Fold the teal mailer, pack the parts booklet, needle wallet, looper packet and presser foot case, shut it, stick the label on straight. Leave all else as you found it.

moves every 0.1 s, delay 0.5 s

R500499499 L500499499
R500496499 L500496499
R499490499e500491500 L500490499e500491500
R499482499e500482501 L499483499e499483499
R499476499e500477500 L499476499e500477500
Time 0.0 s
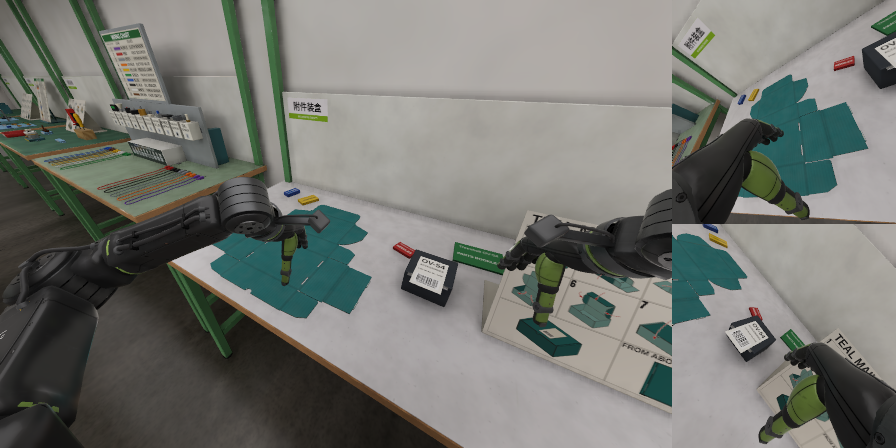C533 R580579313500600499518501598096t515488623i521606624m504606625r487607622l472604602e621515228 L477590342500600499482499402096t515512623i521394624m504394625r487393622l472396602e401567304 E510534

R500473499e499477498 L499472499e501476501
R500474499e499478499 L500474499e501478501
R499478499e500480500 L500478498e500480500
R499480499e500481500 L500480499e500481500
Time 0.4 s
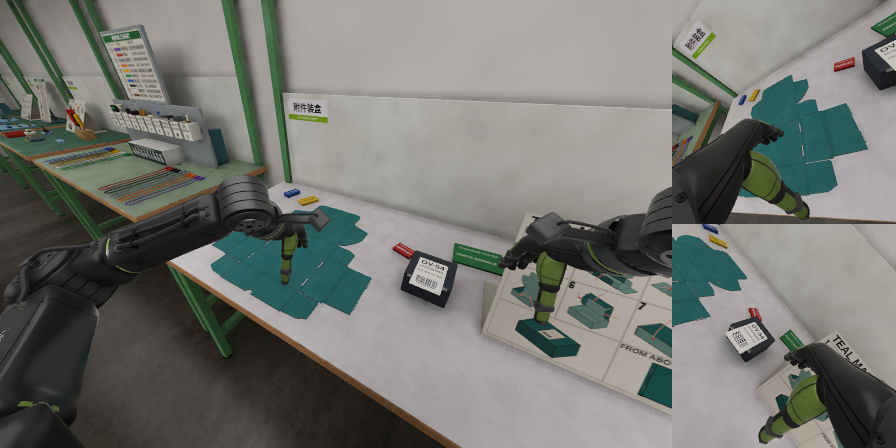C533 R580579313500600499518501598096t515488623i521606624m504606625r487607622l472604602e621515228 L477590342500600499482499402096t515512623i521394624m504394625r487393622l472396602e401567304 E510534

R500480499e500481500 L499480499e500481500
R500480499e501481500 L499481499e500481500
R500483499e501481501 L499484499e499482499
R499490499e501485502 L500489499e499486499
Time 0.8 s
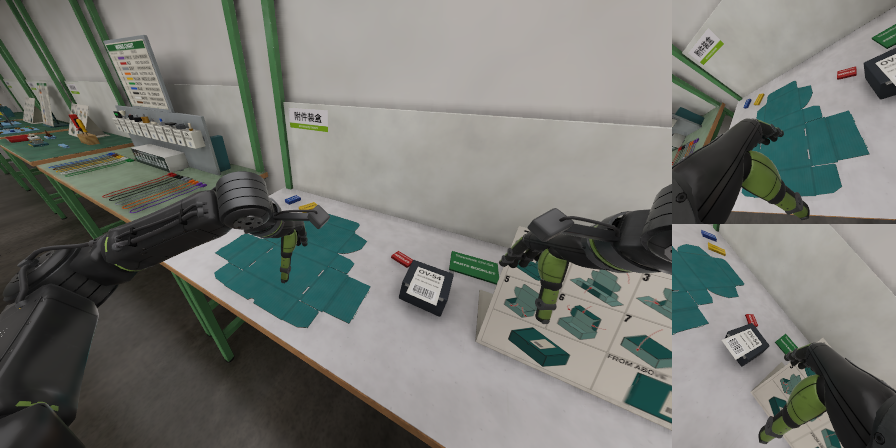C533 R580577313500600499518501598096t515488623i521606624m504606625r487607622l472604602e621515227 L477588342500600499482499402096t515512623i521394624m504394625r487393622l472396602e402566305 E510534

hold
hold
R500498498
hold
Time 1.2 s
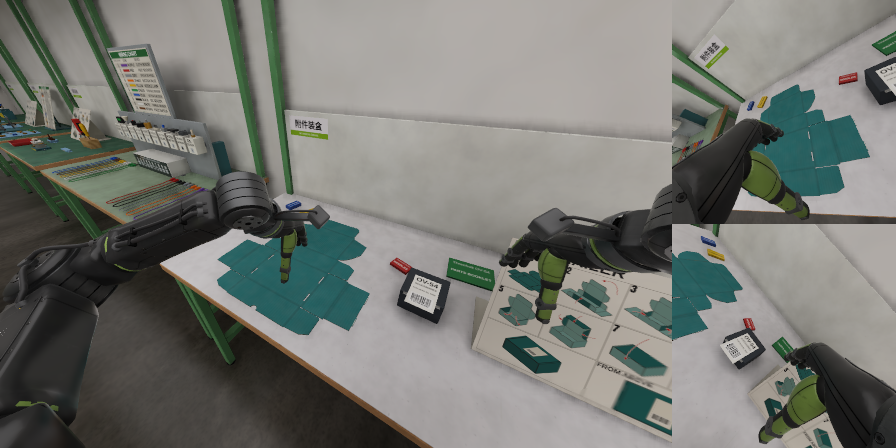C533 R580578313500600499518501598096t515488623i521606624m504606625r487607622l472604602e621515227 L477589342500600499482499402096t515512623i521394624m504394625r487393622l472396602e401566304 E510534

hold
B500502499
B501508495
B501516490
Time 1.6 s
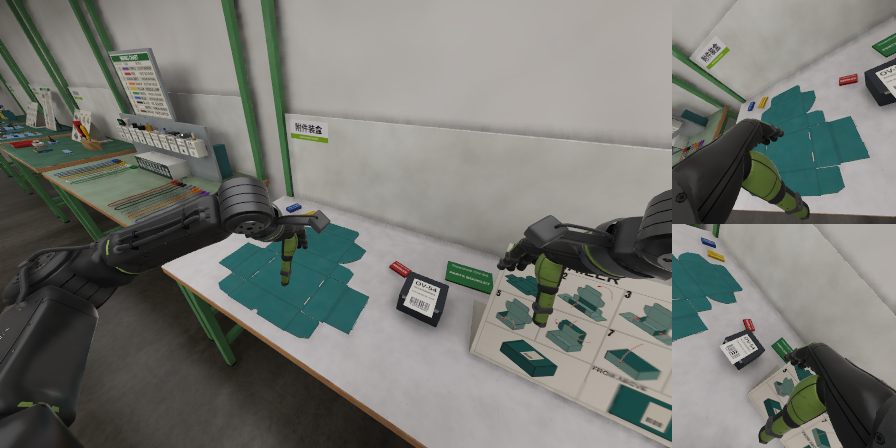C533 R580579312500600499518501598096t515488623i521606624m504606625r487607622l472604602e621515227 L477590342500600499482499402096t515512623i521394624m504394625r487393622l472396602e401567304 E510534

B502525485
B503534481
B504542477
B505548473
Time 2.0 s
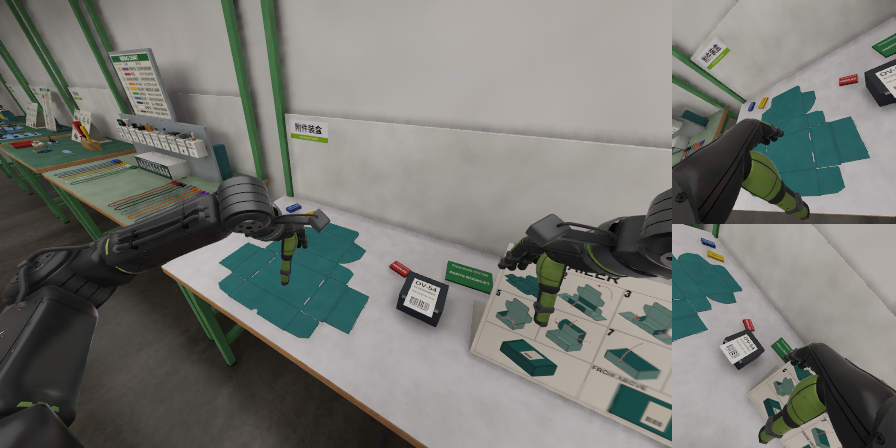C533 R580579313500600499518501598096t515488623i521606624m504606625r487607622l472604602e620516228 L477590342499600499482499402096t515512623i521394624m504394625r487393622l472396602e400566304 E510534

B506553469
B506558466
B506560464
B507563463
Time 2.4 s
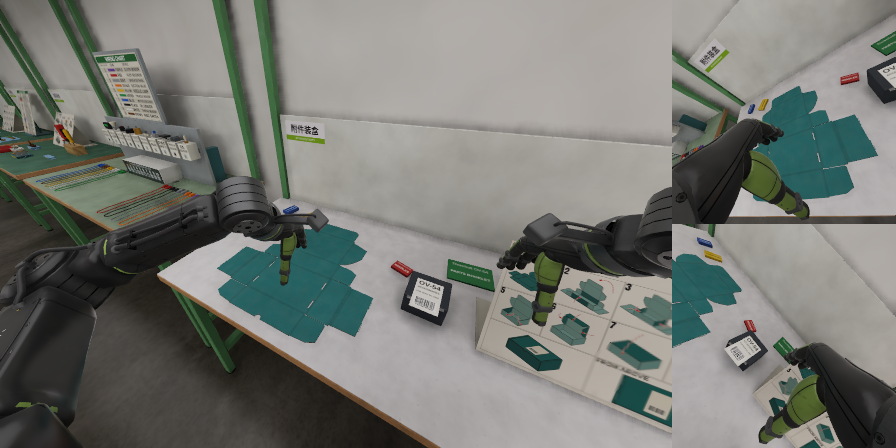C533 R579579313500600499518501598096t515488623i521606624m504606625r487607622l472604602e619515228 L476590342500600499482499402096t515512623i521394624m504394625r487393622l472396602e400567304 E510534

B507565462
B507565463
B507564463
B507561465
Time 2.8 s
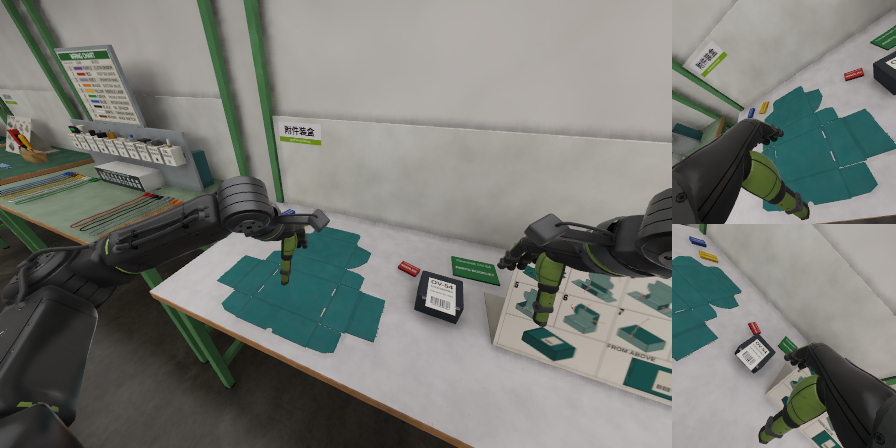C533 R580579313500600499518501598096t515488623i521606624m504606625r487607622l472604602e621515228 L477590342500600499482499402096t515512623i521394624m504394625r487393622l472396602e401566304 E510534

B506558466
B505552469
L501499498 B504546473
B504540477
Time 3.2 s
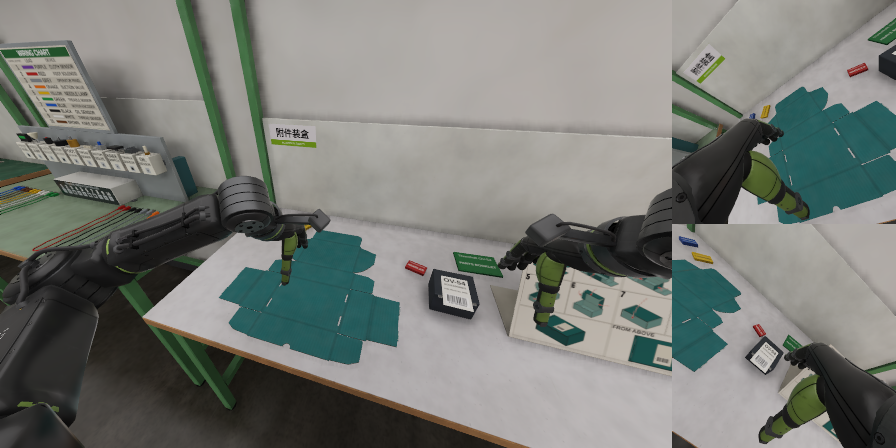C533 R580579313500600499518501598096t515488623i521606624m504606625r487607622l472604602e621516228 L477590342500600499482499402096t515512623i521394624m504394625r487393622l472396602e402566304 E510534

B503533481
B502524486
B502516491
B501507495
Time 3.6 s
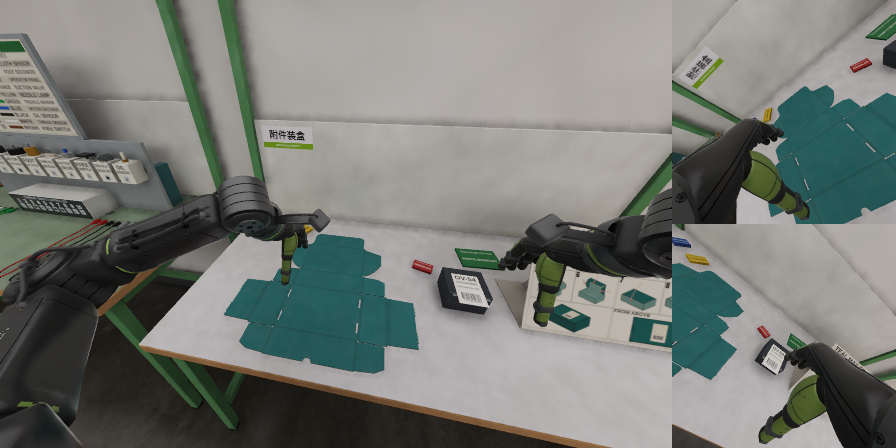C533 R581579312501600499518501598096t515488623i521606624m504606625r487607622l472604602e622515227 L477590342500600499482499402096t515512623i521394624m504394625r487393622l472396602e402566304 E510534

hold
hold
hold
hold
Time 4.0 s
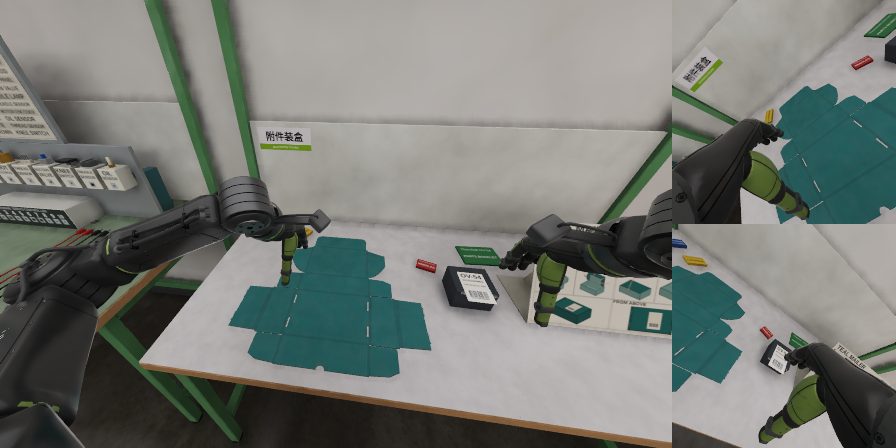C533 R581579312501600499518501598096t515488623i521606624m504606625r487607622l472604602e622516227 L477590342500600499482499402096t515512623i521394624m504394625r487393622l472396602e403566304 E510534

hold
hold
hold
hold
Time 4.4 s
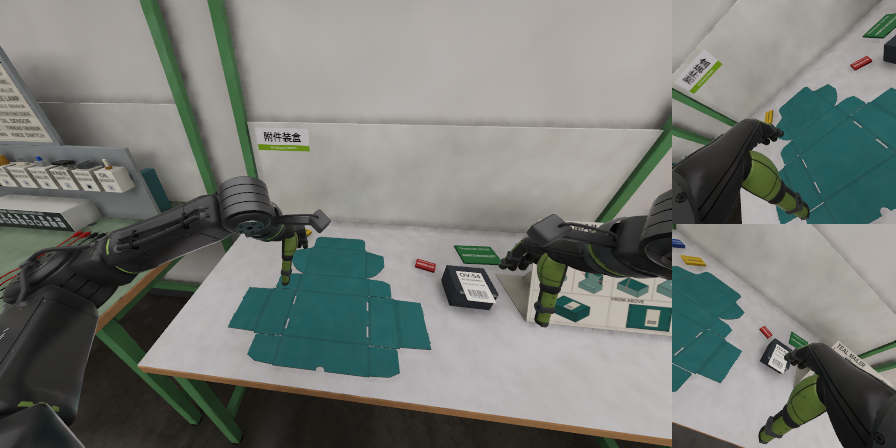C533 R580579312500600499518501598096t515488623i521606624m504606625r487607622l472604602e620516227 L477590342499600499482499402096t515512623i521394624m504394625r487393622l472396602e401566304 E510534

hold
E504512
E510534
E515553
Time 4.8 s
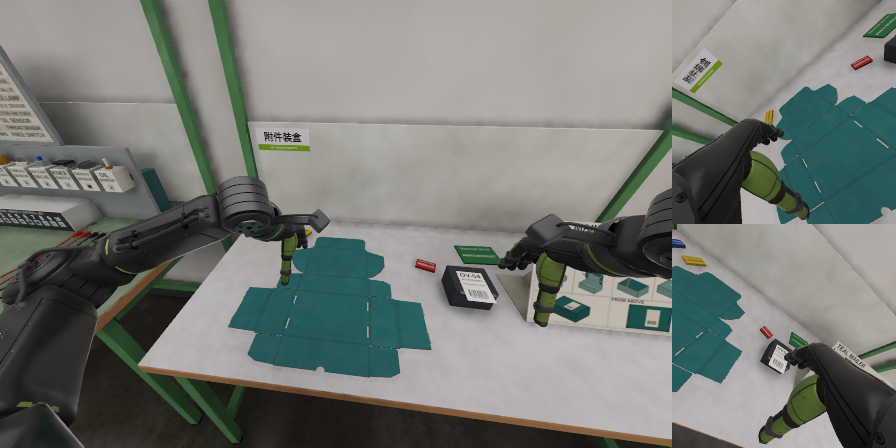C533 R580579312500600499518501598096t515488623i521606624m504606625r487607622l472604602e621515227 L477590342500600499482499402096t515512623i521394624m504394625r487393622l472396602e401566304 E510534

E515554
hold
hold
hold
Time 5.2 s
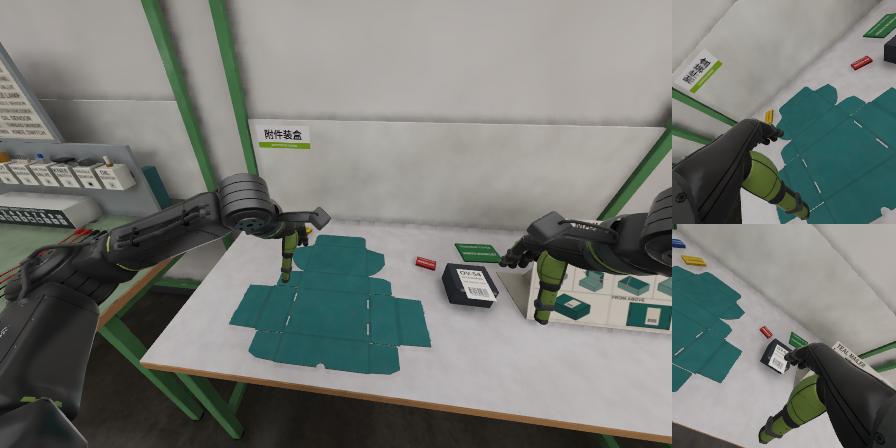C536 R581578312500600499519501598096t515488623i521606624m504606625r487607622l472604602e621514226 L478589342500600499481499402096t515512623i521394624m504394625r487393622l472396602e402565306 E511536

hold
hold
hold
hold
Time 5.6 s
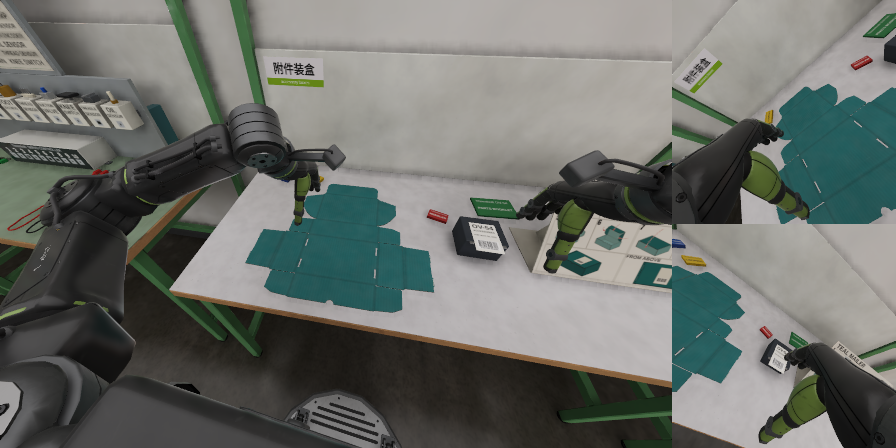C546 R586574309500600499524501597096t515488623i521606624m504606625r487607622l472604602e621510221 L484585345500600499476499403096t515512623i521394624m504394625r487393622l472396602e407561312 E514547

R514500489505497502500t500508501i500493501m500492500r500492500l500494503 L497491515496504497500t500492501i500507501m500508500r500508500l500506503
R528501479510494504500t500512501i500488501m500488500r500488500l500491505e528557453 L495483532493509494500t500489501i500512501m500512500r500512500l500509505
R529505479510493505500t500512501i500486501m500488500r500488500 L496484534493509494500t500488501i500514501m500512500r500512500
R522510486507494503500t500512500i500489500m500488500r500488500l501494503 L497492526495507496500t500488500i500511500m500512500r500512500l501506503
R517513491505495502500t500512500i500489500m500488500r500488500l501492503 L496499524497506497500t500488500i500511500m500512500r500512500l501509503
R513512493505495502500t500513500i500489500m500488500r500488500l501490502 L496501524497505497500t500487500i500511500m500512500r500512500l500510502
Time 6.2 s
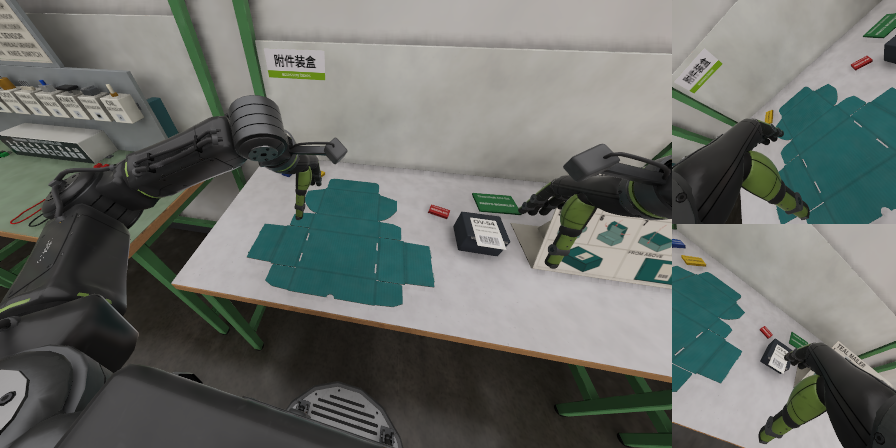C547 R588573307499600501523499597096t515489624i521604625m504605625r487605622l472603603e624514217 L485583347501600496474497404096t515511624i521396625m504395625r488395622l472397603e407561312 E514547

R513512493505495502500t500512500i500489500m500488500r500488500l500489501e496589501 L496501523497505497500t500488500i500511500m500512500r500512500l500511501
R515521497506493503500t500506500i500498500m500499500r500495500l500493500 L495506530497508497500t500494500i500502500m500501500r500505500
R516534502508489504500t500499500i500499500m500499500 L494513541497512497500t500501500i500501500m500501500r500501500l500503500
R508539514509487505500t500501500i500497500m500498500r500498500l500496500 L492523545498515497500t500501500i500502500m500501500r500502500l500504500
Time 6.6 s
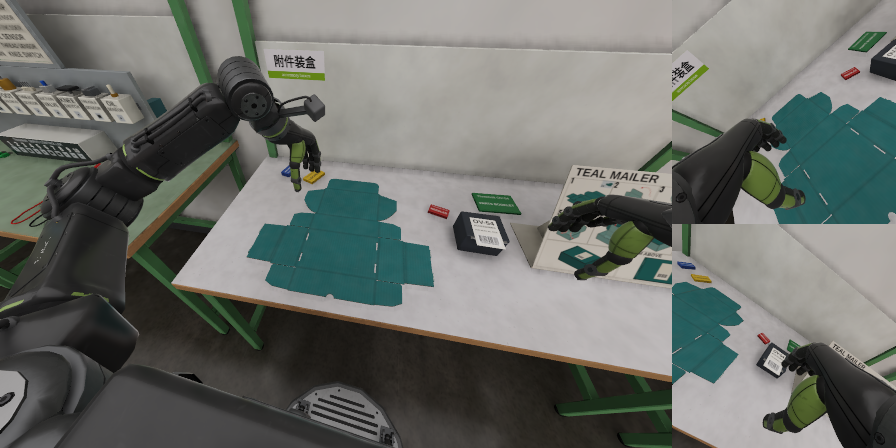C547 R598577302492599514514487598067t515506624i521587626m504588625r488588622l472593608e632546204 L483580361507599487462491408068t515495624i521413626m504412625r488411622l473407608e407560313 E514547

R497539526508486504500t501513498i500490499m500493499r500498500 L491532543500517497500t501488498i500510499m500506499l500503500
R486534534505487502500t500501500i500499500m500499500e498513520 L488539536503517497500t500499500i500501500m500501500
R480530538504488501500t499500500i500501500m500499500e497515532 L485544528506517497500t500488498i500506499m500504499
R476525539503489501500t499495500i500503500e493520540 L482547519509517498500t499504500i500497500m500501500
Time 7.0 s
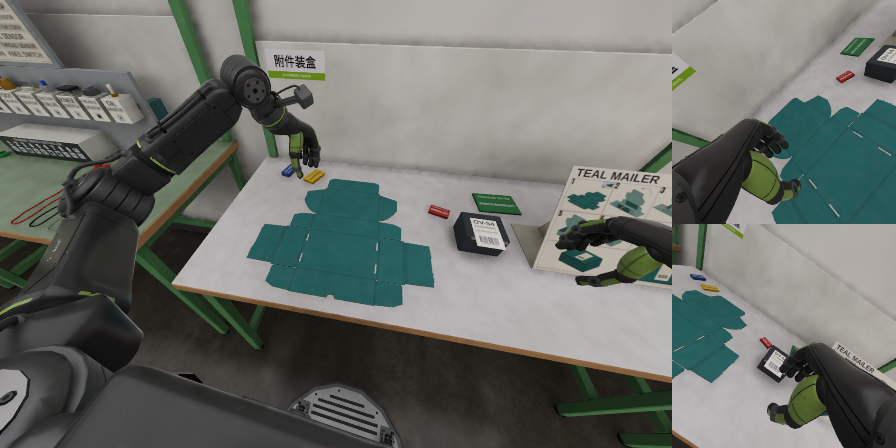C547 R604587302485596522503478597050t515515624i521580626m504581625r488579622l473582609e627583203 L481583374509598481450488414051t515485624i521420626m504419625r488421622l473418609e412562316 E514547

R473522539502489500500t500499500 L481547512512516497500t499502500m500501500
R471520540502490499500 L479548506513515497500
R470518541501491498500 L478549502514514496500
R470517540501491498500 L481550499513512495500
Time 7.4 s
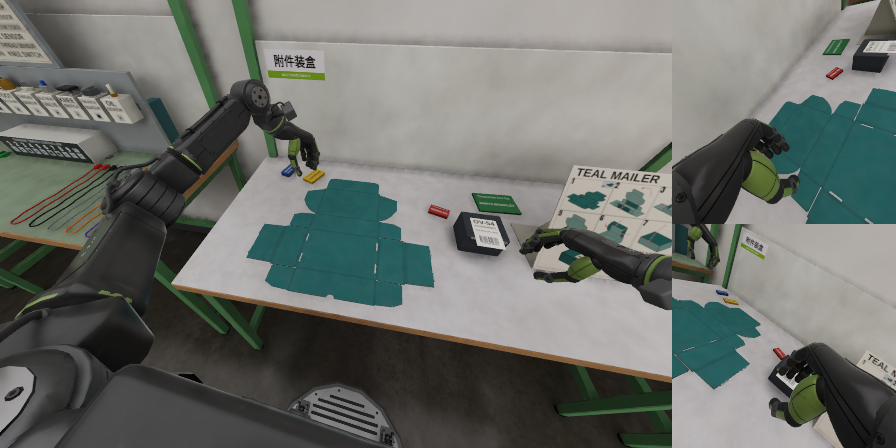C547 R600603315475593526486470594043t515519624i521576625m504577625r488577622l473579609e624592210 L476600390509598480430492429042t516480624i521425625m504423625r488423622l473421609e420567318 E514547

R470516540500490497500 L483551497512510495500
R469516541500491496500 L489536497509507497500
R469515541500491496500 L496515498
R469515540500491495500
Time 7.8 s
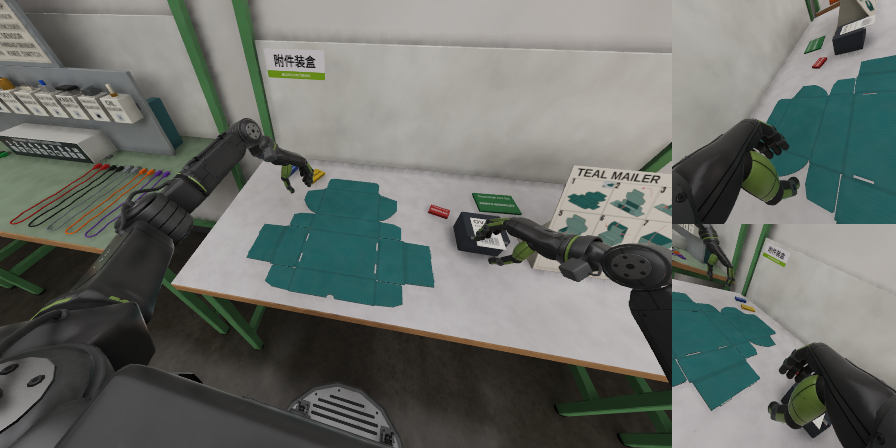C547 R588613332472593523471468590044t515518624i521576625m504577625r488577622l473579609e618601230 L468621394511599496415507447043t515482624i521424625m504424625r488423622l473421609e418578314 E514547

R470515539500491495500
R469516539500490494500
R469517539500490493500
R471520536500489491500
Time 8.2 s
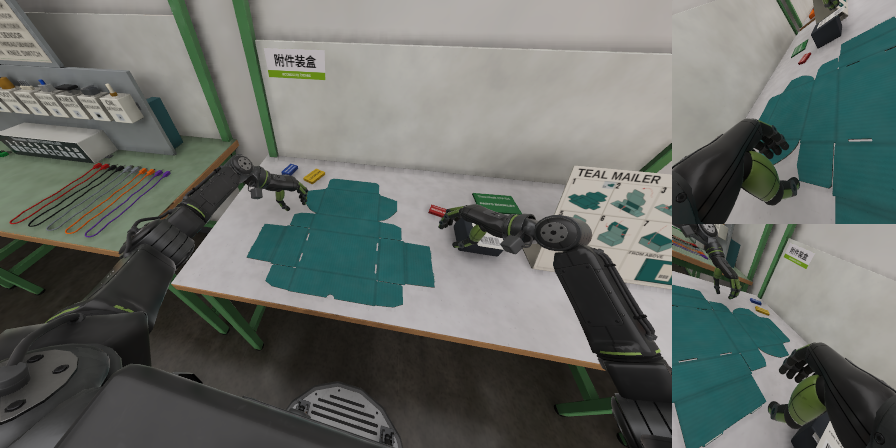C547 R575621350473594519457471585044t515518624i521576625m504577625r488577622l473579609e608603250 L464637393515599507411517458044t515482624i521424625m504424625r488423622l473421609e417587310 E514547

R475525532500488489500
R485519520500491492500
R495507507
R502500500501500499500
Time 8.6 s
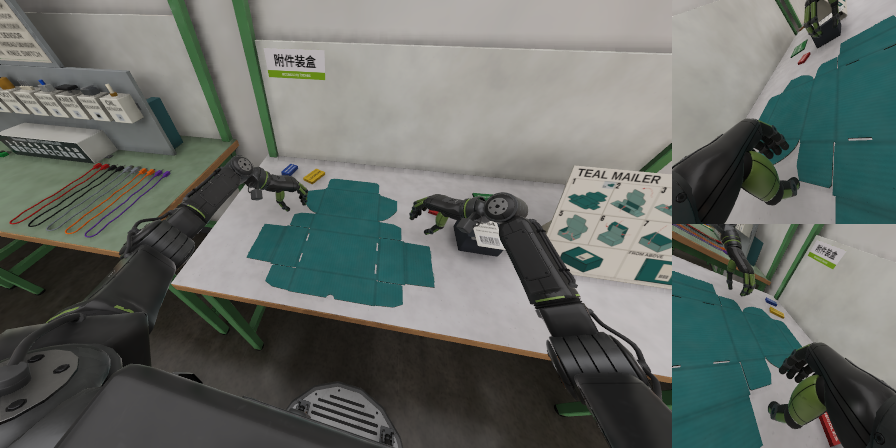C547 R561628367479597514442476578044t515518624i521576625m504577625r488577622l473579609e595599270 L464636393515599507411517458044t515482624i521424625m504424625r488423622l473421609e417587310 E514547

hold
hold
hold
R500498498
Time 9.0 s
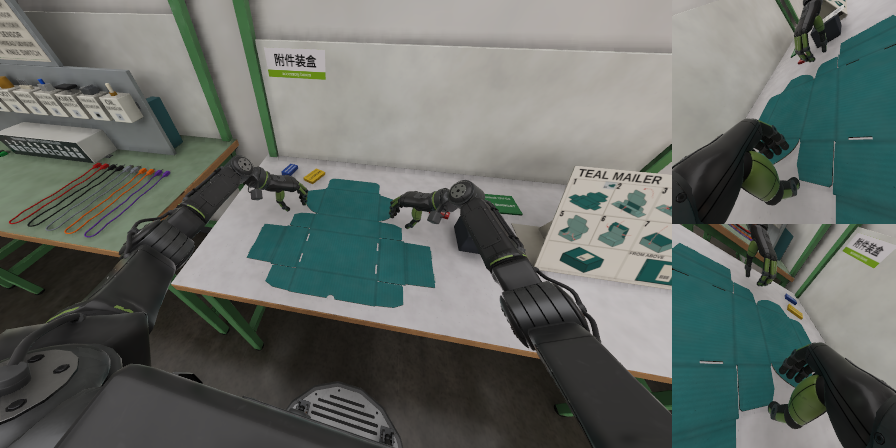C547 R555636376487599511430483569044t515518624i521576625m504577625r488577622l473579609e583592281 L464637393515599507411517458044t515482624i521424625m504424625r488423622l473421609e418587309 E514547

R501497497 L501497498
hold
hold
hold
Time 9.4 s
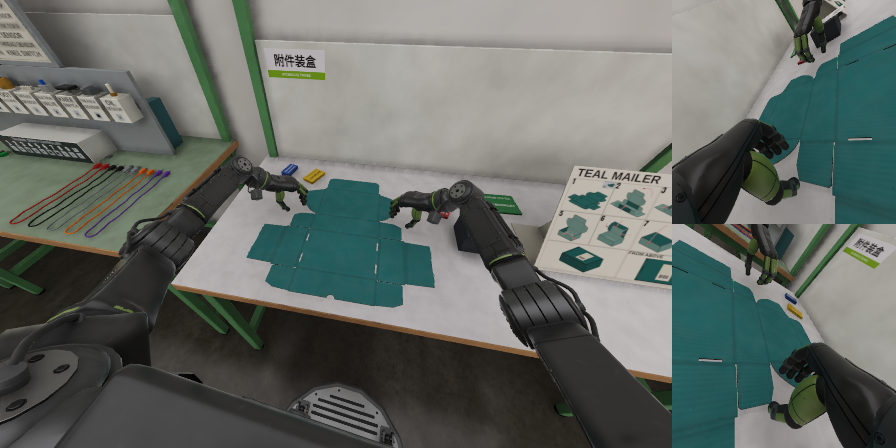C547 R555637377488599512430483569044t515518624i521576625m504577625r488577622l473579609e583592282 L464637393515599507411517458044t515482624i521424625m504424625r488423622l473421609e417587310 E514547

hold
hold
Le507506501
Le511511500
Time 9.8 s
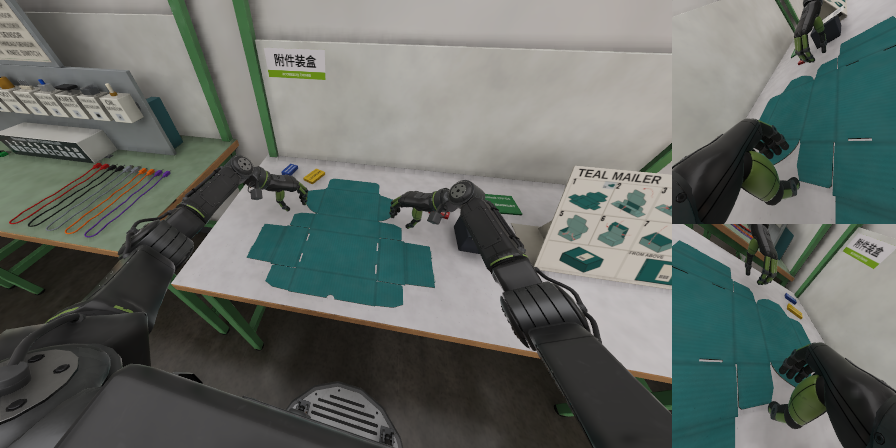C547 R555636376488599512430483569044t515518624i521576625m504577625r488577622l473579609e583593281 L464636393515599507411517458044t515482624i521424625m504424625r488423622l473421609e417587310 E514547

Le513512500
Le514511500
L501498499e515510500
L500498499e516510500
Le516509501
Le517508501
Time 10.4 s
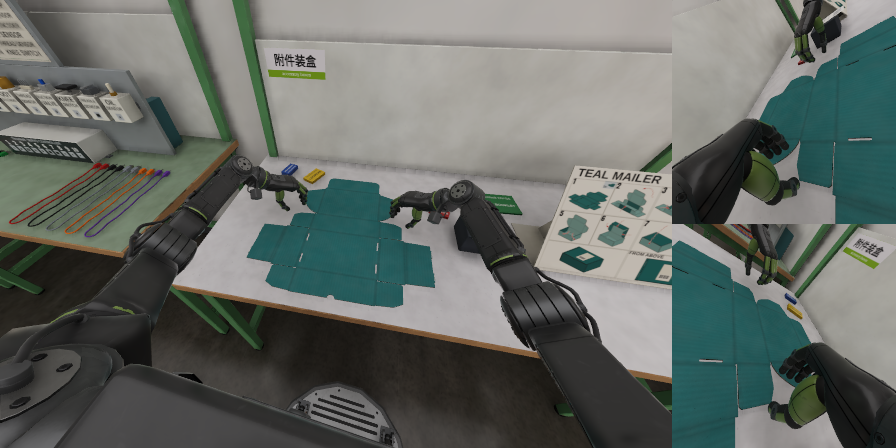C547 R555636376488599512430483569044t515518624i521576625m504577625r488577622l473579609e583593281 L464636393516599507411517458044t515482624i521424625m504424625r488423622l473421609e420591309 E514547

Le517506501
hold
hold
hold
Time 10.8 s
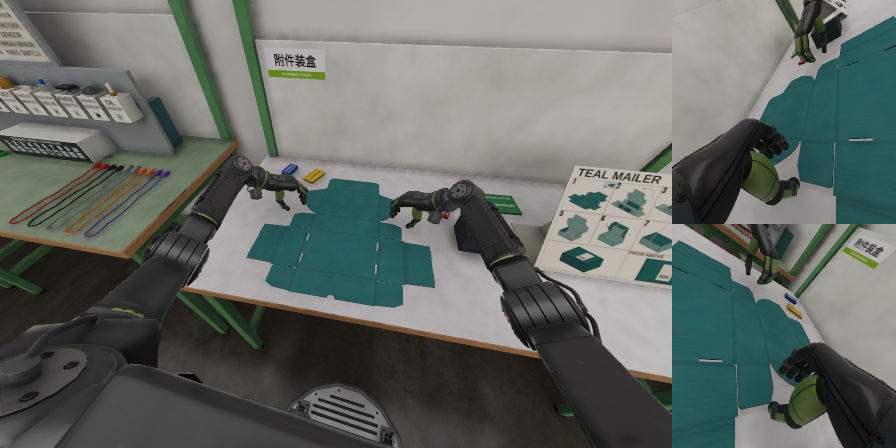C547 R555636376488599512430483569044t515518624i521576625m504577625r488577622l473579609e583593281 L464636393516599507411517458044t515482624i521424625m504424625r488423622l473421609e425595308 E514547

hold
L500498499
R500500499 L500500499
R500510499499500499500 L501511498500500502500
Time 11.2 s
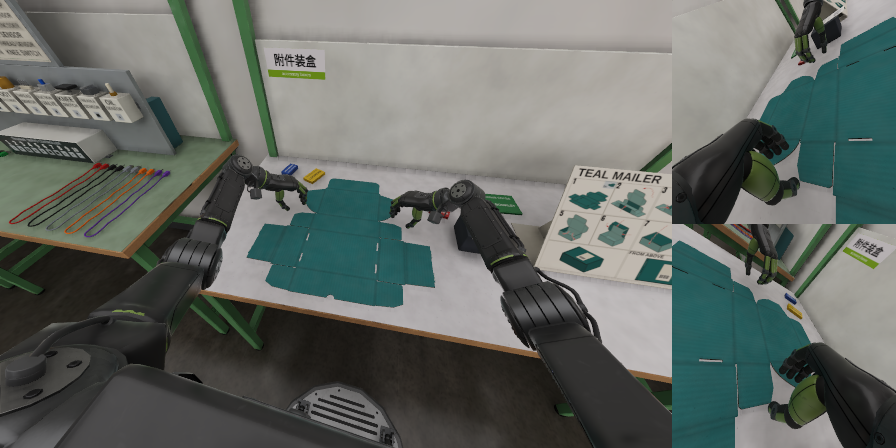C547 R555636376488599512430483569044t515518624i521576625m504577625r488577622l473579609e583593281 L464636393516599507411517458044t515482624i521424625m504424625r488423622l473421609e429597308 E514547

R499520499498500498500 L502523498499500503500
R499521499498500498500 L502523498498500502500
R499516500 L503516498499500501500
R492507500 L509507497
R486504500501500500500 L515501495501500500500
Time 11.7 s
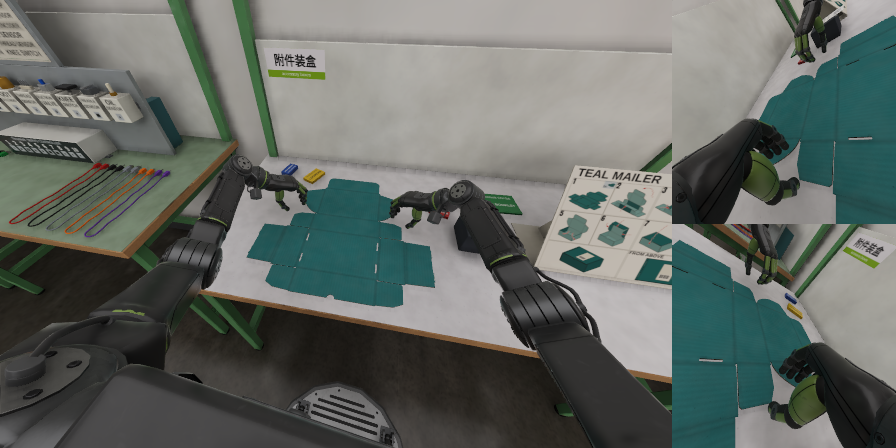C547 R555638377488599511430484569044t515518624i521576625m504577625r488577622l473579609e582593282 L464638393514599507411516458044t515482624i521424625m504424625r488423622l473421609e430597308 E514547

R488500499505500505500 L511496496503500494500
R497495497510500511500e511518484 L503492497506500487500t502499500
R502491495513500514500e515521479 L499487497508500483500t504496500
R502486494514500515500t505506500 L498483496509500482500t505495500
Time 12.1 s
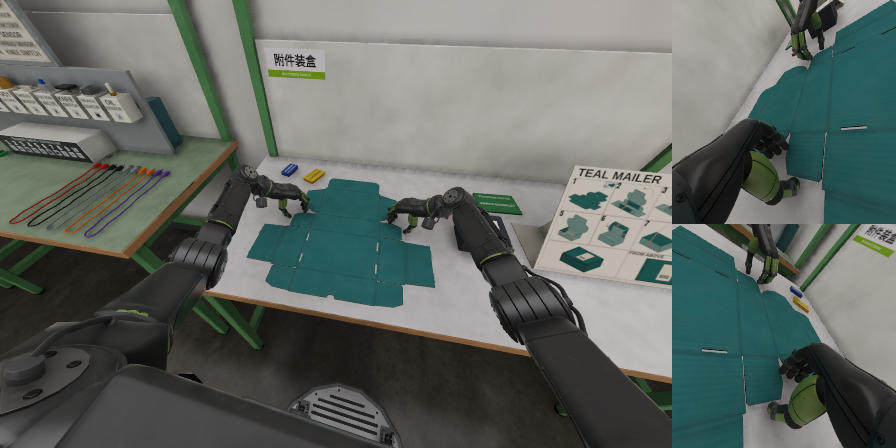C547 R553644377490599510430486570045t514516624i521576625m504577625r488577622l473579609e579592284 L466646392512599505410513458044t514482624i521424625m504424625r488423622l473421609e432598309 E514547

R500480495514500515500t505508500 L499479495508500482500t506493500
R499477495514501514500t506509500 L501478495507501483500t506492500
R495476496511501512500t507511500 L505477495506501485500t507490500
R491478498508500509500t508512500 L509479496505500488500t507489500
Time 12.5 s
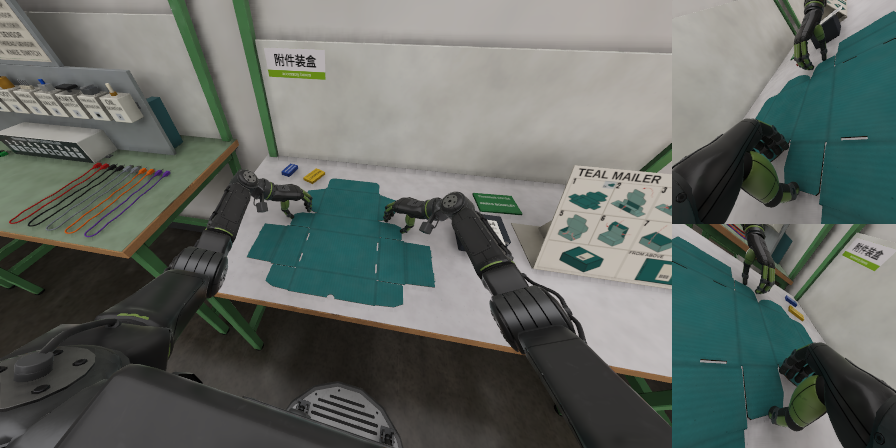C547 R551642377479596521432470567049t512512624i521576625m504577625r488577622l473579609e582598278 L468643391527596512414529459049t512488624i521424625m504424625r488423622l473421609e431603304 E514547

R486480500505499506500t508513500 L514481496503500493500t508488500
R482484502t508513499 L519484496t508487500
R478488503t508513499 L522489496
R478493503t508512499 L521494496499500499500t506492499
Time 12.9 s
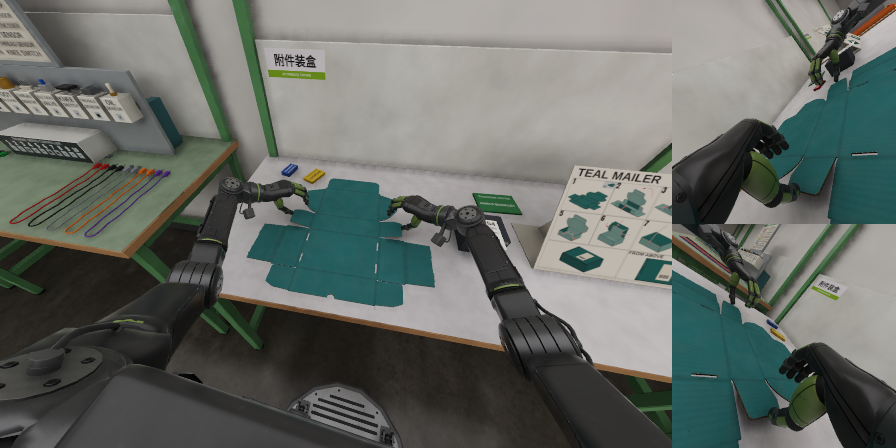C547 R551633377463585538440447560050t511512624i521576625m504577625r488577622l473579609e584605271 L468634391548585522423553464050t512488624i521424625m504424625r488423622l473421609e429607301 E514547

R494502502496500498500t505505500 L505502500497500504500t502498500
R513510499492500493500t502498501 L486509504495500509500t500503500
R522517497491500490500t499493501 L478515506494500512500t498506501
R522523497490500490500t497490502 L480521505494500513500t497508501
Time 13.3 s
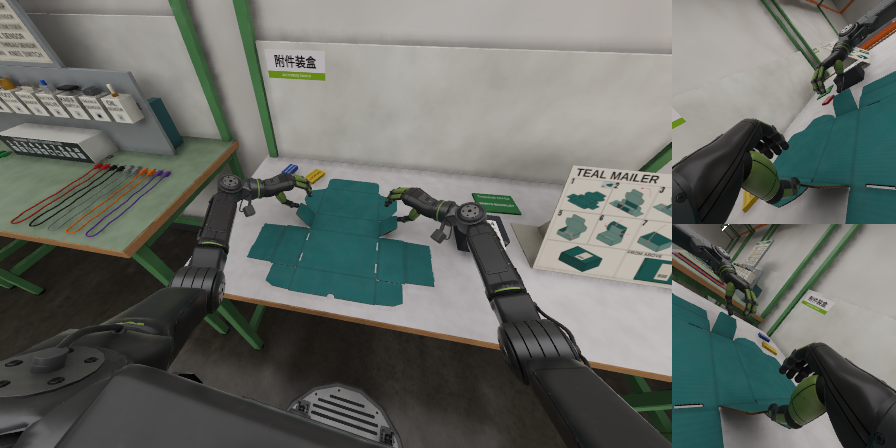C547 R545625378459581541442442557040t516521624i521576625m504577625r488577622l473579609e583605273 L474626391552582525426558466038t518477624i521424625m504424625r488423622l473421609e431609301 E514547

R517532497490500491500t497490501 L484529504495500513500t497508501
R513533498491500491500t498492501 L486533503495500511500t498506501
R508521497495500494500t498494500 L491520501497500507500t498505501
Rt498496500 L497505499t499502500
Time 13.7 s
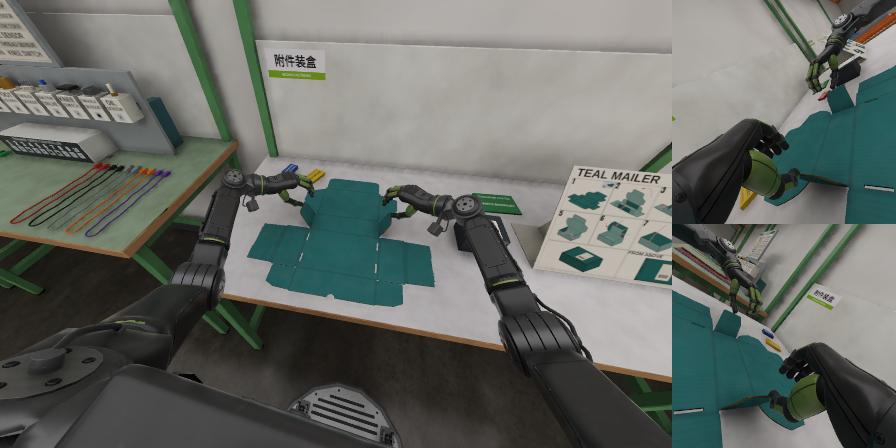C547 R548628378467588534437453562033t521528623i521576625m504577625r488577622l473579609e585602275 L470629391542588519420547462036t519475623i521424625m504424625r488423622l473421609e429605303 E514547

Rt498500500
Lt499499499
R501499499
L500499499
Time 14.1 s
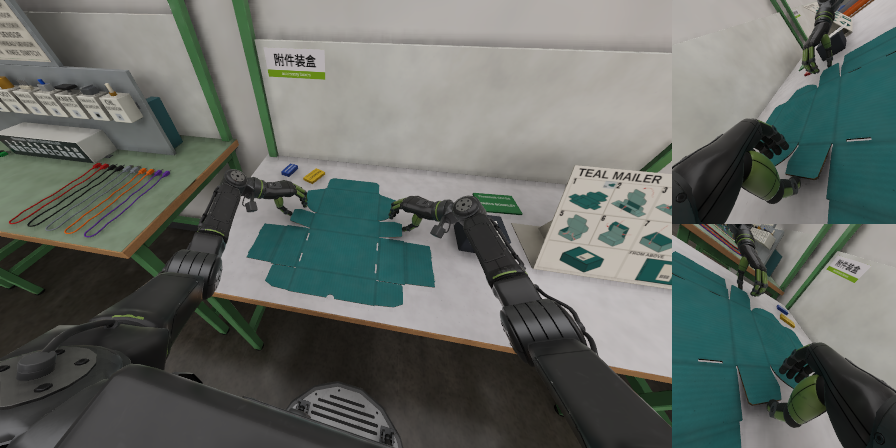C547 R554641376478595522432469567044t517517625i521576625m504577625r488577622l473579609e584598277 L464642392528595512414531460044t516483625i521424625m504424625r488423622l473421609e429601305 E514547

R498498500 L503498499
R493495502 L509495499
R487490503 L516490497
R480483503501501501500 L522483495501499498500
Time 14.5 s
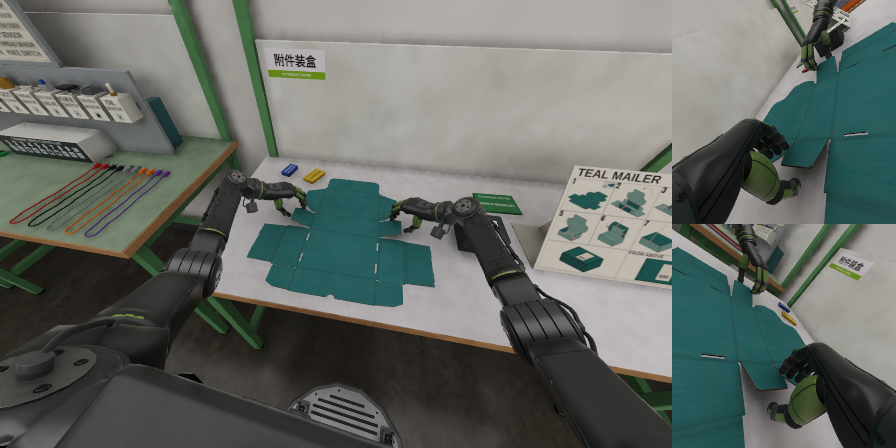C547 R555641376478595522432469567045t515517625i521576625m504577625r488577622l473579609e584599277 L464642392528595512414530460044t515483624i521424625m504424625r488423622l473421609e429601305 E514547

R474479503502501502500 L526480494501499497500
R471480503 L529480493
R469484504 L532484493
R467489505 L533490493
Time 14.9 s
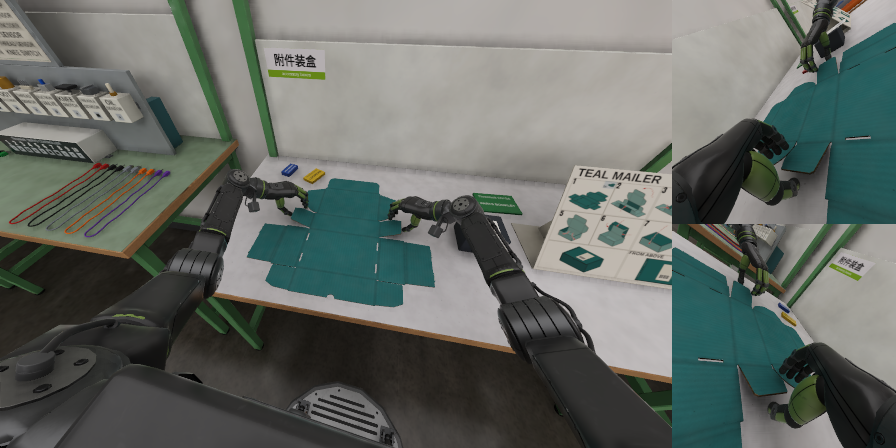C547 R552639378478595522433469567044t515517625i521576625m504577625r488577622l473579609e583598278 L467640392528595512414531460044t515483624i521424625m504424625r488423622l473421609e430602305 E514547

R472494504t501503500i500499500r500494500l500495500 L528495494t501498500i500501500r500505500l500506500
R485499500t501510499i500496500m500498500 L516499495t501490499i500504500m500502500
R495502498499500500500t502518497i500492499m500496499 L506501496500500500500t502482497i500509499m500504499
R499503497t501513497i500494499l500498500 L503502496500500501500t501489499i500504500m500502500r500502500
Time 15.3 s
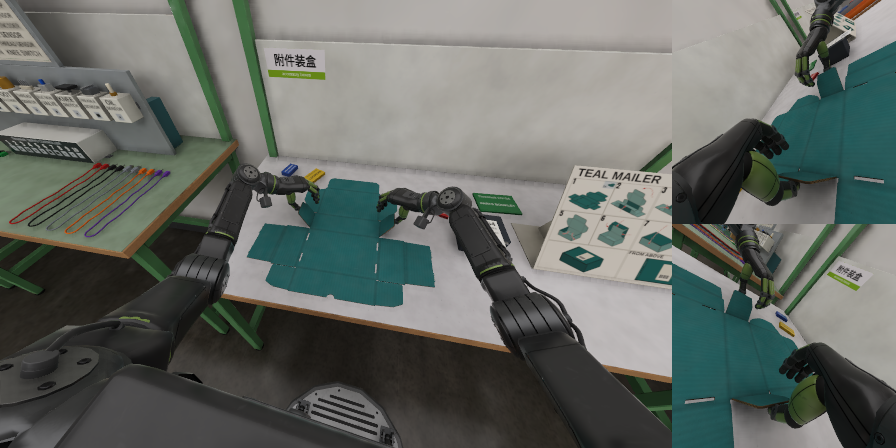C547 R540632380477594524434467567045t514516625i521576625m504577625r488577622l473579609e579597280 L479632390530594513415533459045t514484624i521424625m504424625r488423622l473421609e433605304 E514547

R498502497t501505499i500497500m500497500r500497500l500496500 L502503497t501497500i500502500m500502500r500504500l500503500
R498503497500500499500i500499500m500497500r500496500l500495500 L502503497500500501500t500501501i500501500m500503500r500505500l500504500
R498503498t500499501 L502503497499500501500t500500501i500502500l500504500
R499503498499500499500t500501501i500498500m500498500r500497500 L502503497t501498500m500503500r500503500l500503500
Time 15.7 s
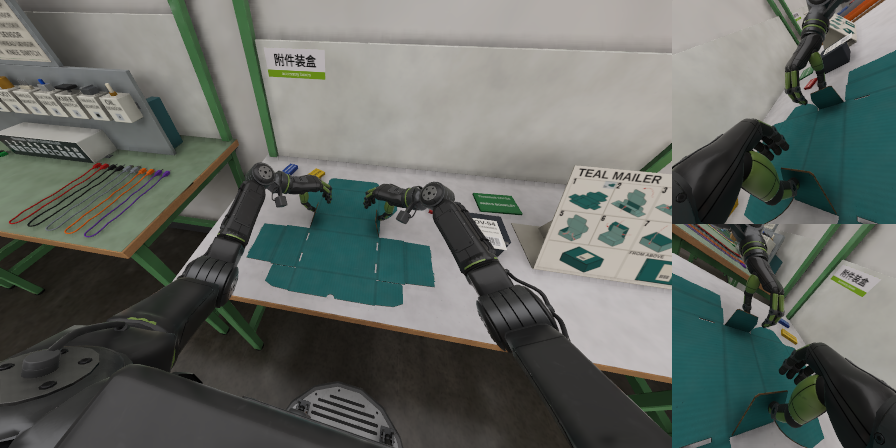C547 R532631381477594523434467567035t515523624i521572625m504575625r488572622l473574609e575597282 L487632388530594513415533459035t515477623i521428625m504425625r488428622l472427609e436606303 E514547

R498505497m500498500r500498500l500498500 L503504497499500501500i500502500m500502500r500502500l500502500
R495506498499500499500t501502500i500498500m500498500r500498500 L505506497499500502500t501497500i500503500m500503500r500502500l500502500
R492513499497500497500t501503500i500498500m500497500l500498500 L509513497499500504500t501497500i500503500
R487524502494500494500t501504499i500497500m500497500r500499500e480486513 L514524497497500508500t501495499i500503499m500503500
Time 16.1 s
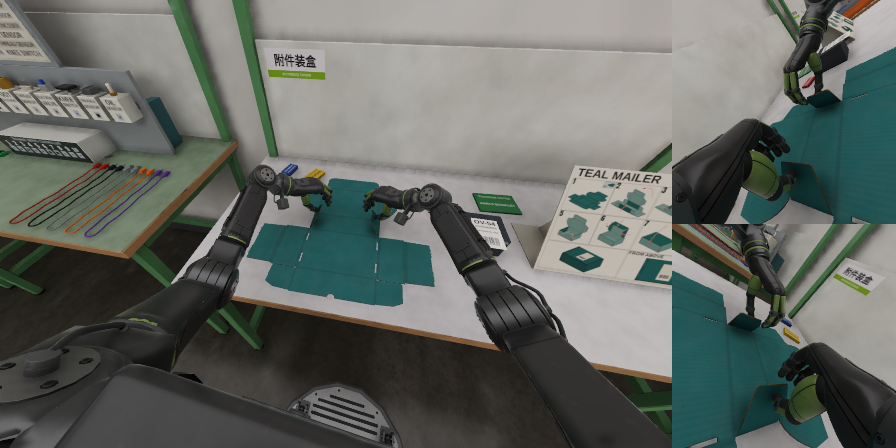C547 R531633380478595523433468567026t515529623i521569625m504571625r488568622l473569609e574597282 L488634388529595513414531459028t515472623i521431625m504429625r488432622l472430609e437607303 E514547

R486517503494501494500t501502500i500497500m500498500l500500501e482482515 L513518495496502509500t500499500i500501500m500500501r500498500l500499501
R491485503497503497500t501496500i499499499m500502500r500504500l500505500 L503490492497506508500t500513502i500491501m500489501r500487501l500491501
R494456498500504500500t500488501i500508500m500508500r500510500l500510500 L498467485499510507500t500528503i500475502m500482502r500479502l499476499
R499450486502505500500t500486501i500511500m500509500r500510500l500511499 L498464474499511507500t500533501i500472500m500478501r500476501l500476498
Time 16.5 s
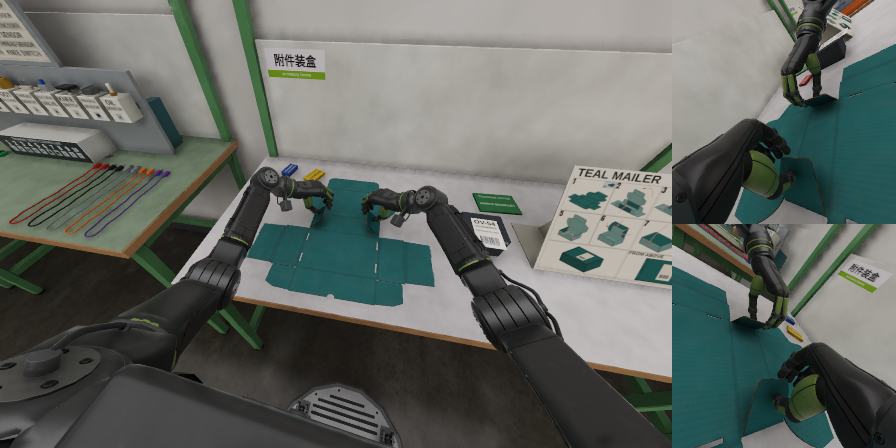C547 R529636380480596520432472568023t515531623i521568625m504569625r488566622l472568609e572597283 L490637387525596511413528459022t515469623i521434625m504432625r488435622l472433609e438607303 E514547

R504459472502505501500t500489501i500508501r500508500l500507500 L501476466498512507500i500480499m500482500
R510472459501504501500 L503492463497512507500m500488499r500488498l501494498e497505496
R513483452500504501500 L504510468497512507500l500496498e501508494
R512488449500504501500 L504528478498512507500
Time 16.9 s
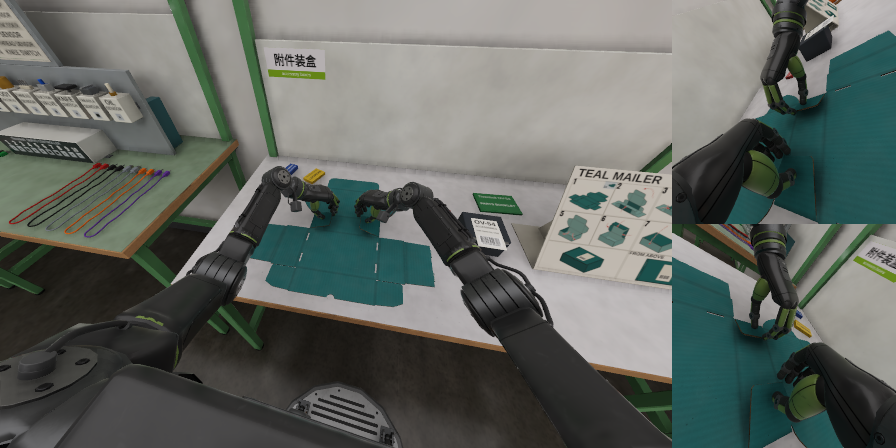C547 R524633381485598515433479572026t515528623i521569625m504570625r488569622l472572609e571592285 L492636383514599505407515465040t515479625i521424626m504423626r488423623l472423610e439604305 E514547

R506491449501504501500 L503534488498510505500l500497499
R496498449501504501500 L501530495
R487504450500504501500 L500523498
R481508451500504501500 L500520499
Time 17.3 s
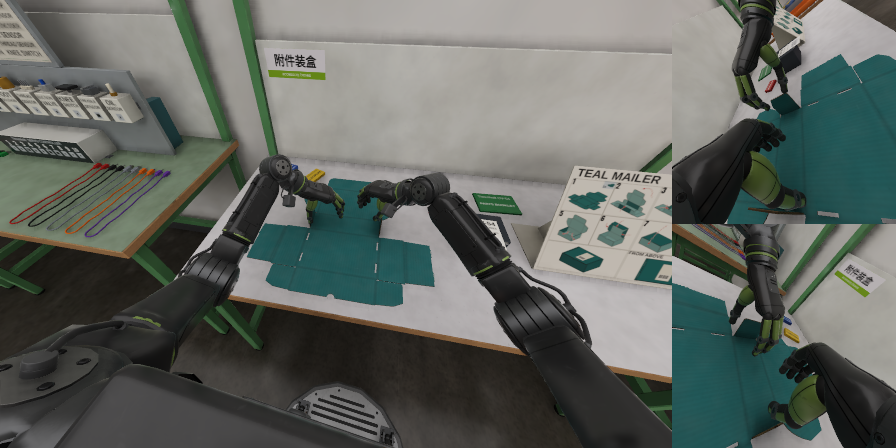C547 R527620366486597519439477576044t515517624i521577626m504576625r488577622l472579609e586598277 L492632369504600501402504482083t515502624i521404625m504405626r488405622l472406607e437606303 E514547

R478511453500504501500 L500516499
R477512454500504501500 L498515498
R474515459500504501500 L498515499499500502500m499497501
R470519465500504500500 L497515499t500498501m499496501
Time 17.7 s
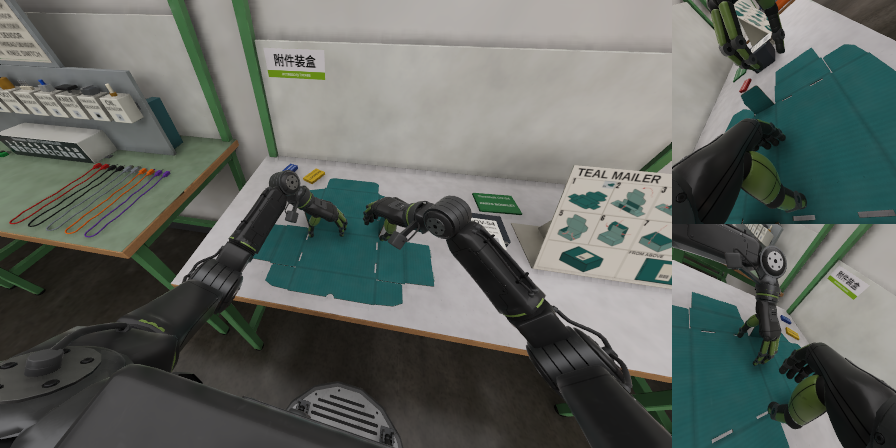C547 R526618344486597521444474579044t515517624i521577626m504576625r488577622l472579609e594606264 L492646366500600498400499491083t515503624i521404625m504404626r488403622l472403606e438609302 E514547

R466524473500504500500 Lt499497501
R463529483501504501500 Lm499495502
R468526491 Lt499497501m498494502
R483513497500501500500 Lt499496500
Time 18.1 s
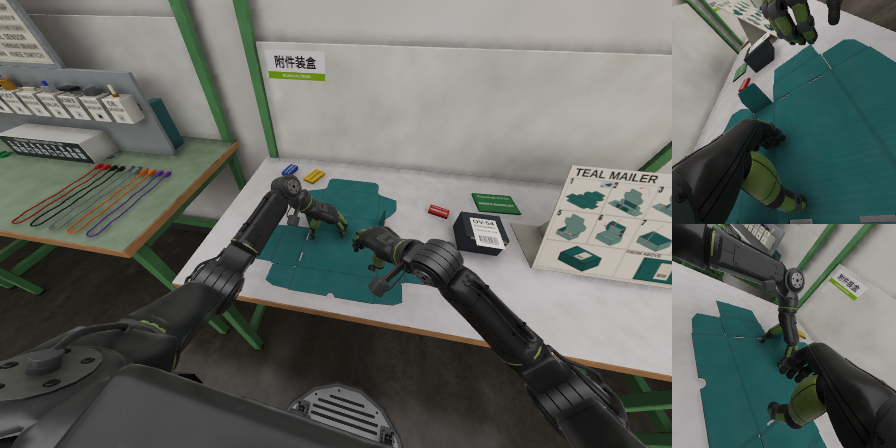C546 R516624326486596524450472582044t515517624i521577626m504576625r488577622l472579609e591616255 L493646368500600500400500491084t515504624i521404625m505407624r488403622l472403606e438609303 E514547

Lm498494502
R501500502 Lm498494501
Lm498494501
Lm498493502
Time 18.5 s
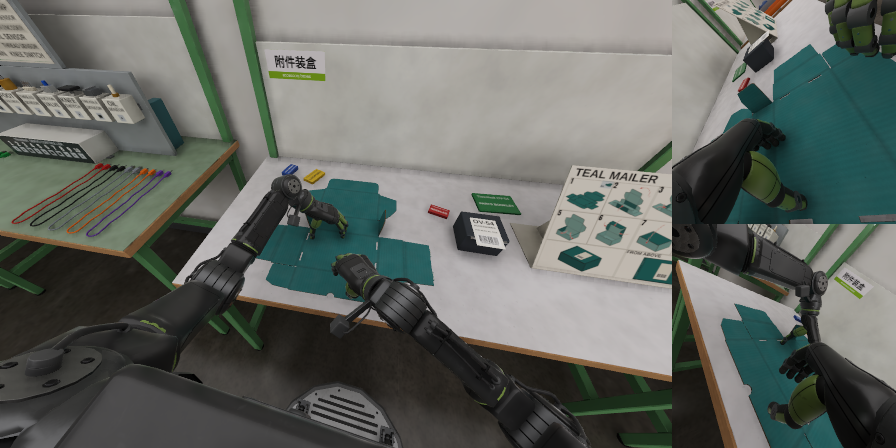C546 R502634317486596525455471584045t515517624i521577626m504576625r488577622l472579609e579625247 L493646368500600500400500491084t515503625i521404625m505406625r488403622l472403606e439609303 E514547

hold
R501501503 Lt499496501
R501501504 Lm498492502
R501501504
hold
Lt498497501m497492501
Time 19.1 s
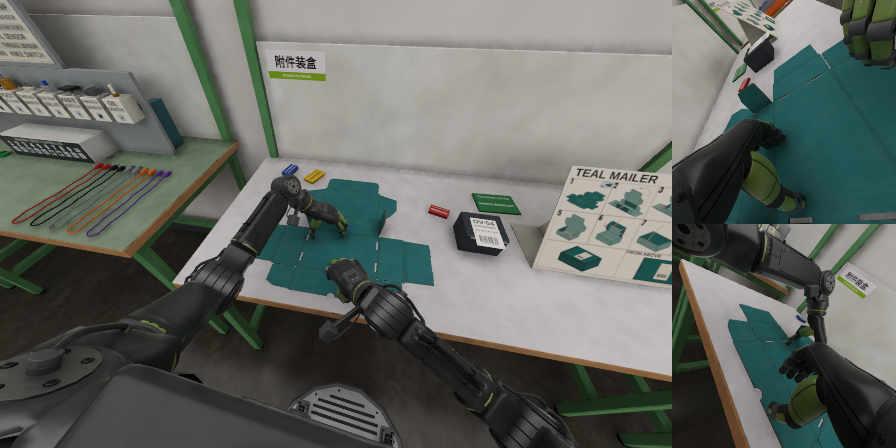C546 R501635317486596525455471585045t515517624i521577626m504576625r488577622l472579609e578625247 L493646368500600500400500491083t515503624i521404625m504405625r488403622l472403606e439609303 E514547

hold
R501504502 Lt498497500m497491501
R500515503
R500523504 Lt499498500i500501500m499496500
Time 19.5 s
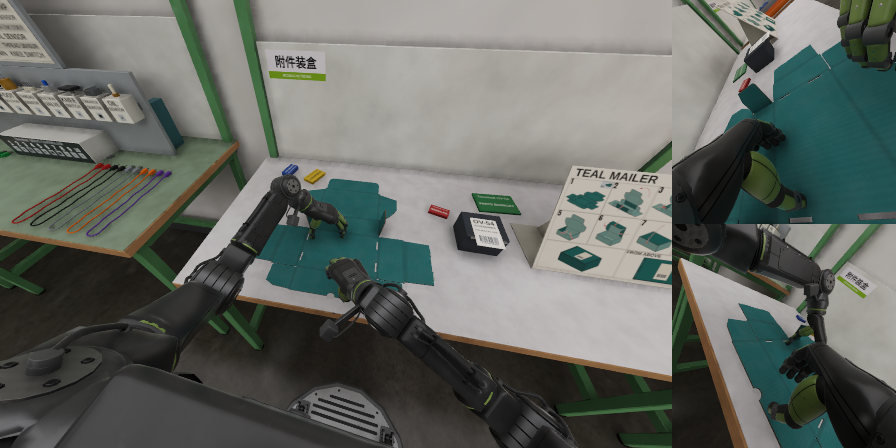C546 R501636317487596525455471584045t515517624i521577626m504576625r488577622l472579609e579625247 L493646368501600501400501491083t515502624i521404625m504405625r488403622l472403606e439609303 E514547

R500521504 Lt500494501i500504501m499500500
R502514506 Lt500496501i500503500
R503506514 Lt500496500i500501500m500499500
R505505517502500501500 Lt500497501m500499501
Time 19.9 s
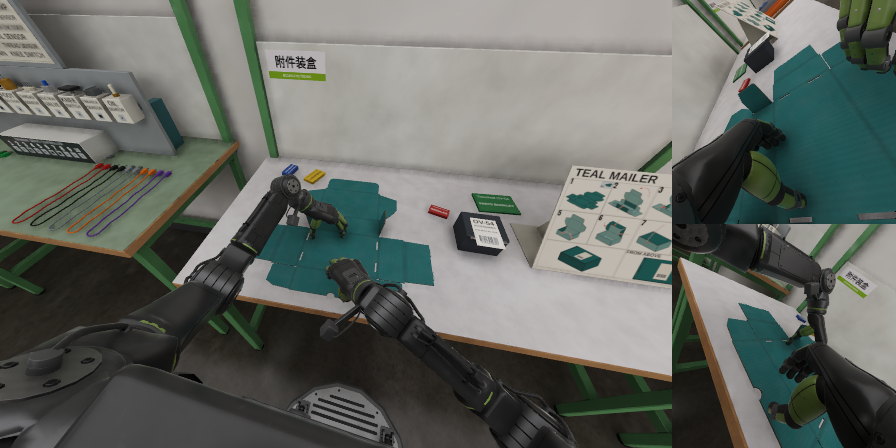C546 R501638318486596525455471584045t515517624i521577626m504576625r488577622l472579609e579625246 L493646368501600500400501491083t515502625i521404625m504405625r488403622l472403606e439609303 E514547

R504501512507501503500 Lt500497500
R505498505512501505500t494506500
R505493502515500507500t492509500 Lt500498500i500499500
R505487502516500507500t491511500
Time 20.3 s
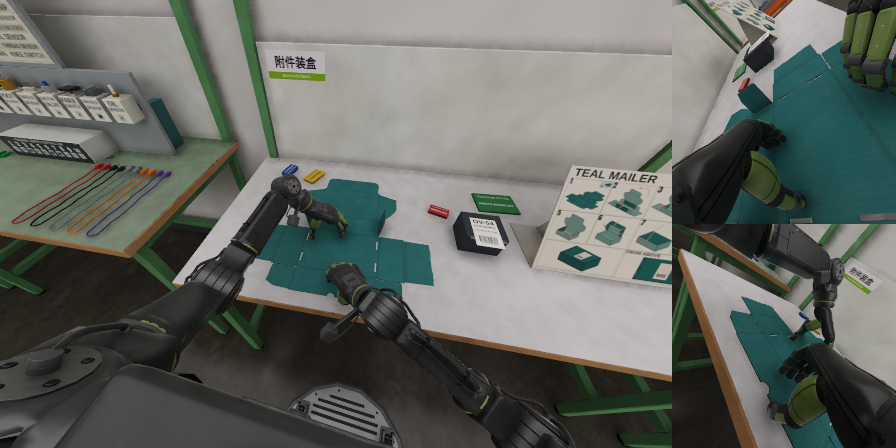C546 R501643320486596525455471584045t517517624i521577626m504576625r488577622l472579609e578626246 L493646368500600500400500491083t515503624i521406625m504406624r488403622l472403606e438609304 E514547

R504481502515500507500t491513499
R504478505514500507500t492516499e505501487
R504477509512500505500t492518498
R503481510508500503500t501502500
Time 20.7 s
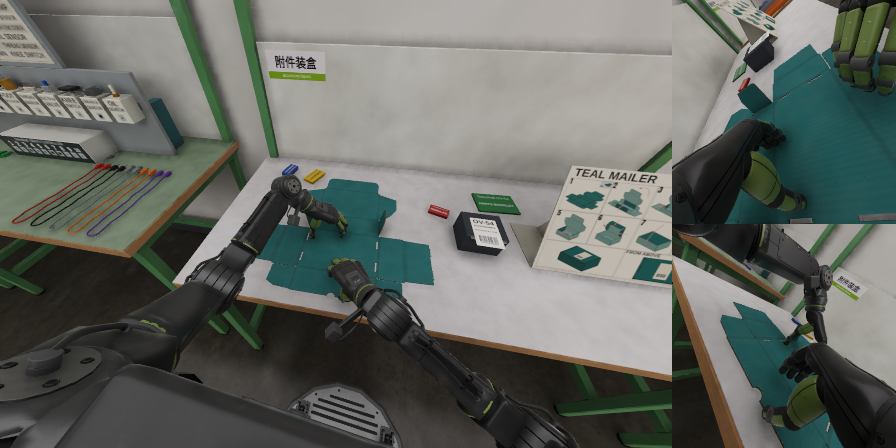C546 R502641322479590537458457580053t520509625i521577626m504576625r488577622l472579609e581627240 L493646368500600500400500491083t515503624i521405625m504406624r488403622l472403606e439609304 E514547

R502484512504500502500t504496500
R502487513t504494501
R502489514
R501493509497500499500t501498500
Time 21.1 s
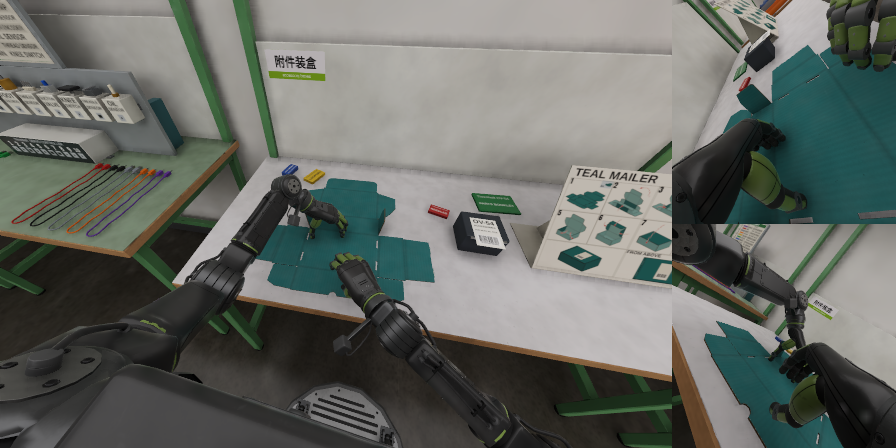C546 R503632323471579554463439570039t511522624i521577626m504576625r488577622l472579609e582627234 L493646368500600501400500490083t516503624i521405625m504406624r488403622l472403606e439609303 E514547

R497502497492500496500
R494510485487500493500
R493513481485500492500 Lm500498501
R494519482484500492500
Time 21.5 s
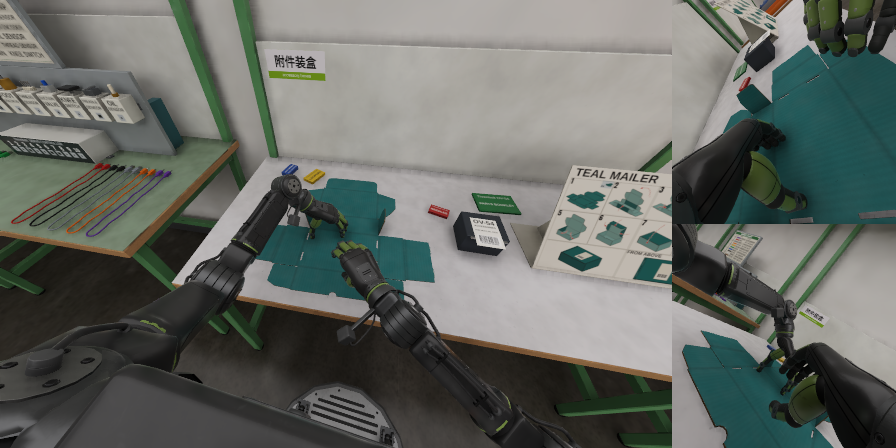C547 R504626328470577557464436568043t514518625i521577626m504576625r488577622l472579609e583626238 L493646368500600500400500490083t516503624i521405625m504406624r488403622l472403606e439609303 E514547

R494531486484499492500
R496534492487499493500
R498521496493500496500
Re501499502
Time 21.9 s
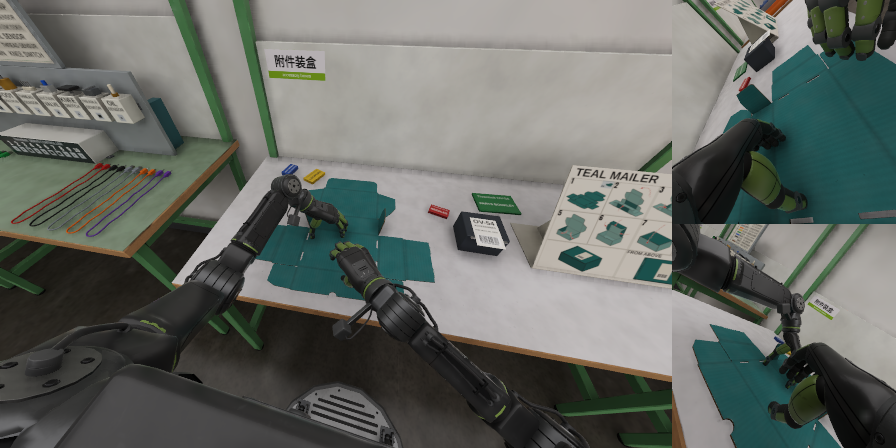C547 R502629323477587543459451577044t515517624i521577626m504576625r488577622l472579609e582625243 L493646368500600500400500490083t516503624i521405625m504406624r488403622l472403606e439609303 E514547

hold
hold
R500489501
R500478501
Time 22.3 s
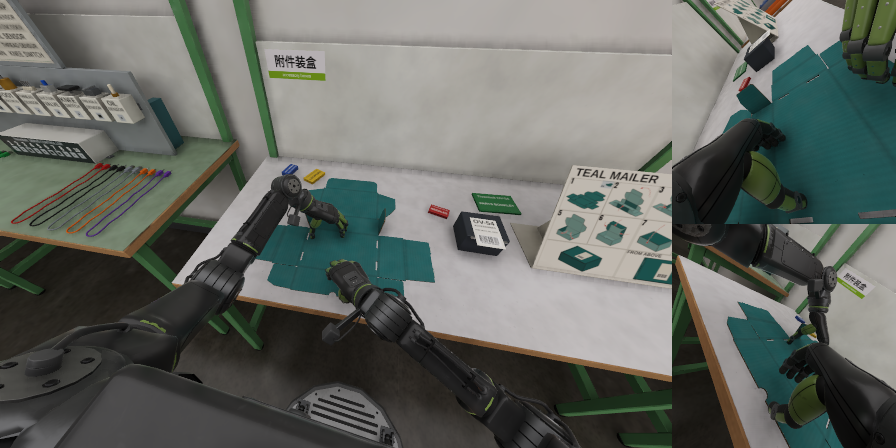C547 R501641318486595527455469584044t515517624i521577626m504576625r488577622l472579609e579626244 L493646368500600500400500490083t516503624i521405625m503406624r488403622l472403606e439609303 E514547

R499473501
R500476501
R500485501
R500495501
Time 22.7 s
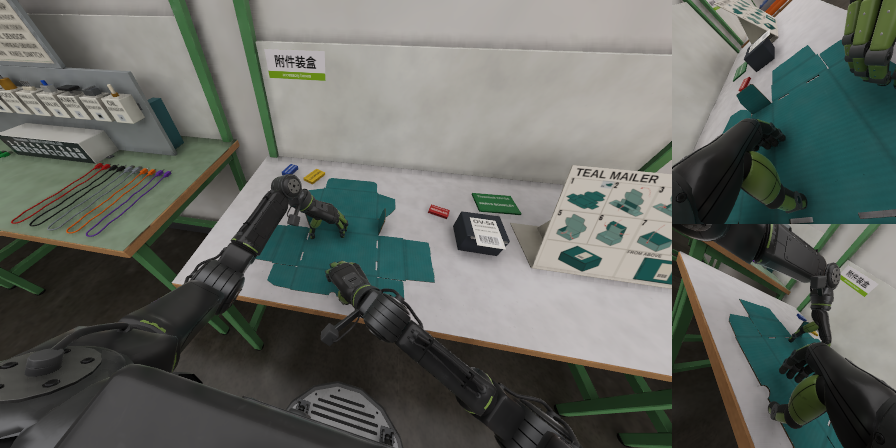C547 R501639318486595527455469584044t515517624i521577626m504576625r488577622l472579609e580625246 L493646368500600500400500490083t516503624i521405625m503406624r488403622l472403606e439609303 E514547

hold
hold
hold
hold
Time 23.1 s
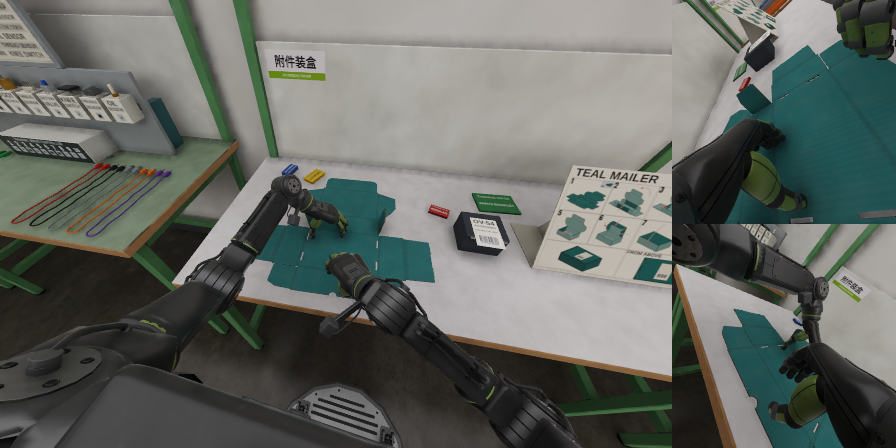C547 R501630318486595527455469584044t515517624i521577626m504576625r488577622l472579609e578624250 L493646368500600500400500490083t516503624i521405625m503406624r488403622l472403606e439609303 E514547

R499500500
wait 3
Rt500499500i500501500m500499500
Rt500493501i499508501m500490497r500494498l500499500
Rt500483501i497519501m501475480r501477487l503484497
Rt500477500i495522499m502469460r502466467l506466483
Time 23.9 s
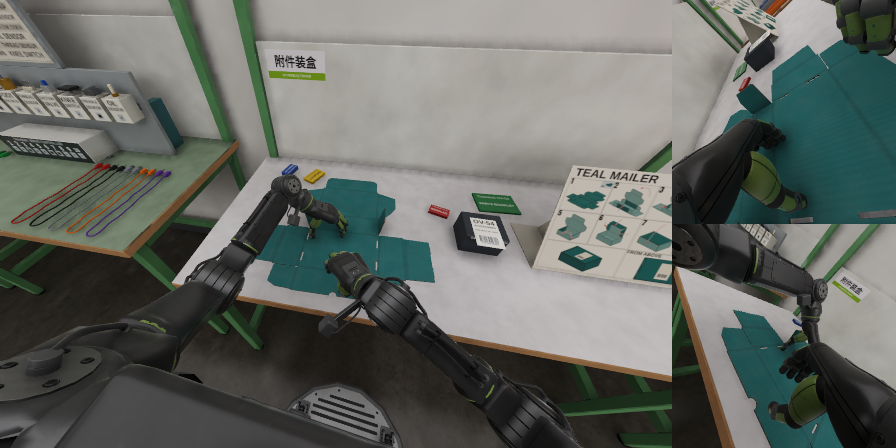C547 R500630318486595527455469584044t515517624i521577626m504576625r488577622l472579609e578624250 L493646368500600500400500490083t516503624i521405625m503406624r488403622l472403606e439609303 E514547

Rt500478498i495520497m501480460r502471452l506462461
Rt500485498m501491474r502485462l503477456
Ri499506498m501499488r501497481l501494468
Rm501499494l501500489
Rm500500496r500501495l501501496
Rr500500498
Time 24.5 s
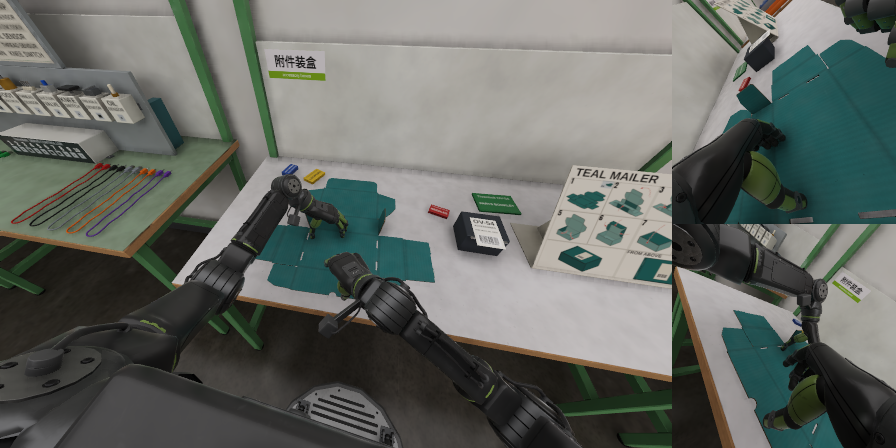C547 R500630318486595527455469584063t515495625i516600625m505545588r489543589l478545592e578624250 L493646368500600500400500490083t516503624i521405625m503406624r488403622l472403606e439609303 E514547

Rm500500499r500500498
Rr500500498
Rr500500498
hold
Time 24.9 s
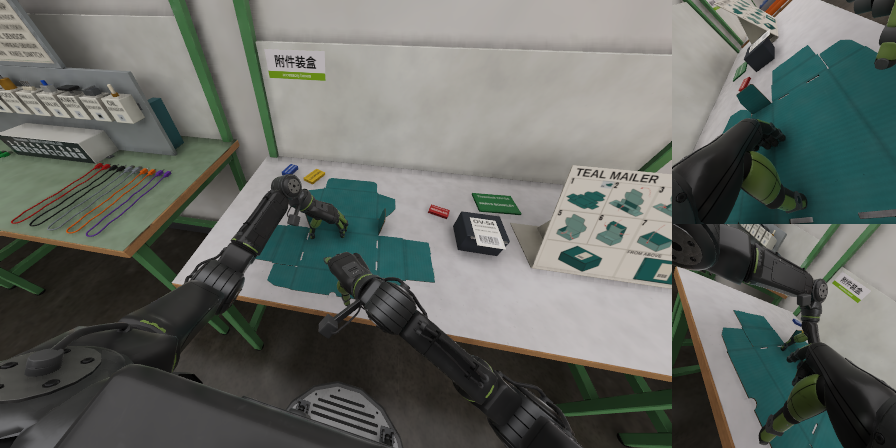C547 R500630318486595527455469584072t515488623i515606624m506543575r490540568l479538561e578624250 L493646368500600500400500490083t516503624i521405625m503406624r488403622l472403606e439609303 E514547

hold
Rt500504502i500498501
R500503502t500516502i500483499
R500505502i500482498
R500506502i500486495
R499506502i501487484
R499506502i501489486
R499506502t500499497i500497492
R500506502t500504494i500499497
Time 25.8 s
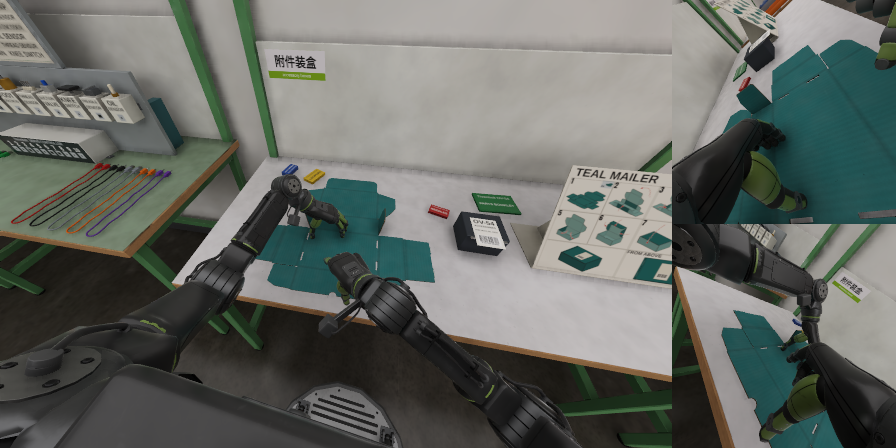C547 R500630318486595527455469584059t515495624i515595625m506543575r490540566l479539560e578624250 L493646368500600500400500490083t516503624i521405625m503406624r488403622l472403606e439609303 E514547

R500506502t501510487i500499499
R500506502t501511483
R499507502t501508490i500500499
R500512502t499503501i501494498m500500498r500501499l500500499
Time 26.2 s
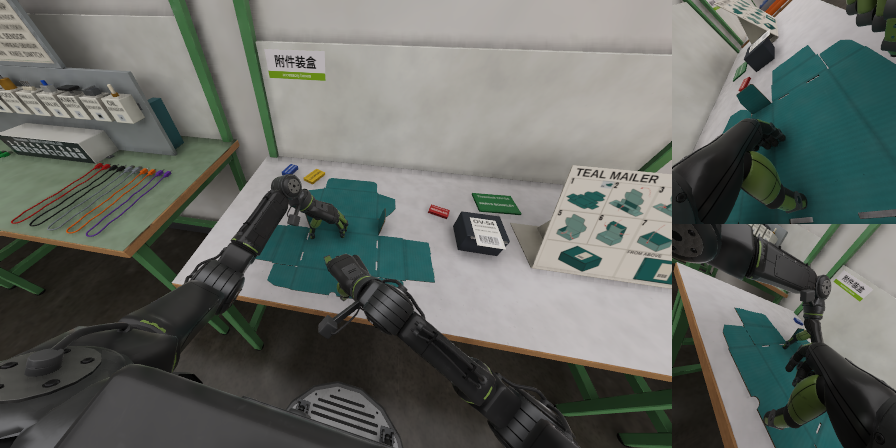C547 R500633319486595527455469584041t515504625i516577609m506543575r490540566l479539560e578624249 L493646368500600500400500490083t516503624i521405625m503406624r488403622l472403606e439609303 E514547

R500517501t499498501i500499500m500500499r500501500l499500500
R500520500t499501498i500498500l500500499
R500519500t501507494i501496499m500500498r500500498l500500498
R501513501t500498500i500501500m500500501r499500500l501500500
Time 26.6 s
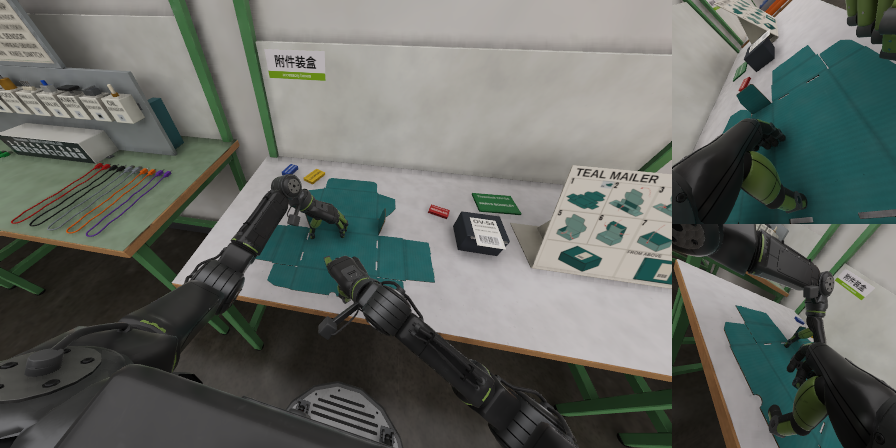C547 R500636319486595527455469584030t516515610i516577608m506543575r490540566l479539560e578625248 L493646368500600500400500490083t516503624i521405625m503406624r488403622l472403606e439609303 E514547

Rt500501500i500498499m500500499r500500499l500500499
R500500501t500498499i499505501m500500502r500500501l500500502
Rr500500501l500500501
hold
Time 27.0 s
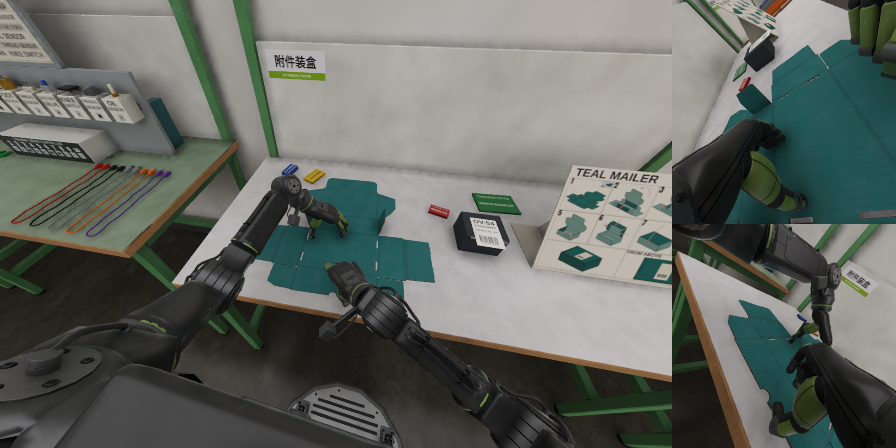C547 R500643319486595527455469584027t515516610i516574607m506543573r490541566l479539559e578626244 L493646368500600500400500490083t516503624i521405625m503406624r488403622l472403606e439609303 E514547

hold
R501504502496499498500
R503509502493498496500
R503510503492498495500
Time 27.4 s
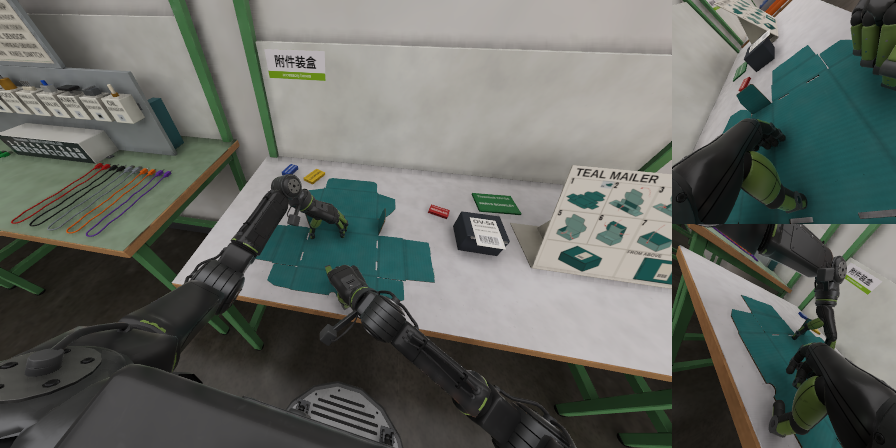C547 R500645319486595527455469584026t516518608i516574607m506543574r490540565l479539559e578626244 L493646368500600500400500490083t516503624i521405625m503406624r488403622l472403606e439609303 E514547

R503510503492499496500
R503507509494499497500t499499500
R504505514498500499500
R504501512505500503500t499499500
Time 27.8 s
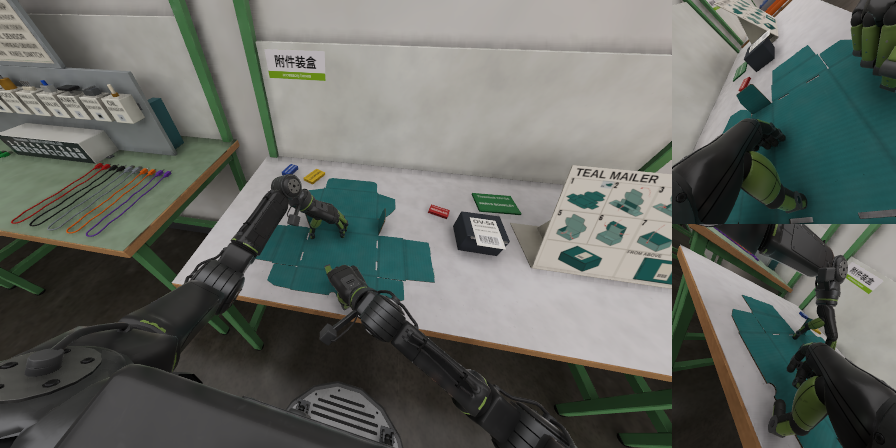C546 R500646319487596523454473585027t516518607i516577607m506543574r490540566l479539560e579625246 L493646368500600500400500490083t516503624i521405625m503406624r488403622l472403606e439609303 E514547

R504498508512501506500e511503484
R504492506515501508500t496503499
R503486506516500508500t494504498
R503480507516500508500t493505498
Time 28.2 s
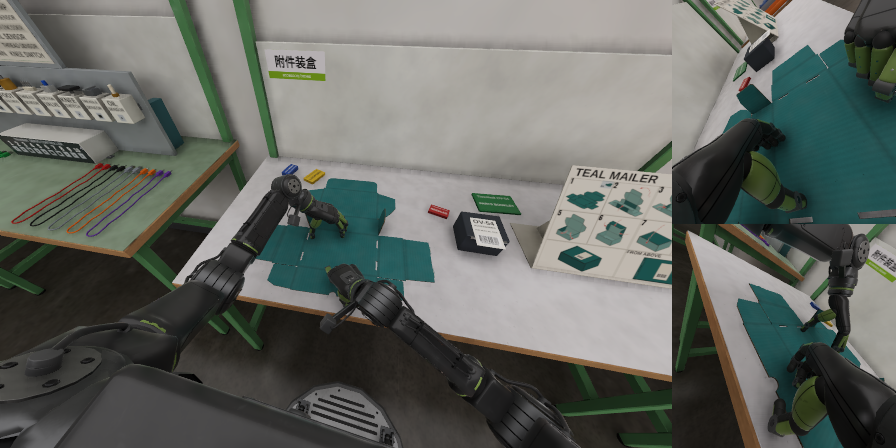C546 R501648321492599514451484586029t518517607i516577607m506543574r490540566l479539560e578623252 L493646368500600501400500490083t515503624i521404625m503405624r488403622l472403606e439609304 E514547

R503477509514500508500t493506497
R502478508511499507500t500501500
R502479510509500505500t502499500
R502482512t503498501
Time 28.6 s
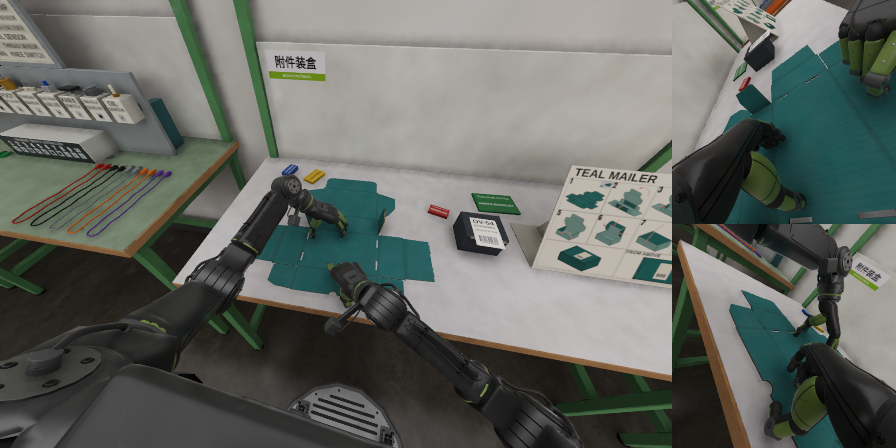C546 R502646322483594528454467582032t520513608i516577607m506543574r490540566l479539560e581625244 L493646369500600501400500490083t515503624i521404625m502405624r488403622l472403606e439609304 E514547

R501486513
R502489514
R502493510499500499500
R498505490493500496500
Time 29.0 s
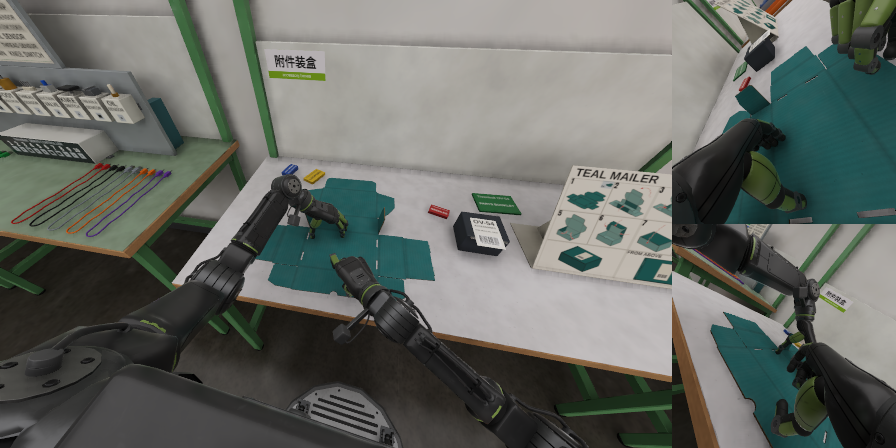C547 R502636326474585546458447574026t514519606i516577607m506543574r490540566l479539560e583626240 L493646368500600501400500490083t515503624i521404625m503405624r488403622l472403606e439609303 E514547

R494518471487500493500
R493533470485500491500
R495541482485500491500e495502501
R498529492490499495500
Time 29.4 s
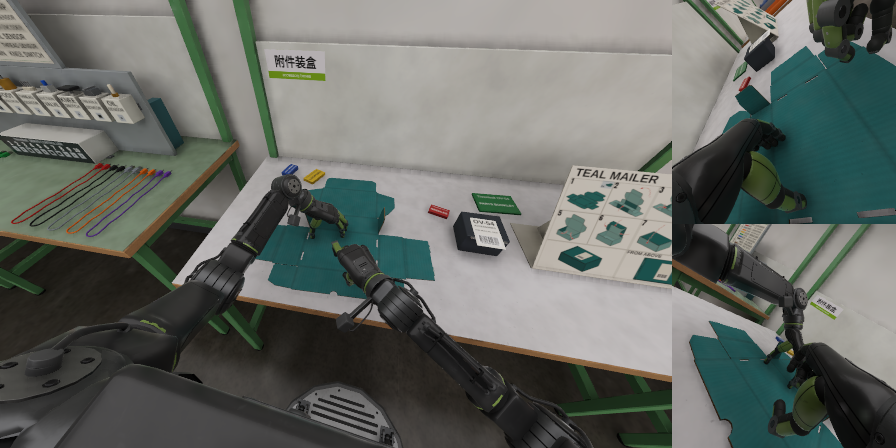C547 R503630331473584548459445573028t516517607i516577607m506543574r490540566l479539560e583624245 L493646368500600501400500490083t515503624i521404625m503405624r488403622l472403606e439609303 E514547

R500510498
hold
hold
hold
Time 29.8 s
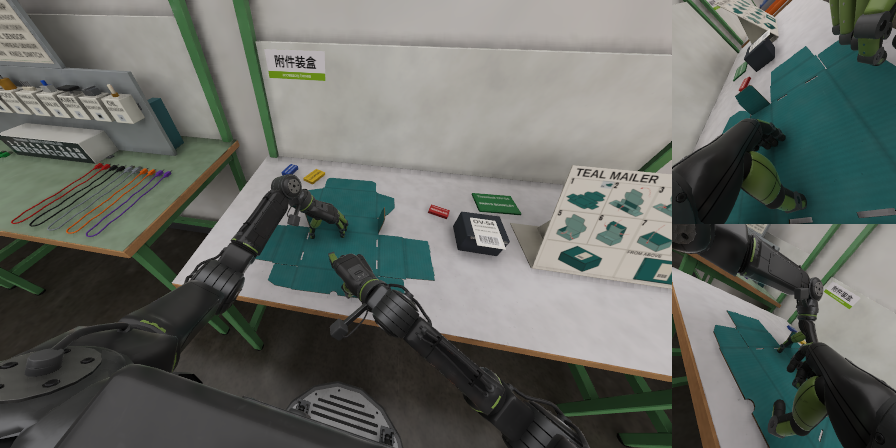C546 R502641321482593532454464581028t516517607i516577607m506543574r490540566l479539560e581625245 L493646368500600501400500490083t515503624i521404625m503405624r488403622l472403606e439609303 E514547

R501508503493500496500
R501515506487499493500
R502511512490499495500
R503506515497500498500
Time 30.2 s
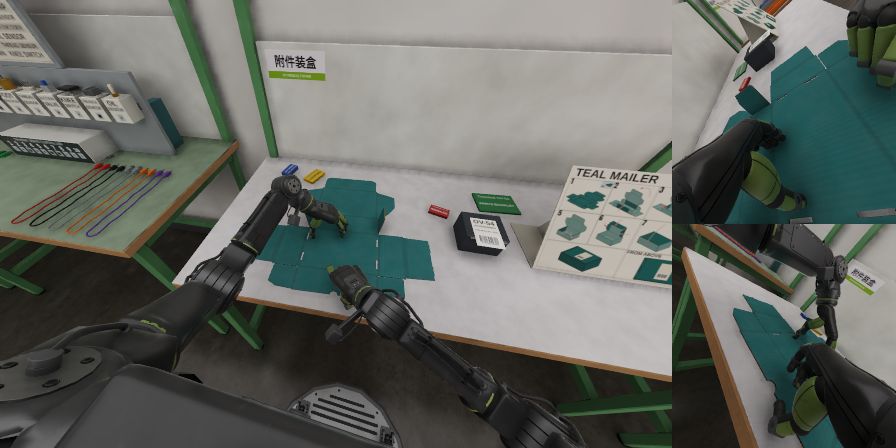C547 R501646319485595526453470583028t516517607i516577607m506543574r490540566l479539560e581625245 L493646368500600501400500490083t515503624i521404625m503405624r488403622l472403606e439609303 E514547

R504502512505500502500
R503497508512500506500t496502499
R503492506515500508500t494504499
R503486506516500509500t494505498
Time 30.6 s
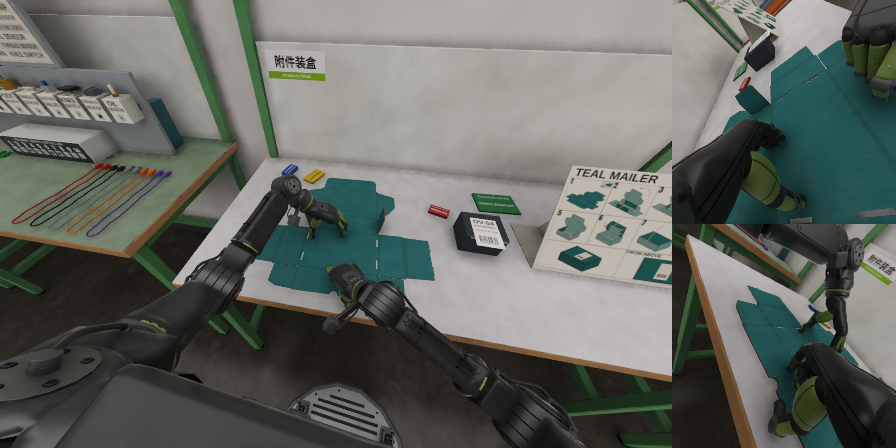C546 R502649321491598514450483585028t517517607i516577607m506543574r490540566l479539560e579623252 L493646368500600501400500490083t515503624i521404625m503405624r488403622l472403606e439609303 E514547

R502480507516500509500t493506497
R502477507514500508500t495504498
R502479507511500506500t500499500
R502479509508500505500
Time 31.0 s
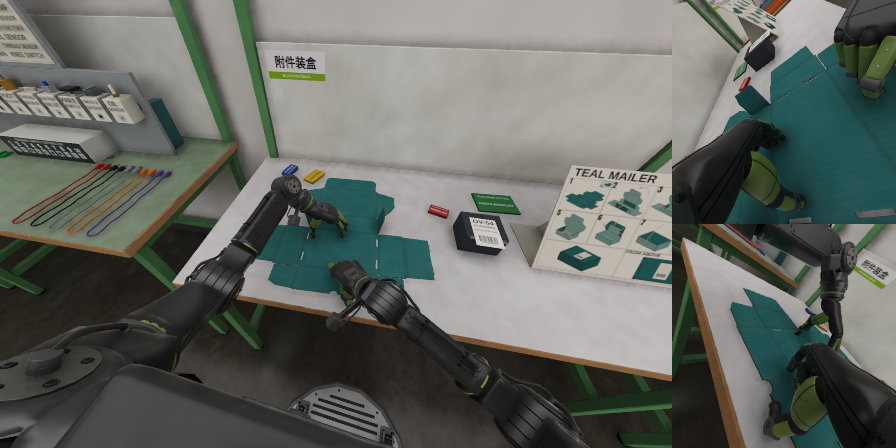C546 R502646323484595526452470582031t520514608i516577607m506543574r490540566l479539560e582624248 L493646369500600501400500490083t514503624i521404625m502405624r488403622l472403606e439609304 E514547

R501482511505500503500t502498501
R501486513
R502489514
R502492511498500499500
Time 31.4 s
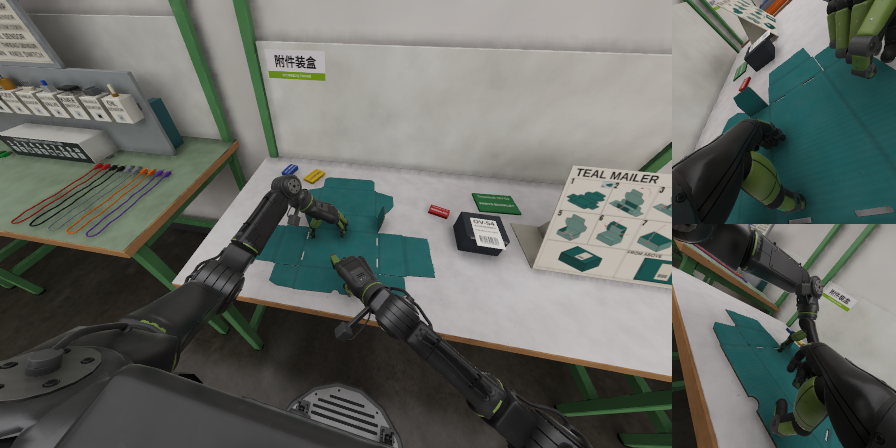C547 R503637326474586544457449574026t514519606i516577607m506543574r490540566l479539560e584625241 L493646368500600501400500490084t514503624i521404625m503405624r488403622l472403606e439609303 E514547

R498504490493500496500
R494518470487500493500
R494534470484500491500e496503496
R495542480485500491500e495502501
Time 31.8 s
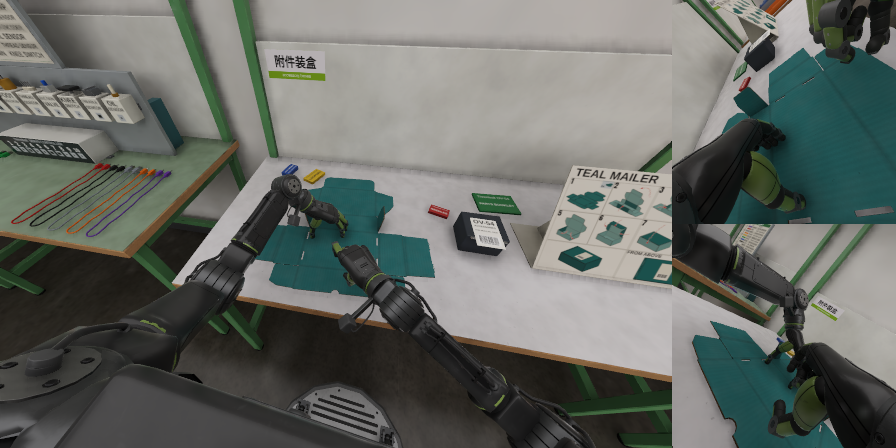C547 R503630332472583548458444572028t516517607i516577607m506543574r490540566l479539560e584624245 L493646368500600501400500490084t514503624i521404625m503405624r488403622l472403606e439609303 E514547

R498529492491500494500e496501502
R499510498496500498500
hold
hold
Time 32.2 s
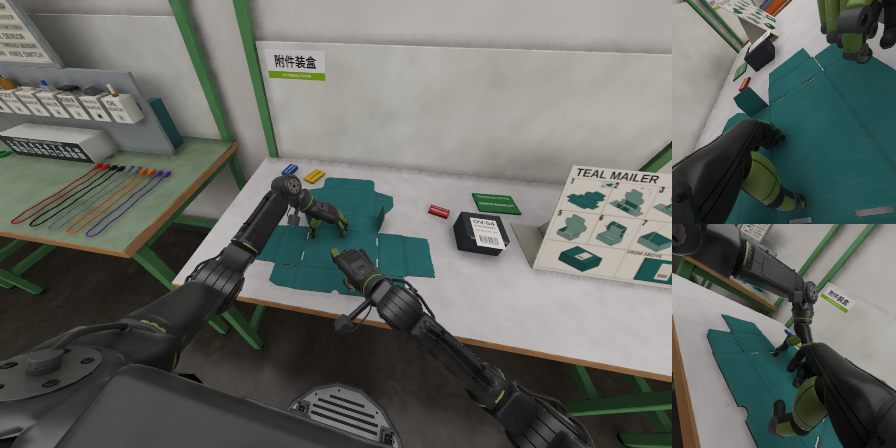C547 R502638323480592534454461579028t516517607i516577607m506543574r490540566l479539560e583624245 L493646368500600501400500490084t514503624i521404625m503405624r488403622l472403606e439609303 E514547

hold
hold
hold
hold
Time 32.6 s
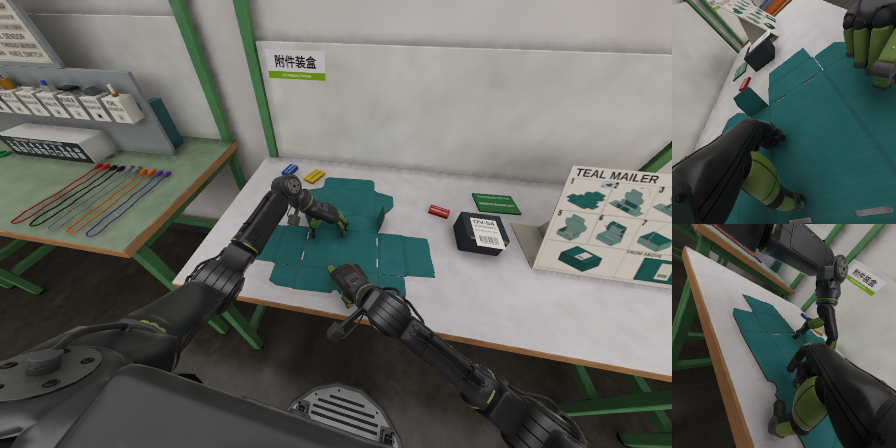C547 R502646320485595526452470582028t516517607i516577607m506543574r490540566l479539560e582624246 L493646368500600501400500490084t514503624i521404625m503405624r488403622l472403606e439609303 E514547

R500499501
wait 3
R501509502494499496500
R502516505489497493500
R503512511491498495500
R504507515
R504502512505500503500
R503497508512500507500
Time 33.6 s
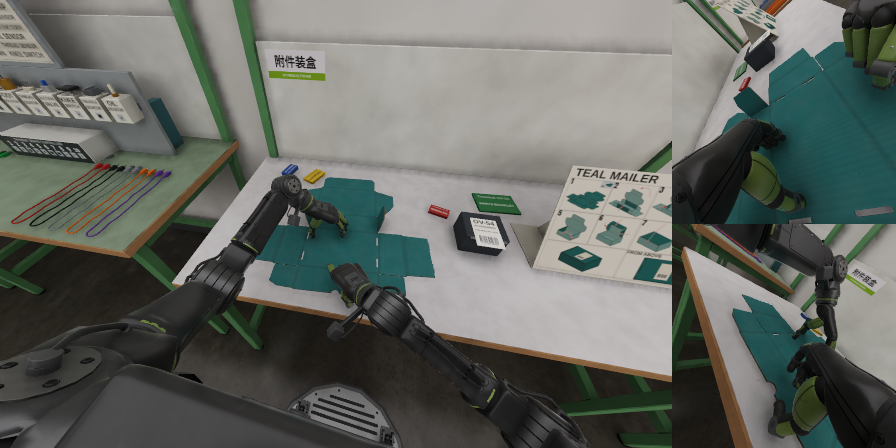C547 R502646320485596525452471583028t516517607i516577607m506543574r490540566l479539560e582624247 L493646368500600501400500490084t514503624i521404625m503405624r488403622l472403606e439609303 E514547

R503491506515500509500t494504499
R503486506515500509500t494505498
R502480506515500509500t493506497
R502477507515500508500t493506497
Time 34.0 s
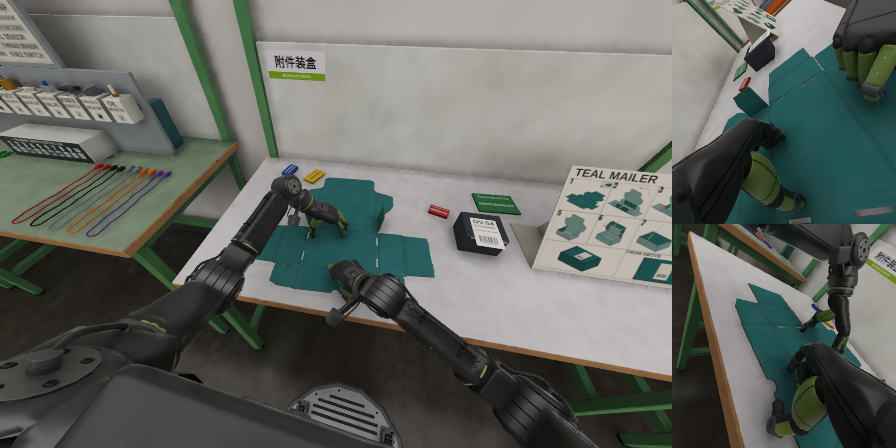C546 R503648324490598515448482584031t520514607i516577607m506543575r490540566l479539560e581622253 L493646369500600501400500490084t513503624i521404625m502404624r488403622l472403606e439609304 E514547

R502476511512500506500t492507497
R502479510508500505500t499500500
R502482511505500503500t502498501
R502486512t503497501
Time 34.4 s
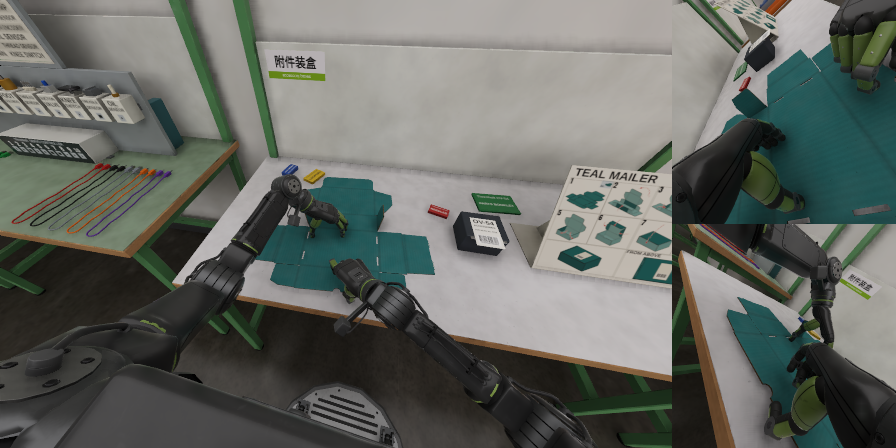C546 R503644324478592533452461578031t520514608i516577607m506543575r490540566l479539560e584624243 L493646369500600501400500490084t513503624i521404625m502404624r488403622l472403606e438609303 E514547

R501488513
R501492510499500500500t501499500
R498504490493500496500
R494518470488500492500e500501498
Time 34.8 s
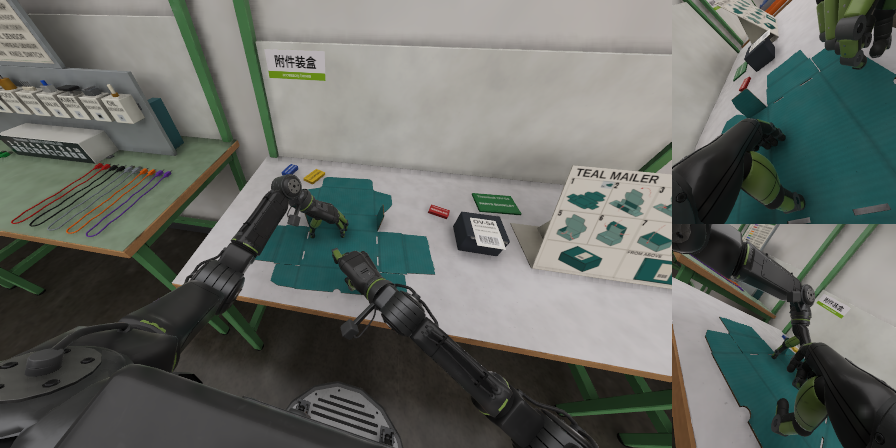C547 R504634329471583547456445571026t513520606i516577607m506543574r490540566l479539560e585624242 L493646368500600501400500490084t513503624i521404625m502404624r488403622l472403606e439609303 E514547

R494534470485500491500
R496542482485500491500
R498529492490500494500
R499510497
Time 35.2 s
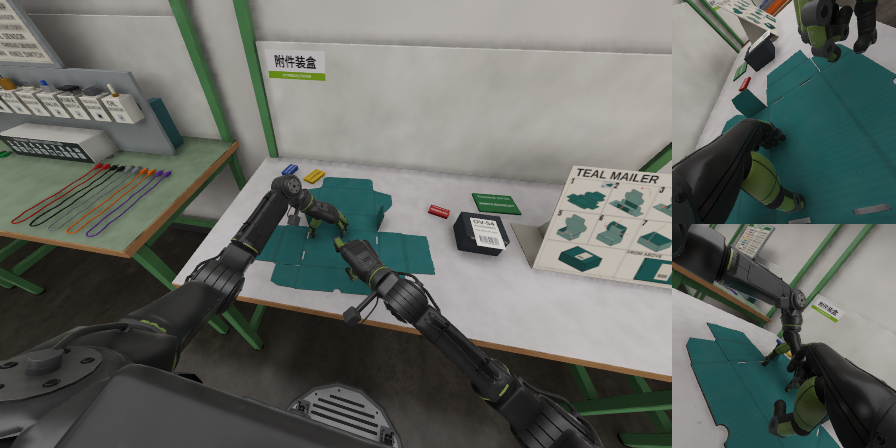C547 R504630332471584546456446572028t516517606i516577607m506543575r490540566l479539560e586622246 L493646368500600501400500491084t513503624i521404625m502404624r488403622l472403606e439609303 E514547

hold
hold
R501504502496499498500
R502510503493499496500
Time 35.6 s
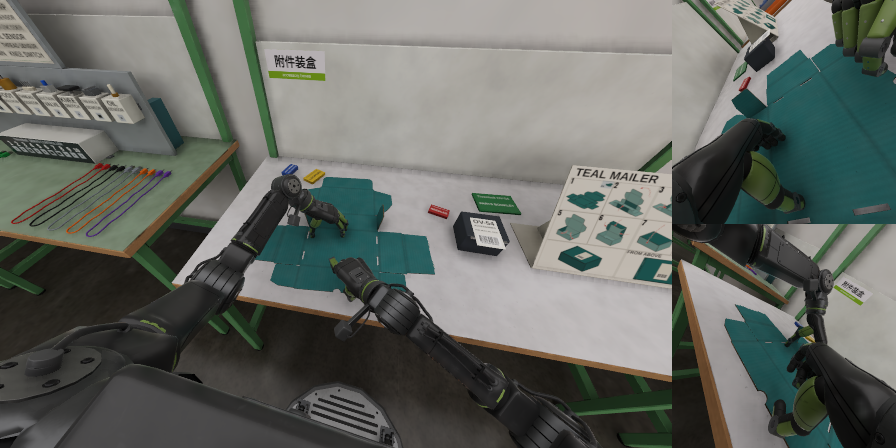C547 R503644321483595527450468581028t516517606i516577607m506543575r490540566l479539560e584623246 L493646368500600501400500490084t513503624i521404625m502404624r488403622l472403606e439609303 E514547

R502512504492498495500
R502511504492498495500
R503510511
R504508518499500499500
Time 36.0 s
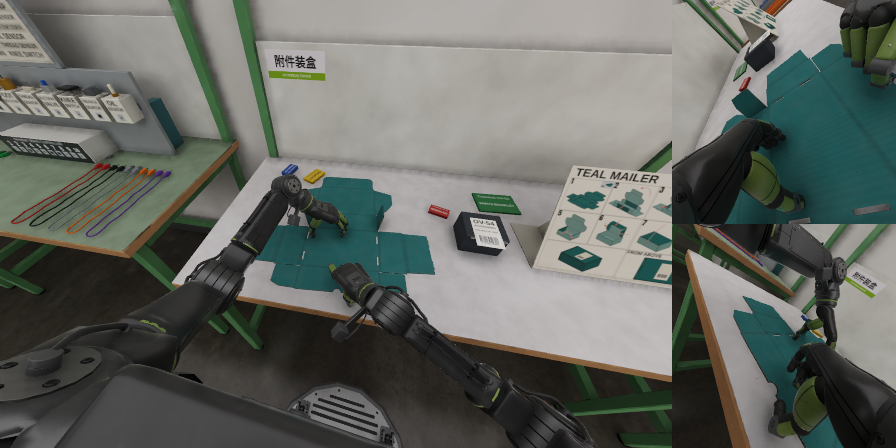C547 R503646321484595526450470581028t516517606i516577607m506543575r490540566l479539560e584623247 L493646368500600501400500490084t513503624i521404625m502404624r488403622l472403606e439609303 E514547

R504503514505500503500
R504498509512501507500t497501500
R503492507515501509500t495503499
R503487506516500509500t494504499
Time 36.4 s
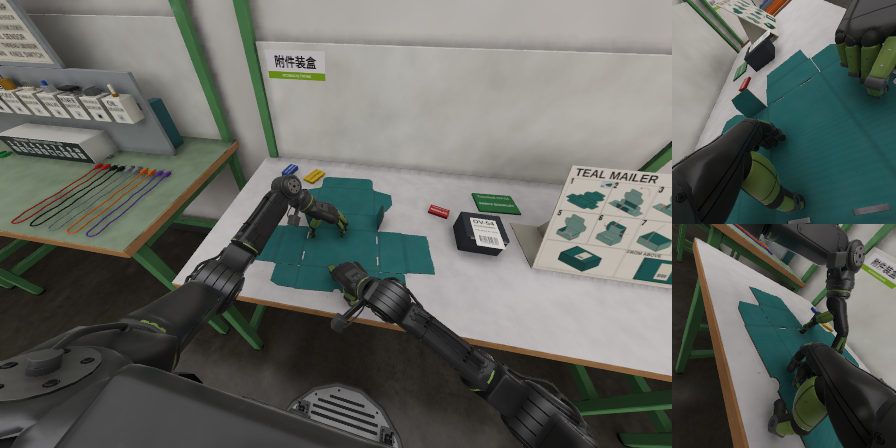C546 R504649322490598515446482582027t517518606i516577607m506543575r490540566l479539560e583621254 L493646369500600501400500490084t513503624i521404625m502404624r488403622l472403606e439609303 E514547

R503480507515499509500t493505498
R502477506514500509500
R501478506511500507500t500501500
R501479508508500505500t502499500
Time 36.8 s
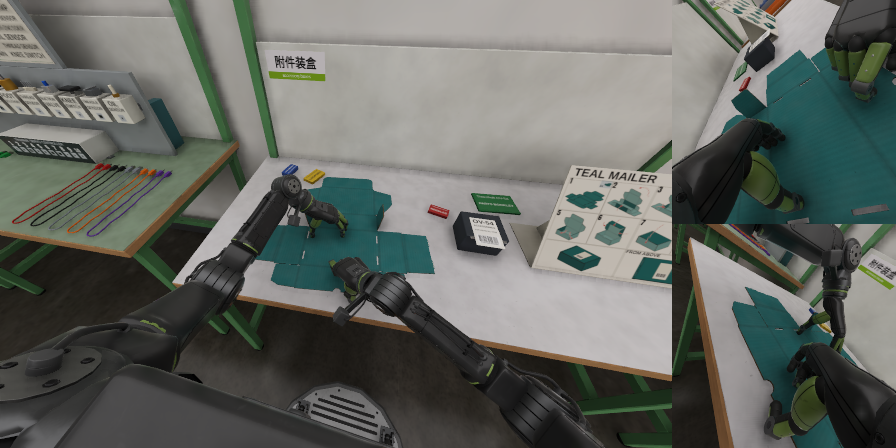C546 R504647325484596523448472581031t521514608i516577607m506543575r490540566l479539560e584622249 L493646369500600501400500490084t512503624i521404625m502404624r488403622l472403606e439609304 E514547

R501482511505500503500
R501486512
R501489514
R501492510499500499500
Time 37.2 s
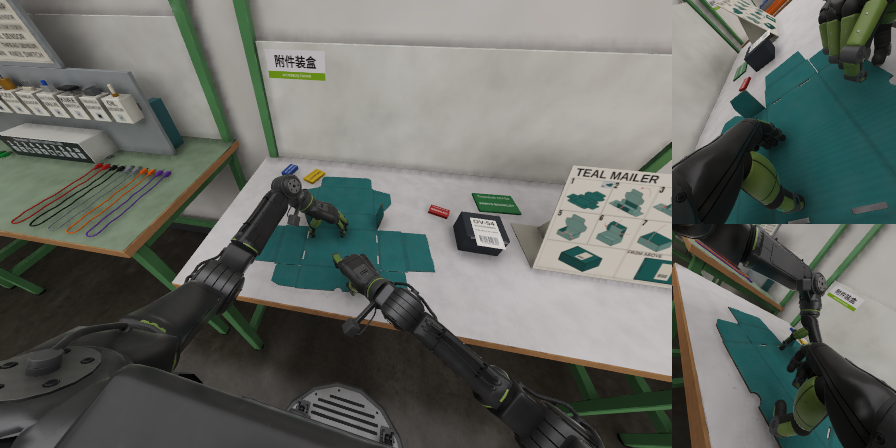C547 R504639327473587542453450573027t514518606i516577607m506543575r490540566l479539560e587623242 L493646368500600501400500491084t513503624i521404625m503404624r488403622l472403606e438609303 E514547

R498504490493500496500
R495518470487500493500
R496533470485500490500e498502497
R497541480485500490500
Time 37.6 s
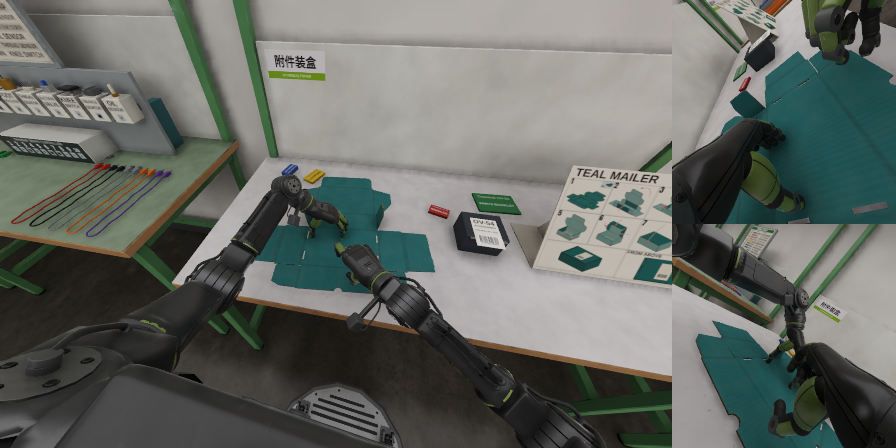C547 R505631332470583547455444570028t516517606i516577607m506543575r490540566l479539560e587622246 L493646368500600501400500491084t513503624i521404625m503404624r488403622l472403606e439609303 E514547

R498529492491500494500
hold
hold
R500499500499500500500
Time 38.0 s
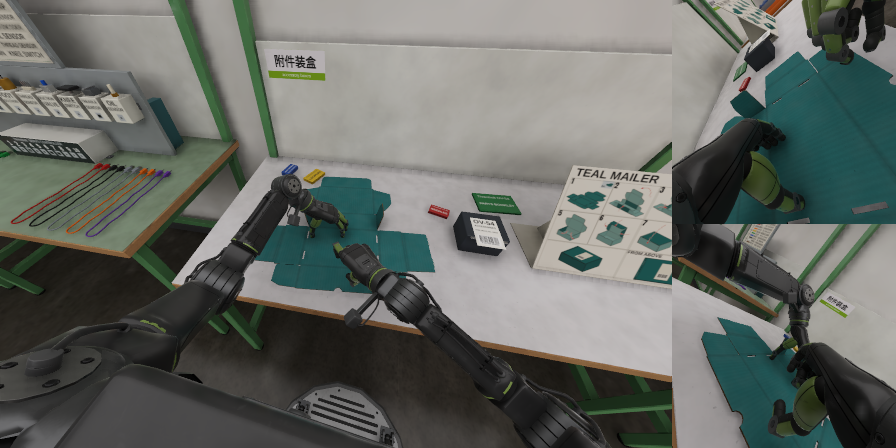C547 R504636325476590536451457576028t516517606i516577607m506543575r490540566l479539560e587622246 L493646368500600501400500491084t513503624i521404625m503404624r488403622l472403606e439609303 E514547

hold
hold
R500489501
R500478501
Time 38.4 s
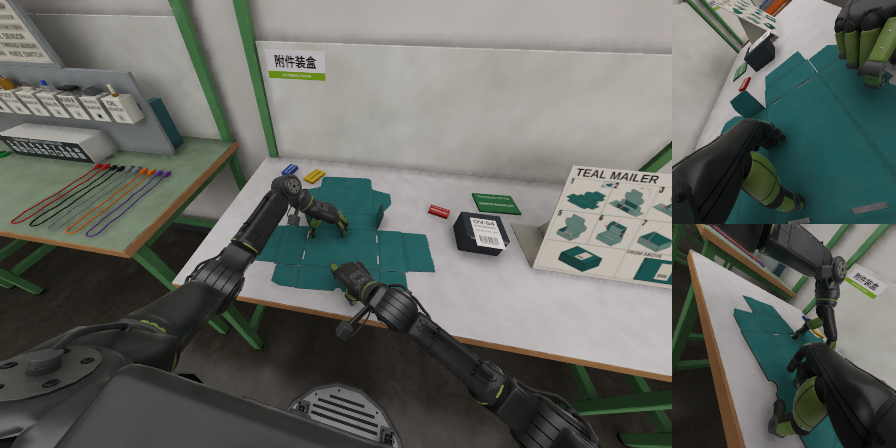C547 R504646321483595526448469580028t516517606i516577607m506543575r490540566l479539560e585622246 L493646368500600501400500491084t513503624i521404625m502404624r488403622l472403606e439609303 E514547

R500473500
R499476500
R499485501
R500495501
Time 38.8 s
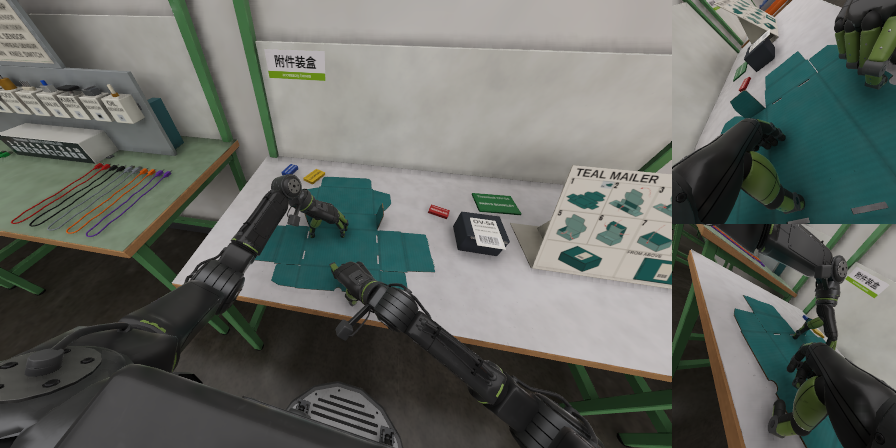C547 R504645321483595525448470580028t516517606i516577607m506543575r490540566l479539560e585622247 L493646368500600501400500491084t513503624i521404625m502404624r488403622l472403606e439609303 E514547

hold
hold
R500500500
hold
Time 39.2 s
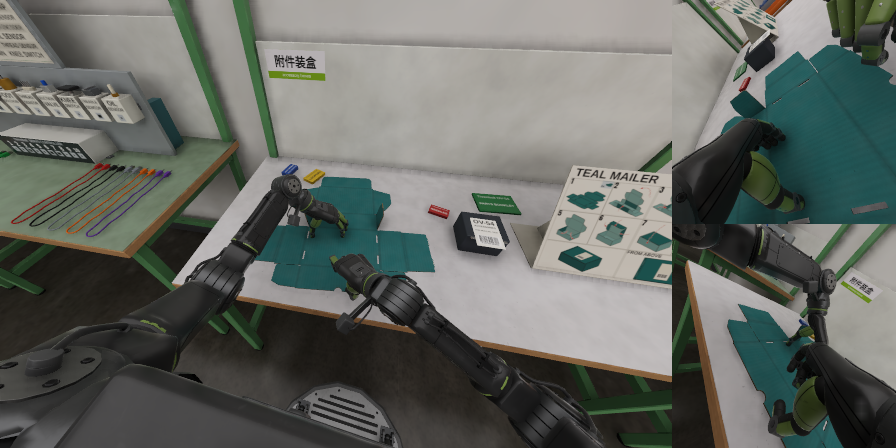C547 R504635321483595526448469580028t516517606i516577607m506543575r490540566l479539560e585620251 L493646368500600501400500491084t513503624i521404625m502404624r488403622l472403606e439609303 E514547

hold
R500500500
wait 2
Rt500500501i500501502
Rt501495508i500507510m499501511r500500503l501500501
Rt503486515i501518516m498512532r499501525l501498514
Rt498477515i503523514m498541547r497526551l499510538
Rt498477509i504517507m498554539r497555551l495542547
Rt498485503i504507502m500545519r499559530l492566527
Rt500492499i503504499m500527503r500539507l491555505
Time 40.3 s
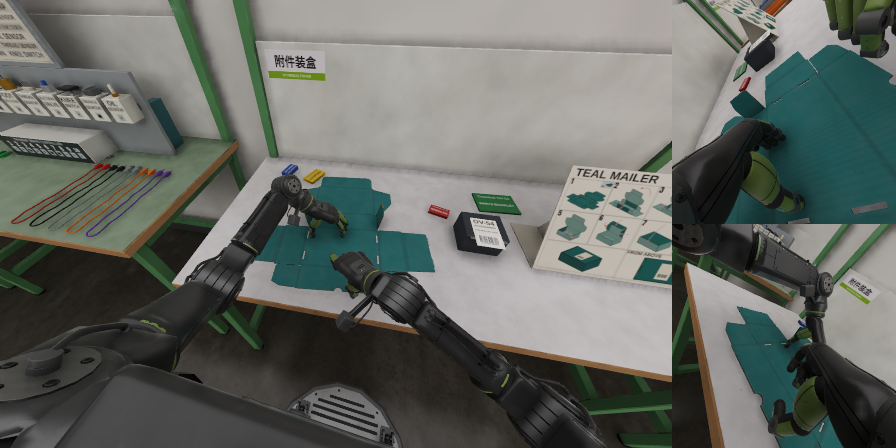C547 R504635321483595525448469580028t516517607i516578609m506543575r490540566l479539560e585620251 L493646368500600501400500491084t513503624i521404625m502404624r488403622l472403606e439609303 E514547

Rt500497499m500513499r500520498l498528493
Rr500510498l500508496
hold
Rt499514501i500491500m500488500r500489500l501493504
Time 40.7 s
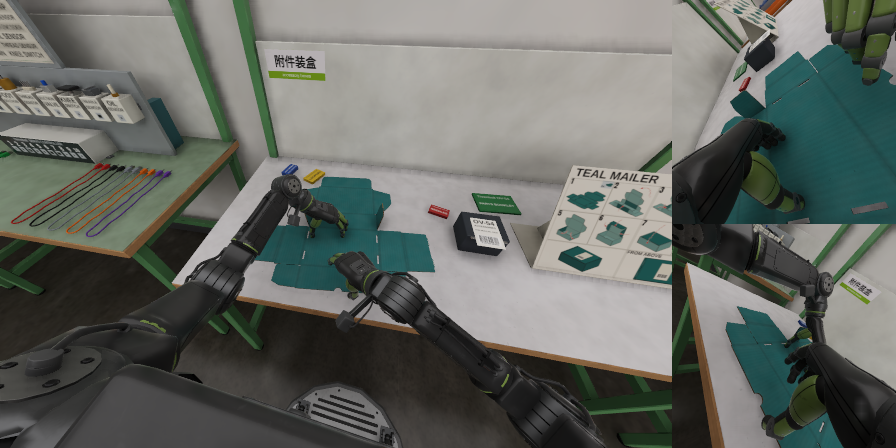C547 R504635321483595525448470580087t515492624i519602625m504587625r487575622l476561607e585620251 L493646368500600501400500491084t513503624i521404625m502404624r488403622l472403606e439609303 E514547

R500499499t500517502m500488500r500488500
R501498499t500516501i500491500m500488500r500488500
Rt500512500i500492499m500488500r500489500l500491504
R501498500t500511500i500490500m500488500r500488500l500490503
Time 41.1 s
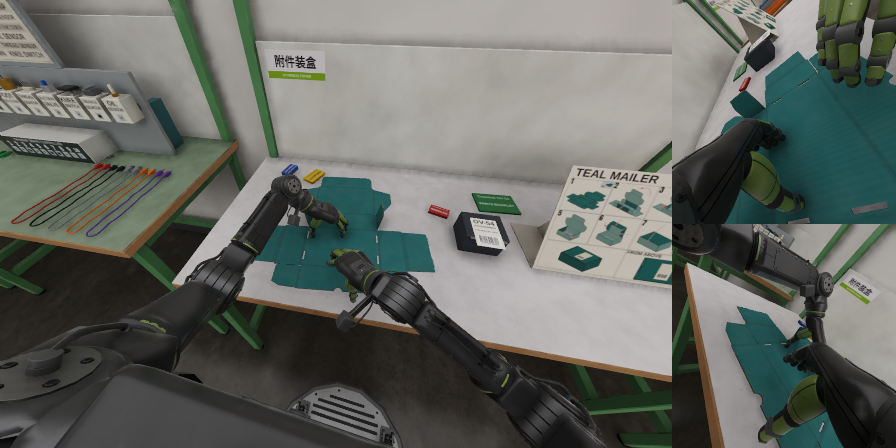C547 R504635321483595525448469580096t515488623i521601626m504606625r487606622l472603603e585620251 L493646368500600501400500491084t513503624i521404625m502404624r488403622l472403606e439609303 E514547

R500498499t500511500i500490500m500488500r500488500l500489502
R500498499t500504500i500490500m500494500r500490500l500489500
R500499499t500502500i500496500m500495500r500495500l500496500
R501498499t500502500i500495500m500496500r500497500l500496500
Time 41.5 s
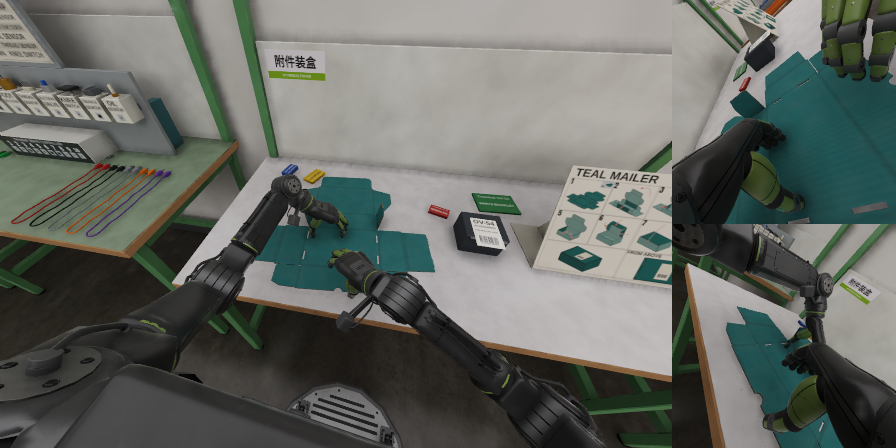C547 R504634321483595525448469580073t515505625i521592626m504593625r488593622l472596607e586620251 L493646368500600501400500491084t513503624i521404625m502404624r488403622l472403606e439609303 E514547

Ri500498500m500499500
R500503500t500511498i500493499m500497499r500499500
R500512500t500503500i500497500m500498500
R500519500t500499500i500501500m500499500
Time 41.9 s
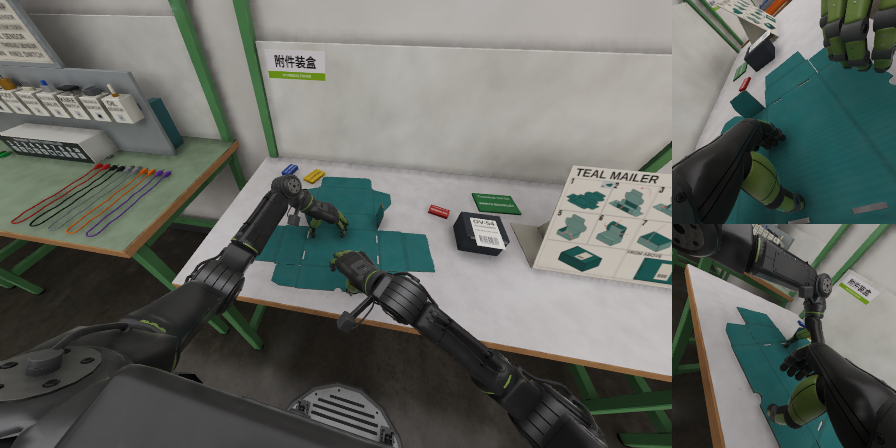C547 R504634321483595525448469580050t515515625i521579626m504580625r488579622l472581609e586620251 L493646368500600501400500491084t513503624i521404625m502404624r488403622l472403606e439609303 E514547

R500520500i500503500
R500515500
R500507500
hold
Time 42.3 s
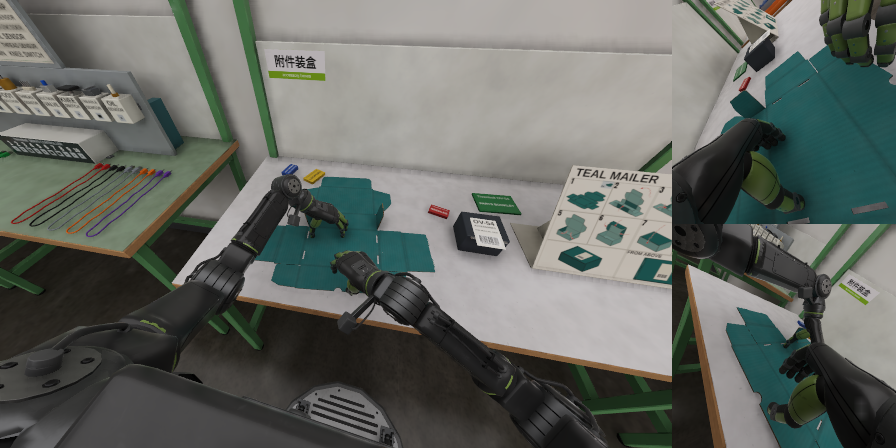C547 R505634320483595525448469580040t515521624i521574625m504577625r488577622l472579609e586621249 L493646368500600501400500491084t513503624i521404625m502404624r488403622l472403606e439609303 E514547

hold
R498499495 L496514490498501501500
R495498488500501500500 L495514484498502501500
R493497482500503500500 L494514478498503501500
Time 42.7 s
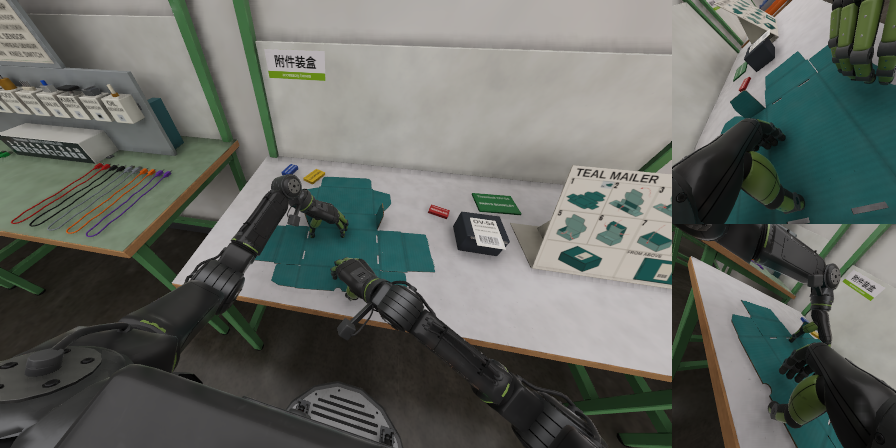C547 R505642320483595525448470580044t515517624i521576625m504576625r488577622l472579609e586622247 L493646368500600501400500491084t513503624i521404625m502404624r488403622l472403606e439609303 E514547

R491497478500503500500 L494513473497503501500
R490498477500503499500e492507487 L494513471497503501500
R490499476500503500500e492507487 L494513471497504501500
R491499477500503500500 L494513472497504502500
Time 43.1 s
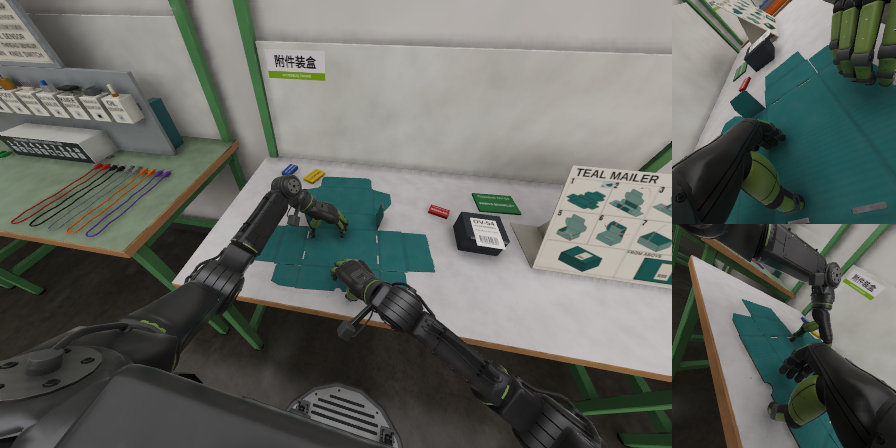C547 R504642318483595525449470580044t515517624i521576625m504576625r488577622l472579609e585623245 L493646367500600501400500491084t510502624i521404625m502403624r488403622l472403606e437610301 E514547

R492500478500503500500 L494513473497503502500
R493499481500503500500 L495513475497503502500
R494500485 L495513478497503502500
R497500492 L496513484
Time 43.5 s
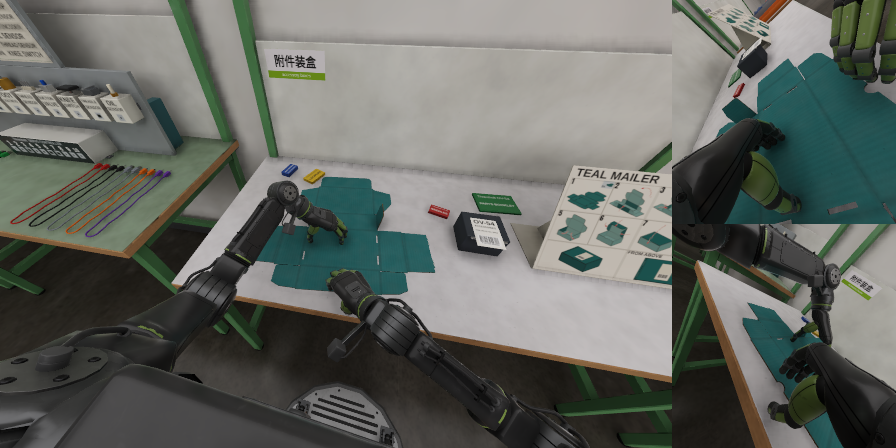C547 R501641309485595526452470582044t515517624i521576625m504576625r488577622l472579609e582626239 L492646359501600502400501495086t507503623i521403625m502401624r488403622l472403606e433614296 E514547

R499500497
hold
hold
R518495512 L498498495
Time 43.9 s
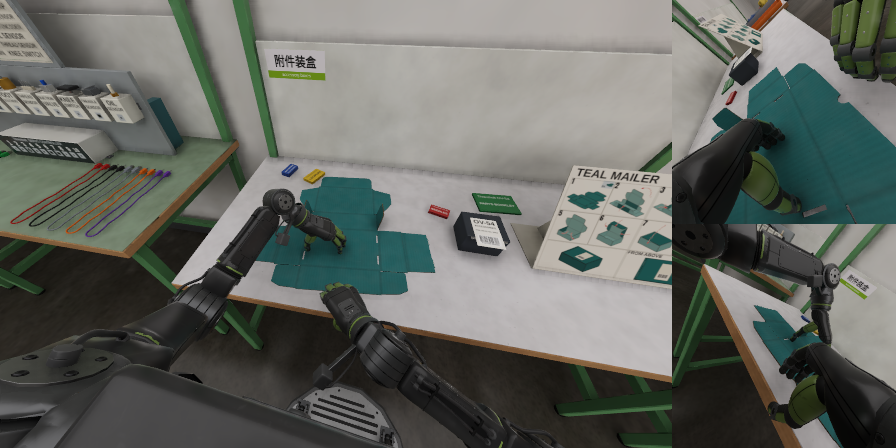C547 R497641301485595527456469584044t515517624i521576625m504576625r488577622l472579609e578629233 L490646351501600502400501500087t508504623i520403625m501401624r488403622l472403606e429616291 E514547

R536490523501499500500 L496486496497500501500t507494502i500505501m503507501r500509500l500507503
R544487528501498501500 L489482505499496499500t503485502i500510501m502510501
R544487527501498501500 L479485511501492498500t502473500i500516501m501511500
R543488526501498500500 L473490512501490497500t500500499i500501499m500504500r500503500l500503501
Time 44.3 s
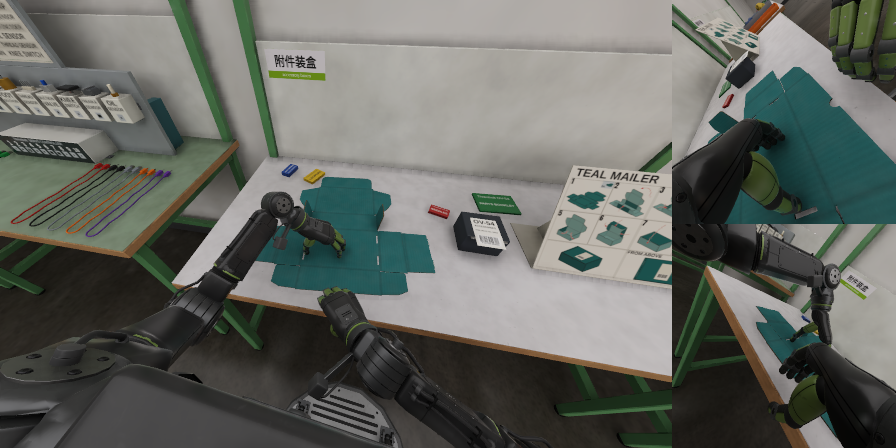C547 R497641299485595527456470584044t515517624i521576625m504576625r488577622l472579609e578629232 L490646349501600502400501501087t508504623i521403625m501401624r488403622l472403606e429616291 E514547

R542488526501498500500e538471509 L472491513501490496500t500497499i500507499m500512500r500511500l500512500
R542488529501498501500e535470509 L472492514502490496500m500507500r500507500l500508500
R541490531501498501500e529472509 L473492514502491496500t501483498m500503500r500504500l500503499
R537494534501498501500e521476511 L473492514501491496500t500499500i500504500m500504500r500504500l500502500
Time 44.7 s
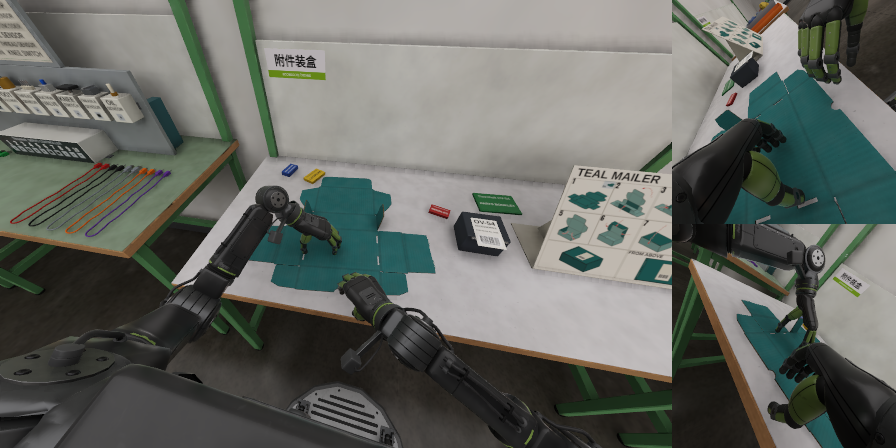C547 R513636310484595527454469583044t515517624i521576625m504576625r488577622l472579609e593622236 L485641350501600500400501495062t515489626i521413626m504411625r488412622l472409609e425615291 E514547

R533496539e514478515 L473492514501490496500t500501500i500501500m500501500
R531498541501499501500e509481518 L474494516501490496500t500492498i500509499m500507499
R529500541501498500500e506482520 L476496518502490496500t500499500i500503500m500502500
R529501541501498500500 L480498521502490496500t500492499i500504500m500503500
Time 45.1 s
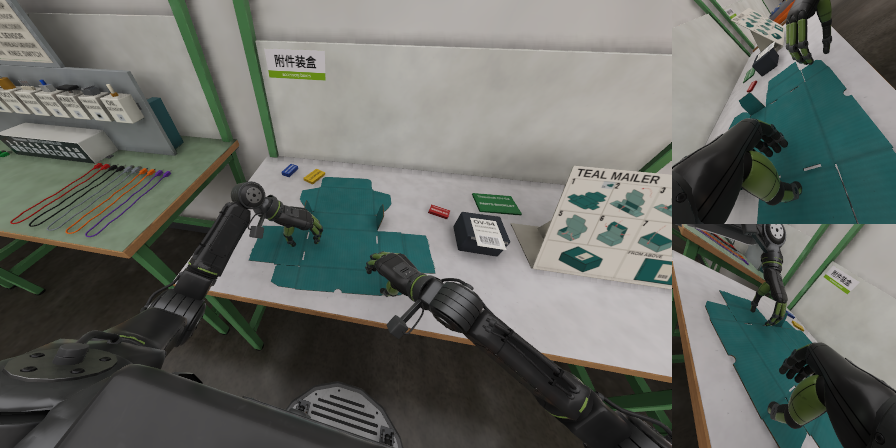C547 R531632323483595528452467581044t515517624i521576625m504576625r488577622l472579609e608609240 L473638356507600503402508480050t515484625i521420625m504420625r488419622l472418609e419614288 E514547

R528499542502498501500 L484500524502490496500t499505501i500498501m500500501
R528500542 L488502526501490496500i500498500
R528501543501498501500 L491504528501490497500m500499500
R523504543501498500500 L492504529502490497500
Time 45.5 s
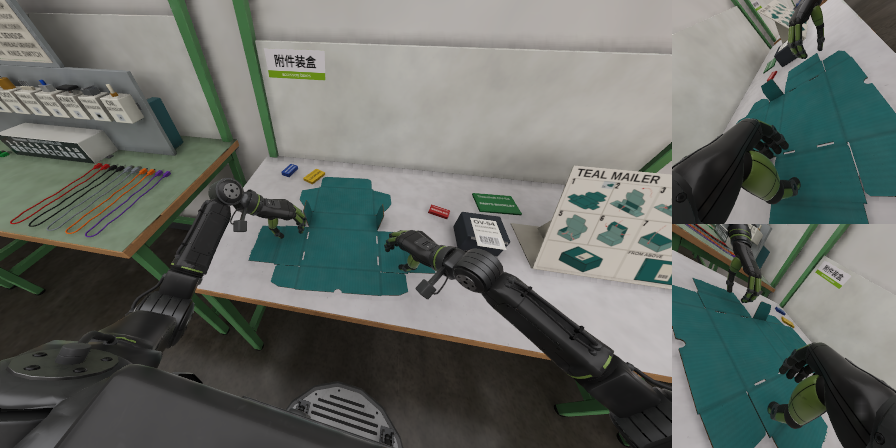C547 R545632340482594528450466580044t515517624i521576625m504576625r488577622l472579609e612601248 L462635364513599506407514466037t516477624i521426625m504424625r488423622l472421609e415613287 E514547

R517507545502498500500 L492505528502490496500
R510511544 L493505526502491496500
R504513540501499500500 L493504524502492497500
R500515526501499500500 L496507516502494498500
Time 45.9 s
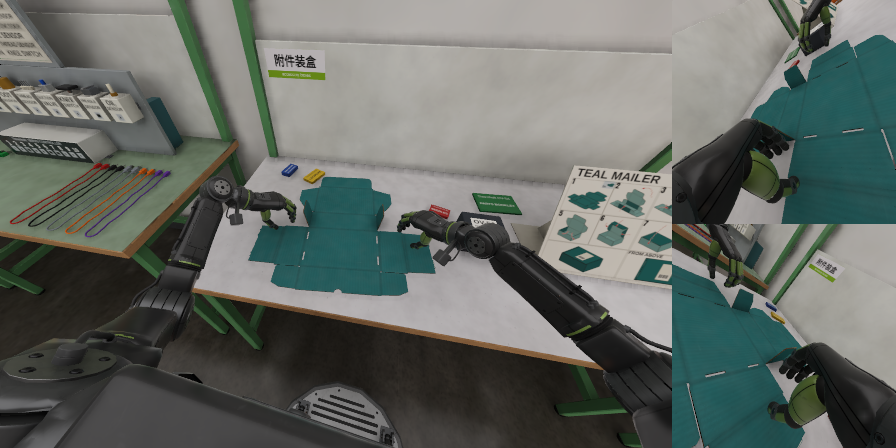C547 R557632359479594529448465578044t515517624i521576625m504576625r488577622l472579609e610594258 L456637375517598510414520453043t515482625i521424625m504424626r488423622l472421609e417611291 E514547

R498517509 L499512505
R498516497 L502514497
R499512493 L502511494
R499508487 L502507489
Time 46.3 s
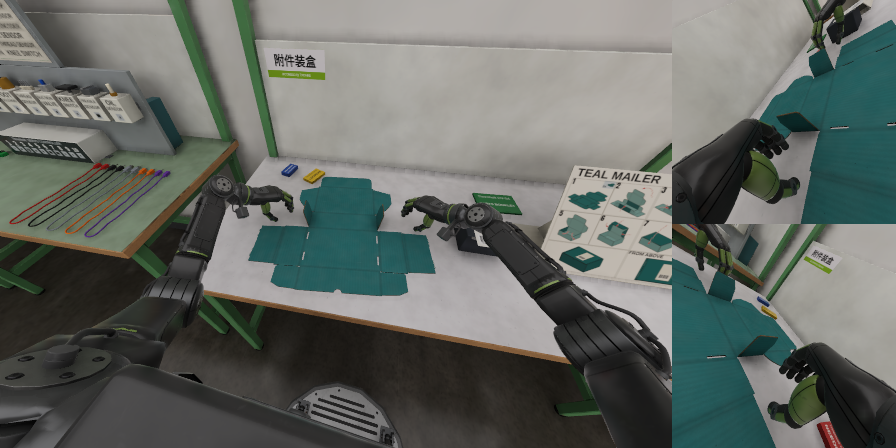C547 R562637379478593529446463576044t515517624i521576625m504576625r488577622l472579609e596593273 L453639387521597514422525442044t515482625i521424625m504423625r488423622l472421609e421609295 E514547

R498507478500501500500 L500505482
R498506473500502500500t502494501 L499504479499502500500t503504500
R498505472499502500500t502492501 L500504481499503500500t503507501
R498505473499502500500t502490501e520503479 L500503484499503500500t503508501
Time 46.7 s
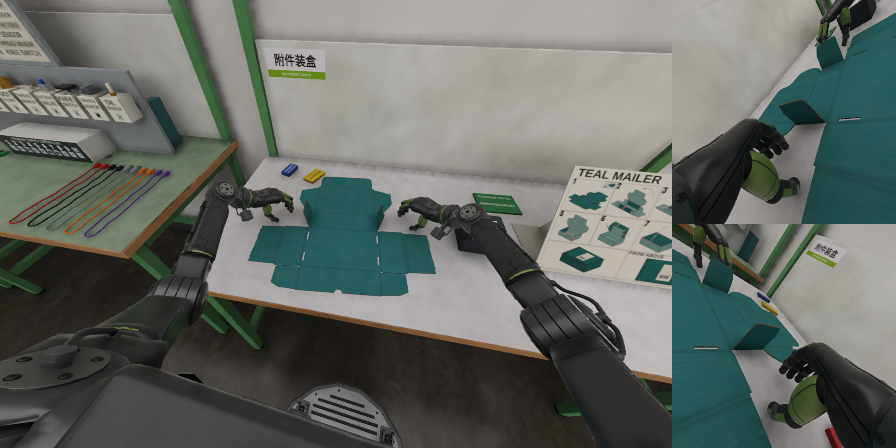C547 R562643381478593530446462575042t514519624i521576625m504576625r488577622l472579609e591595276 L453645388522596516424527441043t514481624i521424625m504423625r488423622l472421609e422610295 E514547

R497505473499502500500t502488502 L500503484499502500500t504509501
R497505473499502500500t502487502 L499503483499502500500t504510501e498507489
R497505472499502500500t502486502 L499503483499503500500t504510501
R497506472499503501500t503485501 L499504483499503500500t503510501
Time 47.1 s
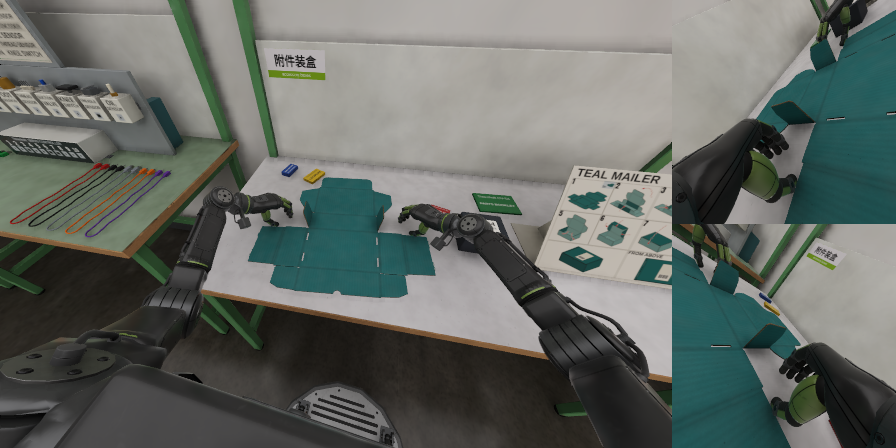C547 R561643372479593531448462576037t514524623i521576625m504576625r488577622l472579609e599599267 L453645382522596516423527442039t513477623i521424625m504423625r488423622l472421609e419613290 E514547

R498506473t503485501 L500504484500503500500t503511501
R498506476499502500500t503484501 L500504485
R498507479t503484501 L500504487499502500500t503511501
R498504486498501500500t503484501 L500501492
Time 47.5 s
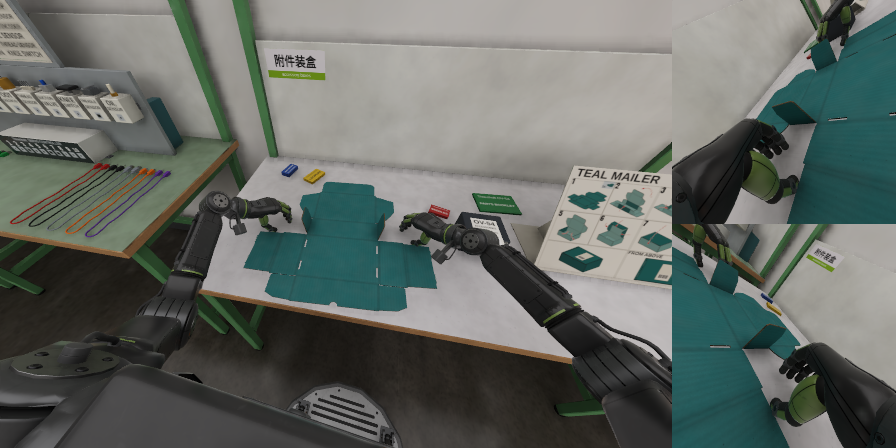C547 R560643362480593532450462578039t514523624i521576625m504576625r488577622l472579609e607599258 L452645376522596515421527445041t515480624i521424625m504423625r488423622l472421609e418615285 E514547

R500498495t503484501 L500496499499501500500t503511501
R496487496t502485500 L503484497t502509501
R490473490 L506469489t500504501
R490471488t499502500 L506470486t498494500
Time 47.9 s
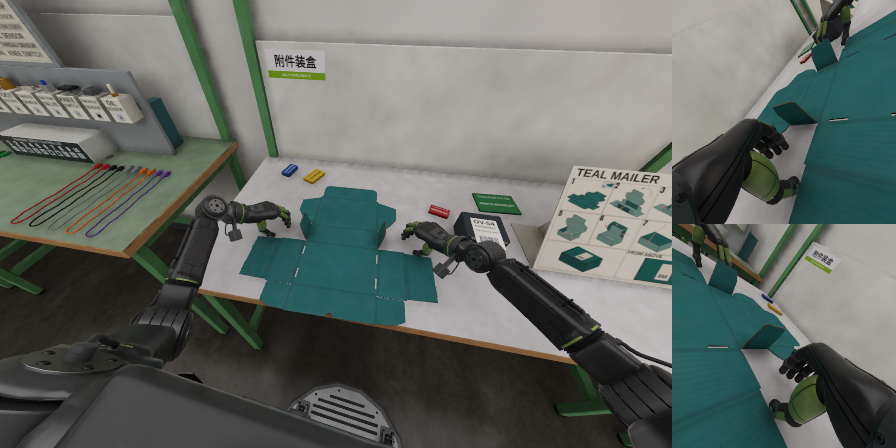C547 R559643354481592533453462579041t515520624i521576625m504576625r488577622l472579609e611600251 L452645371523596514419527448043t515481624i521424625m504423625r488423622l472421609e416617282 E514547

R496484492t498510500 L503485491t497492499
Rt498512500 L501497497t498492499
hold
hold
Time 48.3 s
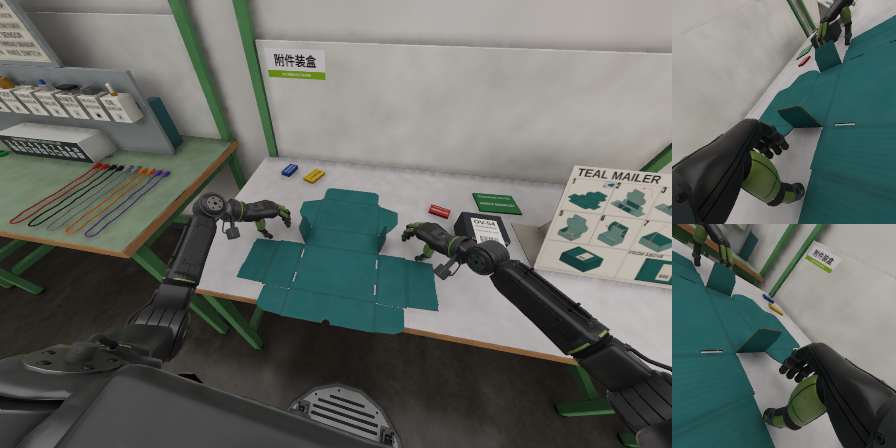C547 R557637351481593531453463580057t517505625i521576625m504576625r488577622l472579609e613599249 L454638368523597513419526448053t518492625i521424625m504423625r488423622l472421609e414616280 E514547

hold
hold
R500498497
hold
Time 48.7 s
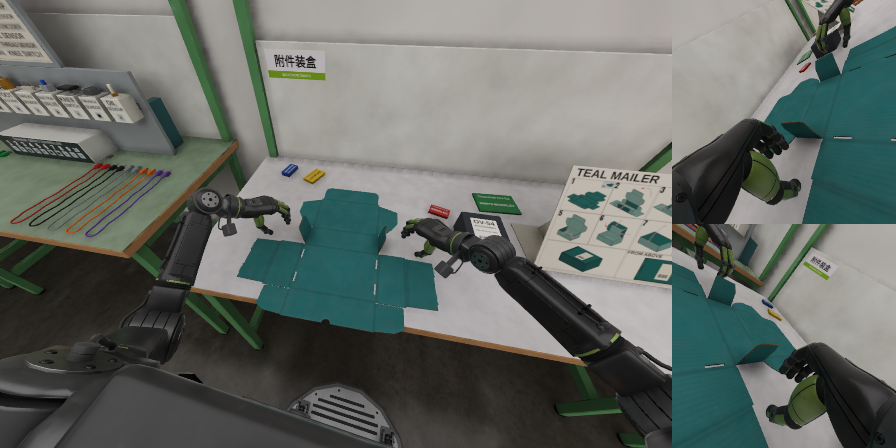C547 R556633349481593532453463580046t515515625i521576625m504576625r488577622l472579609e613598249 L454635367523596513419526448045t515483624i521424625m504423625r488423622l472421609e413616281 E514547

hold
hold
B495500500
B482499500
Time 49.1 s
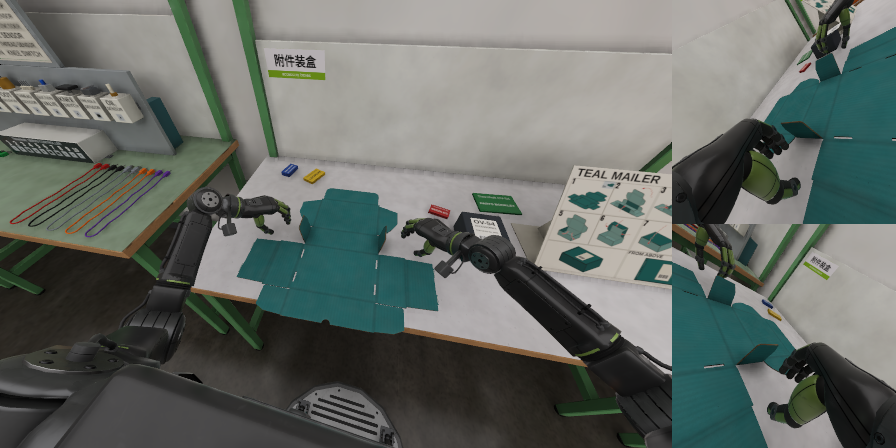C547 R556633349481593532453463580045t515516625i521576625m504576625r488577622l472579609e613598249 L454635367523596513419526448045t515483624i521424625m504423625r488423622l472421609e413616281 E514547

R499497497 B468497500
B463497500
B468498501
B483499500
hold
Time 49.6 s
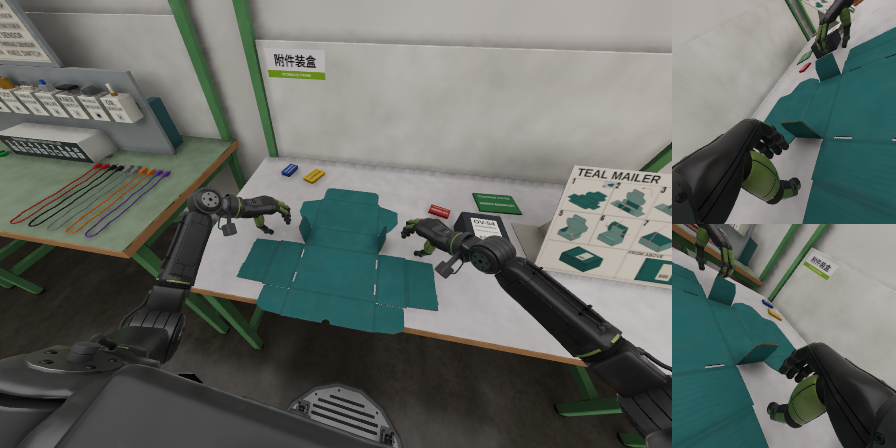C547 R556634348481593531453464581045t515516625i521576625m504576625r488577622l472579609e613598246 L454635366523597513419526448045t515483624i521424625m504423625r488423622l472421609e413616277 E514547

hold
hold
hold
hold
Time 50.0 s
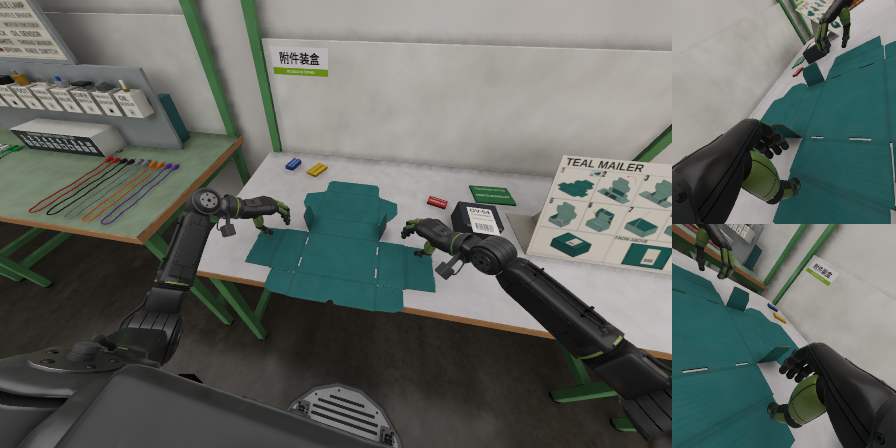C546 R556632350481593533453462580045t515517625i521576625m504576625r488577622l472579609e614599251 L454634368523596514419527448045t515483624i521424625m504423625r488423622l472421609e414616283 E514547

hold
hold
hold
hold
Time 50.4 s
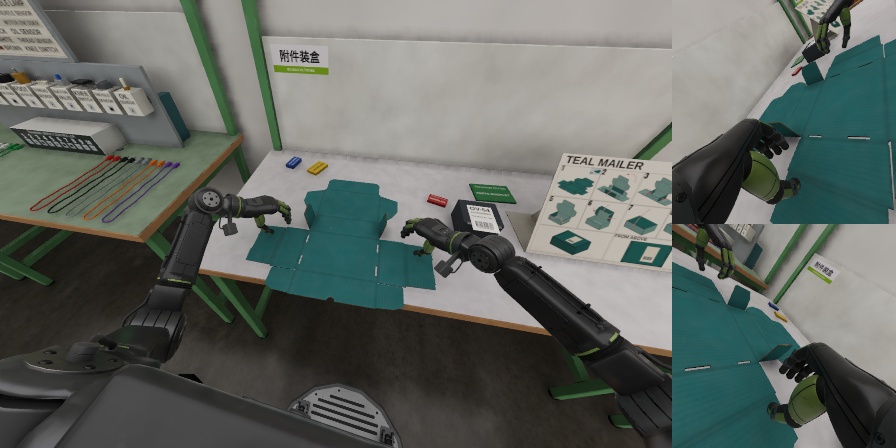C547 R556634349481593531453464581045t515517625i521576625m504576625r488577622l472579609e613598247 L454635367523597513419526448045t515483624i521424625m504423625r488423622l472421609e413616279 E514547

R489497482 L519499494499507504500t500504500i500496500m500496500r500496500l500496500
R479495464 L538499488498513507500t500516500i500484500m500484500r500485500l500485498
R475496457501501500500 L546499487497515509500t500519500i500481500m500481500r500483500l500483497
R475496459 L545501490497516509500r500485500
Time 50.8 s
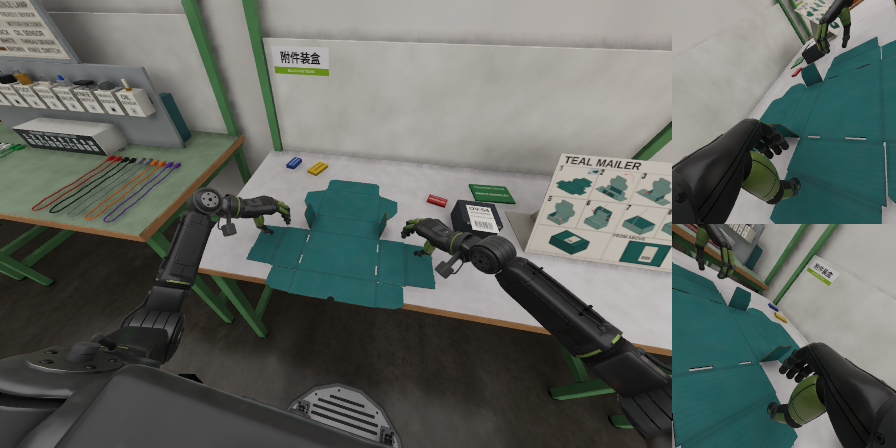C547 R556633349481593532453463580045t515517625i521576625m504576625r488577622l472579609e613598249 L454635367523596513419526448045t515483624i521424625m504423625r488423622l472421609e414616281 E514547

R473497460 L544505496497516509500l500495498
R472497462500500501500 L544508501497515509500
R467499468501501501500 L545510504498515508500
R461502474 L541512505498515507500
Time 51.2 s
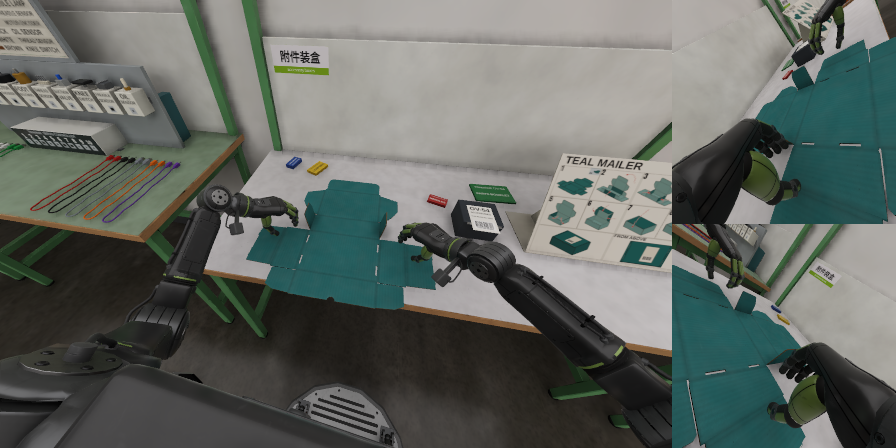C547 R550632340481593532454463580045t515517625i521576625m504576625r488577622l472579609e614602241 L465635364518598508411519458063t515492625i521414626m504414626r488414622l472411609e417615286 E514547

R457506481 L524516504499509505500
R455507487500500500500 L508518501
R454507489 L500520499
R453508489501501500500 L498520499500500499500
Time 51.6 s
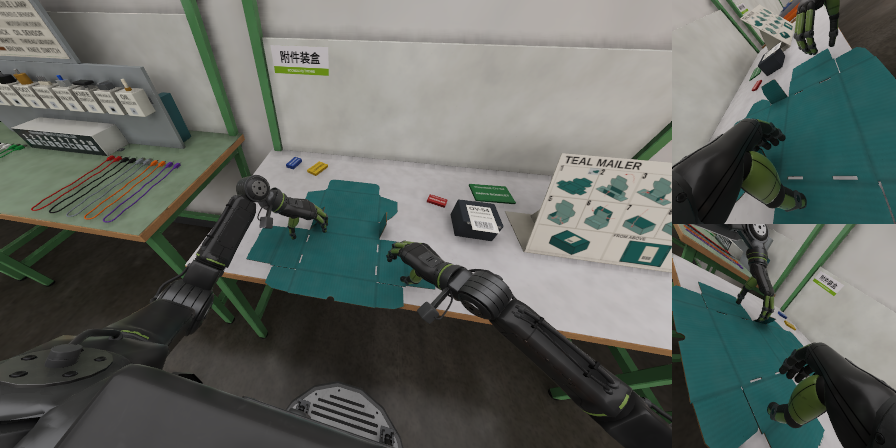C547 R538631323481592533455462581045t515517625i521576625m504576625r488577622l472579609e610610233 L483638363505600501402505480083t515502624i521404625m504404625r488404622l472403606e430611298 E514547

R454509490 L498516498
R457508492 L497516498m499499501
R474505497
R490502500 Lt500498500m499498501
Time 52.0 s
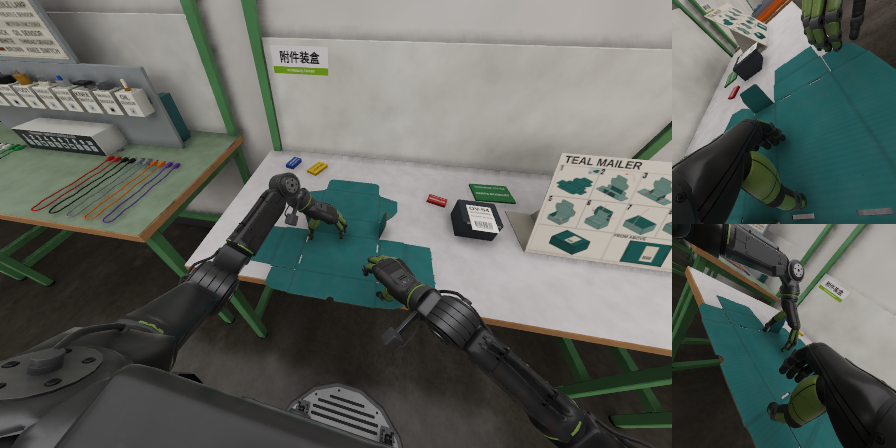C547 R519634316481592534456461581045t515517625i521576625m504576625r488577622l472579609e594621234 L492646364499600499400499491084t515502624i521404625m504404625r488404622l472403606e436609301 E514547

hold
Lm499497502
Lt499497501
hold
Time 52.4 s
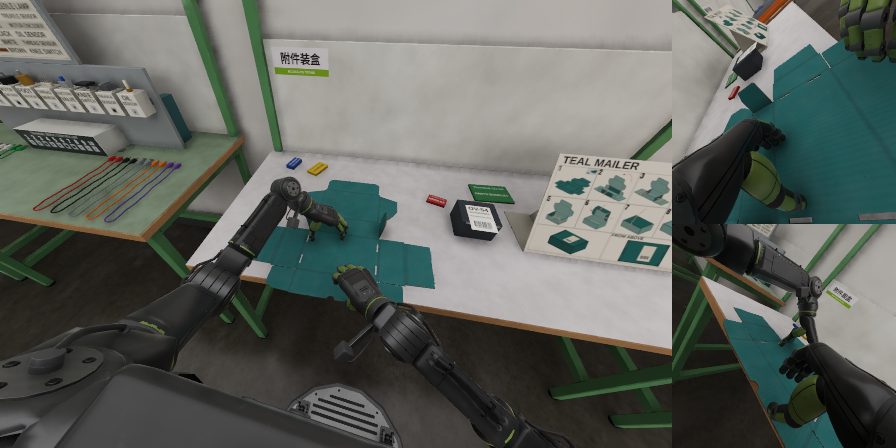C546 R501637313481592535456460581045t515517625i521576625m504576625r488577622l472579609e579629235 L493646366500600500400500491084t515504624i521404625m504405624r488404622l472403606e436609302 E514547

R501500502
R501501504 Lt499497501m499496502
hold
Lt499496501
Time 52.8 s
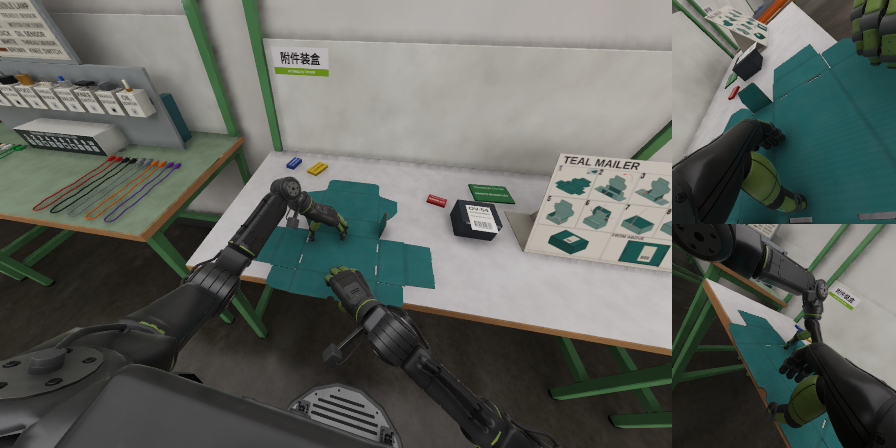C546 R500637313481592535456460581045t515517625i521576625m504576625r488577622l472579609e578629235 L493646366500600500400500491084t515504624i521404625m504405625r488404622l472403606e436609302 E514547

hold
hold
R501510502505501503500 Lm499495501
R502520501510501506500 Lt499496500
R503525500507500504500
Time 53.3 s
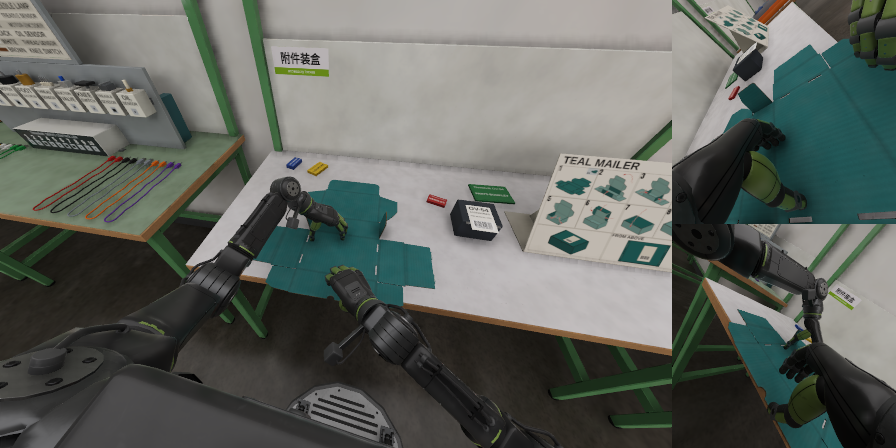C546 R501637313481592535456460581045t515517625i521576625m504576625r488577622l472579609e579628235 L493646366501600500400501491083t515503625i521404625m504405625r488404622l472403606e436609302 E514547

R502523502
R502514509 Lm498495502
R502504515
R502496513500500500500 Lt500497500
R501490508
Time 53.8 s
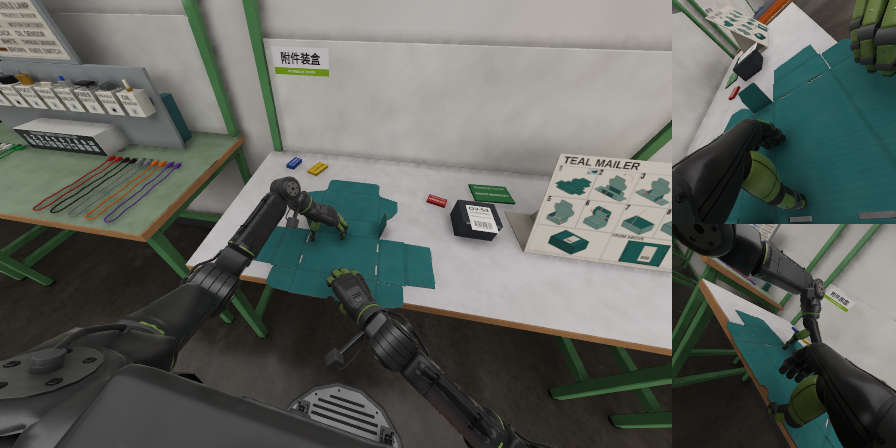C546 R501642314477587543459451577045t515517625i521576625m504576625r488577622l472579609e580629227 L493646366500600500400500491083t515502625i521404625m504404625r488404622l472403606e436609302 E514547

R502478509e505496516
R503467514t499501500e506493525
R504466522t499504499e505491531 Lm499495501
R505468529t498507499
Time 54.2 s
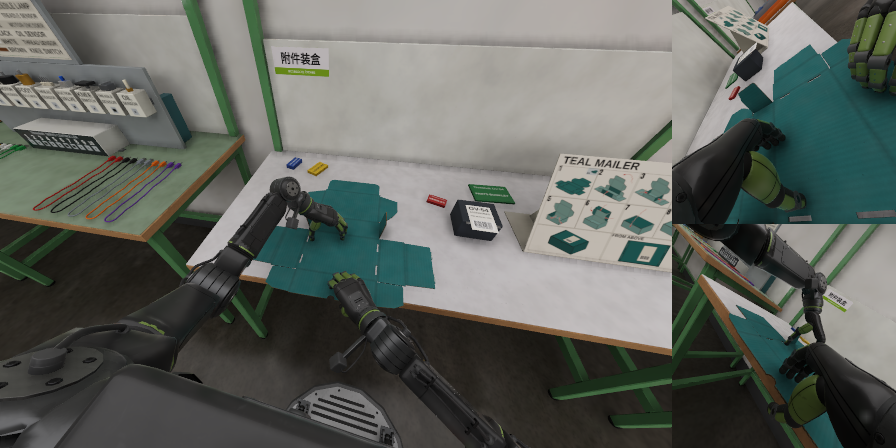C546 R502647317476587544459450576045t515517625i521576625m504576625r488577622l472579609e580629229 L493646366501600501400501491083t515502624i521404625m504404626r488404622l472403606e436610302 E514547

R507475536t498510499 Lm500497500
R508484539t497511499
R512492537498503499500t497511499 Lm501498500
R516501531496506498500t496511499 Lt499497501m501498501
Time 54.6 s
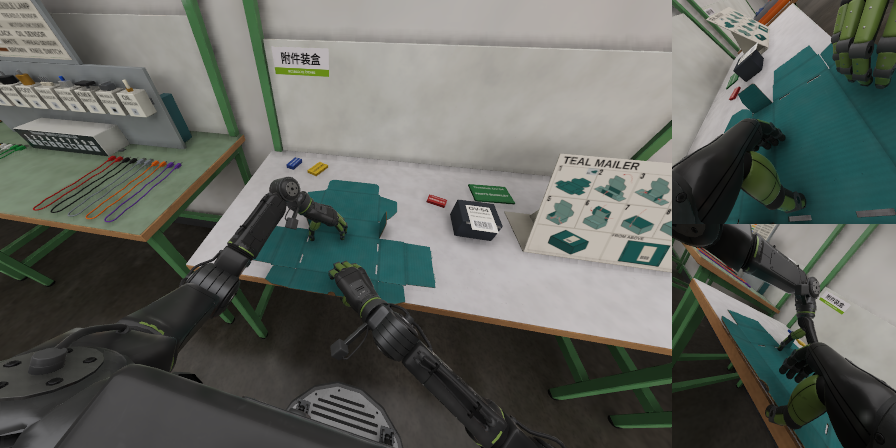C546 R502637321477587544459450577050t516511625i521576625m504576625r488577622l472579609e582627238 L493646366501600501400501491084t515502624i521404625m503403626r488404622l472403606e436610302 E514547

R518507528497507498500
R517512525499507499500t495507499 Lt499498501m501499501
R515518521500506499500t494505499 Lt498498501m502499501
R512522516500505499500t494503500 Lm502500501
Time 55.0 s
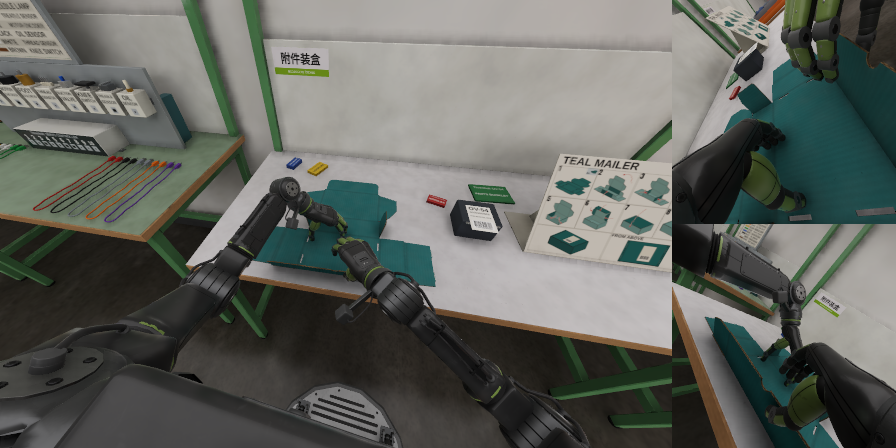C546 R505628335477587543459451577047t517514624i521576625m504576625r488577622l472579609e582622251 L493646366501600501400501491084t515502624i521404625m503402625r488404622l472403606e436610302 E514547

R508517510t494501500
Rt492500501 Lt498499500m502500502
Rt491497501 Lt500501500i500501500m502500501
Rt490496501 Lt501497501i500503501m501502501
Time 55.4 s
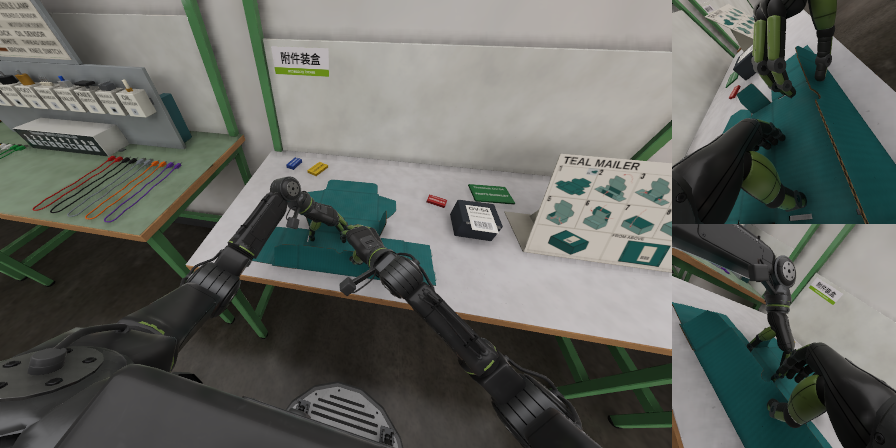C546 R512632345482589542467455583040t517521624i521576625m504576625r488577622l472579609e580621254 L493646366500600501400500491084t516501625i521404625m503402625r488404622l472403606e436609302 E514547

Rt489495501 Lt501493501i500505501m501503500
R506510507t488494500
R507492509498500498500t488493500 Lt501490500i500504500m501504500
R509472509496498497500t487492500 Lt501489501i500505501
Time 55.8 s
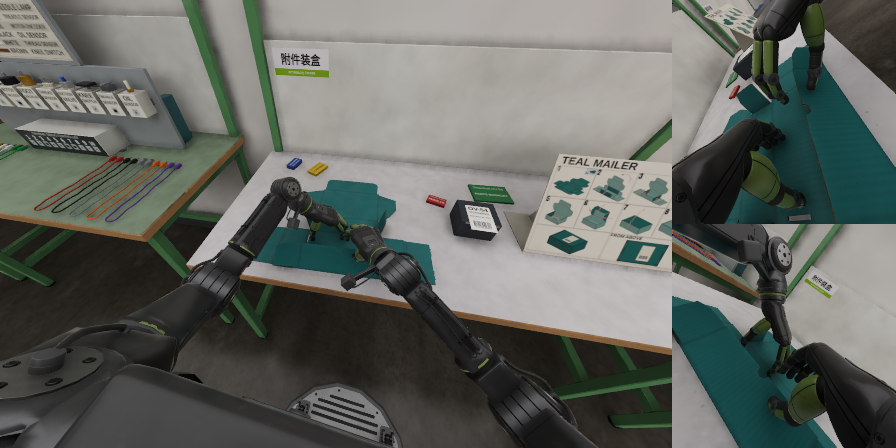C546 R513634347483589542469455584038t519524623i521576625m504576625r488577622l472579609e580622255 L493646367500600501400500490083t514501625i521404625m503402625r488404622l472403606e437609303 E514547

R511463497495496497500t489495500e518480521 Lt501490501
R513465479494496497500t496499500e523483511 Lt500491501i499503501
R517475465494496497500t505501500 Lt499493501i499502500m500502501
R520485459494496497500t509503500 Lt499494501
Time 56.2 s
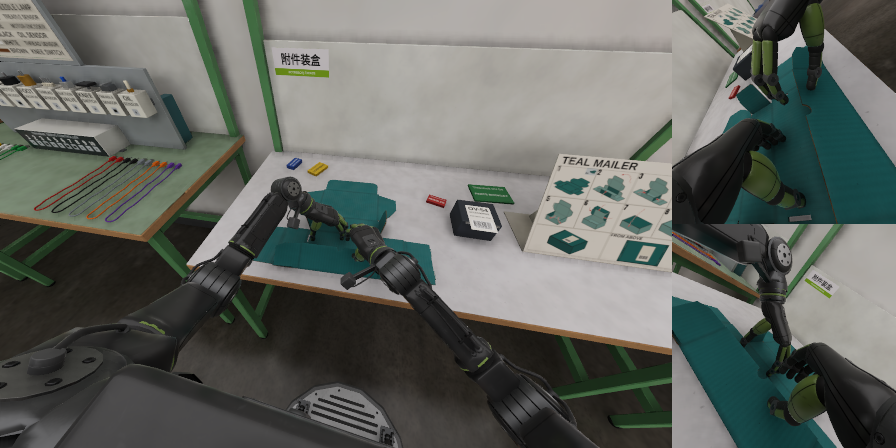C546 R513633347483590541469456584040t518522624i521576625m504576625r488577622l472579609e580621256 L493646367500600501400500491082t515501625i521406626m503402625r488404622l472403606e437609303 E514547

R525499459493497497500 Lt499495501i500501500
R529509462493497497500
R532517465493496497500t502501500 Lt499496500
R531520471494497498500
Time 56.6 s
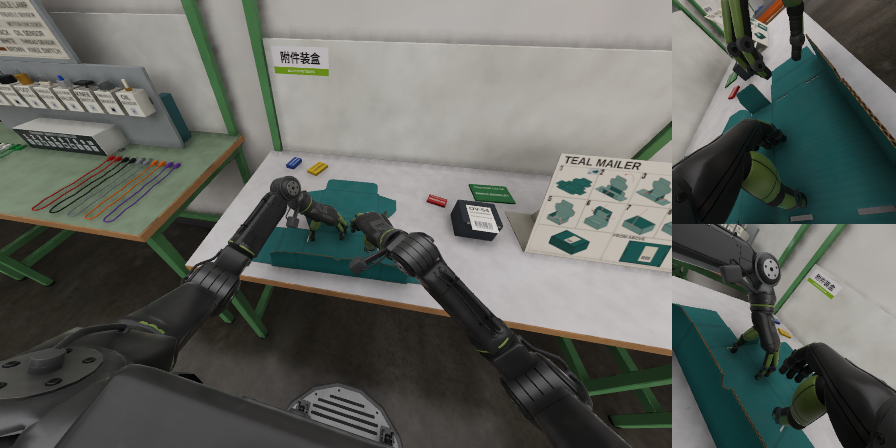C547 R518618342486593533464464586047t506514624i521576625m504576625r488577622l472579609e589614260 L493646366500600500400500491082t516502625i521406626m504404625r488404622l472403606e436609302 E514547

R519515483496498499500
R507506495
Lt500496501i500499500
Lt500497501
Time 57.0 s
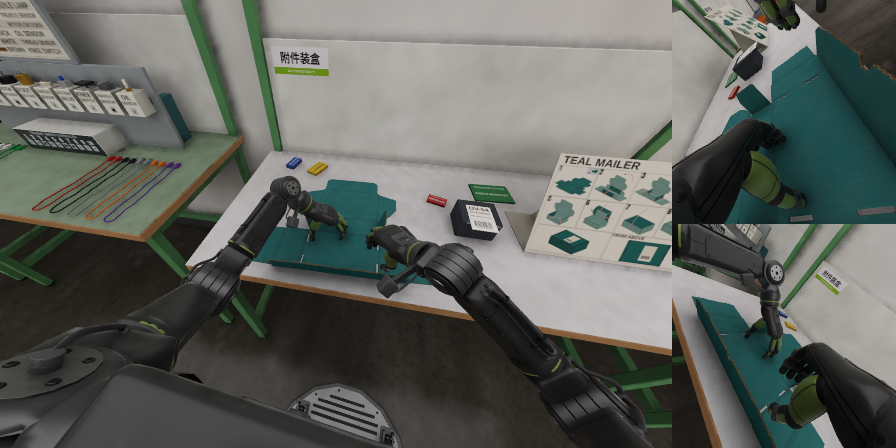C547 R530619324489596524458473587045t514517624i521576625m504576625r488577622l472579609e602611248 L493646366500600500400500491082t516502625i521406626m504404625r488404622l472403606e436609302 E514547

hold
Lt500498500
R499500500
R499501500 Lt500497500
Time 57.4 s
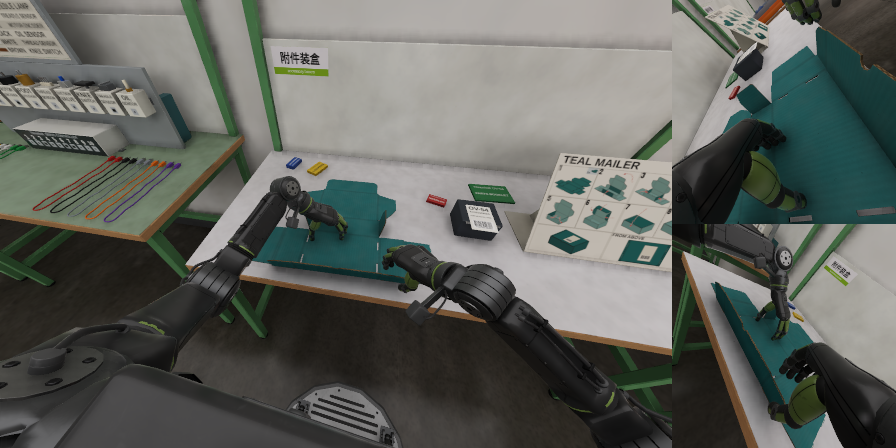C546 R536624318489597520455477587044t515517624i521576625m504576625r488577622l472579609e607610242 L493646366500600500400500491082t515502624i521406626m504404625r488404622l472403606e436609302 E514547

hold
Lt500498501
Lm500500501
hold
R501505504 L497516498499500502500t499499500i500498500
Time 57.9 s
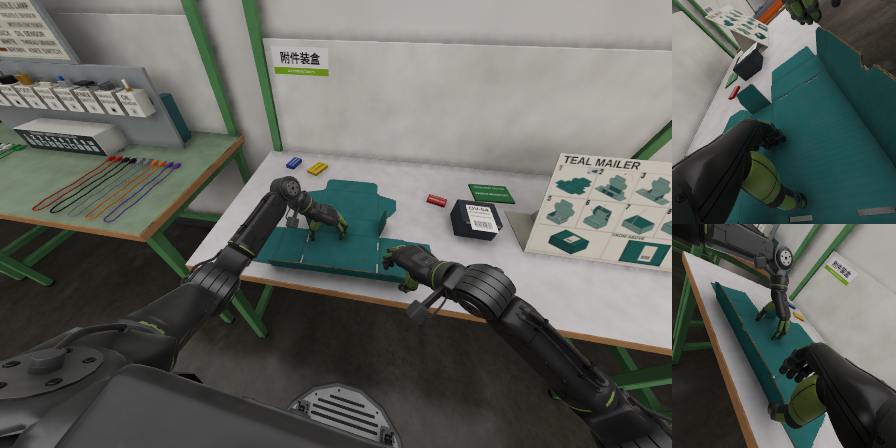C546 R536624317490597520455478587044t515517624i521576625m504576625r488577622l472579609e607610242 L493646366500600500400500491082t516502624i521406626m504404625r488404622l472403606e436609302 E514547

R503516510499498499500 L497517498498500503500t500497500i500499499m500501500
R505524514499497499500 L497517498498500504500t499496500
R507525517 L498516498498500506500
R507517520500496501500 Lt499497500
R506502525501491501500
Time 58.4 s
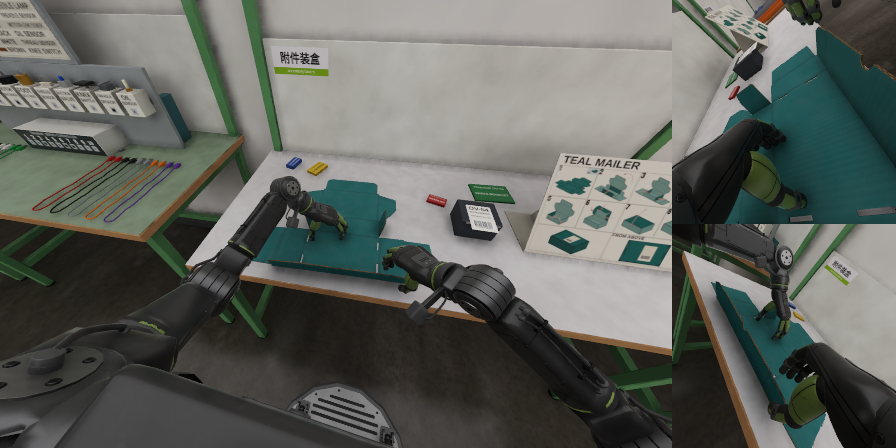C546 R536624317489597520455478587044t515517624i521576625m504576625r488577622l472579609e607610242 L493646366500600500400500491082t516502625i521407626m504404625r488404622l472403606e436609302 E514547

R503491528503486502500 Lt500501500m500501501
R497488528504484503500
R490489526504483503500 Lt500501500i499499501
R482490523504482504500t499502500
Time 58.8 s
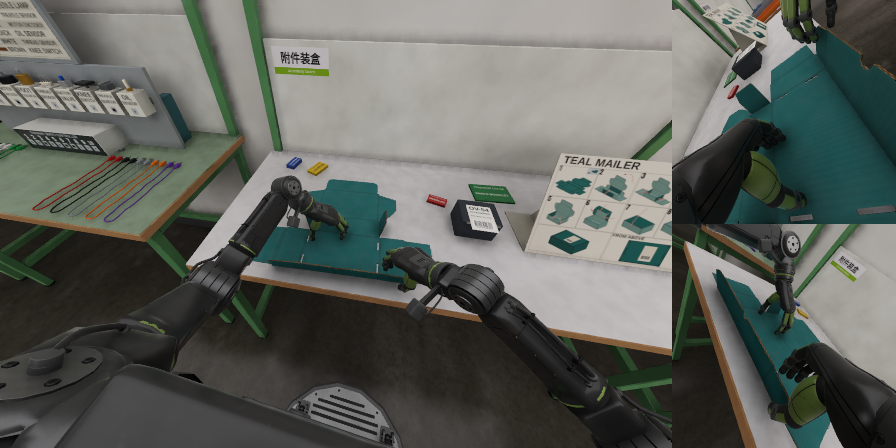C546 R539634323490598518452479585044t515517624i521576625m504576625r488577622l472579609e607610242 L493646366499600500400499492080t515499625i522406625m504404624r488404622l472403606e437609303 E514547

R475492518504482504500 Lt500501500m500500501
R472495512503483504500 L497516497499499506500
R470497505503483504500t500504500
R469500498502482504500 Lt500501500
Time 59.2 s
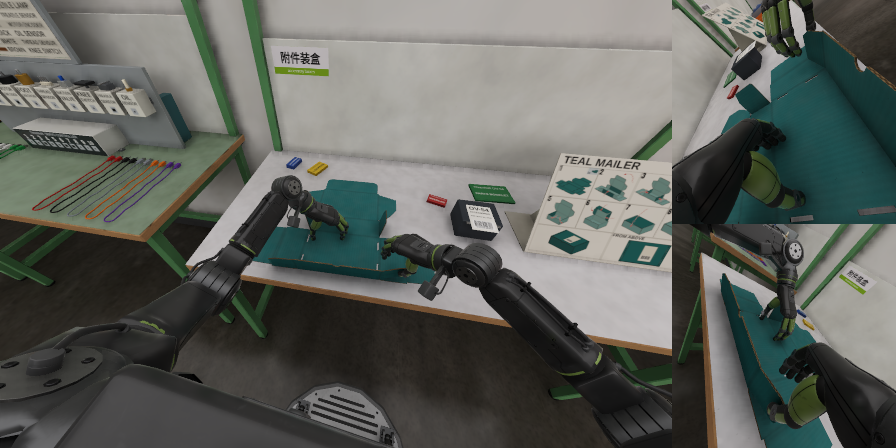C546 R539631334483597519436474573046t516516624i521576625m504576625r488577622l472579609e608604252 L493646366499600500400499492080t515500625i522406625m504404624r488404622l472403606e437609303 E514547

R480492499501486502500 Lt500502500i499498500
R500475507500493499500t500503499 Lm500500501
R523469512498499496500t501503499 Lt500501500i499497500
R539481510497500496500t501502500
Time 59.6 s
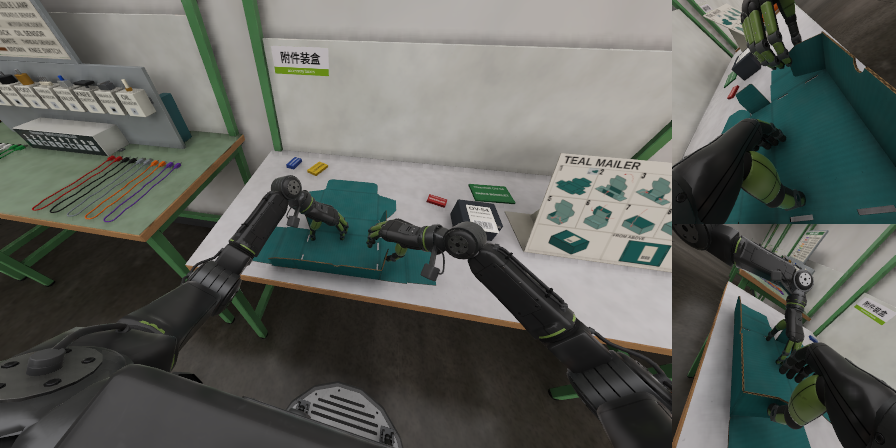C547 R528628341472594518421467552046t515515625i521576625m504576625r488577622l472579609e602603261 L493646366499600500400499491081t515501625i521406626m504404624r488404622l472403606e437609302 E514547

R548495506498500496500t500499500 Lm500501502
R550502504498500495500t500498500 Li499497499m500502502
R550507504498500495500t500498500
R548512504498500496500
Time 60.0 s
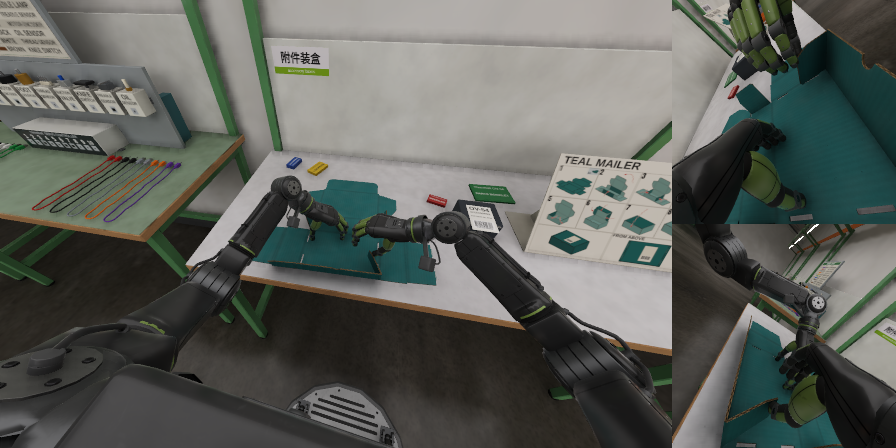C547 R523621342468594514414465538043t514519624i521576625m504576625r488577622l472579609e600598268 L493646366499600500400499491083t515502625i521405626m504403624r488404622l472403606e437609302 E514547

R545519504497499495500
R540526505497499495500 L497516497
R537533506498500495500e501498499
R534536505498500495500
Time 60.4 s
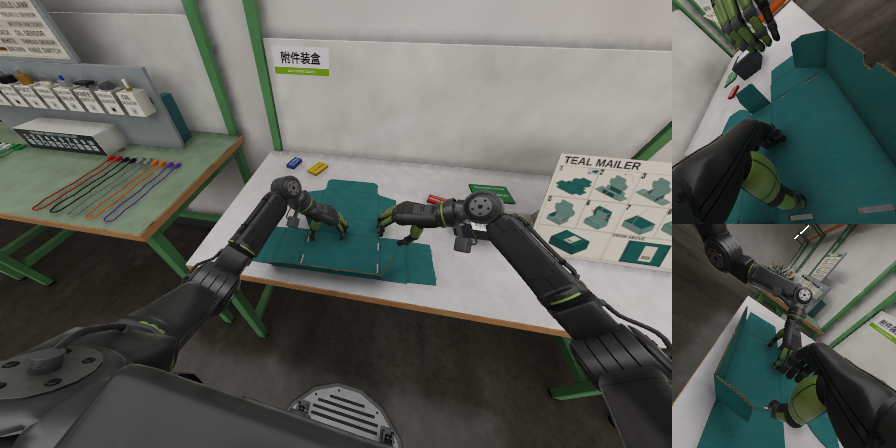C547 R543619344475596511412473539043t515518624i521576625m504576625r488577622l472579609e607594265 L493646366499600500400499491083t515502625i521406626m504403625r488404622l472403606e436609302 E514547

R526533504498500496500 Lm499500503
R511528502499500497500
R501522502499500497500
R498517501 Lt500499500i500500501m499499504
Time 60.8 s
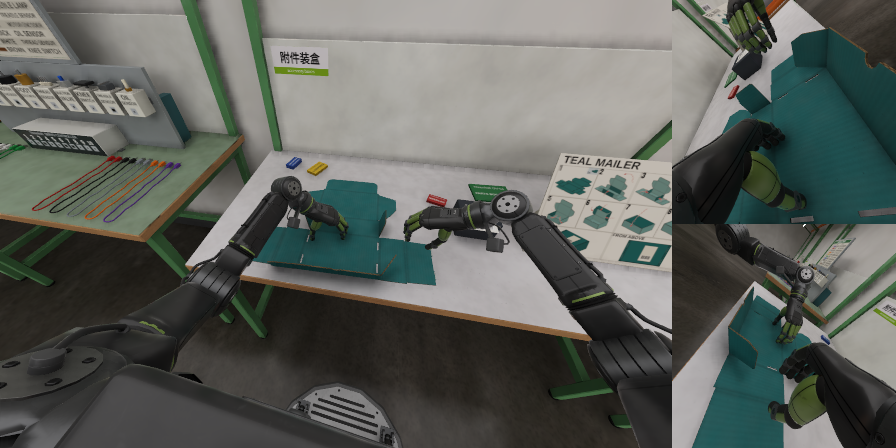C547 R562628346481598508410480539044t515518624i521576625m504576625r488577622l472579609e608593263 L493646366499600501400499491084t515503625i521403625m504405624r488404622l472403606e436609302 E514547

R493511502 Li500500501
R486506502 Li500501500
R485504502502500504500 Lm499498503
R493500501505500512500
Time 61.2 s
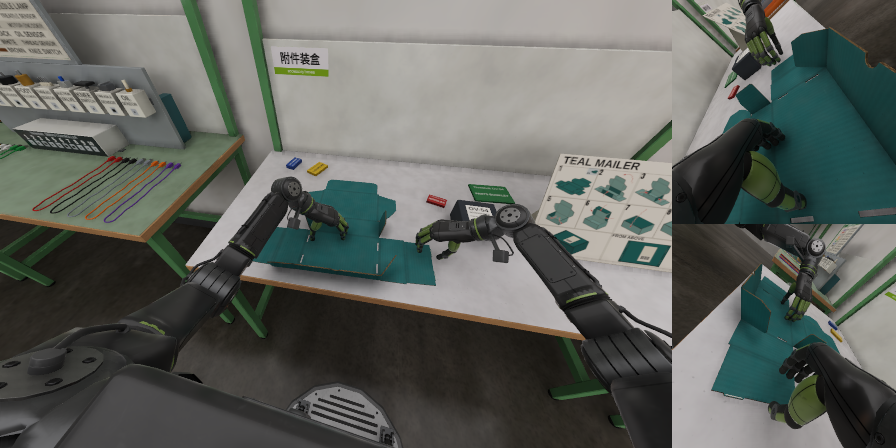C547 R571642347486599506409485539044t515518624i521576625m504576625r488577622l472579609e606595265 L493646366499600501400499491084t515503625i521403625m505405624r488404622l472403606e436609302 E514547

R500494499507500517500
R502490498508500518500t502505500 Lt500501500
R501484499508500518500t502506500 Lm499497503
R499480500507500518500t503507500
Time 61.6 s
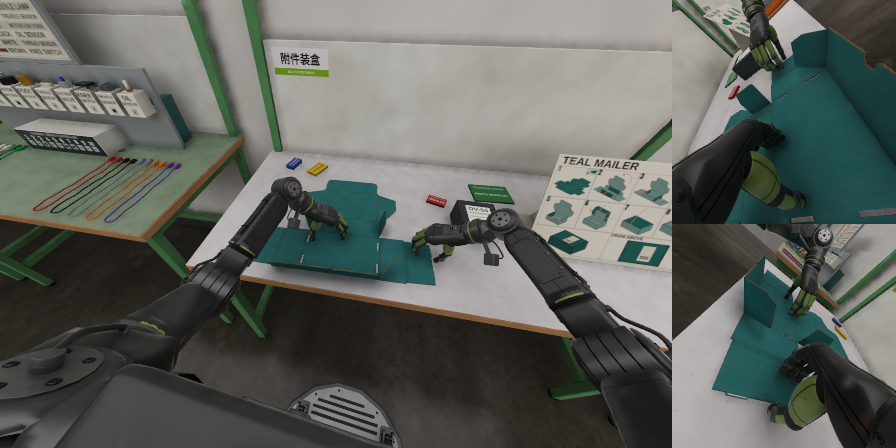C546 R568645348488599506409486539047t514514624i521576625m504576625r488577622l472579609e604596266 L493646366499600502400499491082t515502625i521404626m504405625r488404622l472403606e436609303 E514547

R496478500506500516500t503509500 Lm498496503
R492478501505500513500t503511500
R486479502503500509500t504513500e501502498 Lm498495503
R481481503t504514499 Lm498494502
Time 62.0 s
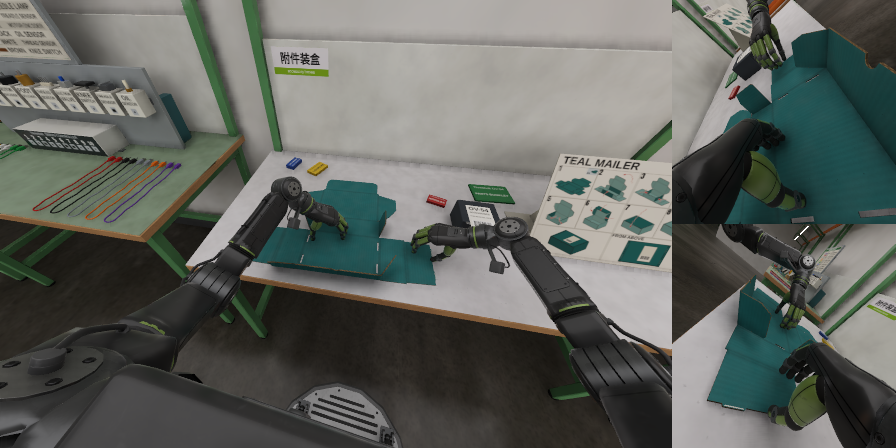C547 R568641347466593515415462537048t513513624i521576625m504576625r488577622l472579609e604601260 L493646366499600501400499491083t515502625i521404625m505406625r488404622l472403606e436609302 E514547

R477484504501499502500t505517499
R474489504t505518498 Lm499493502
R483498503498499499500t505518498
R502510501495500493500
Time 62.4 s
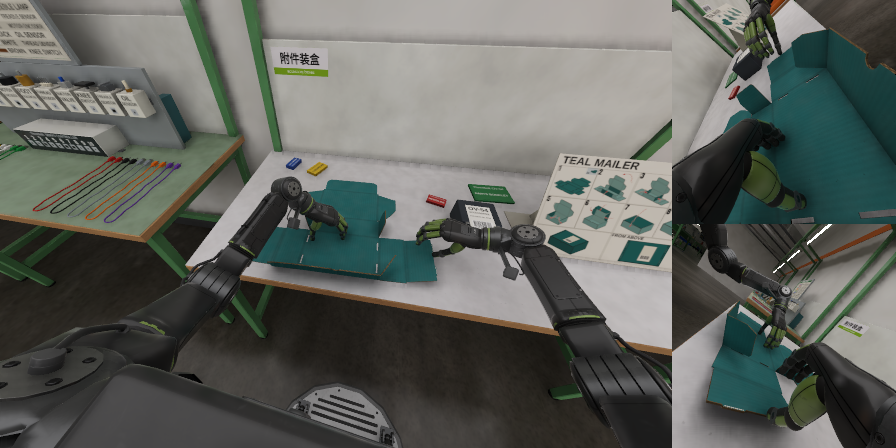C546 R566631347448582523425443533051t513510625i521576625m504576625r488577622l472579609e604602259 L493646366499600501400499491083t515503625i521404625m504406625r488404622l472403606e436609302 E514547

R518517500494500489500t502502500 Lm499494502
R522523499494500488500t501496501
R518530499494500488500t500493502
R514537499495500488500t499493502
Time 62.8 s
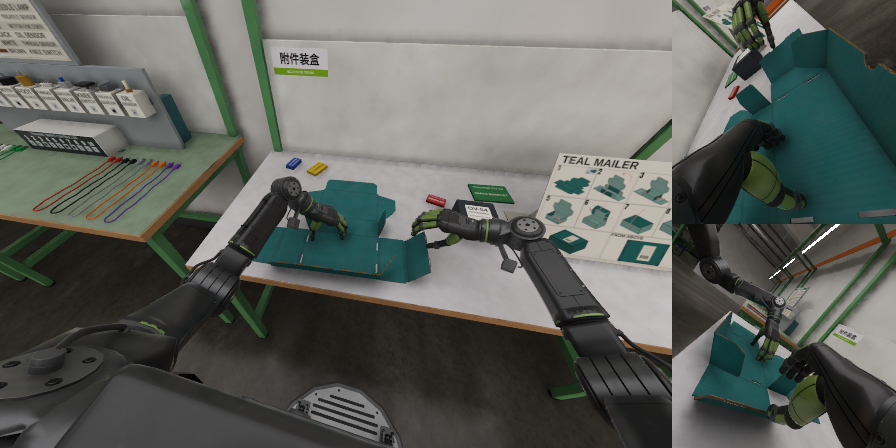C546 R559624349447582524425442532038t516523624i521576625m504576625r488577622l472579609e604601260 L493646366499600502400499491084t515503625i521404625m504405625r488404622l472403606e436609303 E514547

R509530500496500490500t500494501 Lm498495503
R504514501t499494501
Rt499495500 Lm498495503
Rt499497500
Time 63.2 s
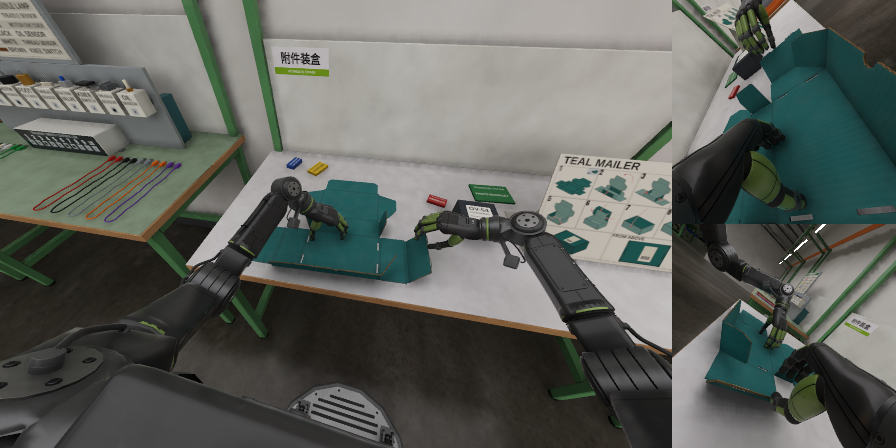C546 R568631347461591517417458536035t517527623i521576625m504576625r488577622l472579609e607598261 L493646366499600501400499491084t515503625i521404625m504404625r488404622l472403606e436609302 E514547

hold
Rt499500500
R499501500500500501500
R496504495502500505500
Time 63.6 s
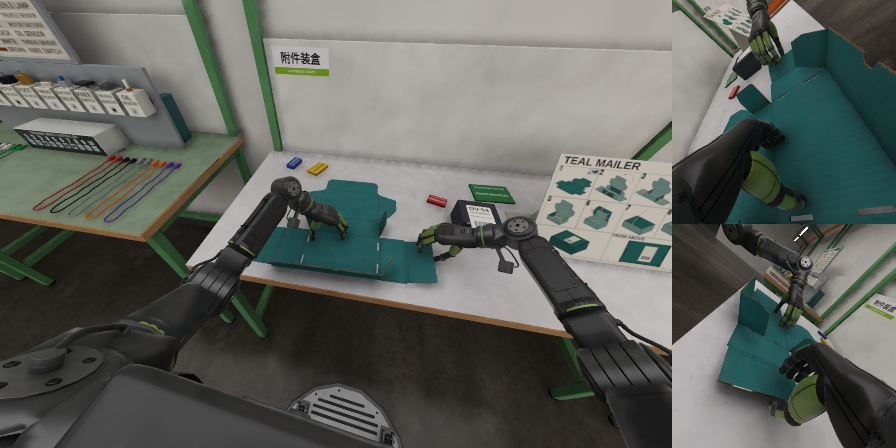C547 R571641347472595512413469538042t516519625i521576625m504576625r488577622l472579609e606598262 L493646366499600501400500491084t515503625i521404625m504404625r488404622l472403606e436609302 E514547

R491507490504500510500
R482504493505500513500
R474500500505500512500e491513495 Lm498494502
R470499505504500509500e490510499
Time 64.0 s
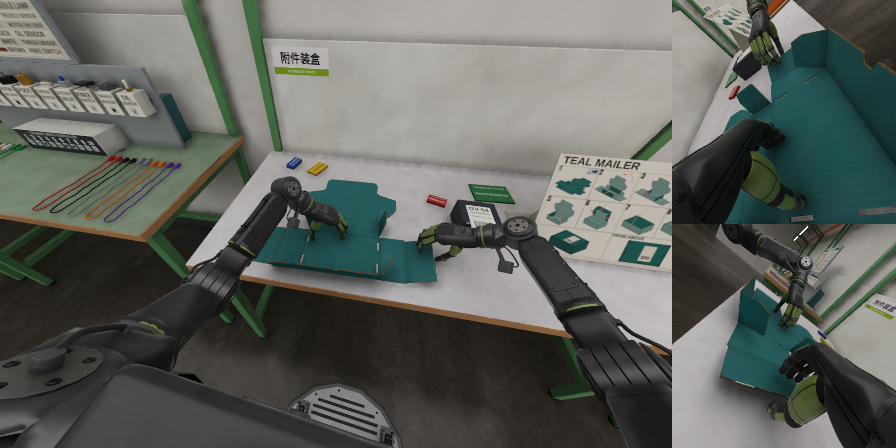C546 R571641347471595513413469538044t515517625i521576625m504576625r488577622l472579609e606598262 L493646366499600501400500491084t515503625i521404625m504404625r488404622l472403606e436609302 E514547

R474498505503500506500t501499500
R483495503t501499500
R492489502500500502500t501499500
R491478502 Lm498494502
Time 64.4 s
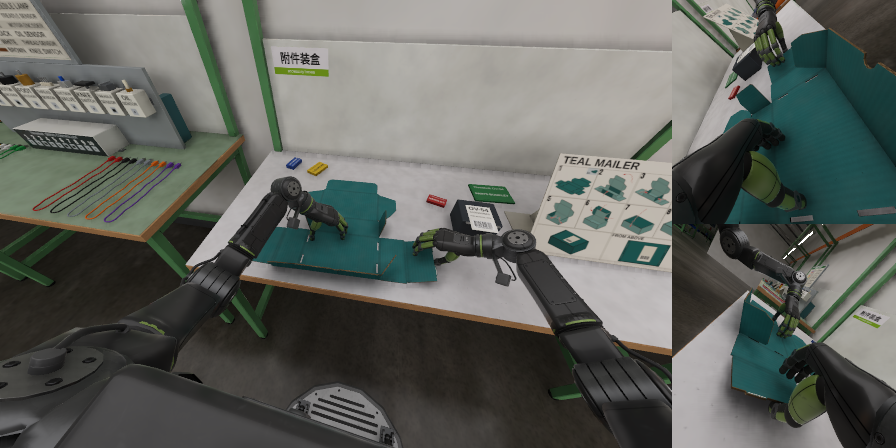C546 R564642344456588519419452535043t515518624i521576625m504576625r488577622l472579609e604604257 L493646366499600501400499491084t515503625i521404625m504404625r488404622l472403606e436609302 E514547

R485468503500500501500
R479466504
R473469505500500501500t500503499 Lm498493503
R468474506t501504499
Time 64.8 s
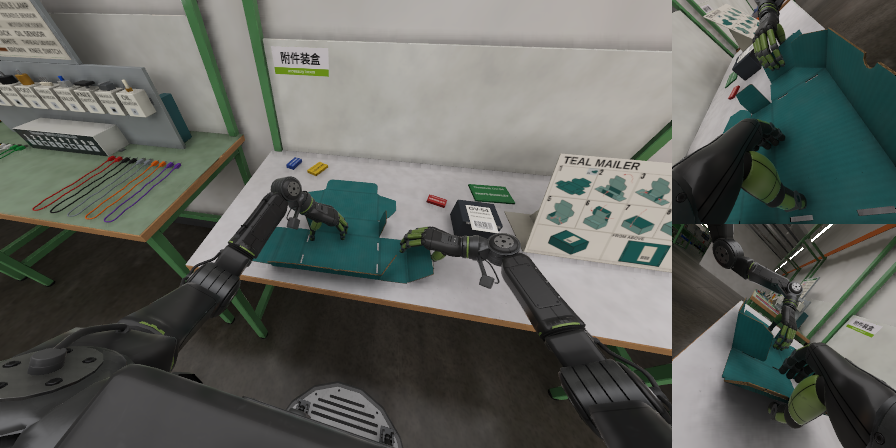C546 R556639345451585521422447534045t515517625i521576625m504576625r488577622l472579609e602606257 L493646366499600501400499491084t515503625i521404625m504404625r488404622l472403606e436609302 E514547

R465479507501500501500t501505499e494496512
R461486507t501505500e491498513
R460493507500500501500t501505500e486502513 Lm498493502
R460503507500500502500i500499500m500499500r500494500e482506512
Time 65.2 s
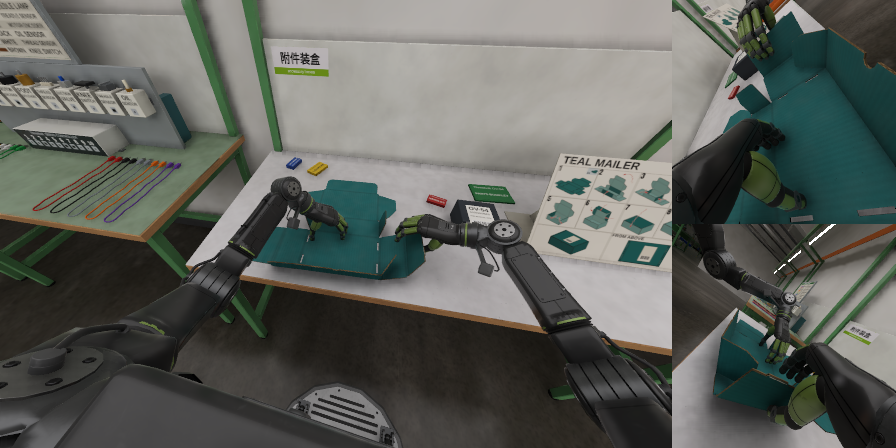C546 R548626347451584521423446534048t514513624i521576625m504576625r488577622l472579609e603604259 L493646366499600501400499491084t515503625i521404625m504404625r488404622l472403606e436609302 E514547

R461510508t501507500i500496500m500498500l500499500
R467514507
R478513505499500500500
R503503501496500494500t501506500i500501500l500498500 Lm499493502
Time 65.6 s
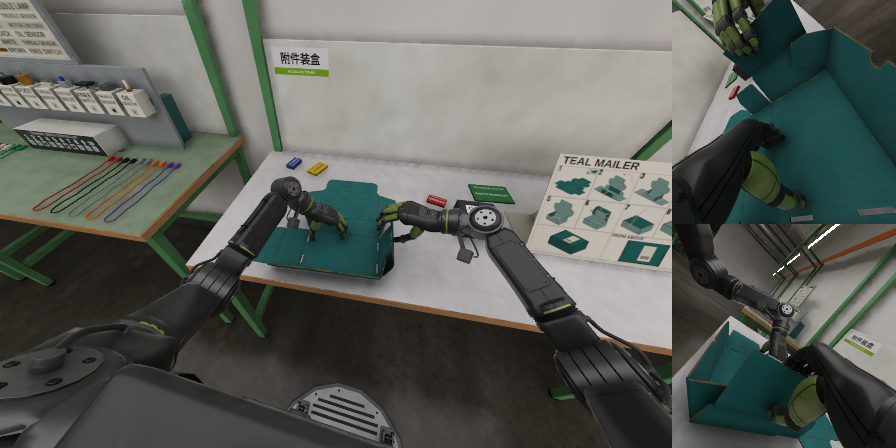C546 R532618349450584522423445533045t514516624i521576625m504576625r488577622l472581609e599602265 L493646366499600502400499491084t515503625i521404625m504404626r488404622l472403606e436609302 E514547

R525491499494501488500t502504500m500501500
R538479498493501484500t502501500i500502500
R536471498492500484500t501502500i500499500m500499500r500497500l500498501 L498515498
R525461499492500484500t500498500i500502500m500501500r500506500 L498503497m498494502
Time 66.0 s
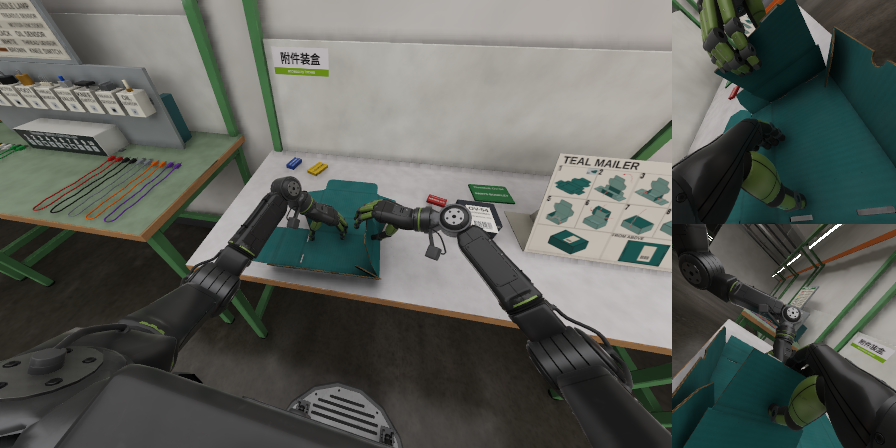C546 R520620351450584522423446533043t514516624i521573625m504575625r488571622l473582609e593604269 L493646366499600502400499491084t515503625i521404625m503404626r488404622l472403606e436609303 E514547

R512459500493500484500t500493500i500507500m500506500r500511500l500504500 L499487497497499506500t500495500i500507500m499502501r500505500l500505502
R491482503495500488500t500481500i500519500m500518500r500521500l500512499 L504467498499494502500t500489500i500513500m500508499r500511500l501511503
R473509504497500493500t500480500i500520500m500519500r500517500l500515497 L506450497501488498500t500489500i500513500m501507498r500511500
R465525503498500495500t500486500m500514500r500515500 L496449489502485496500t500490500i500512500m501510499r500511500l500508501e492503495
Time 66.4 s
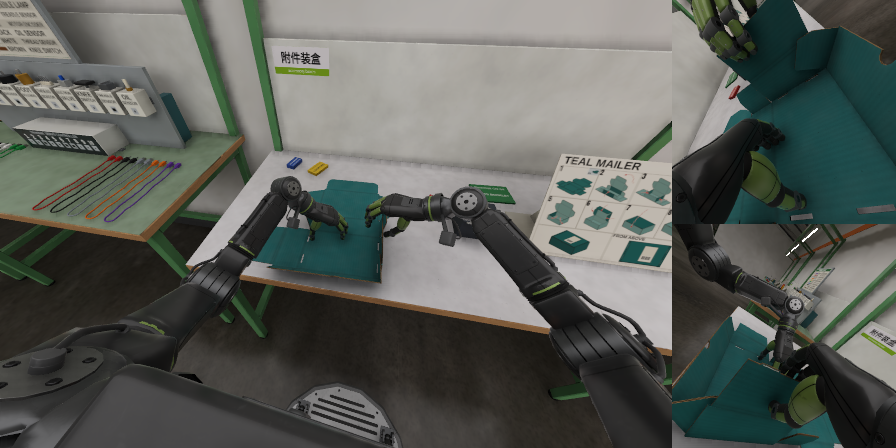C547 R533613349469594513413467537041t515519624i521574625m504575625r488571622l473580609e601592272 L493646366499600501400500491085t515503625i521404625m504403625r488404622l472403606e436609302 E514547

R466529504499500496500l500505498e477505513 L483455484503483494500t500490500i500505500m500512500r500510500l500506500
R471533504499500496500 L468468479503484494500t500491500i500505500m500512500r500505500l500505500
R475536504499500496500 L458480475502485495500t500497500i501503500m500510500r500504500l500505500
R478539503498500496500l499502499 L456492469502485494500t500498500
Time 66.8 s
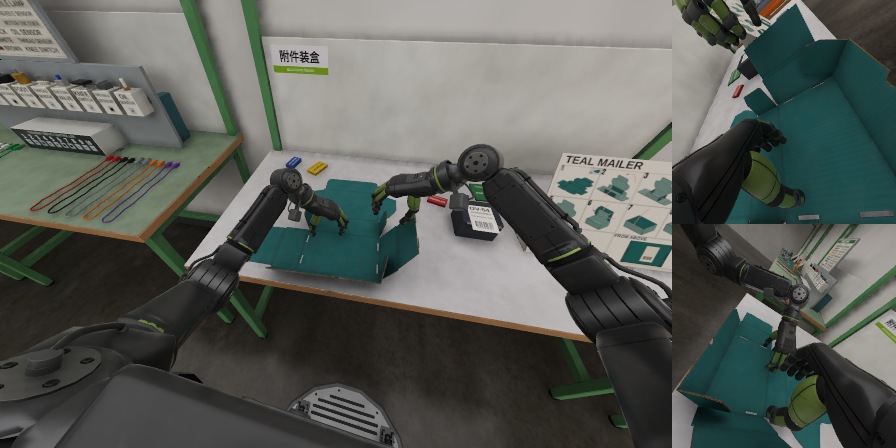C547 R531606349487599505409486539071t515504624i521590626m504590626r488589622l473592608e598582278 L494634364498600500402498482067t515494625i521415625m503408626r488413622l473413609e435607302 E514547

R482540502499500496500 L460500463502485494500t500498500i500502500m500501500
R489541501499500496500 L468508458502485495500t501490498i500505499m500501499e475520443
R496539500499500496500 L475513455502486495500t500498500i500502500m500502500e483520436
R500524499 L477516454502486495500t500501500i500499500m500501500e488517428
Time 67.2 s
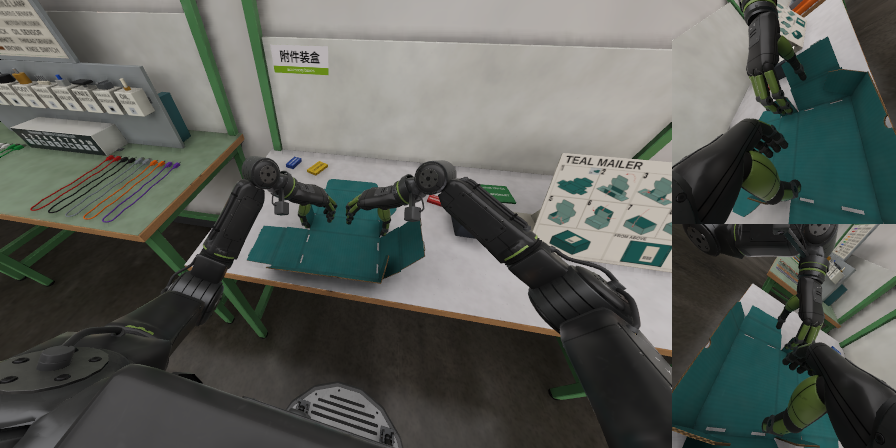C547 R519620351493600502408493540083t515498624i521596625m504595625r488597622l473596606e589585283 L482619356506600505409507459048t515484625i521422625m504420625r488421622l473419609e424612293 E514547

R501508499 L478516457502487495500e494512428
L486511472501492497500e498506453
L495504490500497499500
hold
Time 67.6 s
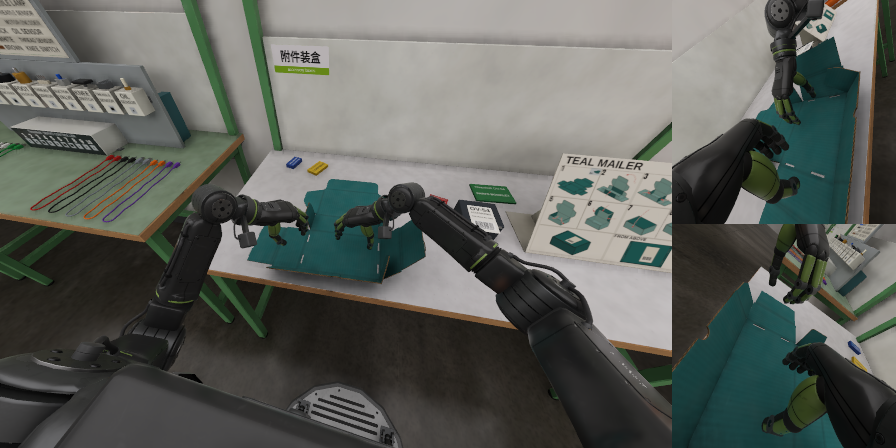C547 R514638352499600499408500540083t515498624i521596625m504596625r488597622l473594607e581590284 L468622340513599511421517441039t516478624i521426625m504423625r488422622l473421609e413621269 E514547

L501500500
hold
hold
R501498497
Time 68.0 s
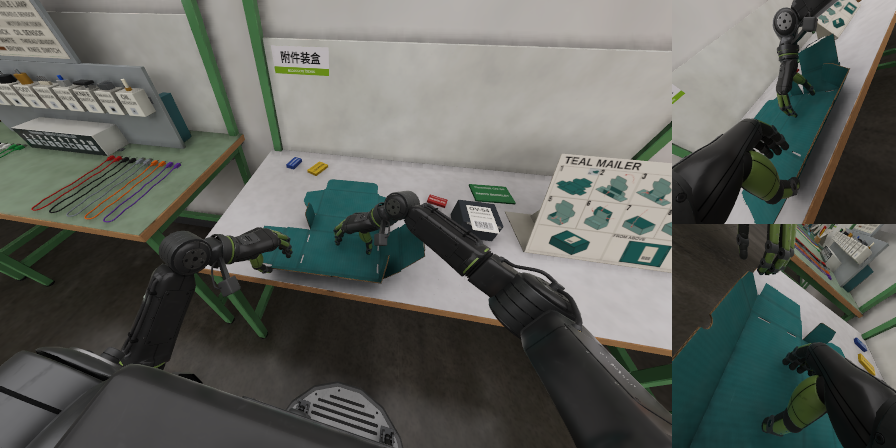C547 R514640353500600500408500540083t515498624i521596625m504596625r488597622l473594607e580591285 L462626329516598515431522431044t515482624i521424625m504424625r488423622l473421609e411624249 E514547

R501498496 L501499498
R502498496 L501499498
hold
R501498499
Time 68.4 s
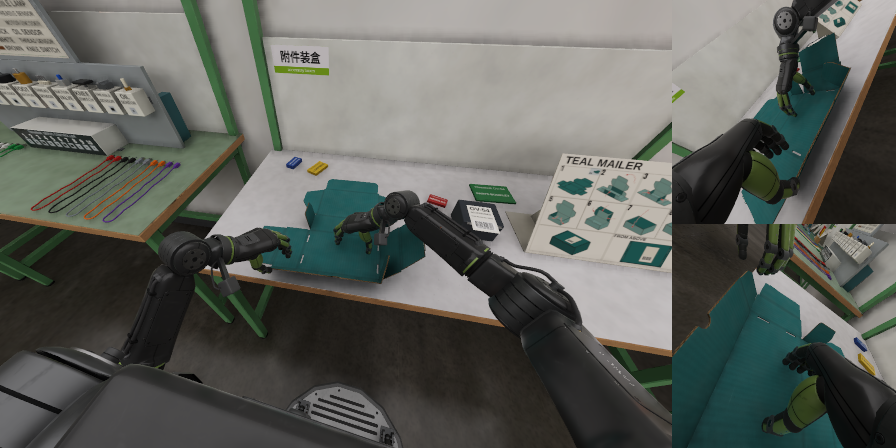C547 R514640353500600500408500540083t515498624i521596625m504596625r488597622l473594607e580591284 L462626328516598515431522431044t515482624i521424625m504424625r488423622l473421609e411624249 E514547

hold
hold
R500508499499500497500 L500514495504500496500
R499517499498500496500 L499528493507500493500
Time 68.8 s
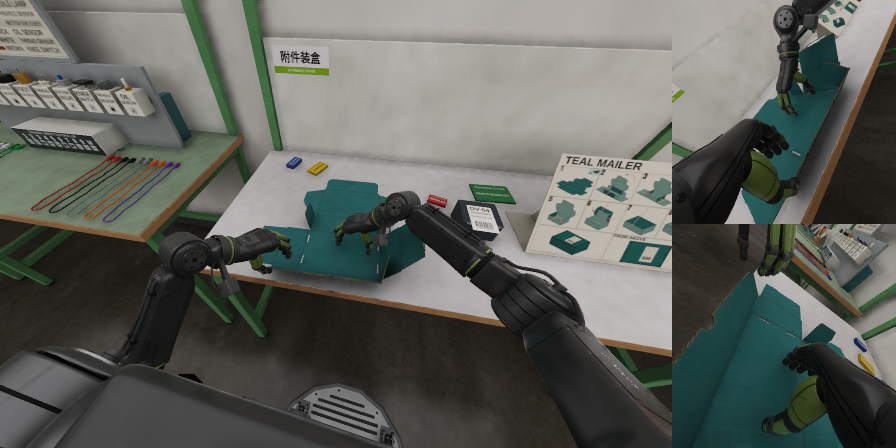C547 R514640352500600500408500540083t515498624i521596625m504596625r488597622l473594607e581591284 L462626328516598515431522431044t515482624i521424625m504424625r488423622l473421609e411624249 E514547

R499521499499500497500 L498529502506500495500
R500519499 L500519515503501498500
R503518498m500502501 L502503523501506500500
Rm499504501 L503488526500512500500
R503516498 L508482525500516499500e490493546
Rm499504502 L514482522501517499500e496493545
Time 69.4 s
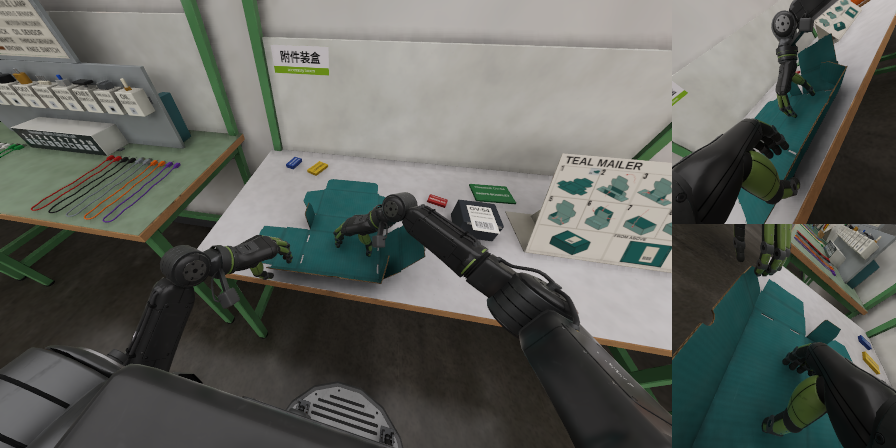C547 R514644352503600498408504540083t515498624i521596625m504595625r488597622l473594607e578592284 L462634327522595520432530433044t515482624i521424625m504424625r488423622l473421609e414625237 E514547

Rm499505502 L521484516501518499500e501493541
Rm499506502 L526487511500518498500
L530491505500517498500
Rm499507502 L532495500501517498500t499496500
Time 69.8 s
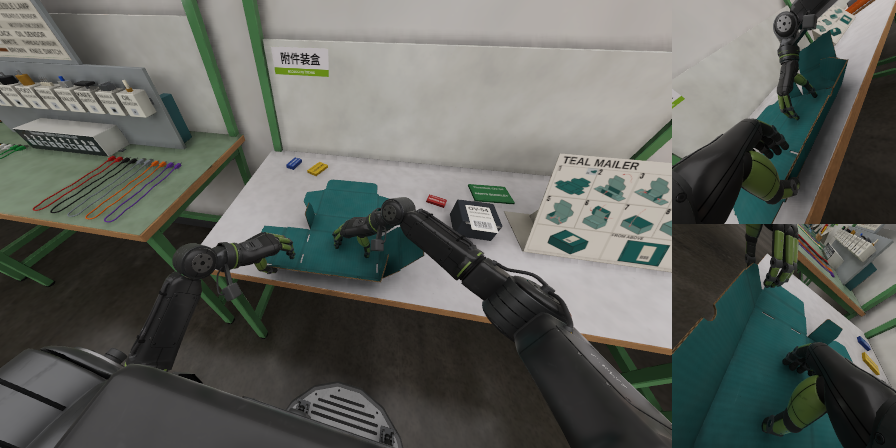C546 R513645353500600501408500540082t515498624i521596625m504594624r488597622l473594607e578593285 L463634337525595519425532442044t515483624i521424625m504424625r488423622l473421609e410623254 E514547

Rm499508503 L532499494501518498500t499493499
Rm499509503 L530500492500517498500t501487499
Rt500501501 L518489506499510500500t505482500
Ri500502500m499511502 L501476524499504503500t506484499
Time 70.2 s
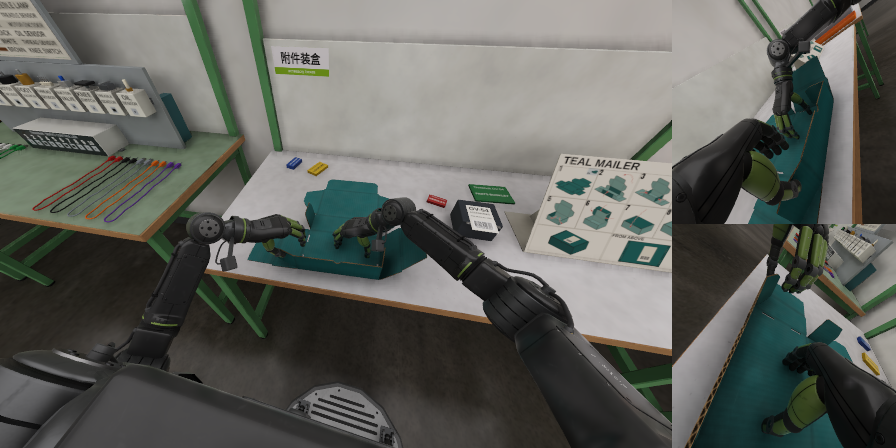C546 R513645353500600501408500540082t515497624i521595625m504593624r488597622l473594607e578593285 L472628343532594512413534464048t515486625i521424625m504424625r488423622l473421609e412621270 E514547

Rm498512502 L479477530499501505500
Rm498512502 L464489527499500505500t501500500
Rt499499499i500499500m498513502 L456498523499500505500t499505501e487485510
L453503520499500505500t499507501e487487507
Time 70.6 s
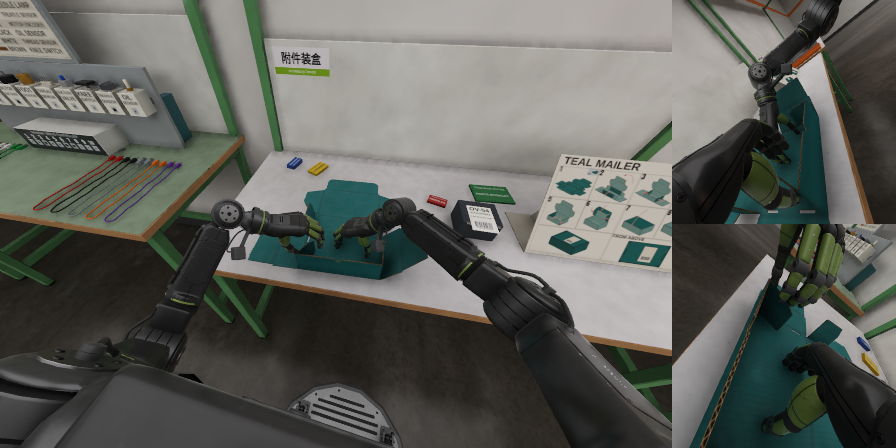C547 R513645353500600501408500540081t515497624i521595625m504592624r488597622l473595607e578593284 L485626340536593504408536487048t512486624i521424625m504424625r488423622l473421609e417619279 E514547

Rm497514502 L454508518500500505500
L455513517500500505500
Rt500499500m497515502 L458522515499500505500
Rm497516502 L462531512499500506500
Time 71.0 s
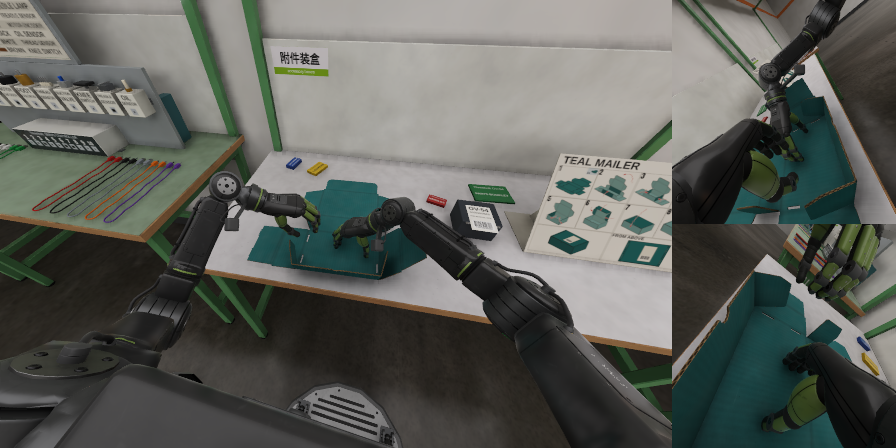C547 R513645353501600501408500539081t515499625i521597625m505593625r488597622l473595607e578593285 L473619352529596503405529488038t516477623i521424625m504424625r488423622l473421609e413611289 E514547

Rm497516501 L465536510499500506500
L469536509500500505500
L481531506500500504500
Rm497517501 L495525503500500503500
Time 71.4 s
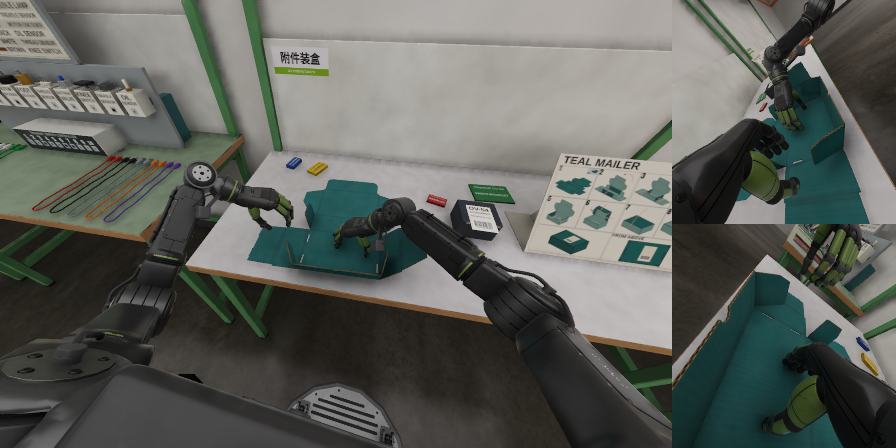C546 R513645353500600501408500539082t515498624i521596625m504593625r488597622l473595607e578593284 L453623359523597502403523488044t515482624i521424625m504424625r488423622l473421609e407605291 E514547

L502519501500500502500
L503515501
Rm496518500 L509509500
L515504498500500499500
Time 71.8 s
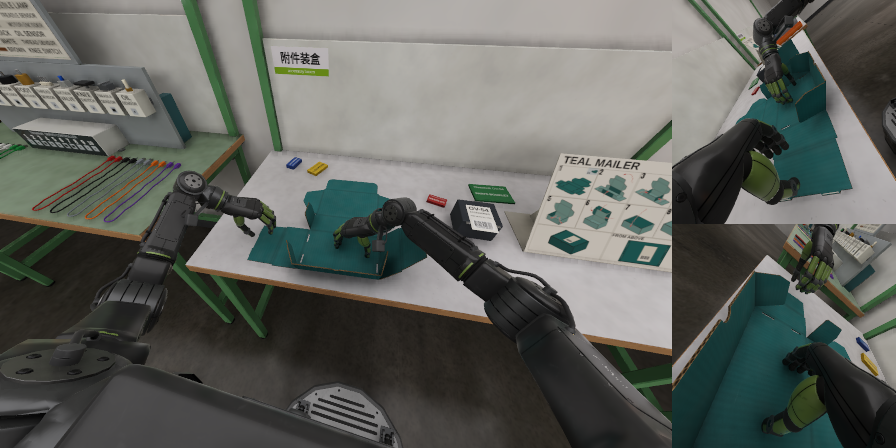C546 R513645353500600501408499539082t515497624i521596625m504594625r488597622l473595607e578593284 L439638362516599501402516488044t515482624i521424625m504424625r488423622l473421609e406604291 E514547

L511500498500500492500
Rm497518500 L503495499501500484500
Rm497518500 L498490500501500481500t502494500
Rm497519500 L498485500502500480500t503492500
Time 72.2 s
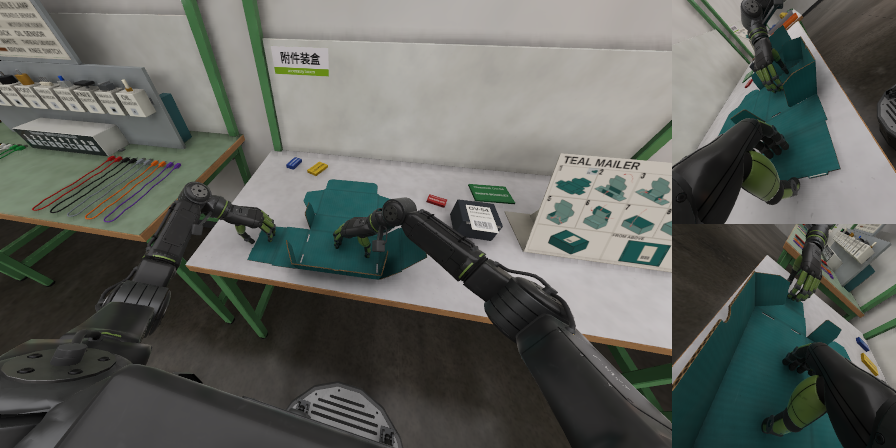C546 R513645353500600501408499539083t515497624i521596625m504594625r488597622l473595607e578593285 L439645363513599501402513488045t515483624i521424625m504424625r488423622l473421609e407606290 E514547

L499481500502500480500t504491500
L502480500501501482500t504489500
Rm496520499 L506479499501501485500t504487499
L511479499501500488500t505485499
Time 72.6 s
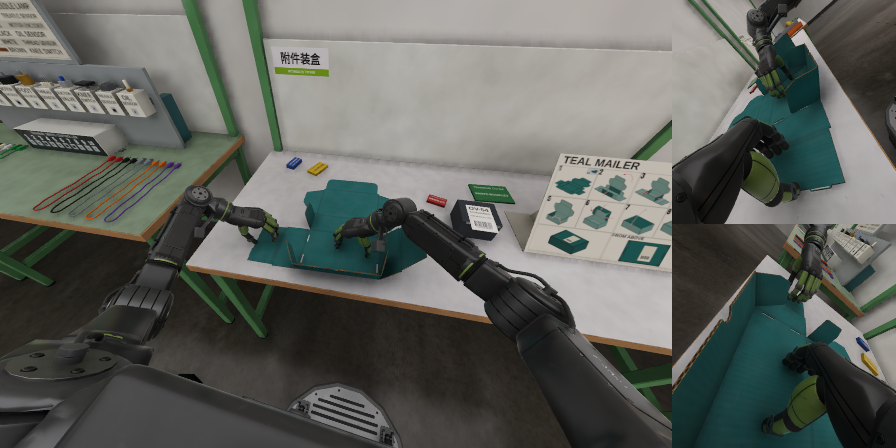C546 R513645353500600501408499539083t515497624i521596625m504594625r488597622l472595607e578593284 L442643362527596503404527488050t513489624i521424625m504424625r488423622l473421609e408608289 E514547

L516482498500500492500t505483499
Rt500501500 L521485498t505481498
L525489498t505481498
Rm498519500 L524494498499501499500t505482498
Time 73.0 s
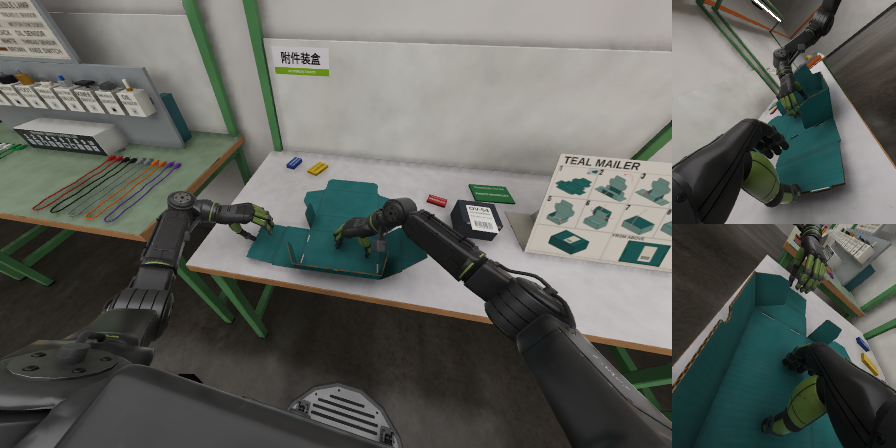C546 R514645353500600501408499539083t515497624i521596625m504594625r488597622l472596607e579593284 L442635362551586505414551490053t513491625i521424625m504424625r488423622l473421609e409608289 E514547

L507504501498500504500
L486511505498500510500t500501501
L476516506498500513500t497509501
Rm498516500 L478523505498500514500t497511501
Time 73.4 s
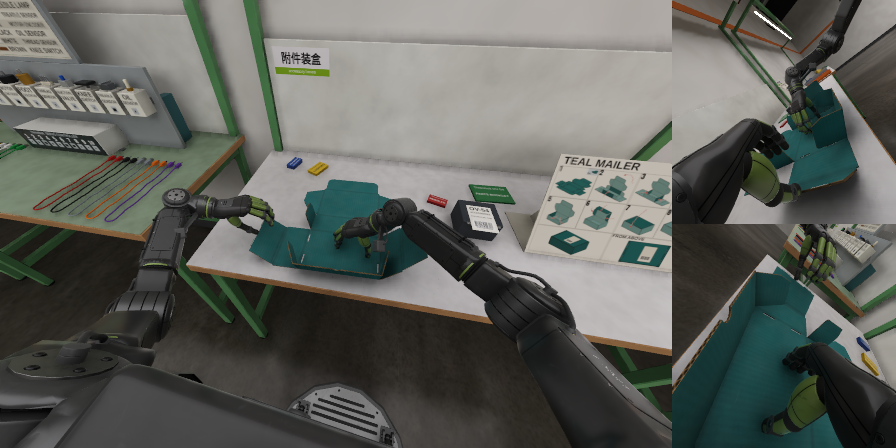C546 R514645353500600501408500540084t515497624i521596625m503596624r488597622l472596607e579594285 L447626361557582507419557490045t515484624i521424625m504424625r488423622l473421609e411610288 E514547

L482530505499500513500t498509501
Rm498515500 L486532505499500512500t499505501
L493522503499500508500
Rm498514501 L498508501
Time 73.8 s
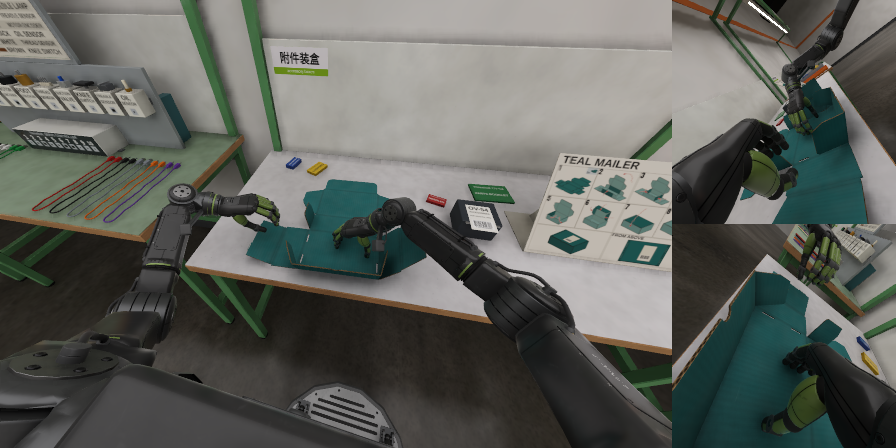C546 R513645353500600501408500539084t516498624i521596625m504598625r488597622l472596607e578593285 L446628361548588504413548490033t518472623i521424625m504424625r488423622l473421609e408608289 E514547

hold
Rt499500500m497514501 L500500501
L501501501500499499500
Rt498500500m497514501 L503505502501499494500
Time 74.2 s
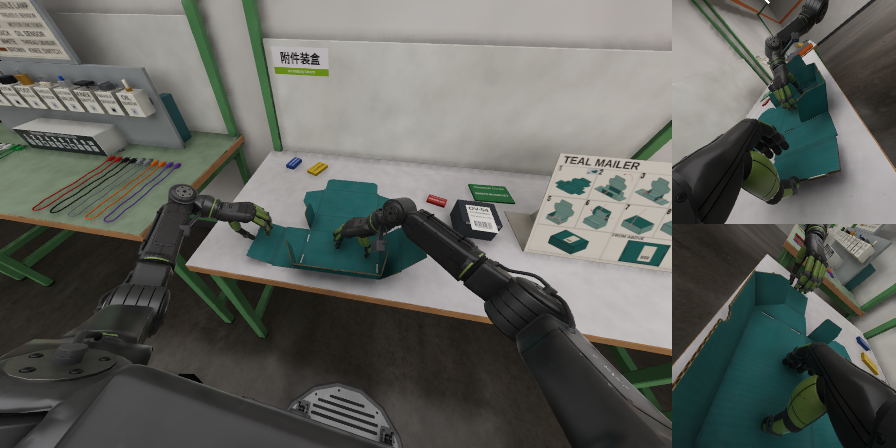C546 R513645353500600501408500540084t516498624i521596625m504597625r488597622l472596607e578593284 L438641362531595502406531489044t515482624i521424625m504424625r488423622l473421609e407606290 E514547

L507508502501499489500
Rm498514501 L516505500501500486500
Rt499501501 L525500498502500487500
Rm498514501 L529500496501500490500
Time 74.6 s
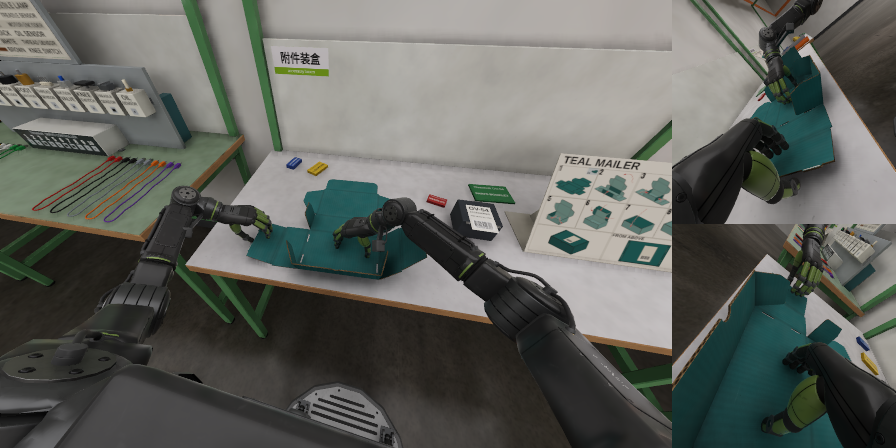C546 R513645353500600501408500540084t516497624i521596625m504597625r488597622l472596607e578593284 L438642362530595502405530489044t515483625i521424625m504424625r488423622l473421609e407606290 E514547

L527499497500500493500
Rm498513501 L517495498t500501500
Rt500501500i500498500m500503501 L508489499500500499500
Rt501506501i500496501m500499501 L509478500
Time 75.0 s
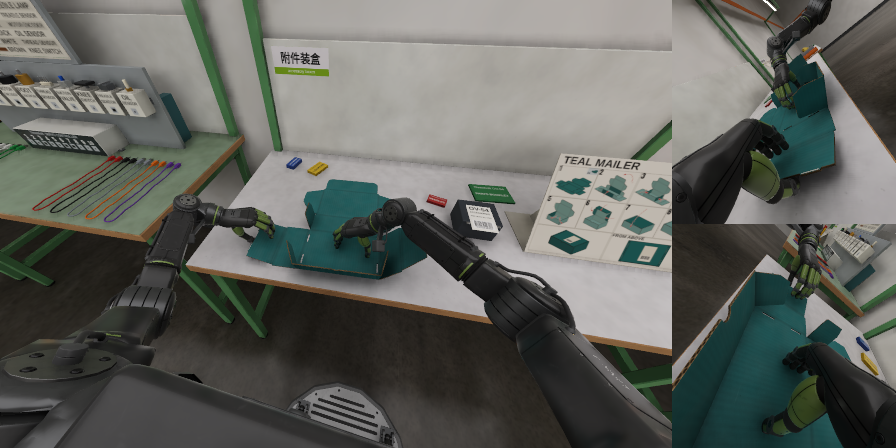C546 R513645353500600501408499540084t514497624i521596625m504596625r488597622l472596607e578593284 L443643362545589505412546489044t515482624i521424625m504424625r488423622l473421609e411610289 E514547

Rt501510501i500494501m500497501 L515468499500500499500
Rt501510501i500496501m500498501 L521465498
Rt500507501i500498501 L527467496500500499500
Rt500505500i500499500 L532473495500500498500t500496499
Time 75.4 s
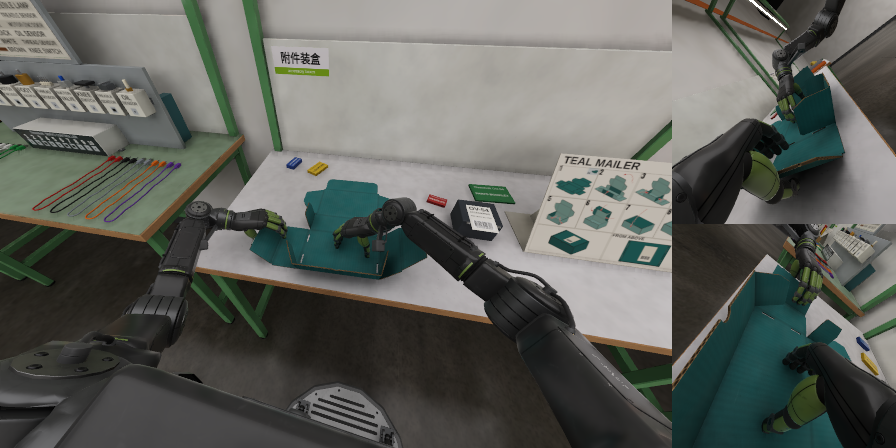C546 R513645353500600501408500540084t514497625i521596625m504596625r488597622l472596607e578593284 L452641361552585505416553489045t515483625i521424625m504424625r488423622l473421609e414613287 E514547

Rt500502500m500500501 L536479495t501495499
Rt500501500i500500499 L539486495
Rm500501501 L540492495500500499500t501497500r500504500
Rt500501500i500501500 L542501495500500498500t501494500i500502500m500501500r500506500
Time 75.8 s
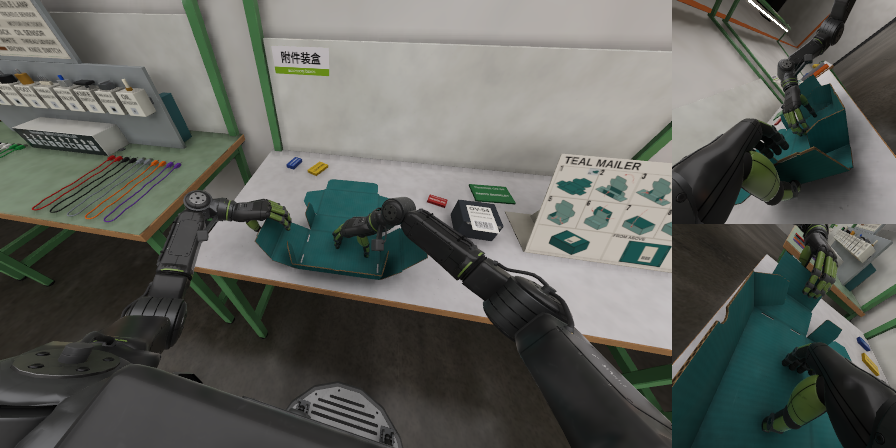C547 R513645353500600501408500540079t515500625i521593626m504594625r488597622l472596607e578593285 L460628360553585506416553489047t515486625i521424625m504424625r488423622l473421609e415613287 E514547

Rt500501500 L540507495t501493500i500503500m500502500
L533512496
Rt500499500i500501500 L523512498500500500500
L499502502499500507500
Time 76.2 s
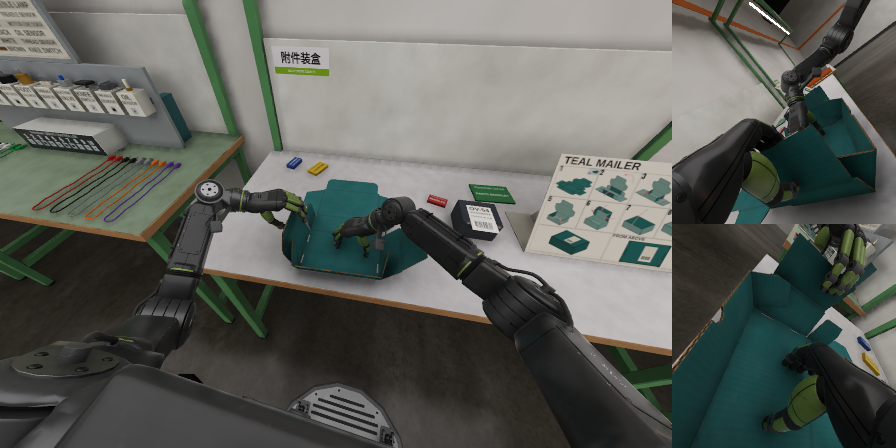C547 R513645353501600501408500540079t515499625i521593625m504594624r488597622l472596607e578593285 L475619358554584506417554489046t515484624i521424625m504424625r488423622l473420609e420616287 E514547

Ri500502500 L478492506497500514500
Rm500502501 L467480508497499517500t502490500i500502500m500501500r500501500
L466471507497499517500t501495500m500502500r500503500
L475461505498500517500t500504500i500497500m500498500r500495500
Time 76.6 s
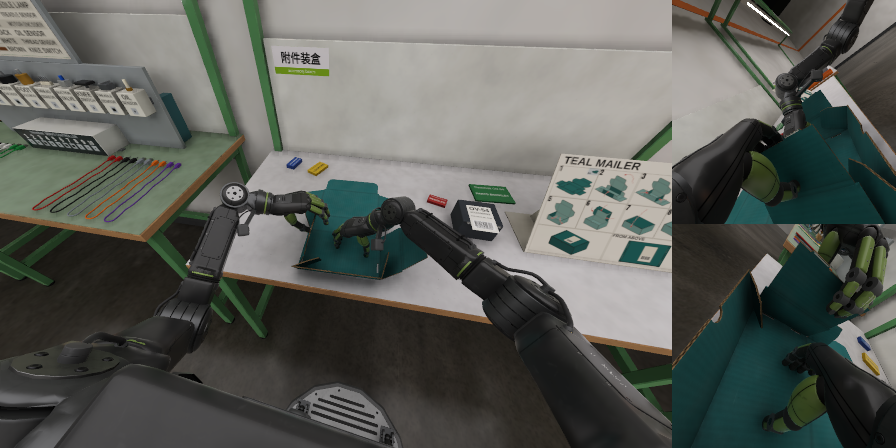C546 R513645354501600501408500540079t515500625i521594625m504594624r488597622l472596607e578593285 L488621356554584506417555490047t513488624i521426625m504425625r488428622l473419609e426618287 E514547

L487458506498500517500t500502500i500499500m500500501r500500499l500506500
L500475519499501512500t500496500i500502500m500501500r500499500l500505500
L509500534499503505500t501488498i500507499m500504499
L512513540499504502500t501482496i500510498m500505498
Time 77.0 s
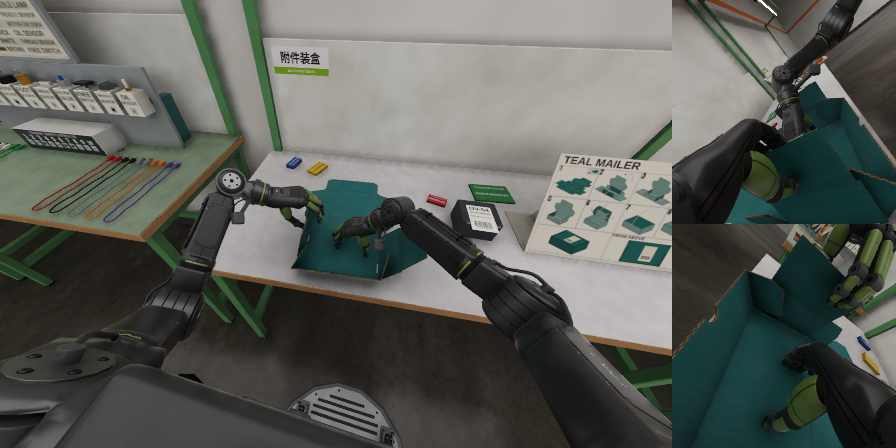C547 R513645353501600500408501540079t515500625i521594625m504594624r488597622l472596607e577593285 L478615357535593504407536488036t515478624i521427625m504426625r488429622l473421609e417608295 E514547

L511516540500504502500t500503500i500499500m500501500
L508522536501504502500t499508502i500496501
L505529531501504502500m500499501
L500536524501504502500
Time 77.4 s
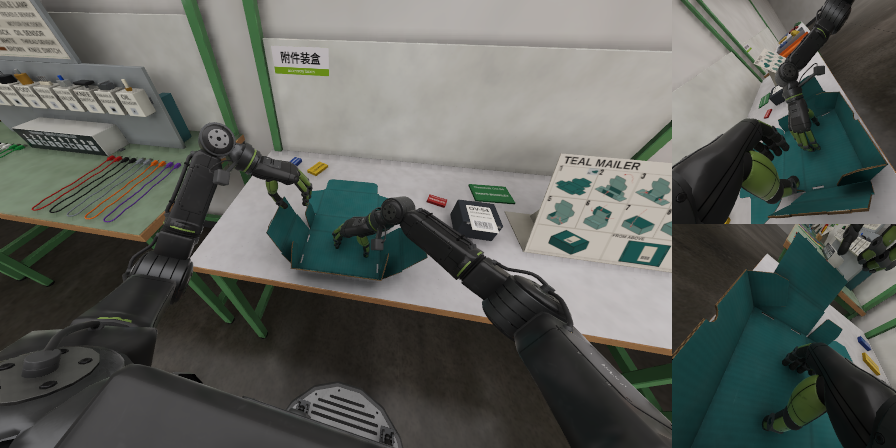C547 R513645353501600500408501540079t515500625i521594625m504595624r488597622l472596607e578593285 L473603364516599501402516489035t515477624i521428625m504427626r488428622l473426609e420596307 E514547

L496536518501504502500
L496524509
L499508503
hold
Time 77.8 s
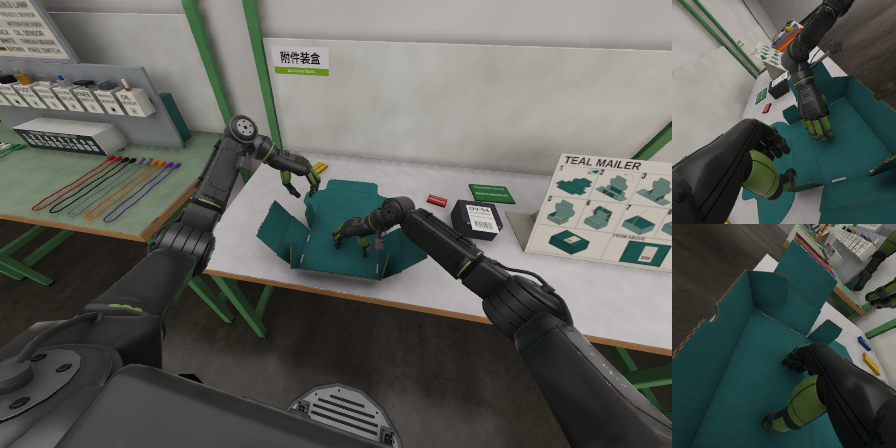C547 R513645353501600500408501539079t515500625i521594625m504595624r488597622l472596607e577593285 L477612379513599499401513495031t515475624i521429625m504429625r488428622l473426609e431588315 E514547

hold
hold
hold
L501500501
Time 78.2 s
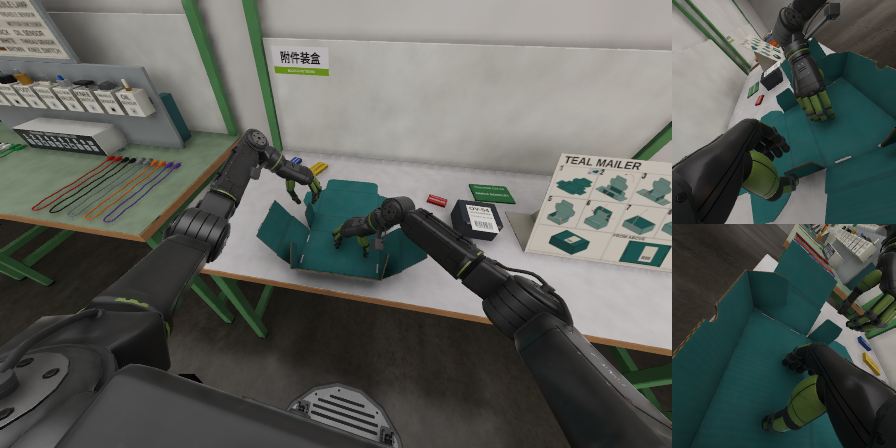C547 R513645353501600500408500539079t515500625i521594625m504594624r488597622l472596607e577593284 L475624385511599498401511500034t515477625i521429625m504429625r488428622l473426609e435585317 E514547

L500500502
L500500502
hold
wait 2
L502511500t500494500i500504500m500505500r500506500l500505500
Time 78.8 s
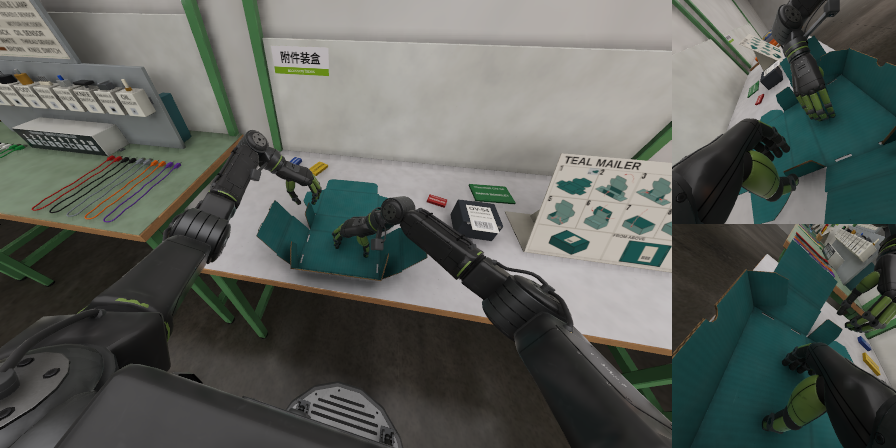C547 R513645353501600500408500539079t515500625i521594625m504594624r488597622l472596607e577593285 L475624386511599499401511500034t515477625i521429625m504429625r488428622l473426609e435585318 E514547

L504522500
L504527500500500499500t500494500i500504500m500505500r500506500l500505500
L504524500t500495500i500504500m500505500r500504500l500505500
L502515500t500497500i500504500m500504500l500505500
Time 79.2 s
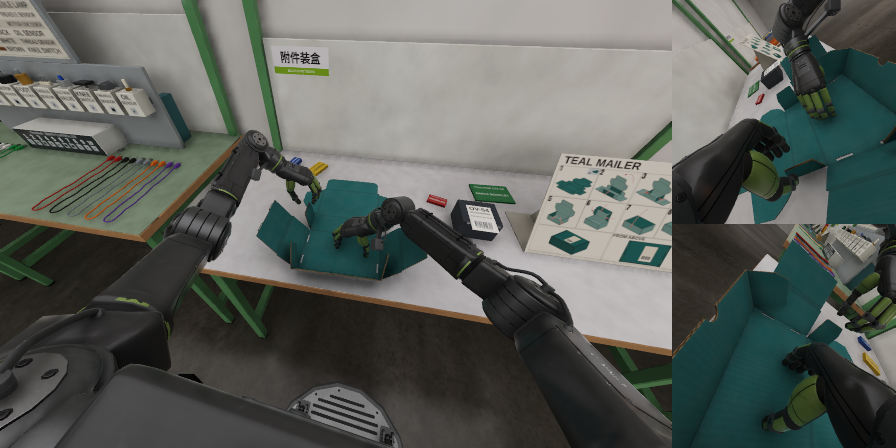C547 R513645353501600500408500539079t515500625i521594625m504594624r488597622l472596607e577593285 L475624386511599499401511500034t515477625i521429625m504429625r488428622l473426609e436585318 E514547

Li500504500
L500500500t500496499i500502500
Lt500495500i500504500m500505500r500506500l500504500
Li500504500l500505500
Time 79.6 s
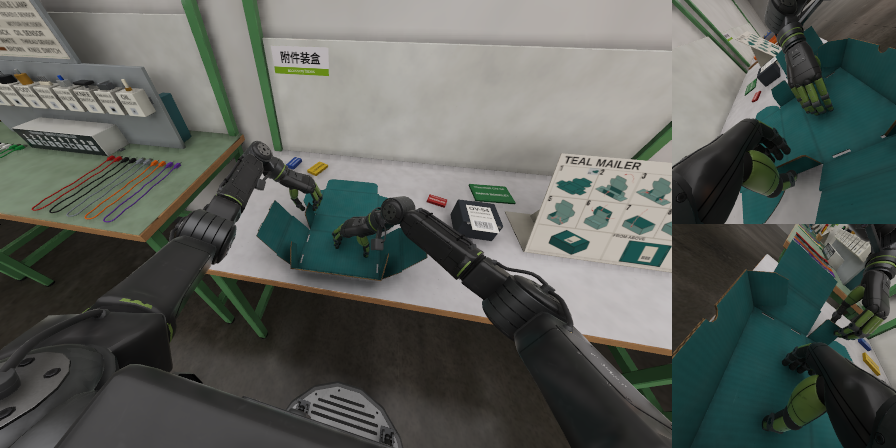C547 R513645353501600500408501539079t515500625i521594625m504594624r488597622l472596607e577593285 L477634386512599499401512500022t515471625i521433625m504435625r488435622l473432609e438587317 E514547

Lt500497500i500505500m500505500r500506499
Lt500496500i500505500m500505500r500506499l500505500
Lt500495500i500505500m500505500r500506500l500505500
Lt500499500i500505500m500505500r500501500l500505500
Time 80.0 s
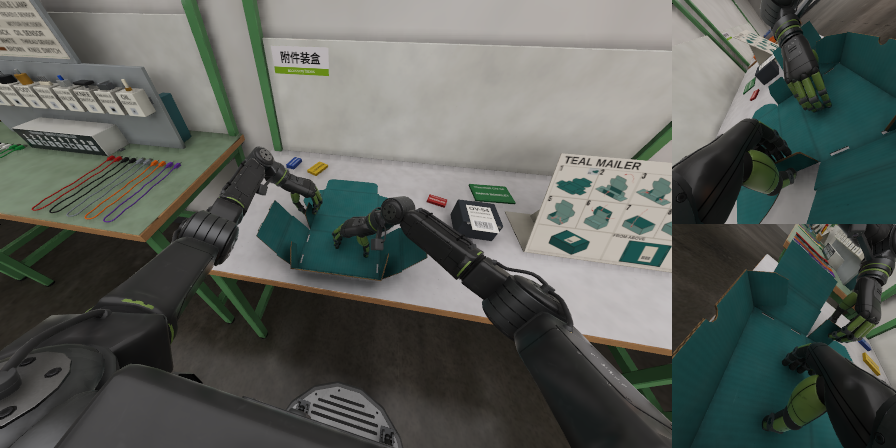C547 R513645353501600500408500539079t515500625i521594625m504594624r488597622l472596607e577593285 L477636386512599499401512500014t515466624i521437625m504438625r488438622l473436609e439587317 E514547

Lt500501500i500505500m500505500r500499500l500505500
Lt500496499i500503500m500501500r500502499l500505500
Lt501490497i500502499m500501499r500502499
Lt502484495i500503498m500502498
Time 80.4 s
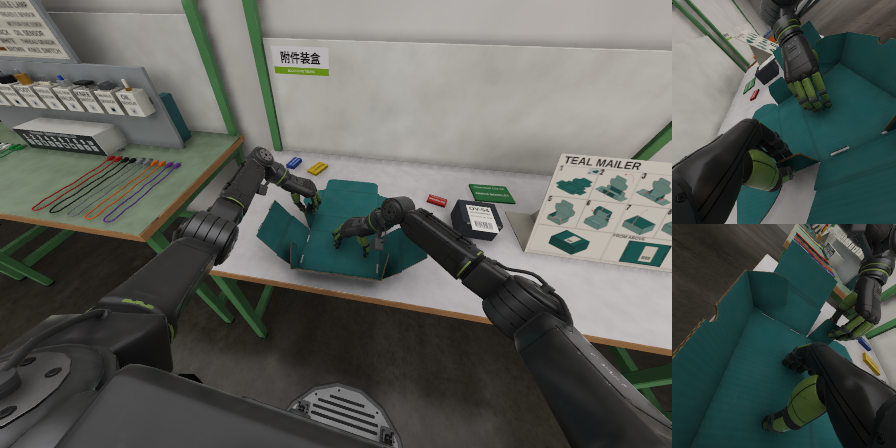C547 R513645353501600500408500539079t515500625i521594625m504594624r488597622l472596607e577593285 L477636386512599499401512500004t515463625i521443625m504445626r487444622l473442609e438587317 E514547

L500499498500500501500t502482494i499504497m500504497r500503499
L501496490503501505500t502484495r501503499
L502493480505503510500i499505498m501506497
L502494472506505512500t503486495r501504498
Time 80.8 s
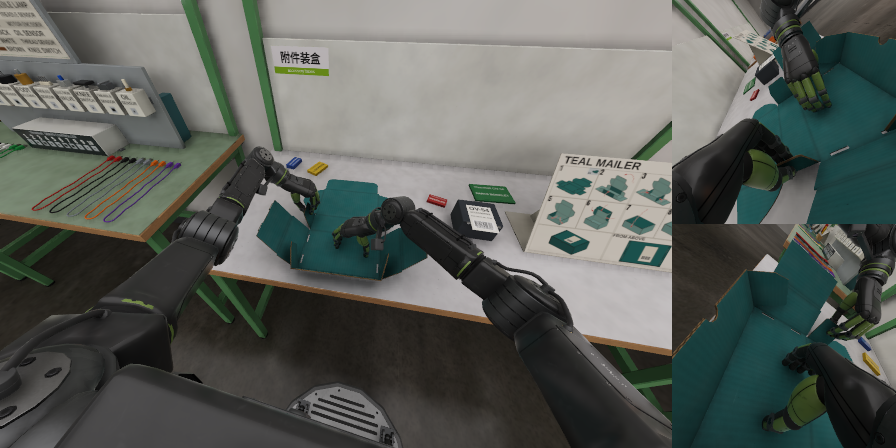C547 R513645353501600500408500539079t515500625i521594625m504594624r488597622l472596607e577593285 L477636386512599499401512500001t515464625i521448625m504446626r487445622l473448609e438587317 E514547

L501499469506506513500
L500505469506507512500t507486495
L500511469505508512500
L499518471505508511500t508486495m500504498r500500501l502501499
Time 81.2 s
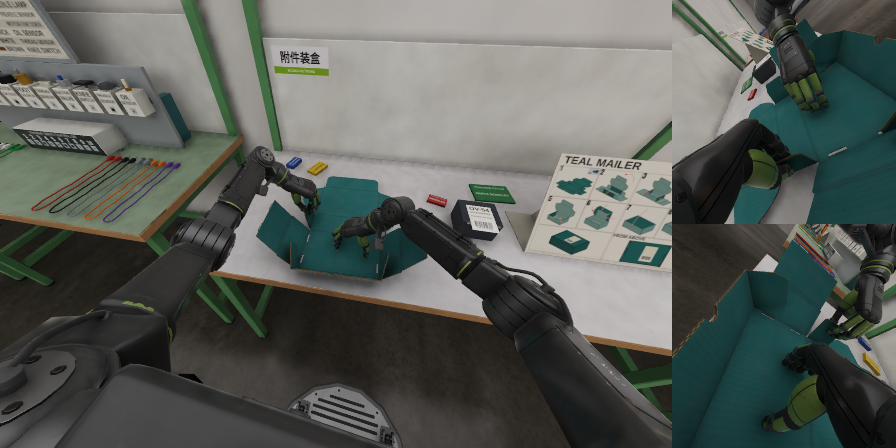C547 R513645353501600500408500539079t515500625i521594625m505594624r488597622l472596607e577593284 L477634382505600503400505502000t513461624i520448624m504446625r487444622l473449609e434592313 E514547

L498523475506509509500
L500527483504507507500
L502529493502504504500t503486495i500507497m500502500r500501499l500499501
L505530499
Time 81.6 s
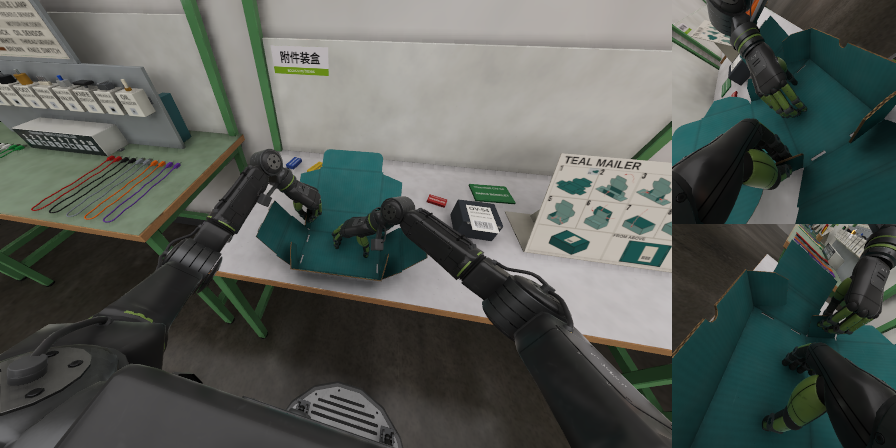C547 R513645353501600500408501539080t515500625i521594625m504595624r488597622l472596607e577593284 L477634371488598515402486512000t512461624i520448625m504447625r488447620l472449609e427599307 E514547

L506530502t498486495
L504523502i500505498l497500500
L500521502
hold
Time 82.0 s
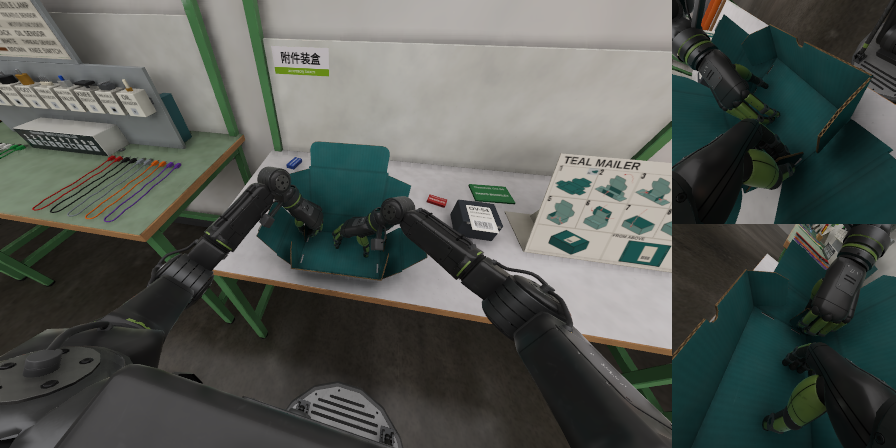C546 R513645354501600500408501540079t514500625i521594625m504595624r488597622l472596607e577593285 L477643365481595524405476520000t519461624i520447625m504449624r488446622l473449609e424604303 E514547

hold
R503494496497503498500 Lt499478492i500503500m500501499l497500500
R503472493498506499500 L498520503t500469486i500508497m500504498r500501500
R503454494500508501500t501498499e524483500 Lt501464483i500510496m500505497r500502499
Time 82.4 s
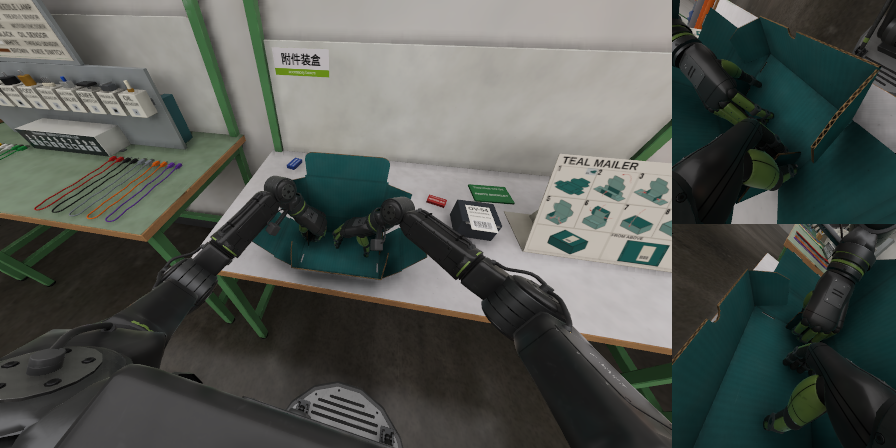C546 R513645354501600501408501540080t514501625i520595625m503596624r488597622l472596607e577593286 L479646366481595525405475520000t519464625i520451622m504450624r488447620l476450609e425606303 E514547

R507451492500509503500 Lt501464482
R516459488499512505500
R524466483498515507500
R529472480498516508500 L497520501497500502500
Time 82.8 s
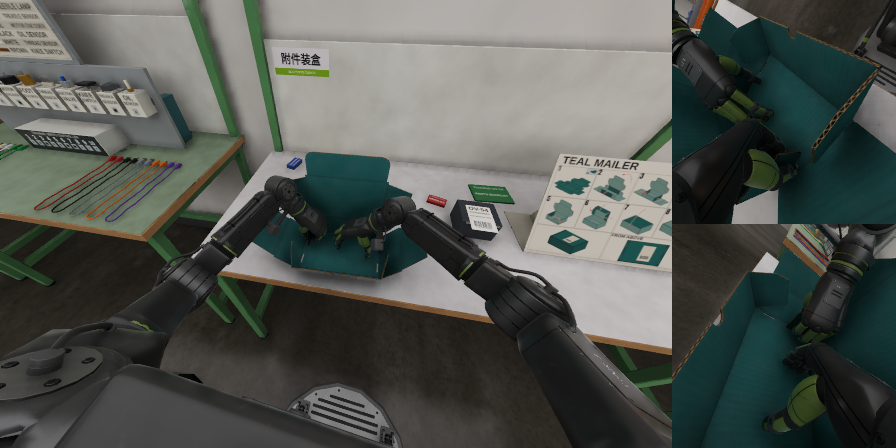C546 R514640352502600500410502544082t515499625i521596625m504596625r488597622l472596607e581592285 L479646366481595525405476520000t519464625i520452622m504451623r488447620l477451608e425606303 E514547

R531474479498517508500
R532474479498517508500
R532477480497516508500
R534483481497516508500
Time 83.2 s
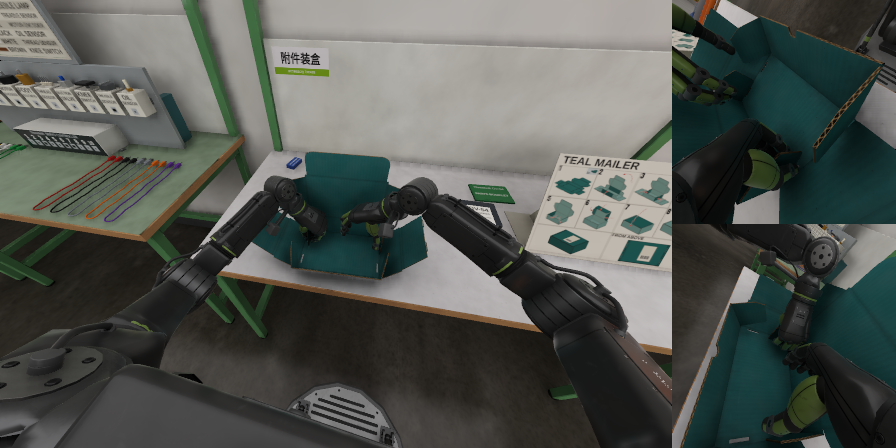C546 R520621345495600500420496560083t515498624i521596625m504596625r488597622l472596607e594587281 L479646366482595526405476520000t521464625i523452622m504455621r488449620l479452608e425606302 E514547

R536492482498517508500
R539500483498517508500
R540507485498516508500
R540510486498516508500
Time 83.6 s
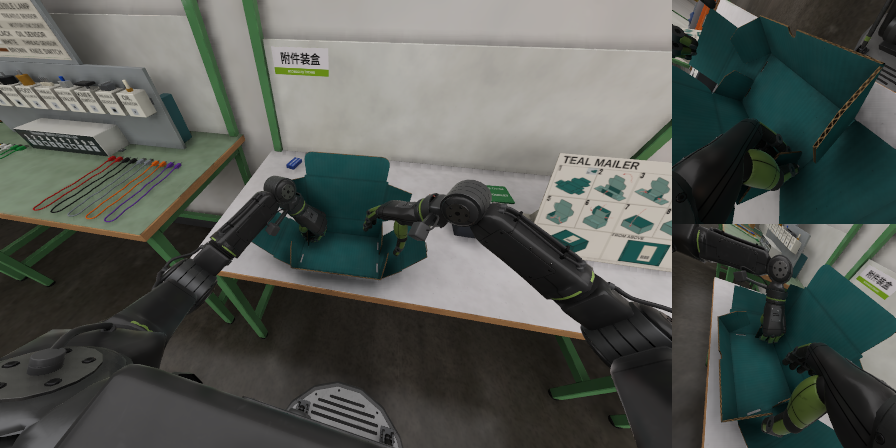C546 R533609335483598501438488578083t515498624i521596625m504596625r488597622l472596607e609586268 L479646366482595526405476520000t521464625i523452622m504455621r488449620l479452608e425606303 E514547

R541510486498517508500
R540509486498517508500e519483451
R537511488498516508500
R522523494498511508500
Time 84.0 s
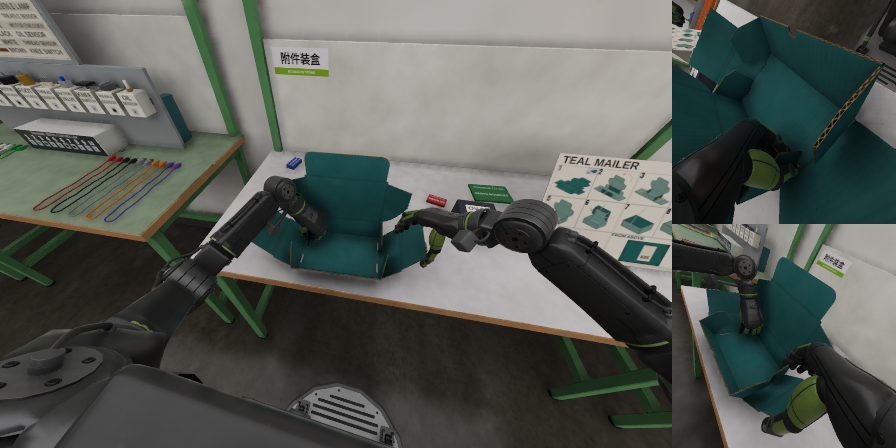C546 R549608327471596505461484591083t515498624i521596625m504596625r488597622l472596607e621586249 L479646366482595526405476520000t521464625i523452622m504455621r488449620l479452608e425606303 E514547

R503535500499506509500
R490537504499504507500
R482530505500503504500
R475515505502504500500
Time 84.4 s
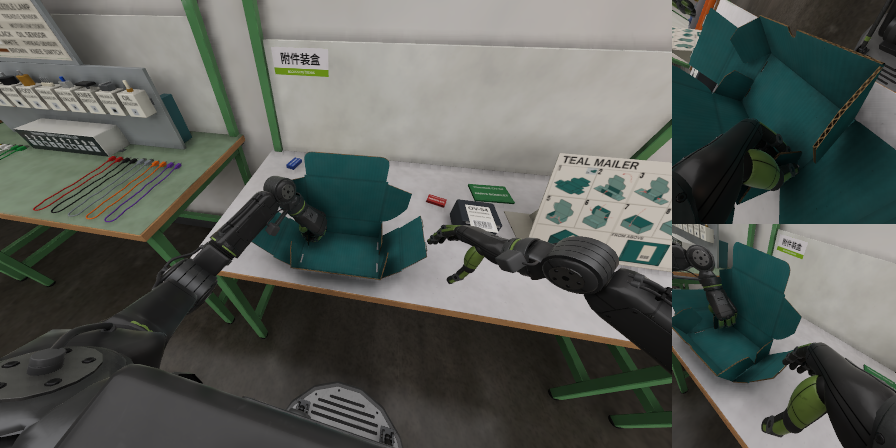C546 R566612320462592512488483598083t515498624i521596625m504596625r488597622l472596607e629581228 L479646366482595526405476520000t521464625i523452622m504455621r488449620l479452608e425606303 E514547

R472502504505506495500
R471494504507508492500
R471491505508510491500
R471492506508511491500
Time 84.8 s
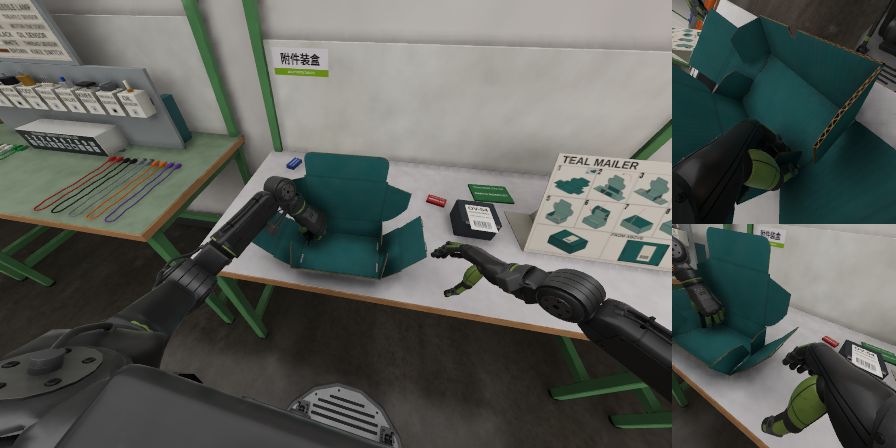C546 R563625320453587514497482598083t515498624i521595625m504596625r488597622l472596607e627587225 L479646366482595526405476520000t521464625i523452622m504455621r488449620l479452608e425606303 E514547

R471494507509511490500
R470498507508511490500
R469500506507511490500
R468502506507511490500
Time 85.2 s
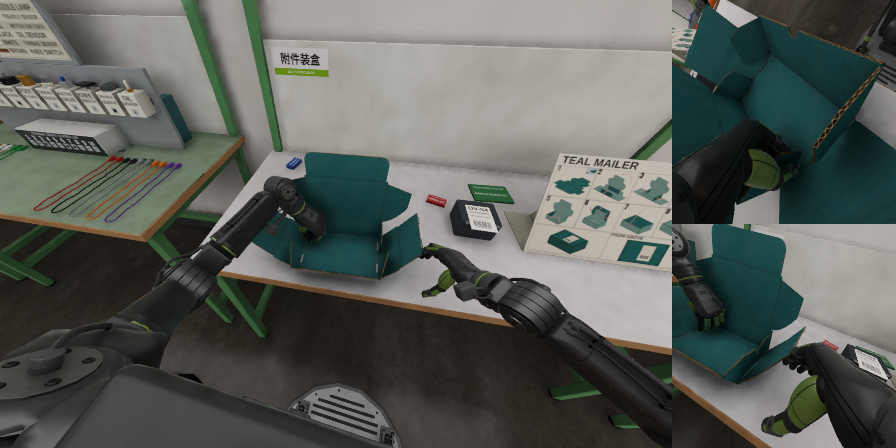C546 R552624321464589527506473596083t515498624i521595625m504596625r488597622l472596607e619601229 L479646366482595526405476520000t521464625i523452622m504455621r488449620l479452608e425606303 E514547

R469505507507511489500
R477507505508510489500i501500500e463517509
R485507503508508489500
R490508502508507490500
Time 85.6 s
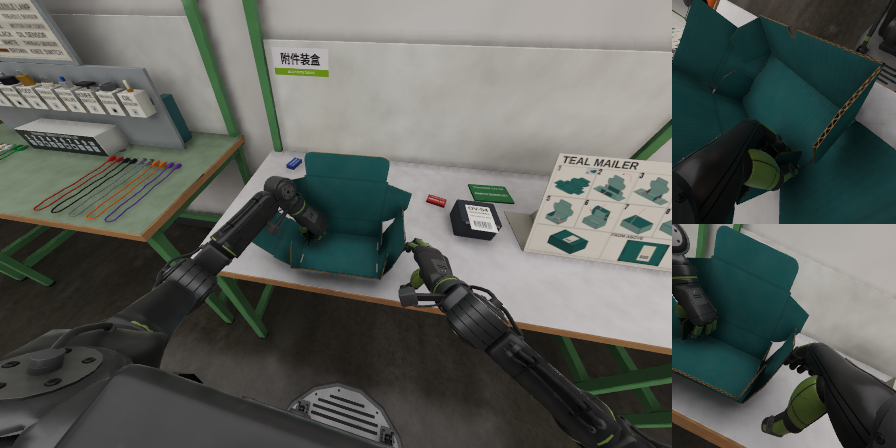C546 R540622323482588543517460590083t515498624i521596625m504596625r488597622l472596607e601617236 L479646366482595526405476520000t521464625i523452622m504455621r488449620l479452608e425606303 E514547

R492507504506507491500i501499501
R496504511
R500501518499501499500
R502500521497500501500i501498500
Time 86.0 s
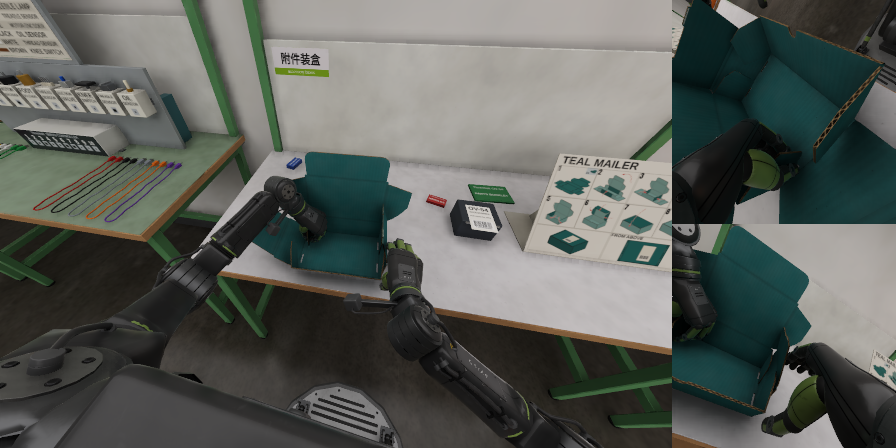C546 R532624325503583555523446581084t515498624i521597625m504596625r488597622l472596607e585625240 L479646366482595526405476520000t521464625i523452622m504455621r488449620l479452608e425606303 E514547

R502500522496499501500
R502499522496499501500
R503499520496500500500t500501501i502500500
R502500514498500500500
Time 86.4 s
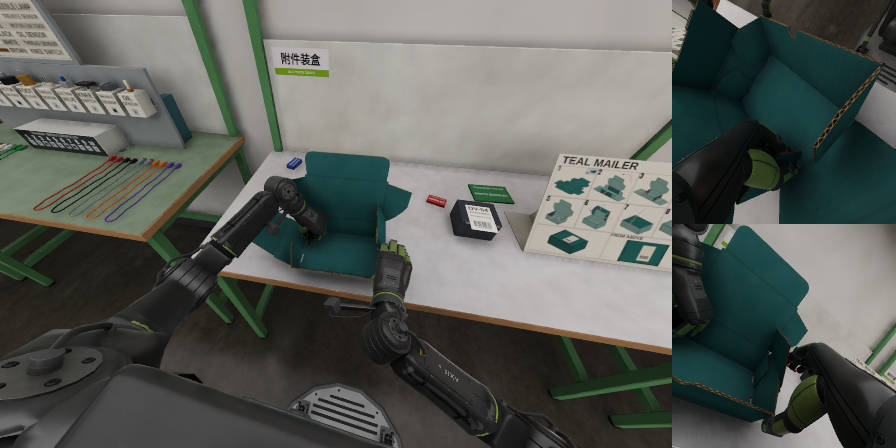C546 R530625328513580559524440576084t515497624i521596626m504596625r488597622l472596607e579627242 L479646366482595526405476520000t521464625i523452622m504455621r488449620l479452608e425606303 E514547

R500501507t500502501
Rt500504501
hold
R498502504499499500500t500505501
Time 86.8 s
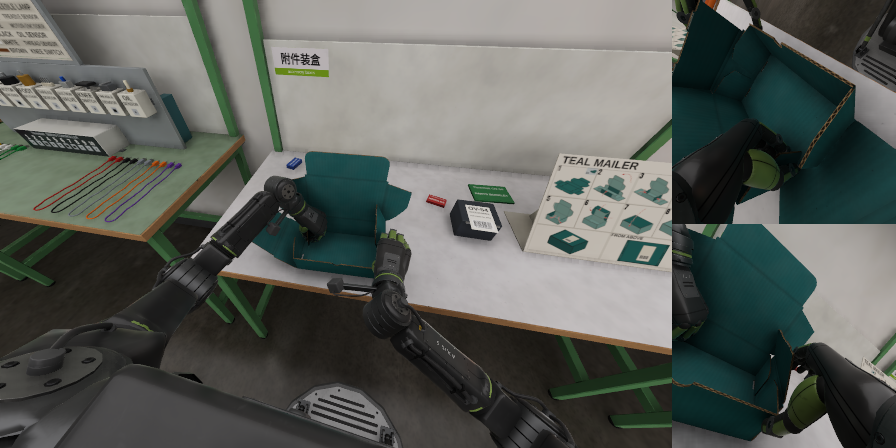C546 R531624336512583555525444579085t515496624i521595625m504596625r488597622l472596607e578625248 L479646366482595526405476520000t521464625i523452622m504455621r488449620l479452608e425606303 E514547

R493502506496495498500i501501501e502496508
R487503508492492497500t501505500i501501500e501493514
R487507510489490499500i501501500
R490511509487491501500t503505500
R495513506489495502500t503504501
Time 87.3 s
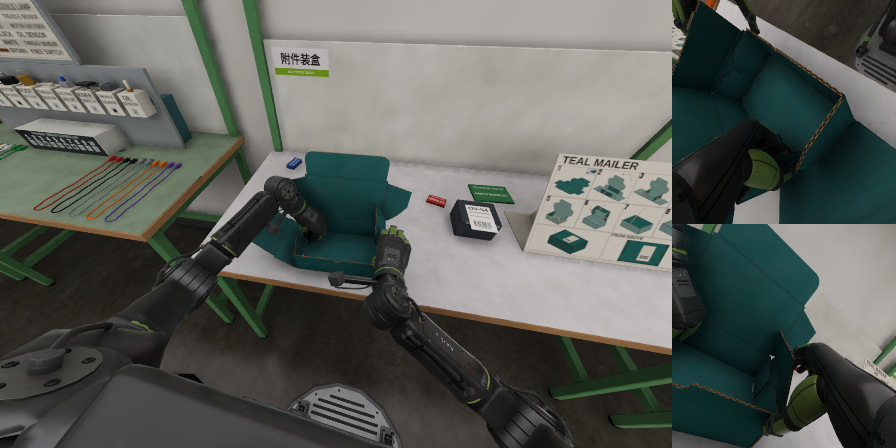C546 R531624337511583554525445579085t514496624i521595625m504596625r488597622l472596607e577625249 L479646366482595526405476520000t521464625i523452622m504455621r488449620l479452608e425606303 E514547

R497514503493498501500t503504501i501499500
R498515502496499500500t503503501
R499517502
R500515502t501501500
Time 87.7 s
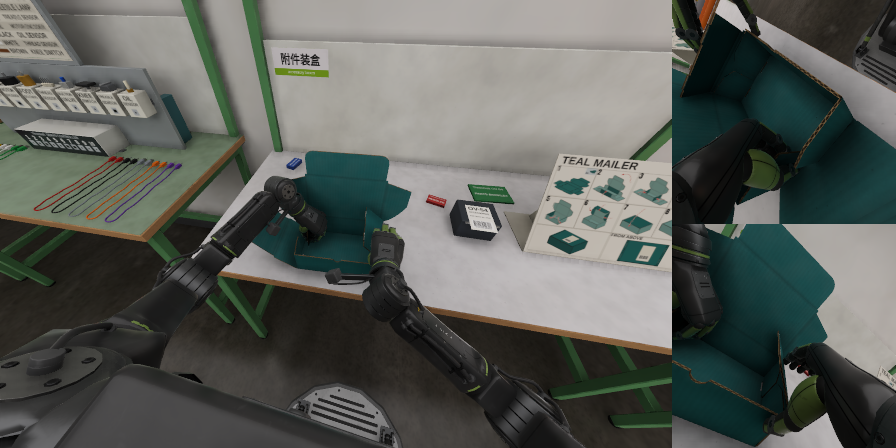C546 R527626339508589545514454588084t513497624i521597625m504596625r488597622l472596607e578622255 L479646366482595526405476520000t521464625i523452622m504455621r488449620l479452608e425606303 E514547

Rm502496502
Rt500499500i499500500r500499500
R501510503496500501500t499499500m501494502r500498500
Rm501493502
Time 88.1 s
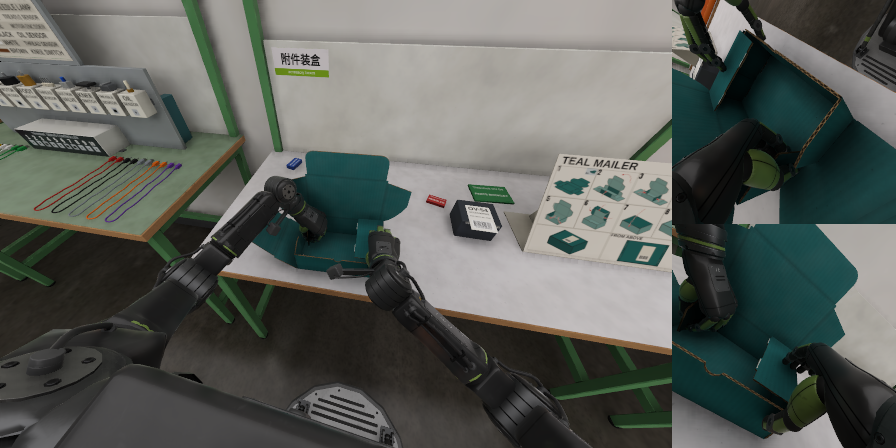C546 R526630339505592539512461591082t516500625i522596625m503598624r488597622l472596607e577623255 L479646366481595526405476520000t521464625i523452622m504455621r488449620l479452608e426606303 E514547

Rt499499500m500492501
Rt499499500m500492501r500498500
Rm500492501
Rm500491501 L497519501t499472488i497508497l496499501
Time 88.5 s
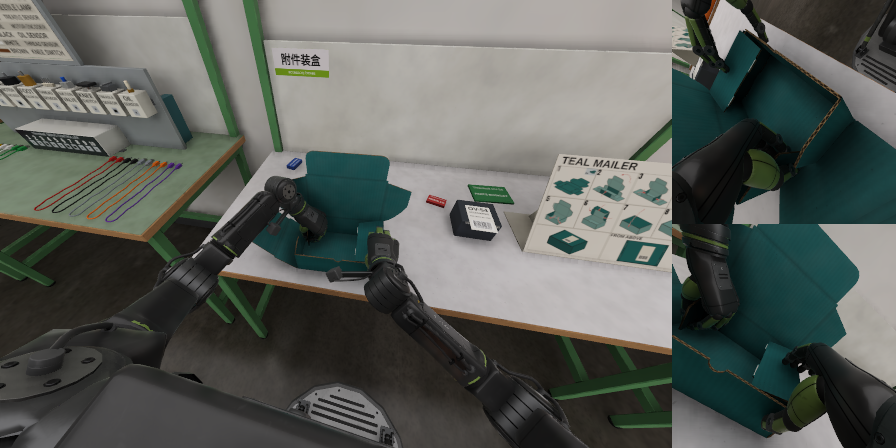C546 R526631339506591540512460591084t517499625i521596625m504600625r487598622l472596607e577623254 L479646367481595526405476520000t521464625i523452622m504455621r488449620l479452608e426606304 E514547

R499510502m500491501 L497512501t499490497i499502499l499500500
R498510502m500490501r500498501 L497505501t500501500i501499500m500499500r500499500l500499500
L498504501t501504500i502497500m500497500r500496500l501497499
Lt500505500i502496500m500494500r500494500l501495500
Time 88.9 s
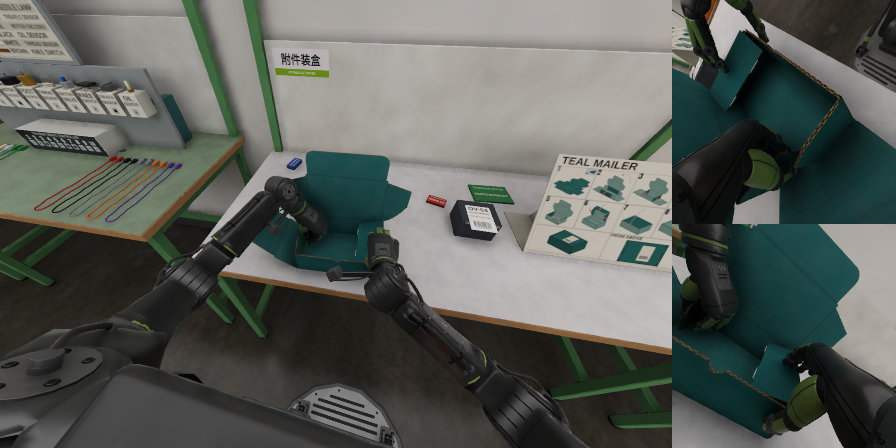C546 R526630339505591540512460591085t516498625i521596625m504599625r487597621l472596607e577623254 L479646367482595526405476520000t521464625i523452622m504455621r488449620l479452608e426606304 E514547

Rm500492500 L498504500t496511500i500486502m500488502r500491501l497482501
Rr501497502 Lt494512500i500481503m500486503r500490502l496484501
Rt501502500r502496502 Lt493513500i498477504m500486504r500491502
Rt501503500m499493500 Lt494511500i498477504r500494501l497495500
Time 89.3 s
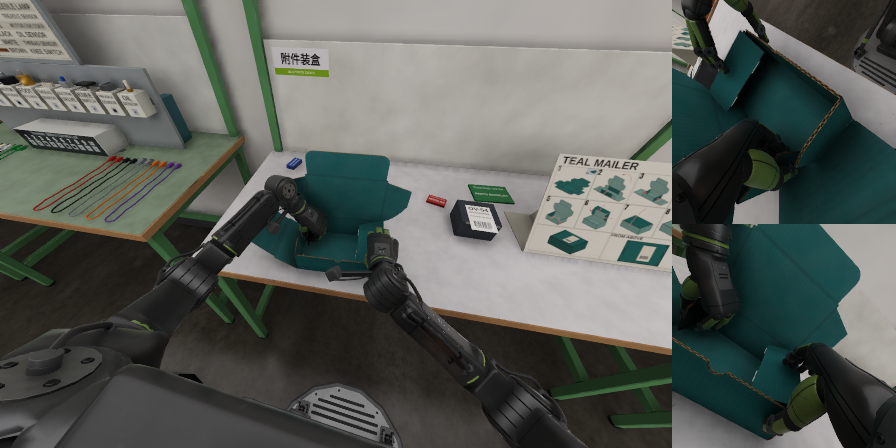C546 R525630339506591540512460591085t515497624i521596625m504596626r487597621l472596607e577623253 L479646365480595524405475520000t521465625i523451623m504454621r488449620l478451608e426605303 E514547

Rr502495501 Lt495508500i498477504m500495501
Rr502494501 Li497477503
Lt500500501i499485504r500499500
Rt501503501r502493501 Lt502493500i501492503m500501500
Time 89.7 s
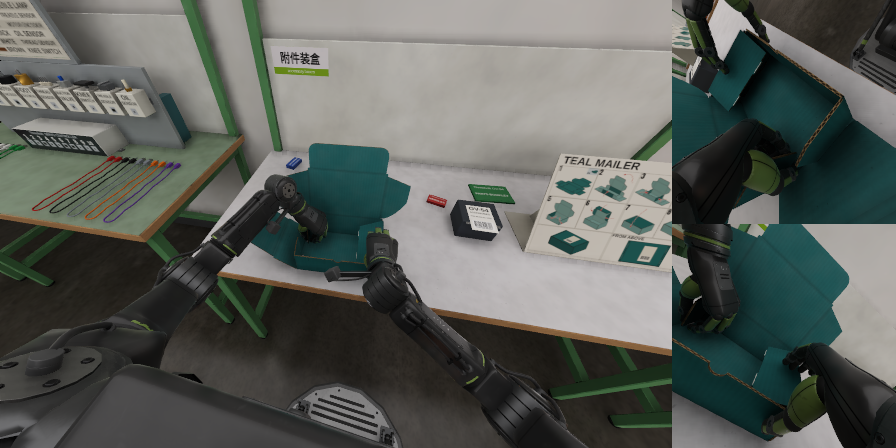C547 R525630338506592540512460591085t515496624i521596625m505596626r486598621l472596607e577623253 L479646365480595524405475520013t518470624i522444622m504441623r488438621l475434609e425605303 E514547

Lt504484498i501498502m500503499
Rr502492501 Lt504477494i501502500m500505498
Rm499494500 Li500502501m500505499r500505500l499505500
Rt501504500r502491501 Lt501492498i500500502r500506500l499506500
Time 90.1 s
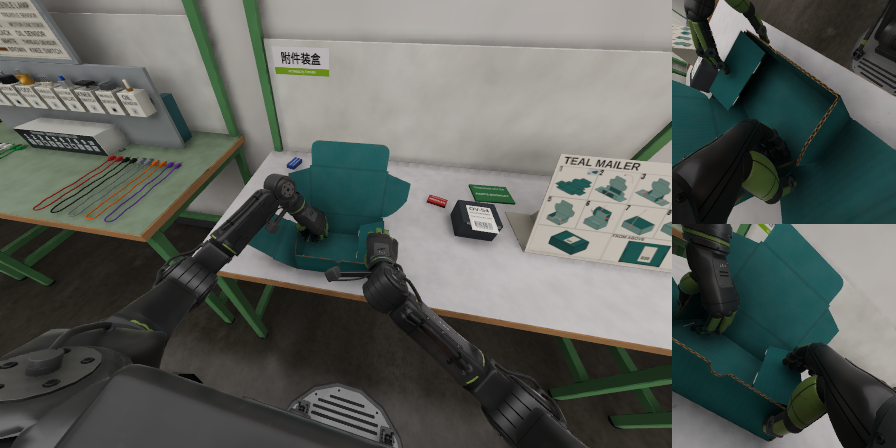C546 R525631339506592540512460591084t515497624i521596625m504596625r487599622l472596607e577623253 L479645365480595524405475520027t512478624i520437622m504434625r488434622l473432609e426605303 E514547

Lt500503501i500497502r500506500l500506500
L497504501t499506503i501496502m500500501r500505500l500504500
Rr502490501 L497496501t499506502i501495502m500500501
Rt500504501 L497485500i500496502
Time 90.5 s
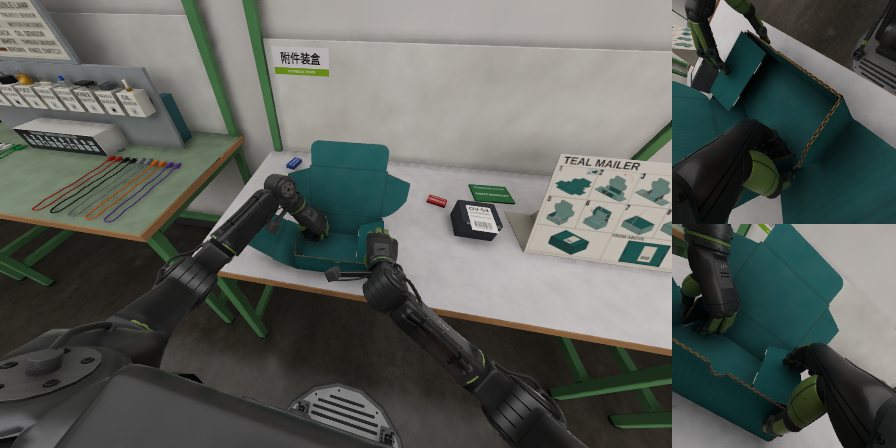C547 R525630338506592540512460591084t515497624i521596625m504595625r487599622l472596607e577623253 L479646365481595524405476521007t516461621i520441622m504438624r488433622l473432609e426605303 E514547

Rt500505501m499495500r502489501 L498468498498498496500t500498499i500501499m500500499r500499500l500499500
L498456495497495492500t501497498i499503498m500499499r500496500l500497500
L494452493496493490500t501498498i500503498m500498499r500495500l500496500
Rt501506501m499496500 L488454493495493489500m500498500
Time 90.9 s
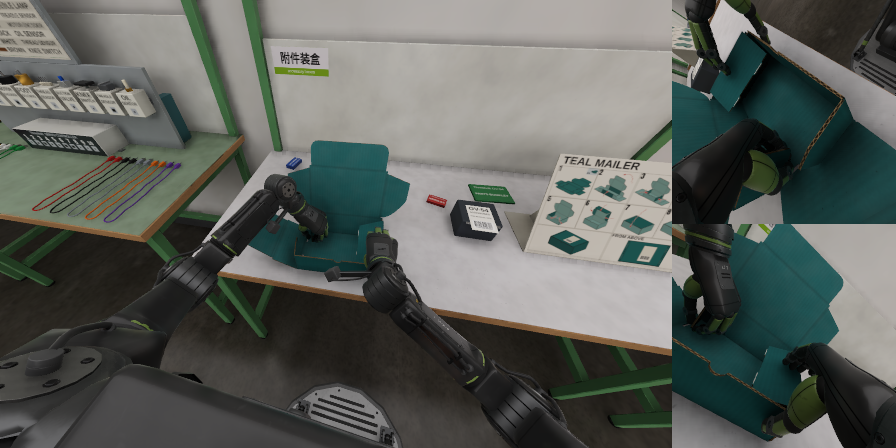C547 R525630338506591540511460591084t515497624i521596625m504595625r487599621l472596607e577623253 L479645365481595524405476521007t516462622i521441623m504440624r488440622l472438609e425605303 E514547

Rm499496501r502489501 L477460494495493489500t500503501i500499501m500496501r500494500l500495500
Rt501507502m499497501r503488501 L468466495495494489500t499506502i500496502m500496501
L460475497495494489500t499508503i500494502m500496501r500497500l500496500
L455485499495493490500t499507503i500495502
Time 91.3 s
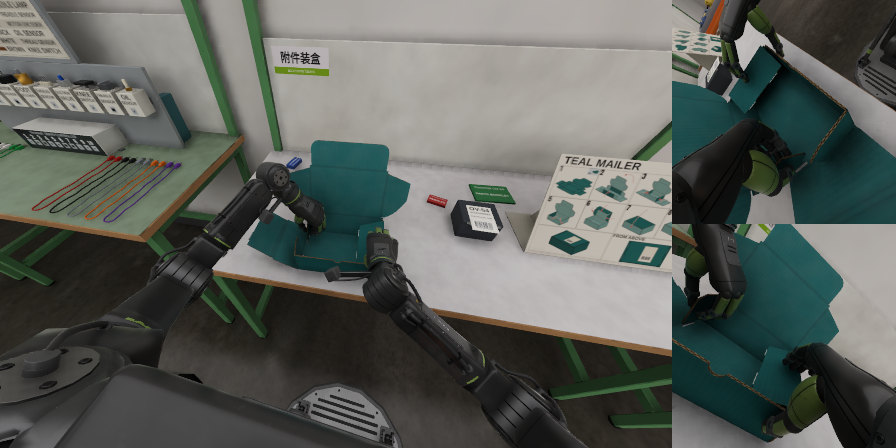C547 R525630338506591540512460591084t515496624i521596625m504595625r487598621l472596607e577623253 L478631363487597520403484516007t516462621i520441623m504439624r488439622l472437609e422601303 E514547

Rm498497501r502487501 L453498502496493490500t500505502i500496501
Rt501507501 L453510504496493490500t500503501
L454517505495494490500
R501510499m499497500r502486501 L454519506495494490500
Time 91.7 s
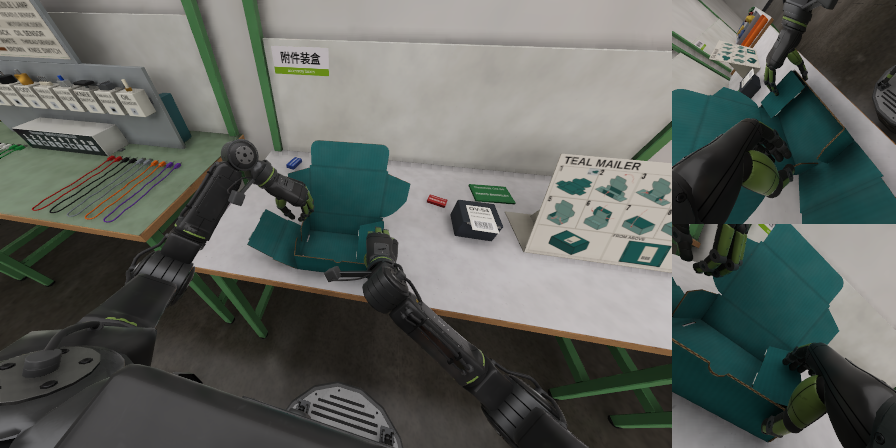C547 R525630338506592540512460591084t515497624i521596625m504595625r487598621l472596607e577623253 L467615361502599513400501507014t516466622i520439624m504435624r488433622l472432609e412599300 E514547

Rt501507500 L454520506496494490500t500501500
Rm499498500 L457518505497494491500
Rm500498500r502486501 L475511503498496495500
L493503501
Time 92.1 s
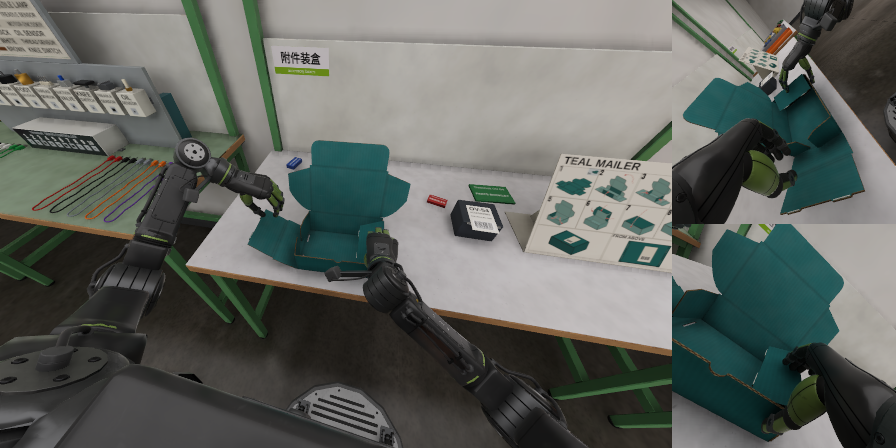C547 R525630338506592540511460591084t515497625i521596625m503595626r488598621l472596607e577623253 L448615362517598507402517496023t515472625i521434625m504434625r488433622l472431609e403599293 E514547

Rt502508501r502485501
hold
Rm500499500
hold
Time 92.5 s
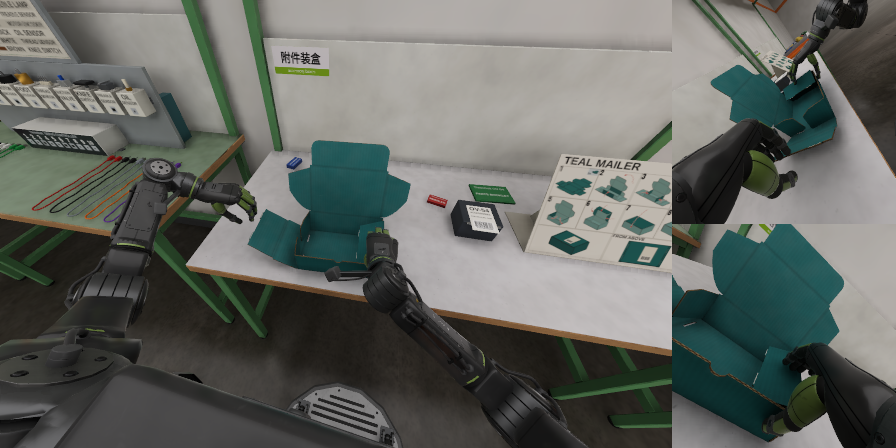C547 R525630338506592540511460591084t514497624i521596625m503595625r488598621l472596607e577623253 L429623363531595504406531486024t515473625i521434625m504434625r488433622l472431609e400598290 E514547

Rr501484501 L501511500500500497500
L501530499501501491500
L507536497501501488500t500501500i500499501m500499501r500499500
L516525496501500489500
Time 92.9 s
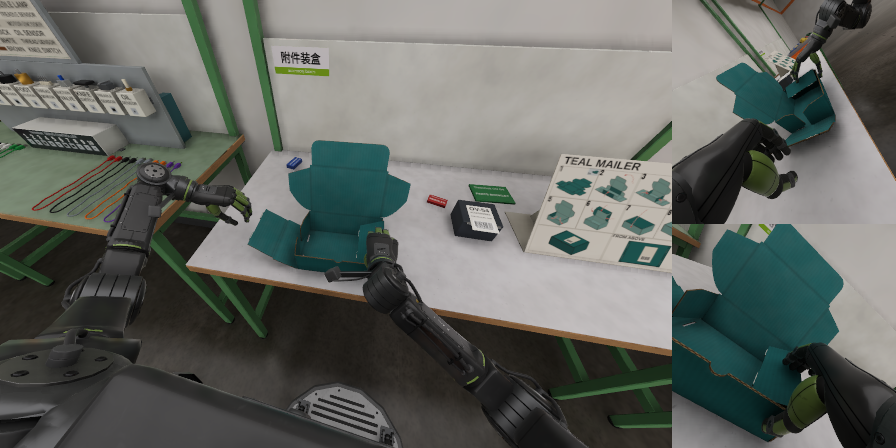C547 R525630338506591540511460591084t515497624i521596625m504595625r488598621l472596607e577623253 L428623363531595504406531485024t515473625i521434625m504434625r488433622l472431609e400598291 E514547

Rt502509502r501483501 L521505496502499492500t500503500i500496500m500496500r500497500l500497500
Rm500500501 L522487496503499495500t500503500r500497500
L522477496503499496500t500505500i500495500m500495500r500495500l500495500
L524477495503499496500
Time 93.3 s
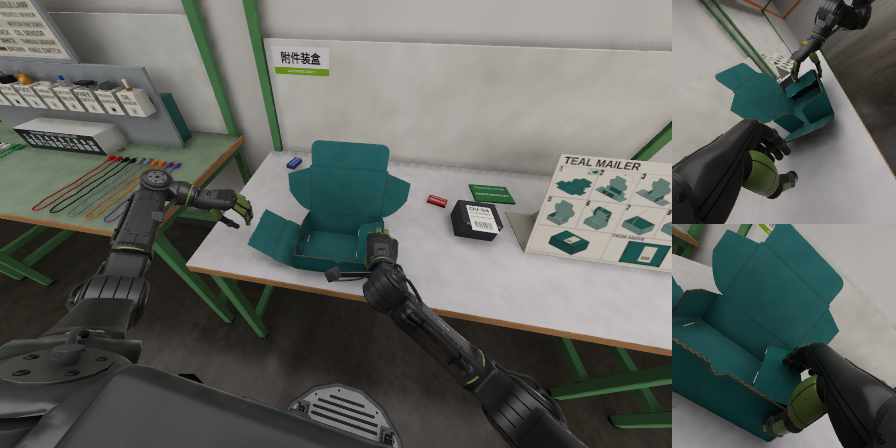C547 R525630338506591540511460591084t515497624i521596625m504595625r488598621l472596607e577623253 L429632363539592504409539486024t515473625i521434625m504434625r488433622l472431609e403602290 E514547

Rt501506500 L526480495502499496500t500505500i500495500m500495500r500495500l500495500
Rr500482501 L529483495502498496500
Rt501505500 L531486495503498495500t500505500i500495500m500495500r500495500l500495500
L532490494503499495500m500496500l500496500
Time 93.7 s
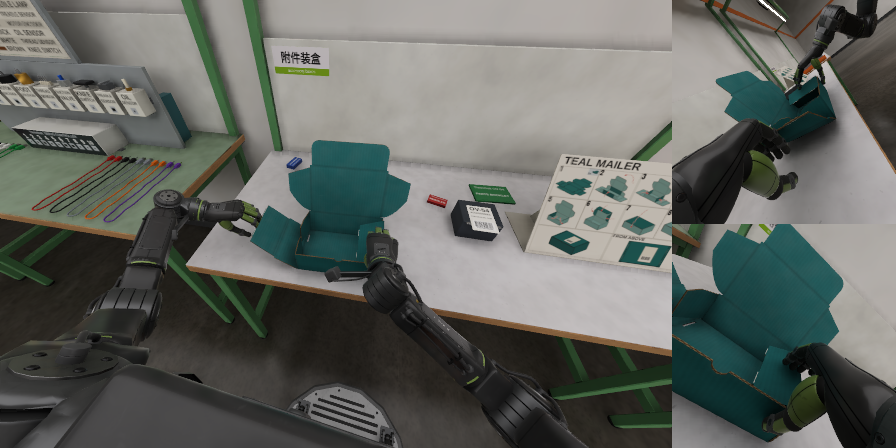C547 R525630338506591540511460591082t515499625i521596625m504596625r488598621l472596607e577623253 L438631361548587508414549487031t515476625i521430625m504430625r488430622l472428609e405607286 E514547

Rt501504500m499499500 L533493494503499496500t500506500i500495500m500494500r500495500l500494500
Rt501503500 L534496494503498496500l500496500
L530499497504497496500t500506500i500495500m500494500r500495500l500495500
Rt501502501r501482501 L522503500507496496500i501495500l500498500
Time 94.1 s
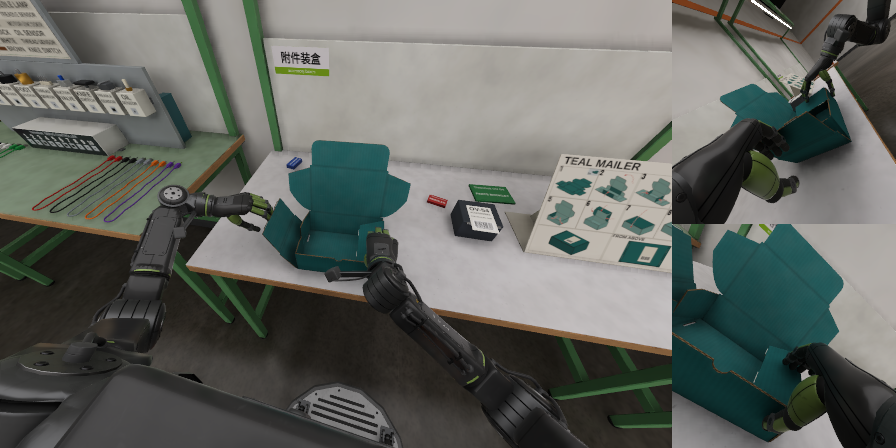C547 R525630338506591540511459591081t515500625i521596625m504596626r488597621l472596607e577623253 L449623360553584513417555487041t515481625i521425626m504425625r488424622l472423609e408612282 E514547

L517506503510494496500t500505500i501493500m500496500r500495500l500496500
Rt501501501 L515507504511493497500i501493499
Rr502482502 L515508503511493501500t501503500i500492499m500497500r500497500l501499501
L514510501512493506500
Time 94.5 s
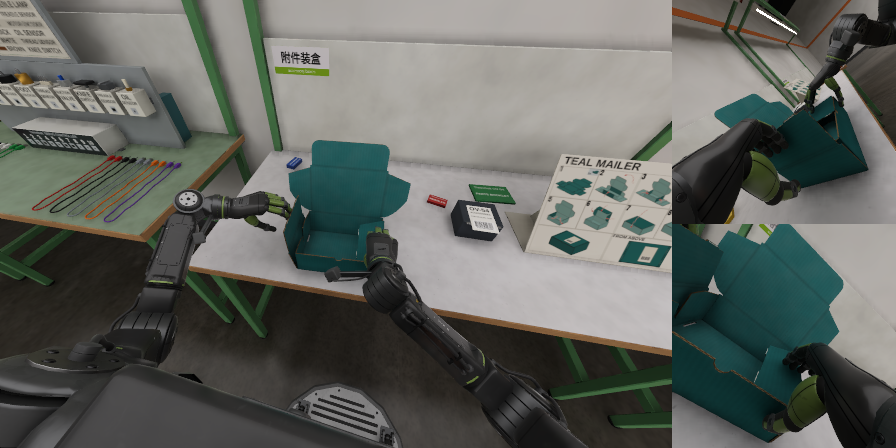C547 R525630338506591540511459591081t515500624i521596625m504596626r487597621l472596607e577623253 L464621357558579518421560487052t515487625i521421626m504419625r488419622l472417609e414617278 E514547

Rt501501500 L513511501512493510500l500499500
Rr502482501 L512511501512493512500
Rt501500500m500499500 L511511501511494513500i500500501
L510511501511495514500i500502501
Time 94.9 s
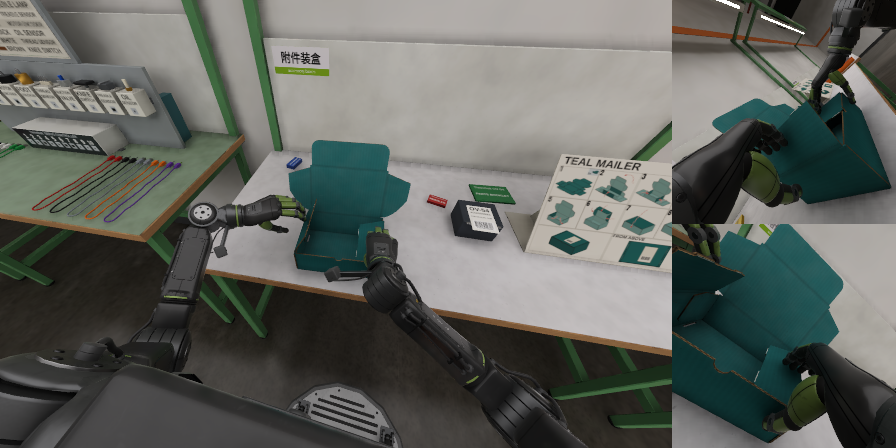C547 R525630339506591540511459591082t515499625i521596625m504596625r487597621l472596607e577623253 L470623359559573534425565490062t514492625i521414625m504415625r488414622l472412609e420623272 E514547

Rt500500499 L509509502511496514500t500498500i500504501m500501500r500502500l500501499
L510508501510498513500t500494500i500507500m500502500l500500499
Rt500500499 L509507501509499512500t500490500i500507500m500503500r500505500l499502499
Rt500499500r501482500 L508506502507499511500t500493500m500502500
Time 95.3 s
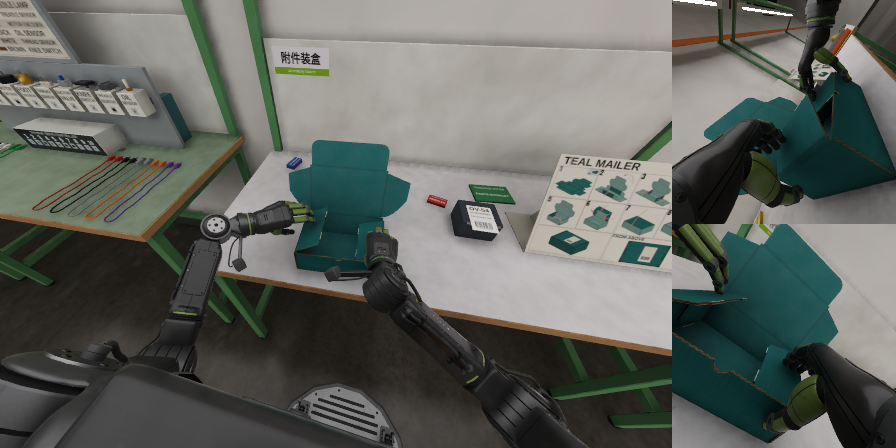C547 R525630339506591540511459591082t516499625i521596625m504596625r487596622l472596607e577623253 L475628360544573553417555493067t515493625i521409625m504413625r488413622l473413610e422626267 E514547

Rt499499500 L506505502505500511500t500494499i501505500m500504500r500505500l499503499
L504505501503501510500t500496499i501505500m500504500r500505500l500504499
L502505501501501510500t500496499i501505500m500504500r500505500l500504500
L501507501499501510500t500498500
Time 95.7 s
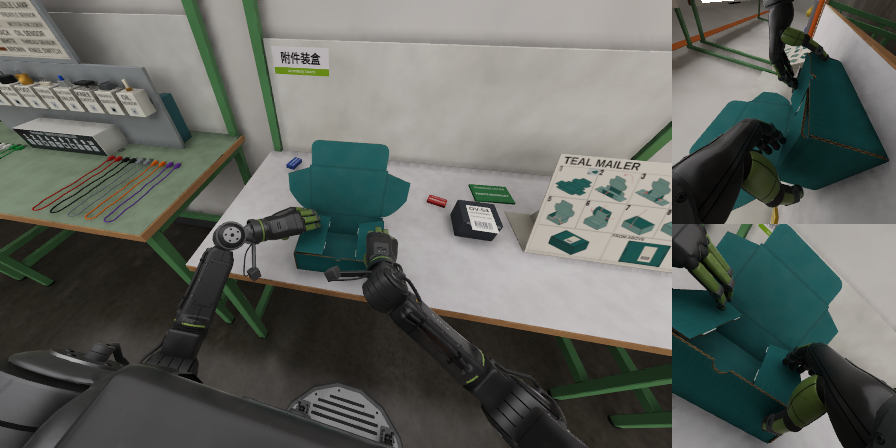C547 R525630339506591540511459591082t516499624i521596625m504596625r488596622l472596607e577623253 L478631361527571565408538496061t515490625i520414625m504414625r488415622l474416611e423627264 E514547

L501509502498501510500l500501500
L501510502498502511500
L499516503498502511500
Rm500499500 L498525503498501509500
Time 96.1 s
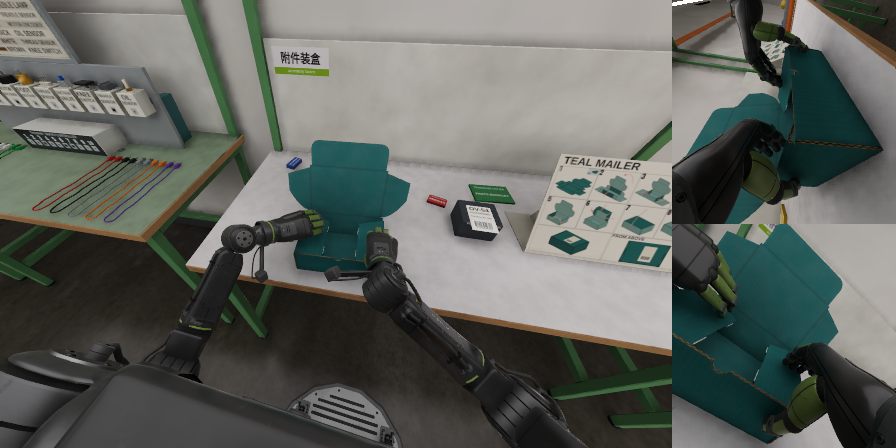C547 R525630339506591540511459591083t515498624i521596625m504596625r488596622l472596607e577623253 L479633362517569571403525499049t516482624i520417625m504419625r488421622l473420609e422627266 E514547

L497534503498501508500
L497540503e504504494
L496542502
R500501504500500500500m499497500r501483500 L500502504499500500500
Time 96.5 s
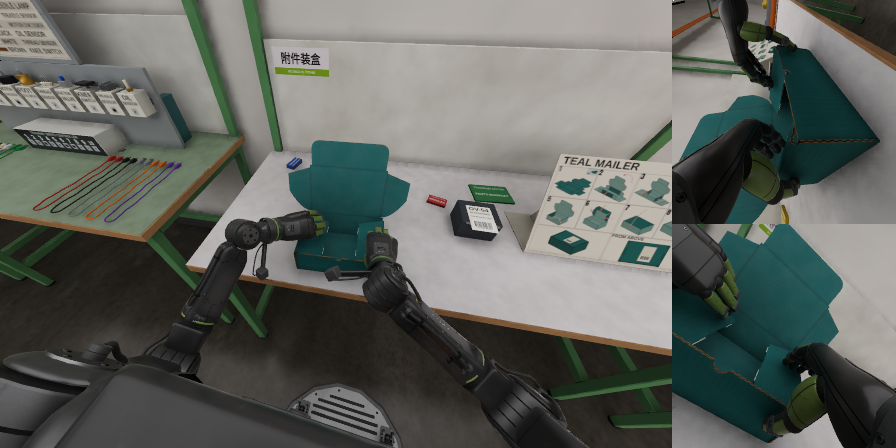C546 R525630339506591540511459591083t515498624i521596625m504596625r488596622l472596607e577623254 L480633362510570571401513502049t516482624i517416625m504420625r488423622l473421609e421625269 E514547

hold
Rm499498500r500487500
Rt500502501r500492500 Lt500496500i502508501
Rm500499500r500495501 Lt501496500
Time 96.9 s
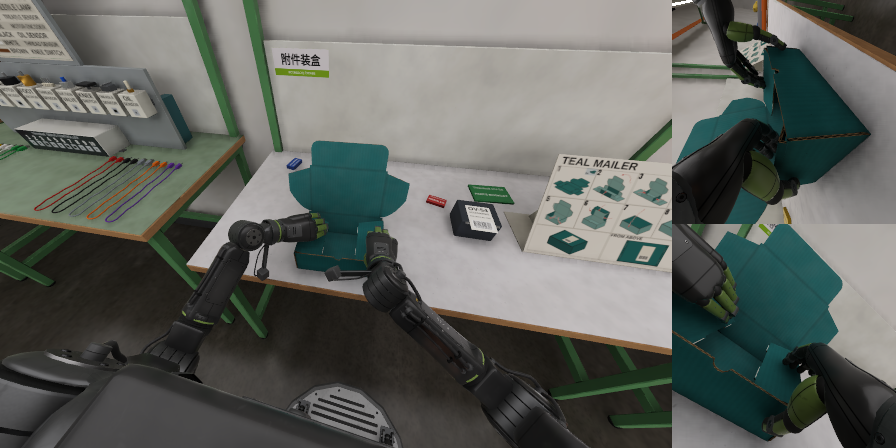C546 R525630340506591540511459591084t515498624i521596625m504598625r488596622l472596607e577623255 L480636364511567574401512504054t515482624i513409623m500417624r488423622l473421609e422626269 E514547

R501505498r500495500
R501507499r500497500 L499502499t501498500i501504500
R501511499t500502500r500498501 L498496498t500501500i501500500
R502514498m501498501r500499501 L497488498496501503500t500497500i503502501m500501500r500498500l500498500
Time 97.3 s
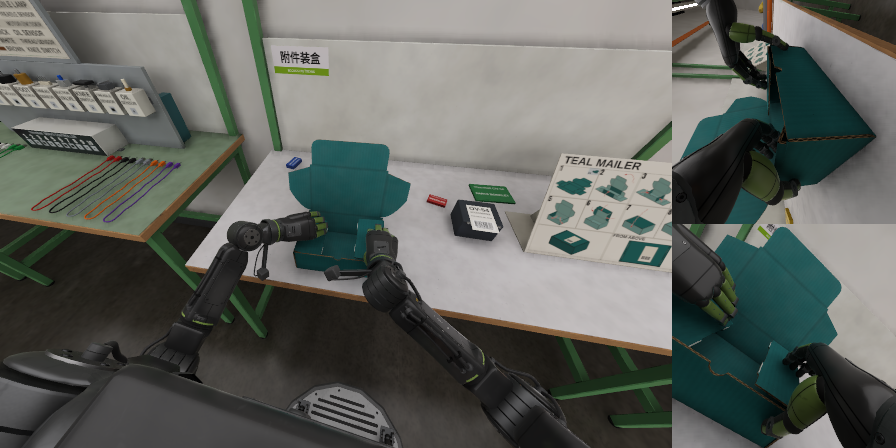C547 R525629339506591542511458590085t515496624i521596625m503596625r488588622l472596607e577622253 L480634363512567573401514504053t515484624i518412625m504420625r488423622l473421609e421625267 E514547

R502517498t500503500r500500501 L495478499489502503500t500492499i503504501m500502500
R502518500r500501501 L493472501484502503500t500493499r500497500l500497500
Rr500500501 L491472502483502504500t500495499i501505500m500502500
Rr500499502 L490474503483503504500i501504500
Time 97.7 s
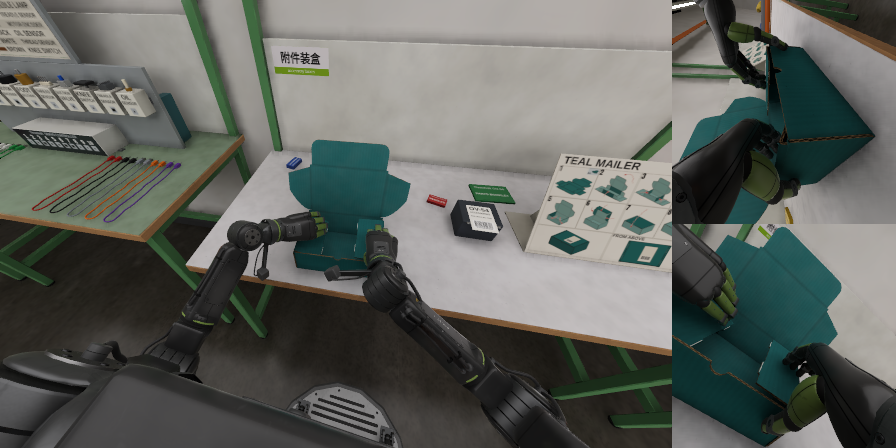C547 R525629339506591542511458590084t515497624i521596625m503596625r488589621l472596607e577623253 L480634363511567573401513504053t516483624i517411625m504420625r488423622l473421609e421625268 E514547

Rt499501501m501496501 L489475504483503503500t499509501i501507499m500498500
Rm501495501r499497501 L490476505484503504500i501506499m500498500e502477533
R504513501t500501500 L494478506485503506500
Rt500501500m501494501 L499482506488502509500t500503500i500499500
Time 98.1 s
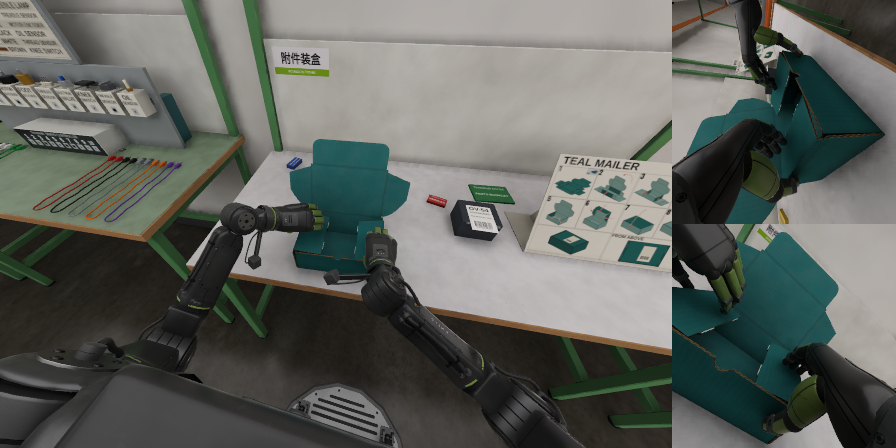C546 R525631339507589544510455589083t515499624i521596625m504598625r488595621l472596607e577623253 L477625362510579561401510504044t516477624i520414626m504422625r488421622l473419609e418619281 E514547

Rm501493501 L503488505491502513500
L506491505493503515500
Rm501493501 L508492505493503515500e509472526
Rm501492501 L509492506493503515500e507469525
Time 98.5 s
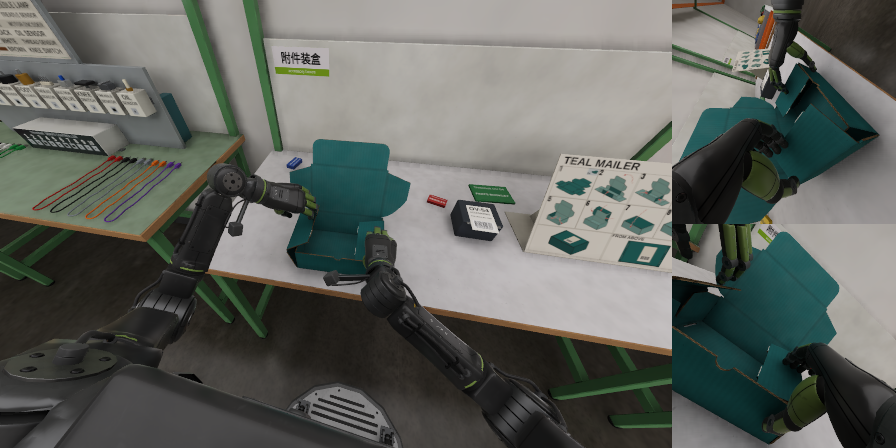C546 R525631339507589544510455589084t514498625i521596625m504598625r488597622l472596607e577623252 L472614363508591540400505507048t515484625i521422625m504421625r488420622l473418609e419608295 E514547

Rr498496501 L508492506493502516500e509468523
Rt500502500m501491502 L507494505495502512500e509476517
L504497503498501506500
hold
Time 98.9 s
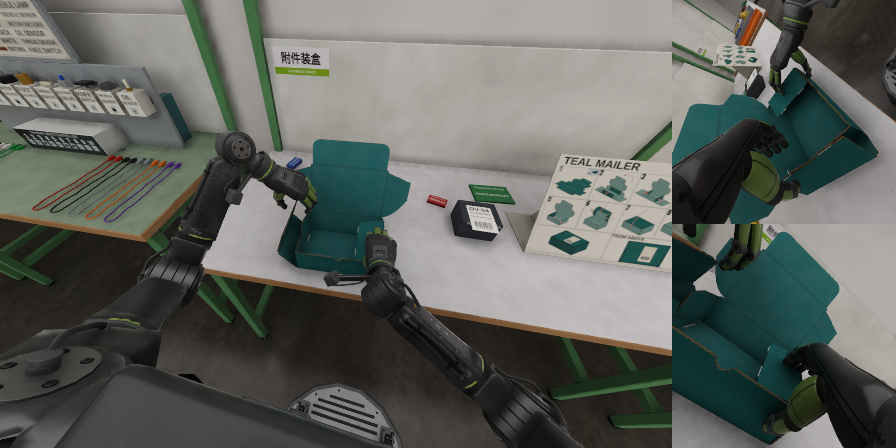C547 R525631339507589544510455589085t515497624i521596625m504598625r488597622l472596607e577623252 L473609364491596527401487512050t515486624i521421625m504421625r488420622l473418609e422598307 E514547

L501499500
Rm500490501r499495501
L507503500501500502500t500495500i500505500m500505500r500505500l500505500
L518508500501499506500e508494505
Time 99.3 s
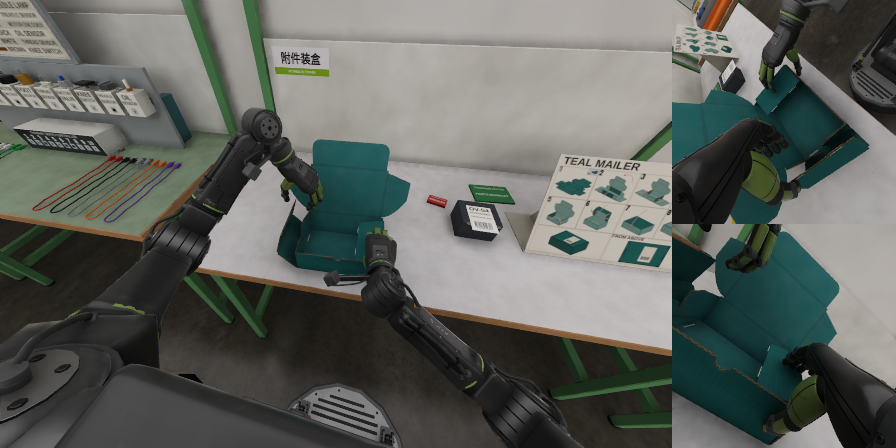C547 R525631339507589544510455589085t515497624i521596625m504598625r487597622l472596607e577623252 L474607365473594519406470517050t515486624i521421625m504421625r488420622l473418609e425588314 E514547

Rm500489501 L521515501501499508500t500495500m500505500r500505500e509494506
Rt501503501 L514522502501499505500t500496500i500504500m500505500r500505500l500504500e506502501
L505526503t500496500i500504500r500504500l500504500
Rm500488501 L498527503500500500500t501500500i500499500m501500500
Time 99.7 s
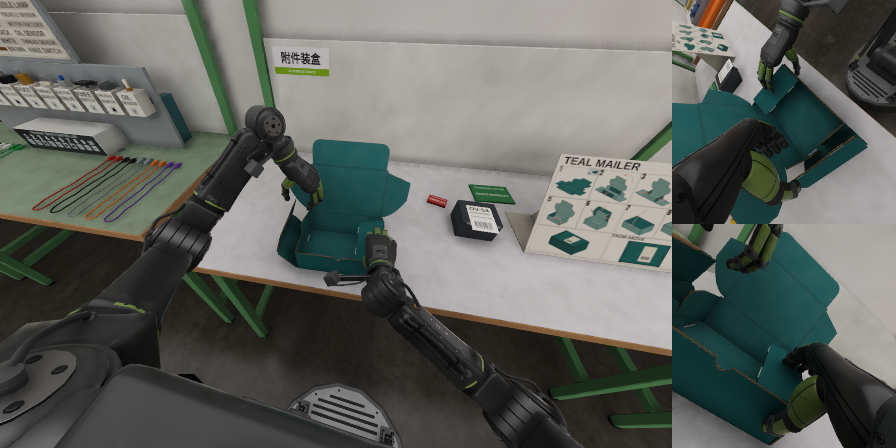C547 R525631339507589545510455589085t515497624i521596625m504598625r487597622l472596607e577623252 L474606365472594520406469516050t515486624i521421625m504421625r488420622l473418609e426588314 E514547

L494528503t500495499i500502500m500501500
L493526503t500498500
Rr500495501 L494526502t500496499r500504500l500504500
Rt500504500m501488501 L497526501t500497500i500503500m500504500r500505500
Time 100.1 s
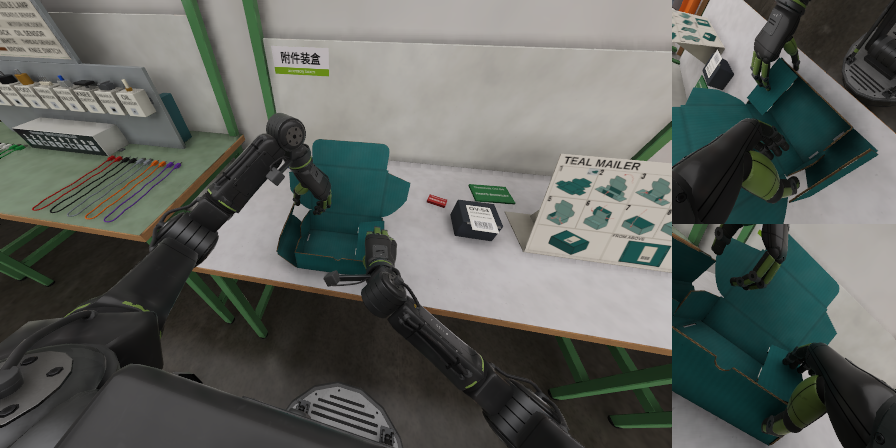C547 R524631339506589545510455589085t515497624i521596625m504597625r487597622l472596607e577623252 L480614366464591520409461515038t515480624i521427625m504428625r488427622l473424609e428588315 E514547

Rm501487501 L500526501t500496500i500504500m500505500l500505500
L501525500
L501520500t500501500i500499500m500501500
L501510500t500494499i500503500m500502500
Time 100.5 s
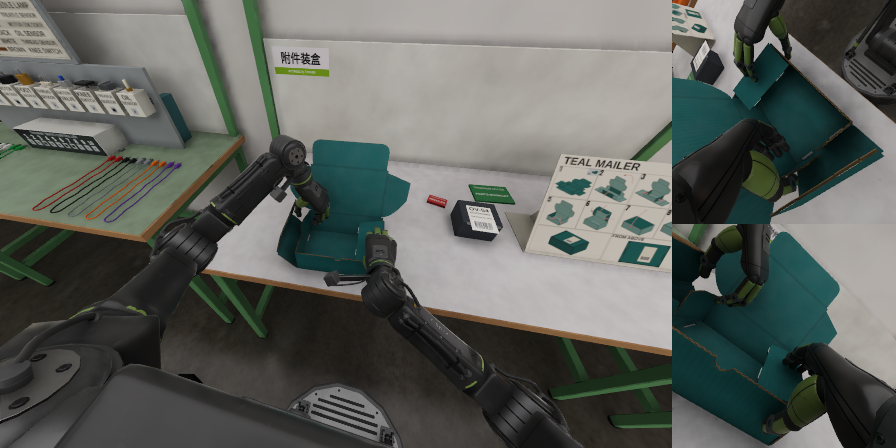C547 R525631339507589544510455589085t515497625i521596625m504597625r487597622l472596607e577623252 L478626367464591520409461515032t515476624i521429625m504429625r488429622l473427609e426593312 E514547

Rm500487501 Lt501487497i500506499m500503499
Lt501484496i499509498m500504499
Rt500505501m500486501 Lt501490498m500504499r500506500l500505500
Lt501493498i500505499m500504499l500506500
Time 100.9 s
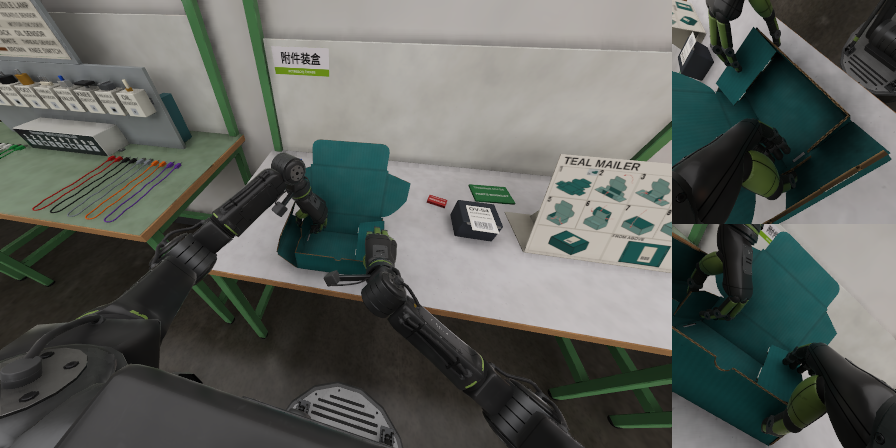C547 R525631339507589545510455589085t515497624i521596625m504597625r487596622l472596607e577623252 L477637366464591520409461515025t515473624i521433625m504434625r488434622l473432609e426597309 E514547

Lt500495498r500506500
Rm500486500 Lt500495498i500504499m500503499r500504500l500504500
L501502498501502499500t500495498i500504499
L500507493503505498500i500505499m500502500
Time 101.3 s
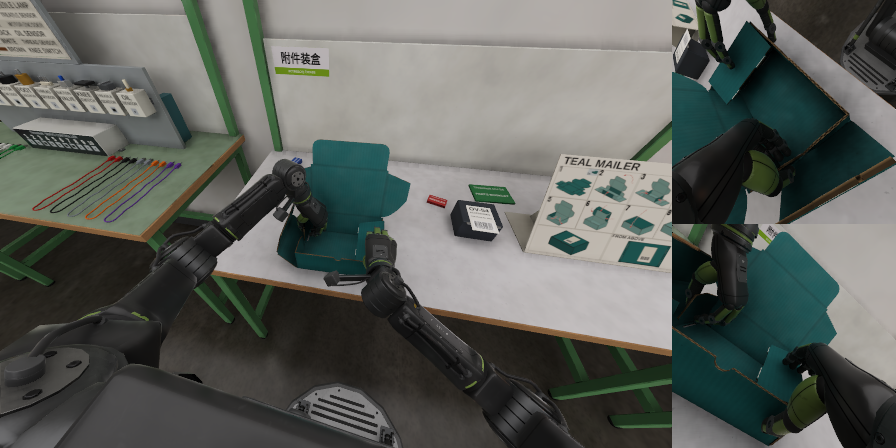C547 R525631339507589545510455589085t515497624i521596625m504597625r487596622l472596607e577623252 L477638366464591521409461515008t516461621i521439624m504437624r488434622l473432609e426597309 E514547

Rm500485500 L500513492504505497500t501494498r500501500l500501500
L502516496m500501500r500501500l500501500
Rr500496501 L505517500t502492497m500502500r500502500l500502500
L506518501
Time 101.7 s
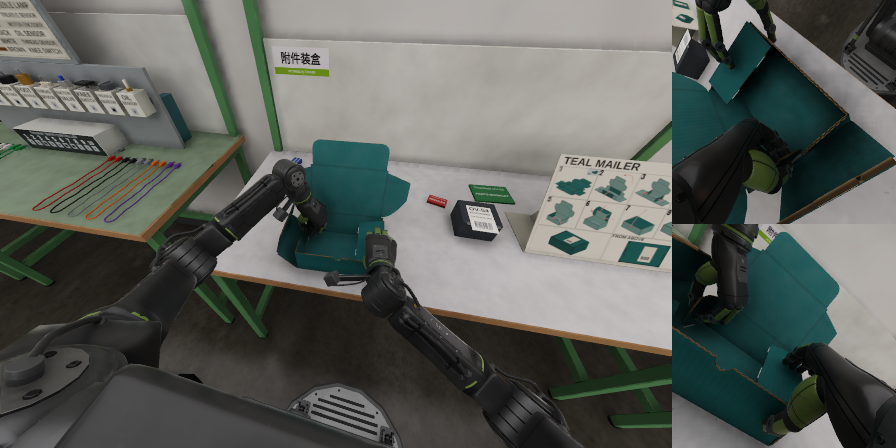C547 R525631339507589545510455589084t515497624i521596625m504597625r487596622l472596607e577623252 L477638366464591521409461515003t516458621i521441624m504441623r488441622l473439609e425597308 E514547

L505518501i500504499
L504517501t500497500i500500501m500502500r500501500l500501500
Rt499505501r500496500 L502518502t500494499i500498502
Rm500484500 Lt501492498m500497502
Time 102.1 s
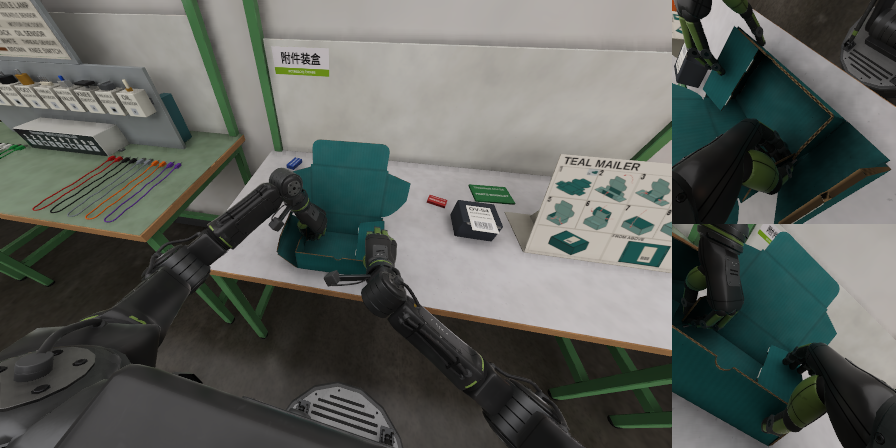C547 R525631339507589545510455589084t515498624i521596625m504597625r487596622l472596607e578623252 L478643365469591527409463518002t516459621i521443623m504442623r488442622l473441609e424600306 E514547

Rm500483500 Lt502488496i500495503m500496502r500502500l500502500
Rt499503500 Lm500496503
Rm500482500r500495501
L497508502t503489497i500493504m500495504
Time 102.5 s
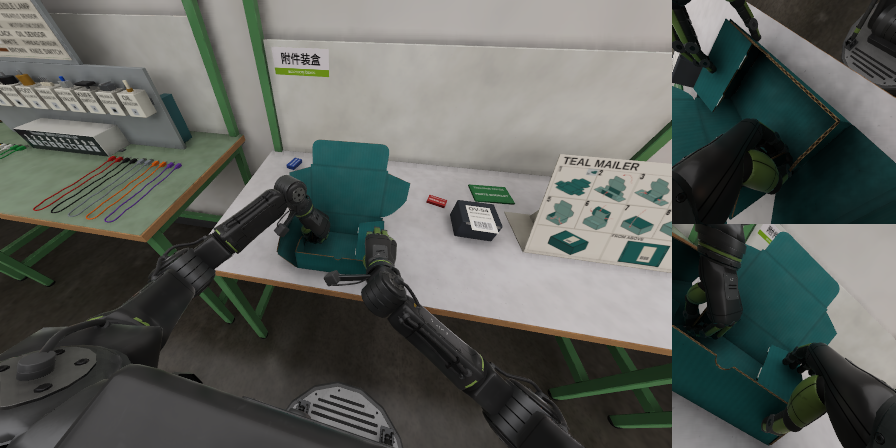C546 R525631340506589544510455589084t515498625i521596625m504598625r488597622l472596607e577623253 L480647365469591527409464518000t515460622i521452620m504448621r488444622l473442609e425602306 E514547

Rm499482500 L497497502t502496499i500491505m500493504r500497500l500497500
Rt499503500m499482500 L498492502t501509502i500483506m500490504r500489500l499490500
Rm499482500 Lt501513502i500483504m500491502r500491499l500492500
Rm500482500 Li501484503m500490501r500492500l500493500
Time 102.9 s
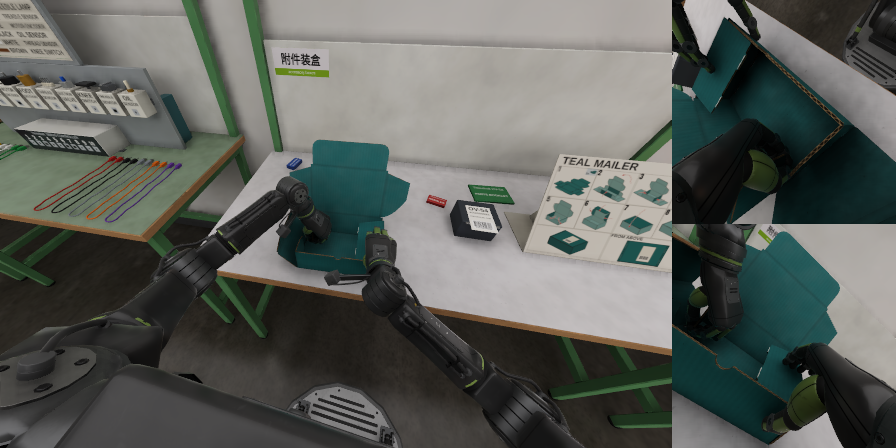C546 R525631340506589544510455589083t515499625i521596625m504598625r488597621l472596607e577623253 L480648365469591527409464518000t514461622i520454619m504450620r488446622l473444609e425602306 E514547

Li501486503r500495500l500494500
Rr500496501 Li501486502
L501501500i501486502
L501497501i501485503
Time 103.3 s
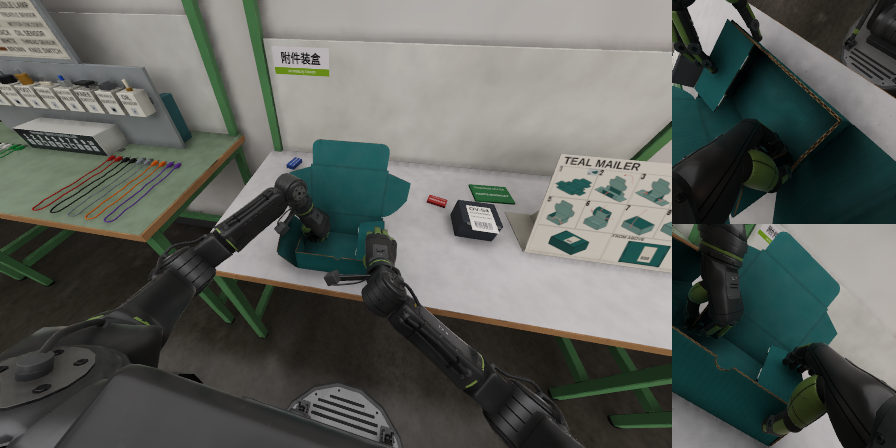C547 R525631339506589544510455589084t515497624i521596625m504596625r487596622l472596607e578623252 L479645365468591526409463518010t515466624i520443623m504441625r488438622l472437609e425601306 E514547

Rt500505501 L500488502i500486503
L499481503
Rm500482500 L498478505i500501500
L498482504i500508499
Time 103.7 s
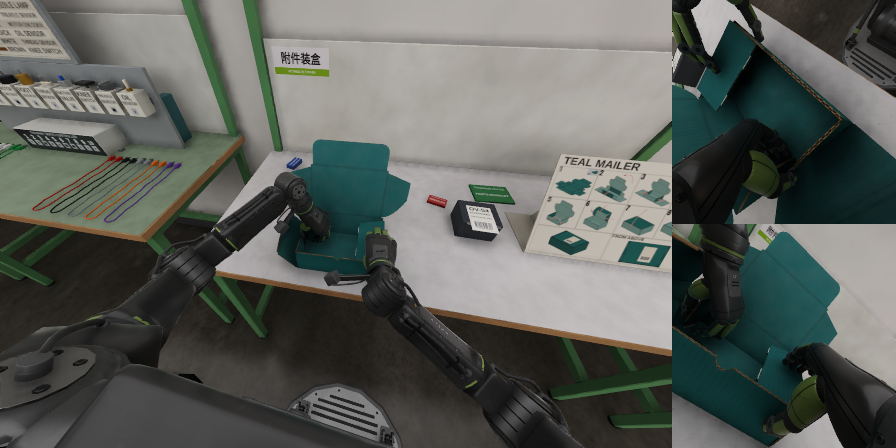C547 R525631339506589545510455589084t515497624i521596625m504596625r488596622l472596607e577623252 L479645365468591527409463518022t515472624i521437624m504434625r488433622l472431609e425600306 E514547

L499491502i500509499
Rr500497501
hold
Lt500495500i500506500m500505500r500505500l500506500
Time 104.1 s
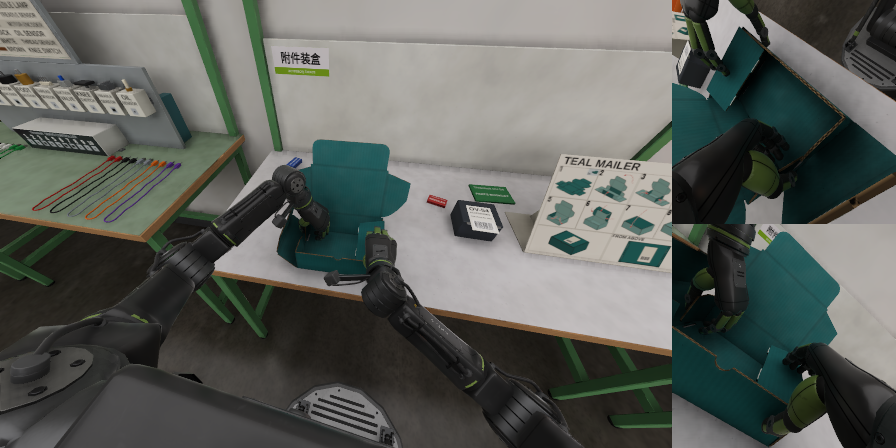C547 R525631339506589545510455589084t515497624i521596625m504596625r488596622l472596607e577623252 L479638366469591526409463518029t515473624i521424626m504434625r488433622l472431609e425598308 E514547

Rm501481500
Lt500495500i500506500r500505500l500506500
Lt500495500i500506500m500505500r500505500l500506500
Rt500506501r499497500 Lt500495500i500506500m500505500r500505500l500506500
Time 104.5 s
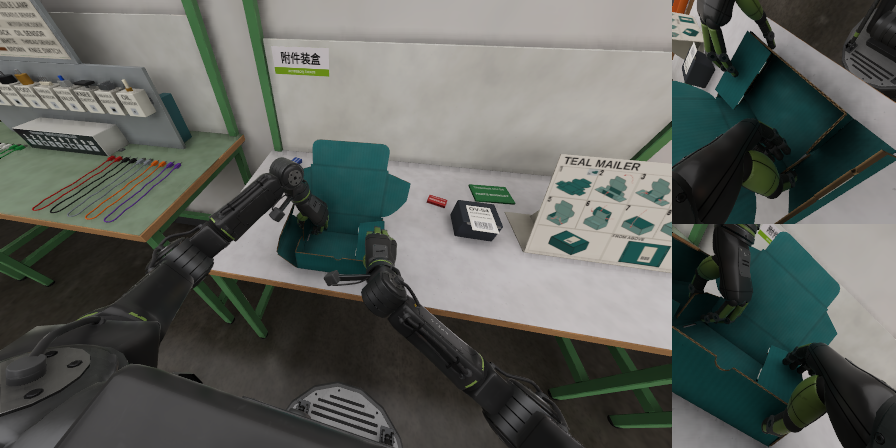C547 R525631339506589544510455589084t515497624i521596625m504596625r488596622l472596607e577623252 L478636367469591526409463518024t515473624i521433626m504434625r488433622l472431609e425597308 E514547

Rm500481500 Lt500495500i500506500r500505500l500506500
Lt500495500i500507500m500505500r500505500l500506500
Lt500495500i500506500m500505500r500505500l500505500
Lt500499499i500502499m500505500r500505500
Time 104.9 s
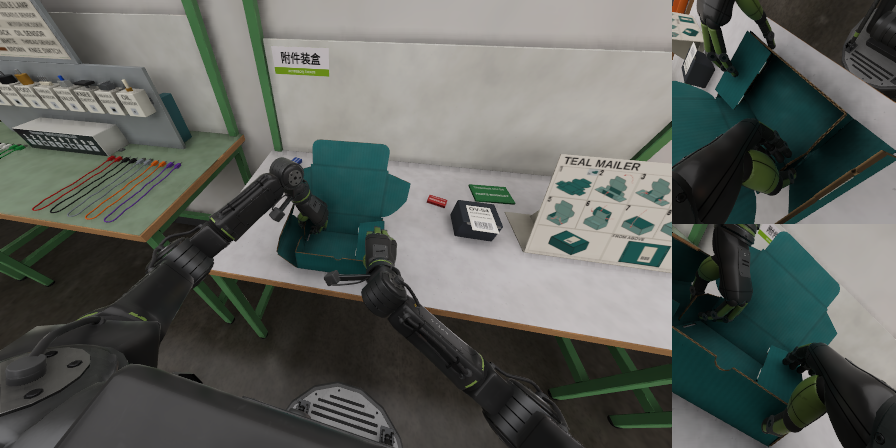C547 R525631339506589544510455589084t515497624i521596625m504596625r488596622l472596607e577623252 L478636367468591526409463518013t515468625i521440626m504439625r488439622l472438609e424597308 E514547

Lt500494498i499506498m500500499r500507500l501505500
Lt501484494i499510496m500501498
Lt502474490i499512495m500503498
R503509498 L501501499t503472488i499513494m500504498
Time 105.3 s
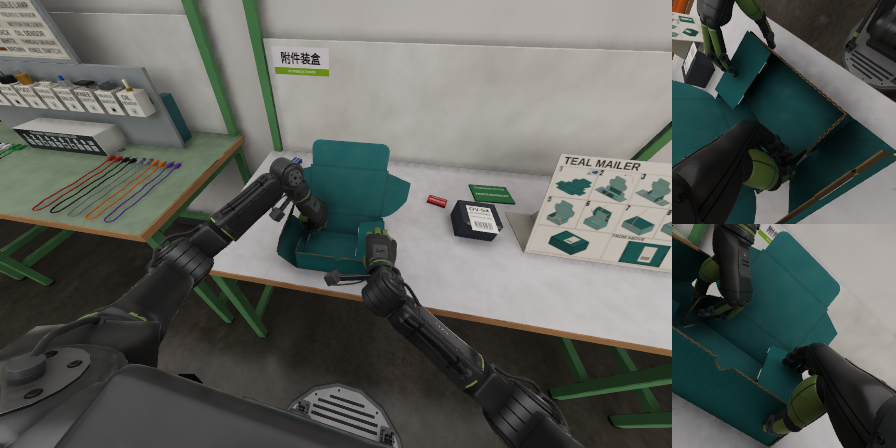C547 R525631339506589544510455589084t515497624i521596625m504596625r488596622l472596607e577623252 L478636367469591526409463518003t515464625i521446627m504446625r488445622l472446610e424597308 E514547

R503501498 L500503496
R502497498t500506501r499498501 L499505494t502474489
L499507492i498514494
Rm500493500r500502500 L499508492
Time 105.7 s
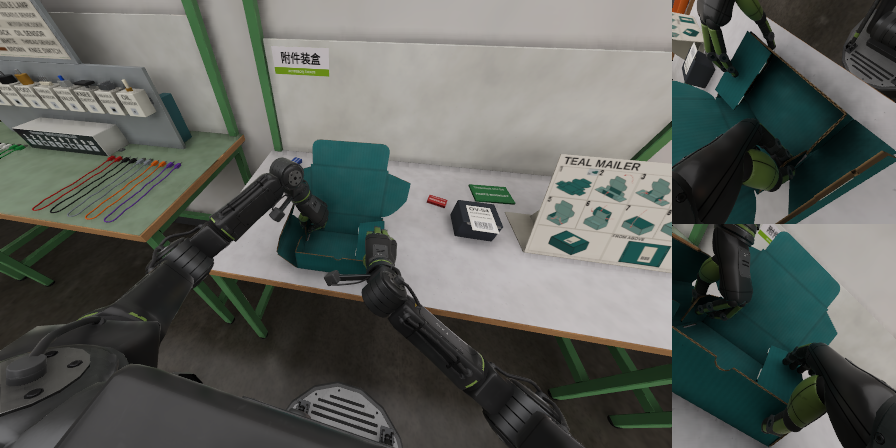C547 R525631339506589544510455589084t515497624i521596625m504596625r488596621l472596607e577623252 L478636367469591526409464518000t515463625i521448626m504448624r487452622l473450610e424597308 E514547

Rm500498500r501502499 L499509492t501476490i499517493
R501500499m500500501 L499510495
Rm500502500 L500512496
Rt499503500m499505500 L500512497
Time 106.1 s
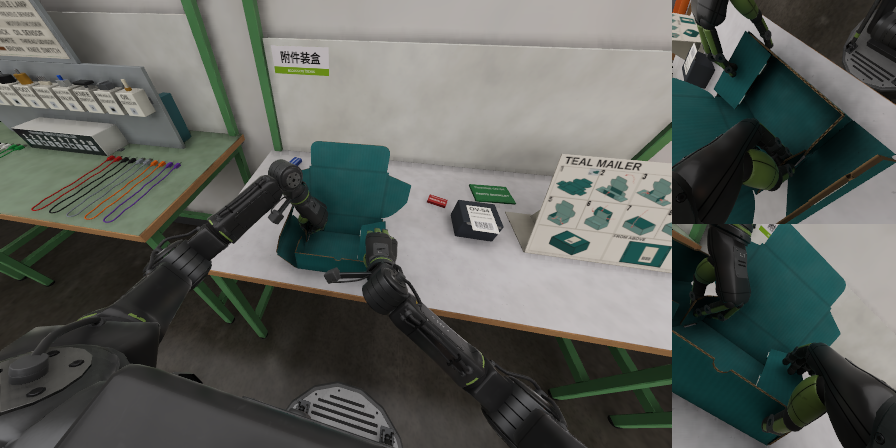C547 R525630338506591541511458590076t515499625i521596625m504583626r487594622l472596607e577623252 L478637365469591527408464518000t516461624i521447627m504449623r488452622l473451610e423598306 E514547

Rt499502500m499507500
Rt499501500m499509500
Rt499500500m500508500 L499510497
Rt499500500m500507499
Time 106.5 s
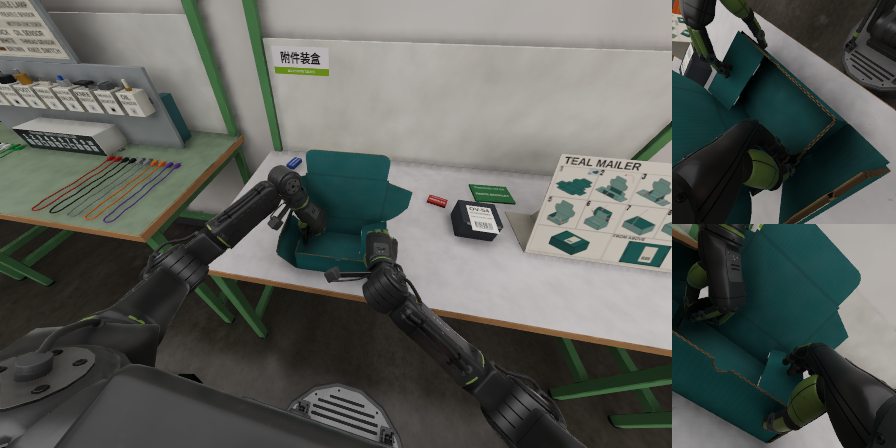C547 R525630338506591541511459591074t515500625i521596625m504583626r488596621l472596607e577623252 L478640363470591527408464518000t517462624i521447626m504450623r488452622l473451610e422599305 E514547

Rt500499499
R501500500498498497500t500498499i500501500r500501500l500502499
R502502499494495492500 L499508498
R503504499491493488500t499498500i500501500m500501500r500502500 L500507498
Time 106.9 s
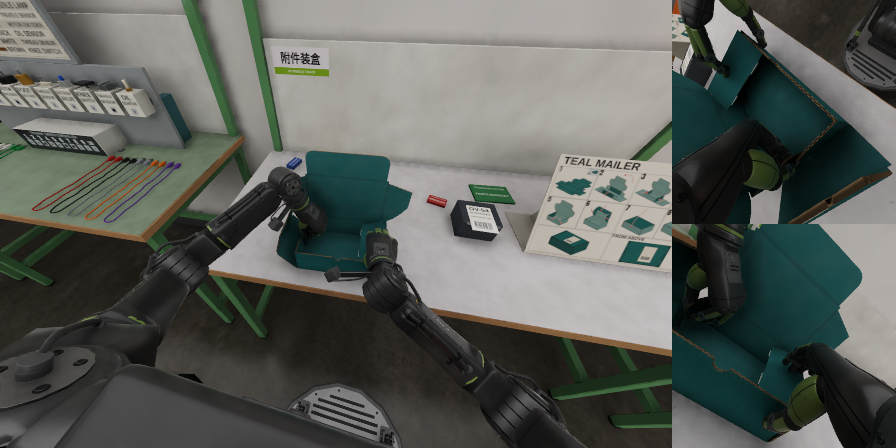C547 R525630338506591540511459591079t515500625i521596625m504592626r488596621l472596607e577623253 L478640364470591527408464517000t517462624i521447626m504450622r488452622l473451610e422599305 E514547

R504504499492492486500t499498500 L500505499
R504505498493491486500t499496501i500502500m500502501r500503500l499504498e507490513 L500505499
R505505498495491485500m501502501e509490511
R505504498496490485500t500497500i500503500m501503501r500503500l499505498
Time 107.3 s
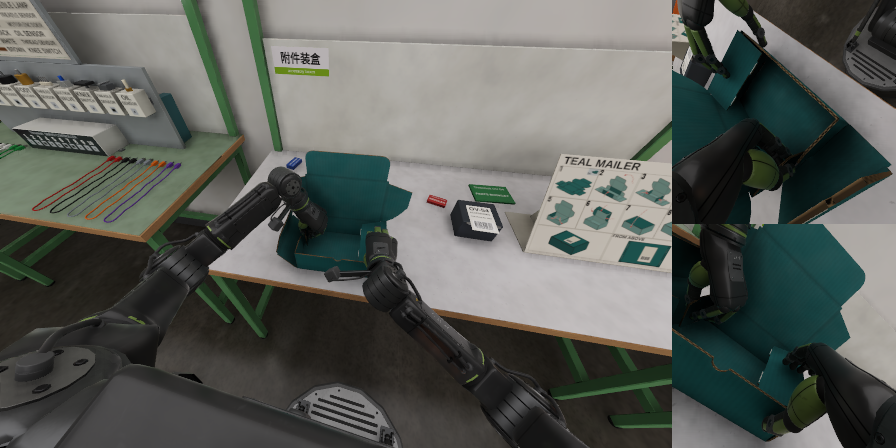C547 R525631338509593537506463593084t515498624i521597625m504597625r488597621l473596607e577622254 L478640364470591527408464517000t517462624i522447626m504450622r488452622l473451610e422599305 E514547

R505504498497490485500t501499500
R505504498499490486500i500502500m501502501r500502500 L500505498
R506503498502489486500i500501500
R506503497504489486500t500499500i500502500m500502500r500502500l500501499
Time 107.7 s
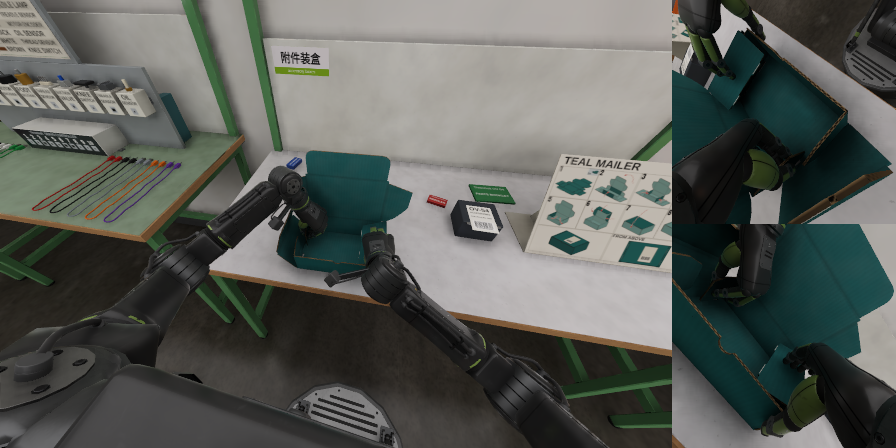C547 R527632338525592531487472595091t514493624i521599625m504600625r488599621l473597606e580618260 L478640364470591527408464518000t518462624i522447626m504450623r488452622l473451610e422599305 E514547

R506503497504489486500l500501499
R504503500505492486500m500500499
R502503505506497485500i501497501m500499500
R500503508506503487500
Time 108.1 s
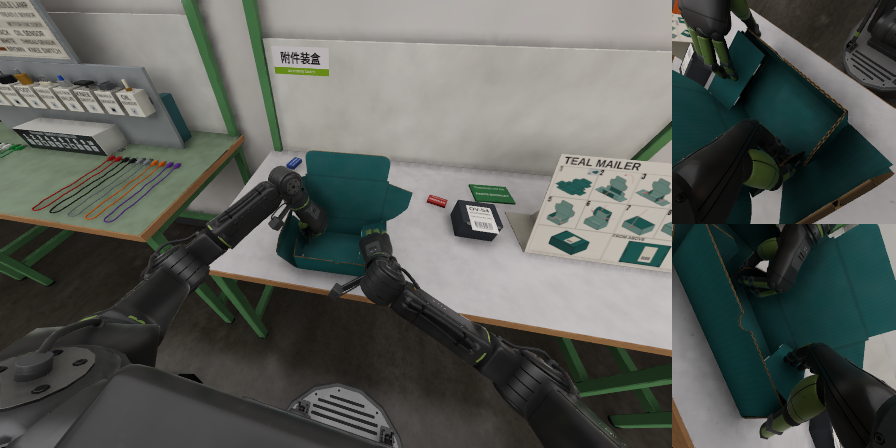C547 R530633337540584536467477591096t515492624i521603625m504603626r488602621l472601604e584615261 L478640364470591527408464518000t518462624i522447626m504450623r488452622l473451610e422599305 E514547

R498502507503507492500m500499500
R497502505501508496500i501497501
R497501505501509498500i501497501
R497501504501507498500
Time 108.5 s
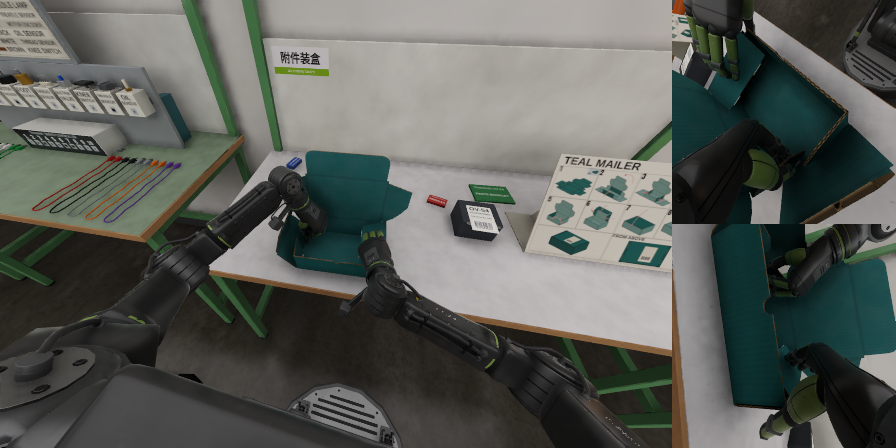C547 R531633338551571548452478585096t515491624i520605624m504604625r488603622l472602603e586613262 L478640364470591527408464518000t518462624i522447626m504450623r488452622l473451610e422599305 E514547

R499500502500504499500t501502501
Rt502504501
Rt502502501r500497500l500498502
Rt501506502i499497501m500498500r500494500l500496503
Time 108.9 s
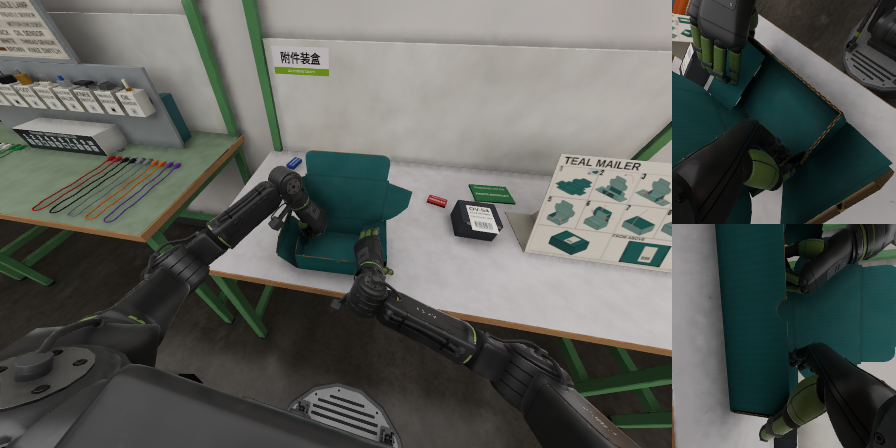C547 R531634340562565544459479589096t514489623i521603625m504603625r488603622l472602603e579615265 L478640364470591527408464518000t518462624i522447626m504450623r488452622l473451610e422599305 E514547

Rt501508502i499496501
R500500500499498500500t501509502i499495501m500497500r500496500l501496502
R500501498497494498500t501508502i500495501e509495502 L500506498
R500501497496491497500t501510503i500492501m500496501r500496500l500498501 L500507498
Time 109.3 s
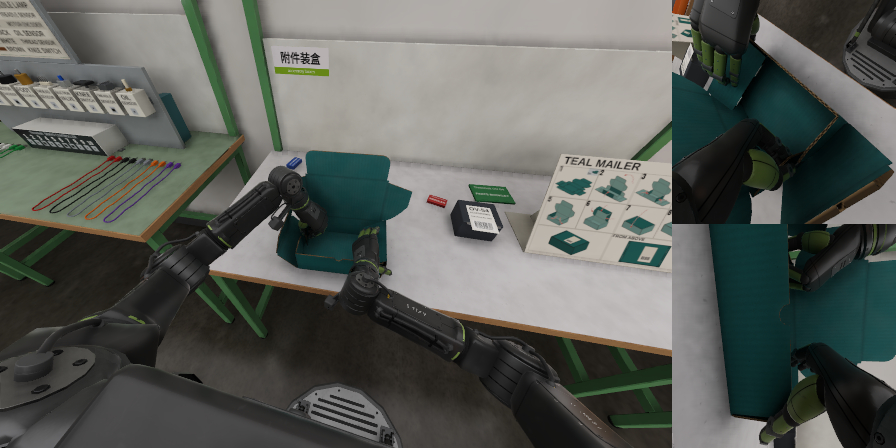C547 R530634341564564542462479590096t514487623i522602625m504603625r488602621l472602603e577615265 L478640364470591527408464518000t518462624i522447626m504450623r488452622l473451610e422599305 E514547

R501501496495490496500t500511503i501492501m500496501l500498501
R501502497495492496500t500511502m500496500
R500502498495496497500t500511502i501494501
R499503499495499497500t499510502i501494501m500498500
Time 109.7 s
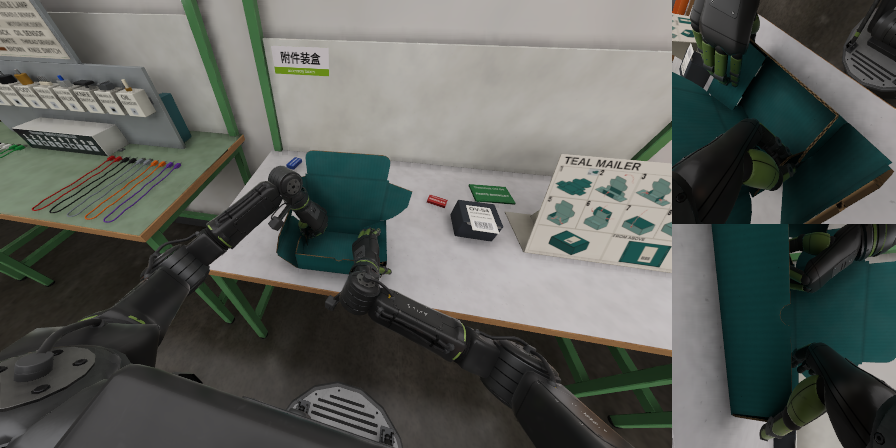C547 R530634341563564543458481589094t515492624i520600626m504600625r488597621l473596606e579614266 L478640364470591527408464518000t518462624i522447626m504450623r488452622l473451610e422599305 E514547

R499504499495499496500t499510501i501492501m500498500r500499500l500499500
R500504499495500496500t499512501i501492501m500498500
R501504499495501496500t500513501i501491501m500498500
R501503499496502496500t500512501i501490501m500498500r500498500l500499500
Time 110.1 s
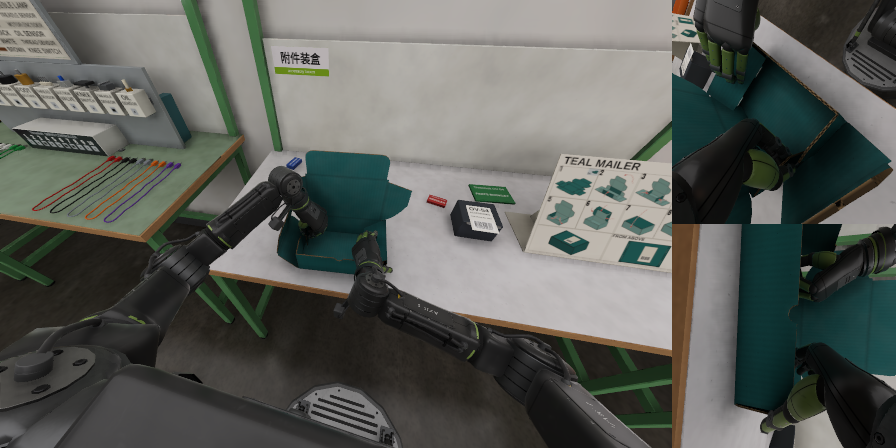C547 R530634340562564546448489585083t516498626i520597626m504595626r488593621l473594607e582612266 L478640364470591527408464518000t518462624i522447626m504450623r488452622l473451610e422599305 E514547

R501502499496503497500t500512500i501490500m500497499l500499501
R501502499496504497500t500513500i501490500m500497500r500498500
R502502499496505497500t501514500i500491500m500496500r500498500l500498501
R502501500497505497500t501514499i500491500m500495500r500496500l500496501
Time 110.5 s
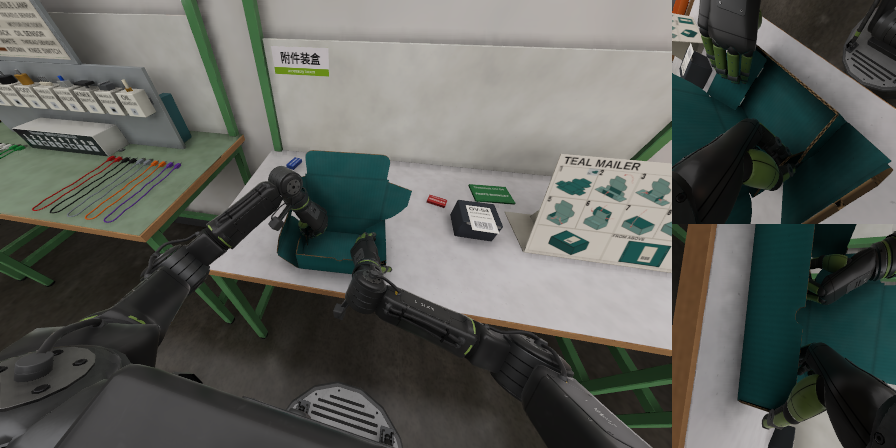C547 R530636339565563542447498585076t515503626i520595626m504593626r488593621l473593607e581612268 L478640364470591527408464518000t518462624i522447626m504450623r488452622l473451610e422599305 E514547

R502500500498506497500t502514498i500491499
R502500500498505497500t502515498i500491500m500493500r500497500l500498501
Rt502516497i500490499m499491499r500496500l500497500
Rt502517497i500488499m499489499r500494500l500494500
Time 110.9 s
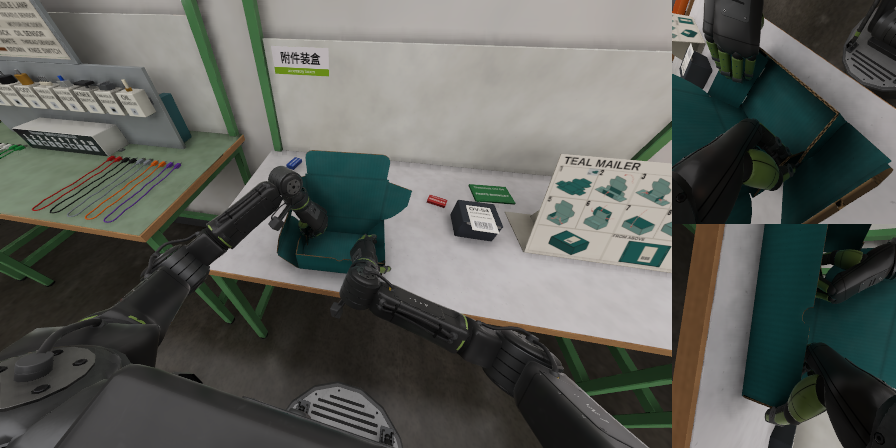C547 R531637338570562536452505587064t514510626i521587626m504591625r488590621l473592608e577612269 L478640364470591527408464518000t518462624i522447626m504450623r488452622l473451610e422599305 E514547

Rm499489499
R502500499499503500500
hold
Rt501514498i499492499
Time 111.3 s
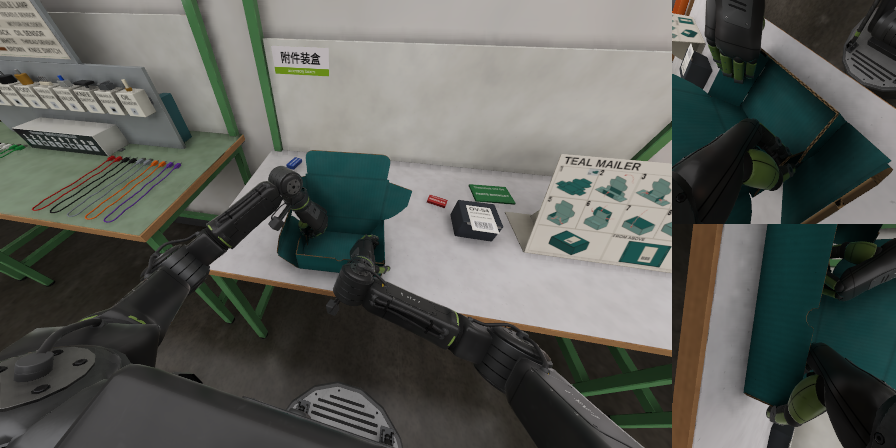C547 R531637338574560532455508589060t515513625i521584626m505591625r488587621l473588609e575612270 L478640364470591527408464518000t518462624i522447626m504450623r488452622l473451610e422599305 E514547

Rt501512499i499493500m500492500
R504500502500500501500t501511499i499494500
R507499504500495502500t500505500i500497500m500494500r500497500l500502500
R510499507500491503500t500499500i500502500m500496501r500499500
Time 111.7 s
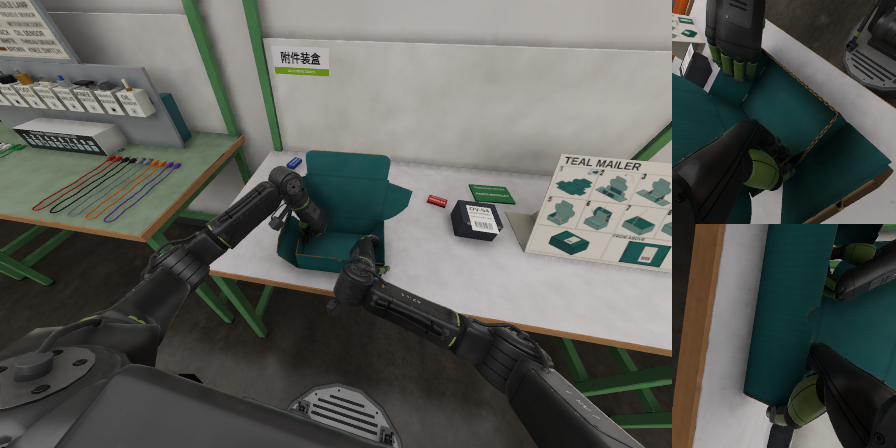C547 R531637338573560532455508589057t515513625i521582625m504589625r488586621l473583609e575612270 L478640364470591527408464518000t517462624i522447626m504450623r488452622l473451610e422599305 E514547

R510500509500489504500t500496500i500503500r500501500
R509500510499487504500t499497500i500501500m500494500r500499500 Lt498476490
R509501511499485504500e528488496
R508501511500486504500t500503500i500498500m500499500r500495500l500496500
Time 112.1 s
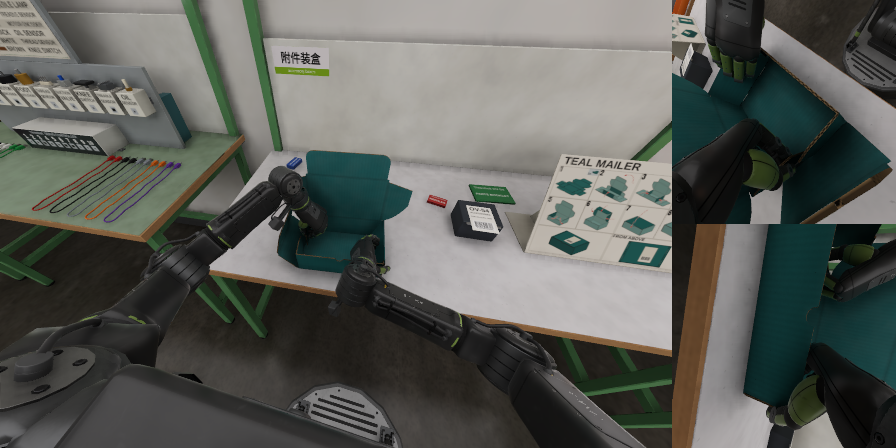C547 R532637339570561536450506587056t515513625i521581626m504588625r488585621l473584609e579611269 L478640364470591527408464518000t517462624i522447626m504450623r488452622l473451610e422599305 E514547

R506501509499489503500t500509499i500496500m500499500
R504501508499491502500
R502501508500491502500i500496500m500498500r500497500l499498500
R501501508499491503500t500507500i500494500m500498500r500497500l500498500
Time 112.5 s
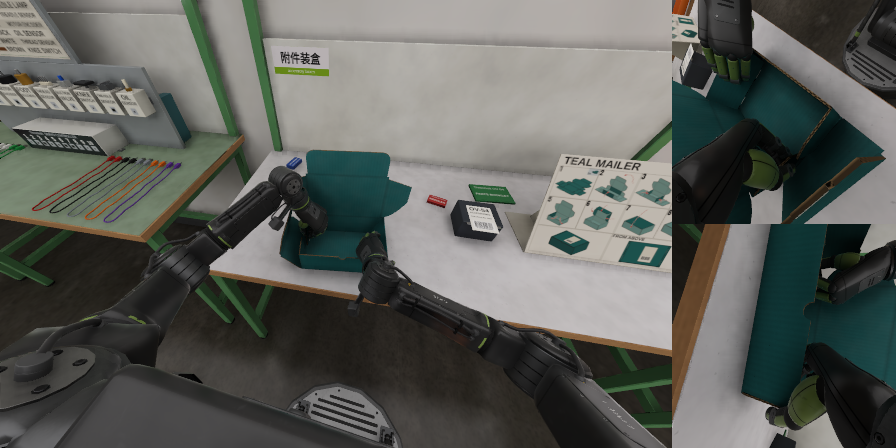C547 R535637343558565549434503575059t515510625i521583626m504584625r488584621l473585609e589608267 L478640364470591527408464518000t517462624i522447626m504450623r488452622l473451610e422599305 E514547

R501501508499492503500t501508500i500493500m500497500r500497500l500497500
R501500507499492502500t501510499i500493499m500496499r500497500
R499500505499492501500t501511499i500493499m500496500r500497500l500497500
R498501505499493501500t501512499i500493499m500496500r500496500l500497500
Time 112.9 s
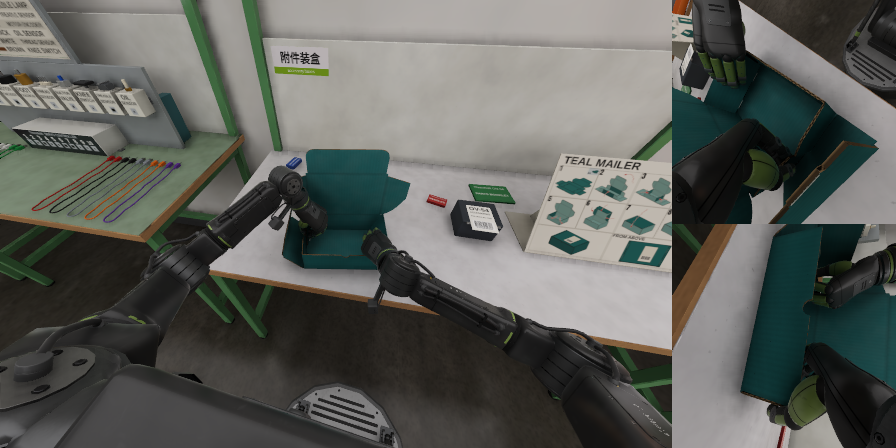C547 R536637347548567556423501564052t515515624i521581626m504583625r488580621l473581609e595604265 L478639364470591527408464518000t517462624i522447626m504450623r488452622l473451610e422599305 E514547

R498501505500493502500t501512499i500492499m500496500l500497500
R498501505499493502500t501512499i500492499r500497500
R498501505499493501500t501512498
R497502505499493501500r500497500
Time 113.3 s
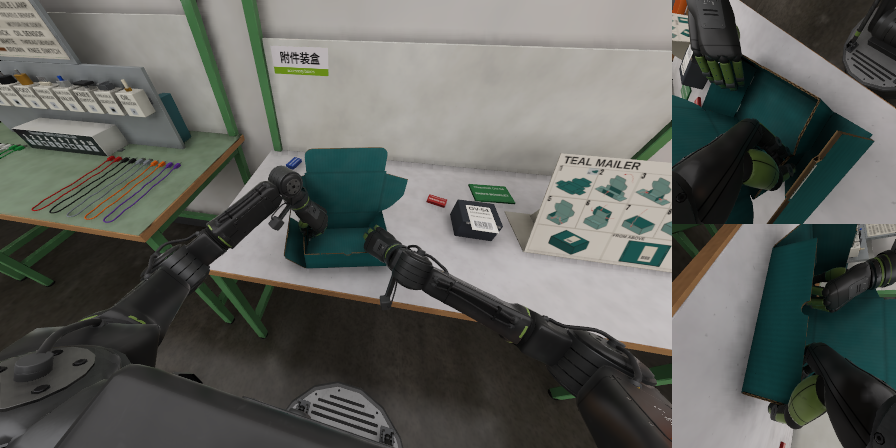C547 R536638350539569560416500555044t515519624i521576625m504579625r488576622l473578609e599601265 L478639364470591527408464517000t517462624i522447626m504451622r488452622l473451610e422599305 E514547

R497502505500492501500t501509499
R497503504500490501500t501507499
R497503504500490501500t501510499i500492499m500496500r500498500l500496500
R497503503500490501500t501510498i500494499
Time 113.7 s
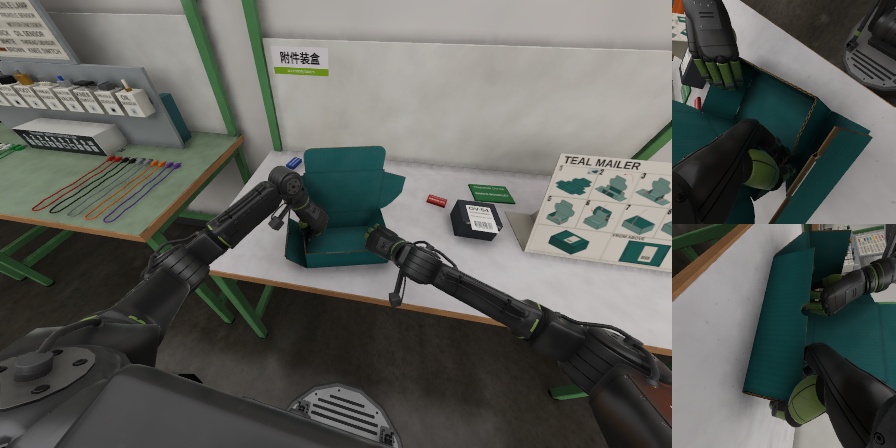C547 R536638352531571564411498546036t515524623i521572625m504576625r488573622l473575609e602597266 L478639364469591527408464517000t517462624i522447626m504451622r488452622l473451610e422599306 E514547

R498504504500490501500t501511498r500498500
R498504503500493501500
Ri500498500m500499500r500498500
R497505500500498500500
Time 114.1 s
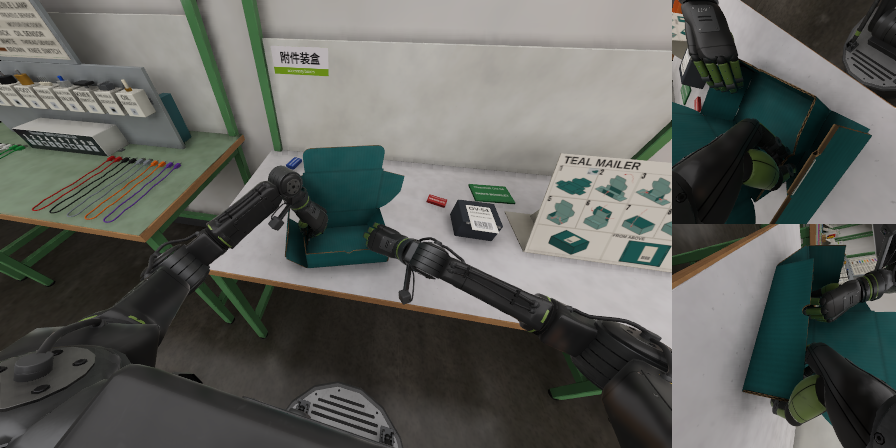C547 R536639354521571567406496533031t515526623i521569624m504575625r488571622l473574609e605593266 L478639364469591527408464517000t518462624i522447626m504451622r488452622l473451610e422599306 E514547

R497510500r500498500
R498514500
R498518500
R498522499 L500507498
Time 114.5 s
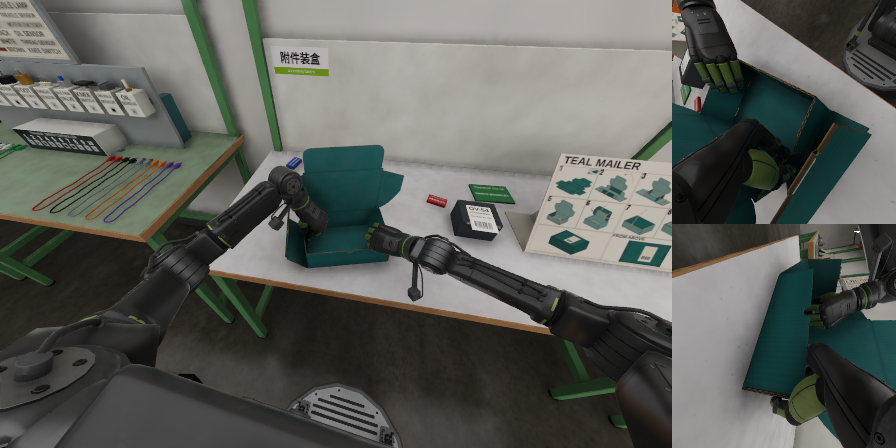C547 R536639355513571569403494524028t515526623i521566624m504571625r488569621l473571609e607589268 L478639364469591527408464517000t518462624i522447626m504451622r488452622l473451610e422599306 E514547

R498525499t503512498r500501500
R498527499
R499529499
R499530499 Lt497475489i498515494
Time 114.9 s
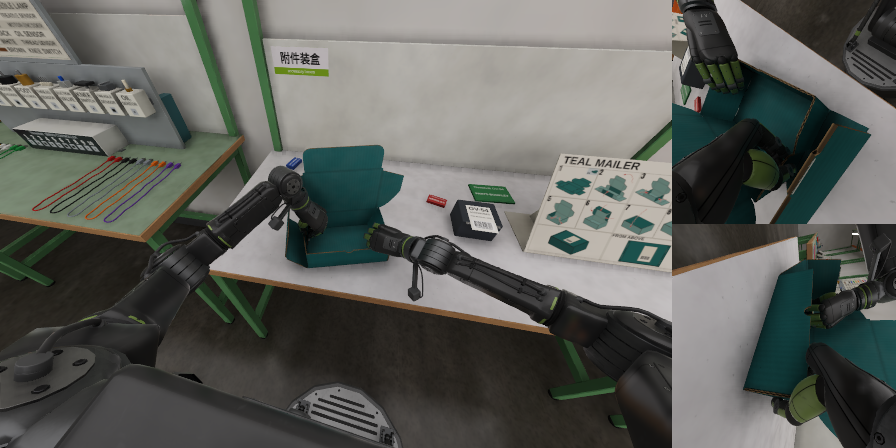C546 R535640356512571569403493524028t513526623i521567624m504571625r488567621l473571609e607589269 L477639364469591527408464517000t518463624i522447626m504451622r488452622l473451610e422599306 E514547

R500501502500500500500 L500501502500500500500
hold
Rt505511498i500496499r500497499 L499502502
Ri500495499
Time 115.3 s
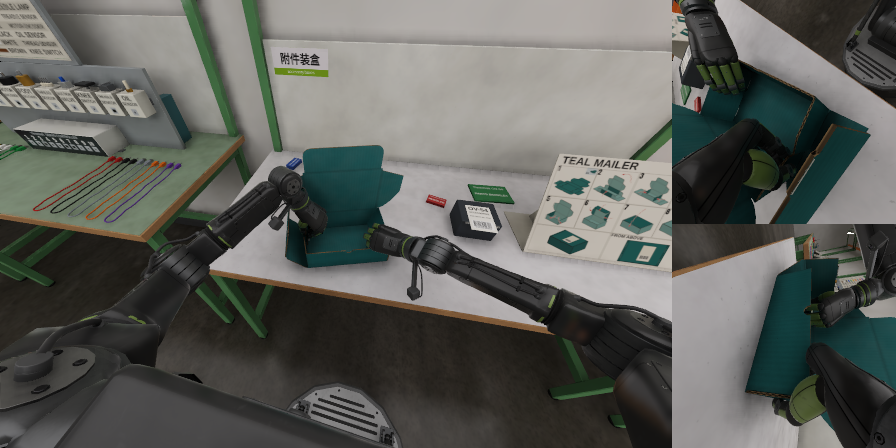C546 R535641357510573568404490524029t511525623i521567624m504571625r488568622l473571609e606589270 L477640365469591528408464517000t517463625i522447626m504451622r488452622l473451610e422599307 E514547

Rt504510498r500497499
R497502498
R497502497t503513496i500493498m500499499
R497502493t505524492i499488497m500496499r500496499
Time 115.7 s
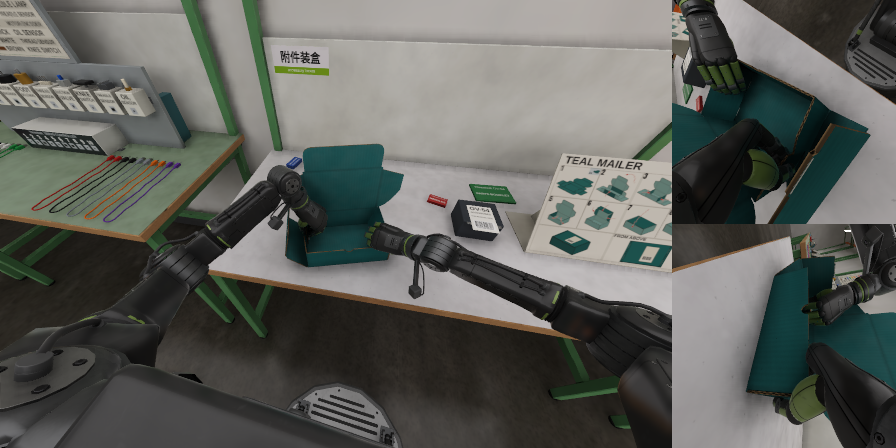C547 R536640356509574567404489525027t512527623i521568625m504571625r488569622l473571609e607588268 L477639364470591527408465517000t517462624i520447626m504451622r488452622l473451610e421599305 E514547

R497502488501500498500t505527490i499486496m500495498
R497501483502500497500t505530488i499483495m500492498l500496500
R496501480502499497500r500496499 Lt497476490i500517493
R496501478503499497500i500486496m500496500
R494501478503498497500t503530488
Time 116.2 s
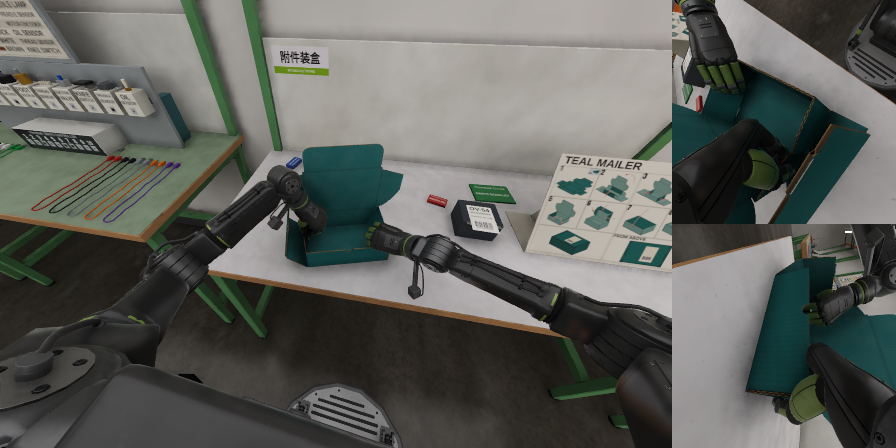C547 R535640356509573567404489525027t512528623i521568625m504570624r488568621l473571609e607588267 L477639364470591528408464517000t517462624i520447626m504451622r488452622l473451610e421599305 E514547

R494501478503498497500 Li496515494
R493501479504497497500t500529489m500498499 L498503500
R493501482504497497500 Lm500503499r501503498
R494502485504496497500t497528489r500499500 Lt497478490i499517493r501505498
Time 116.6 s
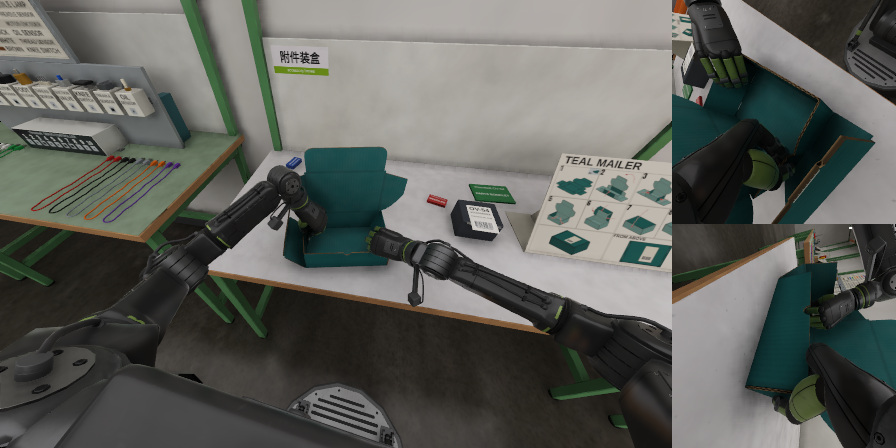C547 R535640350513573567404492527021t514529623i521564624m504566623r488565621l473568609e608592263 L477639364470591528408465517000t517461624i522447627m504450623r488452622l473451610e421599305 E514547

R495502490
R496503494504496498500
hold
Rt495527488r500499500
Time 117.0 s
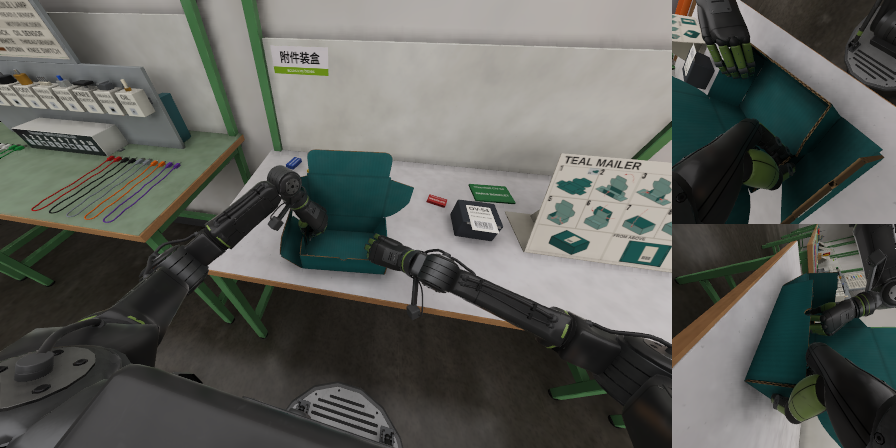C547 R534639343516573567405494529020t517530623i521565624m504565624r488564620l473568609e609595260 L478639364471591528408465517000t516461624i519447626m504448623r487451622l473451610e421599305 E514547

hold
hold
Rt495526489r500498500 L500510501t498480492r501504498
L504516500t497482493i503515494
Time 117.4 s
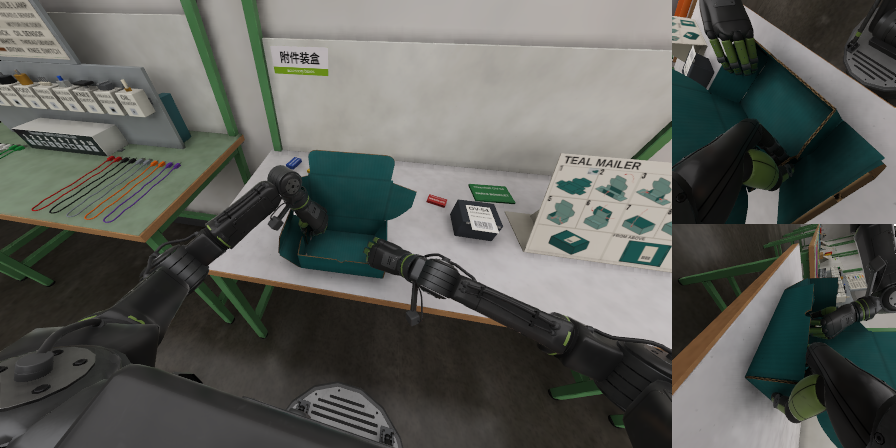C547 R534639341517573566405495530019t516531623i521565625m504565624r488563620l473568609e609596259 L478639364471591528408465518000t516461624i516447626m504448623r487452622l473451610e421599305 E514547

L504521500t498483494i503514495m500503499r501503499
L503525499t502481494i503510496m500499501
L502527499t503481494
L501525498t503481494i501509496
L498520498
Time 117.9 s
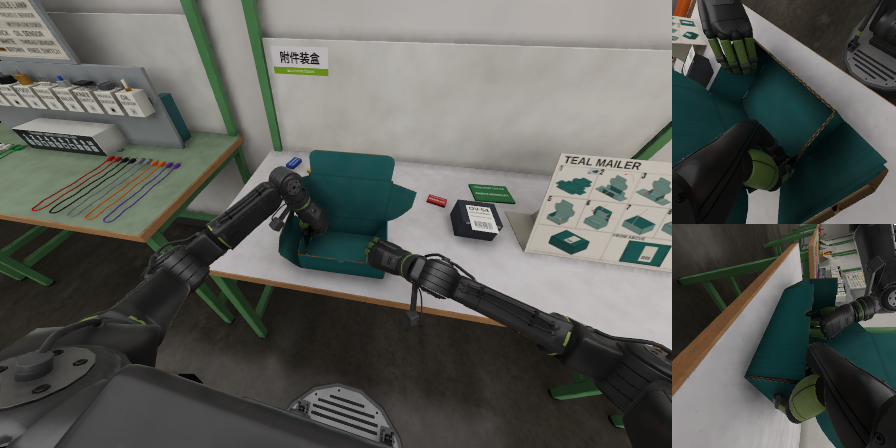C547 R534639341517573566405495530018t514531623i521565624m504565623r488562621l473568609e609596259 L480640364471591528408465517000t515463624i517449625m504450623r488453621l473451610e422600305 E514547

Rt495526489
Lt501480494i499506498
L496519497
Rt497520493i500490497
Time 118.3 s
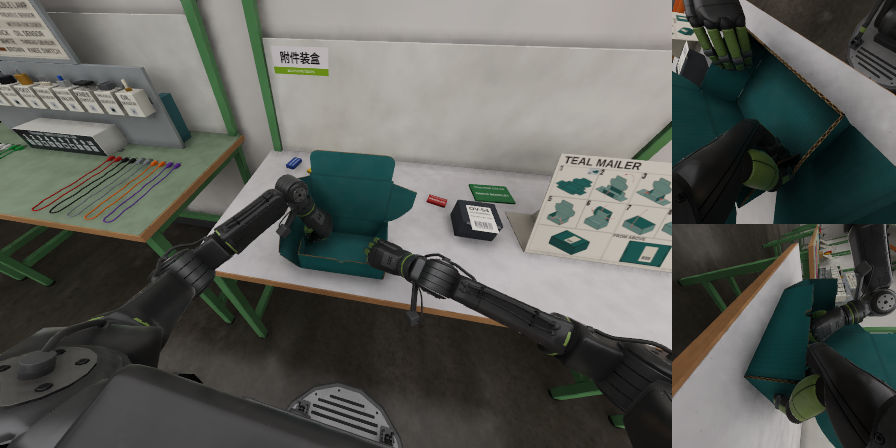C547 R534639341517573566405495530018t514531623i521564624m504565623r488562621l473568609e609596259 L482646364471591529408466516000t516466625i521451625m504449623r488455621l473451610e424602305 E514547

R495502496t499507498i500497499m500499500r500499500
R494502497t501499500i500501500m500501500r500501500l500501500 L496519498
R494502497t501497500i500503500m500504500r500504500l500504500
R494502497t500501499i500501500m500501500r500502500l500501500
R494503498503496498500t500501499i500501500m500503500r500503500l500503500
Rt500494500i500506500m500506501r500509500l500506500
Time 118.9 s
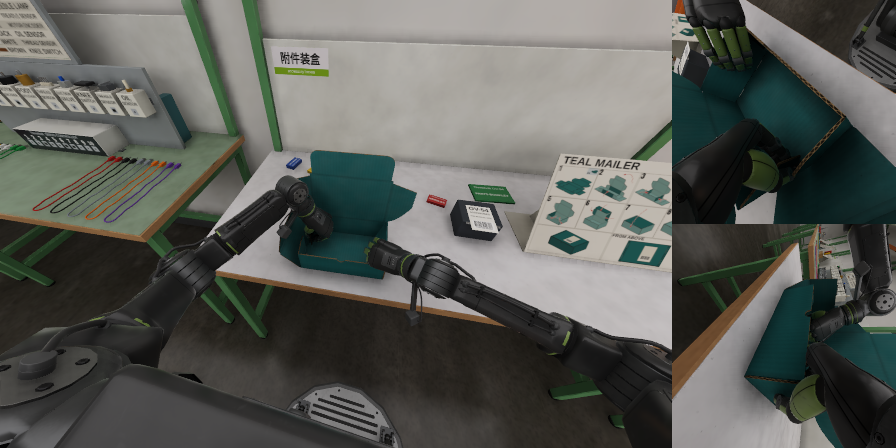C547 R534639341517573566405495530019t512531623i521564624m504564623r488562621l473568609e609596260 L482646365472592529407466517001t515467625i520453624m504449624r488455621l473451610e424602305 E514547

R495502501t501493500i500509500r500509501l500507500
R496501506t502492501i501510501m500505502r500508501
R499500512t502496501i501507501
R502498517t501499501i501504501
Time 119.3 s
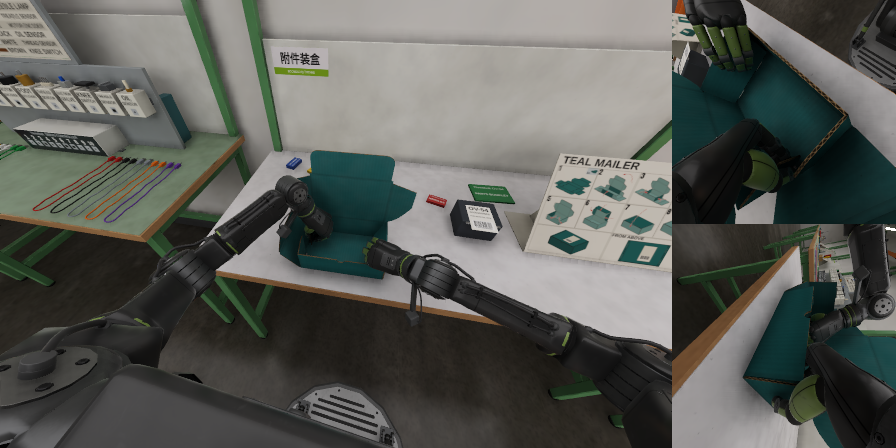C546 R533639341516571568404495528026t513526623i521567625m504567623r488564621l473570609e609596260 L482646365472592529407466517001t515467625i520453624m504449624r488455621l473451610e424602305 E514547

R502496520i500500501m500501500
R500495522i500496500
R498494522t500506499i499497499m500499499r500496500l499496500
R497494520t500511499i499496499m500497500
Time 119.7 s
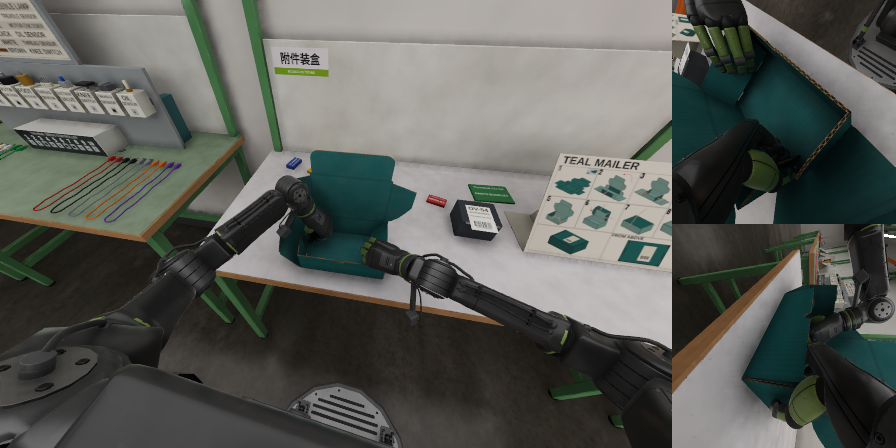C546 R532639343515571569403495526042t515518624i521577625m504573625r488574622l473576609e608595262 L482646365472592529407466517001t515467625i520452624m504449624r488455621l473451610e425602305 E514547

R496495514t500510499
Ri500497500m500496500l500499500
Rt500504500i500497500m500498500
Ri500499500
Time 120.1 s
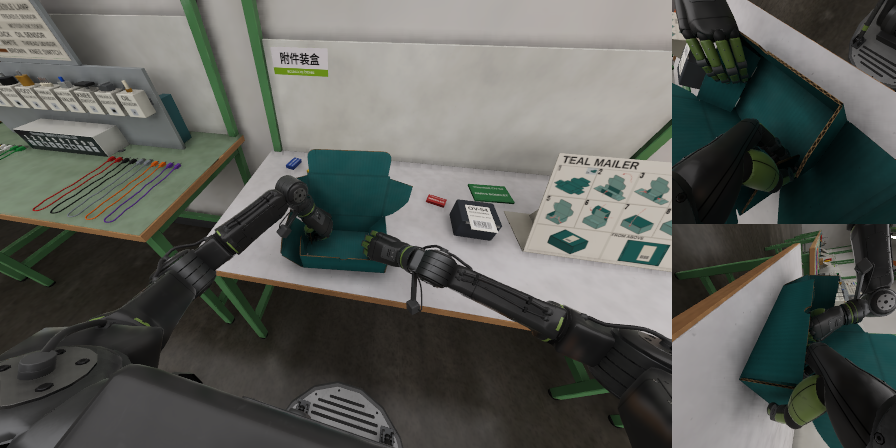C546 R534638350515570570403495525046t516516625i521579626m504575625r487575622l473577609e607592265 L481646365471591529407466516002t516468625i520453624m504449624r488455621l473451610e424602305 E514547

L497517495t500476492
Rt499501500m500500499 L498512496t501475492i500505498
Rt499500500i500501500 L499506496
Rt499499500 L499503497
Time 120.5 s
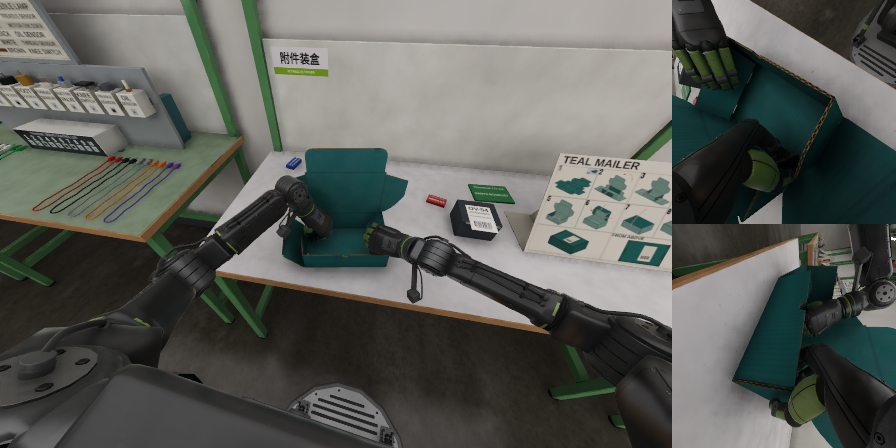C546 R535637354514570570403495524037t516523624i521576625m504572625r488571622l472573609e607590267 L481646366471591529407466516003t516469626i520454624m504449624r488455621l473451610e424602305 E514547

Rt500499500m500501500 L500500497
Rt500501500 L500500497
Rt501503500
Rt501506500i500498500m500499500
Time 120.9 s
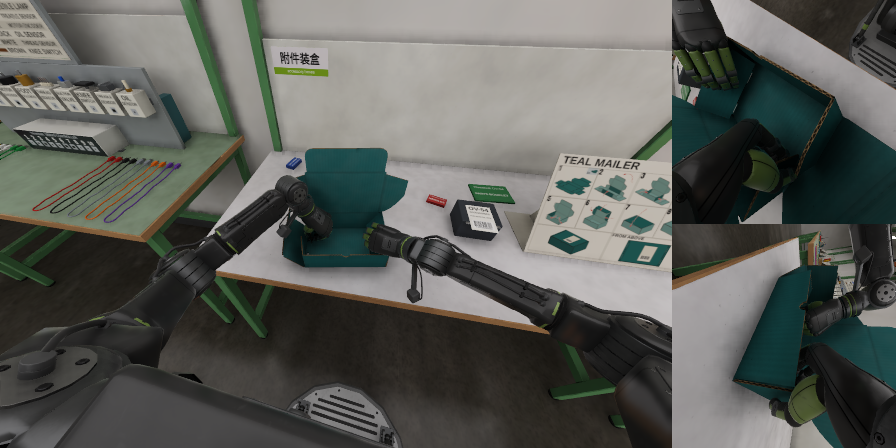C547 R534637354514570570403495524038t515522624i521576625m504572625r488571622l472573609e607590267 L481646365471591529408465516002t517469626i520453624m504449624r488455621l473451610e424602305 E514547

Rt501507500m500498500
L501500497t498478493
Rt501504500i500498500 L502498497
Rt500501500i501500500m500499500 L502495498
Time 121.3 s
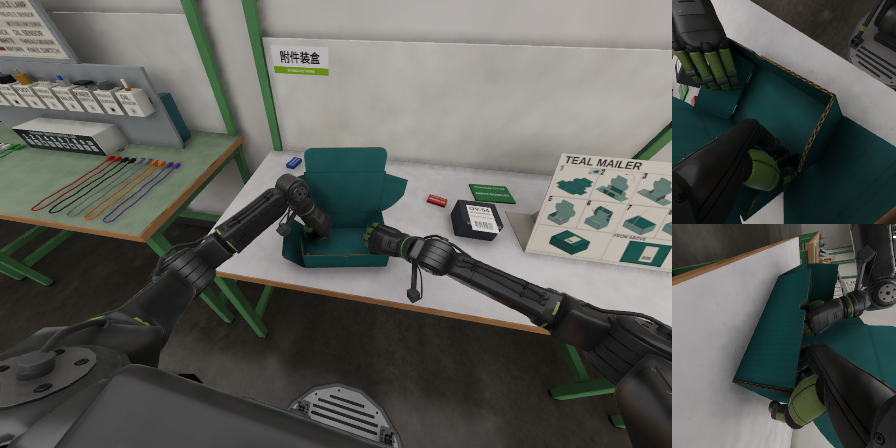C547 R534637353514570570403495525042t514519624i521577625m504573625r488571622l472573609e607590266 L481645365470591528408465517002t518467625i521451625m504449624r488455621l473451610e424601304 E514547

Rt500499500
Rt500498500i500501500
Rt500498500m499500500
hold
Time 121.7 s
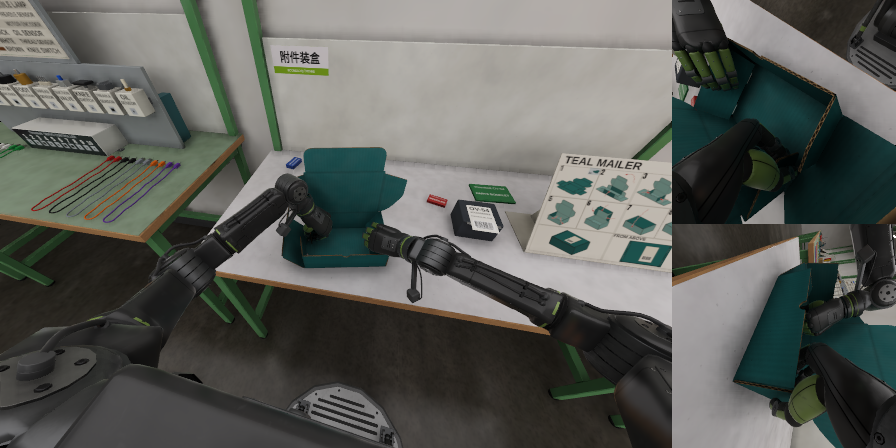C547 R534637353514570570403495525037t515523624i521577625m504573625r488571622l472573609e607590266 L481645364470591528408465517002t518466626i521450625m504449624r488455621l473451610e424601304 E514547

R497500498500501500500t501500500
R496500493500503501500t501502500m500499500 Lt496480493i499510496
R494500486499506501500t502504500i500499500
R492500479498508501500t501505500
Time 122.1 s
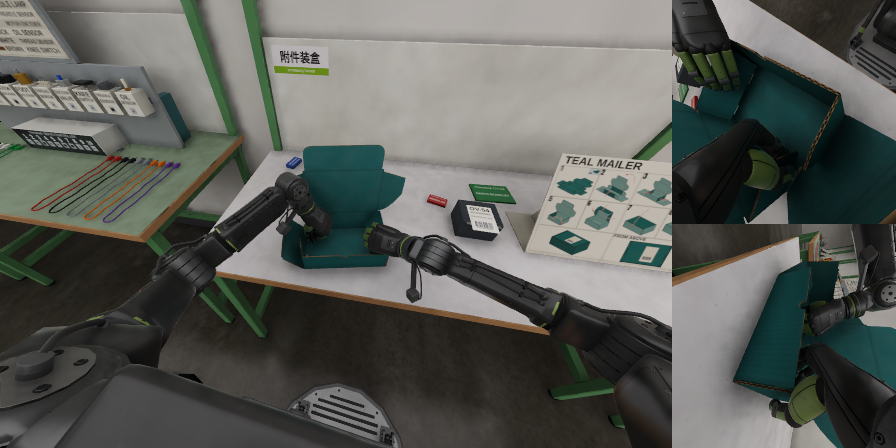C547 R534637353515570570403496525040t515520624i521577625m504573625r488571622l472573609e607590266 L481644364470591527408465517001t519466626i521450625m504449624r488455621l473451610e425601305 E514547

R490500475498509502500i500497500m501498500r500499500l500499500
R489500476499509503500t500503500
R489500479499508503500t500503500m500497500
R494502491499504504500t501504500 L500499499
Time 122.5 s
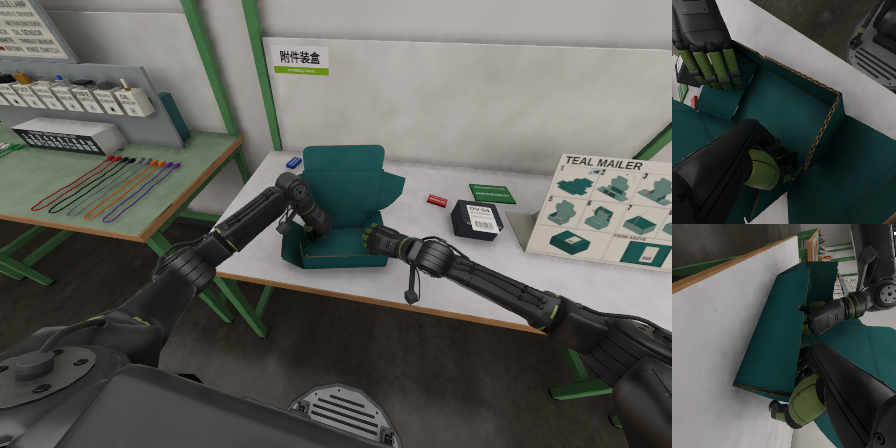C547 R533637351517571569404495529040t515520624i521578625m503573625r488571622l472573609e606593264 L481644364470591527408465517001t519466625i521450626m504449624r488455621l473451610e425601305 E514547

R500504503499500505500t502506499
R504507510498498506500t503511498i500497499m500499499
R505509514498497507500t503507499i500499499
R506511515498497507500t503505500i500499500
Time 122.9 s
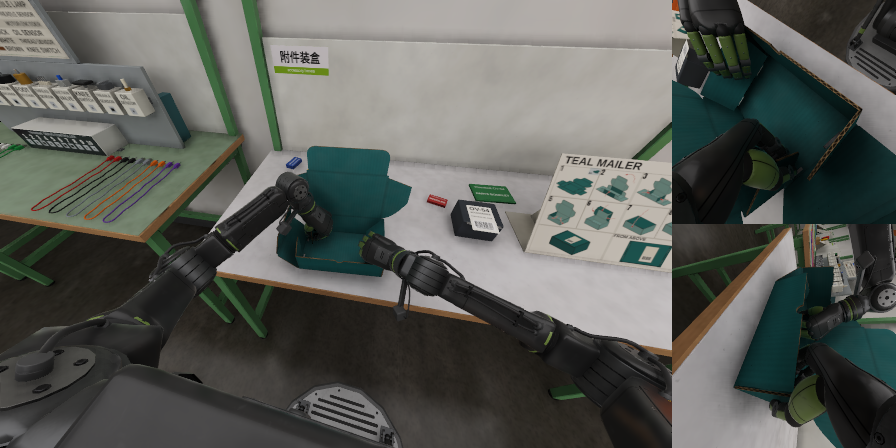C547 R530637341522573564409492540037t514521624i521576626m504571625r488570622l472572609e604601260 L481644364470591527408465517001t517465625i520450625m504449624r488455621l473451610e425601305 E514547

R506512514499498506500m500498500
R504511509499499504500t503503500r500499500
Rt501504499m500498500r500499500
hold
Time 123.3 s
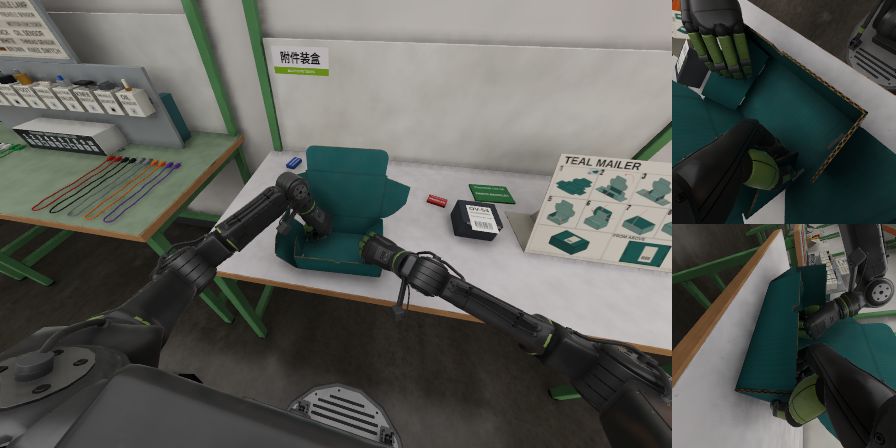C547 R530638345514576563409485538034t513524624i521574625m504571625r488570622l472572609e605600260 L481644365470591527408464517001t518466626i520450626m504449624r488455621l473451610e425601306 E514547

hold
R498505494500506499500 Lt496476491i499514493m500501499
R495503486500510499500 Lt497470488i499517492m500503499r500501499
R491503480499512500500t502502500 Lt498469487i499518491m500503498
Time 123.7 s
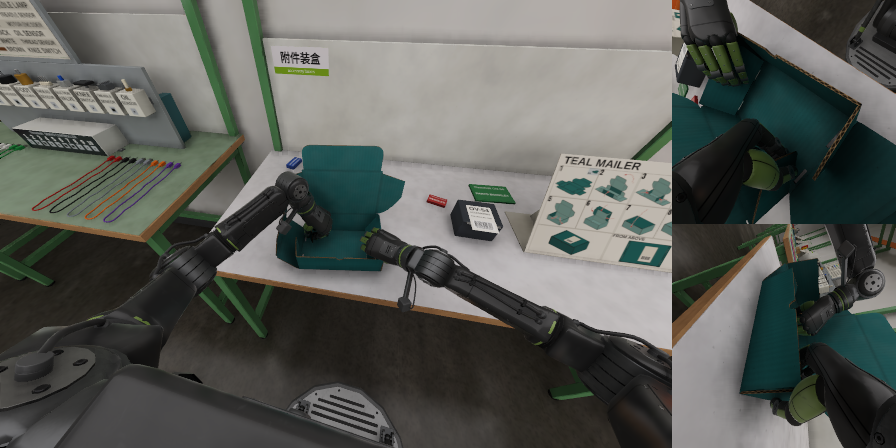C547 R531639348507577563409479535034t514524624i521574625m504572625r487571622l472572609e606597262 L481644365469591528408464517002t518466626i520450625m504449624r488455621l473451610e425601306 E514547

R490503480499513500500 L501500497
R492500487498511501500 L501507497
R495498496497508502500r500498500 L501514497i498516492
R497497502497507503500t500501500m500499500r500499500e493502505 L501519497l498500500
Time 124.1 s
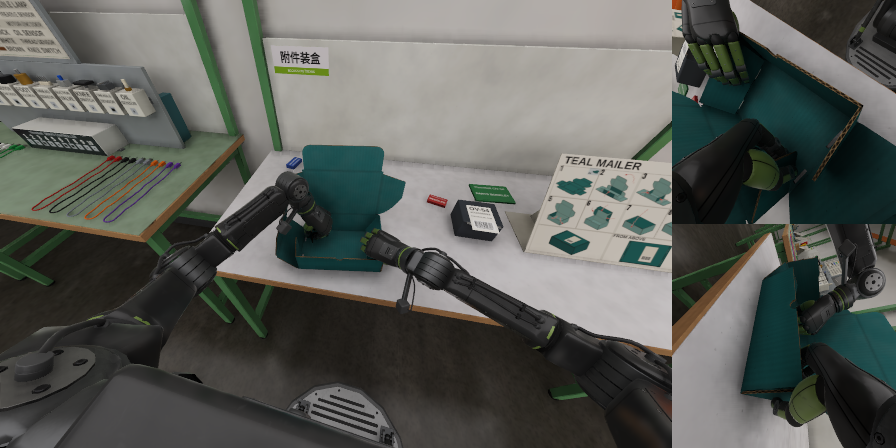C547 R530640345511577562411479541034t514525623i521574625m504573625r487572622l472572609e605602258 L481644365469591527408464517001t518466626i519450625m504450623r488455621l473451610e425601305 E514547

R497495504496506504500t499500500i500501500m500501500r500501500l500501500 L500522497t500467485i498514493l497499500
R497494505496506504500t500498500i500504500m500503500r500503500l500504500 L499521497
R497494506496506504500t500501500i500501500m500501500r500500499l500501500
R498495506496507504500t500500499i500502500m500502500r500502500l500503500
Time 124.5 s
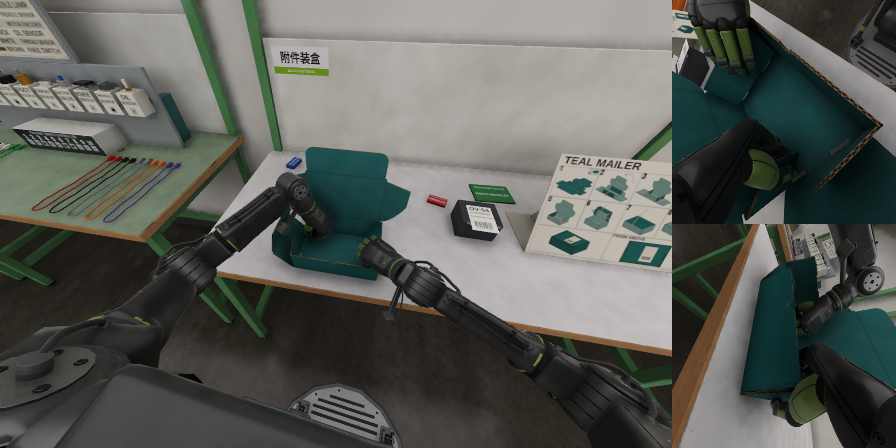C547 R528639340517579559417478552035t514523623i521574625m504573625r487573622l472572609e600609255 L482645365470591529408465516000t519466625i521451625m504453621r488456620l475452609e425601305 E514547

R499495507496508504500t501496500i500505500m500506500r500507500l500508500 L497520497
R500494507497509505500t501493500i500507500m500509500r500509500l500511500
R500495507497509505500t502493501i500505500r500508499l500508500
R500496507496508504500t502491500i500505500m500508499r500506500l501504500
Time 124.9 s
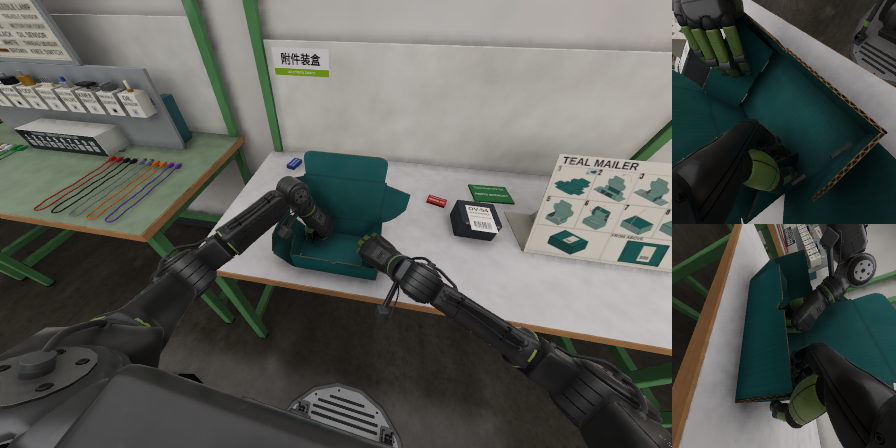C546 R527638342516583554423476559042t513519624i521576625m504576625r487575622l472574609e599609258 L482646366472591531407466516000t519468625i522453624m504453621r488456620l477453608e425602305 E514547

R501497507496508504500t501494500i500504500m501507499l500504500
R501497506497508504500t501493500i500506500m500504500r500503500l500505500
R501497506498507504500t500494501i500507500m500502501r500504500l500503500
R501497506498507504500t500496501i500507500r500504500l500502500
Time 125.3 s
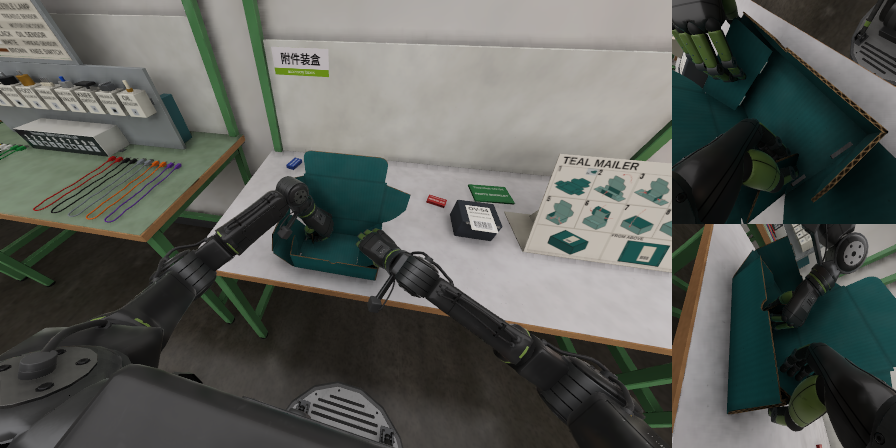C546 R527635343516586548433474569055t514513624i521582625m504584625r487583622l472584609e595611259 L482646366472591531407466516000t519468625i522454624m504453621r488456620l477453608e425602305 E514547

R501497506498507504500t500496500i500507500m500503500r500505500l500505498
R501498506498506504500i500502500m500503500r500504500
R502497507498506504500m500501500r500498500l500499500
R501498506499502502500t501509501i500494500m500496500r500494500l500497501
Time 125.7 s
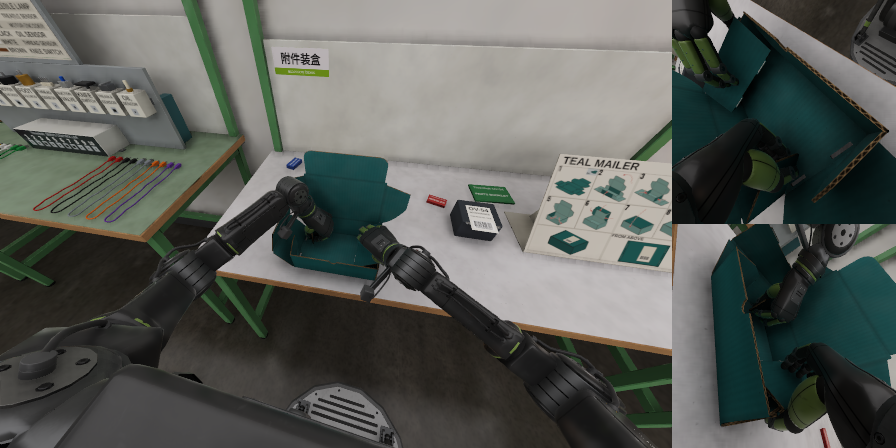C546 R527634345516589543442473577071t515504624i521588625m504590625r487588622l472590609e592612260 L482646366472591531407466516000t519468625i522454624m504453621r488456620l477453608e425602305 E514547

R500499505501497499500t501509501
R500500505502495497500l499500500
R501500506502494497500t501506500i500497500m500495500r500497500l499499499
R500501506503493497500t501506500i500496500m500495500r500497500l499499499
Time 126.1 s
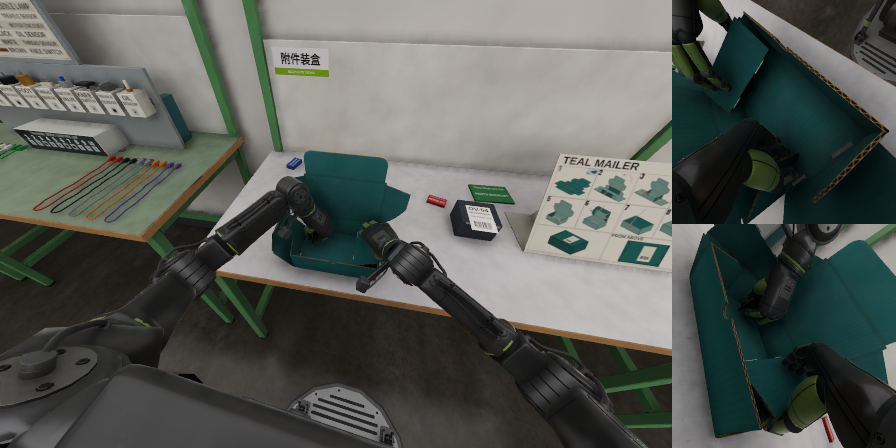C546 R528633347514591539452472583079t515499624i521593625m504593625r487592622l473591608e589613261 L482646366472591531407466516000t519468625i522454624m504453621r488456620l477453608e425602305 E514547

R500501506504493496500t500507500i500496500m500495500r500497500l499499499
R500500505504493495500t500505500i500496500m500496500r500496500l499499499
R501500505505493495500t500506500i500496500m500497500r500496500l499499498
R501501505507491495500t501508499i500495500m500496500r500495500l499499498
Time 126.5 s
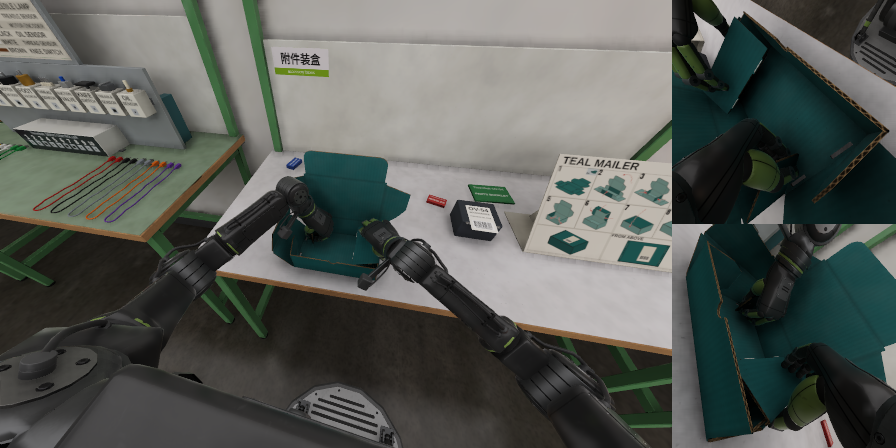C546 R528632348514590542446471579067t515506625i521588625m504588625r487586622l473586610e591612262 L482646366472591531407466516000t519468625i522454624m504453621r488456620l477453608e425602305 E514547

R501501506509489494500t501509499i500494500m500496500r500496500l499498498
R501501505510488494500t501510499i500493500m500495500r500495500l500498499
R501501505511487495500t501511498i500493499m500495499r500495500l500496500
R501502505510487495500t501513498i500493499m500494499r500495500l500496500
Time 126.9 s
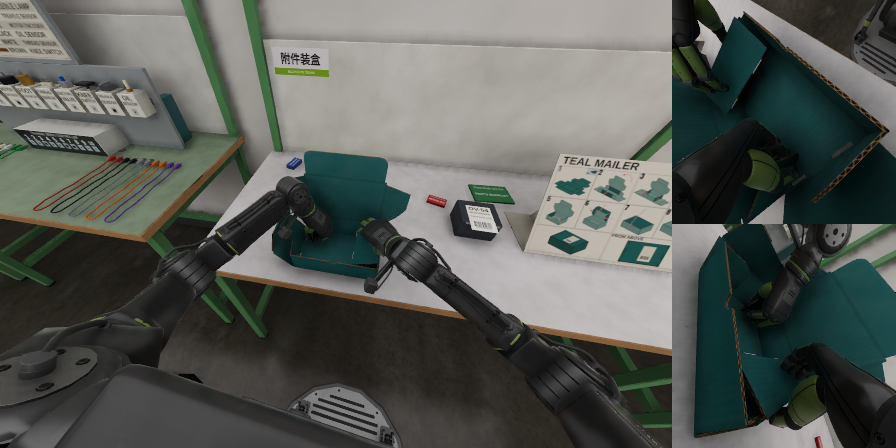C546 R528632350515586550436470570057t515511625i521583625m504583625r487582622l473581611e594610262 L482646366472591531407466516000t519468625i522454624m504453621r488456620l477453608e425602305 E514547

R501502506509488495500t501514498i500493499m500494499r500496500l500496500
R500501505506492497500t501514498i500493499r500496500l500496500
Rt501511499i500496500m500497500r500497500l500496500
Rt500507499i500499500
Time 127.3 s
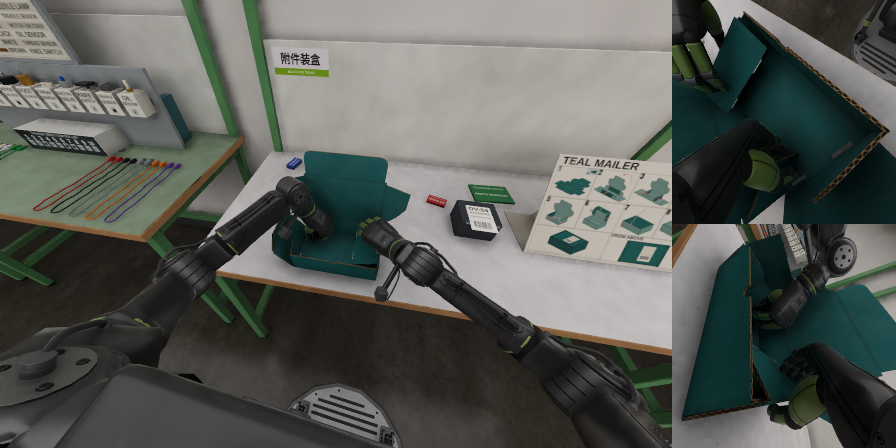C546 R528632352512576564422467553046t515516624i521577625m504578625r487576622l473578609e599607260 L482646366472591531407466516000t519468625i522454624m504453621r488456620l477453608e425602305 E514547

Rt500504500i500501501m500500501r500499500
R498500502t500502500i500501500
R500500500499499501500t500501500m500501500
R502500498497500501500t500501500r500501500l500501500
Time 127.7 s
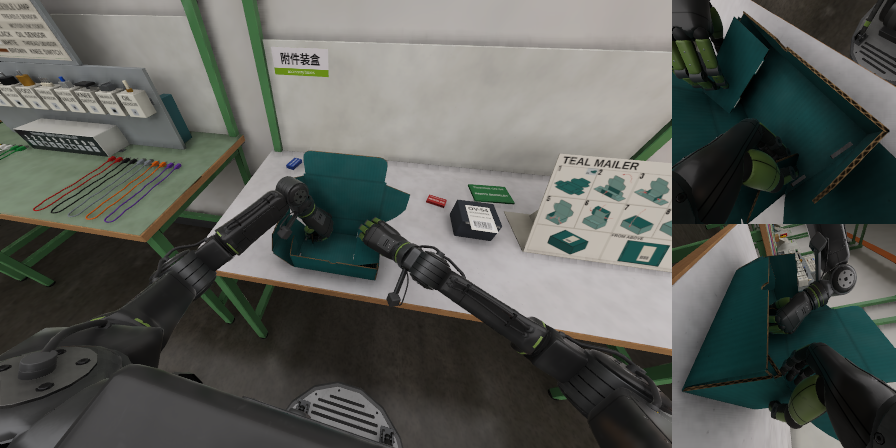C546 R529632353507569572415467540036t515520624i521571624m504572624r487571622l473573609e602605259 L482646366472591531407466516000t519468625i522454624m504453621r488456620l477453608e424602305 E514547

R501500496495504501500t500498500i500502500m500503499r500504500l500504500
R500499495494509502500t501500500i500499500m500501500r500502500l500502500 L497520497
R500499495495511503500t500497500i500501500m500502500r500503500l500503500
R500499496495511503500t500495500i500504500m500506500r500506500l500506500
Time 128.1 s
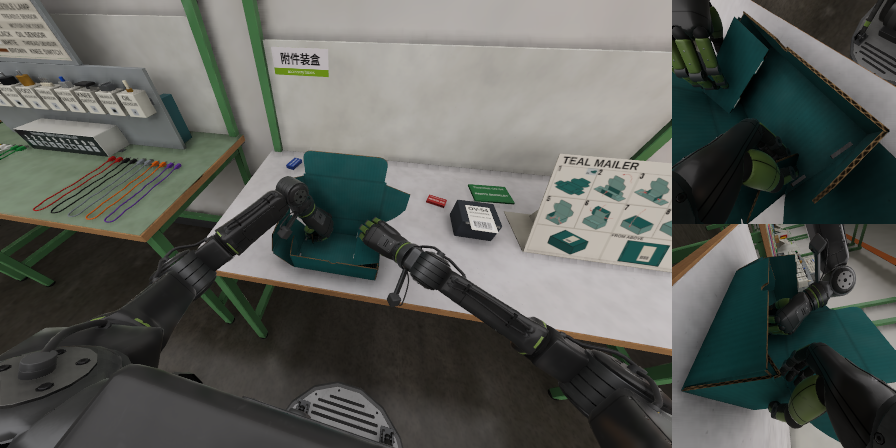C546 R529631353507569572414467540038t515519624i521573625m504572625r487570622l473572609e602604259 L482646366472591531407466516000t519468625i522454624m504453621r488456620l477452608e425602305 E514547

R500501496495511502500t500490500i500512500m500511500r500513500l500512500
R499500495495510502500t500496500i500508500m500506500r500508500l500508500
R499500495496510502500t500491500i500514500m500509501r500511500l500508500
R499500495496510502500t500496500i500507500m500505501r500505500
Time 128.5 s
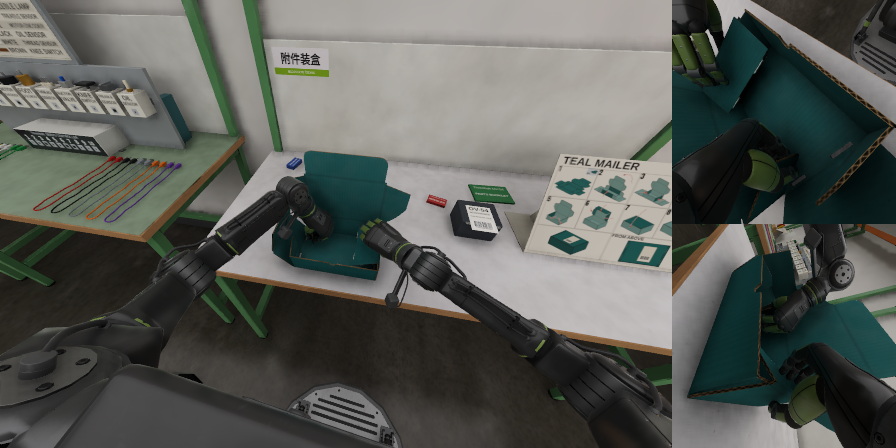C546 R529631350511574566420467551040t515518624i521574625m504574625r487573622l473574609e601607258 L482646366472591531407466516000t519468625i522454624m504453621r488456620l477452608e425602305 E514547

R500500496496510502500t500492500i500508500m500508500r500508500l500507499
R499500496496509502500i500501500m500505500r500504500e491505502
R499501496496509502500t500493500i500502500m500506500r500506500l500506498
R500501496496509502500t500495500i500502500m500505500r500505500l499506498
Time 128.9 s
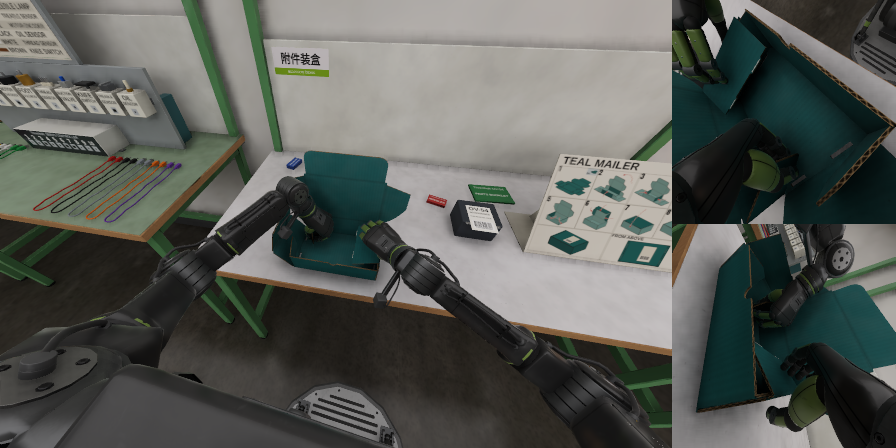C546 R529631347518579559430469564059t515511624i521586625m504583625r487584622l473586610e596612257 L482646366472591531407466516000t519468625i522454624m504453621r488456620l477452608e425602305 E514547

R500501496497508502500t500494500i500504500m500505500r500505500l499506497
R499500496497506502500t500495500i500504500m500505500r500505500l500505498
R499500496498506501500t500495500i500504500m500505500r500504500l500504498
R499501496498506501500t500495500i500504500m500505500r500505499l500504498
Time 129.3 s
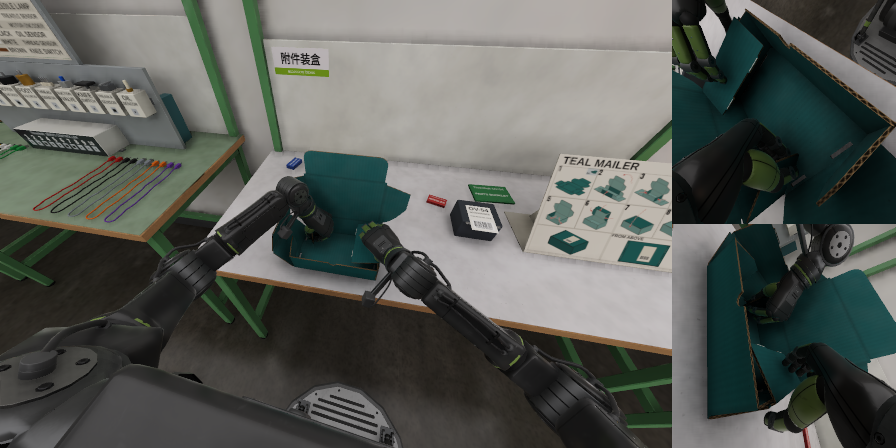C546 R529631344523583551441470575074t515503624i521593625m504591625r487592622l473591609e591614257 L482646366472591531407466516000t519468625i522454624m504453621r488456620l477452608e425602305 E514547

R499501497498506501500i500501501m500504500l500503499
R500501497498506501500t500495499i500503500m500505500r500505500l499505497
R500501497498506501500i500502500
R499501496497507501500t500497499i500503499m500504500r500504500l500503498
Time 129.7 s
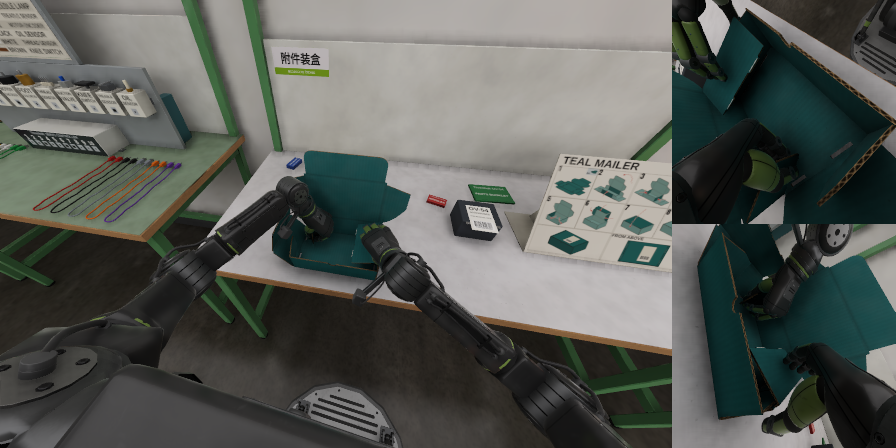C546 R529631341526585545450472582087t515496624i521599625m504597625r487598622l472599605e588617257 L482646366472591531407466516000t519468625i522454624m504453621r488456620l477452608e425602305 E514547

R497501495498510502500l501500500
R494501494499512503500t500498500m500502500
R493501493500514502500l500499501
R493501495500514501500l500501500
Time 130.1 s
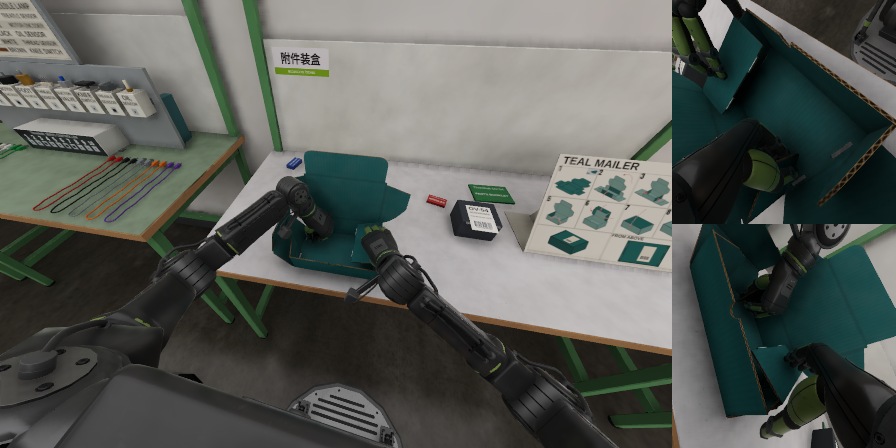C546 R529631339529587541458473587096t515490624i521605625m504603625r487604622l472602603e584619256 L482646366472591531407466516000t519468625i522454624m504453621r488456620l477452608e425602305 E514547

R493502499500514501500l499502499
R493501503500515501500
R493501504499516500500
R494501504499515500500i501502499
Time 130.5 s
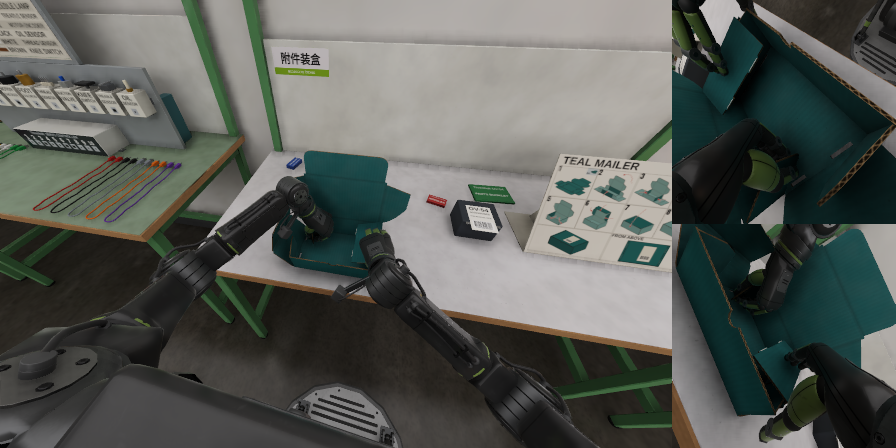C546 R527631335532588534475473593096t515488623i521605624m504606625r487606621l473602603e576622256 L482646366472591531407466516000t519468625i522454624m504453621r488456620l477452608e425602305 E514547

R497501507500509500500
R501501509e497496507
R503501510
R503501511i500505498
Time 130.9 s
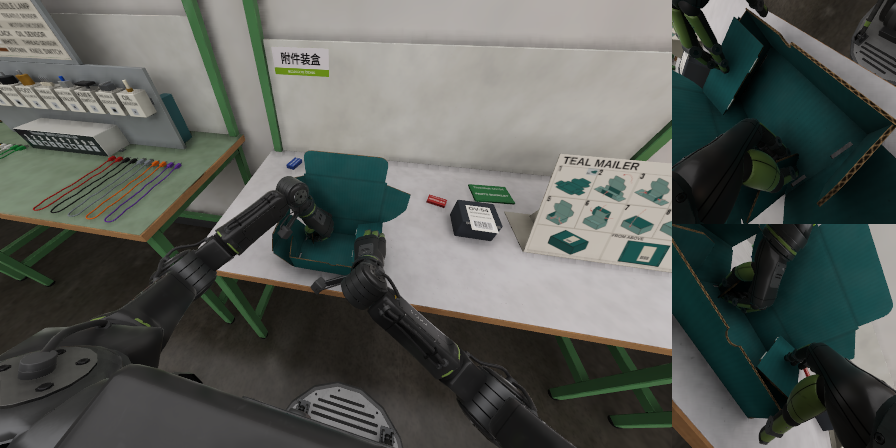C546 R524631335538589527497473596096t515488623i521605625m504606625r487606621l472603603e564623258 L482646366472591531407466516000t519468625i522454624m504453621r488456620l477452608e425602305 E514547

R503501511
R502500510t501501501i500506498
R502501507
Rt501502501i500503499
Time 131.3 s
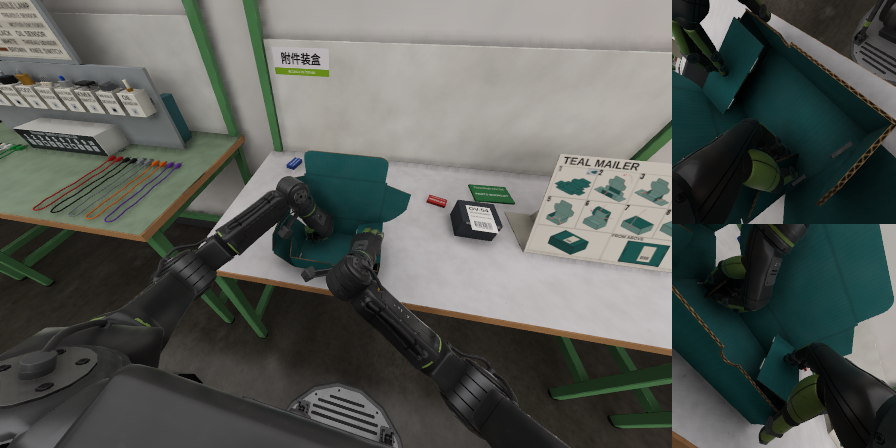C546 R523631337540589524505472596096t515487623i521603625m504606625r487606621l472603603e561622261 L483646366472591531407466516000t519468625i522454624m504453621r488456620l477452608e425602305 E514547

Ri500499501
R501501502
hold
Rt500502501
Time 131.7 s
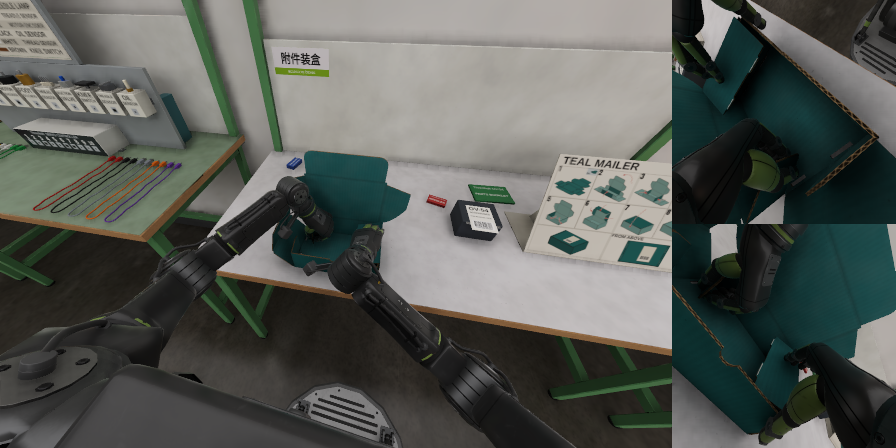C546 R524631340540589524504472596096t515487623i521607624m504606625r487606621l472603603e561621262 L483646366472591531407466516000t519468625i522454624m504453621r488456620l477452608e425602305 E514547

hold
hold
hold
Rt500502501
hold
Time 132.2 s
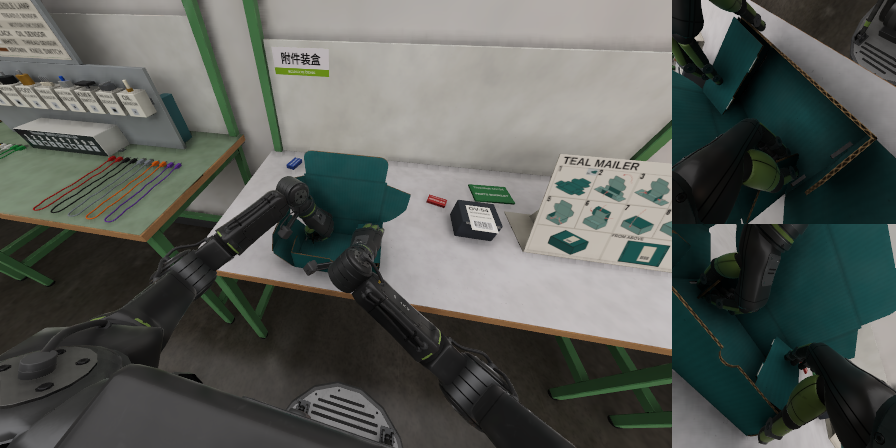C546 R524631340540589524504472596096t515487623i521606624m504606625r487606621l472603603e561621262 L483646366472591531407466516000t519468625i522454624m504453621r488456620l477452608e425602305 E514547

R502501501499499504500t500502501
R504501499500498510500
R505503498500497514500m501499500
R506507499500496514500
R504511500500497512500
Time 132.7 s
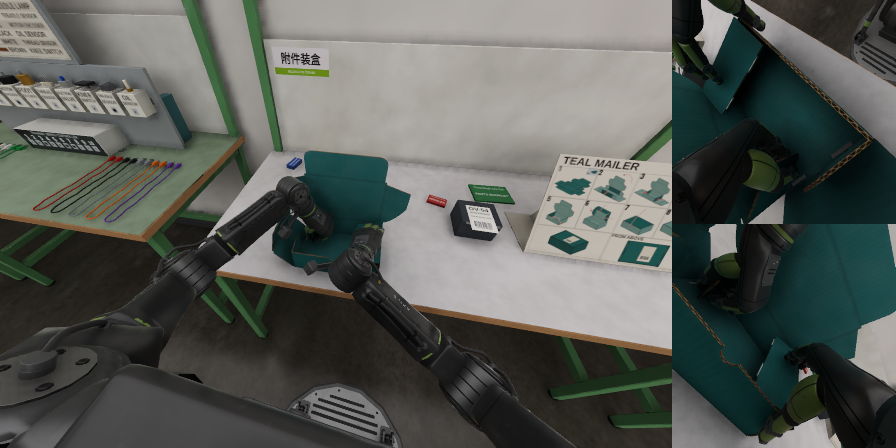C546 R524631340540589524504472596096t515488623i521606624m504606625r487606621l472603603e561621262 L483646366472591531407466516000t519468625i522454624m504453621r488456620l477452608e425602305 E514547

R503513500499498510500t500499500m500496501
R501516502498498507500r501497502
R501516503497499504500
R502514502497500503500r501494503
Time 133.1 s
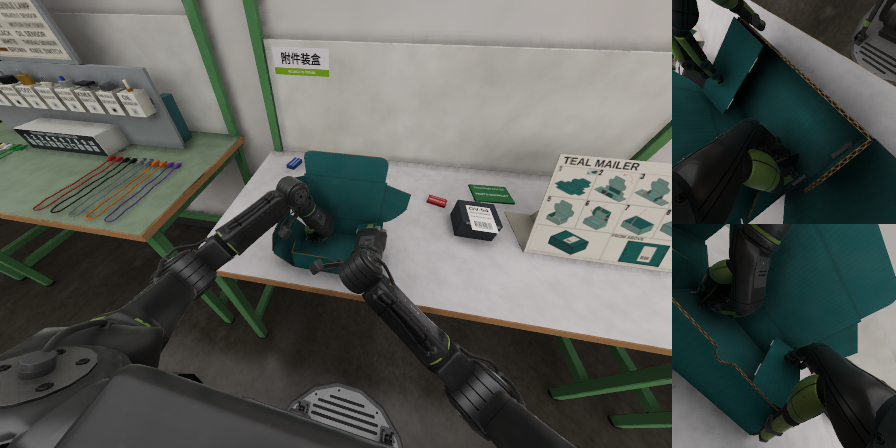C546 R525631339525593525505473596096t515490624i521606624m504608625r487606621l472603603e565624257 L483646366472591531407466516000t519468625i522454624m504453621r488456620l477452608e425602305 E514547

Rt500499500m499495501r500492503
Rr500490503
Rm499493502r500489503
Rr500488503
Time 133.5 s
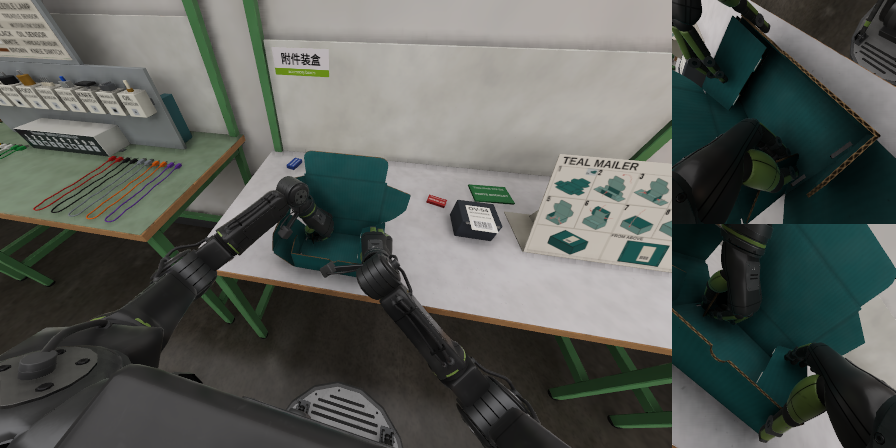C546 R524634340513595529504470595096t515489623i521606624m505608625r488612620l472603603e568625254 L483646366472591531407466516000t519468625i522454624m504453621r488456620l477452608e425602306 E514547

R502511502m499493502r500487504
R499512503r499486504
R498514504
R498517503m500493501r499486504
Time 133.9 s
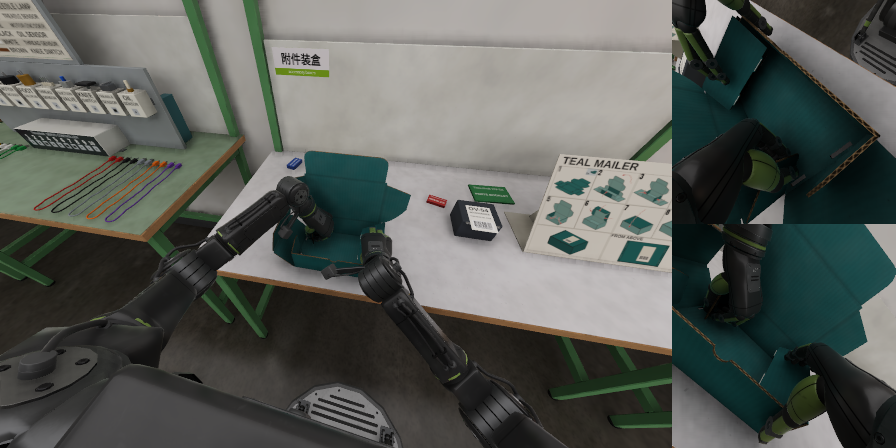C546 R524634340511594531504469595096t515488623i521606624m504608625r488611620l472603603e568626253 L483646366472591531407466516000t519468625i522454624m504453621r488456620l477452608e426602306 E514547

R499519502m500494501r500486504
R500522502t500502500r500485504e499500500
R501521501t500502501r500484504
R503520501t500502501r500483504
Rm500493502r500482504
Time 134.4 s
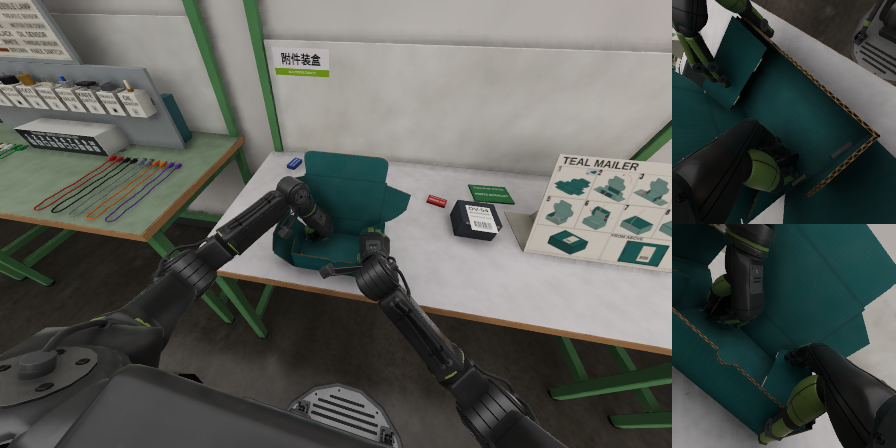C546 R522635341512594531504468595096t515487623i521606624m504606625r487610621l472603603e567626254 L483646367472591531407466516000t519468625i522454624m504453621r488456620l477452608e426602306 E514547

R504518500492502501500r500481504
Rr500480504
Rr499479504
R504518500t501501500r499478504
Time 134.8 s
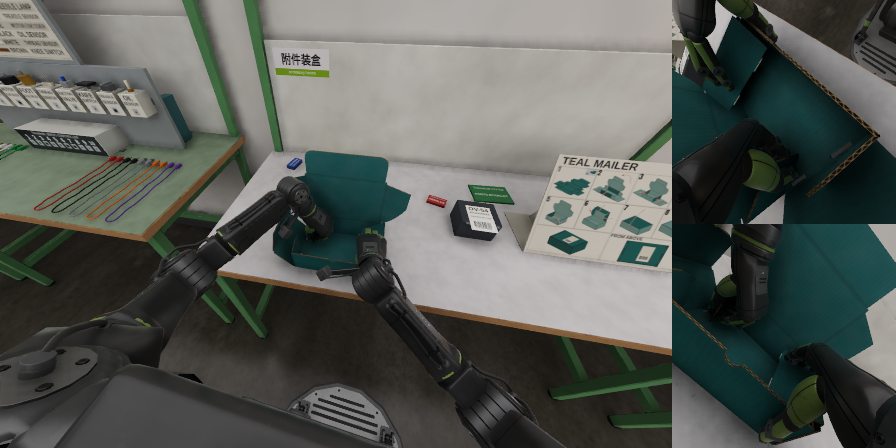C546 R521636342512594533503466594096t515487623i521606624m504607625r488611620l472603603e567626254 L483646367472591531407466516000t519468625i522454624m504453621r488456620l477452608e426602306 E514547

Rm499492501
Rr500477504
Rr500476505
hold
Rr500475505
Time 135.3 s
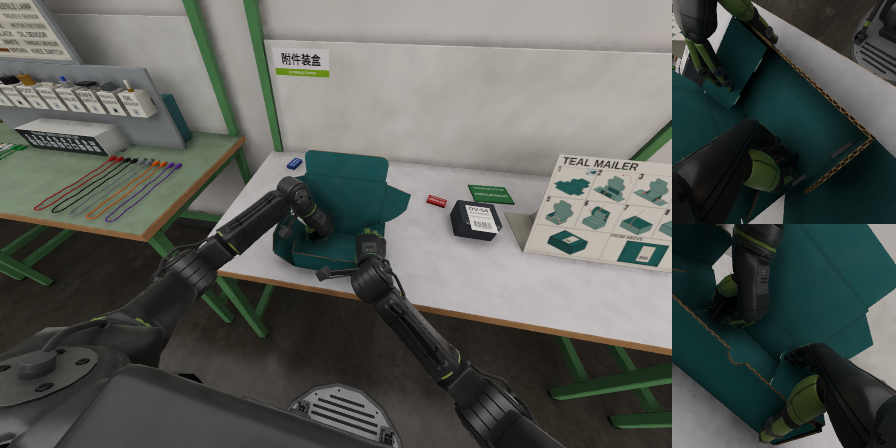C546 R521636342512594533503466594096t515489623i521606624m504607625r487610620l472603603e567626254 L483646367472591531407466516000t519468625i522454624m504453621r488456620l477452608e426602306 E514547

Rt500501500
Rt500502500r500474505
Rr500473505
Rt500503500m499492501
Rr500472505
Rt501503501r501471505
Rr501470505
Rt500503501m499492502
Rr501469504
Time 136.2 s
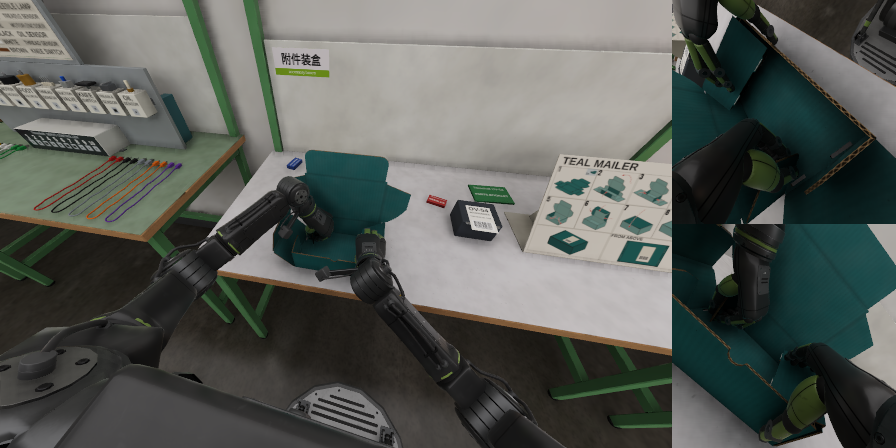C546 R521636342513593533503466594096t515490622i521606624m504606625r487610620l472603603e567626254 L483646367472591531407466516000t519468625i522454624m504453621r488456620l477452608e426602306 E514547

hold
Rm499493501r500469504
Rr500469504
hold
Rr500468504
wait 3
Rm499494501r499467504
hold
Rm500494501
Rr499467503
hold
Rm500495500
hold
Rm500496500
Rr500466503
Rm500497501
Rm500498501
hold
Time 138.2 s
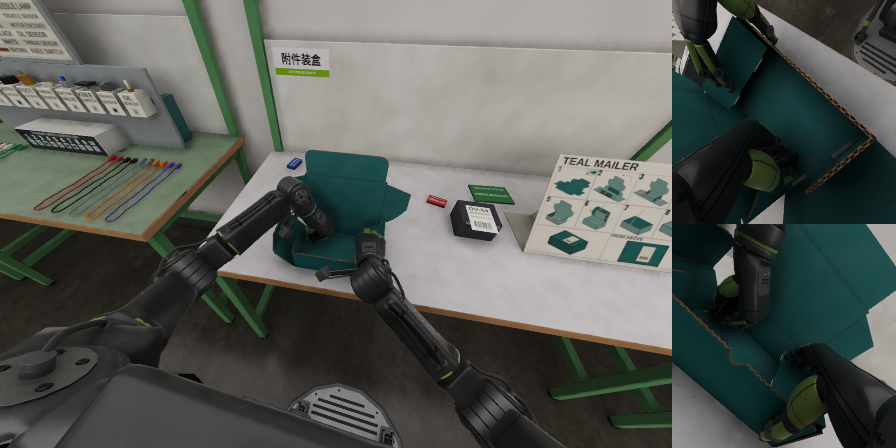C546 R521636342513593533502466594096t515489623i521606624m504604625r487608621l472603603e567625254 L483646367472591531407466516000t519468625i522454624m504453621r488456620l477452608e426602306 E514547

hold
Rm499499500
hold
Rr499466503
Rm499500500
hold
hold
Rm500501500
hold
hold
Rm500501500
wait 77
Rt501503501
hold
hold
hold
hold
hold
hold
hold
hold
Rt500503500
hold
hold
Rt500504501
hold
hold
hold
hold
hold
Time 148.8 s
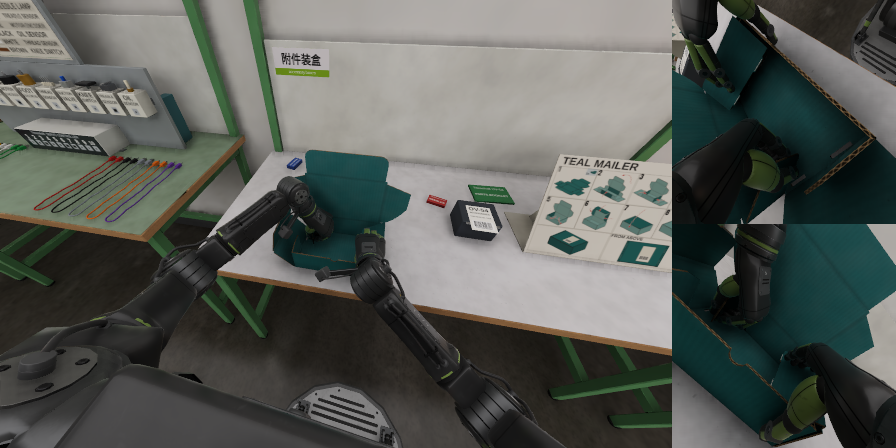C546 R521636342513593533502466594096t515489623i521606624m504606625r487608621l472603603e567625254 L483646367472591531407466516000t519468625i522454624m504453621r488456620l477452608e426602306 E514547

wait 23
Rt501504501
hold
hold
hold
hold
hold
hold
hold
hold
hold
hold
hold
hold
hold
hold
hold
Rt500504501
hold
hold
hold
Rt500503501
hold
hold
Rt500503500
hold
hold
Rt500504501
hold
hold
Rt500504501
hold
hold
hold
hold
hold
hold
hold
hold
hold
hold
hold
hold
hold
hold
hold
hold
hold
hold
hold
R507518497492498498500 Lt500462483i498512494r500501500
R508517496493493493500 Lt500461482i498513494m500501500
R509516495494491490500 Lt501460482
R510514495495491490500r501466503 Li500513494
R511513495496490491500
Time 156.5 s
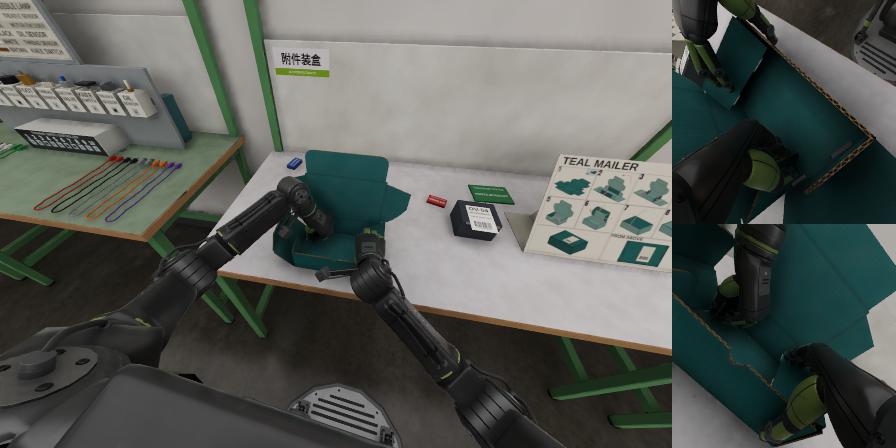C546 R521636342513593533502466594096t515490623i521606624m504606625r487608621l472603603e567625254 L483646367472591531407466516000t519468625i522454624m504453621r488456620l477452608e426602306 E514547

R513512495497490491500
R514511496497489491500r502470502
R515511498497489492500t497502500r502471502
R516510500498488492500r502472502
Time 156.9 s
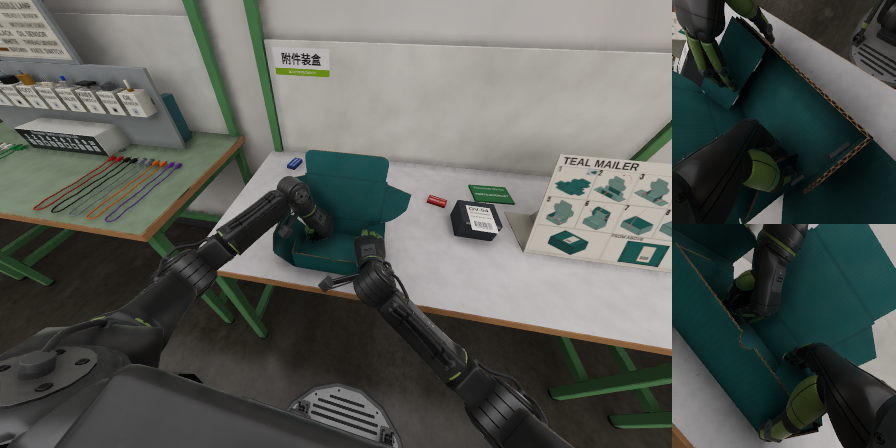C546 R523637340522591536483467593096t517491623i521606624m504606625r486606622l472603603e573624254 L483646366471591530408466516000t518467625i519454623m504453621r488456620l475451609e426602306 E514547

R516509502498488492500t496506501i500498501m500496500r502471500l500499500
R514508504497491494500t499501501l500499500
R511507506496495496500i500495501m500493500r502472499l500499501e513490506
R510506507496497497500t501500501m500493500r501475499
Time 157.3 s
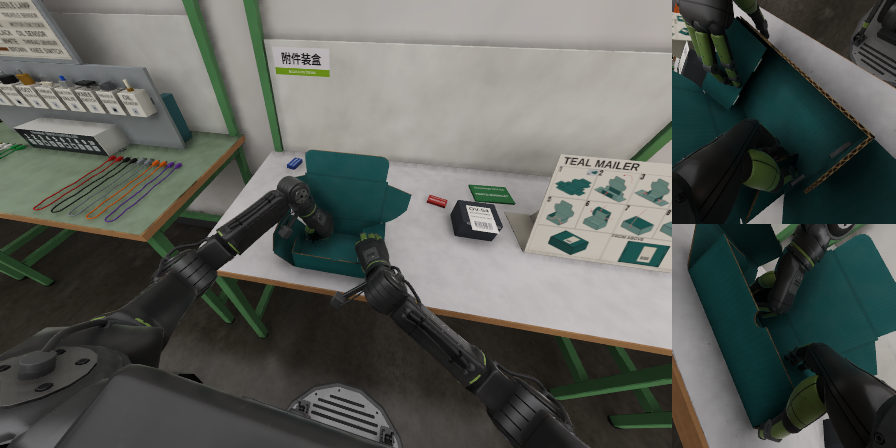C546 R526638339527587542462469587096t518490623i521606624m504607625r486603623l472603603e582622253 L483646366472591530408466516000t519467625i520454624m504453621r488456620l476451609e426602306 E514547

R510506508497497497500t500507502i500498501m500498501r501488500l500499501
R510505509497497497500t498514502i500497501r500499500l500498501
R510504510497496497500t496515502r500503499
R507504509498496497500
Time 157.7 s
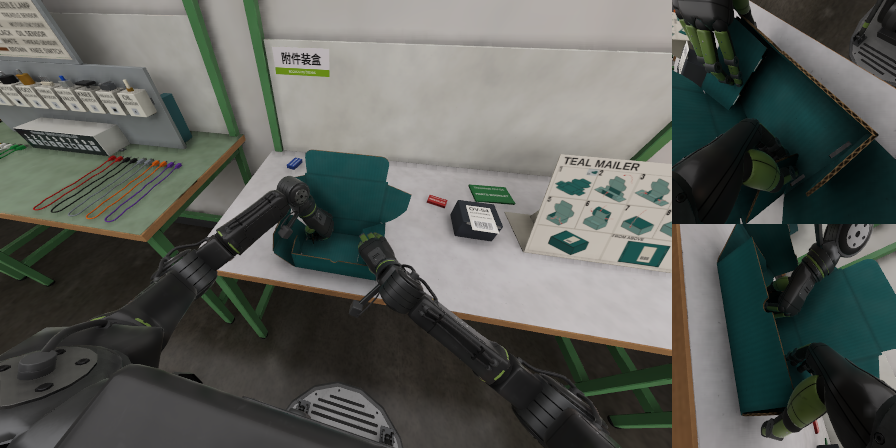C546 R528637340527584548445473579096t515491623i521604625m504604625r488597623l473599605e589617254 L483646366472591530408466516000t519467625i520454624m504453621r488456620l476451609e426602306 E514547

R504503508499496497500t497506501i500494502m500497500r500499500
R501503508499496497500
R500503509499496497500r500500501
R500502508500495497500r500501500
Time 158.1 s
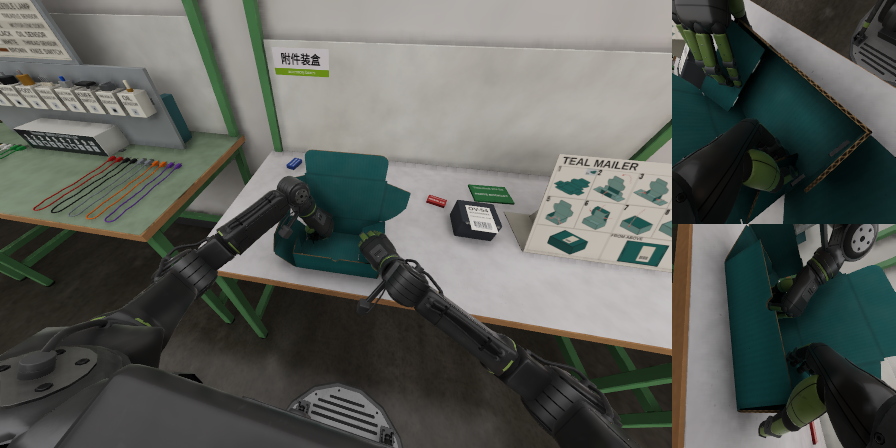C546 R530637343527583549438476575092t516497625i521605624m504604625r488597622l473598606e592614256 L483646366471591530408466516000t520467625i520454624m504453621r488456620l475451609e426602306 E514547

R499502508500495497500
R499502509500495497500
R499502509501495497500t498508501i501495502r500499500
R498501509501495496500
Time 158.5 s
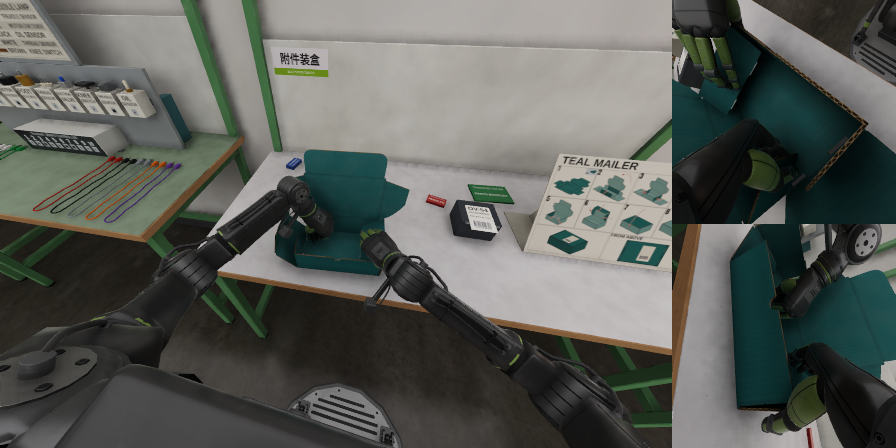C546 R530637345526581552433477570091t515497624i520604625m504603625r488597622l473597606e594613257 L482646366471591530408465516000t520467625i520454624m504453621r488457620l474451609e425602306 E514547

R497501509501495496500t498510501i501494501m500499500
R496501509501493496500t499511501
R496501509501492496500t499513501m500498500 L495519496
R496500509501492495500t499515502i502497501 L496513496
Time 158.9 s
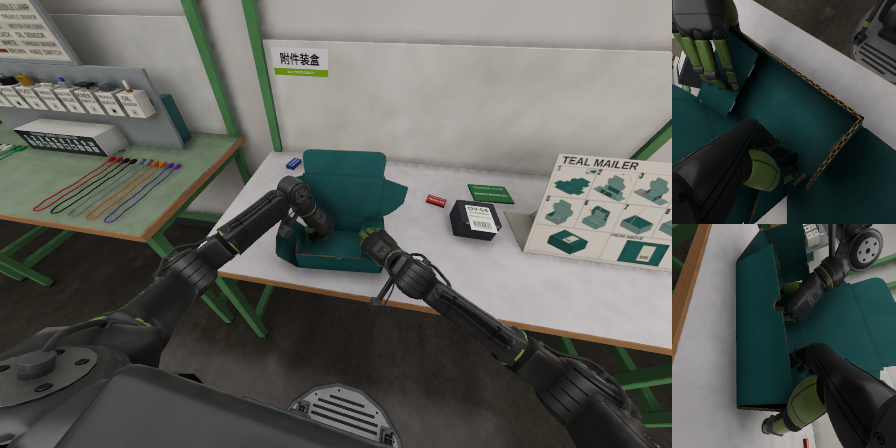C546 R531637346524579556427477564090t514497624i520603625m504601625r488598622l473597606e595611258 L482646366471591530408465516000t520467625i520454624m504453621r488457620l473451609e425602306 E514547

R495500509502492495500i502496501 L497507496
R495500509502492495500t499515501i502496501 L499502496
R495499507501492495500t499516501i502495501m500499500 L500498496
R494500504499493493500t500517501i502495501 L502497496
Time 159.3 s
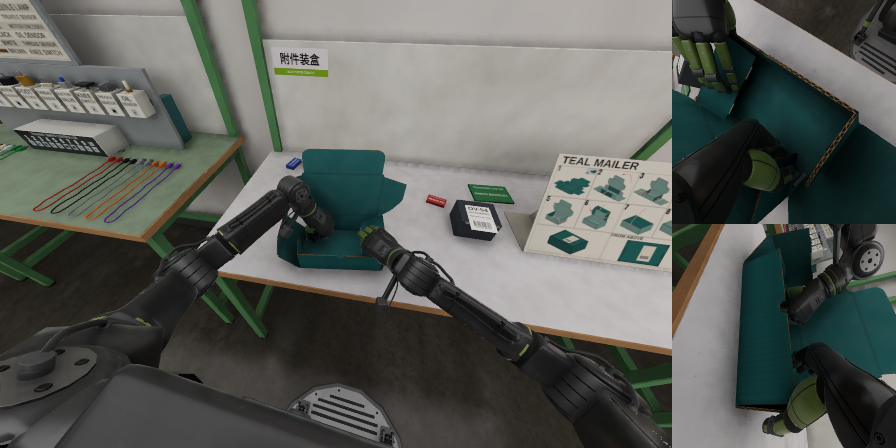C546 R531637349522576561420478556086t514499624i520599626m504600625r488597622l473597606e598608259 L482646367471591530408465516000t521467625i520454624m504453621r488457620l473451609e425602306 E514547

R494501502498495491500i502493502m500498501
R495505501498497490500t499515501 Lt497464483i499517492
R496509501498497491500t499516501i504491502
R497511501498497492500t498515501i504488503m500499500 Li499519491
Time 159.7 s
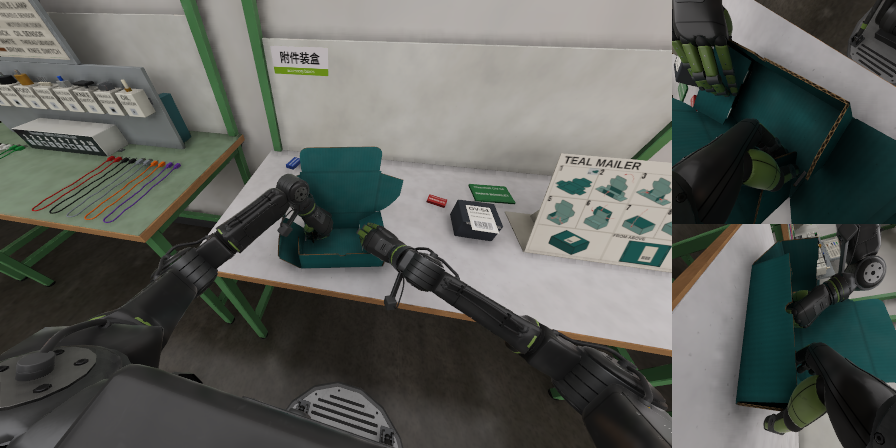C547 R531637351519572566413481545081t513503625i519598626m504599625r488597622l473597606e601604260 L481645365469591528408464516000t522465625i520452625m504453621r488457620l473451609e425601305 E514547

R497512501498497492500t497516500i505485503m500498500r500499500
R498512501497498492500t501518500i504488503 L504499496t494465484i498518491
R499513501496499493500 Lt494466484i499519490
R500513501496496495500r500501500
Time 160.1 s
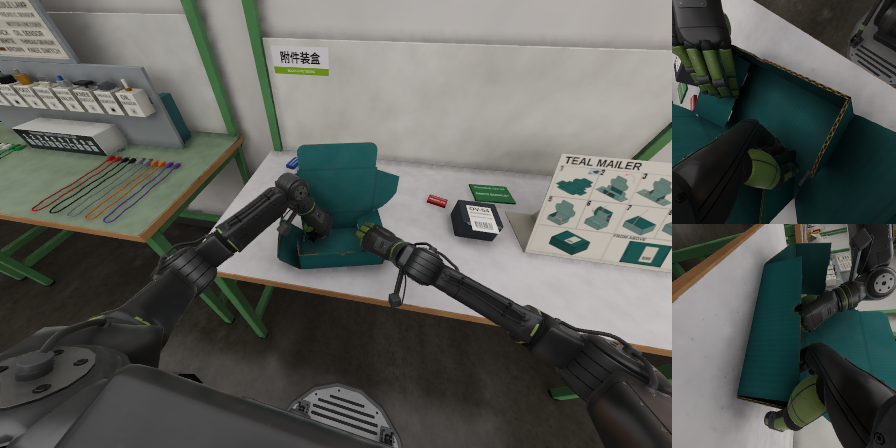C547 R531637352521570568409489539078t514506625i517600626m504597626r488597622l473597606e601600263 L481645365469591528408464516000t524464625i521451625m504453621r488457620l473451609e425601305 E514547

R501514501496493497500 Lt493466484i498518491
R501513501496495497500t500515499i505486503 Li499519490
R501509502t502515500i501487503m503495501r500499500
R500509501498500496500 Lt492466484i498518491
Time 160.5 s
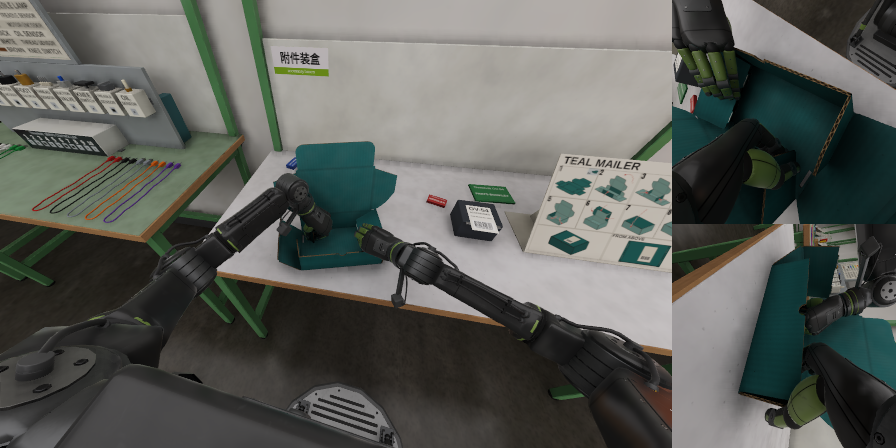C547 R531638353520568570407492535075t516510625i514602625m502598626r488596622l473597606e602599265 L481645366469591528408464516000t525464625i521451625m504453621r488457620l473451609e425601305 E514547

Rt501515499i501487502m502494500
R500509501
Rt501518498i501485502m502493500r500501500
R500508501499501498500 Lt491467485
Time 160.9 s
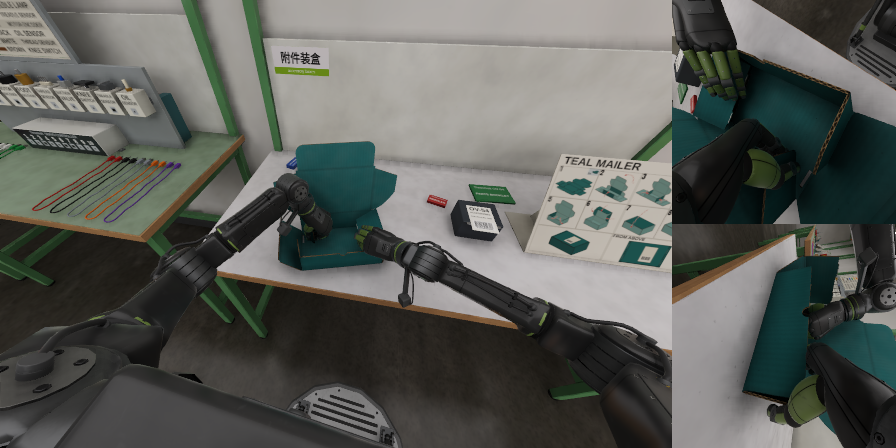C547 R531639353514570570404492527069t515516625i519599626m502600626r488597622l473597606e604596265 L481645365469591528408464516000t525463625i520450625m504453621r488457620l473451609e425601305 E514547

R500504501502501502500t501509500i501489502m502495501 Lt490468485i498517492r500499500
R499500502505501507500t501502501i501492502m502496501 Lt490469486i498516492m500499500
R498497502506500508500t501497502i500495502m501498501
R497496501506500508500t502495501i499497501m500502500 Lt490471487
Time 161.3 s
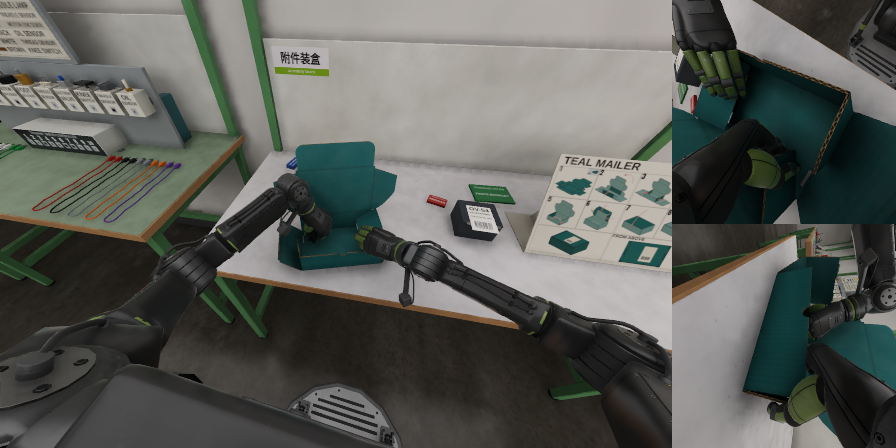C547 R531639353514570570404493527067t515518625i519598626m502600625r488596622l473597606e604595265 L481645366469591528408464516000t525464625i521450625m504453621r488457620l473451609e425601305 E514547

R495496501t503500501m500501500
R494498500t504513500i498495501m500498500r500499500
R493499500501501500500t504521498i499494501m500496500 L502498497
R492499499t503524497i499493501m500492500r500496500l499500500 L501496497t489472487
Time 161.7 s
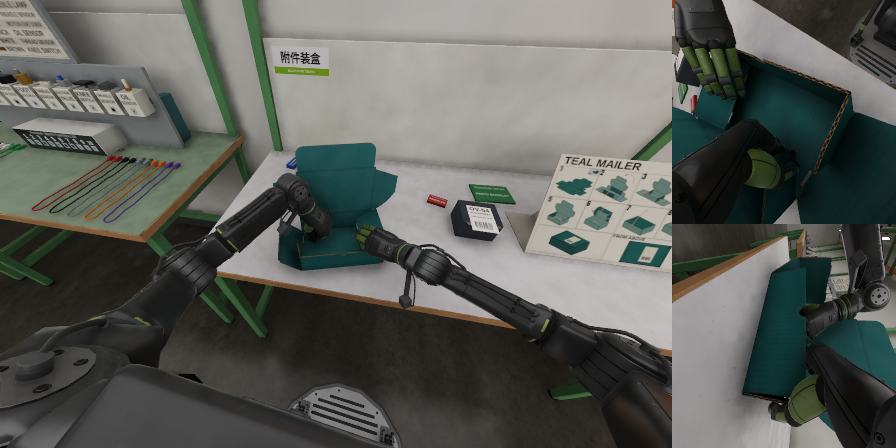C547 R531638353508567574405482526068t514515625i522598627m504597626r488597622l473597606e605598261 L481645365469591528408464516000t525463625i520450625m504453621r488456620l473451609e425601305 E514547

Rt502520496i500489500l500498501 L501494497
Rt501510498i500491500m500497499r500497500 L502494497
Rt501502500i500494500m500502500r500498500
Rt501496501i501497500m500504500r500499500 Lt488471487
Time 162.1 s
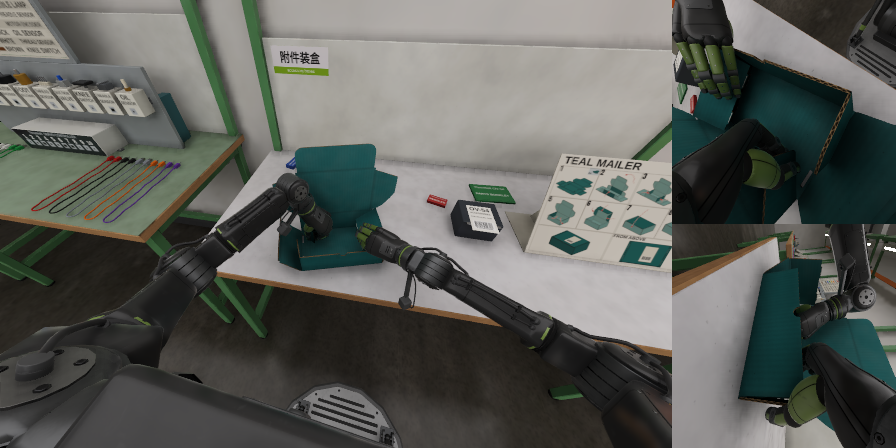C547 R530637353505565576406477526066t516515626i520596627m504597626r488596622l473597606e604601259 L481645365469591528408464516000t525464625i520450625m504453621r488456620l473451609e425601305 E514547

Rt501494501i501501500m500504500r500501500 L504497497
Rt501493501i501502500m500504500 Lt487472488
L504497497499501500500
Rt500505500i501497501m501500500r500499500 L503498498496500500500
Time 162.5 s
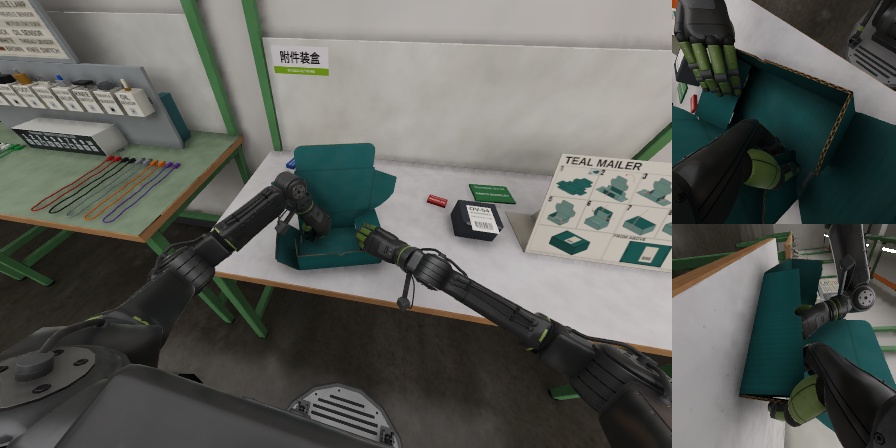C547 R529637353505564576406477525060t516518624i519594626m504592626r488593622l473595607e604601259 L480644365469591528408464517000t524464625i520450625m504453621r488456620l473451609e424600305 E514547

Rt500517499i500491501m500496500r500498500 L503498499494500499500
Rt501524497i500487501m500494500r500497500 L502498499494501499500
R498500500i500488501m500495500r500499500 L502498498494501499500
Rt502517496i500488498m500491499r500497500l500493502 L503499498
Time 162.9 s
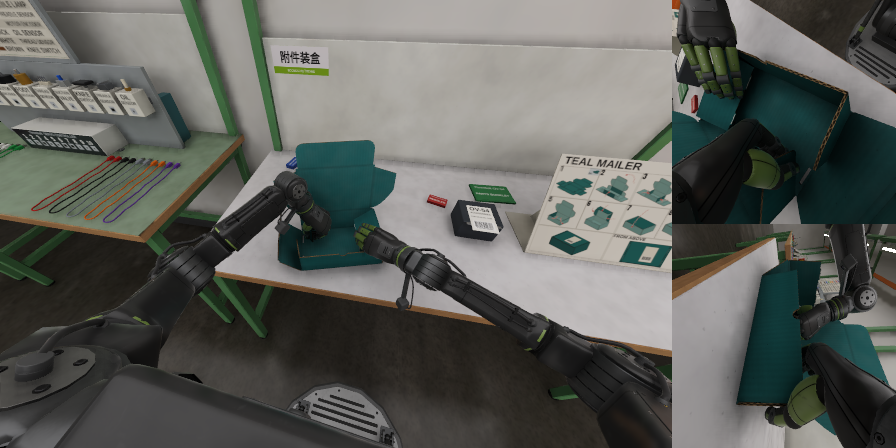C547 R529637353505564576406477526073t516508625i520596626m504597626r488593622l473595607e604602259 L480644365469591527408464517000t523464625i520450625m504453621r488456620l473451609e424600305 E514547

Rt501510498i500494498l500491502
Rt501504499i500500498m500496499r500499500
Rt501500500i500505499m500501500r500499500
Rt501499500i500506500m500503500
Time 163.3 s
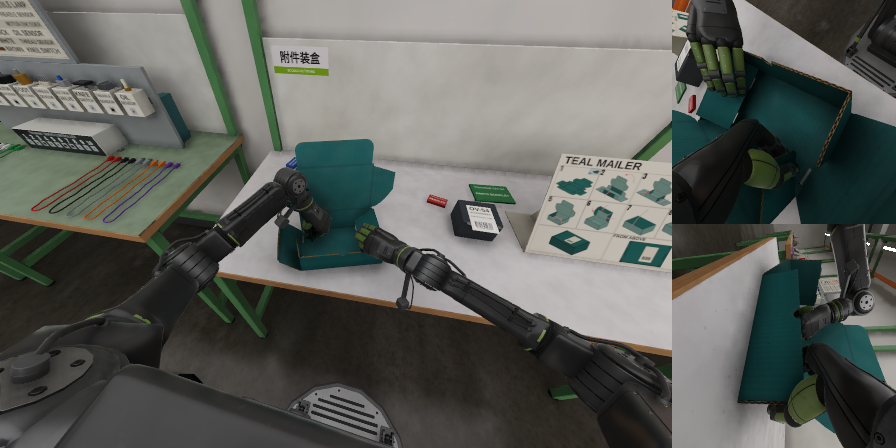C547 R529638353506565576406477526055t515519624i520586627m504592626r488591622l473595607e604602259 L480643365470593520408467520000t523464625i520450625m504453621r488456620l473451609e426599307 E514547

Rt501498500
Rt501498500i500503500m500502500
Rt501498500
Lt487472487
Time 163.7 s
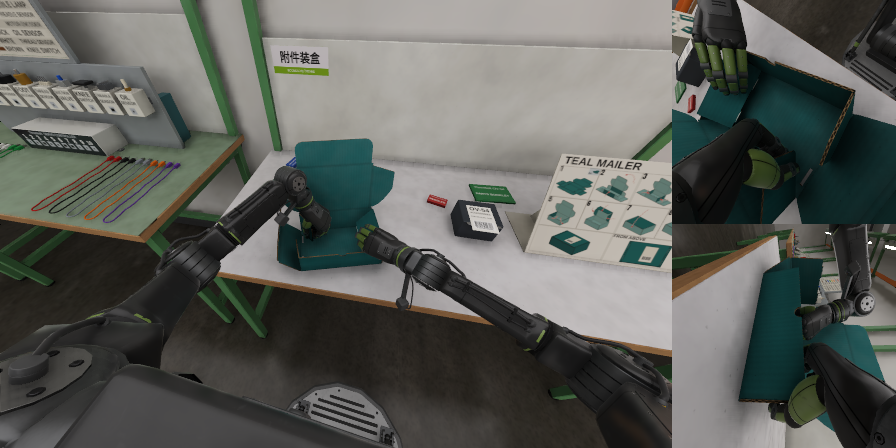C547 R529638353506565576406478526052t515517624i520583625m504586625r488589622l473586609e603602259 L480643365470594519408467520000t523464625i520450625m504453621r488456620l473451609e427599307 E514547

Rt500499500i500501500m500501500
Rt500501500
R499499500t500510500i500497500m500498500r500499500 L502501497502500501500
R500499500500500499500t501521498i500491500m500495500r500498500 L502503496505500501500
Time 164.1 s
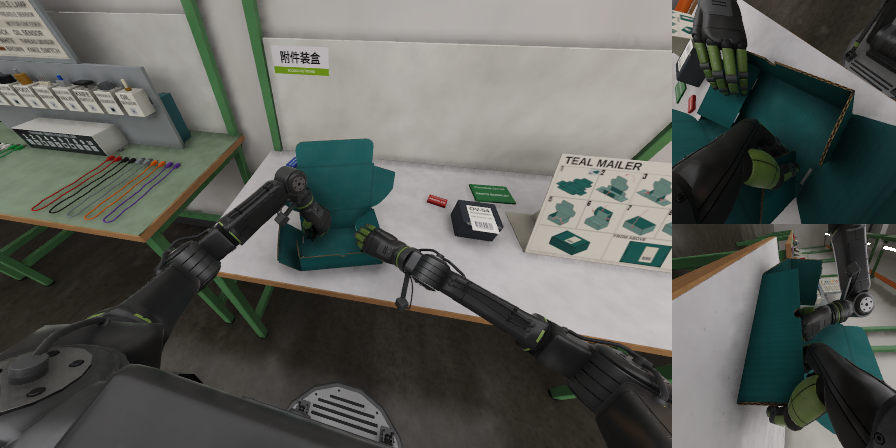C547 R529637353505564576406477526061t516513624i520588625m504588625r488589622l473586609e603602259 L480643365471594519408467520000t523464625i520450625m504453621r488456620l473451609e427599307 E514547

R501500500499499498500t502529495i500486500m500493500r500496500 L502503496504501501500
R500500500499499497500i500487500
R499500500499499497500t503527493i500486498m500491499r500496500l500494500 L502501498500501500500
R498499499499498498500t502525493i500487498m500490499r500496500l500491500
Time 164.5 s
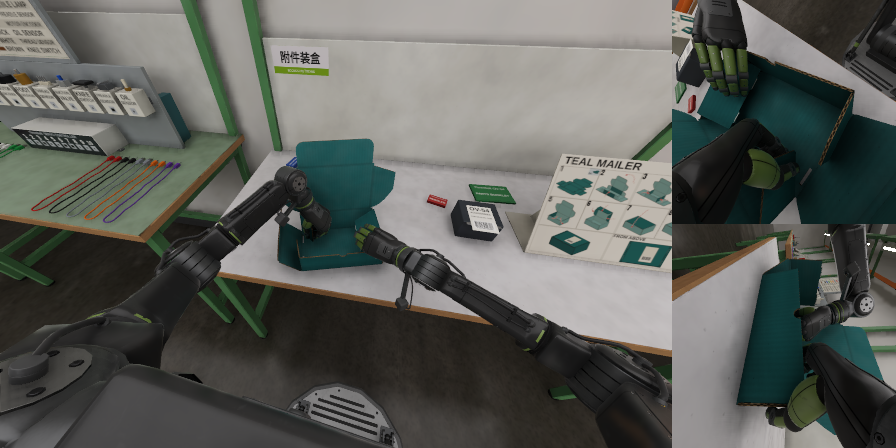C547 R529637353505564576406477526062t516512624i520589625m504589625r488589622l473586609e603602259 L480643365470593520408466519000t523464625i520450625m504453621r488456620l473451609e427599307 E514547

R498499499499498498500t502524493i500489498m500491499r500496500l500491500
R497499499499498498500t502523493i500490498m500493499r500496500l500493500 Lt486472487i499517492
R498499499499498498500t502523493i500489498m500494499r500496500l500495500
R498500499499498498500r500496500l500496500
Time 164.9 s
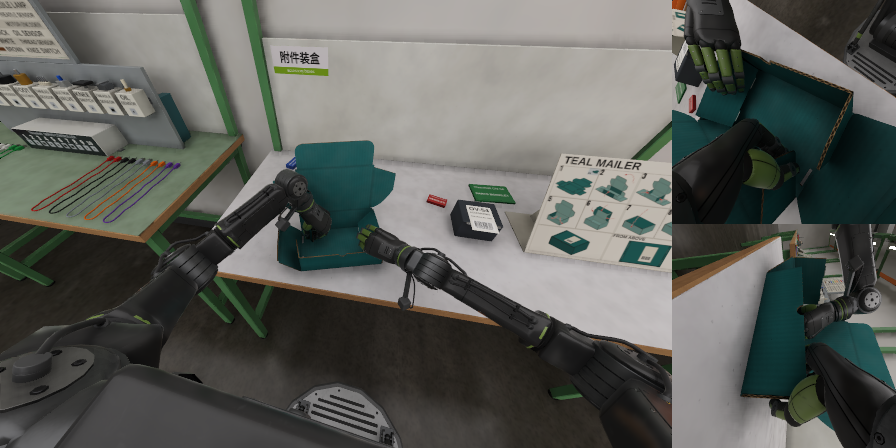C547 R530638353507565575405481526038t516525623i520576625m504581625r488585622l473585609e604600260 L480644365469592524408465518000t523464625i520450625m504453621r488456620l473451609e425600306 E514547

R498500499500498498500t502522492i500489498m500495499r500496499l500497500
R498500499500498498500t502523492m500495499r500496499l500497500
Ri500489498r500496500
R498501499m500495499
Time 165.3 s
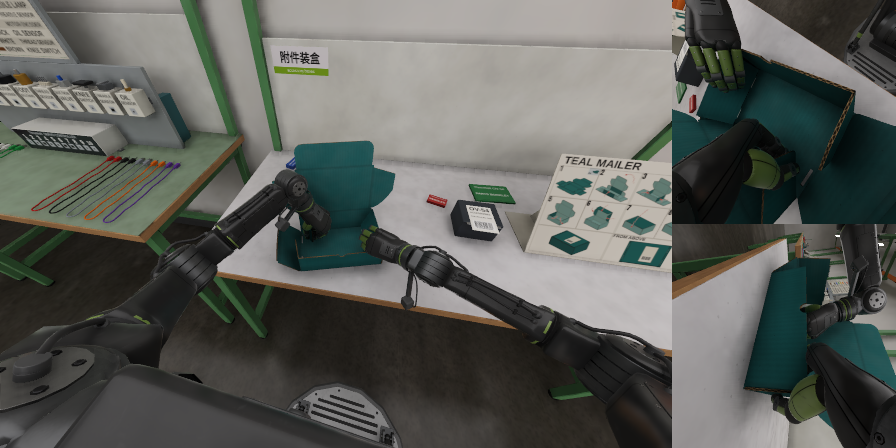C547 R532639352508567574404485524025t516531623i520571624m504572624r488580622l473574609e606597262 L480644365469592524408465518000t523465625i520451625m504453621r488456620l473451609e425600306 E514547

Rr500497500l500499500
Ri500489497m500494499r500497500
Lt487475490i499514494
Rr500497500 L500501497t494490497i500506498
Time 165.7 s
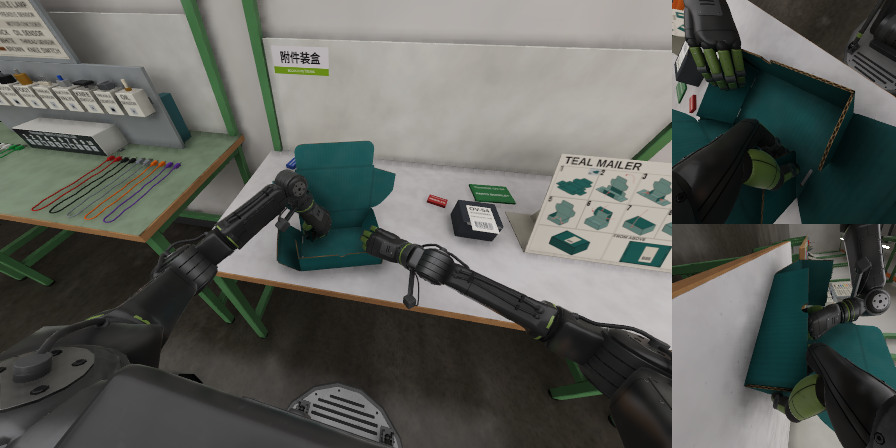C547 R532639352509567573404487523023t516532623i520570625m504571624r488575621l472571609e606595263 L480644365469592524408465518000t523465625i520451625m504453621r488456620l473451609e425600306 E514547

L496501496t500501500i500499500m500499500r500499500l500499500
Ri500490498r500497500 L489501495t500503500i500497500m500497500r500497500l500497500
L483500495t499504499i500494500m500495500r500495500l499495500
Rt502523492i500489498m501493498l500499500 L485500496t495510499i500483500m500487502r499481501l499485500
Ri500489497r500496499l500498500 L493499498t493509499i500484500m500486503r499482502
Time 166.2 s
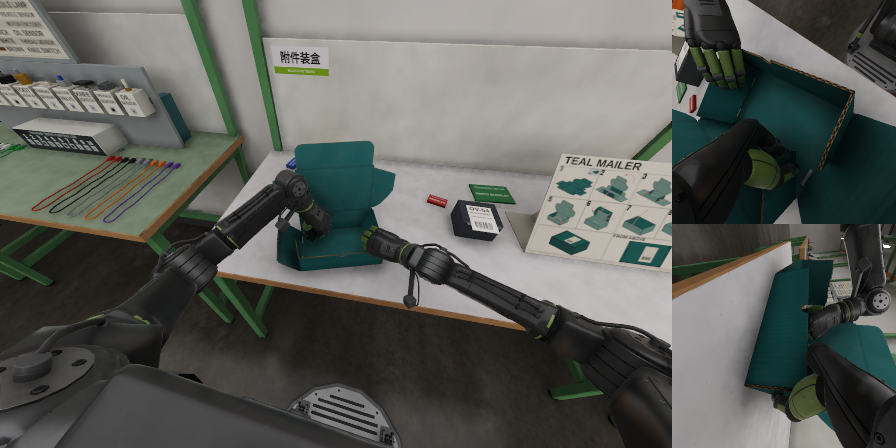C547 R532639352509568573404487523023t516532623i520569625m504570624r488571621l472570609e606595263 L480644365470592524408465518000t523465625i520451625m504453621r488456620l473451609e425600306 E514547

Lt493505500i500489500m500488503r500487501
Ri500489497m500491497 Lt495500500r500493500l501493500
Li501497501m500497501r500497500
hold
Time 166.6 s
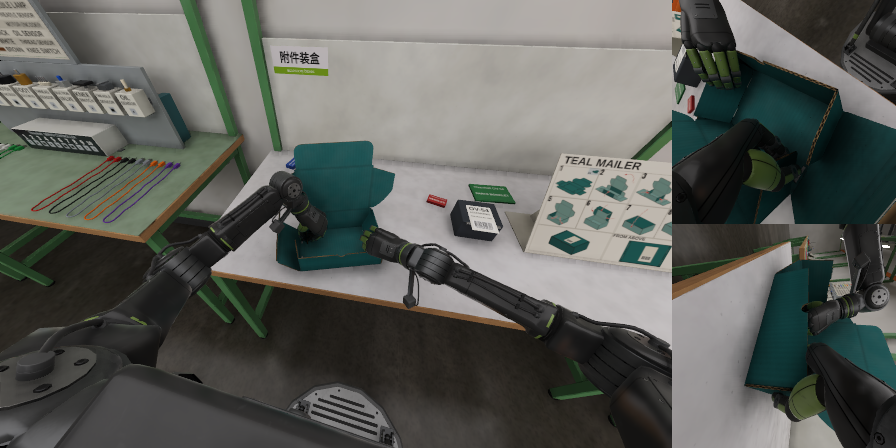C547 R532639352508568573404487523022t516533623i520569625m504570625r488570622l472570609e606595263 L475644363470592524408465518006t524469625i520447625m504449621r488452620l472447609e420600303 E514547

Ll500499500
Li501497501
L501500498m500499500
hold
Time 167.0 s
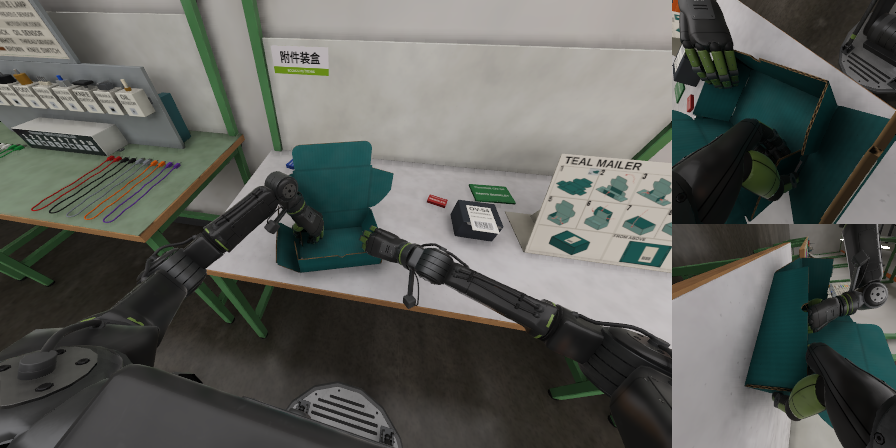C547 R531639352508568573403487523021t516533623i520568625m504570625r488570622l472568609e606595263 L474644363470592524408465519025t516475625i520435625m504435625r488435621l472433609e420600303 E514547

Li500496501
hold
L500496499i500495501
L500487499
L501475498500498498500r500499500l500499500
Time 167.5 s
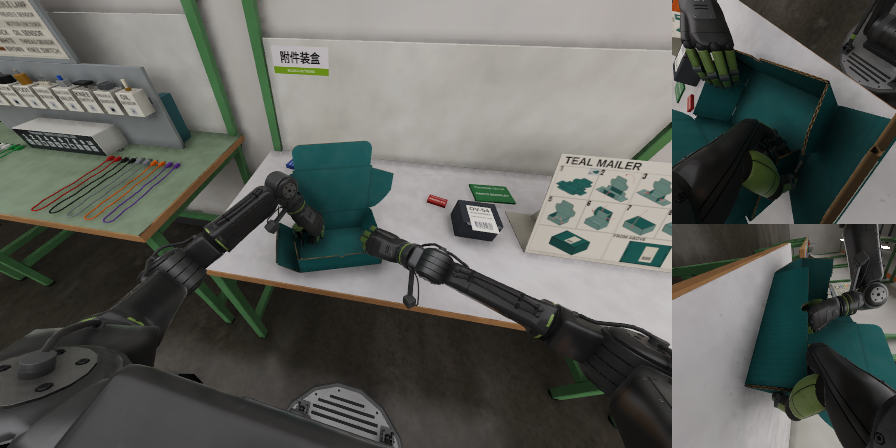C547 R531639352508568573403487523021t516533623i520568625m504570625r488570622l472568609e606595263 L475644363470592524408465518025t515475625i521435625m504434625r487433622l473431609e420600303 E514547

L504462496499493493500i500501500
L504454493498488488500i500502500
L502451491497486486500i500503499
L499454489497487487500
L494455487497487487500t500498500
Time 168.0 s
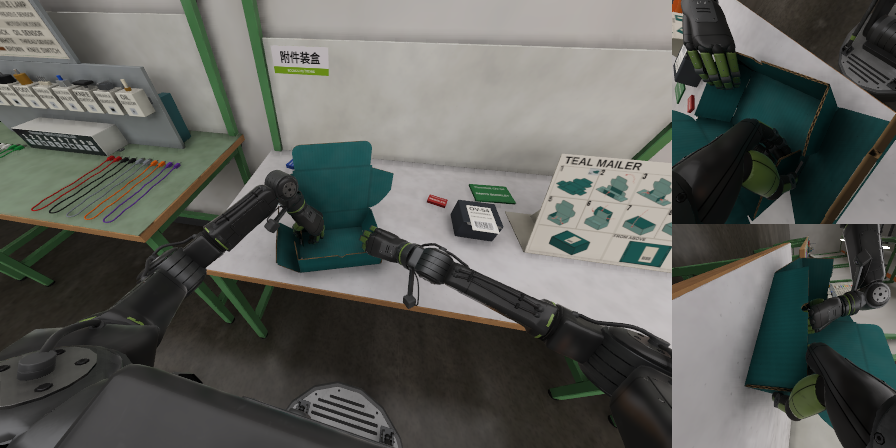C547 R531639352508568573403487522021t516533623i520568625m504570625r488570622l472568609e606595263 L475641363470592524408465518028t515475625i521431626m504433625r487433622l473431609e420599304 E514547

L487458486496487486500
L478465486496487486500
Rm500490496 L470476487497487487500
L461488489497487487500
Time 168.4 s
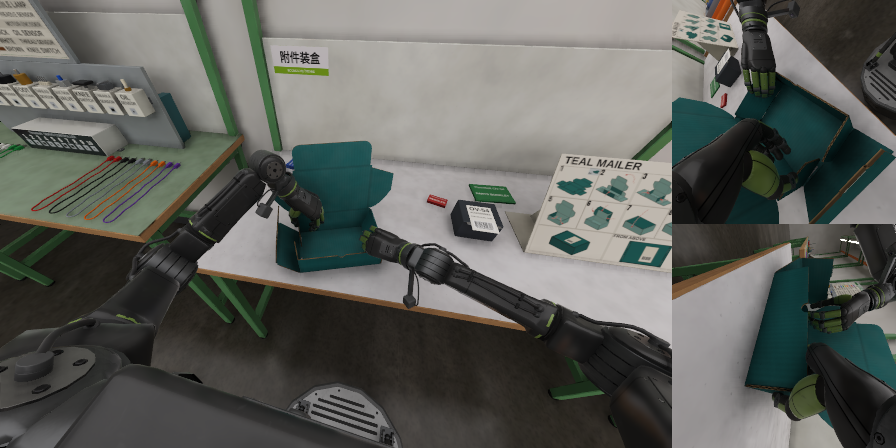C547 R531639352508568573403487522021t516533623i520568625m504570625r488570622l472568609e606595263 L477622360483597517402482502027t515475625i521433625m504433625r487433622l473430609e415596303 E514547

L454496490497487487500e468506462
L450500491497487487500
L457501492497489489500
L477500495498494494500
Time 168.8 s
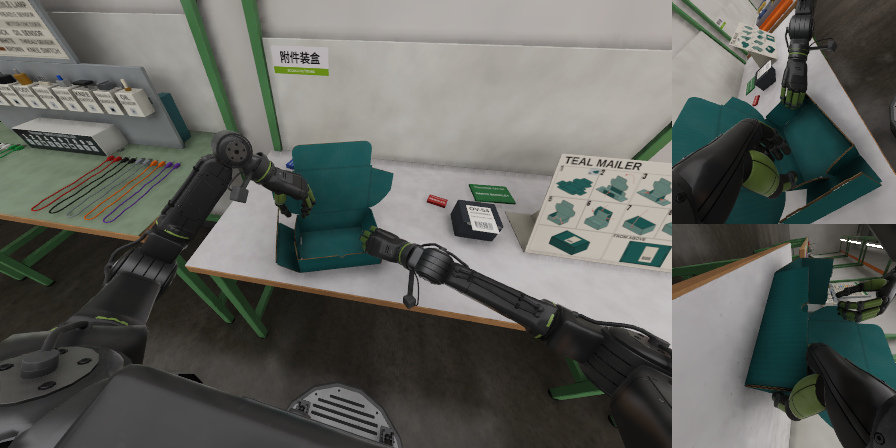C547 R531639352508568573403487522021t516533623i520568625m504570625r488570622l472568609e606595263 L470605354500599510401502483024t515473625i521434625m504433625r487433622l473430609e404595297 E514547

hold
Rt503522492i500491498r500495498 L502499500
hold
hold
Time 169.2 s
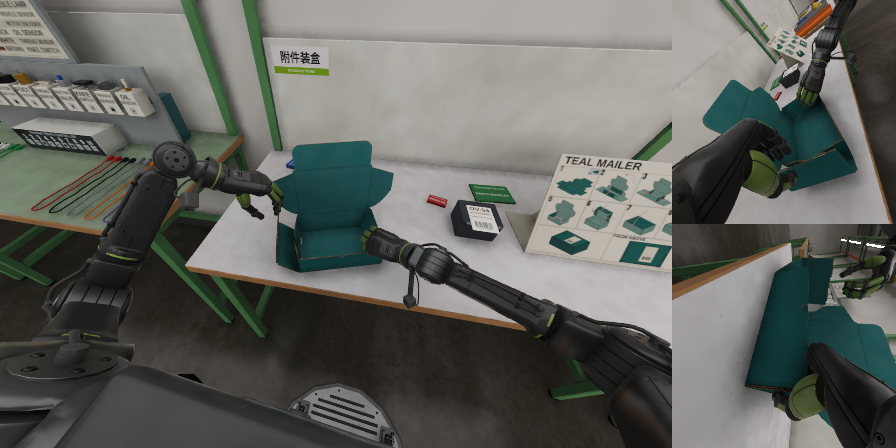C547 R532639352508568573403487522021t516533623i520568625m504570624r488570621l472568609e607594263 L451604350518598508409520464024t515473625i521434625m504433625r487433622l473430609e392597280 E514547

L500514498502500497500
L500529498503500493500
L500536498503500491500
L500534498504499492500
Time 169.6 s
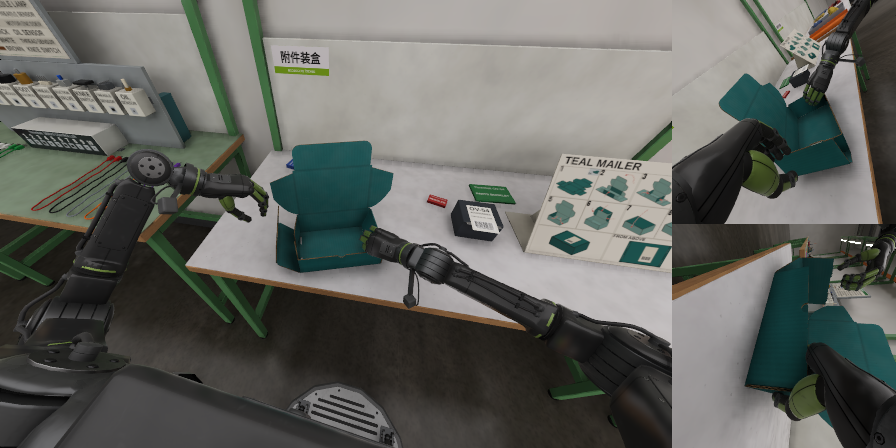C547 R531639352508568573403487522020t516533623i521567625m504570624r488570621l472568609e607594264 L448604350521597508411523461024t515473625i521434625m504433625r487433622l473430609e392598279 E514547

L503532499504499493500
L507529499504500494500t500502499i500498500m500498500r500499500l500499500
L514519500504500496500t500502499
Rt503521493m501490496r500497499 L519507500505498498500t500504500i500496500m500496500r500496500l500497500
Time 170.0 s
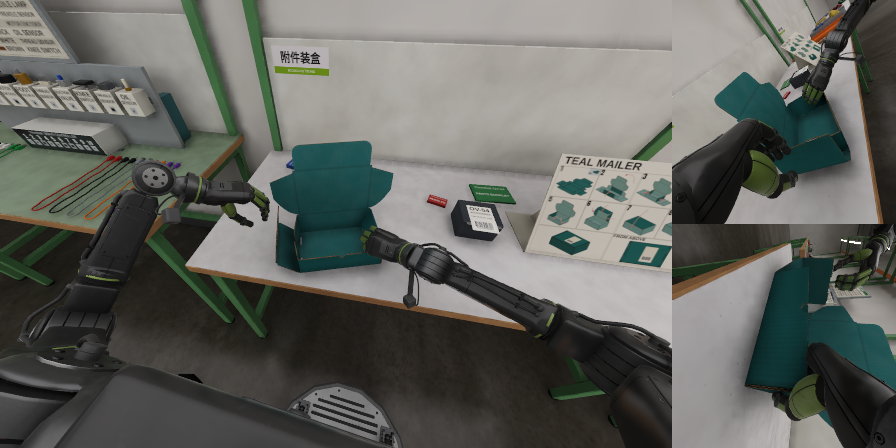C547 R532639352508568573403487522020t516533623i521567625m504569624r488569621l472568609e607594264 L448612349528595511413530461024t515473625i521434625m504433625r487433622l473430609e394605272 E514547

L519500500507497499500r500497500
L517497499508497499500t500505500i500494500m500496500r500495500l500495500
L515498498509496499500t500503500r500497500
L513500498509496498500t500505500i500493501m500496500r500496500l499495500
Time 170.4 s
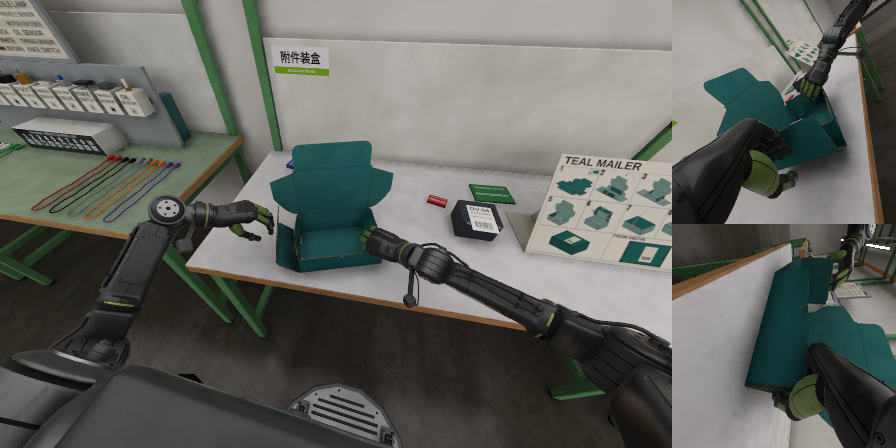C547 R532639352508568573403487522020t516533623i521567625m504569624r488569621l472568609e607594264 L450626349537591516417541463026t515474624i521433625m504433625r487432622l473430609e400613266 E514547

L512501498510496498500i500494501r500497500
L512502500511496498500t500504500i499494500m500496500r500497500l500497500
L512503503512496497500t500502500i499496500m500498500
L512504506513495496500t500502500i500496500m500497500r500498500l500498500
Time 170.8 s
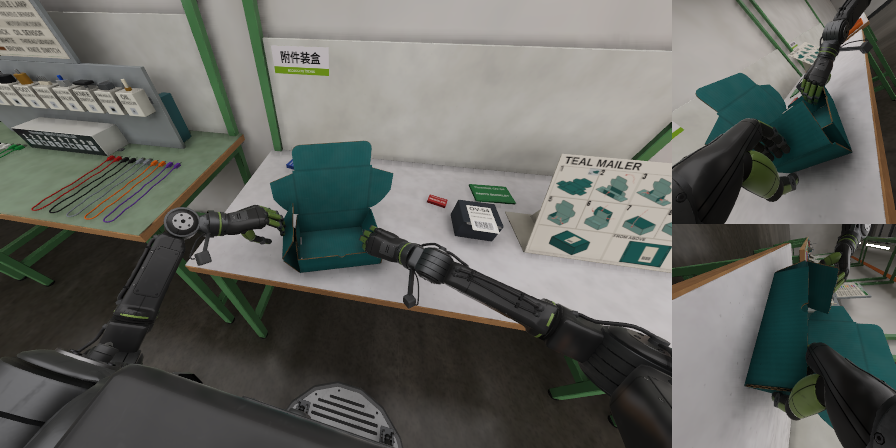C547 R532639353508568573403487522020t516533624i521567625m504569624r488569621l472568609e607594264 L458626350538588527419546464034t515478624i521429625m504428625r487428622l473426609e403617262 E514547

Rm500489496l500499500 L513505508514494495500
L512505508514495496500t500503500i500496500m500497500r500496500l500497500
L511504505510496502500t500503500i500497500r500497500
L511502503506496508500t500505500i500496500m500496500r500495500l500496500
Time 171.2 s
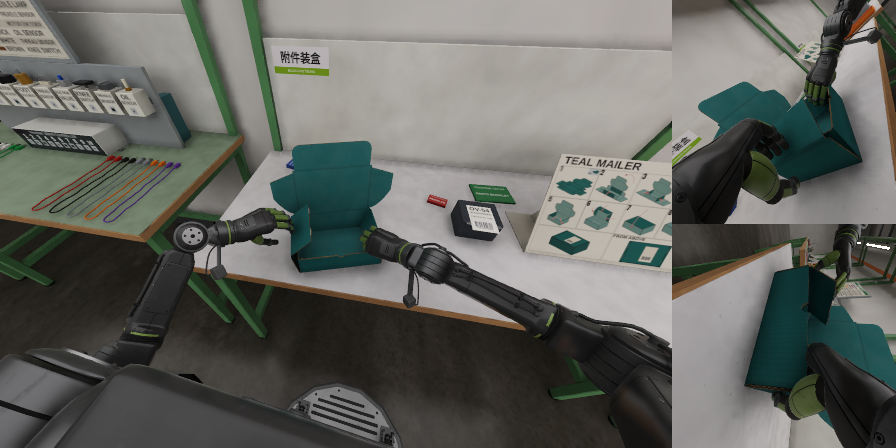C547 R532639353508568573403487522020t516533624i521567625m504569624r488569621l472568609e606594264 L463627351539582542423554467044t515482624i521422625m504424625r487424622l473422609e409622256 E514547

L510501502504496511500r500497500l500497500
L510501501503496512500t500505500i501496500m500495500r500496500l500497500
L510502501502496513500l500497500
L510502502503497513500t500499500i501502500m500501500r500501500l500501500
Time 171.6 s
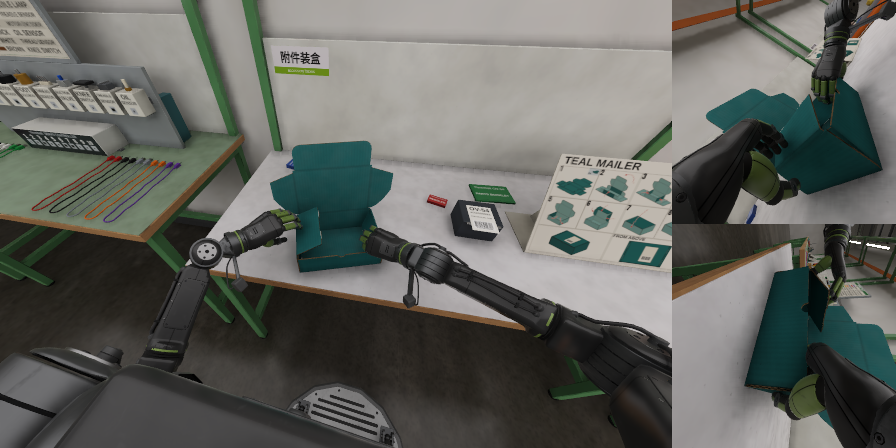C547 R531639353508568573403487522020t516533624i521567625m504569624r488569621l472567609e606594264 L468629355539569560428564473050t515484624i520418625m504421625r487421622l473419609e418627251 E514547

L509504503505497513500t500493500i500503500r500505500l500505500
L509506503507497512500t500490500i500505500m500503500l500505500e515505498
L507506502506499512500m500502500e514504499
L505506501503500513500t500494499i500504500m500503500r500503500l500502500e509502504
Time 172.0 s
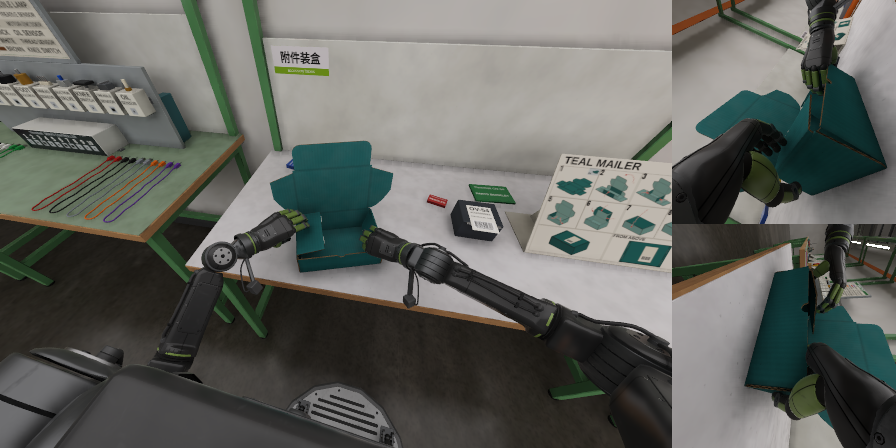C547 R531639353508568573403487522020t516533624i521567625m504569624r488569621l472567609e606594264 L471630356524571566420553472059t515489624i521413625m504417625r487417622l473415609e421628252 E514547

L503506501499501513500t501495499i500504500m500503500r500503500l500503500e504501509
L501506501497502513500t501495499i500504500m500503500r500503500e502500512
L500505501496502513500t502493500i500504500m500503500r500503500l500503500
L500505501496502513500t502492500i500504500m500504500r500503500
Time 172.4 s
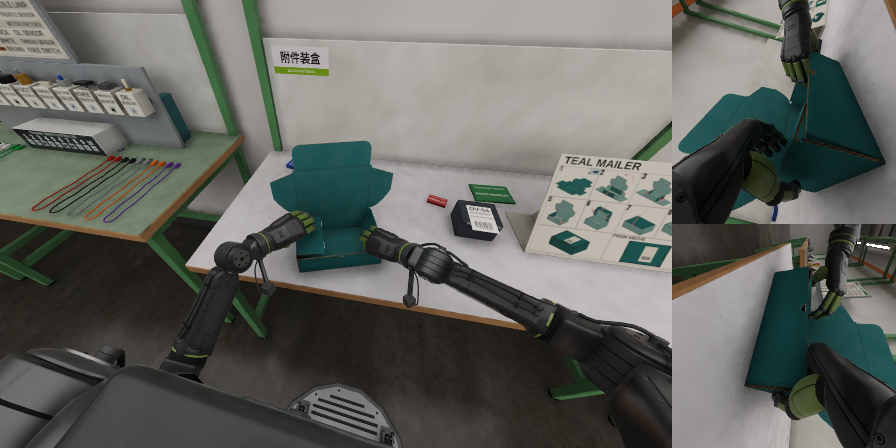C547 R531639353508568573403487522020t516533624i521567625m504569624r488569621l472567609e606594264 L474632358508569572413540472051t515483624i521416625m504419625r487420622l473419609e426630252 E514547

L499508500497501510500t502491499i501505500l500502500
L499511500498501507500t501491498i501506499m500504499r500503500l500503500
L500513500498501505500t501491498i501506499m500504499r500503500l500504500
L500512500499501505500r500503500
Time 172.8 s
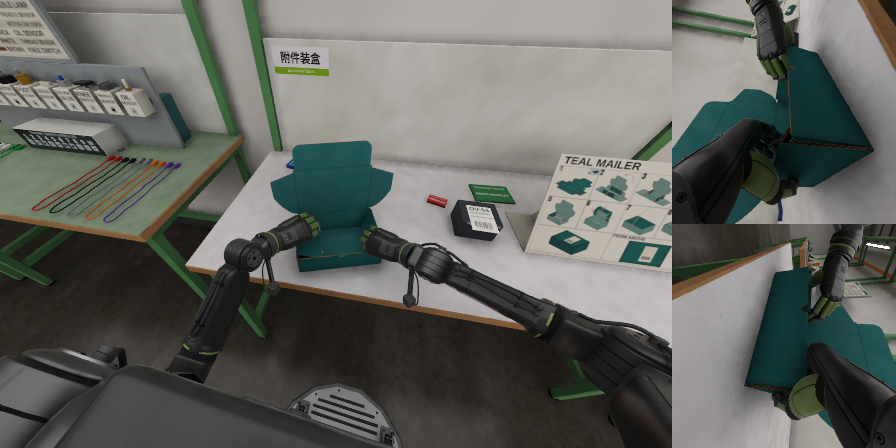C547 R532639353508568573403487523020t516533624i521567625m504569624r488569621l472567609e606594264 L475635359496570571406521474044t514480624i520420625m504422625r487424622l473422609e427630257 E514547

L500508499t502492499i500503500m500502500
Rt503522492m500489495r501496499l500499500 Lr500502500
Lt503494499r500501500
Lt503496499
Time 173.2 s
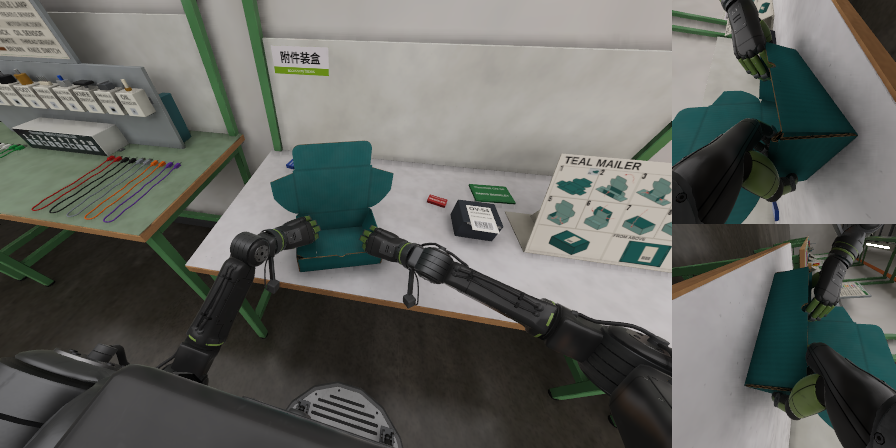C547 R531639353508568573403487523019t516533624i521567625m504568624r488569621l472567609e606594264 L474638359487571569403507475034t514474623i521425625m504426625r487427622l473425609e427629259 E514547

Lt503497500i500502500
L502503499500500500500t503496499
L501503500t504487497i500507499m500503500
L500503501500501500500t504482494i500509498m500504499
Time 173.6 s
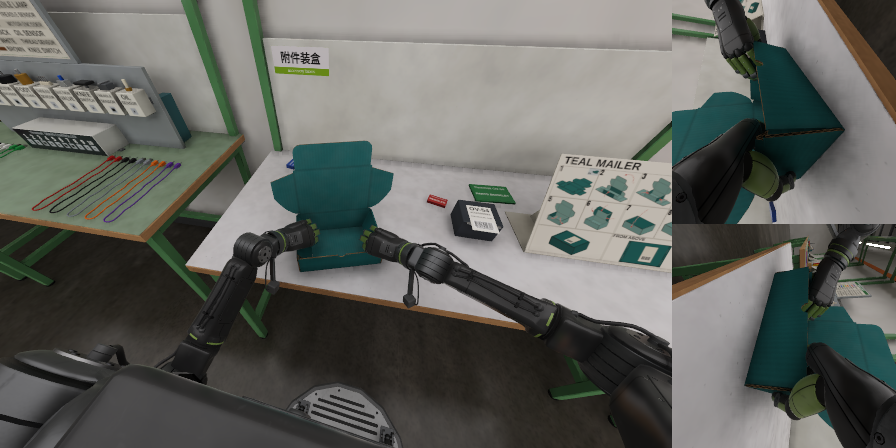C547 R532639353508568573403487523019t516533624i521566625m504568624r488569620l472567609e606594264 L473640359486571569403504476030t514472623i521426625m504429624r487430622l473427609e426629260 E514547

L499504501t504479494i500511498m500506499r500501500l500502500
L500504500t504480494i500512498r500502500l500503500
L500504499t505481494m500506499
L500504500t505480493i500513497m500507498r500503500l499503500
L500506500t506478493i500513497m500508498
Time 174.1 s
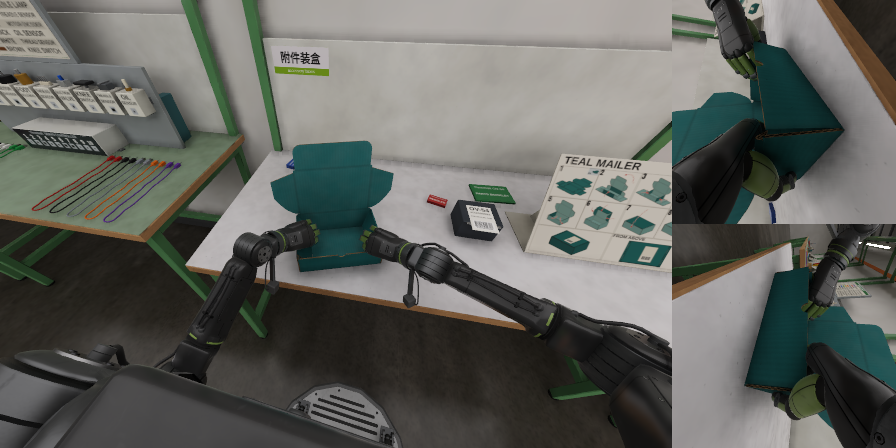C547 R532639353508568573403487523019t516533624i521566625m504568623r488568620l472567609e606594264 L473641359486572568403504477028t514472623i521427625m504430624r487430622l473427609e426629260 E514547

L501507500i499513497r500502500l500502500
Lt507477492i499513497m501508498
Lt508476491i500513496m501508497r500502500l500502500
Lt508475490i500514496m501509497r500502500l500502500
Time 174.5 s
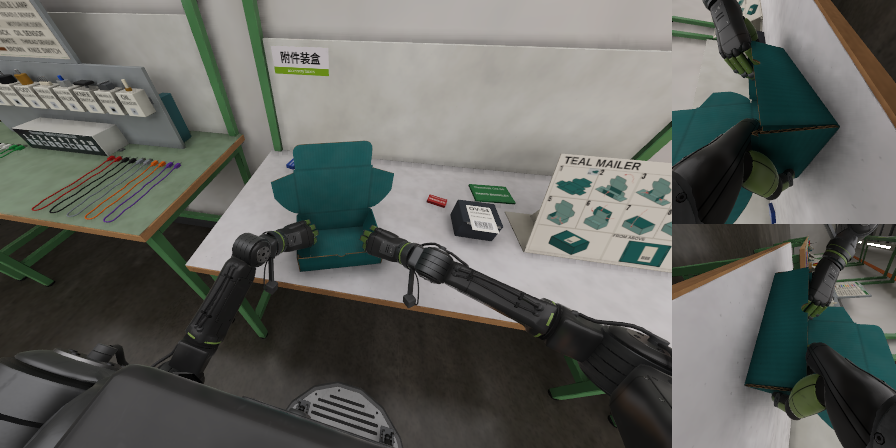C547 R532639353508568573403487523018t516533624i521565625m504567623r489568620l472567609e606594264 L473641360486571569403504477022t513468622i521430625m504432624r487432622l473430609e425629260 E514547

Ri499494499 Lt508474490
L502505499t509474490
hold
Lm500508497
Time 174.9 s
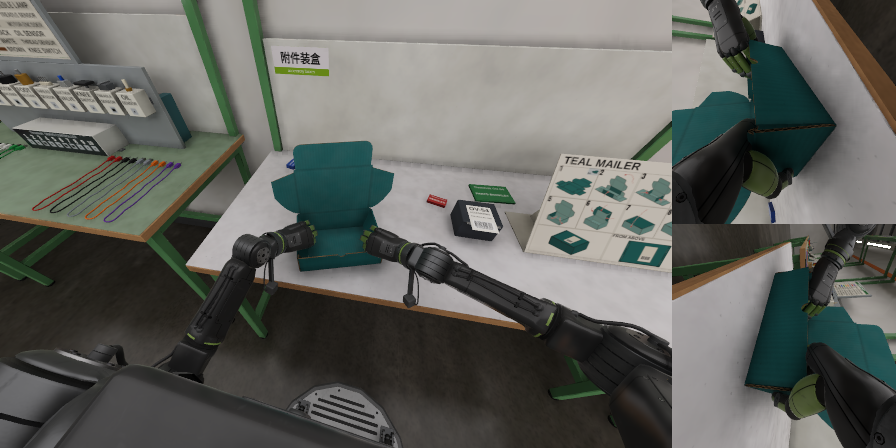C547 R532639353509568573403488523018t516533624i521565625m504567623r489568620l472567609e606594264 L472642360486571569403503477017t512466622i520433624m504434624r487434622l473432609e425629260 E514547

hold
L503509500
L504512501499501499500t507481493i500509497m500506498
L505515500t503493498i500502499m500501499
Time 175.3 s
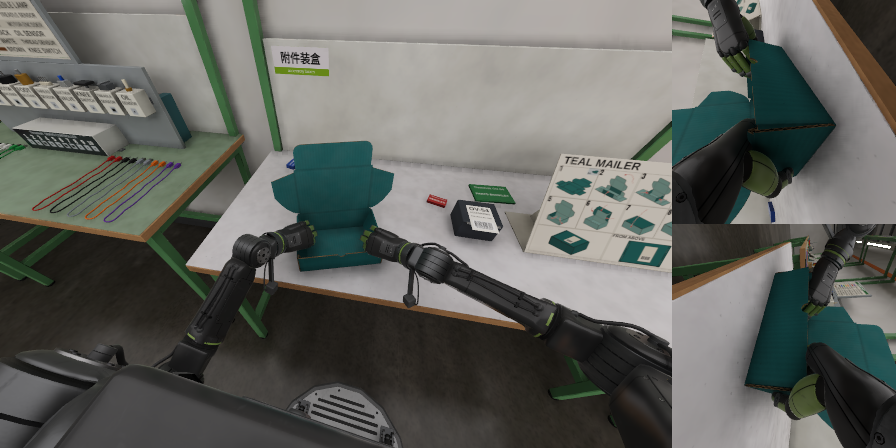C547 R532639353509568573403488523018t516533624i520565625m504567623r489568620l472567609e606594264 L472642360486571569403503477015t513465622i521435624m504435624r487435622l473434609e425629260 E514547

R499501501 L505518500t500501500i500497500m500498500r500499500l500499500
L504520500t501502500i500494501m500495501r500496500l500497500
L503520501i500495501
L502520501
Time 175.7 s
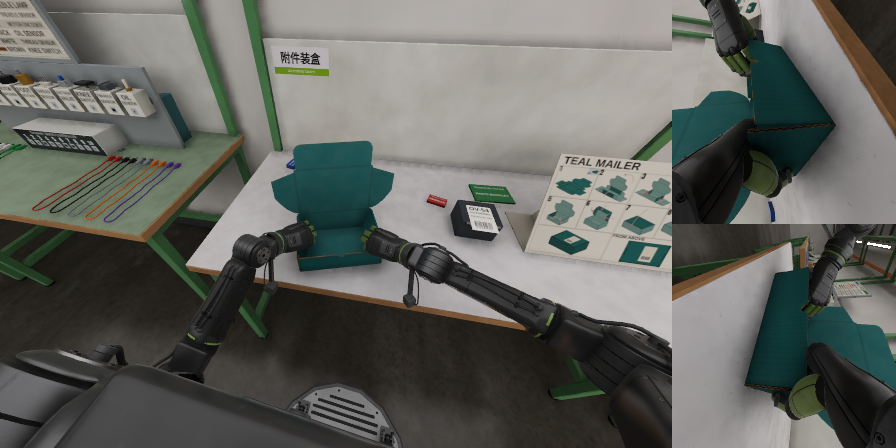C547 R532639353509568573403488523018t516533624i520565625m504567623r489568620l472567609e606594265 L472643360486571569403503476014t513465622i521436624m504436624r487436622l473434609e425629260 E514547

L501520501l500499500
Lt503496499m500501500
Lt503495499
Lt503494499
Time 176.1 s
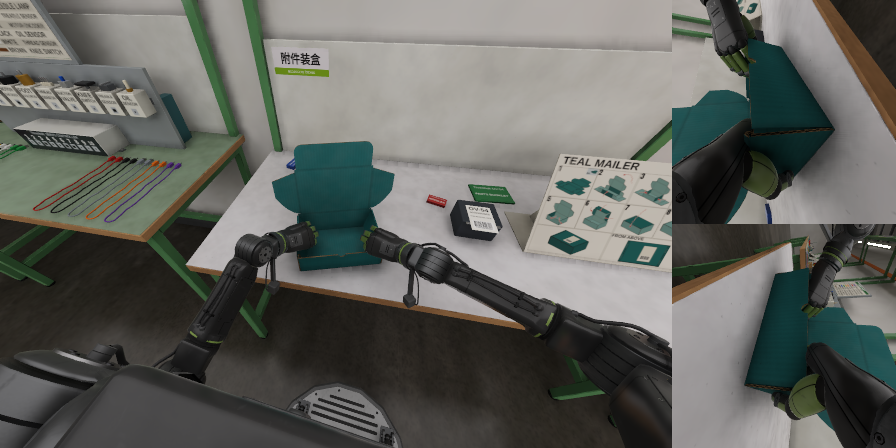C546 R532639353509568573403488523018t516533624i520565625m504567623r489568620l472566609e606595265 L473644360487573567403504477023t511471623i521433624m504433624r487434622l473432609e425629262 E514547

Lt504493499
Lt505502501i500502501m500502501r500502500l500501500
L500518502504500503500t504503502
L500518502504501504500i500503501m500504501r500505500l500505500
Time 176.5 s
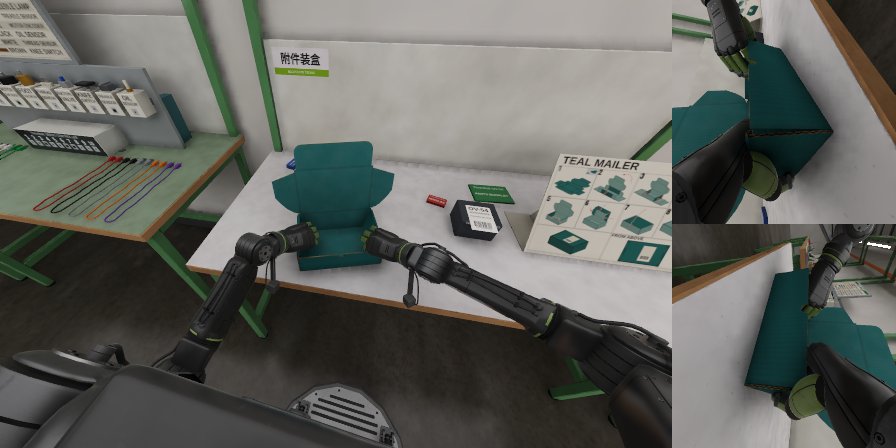C546 R532639353509568573403488523018t516533624i520565625m504567623r489568620l472566609e606595265 L473645360488574566403504477025t511472623i521431624m504432624r487432622l473431609e425629262 E514547

L499518502504501505500i500505500m500499500
L498517502504500506500t501500500i500505500r500506500l500505500
L497517502503499507500t501497500i500501500m500500499r500505500l500504500e507504491
L497517502503499507500t502485497i500506498m500506499
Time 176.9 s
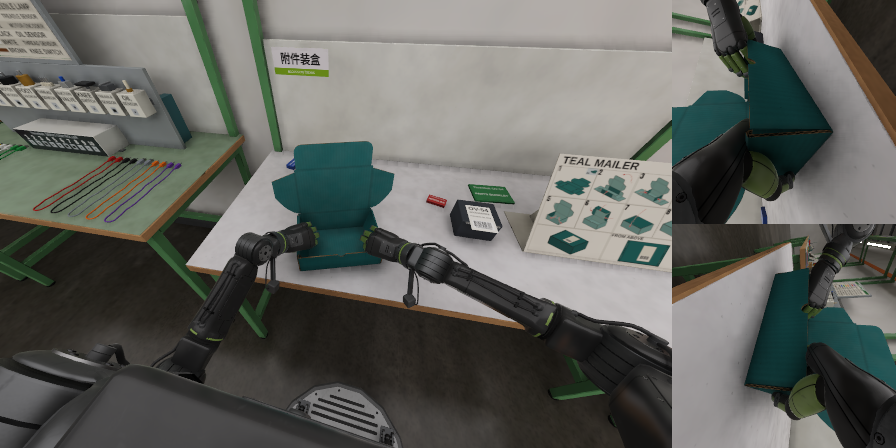C546 R532639353509568573403488523018t516533624i520565625m504567623r489568620l472566609e606595265 L473645360487575565403502478026t514474624i521432625m504434625r487433622l473431609e425628263 E514547

Rt502523492r500497499l500499500 L497517502504499505500t503473492i500512496m500509498r501504498
L497516502504498505500t504466486i500518493m500510496r501506498
Lt504472488
Lr500505498
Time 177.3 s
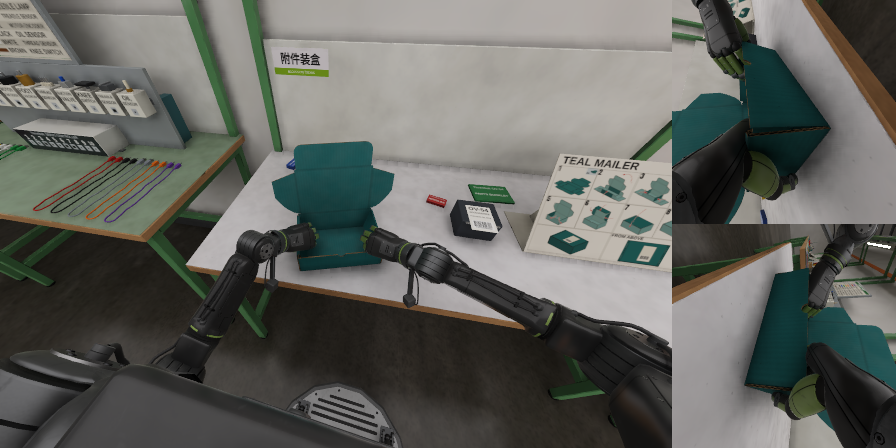C546 R532639353509568573403488523018t516533624i520565625m504566623r489568620l472566609e606595265 L473645360484575564402496480027t514476625i521435626m504433625r487439622l473437609e425628264 E514547

Li499516494m501508497
hold
hold
L498512501504499501500
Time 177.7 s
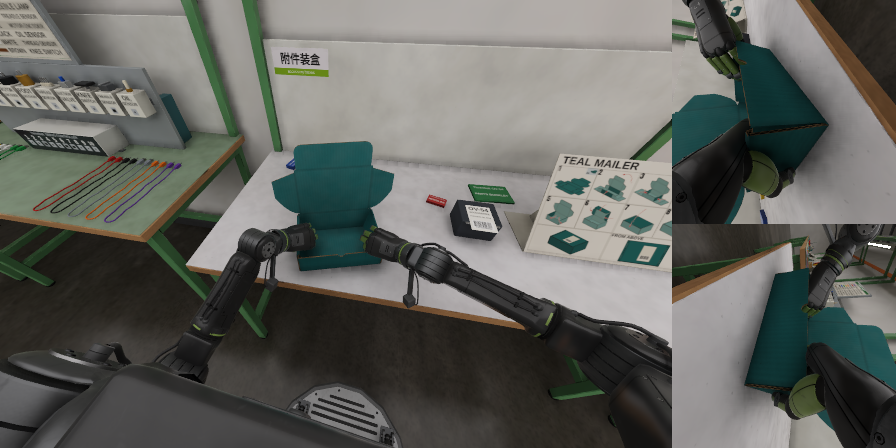C546 R532639353509568573403488523017t516533624i520565625m504566623r489567620l472566609e606595265 L472645360481574564402493480015t515466623i521437625m503437624r488439622l473438609e426628265 E514547

L498508500
L498504500505498500500
L499500500505499499500
L499498500505499498500
L499497500505500498500i499510496m500504498
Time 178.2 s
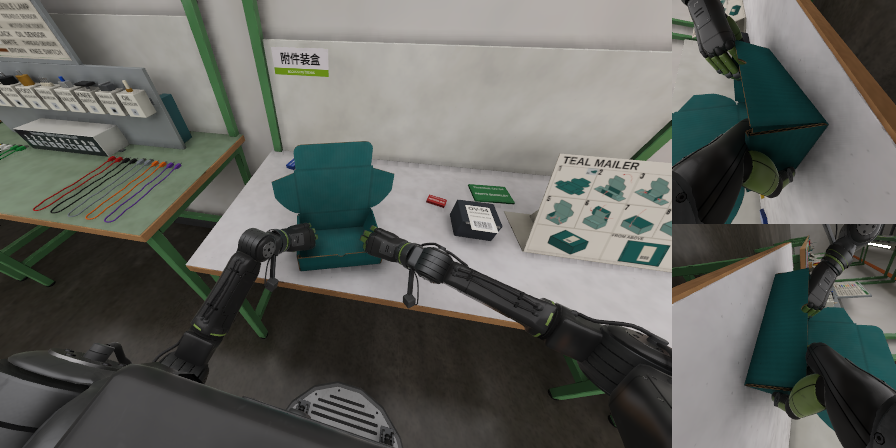C546 R532639353509568573403488523017t516533624i520565625m504566622r489567620l472566609e606595265 L472645360482574564402493480013t515466623i521437625m504438625r487440621l473438609e425628265 E514547

Lt502475488i500507497
hold
Ri501496499m501491497l500498500
hold
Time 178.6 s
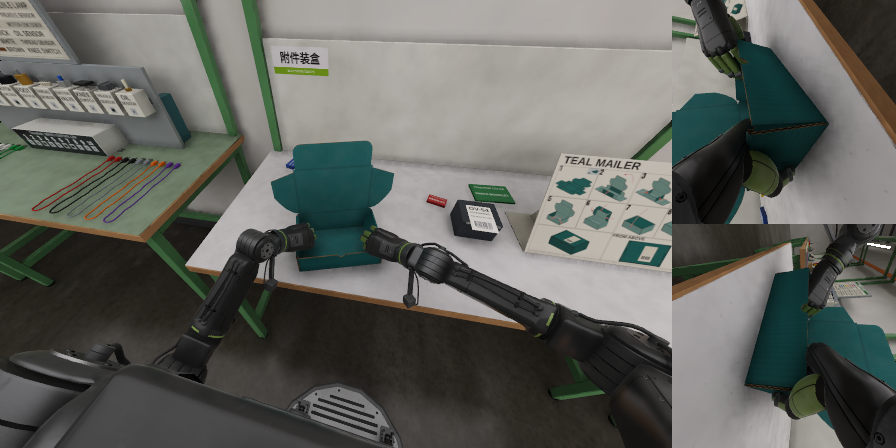C547 R531639353508568573403488523017t516533624i520564625m504566622r489567620l472566609e606594264 L471644359481574565403494478007t516465622i521443623m504442623r487442621l473438609e425628262 E514547

Li499506498m500502500
hold
L500500500503501497500t502479491i499505499m500501500
L499501499504501493500t501483493i500503499m500500499r500501500
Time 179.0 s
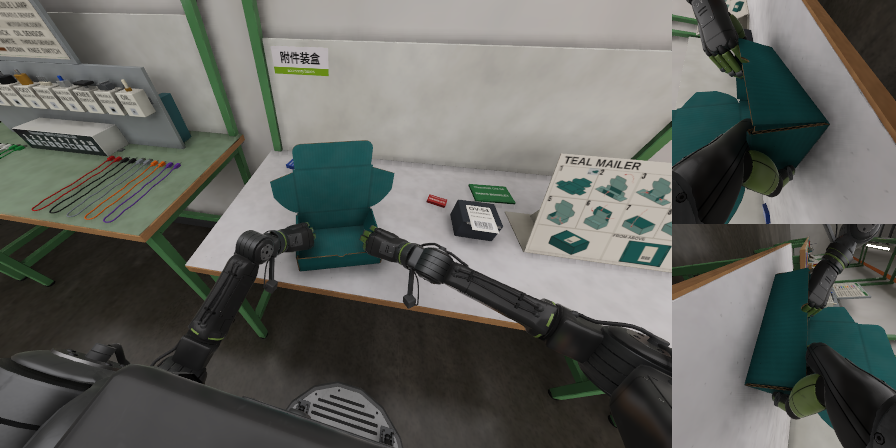C547 R531639353508567574403487522016t516534624i521564625m505566622r489567620l472565609e606595264 L471644359481573566403495477007t516464622i521443623m504442623r487442621l473438609e425628262 E514547

L497504499504501489500t500486494i500501500m500499500
L497508499504501491500t500487495i500499500m500498500
L497513499t500487496i500497501m500499501
Rt503522492i500495499r499497499l501497499 L498516499503503499500t501488497i500500499
L498519499503504501500t501489496i500500499
L498521498t501490497i500501500r500501500
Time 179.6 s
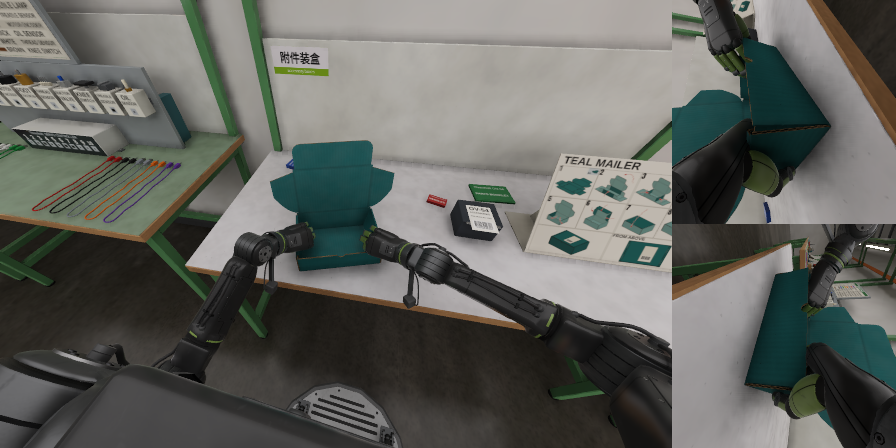C547 R531639353508567574403487522016t516534624i521564625m505566623r489567620l472566609e606595264 L471644359485573567403502476008t516466623i520444623m504442623r487442621l473438609e425629260 E514547

L498523498504504501500t501491497i500499501m500499500
Rl500499500 L498524499
R499500501500500500500 L499500501500500500500
hold
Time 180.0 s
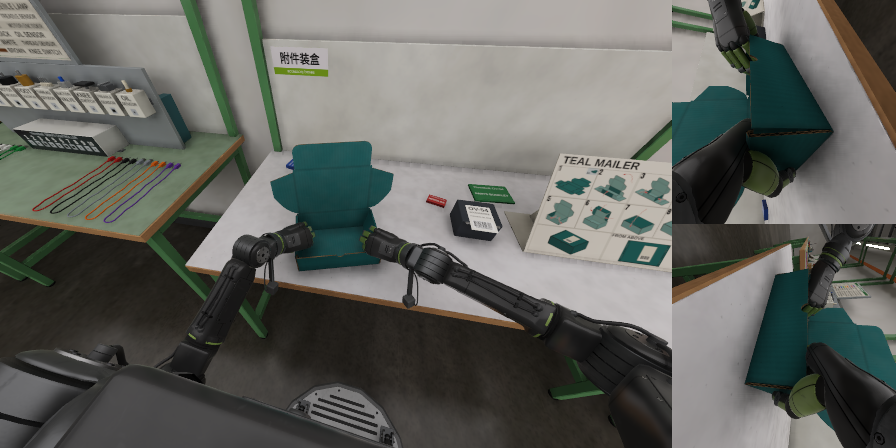C547 R531639353508568573403487522016t516534624i521564625m505566623r488567620l473566609e606595265 L471644360486574566403504474010t515467623i520444622m504441624r487441621l473438609e425629260 E514547

L500500504507501498500t502490498i500502500m500503500l500502500
Ll500503500
Lt501490497
L500503499504501500500l500501500
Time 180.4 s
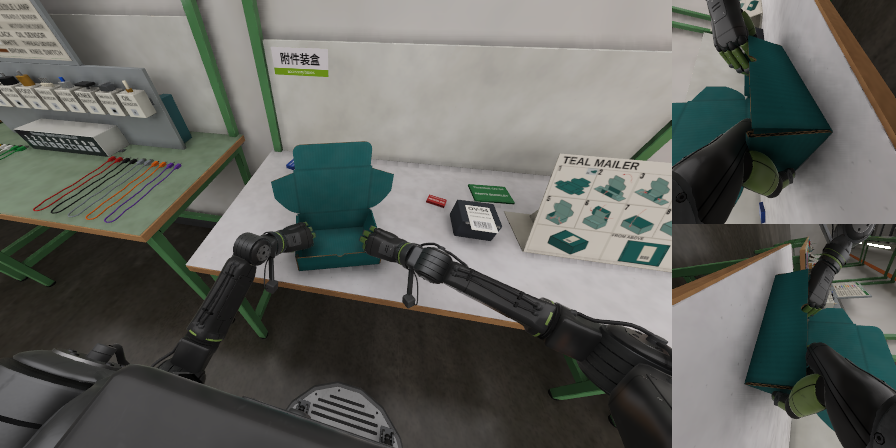C546 R531639353509568573403488523016t516534624i521564625m505566623r488567620l473566609e606594265 L471645359484578560404501474010t514466623i520443623m504440624r487440622l473439609e426629263 E514547

L499508501506503500500l500501500
L498513503507505500500
L497518502506504500500
Rt502523491r501498500l499498500 L497520502505503500500l500501500
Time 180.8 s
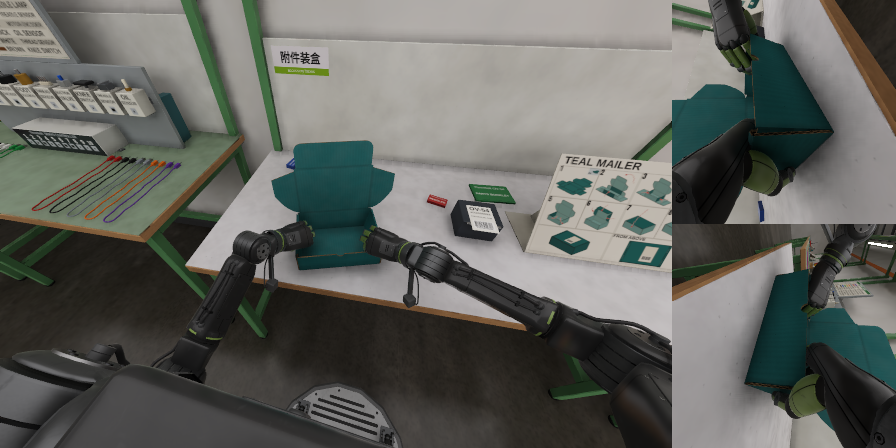C547 R531639353509568573403488523016t516534624i521564625m505566623r487567620l473566609e606594265 L471644360486576564403503474008t515466623i520444623m504442624r487441622l473440609e425628261 E514547

L497520503508503501500
L497518503511502502500
Rt502520493i500496499m499492498 L497518503512502502500l500502499
R499501503t502523491i500495498m499491497r500497499l499497499 L497517504514503502500
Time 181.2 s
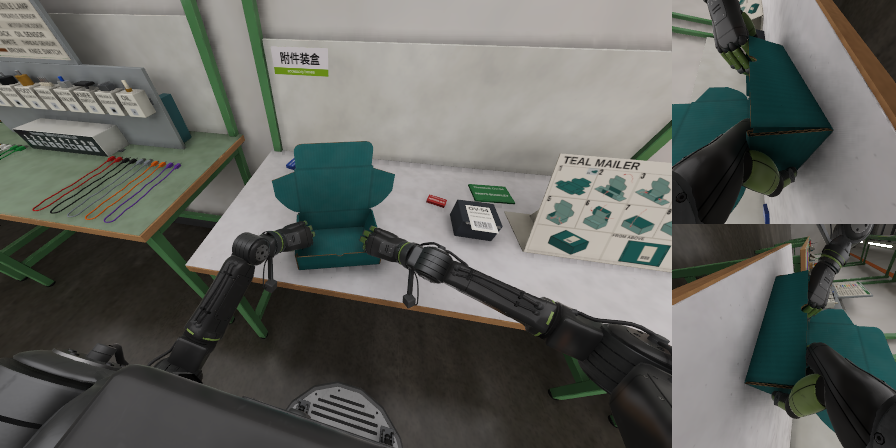C546 R531639353509568572403488523015t517534624i521564625m505565623r487567620l473566609e606594266 L471644362488573567403505477009t517467623i520445623m504443624r487441621l473441609e423628262 E514547

L497517503514502502500
Rt502524491i500495499 L497518502513502502500l499500500
Ri500496500
hold
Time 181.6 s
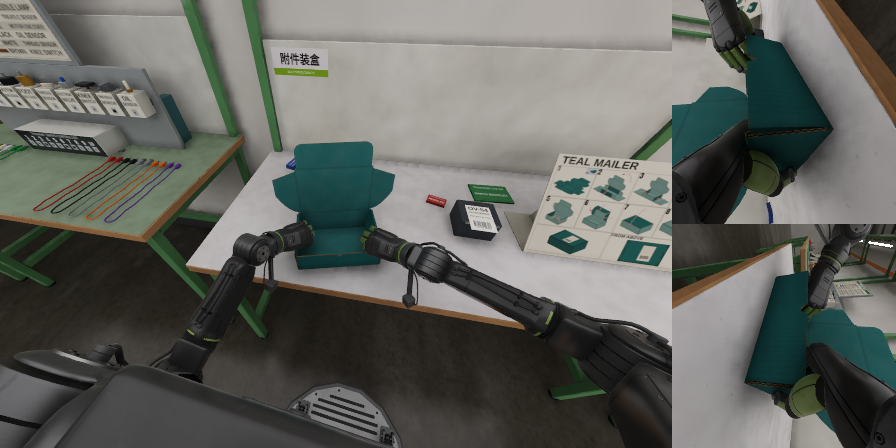C546 R531639353509569572403488523015t517534624i521564625m505565623r488567620l473565609e606594266 L471644362487570570403505477008t517467623i520445623m504443624r487441621l473441609e424628261 E514547

hold
hold
Lt499493498
Lt500498500r500501500l500501500
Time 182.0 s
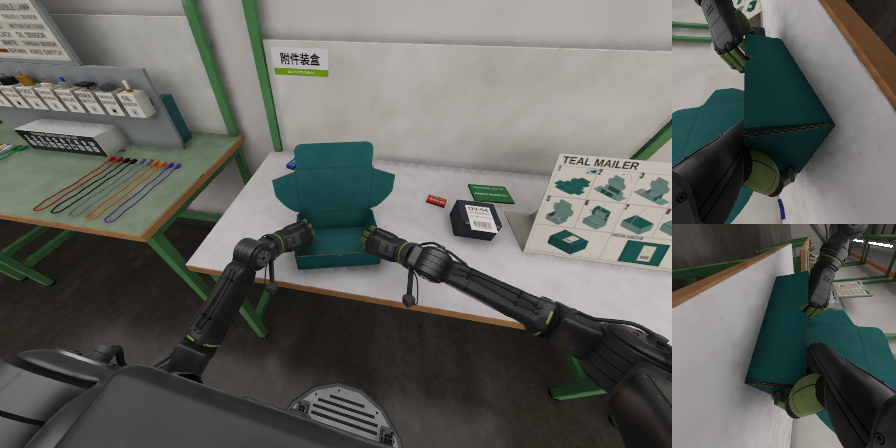C546 R531639353509569572403488523014t516534624i521563625m504565623r488567620l472565609e606594266 L471642363486564576403506477008t518467623i520445623m504443624r487441621l473441609e424629259 E514547

L497522501t500499500
Lt500499500
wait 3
Lt500497499
Ll499500500
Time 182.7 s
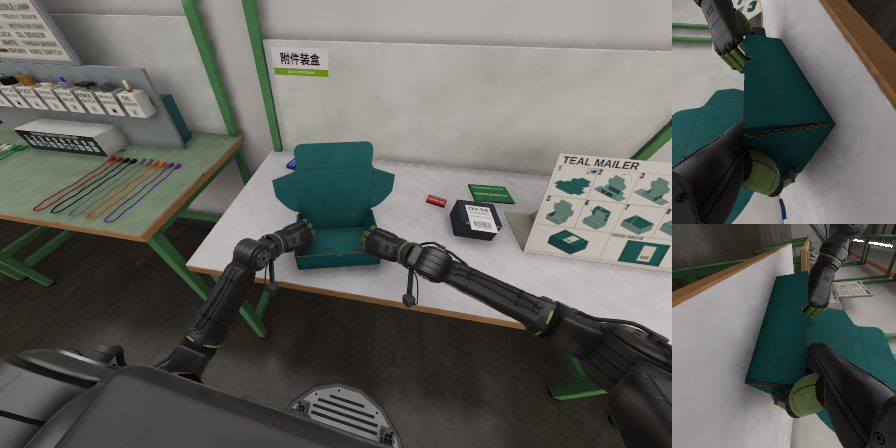C546 R531639353509569572403488523014t516535624i521563625m504565623r488567620l472565609e606594266 L471642364487564576403506478010t518468624i520445623m504443624r487441622l473441609e424629259 E514547

Lt500496499
Lt500496499
L497522501t500495499
L498523501
L499523501
L500524501t500495498r500500499
Lt500494498l501500500
hold
L500524500507501503500t500493498r500500501
Rt501523491l500497500 Lr500500501
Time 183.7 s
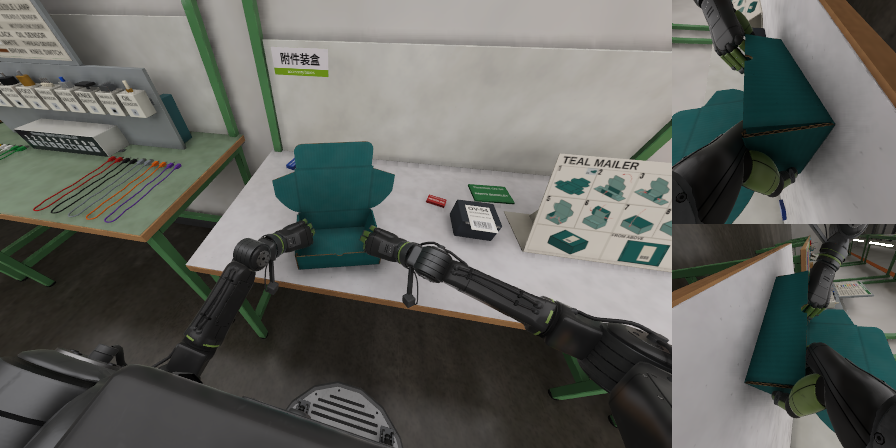C546 R531639353509569572403489523014t517535624i521563625m504565623r488567620l472565609e606594266 L472642364487564576403506478010t518469624i520445623m504443624r487442622l473441609e424629260 E514547

Lt500492498
L499524500l499500500
Lt500491498
L499522500
L498518499506502502500t500491498e497501487
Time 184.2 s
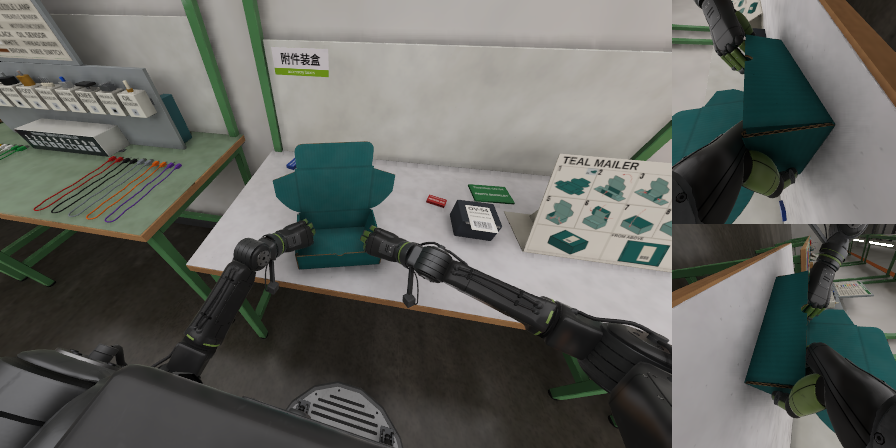C546 R531639353509569572403488523014t516535624i521562625m504565623r488567620l472565609e606594266 L472642364487564576403506478010t518469624i520445623m504443624r487441621l474441609e424629260 E514547

L498512499505503502500t500491498e494499490
L498506500504503501500t501490498e493498494
L498501500503503500500
L498497501500502499500t502490497
L499495501498502498500
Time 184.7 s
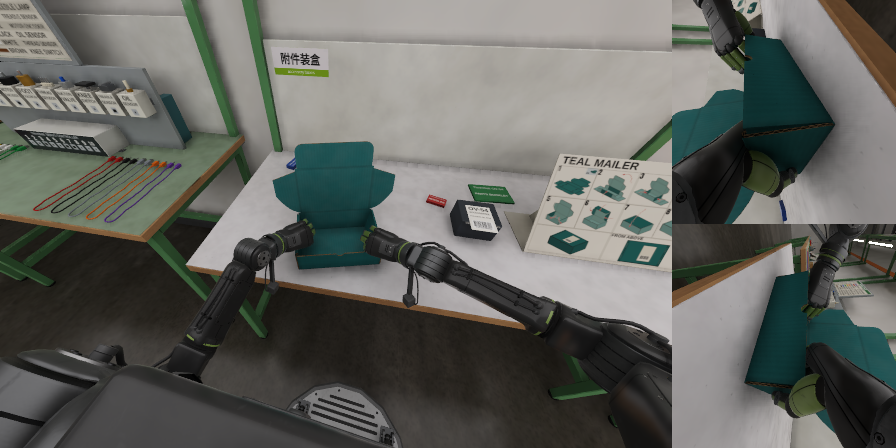C546 R531639353509569572403488523014t516534624i521562625m504565623r488567620l473565609e606594266 L472642363487565575402506479010t517468624i520445623m504443624r487442622l473441609e424629260 E514547

L500496500t502491497
hold
Li500501500
hold
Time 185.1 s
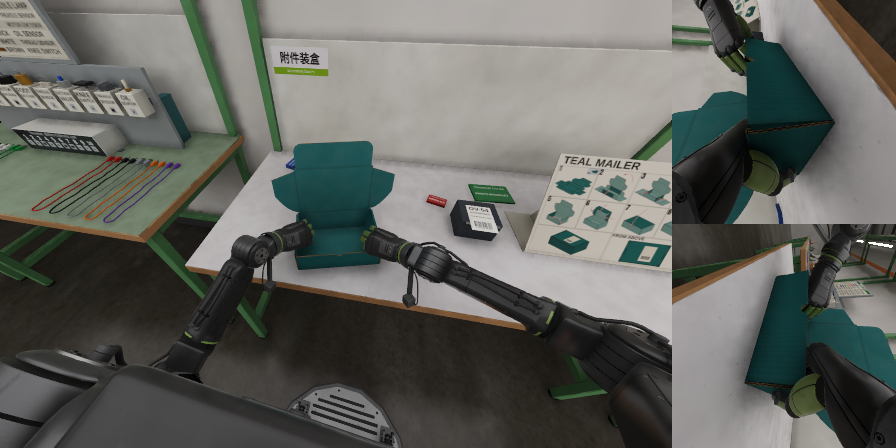C547 R531639352509569572403488523014t516535624i521562625m504565623r488567620l473565609e606594265 L471642362488568572402504480008t517467624i520444623m504443624r487442622l473441609e423628260 E514547

Lt502497497i500496500m500495500r500495499l500495500
L500497500499500499500t502498497i500494500m500494500
L500497501t502499498r500495500
L500498501499500500500i500498500m500499500r500498500
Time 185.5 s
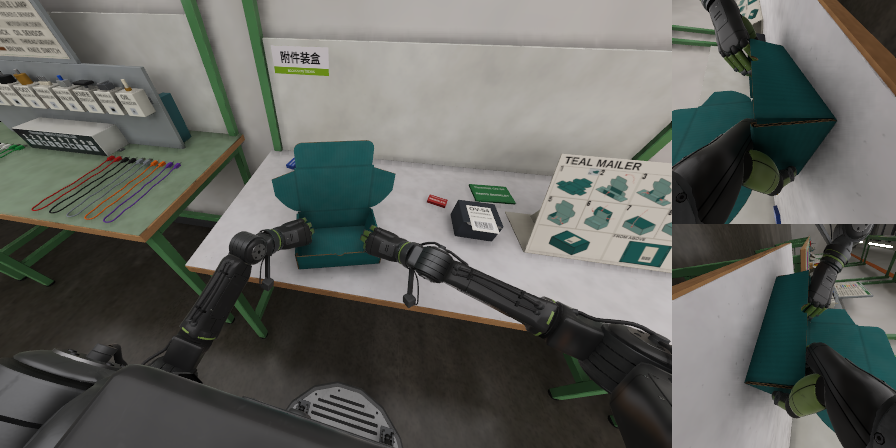C547 R531639352509568573403488523014t516535624i521562625m503565623r488566620l473565609e606594264 L471641362490569572402505481008t517466624i520444624m504443624r487441622l473441609e422627261 E514547

Lt500500499
Li500501500
Lt499501500r500501500
Lt499501501
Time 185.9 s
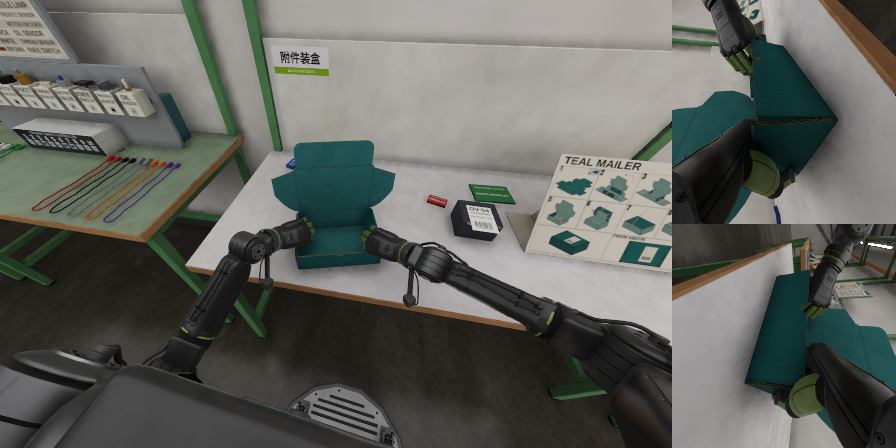C547 R531639352509568573403488522014t516535624i521562625m503565623r488566620l473565609e606594264 L471641363490569572402506481014t519467622i520440624m504437624r487437621l473436609e422627262 E514547

Lt499502501
L500499499t499508502i500493501m500492501r500492501l500491500
L501499498t498507502i500491501
Rt501523491m501491497r500499500l499496499 L503499498500499500500t498507501i500490501m500492501r500492500l500491500
L504499498t498504501
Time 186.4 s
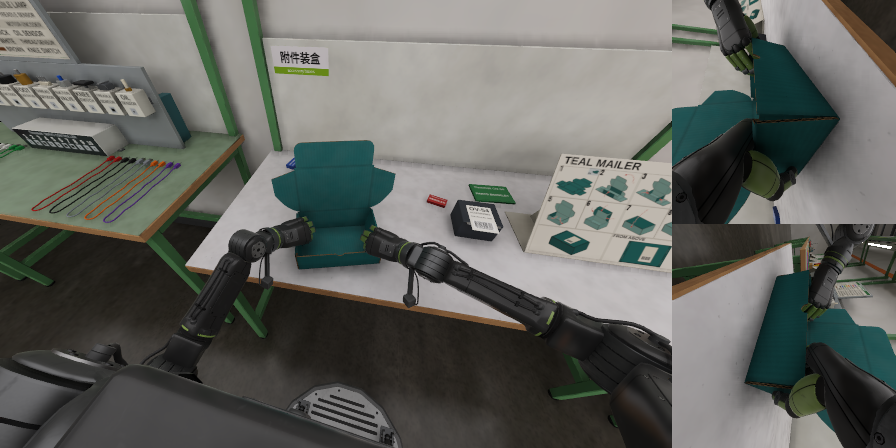C547 R531639352508568573403488522014t516535624i521562625m503565623r488566620l473565609e606594264 L471641363490570571402505481015t518469622i520440624m504438624r487436621l473436609e422627262 E514547

L503499499m500498500
L502499500i500498500
Lm500499500
hold
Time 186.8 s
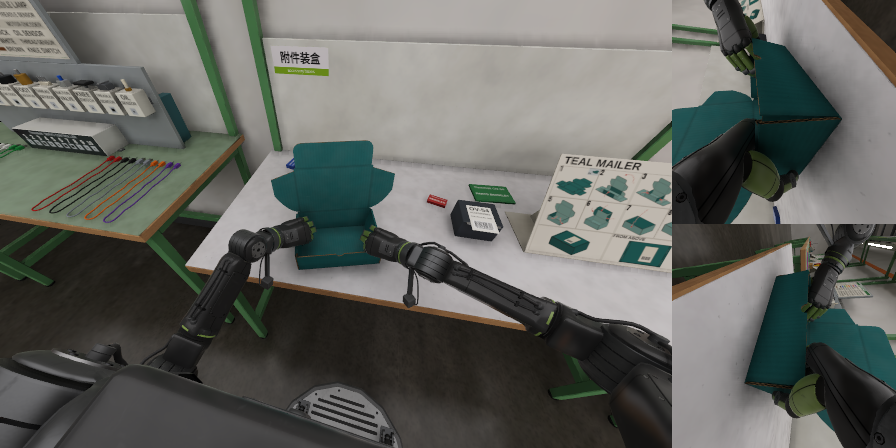C547 R531639352509568573403488522014t516535624i521562625m503565623r488566620l473565609e606594264 L471641363490570571402505481029t517476624i520433625m504431625r487430622l473428609e422627262 E514547

L500499499
hold
Li501501500
R499501498 L500499499500501500500t500497499i501500500r500504500l499505500
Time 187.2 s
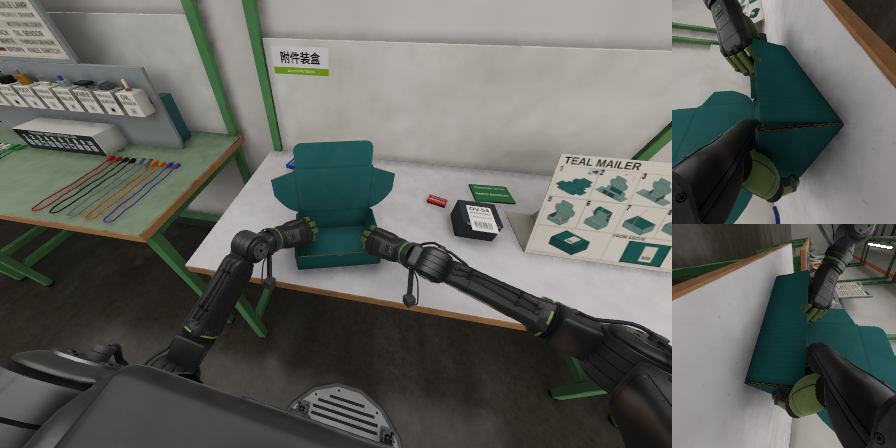C547 R531639352509568573403488522014t516535624i521562625m504564623r488567620l472565609e606594264 L472641363489570571402505480036t515479625i521428625m504428625r487428621l473425609e423627262 E514547

R498501494500503500500 L502500499500503500500t500492499i500502500m500501500
R497502490500506501500 L502501499500505500500m500502500
R494502485501508501500 L501501500500507500500i500503500l500501500
R491501481501510500500 L500500502500510501500t501496499i500504499
R489501479500512500500 L499500503500511501500
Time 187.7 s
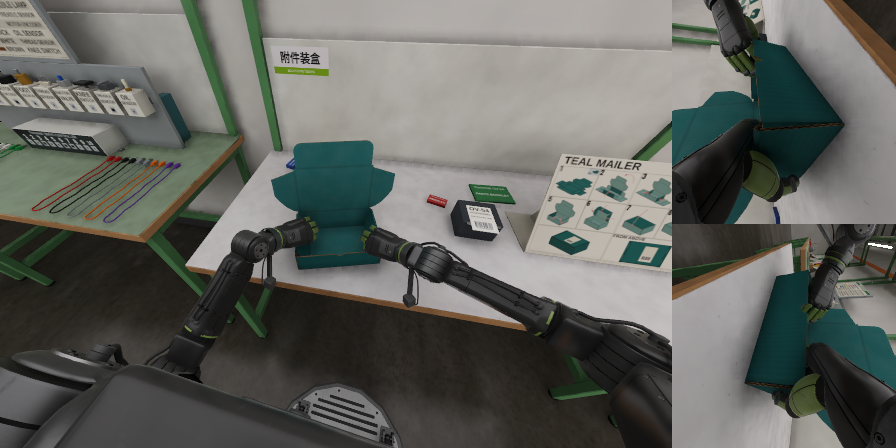C547 R531639352509568573403488522014t516535624i521562625m504564623r488567620l472565609e606594264 L472641363490570571402505481036t515479625i521427625m504428625r487428621l473425609e422627262 E514547

R488502480501512501500 L499500503500511500500i500501500e489492511
R489502482501510501500 L499500502500510500500t501498500
R491501486501508500500 L500499502501507500500
R495501492 Lt501499500m500499500
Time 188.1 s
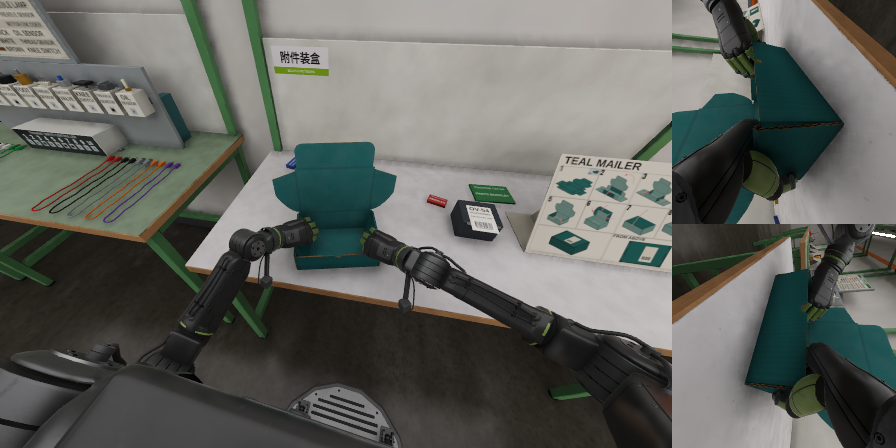C547 R530639348515568571406488531013t515534624i521561625m504564623r488567620l472565609e603602259 L473641363496570572401505490030t515474624i521429625m504430625r487432621l472430609e417624265 E514547

L501500499500501500500t501500500i500499500
Lt501501500i500498500
Li500499500m500499500
Lt501500500i500501500
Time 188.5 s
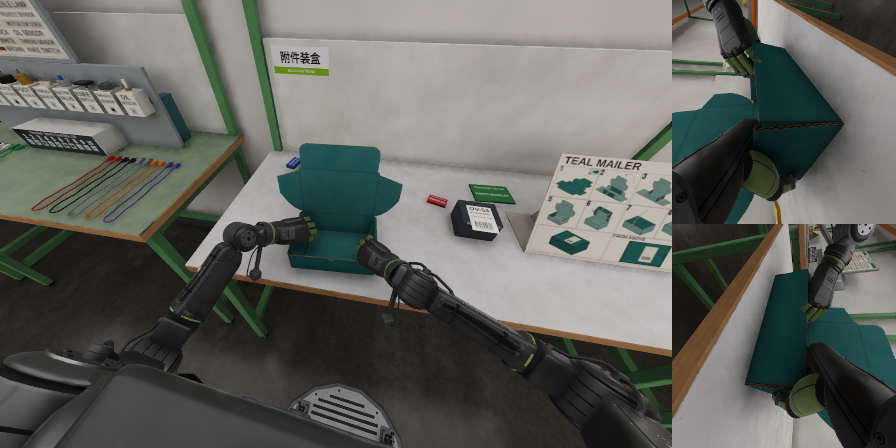C547 R527638341526569568412488545013t515534624i521561625m504564623r488567620l472565609e597611255 L472641364508570571400505506030t515474624i521429625m504430625r487432621l472430609e413621269 E514547

Lt500497500i500503500m500501500
Rt502516495i500499499m500495498l500497500 L501501499t500496500
Rt500504499i500499500m500499500r500499500l500499500 L502507498501498501500m500501500
Rt500498500i500502500m500502500r500502500l500502500 L502512497t501499500i500499500
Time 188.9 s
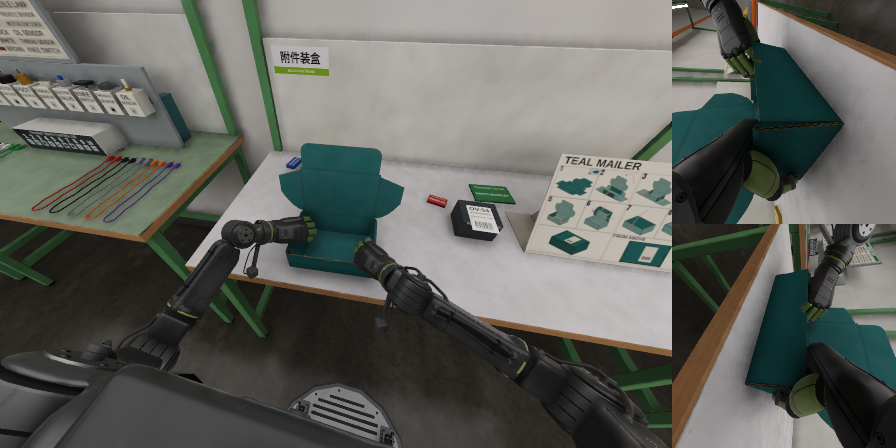C547 R526638340527568568413488547013t515535624i521561625m504564623r488567620l472565609e597612254 L473641365510570571400505508032t515475624i521428625m504429625r487432621l472430609e413621270 E514547

Rt500497500i500504500m500504500r500504500l500503500 L503514497500498500500t501501500m500499500
Rt500492499i500507500m500507500r500508500l499508500 L503515498t501502500
R499502499t500489499i500510500m500512501r500507501l500508500 L503518498t500501500i500499500
R498502500t500489499i500509500m500509501r500503501 L503520499i500499500m500499500
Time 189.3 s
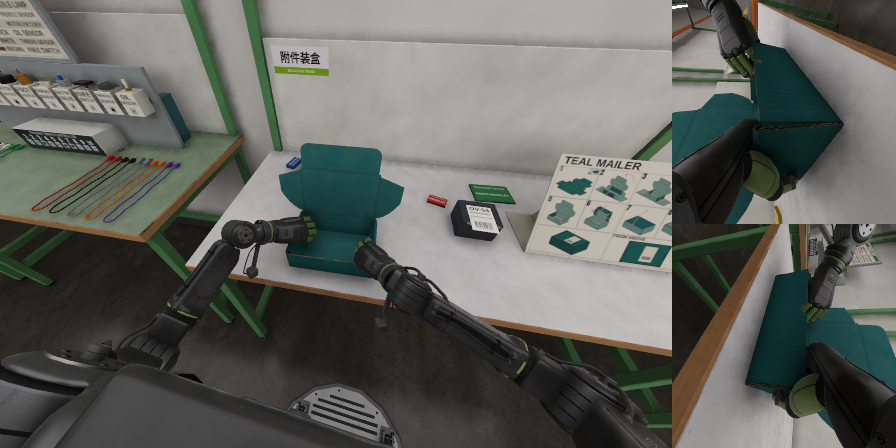C547 R526638340528568568413488547014t515534624i521562625m504564623r488567620l472565609e597612254 L472641365509570571400505508030t515474624i521429625m504430625r487432621l472430609e413621269 E514547

R498502501t500495500i500507500m500502501r499499501 L503521499
R498502502t500500501m500496501 L503521499t500498500
R497502503i501501500m500496501 L503522499t500497500i500501500m500501500
R497502503i501499500 Lt500496499i500502500
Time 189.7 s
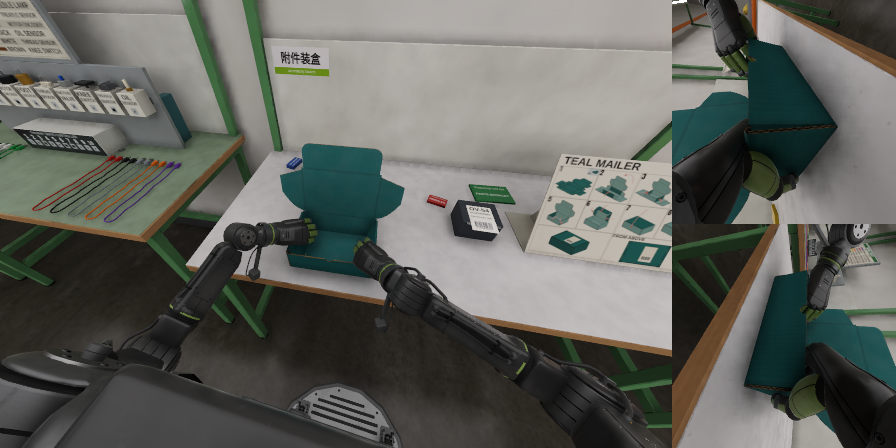C547 R526638340527568568413487547026t515528624i521568625m504570623r488572620l472570609e596612255 L473644365509571570400506506033t516476624i521428625m504429625r487432621l472430609e413621270 E514547

L504521500
Ri500498500 L504521500t501499500i500501500
Ri500497500 Lm500499500
Rt500501499 Lt501500500
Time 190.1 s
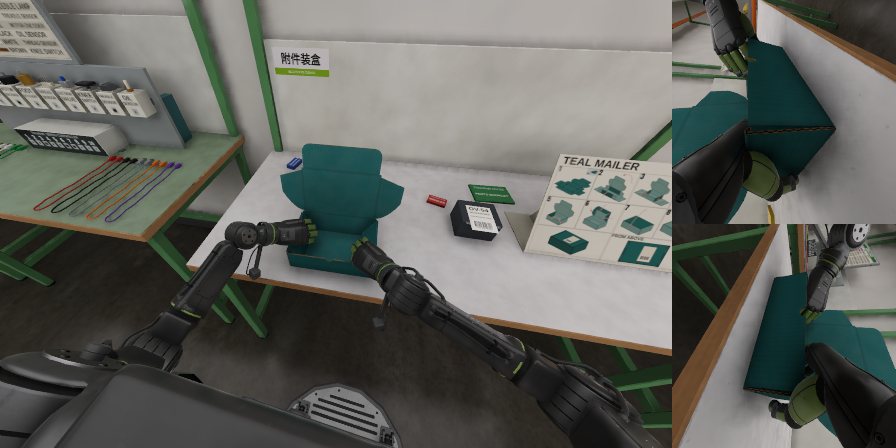C546 R525638341527568568413487547040t515520624i520576625m504574625r487573621l472574609e595612256 L473644365508573568400505506034t515476624i521427625m504428625r487432621l472430609e414621272 E514547

Ri500497500 Li500499500
Ri500497500 Lt501500500
R500501502i500497500 Lt501495499i500502499m500501499
Rt500502500i500498500m500499500r500495500l500495500 L503519500506500502500t502484496i500508498m500504499
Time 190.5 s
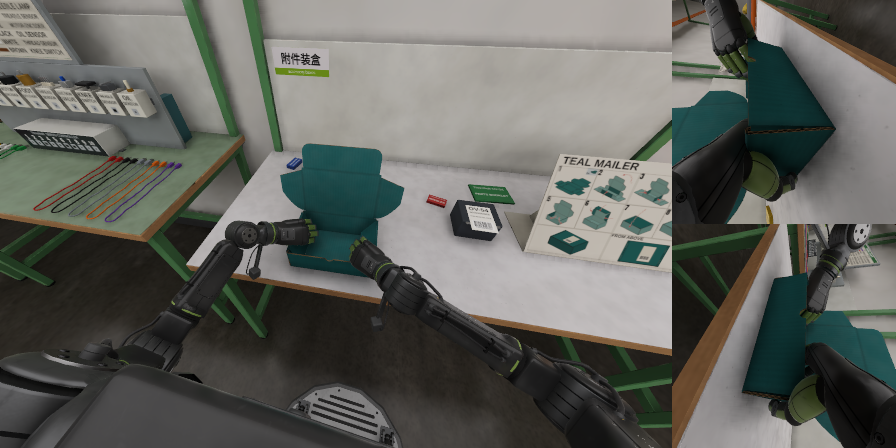C546 R524638341527568568413487547038t515521625i521575625m504573625r487573621l472574609e595613257 L473644365508573568400505506032t515475624i521428625m504429625r487432621l472430609e414621272 E514547

Rt501507499i500497499m500498499 L502517501506500503500t503473491i500514497m500507498
L501514501506499503500t503471489i499515496m500508498
L501511501506499503500
Rt500505499i500499500 L501508501506500502500
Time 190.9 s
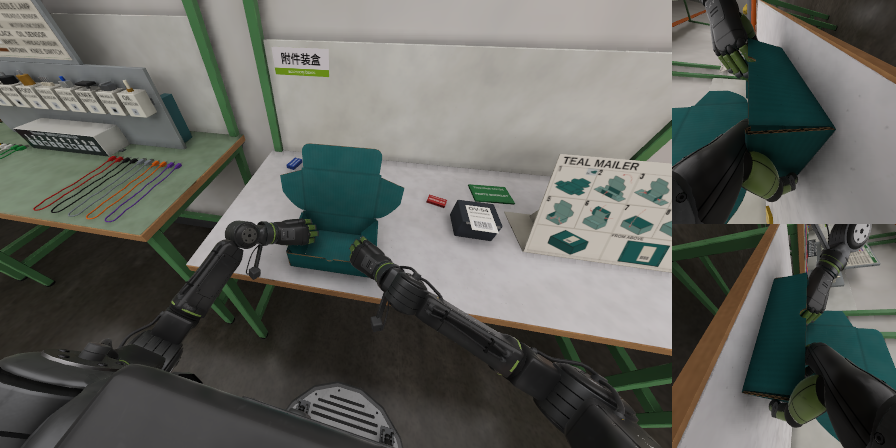C546 R524638341527568568413487547037t515520624i521573626m504572625r487573621l472574609e595613257 L473644365508573568400505506033t515475624i521427625m504428625r487432621l472430609e414621272 E514547

L500505501506501501500i500508498m500501500
Rt500504500 L499503501
Rm500500501 L500501501t502478491m500502499
Rt500503500 L499499501505500498500
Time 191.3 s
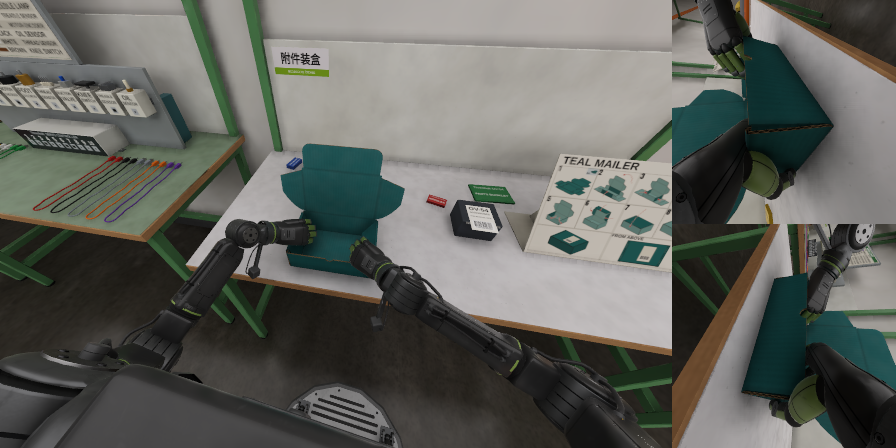C546 R524638341527568568413488547034t515522624i521572625m504571624r487568621l472570609e595612256 L472645365503573568400499506017t515468622i520436623m504435623r487432621l472430609e413620272 E514547

Rt500502500i499500500 L499499500504500497500
Rt501501500 L499499500504500497500
Rt501500500i500501500 L500500500503501497500
hold
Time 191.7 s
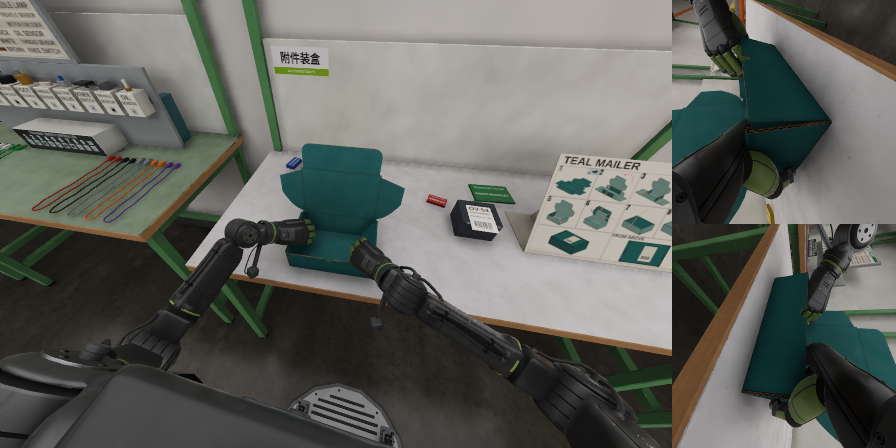C547 R524638341527568568413488547034t515522624i521572625m504571625r487568621l472570609e595612256 L471644365503572569400498506016t516466622i521435624m504435623r487432621l472430609e412620271 E514547

hold
Rm500501500
L500500500503502497500t501486495i500505499m500501500
L499500500503502496500t500497499i500501500
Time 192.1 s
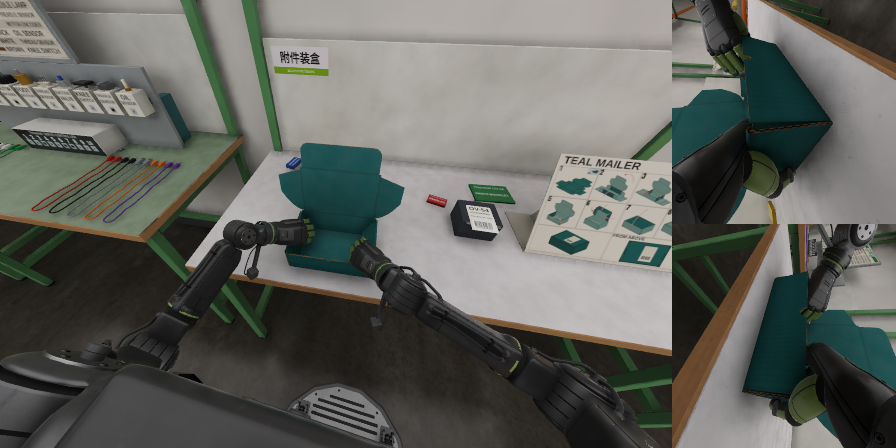C547 R524638341527568568413488547034t515522624i520572625m504571625r487568621l472570609e594612255 L470644365503571570400500505015t516466622i521436624m504435623r487432621l472430609e412620270 E514547

Rt500499500 L499501499502502495500t500501500i500498500m500498500r500498500l500498500
L500501499t500503500i500496500m500496500r500496500l500496500
L501500499r500498500
Rt500501500m500499500 L501498498m500499500l500498500
Rt500502500i500499500 L501496498t499503501i500496501m500496502r500505500l500505500
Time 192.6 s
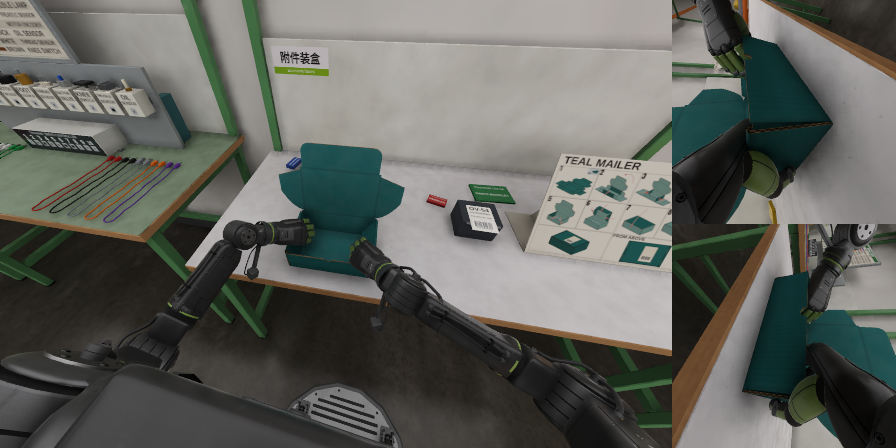C547 R524638341527568568413488547036t515522624i521573625m504572625r487568621l472570609e594612255 L471643365504571570400501505016t516466622i521436624m504435623r487432621l472430609e412620270 E514547

L502495498t499497501i500500501m500498502
Rr500499500l500499500 L502495499t500488498i500505500m500501501
L501496499t502477493i499513497m500506499
Rt500501500 L500497499t503471488i499516495m500508497
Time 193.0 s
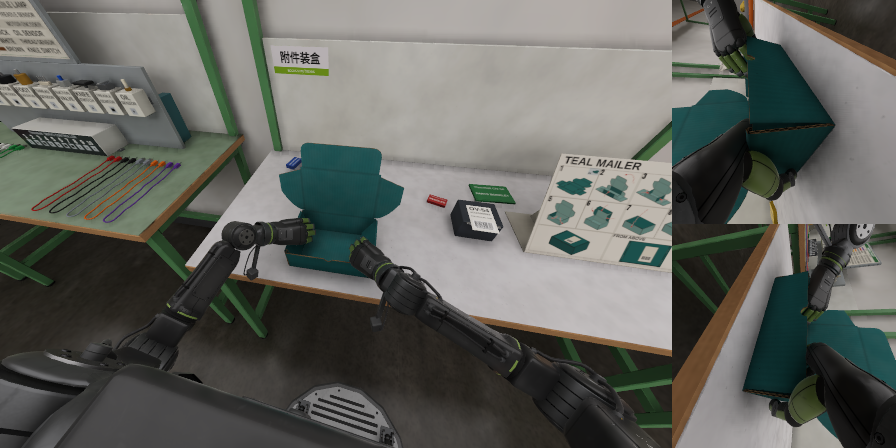C547 R524639341527568568413488547037t515521624i521573625m504572625r487568621l472570609e594612255 L471643365507571570400504506024t516471623i521432624m504432623r487429621l472426609e412620269 E514547

hold
L500498498t503474489i500511497m500506499r500503500l500503500
Rt500501500 Lr500504500l500504500
L500499498m500504500l500504500
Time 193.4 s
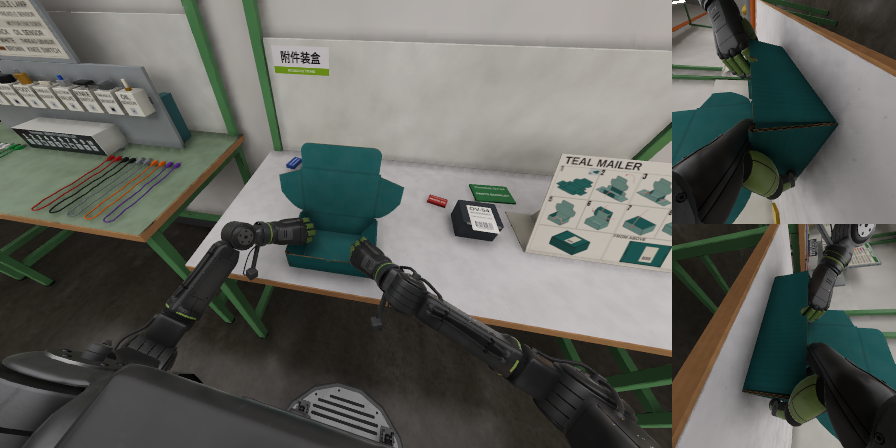C547 R524639341527568568413488547036t515522624i521573625m504572625r487567621l472569609e595612255 L471642364508570571400505507023t516469624i521432625m504431625r487433621l472431609e412620269 E514547

Lt503477490i499509498m500505499r500504500l500504500
Lt503479491i499508498r501503499l500504500
Lt502482493i500506498m500504499r501503499
Lt502485494i500504498m500502499
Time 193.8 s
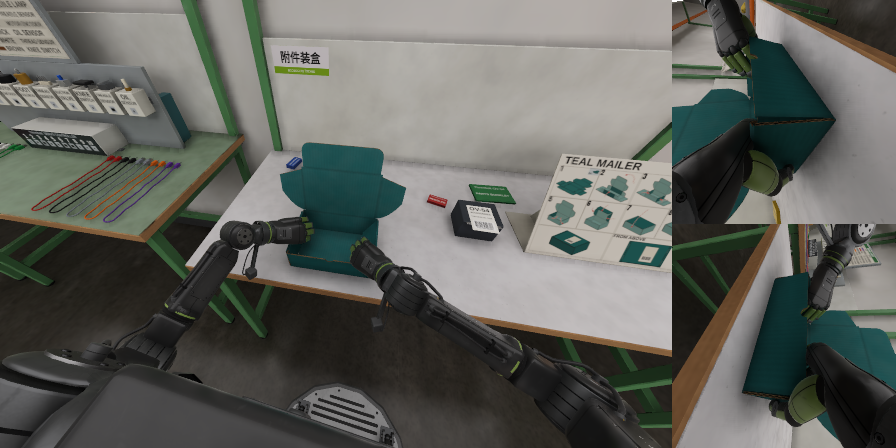C547 R524639340527568568413488547036t515521624i521573625m504571625r487567621l473569609e595612255 L470642365507570571400504506006t516461622i521441623m504438623r487435621l472433609e411620269 E514547

Lt502488496i500502500m500501500r500501500
Lt502491497i500500501
L501501498t501494498i500499500m501500500r499500500l500501500
L502505498t501495498i500498500
L503509498501501499500t501496499e506504496
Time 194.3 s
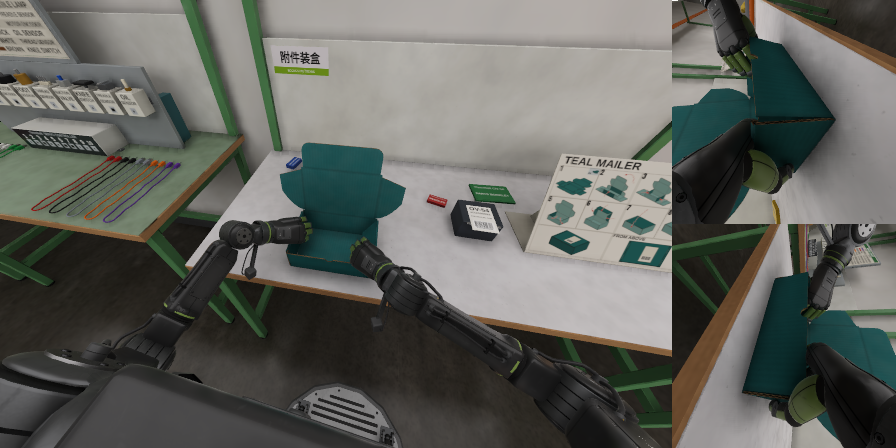C547 R524639340527568568413488547037t515521624i521573625m504571625r487567621l473569609e595612255 L470642365507570571400504506006t516461623i521442623m504440623r488438621l472438610e411620269 E514547

L503512498
L502516498t500495499m499499501r501501500
L501520499t501495499
L501522499
L500523499i500499500m500499500
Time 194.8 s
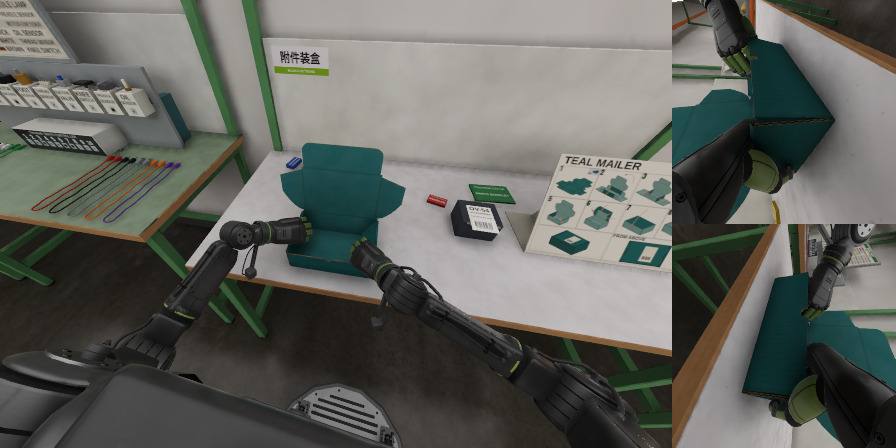C547 R524639341527568568413487547037t515520624i521573625m504571625r487567621l473569609e595612255 L471642365507570571400505506009t516463623i521440624m505439624r487438621l472438610e412620269 E514547

L500523500t502495499
L500523500507502500500
L500522501509502500500
L500521501510501499500
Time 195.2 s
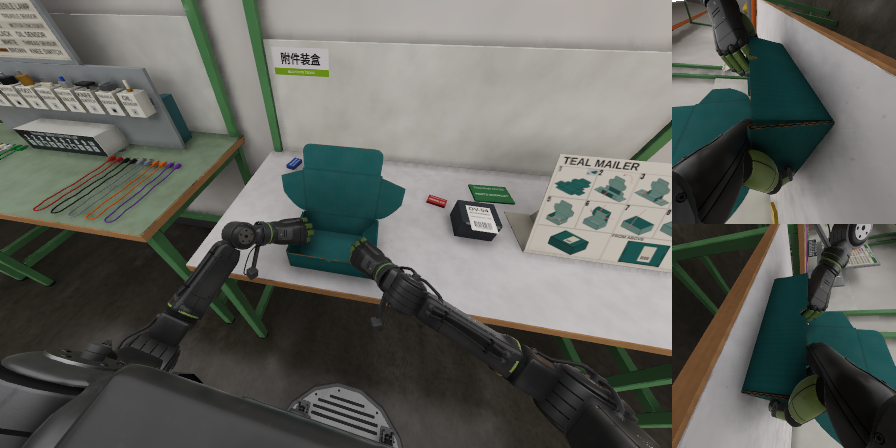C546 R524639341527568568413487547037t515520625i521573625m504571625r487567621l473569609e594613256 L471644366508572569400505506011t514465624i521440624m504438625r488438621l472438610e413621271 E514547

L501521501511502499500t501494498i500501500m500501500l500501499
hold
hold
hold
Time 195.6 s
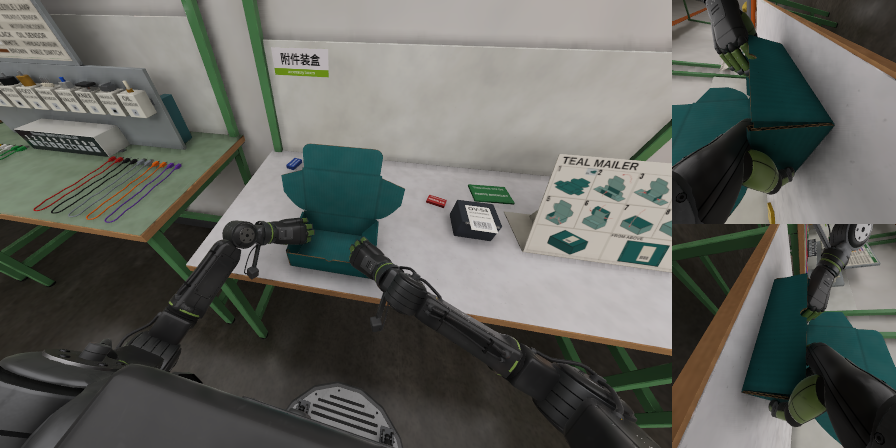C546 R524639341527568568413487547037t515520625i521573625m504571625r487567621l473569609e594613257 L471644366507571570400505505012t514465624i521439624m504438625r488439621l472438610e412621271 E514547

L501518500506503498500
L501513500505504498500
L501507500505504498500
L501503501504503499500
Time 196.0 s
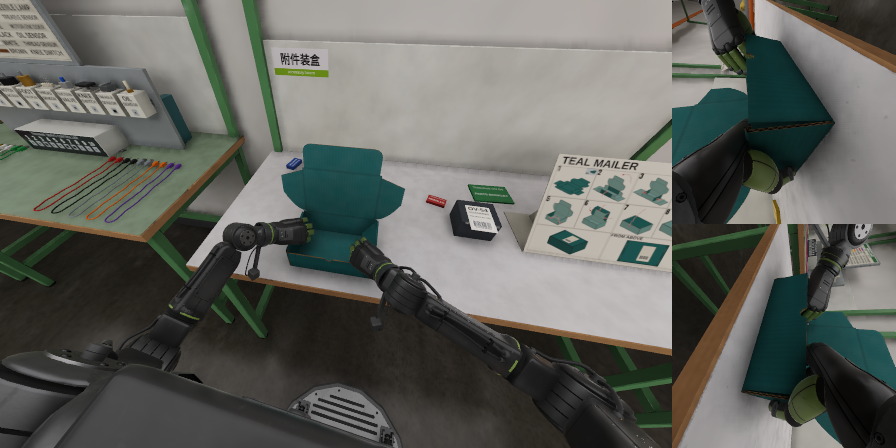C546 R524639341527568568413487547037t515520625i521573625m504571625r487567621l473569609e594613257 L471643367506569572400504505011t516465624i521440624m504438624r488439621l472439609e413621271 E514547

L501502501
hold
hold
hold
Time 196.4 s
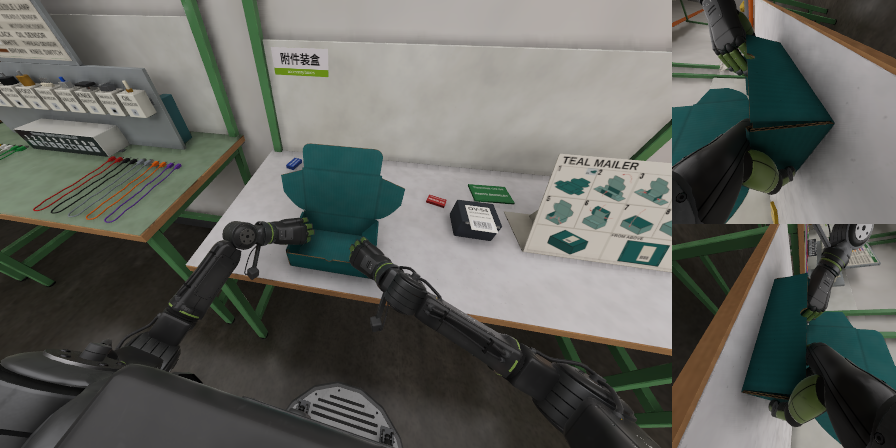C546 R524638341527568568413487547037t515520625i521573625m504571625r487567621l473569609e594613256 L471643366507571570400504506011t515465624i521440624m504438624r488439621l472439609e412620271 E514547

hold
Lt500493498
hold
hold
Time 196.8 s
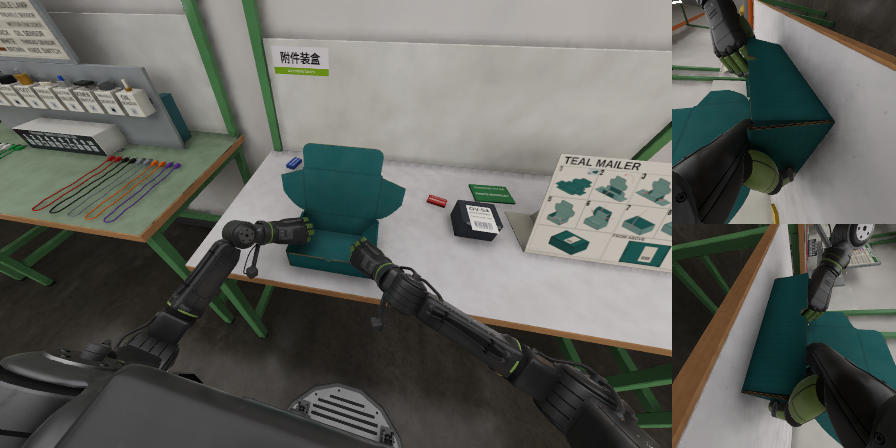C547 R524639341527568568413487547037t515520625i521573625m504571625r487567621l473569609e595613255 L471643365508570571400503507012t516466624i521440624m504438624r488439621l472439609e412620270 E514547

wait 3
L500502500501501499500t499491498
L500501500t500486496i500503500m500502500r500501500
L500501500501501499500t500485495i500504499m500502499
R500500500 Lt501484495i500504499m500503499r500501500
Li500503499r500501500
hold
Lr500502499
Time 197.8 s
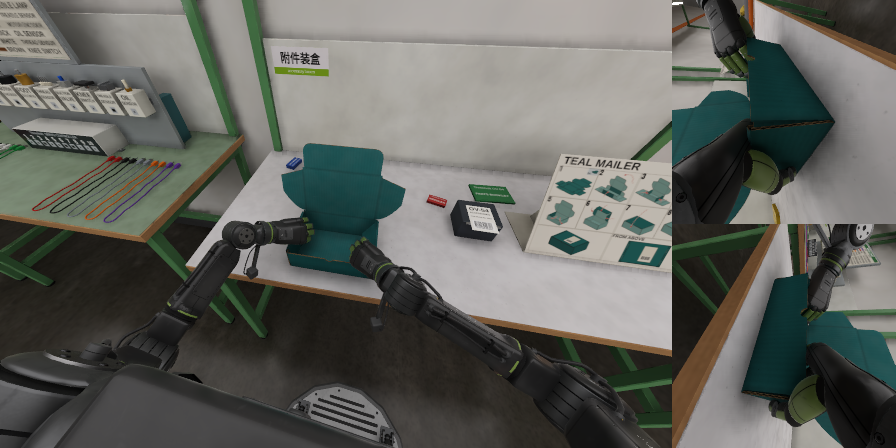C547 R524639341527568568413487547037t515520625i521573625m504571625r487567621l473569609e595613255 L471643365508571570400504507012t516466624i521440624m504439624r488439621l472439609e412620270 E514547

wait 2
L501506500r500501500
L501510501
L501515501
L501518501
L500521501
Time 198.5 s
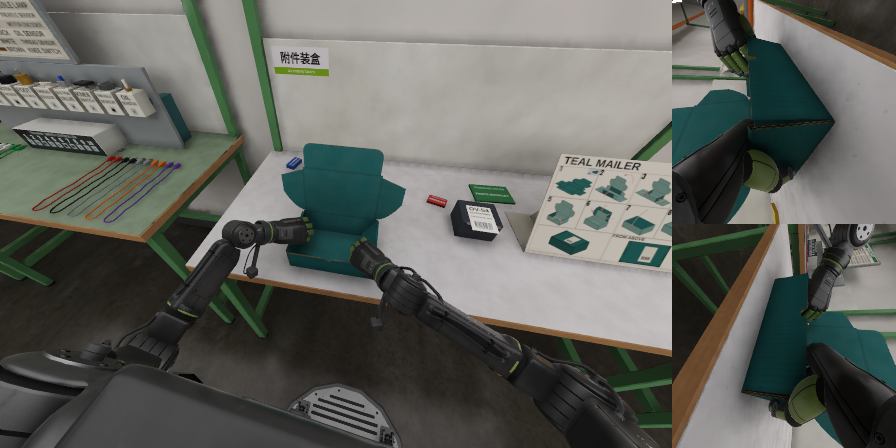C547 R524639341527568568413487547037t515520625i521573625m504571625r487567621l473569609e595613255 L471643365507571570400503507008t516465624i521443624m504441624r488440621l472439609e412620270 E514547

L500523501502502499500
L501522502504502499500
L501521503507503499500
L501521503509503498500
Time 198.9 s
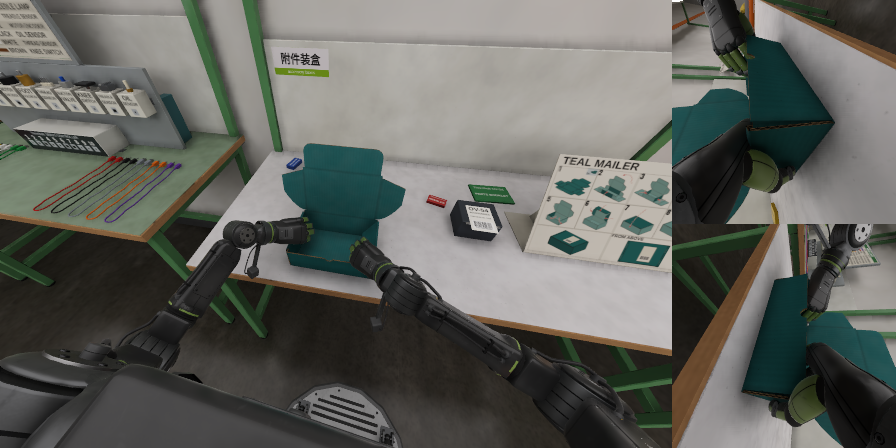C546 R524639341527568568413487547037t515520625i521573625m504571625r487567621l473569609e594613256 L471643367507571570400504506008t515464624i521443624m504441624r488440621l472439609e412620272 E514547

L501521503509502498500t501489497e505509485
L501521503509502499500t499496499i500501500r500501500e506509485
L501521503509503498500t498501500i500499500m500499500r500499500l500499500
hold
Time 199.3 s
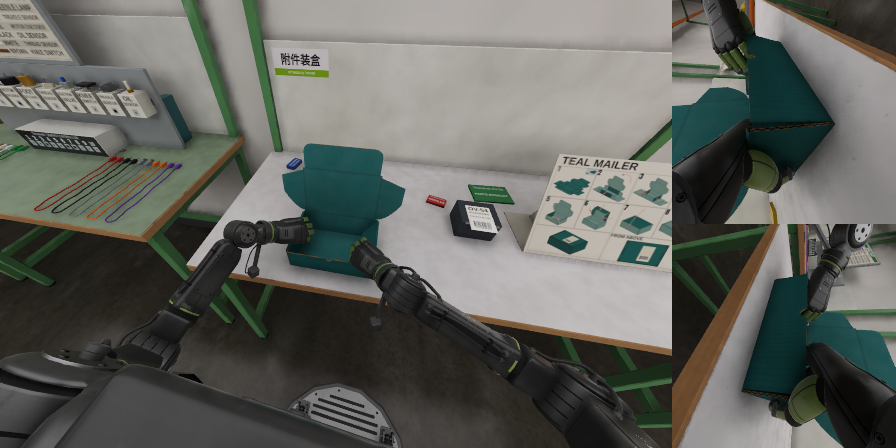C546 R524639342527568568413487548037t515521625i521573625m504571625r487567621l473569609e594613257 L471644367507570571400504506008t515464624i521443624m504441624r488440621l472439609e412620273 E514547

hold
Li500501500m500501500
Li500502500
Lt500498499
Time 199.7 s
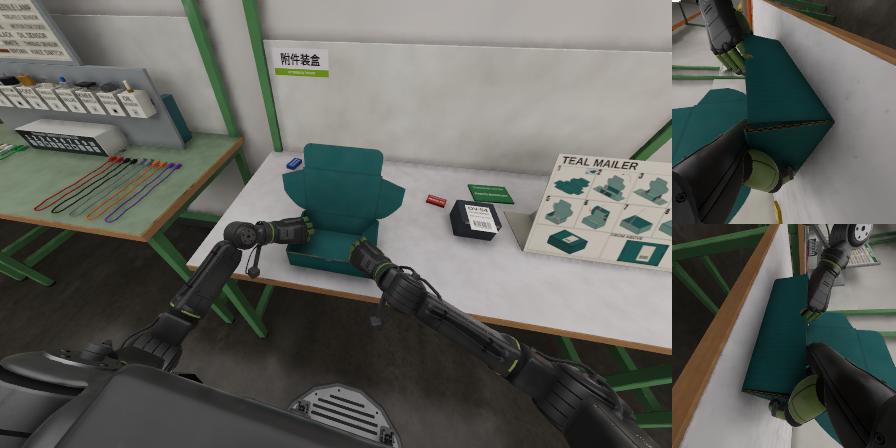C546 R524639342527568568413487548037t515521625i521573625m504571625r487567621l473569609e594613257 L471643368507568573400503507009t516466625i521443624m504441624r488440622l472439609e413621272 E514547

Lt500497499m500501500
L500521502t500498500i500495502m500502502r500505500l500504500
L500517501t500499500
L500511501m500503501r500505500l500504500
L500506501t501492498i500503499m500501499r500502499
L500501500t502479492i500510496m500503497r500504499l500502500
L500500500t504467486i499516494m501506496r500505498
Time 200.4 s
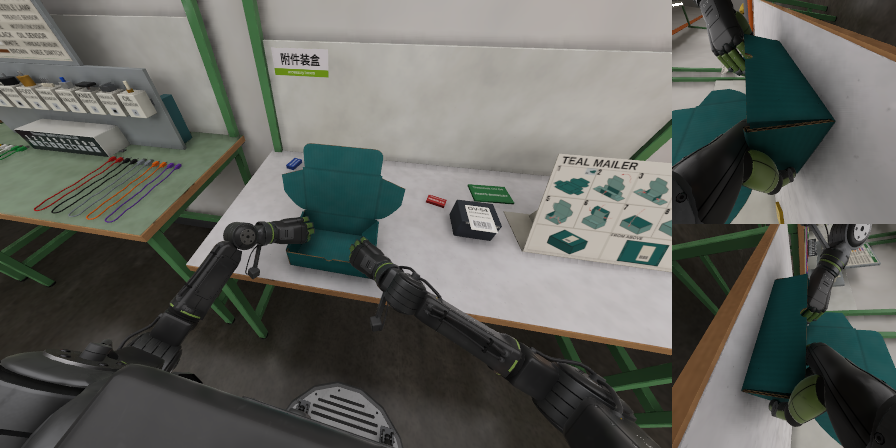C546 R524638342527568568413487548037t515521625i521574625m504571625r487567621l473569609e594613257 L471643368508568573400504507010t515467624i521443624m504441624r488439622l472438609e413621272 E514547

L500499500t503466484i499514494m501507496
Li499511496r501506498l500502500
Li500509496m500505498l500503499
hold
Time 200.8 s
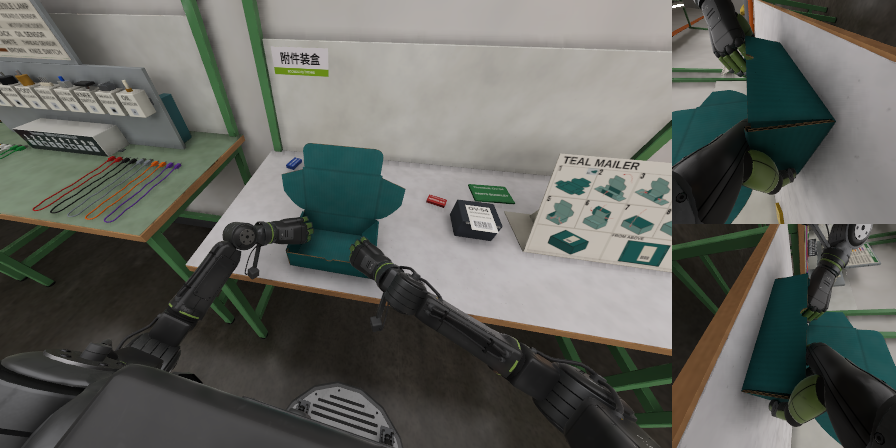C547 R524638341527568568413488547037t515521625i521573625m504571625r487567621l473569609e594613256 L472642366508567574400504508011t515467625i521441625m504443625r487442622l472442609e412621270 E514547

hold
L501506500
L501511500503501498500
L501515500
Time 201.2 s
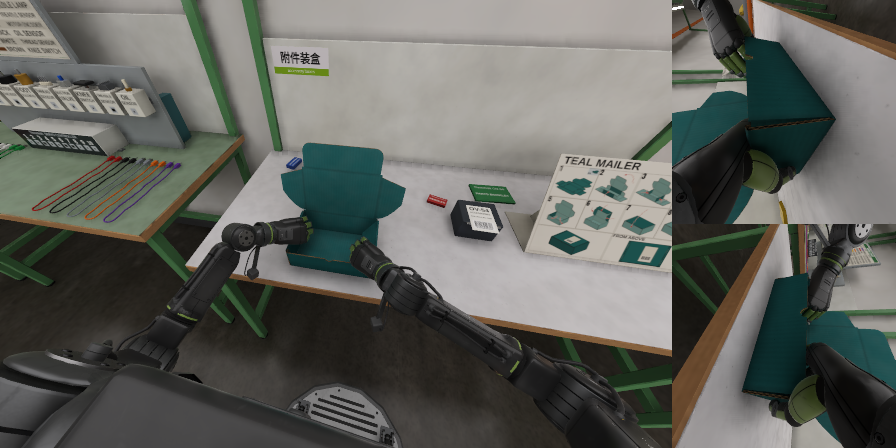C547 R524638341527568568413487547037t515521624i521573625m504571625r487567621l473569609e595612255 L471642366508566575400504507004t516465624i520447623m505445624r487443622l472443609e412621269 E514547

L501519501t503467484i499510496m500506497l500502500
L501521501
L501522502
L501522502
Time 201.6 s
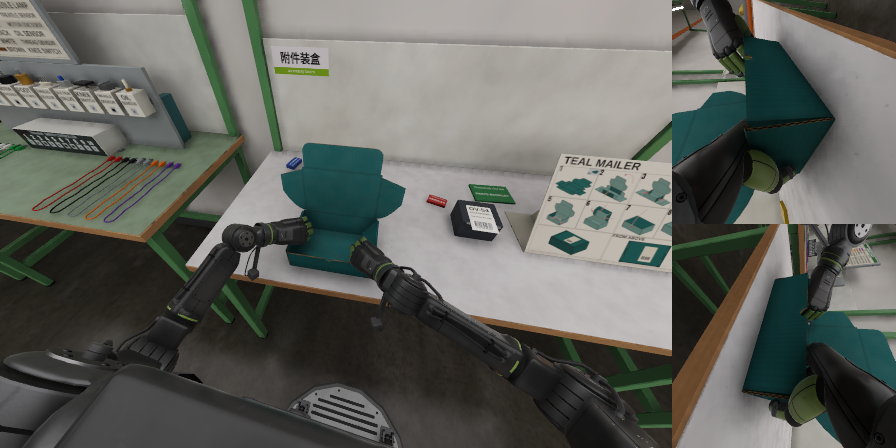C547 R524638341527568568413487547037t515521625i521573625m504571625r487567621l473569609e595613256 L471642367508565575400504507004t516465624i521447623m504445624r488443622l472443609e412621269 E514547

R500501503 L500502503500500500500
hold
R500500502500500500500
L500502499
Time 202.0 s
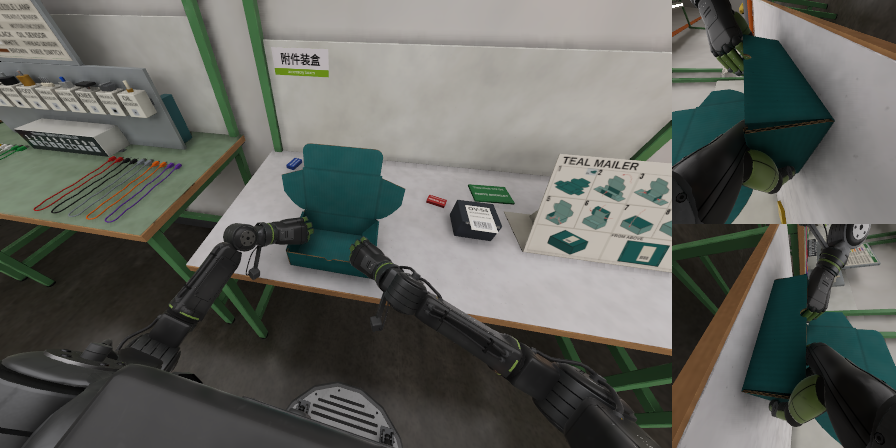C546 R524638342527568568413487548037t515521625i521573625m504571625r487567621l473569609e594613257 L471643368508566574400504507004t515465624i520447623m504444624r488443622l472442609e413621271 E514547

hold
hold
L500508500
L500513500t503473488i501508496m500505498r500505498
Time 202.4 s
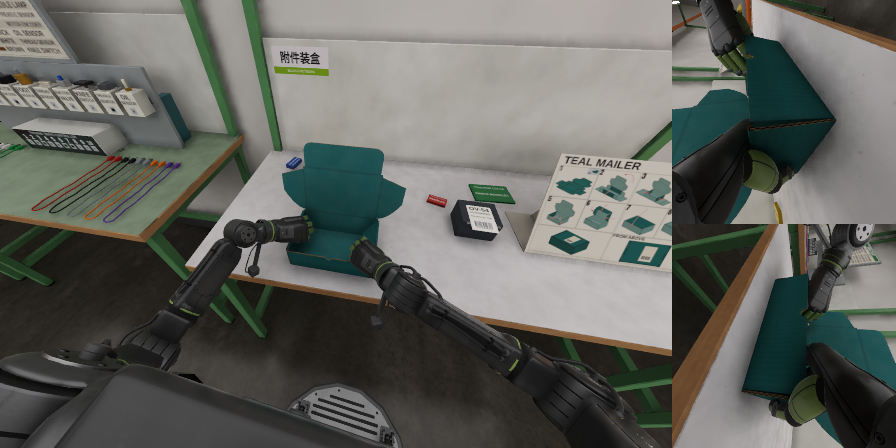C547 R524638341527568568413488548037t515521625i521573625m504571625r487567621l473569609e595612255 L472642367507568573400503507004t514464624i519446623m504444624r487443622l472442610e413620270 E514547

L500517500t503476490i501506497m500504498r500504498
L500520501t502483494i500504499m500502499r500503499l500502499
Lt501494499i499501500m500501500r501501500l500501500
Rt501501500 L499521501t501501500i499499500m500499500r501499500l500498500
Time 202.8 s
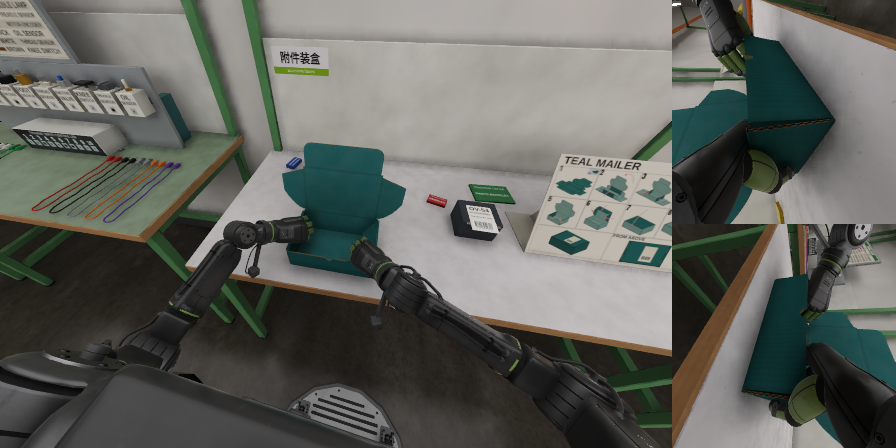C547 R524639341527568568413487548037t515521625i521573625m504571625r487567621l473569609e594612256 L472643367507567573400503507004t515464624i519446623m504444624r487443622l472442610e413620271 E514547

Lt501503500i499497500m500497500r500497500l500497500
L499519501i500496500m500496500r500496500l501498500
Li500497500r500497500l500497500
Rt500501500 Lt501501500i500501500m500499500
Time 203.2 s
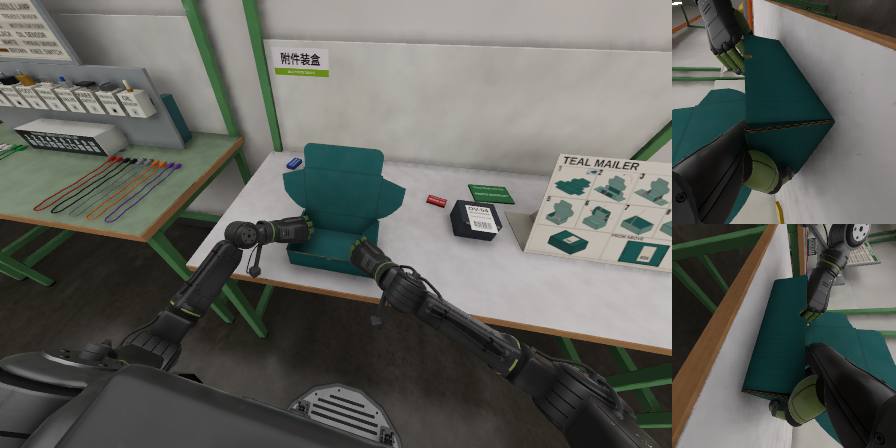C546 R524638342527568568413487548037t515521624i521573625m504571625r487567621l473569609e594613257 L472643368507568573400504507006t513465624i520446624m504444624r487442622l472442609e413620272 E514547

hold
hold
hold
L499518502i502499502m500503501r500506499l500506500
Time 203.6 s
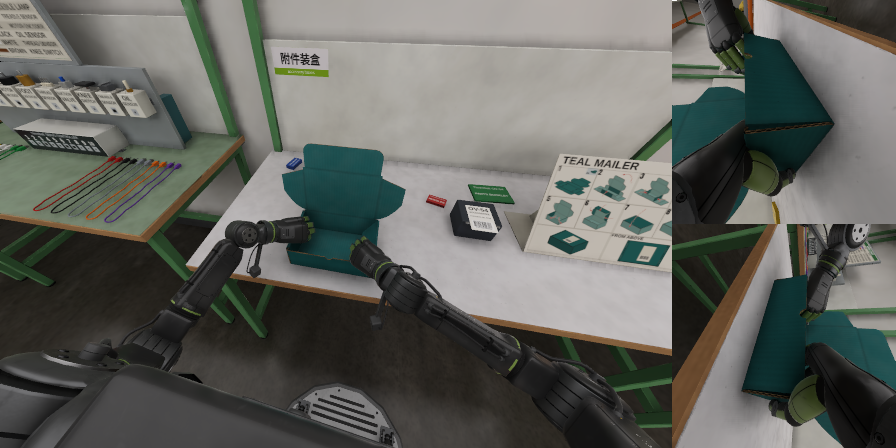C546 R524638342527568568413487548036t515521625i521573625m504571625r487567621l473569609e594613257 L472644368507570571400504506012t514468624i519442623m504440624r487438622l472439610e413620272 E514547

L499519502
R499498502501499502500t500501500i500499500 Li501501501m500503501r500506500l501507500
R499496503502499504500t500499500i500501500m500501500r500501500l500501500 Li500504500m500504500r500500499l501501499
R500494503503499505500t500497500i500504500m500504500r500504500l500504500 Li500505500m500505500r500499500
R500493504503498505500t500499500i500501500m500501500r500501500l500501500 Li500504500m500505500
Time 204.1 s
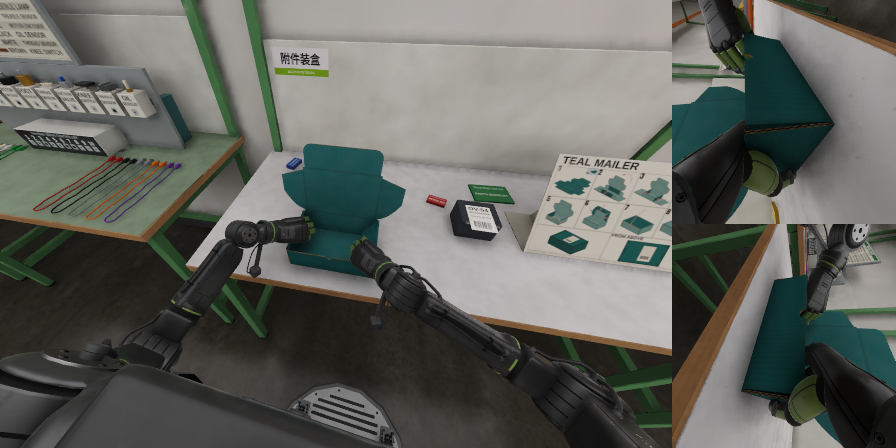C546 R524638342527568568413487548036t515521625i521573625m504571625r487567621l473569609e594613257 L472644368507570571400504506012t515469624i519444623m504440624r488438622l472437610e413620273 E514547

R501492506502498505500t500498500i500502500m500502500r500502500l500502500 Lt501493499i500502499m501502499r500501500
R501492508501497506500t500494500i500505500m500506500r500508500l500508500 Lt502481494i499508496m501504497r500503499
R502491510501496507500t500492499i500509500m500509500r500512500l500511500 Lt504470488i499514493m501507495r501504498l500501500
R503491512501495508500t500495499i500507500m500506500l500510500 Lt504468485i499516492m501509495r501504498
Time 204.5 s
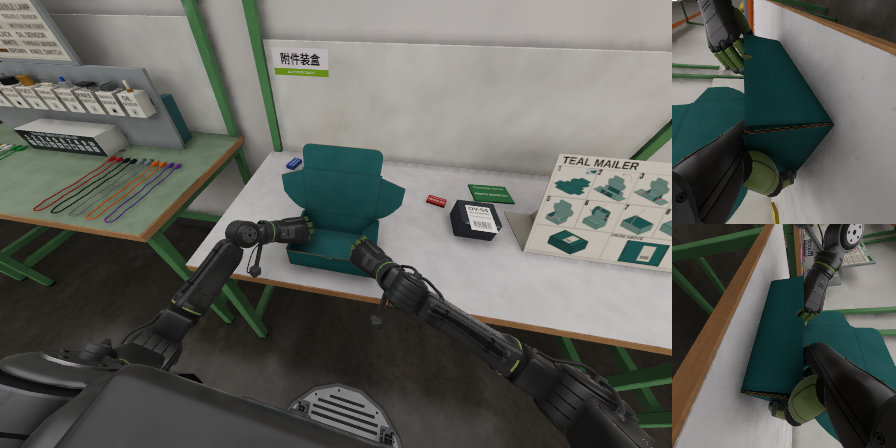C546 R524637342524568569414483547038t515520625i521574625m504572625r487567621l473569609e595613255 L472644368507570571400504506010t515469624i521445625m504444625r487442622l472442610e413620273 E514547

R504493515501494506500t500495499i500505500m500504500r500507500l500507500
R504496517501494504500i500501500 Lt504470486i497515493r500503499
R504498519500495502500 Li493513494l500502500
R503499518499496500500t501501500l500501500 Li493512494
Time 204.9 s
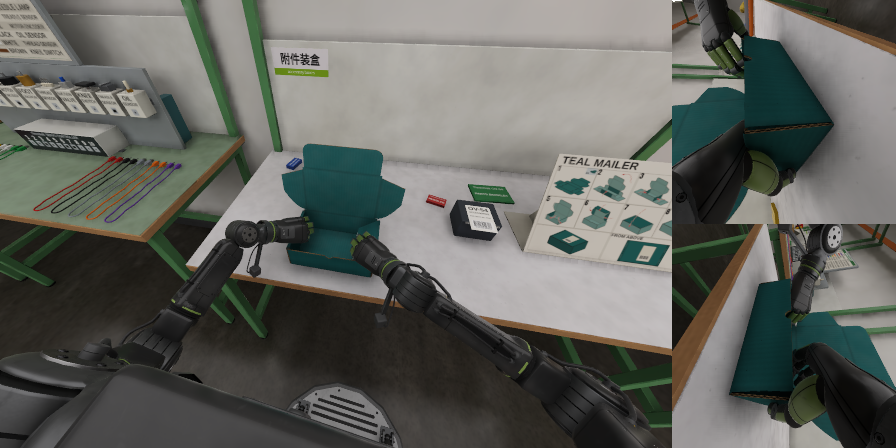C546 R524634344515568572414474543049t515514625i521579625m504577626r487573621l473576609e598611255 L472644368507570571400504506006t515466624i521447625m504445625r487442621l473442609e413620273 E514547

R501499512
Rt500503501 Li498515493
Rt500503501
R499501502r500499500l500499500
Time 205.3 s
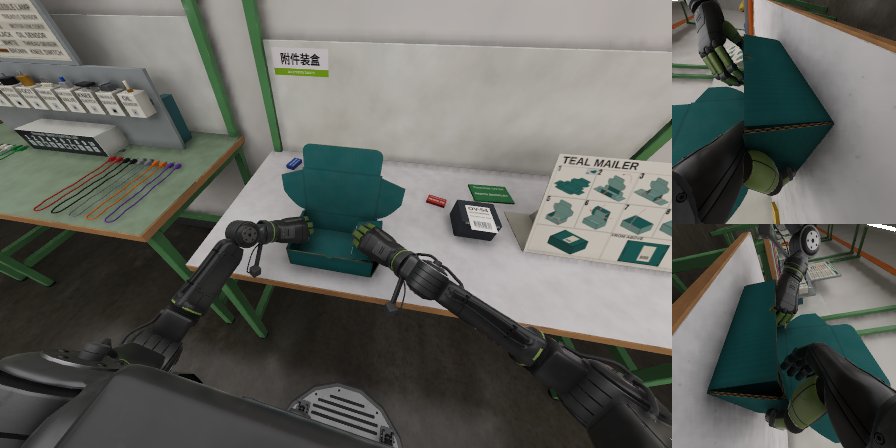C546 R525631349504567574413466535062t515507624i521585625m504582626r487583621l473585609e602605259 L472644368507570571400504506004t515466624i527449624m505445625r488443621l473442609e413620273 E514547

Rt500506500i500497500m500498500r500495500l500494500
Rt500511499i500495500m500497499
R499502503t500513499i500494500m500497499
R499503505t500508500i500497500
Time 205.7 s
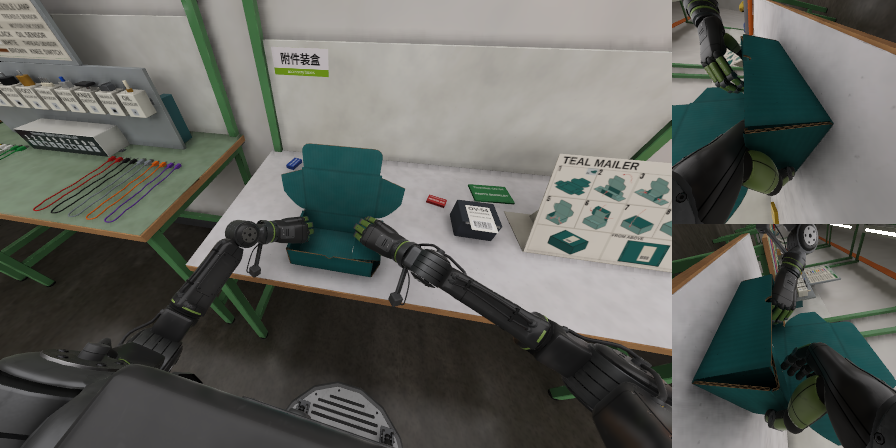C546 R526630353502568573412467533061t515508624i521585625m504583626r487583621l473586609e603602261 L471644368507570571400504506004t515465624i522447625m505445625r488443621l472442609e413620273 E514547

R498503506t500505500i500496500m500497500r500496500l500496500
R498502505t500501500m500496500r500495500
Rl500496500
Rr500497500l500497500
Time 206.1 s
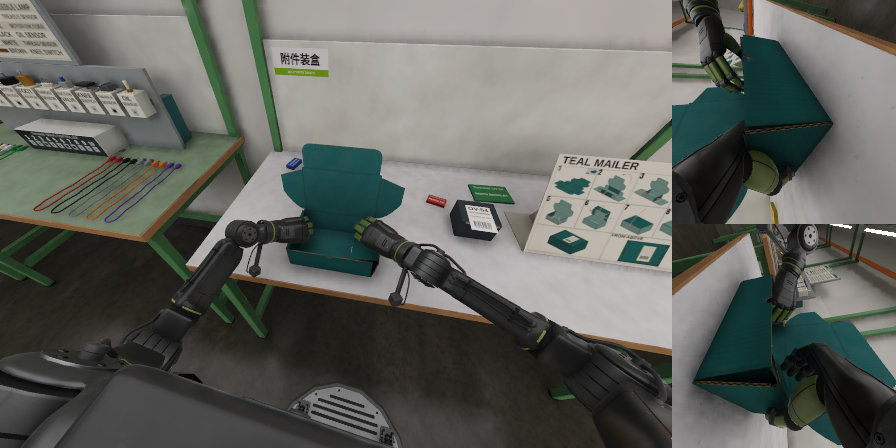C546 R526630353502568573412467534052t515514624i521582625m504580625r487578622l473580609e603603261 L471644368507570571400503506004t514465623i521447625m505445625r488443621l472442609e413620273 E514547

Rt500501500
hold
R499502504500500499500t500501500i500499500
R499504506500499497500t500501500i500501500r500501500l500501500
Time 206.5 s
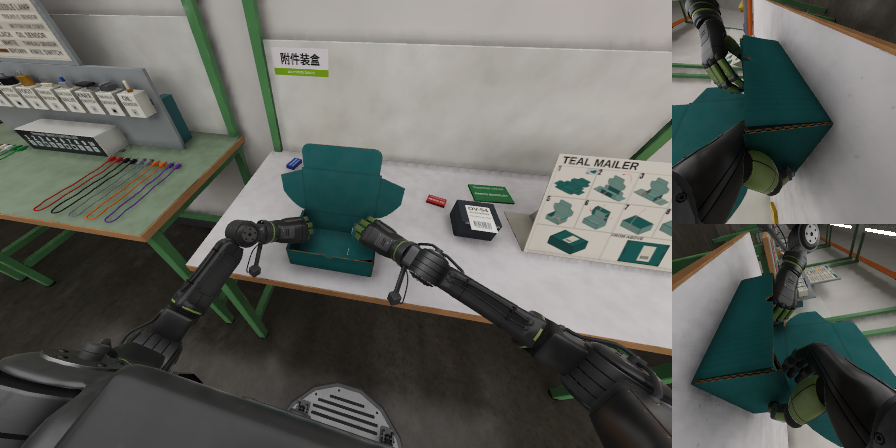C546 R526631354502568573412467533045t515518624i521578625m504577625r487574622l473577609e602603262 L471644368506570571400503506004t514465623i521447625m505445625r488443621l472442609e413620273 E514547

R499505507499498496500t500499500m500501500r500502500l500502500
R499505508499497496500t499500500i501500500m500500501r500504500l500504500
R498506507499498495500t500501500i500497500
R499506506498499494500t500503500i500499500m500501500r500498500l500498500
R499506504497498493500t501507500i499498500m500499500
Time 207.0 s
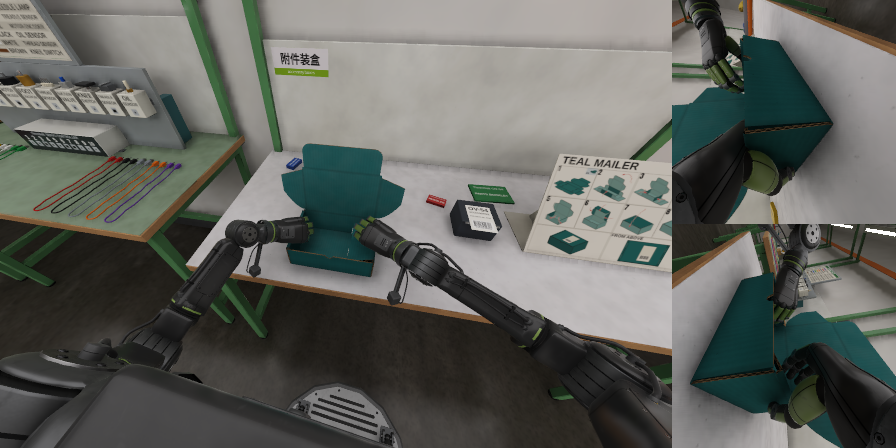C546 R525632355503568574411468533044t515517624i521578625m504576625r487572622l473574609e601602263 L471644368506570571400503506004t514465623i521447625m505445625r488443621l472442609e413620273 E514547

R499506504497498493500t501512498i500497499m500498499
R500508504497499493500t502512498i500495499
R500511504497499493500t502512498i500494499m500497499r500498500l500498500
R499513503497499493500t503509499i500495500
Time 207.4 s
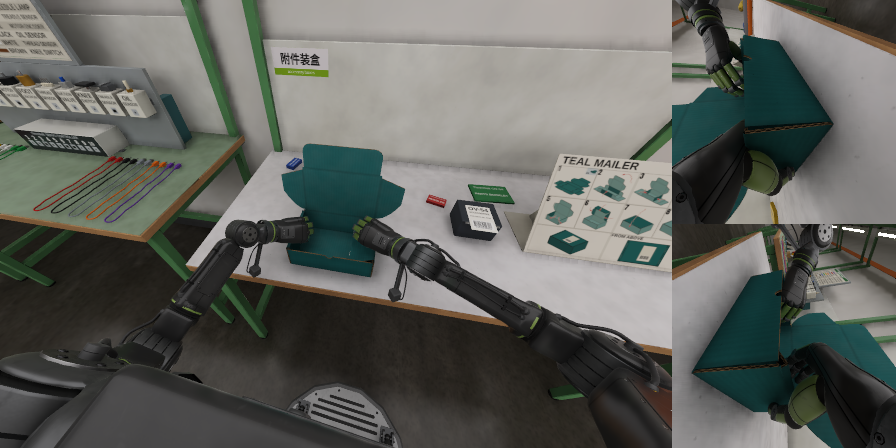C546 R525634356506568573408476531045t515517624i521577625m504576625r487575622l473577609e601599266 L471644368506570571400503506004t514465623i521447625m505445625r488443621l472442609e413620273 E514547

R498514503498499492500t503508499m500497500
R498516503498499494500t503509499i500497500m500497500r500498500l500498500
R499517503
R498520502
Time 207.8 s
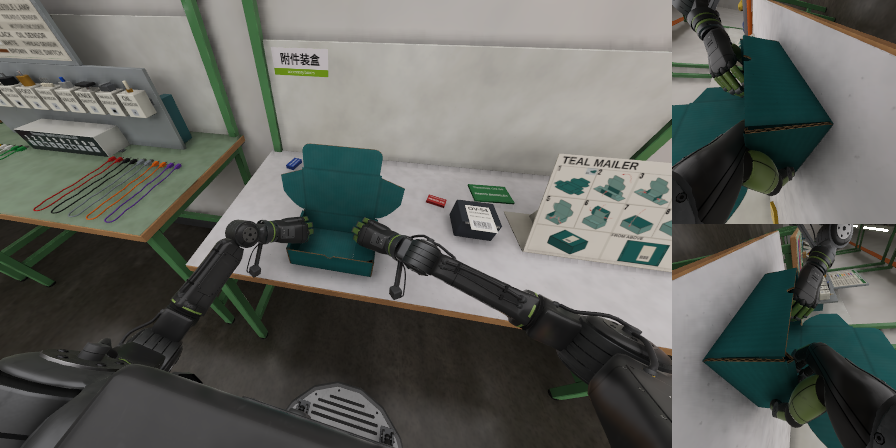C546 R526636357512570570405487530036t514523623i521574624m504574624r487572622l473574609e601595270 L471644368506570571400503505004t514465624i521447625m505445625r488443621l472442609e413620273 E514547

R496519502t502504499
R496519502t501503499i500501500m500501500
R496521502t501501500m500501501
R497521502i500502501
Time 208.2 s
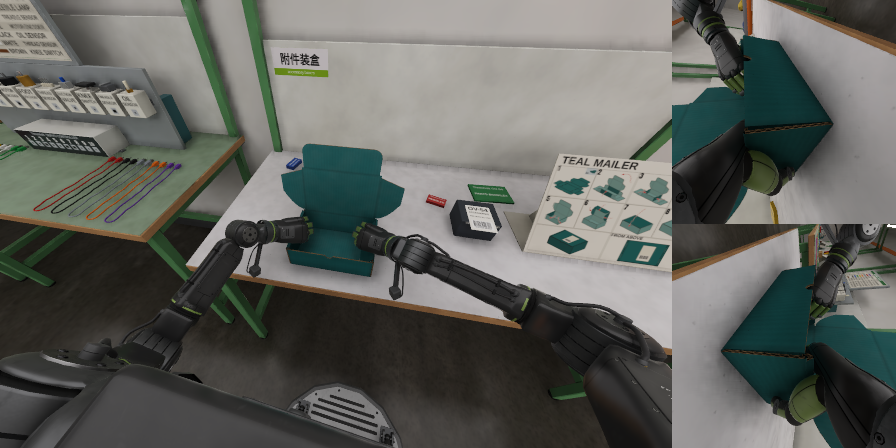C546 R528641358517571569404495528028t515527623i521571625m504571624r487570622l473572609e599594272 L471644368506570571400503505004t514465624i521448625m505445625r488443621l472442609e413620273 E514547

Rt502501500
Rt502502500
hold
Rt501501500i500501500m500501500
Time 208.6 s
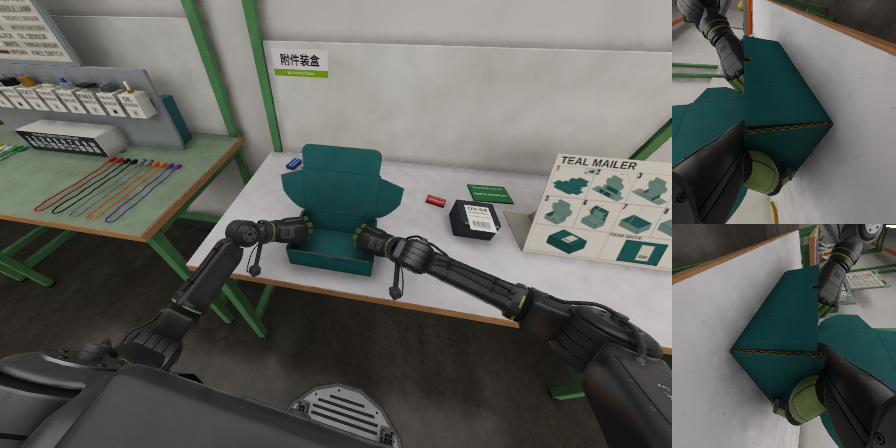C546 R527643358515572567404494528030t514526623i521571625m504571624r487569621l473571609e599593274 L471644369506570571400503505004t514466624i521448625m505445625r488443621l472442609e413620274 E514547

R498520502t501500500
R498522502504501498500 L501518501
R498524502
R498525502t501504500i500499500m500499500
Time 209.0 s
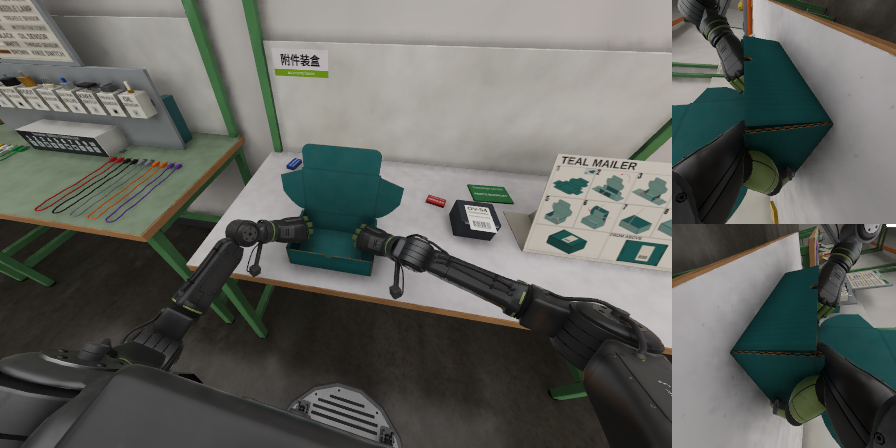C546 R527643358514574566404494527032t514525624i521572626m504571625r487569621l473571609e599592275 L471644369506570571400503505004t514466624i521448625m505445625r488443621l472442609e413620274 E514547

R499521502t502510498i500495499m500498499
R500515501t502518496i500491498m500496499
R501509501t503526491i500486496m500494498
R501503501t504528490i500487497m500494498
R501499501
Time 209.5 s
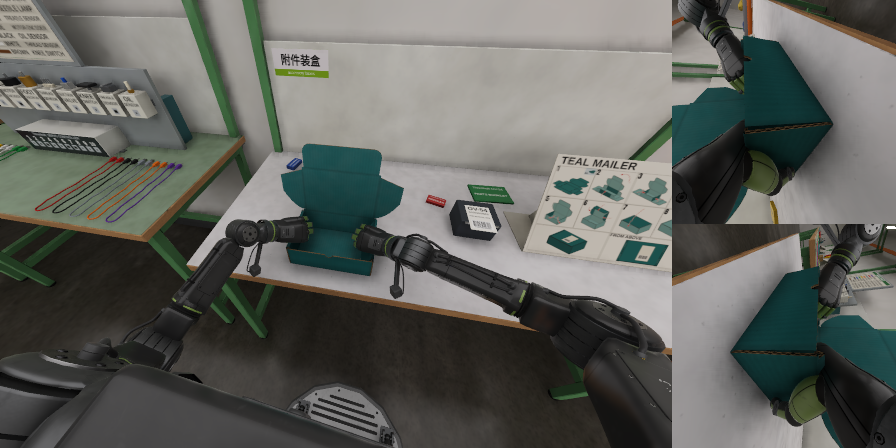C546 R527643359514573567404495526034t514524624i521573626m504572625r487569621l473571609e599592276 L471644369506570571400503505004t514466624i521448625m505445625r488443621l472442609e413620275 E514547

R501498501t504529489i500491498m500494499r500495500l499495500
R502498500t503529488i500492498m500494500r500494500l499494500
R502498500t502529488i499491497m500494499r500494500l500494500
R502499501t501529487i499489496m500495499r500495500l500495500
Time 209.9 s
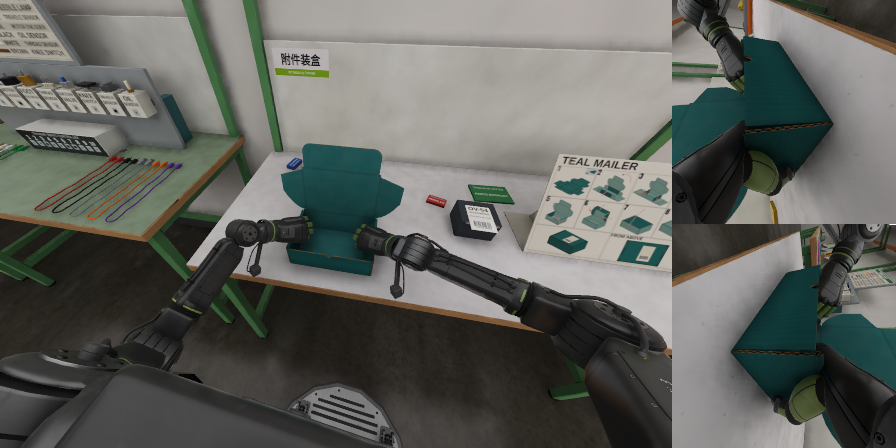C546 R528643358516574565404496528021t514530623i521564623m504567624r487569621l473571609e599592274 L471644369506571571400503505004t514466624i521448625m505445625r488443621l472443609e413620274 E514547

R502499501m500494498r500496500l500496500
Rt501529487i500489496l500497500
Ri500489497m501494498r501495498l500498500
Rt500529487m501493498l500498500
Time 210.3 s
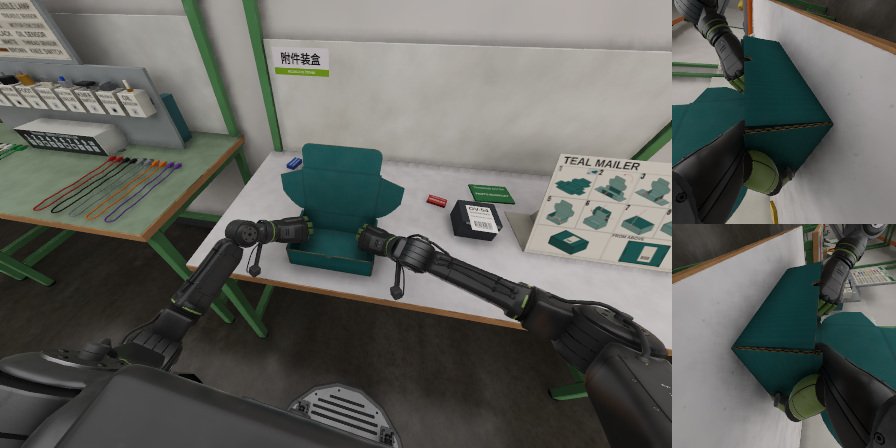C546 R529642357519573566405497530012t517534623i521560623m504561623r487564622l472567609e600593272 L471644368506571571400503505004t514466624i521448625m505445625r488443621l472443609e413620273 E514547

hold
hold
Rr500497499
Rt499529486
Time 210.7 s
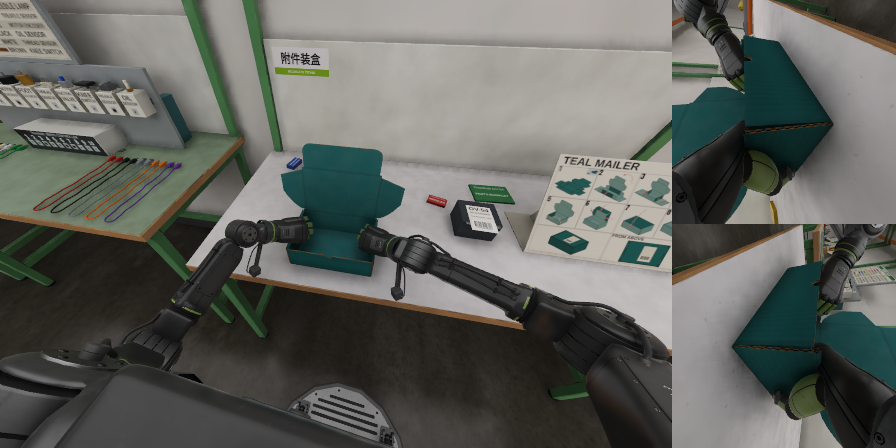C546 R529642357519572566405497530009t517535623i521559623m504560623r487561622l472562609e600593272 L471644368506570571400503505004t514466624i521448625m505445625r488443621l472443609e413620273 E514547

R501503502
R501509502
R501514501
R501518501
R501520501t503529486i499491496m500496498r500497499
R502521501
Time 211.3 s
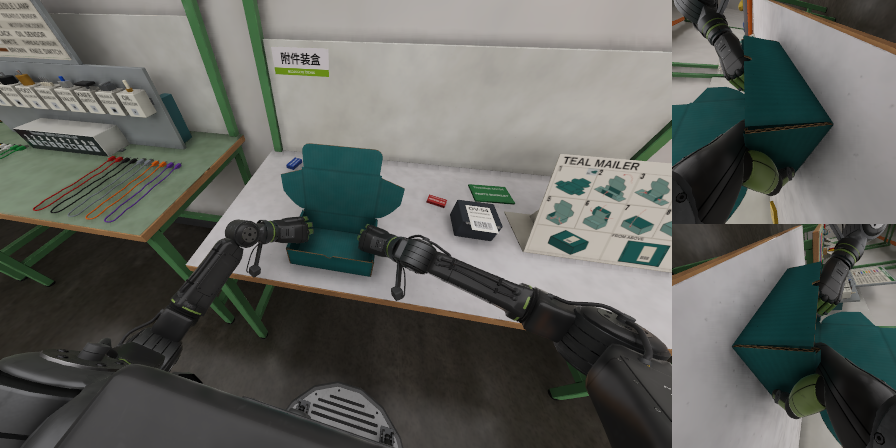C546 R529642357519572566405497530008t517536623i521558624m505559624r488560621l472560609e600593272 L471644368506571571400503505004t514466624i521448625m505445625r488443621l472443609e413620273 E514547

hold
hold
R500520502t505526488i500496498
R499520502t504522491i500498499m499500500
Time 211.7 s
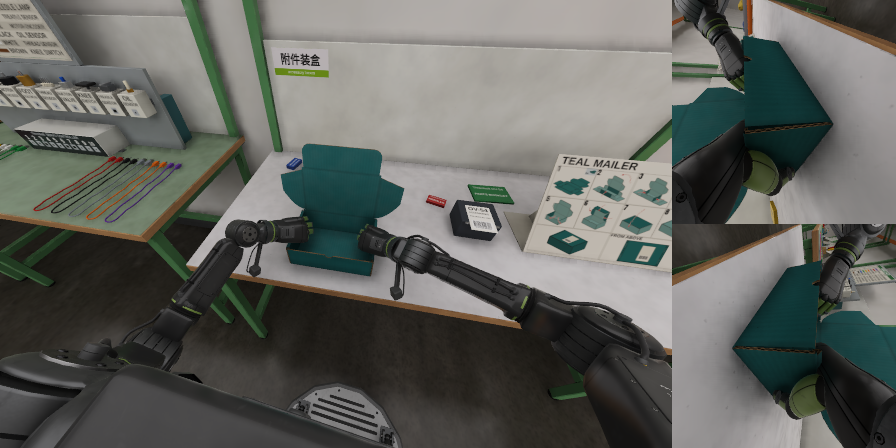C546 R529643357519573565405497531005t514535623i521554623m505557623r488559621l472560609e599593273 L471644369506570571400503505004t514466624i521448625m505445625r488443621l472443609e413620274 E514547

R498521502t504519493i500499500m500501501
R498522502t504517494i500501500r500499500
R498522502t504516495m500501501
R498522502t504515495i500502500m500501500
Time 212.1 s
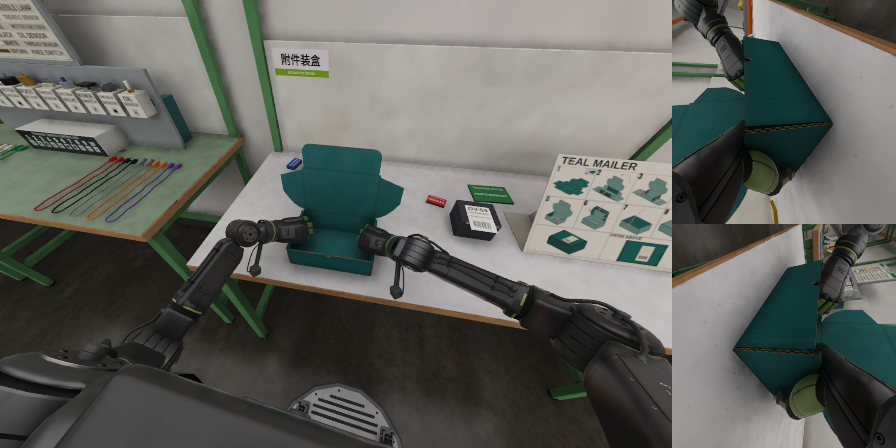C546 R529643358519574565405497531005t514536623i521554622m505556622r487558621l472560609e599593274 L471644369506570571400503505004t514466624i521448625m505445625r488443621l472443609e413620274 E514547

Rt504515496i500502501
R499522501t505515496i500502501m500501500
Rt505514496
hold
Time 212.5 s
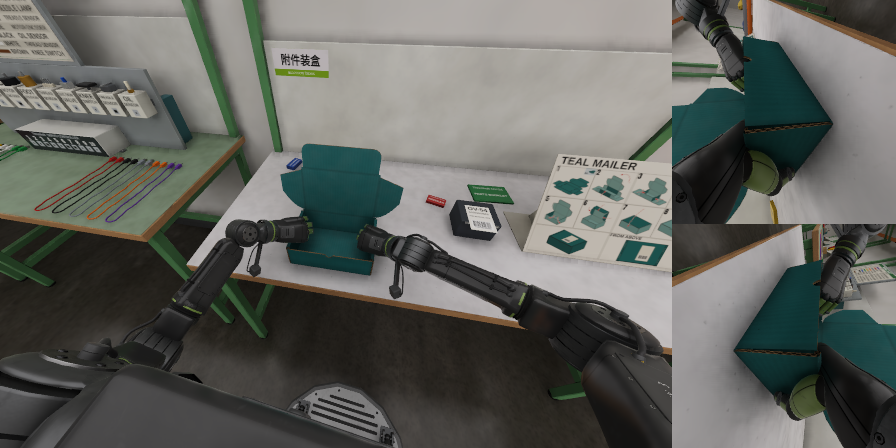C546 R529644358518574565405497530007t512534623i521554622m505557623r487558621l472560609e599593275 L471644369506570571400503505004t514466624i521448625m505446625r488443621l472443609e413620274 E514547

hold
Ri500501500
Rt505514496
hold
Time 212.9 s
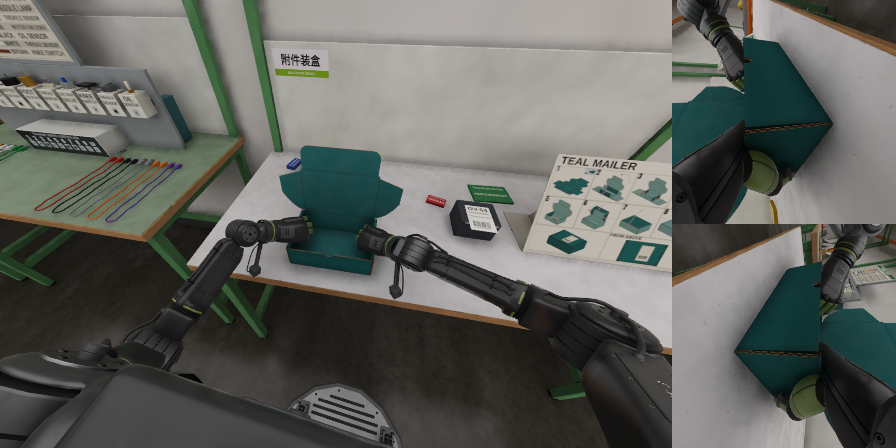C546 R528644358517574565405496529010t511533624i521556623m504558623r487557621l472560609e599593275 L471644369505570571400503505004t514466624i521448624m505446625r488443621l472443609e413620274 E514547

hold
hold
hold
hold
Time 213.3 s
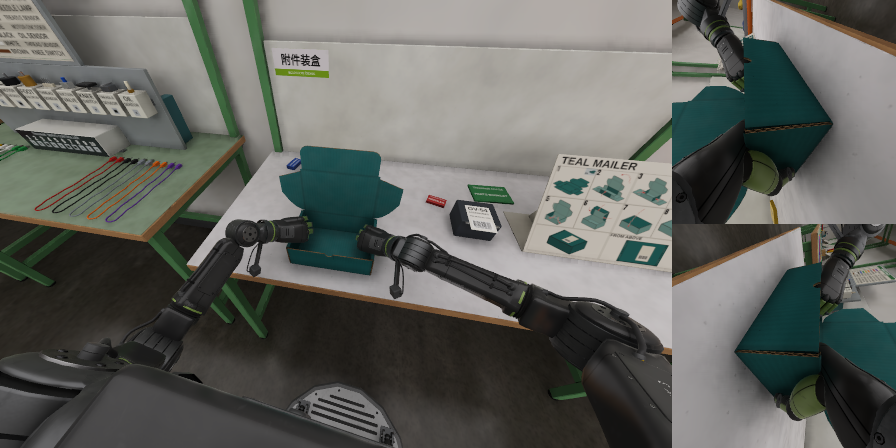C546 R528644358517574565404496529010t511533624i521557623m504558623r487557621l472560609e599593275 L471644369505570571400503505004t514466624i521448624m505446625r488443621l472443609e413620274 E514547

Rm500501500
hold
hold
hold
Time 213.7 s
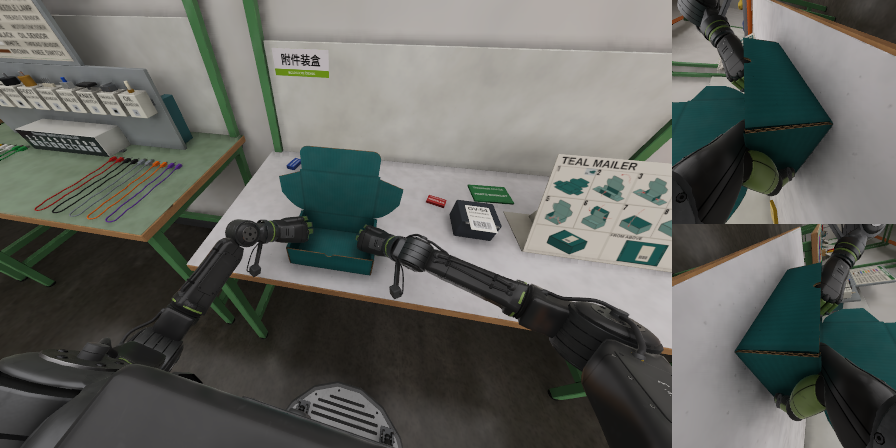C546 R528644358517574565404496529010t511533624i521558623m504558623r487557621l472560609e599593275 L471644369505570571400503505004t514466624i521448624m505446625r488443621l472443609e413620274 E514547

hold
hold
hold
hold
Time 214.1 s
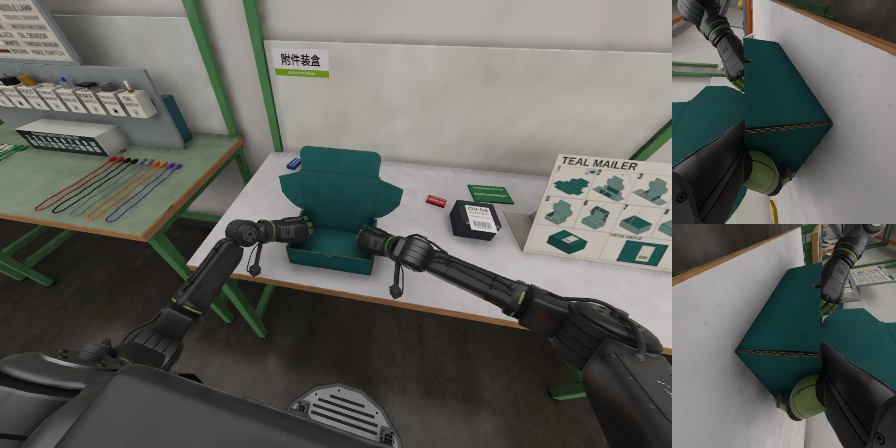C546 R528644358517574565404496529011t511533624i521558623m504559623r487557621l472560609e599593275 L471644369506570571400503505004t514466624i521448624m505446625r488443621l472443609e413620274 E514547

hold
hold
hold
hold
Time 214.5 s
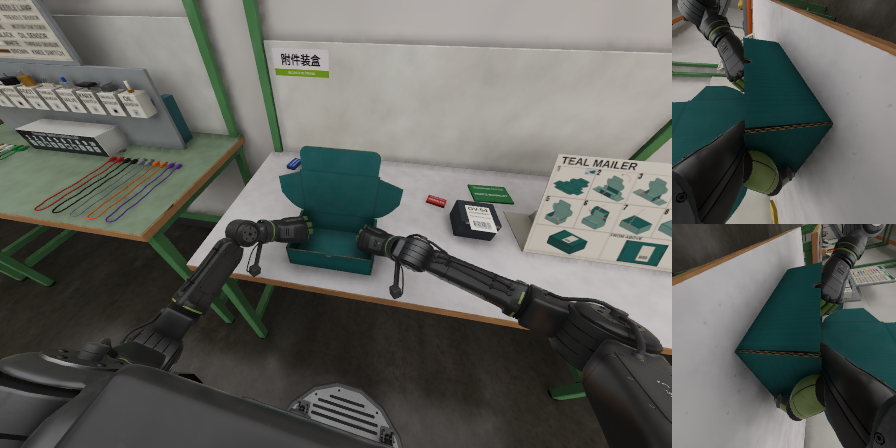C546 R528644358517574565405496529011t511533624i521558623m504559623r487557621l472560609e599593275 L471644369506570571400503505004t514466624i521448624m505446625r488443621l472443609e413620274 E514547

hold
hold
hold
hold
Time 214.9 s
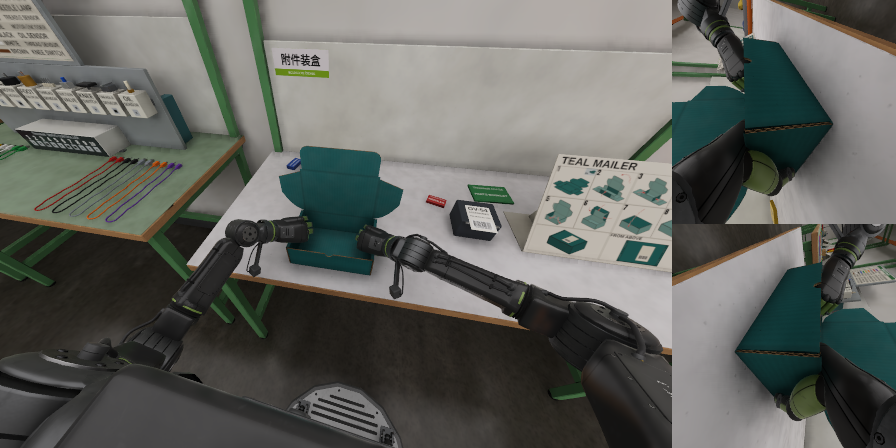C546 R528644358517574565405496529011t511533624i521558623m504559623r487557621l472560609e599593275 L471644369506570571400503505004t514466624i521448624m505446625r488443621l472443609e413620274 E514547

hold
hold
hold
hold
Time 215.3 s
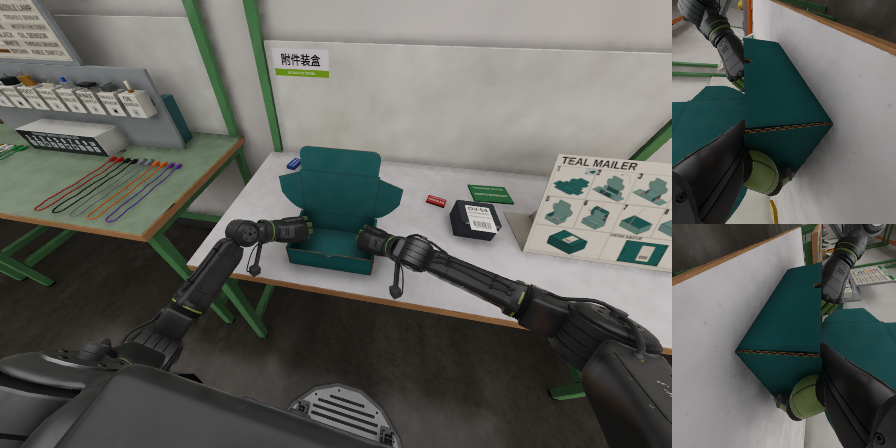C546 R528644358517574565405496529011t511533624i521558623m504559623r487557621l472560609e599593275 L471644369506570571400503505004t514466624i521448624m505446625r488443621l472443609e413620274 E514547

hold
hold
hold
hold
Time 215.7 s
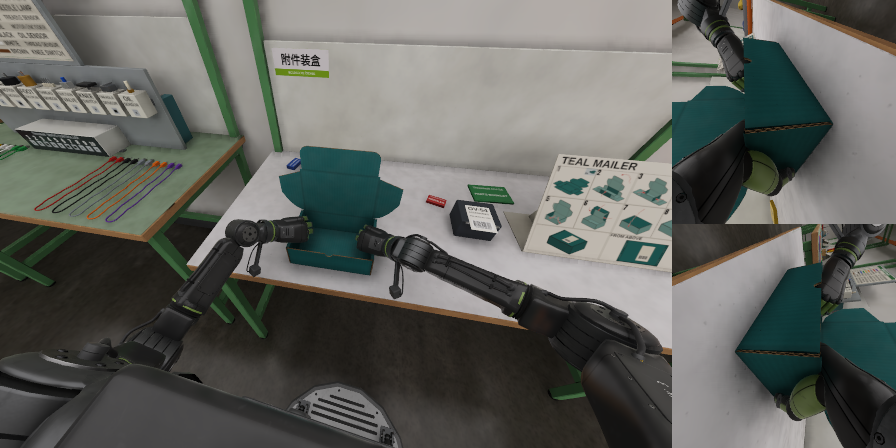C546 R528644358517574565405496529011t511533624i521558623m504559623r487557621l472560609e599593275 L471644369506570571400503505004t514466624i521448624m505446625r488443621l472443609e413620274 E514547

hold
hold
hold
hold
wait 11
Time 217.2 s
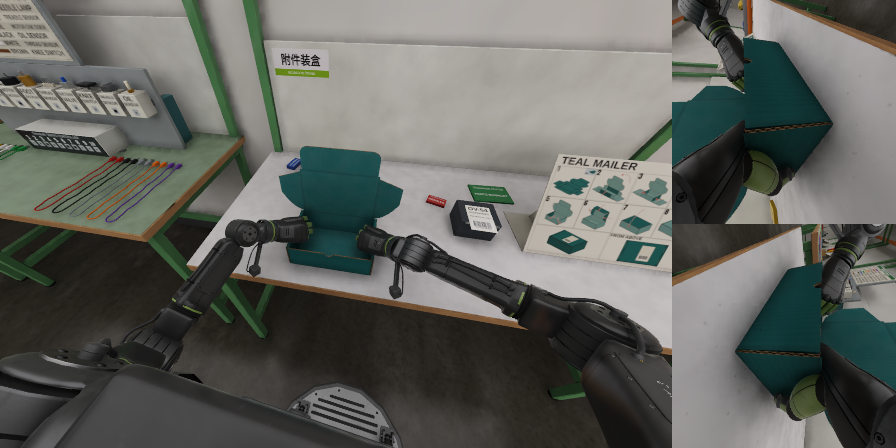C546 R528644358517574565405496529011t511533624i521558623m504559623r487557621l472560609e599593275 L471644369506570571400503505004t514466624i521448624m505446625r488443621l472443609e413620274 E514547

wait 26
R500520501 Lt505470487m500507496l501502499
R499516501t505512497i500501501m500500501r500501501l500501500 L502514501t502485495i499507497m500503498r500501500l500501500
R498512501t504504499i500504501m500503501r500505501l500504500 L501511501t500501500i500499500m500499500r500499500l500499500
R498508501t504497501i500507502m500506502r500508501l500507500 L501507501t500502500i500498500m500498500r500497500l500497500
R499504501t503493501i500509502m500508501r500509500l500509500 L500504501t500500499i500499500m500499500r500499500l500498500
R499502500t503492500i500508501m500507500r500508500l500508500 L500502501t500501499i500497500m500497500r500497500l500497500
R500501500t502493500m500505500e501505495 L500501501t500504499i500493500m500493500r500495500l500494500
R500496500 L500496500t500510501i500486501m500488501r500491500l500492500
R500489500502501500500 L500490500502500499500t501510501i500487501m499489501r500491500l500491500
R500477499497504501500 L500481499497497500500t501509501l500492500
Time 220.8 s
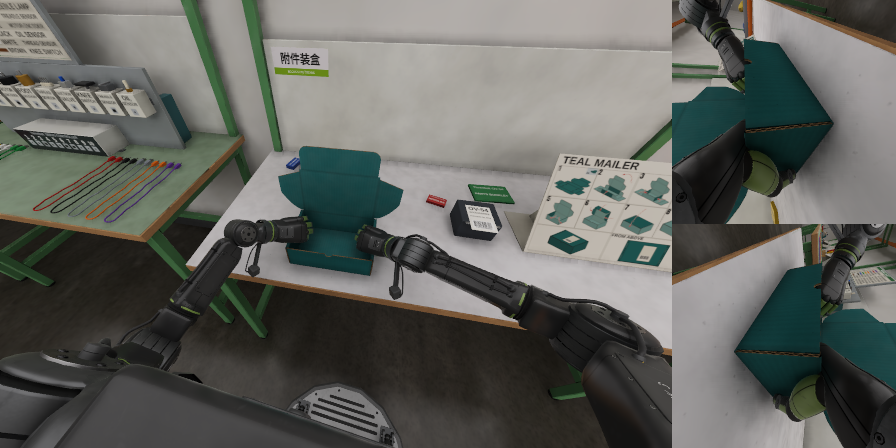C547 R528643357516574566404496528021t514528625i521564625m504565625r487565622l473567609e599593272 L471644368507570571400503506009t514469624i521447625m505444624r488442621l472441609e412620272 E514547

R499467497491508502500 L500473497492494500500t501505500e504497511
R499462496488510503500t500501500 L500471496490492500500t501502500
R497462495487510503500t500502500 L502472496489492501500t501500500r500499501
R496462495487510503500 L503471496488491501500t501498500
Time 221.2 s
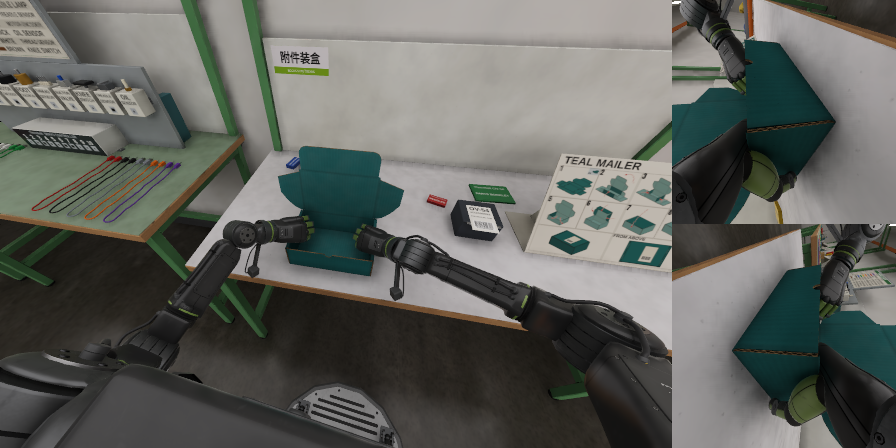C547 R527641356516572567404495528033t516522624i521569625m504569625r487569622l473572609e600592271 L471642367507568573400504506028t514477624i521435625m505434625r488434621l472433609e412620271 E514547

R495464495488510502500t500503500 L503471496488491501500t501497500
R496477497492508500500 L502471496488490502500t500496500
R499492498 L499473497489491502500t500495500
R501498499499501500500 L500483497493494501500t499496500
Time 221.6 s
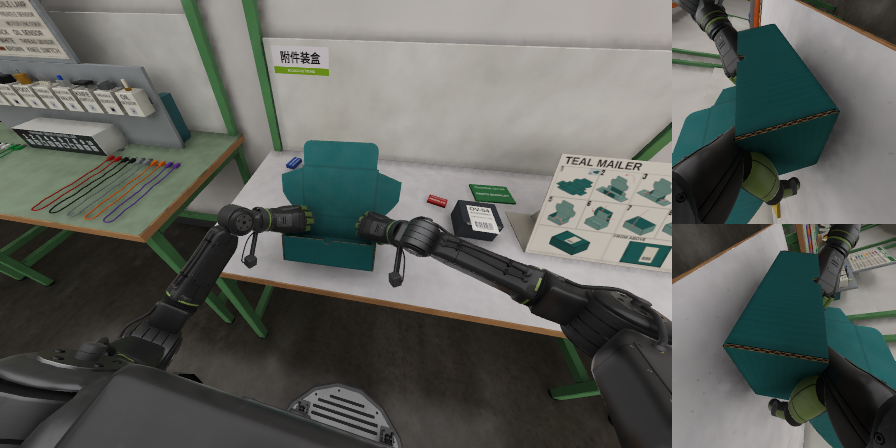C547 R528628355521582553409497541033t516521625i521569625m504570625r487570622l473572609e601584276 L470631366501578563400504497036t515482624i521431625m504431625r488431621l472428609e413617277 E514547

Rt499500500
hold
L500499499
hold
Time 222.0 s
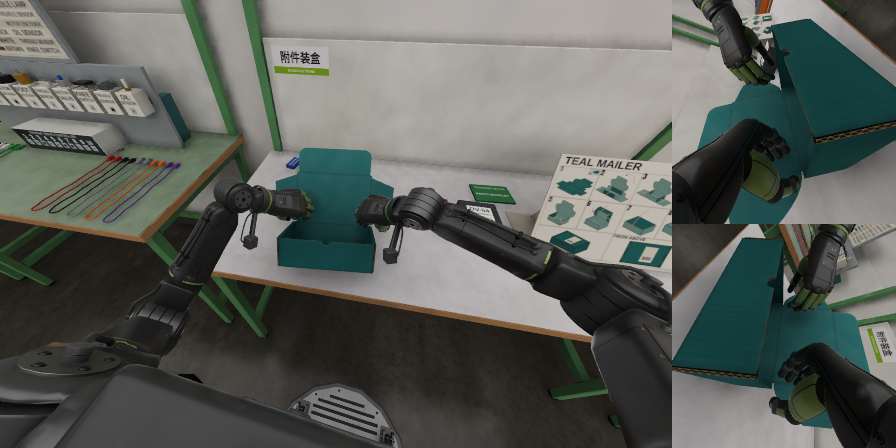C547 R527619353524588541413500549030t516524624i521569625m504570625r487570622l473572609e599578280 L471620365493587548401501484032t516478624i521431625m504431625r488430622l472428609e415613286 E514547

hold
R501499498
R502498497
R502498496
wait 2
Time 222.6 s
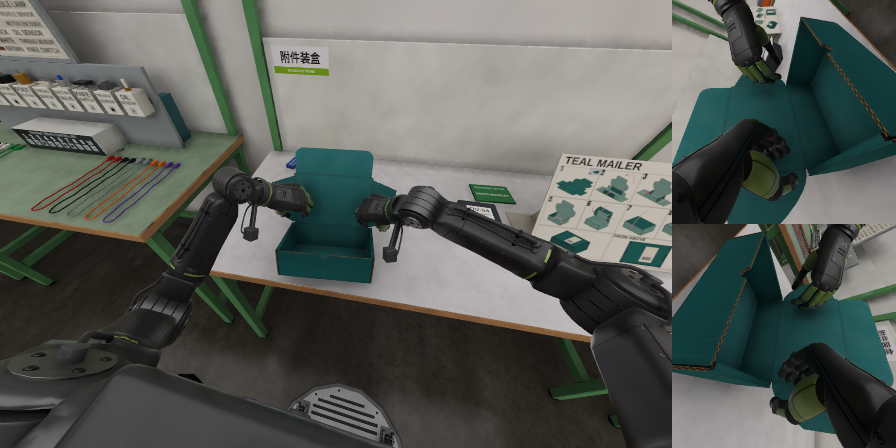C547 R527618353523588540413500549030t515524624i521569625m504570625r487570622l473572609e599578280 L470618364492589546402501482030t515476624i521431625m504431625r488430622l472428609e416612288 E514547

hold
R501498494 L500498495
R500497489 L500496489
R499496484 L499495484e498504493
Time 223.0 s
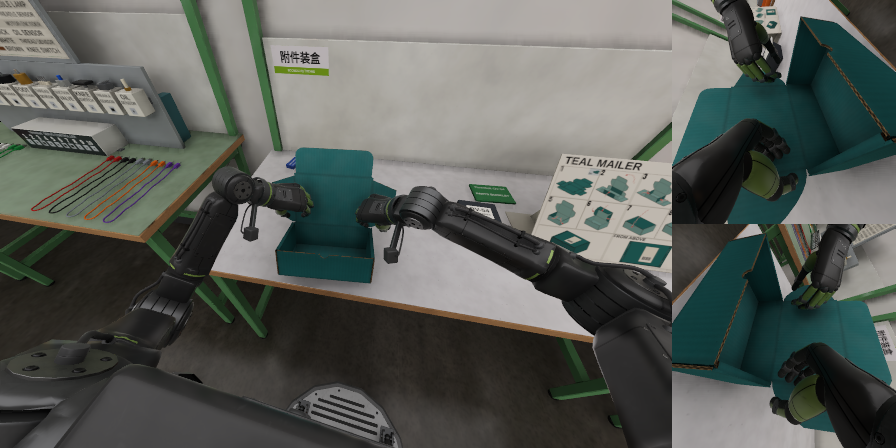C547 R527618353523588540413500549030t515524624i521569625m504570625r487570622l473572609e599578279 L470618364492589546402501482030t515476624i521431625m504431625r488430622l472428609e416612288 E514547

R499495482 L499495482
R499496481 L499496481
R499497481 L499497481
R498498482 L499498481
R498497482 L499498482
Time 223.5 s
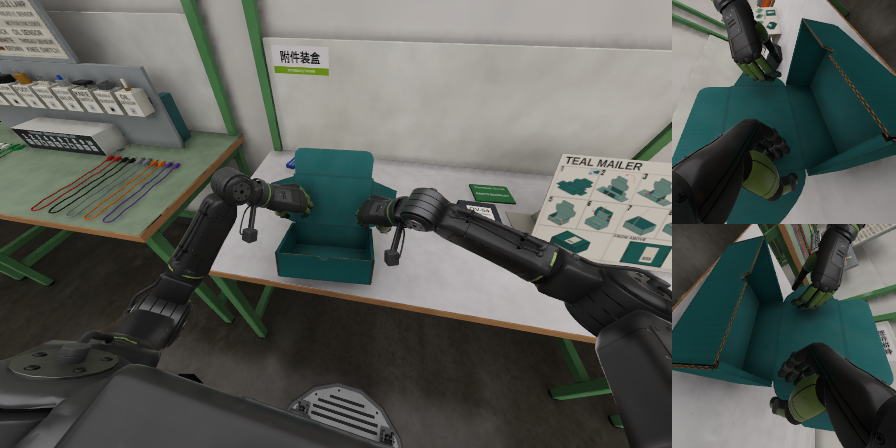C547 R527617350523588540413500550030t515524624i521569625m504570625r487570622l473572609e601578278 L470617361492588546402501482030t515476624i521431625m504431625r488430622l472428609e414613286 E514547

R499497482 L498497483
R500497483e505497497 L499496483
R500498489 L500497488
R500498495
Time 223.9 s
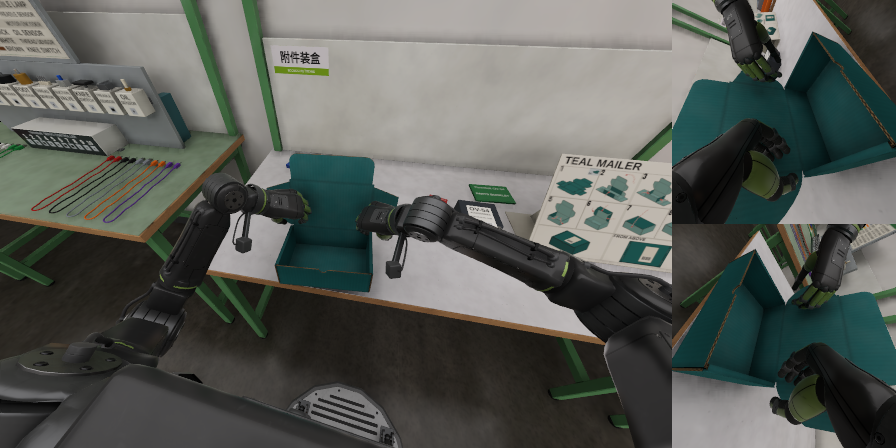C547 R526616342523588541413500549030t515524624i521569625m504570625r487570622l473572609e603579276 L469616354492588546402501482030t515476624i521431625m504431625r488430622l472428609e412614281 E514547

hold
hold
hold
hold
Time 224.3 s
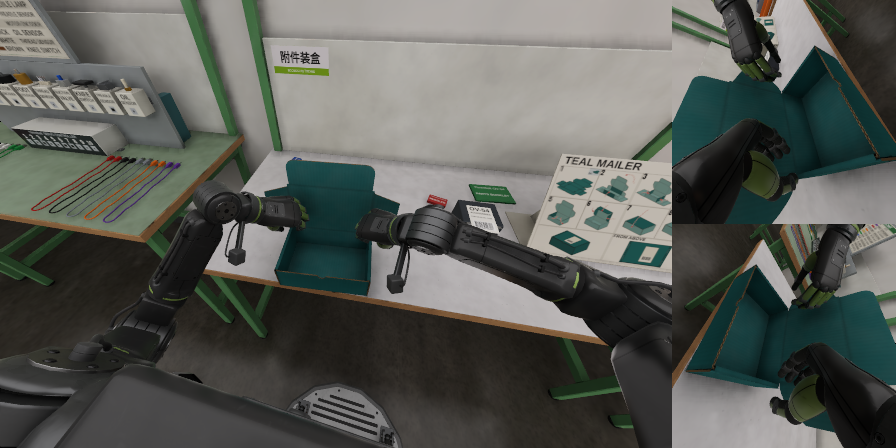C547 R526615335523588541413500549030t515524624i521569625m504570625r487570622l473572609e605579275 L469615347492588546402501482030t515476624i521431625m504431625r488430622l472428609e410615278 E514547

L500498498
hold
L500498499
R500499499
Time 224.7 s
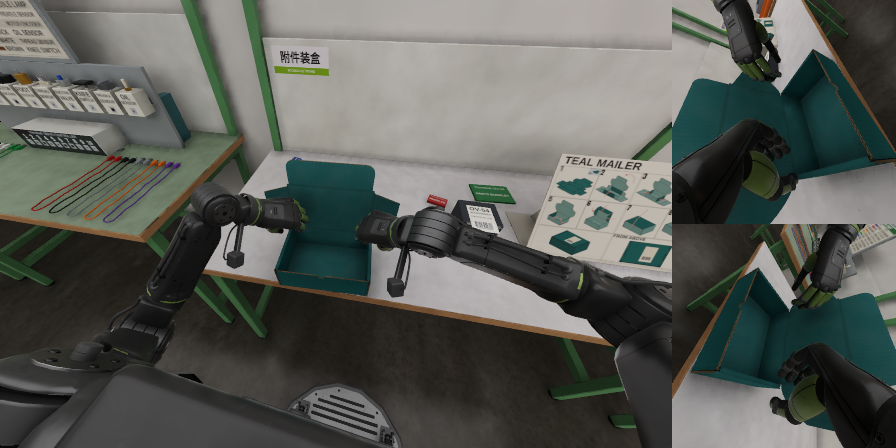C547 R526615335523588540413500549030t515524624i521569625m504570625r487570622l473572609e605578275 L469615347492589546402501482030t515476624i521431625m504431625r488430622l472428609e410615278 E514547

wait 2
R490499483500502501500
R479500468500504503500
R474501462500504503500
R474502462500504503500
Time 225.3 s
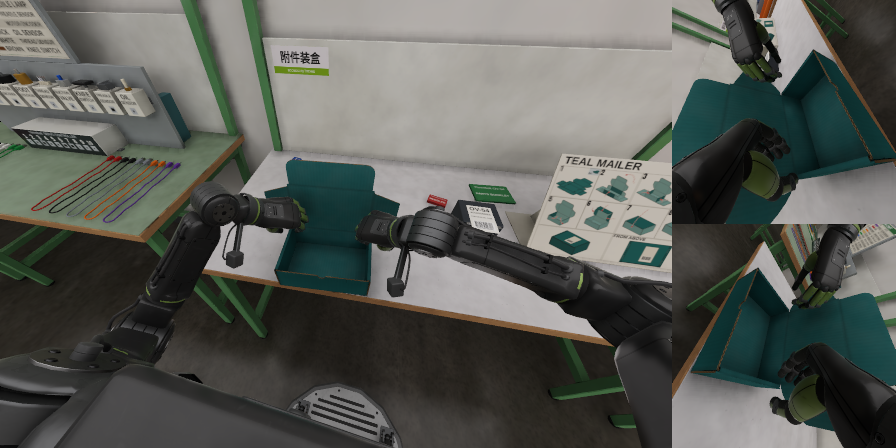C547 R526615335523588540413500549030t515524624i521569625m504570625r487570622l473572609e605578275 L469615347492589546402501482030t515476624i521431625m504431625r488430622l472428609e409615278 E514547

R474502462500504503500
R475502463500504504500
R474504466500505504500 L501499499
R471509469500505504500
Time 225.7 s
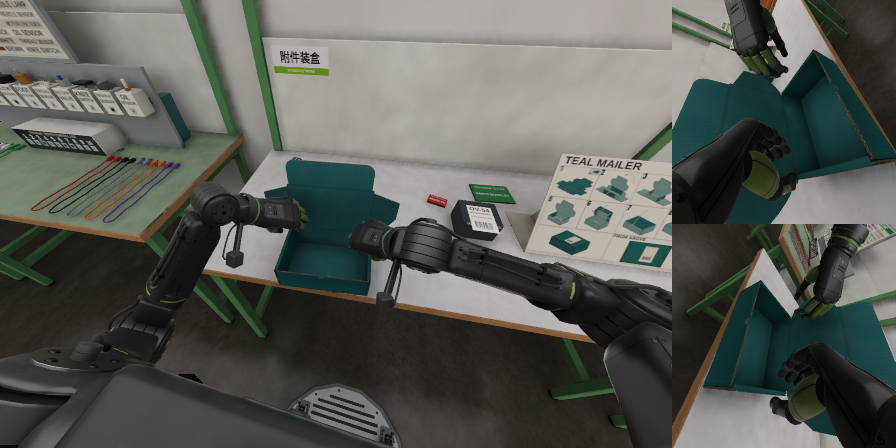C547 R518615324522589539415498553030t515524624i521569625m504570625r487570622l473572609e601583276 L469615347492589546402501482030t515476624i521431625m504431625r488430622l472428609e409615278 E514547

R469517480500504503500e467520504
R469525491500504503500e470519501
R469530498500505504500
R471532501500504504500
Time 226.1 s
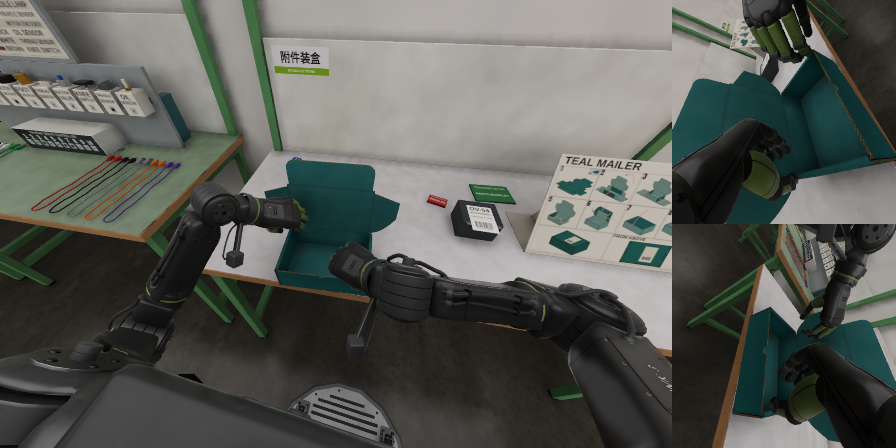C547 R507617309520590538419493559030t515524624i521569625m504570625r487570622l473572609e592591279 L469615347492589546402501482030t515476624i521431625m504431625r488430622l472428609e409615278 E514547

R478533507500503503500
R486532512500502502500
R495521517
R501507519e503495503
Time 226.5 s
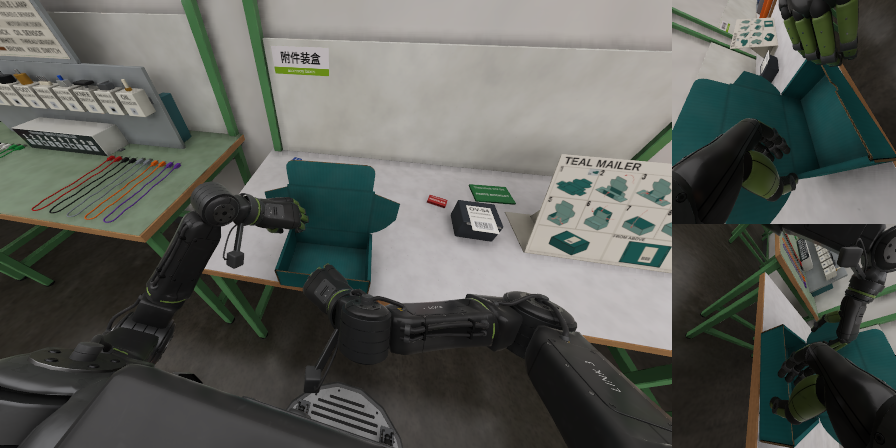C547 R493627304518591536424489564030t515524624i521569625m504570625r487570622l473572609e578600279 L469615347492589546402501482030t515476624i521431625m504431625r488430622l472428609e410615278 E514547

R504499521e504491506
R504498521e504492506
R504499521
R504499520
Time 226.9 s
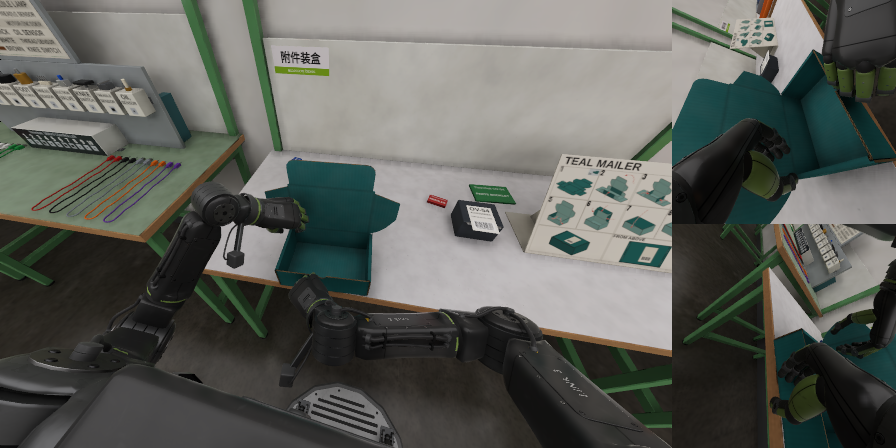C547 R486640309516592535427487567030t515524624i521569625m504570625r487570622l473572609e573606276 L469615347492589546402501482030t515476624i521431625m504431625r488430622l472428609e410615278 E514547

R504499520
R504496518
R504486504
R503476489
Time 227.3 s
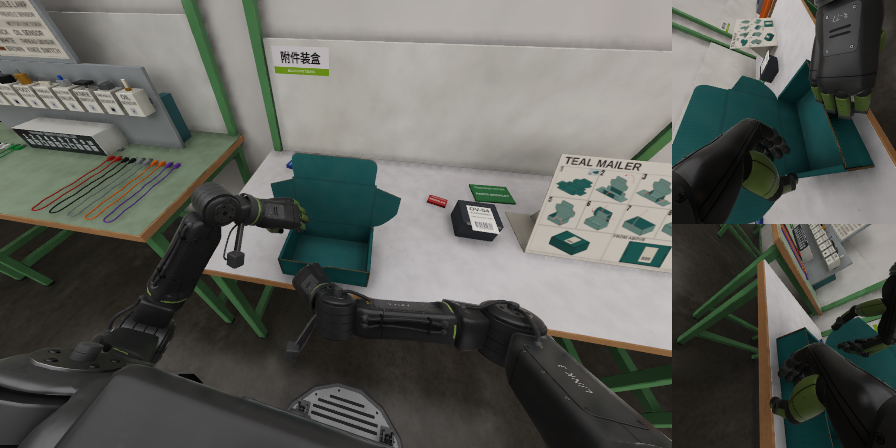C547 R487640318516592536427487567030t515524624i521569625m504570625r487570622l473572609e574602279 L469615347492589546402501482030t515476624i521431625m504431625r488430622l472428609e410615278 E514547

R505468487e505488507
R508465491
R510464495
R509468495
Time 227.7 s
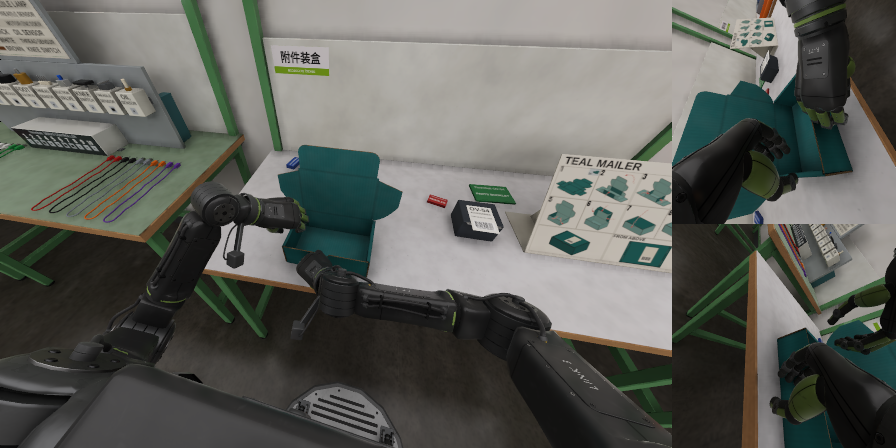C547 R489638324516592536427487567030t515524624i521569625m504570625r487570622l473572609e575600280 L469615347492589546402501482030t515476624i521431625m504431625r488430622l472428609e410615278 E514547

R505479497
R502492498
hold
hold
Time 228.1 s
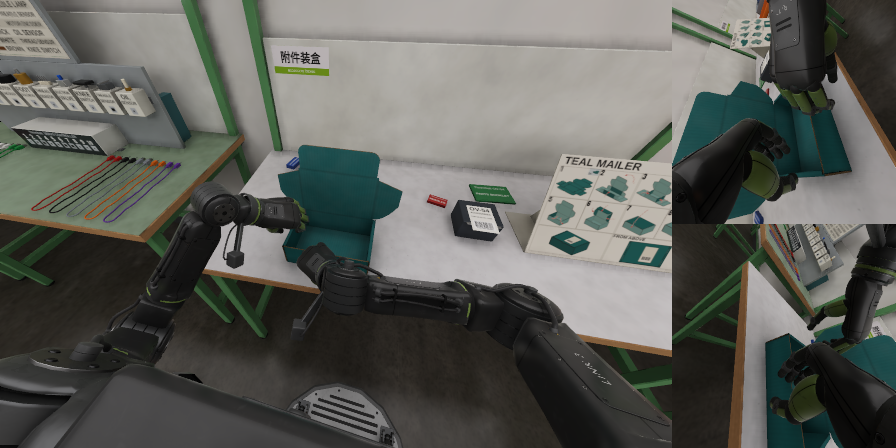C547 R491624321516592536427487567030t515524624i521569625m504570625r487570622l473572609e577595283 L469615347492589546402501482030t515476624i521431625m504431625r488430622l472428609e410615278 E514547

R521498502499504501500 L486491491498496495500
R542496505497508501500 L471483483495492490500e486501479
R552495506497509501500 L463478479494489489500e485500477
R552495506497508501500 L461476480494488491500e485498481
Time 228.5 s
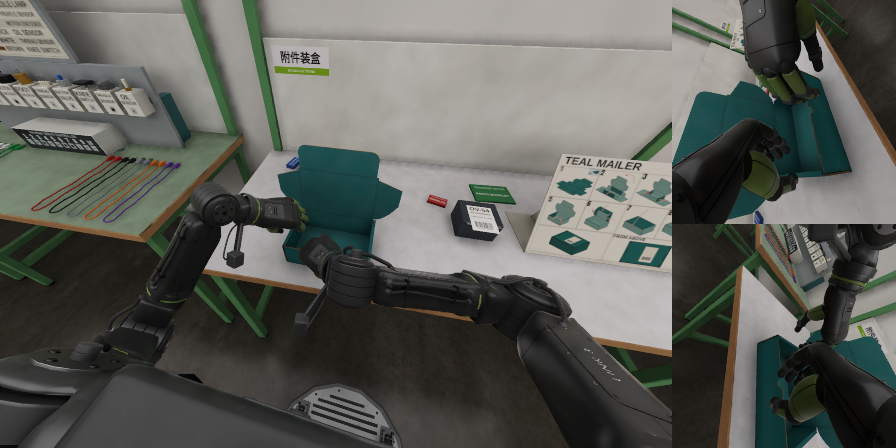C547 R493619320516592536427487567030t515524624i521569625m504570625r487570622l473572609e578592284 L469615347492589546402501482030t515476624i521431625m504431625r488430622l472428609e410615278 E514547

R552496508497508501500e538488482 L462474484493487492500
R551496509497508501500 L464472488493486493500
R551496510497508501500 L469469493493485494500
R552497510497508501500 L474468496492485495500
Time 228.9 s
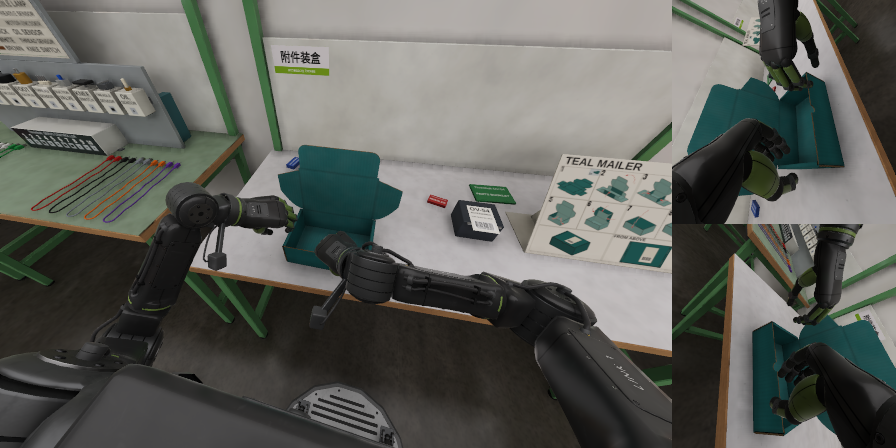C547 R507618322518593531433488573030t515524624i521569625m504570625r487570622l473572609e589591280 L459609341498591540405511471030t515476624i521431625m504431625r488430622l472428609e405615271 E514547

R552497510498508501500 L479467499491485496500e476470514
R551498510498508501500 L485467502491485497500e472463514
R551498511498509501500 L490467505491485498500e474457516
R551498512498509502500 L495468507491485499500e473450514
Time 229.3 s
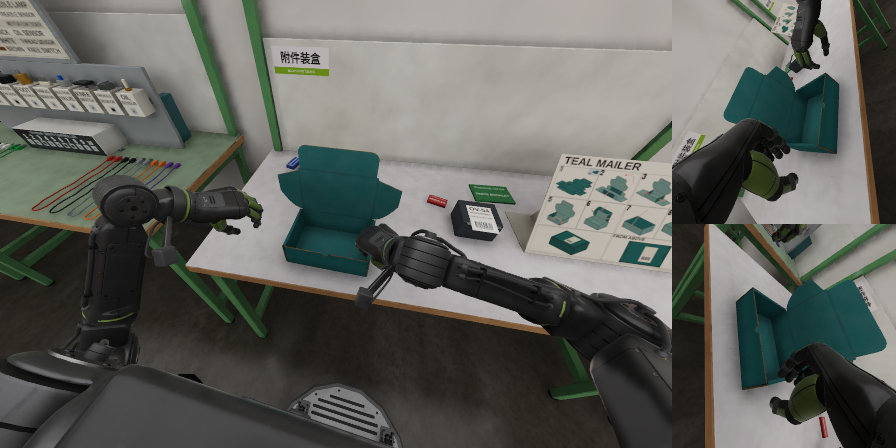C547 R529616326520595525442491581030t515524624i521569625m504570625r487570622l473572609e605587271 L443598336501595532414517452030t515476624i521431625m504431625r488430622l472428609e399612269 E514547

R551499512498509502500 L500469509491486499500e477446514
R551500512498509502500 L503471510491486498500
R551500512498510502500 L505476510490486498500
R551501512498510502500 L505482509490487499500
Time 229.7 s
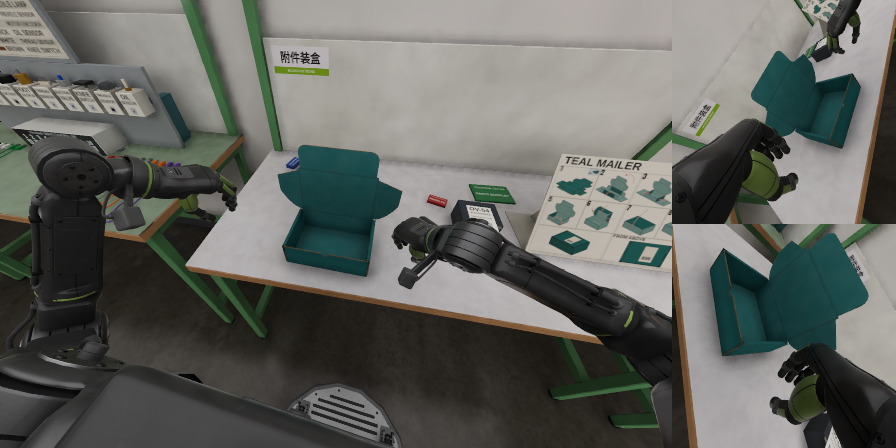C547 R551616331521596519453493588030t515524624i521569625m504570625r487570622l473572609e617583260 L436584337500598519428514432030t515476624i521431625m504431625r488430622l472428609e389597276 E514547

R551502511498510502500 L503489505494492500500
R547502510498509502500 L502495501499497500500
R529501505499506501500
R510499501
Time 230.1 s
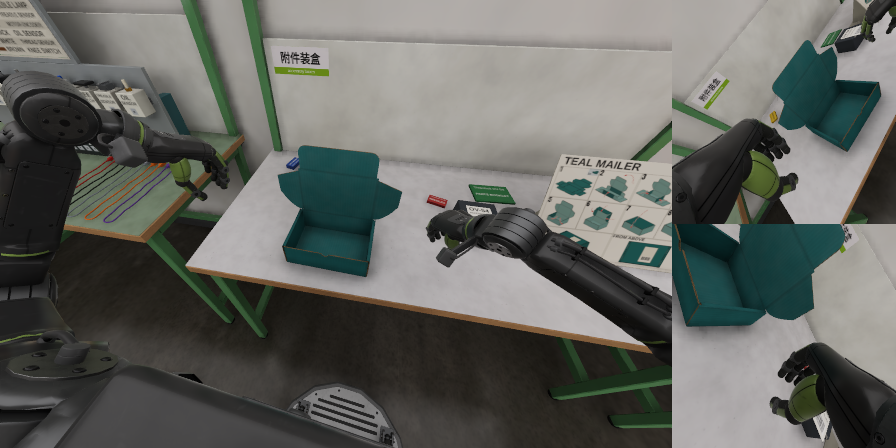C547 R573616336520597513466495594030t515524624i521569625m504570625r487570622l473572609e623579252 L436573341500600504445503417030t515476624i521431625m504431625r488430622l472428609e382575282 E514547

hold
hold
hold
hold
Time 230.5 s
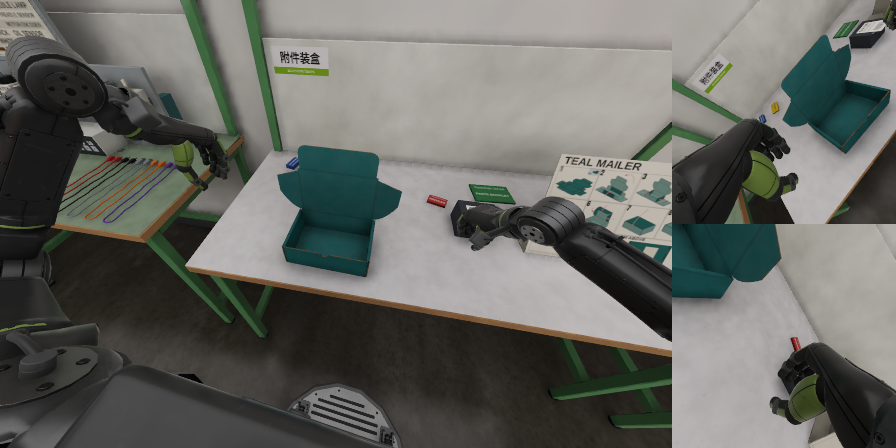C547 R591617340518598507478497598030t515524624i521569625m504570625r487570622l473572609e625577247 L437570342499600499451499413030t515476624i521431625m504431625r488430622l472428609e382571285 E514547

B502500501
B510501503
B520502506
B530503508
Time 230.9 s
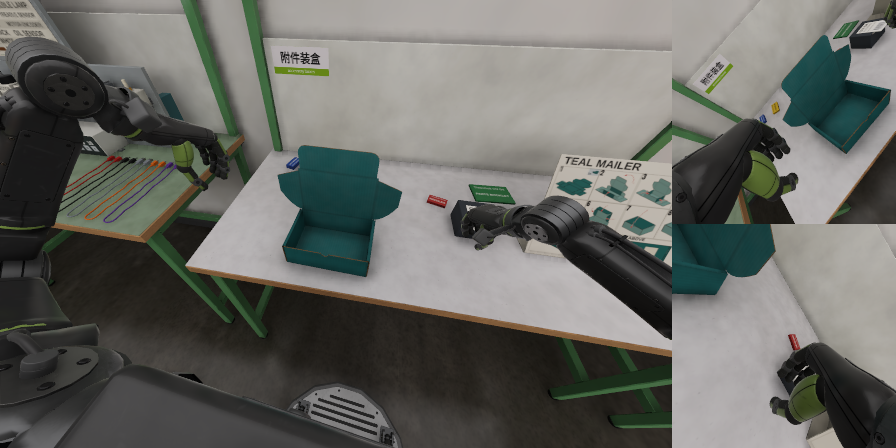C547 R591617341519598507479497598030t515524624i521569625m504570625r487570622l473572609e625577248 L437570342500600499451499413030t515476624i521431625m504431625r488430622l472428609e382571285 E514547

R501502504 L501501505 B539504510
B546504513
B552505515
B555505515
B555506515
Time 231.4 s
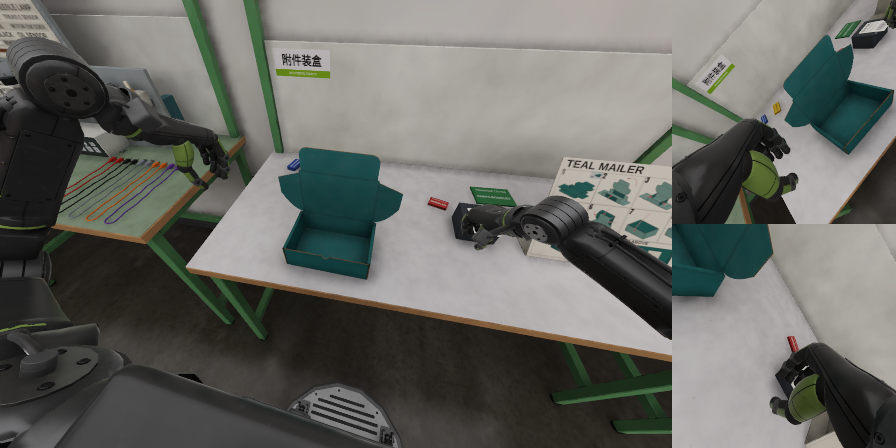C546 R591617341519598508479496598030t515524624i521569625m504570625r487570622l473572609e626577252 L437570343500600500451499413030t515476624i521431625m504431625r488430622l472428609e383571289 E514547

B553506515
B552505514
B546504513
B539504511
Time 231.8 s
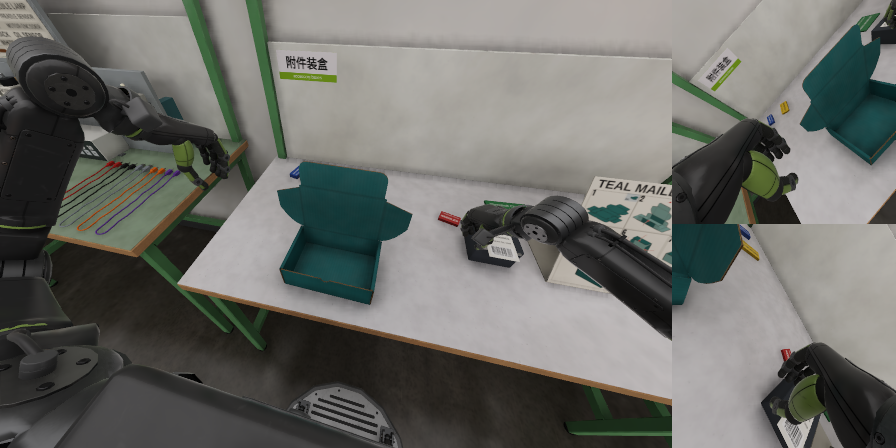C547 R591617341519598508479496598030t515524624i521569625m504570625r487570622l473572609e626577252 L437570343500600499451499413030t515476624i521431625m504431625r488430622l472428609e383571289 E514547

B530503508
B521502506
B510501503
hold
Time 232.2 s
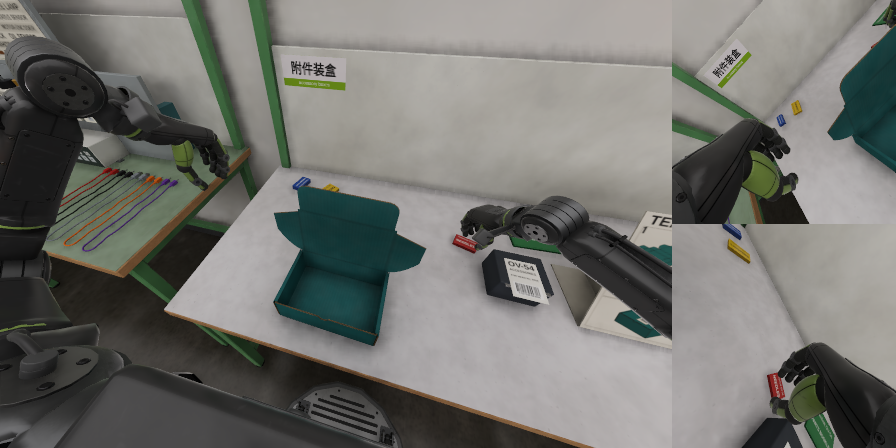C547 R591617340519598507479497598030t515524624i521569625m504570625r487570622l473572609e626577250 L437570342500600499451499413030t515476624i521431625m504431625r488430622l472428609e382571286 E514547

hold
hold
hold
hold
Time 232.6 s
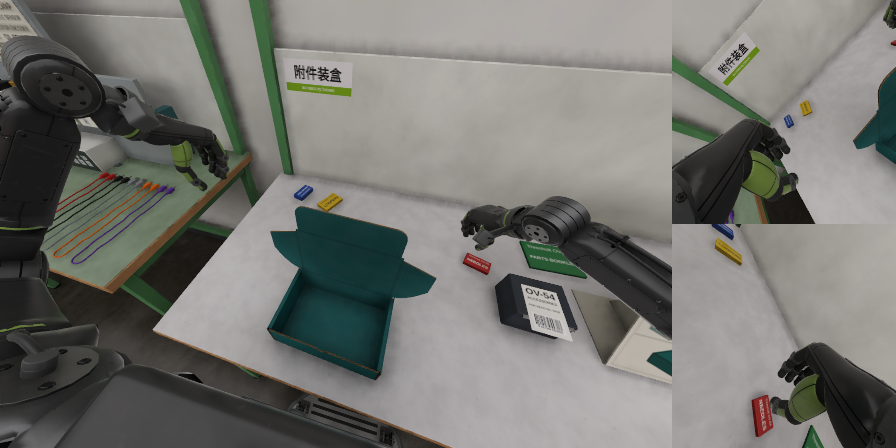C547 R591617340519598507479497598030t515524624i521569625m504570625r487570622l473572609e625577246 L437570341499600499451499413030t515476624i521431625m504431625r488430622l472428609e382571284 E514547

hold
hold
hold
hold
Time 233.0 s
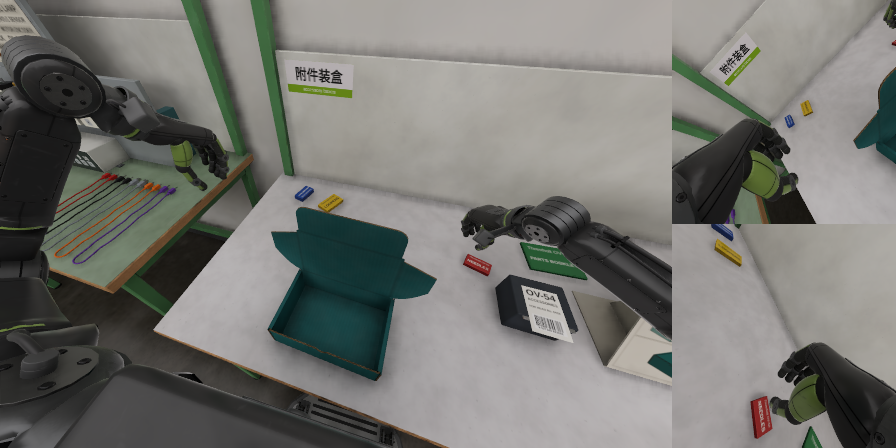C547 R591617341519598508479496598030t515524624i521569625m504570625r487570622l473572609e625577248 L437570342500600499451499413030t515476624i521431625m504431625r488430622l472428609e382571286 E514547

hold
Rt500497500i500506500m500501500
Rt500480502i500524499m500514501r500507501l500502500
Rt499460496i500539494m499536496r500525499l499512499
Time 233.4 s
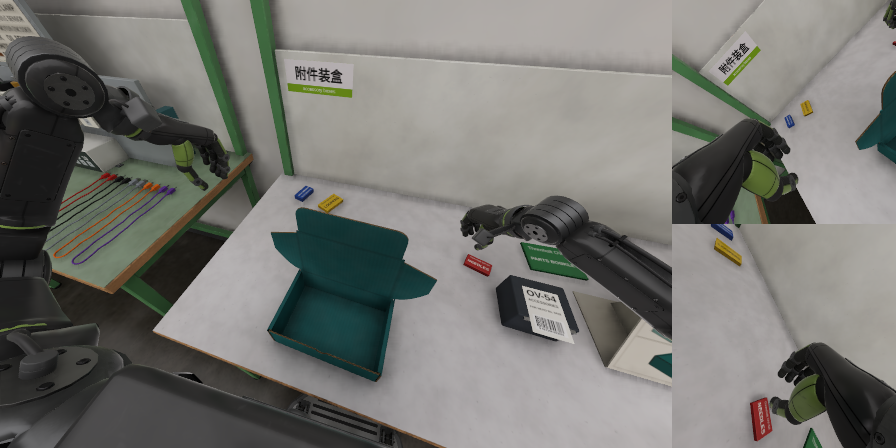C547 R591617341519598507479497598030t515524624i521569625m504570625r487570622l473572609e625577247 L437570342500600499451499413030t515476624i521431625m504431625r488430622l472428609e382571285 E514547

Rt500450486i500551483m500551487r500545492l498528494
Rt498460482i500536484m500545483r500550484l496540485
Rt500476484i500520489r500536485l497535481
Rt501490491i500508494m500512492l499525481
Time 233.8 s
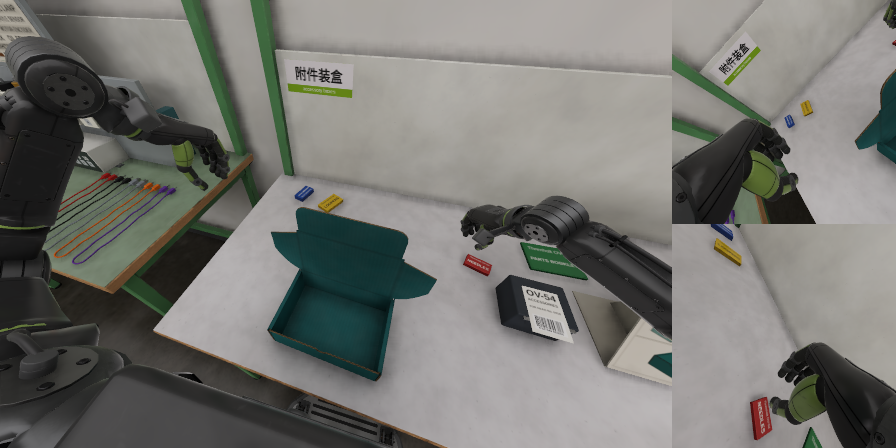C547 R591617341519598508479497598034t515523625i521572625m504570625r487570622l473572609e625577248 L437570342499600499451499413030t515476624i521431625m504431625r488430622l472428609e382571285 E514547

Rm500504497r500507495
R501499499t501501501i500498502m500498502r500498502l502503498
R515501502499502500500t500509508i500489509m500488510r500487510l503490510
R536503507498505501500t500511509r500487510
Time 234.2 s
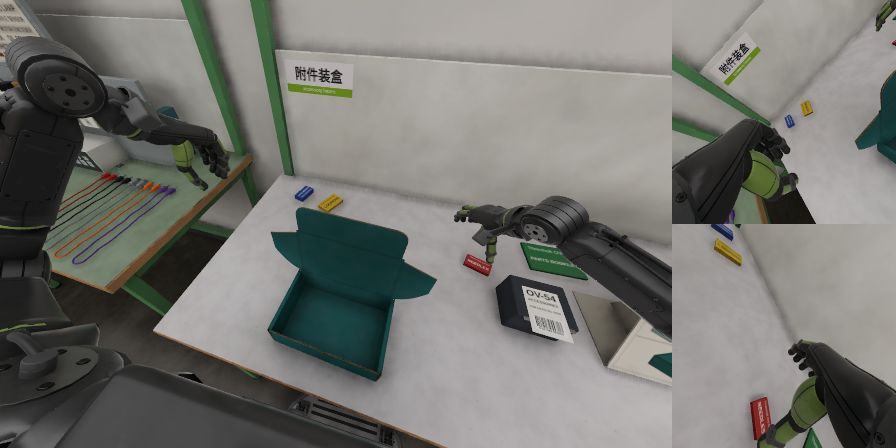C547 R591617341519598508479497598096t514470612i521625611m504623613r487619612l470606600e625577248 L437570342500600499451499413030t515476624i521431625m504431625r488430622l472428609e382571285 E514547

R549505509498507501500t500511508i500489509m500488509r500492506l501495505
R552508509498507501500t500507505i500495504m500495504r500496503l500497503
R551510508498508502500t500504503m500499501
R550511507498510502500t500502501i500495502m500497501
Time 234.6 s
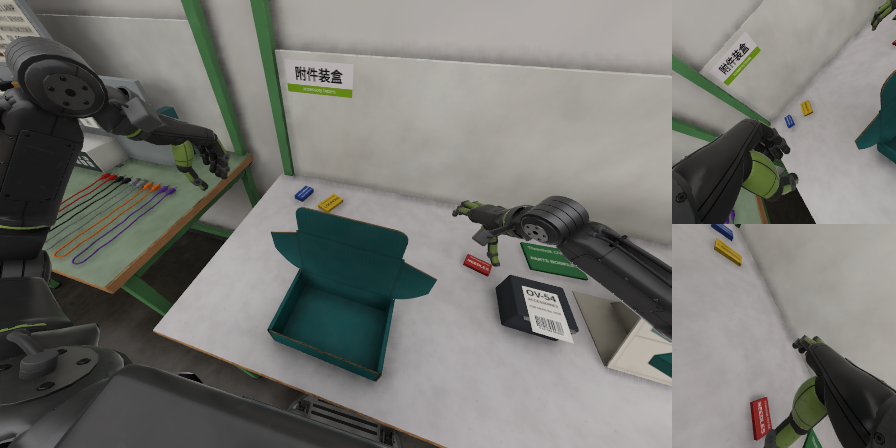C547 R592617341519598507479497598096t515465608i521628609m504629610r487628607l470622587e625577247 L437570342500600499451499413030t515476624i521431625m504431625r488430622l472428609e382571285 E514547

R549512506499511502500t500496497i500499500m500499500
R549513505500511502500t500500499
R550515503501512502500t500505502i500497501m500499500
R549515502501512502500t500499500i500501500m500500501
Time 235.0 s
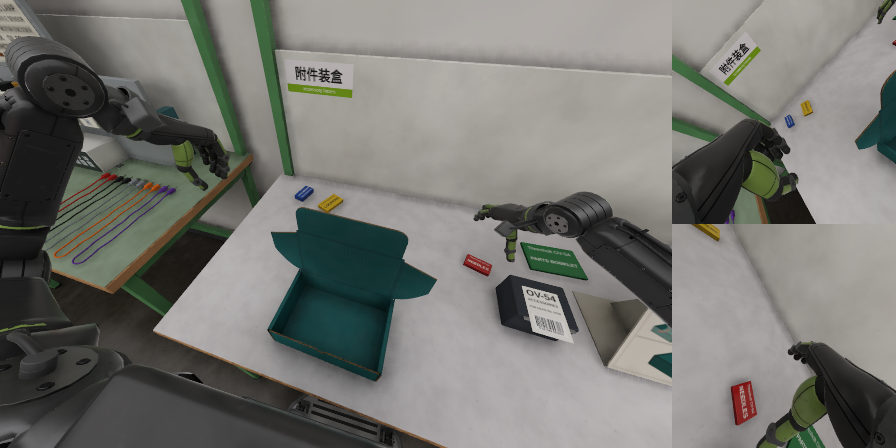C547 R612621345518598502489500599096t515478618i521616619m504616620r487617616l472613596e626576247 L437570342500600499451499413030t515476624i521431625m504431625r488430622l472428609e382571285 E514547

R548517502501512502500t500501501m500501500
R546520502502512502500t500506502i500498501m500498501
R531515501502509501500t500501500i501500500m500500499
R513506500i500501500m500500499
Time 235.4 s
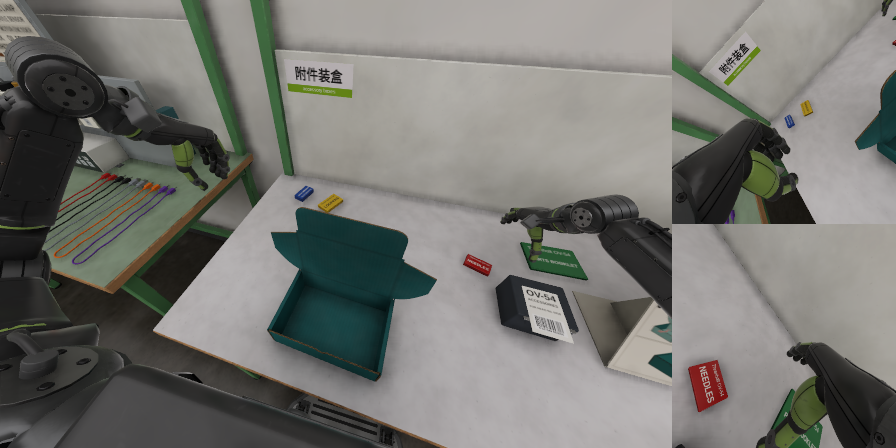C547 R634627347514599497505502600096t515478617i521614619m504615620r487616617l472612596e624577249 L437570342500600499451499413030t515476624i521431625m504431625r488430622l472428609e382571285 E514547

Ri500502499m500501500
hold
hold
hold
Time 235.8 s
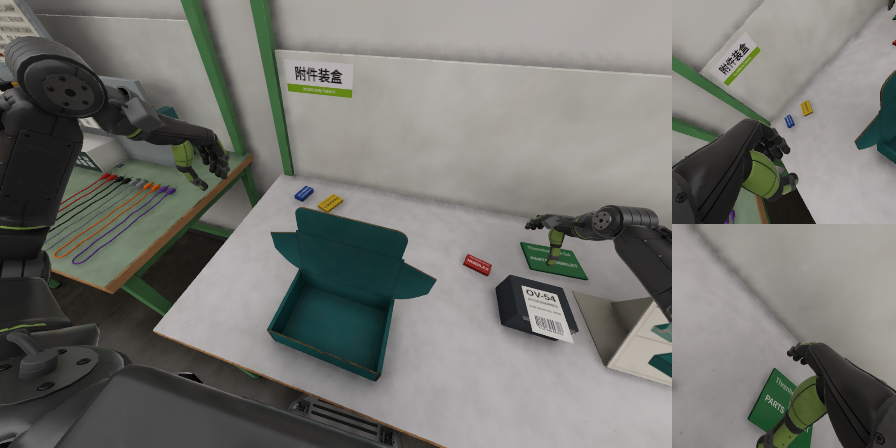C547 R654635348509600497523501597096t515482619i521613620m504614621r487616617l472612596e620579256 L437570342499600499451499413030t515476624i521431625m504431625r488430622l472428609e382571285 E514547

hold
R499499500
hold
hold
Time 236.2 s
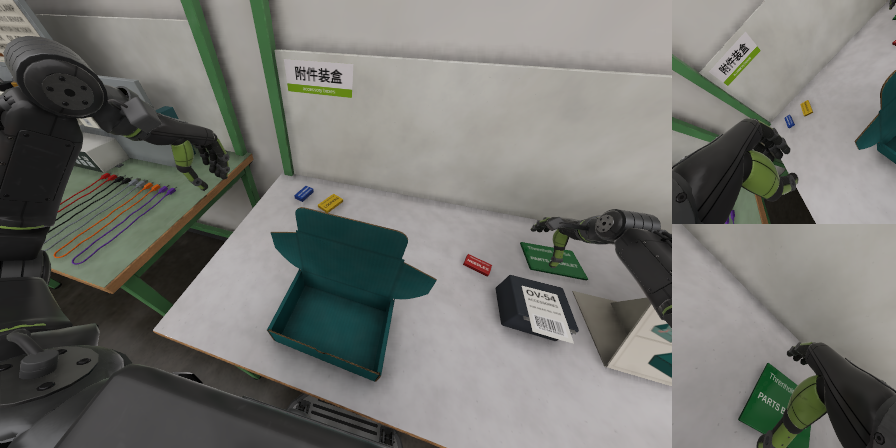C547 R655636349510599497524500597096t515480618i521614619m504615621r487616617l472612596e620579256 L437570342499600499451499413030t515476624i521431625m504431625r488430622l472428609e382571285 E514547

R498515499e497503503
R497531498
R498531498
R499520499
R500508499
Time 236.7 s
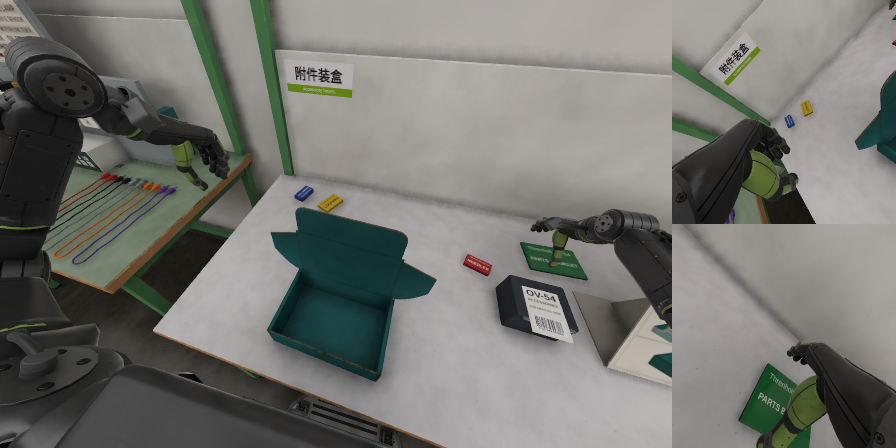C547 R655636349510599497524500597096t515480618i521614619m504615621r487616617l472612596e620579256 L437570342499600499451499413030t515476624i521431625m504431625r488430622l472428609e382571285 E514547

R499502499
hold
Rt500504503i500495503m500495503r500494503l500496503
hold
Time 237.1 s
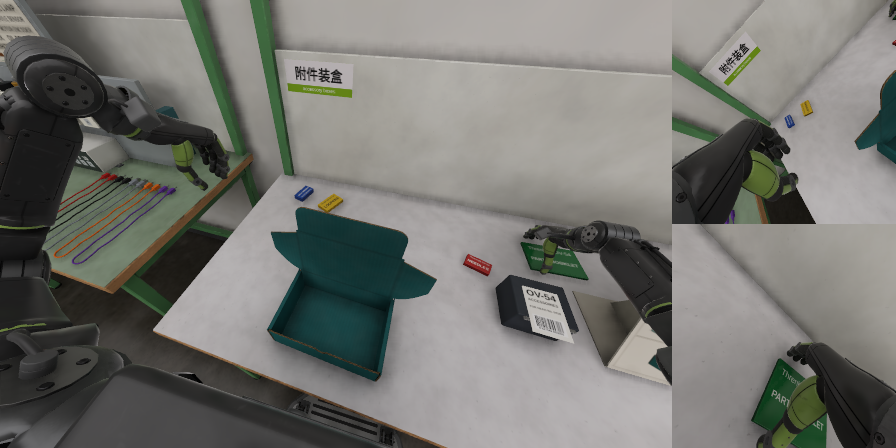C547 R654646349510599497524500597096t515480618i521614619m504615621r487616617l472612596e617583258 L437570342499600499451499413030t515476624i521431625m504431625r488430622l472428609e382571285 E514547

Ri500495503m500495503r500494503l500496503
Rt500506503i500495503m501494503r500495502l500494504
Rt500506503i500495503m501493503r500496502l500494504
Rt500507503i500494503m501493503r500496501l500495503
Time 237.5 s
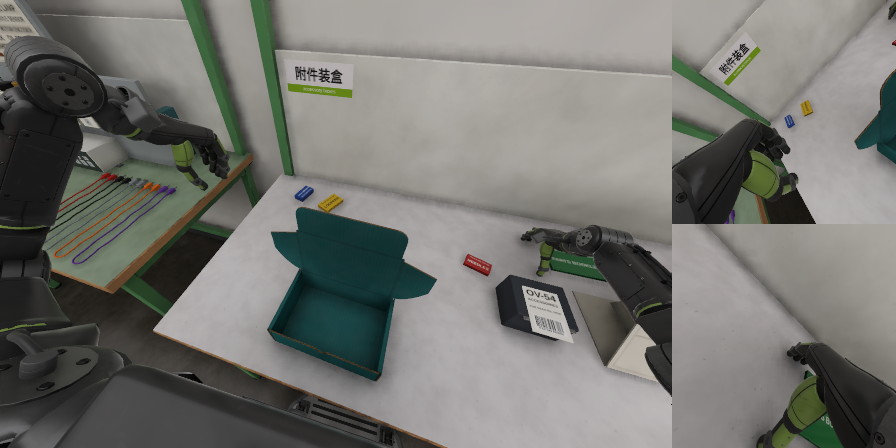C547 R654647349510599498524500597096t515480618i521614619m504615620r487616617l472612597e617583258 L437570342500600499451499413030t515476624i521431625m504431625r488430622l472428609e382571286 E514547

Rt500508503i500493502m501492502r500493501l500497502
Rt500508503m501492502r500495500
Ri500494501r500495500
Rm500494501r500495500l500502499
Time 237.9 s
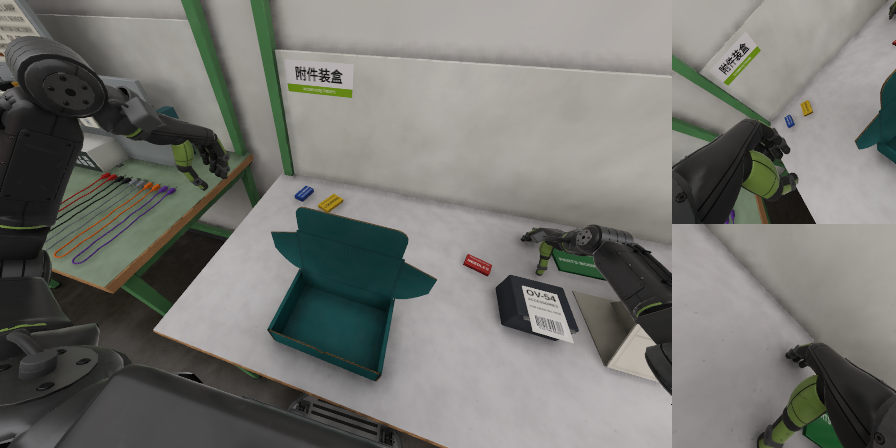C547 R654647350510599499524499597096t515483621i521609623m503613623r487608621l472606601e617583258 L437570342500600499451499413030t515476624i521431625m504431625r488430622l472428609e383571286 E514547

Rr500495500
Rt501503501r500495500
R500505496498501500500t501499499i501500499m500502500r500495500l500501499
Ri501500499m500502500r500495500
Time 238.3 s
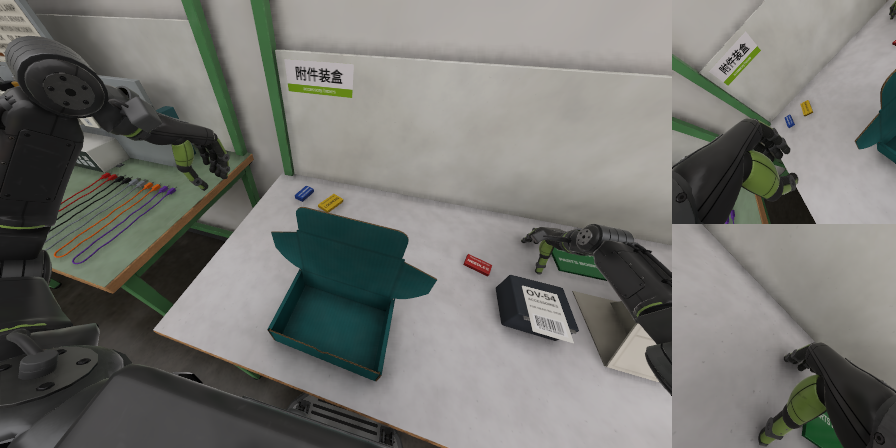C547 R655646350510599499524499597096t514488623i521602625m504608624r487601622l472602604e617583259 L437570343500600499451499413030t515476624i521431625m504431625r488430622l472428609e383571286 E514547

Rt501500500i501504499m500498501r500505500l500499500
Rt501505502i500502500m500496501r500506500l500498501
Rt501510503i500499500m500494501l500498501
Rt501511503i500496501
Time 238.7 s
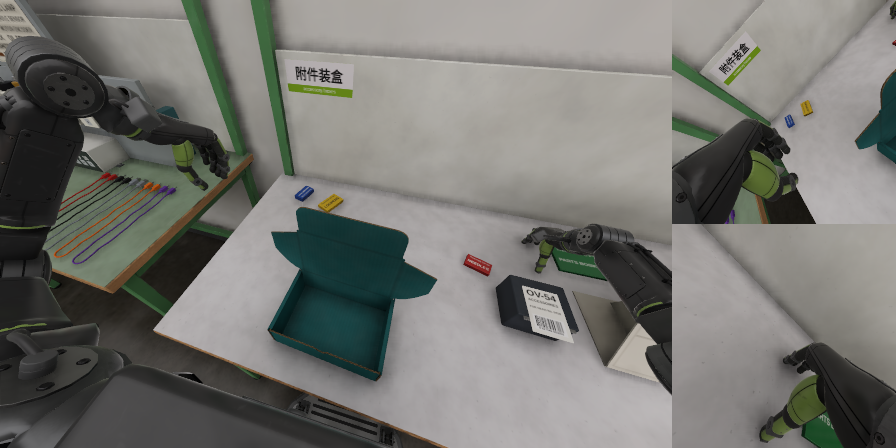C547 R654646350510599499524499597096t514489623i520599626m504606625r487595622l472604603e618583258 L437570343500600499451499413030t515476624i521431625m504431625r488430622l472428609e383571286 E514547

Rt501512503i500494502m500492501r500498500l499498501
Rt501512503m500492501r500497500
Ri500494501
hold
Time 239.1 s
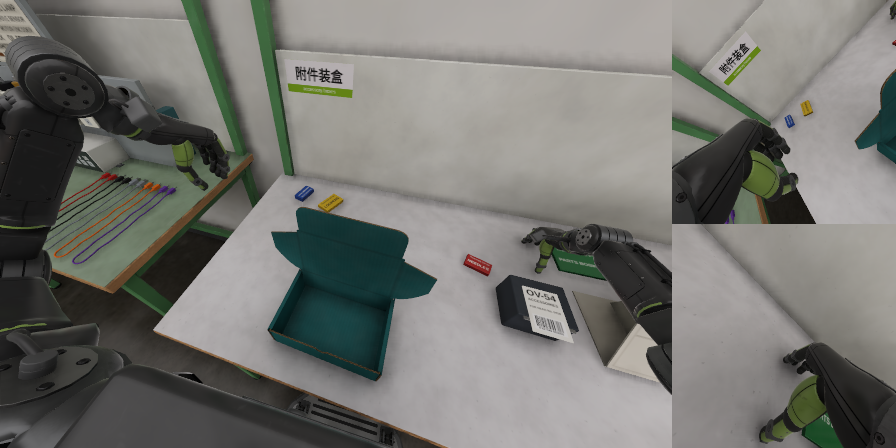C547 R654646350510599499525499597096t514489623i521601626m504607625r487598622l473599605e618583258 L437570343500600499451499413030t515476624i521431625m504431625r488430622l472428609e383571286 E514547

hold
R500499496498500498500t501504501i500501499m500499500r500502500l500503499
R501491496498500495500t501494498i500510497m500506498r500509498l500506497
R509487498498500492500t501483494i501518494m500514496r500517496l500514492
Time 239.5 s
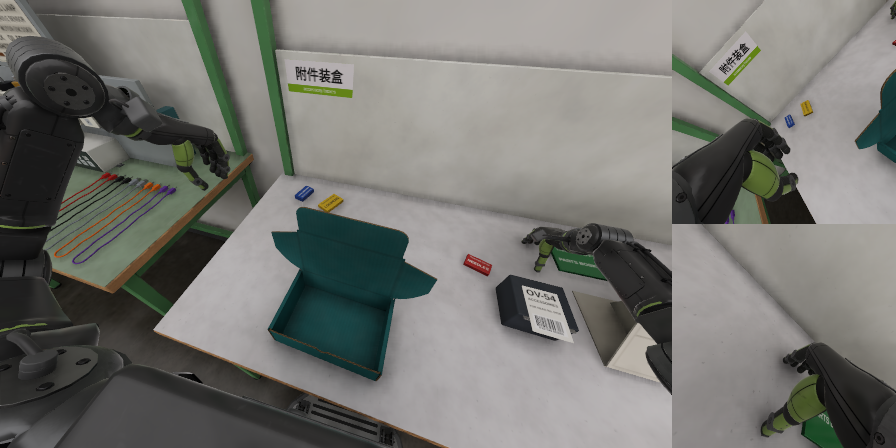C547 R655646350510599498525499597089t514496625i521598627m504601625r487596622l472595607e618583259 L437570343500600499451499413030t515476624i521431625m504431625r488430622l472428609e383571286 E514547

R518486499498501489500t500480492i501518493m500515495r500517495
R522491498497502486500i501514494
R524496498497501484500i500510495l500505496
R526499499497501484500i500510495
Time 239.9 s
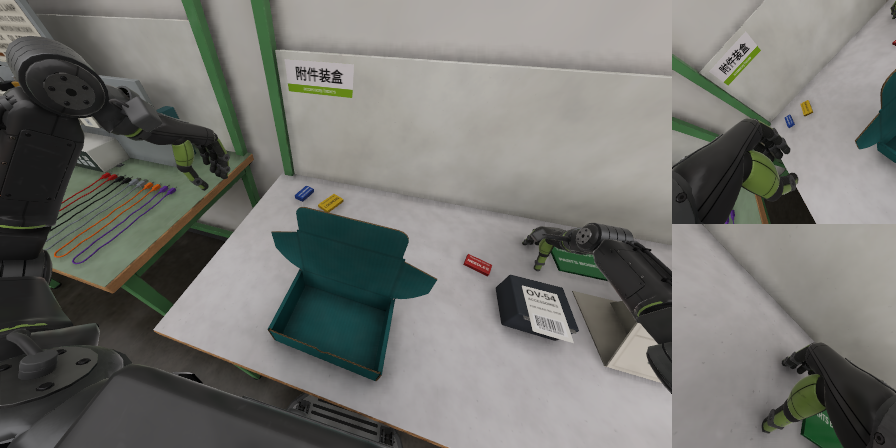C547 R654645349513599497525500597081t515500626i520593628m504598626r487597622l472596606e619582257 L437570343500600499451499413030t515476624i521431625m504431625r488430622l472428609e383571286 E514547

R525500499497501485500
R520500499498501490500
R515500499500500494500
R508499499500500497500
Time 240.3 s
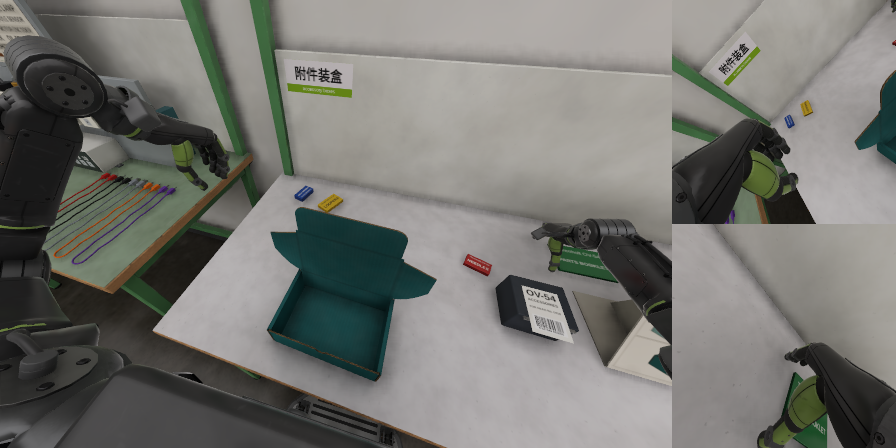C547 R663641348530595493526499596096t515481619i521609623m504614621r487614617l472609599e618580259 L437570342499600499451499413030t515476624i521431625m504431625r488430622l472428609e382571285 E514547

hold
hold
R500499498
hold
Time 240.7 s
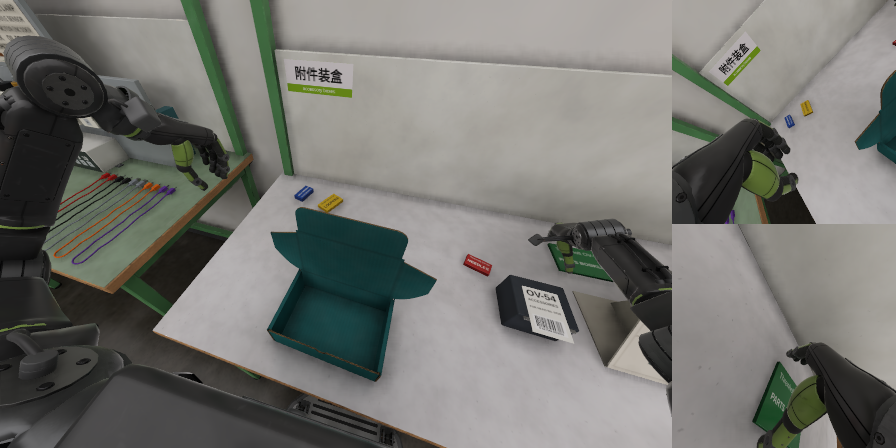C547 R673641348546588489527498596096t515479618i521614621m504615620r487615616l472612597e615580263 L437570342499600499451499413030t515476624i521431625m504431625r488430622l472428609e382571285 E514547

hold
R502507497t500501501i500502499m500499501r500499501
R504515496
R503515496500501500500i500502498
R502510498
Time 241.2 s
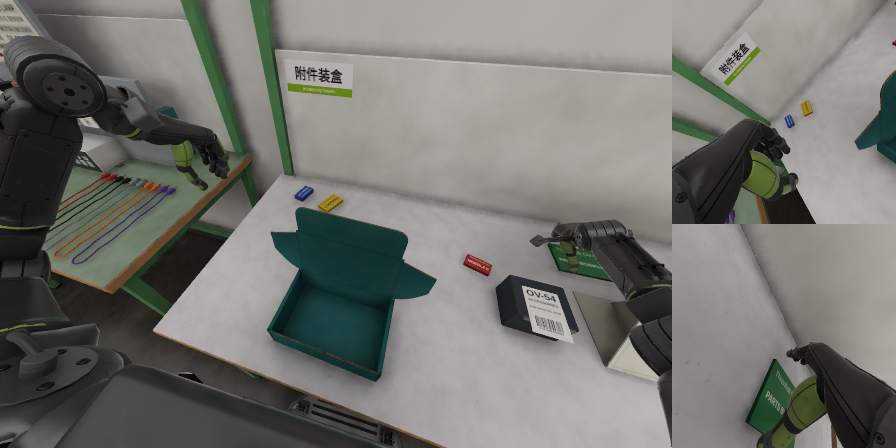C547 R675641348548587489527497596096t515479618i521614621m504615620r487615616l472612597e614580264 L437570342499600499451499413030t515476624i521431625m504431625r488430622l472428609e382571285 E514547

R501504498
Ri501504498
Ri501504497
Rt502506503i501494503m500495503r500495503l500495504
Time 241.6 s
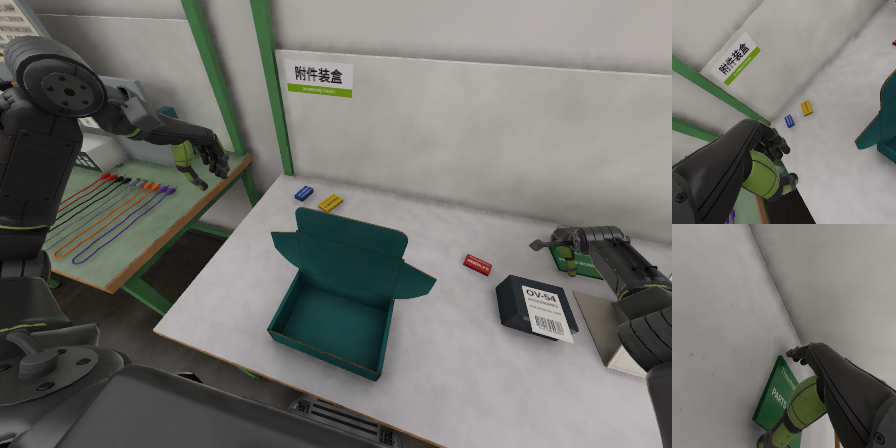C547 R676646347547587489528498596096t515480619i521613621m504614621r487614617l472612597e611581267 L437570342499600499451499413030t515476624i521431625m504431625r488430622l472428609e382571285 E514547

Rt502507504i501490504r500490504
Rm500495503r500495503
Rt502508504m500495502r500496502l500494504
Ri501498501m500499500r500498501
Rt502510503i501496501m500498500r500494501l500494503
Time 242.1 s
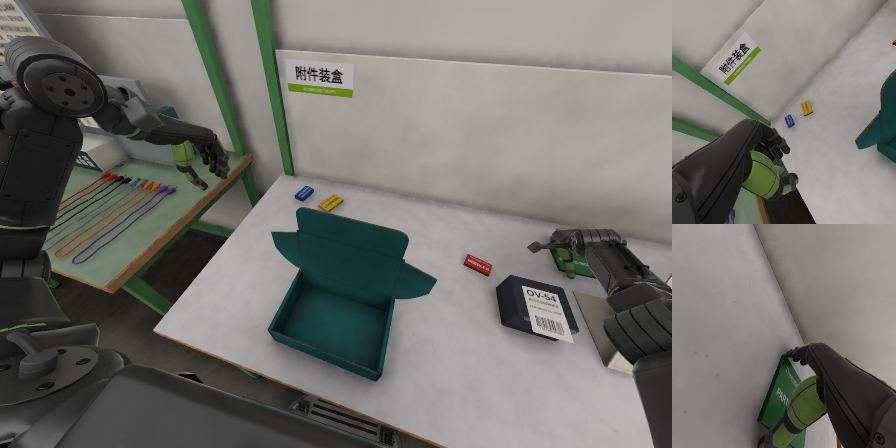C547 R677647347547587489528497596096t514479619i520613621m504614621r487614617l472612597e610582269 L437570342500600499451499413030t515476624i521431625m504431625r488430622l472428609e383571285 E514547

Rt502512504i501495502r500495500
Rt502512504r500500499l500501500
Rt502511503i501494502m500499500r500499500l499500500
Rt502511503i501492502m500498500r500499500l500499501
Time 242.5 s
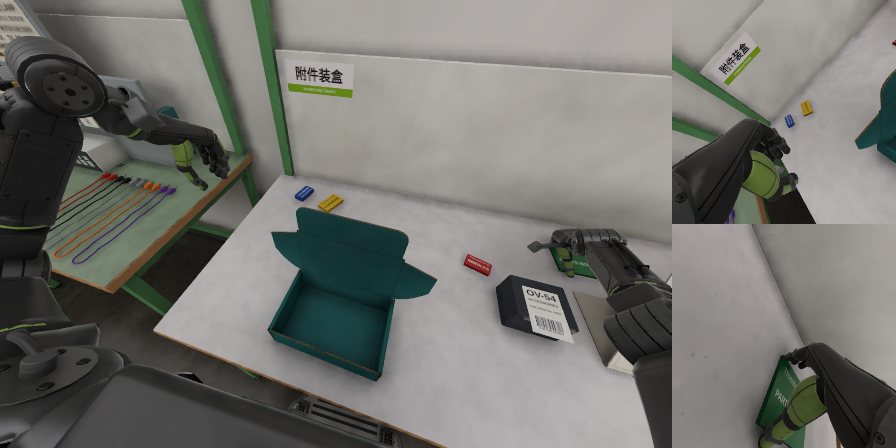C547 R677647348548587489528497596096t513483621i520606624m504607625r487607621l472605602e610581269 L437570342500600499451499413030t515476624i521431625m504431625r488430622l472428609e383571286 E514547

hold
R498504498500500501500
R486504502501500504500t504512503i501490503m500497501r500497500l500498501
R472503507502500508500t505509503i501491503l500498501
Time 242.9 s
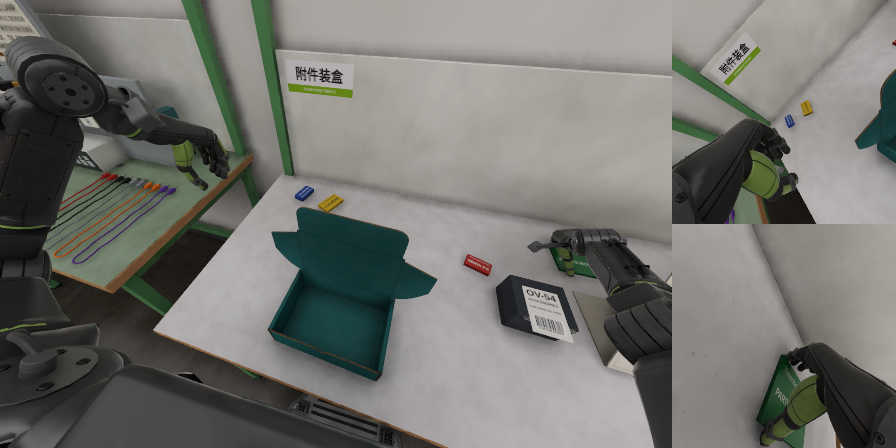C547 R677647348548587489528497596096t513487623i520606624m504606625r487603621l472602603e610581269 L437570343500600499451499413030t515476624i521431625m504431625r488430622l472428609e383571286 E514547

R462503512502499510500t507506503i502493503m500498501
R459503514502499511500t507505502
R457503515502499513500t506508502e498500501
R456503515502499514500t506512504i501492503m501497501
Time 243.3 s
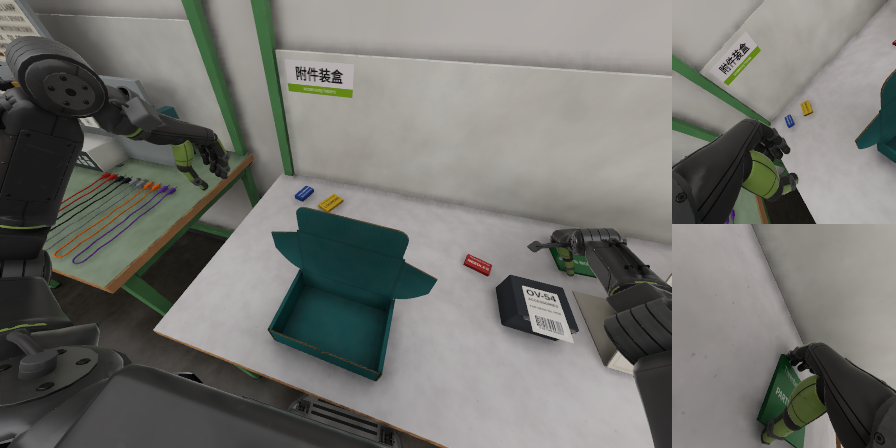C547 R676647348547588489528497596096t511489623i519606624m504605625r488601622l472600605e611582267 L437570343500600499451499413030t515476624i521431625m504431625r488430622l472428609e383571286 E514547

R456503515502498514500t505512504m500498500
R456503515502498514500t504509503i501494502
R457503515502498514500t503508503i501495502m500499500
R456504515502498514500
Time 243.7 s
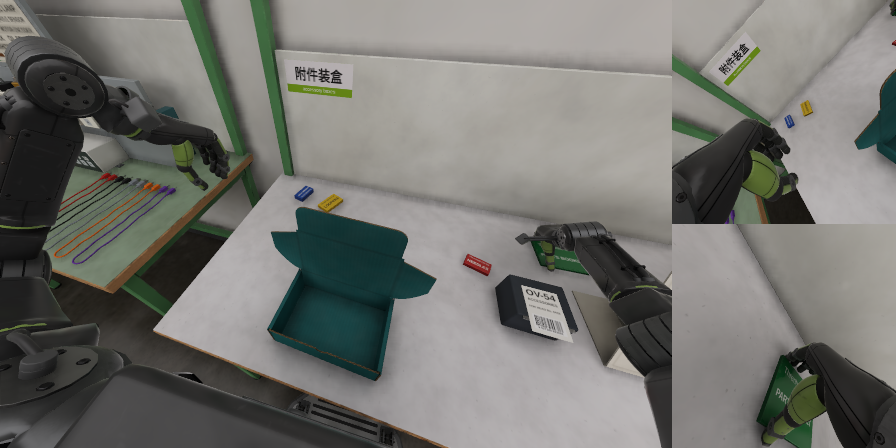C547 R660647354534594493528497596096t512487622i519605624m503605625r488598622l472598606e612583266 L437570343500600499451499413030t515476624i521431625m504431625r488430622l472428609e383571286 E514547

R456504514502497514500t501512503i501494502m501498501
R455505514501496514500t500514504i501492503m501496501
R455505513500496512500t499513503
R457506510500496509500t498513503i500491503m501495501r501498501
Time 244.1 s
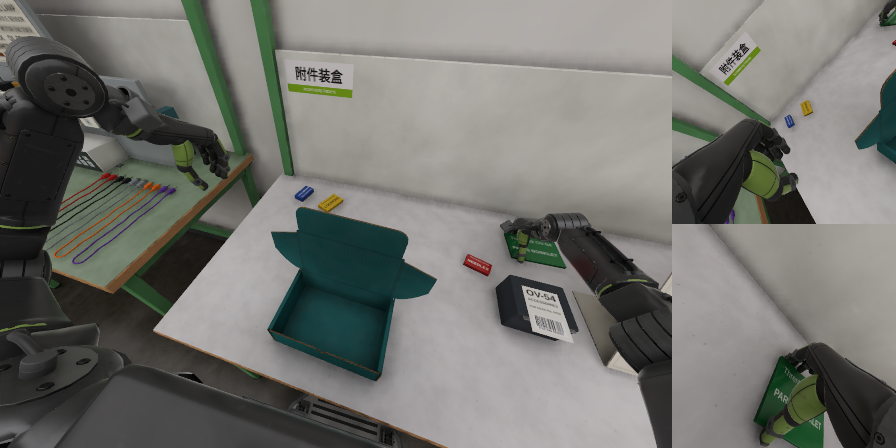C547 R642646361516599497526499597096t514487623i519604625m503604625r488598621l472598606e610584268 L437570343500600499451499413030t515476624i521431625m504431625r488430622l472428609e383571286 E514547

R471507505499497506500
R488507499
Rr501497501
Rt500512503i500493502
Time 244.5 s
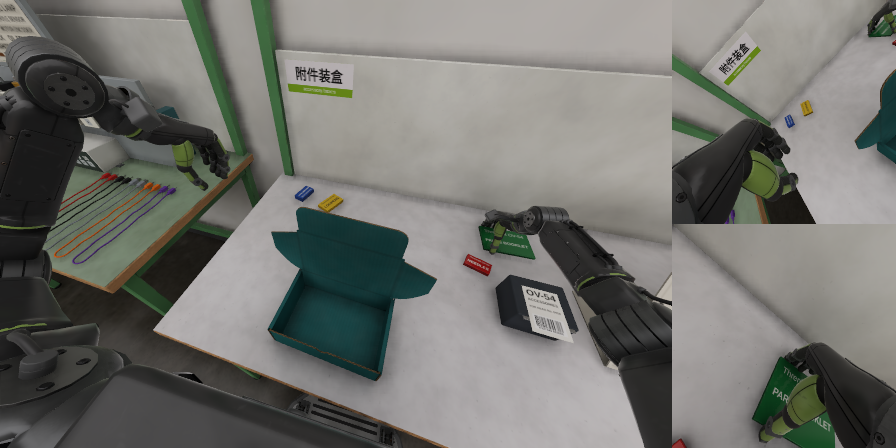C547 R624646369498600502523498597096t515489623i520605625m503605625r487600621l472598606e606585271 L437570343500600499451499413030t515476624i521431625m504431625r488430622l472428609e383571286 E514547

R494507496497498502500
R479506500497496501500
R462505504496494501500e490500508
R452505504496492502500e489501509
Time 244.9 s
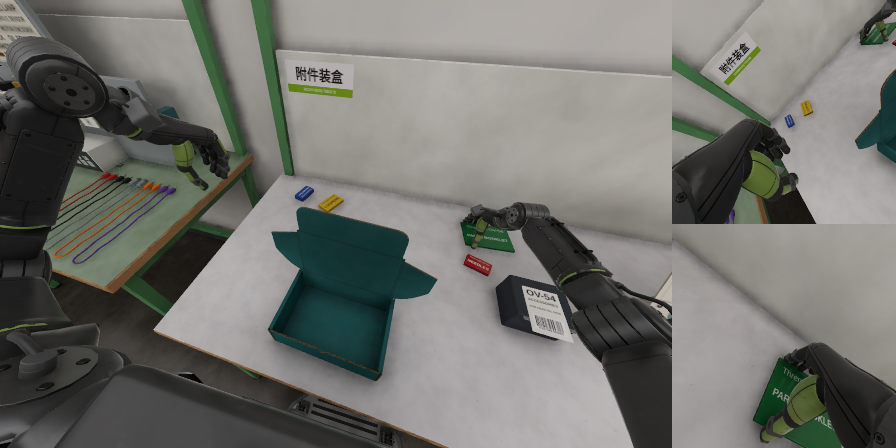C547 R615646372493600504520497598096t513489623i520604625m503605625r487600620l472598606e604587272 L437570343500600499451499413030t515476624i521431625m504431625r488430622l472428609e383571286 E514547

R452505502497491502500e489503507
R451506497497488501500
R453506492497486501500
R454506486497484501500t499508502i499496501m501497500
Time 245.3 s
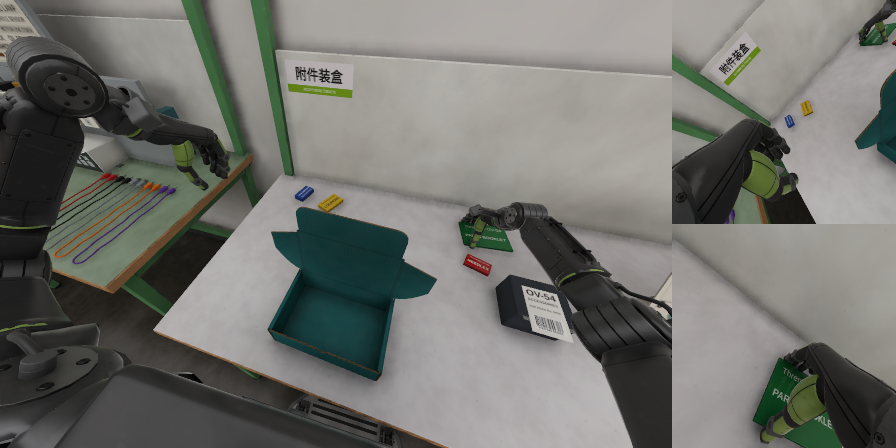C547 R609646373493600504517497598096t513488623i521603625m503605626r487600620l472598606e603587273 L437570343500600499451499413030t515476624i521431625m504431625r488430622l472428609e383571286 E514547

R455505481497483501500
R460505474497481501500
R466505469497480501500i500497501m501498500r501496502
R473506464497479501500
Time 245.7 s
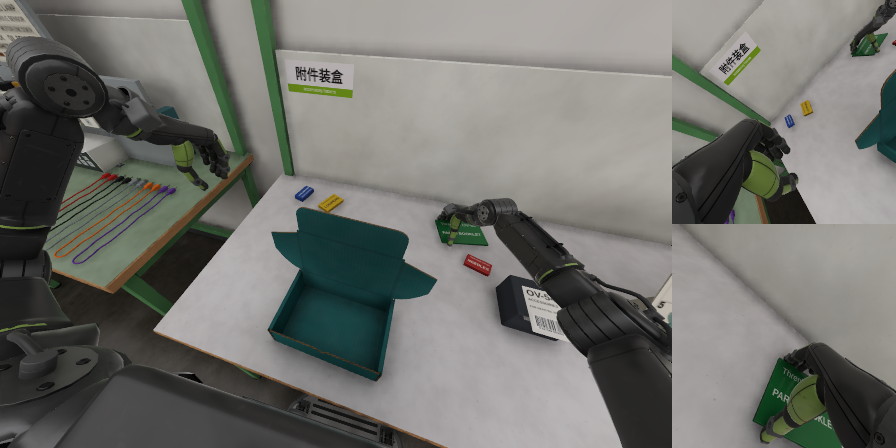C547 R590646374493600502503498600096t513488623i521603625m504605626r487600620l472598606e600589274 L437570342500600499451499413030t515476624i521431625m504431625r488430622l472428609e383571286 E514547

R477506460497479501500e514503484
R483506456496480500500t501509502r501497501
R487506453496480500500
R491506451496480500500
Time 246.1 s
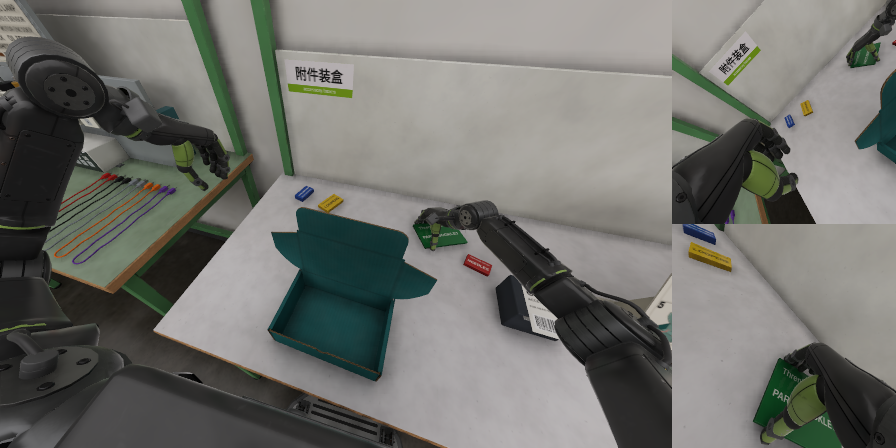C547 R572646367492600501478498598096t512488623i520603625m504605625r487600621l472598606e603592270 L437570342500600499451499413030t515476624i521431625m504431625r488430622l472428609e383571285 E514547

R494506450496480500500
R498506449496480500500t500507502
R501506448497481500500t500505502i500497501r501497501
R503506448497482499500t501504502m499498501
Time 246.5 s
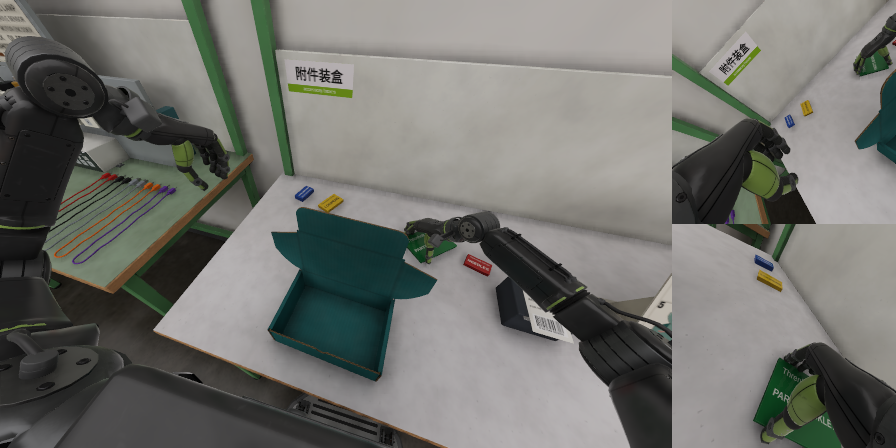C547 R563646351493600499451498587096t513489623i520604625m505605625r487600621l472598606e610593261 L437570342500600499451499413030t515476624i521431625m504431625r488430622l472428609e383571286 E514547

R505506449496482499500t501504501i500498500m499498500
R507506449496483499500t501505502i500497501
R509506450496484499500t500509502i500495501m500496500r501496501e514488476
R510506449496483499500t501509503r501497501
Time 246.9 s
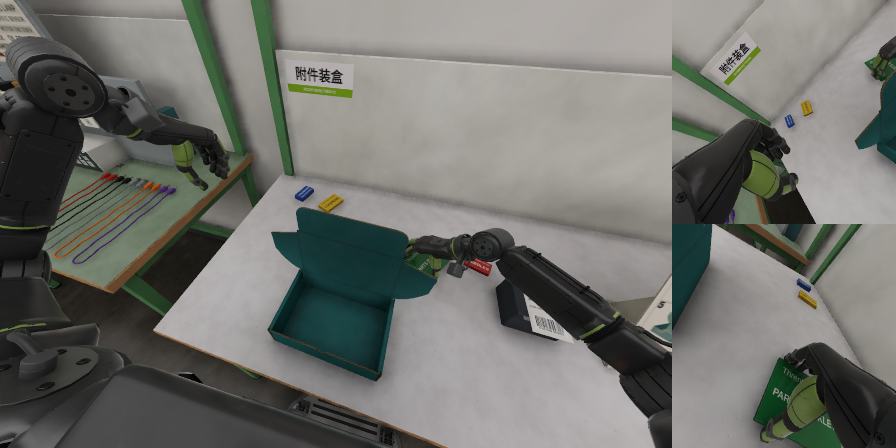C547 R561646332493600497429497570096t513489623i520604625m505605625r487600621l472598606e617592250 L437570343500600499451499413030t515476624i521431625m504431625r488430622l472428609e383571286 E514547

R512506450497484498500
R514506449497484498500t501507503i500497501m500497501
R515506450497484498500t500506502
R516506451497485498500t500505502i500498501m500498501
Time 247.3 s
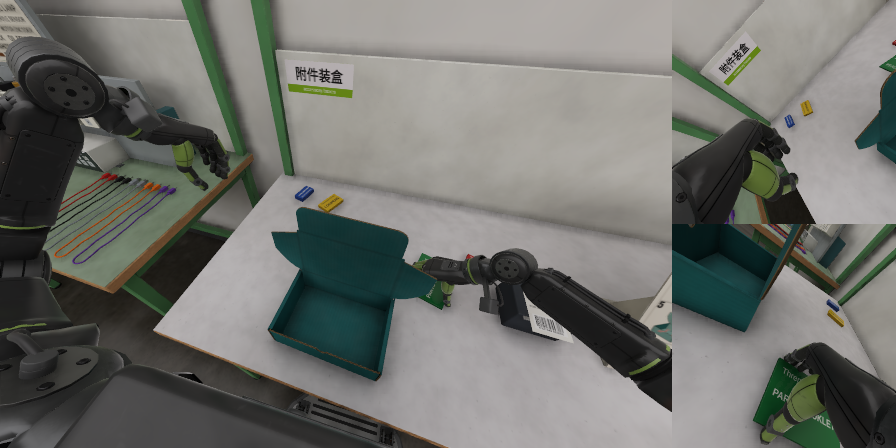C547 R563646312494600495414497551096t513488623i521604625m504605625r487600621l472598606e624589238 L437570343500600499451499413030t515476624i521431625m504431625r488430622l472428609e383571286 E514547

R517506451496486498500
R518506451496486498500
R520506451497487498500t499507502i500495501m500496500
R521506452497489497500i500494502
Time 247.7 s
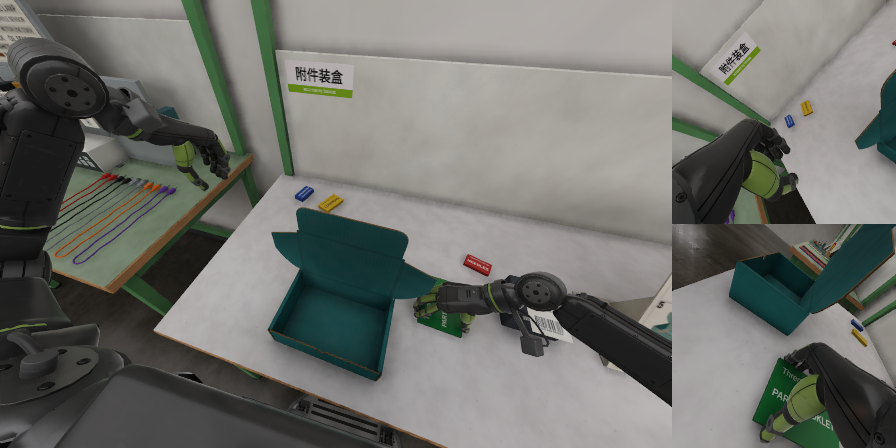C547 R568646293496600494405497530096t514489623i521603625m504605625r487600621l472598606e629582226 L437570343500600499451499413030t515476624i521431625m504431625r488430622l472428609e383571286 E514547

R521506453497491497500
R522506453497493497500
R523506453497495497500
R524506453497498497500
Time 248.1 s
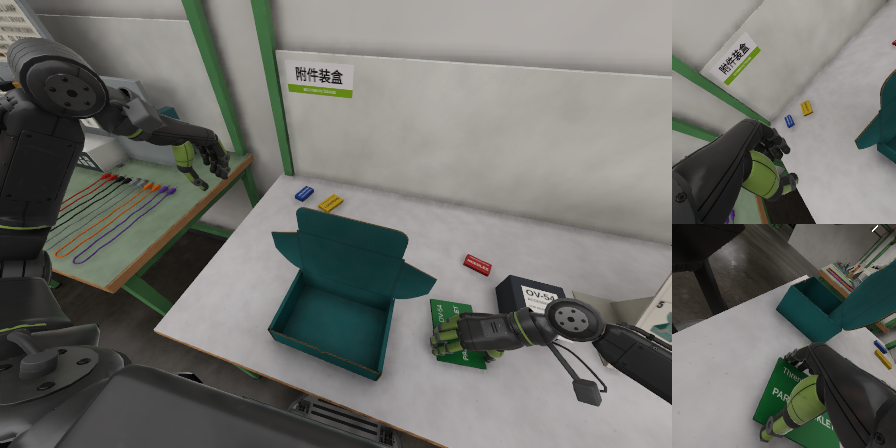C547 R574646275496600493401497511096t514490623i520605624m504606625r487601621l472598606e632573214 L437570343500600499451499413030t515476624i521431625m504431625r488430622l472428609e383571286 E514547

R524506453497501497500t501506502
R524506453498506497500t503508502i500493502m500496501r500497501
R522506453498510497500
R519506452497513497500e489469482
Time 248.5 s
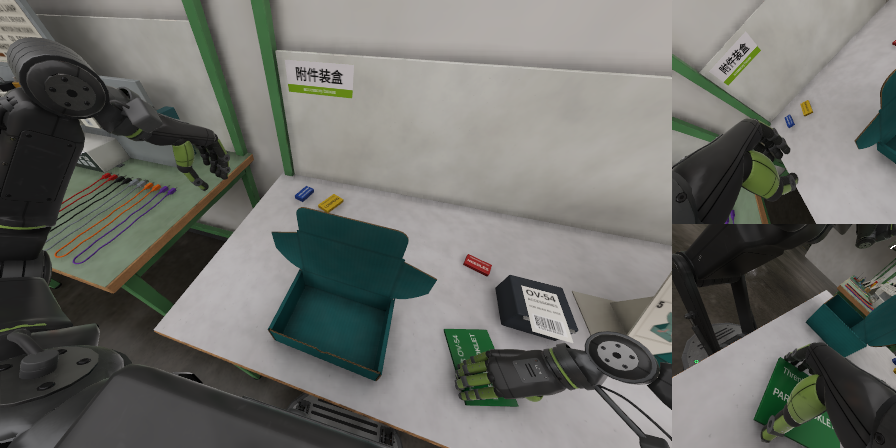C547 R583645257497600493400497501096t512490623i520605625m504606625r487601621l472598606e633559204 L437570343500600499451499413030t515476624i521431625m504431625r488430622l472428609e383571286 E514547

R516505453497514498500e489474484
R511505460498513498500e490480487
R506505469497510497500t502506503i500495502m500497501
R503504482t500502501i500498501m500499500r500499500
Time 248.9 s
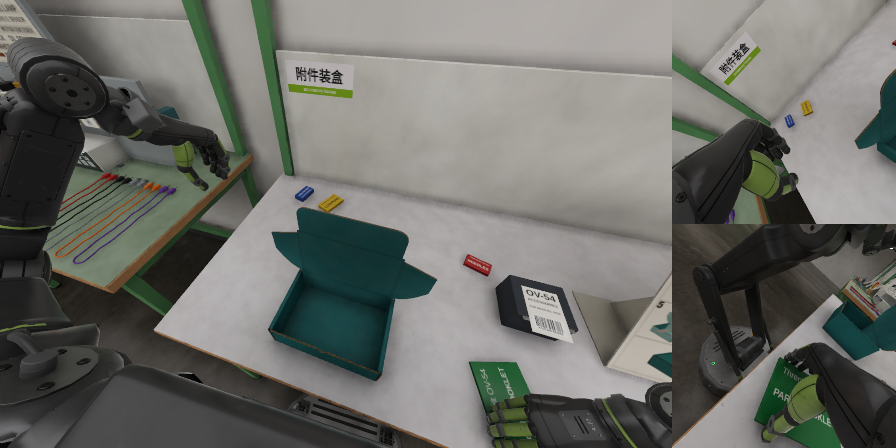C547 R591645239497600493400497507096t512490623i520605624m504606625r487602621l472598606e630541196 L437570343500600499451499413030t515476624i521431625m504431625r488430622l472428609e383571286 E514547

R502504491498501498500t499498499i500501499m500501499r500501500l500501500
Rt499494497i500507497m500503498r500502500l500503499
R501503499498500498500t499492497i500508496m500506497r500504501l500504498
Rt501491497i500506497r499508498l500510494
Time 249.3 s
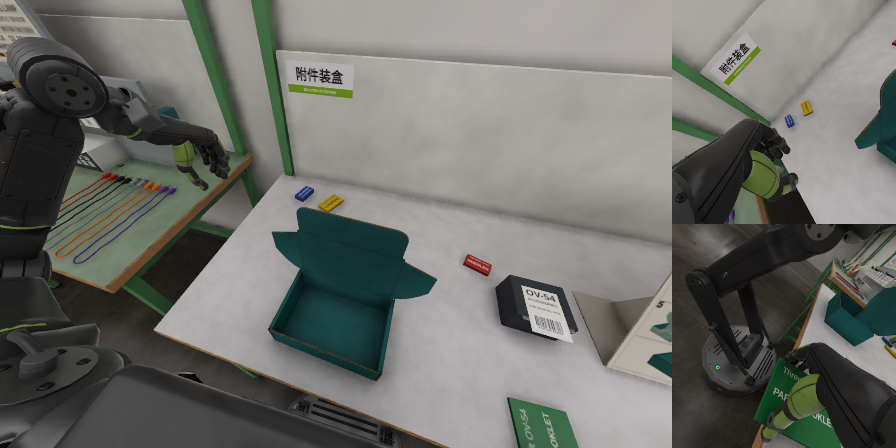C547 R596645223495600493404497527096t513490623i520605624m504607625r487602621l472598606e626532189 L437570343500600499451499413030t515476624i521431625m504431625r488430622l472428609e383571286 E514547

Rr499509498
Rt502496498i500502499r498509497l500506496
Rr498506499l499503498
Rr497502500
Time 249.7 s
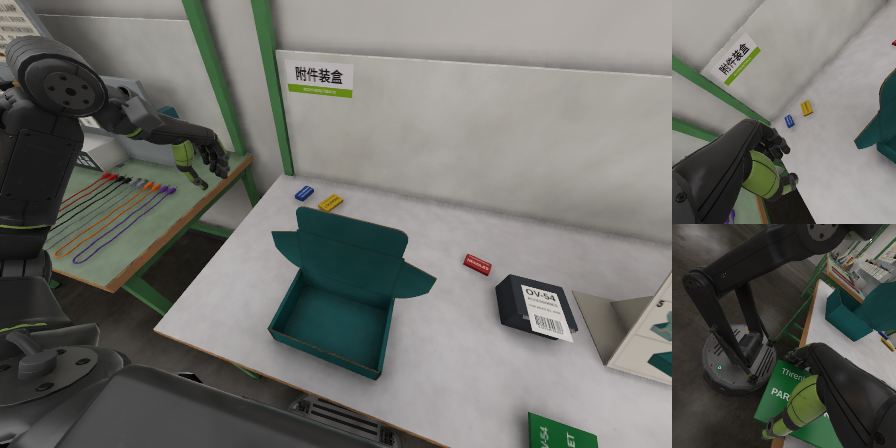C547 R596646220496600493404498529096t513489623i520606623m504608624r488605619l473599605e625531189 L437570343500600499451499413030t515476624i521431625m504431625r488430622l472428609e383571286 E514547

Rl499502498
Rr498497501l500501499
Rr501496501l500501499
Rr501496501l499503498
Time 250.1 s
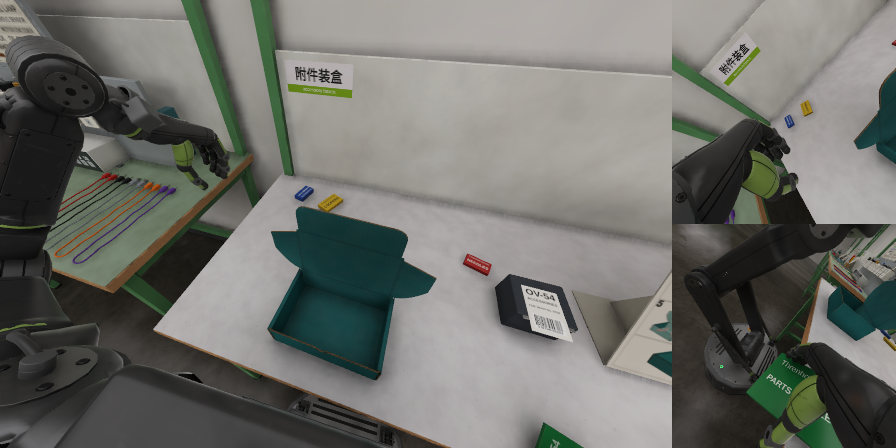C547 R596646220497600492404499529096t514482620i521611621m504612622r489616617l473608600e625532189 L437570343500600499451499413030t515476624i521431625m504431625r488430622l472428609e382571286 E514547

hold
Rl499503498
Rl500500499
Rl500499500
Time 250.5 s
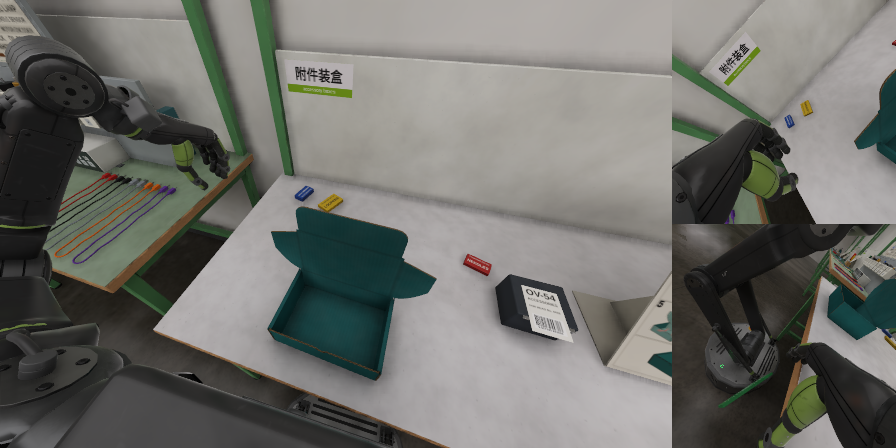C547 R596646220497600491404500529096t515482620i521611621m504612622r486616617l472608600e625532189 L437570343499600499451499413030t515476624i521431625m504431625r488430622l472428609e382571286 E514547

hold
hold
Rl500500501
hold
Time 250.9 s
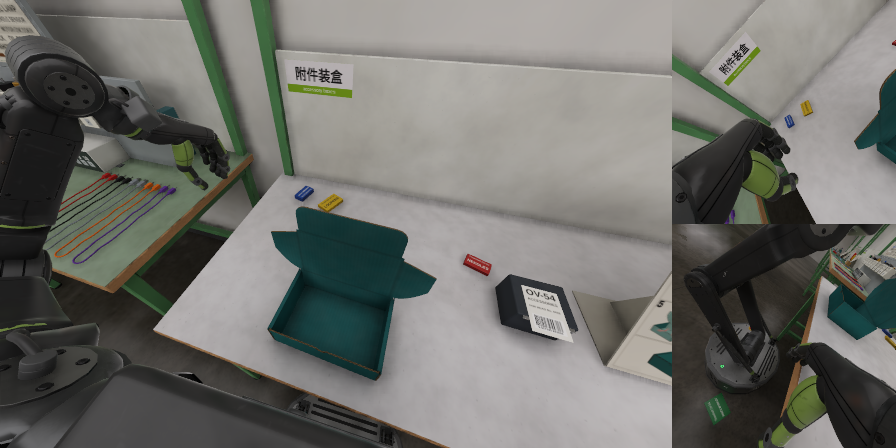C547 R596646220497600491404500529096t515482620i521611621m504612622r487613618l471611598e625531190 L437570343499600499451499413030t515476624i521431625m504431625r488430622l472428609e382571286 E514547

hold
hold
hold
hold
R499487495
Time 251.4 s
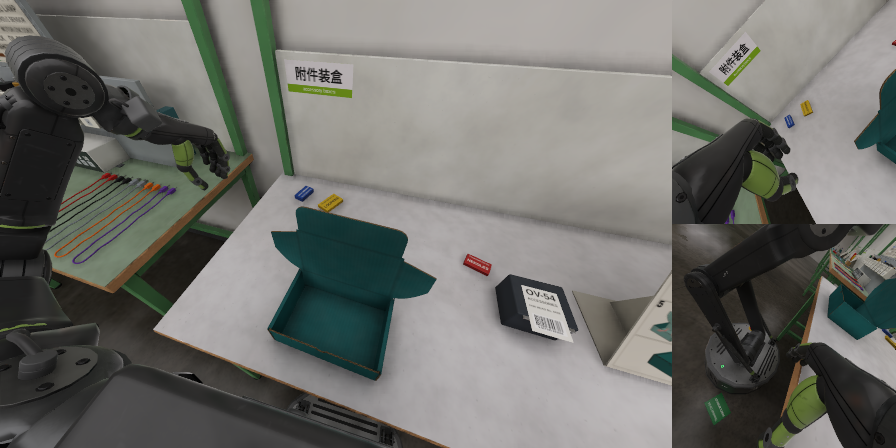C547 R596646220497600491404500529096t515482620i521611621m504612622r487613618l471610598e625531190 L437570343499600499451499413030t515476624i521431625m504431625r488430622l472428609e382571286 E514547

R497475491
R496470489
R496473489
R498484493
R499494498
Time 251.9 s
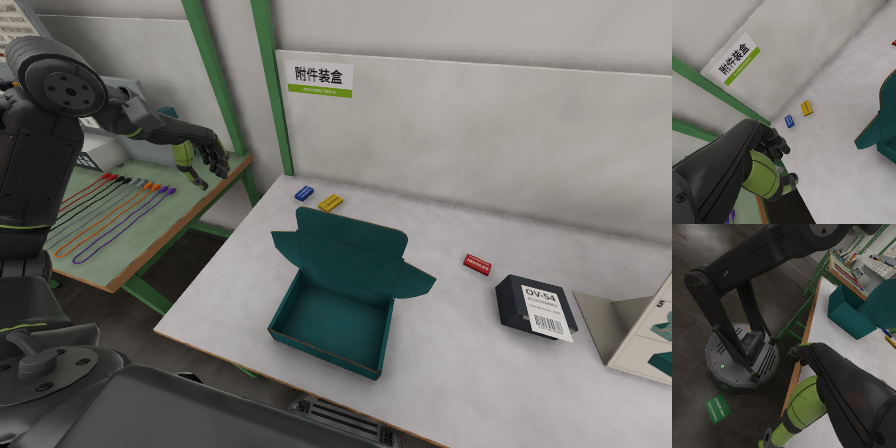C547 R596644219497600491404500529096t515482620i521611621m504612622r487613618l472610599e624530189 L437570343499600499451499413030t515476624i521431625m504431625r488430622l472428609e382571286 E514547

hold
hold
hold
hold
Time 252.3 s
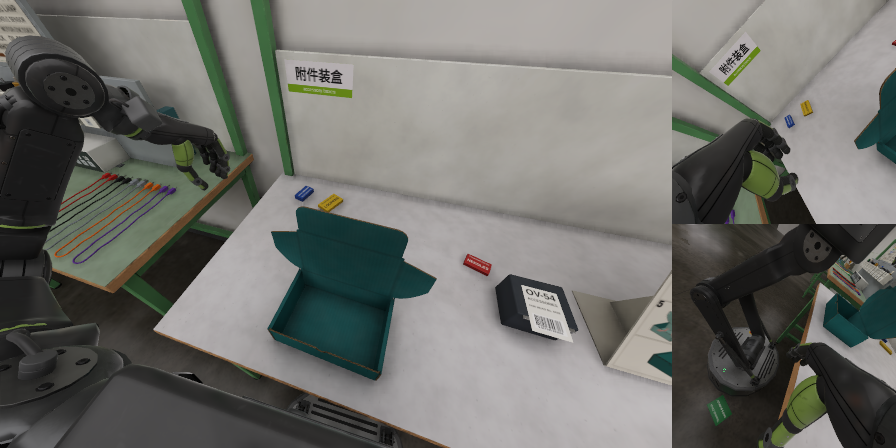C547 R595634215498600492404500529096t515482620i521611621m504612622r487613618l472610599e618520184 L437570343500600499451499413030t515476624i521431625m504431625r488430622l472428609e383571286 E514547

R500500501
R501500501
hold
hold
hold
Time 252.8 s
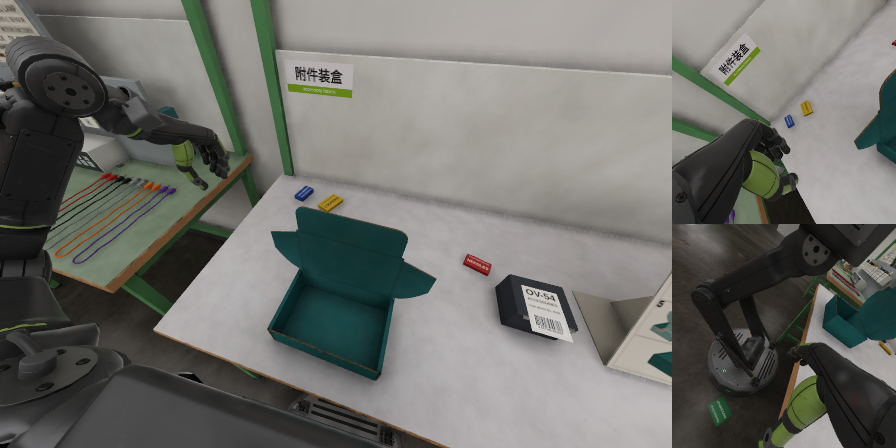C547 R595634215497600491404500529096t515482620i521611621m504612622r487613618l472610599e617519184 L437570343499600499451499413030t515476624i521431625m504431625r488430622l472428609e382571286 E514547

E495501
E477501
E451501
E420501
E391502
E367502
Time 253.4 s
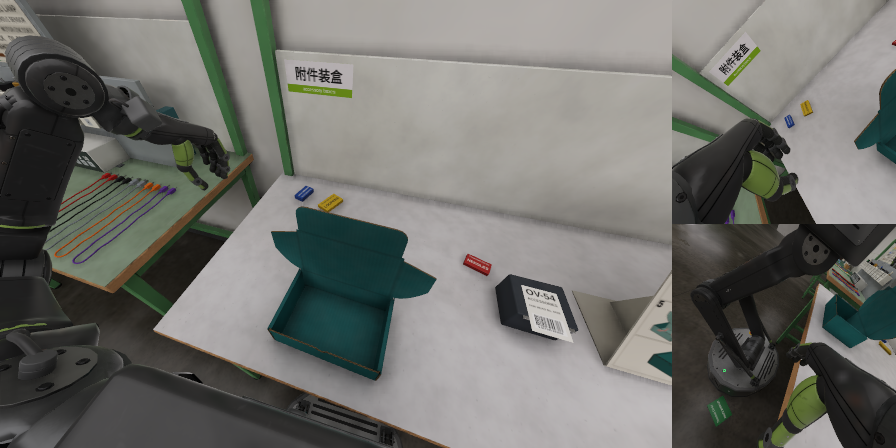C547 R595634215497600491404500529096t515482620i521611621m504612622r487613618l472610599e617520184 L437570343499600499451499413030t515476624i521431625m504431625r488430622l472428609e382571286 E514547

E349503
E338503
E334503
E339503
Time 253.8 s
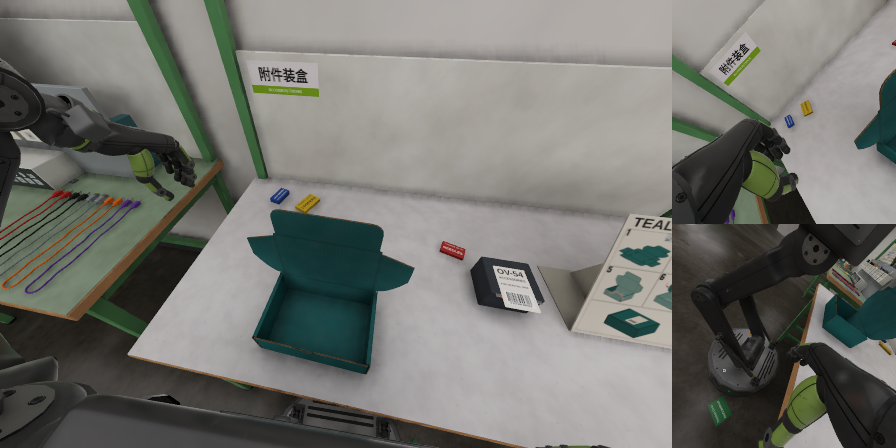C547 R595634237499600491400500507096t515482620i521611621m504612622r487613618l472610599e624520212 L413570325500600499472499404030t515476624i521431625m504431625r488430622l472428609e372571258 E501547

E352502
E372502
E397501
E428501
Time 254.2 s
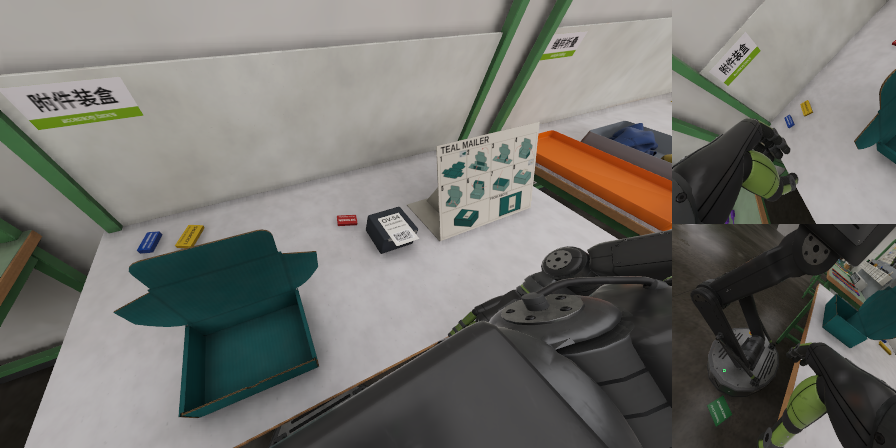C548 R570633293505600492416500445096t515482620i521611621m504612622r487613618l472610599e609519290 L371569252500600499536499407030t515476624i521431625m504431625r488430622l472428609e380571174 E464548

hold
hold
hold
hold
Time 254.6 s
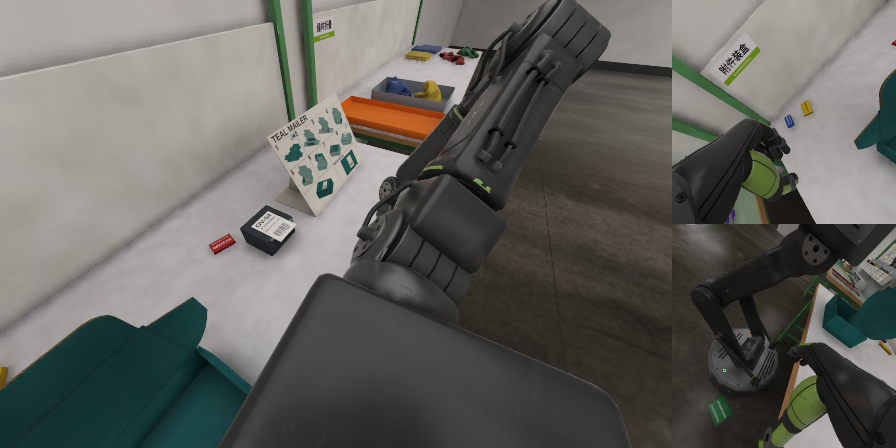C548 R519633321508600497464500407096t515482620i521611621m504612622r487613618l472610599e551519341 L381569172501600499584499446030t515476624i521431625m504431625r488430622l472428609e434570114 E428549

hold
hold
hold
B499500500
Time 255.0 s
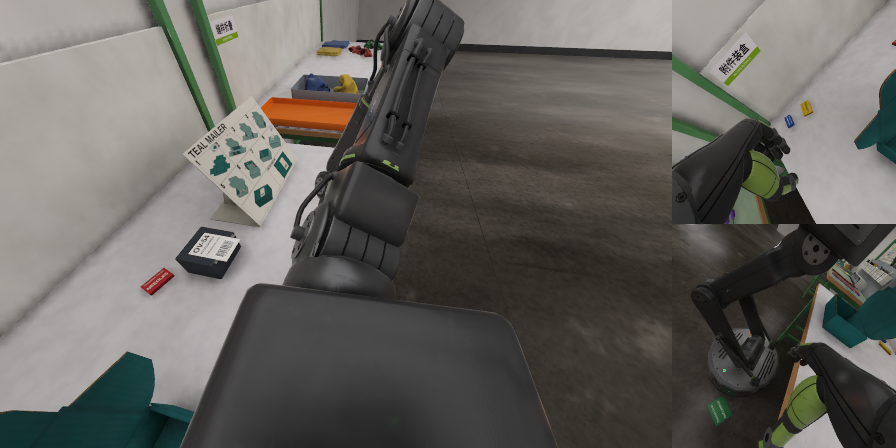C548 R501633323509600498483500402096t515482620i521611621m504612622r487613618l472610599e529519349 L394569151501600500593499462030t515476624i521431625m504431625r488430622l472428609e457570103 E417549

B493500499
B482500497
B471500495
B461501493
B453501492
B446501491
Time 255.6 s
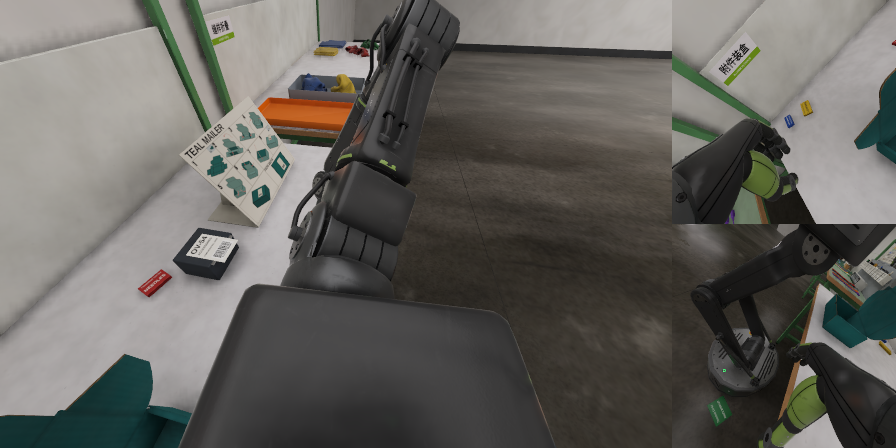C548 R501633323509600498483500401096t515482620i521611621m504612622r487613618l472610599e530519349 L395569150501600500593499463030t515476624i521431625m504431625r488430622l472428609e458570103 E417549

B443501491
B441501490
B442500490
B444500490
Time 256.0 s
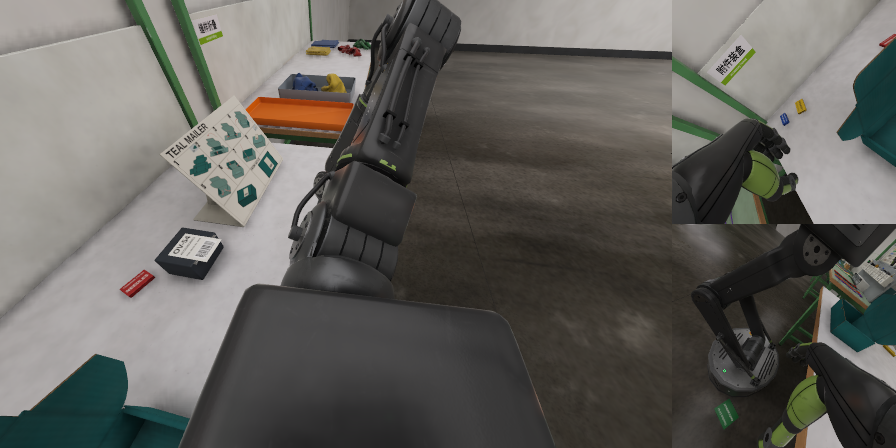C548 R501633323509600498483500401096t515482620i521611621m504612622r487613618l472610599e530519349 L395569150501600499593499463030t515476624i521431625m504431625r488430622l472428609e458570103 E417549

B448501491
B455501493
B464500494
B473500495
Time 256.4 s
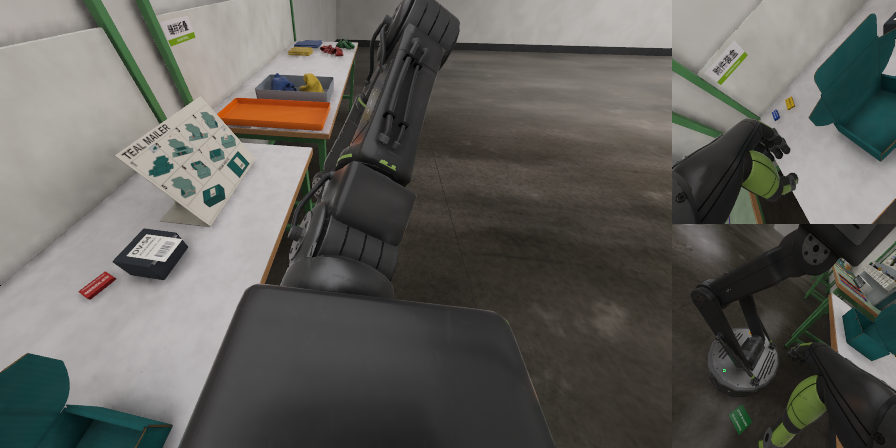C548 R500633323509600498483500401096t515482620i521611621m504612622r487613618l472610599e528519349 L394569150501600500593499463030t515476624i521431625m504431625r488430622l472428609e457570103 E417549

B483500497
B494499498
B499493492
B499483480
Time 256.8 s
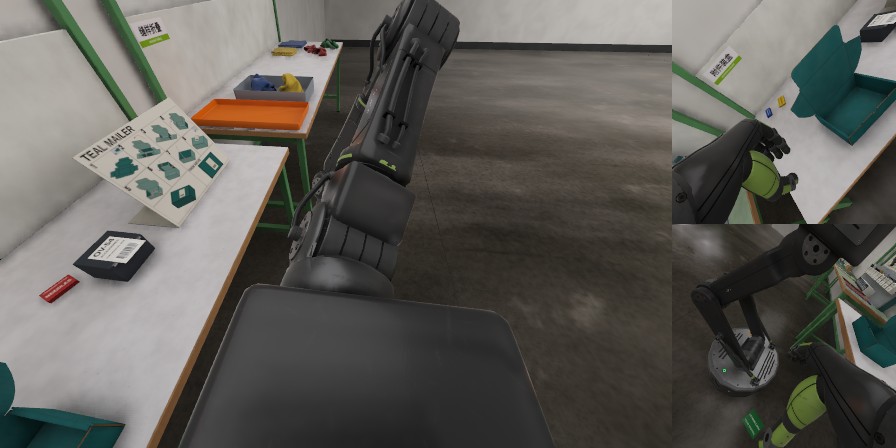C548 R500633323508600498483500401096t515482620i521611621m504612622r487613618l472610599e527519350 L394569150500600500593499463030t515476624i521431625m504431625r488430622l472428609e455570104 E417549

B497471467
B495461456
B493452447
B491446441
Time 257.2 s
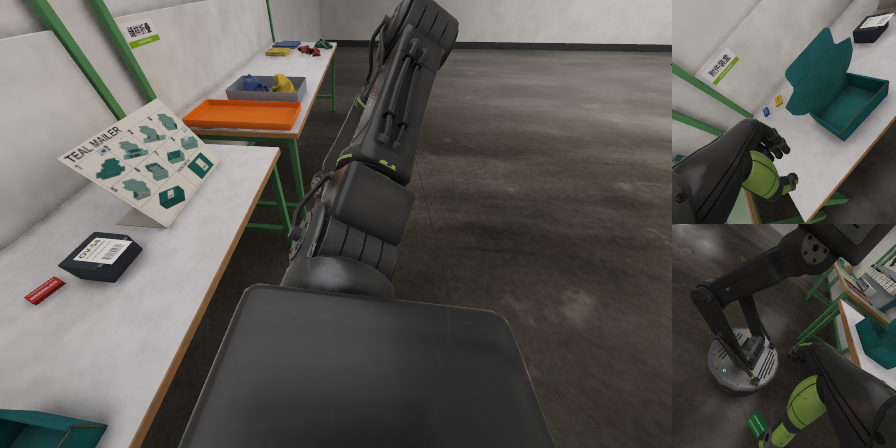C548 R500633323509600499483500401096t515482620i521611621m504612622r487613618l472610599e528519350 L394569150501600500593499463030t515476624i521431625m504431625r488430622l472428609e456571104 E417549

B491443436
B491442434
B491442434
B491444437
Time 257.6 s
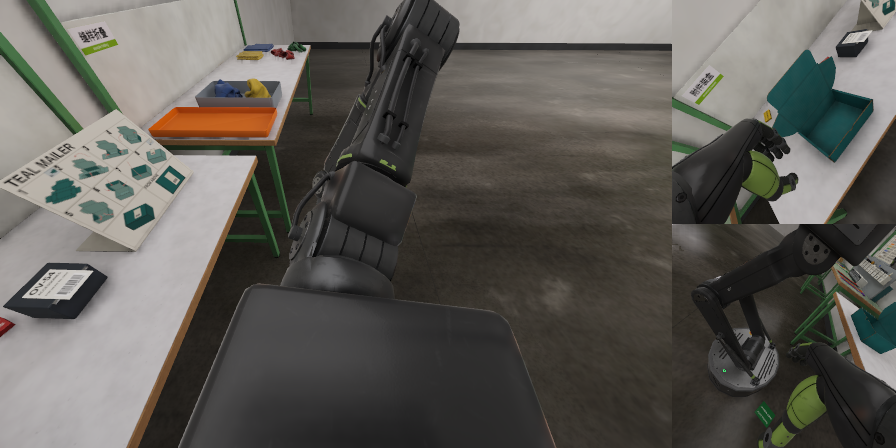C548 R501633324509600498483500401096t515482620i521611621m504612622r487613618l472610599e529519350 L395569151501600500593499462030t515476624i521431625m504431625r488430622l472428609e457570104 E417549

B492448442
B493456450
B495465460
B497475472
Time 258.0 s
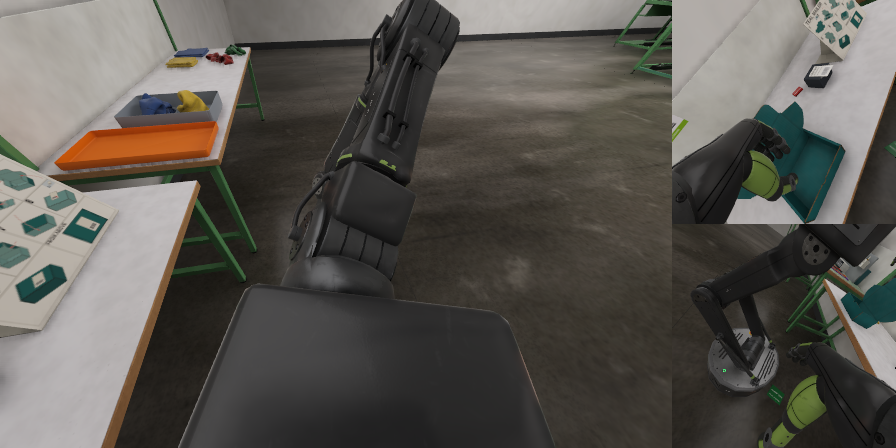C548 R501633323509600498483500401096t515482620i521611621m504612622r487613618l472610599e529519349 L394569150501600500593499463030t515476624i521431625m504431625r488430622l472428609e458570103 E417549

B498486484
B501494492
B507494489
B515487477
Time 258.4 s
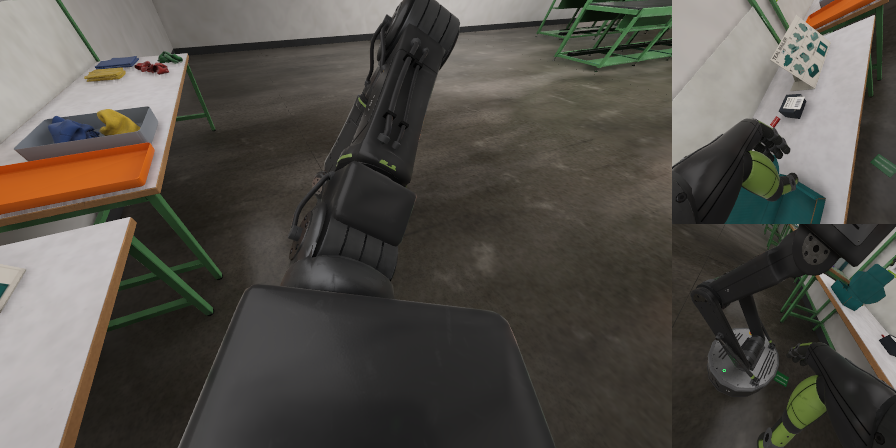C549 R500633322509600498483499401096t515482620i521611621m504612622r487613618l472610599e529519347 L394568150501600499593499463030t515476624i521431625m504431625r488430622l472428609e457570101 E417549

B524477462
B531469450
B536463440
B540457432
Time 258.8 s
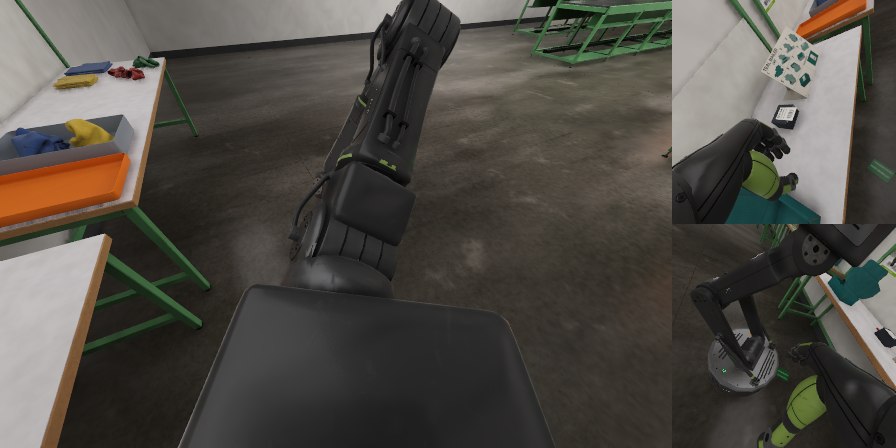C548 R500633323509600499483500401096t515482620i521611621m504612622r487613618l472610599e528519350 L394569150501600500593499463030t515476624i521431625m504431625r488430622l472428609e457570104 E417549

B542454428
B543453425
B543454425
B541456429
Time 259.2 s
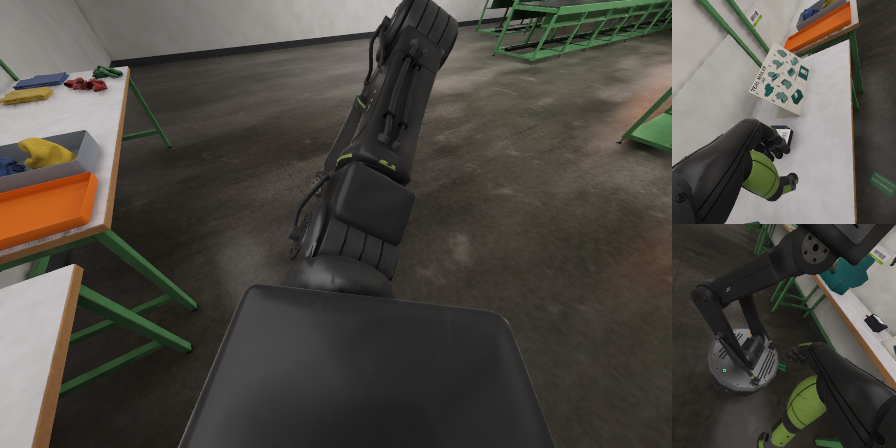C548 R500633324509600498483500401096t515482620i521611621m504612622r487613618l472610599e529520350 L394569151501600500593499463030t515476624i521431625m504431625r488430622l472428609e456571104 E417549

B537460436
B533465444
B528472454
B520480466
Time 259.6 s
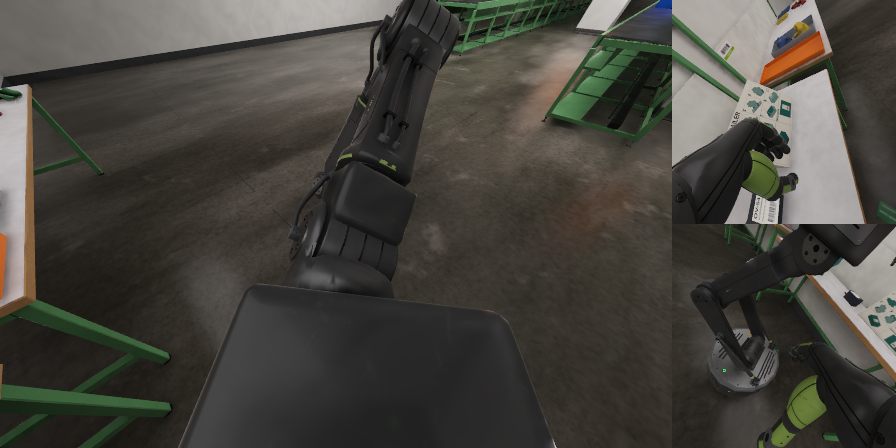C548 R501633323509600498483500401096t515482620i521611621m504612622r487613618l472610599e529519349 L394569150501600500593499463030t515476624i521431625m504431625r488430622l472428609e457570103 E417549

B512488480
hold
hold
hold
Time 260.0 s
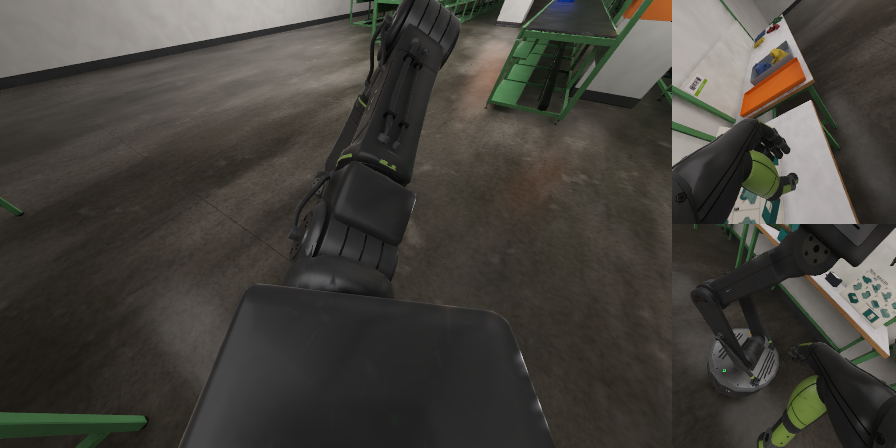C548 R501633322509600498483500401096t515482620i521611621m504612622r487613618l472610599e530519348 L395569150501600499593499463030t515476624i521431625m504431625r488430622l472428609e458570102 E417549

hold
hold
hold
hold
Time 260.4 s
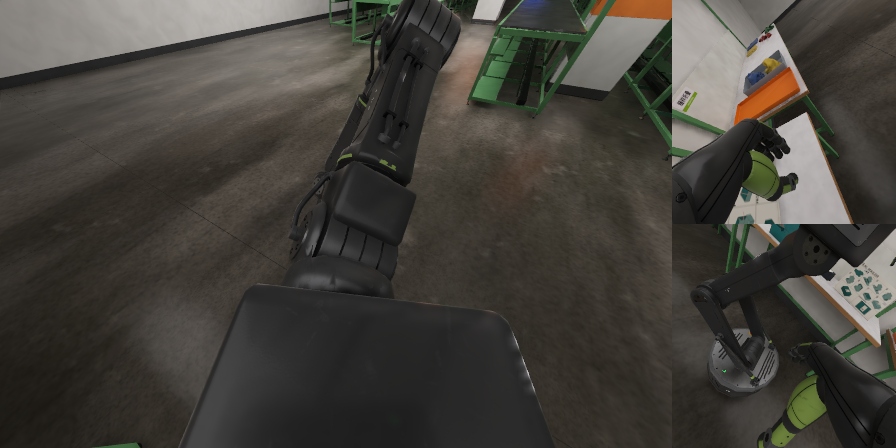C548 R501633322509600498483500401096t515482620i521611621m504612622r487613618l472610599e529519348 L395569150501600499593499463030t515476624i521431625m504431625r488430622l472428609e458570102 E417549

hold
hold
Li500498500
Lt500510502i501486500m500494500r500498500
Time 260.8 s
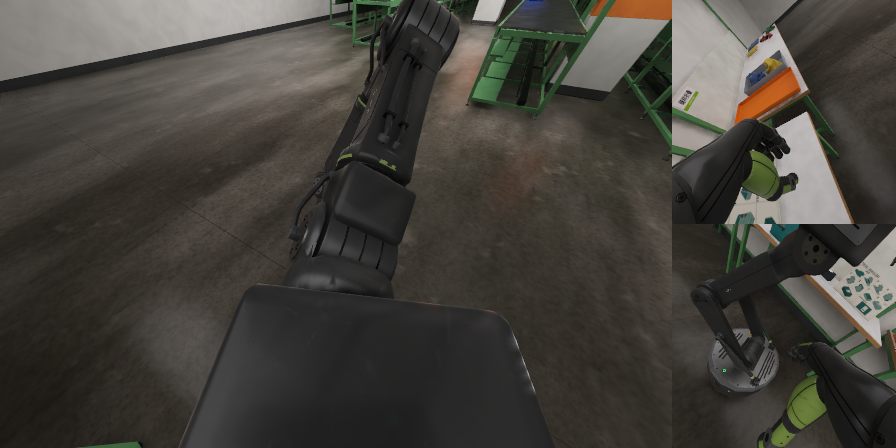C548 R501633323509600498483500401096t515482620i521611621m504612622r487613618l472610599e529519349 L394569150501600500593499463030t515476624i521431625m504431625r488430622l472428609e457570103 E417549

Lt497531500i501466496m500477499r500487500l499493500
Lt500549490i500451487m500459494r499465496l498476496
Lt500548482i500457484m500448484r500454490l497461487
Lt501532482m500463485r500458486l495458477
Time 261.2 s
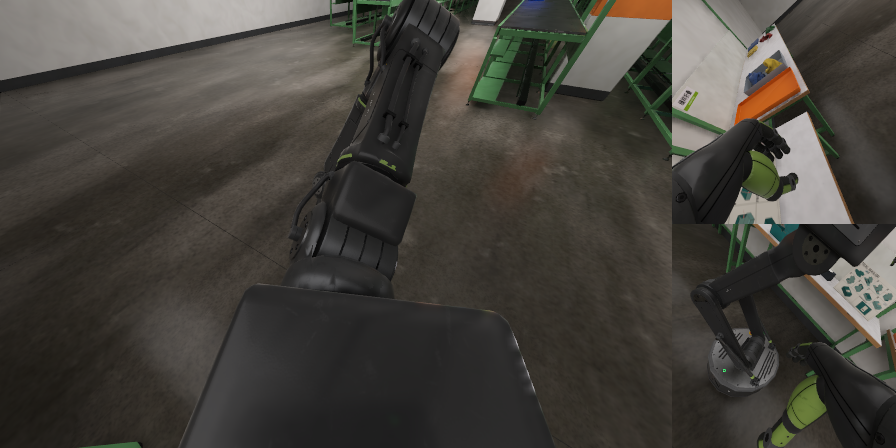C548 R501633323509600498483500401096t515482620i521611621m504612622r487613618l472610599e529519349 L394569150501600500593499463030t515476624i521431625m504431625r488430622l472428609e457570103 E417549

Lt501515489i500486491m500481490r501475489l498471479
Lm500492495r501488493l501485486
Lt501502497m500496497r500492494
L499506503500499499500t500496504i500509507m500508507r500504504l504507507
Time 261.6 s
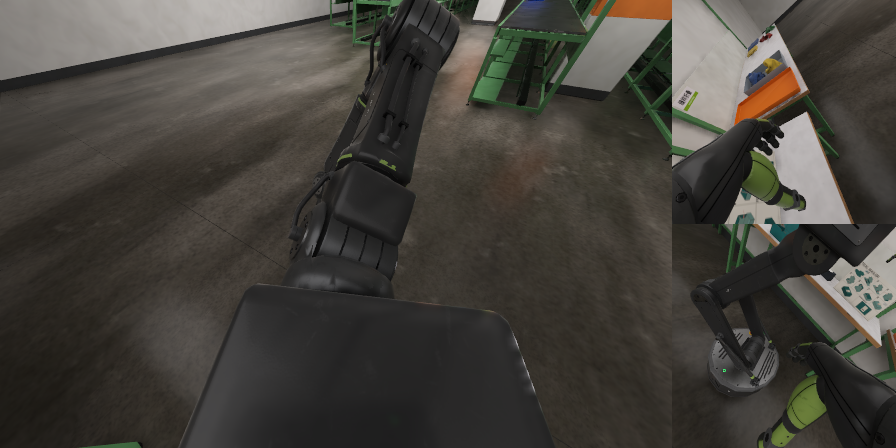C548 R501633323509600498483500401096t515482620i521611621m504612622r487613618l472610599e529519349 L394569150501600500593499463096t514521618i521384616m504392620r487398619l470405606e457570103 E417549

L495525511502498495500t500487510i500512510m500512510r500510508l503510511
L493543520504497491500t500488509i500512509m500512509l501505506
L495550523504495490500t500491506i500505504l500503503
L500549524504495491500t500498502i500501500m500501500
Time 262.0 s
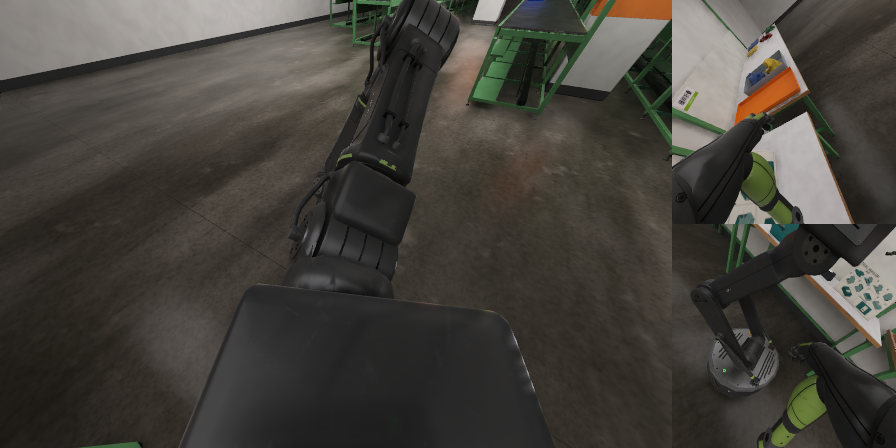C548 R501633323509600498483500401096t515482620i521611621m504612622r487613618l472610599e529519349 L394569150501600500593499463096t515536607i521370607m504370609r488372607l469376584e457570103 E417549

L504547524505494491500t500508495i500500501m500501500l500501501
L506547523506493491500t500503498i500501501
L508547523506492491500t500500499
L510546522505491491500
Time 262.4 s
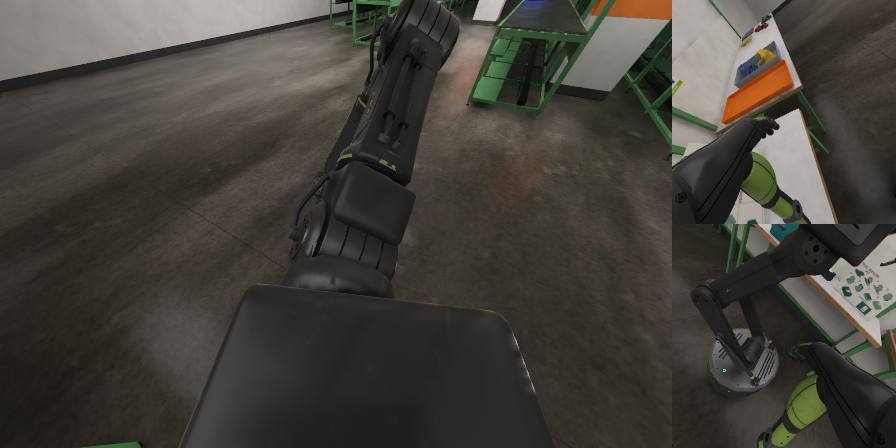C548 R501633323509600498483500401096t515482620i521611621m504612622r487613618l472610599e529519349 L393585158512599504594490467096t515524616i521382617m504383619r488382615l472384594e456577106 E417549

L512546521505489491500t500496502i500501500m500499500
L513546520506487491500t500491504i500506503m500503502
L515546519506486490500t500499501i500501500m500500501
L516544517505485490500t500502499e515525511
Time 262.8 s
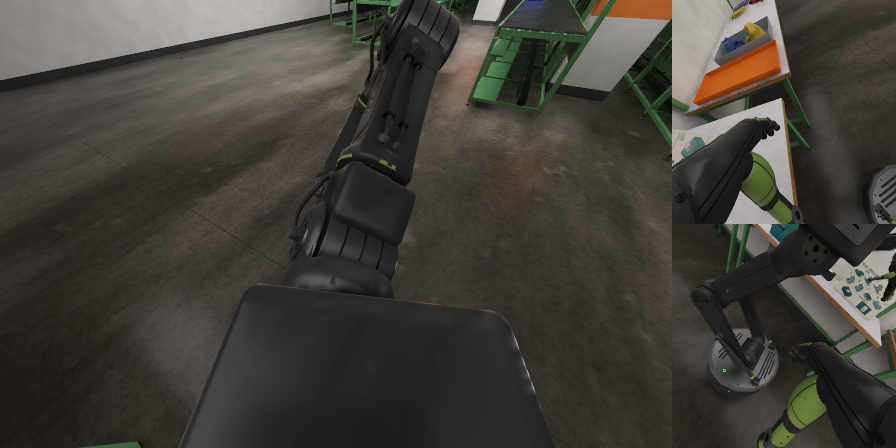C548 R501633323509600498483500401096t515482620i521611621m504612622r487613618l472610599e529519349 L396606168524596514595479476096t515527615i521383618m504383619r488382615l472386595e458587109 E417549

L515542513504484491500t500503499i500497498
L515539510503484491500m500499499
L516537508502484492500i500499500
L516536506502483492500
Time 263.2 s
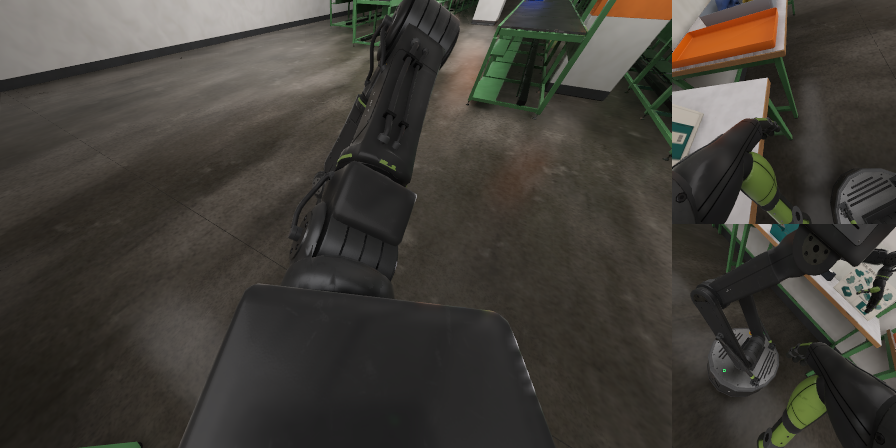C548 R501633323509600498483500401096t515482620i521611621m504612622r487613618l472610599e529519349 L402626178534590527594467491096t515520618i521387619m504385620r488382615l472386595e462596112 E417549

L516535504501483492500
L516534502501483492500
L516533499500483493500
L516532497499483493500
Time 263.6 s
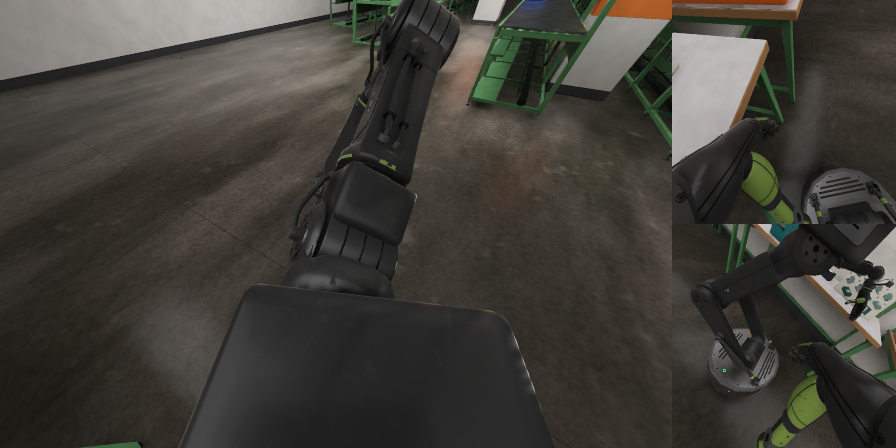C548 R501633323509600498483500401096t515482620i521611621m504612622r487613618l472610599e529519349 L410643183538584540588455512096t515523617i521384617m504383619r488382615l472385595e470605117 E417549

L516531495498483493500
L517531493497483493500
L518532491497483493500
L519532489497483494500
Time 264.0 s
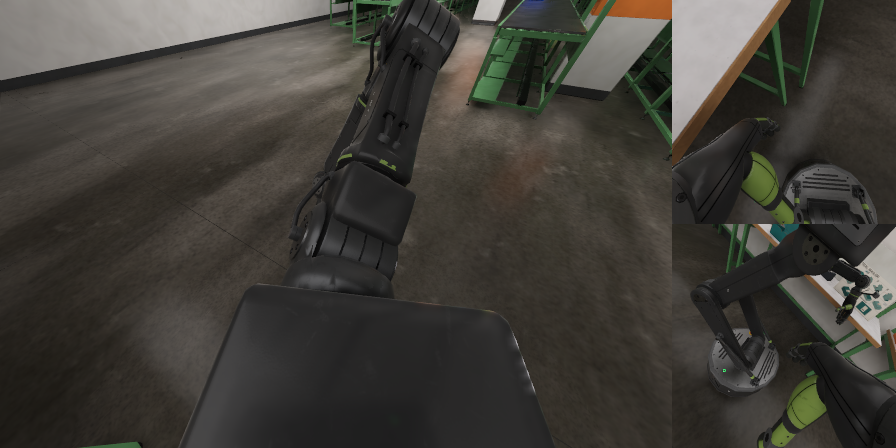C548 R501633323509600498483500401096t515482620i521611621m504612622r487613618l472610599e529519349 L417658184535579550577445533096t515523617i521384618m504383619r488382615l472386595e478611120 E417549

L520531487496483494500
L521530486495483494500
L522530483494483495500
L522529481493483495500
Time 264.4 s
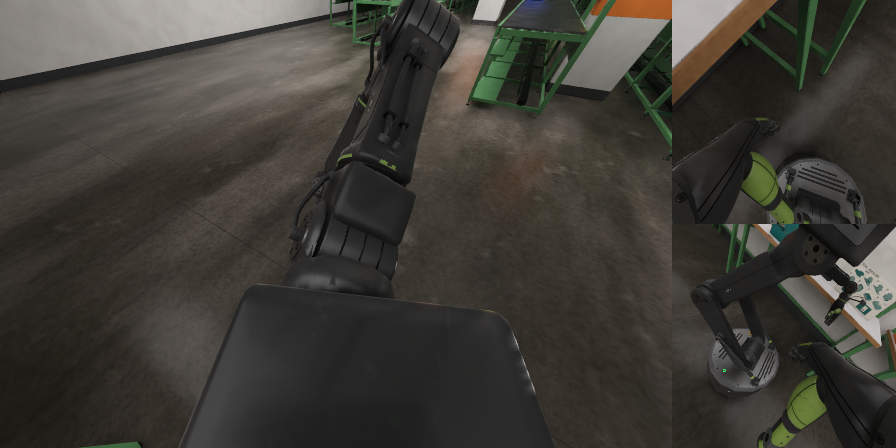C548 R501633323509600498483500401096t515482620i521611621m504612622r487613618l472610599e529519349 L424672182530577556559439552096t515523617i521384618m504383619r488382615l472386595e487615123 E417549

L524529479492483495500
L526528478492483495500
L527527475491484496500
L528526473491484496500
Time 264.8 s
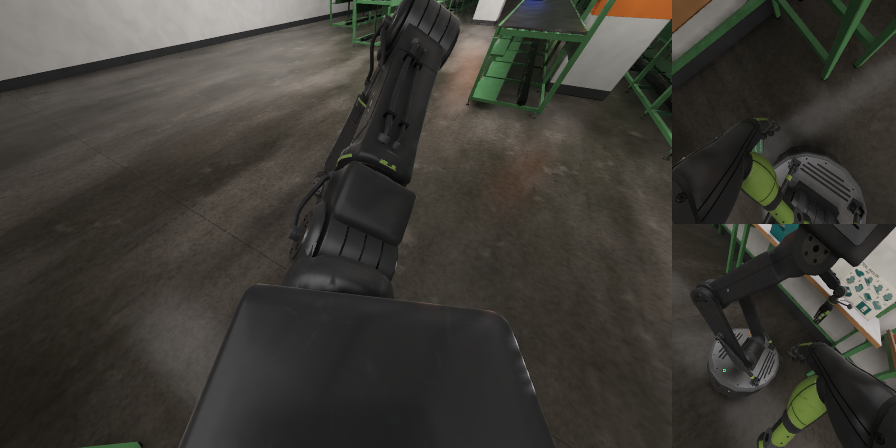C548 R501633323509600498483500401096t515482620i521611621m504612622r487613618l472610599e529519349 L434685176522579557539439569096t515523617i521384618m504383619r488382615l472386595e496617126 E417549

L529525471490484496500e518497504
L531524470489485497500
L533522467489486497500
L534520466489486498500
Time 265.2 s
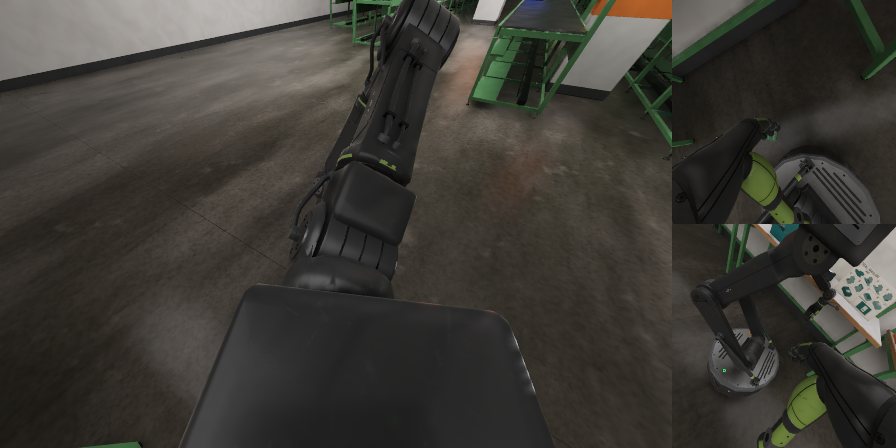C548 R500633323509600498483500401096t515482620i521611621m504612622r487613618l472610599e529519349 L445697166514585551515447583096t515523617i521384618m504383619r488382615l472385595e505617129 E417549

L534518465488486498500
L534516464487487498500e515495504
L534512463487488499500e514494502
L535510462487489499500e515494502
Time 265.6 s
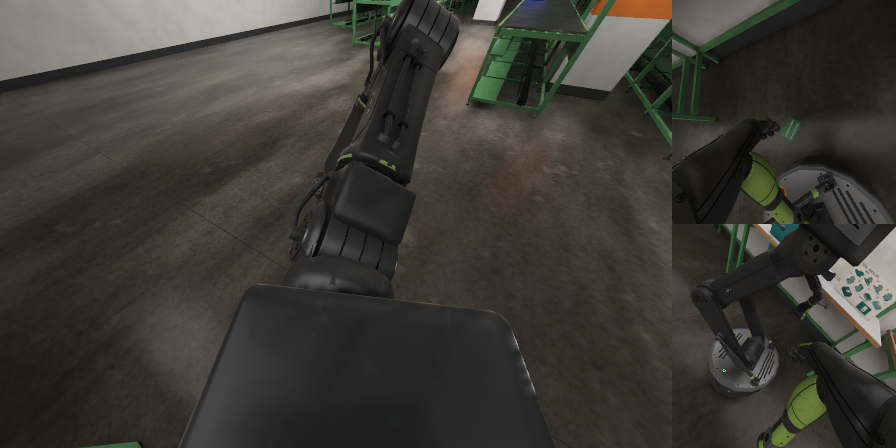C548 R500633323509600498483500401096t515482620i521611621m504612622r487613618l472610599e528519349 L459708152508591540493460592096t515523617i521384618m504383619r488382615l472385595e514616131 E417549

L535508462488490499500e514494502
L535506462488491500500e513494502
L534503462487491500500e512494502
L530501466489493500500
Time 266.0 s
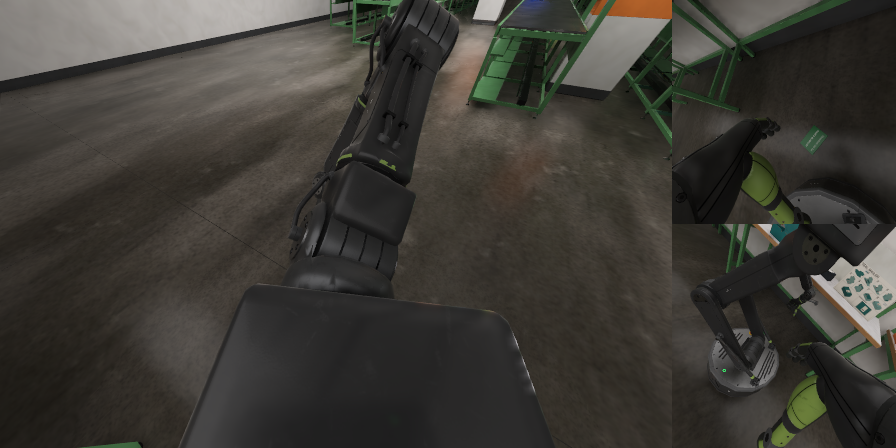C548 R500633323509600498483500401096t515482620i521611621m504612622r487613618l472610599e528519349 L474715136503597524474478594096t515523617i521384618m504383619r488382615l472385595e521614133 E417549

L517500480494496500500
hold
hold
hold
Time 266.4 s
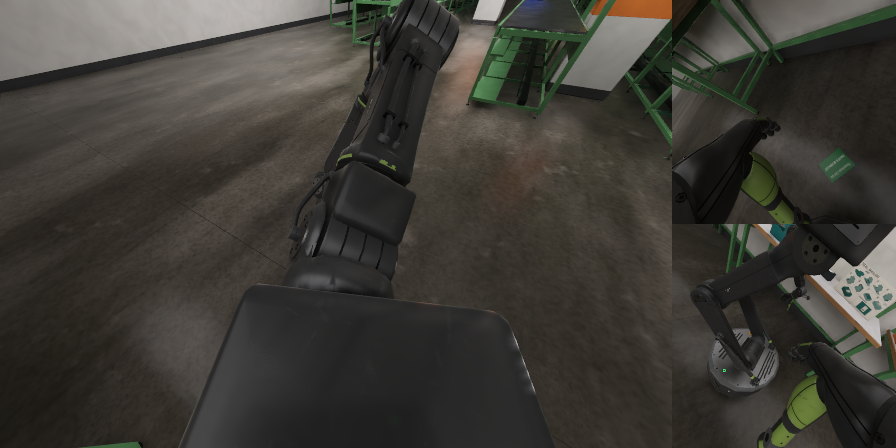C548 R500633323509600498483500401096t515482620i521611621m504612622r487613618l472610599e528519349 L489717119501600506461495592096t515523617i521384618m504383619r488382615l472385595e526611134 E417549

hold
L499500500
L497501499
hold
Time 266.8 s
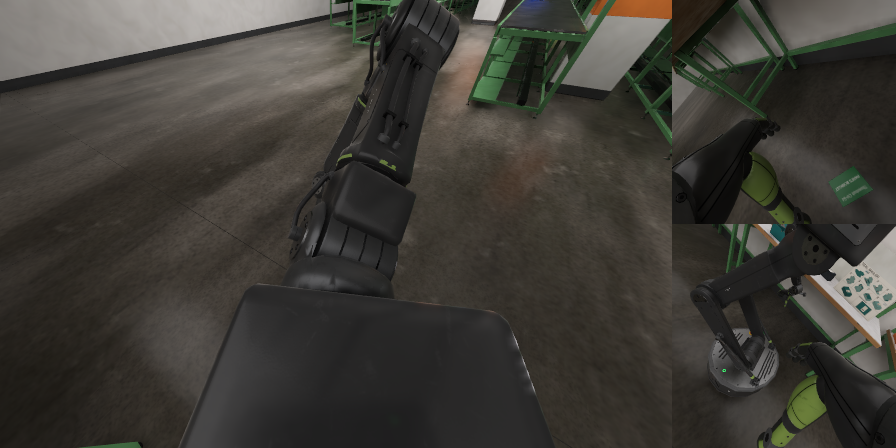C548 R500633323509600498483500401096t515482620i521611621m504612622r487613618l472610599e528519349 L494717114501600500458500591096t515523617i521384618m504383619r488382615l472385595e528610134 E417549

hold
hold
R499500500 L499501500
R499502500 L499503500
R499505499e500506500 L500506500e500506500
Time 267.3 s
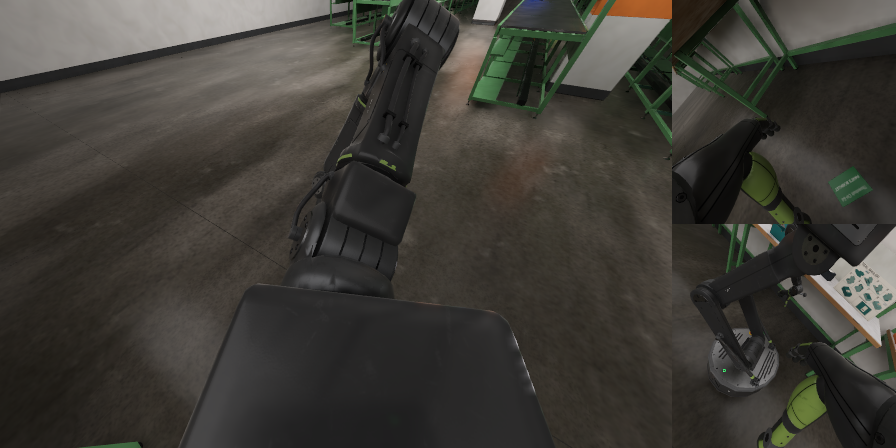C548 R500633323509600498483500401096t515482620i521611621m504612622r487613618l472610599e528519349 L493718114501600500458500591096t515523617i521384618m504383619r488382615l472385595e527610134 E417549

R499509499e501509499 L500509500e501510499
R499512499e501513499 L500512500e501513499
R499514500e501515499 L500514499e501515500
R499518500e501518499 L499518499e500519500
R499521500e500521500 L499521500e500522501
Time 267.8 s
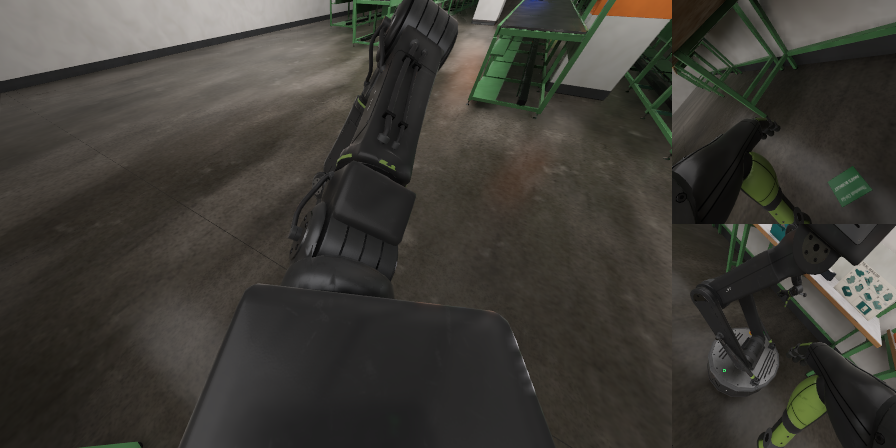C548 R500634323509600498483500401096t515482620i521611621m504612622r487613618l472610599e528520349 L493719114501600500458500591096t515523617i521384618m504383619r488382615l472385595e527611134 E417549

R499523499e499523501 L499524500e499523501
R499526499e499525502 L500527500e497525502
R499524500e500524502 L499525500e498524502
R499520500e500521500 L499520500e500521501
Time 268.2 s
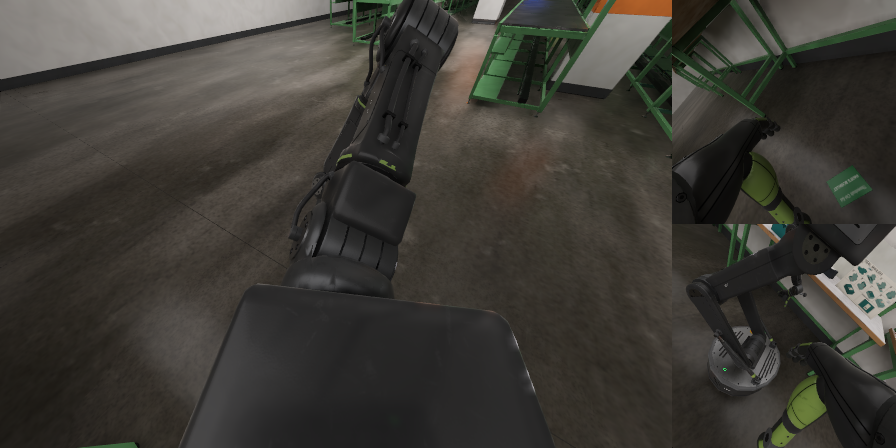C548 R500634323509600498483500401096t515482620i521611621m504612622r487613618l472610599e528519349 L493718114501600500458500591096t515523617i521384618m504383619r488382615l472385595e527611134 E417549

R499518500e501519499 L500519500e501519500
R499519499e501519499 L500520500e500520500
R499518499e501519499 L499518500e501520499
R499519499e501519499 L499519500e501520499
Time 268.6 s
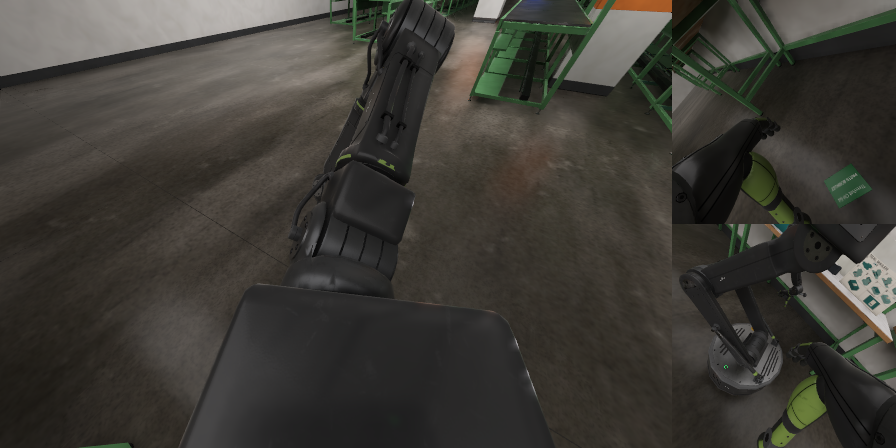C548 R500635323509600498483500401096t515482620i521611621m504612622r487613618l472610599e527521350 L493720114501600500458500591096t515523617i521384618m504383619r488382615l472385595e526612135 E417549

R499520500e500520499 L500520499e500521500
R499521500e500521500 L499521499e499521501
R499520500e501520500 L499520500e500520500
R499518500e501519499 L499519500e500520500
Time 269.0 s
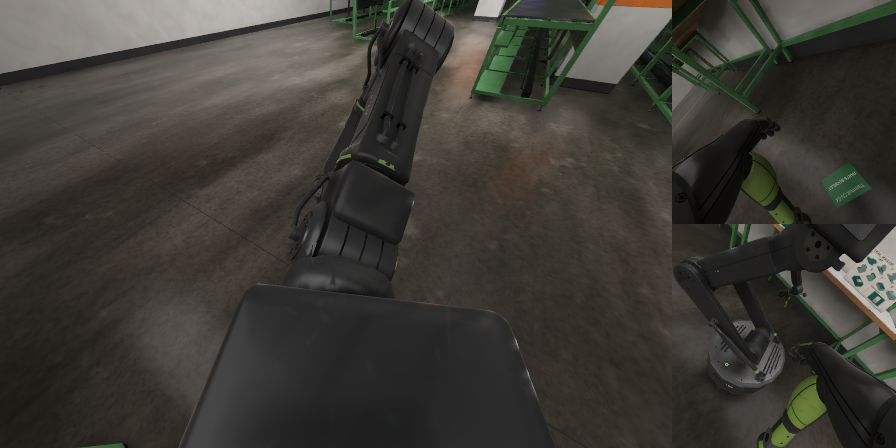C548 R500635323509600498483500401096t515482620i521611621m504612622r487613618l472610599e528521350 L493720114501600500458500591096t515523617i521384618m504383619r488382615l472385595e526612135 E417549

R499518500e501518499 L500519500e501519500
R499518499e501519499 L500519500e501519500
R499519499e501519499 L500519500e501520500
R499519500e501519499 L500519500e501520499
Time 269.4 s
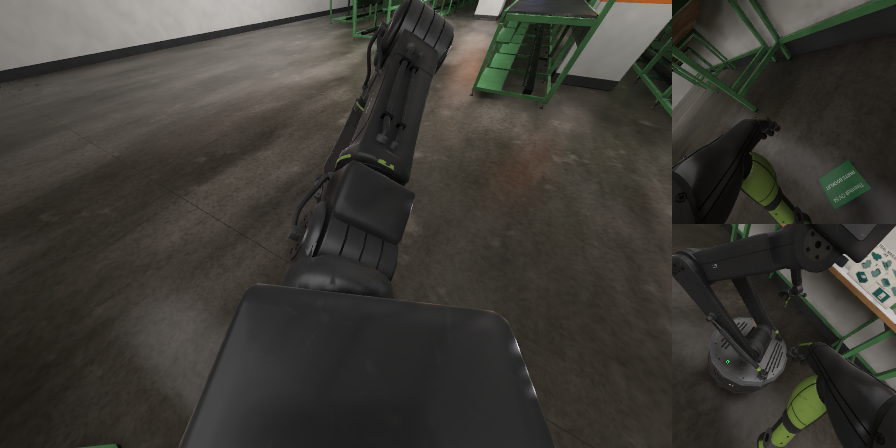C548 R500635323509600498483500401096t515482620i521611621m504612622r487613618l472610599e527521350 L493720114501600500458500591096t515523617i521384618m504383619r488382615l472385595e526612135 E417549

R499520500e500521500 L500521500e500521500
R499520500e500520500 L499521500e499521500
R499520499e501520500 L499520500e500521500
R499519499e501519499 L500519499e501520500
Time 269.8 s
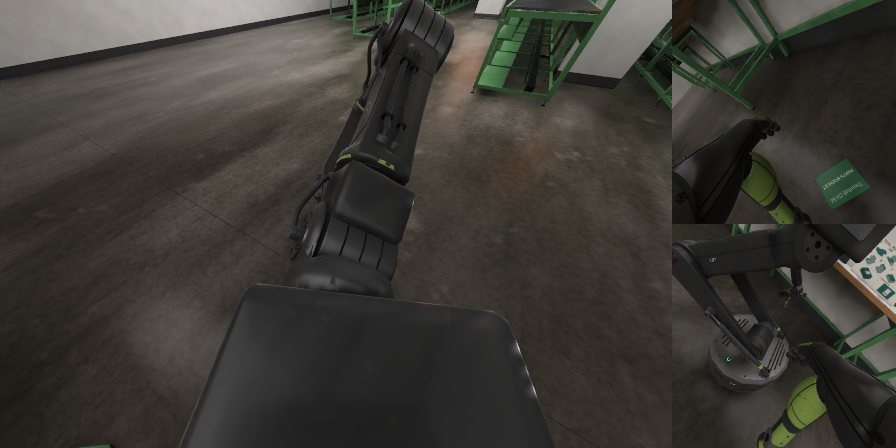C548 R500635323509600498483500401096t515482620i521611621m504612622r487613618l472610599e528521350 L493720114501600500458500591096t515523617i521384618m504383619r488382615l472385595e526612135 E417549

R499520500e501520500 L500521500e500521500
R499520500e501520500 L499521500e500521500
R499519500e501520499 L499519500e500520500
R500518499e501519499 L500518500e501519500
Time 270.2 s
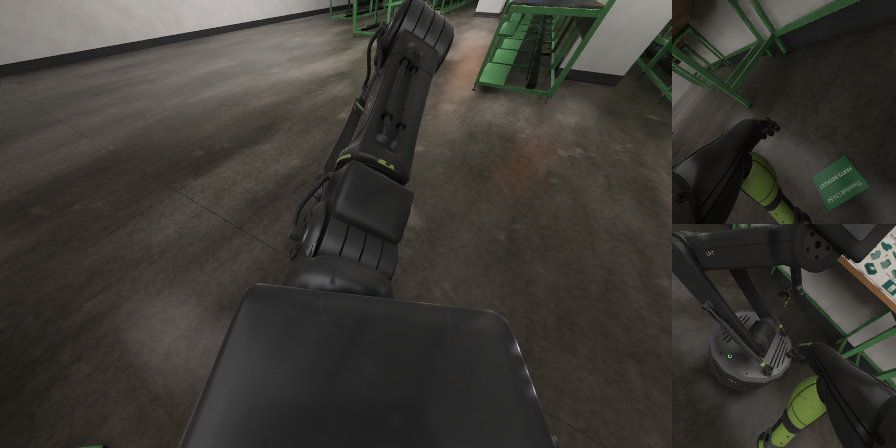C548 R500635323509600498483500401096t515482620i521611621m504612622r487613618l472610599e527521350 L493720114501600500458500591096t515523617i521384618m504383619r488382615l472385595e526612135 E417549

R500518500e501518499 L500519500e501519500
R499520500e500520500 L500520500e500520500
R499519500e500520499 L500520500e500520500
R499519499e501519499 L499520500e500520500
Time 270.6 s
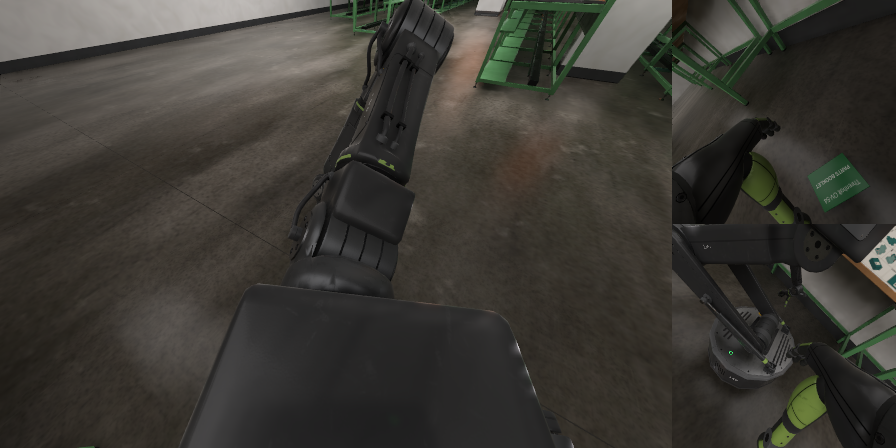C548 R500635323509600498483500401096t515482620i521611621m504612622r487613618l472610599e527521350 L493720114501600500458500591096t515523617i521384618m504383619r488382615l472385595e526612135 E417549

R499519499e501520499 L499520499e500520500
R499520500e501520500 L500520499e500520500
R499519500e501519499 L500519500e501519500
R499519500e500519499 L500519500e500520500
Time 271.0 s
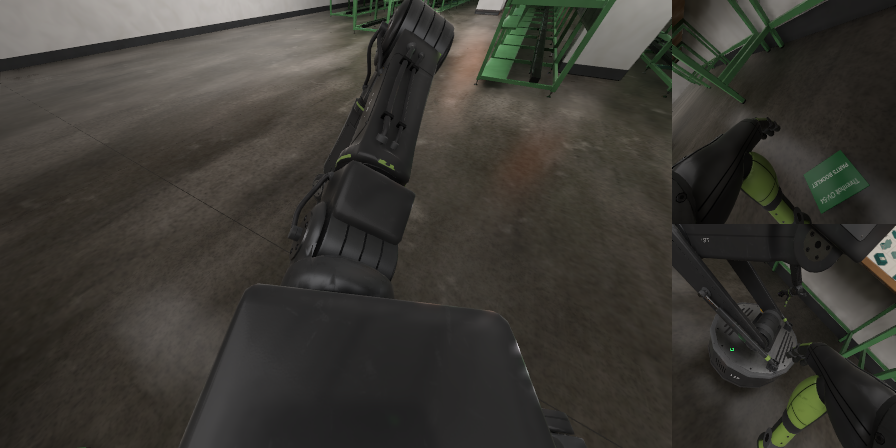C548 R500635323509600498483500401096t515482620i521611621m504612622r487613618l472610599e527521350 L493720114501600500458500591096t515523617i521384618m504383619r488382615l472385595e526612135 E417549

R500520499e500520499 L500520500e500520500
R500520500e501520499 L500520500e500520500
R499519500e501519499 L499519500e500520500
R499519500e501519499 L500519500e500520500
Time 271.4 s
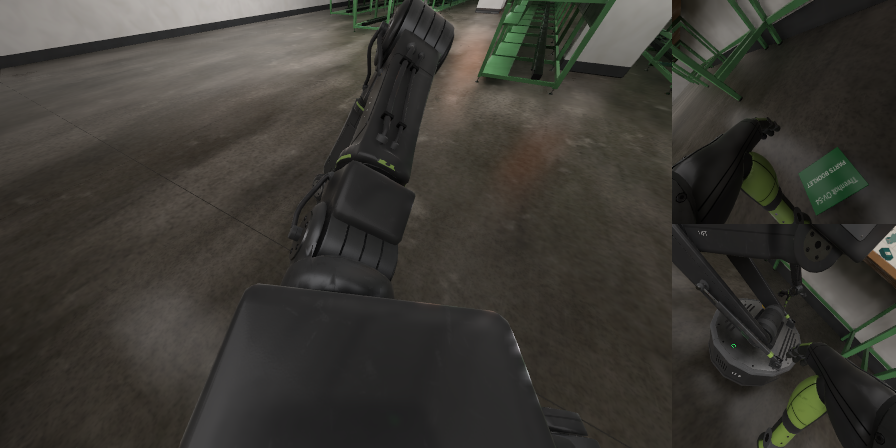C548 R500635323509600498483500401096t515482620i521611621m504612622r487613618l472610599e527521350 L493720114501600500458500591096t515523617i521384618m504383619r488382615l472385595e526612135 E417549

R499518499e501519499 L500519500e501520500
R499517499e502518498 L500518500e501519499
R500515500e502516497 L500515500e502517498
R500512500e502513497 L500513500e502515498
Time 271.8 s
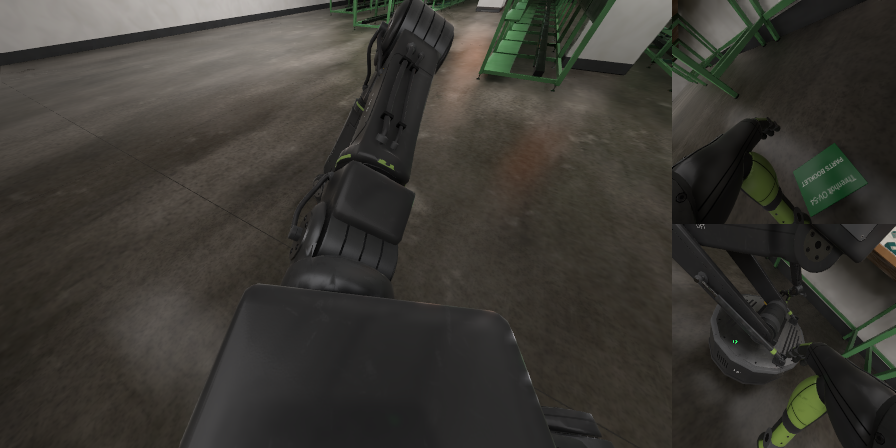C548 R500635323509600498483500401096t515482620i521611621m504612622r487613618l472610599e527521350 L493720114501600500458500591096t515523617i521384618m504383619r488382615l472385595e526612135 E417549

R499508500e501509498 L500509499e501511499
R499506500e501506499 L500506499e500507499
L500503500
hold
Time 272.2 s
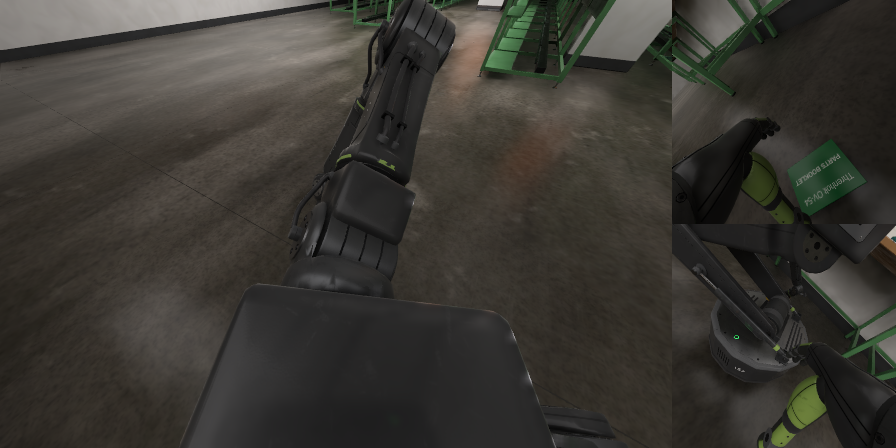C548 R500634323509600498483500401096t515482620i521611621m504612622r487613618l472610599e528520350 L493719114501600500458500591096t515523617i521384618m504383619r488382615l472385595e526611135 E417549

hold
hold
L496512500498498503500t500497502i500501500r500504503l500504503
L493524501496496505500t500494503i500504502m500502501
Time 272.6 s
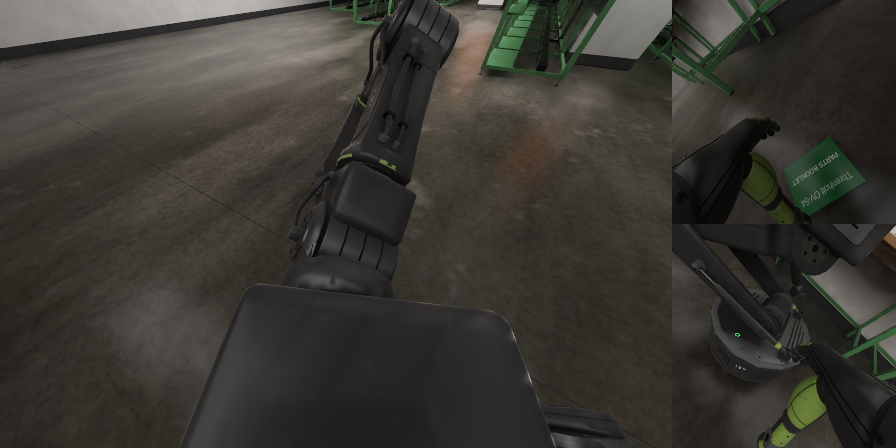C548 R500633323509600498483500401096t515482620i521611621m504612622r487613618l472610599e528519349 L493718114501600500458500591096t515523617i521384618m504383619r488382615l472385595e527610134 E417549

L493530501497496505500t500498501m500504502
L495529500498497504500t500496501i500502501m500502500
L497529500t500488504i500505502m500503501
L498527501t500501500i500499500m500499500
L499523500t500495501i500503501m500502501
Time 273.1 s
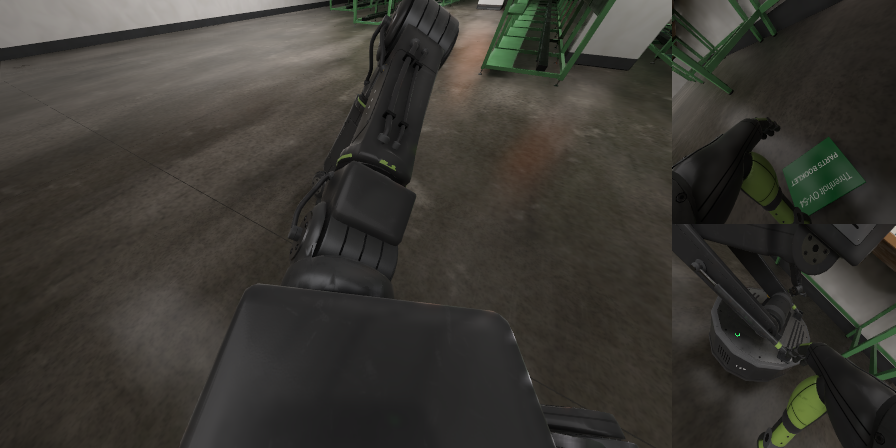C548 R500633323509600498483500401096t515482620i521611621m504612622r487613618l472610599e528519349 L492722114498600498456501590096t515522618i521384618m504383619r488384616l472388597e524614138 E417549

L500519500t500506498i500497499m500498500
L500515499t500504498i500499500m500501501
L500512500m500500501
L500507500
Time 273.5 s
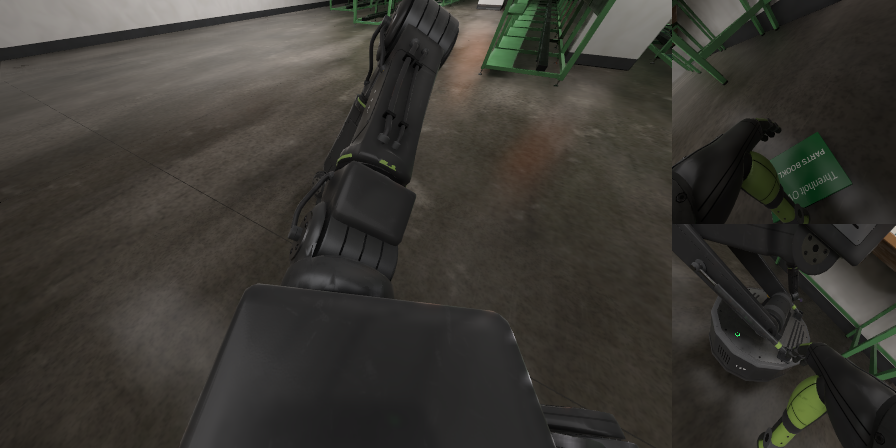C548 R500633323509600498483500401096t515482620i521611621m504612622r487613618l472610599e528519349 L490734114494600496453501588096t515513621i521389620m504386620r488386618l472390598e515622145 E417549

L500502500
hold
hold
hold
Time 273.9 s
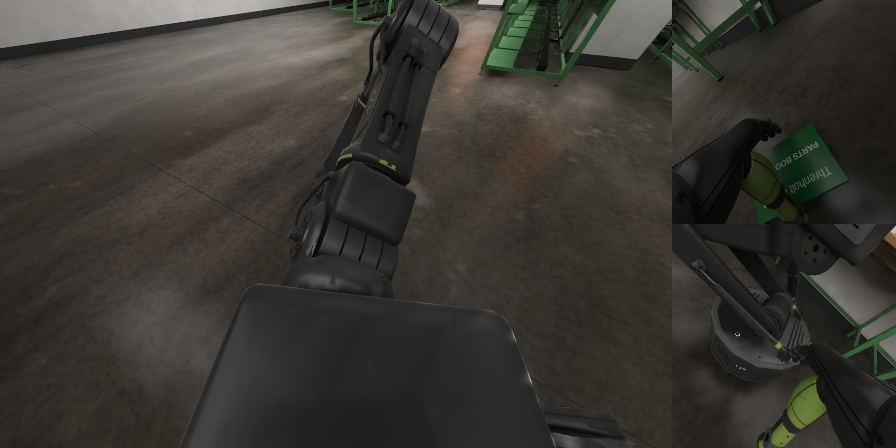C548 R500633323509600498483500401096t515482620i521611621m504612622r487613618l472610599e528519349 L490742114494600496453501588096t515517619i521387620m504386621r488386618l472390598e508626148 E417549

hold
L501500499
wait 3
L500502500499500500500i500501500m500501500r499503501l500502501
L501504499t500493503i500505502m500503501
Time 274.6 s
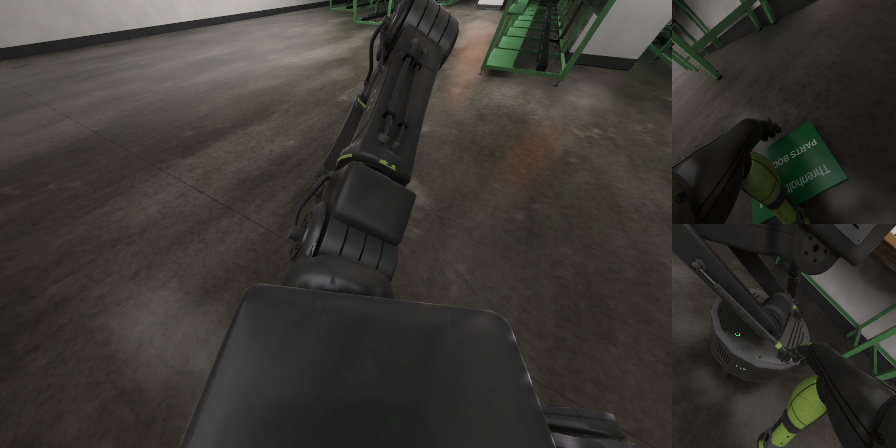C548 R500633323509600498483500401096t515482620i521611621m504612622r487613618l472610599e528519349 L490743114494600496453501588096t515519619i521387620m504386621r488386618l472390598e507627149 E417549

L501505499t500499501i500502501m500501501r500502501
L502505499499500499500t500491503i500505502m500503501
Lt500502500i500499500m500501501
Lt500496501i500501500m500502500r500505503l500504503
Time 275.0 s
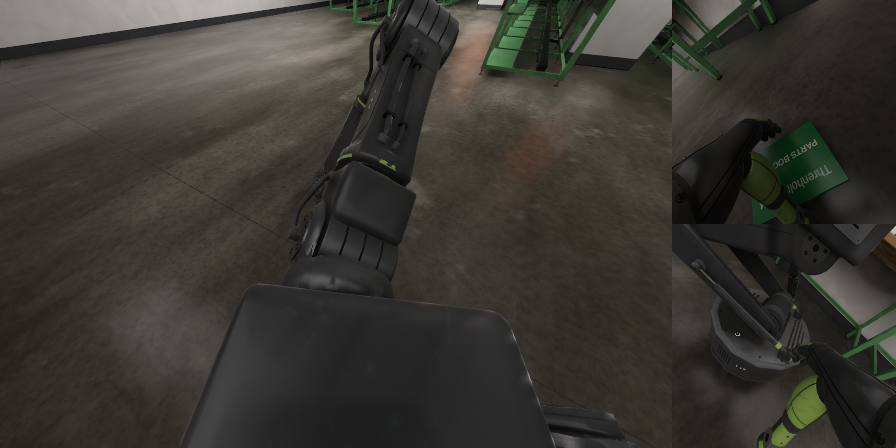C548 R500633323509600498483500401096t515482620i521611621m504612622r487613618l472610599e528519349 L490744113494600495453502588096t515519619i521387620m504387621r488387618l472390598e506627149 E417549

Lt500493502i500503501m500504501r499500500l500500501
Lr500499500
Lt500494502i500502501
Lt500498501i500499500m500502501r500505502l500502502
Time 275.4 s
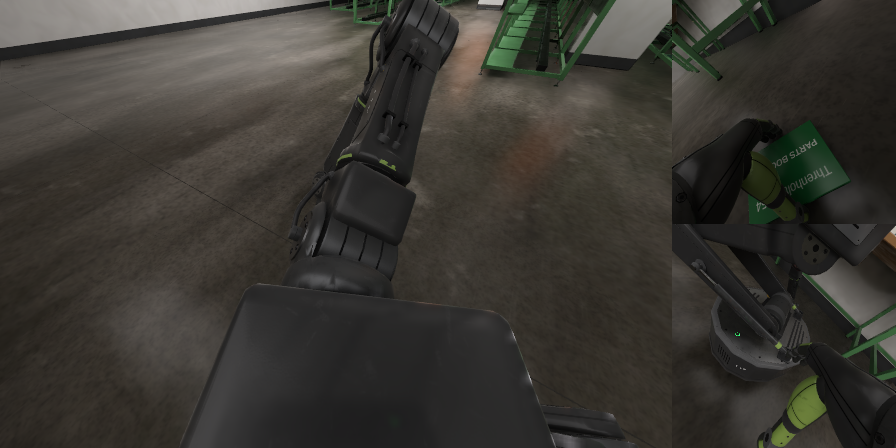C548 R500633323509600498483500401096t515482620i521611621m504612622r487613618l472610599e528519349 L491745113495600494453503588096t515514621i521392622m504388622r488389619l472392599e503628150 E417549

Lt500499500l500505503
hold
Lt499500500r500502500
L500502500t500500501l500501501
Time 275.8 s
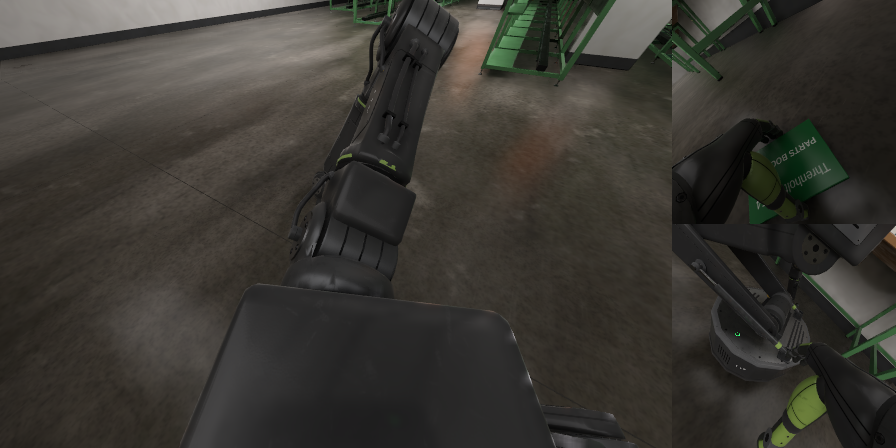C548 R500633323509600498483500401096t515482620i521611621m504612622r487613618l472610599e528519349 L491745113494600494453503588096t515512622i521394623m504390622r487389620l472392600e503628150 E417549

L500503500
Lt500499500r500501500
hold
hold
hold
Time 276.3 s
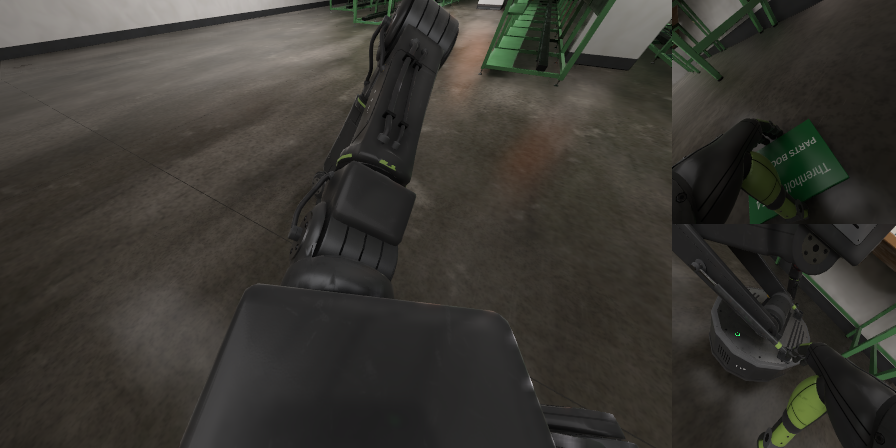C548 R500633323509600498483500401096t515482620i521611621m504612622r487613618l472610599e528519349 L491745113495600493453503588096t515513622i521393623m504390623r487394621l472396602e503628150 E417549

hold
L500502501
L500501501
hold
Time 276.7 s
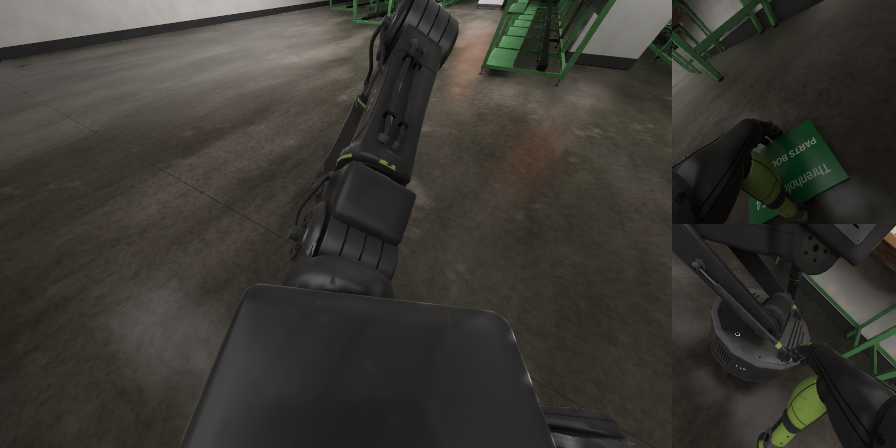C548 R500633323509600498483500401096t515482620i521611621m504612622r487613618l472610599e528519349 L491745113495600493453504588096t515514621i521393623m504391623r487395621l472397603e503628150 E417549

L500500500t500498501r500502501
hold
Lm500502501
Lr500501500
hold
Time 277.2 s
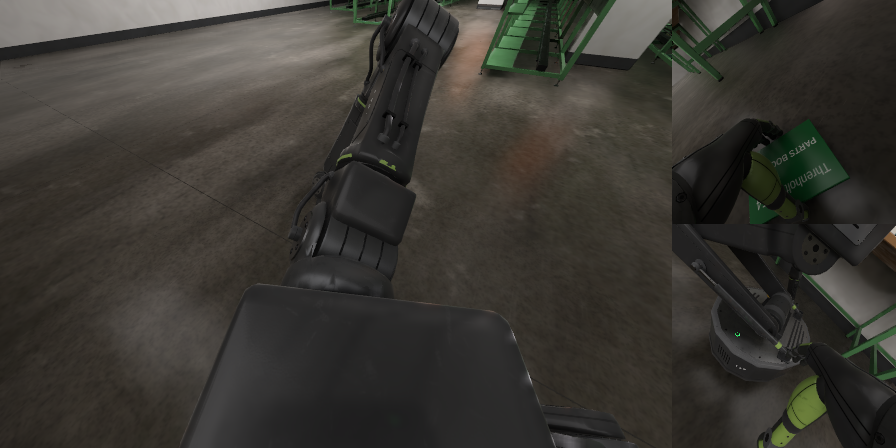C548 R500633323509600498483500401096t515482620i521611621m504612622r487613618l472610599e528519349 L491745113495600493453503588096t515513622i521393623m504391623r487395621l472397603e503628150 E417549

hold
L499500501
L499499501
L500499500
hold
Ll500501500
hold
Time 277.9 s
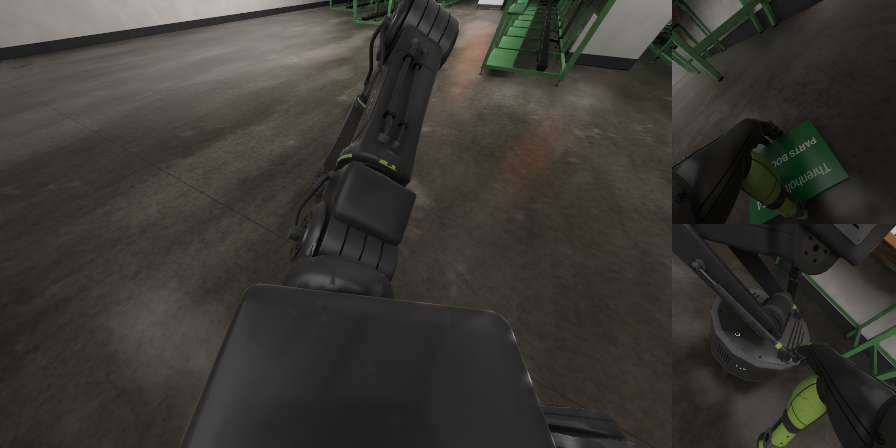C548 R500633323509600498483500401096t515482620i521611621m504612622r487613618l472610599e528519349 L491745113495600493453503588096t515513622i521393623m504391623r487395621l472397603e504628150 E417549

hold
hold
L500499500
L500498500
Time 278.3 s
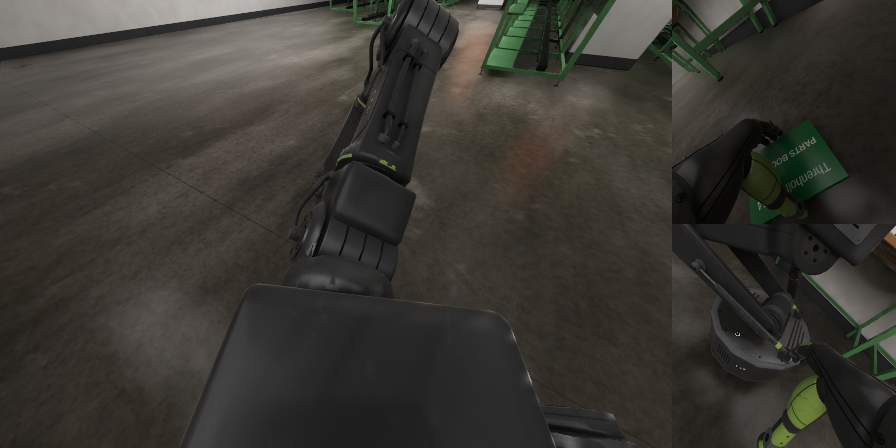C548 R500633323509600498483500401096t515482620i521611621m504612622r487613618l472610599e528519349 L491745113494600494453503588096t515512622i521393623m504392624r487395621l472397603e504628150 E417549

L500497500
L500497500
L500497500
L500496500
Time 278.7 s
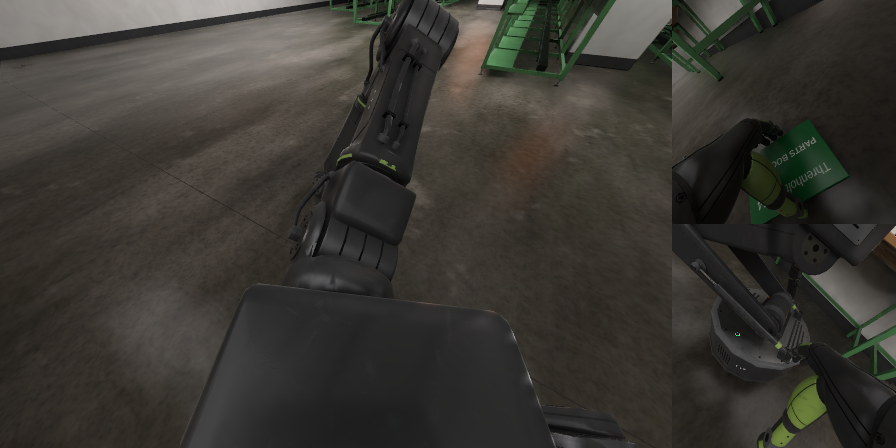C548 R500633323509600498483500401096t515482620i521611621m504612622r487613618l472610599e528519349 L491745113494600494453503588096t515512622i521393623m504392624r487395621l472398603e504628150 E417549

L500495500i500501501
Lt500501500m500503501r500505500l500499500
Lt500499501i500502501
Li500503502m500503501r500505500
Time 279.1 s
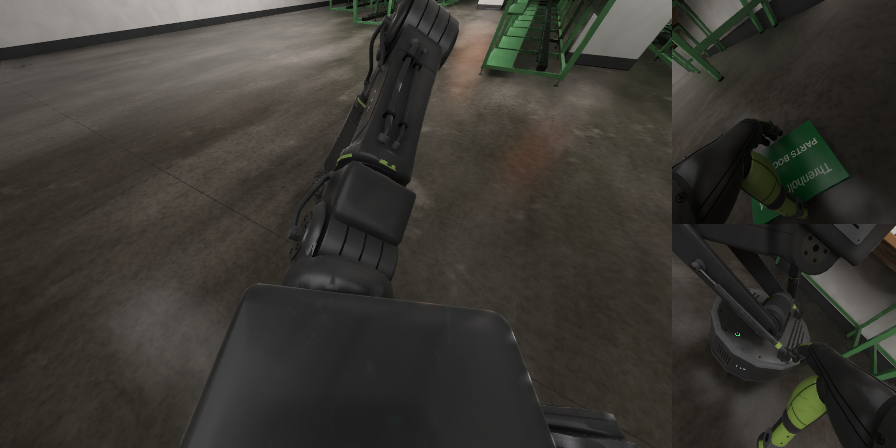C548 R500633323509600498483500401096t515482620i521611621m504612622r487613618l472610599e528519349 L491744113494600494453503588096t515512622i521393623m504392624r487396622l472398603e506627149 E417549

Lt500497501m500507500r500505500l500502501
Lt500494501i500502501m500506500r500505500l500503502
Lt500491501i500502501m500506500r500505500l500501501
Li500506501m500506501r500505500
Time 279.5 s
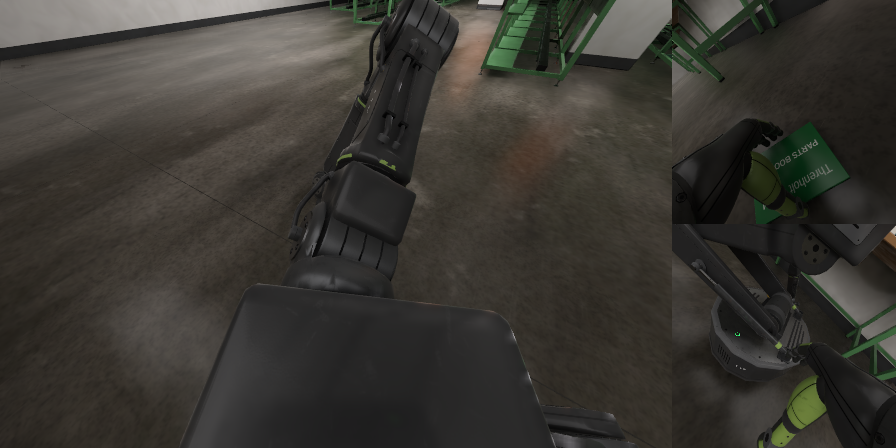C548 R500633323509600498483500401096t515482620i521611621m504612622r487613618l472610599e528519349 L491742113494600494453503588096t515512623i521393623m504394625r487400622l472397603e508626149 E417549

Lt499494500i500507500m500506500r500505500l500503501
Lt499495500i500505500m500505500r500505500l500504502
Lt500495500i500504500m500505500r500505500l500505502
Lt500495500i500505500m500505500r500505500l500505502
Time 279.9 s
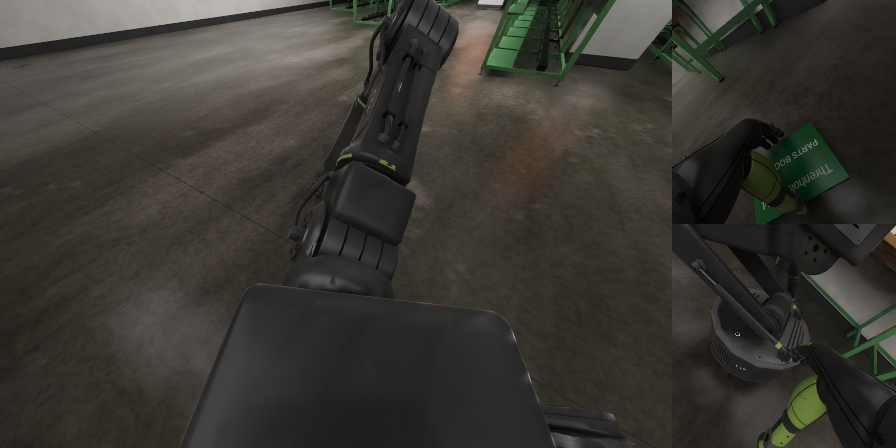C548 R500633323509600498483500401096t515482620i521611621m504612622r487613618l472610599e528519349 L491742113494600494453503588092t516506624i521396625m504401625r487406622l472399604e508626149 E417549

Lt500495500m500505500r500505500l500505502
Lt500495500i500504500m499505500r500505500l499506501
Lt500495500i500505500m499505500r500505500l499504500
Lt500495500i500505500m500505500r500505500l500503500
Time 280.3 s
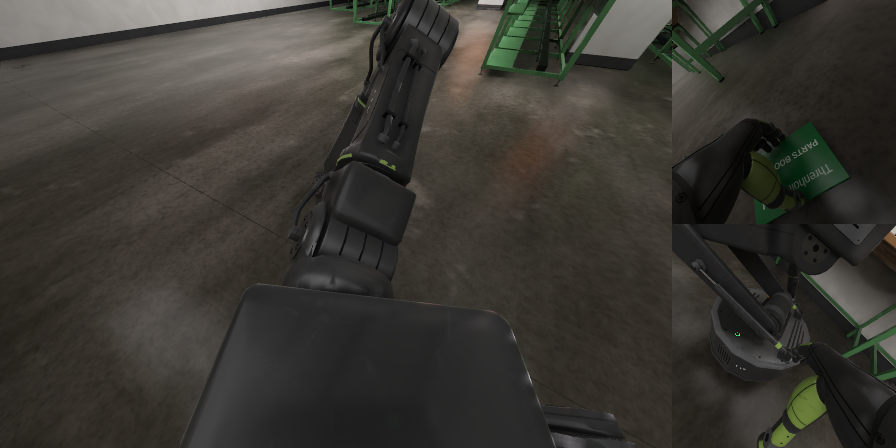C548 R500633323509600498483500401096t515482620i521611621m504612622r487613618l472610599e528519349 L491742113494600494453503588078t515499624i521403625m504408625r487412622l473405607e508626149 E417549

Lt500495500i500505500m500505500r500505500
Lt500495500i500505500m500505500r500505500
Lt500496500i500505500m500505500r500505500l499497498
Lt500496500i500505500m500505500r500505500l499494498
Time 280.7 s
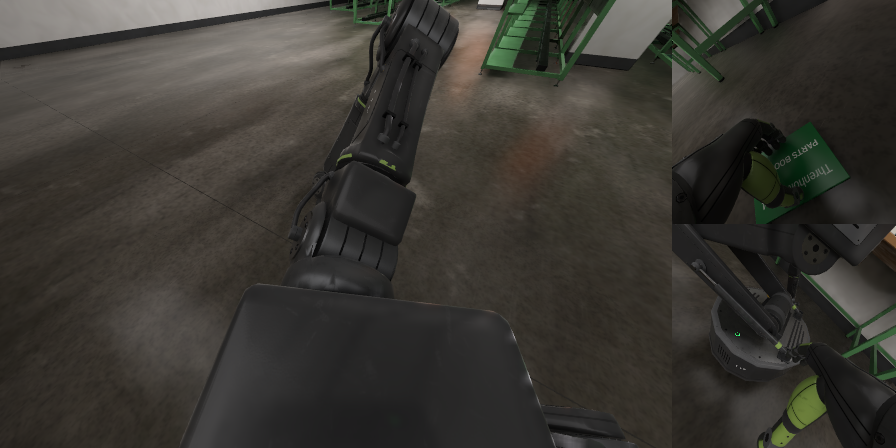C548 R500633323509600498483500401096t515482620i521611621m504612622r487613618l472610599e528519349 L491742113494600494453503588066t515493624i521410625m504414625r487418622l473415610e508626149 E417549

Lt500496500i500505500m500505500r500505500l499492498
Lt500496500i500505500m500505500r500505500
Lt500496500i500505500m500505500r500505500
Lt500496500i500505500m500505500r500505500
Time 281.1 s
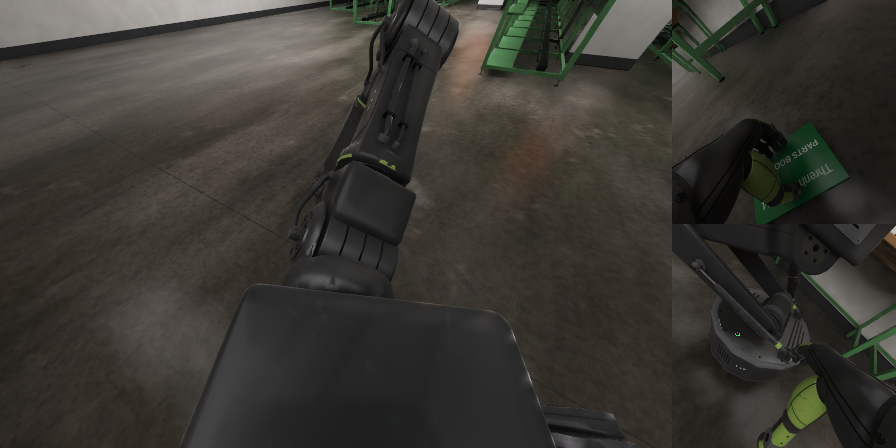C548 R500633323509600498483500401096t515482620i521611621m504612622r487613618l472610599e528519349 L491742113494600494453503588054t515487624i521416625m504419625r487424622l474418611e508626149 E417549

Lt500496500i500505500m500505500r500505500
Lt500496500i500505500m500505500r500505500
Lt500496500i501505500m500505500r500505500
Lt500496500i501505500m500505500r500505500
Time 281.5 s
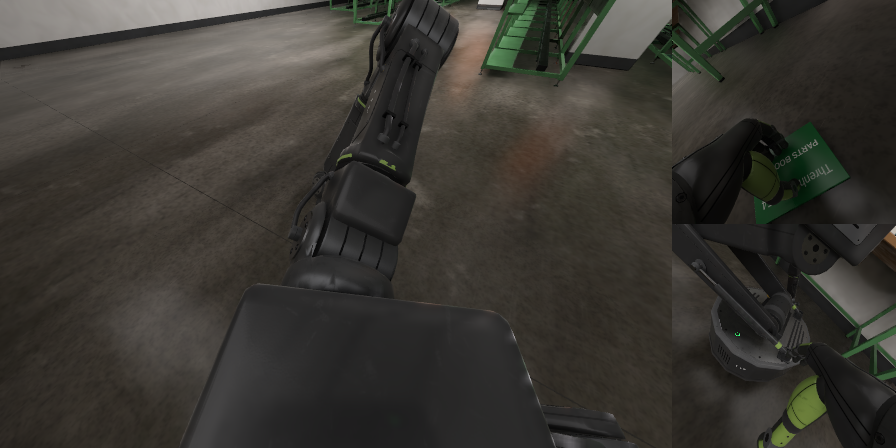C548 R500633323509600498483500401096t515482620i521611621m504612622r487613618l472610599e528519349 L491742113494600494453503588044t515483624i521422625m504425625r488430622l473410609e508626149 E417549

L500499499501500499500t500513500i500487500m500484500r500479500l499501500
L500499498502498497500t500526500i500473500m500471500r499467500l500496499
L499498498t500532499i499471500m500457498r500458499l499483492
L499499499501499499500t500530494i500470494m500468495r500469496l500479489
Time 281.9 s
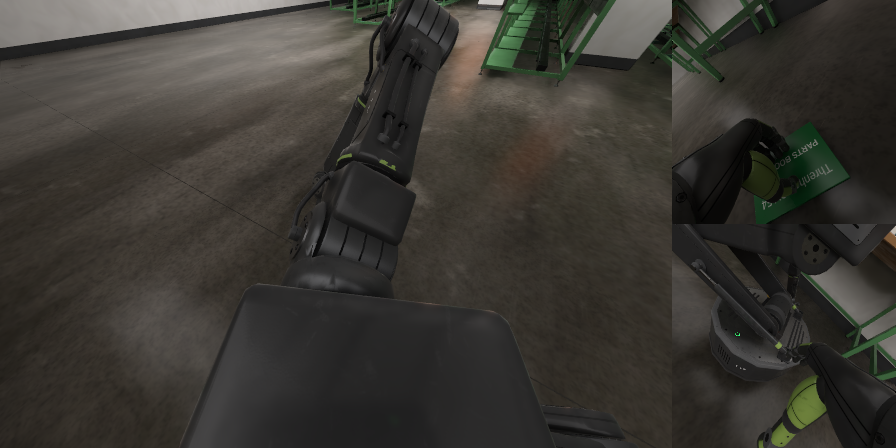C548 R500633323509600498483500401096t515482620i521611621m504612622r487613618l472610599e528519349 L491742113494600494453503588034t515479624i521428625m504431625r488436622l473410609e508626149 E417549

Lm500482496r501480495
Lt500511496
Lt500504499
Lt500501500r500499500
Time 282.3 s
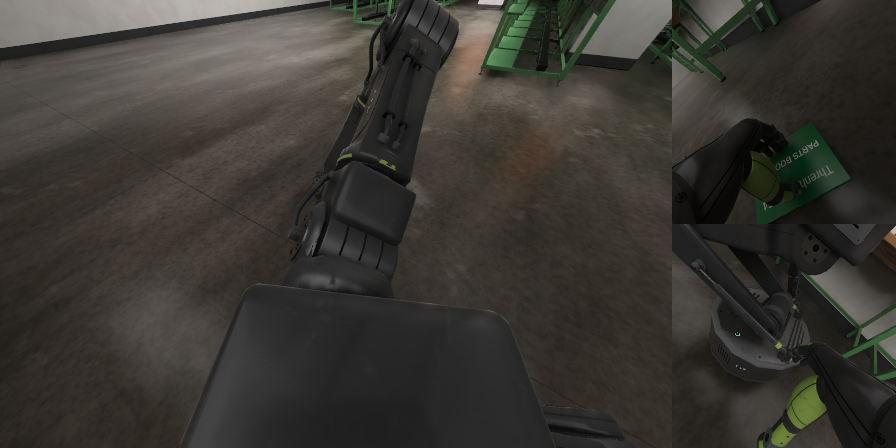C548 R500633323509600498483500401096t515482620i521611621m504612622r487613618l472610599e528519349 L490742113497600495452503587080t515500625i521406626m504405626r487406623l472405607e507626148 E417549

hold
L500501501
L500504501
L500506500
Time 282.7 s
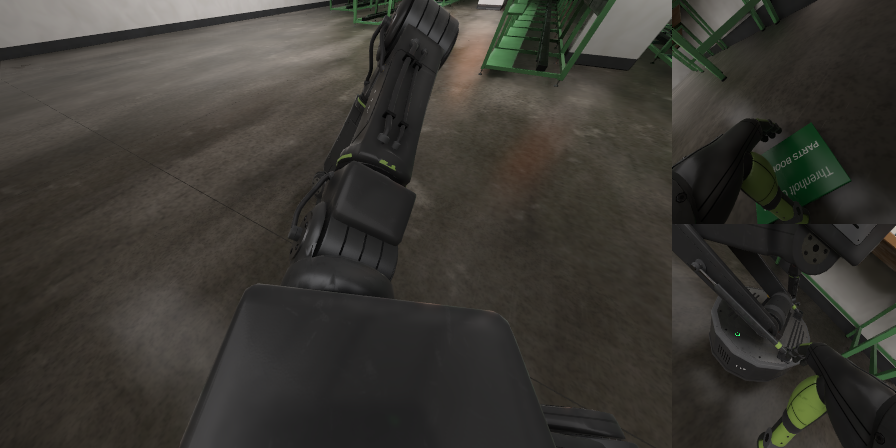C548 R500633323509600498483500401096t515482620i521611621m504612622r487613618l472610599e528519349 L491742113497600496451502587096t515519620i521388620m504387622r488387618l472389598e507626148 E417549

L499506500
L500504500
hold
hold
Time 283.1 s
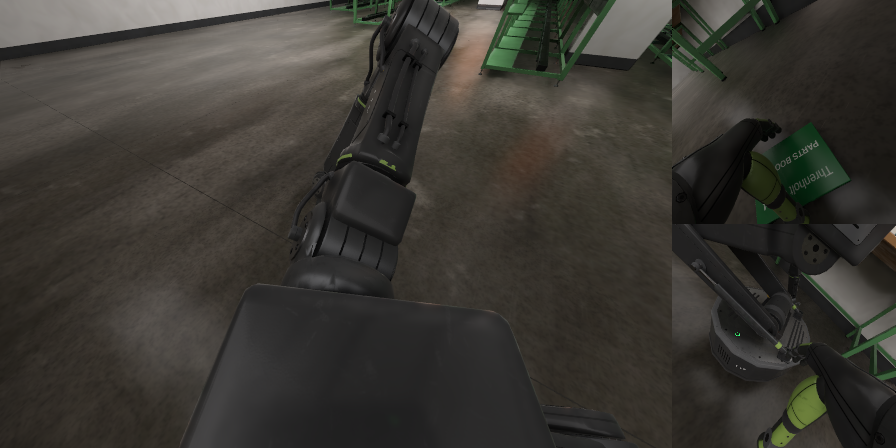C548 R500633323509600498483500401096t515482620i521611621m504612622r487613618l472610599e528519349 L491743113497600496451502587096t515519620i521387620m504387622r488386618l472389598e506627148 E417549

hold
Lt500494503i500505503m500505503r500506503l500509506
hold
Lt500494503i500505503m500505503
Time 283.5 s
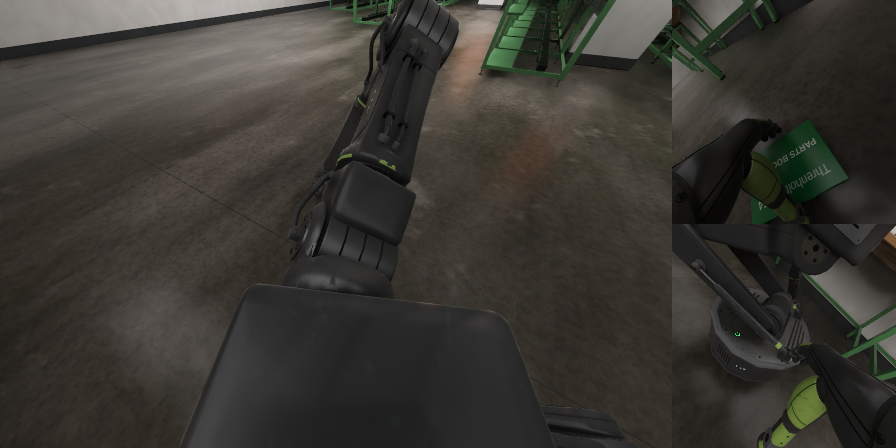C548 R500633323509600498483500401096t515482620i521611621m504612622r487613618l472610599e528519349 L491745113497600496451502587096t515519620i521387620m504387622r488386618l472389598e504628149 E417549

Lt500493502i500506502m500506501r500505501l500503502
Li500505502m500506501r500504501l500504502
Lt500501500i500504502r500505501
Lt500498501i500499500m500500501l500499500
Lt500495501i500500499m500499500l500498499
Lt500493502i500501500m501500500r500499500l500499500
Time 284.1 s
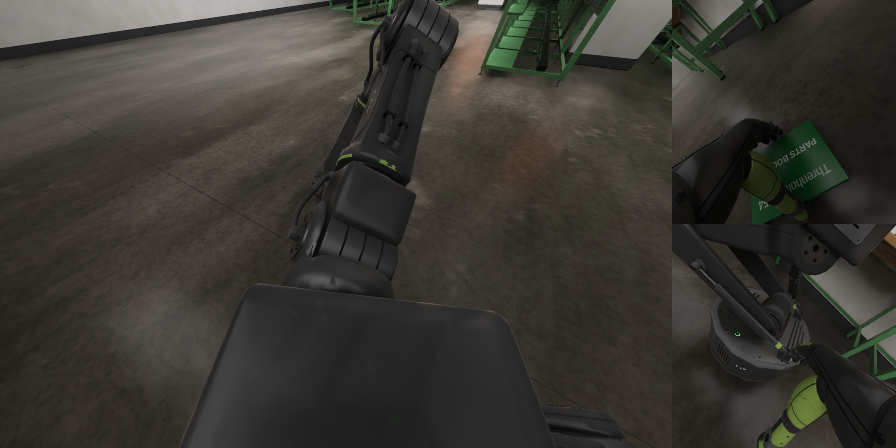C548 R500633323509600498483500401096t515482620i521611621m504612622r487613618l472610599e528519349 L491745113497600496451502587096t515513623i521392623m504392625r488392621l472398604e504628149 E417549

Lm500502500r499500500
Li500502501r500501500
hold
hold
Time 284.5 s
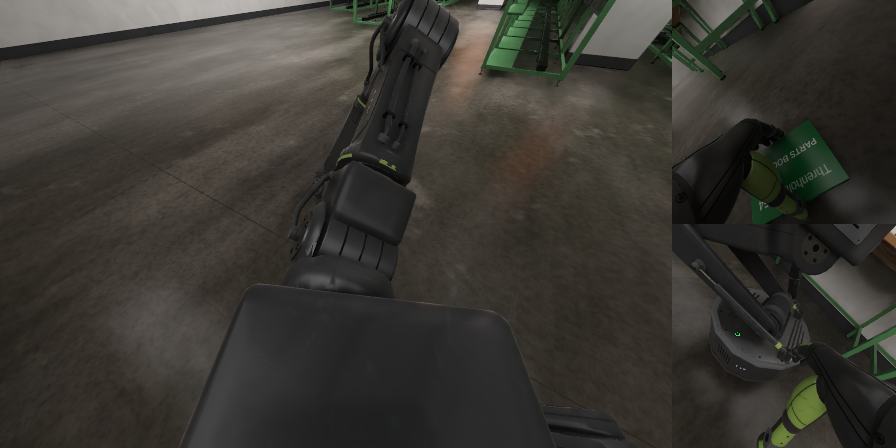C548 R500633323509600498483500401096t515482620i521611621m504612622r487613618l472610599e528519349 L491744113497600496451502587096t515513623i521395625m504395626r488396622l472400605e504628149 E417549

L500501499
L500503499
L500503500
L500504501
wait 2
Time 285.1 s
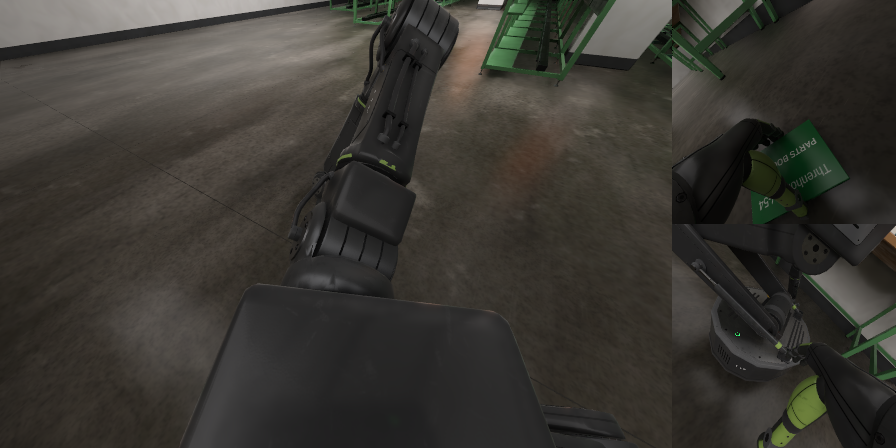C548 R500633323509600498483500401096t515482620i521611621m504612622r487613618l472610599e528519349 L491744113497600496451502587096t515512623i521396625m504395625r488396621l472400605e504628149 E417549

L500502501
Lt500494502i499500500m501500500
L500501500t500495502
hold
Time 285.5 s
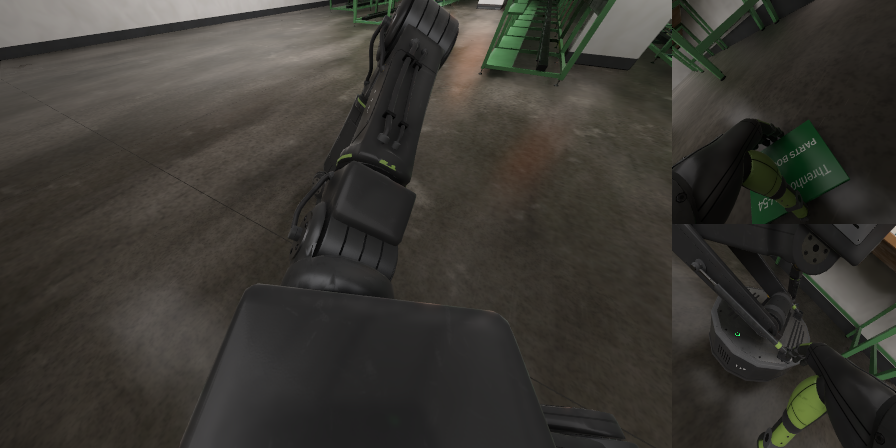C548 R500633323509600498483500401096t515482620i521611621m504612622r487613618l472610599e528519349 L491745112498600495451503587096t515513622i521396625m504396625r488396621l472400605e503628150 E417549

L500500500t500496501i500501500
Li501500500m500500501
hold
hold
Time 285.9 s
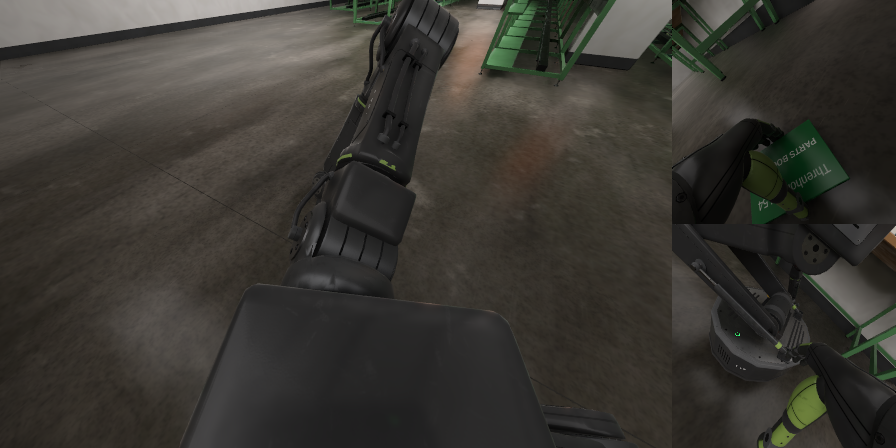C548 R500633323509600498483500401096t515482620i521611621m504612622r487613618l472610599e528519349 L491745113498600495451503587096t515513623i521395624m504395625r488396621l472400605e503628150 E417549

hold
L500499500
L500498500i500501501m500501500
L500496500e505497494
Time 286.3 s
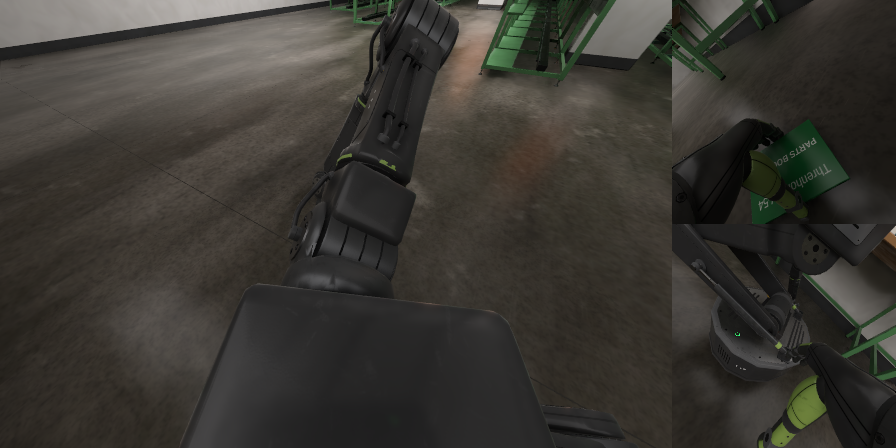C548 R500633323509600498483500401096t515482620i521611621m504612622r487613618l472610599e528519349 L491745113497600496451502587096t515513623i521395624m504395625r488396621l472400605e503628149 E417549

L500495500t499496502i500502501m500503500l500501501
Li500502500m500503500
L500499501t500497501i500501500l500502501
Lt500497501i500501500m500502500
Lt500497501i500501501m500502500l500501500
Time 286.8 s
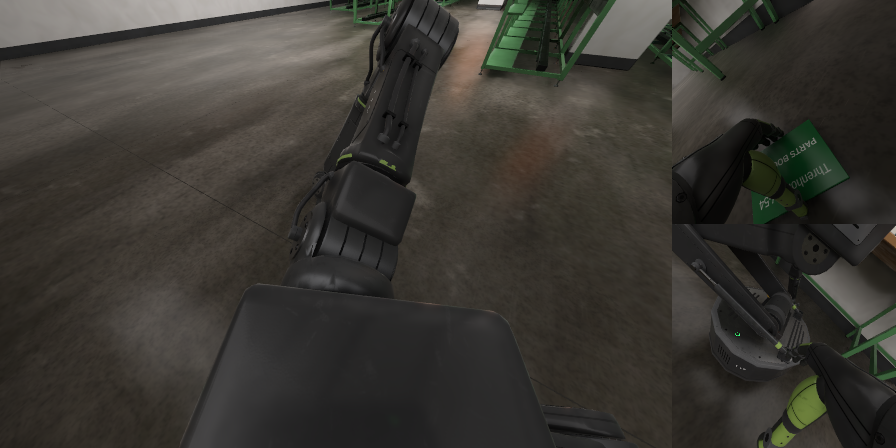C548 R500633323509600498483500401096t515482620i521611621m504612622r487613618l472610599e528519349 L491744113497600496451502587096t515511623i521396625m504395625r488397622l472400605e505627148 E417549

L500500500
hold
L501499500t500501499i500498499m500498499r500498499l500495498
L502499500499499501500t500507497i500493497m500492498r500494498l500491495
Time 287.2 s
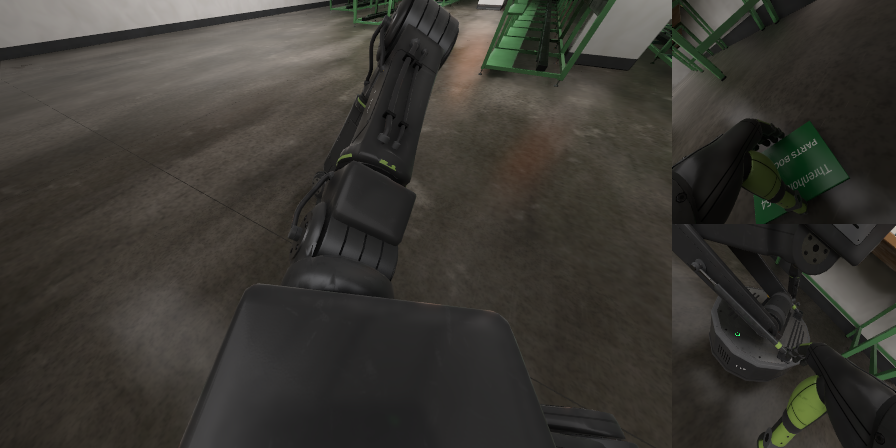C548 R500633323509600498483500401096t515482620i521611621m504612622r487613618l472610599e528519349 L491743113497600496451502587095t515507624i521398625m504398625r488397622l472403606e506626148 E417549

Lt500512495i500490495m500489497r500491497l500487493
Li500491496l500491495
hold
Lr500498499l499496498
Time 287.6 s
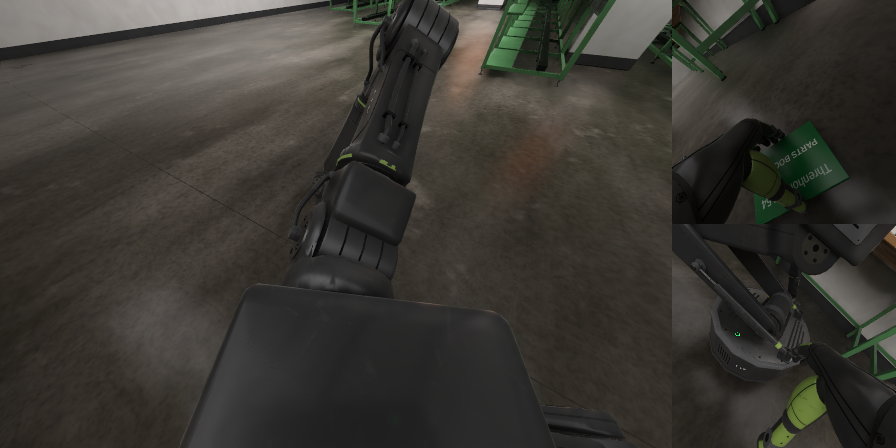C548 R500633323509600498483500401096t515482620i521611621m504612622r487613618l472610599e528519349 L491743113497600496451502587093t515506625i521399626m504399625r488397621l473406607e506626147 E417549

Ll499496497
hold
hold
L500504500
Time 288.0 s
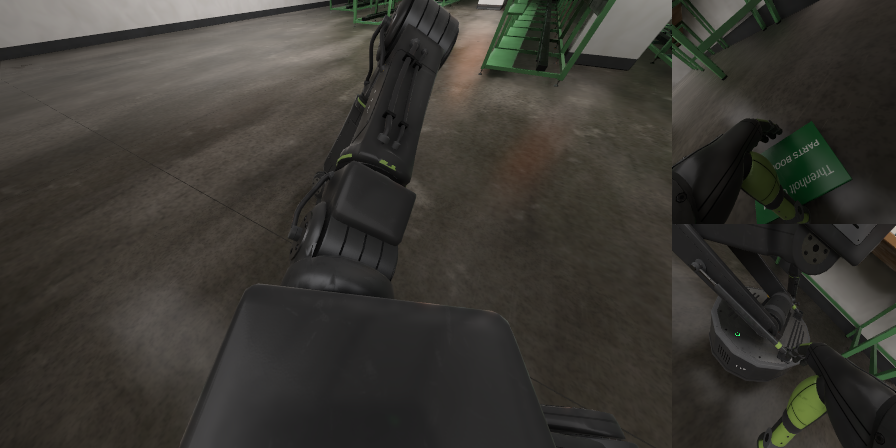C548 R500633323509600498483500401096t515482620i521611621m504612622r487613618l472610599e528519349 L491743113496600495451503587096t515518620i521389621m504388622r488388619l473394601e507626148 E417549

L500507499t500496502i500506503m500505502r500505503l500506504
L500505500t500495503m500505503
Lt500495503i500506503r500505503
Lt500495502i500504502m500504502r500505501l500504502
Lt500494502i500503502m500505501r500505501l500504502
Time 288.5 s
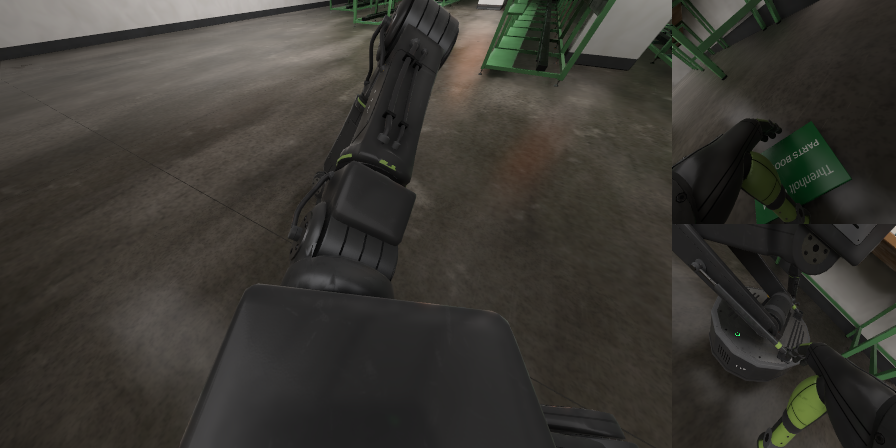C548 R500633323509600498483500401096t515482620i521611621m504612622r487613618l472610599e528519349 L491743113496600495451503587096t515518620i521388621m504388622r488387618l472393600e506627148 E417549

Li500503501m500505500r500504500
Lt500501500i500499500m500505500r500506500
Lt500497501i500499500m500499500r500503500l500497499
Lt500491503i500502501m500500501
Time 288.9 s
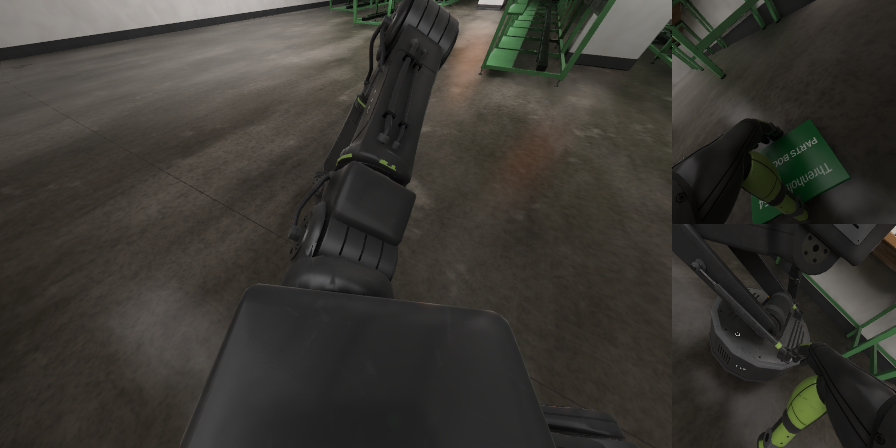C548 R500633323509600498483500401096t515482620i521611621m504612622r487613618l472610599e528519349 L491745113496600495451503587096t515513623i521394624m504393625r488393621l472399604e504627149 E417549

Lt500488503i500504501
Li500504501m500503500r500503501l499500500
L500501499i500504501m500504500
L498502500500501500500
L488502505500505500500l500499499
L477502510500510500500
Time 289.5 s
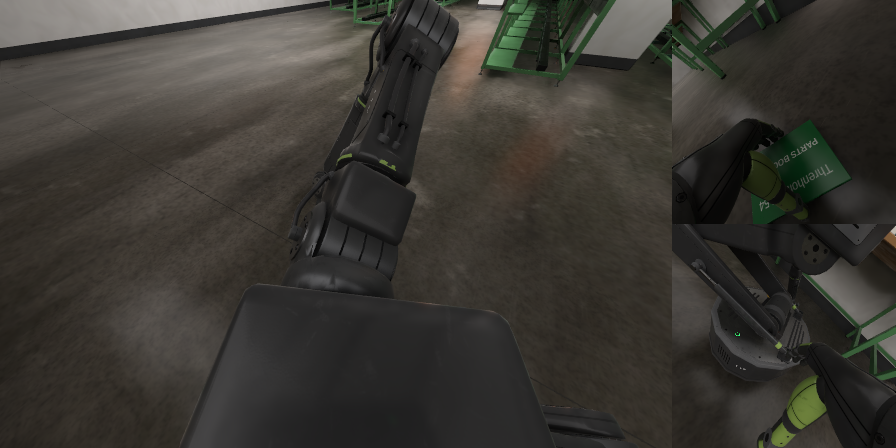C548 R500633323509600498483500401096t515482620i521611621m504612622r487613618l472610599e528519349 L491744113496600495451503587096t515512623i521395625m504395626r488397621l473401605e504627149 E417549

L469502513501514501500
L466502515501516501500
L464502516500516501500
L464502516500516500500
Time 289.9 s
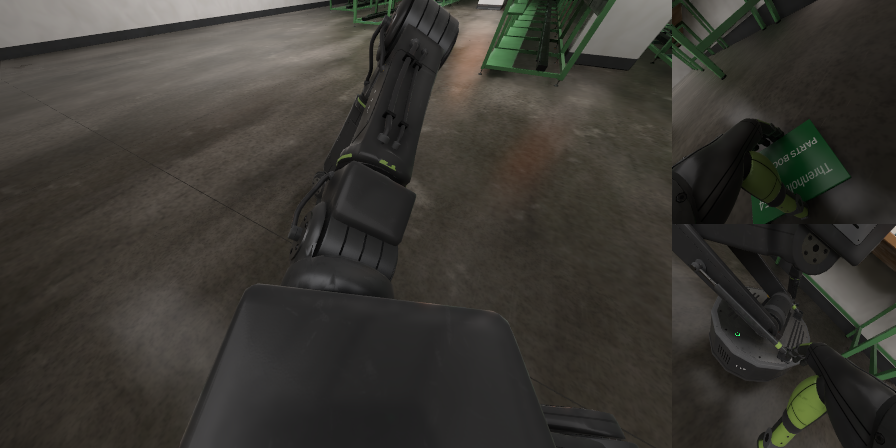C548 R500633323509600498483500401096t515482620i521611621m504612622r487613618l472610599e528519349 L491745113497600494452503588096t515512623i521396625m504396625r487397621l472402606e503628149 E417549

L464502516501516501500
L465502516501516501500
L465502516501516500500
L465502516501516500500
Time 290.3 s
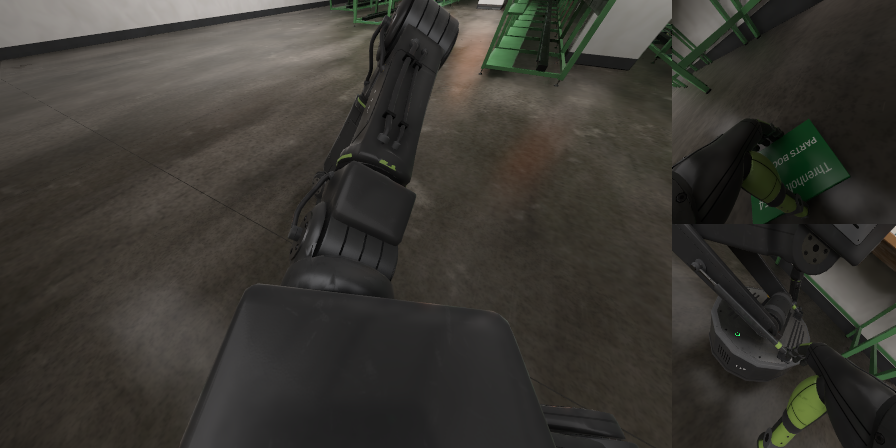C548 R500633323509600498483500401096t515482620i521611621m504612622r487613618l472610599e528519349 L479745117496600495470503595096t515511623i521396624m504395625r487397621l473404607e500629151 E417549

L470502514501514501500
L476502512501511501500
L485502508501506501500
hold
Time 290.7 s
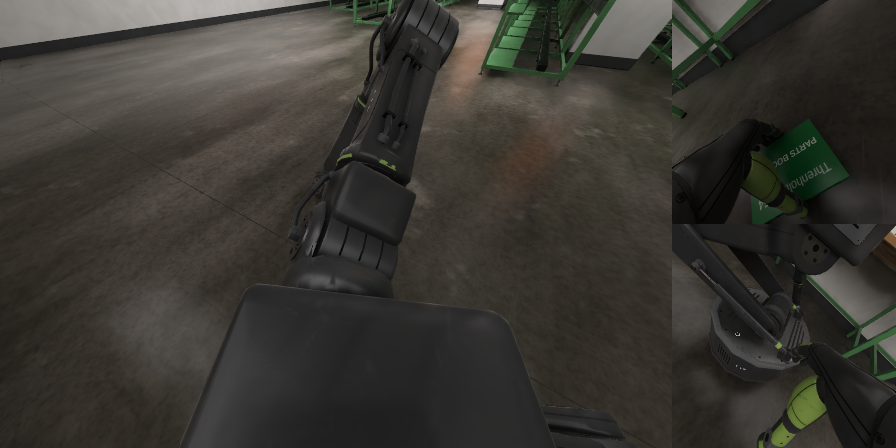C548 R500633323509600498483500401096t515482620i521611621m504612622r487613618l472610599e528519349 L464745123495600497493503600096t515511623i521396624m504395625r487397621l473404607e495630152 E417549

L498502502501501500500
hold
hold
L498501503t499491503m501504501r501503501
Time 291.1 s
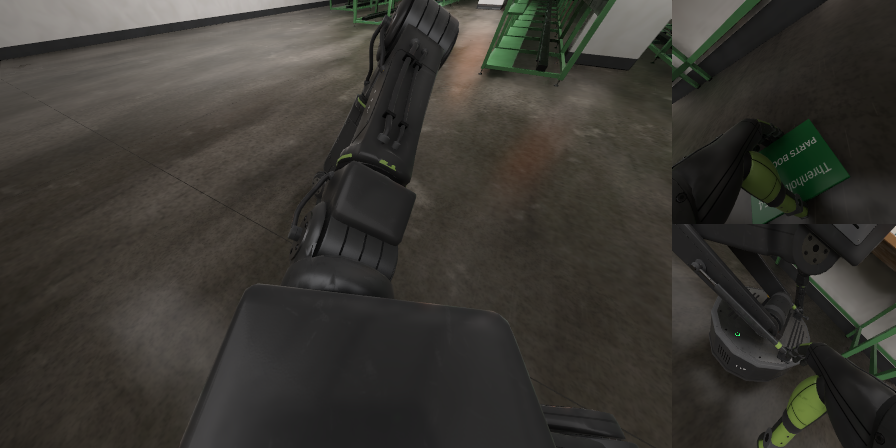C548 R500633323509600498483500401096t515482620i521611621m504612622r487613618l472610599e528519349 L454745128495600498511503599096t515511623i521396624m503395625r487397621l473404607e491630153 E417549

hold
hold
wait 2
B497501499
B493503498
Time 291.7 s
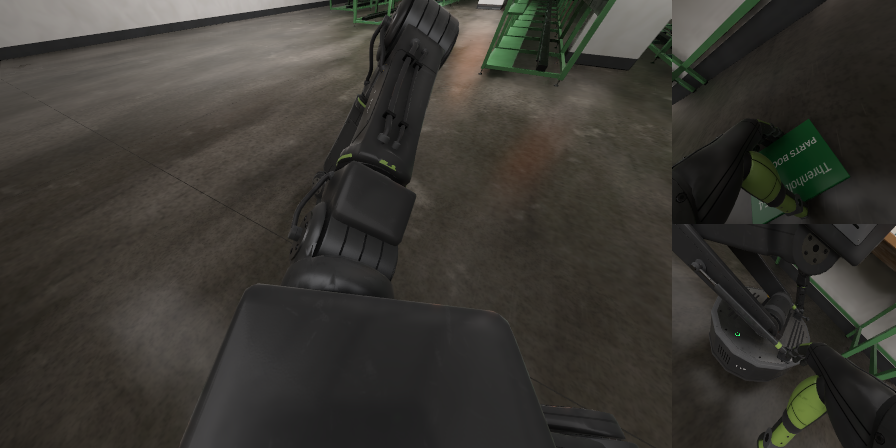C548 R500633323509600498483500401096t515482620i521611621m504612622r487613618l472610599e528519349 L453745128495600498512502599096t515512623i521396624m504395625r488396621l473404606e491630153 E417549

B488505497
Lr500502500 B483507495
B478509493
B473511492
B469513491
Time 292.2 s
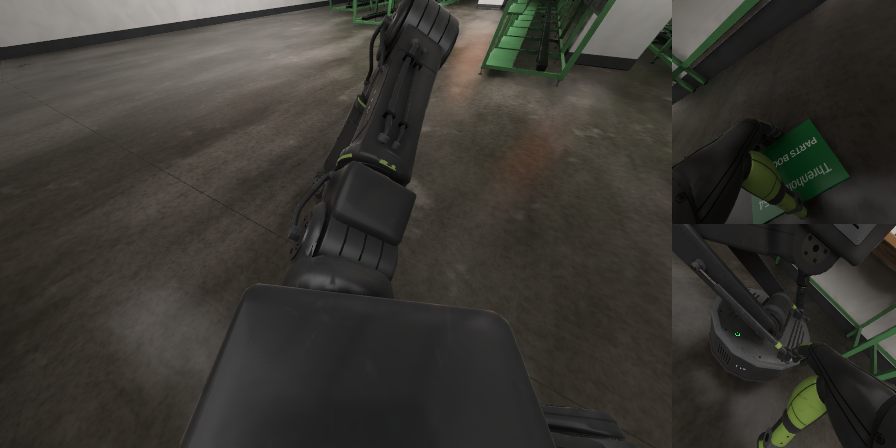C548 R500633323509600498483500401096t515482620i521611621m504612622r487613618l472610599e529519348 L453745128495600498512502599096t515512623i521396625m504395625r488397621l473404606e491630153 E417549

B464515489
B460517487
B456519487
B452521486
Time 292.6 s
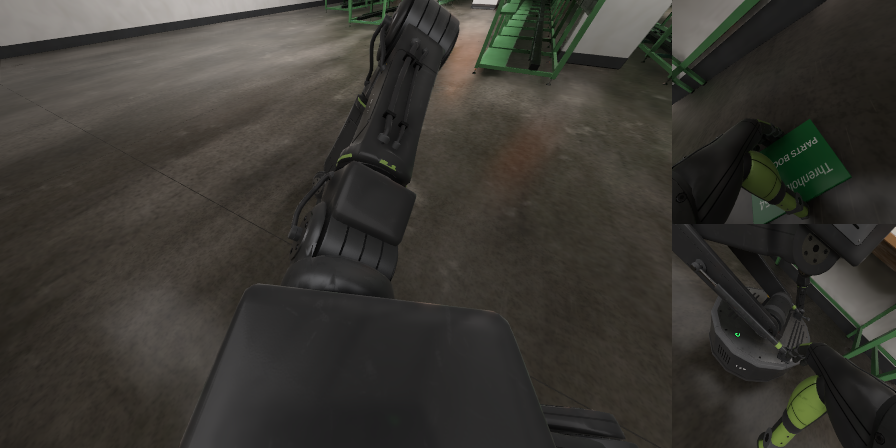C548 R500633323509600498483500401096t515482620i521611621m504612622r487613618l472610599e530519348 L452745128494600499512502599096t516512623i521396625m505396625r488397621l473404606e492630152 E417549

B449522484
B447523483
B443525482
B440526481
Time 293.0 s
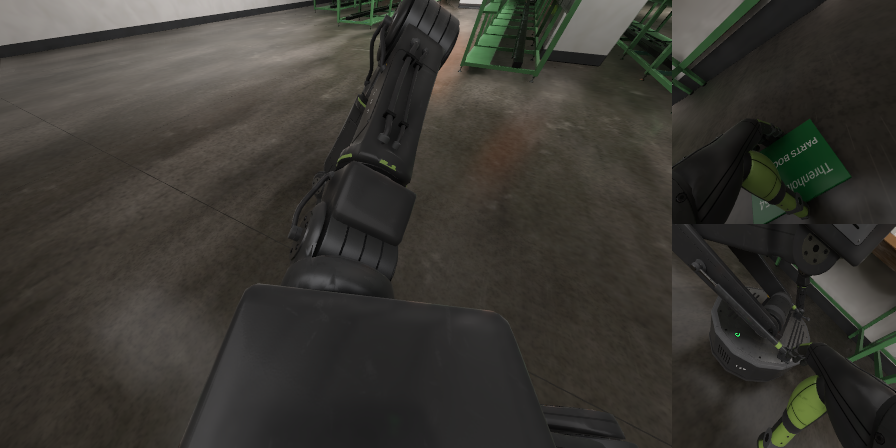C548 R500633323509600498483500401096t515482620i521611621m504612622r487613618l472610599e531519347 L452745128494600499512502599096t516512623i521396625m505396625r488397621l473404606e493630152 E417549

B438527481
B437527481
B434529480
B433529479
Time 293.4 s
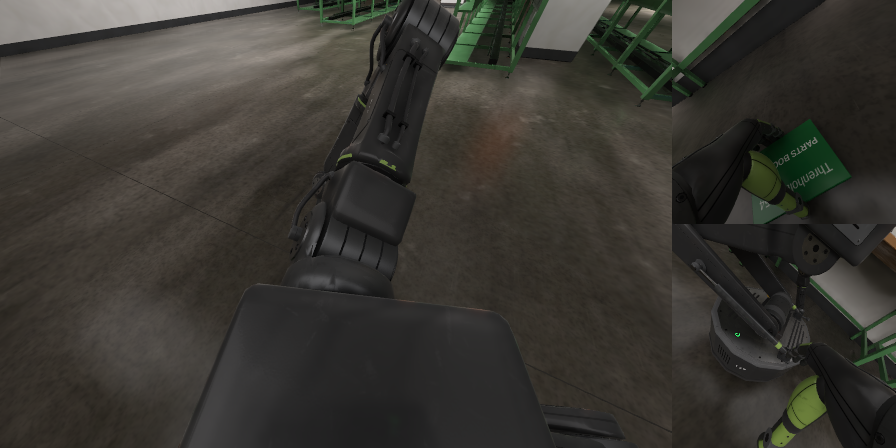C548 R500633323509600498483500401096t515482620i521611621m504612622r487613618l472610599e533519347 L452745128494600499512502599096t516512623i521396625m505396625r488397621l473404606e494630151 E417549

B432530479
B432530479
B432530479
B431530478
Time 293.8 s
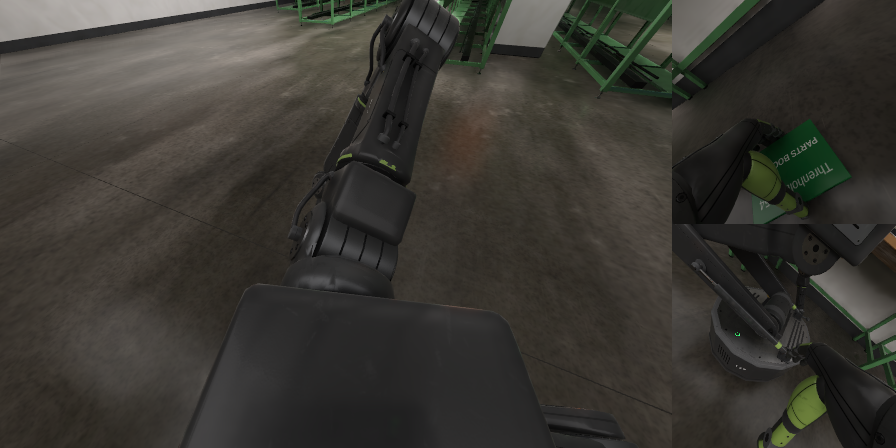C548 R500633323509600498483500401096t515482620i521611621m504612622r487613618l472610599e533519347 L452745129494600499512502599096t516512623i521396625m505396625r488397621l473404606e493630151 E417549

B432529478
B434528479
B434528480
B437528481
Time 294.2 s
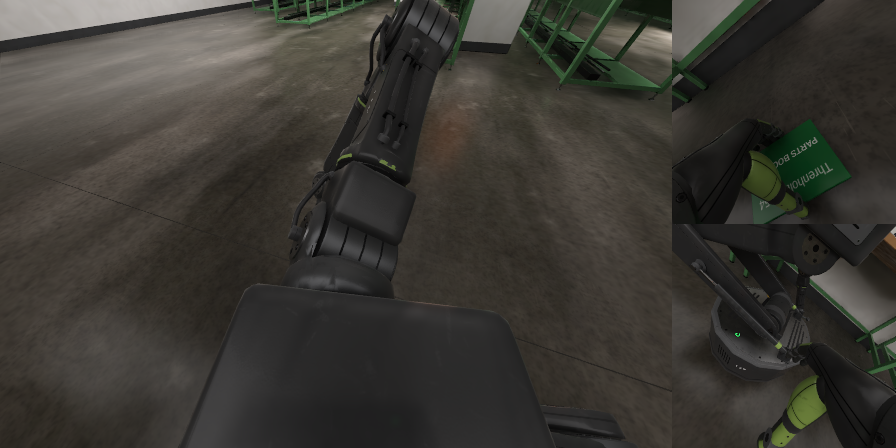C548 R500633323509600498483500401096t515482620i521611621m504612622r487613618l472610599e533519347 L452745128494600499512502599096t516512623i521396625m505396625r488397621l473404606e494630151 E417549

B438527481
B440526481
B443525482
B446523484
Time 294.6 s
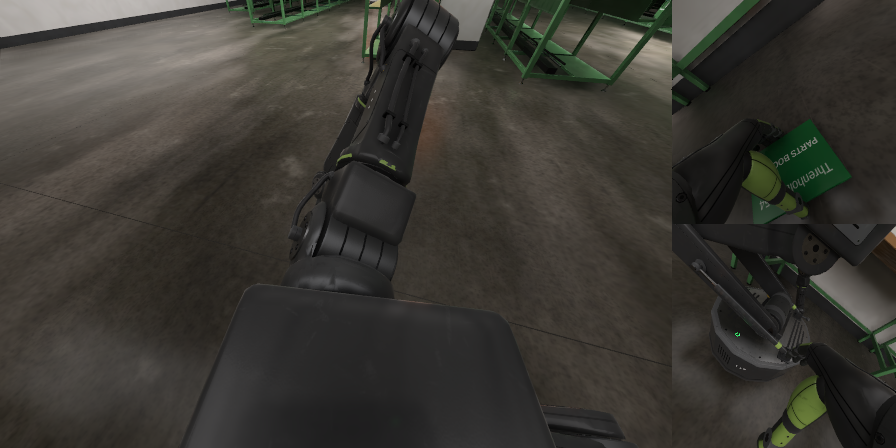C548 R500633323509600498483500401096t515482620i521611621m504612622r487613618l472610599e532519347 L452745128494600499512502599096t516512623i521396625m505396625r488397621l473404606e493630151 E417549

B449522485
B453520485
B457518486
B461516488
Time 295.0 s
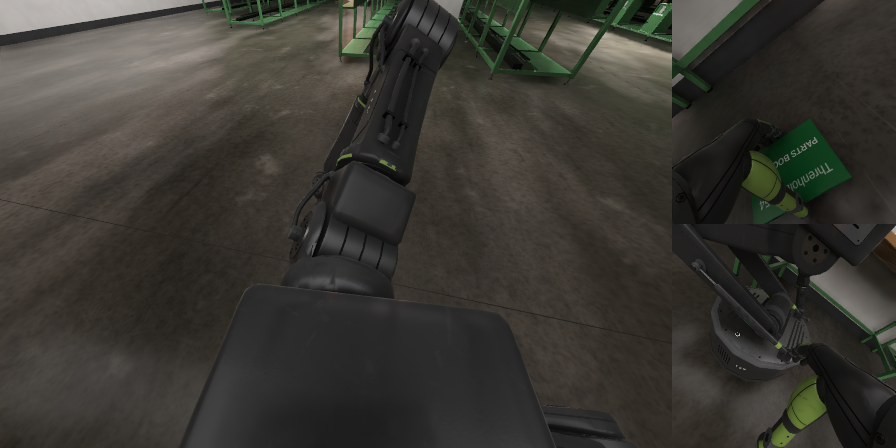C548 R500633323509600498483500401096t515482620i521611621m504612622r487613618l472610599e532519347 L452745128494600499512502599096t516512623i521396625m505396625r488397621l473404606e493630152 E417549

B465515490
B469513491
B474511492
B478509493
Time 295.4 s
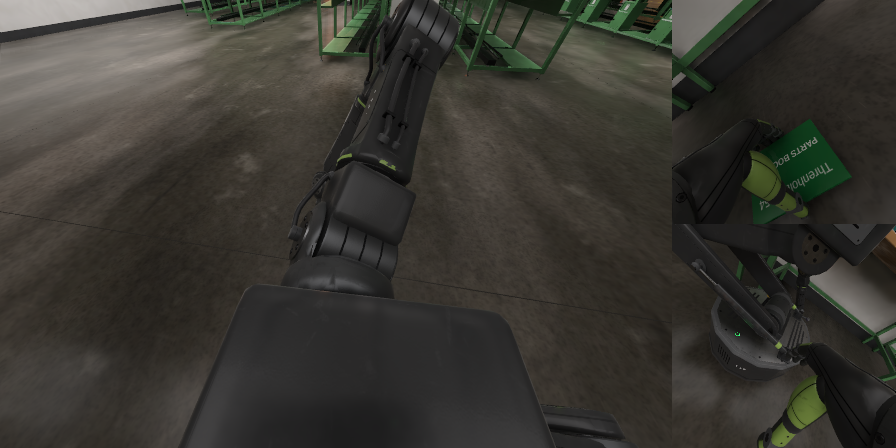C548 R500633323509600498483500401096t515482620i521611621m504612622r487613618l472610599e530519348 L452745129494600499512502599096t516512623i521396625m505396625r488397621l473404606e492630152 E417549

B483507494
B489505496
B494503498
hold
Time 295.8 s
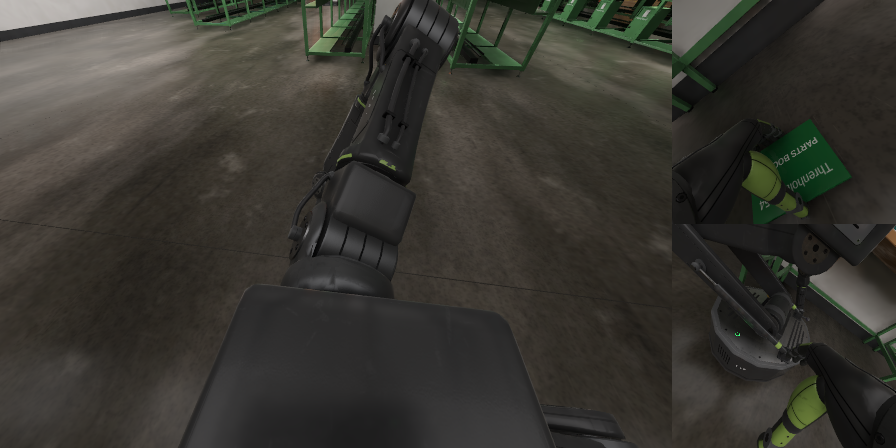C548 R500633323509600498483500401096t515482620i521611621m504612622r487613618l472610599e529519349 L452745129494600499512502599096t516512623i521396625m505396625r488397621l473404606e491630153 E417549

hold
hold
R500499499
hold
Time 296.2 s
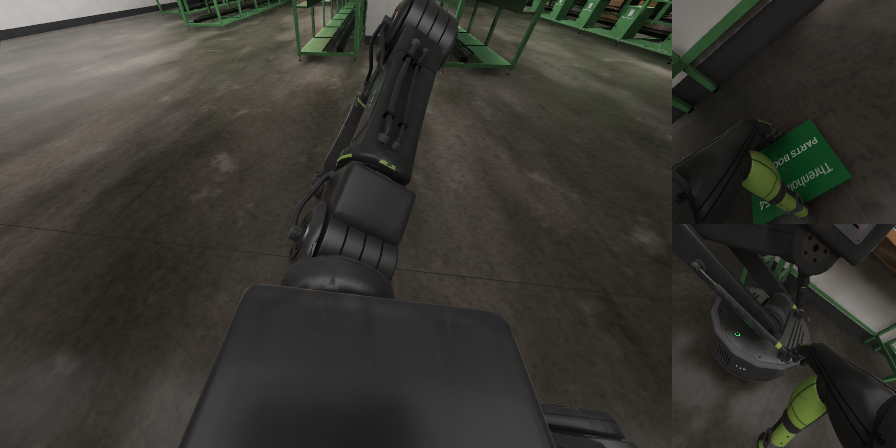C548 R500633323509600498483500401096t515482620i521611621m504612622r487613618l472610599e528519349 L452745129494600499512502599096t516512623i521396625m505396625r488397621l473404606e490630153 E417549

hold
L500500500500500500500t499493502m499503500r500503501
Lt499497501i500501501m499501500r500501500l500499500
Lt500501500i500499500m500499500r500499500
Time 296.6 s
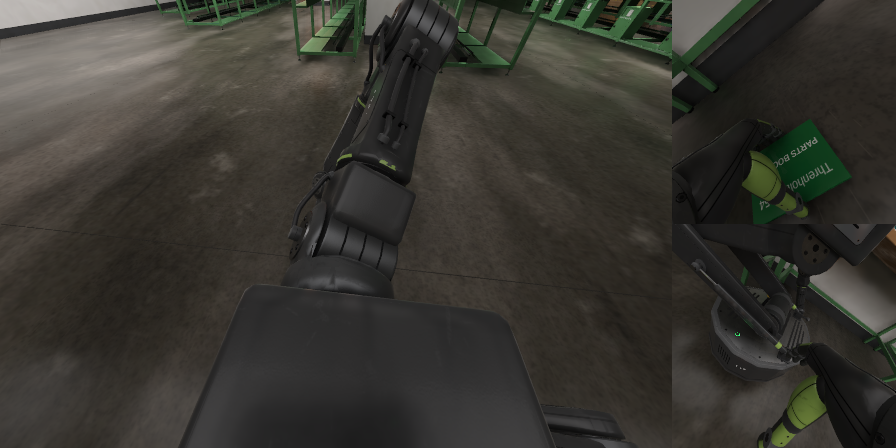C548 R500633323509600498483500401096t515482620i521611621m504612622r487613618l472610599e528519349 L452745129494600499512502599096t516512623i521396625m505396625r488397621l473404606e491630153 E417549

Lt500503498i500497499m501497499r500497500l500498499
Lt500504497i500496498m501495498r500495500l500496498
Lt500508496i500492496m500493497r500491497l500492495
Lt500503498i500492496l499488493
Li500493496
Li500496497
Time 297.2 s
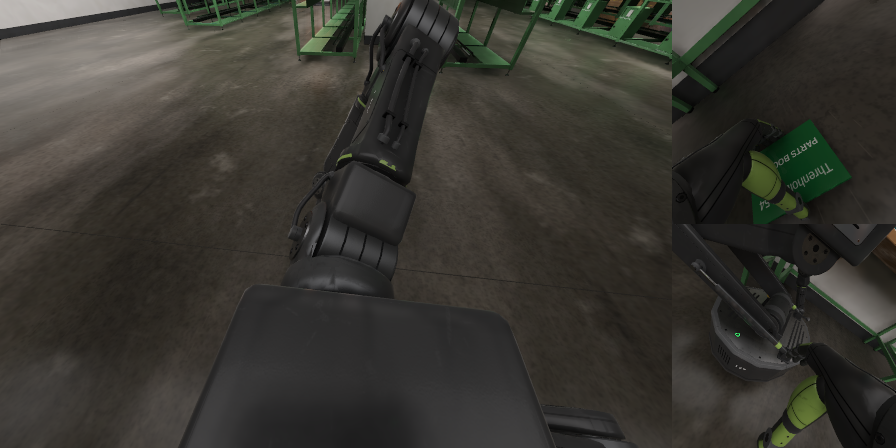C548 R500633323509600498483500401096t515482620i521611621m504612622r487613618l472610599e528519349 L452745129494600499512502599096t516514622i521395624m504395625r488396621l473403606e491630153 E417549

hold
hold
hold
hold
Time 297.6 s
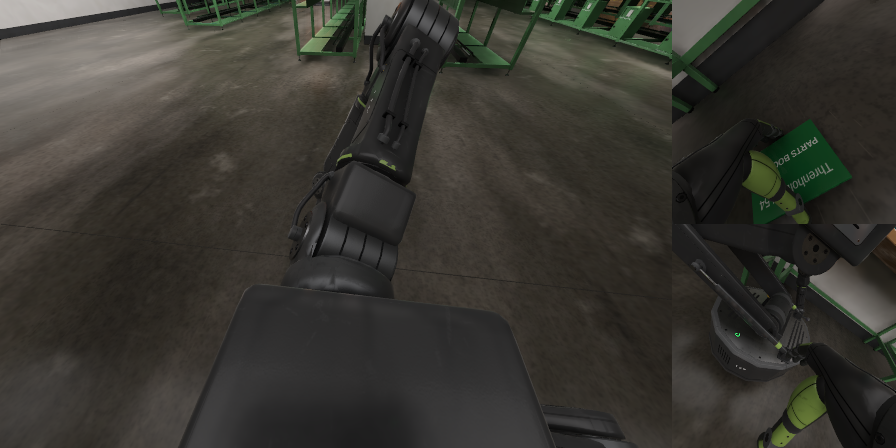C548 R500633323509600498483500401096t515482620i521611621m504612622r487613618l472610599e528519349 L452745129494600498512502599096t515519619i521391623m505388622r488387618l472391599e491630153 E417549

hold
L497486500
L495470501t499496503i500506502m500506503r500506503l501509506
L494460500t499489505i500514502m500512503r500512503l501513508
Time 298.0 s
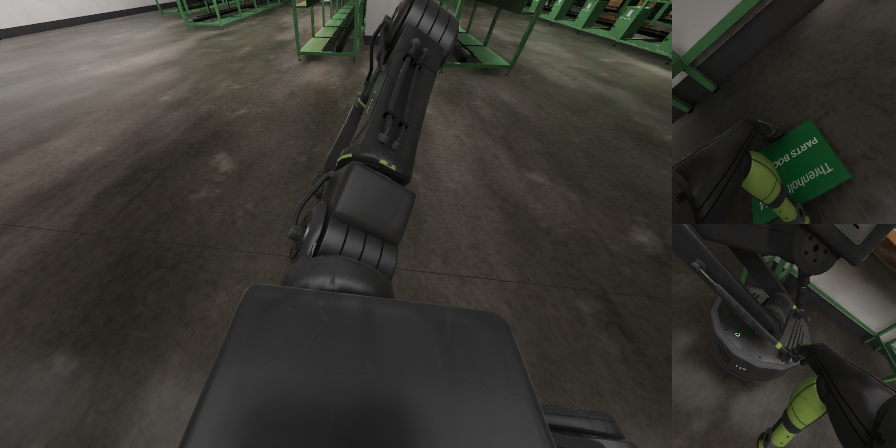C548 R500633323509600498483500401096t515482620i521611621m504612622r487613618l472610599e528519349 L452745129494600499512502599096t516519619i521392623m504388622r488387618l472390599e491630153 E417549

L493460501t500488505i500513502m500512503r500512503
L495474500t500487503i500510500m500511501r500510501l500508504
L498490500i500509499m499512500r500513500l500509504
Lt500495500i500510500m499511500r500512500l500509503
Lt500490500i500510500m500512500r500512500l500511502
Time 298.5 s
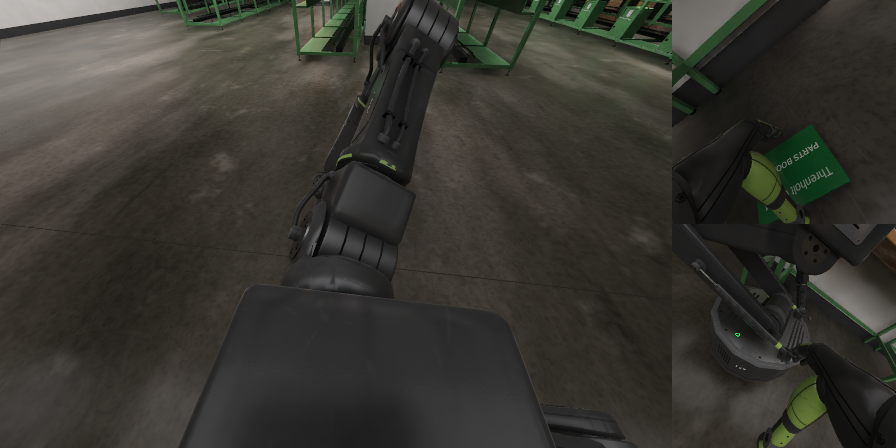C548 R500633323509600498483500401096t515482620i521611621m504612622r487613618l472610599e528519349 L451737129494600498512502599096t515518621i521396625m504391624r488390620l472394601e501627146 E417549

Lt500490500i500505500m500512500r499512500l500506500
Lt500490500i500504500m500505500r499505500l500504500
Lt500491500m500505500r500505500l500502500
Lt500498500i500503500m500502500l500502500
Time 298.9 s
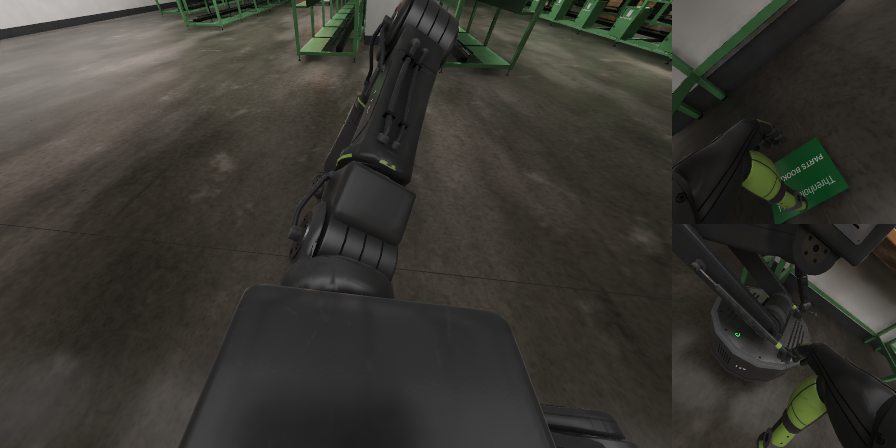C548 R500633323509600498483500401096t515482620i521611621m504612622r487613618l472610599e528519349 L449728129494600499512502599079t515503625i521412625m504407625r488406621l472407608e505625143 E417549

Lt500501500i500501500m500501500r500501500l500501500
L500501499500501499500t500497500m500501500r500501500
L499501499501501498500t500497500
L498500499501502496500
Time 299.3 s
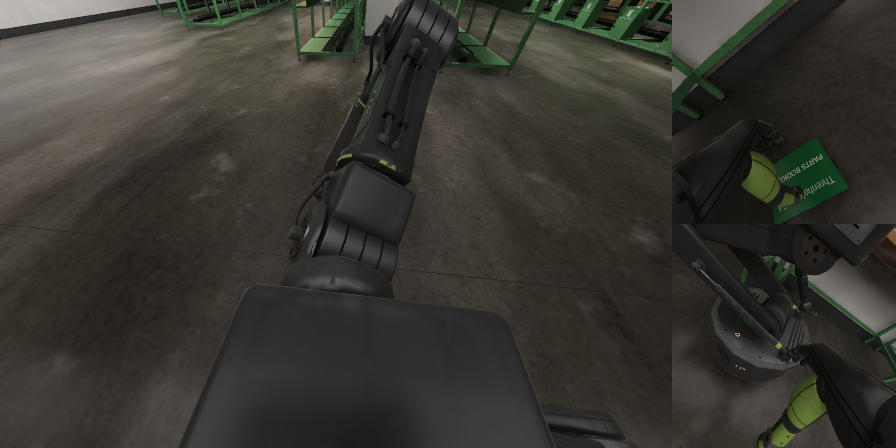C548 R500633323509600498483500401096t515482620i521611621m504612622r487613618l472610599e528519349 L449728129494600498512502599059t515492625i521419626m504418625r487418621l472416609e505625143 E417549

L498500499501502495500t500495499i500503499m500502499e498501502
L497501499501503494500t501484498i500508499m500505499
L497501499502504493500t500499500i500499500m500501500e498502505
L496500499503506493500m500499500e499503506
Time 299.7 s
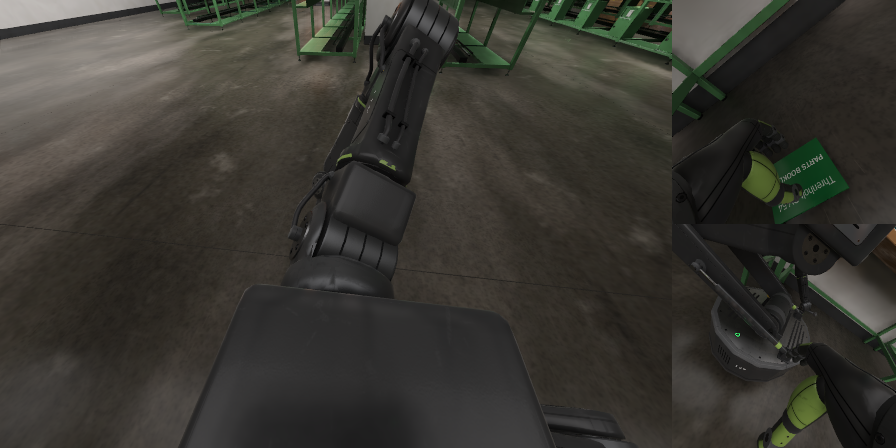C548 R500633323509600498483500401096t515482620i521611621m504612622r487613618l472610599e528519349 L449728129495600499513502599054t515489625i521421626m504420625r487419622l472418609e504625143 E417549

L497501500503506492500e499503506
L497501499504507491500m500498500e497503505
L497500499505508490500e496503506
L496500500505509490500e496503507
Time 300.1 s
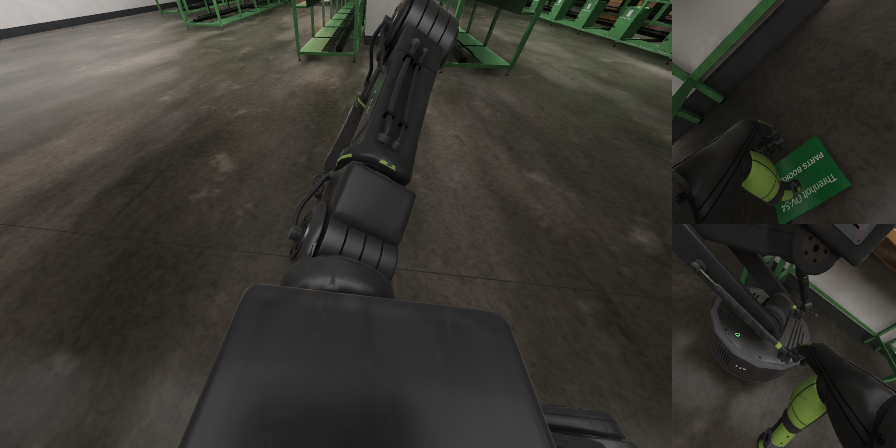C548 R500633323509600498483500401096t515482620i521611621m504612622r487613618l472610599e528519349 L448728129503600500517499599040t516479624i521426625m504423625r488420622l472418609e503626144 E417549

L496500501506510490500e495504507
L497500501508511490500e496503507
L496500502509512491500e495503508
L496499502509513492500e495503508
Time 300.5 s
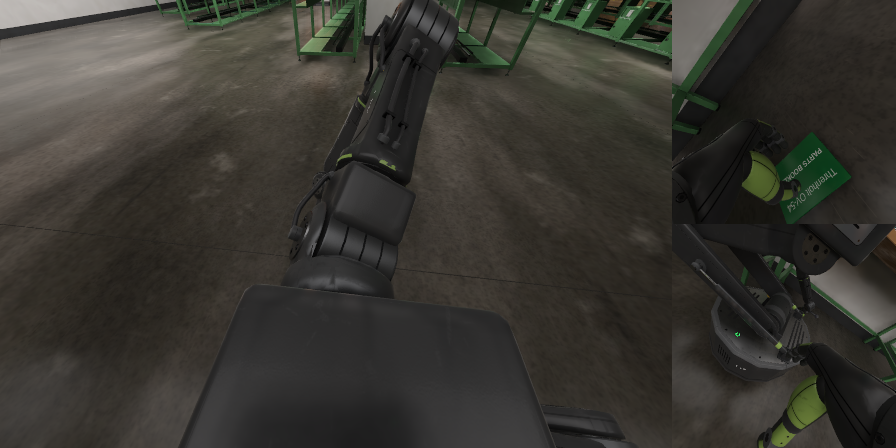C548 R500633323509600498483500401096t515482620i521611621m504612622r487613618l472610599e528519349 L448728128516599505526491596050t515485625i521421625m504421625r488420622l472418609e502627146 E417549

L496498502509514493500e495503509
L496498503510515494500e495503509
L495499503511516496500e495503509
L496499504511517497500e495503509
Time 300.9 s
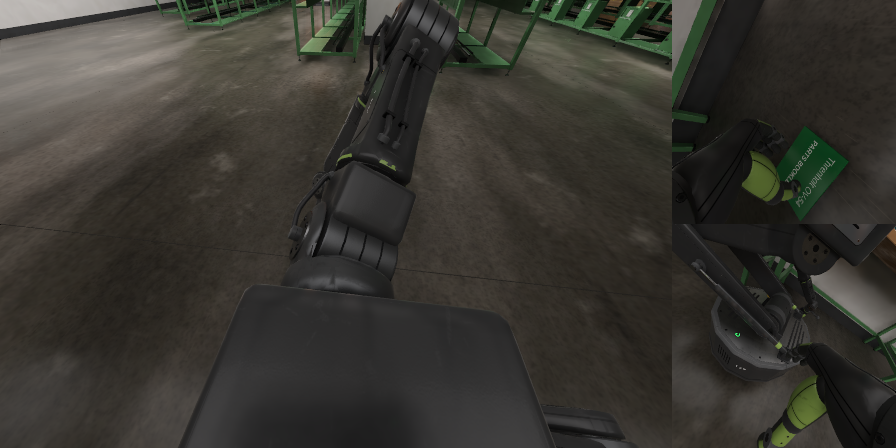C548 R500633323509600498483500401096t515482620i521611621m504612622r487613618l472610599e528519349 L447728129531594512538476589050t515486625i521421625m504420625r488420622l472418609e499628150 E417549

L496498503510518498500e495503509
L495498504510518500500e495503510
L495498503509518501500e495503509
L495498503509518503500e495502509
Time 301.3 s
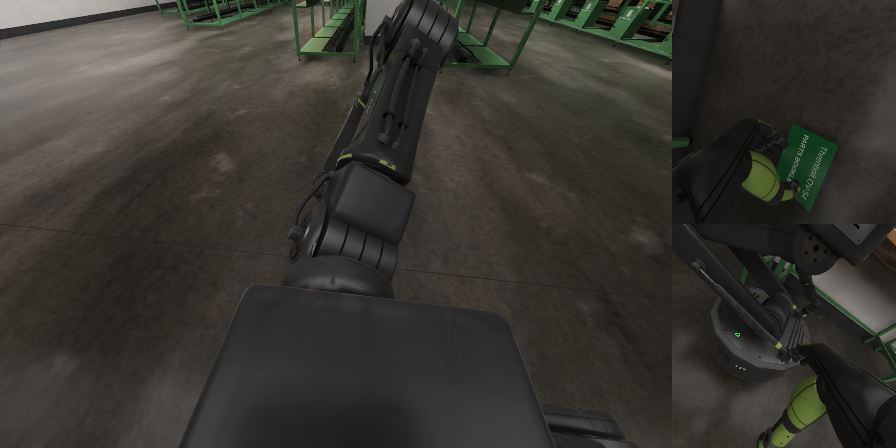C548 R500633323509600498483500401096t515482620i521611621m504612622r487613618l472610599e528519349 L445728131544588518552459575050t515486625i521421625m504420625r488420622l472418609e497630153 E417549

L495498502508517504500e495502509
L495499503507517505500e495502509
L495499503506516506500e495502509
L495499502505516507500e495502509
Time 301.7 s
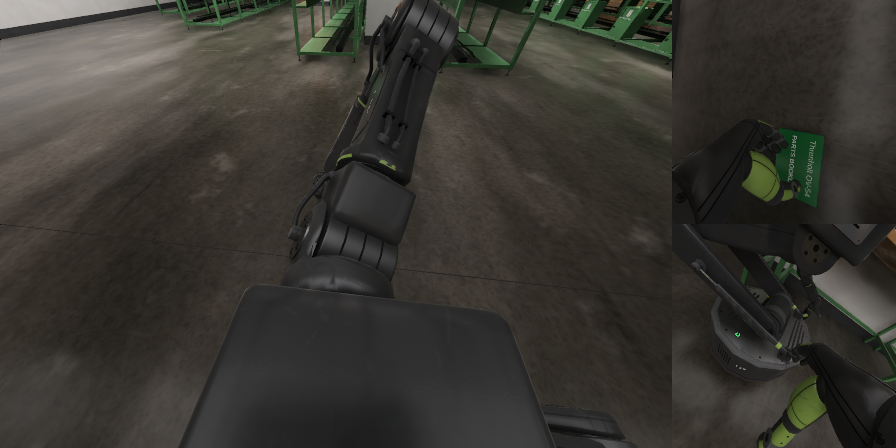C548 R500633323509600498483500401096t515482620i521611621m504612622r487613618l472610599e528519349 L444727133550584520568448552050t515486625i521421625m504420625r488420622l472418609e494631157 E417549

L496500501504515507500e496501508
L496500500503514507500e496501507
L496500501502512507500e496501507
L496500501501511507500e497501507
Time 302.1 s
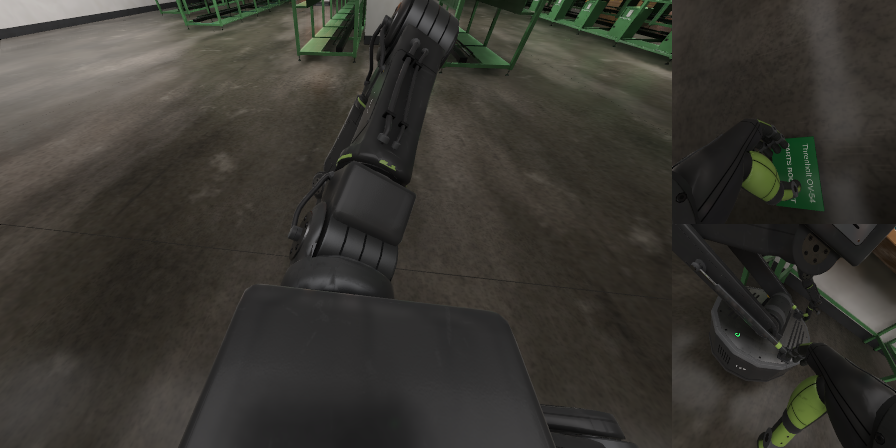C548 R500633323509600498483500401096t515482620i521611621m504612622r487613618l472610599e528519349 L441726134549586517581448526050t515486625i521421625m504420625r488420622l472418609e492632161 E417549

L496500500501510507500e497501506
L497500500501509506500e497501505
L497500500500508505500
L498500500499506505500e498500504
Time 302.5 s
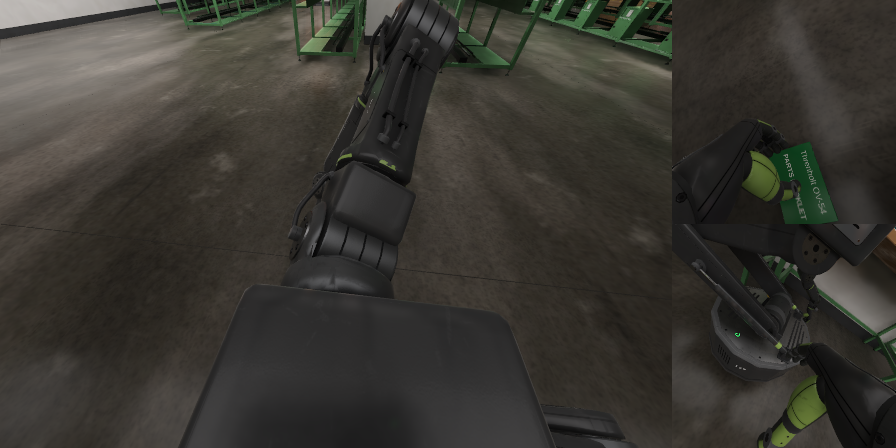C548 R500633323509600498483500401096t515482620i521611621m504612622r487613618l472610599e528519349 L439726134543590513590456505050t515486625i521421625m504420625r488420622l472418609e490632164 E417549

L499500500499505504500
L499500500500504503500e498500504
L499501500
L499500500500501501500
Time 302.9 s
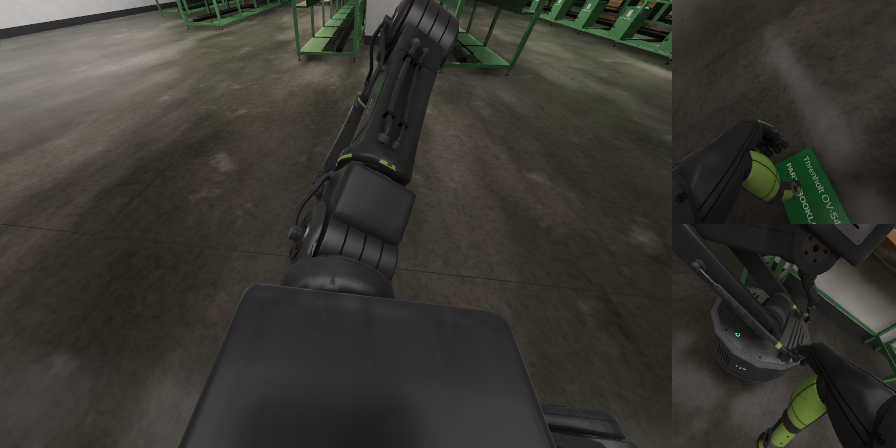C548 R500633323509600498483500401096t515482620i521611621m504612622r487613618l472610599e528519349 L437726134535593508594466491050t515486625i521421625m504420625r488420622l472418609e489633166 E417549

L499500500
L500500500500500500500
hold
hold
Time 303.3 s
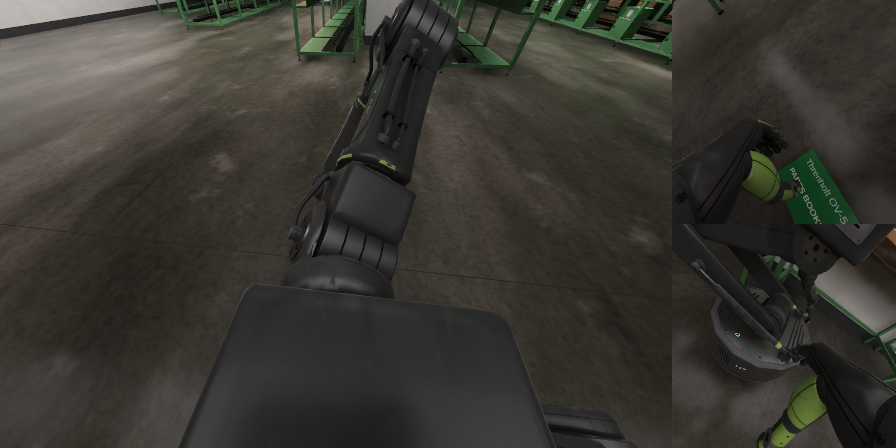C548 R500633323509600498483500401096t515482620i521611621m504612622r487613618l472610599e528519349 L436727134530595505594471485050t515486625i521421625m504420625r488420622l472418609e488633168 E417549

L500514500
L500527499
L500531499
L500528499
L501522500
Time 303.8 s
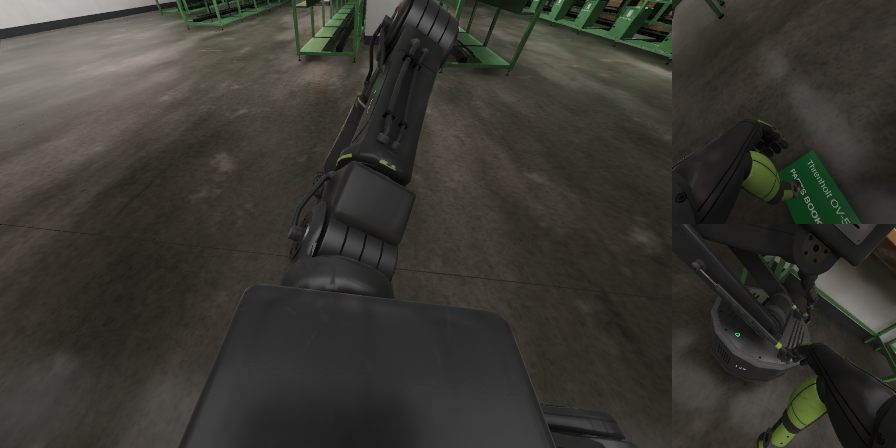C548 R500633323509600498483500401096t515482620i521611621m504612622r487613618l472610599e528519349 L436727134530595505595472484050t515486625i521421625m504420625r488420622l472418609e488633168 E417549

L502515499
L510508499
L519502498
L526501498
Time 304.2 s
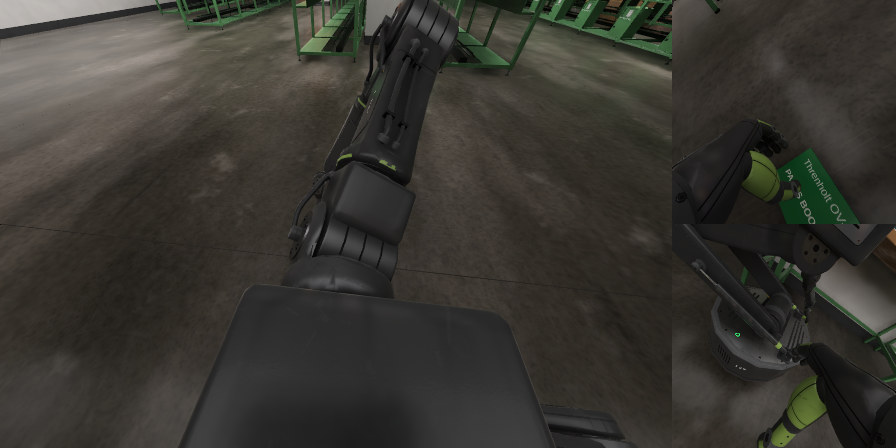C548 R500633323509600498483500401096t515482620i521611621m504612622r487613618l472610599e528519349 L437737134530595505594471484050t515486625i521421625m504420625r488420622l472418609e480631160 E417549

L528500496
L530500496
L531500497
L531500496
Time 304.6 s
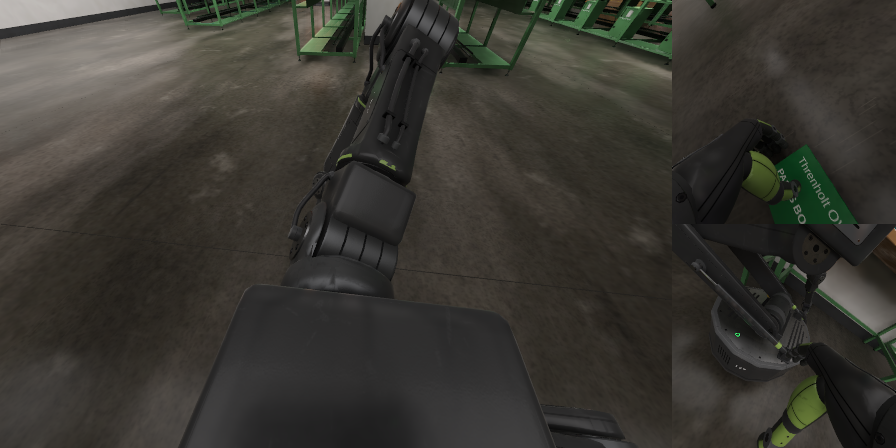C548 R500633323509600498483500401096t515482620i521611621m504612622r487613618l472610599e528519349 L440743134530595505594471484050t515486625i521421625m504420625r488420622l472418609e479631158 E417549

L532500496
L532500496
L531500496m500501500e516500504
L531500496
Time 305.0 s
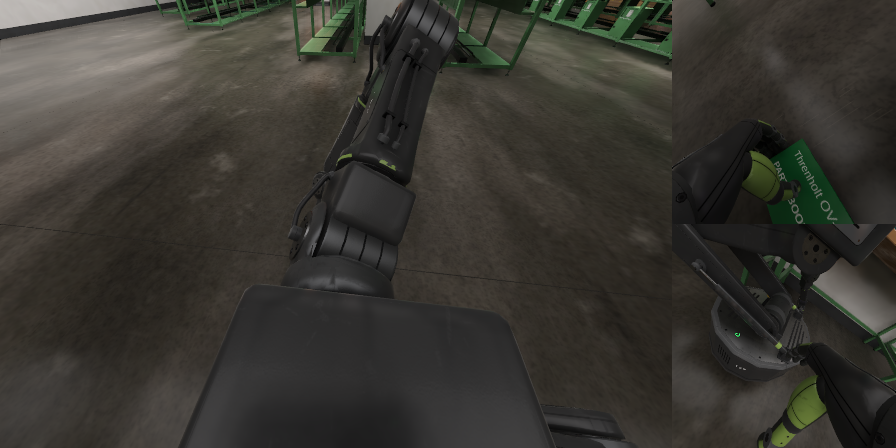C548 R500633323509600498483500401096t515482620i521611621m504612622r487613618l472610599e528519349 L452743132530595505595472484050t515486625i521420625m504420625r488420622l472418609e489632160 E417549

L531500497
L530500497
L527500497
L523500497
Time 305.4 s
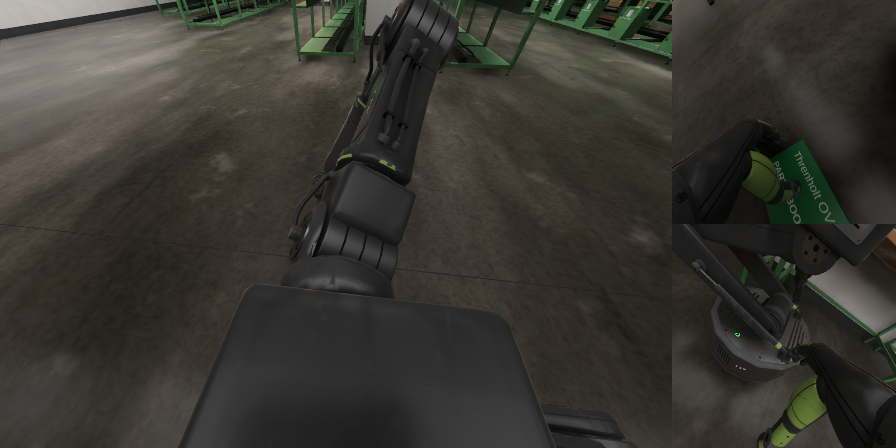C548 R500633323509600498483500401096t515482620i521611621m504612622r487613618l472610599e528519349 L465742131529595505595472484050t515486625i521420625m504420625r488420622l472418609e497632161 E417549

L518500497
L510500498
hold
hold
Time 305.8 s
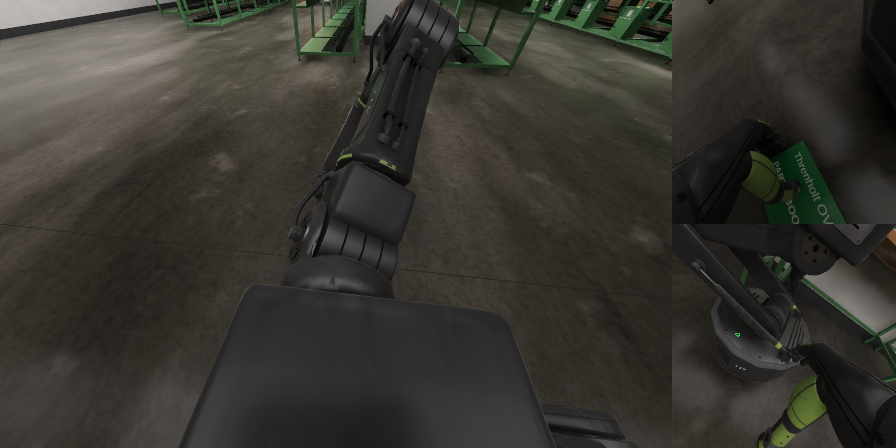C548 R500633323509600498483500401096t515482620i521611621m504612622r487613618l472610599e528519349 L479742129529595505595472484050t515486625i521420625m504421625r488420622l472418609e503631161 E417549

L506500500500497499500
L512500501500495499500
L514500501501494499500
L513500501501494499500
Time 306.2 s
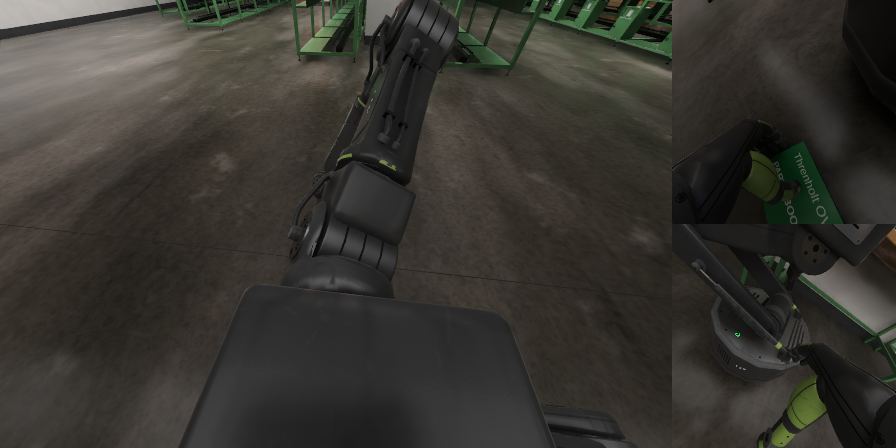C548 R500633323509600498483500401096t515482620i521611621m504612622r487613618l472610599e528519349 L485742129529595505595472484050t515486625i521420625m504421625r488420622l472418609e505630161 E417549

L512500500500496499500
L510500500
L509500499
L510501499
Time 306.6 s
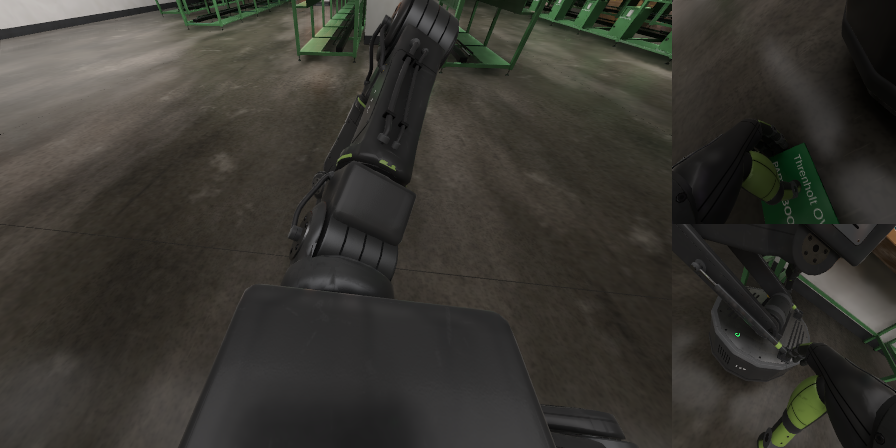C548 R500633323509600498483500401096t515482620i521611621m504612622r487613618l472610599e528519349 L489742129530595507595471490050t515486625i521420625m504421625r488420622l472418609e507630162 E417549

L508501499r500503500
Lr500505500
Lm500505500r500506500
Li500501500m500506500r500507500
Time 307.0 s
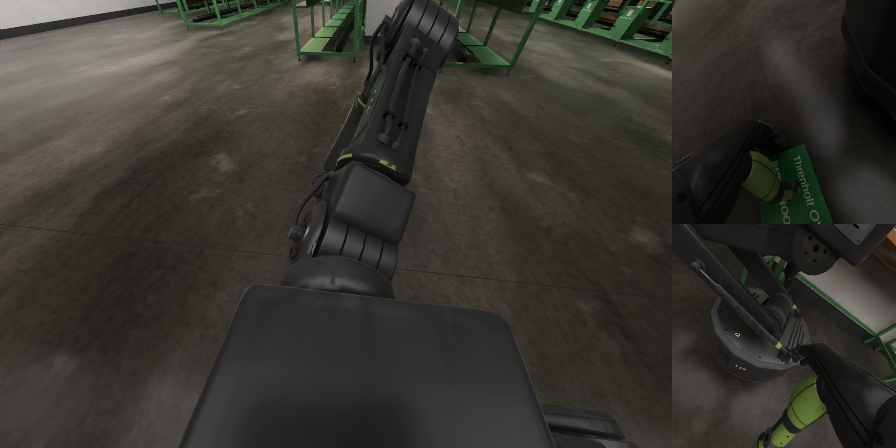C548 R500633323509600498483500401096t515482620i521611621m504612622r487613618l472610599e528519349 L493742129530595508595471493051t515486625i521420625m504419625r488418622l472418609e509629162 E417549

L505501500500500497500m500507500r500508500
L503499500499501491500r500509500
L500497501498502484500i500502500m500508499
L499494501498502480500i500501500r500509500
L499492501497502480500m500509499r500509499e494502508
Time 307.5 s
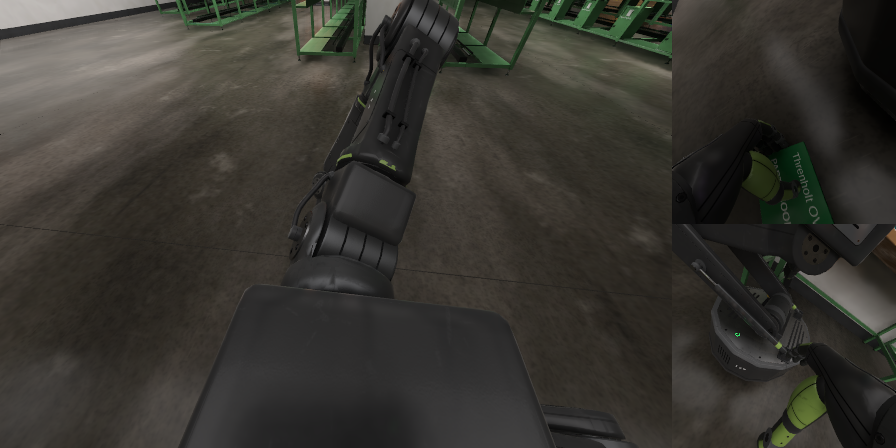C548 R500633323509600498483500401096t515482620i521611621m504612622r487613618l472610599e528519349 L493742128529595508596471493053t515486625i521420625m504417626r488416621l472418609e509629162 E417549

L500491501497503480500e491503508
L500490501497503479500r500509499
L501489500496503479500m500509498
L502488500496503479500m500510498r500508499
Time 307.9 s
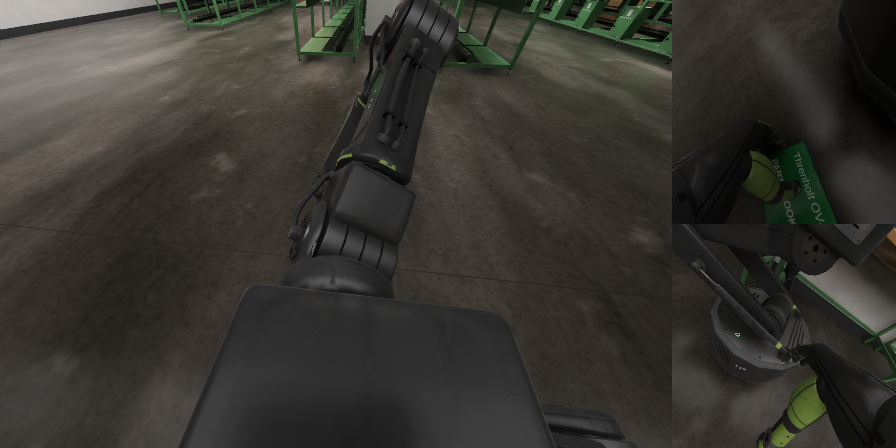C548 R500633323509600498483500401096t515482620i521611621m504612622r487613618l472610599e528519349 L492740128546589505589455491051t515486625i521421625m504418626r488418622l472418609e510629164 E417549

L503487501496502479500
L505487500495502479500
L506487500495501479500r500503500
L507487500496500478500r500499500
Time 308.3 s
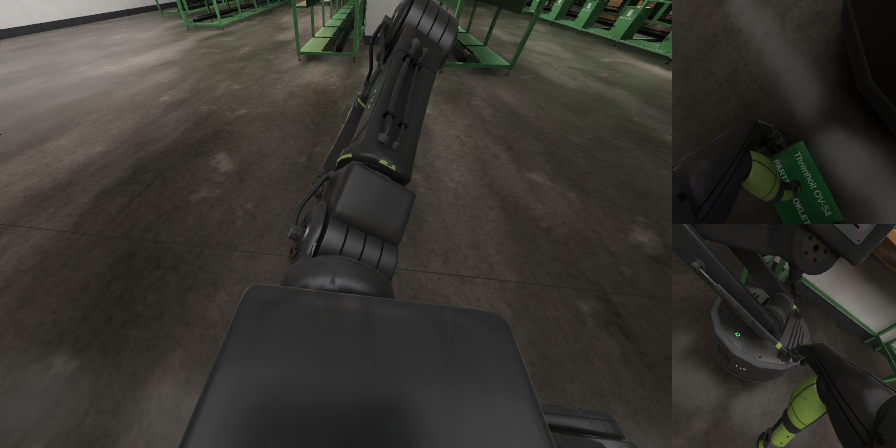C548 R500633323509600498483500401096t515482620i521611621m504612622r487613618l472610599e528519349 L490735128567574497573433489051t515486625i521421625m504419626r487421622l472418609e505631167 E417549

L508487500496500478500m501505501r500494501
L509486500496500479500m501501502r500494500
L509486500495499479500m501497503r500493501
L509487499495499480500m500493504
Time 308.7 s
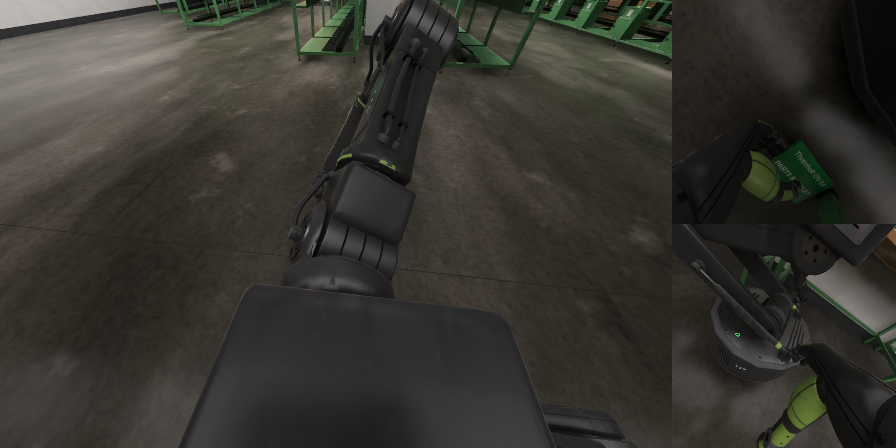C548 R500633323509600498483500401096t515482620i521611621m504612622r487613618l472610599e528519349 L489728128584553490553415492049t515486625i521421625m504423623r487427621l472418609e499632167 E417549

L509487499496499480500m500490504r500499500
L509488498496500481500m500488504
L508495498497500488500m500486504
L506502499m500484504
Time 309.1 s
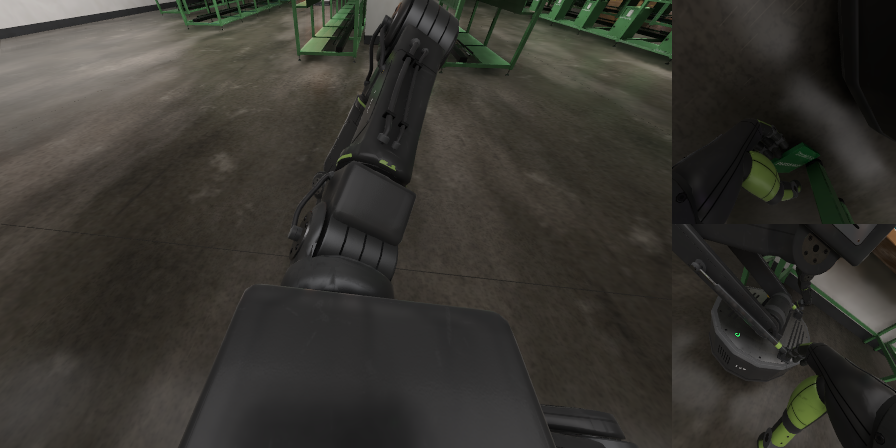C548 R500633323509600498483500401096t515482620i521611621m504612622r487613618l472610599e528519349 L491721128596526487527404499044t515486625i521421625m505432622r487421621l472418609e491632164 E417549

Lm500484503
L500501499m499496500
Lm500503498
Lm500506498
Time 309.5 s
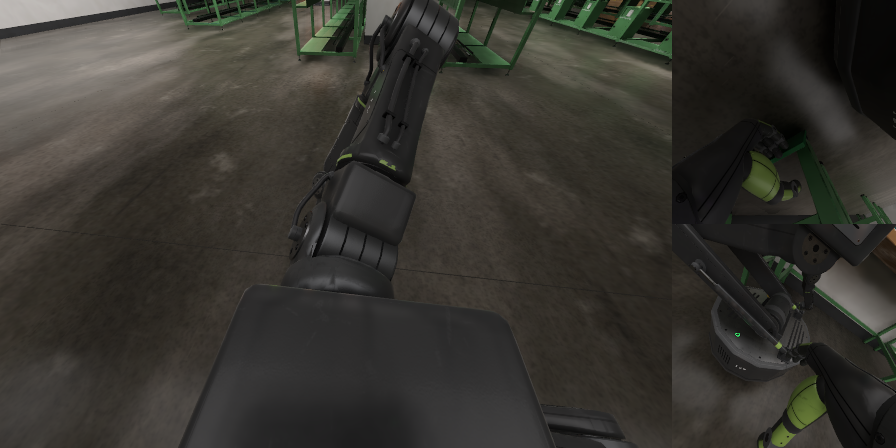C548 R500633323509600498483500401096t515482620i521611621m504612622r487613618l472610599e528519349 L494716127599503487504400504046t515486625i521421625m504429624r487420621l472418609e482632160 E417549

hold
Li500499500
L502502499501500500500
L506505498501500502500
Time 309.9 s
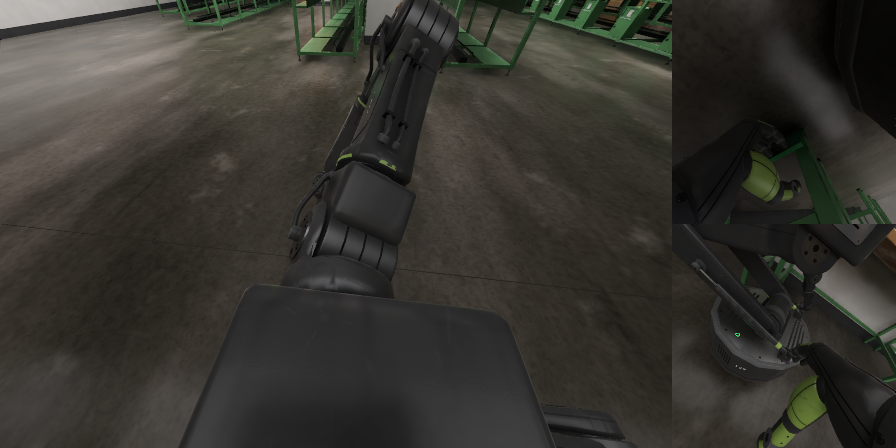C548 R500633323509600498483500401096t515482620i521611621m504612622r487613618l472610599e528519349 L495717127599502487503400505053t515486625i521421625m504416627r487420621l472418609e481631160 E417549

L508506498502500507500m500501500
L509504498504501512500
L509501498504502514500
L509500498504502516500i500501500
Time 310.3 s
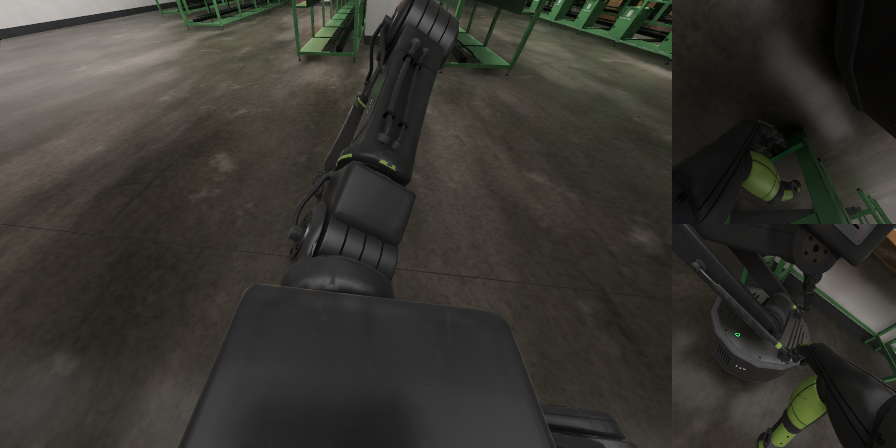C548 R500633323509600498483500401096t515482620i521611621m504612622r487613618l472610599e528519349 L495717127599502487503400504051t515486625i521420625m504420625r487420621l472418609e481631159 E417549

L509500497505502516500
L509501497505502516500m499501500e530496513
L509502497504502516500
L509502498503502515500
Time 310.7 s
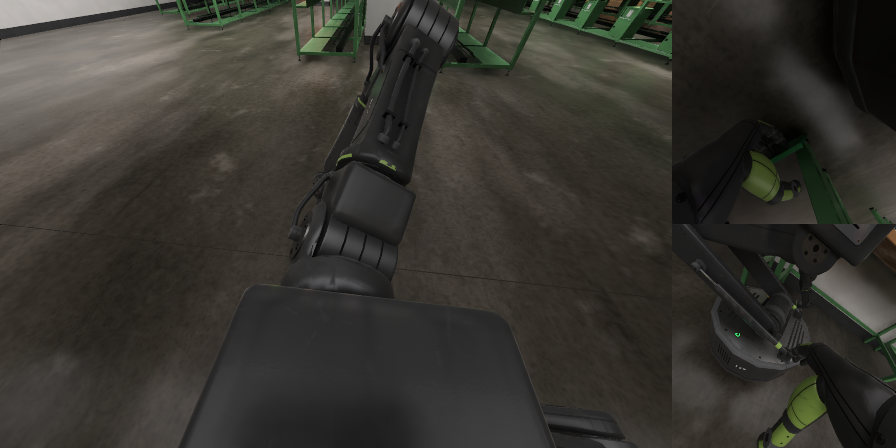C548 R500633323509600498483500401096t515482620i521611621m504612622r487613618l472610599e528519349 L498719126597518486518402499051t515486625i521420625m504420625r487420621l472418609e493632163 E417549

L509502497503502516500e531491500
L508502498504502516500e532490496
L507501498504502516500e529489496
L506501499504502516500m501500500e528488495
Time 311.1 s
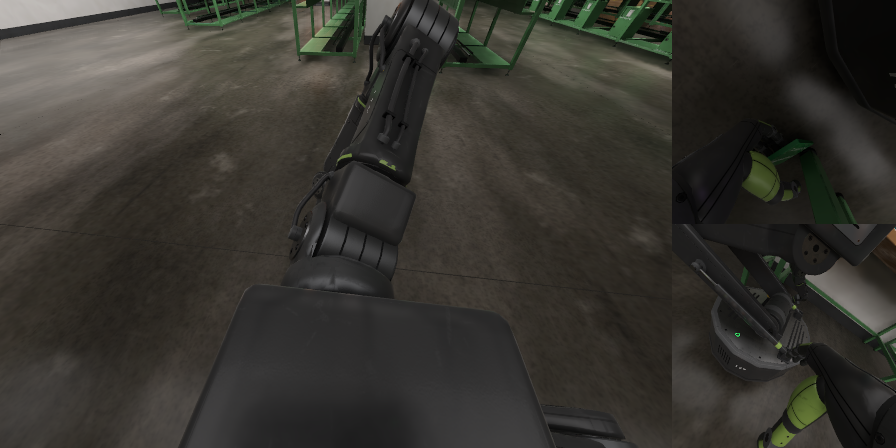C548 R500633323509600498483500401096t515482620i521611621m504612622r487613618l472610599e528519349 L502721125589543485542410492050t515486625i521421625m504421625r487420621l472418609e506631169 E417549

L506501499503502516500e528485491
L505502498503501516500e527484489
L505501498503501513500e520487490
Le510494495
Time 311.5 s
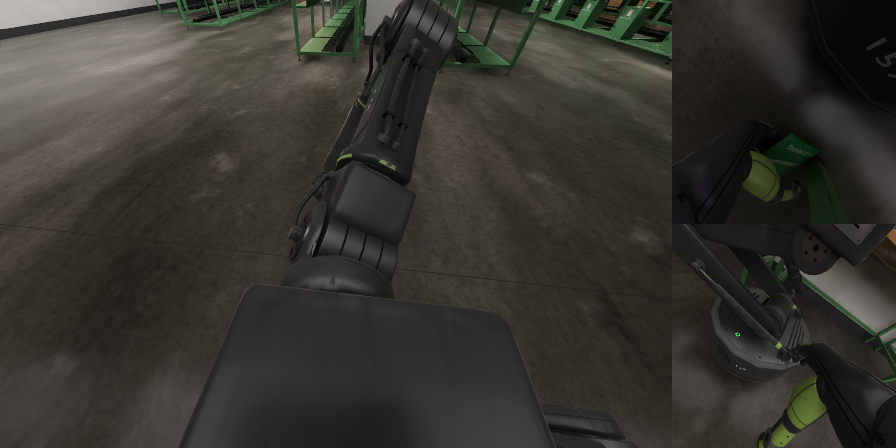C548 R500633323509600498483500401096t515482620i521611621m504612622r487613618l472610599e528519349 L504722124576563485562423486050t515486625i521421625m503421625r487420621l472418609e519627168 E417549

hold
hold
Lt500495500i500505500m500505500r500505500l500505500
hold
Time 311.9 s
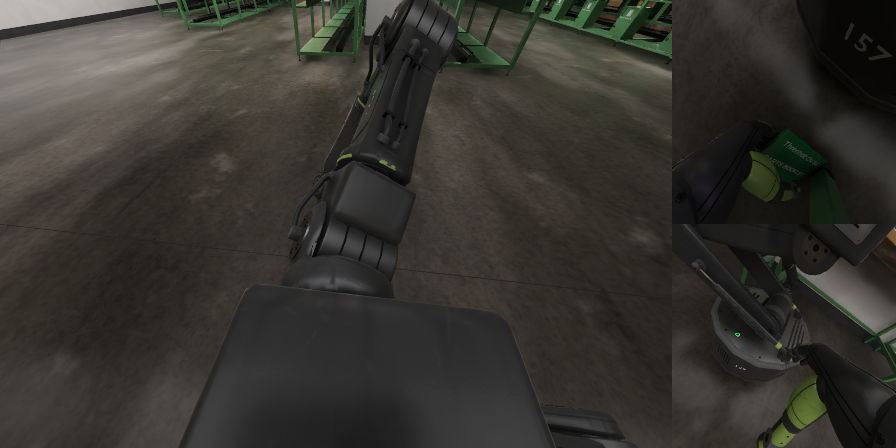C548 R500633323509600498483500401096t515482620i521611621m504612622r487613618l472610599e528519349 L506724124559579487577439482050t515486625i521421625m504421625r487420621l472418609e530621165 E417549

Lt500495500i500505500m500505500r500505500l500505500
Lt500495500i500506500m500505500r500505500l500505500
Lt500495500m500505500r500505500l500505500
Lt500495500i500506500m500505500r500505500l500505500
Lt500495500i500506500m500505500r500505500l500505500
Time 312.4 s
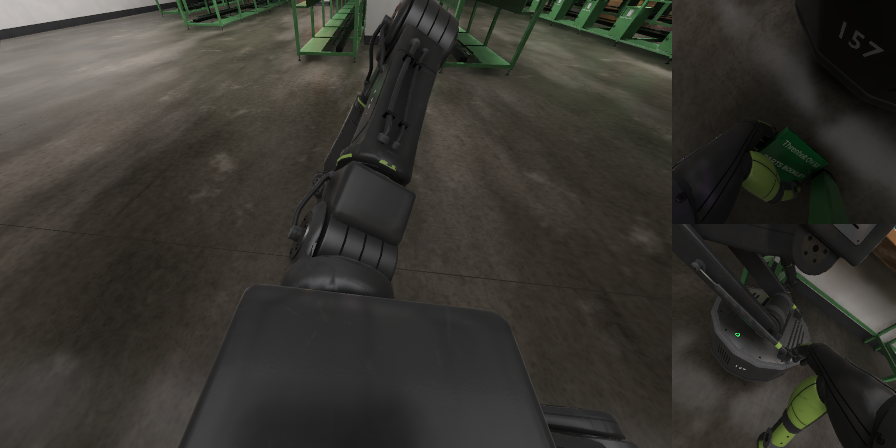C548 R500633323509600498483500401096t515482620i521611621m504612622r487613618l472610599e528519349 L506724124559580487578440481046t515484625i521423626m504423625r487423621l472420609e530620164 E417549

Lt500495500i500506500m500505500r500505500l500505500
Lt500494500i500504500m500505500r500505500l500505500
Lt500494500i500500499m500505500r500505500l500505500
Lt500494500i500499500m500505500r500505500l500505500
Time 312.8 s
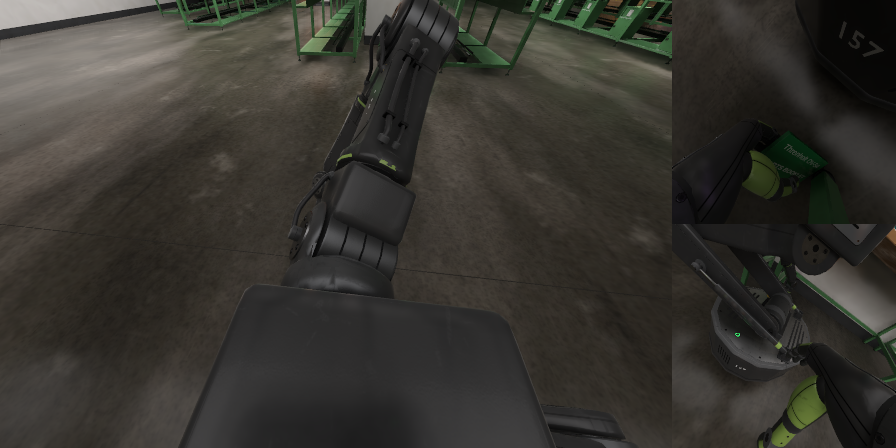C548 R500633323509600498483500401096t515482620i521611621m504612622r487613618l472610599e528519349 L506724124559580487578440481034t515478625i521429626m504429625r487429621l472427609e530620164 E417549

Lt500494500i500498500m500505500r500505500l501506500
Lt500494499m500499499r500505500l501506500
Lt499494500m500498500r500505500l500506500
Lt499495500r500505500l500505500
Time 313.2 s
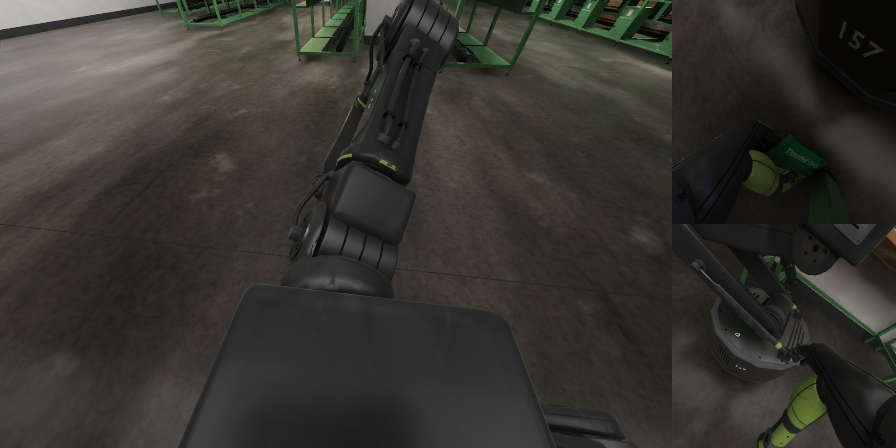C548 R500633323509600498483500401096t515482620i521611621m504612622r487613618l472610599e528519349 L506724124559580487578440481022t515472625i521435626m504435625r487435621l472433609e530620164 E417549

Lt500496500r500505500l500505500
Lt500496500r500501500l500505500
Lt501493497i500504499m500502499r500497499l500495500
Lt501487495i500507498m500504499
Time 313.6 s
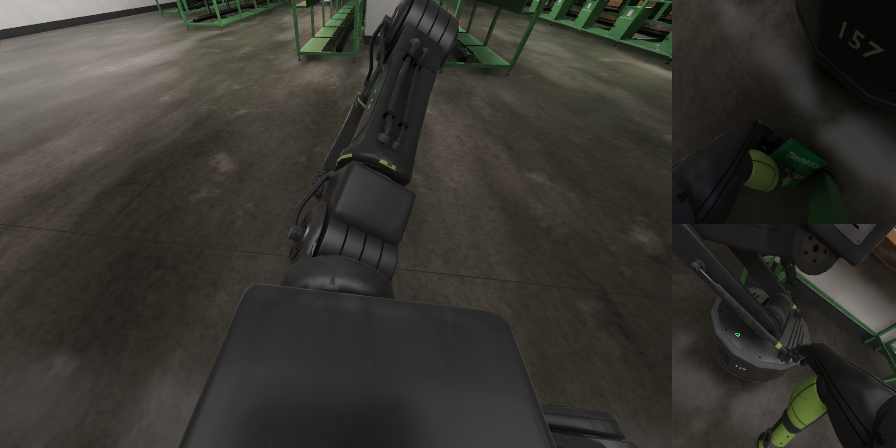C548 R500633323509600498483500401096t515482620i521611621m504612622r487613618l472610599e528519349 L506724124559580487578440481014t516465625i521433626m504438625r487441622l473440609e530620164 E417549

Lt502483492i500509497m500505498
Lt501487494i500507498r501503499
Lt501489495r501503499
Lt501490496l500501500
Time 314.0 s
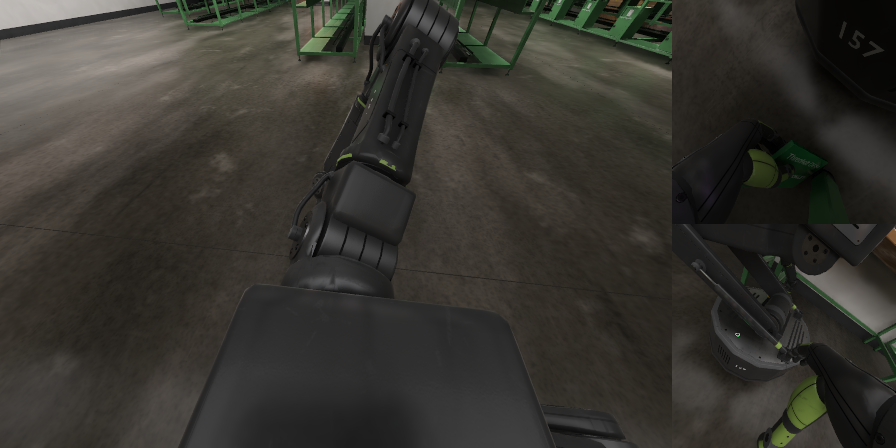C548 R500633323509600498483500401096t515482620i521611621m504612622r487613618l472610599e528519349 L506724124559580487578440481012t515462625i521433626m504436626r487443622l472445610e530620164 E417549

hold
hold
L497492500e507495496
L494485500e512490492
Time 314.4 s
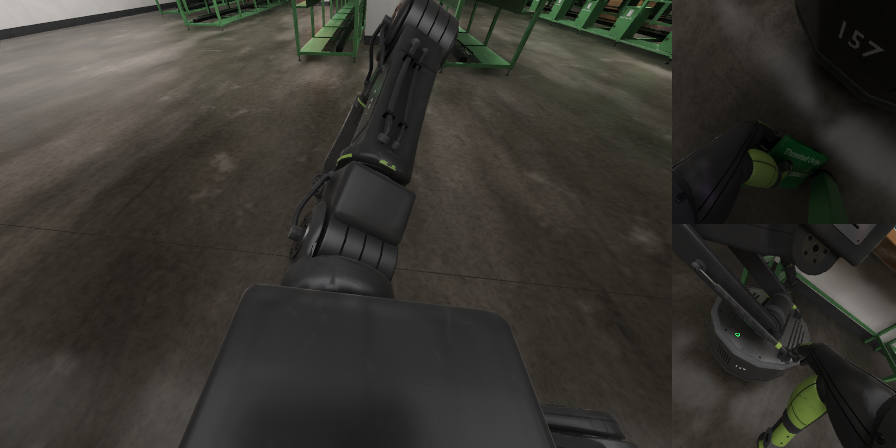C548 R500633323509600498483500401096t515482620i521611621m504612622r487613618l472610599e528519349 L506724124559580487578440481003t516456622i521436624m504438625r487441621l472439609e530620164 E417549

L492481501e514488490
L490480502e513488489
L488478502e511489487
L486478501e510489486
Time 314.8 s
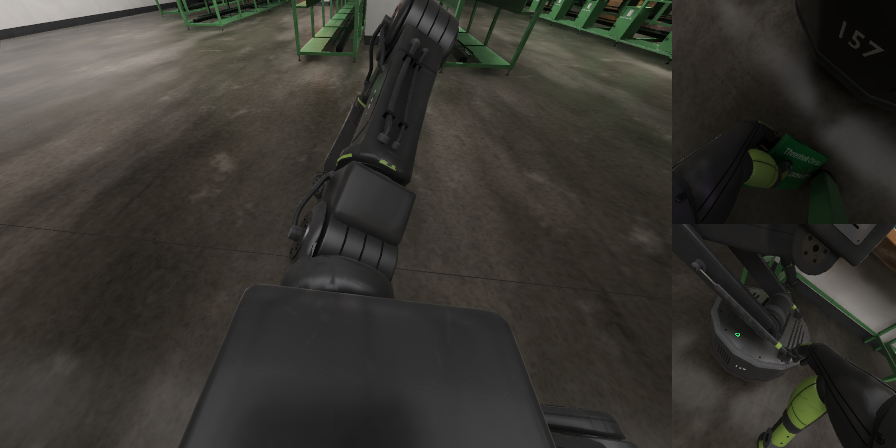C548 R500633323509600498483500401096t515482620i521611621m504612622r487613618l472610599e528519349 L506723124559580487578440481004t516456623i521436624m504438625r488441621l472440609e531620164 E417549

L485479502e508489484
L486480502e506489484
L491487501e504493490
Le502497497
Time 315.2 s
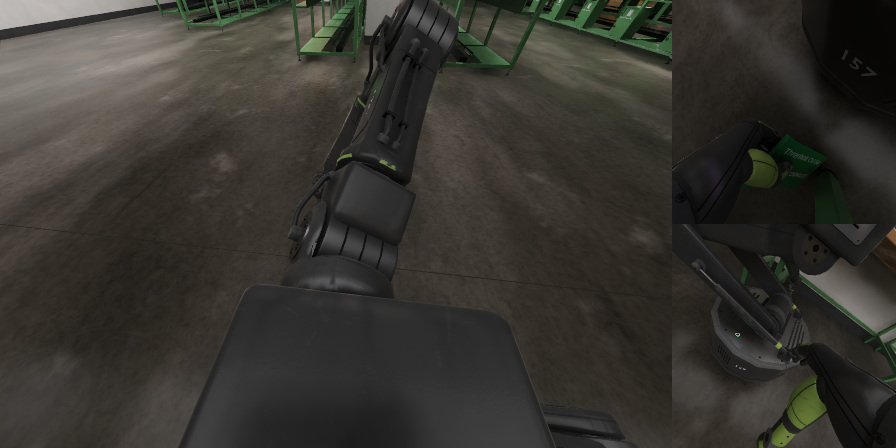C548 R500633323509600498483500401096t515482620i521611621m504612622r487613618l472610599e528519349 L501714124559580487578440481004t516456623i521436624m504438625r488441621l472440609e536615159 E417549

hold
hold
E501500
E512500
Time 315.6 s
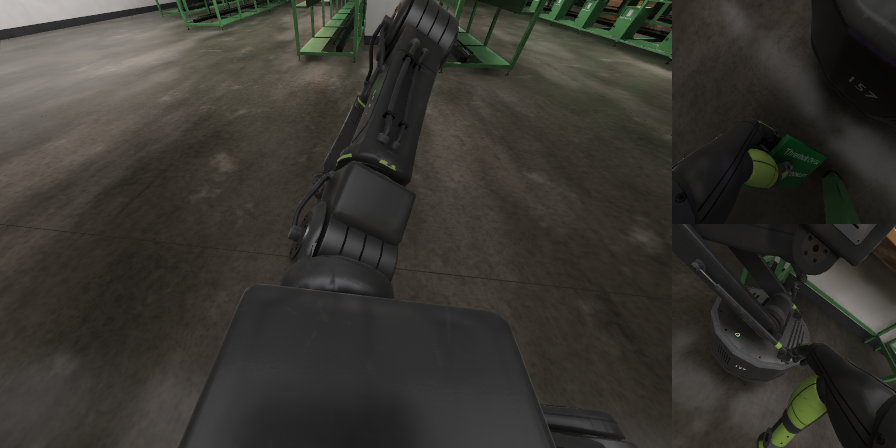C548 R500633323509600498483500401096t515482620i521611621m504612622r487613618l472610599e528519349 L496706125559580487578440481004t516456623i521436624m504439625r488441621l472440609e539611153 E417549

E534500
E562499
E592498
E619498
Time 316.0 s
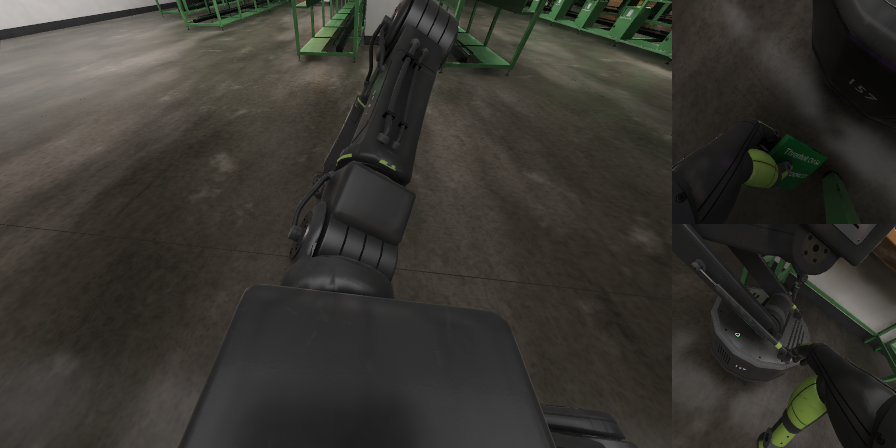C548 R500633323509600498483500401096t515482620i521611621m504612622r487613618l472610599e528519349 L496706125559580487578440481004t516456623i521436624m504439625r488441621l472440609e539611153 E417549

E641498
E657498
E666497
E668497
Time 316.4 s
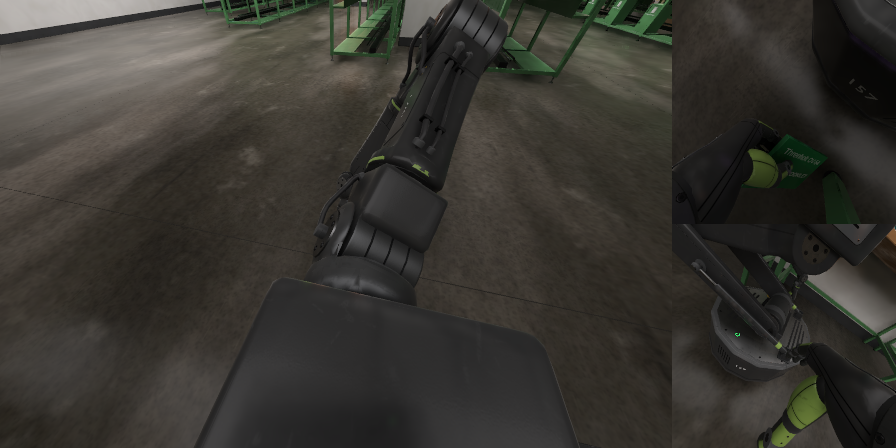C548 R521633321508600496462500408096t515482620i521611621m504612622r487613618l472610599e554519340 L474707128554580475572440465004t516456623i521436624m504439625r488441621l472440609e522611146 E430548

E662497
E649498
E630498
E605498
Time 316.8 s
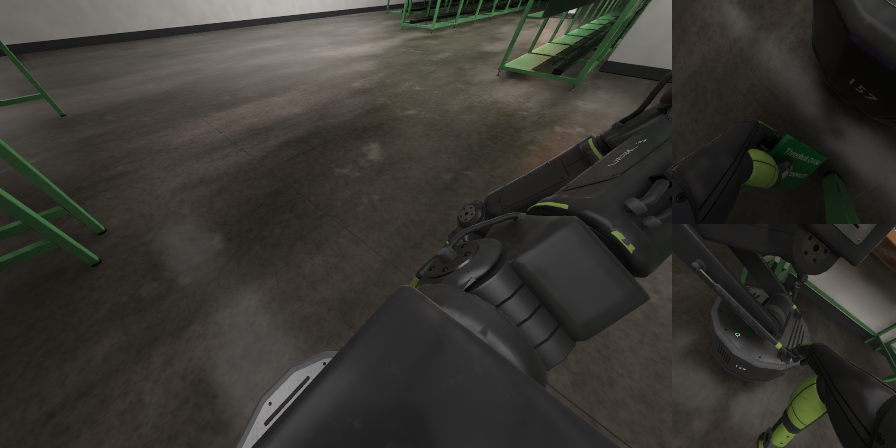C547 R572634290504600492414500449096t515482620i521611621m504612622r487613618l472610599e611520286 L420707164528580447536440429004t516456623i521436624m504439625r488441621l472440609e468611150 E466548

E575499
E544499
Lt500490496i500507498m500504498r500501500
hold
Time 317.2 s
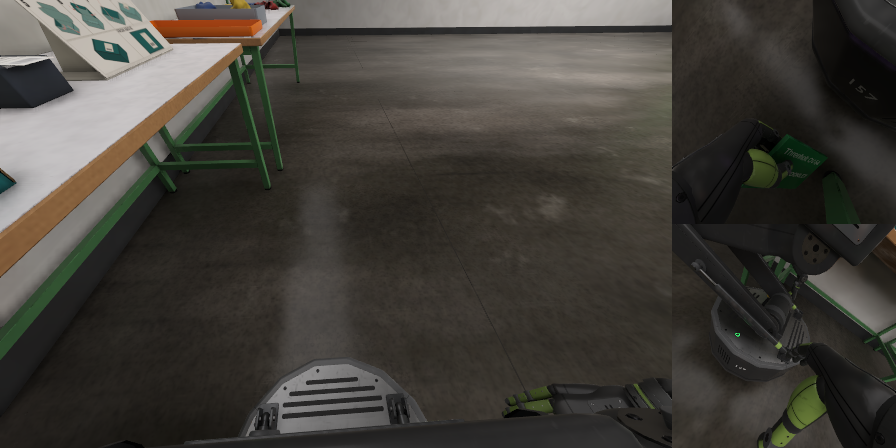C547 R596634232499600491401500513096t515482620i521611621m504612622r487613618l472610599e623520205 L398707228489580441485440422004t516456623i521436624m504439625r488441621l472440609e427612186 E505547

hold
hold
hold
hold
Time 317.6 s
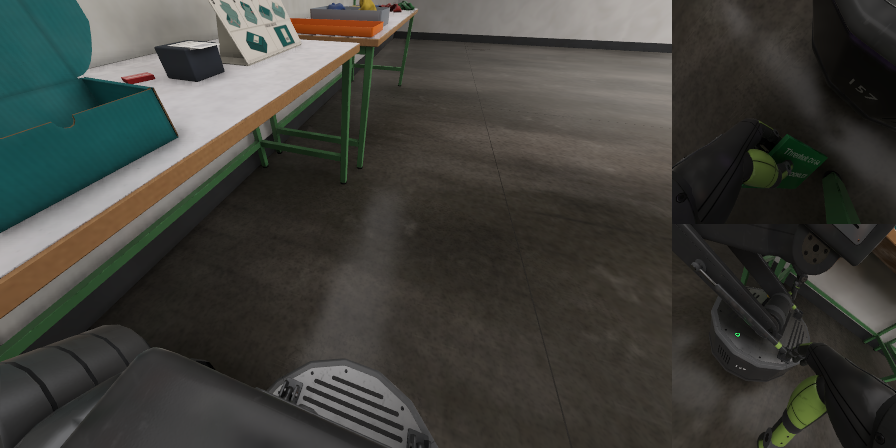C546 R594634207496600492408500538096t515482620i521611621m504612622r487613618l472610599e613520174 L401707254475580446465440428004t516456623i521436624m504439625r488441621l472440609e419612206 E520547

B501500501
B507498507
B518494519
B531490532
B543488543
B552486552
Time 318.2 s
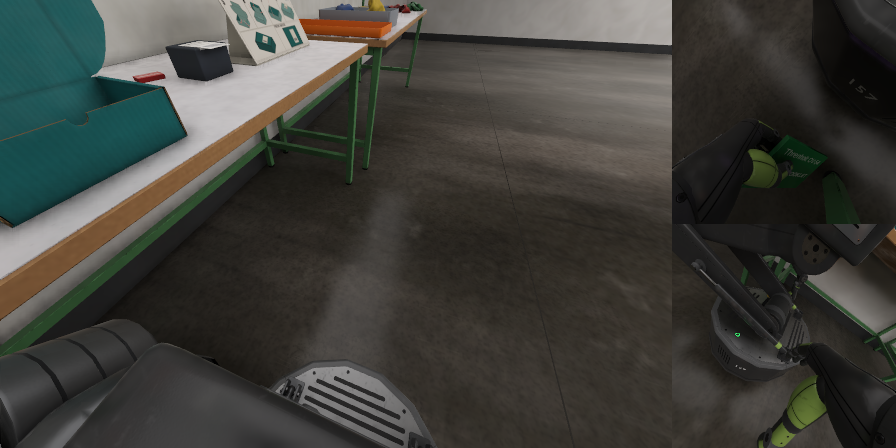C546 R593634207496600492408500539096t515482620i521611621m504612622r487613618l472610599e613520174 L401707255474580446464440428004t516456623i521437624m504439624r488441621l472440609e419612207 E520547

B558484559
B560484561
B559484559
B555485555
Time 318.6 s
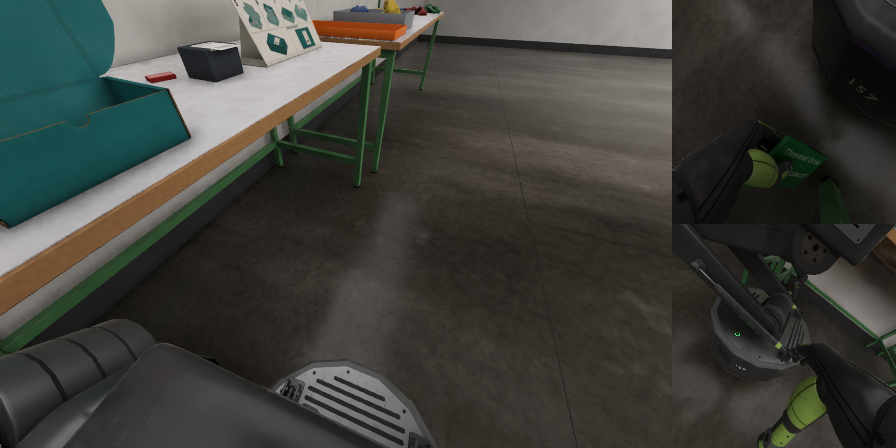C546 R594634207496600492408500539096t515482620i521611621m504612622r487613618l472610599e613520174 L402707256474580446464440428004t516456623i521437624m504439624r488441621l472440609e419612208 E520547

B547487548
B536490538
B524493525
B512496512
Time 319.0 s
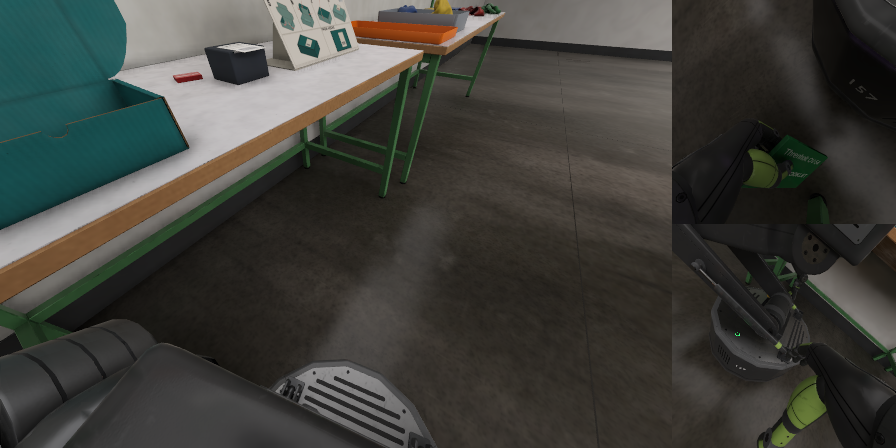C546 R593634207496600492408500539096t515482620i521611621m504612622r487613618l472610599e613520173 L401707255474580446464440428004t516456623i521437624m504439624r488441621l472440609e419612207 E520547

B507496508
B512490516
B523481529
B534473541
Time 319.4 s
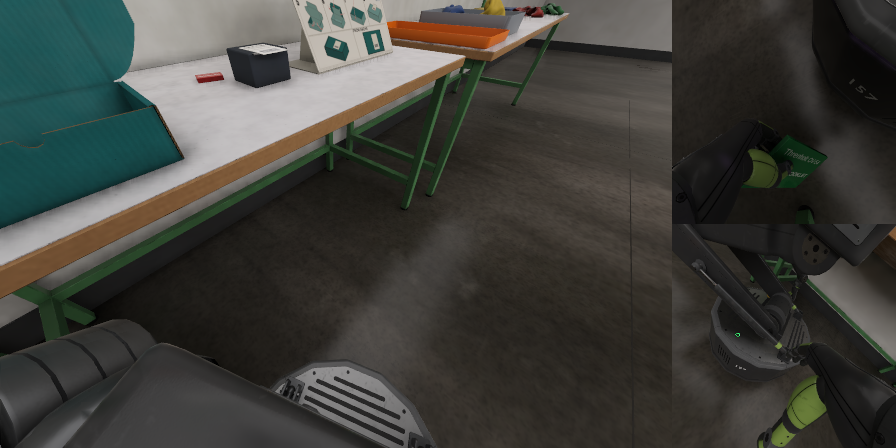C547 R593634206496600492408500539096t515482620i521611621m504612622r487613618l472610599e612520173 L401707254474580446464440428004t516456623i521437624m504439624r488441621l472440609e418612206 E520547

B542468551
B547465557
B549463560
B549463560
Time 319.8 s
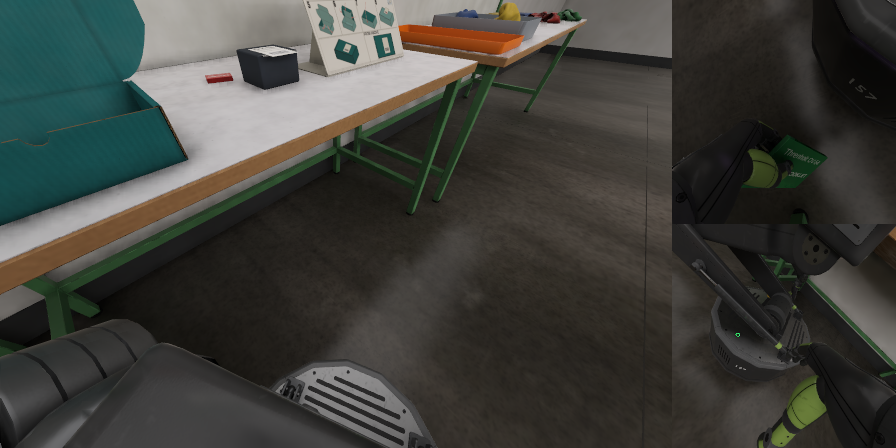C546 R594634207497600492408500539096t515482620i521611621m504612622r487613618l472610599e614520174 L402708256475580446464440428004t516456623i521437624m504439624r488441621l472440609e420612208 E520547

B546465557
B540469550
B532475540
Lt499490496r500502499 B523483528
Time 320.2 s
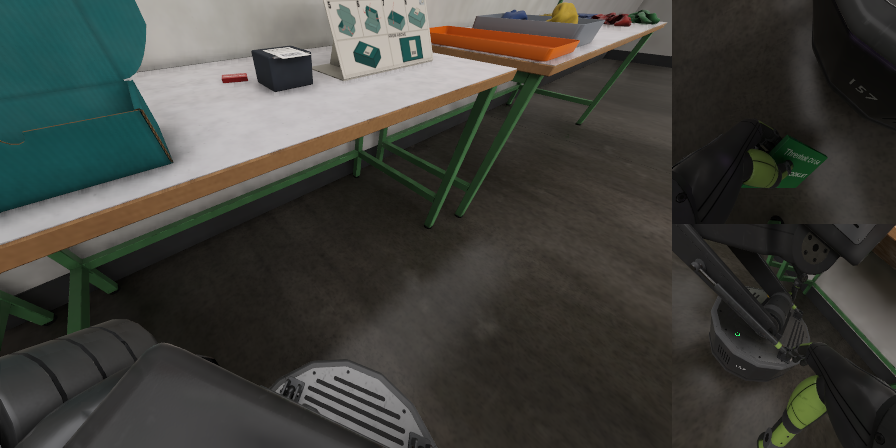C546 R593634207496600492408500539096t515482620i521611621m504612622r487613618l472610599e613520174 L401707255474580446464440428004t516456623i521437624m504439624r488441621l472440609e419612207 E520547

B511492514
hold
hold
hold
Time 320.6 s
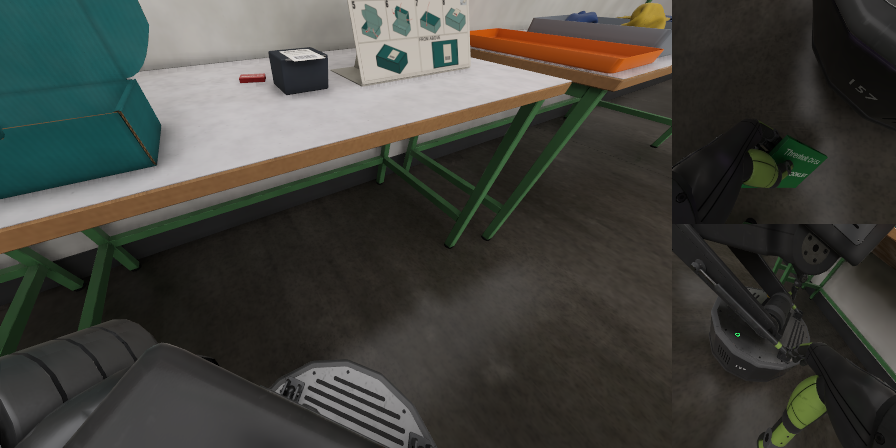C546 R593634206496600492408500539096t515482620i521611621m504612622r487613618l472610599e612520173 L401707255474580446464440428004t516456623i521437624m504439624r488441621l472440609e418612207 E520547

hold
hold
hold
hold
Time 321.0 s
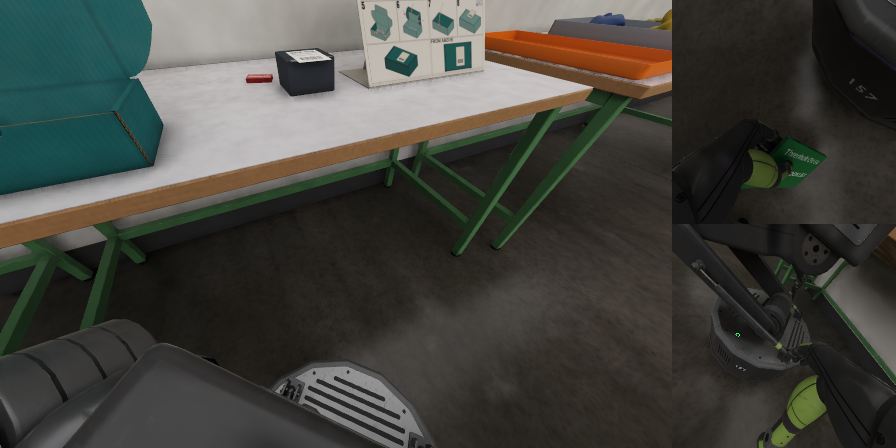C546 R593634206497600492408500539096t515482620i521611621m504612622r487613618l472610599e613520173 L401707255474580446464440428004t515456623i521437624m504439624r488441621l472440609e419612207 E520547

R500498501 L500499500
R500496501e499496499 L500496500e500496499
R500493501e500493499 L500493500e500493500
R500490500e500490500 L500490500e500489500
R500487500e500486500 L500487501e500487500
R500483501e499483500 L500483501e500483500
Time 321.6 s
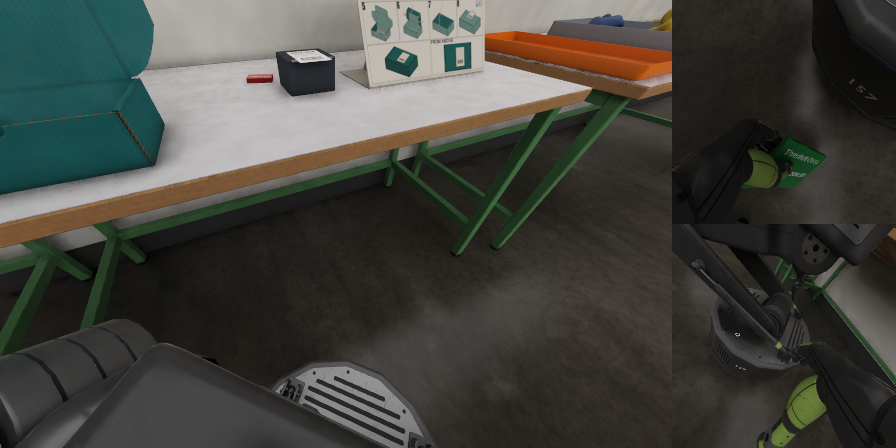C546 R593634207496600492408500539096t515482620i521611621m504612622r487613618l472610599e613520173 L401707255474580446464440428004t515456623i521437624m504439624r488441621l472440609e419612207 E520547

R500480501e499481499 L500480501e500480499
R500477501e498478499 L500477500e500478499
R500475500e497476498 L500475500e500477498
R499473501e496475498 L500474500e499476497
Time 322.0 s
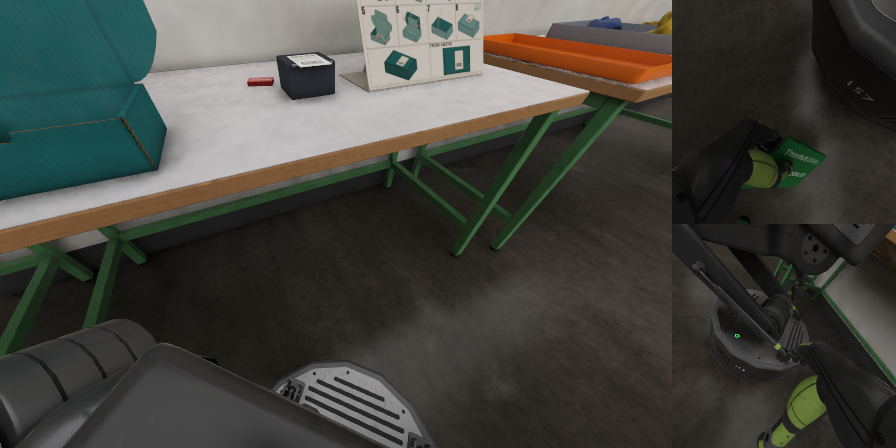C546 R593634207496600492408500539096t515482620i521611621m504612622r487613618l472610599e613519173 L401707255474580446464440428004t515456623i521437624m504439624r488441621l472440609e419611207 E520547

R499475501e497476499 L500476500e499477498
R500479501e499479500 L499479500e500479499
R500480501e500480499 L500480500e500480500
R500479501e500480499 L500479500t500490496i499507498r500501500e501479500
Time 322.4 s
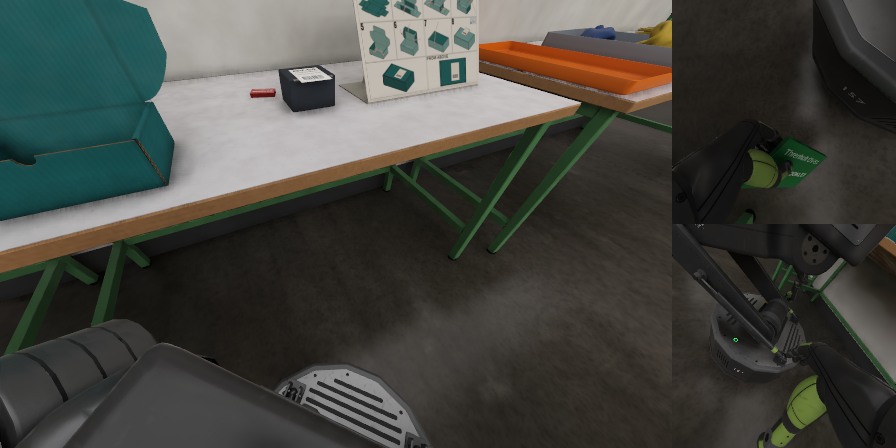C546 R593633207496600492408500539096t515482620i521611621m504612622r487613618l472610599e612518173 L401706255474580446464440428004t515456623i521437624m504439624r488441621l472440609e419610207 E520547

R500478501e500479499 L500478501e500478500
R500478501e500478500 L500478501e500478500
R500478501e499478500 L500478500e500478499
R500479501e499479500 L500479500e500479499
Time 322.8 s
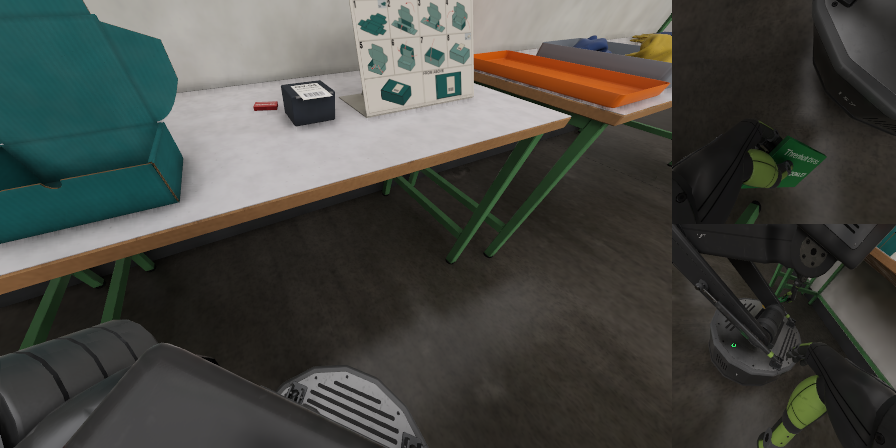C546 R593632207496600492408500539096t515482620i521611621m504612622r487613618l472610599e612517173 L401705255474580446464440428004t515456623i521437624m504439624r488441621l472440609e419610206 E520547

R500480500e499480499 L500480500e500480500
R500480500e500480499 L500481501e500480500
R500478501e499479499 L500479501e500479499
R499478501e499479500 L500478500e500479499
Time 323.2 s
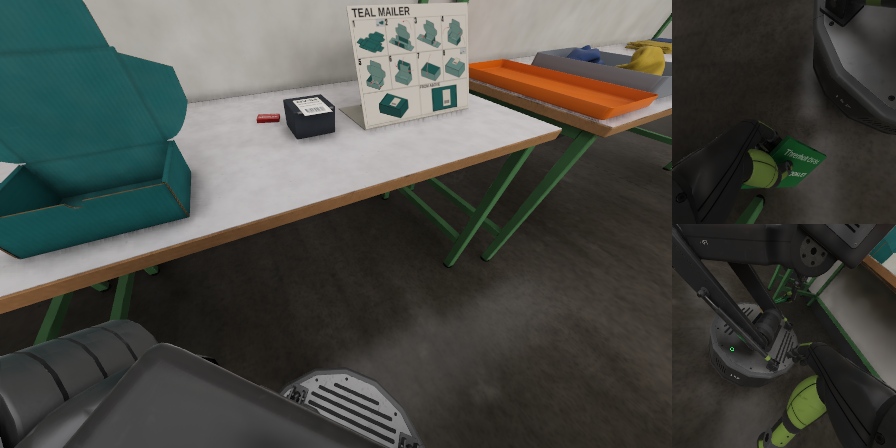C546 R593632207496600492408500539096t515482620i521611621m504612622r487613618l472610599e612518173 L401705255474580446464440428004t515456623i520437624m504439624r487441621l472440609e419610206 E520547

R499479501e500479500 L500479500e500479499
R500480501e500480500 L500480500e500479500
R500480501e500480499 L500480501e500480500
R500480501e500480499 L500480501e500480500
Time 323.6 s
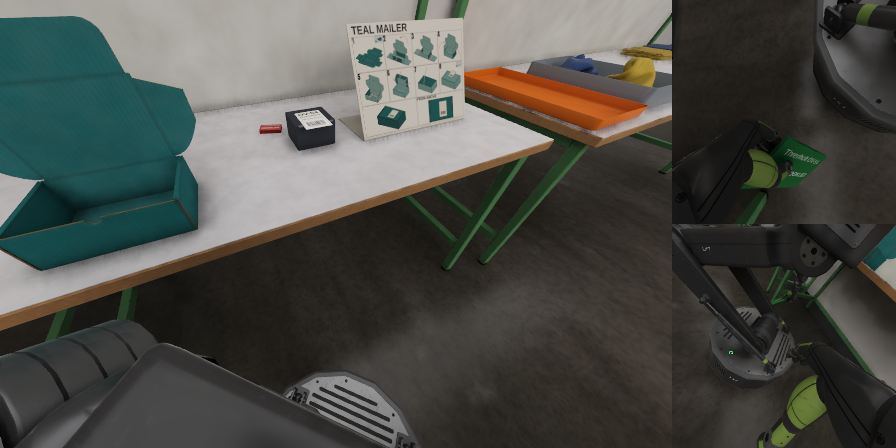C546 R594632207496600492408500539096t515482620i521611621m504612622r487613618l472610599e612518173 L401706255474580446464440428004t515456623i520437624m504439624r487441621l472440609e419610207 E520547

R500478501e499478499 L500478501e500479499
R500478501e499478499 L500478500e500479499
R500479501e499479499 L500480500e500479499
R500480501e500480499 L500480500e500479500
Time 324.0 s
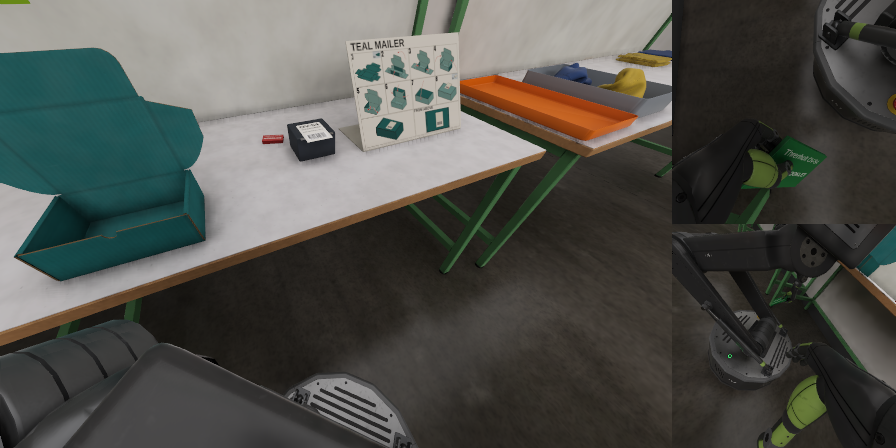C546 R593632207496600492408500539096t515482620i521611621m504612622r487613618l472610599e612518173 L401706255474580446464440428004t515456623i520437624m504439624r487441621l472440609e419610207 E520547

R500479501e500479499 L499479501e500479500
R500477501e499477499 L499477501e500478499
R499478501e499478500 L500479500e500478499
R499479501e499479500 L500479500e500479499
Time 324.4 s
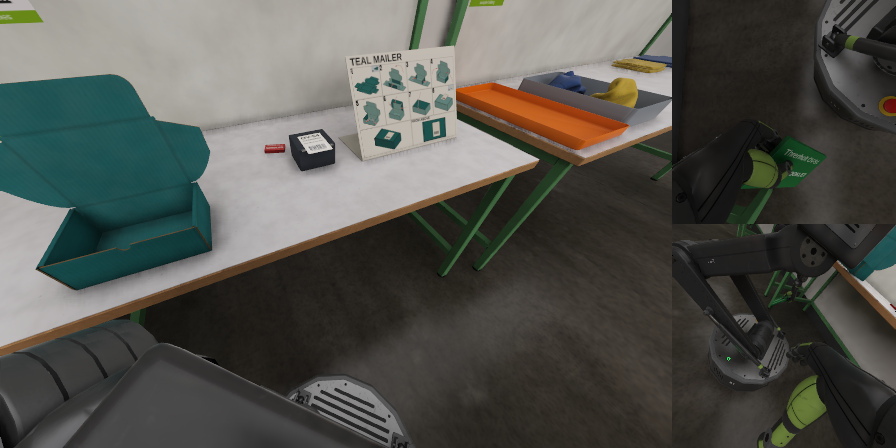C546 R593632207496600492408500539096t515482620i521611621m504612622r487613618l472610599e612517173 L401705255474580446464440428004t515456623i520437624m504439624r487441621l472440609e419610206 E520547

R500480501e500481500 L500480501e500480500
R500479501e500480499 L500479501e501479500
R500478501e500478499 L500478501e500478500
R500477501e499477500 L500478500e500478499
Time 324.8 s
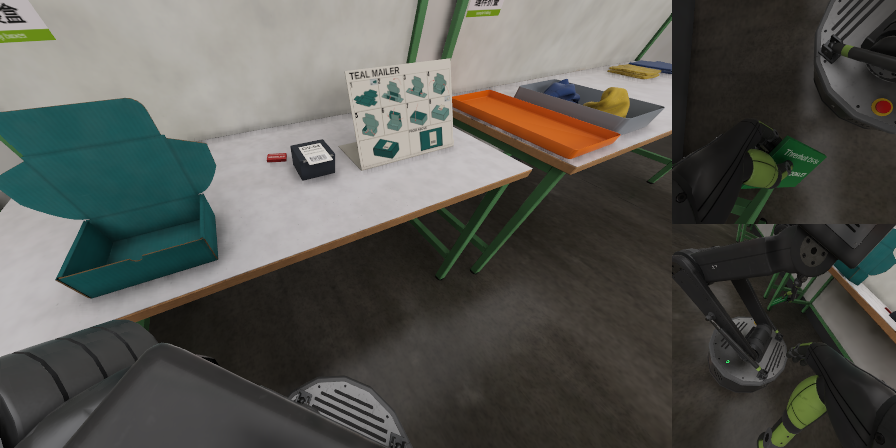C546 R594632207496600492408500539096t515482620i521611621m504612622r487613618l472610599e612517173 L401705255474580446464440428004t515456623i520437624m504439624r487441621l472440609e418610206 E520547

R500477501e499477500 L500478500e500478499
R499478501e499479499 L500478500e500478499
R500479501e499479499 L500478501e500479499
R500480501e500480500 L500480501e500480500
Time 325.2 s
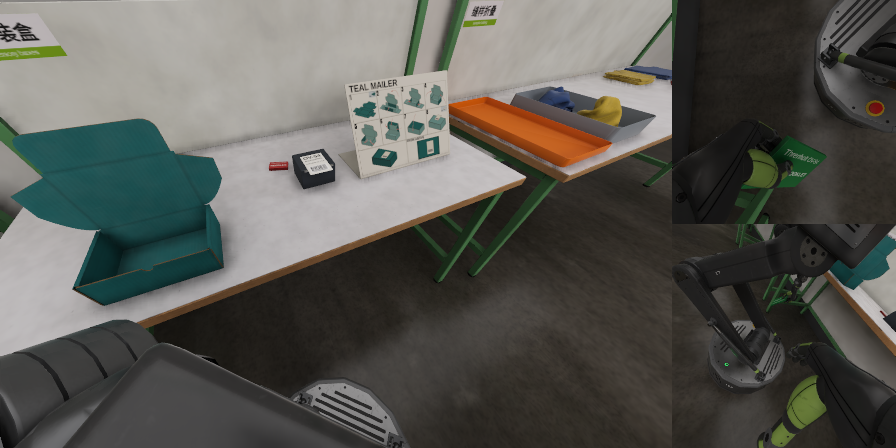C546 R593633207496600492408500539096t515482620i521611621m504612622r487613618l472610599e612518173 L401706255474580446464440428004t515456623i520437624m504439624r487441621l472440609e419610207 E520547

R500480501e500480500 L500480501e500480500
R500479501e499479499 L500479501e500479500
R500480501e500480500 L500480501e500479500
R500482501e502482501 L499483500e501480501
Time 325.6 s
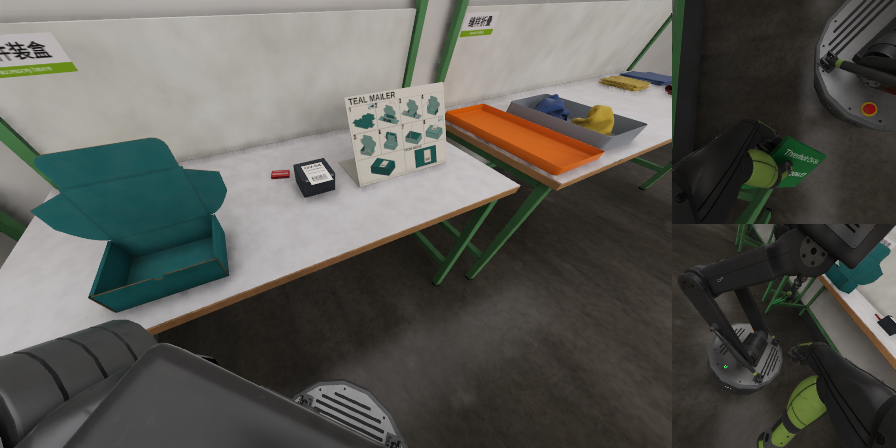C546 R593632207496600492408500539096t515482620i521611621m504612622r487613618l472610599e612518173 L401705255474580446464440428004t515456623i520437624m504439624r487441621l472440609e419610206 E520547

R499486501e503485501 L500486501e501483502
R500490501e502489500 L500490501e501488501
R500493500e500493500 L500494501e500493500
L500496501
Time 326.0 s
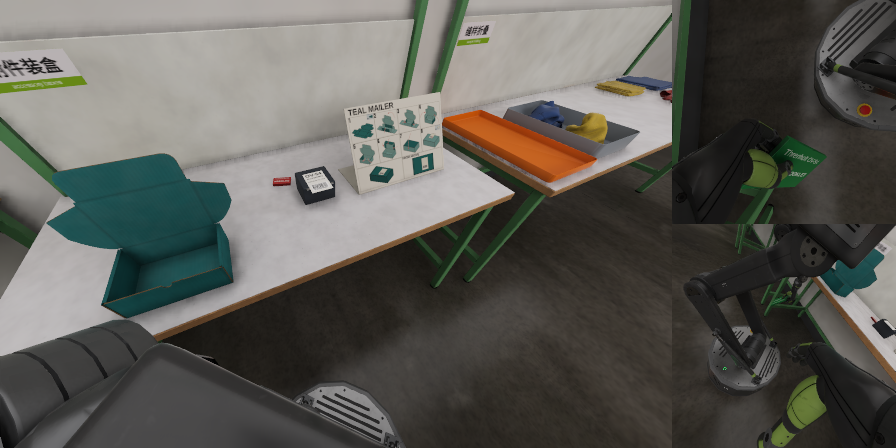C546 R593632207496600492408500539096t515482620i521611621m504612622r487613618l472610599e612518173 L401705255474580446464440428004t515456623i520437624m504439624r487441621l472440609e419610206 E520547

hold
hold
hold
R513505519496505499500t500508504i500491504m500491503r500490503l501489507 L510492504502505497500e488490497
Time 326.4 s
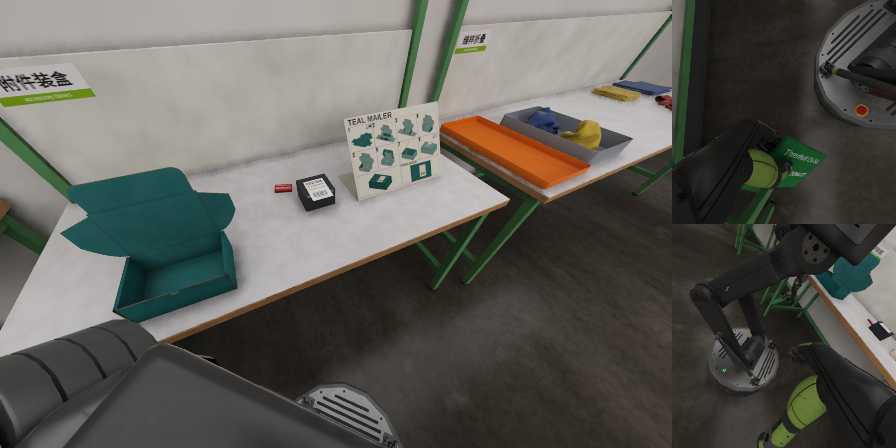C546 R593634206496600492408500539096t515482620i521611621m504612622r487613618l472610599e613520173 L401708255474580446464440429004t515456623i520437624m504439624r487441621l472440609e419612207 E520547

R525511536493510499500t500511505i500489505m500489504r500488503l501487508 L521485508503511493500e482484495
R527511545492512499500t500511504i500489504m500489503 L527480510504514491500e485485494
R523508547493512499500t500511502i500492501m500493501r500492501l500497502 L529478511505514491500e492489494
R519503550495512499500i501495500m500495500r500493501l500498501 L530476512506514490500e497492493
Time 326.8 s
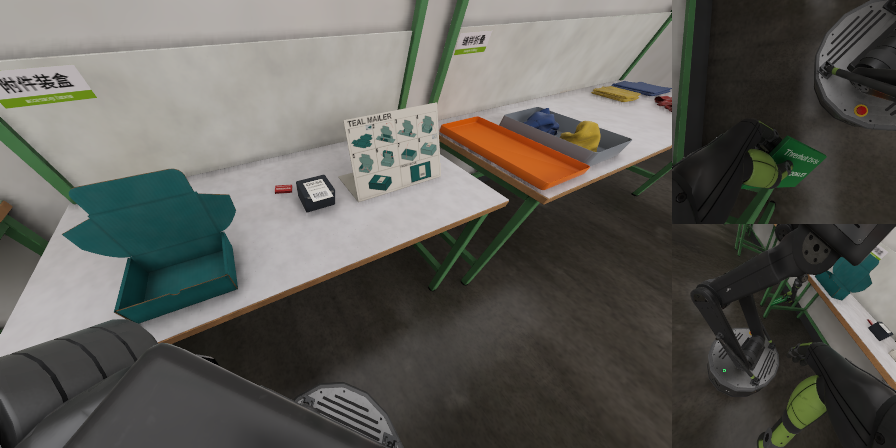C546 R593634206496600492408500539096t515482620i521611621m504612622r487613618l472610599e613520173 L401707255474580446464440428004t515456623i520437624m504439624r487441621l472440609e419612207 E520547

R515498551496513499500t500503500i501496500m500495500 L530475513506513489500e497494496
R512493551497514500500t500502500i500499500m500499500 L529474514506513489500
R509489551497514500500t500510501i500494501m500497500 L529474515506513489500
R507484550498514500500t500503500i500498500m500499500 L529473516506513489500t499491496m501503499
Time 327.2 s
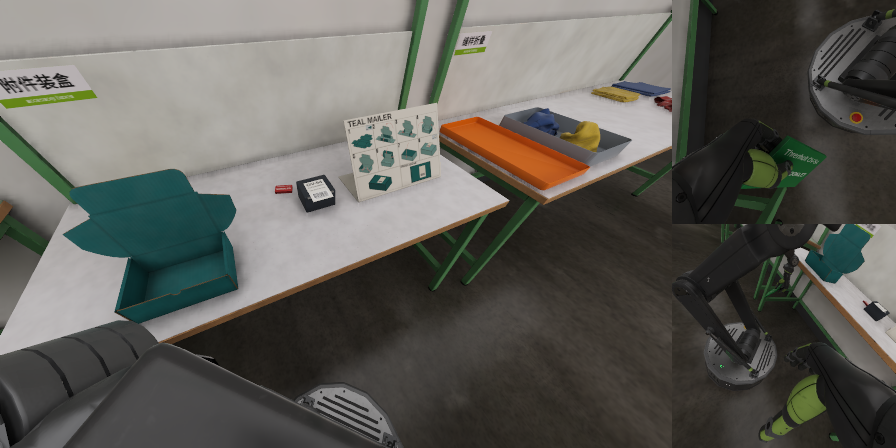C546 R603639220496598483414505551093t515492624i520600626m504601625r487602621l473596606e622530181 L410701259474585454448448432004t515456623i520437624m504439624r487441621l472440609e413606205 E520547

R505480548498513500500t500509501i500495501m500496500 L529471516505513489500
R504476547499513500500t500496499i500502499m500499500 L528470516505513488500
R503472545499514500500 L528469516506512487500e491499508
R503467541500514500500 L527468516505512488500e492502510
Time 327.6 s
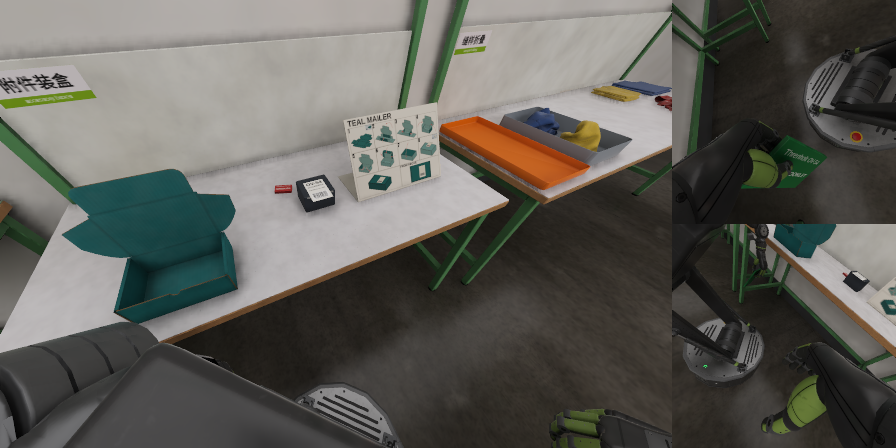C546 R609638242492597478426509566083t515498625i521596625m504597625r487596622l473595607e627540186 L423691265480593468428464441004t515456623i520437624m504439624r487441621l472440609e410603204 E520547

R503464538500514499500i500501500 L527466516505513488500
R503460535500514498500 L526464516504513488500
R502458530501514498500 L524464516503513488500
R502455525502514497500 L523462515503513488500
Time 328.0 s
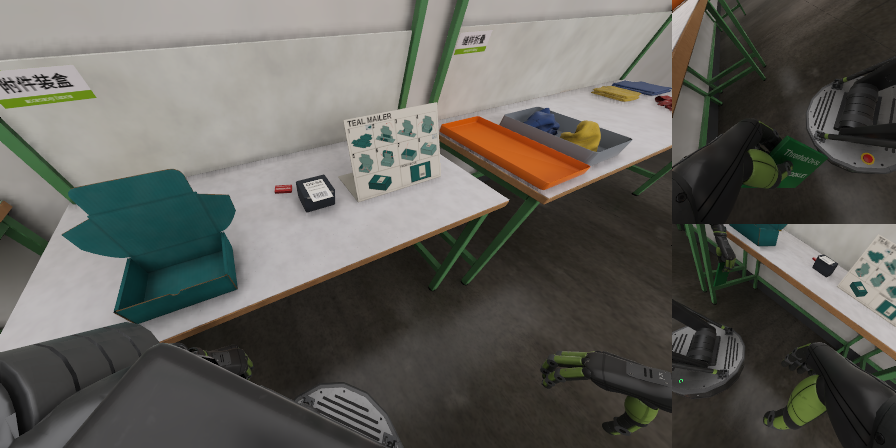C546 R611629262488597477440511579075t515503625i521592626m504594625r487595622l473595607e629550189 L436679272491597479413482454004t515457623i520437624m505439624r487441621l472440609e405602207 E520547

R503452521502514496500 L522461515502514489500
R504450516503515495500 L519458516501515490500
R504450511504516494500 L517455518500515491500e488508544
R504452506504515493500 L513453519499515493500t501490497m500502500r500502499
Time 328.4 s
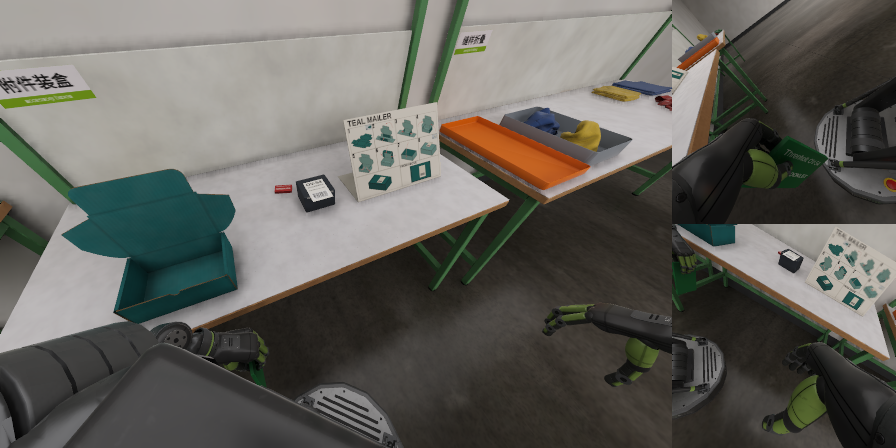C546 R613613278485597480458512590080t515499624i521594625m504594625r487595622l473595607e630558193 L449664279506599486404501471004t515457623i520437624m505439624r487441621l472440609e399603215 E520547

R505454502505515493500 L509451521499516496500
R505456499506515492500 L504449522498515500500
R504461496506514493500 L500449523498512503500
R502476497504509496500 L497450523499510507500m500503499r500501500
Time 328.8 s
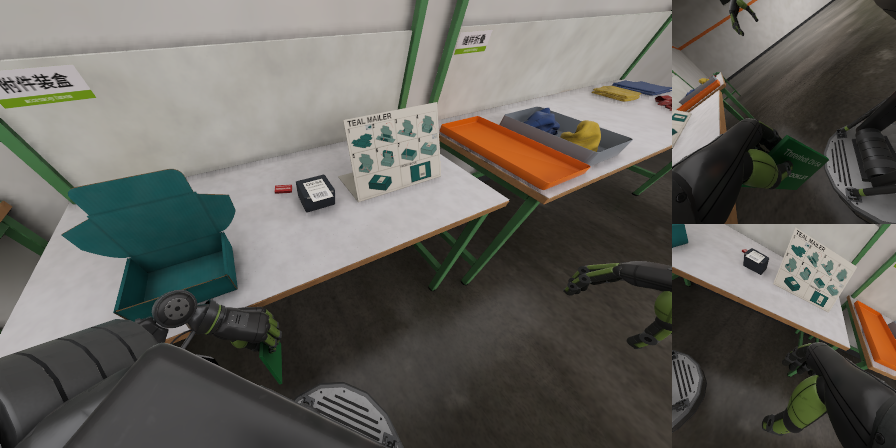C547 R615592286488598487480510597080t515499624i521594625m504594625r487595622l473595607e631560197 L459646286518597486402518493004t515457623i520437624m505439624r487441621l472440609e394606230 E520547

R501491498 L494450523500508510500
L491451522501504512500
L488452521502501514500
L487459516503498514500
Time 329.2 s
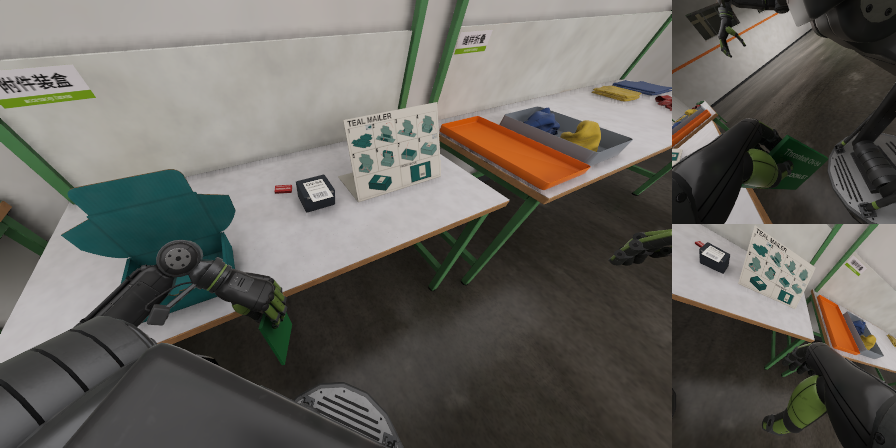C547 R617573287498600497503503600080t515499624i521594625m504594625r487595622l473595607e632559199 L462625295518596480403521514004t515457623i520437624m505439625r487442621l472440609e387602258 E520547

R500499499 L488467512503496512500
L487471510503496511500
L483471510505494513500
L479470509506492514500
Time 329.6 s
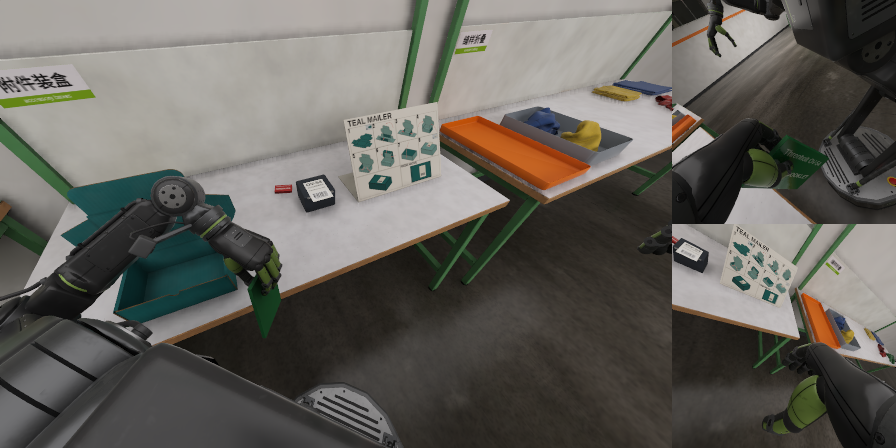C547 R618569286500600500509500600080t515499624i521594625m504594625r487595622l473595607e632558198 L459603305500598480403505524004t515457623i520437624m505439625r487441621l472440609e383581281 E520547

L476473507506491514500
L473478505506490514500e497483498
L469483503506490514500e490473487
L466487499505490514500
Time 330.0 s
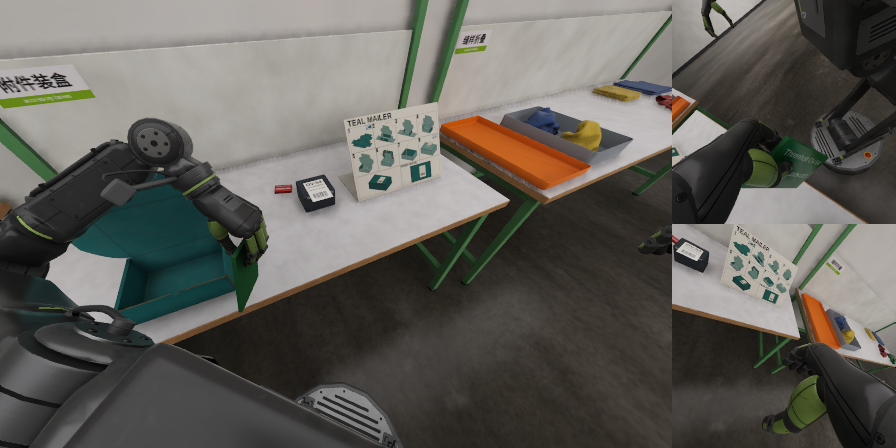C547 R618569286500600499508501600080t515499624i521594625m504594625r487595622l473595607e632558199 L452589311483597484403486519004t515457623i520437624m505439625r487441621l472440609e381565287 E520547

L466494496504491512500
L467499494503492511500
L466503491502493510500
L461510487500494511500
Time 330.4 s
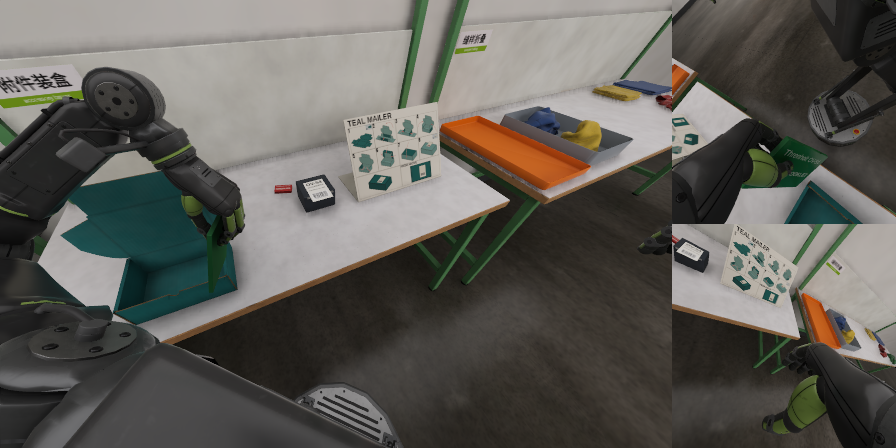C547 R618569286500600499508501600080t515499624i521594625m504594625r487595622l473595607e632558198 L441579314464593488407464503004t515457623i520437624m505439625r487441621l472440609e379557286 E520547

L456518485498496512500t500489495m500504498l500501500
L457524488496499512500
L461526497494501510500
L466526516
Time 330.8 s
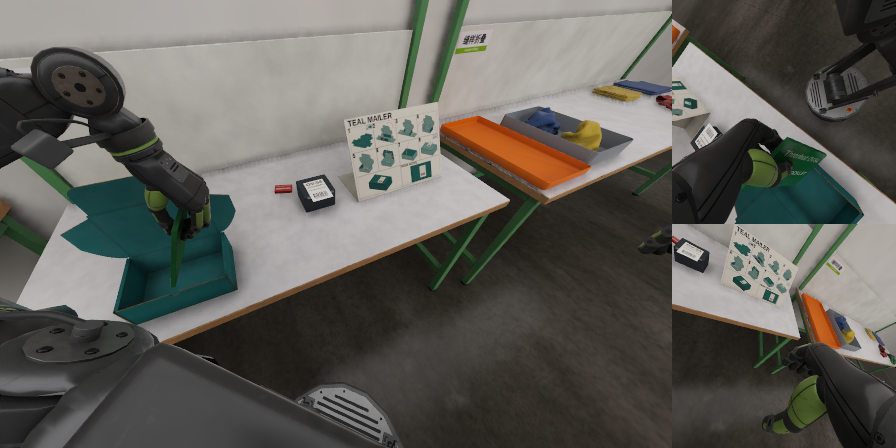C547 R618569286500600499508501600080t515499624i521594625m504594625r487595622l473595607e632558199 L425576312449585487415448489004t515457623i520437624m505439625r487441621l472440609e375536268 E520547

L473524531
L480519535
L486515532
L491510525
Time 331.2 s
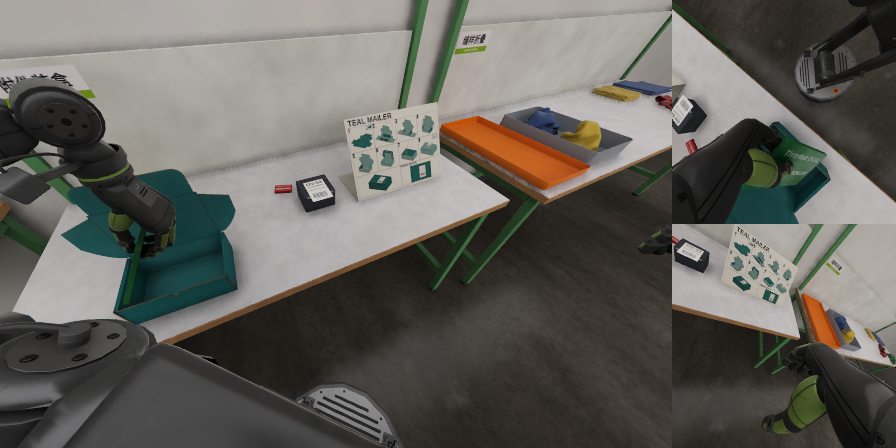C547 R618569286500600500508500600080t515499624i521594625m504594625r487595622l473595607e632559199 L406585307436575481426434488004t515457623i520437624m505439625r487442621l472440609e376528256 E520547

L495505516
L499501507
hold
L501499500
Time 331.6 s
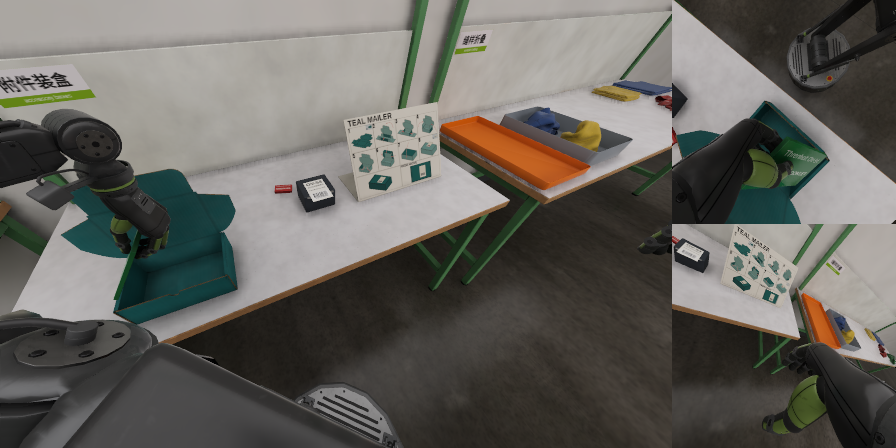C547 R618569286500600499508501600080t515499624i521594625m504594625r487595622l473595607e632558199 L395594318434573479428432490004t515457623i520437624m505439625r487442621l472441609e375534264 E520547

hold
L500502500500501501500
L500511499500501502500
L500521499500500503500
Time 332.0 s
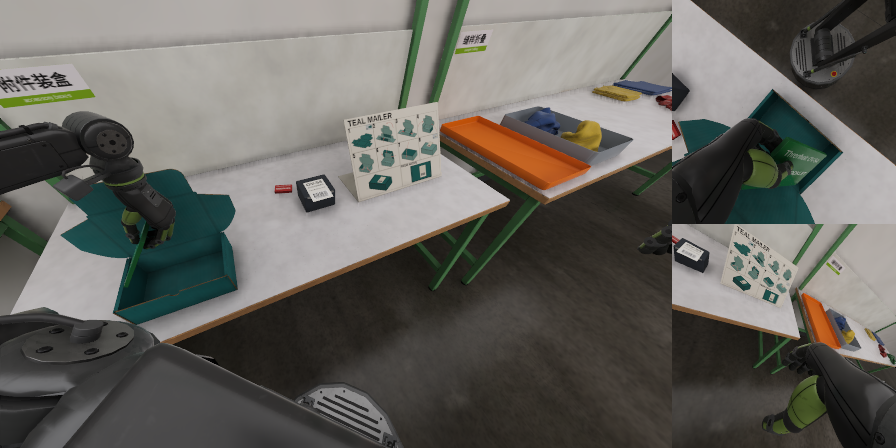C547 R618569286500600499508501600080t515499624i521594625m504594625r487595622l473595607e632558199 L393597324434573480428432490004t515457623i520437624m505439625r487442621l472441609e375537268 E520547

L500527499500500505500
L499530498500500505500
L498530498500500505500
L498530498499500504500
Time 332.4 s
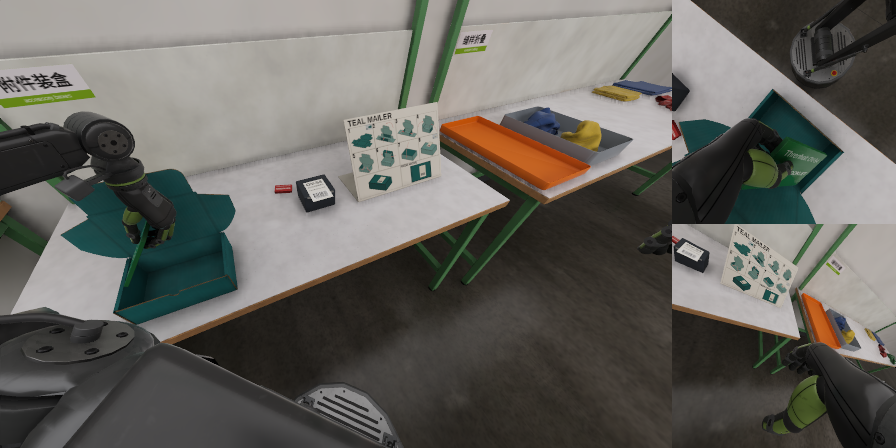C547 R618569286500600499508501600080t515499624i521594625m504594625r487595622l473595607e632558199 L393598324433572481428431490004t515457623i520437624m505439625r487442621l472441609e375537268 E520547

L498527498499500503500
L497523498499500503500
L497520498500500503500
L498517498500501502500
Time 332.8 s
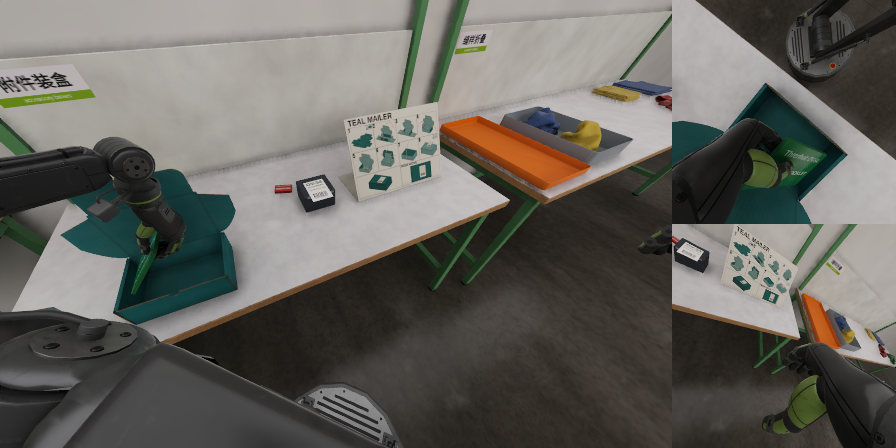C547 R618569286500600499508501600080t515499624i521594625m504594625r487595622l473595607e632558199 L392610324429567480433426491004t515457623i520437624m505439625r487442621l472441609e376540272 E520547

L499513499500500502500
L499510499
hold
L500500499500501500500
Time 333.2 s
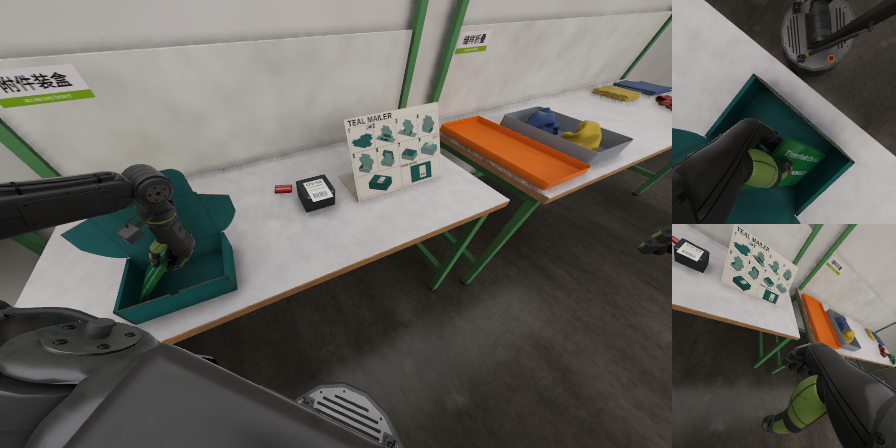C547 R618569286500600499508501600080t515499624i521594625m504594625r487595622l473595607e632558199 L390622323425563479437423492004t515457623i520437624m505439625r487442621l472441609e376544275 E520547

hold
hold
hold
hold
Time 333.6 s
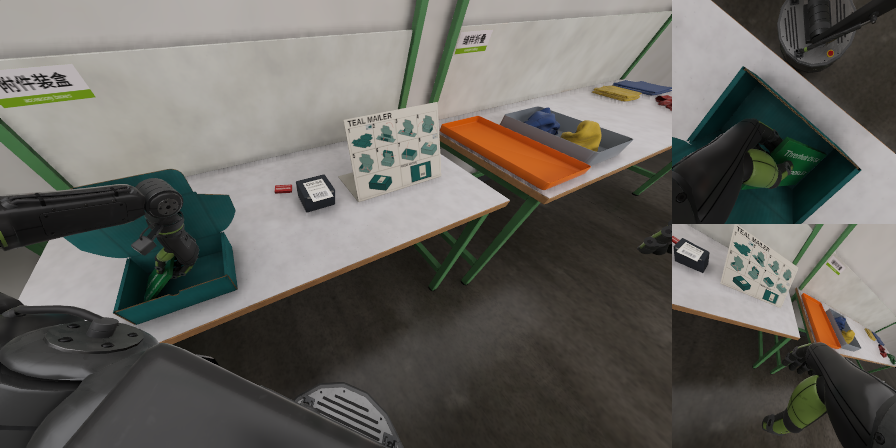C547 R618569286500600499508501600080t515499624i521594625m504594625r487595622l473595607e632558199 L390628322424561479439421492004t515457623i520437624m505439625r487442621l472441609e376546277 E520547

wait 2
L500498500501498499500t500493498i501504499m500502499
L500497500502496497500t500498500i500501500m500501500r500501500
L500498499502495497500t500502500i500498500m500498500r500498500l500498500
L500498499502495497500t500500499i499499500m500499500r500499500l500499500
L498498499503496496500t500502499i500498500m500497500r500497500l500497500
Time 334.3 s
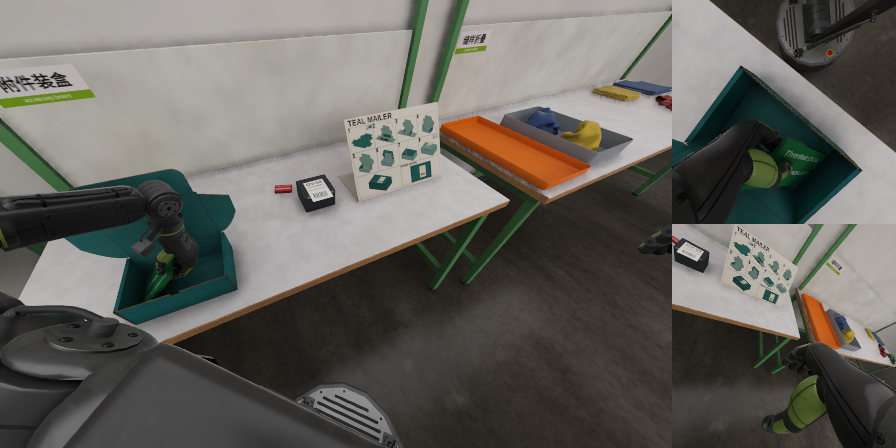C547 R618569286500600499508501600080t515499624i521594625m504594625r487595622l473595607e632558199 L390628322424561479439421493004t515457623i520437624m505439625r487442621l472441609e376546277 E520547

L498498499503496496500t500500499i500500499m500500499r500499500l500499500
L499499499503495495500t500515501i500490500m500491500r500492500l500491500
L500500500504495494500t500513501i500492500m500494500
L500501500504496493500t500522501i500484501m500485501r500488500l500487500
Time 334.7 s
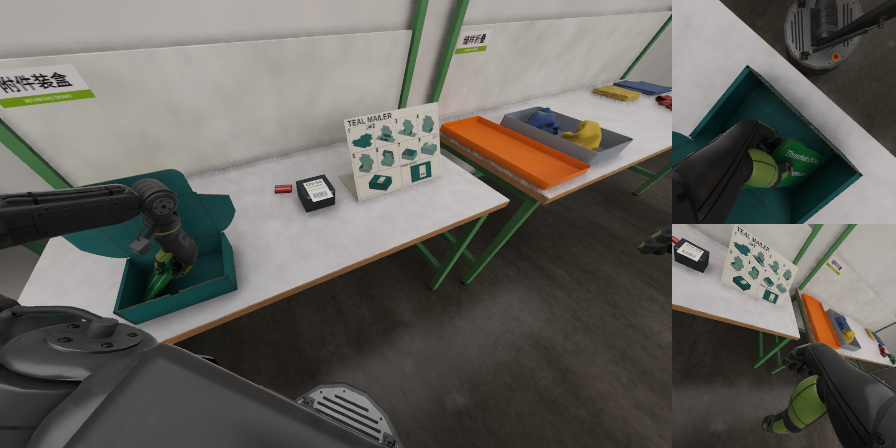C547 R618569286500600499508501600080t515499624i521594625m504594625r487595622l473595607e632558199 L390627322428565476436424487007t515459623i521436625m505438625r487440621l472439609e376544275 E520547

L500503499504496492500t500510501i500495501m499495501r501492500l500492500
L501504499505496491500t500514501i500491501m499490501r501489500l500489500
L502504499506496490500t500507500i500498500m499497500r501492500l500494500
L503506500506497489500t500509500i500496500m500493500r500491500l500493499
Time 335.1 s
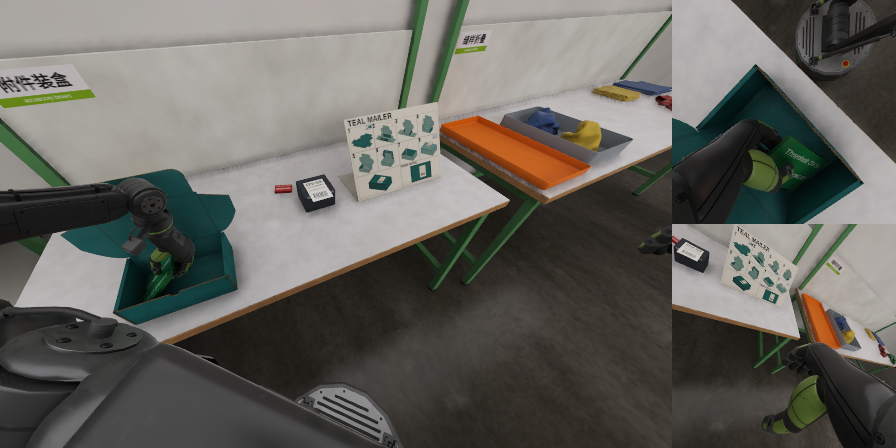C547 R618569286500600499508501600080t515499624i521594625m504594625r487595622l473595607e632558199 L390627322435571475432430478024t515468624i520428624m505431625r487433622l472432609e376540273 E520547

L505508501505499489500t500504500i500499500m500497500r500496500l500493499
L507510503504500489500t500505500i500497500m500495500r500496500l501491499
L507511504504500489500
L508512503504500490500l500499500
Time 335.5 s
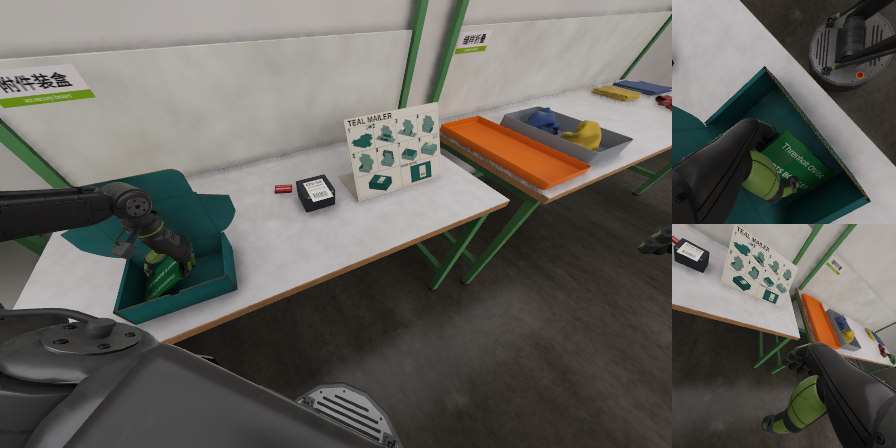C547 R618569286500600499508501600080t515499624i521594625m504594625r487595622l473595607e632558199 L390630322446581477425441469049t515484625i521419626m504421626r488421622l472420610e376537269 E520547

L509512503504500491500l500503501
L510511503504500493500i501500500
L511510504503500494500
L511508504502500494500
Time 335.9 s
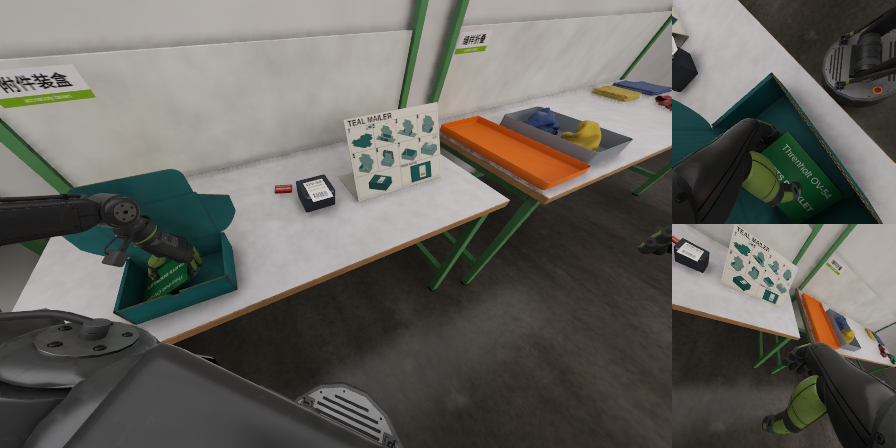C547 R618569286500600499508501600080t515499624i521594625m504594625r487595622l473595607e632558199 L393634323460590482417457465059t515490625i521416625m504416626r488416622l473410608e375537268 E520547

L511506504502500495500
L510504504502500497500
L510502503501500498500i499500500
L507500502
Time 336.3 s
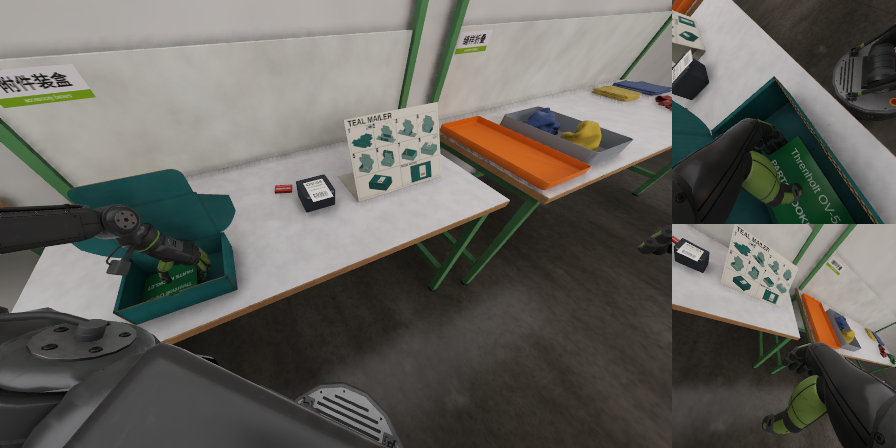C547 R618569286500600499508501600080t515499624i521594625m504594625r487595622l473595607e632558199 L398640325471595487413468463060t515490624i521416625m504415626r488415622l473413609e375540269 E520547

L503499501500500499500
hold
hold
L500484499
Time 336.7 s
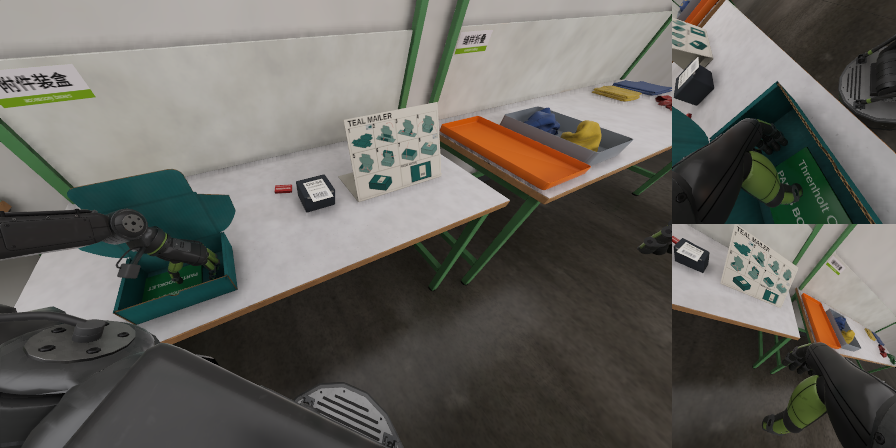C547 R618569286500600499508501600080t515499624i521594625m504594625r487595622l473595607e632558199 L402642327476597489411474462060t515490624i521416625m504415626r488415622l473413609e375543270 E520547

L500468499t500505500i500495500m500495500r500495500l500498500
L500454500
L503449501l500498500
L514452505502499499500t500502500l500497499
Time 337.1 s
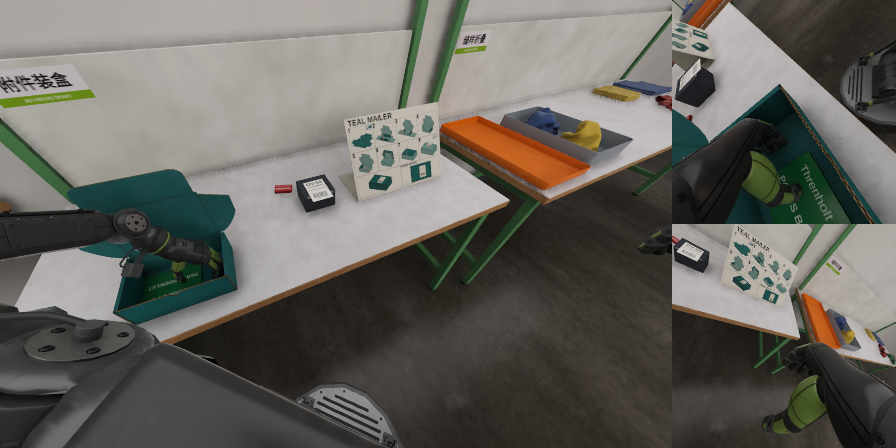C547 R618569286500600499508501600080t515499624i521594625m504594625r487595622l473595607e632558199 L403642327477597489411475462060t515490624i521416625m504415626r488415622l473413609e375543270 E520547

L528460511503498499500
L539471516503498499500
L546480520503498498500
L550486521503498498500
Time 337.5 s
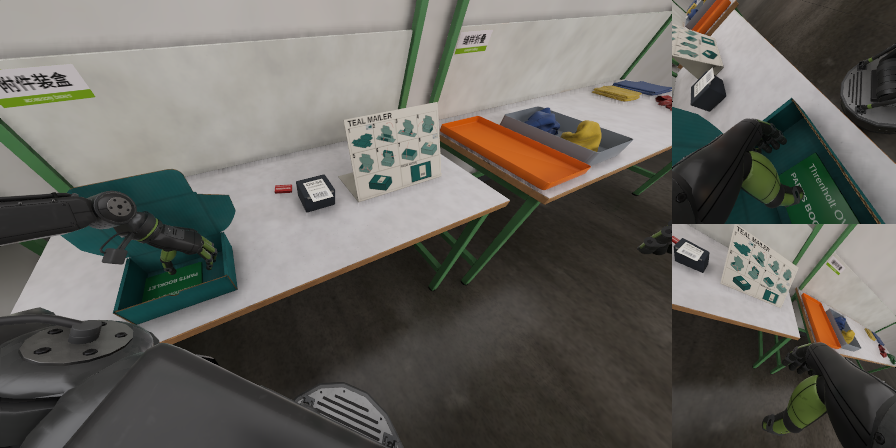C547 R618569286500600499508501600080t515499624i521594625m504594625r487595622l473595607e632558199 L404625328477597490411475462069t515495624i521411625m504411626r488410622l473411609e375536264 E520547

L551490521503497498500
L550493520503497497500
L551494521504497497500
L550496521503497498500
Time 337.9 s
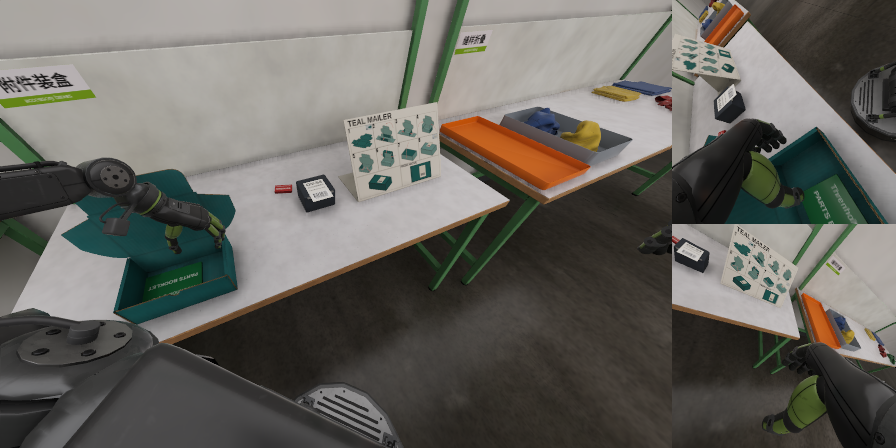C547 R618569286500600500508501600080t515499624i521594625m504594625r487595622l473595607e632559199 L419612335479598494412479459070t515496624i521411625m504411626r488410622l473408608e375537266 E520547

L550497522503496498500
L550499523503495497500e529541540
L549501523503495497500e533532538
L549503523503495498500
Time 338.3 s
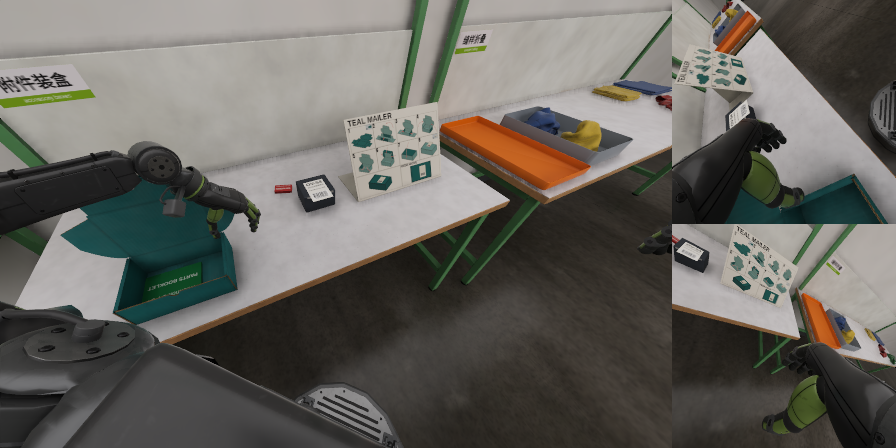C547 R618569286500600499508501600080t515499624i521594625m504594625r487595622l473595607e632558199 L441608344483598497413483454070t515496624i521411625m504410626r488410622l473408608e377552281 E520547

L548504524503495498500
L547506526503495497500
L545508527502494496500
L543511528502494496500
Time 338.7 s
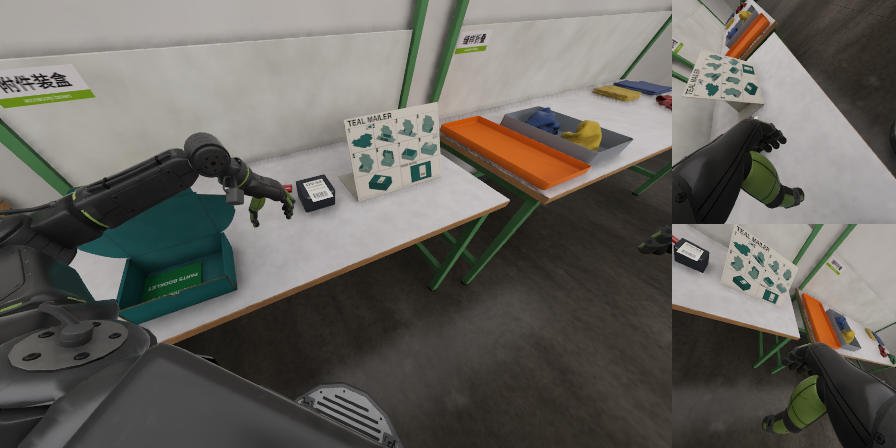C547 R618569286500600499508501600080t515499624i521594625m504594625r487595622l473595607e632558198 L463609354487599500416488448070t515496624i521411625m504410626r488410622l473408608e390571298 E520547

L539512527502494497500
L524508516
hold
L498500500
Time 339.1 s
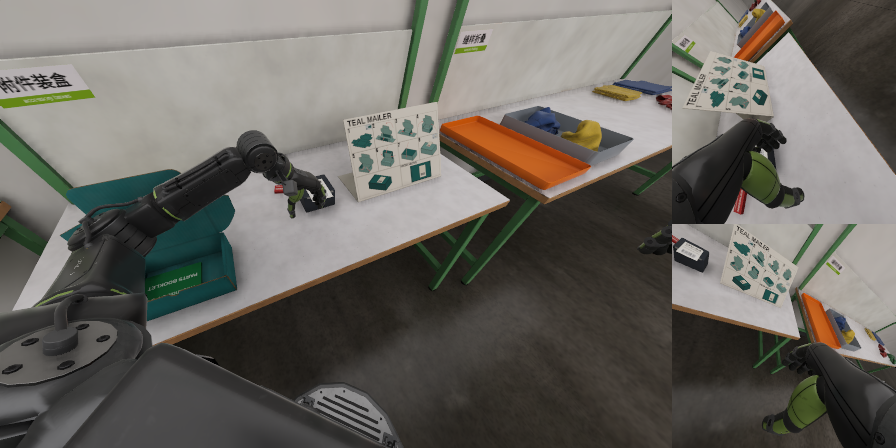C547 R618569286500600499508501600080t515499624i521594625m504594625r487595622l473595607e631558198 L484612366490600501420493440070t515496624i521411625m504410626r488410622l473408608e408581312 E520547

hold
hold
B503497506
B510492516
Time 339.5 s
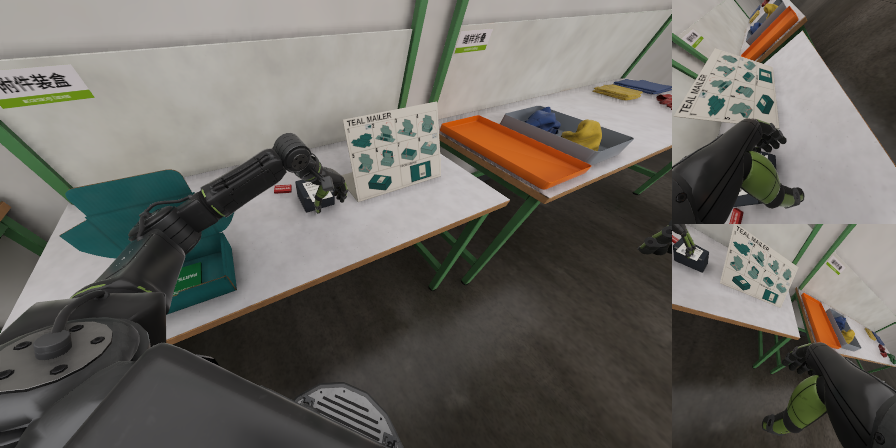C547 R618569286500600499508501600080t515499624i521594625m504594625r487595622l473595607e631558198 L495615373492600502423495436070t515496624i521411625m504410626r488410622l473408608e419584317 E520547

B518486528
B524481538
B531476548
B537472557
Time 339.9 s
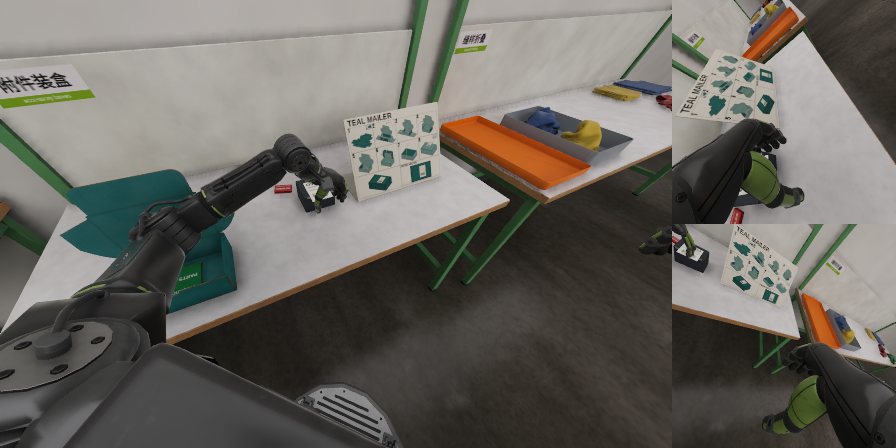C547 R618569286500600500508500600080t515499624i521594625m504594625r487595622l473595607e632558198 L496615373493600503423496436070t515496624i521411625m504410626r488410622l473408608e419584317 E520547

B542469565
B546466571
B548464575
B550464577
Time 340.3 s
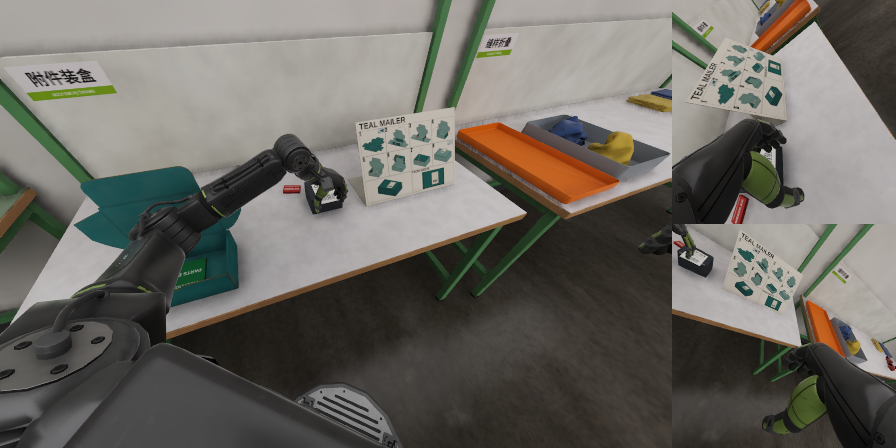C547 R618569286500600500508500600080t515499624i521594625m504594625r487595622l473595607e632558199 L496615374493600503423496436070t515496624i521411625m504410626r488410622l473408608e419584318 E520547

B551463578
B551463578
B549464576
B546466571
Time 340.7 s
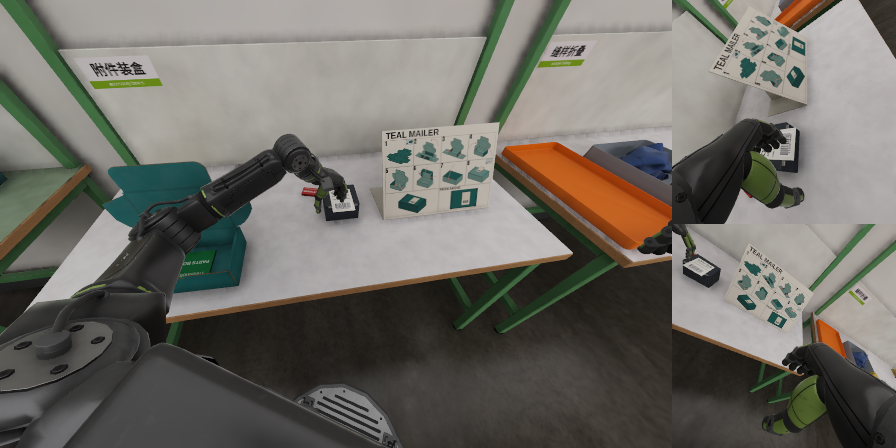C547 R618569286500600499508501600080t515499624i521594625m504594625r487595622l473595607e631558199 L495616373493600503423496436070t515496624i521411625m504410626r488410622l473408608e419584317 E520547

B542469565
B537473557
B532476550
B525480540
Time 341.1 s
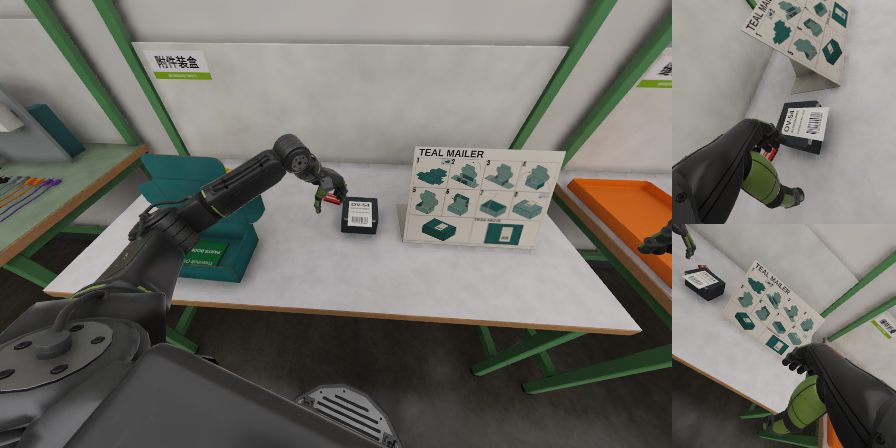C547 R618569286499600499508501600080t515499624i521594625m504594625r487595622l473595607e631559199 L495616373492600502423496436070t515496624i521411625m504410626r488410622l473408608e418584317 E520547

B518485529
B510491517
hold
hold
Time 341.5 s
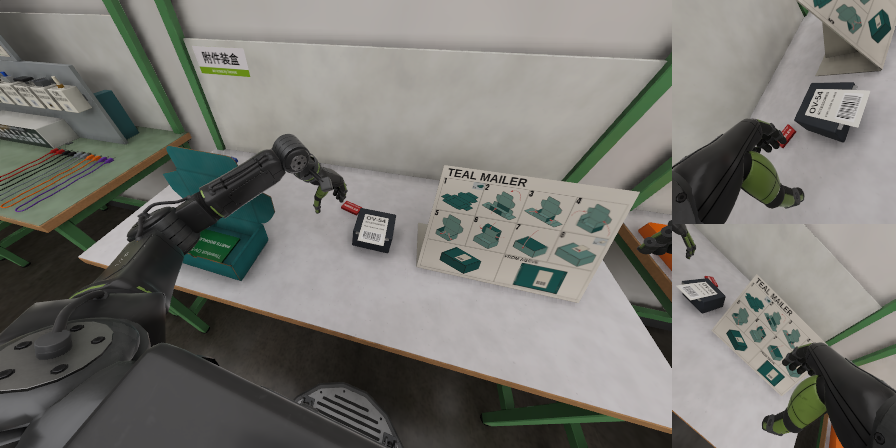C547 R617569286499600499508501600080t515499624i521594625m504594625r487595622l473595607e630558198 L495616373493600502423496436070t515496624i521411625m504410626r488410622l473408608e417584316 E520547

hold
hold
hold
L501499501500499500500
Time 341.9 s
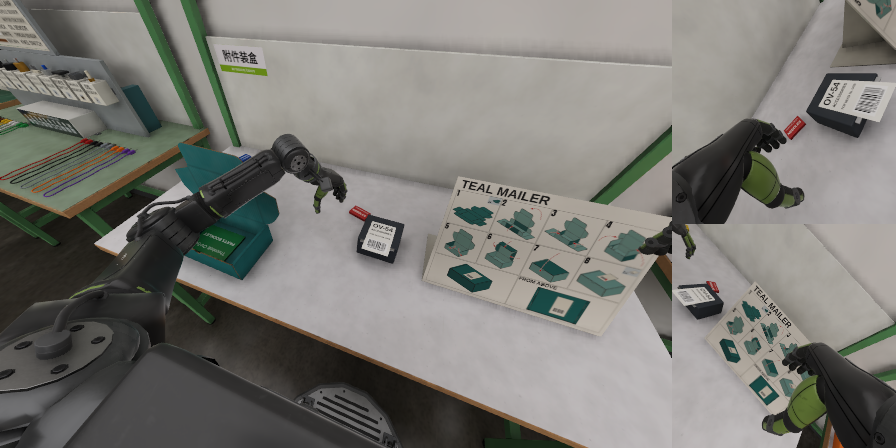C547 R617569285499600499508501600080t515499624i521594625m504594625r487595622l473595607e630558197 L494616373492600502423496436070t515496624i521411625m504410626r488410622l473408608e417584316 E520547

hold
hold
hold
hold
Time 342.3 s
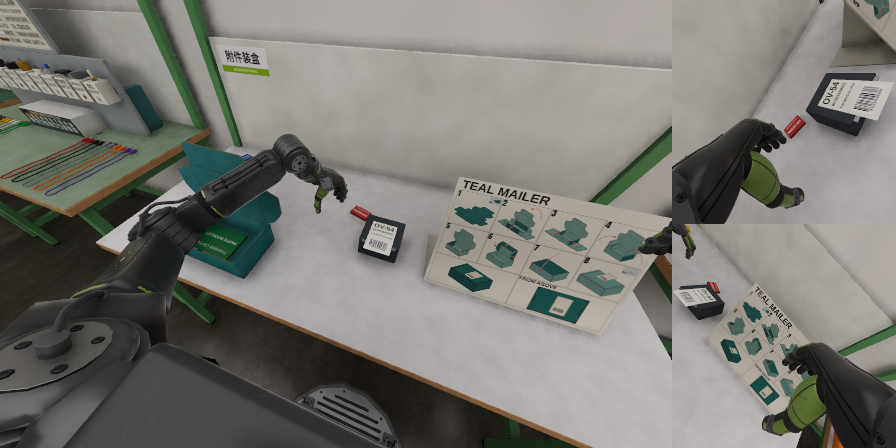C547 R618569286500600499508501600080t515499624i521594625m504594625r487595622l473595607e632558198 L495616373493600502423496436070t515496624i521411625m504410626r488410622l473408608e419584317 E520547

L512508512499498500500
L526518524499496499500
L533522528499495498500
L531521528500494498500
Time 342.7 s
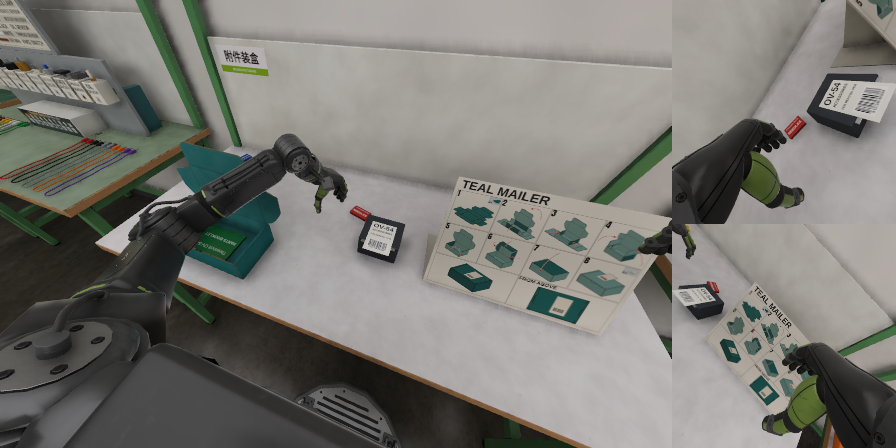C547 R618569286500600499508501600080t515499624i521594625m504594625r487595622l473595607e631558198 L495615373493600502424496435070t515496624i521411625m504410626r488410622l473408608e419584317 E520547

L530520527501494497500
L530520526501493495500
L530522526502493495500
L528521523502494495500
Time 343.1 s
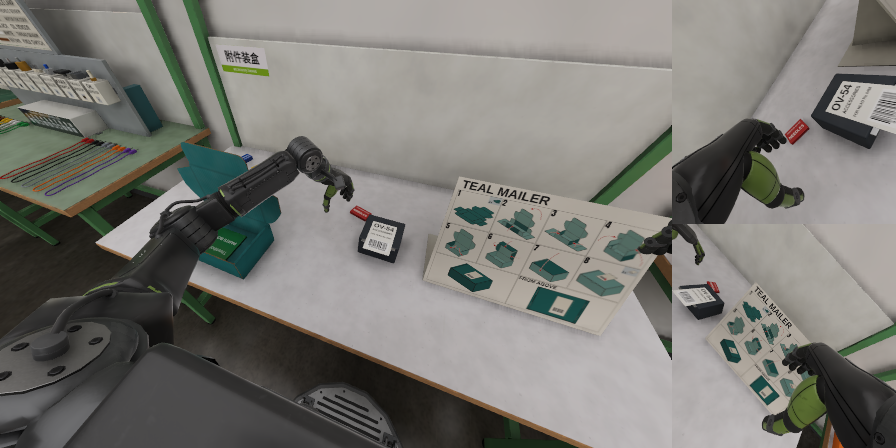C547 R618569286500600499508501600080t515499624i521594625m504594625r487595622l473595607e631558198 L504622381494600500427495432070t515496624i521411625m504410626r488410622l473408608e430586320 E520547

L518513514
hold
hold
hold
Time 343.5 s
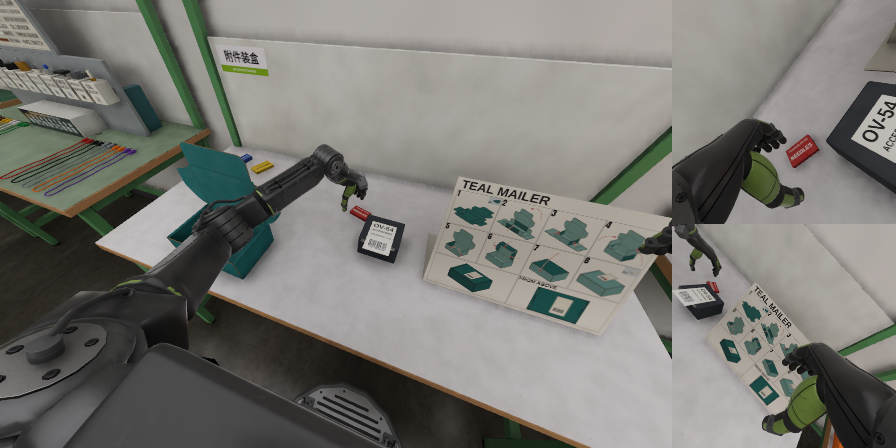C547 R618569286500600499508501600080t515499624i521594625m504594625r487595622l473595607e631558198 L517632393499600500434499425070t515496624i521411625m504410626r488410622l473408608e448588322 E520547

hold
hold
L500516499501499500500
L499532499
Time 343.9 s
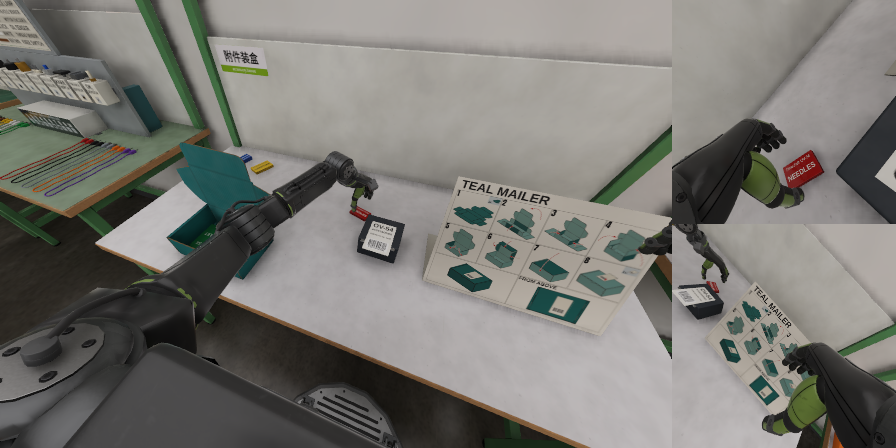C547 R618569286500600499508501600080t515499624i521594625m504594625r487595622l473595607e631558198 L522636396501600501436501423070t515496624i521411625m504410626r488410622l473408608e454587322 E520547

L498532499
L498519500
L499508499
hold
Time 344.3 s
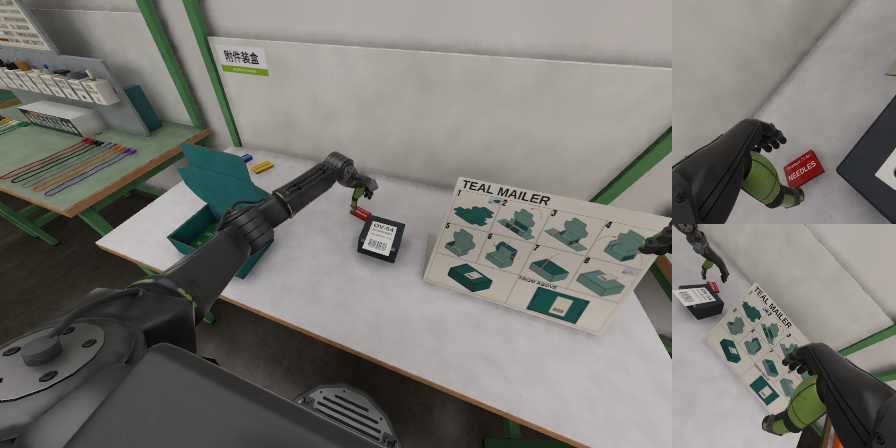C547 R618569286500600499508501600080t515499624i521594625m504594625r487595622l473595607e631558198 L522638397501600502436502423070t515496624i521411625m504410626r488410622l473408608e454589322 E520547

hold
Lt501495500i500505500m500505500r500504500l500505501
hold
Li500505500m500505500r500504500l500506501
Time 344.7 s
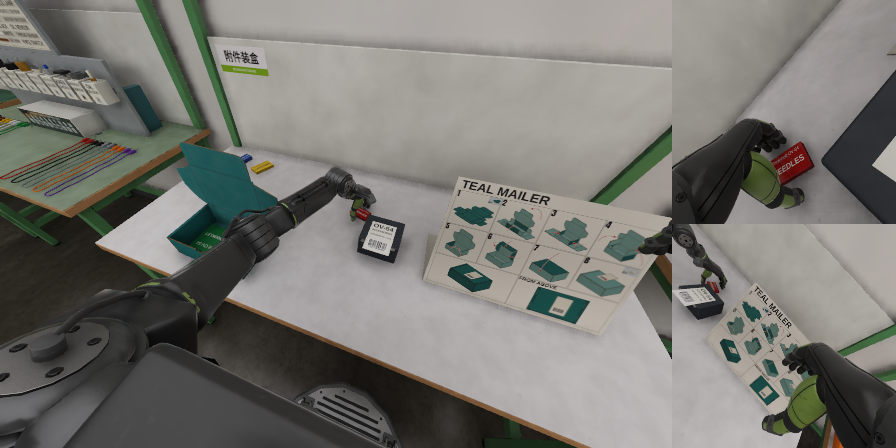C547 R618569286500600499508501600080t515499624i521594625m504594625r487595622l473595607e631558198 L522647397501600502436502423071t514496624i521411625m504410626r488410622l473408608e457591320 E520547

Lt501494500i500505500m500505500r500505500l500505500
Li500505500m500505500r500505500
Lt501494500i500505500m500505499r500505500l499503500
Lt501499500i500505500m500506499r500505500l499504500
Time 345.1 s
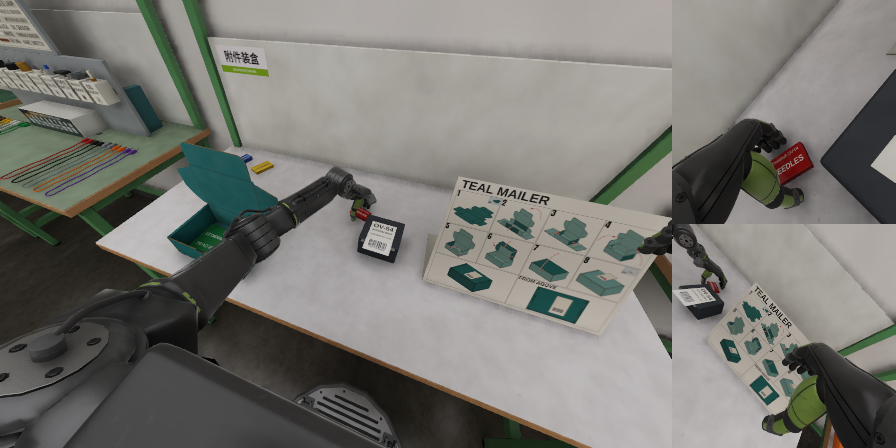C547 R618569286500600499508501600080t515499624i521594625m504594625r487595622l473595607e631558198 L522647397501600502436502423067t514496624i521414625m504414626r488413622l473412609e457591321 E520547

Li500505500m500505500r500505500l500504500
Li500505500m500504500r500505500l500504500
Li500505500m500504500r500505500l500504500
Li500505500m500505500r500505500l500504500
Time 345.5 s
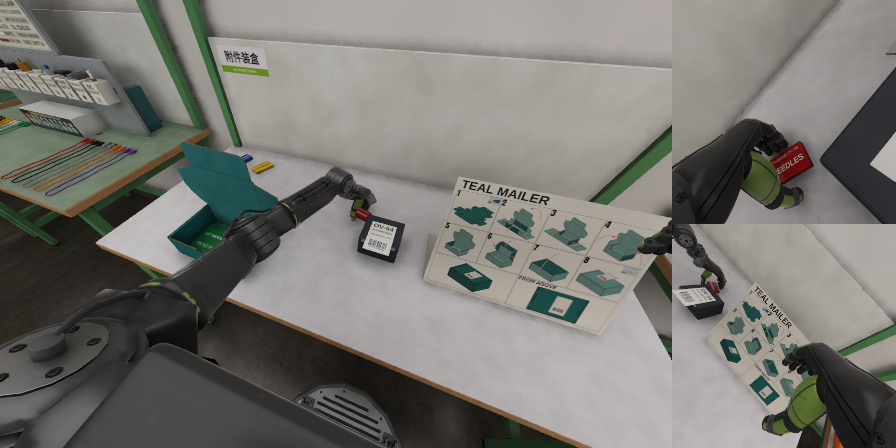C547 R618569286500600499508501600080t515499624i521594625m504594625r487595622l473595607e631558199 L522647397501600501436502423060t514495624i521420625m504420625r488418622l473418609e457591321 E520547

Li500505500r499505500l500504500
Li500505500m500504500r499505500l500504500
Li500505500m500505500r500506500l500504500
Li501505500m500505500r500506500l500505500
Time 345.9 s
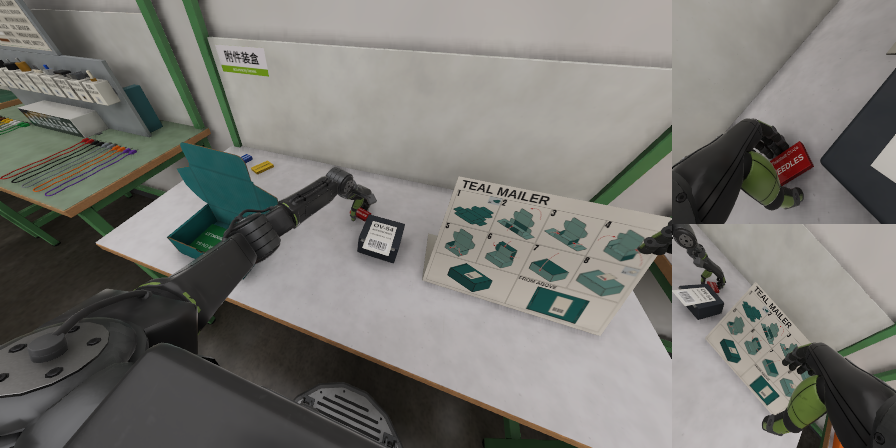C547 R618569286500600499508501600080t515499624i521594625m504594625r487595622l473595607e631558198 L522647397501600502436502423055t514495624i521426625m504425625r488424622l472423609e457591320 E520547

Li501505500m500505500r500506500l500505500
Li500505500m500505500r500506500l500505500
Li500505500m500505500r500506500l500505500
Li500505500m500505500r500506500l500505500
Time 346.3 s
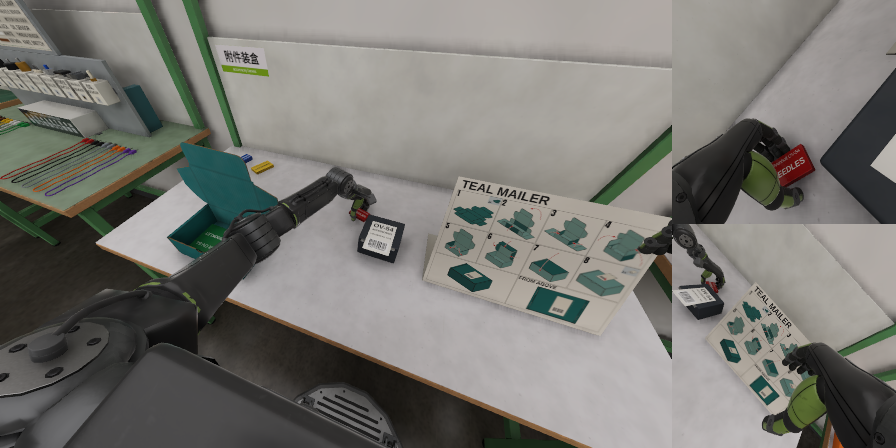C547 R618569286500600499508501600080t515499624i521594625m504594625r487595622l473595607e631558198 L522647397501600502436502423049t514495624i520432625m504431625r487431622l472428609e457591320 E520547

Li500506500m500505500r500506500l500506500
Li500506500m500505500r500506500l500506500
Li500501499m500505500r500501499l500506500
Lt500492500i500503499m500500499r500502499l500507500
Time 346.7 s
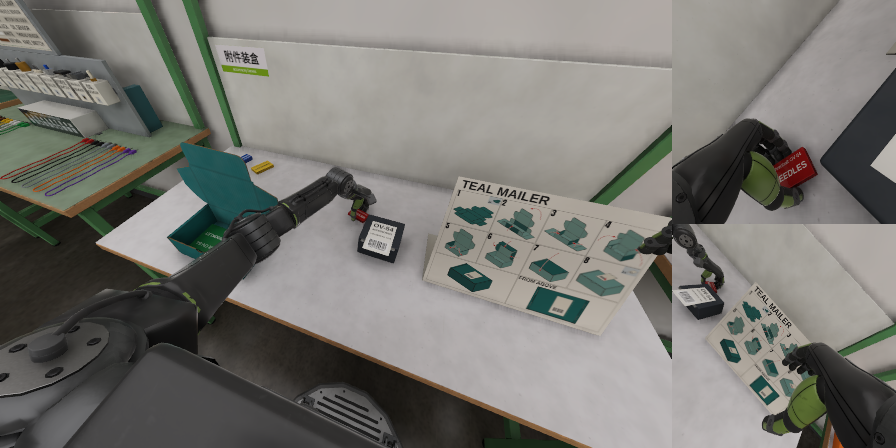C547 R618569286500600499508501600080t515499624i521594625m504594625r487595622l473595607e631558198 L522647397501600502436502423043t514495624i521438626m504437625r487438622l472434609e457591320 E520547

Lt500487500i500504498m500500499r500502499
Lt500483500i499507498m500501499r501502499
Lt501482500i499508498m500503499r501503499
hold
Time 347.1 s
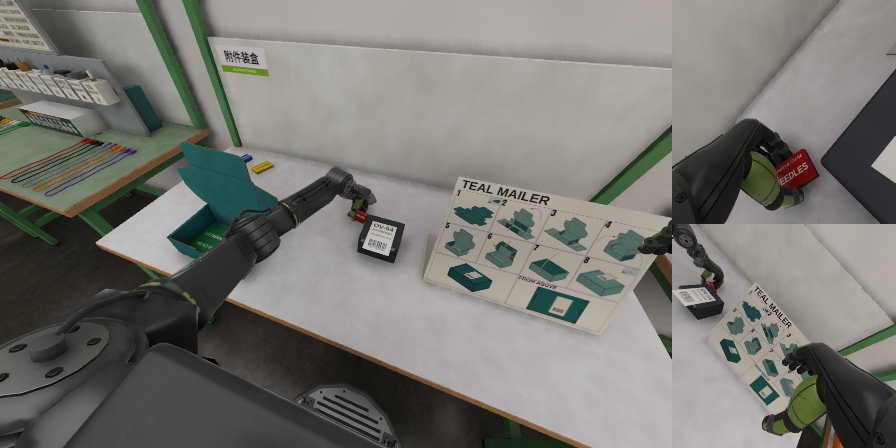C547 R618569286500600499508501600080t515499624i521594625m504594625r487595622l473595607e631558198 L522647397501600502436502423039t515496624i521442626m504442626r487443622l472441609e457591320 E520547

L498496500t500483499r500502499
L498489500i500508497r500503499
L499480500
L499476499
L498483498
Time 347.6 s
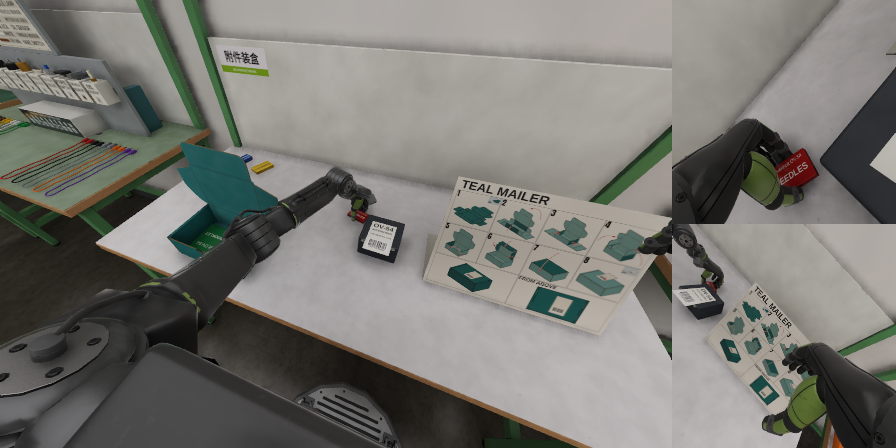C547 R618569286500600499508501600080t515499624i521594625m504594625r487595622l473595607e631558198 L522647397501600502436502423038t515494624i521442626m504441625r487442622l472446609e457591321 E520547

hold
hold
hold
L498476498499502500500e495489505
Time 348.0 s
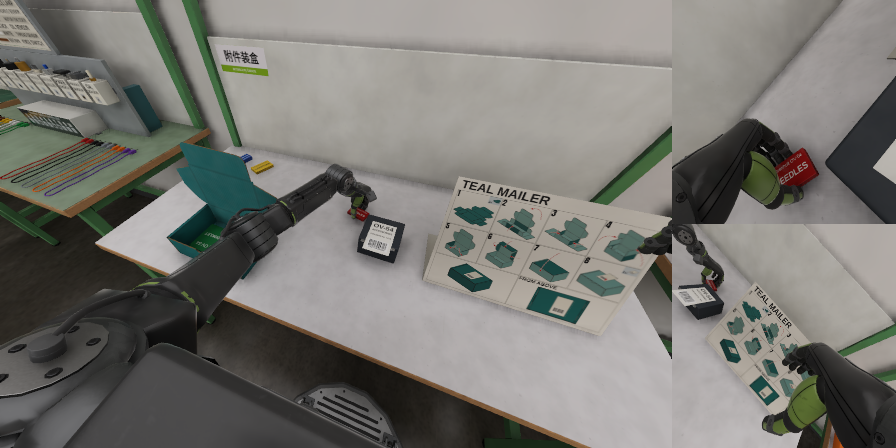C547 R618569286500600499508501600080t515499624i521594625m504594625r487595622l473595607e631558198 L522642396501600502436502423037t515494624i521441626m504441625r487442622l472446609e455590321 E520547

L494452495499504501500e488481509
L488443491500506502500e483480509
L484447486499507503500e481481507
L479451482499508503500
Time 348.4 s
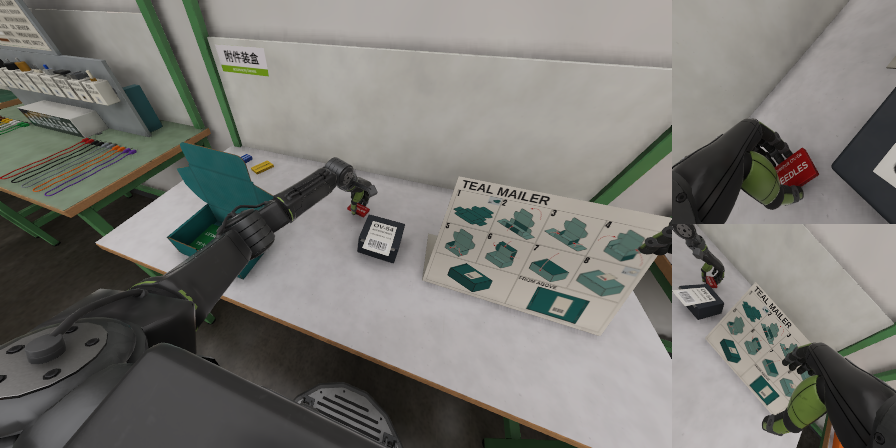C547 R618569286500600499508501600080t515499624i521594625m504594625r487595622l473595607e631558198 L522639396501600502437502423037t515494624i522441626m504441625r487442622l472446609e454590321 E520547

L475453479499509503500
L470457475499509503500
L468462473498509504500
L465466471499510504500
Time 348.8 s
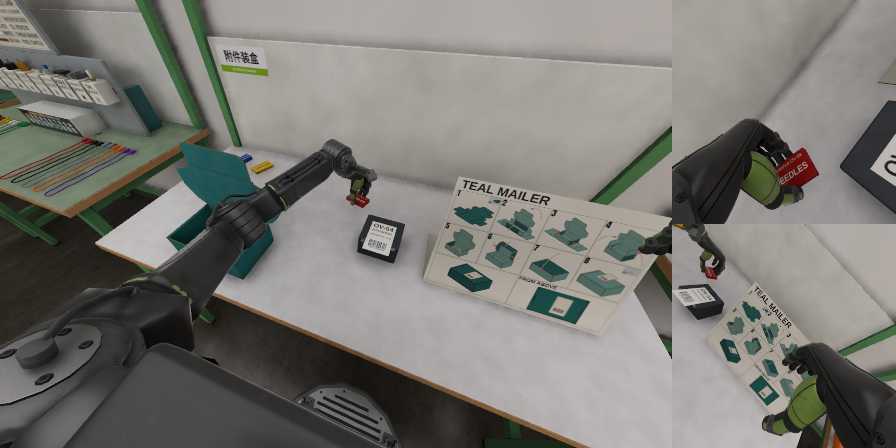C547 R618569286500600499508501600080t515499624i521594625m504594625r487595622l473595607e631558198 L519621394499600501432500427037t515494624i522441626m504441625r487442622l472446609e447582325 E520547

L463469469499511504500
L460474467499511504500t498484499i499509497m501504498
L459476467499510504500
L458480467499510504500
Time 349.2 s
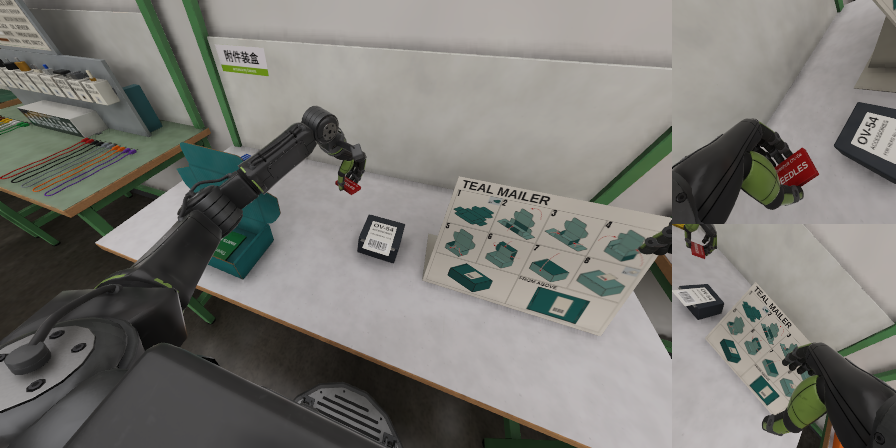C547 R618569286500600499508501600080t515499624i521594625m504594625r487595622l473595607e631558198 L508602385495600501423497436037t515494624i522441626m504441625r487442622l472446609e434576325 E520547

L457483467499510503500
L455487467499510503500
L453490467499510503500e458488474
L452493469500510502500e456488468
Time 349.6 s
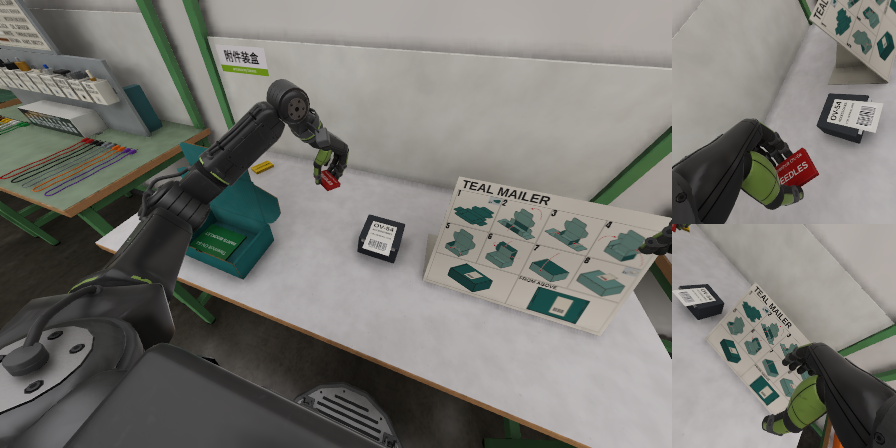C547 R618569286500600499508501600080t515499624i521594625m504594625r487595622l473595607e631558198 L492590372490599502415492449037t515494624i521441626m504441625r487442622l472446609e419573321 E520547

L451497471500509502500
L450501474499508501500
L448505477499507501500
L447510483499506500500
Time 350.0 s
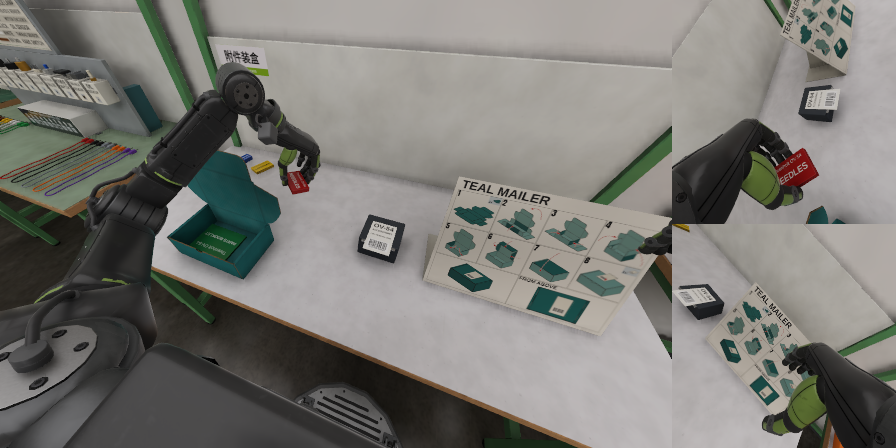C547 R618569286500600499508501600080t515499624i521594625m504594625r487595622l473595607e631558198 L474583358485599504408488462037t514494624i521441626m504441625r487442622l472446609e402569312 E520547

L448513488499504499500
L448516495499502498500
L449519502499500497500
L451523509498498496500
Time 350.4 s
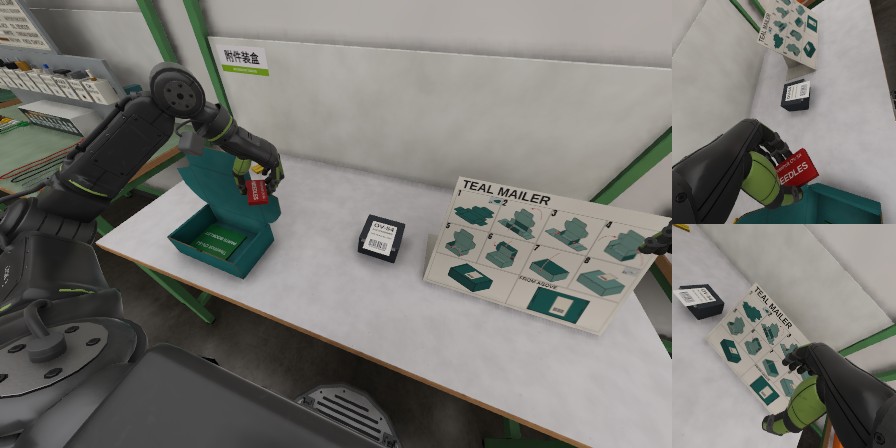C547 R618569286500600499508501600080t515499624i521594625m504594625r487595622l473595607e632558198 L453582346484599506404486474037t514494624i521441626m504441625r487442622l472446609e384561293 E520547

L452526515498497496500
L455528519498496495500
L458529522498495495500
L461530523499494495500
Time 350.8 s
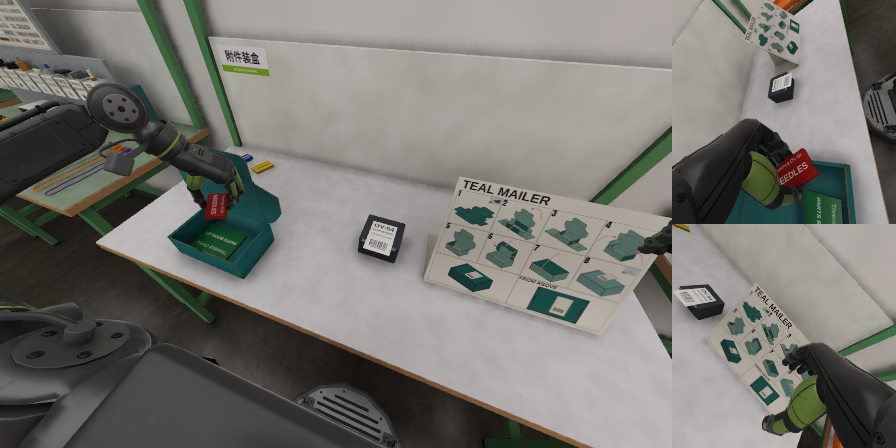C547 R618569286500600500508501600080t515499624i521594625m504594625r487595622l473595607e632559199 L431589343486599506403488479037t514494624i521441626m504441625r487442622l472446609e375542273 E520547

L465533524499493495500
L475537524499493495500
L485542523499493496500
L495546517
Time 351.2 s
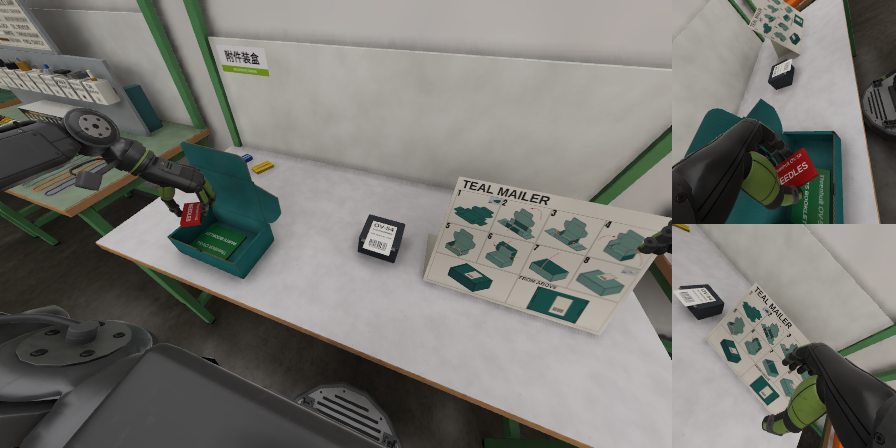C547 R618569286500600500508501600080t515499624i521594625m504594625r487595622l473595607e632559199 L411600349494600502404495474037t514494624i521441626m504441625r487442622l472446609e375544273 E520547

L502548510
L504545505t500484499m500503499
L502538501
L501527499
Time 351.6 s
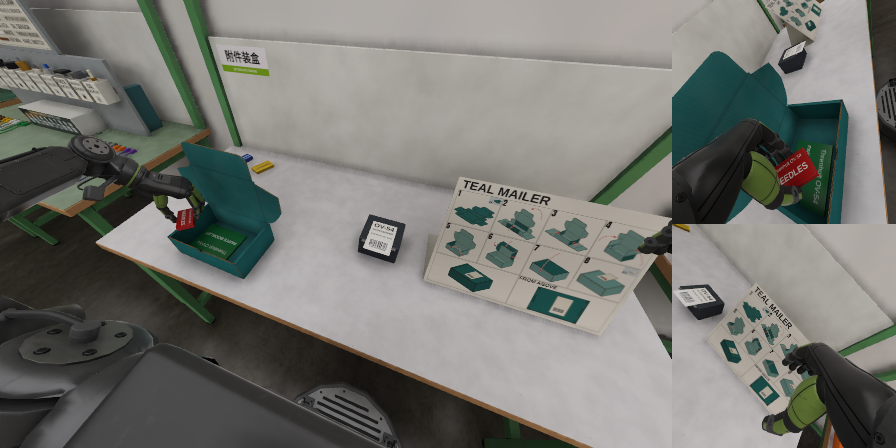C547 R618569286500600500508501600080t515499624i521594625m504594625r487595622l473595607e632559199 L397616359502600500407502464037t514494624i521441626m504441625r487442622l472446609e378556283 E520547

L500518499t500488500i500506498m500502499r501502499
L500508499t500496500i500502499m500501499r500501500
L501501499t500501500i500499500m500499500r500499500l500499500
Lt500503500i500497500m500497500r500497500l500496500
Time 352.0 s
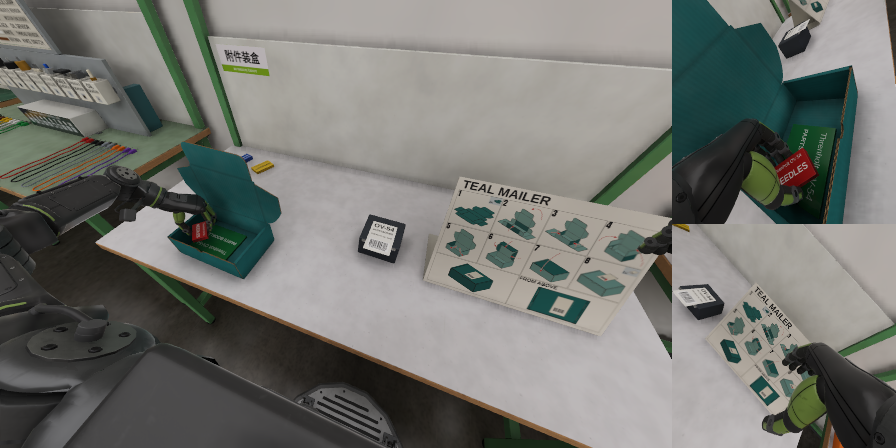C547 R618569286500600499508501600080t515499624i521594625m504594625r487595622l473595607e632558198 L397636363503600500408502462037t514494624i521441626m504441625r487442622l472446609e382566288 E520547

Lt500505499i500495500m500495500r500496500l500494500
Lt500507499i500478499m500482500r500481499l500481500
Lt500504500i500482500l500475500
Lt500497500i499486499m500486500r500487499
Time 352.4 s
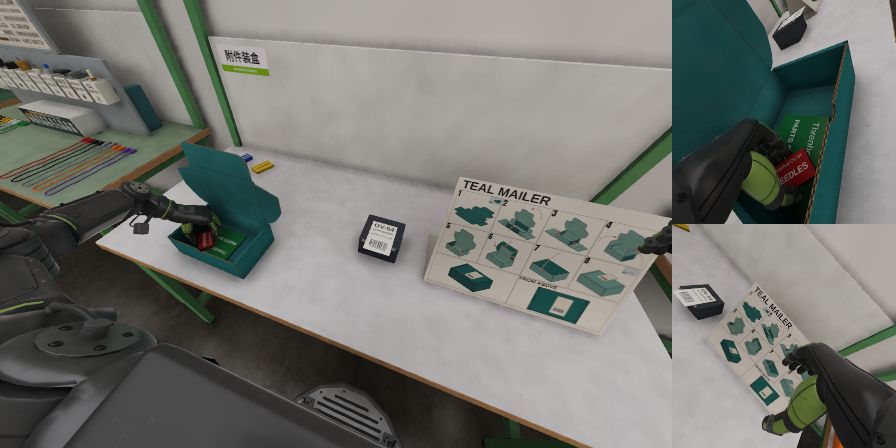C547 R618569286500600499508501600080t515499624i521594625m504594625r487595622l473595607e632559199 L397643363502600500408502462039t515495624i521441626m504441625r487442622l472446609e383568289 E520547

L500496499t501491501r500493500
L500484499t501489501i500499500
L500469500t500502500i500489500m500488500r500487500l500492499
L501455500t500508500i500486500m500485500r500485500l500486497
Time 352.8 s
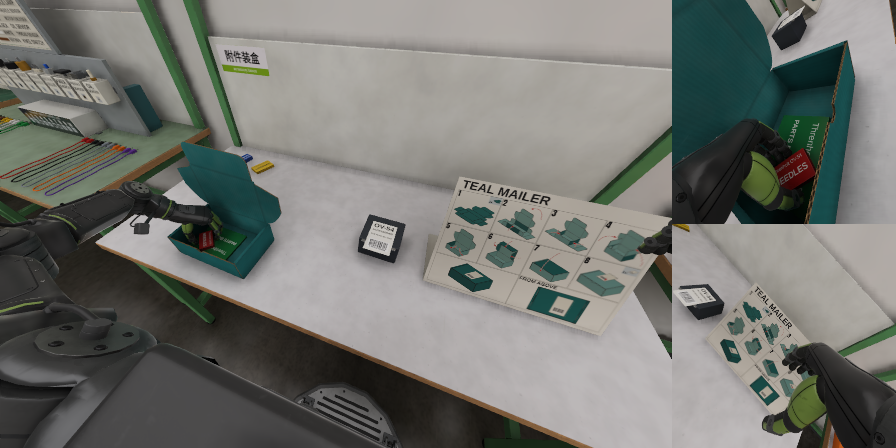C547 R618569286500600499508501600080t515499624i521594625m504594625r487595622l473595607e632559199 L397643363502600500408502462057t515501623i521428626m504430625r487431622l472434610e383568289 E520547

L498448499500498500500t500508500i500488500
L487450498498493502500
L474454498497488504500l500499500
L467458498497485504500
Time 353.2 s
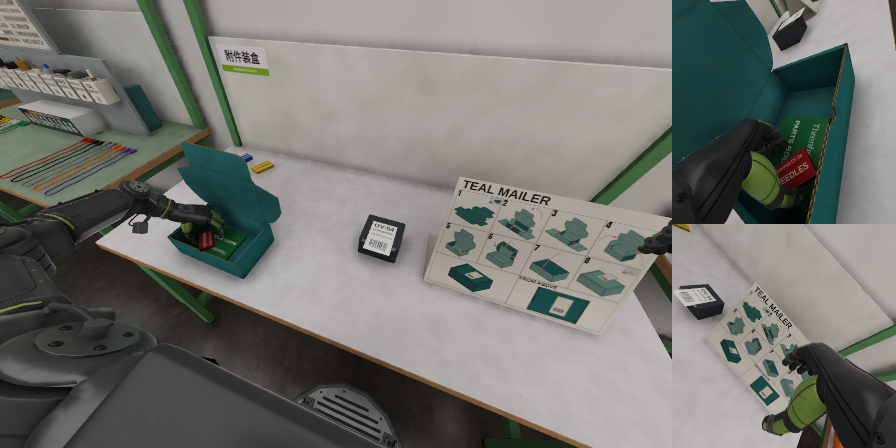C547 R618569286500600499508501600080t515499624i521594625m504594625r487595622l473595607e632559198 L397639363502600500408502462058t515493625i521420625m504420625r487420622l472418609e382565288 E520547

L464459497496484504500
L466462497496483503500
L469464497497481503500
L473467497497481503500
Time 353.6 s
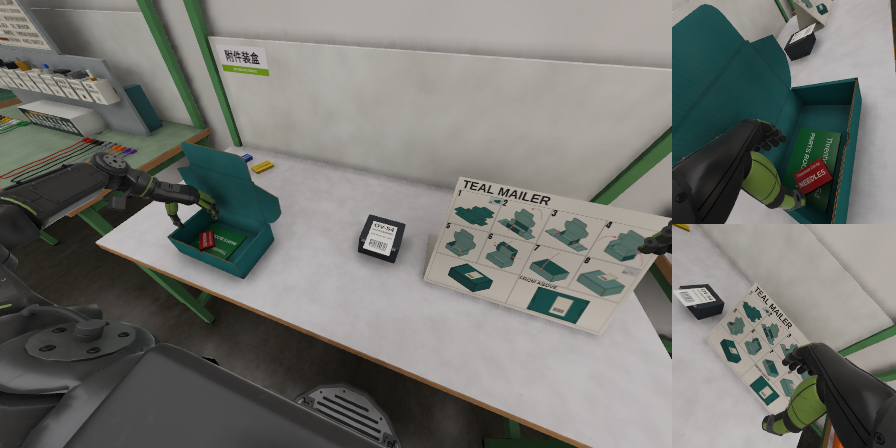C547 R618569286500600499508501600080t515499624i521594625m504594625r487595622l473595607e632559199 L393619363500600499410499456080t515501625i521406625m504406625r487406622l472404607e378556283 E520547

L476471497497481502500l500499500
L480476498498481502500
L483479498498482502500
L486482497499482501500
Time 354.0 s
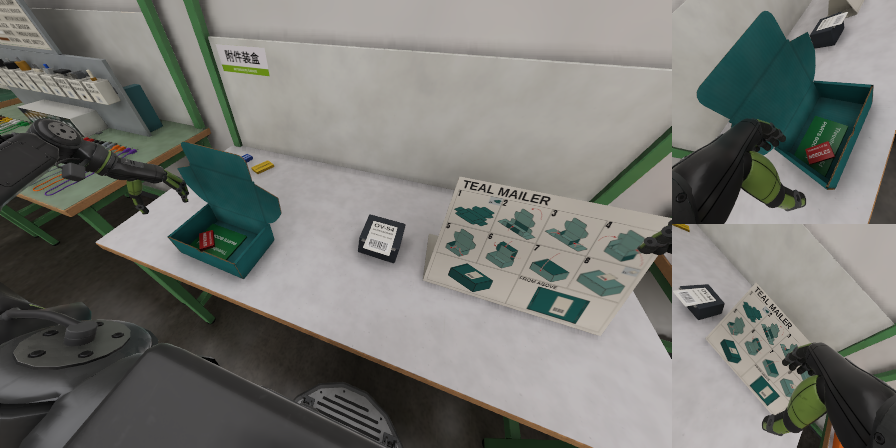C547 R618569286500600499508501600080t515499624i521594625m504594625r487595622l473595607e632559199 L378602362496600493424492435080t515501625i521406625m504406625r487406622l472405607e377551280 E520547

L487485497499481501500e497496492
L489488497499481501500
L491490497499482500500
L492492496499481500500
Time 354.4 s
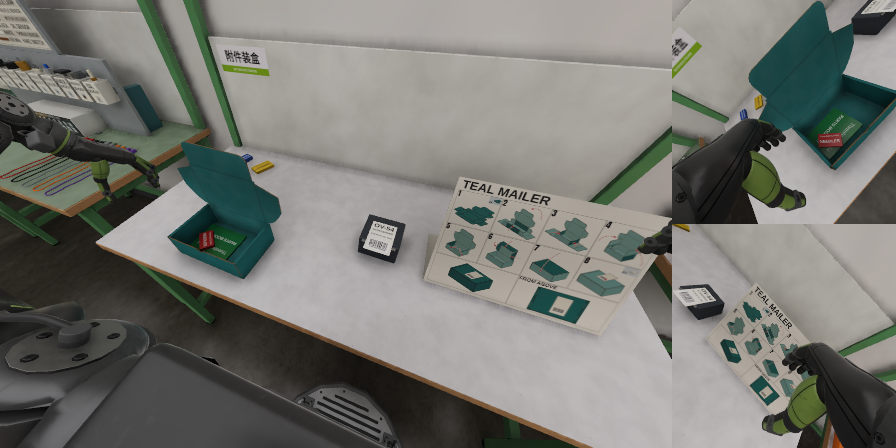C547 R618569286500600499508501600080t515499624i521594625m504594625r487595622l473595607e632559199 L368590361496599488446487416080t515501625i521406625m504406625r487406622l473405607e377549278 E520547

L493493497500481500500
L494495497500481500500
L495498497500481501500
L496500496501481501500
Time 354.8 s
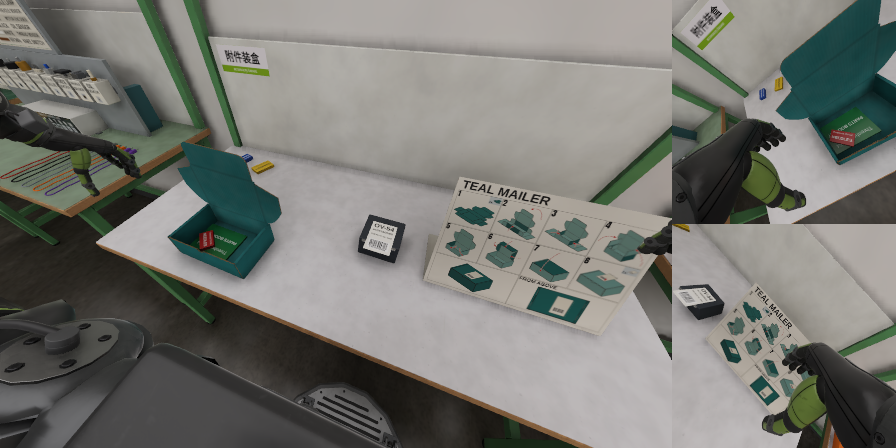C547 R618569286500600499508501600080t515499624i521594625m504594625r487595622l473595607e632558199 L363585360499599485472485405080t515501625i521406625m504406625r487406622l473405607e376547275 E520547

L497501496501483500500
L498500498501489500500
L500499499
hold
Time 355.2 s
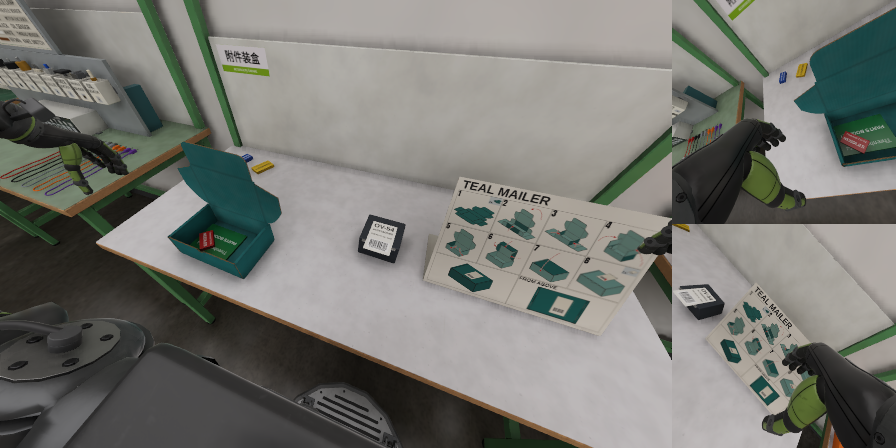C547 R618569286500600499508501600080t515499624i521594625m504594625r487595622l473595607e632558199 L359583359503599485500485401080t515501625i521406625m504406625r487406622l473405607e375543270 E520547

hold
hold
B499503496
B496509490
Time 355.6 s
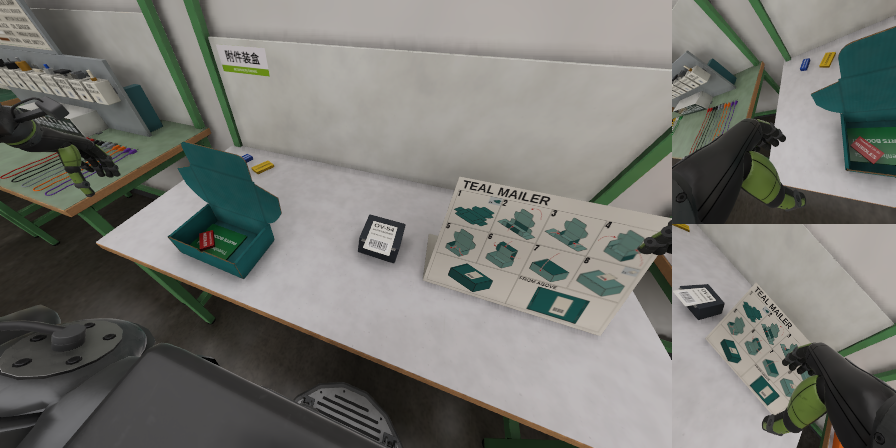C547 R618569286500600499508501600080t515499624i521594625m504594625r487595622l473595607e632559199 L358583358505599487521486403080t515501625i521406625m504406625r487406622l473405607e375540267 E520547

B493516482
B491523474
B489529467
B487535461
B485541454
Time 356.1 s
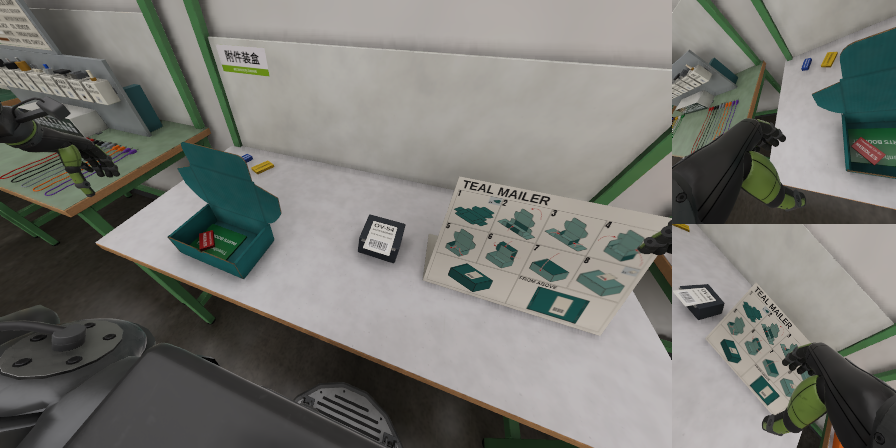C547 R618569286500600499508501600080t515499624i521594625m504594625r487595622l473595607e630559198 L358583358505599487521486403080t515501625i521406625m504406625r487406622l473406607e373540268 E520547

B483545449
B482550443
B481555438
B480558435
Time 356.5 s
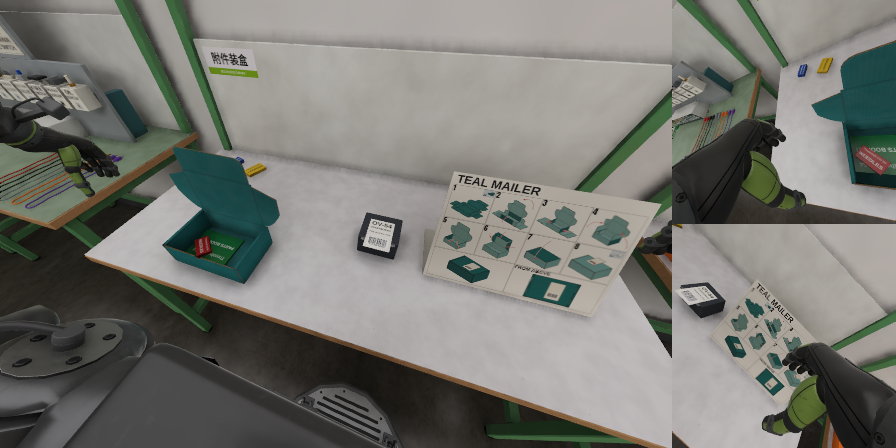C547 R618569286500600499508501600080t515499624i521594625m504594625r487595622l473595607e629559197 L358583358505599487521486403080t515501625i521406625m504406625r487406622l473406607e372540269 E520547

B478561431
L498501501 B478562430
B477565427
B477566427
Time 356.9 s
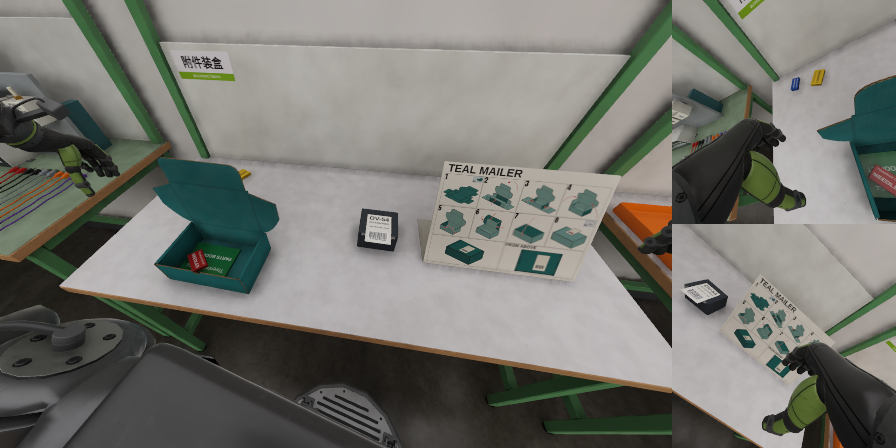C547 R618569286500600500508500600080t515499624i521594625m504594625r487595622l473595607e628559196 L358583358505599487520487403080t515501625i521406625m504406625r487406622l473405607e372540270 E520547

B478566427
B478566426
B478564428
B478562431
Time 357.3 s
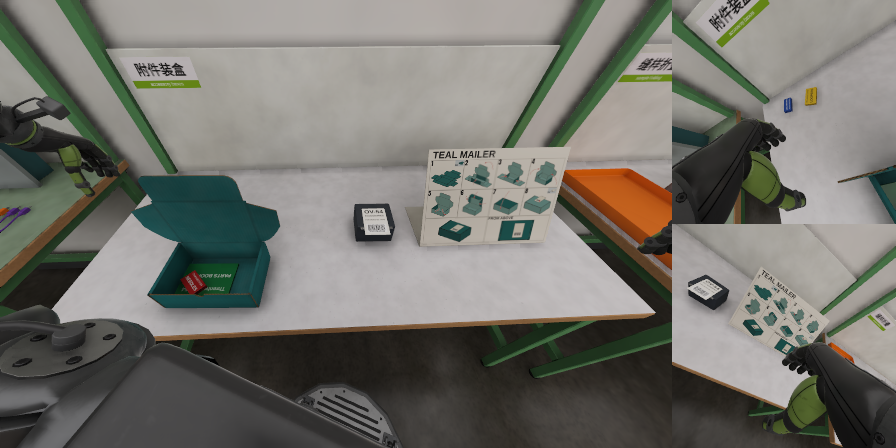C546 R618569286500600500508500600080t515499624i521594625m504594625r487595622l473595607e627559195 L358583358505599487520486403080t515501625i521406625m504406625r487406622l473406607e372540271 E520547

B479560433
B480556436
B482551442
B483548447
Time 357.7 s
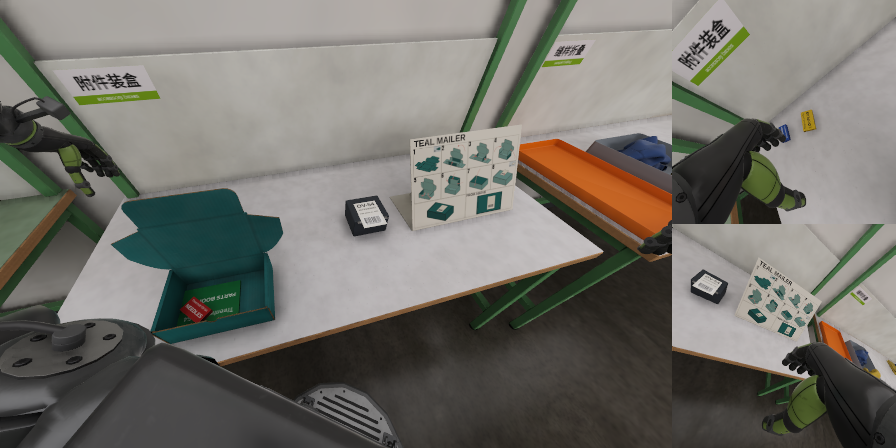C547 R618569286500600500508500600080t515499624i521594625m504594625r487595622l473595607e628558195 L358583358505599487520486403080t515501625i521406625m504406625r487406622l473405607e373540271 E520547

B485542452
B486536458
B488531464
B490525472
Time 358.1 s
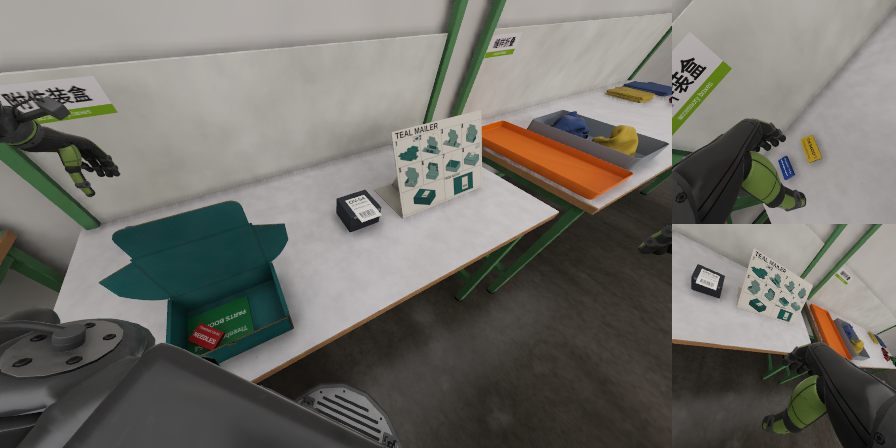C547 R618569286500600500508500600080t515499624i521594625m504594625r487595622l473595607e629558196 L358583358505599487520486403080t515501625i521406625m504406625r487406622l473405607e373540270 E520547

B493518479
B495512486
hold
hold
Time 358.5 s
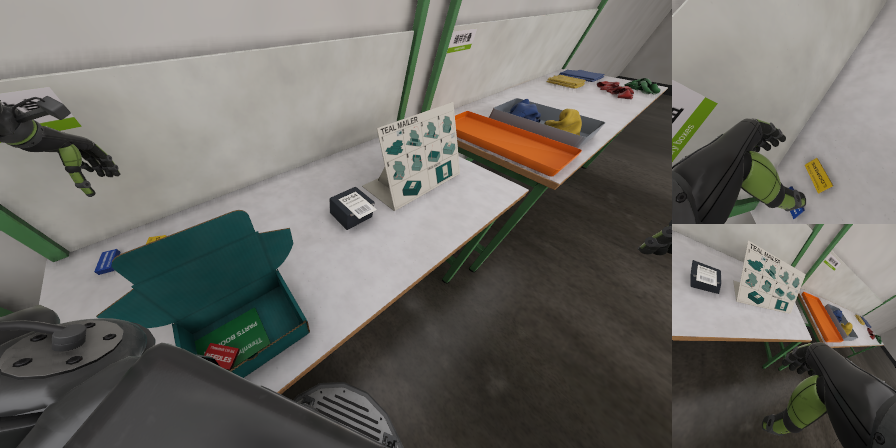C547 R619569286500600500508500600080t515499624i521594625m504594625r487595622l473595607e631558196 L359583358505599487520486403080t515501625i521406625m504406625r487406622l473405607e374540269 E520547

hold
hold
hold
hold
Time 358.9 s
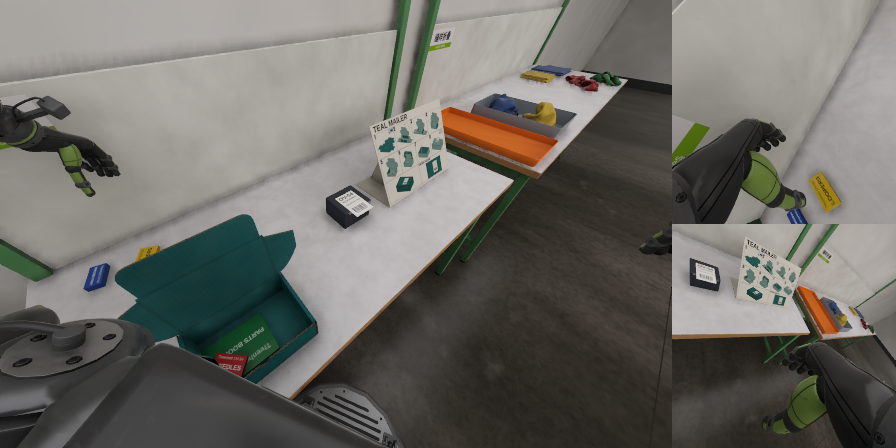C547 R619569286500600500508500600080t515499624i521594625m504594625r487595622l473595607e633558198 L359583358505599487520486403080t515501625i521406625m504406625r487406622l473405607e375540267 E520547

hold
hold
hold
L500505497500492501500
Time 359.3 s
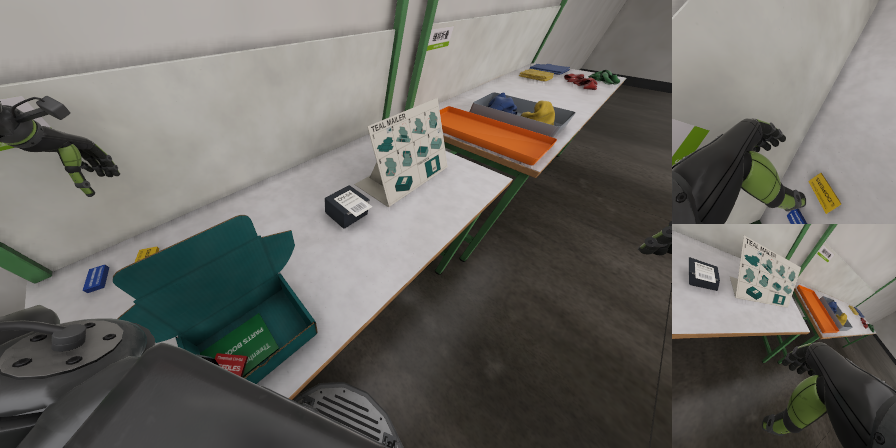C547 R618569286500600499508501600080t515499624i521594625m504594625r487595622l473595607e632559199 L358583358505599487520486403080t515501625i521406625m504406625r487406622l473406607e374540267 E520547

L499511495501485502500
L499515493501482502500
L498517492501482502500
L498518493501482502500
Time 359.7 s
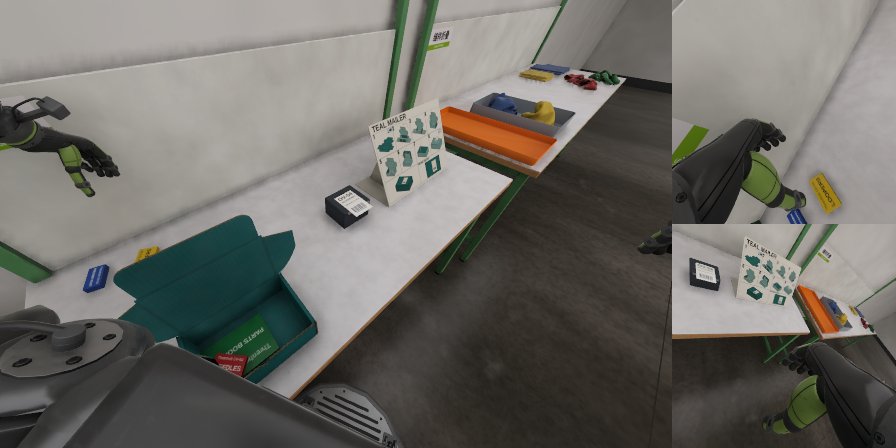C547 R618569286500600499508501600080t515499624i521594625m504594625r487595622l473595607e632559199 L358583358505599487520486403080t515501625i521406625m504406625r487406622l473406607e375540267 E520547

L498518493501482502500
L498518494501482502500
L498517494501482502500
L499516494500482502500
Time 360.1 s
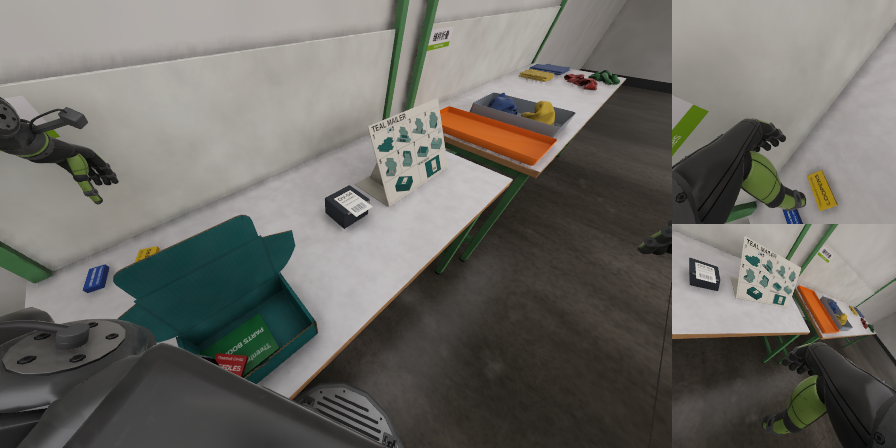C547 R618569286500600499508501600080t515499624i521594625m504594625r487595622l473595607e632559199 L357590356505599489544488411080t515501625i521406625m504406625r487406622l473406607e375536263 E520547

L499516494500481502500
L499516495501481502500
L498515494501482502500
L499515494501482502500
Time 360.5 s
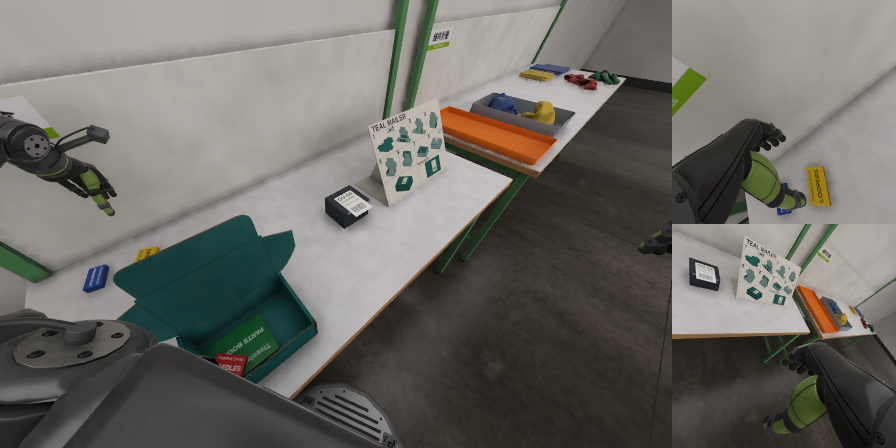C547 R618569286500600499508501600080t515499624i521594625m504594625r487595622l473595607e632559199 L356598353504600492567492426080t515501625i521406625m504406625r487406622l473406607e375534263 E520547

L499516495501482502500
L499516495500482502500
L499516495500482502500
L499516495501482502500
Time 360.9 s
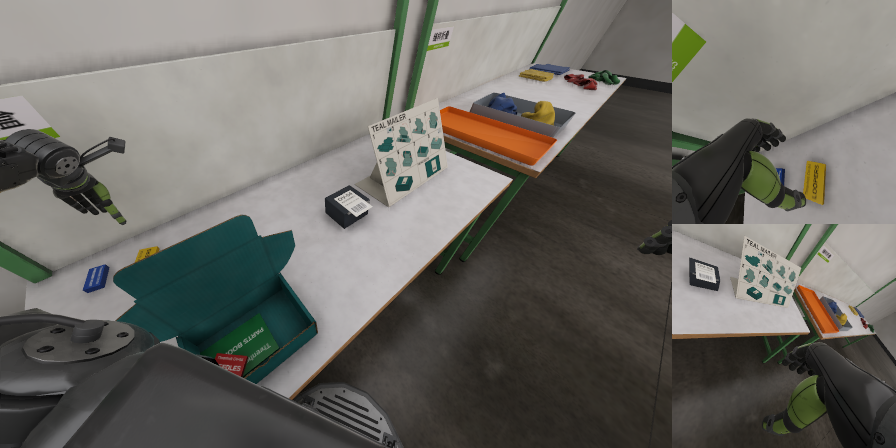C547 R618569286500600499508501600080t515499624i521594625m504594625r487595622l473595607e632558199 L355605351503600494585495447080t515501625i521406625m504406625r487406622l473406607e375535266 E520547

L499517494501482502500
L499518493501482502500
L499518494501482502500
L499520494501482502500
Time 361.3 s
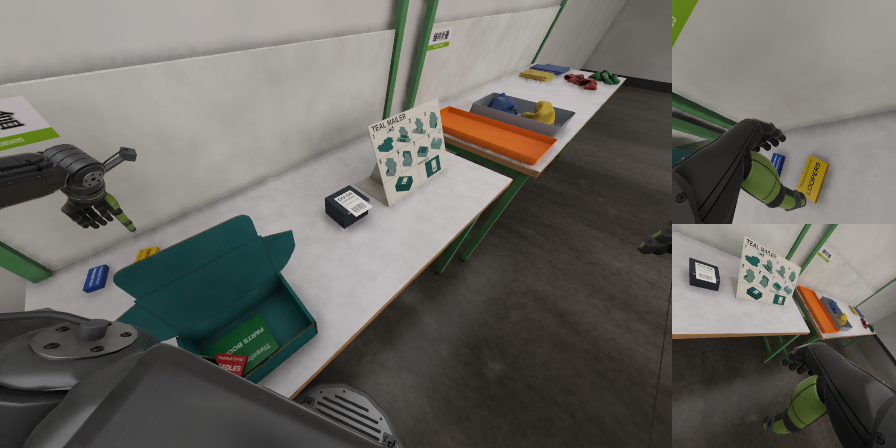C547 R618569286500600499508501600080t515499624i521594625m504594625r487595622l473595607e632558199 L354612349501600496596498472080t515501625i521406625m504406625r487406622l473406607e376539270 E520547

L499522494501482502500
L500527495500482502500
L500529496500483502500
L500519497500489502500
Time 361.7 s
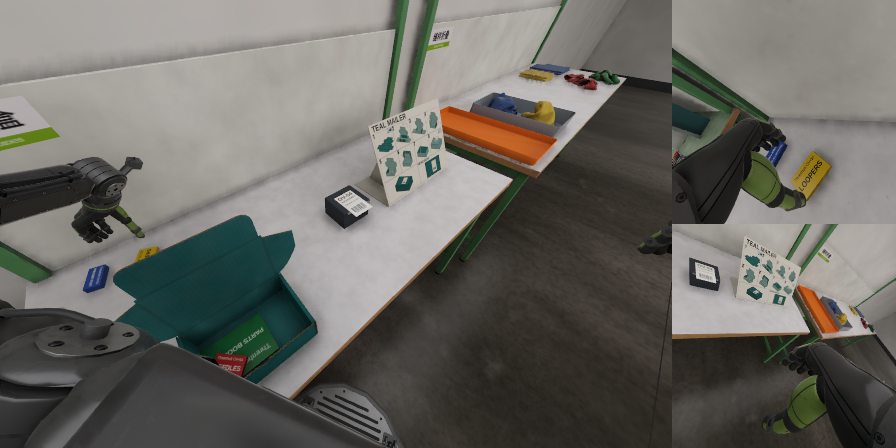C547 R618569286500600499508501600080t515499624i521594625m504594625r487595622l473595607e632558199 L353620346499600498600501499080t515501625i521406625m504406625r487406622l473406607e376545275 E520547

hold
hold
hold
hold
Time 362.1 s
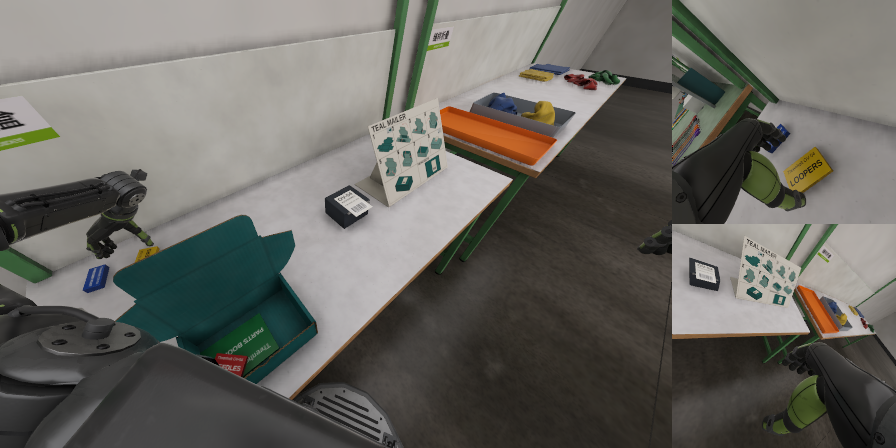C547 R618569286500600499508501600080t515499624i521594625m504594625r487595622l473595607e632558199 L353632344496600498597504525080t515501625i521406625m504406625r487406622l473406607e377554281 E520547

L501516500
L501532499
L500531499
L499519500
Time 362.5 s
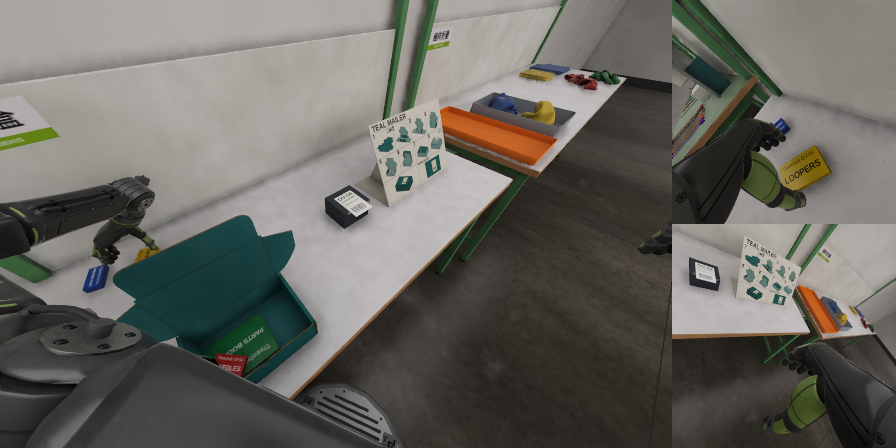C547 R618569286500600499508501600080t515499624i521594625m504594625r487595622l473595607e632558199 L353634344495600498596505529080t515501625i521406625m504406625r487406622l473406607e378556282 E520547

L500508500
hold
L501501498500501500500t500495500i500505500m500505500r500505500l500505502
L501501499
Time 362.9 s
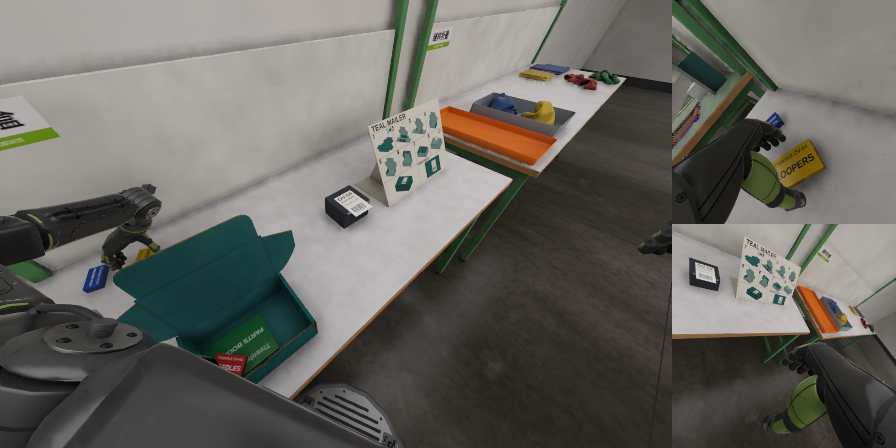C547 R618569286500600499508501600080t515499624i521594625m504594625r487595622l473595607e632558198 L353644343496600498596505528080t515501625i521406625m504406625r487406622l473406607e379561284 E520547

Lm500505500r500505500l500505502
Lt499494500i500505500m500505500r500505500l500505501
Li500505500m500505500r500505500l500504500
Lt500494500i500505500m500505500r500505500
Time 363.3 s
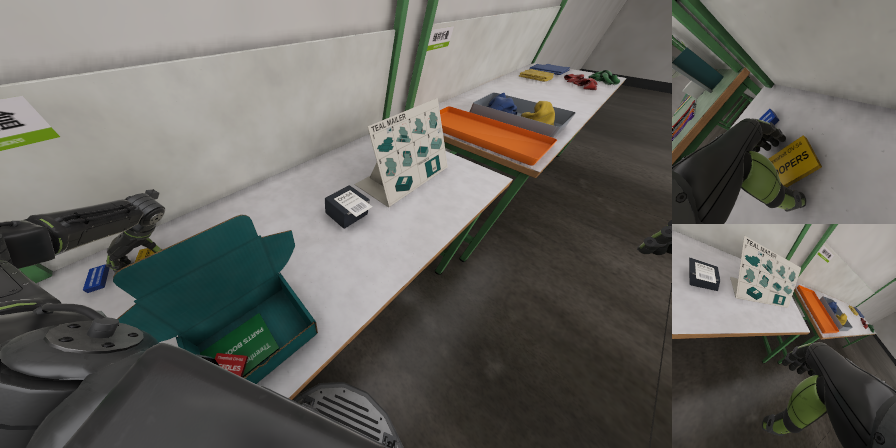C547 R618569286500600500508501600080t515499624i521594625m504594625r487595622l473595607e632559199 L352646344496600498596504528079t516501624i521407625m504406625r487406622l473406608e379562284 E520547

Lt500494500i500505500m500505500r500505500l500503499
Lt500493500i500505500m500505500r500505500l500504500
Lt500493500i500505500m500505500r500505500l500505500
Lt500493500i500505500m500505500r500505500l499505500
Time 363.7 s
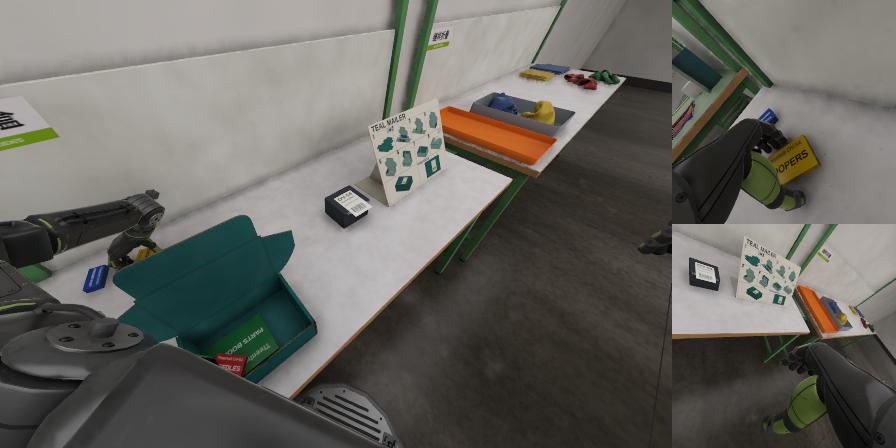C547 R618569286500600499508501600080t515499624i521594625m504594625r487595622l473595607e632559199 L353646344496600499596504528070t515498624i521414625m504413625r487413622l473414610e379562284 E520547

Lt500493501i500505500m500505500r500505500l500505500
Lt500493501i500505500m500505500r500505500l500505500
Lt500493500i500505500m500505500r500505500l500506500
Lt500494500i500505500m500505500r500505500l500505500
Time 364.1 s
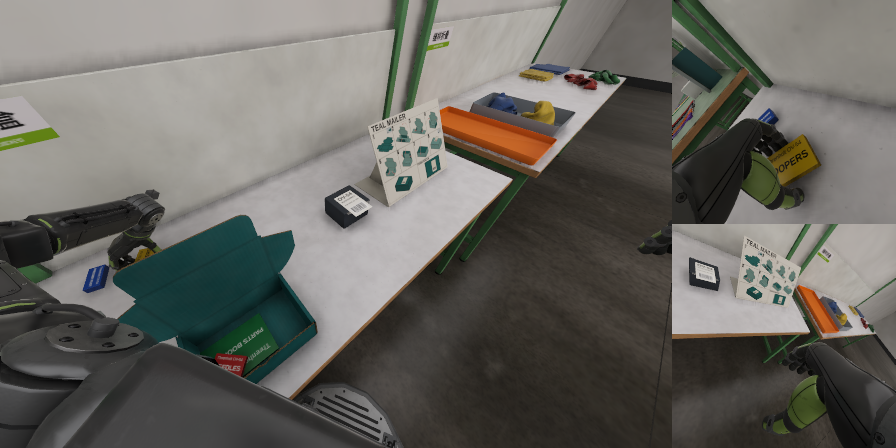C547 R618569286500600499508501600080t515499624i521594625m504594625r487595622l473595607e632559199 L353646344496600499596504528061t515495624i521419625m504419625r487419622l473418609e379562284 E520547

Li500505500m500505500r500505500l500505500
Lt500496500i500501500m500501500r500505500
Lt500491499i500502499r500501500
Lt501486499i500504499m500501499r500501500
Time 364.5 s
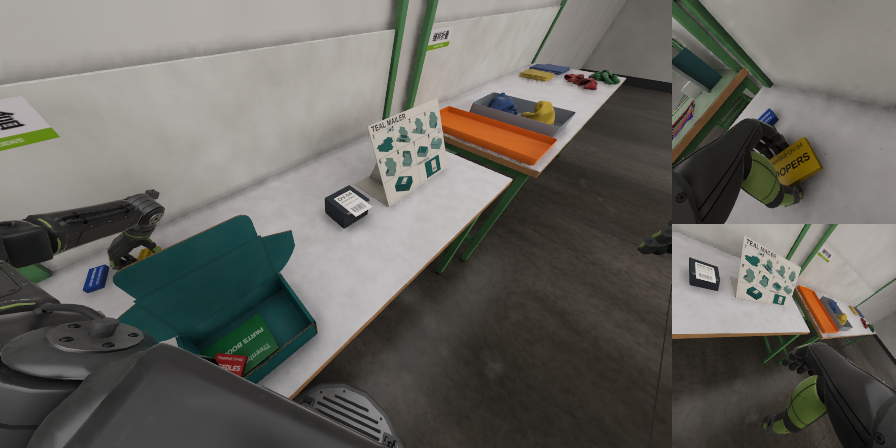C547 R618569286500600499508501600080t515499624i521594625m504594625r487595622l473595607e632559199 L353645344496600499596504528052t515492625i521425625m504425625r487425622l473425609e379561284 E520547

L500498499t501484499i500505499m500502499r501502499
L500492499i500506499m500504499l500501500
L500484499t500485499i500507499m500505499l500502500
L500476499t499486499i500508499r500502499
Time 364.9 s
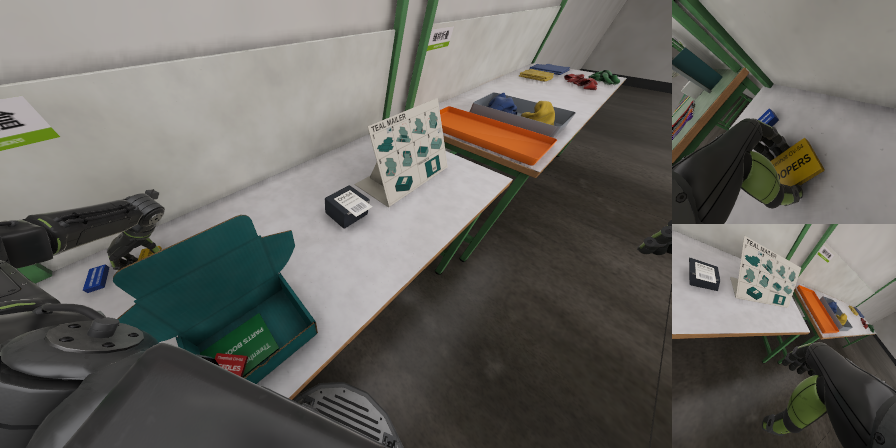C547 R618569286500600499508501600080t515499624i521594625m504594625r487595622l473595607e632559199 L353646344496600498596504528050t515492624i521428626m504427626r487429622l473430609e379561284 E520547

L501478499
L501488499
hold
hold
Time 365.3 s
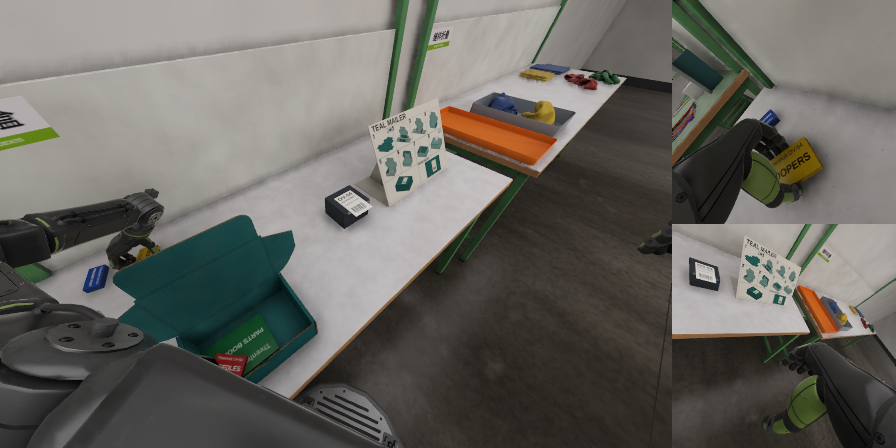C547 R618569286500600499508501600080t515499624i521594625m504594625r487595622l473595607e632558198 L353643343496600498596505528048t516490624i521427625m504427625r488428622l473431609e379560283 E520547

L500499500
Lm500504499r500501500
L502487500501502499500
L505468500502507496500
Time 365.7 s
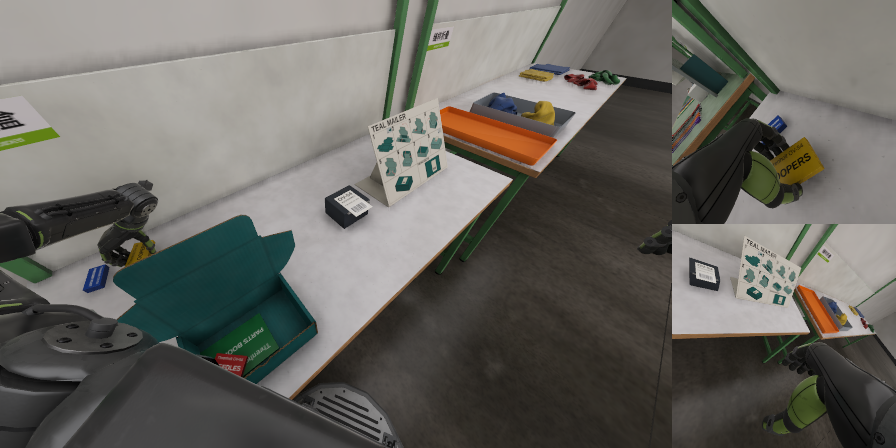C547 R618569286500600499508501600080t515499624i521594625m504594625r487595622l473595607e632559199 L353637343496600498596505528048t515490624i521428626m504428625r487428621l473432609e378557282 E520547

L511457499502512494500
L518461497502514493500
L523470497501515492500
L526478498501516492500
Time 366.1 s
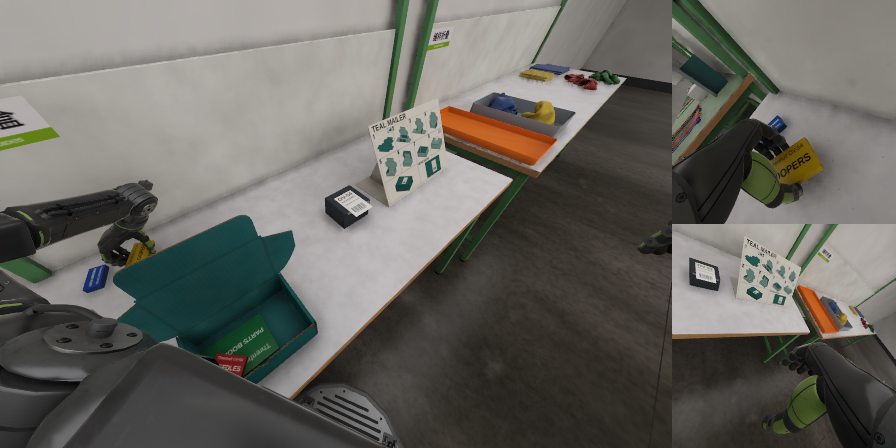C547 R618569286500600499508501600080t515499624i521594625m504594625r487595622l473595607e632559198 L353636343496600498596504527048t515490624i521428626m504428625r487428622l473432609e378556281 E520547

L528484497501516493500
L530488496500515493500
L532490495500516493500e499492488
L534492494499516493500
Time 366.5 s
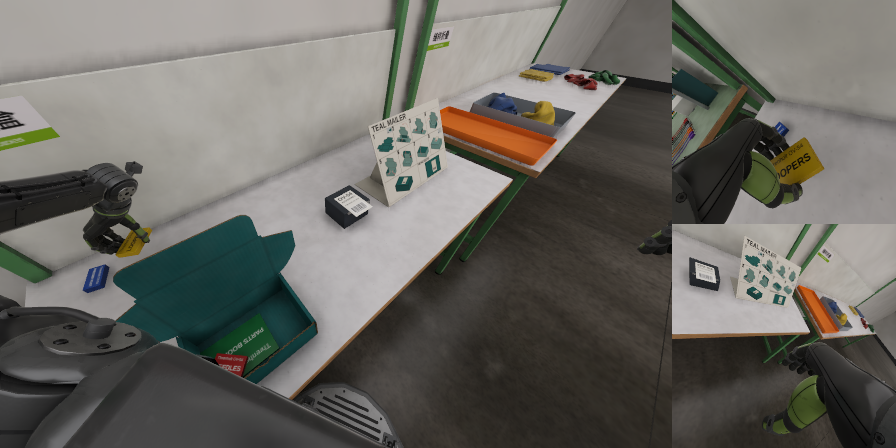C547 R618569286500600499508501600080t515499624i521594625m504594625r487595622l473595607e632559199 L360620344506600501600494507048t515490624i521428626m504428625r487427622l473432609e376542274 E520547

L535494494499516493500
L536495493499516494500
L537496493499516494500
L538497492498517495500
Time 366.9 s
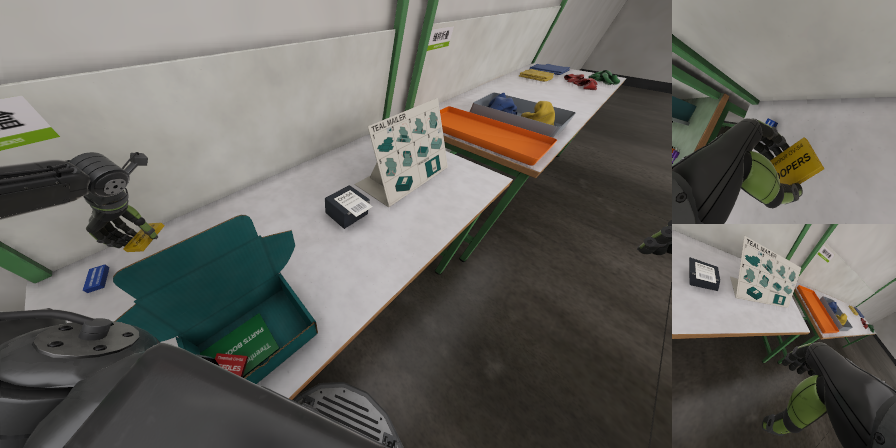C547 R618569286500600499508501600080t515499624i521594625m504594625r487595622l473595607e632559199 L374615342517599499597483483048t515490624i521428626m504428625r487427622l473432609e375536268 E520547

L539497492498517495500
L541498492498517496500
L532499493498513497500
L515499496499506498500
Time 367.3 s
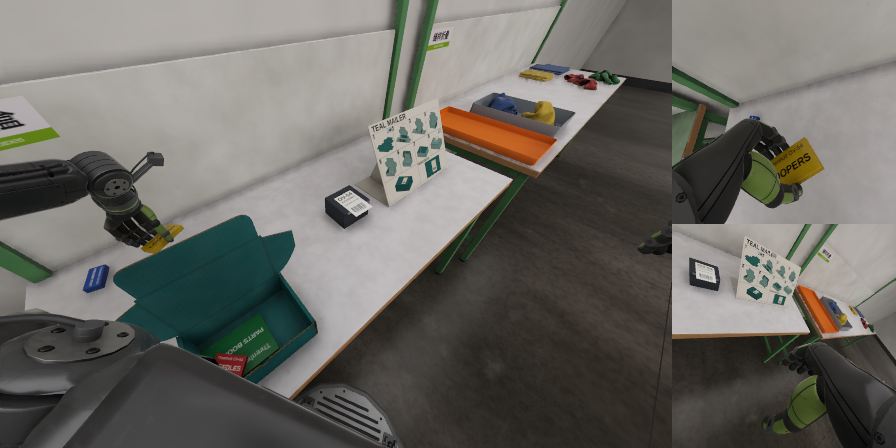C547 R618569286500600499508501600080t515499624i521594625m504594625r487595622l473595607e632559199 L390613339525597492588474461048t515490624i521428626m504428625r487427622l473432609e375534265 E520547

hold
hold
hold
L500499500
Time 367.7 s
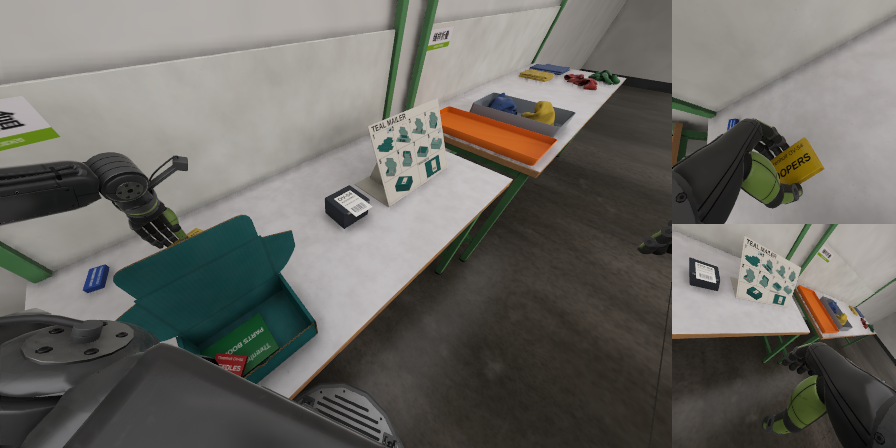C547 R618569286500600499508501600080t515499624i521594625m504594625r487595622l473595607e632559199 L406612336527595483575468443048t515490624i521428626m504428625r487427622l473432609e375535265 E520547

B497500503
B488499512
B476497525
B464496537
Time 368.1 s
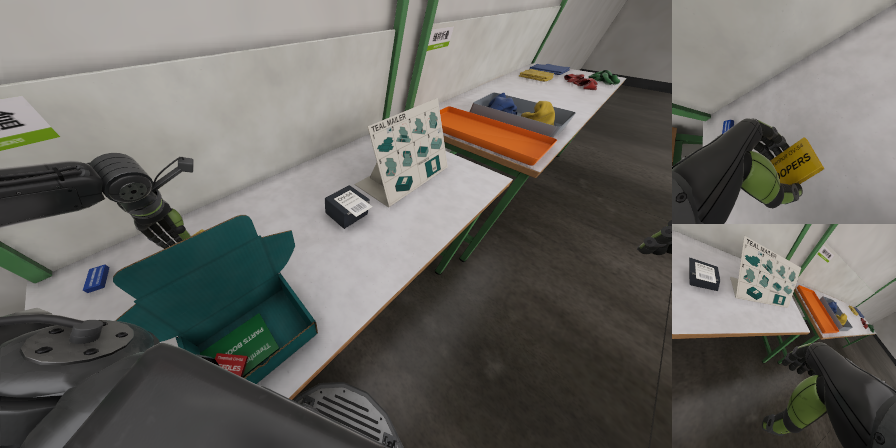C547 R618569286500600499508501600080t515499624i521594625m504594625r487595622l473595607e632559199 L406612335528594482574467442048t515490624i521428626m504428625r487427622l473432609e375535265 E520547

B453494546
B446493553
B444493557
B444493558
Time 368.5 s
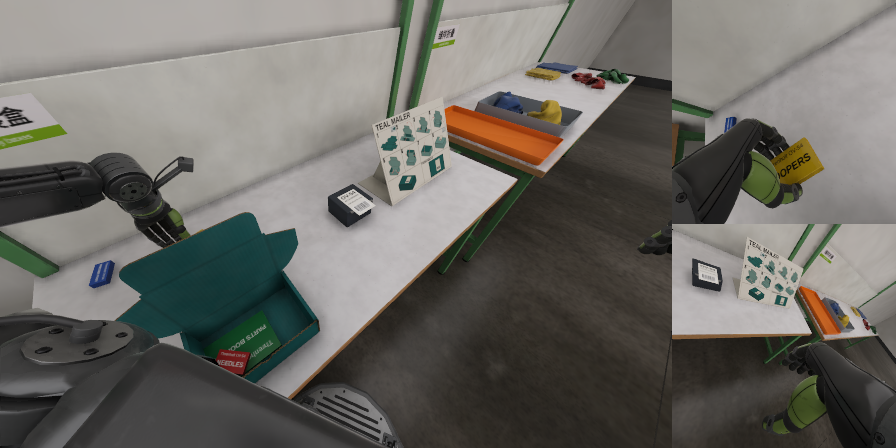C547 R618569285499600499508501600080t515499624i521594625m504594625r487595622l473595607e631558196 L406613334528594482574467442048t515490624i521428626m504428625r487427622l473432609e374535263 E520547

B445492556
B452493549
B460495541
B471497529
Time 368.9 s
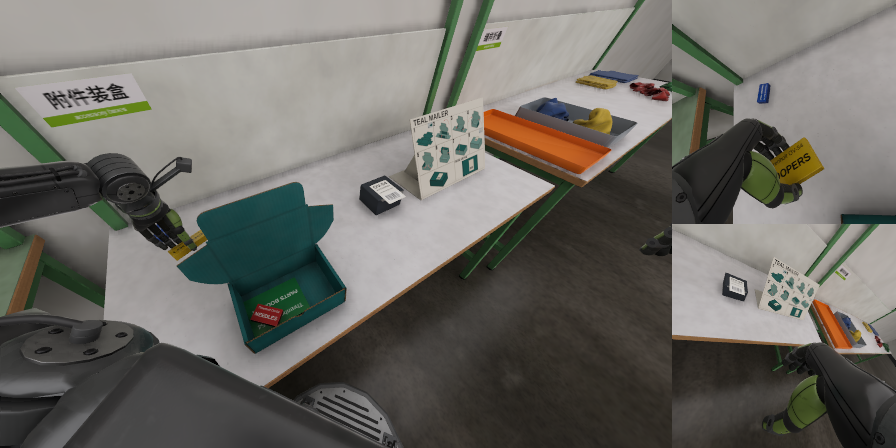C546 R618568286500600500509500600080t515499624i521594625m504594625r487595622l473595607e632558199 L407612335528594483574467442048t515490624i521428626m504428625r487427622l473432609e376535266 E520547

B484498516
hold
hold
hold
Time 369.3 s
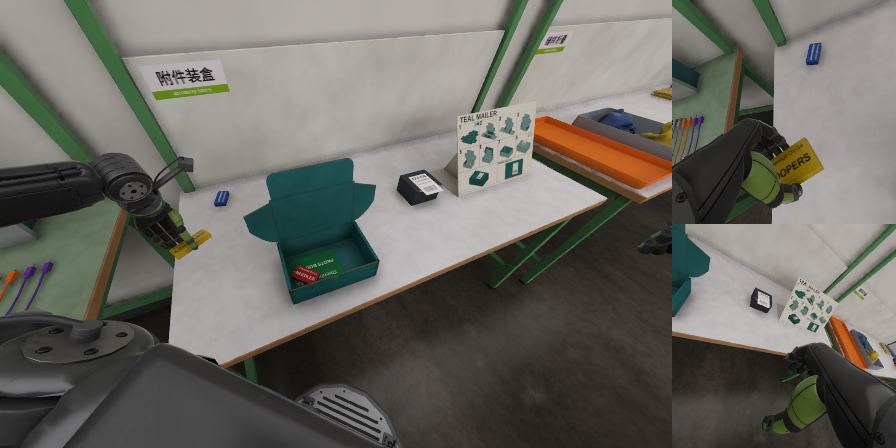C546 R618569286500600500508500600080t515499624i521594625m504594625r487595622l473595607e632559200 L407612336528594483574467442048t515490624i521428626m504428625r487427622l473432609e376535267 E520547

Lt498486499
hold
hold
hold
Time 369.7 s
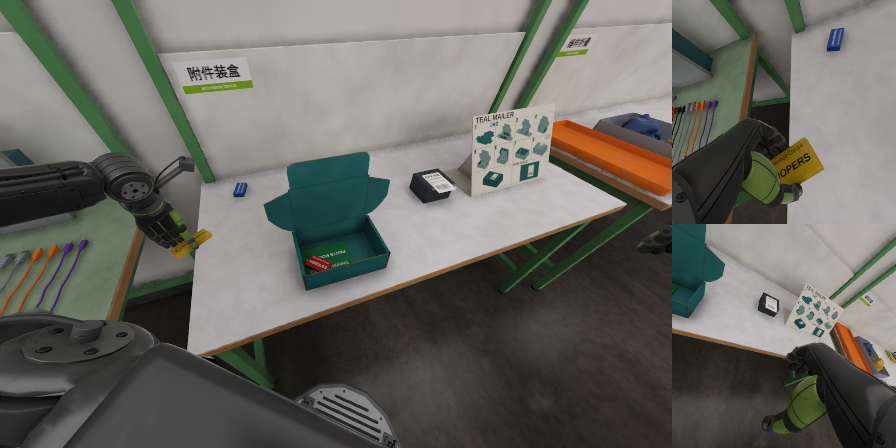C547 R618569287500600499508501600080t515499624i521594625m504594625r487595622l473595607e632559200 L407612336528594482574467442048t515490624i521428626m504428625r487427622l473432609e375536266 E520547

Lt501485499
hold
hold
L509494497500508499500
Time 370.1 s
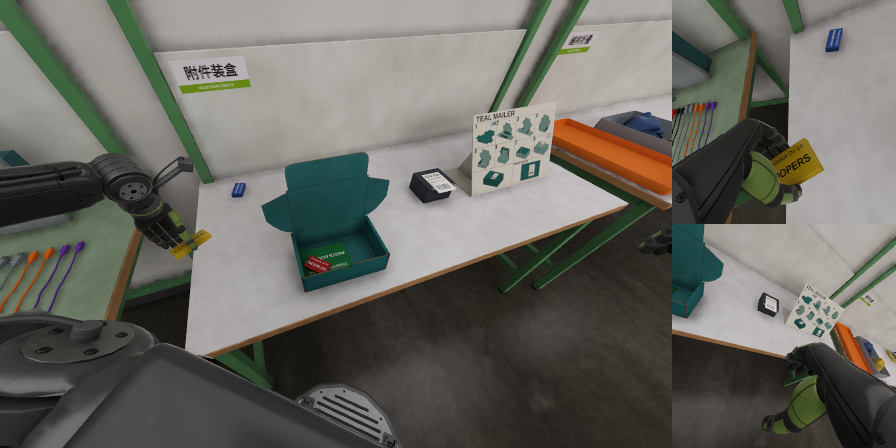C547 R618569286500600500508500600080t515499624i521594625m504594625r487595622l473595607e632559199 L407612336528594482574467442048t514490624i521428626m504427625r487427622l473432609e375535266 E520547

L520489495501516497500
L529487493501519496500
L536487492501519496500
L542488492501519497500
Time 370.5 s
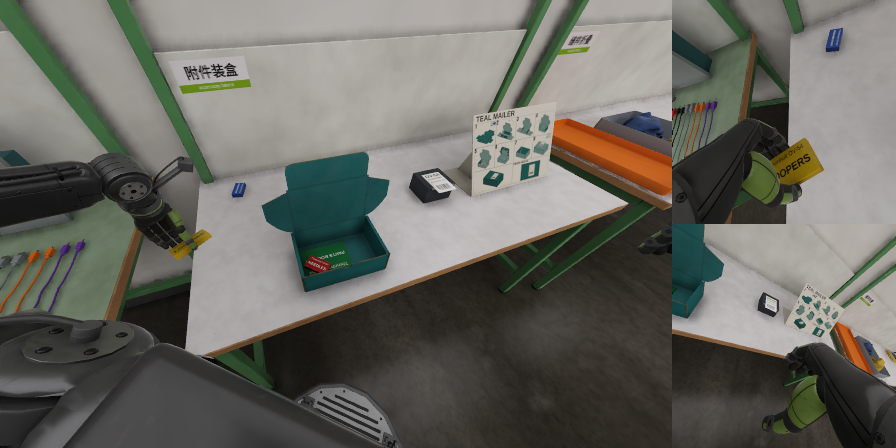C547 R618569286500600499508501600080t515499624i521594625m504594625r487595622l473595607e632558198 L406612335528594482574467442047t514490624i521428626m504427625r487427622l473432609e375535265 E520547

L544490493500519498500
L546492493500519498500
L548493493501519498500
L550495494501519498500
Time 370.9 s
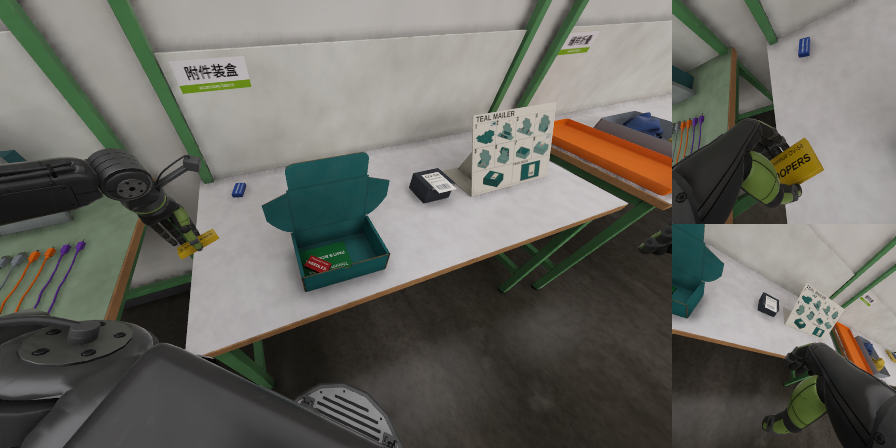C547 R618569286500600499508501600080t515499624i521594625m504594625r487595622l473595607e632559199 L418608333527593476555465424047t514490624i521428626m504427625r487427622l473432609e375535264 E520547

L551496495501519498500
L552498497502519499500
L554500498503519499500t502485499e531553549
L555502500503518500500e539546549
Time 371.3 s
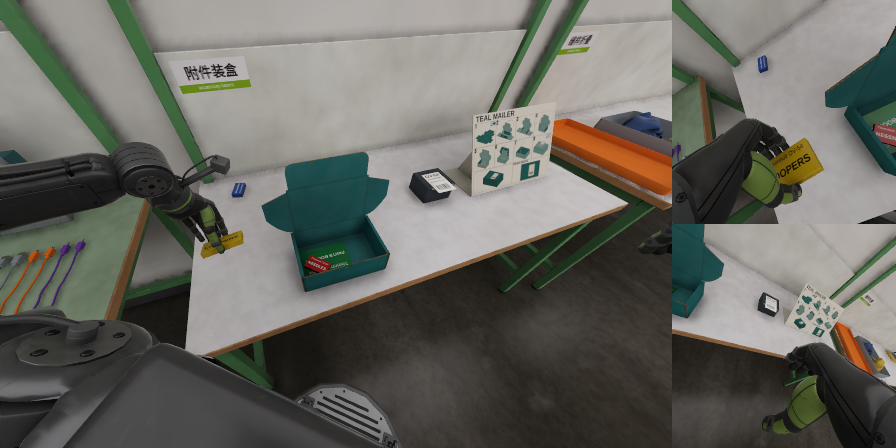C547 R618569286500600499508501600080t515499624i521594625m504594625r487595622l473595607e632559199 L438604330522593470531464412047t514490624i521428626m504427625r487427622l473432609e375543273 E520547

L555504501504518500500
L555507503506518500500
L554509506508517500500
L552511510510516500500
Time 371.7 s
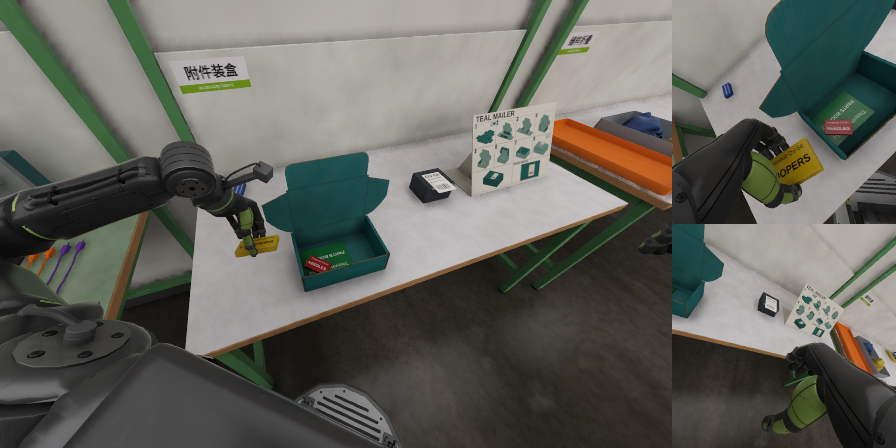C547 R618569286500600499508501600080t515499624i521594625m504594625r487595622l473595607e632558199 L461604328514593467504467406047t514490624i521428626m504427625r487427622l473432609e384565292 E520547

L549514513512515500500
L543516517514513500500
L535518521515511500500
L522522524514508499500
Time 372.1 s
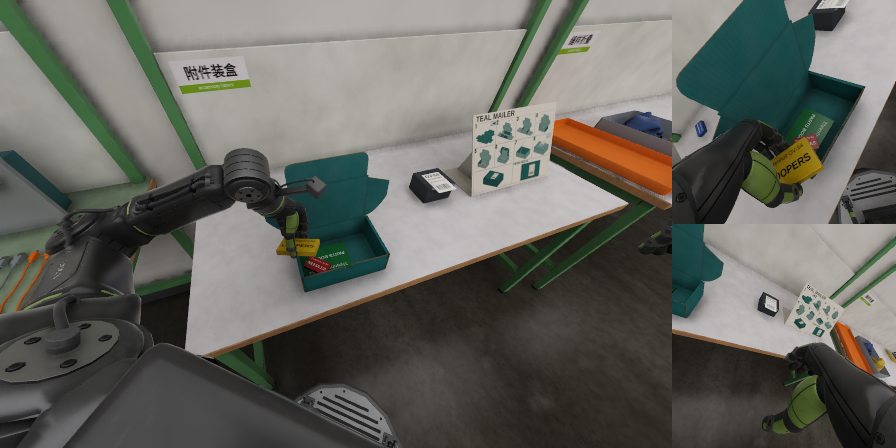C547 R618569286500600499508501600080t515499624i521594625m504594625r487595622l473595607e631558198 L484607330505596472479474406047t516490624i521428626m504427625r487427622l473432609e404579310 E520547

L508527523512505499500t499486499
L500538517508503499500
L496547510e491514487
L495546504e493513488
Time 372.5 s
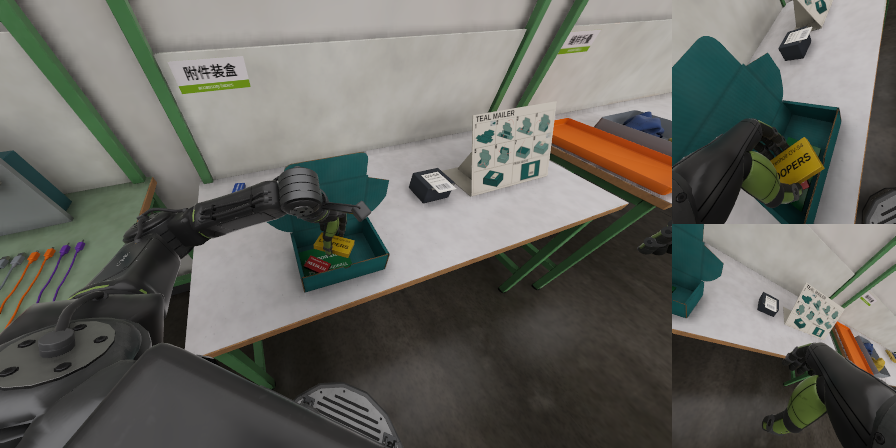C547 R618569286500600499508501600080t515499624i521594625m504594625r487595622l473595607e631558198 L503614338500600491460491409047t516490624i521428626m504427625r487427622l473432609e419587316 E520547

L496539501e496513490
L498529500e498511492
L498520500t500489500i499506499m500503500r500501500e499507494
L498509499t500496500i500502500m500501500
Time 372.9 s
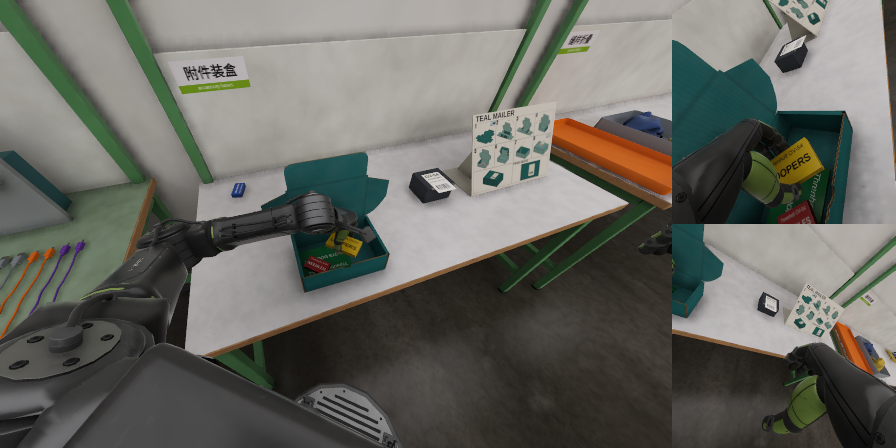C547 R618569286500600499508501600080t515499624i521594625m504594625r487595622l473595607e631558198 L506630346500600502454502411048t515490624i521428626m504427625r487427622l473432609e418592312 E520547

Lt500501500i500499500m500499500r500499500l500499500
Lt500503500i500497500m500497500r500497500l500496500
Lt500505500i500495500m500495500r500495500l500494500
Lt500508499i500487499m500488499r500488500l500482500
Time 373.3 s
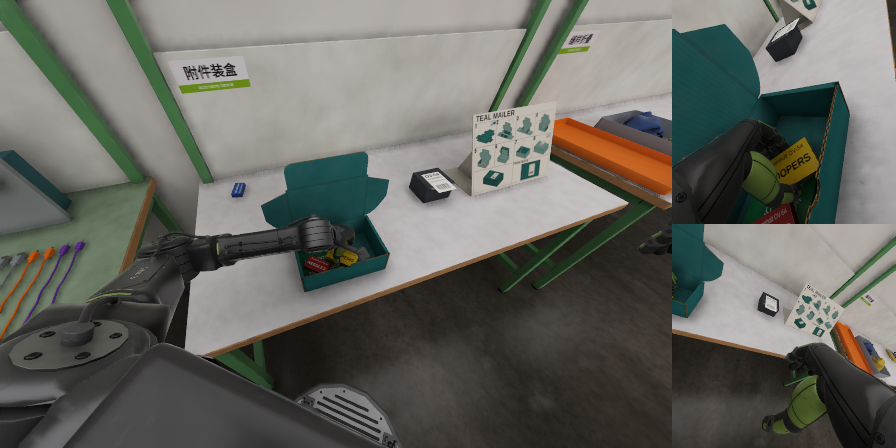C547 R618569286500600499508501600080t515499624i521594625m504594625r487595622l473595607e631558198 L505644346500600502454502411048t515490624i521428626m504427626r487427622l473432609e417597309 E520547

Li500490499m500490499r500490500
Lt501507500m500494500
Li500499500m500499500
Lt501502500
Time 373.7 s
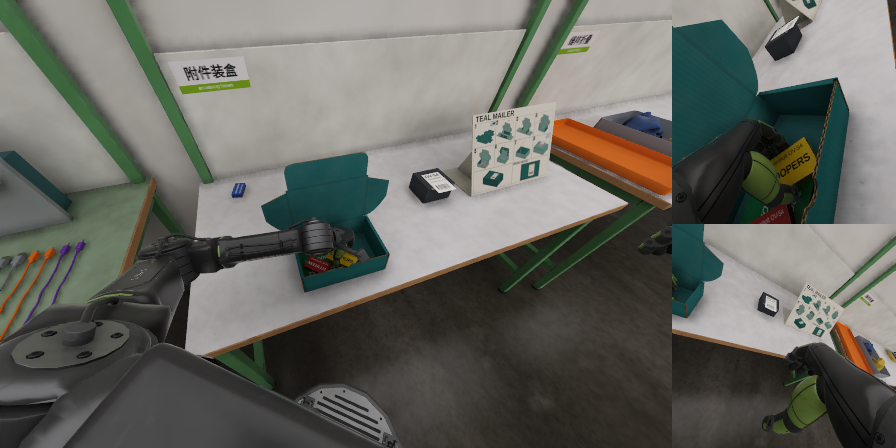C547 R618569286500600499508501600080t515499624i521594625m504594625r487595622l473595607e631558198 L505644347501600502454502411052t515492624i521424626m504424626r487424622l473428609e418597309 E520547

hold
L498501499t501500500
Lt500500501
Lt500499500
Lt500499500
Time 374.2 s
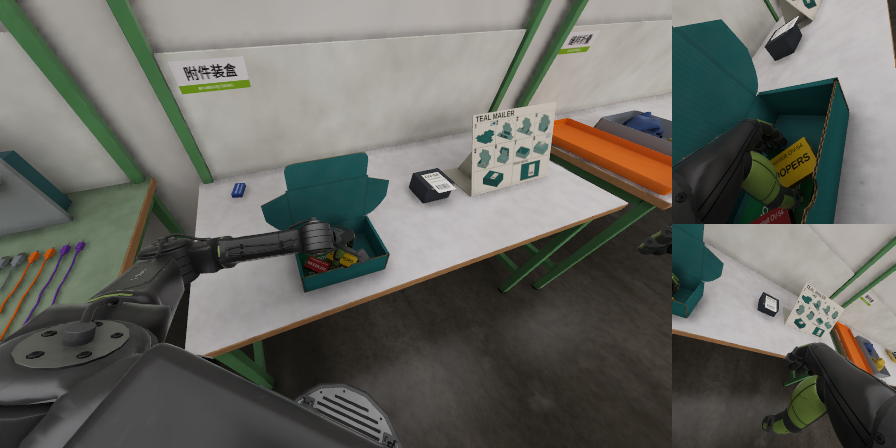C547 R618569286500600499508501600080t515499624i521594625m504594625r487595622l473595607e631558198 L505644347501600502454502411068t515498624i521415625m504415625r487415622l473413609e418597309 E520547

Lt500498500
hold
L498498499
L498486499t500497500
L498470500t500507500i500492500m500491500r500492500l500495499
L498455499t500518498i500484501m500480500r500480500l500486495
L498448498t500517498i500485500m500481500
L492447491497501500500t500509499m500488500l500491495
L484451484493502500500i500495499r500496499l499495497e489474508
L476454480492502500500l499496498
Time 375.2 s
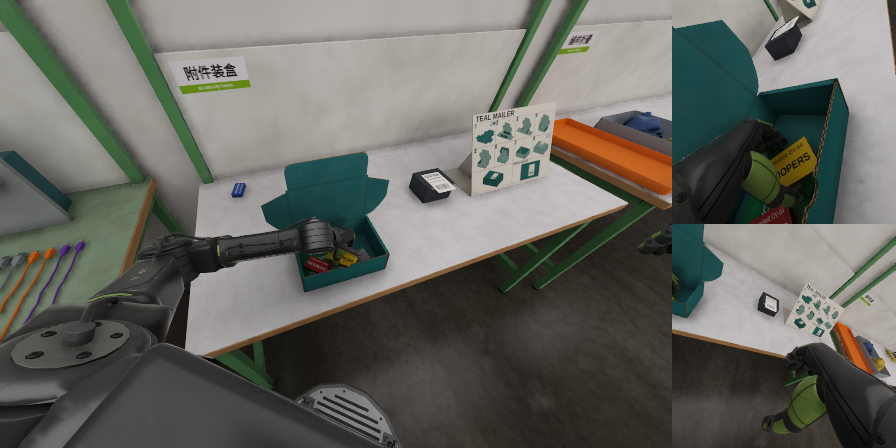C547 R618569286500600499508501600080t515499624i521594625m504594625r487595622l473595607e631558198 L505640346501600502455502411066t515495624i521415625m504415625r487414622l473412609e417595310 E520547

L470458477492501500500
L466461477493501500500
L463463479493501500500
L460466481493501501500
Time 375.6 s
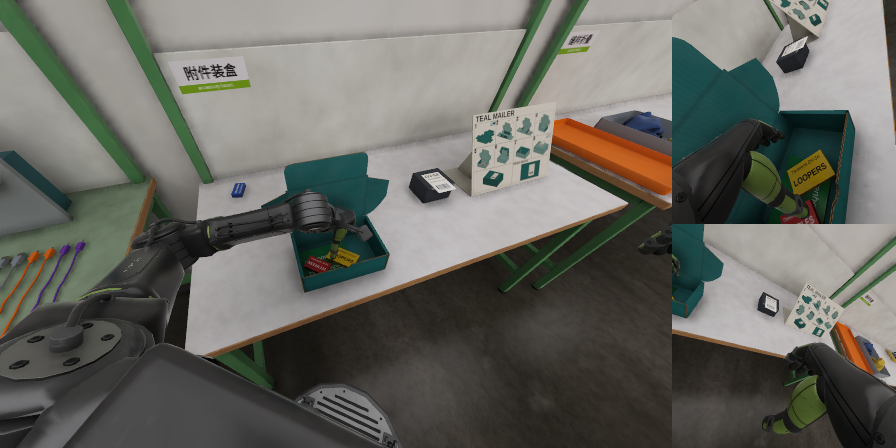C547 R618569286500600499508501600080t515499624i521594625m504594625r487595622l473595607e631558198 L503619344501600500454500411096t515512623i521401626m504395626r487395622l473400604e415586314 E520547

L457469484493501501500
L454472488493500500500
L451475492493499500500
L447480497494498500500
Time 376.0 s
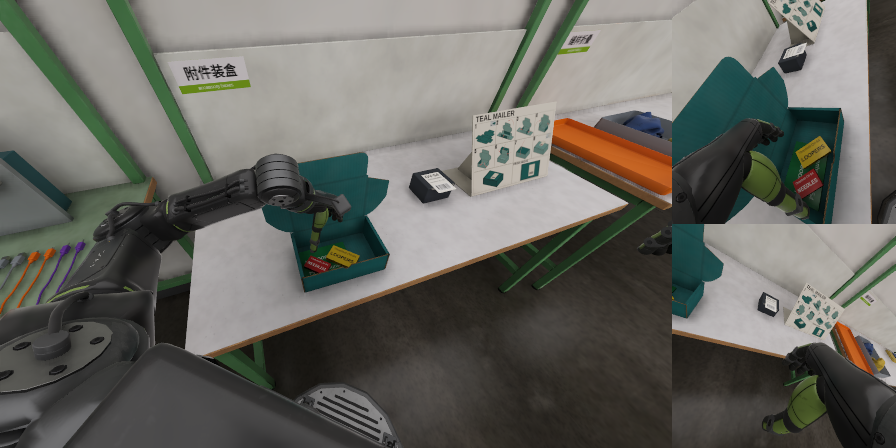C547 R618569286500600499508501600080t515499624i521594625m504594625r487595622l473595607e631558198 L491601335502599489452491413096t515512623i521395624m504395626r487394621l472396602e404576312 E520547

L445485501495498500500
L446491507496497500500
L446496512497496500500e480465451
L448502516499496500500
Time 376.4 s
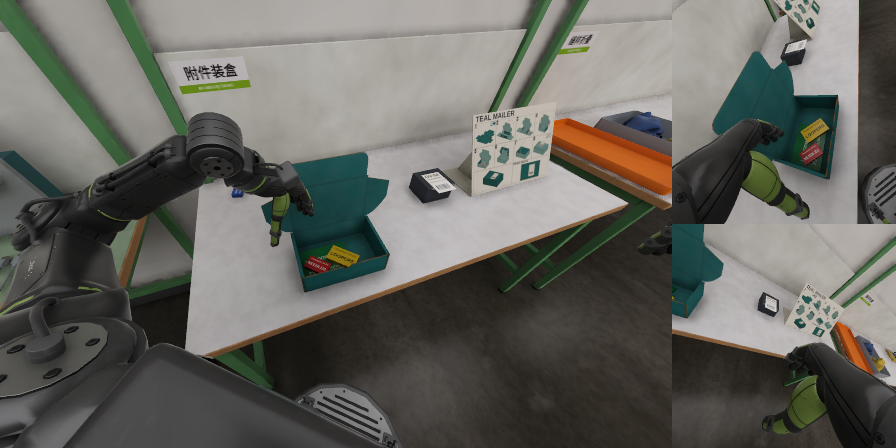C547 R618569286499600499508501600080t515499624i521594625m504594625r487595622l473595607e631558198 L472588328501598480452483414096t515512623i521395624m504395626r487394621l472396602e389564299 E520547

L449507520500495500500
L451512523500495500500
L453515526501495500500
L456517528502494501500
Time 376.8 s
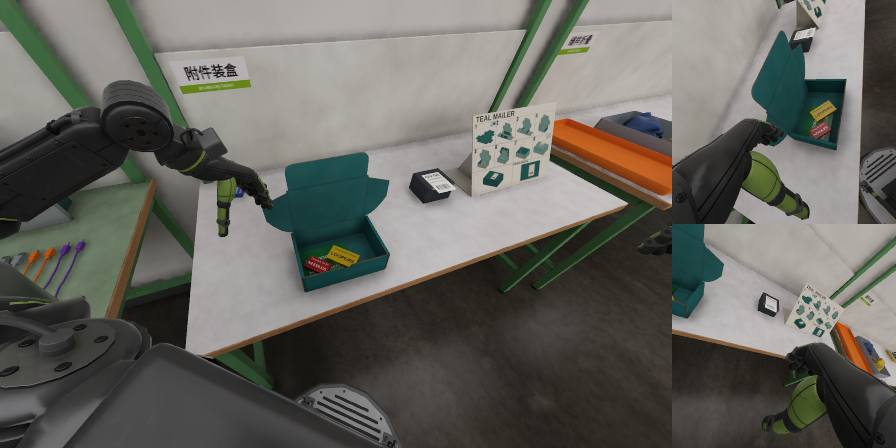C547 R618569286500600499508501600080t515499624i521594625m504594625r487595622l473595607e632559199 L449582330502596474455477414096t515512623i521395624m504395626r487394621l472396602e376549277 E520547

L458520528502493501500
L460523529503493501500
L463524530504493501500
L464526531504493501500
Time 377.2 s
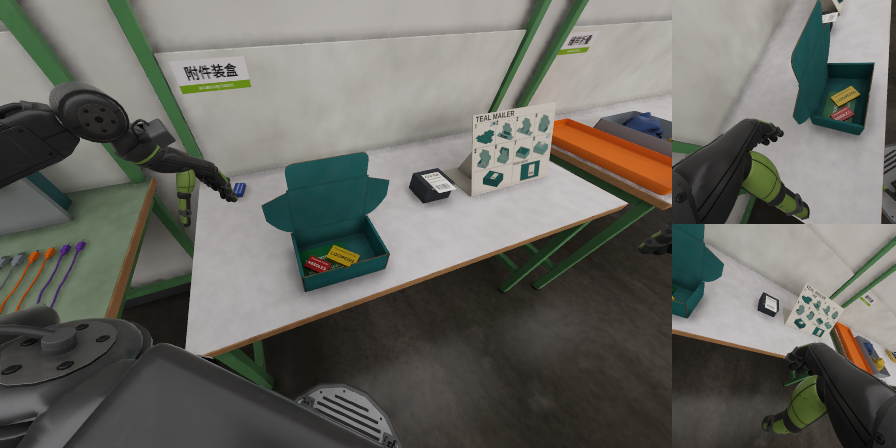C547 R618569286500600500508500600080t515499624i521594625m504594625r487595622l473595607e632559199 L427586339504596473461477411096t515512623i521395624m504395626r487394621l472396602e374541267 E520547

L466527531504493502500
L467529531505492502500
L471528529505493502500
L483518518504495502500
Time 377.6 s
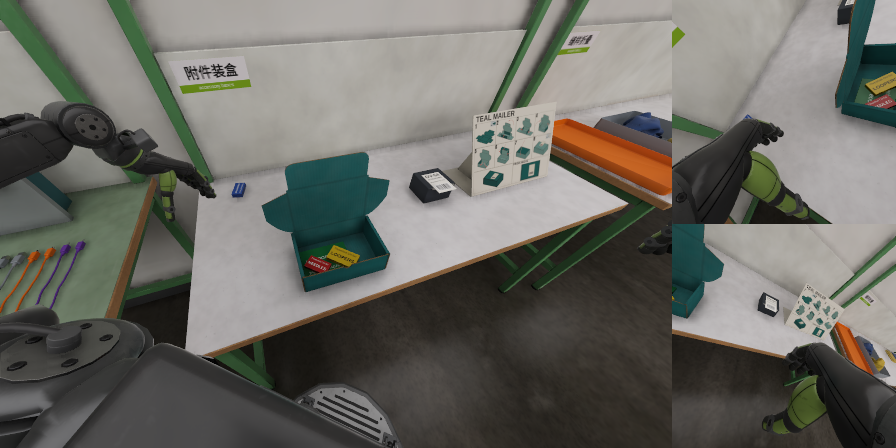C547 R618569286500600500508501600080t515499624i521594625m504594625r487595622l473595607e632558199 L409595351506597477471480407096t515512623i521395624m504395626r487394621l472396602e374543269 E520547

L496505506502498501500
hold
L502498499
hold
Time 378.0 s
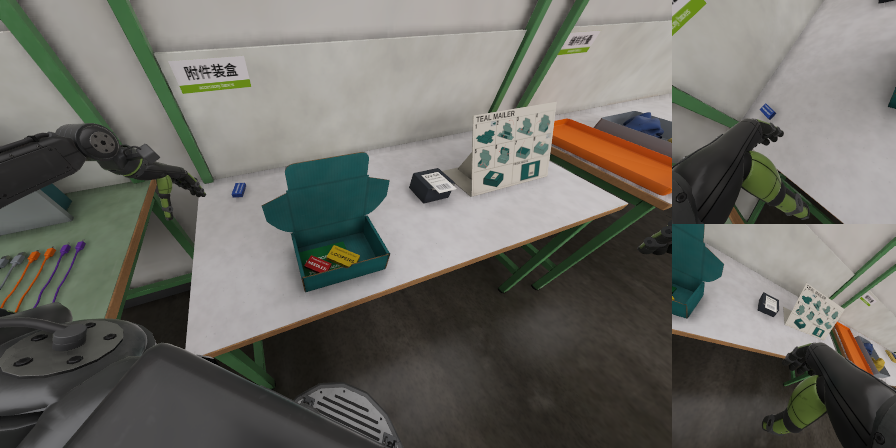C547 R618569286500600499508501600080t515499624i521594625m504594625r487595622l473595607e632558198 L394608365507598483482485403096t515512623i521395624m504395626r487394621l472396602e376549276 E520547

hold
B506499500
B518497500
B531495500
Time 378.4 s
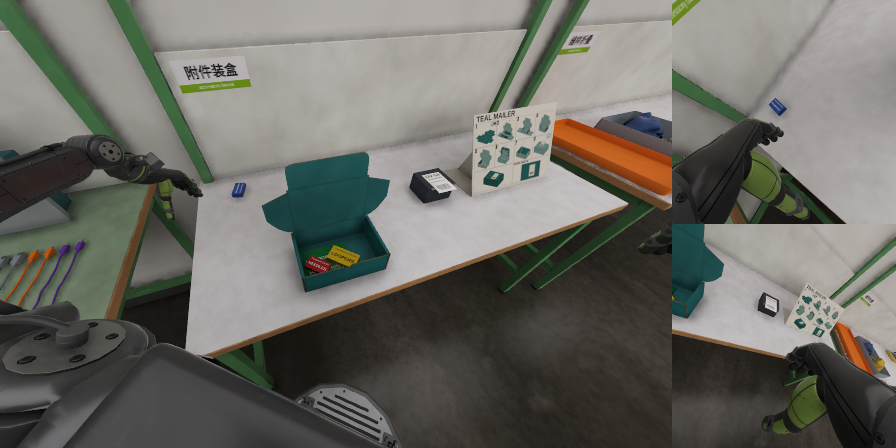C547 R618569286500600499508501600080t515499624i521594625m504594625r487595622l473595607e632559198 L391611368506599486484487402096t515512623i521395624m504395626r487394621l472396602e376550277 E520547

B541493500
B549491500
B554490500
B555490499
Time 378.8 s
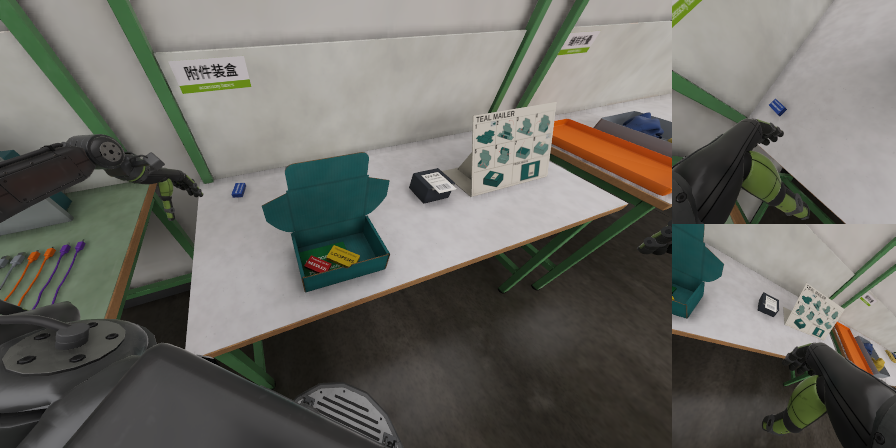C546 R618569286500600500508500600080t515499624i521594625m504594625r487595622l473595607e634559201 L391611368506599486484487402096t515512623i521395624m504395626r487394621l472396602e378550280 E520547

B553491499
B549492500
B542493500
B531494500
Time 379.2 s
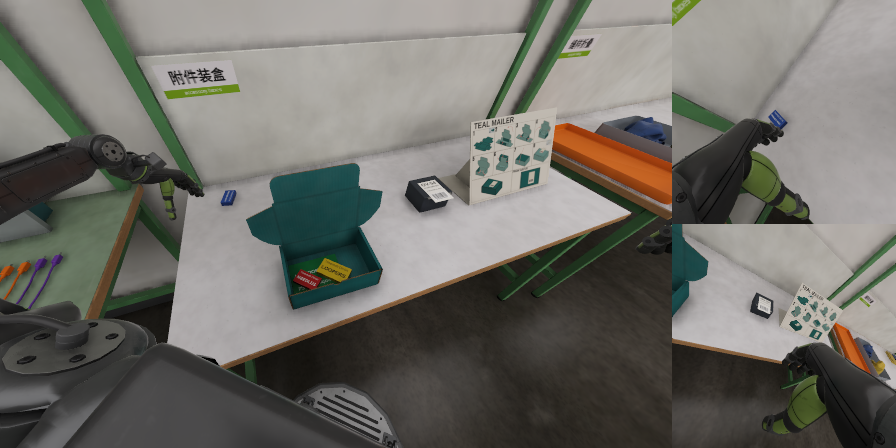C547 R618569287500600499508501600080t515499624i521594625m504594625r487595622l473595607e634559202 L391611369506599486484487402096t515512623i521395624m504395626r487394621l472396602e378550280 E520547

B519496500
B508499500
hold
hold
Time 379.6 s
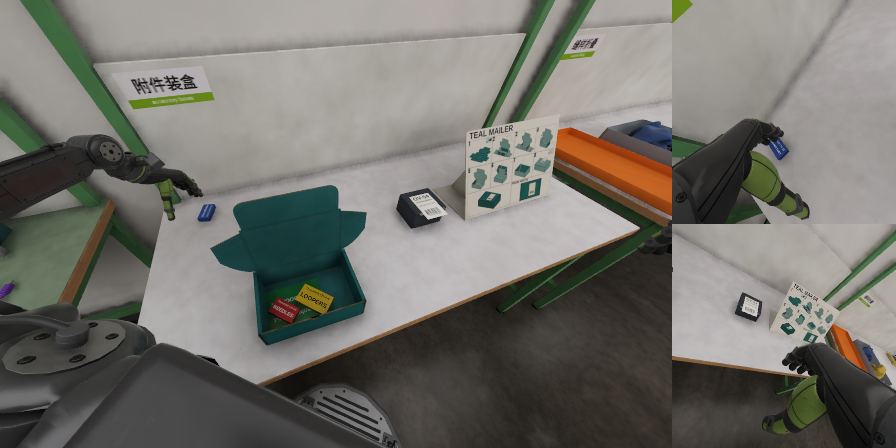C547 R618569286500600499508501600080t515499624i521594625m504594625r487595622l473595607e633558199 L391611368506599486484487402096t515512623i521395624m504395626r487394621l472396602e377549278 E520547

hold
hold
hold
hold
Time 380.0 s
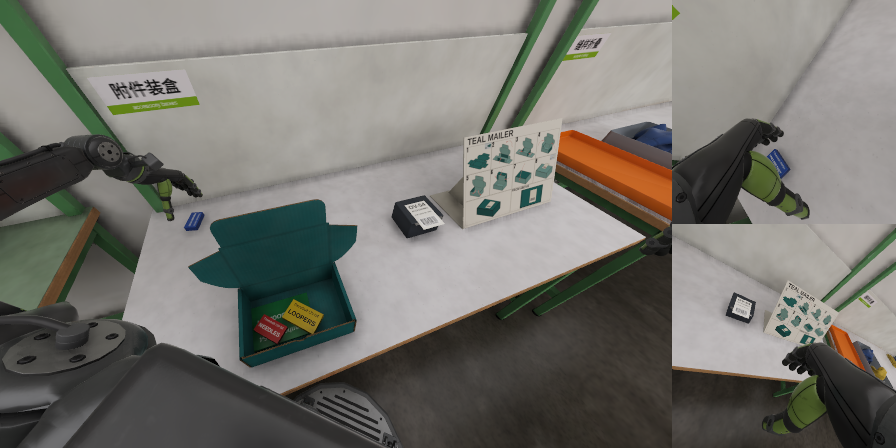C547 R618569285500600499508501600080t515499624i521594625m504594625r487595622l473595607e631558196 L390611367505599486484487402096t515512623i521395624m504395626r487394621l472396602e375549275 E520547

hold
hold
L489512511502497501500
L478527523504494501500
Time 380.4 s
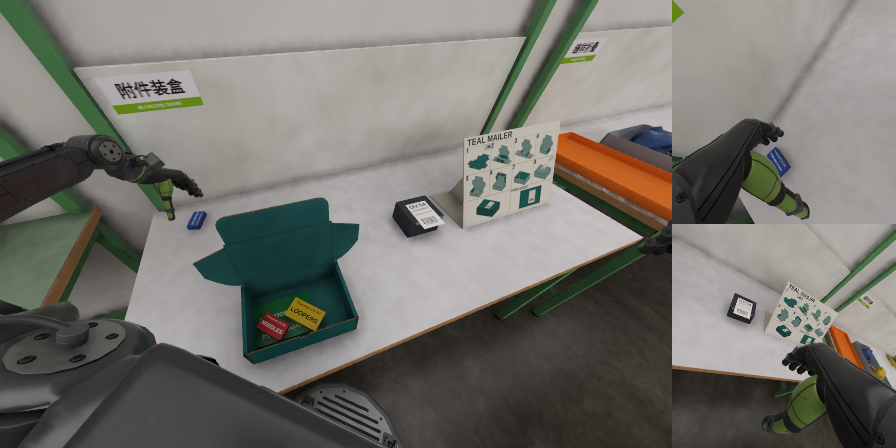C547 R618569286500600499508501600080t515499624i521594625m504594625r487595622l473595607e632559199 L391611368506599486484487402096t515512623i521395624m504395626r487394621l472396602e376550277 E520547

L474534527506492502500
L473534527508489504500
L475534525509487505500
L479533522508488505500
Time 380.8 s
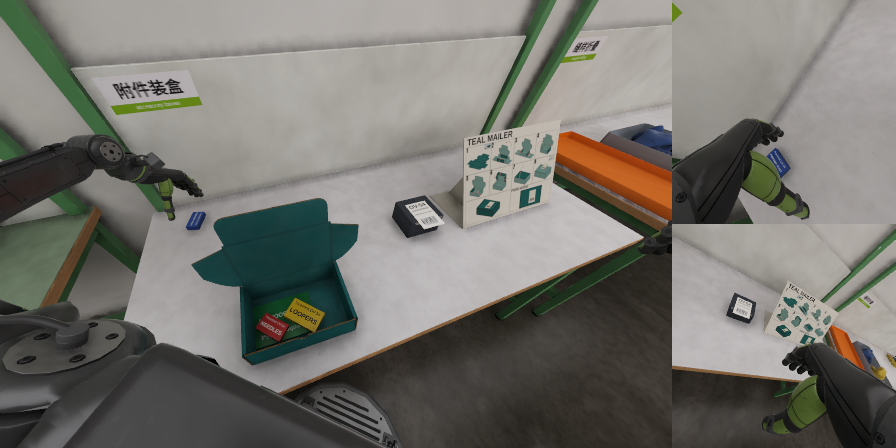C547 R618569286500600499508501600080t515499624i521594625m504594625r487595622l473595607e632559199 L390611369506599486485487402096t515512623i521395624m504395626r487394621l472396602e377551279 E520547

L487521513506493504500
hold
L499499500501499501500
L500498499
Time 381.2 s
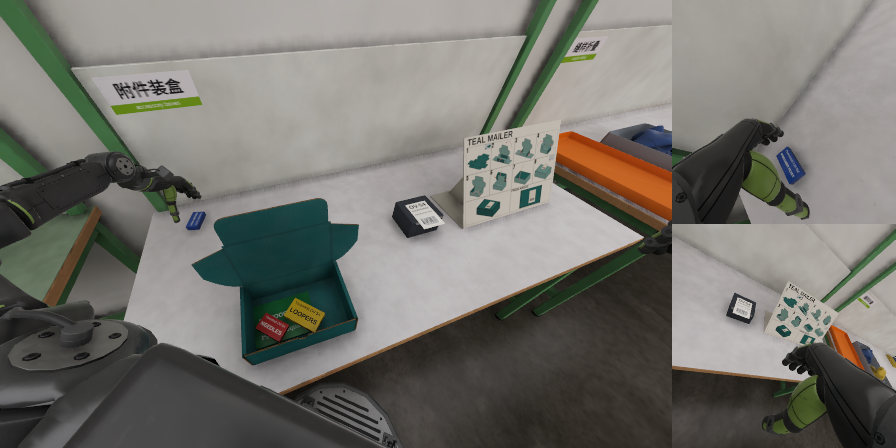C547 R618569286500600499508501600080t515499624i521594625m504594625r487595622l473595607e632558198 L379626380503600496499496400096t515512623i521395624m504395626r487394621l472396602e380560286 E520547

hold
L500501499
L499516500
L498530501500499500500
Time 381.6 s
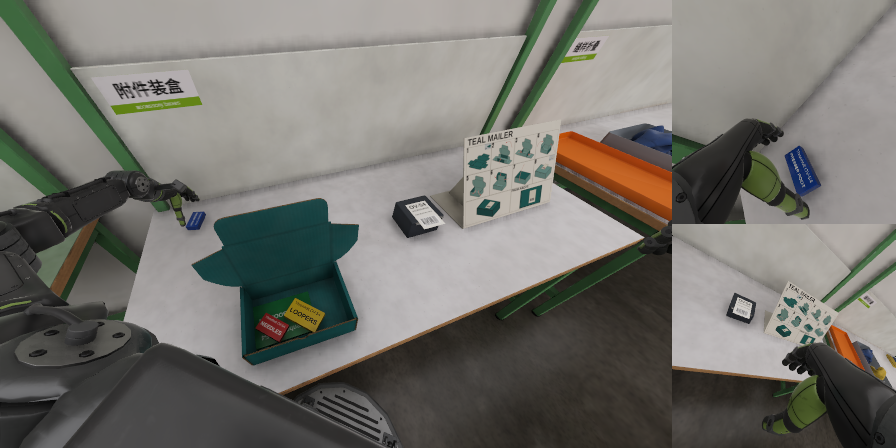C547 R618569286500600499508501600080t515499624i521594625m504594625r487595622l473595607e632558198 L374634385499600502508502400096t515512623i521395624m504395626r487394621l472396602e382563288 E520547

L499529501
L500519500
L500509499
hold
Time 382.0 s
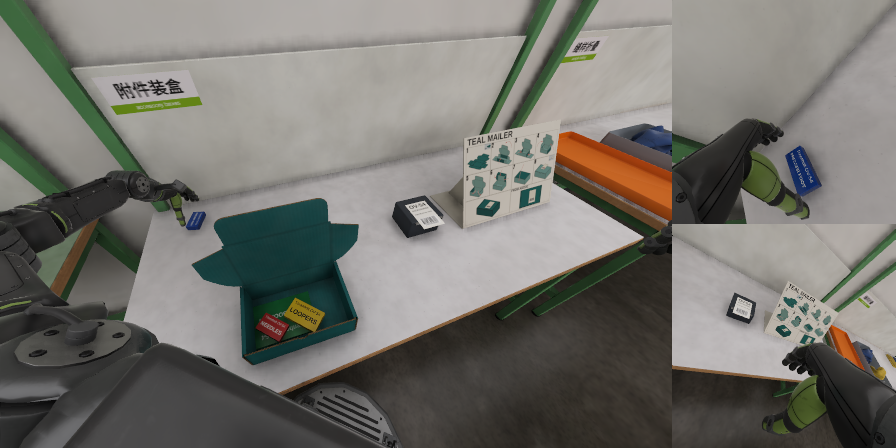C547 R618569286500600499508501600080t515499624i521594625m504594625r487595622l473595607e632559198 L374635386499600503508503400096t515512623i521395624m504395626r487394621l472396602e382565289 E520547

hold
Lt500496501i500502501m500504500r500506500l500503502
hold
Lt500492501i500503501m500504500r500506500l500503502
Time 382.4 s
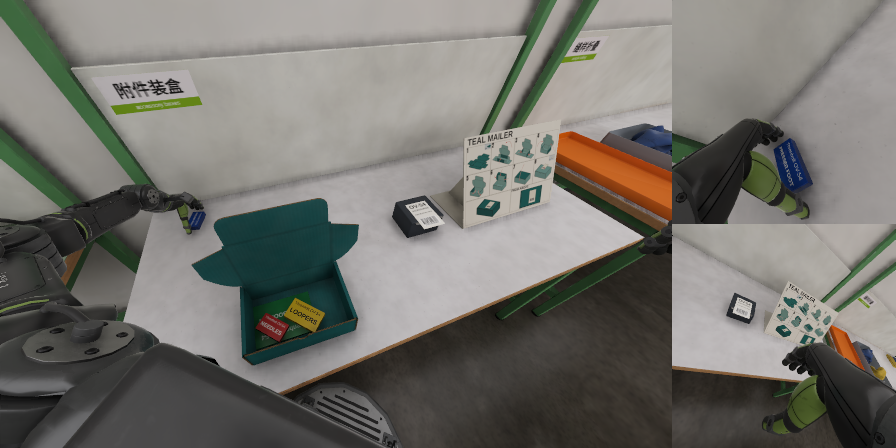C547 R618569286500600499508501600080t515499624i521594625m504594625r487595622l473595607e632558198 L373646386499600502509502400096t515512623i521395624m504395626r487394621l472396602e385570291 E520547

Lt500492501i500504501m500504500r500506500l500504502
Li500505500m500504499r500506500
Lt500494500i500505500m500504500r500506500l500503502
Lt500495500i500504500m500505500r500506500
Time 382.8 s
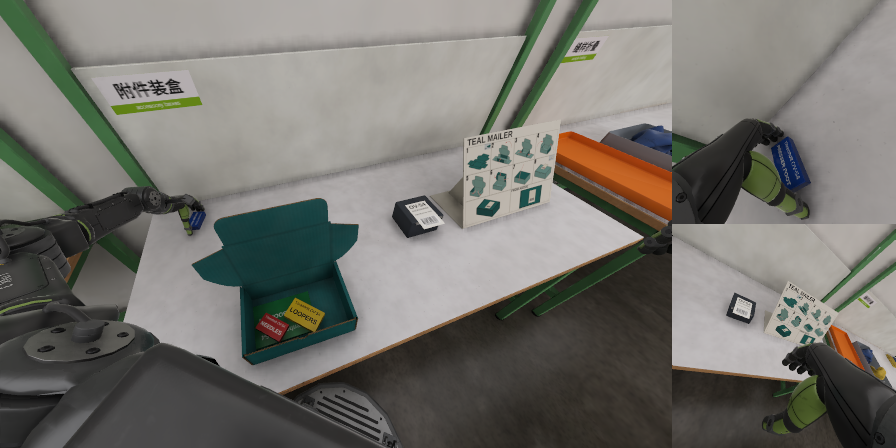C547 R618569286500600499508501600080t515499624i521594625m504594625r487595622l473595607e632559198 L373646386499600502509502400096t515510623i521395624m504397626r487397621l472397603e385570291 E520547

Lt500495500i500505500m500505500r500506500l500502501
Lt500494500i500505500m500505500r500506500l500505502
Lt500494500i500504500m500505500r500506500l500505502
Lt500494500i500504500m500505500r500506500
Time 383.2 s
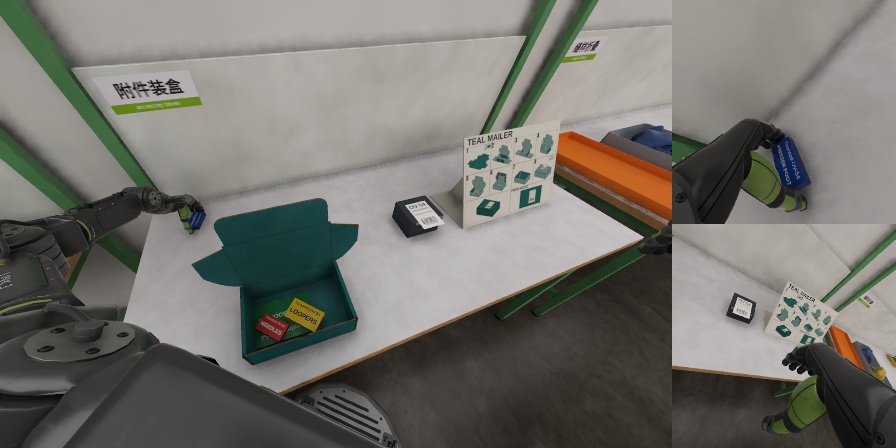C547 R618569286500600499508501600080t515499624i521594625m504594625r487595622l473595607e632559198 L373646386499600502509502400087t515503624i521401626m504402625r487404621l472402605e385570292 E520547

Lt500494500i500505500m500505500r500505500l500507501
Lt500499500m500499500r500505500l500507501
Lt500496501i501500500m500501500r500498500l500503500
Lt500491501i500502501l500499500
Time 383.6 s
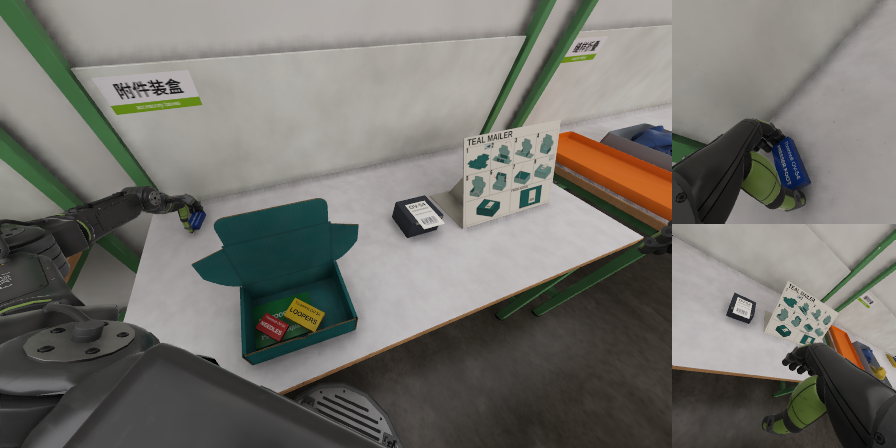C547 R618569286500600499508501600080t515499624i521594625m504594625r487595622l473595607e632559198 L373646386499600502509502400076t515499624i521407625m504407625r487412621l472406607e385570292 E520547

Lt500486501i500504501m500503500
L500499499t501485500i499506500m500504500
L500494500t501487500
L500487500
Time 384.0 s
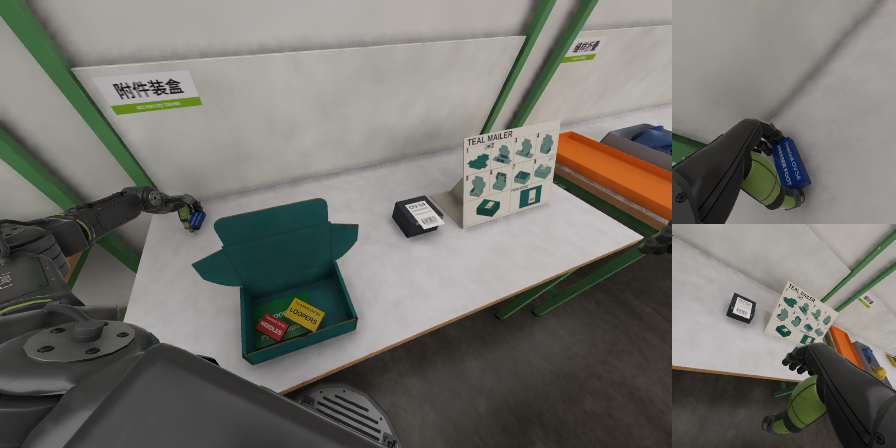C547 R618569286500600499508501600080t515499624i521594625m504594625r487595622l473595607e632559198 L373646386499600502509502400073t515497624i521410625m504409625r487418621l472414609e385570292 E520547

L500479500
L500476499i500507501
L500483498
hold
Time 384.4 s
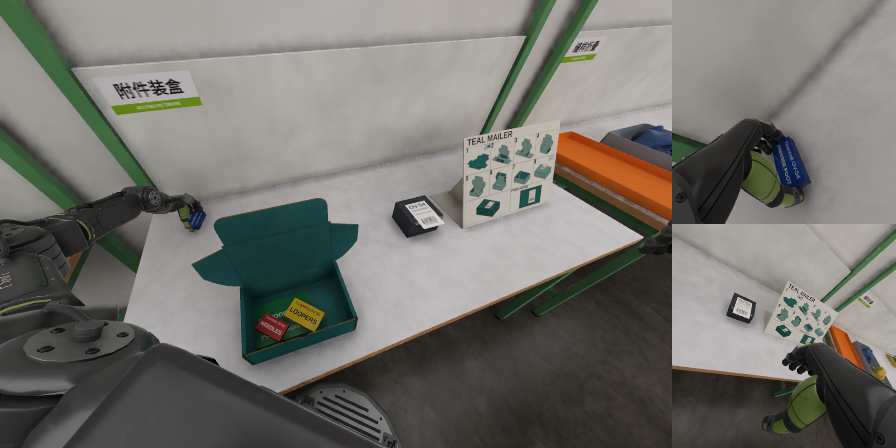C547 R618569286500600499508501600080t515499624i521594625m504594625r487595622l473595607e632559199 L373646386499600502509502400071t515495625i521409626m504409625r487414621l472413609e384569291 E520547

hold
L500498500
L502495500
L509477501500502500500
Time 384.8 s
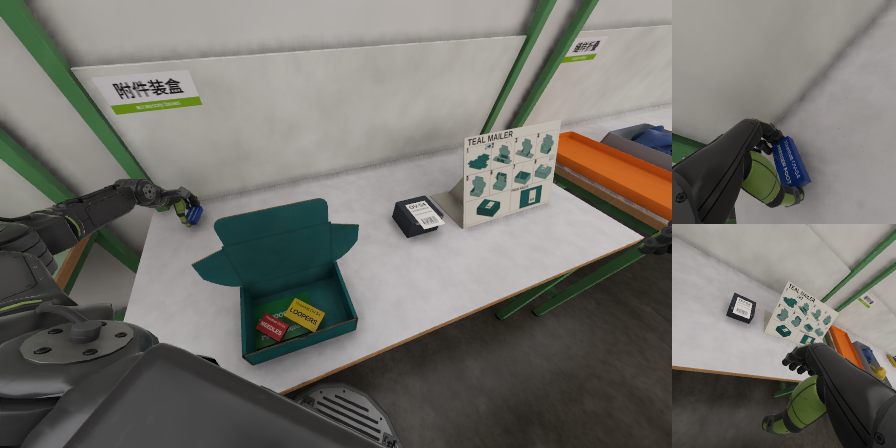C547 R618569286500600499508501600080t515499624i521594625m504594625r487595622l473595607e632559198 L373638386499600502509502400071t515495625i521409625m504409625r487414621l472413609e383566289 E520547

L518459502500504500500
L526453502500504501500
L533457502500504501500
L537460502500505501500
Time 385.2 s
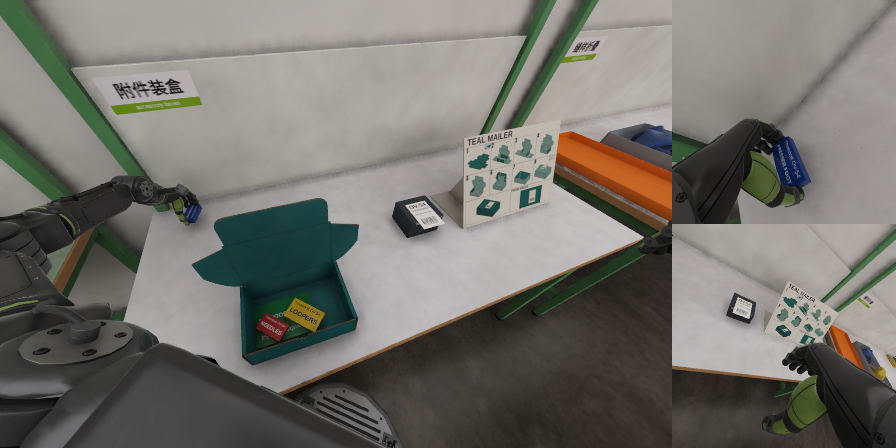C547 R618569286500600499508501600080t515499624i521594625m504594625r487595622l473595607e632558198 L373638386499600502509502400071t515495625i521409626m504409625r487414621l472413609e383565289 E520547

L540462502500505500500
L541464501500505500500
L543465500500505500500
L544468498500505500500t499489500i500507500
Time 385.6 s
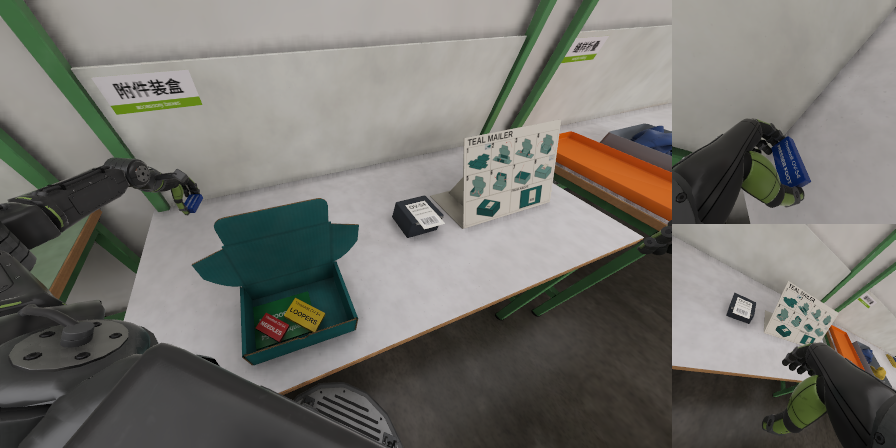C547 R618569286500600499508501600080t515499624i521594625m504594625r487595622l473595607e632559198 L382622387498600502504502400071t515495625i521409626m504409625r487414621l472413609e381560288 E520547

L546470497500505501500
L546472496500505501500e509500515
L547474495499506500500
L549475493499506500500
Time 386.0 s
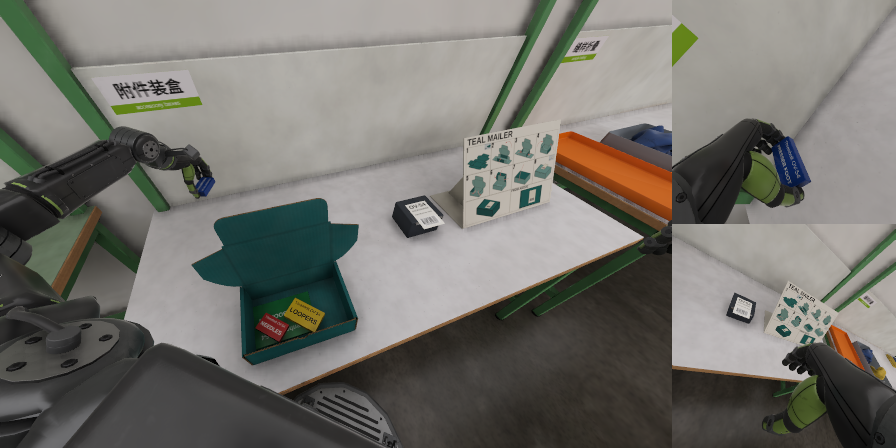C547 R618569286500600499508501600080t515499624i521594625m504594625r487595622l473595607e632559198 L399606388498600503497503400071t515495625i521409626m504409625r487414621l472413609e382560289 E520547

L549479490500505500500
L549481489500505500500
L550484487500505500500
L551488485500505500500
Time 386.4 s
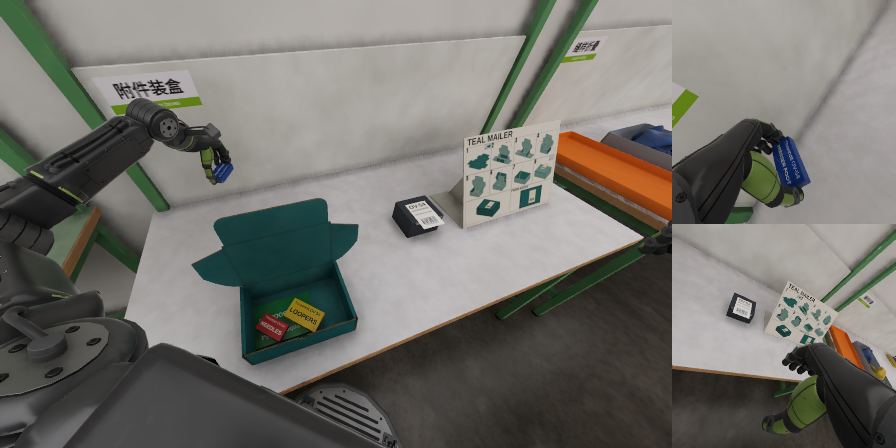C547 R618569286500600499508501600080t515499624i521594625m504594625r487595622l473595607e632559198 L419594388497600503489502401071t515495625i521409626m504409625r487414621l472413609e386560296 E520547

L547491485500504500500
L529495490500503500500t501489500
hold
L499499498
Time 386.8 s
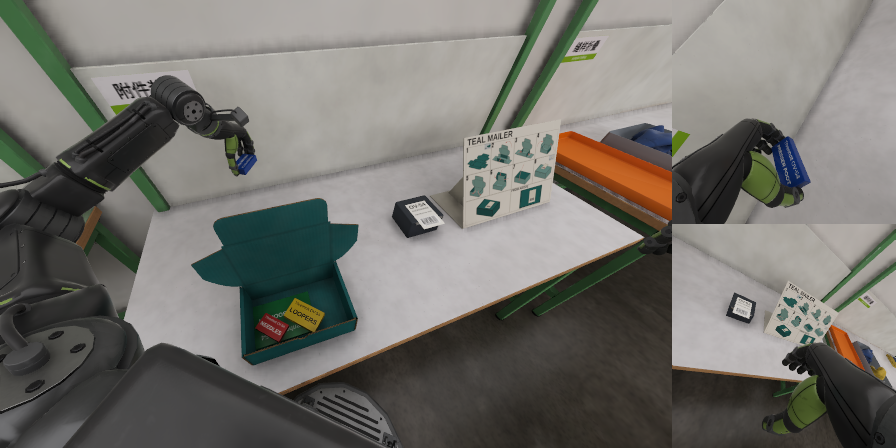C547 R618569286500600499508501600080t515499624i521594625m504594625r487595622l473595607e632558198 L441586384497600502481502402071t515495625i521409626m504409625r487414621l472413609e392562304 E520547

L498499499
hold
hold
B499499503
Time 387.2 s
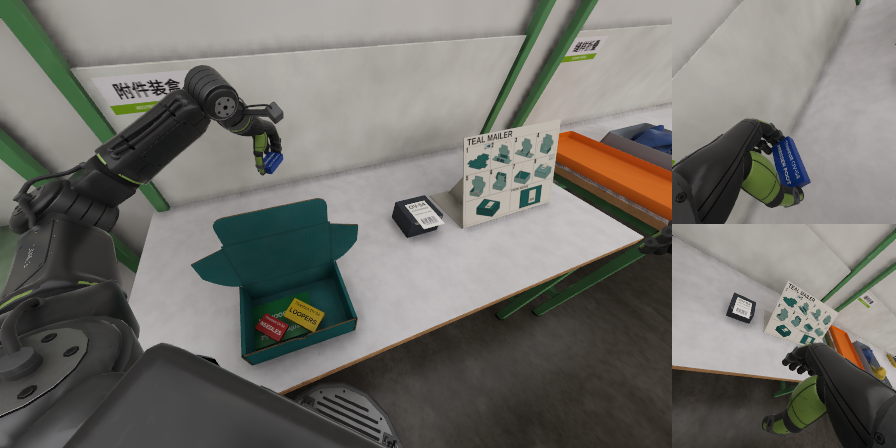C547 R618569286500600499508501600080t515499624i521594625m504594625r487595622l473595607e631558198 L456583380497600503476502403071t515495625i521409626m504409625r487414621l472413609e397563309 E520547

B494497512
B487495524
B480492537
B474488548
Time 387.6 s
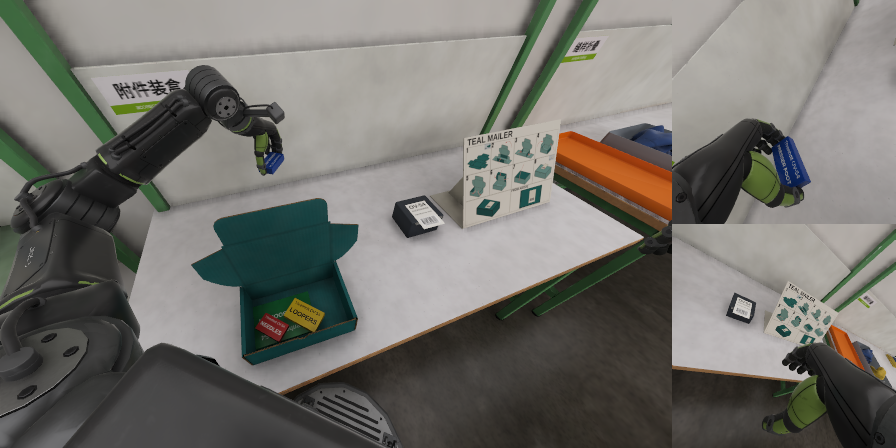C547 R618569286500600499508501600080t515499624i521594625m504594625r487595622l473595607e632558198 L456583380497600503476502403071t515495625i521409626m504409625r487414621l472413609e397563309 E520547

B470486558
B466484566
B463482572
B462481575
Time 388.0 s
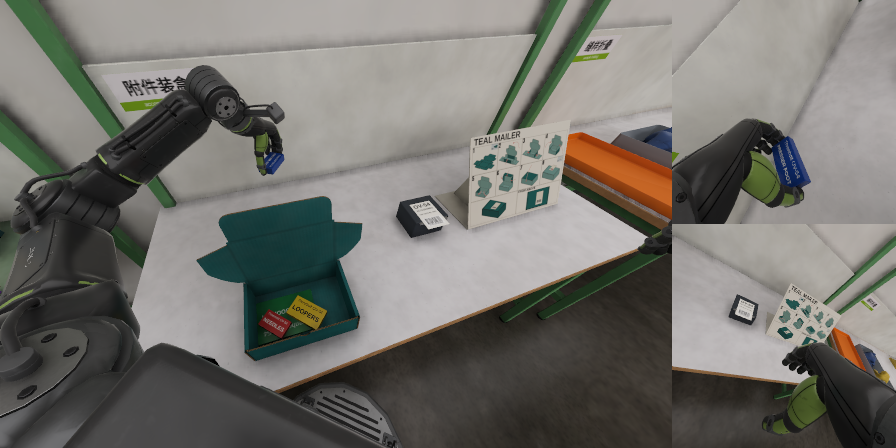C547 R618569285500600499508501600080t515499624i521594625m504594625r487595622l473595607e632558197 L456583379497600502476502403071t515495625i521409626m504409625r487414621l472413609e395563304 E520547

B461481576
B461481576
B463482572
B466483566
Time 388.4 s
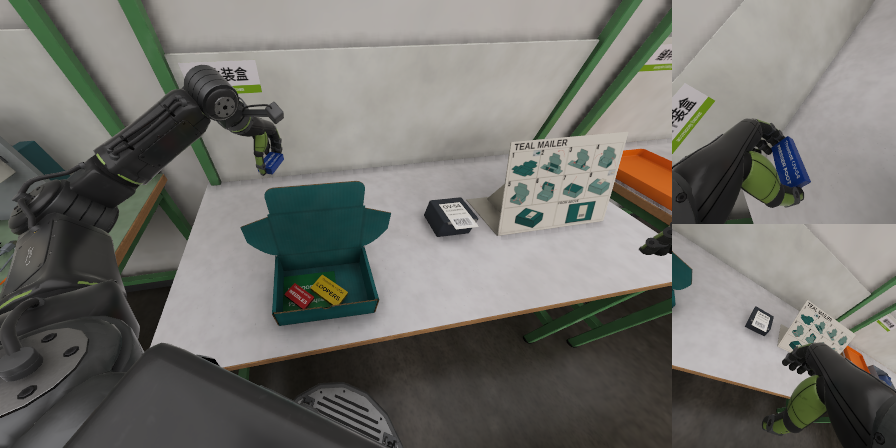C547 R618569286500600499508501600080t515499624i521594625m504594625r487595622l473595607e633558199 L456583379497600503476502403071t515495625i521409626m504409625r487414621l472413609e395563303 E520547

B470485559
B475488548
B481491537
B487495525
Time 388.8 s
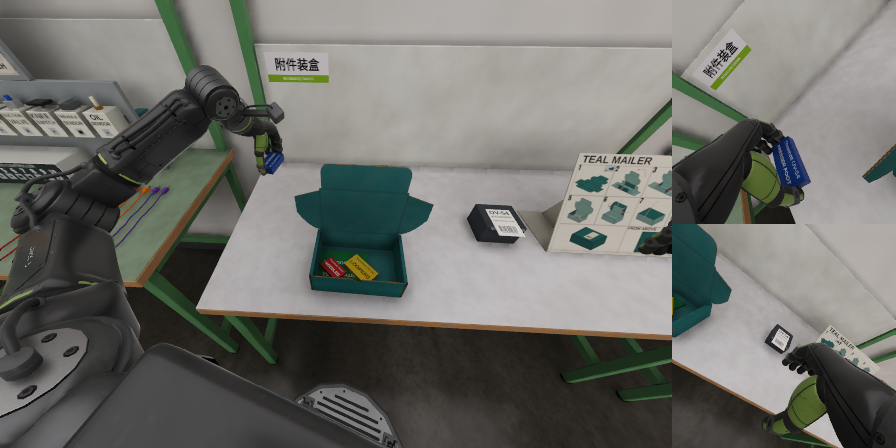C547 R618569286500600499508501600080t515499624i521594625m504594625r487595622l473595607e633559200 L456583380497600503476502403071t515495625i521409626m504409625r487414621l472413609e396563304 E520547

B494498513
hold
hold
hold
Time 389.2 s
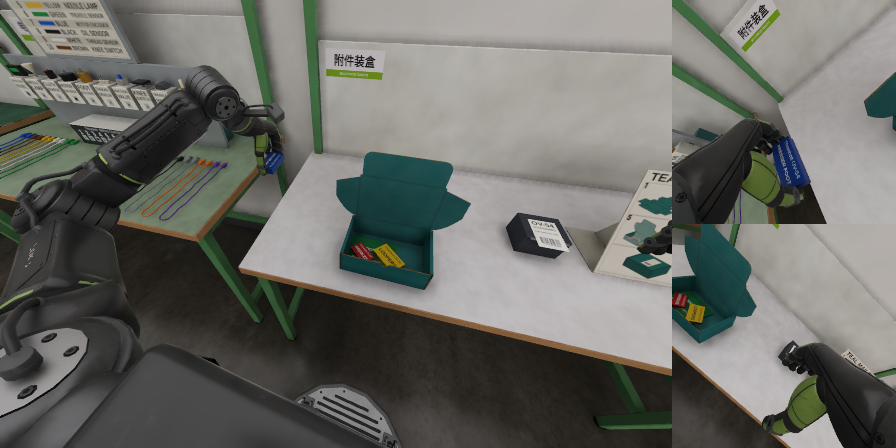C546 R618569286500600500508501600080t515499624i521594625m504594625r487595622l473595607e632559200 L456583380497600503476502403071t515495625i521409626m504409625r487414621l472413609e396563307 E520547

hold
hold
hold
hold
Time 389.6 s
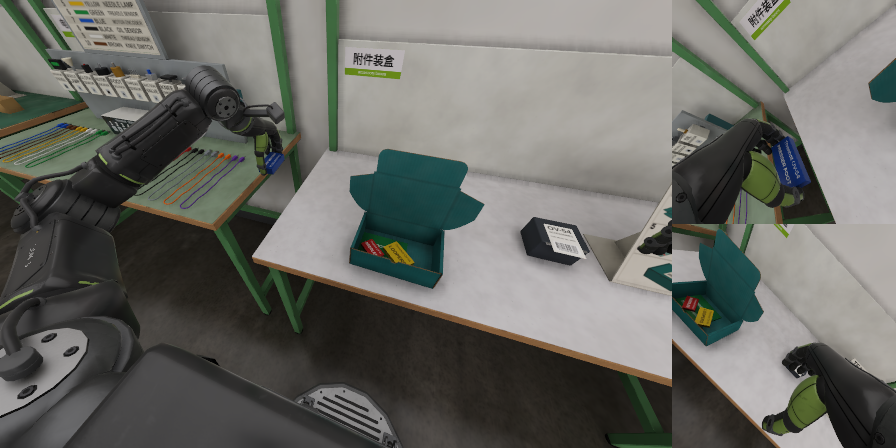C547 R618569286500600499508501600080t515499624i521594625m504594625r487595622l473595607e632559199 L456583380497600503476502403071t515495625i521409626m504409625r487414621l472413609e398563309 E520547

hold
hold
L519506491500501500500
L539513483500502500500
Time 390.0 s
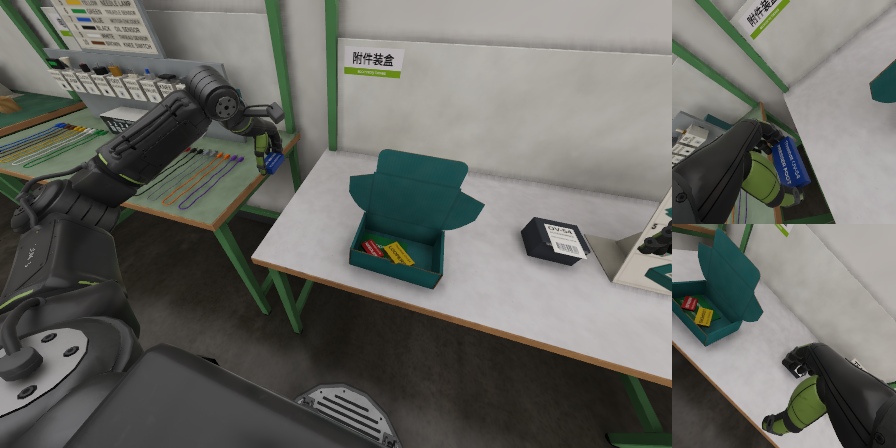C547 R618569286500600499508501600080t515499624i521594625m504594625r487595622l473595607e631558198 L456583380497600503476502403071t515495625i521409626m504409625r487414621l472413609e397563309 E520547

L548517480500503500500
L547516480500503500500
L546517480
L546518480500502500500
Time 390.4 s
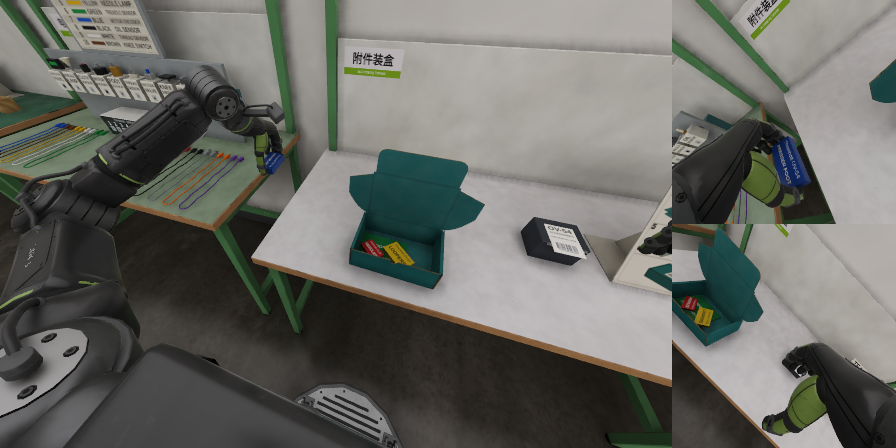C547 R618569286500600499508501600080t515499624i521594625m504594625r487595622l473595607e632558198 L457583379497600503476502403071t515495625i521409626m504409625r487414621l472413609e398564309 E520547

L545518480499503500500t502489500e528511514
L545518480e532510514
L546517481500502499500e535510513
L546518481
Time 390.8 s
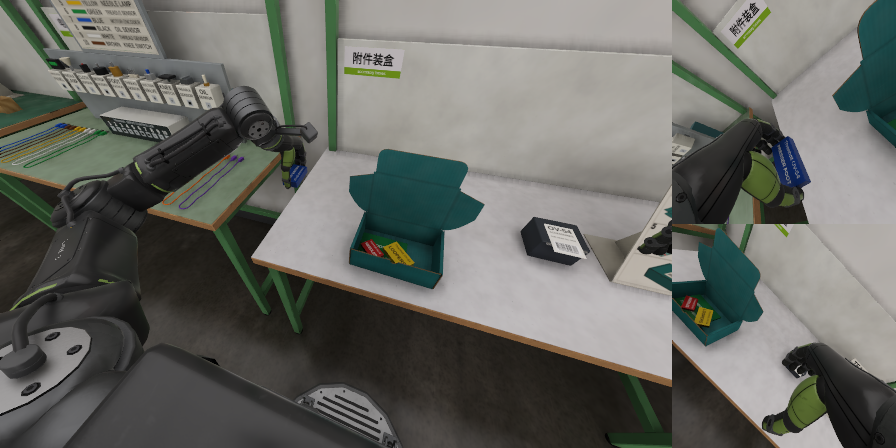C547 R618569286500600499508501600080t515499624i521594625m504594625r487595622l473595607e631558198 L477591371497600503472502404071t515495625i521409626m504409625r487414621l472413609e408569316 E520547

L545518482500502499500
L545517483
L546516483500501499500t499489500
L546516483
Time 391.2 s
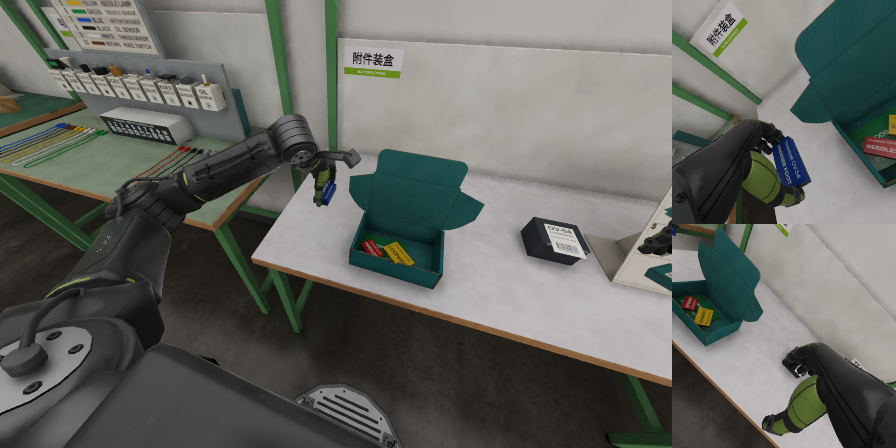C547 R618569286500600499508501600080t515499624i521594625m504594625r487595622l473595607e631558198 L498599363497600502469501405071t516495625i521409626m504409626r487414621l472413609e422573322 E520547

L546516483501501498500
L546517484e542507498
L544519488500500498500
L539521493
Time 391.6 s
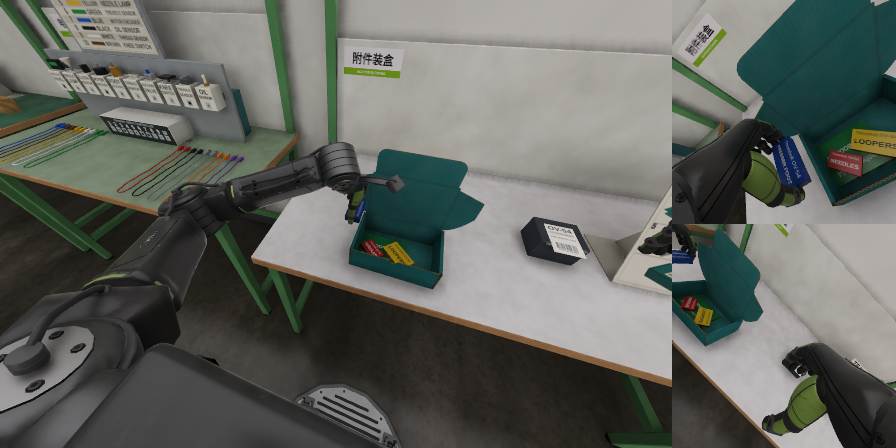C547 R618569286500600499508501600080t515499624i521594625m504594625r487595622l473595607e631558198 L518607356498600502467501406071t516495625i521409626m504409626r487414621l472413609e439579325 E520547

L525532501
L511539509
L501540508
L498535503e498513494
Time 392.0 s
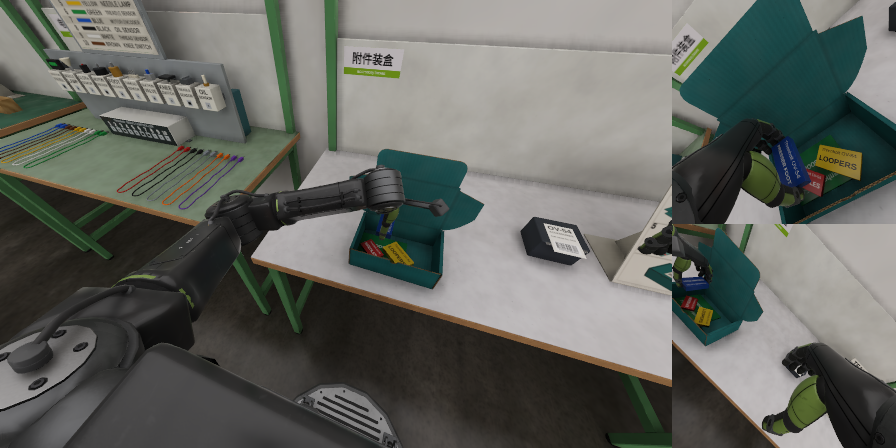C547 R618569286500600499508501600080t515499624i521594625m504594625r487595622l473595607e631558198 L538615349499600503466502406071t516495625i521409626m504409626r487414621l472413609e456583324 E520547

L498526500
L498518499t500492500i499505500m501503500
Lt500497500i500502500m500501500
L498501500t500501500i500499500m500499500r500499500l500499500
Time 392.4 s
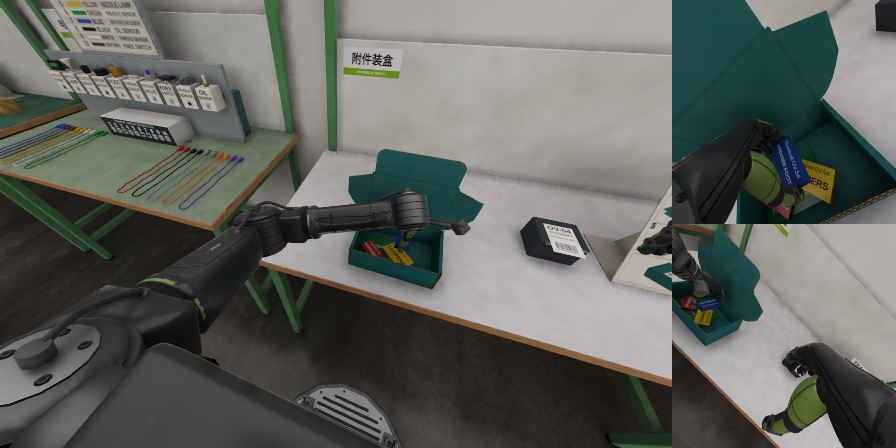C547 R617569286500600499508501600080t515499624i521594625m504594625r487595622l473595607e631558198 L548630350500600502467502406071t516495625i521409625m504409626r487414621l472413609e462590321 E520547

Lt500503500i500497500m500497500r500496500
Lt500505500i500495500m500495500r500494500l501498500
hold
Li500498500l500497499
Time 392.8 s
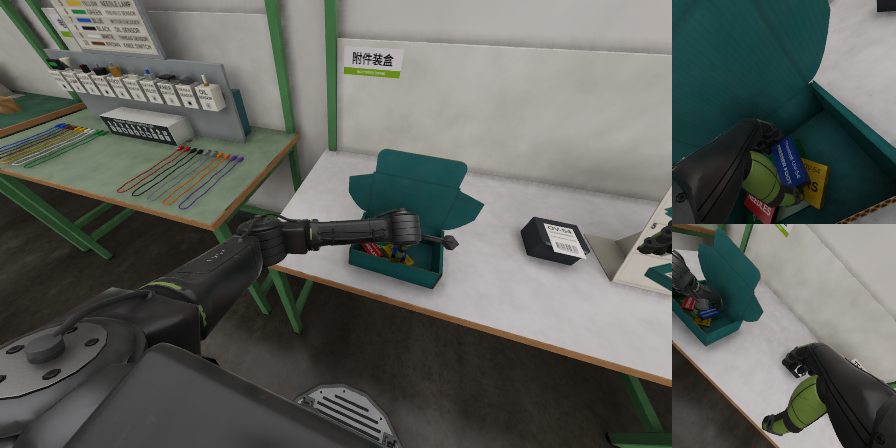C547 R618569286500600499508501600080t515499624i521594625m504594625r487595622l473595607e631558198 L548640350500600502467502406071t516495625i521409625m504409626r487414621l472413609e462593319 E520547

Ll499497499
hold
hold
L498499499
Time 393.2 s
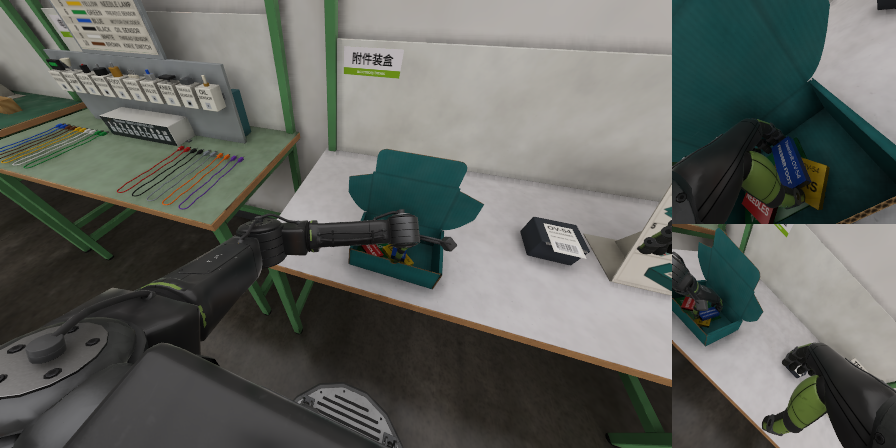C547 R618569286500600499508501600080t515499624i521594625m504594625r487595622l473595607e631558198 L548640350500600502467502406079t515499625i521405625m504405626r487410621l473410609e462593319 E520547

hold
hold
hold
R484488511504505501500t500489499i500508500m500511500r500511500l499508496 L499485500
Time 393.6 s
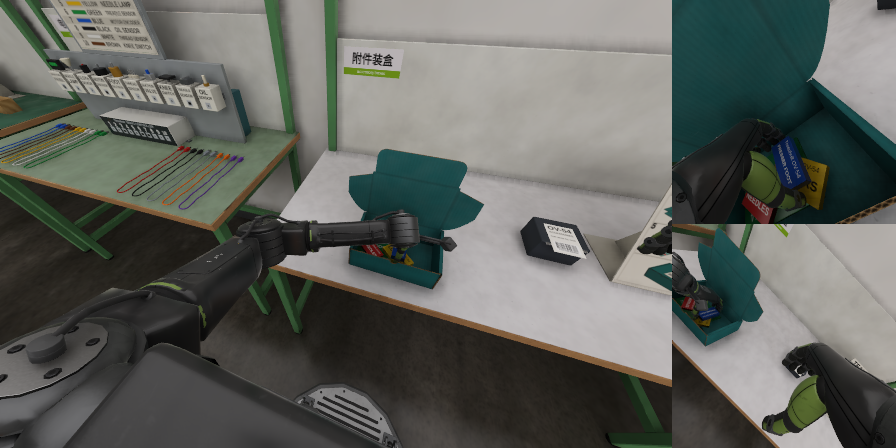C547 R618569286500600499508501600080t515499624i521594625m504594625r487595622l473595607e631558198 L548640350500600502467502406082t515501625i521404625m504404626r487408621l472408608e462593319 E520547

R470479524508510502500t500488499i500509500m500512500 L499471500t500495500i500506500m500505500r500507500l500505501
R460479532510511502500l499508496 L498461500501500498500t500489500i500512500m500512500r500513500l500512501
R457484533509510502500i500504499 L495459500501499496500t499489500i500512500r500513500l500512501e495485508
R456488533509509502500 L487467498502496491500t499489500i500512500m500512500r500512500l500508499e483493506
R457491532509508501500 L479478496503495486500t500490500i500512500m500512500r500505500l500502499e469504501
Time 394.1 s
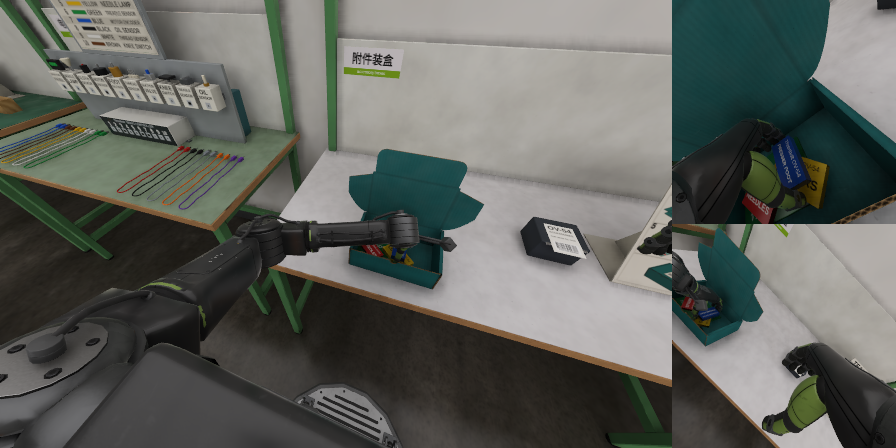C547 R617569286499600500510500600080t515499624i521595625m504595625r487596622l473595607e631560202 L547640350500600502467502406082t515501625i521404625m504404626r487408621l472407608e462592319 E520547

R456493532509507500500 L472486495504494484500t500490500i500510500m500512500r500505500l500504500
R455494533510507499500e485493547 L469487497504494483500t500492500i500505500m500506500l500504500
R456498533510507499500e483492543 L467489498503494484500t500497500i500503500m500504500
R457500534511506498500e478497544 L465489500503493484500
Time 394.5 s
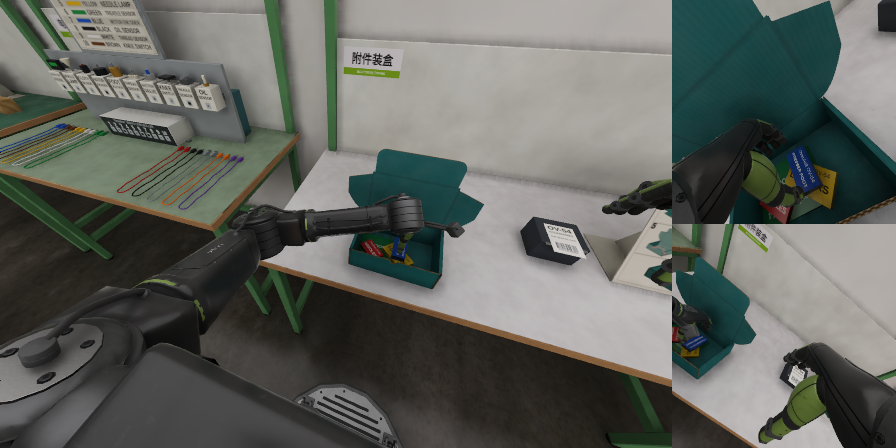C547 R601561300497599514525487596096t515488623i521604625m504606625r487606622l472604602e630565227 L547624350505600504468505405061t515491625i521416625m504415626r487421621l472420610e458587322 E520547

R458504535511504497500e475502542 L464490502502493483500t500495499i500504499m500503499
R461507536511502496500 L464491503502494483500t500499500i501500500m500500499
R466512539512498494500 L463492506502494484500t500499500i500499500m500499500
R472516541512494493500 L464491509502494484500
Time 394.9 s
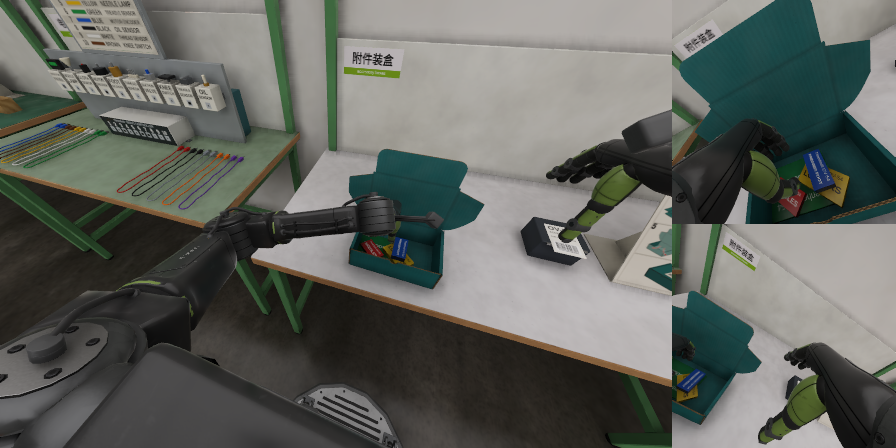C547 R583559315500596528536474590096t515488623i521606624m504606625r487606622l472605602e624563248 L536618349528595511480517404039t515480625i521427625m504426626r487427621l473424609e439592319 E520547

R483519543510490492500 L466491512501494483500e459494478
R494521543509487492500e496522498 L469492515500494483500e464491480
R502521539508484492500 L471491520499494483500
R505520532506484493500 L474491524498494483500
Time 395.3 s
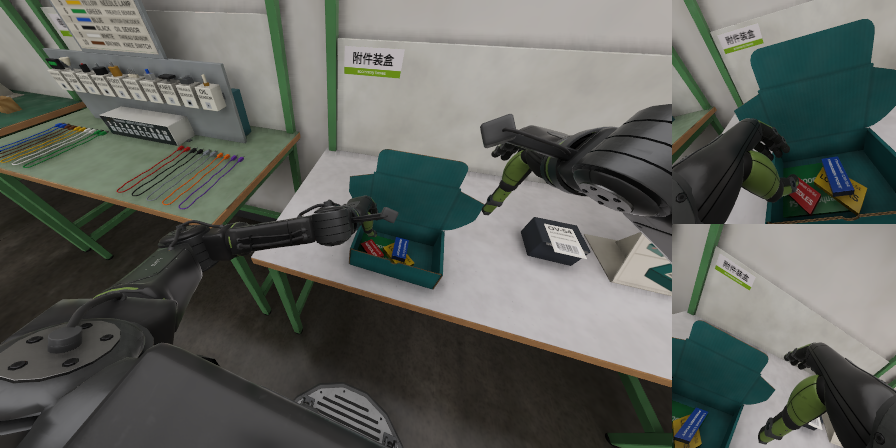C547 R566561332506590543538458582096t515488623i521606624m504606625r487606622l472605602e613565264 L522613351549585518495524403034t515478624i521429625m504428625r487427621l473425609e419594311 E520547

R506512518504490496500 L478491529497495483500
R504504505 L484492533496496483500
R502500499501499500500 L490491538495496483500
L496491541494497483500
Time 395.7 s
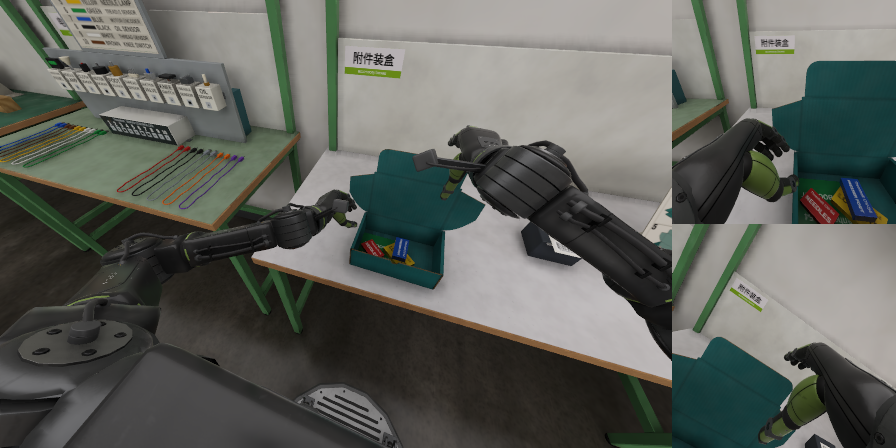C547 R559569351508582556519443580096t515488623i521606624m504606625r487606622l472605602e611573265 L508609357566571525510524404036t515478624i521428625m504427625r487427621l473425609e404591302 E520547

R502499499 L503491540493498484500e515501514
L507493535493499485500e517500515
L506495520496499491500
hold
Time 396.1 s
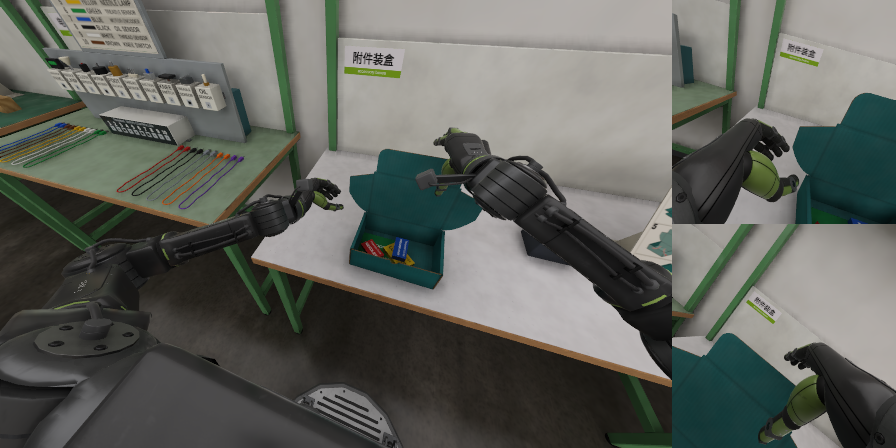C547 R560574359505579561506439579096t515488623i521606624m504606625r487606622l472605602e612575263 L500605371581553527522515404036t515478624i521428625m504427625r487427621l473425609e400590299 E520547

hold
L500499498500500500500
hold
hold
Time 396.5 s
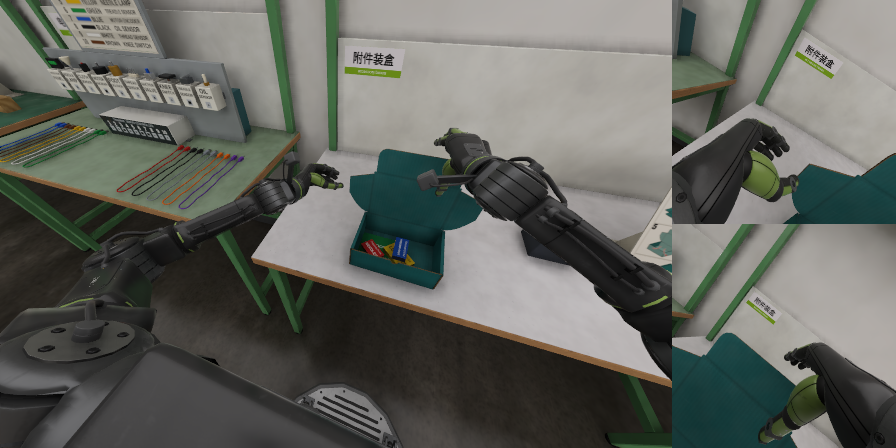C547 R560574359505579561506439579096t515488623i521606624m504606625r487606622l472605602e612575262 L501602387590535524526500403036t515478624i521428625m504427625r487427621l473425609e406591304 E520547

hold
hold
R500498497 L502499497
hold
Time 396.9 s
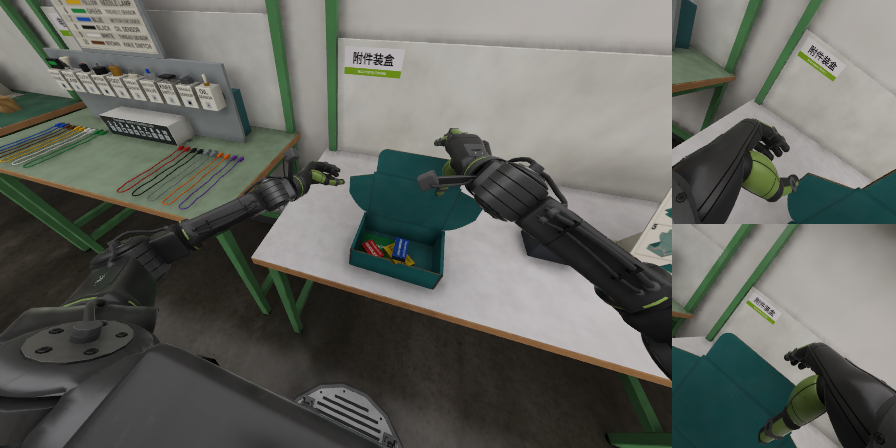C547 R560574359505579561506439579096t515488623i521606624m504606625r487606622l472605602e612575262 L501602388591535525527499404036t515478624i521428625m504427625r487427621l473425609e406591304 E520547

L502499498
hold
hold
hold
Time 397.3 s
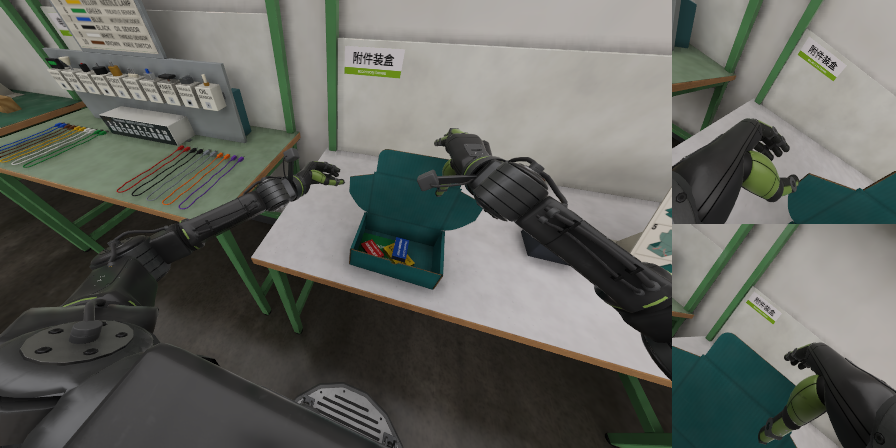C547 R560574359505579561506439579096t515488623i521606624m504606625r487606622l472605602e612575262 L501602388590535525527499404036t515478624i521427625m504427625r487427621l473425609e406591304 E520547

R504519508507500500500
R505536514513500499500
R500531500509500499500
R494511482e503512489
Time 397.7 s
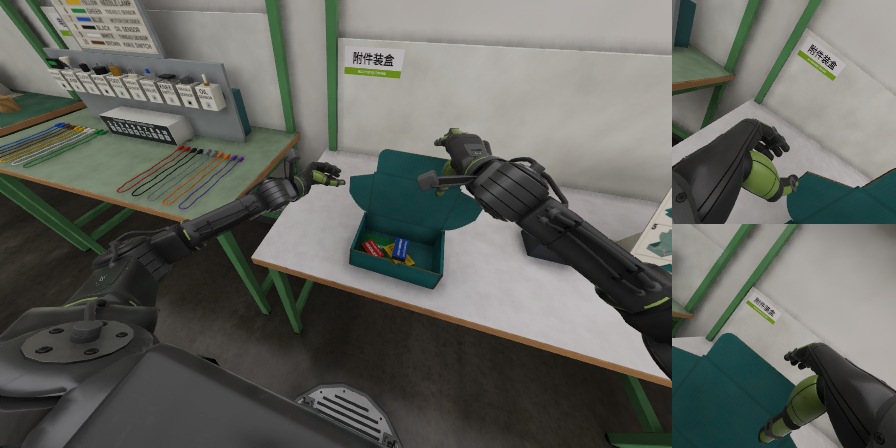C547 R560574358505579561506439579096t515488623i521606624m504606625r487606622l472605602e612575262 L502602388590535525527499404036t515478624i521428625m504427625r487427621l473425609e406591304 E520547

R492504473e505505490
R491507473500500500500e503507490
R492513477502500500500i500498501e501513488
R494520481505500500500i500497501e499519485
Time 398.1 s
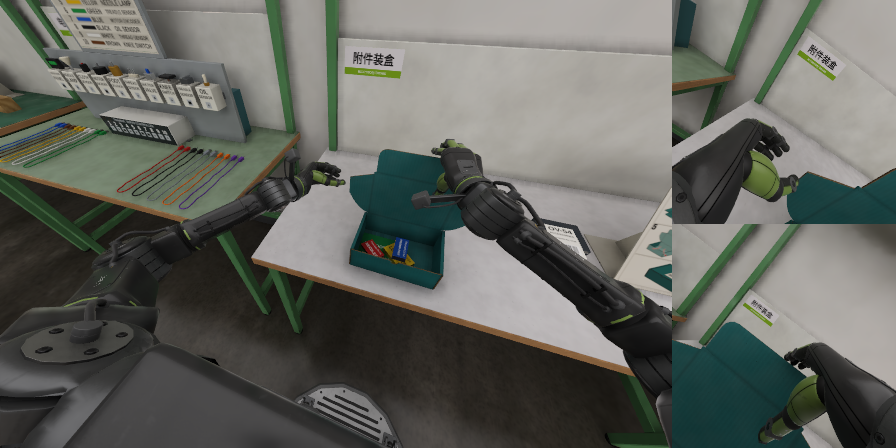C547 R561584361506572570505430571096t515488623i521607624m504606625r487606622l472605602e611586258 L502602388590535525527499404036t515478624i521427625m504427625r487427621l473425609e406591304 E520547

R495527484508500499500i500495502
R496530487511501499500
R497537491511501499500i499492503
R500544498510501499500i499489504e487530477
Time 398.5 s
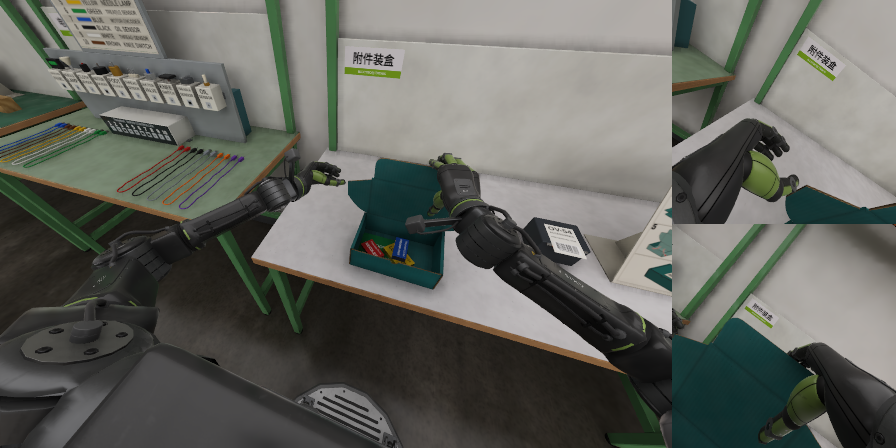C547 R557586351505570572505428569096t515487623i521609623m504606625r487606622l472605602e613589254 L502602388590535525527499404036t515478624i521428625m504427625r487427621l473425609e406591305 E520547

R503542506511500499500i499490504e486525482
R503532507511500499500i499493502e486520488
R499509495502500500500i499492503e496507494
R495482482493500501500m500496501e508492500
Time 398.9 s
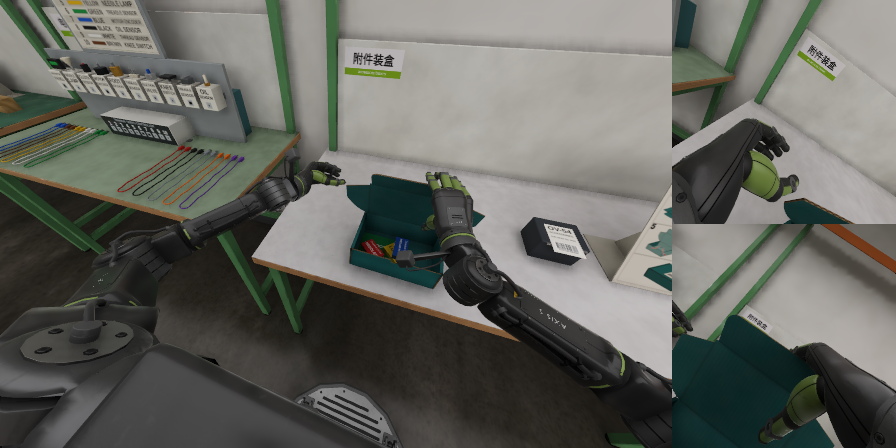C546 R555595346506556583505417556096t515487623i522611622m504606625r487606622l472605602e610601246 L502602388590535525527499404036t515478624i521428625m504427625r487427621l473425609e407591306 E520547

R493467475488500501500m500497501e514483506
R495466474487500502500t500505501i500498500m500494500r500494500l500496502e513481508
R508477479491500508500t500511502i500501500m500488500r500488500l501491505e514485497
R523490485496501514500t500510501i501503499m500489500e516490482
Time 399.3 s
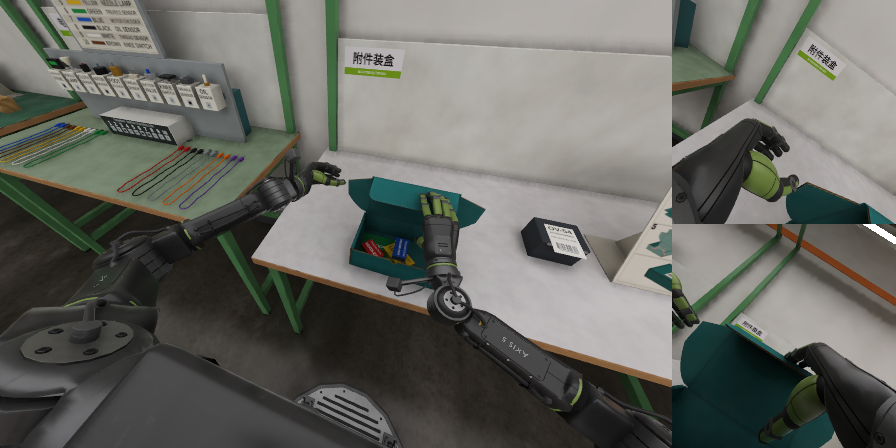C547 R554605346507545589503410544096t515488623i521604625m504608625r487608622l472605602e606609239 L502602388590535525527499404036t515478624i521428625m504427625r487427621l473425609e407591305 E520547

R532496488498502518500t500513500m500494500r500489500l500496502e517491474
R533496489498502519500t500511500m500503500r500489500l500493503e517489472
R532497490498502519500t500512500i500501500r500501500l500492503e516487472
R532498491498502518500t500514500l500492502
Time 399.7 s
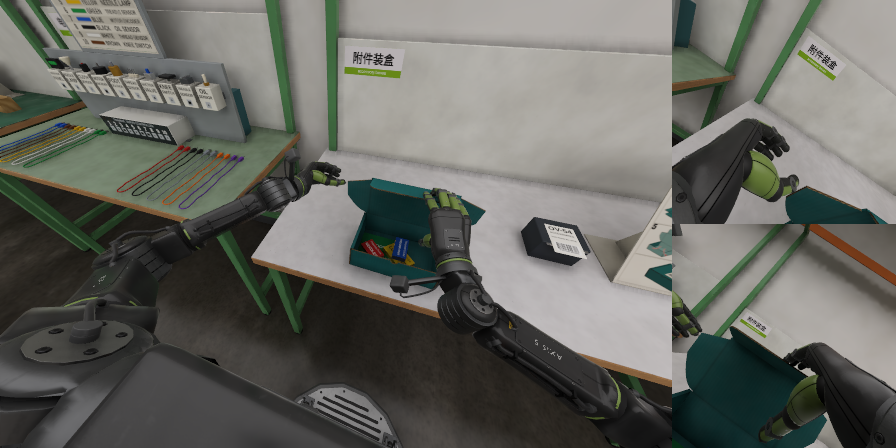C547 R554593336504558581508419558094t515492624i521601625m504601625r487601622l472601604e612602239 L502602388590535525527499404036t515478624i521428625m504427625r487427621l473425609e406591304 E520547

R532500493498502518500t500512500l500487501
R532501496498502518500t500510500i500502499l500488500
R531503500498502518500t500504499i500494502m500497500r500499500l500511497
R532505503498502518500t499500500i500496501m500495500r500496500l500507500
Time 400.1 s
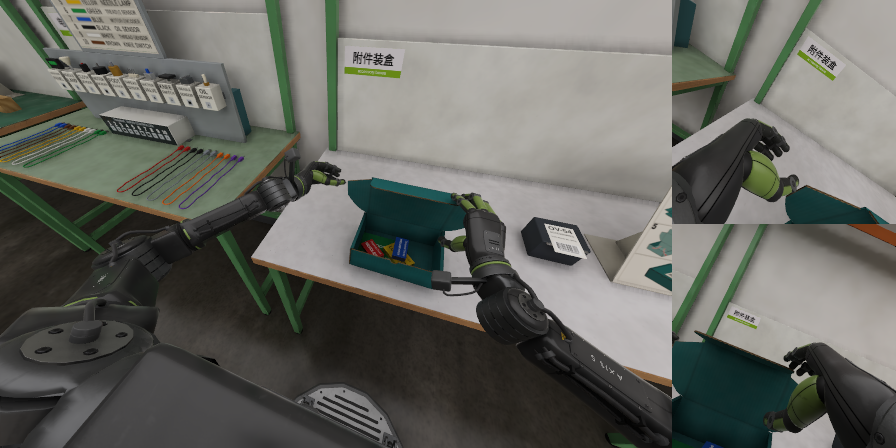C547 R566592332490561579531427560080t515507624i521604625m504599625r487589622l472592608e619597228 L502602388590535525526499404036t515478624i521428625m504427625r487427621l473425609e406591305 E520547

R532506505498502518500t499500500i500490500m500488500r500489500l500496500
R531506506498503518500m500488500r500489500l500485501
R530507506498503518500t500501500i500494499m500488500r500489500l500488500e505490494
R530507507498502518500i500492499m500488500r500488500l500497500e504491497
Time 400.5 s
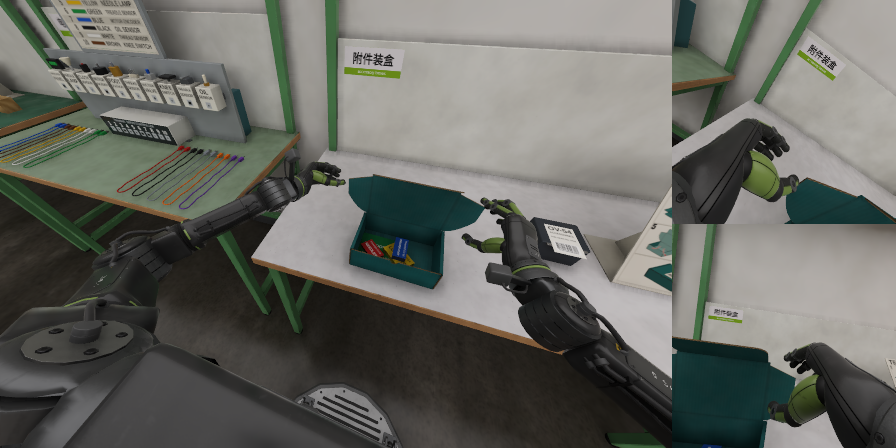C547 R580593330476559577551440561067t516520624i521603625m504600625r487596622l472582609e624592217 L502602388590535525526499404036t515478624i521428625m504427625r487427621l473425609e406591305 E520547

R526506510498502517500t500501500i500489500m500488500r500489500l500499500
R521506514497502517500t500501500i500489500m500490500r500495500
R516505520498502518500t500502500i500488500m500495500r500497500l500499500
R511504524498502518500t501503500i500498500
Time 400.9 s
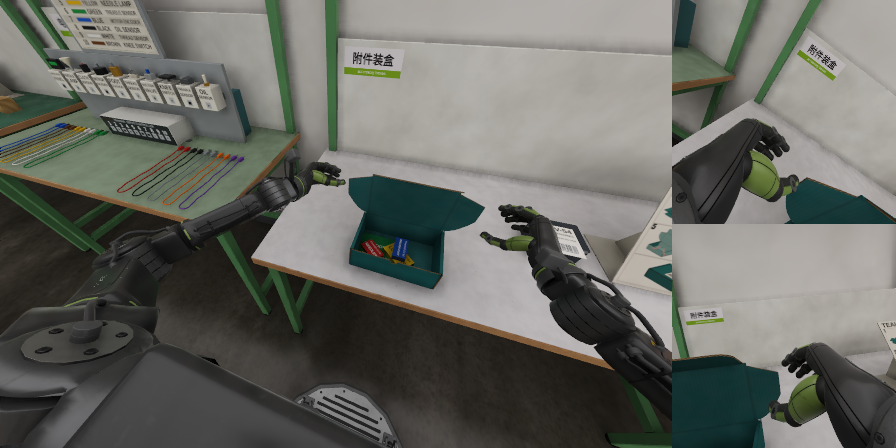C547 R593596333463553577568459561055t515519624i521592626m504586625r487584622l473576609e625588213 L502602388590535525527499404036t515478624i521428625m504427625r487427621l473425609e406591305 E520547

R507504527498502518500t501517497i500493499m500495499
R505503527498502516500t500502500i500497500m500499500
R502502517499502510500t501510498i500490499m500496499
Rt499491501i500498500m500502500
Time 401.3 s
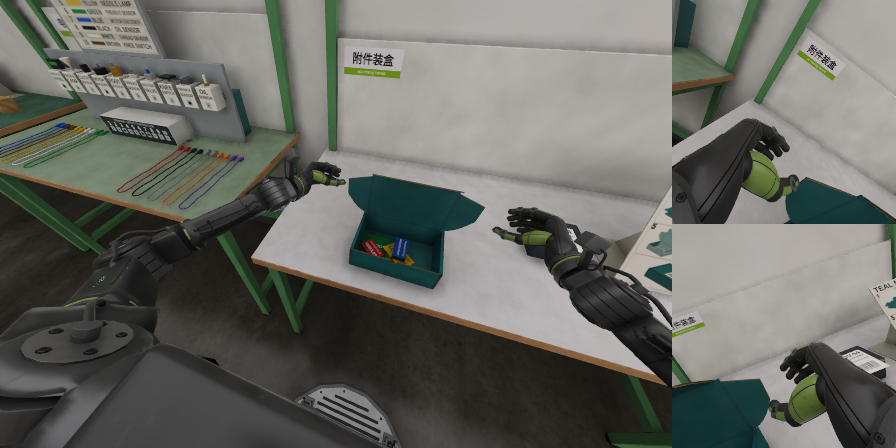C547 R602599340452544576578481560041t515520624i521579626m504574625r487574622l473576609e626588215 L502602388590535525527499404036t515478624i521428625m504427625r487427621l473425609e406591305 E520547

hold
hold
R491499501t500499500r500498500l500498500 L507499495t500499500r500501500l500502500
R482499504t501506499i500498500m500499500r500496500l500496500 L516499492t500494499i500503500m500502500r500503500l500503500
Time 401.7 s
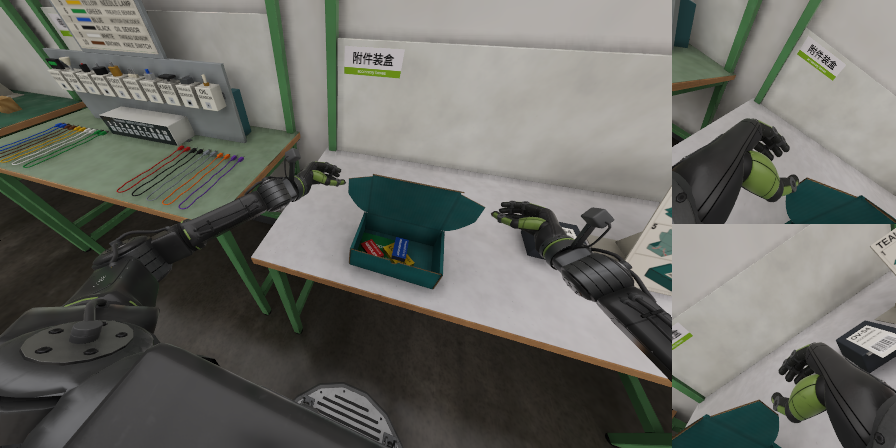C547 R604601350445534576581500558029t515528624i521573625m504571625r487573622l473575609e624589224 L502602388590535525527499404036t515478624i521428625m504427625r487427621l473425609e406591304 E520547

R478499504t501502500i500497500m500496500r500497500e494508510 L520499490t500497500m500504500l500503500
R478499504t501504500m500499500r500497500l500496500 L519499490t500494499m500502500r500504500l500503500
R478499504t500500501i500497500m500497500l500498500 L519499489t501488497i500506499m500504499
R479499503t500504500m500499500 L517499490t502480494i500511497m500505498l500502500
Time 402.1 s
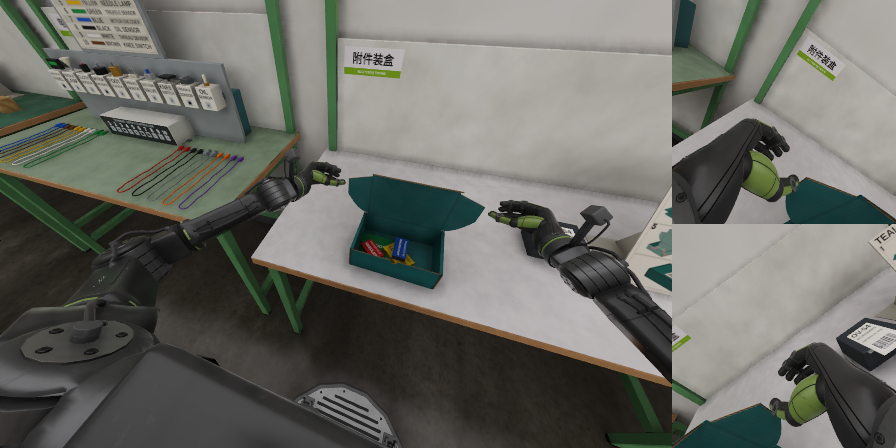C547 R603601351446534577582500558035t514522624i521572625m504573625r487573622l473575609e623590225 L503602387590535525527499404036t515478624i521427625m504427625r487427621l473425609e407592305 E520547

R487499501t501513497i500493499m500496499 L511499493t500501500i500501500m500501500
Rt500503499i500499500m499500500 Lt500501501i500500501m500501500r500504500l500505500
Rt500507498i500496499m500498500 Lt499515504i500495502m500499501r500500501l500501500
Rt499498502i500498501m500497501r500494500l500495500 Lt499503502i500503500m500504500r500504500l500505500
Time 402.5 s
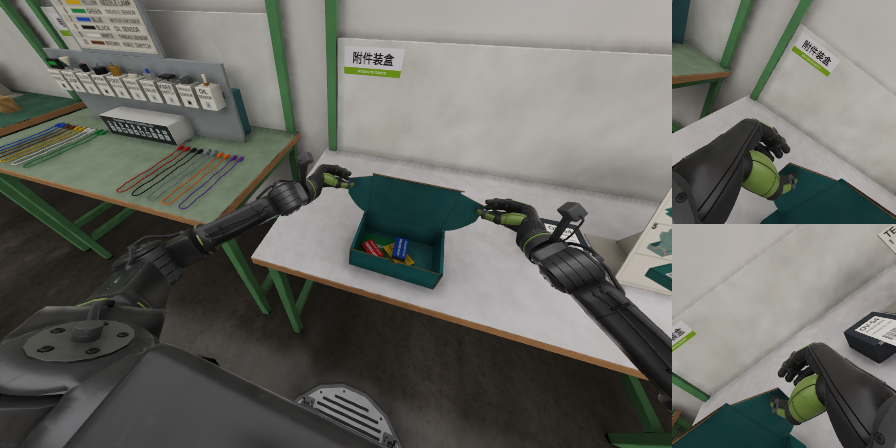C547 R593600353446535577582500558028t515526624i521569625m504570625r487569622l473570610e620594229 L511602383590535525527499404025t515471623i521431625m504430625r487432621l473429609e412597305 E520547

Rt499498502 Lt500500501i500504500r500505500l500505500
Rt499498502i500498501m500496501r500494500l500494500 Li500505500m500504500
Rt500502501i500495500m500495500r500494500l500494500 Lt500496500i500504500m500504500r500505500l500505500
Rt500504500i500494500m500495500r500494500l500494500 Lt500497500i500505500m500504500r500505500l500505500
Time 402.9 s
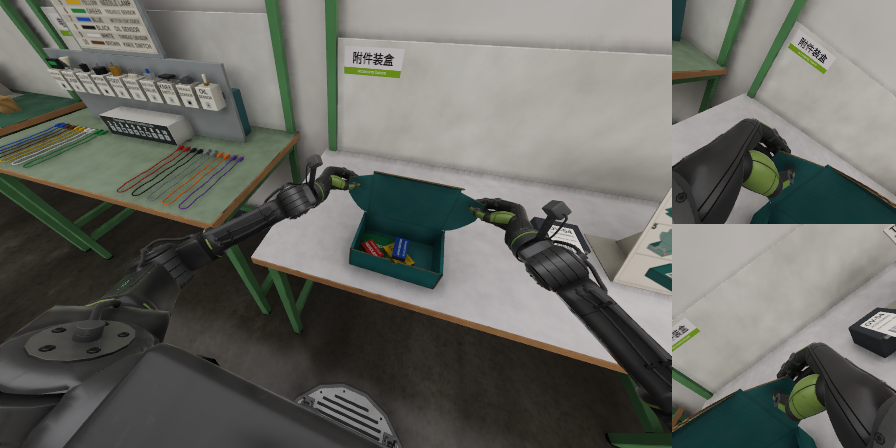C547 R590600353446534577582500558019t516533623i521565625m504568625r487568622l473570610e619596230 L514602382590535525526499404019t515468623i521434625m504433625r487434622l472433609e414598305 E520547

Rt500505500i500494500m500494500r500496499l500494500 Lt500501500i500505500m500504500r500501500l500505500
Rt500500499i500494500m500495500r500500499l500494500 Li500505500m500504500l500505500
Ri500494500m500494500l500494500 Li500505500m500504500l500505500
Ri500494499m500494499 Li500505500m500504500l500505500
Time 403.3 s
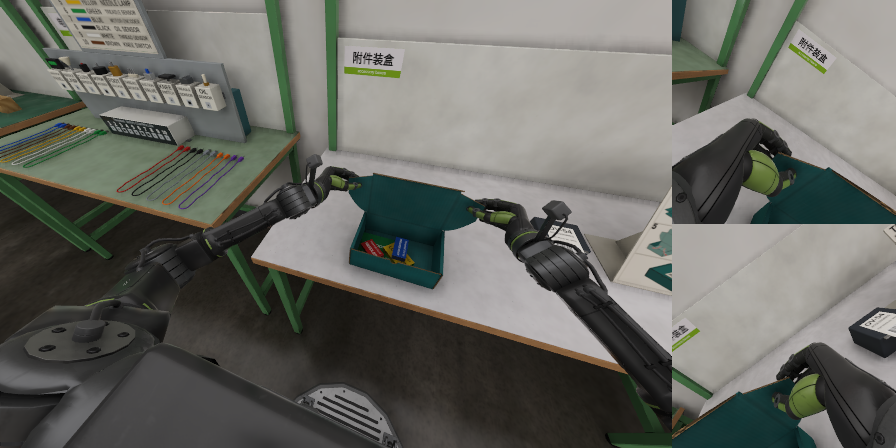C547 R590601353446534577582500558015t515532625i521562626m504563626r487562622l473563610e619596230 L514602382590535525526499404015t515468624i521439625m504437625r487439622l472438609e414598305 E520547

Rm500494500 Li500505500m500504500l500501500
Rt501506499m500499499r500499500l500498499 Lm500504500l500499500
Rt502516495i499494497m500499498r500498499 Lm500504500
Rt503524491i499491496m500497497r501497499 Lt500494499i500503499m500500499r500501500l501501500
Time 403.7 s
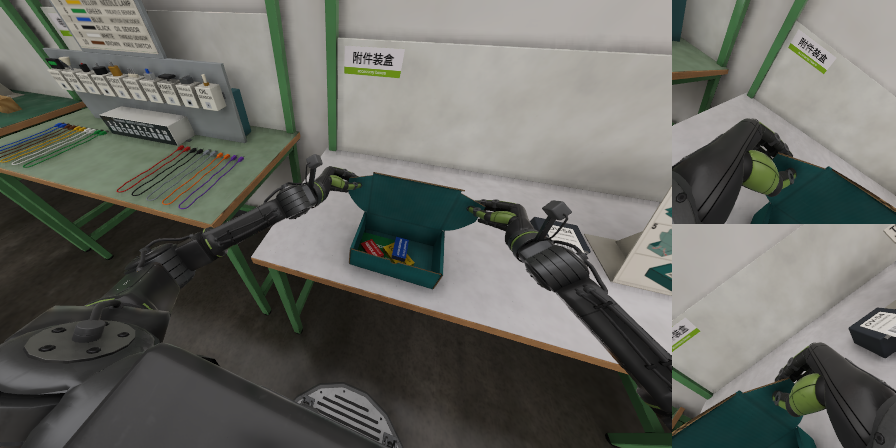C547 R590601353446534577582500558007t515533624i521554626m504556626r487561622l473556610e619596230 L514602382590535525526499404011t515469624i521445625m504442625r487439622l472444609e414598305 E520547

Rt503524491i499490496m500495497 Lt501485496i499508497m500501499r501502499
Rm500494497 Lt502477492i499512494m500503497r501503499l501502499
Ri499489496l501499500 Lt503478492i499512495m500505498r500503499l500503499
R499499499500501501500i499488495m501492497 L500498499500499500500t503479492i499512495m500506497
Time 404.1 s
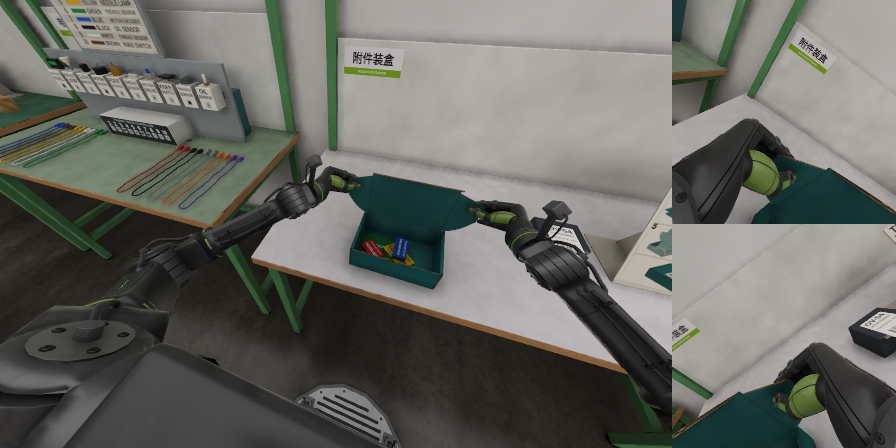C547 R590601353446535577582500558003t515534624i521550625m504554625r487560621l472553609e619596230 L514602382590535525526499404007t515470624i521448626m504447625r487440622l472445609e414598305 E520547

R496500494500505501500t503521492r500498499 L498499493500495500500e502505497
R492500488500508500500 L497500486500492500500t503479492m501506497
R489501485500510500500 L498501483500490499500m501506498r501501500
R488501487500510500500 L500501482500490499500r501502499l501502500
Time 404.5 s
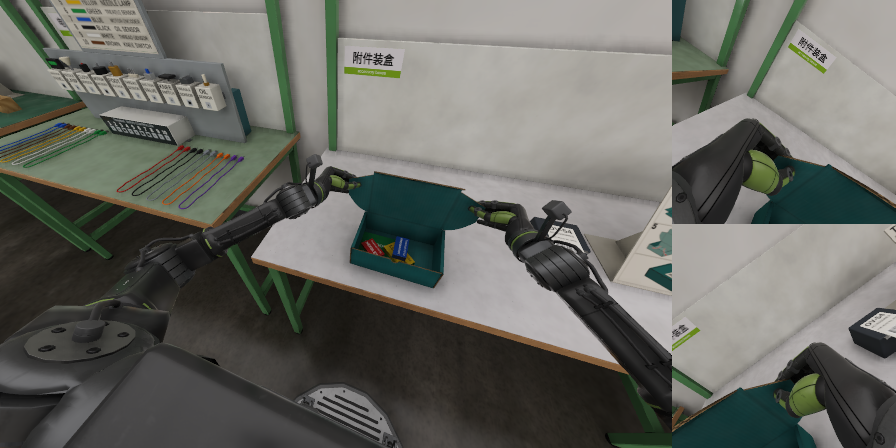C547 R590601353446535576581500558000t515537623i521550625m504554625r488559621l472553609e619596231 L514602382590535524526499403000t515465623i521452624m504447624r488442621l472445609e414598306 E520547

R487502489500510500500 L503501483500490500500
R485502491500510500500 L506501483500490500500i499513494m500508496
R483502492500509501500e483515507 L508502483500491499500
R482502494500509501500e482515510 L511502483500491499500
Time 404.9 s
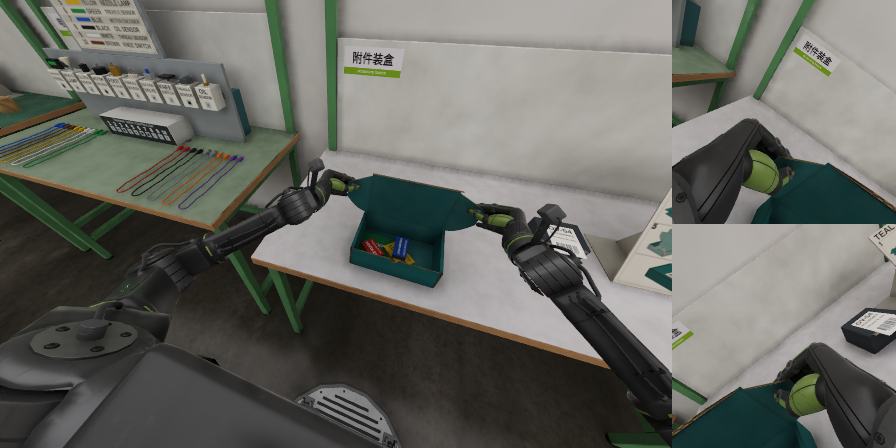C547 R588601350454535581587500550000t515537624i522549625m504553625r488559621l473553609e616601229 L513603378587536533536499407000t515464623i521452625m504448624r487442621l472447609e415602303 E520547

R481502496500510500500e478516514 L512502485500490499500
R480502498500511500500 L513503486500489499500
R480502500500513500500 L514502487499487500500t502480492i502514494m501505498
R480502501500514500500 L515502488499485500500e541513497
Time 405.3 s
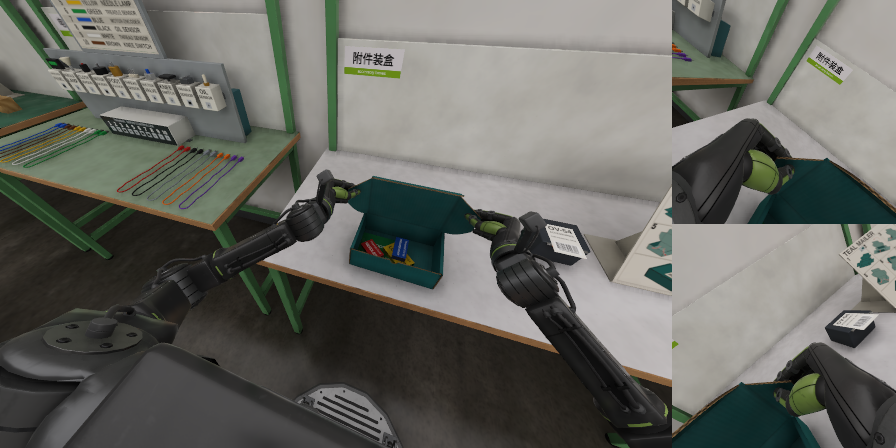C547 R584602346466535587593500536000t515539623i522550625m504553625r488558620l473552609e610608230 L514603372581536546549500413000t515463623i518451625m504449624r488444620l471449609e421610299 E520547

R480502502500512500500t500521491i497486494 L516502490500487500500e537509499
R482502504500509500500 L517500491500491500500t498479492i497513495m500503499
R486502503499504500500 L514499493
hold
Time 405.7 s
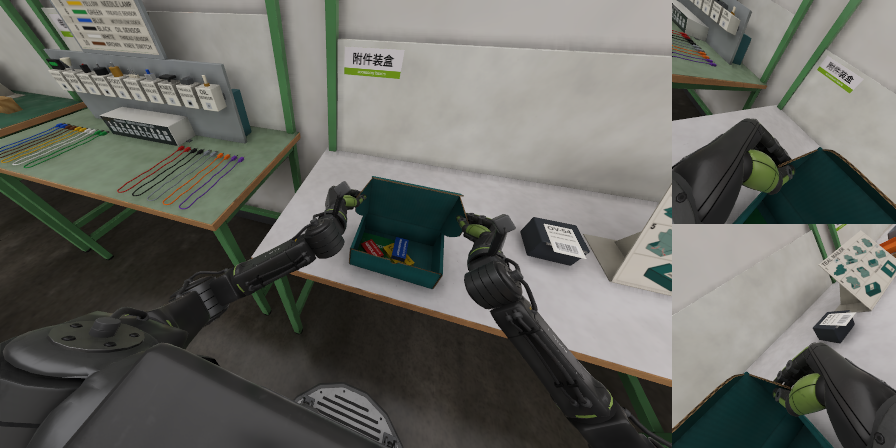C547 R579602345482535592598500519000t517538624i523551625m504551624r488557620l473552609e599615237 L518604367572535560564500423000t516464624i519451625m504451624r488444620l473449609e434617297 E520547

R493502502 Lt496481492i496516493m500505497
hold
R493503501t499520492m500494497 L508501496
R489506497 L508506490
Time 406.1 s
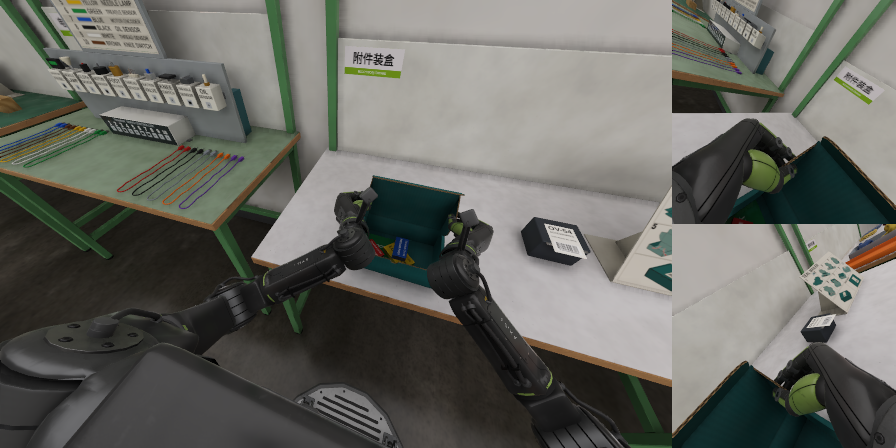C547 R575602345498534594600500502000t517538624i522553626m504552625r488557620l473552609e589618244 L521604365560536571576500435000t519463624i523448626m504449625r488444620l473449609e446619296 E520547

R484510493 L508511484t498483493i500518493m501507496
R484513490 L506515482
R486515489t499519492e500504489 L504516483
R490516489e503503487 L502516485
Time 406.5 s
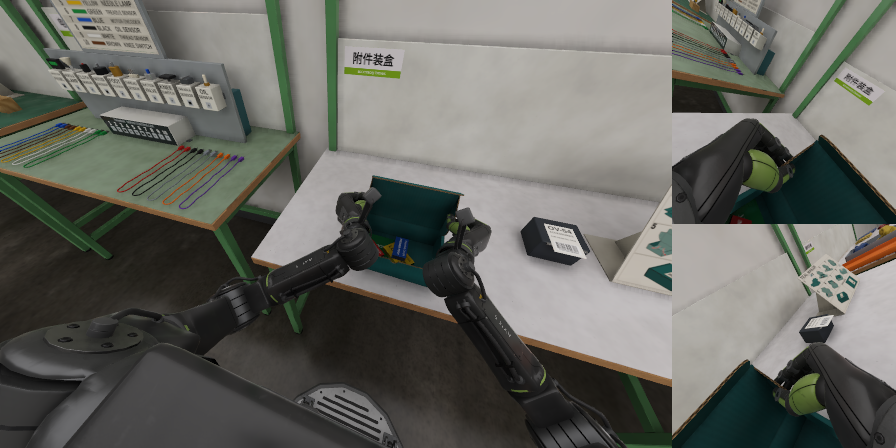C547 R574602345498534594600500502000t517538624i522553626m504552625r488557620l473552609e589618244 L521604365560535572576500435000t516462623i519447626m503448625r488444620l473449609e446619296 E520547

R493517488e503504484 L500517486
R496518487e504504482 L497518488
R498518487e506503482 L495518489
R500518488i497480492e506502482 L494518490
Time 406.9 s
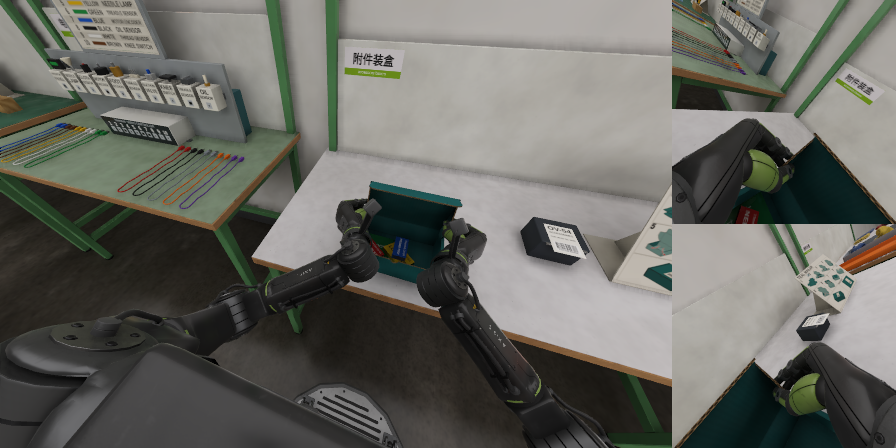C547 R571605341499534594600500502001t516539624i522556627m504553625r488557620l473552609e588621241 L521607359560534572577501436001t516462623i522445627m503447625r488444620l473449609e445622292 E520547

R500518489i497480491e505501483 L494517492
R499511493 L497512495t502481493i497518492m501505498
Ri493483492m501496498
R499501499
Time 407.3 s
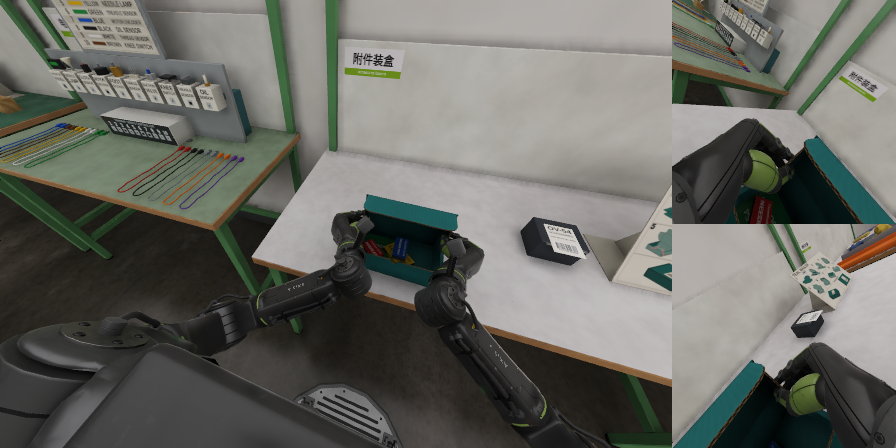C547 R570612334497534594600500503000t515539623i522554627m504552625r488557620l473552609e590622233 L517613354561534571576500435000t514463624i522447626m504450624r488444620l473449609e439624287 E520547

L502502498
Rt501516494i499487495m500498499 Lt504480492i498517492m500504498
Rt500506498i500495498m500499499
Rt500499500i501501500m500501500r500501500l500501500
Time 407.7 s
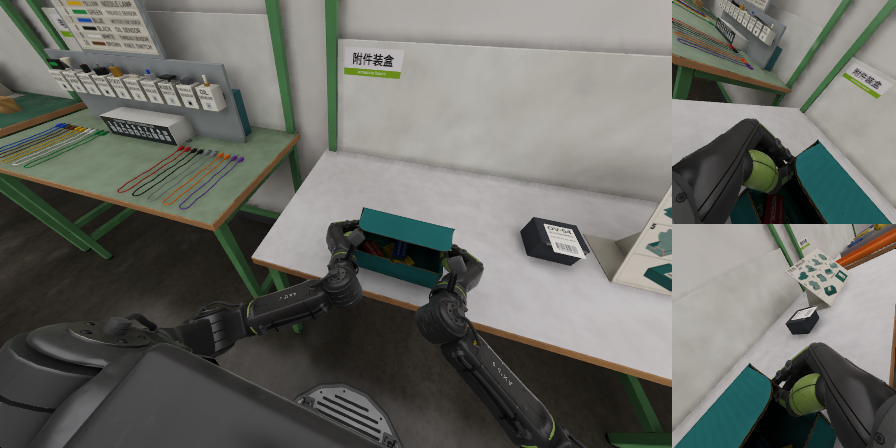C547 R571616331496534594600500504000t515537624i524551626m504550624r488557620l473552609e591623228 L515618352562534571575500434000t513464624i521449626m504450624r488444620l473449609e435624285 E520547

Rt500497500i500503500m500503500r500504500l500504500
Rt500495500i501505500m500505500r500506500l500506500
Rt500486500i501517500m500512500r500513501l499515500
Rt500490500i500517499m500513500r500509501l500511500
Rt500494500i499512499m499511501r500504501l500508500 Li495518492
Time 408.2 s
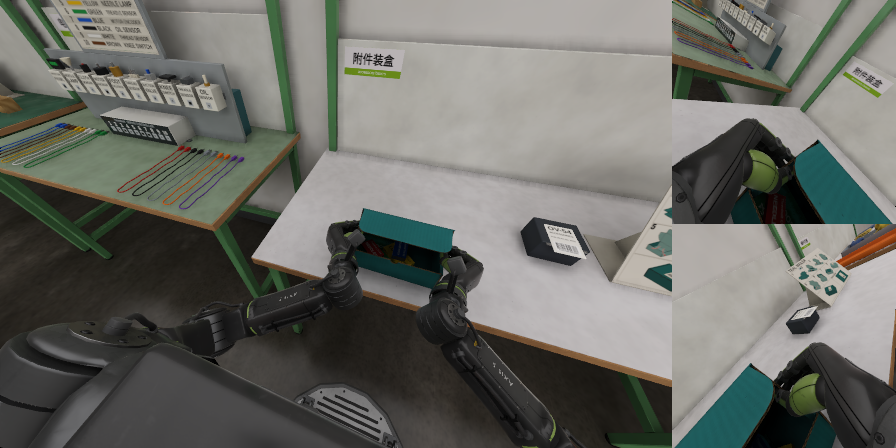C547 R571617331496535594600500504000t515537624i522552626m505551624r488557620l473552609e591623228 L515618352562535570575500434000t514464624i524450626m504451624r488444620l473449609e435624284 E520547

Ri499502499r500500501l500506500
Ri499498500
hold
Rm500501500 Lt504479492
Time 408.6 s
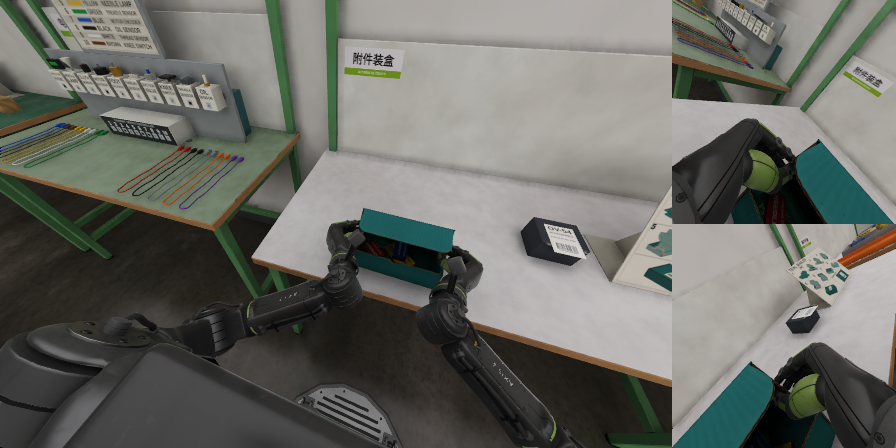C547 R570617331495535594600500505019t515528624i523563626m505560624r488567621l473563609e591623228 L515618352562535570575500434000t515464624i524450626m504451624r488444620l473449609e435624284 E520547

hold
hold
R499497491t500495500i500506500m500506500r499506500l500506500
R499494482
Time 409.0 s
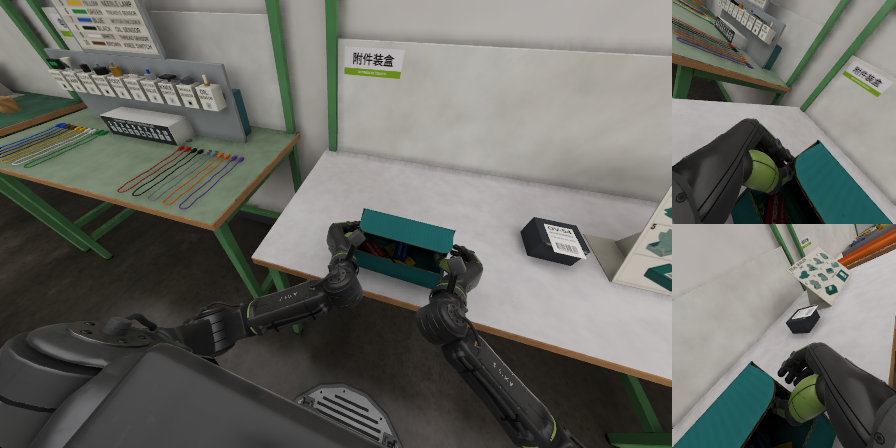C547 R570617331495535594600500505029t515525624i521569625m504568625r488569622l472571609e591623228 L516618352562535570575500434000t514464624i521450625m504451624r488444620l473449609e435624284 E520547

R499493478
R501493480500499499500t500495500i500504500m500504500r500504500l500504500
R510492487495495498500e521489490
R519489495490490496500e535478494
R524486500488487495500e541471496
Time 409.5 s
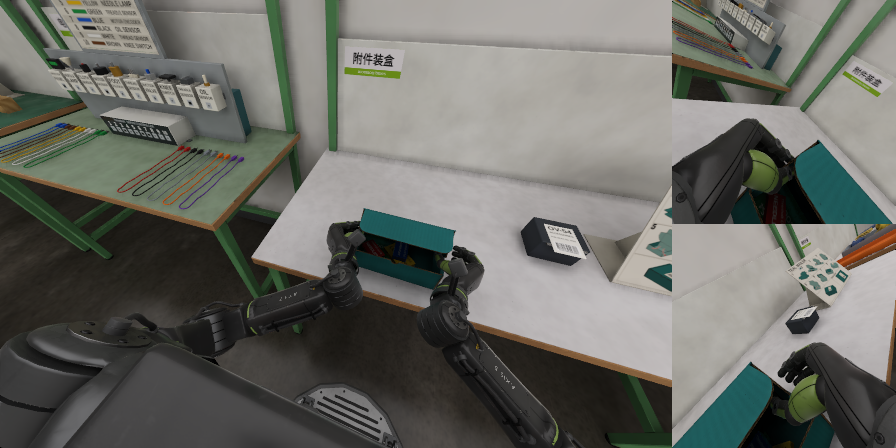C547 R570616327495535594600500505036t515522624i521573625m504573625r487573622l472575609e591623226 L516618352562535570575500434000t514464624i521450625m504451624r488444620l473449609e435624284 E520547

R523486501488486495500
R519484502488486495500
R516482504488486494500
R511480506488486494500
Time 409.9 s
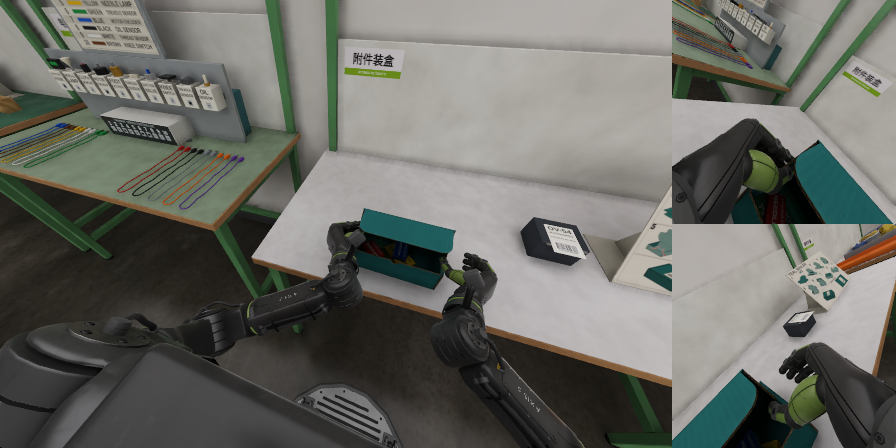C547 R574613322490542590599498512044t515517624i521576625m504576625r487577622l472579609e600619221 L516618352562535570575500434000t514464624i521450625m504451624r488444620l473449609e435624285 E520547

R507478509488486495500
R504477511488487495500
R502475512488487495500 Lt505479492m501503499
R499476512488486495500
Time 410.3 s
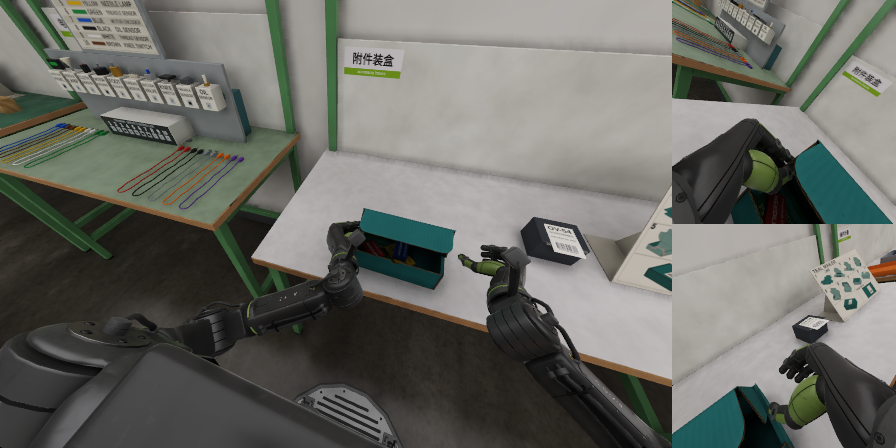C547 R582607323476559578594494533045t515517624i521577625m504576625r487577622l472579609e614605221 L515618352562535570575500434000t514464624i521450625m504451624r488444620l473449609e435624285 E520547

R496478512488486495500
R492481512488486494500
R488484511488487494500e498480531
R485487510488487495500
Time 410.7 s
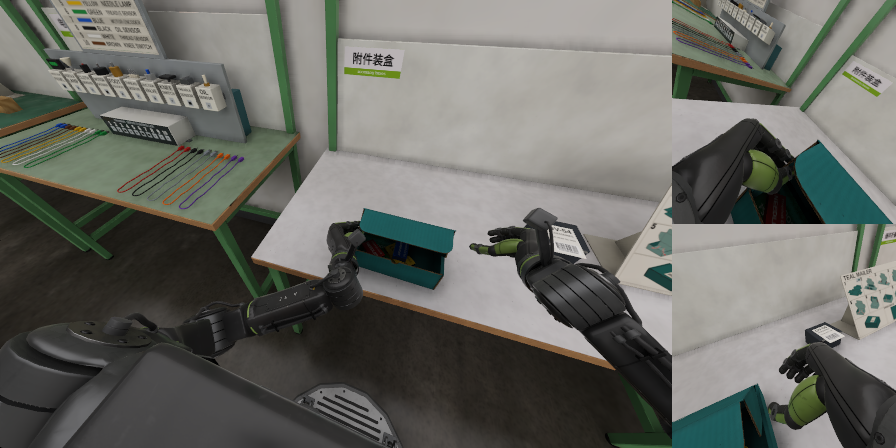C547 R584598327468573560585495552045t515517624i521577625m504576625r487577622l472579609e621594228 L515618352562535570575500434000t514464624i521450625m504451624r488444620l473449609e435624285 E520547

R482490510488487495500
R478493510488486495500
R476495510488486494500
R475496509488487494500
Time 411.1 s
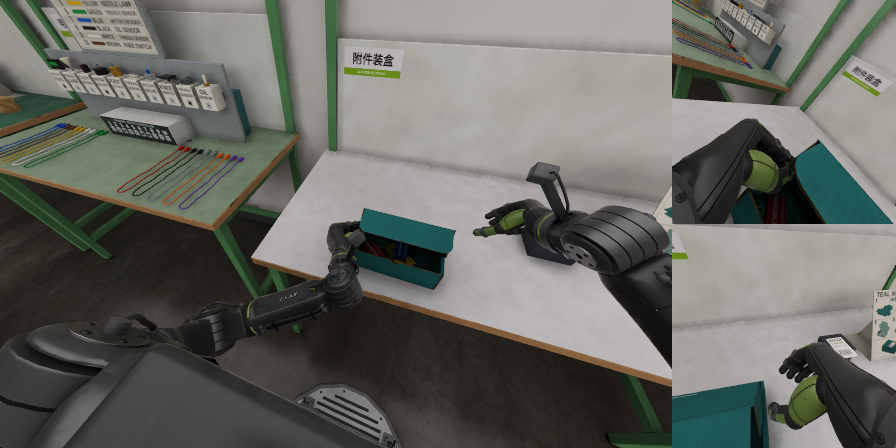C547 R581591332464585538572499569045t515517624i521577625m504576625r487577622l472579609e621585241 L515618352562535570575500434000t515464624i521450625m505451624r488444620l473449609e435624284 E520547

R475496509488487495500
R475498509489487495500
R475500509489487495500
R475502509488487495500
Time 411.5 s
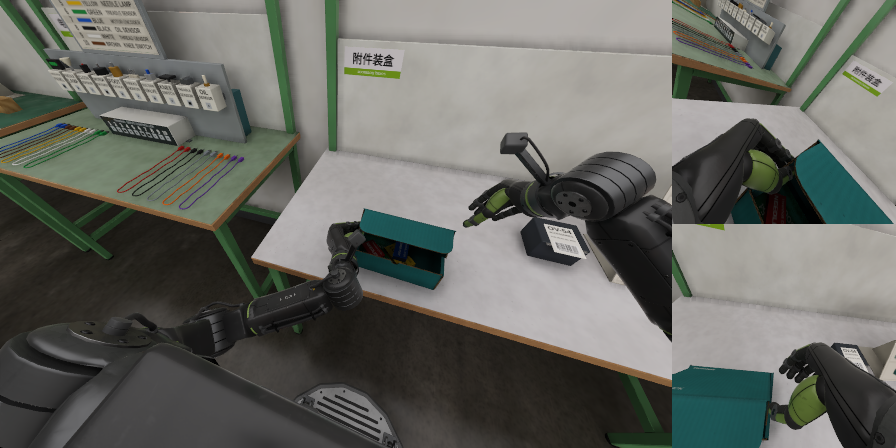C547 R573588335466593514557508582045t515517624i521577625m504576625r487577622l472579609e616579255 L515618352562535570575500434000t515464624i521450625m505451624r488444620l473449609e435624284 E520547

R476504509488487495500
R476507509488486494500
R476509508489486494500
R475509508489487495500e473486520 Lt505478492m500502499
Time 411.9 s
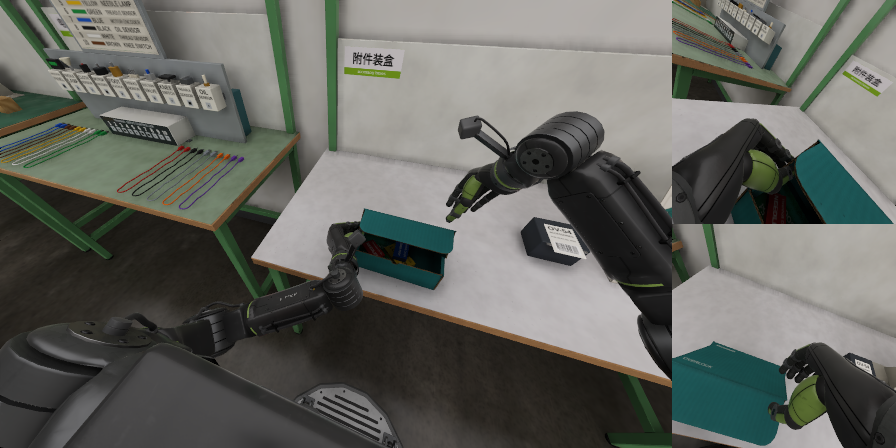C547 R562588339473596491541520589045t515517624i521577625m504576625r487577622l472579609e608573268 L516618351562535570575500434000t515464624i521450625m505451624r488444620l473449609e435624284 E520547

R478509507489488495500e475480518
R487505505494492497500e484486511
Re495496503
hold
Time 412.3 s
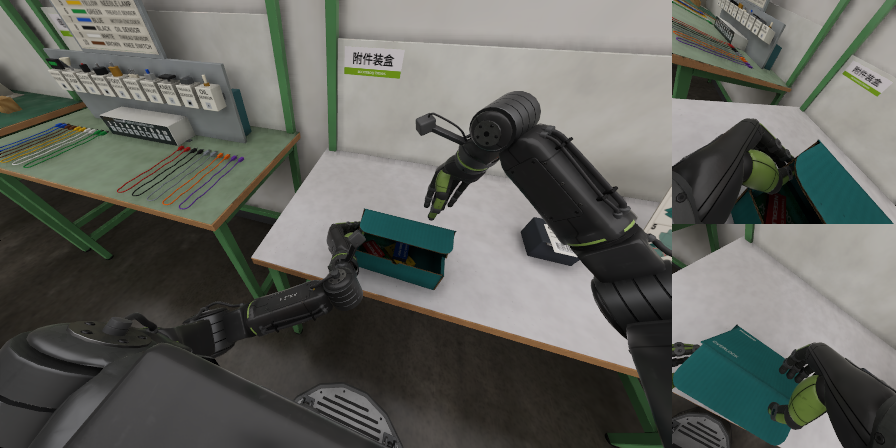C547 R553591342485594469524534591045t515517624i521577625m504576625r487577622l472579609e596568278 L516618351562535570575500434000t515465624i521450625m505451624r488444620l473449609e435624284 E520547

hold
hold
hold
R501507495505501499500e511502494 Lt506471487i497521490m500504498l500501500
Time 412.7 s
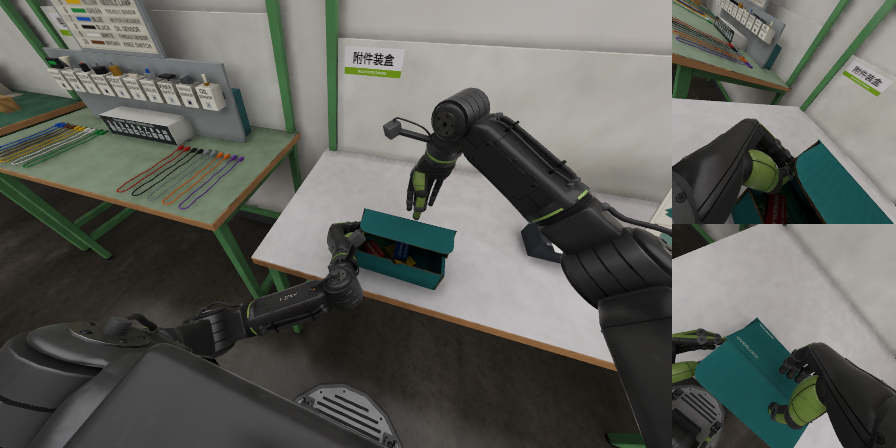C547 R547594344494590458515543589045t515517624i521577625m504576625r487577622l472579609e589562283 L516618351562535570575500433000t515465624i521451625m504451624r488444620l473449609e436624284 E520547

R502515490510501498500e521505488 L500500499500500500500t506469485i497522488m500504497
R501516488512501498500e523508485 Lt506467485i497524488m500506497r500501500
R499511489512501498500e518509487 Lt504475490i497518492m500505498
R499506493507500499500e509507493 Lt501492498i499507498m500502500r499500500
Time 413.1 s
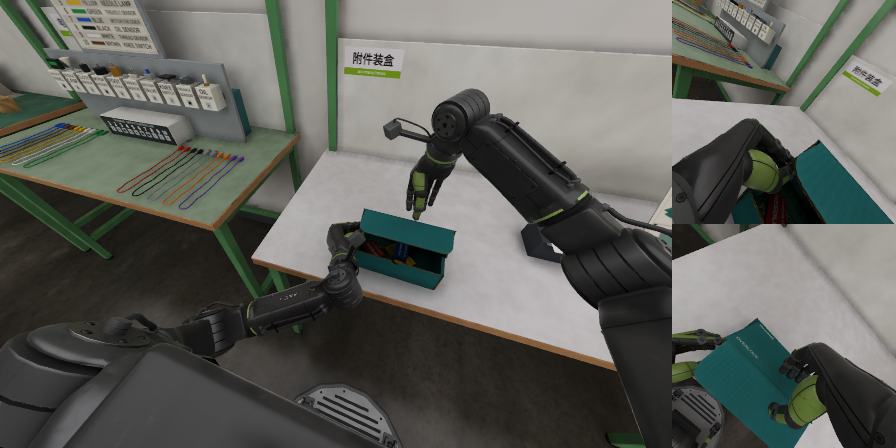C547 R547594344493591458515542589045t515517624i521577625m504576625r487577622l472579609e590562283 L516618351562535570575500434000t515465624i521451625m504451624r488444620l473449609e435624284 E520547

Re502504498 Lt500502500i500499500m500499500r500498500l500498500
Lt500503500i500497501m501496500r500496500l500496500
Lt501504499i500494501m500494500r501494500l500495500
R500499498 Lt500514499i501481499m500486500r500488501l500483500
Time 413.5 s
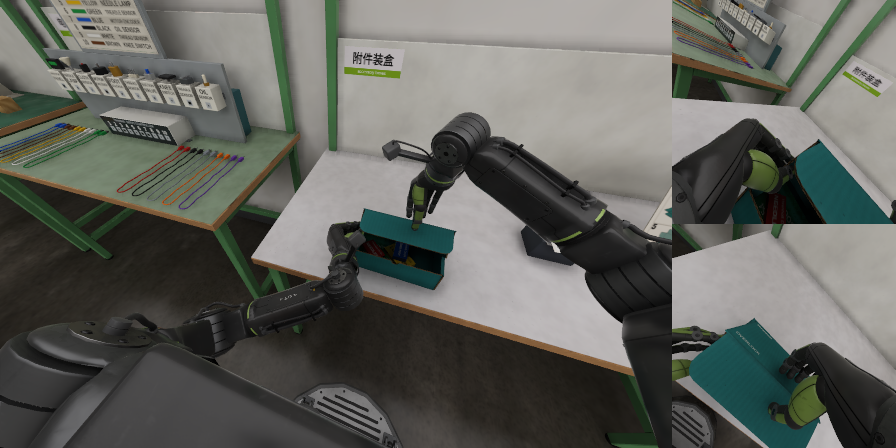C547 R547600341496596474517527595045t515517624i521577625m504576625r487577622l472579609e598565278 L515618351562535570575500434000t515464624i521450625m504451624r488445620l472450609e435624284 E520547

Lt500513500i500480498r500489501
L500498499t500506500i499483498m500487501r499493501
Lt500498500i499493499l500494500
Li499500501
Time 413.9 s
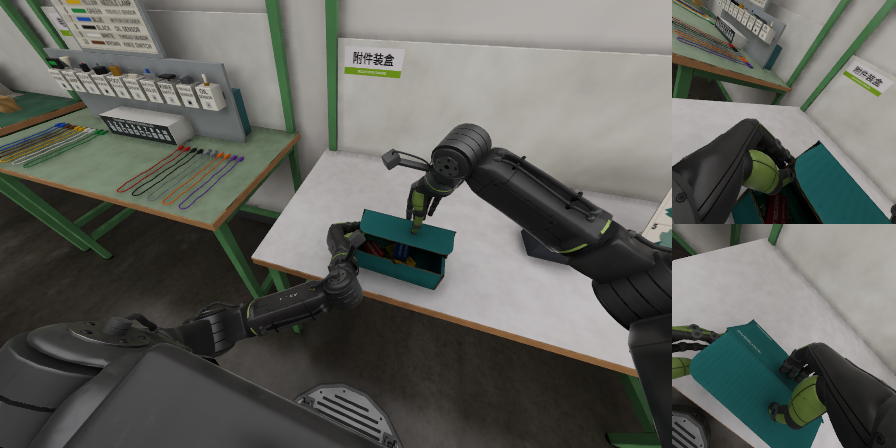C547 R547600340496597475517525595045t515517624i521577625m504576625r487577622l472579609e599566277 L516619351562535570575500434005t515468624i522449626m504448624r488441620l472447609e435624284 E520547

Ri500498500 Li500502501
hold
hold
hold
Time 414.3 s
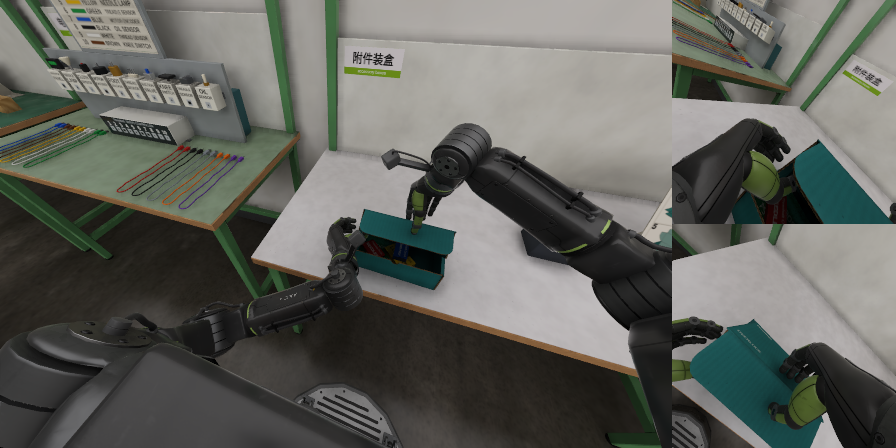C547 R547600340496597475517525595045t515517624i521578625m504576625r487577622l472579609e599566277 L516618351562535570575500434031t515478624i521430625m504433625r488431621l472431609e435624284 E520547

hold
L499499499
Ri500498500
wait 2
Ri499497499 L495496493t500502501i500497500m500497501r500497500l500497500
L489494486
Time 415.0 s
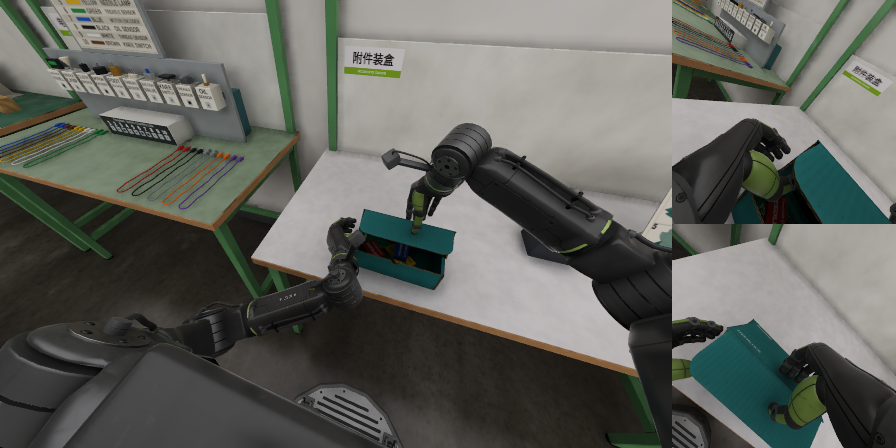C547 R547600340496597475517525595046t515517624i521578626m504576625r487577622l472579609e599566277 L516618351562535570575500434029t515475624i521431626m504432625r487431621l472429609e435624284 E520547

L487493482t500502500m500497500e487499495
Ri500498500 L487493484500501501500
L482490497497505505500
L477487510494509510500
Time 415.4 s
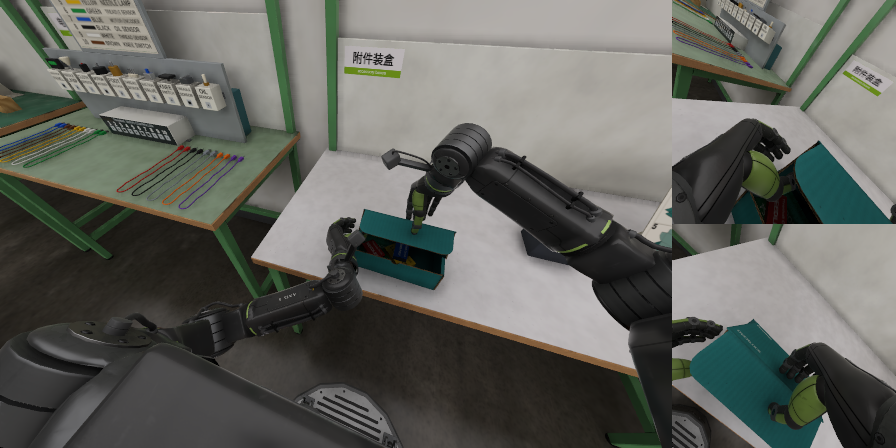C547 R547600340496597475517525595045t515517624i521577625m504576625r487577622l472579609e599566277 L515618350562535570575500434030t515476624i521431626m504431625r487431621l472429609e434624283 E520547

L476486516492512513500e466472523
L479487517492513513500e467468525
Ri501499500 L484489519492512513500e474469524
L490492522492512513500e483472523
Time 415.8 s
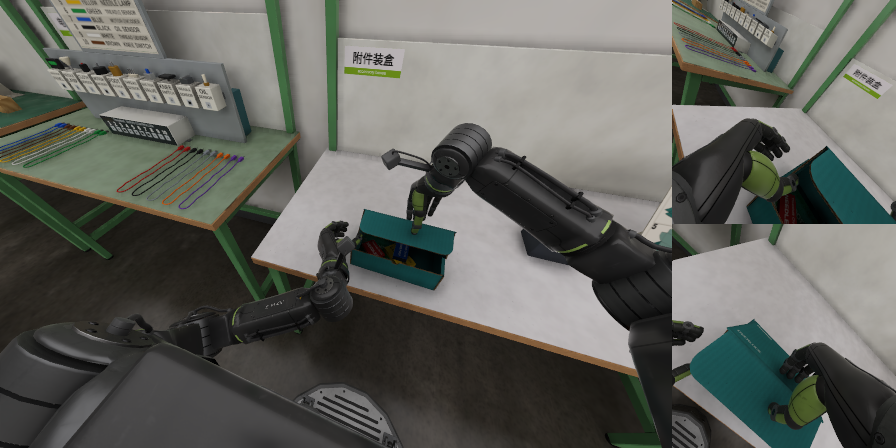C547 R547600340496597475517525595045t515517624i520576625m504576625r487577622l472579609e599566277 L508615346563539567573501431034t515478624i521429626m504429625r487428621l472427609e427623283 E520547

L498495525492512513500e493475524
L504497527492512513500e502478525
L508498530493512513500e510480526
Ri500500501 L510500530493512513500
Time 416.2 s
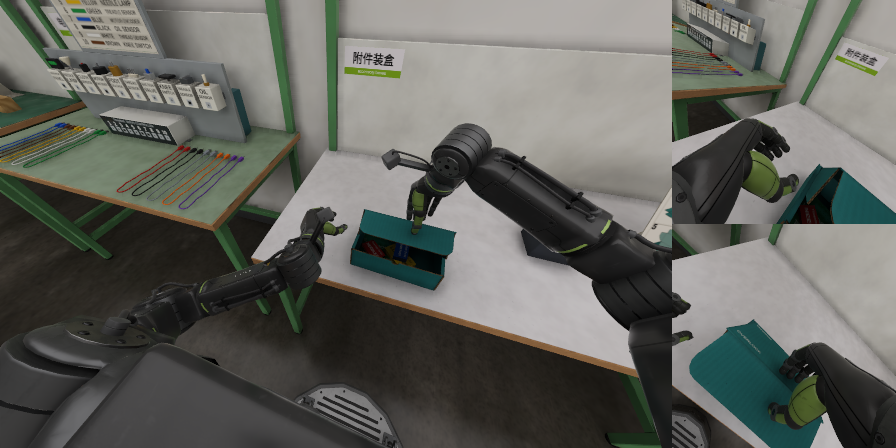C547 R547600340496597475517525595045t515517624i520576625m504576625r487577622l472579609e599566277 L499611353565558550559504419034t515478624i521428626m504428625r487428621l472427609e414610292 E520547

L512501529492512513500
L514502528493512512500
L515503525496514507500
L515505521498516502500
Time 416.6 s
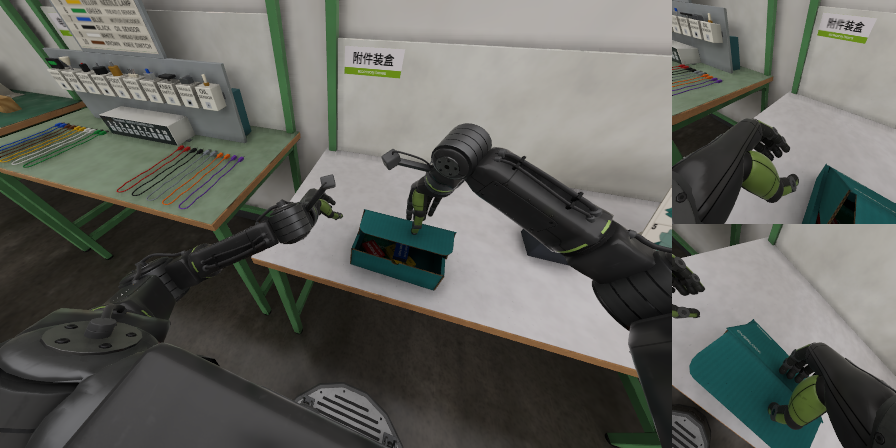C547 R547600340496597475517525595045t515517624i521576625m504576625r487577622l472579609e599566277 L500611365559575531542504409034t515478624i521428626m504428625r487428621l472427609e414601303 E520547

L514507519501517497500
Ri500500499 L515508518502518494500
L516509517502518494500
L518509516502518494500
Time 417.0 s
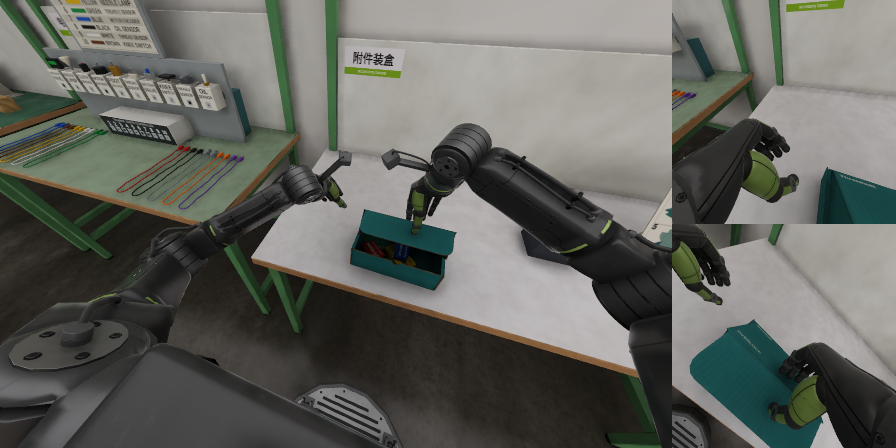C547 R547600340496597475517525595045t515517624i521576626m504576625r487577622l472579609e599566277 L505613376551585512524499403034t515478624i521428626m504428625r487428621l472427609e421595312 E520547

L518510516502518493500
L518510516502517493500
L518510516502517494500
L520510515502517494500
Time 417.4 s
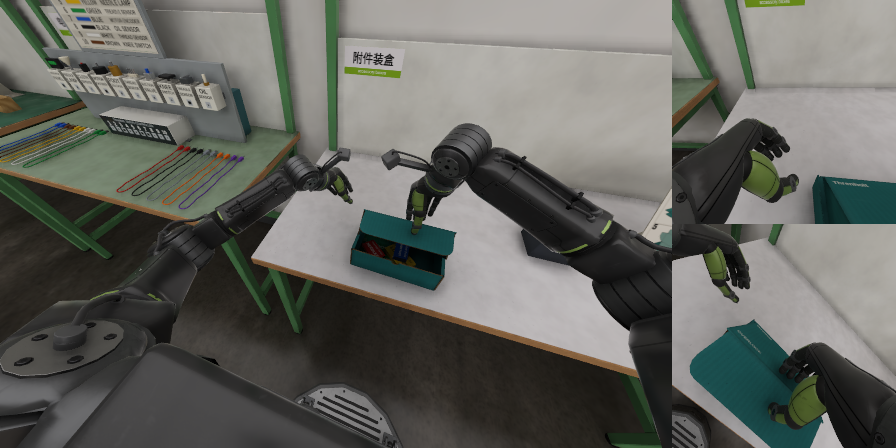C547 R547600340496597475517525595045t515517624i521577625m504576625r487577622l472579609e599566277 L512616384557582498497500400034t515478624i521428626m504428625r487428621l472427609e425593314 E520547

L526511504502513496500
L532513493503508500500
R500499498 L535513488503506501500
L536514487502506501500
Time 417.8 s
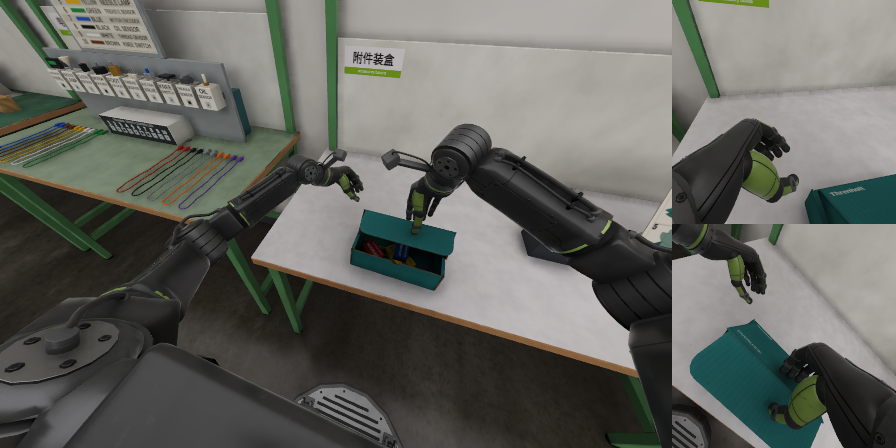C547 R547600340496597475517525595045t515517624i521577625m504576625r487577622l472579609e599566276 L519621391562576483471503404034t515478624i521428626m504428625r487428621l472427609e434592317 E520547

L536514488502506501500
L533512489502505501500
L520507492501503501500
Ri500500501
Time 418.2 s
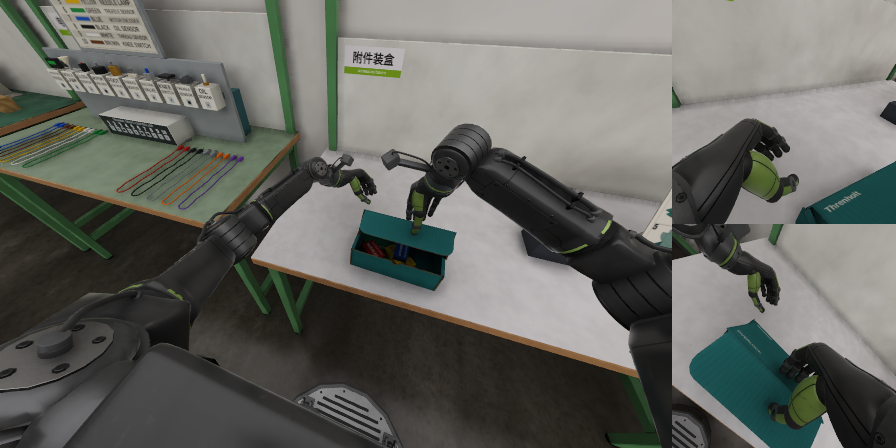C547 R547600340496597475517525595045t515517624i521577625m504576625r487577622l472579609e599566276 L532627391561575476456507410034t515478624i521428626m504428625r487428621l472427609e447593319 E520547

hold
hold
Ri500499500
hold
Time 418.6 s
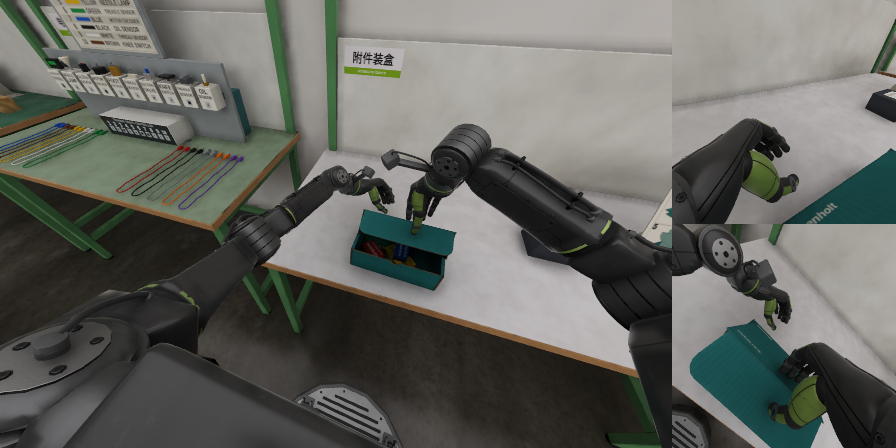C547 R547601340496597475517525595045t515517624i521577625m504576625r487577622l472579609e599566276 L545632387558576472450507414034t515478624i521428626m504428625r487428621l472427609e459593319 E520547

L501500496
L502502491
R498501497504500499500 L502504487
R494505495512500497500 L501504485e490506498
R492508493517500497500i501499499 L500503488
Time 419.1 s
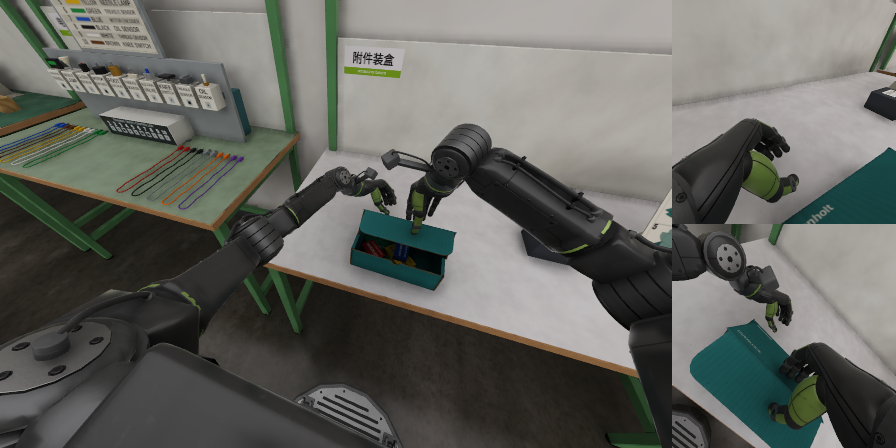C547 R547600340496597475517525595045t515517624i521577626m504576625r487577622l472579609e599566276 L545632387558577473450507414034t515478624i521428626m504428625r487428621l472427609e459593319 E520547

R493510492518500497500 L499500494
R494511493518500497500 L500499497
R494512494518500497500t502501500
R495512494519500497500
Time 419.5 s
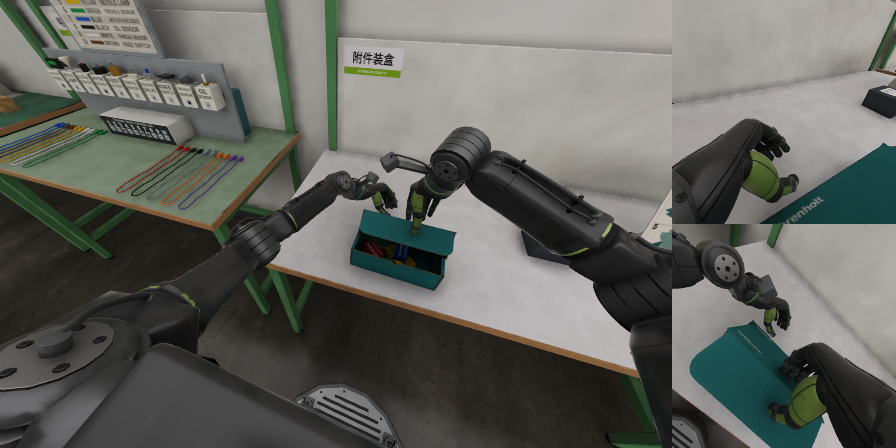C547 R546601339498599483518517597046t514516624i521577626m504576625r487577622l472579609e600567275 L546634382558577473450507414034t515478624i521428626m504428625r487428621l472427609e455595317 E520547

R495511495519500497500t502502500i499500500
R495510495519500496500 Lt500502501
R495509496519500496500t503503501i499501501e501515492
R495508497519500497500e500515492
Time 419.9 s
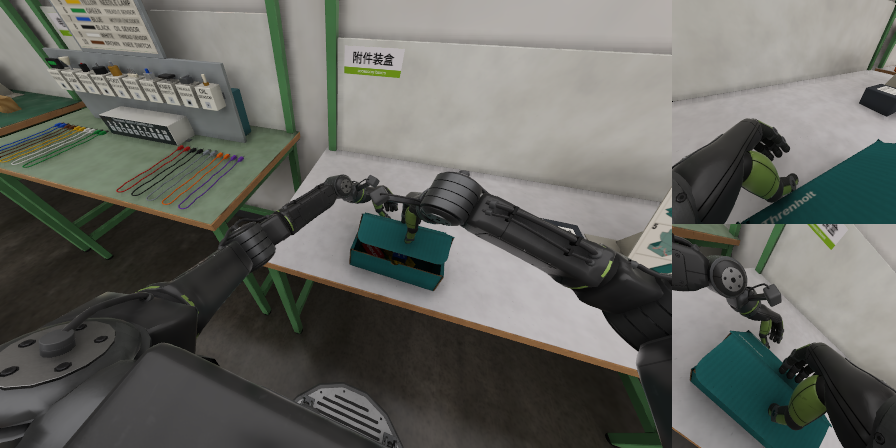C547 R544606338502600510518490598046t514515624i522576625m504576625r487577622l472579609e604573271 L545634381558577473450507414033t515477624i521428626m504428625r487428621l472427609e454596317 E520547

R496508498519500497500t503503501e499517492
R497511498519500497500t502503500e498519491
R499515500518500497500t502503500 Lt501502500
R500514501514500497500i501499499
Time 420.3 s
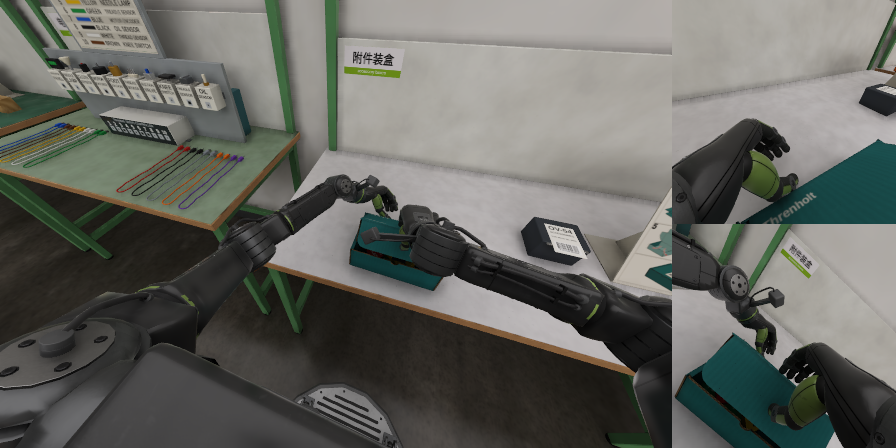C547 R542610337507593537516463591046t514516624i521577625m504576625r487577622l472579609e605580267 L545634381558577472449507414034t515477625i521428626m504428625r487428621l472427609e454596318 E520547

hold
Ri501498499
R500501501
hold
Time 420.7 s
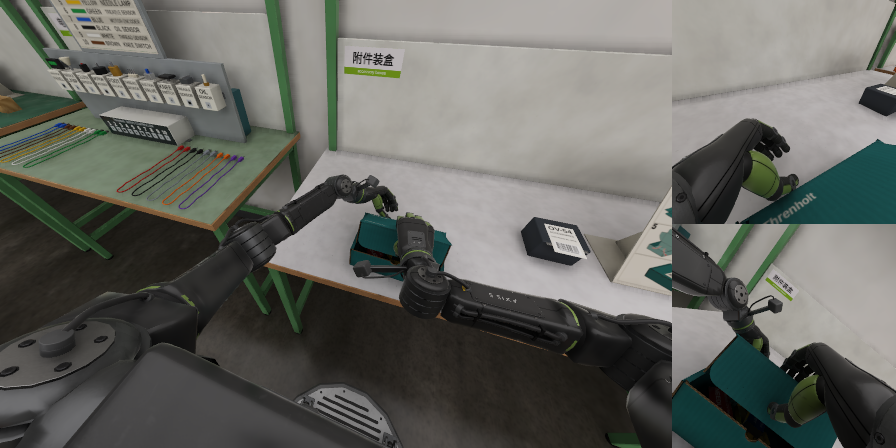C547 R541614337511579560514439578045t515517625i521578626m504577625r487577622l472579609e604588263 L545635381558577472449507414034t515477625i521428626m504428625r487428621l472427609e455596318 E520547

R501503500497500501500t501501499i500499500
R503506500490500502500 Lt501503500
R504507500485500502500
R505507499484500503500t499501500i499498501e503488504
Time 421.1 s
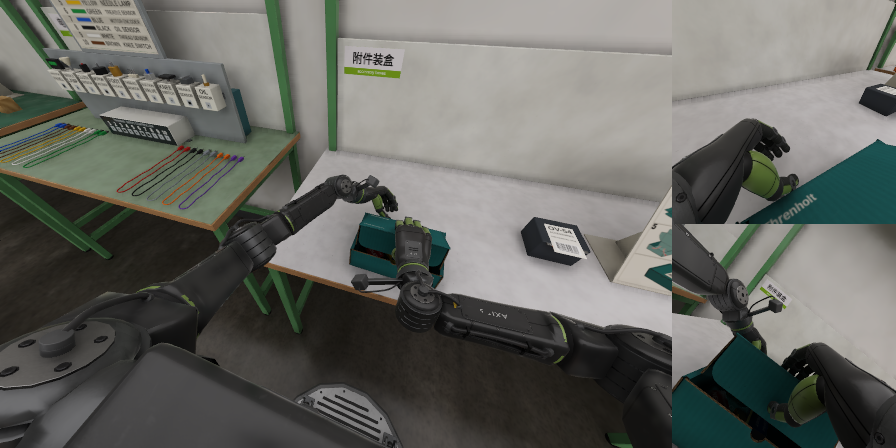C547 R541615338512576564513435575044t516518625i522577625m504577625r487577622l472579609e604590262 L545635382558577472449507414034t515477625i521428626m504428625r487428621l472427609e455596318 E520547

R505508498484500503500i499499501r500497500l500497500
R505509498485501502500t498507500i499497500r500496500l500495500 Lt501503500
R502509495486501502500t499510499i500496499m500498500l500496500
R499507490487500502500t499508499m500497500
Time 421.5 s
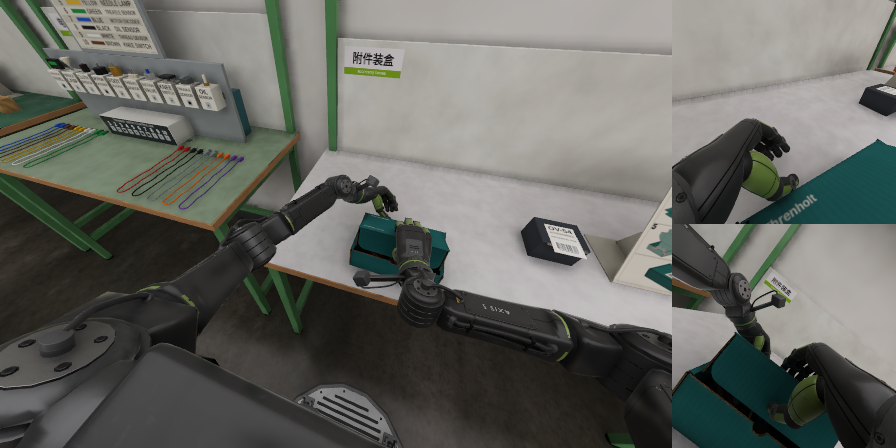C547 R541617337510583554515445582047t518515624i522578625m504577625r487577622l472579609e605588263 L546635381558577472449507414034t515477625i521428626m504428625r487428621l472427609e455596318 E520547

R497507487488500502500
R496508488490500502500t499502500 Lt499501500
R496511490491500502500t499494501i500501501m500499500r500504500l500505500 Lt499500500
R497515492493500501500
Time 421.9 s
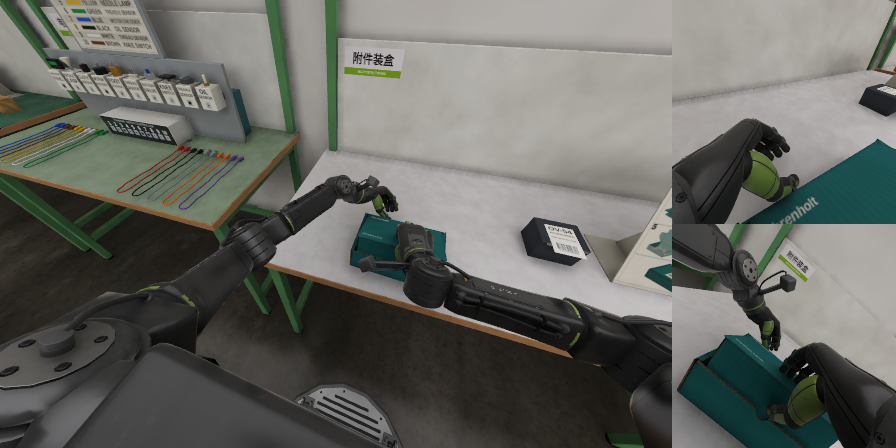C547 R542621335507593535517464592045t516518624i521578625m504579625r487573622l472575609e605585264 L546635381558577472449507414035t516479624i521428626m504428625r487428621l472427609e455596317 E520547

R498513495495500501500 Lt499499500
hold
R499506498m501498500
Rm501497500
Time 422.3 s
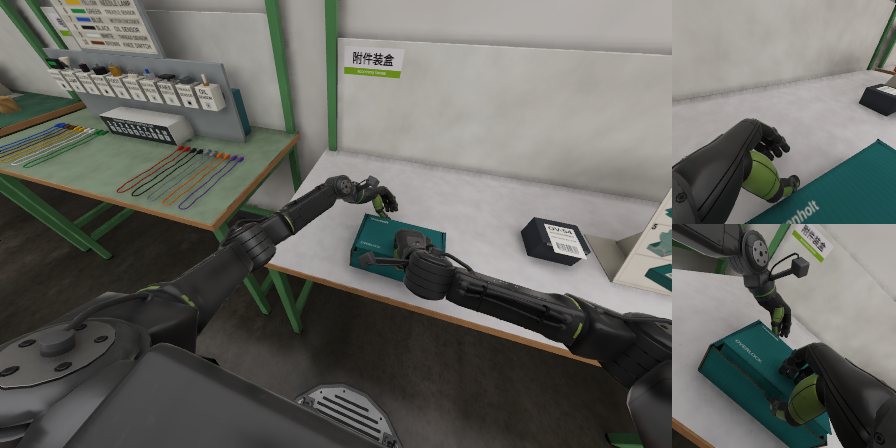C547 R541625330504598521518479596039t515522624i521575625m504578625r487574622l472576609e605585264 L545635381558577472450507414036t516479624i521428626m504428625r487428621l472427609e454596317 E520547

hold
R503494499498497501500t500505500i500494500m500495500r500496500l500495500e506492499 L498493501502502501500i500499500m500499500r500499500l500498500
R510473502499493504500e518480493 L496484504506507504500
R522458508501490506500m500495500e531472482 L495476505509511506500
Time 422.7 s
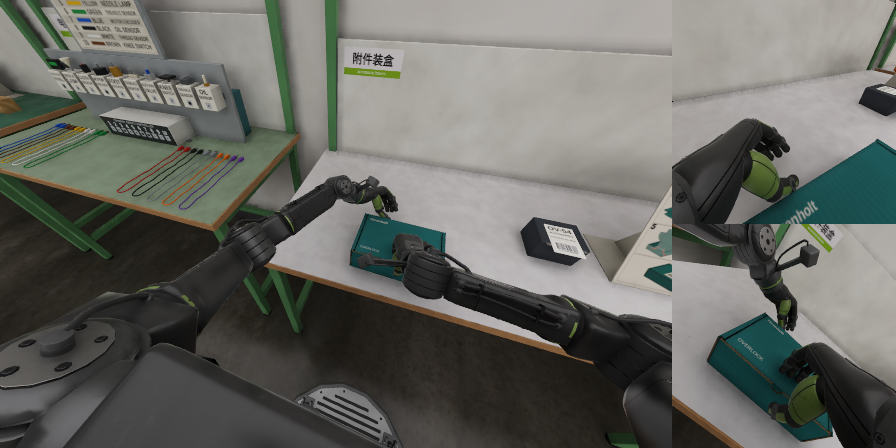C547 R540627330503598518518482597046t515517625i521577626m504579625r487577622l472580609e604586265 L545635382558577473450507414035t515478624i521428626m504428625r487428621l472427609e455596318 E520547

R535460511502487508500t501504499i500497499m500499500e536471470 L495474503510512506500
R545470513503486508500t501508499i500496499m500498500 L494476499510511507500
R551479515504487508500t500499500i500501500 L494479495510511507500
R553486516505489508500t500498500 L494482489510512506500
R555490516506491507500 L493484484510512506500
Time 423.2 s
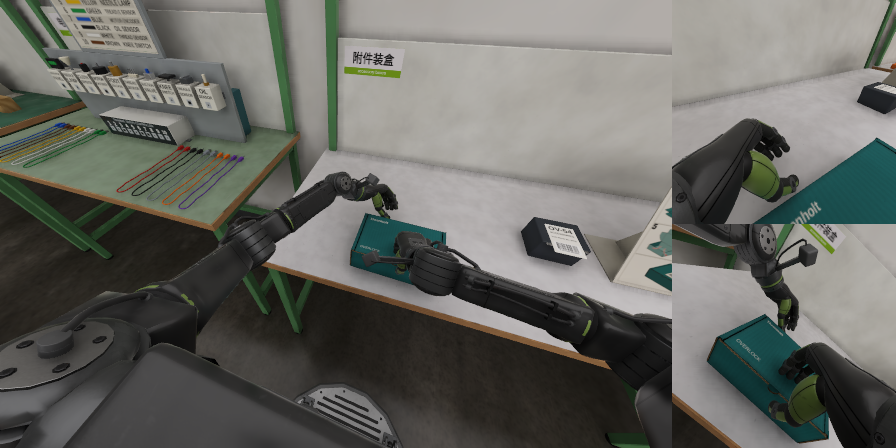C547 R543620330498598517512483598038t515521625i521572626m504574625r487573622l472575609e611579261 L545631383554580473444510418036t515478624i521428626m504428625r487427621l472425609e455592319 E520547

R555495513507493506500 L492485480510511506500
R556498511507495505500 L493486478510512506500
R556500508508498504500 L493487477509512507500
R556501506509500503500 L493487476509512507500
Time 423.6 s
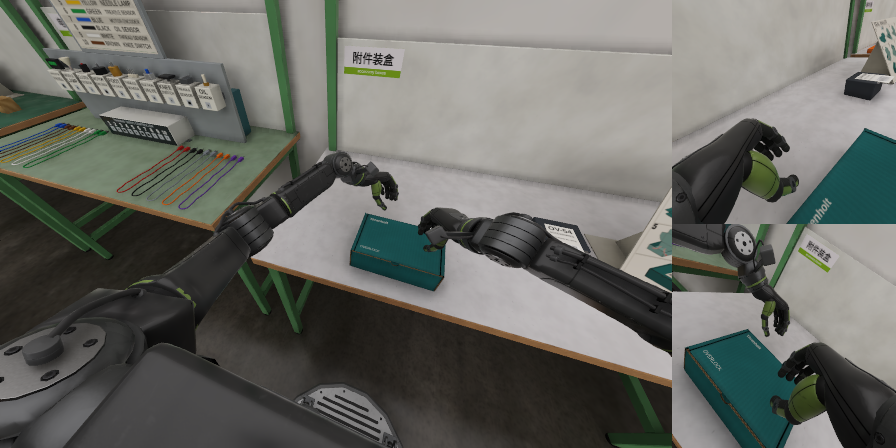C547 R562609337484597519495480598032t515525624i521570625m504572625r487573622l472575609e624571245 L541622383541589477429515431036t515478624i521428626m504427625r487427621l472425609e452587322 E520547

R555503502510501503500 L494490481507509505500
R554504499511503502500
R554505495513505500500 L498499498501501500500
R552507492514507499500e498520481 L499499499
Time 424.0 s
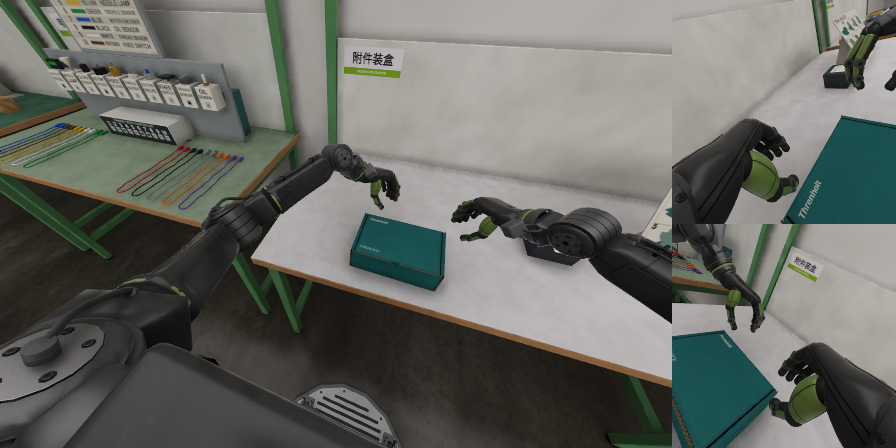C547 R586608343473593527488470595035t515522624i521572625m504572625r487573622l472575609e628569235 L538616375529595485417517447036t515478624i521428626m504427625r487427621l472425609e446586323 E520547

R550508488514510498500e496523480
R548508485514512497500e493528479
R544509482514512496500e489532479
R540509481514513495500
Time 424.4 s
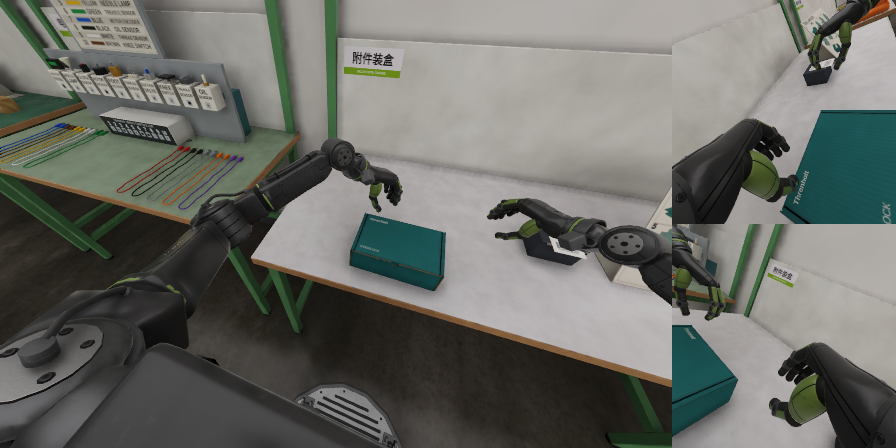C547 R610609345471586541493455589035t515522624i521572625m504572625r487573622l472575609e628575227 L536613369522597491411516458036t515478624i521428626m504427625r487427621l472425609e443585323 E520547

R535509480513514495500
R531510479512514494500
R527510478512514493500
R524510479511514492500
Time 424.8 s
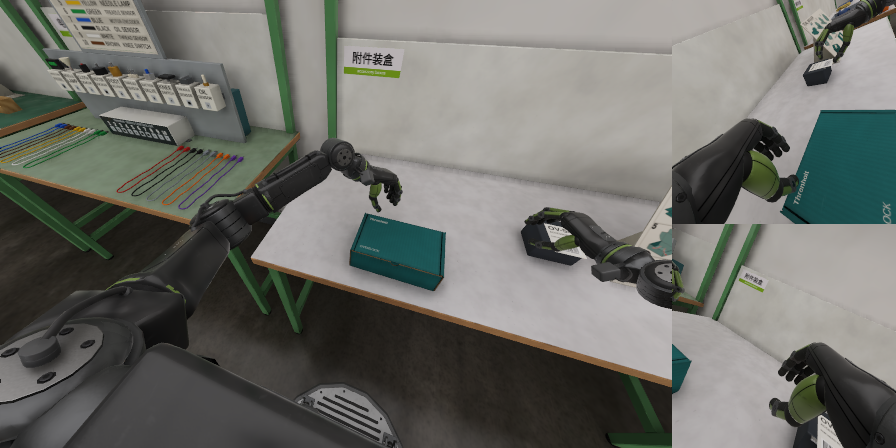C547 R632612340481576562504437578035t515522624i521572625m504572625r487573622l472575609e626586217 L536613369522597491411516458036t515478624i521428626m504427625r487427621l472425609e442585323 E520547

R519511481511515492500
R513511485511515492500
R508509489508512494500
R502503496
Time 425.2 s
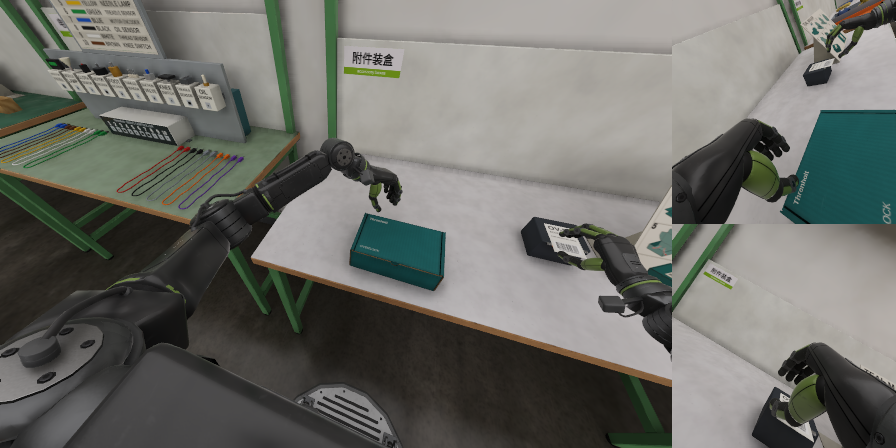C547 R649616332501563577512423563035t515522624i521572625m504572625r487573622l472575609e615603210 L536613369522597491411516458036t515478624i521428626m504427625r487427621l472425609e442585323 E520547

hold
R498498501500500499500
R498498500
hold
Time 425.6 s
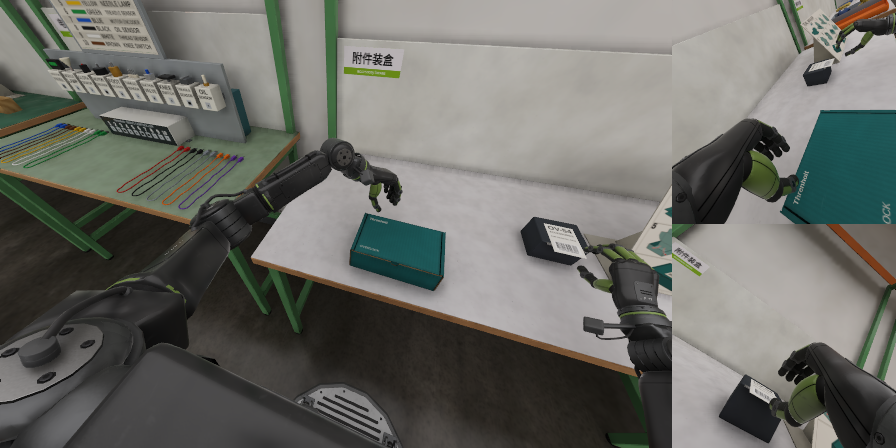C547 R658621325525549584515413547035t515522624i521572625m504572625r487573622l472575609e598619213 L536613369522597491411516458036t515478624i521428626m504427625r487427621l472425609e442585323 E520547

hold
hold
R497498500 L498499500
R497498501
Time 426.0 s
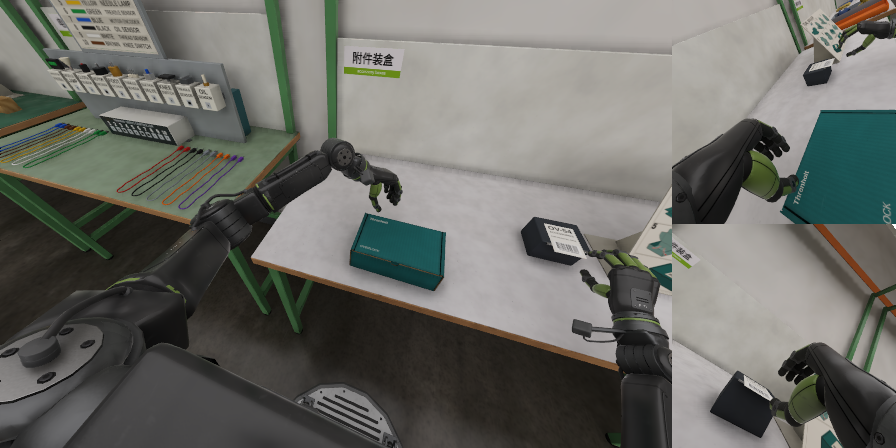C547 R659621324528547584515412545035t515522624i521572625m504572625r487573622l472575609e597620214 L536613369522597491411516458036t515478624i521428626m504427625r487427621l472425609e443585323 E520547

hold
hold
R499498499
R499499500
R502505508e500499512
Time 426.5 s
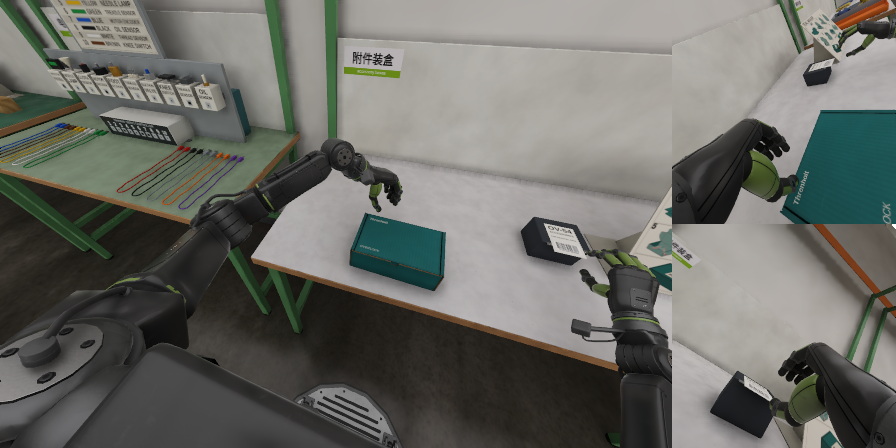C547 R658621324528547584514412545035t515522624i521572625m504572625r487573622l472575609e597620214 L536613369522597491411516458036t515478624i521428626m504427625r487427621l472425609e443585323 E520547

R504513518e498499527
R506514523e497498533
R506511523500501500500e499496533
R506507521
R505506520
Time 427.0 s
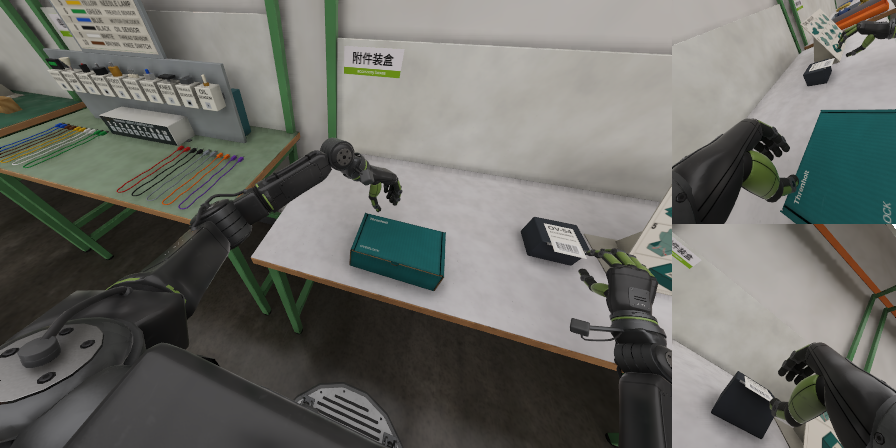C547 R659622326528547584514412545035t515522624i521572625m504572625r487573622l472575609e597620216 L536613369522597491411516458036t515478624i521428626m504427625r487427621l472425609e443585323 E520547

R503503513 L498498499
hold
hold
Rt500504500i500495500m500496500r500494500l500495500
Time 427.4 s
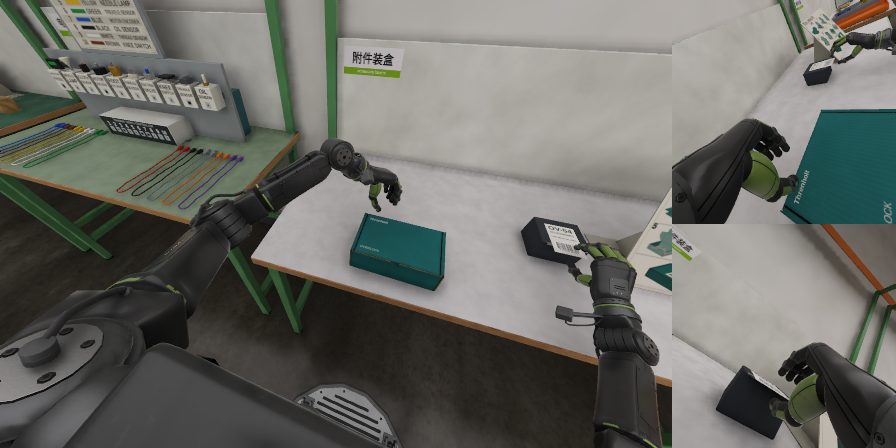C547 R662628336529547583515412545035t515522624i521572625m504572625r487573622l472575609e597619229 L536613369522597491411516458036t515478624i521428626m504427625r487427621l472425609e443585323 E520547

hold
Ri500495500m500495500r500494500l500495500
Rt500503500i500494500m500495500r500494500l501495500
Rt500503500i500495500m500495500r500494500l501495500
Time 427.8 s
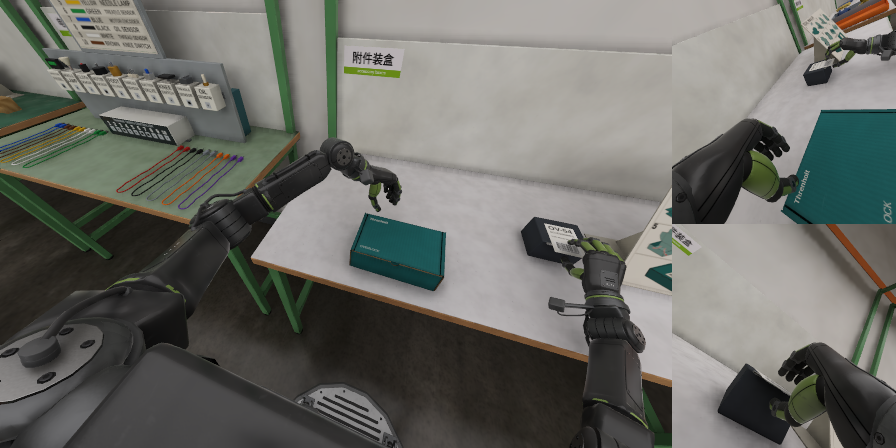C547 R663629339529547583515412545035t515522624i521572625m504572625r487573622l472575609e597617234 L536613369522597491411516458036t515478624i521428626m504427625r487427621l472425609e442585323 E520547

Ri500494500m500495500r500494500l500495500
Rt500503500i500494500m500495500r500494500l500495500
Rt500503500i500494500m500495500r500494500l500495500
Rt500504500i500494500m500495500r500494500l500495500
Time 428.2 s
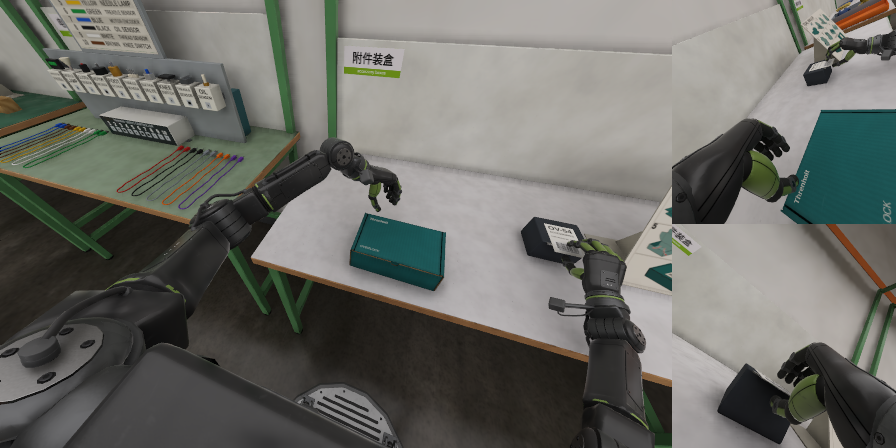C547 R663629339529547583515412545025t515526624i521566626m504566625r487566622l472569609e597617234 L536613369522597491411516458036t515478624i521428626m504427625r487427621l472425609e442585323 E520547

Rt500504500i500494500m500495500r500494499l500495500
Rt500504500i500494500m500495500r500495499l500495500
Rt499504500i500495499m500495500l500495500
Rt499504500i500498499m500495500r500498500l500495500
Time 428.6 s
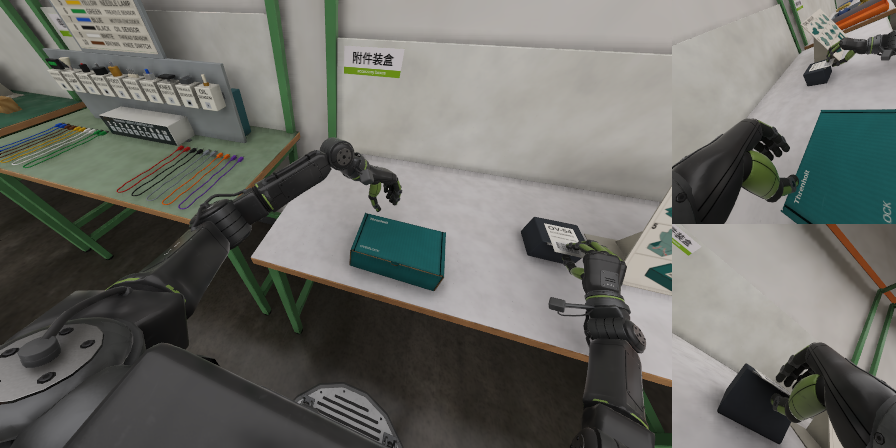C547 R663629339529547583515412545015t515529624i521559626m504560625r487558622l472562609e597617234 L536613369522597491411516458036t515478624i521428626m504427625r487427621l472425609e442585323 E520547

Rt500504500
R499498499t500505500m500499500
R499491499t501511497i499493498m500497498r500496500l500496500
R499482498t503522491i499487495m501493496
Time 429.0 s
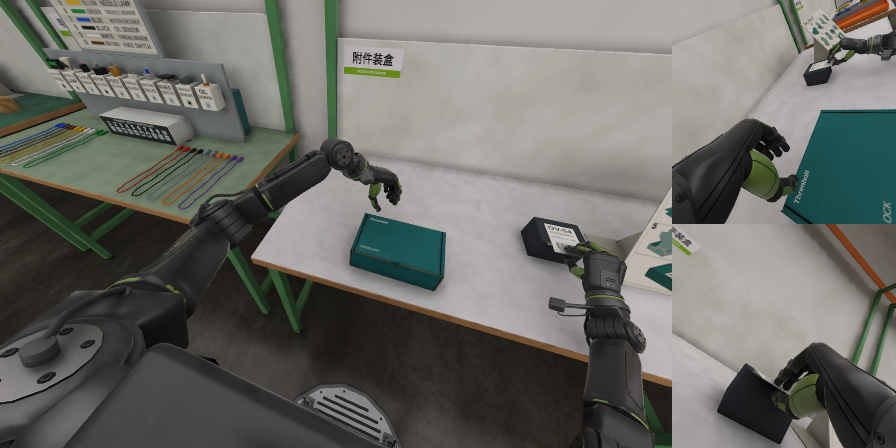C547 R663629339529547583515412545004t515534624i521553626m504554625r487552621l472556609e597617234 L536613369522597491411516458036t515478624i521428626m504427625r487427621l472425609e442585323 E520547

R498474496t504530484i498481491m501490494r501495498
R497470492t504528485r501495498
R496468490t503527486i498481491m501489495
R495469489t503526487i497481491
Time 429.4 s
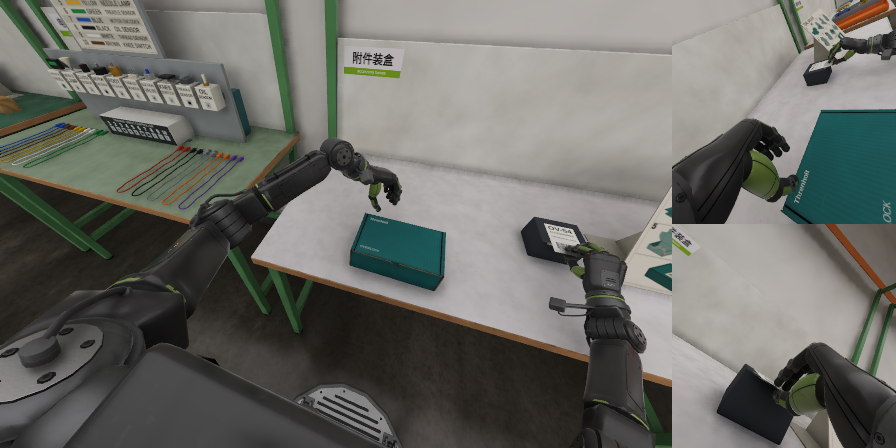C547 R663628339529547583515412545000t515538624i521552625m504552626r487551622l472552609e597617234 L536613369522597491411516458036t515478624i521428626m504427625r487427621l472425609e442585323 E520547

R494470488
R494472488r500499500
R496482492
hold
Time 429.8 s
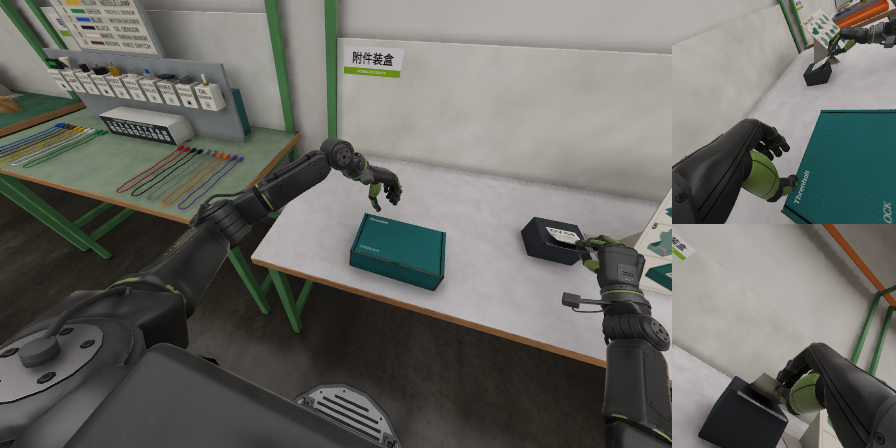C547 R662616336529547583515412545000t516542623i522551625m504551625r488545620l472549609e601616226 L536613369522597491411516458036t515478624i521428626m504427625r487427621l472425609e442585323 E520547

hold
R499498500
R497496500
R481487502500501500500
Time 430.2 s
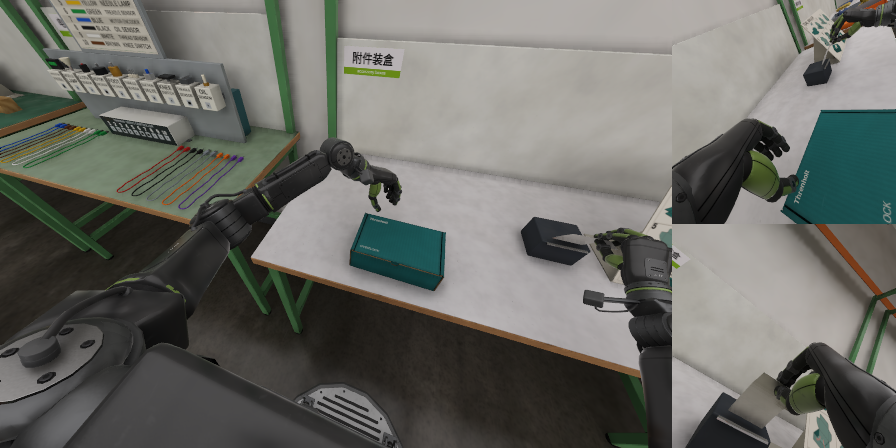C547 R660606332529547583515412545000t516541623i521550625m506551625r488543620l472549609e608612216 L536613369522597491411516458036t515478624i521428626m504427625r487427621l472425609e442585323 E520547

R463478505500502501500
R449479507500503501500e516483485
R445487508499503501500e508490495
R442492509499503501500
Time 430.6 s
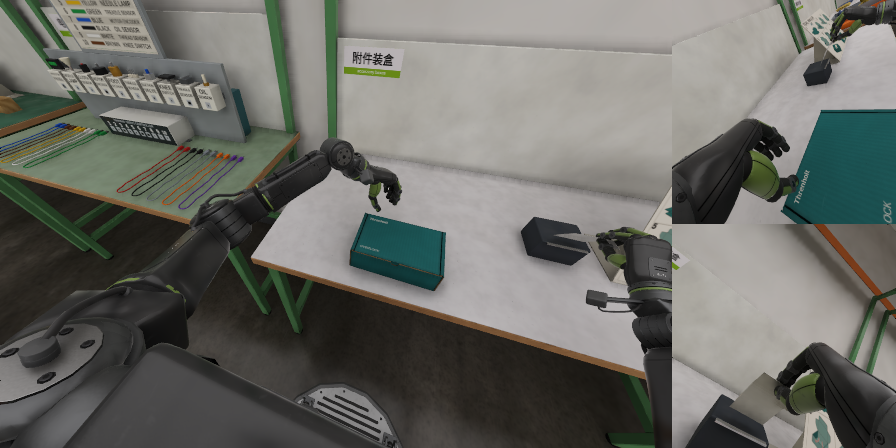C547 R660606332529547583515412545000t516541623i521550625m506551625r488543620l472549609e608612216 L536613369522597491411516458036t515478624i521428626m504427625r487427621l472425609e442585323 E520547

R444493509500503501500
R444495509500502501500m499489494
R443495509499502501500e486515520
R443495509499503500500
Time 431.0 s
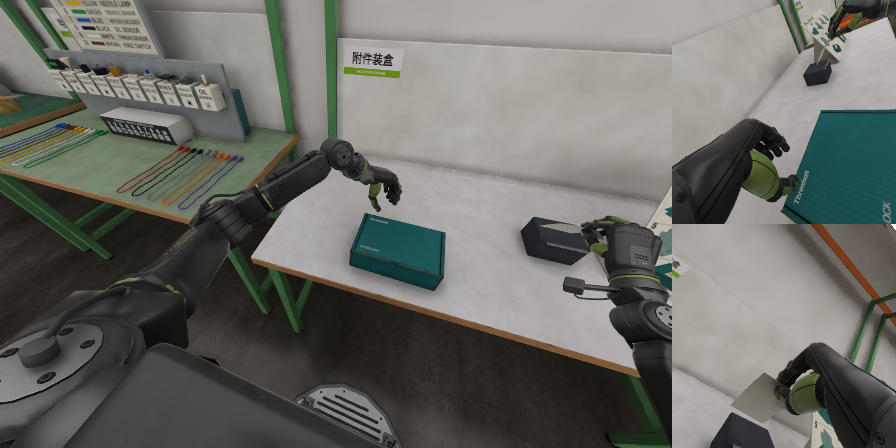C547 R641599335531548582518412545000t516541623i521550625m506551625r488543620l472549609e613606210 L536613369522597491411516458036t515478624i521428626m504427625r487427621l472425609e442585323 E520547

R443497509500503500500
R443498509500502501500
R444499509500502501500
R444500509500502501500
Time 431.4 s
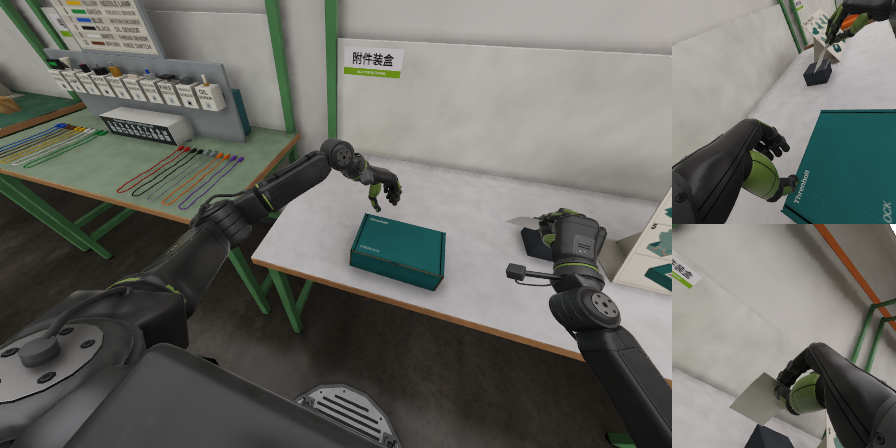C547 R617597339534550580522413545000t516541623i521550625m506551625r488543620l472549609e610610216 L536613369522597491411516458036t515478624i521428626m504427625r487427621l472425609e443585323 E520547

R444501507e459518525
R444504503500499499500e462515517
R445508499500497498500
R446510497501495498500m499488493
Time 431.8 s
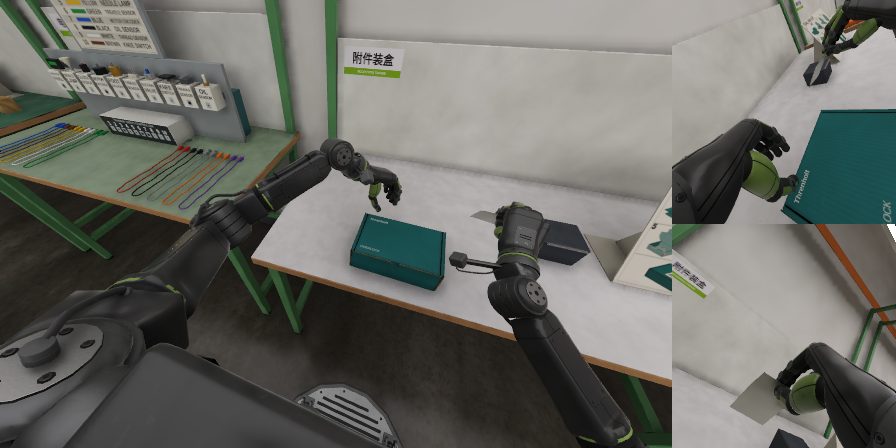C547 R593597343537550578524414544000t516541623i521550625m506551625r488543620l472549609e598618227 L536613369522597491411516458036t515478624i521428626m504427625r487427621l472425609e443585323 E520547

R447512495501492498500
R459520496501493498500
R474528497501495498500m502492495
R485530491
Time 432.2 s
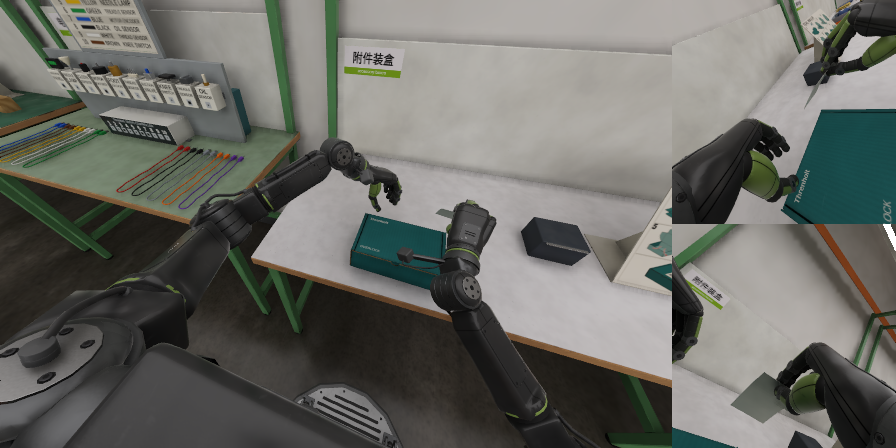C547 R569599345537550579523413544000t516541623i521550625m506551625r488543620l472549609e583625234 L536613369522597491411516458036t515478624i521428626m504427625r487427621l472425609e443585323 E520547

R491528484500498500500
R495524484
R497520488
R498517492t504525488m502491495
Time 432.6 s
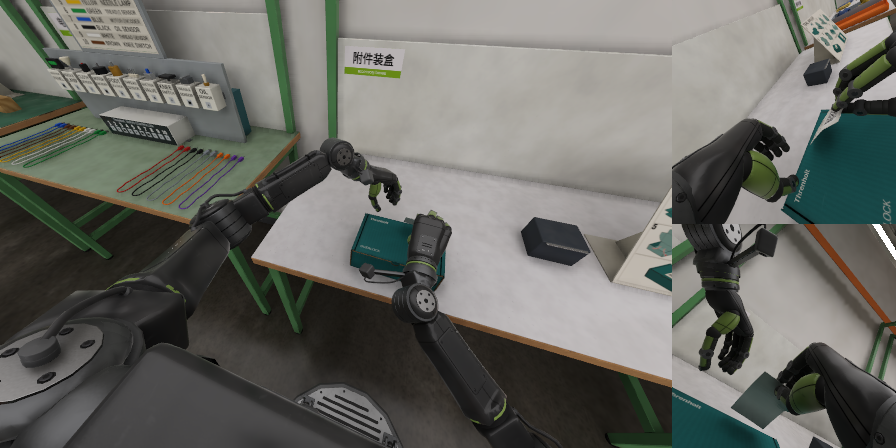C547 R551608344531548582516412545000t515541623i521551625m502549625r488543620l472549609e575628233 L536613369522597491411516458036t515478624i521428626m504427625r487427621l472425609e443585323 E520547

R498514494
R499508496
Rt503525488i498480490m502490495r501498499
hold
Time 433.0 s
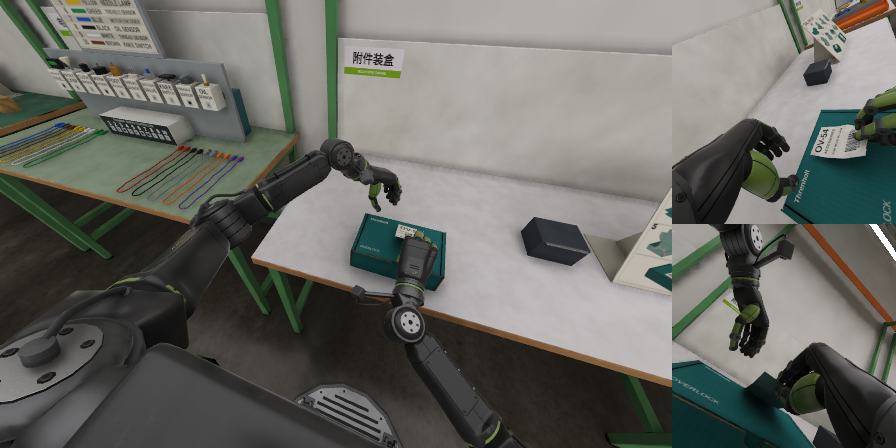C547 R548618338529548583516412545000t515541623i521551625m503550625r488543620l472549609e574630226 L536613369522597491411516458036t515478624i521428626m504427625r487427621l472425609e443585323 E520547

Rr502496498
hold
hold
L501499499
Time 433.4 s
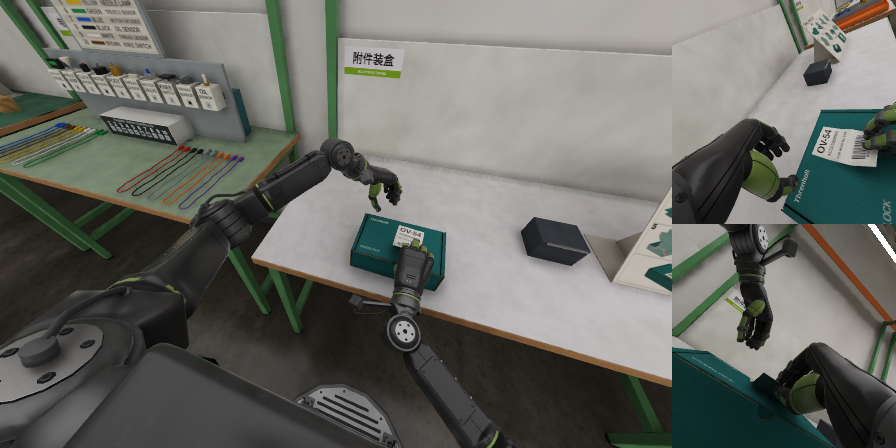C547 R547622337529547583515412545000t516541623i521551625m504550625r487545621l472549609e574630224 L536613369522597491411516458036t515478624i521428626m504427625r487427621l472425609e443585323 E520547

hold
L501499498
hold
L500499499
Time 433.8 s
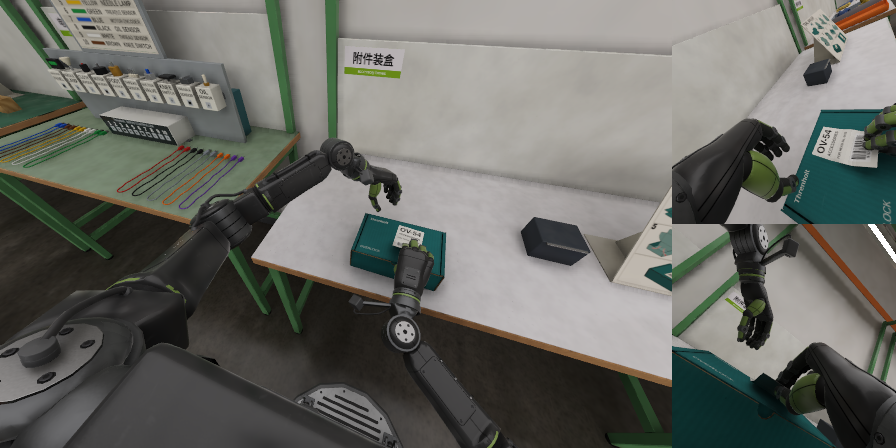C547 R547622337529547583515412545000t516541623i521550625m506550625r489545621l472549609e574630224 L536613369522597491411516458036t515478624i521428626m504427625r487427621l472425609e443585323 E520547

Rt502525488i498481491m499490494r500495497
hold
R501500499500498500500
R502500498500495500500m501492496
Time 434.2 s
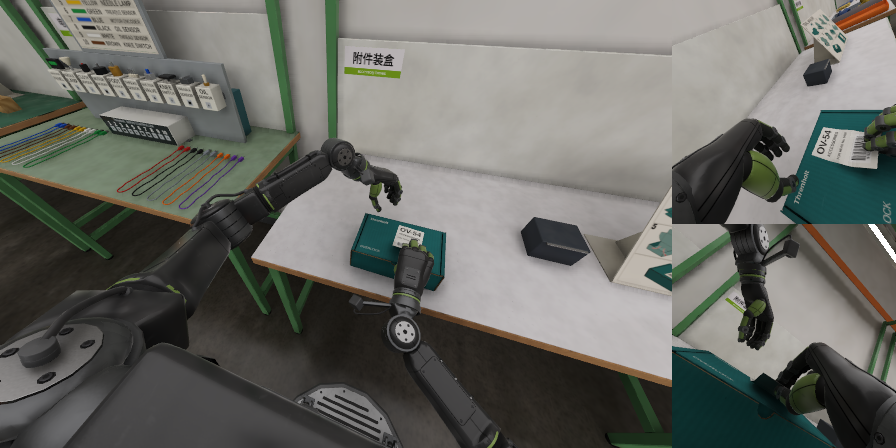C547 R547622337529547583515412545000t516541623i521550625m506550625r489545621l472549609e574630224 L537613369522597491411516458036t515478624i521428626m504427625r487427621l472425609e443585323 E520547

R502500497500495501500
R502499497500496501500
R501499498
hold
hold
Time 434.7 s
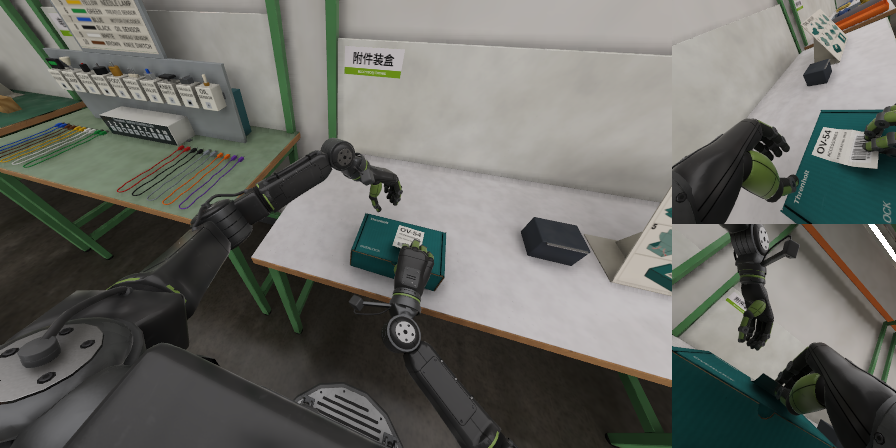C547 R547622337528547584514412545000t515540623i521550625m503549624r487544620l472549609e577630223 L537613369522597491411516458036t515478624i521428626m504427625r487427621l472425609e443585323 E520547

L500499498
L500499497
hold
R501498499
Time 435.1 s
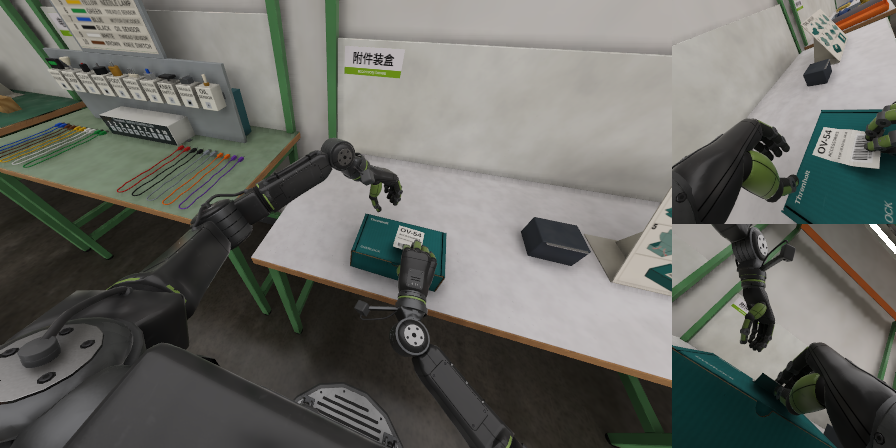C547 R548622336523547585512412546000t516540623i521550625m503549625r488544620l472549609e579629222 L537613369522597491411516458036t515478624i521428626m504427625r487427621l472425609e443585323 E520547

R501493501
R502487503
R502483505t501525488m502493496r501497498
R502483506r500502501
R502483507
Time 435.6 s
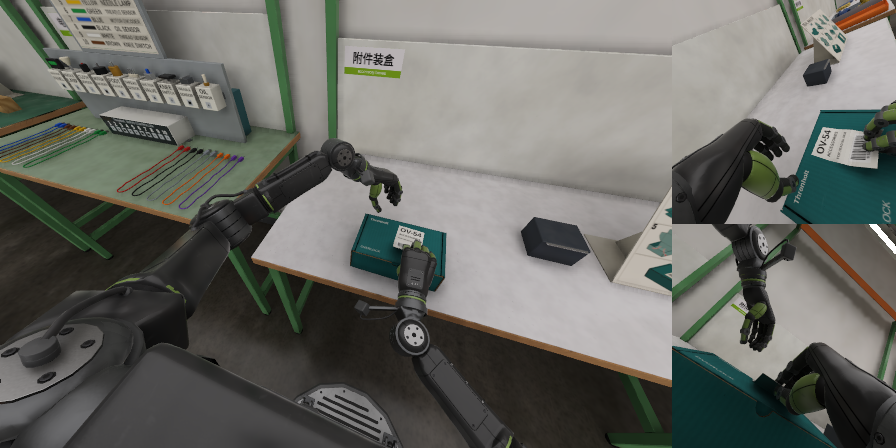C547 R548622336523547585512412546000t516540623i521550625m503549625r488544620l472549609e579629222 L537613369522597491411516458036t515478624i521428626m504427625r487427621l472425609e443585323 E520547

R502484507
R502484509
R503485509
R502485506
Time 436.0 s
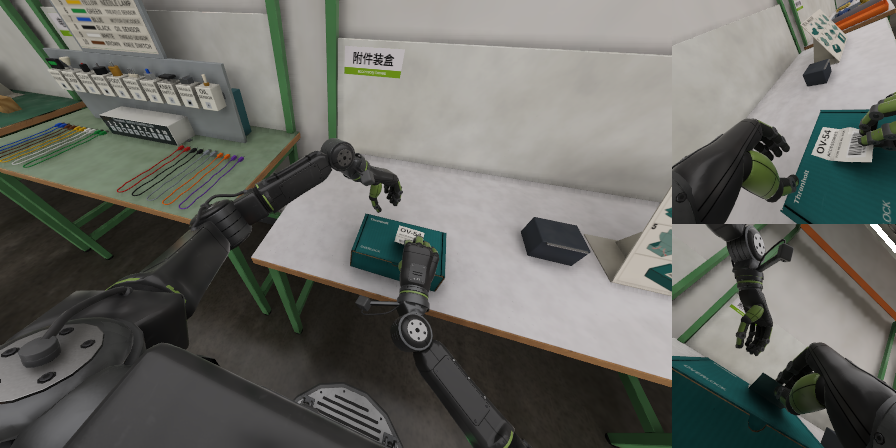C547 R548617338523548585513412546000t515540623i521550626m503549625r489540618l472549609e579629225 L537613369522597491411516458036t515478624i521428626m504427625r487427621l472425609e443585323 E520547

R501485501
R500490499
hold
hold
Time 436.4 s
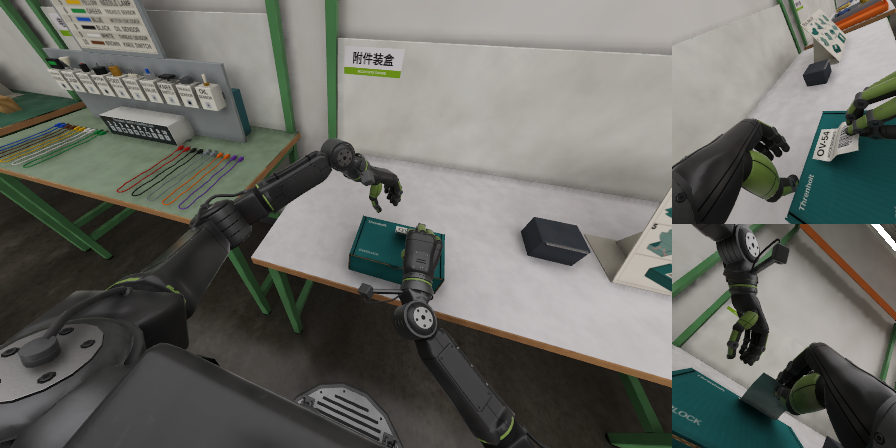C547 R549611342523547585513412546000t515541623i521550625m504550625r488543619l472549609e579628230 L537613369522597491411516458036t515478624i521428626m504427625r487427621l472425609e443585323 E520547

hold
hold
hold
R502500498
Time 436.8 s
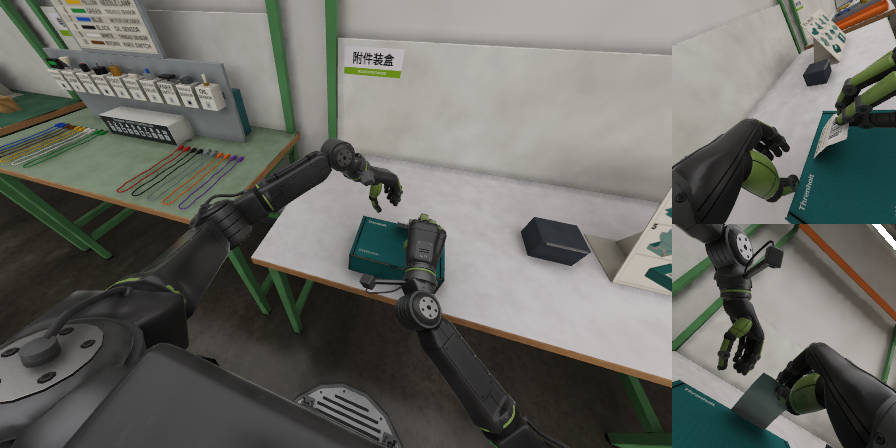C547 R550607343523548585512412546000t515541623i521550625m504550625r488543619l472549609e579627231 L537613369522597491411516458036t515478624i521428626m504427625r487427621l472425609e443585323 E520547

hold
hold
hold
R498504494t501524489i497480490m501491495
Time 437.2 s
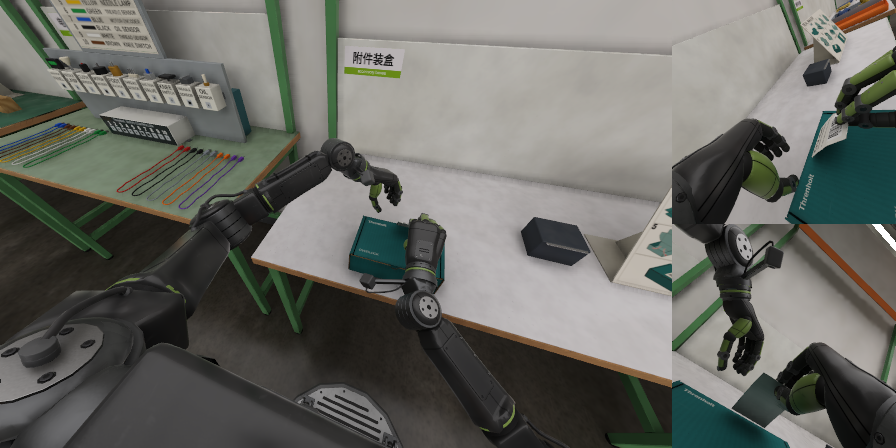C547 R550607343523547585513412546000t515541623i521550625m504550625r488543619l472549609e579627231 L537613369522597491411516458036t515478624i521428626m504427625r487427621l472425609e443585323 E520547

R495509489500499500500
R494514486
R495517486
R497518487
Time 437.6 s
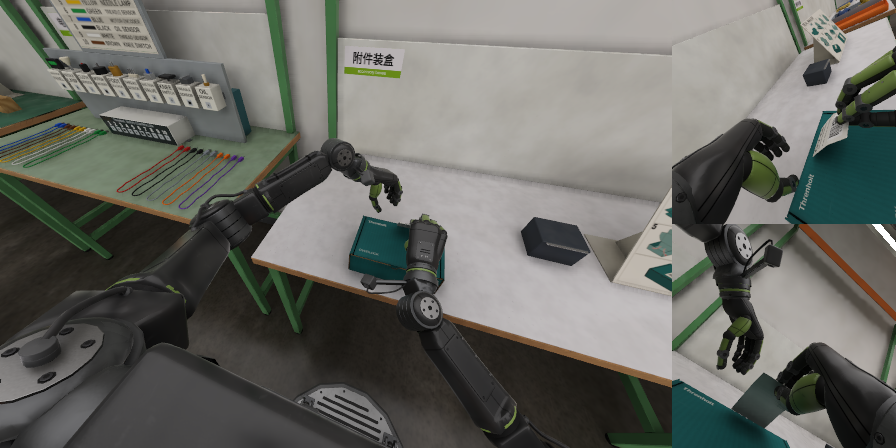C547 R550607343523547585513412546000t515541623i521550625m504550625r488543619l472549609e580627231 L537613369522597491411516458036t515478624i521428626m504427625r487427621l472425609e443585323 E520547

R498517489
R498515491
R498513492
R498512494
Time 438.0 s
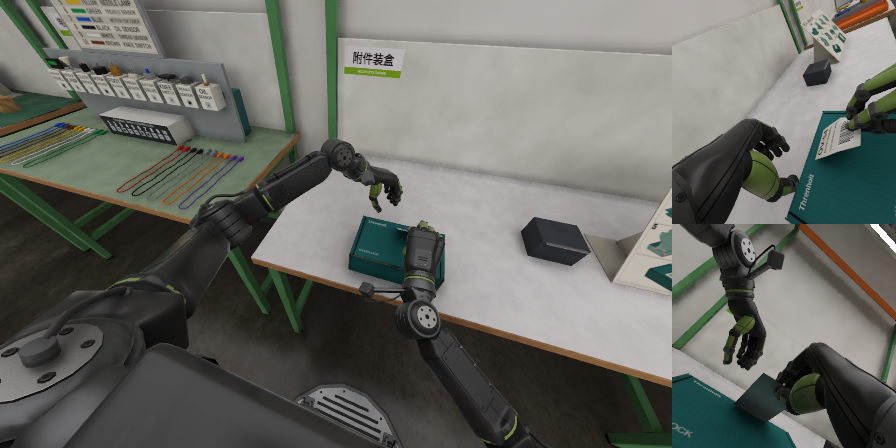C547 R548612339522547585512412546000t515540623i522550625m503550625r488543619l472549609e579628226 L537613369522597491411516458036t515478624i521428626m504427625r487427621l472425609e443585323 E520547

R499510495
R500507497
hold
Rt500525488i497481490r501496498
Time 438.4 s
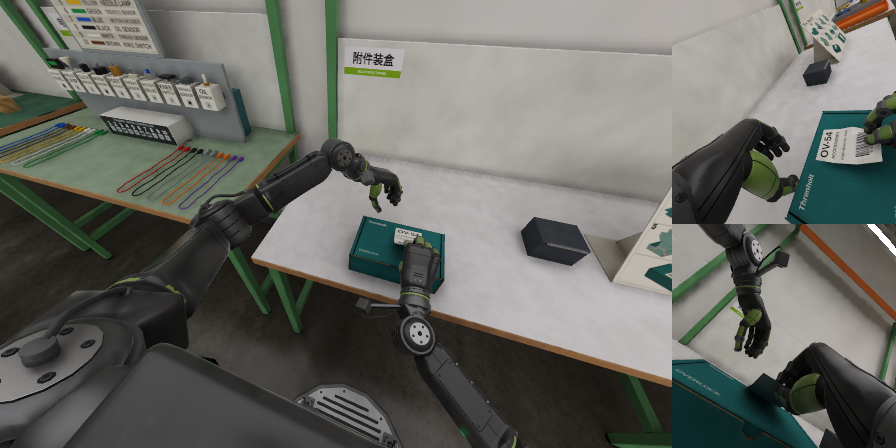C547 R547619335522547585512412546000t515540623i522550625m503550625r488543619l472549609e579629221 L537613369522597491411516458036t515478624i521428626m504427625r487427621l472425609e443585323 E520547

hold
L501499498500500501500
L509502489502506504500
L517505479504512507500
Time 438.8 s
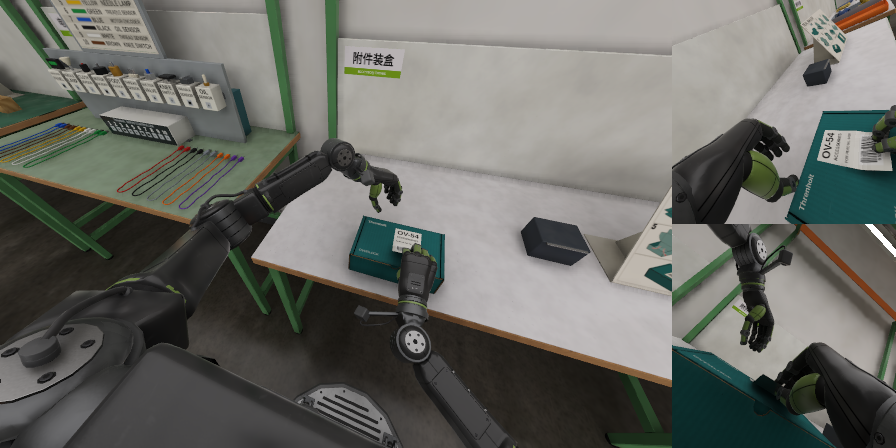C547 R547622333522547585512412546000t515540623i522549625m503550625r488546621l472549609e579629220 L537613369522597491411516458036t515478624i521428626m504427625r487427621l472425609e443585323 E520547

L521507474505515509500
L522507474505516509500
L522507474505515509500
Rt500525489m502492496r501495497 L520509474504514509500
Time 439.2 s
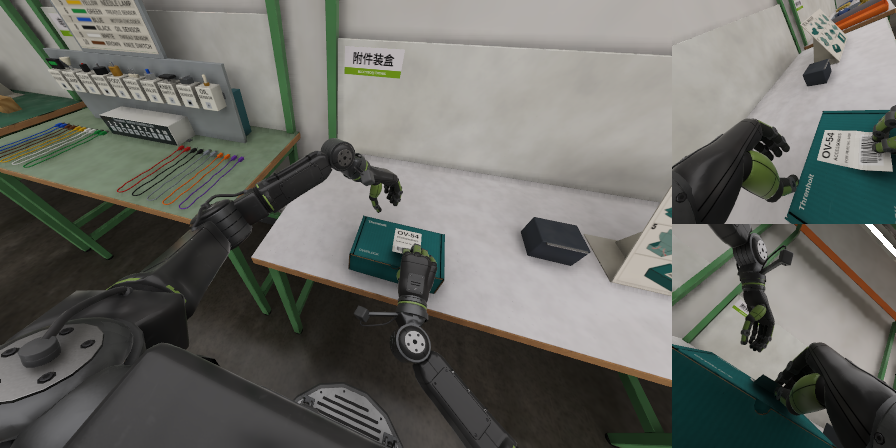C547 R547623333522547585512412546000t515540623i521549625m503550625r488545621l472549609e579629220 L537613368521597491410515459036t515478624i521428626m504427625r487427621l472425609e445585323 E520547

L516516478503512507500
L511522484503509505500e513503497
L505522491e506505497
L501515497
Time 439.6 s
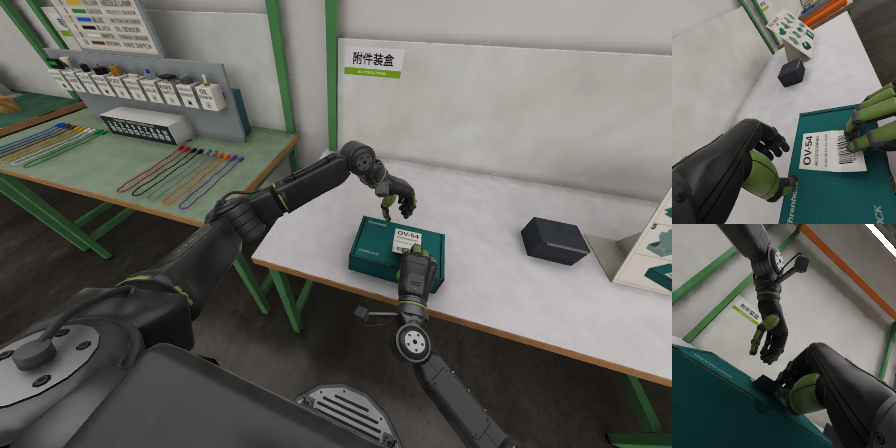C547 R547623333522547585512412546000t515540623i521549625m503550625r488545621l472549609e579629220 L546617358507600495402506481036t515478624i521428626m504427625r487427621l472425609e454583324 E520547

L500512499
L498514499
L498515499500500499500
Lt501500500i500498500
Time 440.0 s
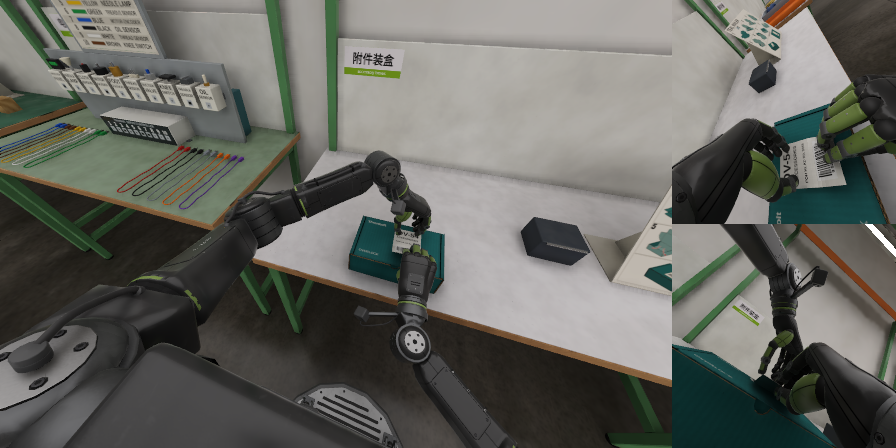C547 R547623333522547585512412546000t515540624i521549625m504550625r488545620l472549609e579629220 L551625350496600499400496497036t515478624i521428626m504427625r487427621l472425609e460584323 E520547

Rt500526488i498482491m501493496r502493496 L498514499499500504500
L499514500499500509500i500497500
L498514499499500504500i500497501
L495514499500500498500i500495502
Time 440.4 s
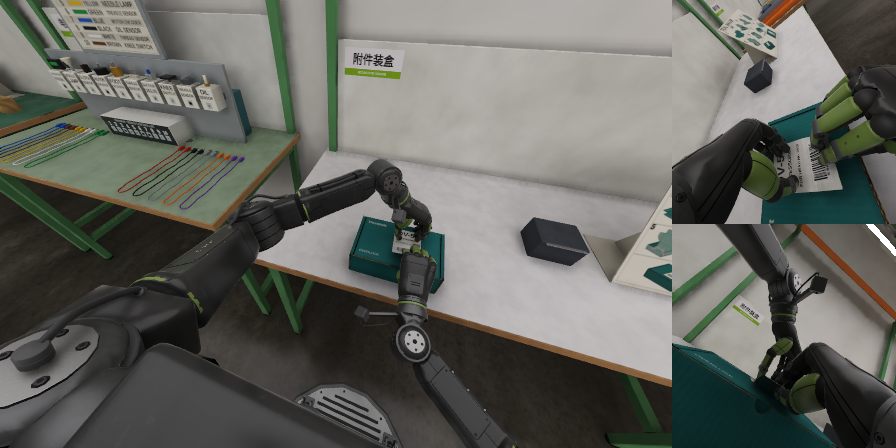C547 R547623334522547585512412546000t515539624i521549625m504549625r488546621l472549609e579629220 L552627350498600500400498497036t514479624i521429625m504428625r487427621l472425609e461585324 E520547

Li500493502m500497502
Rt500520492i499487494m500495498r501495497 Li500493502
R501496500t500507498i500495498m500498499r500498499 Lm500498502
R501494501t500499500i500501500m500501500r500501500l500501500 Lt500502501i500493502
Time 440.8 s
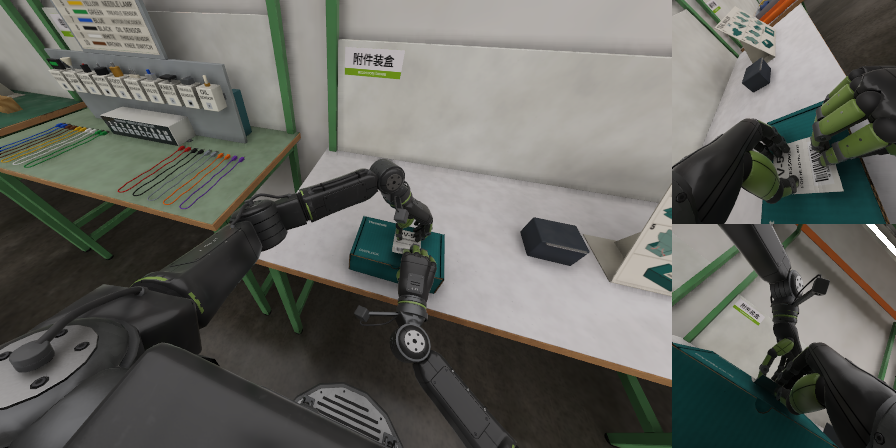C547 R547623334522548585512412546000t515539624i521549625m504549625r488546621l472549609e579629220 L553627350494600499400494497034t515479624i521431624m504430624r487427621l472425609e463584324 E520547

Rt500497500i500504501m500503500r500503500l500504500
R500497499t500496499i500508501m500506500r500504500l499505500 L497514499t499502501i500492501m501497501
R500498499t500488499i500515500m500515500r500517501l500518501 Lt499503501i500491501
Rt499488499i500512500m500512500r500514501l500515500 Lm501496501
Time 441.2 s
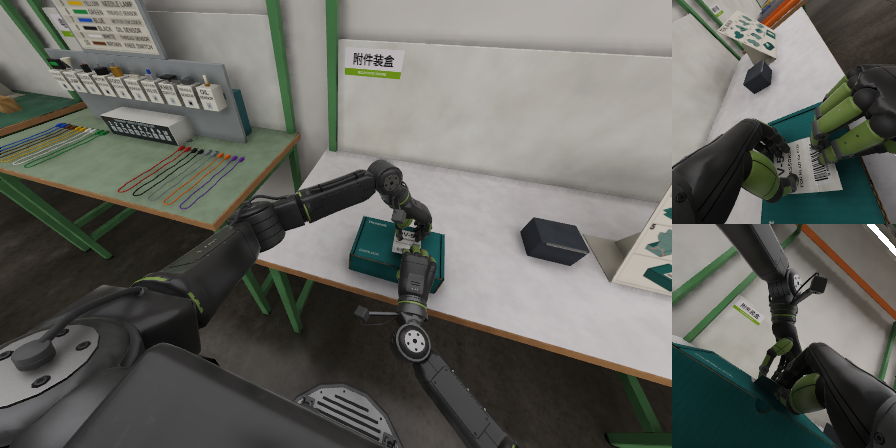C547 R547623334522548585512412546000t515539624i521549625m504549625r489547621l472549609e579629220 L553627350498600500400498498033t515477624i521430625m504428625r487427621l472425609e461585323 E520547

Rt499490499m500509500r500509500 Lt499504501i500491501
Rt499494499i500503500r499506500l501504499 Li500490501
Rt499496500 Lm500497501
R499500496i500501500 Lt499505500
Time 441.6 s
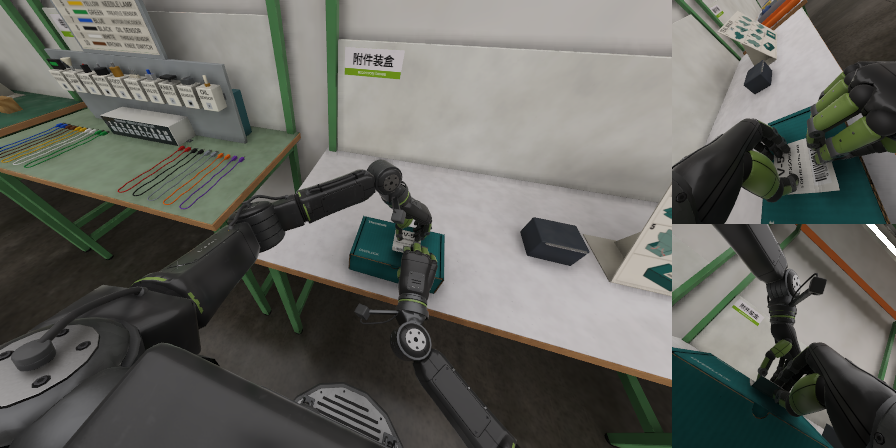C547 R547622334523548585512412546006t515533624i521554626m504553625r488550621l472553609e579629221 L552627350498600500400498498033t515477624i521430625m504428625r487427621l472425609e461585323 E520547

R498500493 Lt499506500
R497501491t498498501 Li501490502m499496502
R496500489 Lm499496502
R495500487 Lt498506501
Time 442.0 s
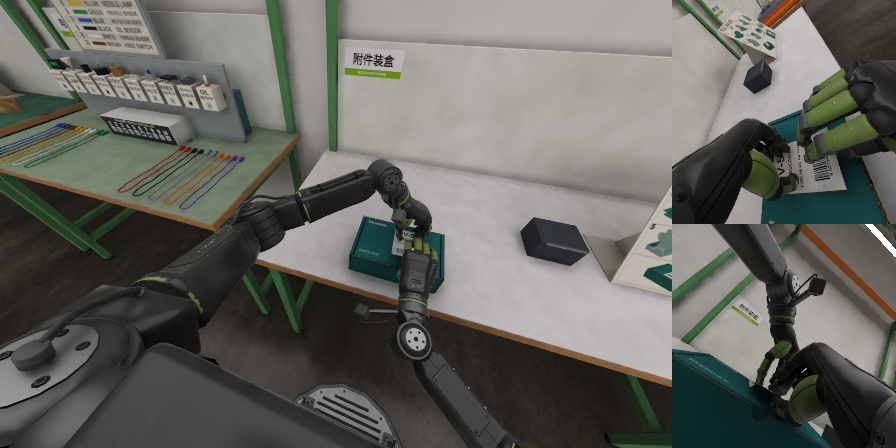C547 R547621334523547585512412546025t516524623i521564625m504565625r488564621l472568609e579629221 L552627350498600500400498498034t516477624i521429625m505428625r487427621l472425609e461585323 E520547

R494499485e503500492 L497514499500499502500i500489501
R494499485t500498500 Lt499501501i499490501m499496501
R494499486t501498500 Lt499499500
R495500490t501499500 Lt500498499i498497500m500498500
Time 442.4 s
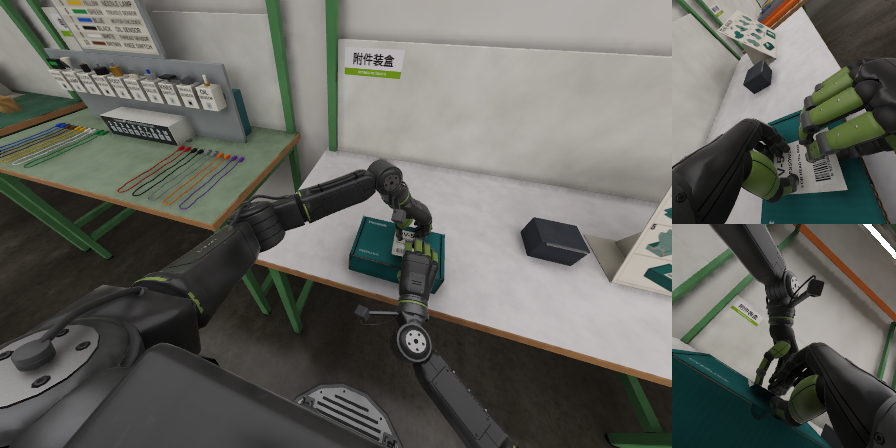C547 R547622333523547585512412545025t516525624i521565626m504565625r487566622l472568609e579629219 L553627350498600499400498498036t515479624i521429625m504428625r487427621l472425609e461585323 E520547

Rt502499500 Lt500492498i499505499m500502499
Rt501500500 Lt500487498i499509499m500504499
Rt501503500 Lt501482497i499513498m500506499
Rt500504500 Lt501481496i499514498m500505499
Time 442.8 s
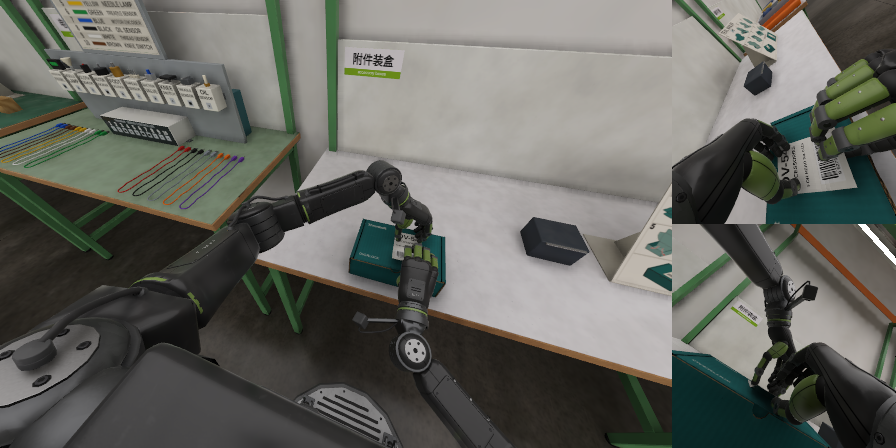C547 R546621329523547585512412545026t513524624i521565626m504565625r487566622l472568609e580629217 L553627350499600499400499498043t515484625i522424626m504427626r487427621l472425609e461585323 E520547

Lt501489498i499512499
R499500502 Lt499512503i499501501m500496501
R498500503t500501500
hold
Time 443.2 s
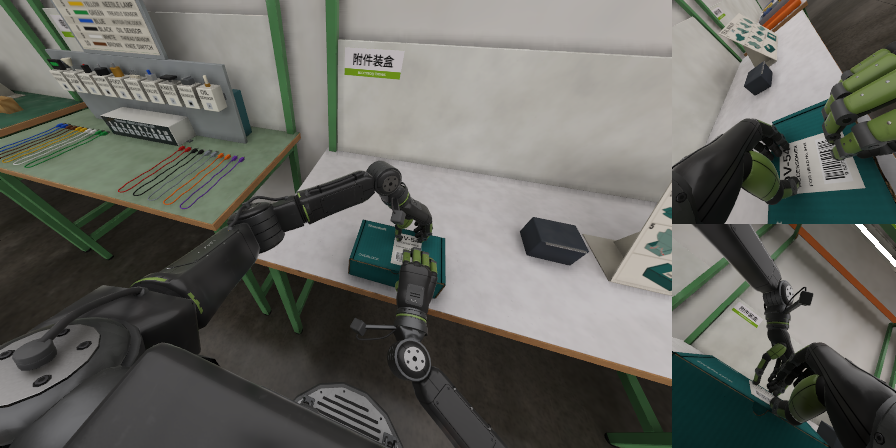C546 R544621327522547585512412546026t515524624i521565626m504565625r487566622l472568609e579629216 L553627350500600499400500498035t515476624i522424625m504429625r487427621l472425609e461586324 E520547

Lt500508501i498502500
Lt500509501i498503500
Lt500510501
R499500500 Li498504500
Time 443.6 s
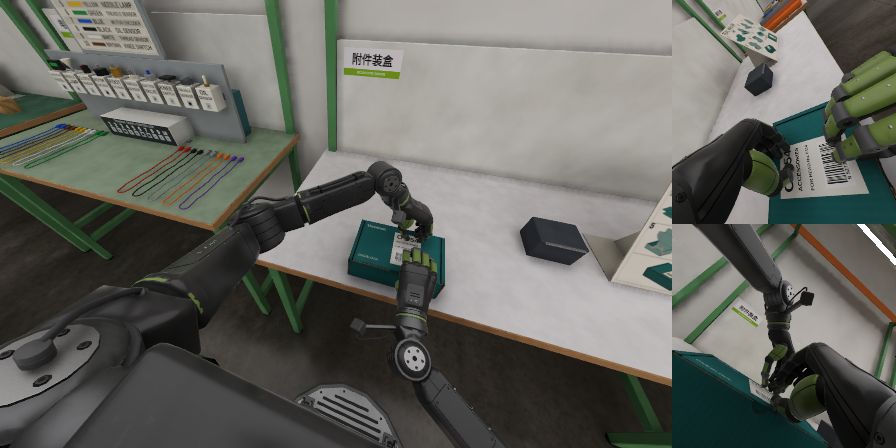C546 R544621327522547585512412546022t515528624i521565626m504565625r487566622l472568609e579630216 L553627350500600499400500498026t515469623i522427625m504430625r487427621l472425609e460586324 E520547

R498500497 Lt500509501
R497499494 Lm501499500
R497499493 Lt500508501
R497499493 Li499504501
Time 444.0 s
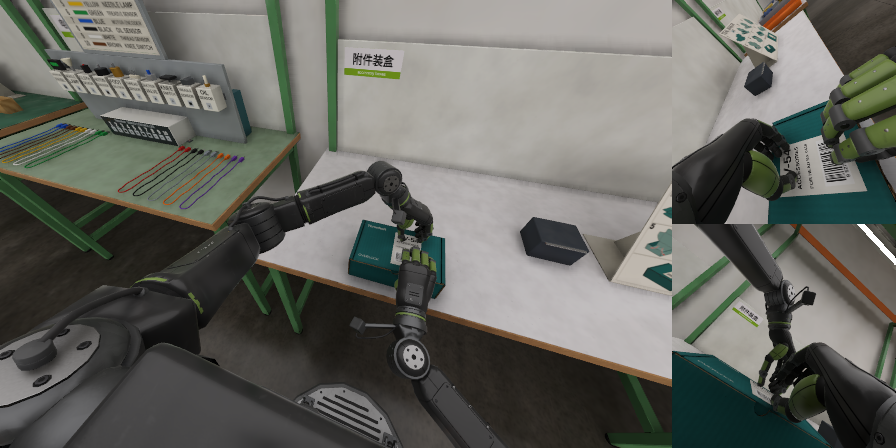C546 R544621327522547585512412546022t515528624i521565626m504565625r487566622l472568609e579630216 L553627350500600499400500498033t515475624i521426625m504428625r487427621l472425609e461586324 E520547

Li499504500
Li499504500m499500500
hold
L493514503t500502500
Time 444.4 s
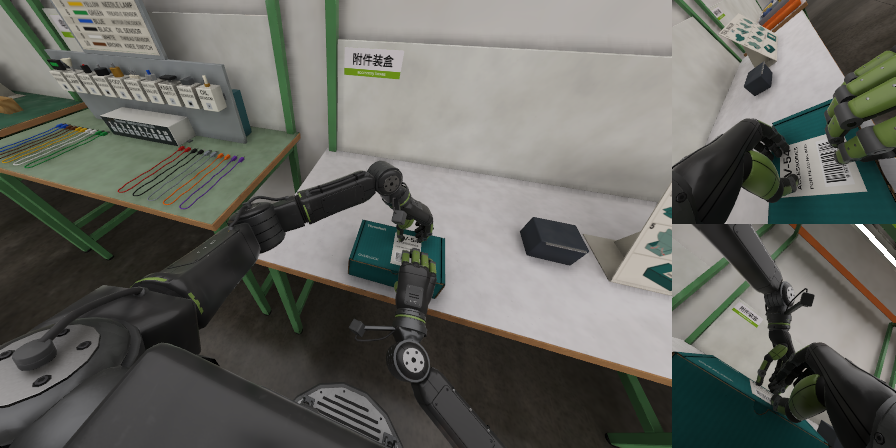C546 R543621325522547585512412546022t515528624i521565626m504565625r487566622l472568609e579630215 L553627350499600499400499498036t515478624i521427625m504428625r487427621l472425609e461585324 E520547

R504501498499498500500t500492500i500509500m500509500r500508500l500508500 Lt500501500i499505500
R517501487496492500500t500491500r500509500l500509500
R531503479492487501500m500508500 Lt499500500
R537506479491485501500t500497500 Lt499499500
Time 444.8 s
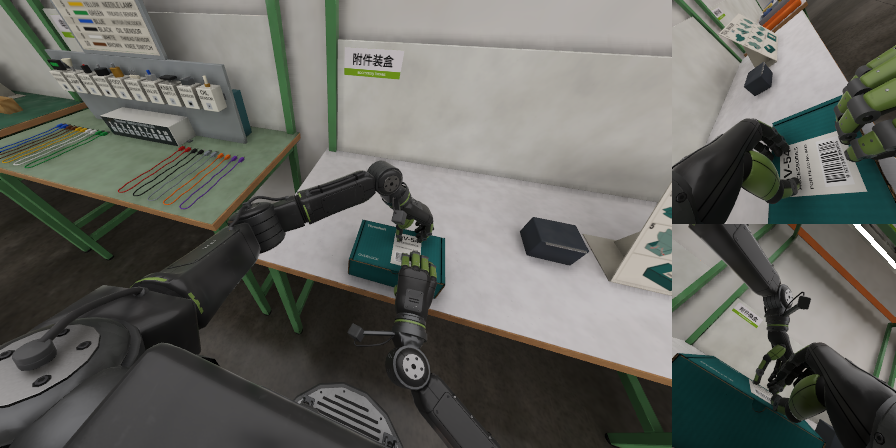C546 R543621324522547585512412546022t515528624i521565626m504565625r487566622l472568609e579630214 L553627350499600499400499498041t515483625i521427626m504427625r487427621l472425609e461585324 E520547

R536510485491485501500 Li500506499
R530517494493488501500 Lt500498500
R522521502495492501500 L494514503500501504500t500497500i500506499
R511518504497496500500 L495512500500505507500
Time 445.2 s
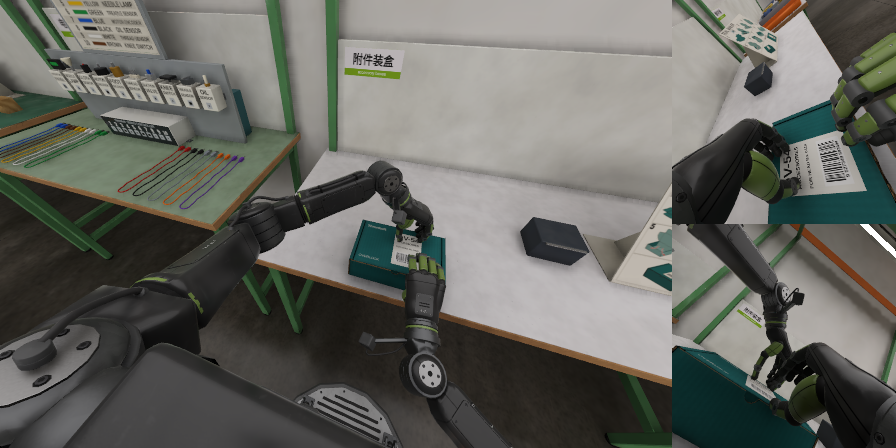C546 R550622318513553584508415552038t515520624i521573626m504573625r487574622l472576609e591624207 L553627350500600499400500498041t515482625i521426626m504427625r487427621l472425609e461586324 E520547

R502512502 L497510498499509509500t499496500
R499510500 L499509496499510510500i500507499
R499509500 L495509495499510509500
L483509499
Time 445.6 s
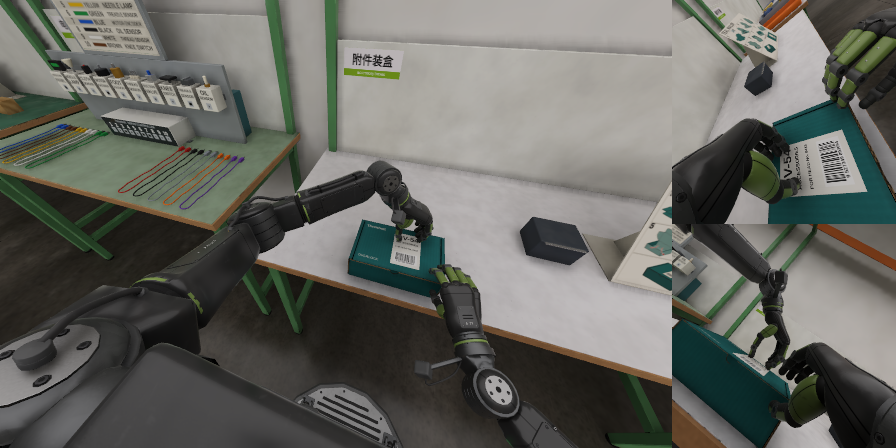C546 R562629314498561579498421561040t515519624i521574626m504574625r487575622l472577609e608610201 L553627350499600499400499498041t516482625i521426626m504427625r487427621l472425609e461585324 E520547

L471508506500502504500i501501500m501499501
Ri500496499m500495500 L465508511i501499501
Ri500495499m500494500 L465508511m501500502
Ri500495499m501493500 L466509507i500498501m500500502
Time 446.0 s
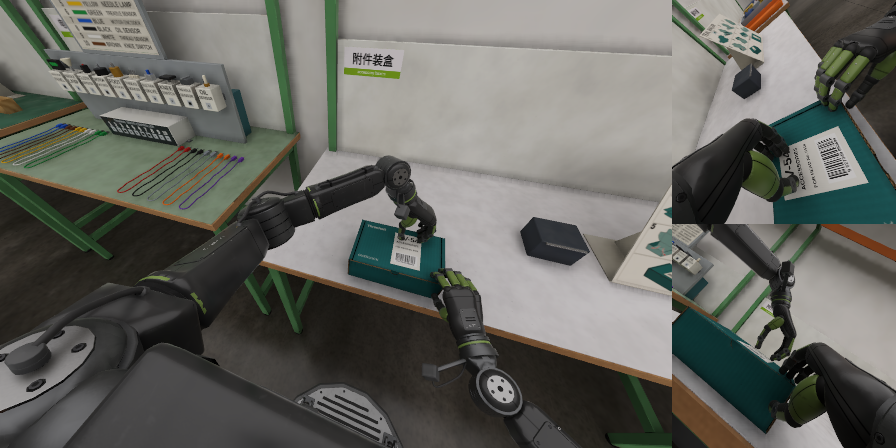C547 R563633314497561579498421561043t515519624i521576626m504577625r487575622l472577609e607611199 L554626349490600499401490512034t515479625i520432624m503428624r487427621l472425609e467582324 E520547

R499506501i500494500 L469509500i500498501
Rm501493500 L476510488e475504499
Ri500494500m500492500 L486510478i500499500
Ri500494499m500492499 L500510476
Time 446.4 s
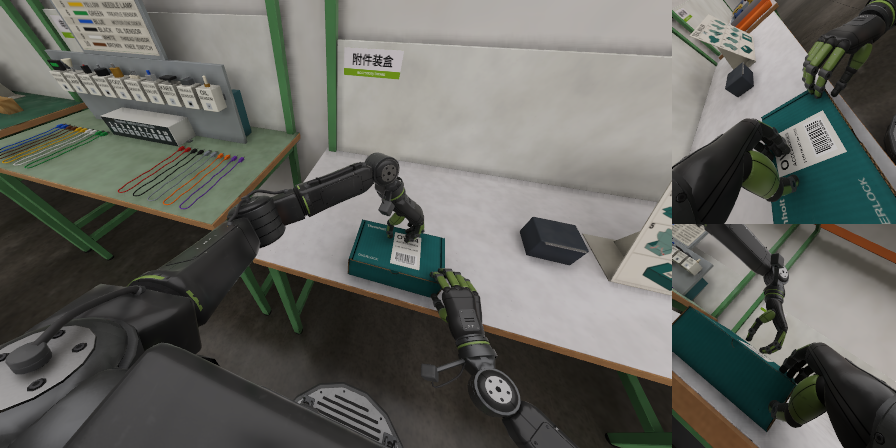C546 R563633315497561579498421561043t515519624i521577625m504578625r487575622l472577609e607611200 L543626352489599500402489514035t515479625i521431625m505427625r487427621l472425609e458583325 E520547

Ri500494499m500492499 L512510480
Rm501492499 L522509483i501494502m500496502
Ri500494499m501492499 L528507485i501488503m500492503
R499507500m501491499 L529507488i501486503m499490503
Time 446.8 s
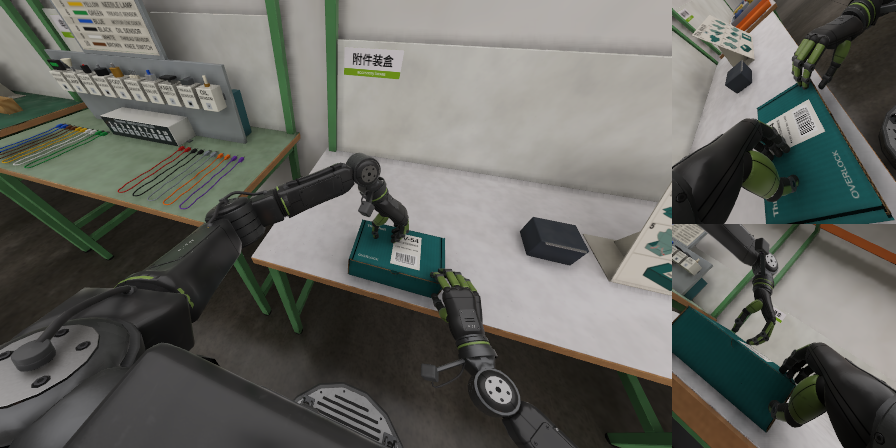C547 R563633315497560580498420560042t515519624i521576626m504577626r487575622l472577609e607611199 L535626348489599500401489513034t515479625i520430625m504429625r487427621l472425609e449584325 E520547

L526508487i501484503m499489504
L516508482i501483503m499488504
L504509477i501482503m500487504
Rm500490498 L493510475i501483502m500488503
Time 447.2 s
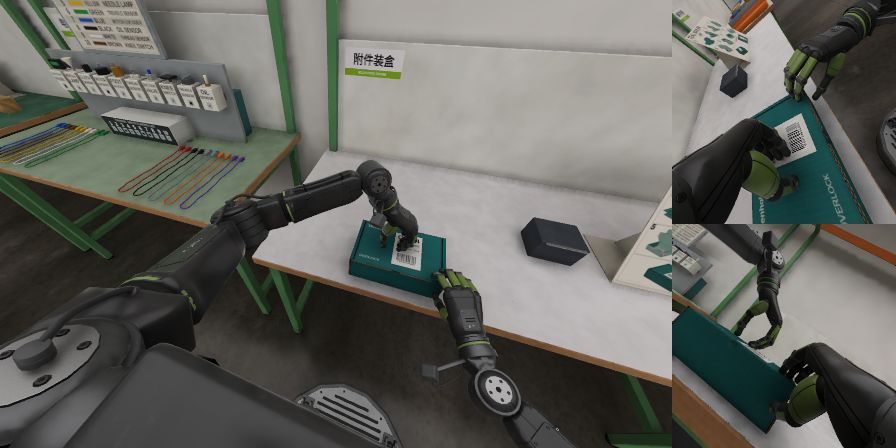C546 R564632315498560580498420560041t515519624i521575625m504576626r487575622l472577609e607611199 L543627341488599500402488513028t515479625i521437623m504434624r487427621l472425609e456585325 E520547

Ri500494500 L483511480i501485501m500490502
L474511492m501493502
L468512502
Rm501489497 L465512507i501503501m501502502
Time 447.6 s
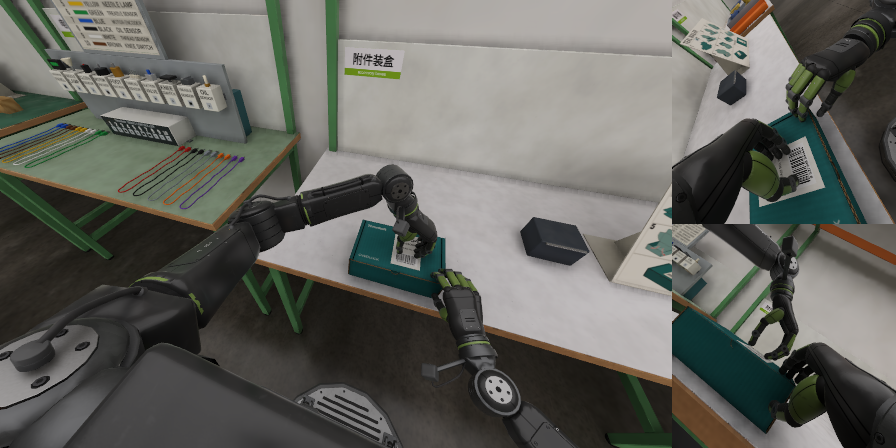C547 R563632315497560580498420560041t515519624i521575625m504576626r487575622l472577609e607611199 L550626335488599500402488513034t515478625i521430625m503429625r487427621l472425609e461585324 E520547

Ri500493499 L464512510i500508500m501507501e473499500
L464512511i499511500m500510501
R500503497t500492500i500502499m500497498r500508500l500508500 L467508511498498504500t500503500i499494499m500501500r500492500l500492500
R504491488t500490500i500506499m500501498r500510500l500510500 L477495508497492501500t500506500i499500499m499506500r500495500l500495500
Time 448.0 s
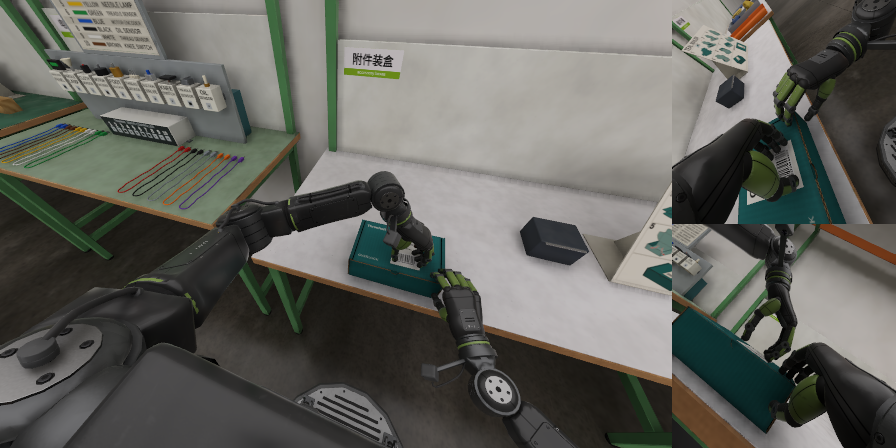C546 R563632315497560580498420560041t515519624i521575626m504576626r487575622l472577609e607611200 L543626331491600500401491514049t515479625i522415626m504415626r487427621l472425609e451587324 E520547

R510479479i500507499m500502498 L485483508497486498500i500500499m499505499r500496500
R519474475i500507500m500506500 L488476514498483495500
R525478472m499507501 L486478521498483494500
R527480472m499506501 L484481525498484493500
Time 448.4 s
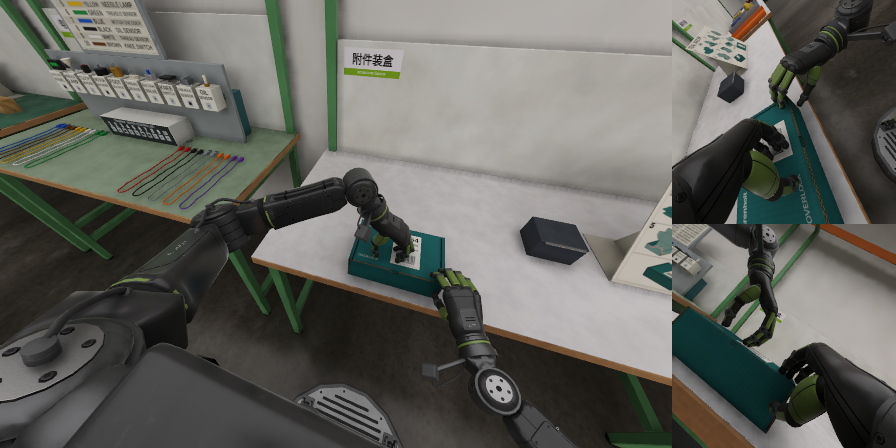C546 R563632314497561579498421561042t515518624i521575626m505576626r487577622l472579609e607611199 L531625335491600500401491513044t515479625i521422626m505418626r487426621l472423609e440586323 E520547

R523483477i500501500m500504501 L484483527498484492500
R512490488 L484484528498484492500m500499500
L484484528498484493500
L484484527498484493500
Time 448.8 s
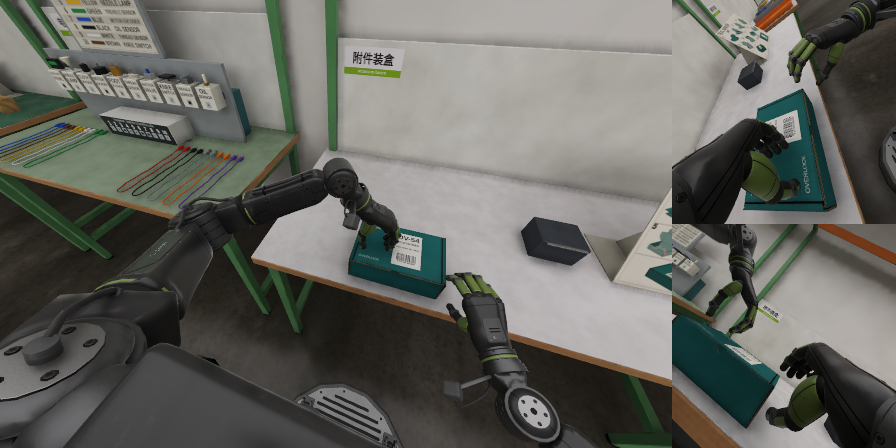C547 R571623304497562578498422562057t515510624i521583625m504580624r487585622l472587609e617597190 L525618340498600495400498491047t515484625i521422625m504423625r487422621l472420609e431585321 E520547

L486485523498486493500
L491491512499492496500
L497496503
hold
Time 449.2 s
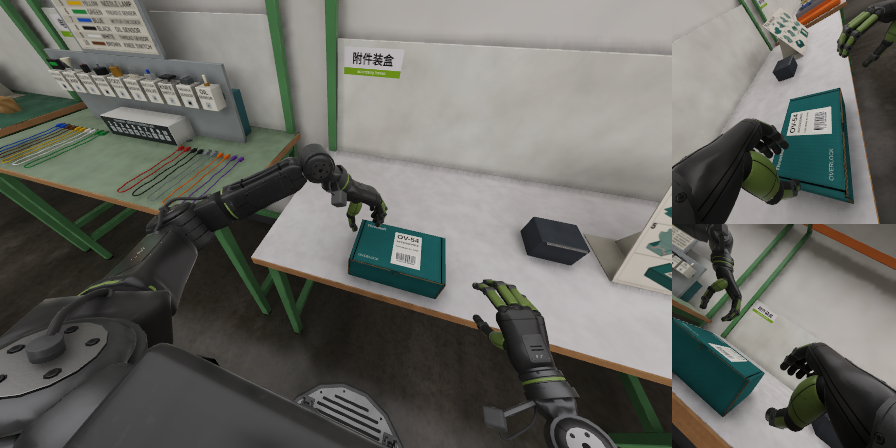C547 R577619298497562578498422562060t515509624i521584625m504584625r487585622l472587609e622585187 L519611352511599493406508467047t515484625i521422625m504422625r487422621l472420609e424583320 E520547

R500499499 L500499499
hold
hold
hold
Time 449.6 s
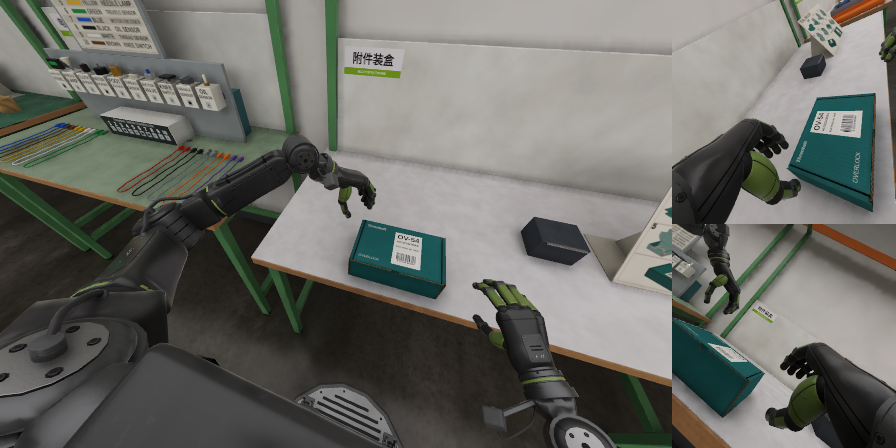C547 R577619298497562578498422562060t515509624i521584625m504584625r487585622l472587609e622585187 L515607359518598493412513455048t515484625i521422625m504422625r487422621l472420609e421583318 E520547

hold
hold
hold
hold
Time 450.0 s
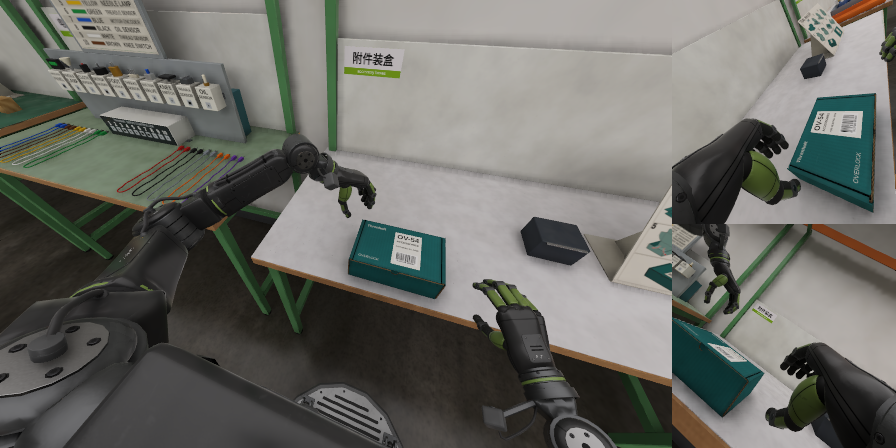C547 R577619298497562578498422562060t515509624i521584625m504584625r487585622l472587609e622585187 L515607359518598493412513455048t515484625i521422625m504422625r487422621l472420609e421583318 E520547

hold
hold
hold
hold
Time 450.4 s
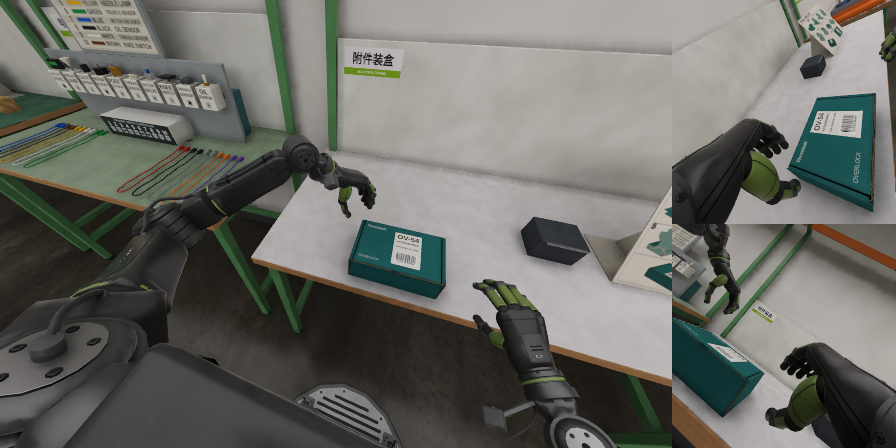C547 R577619298497562578498422562060t515509624i521584625m504584625r487585622l472587609e622585187 L515607359518598493412513455048t515484625i521422625m504422625r487422621l472420609e421583318 E520547

hold
hold
hold
hold
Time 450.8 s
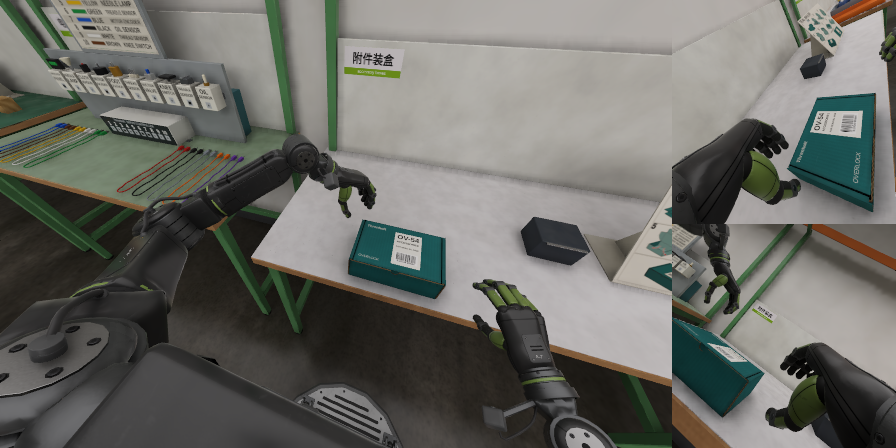C547 R577619298497562578498422562060t515509624i521584625m504584625r487585622l472587609e622585187 L515607359518598493412513455048t515484625i521422625m504422625r487422621l472420609e421583318 E520547

done
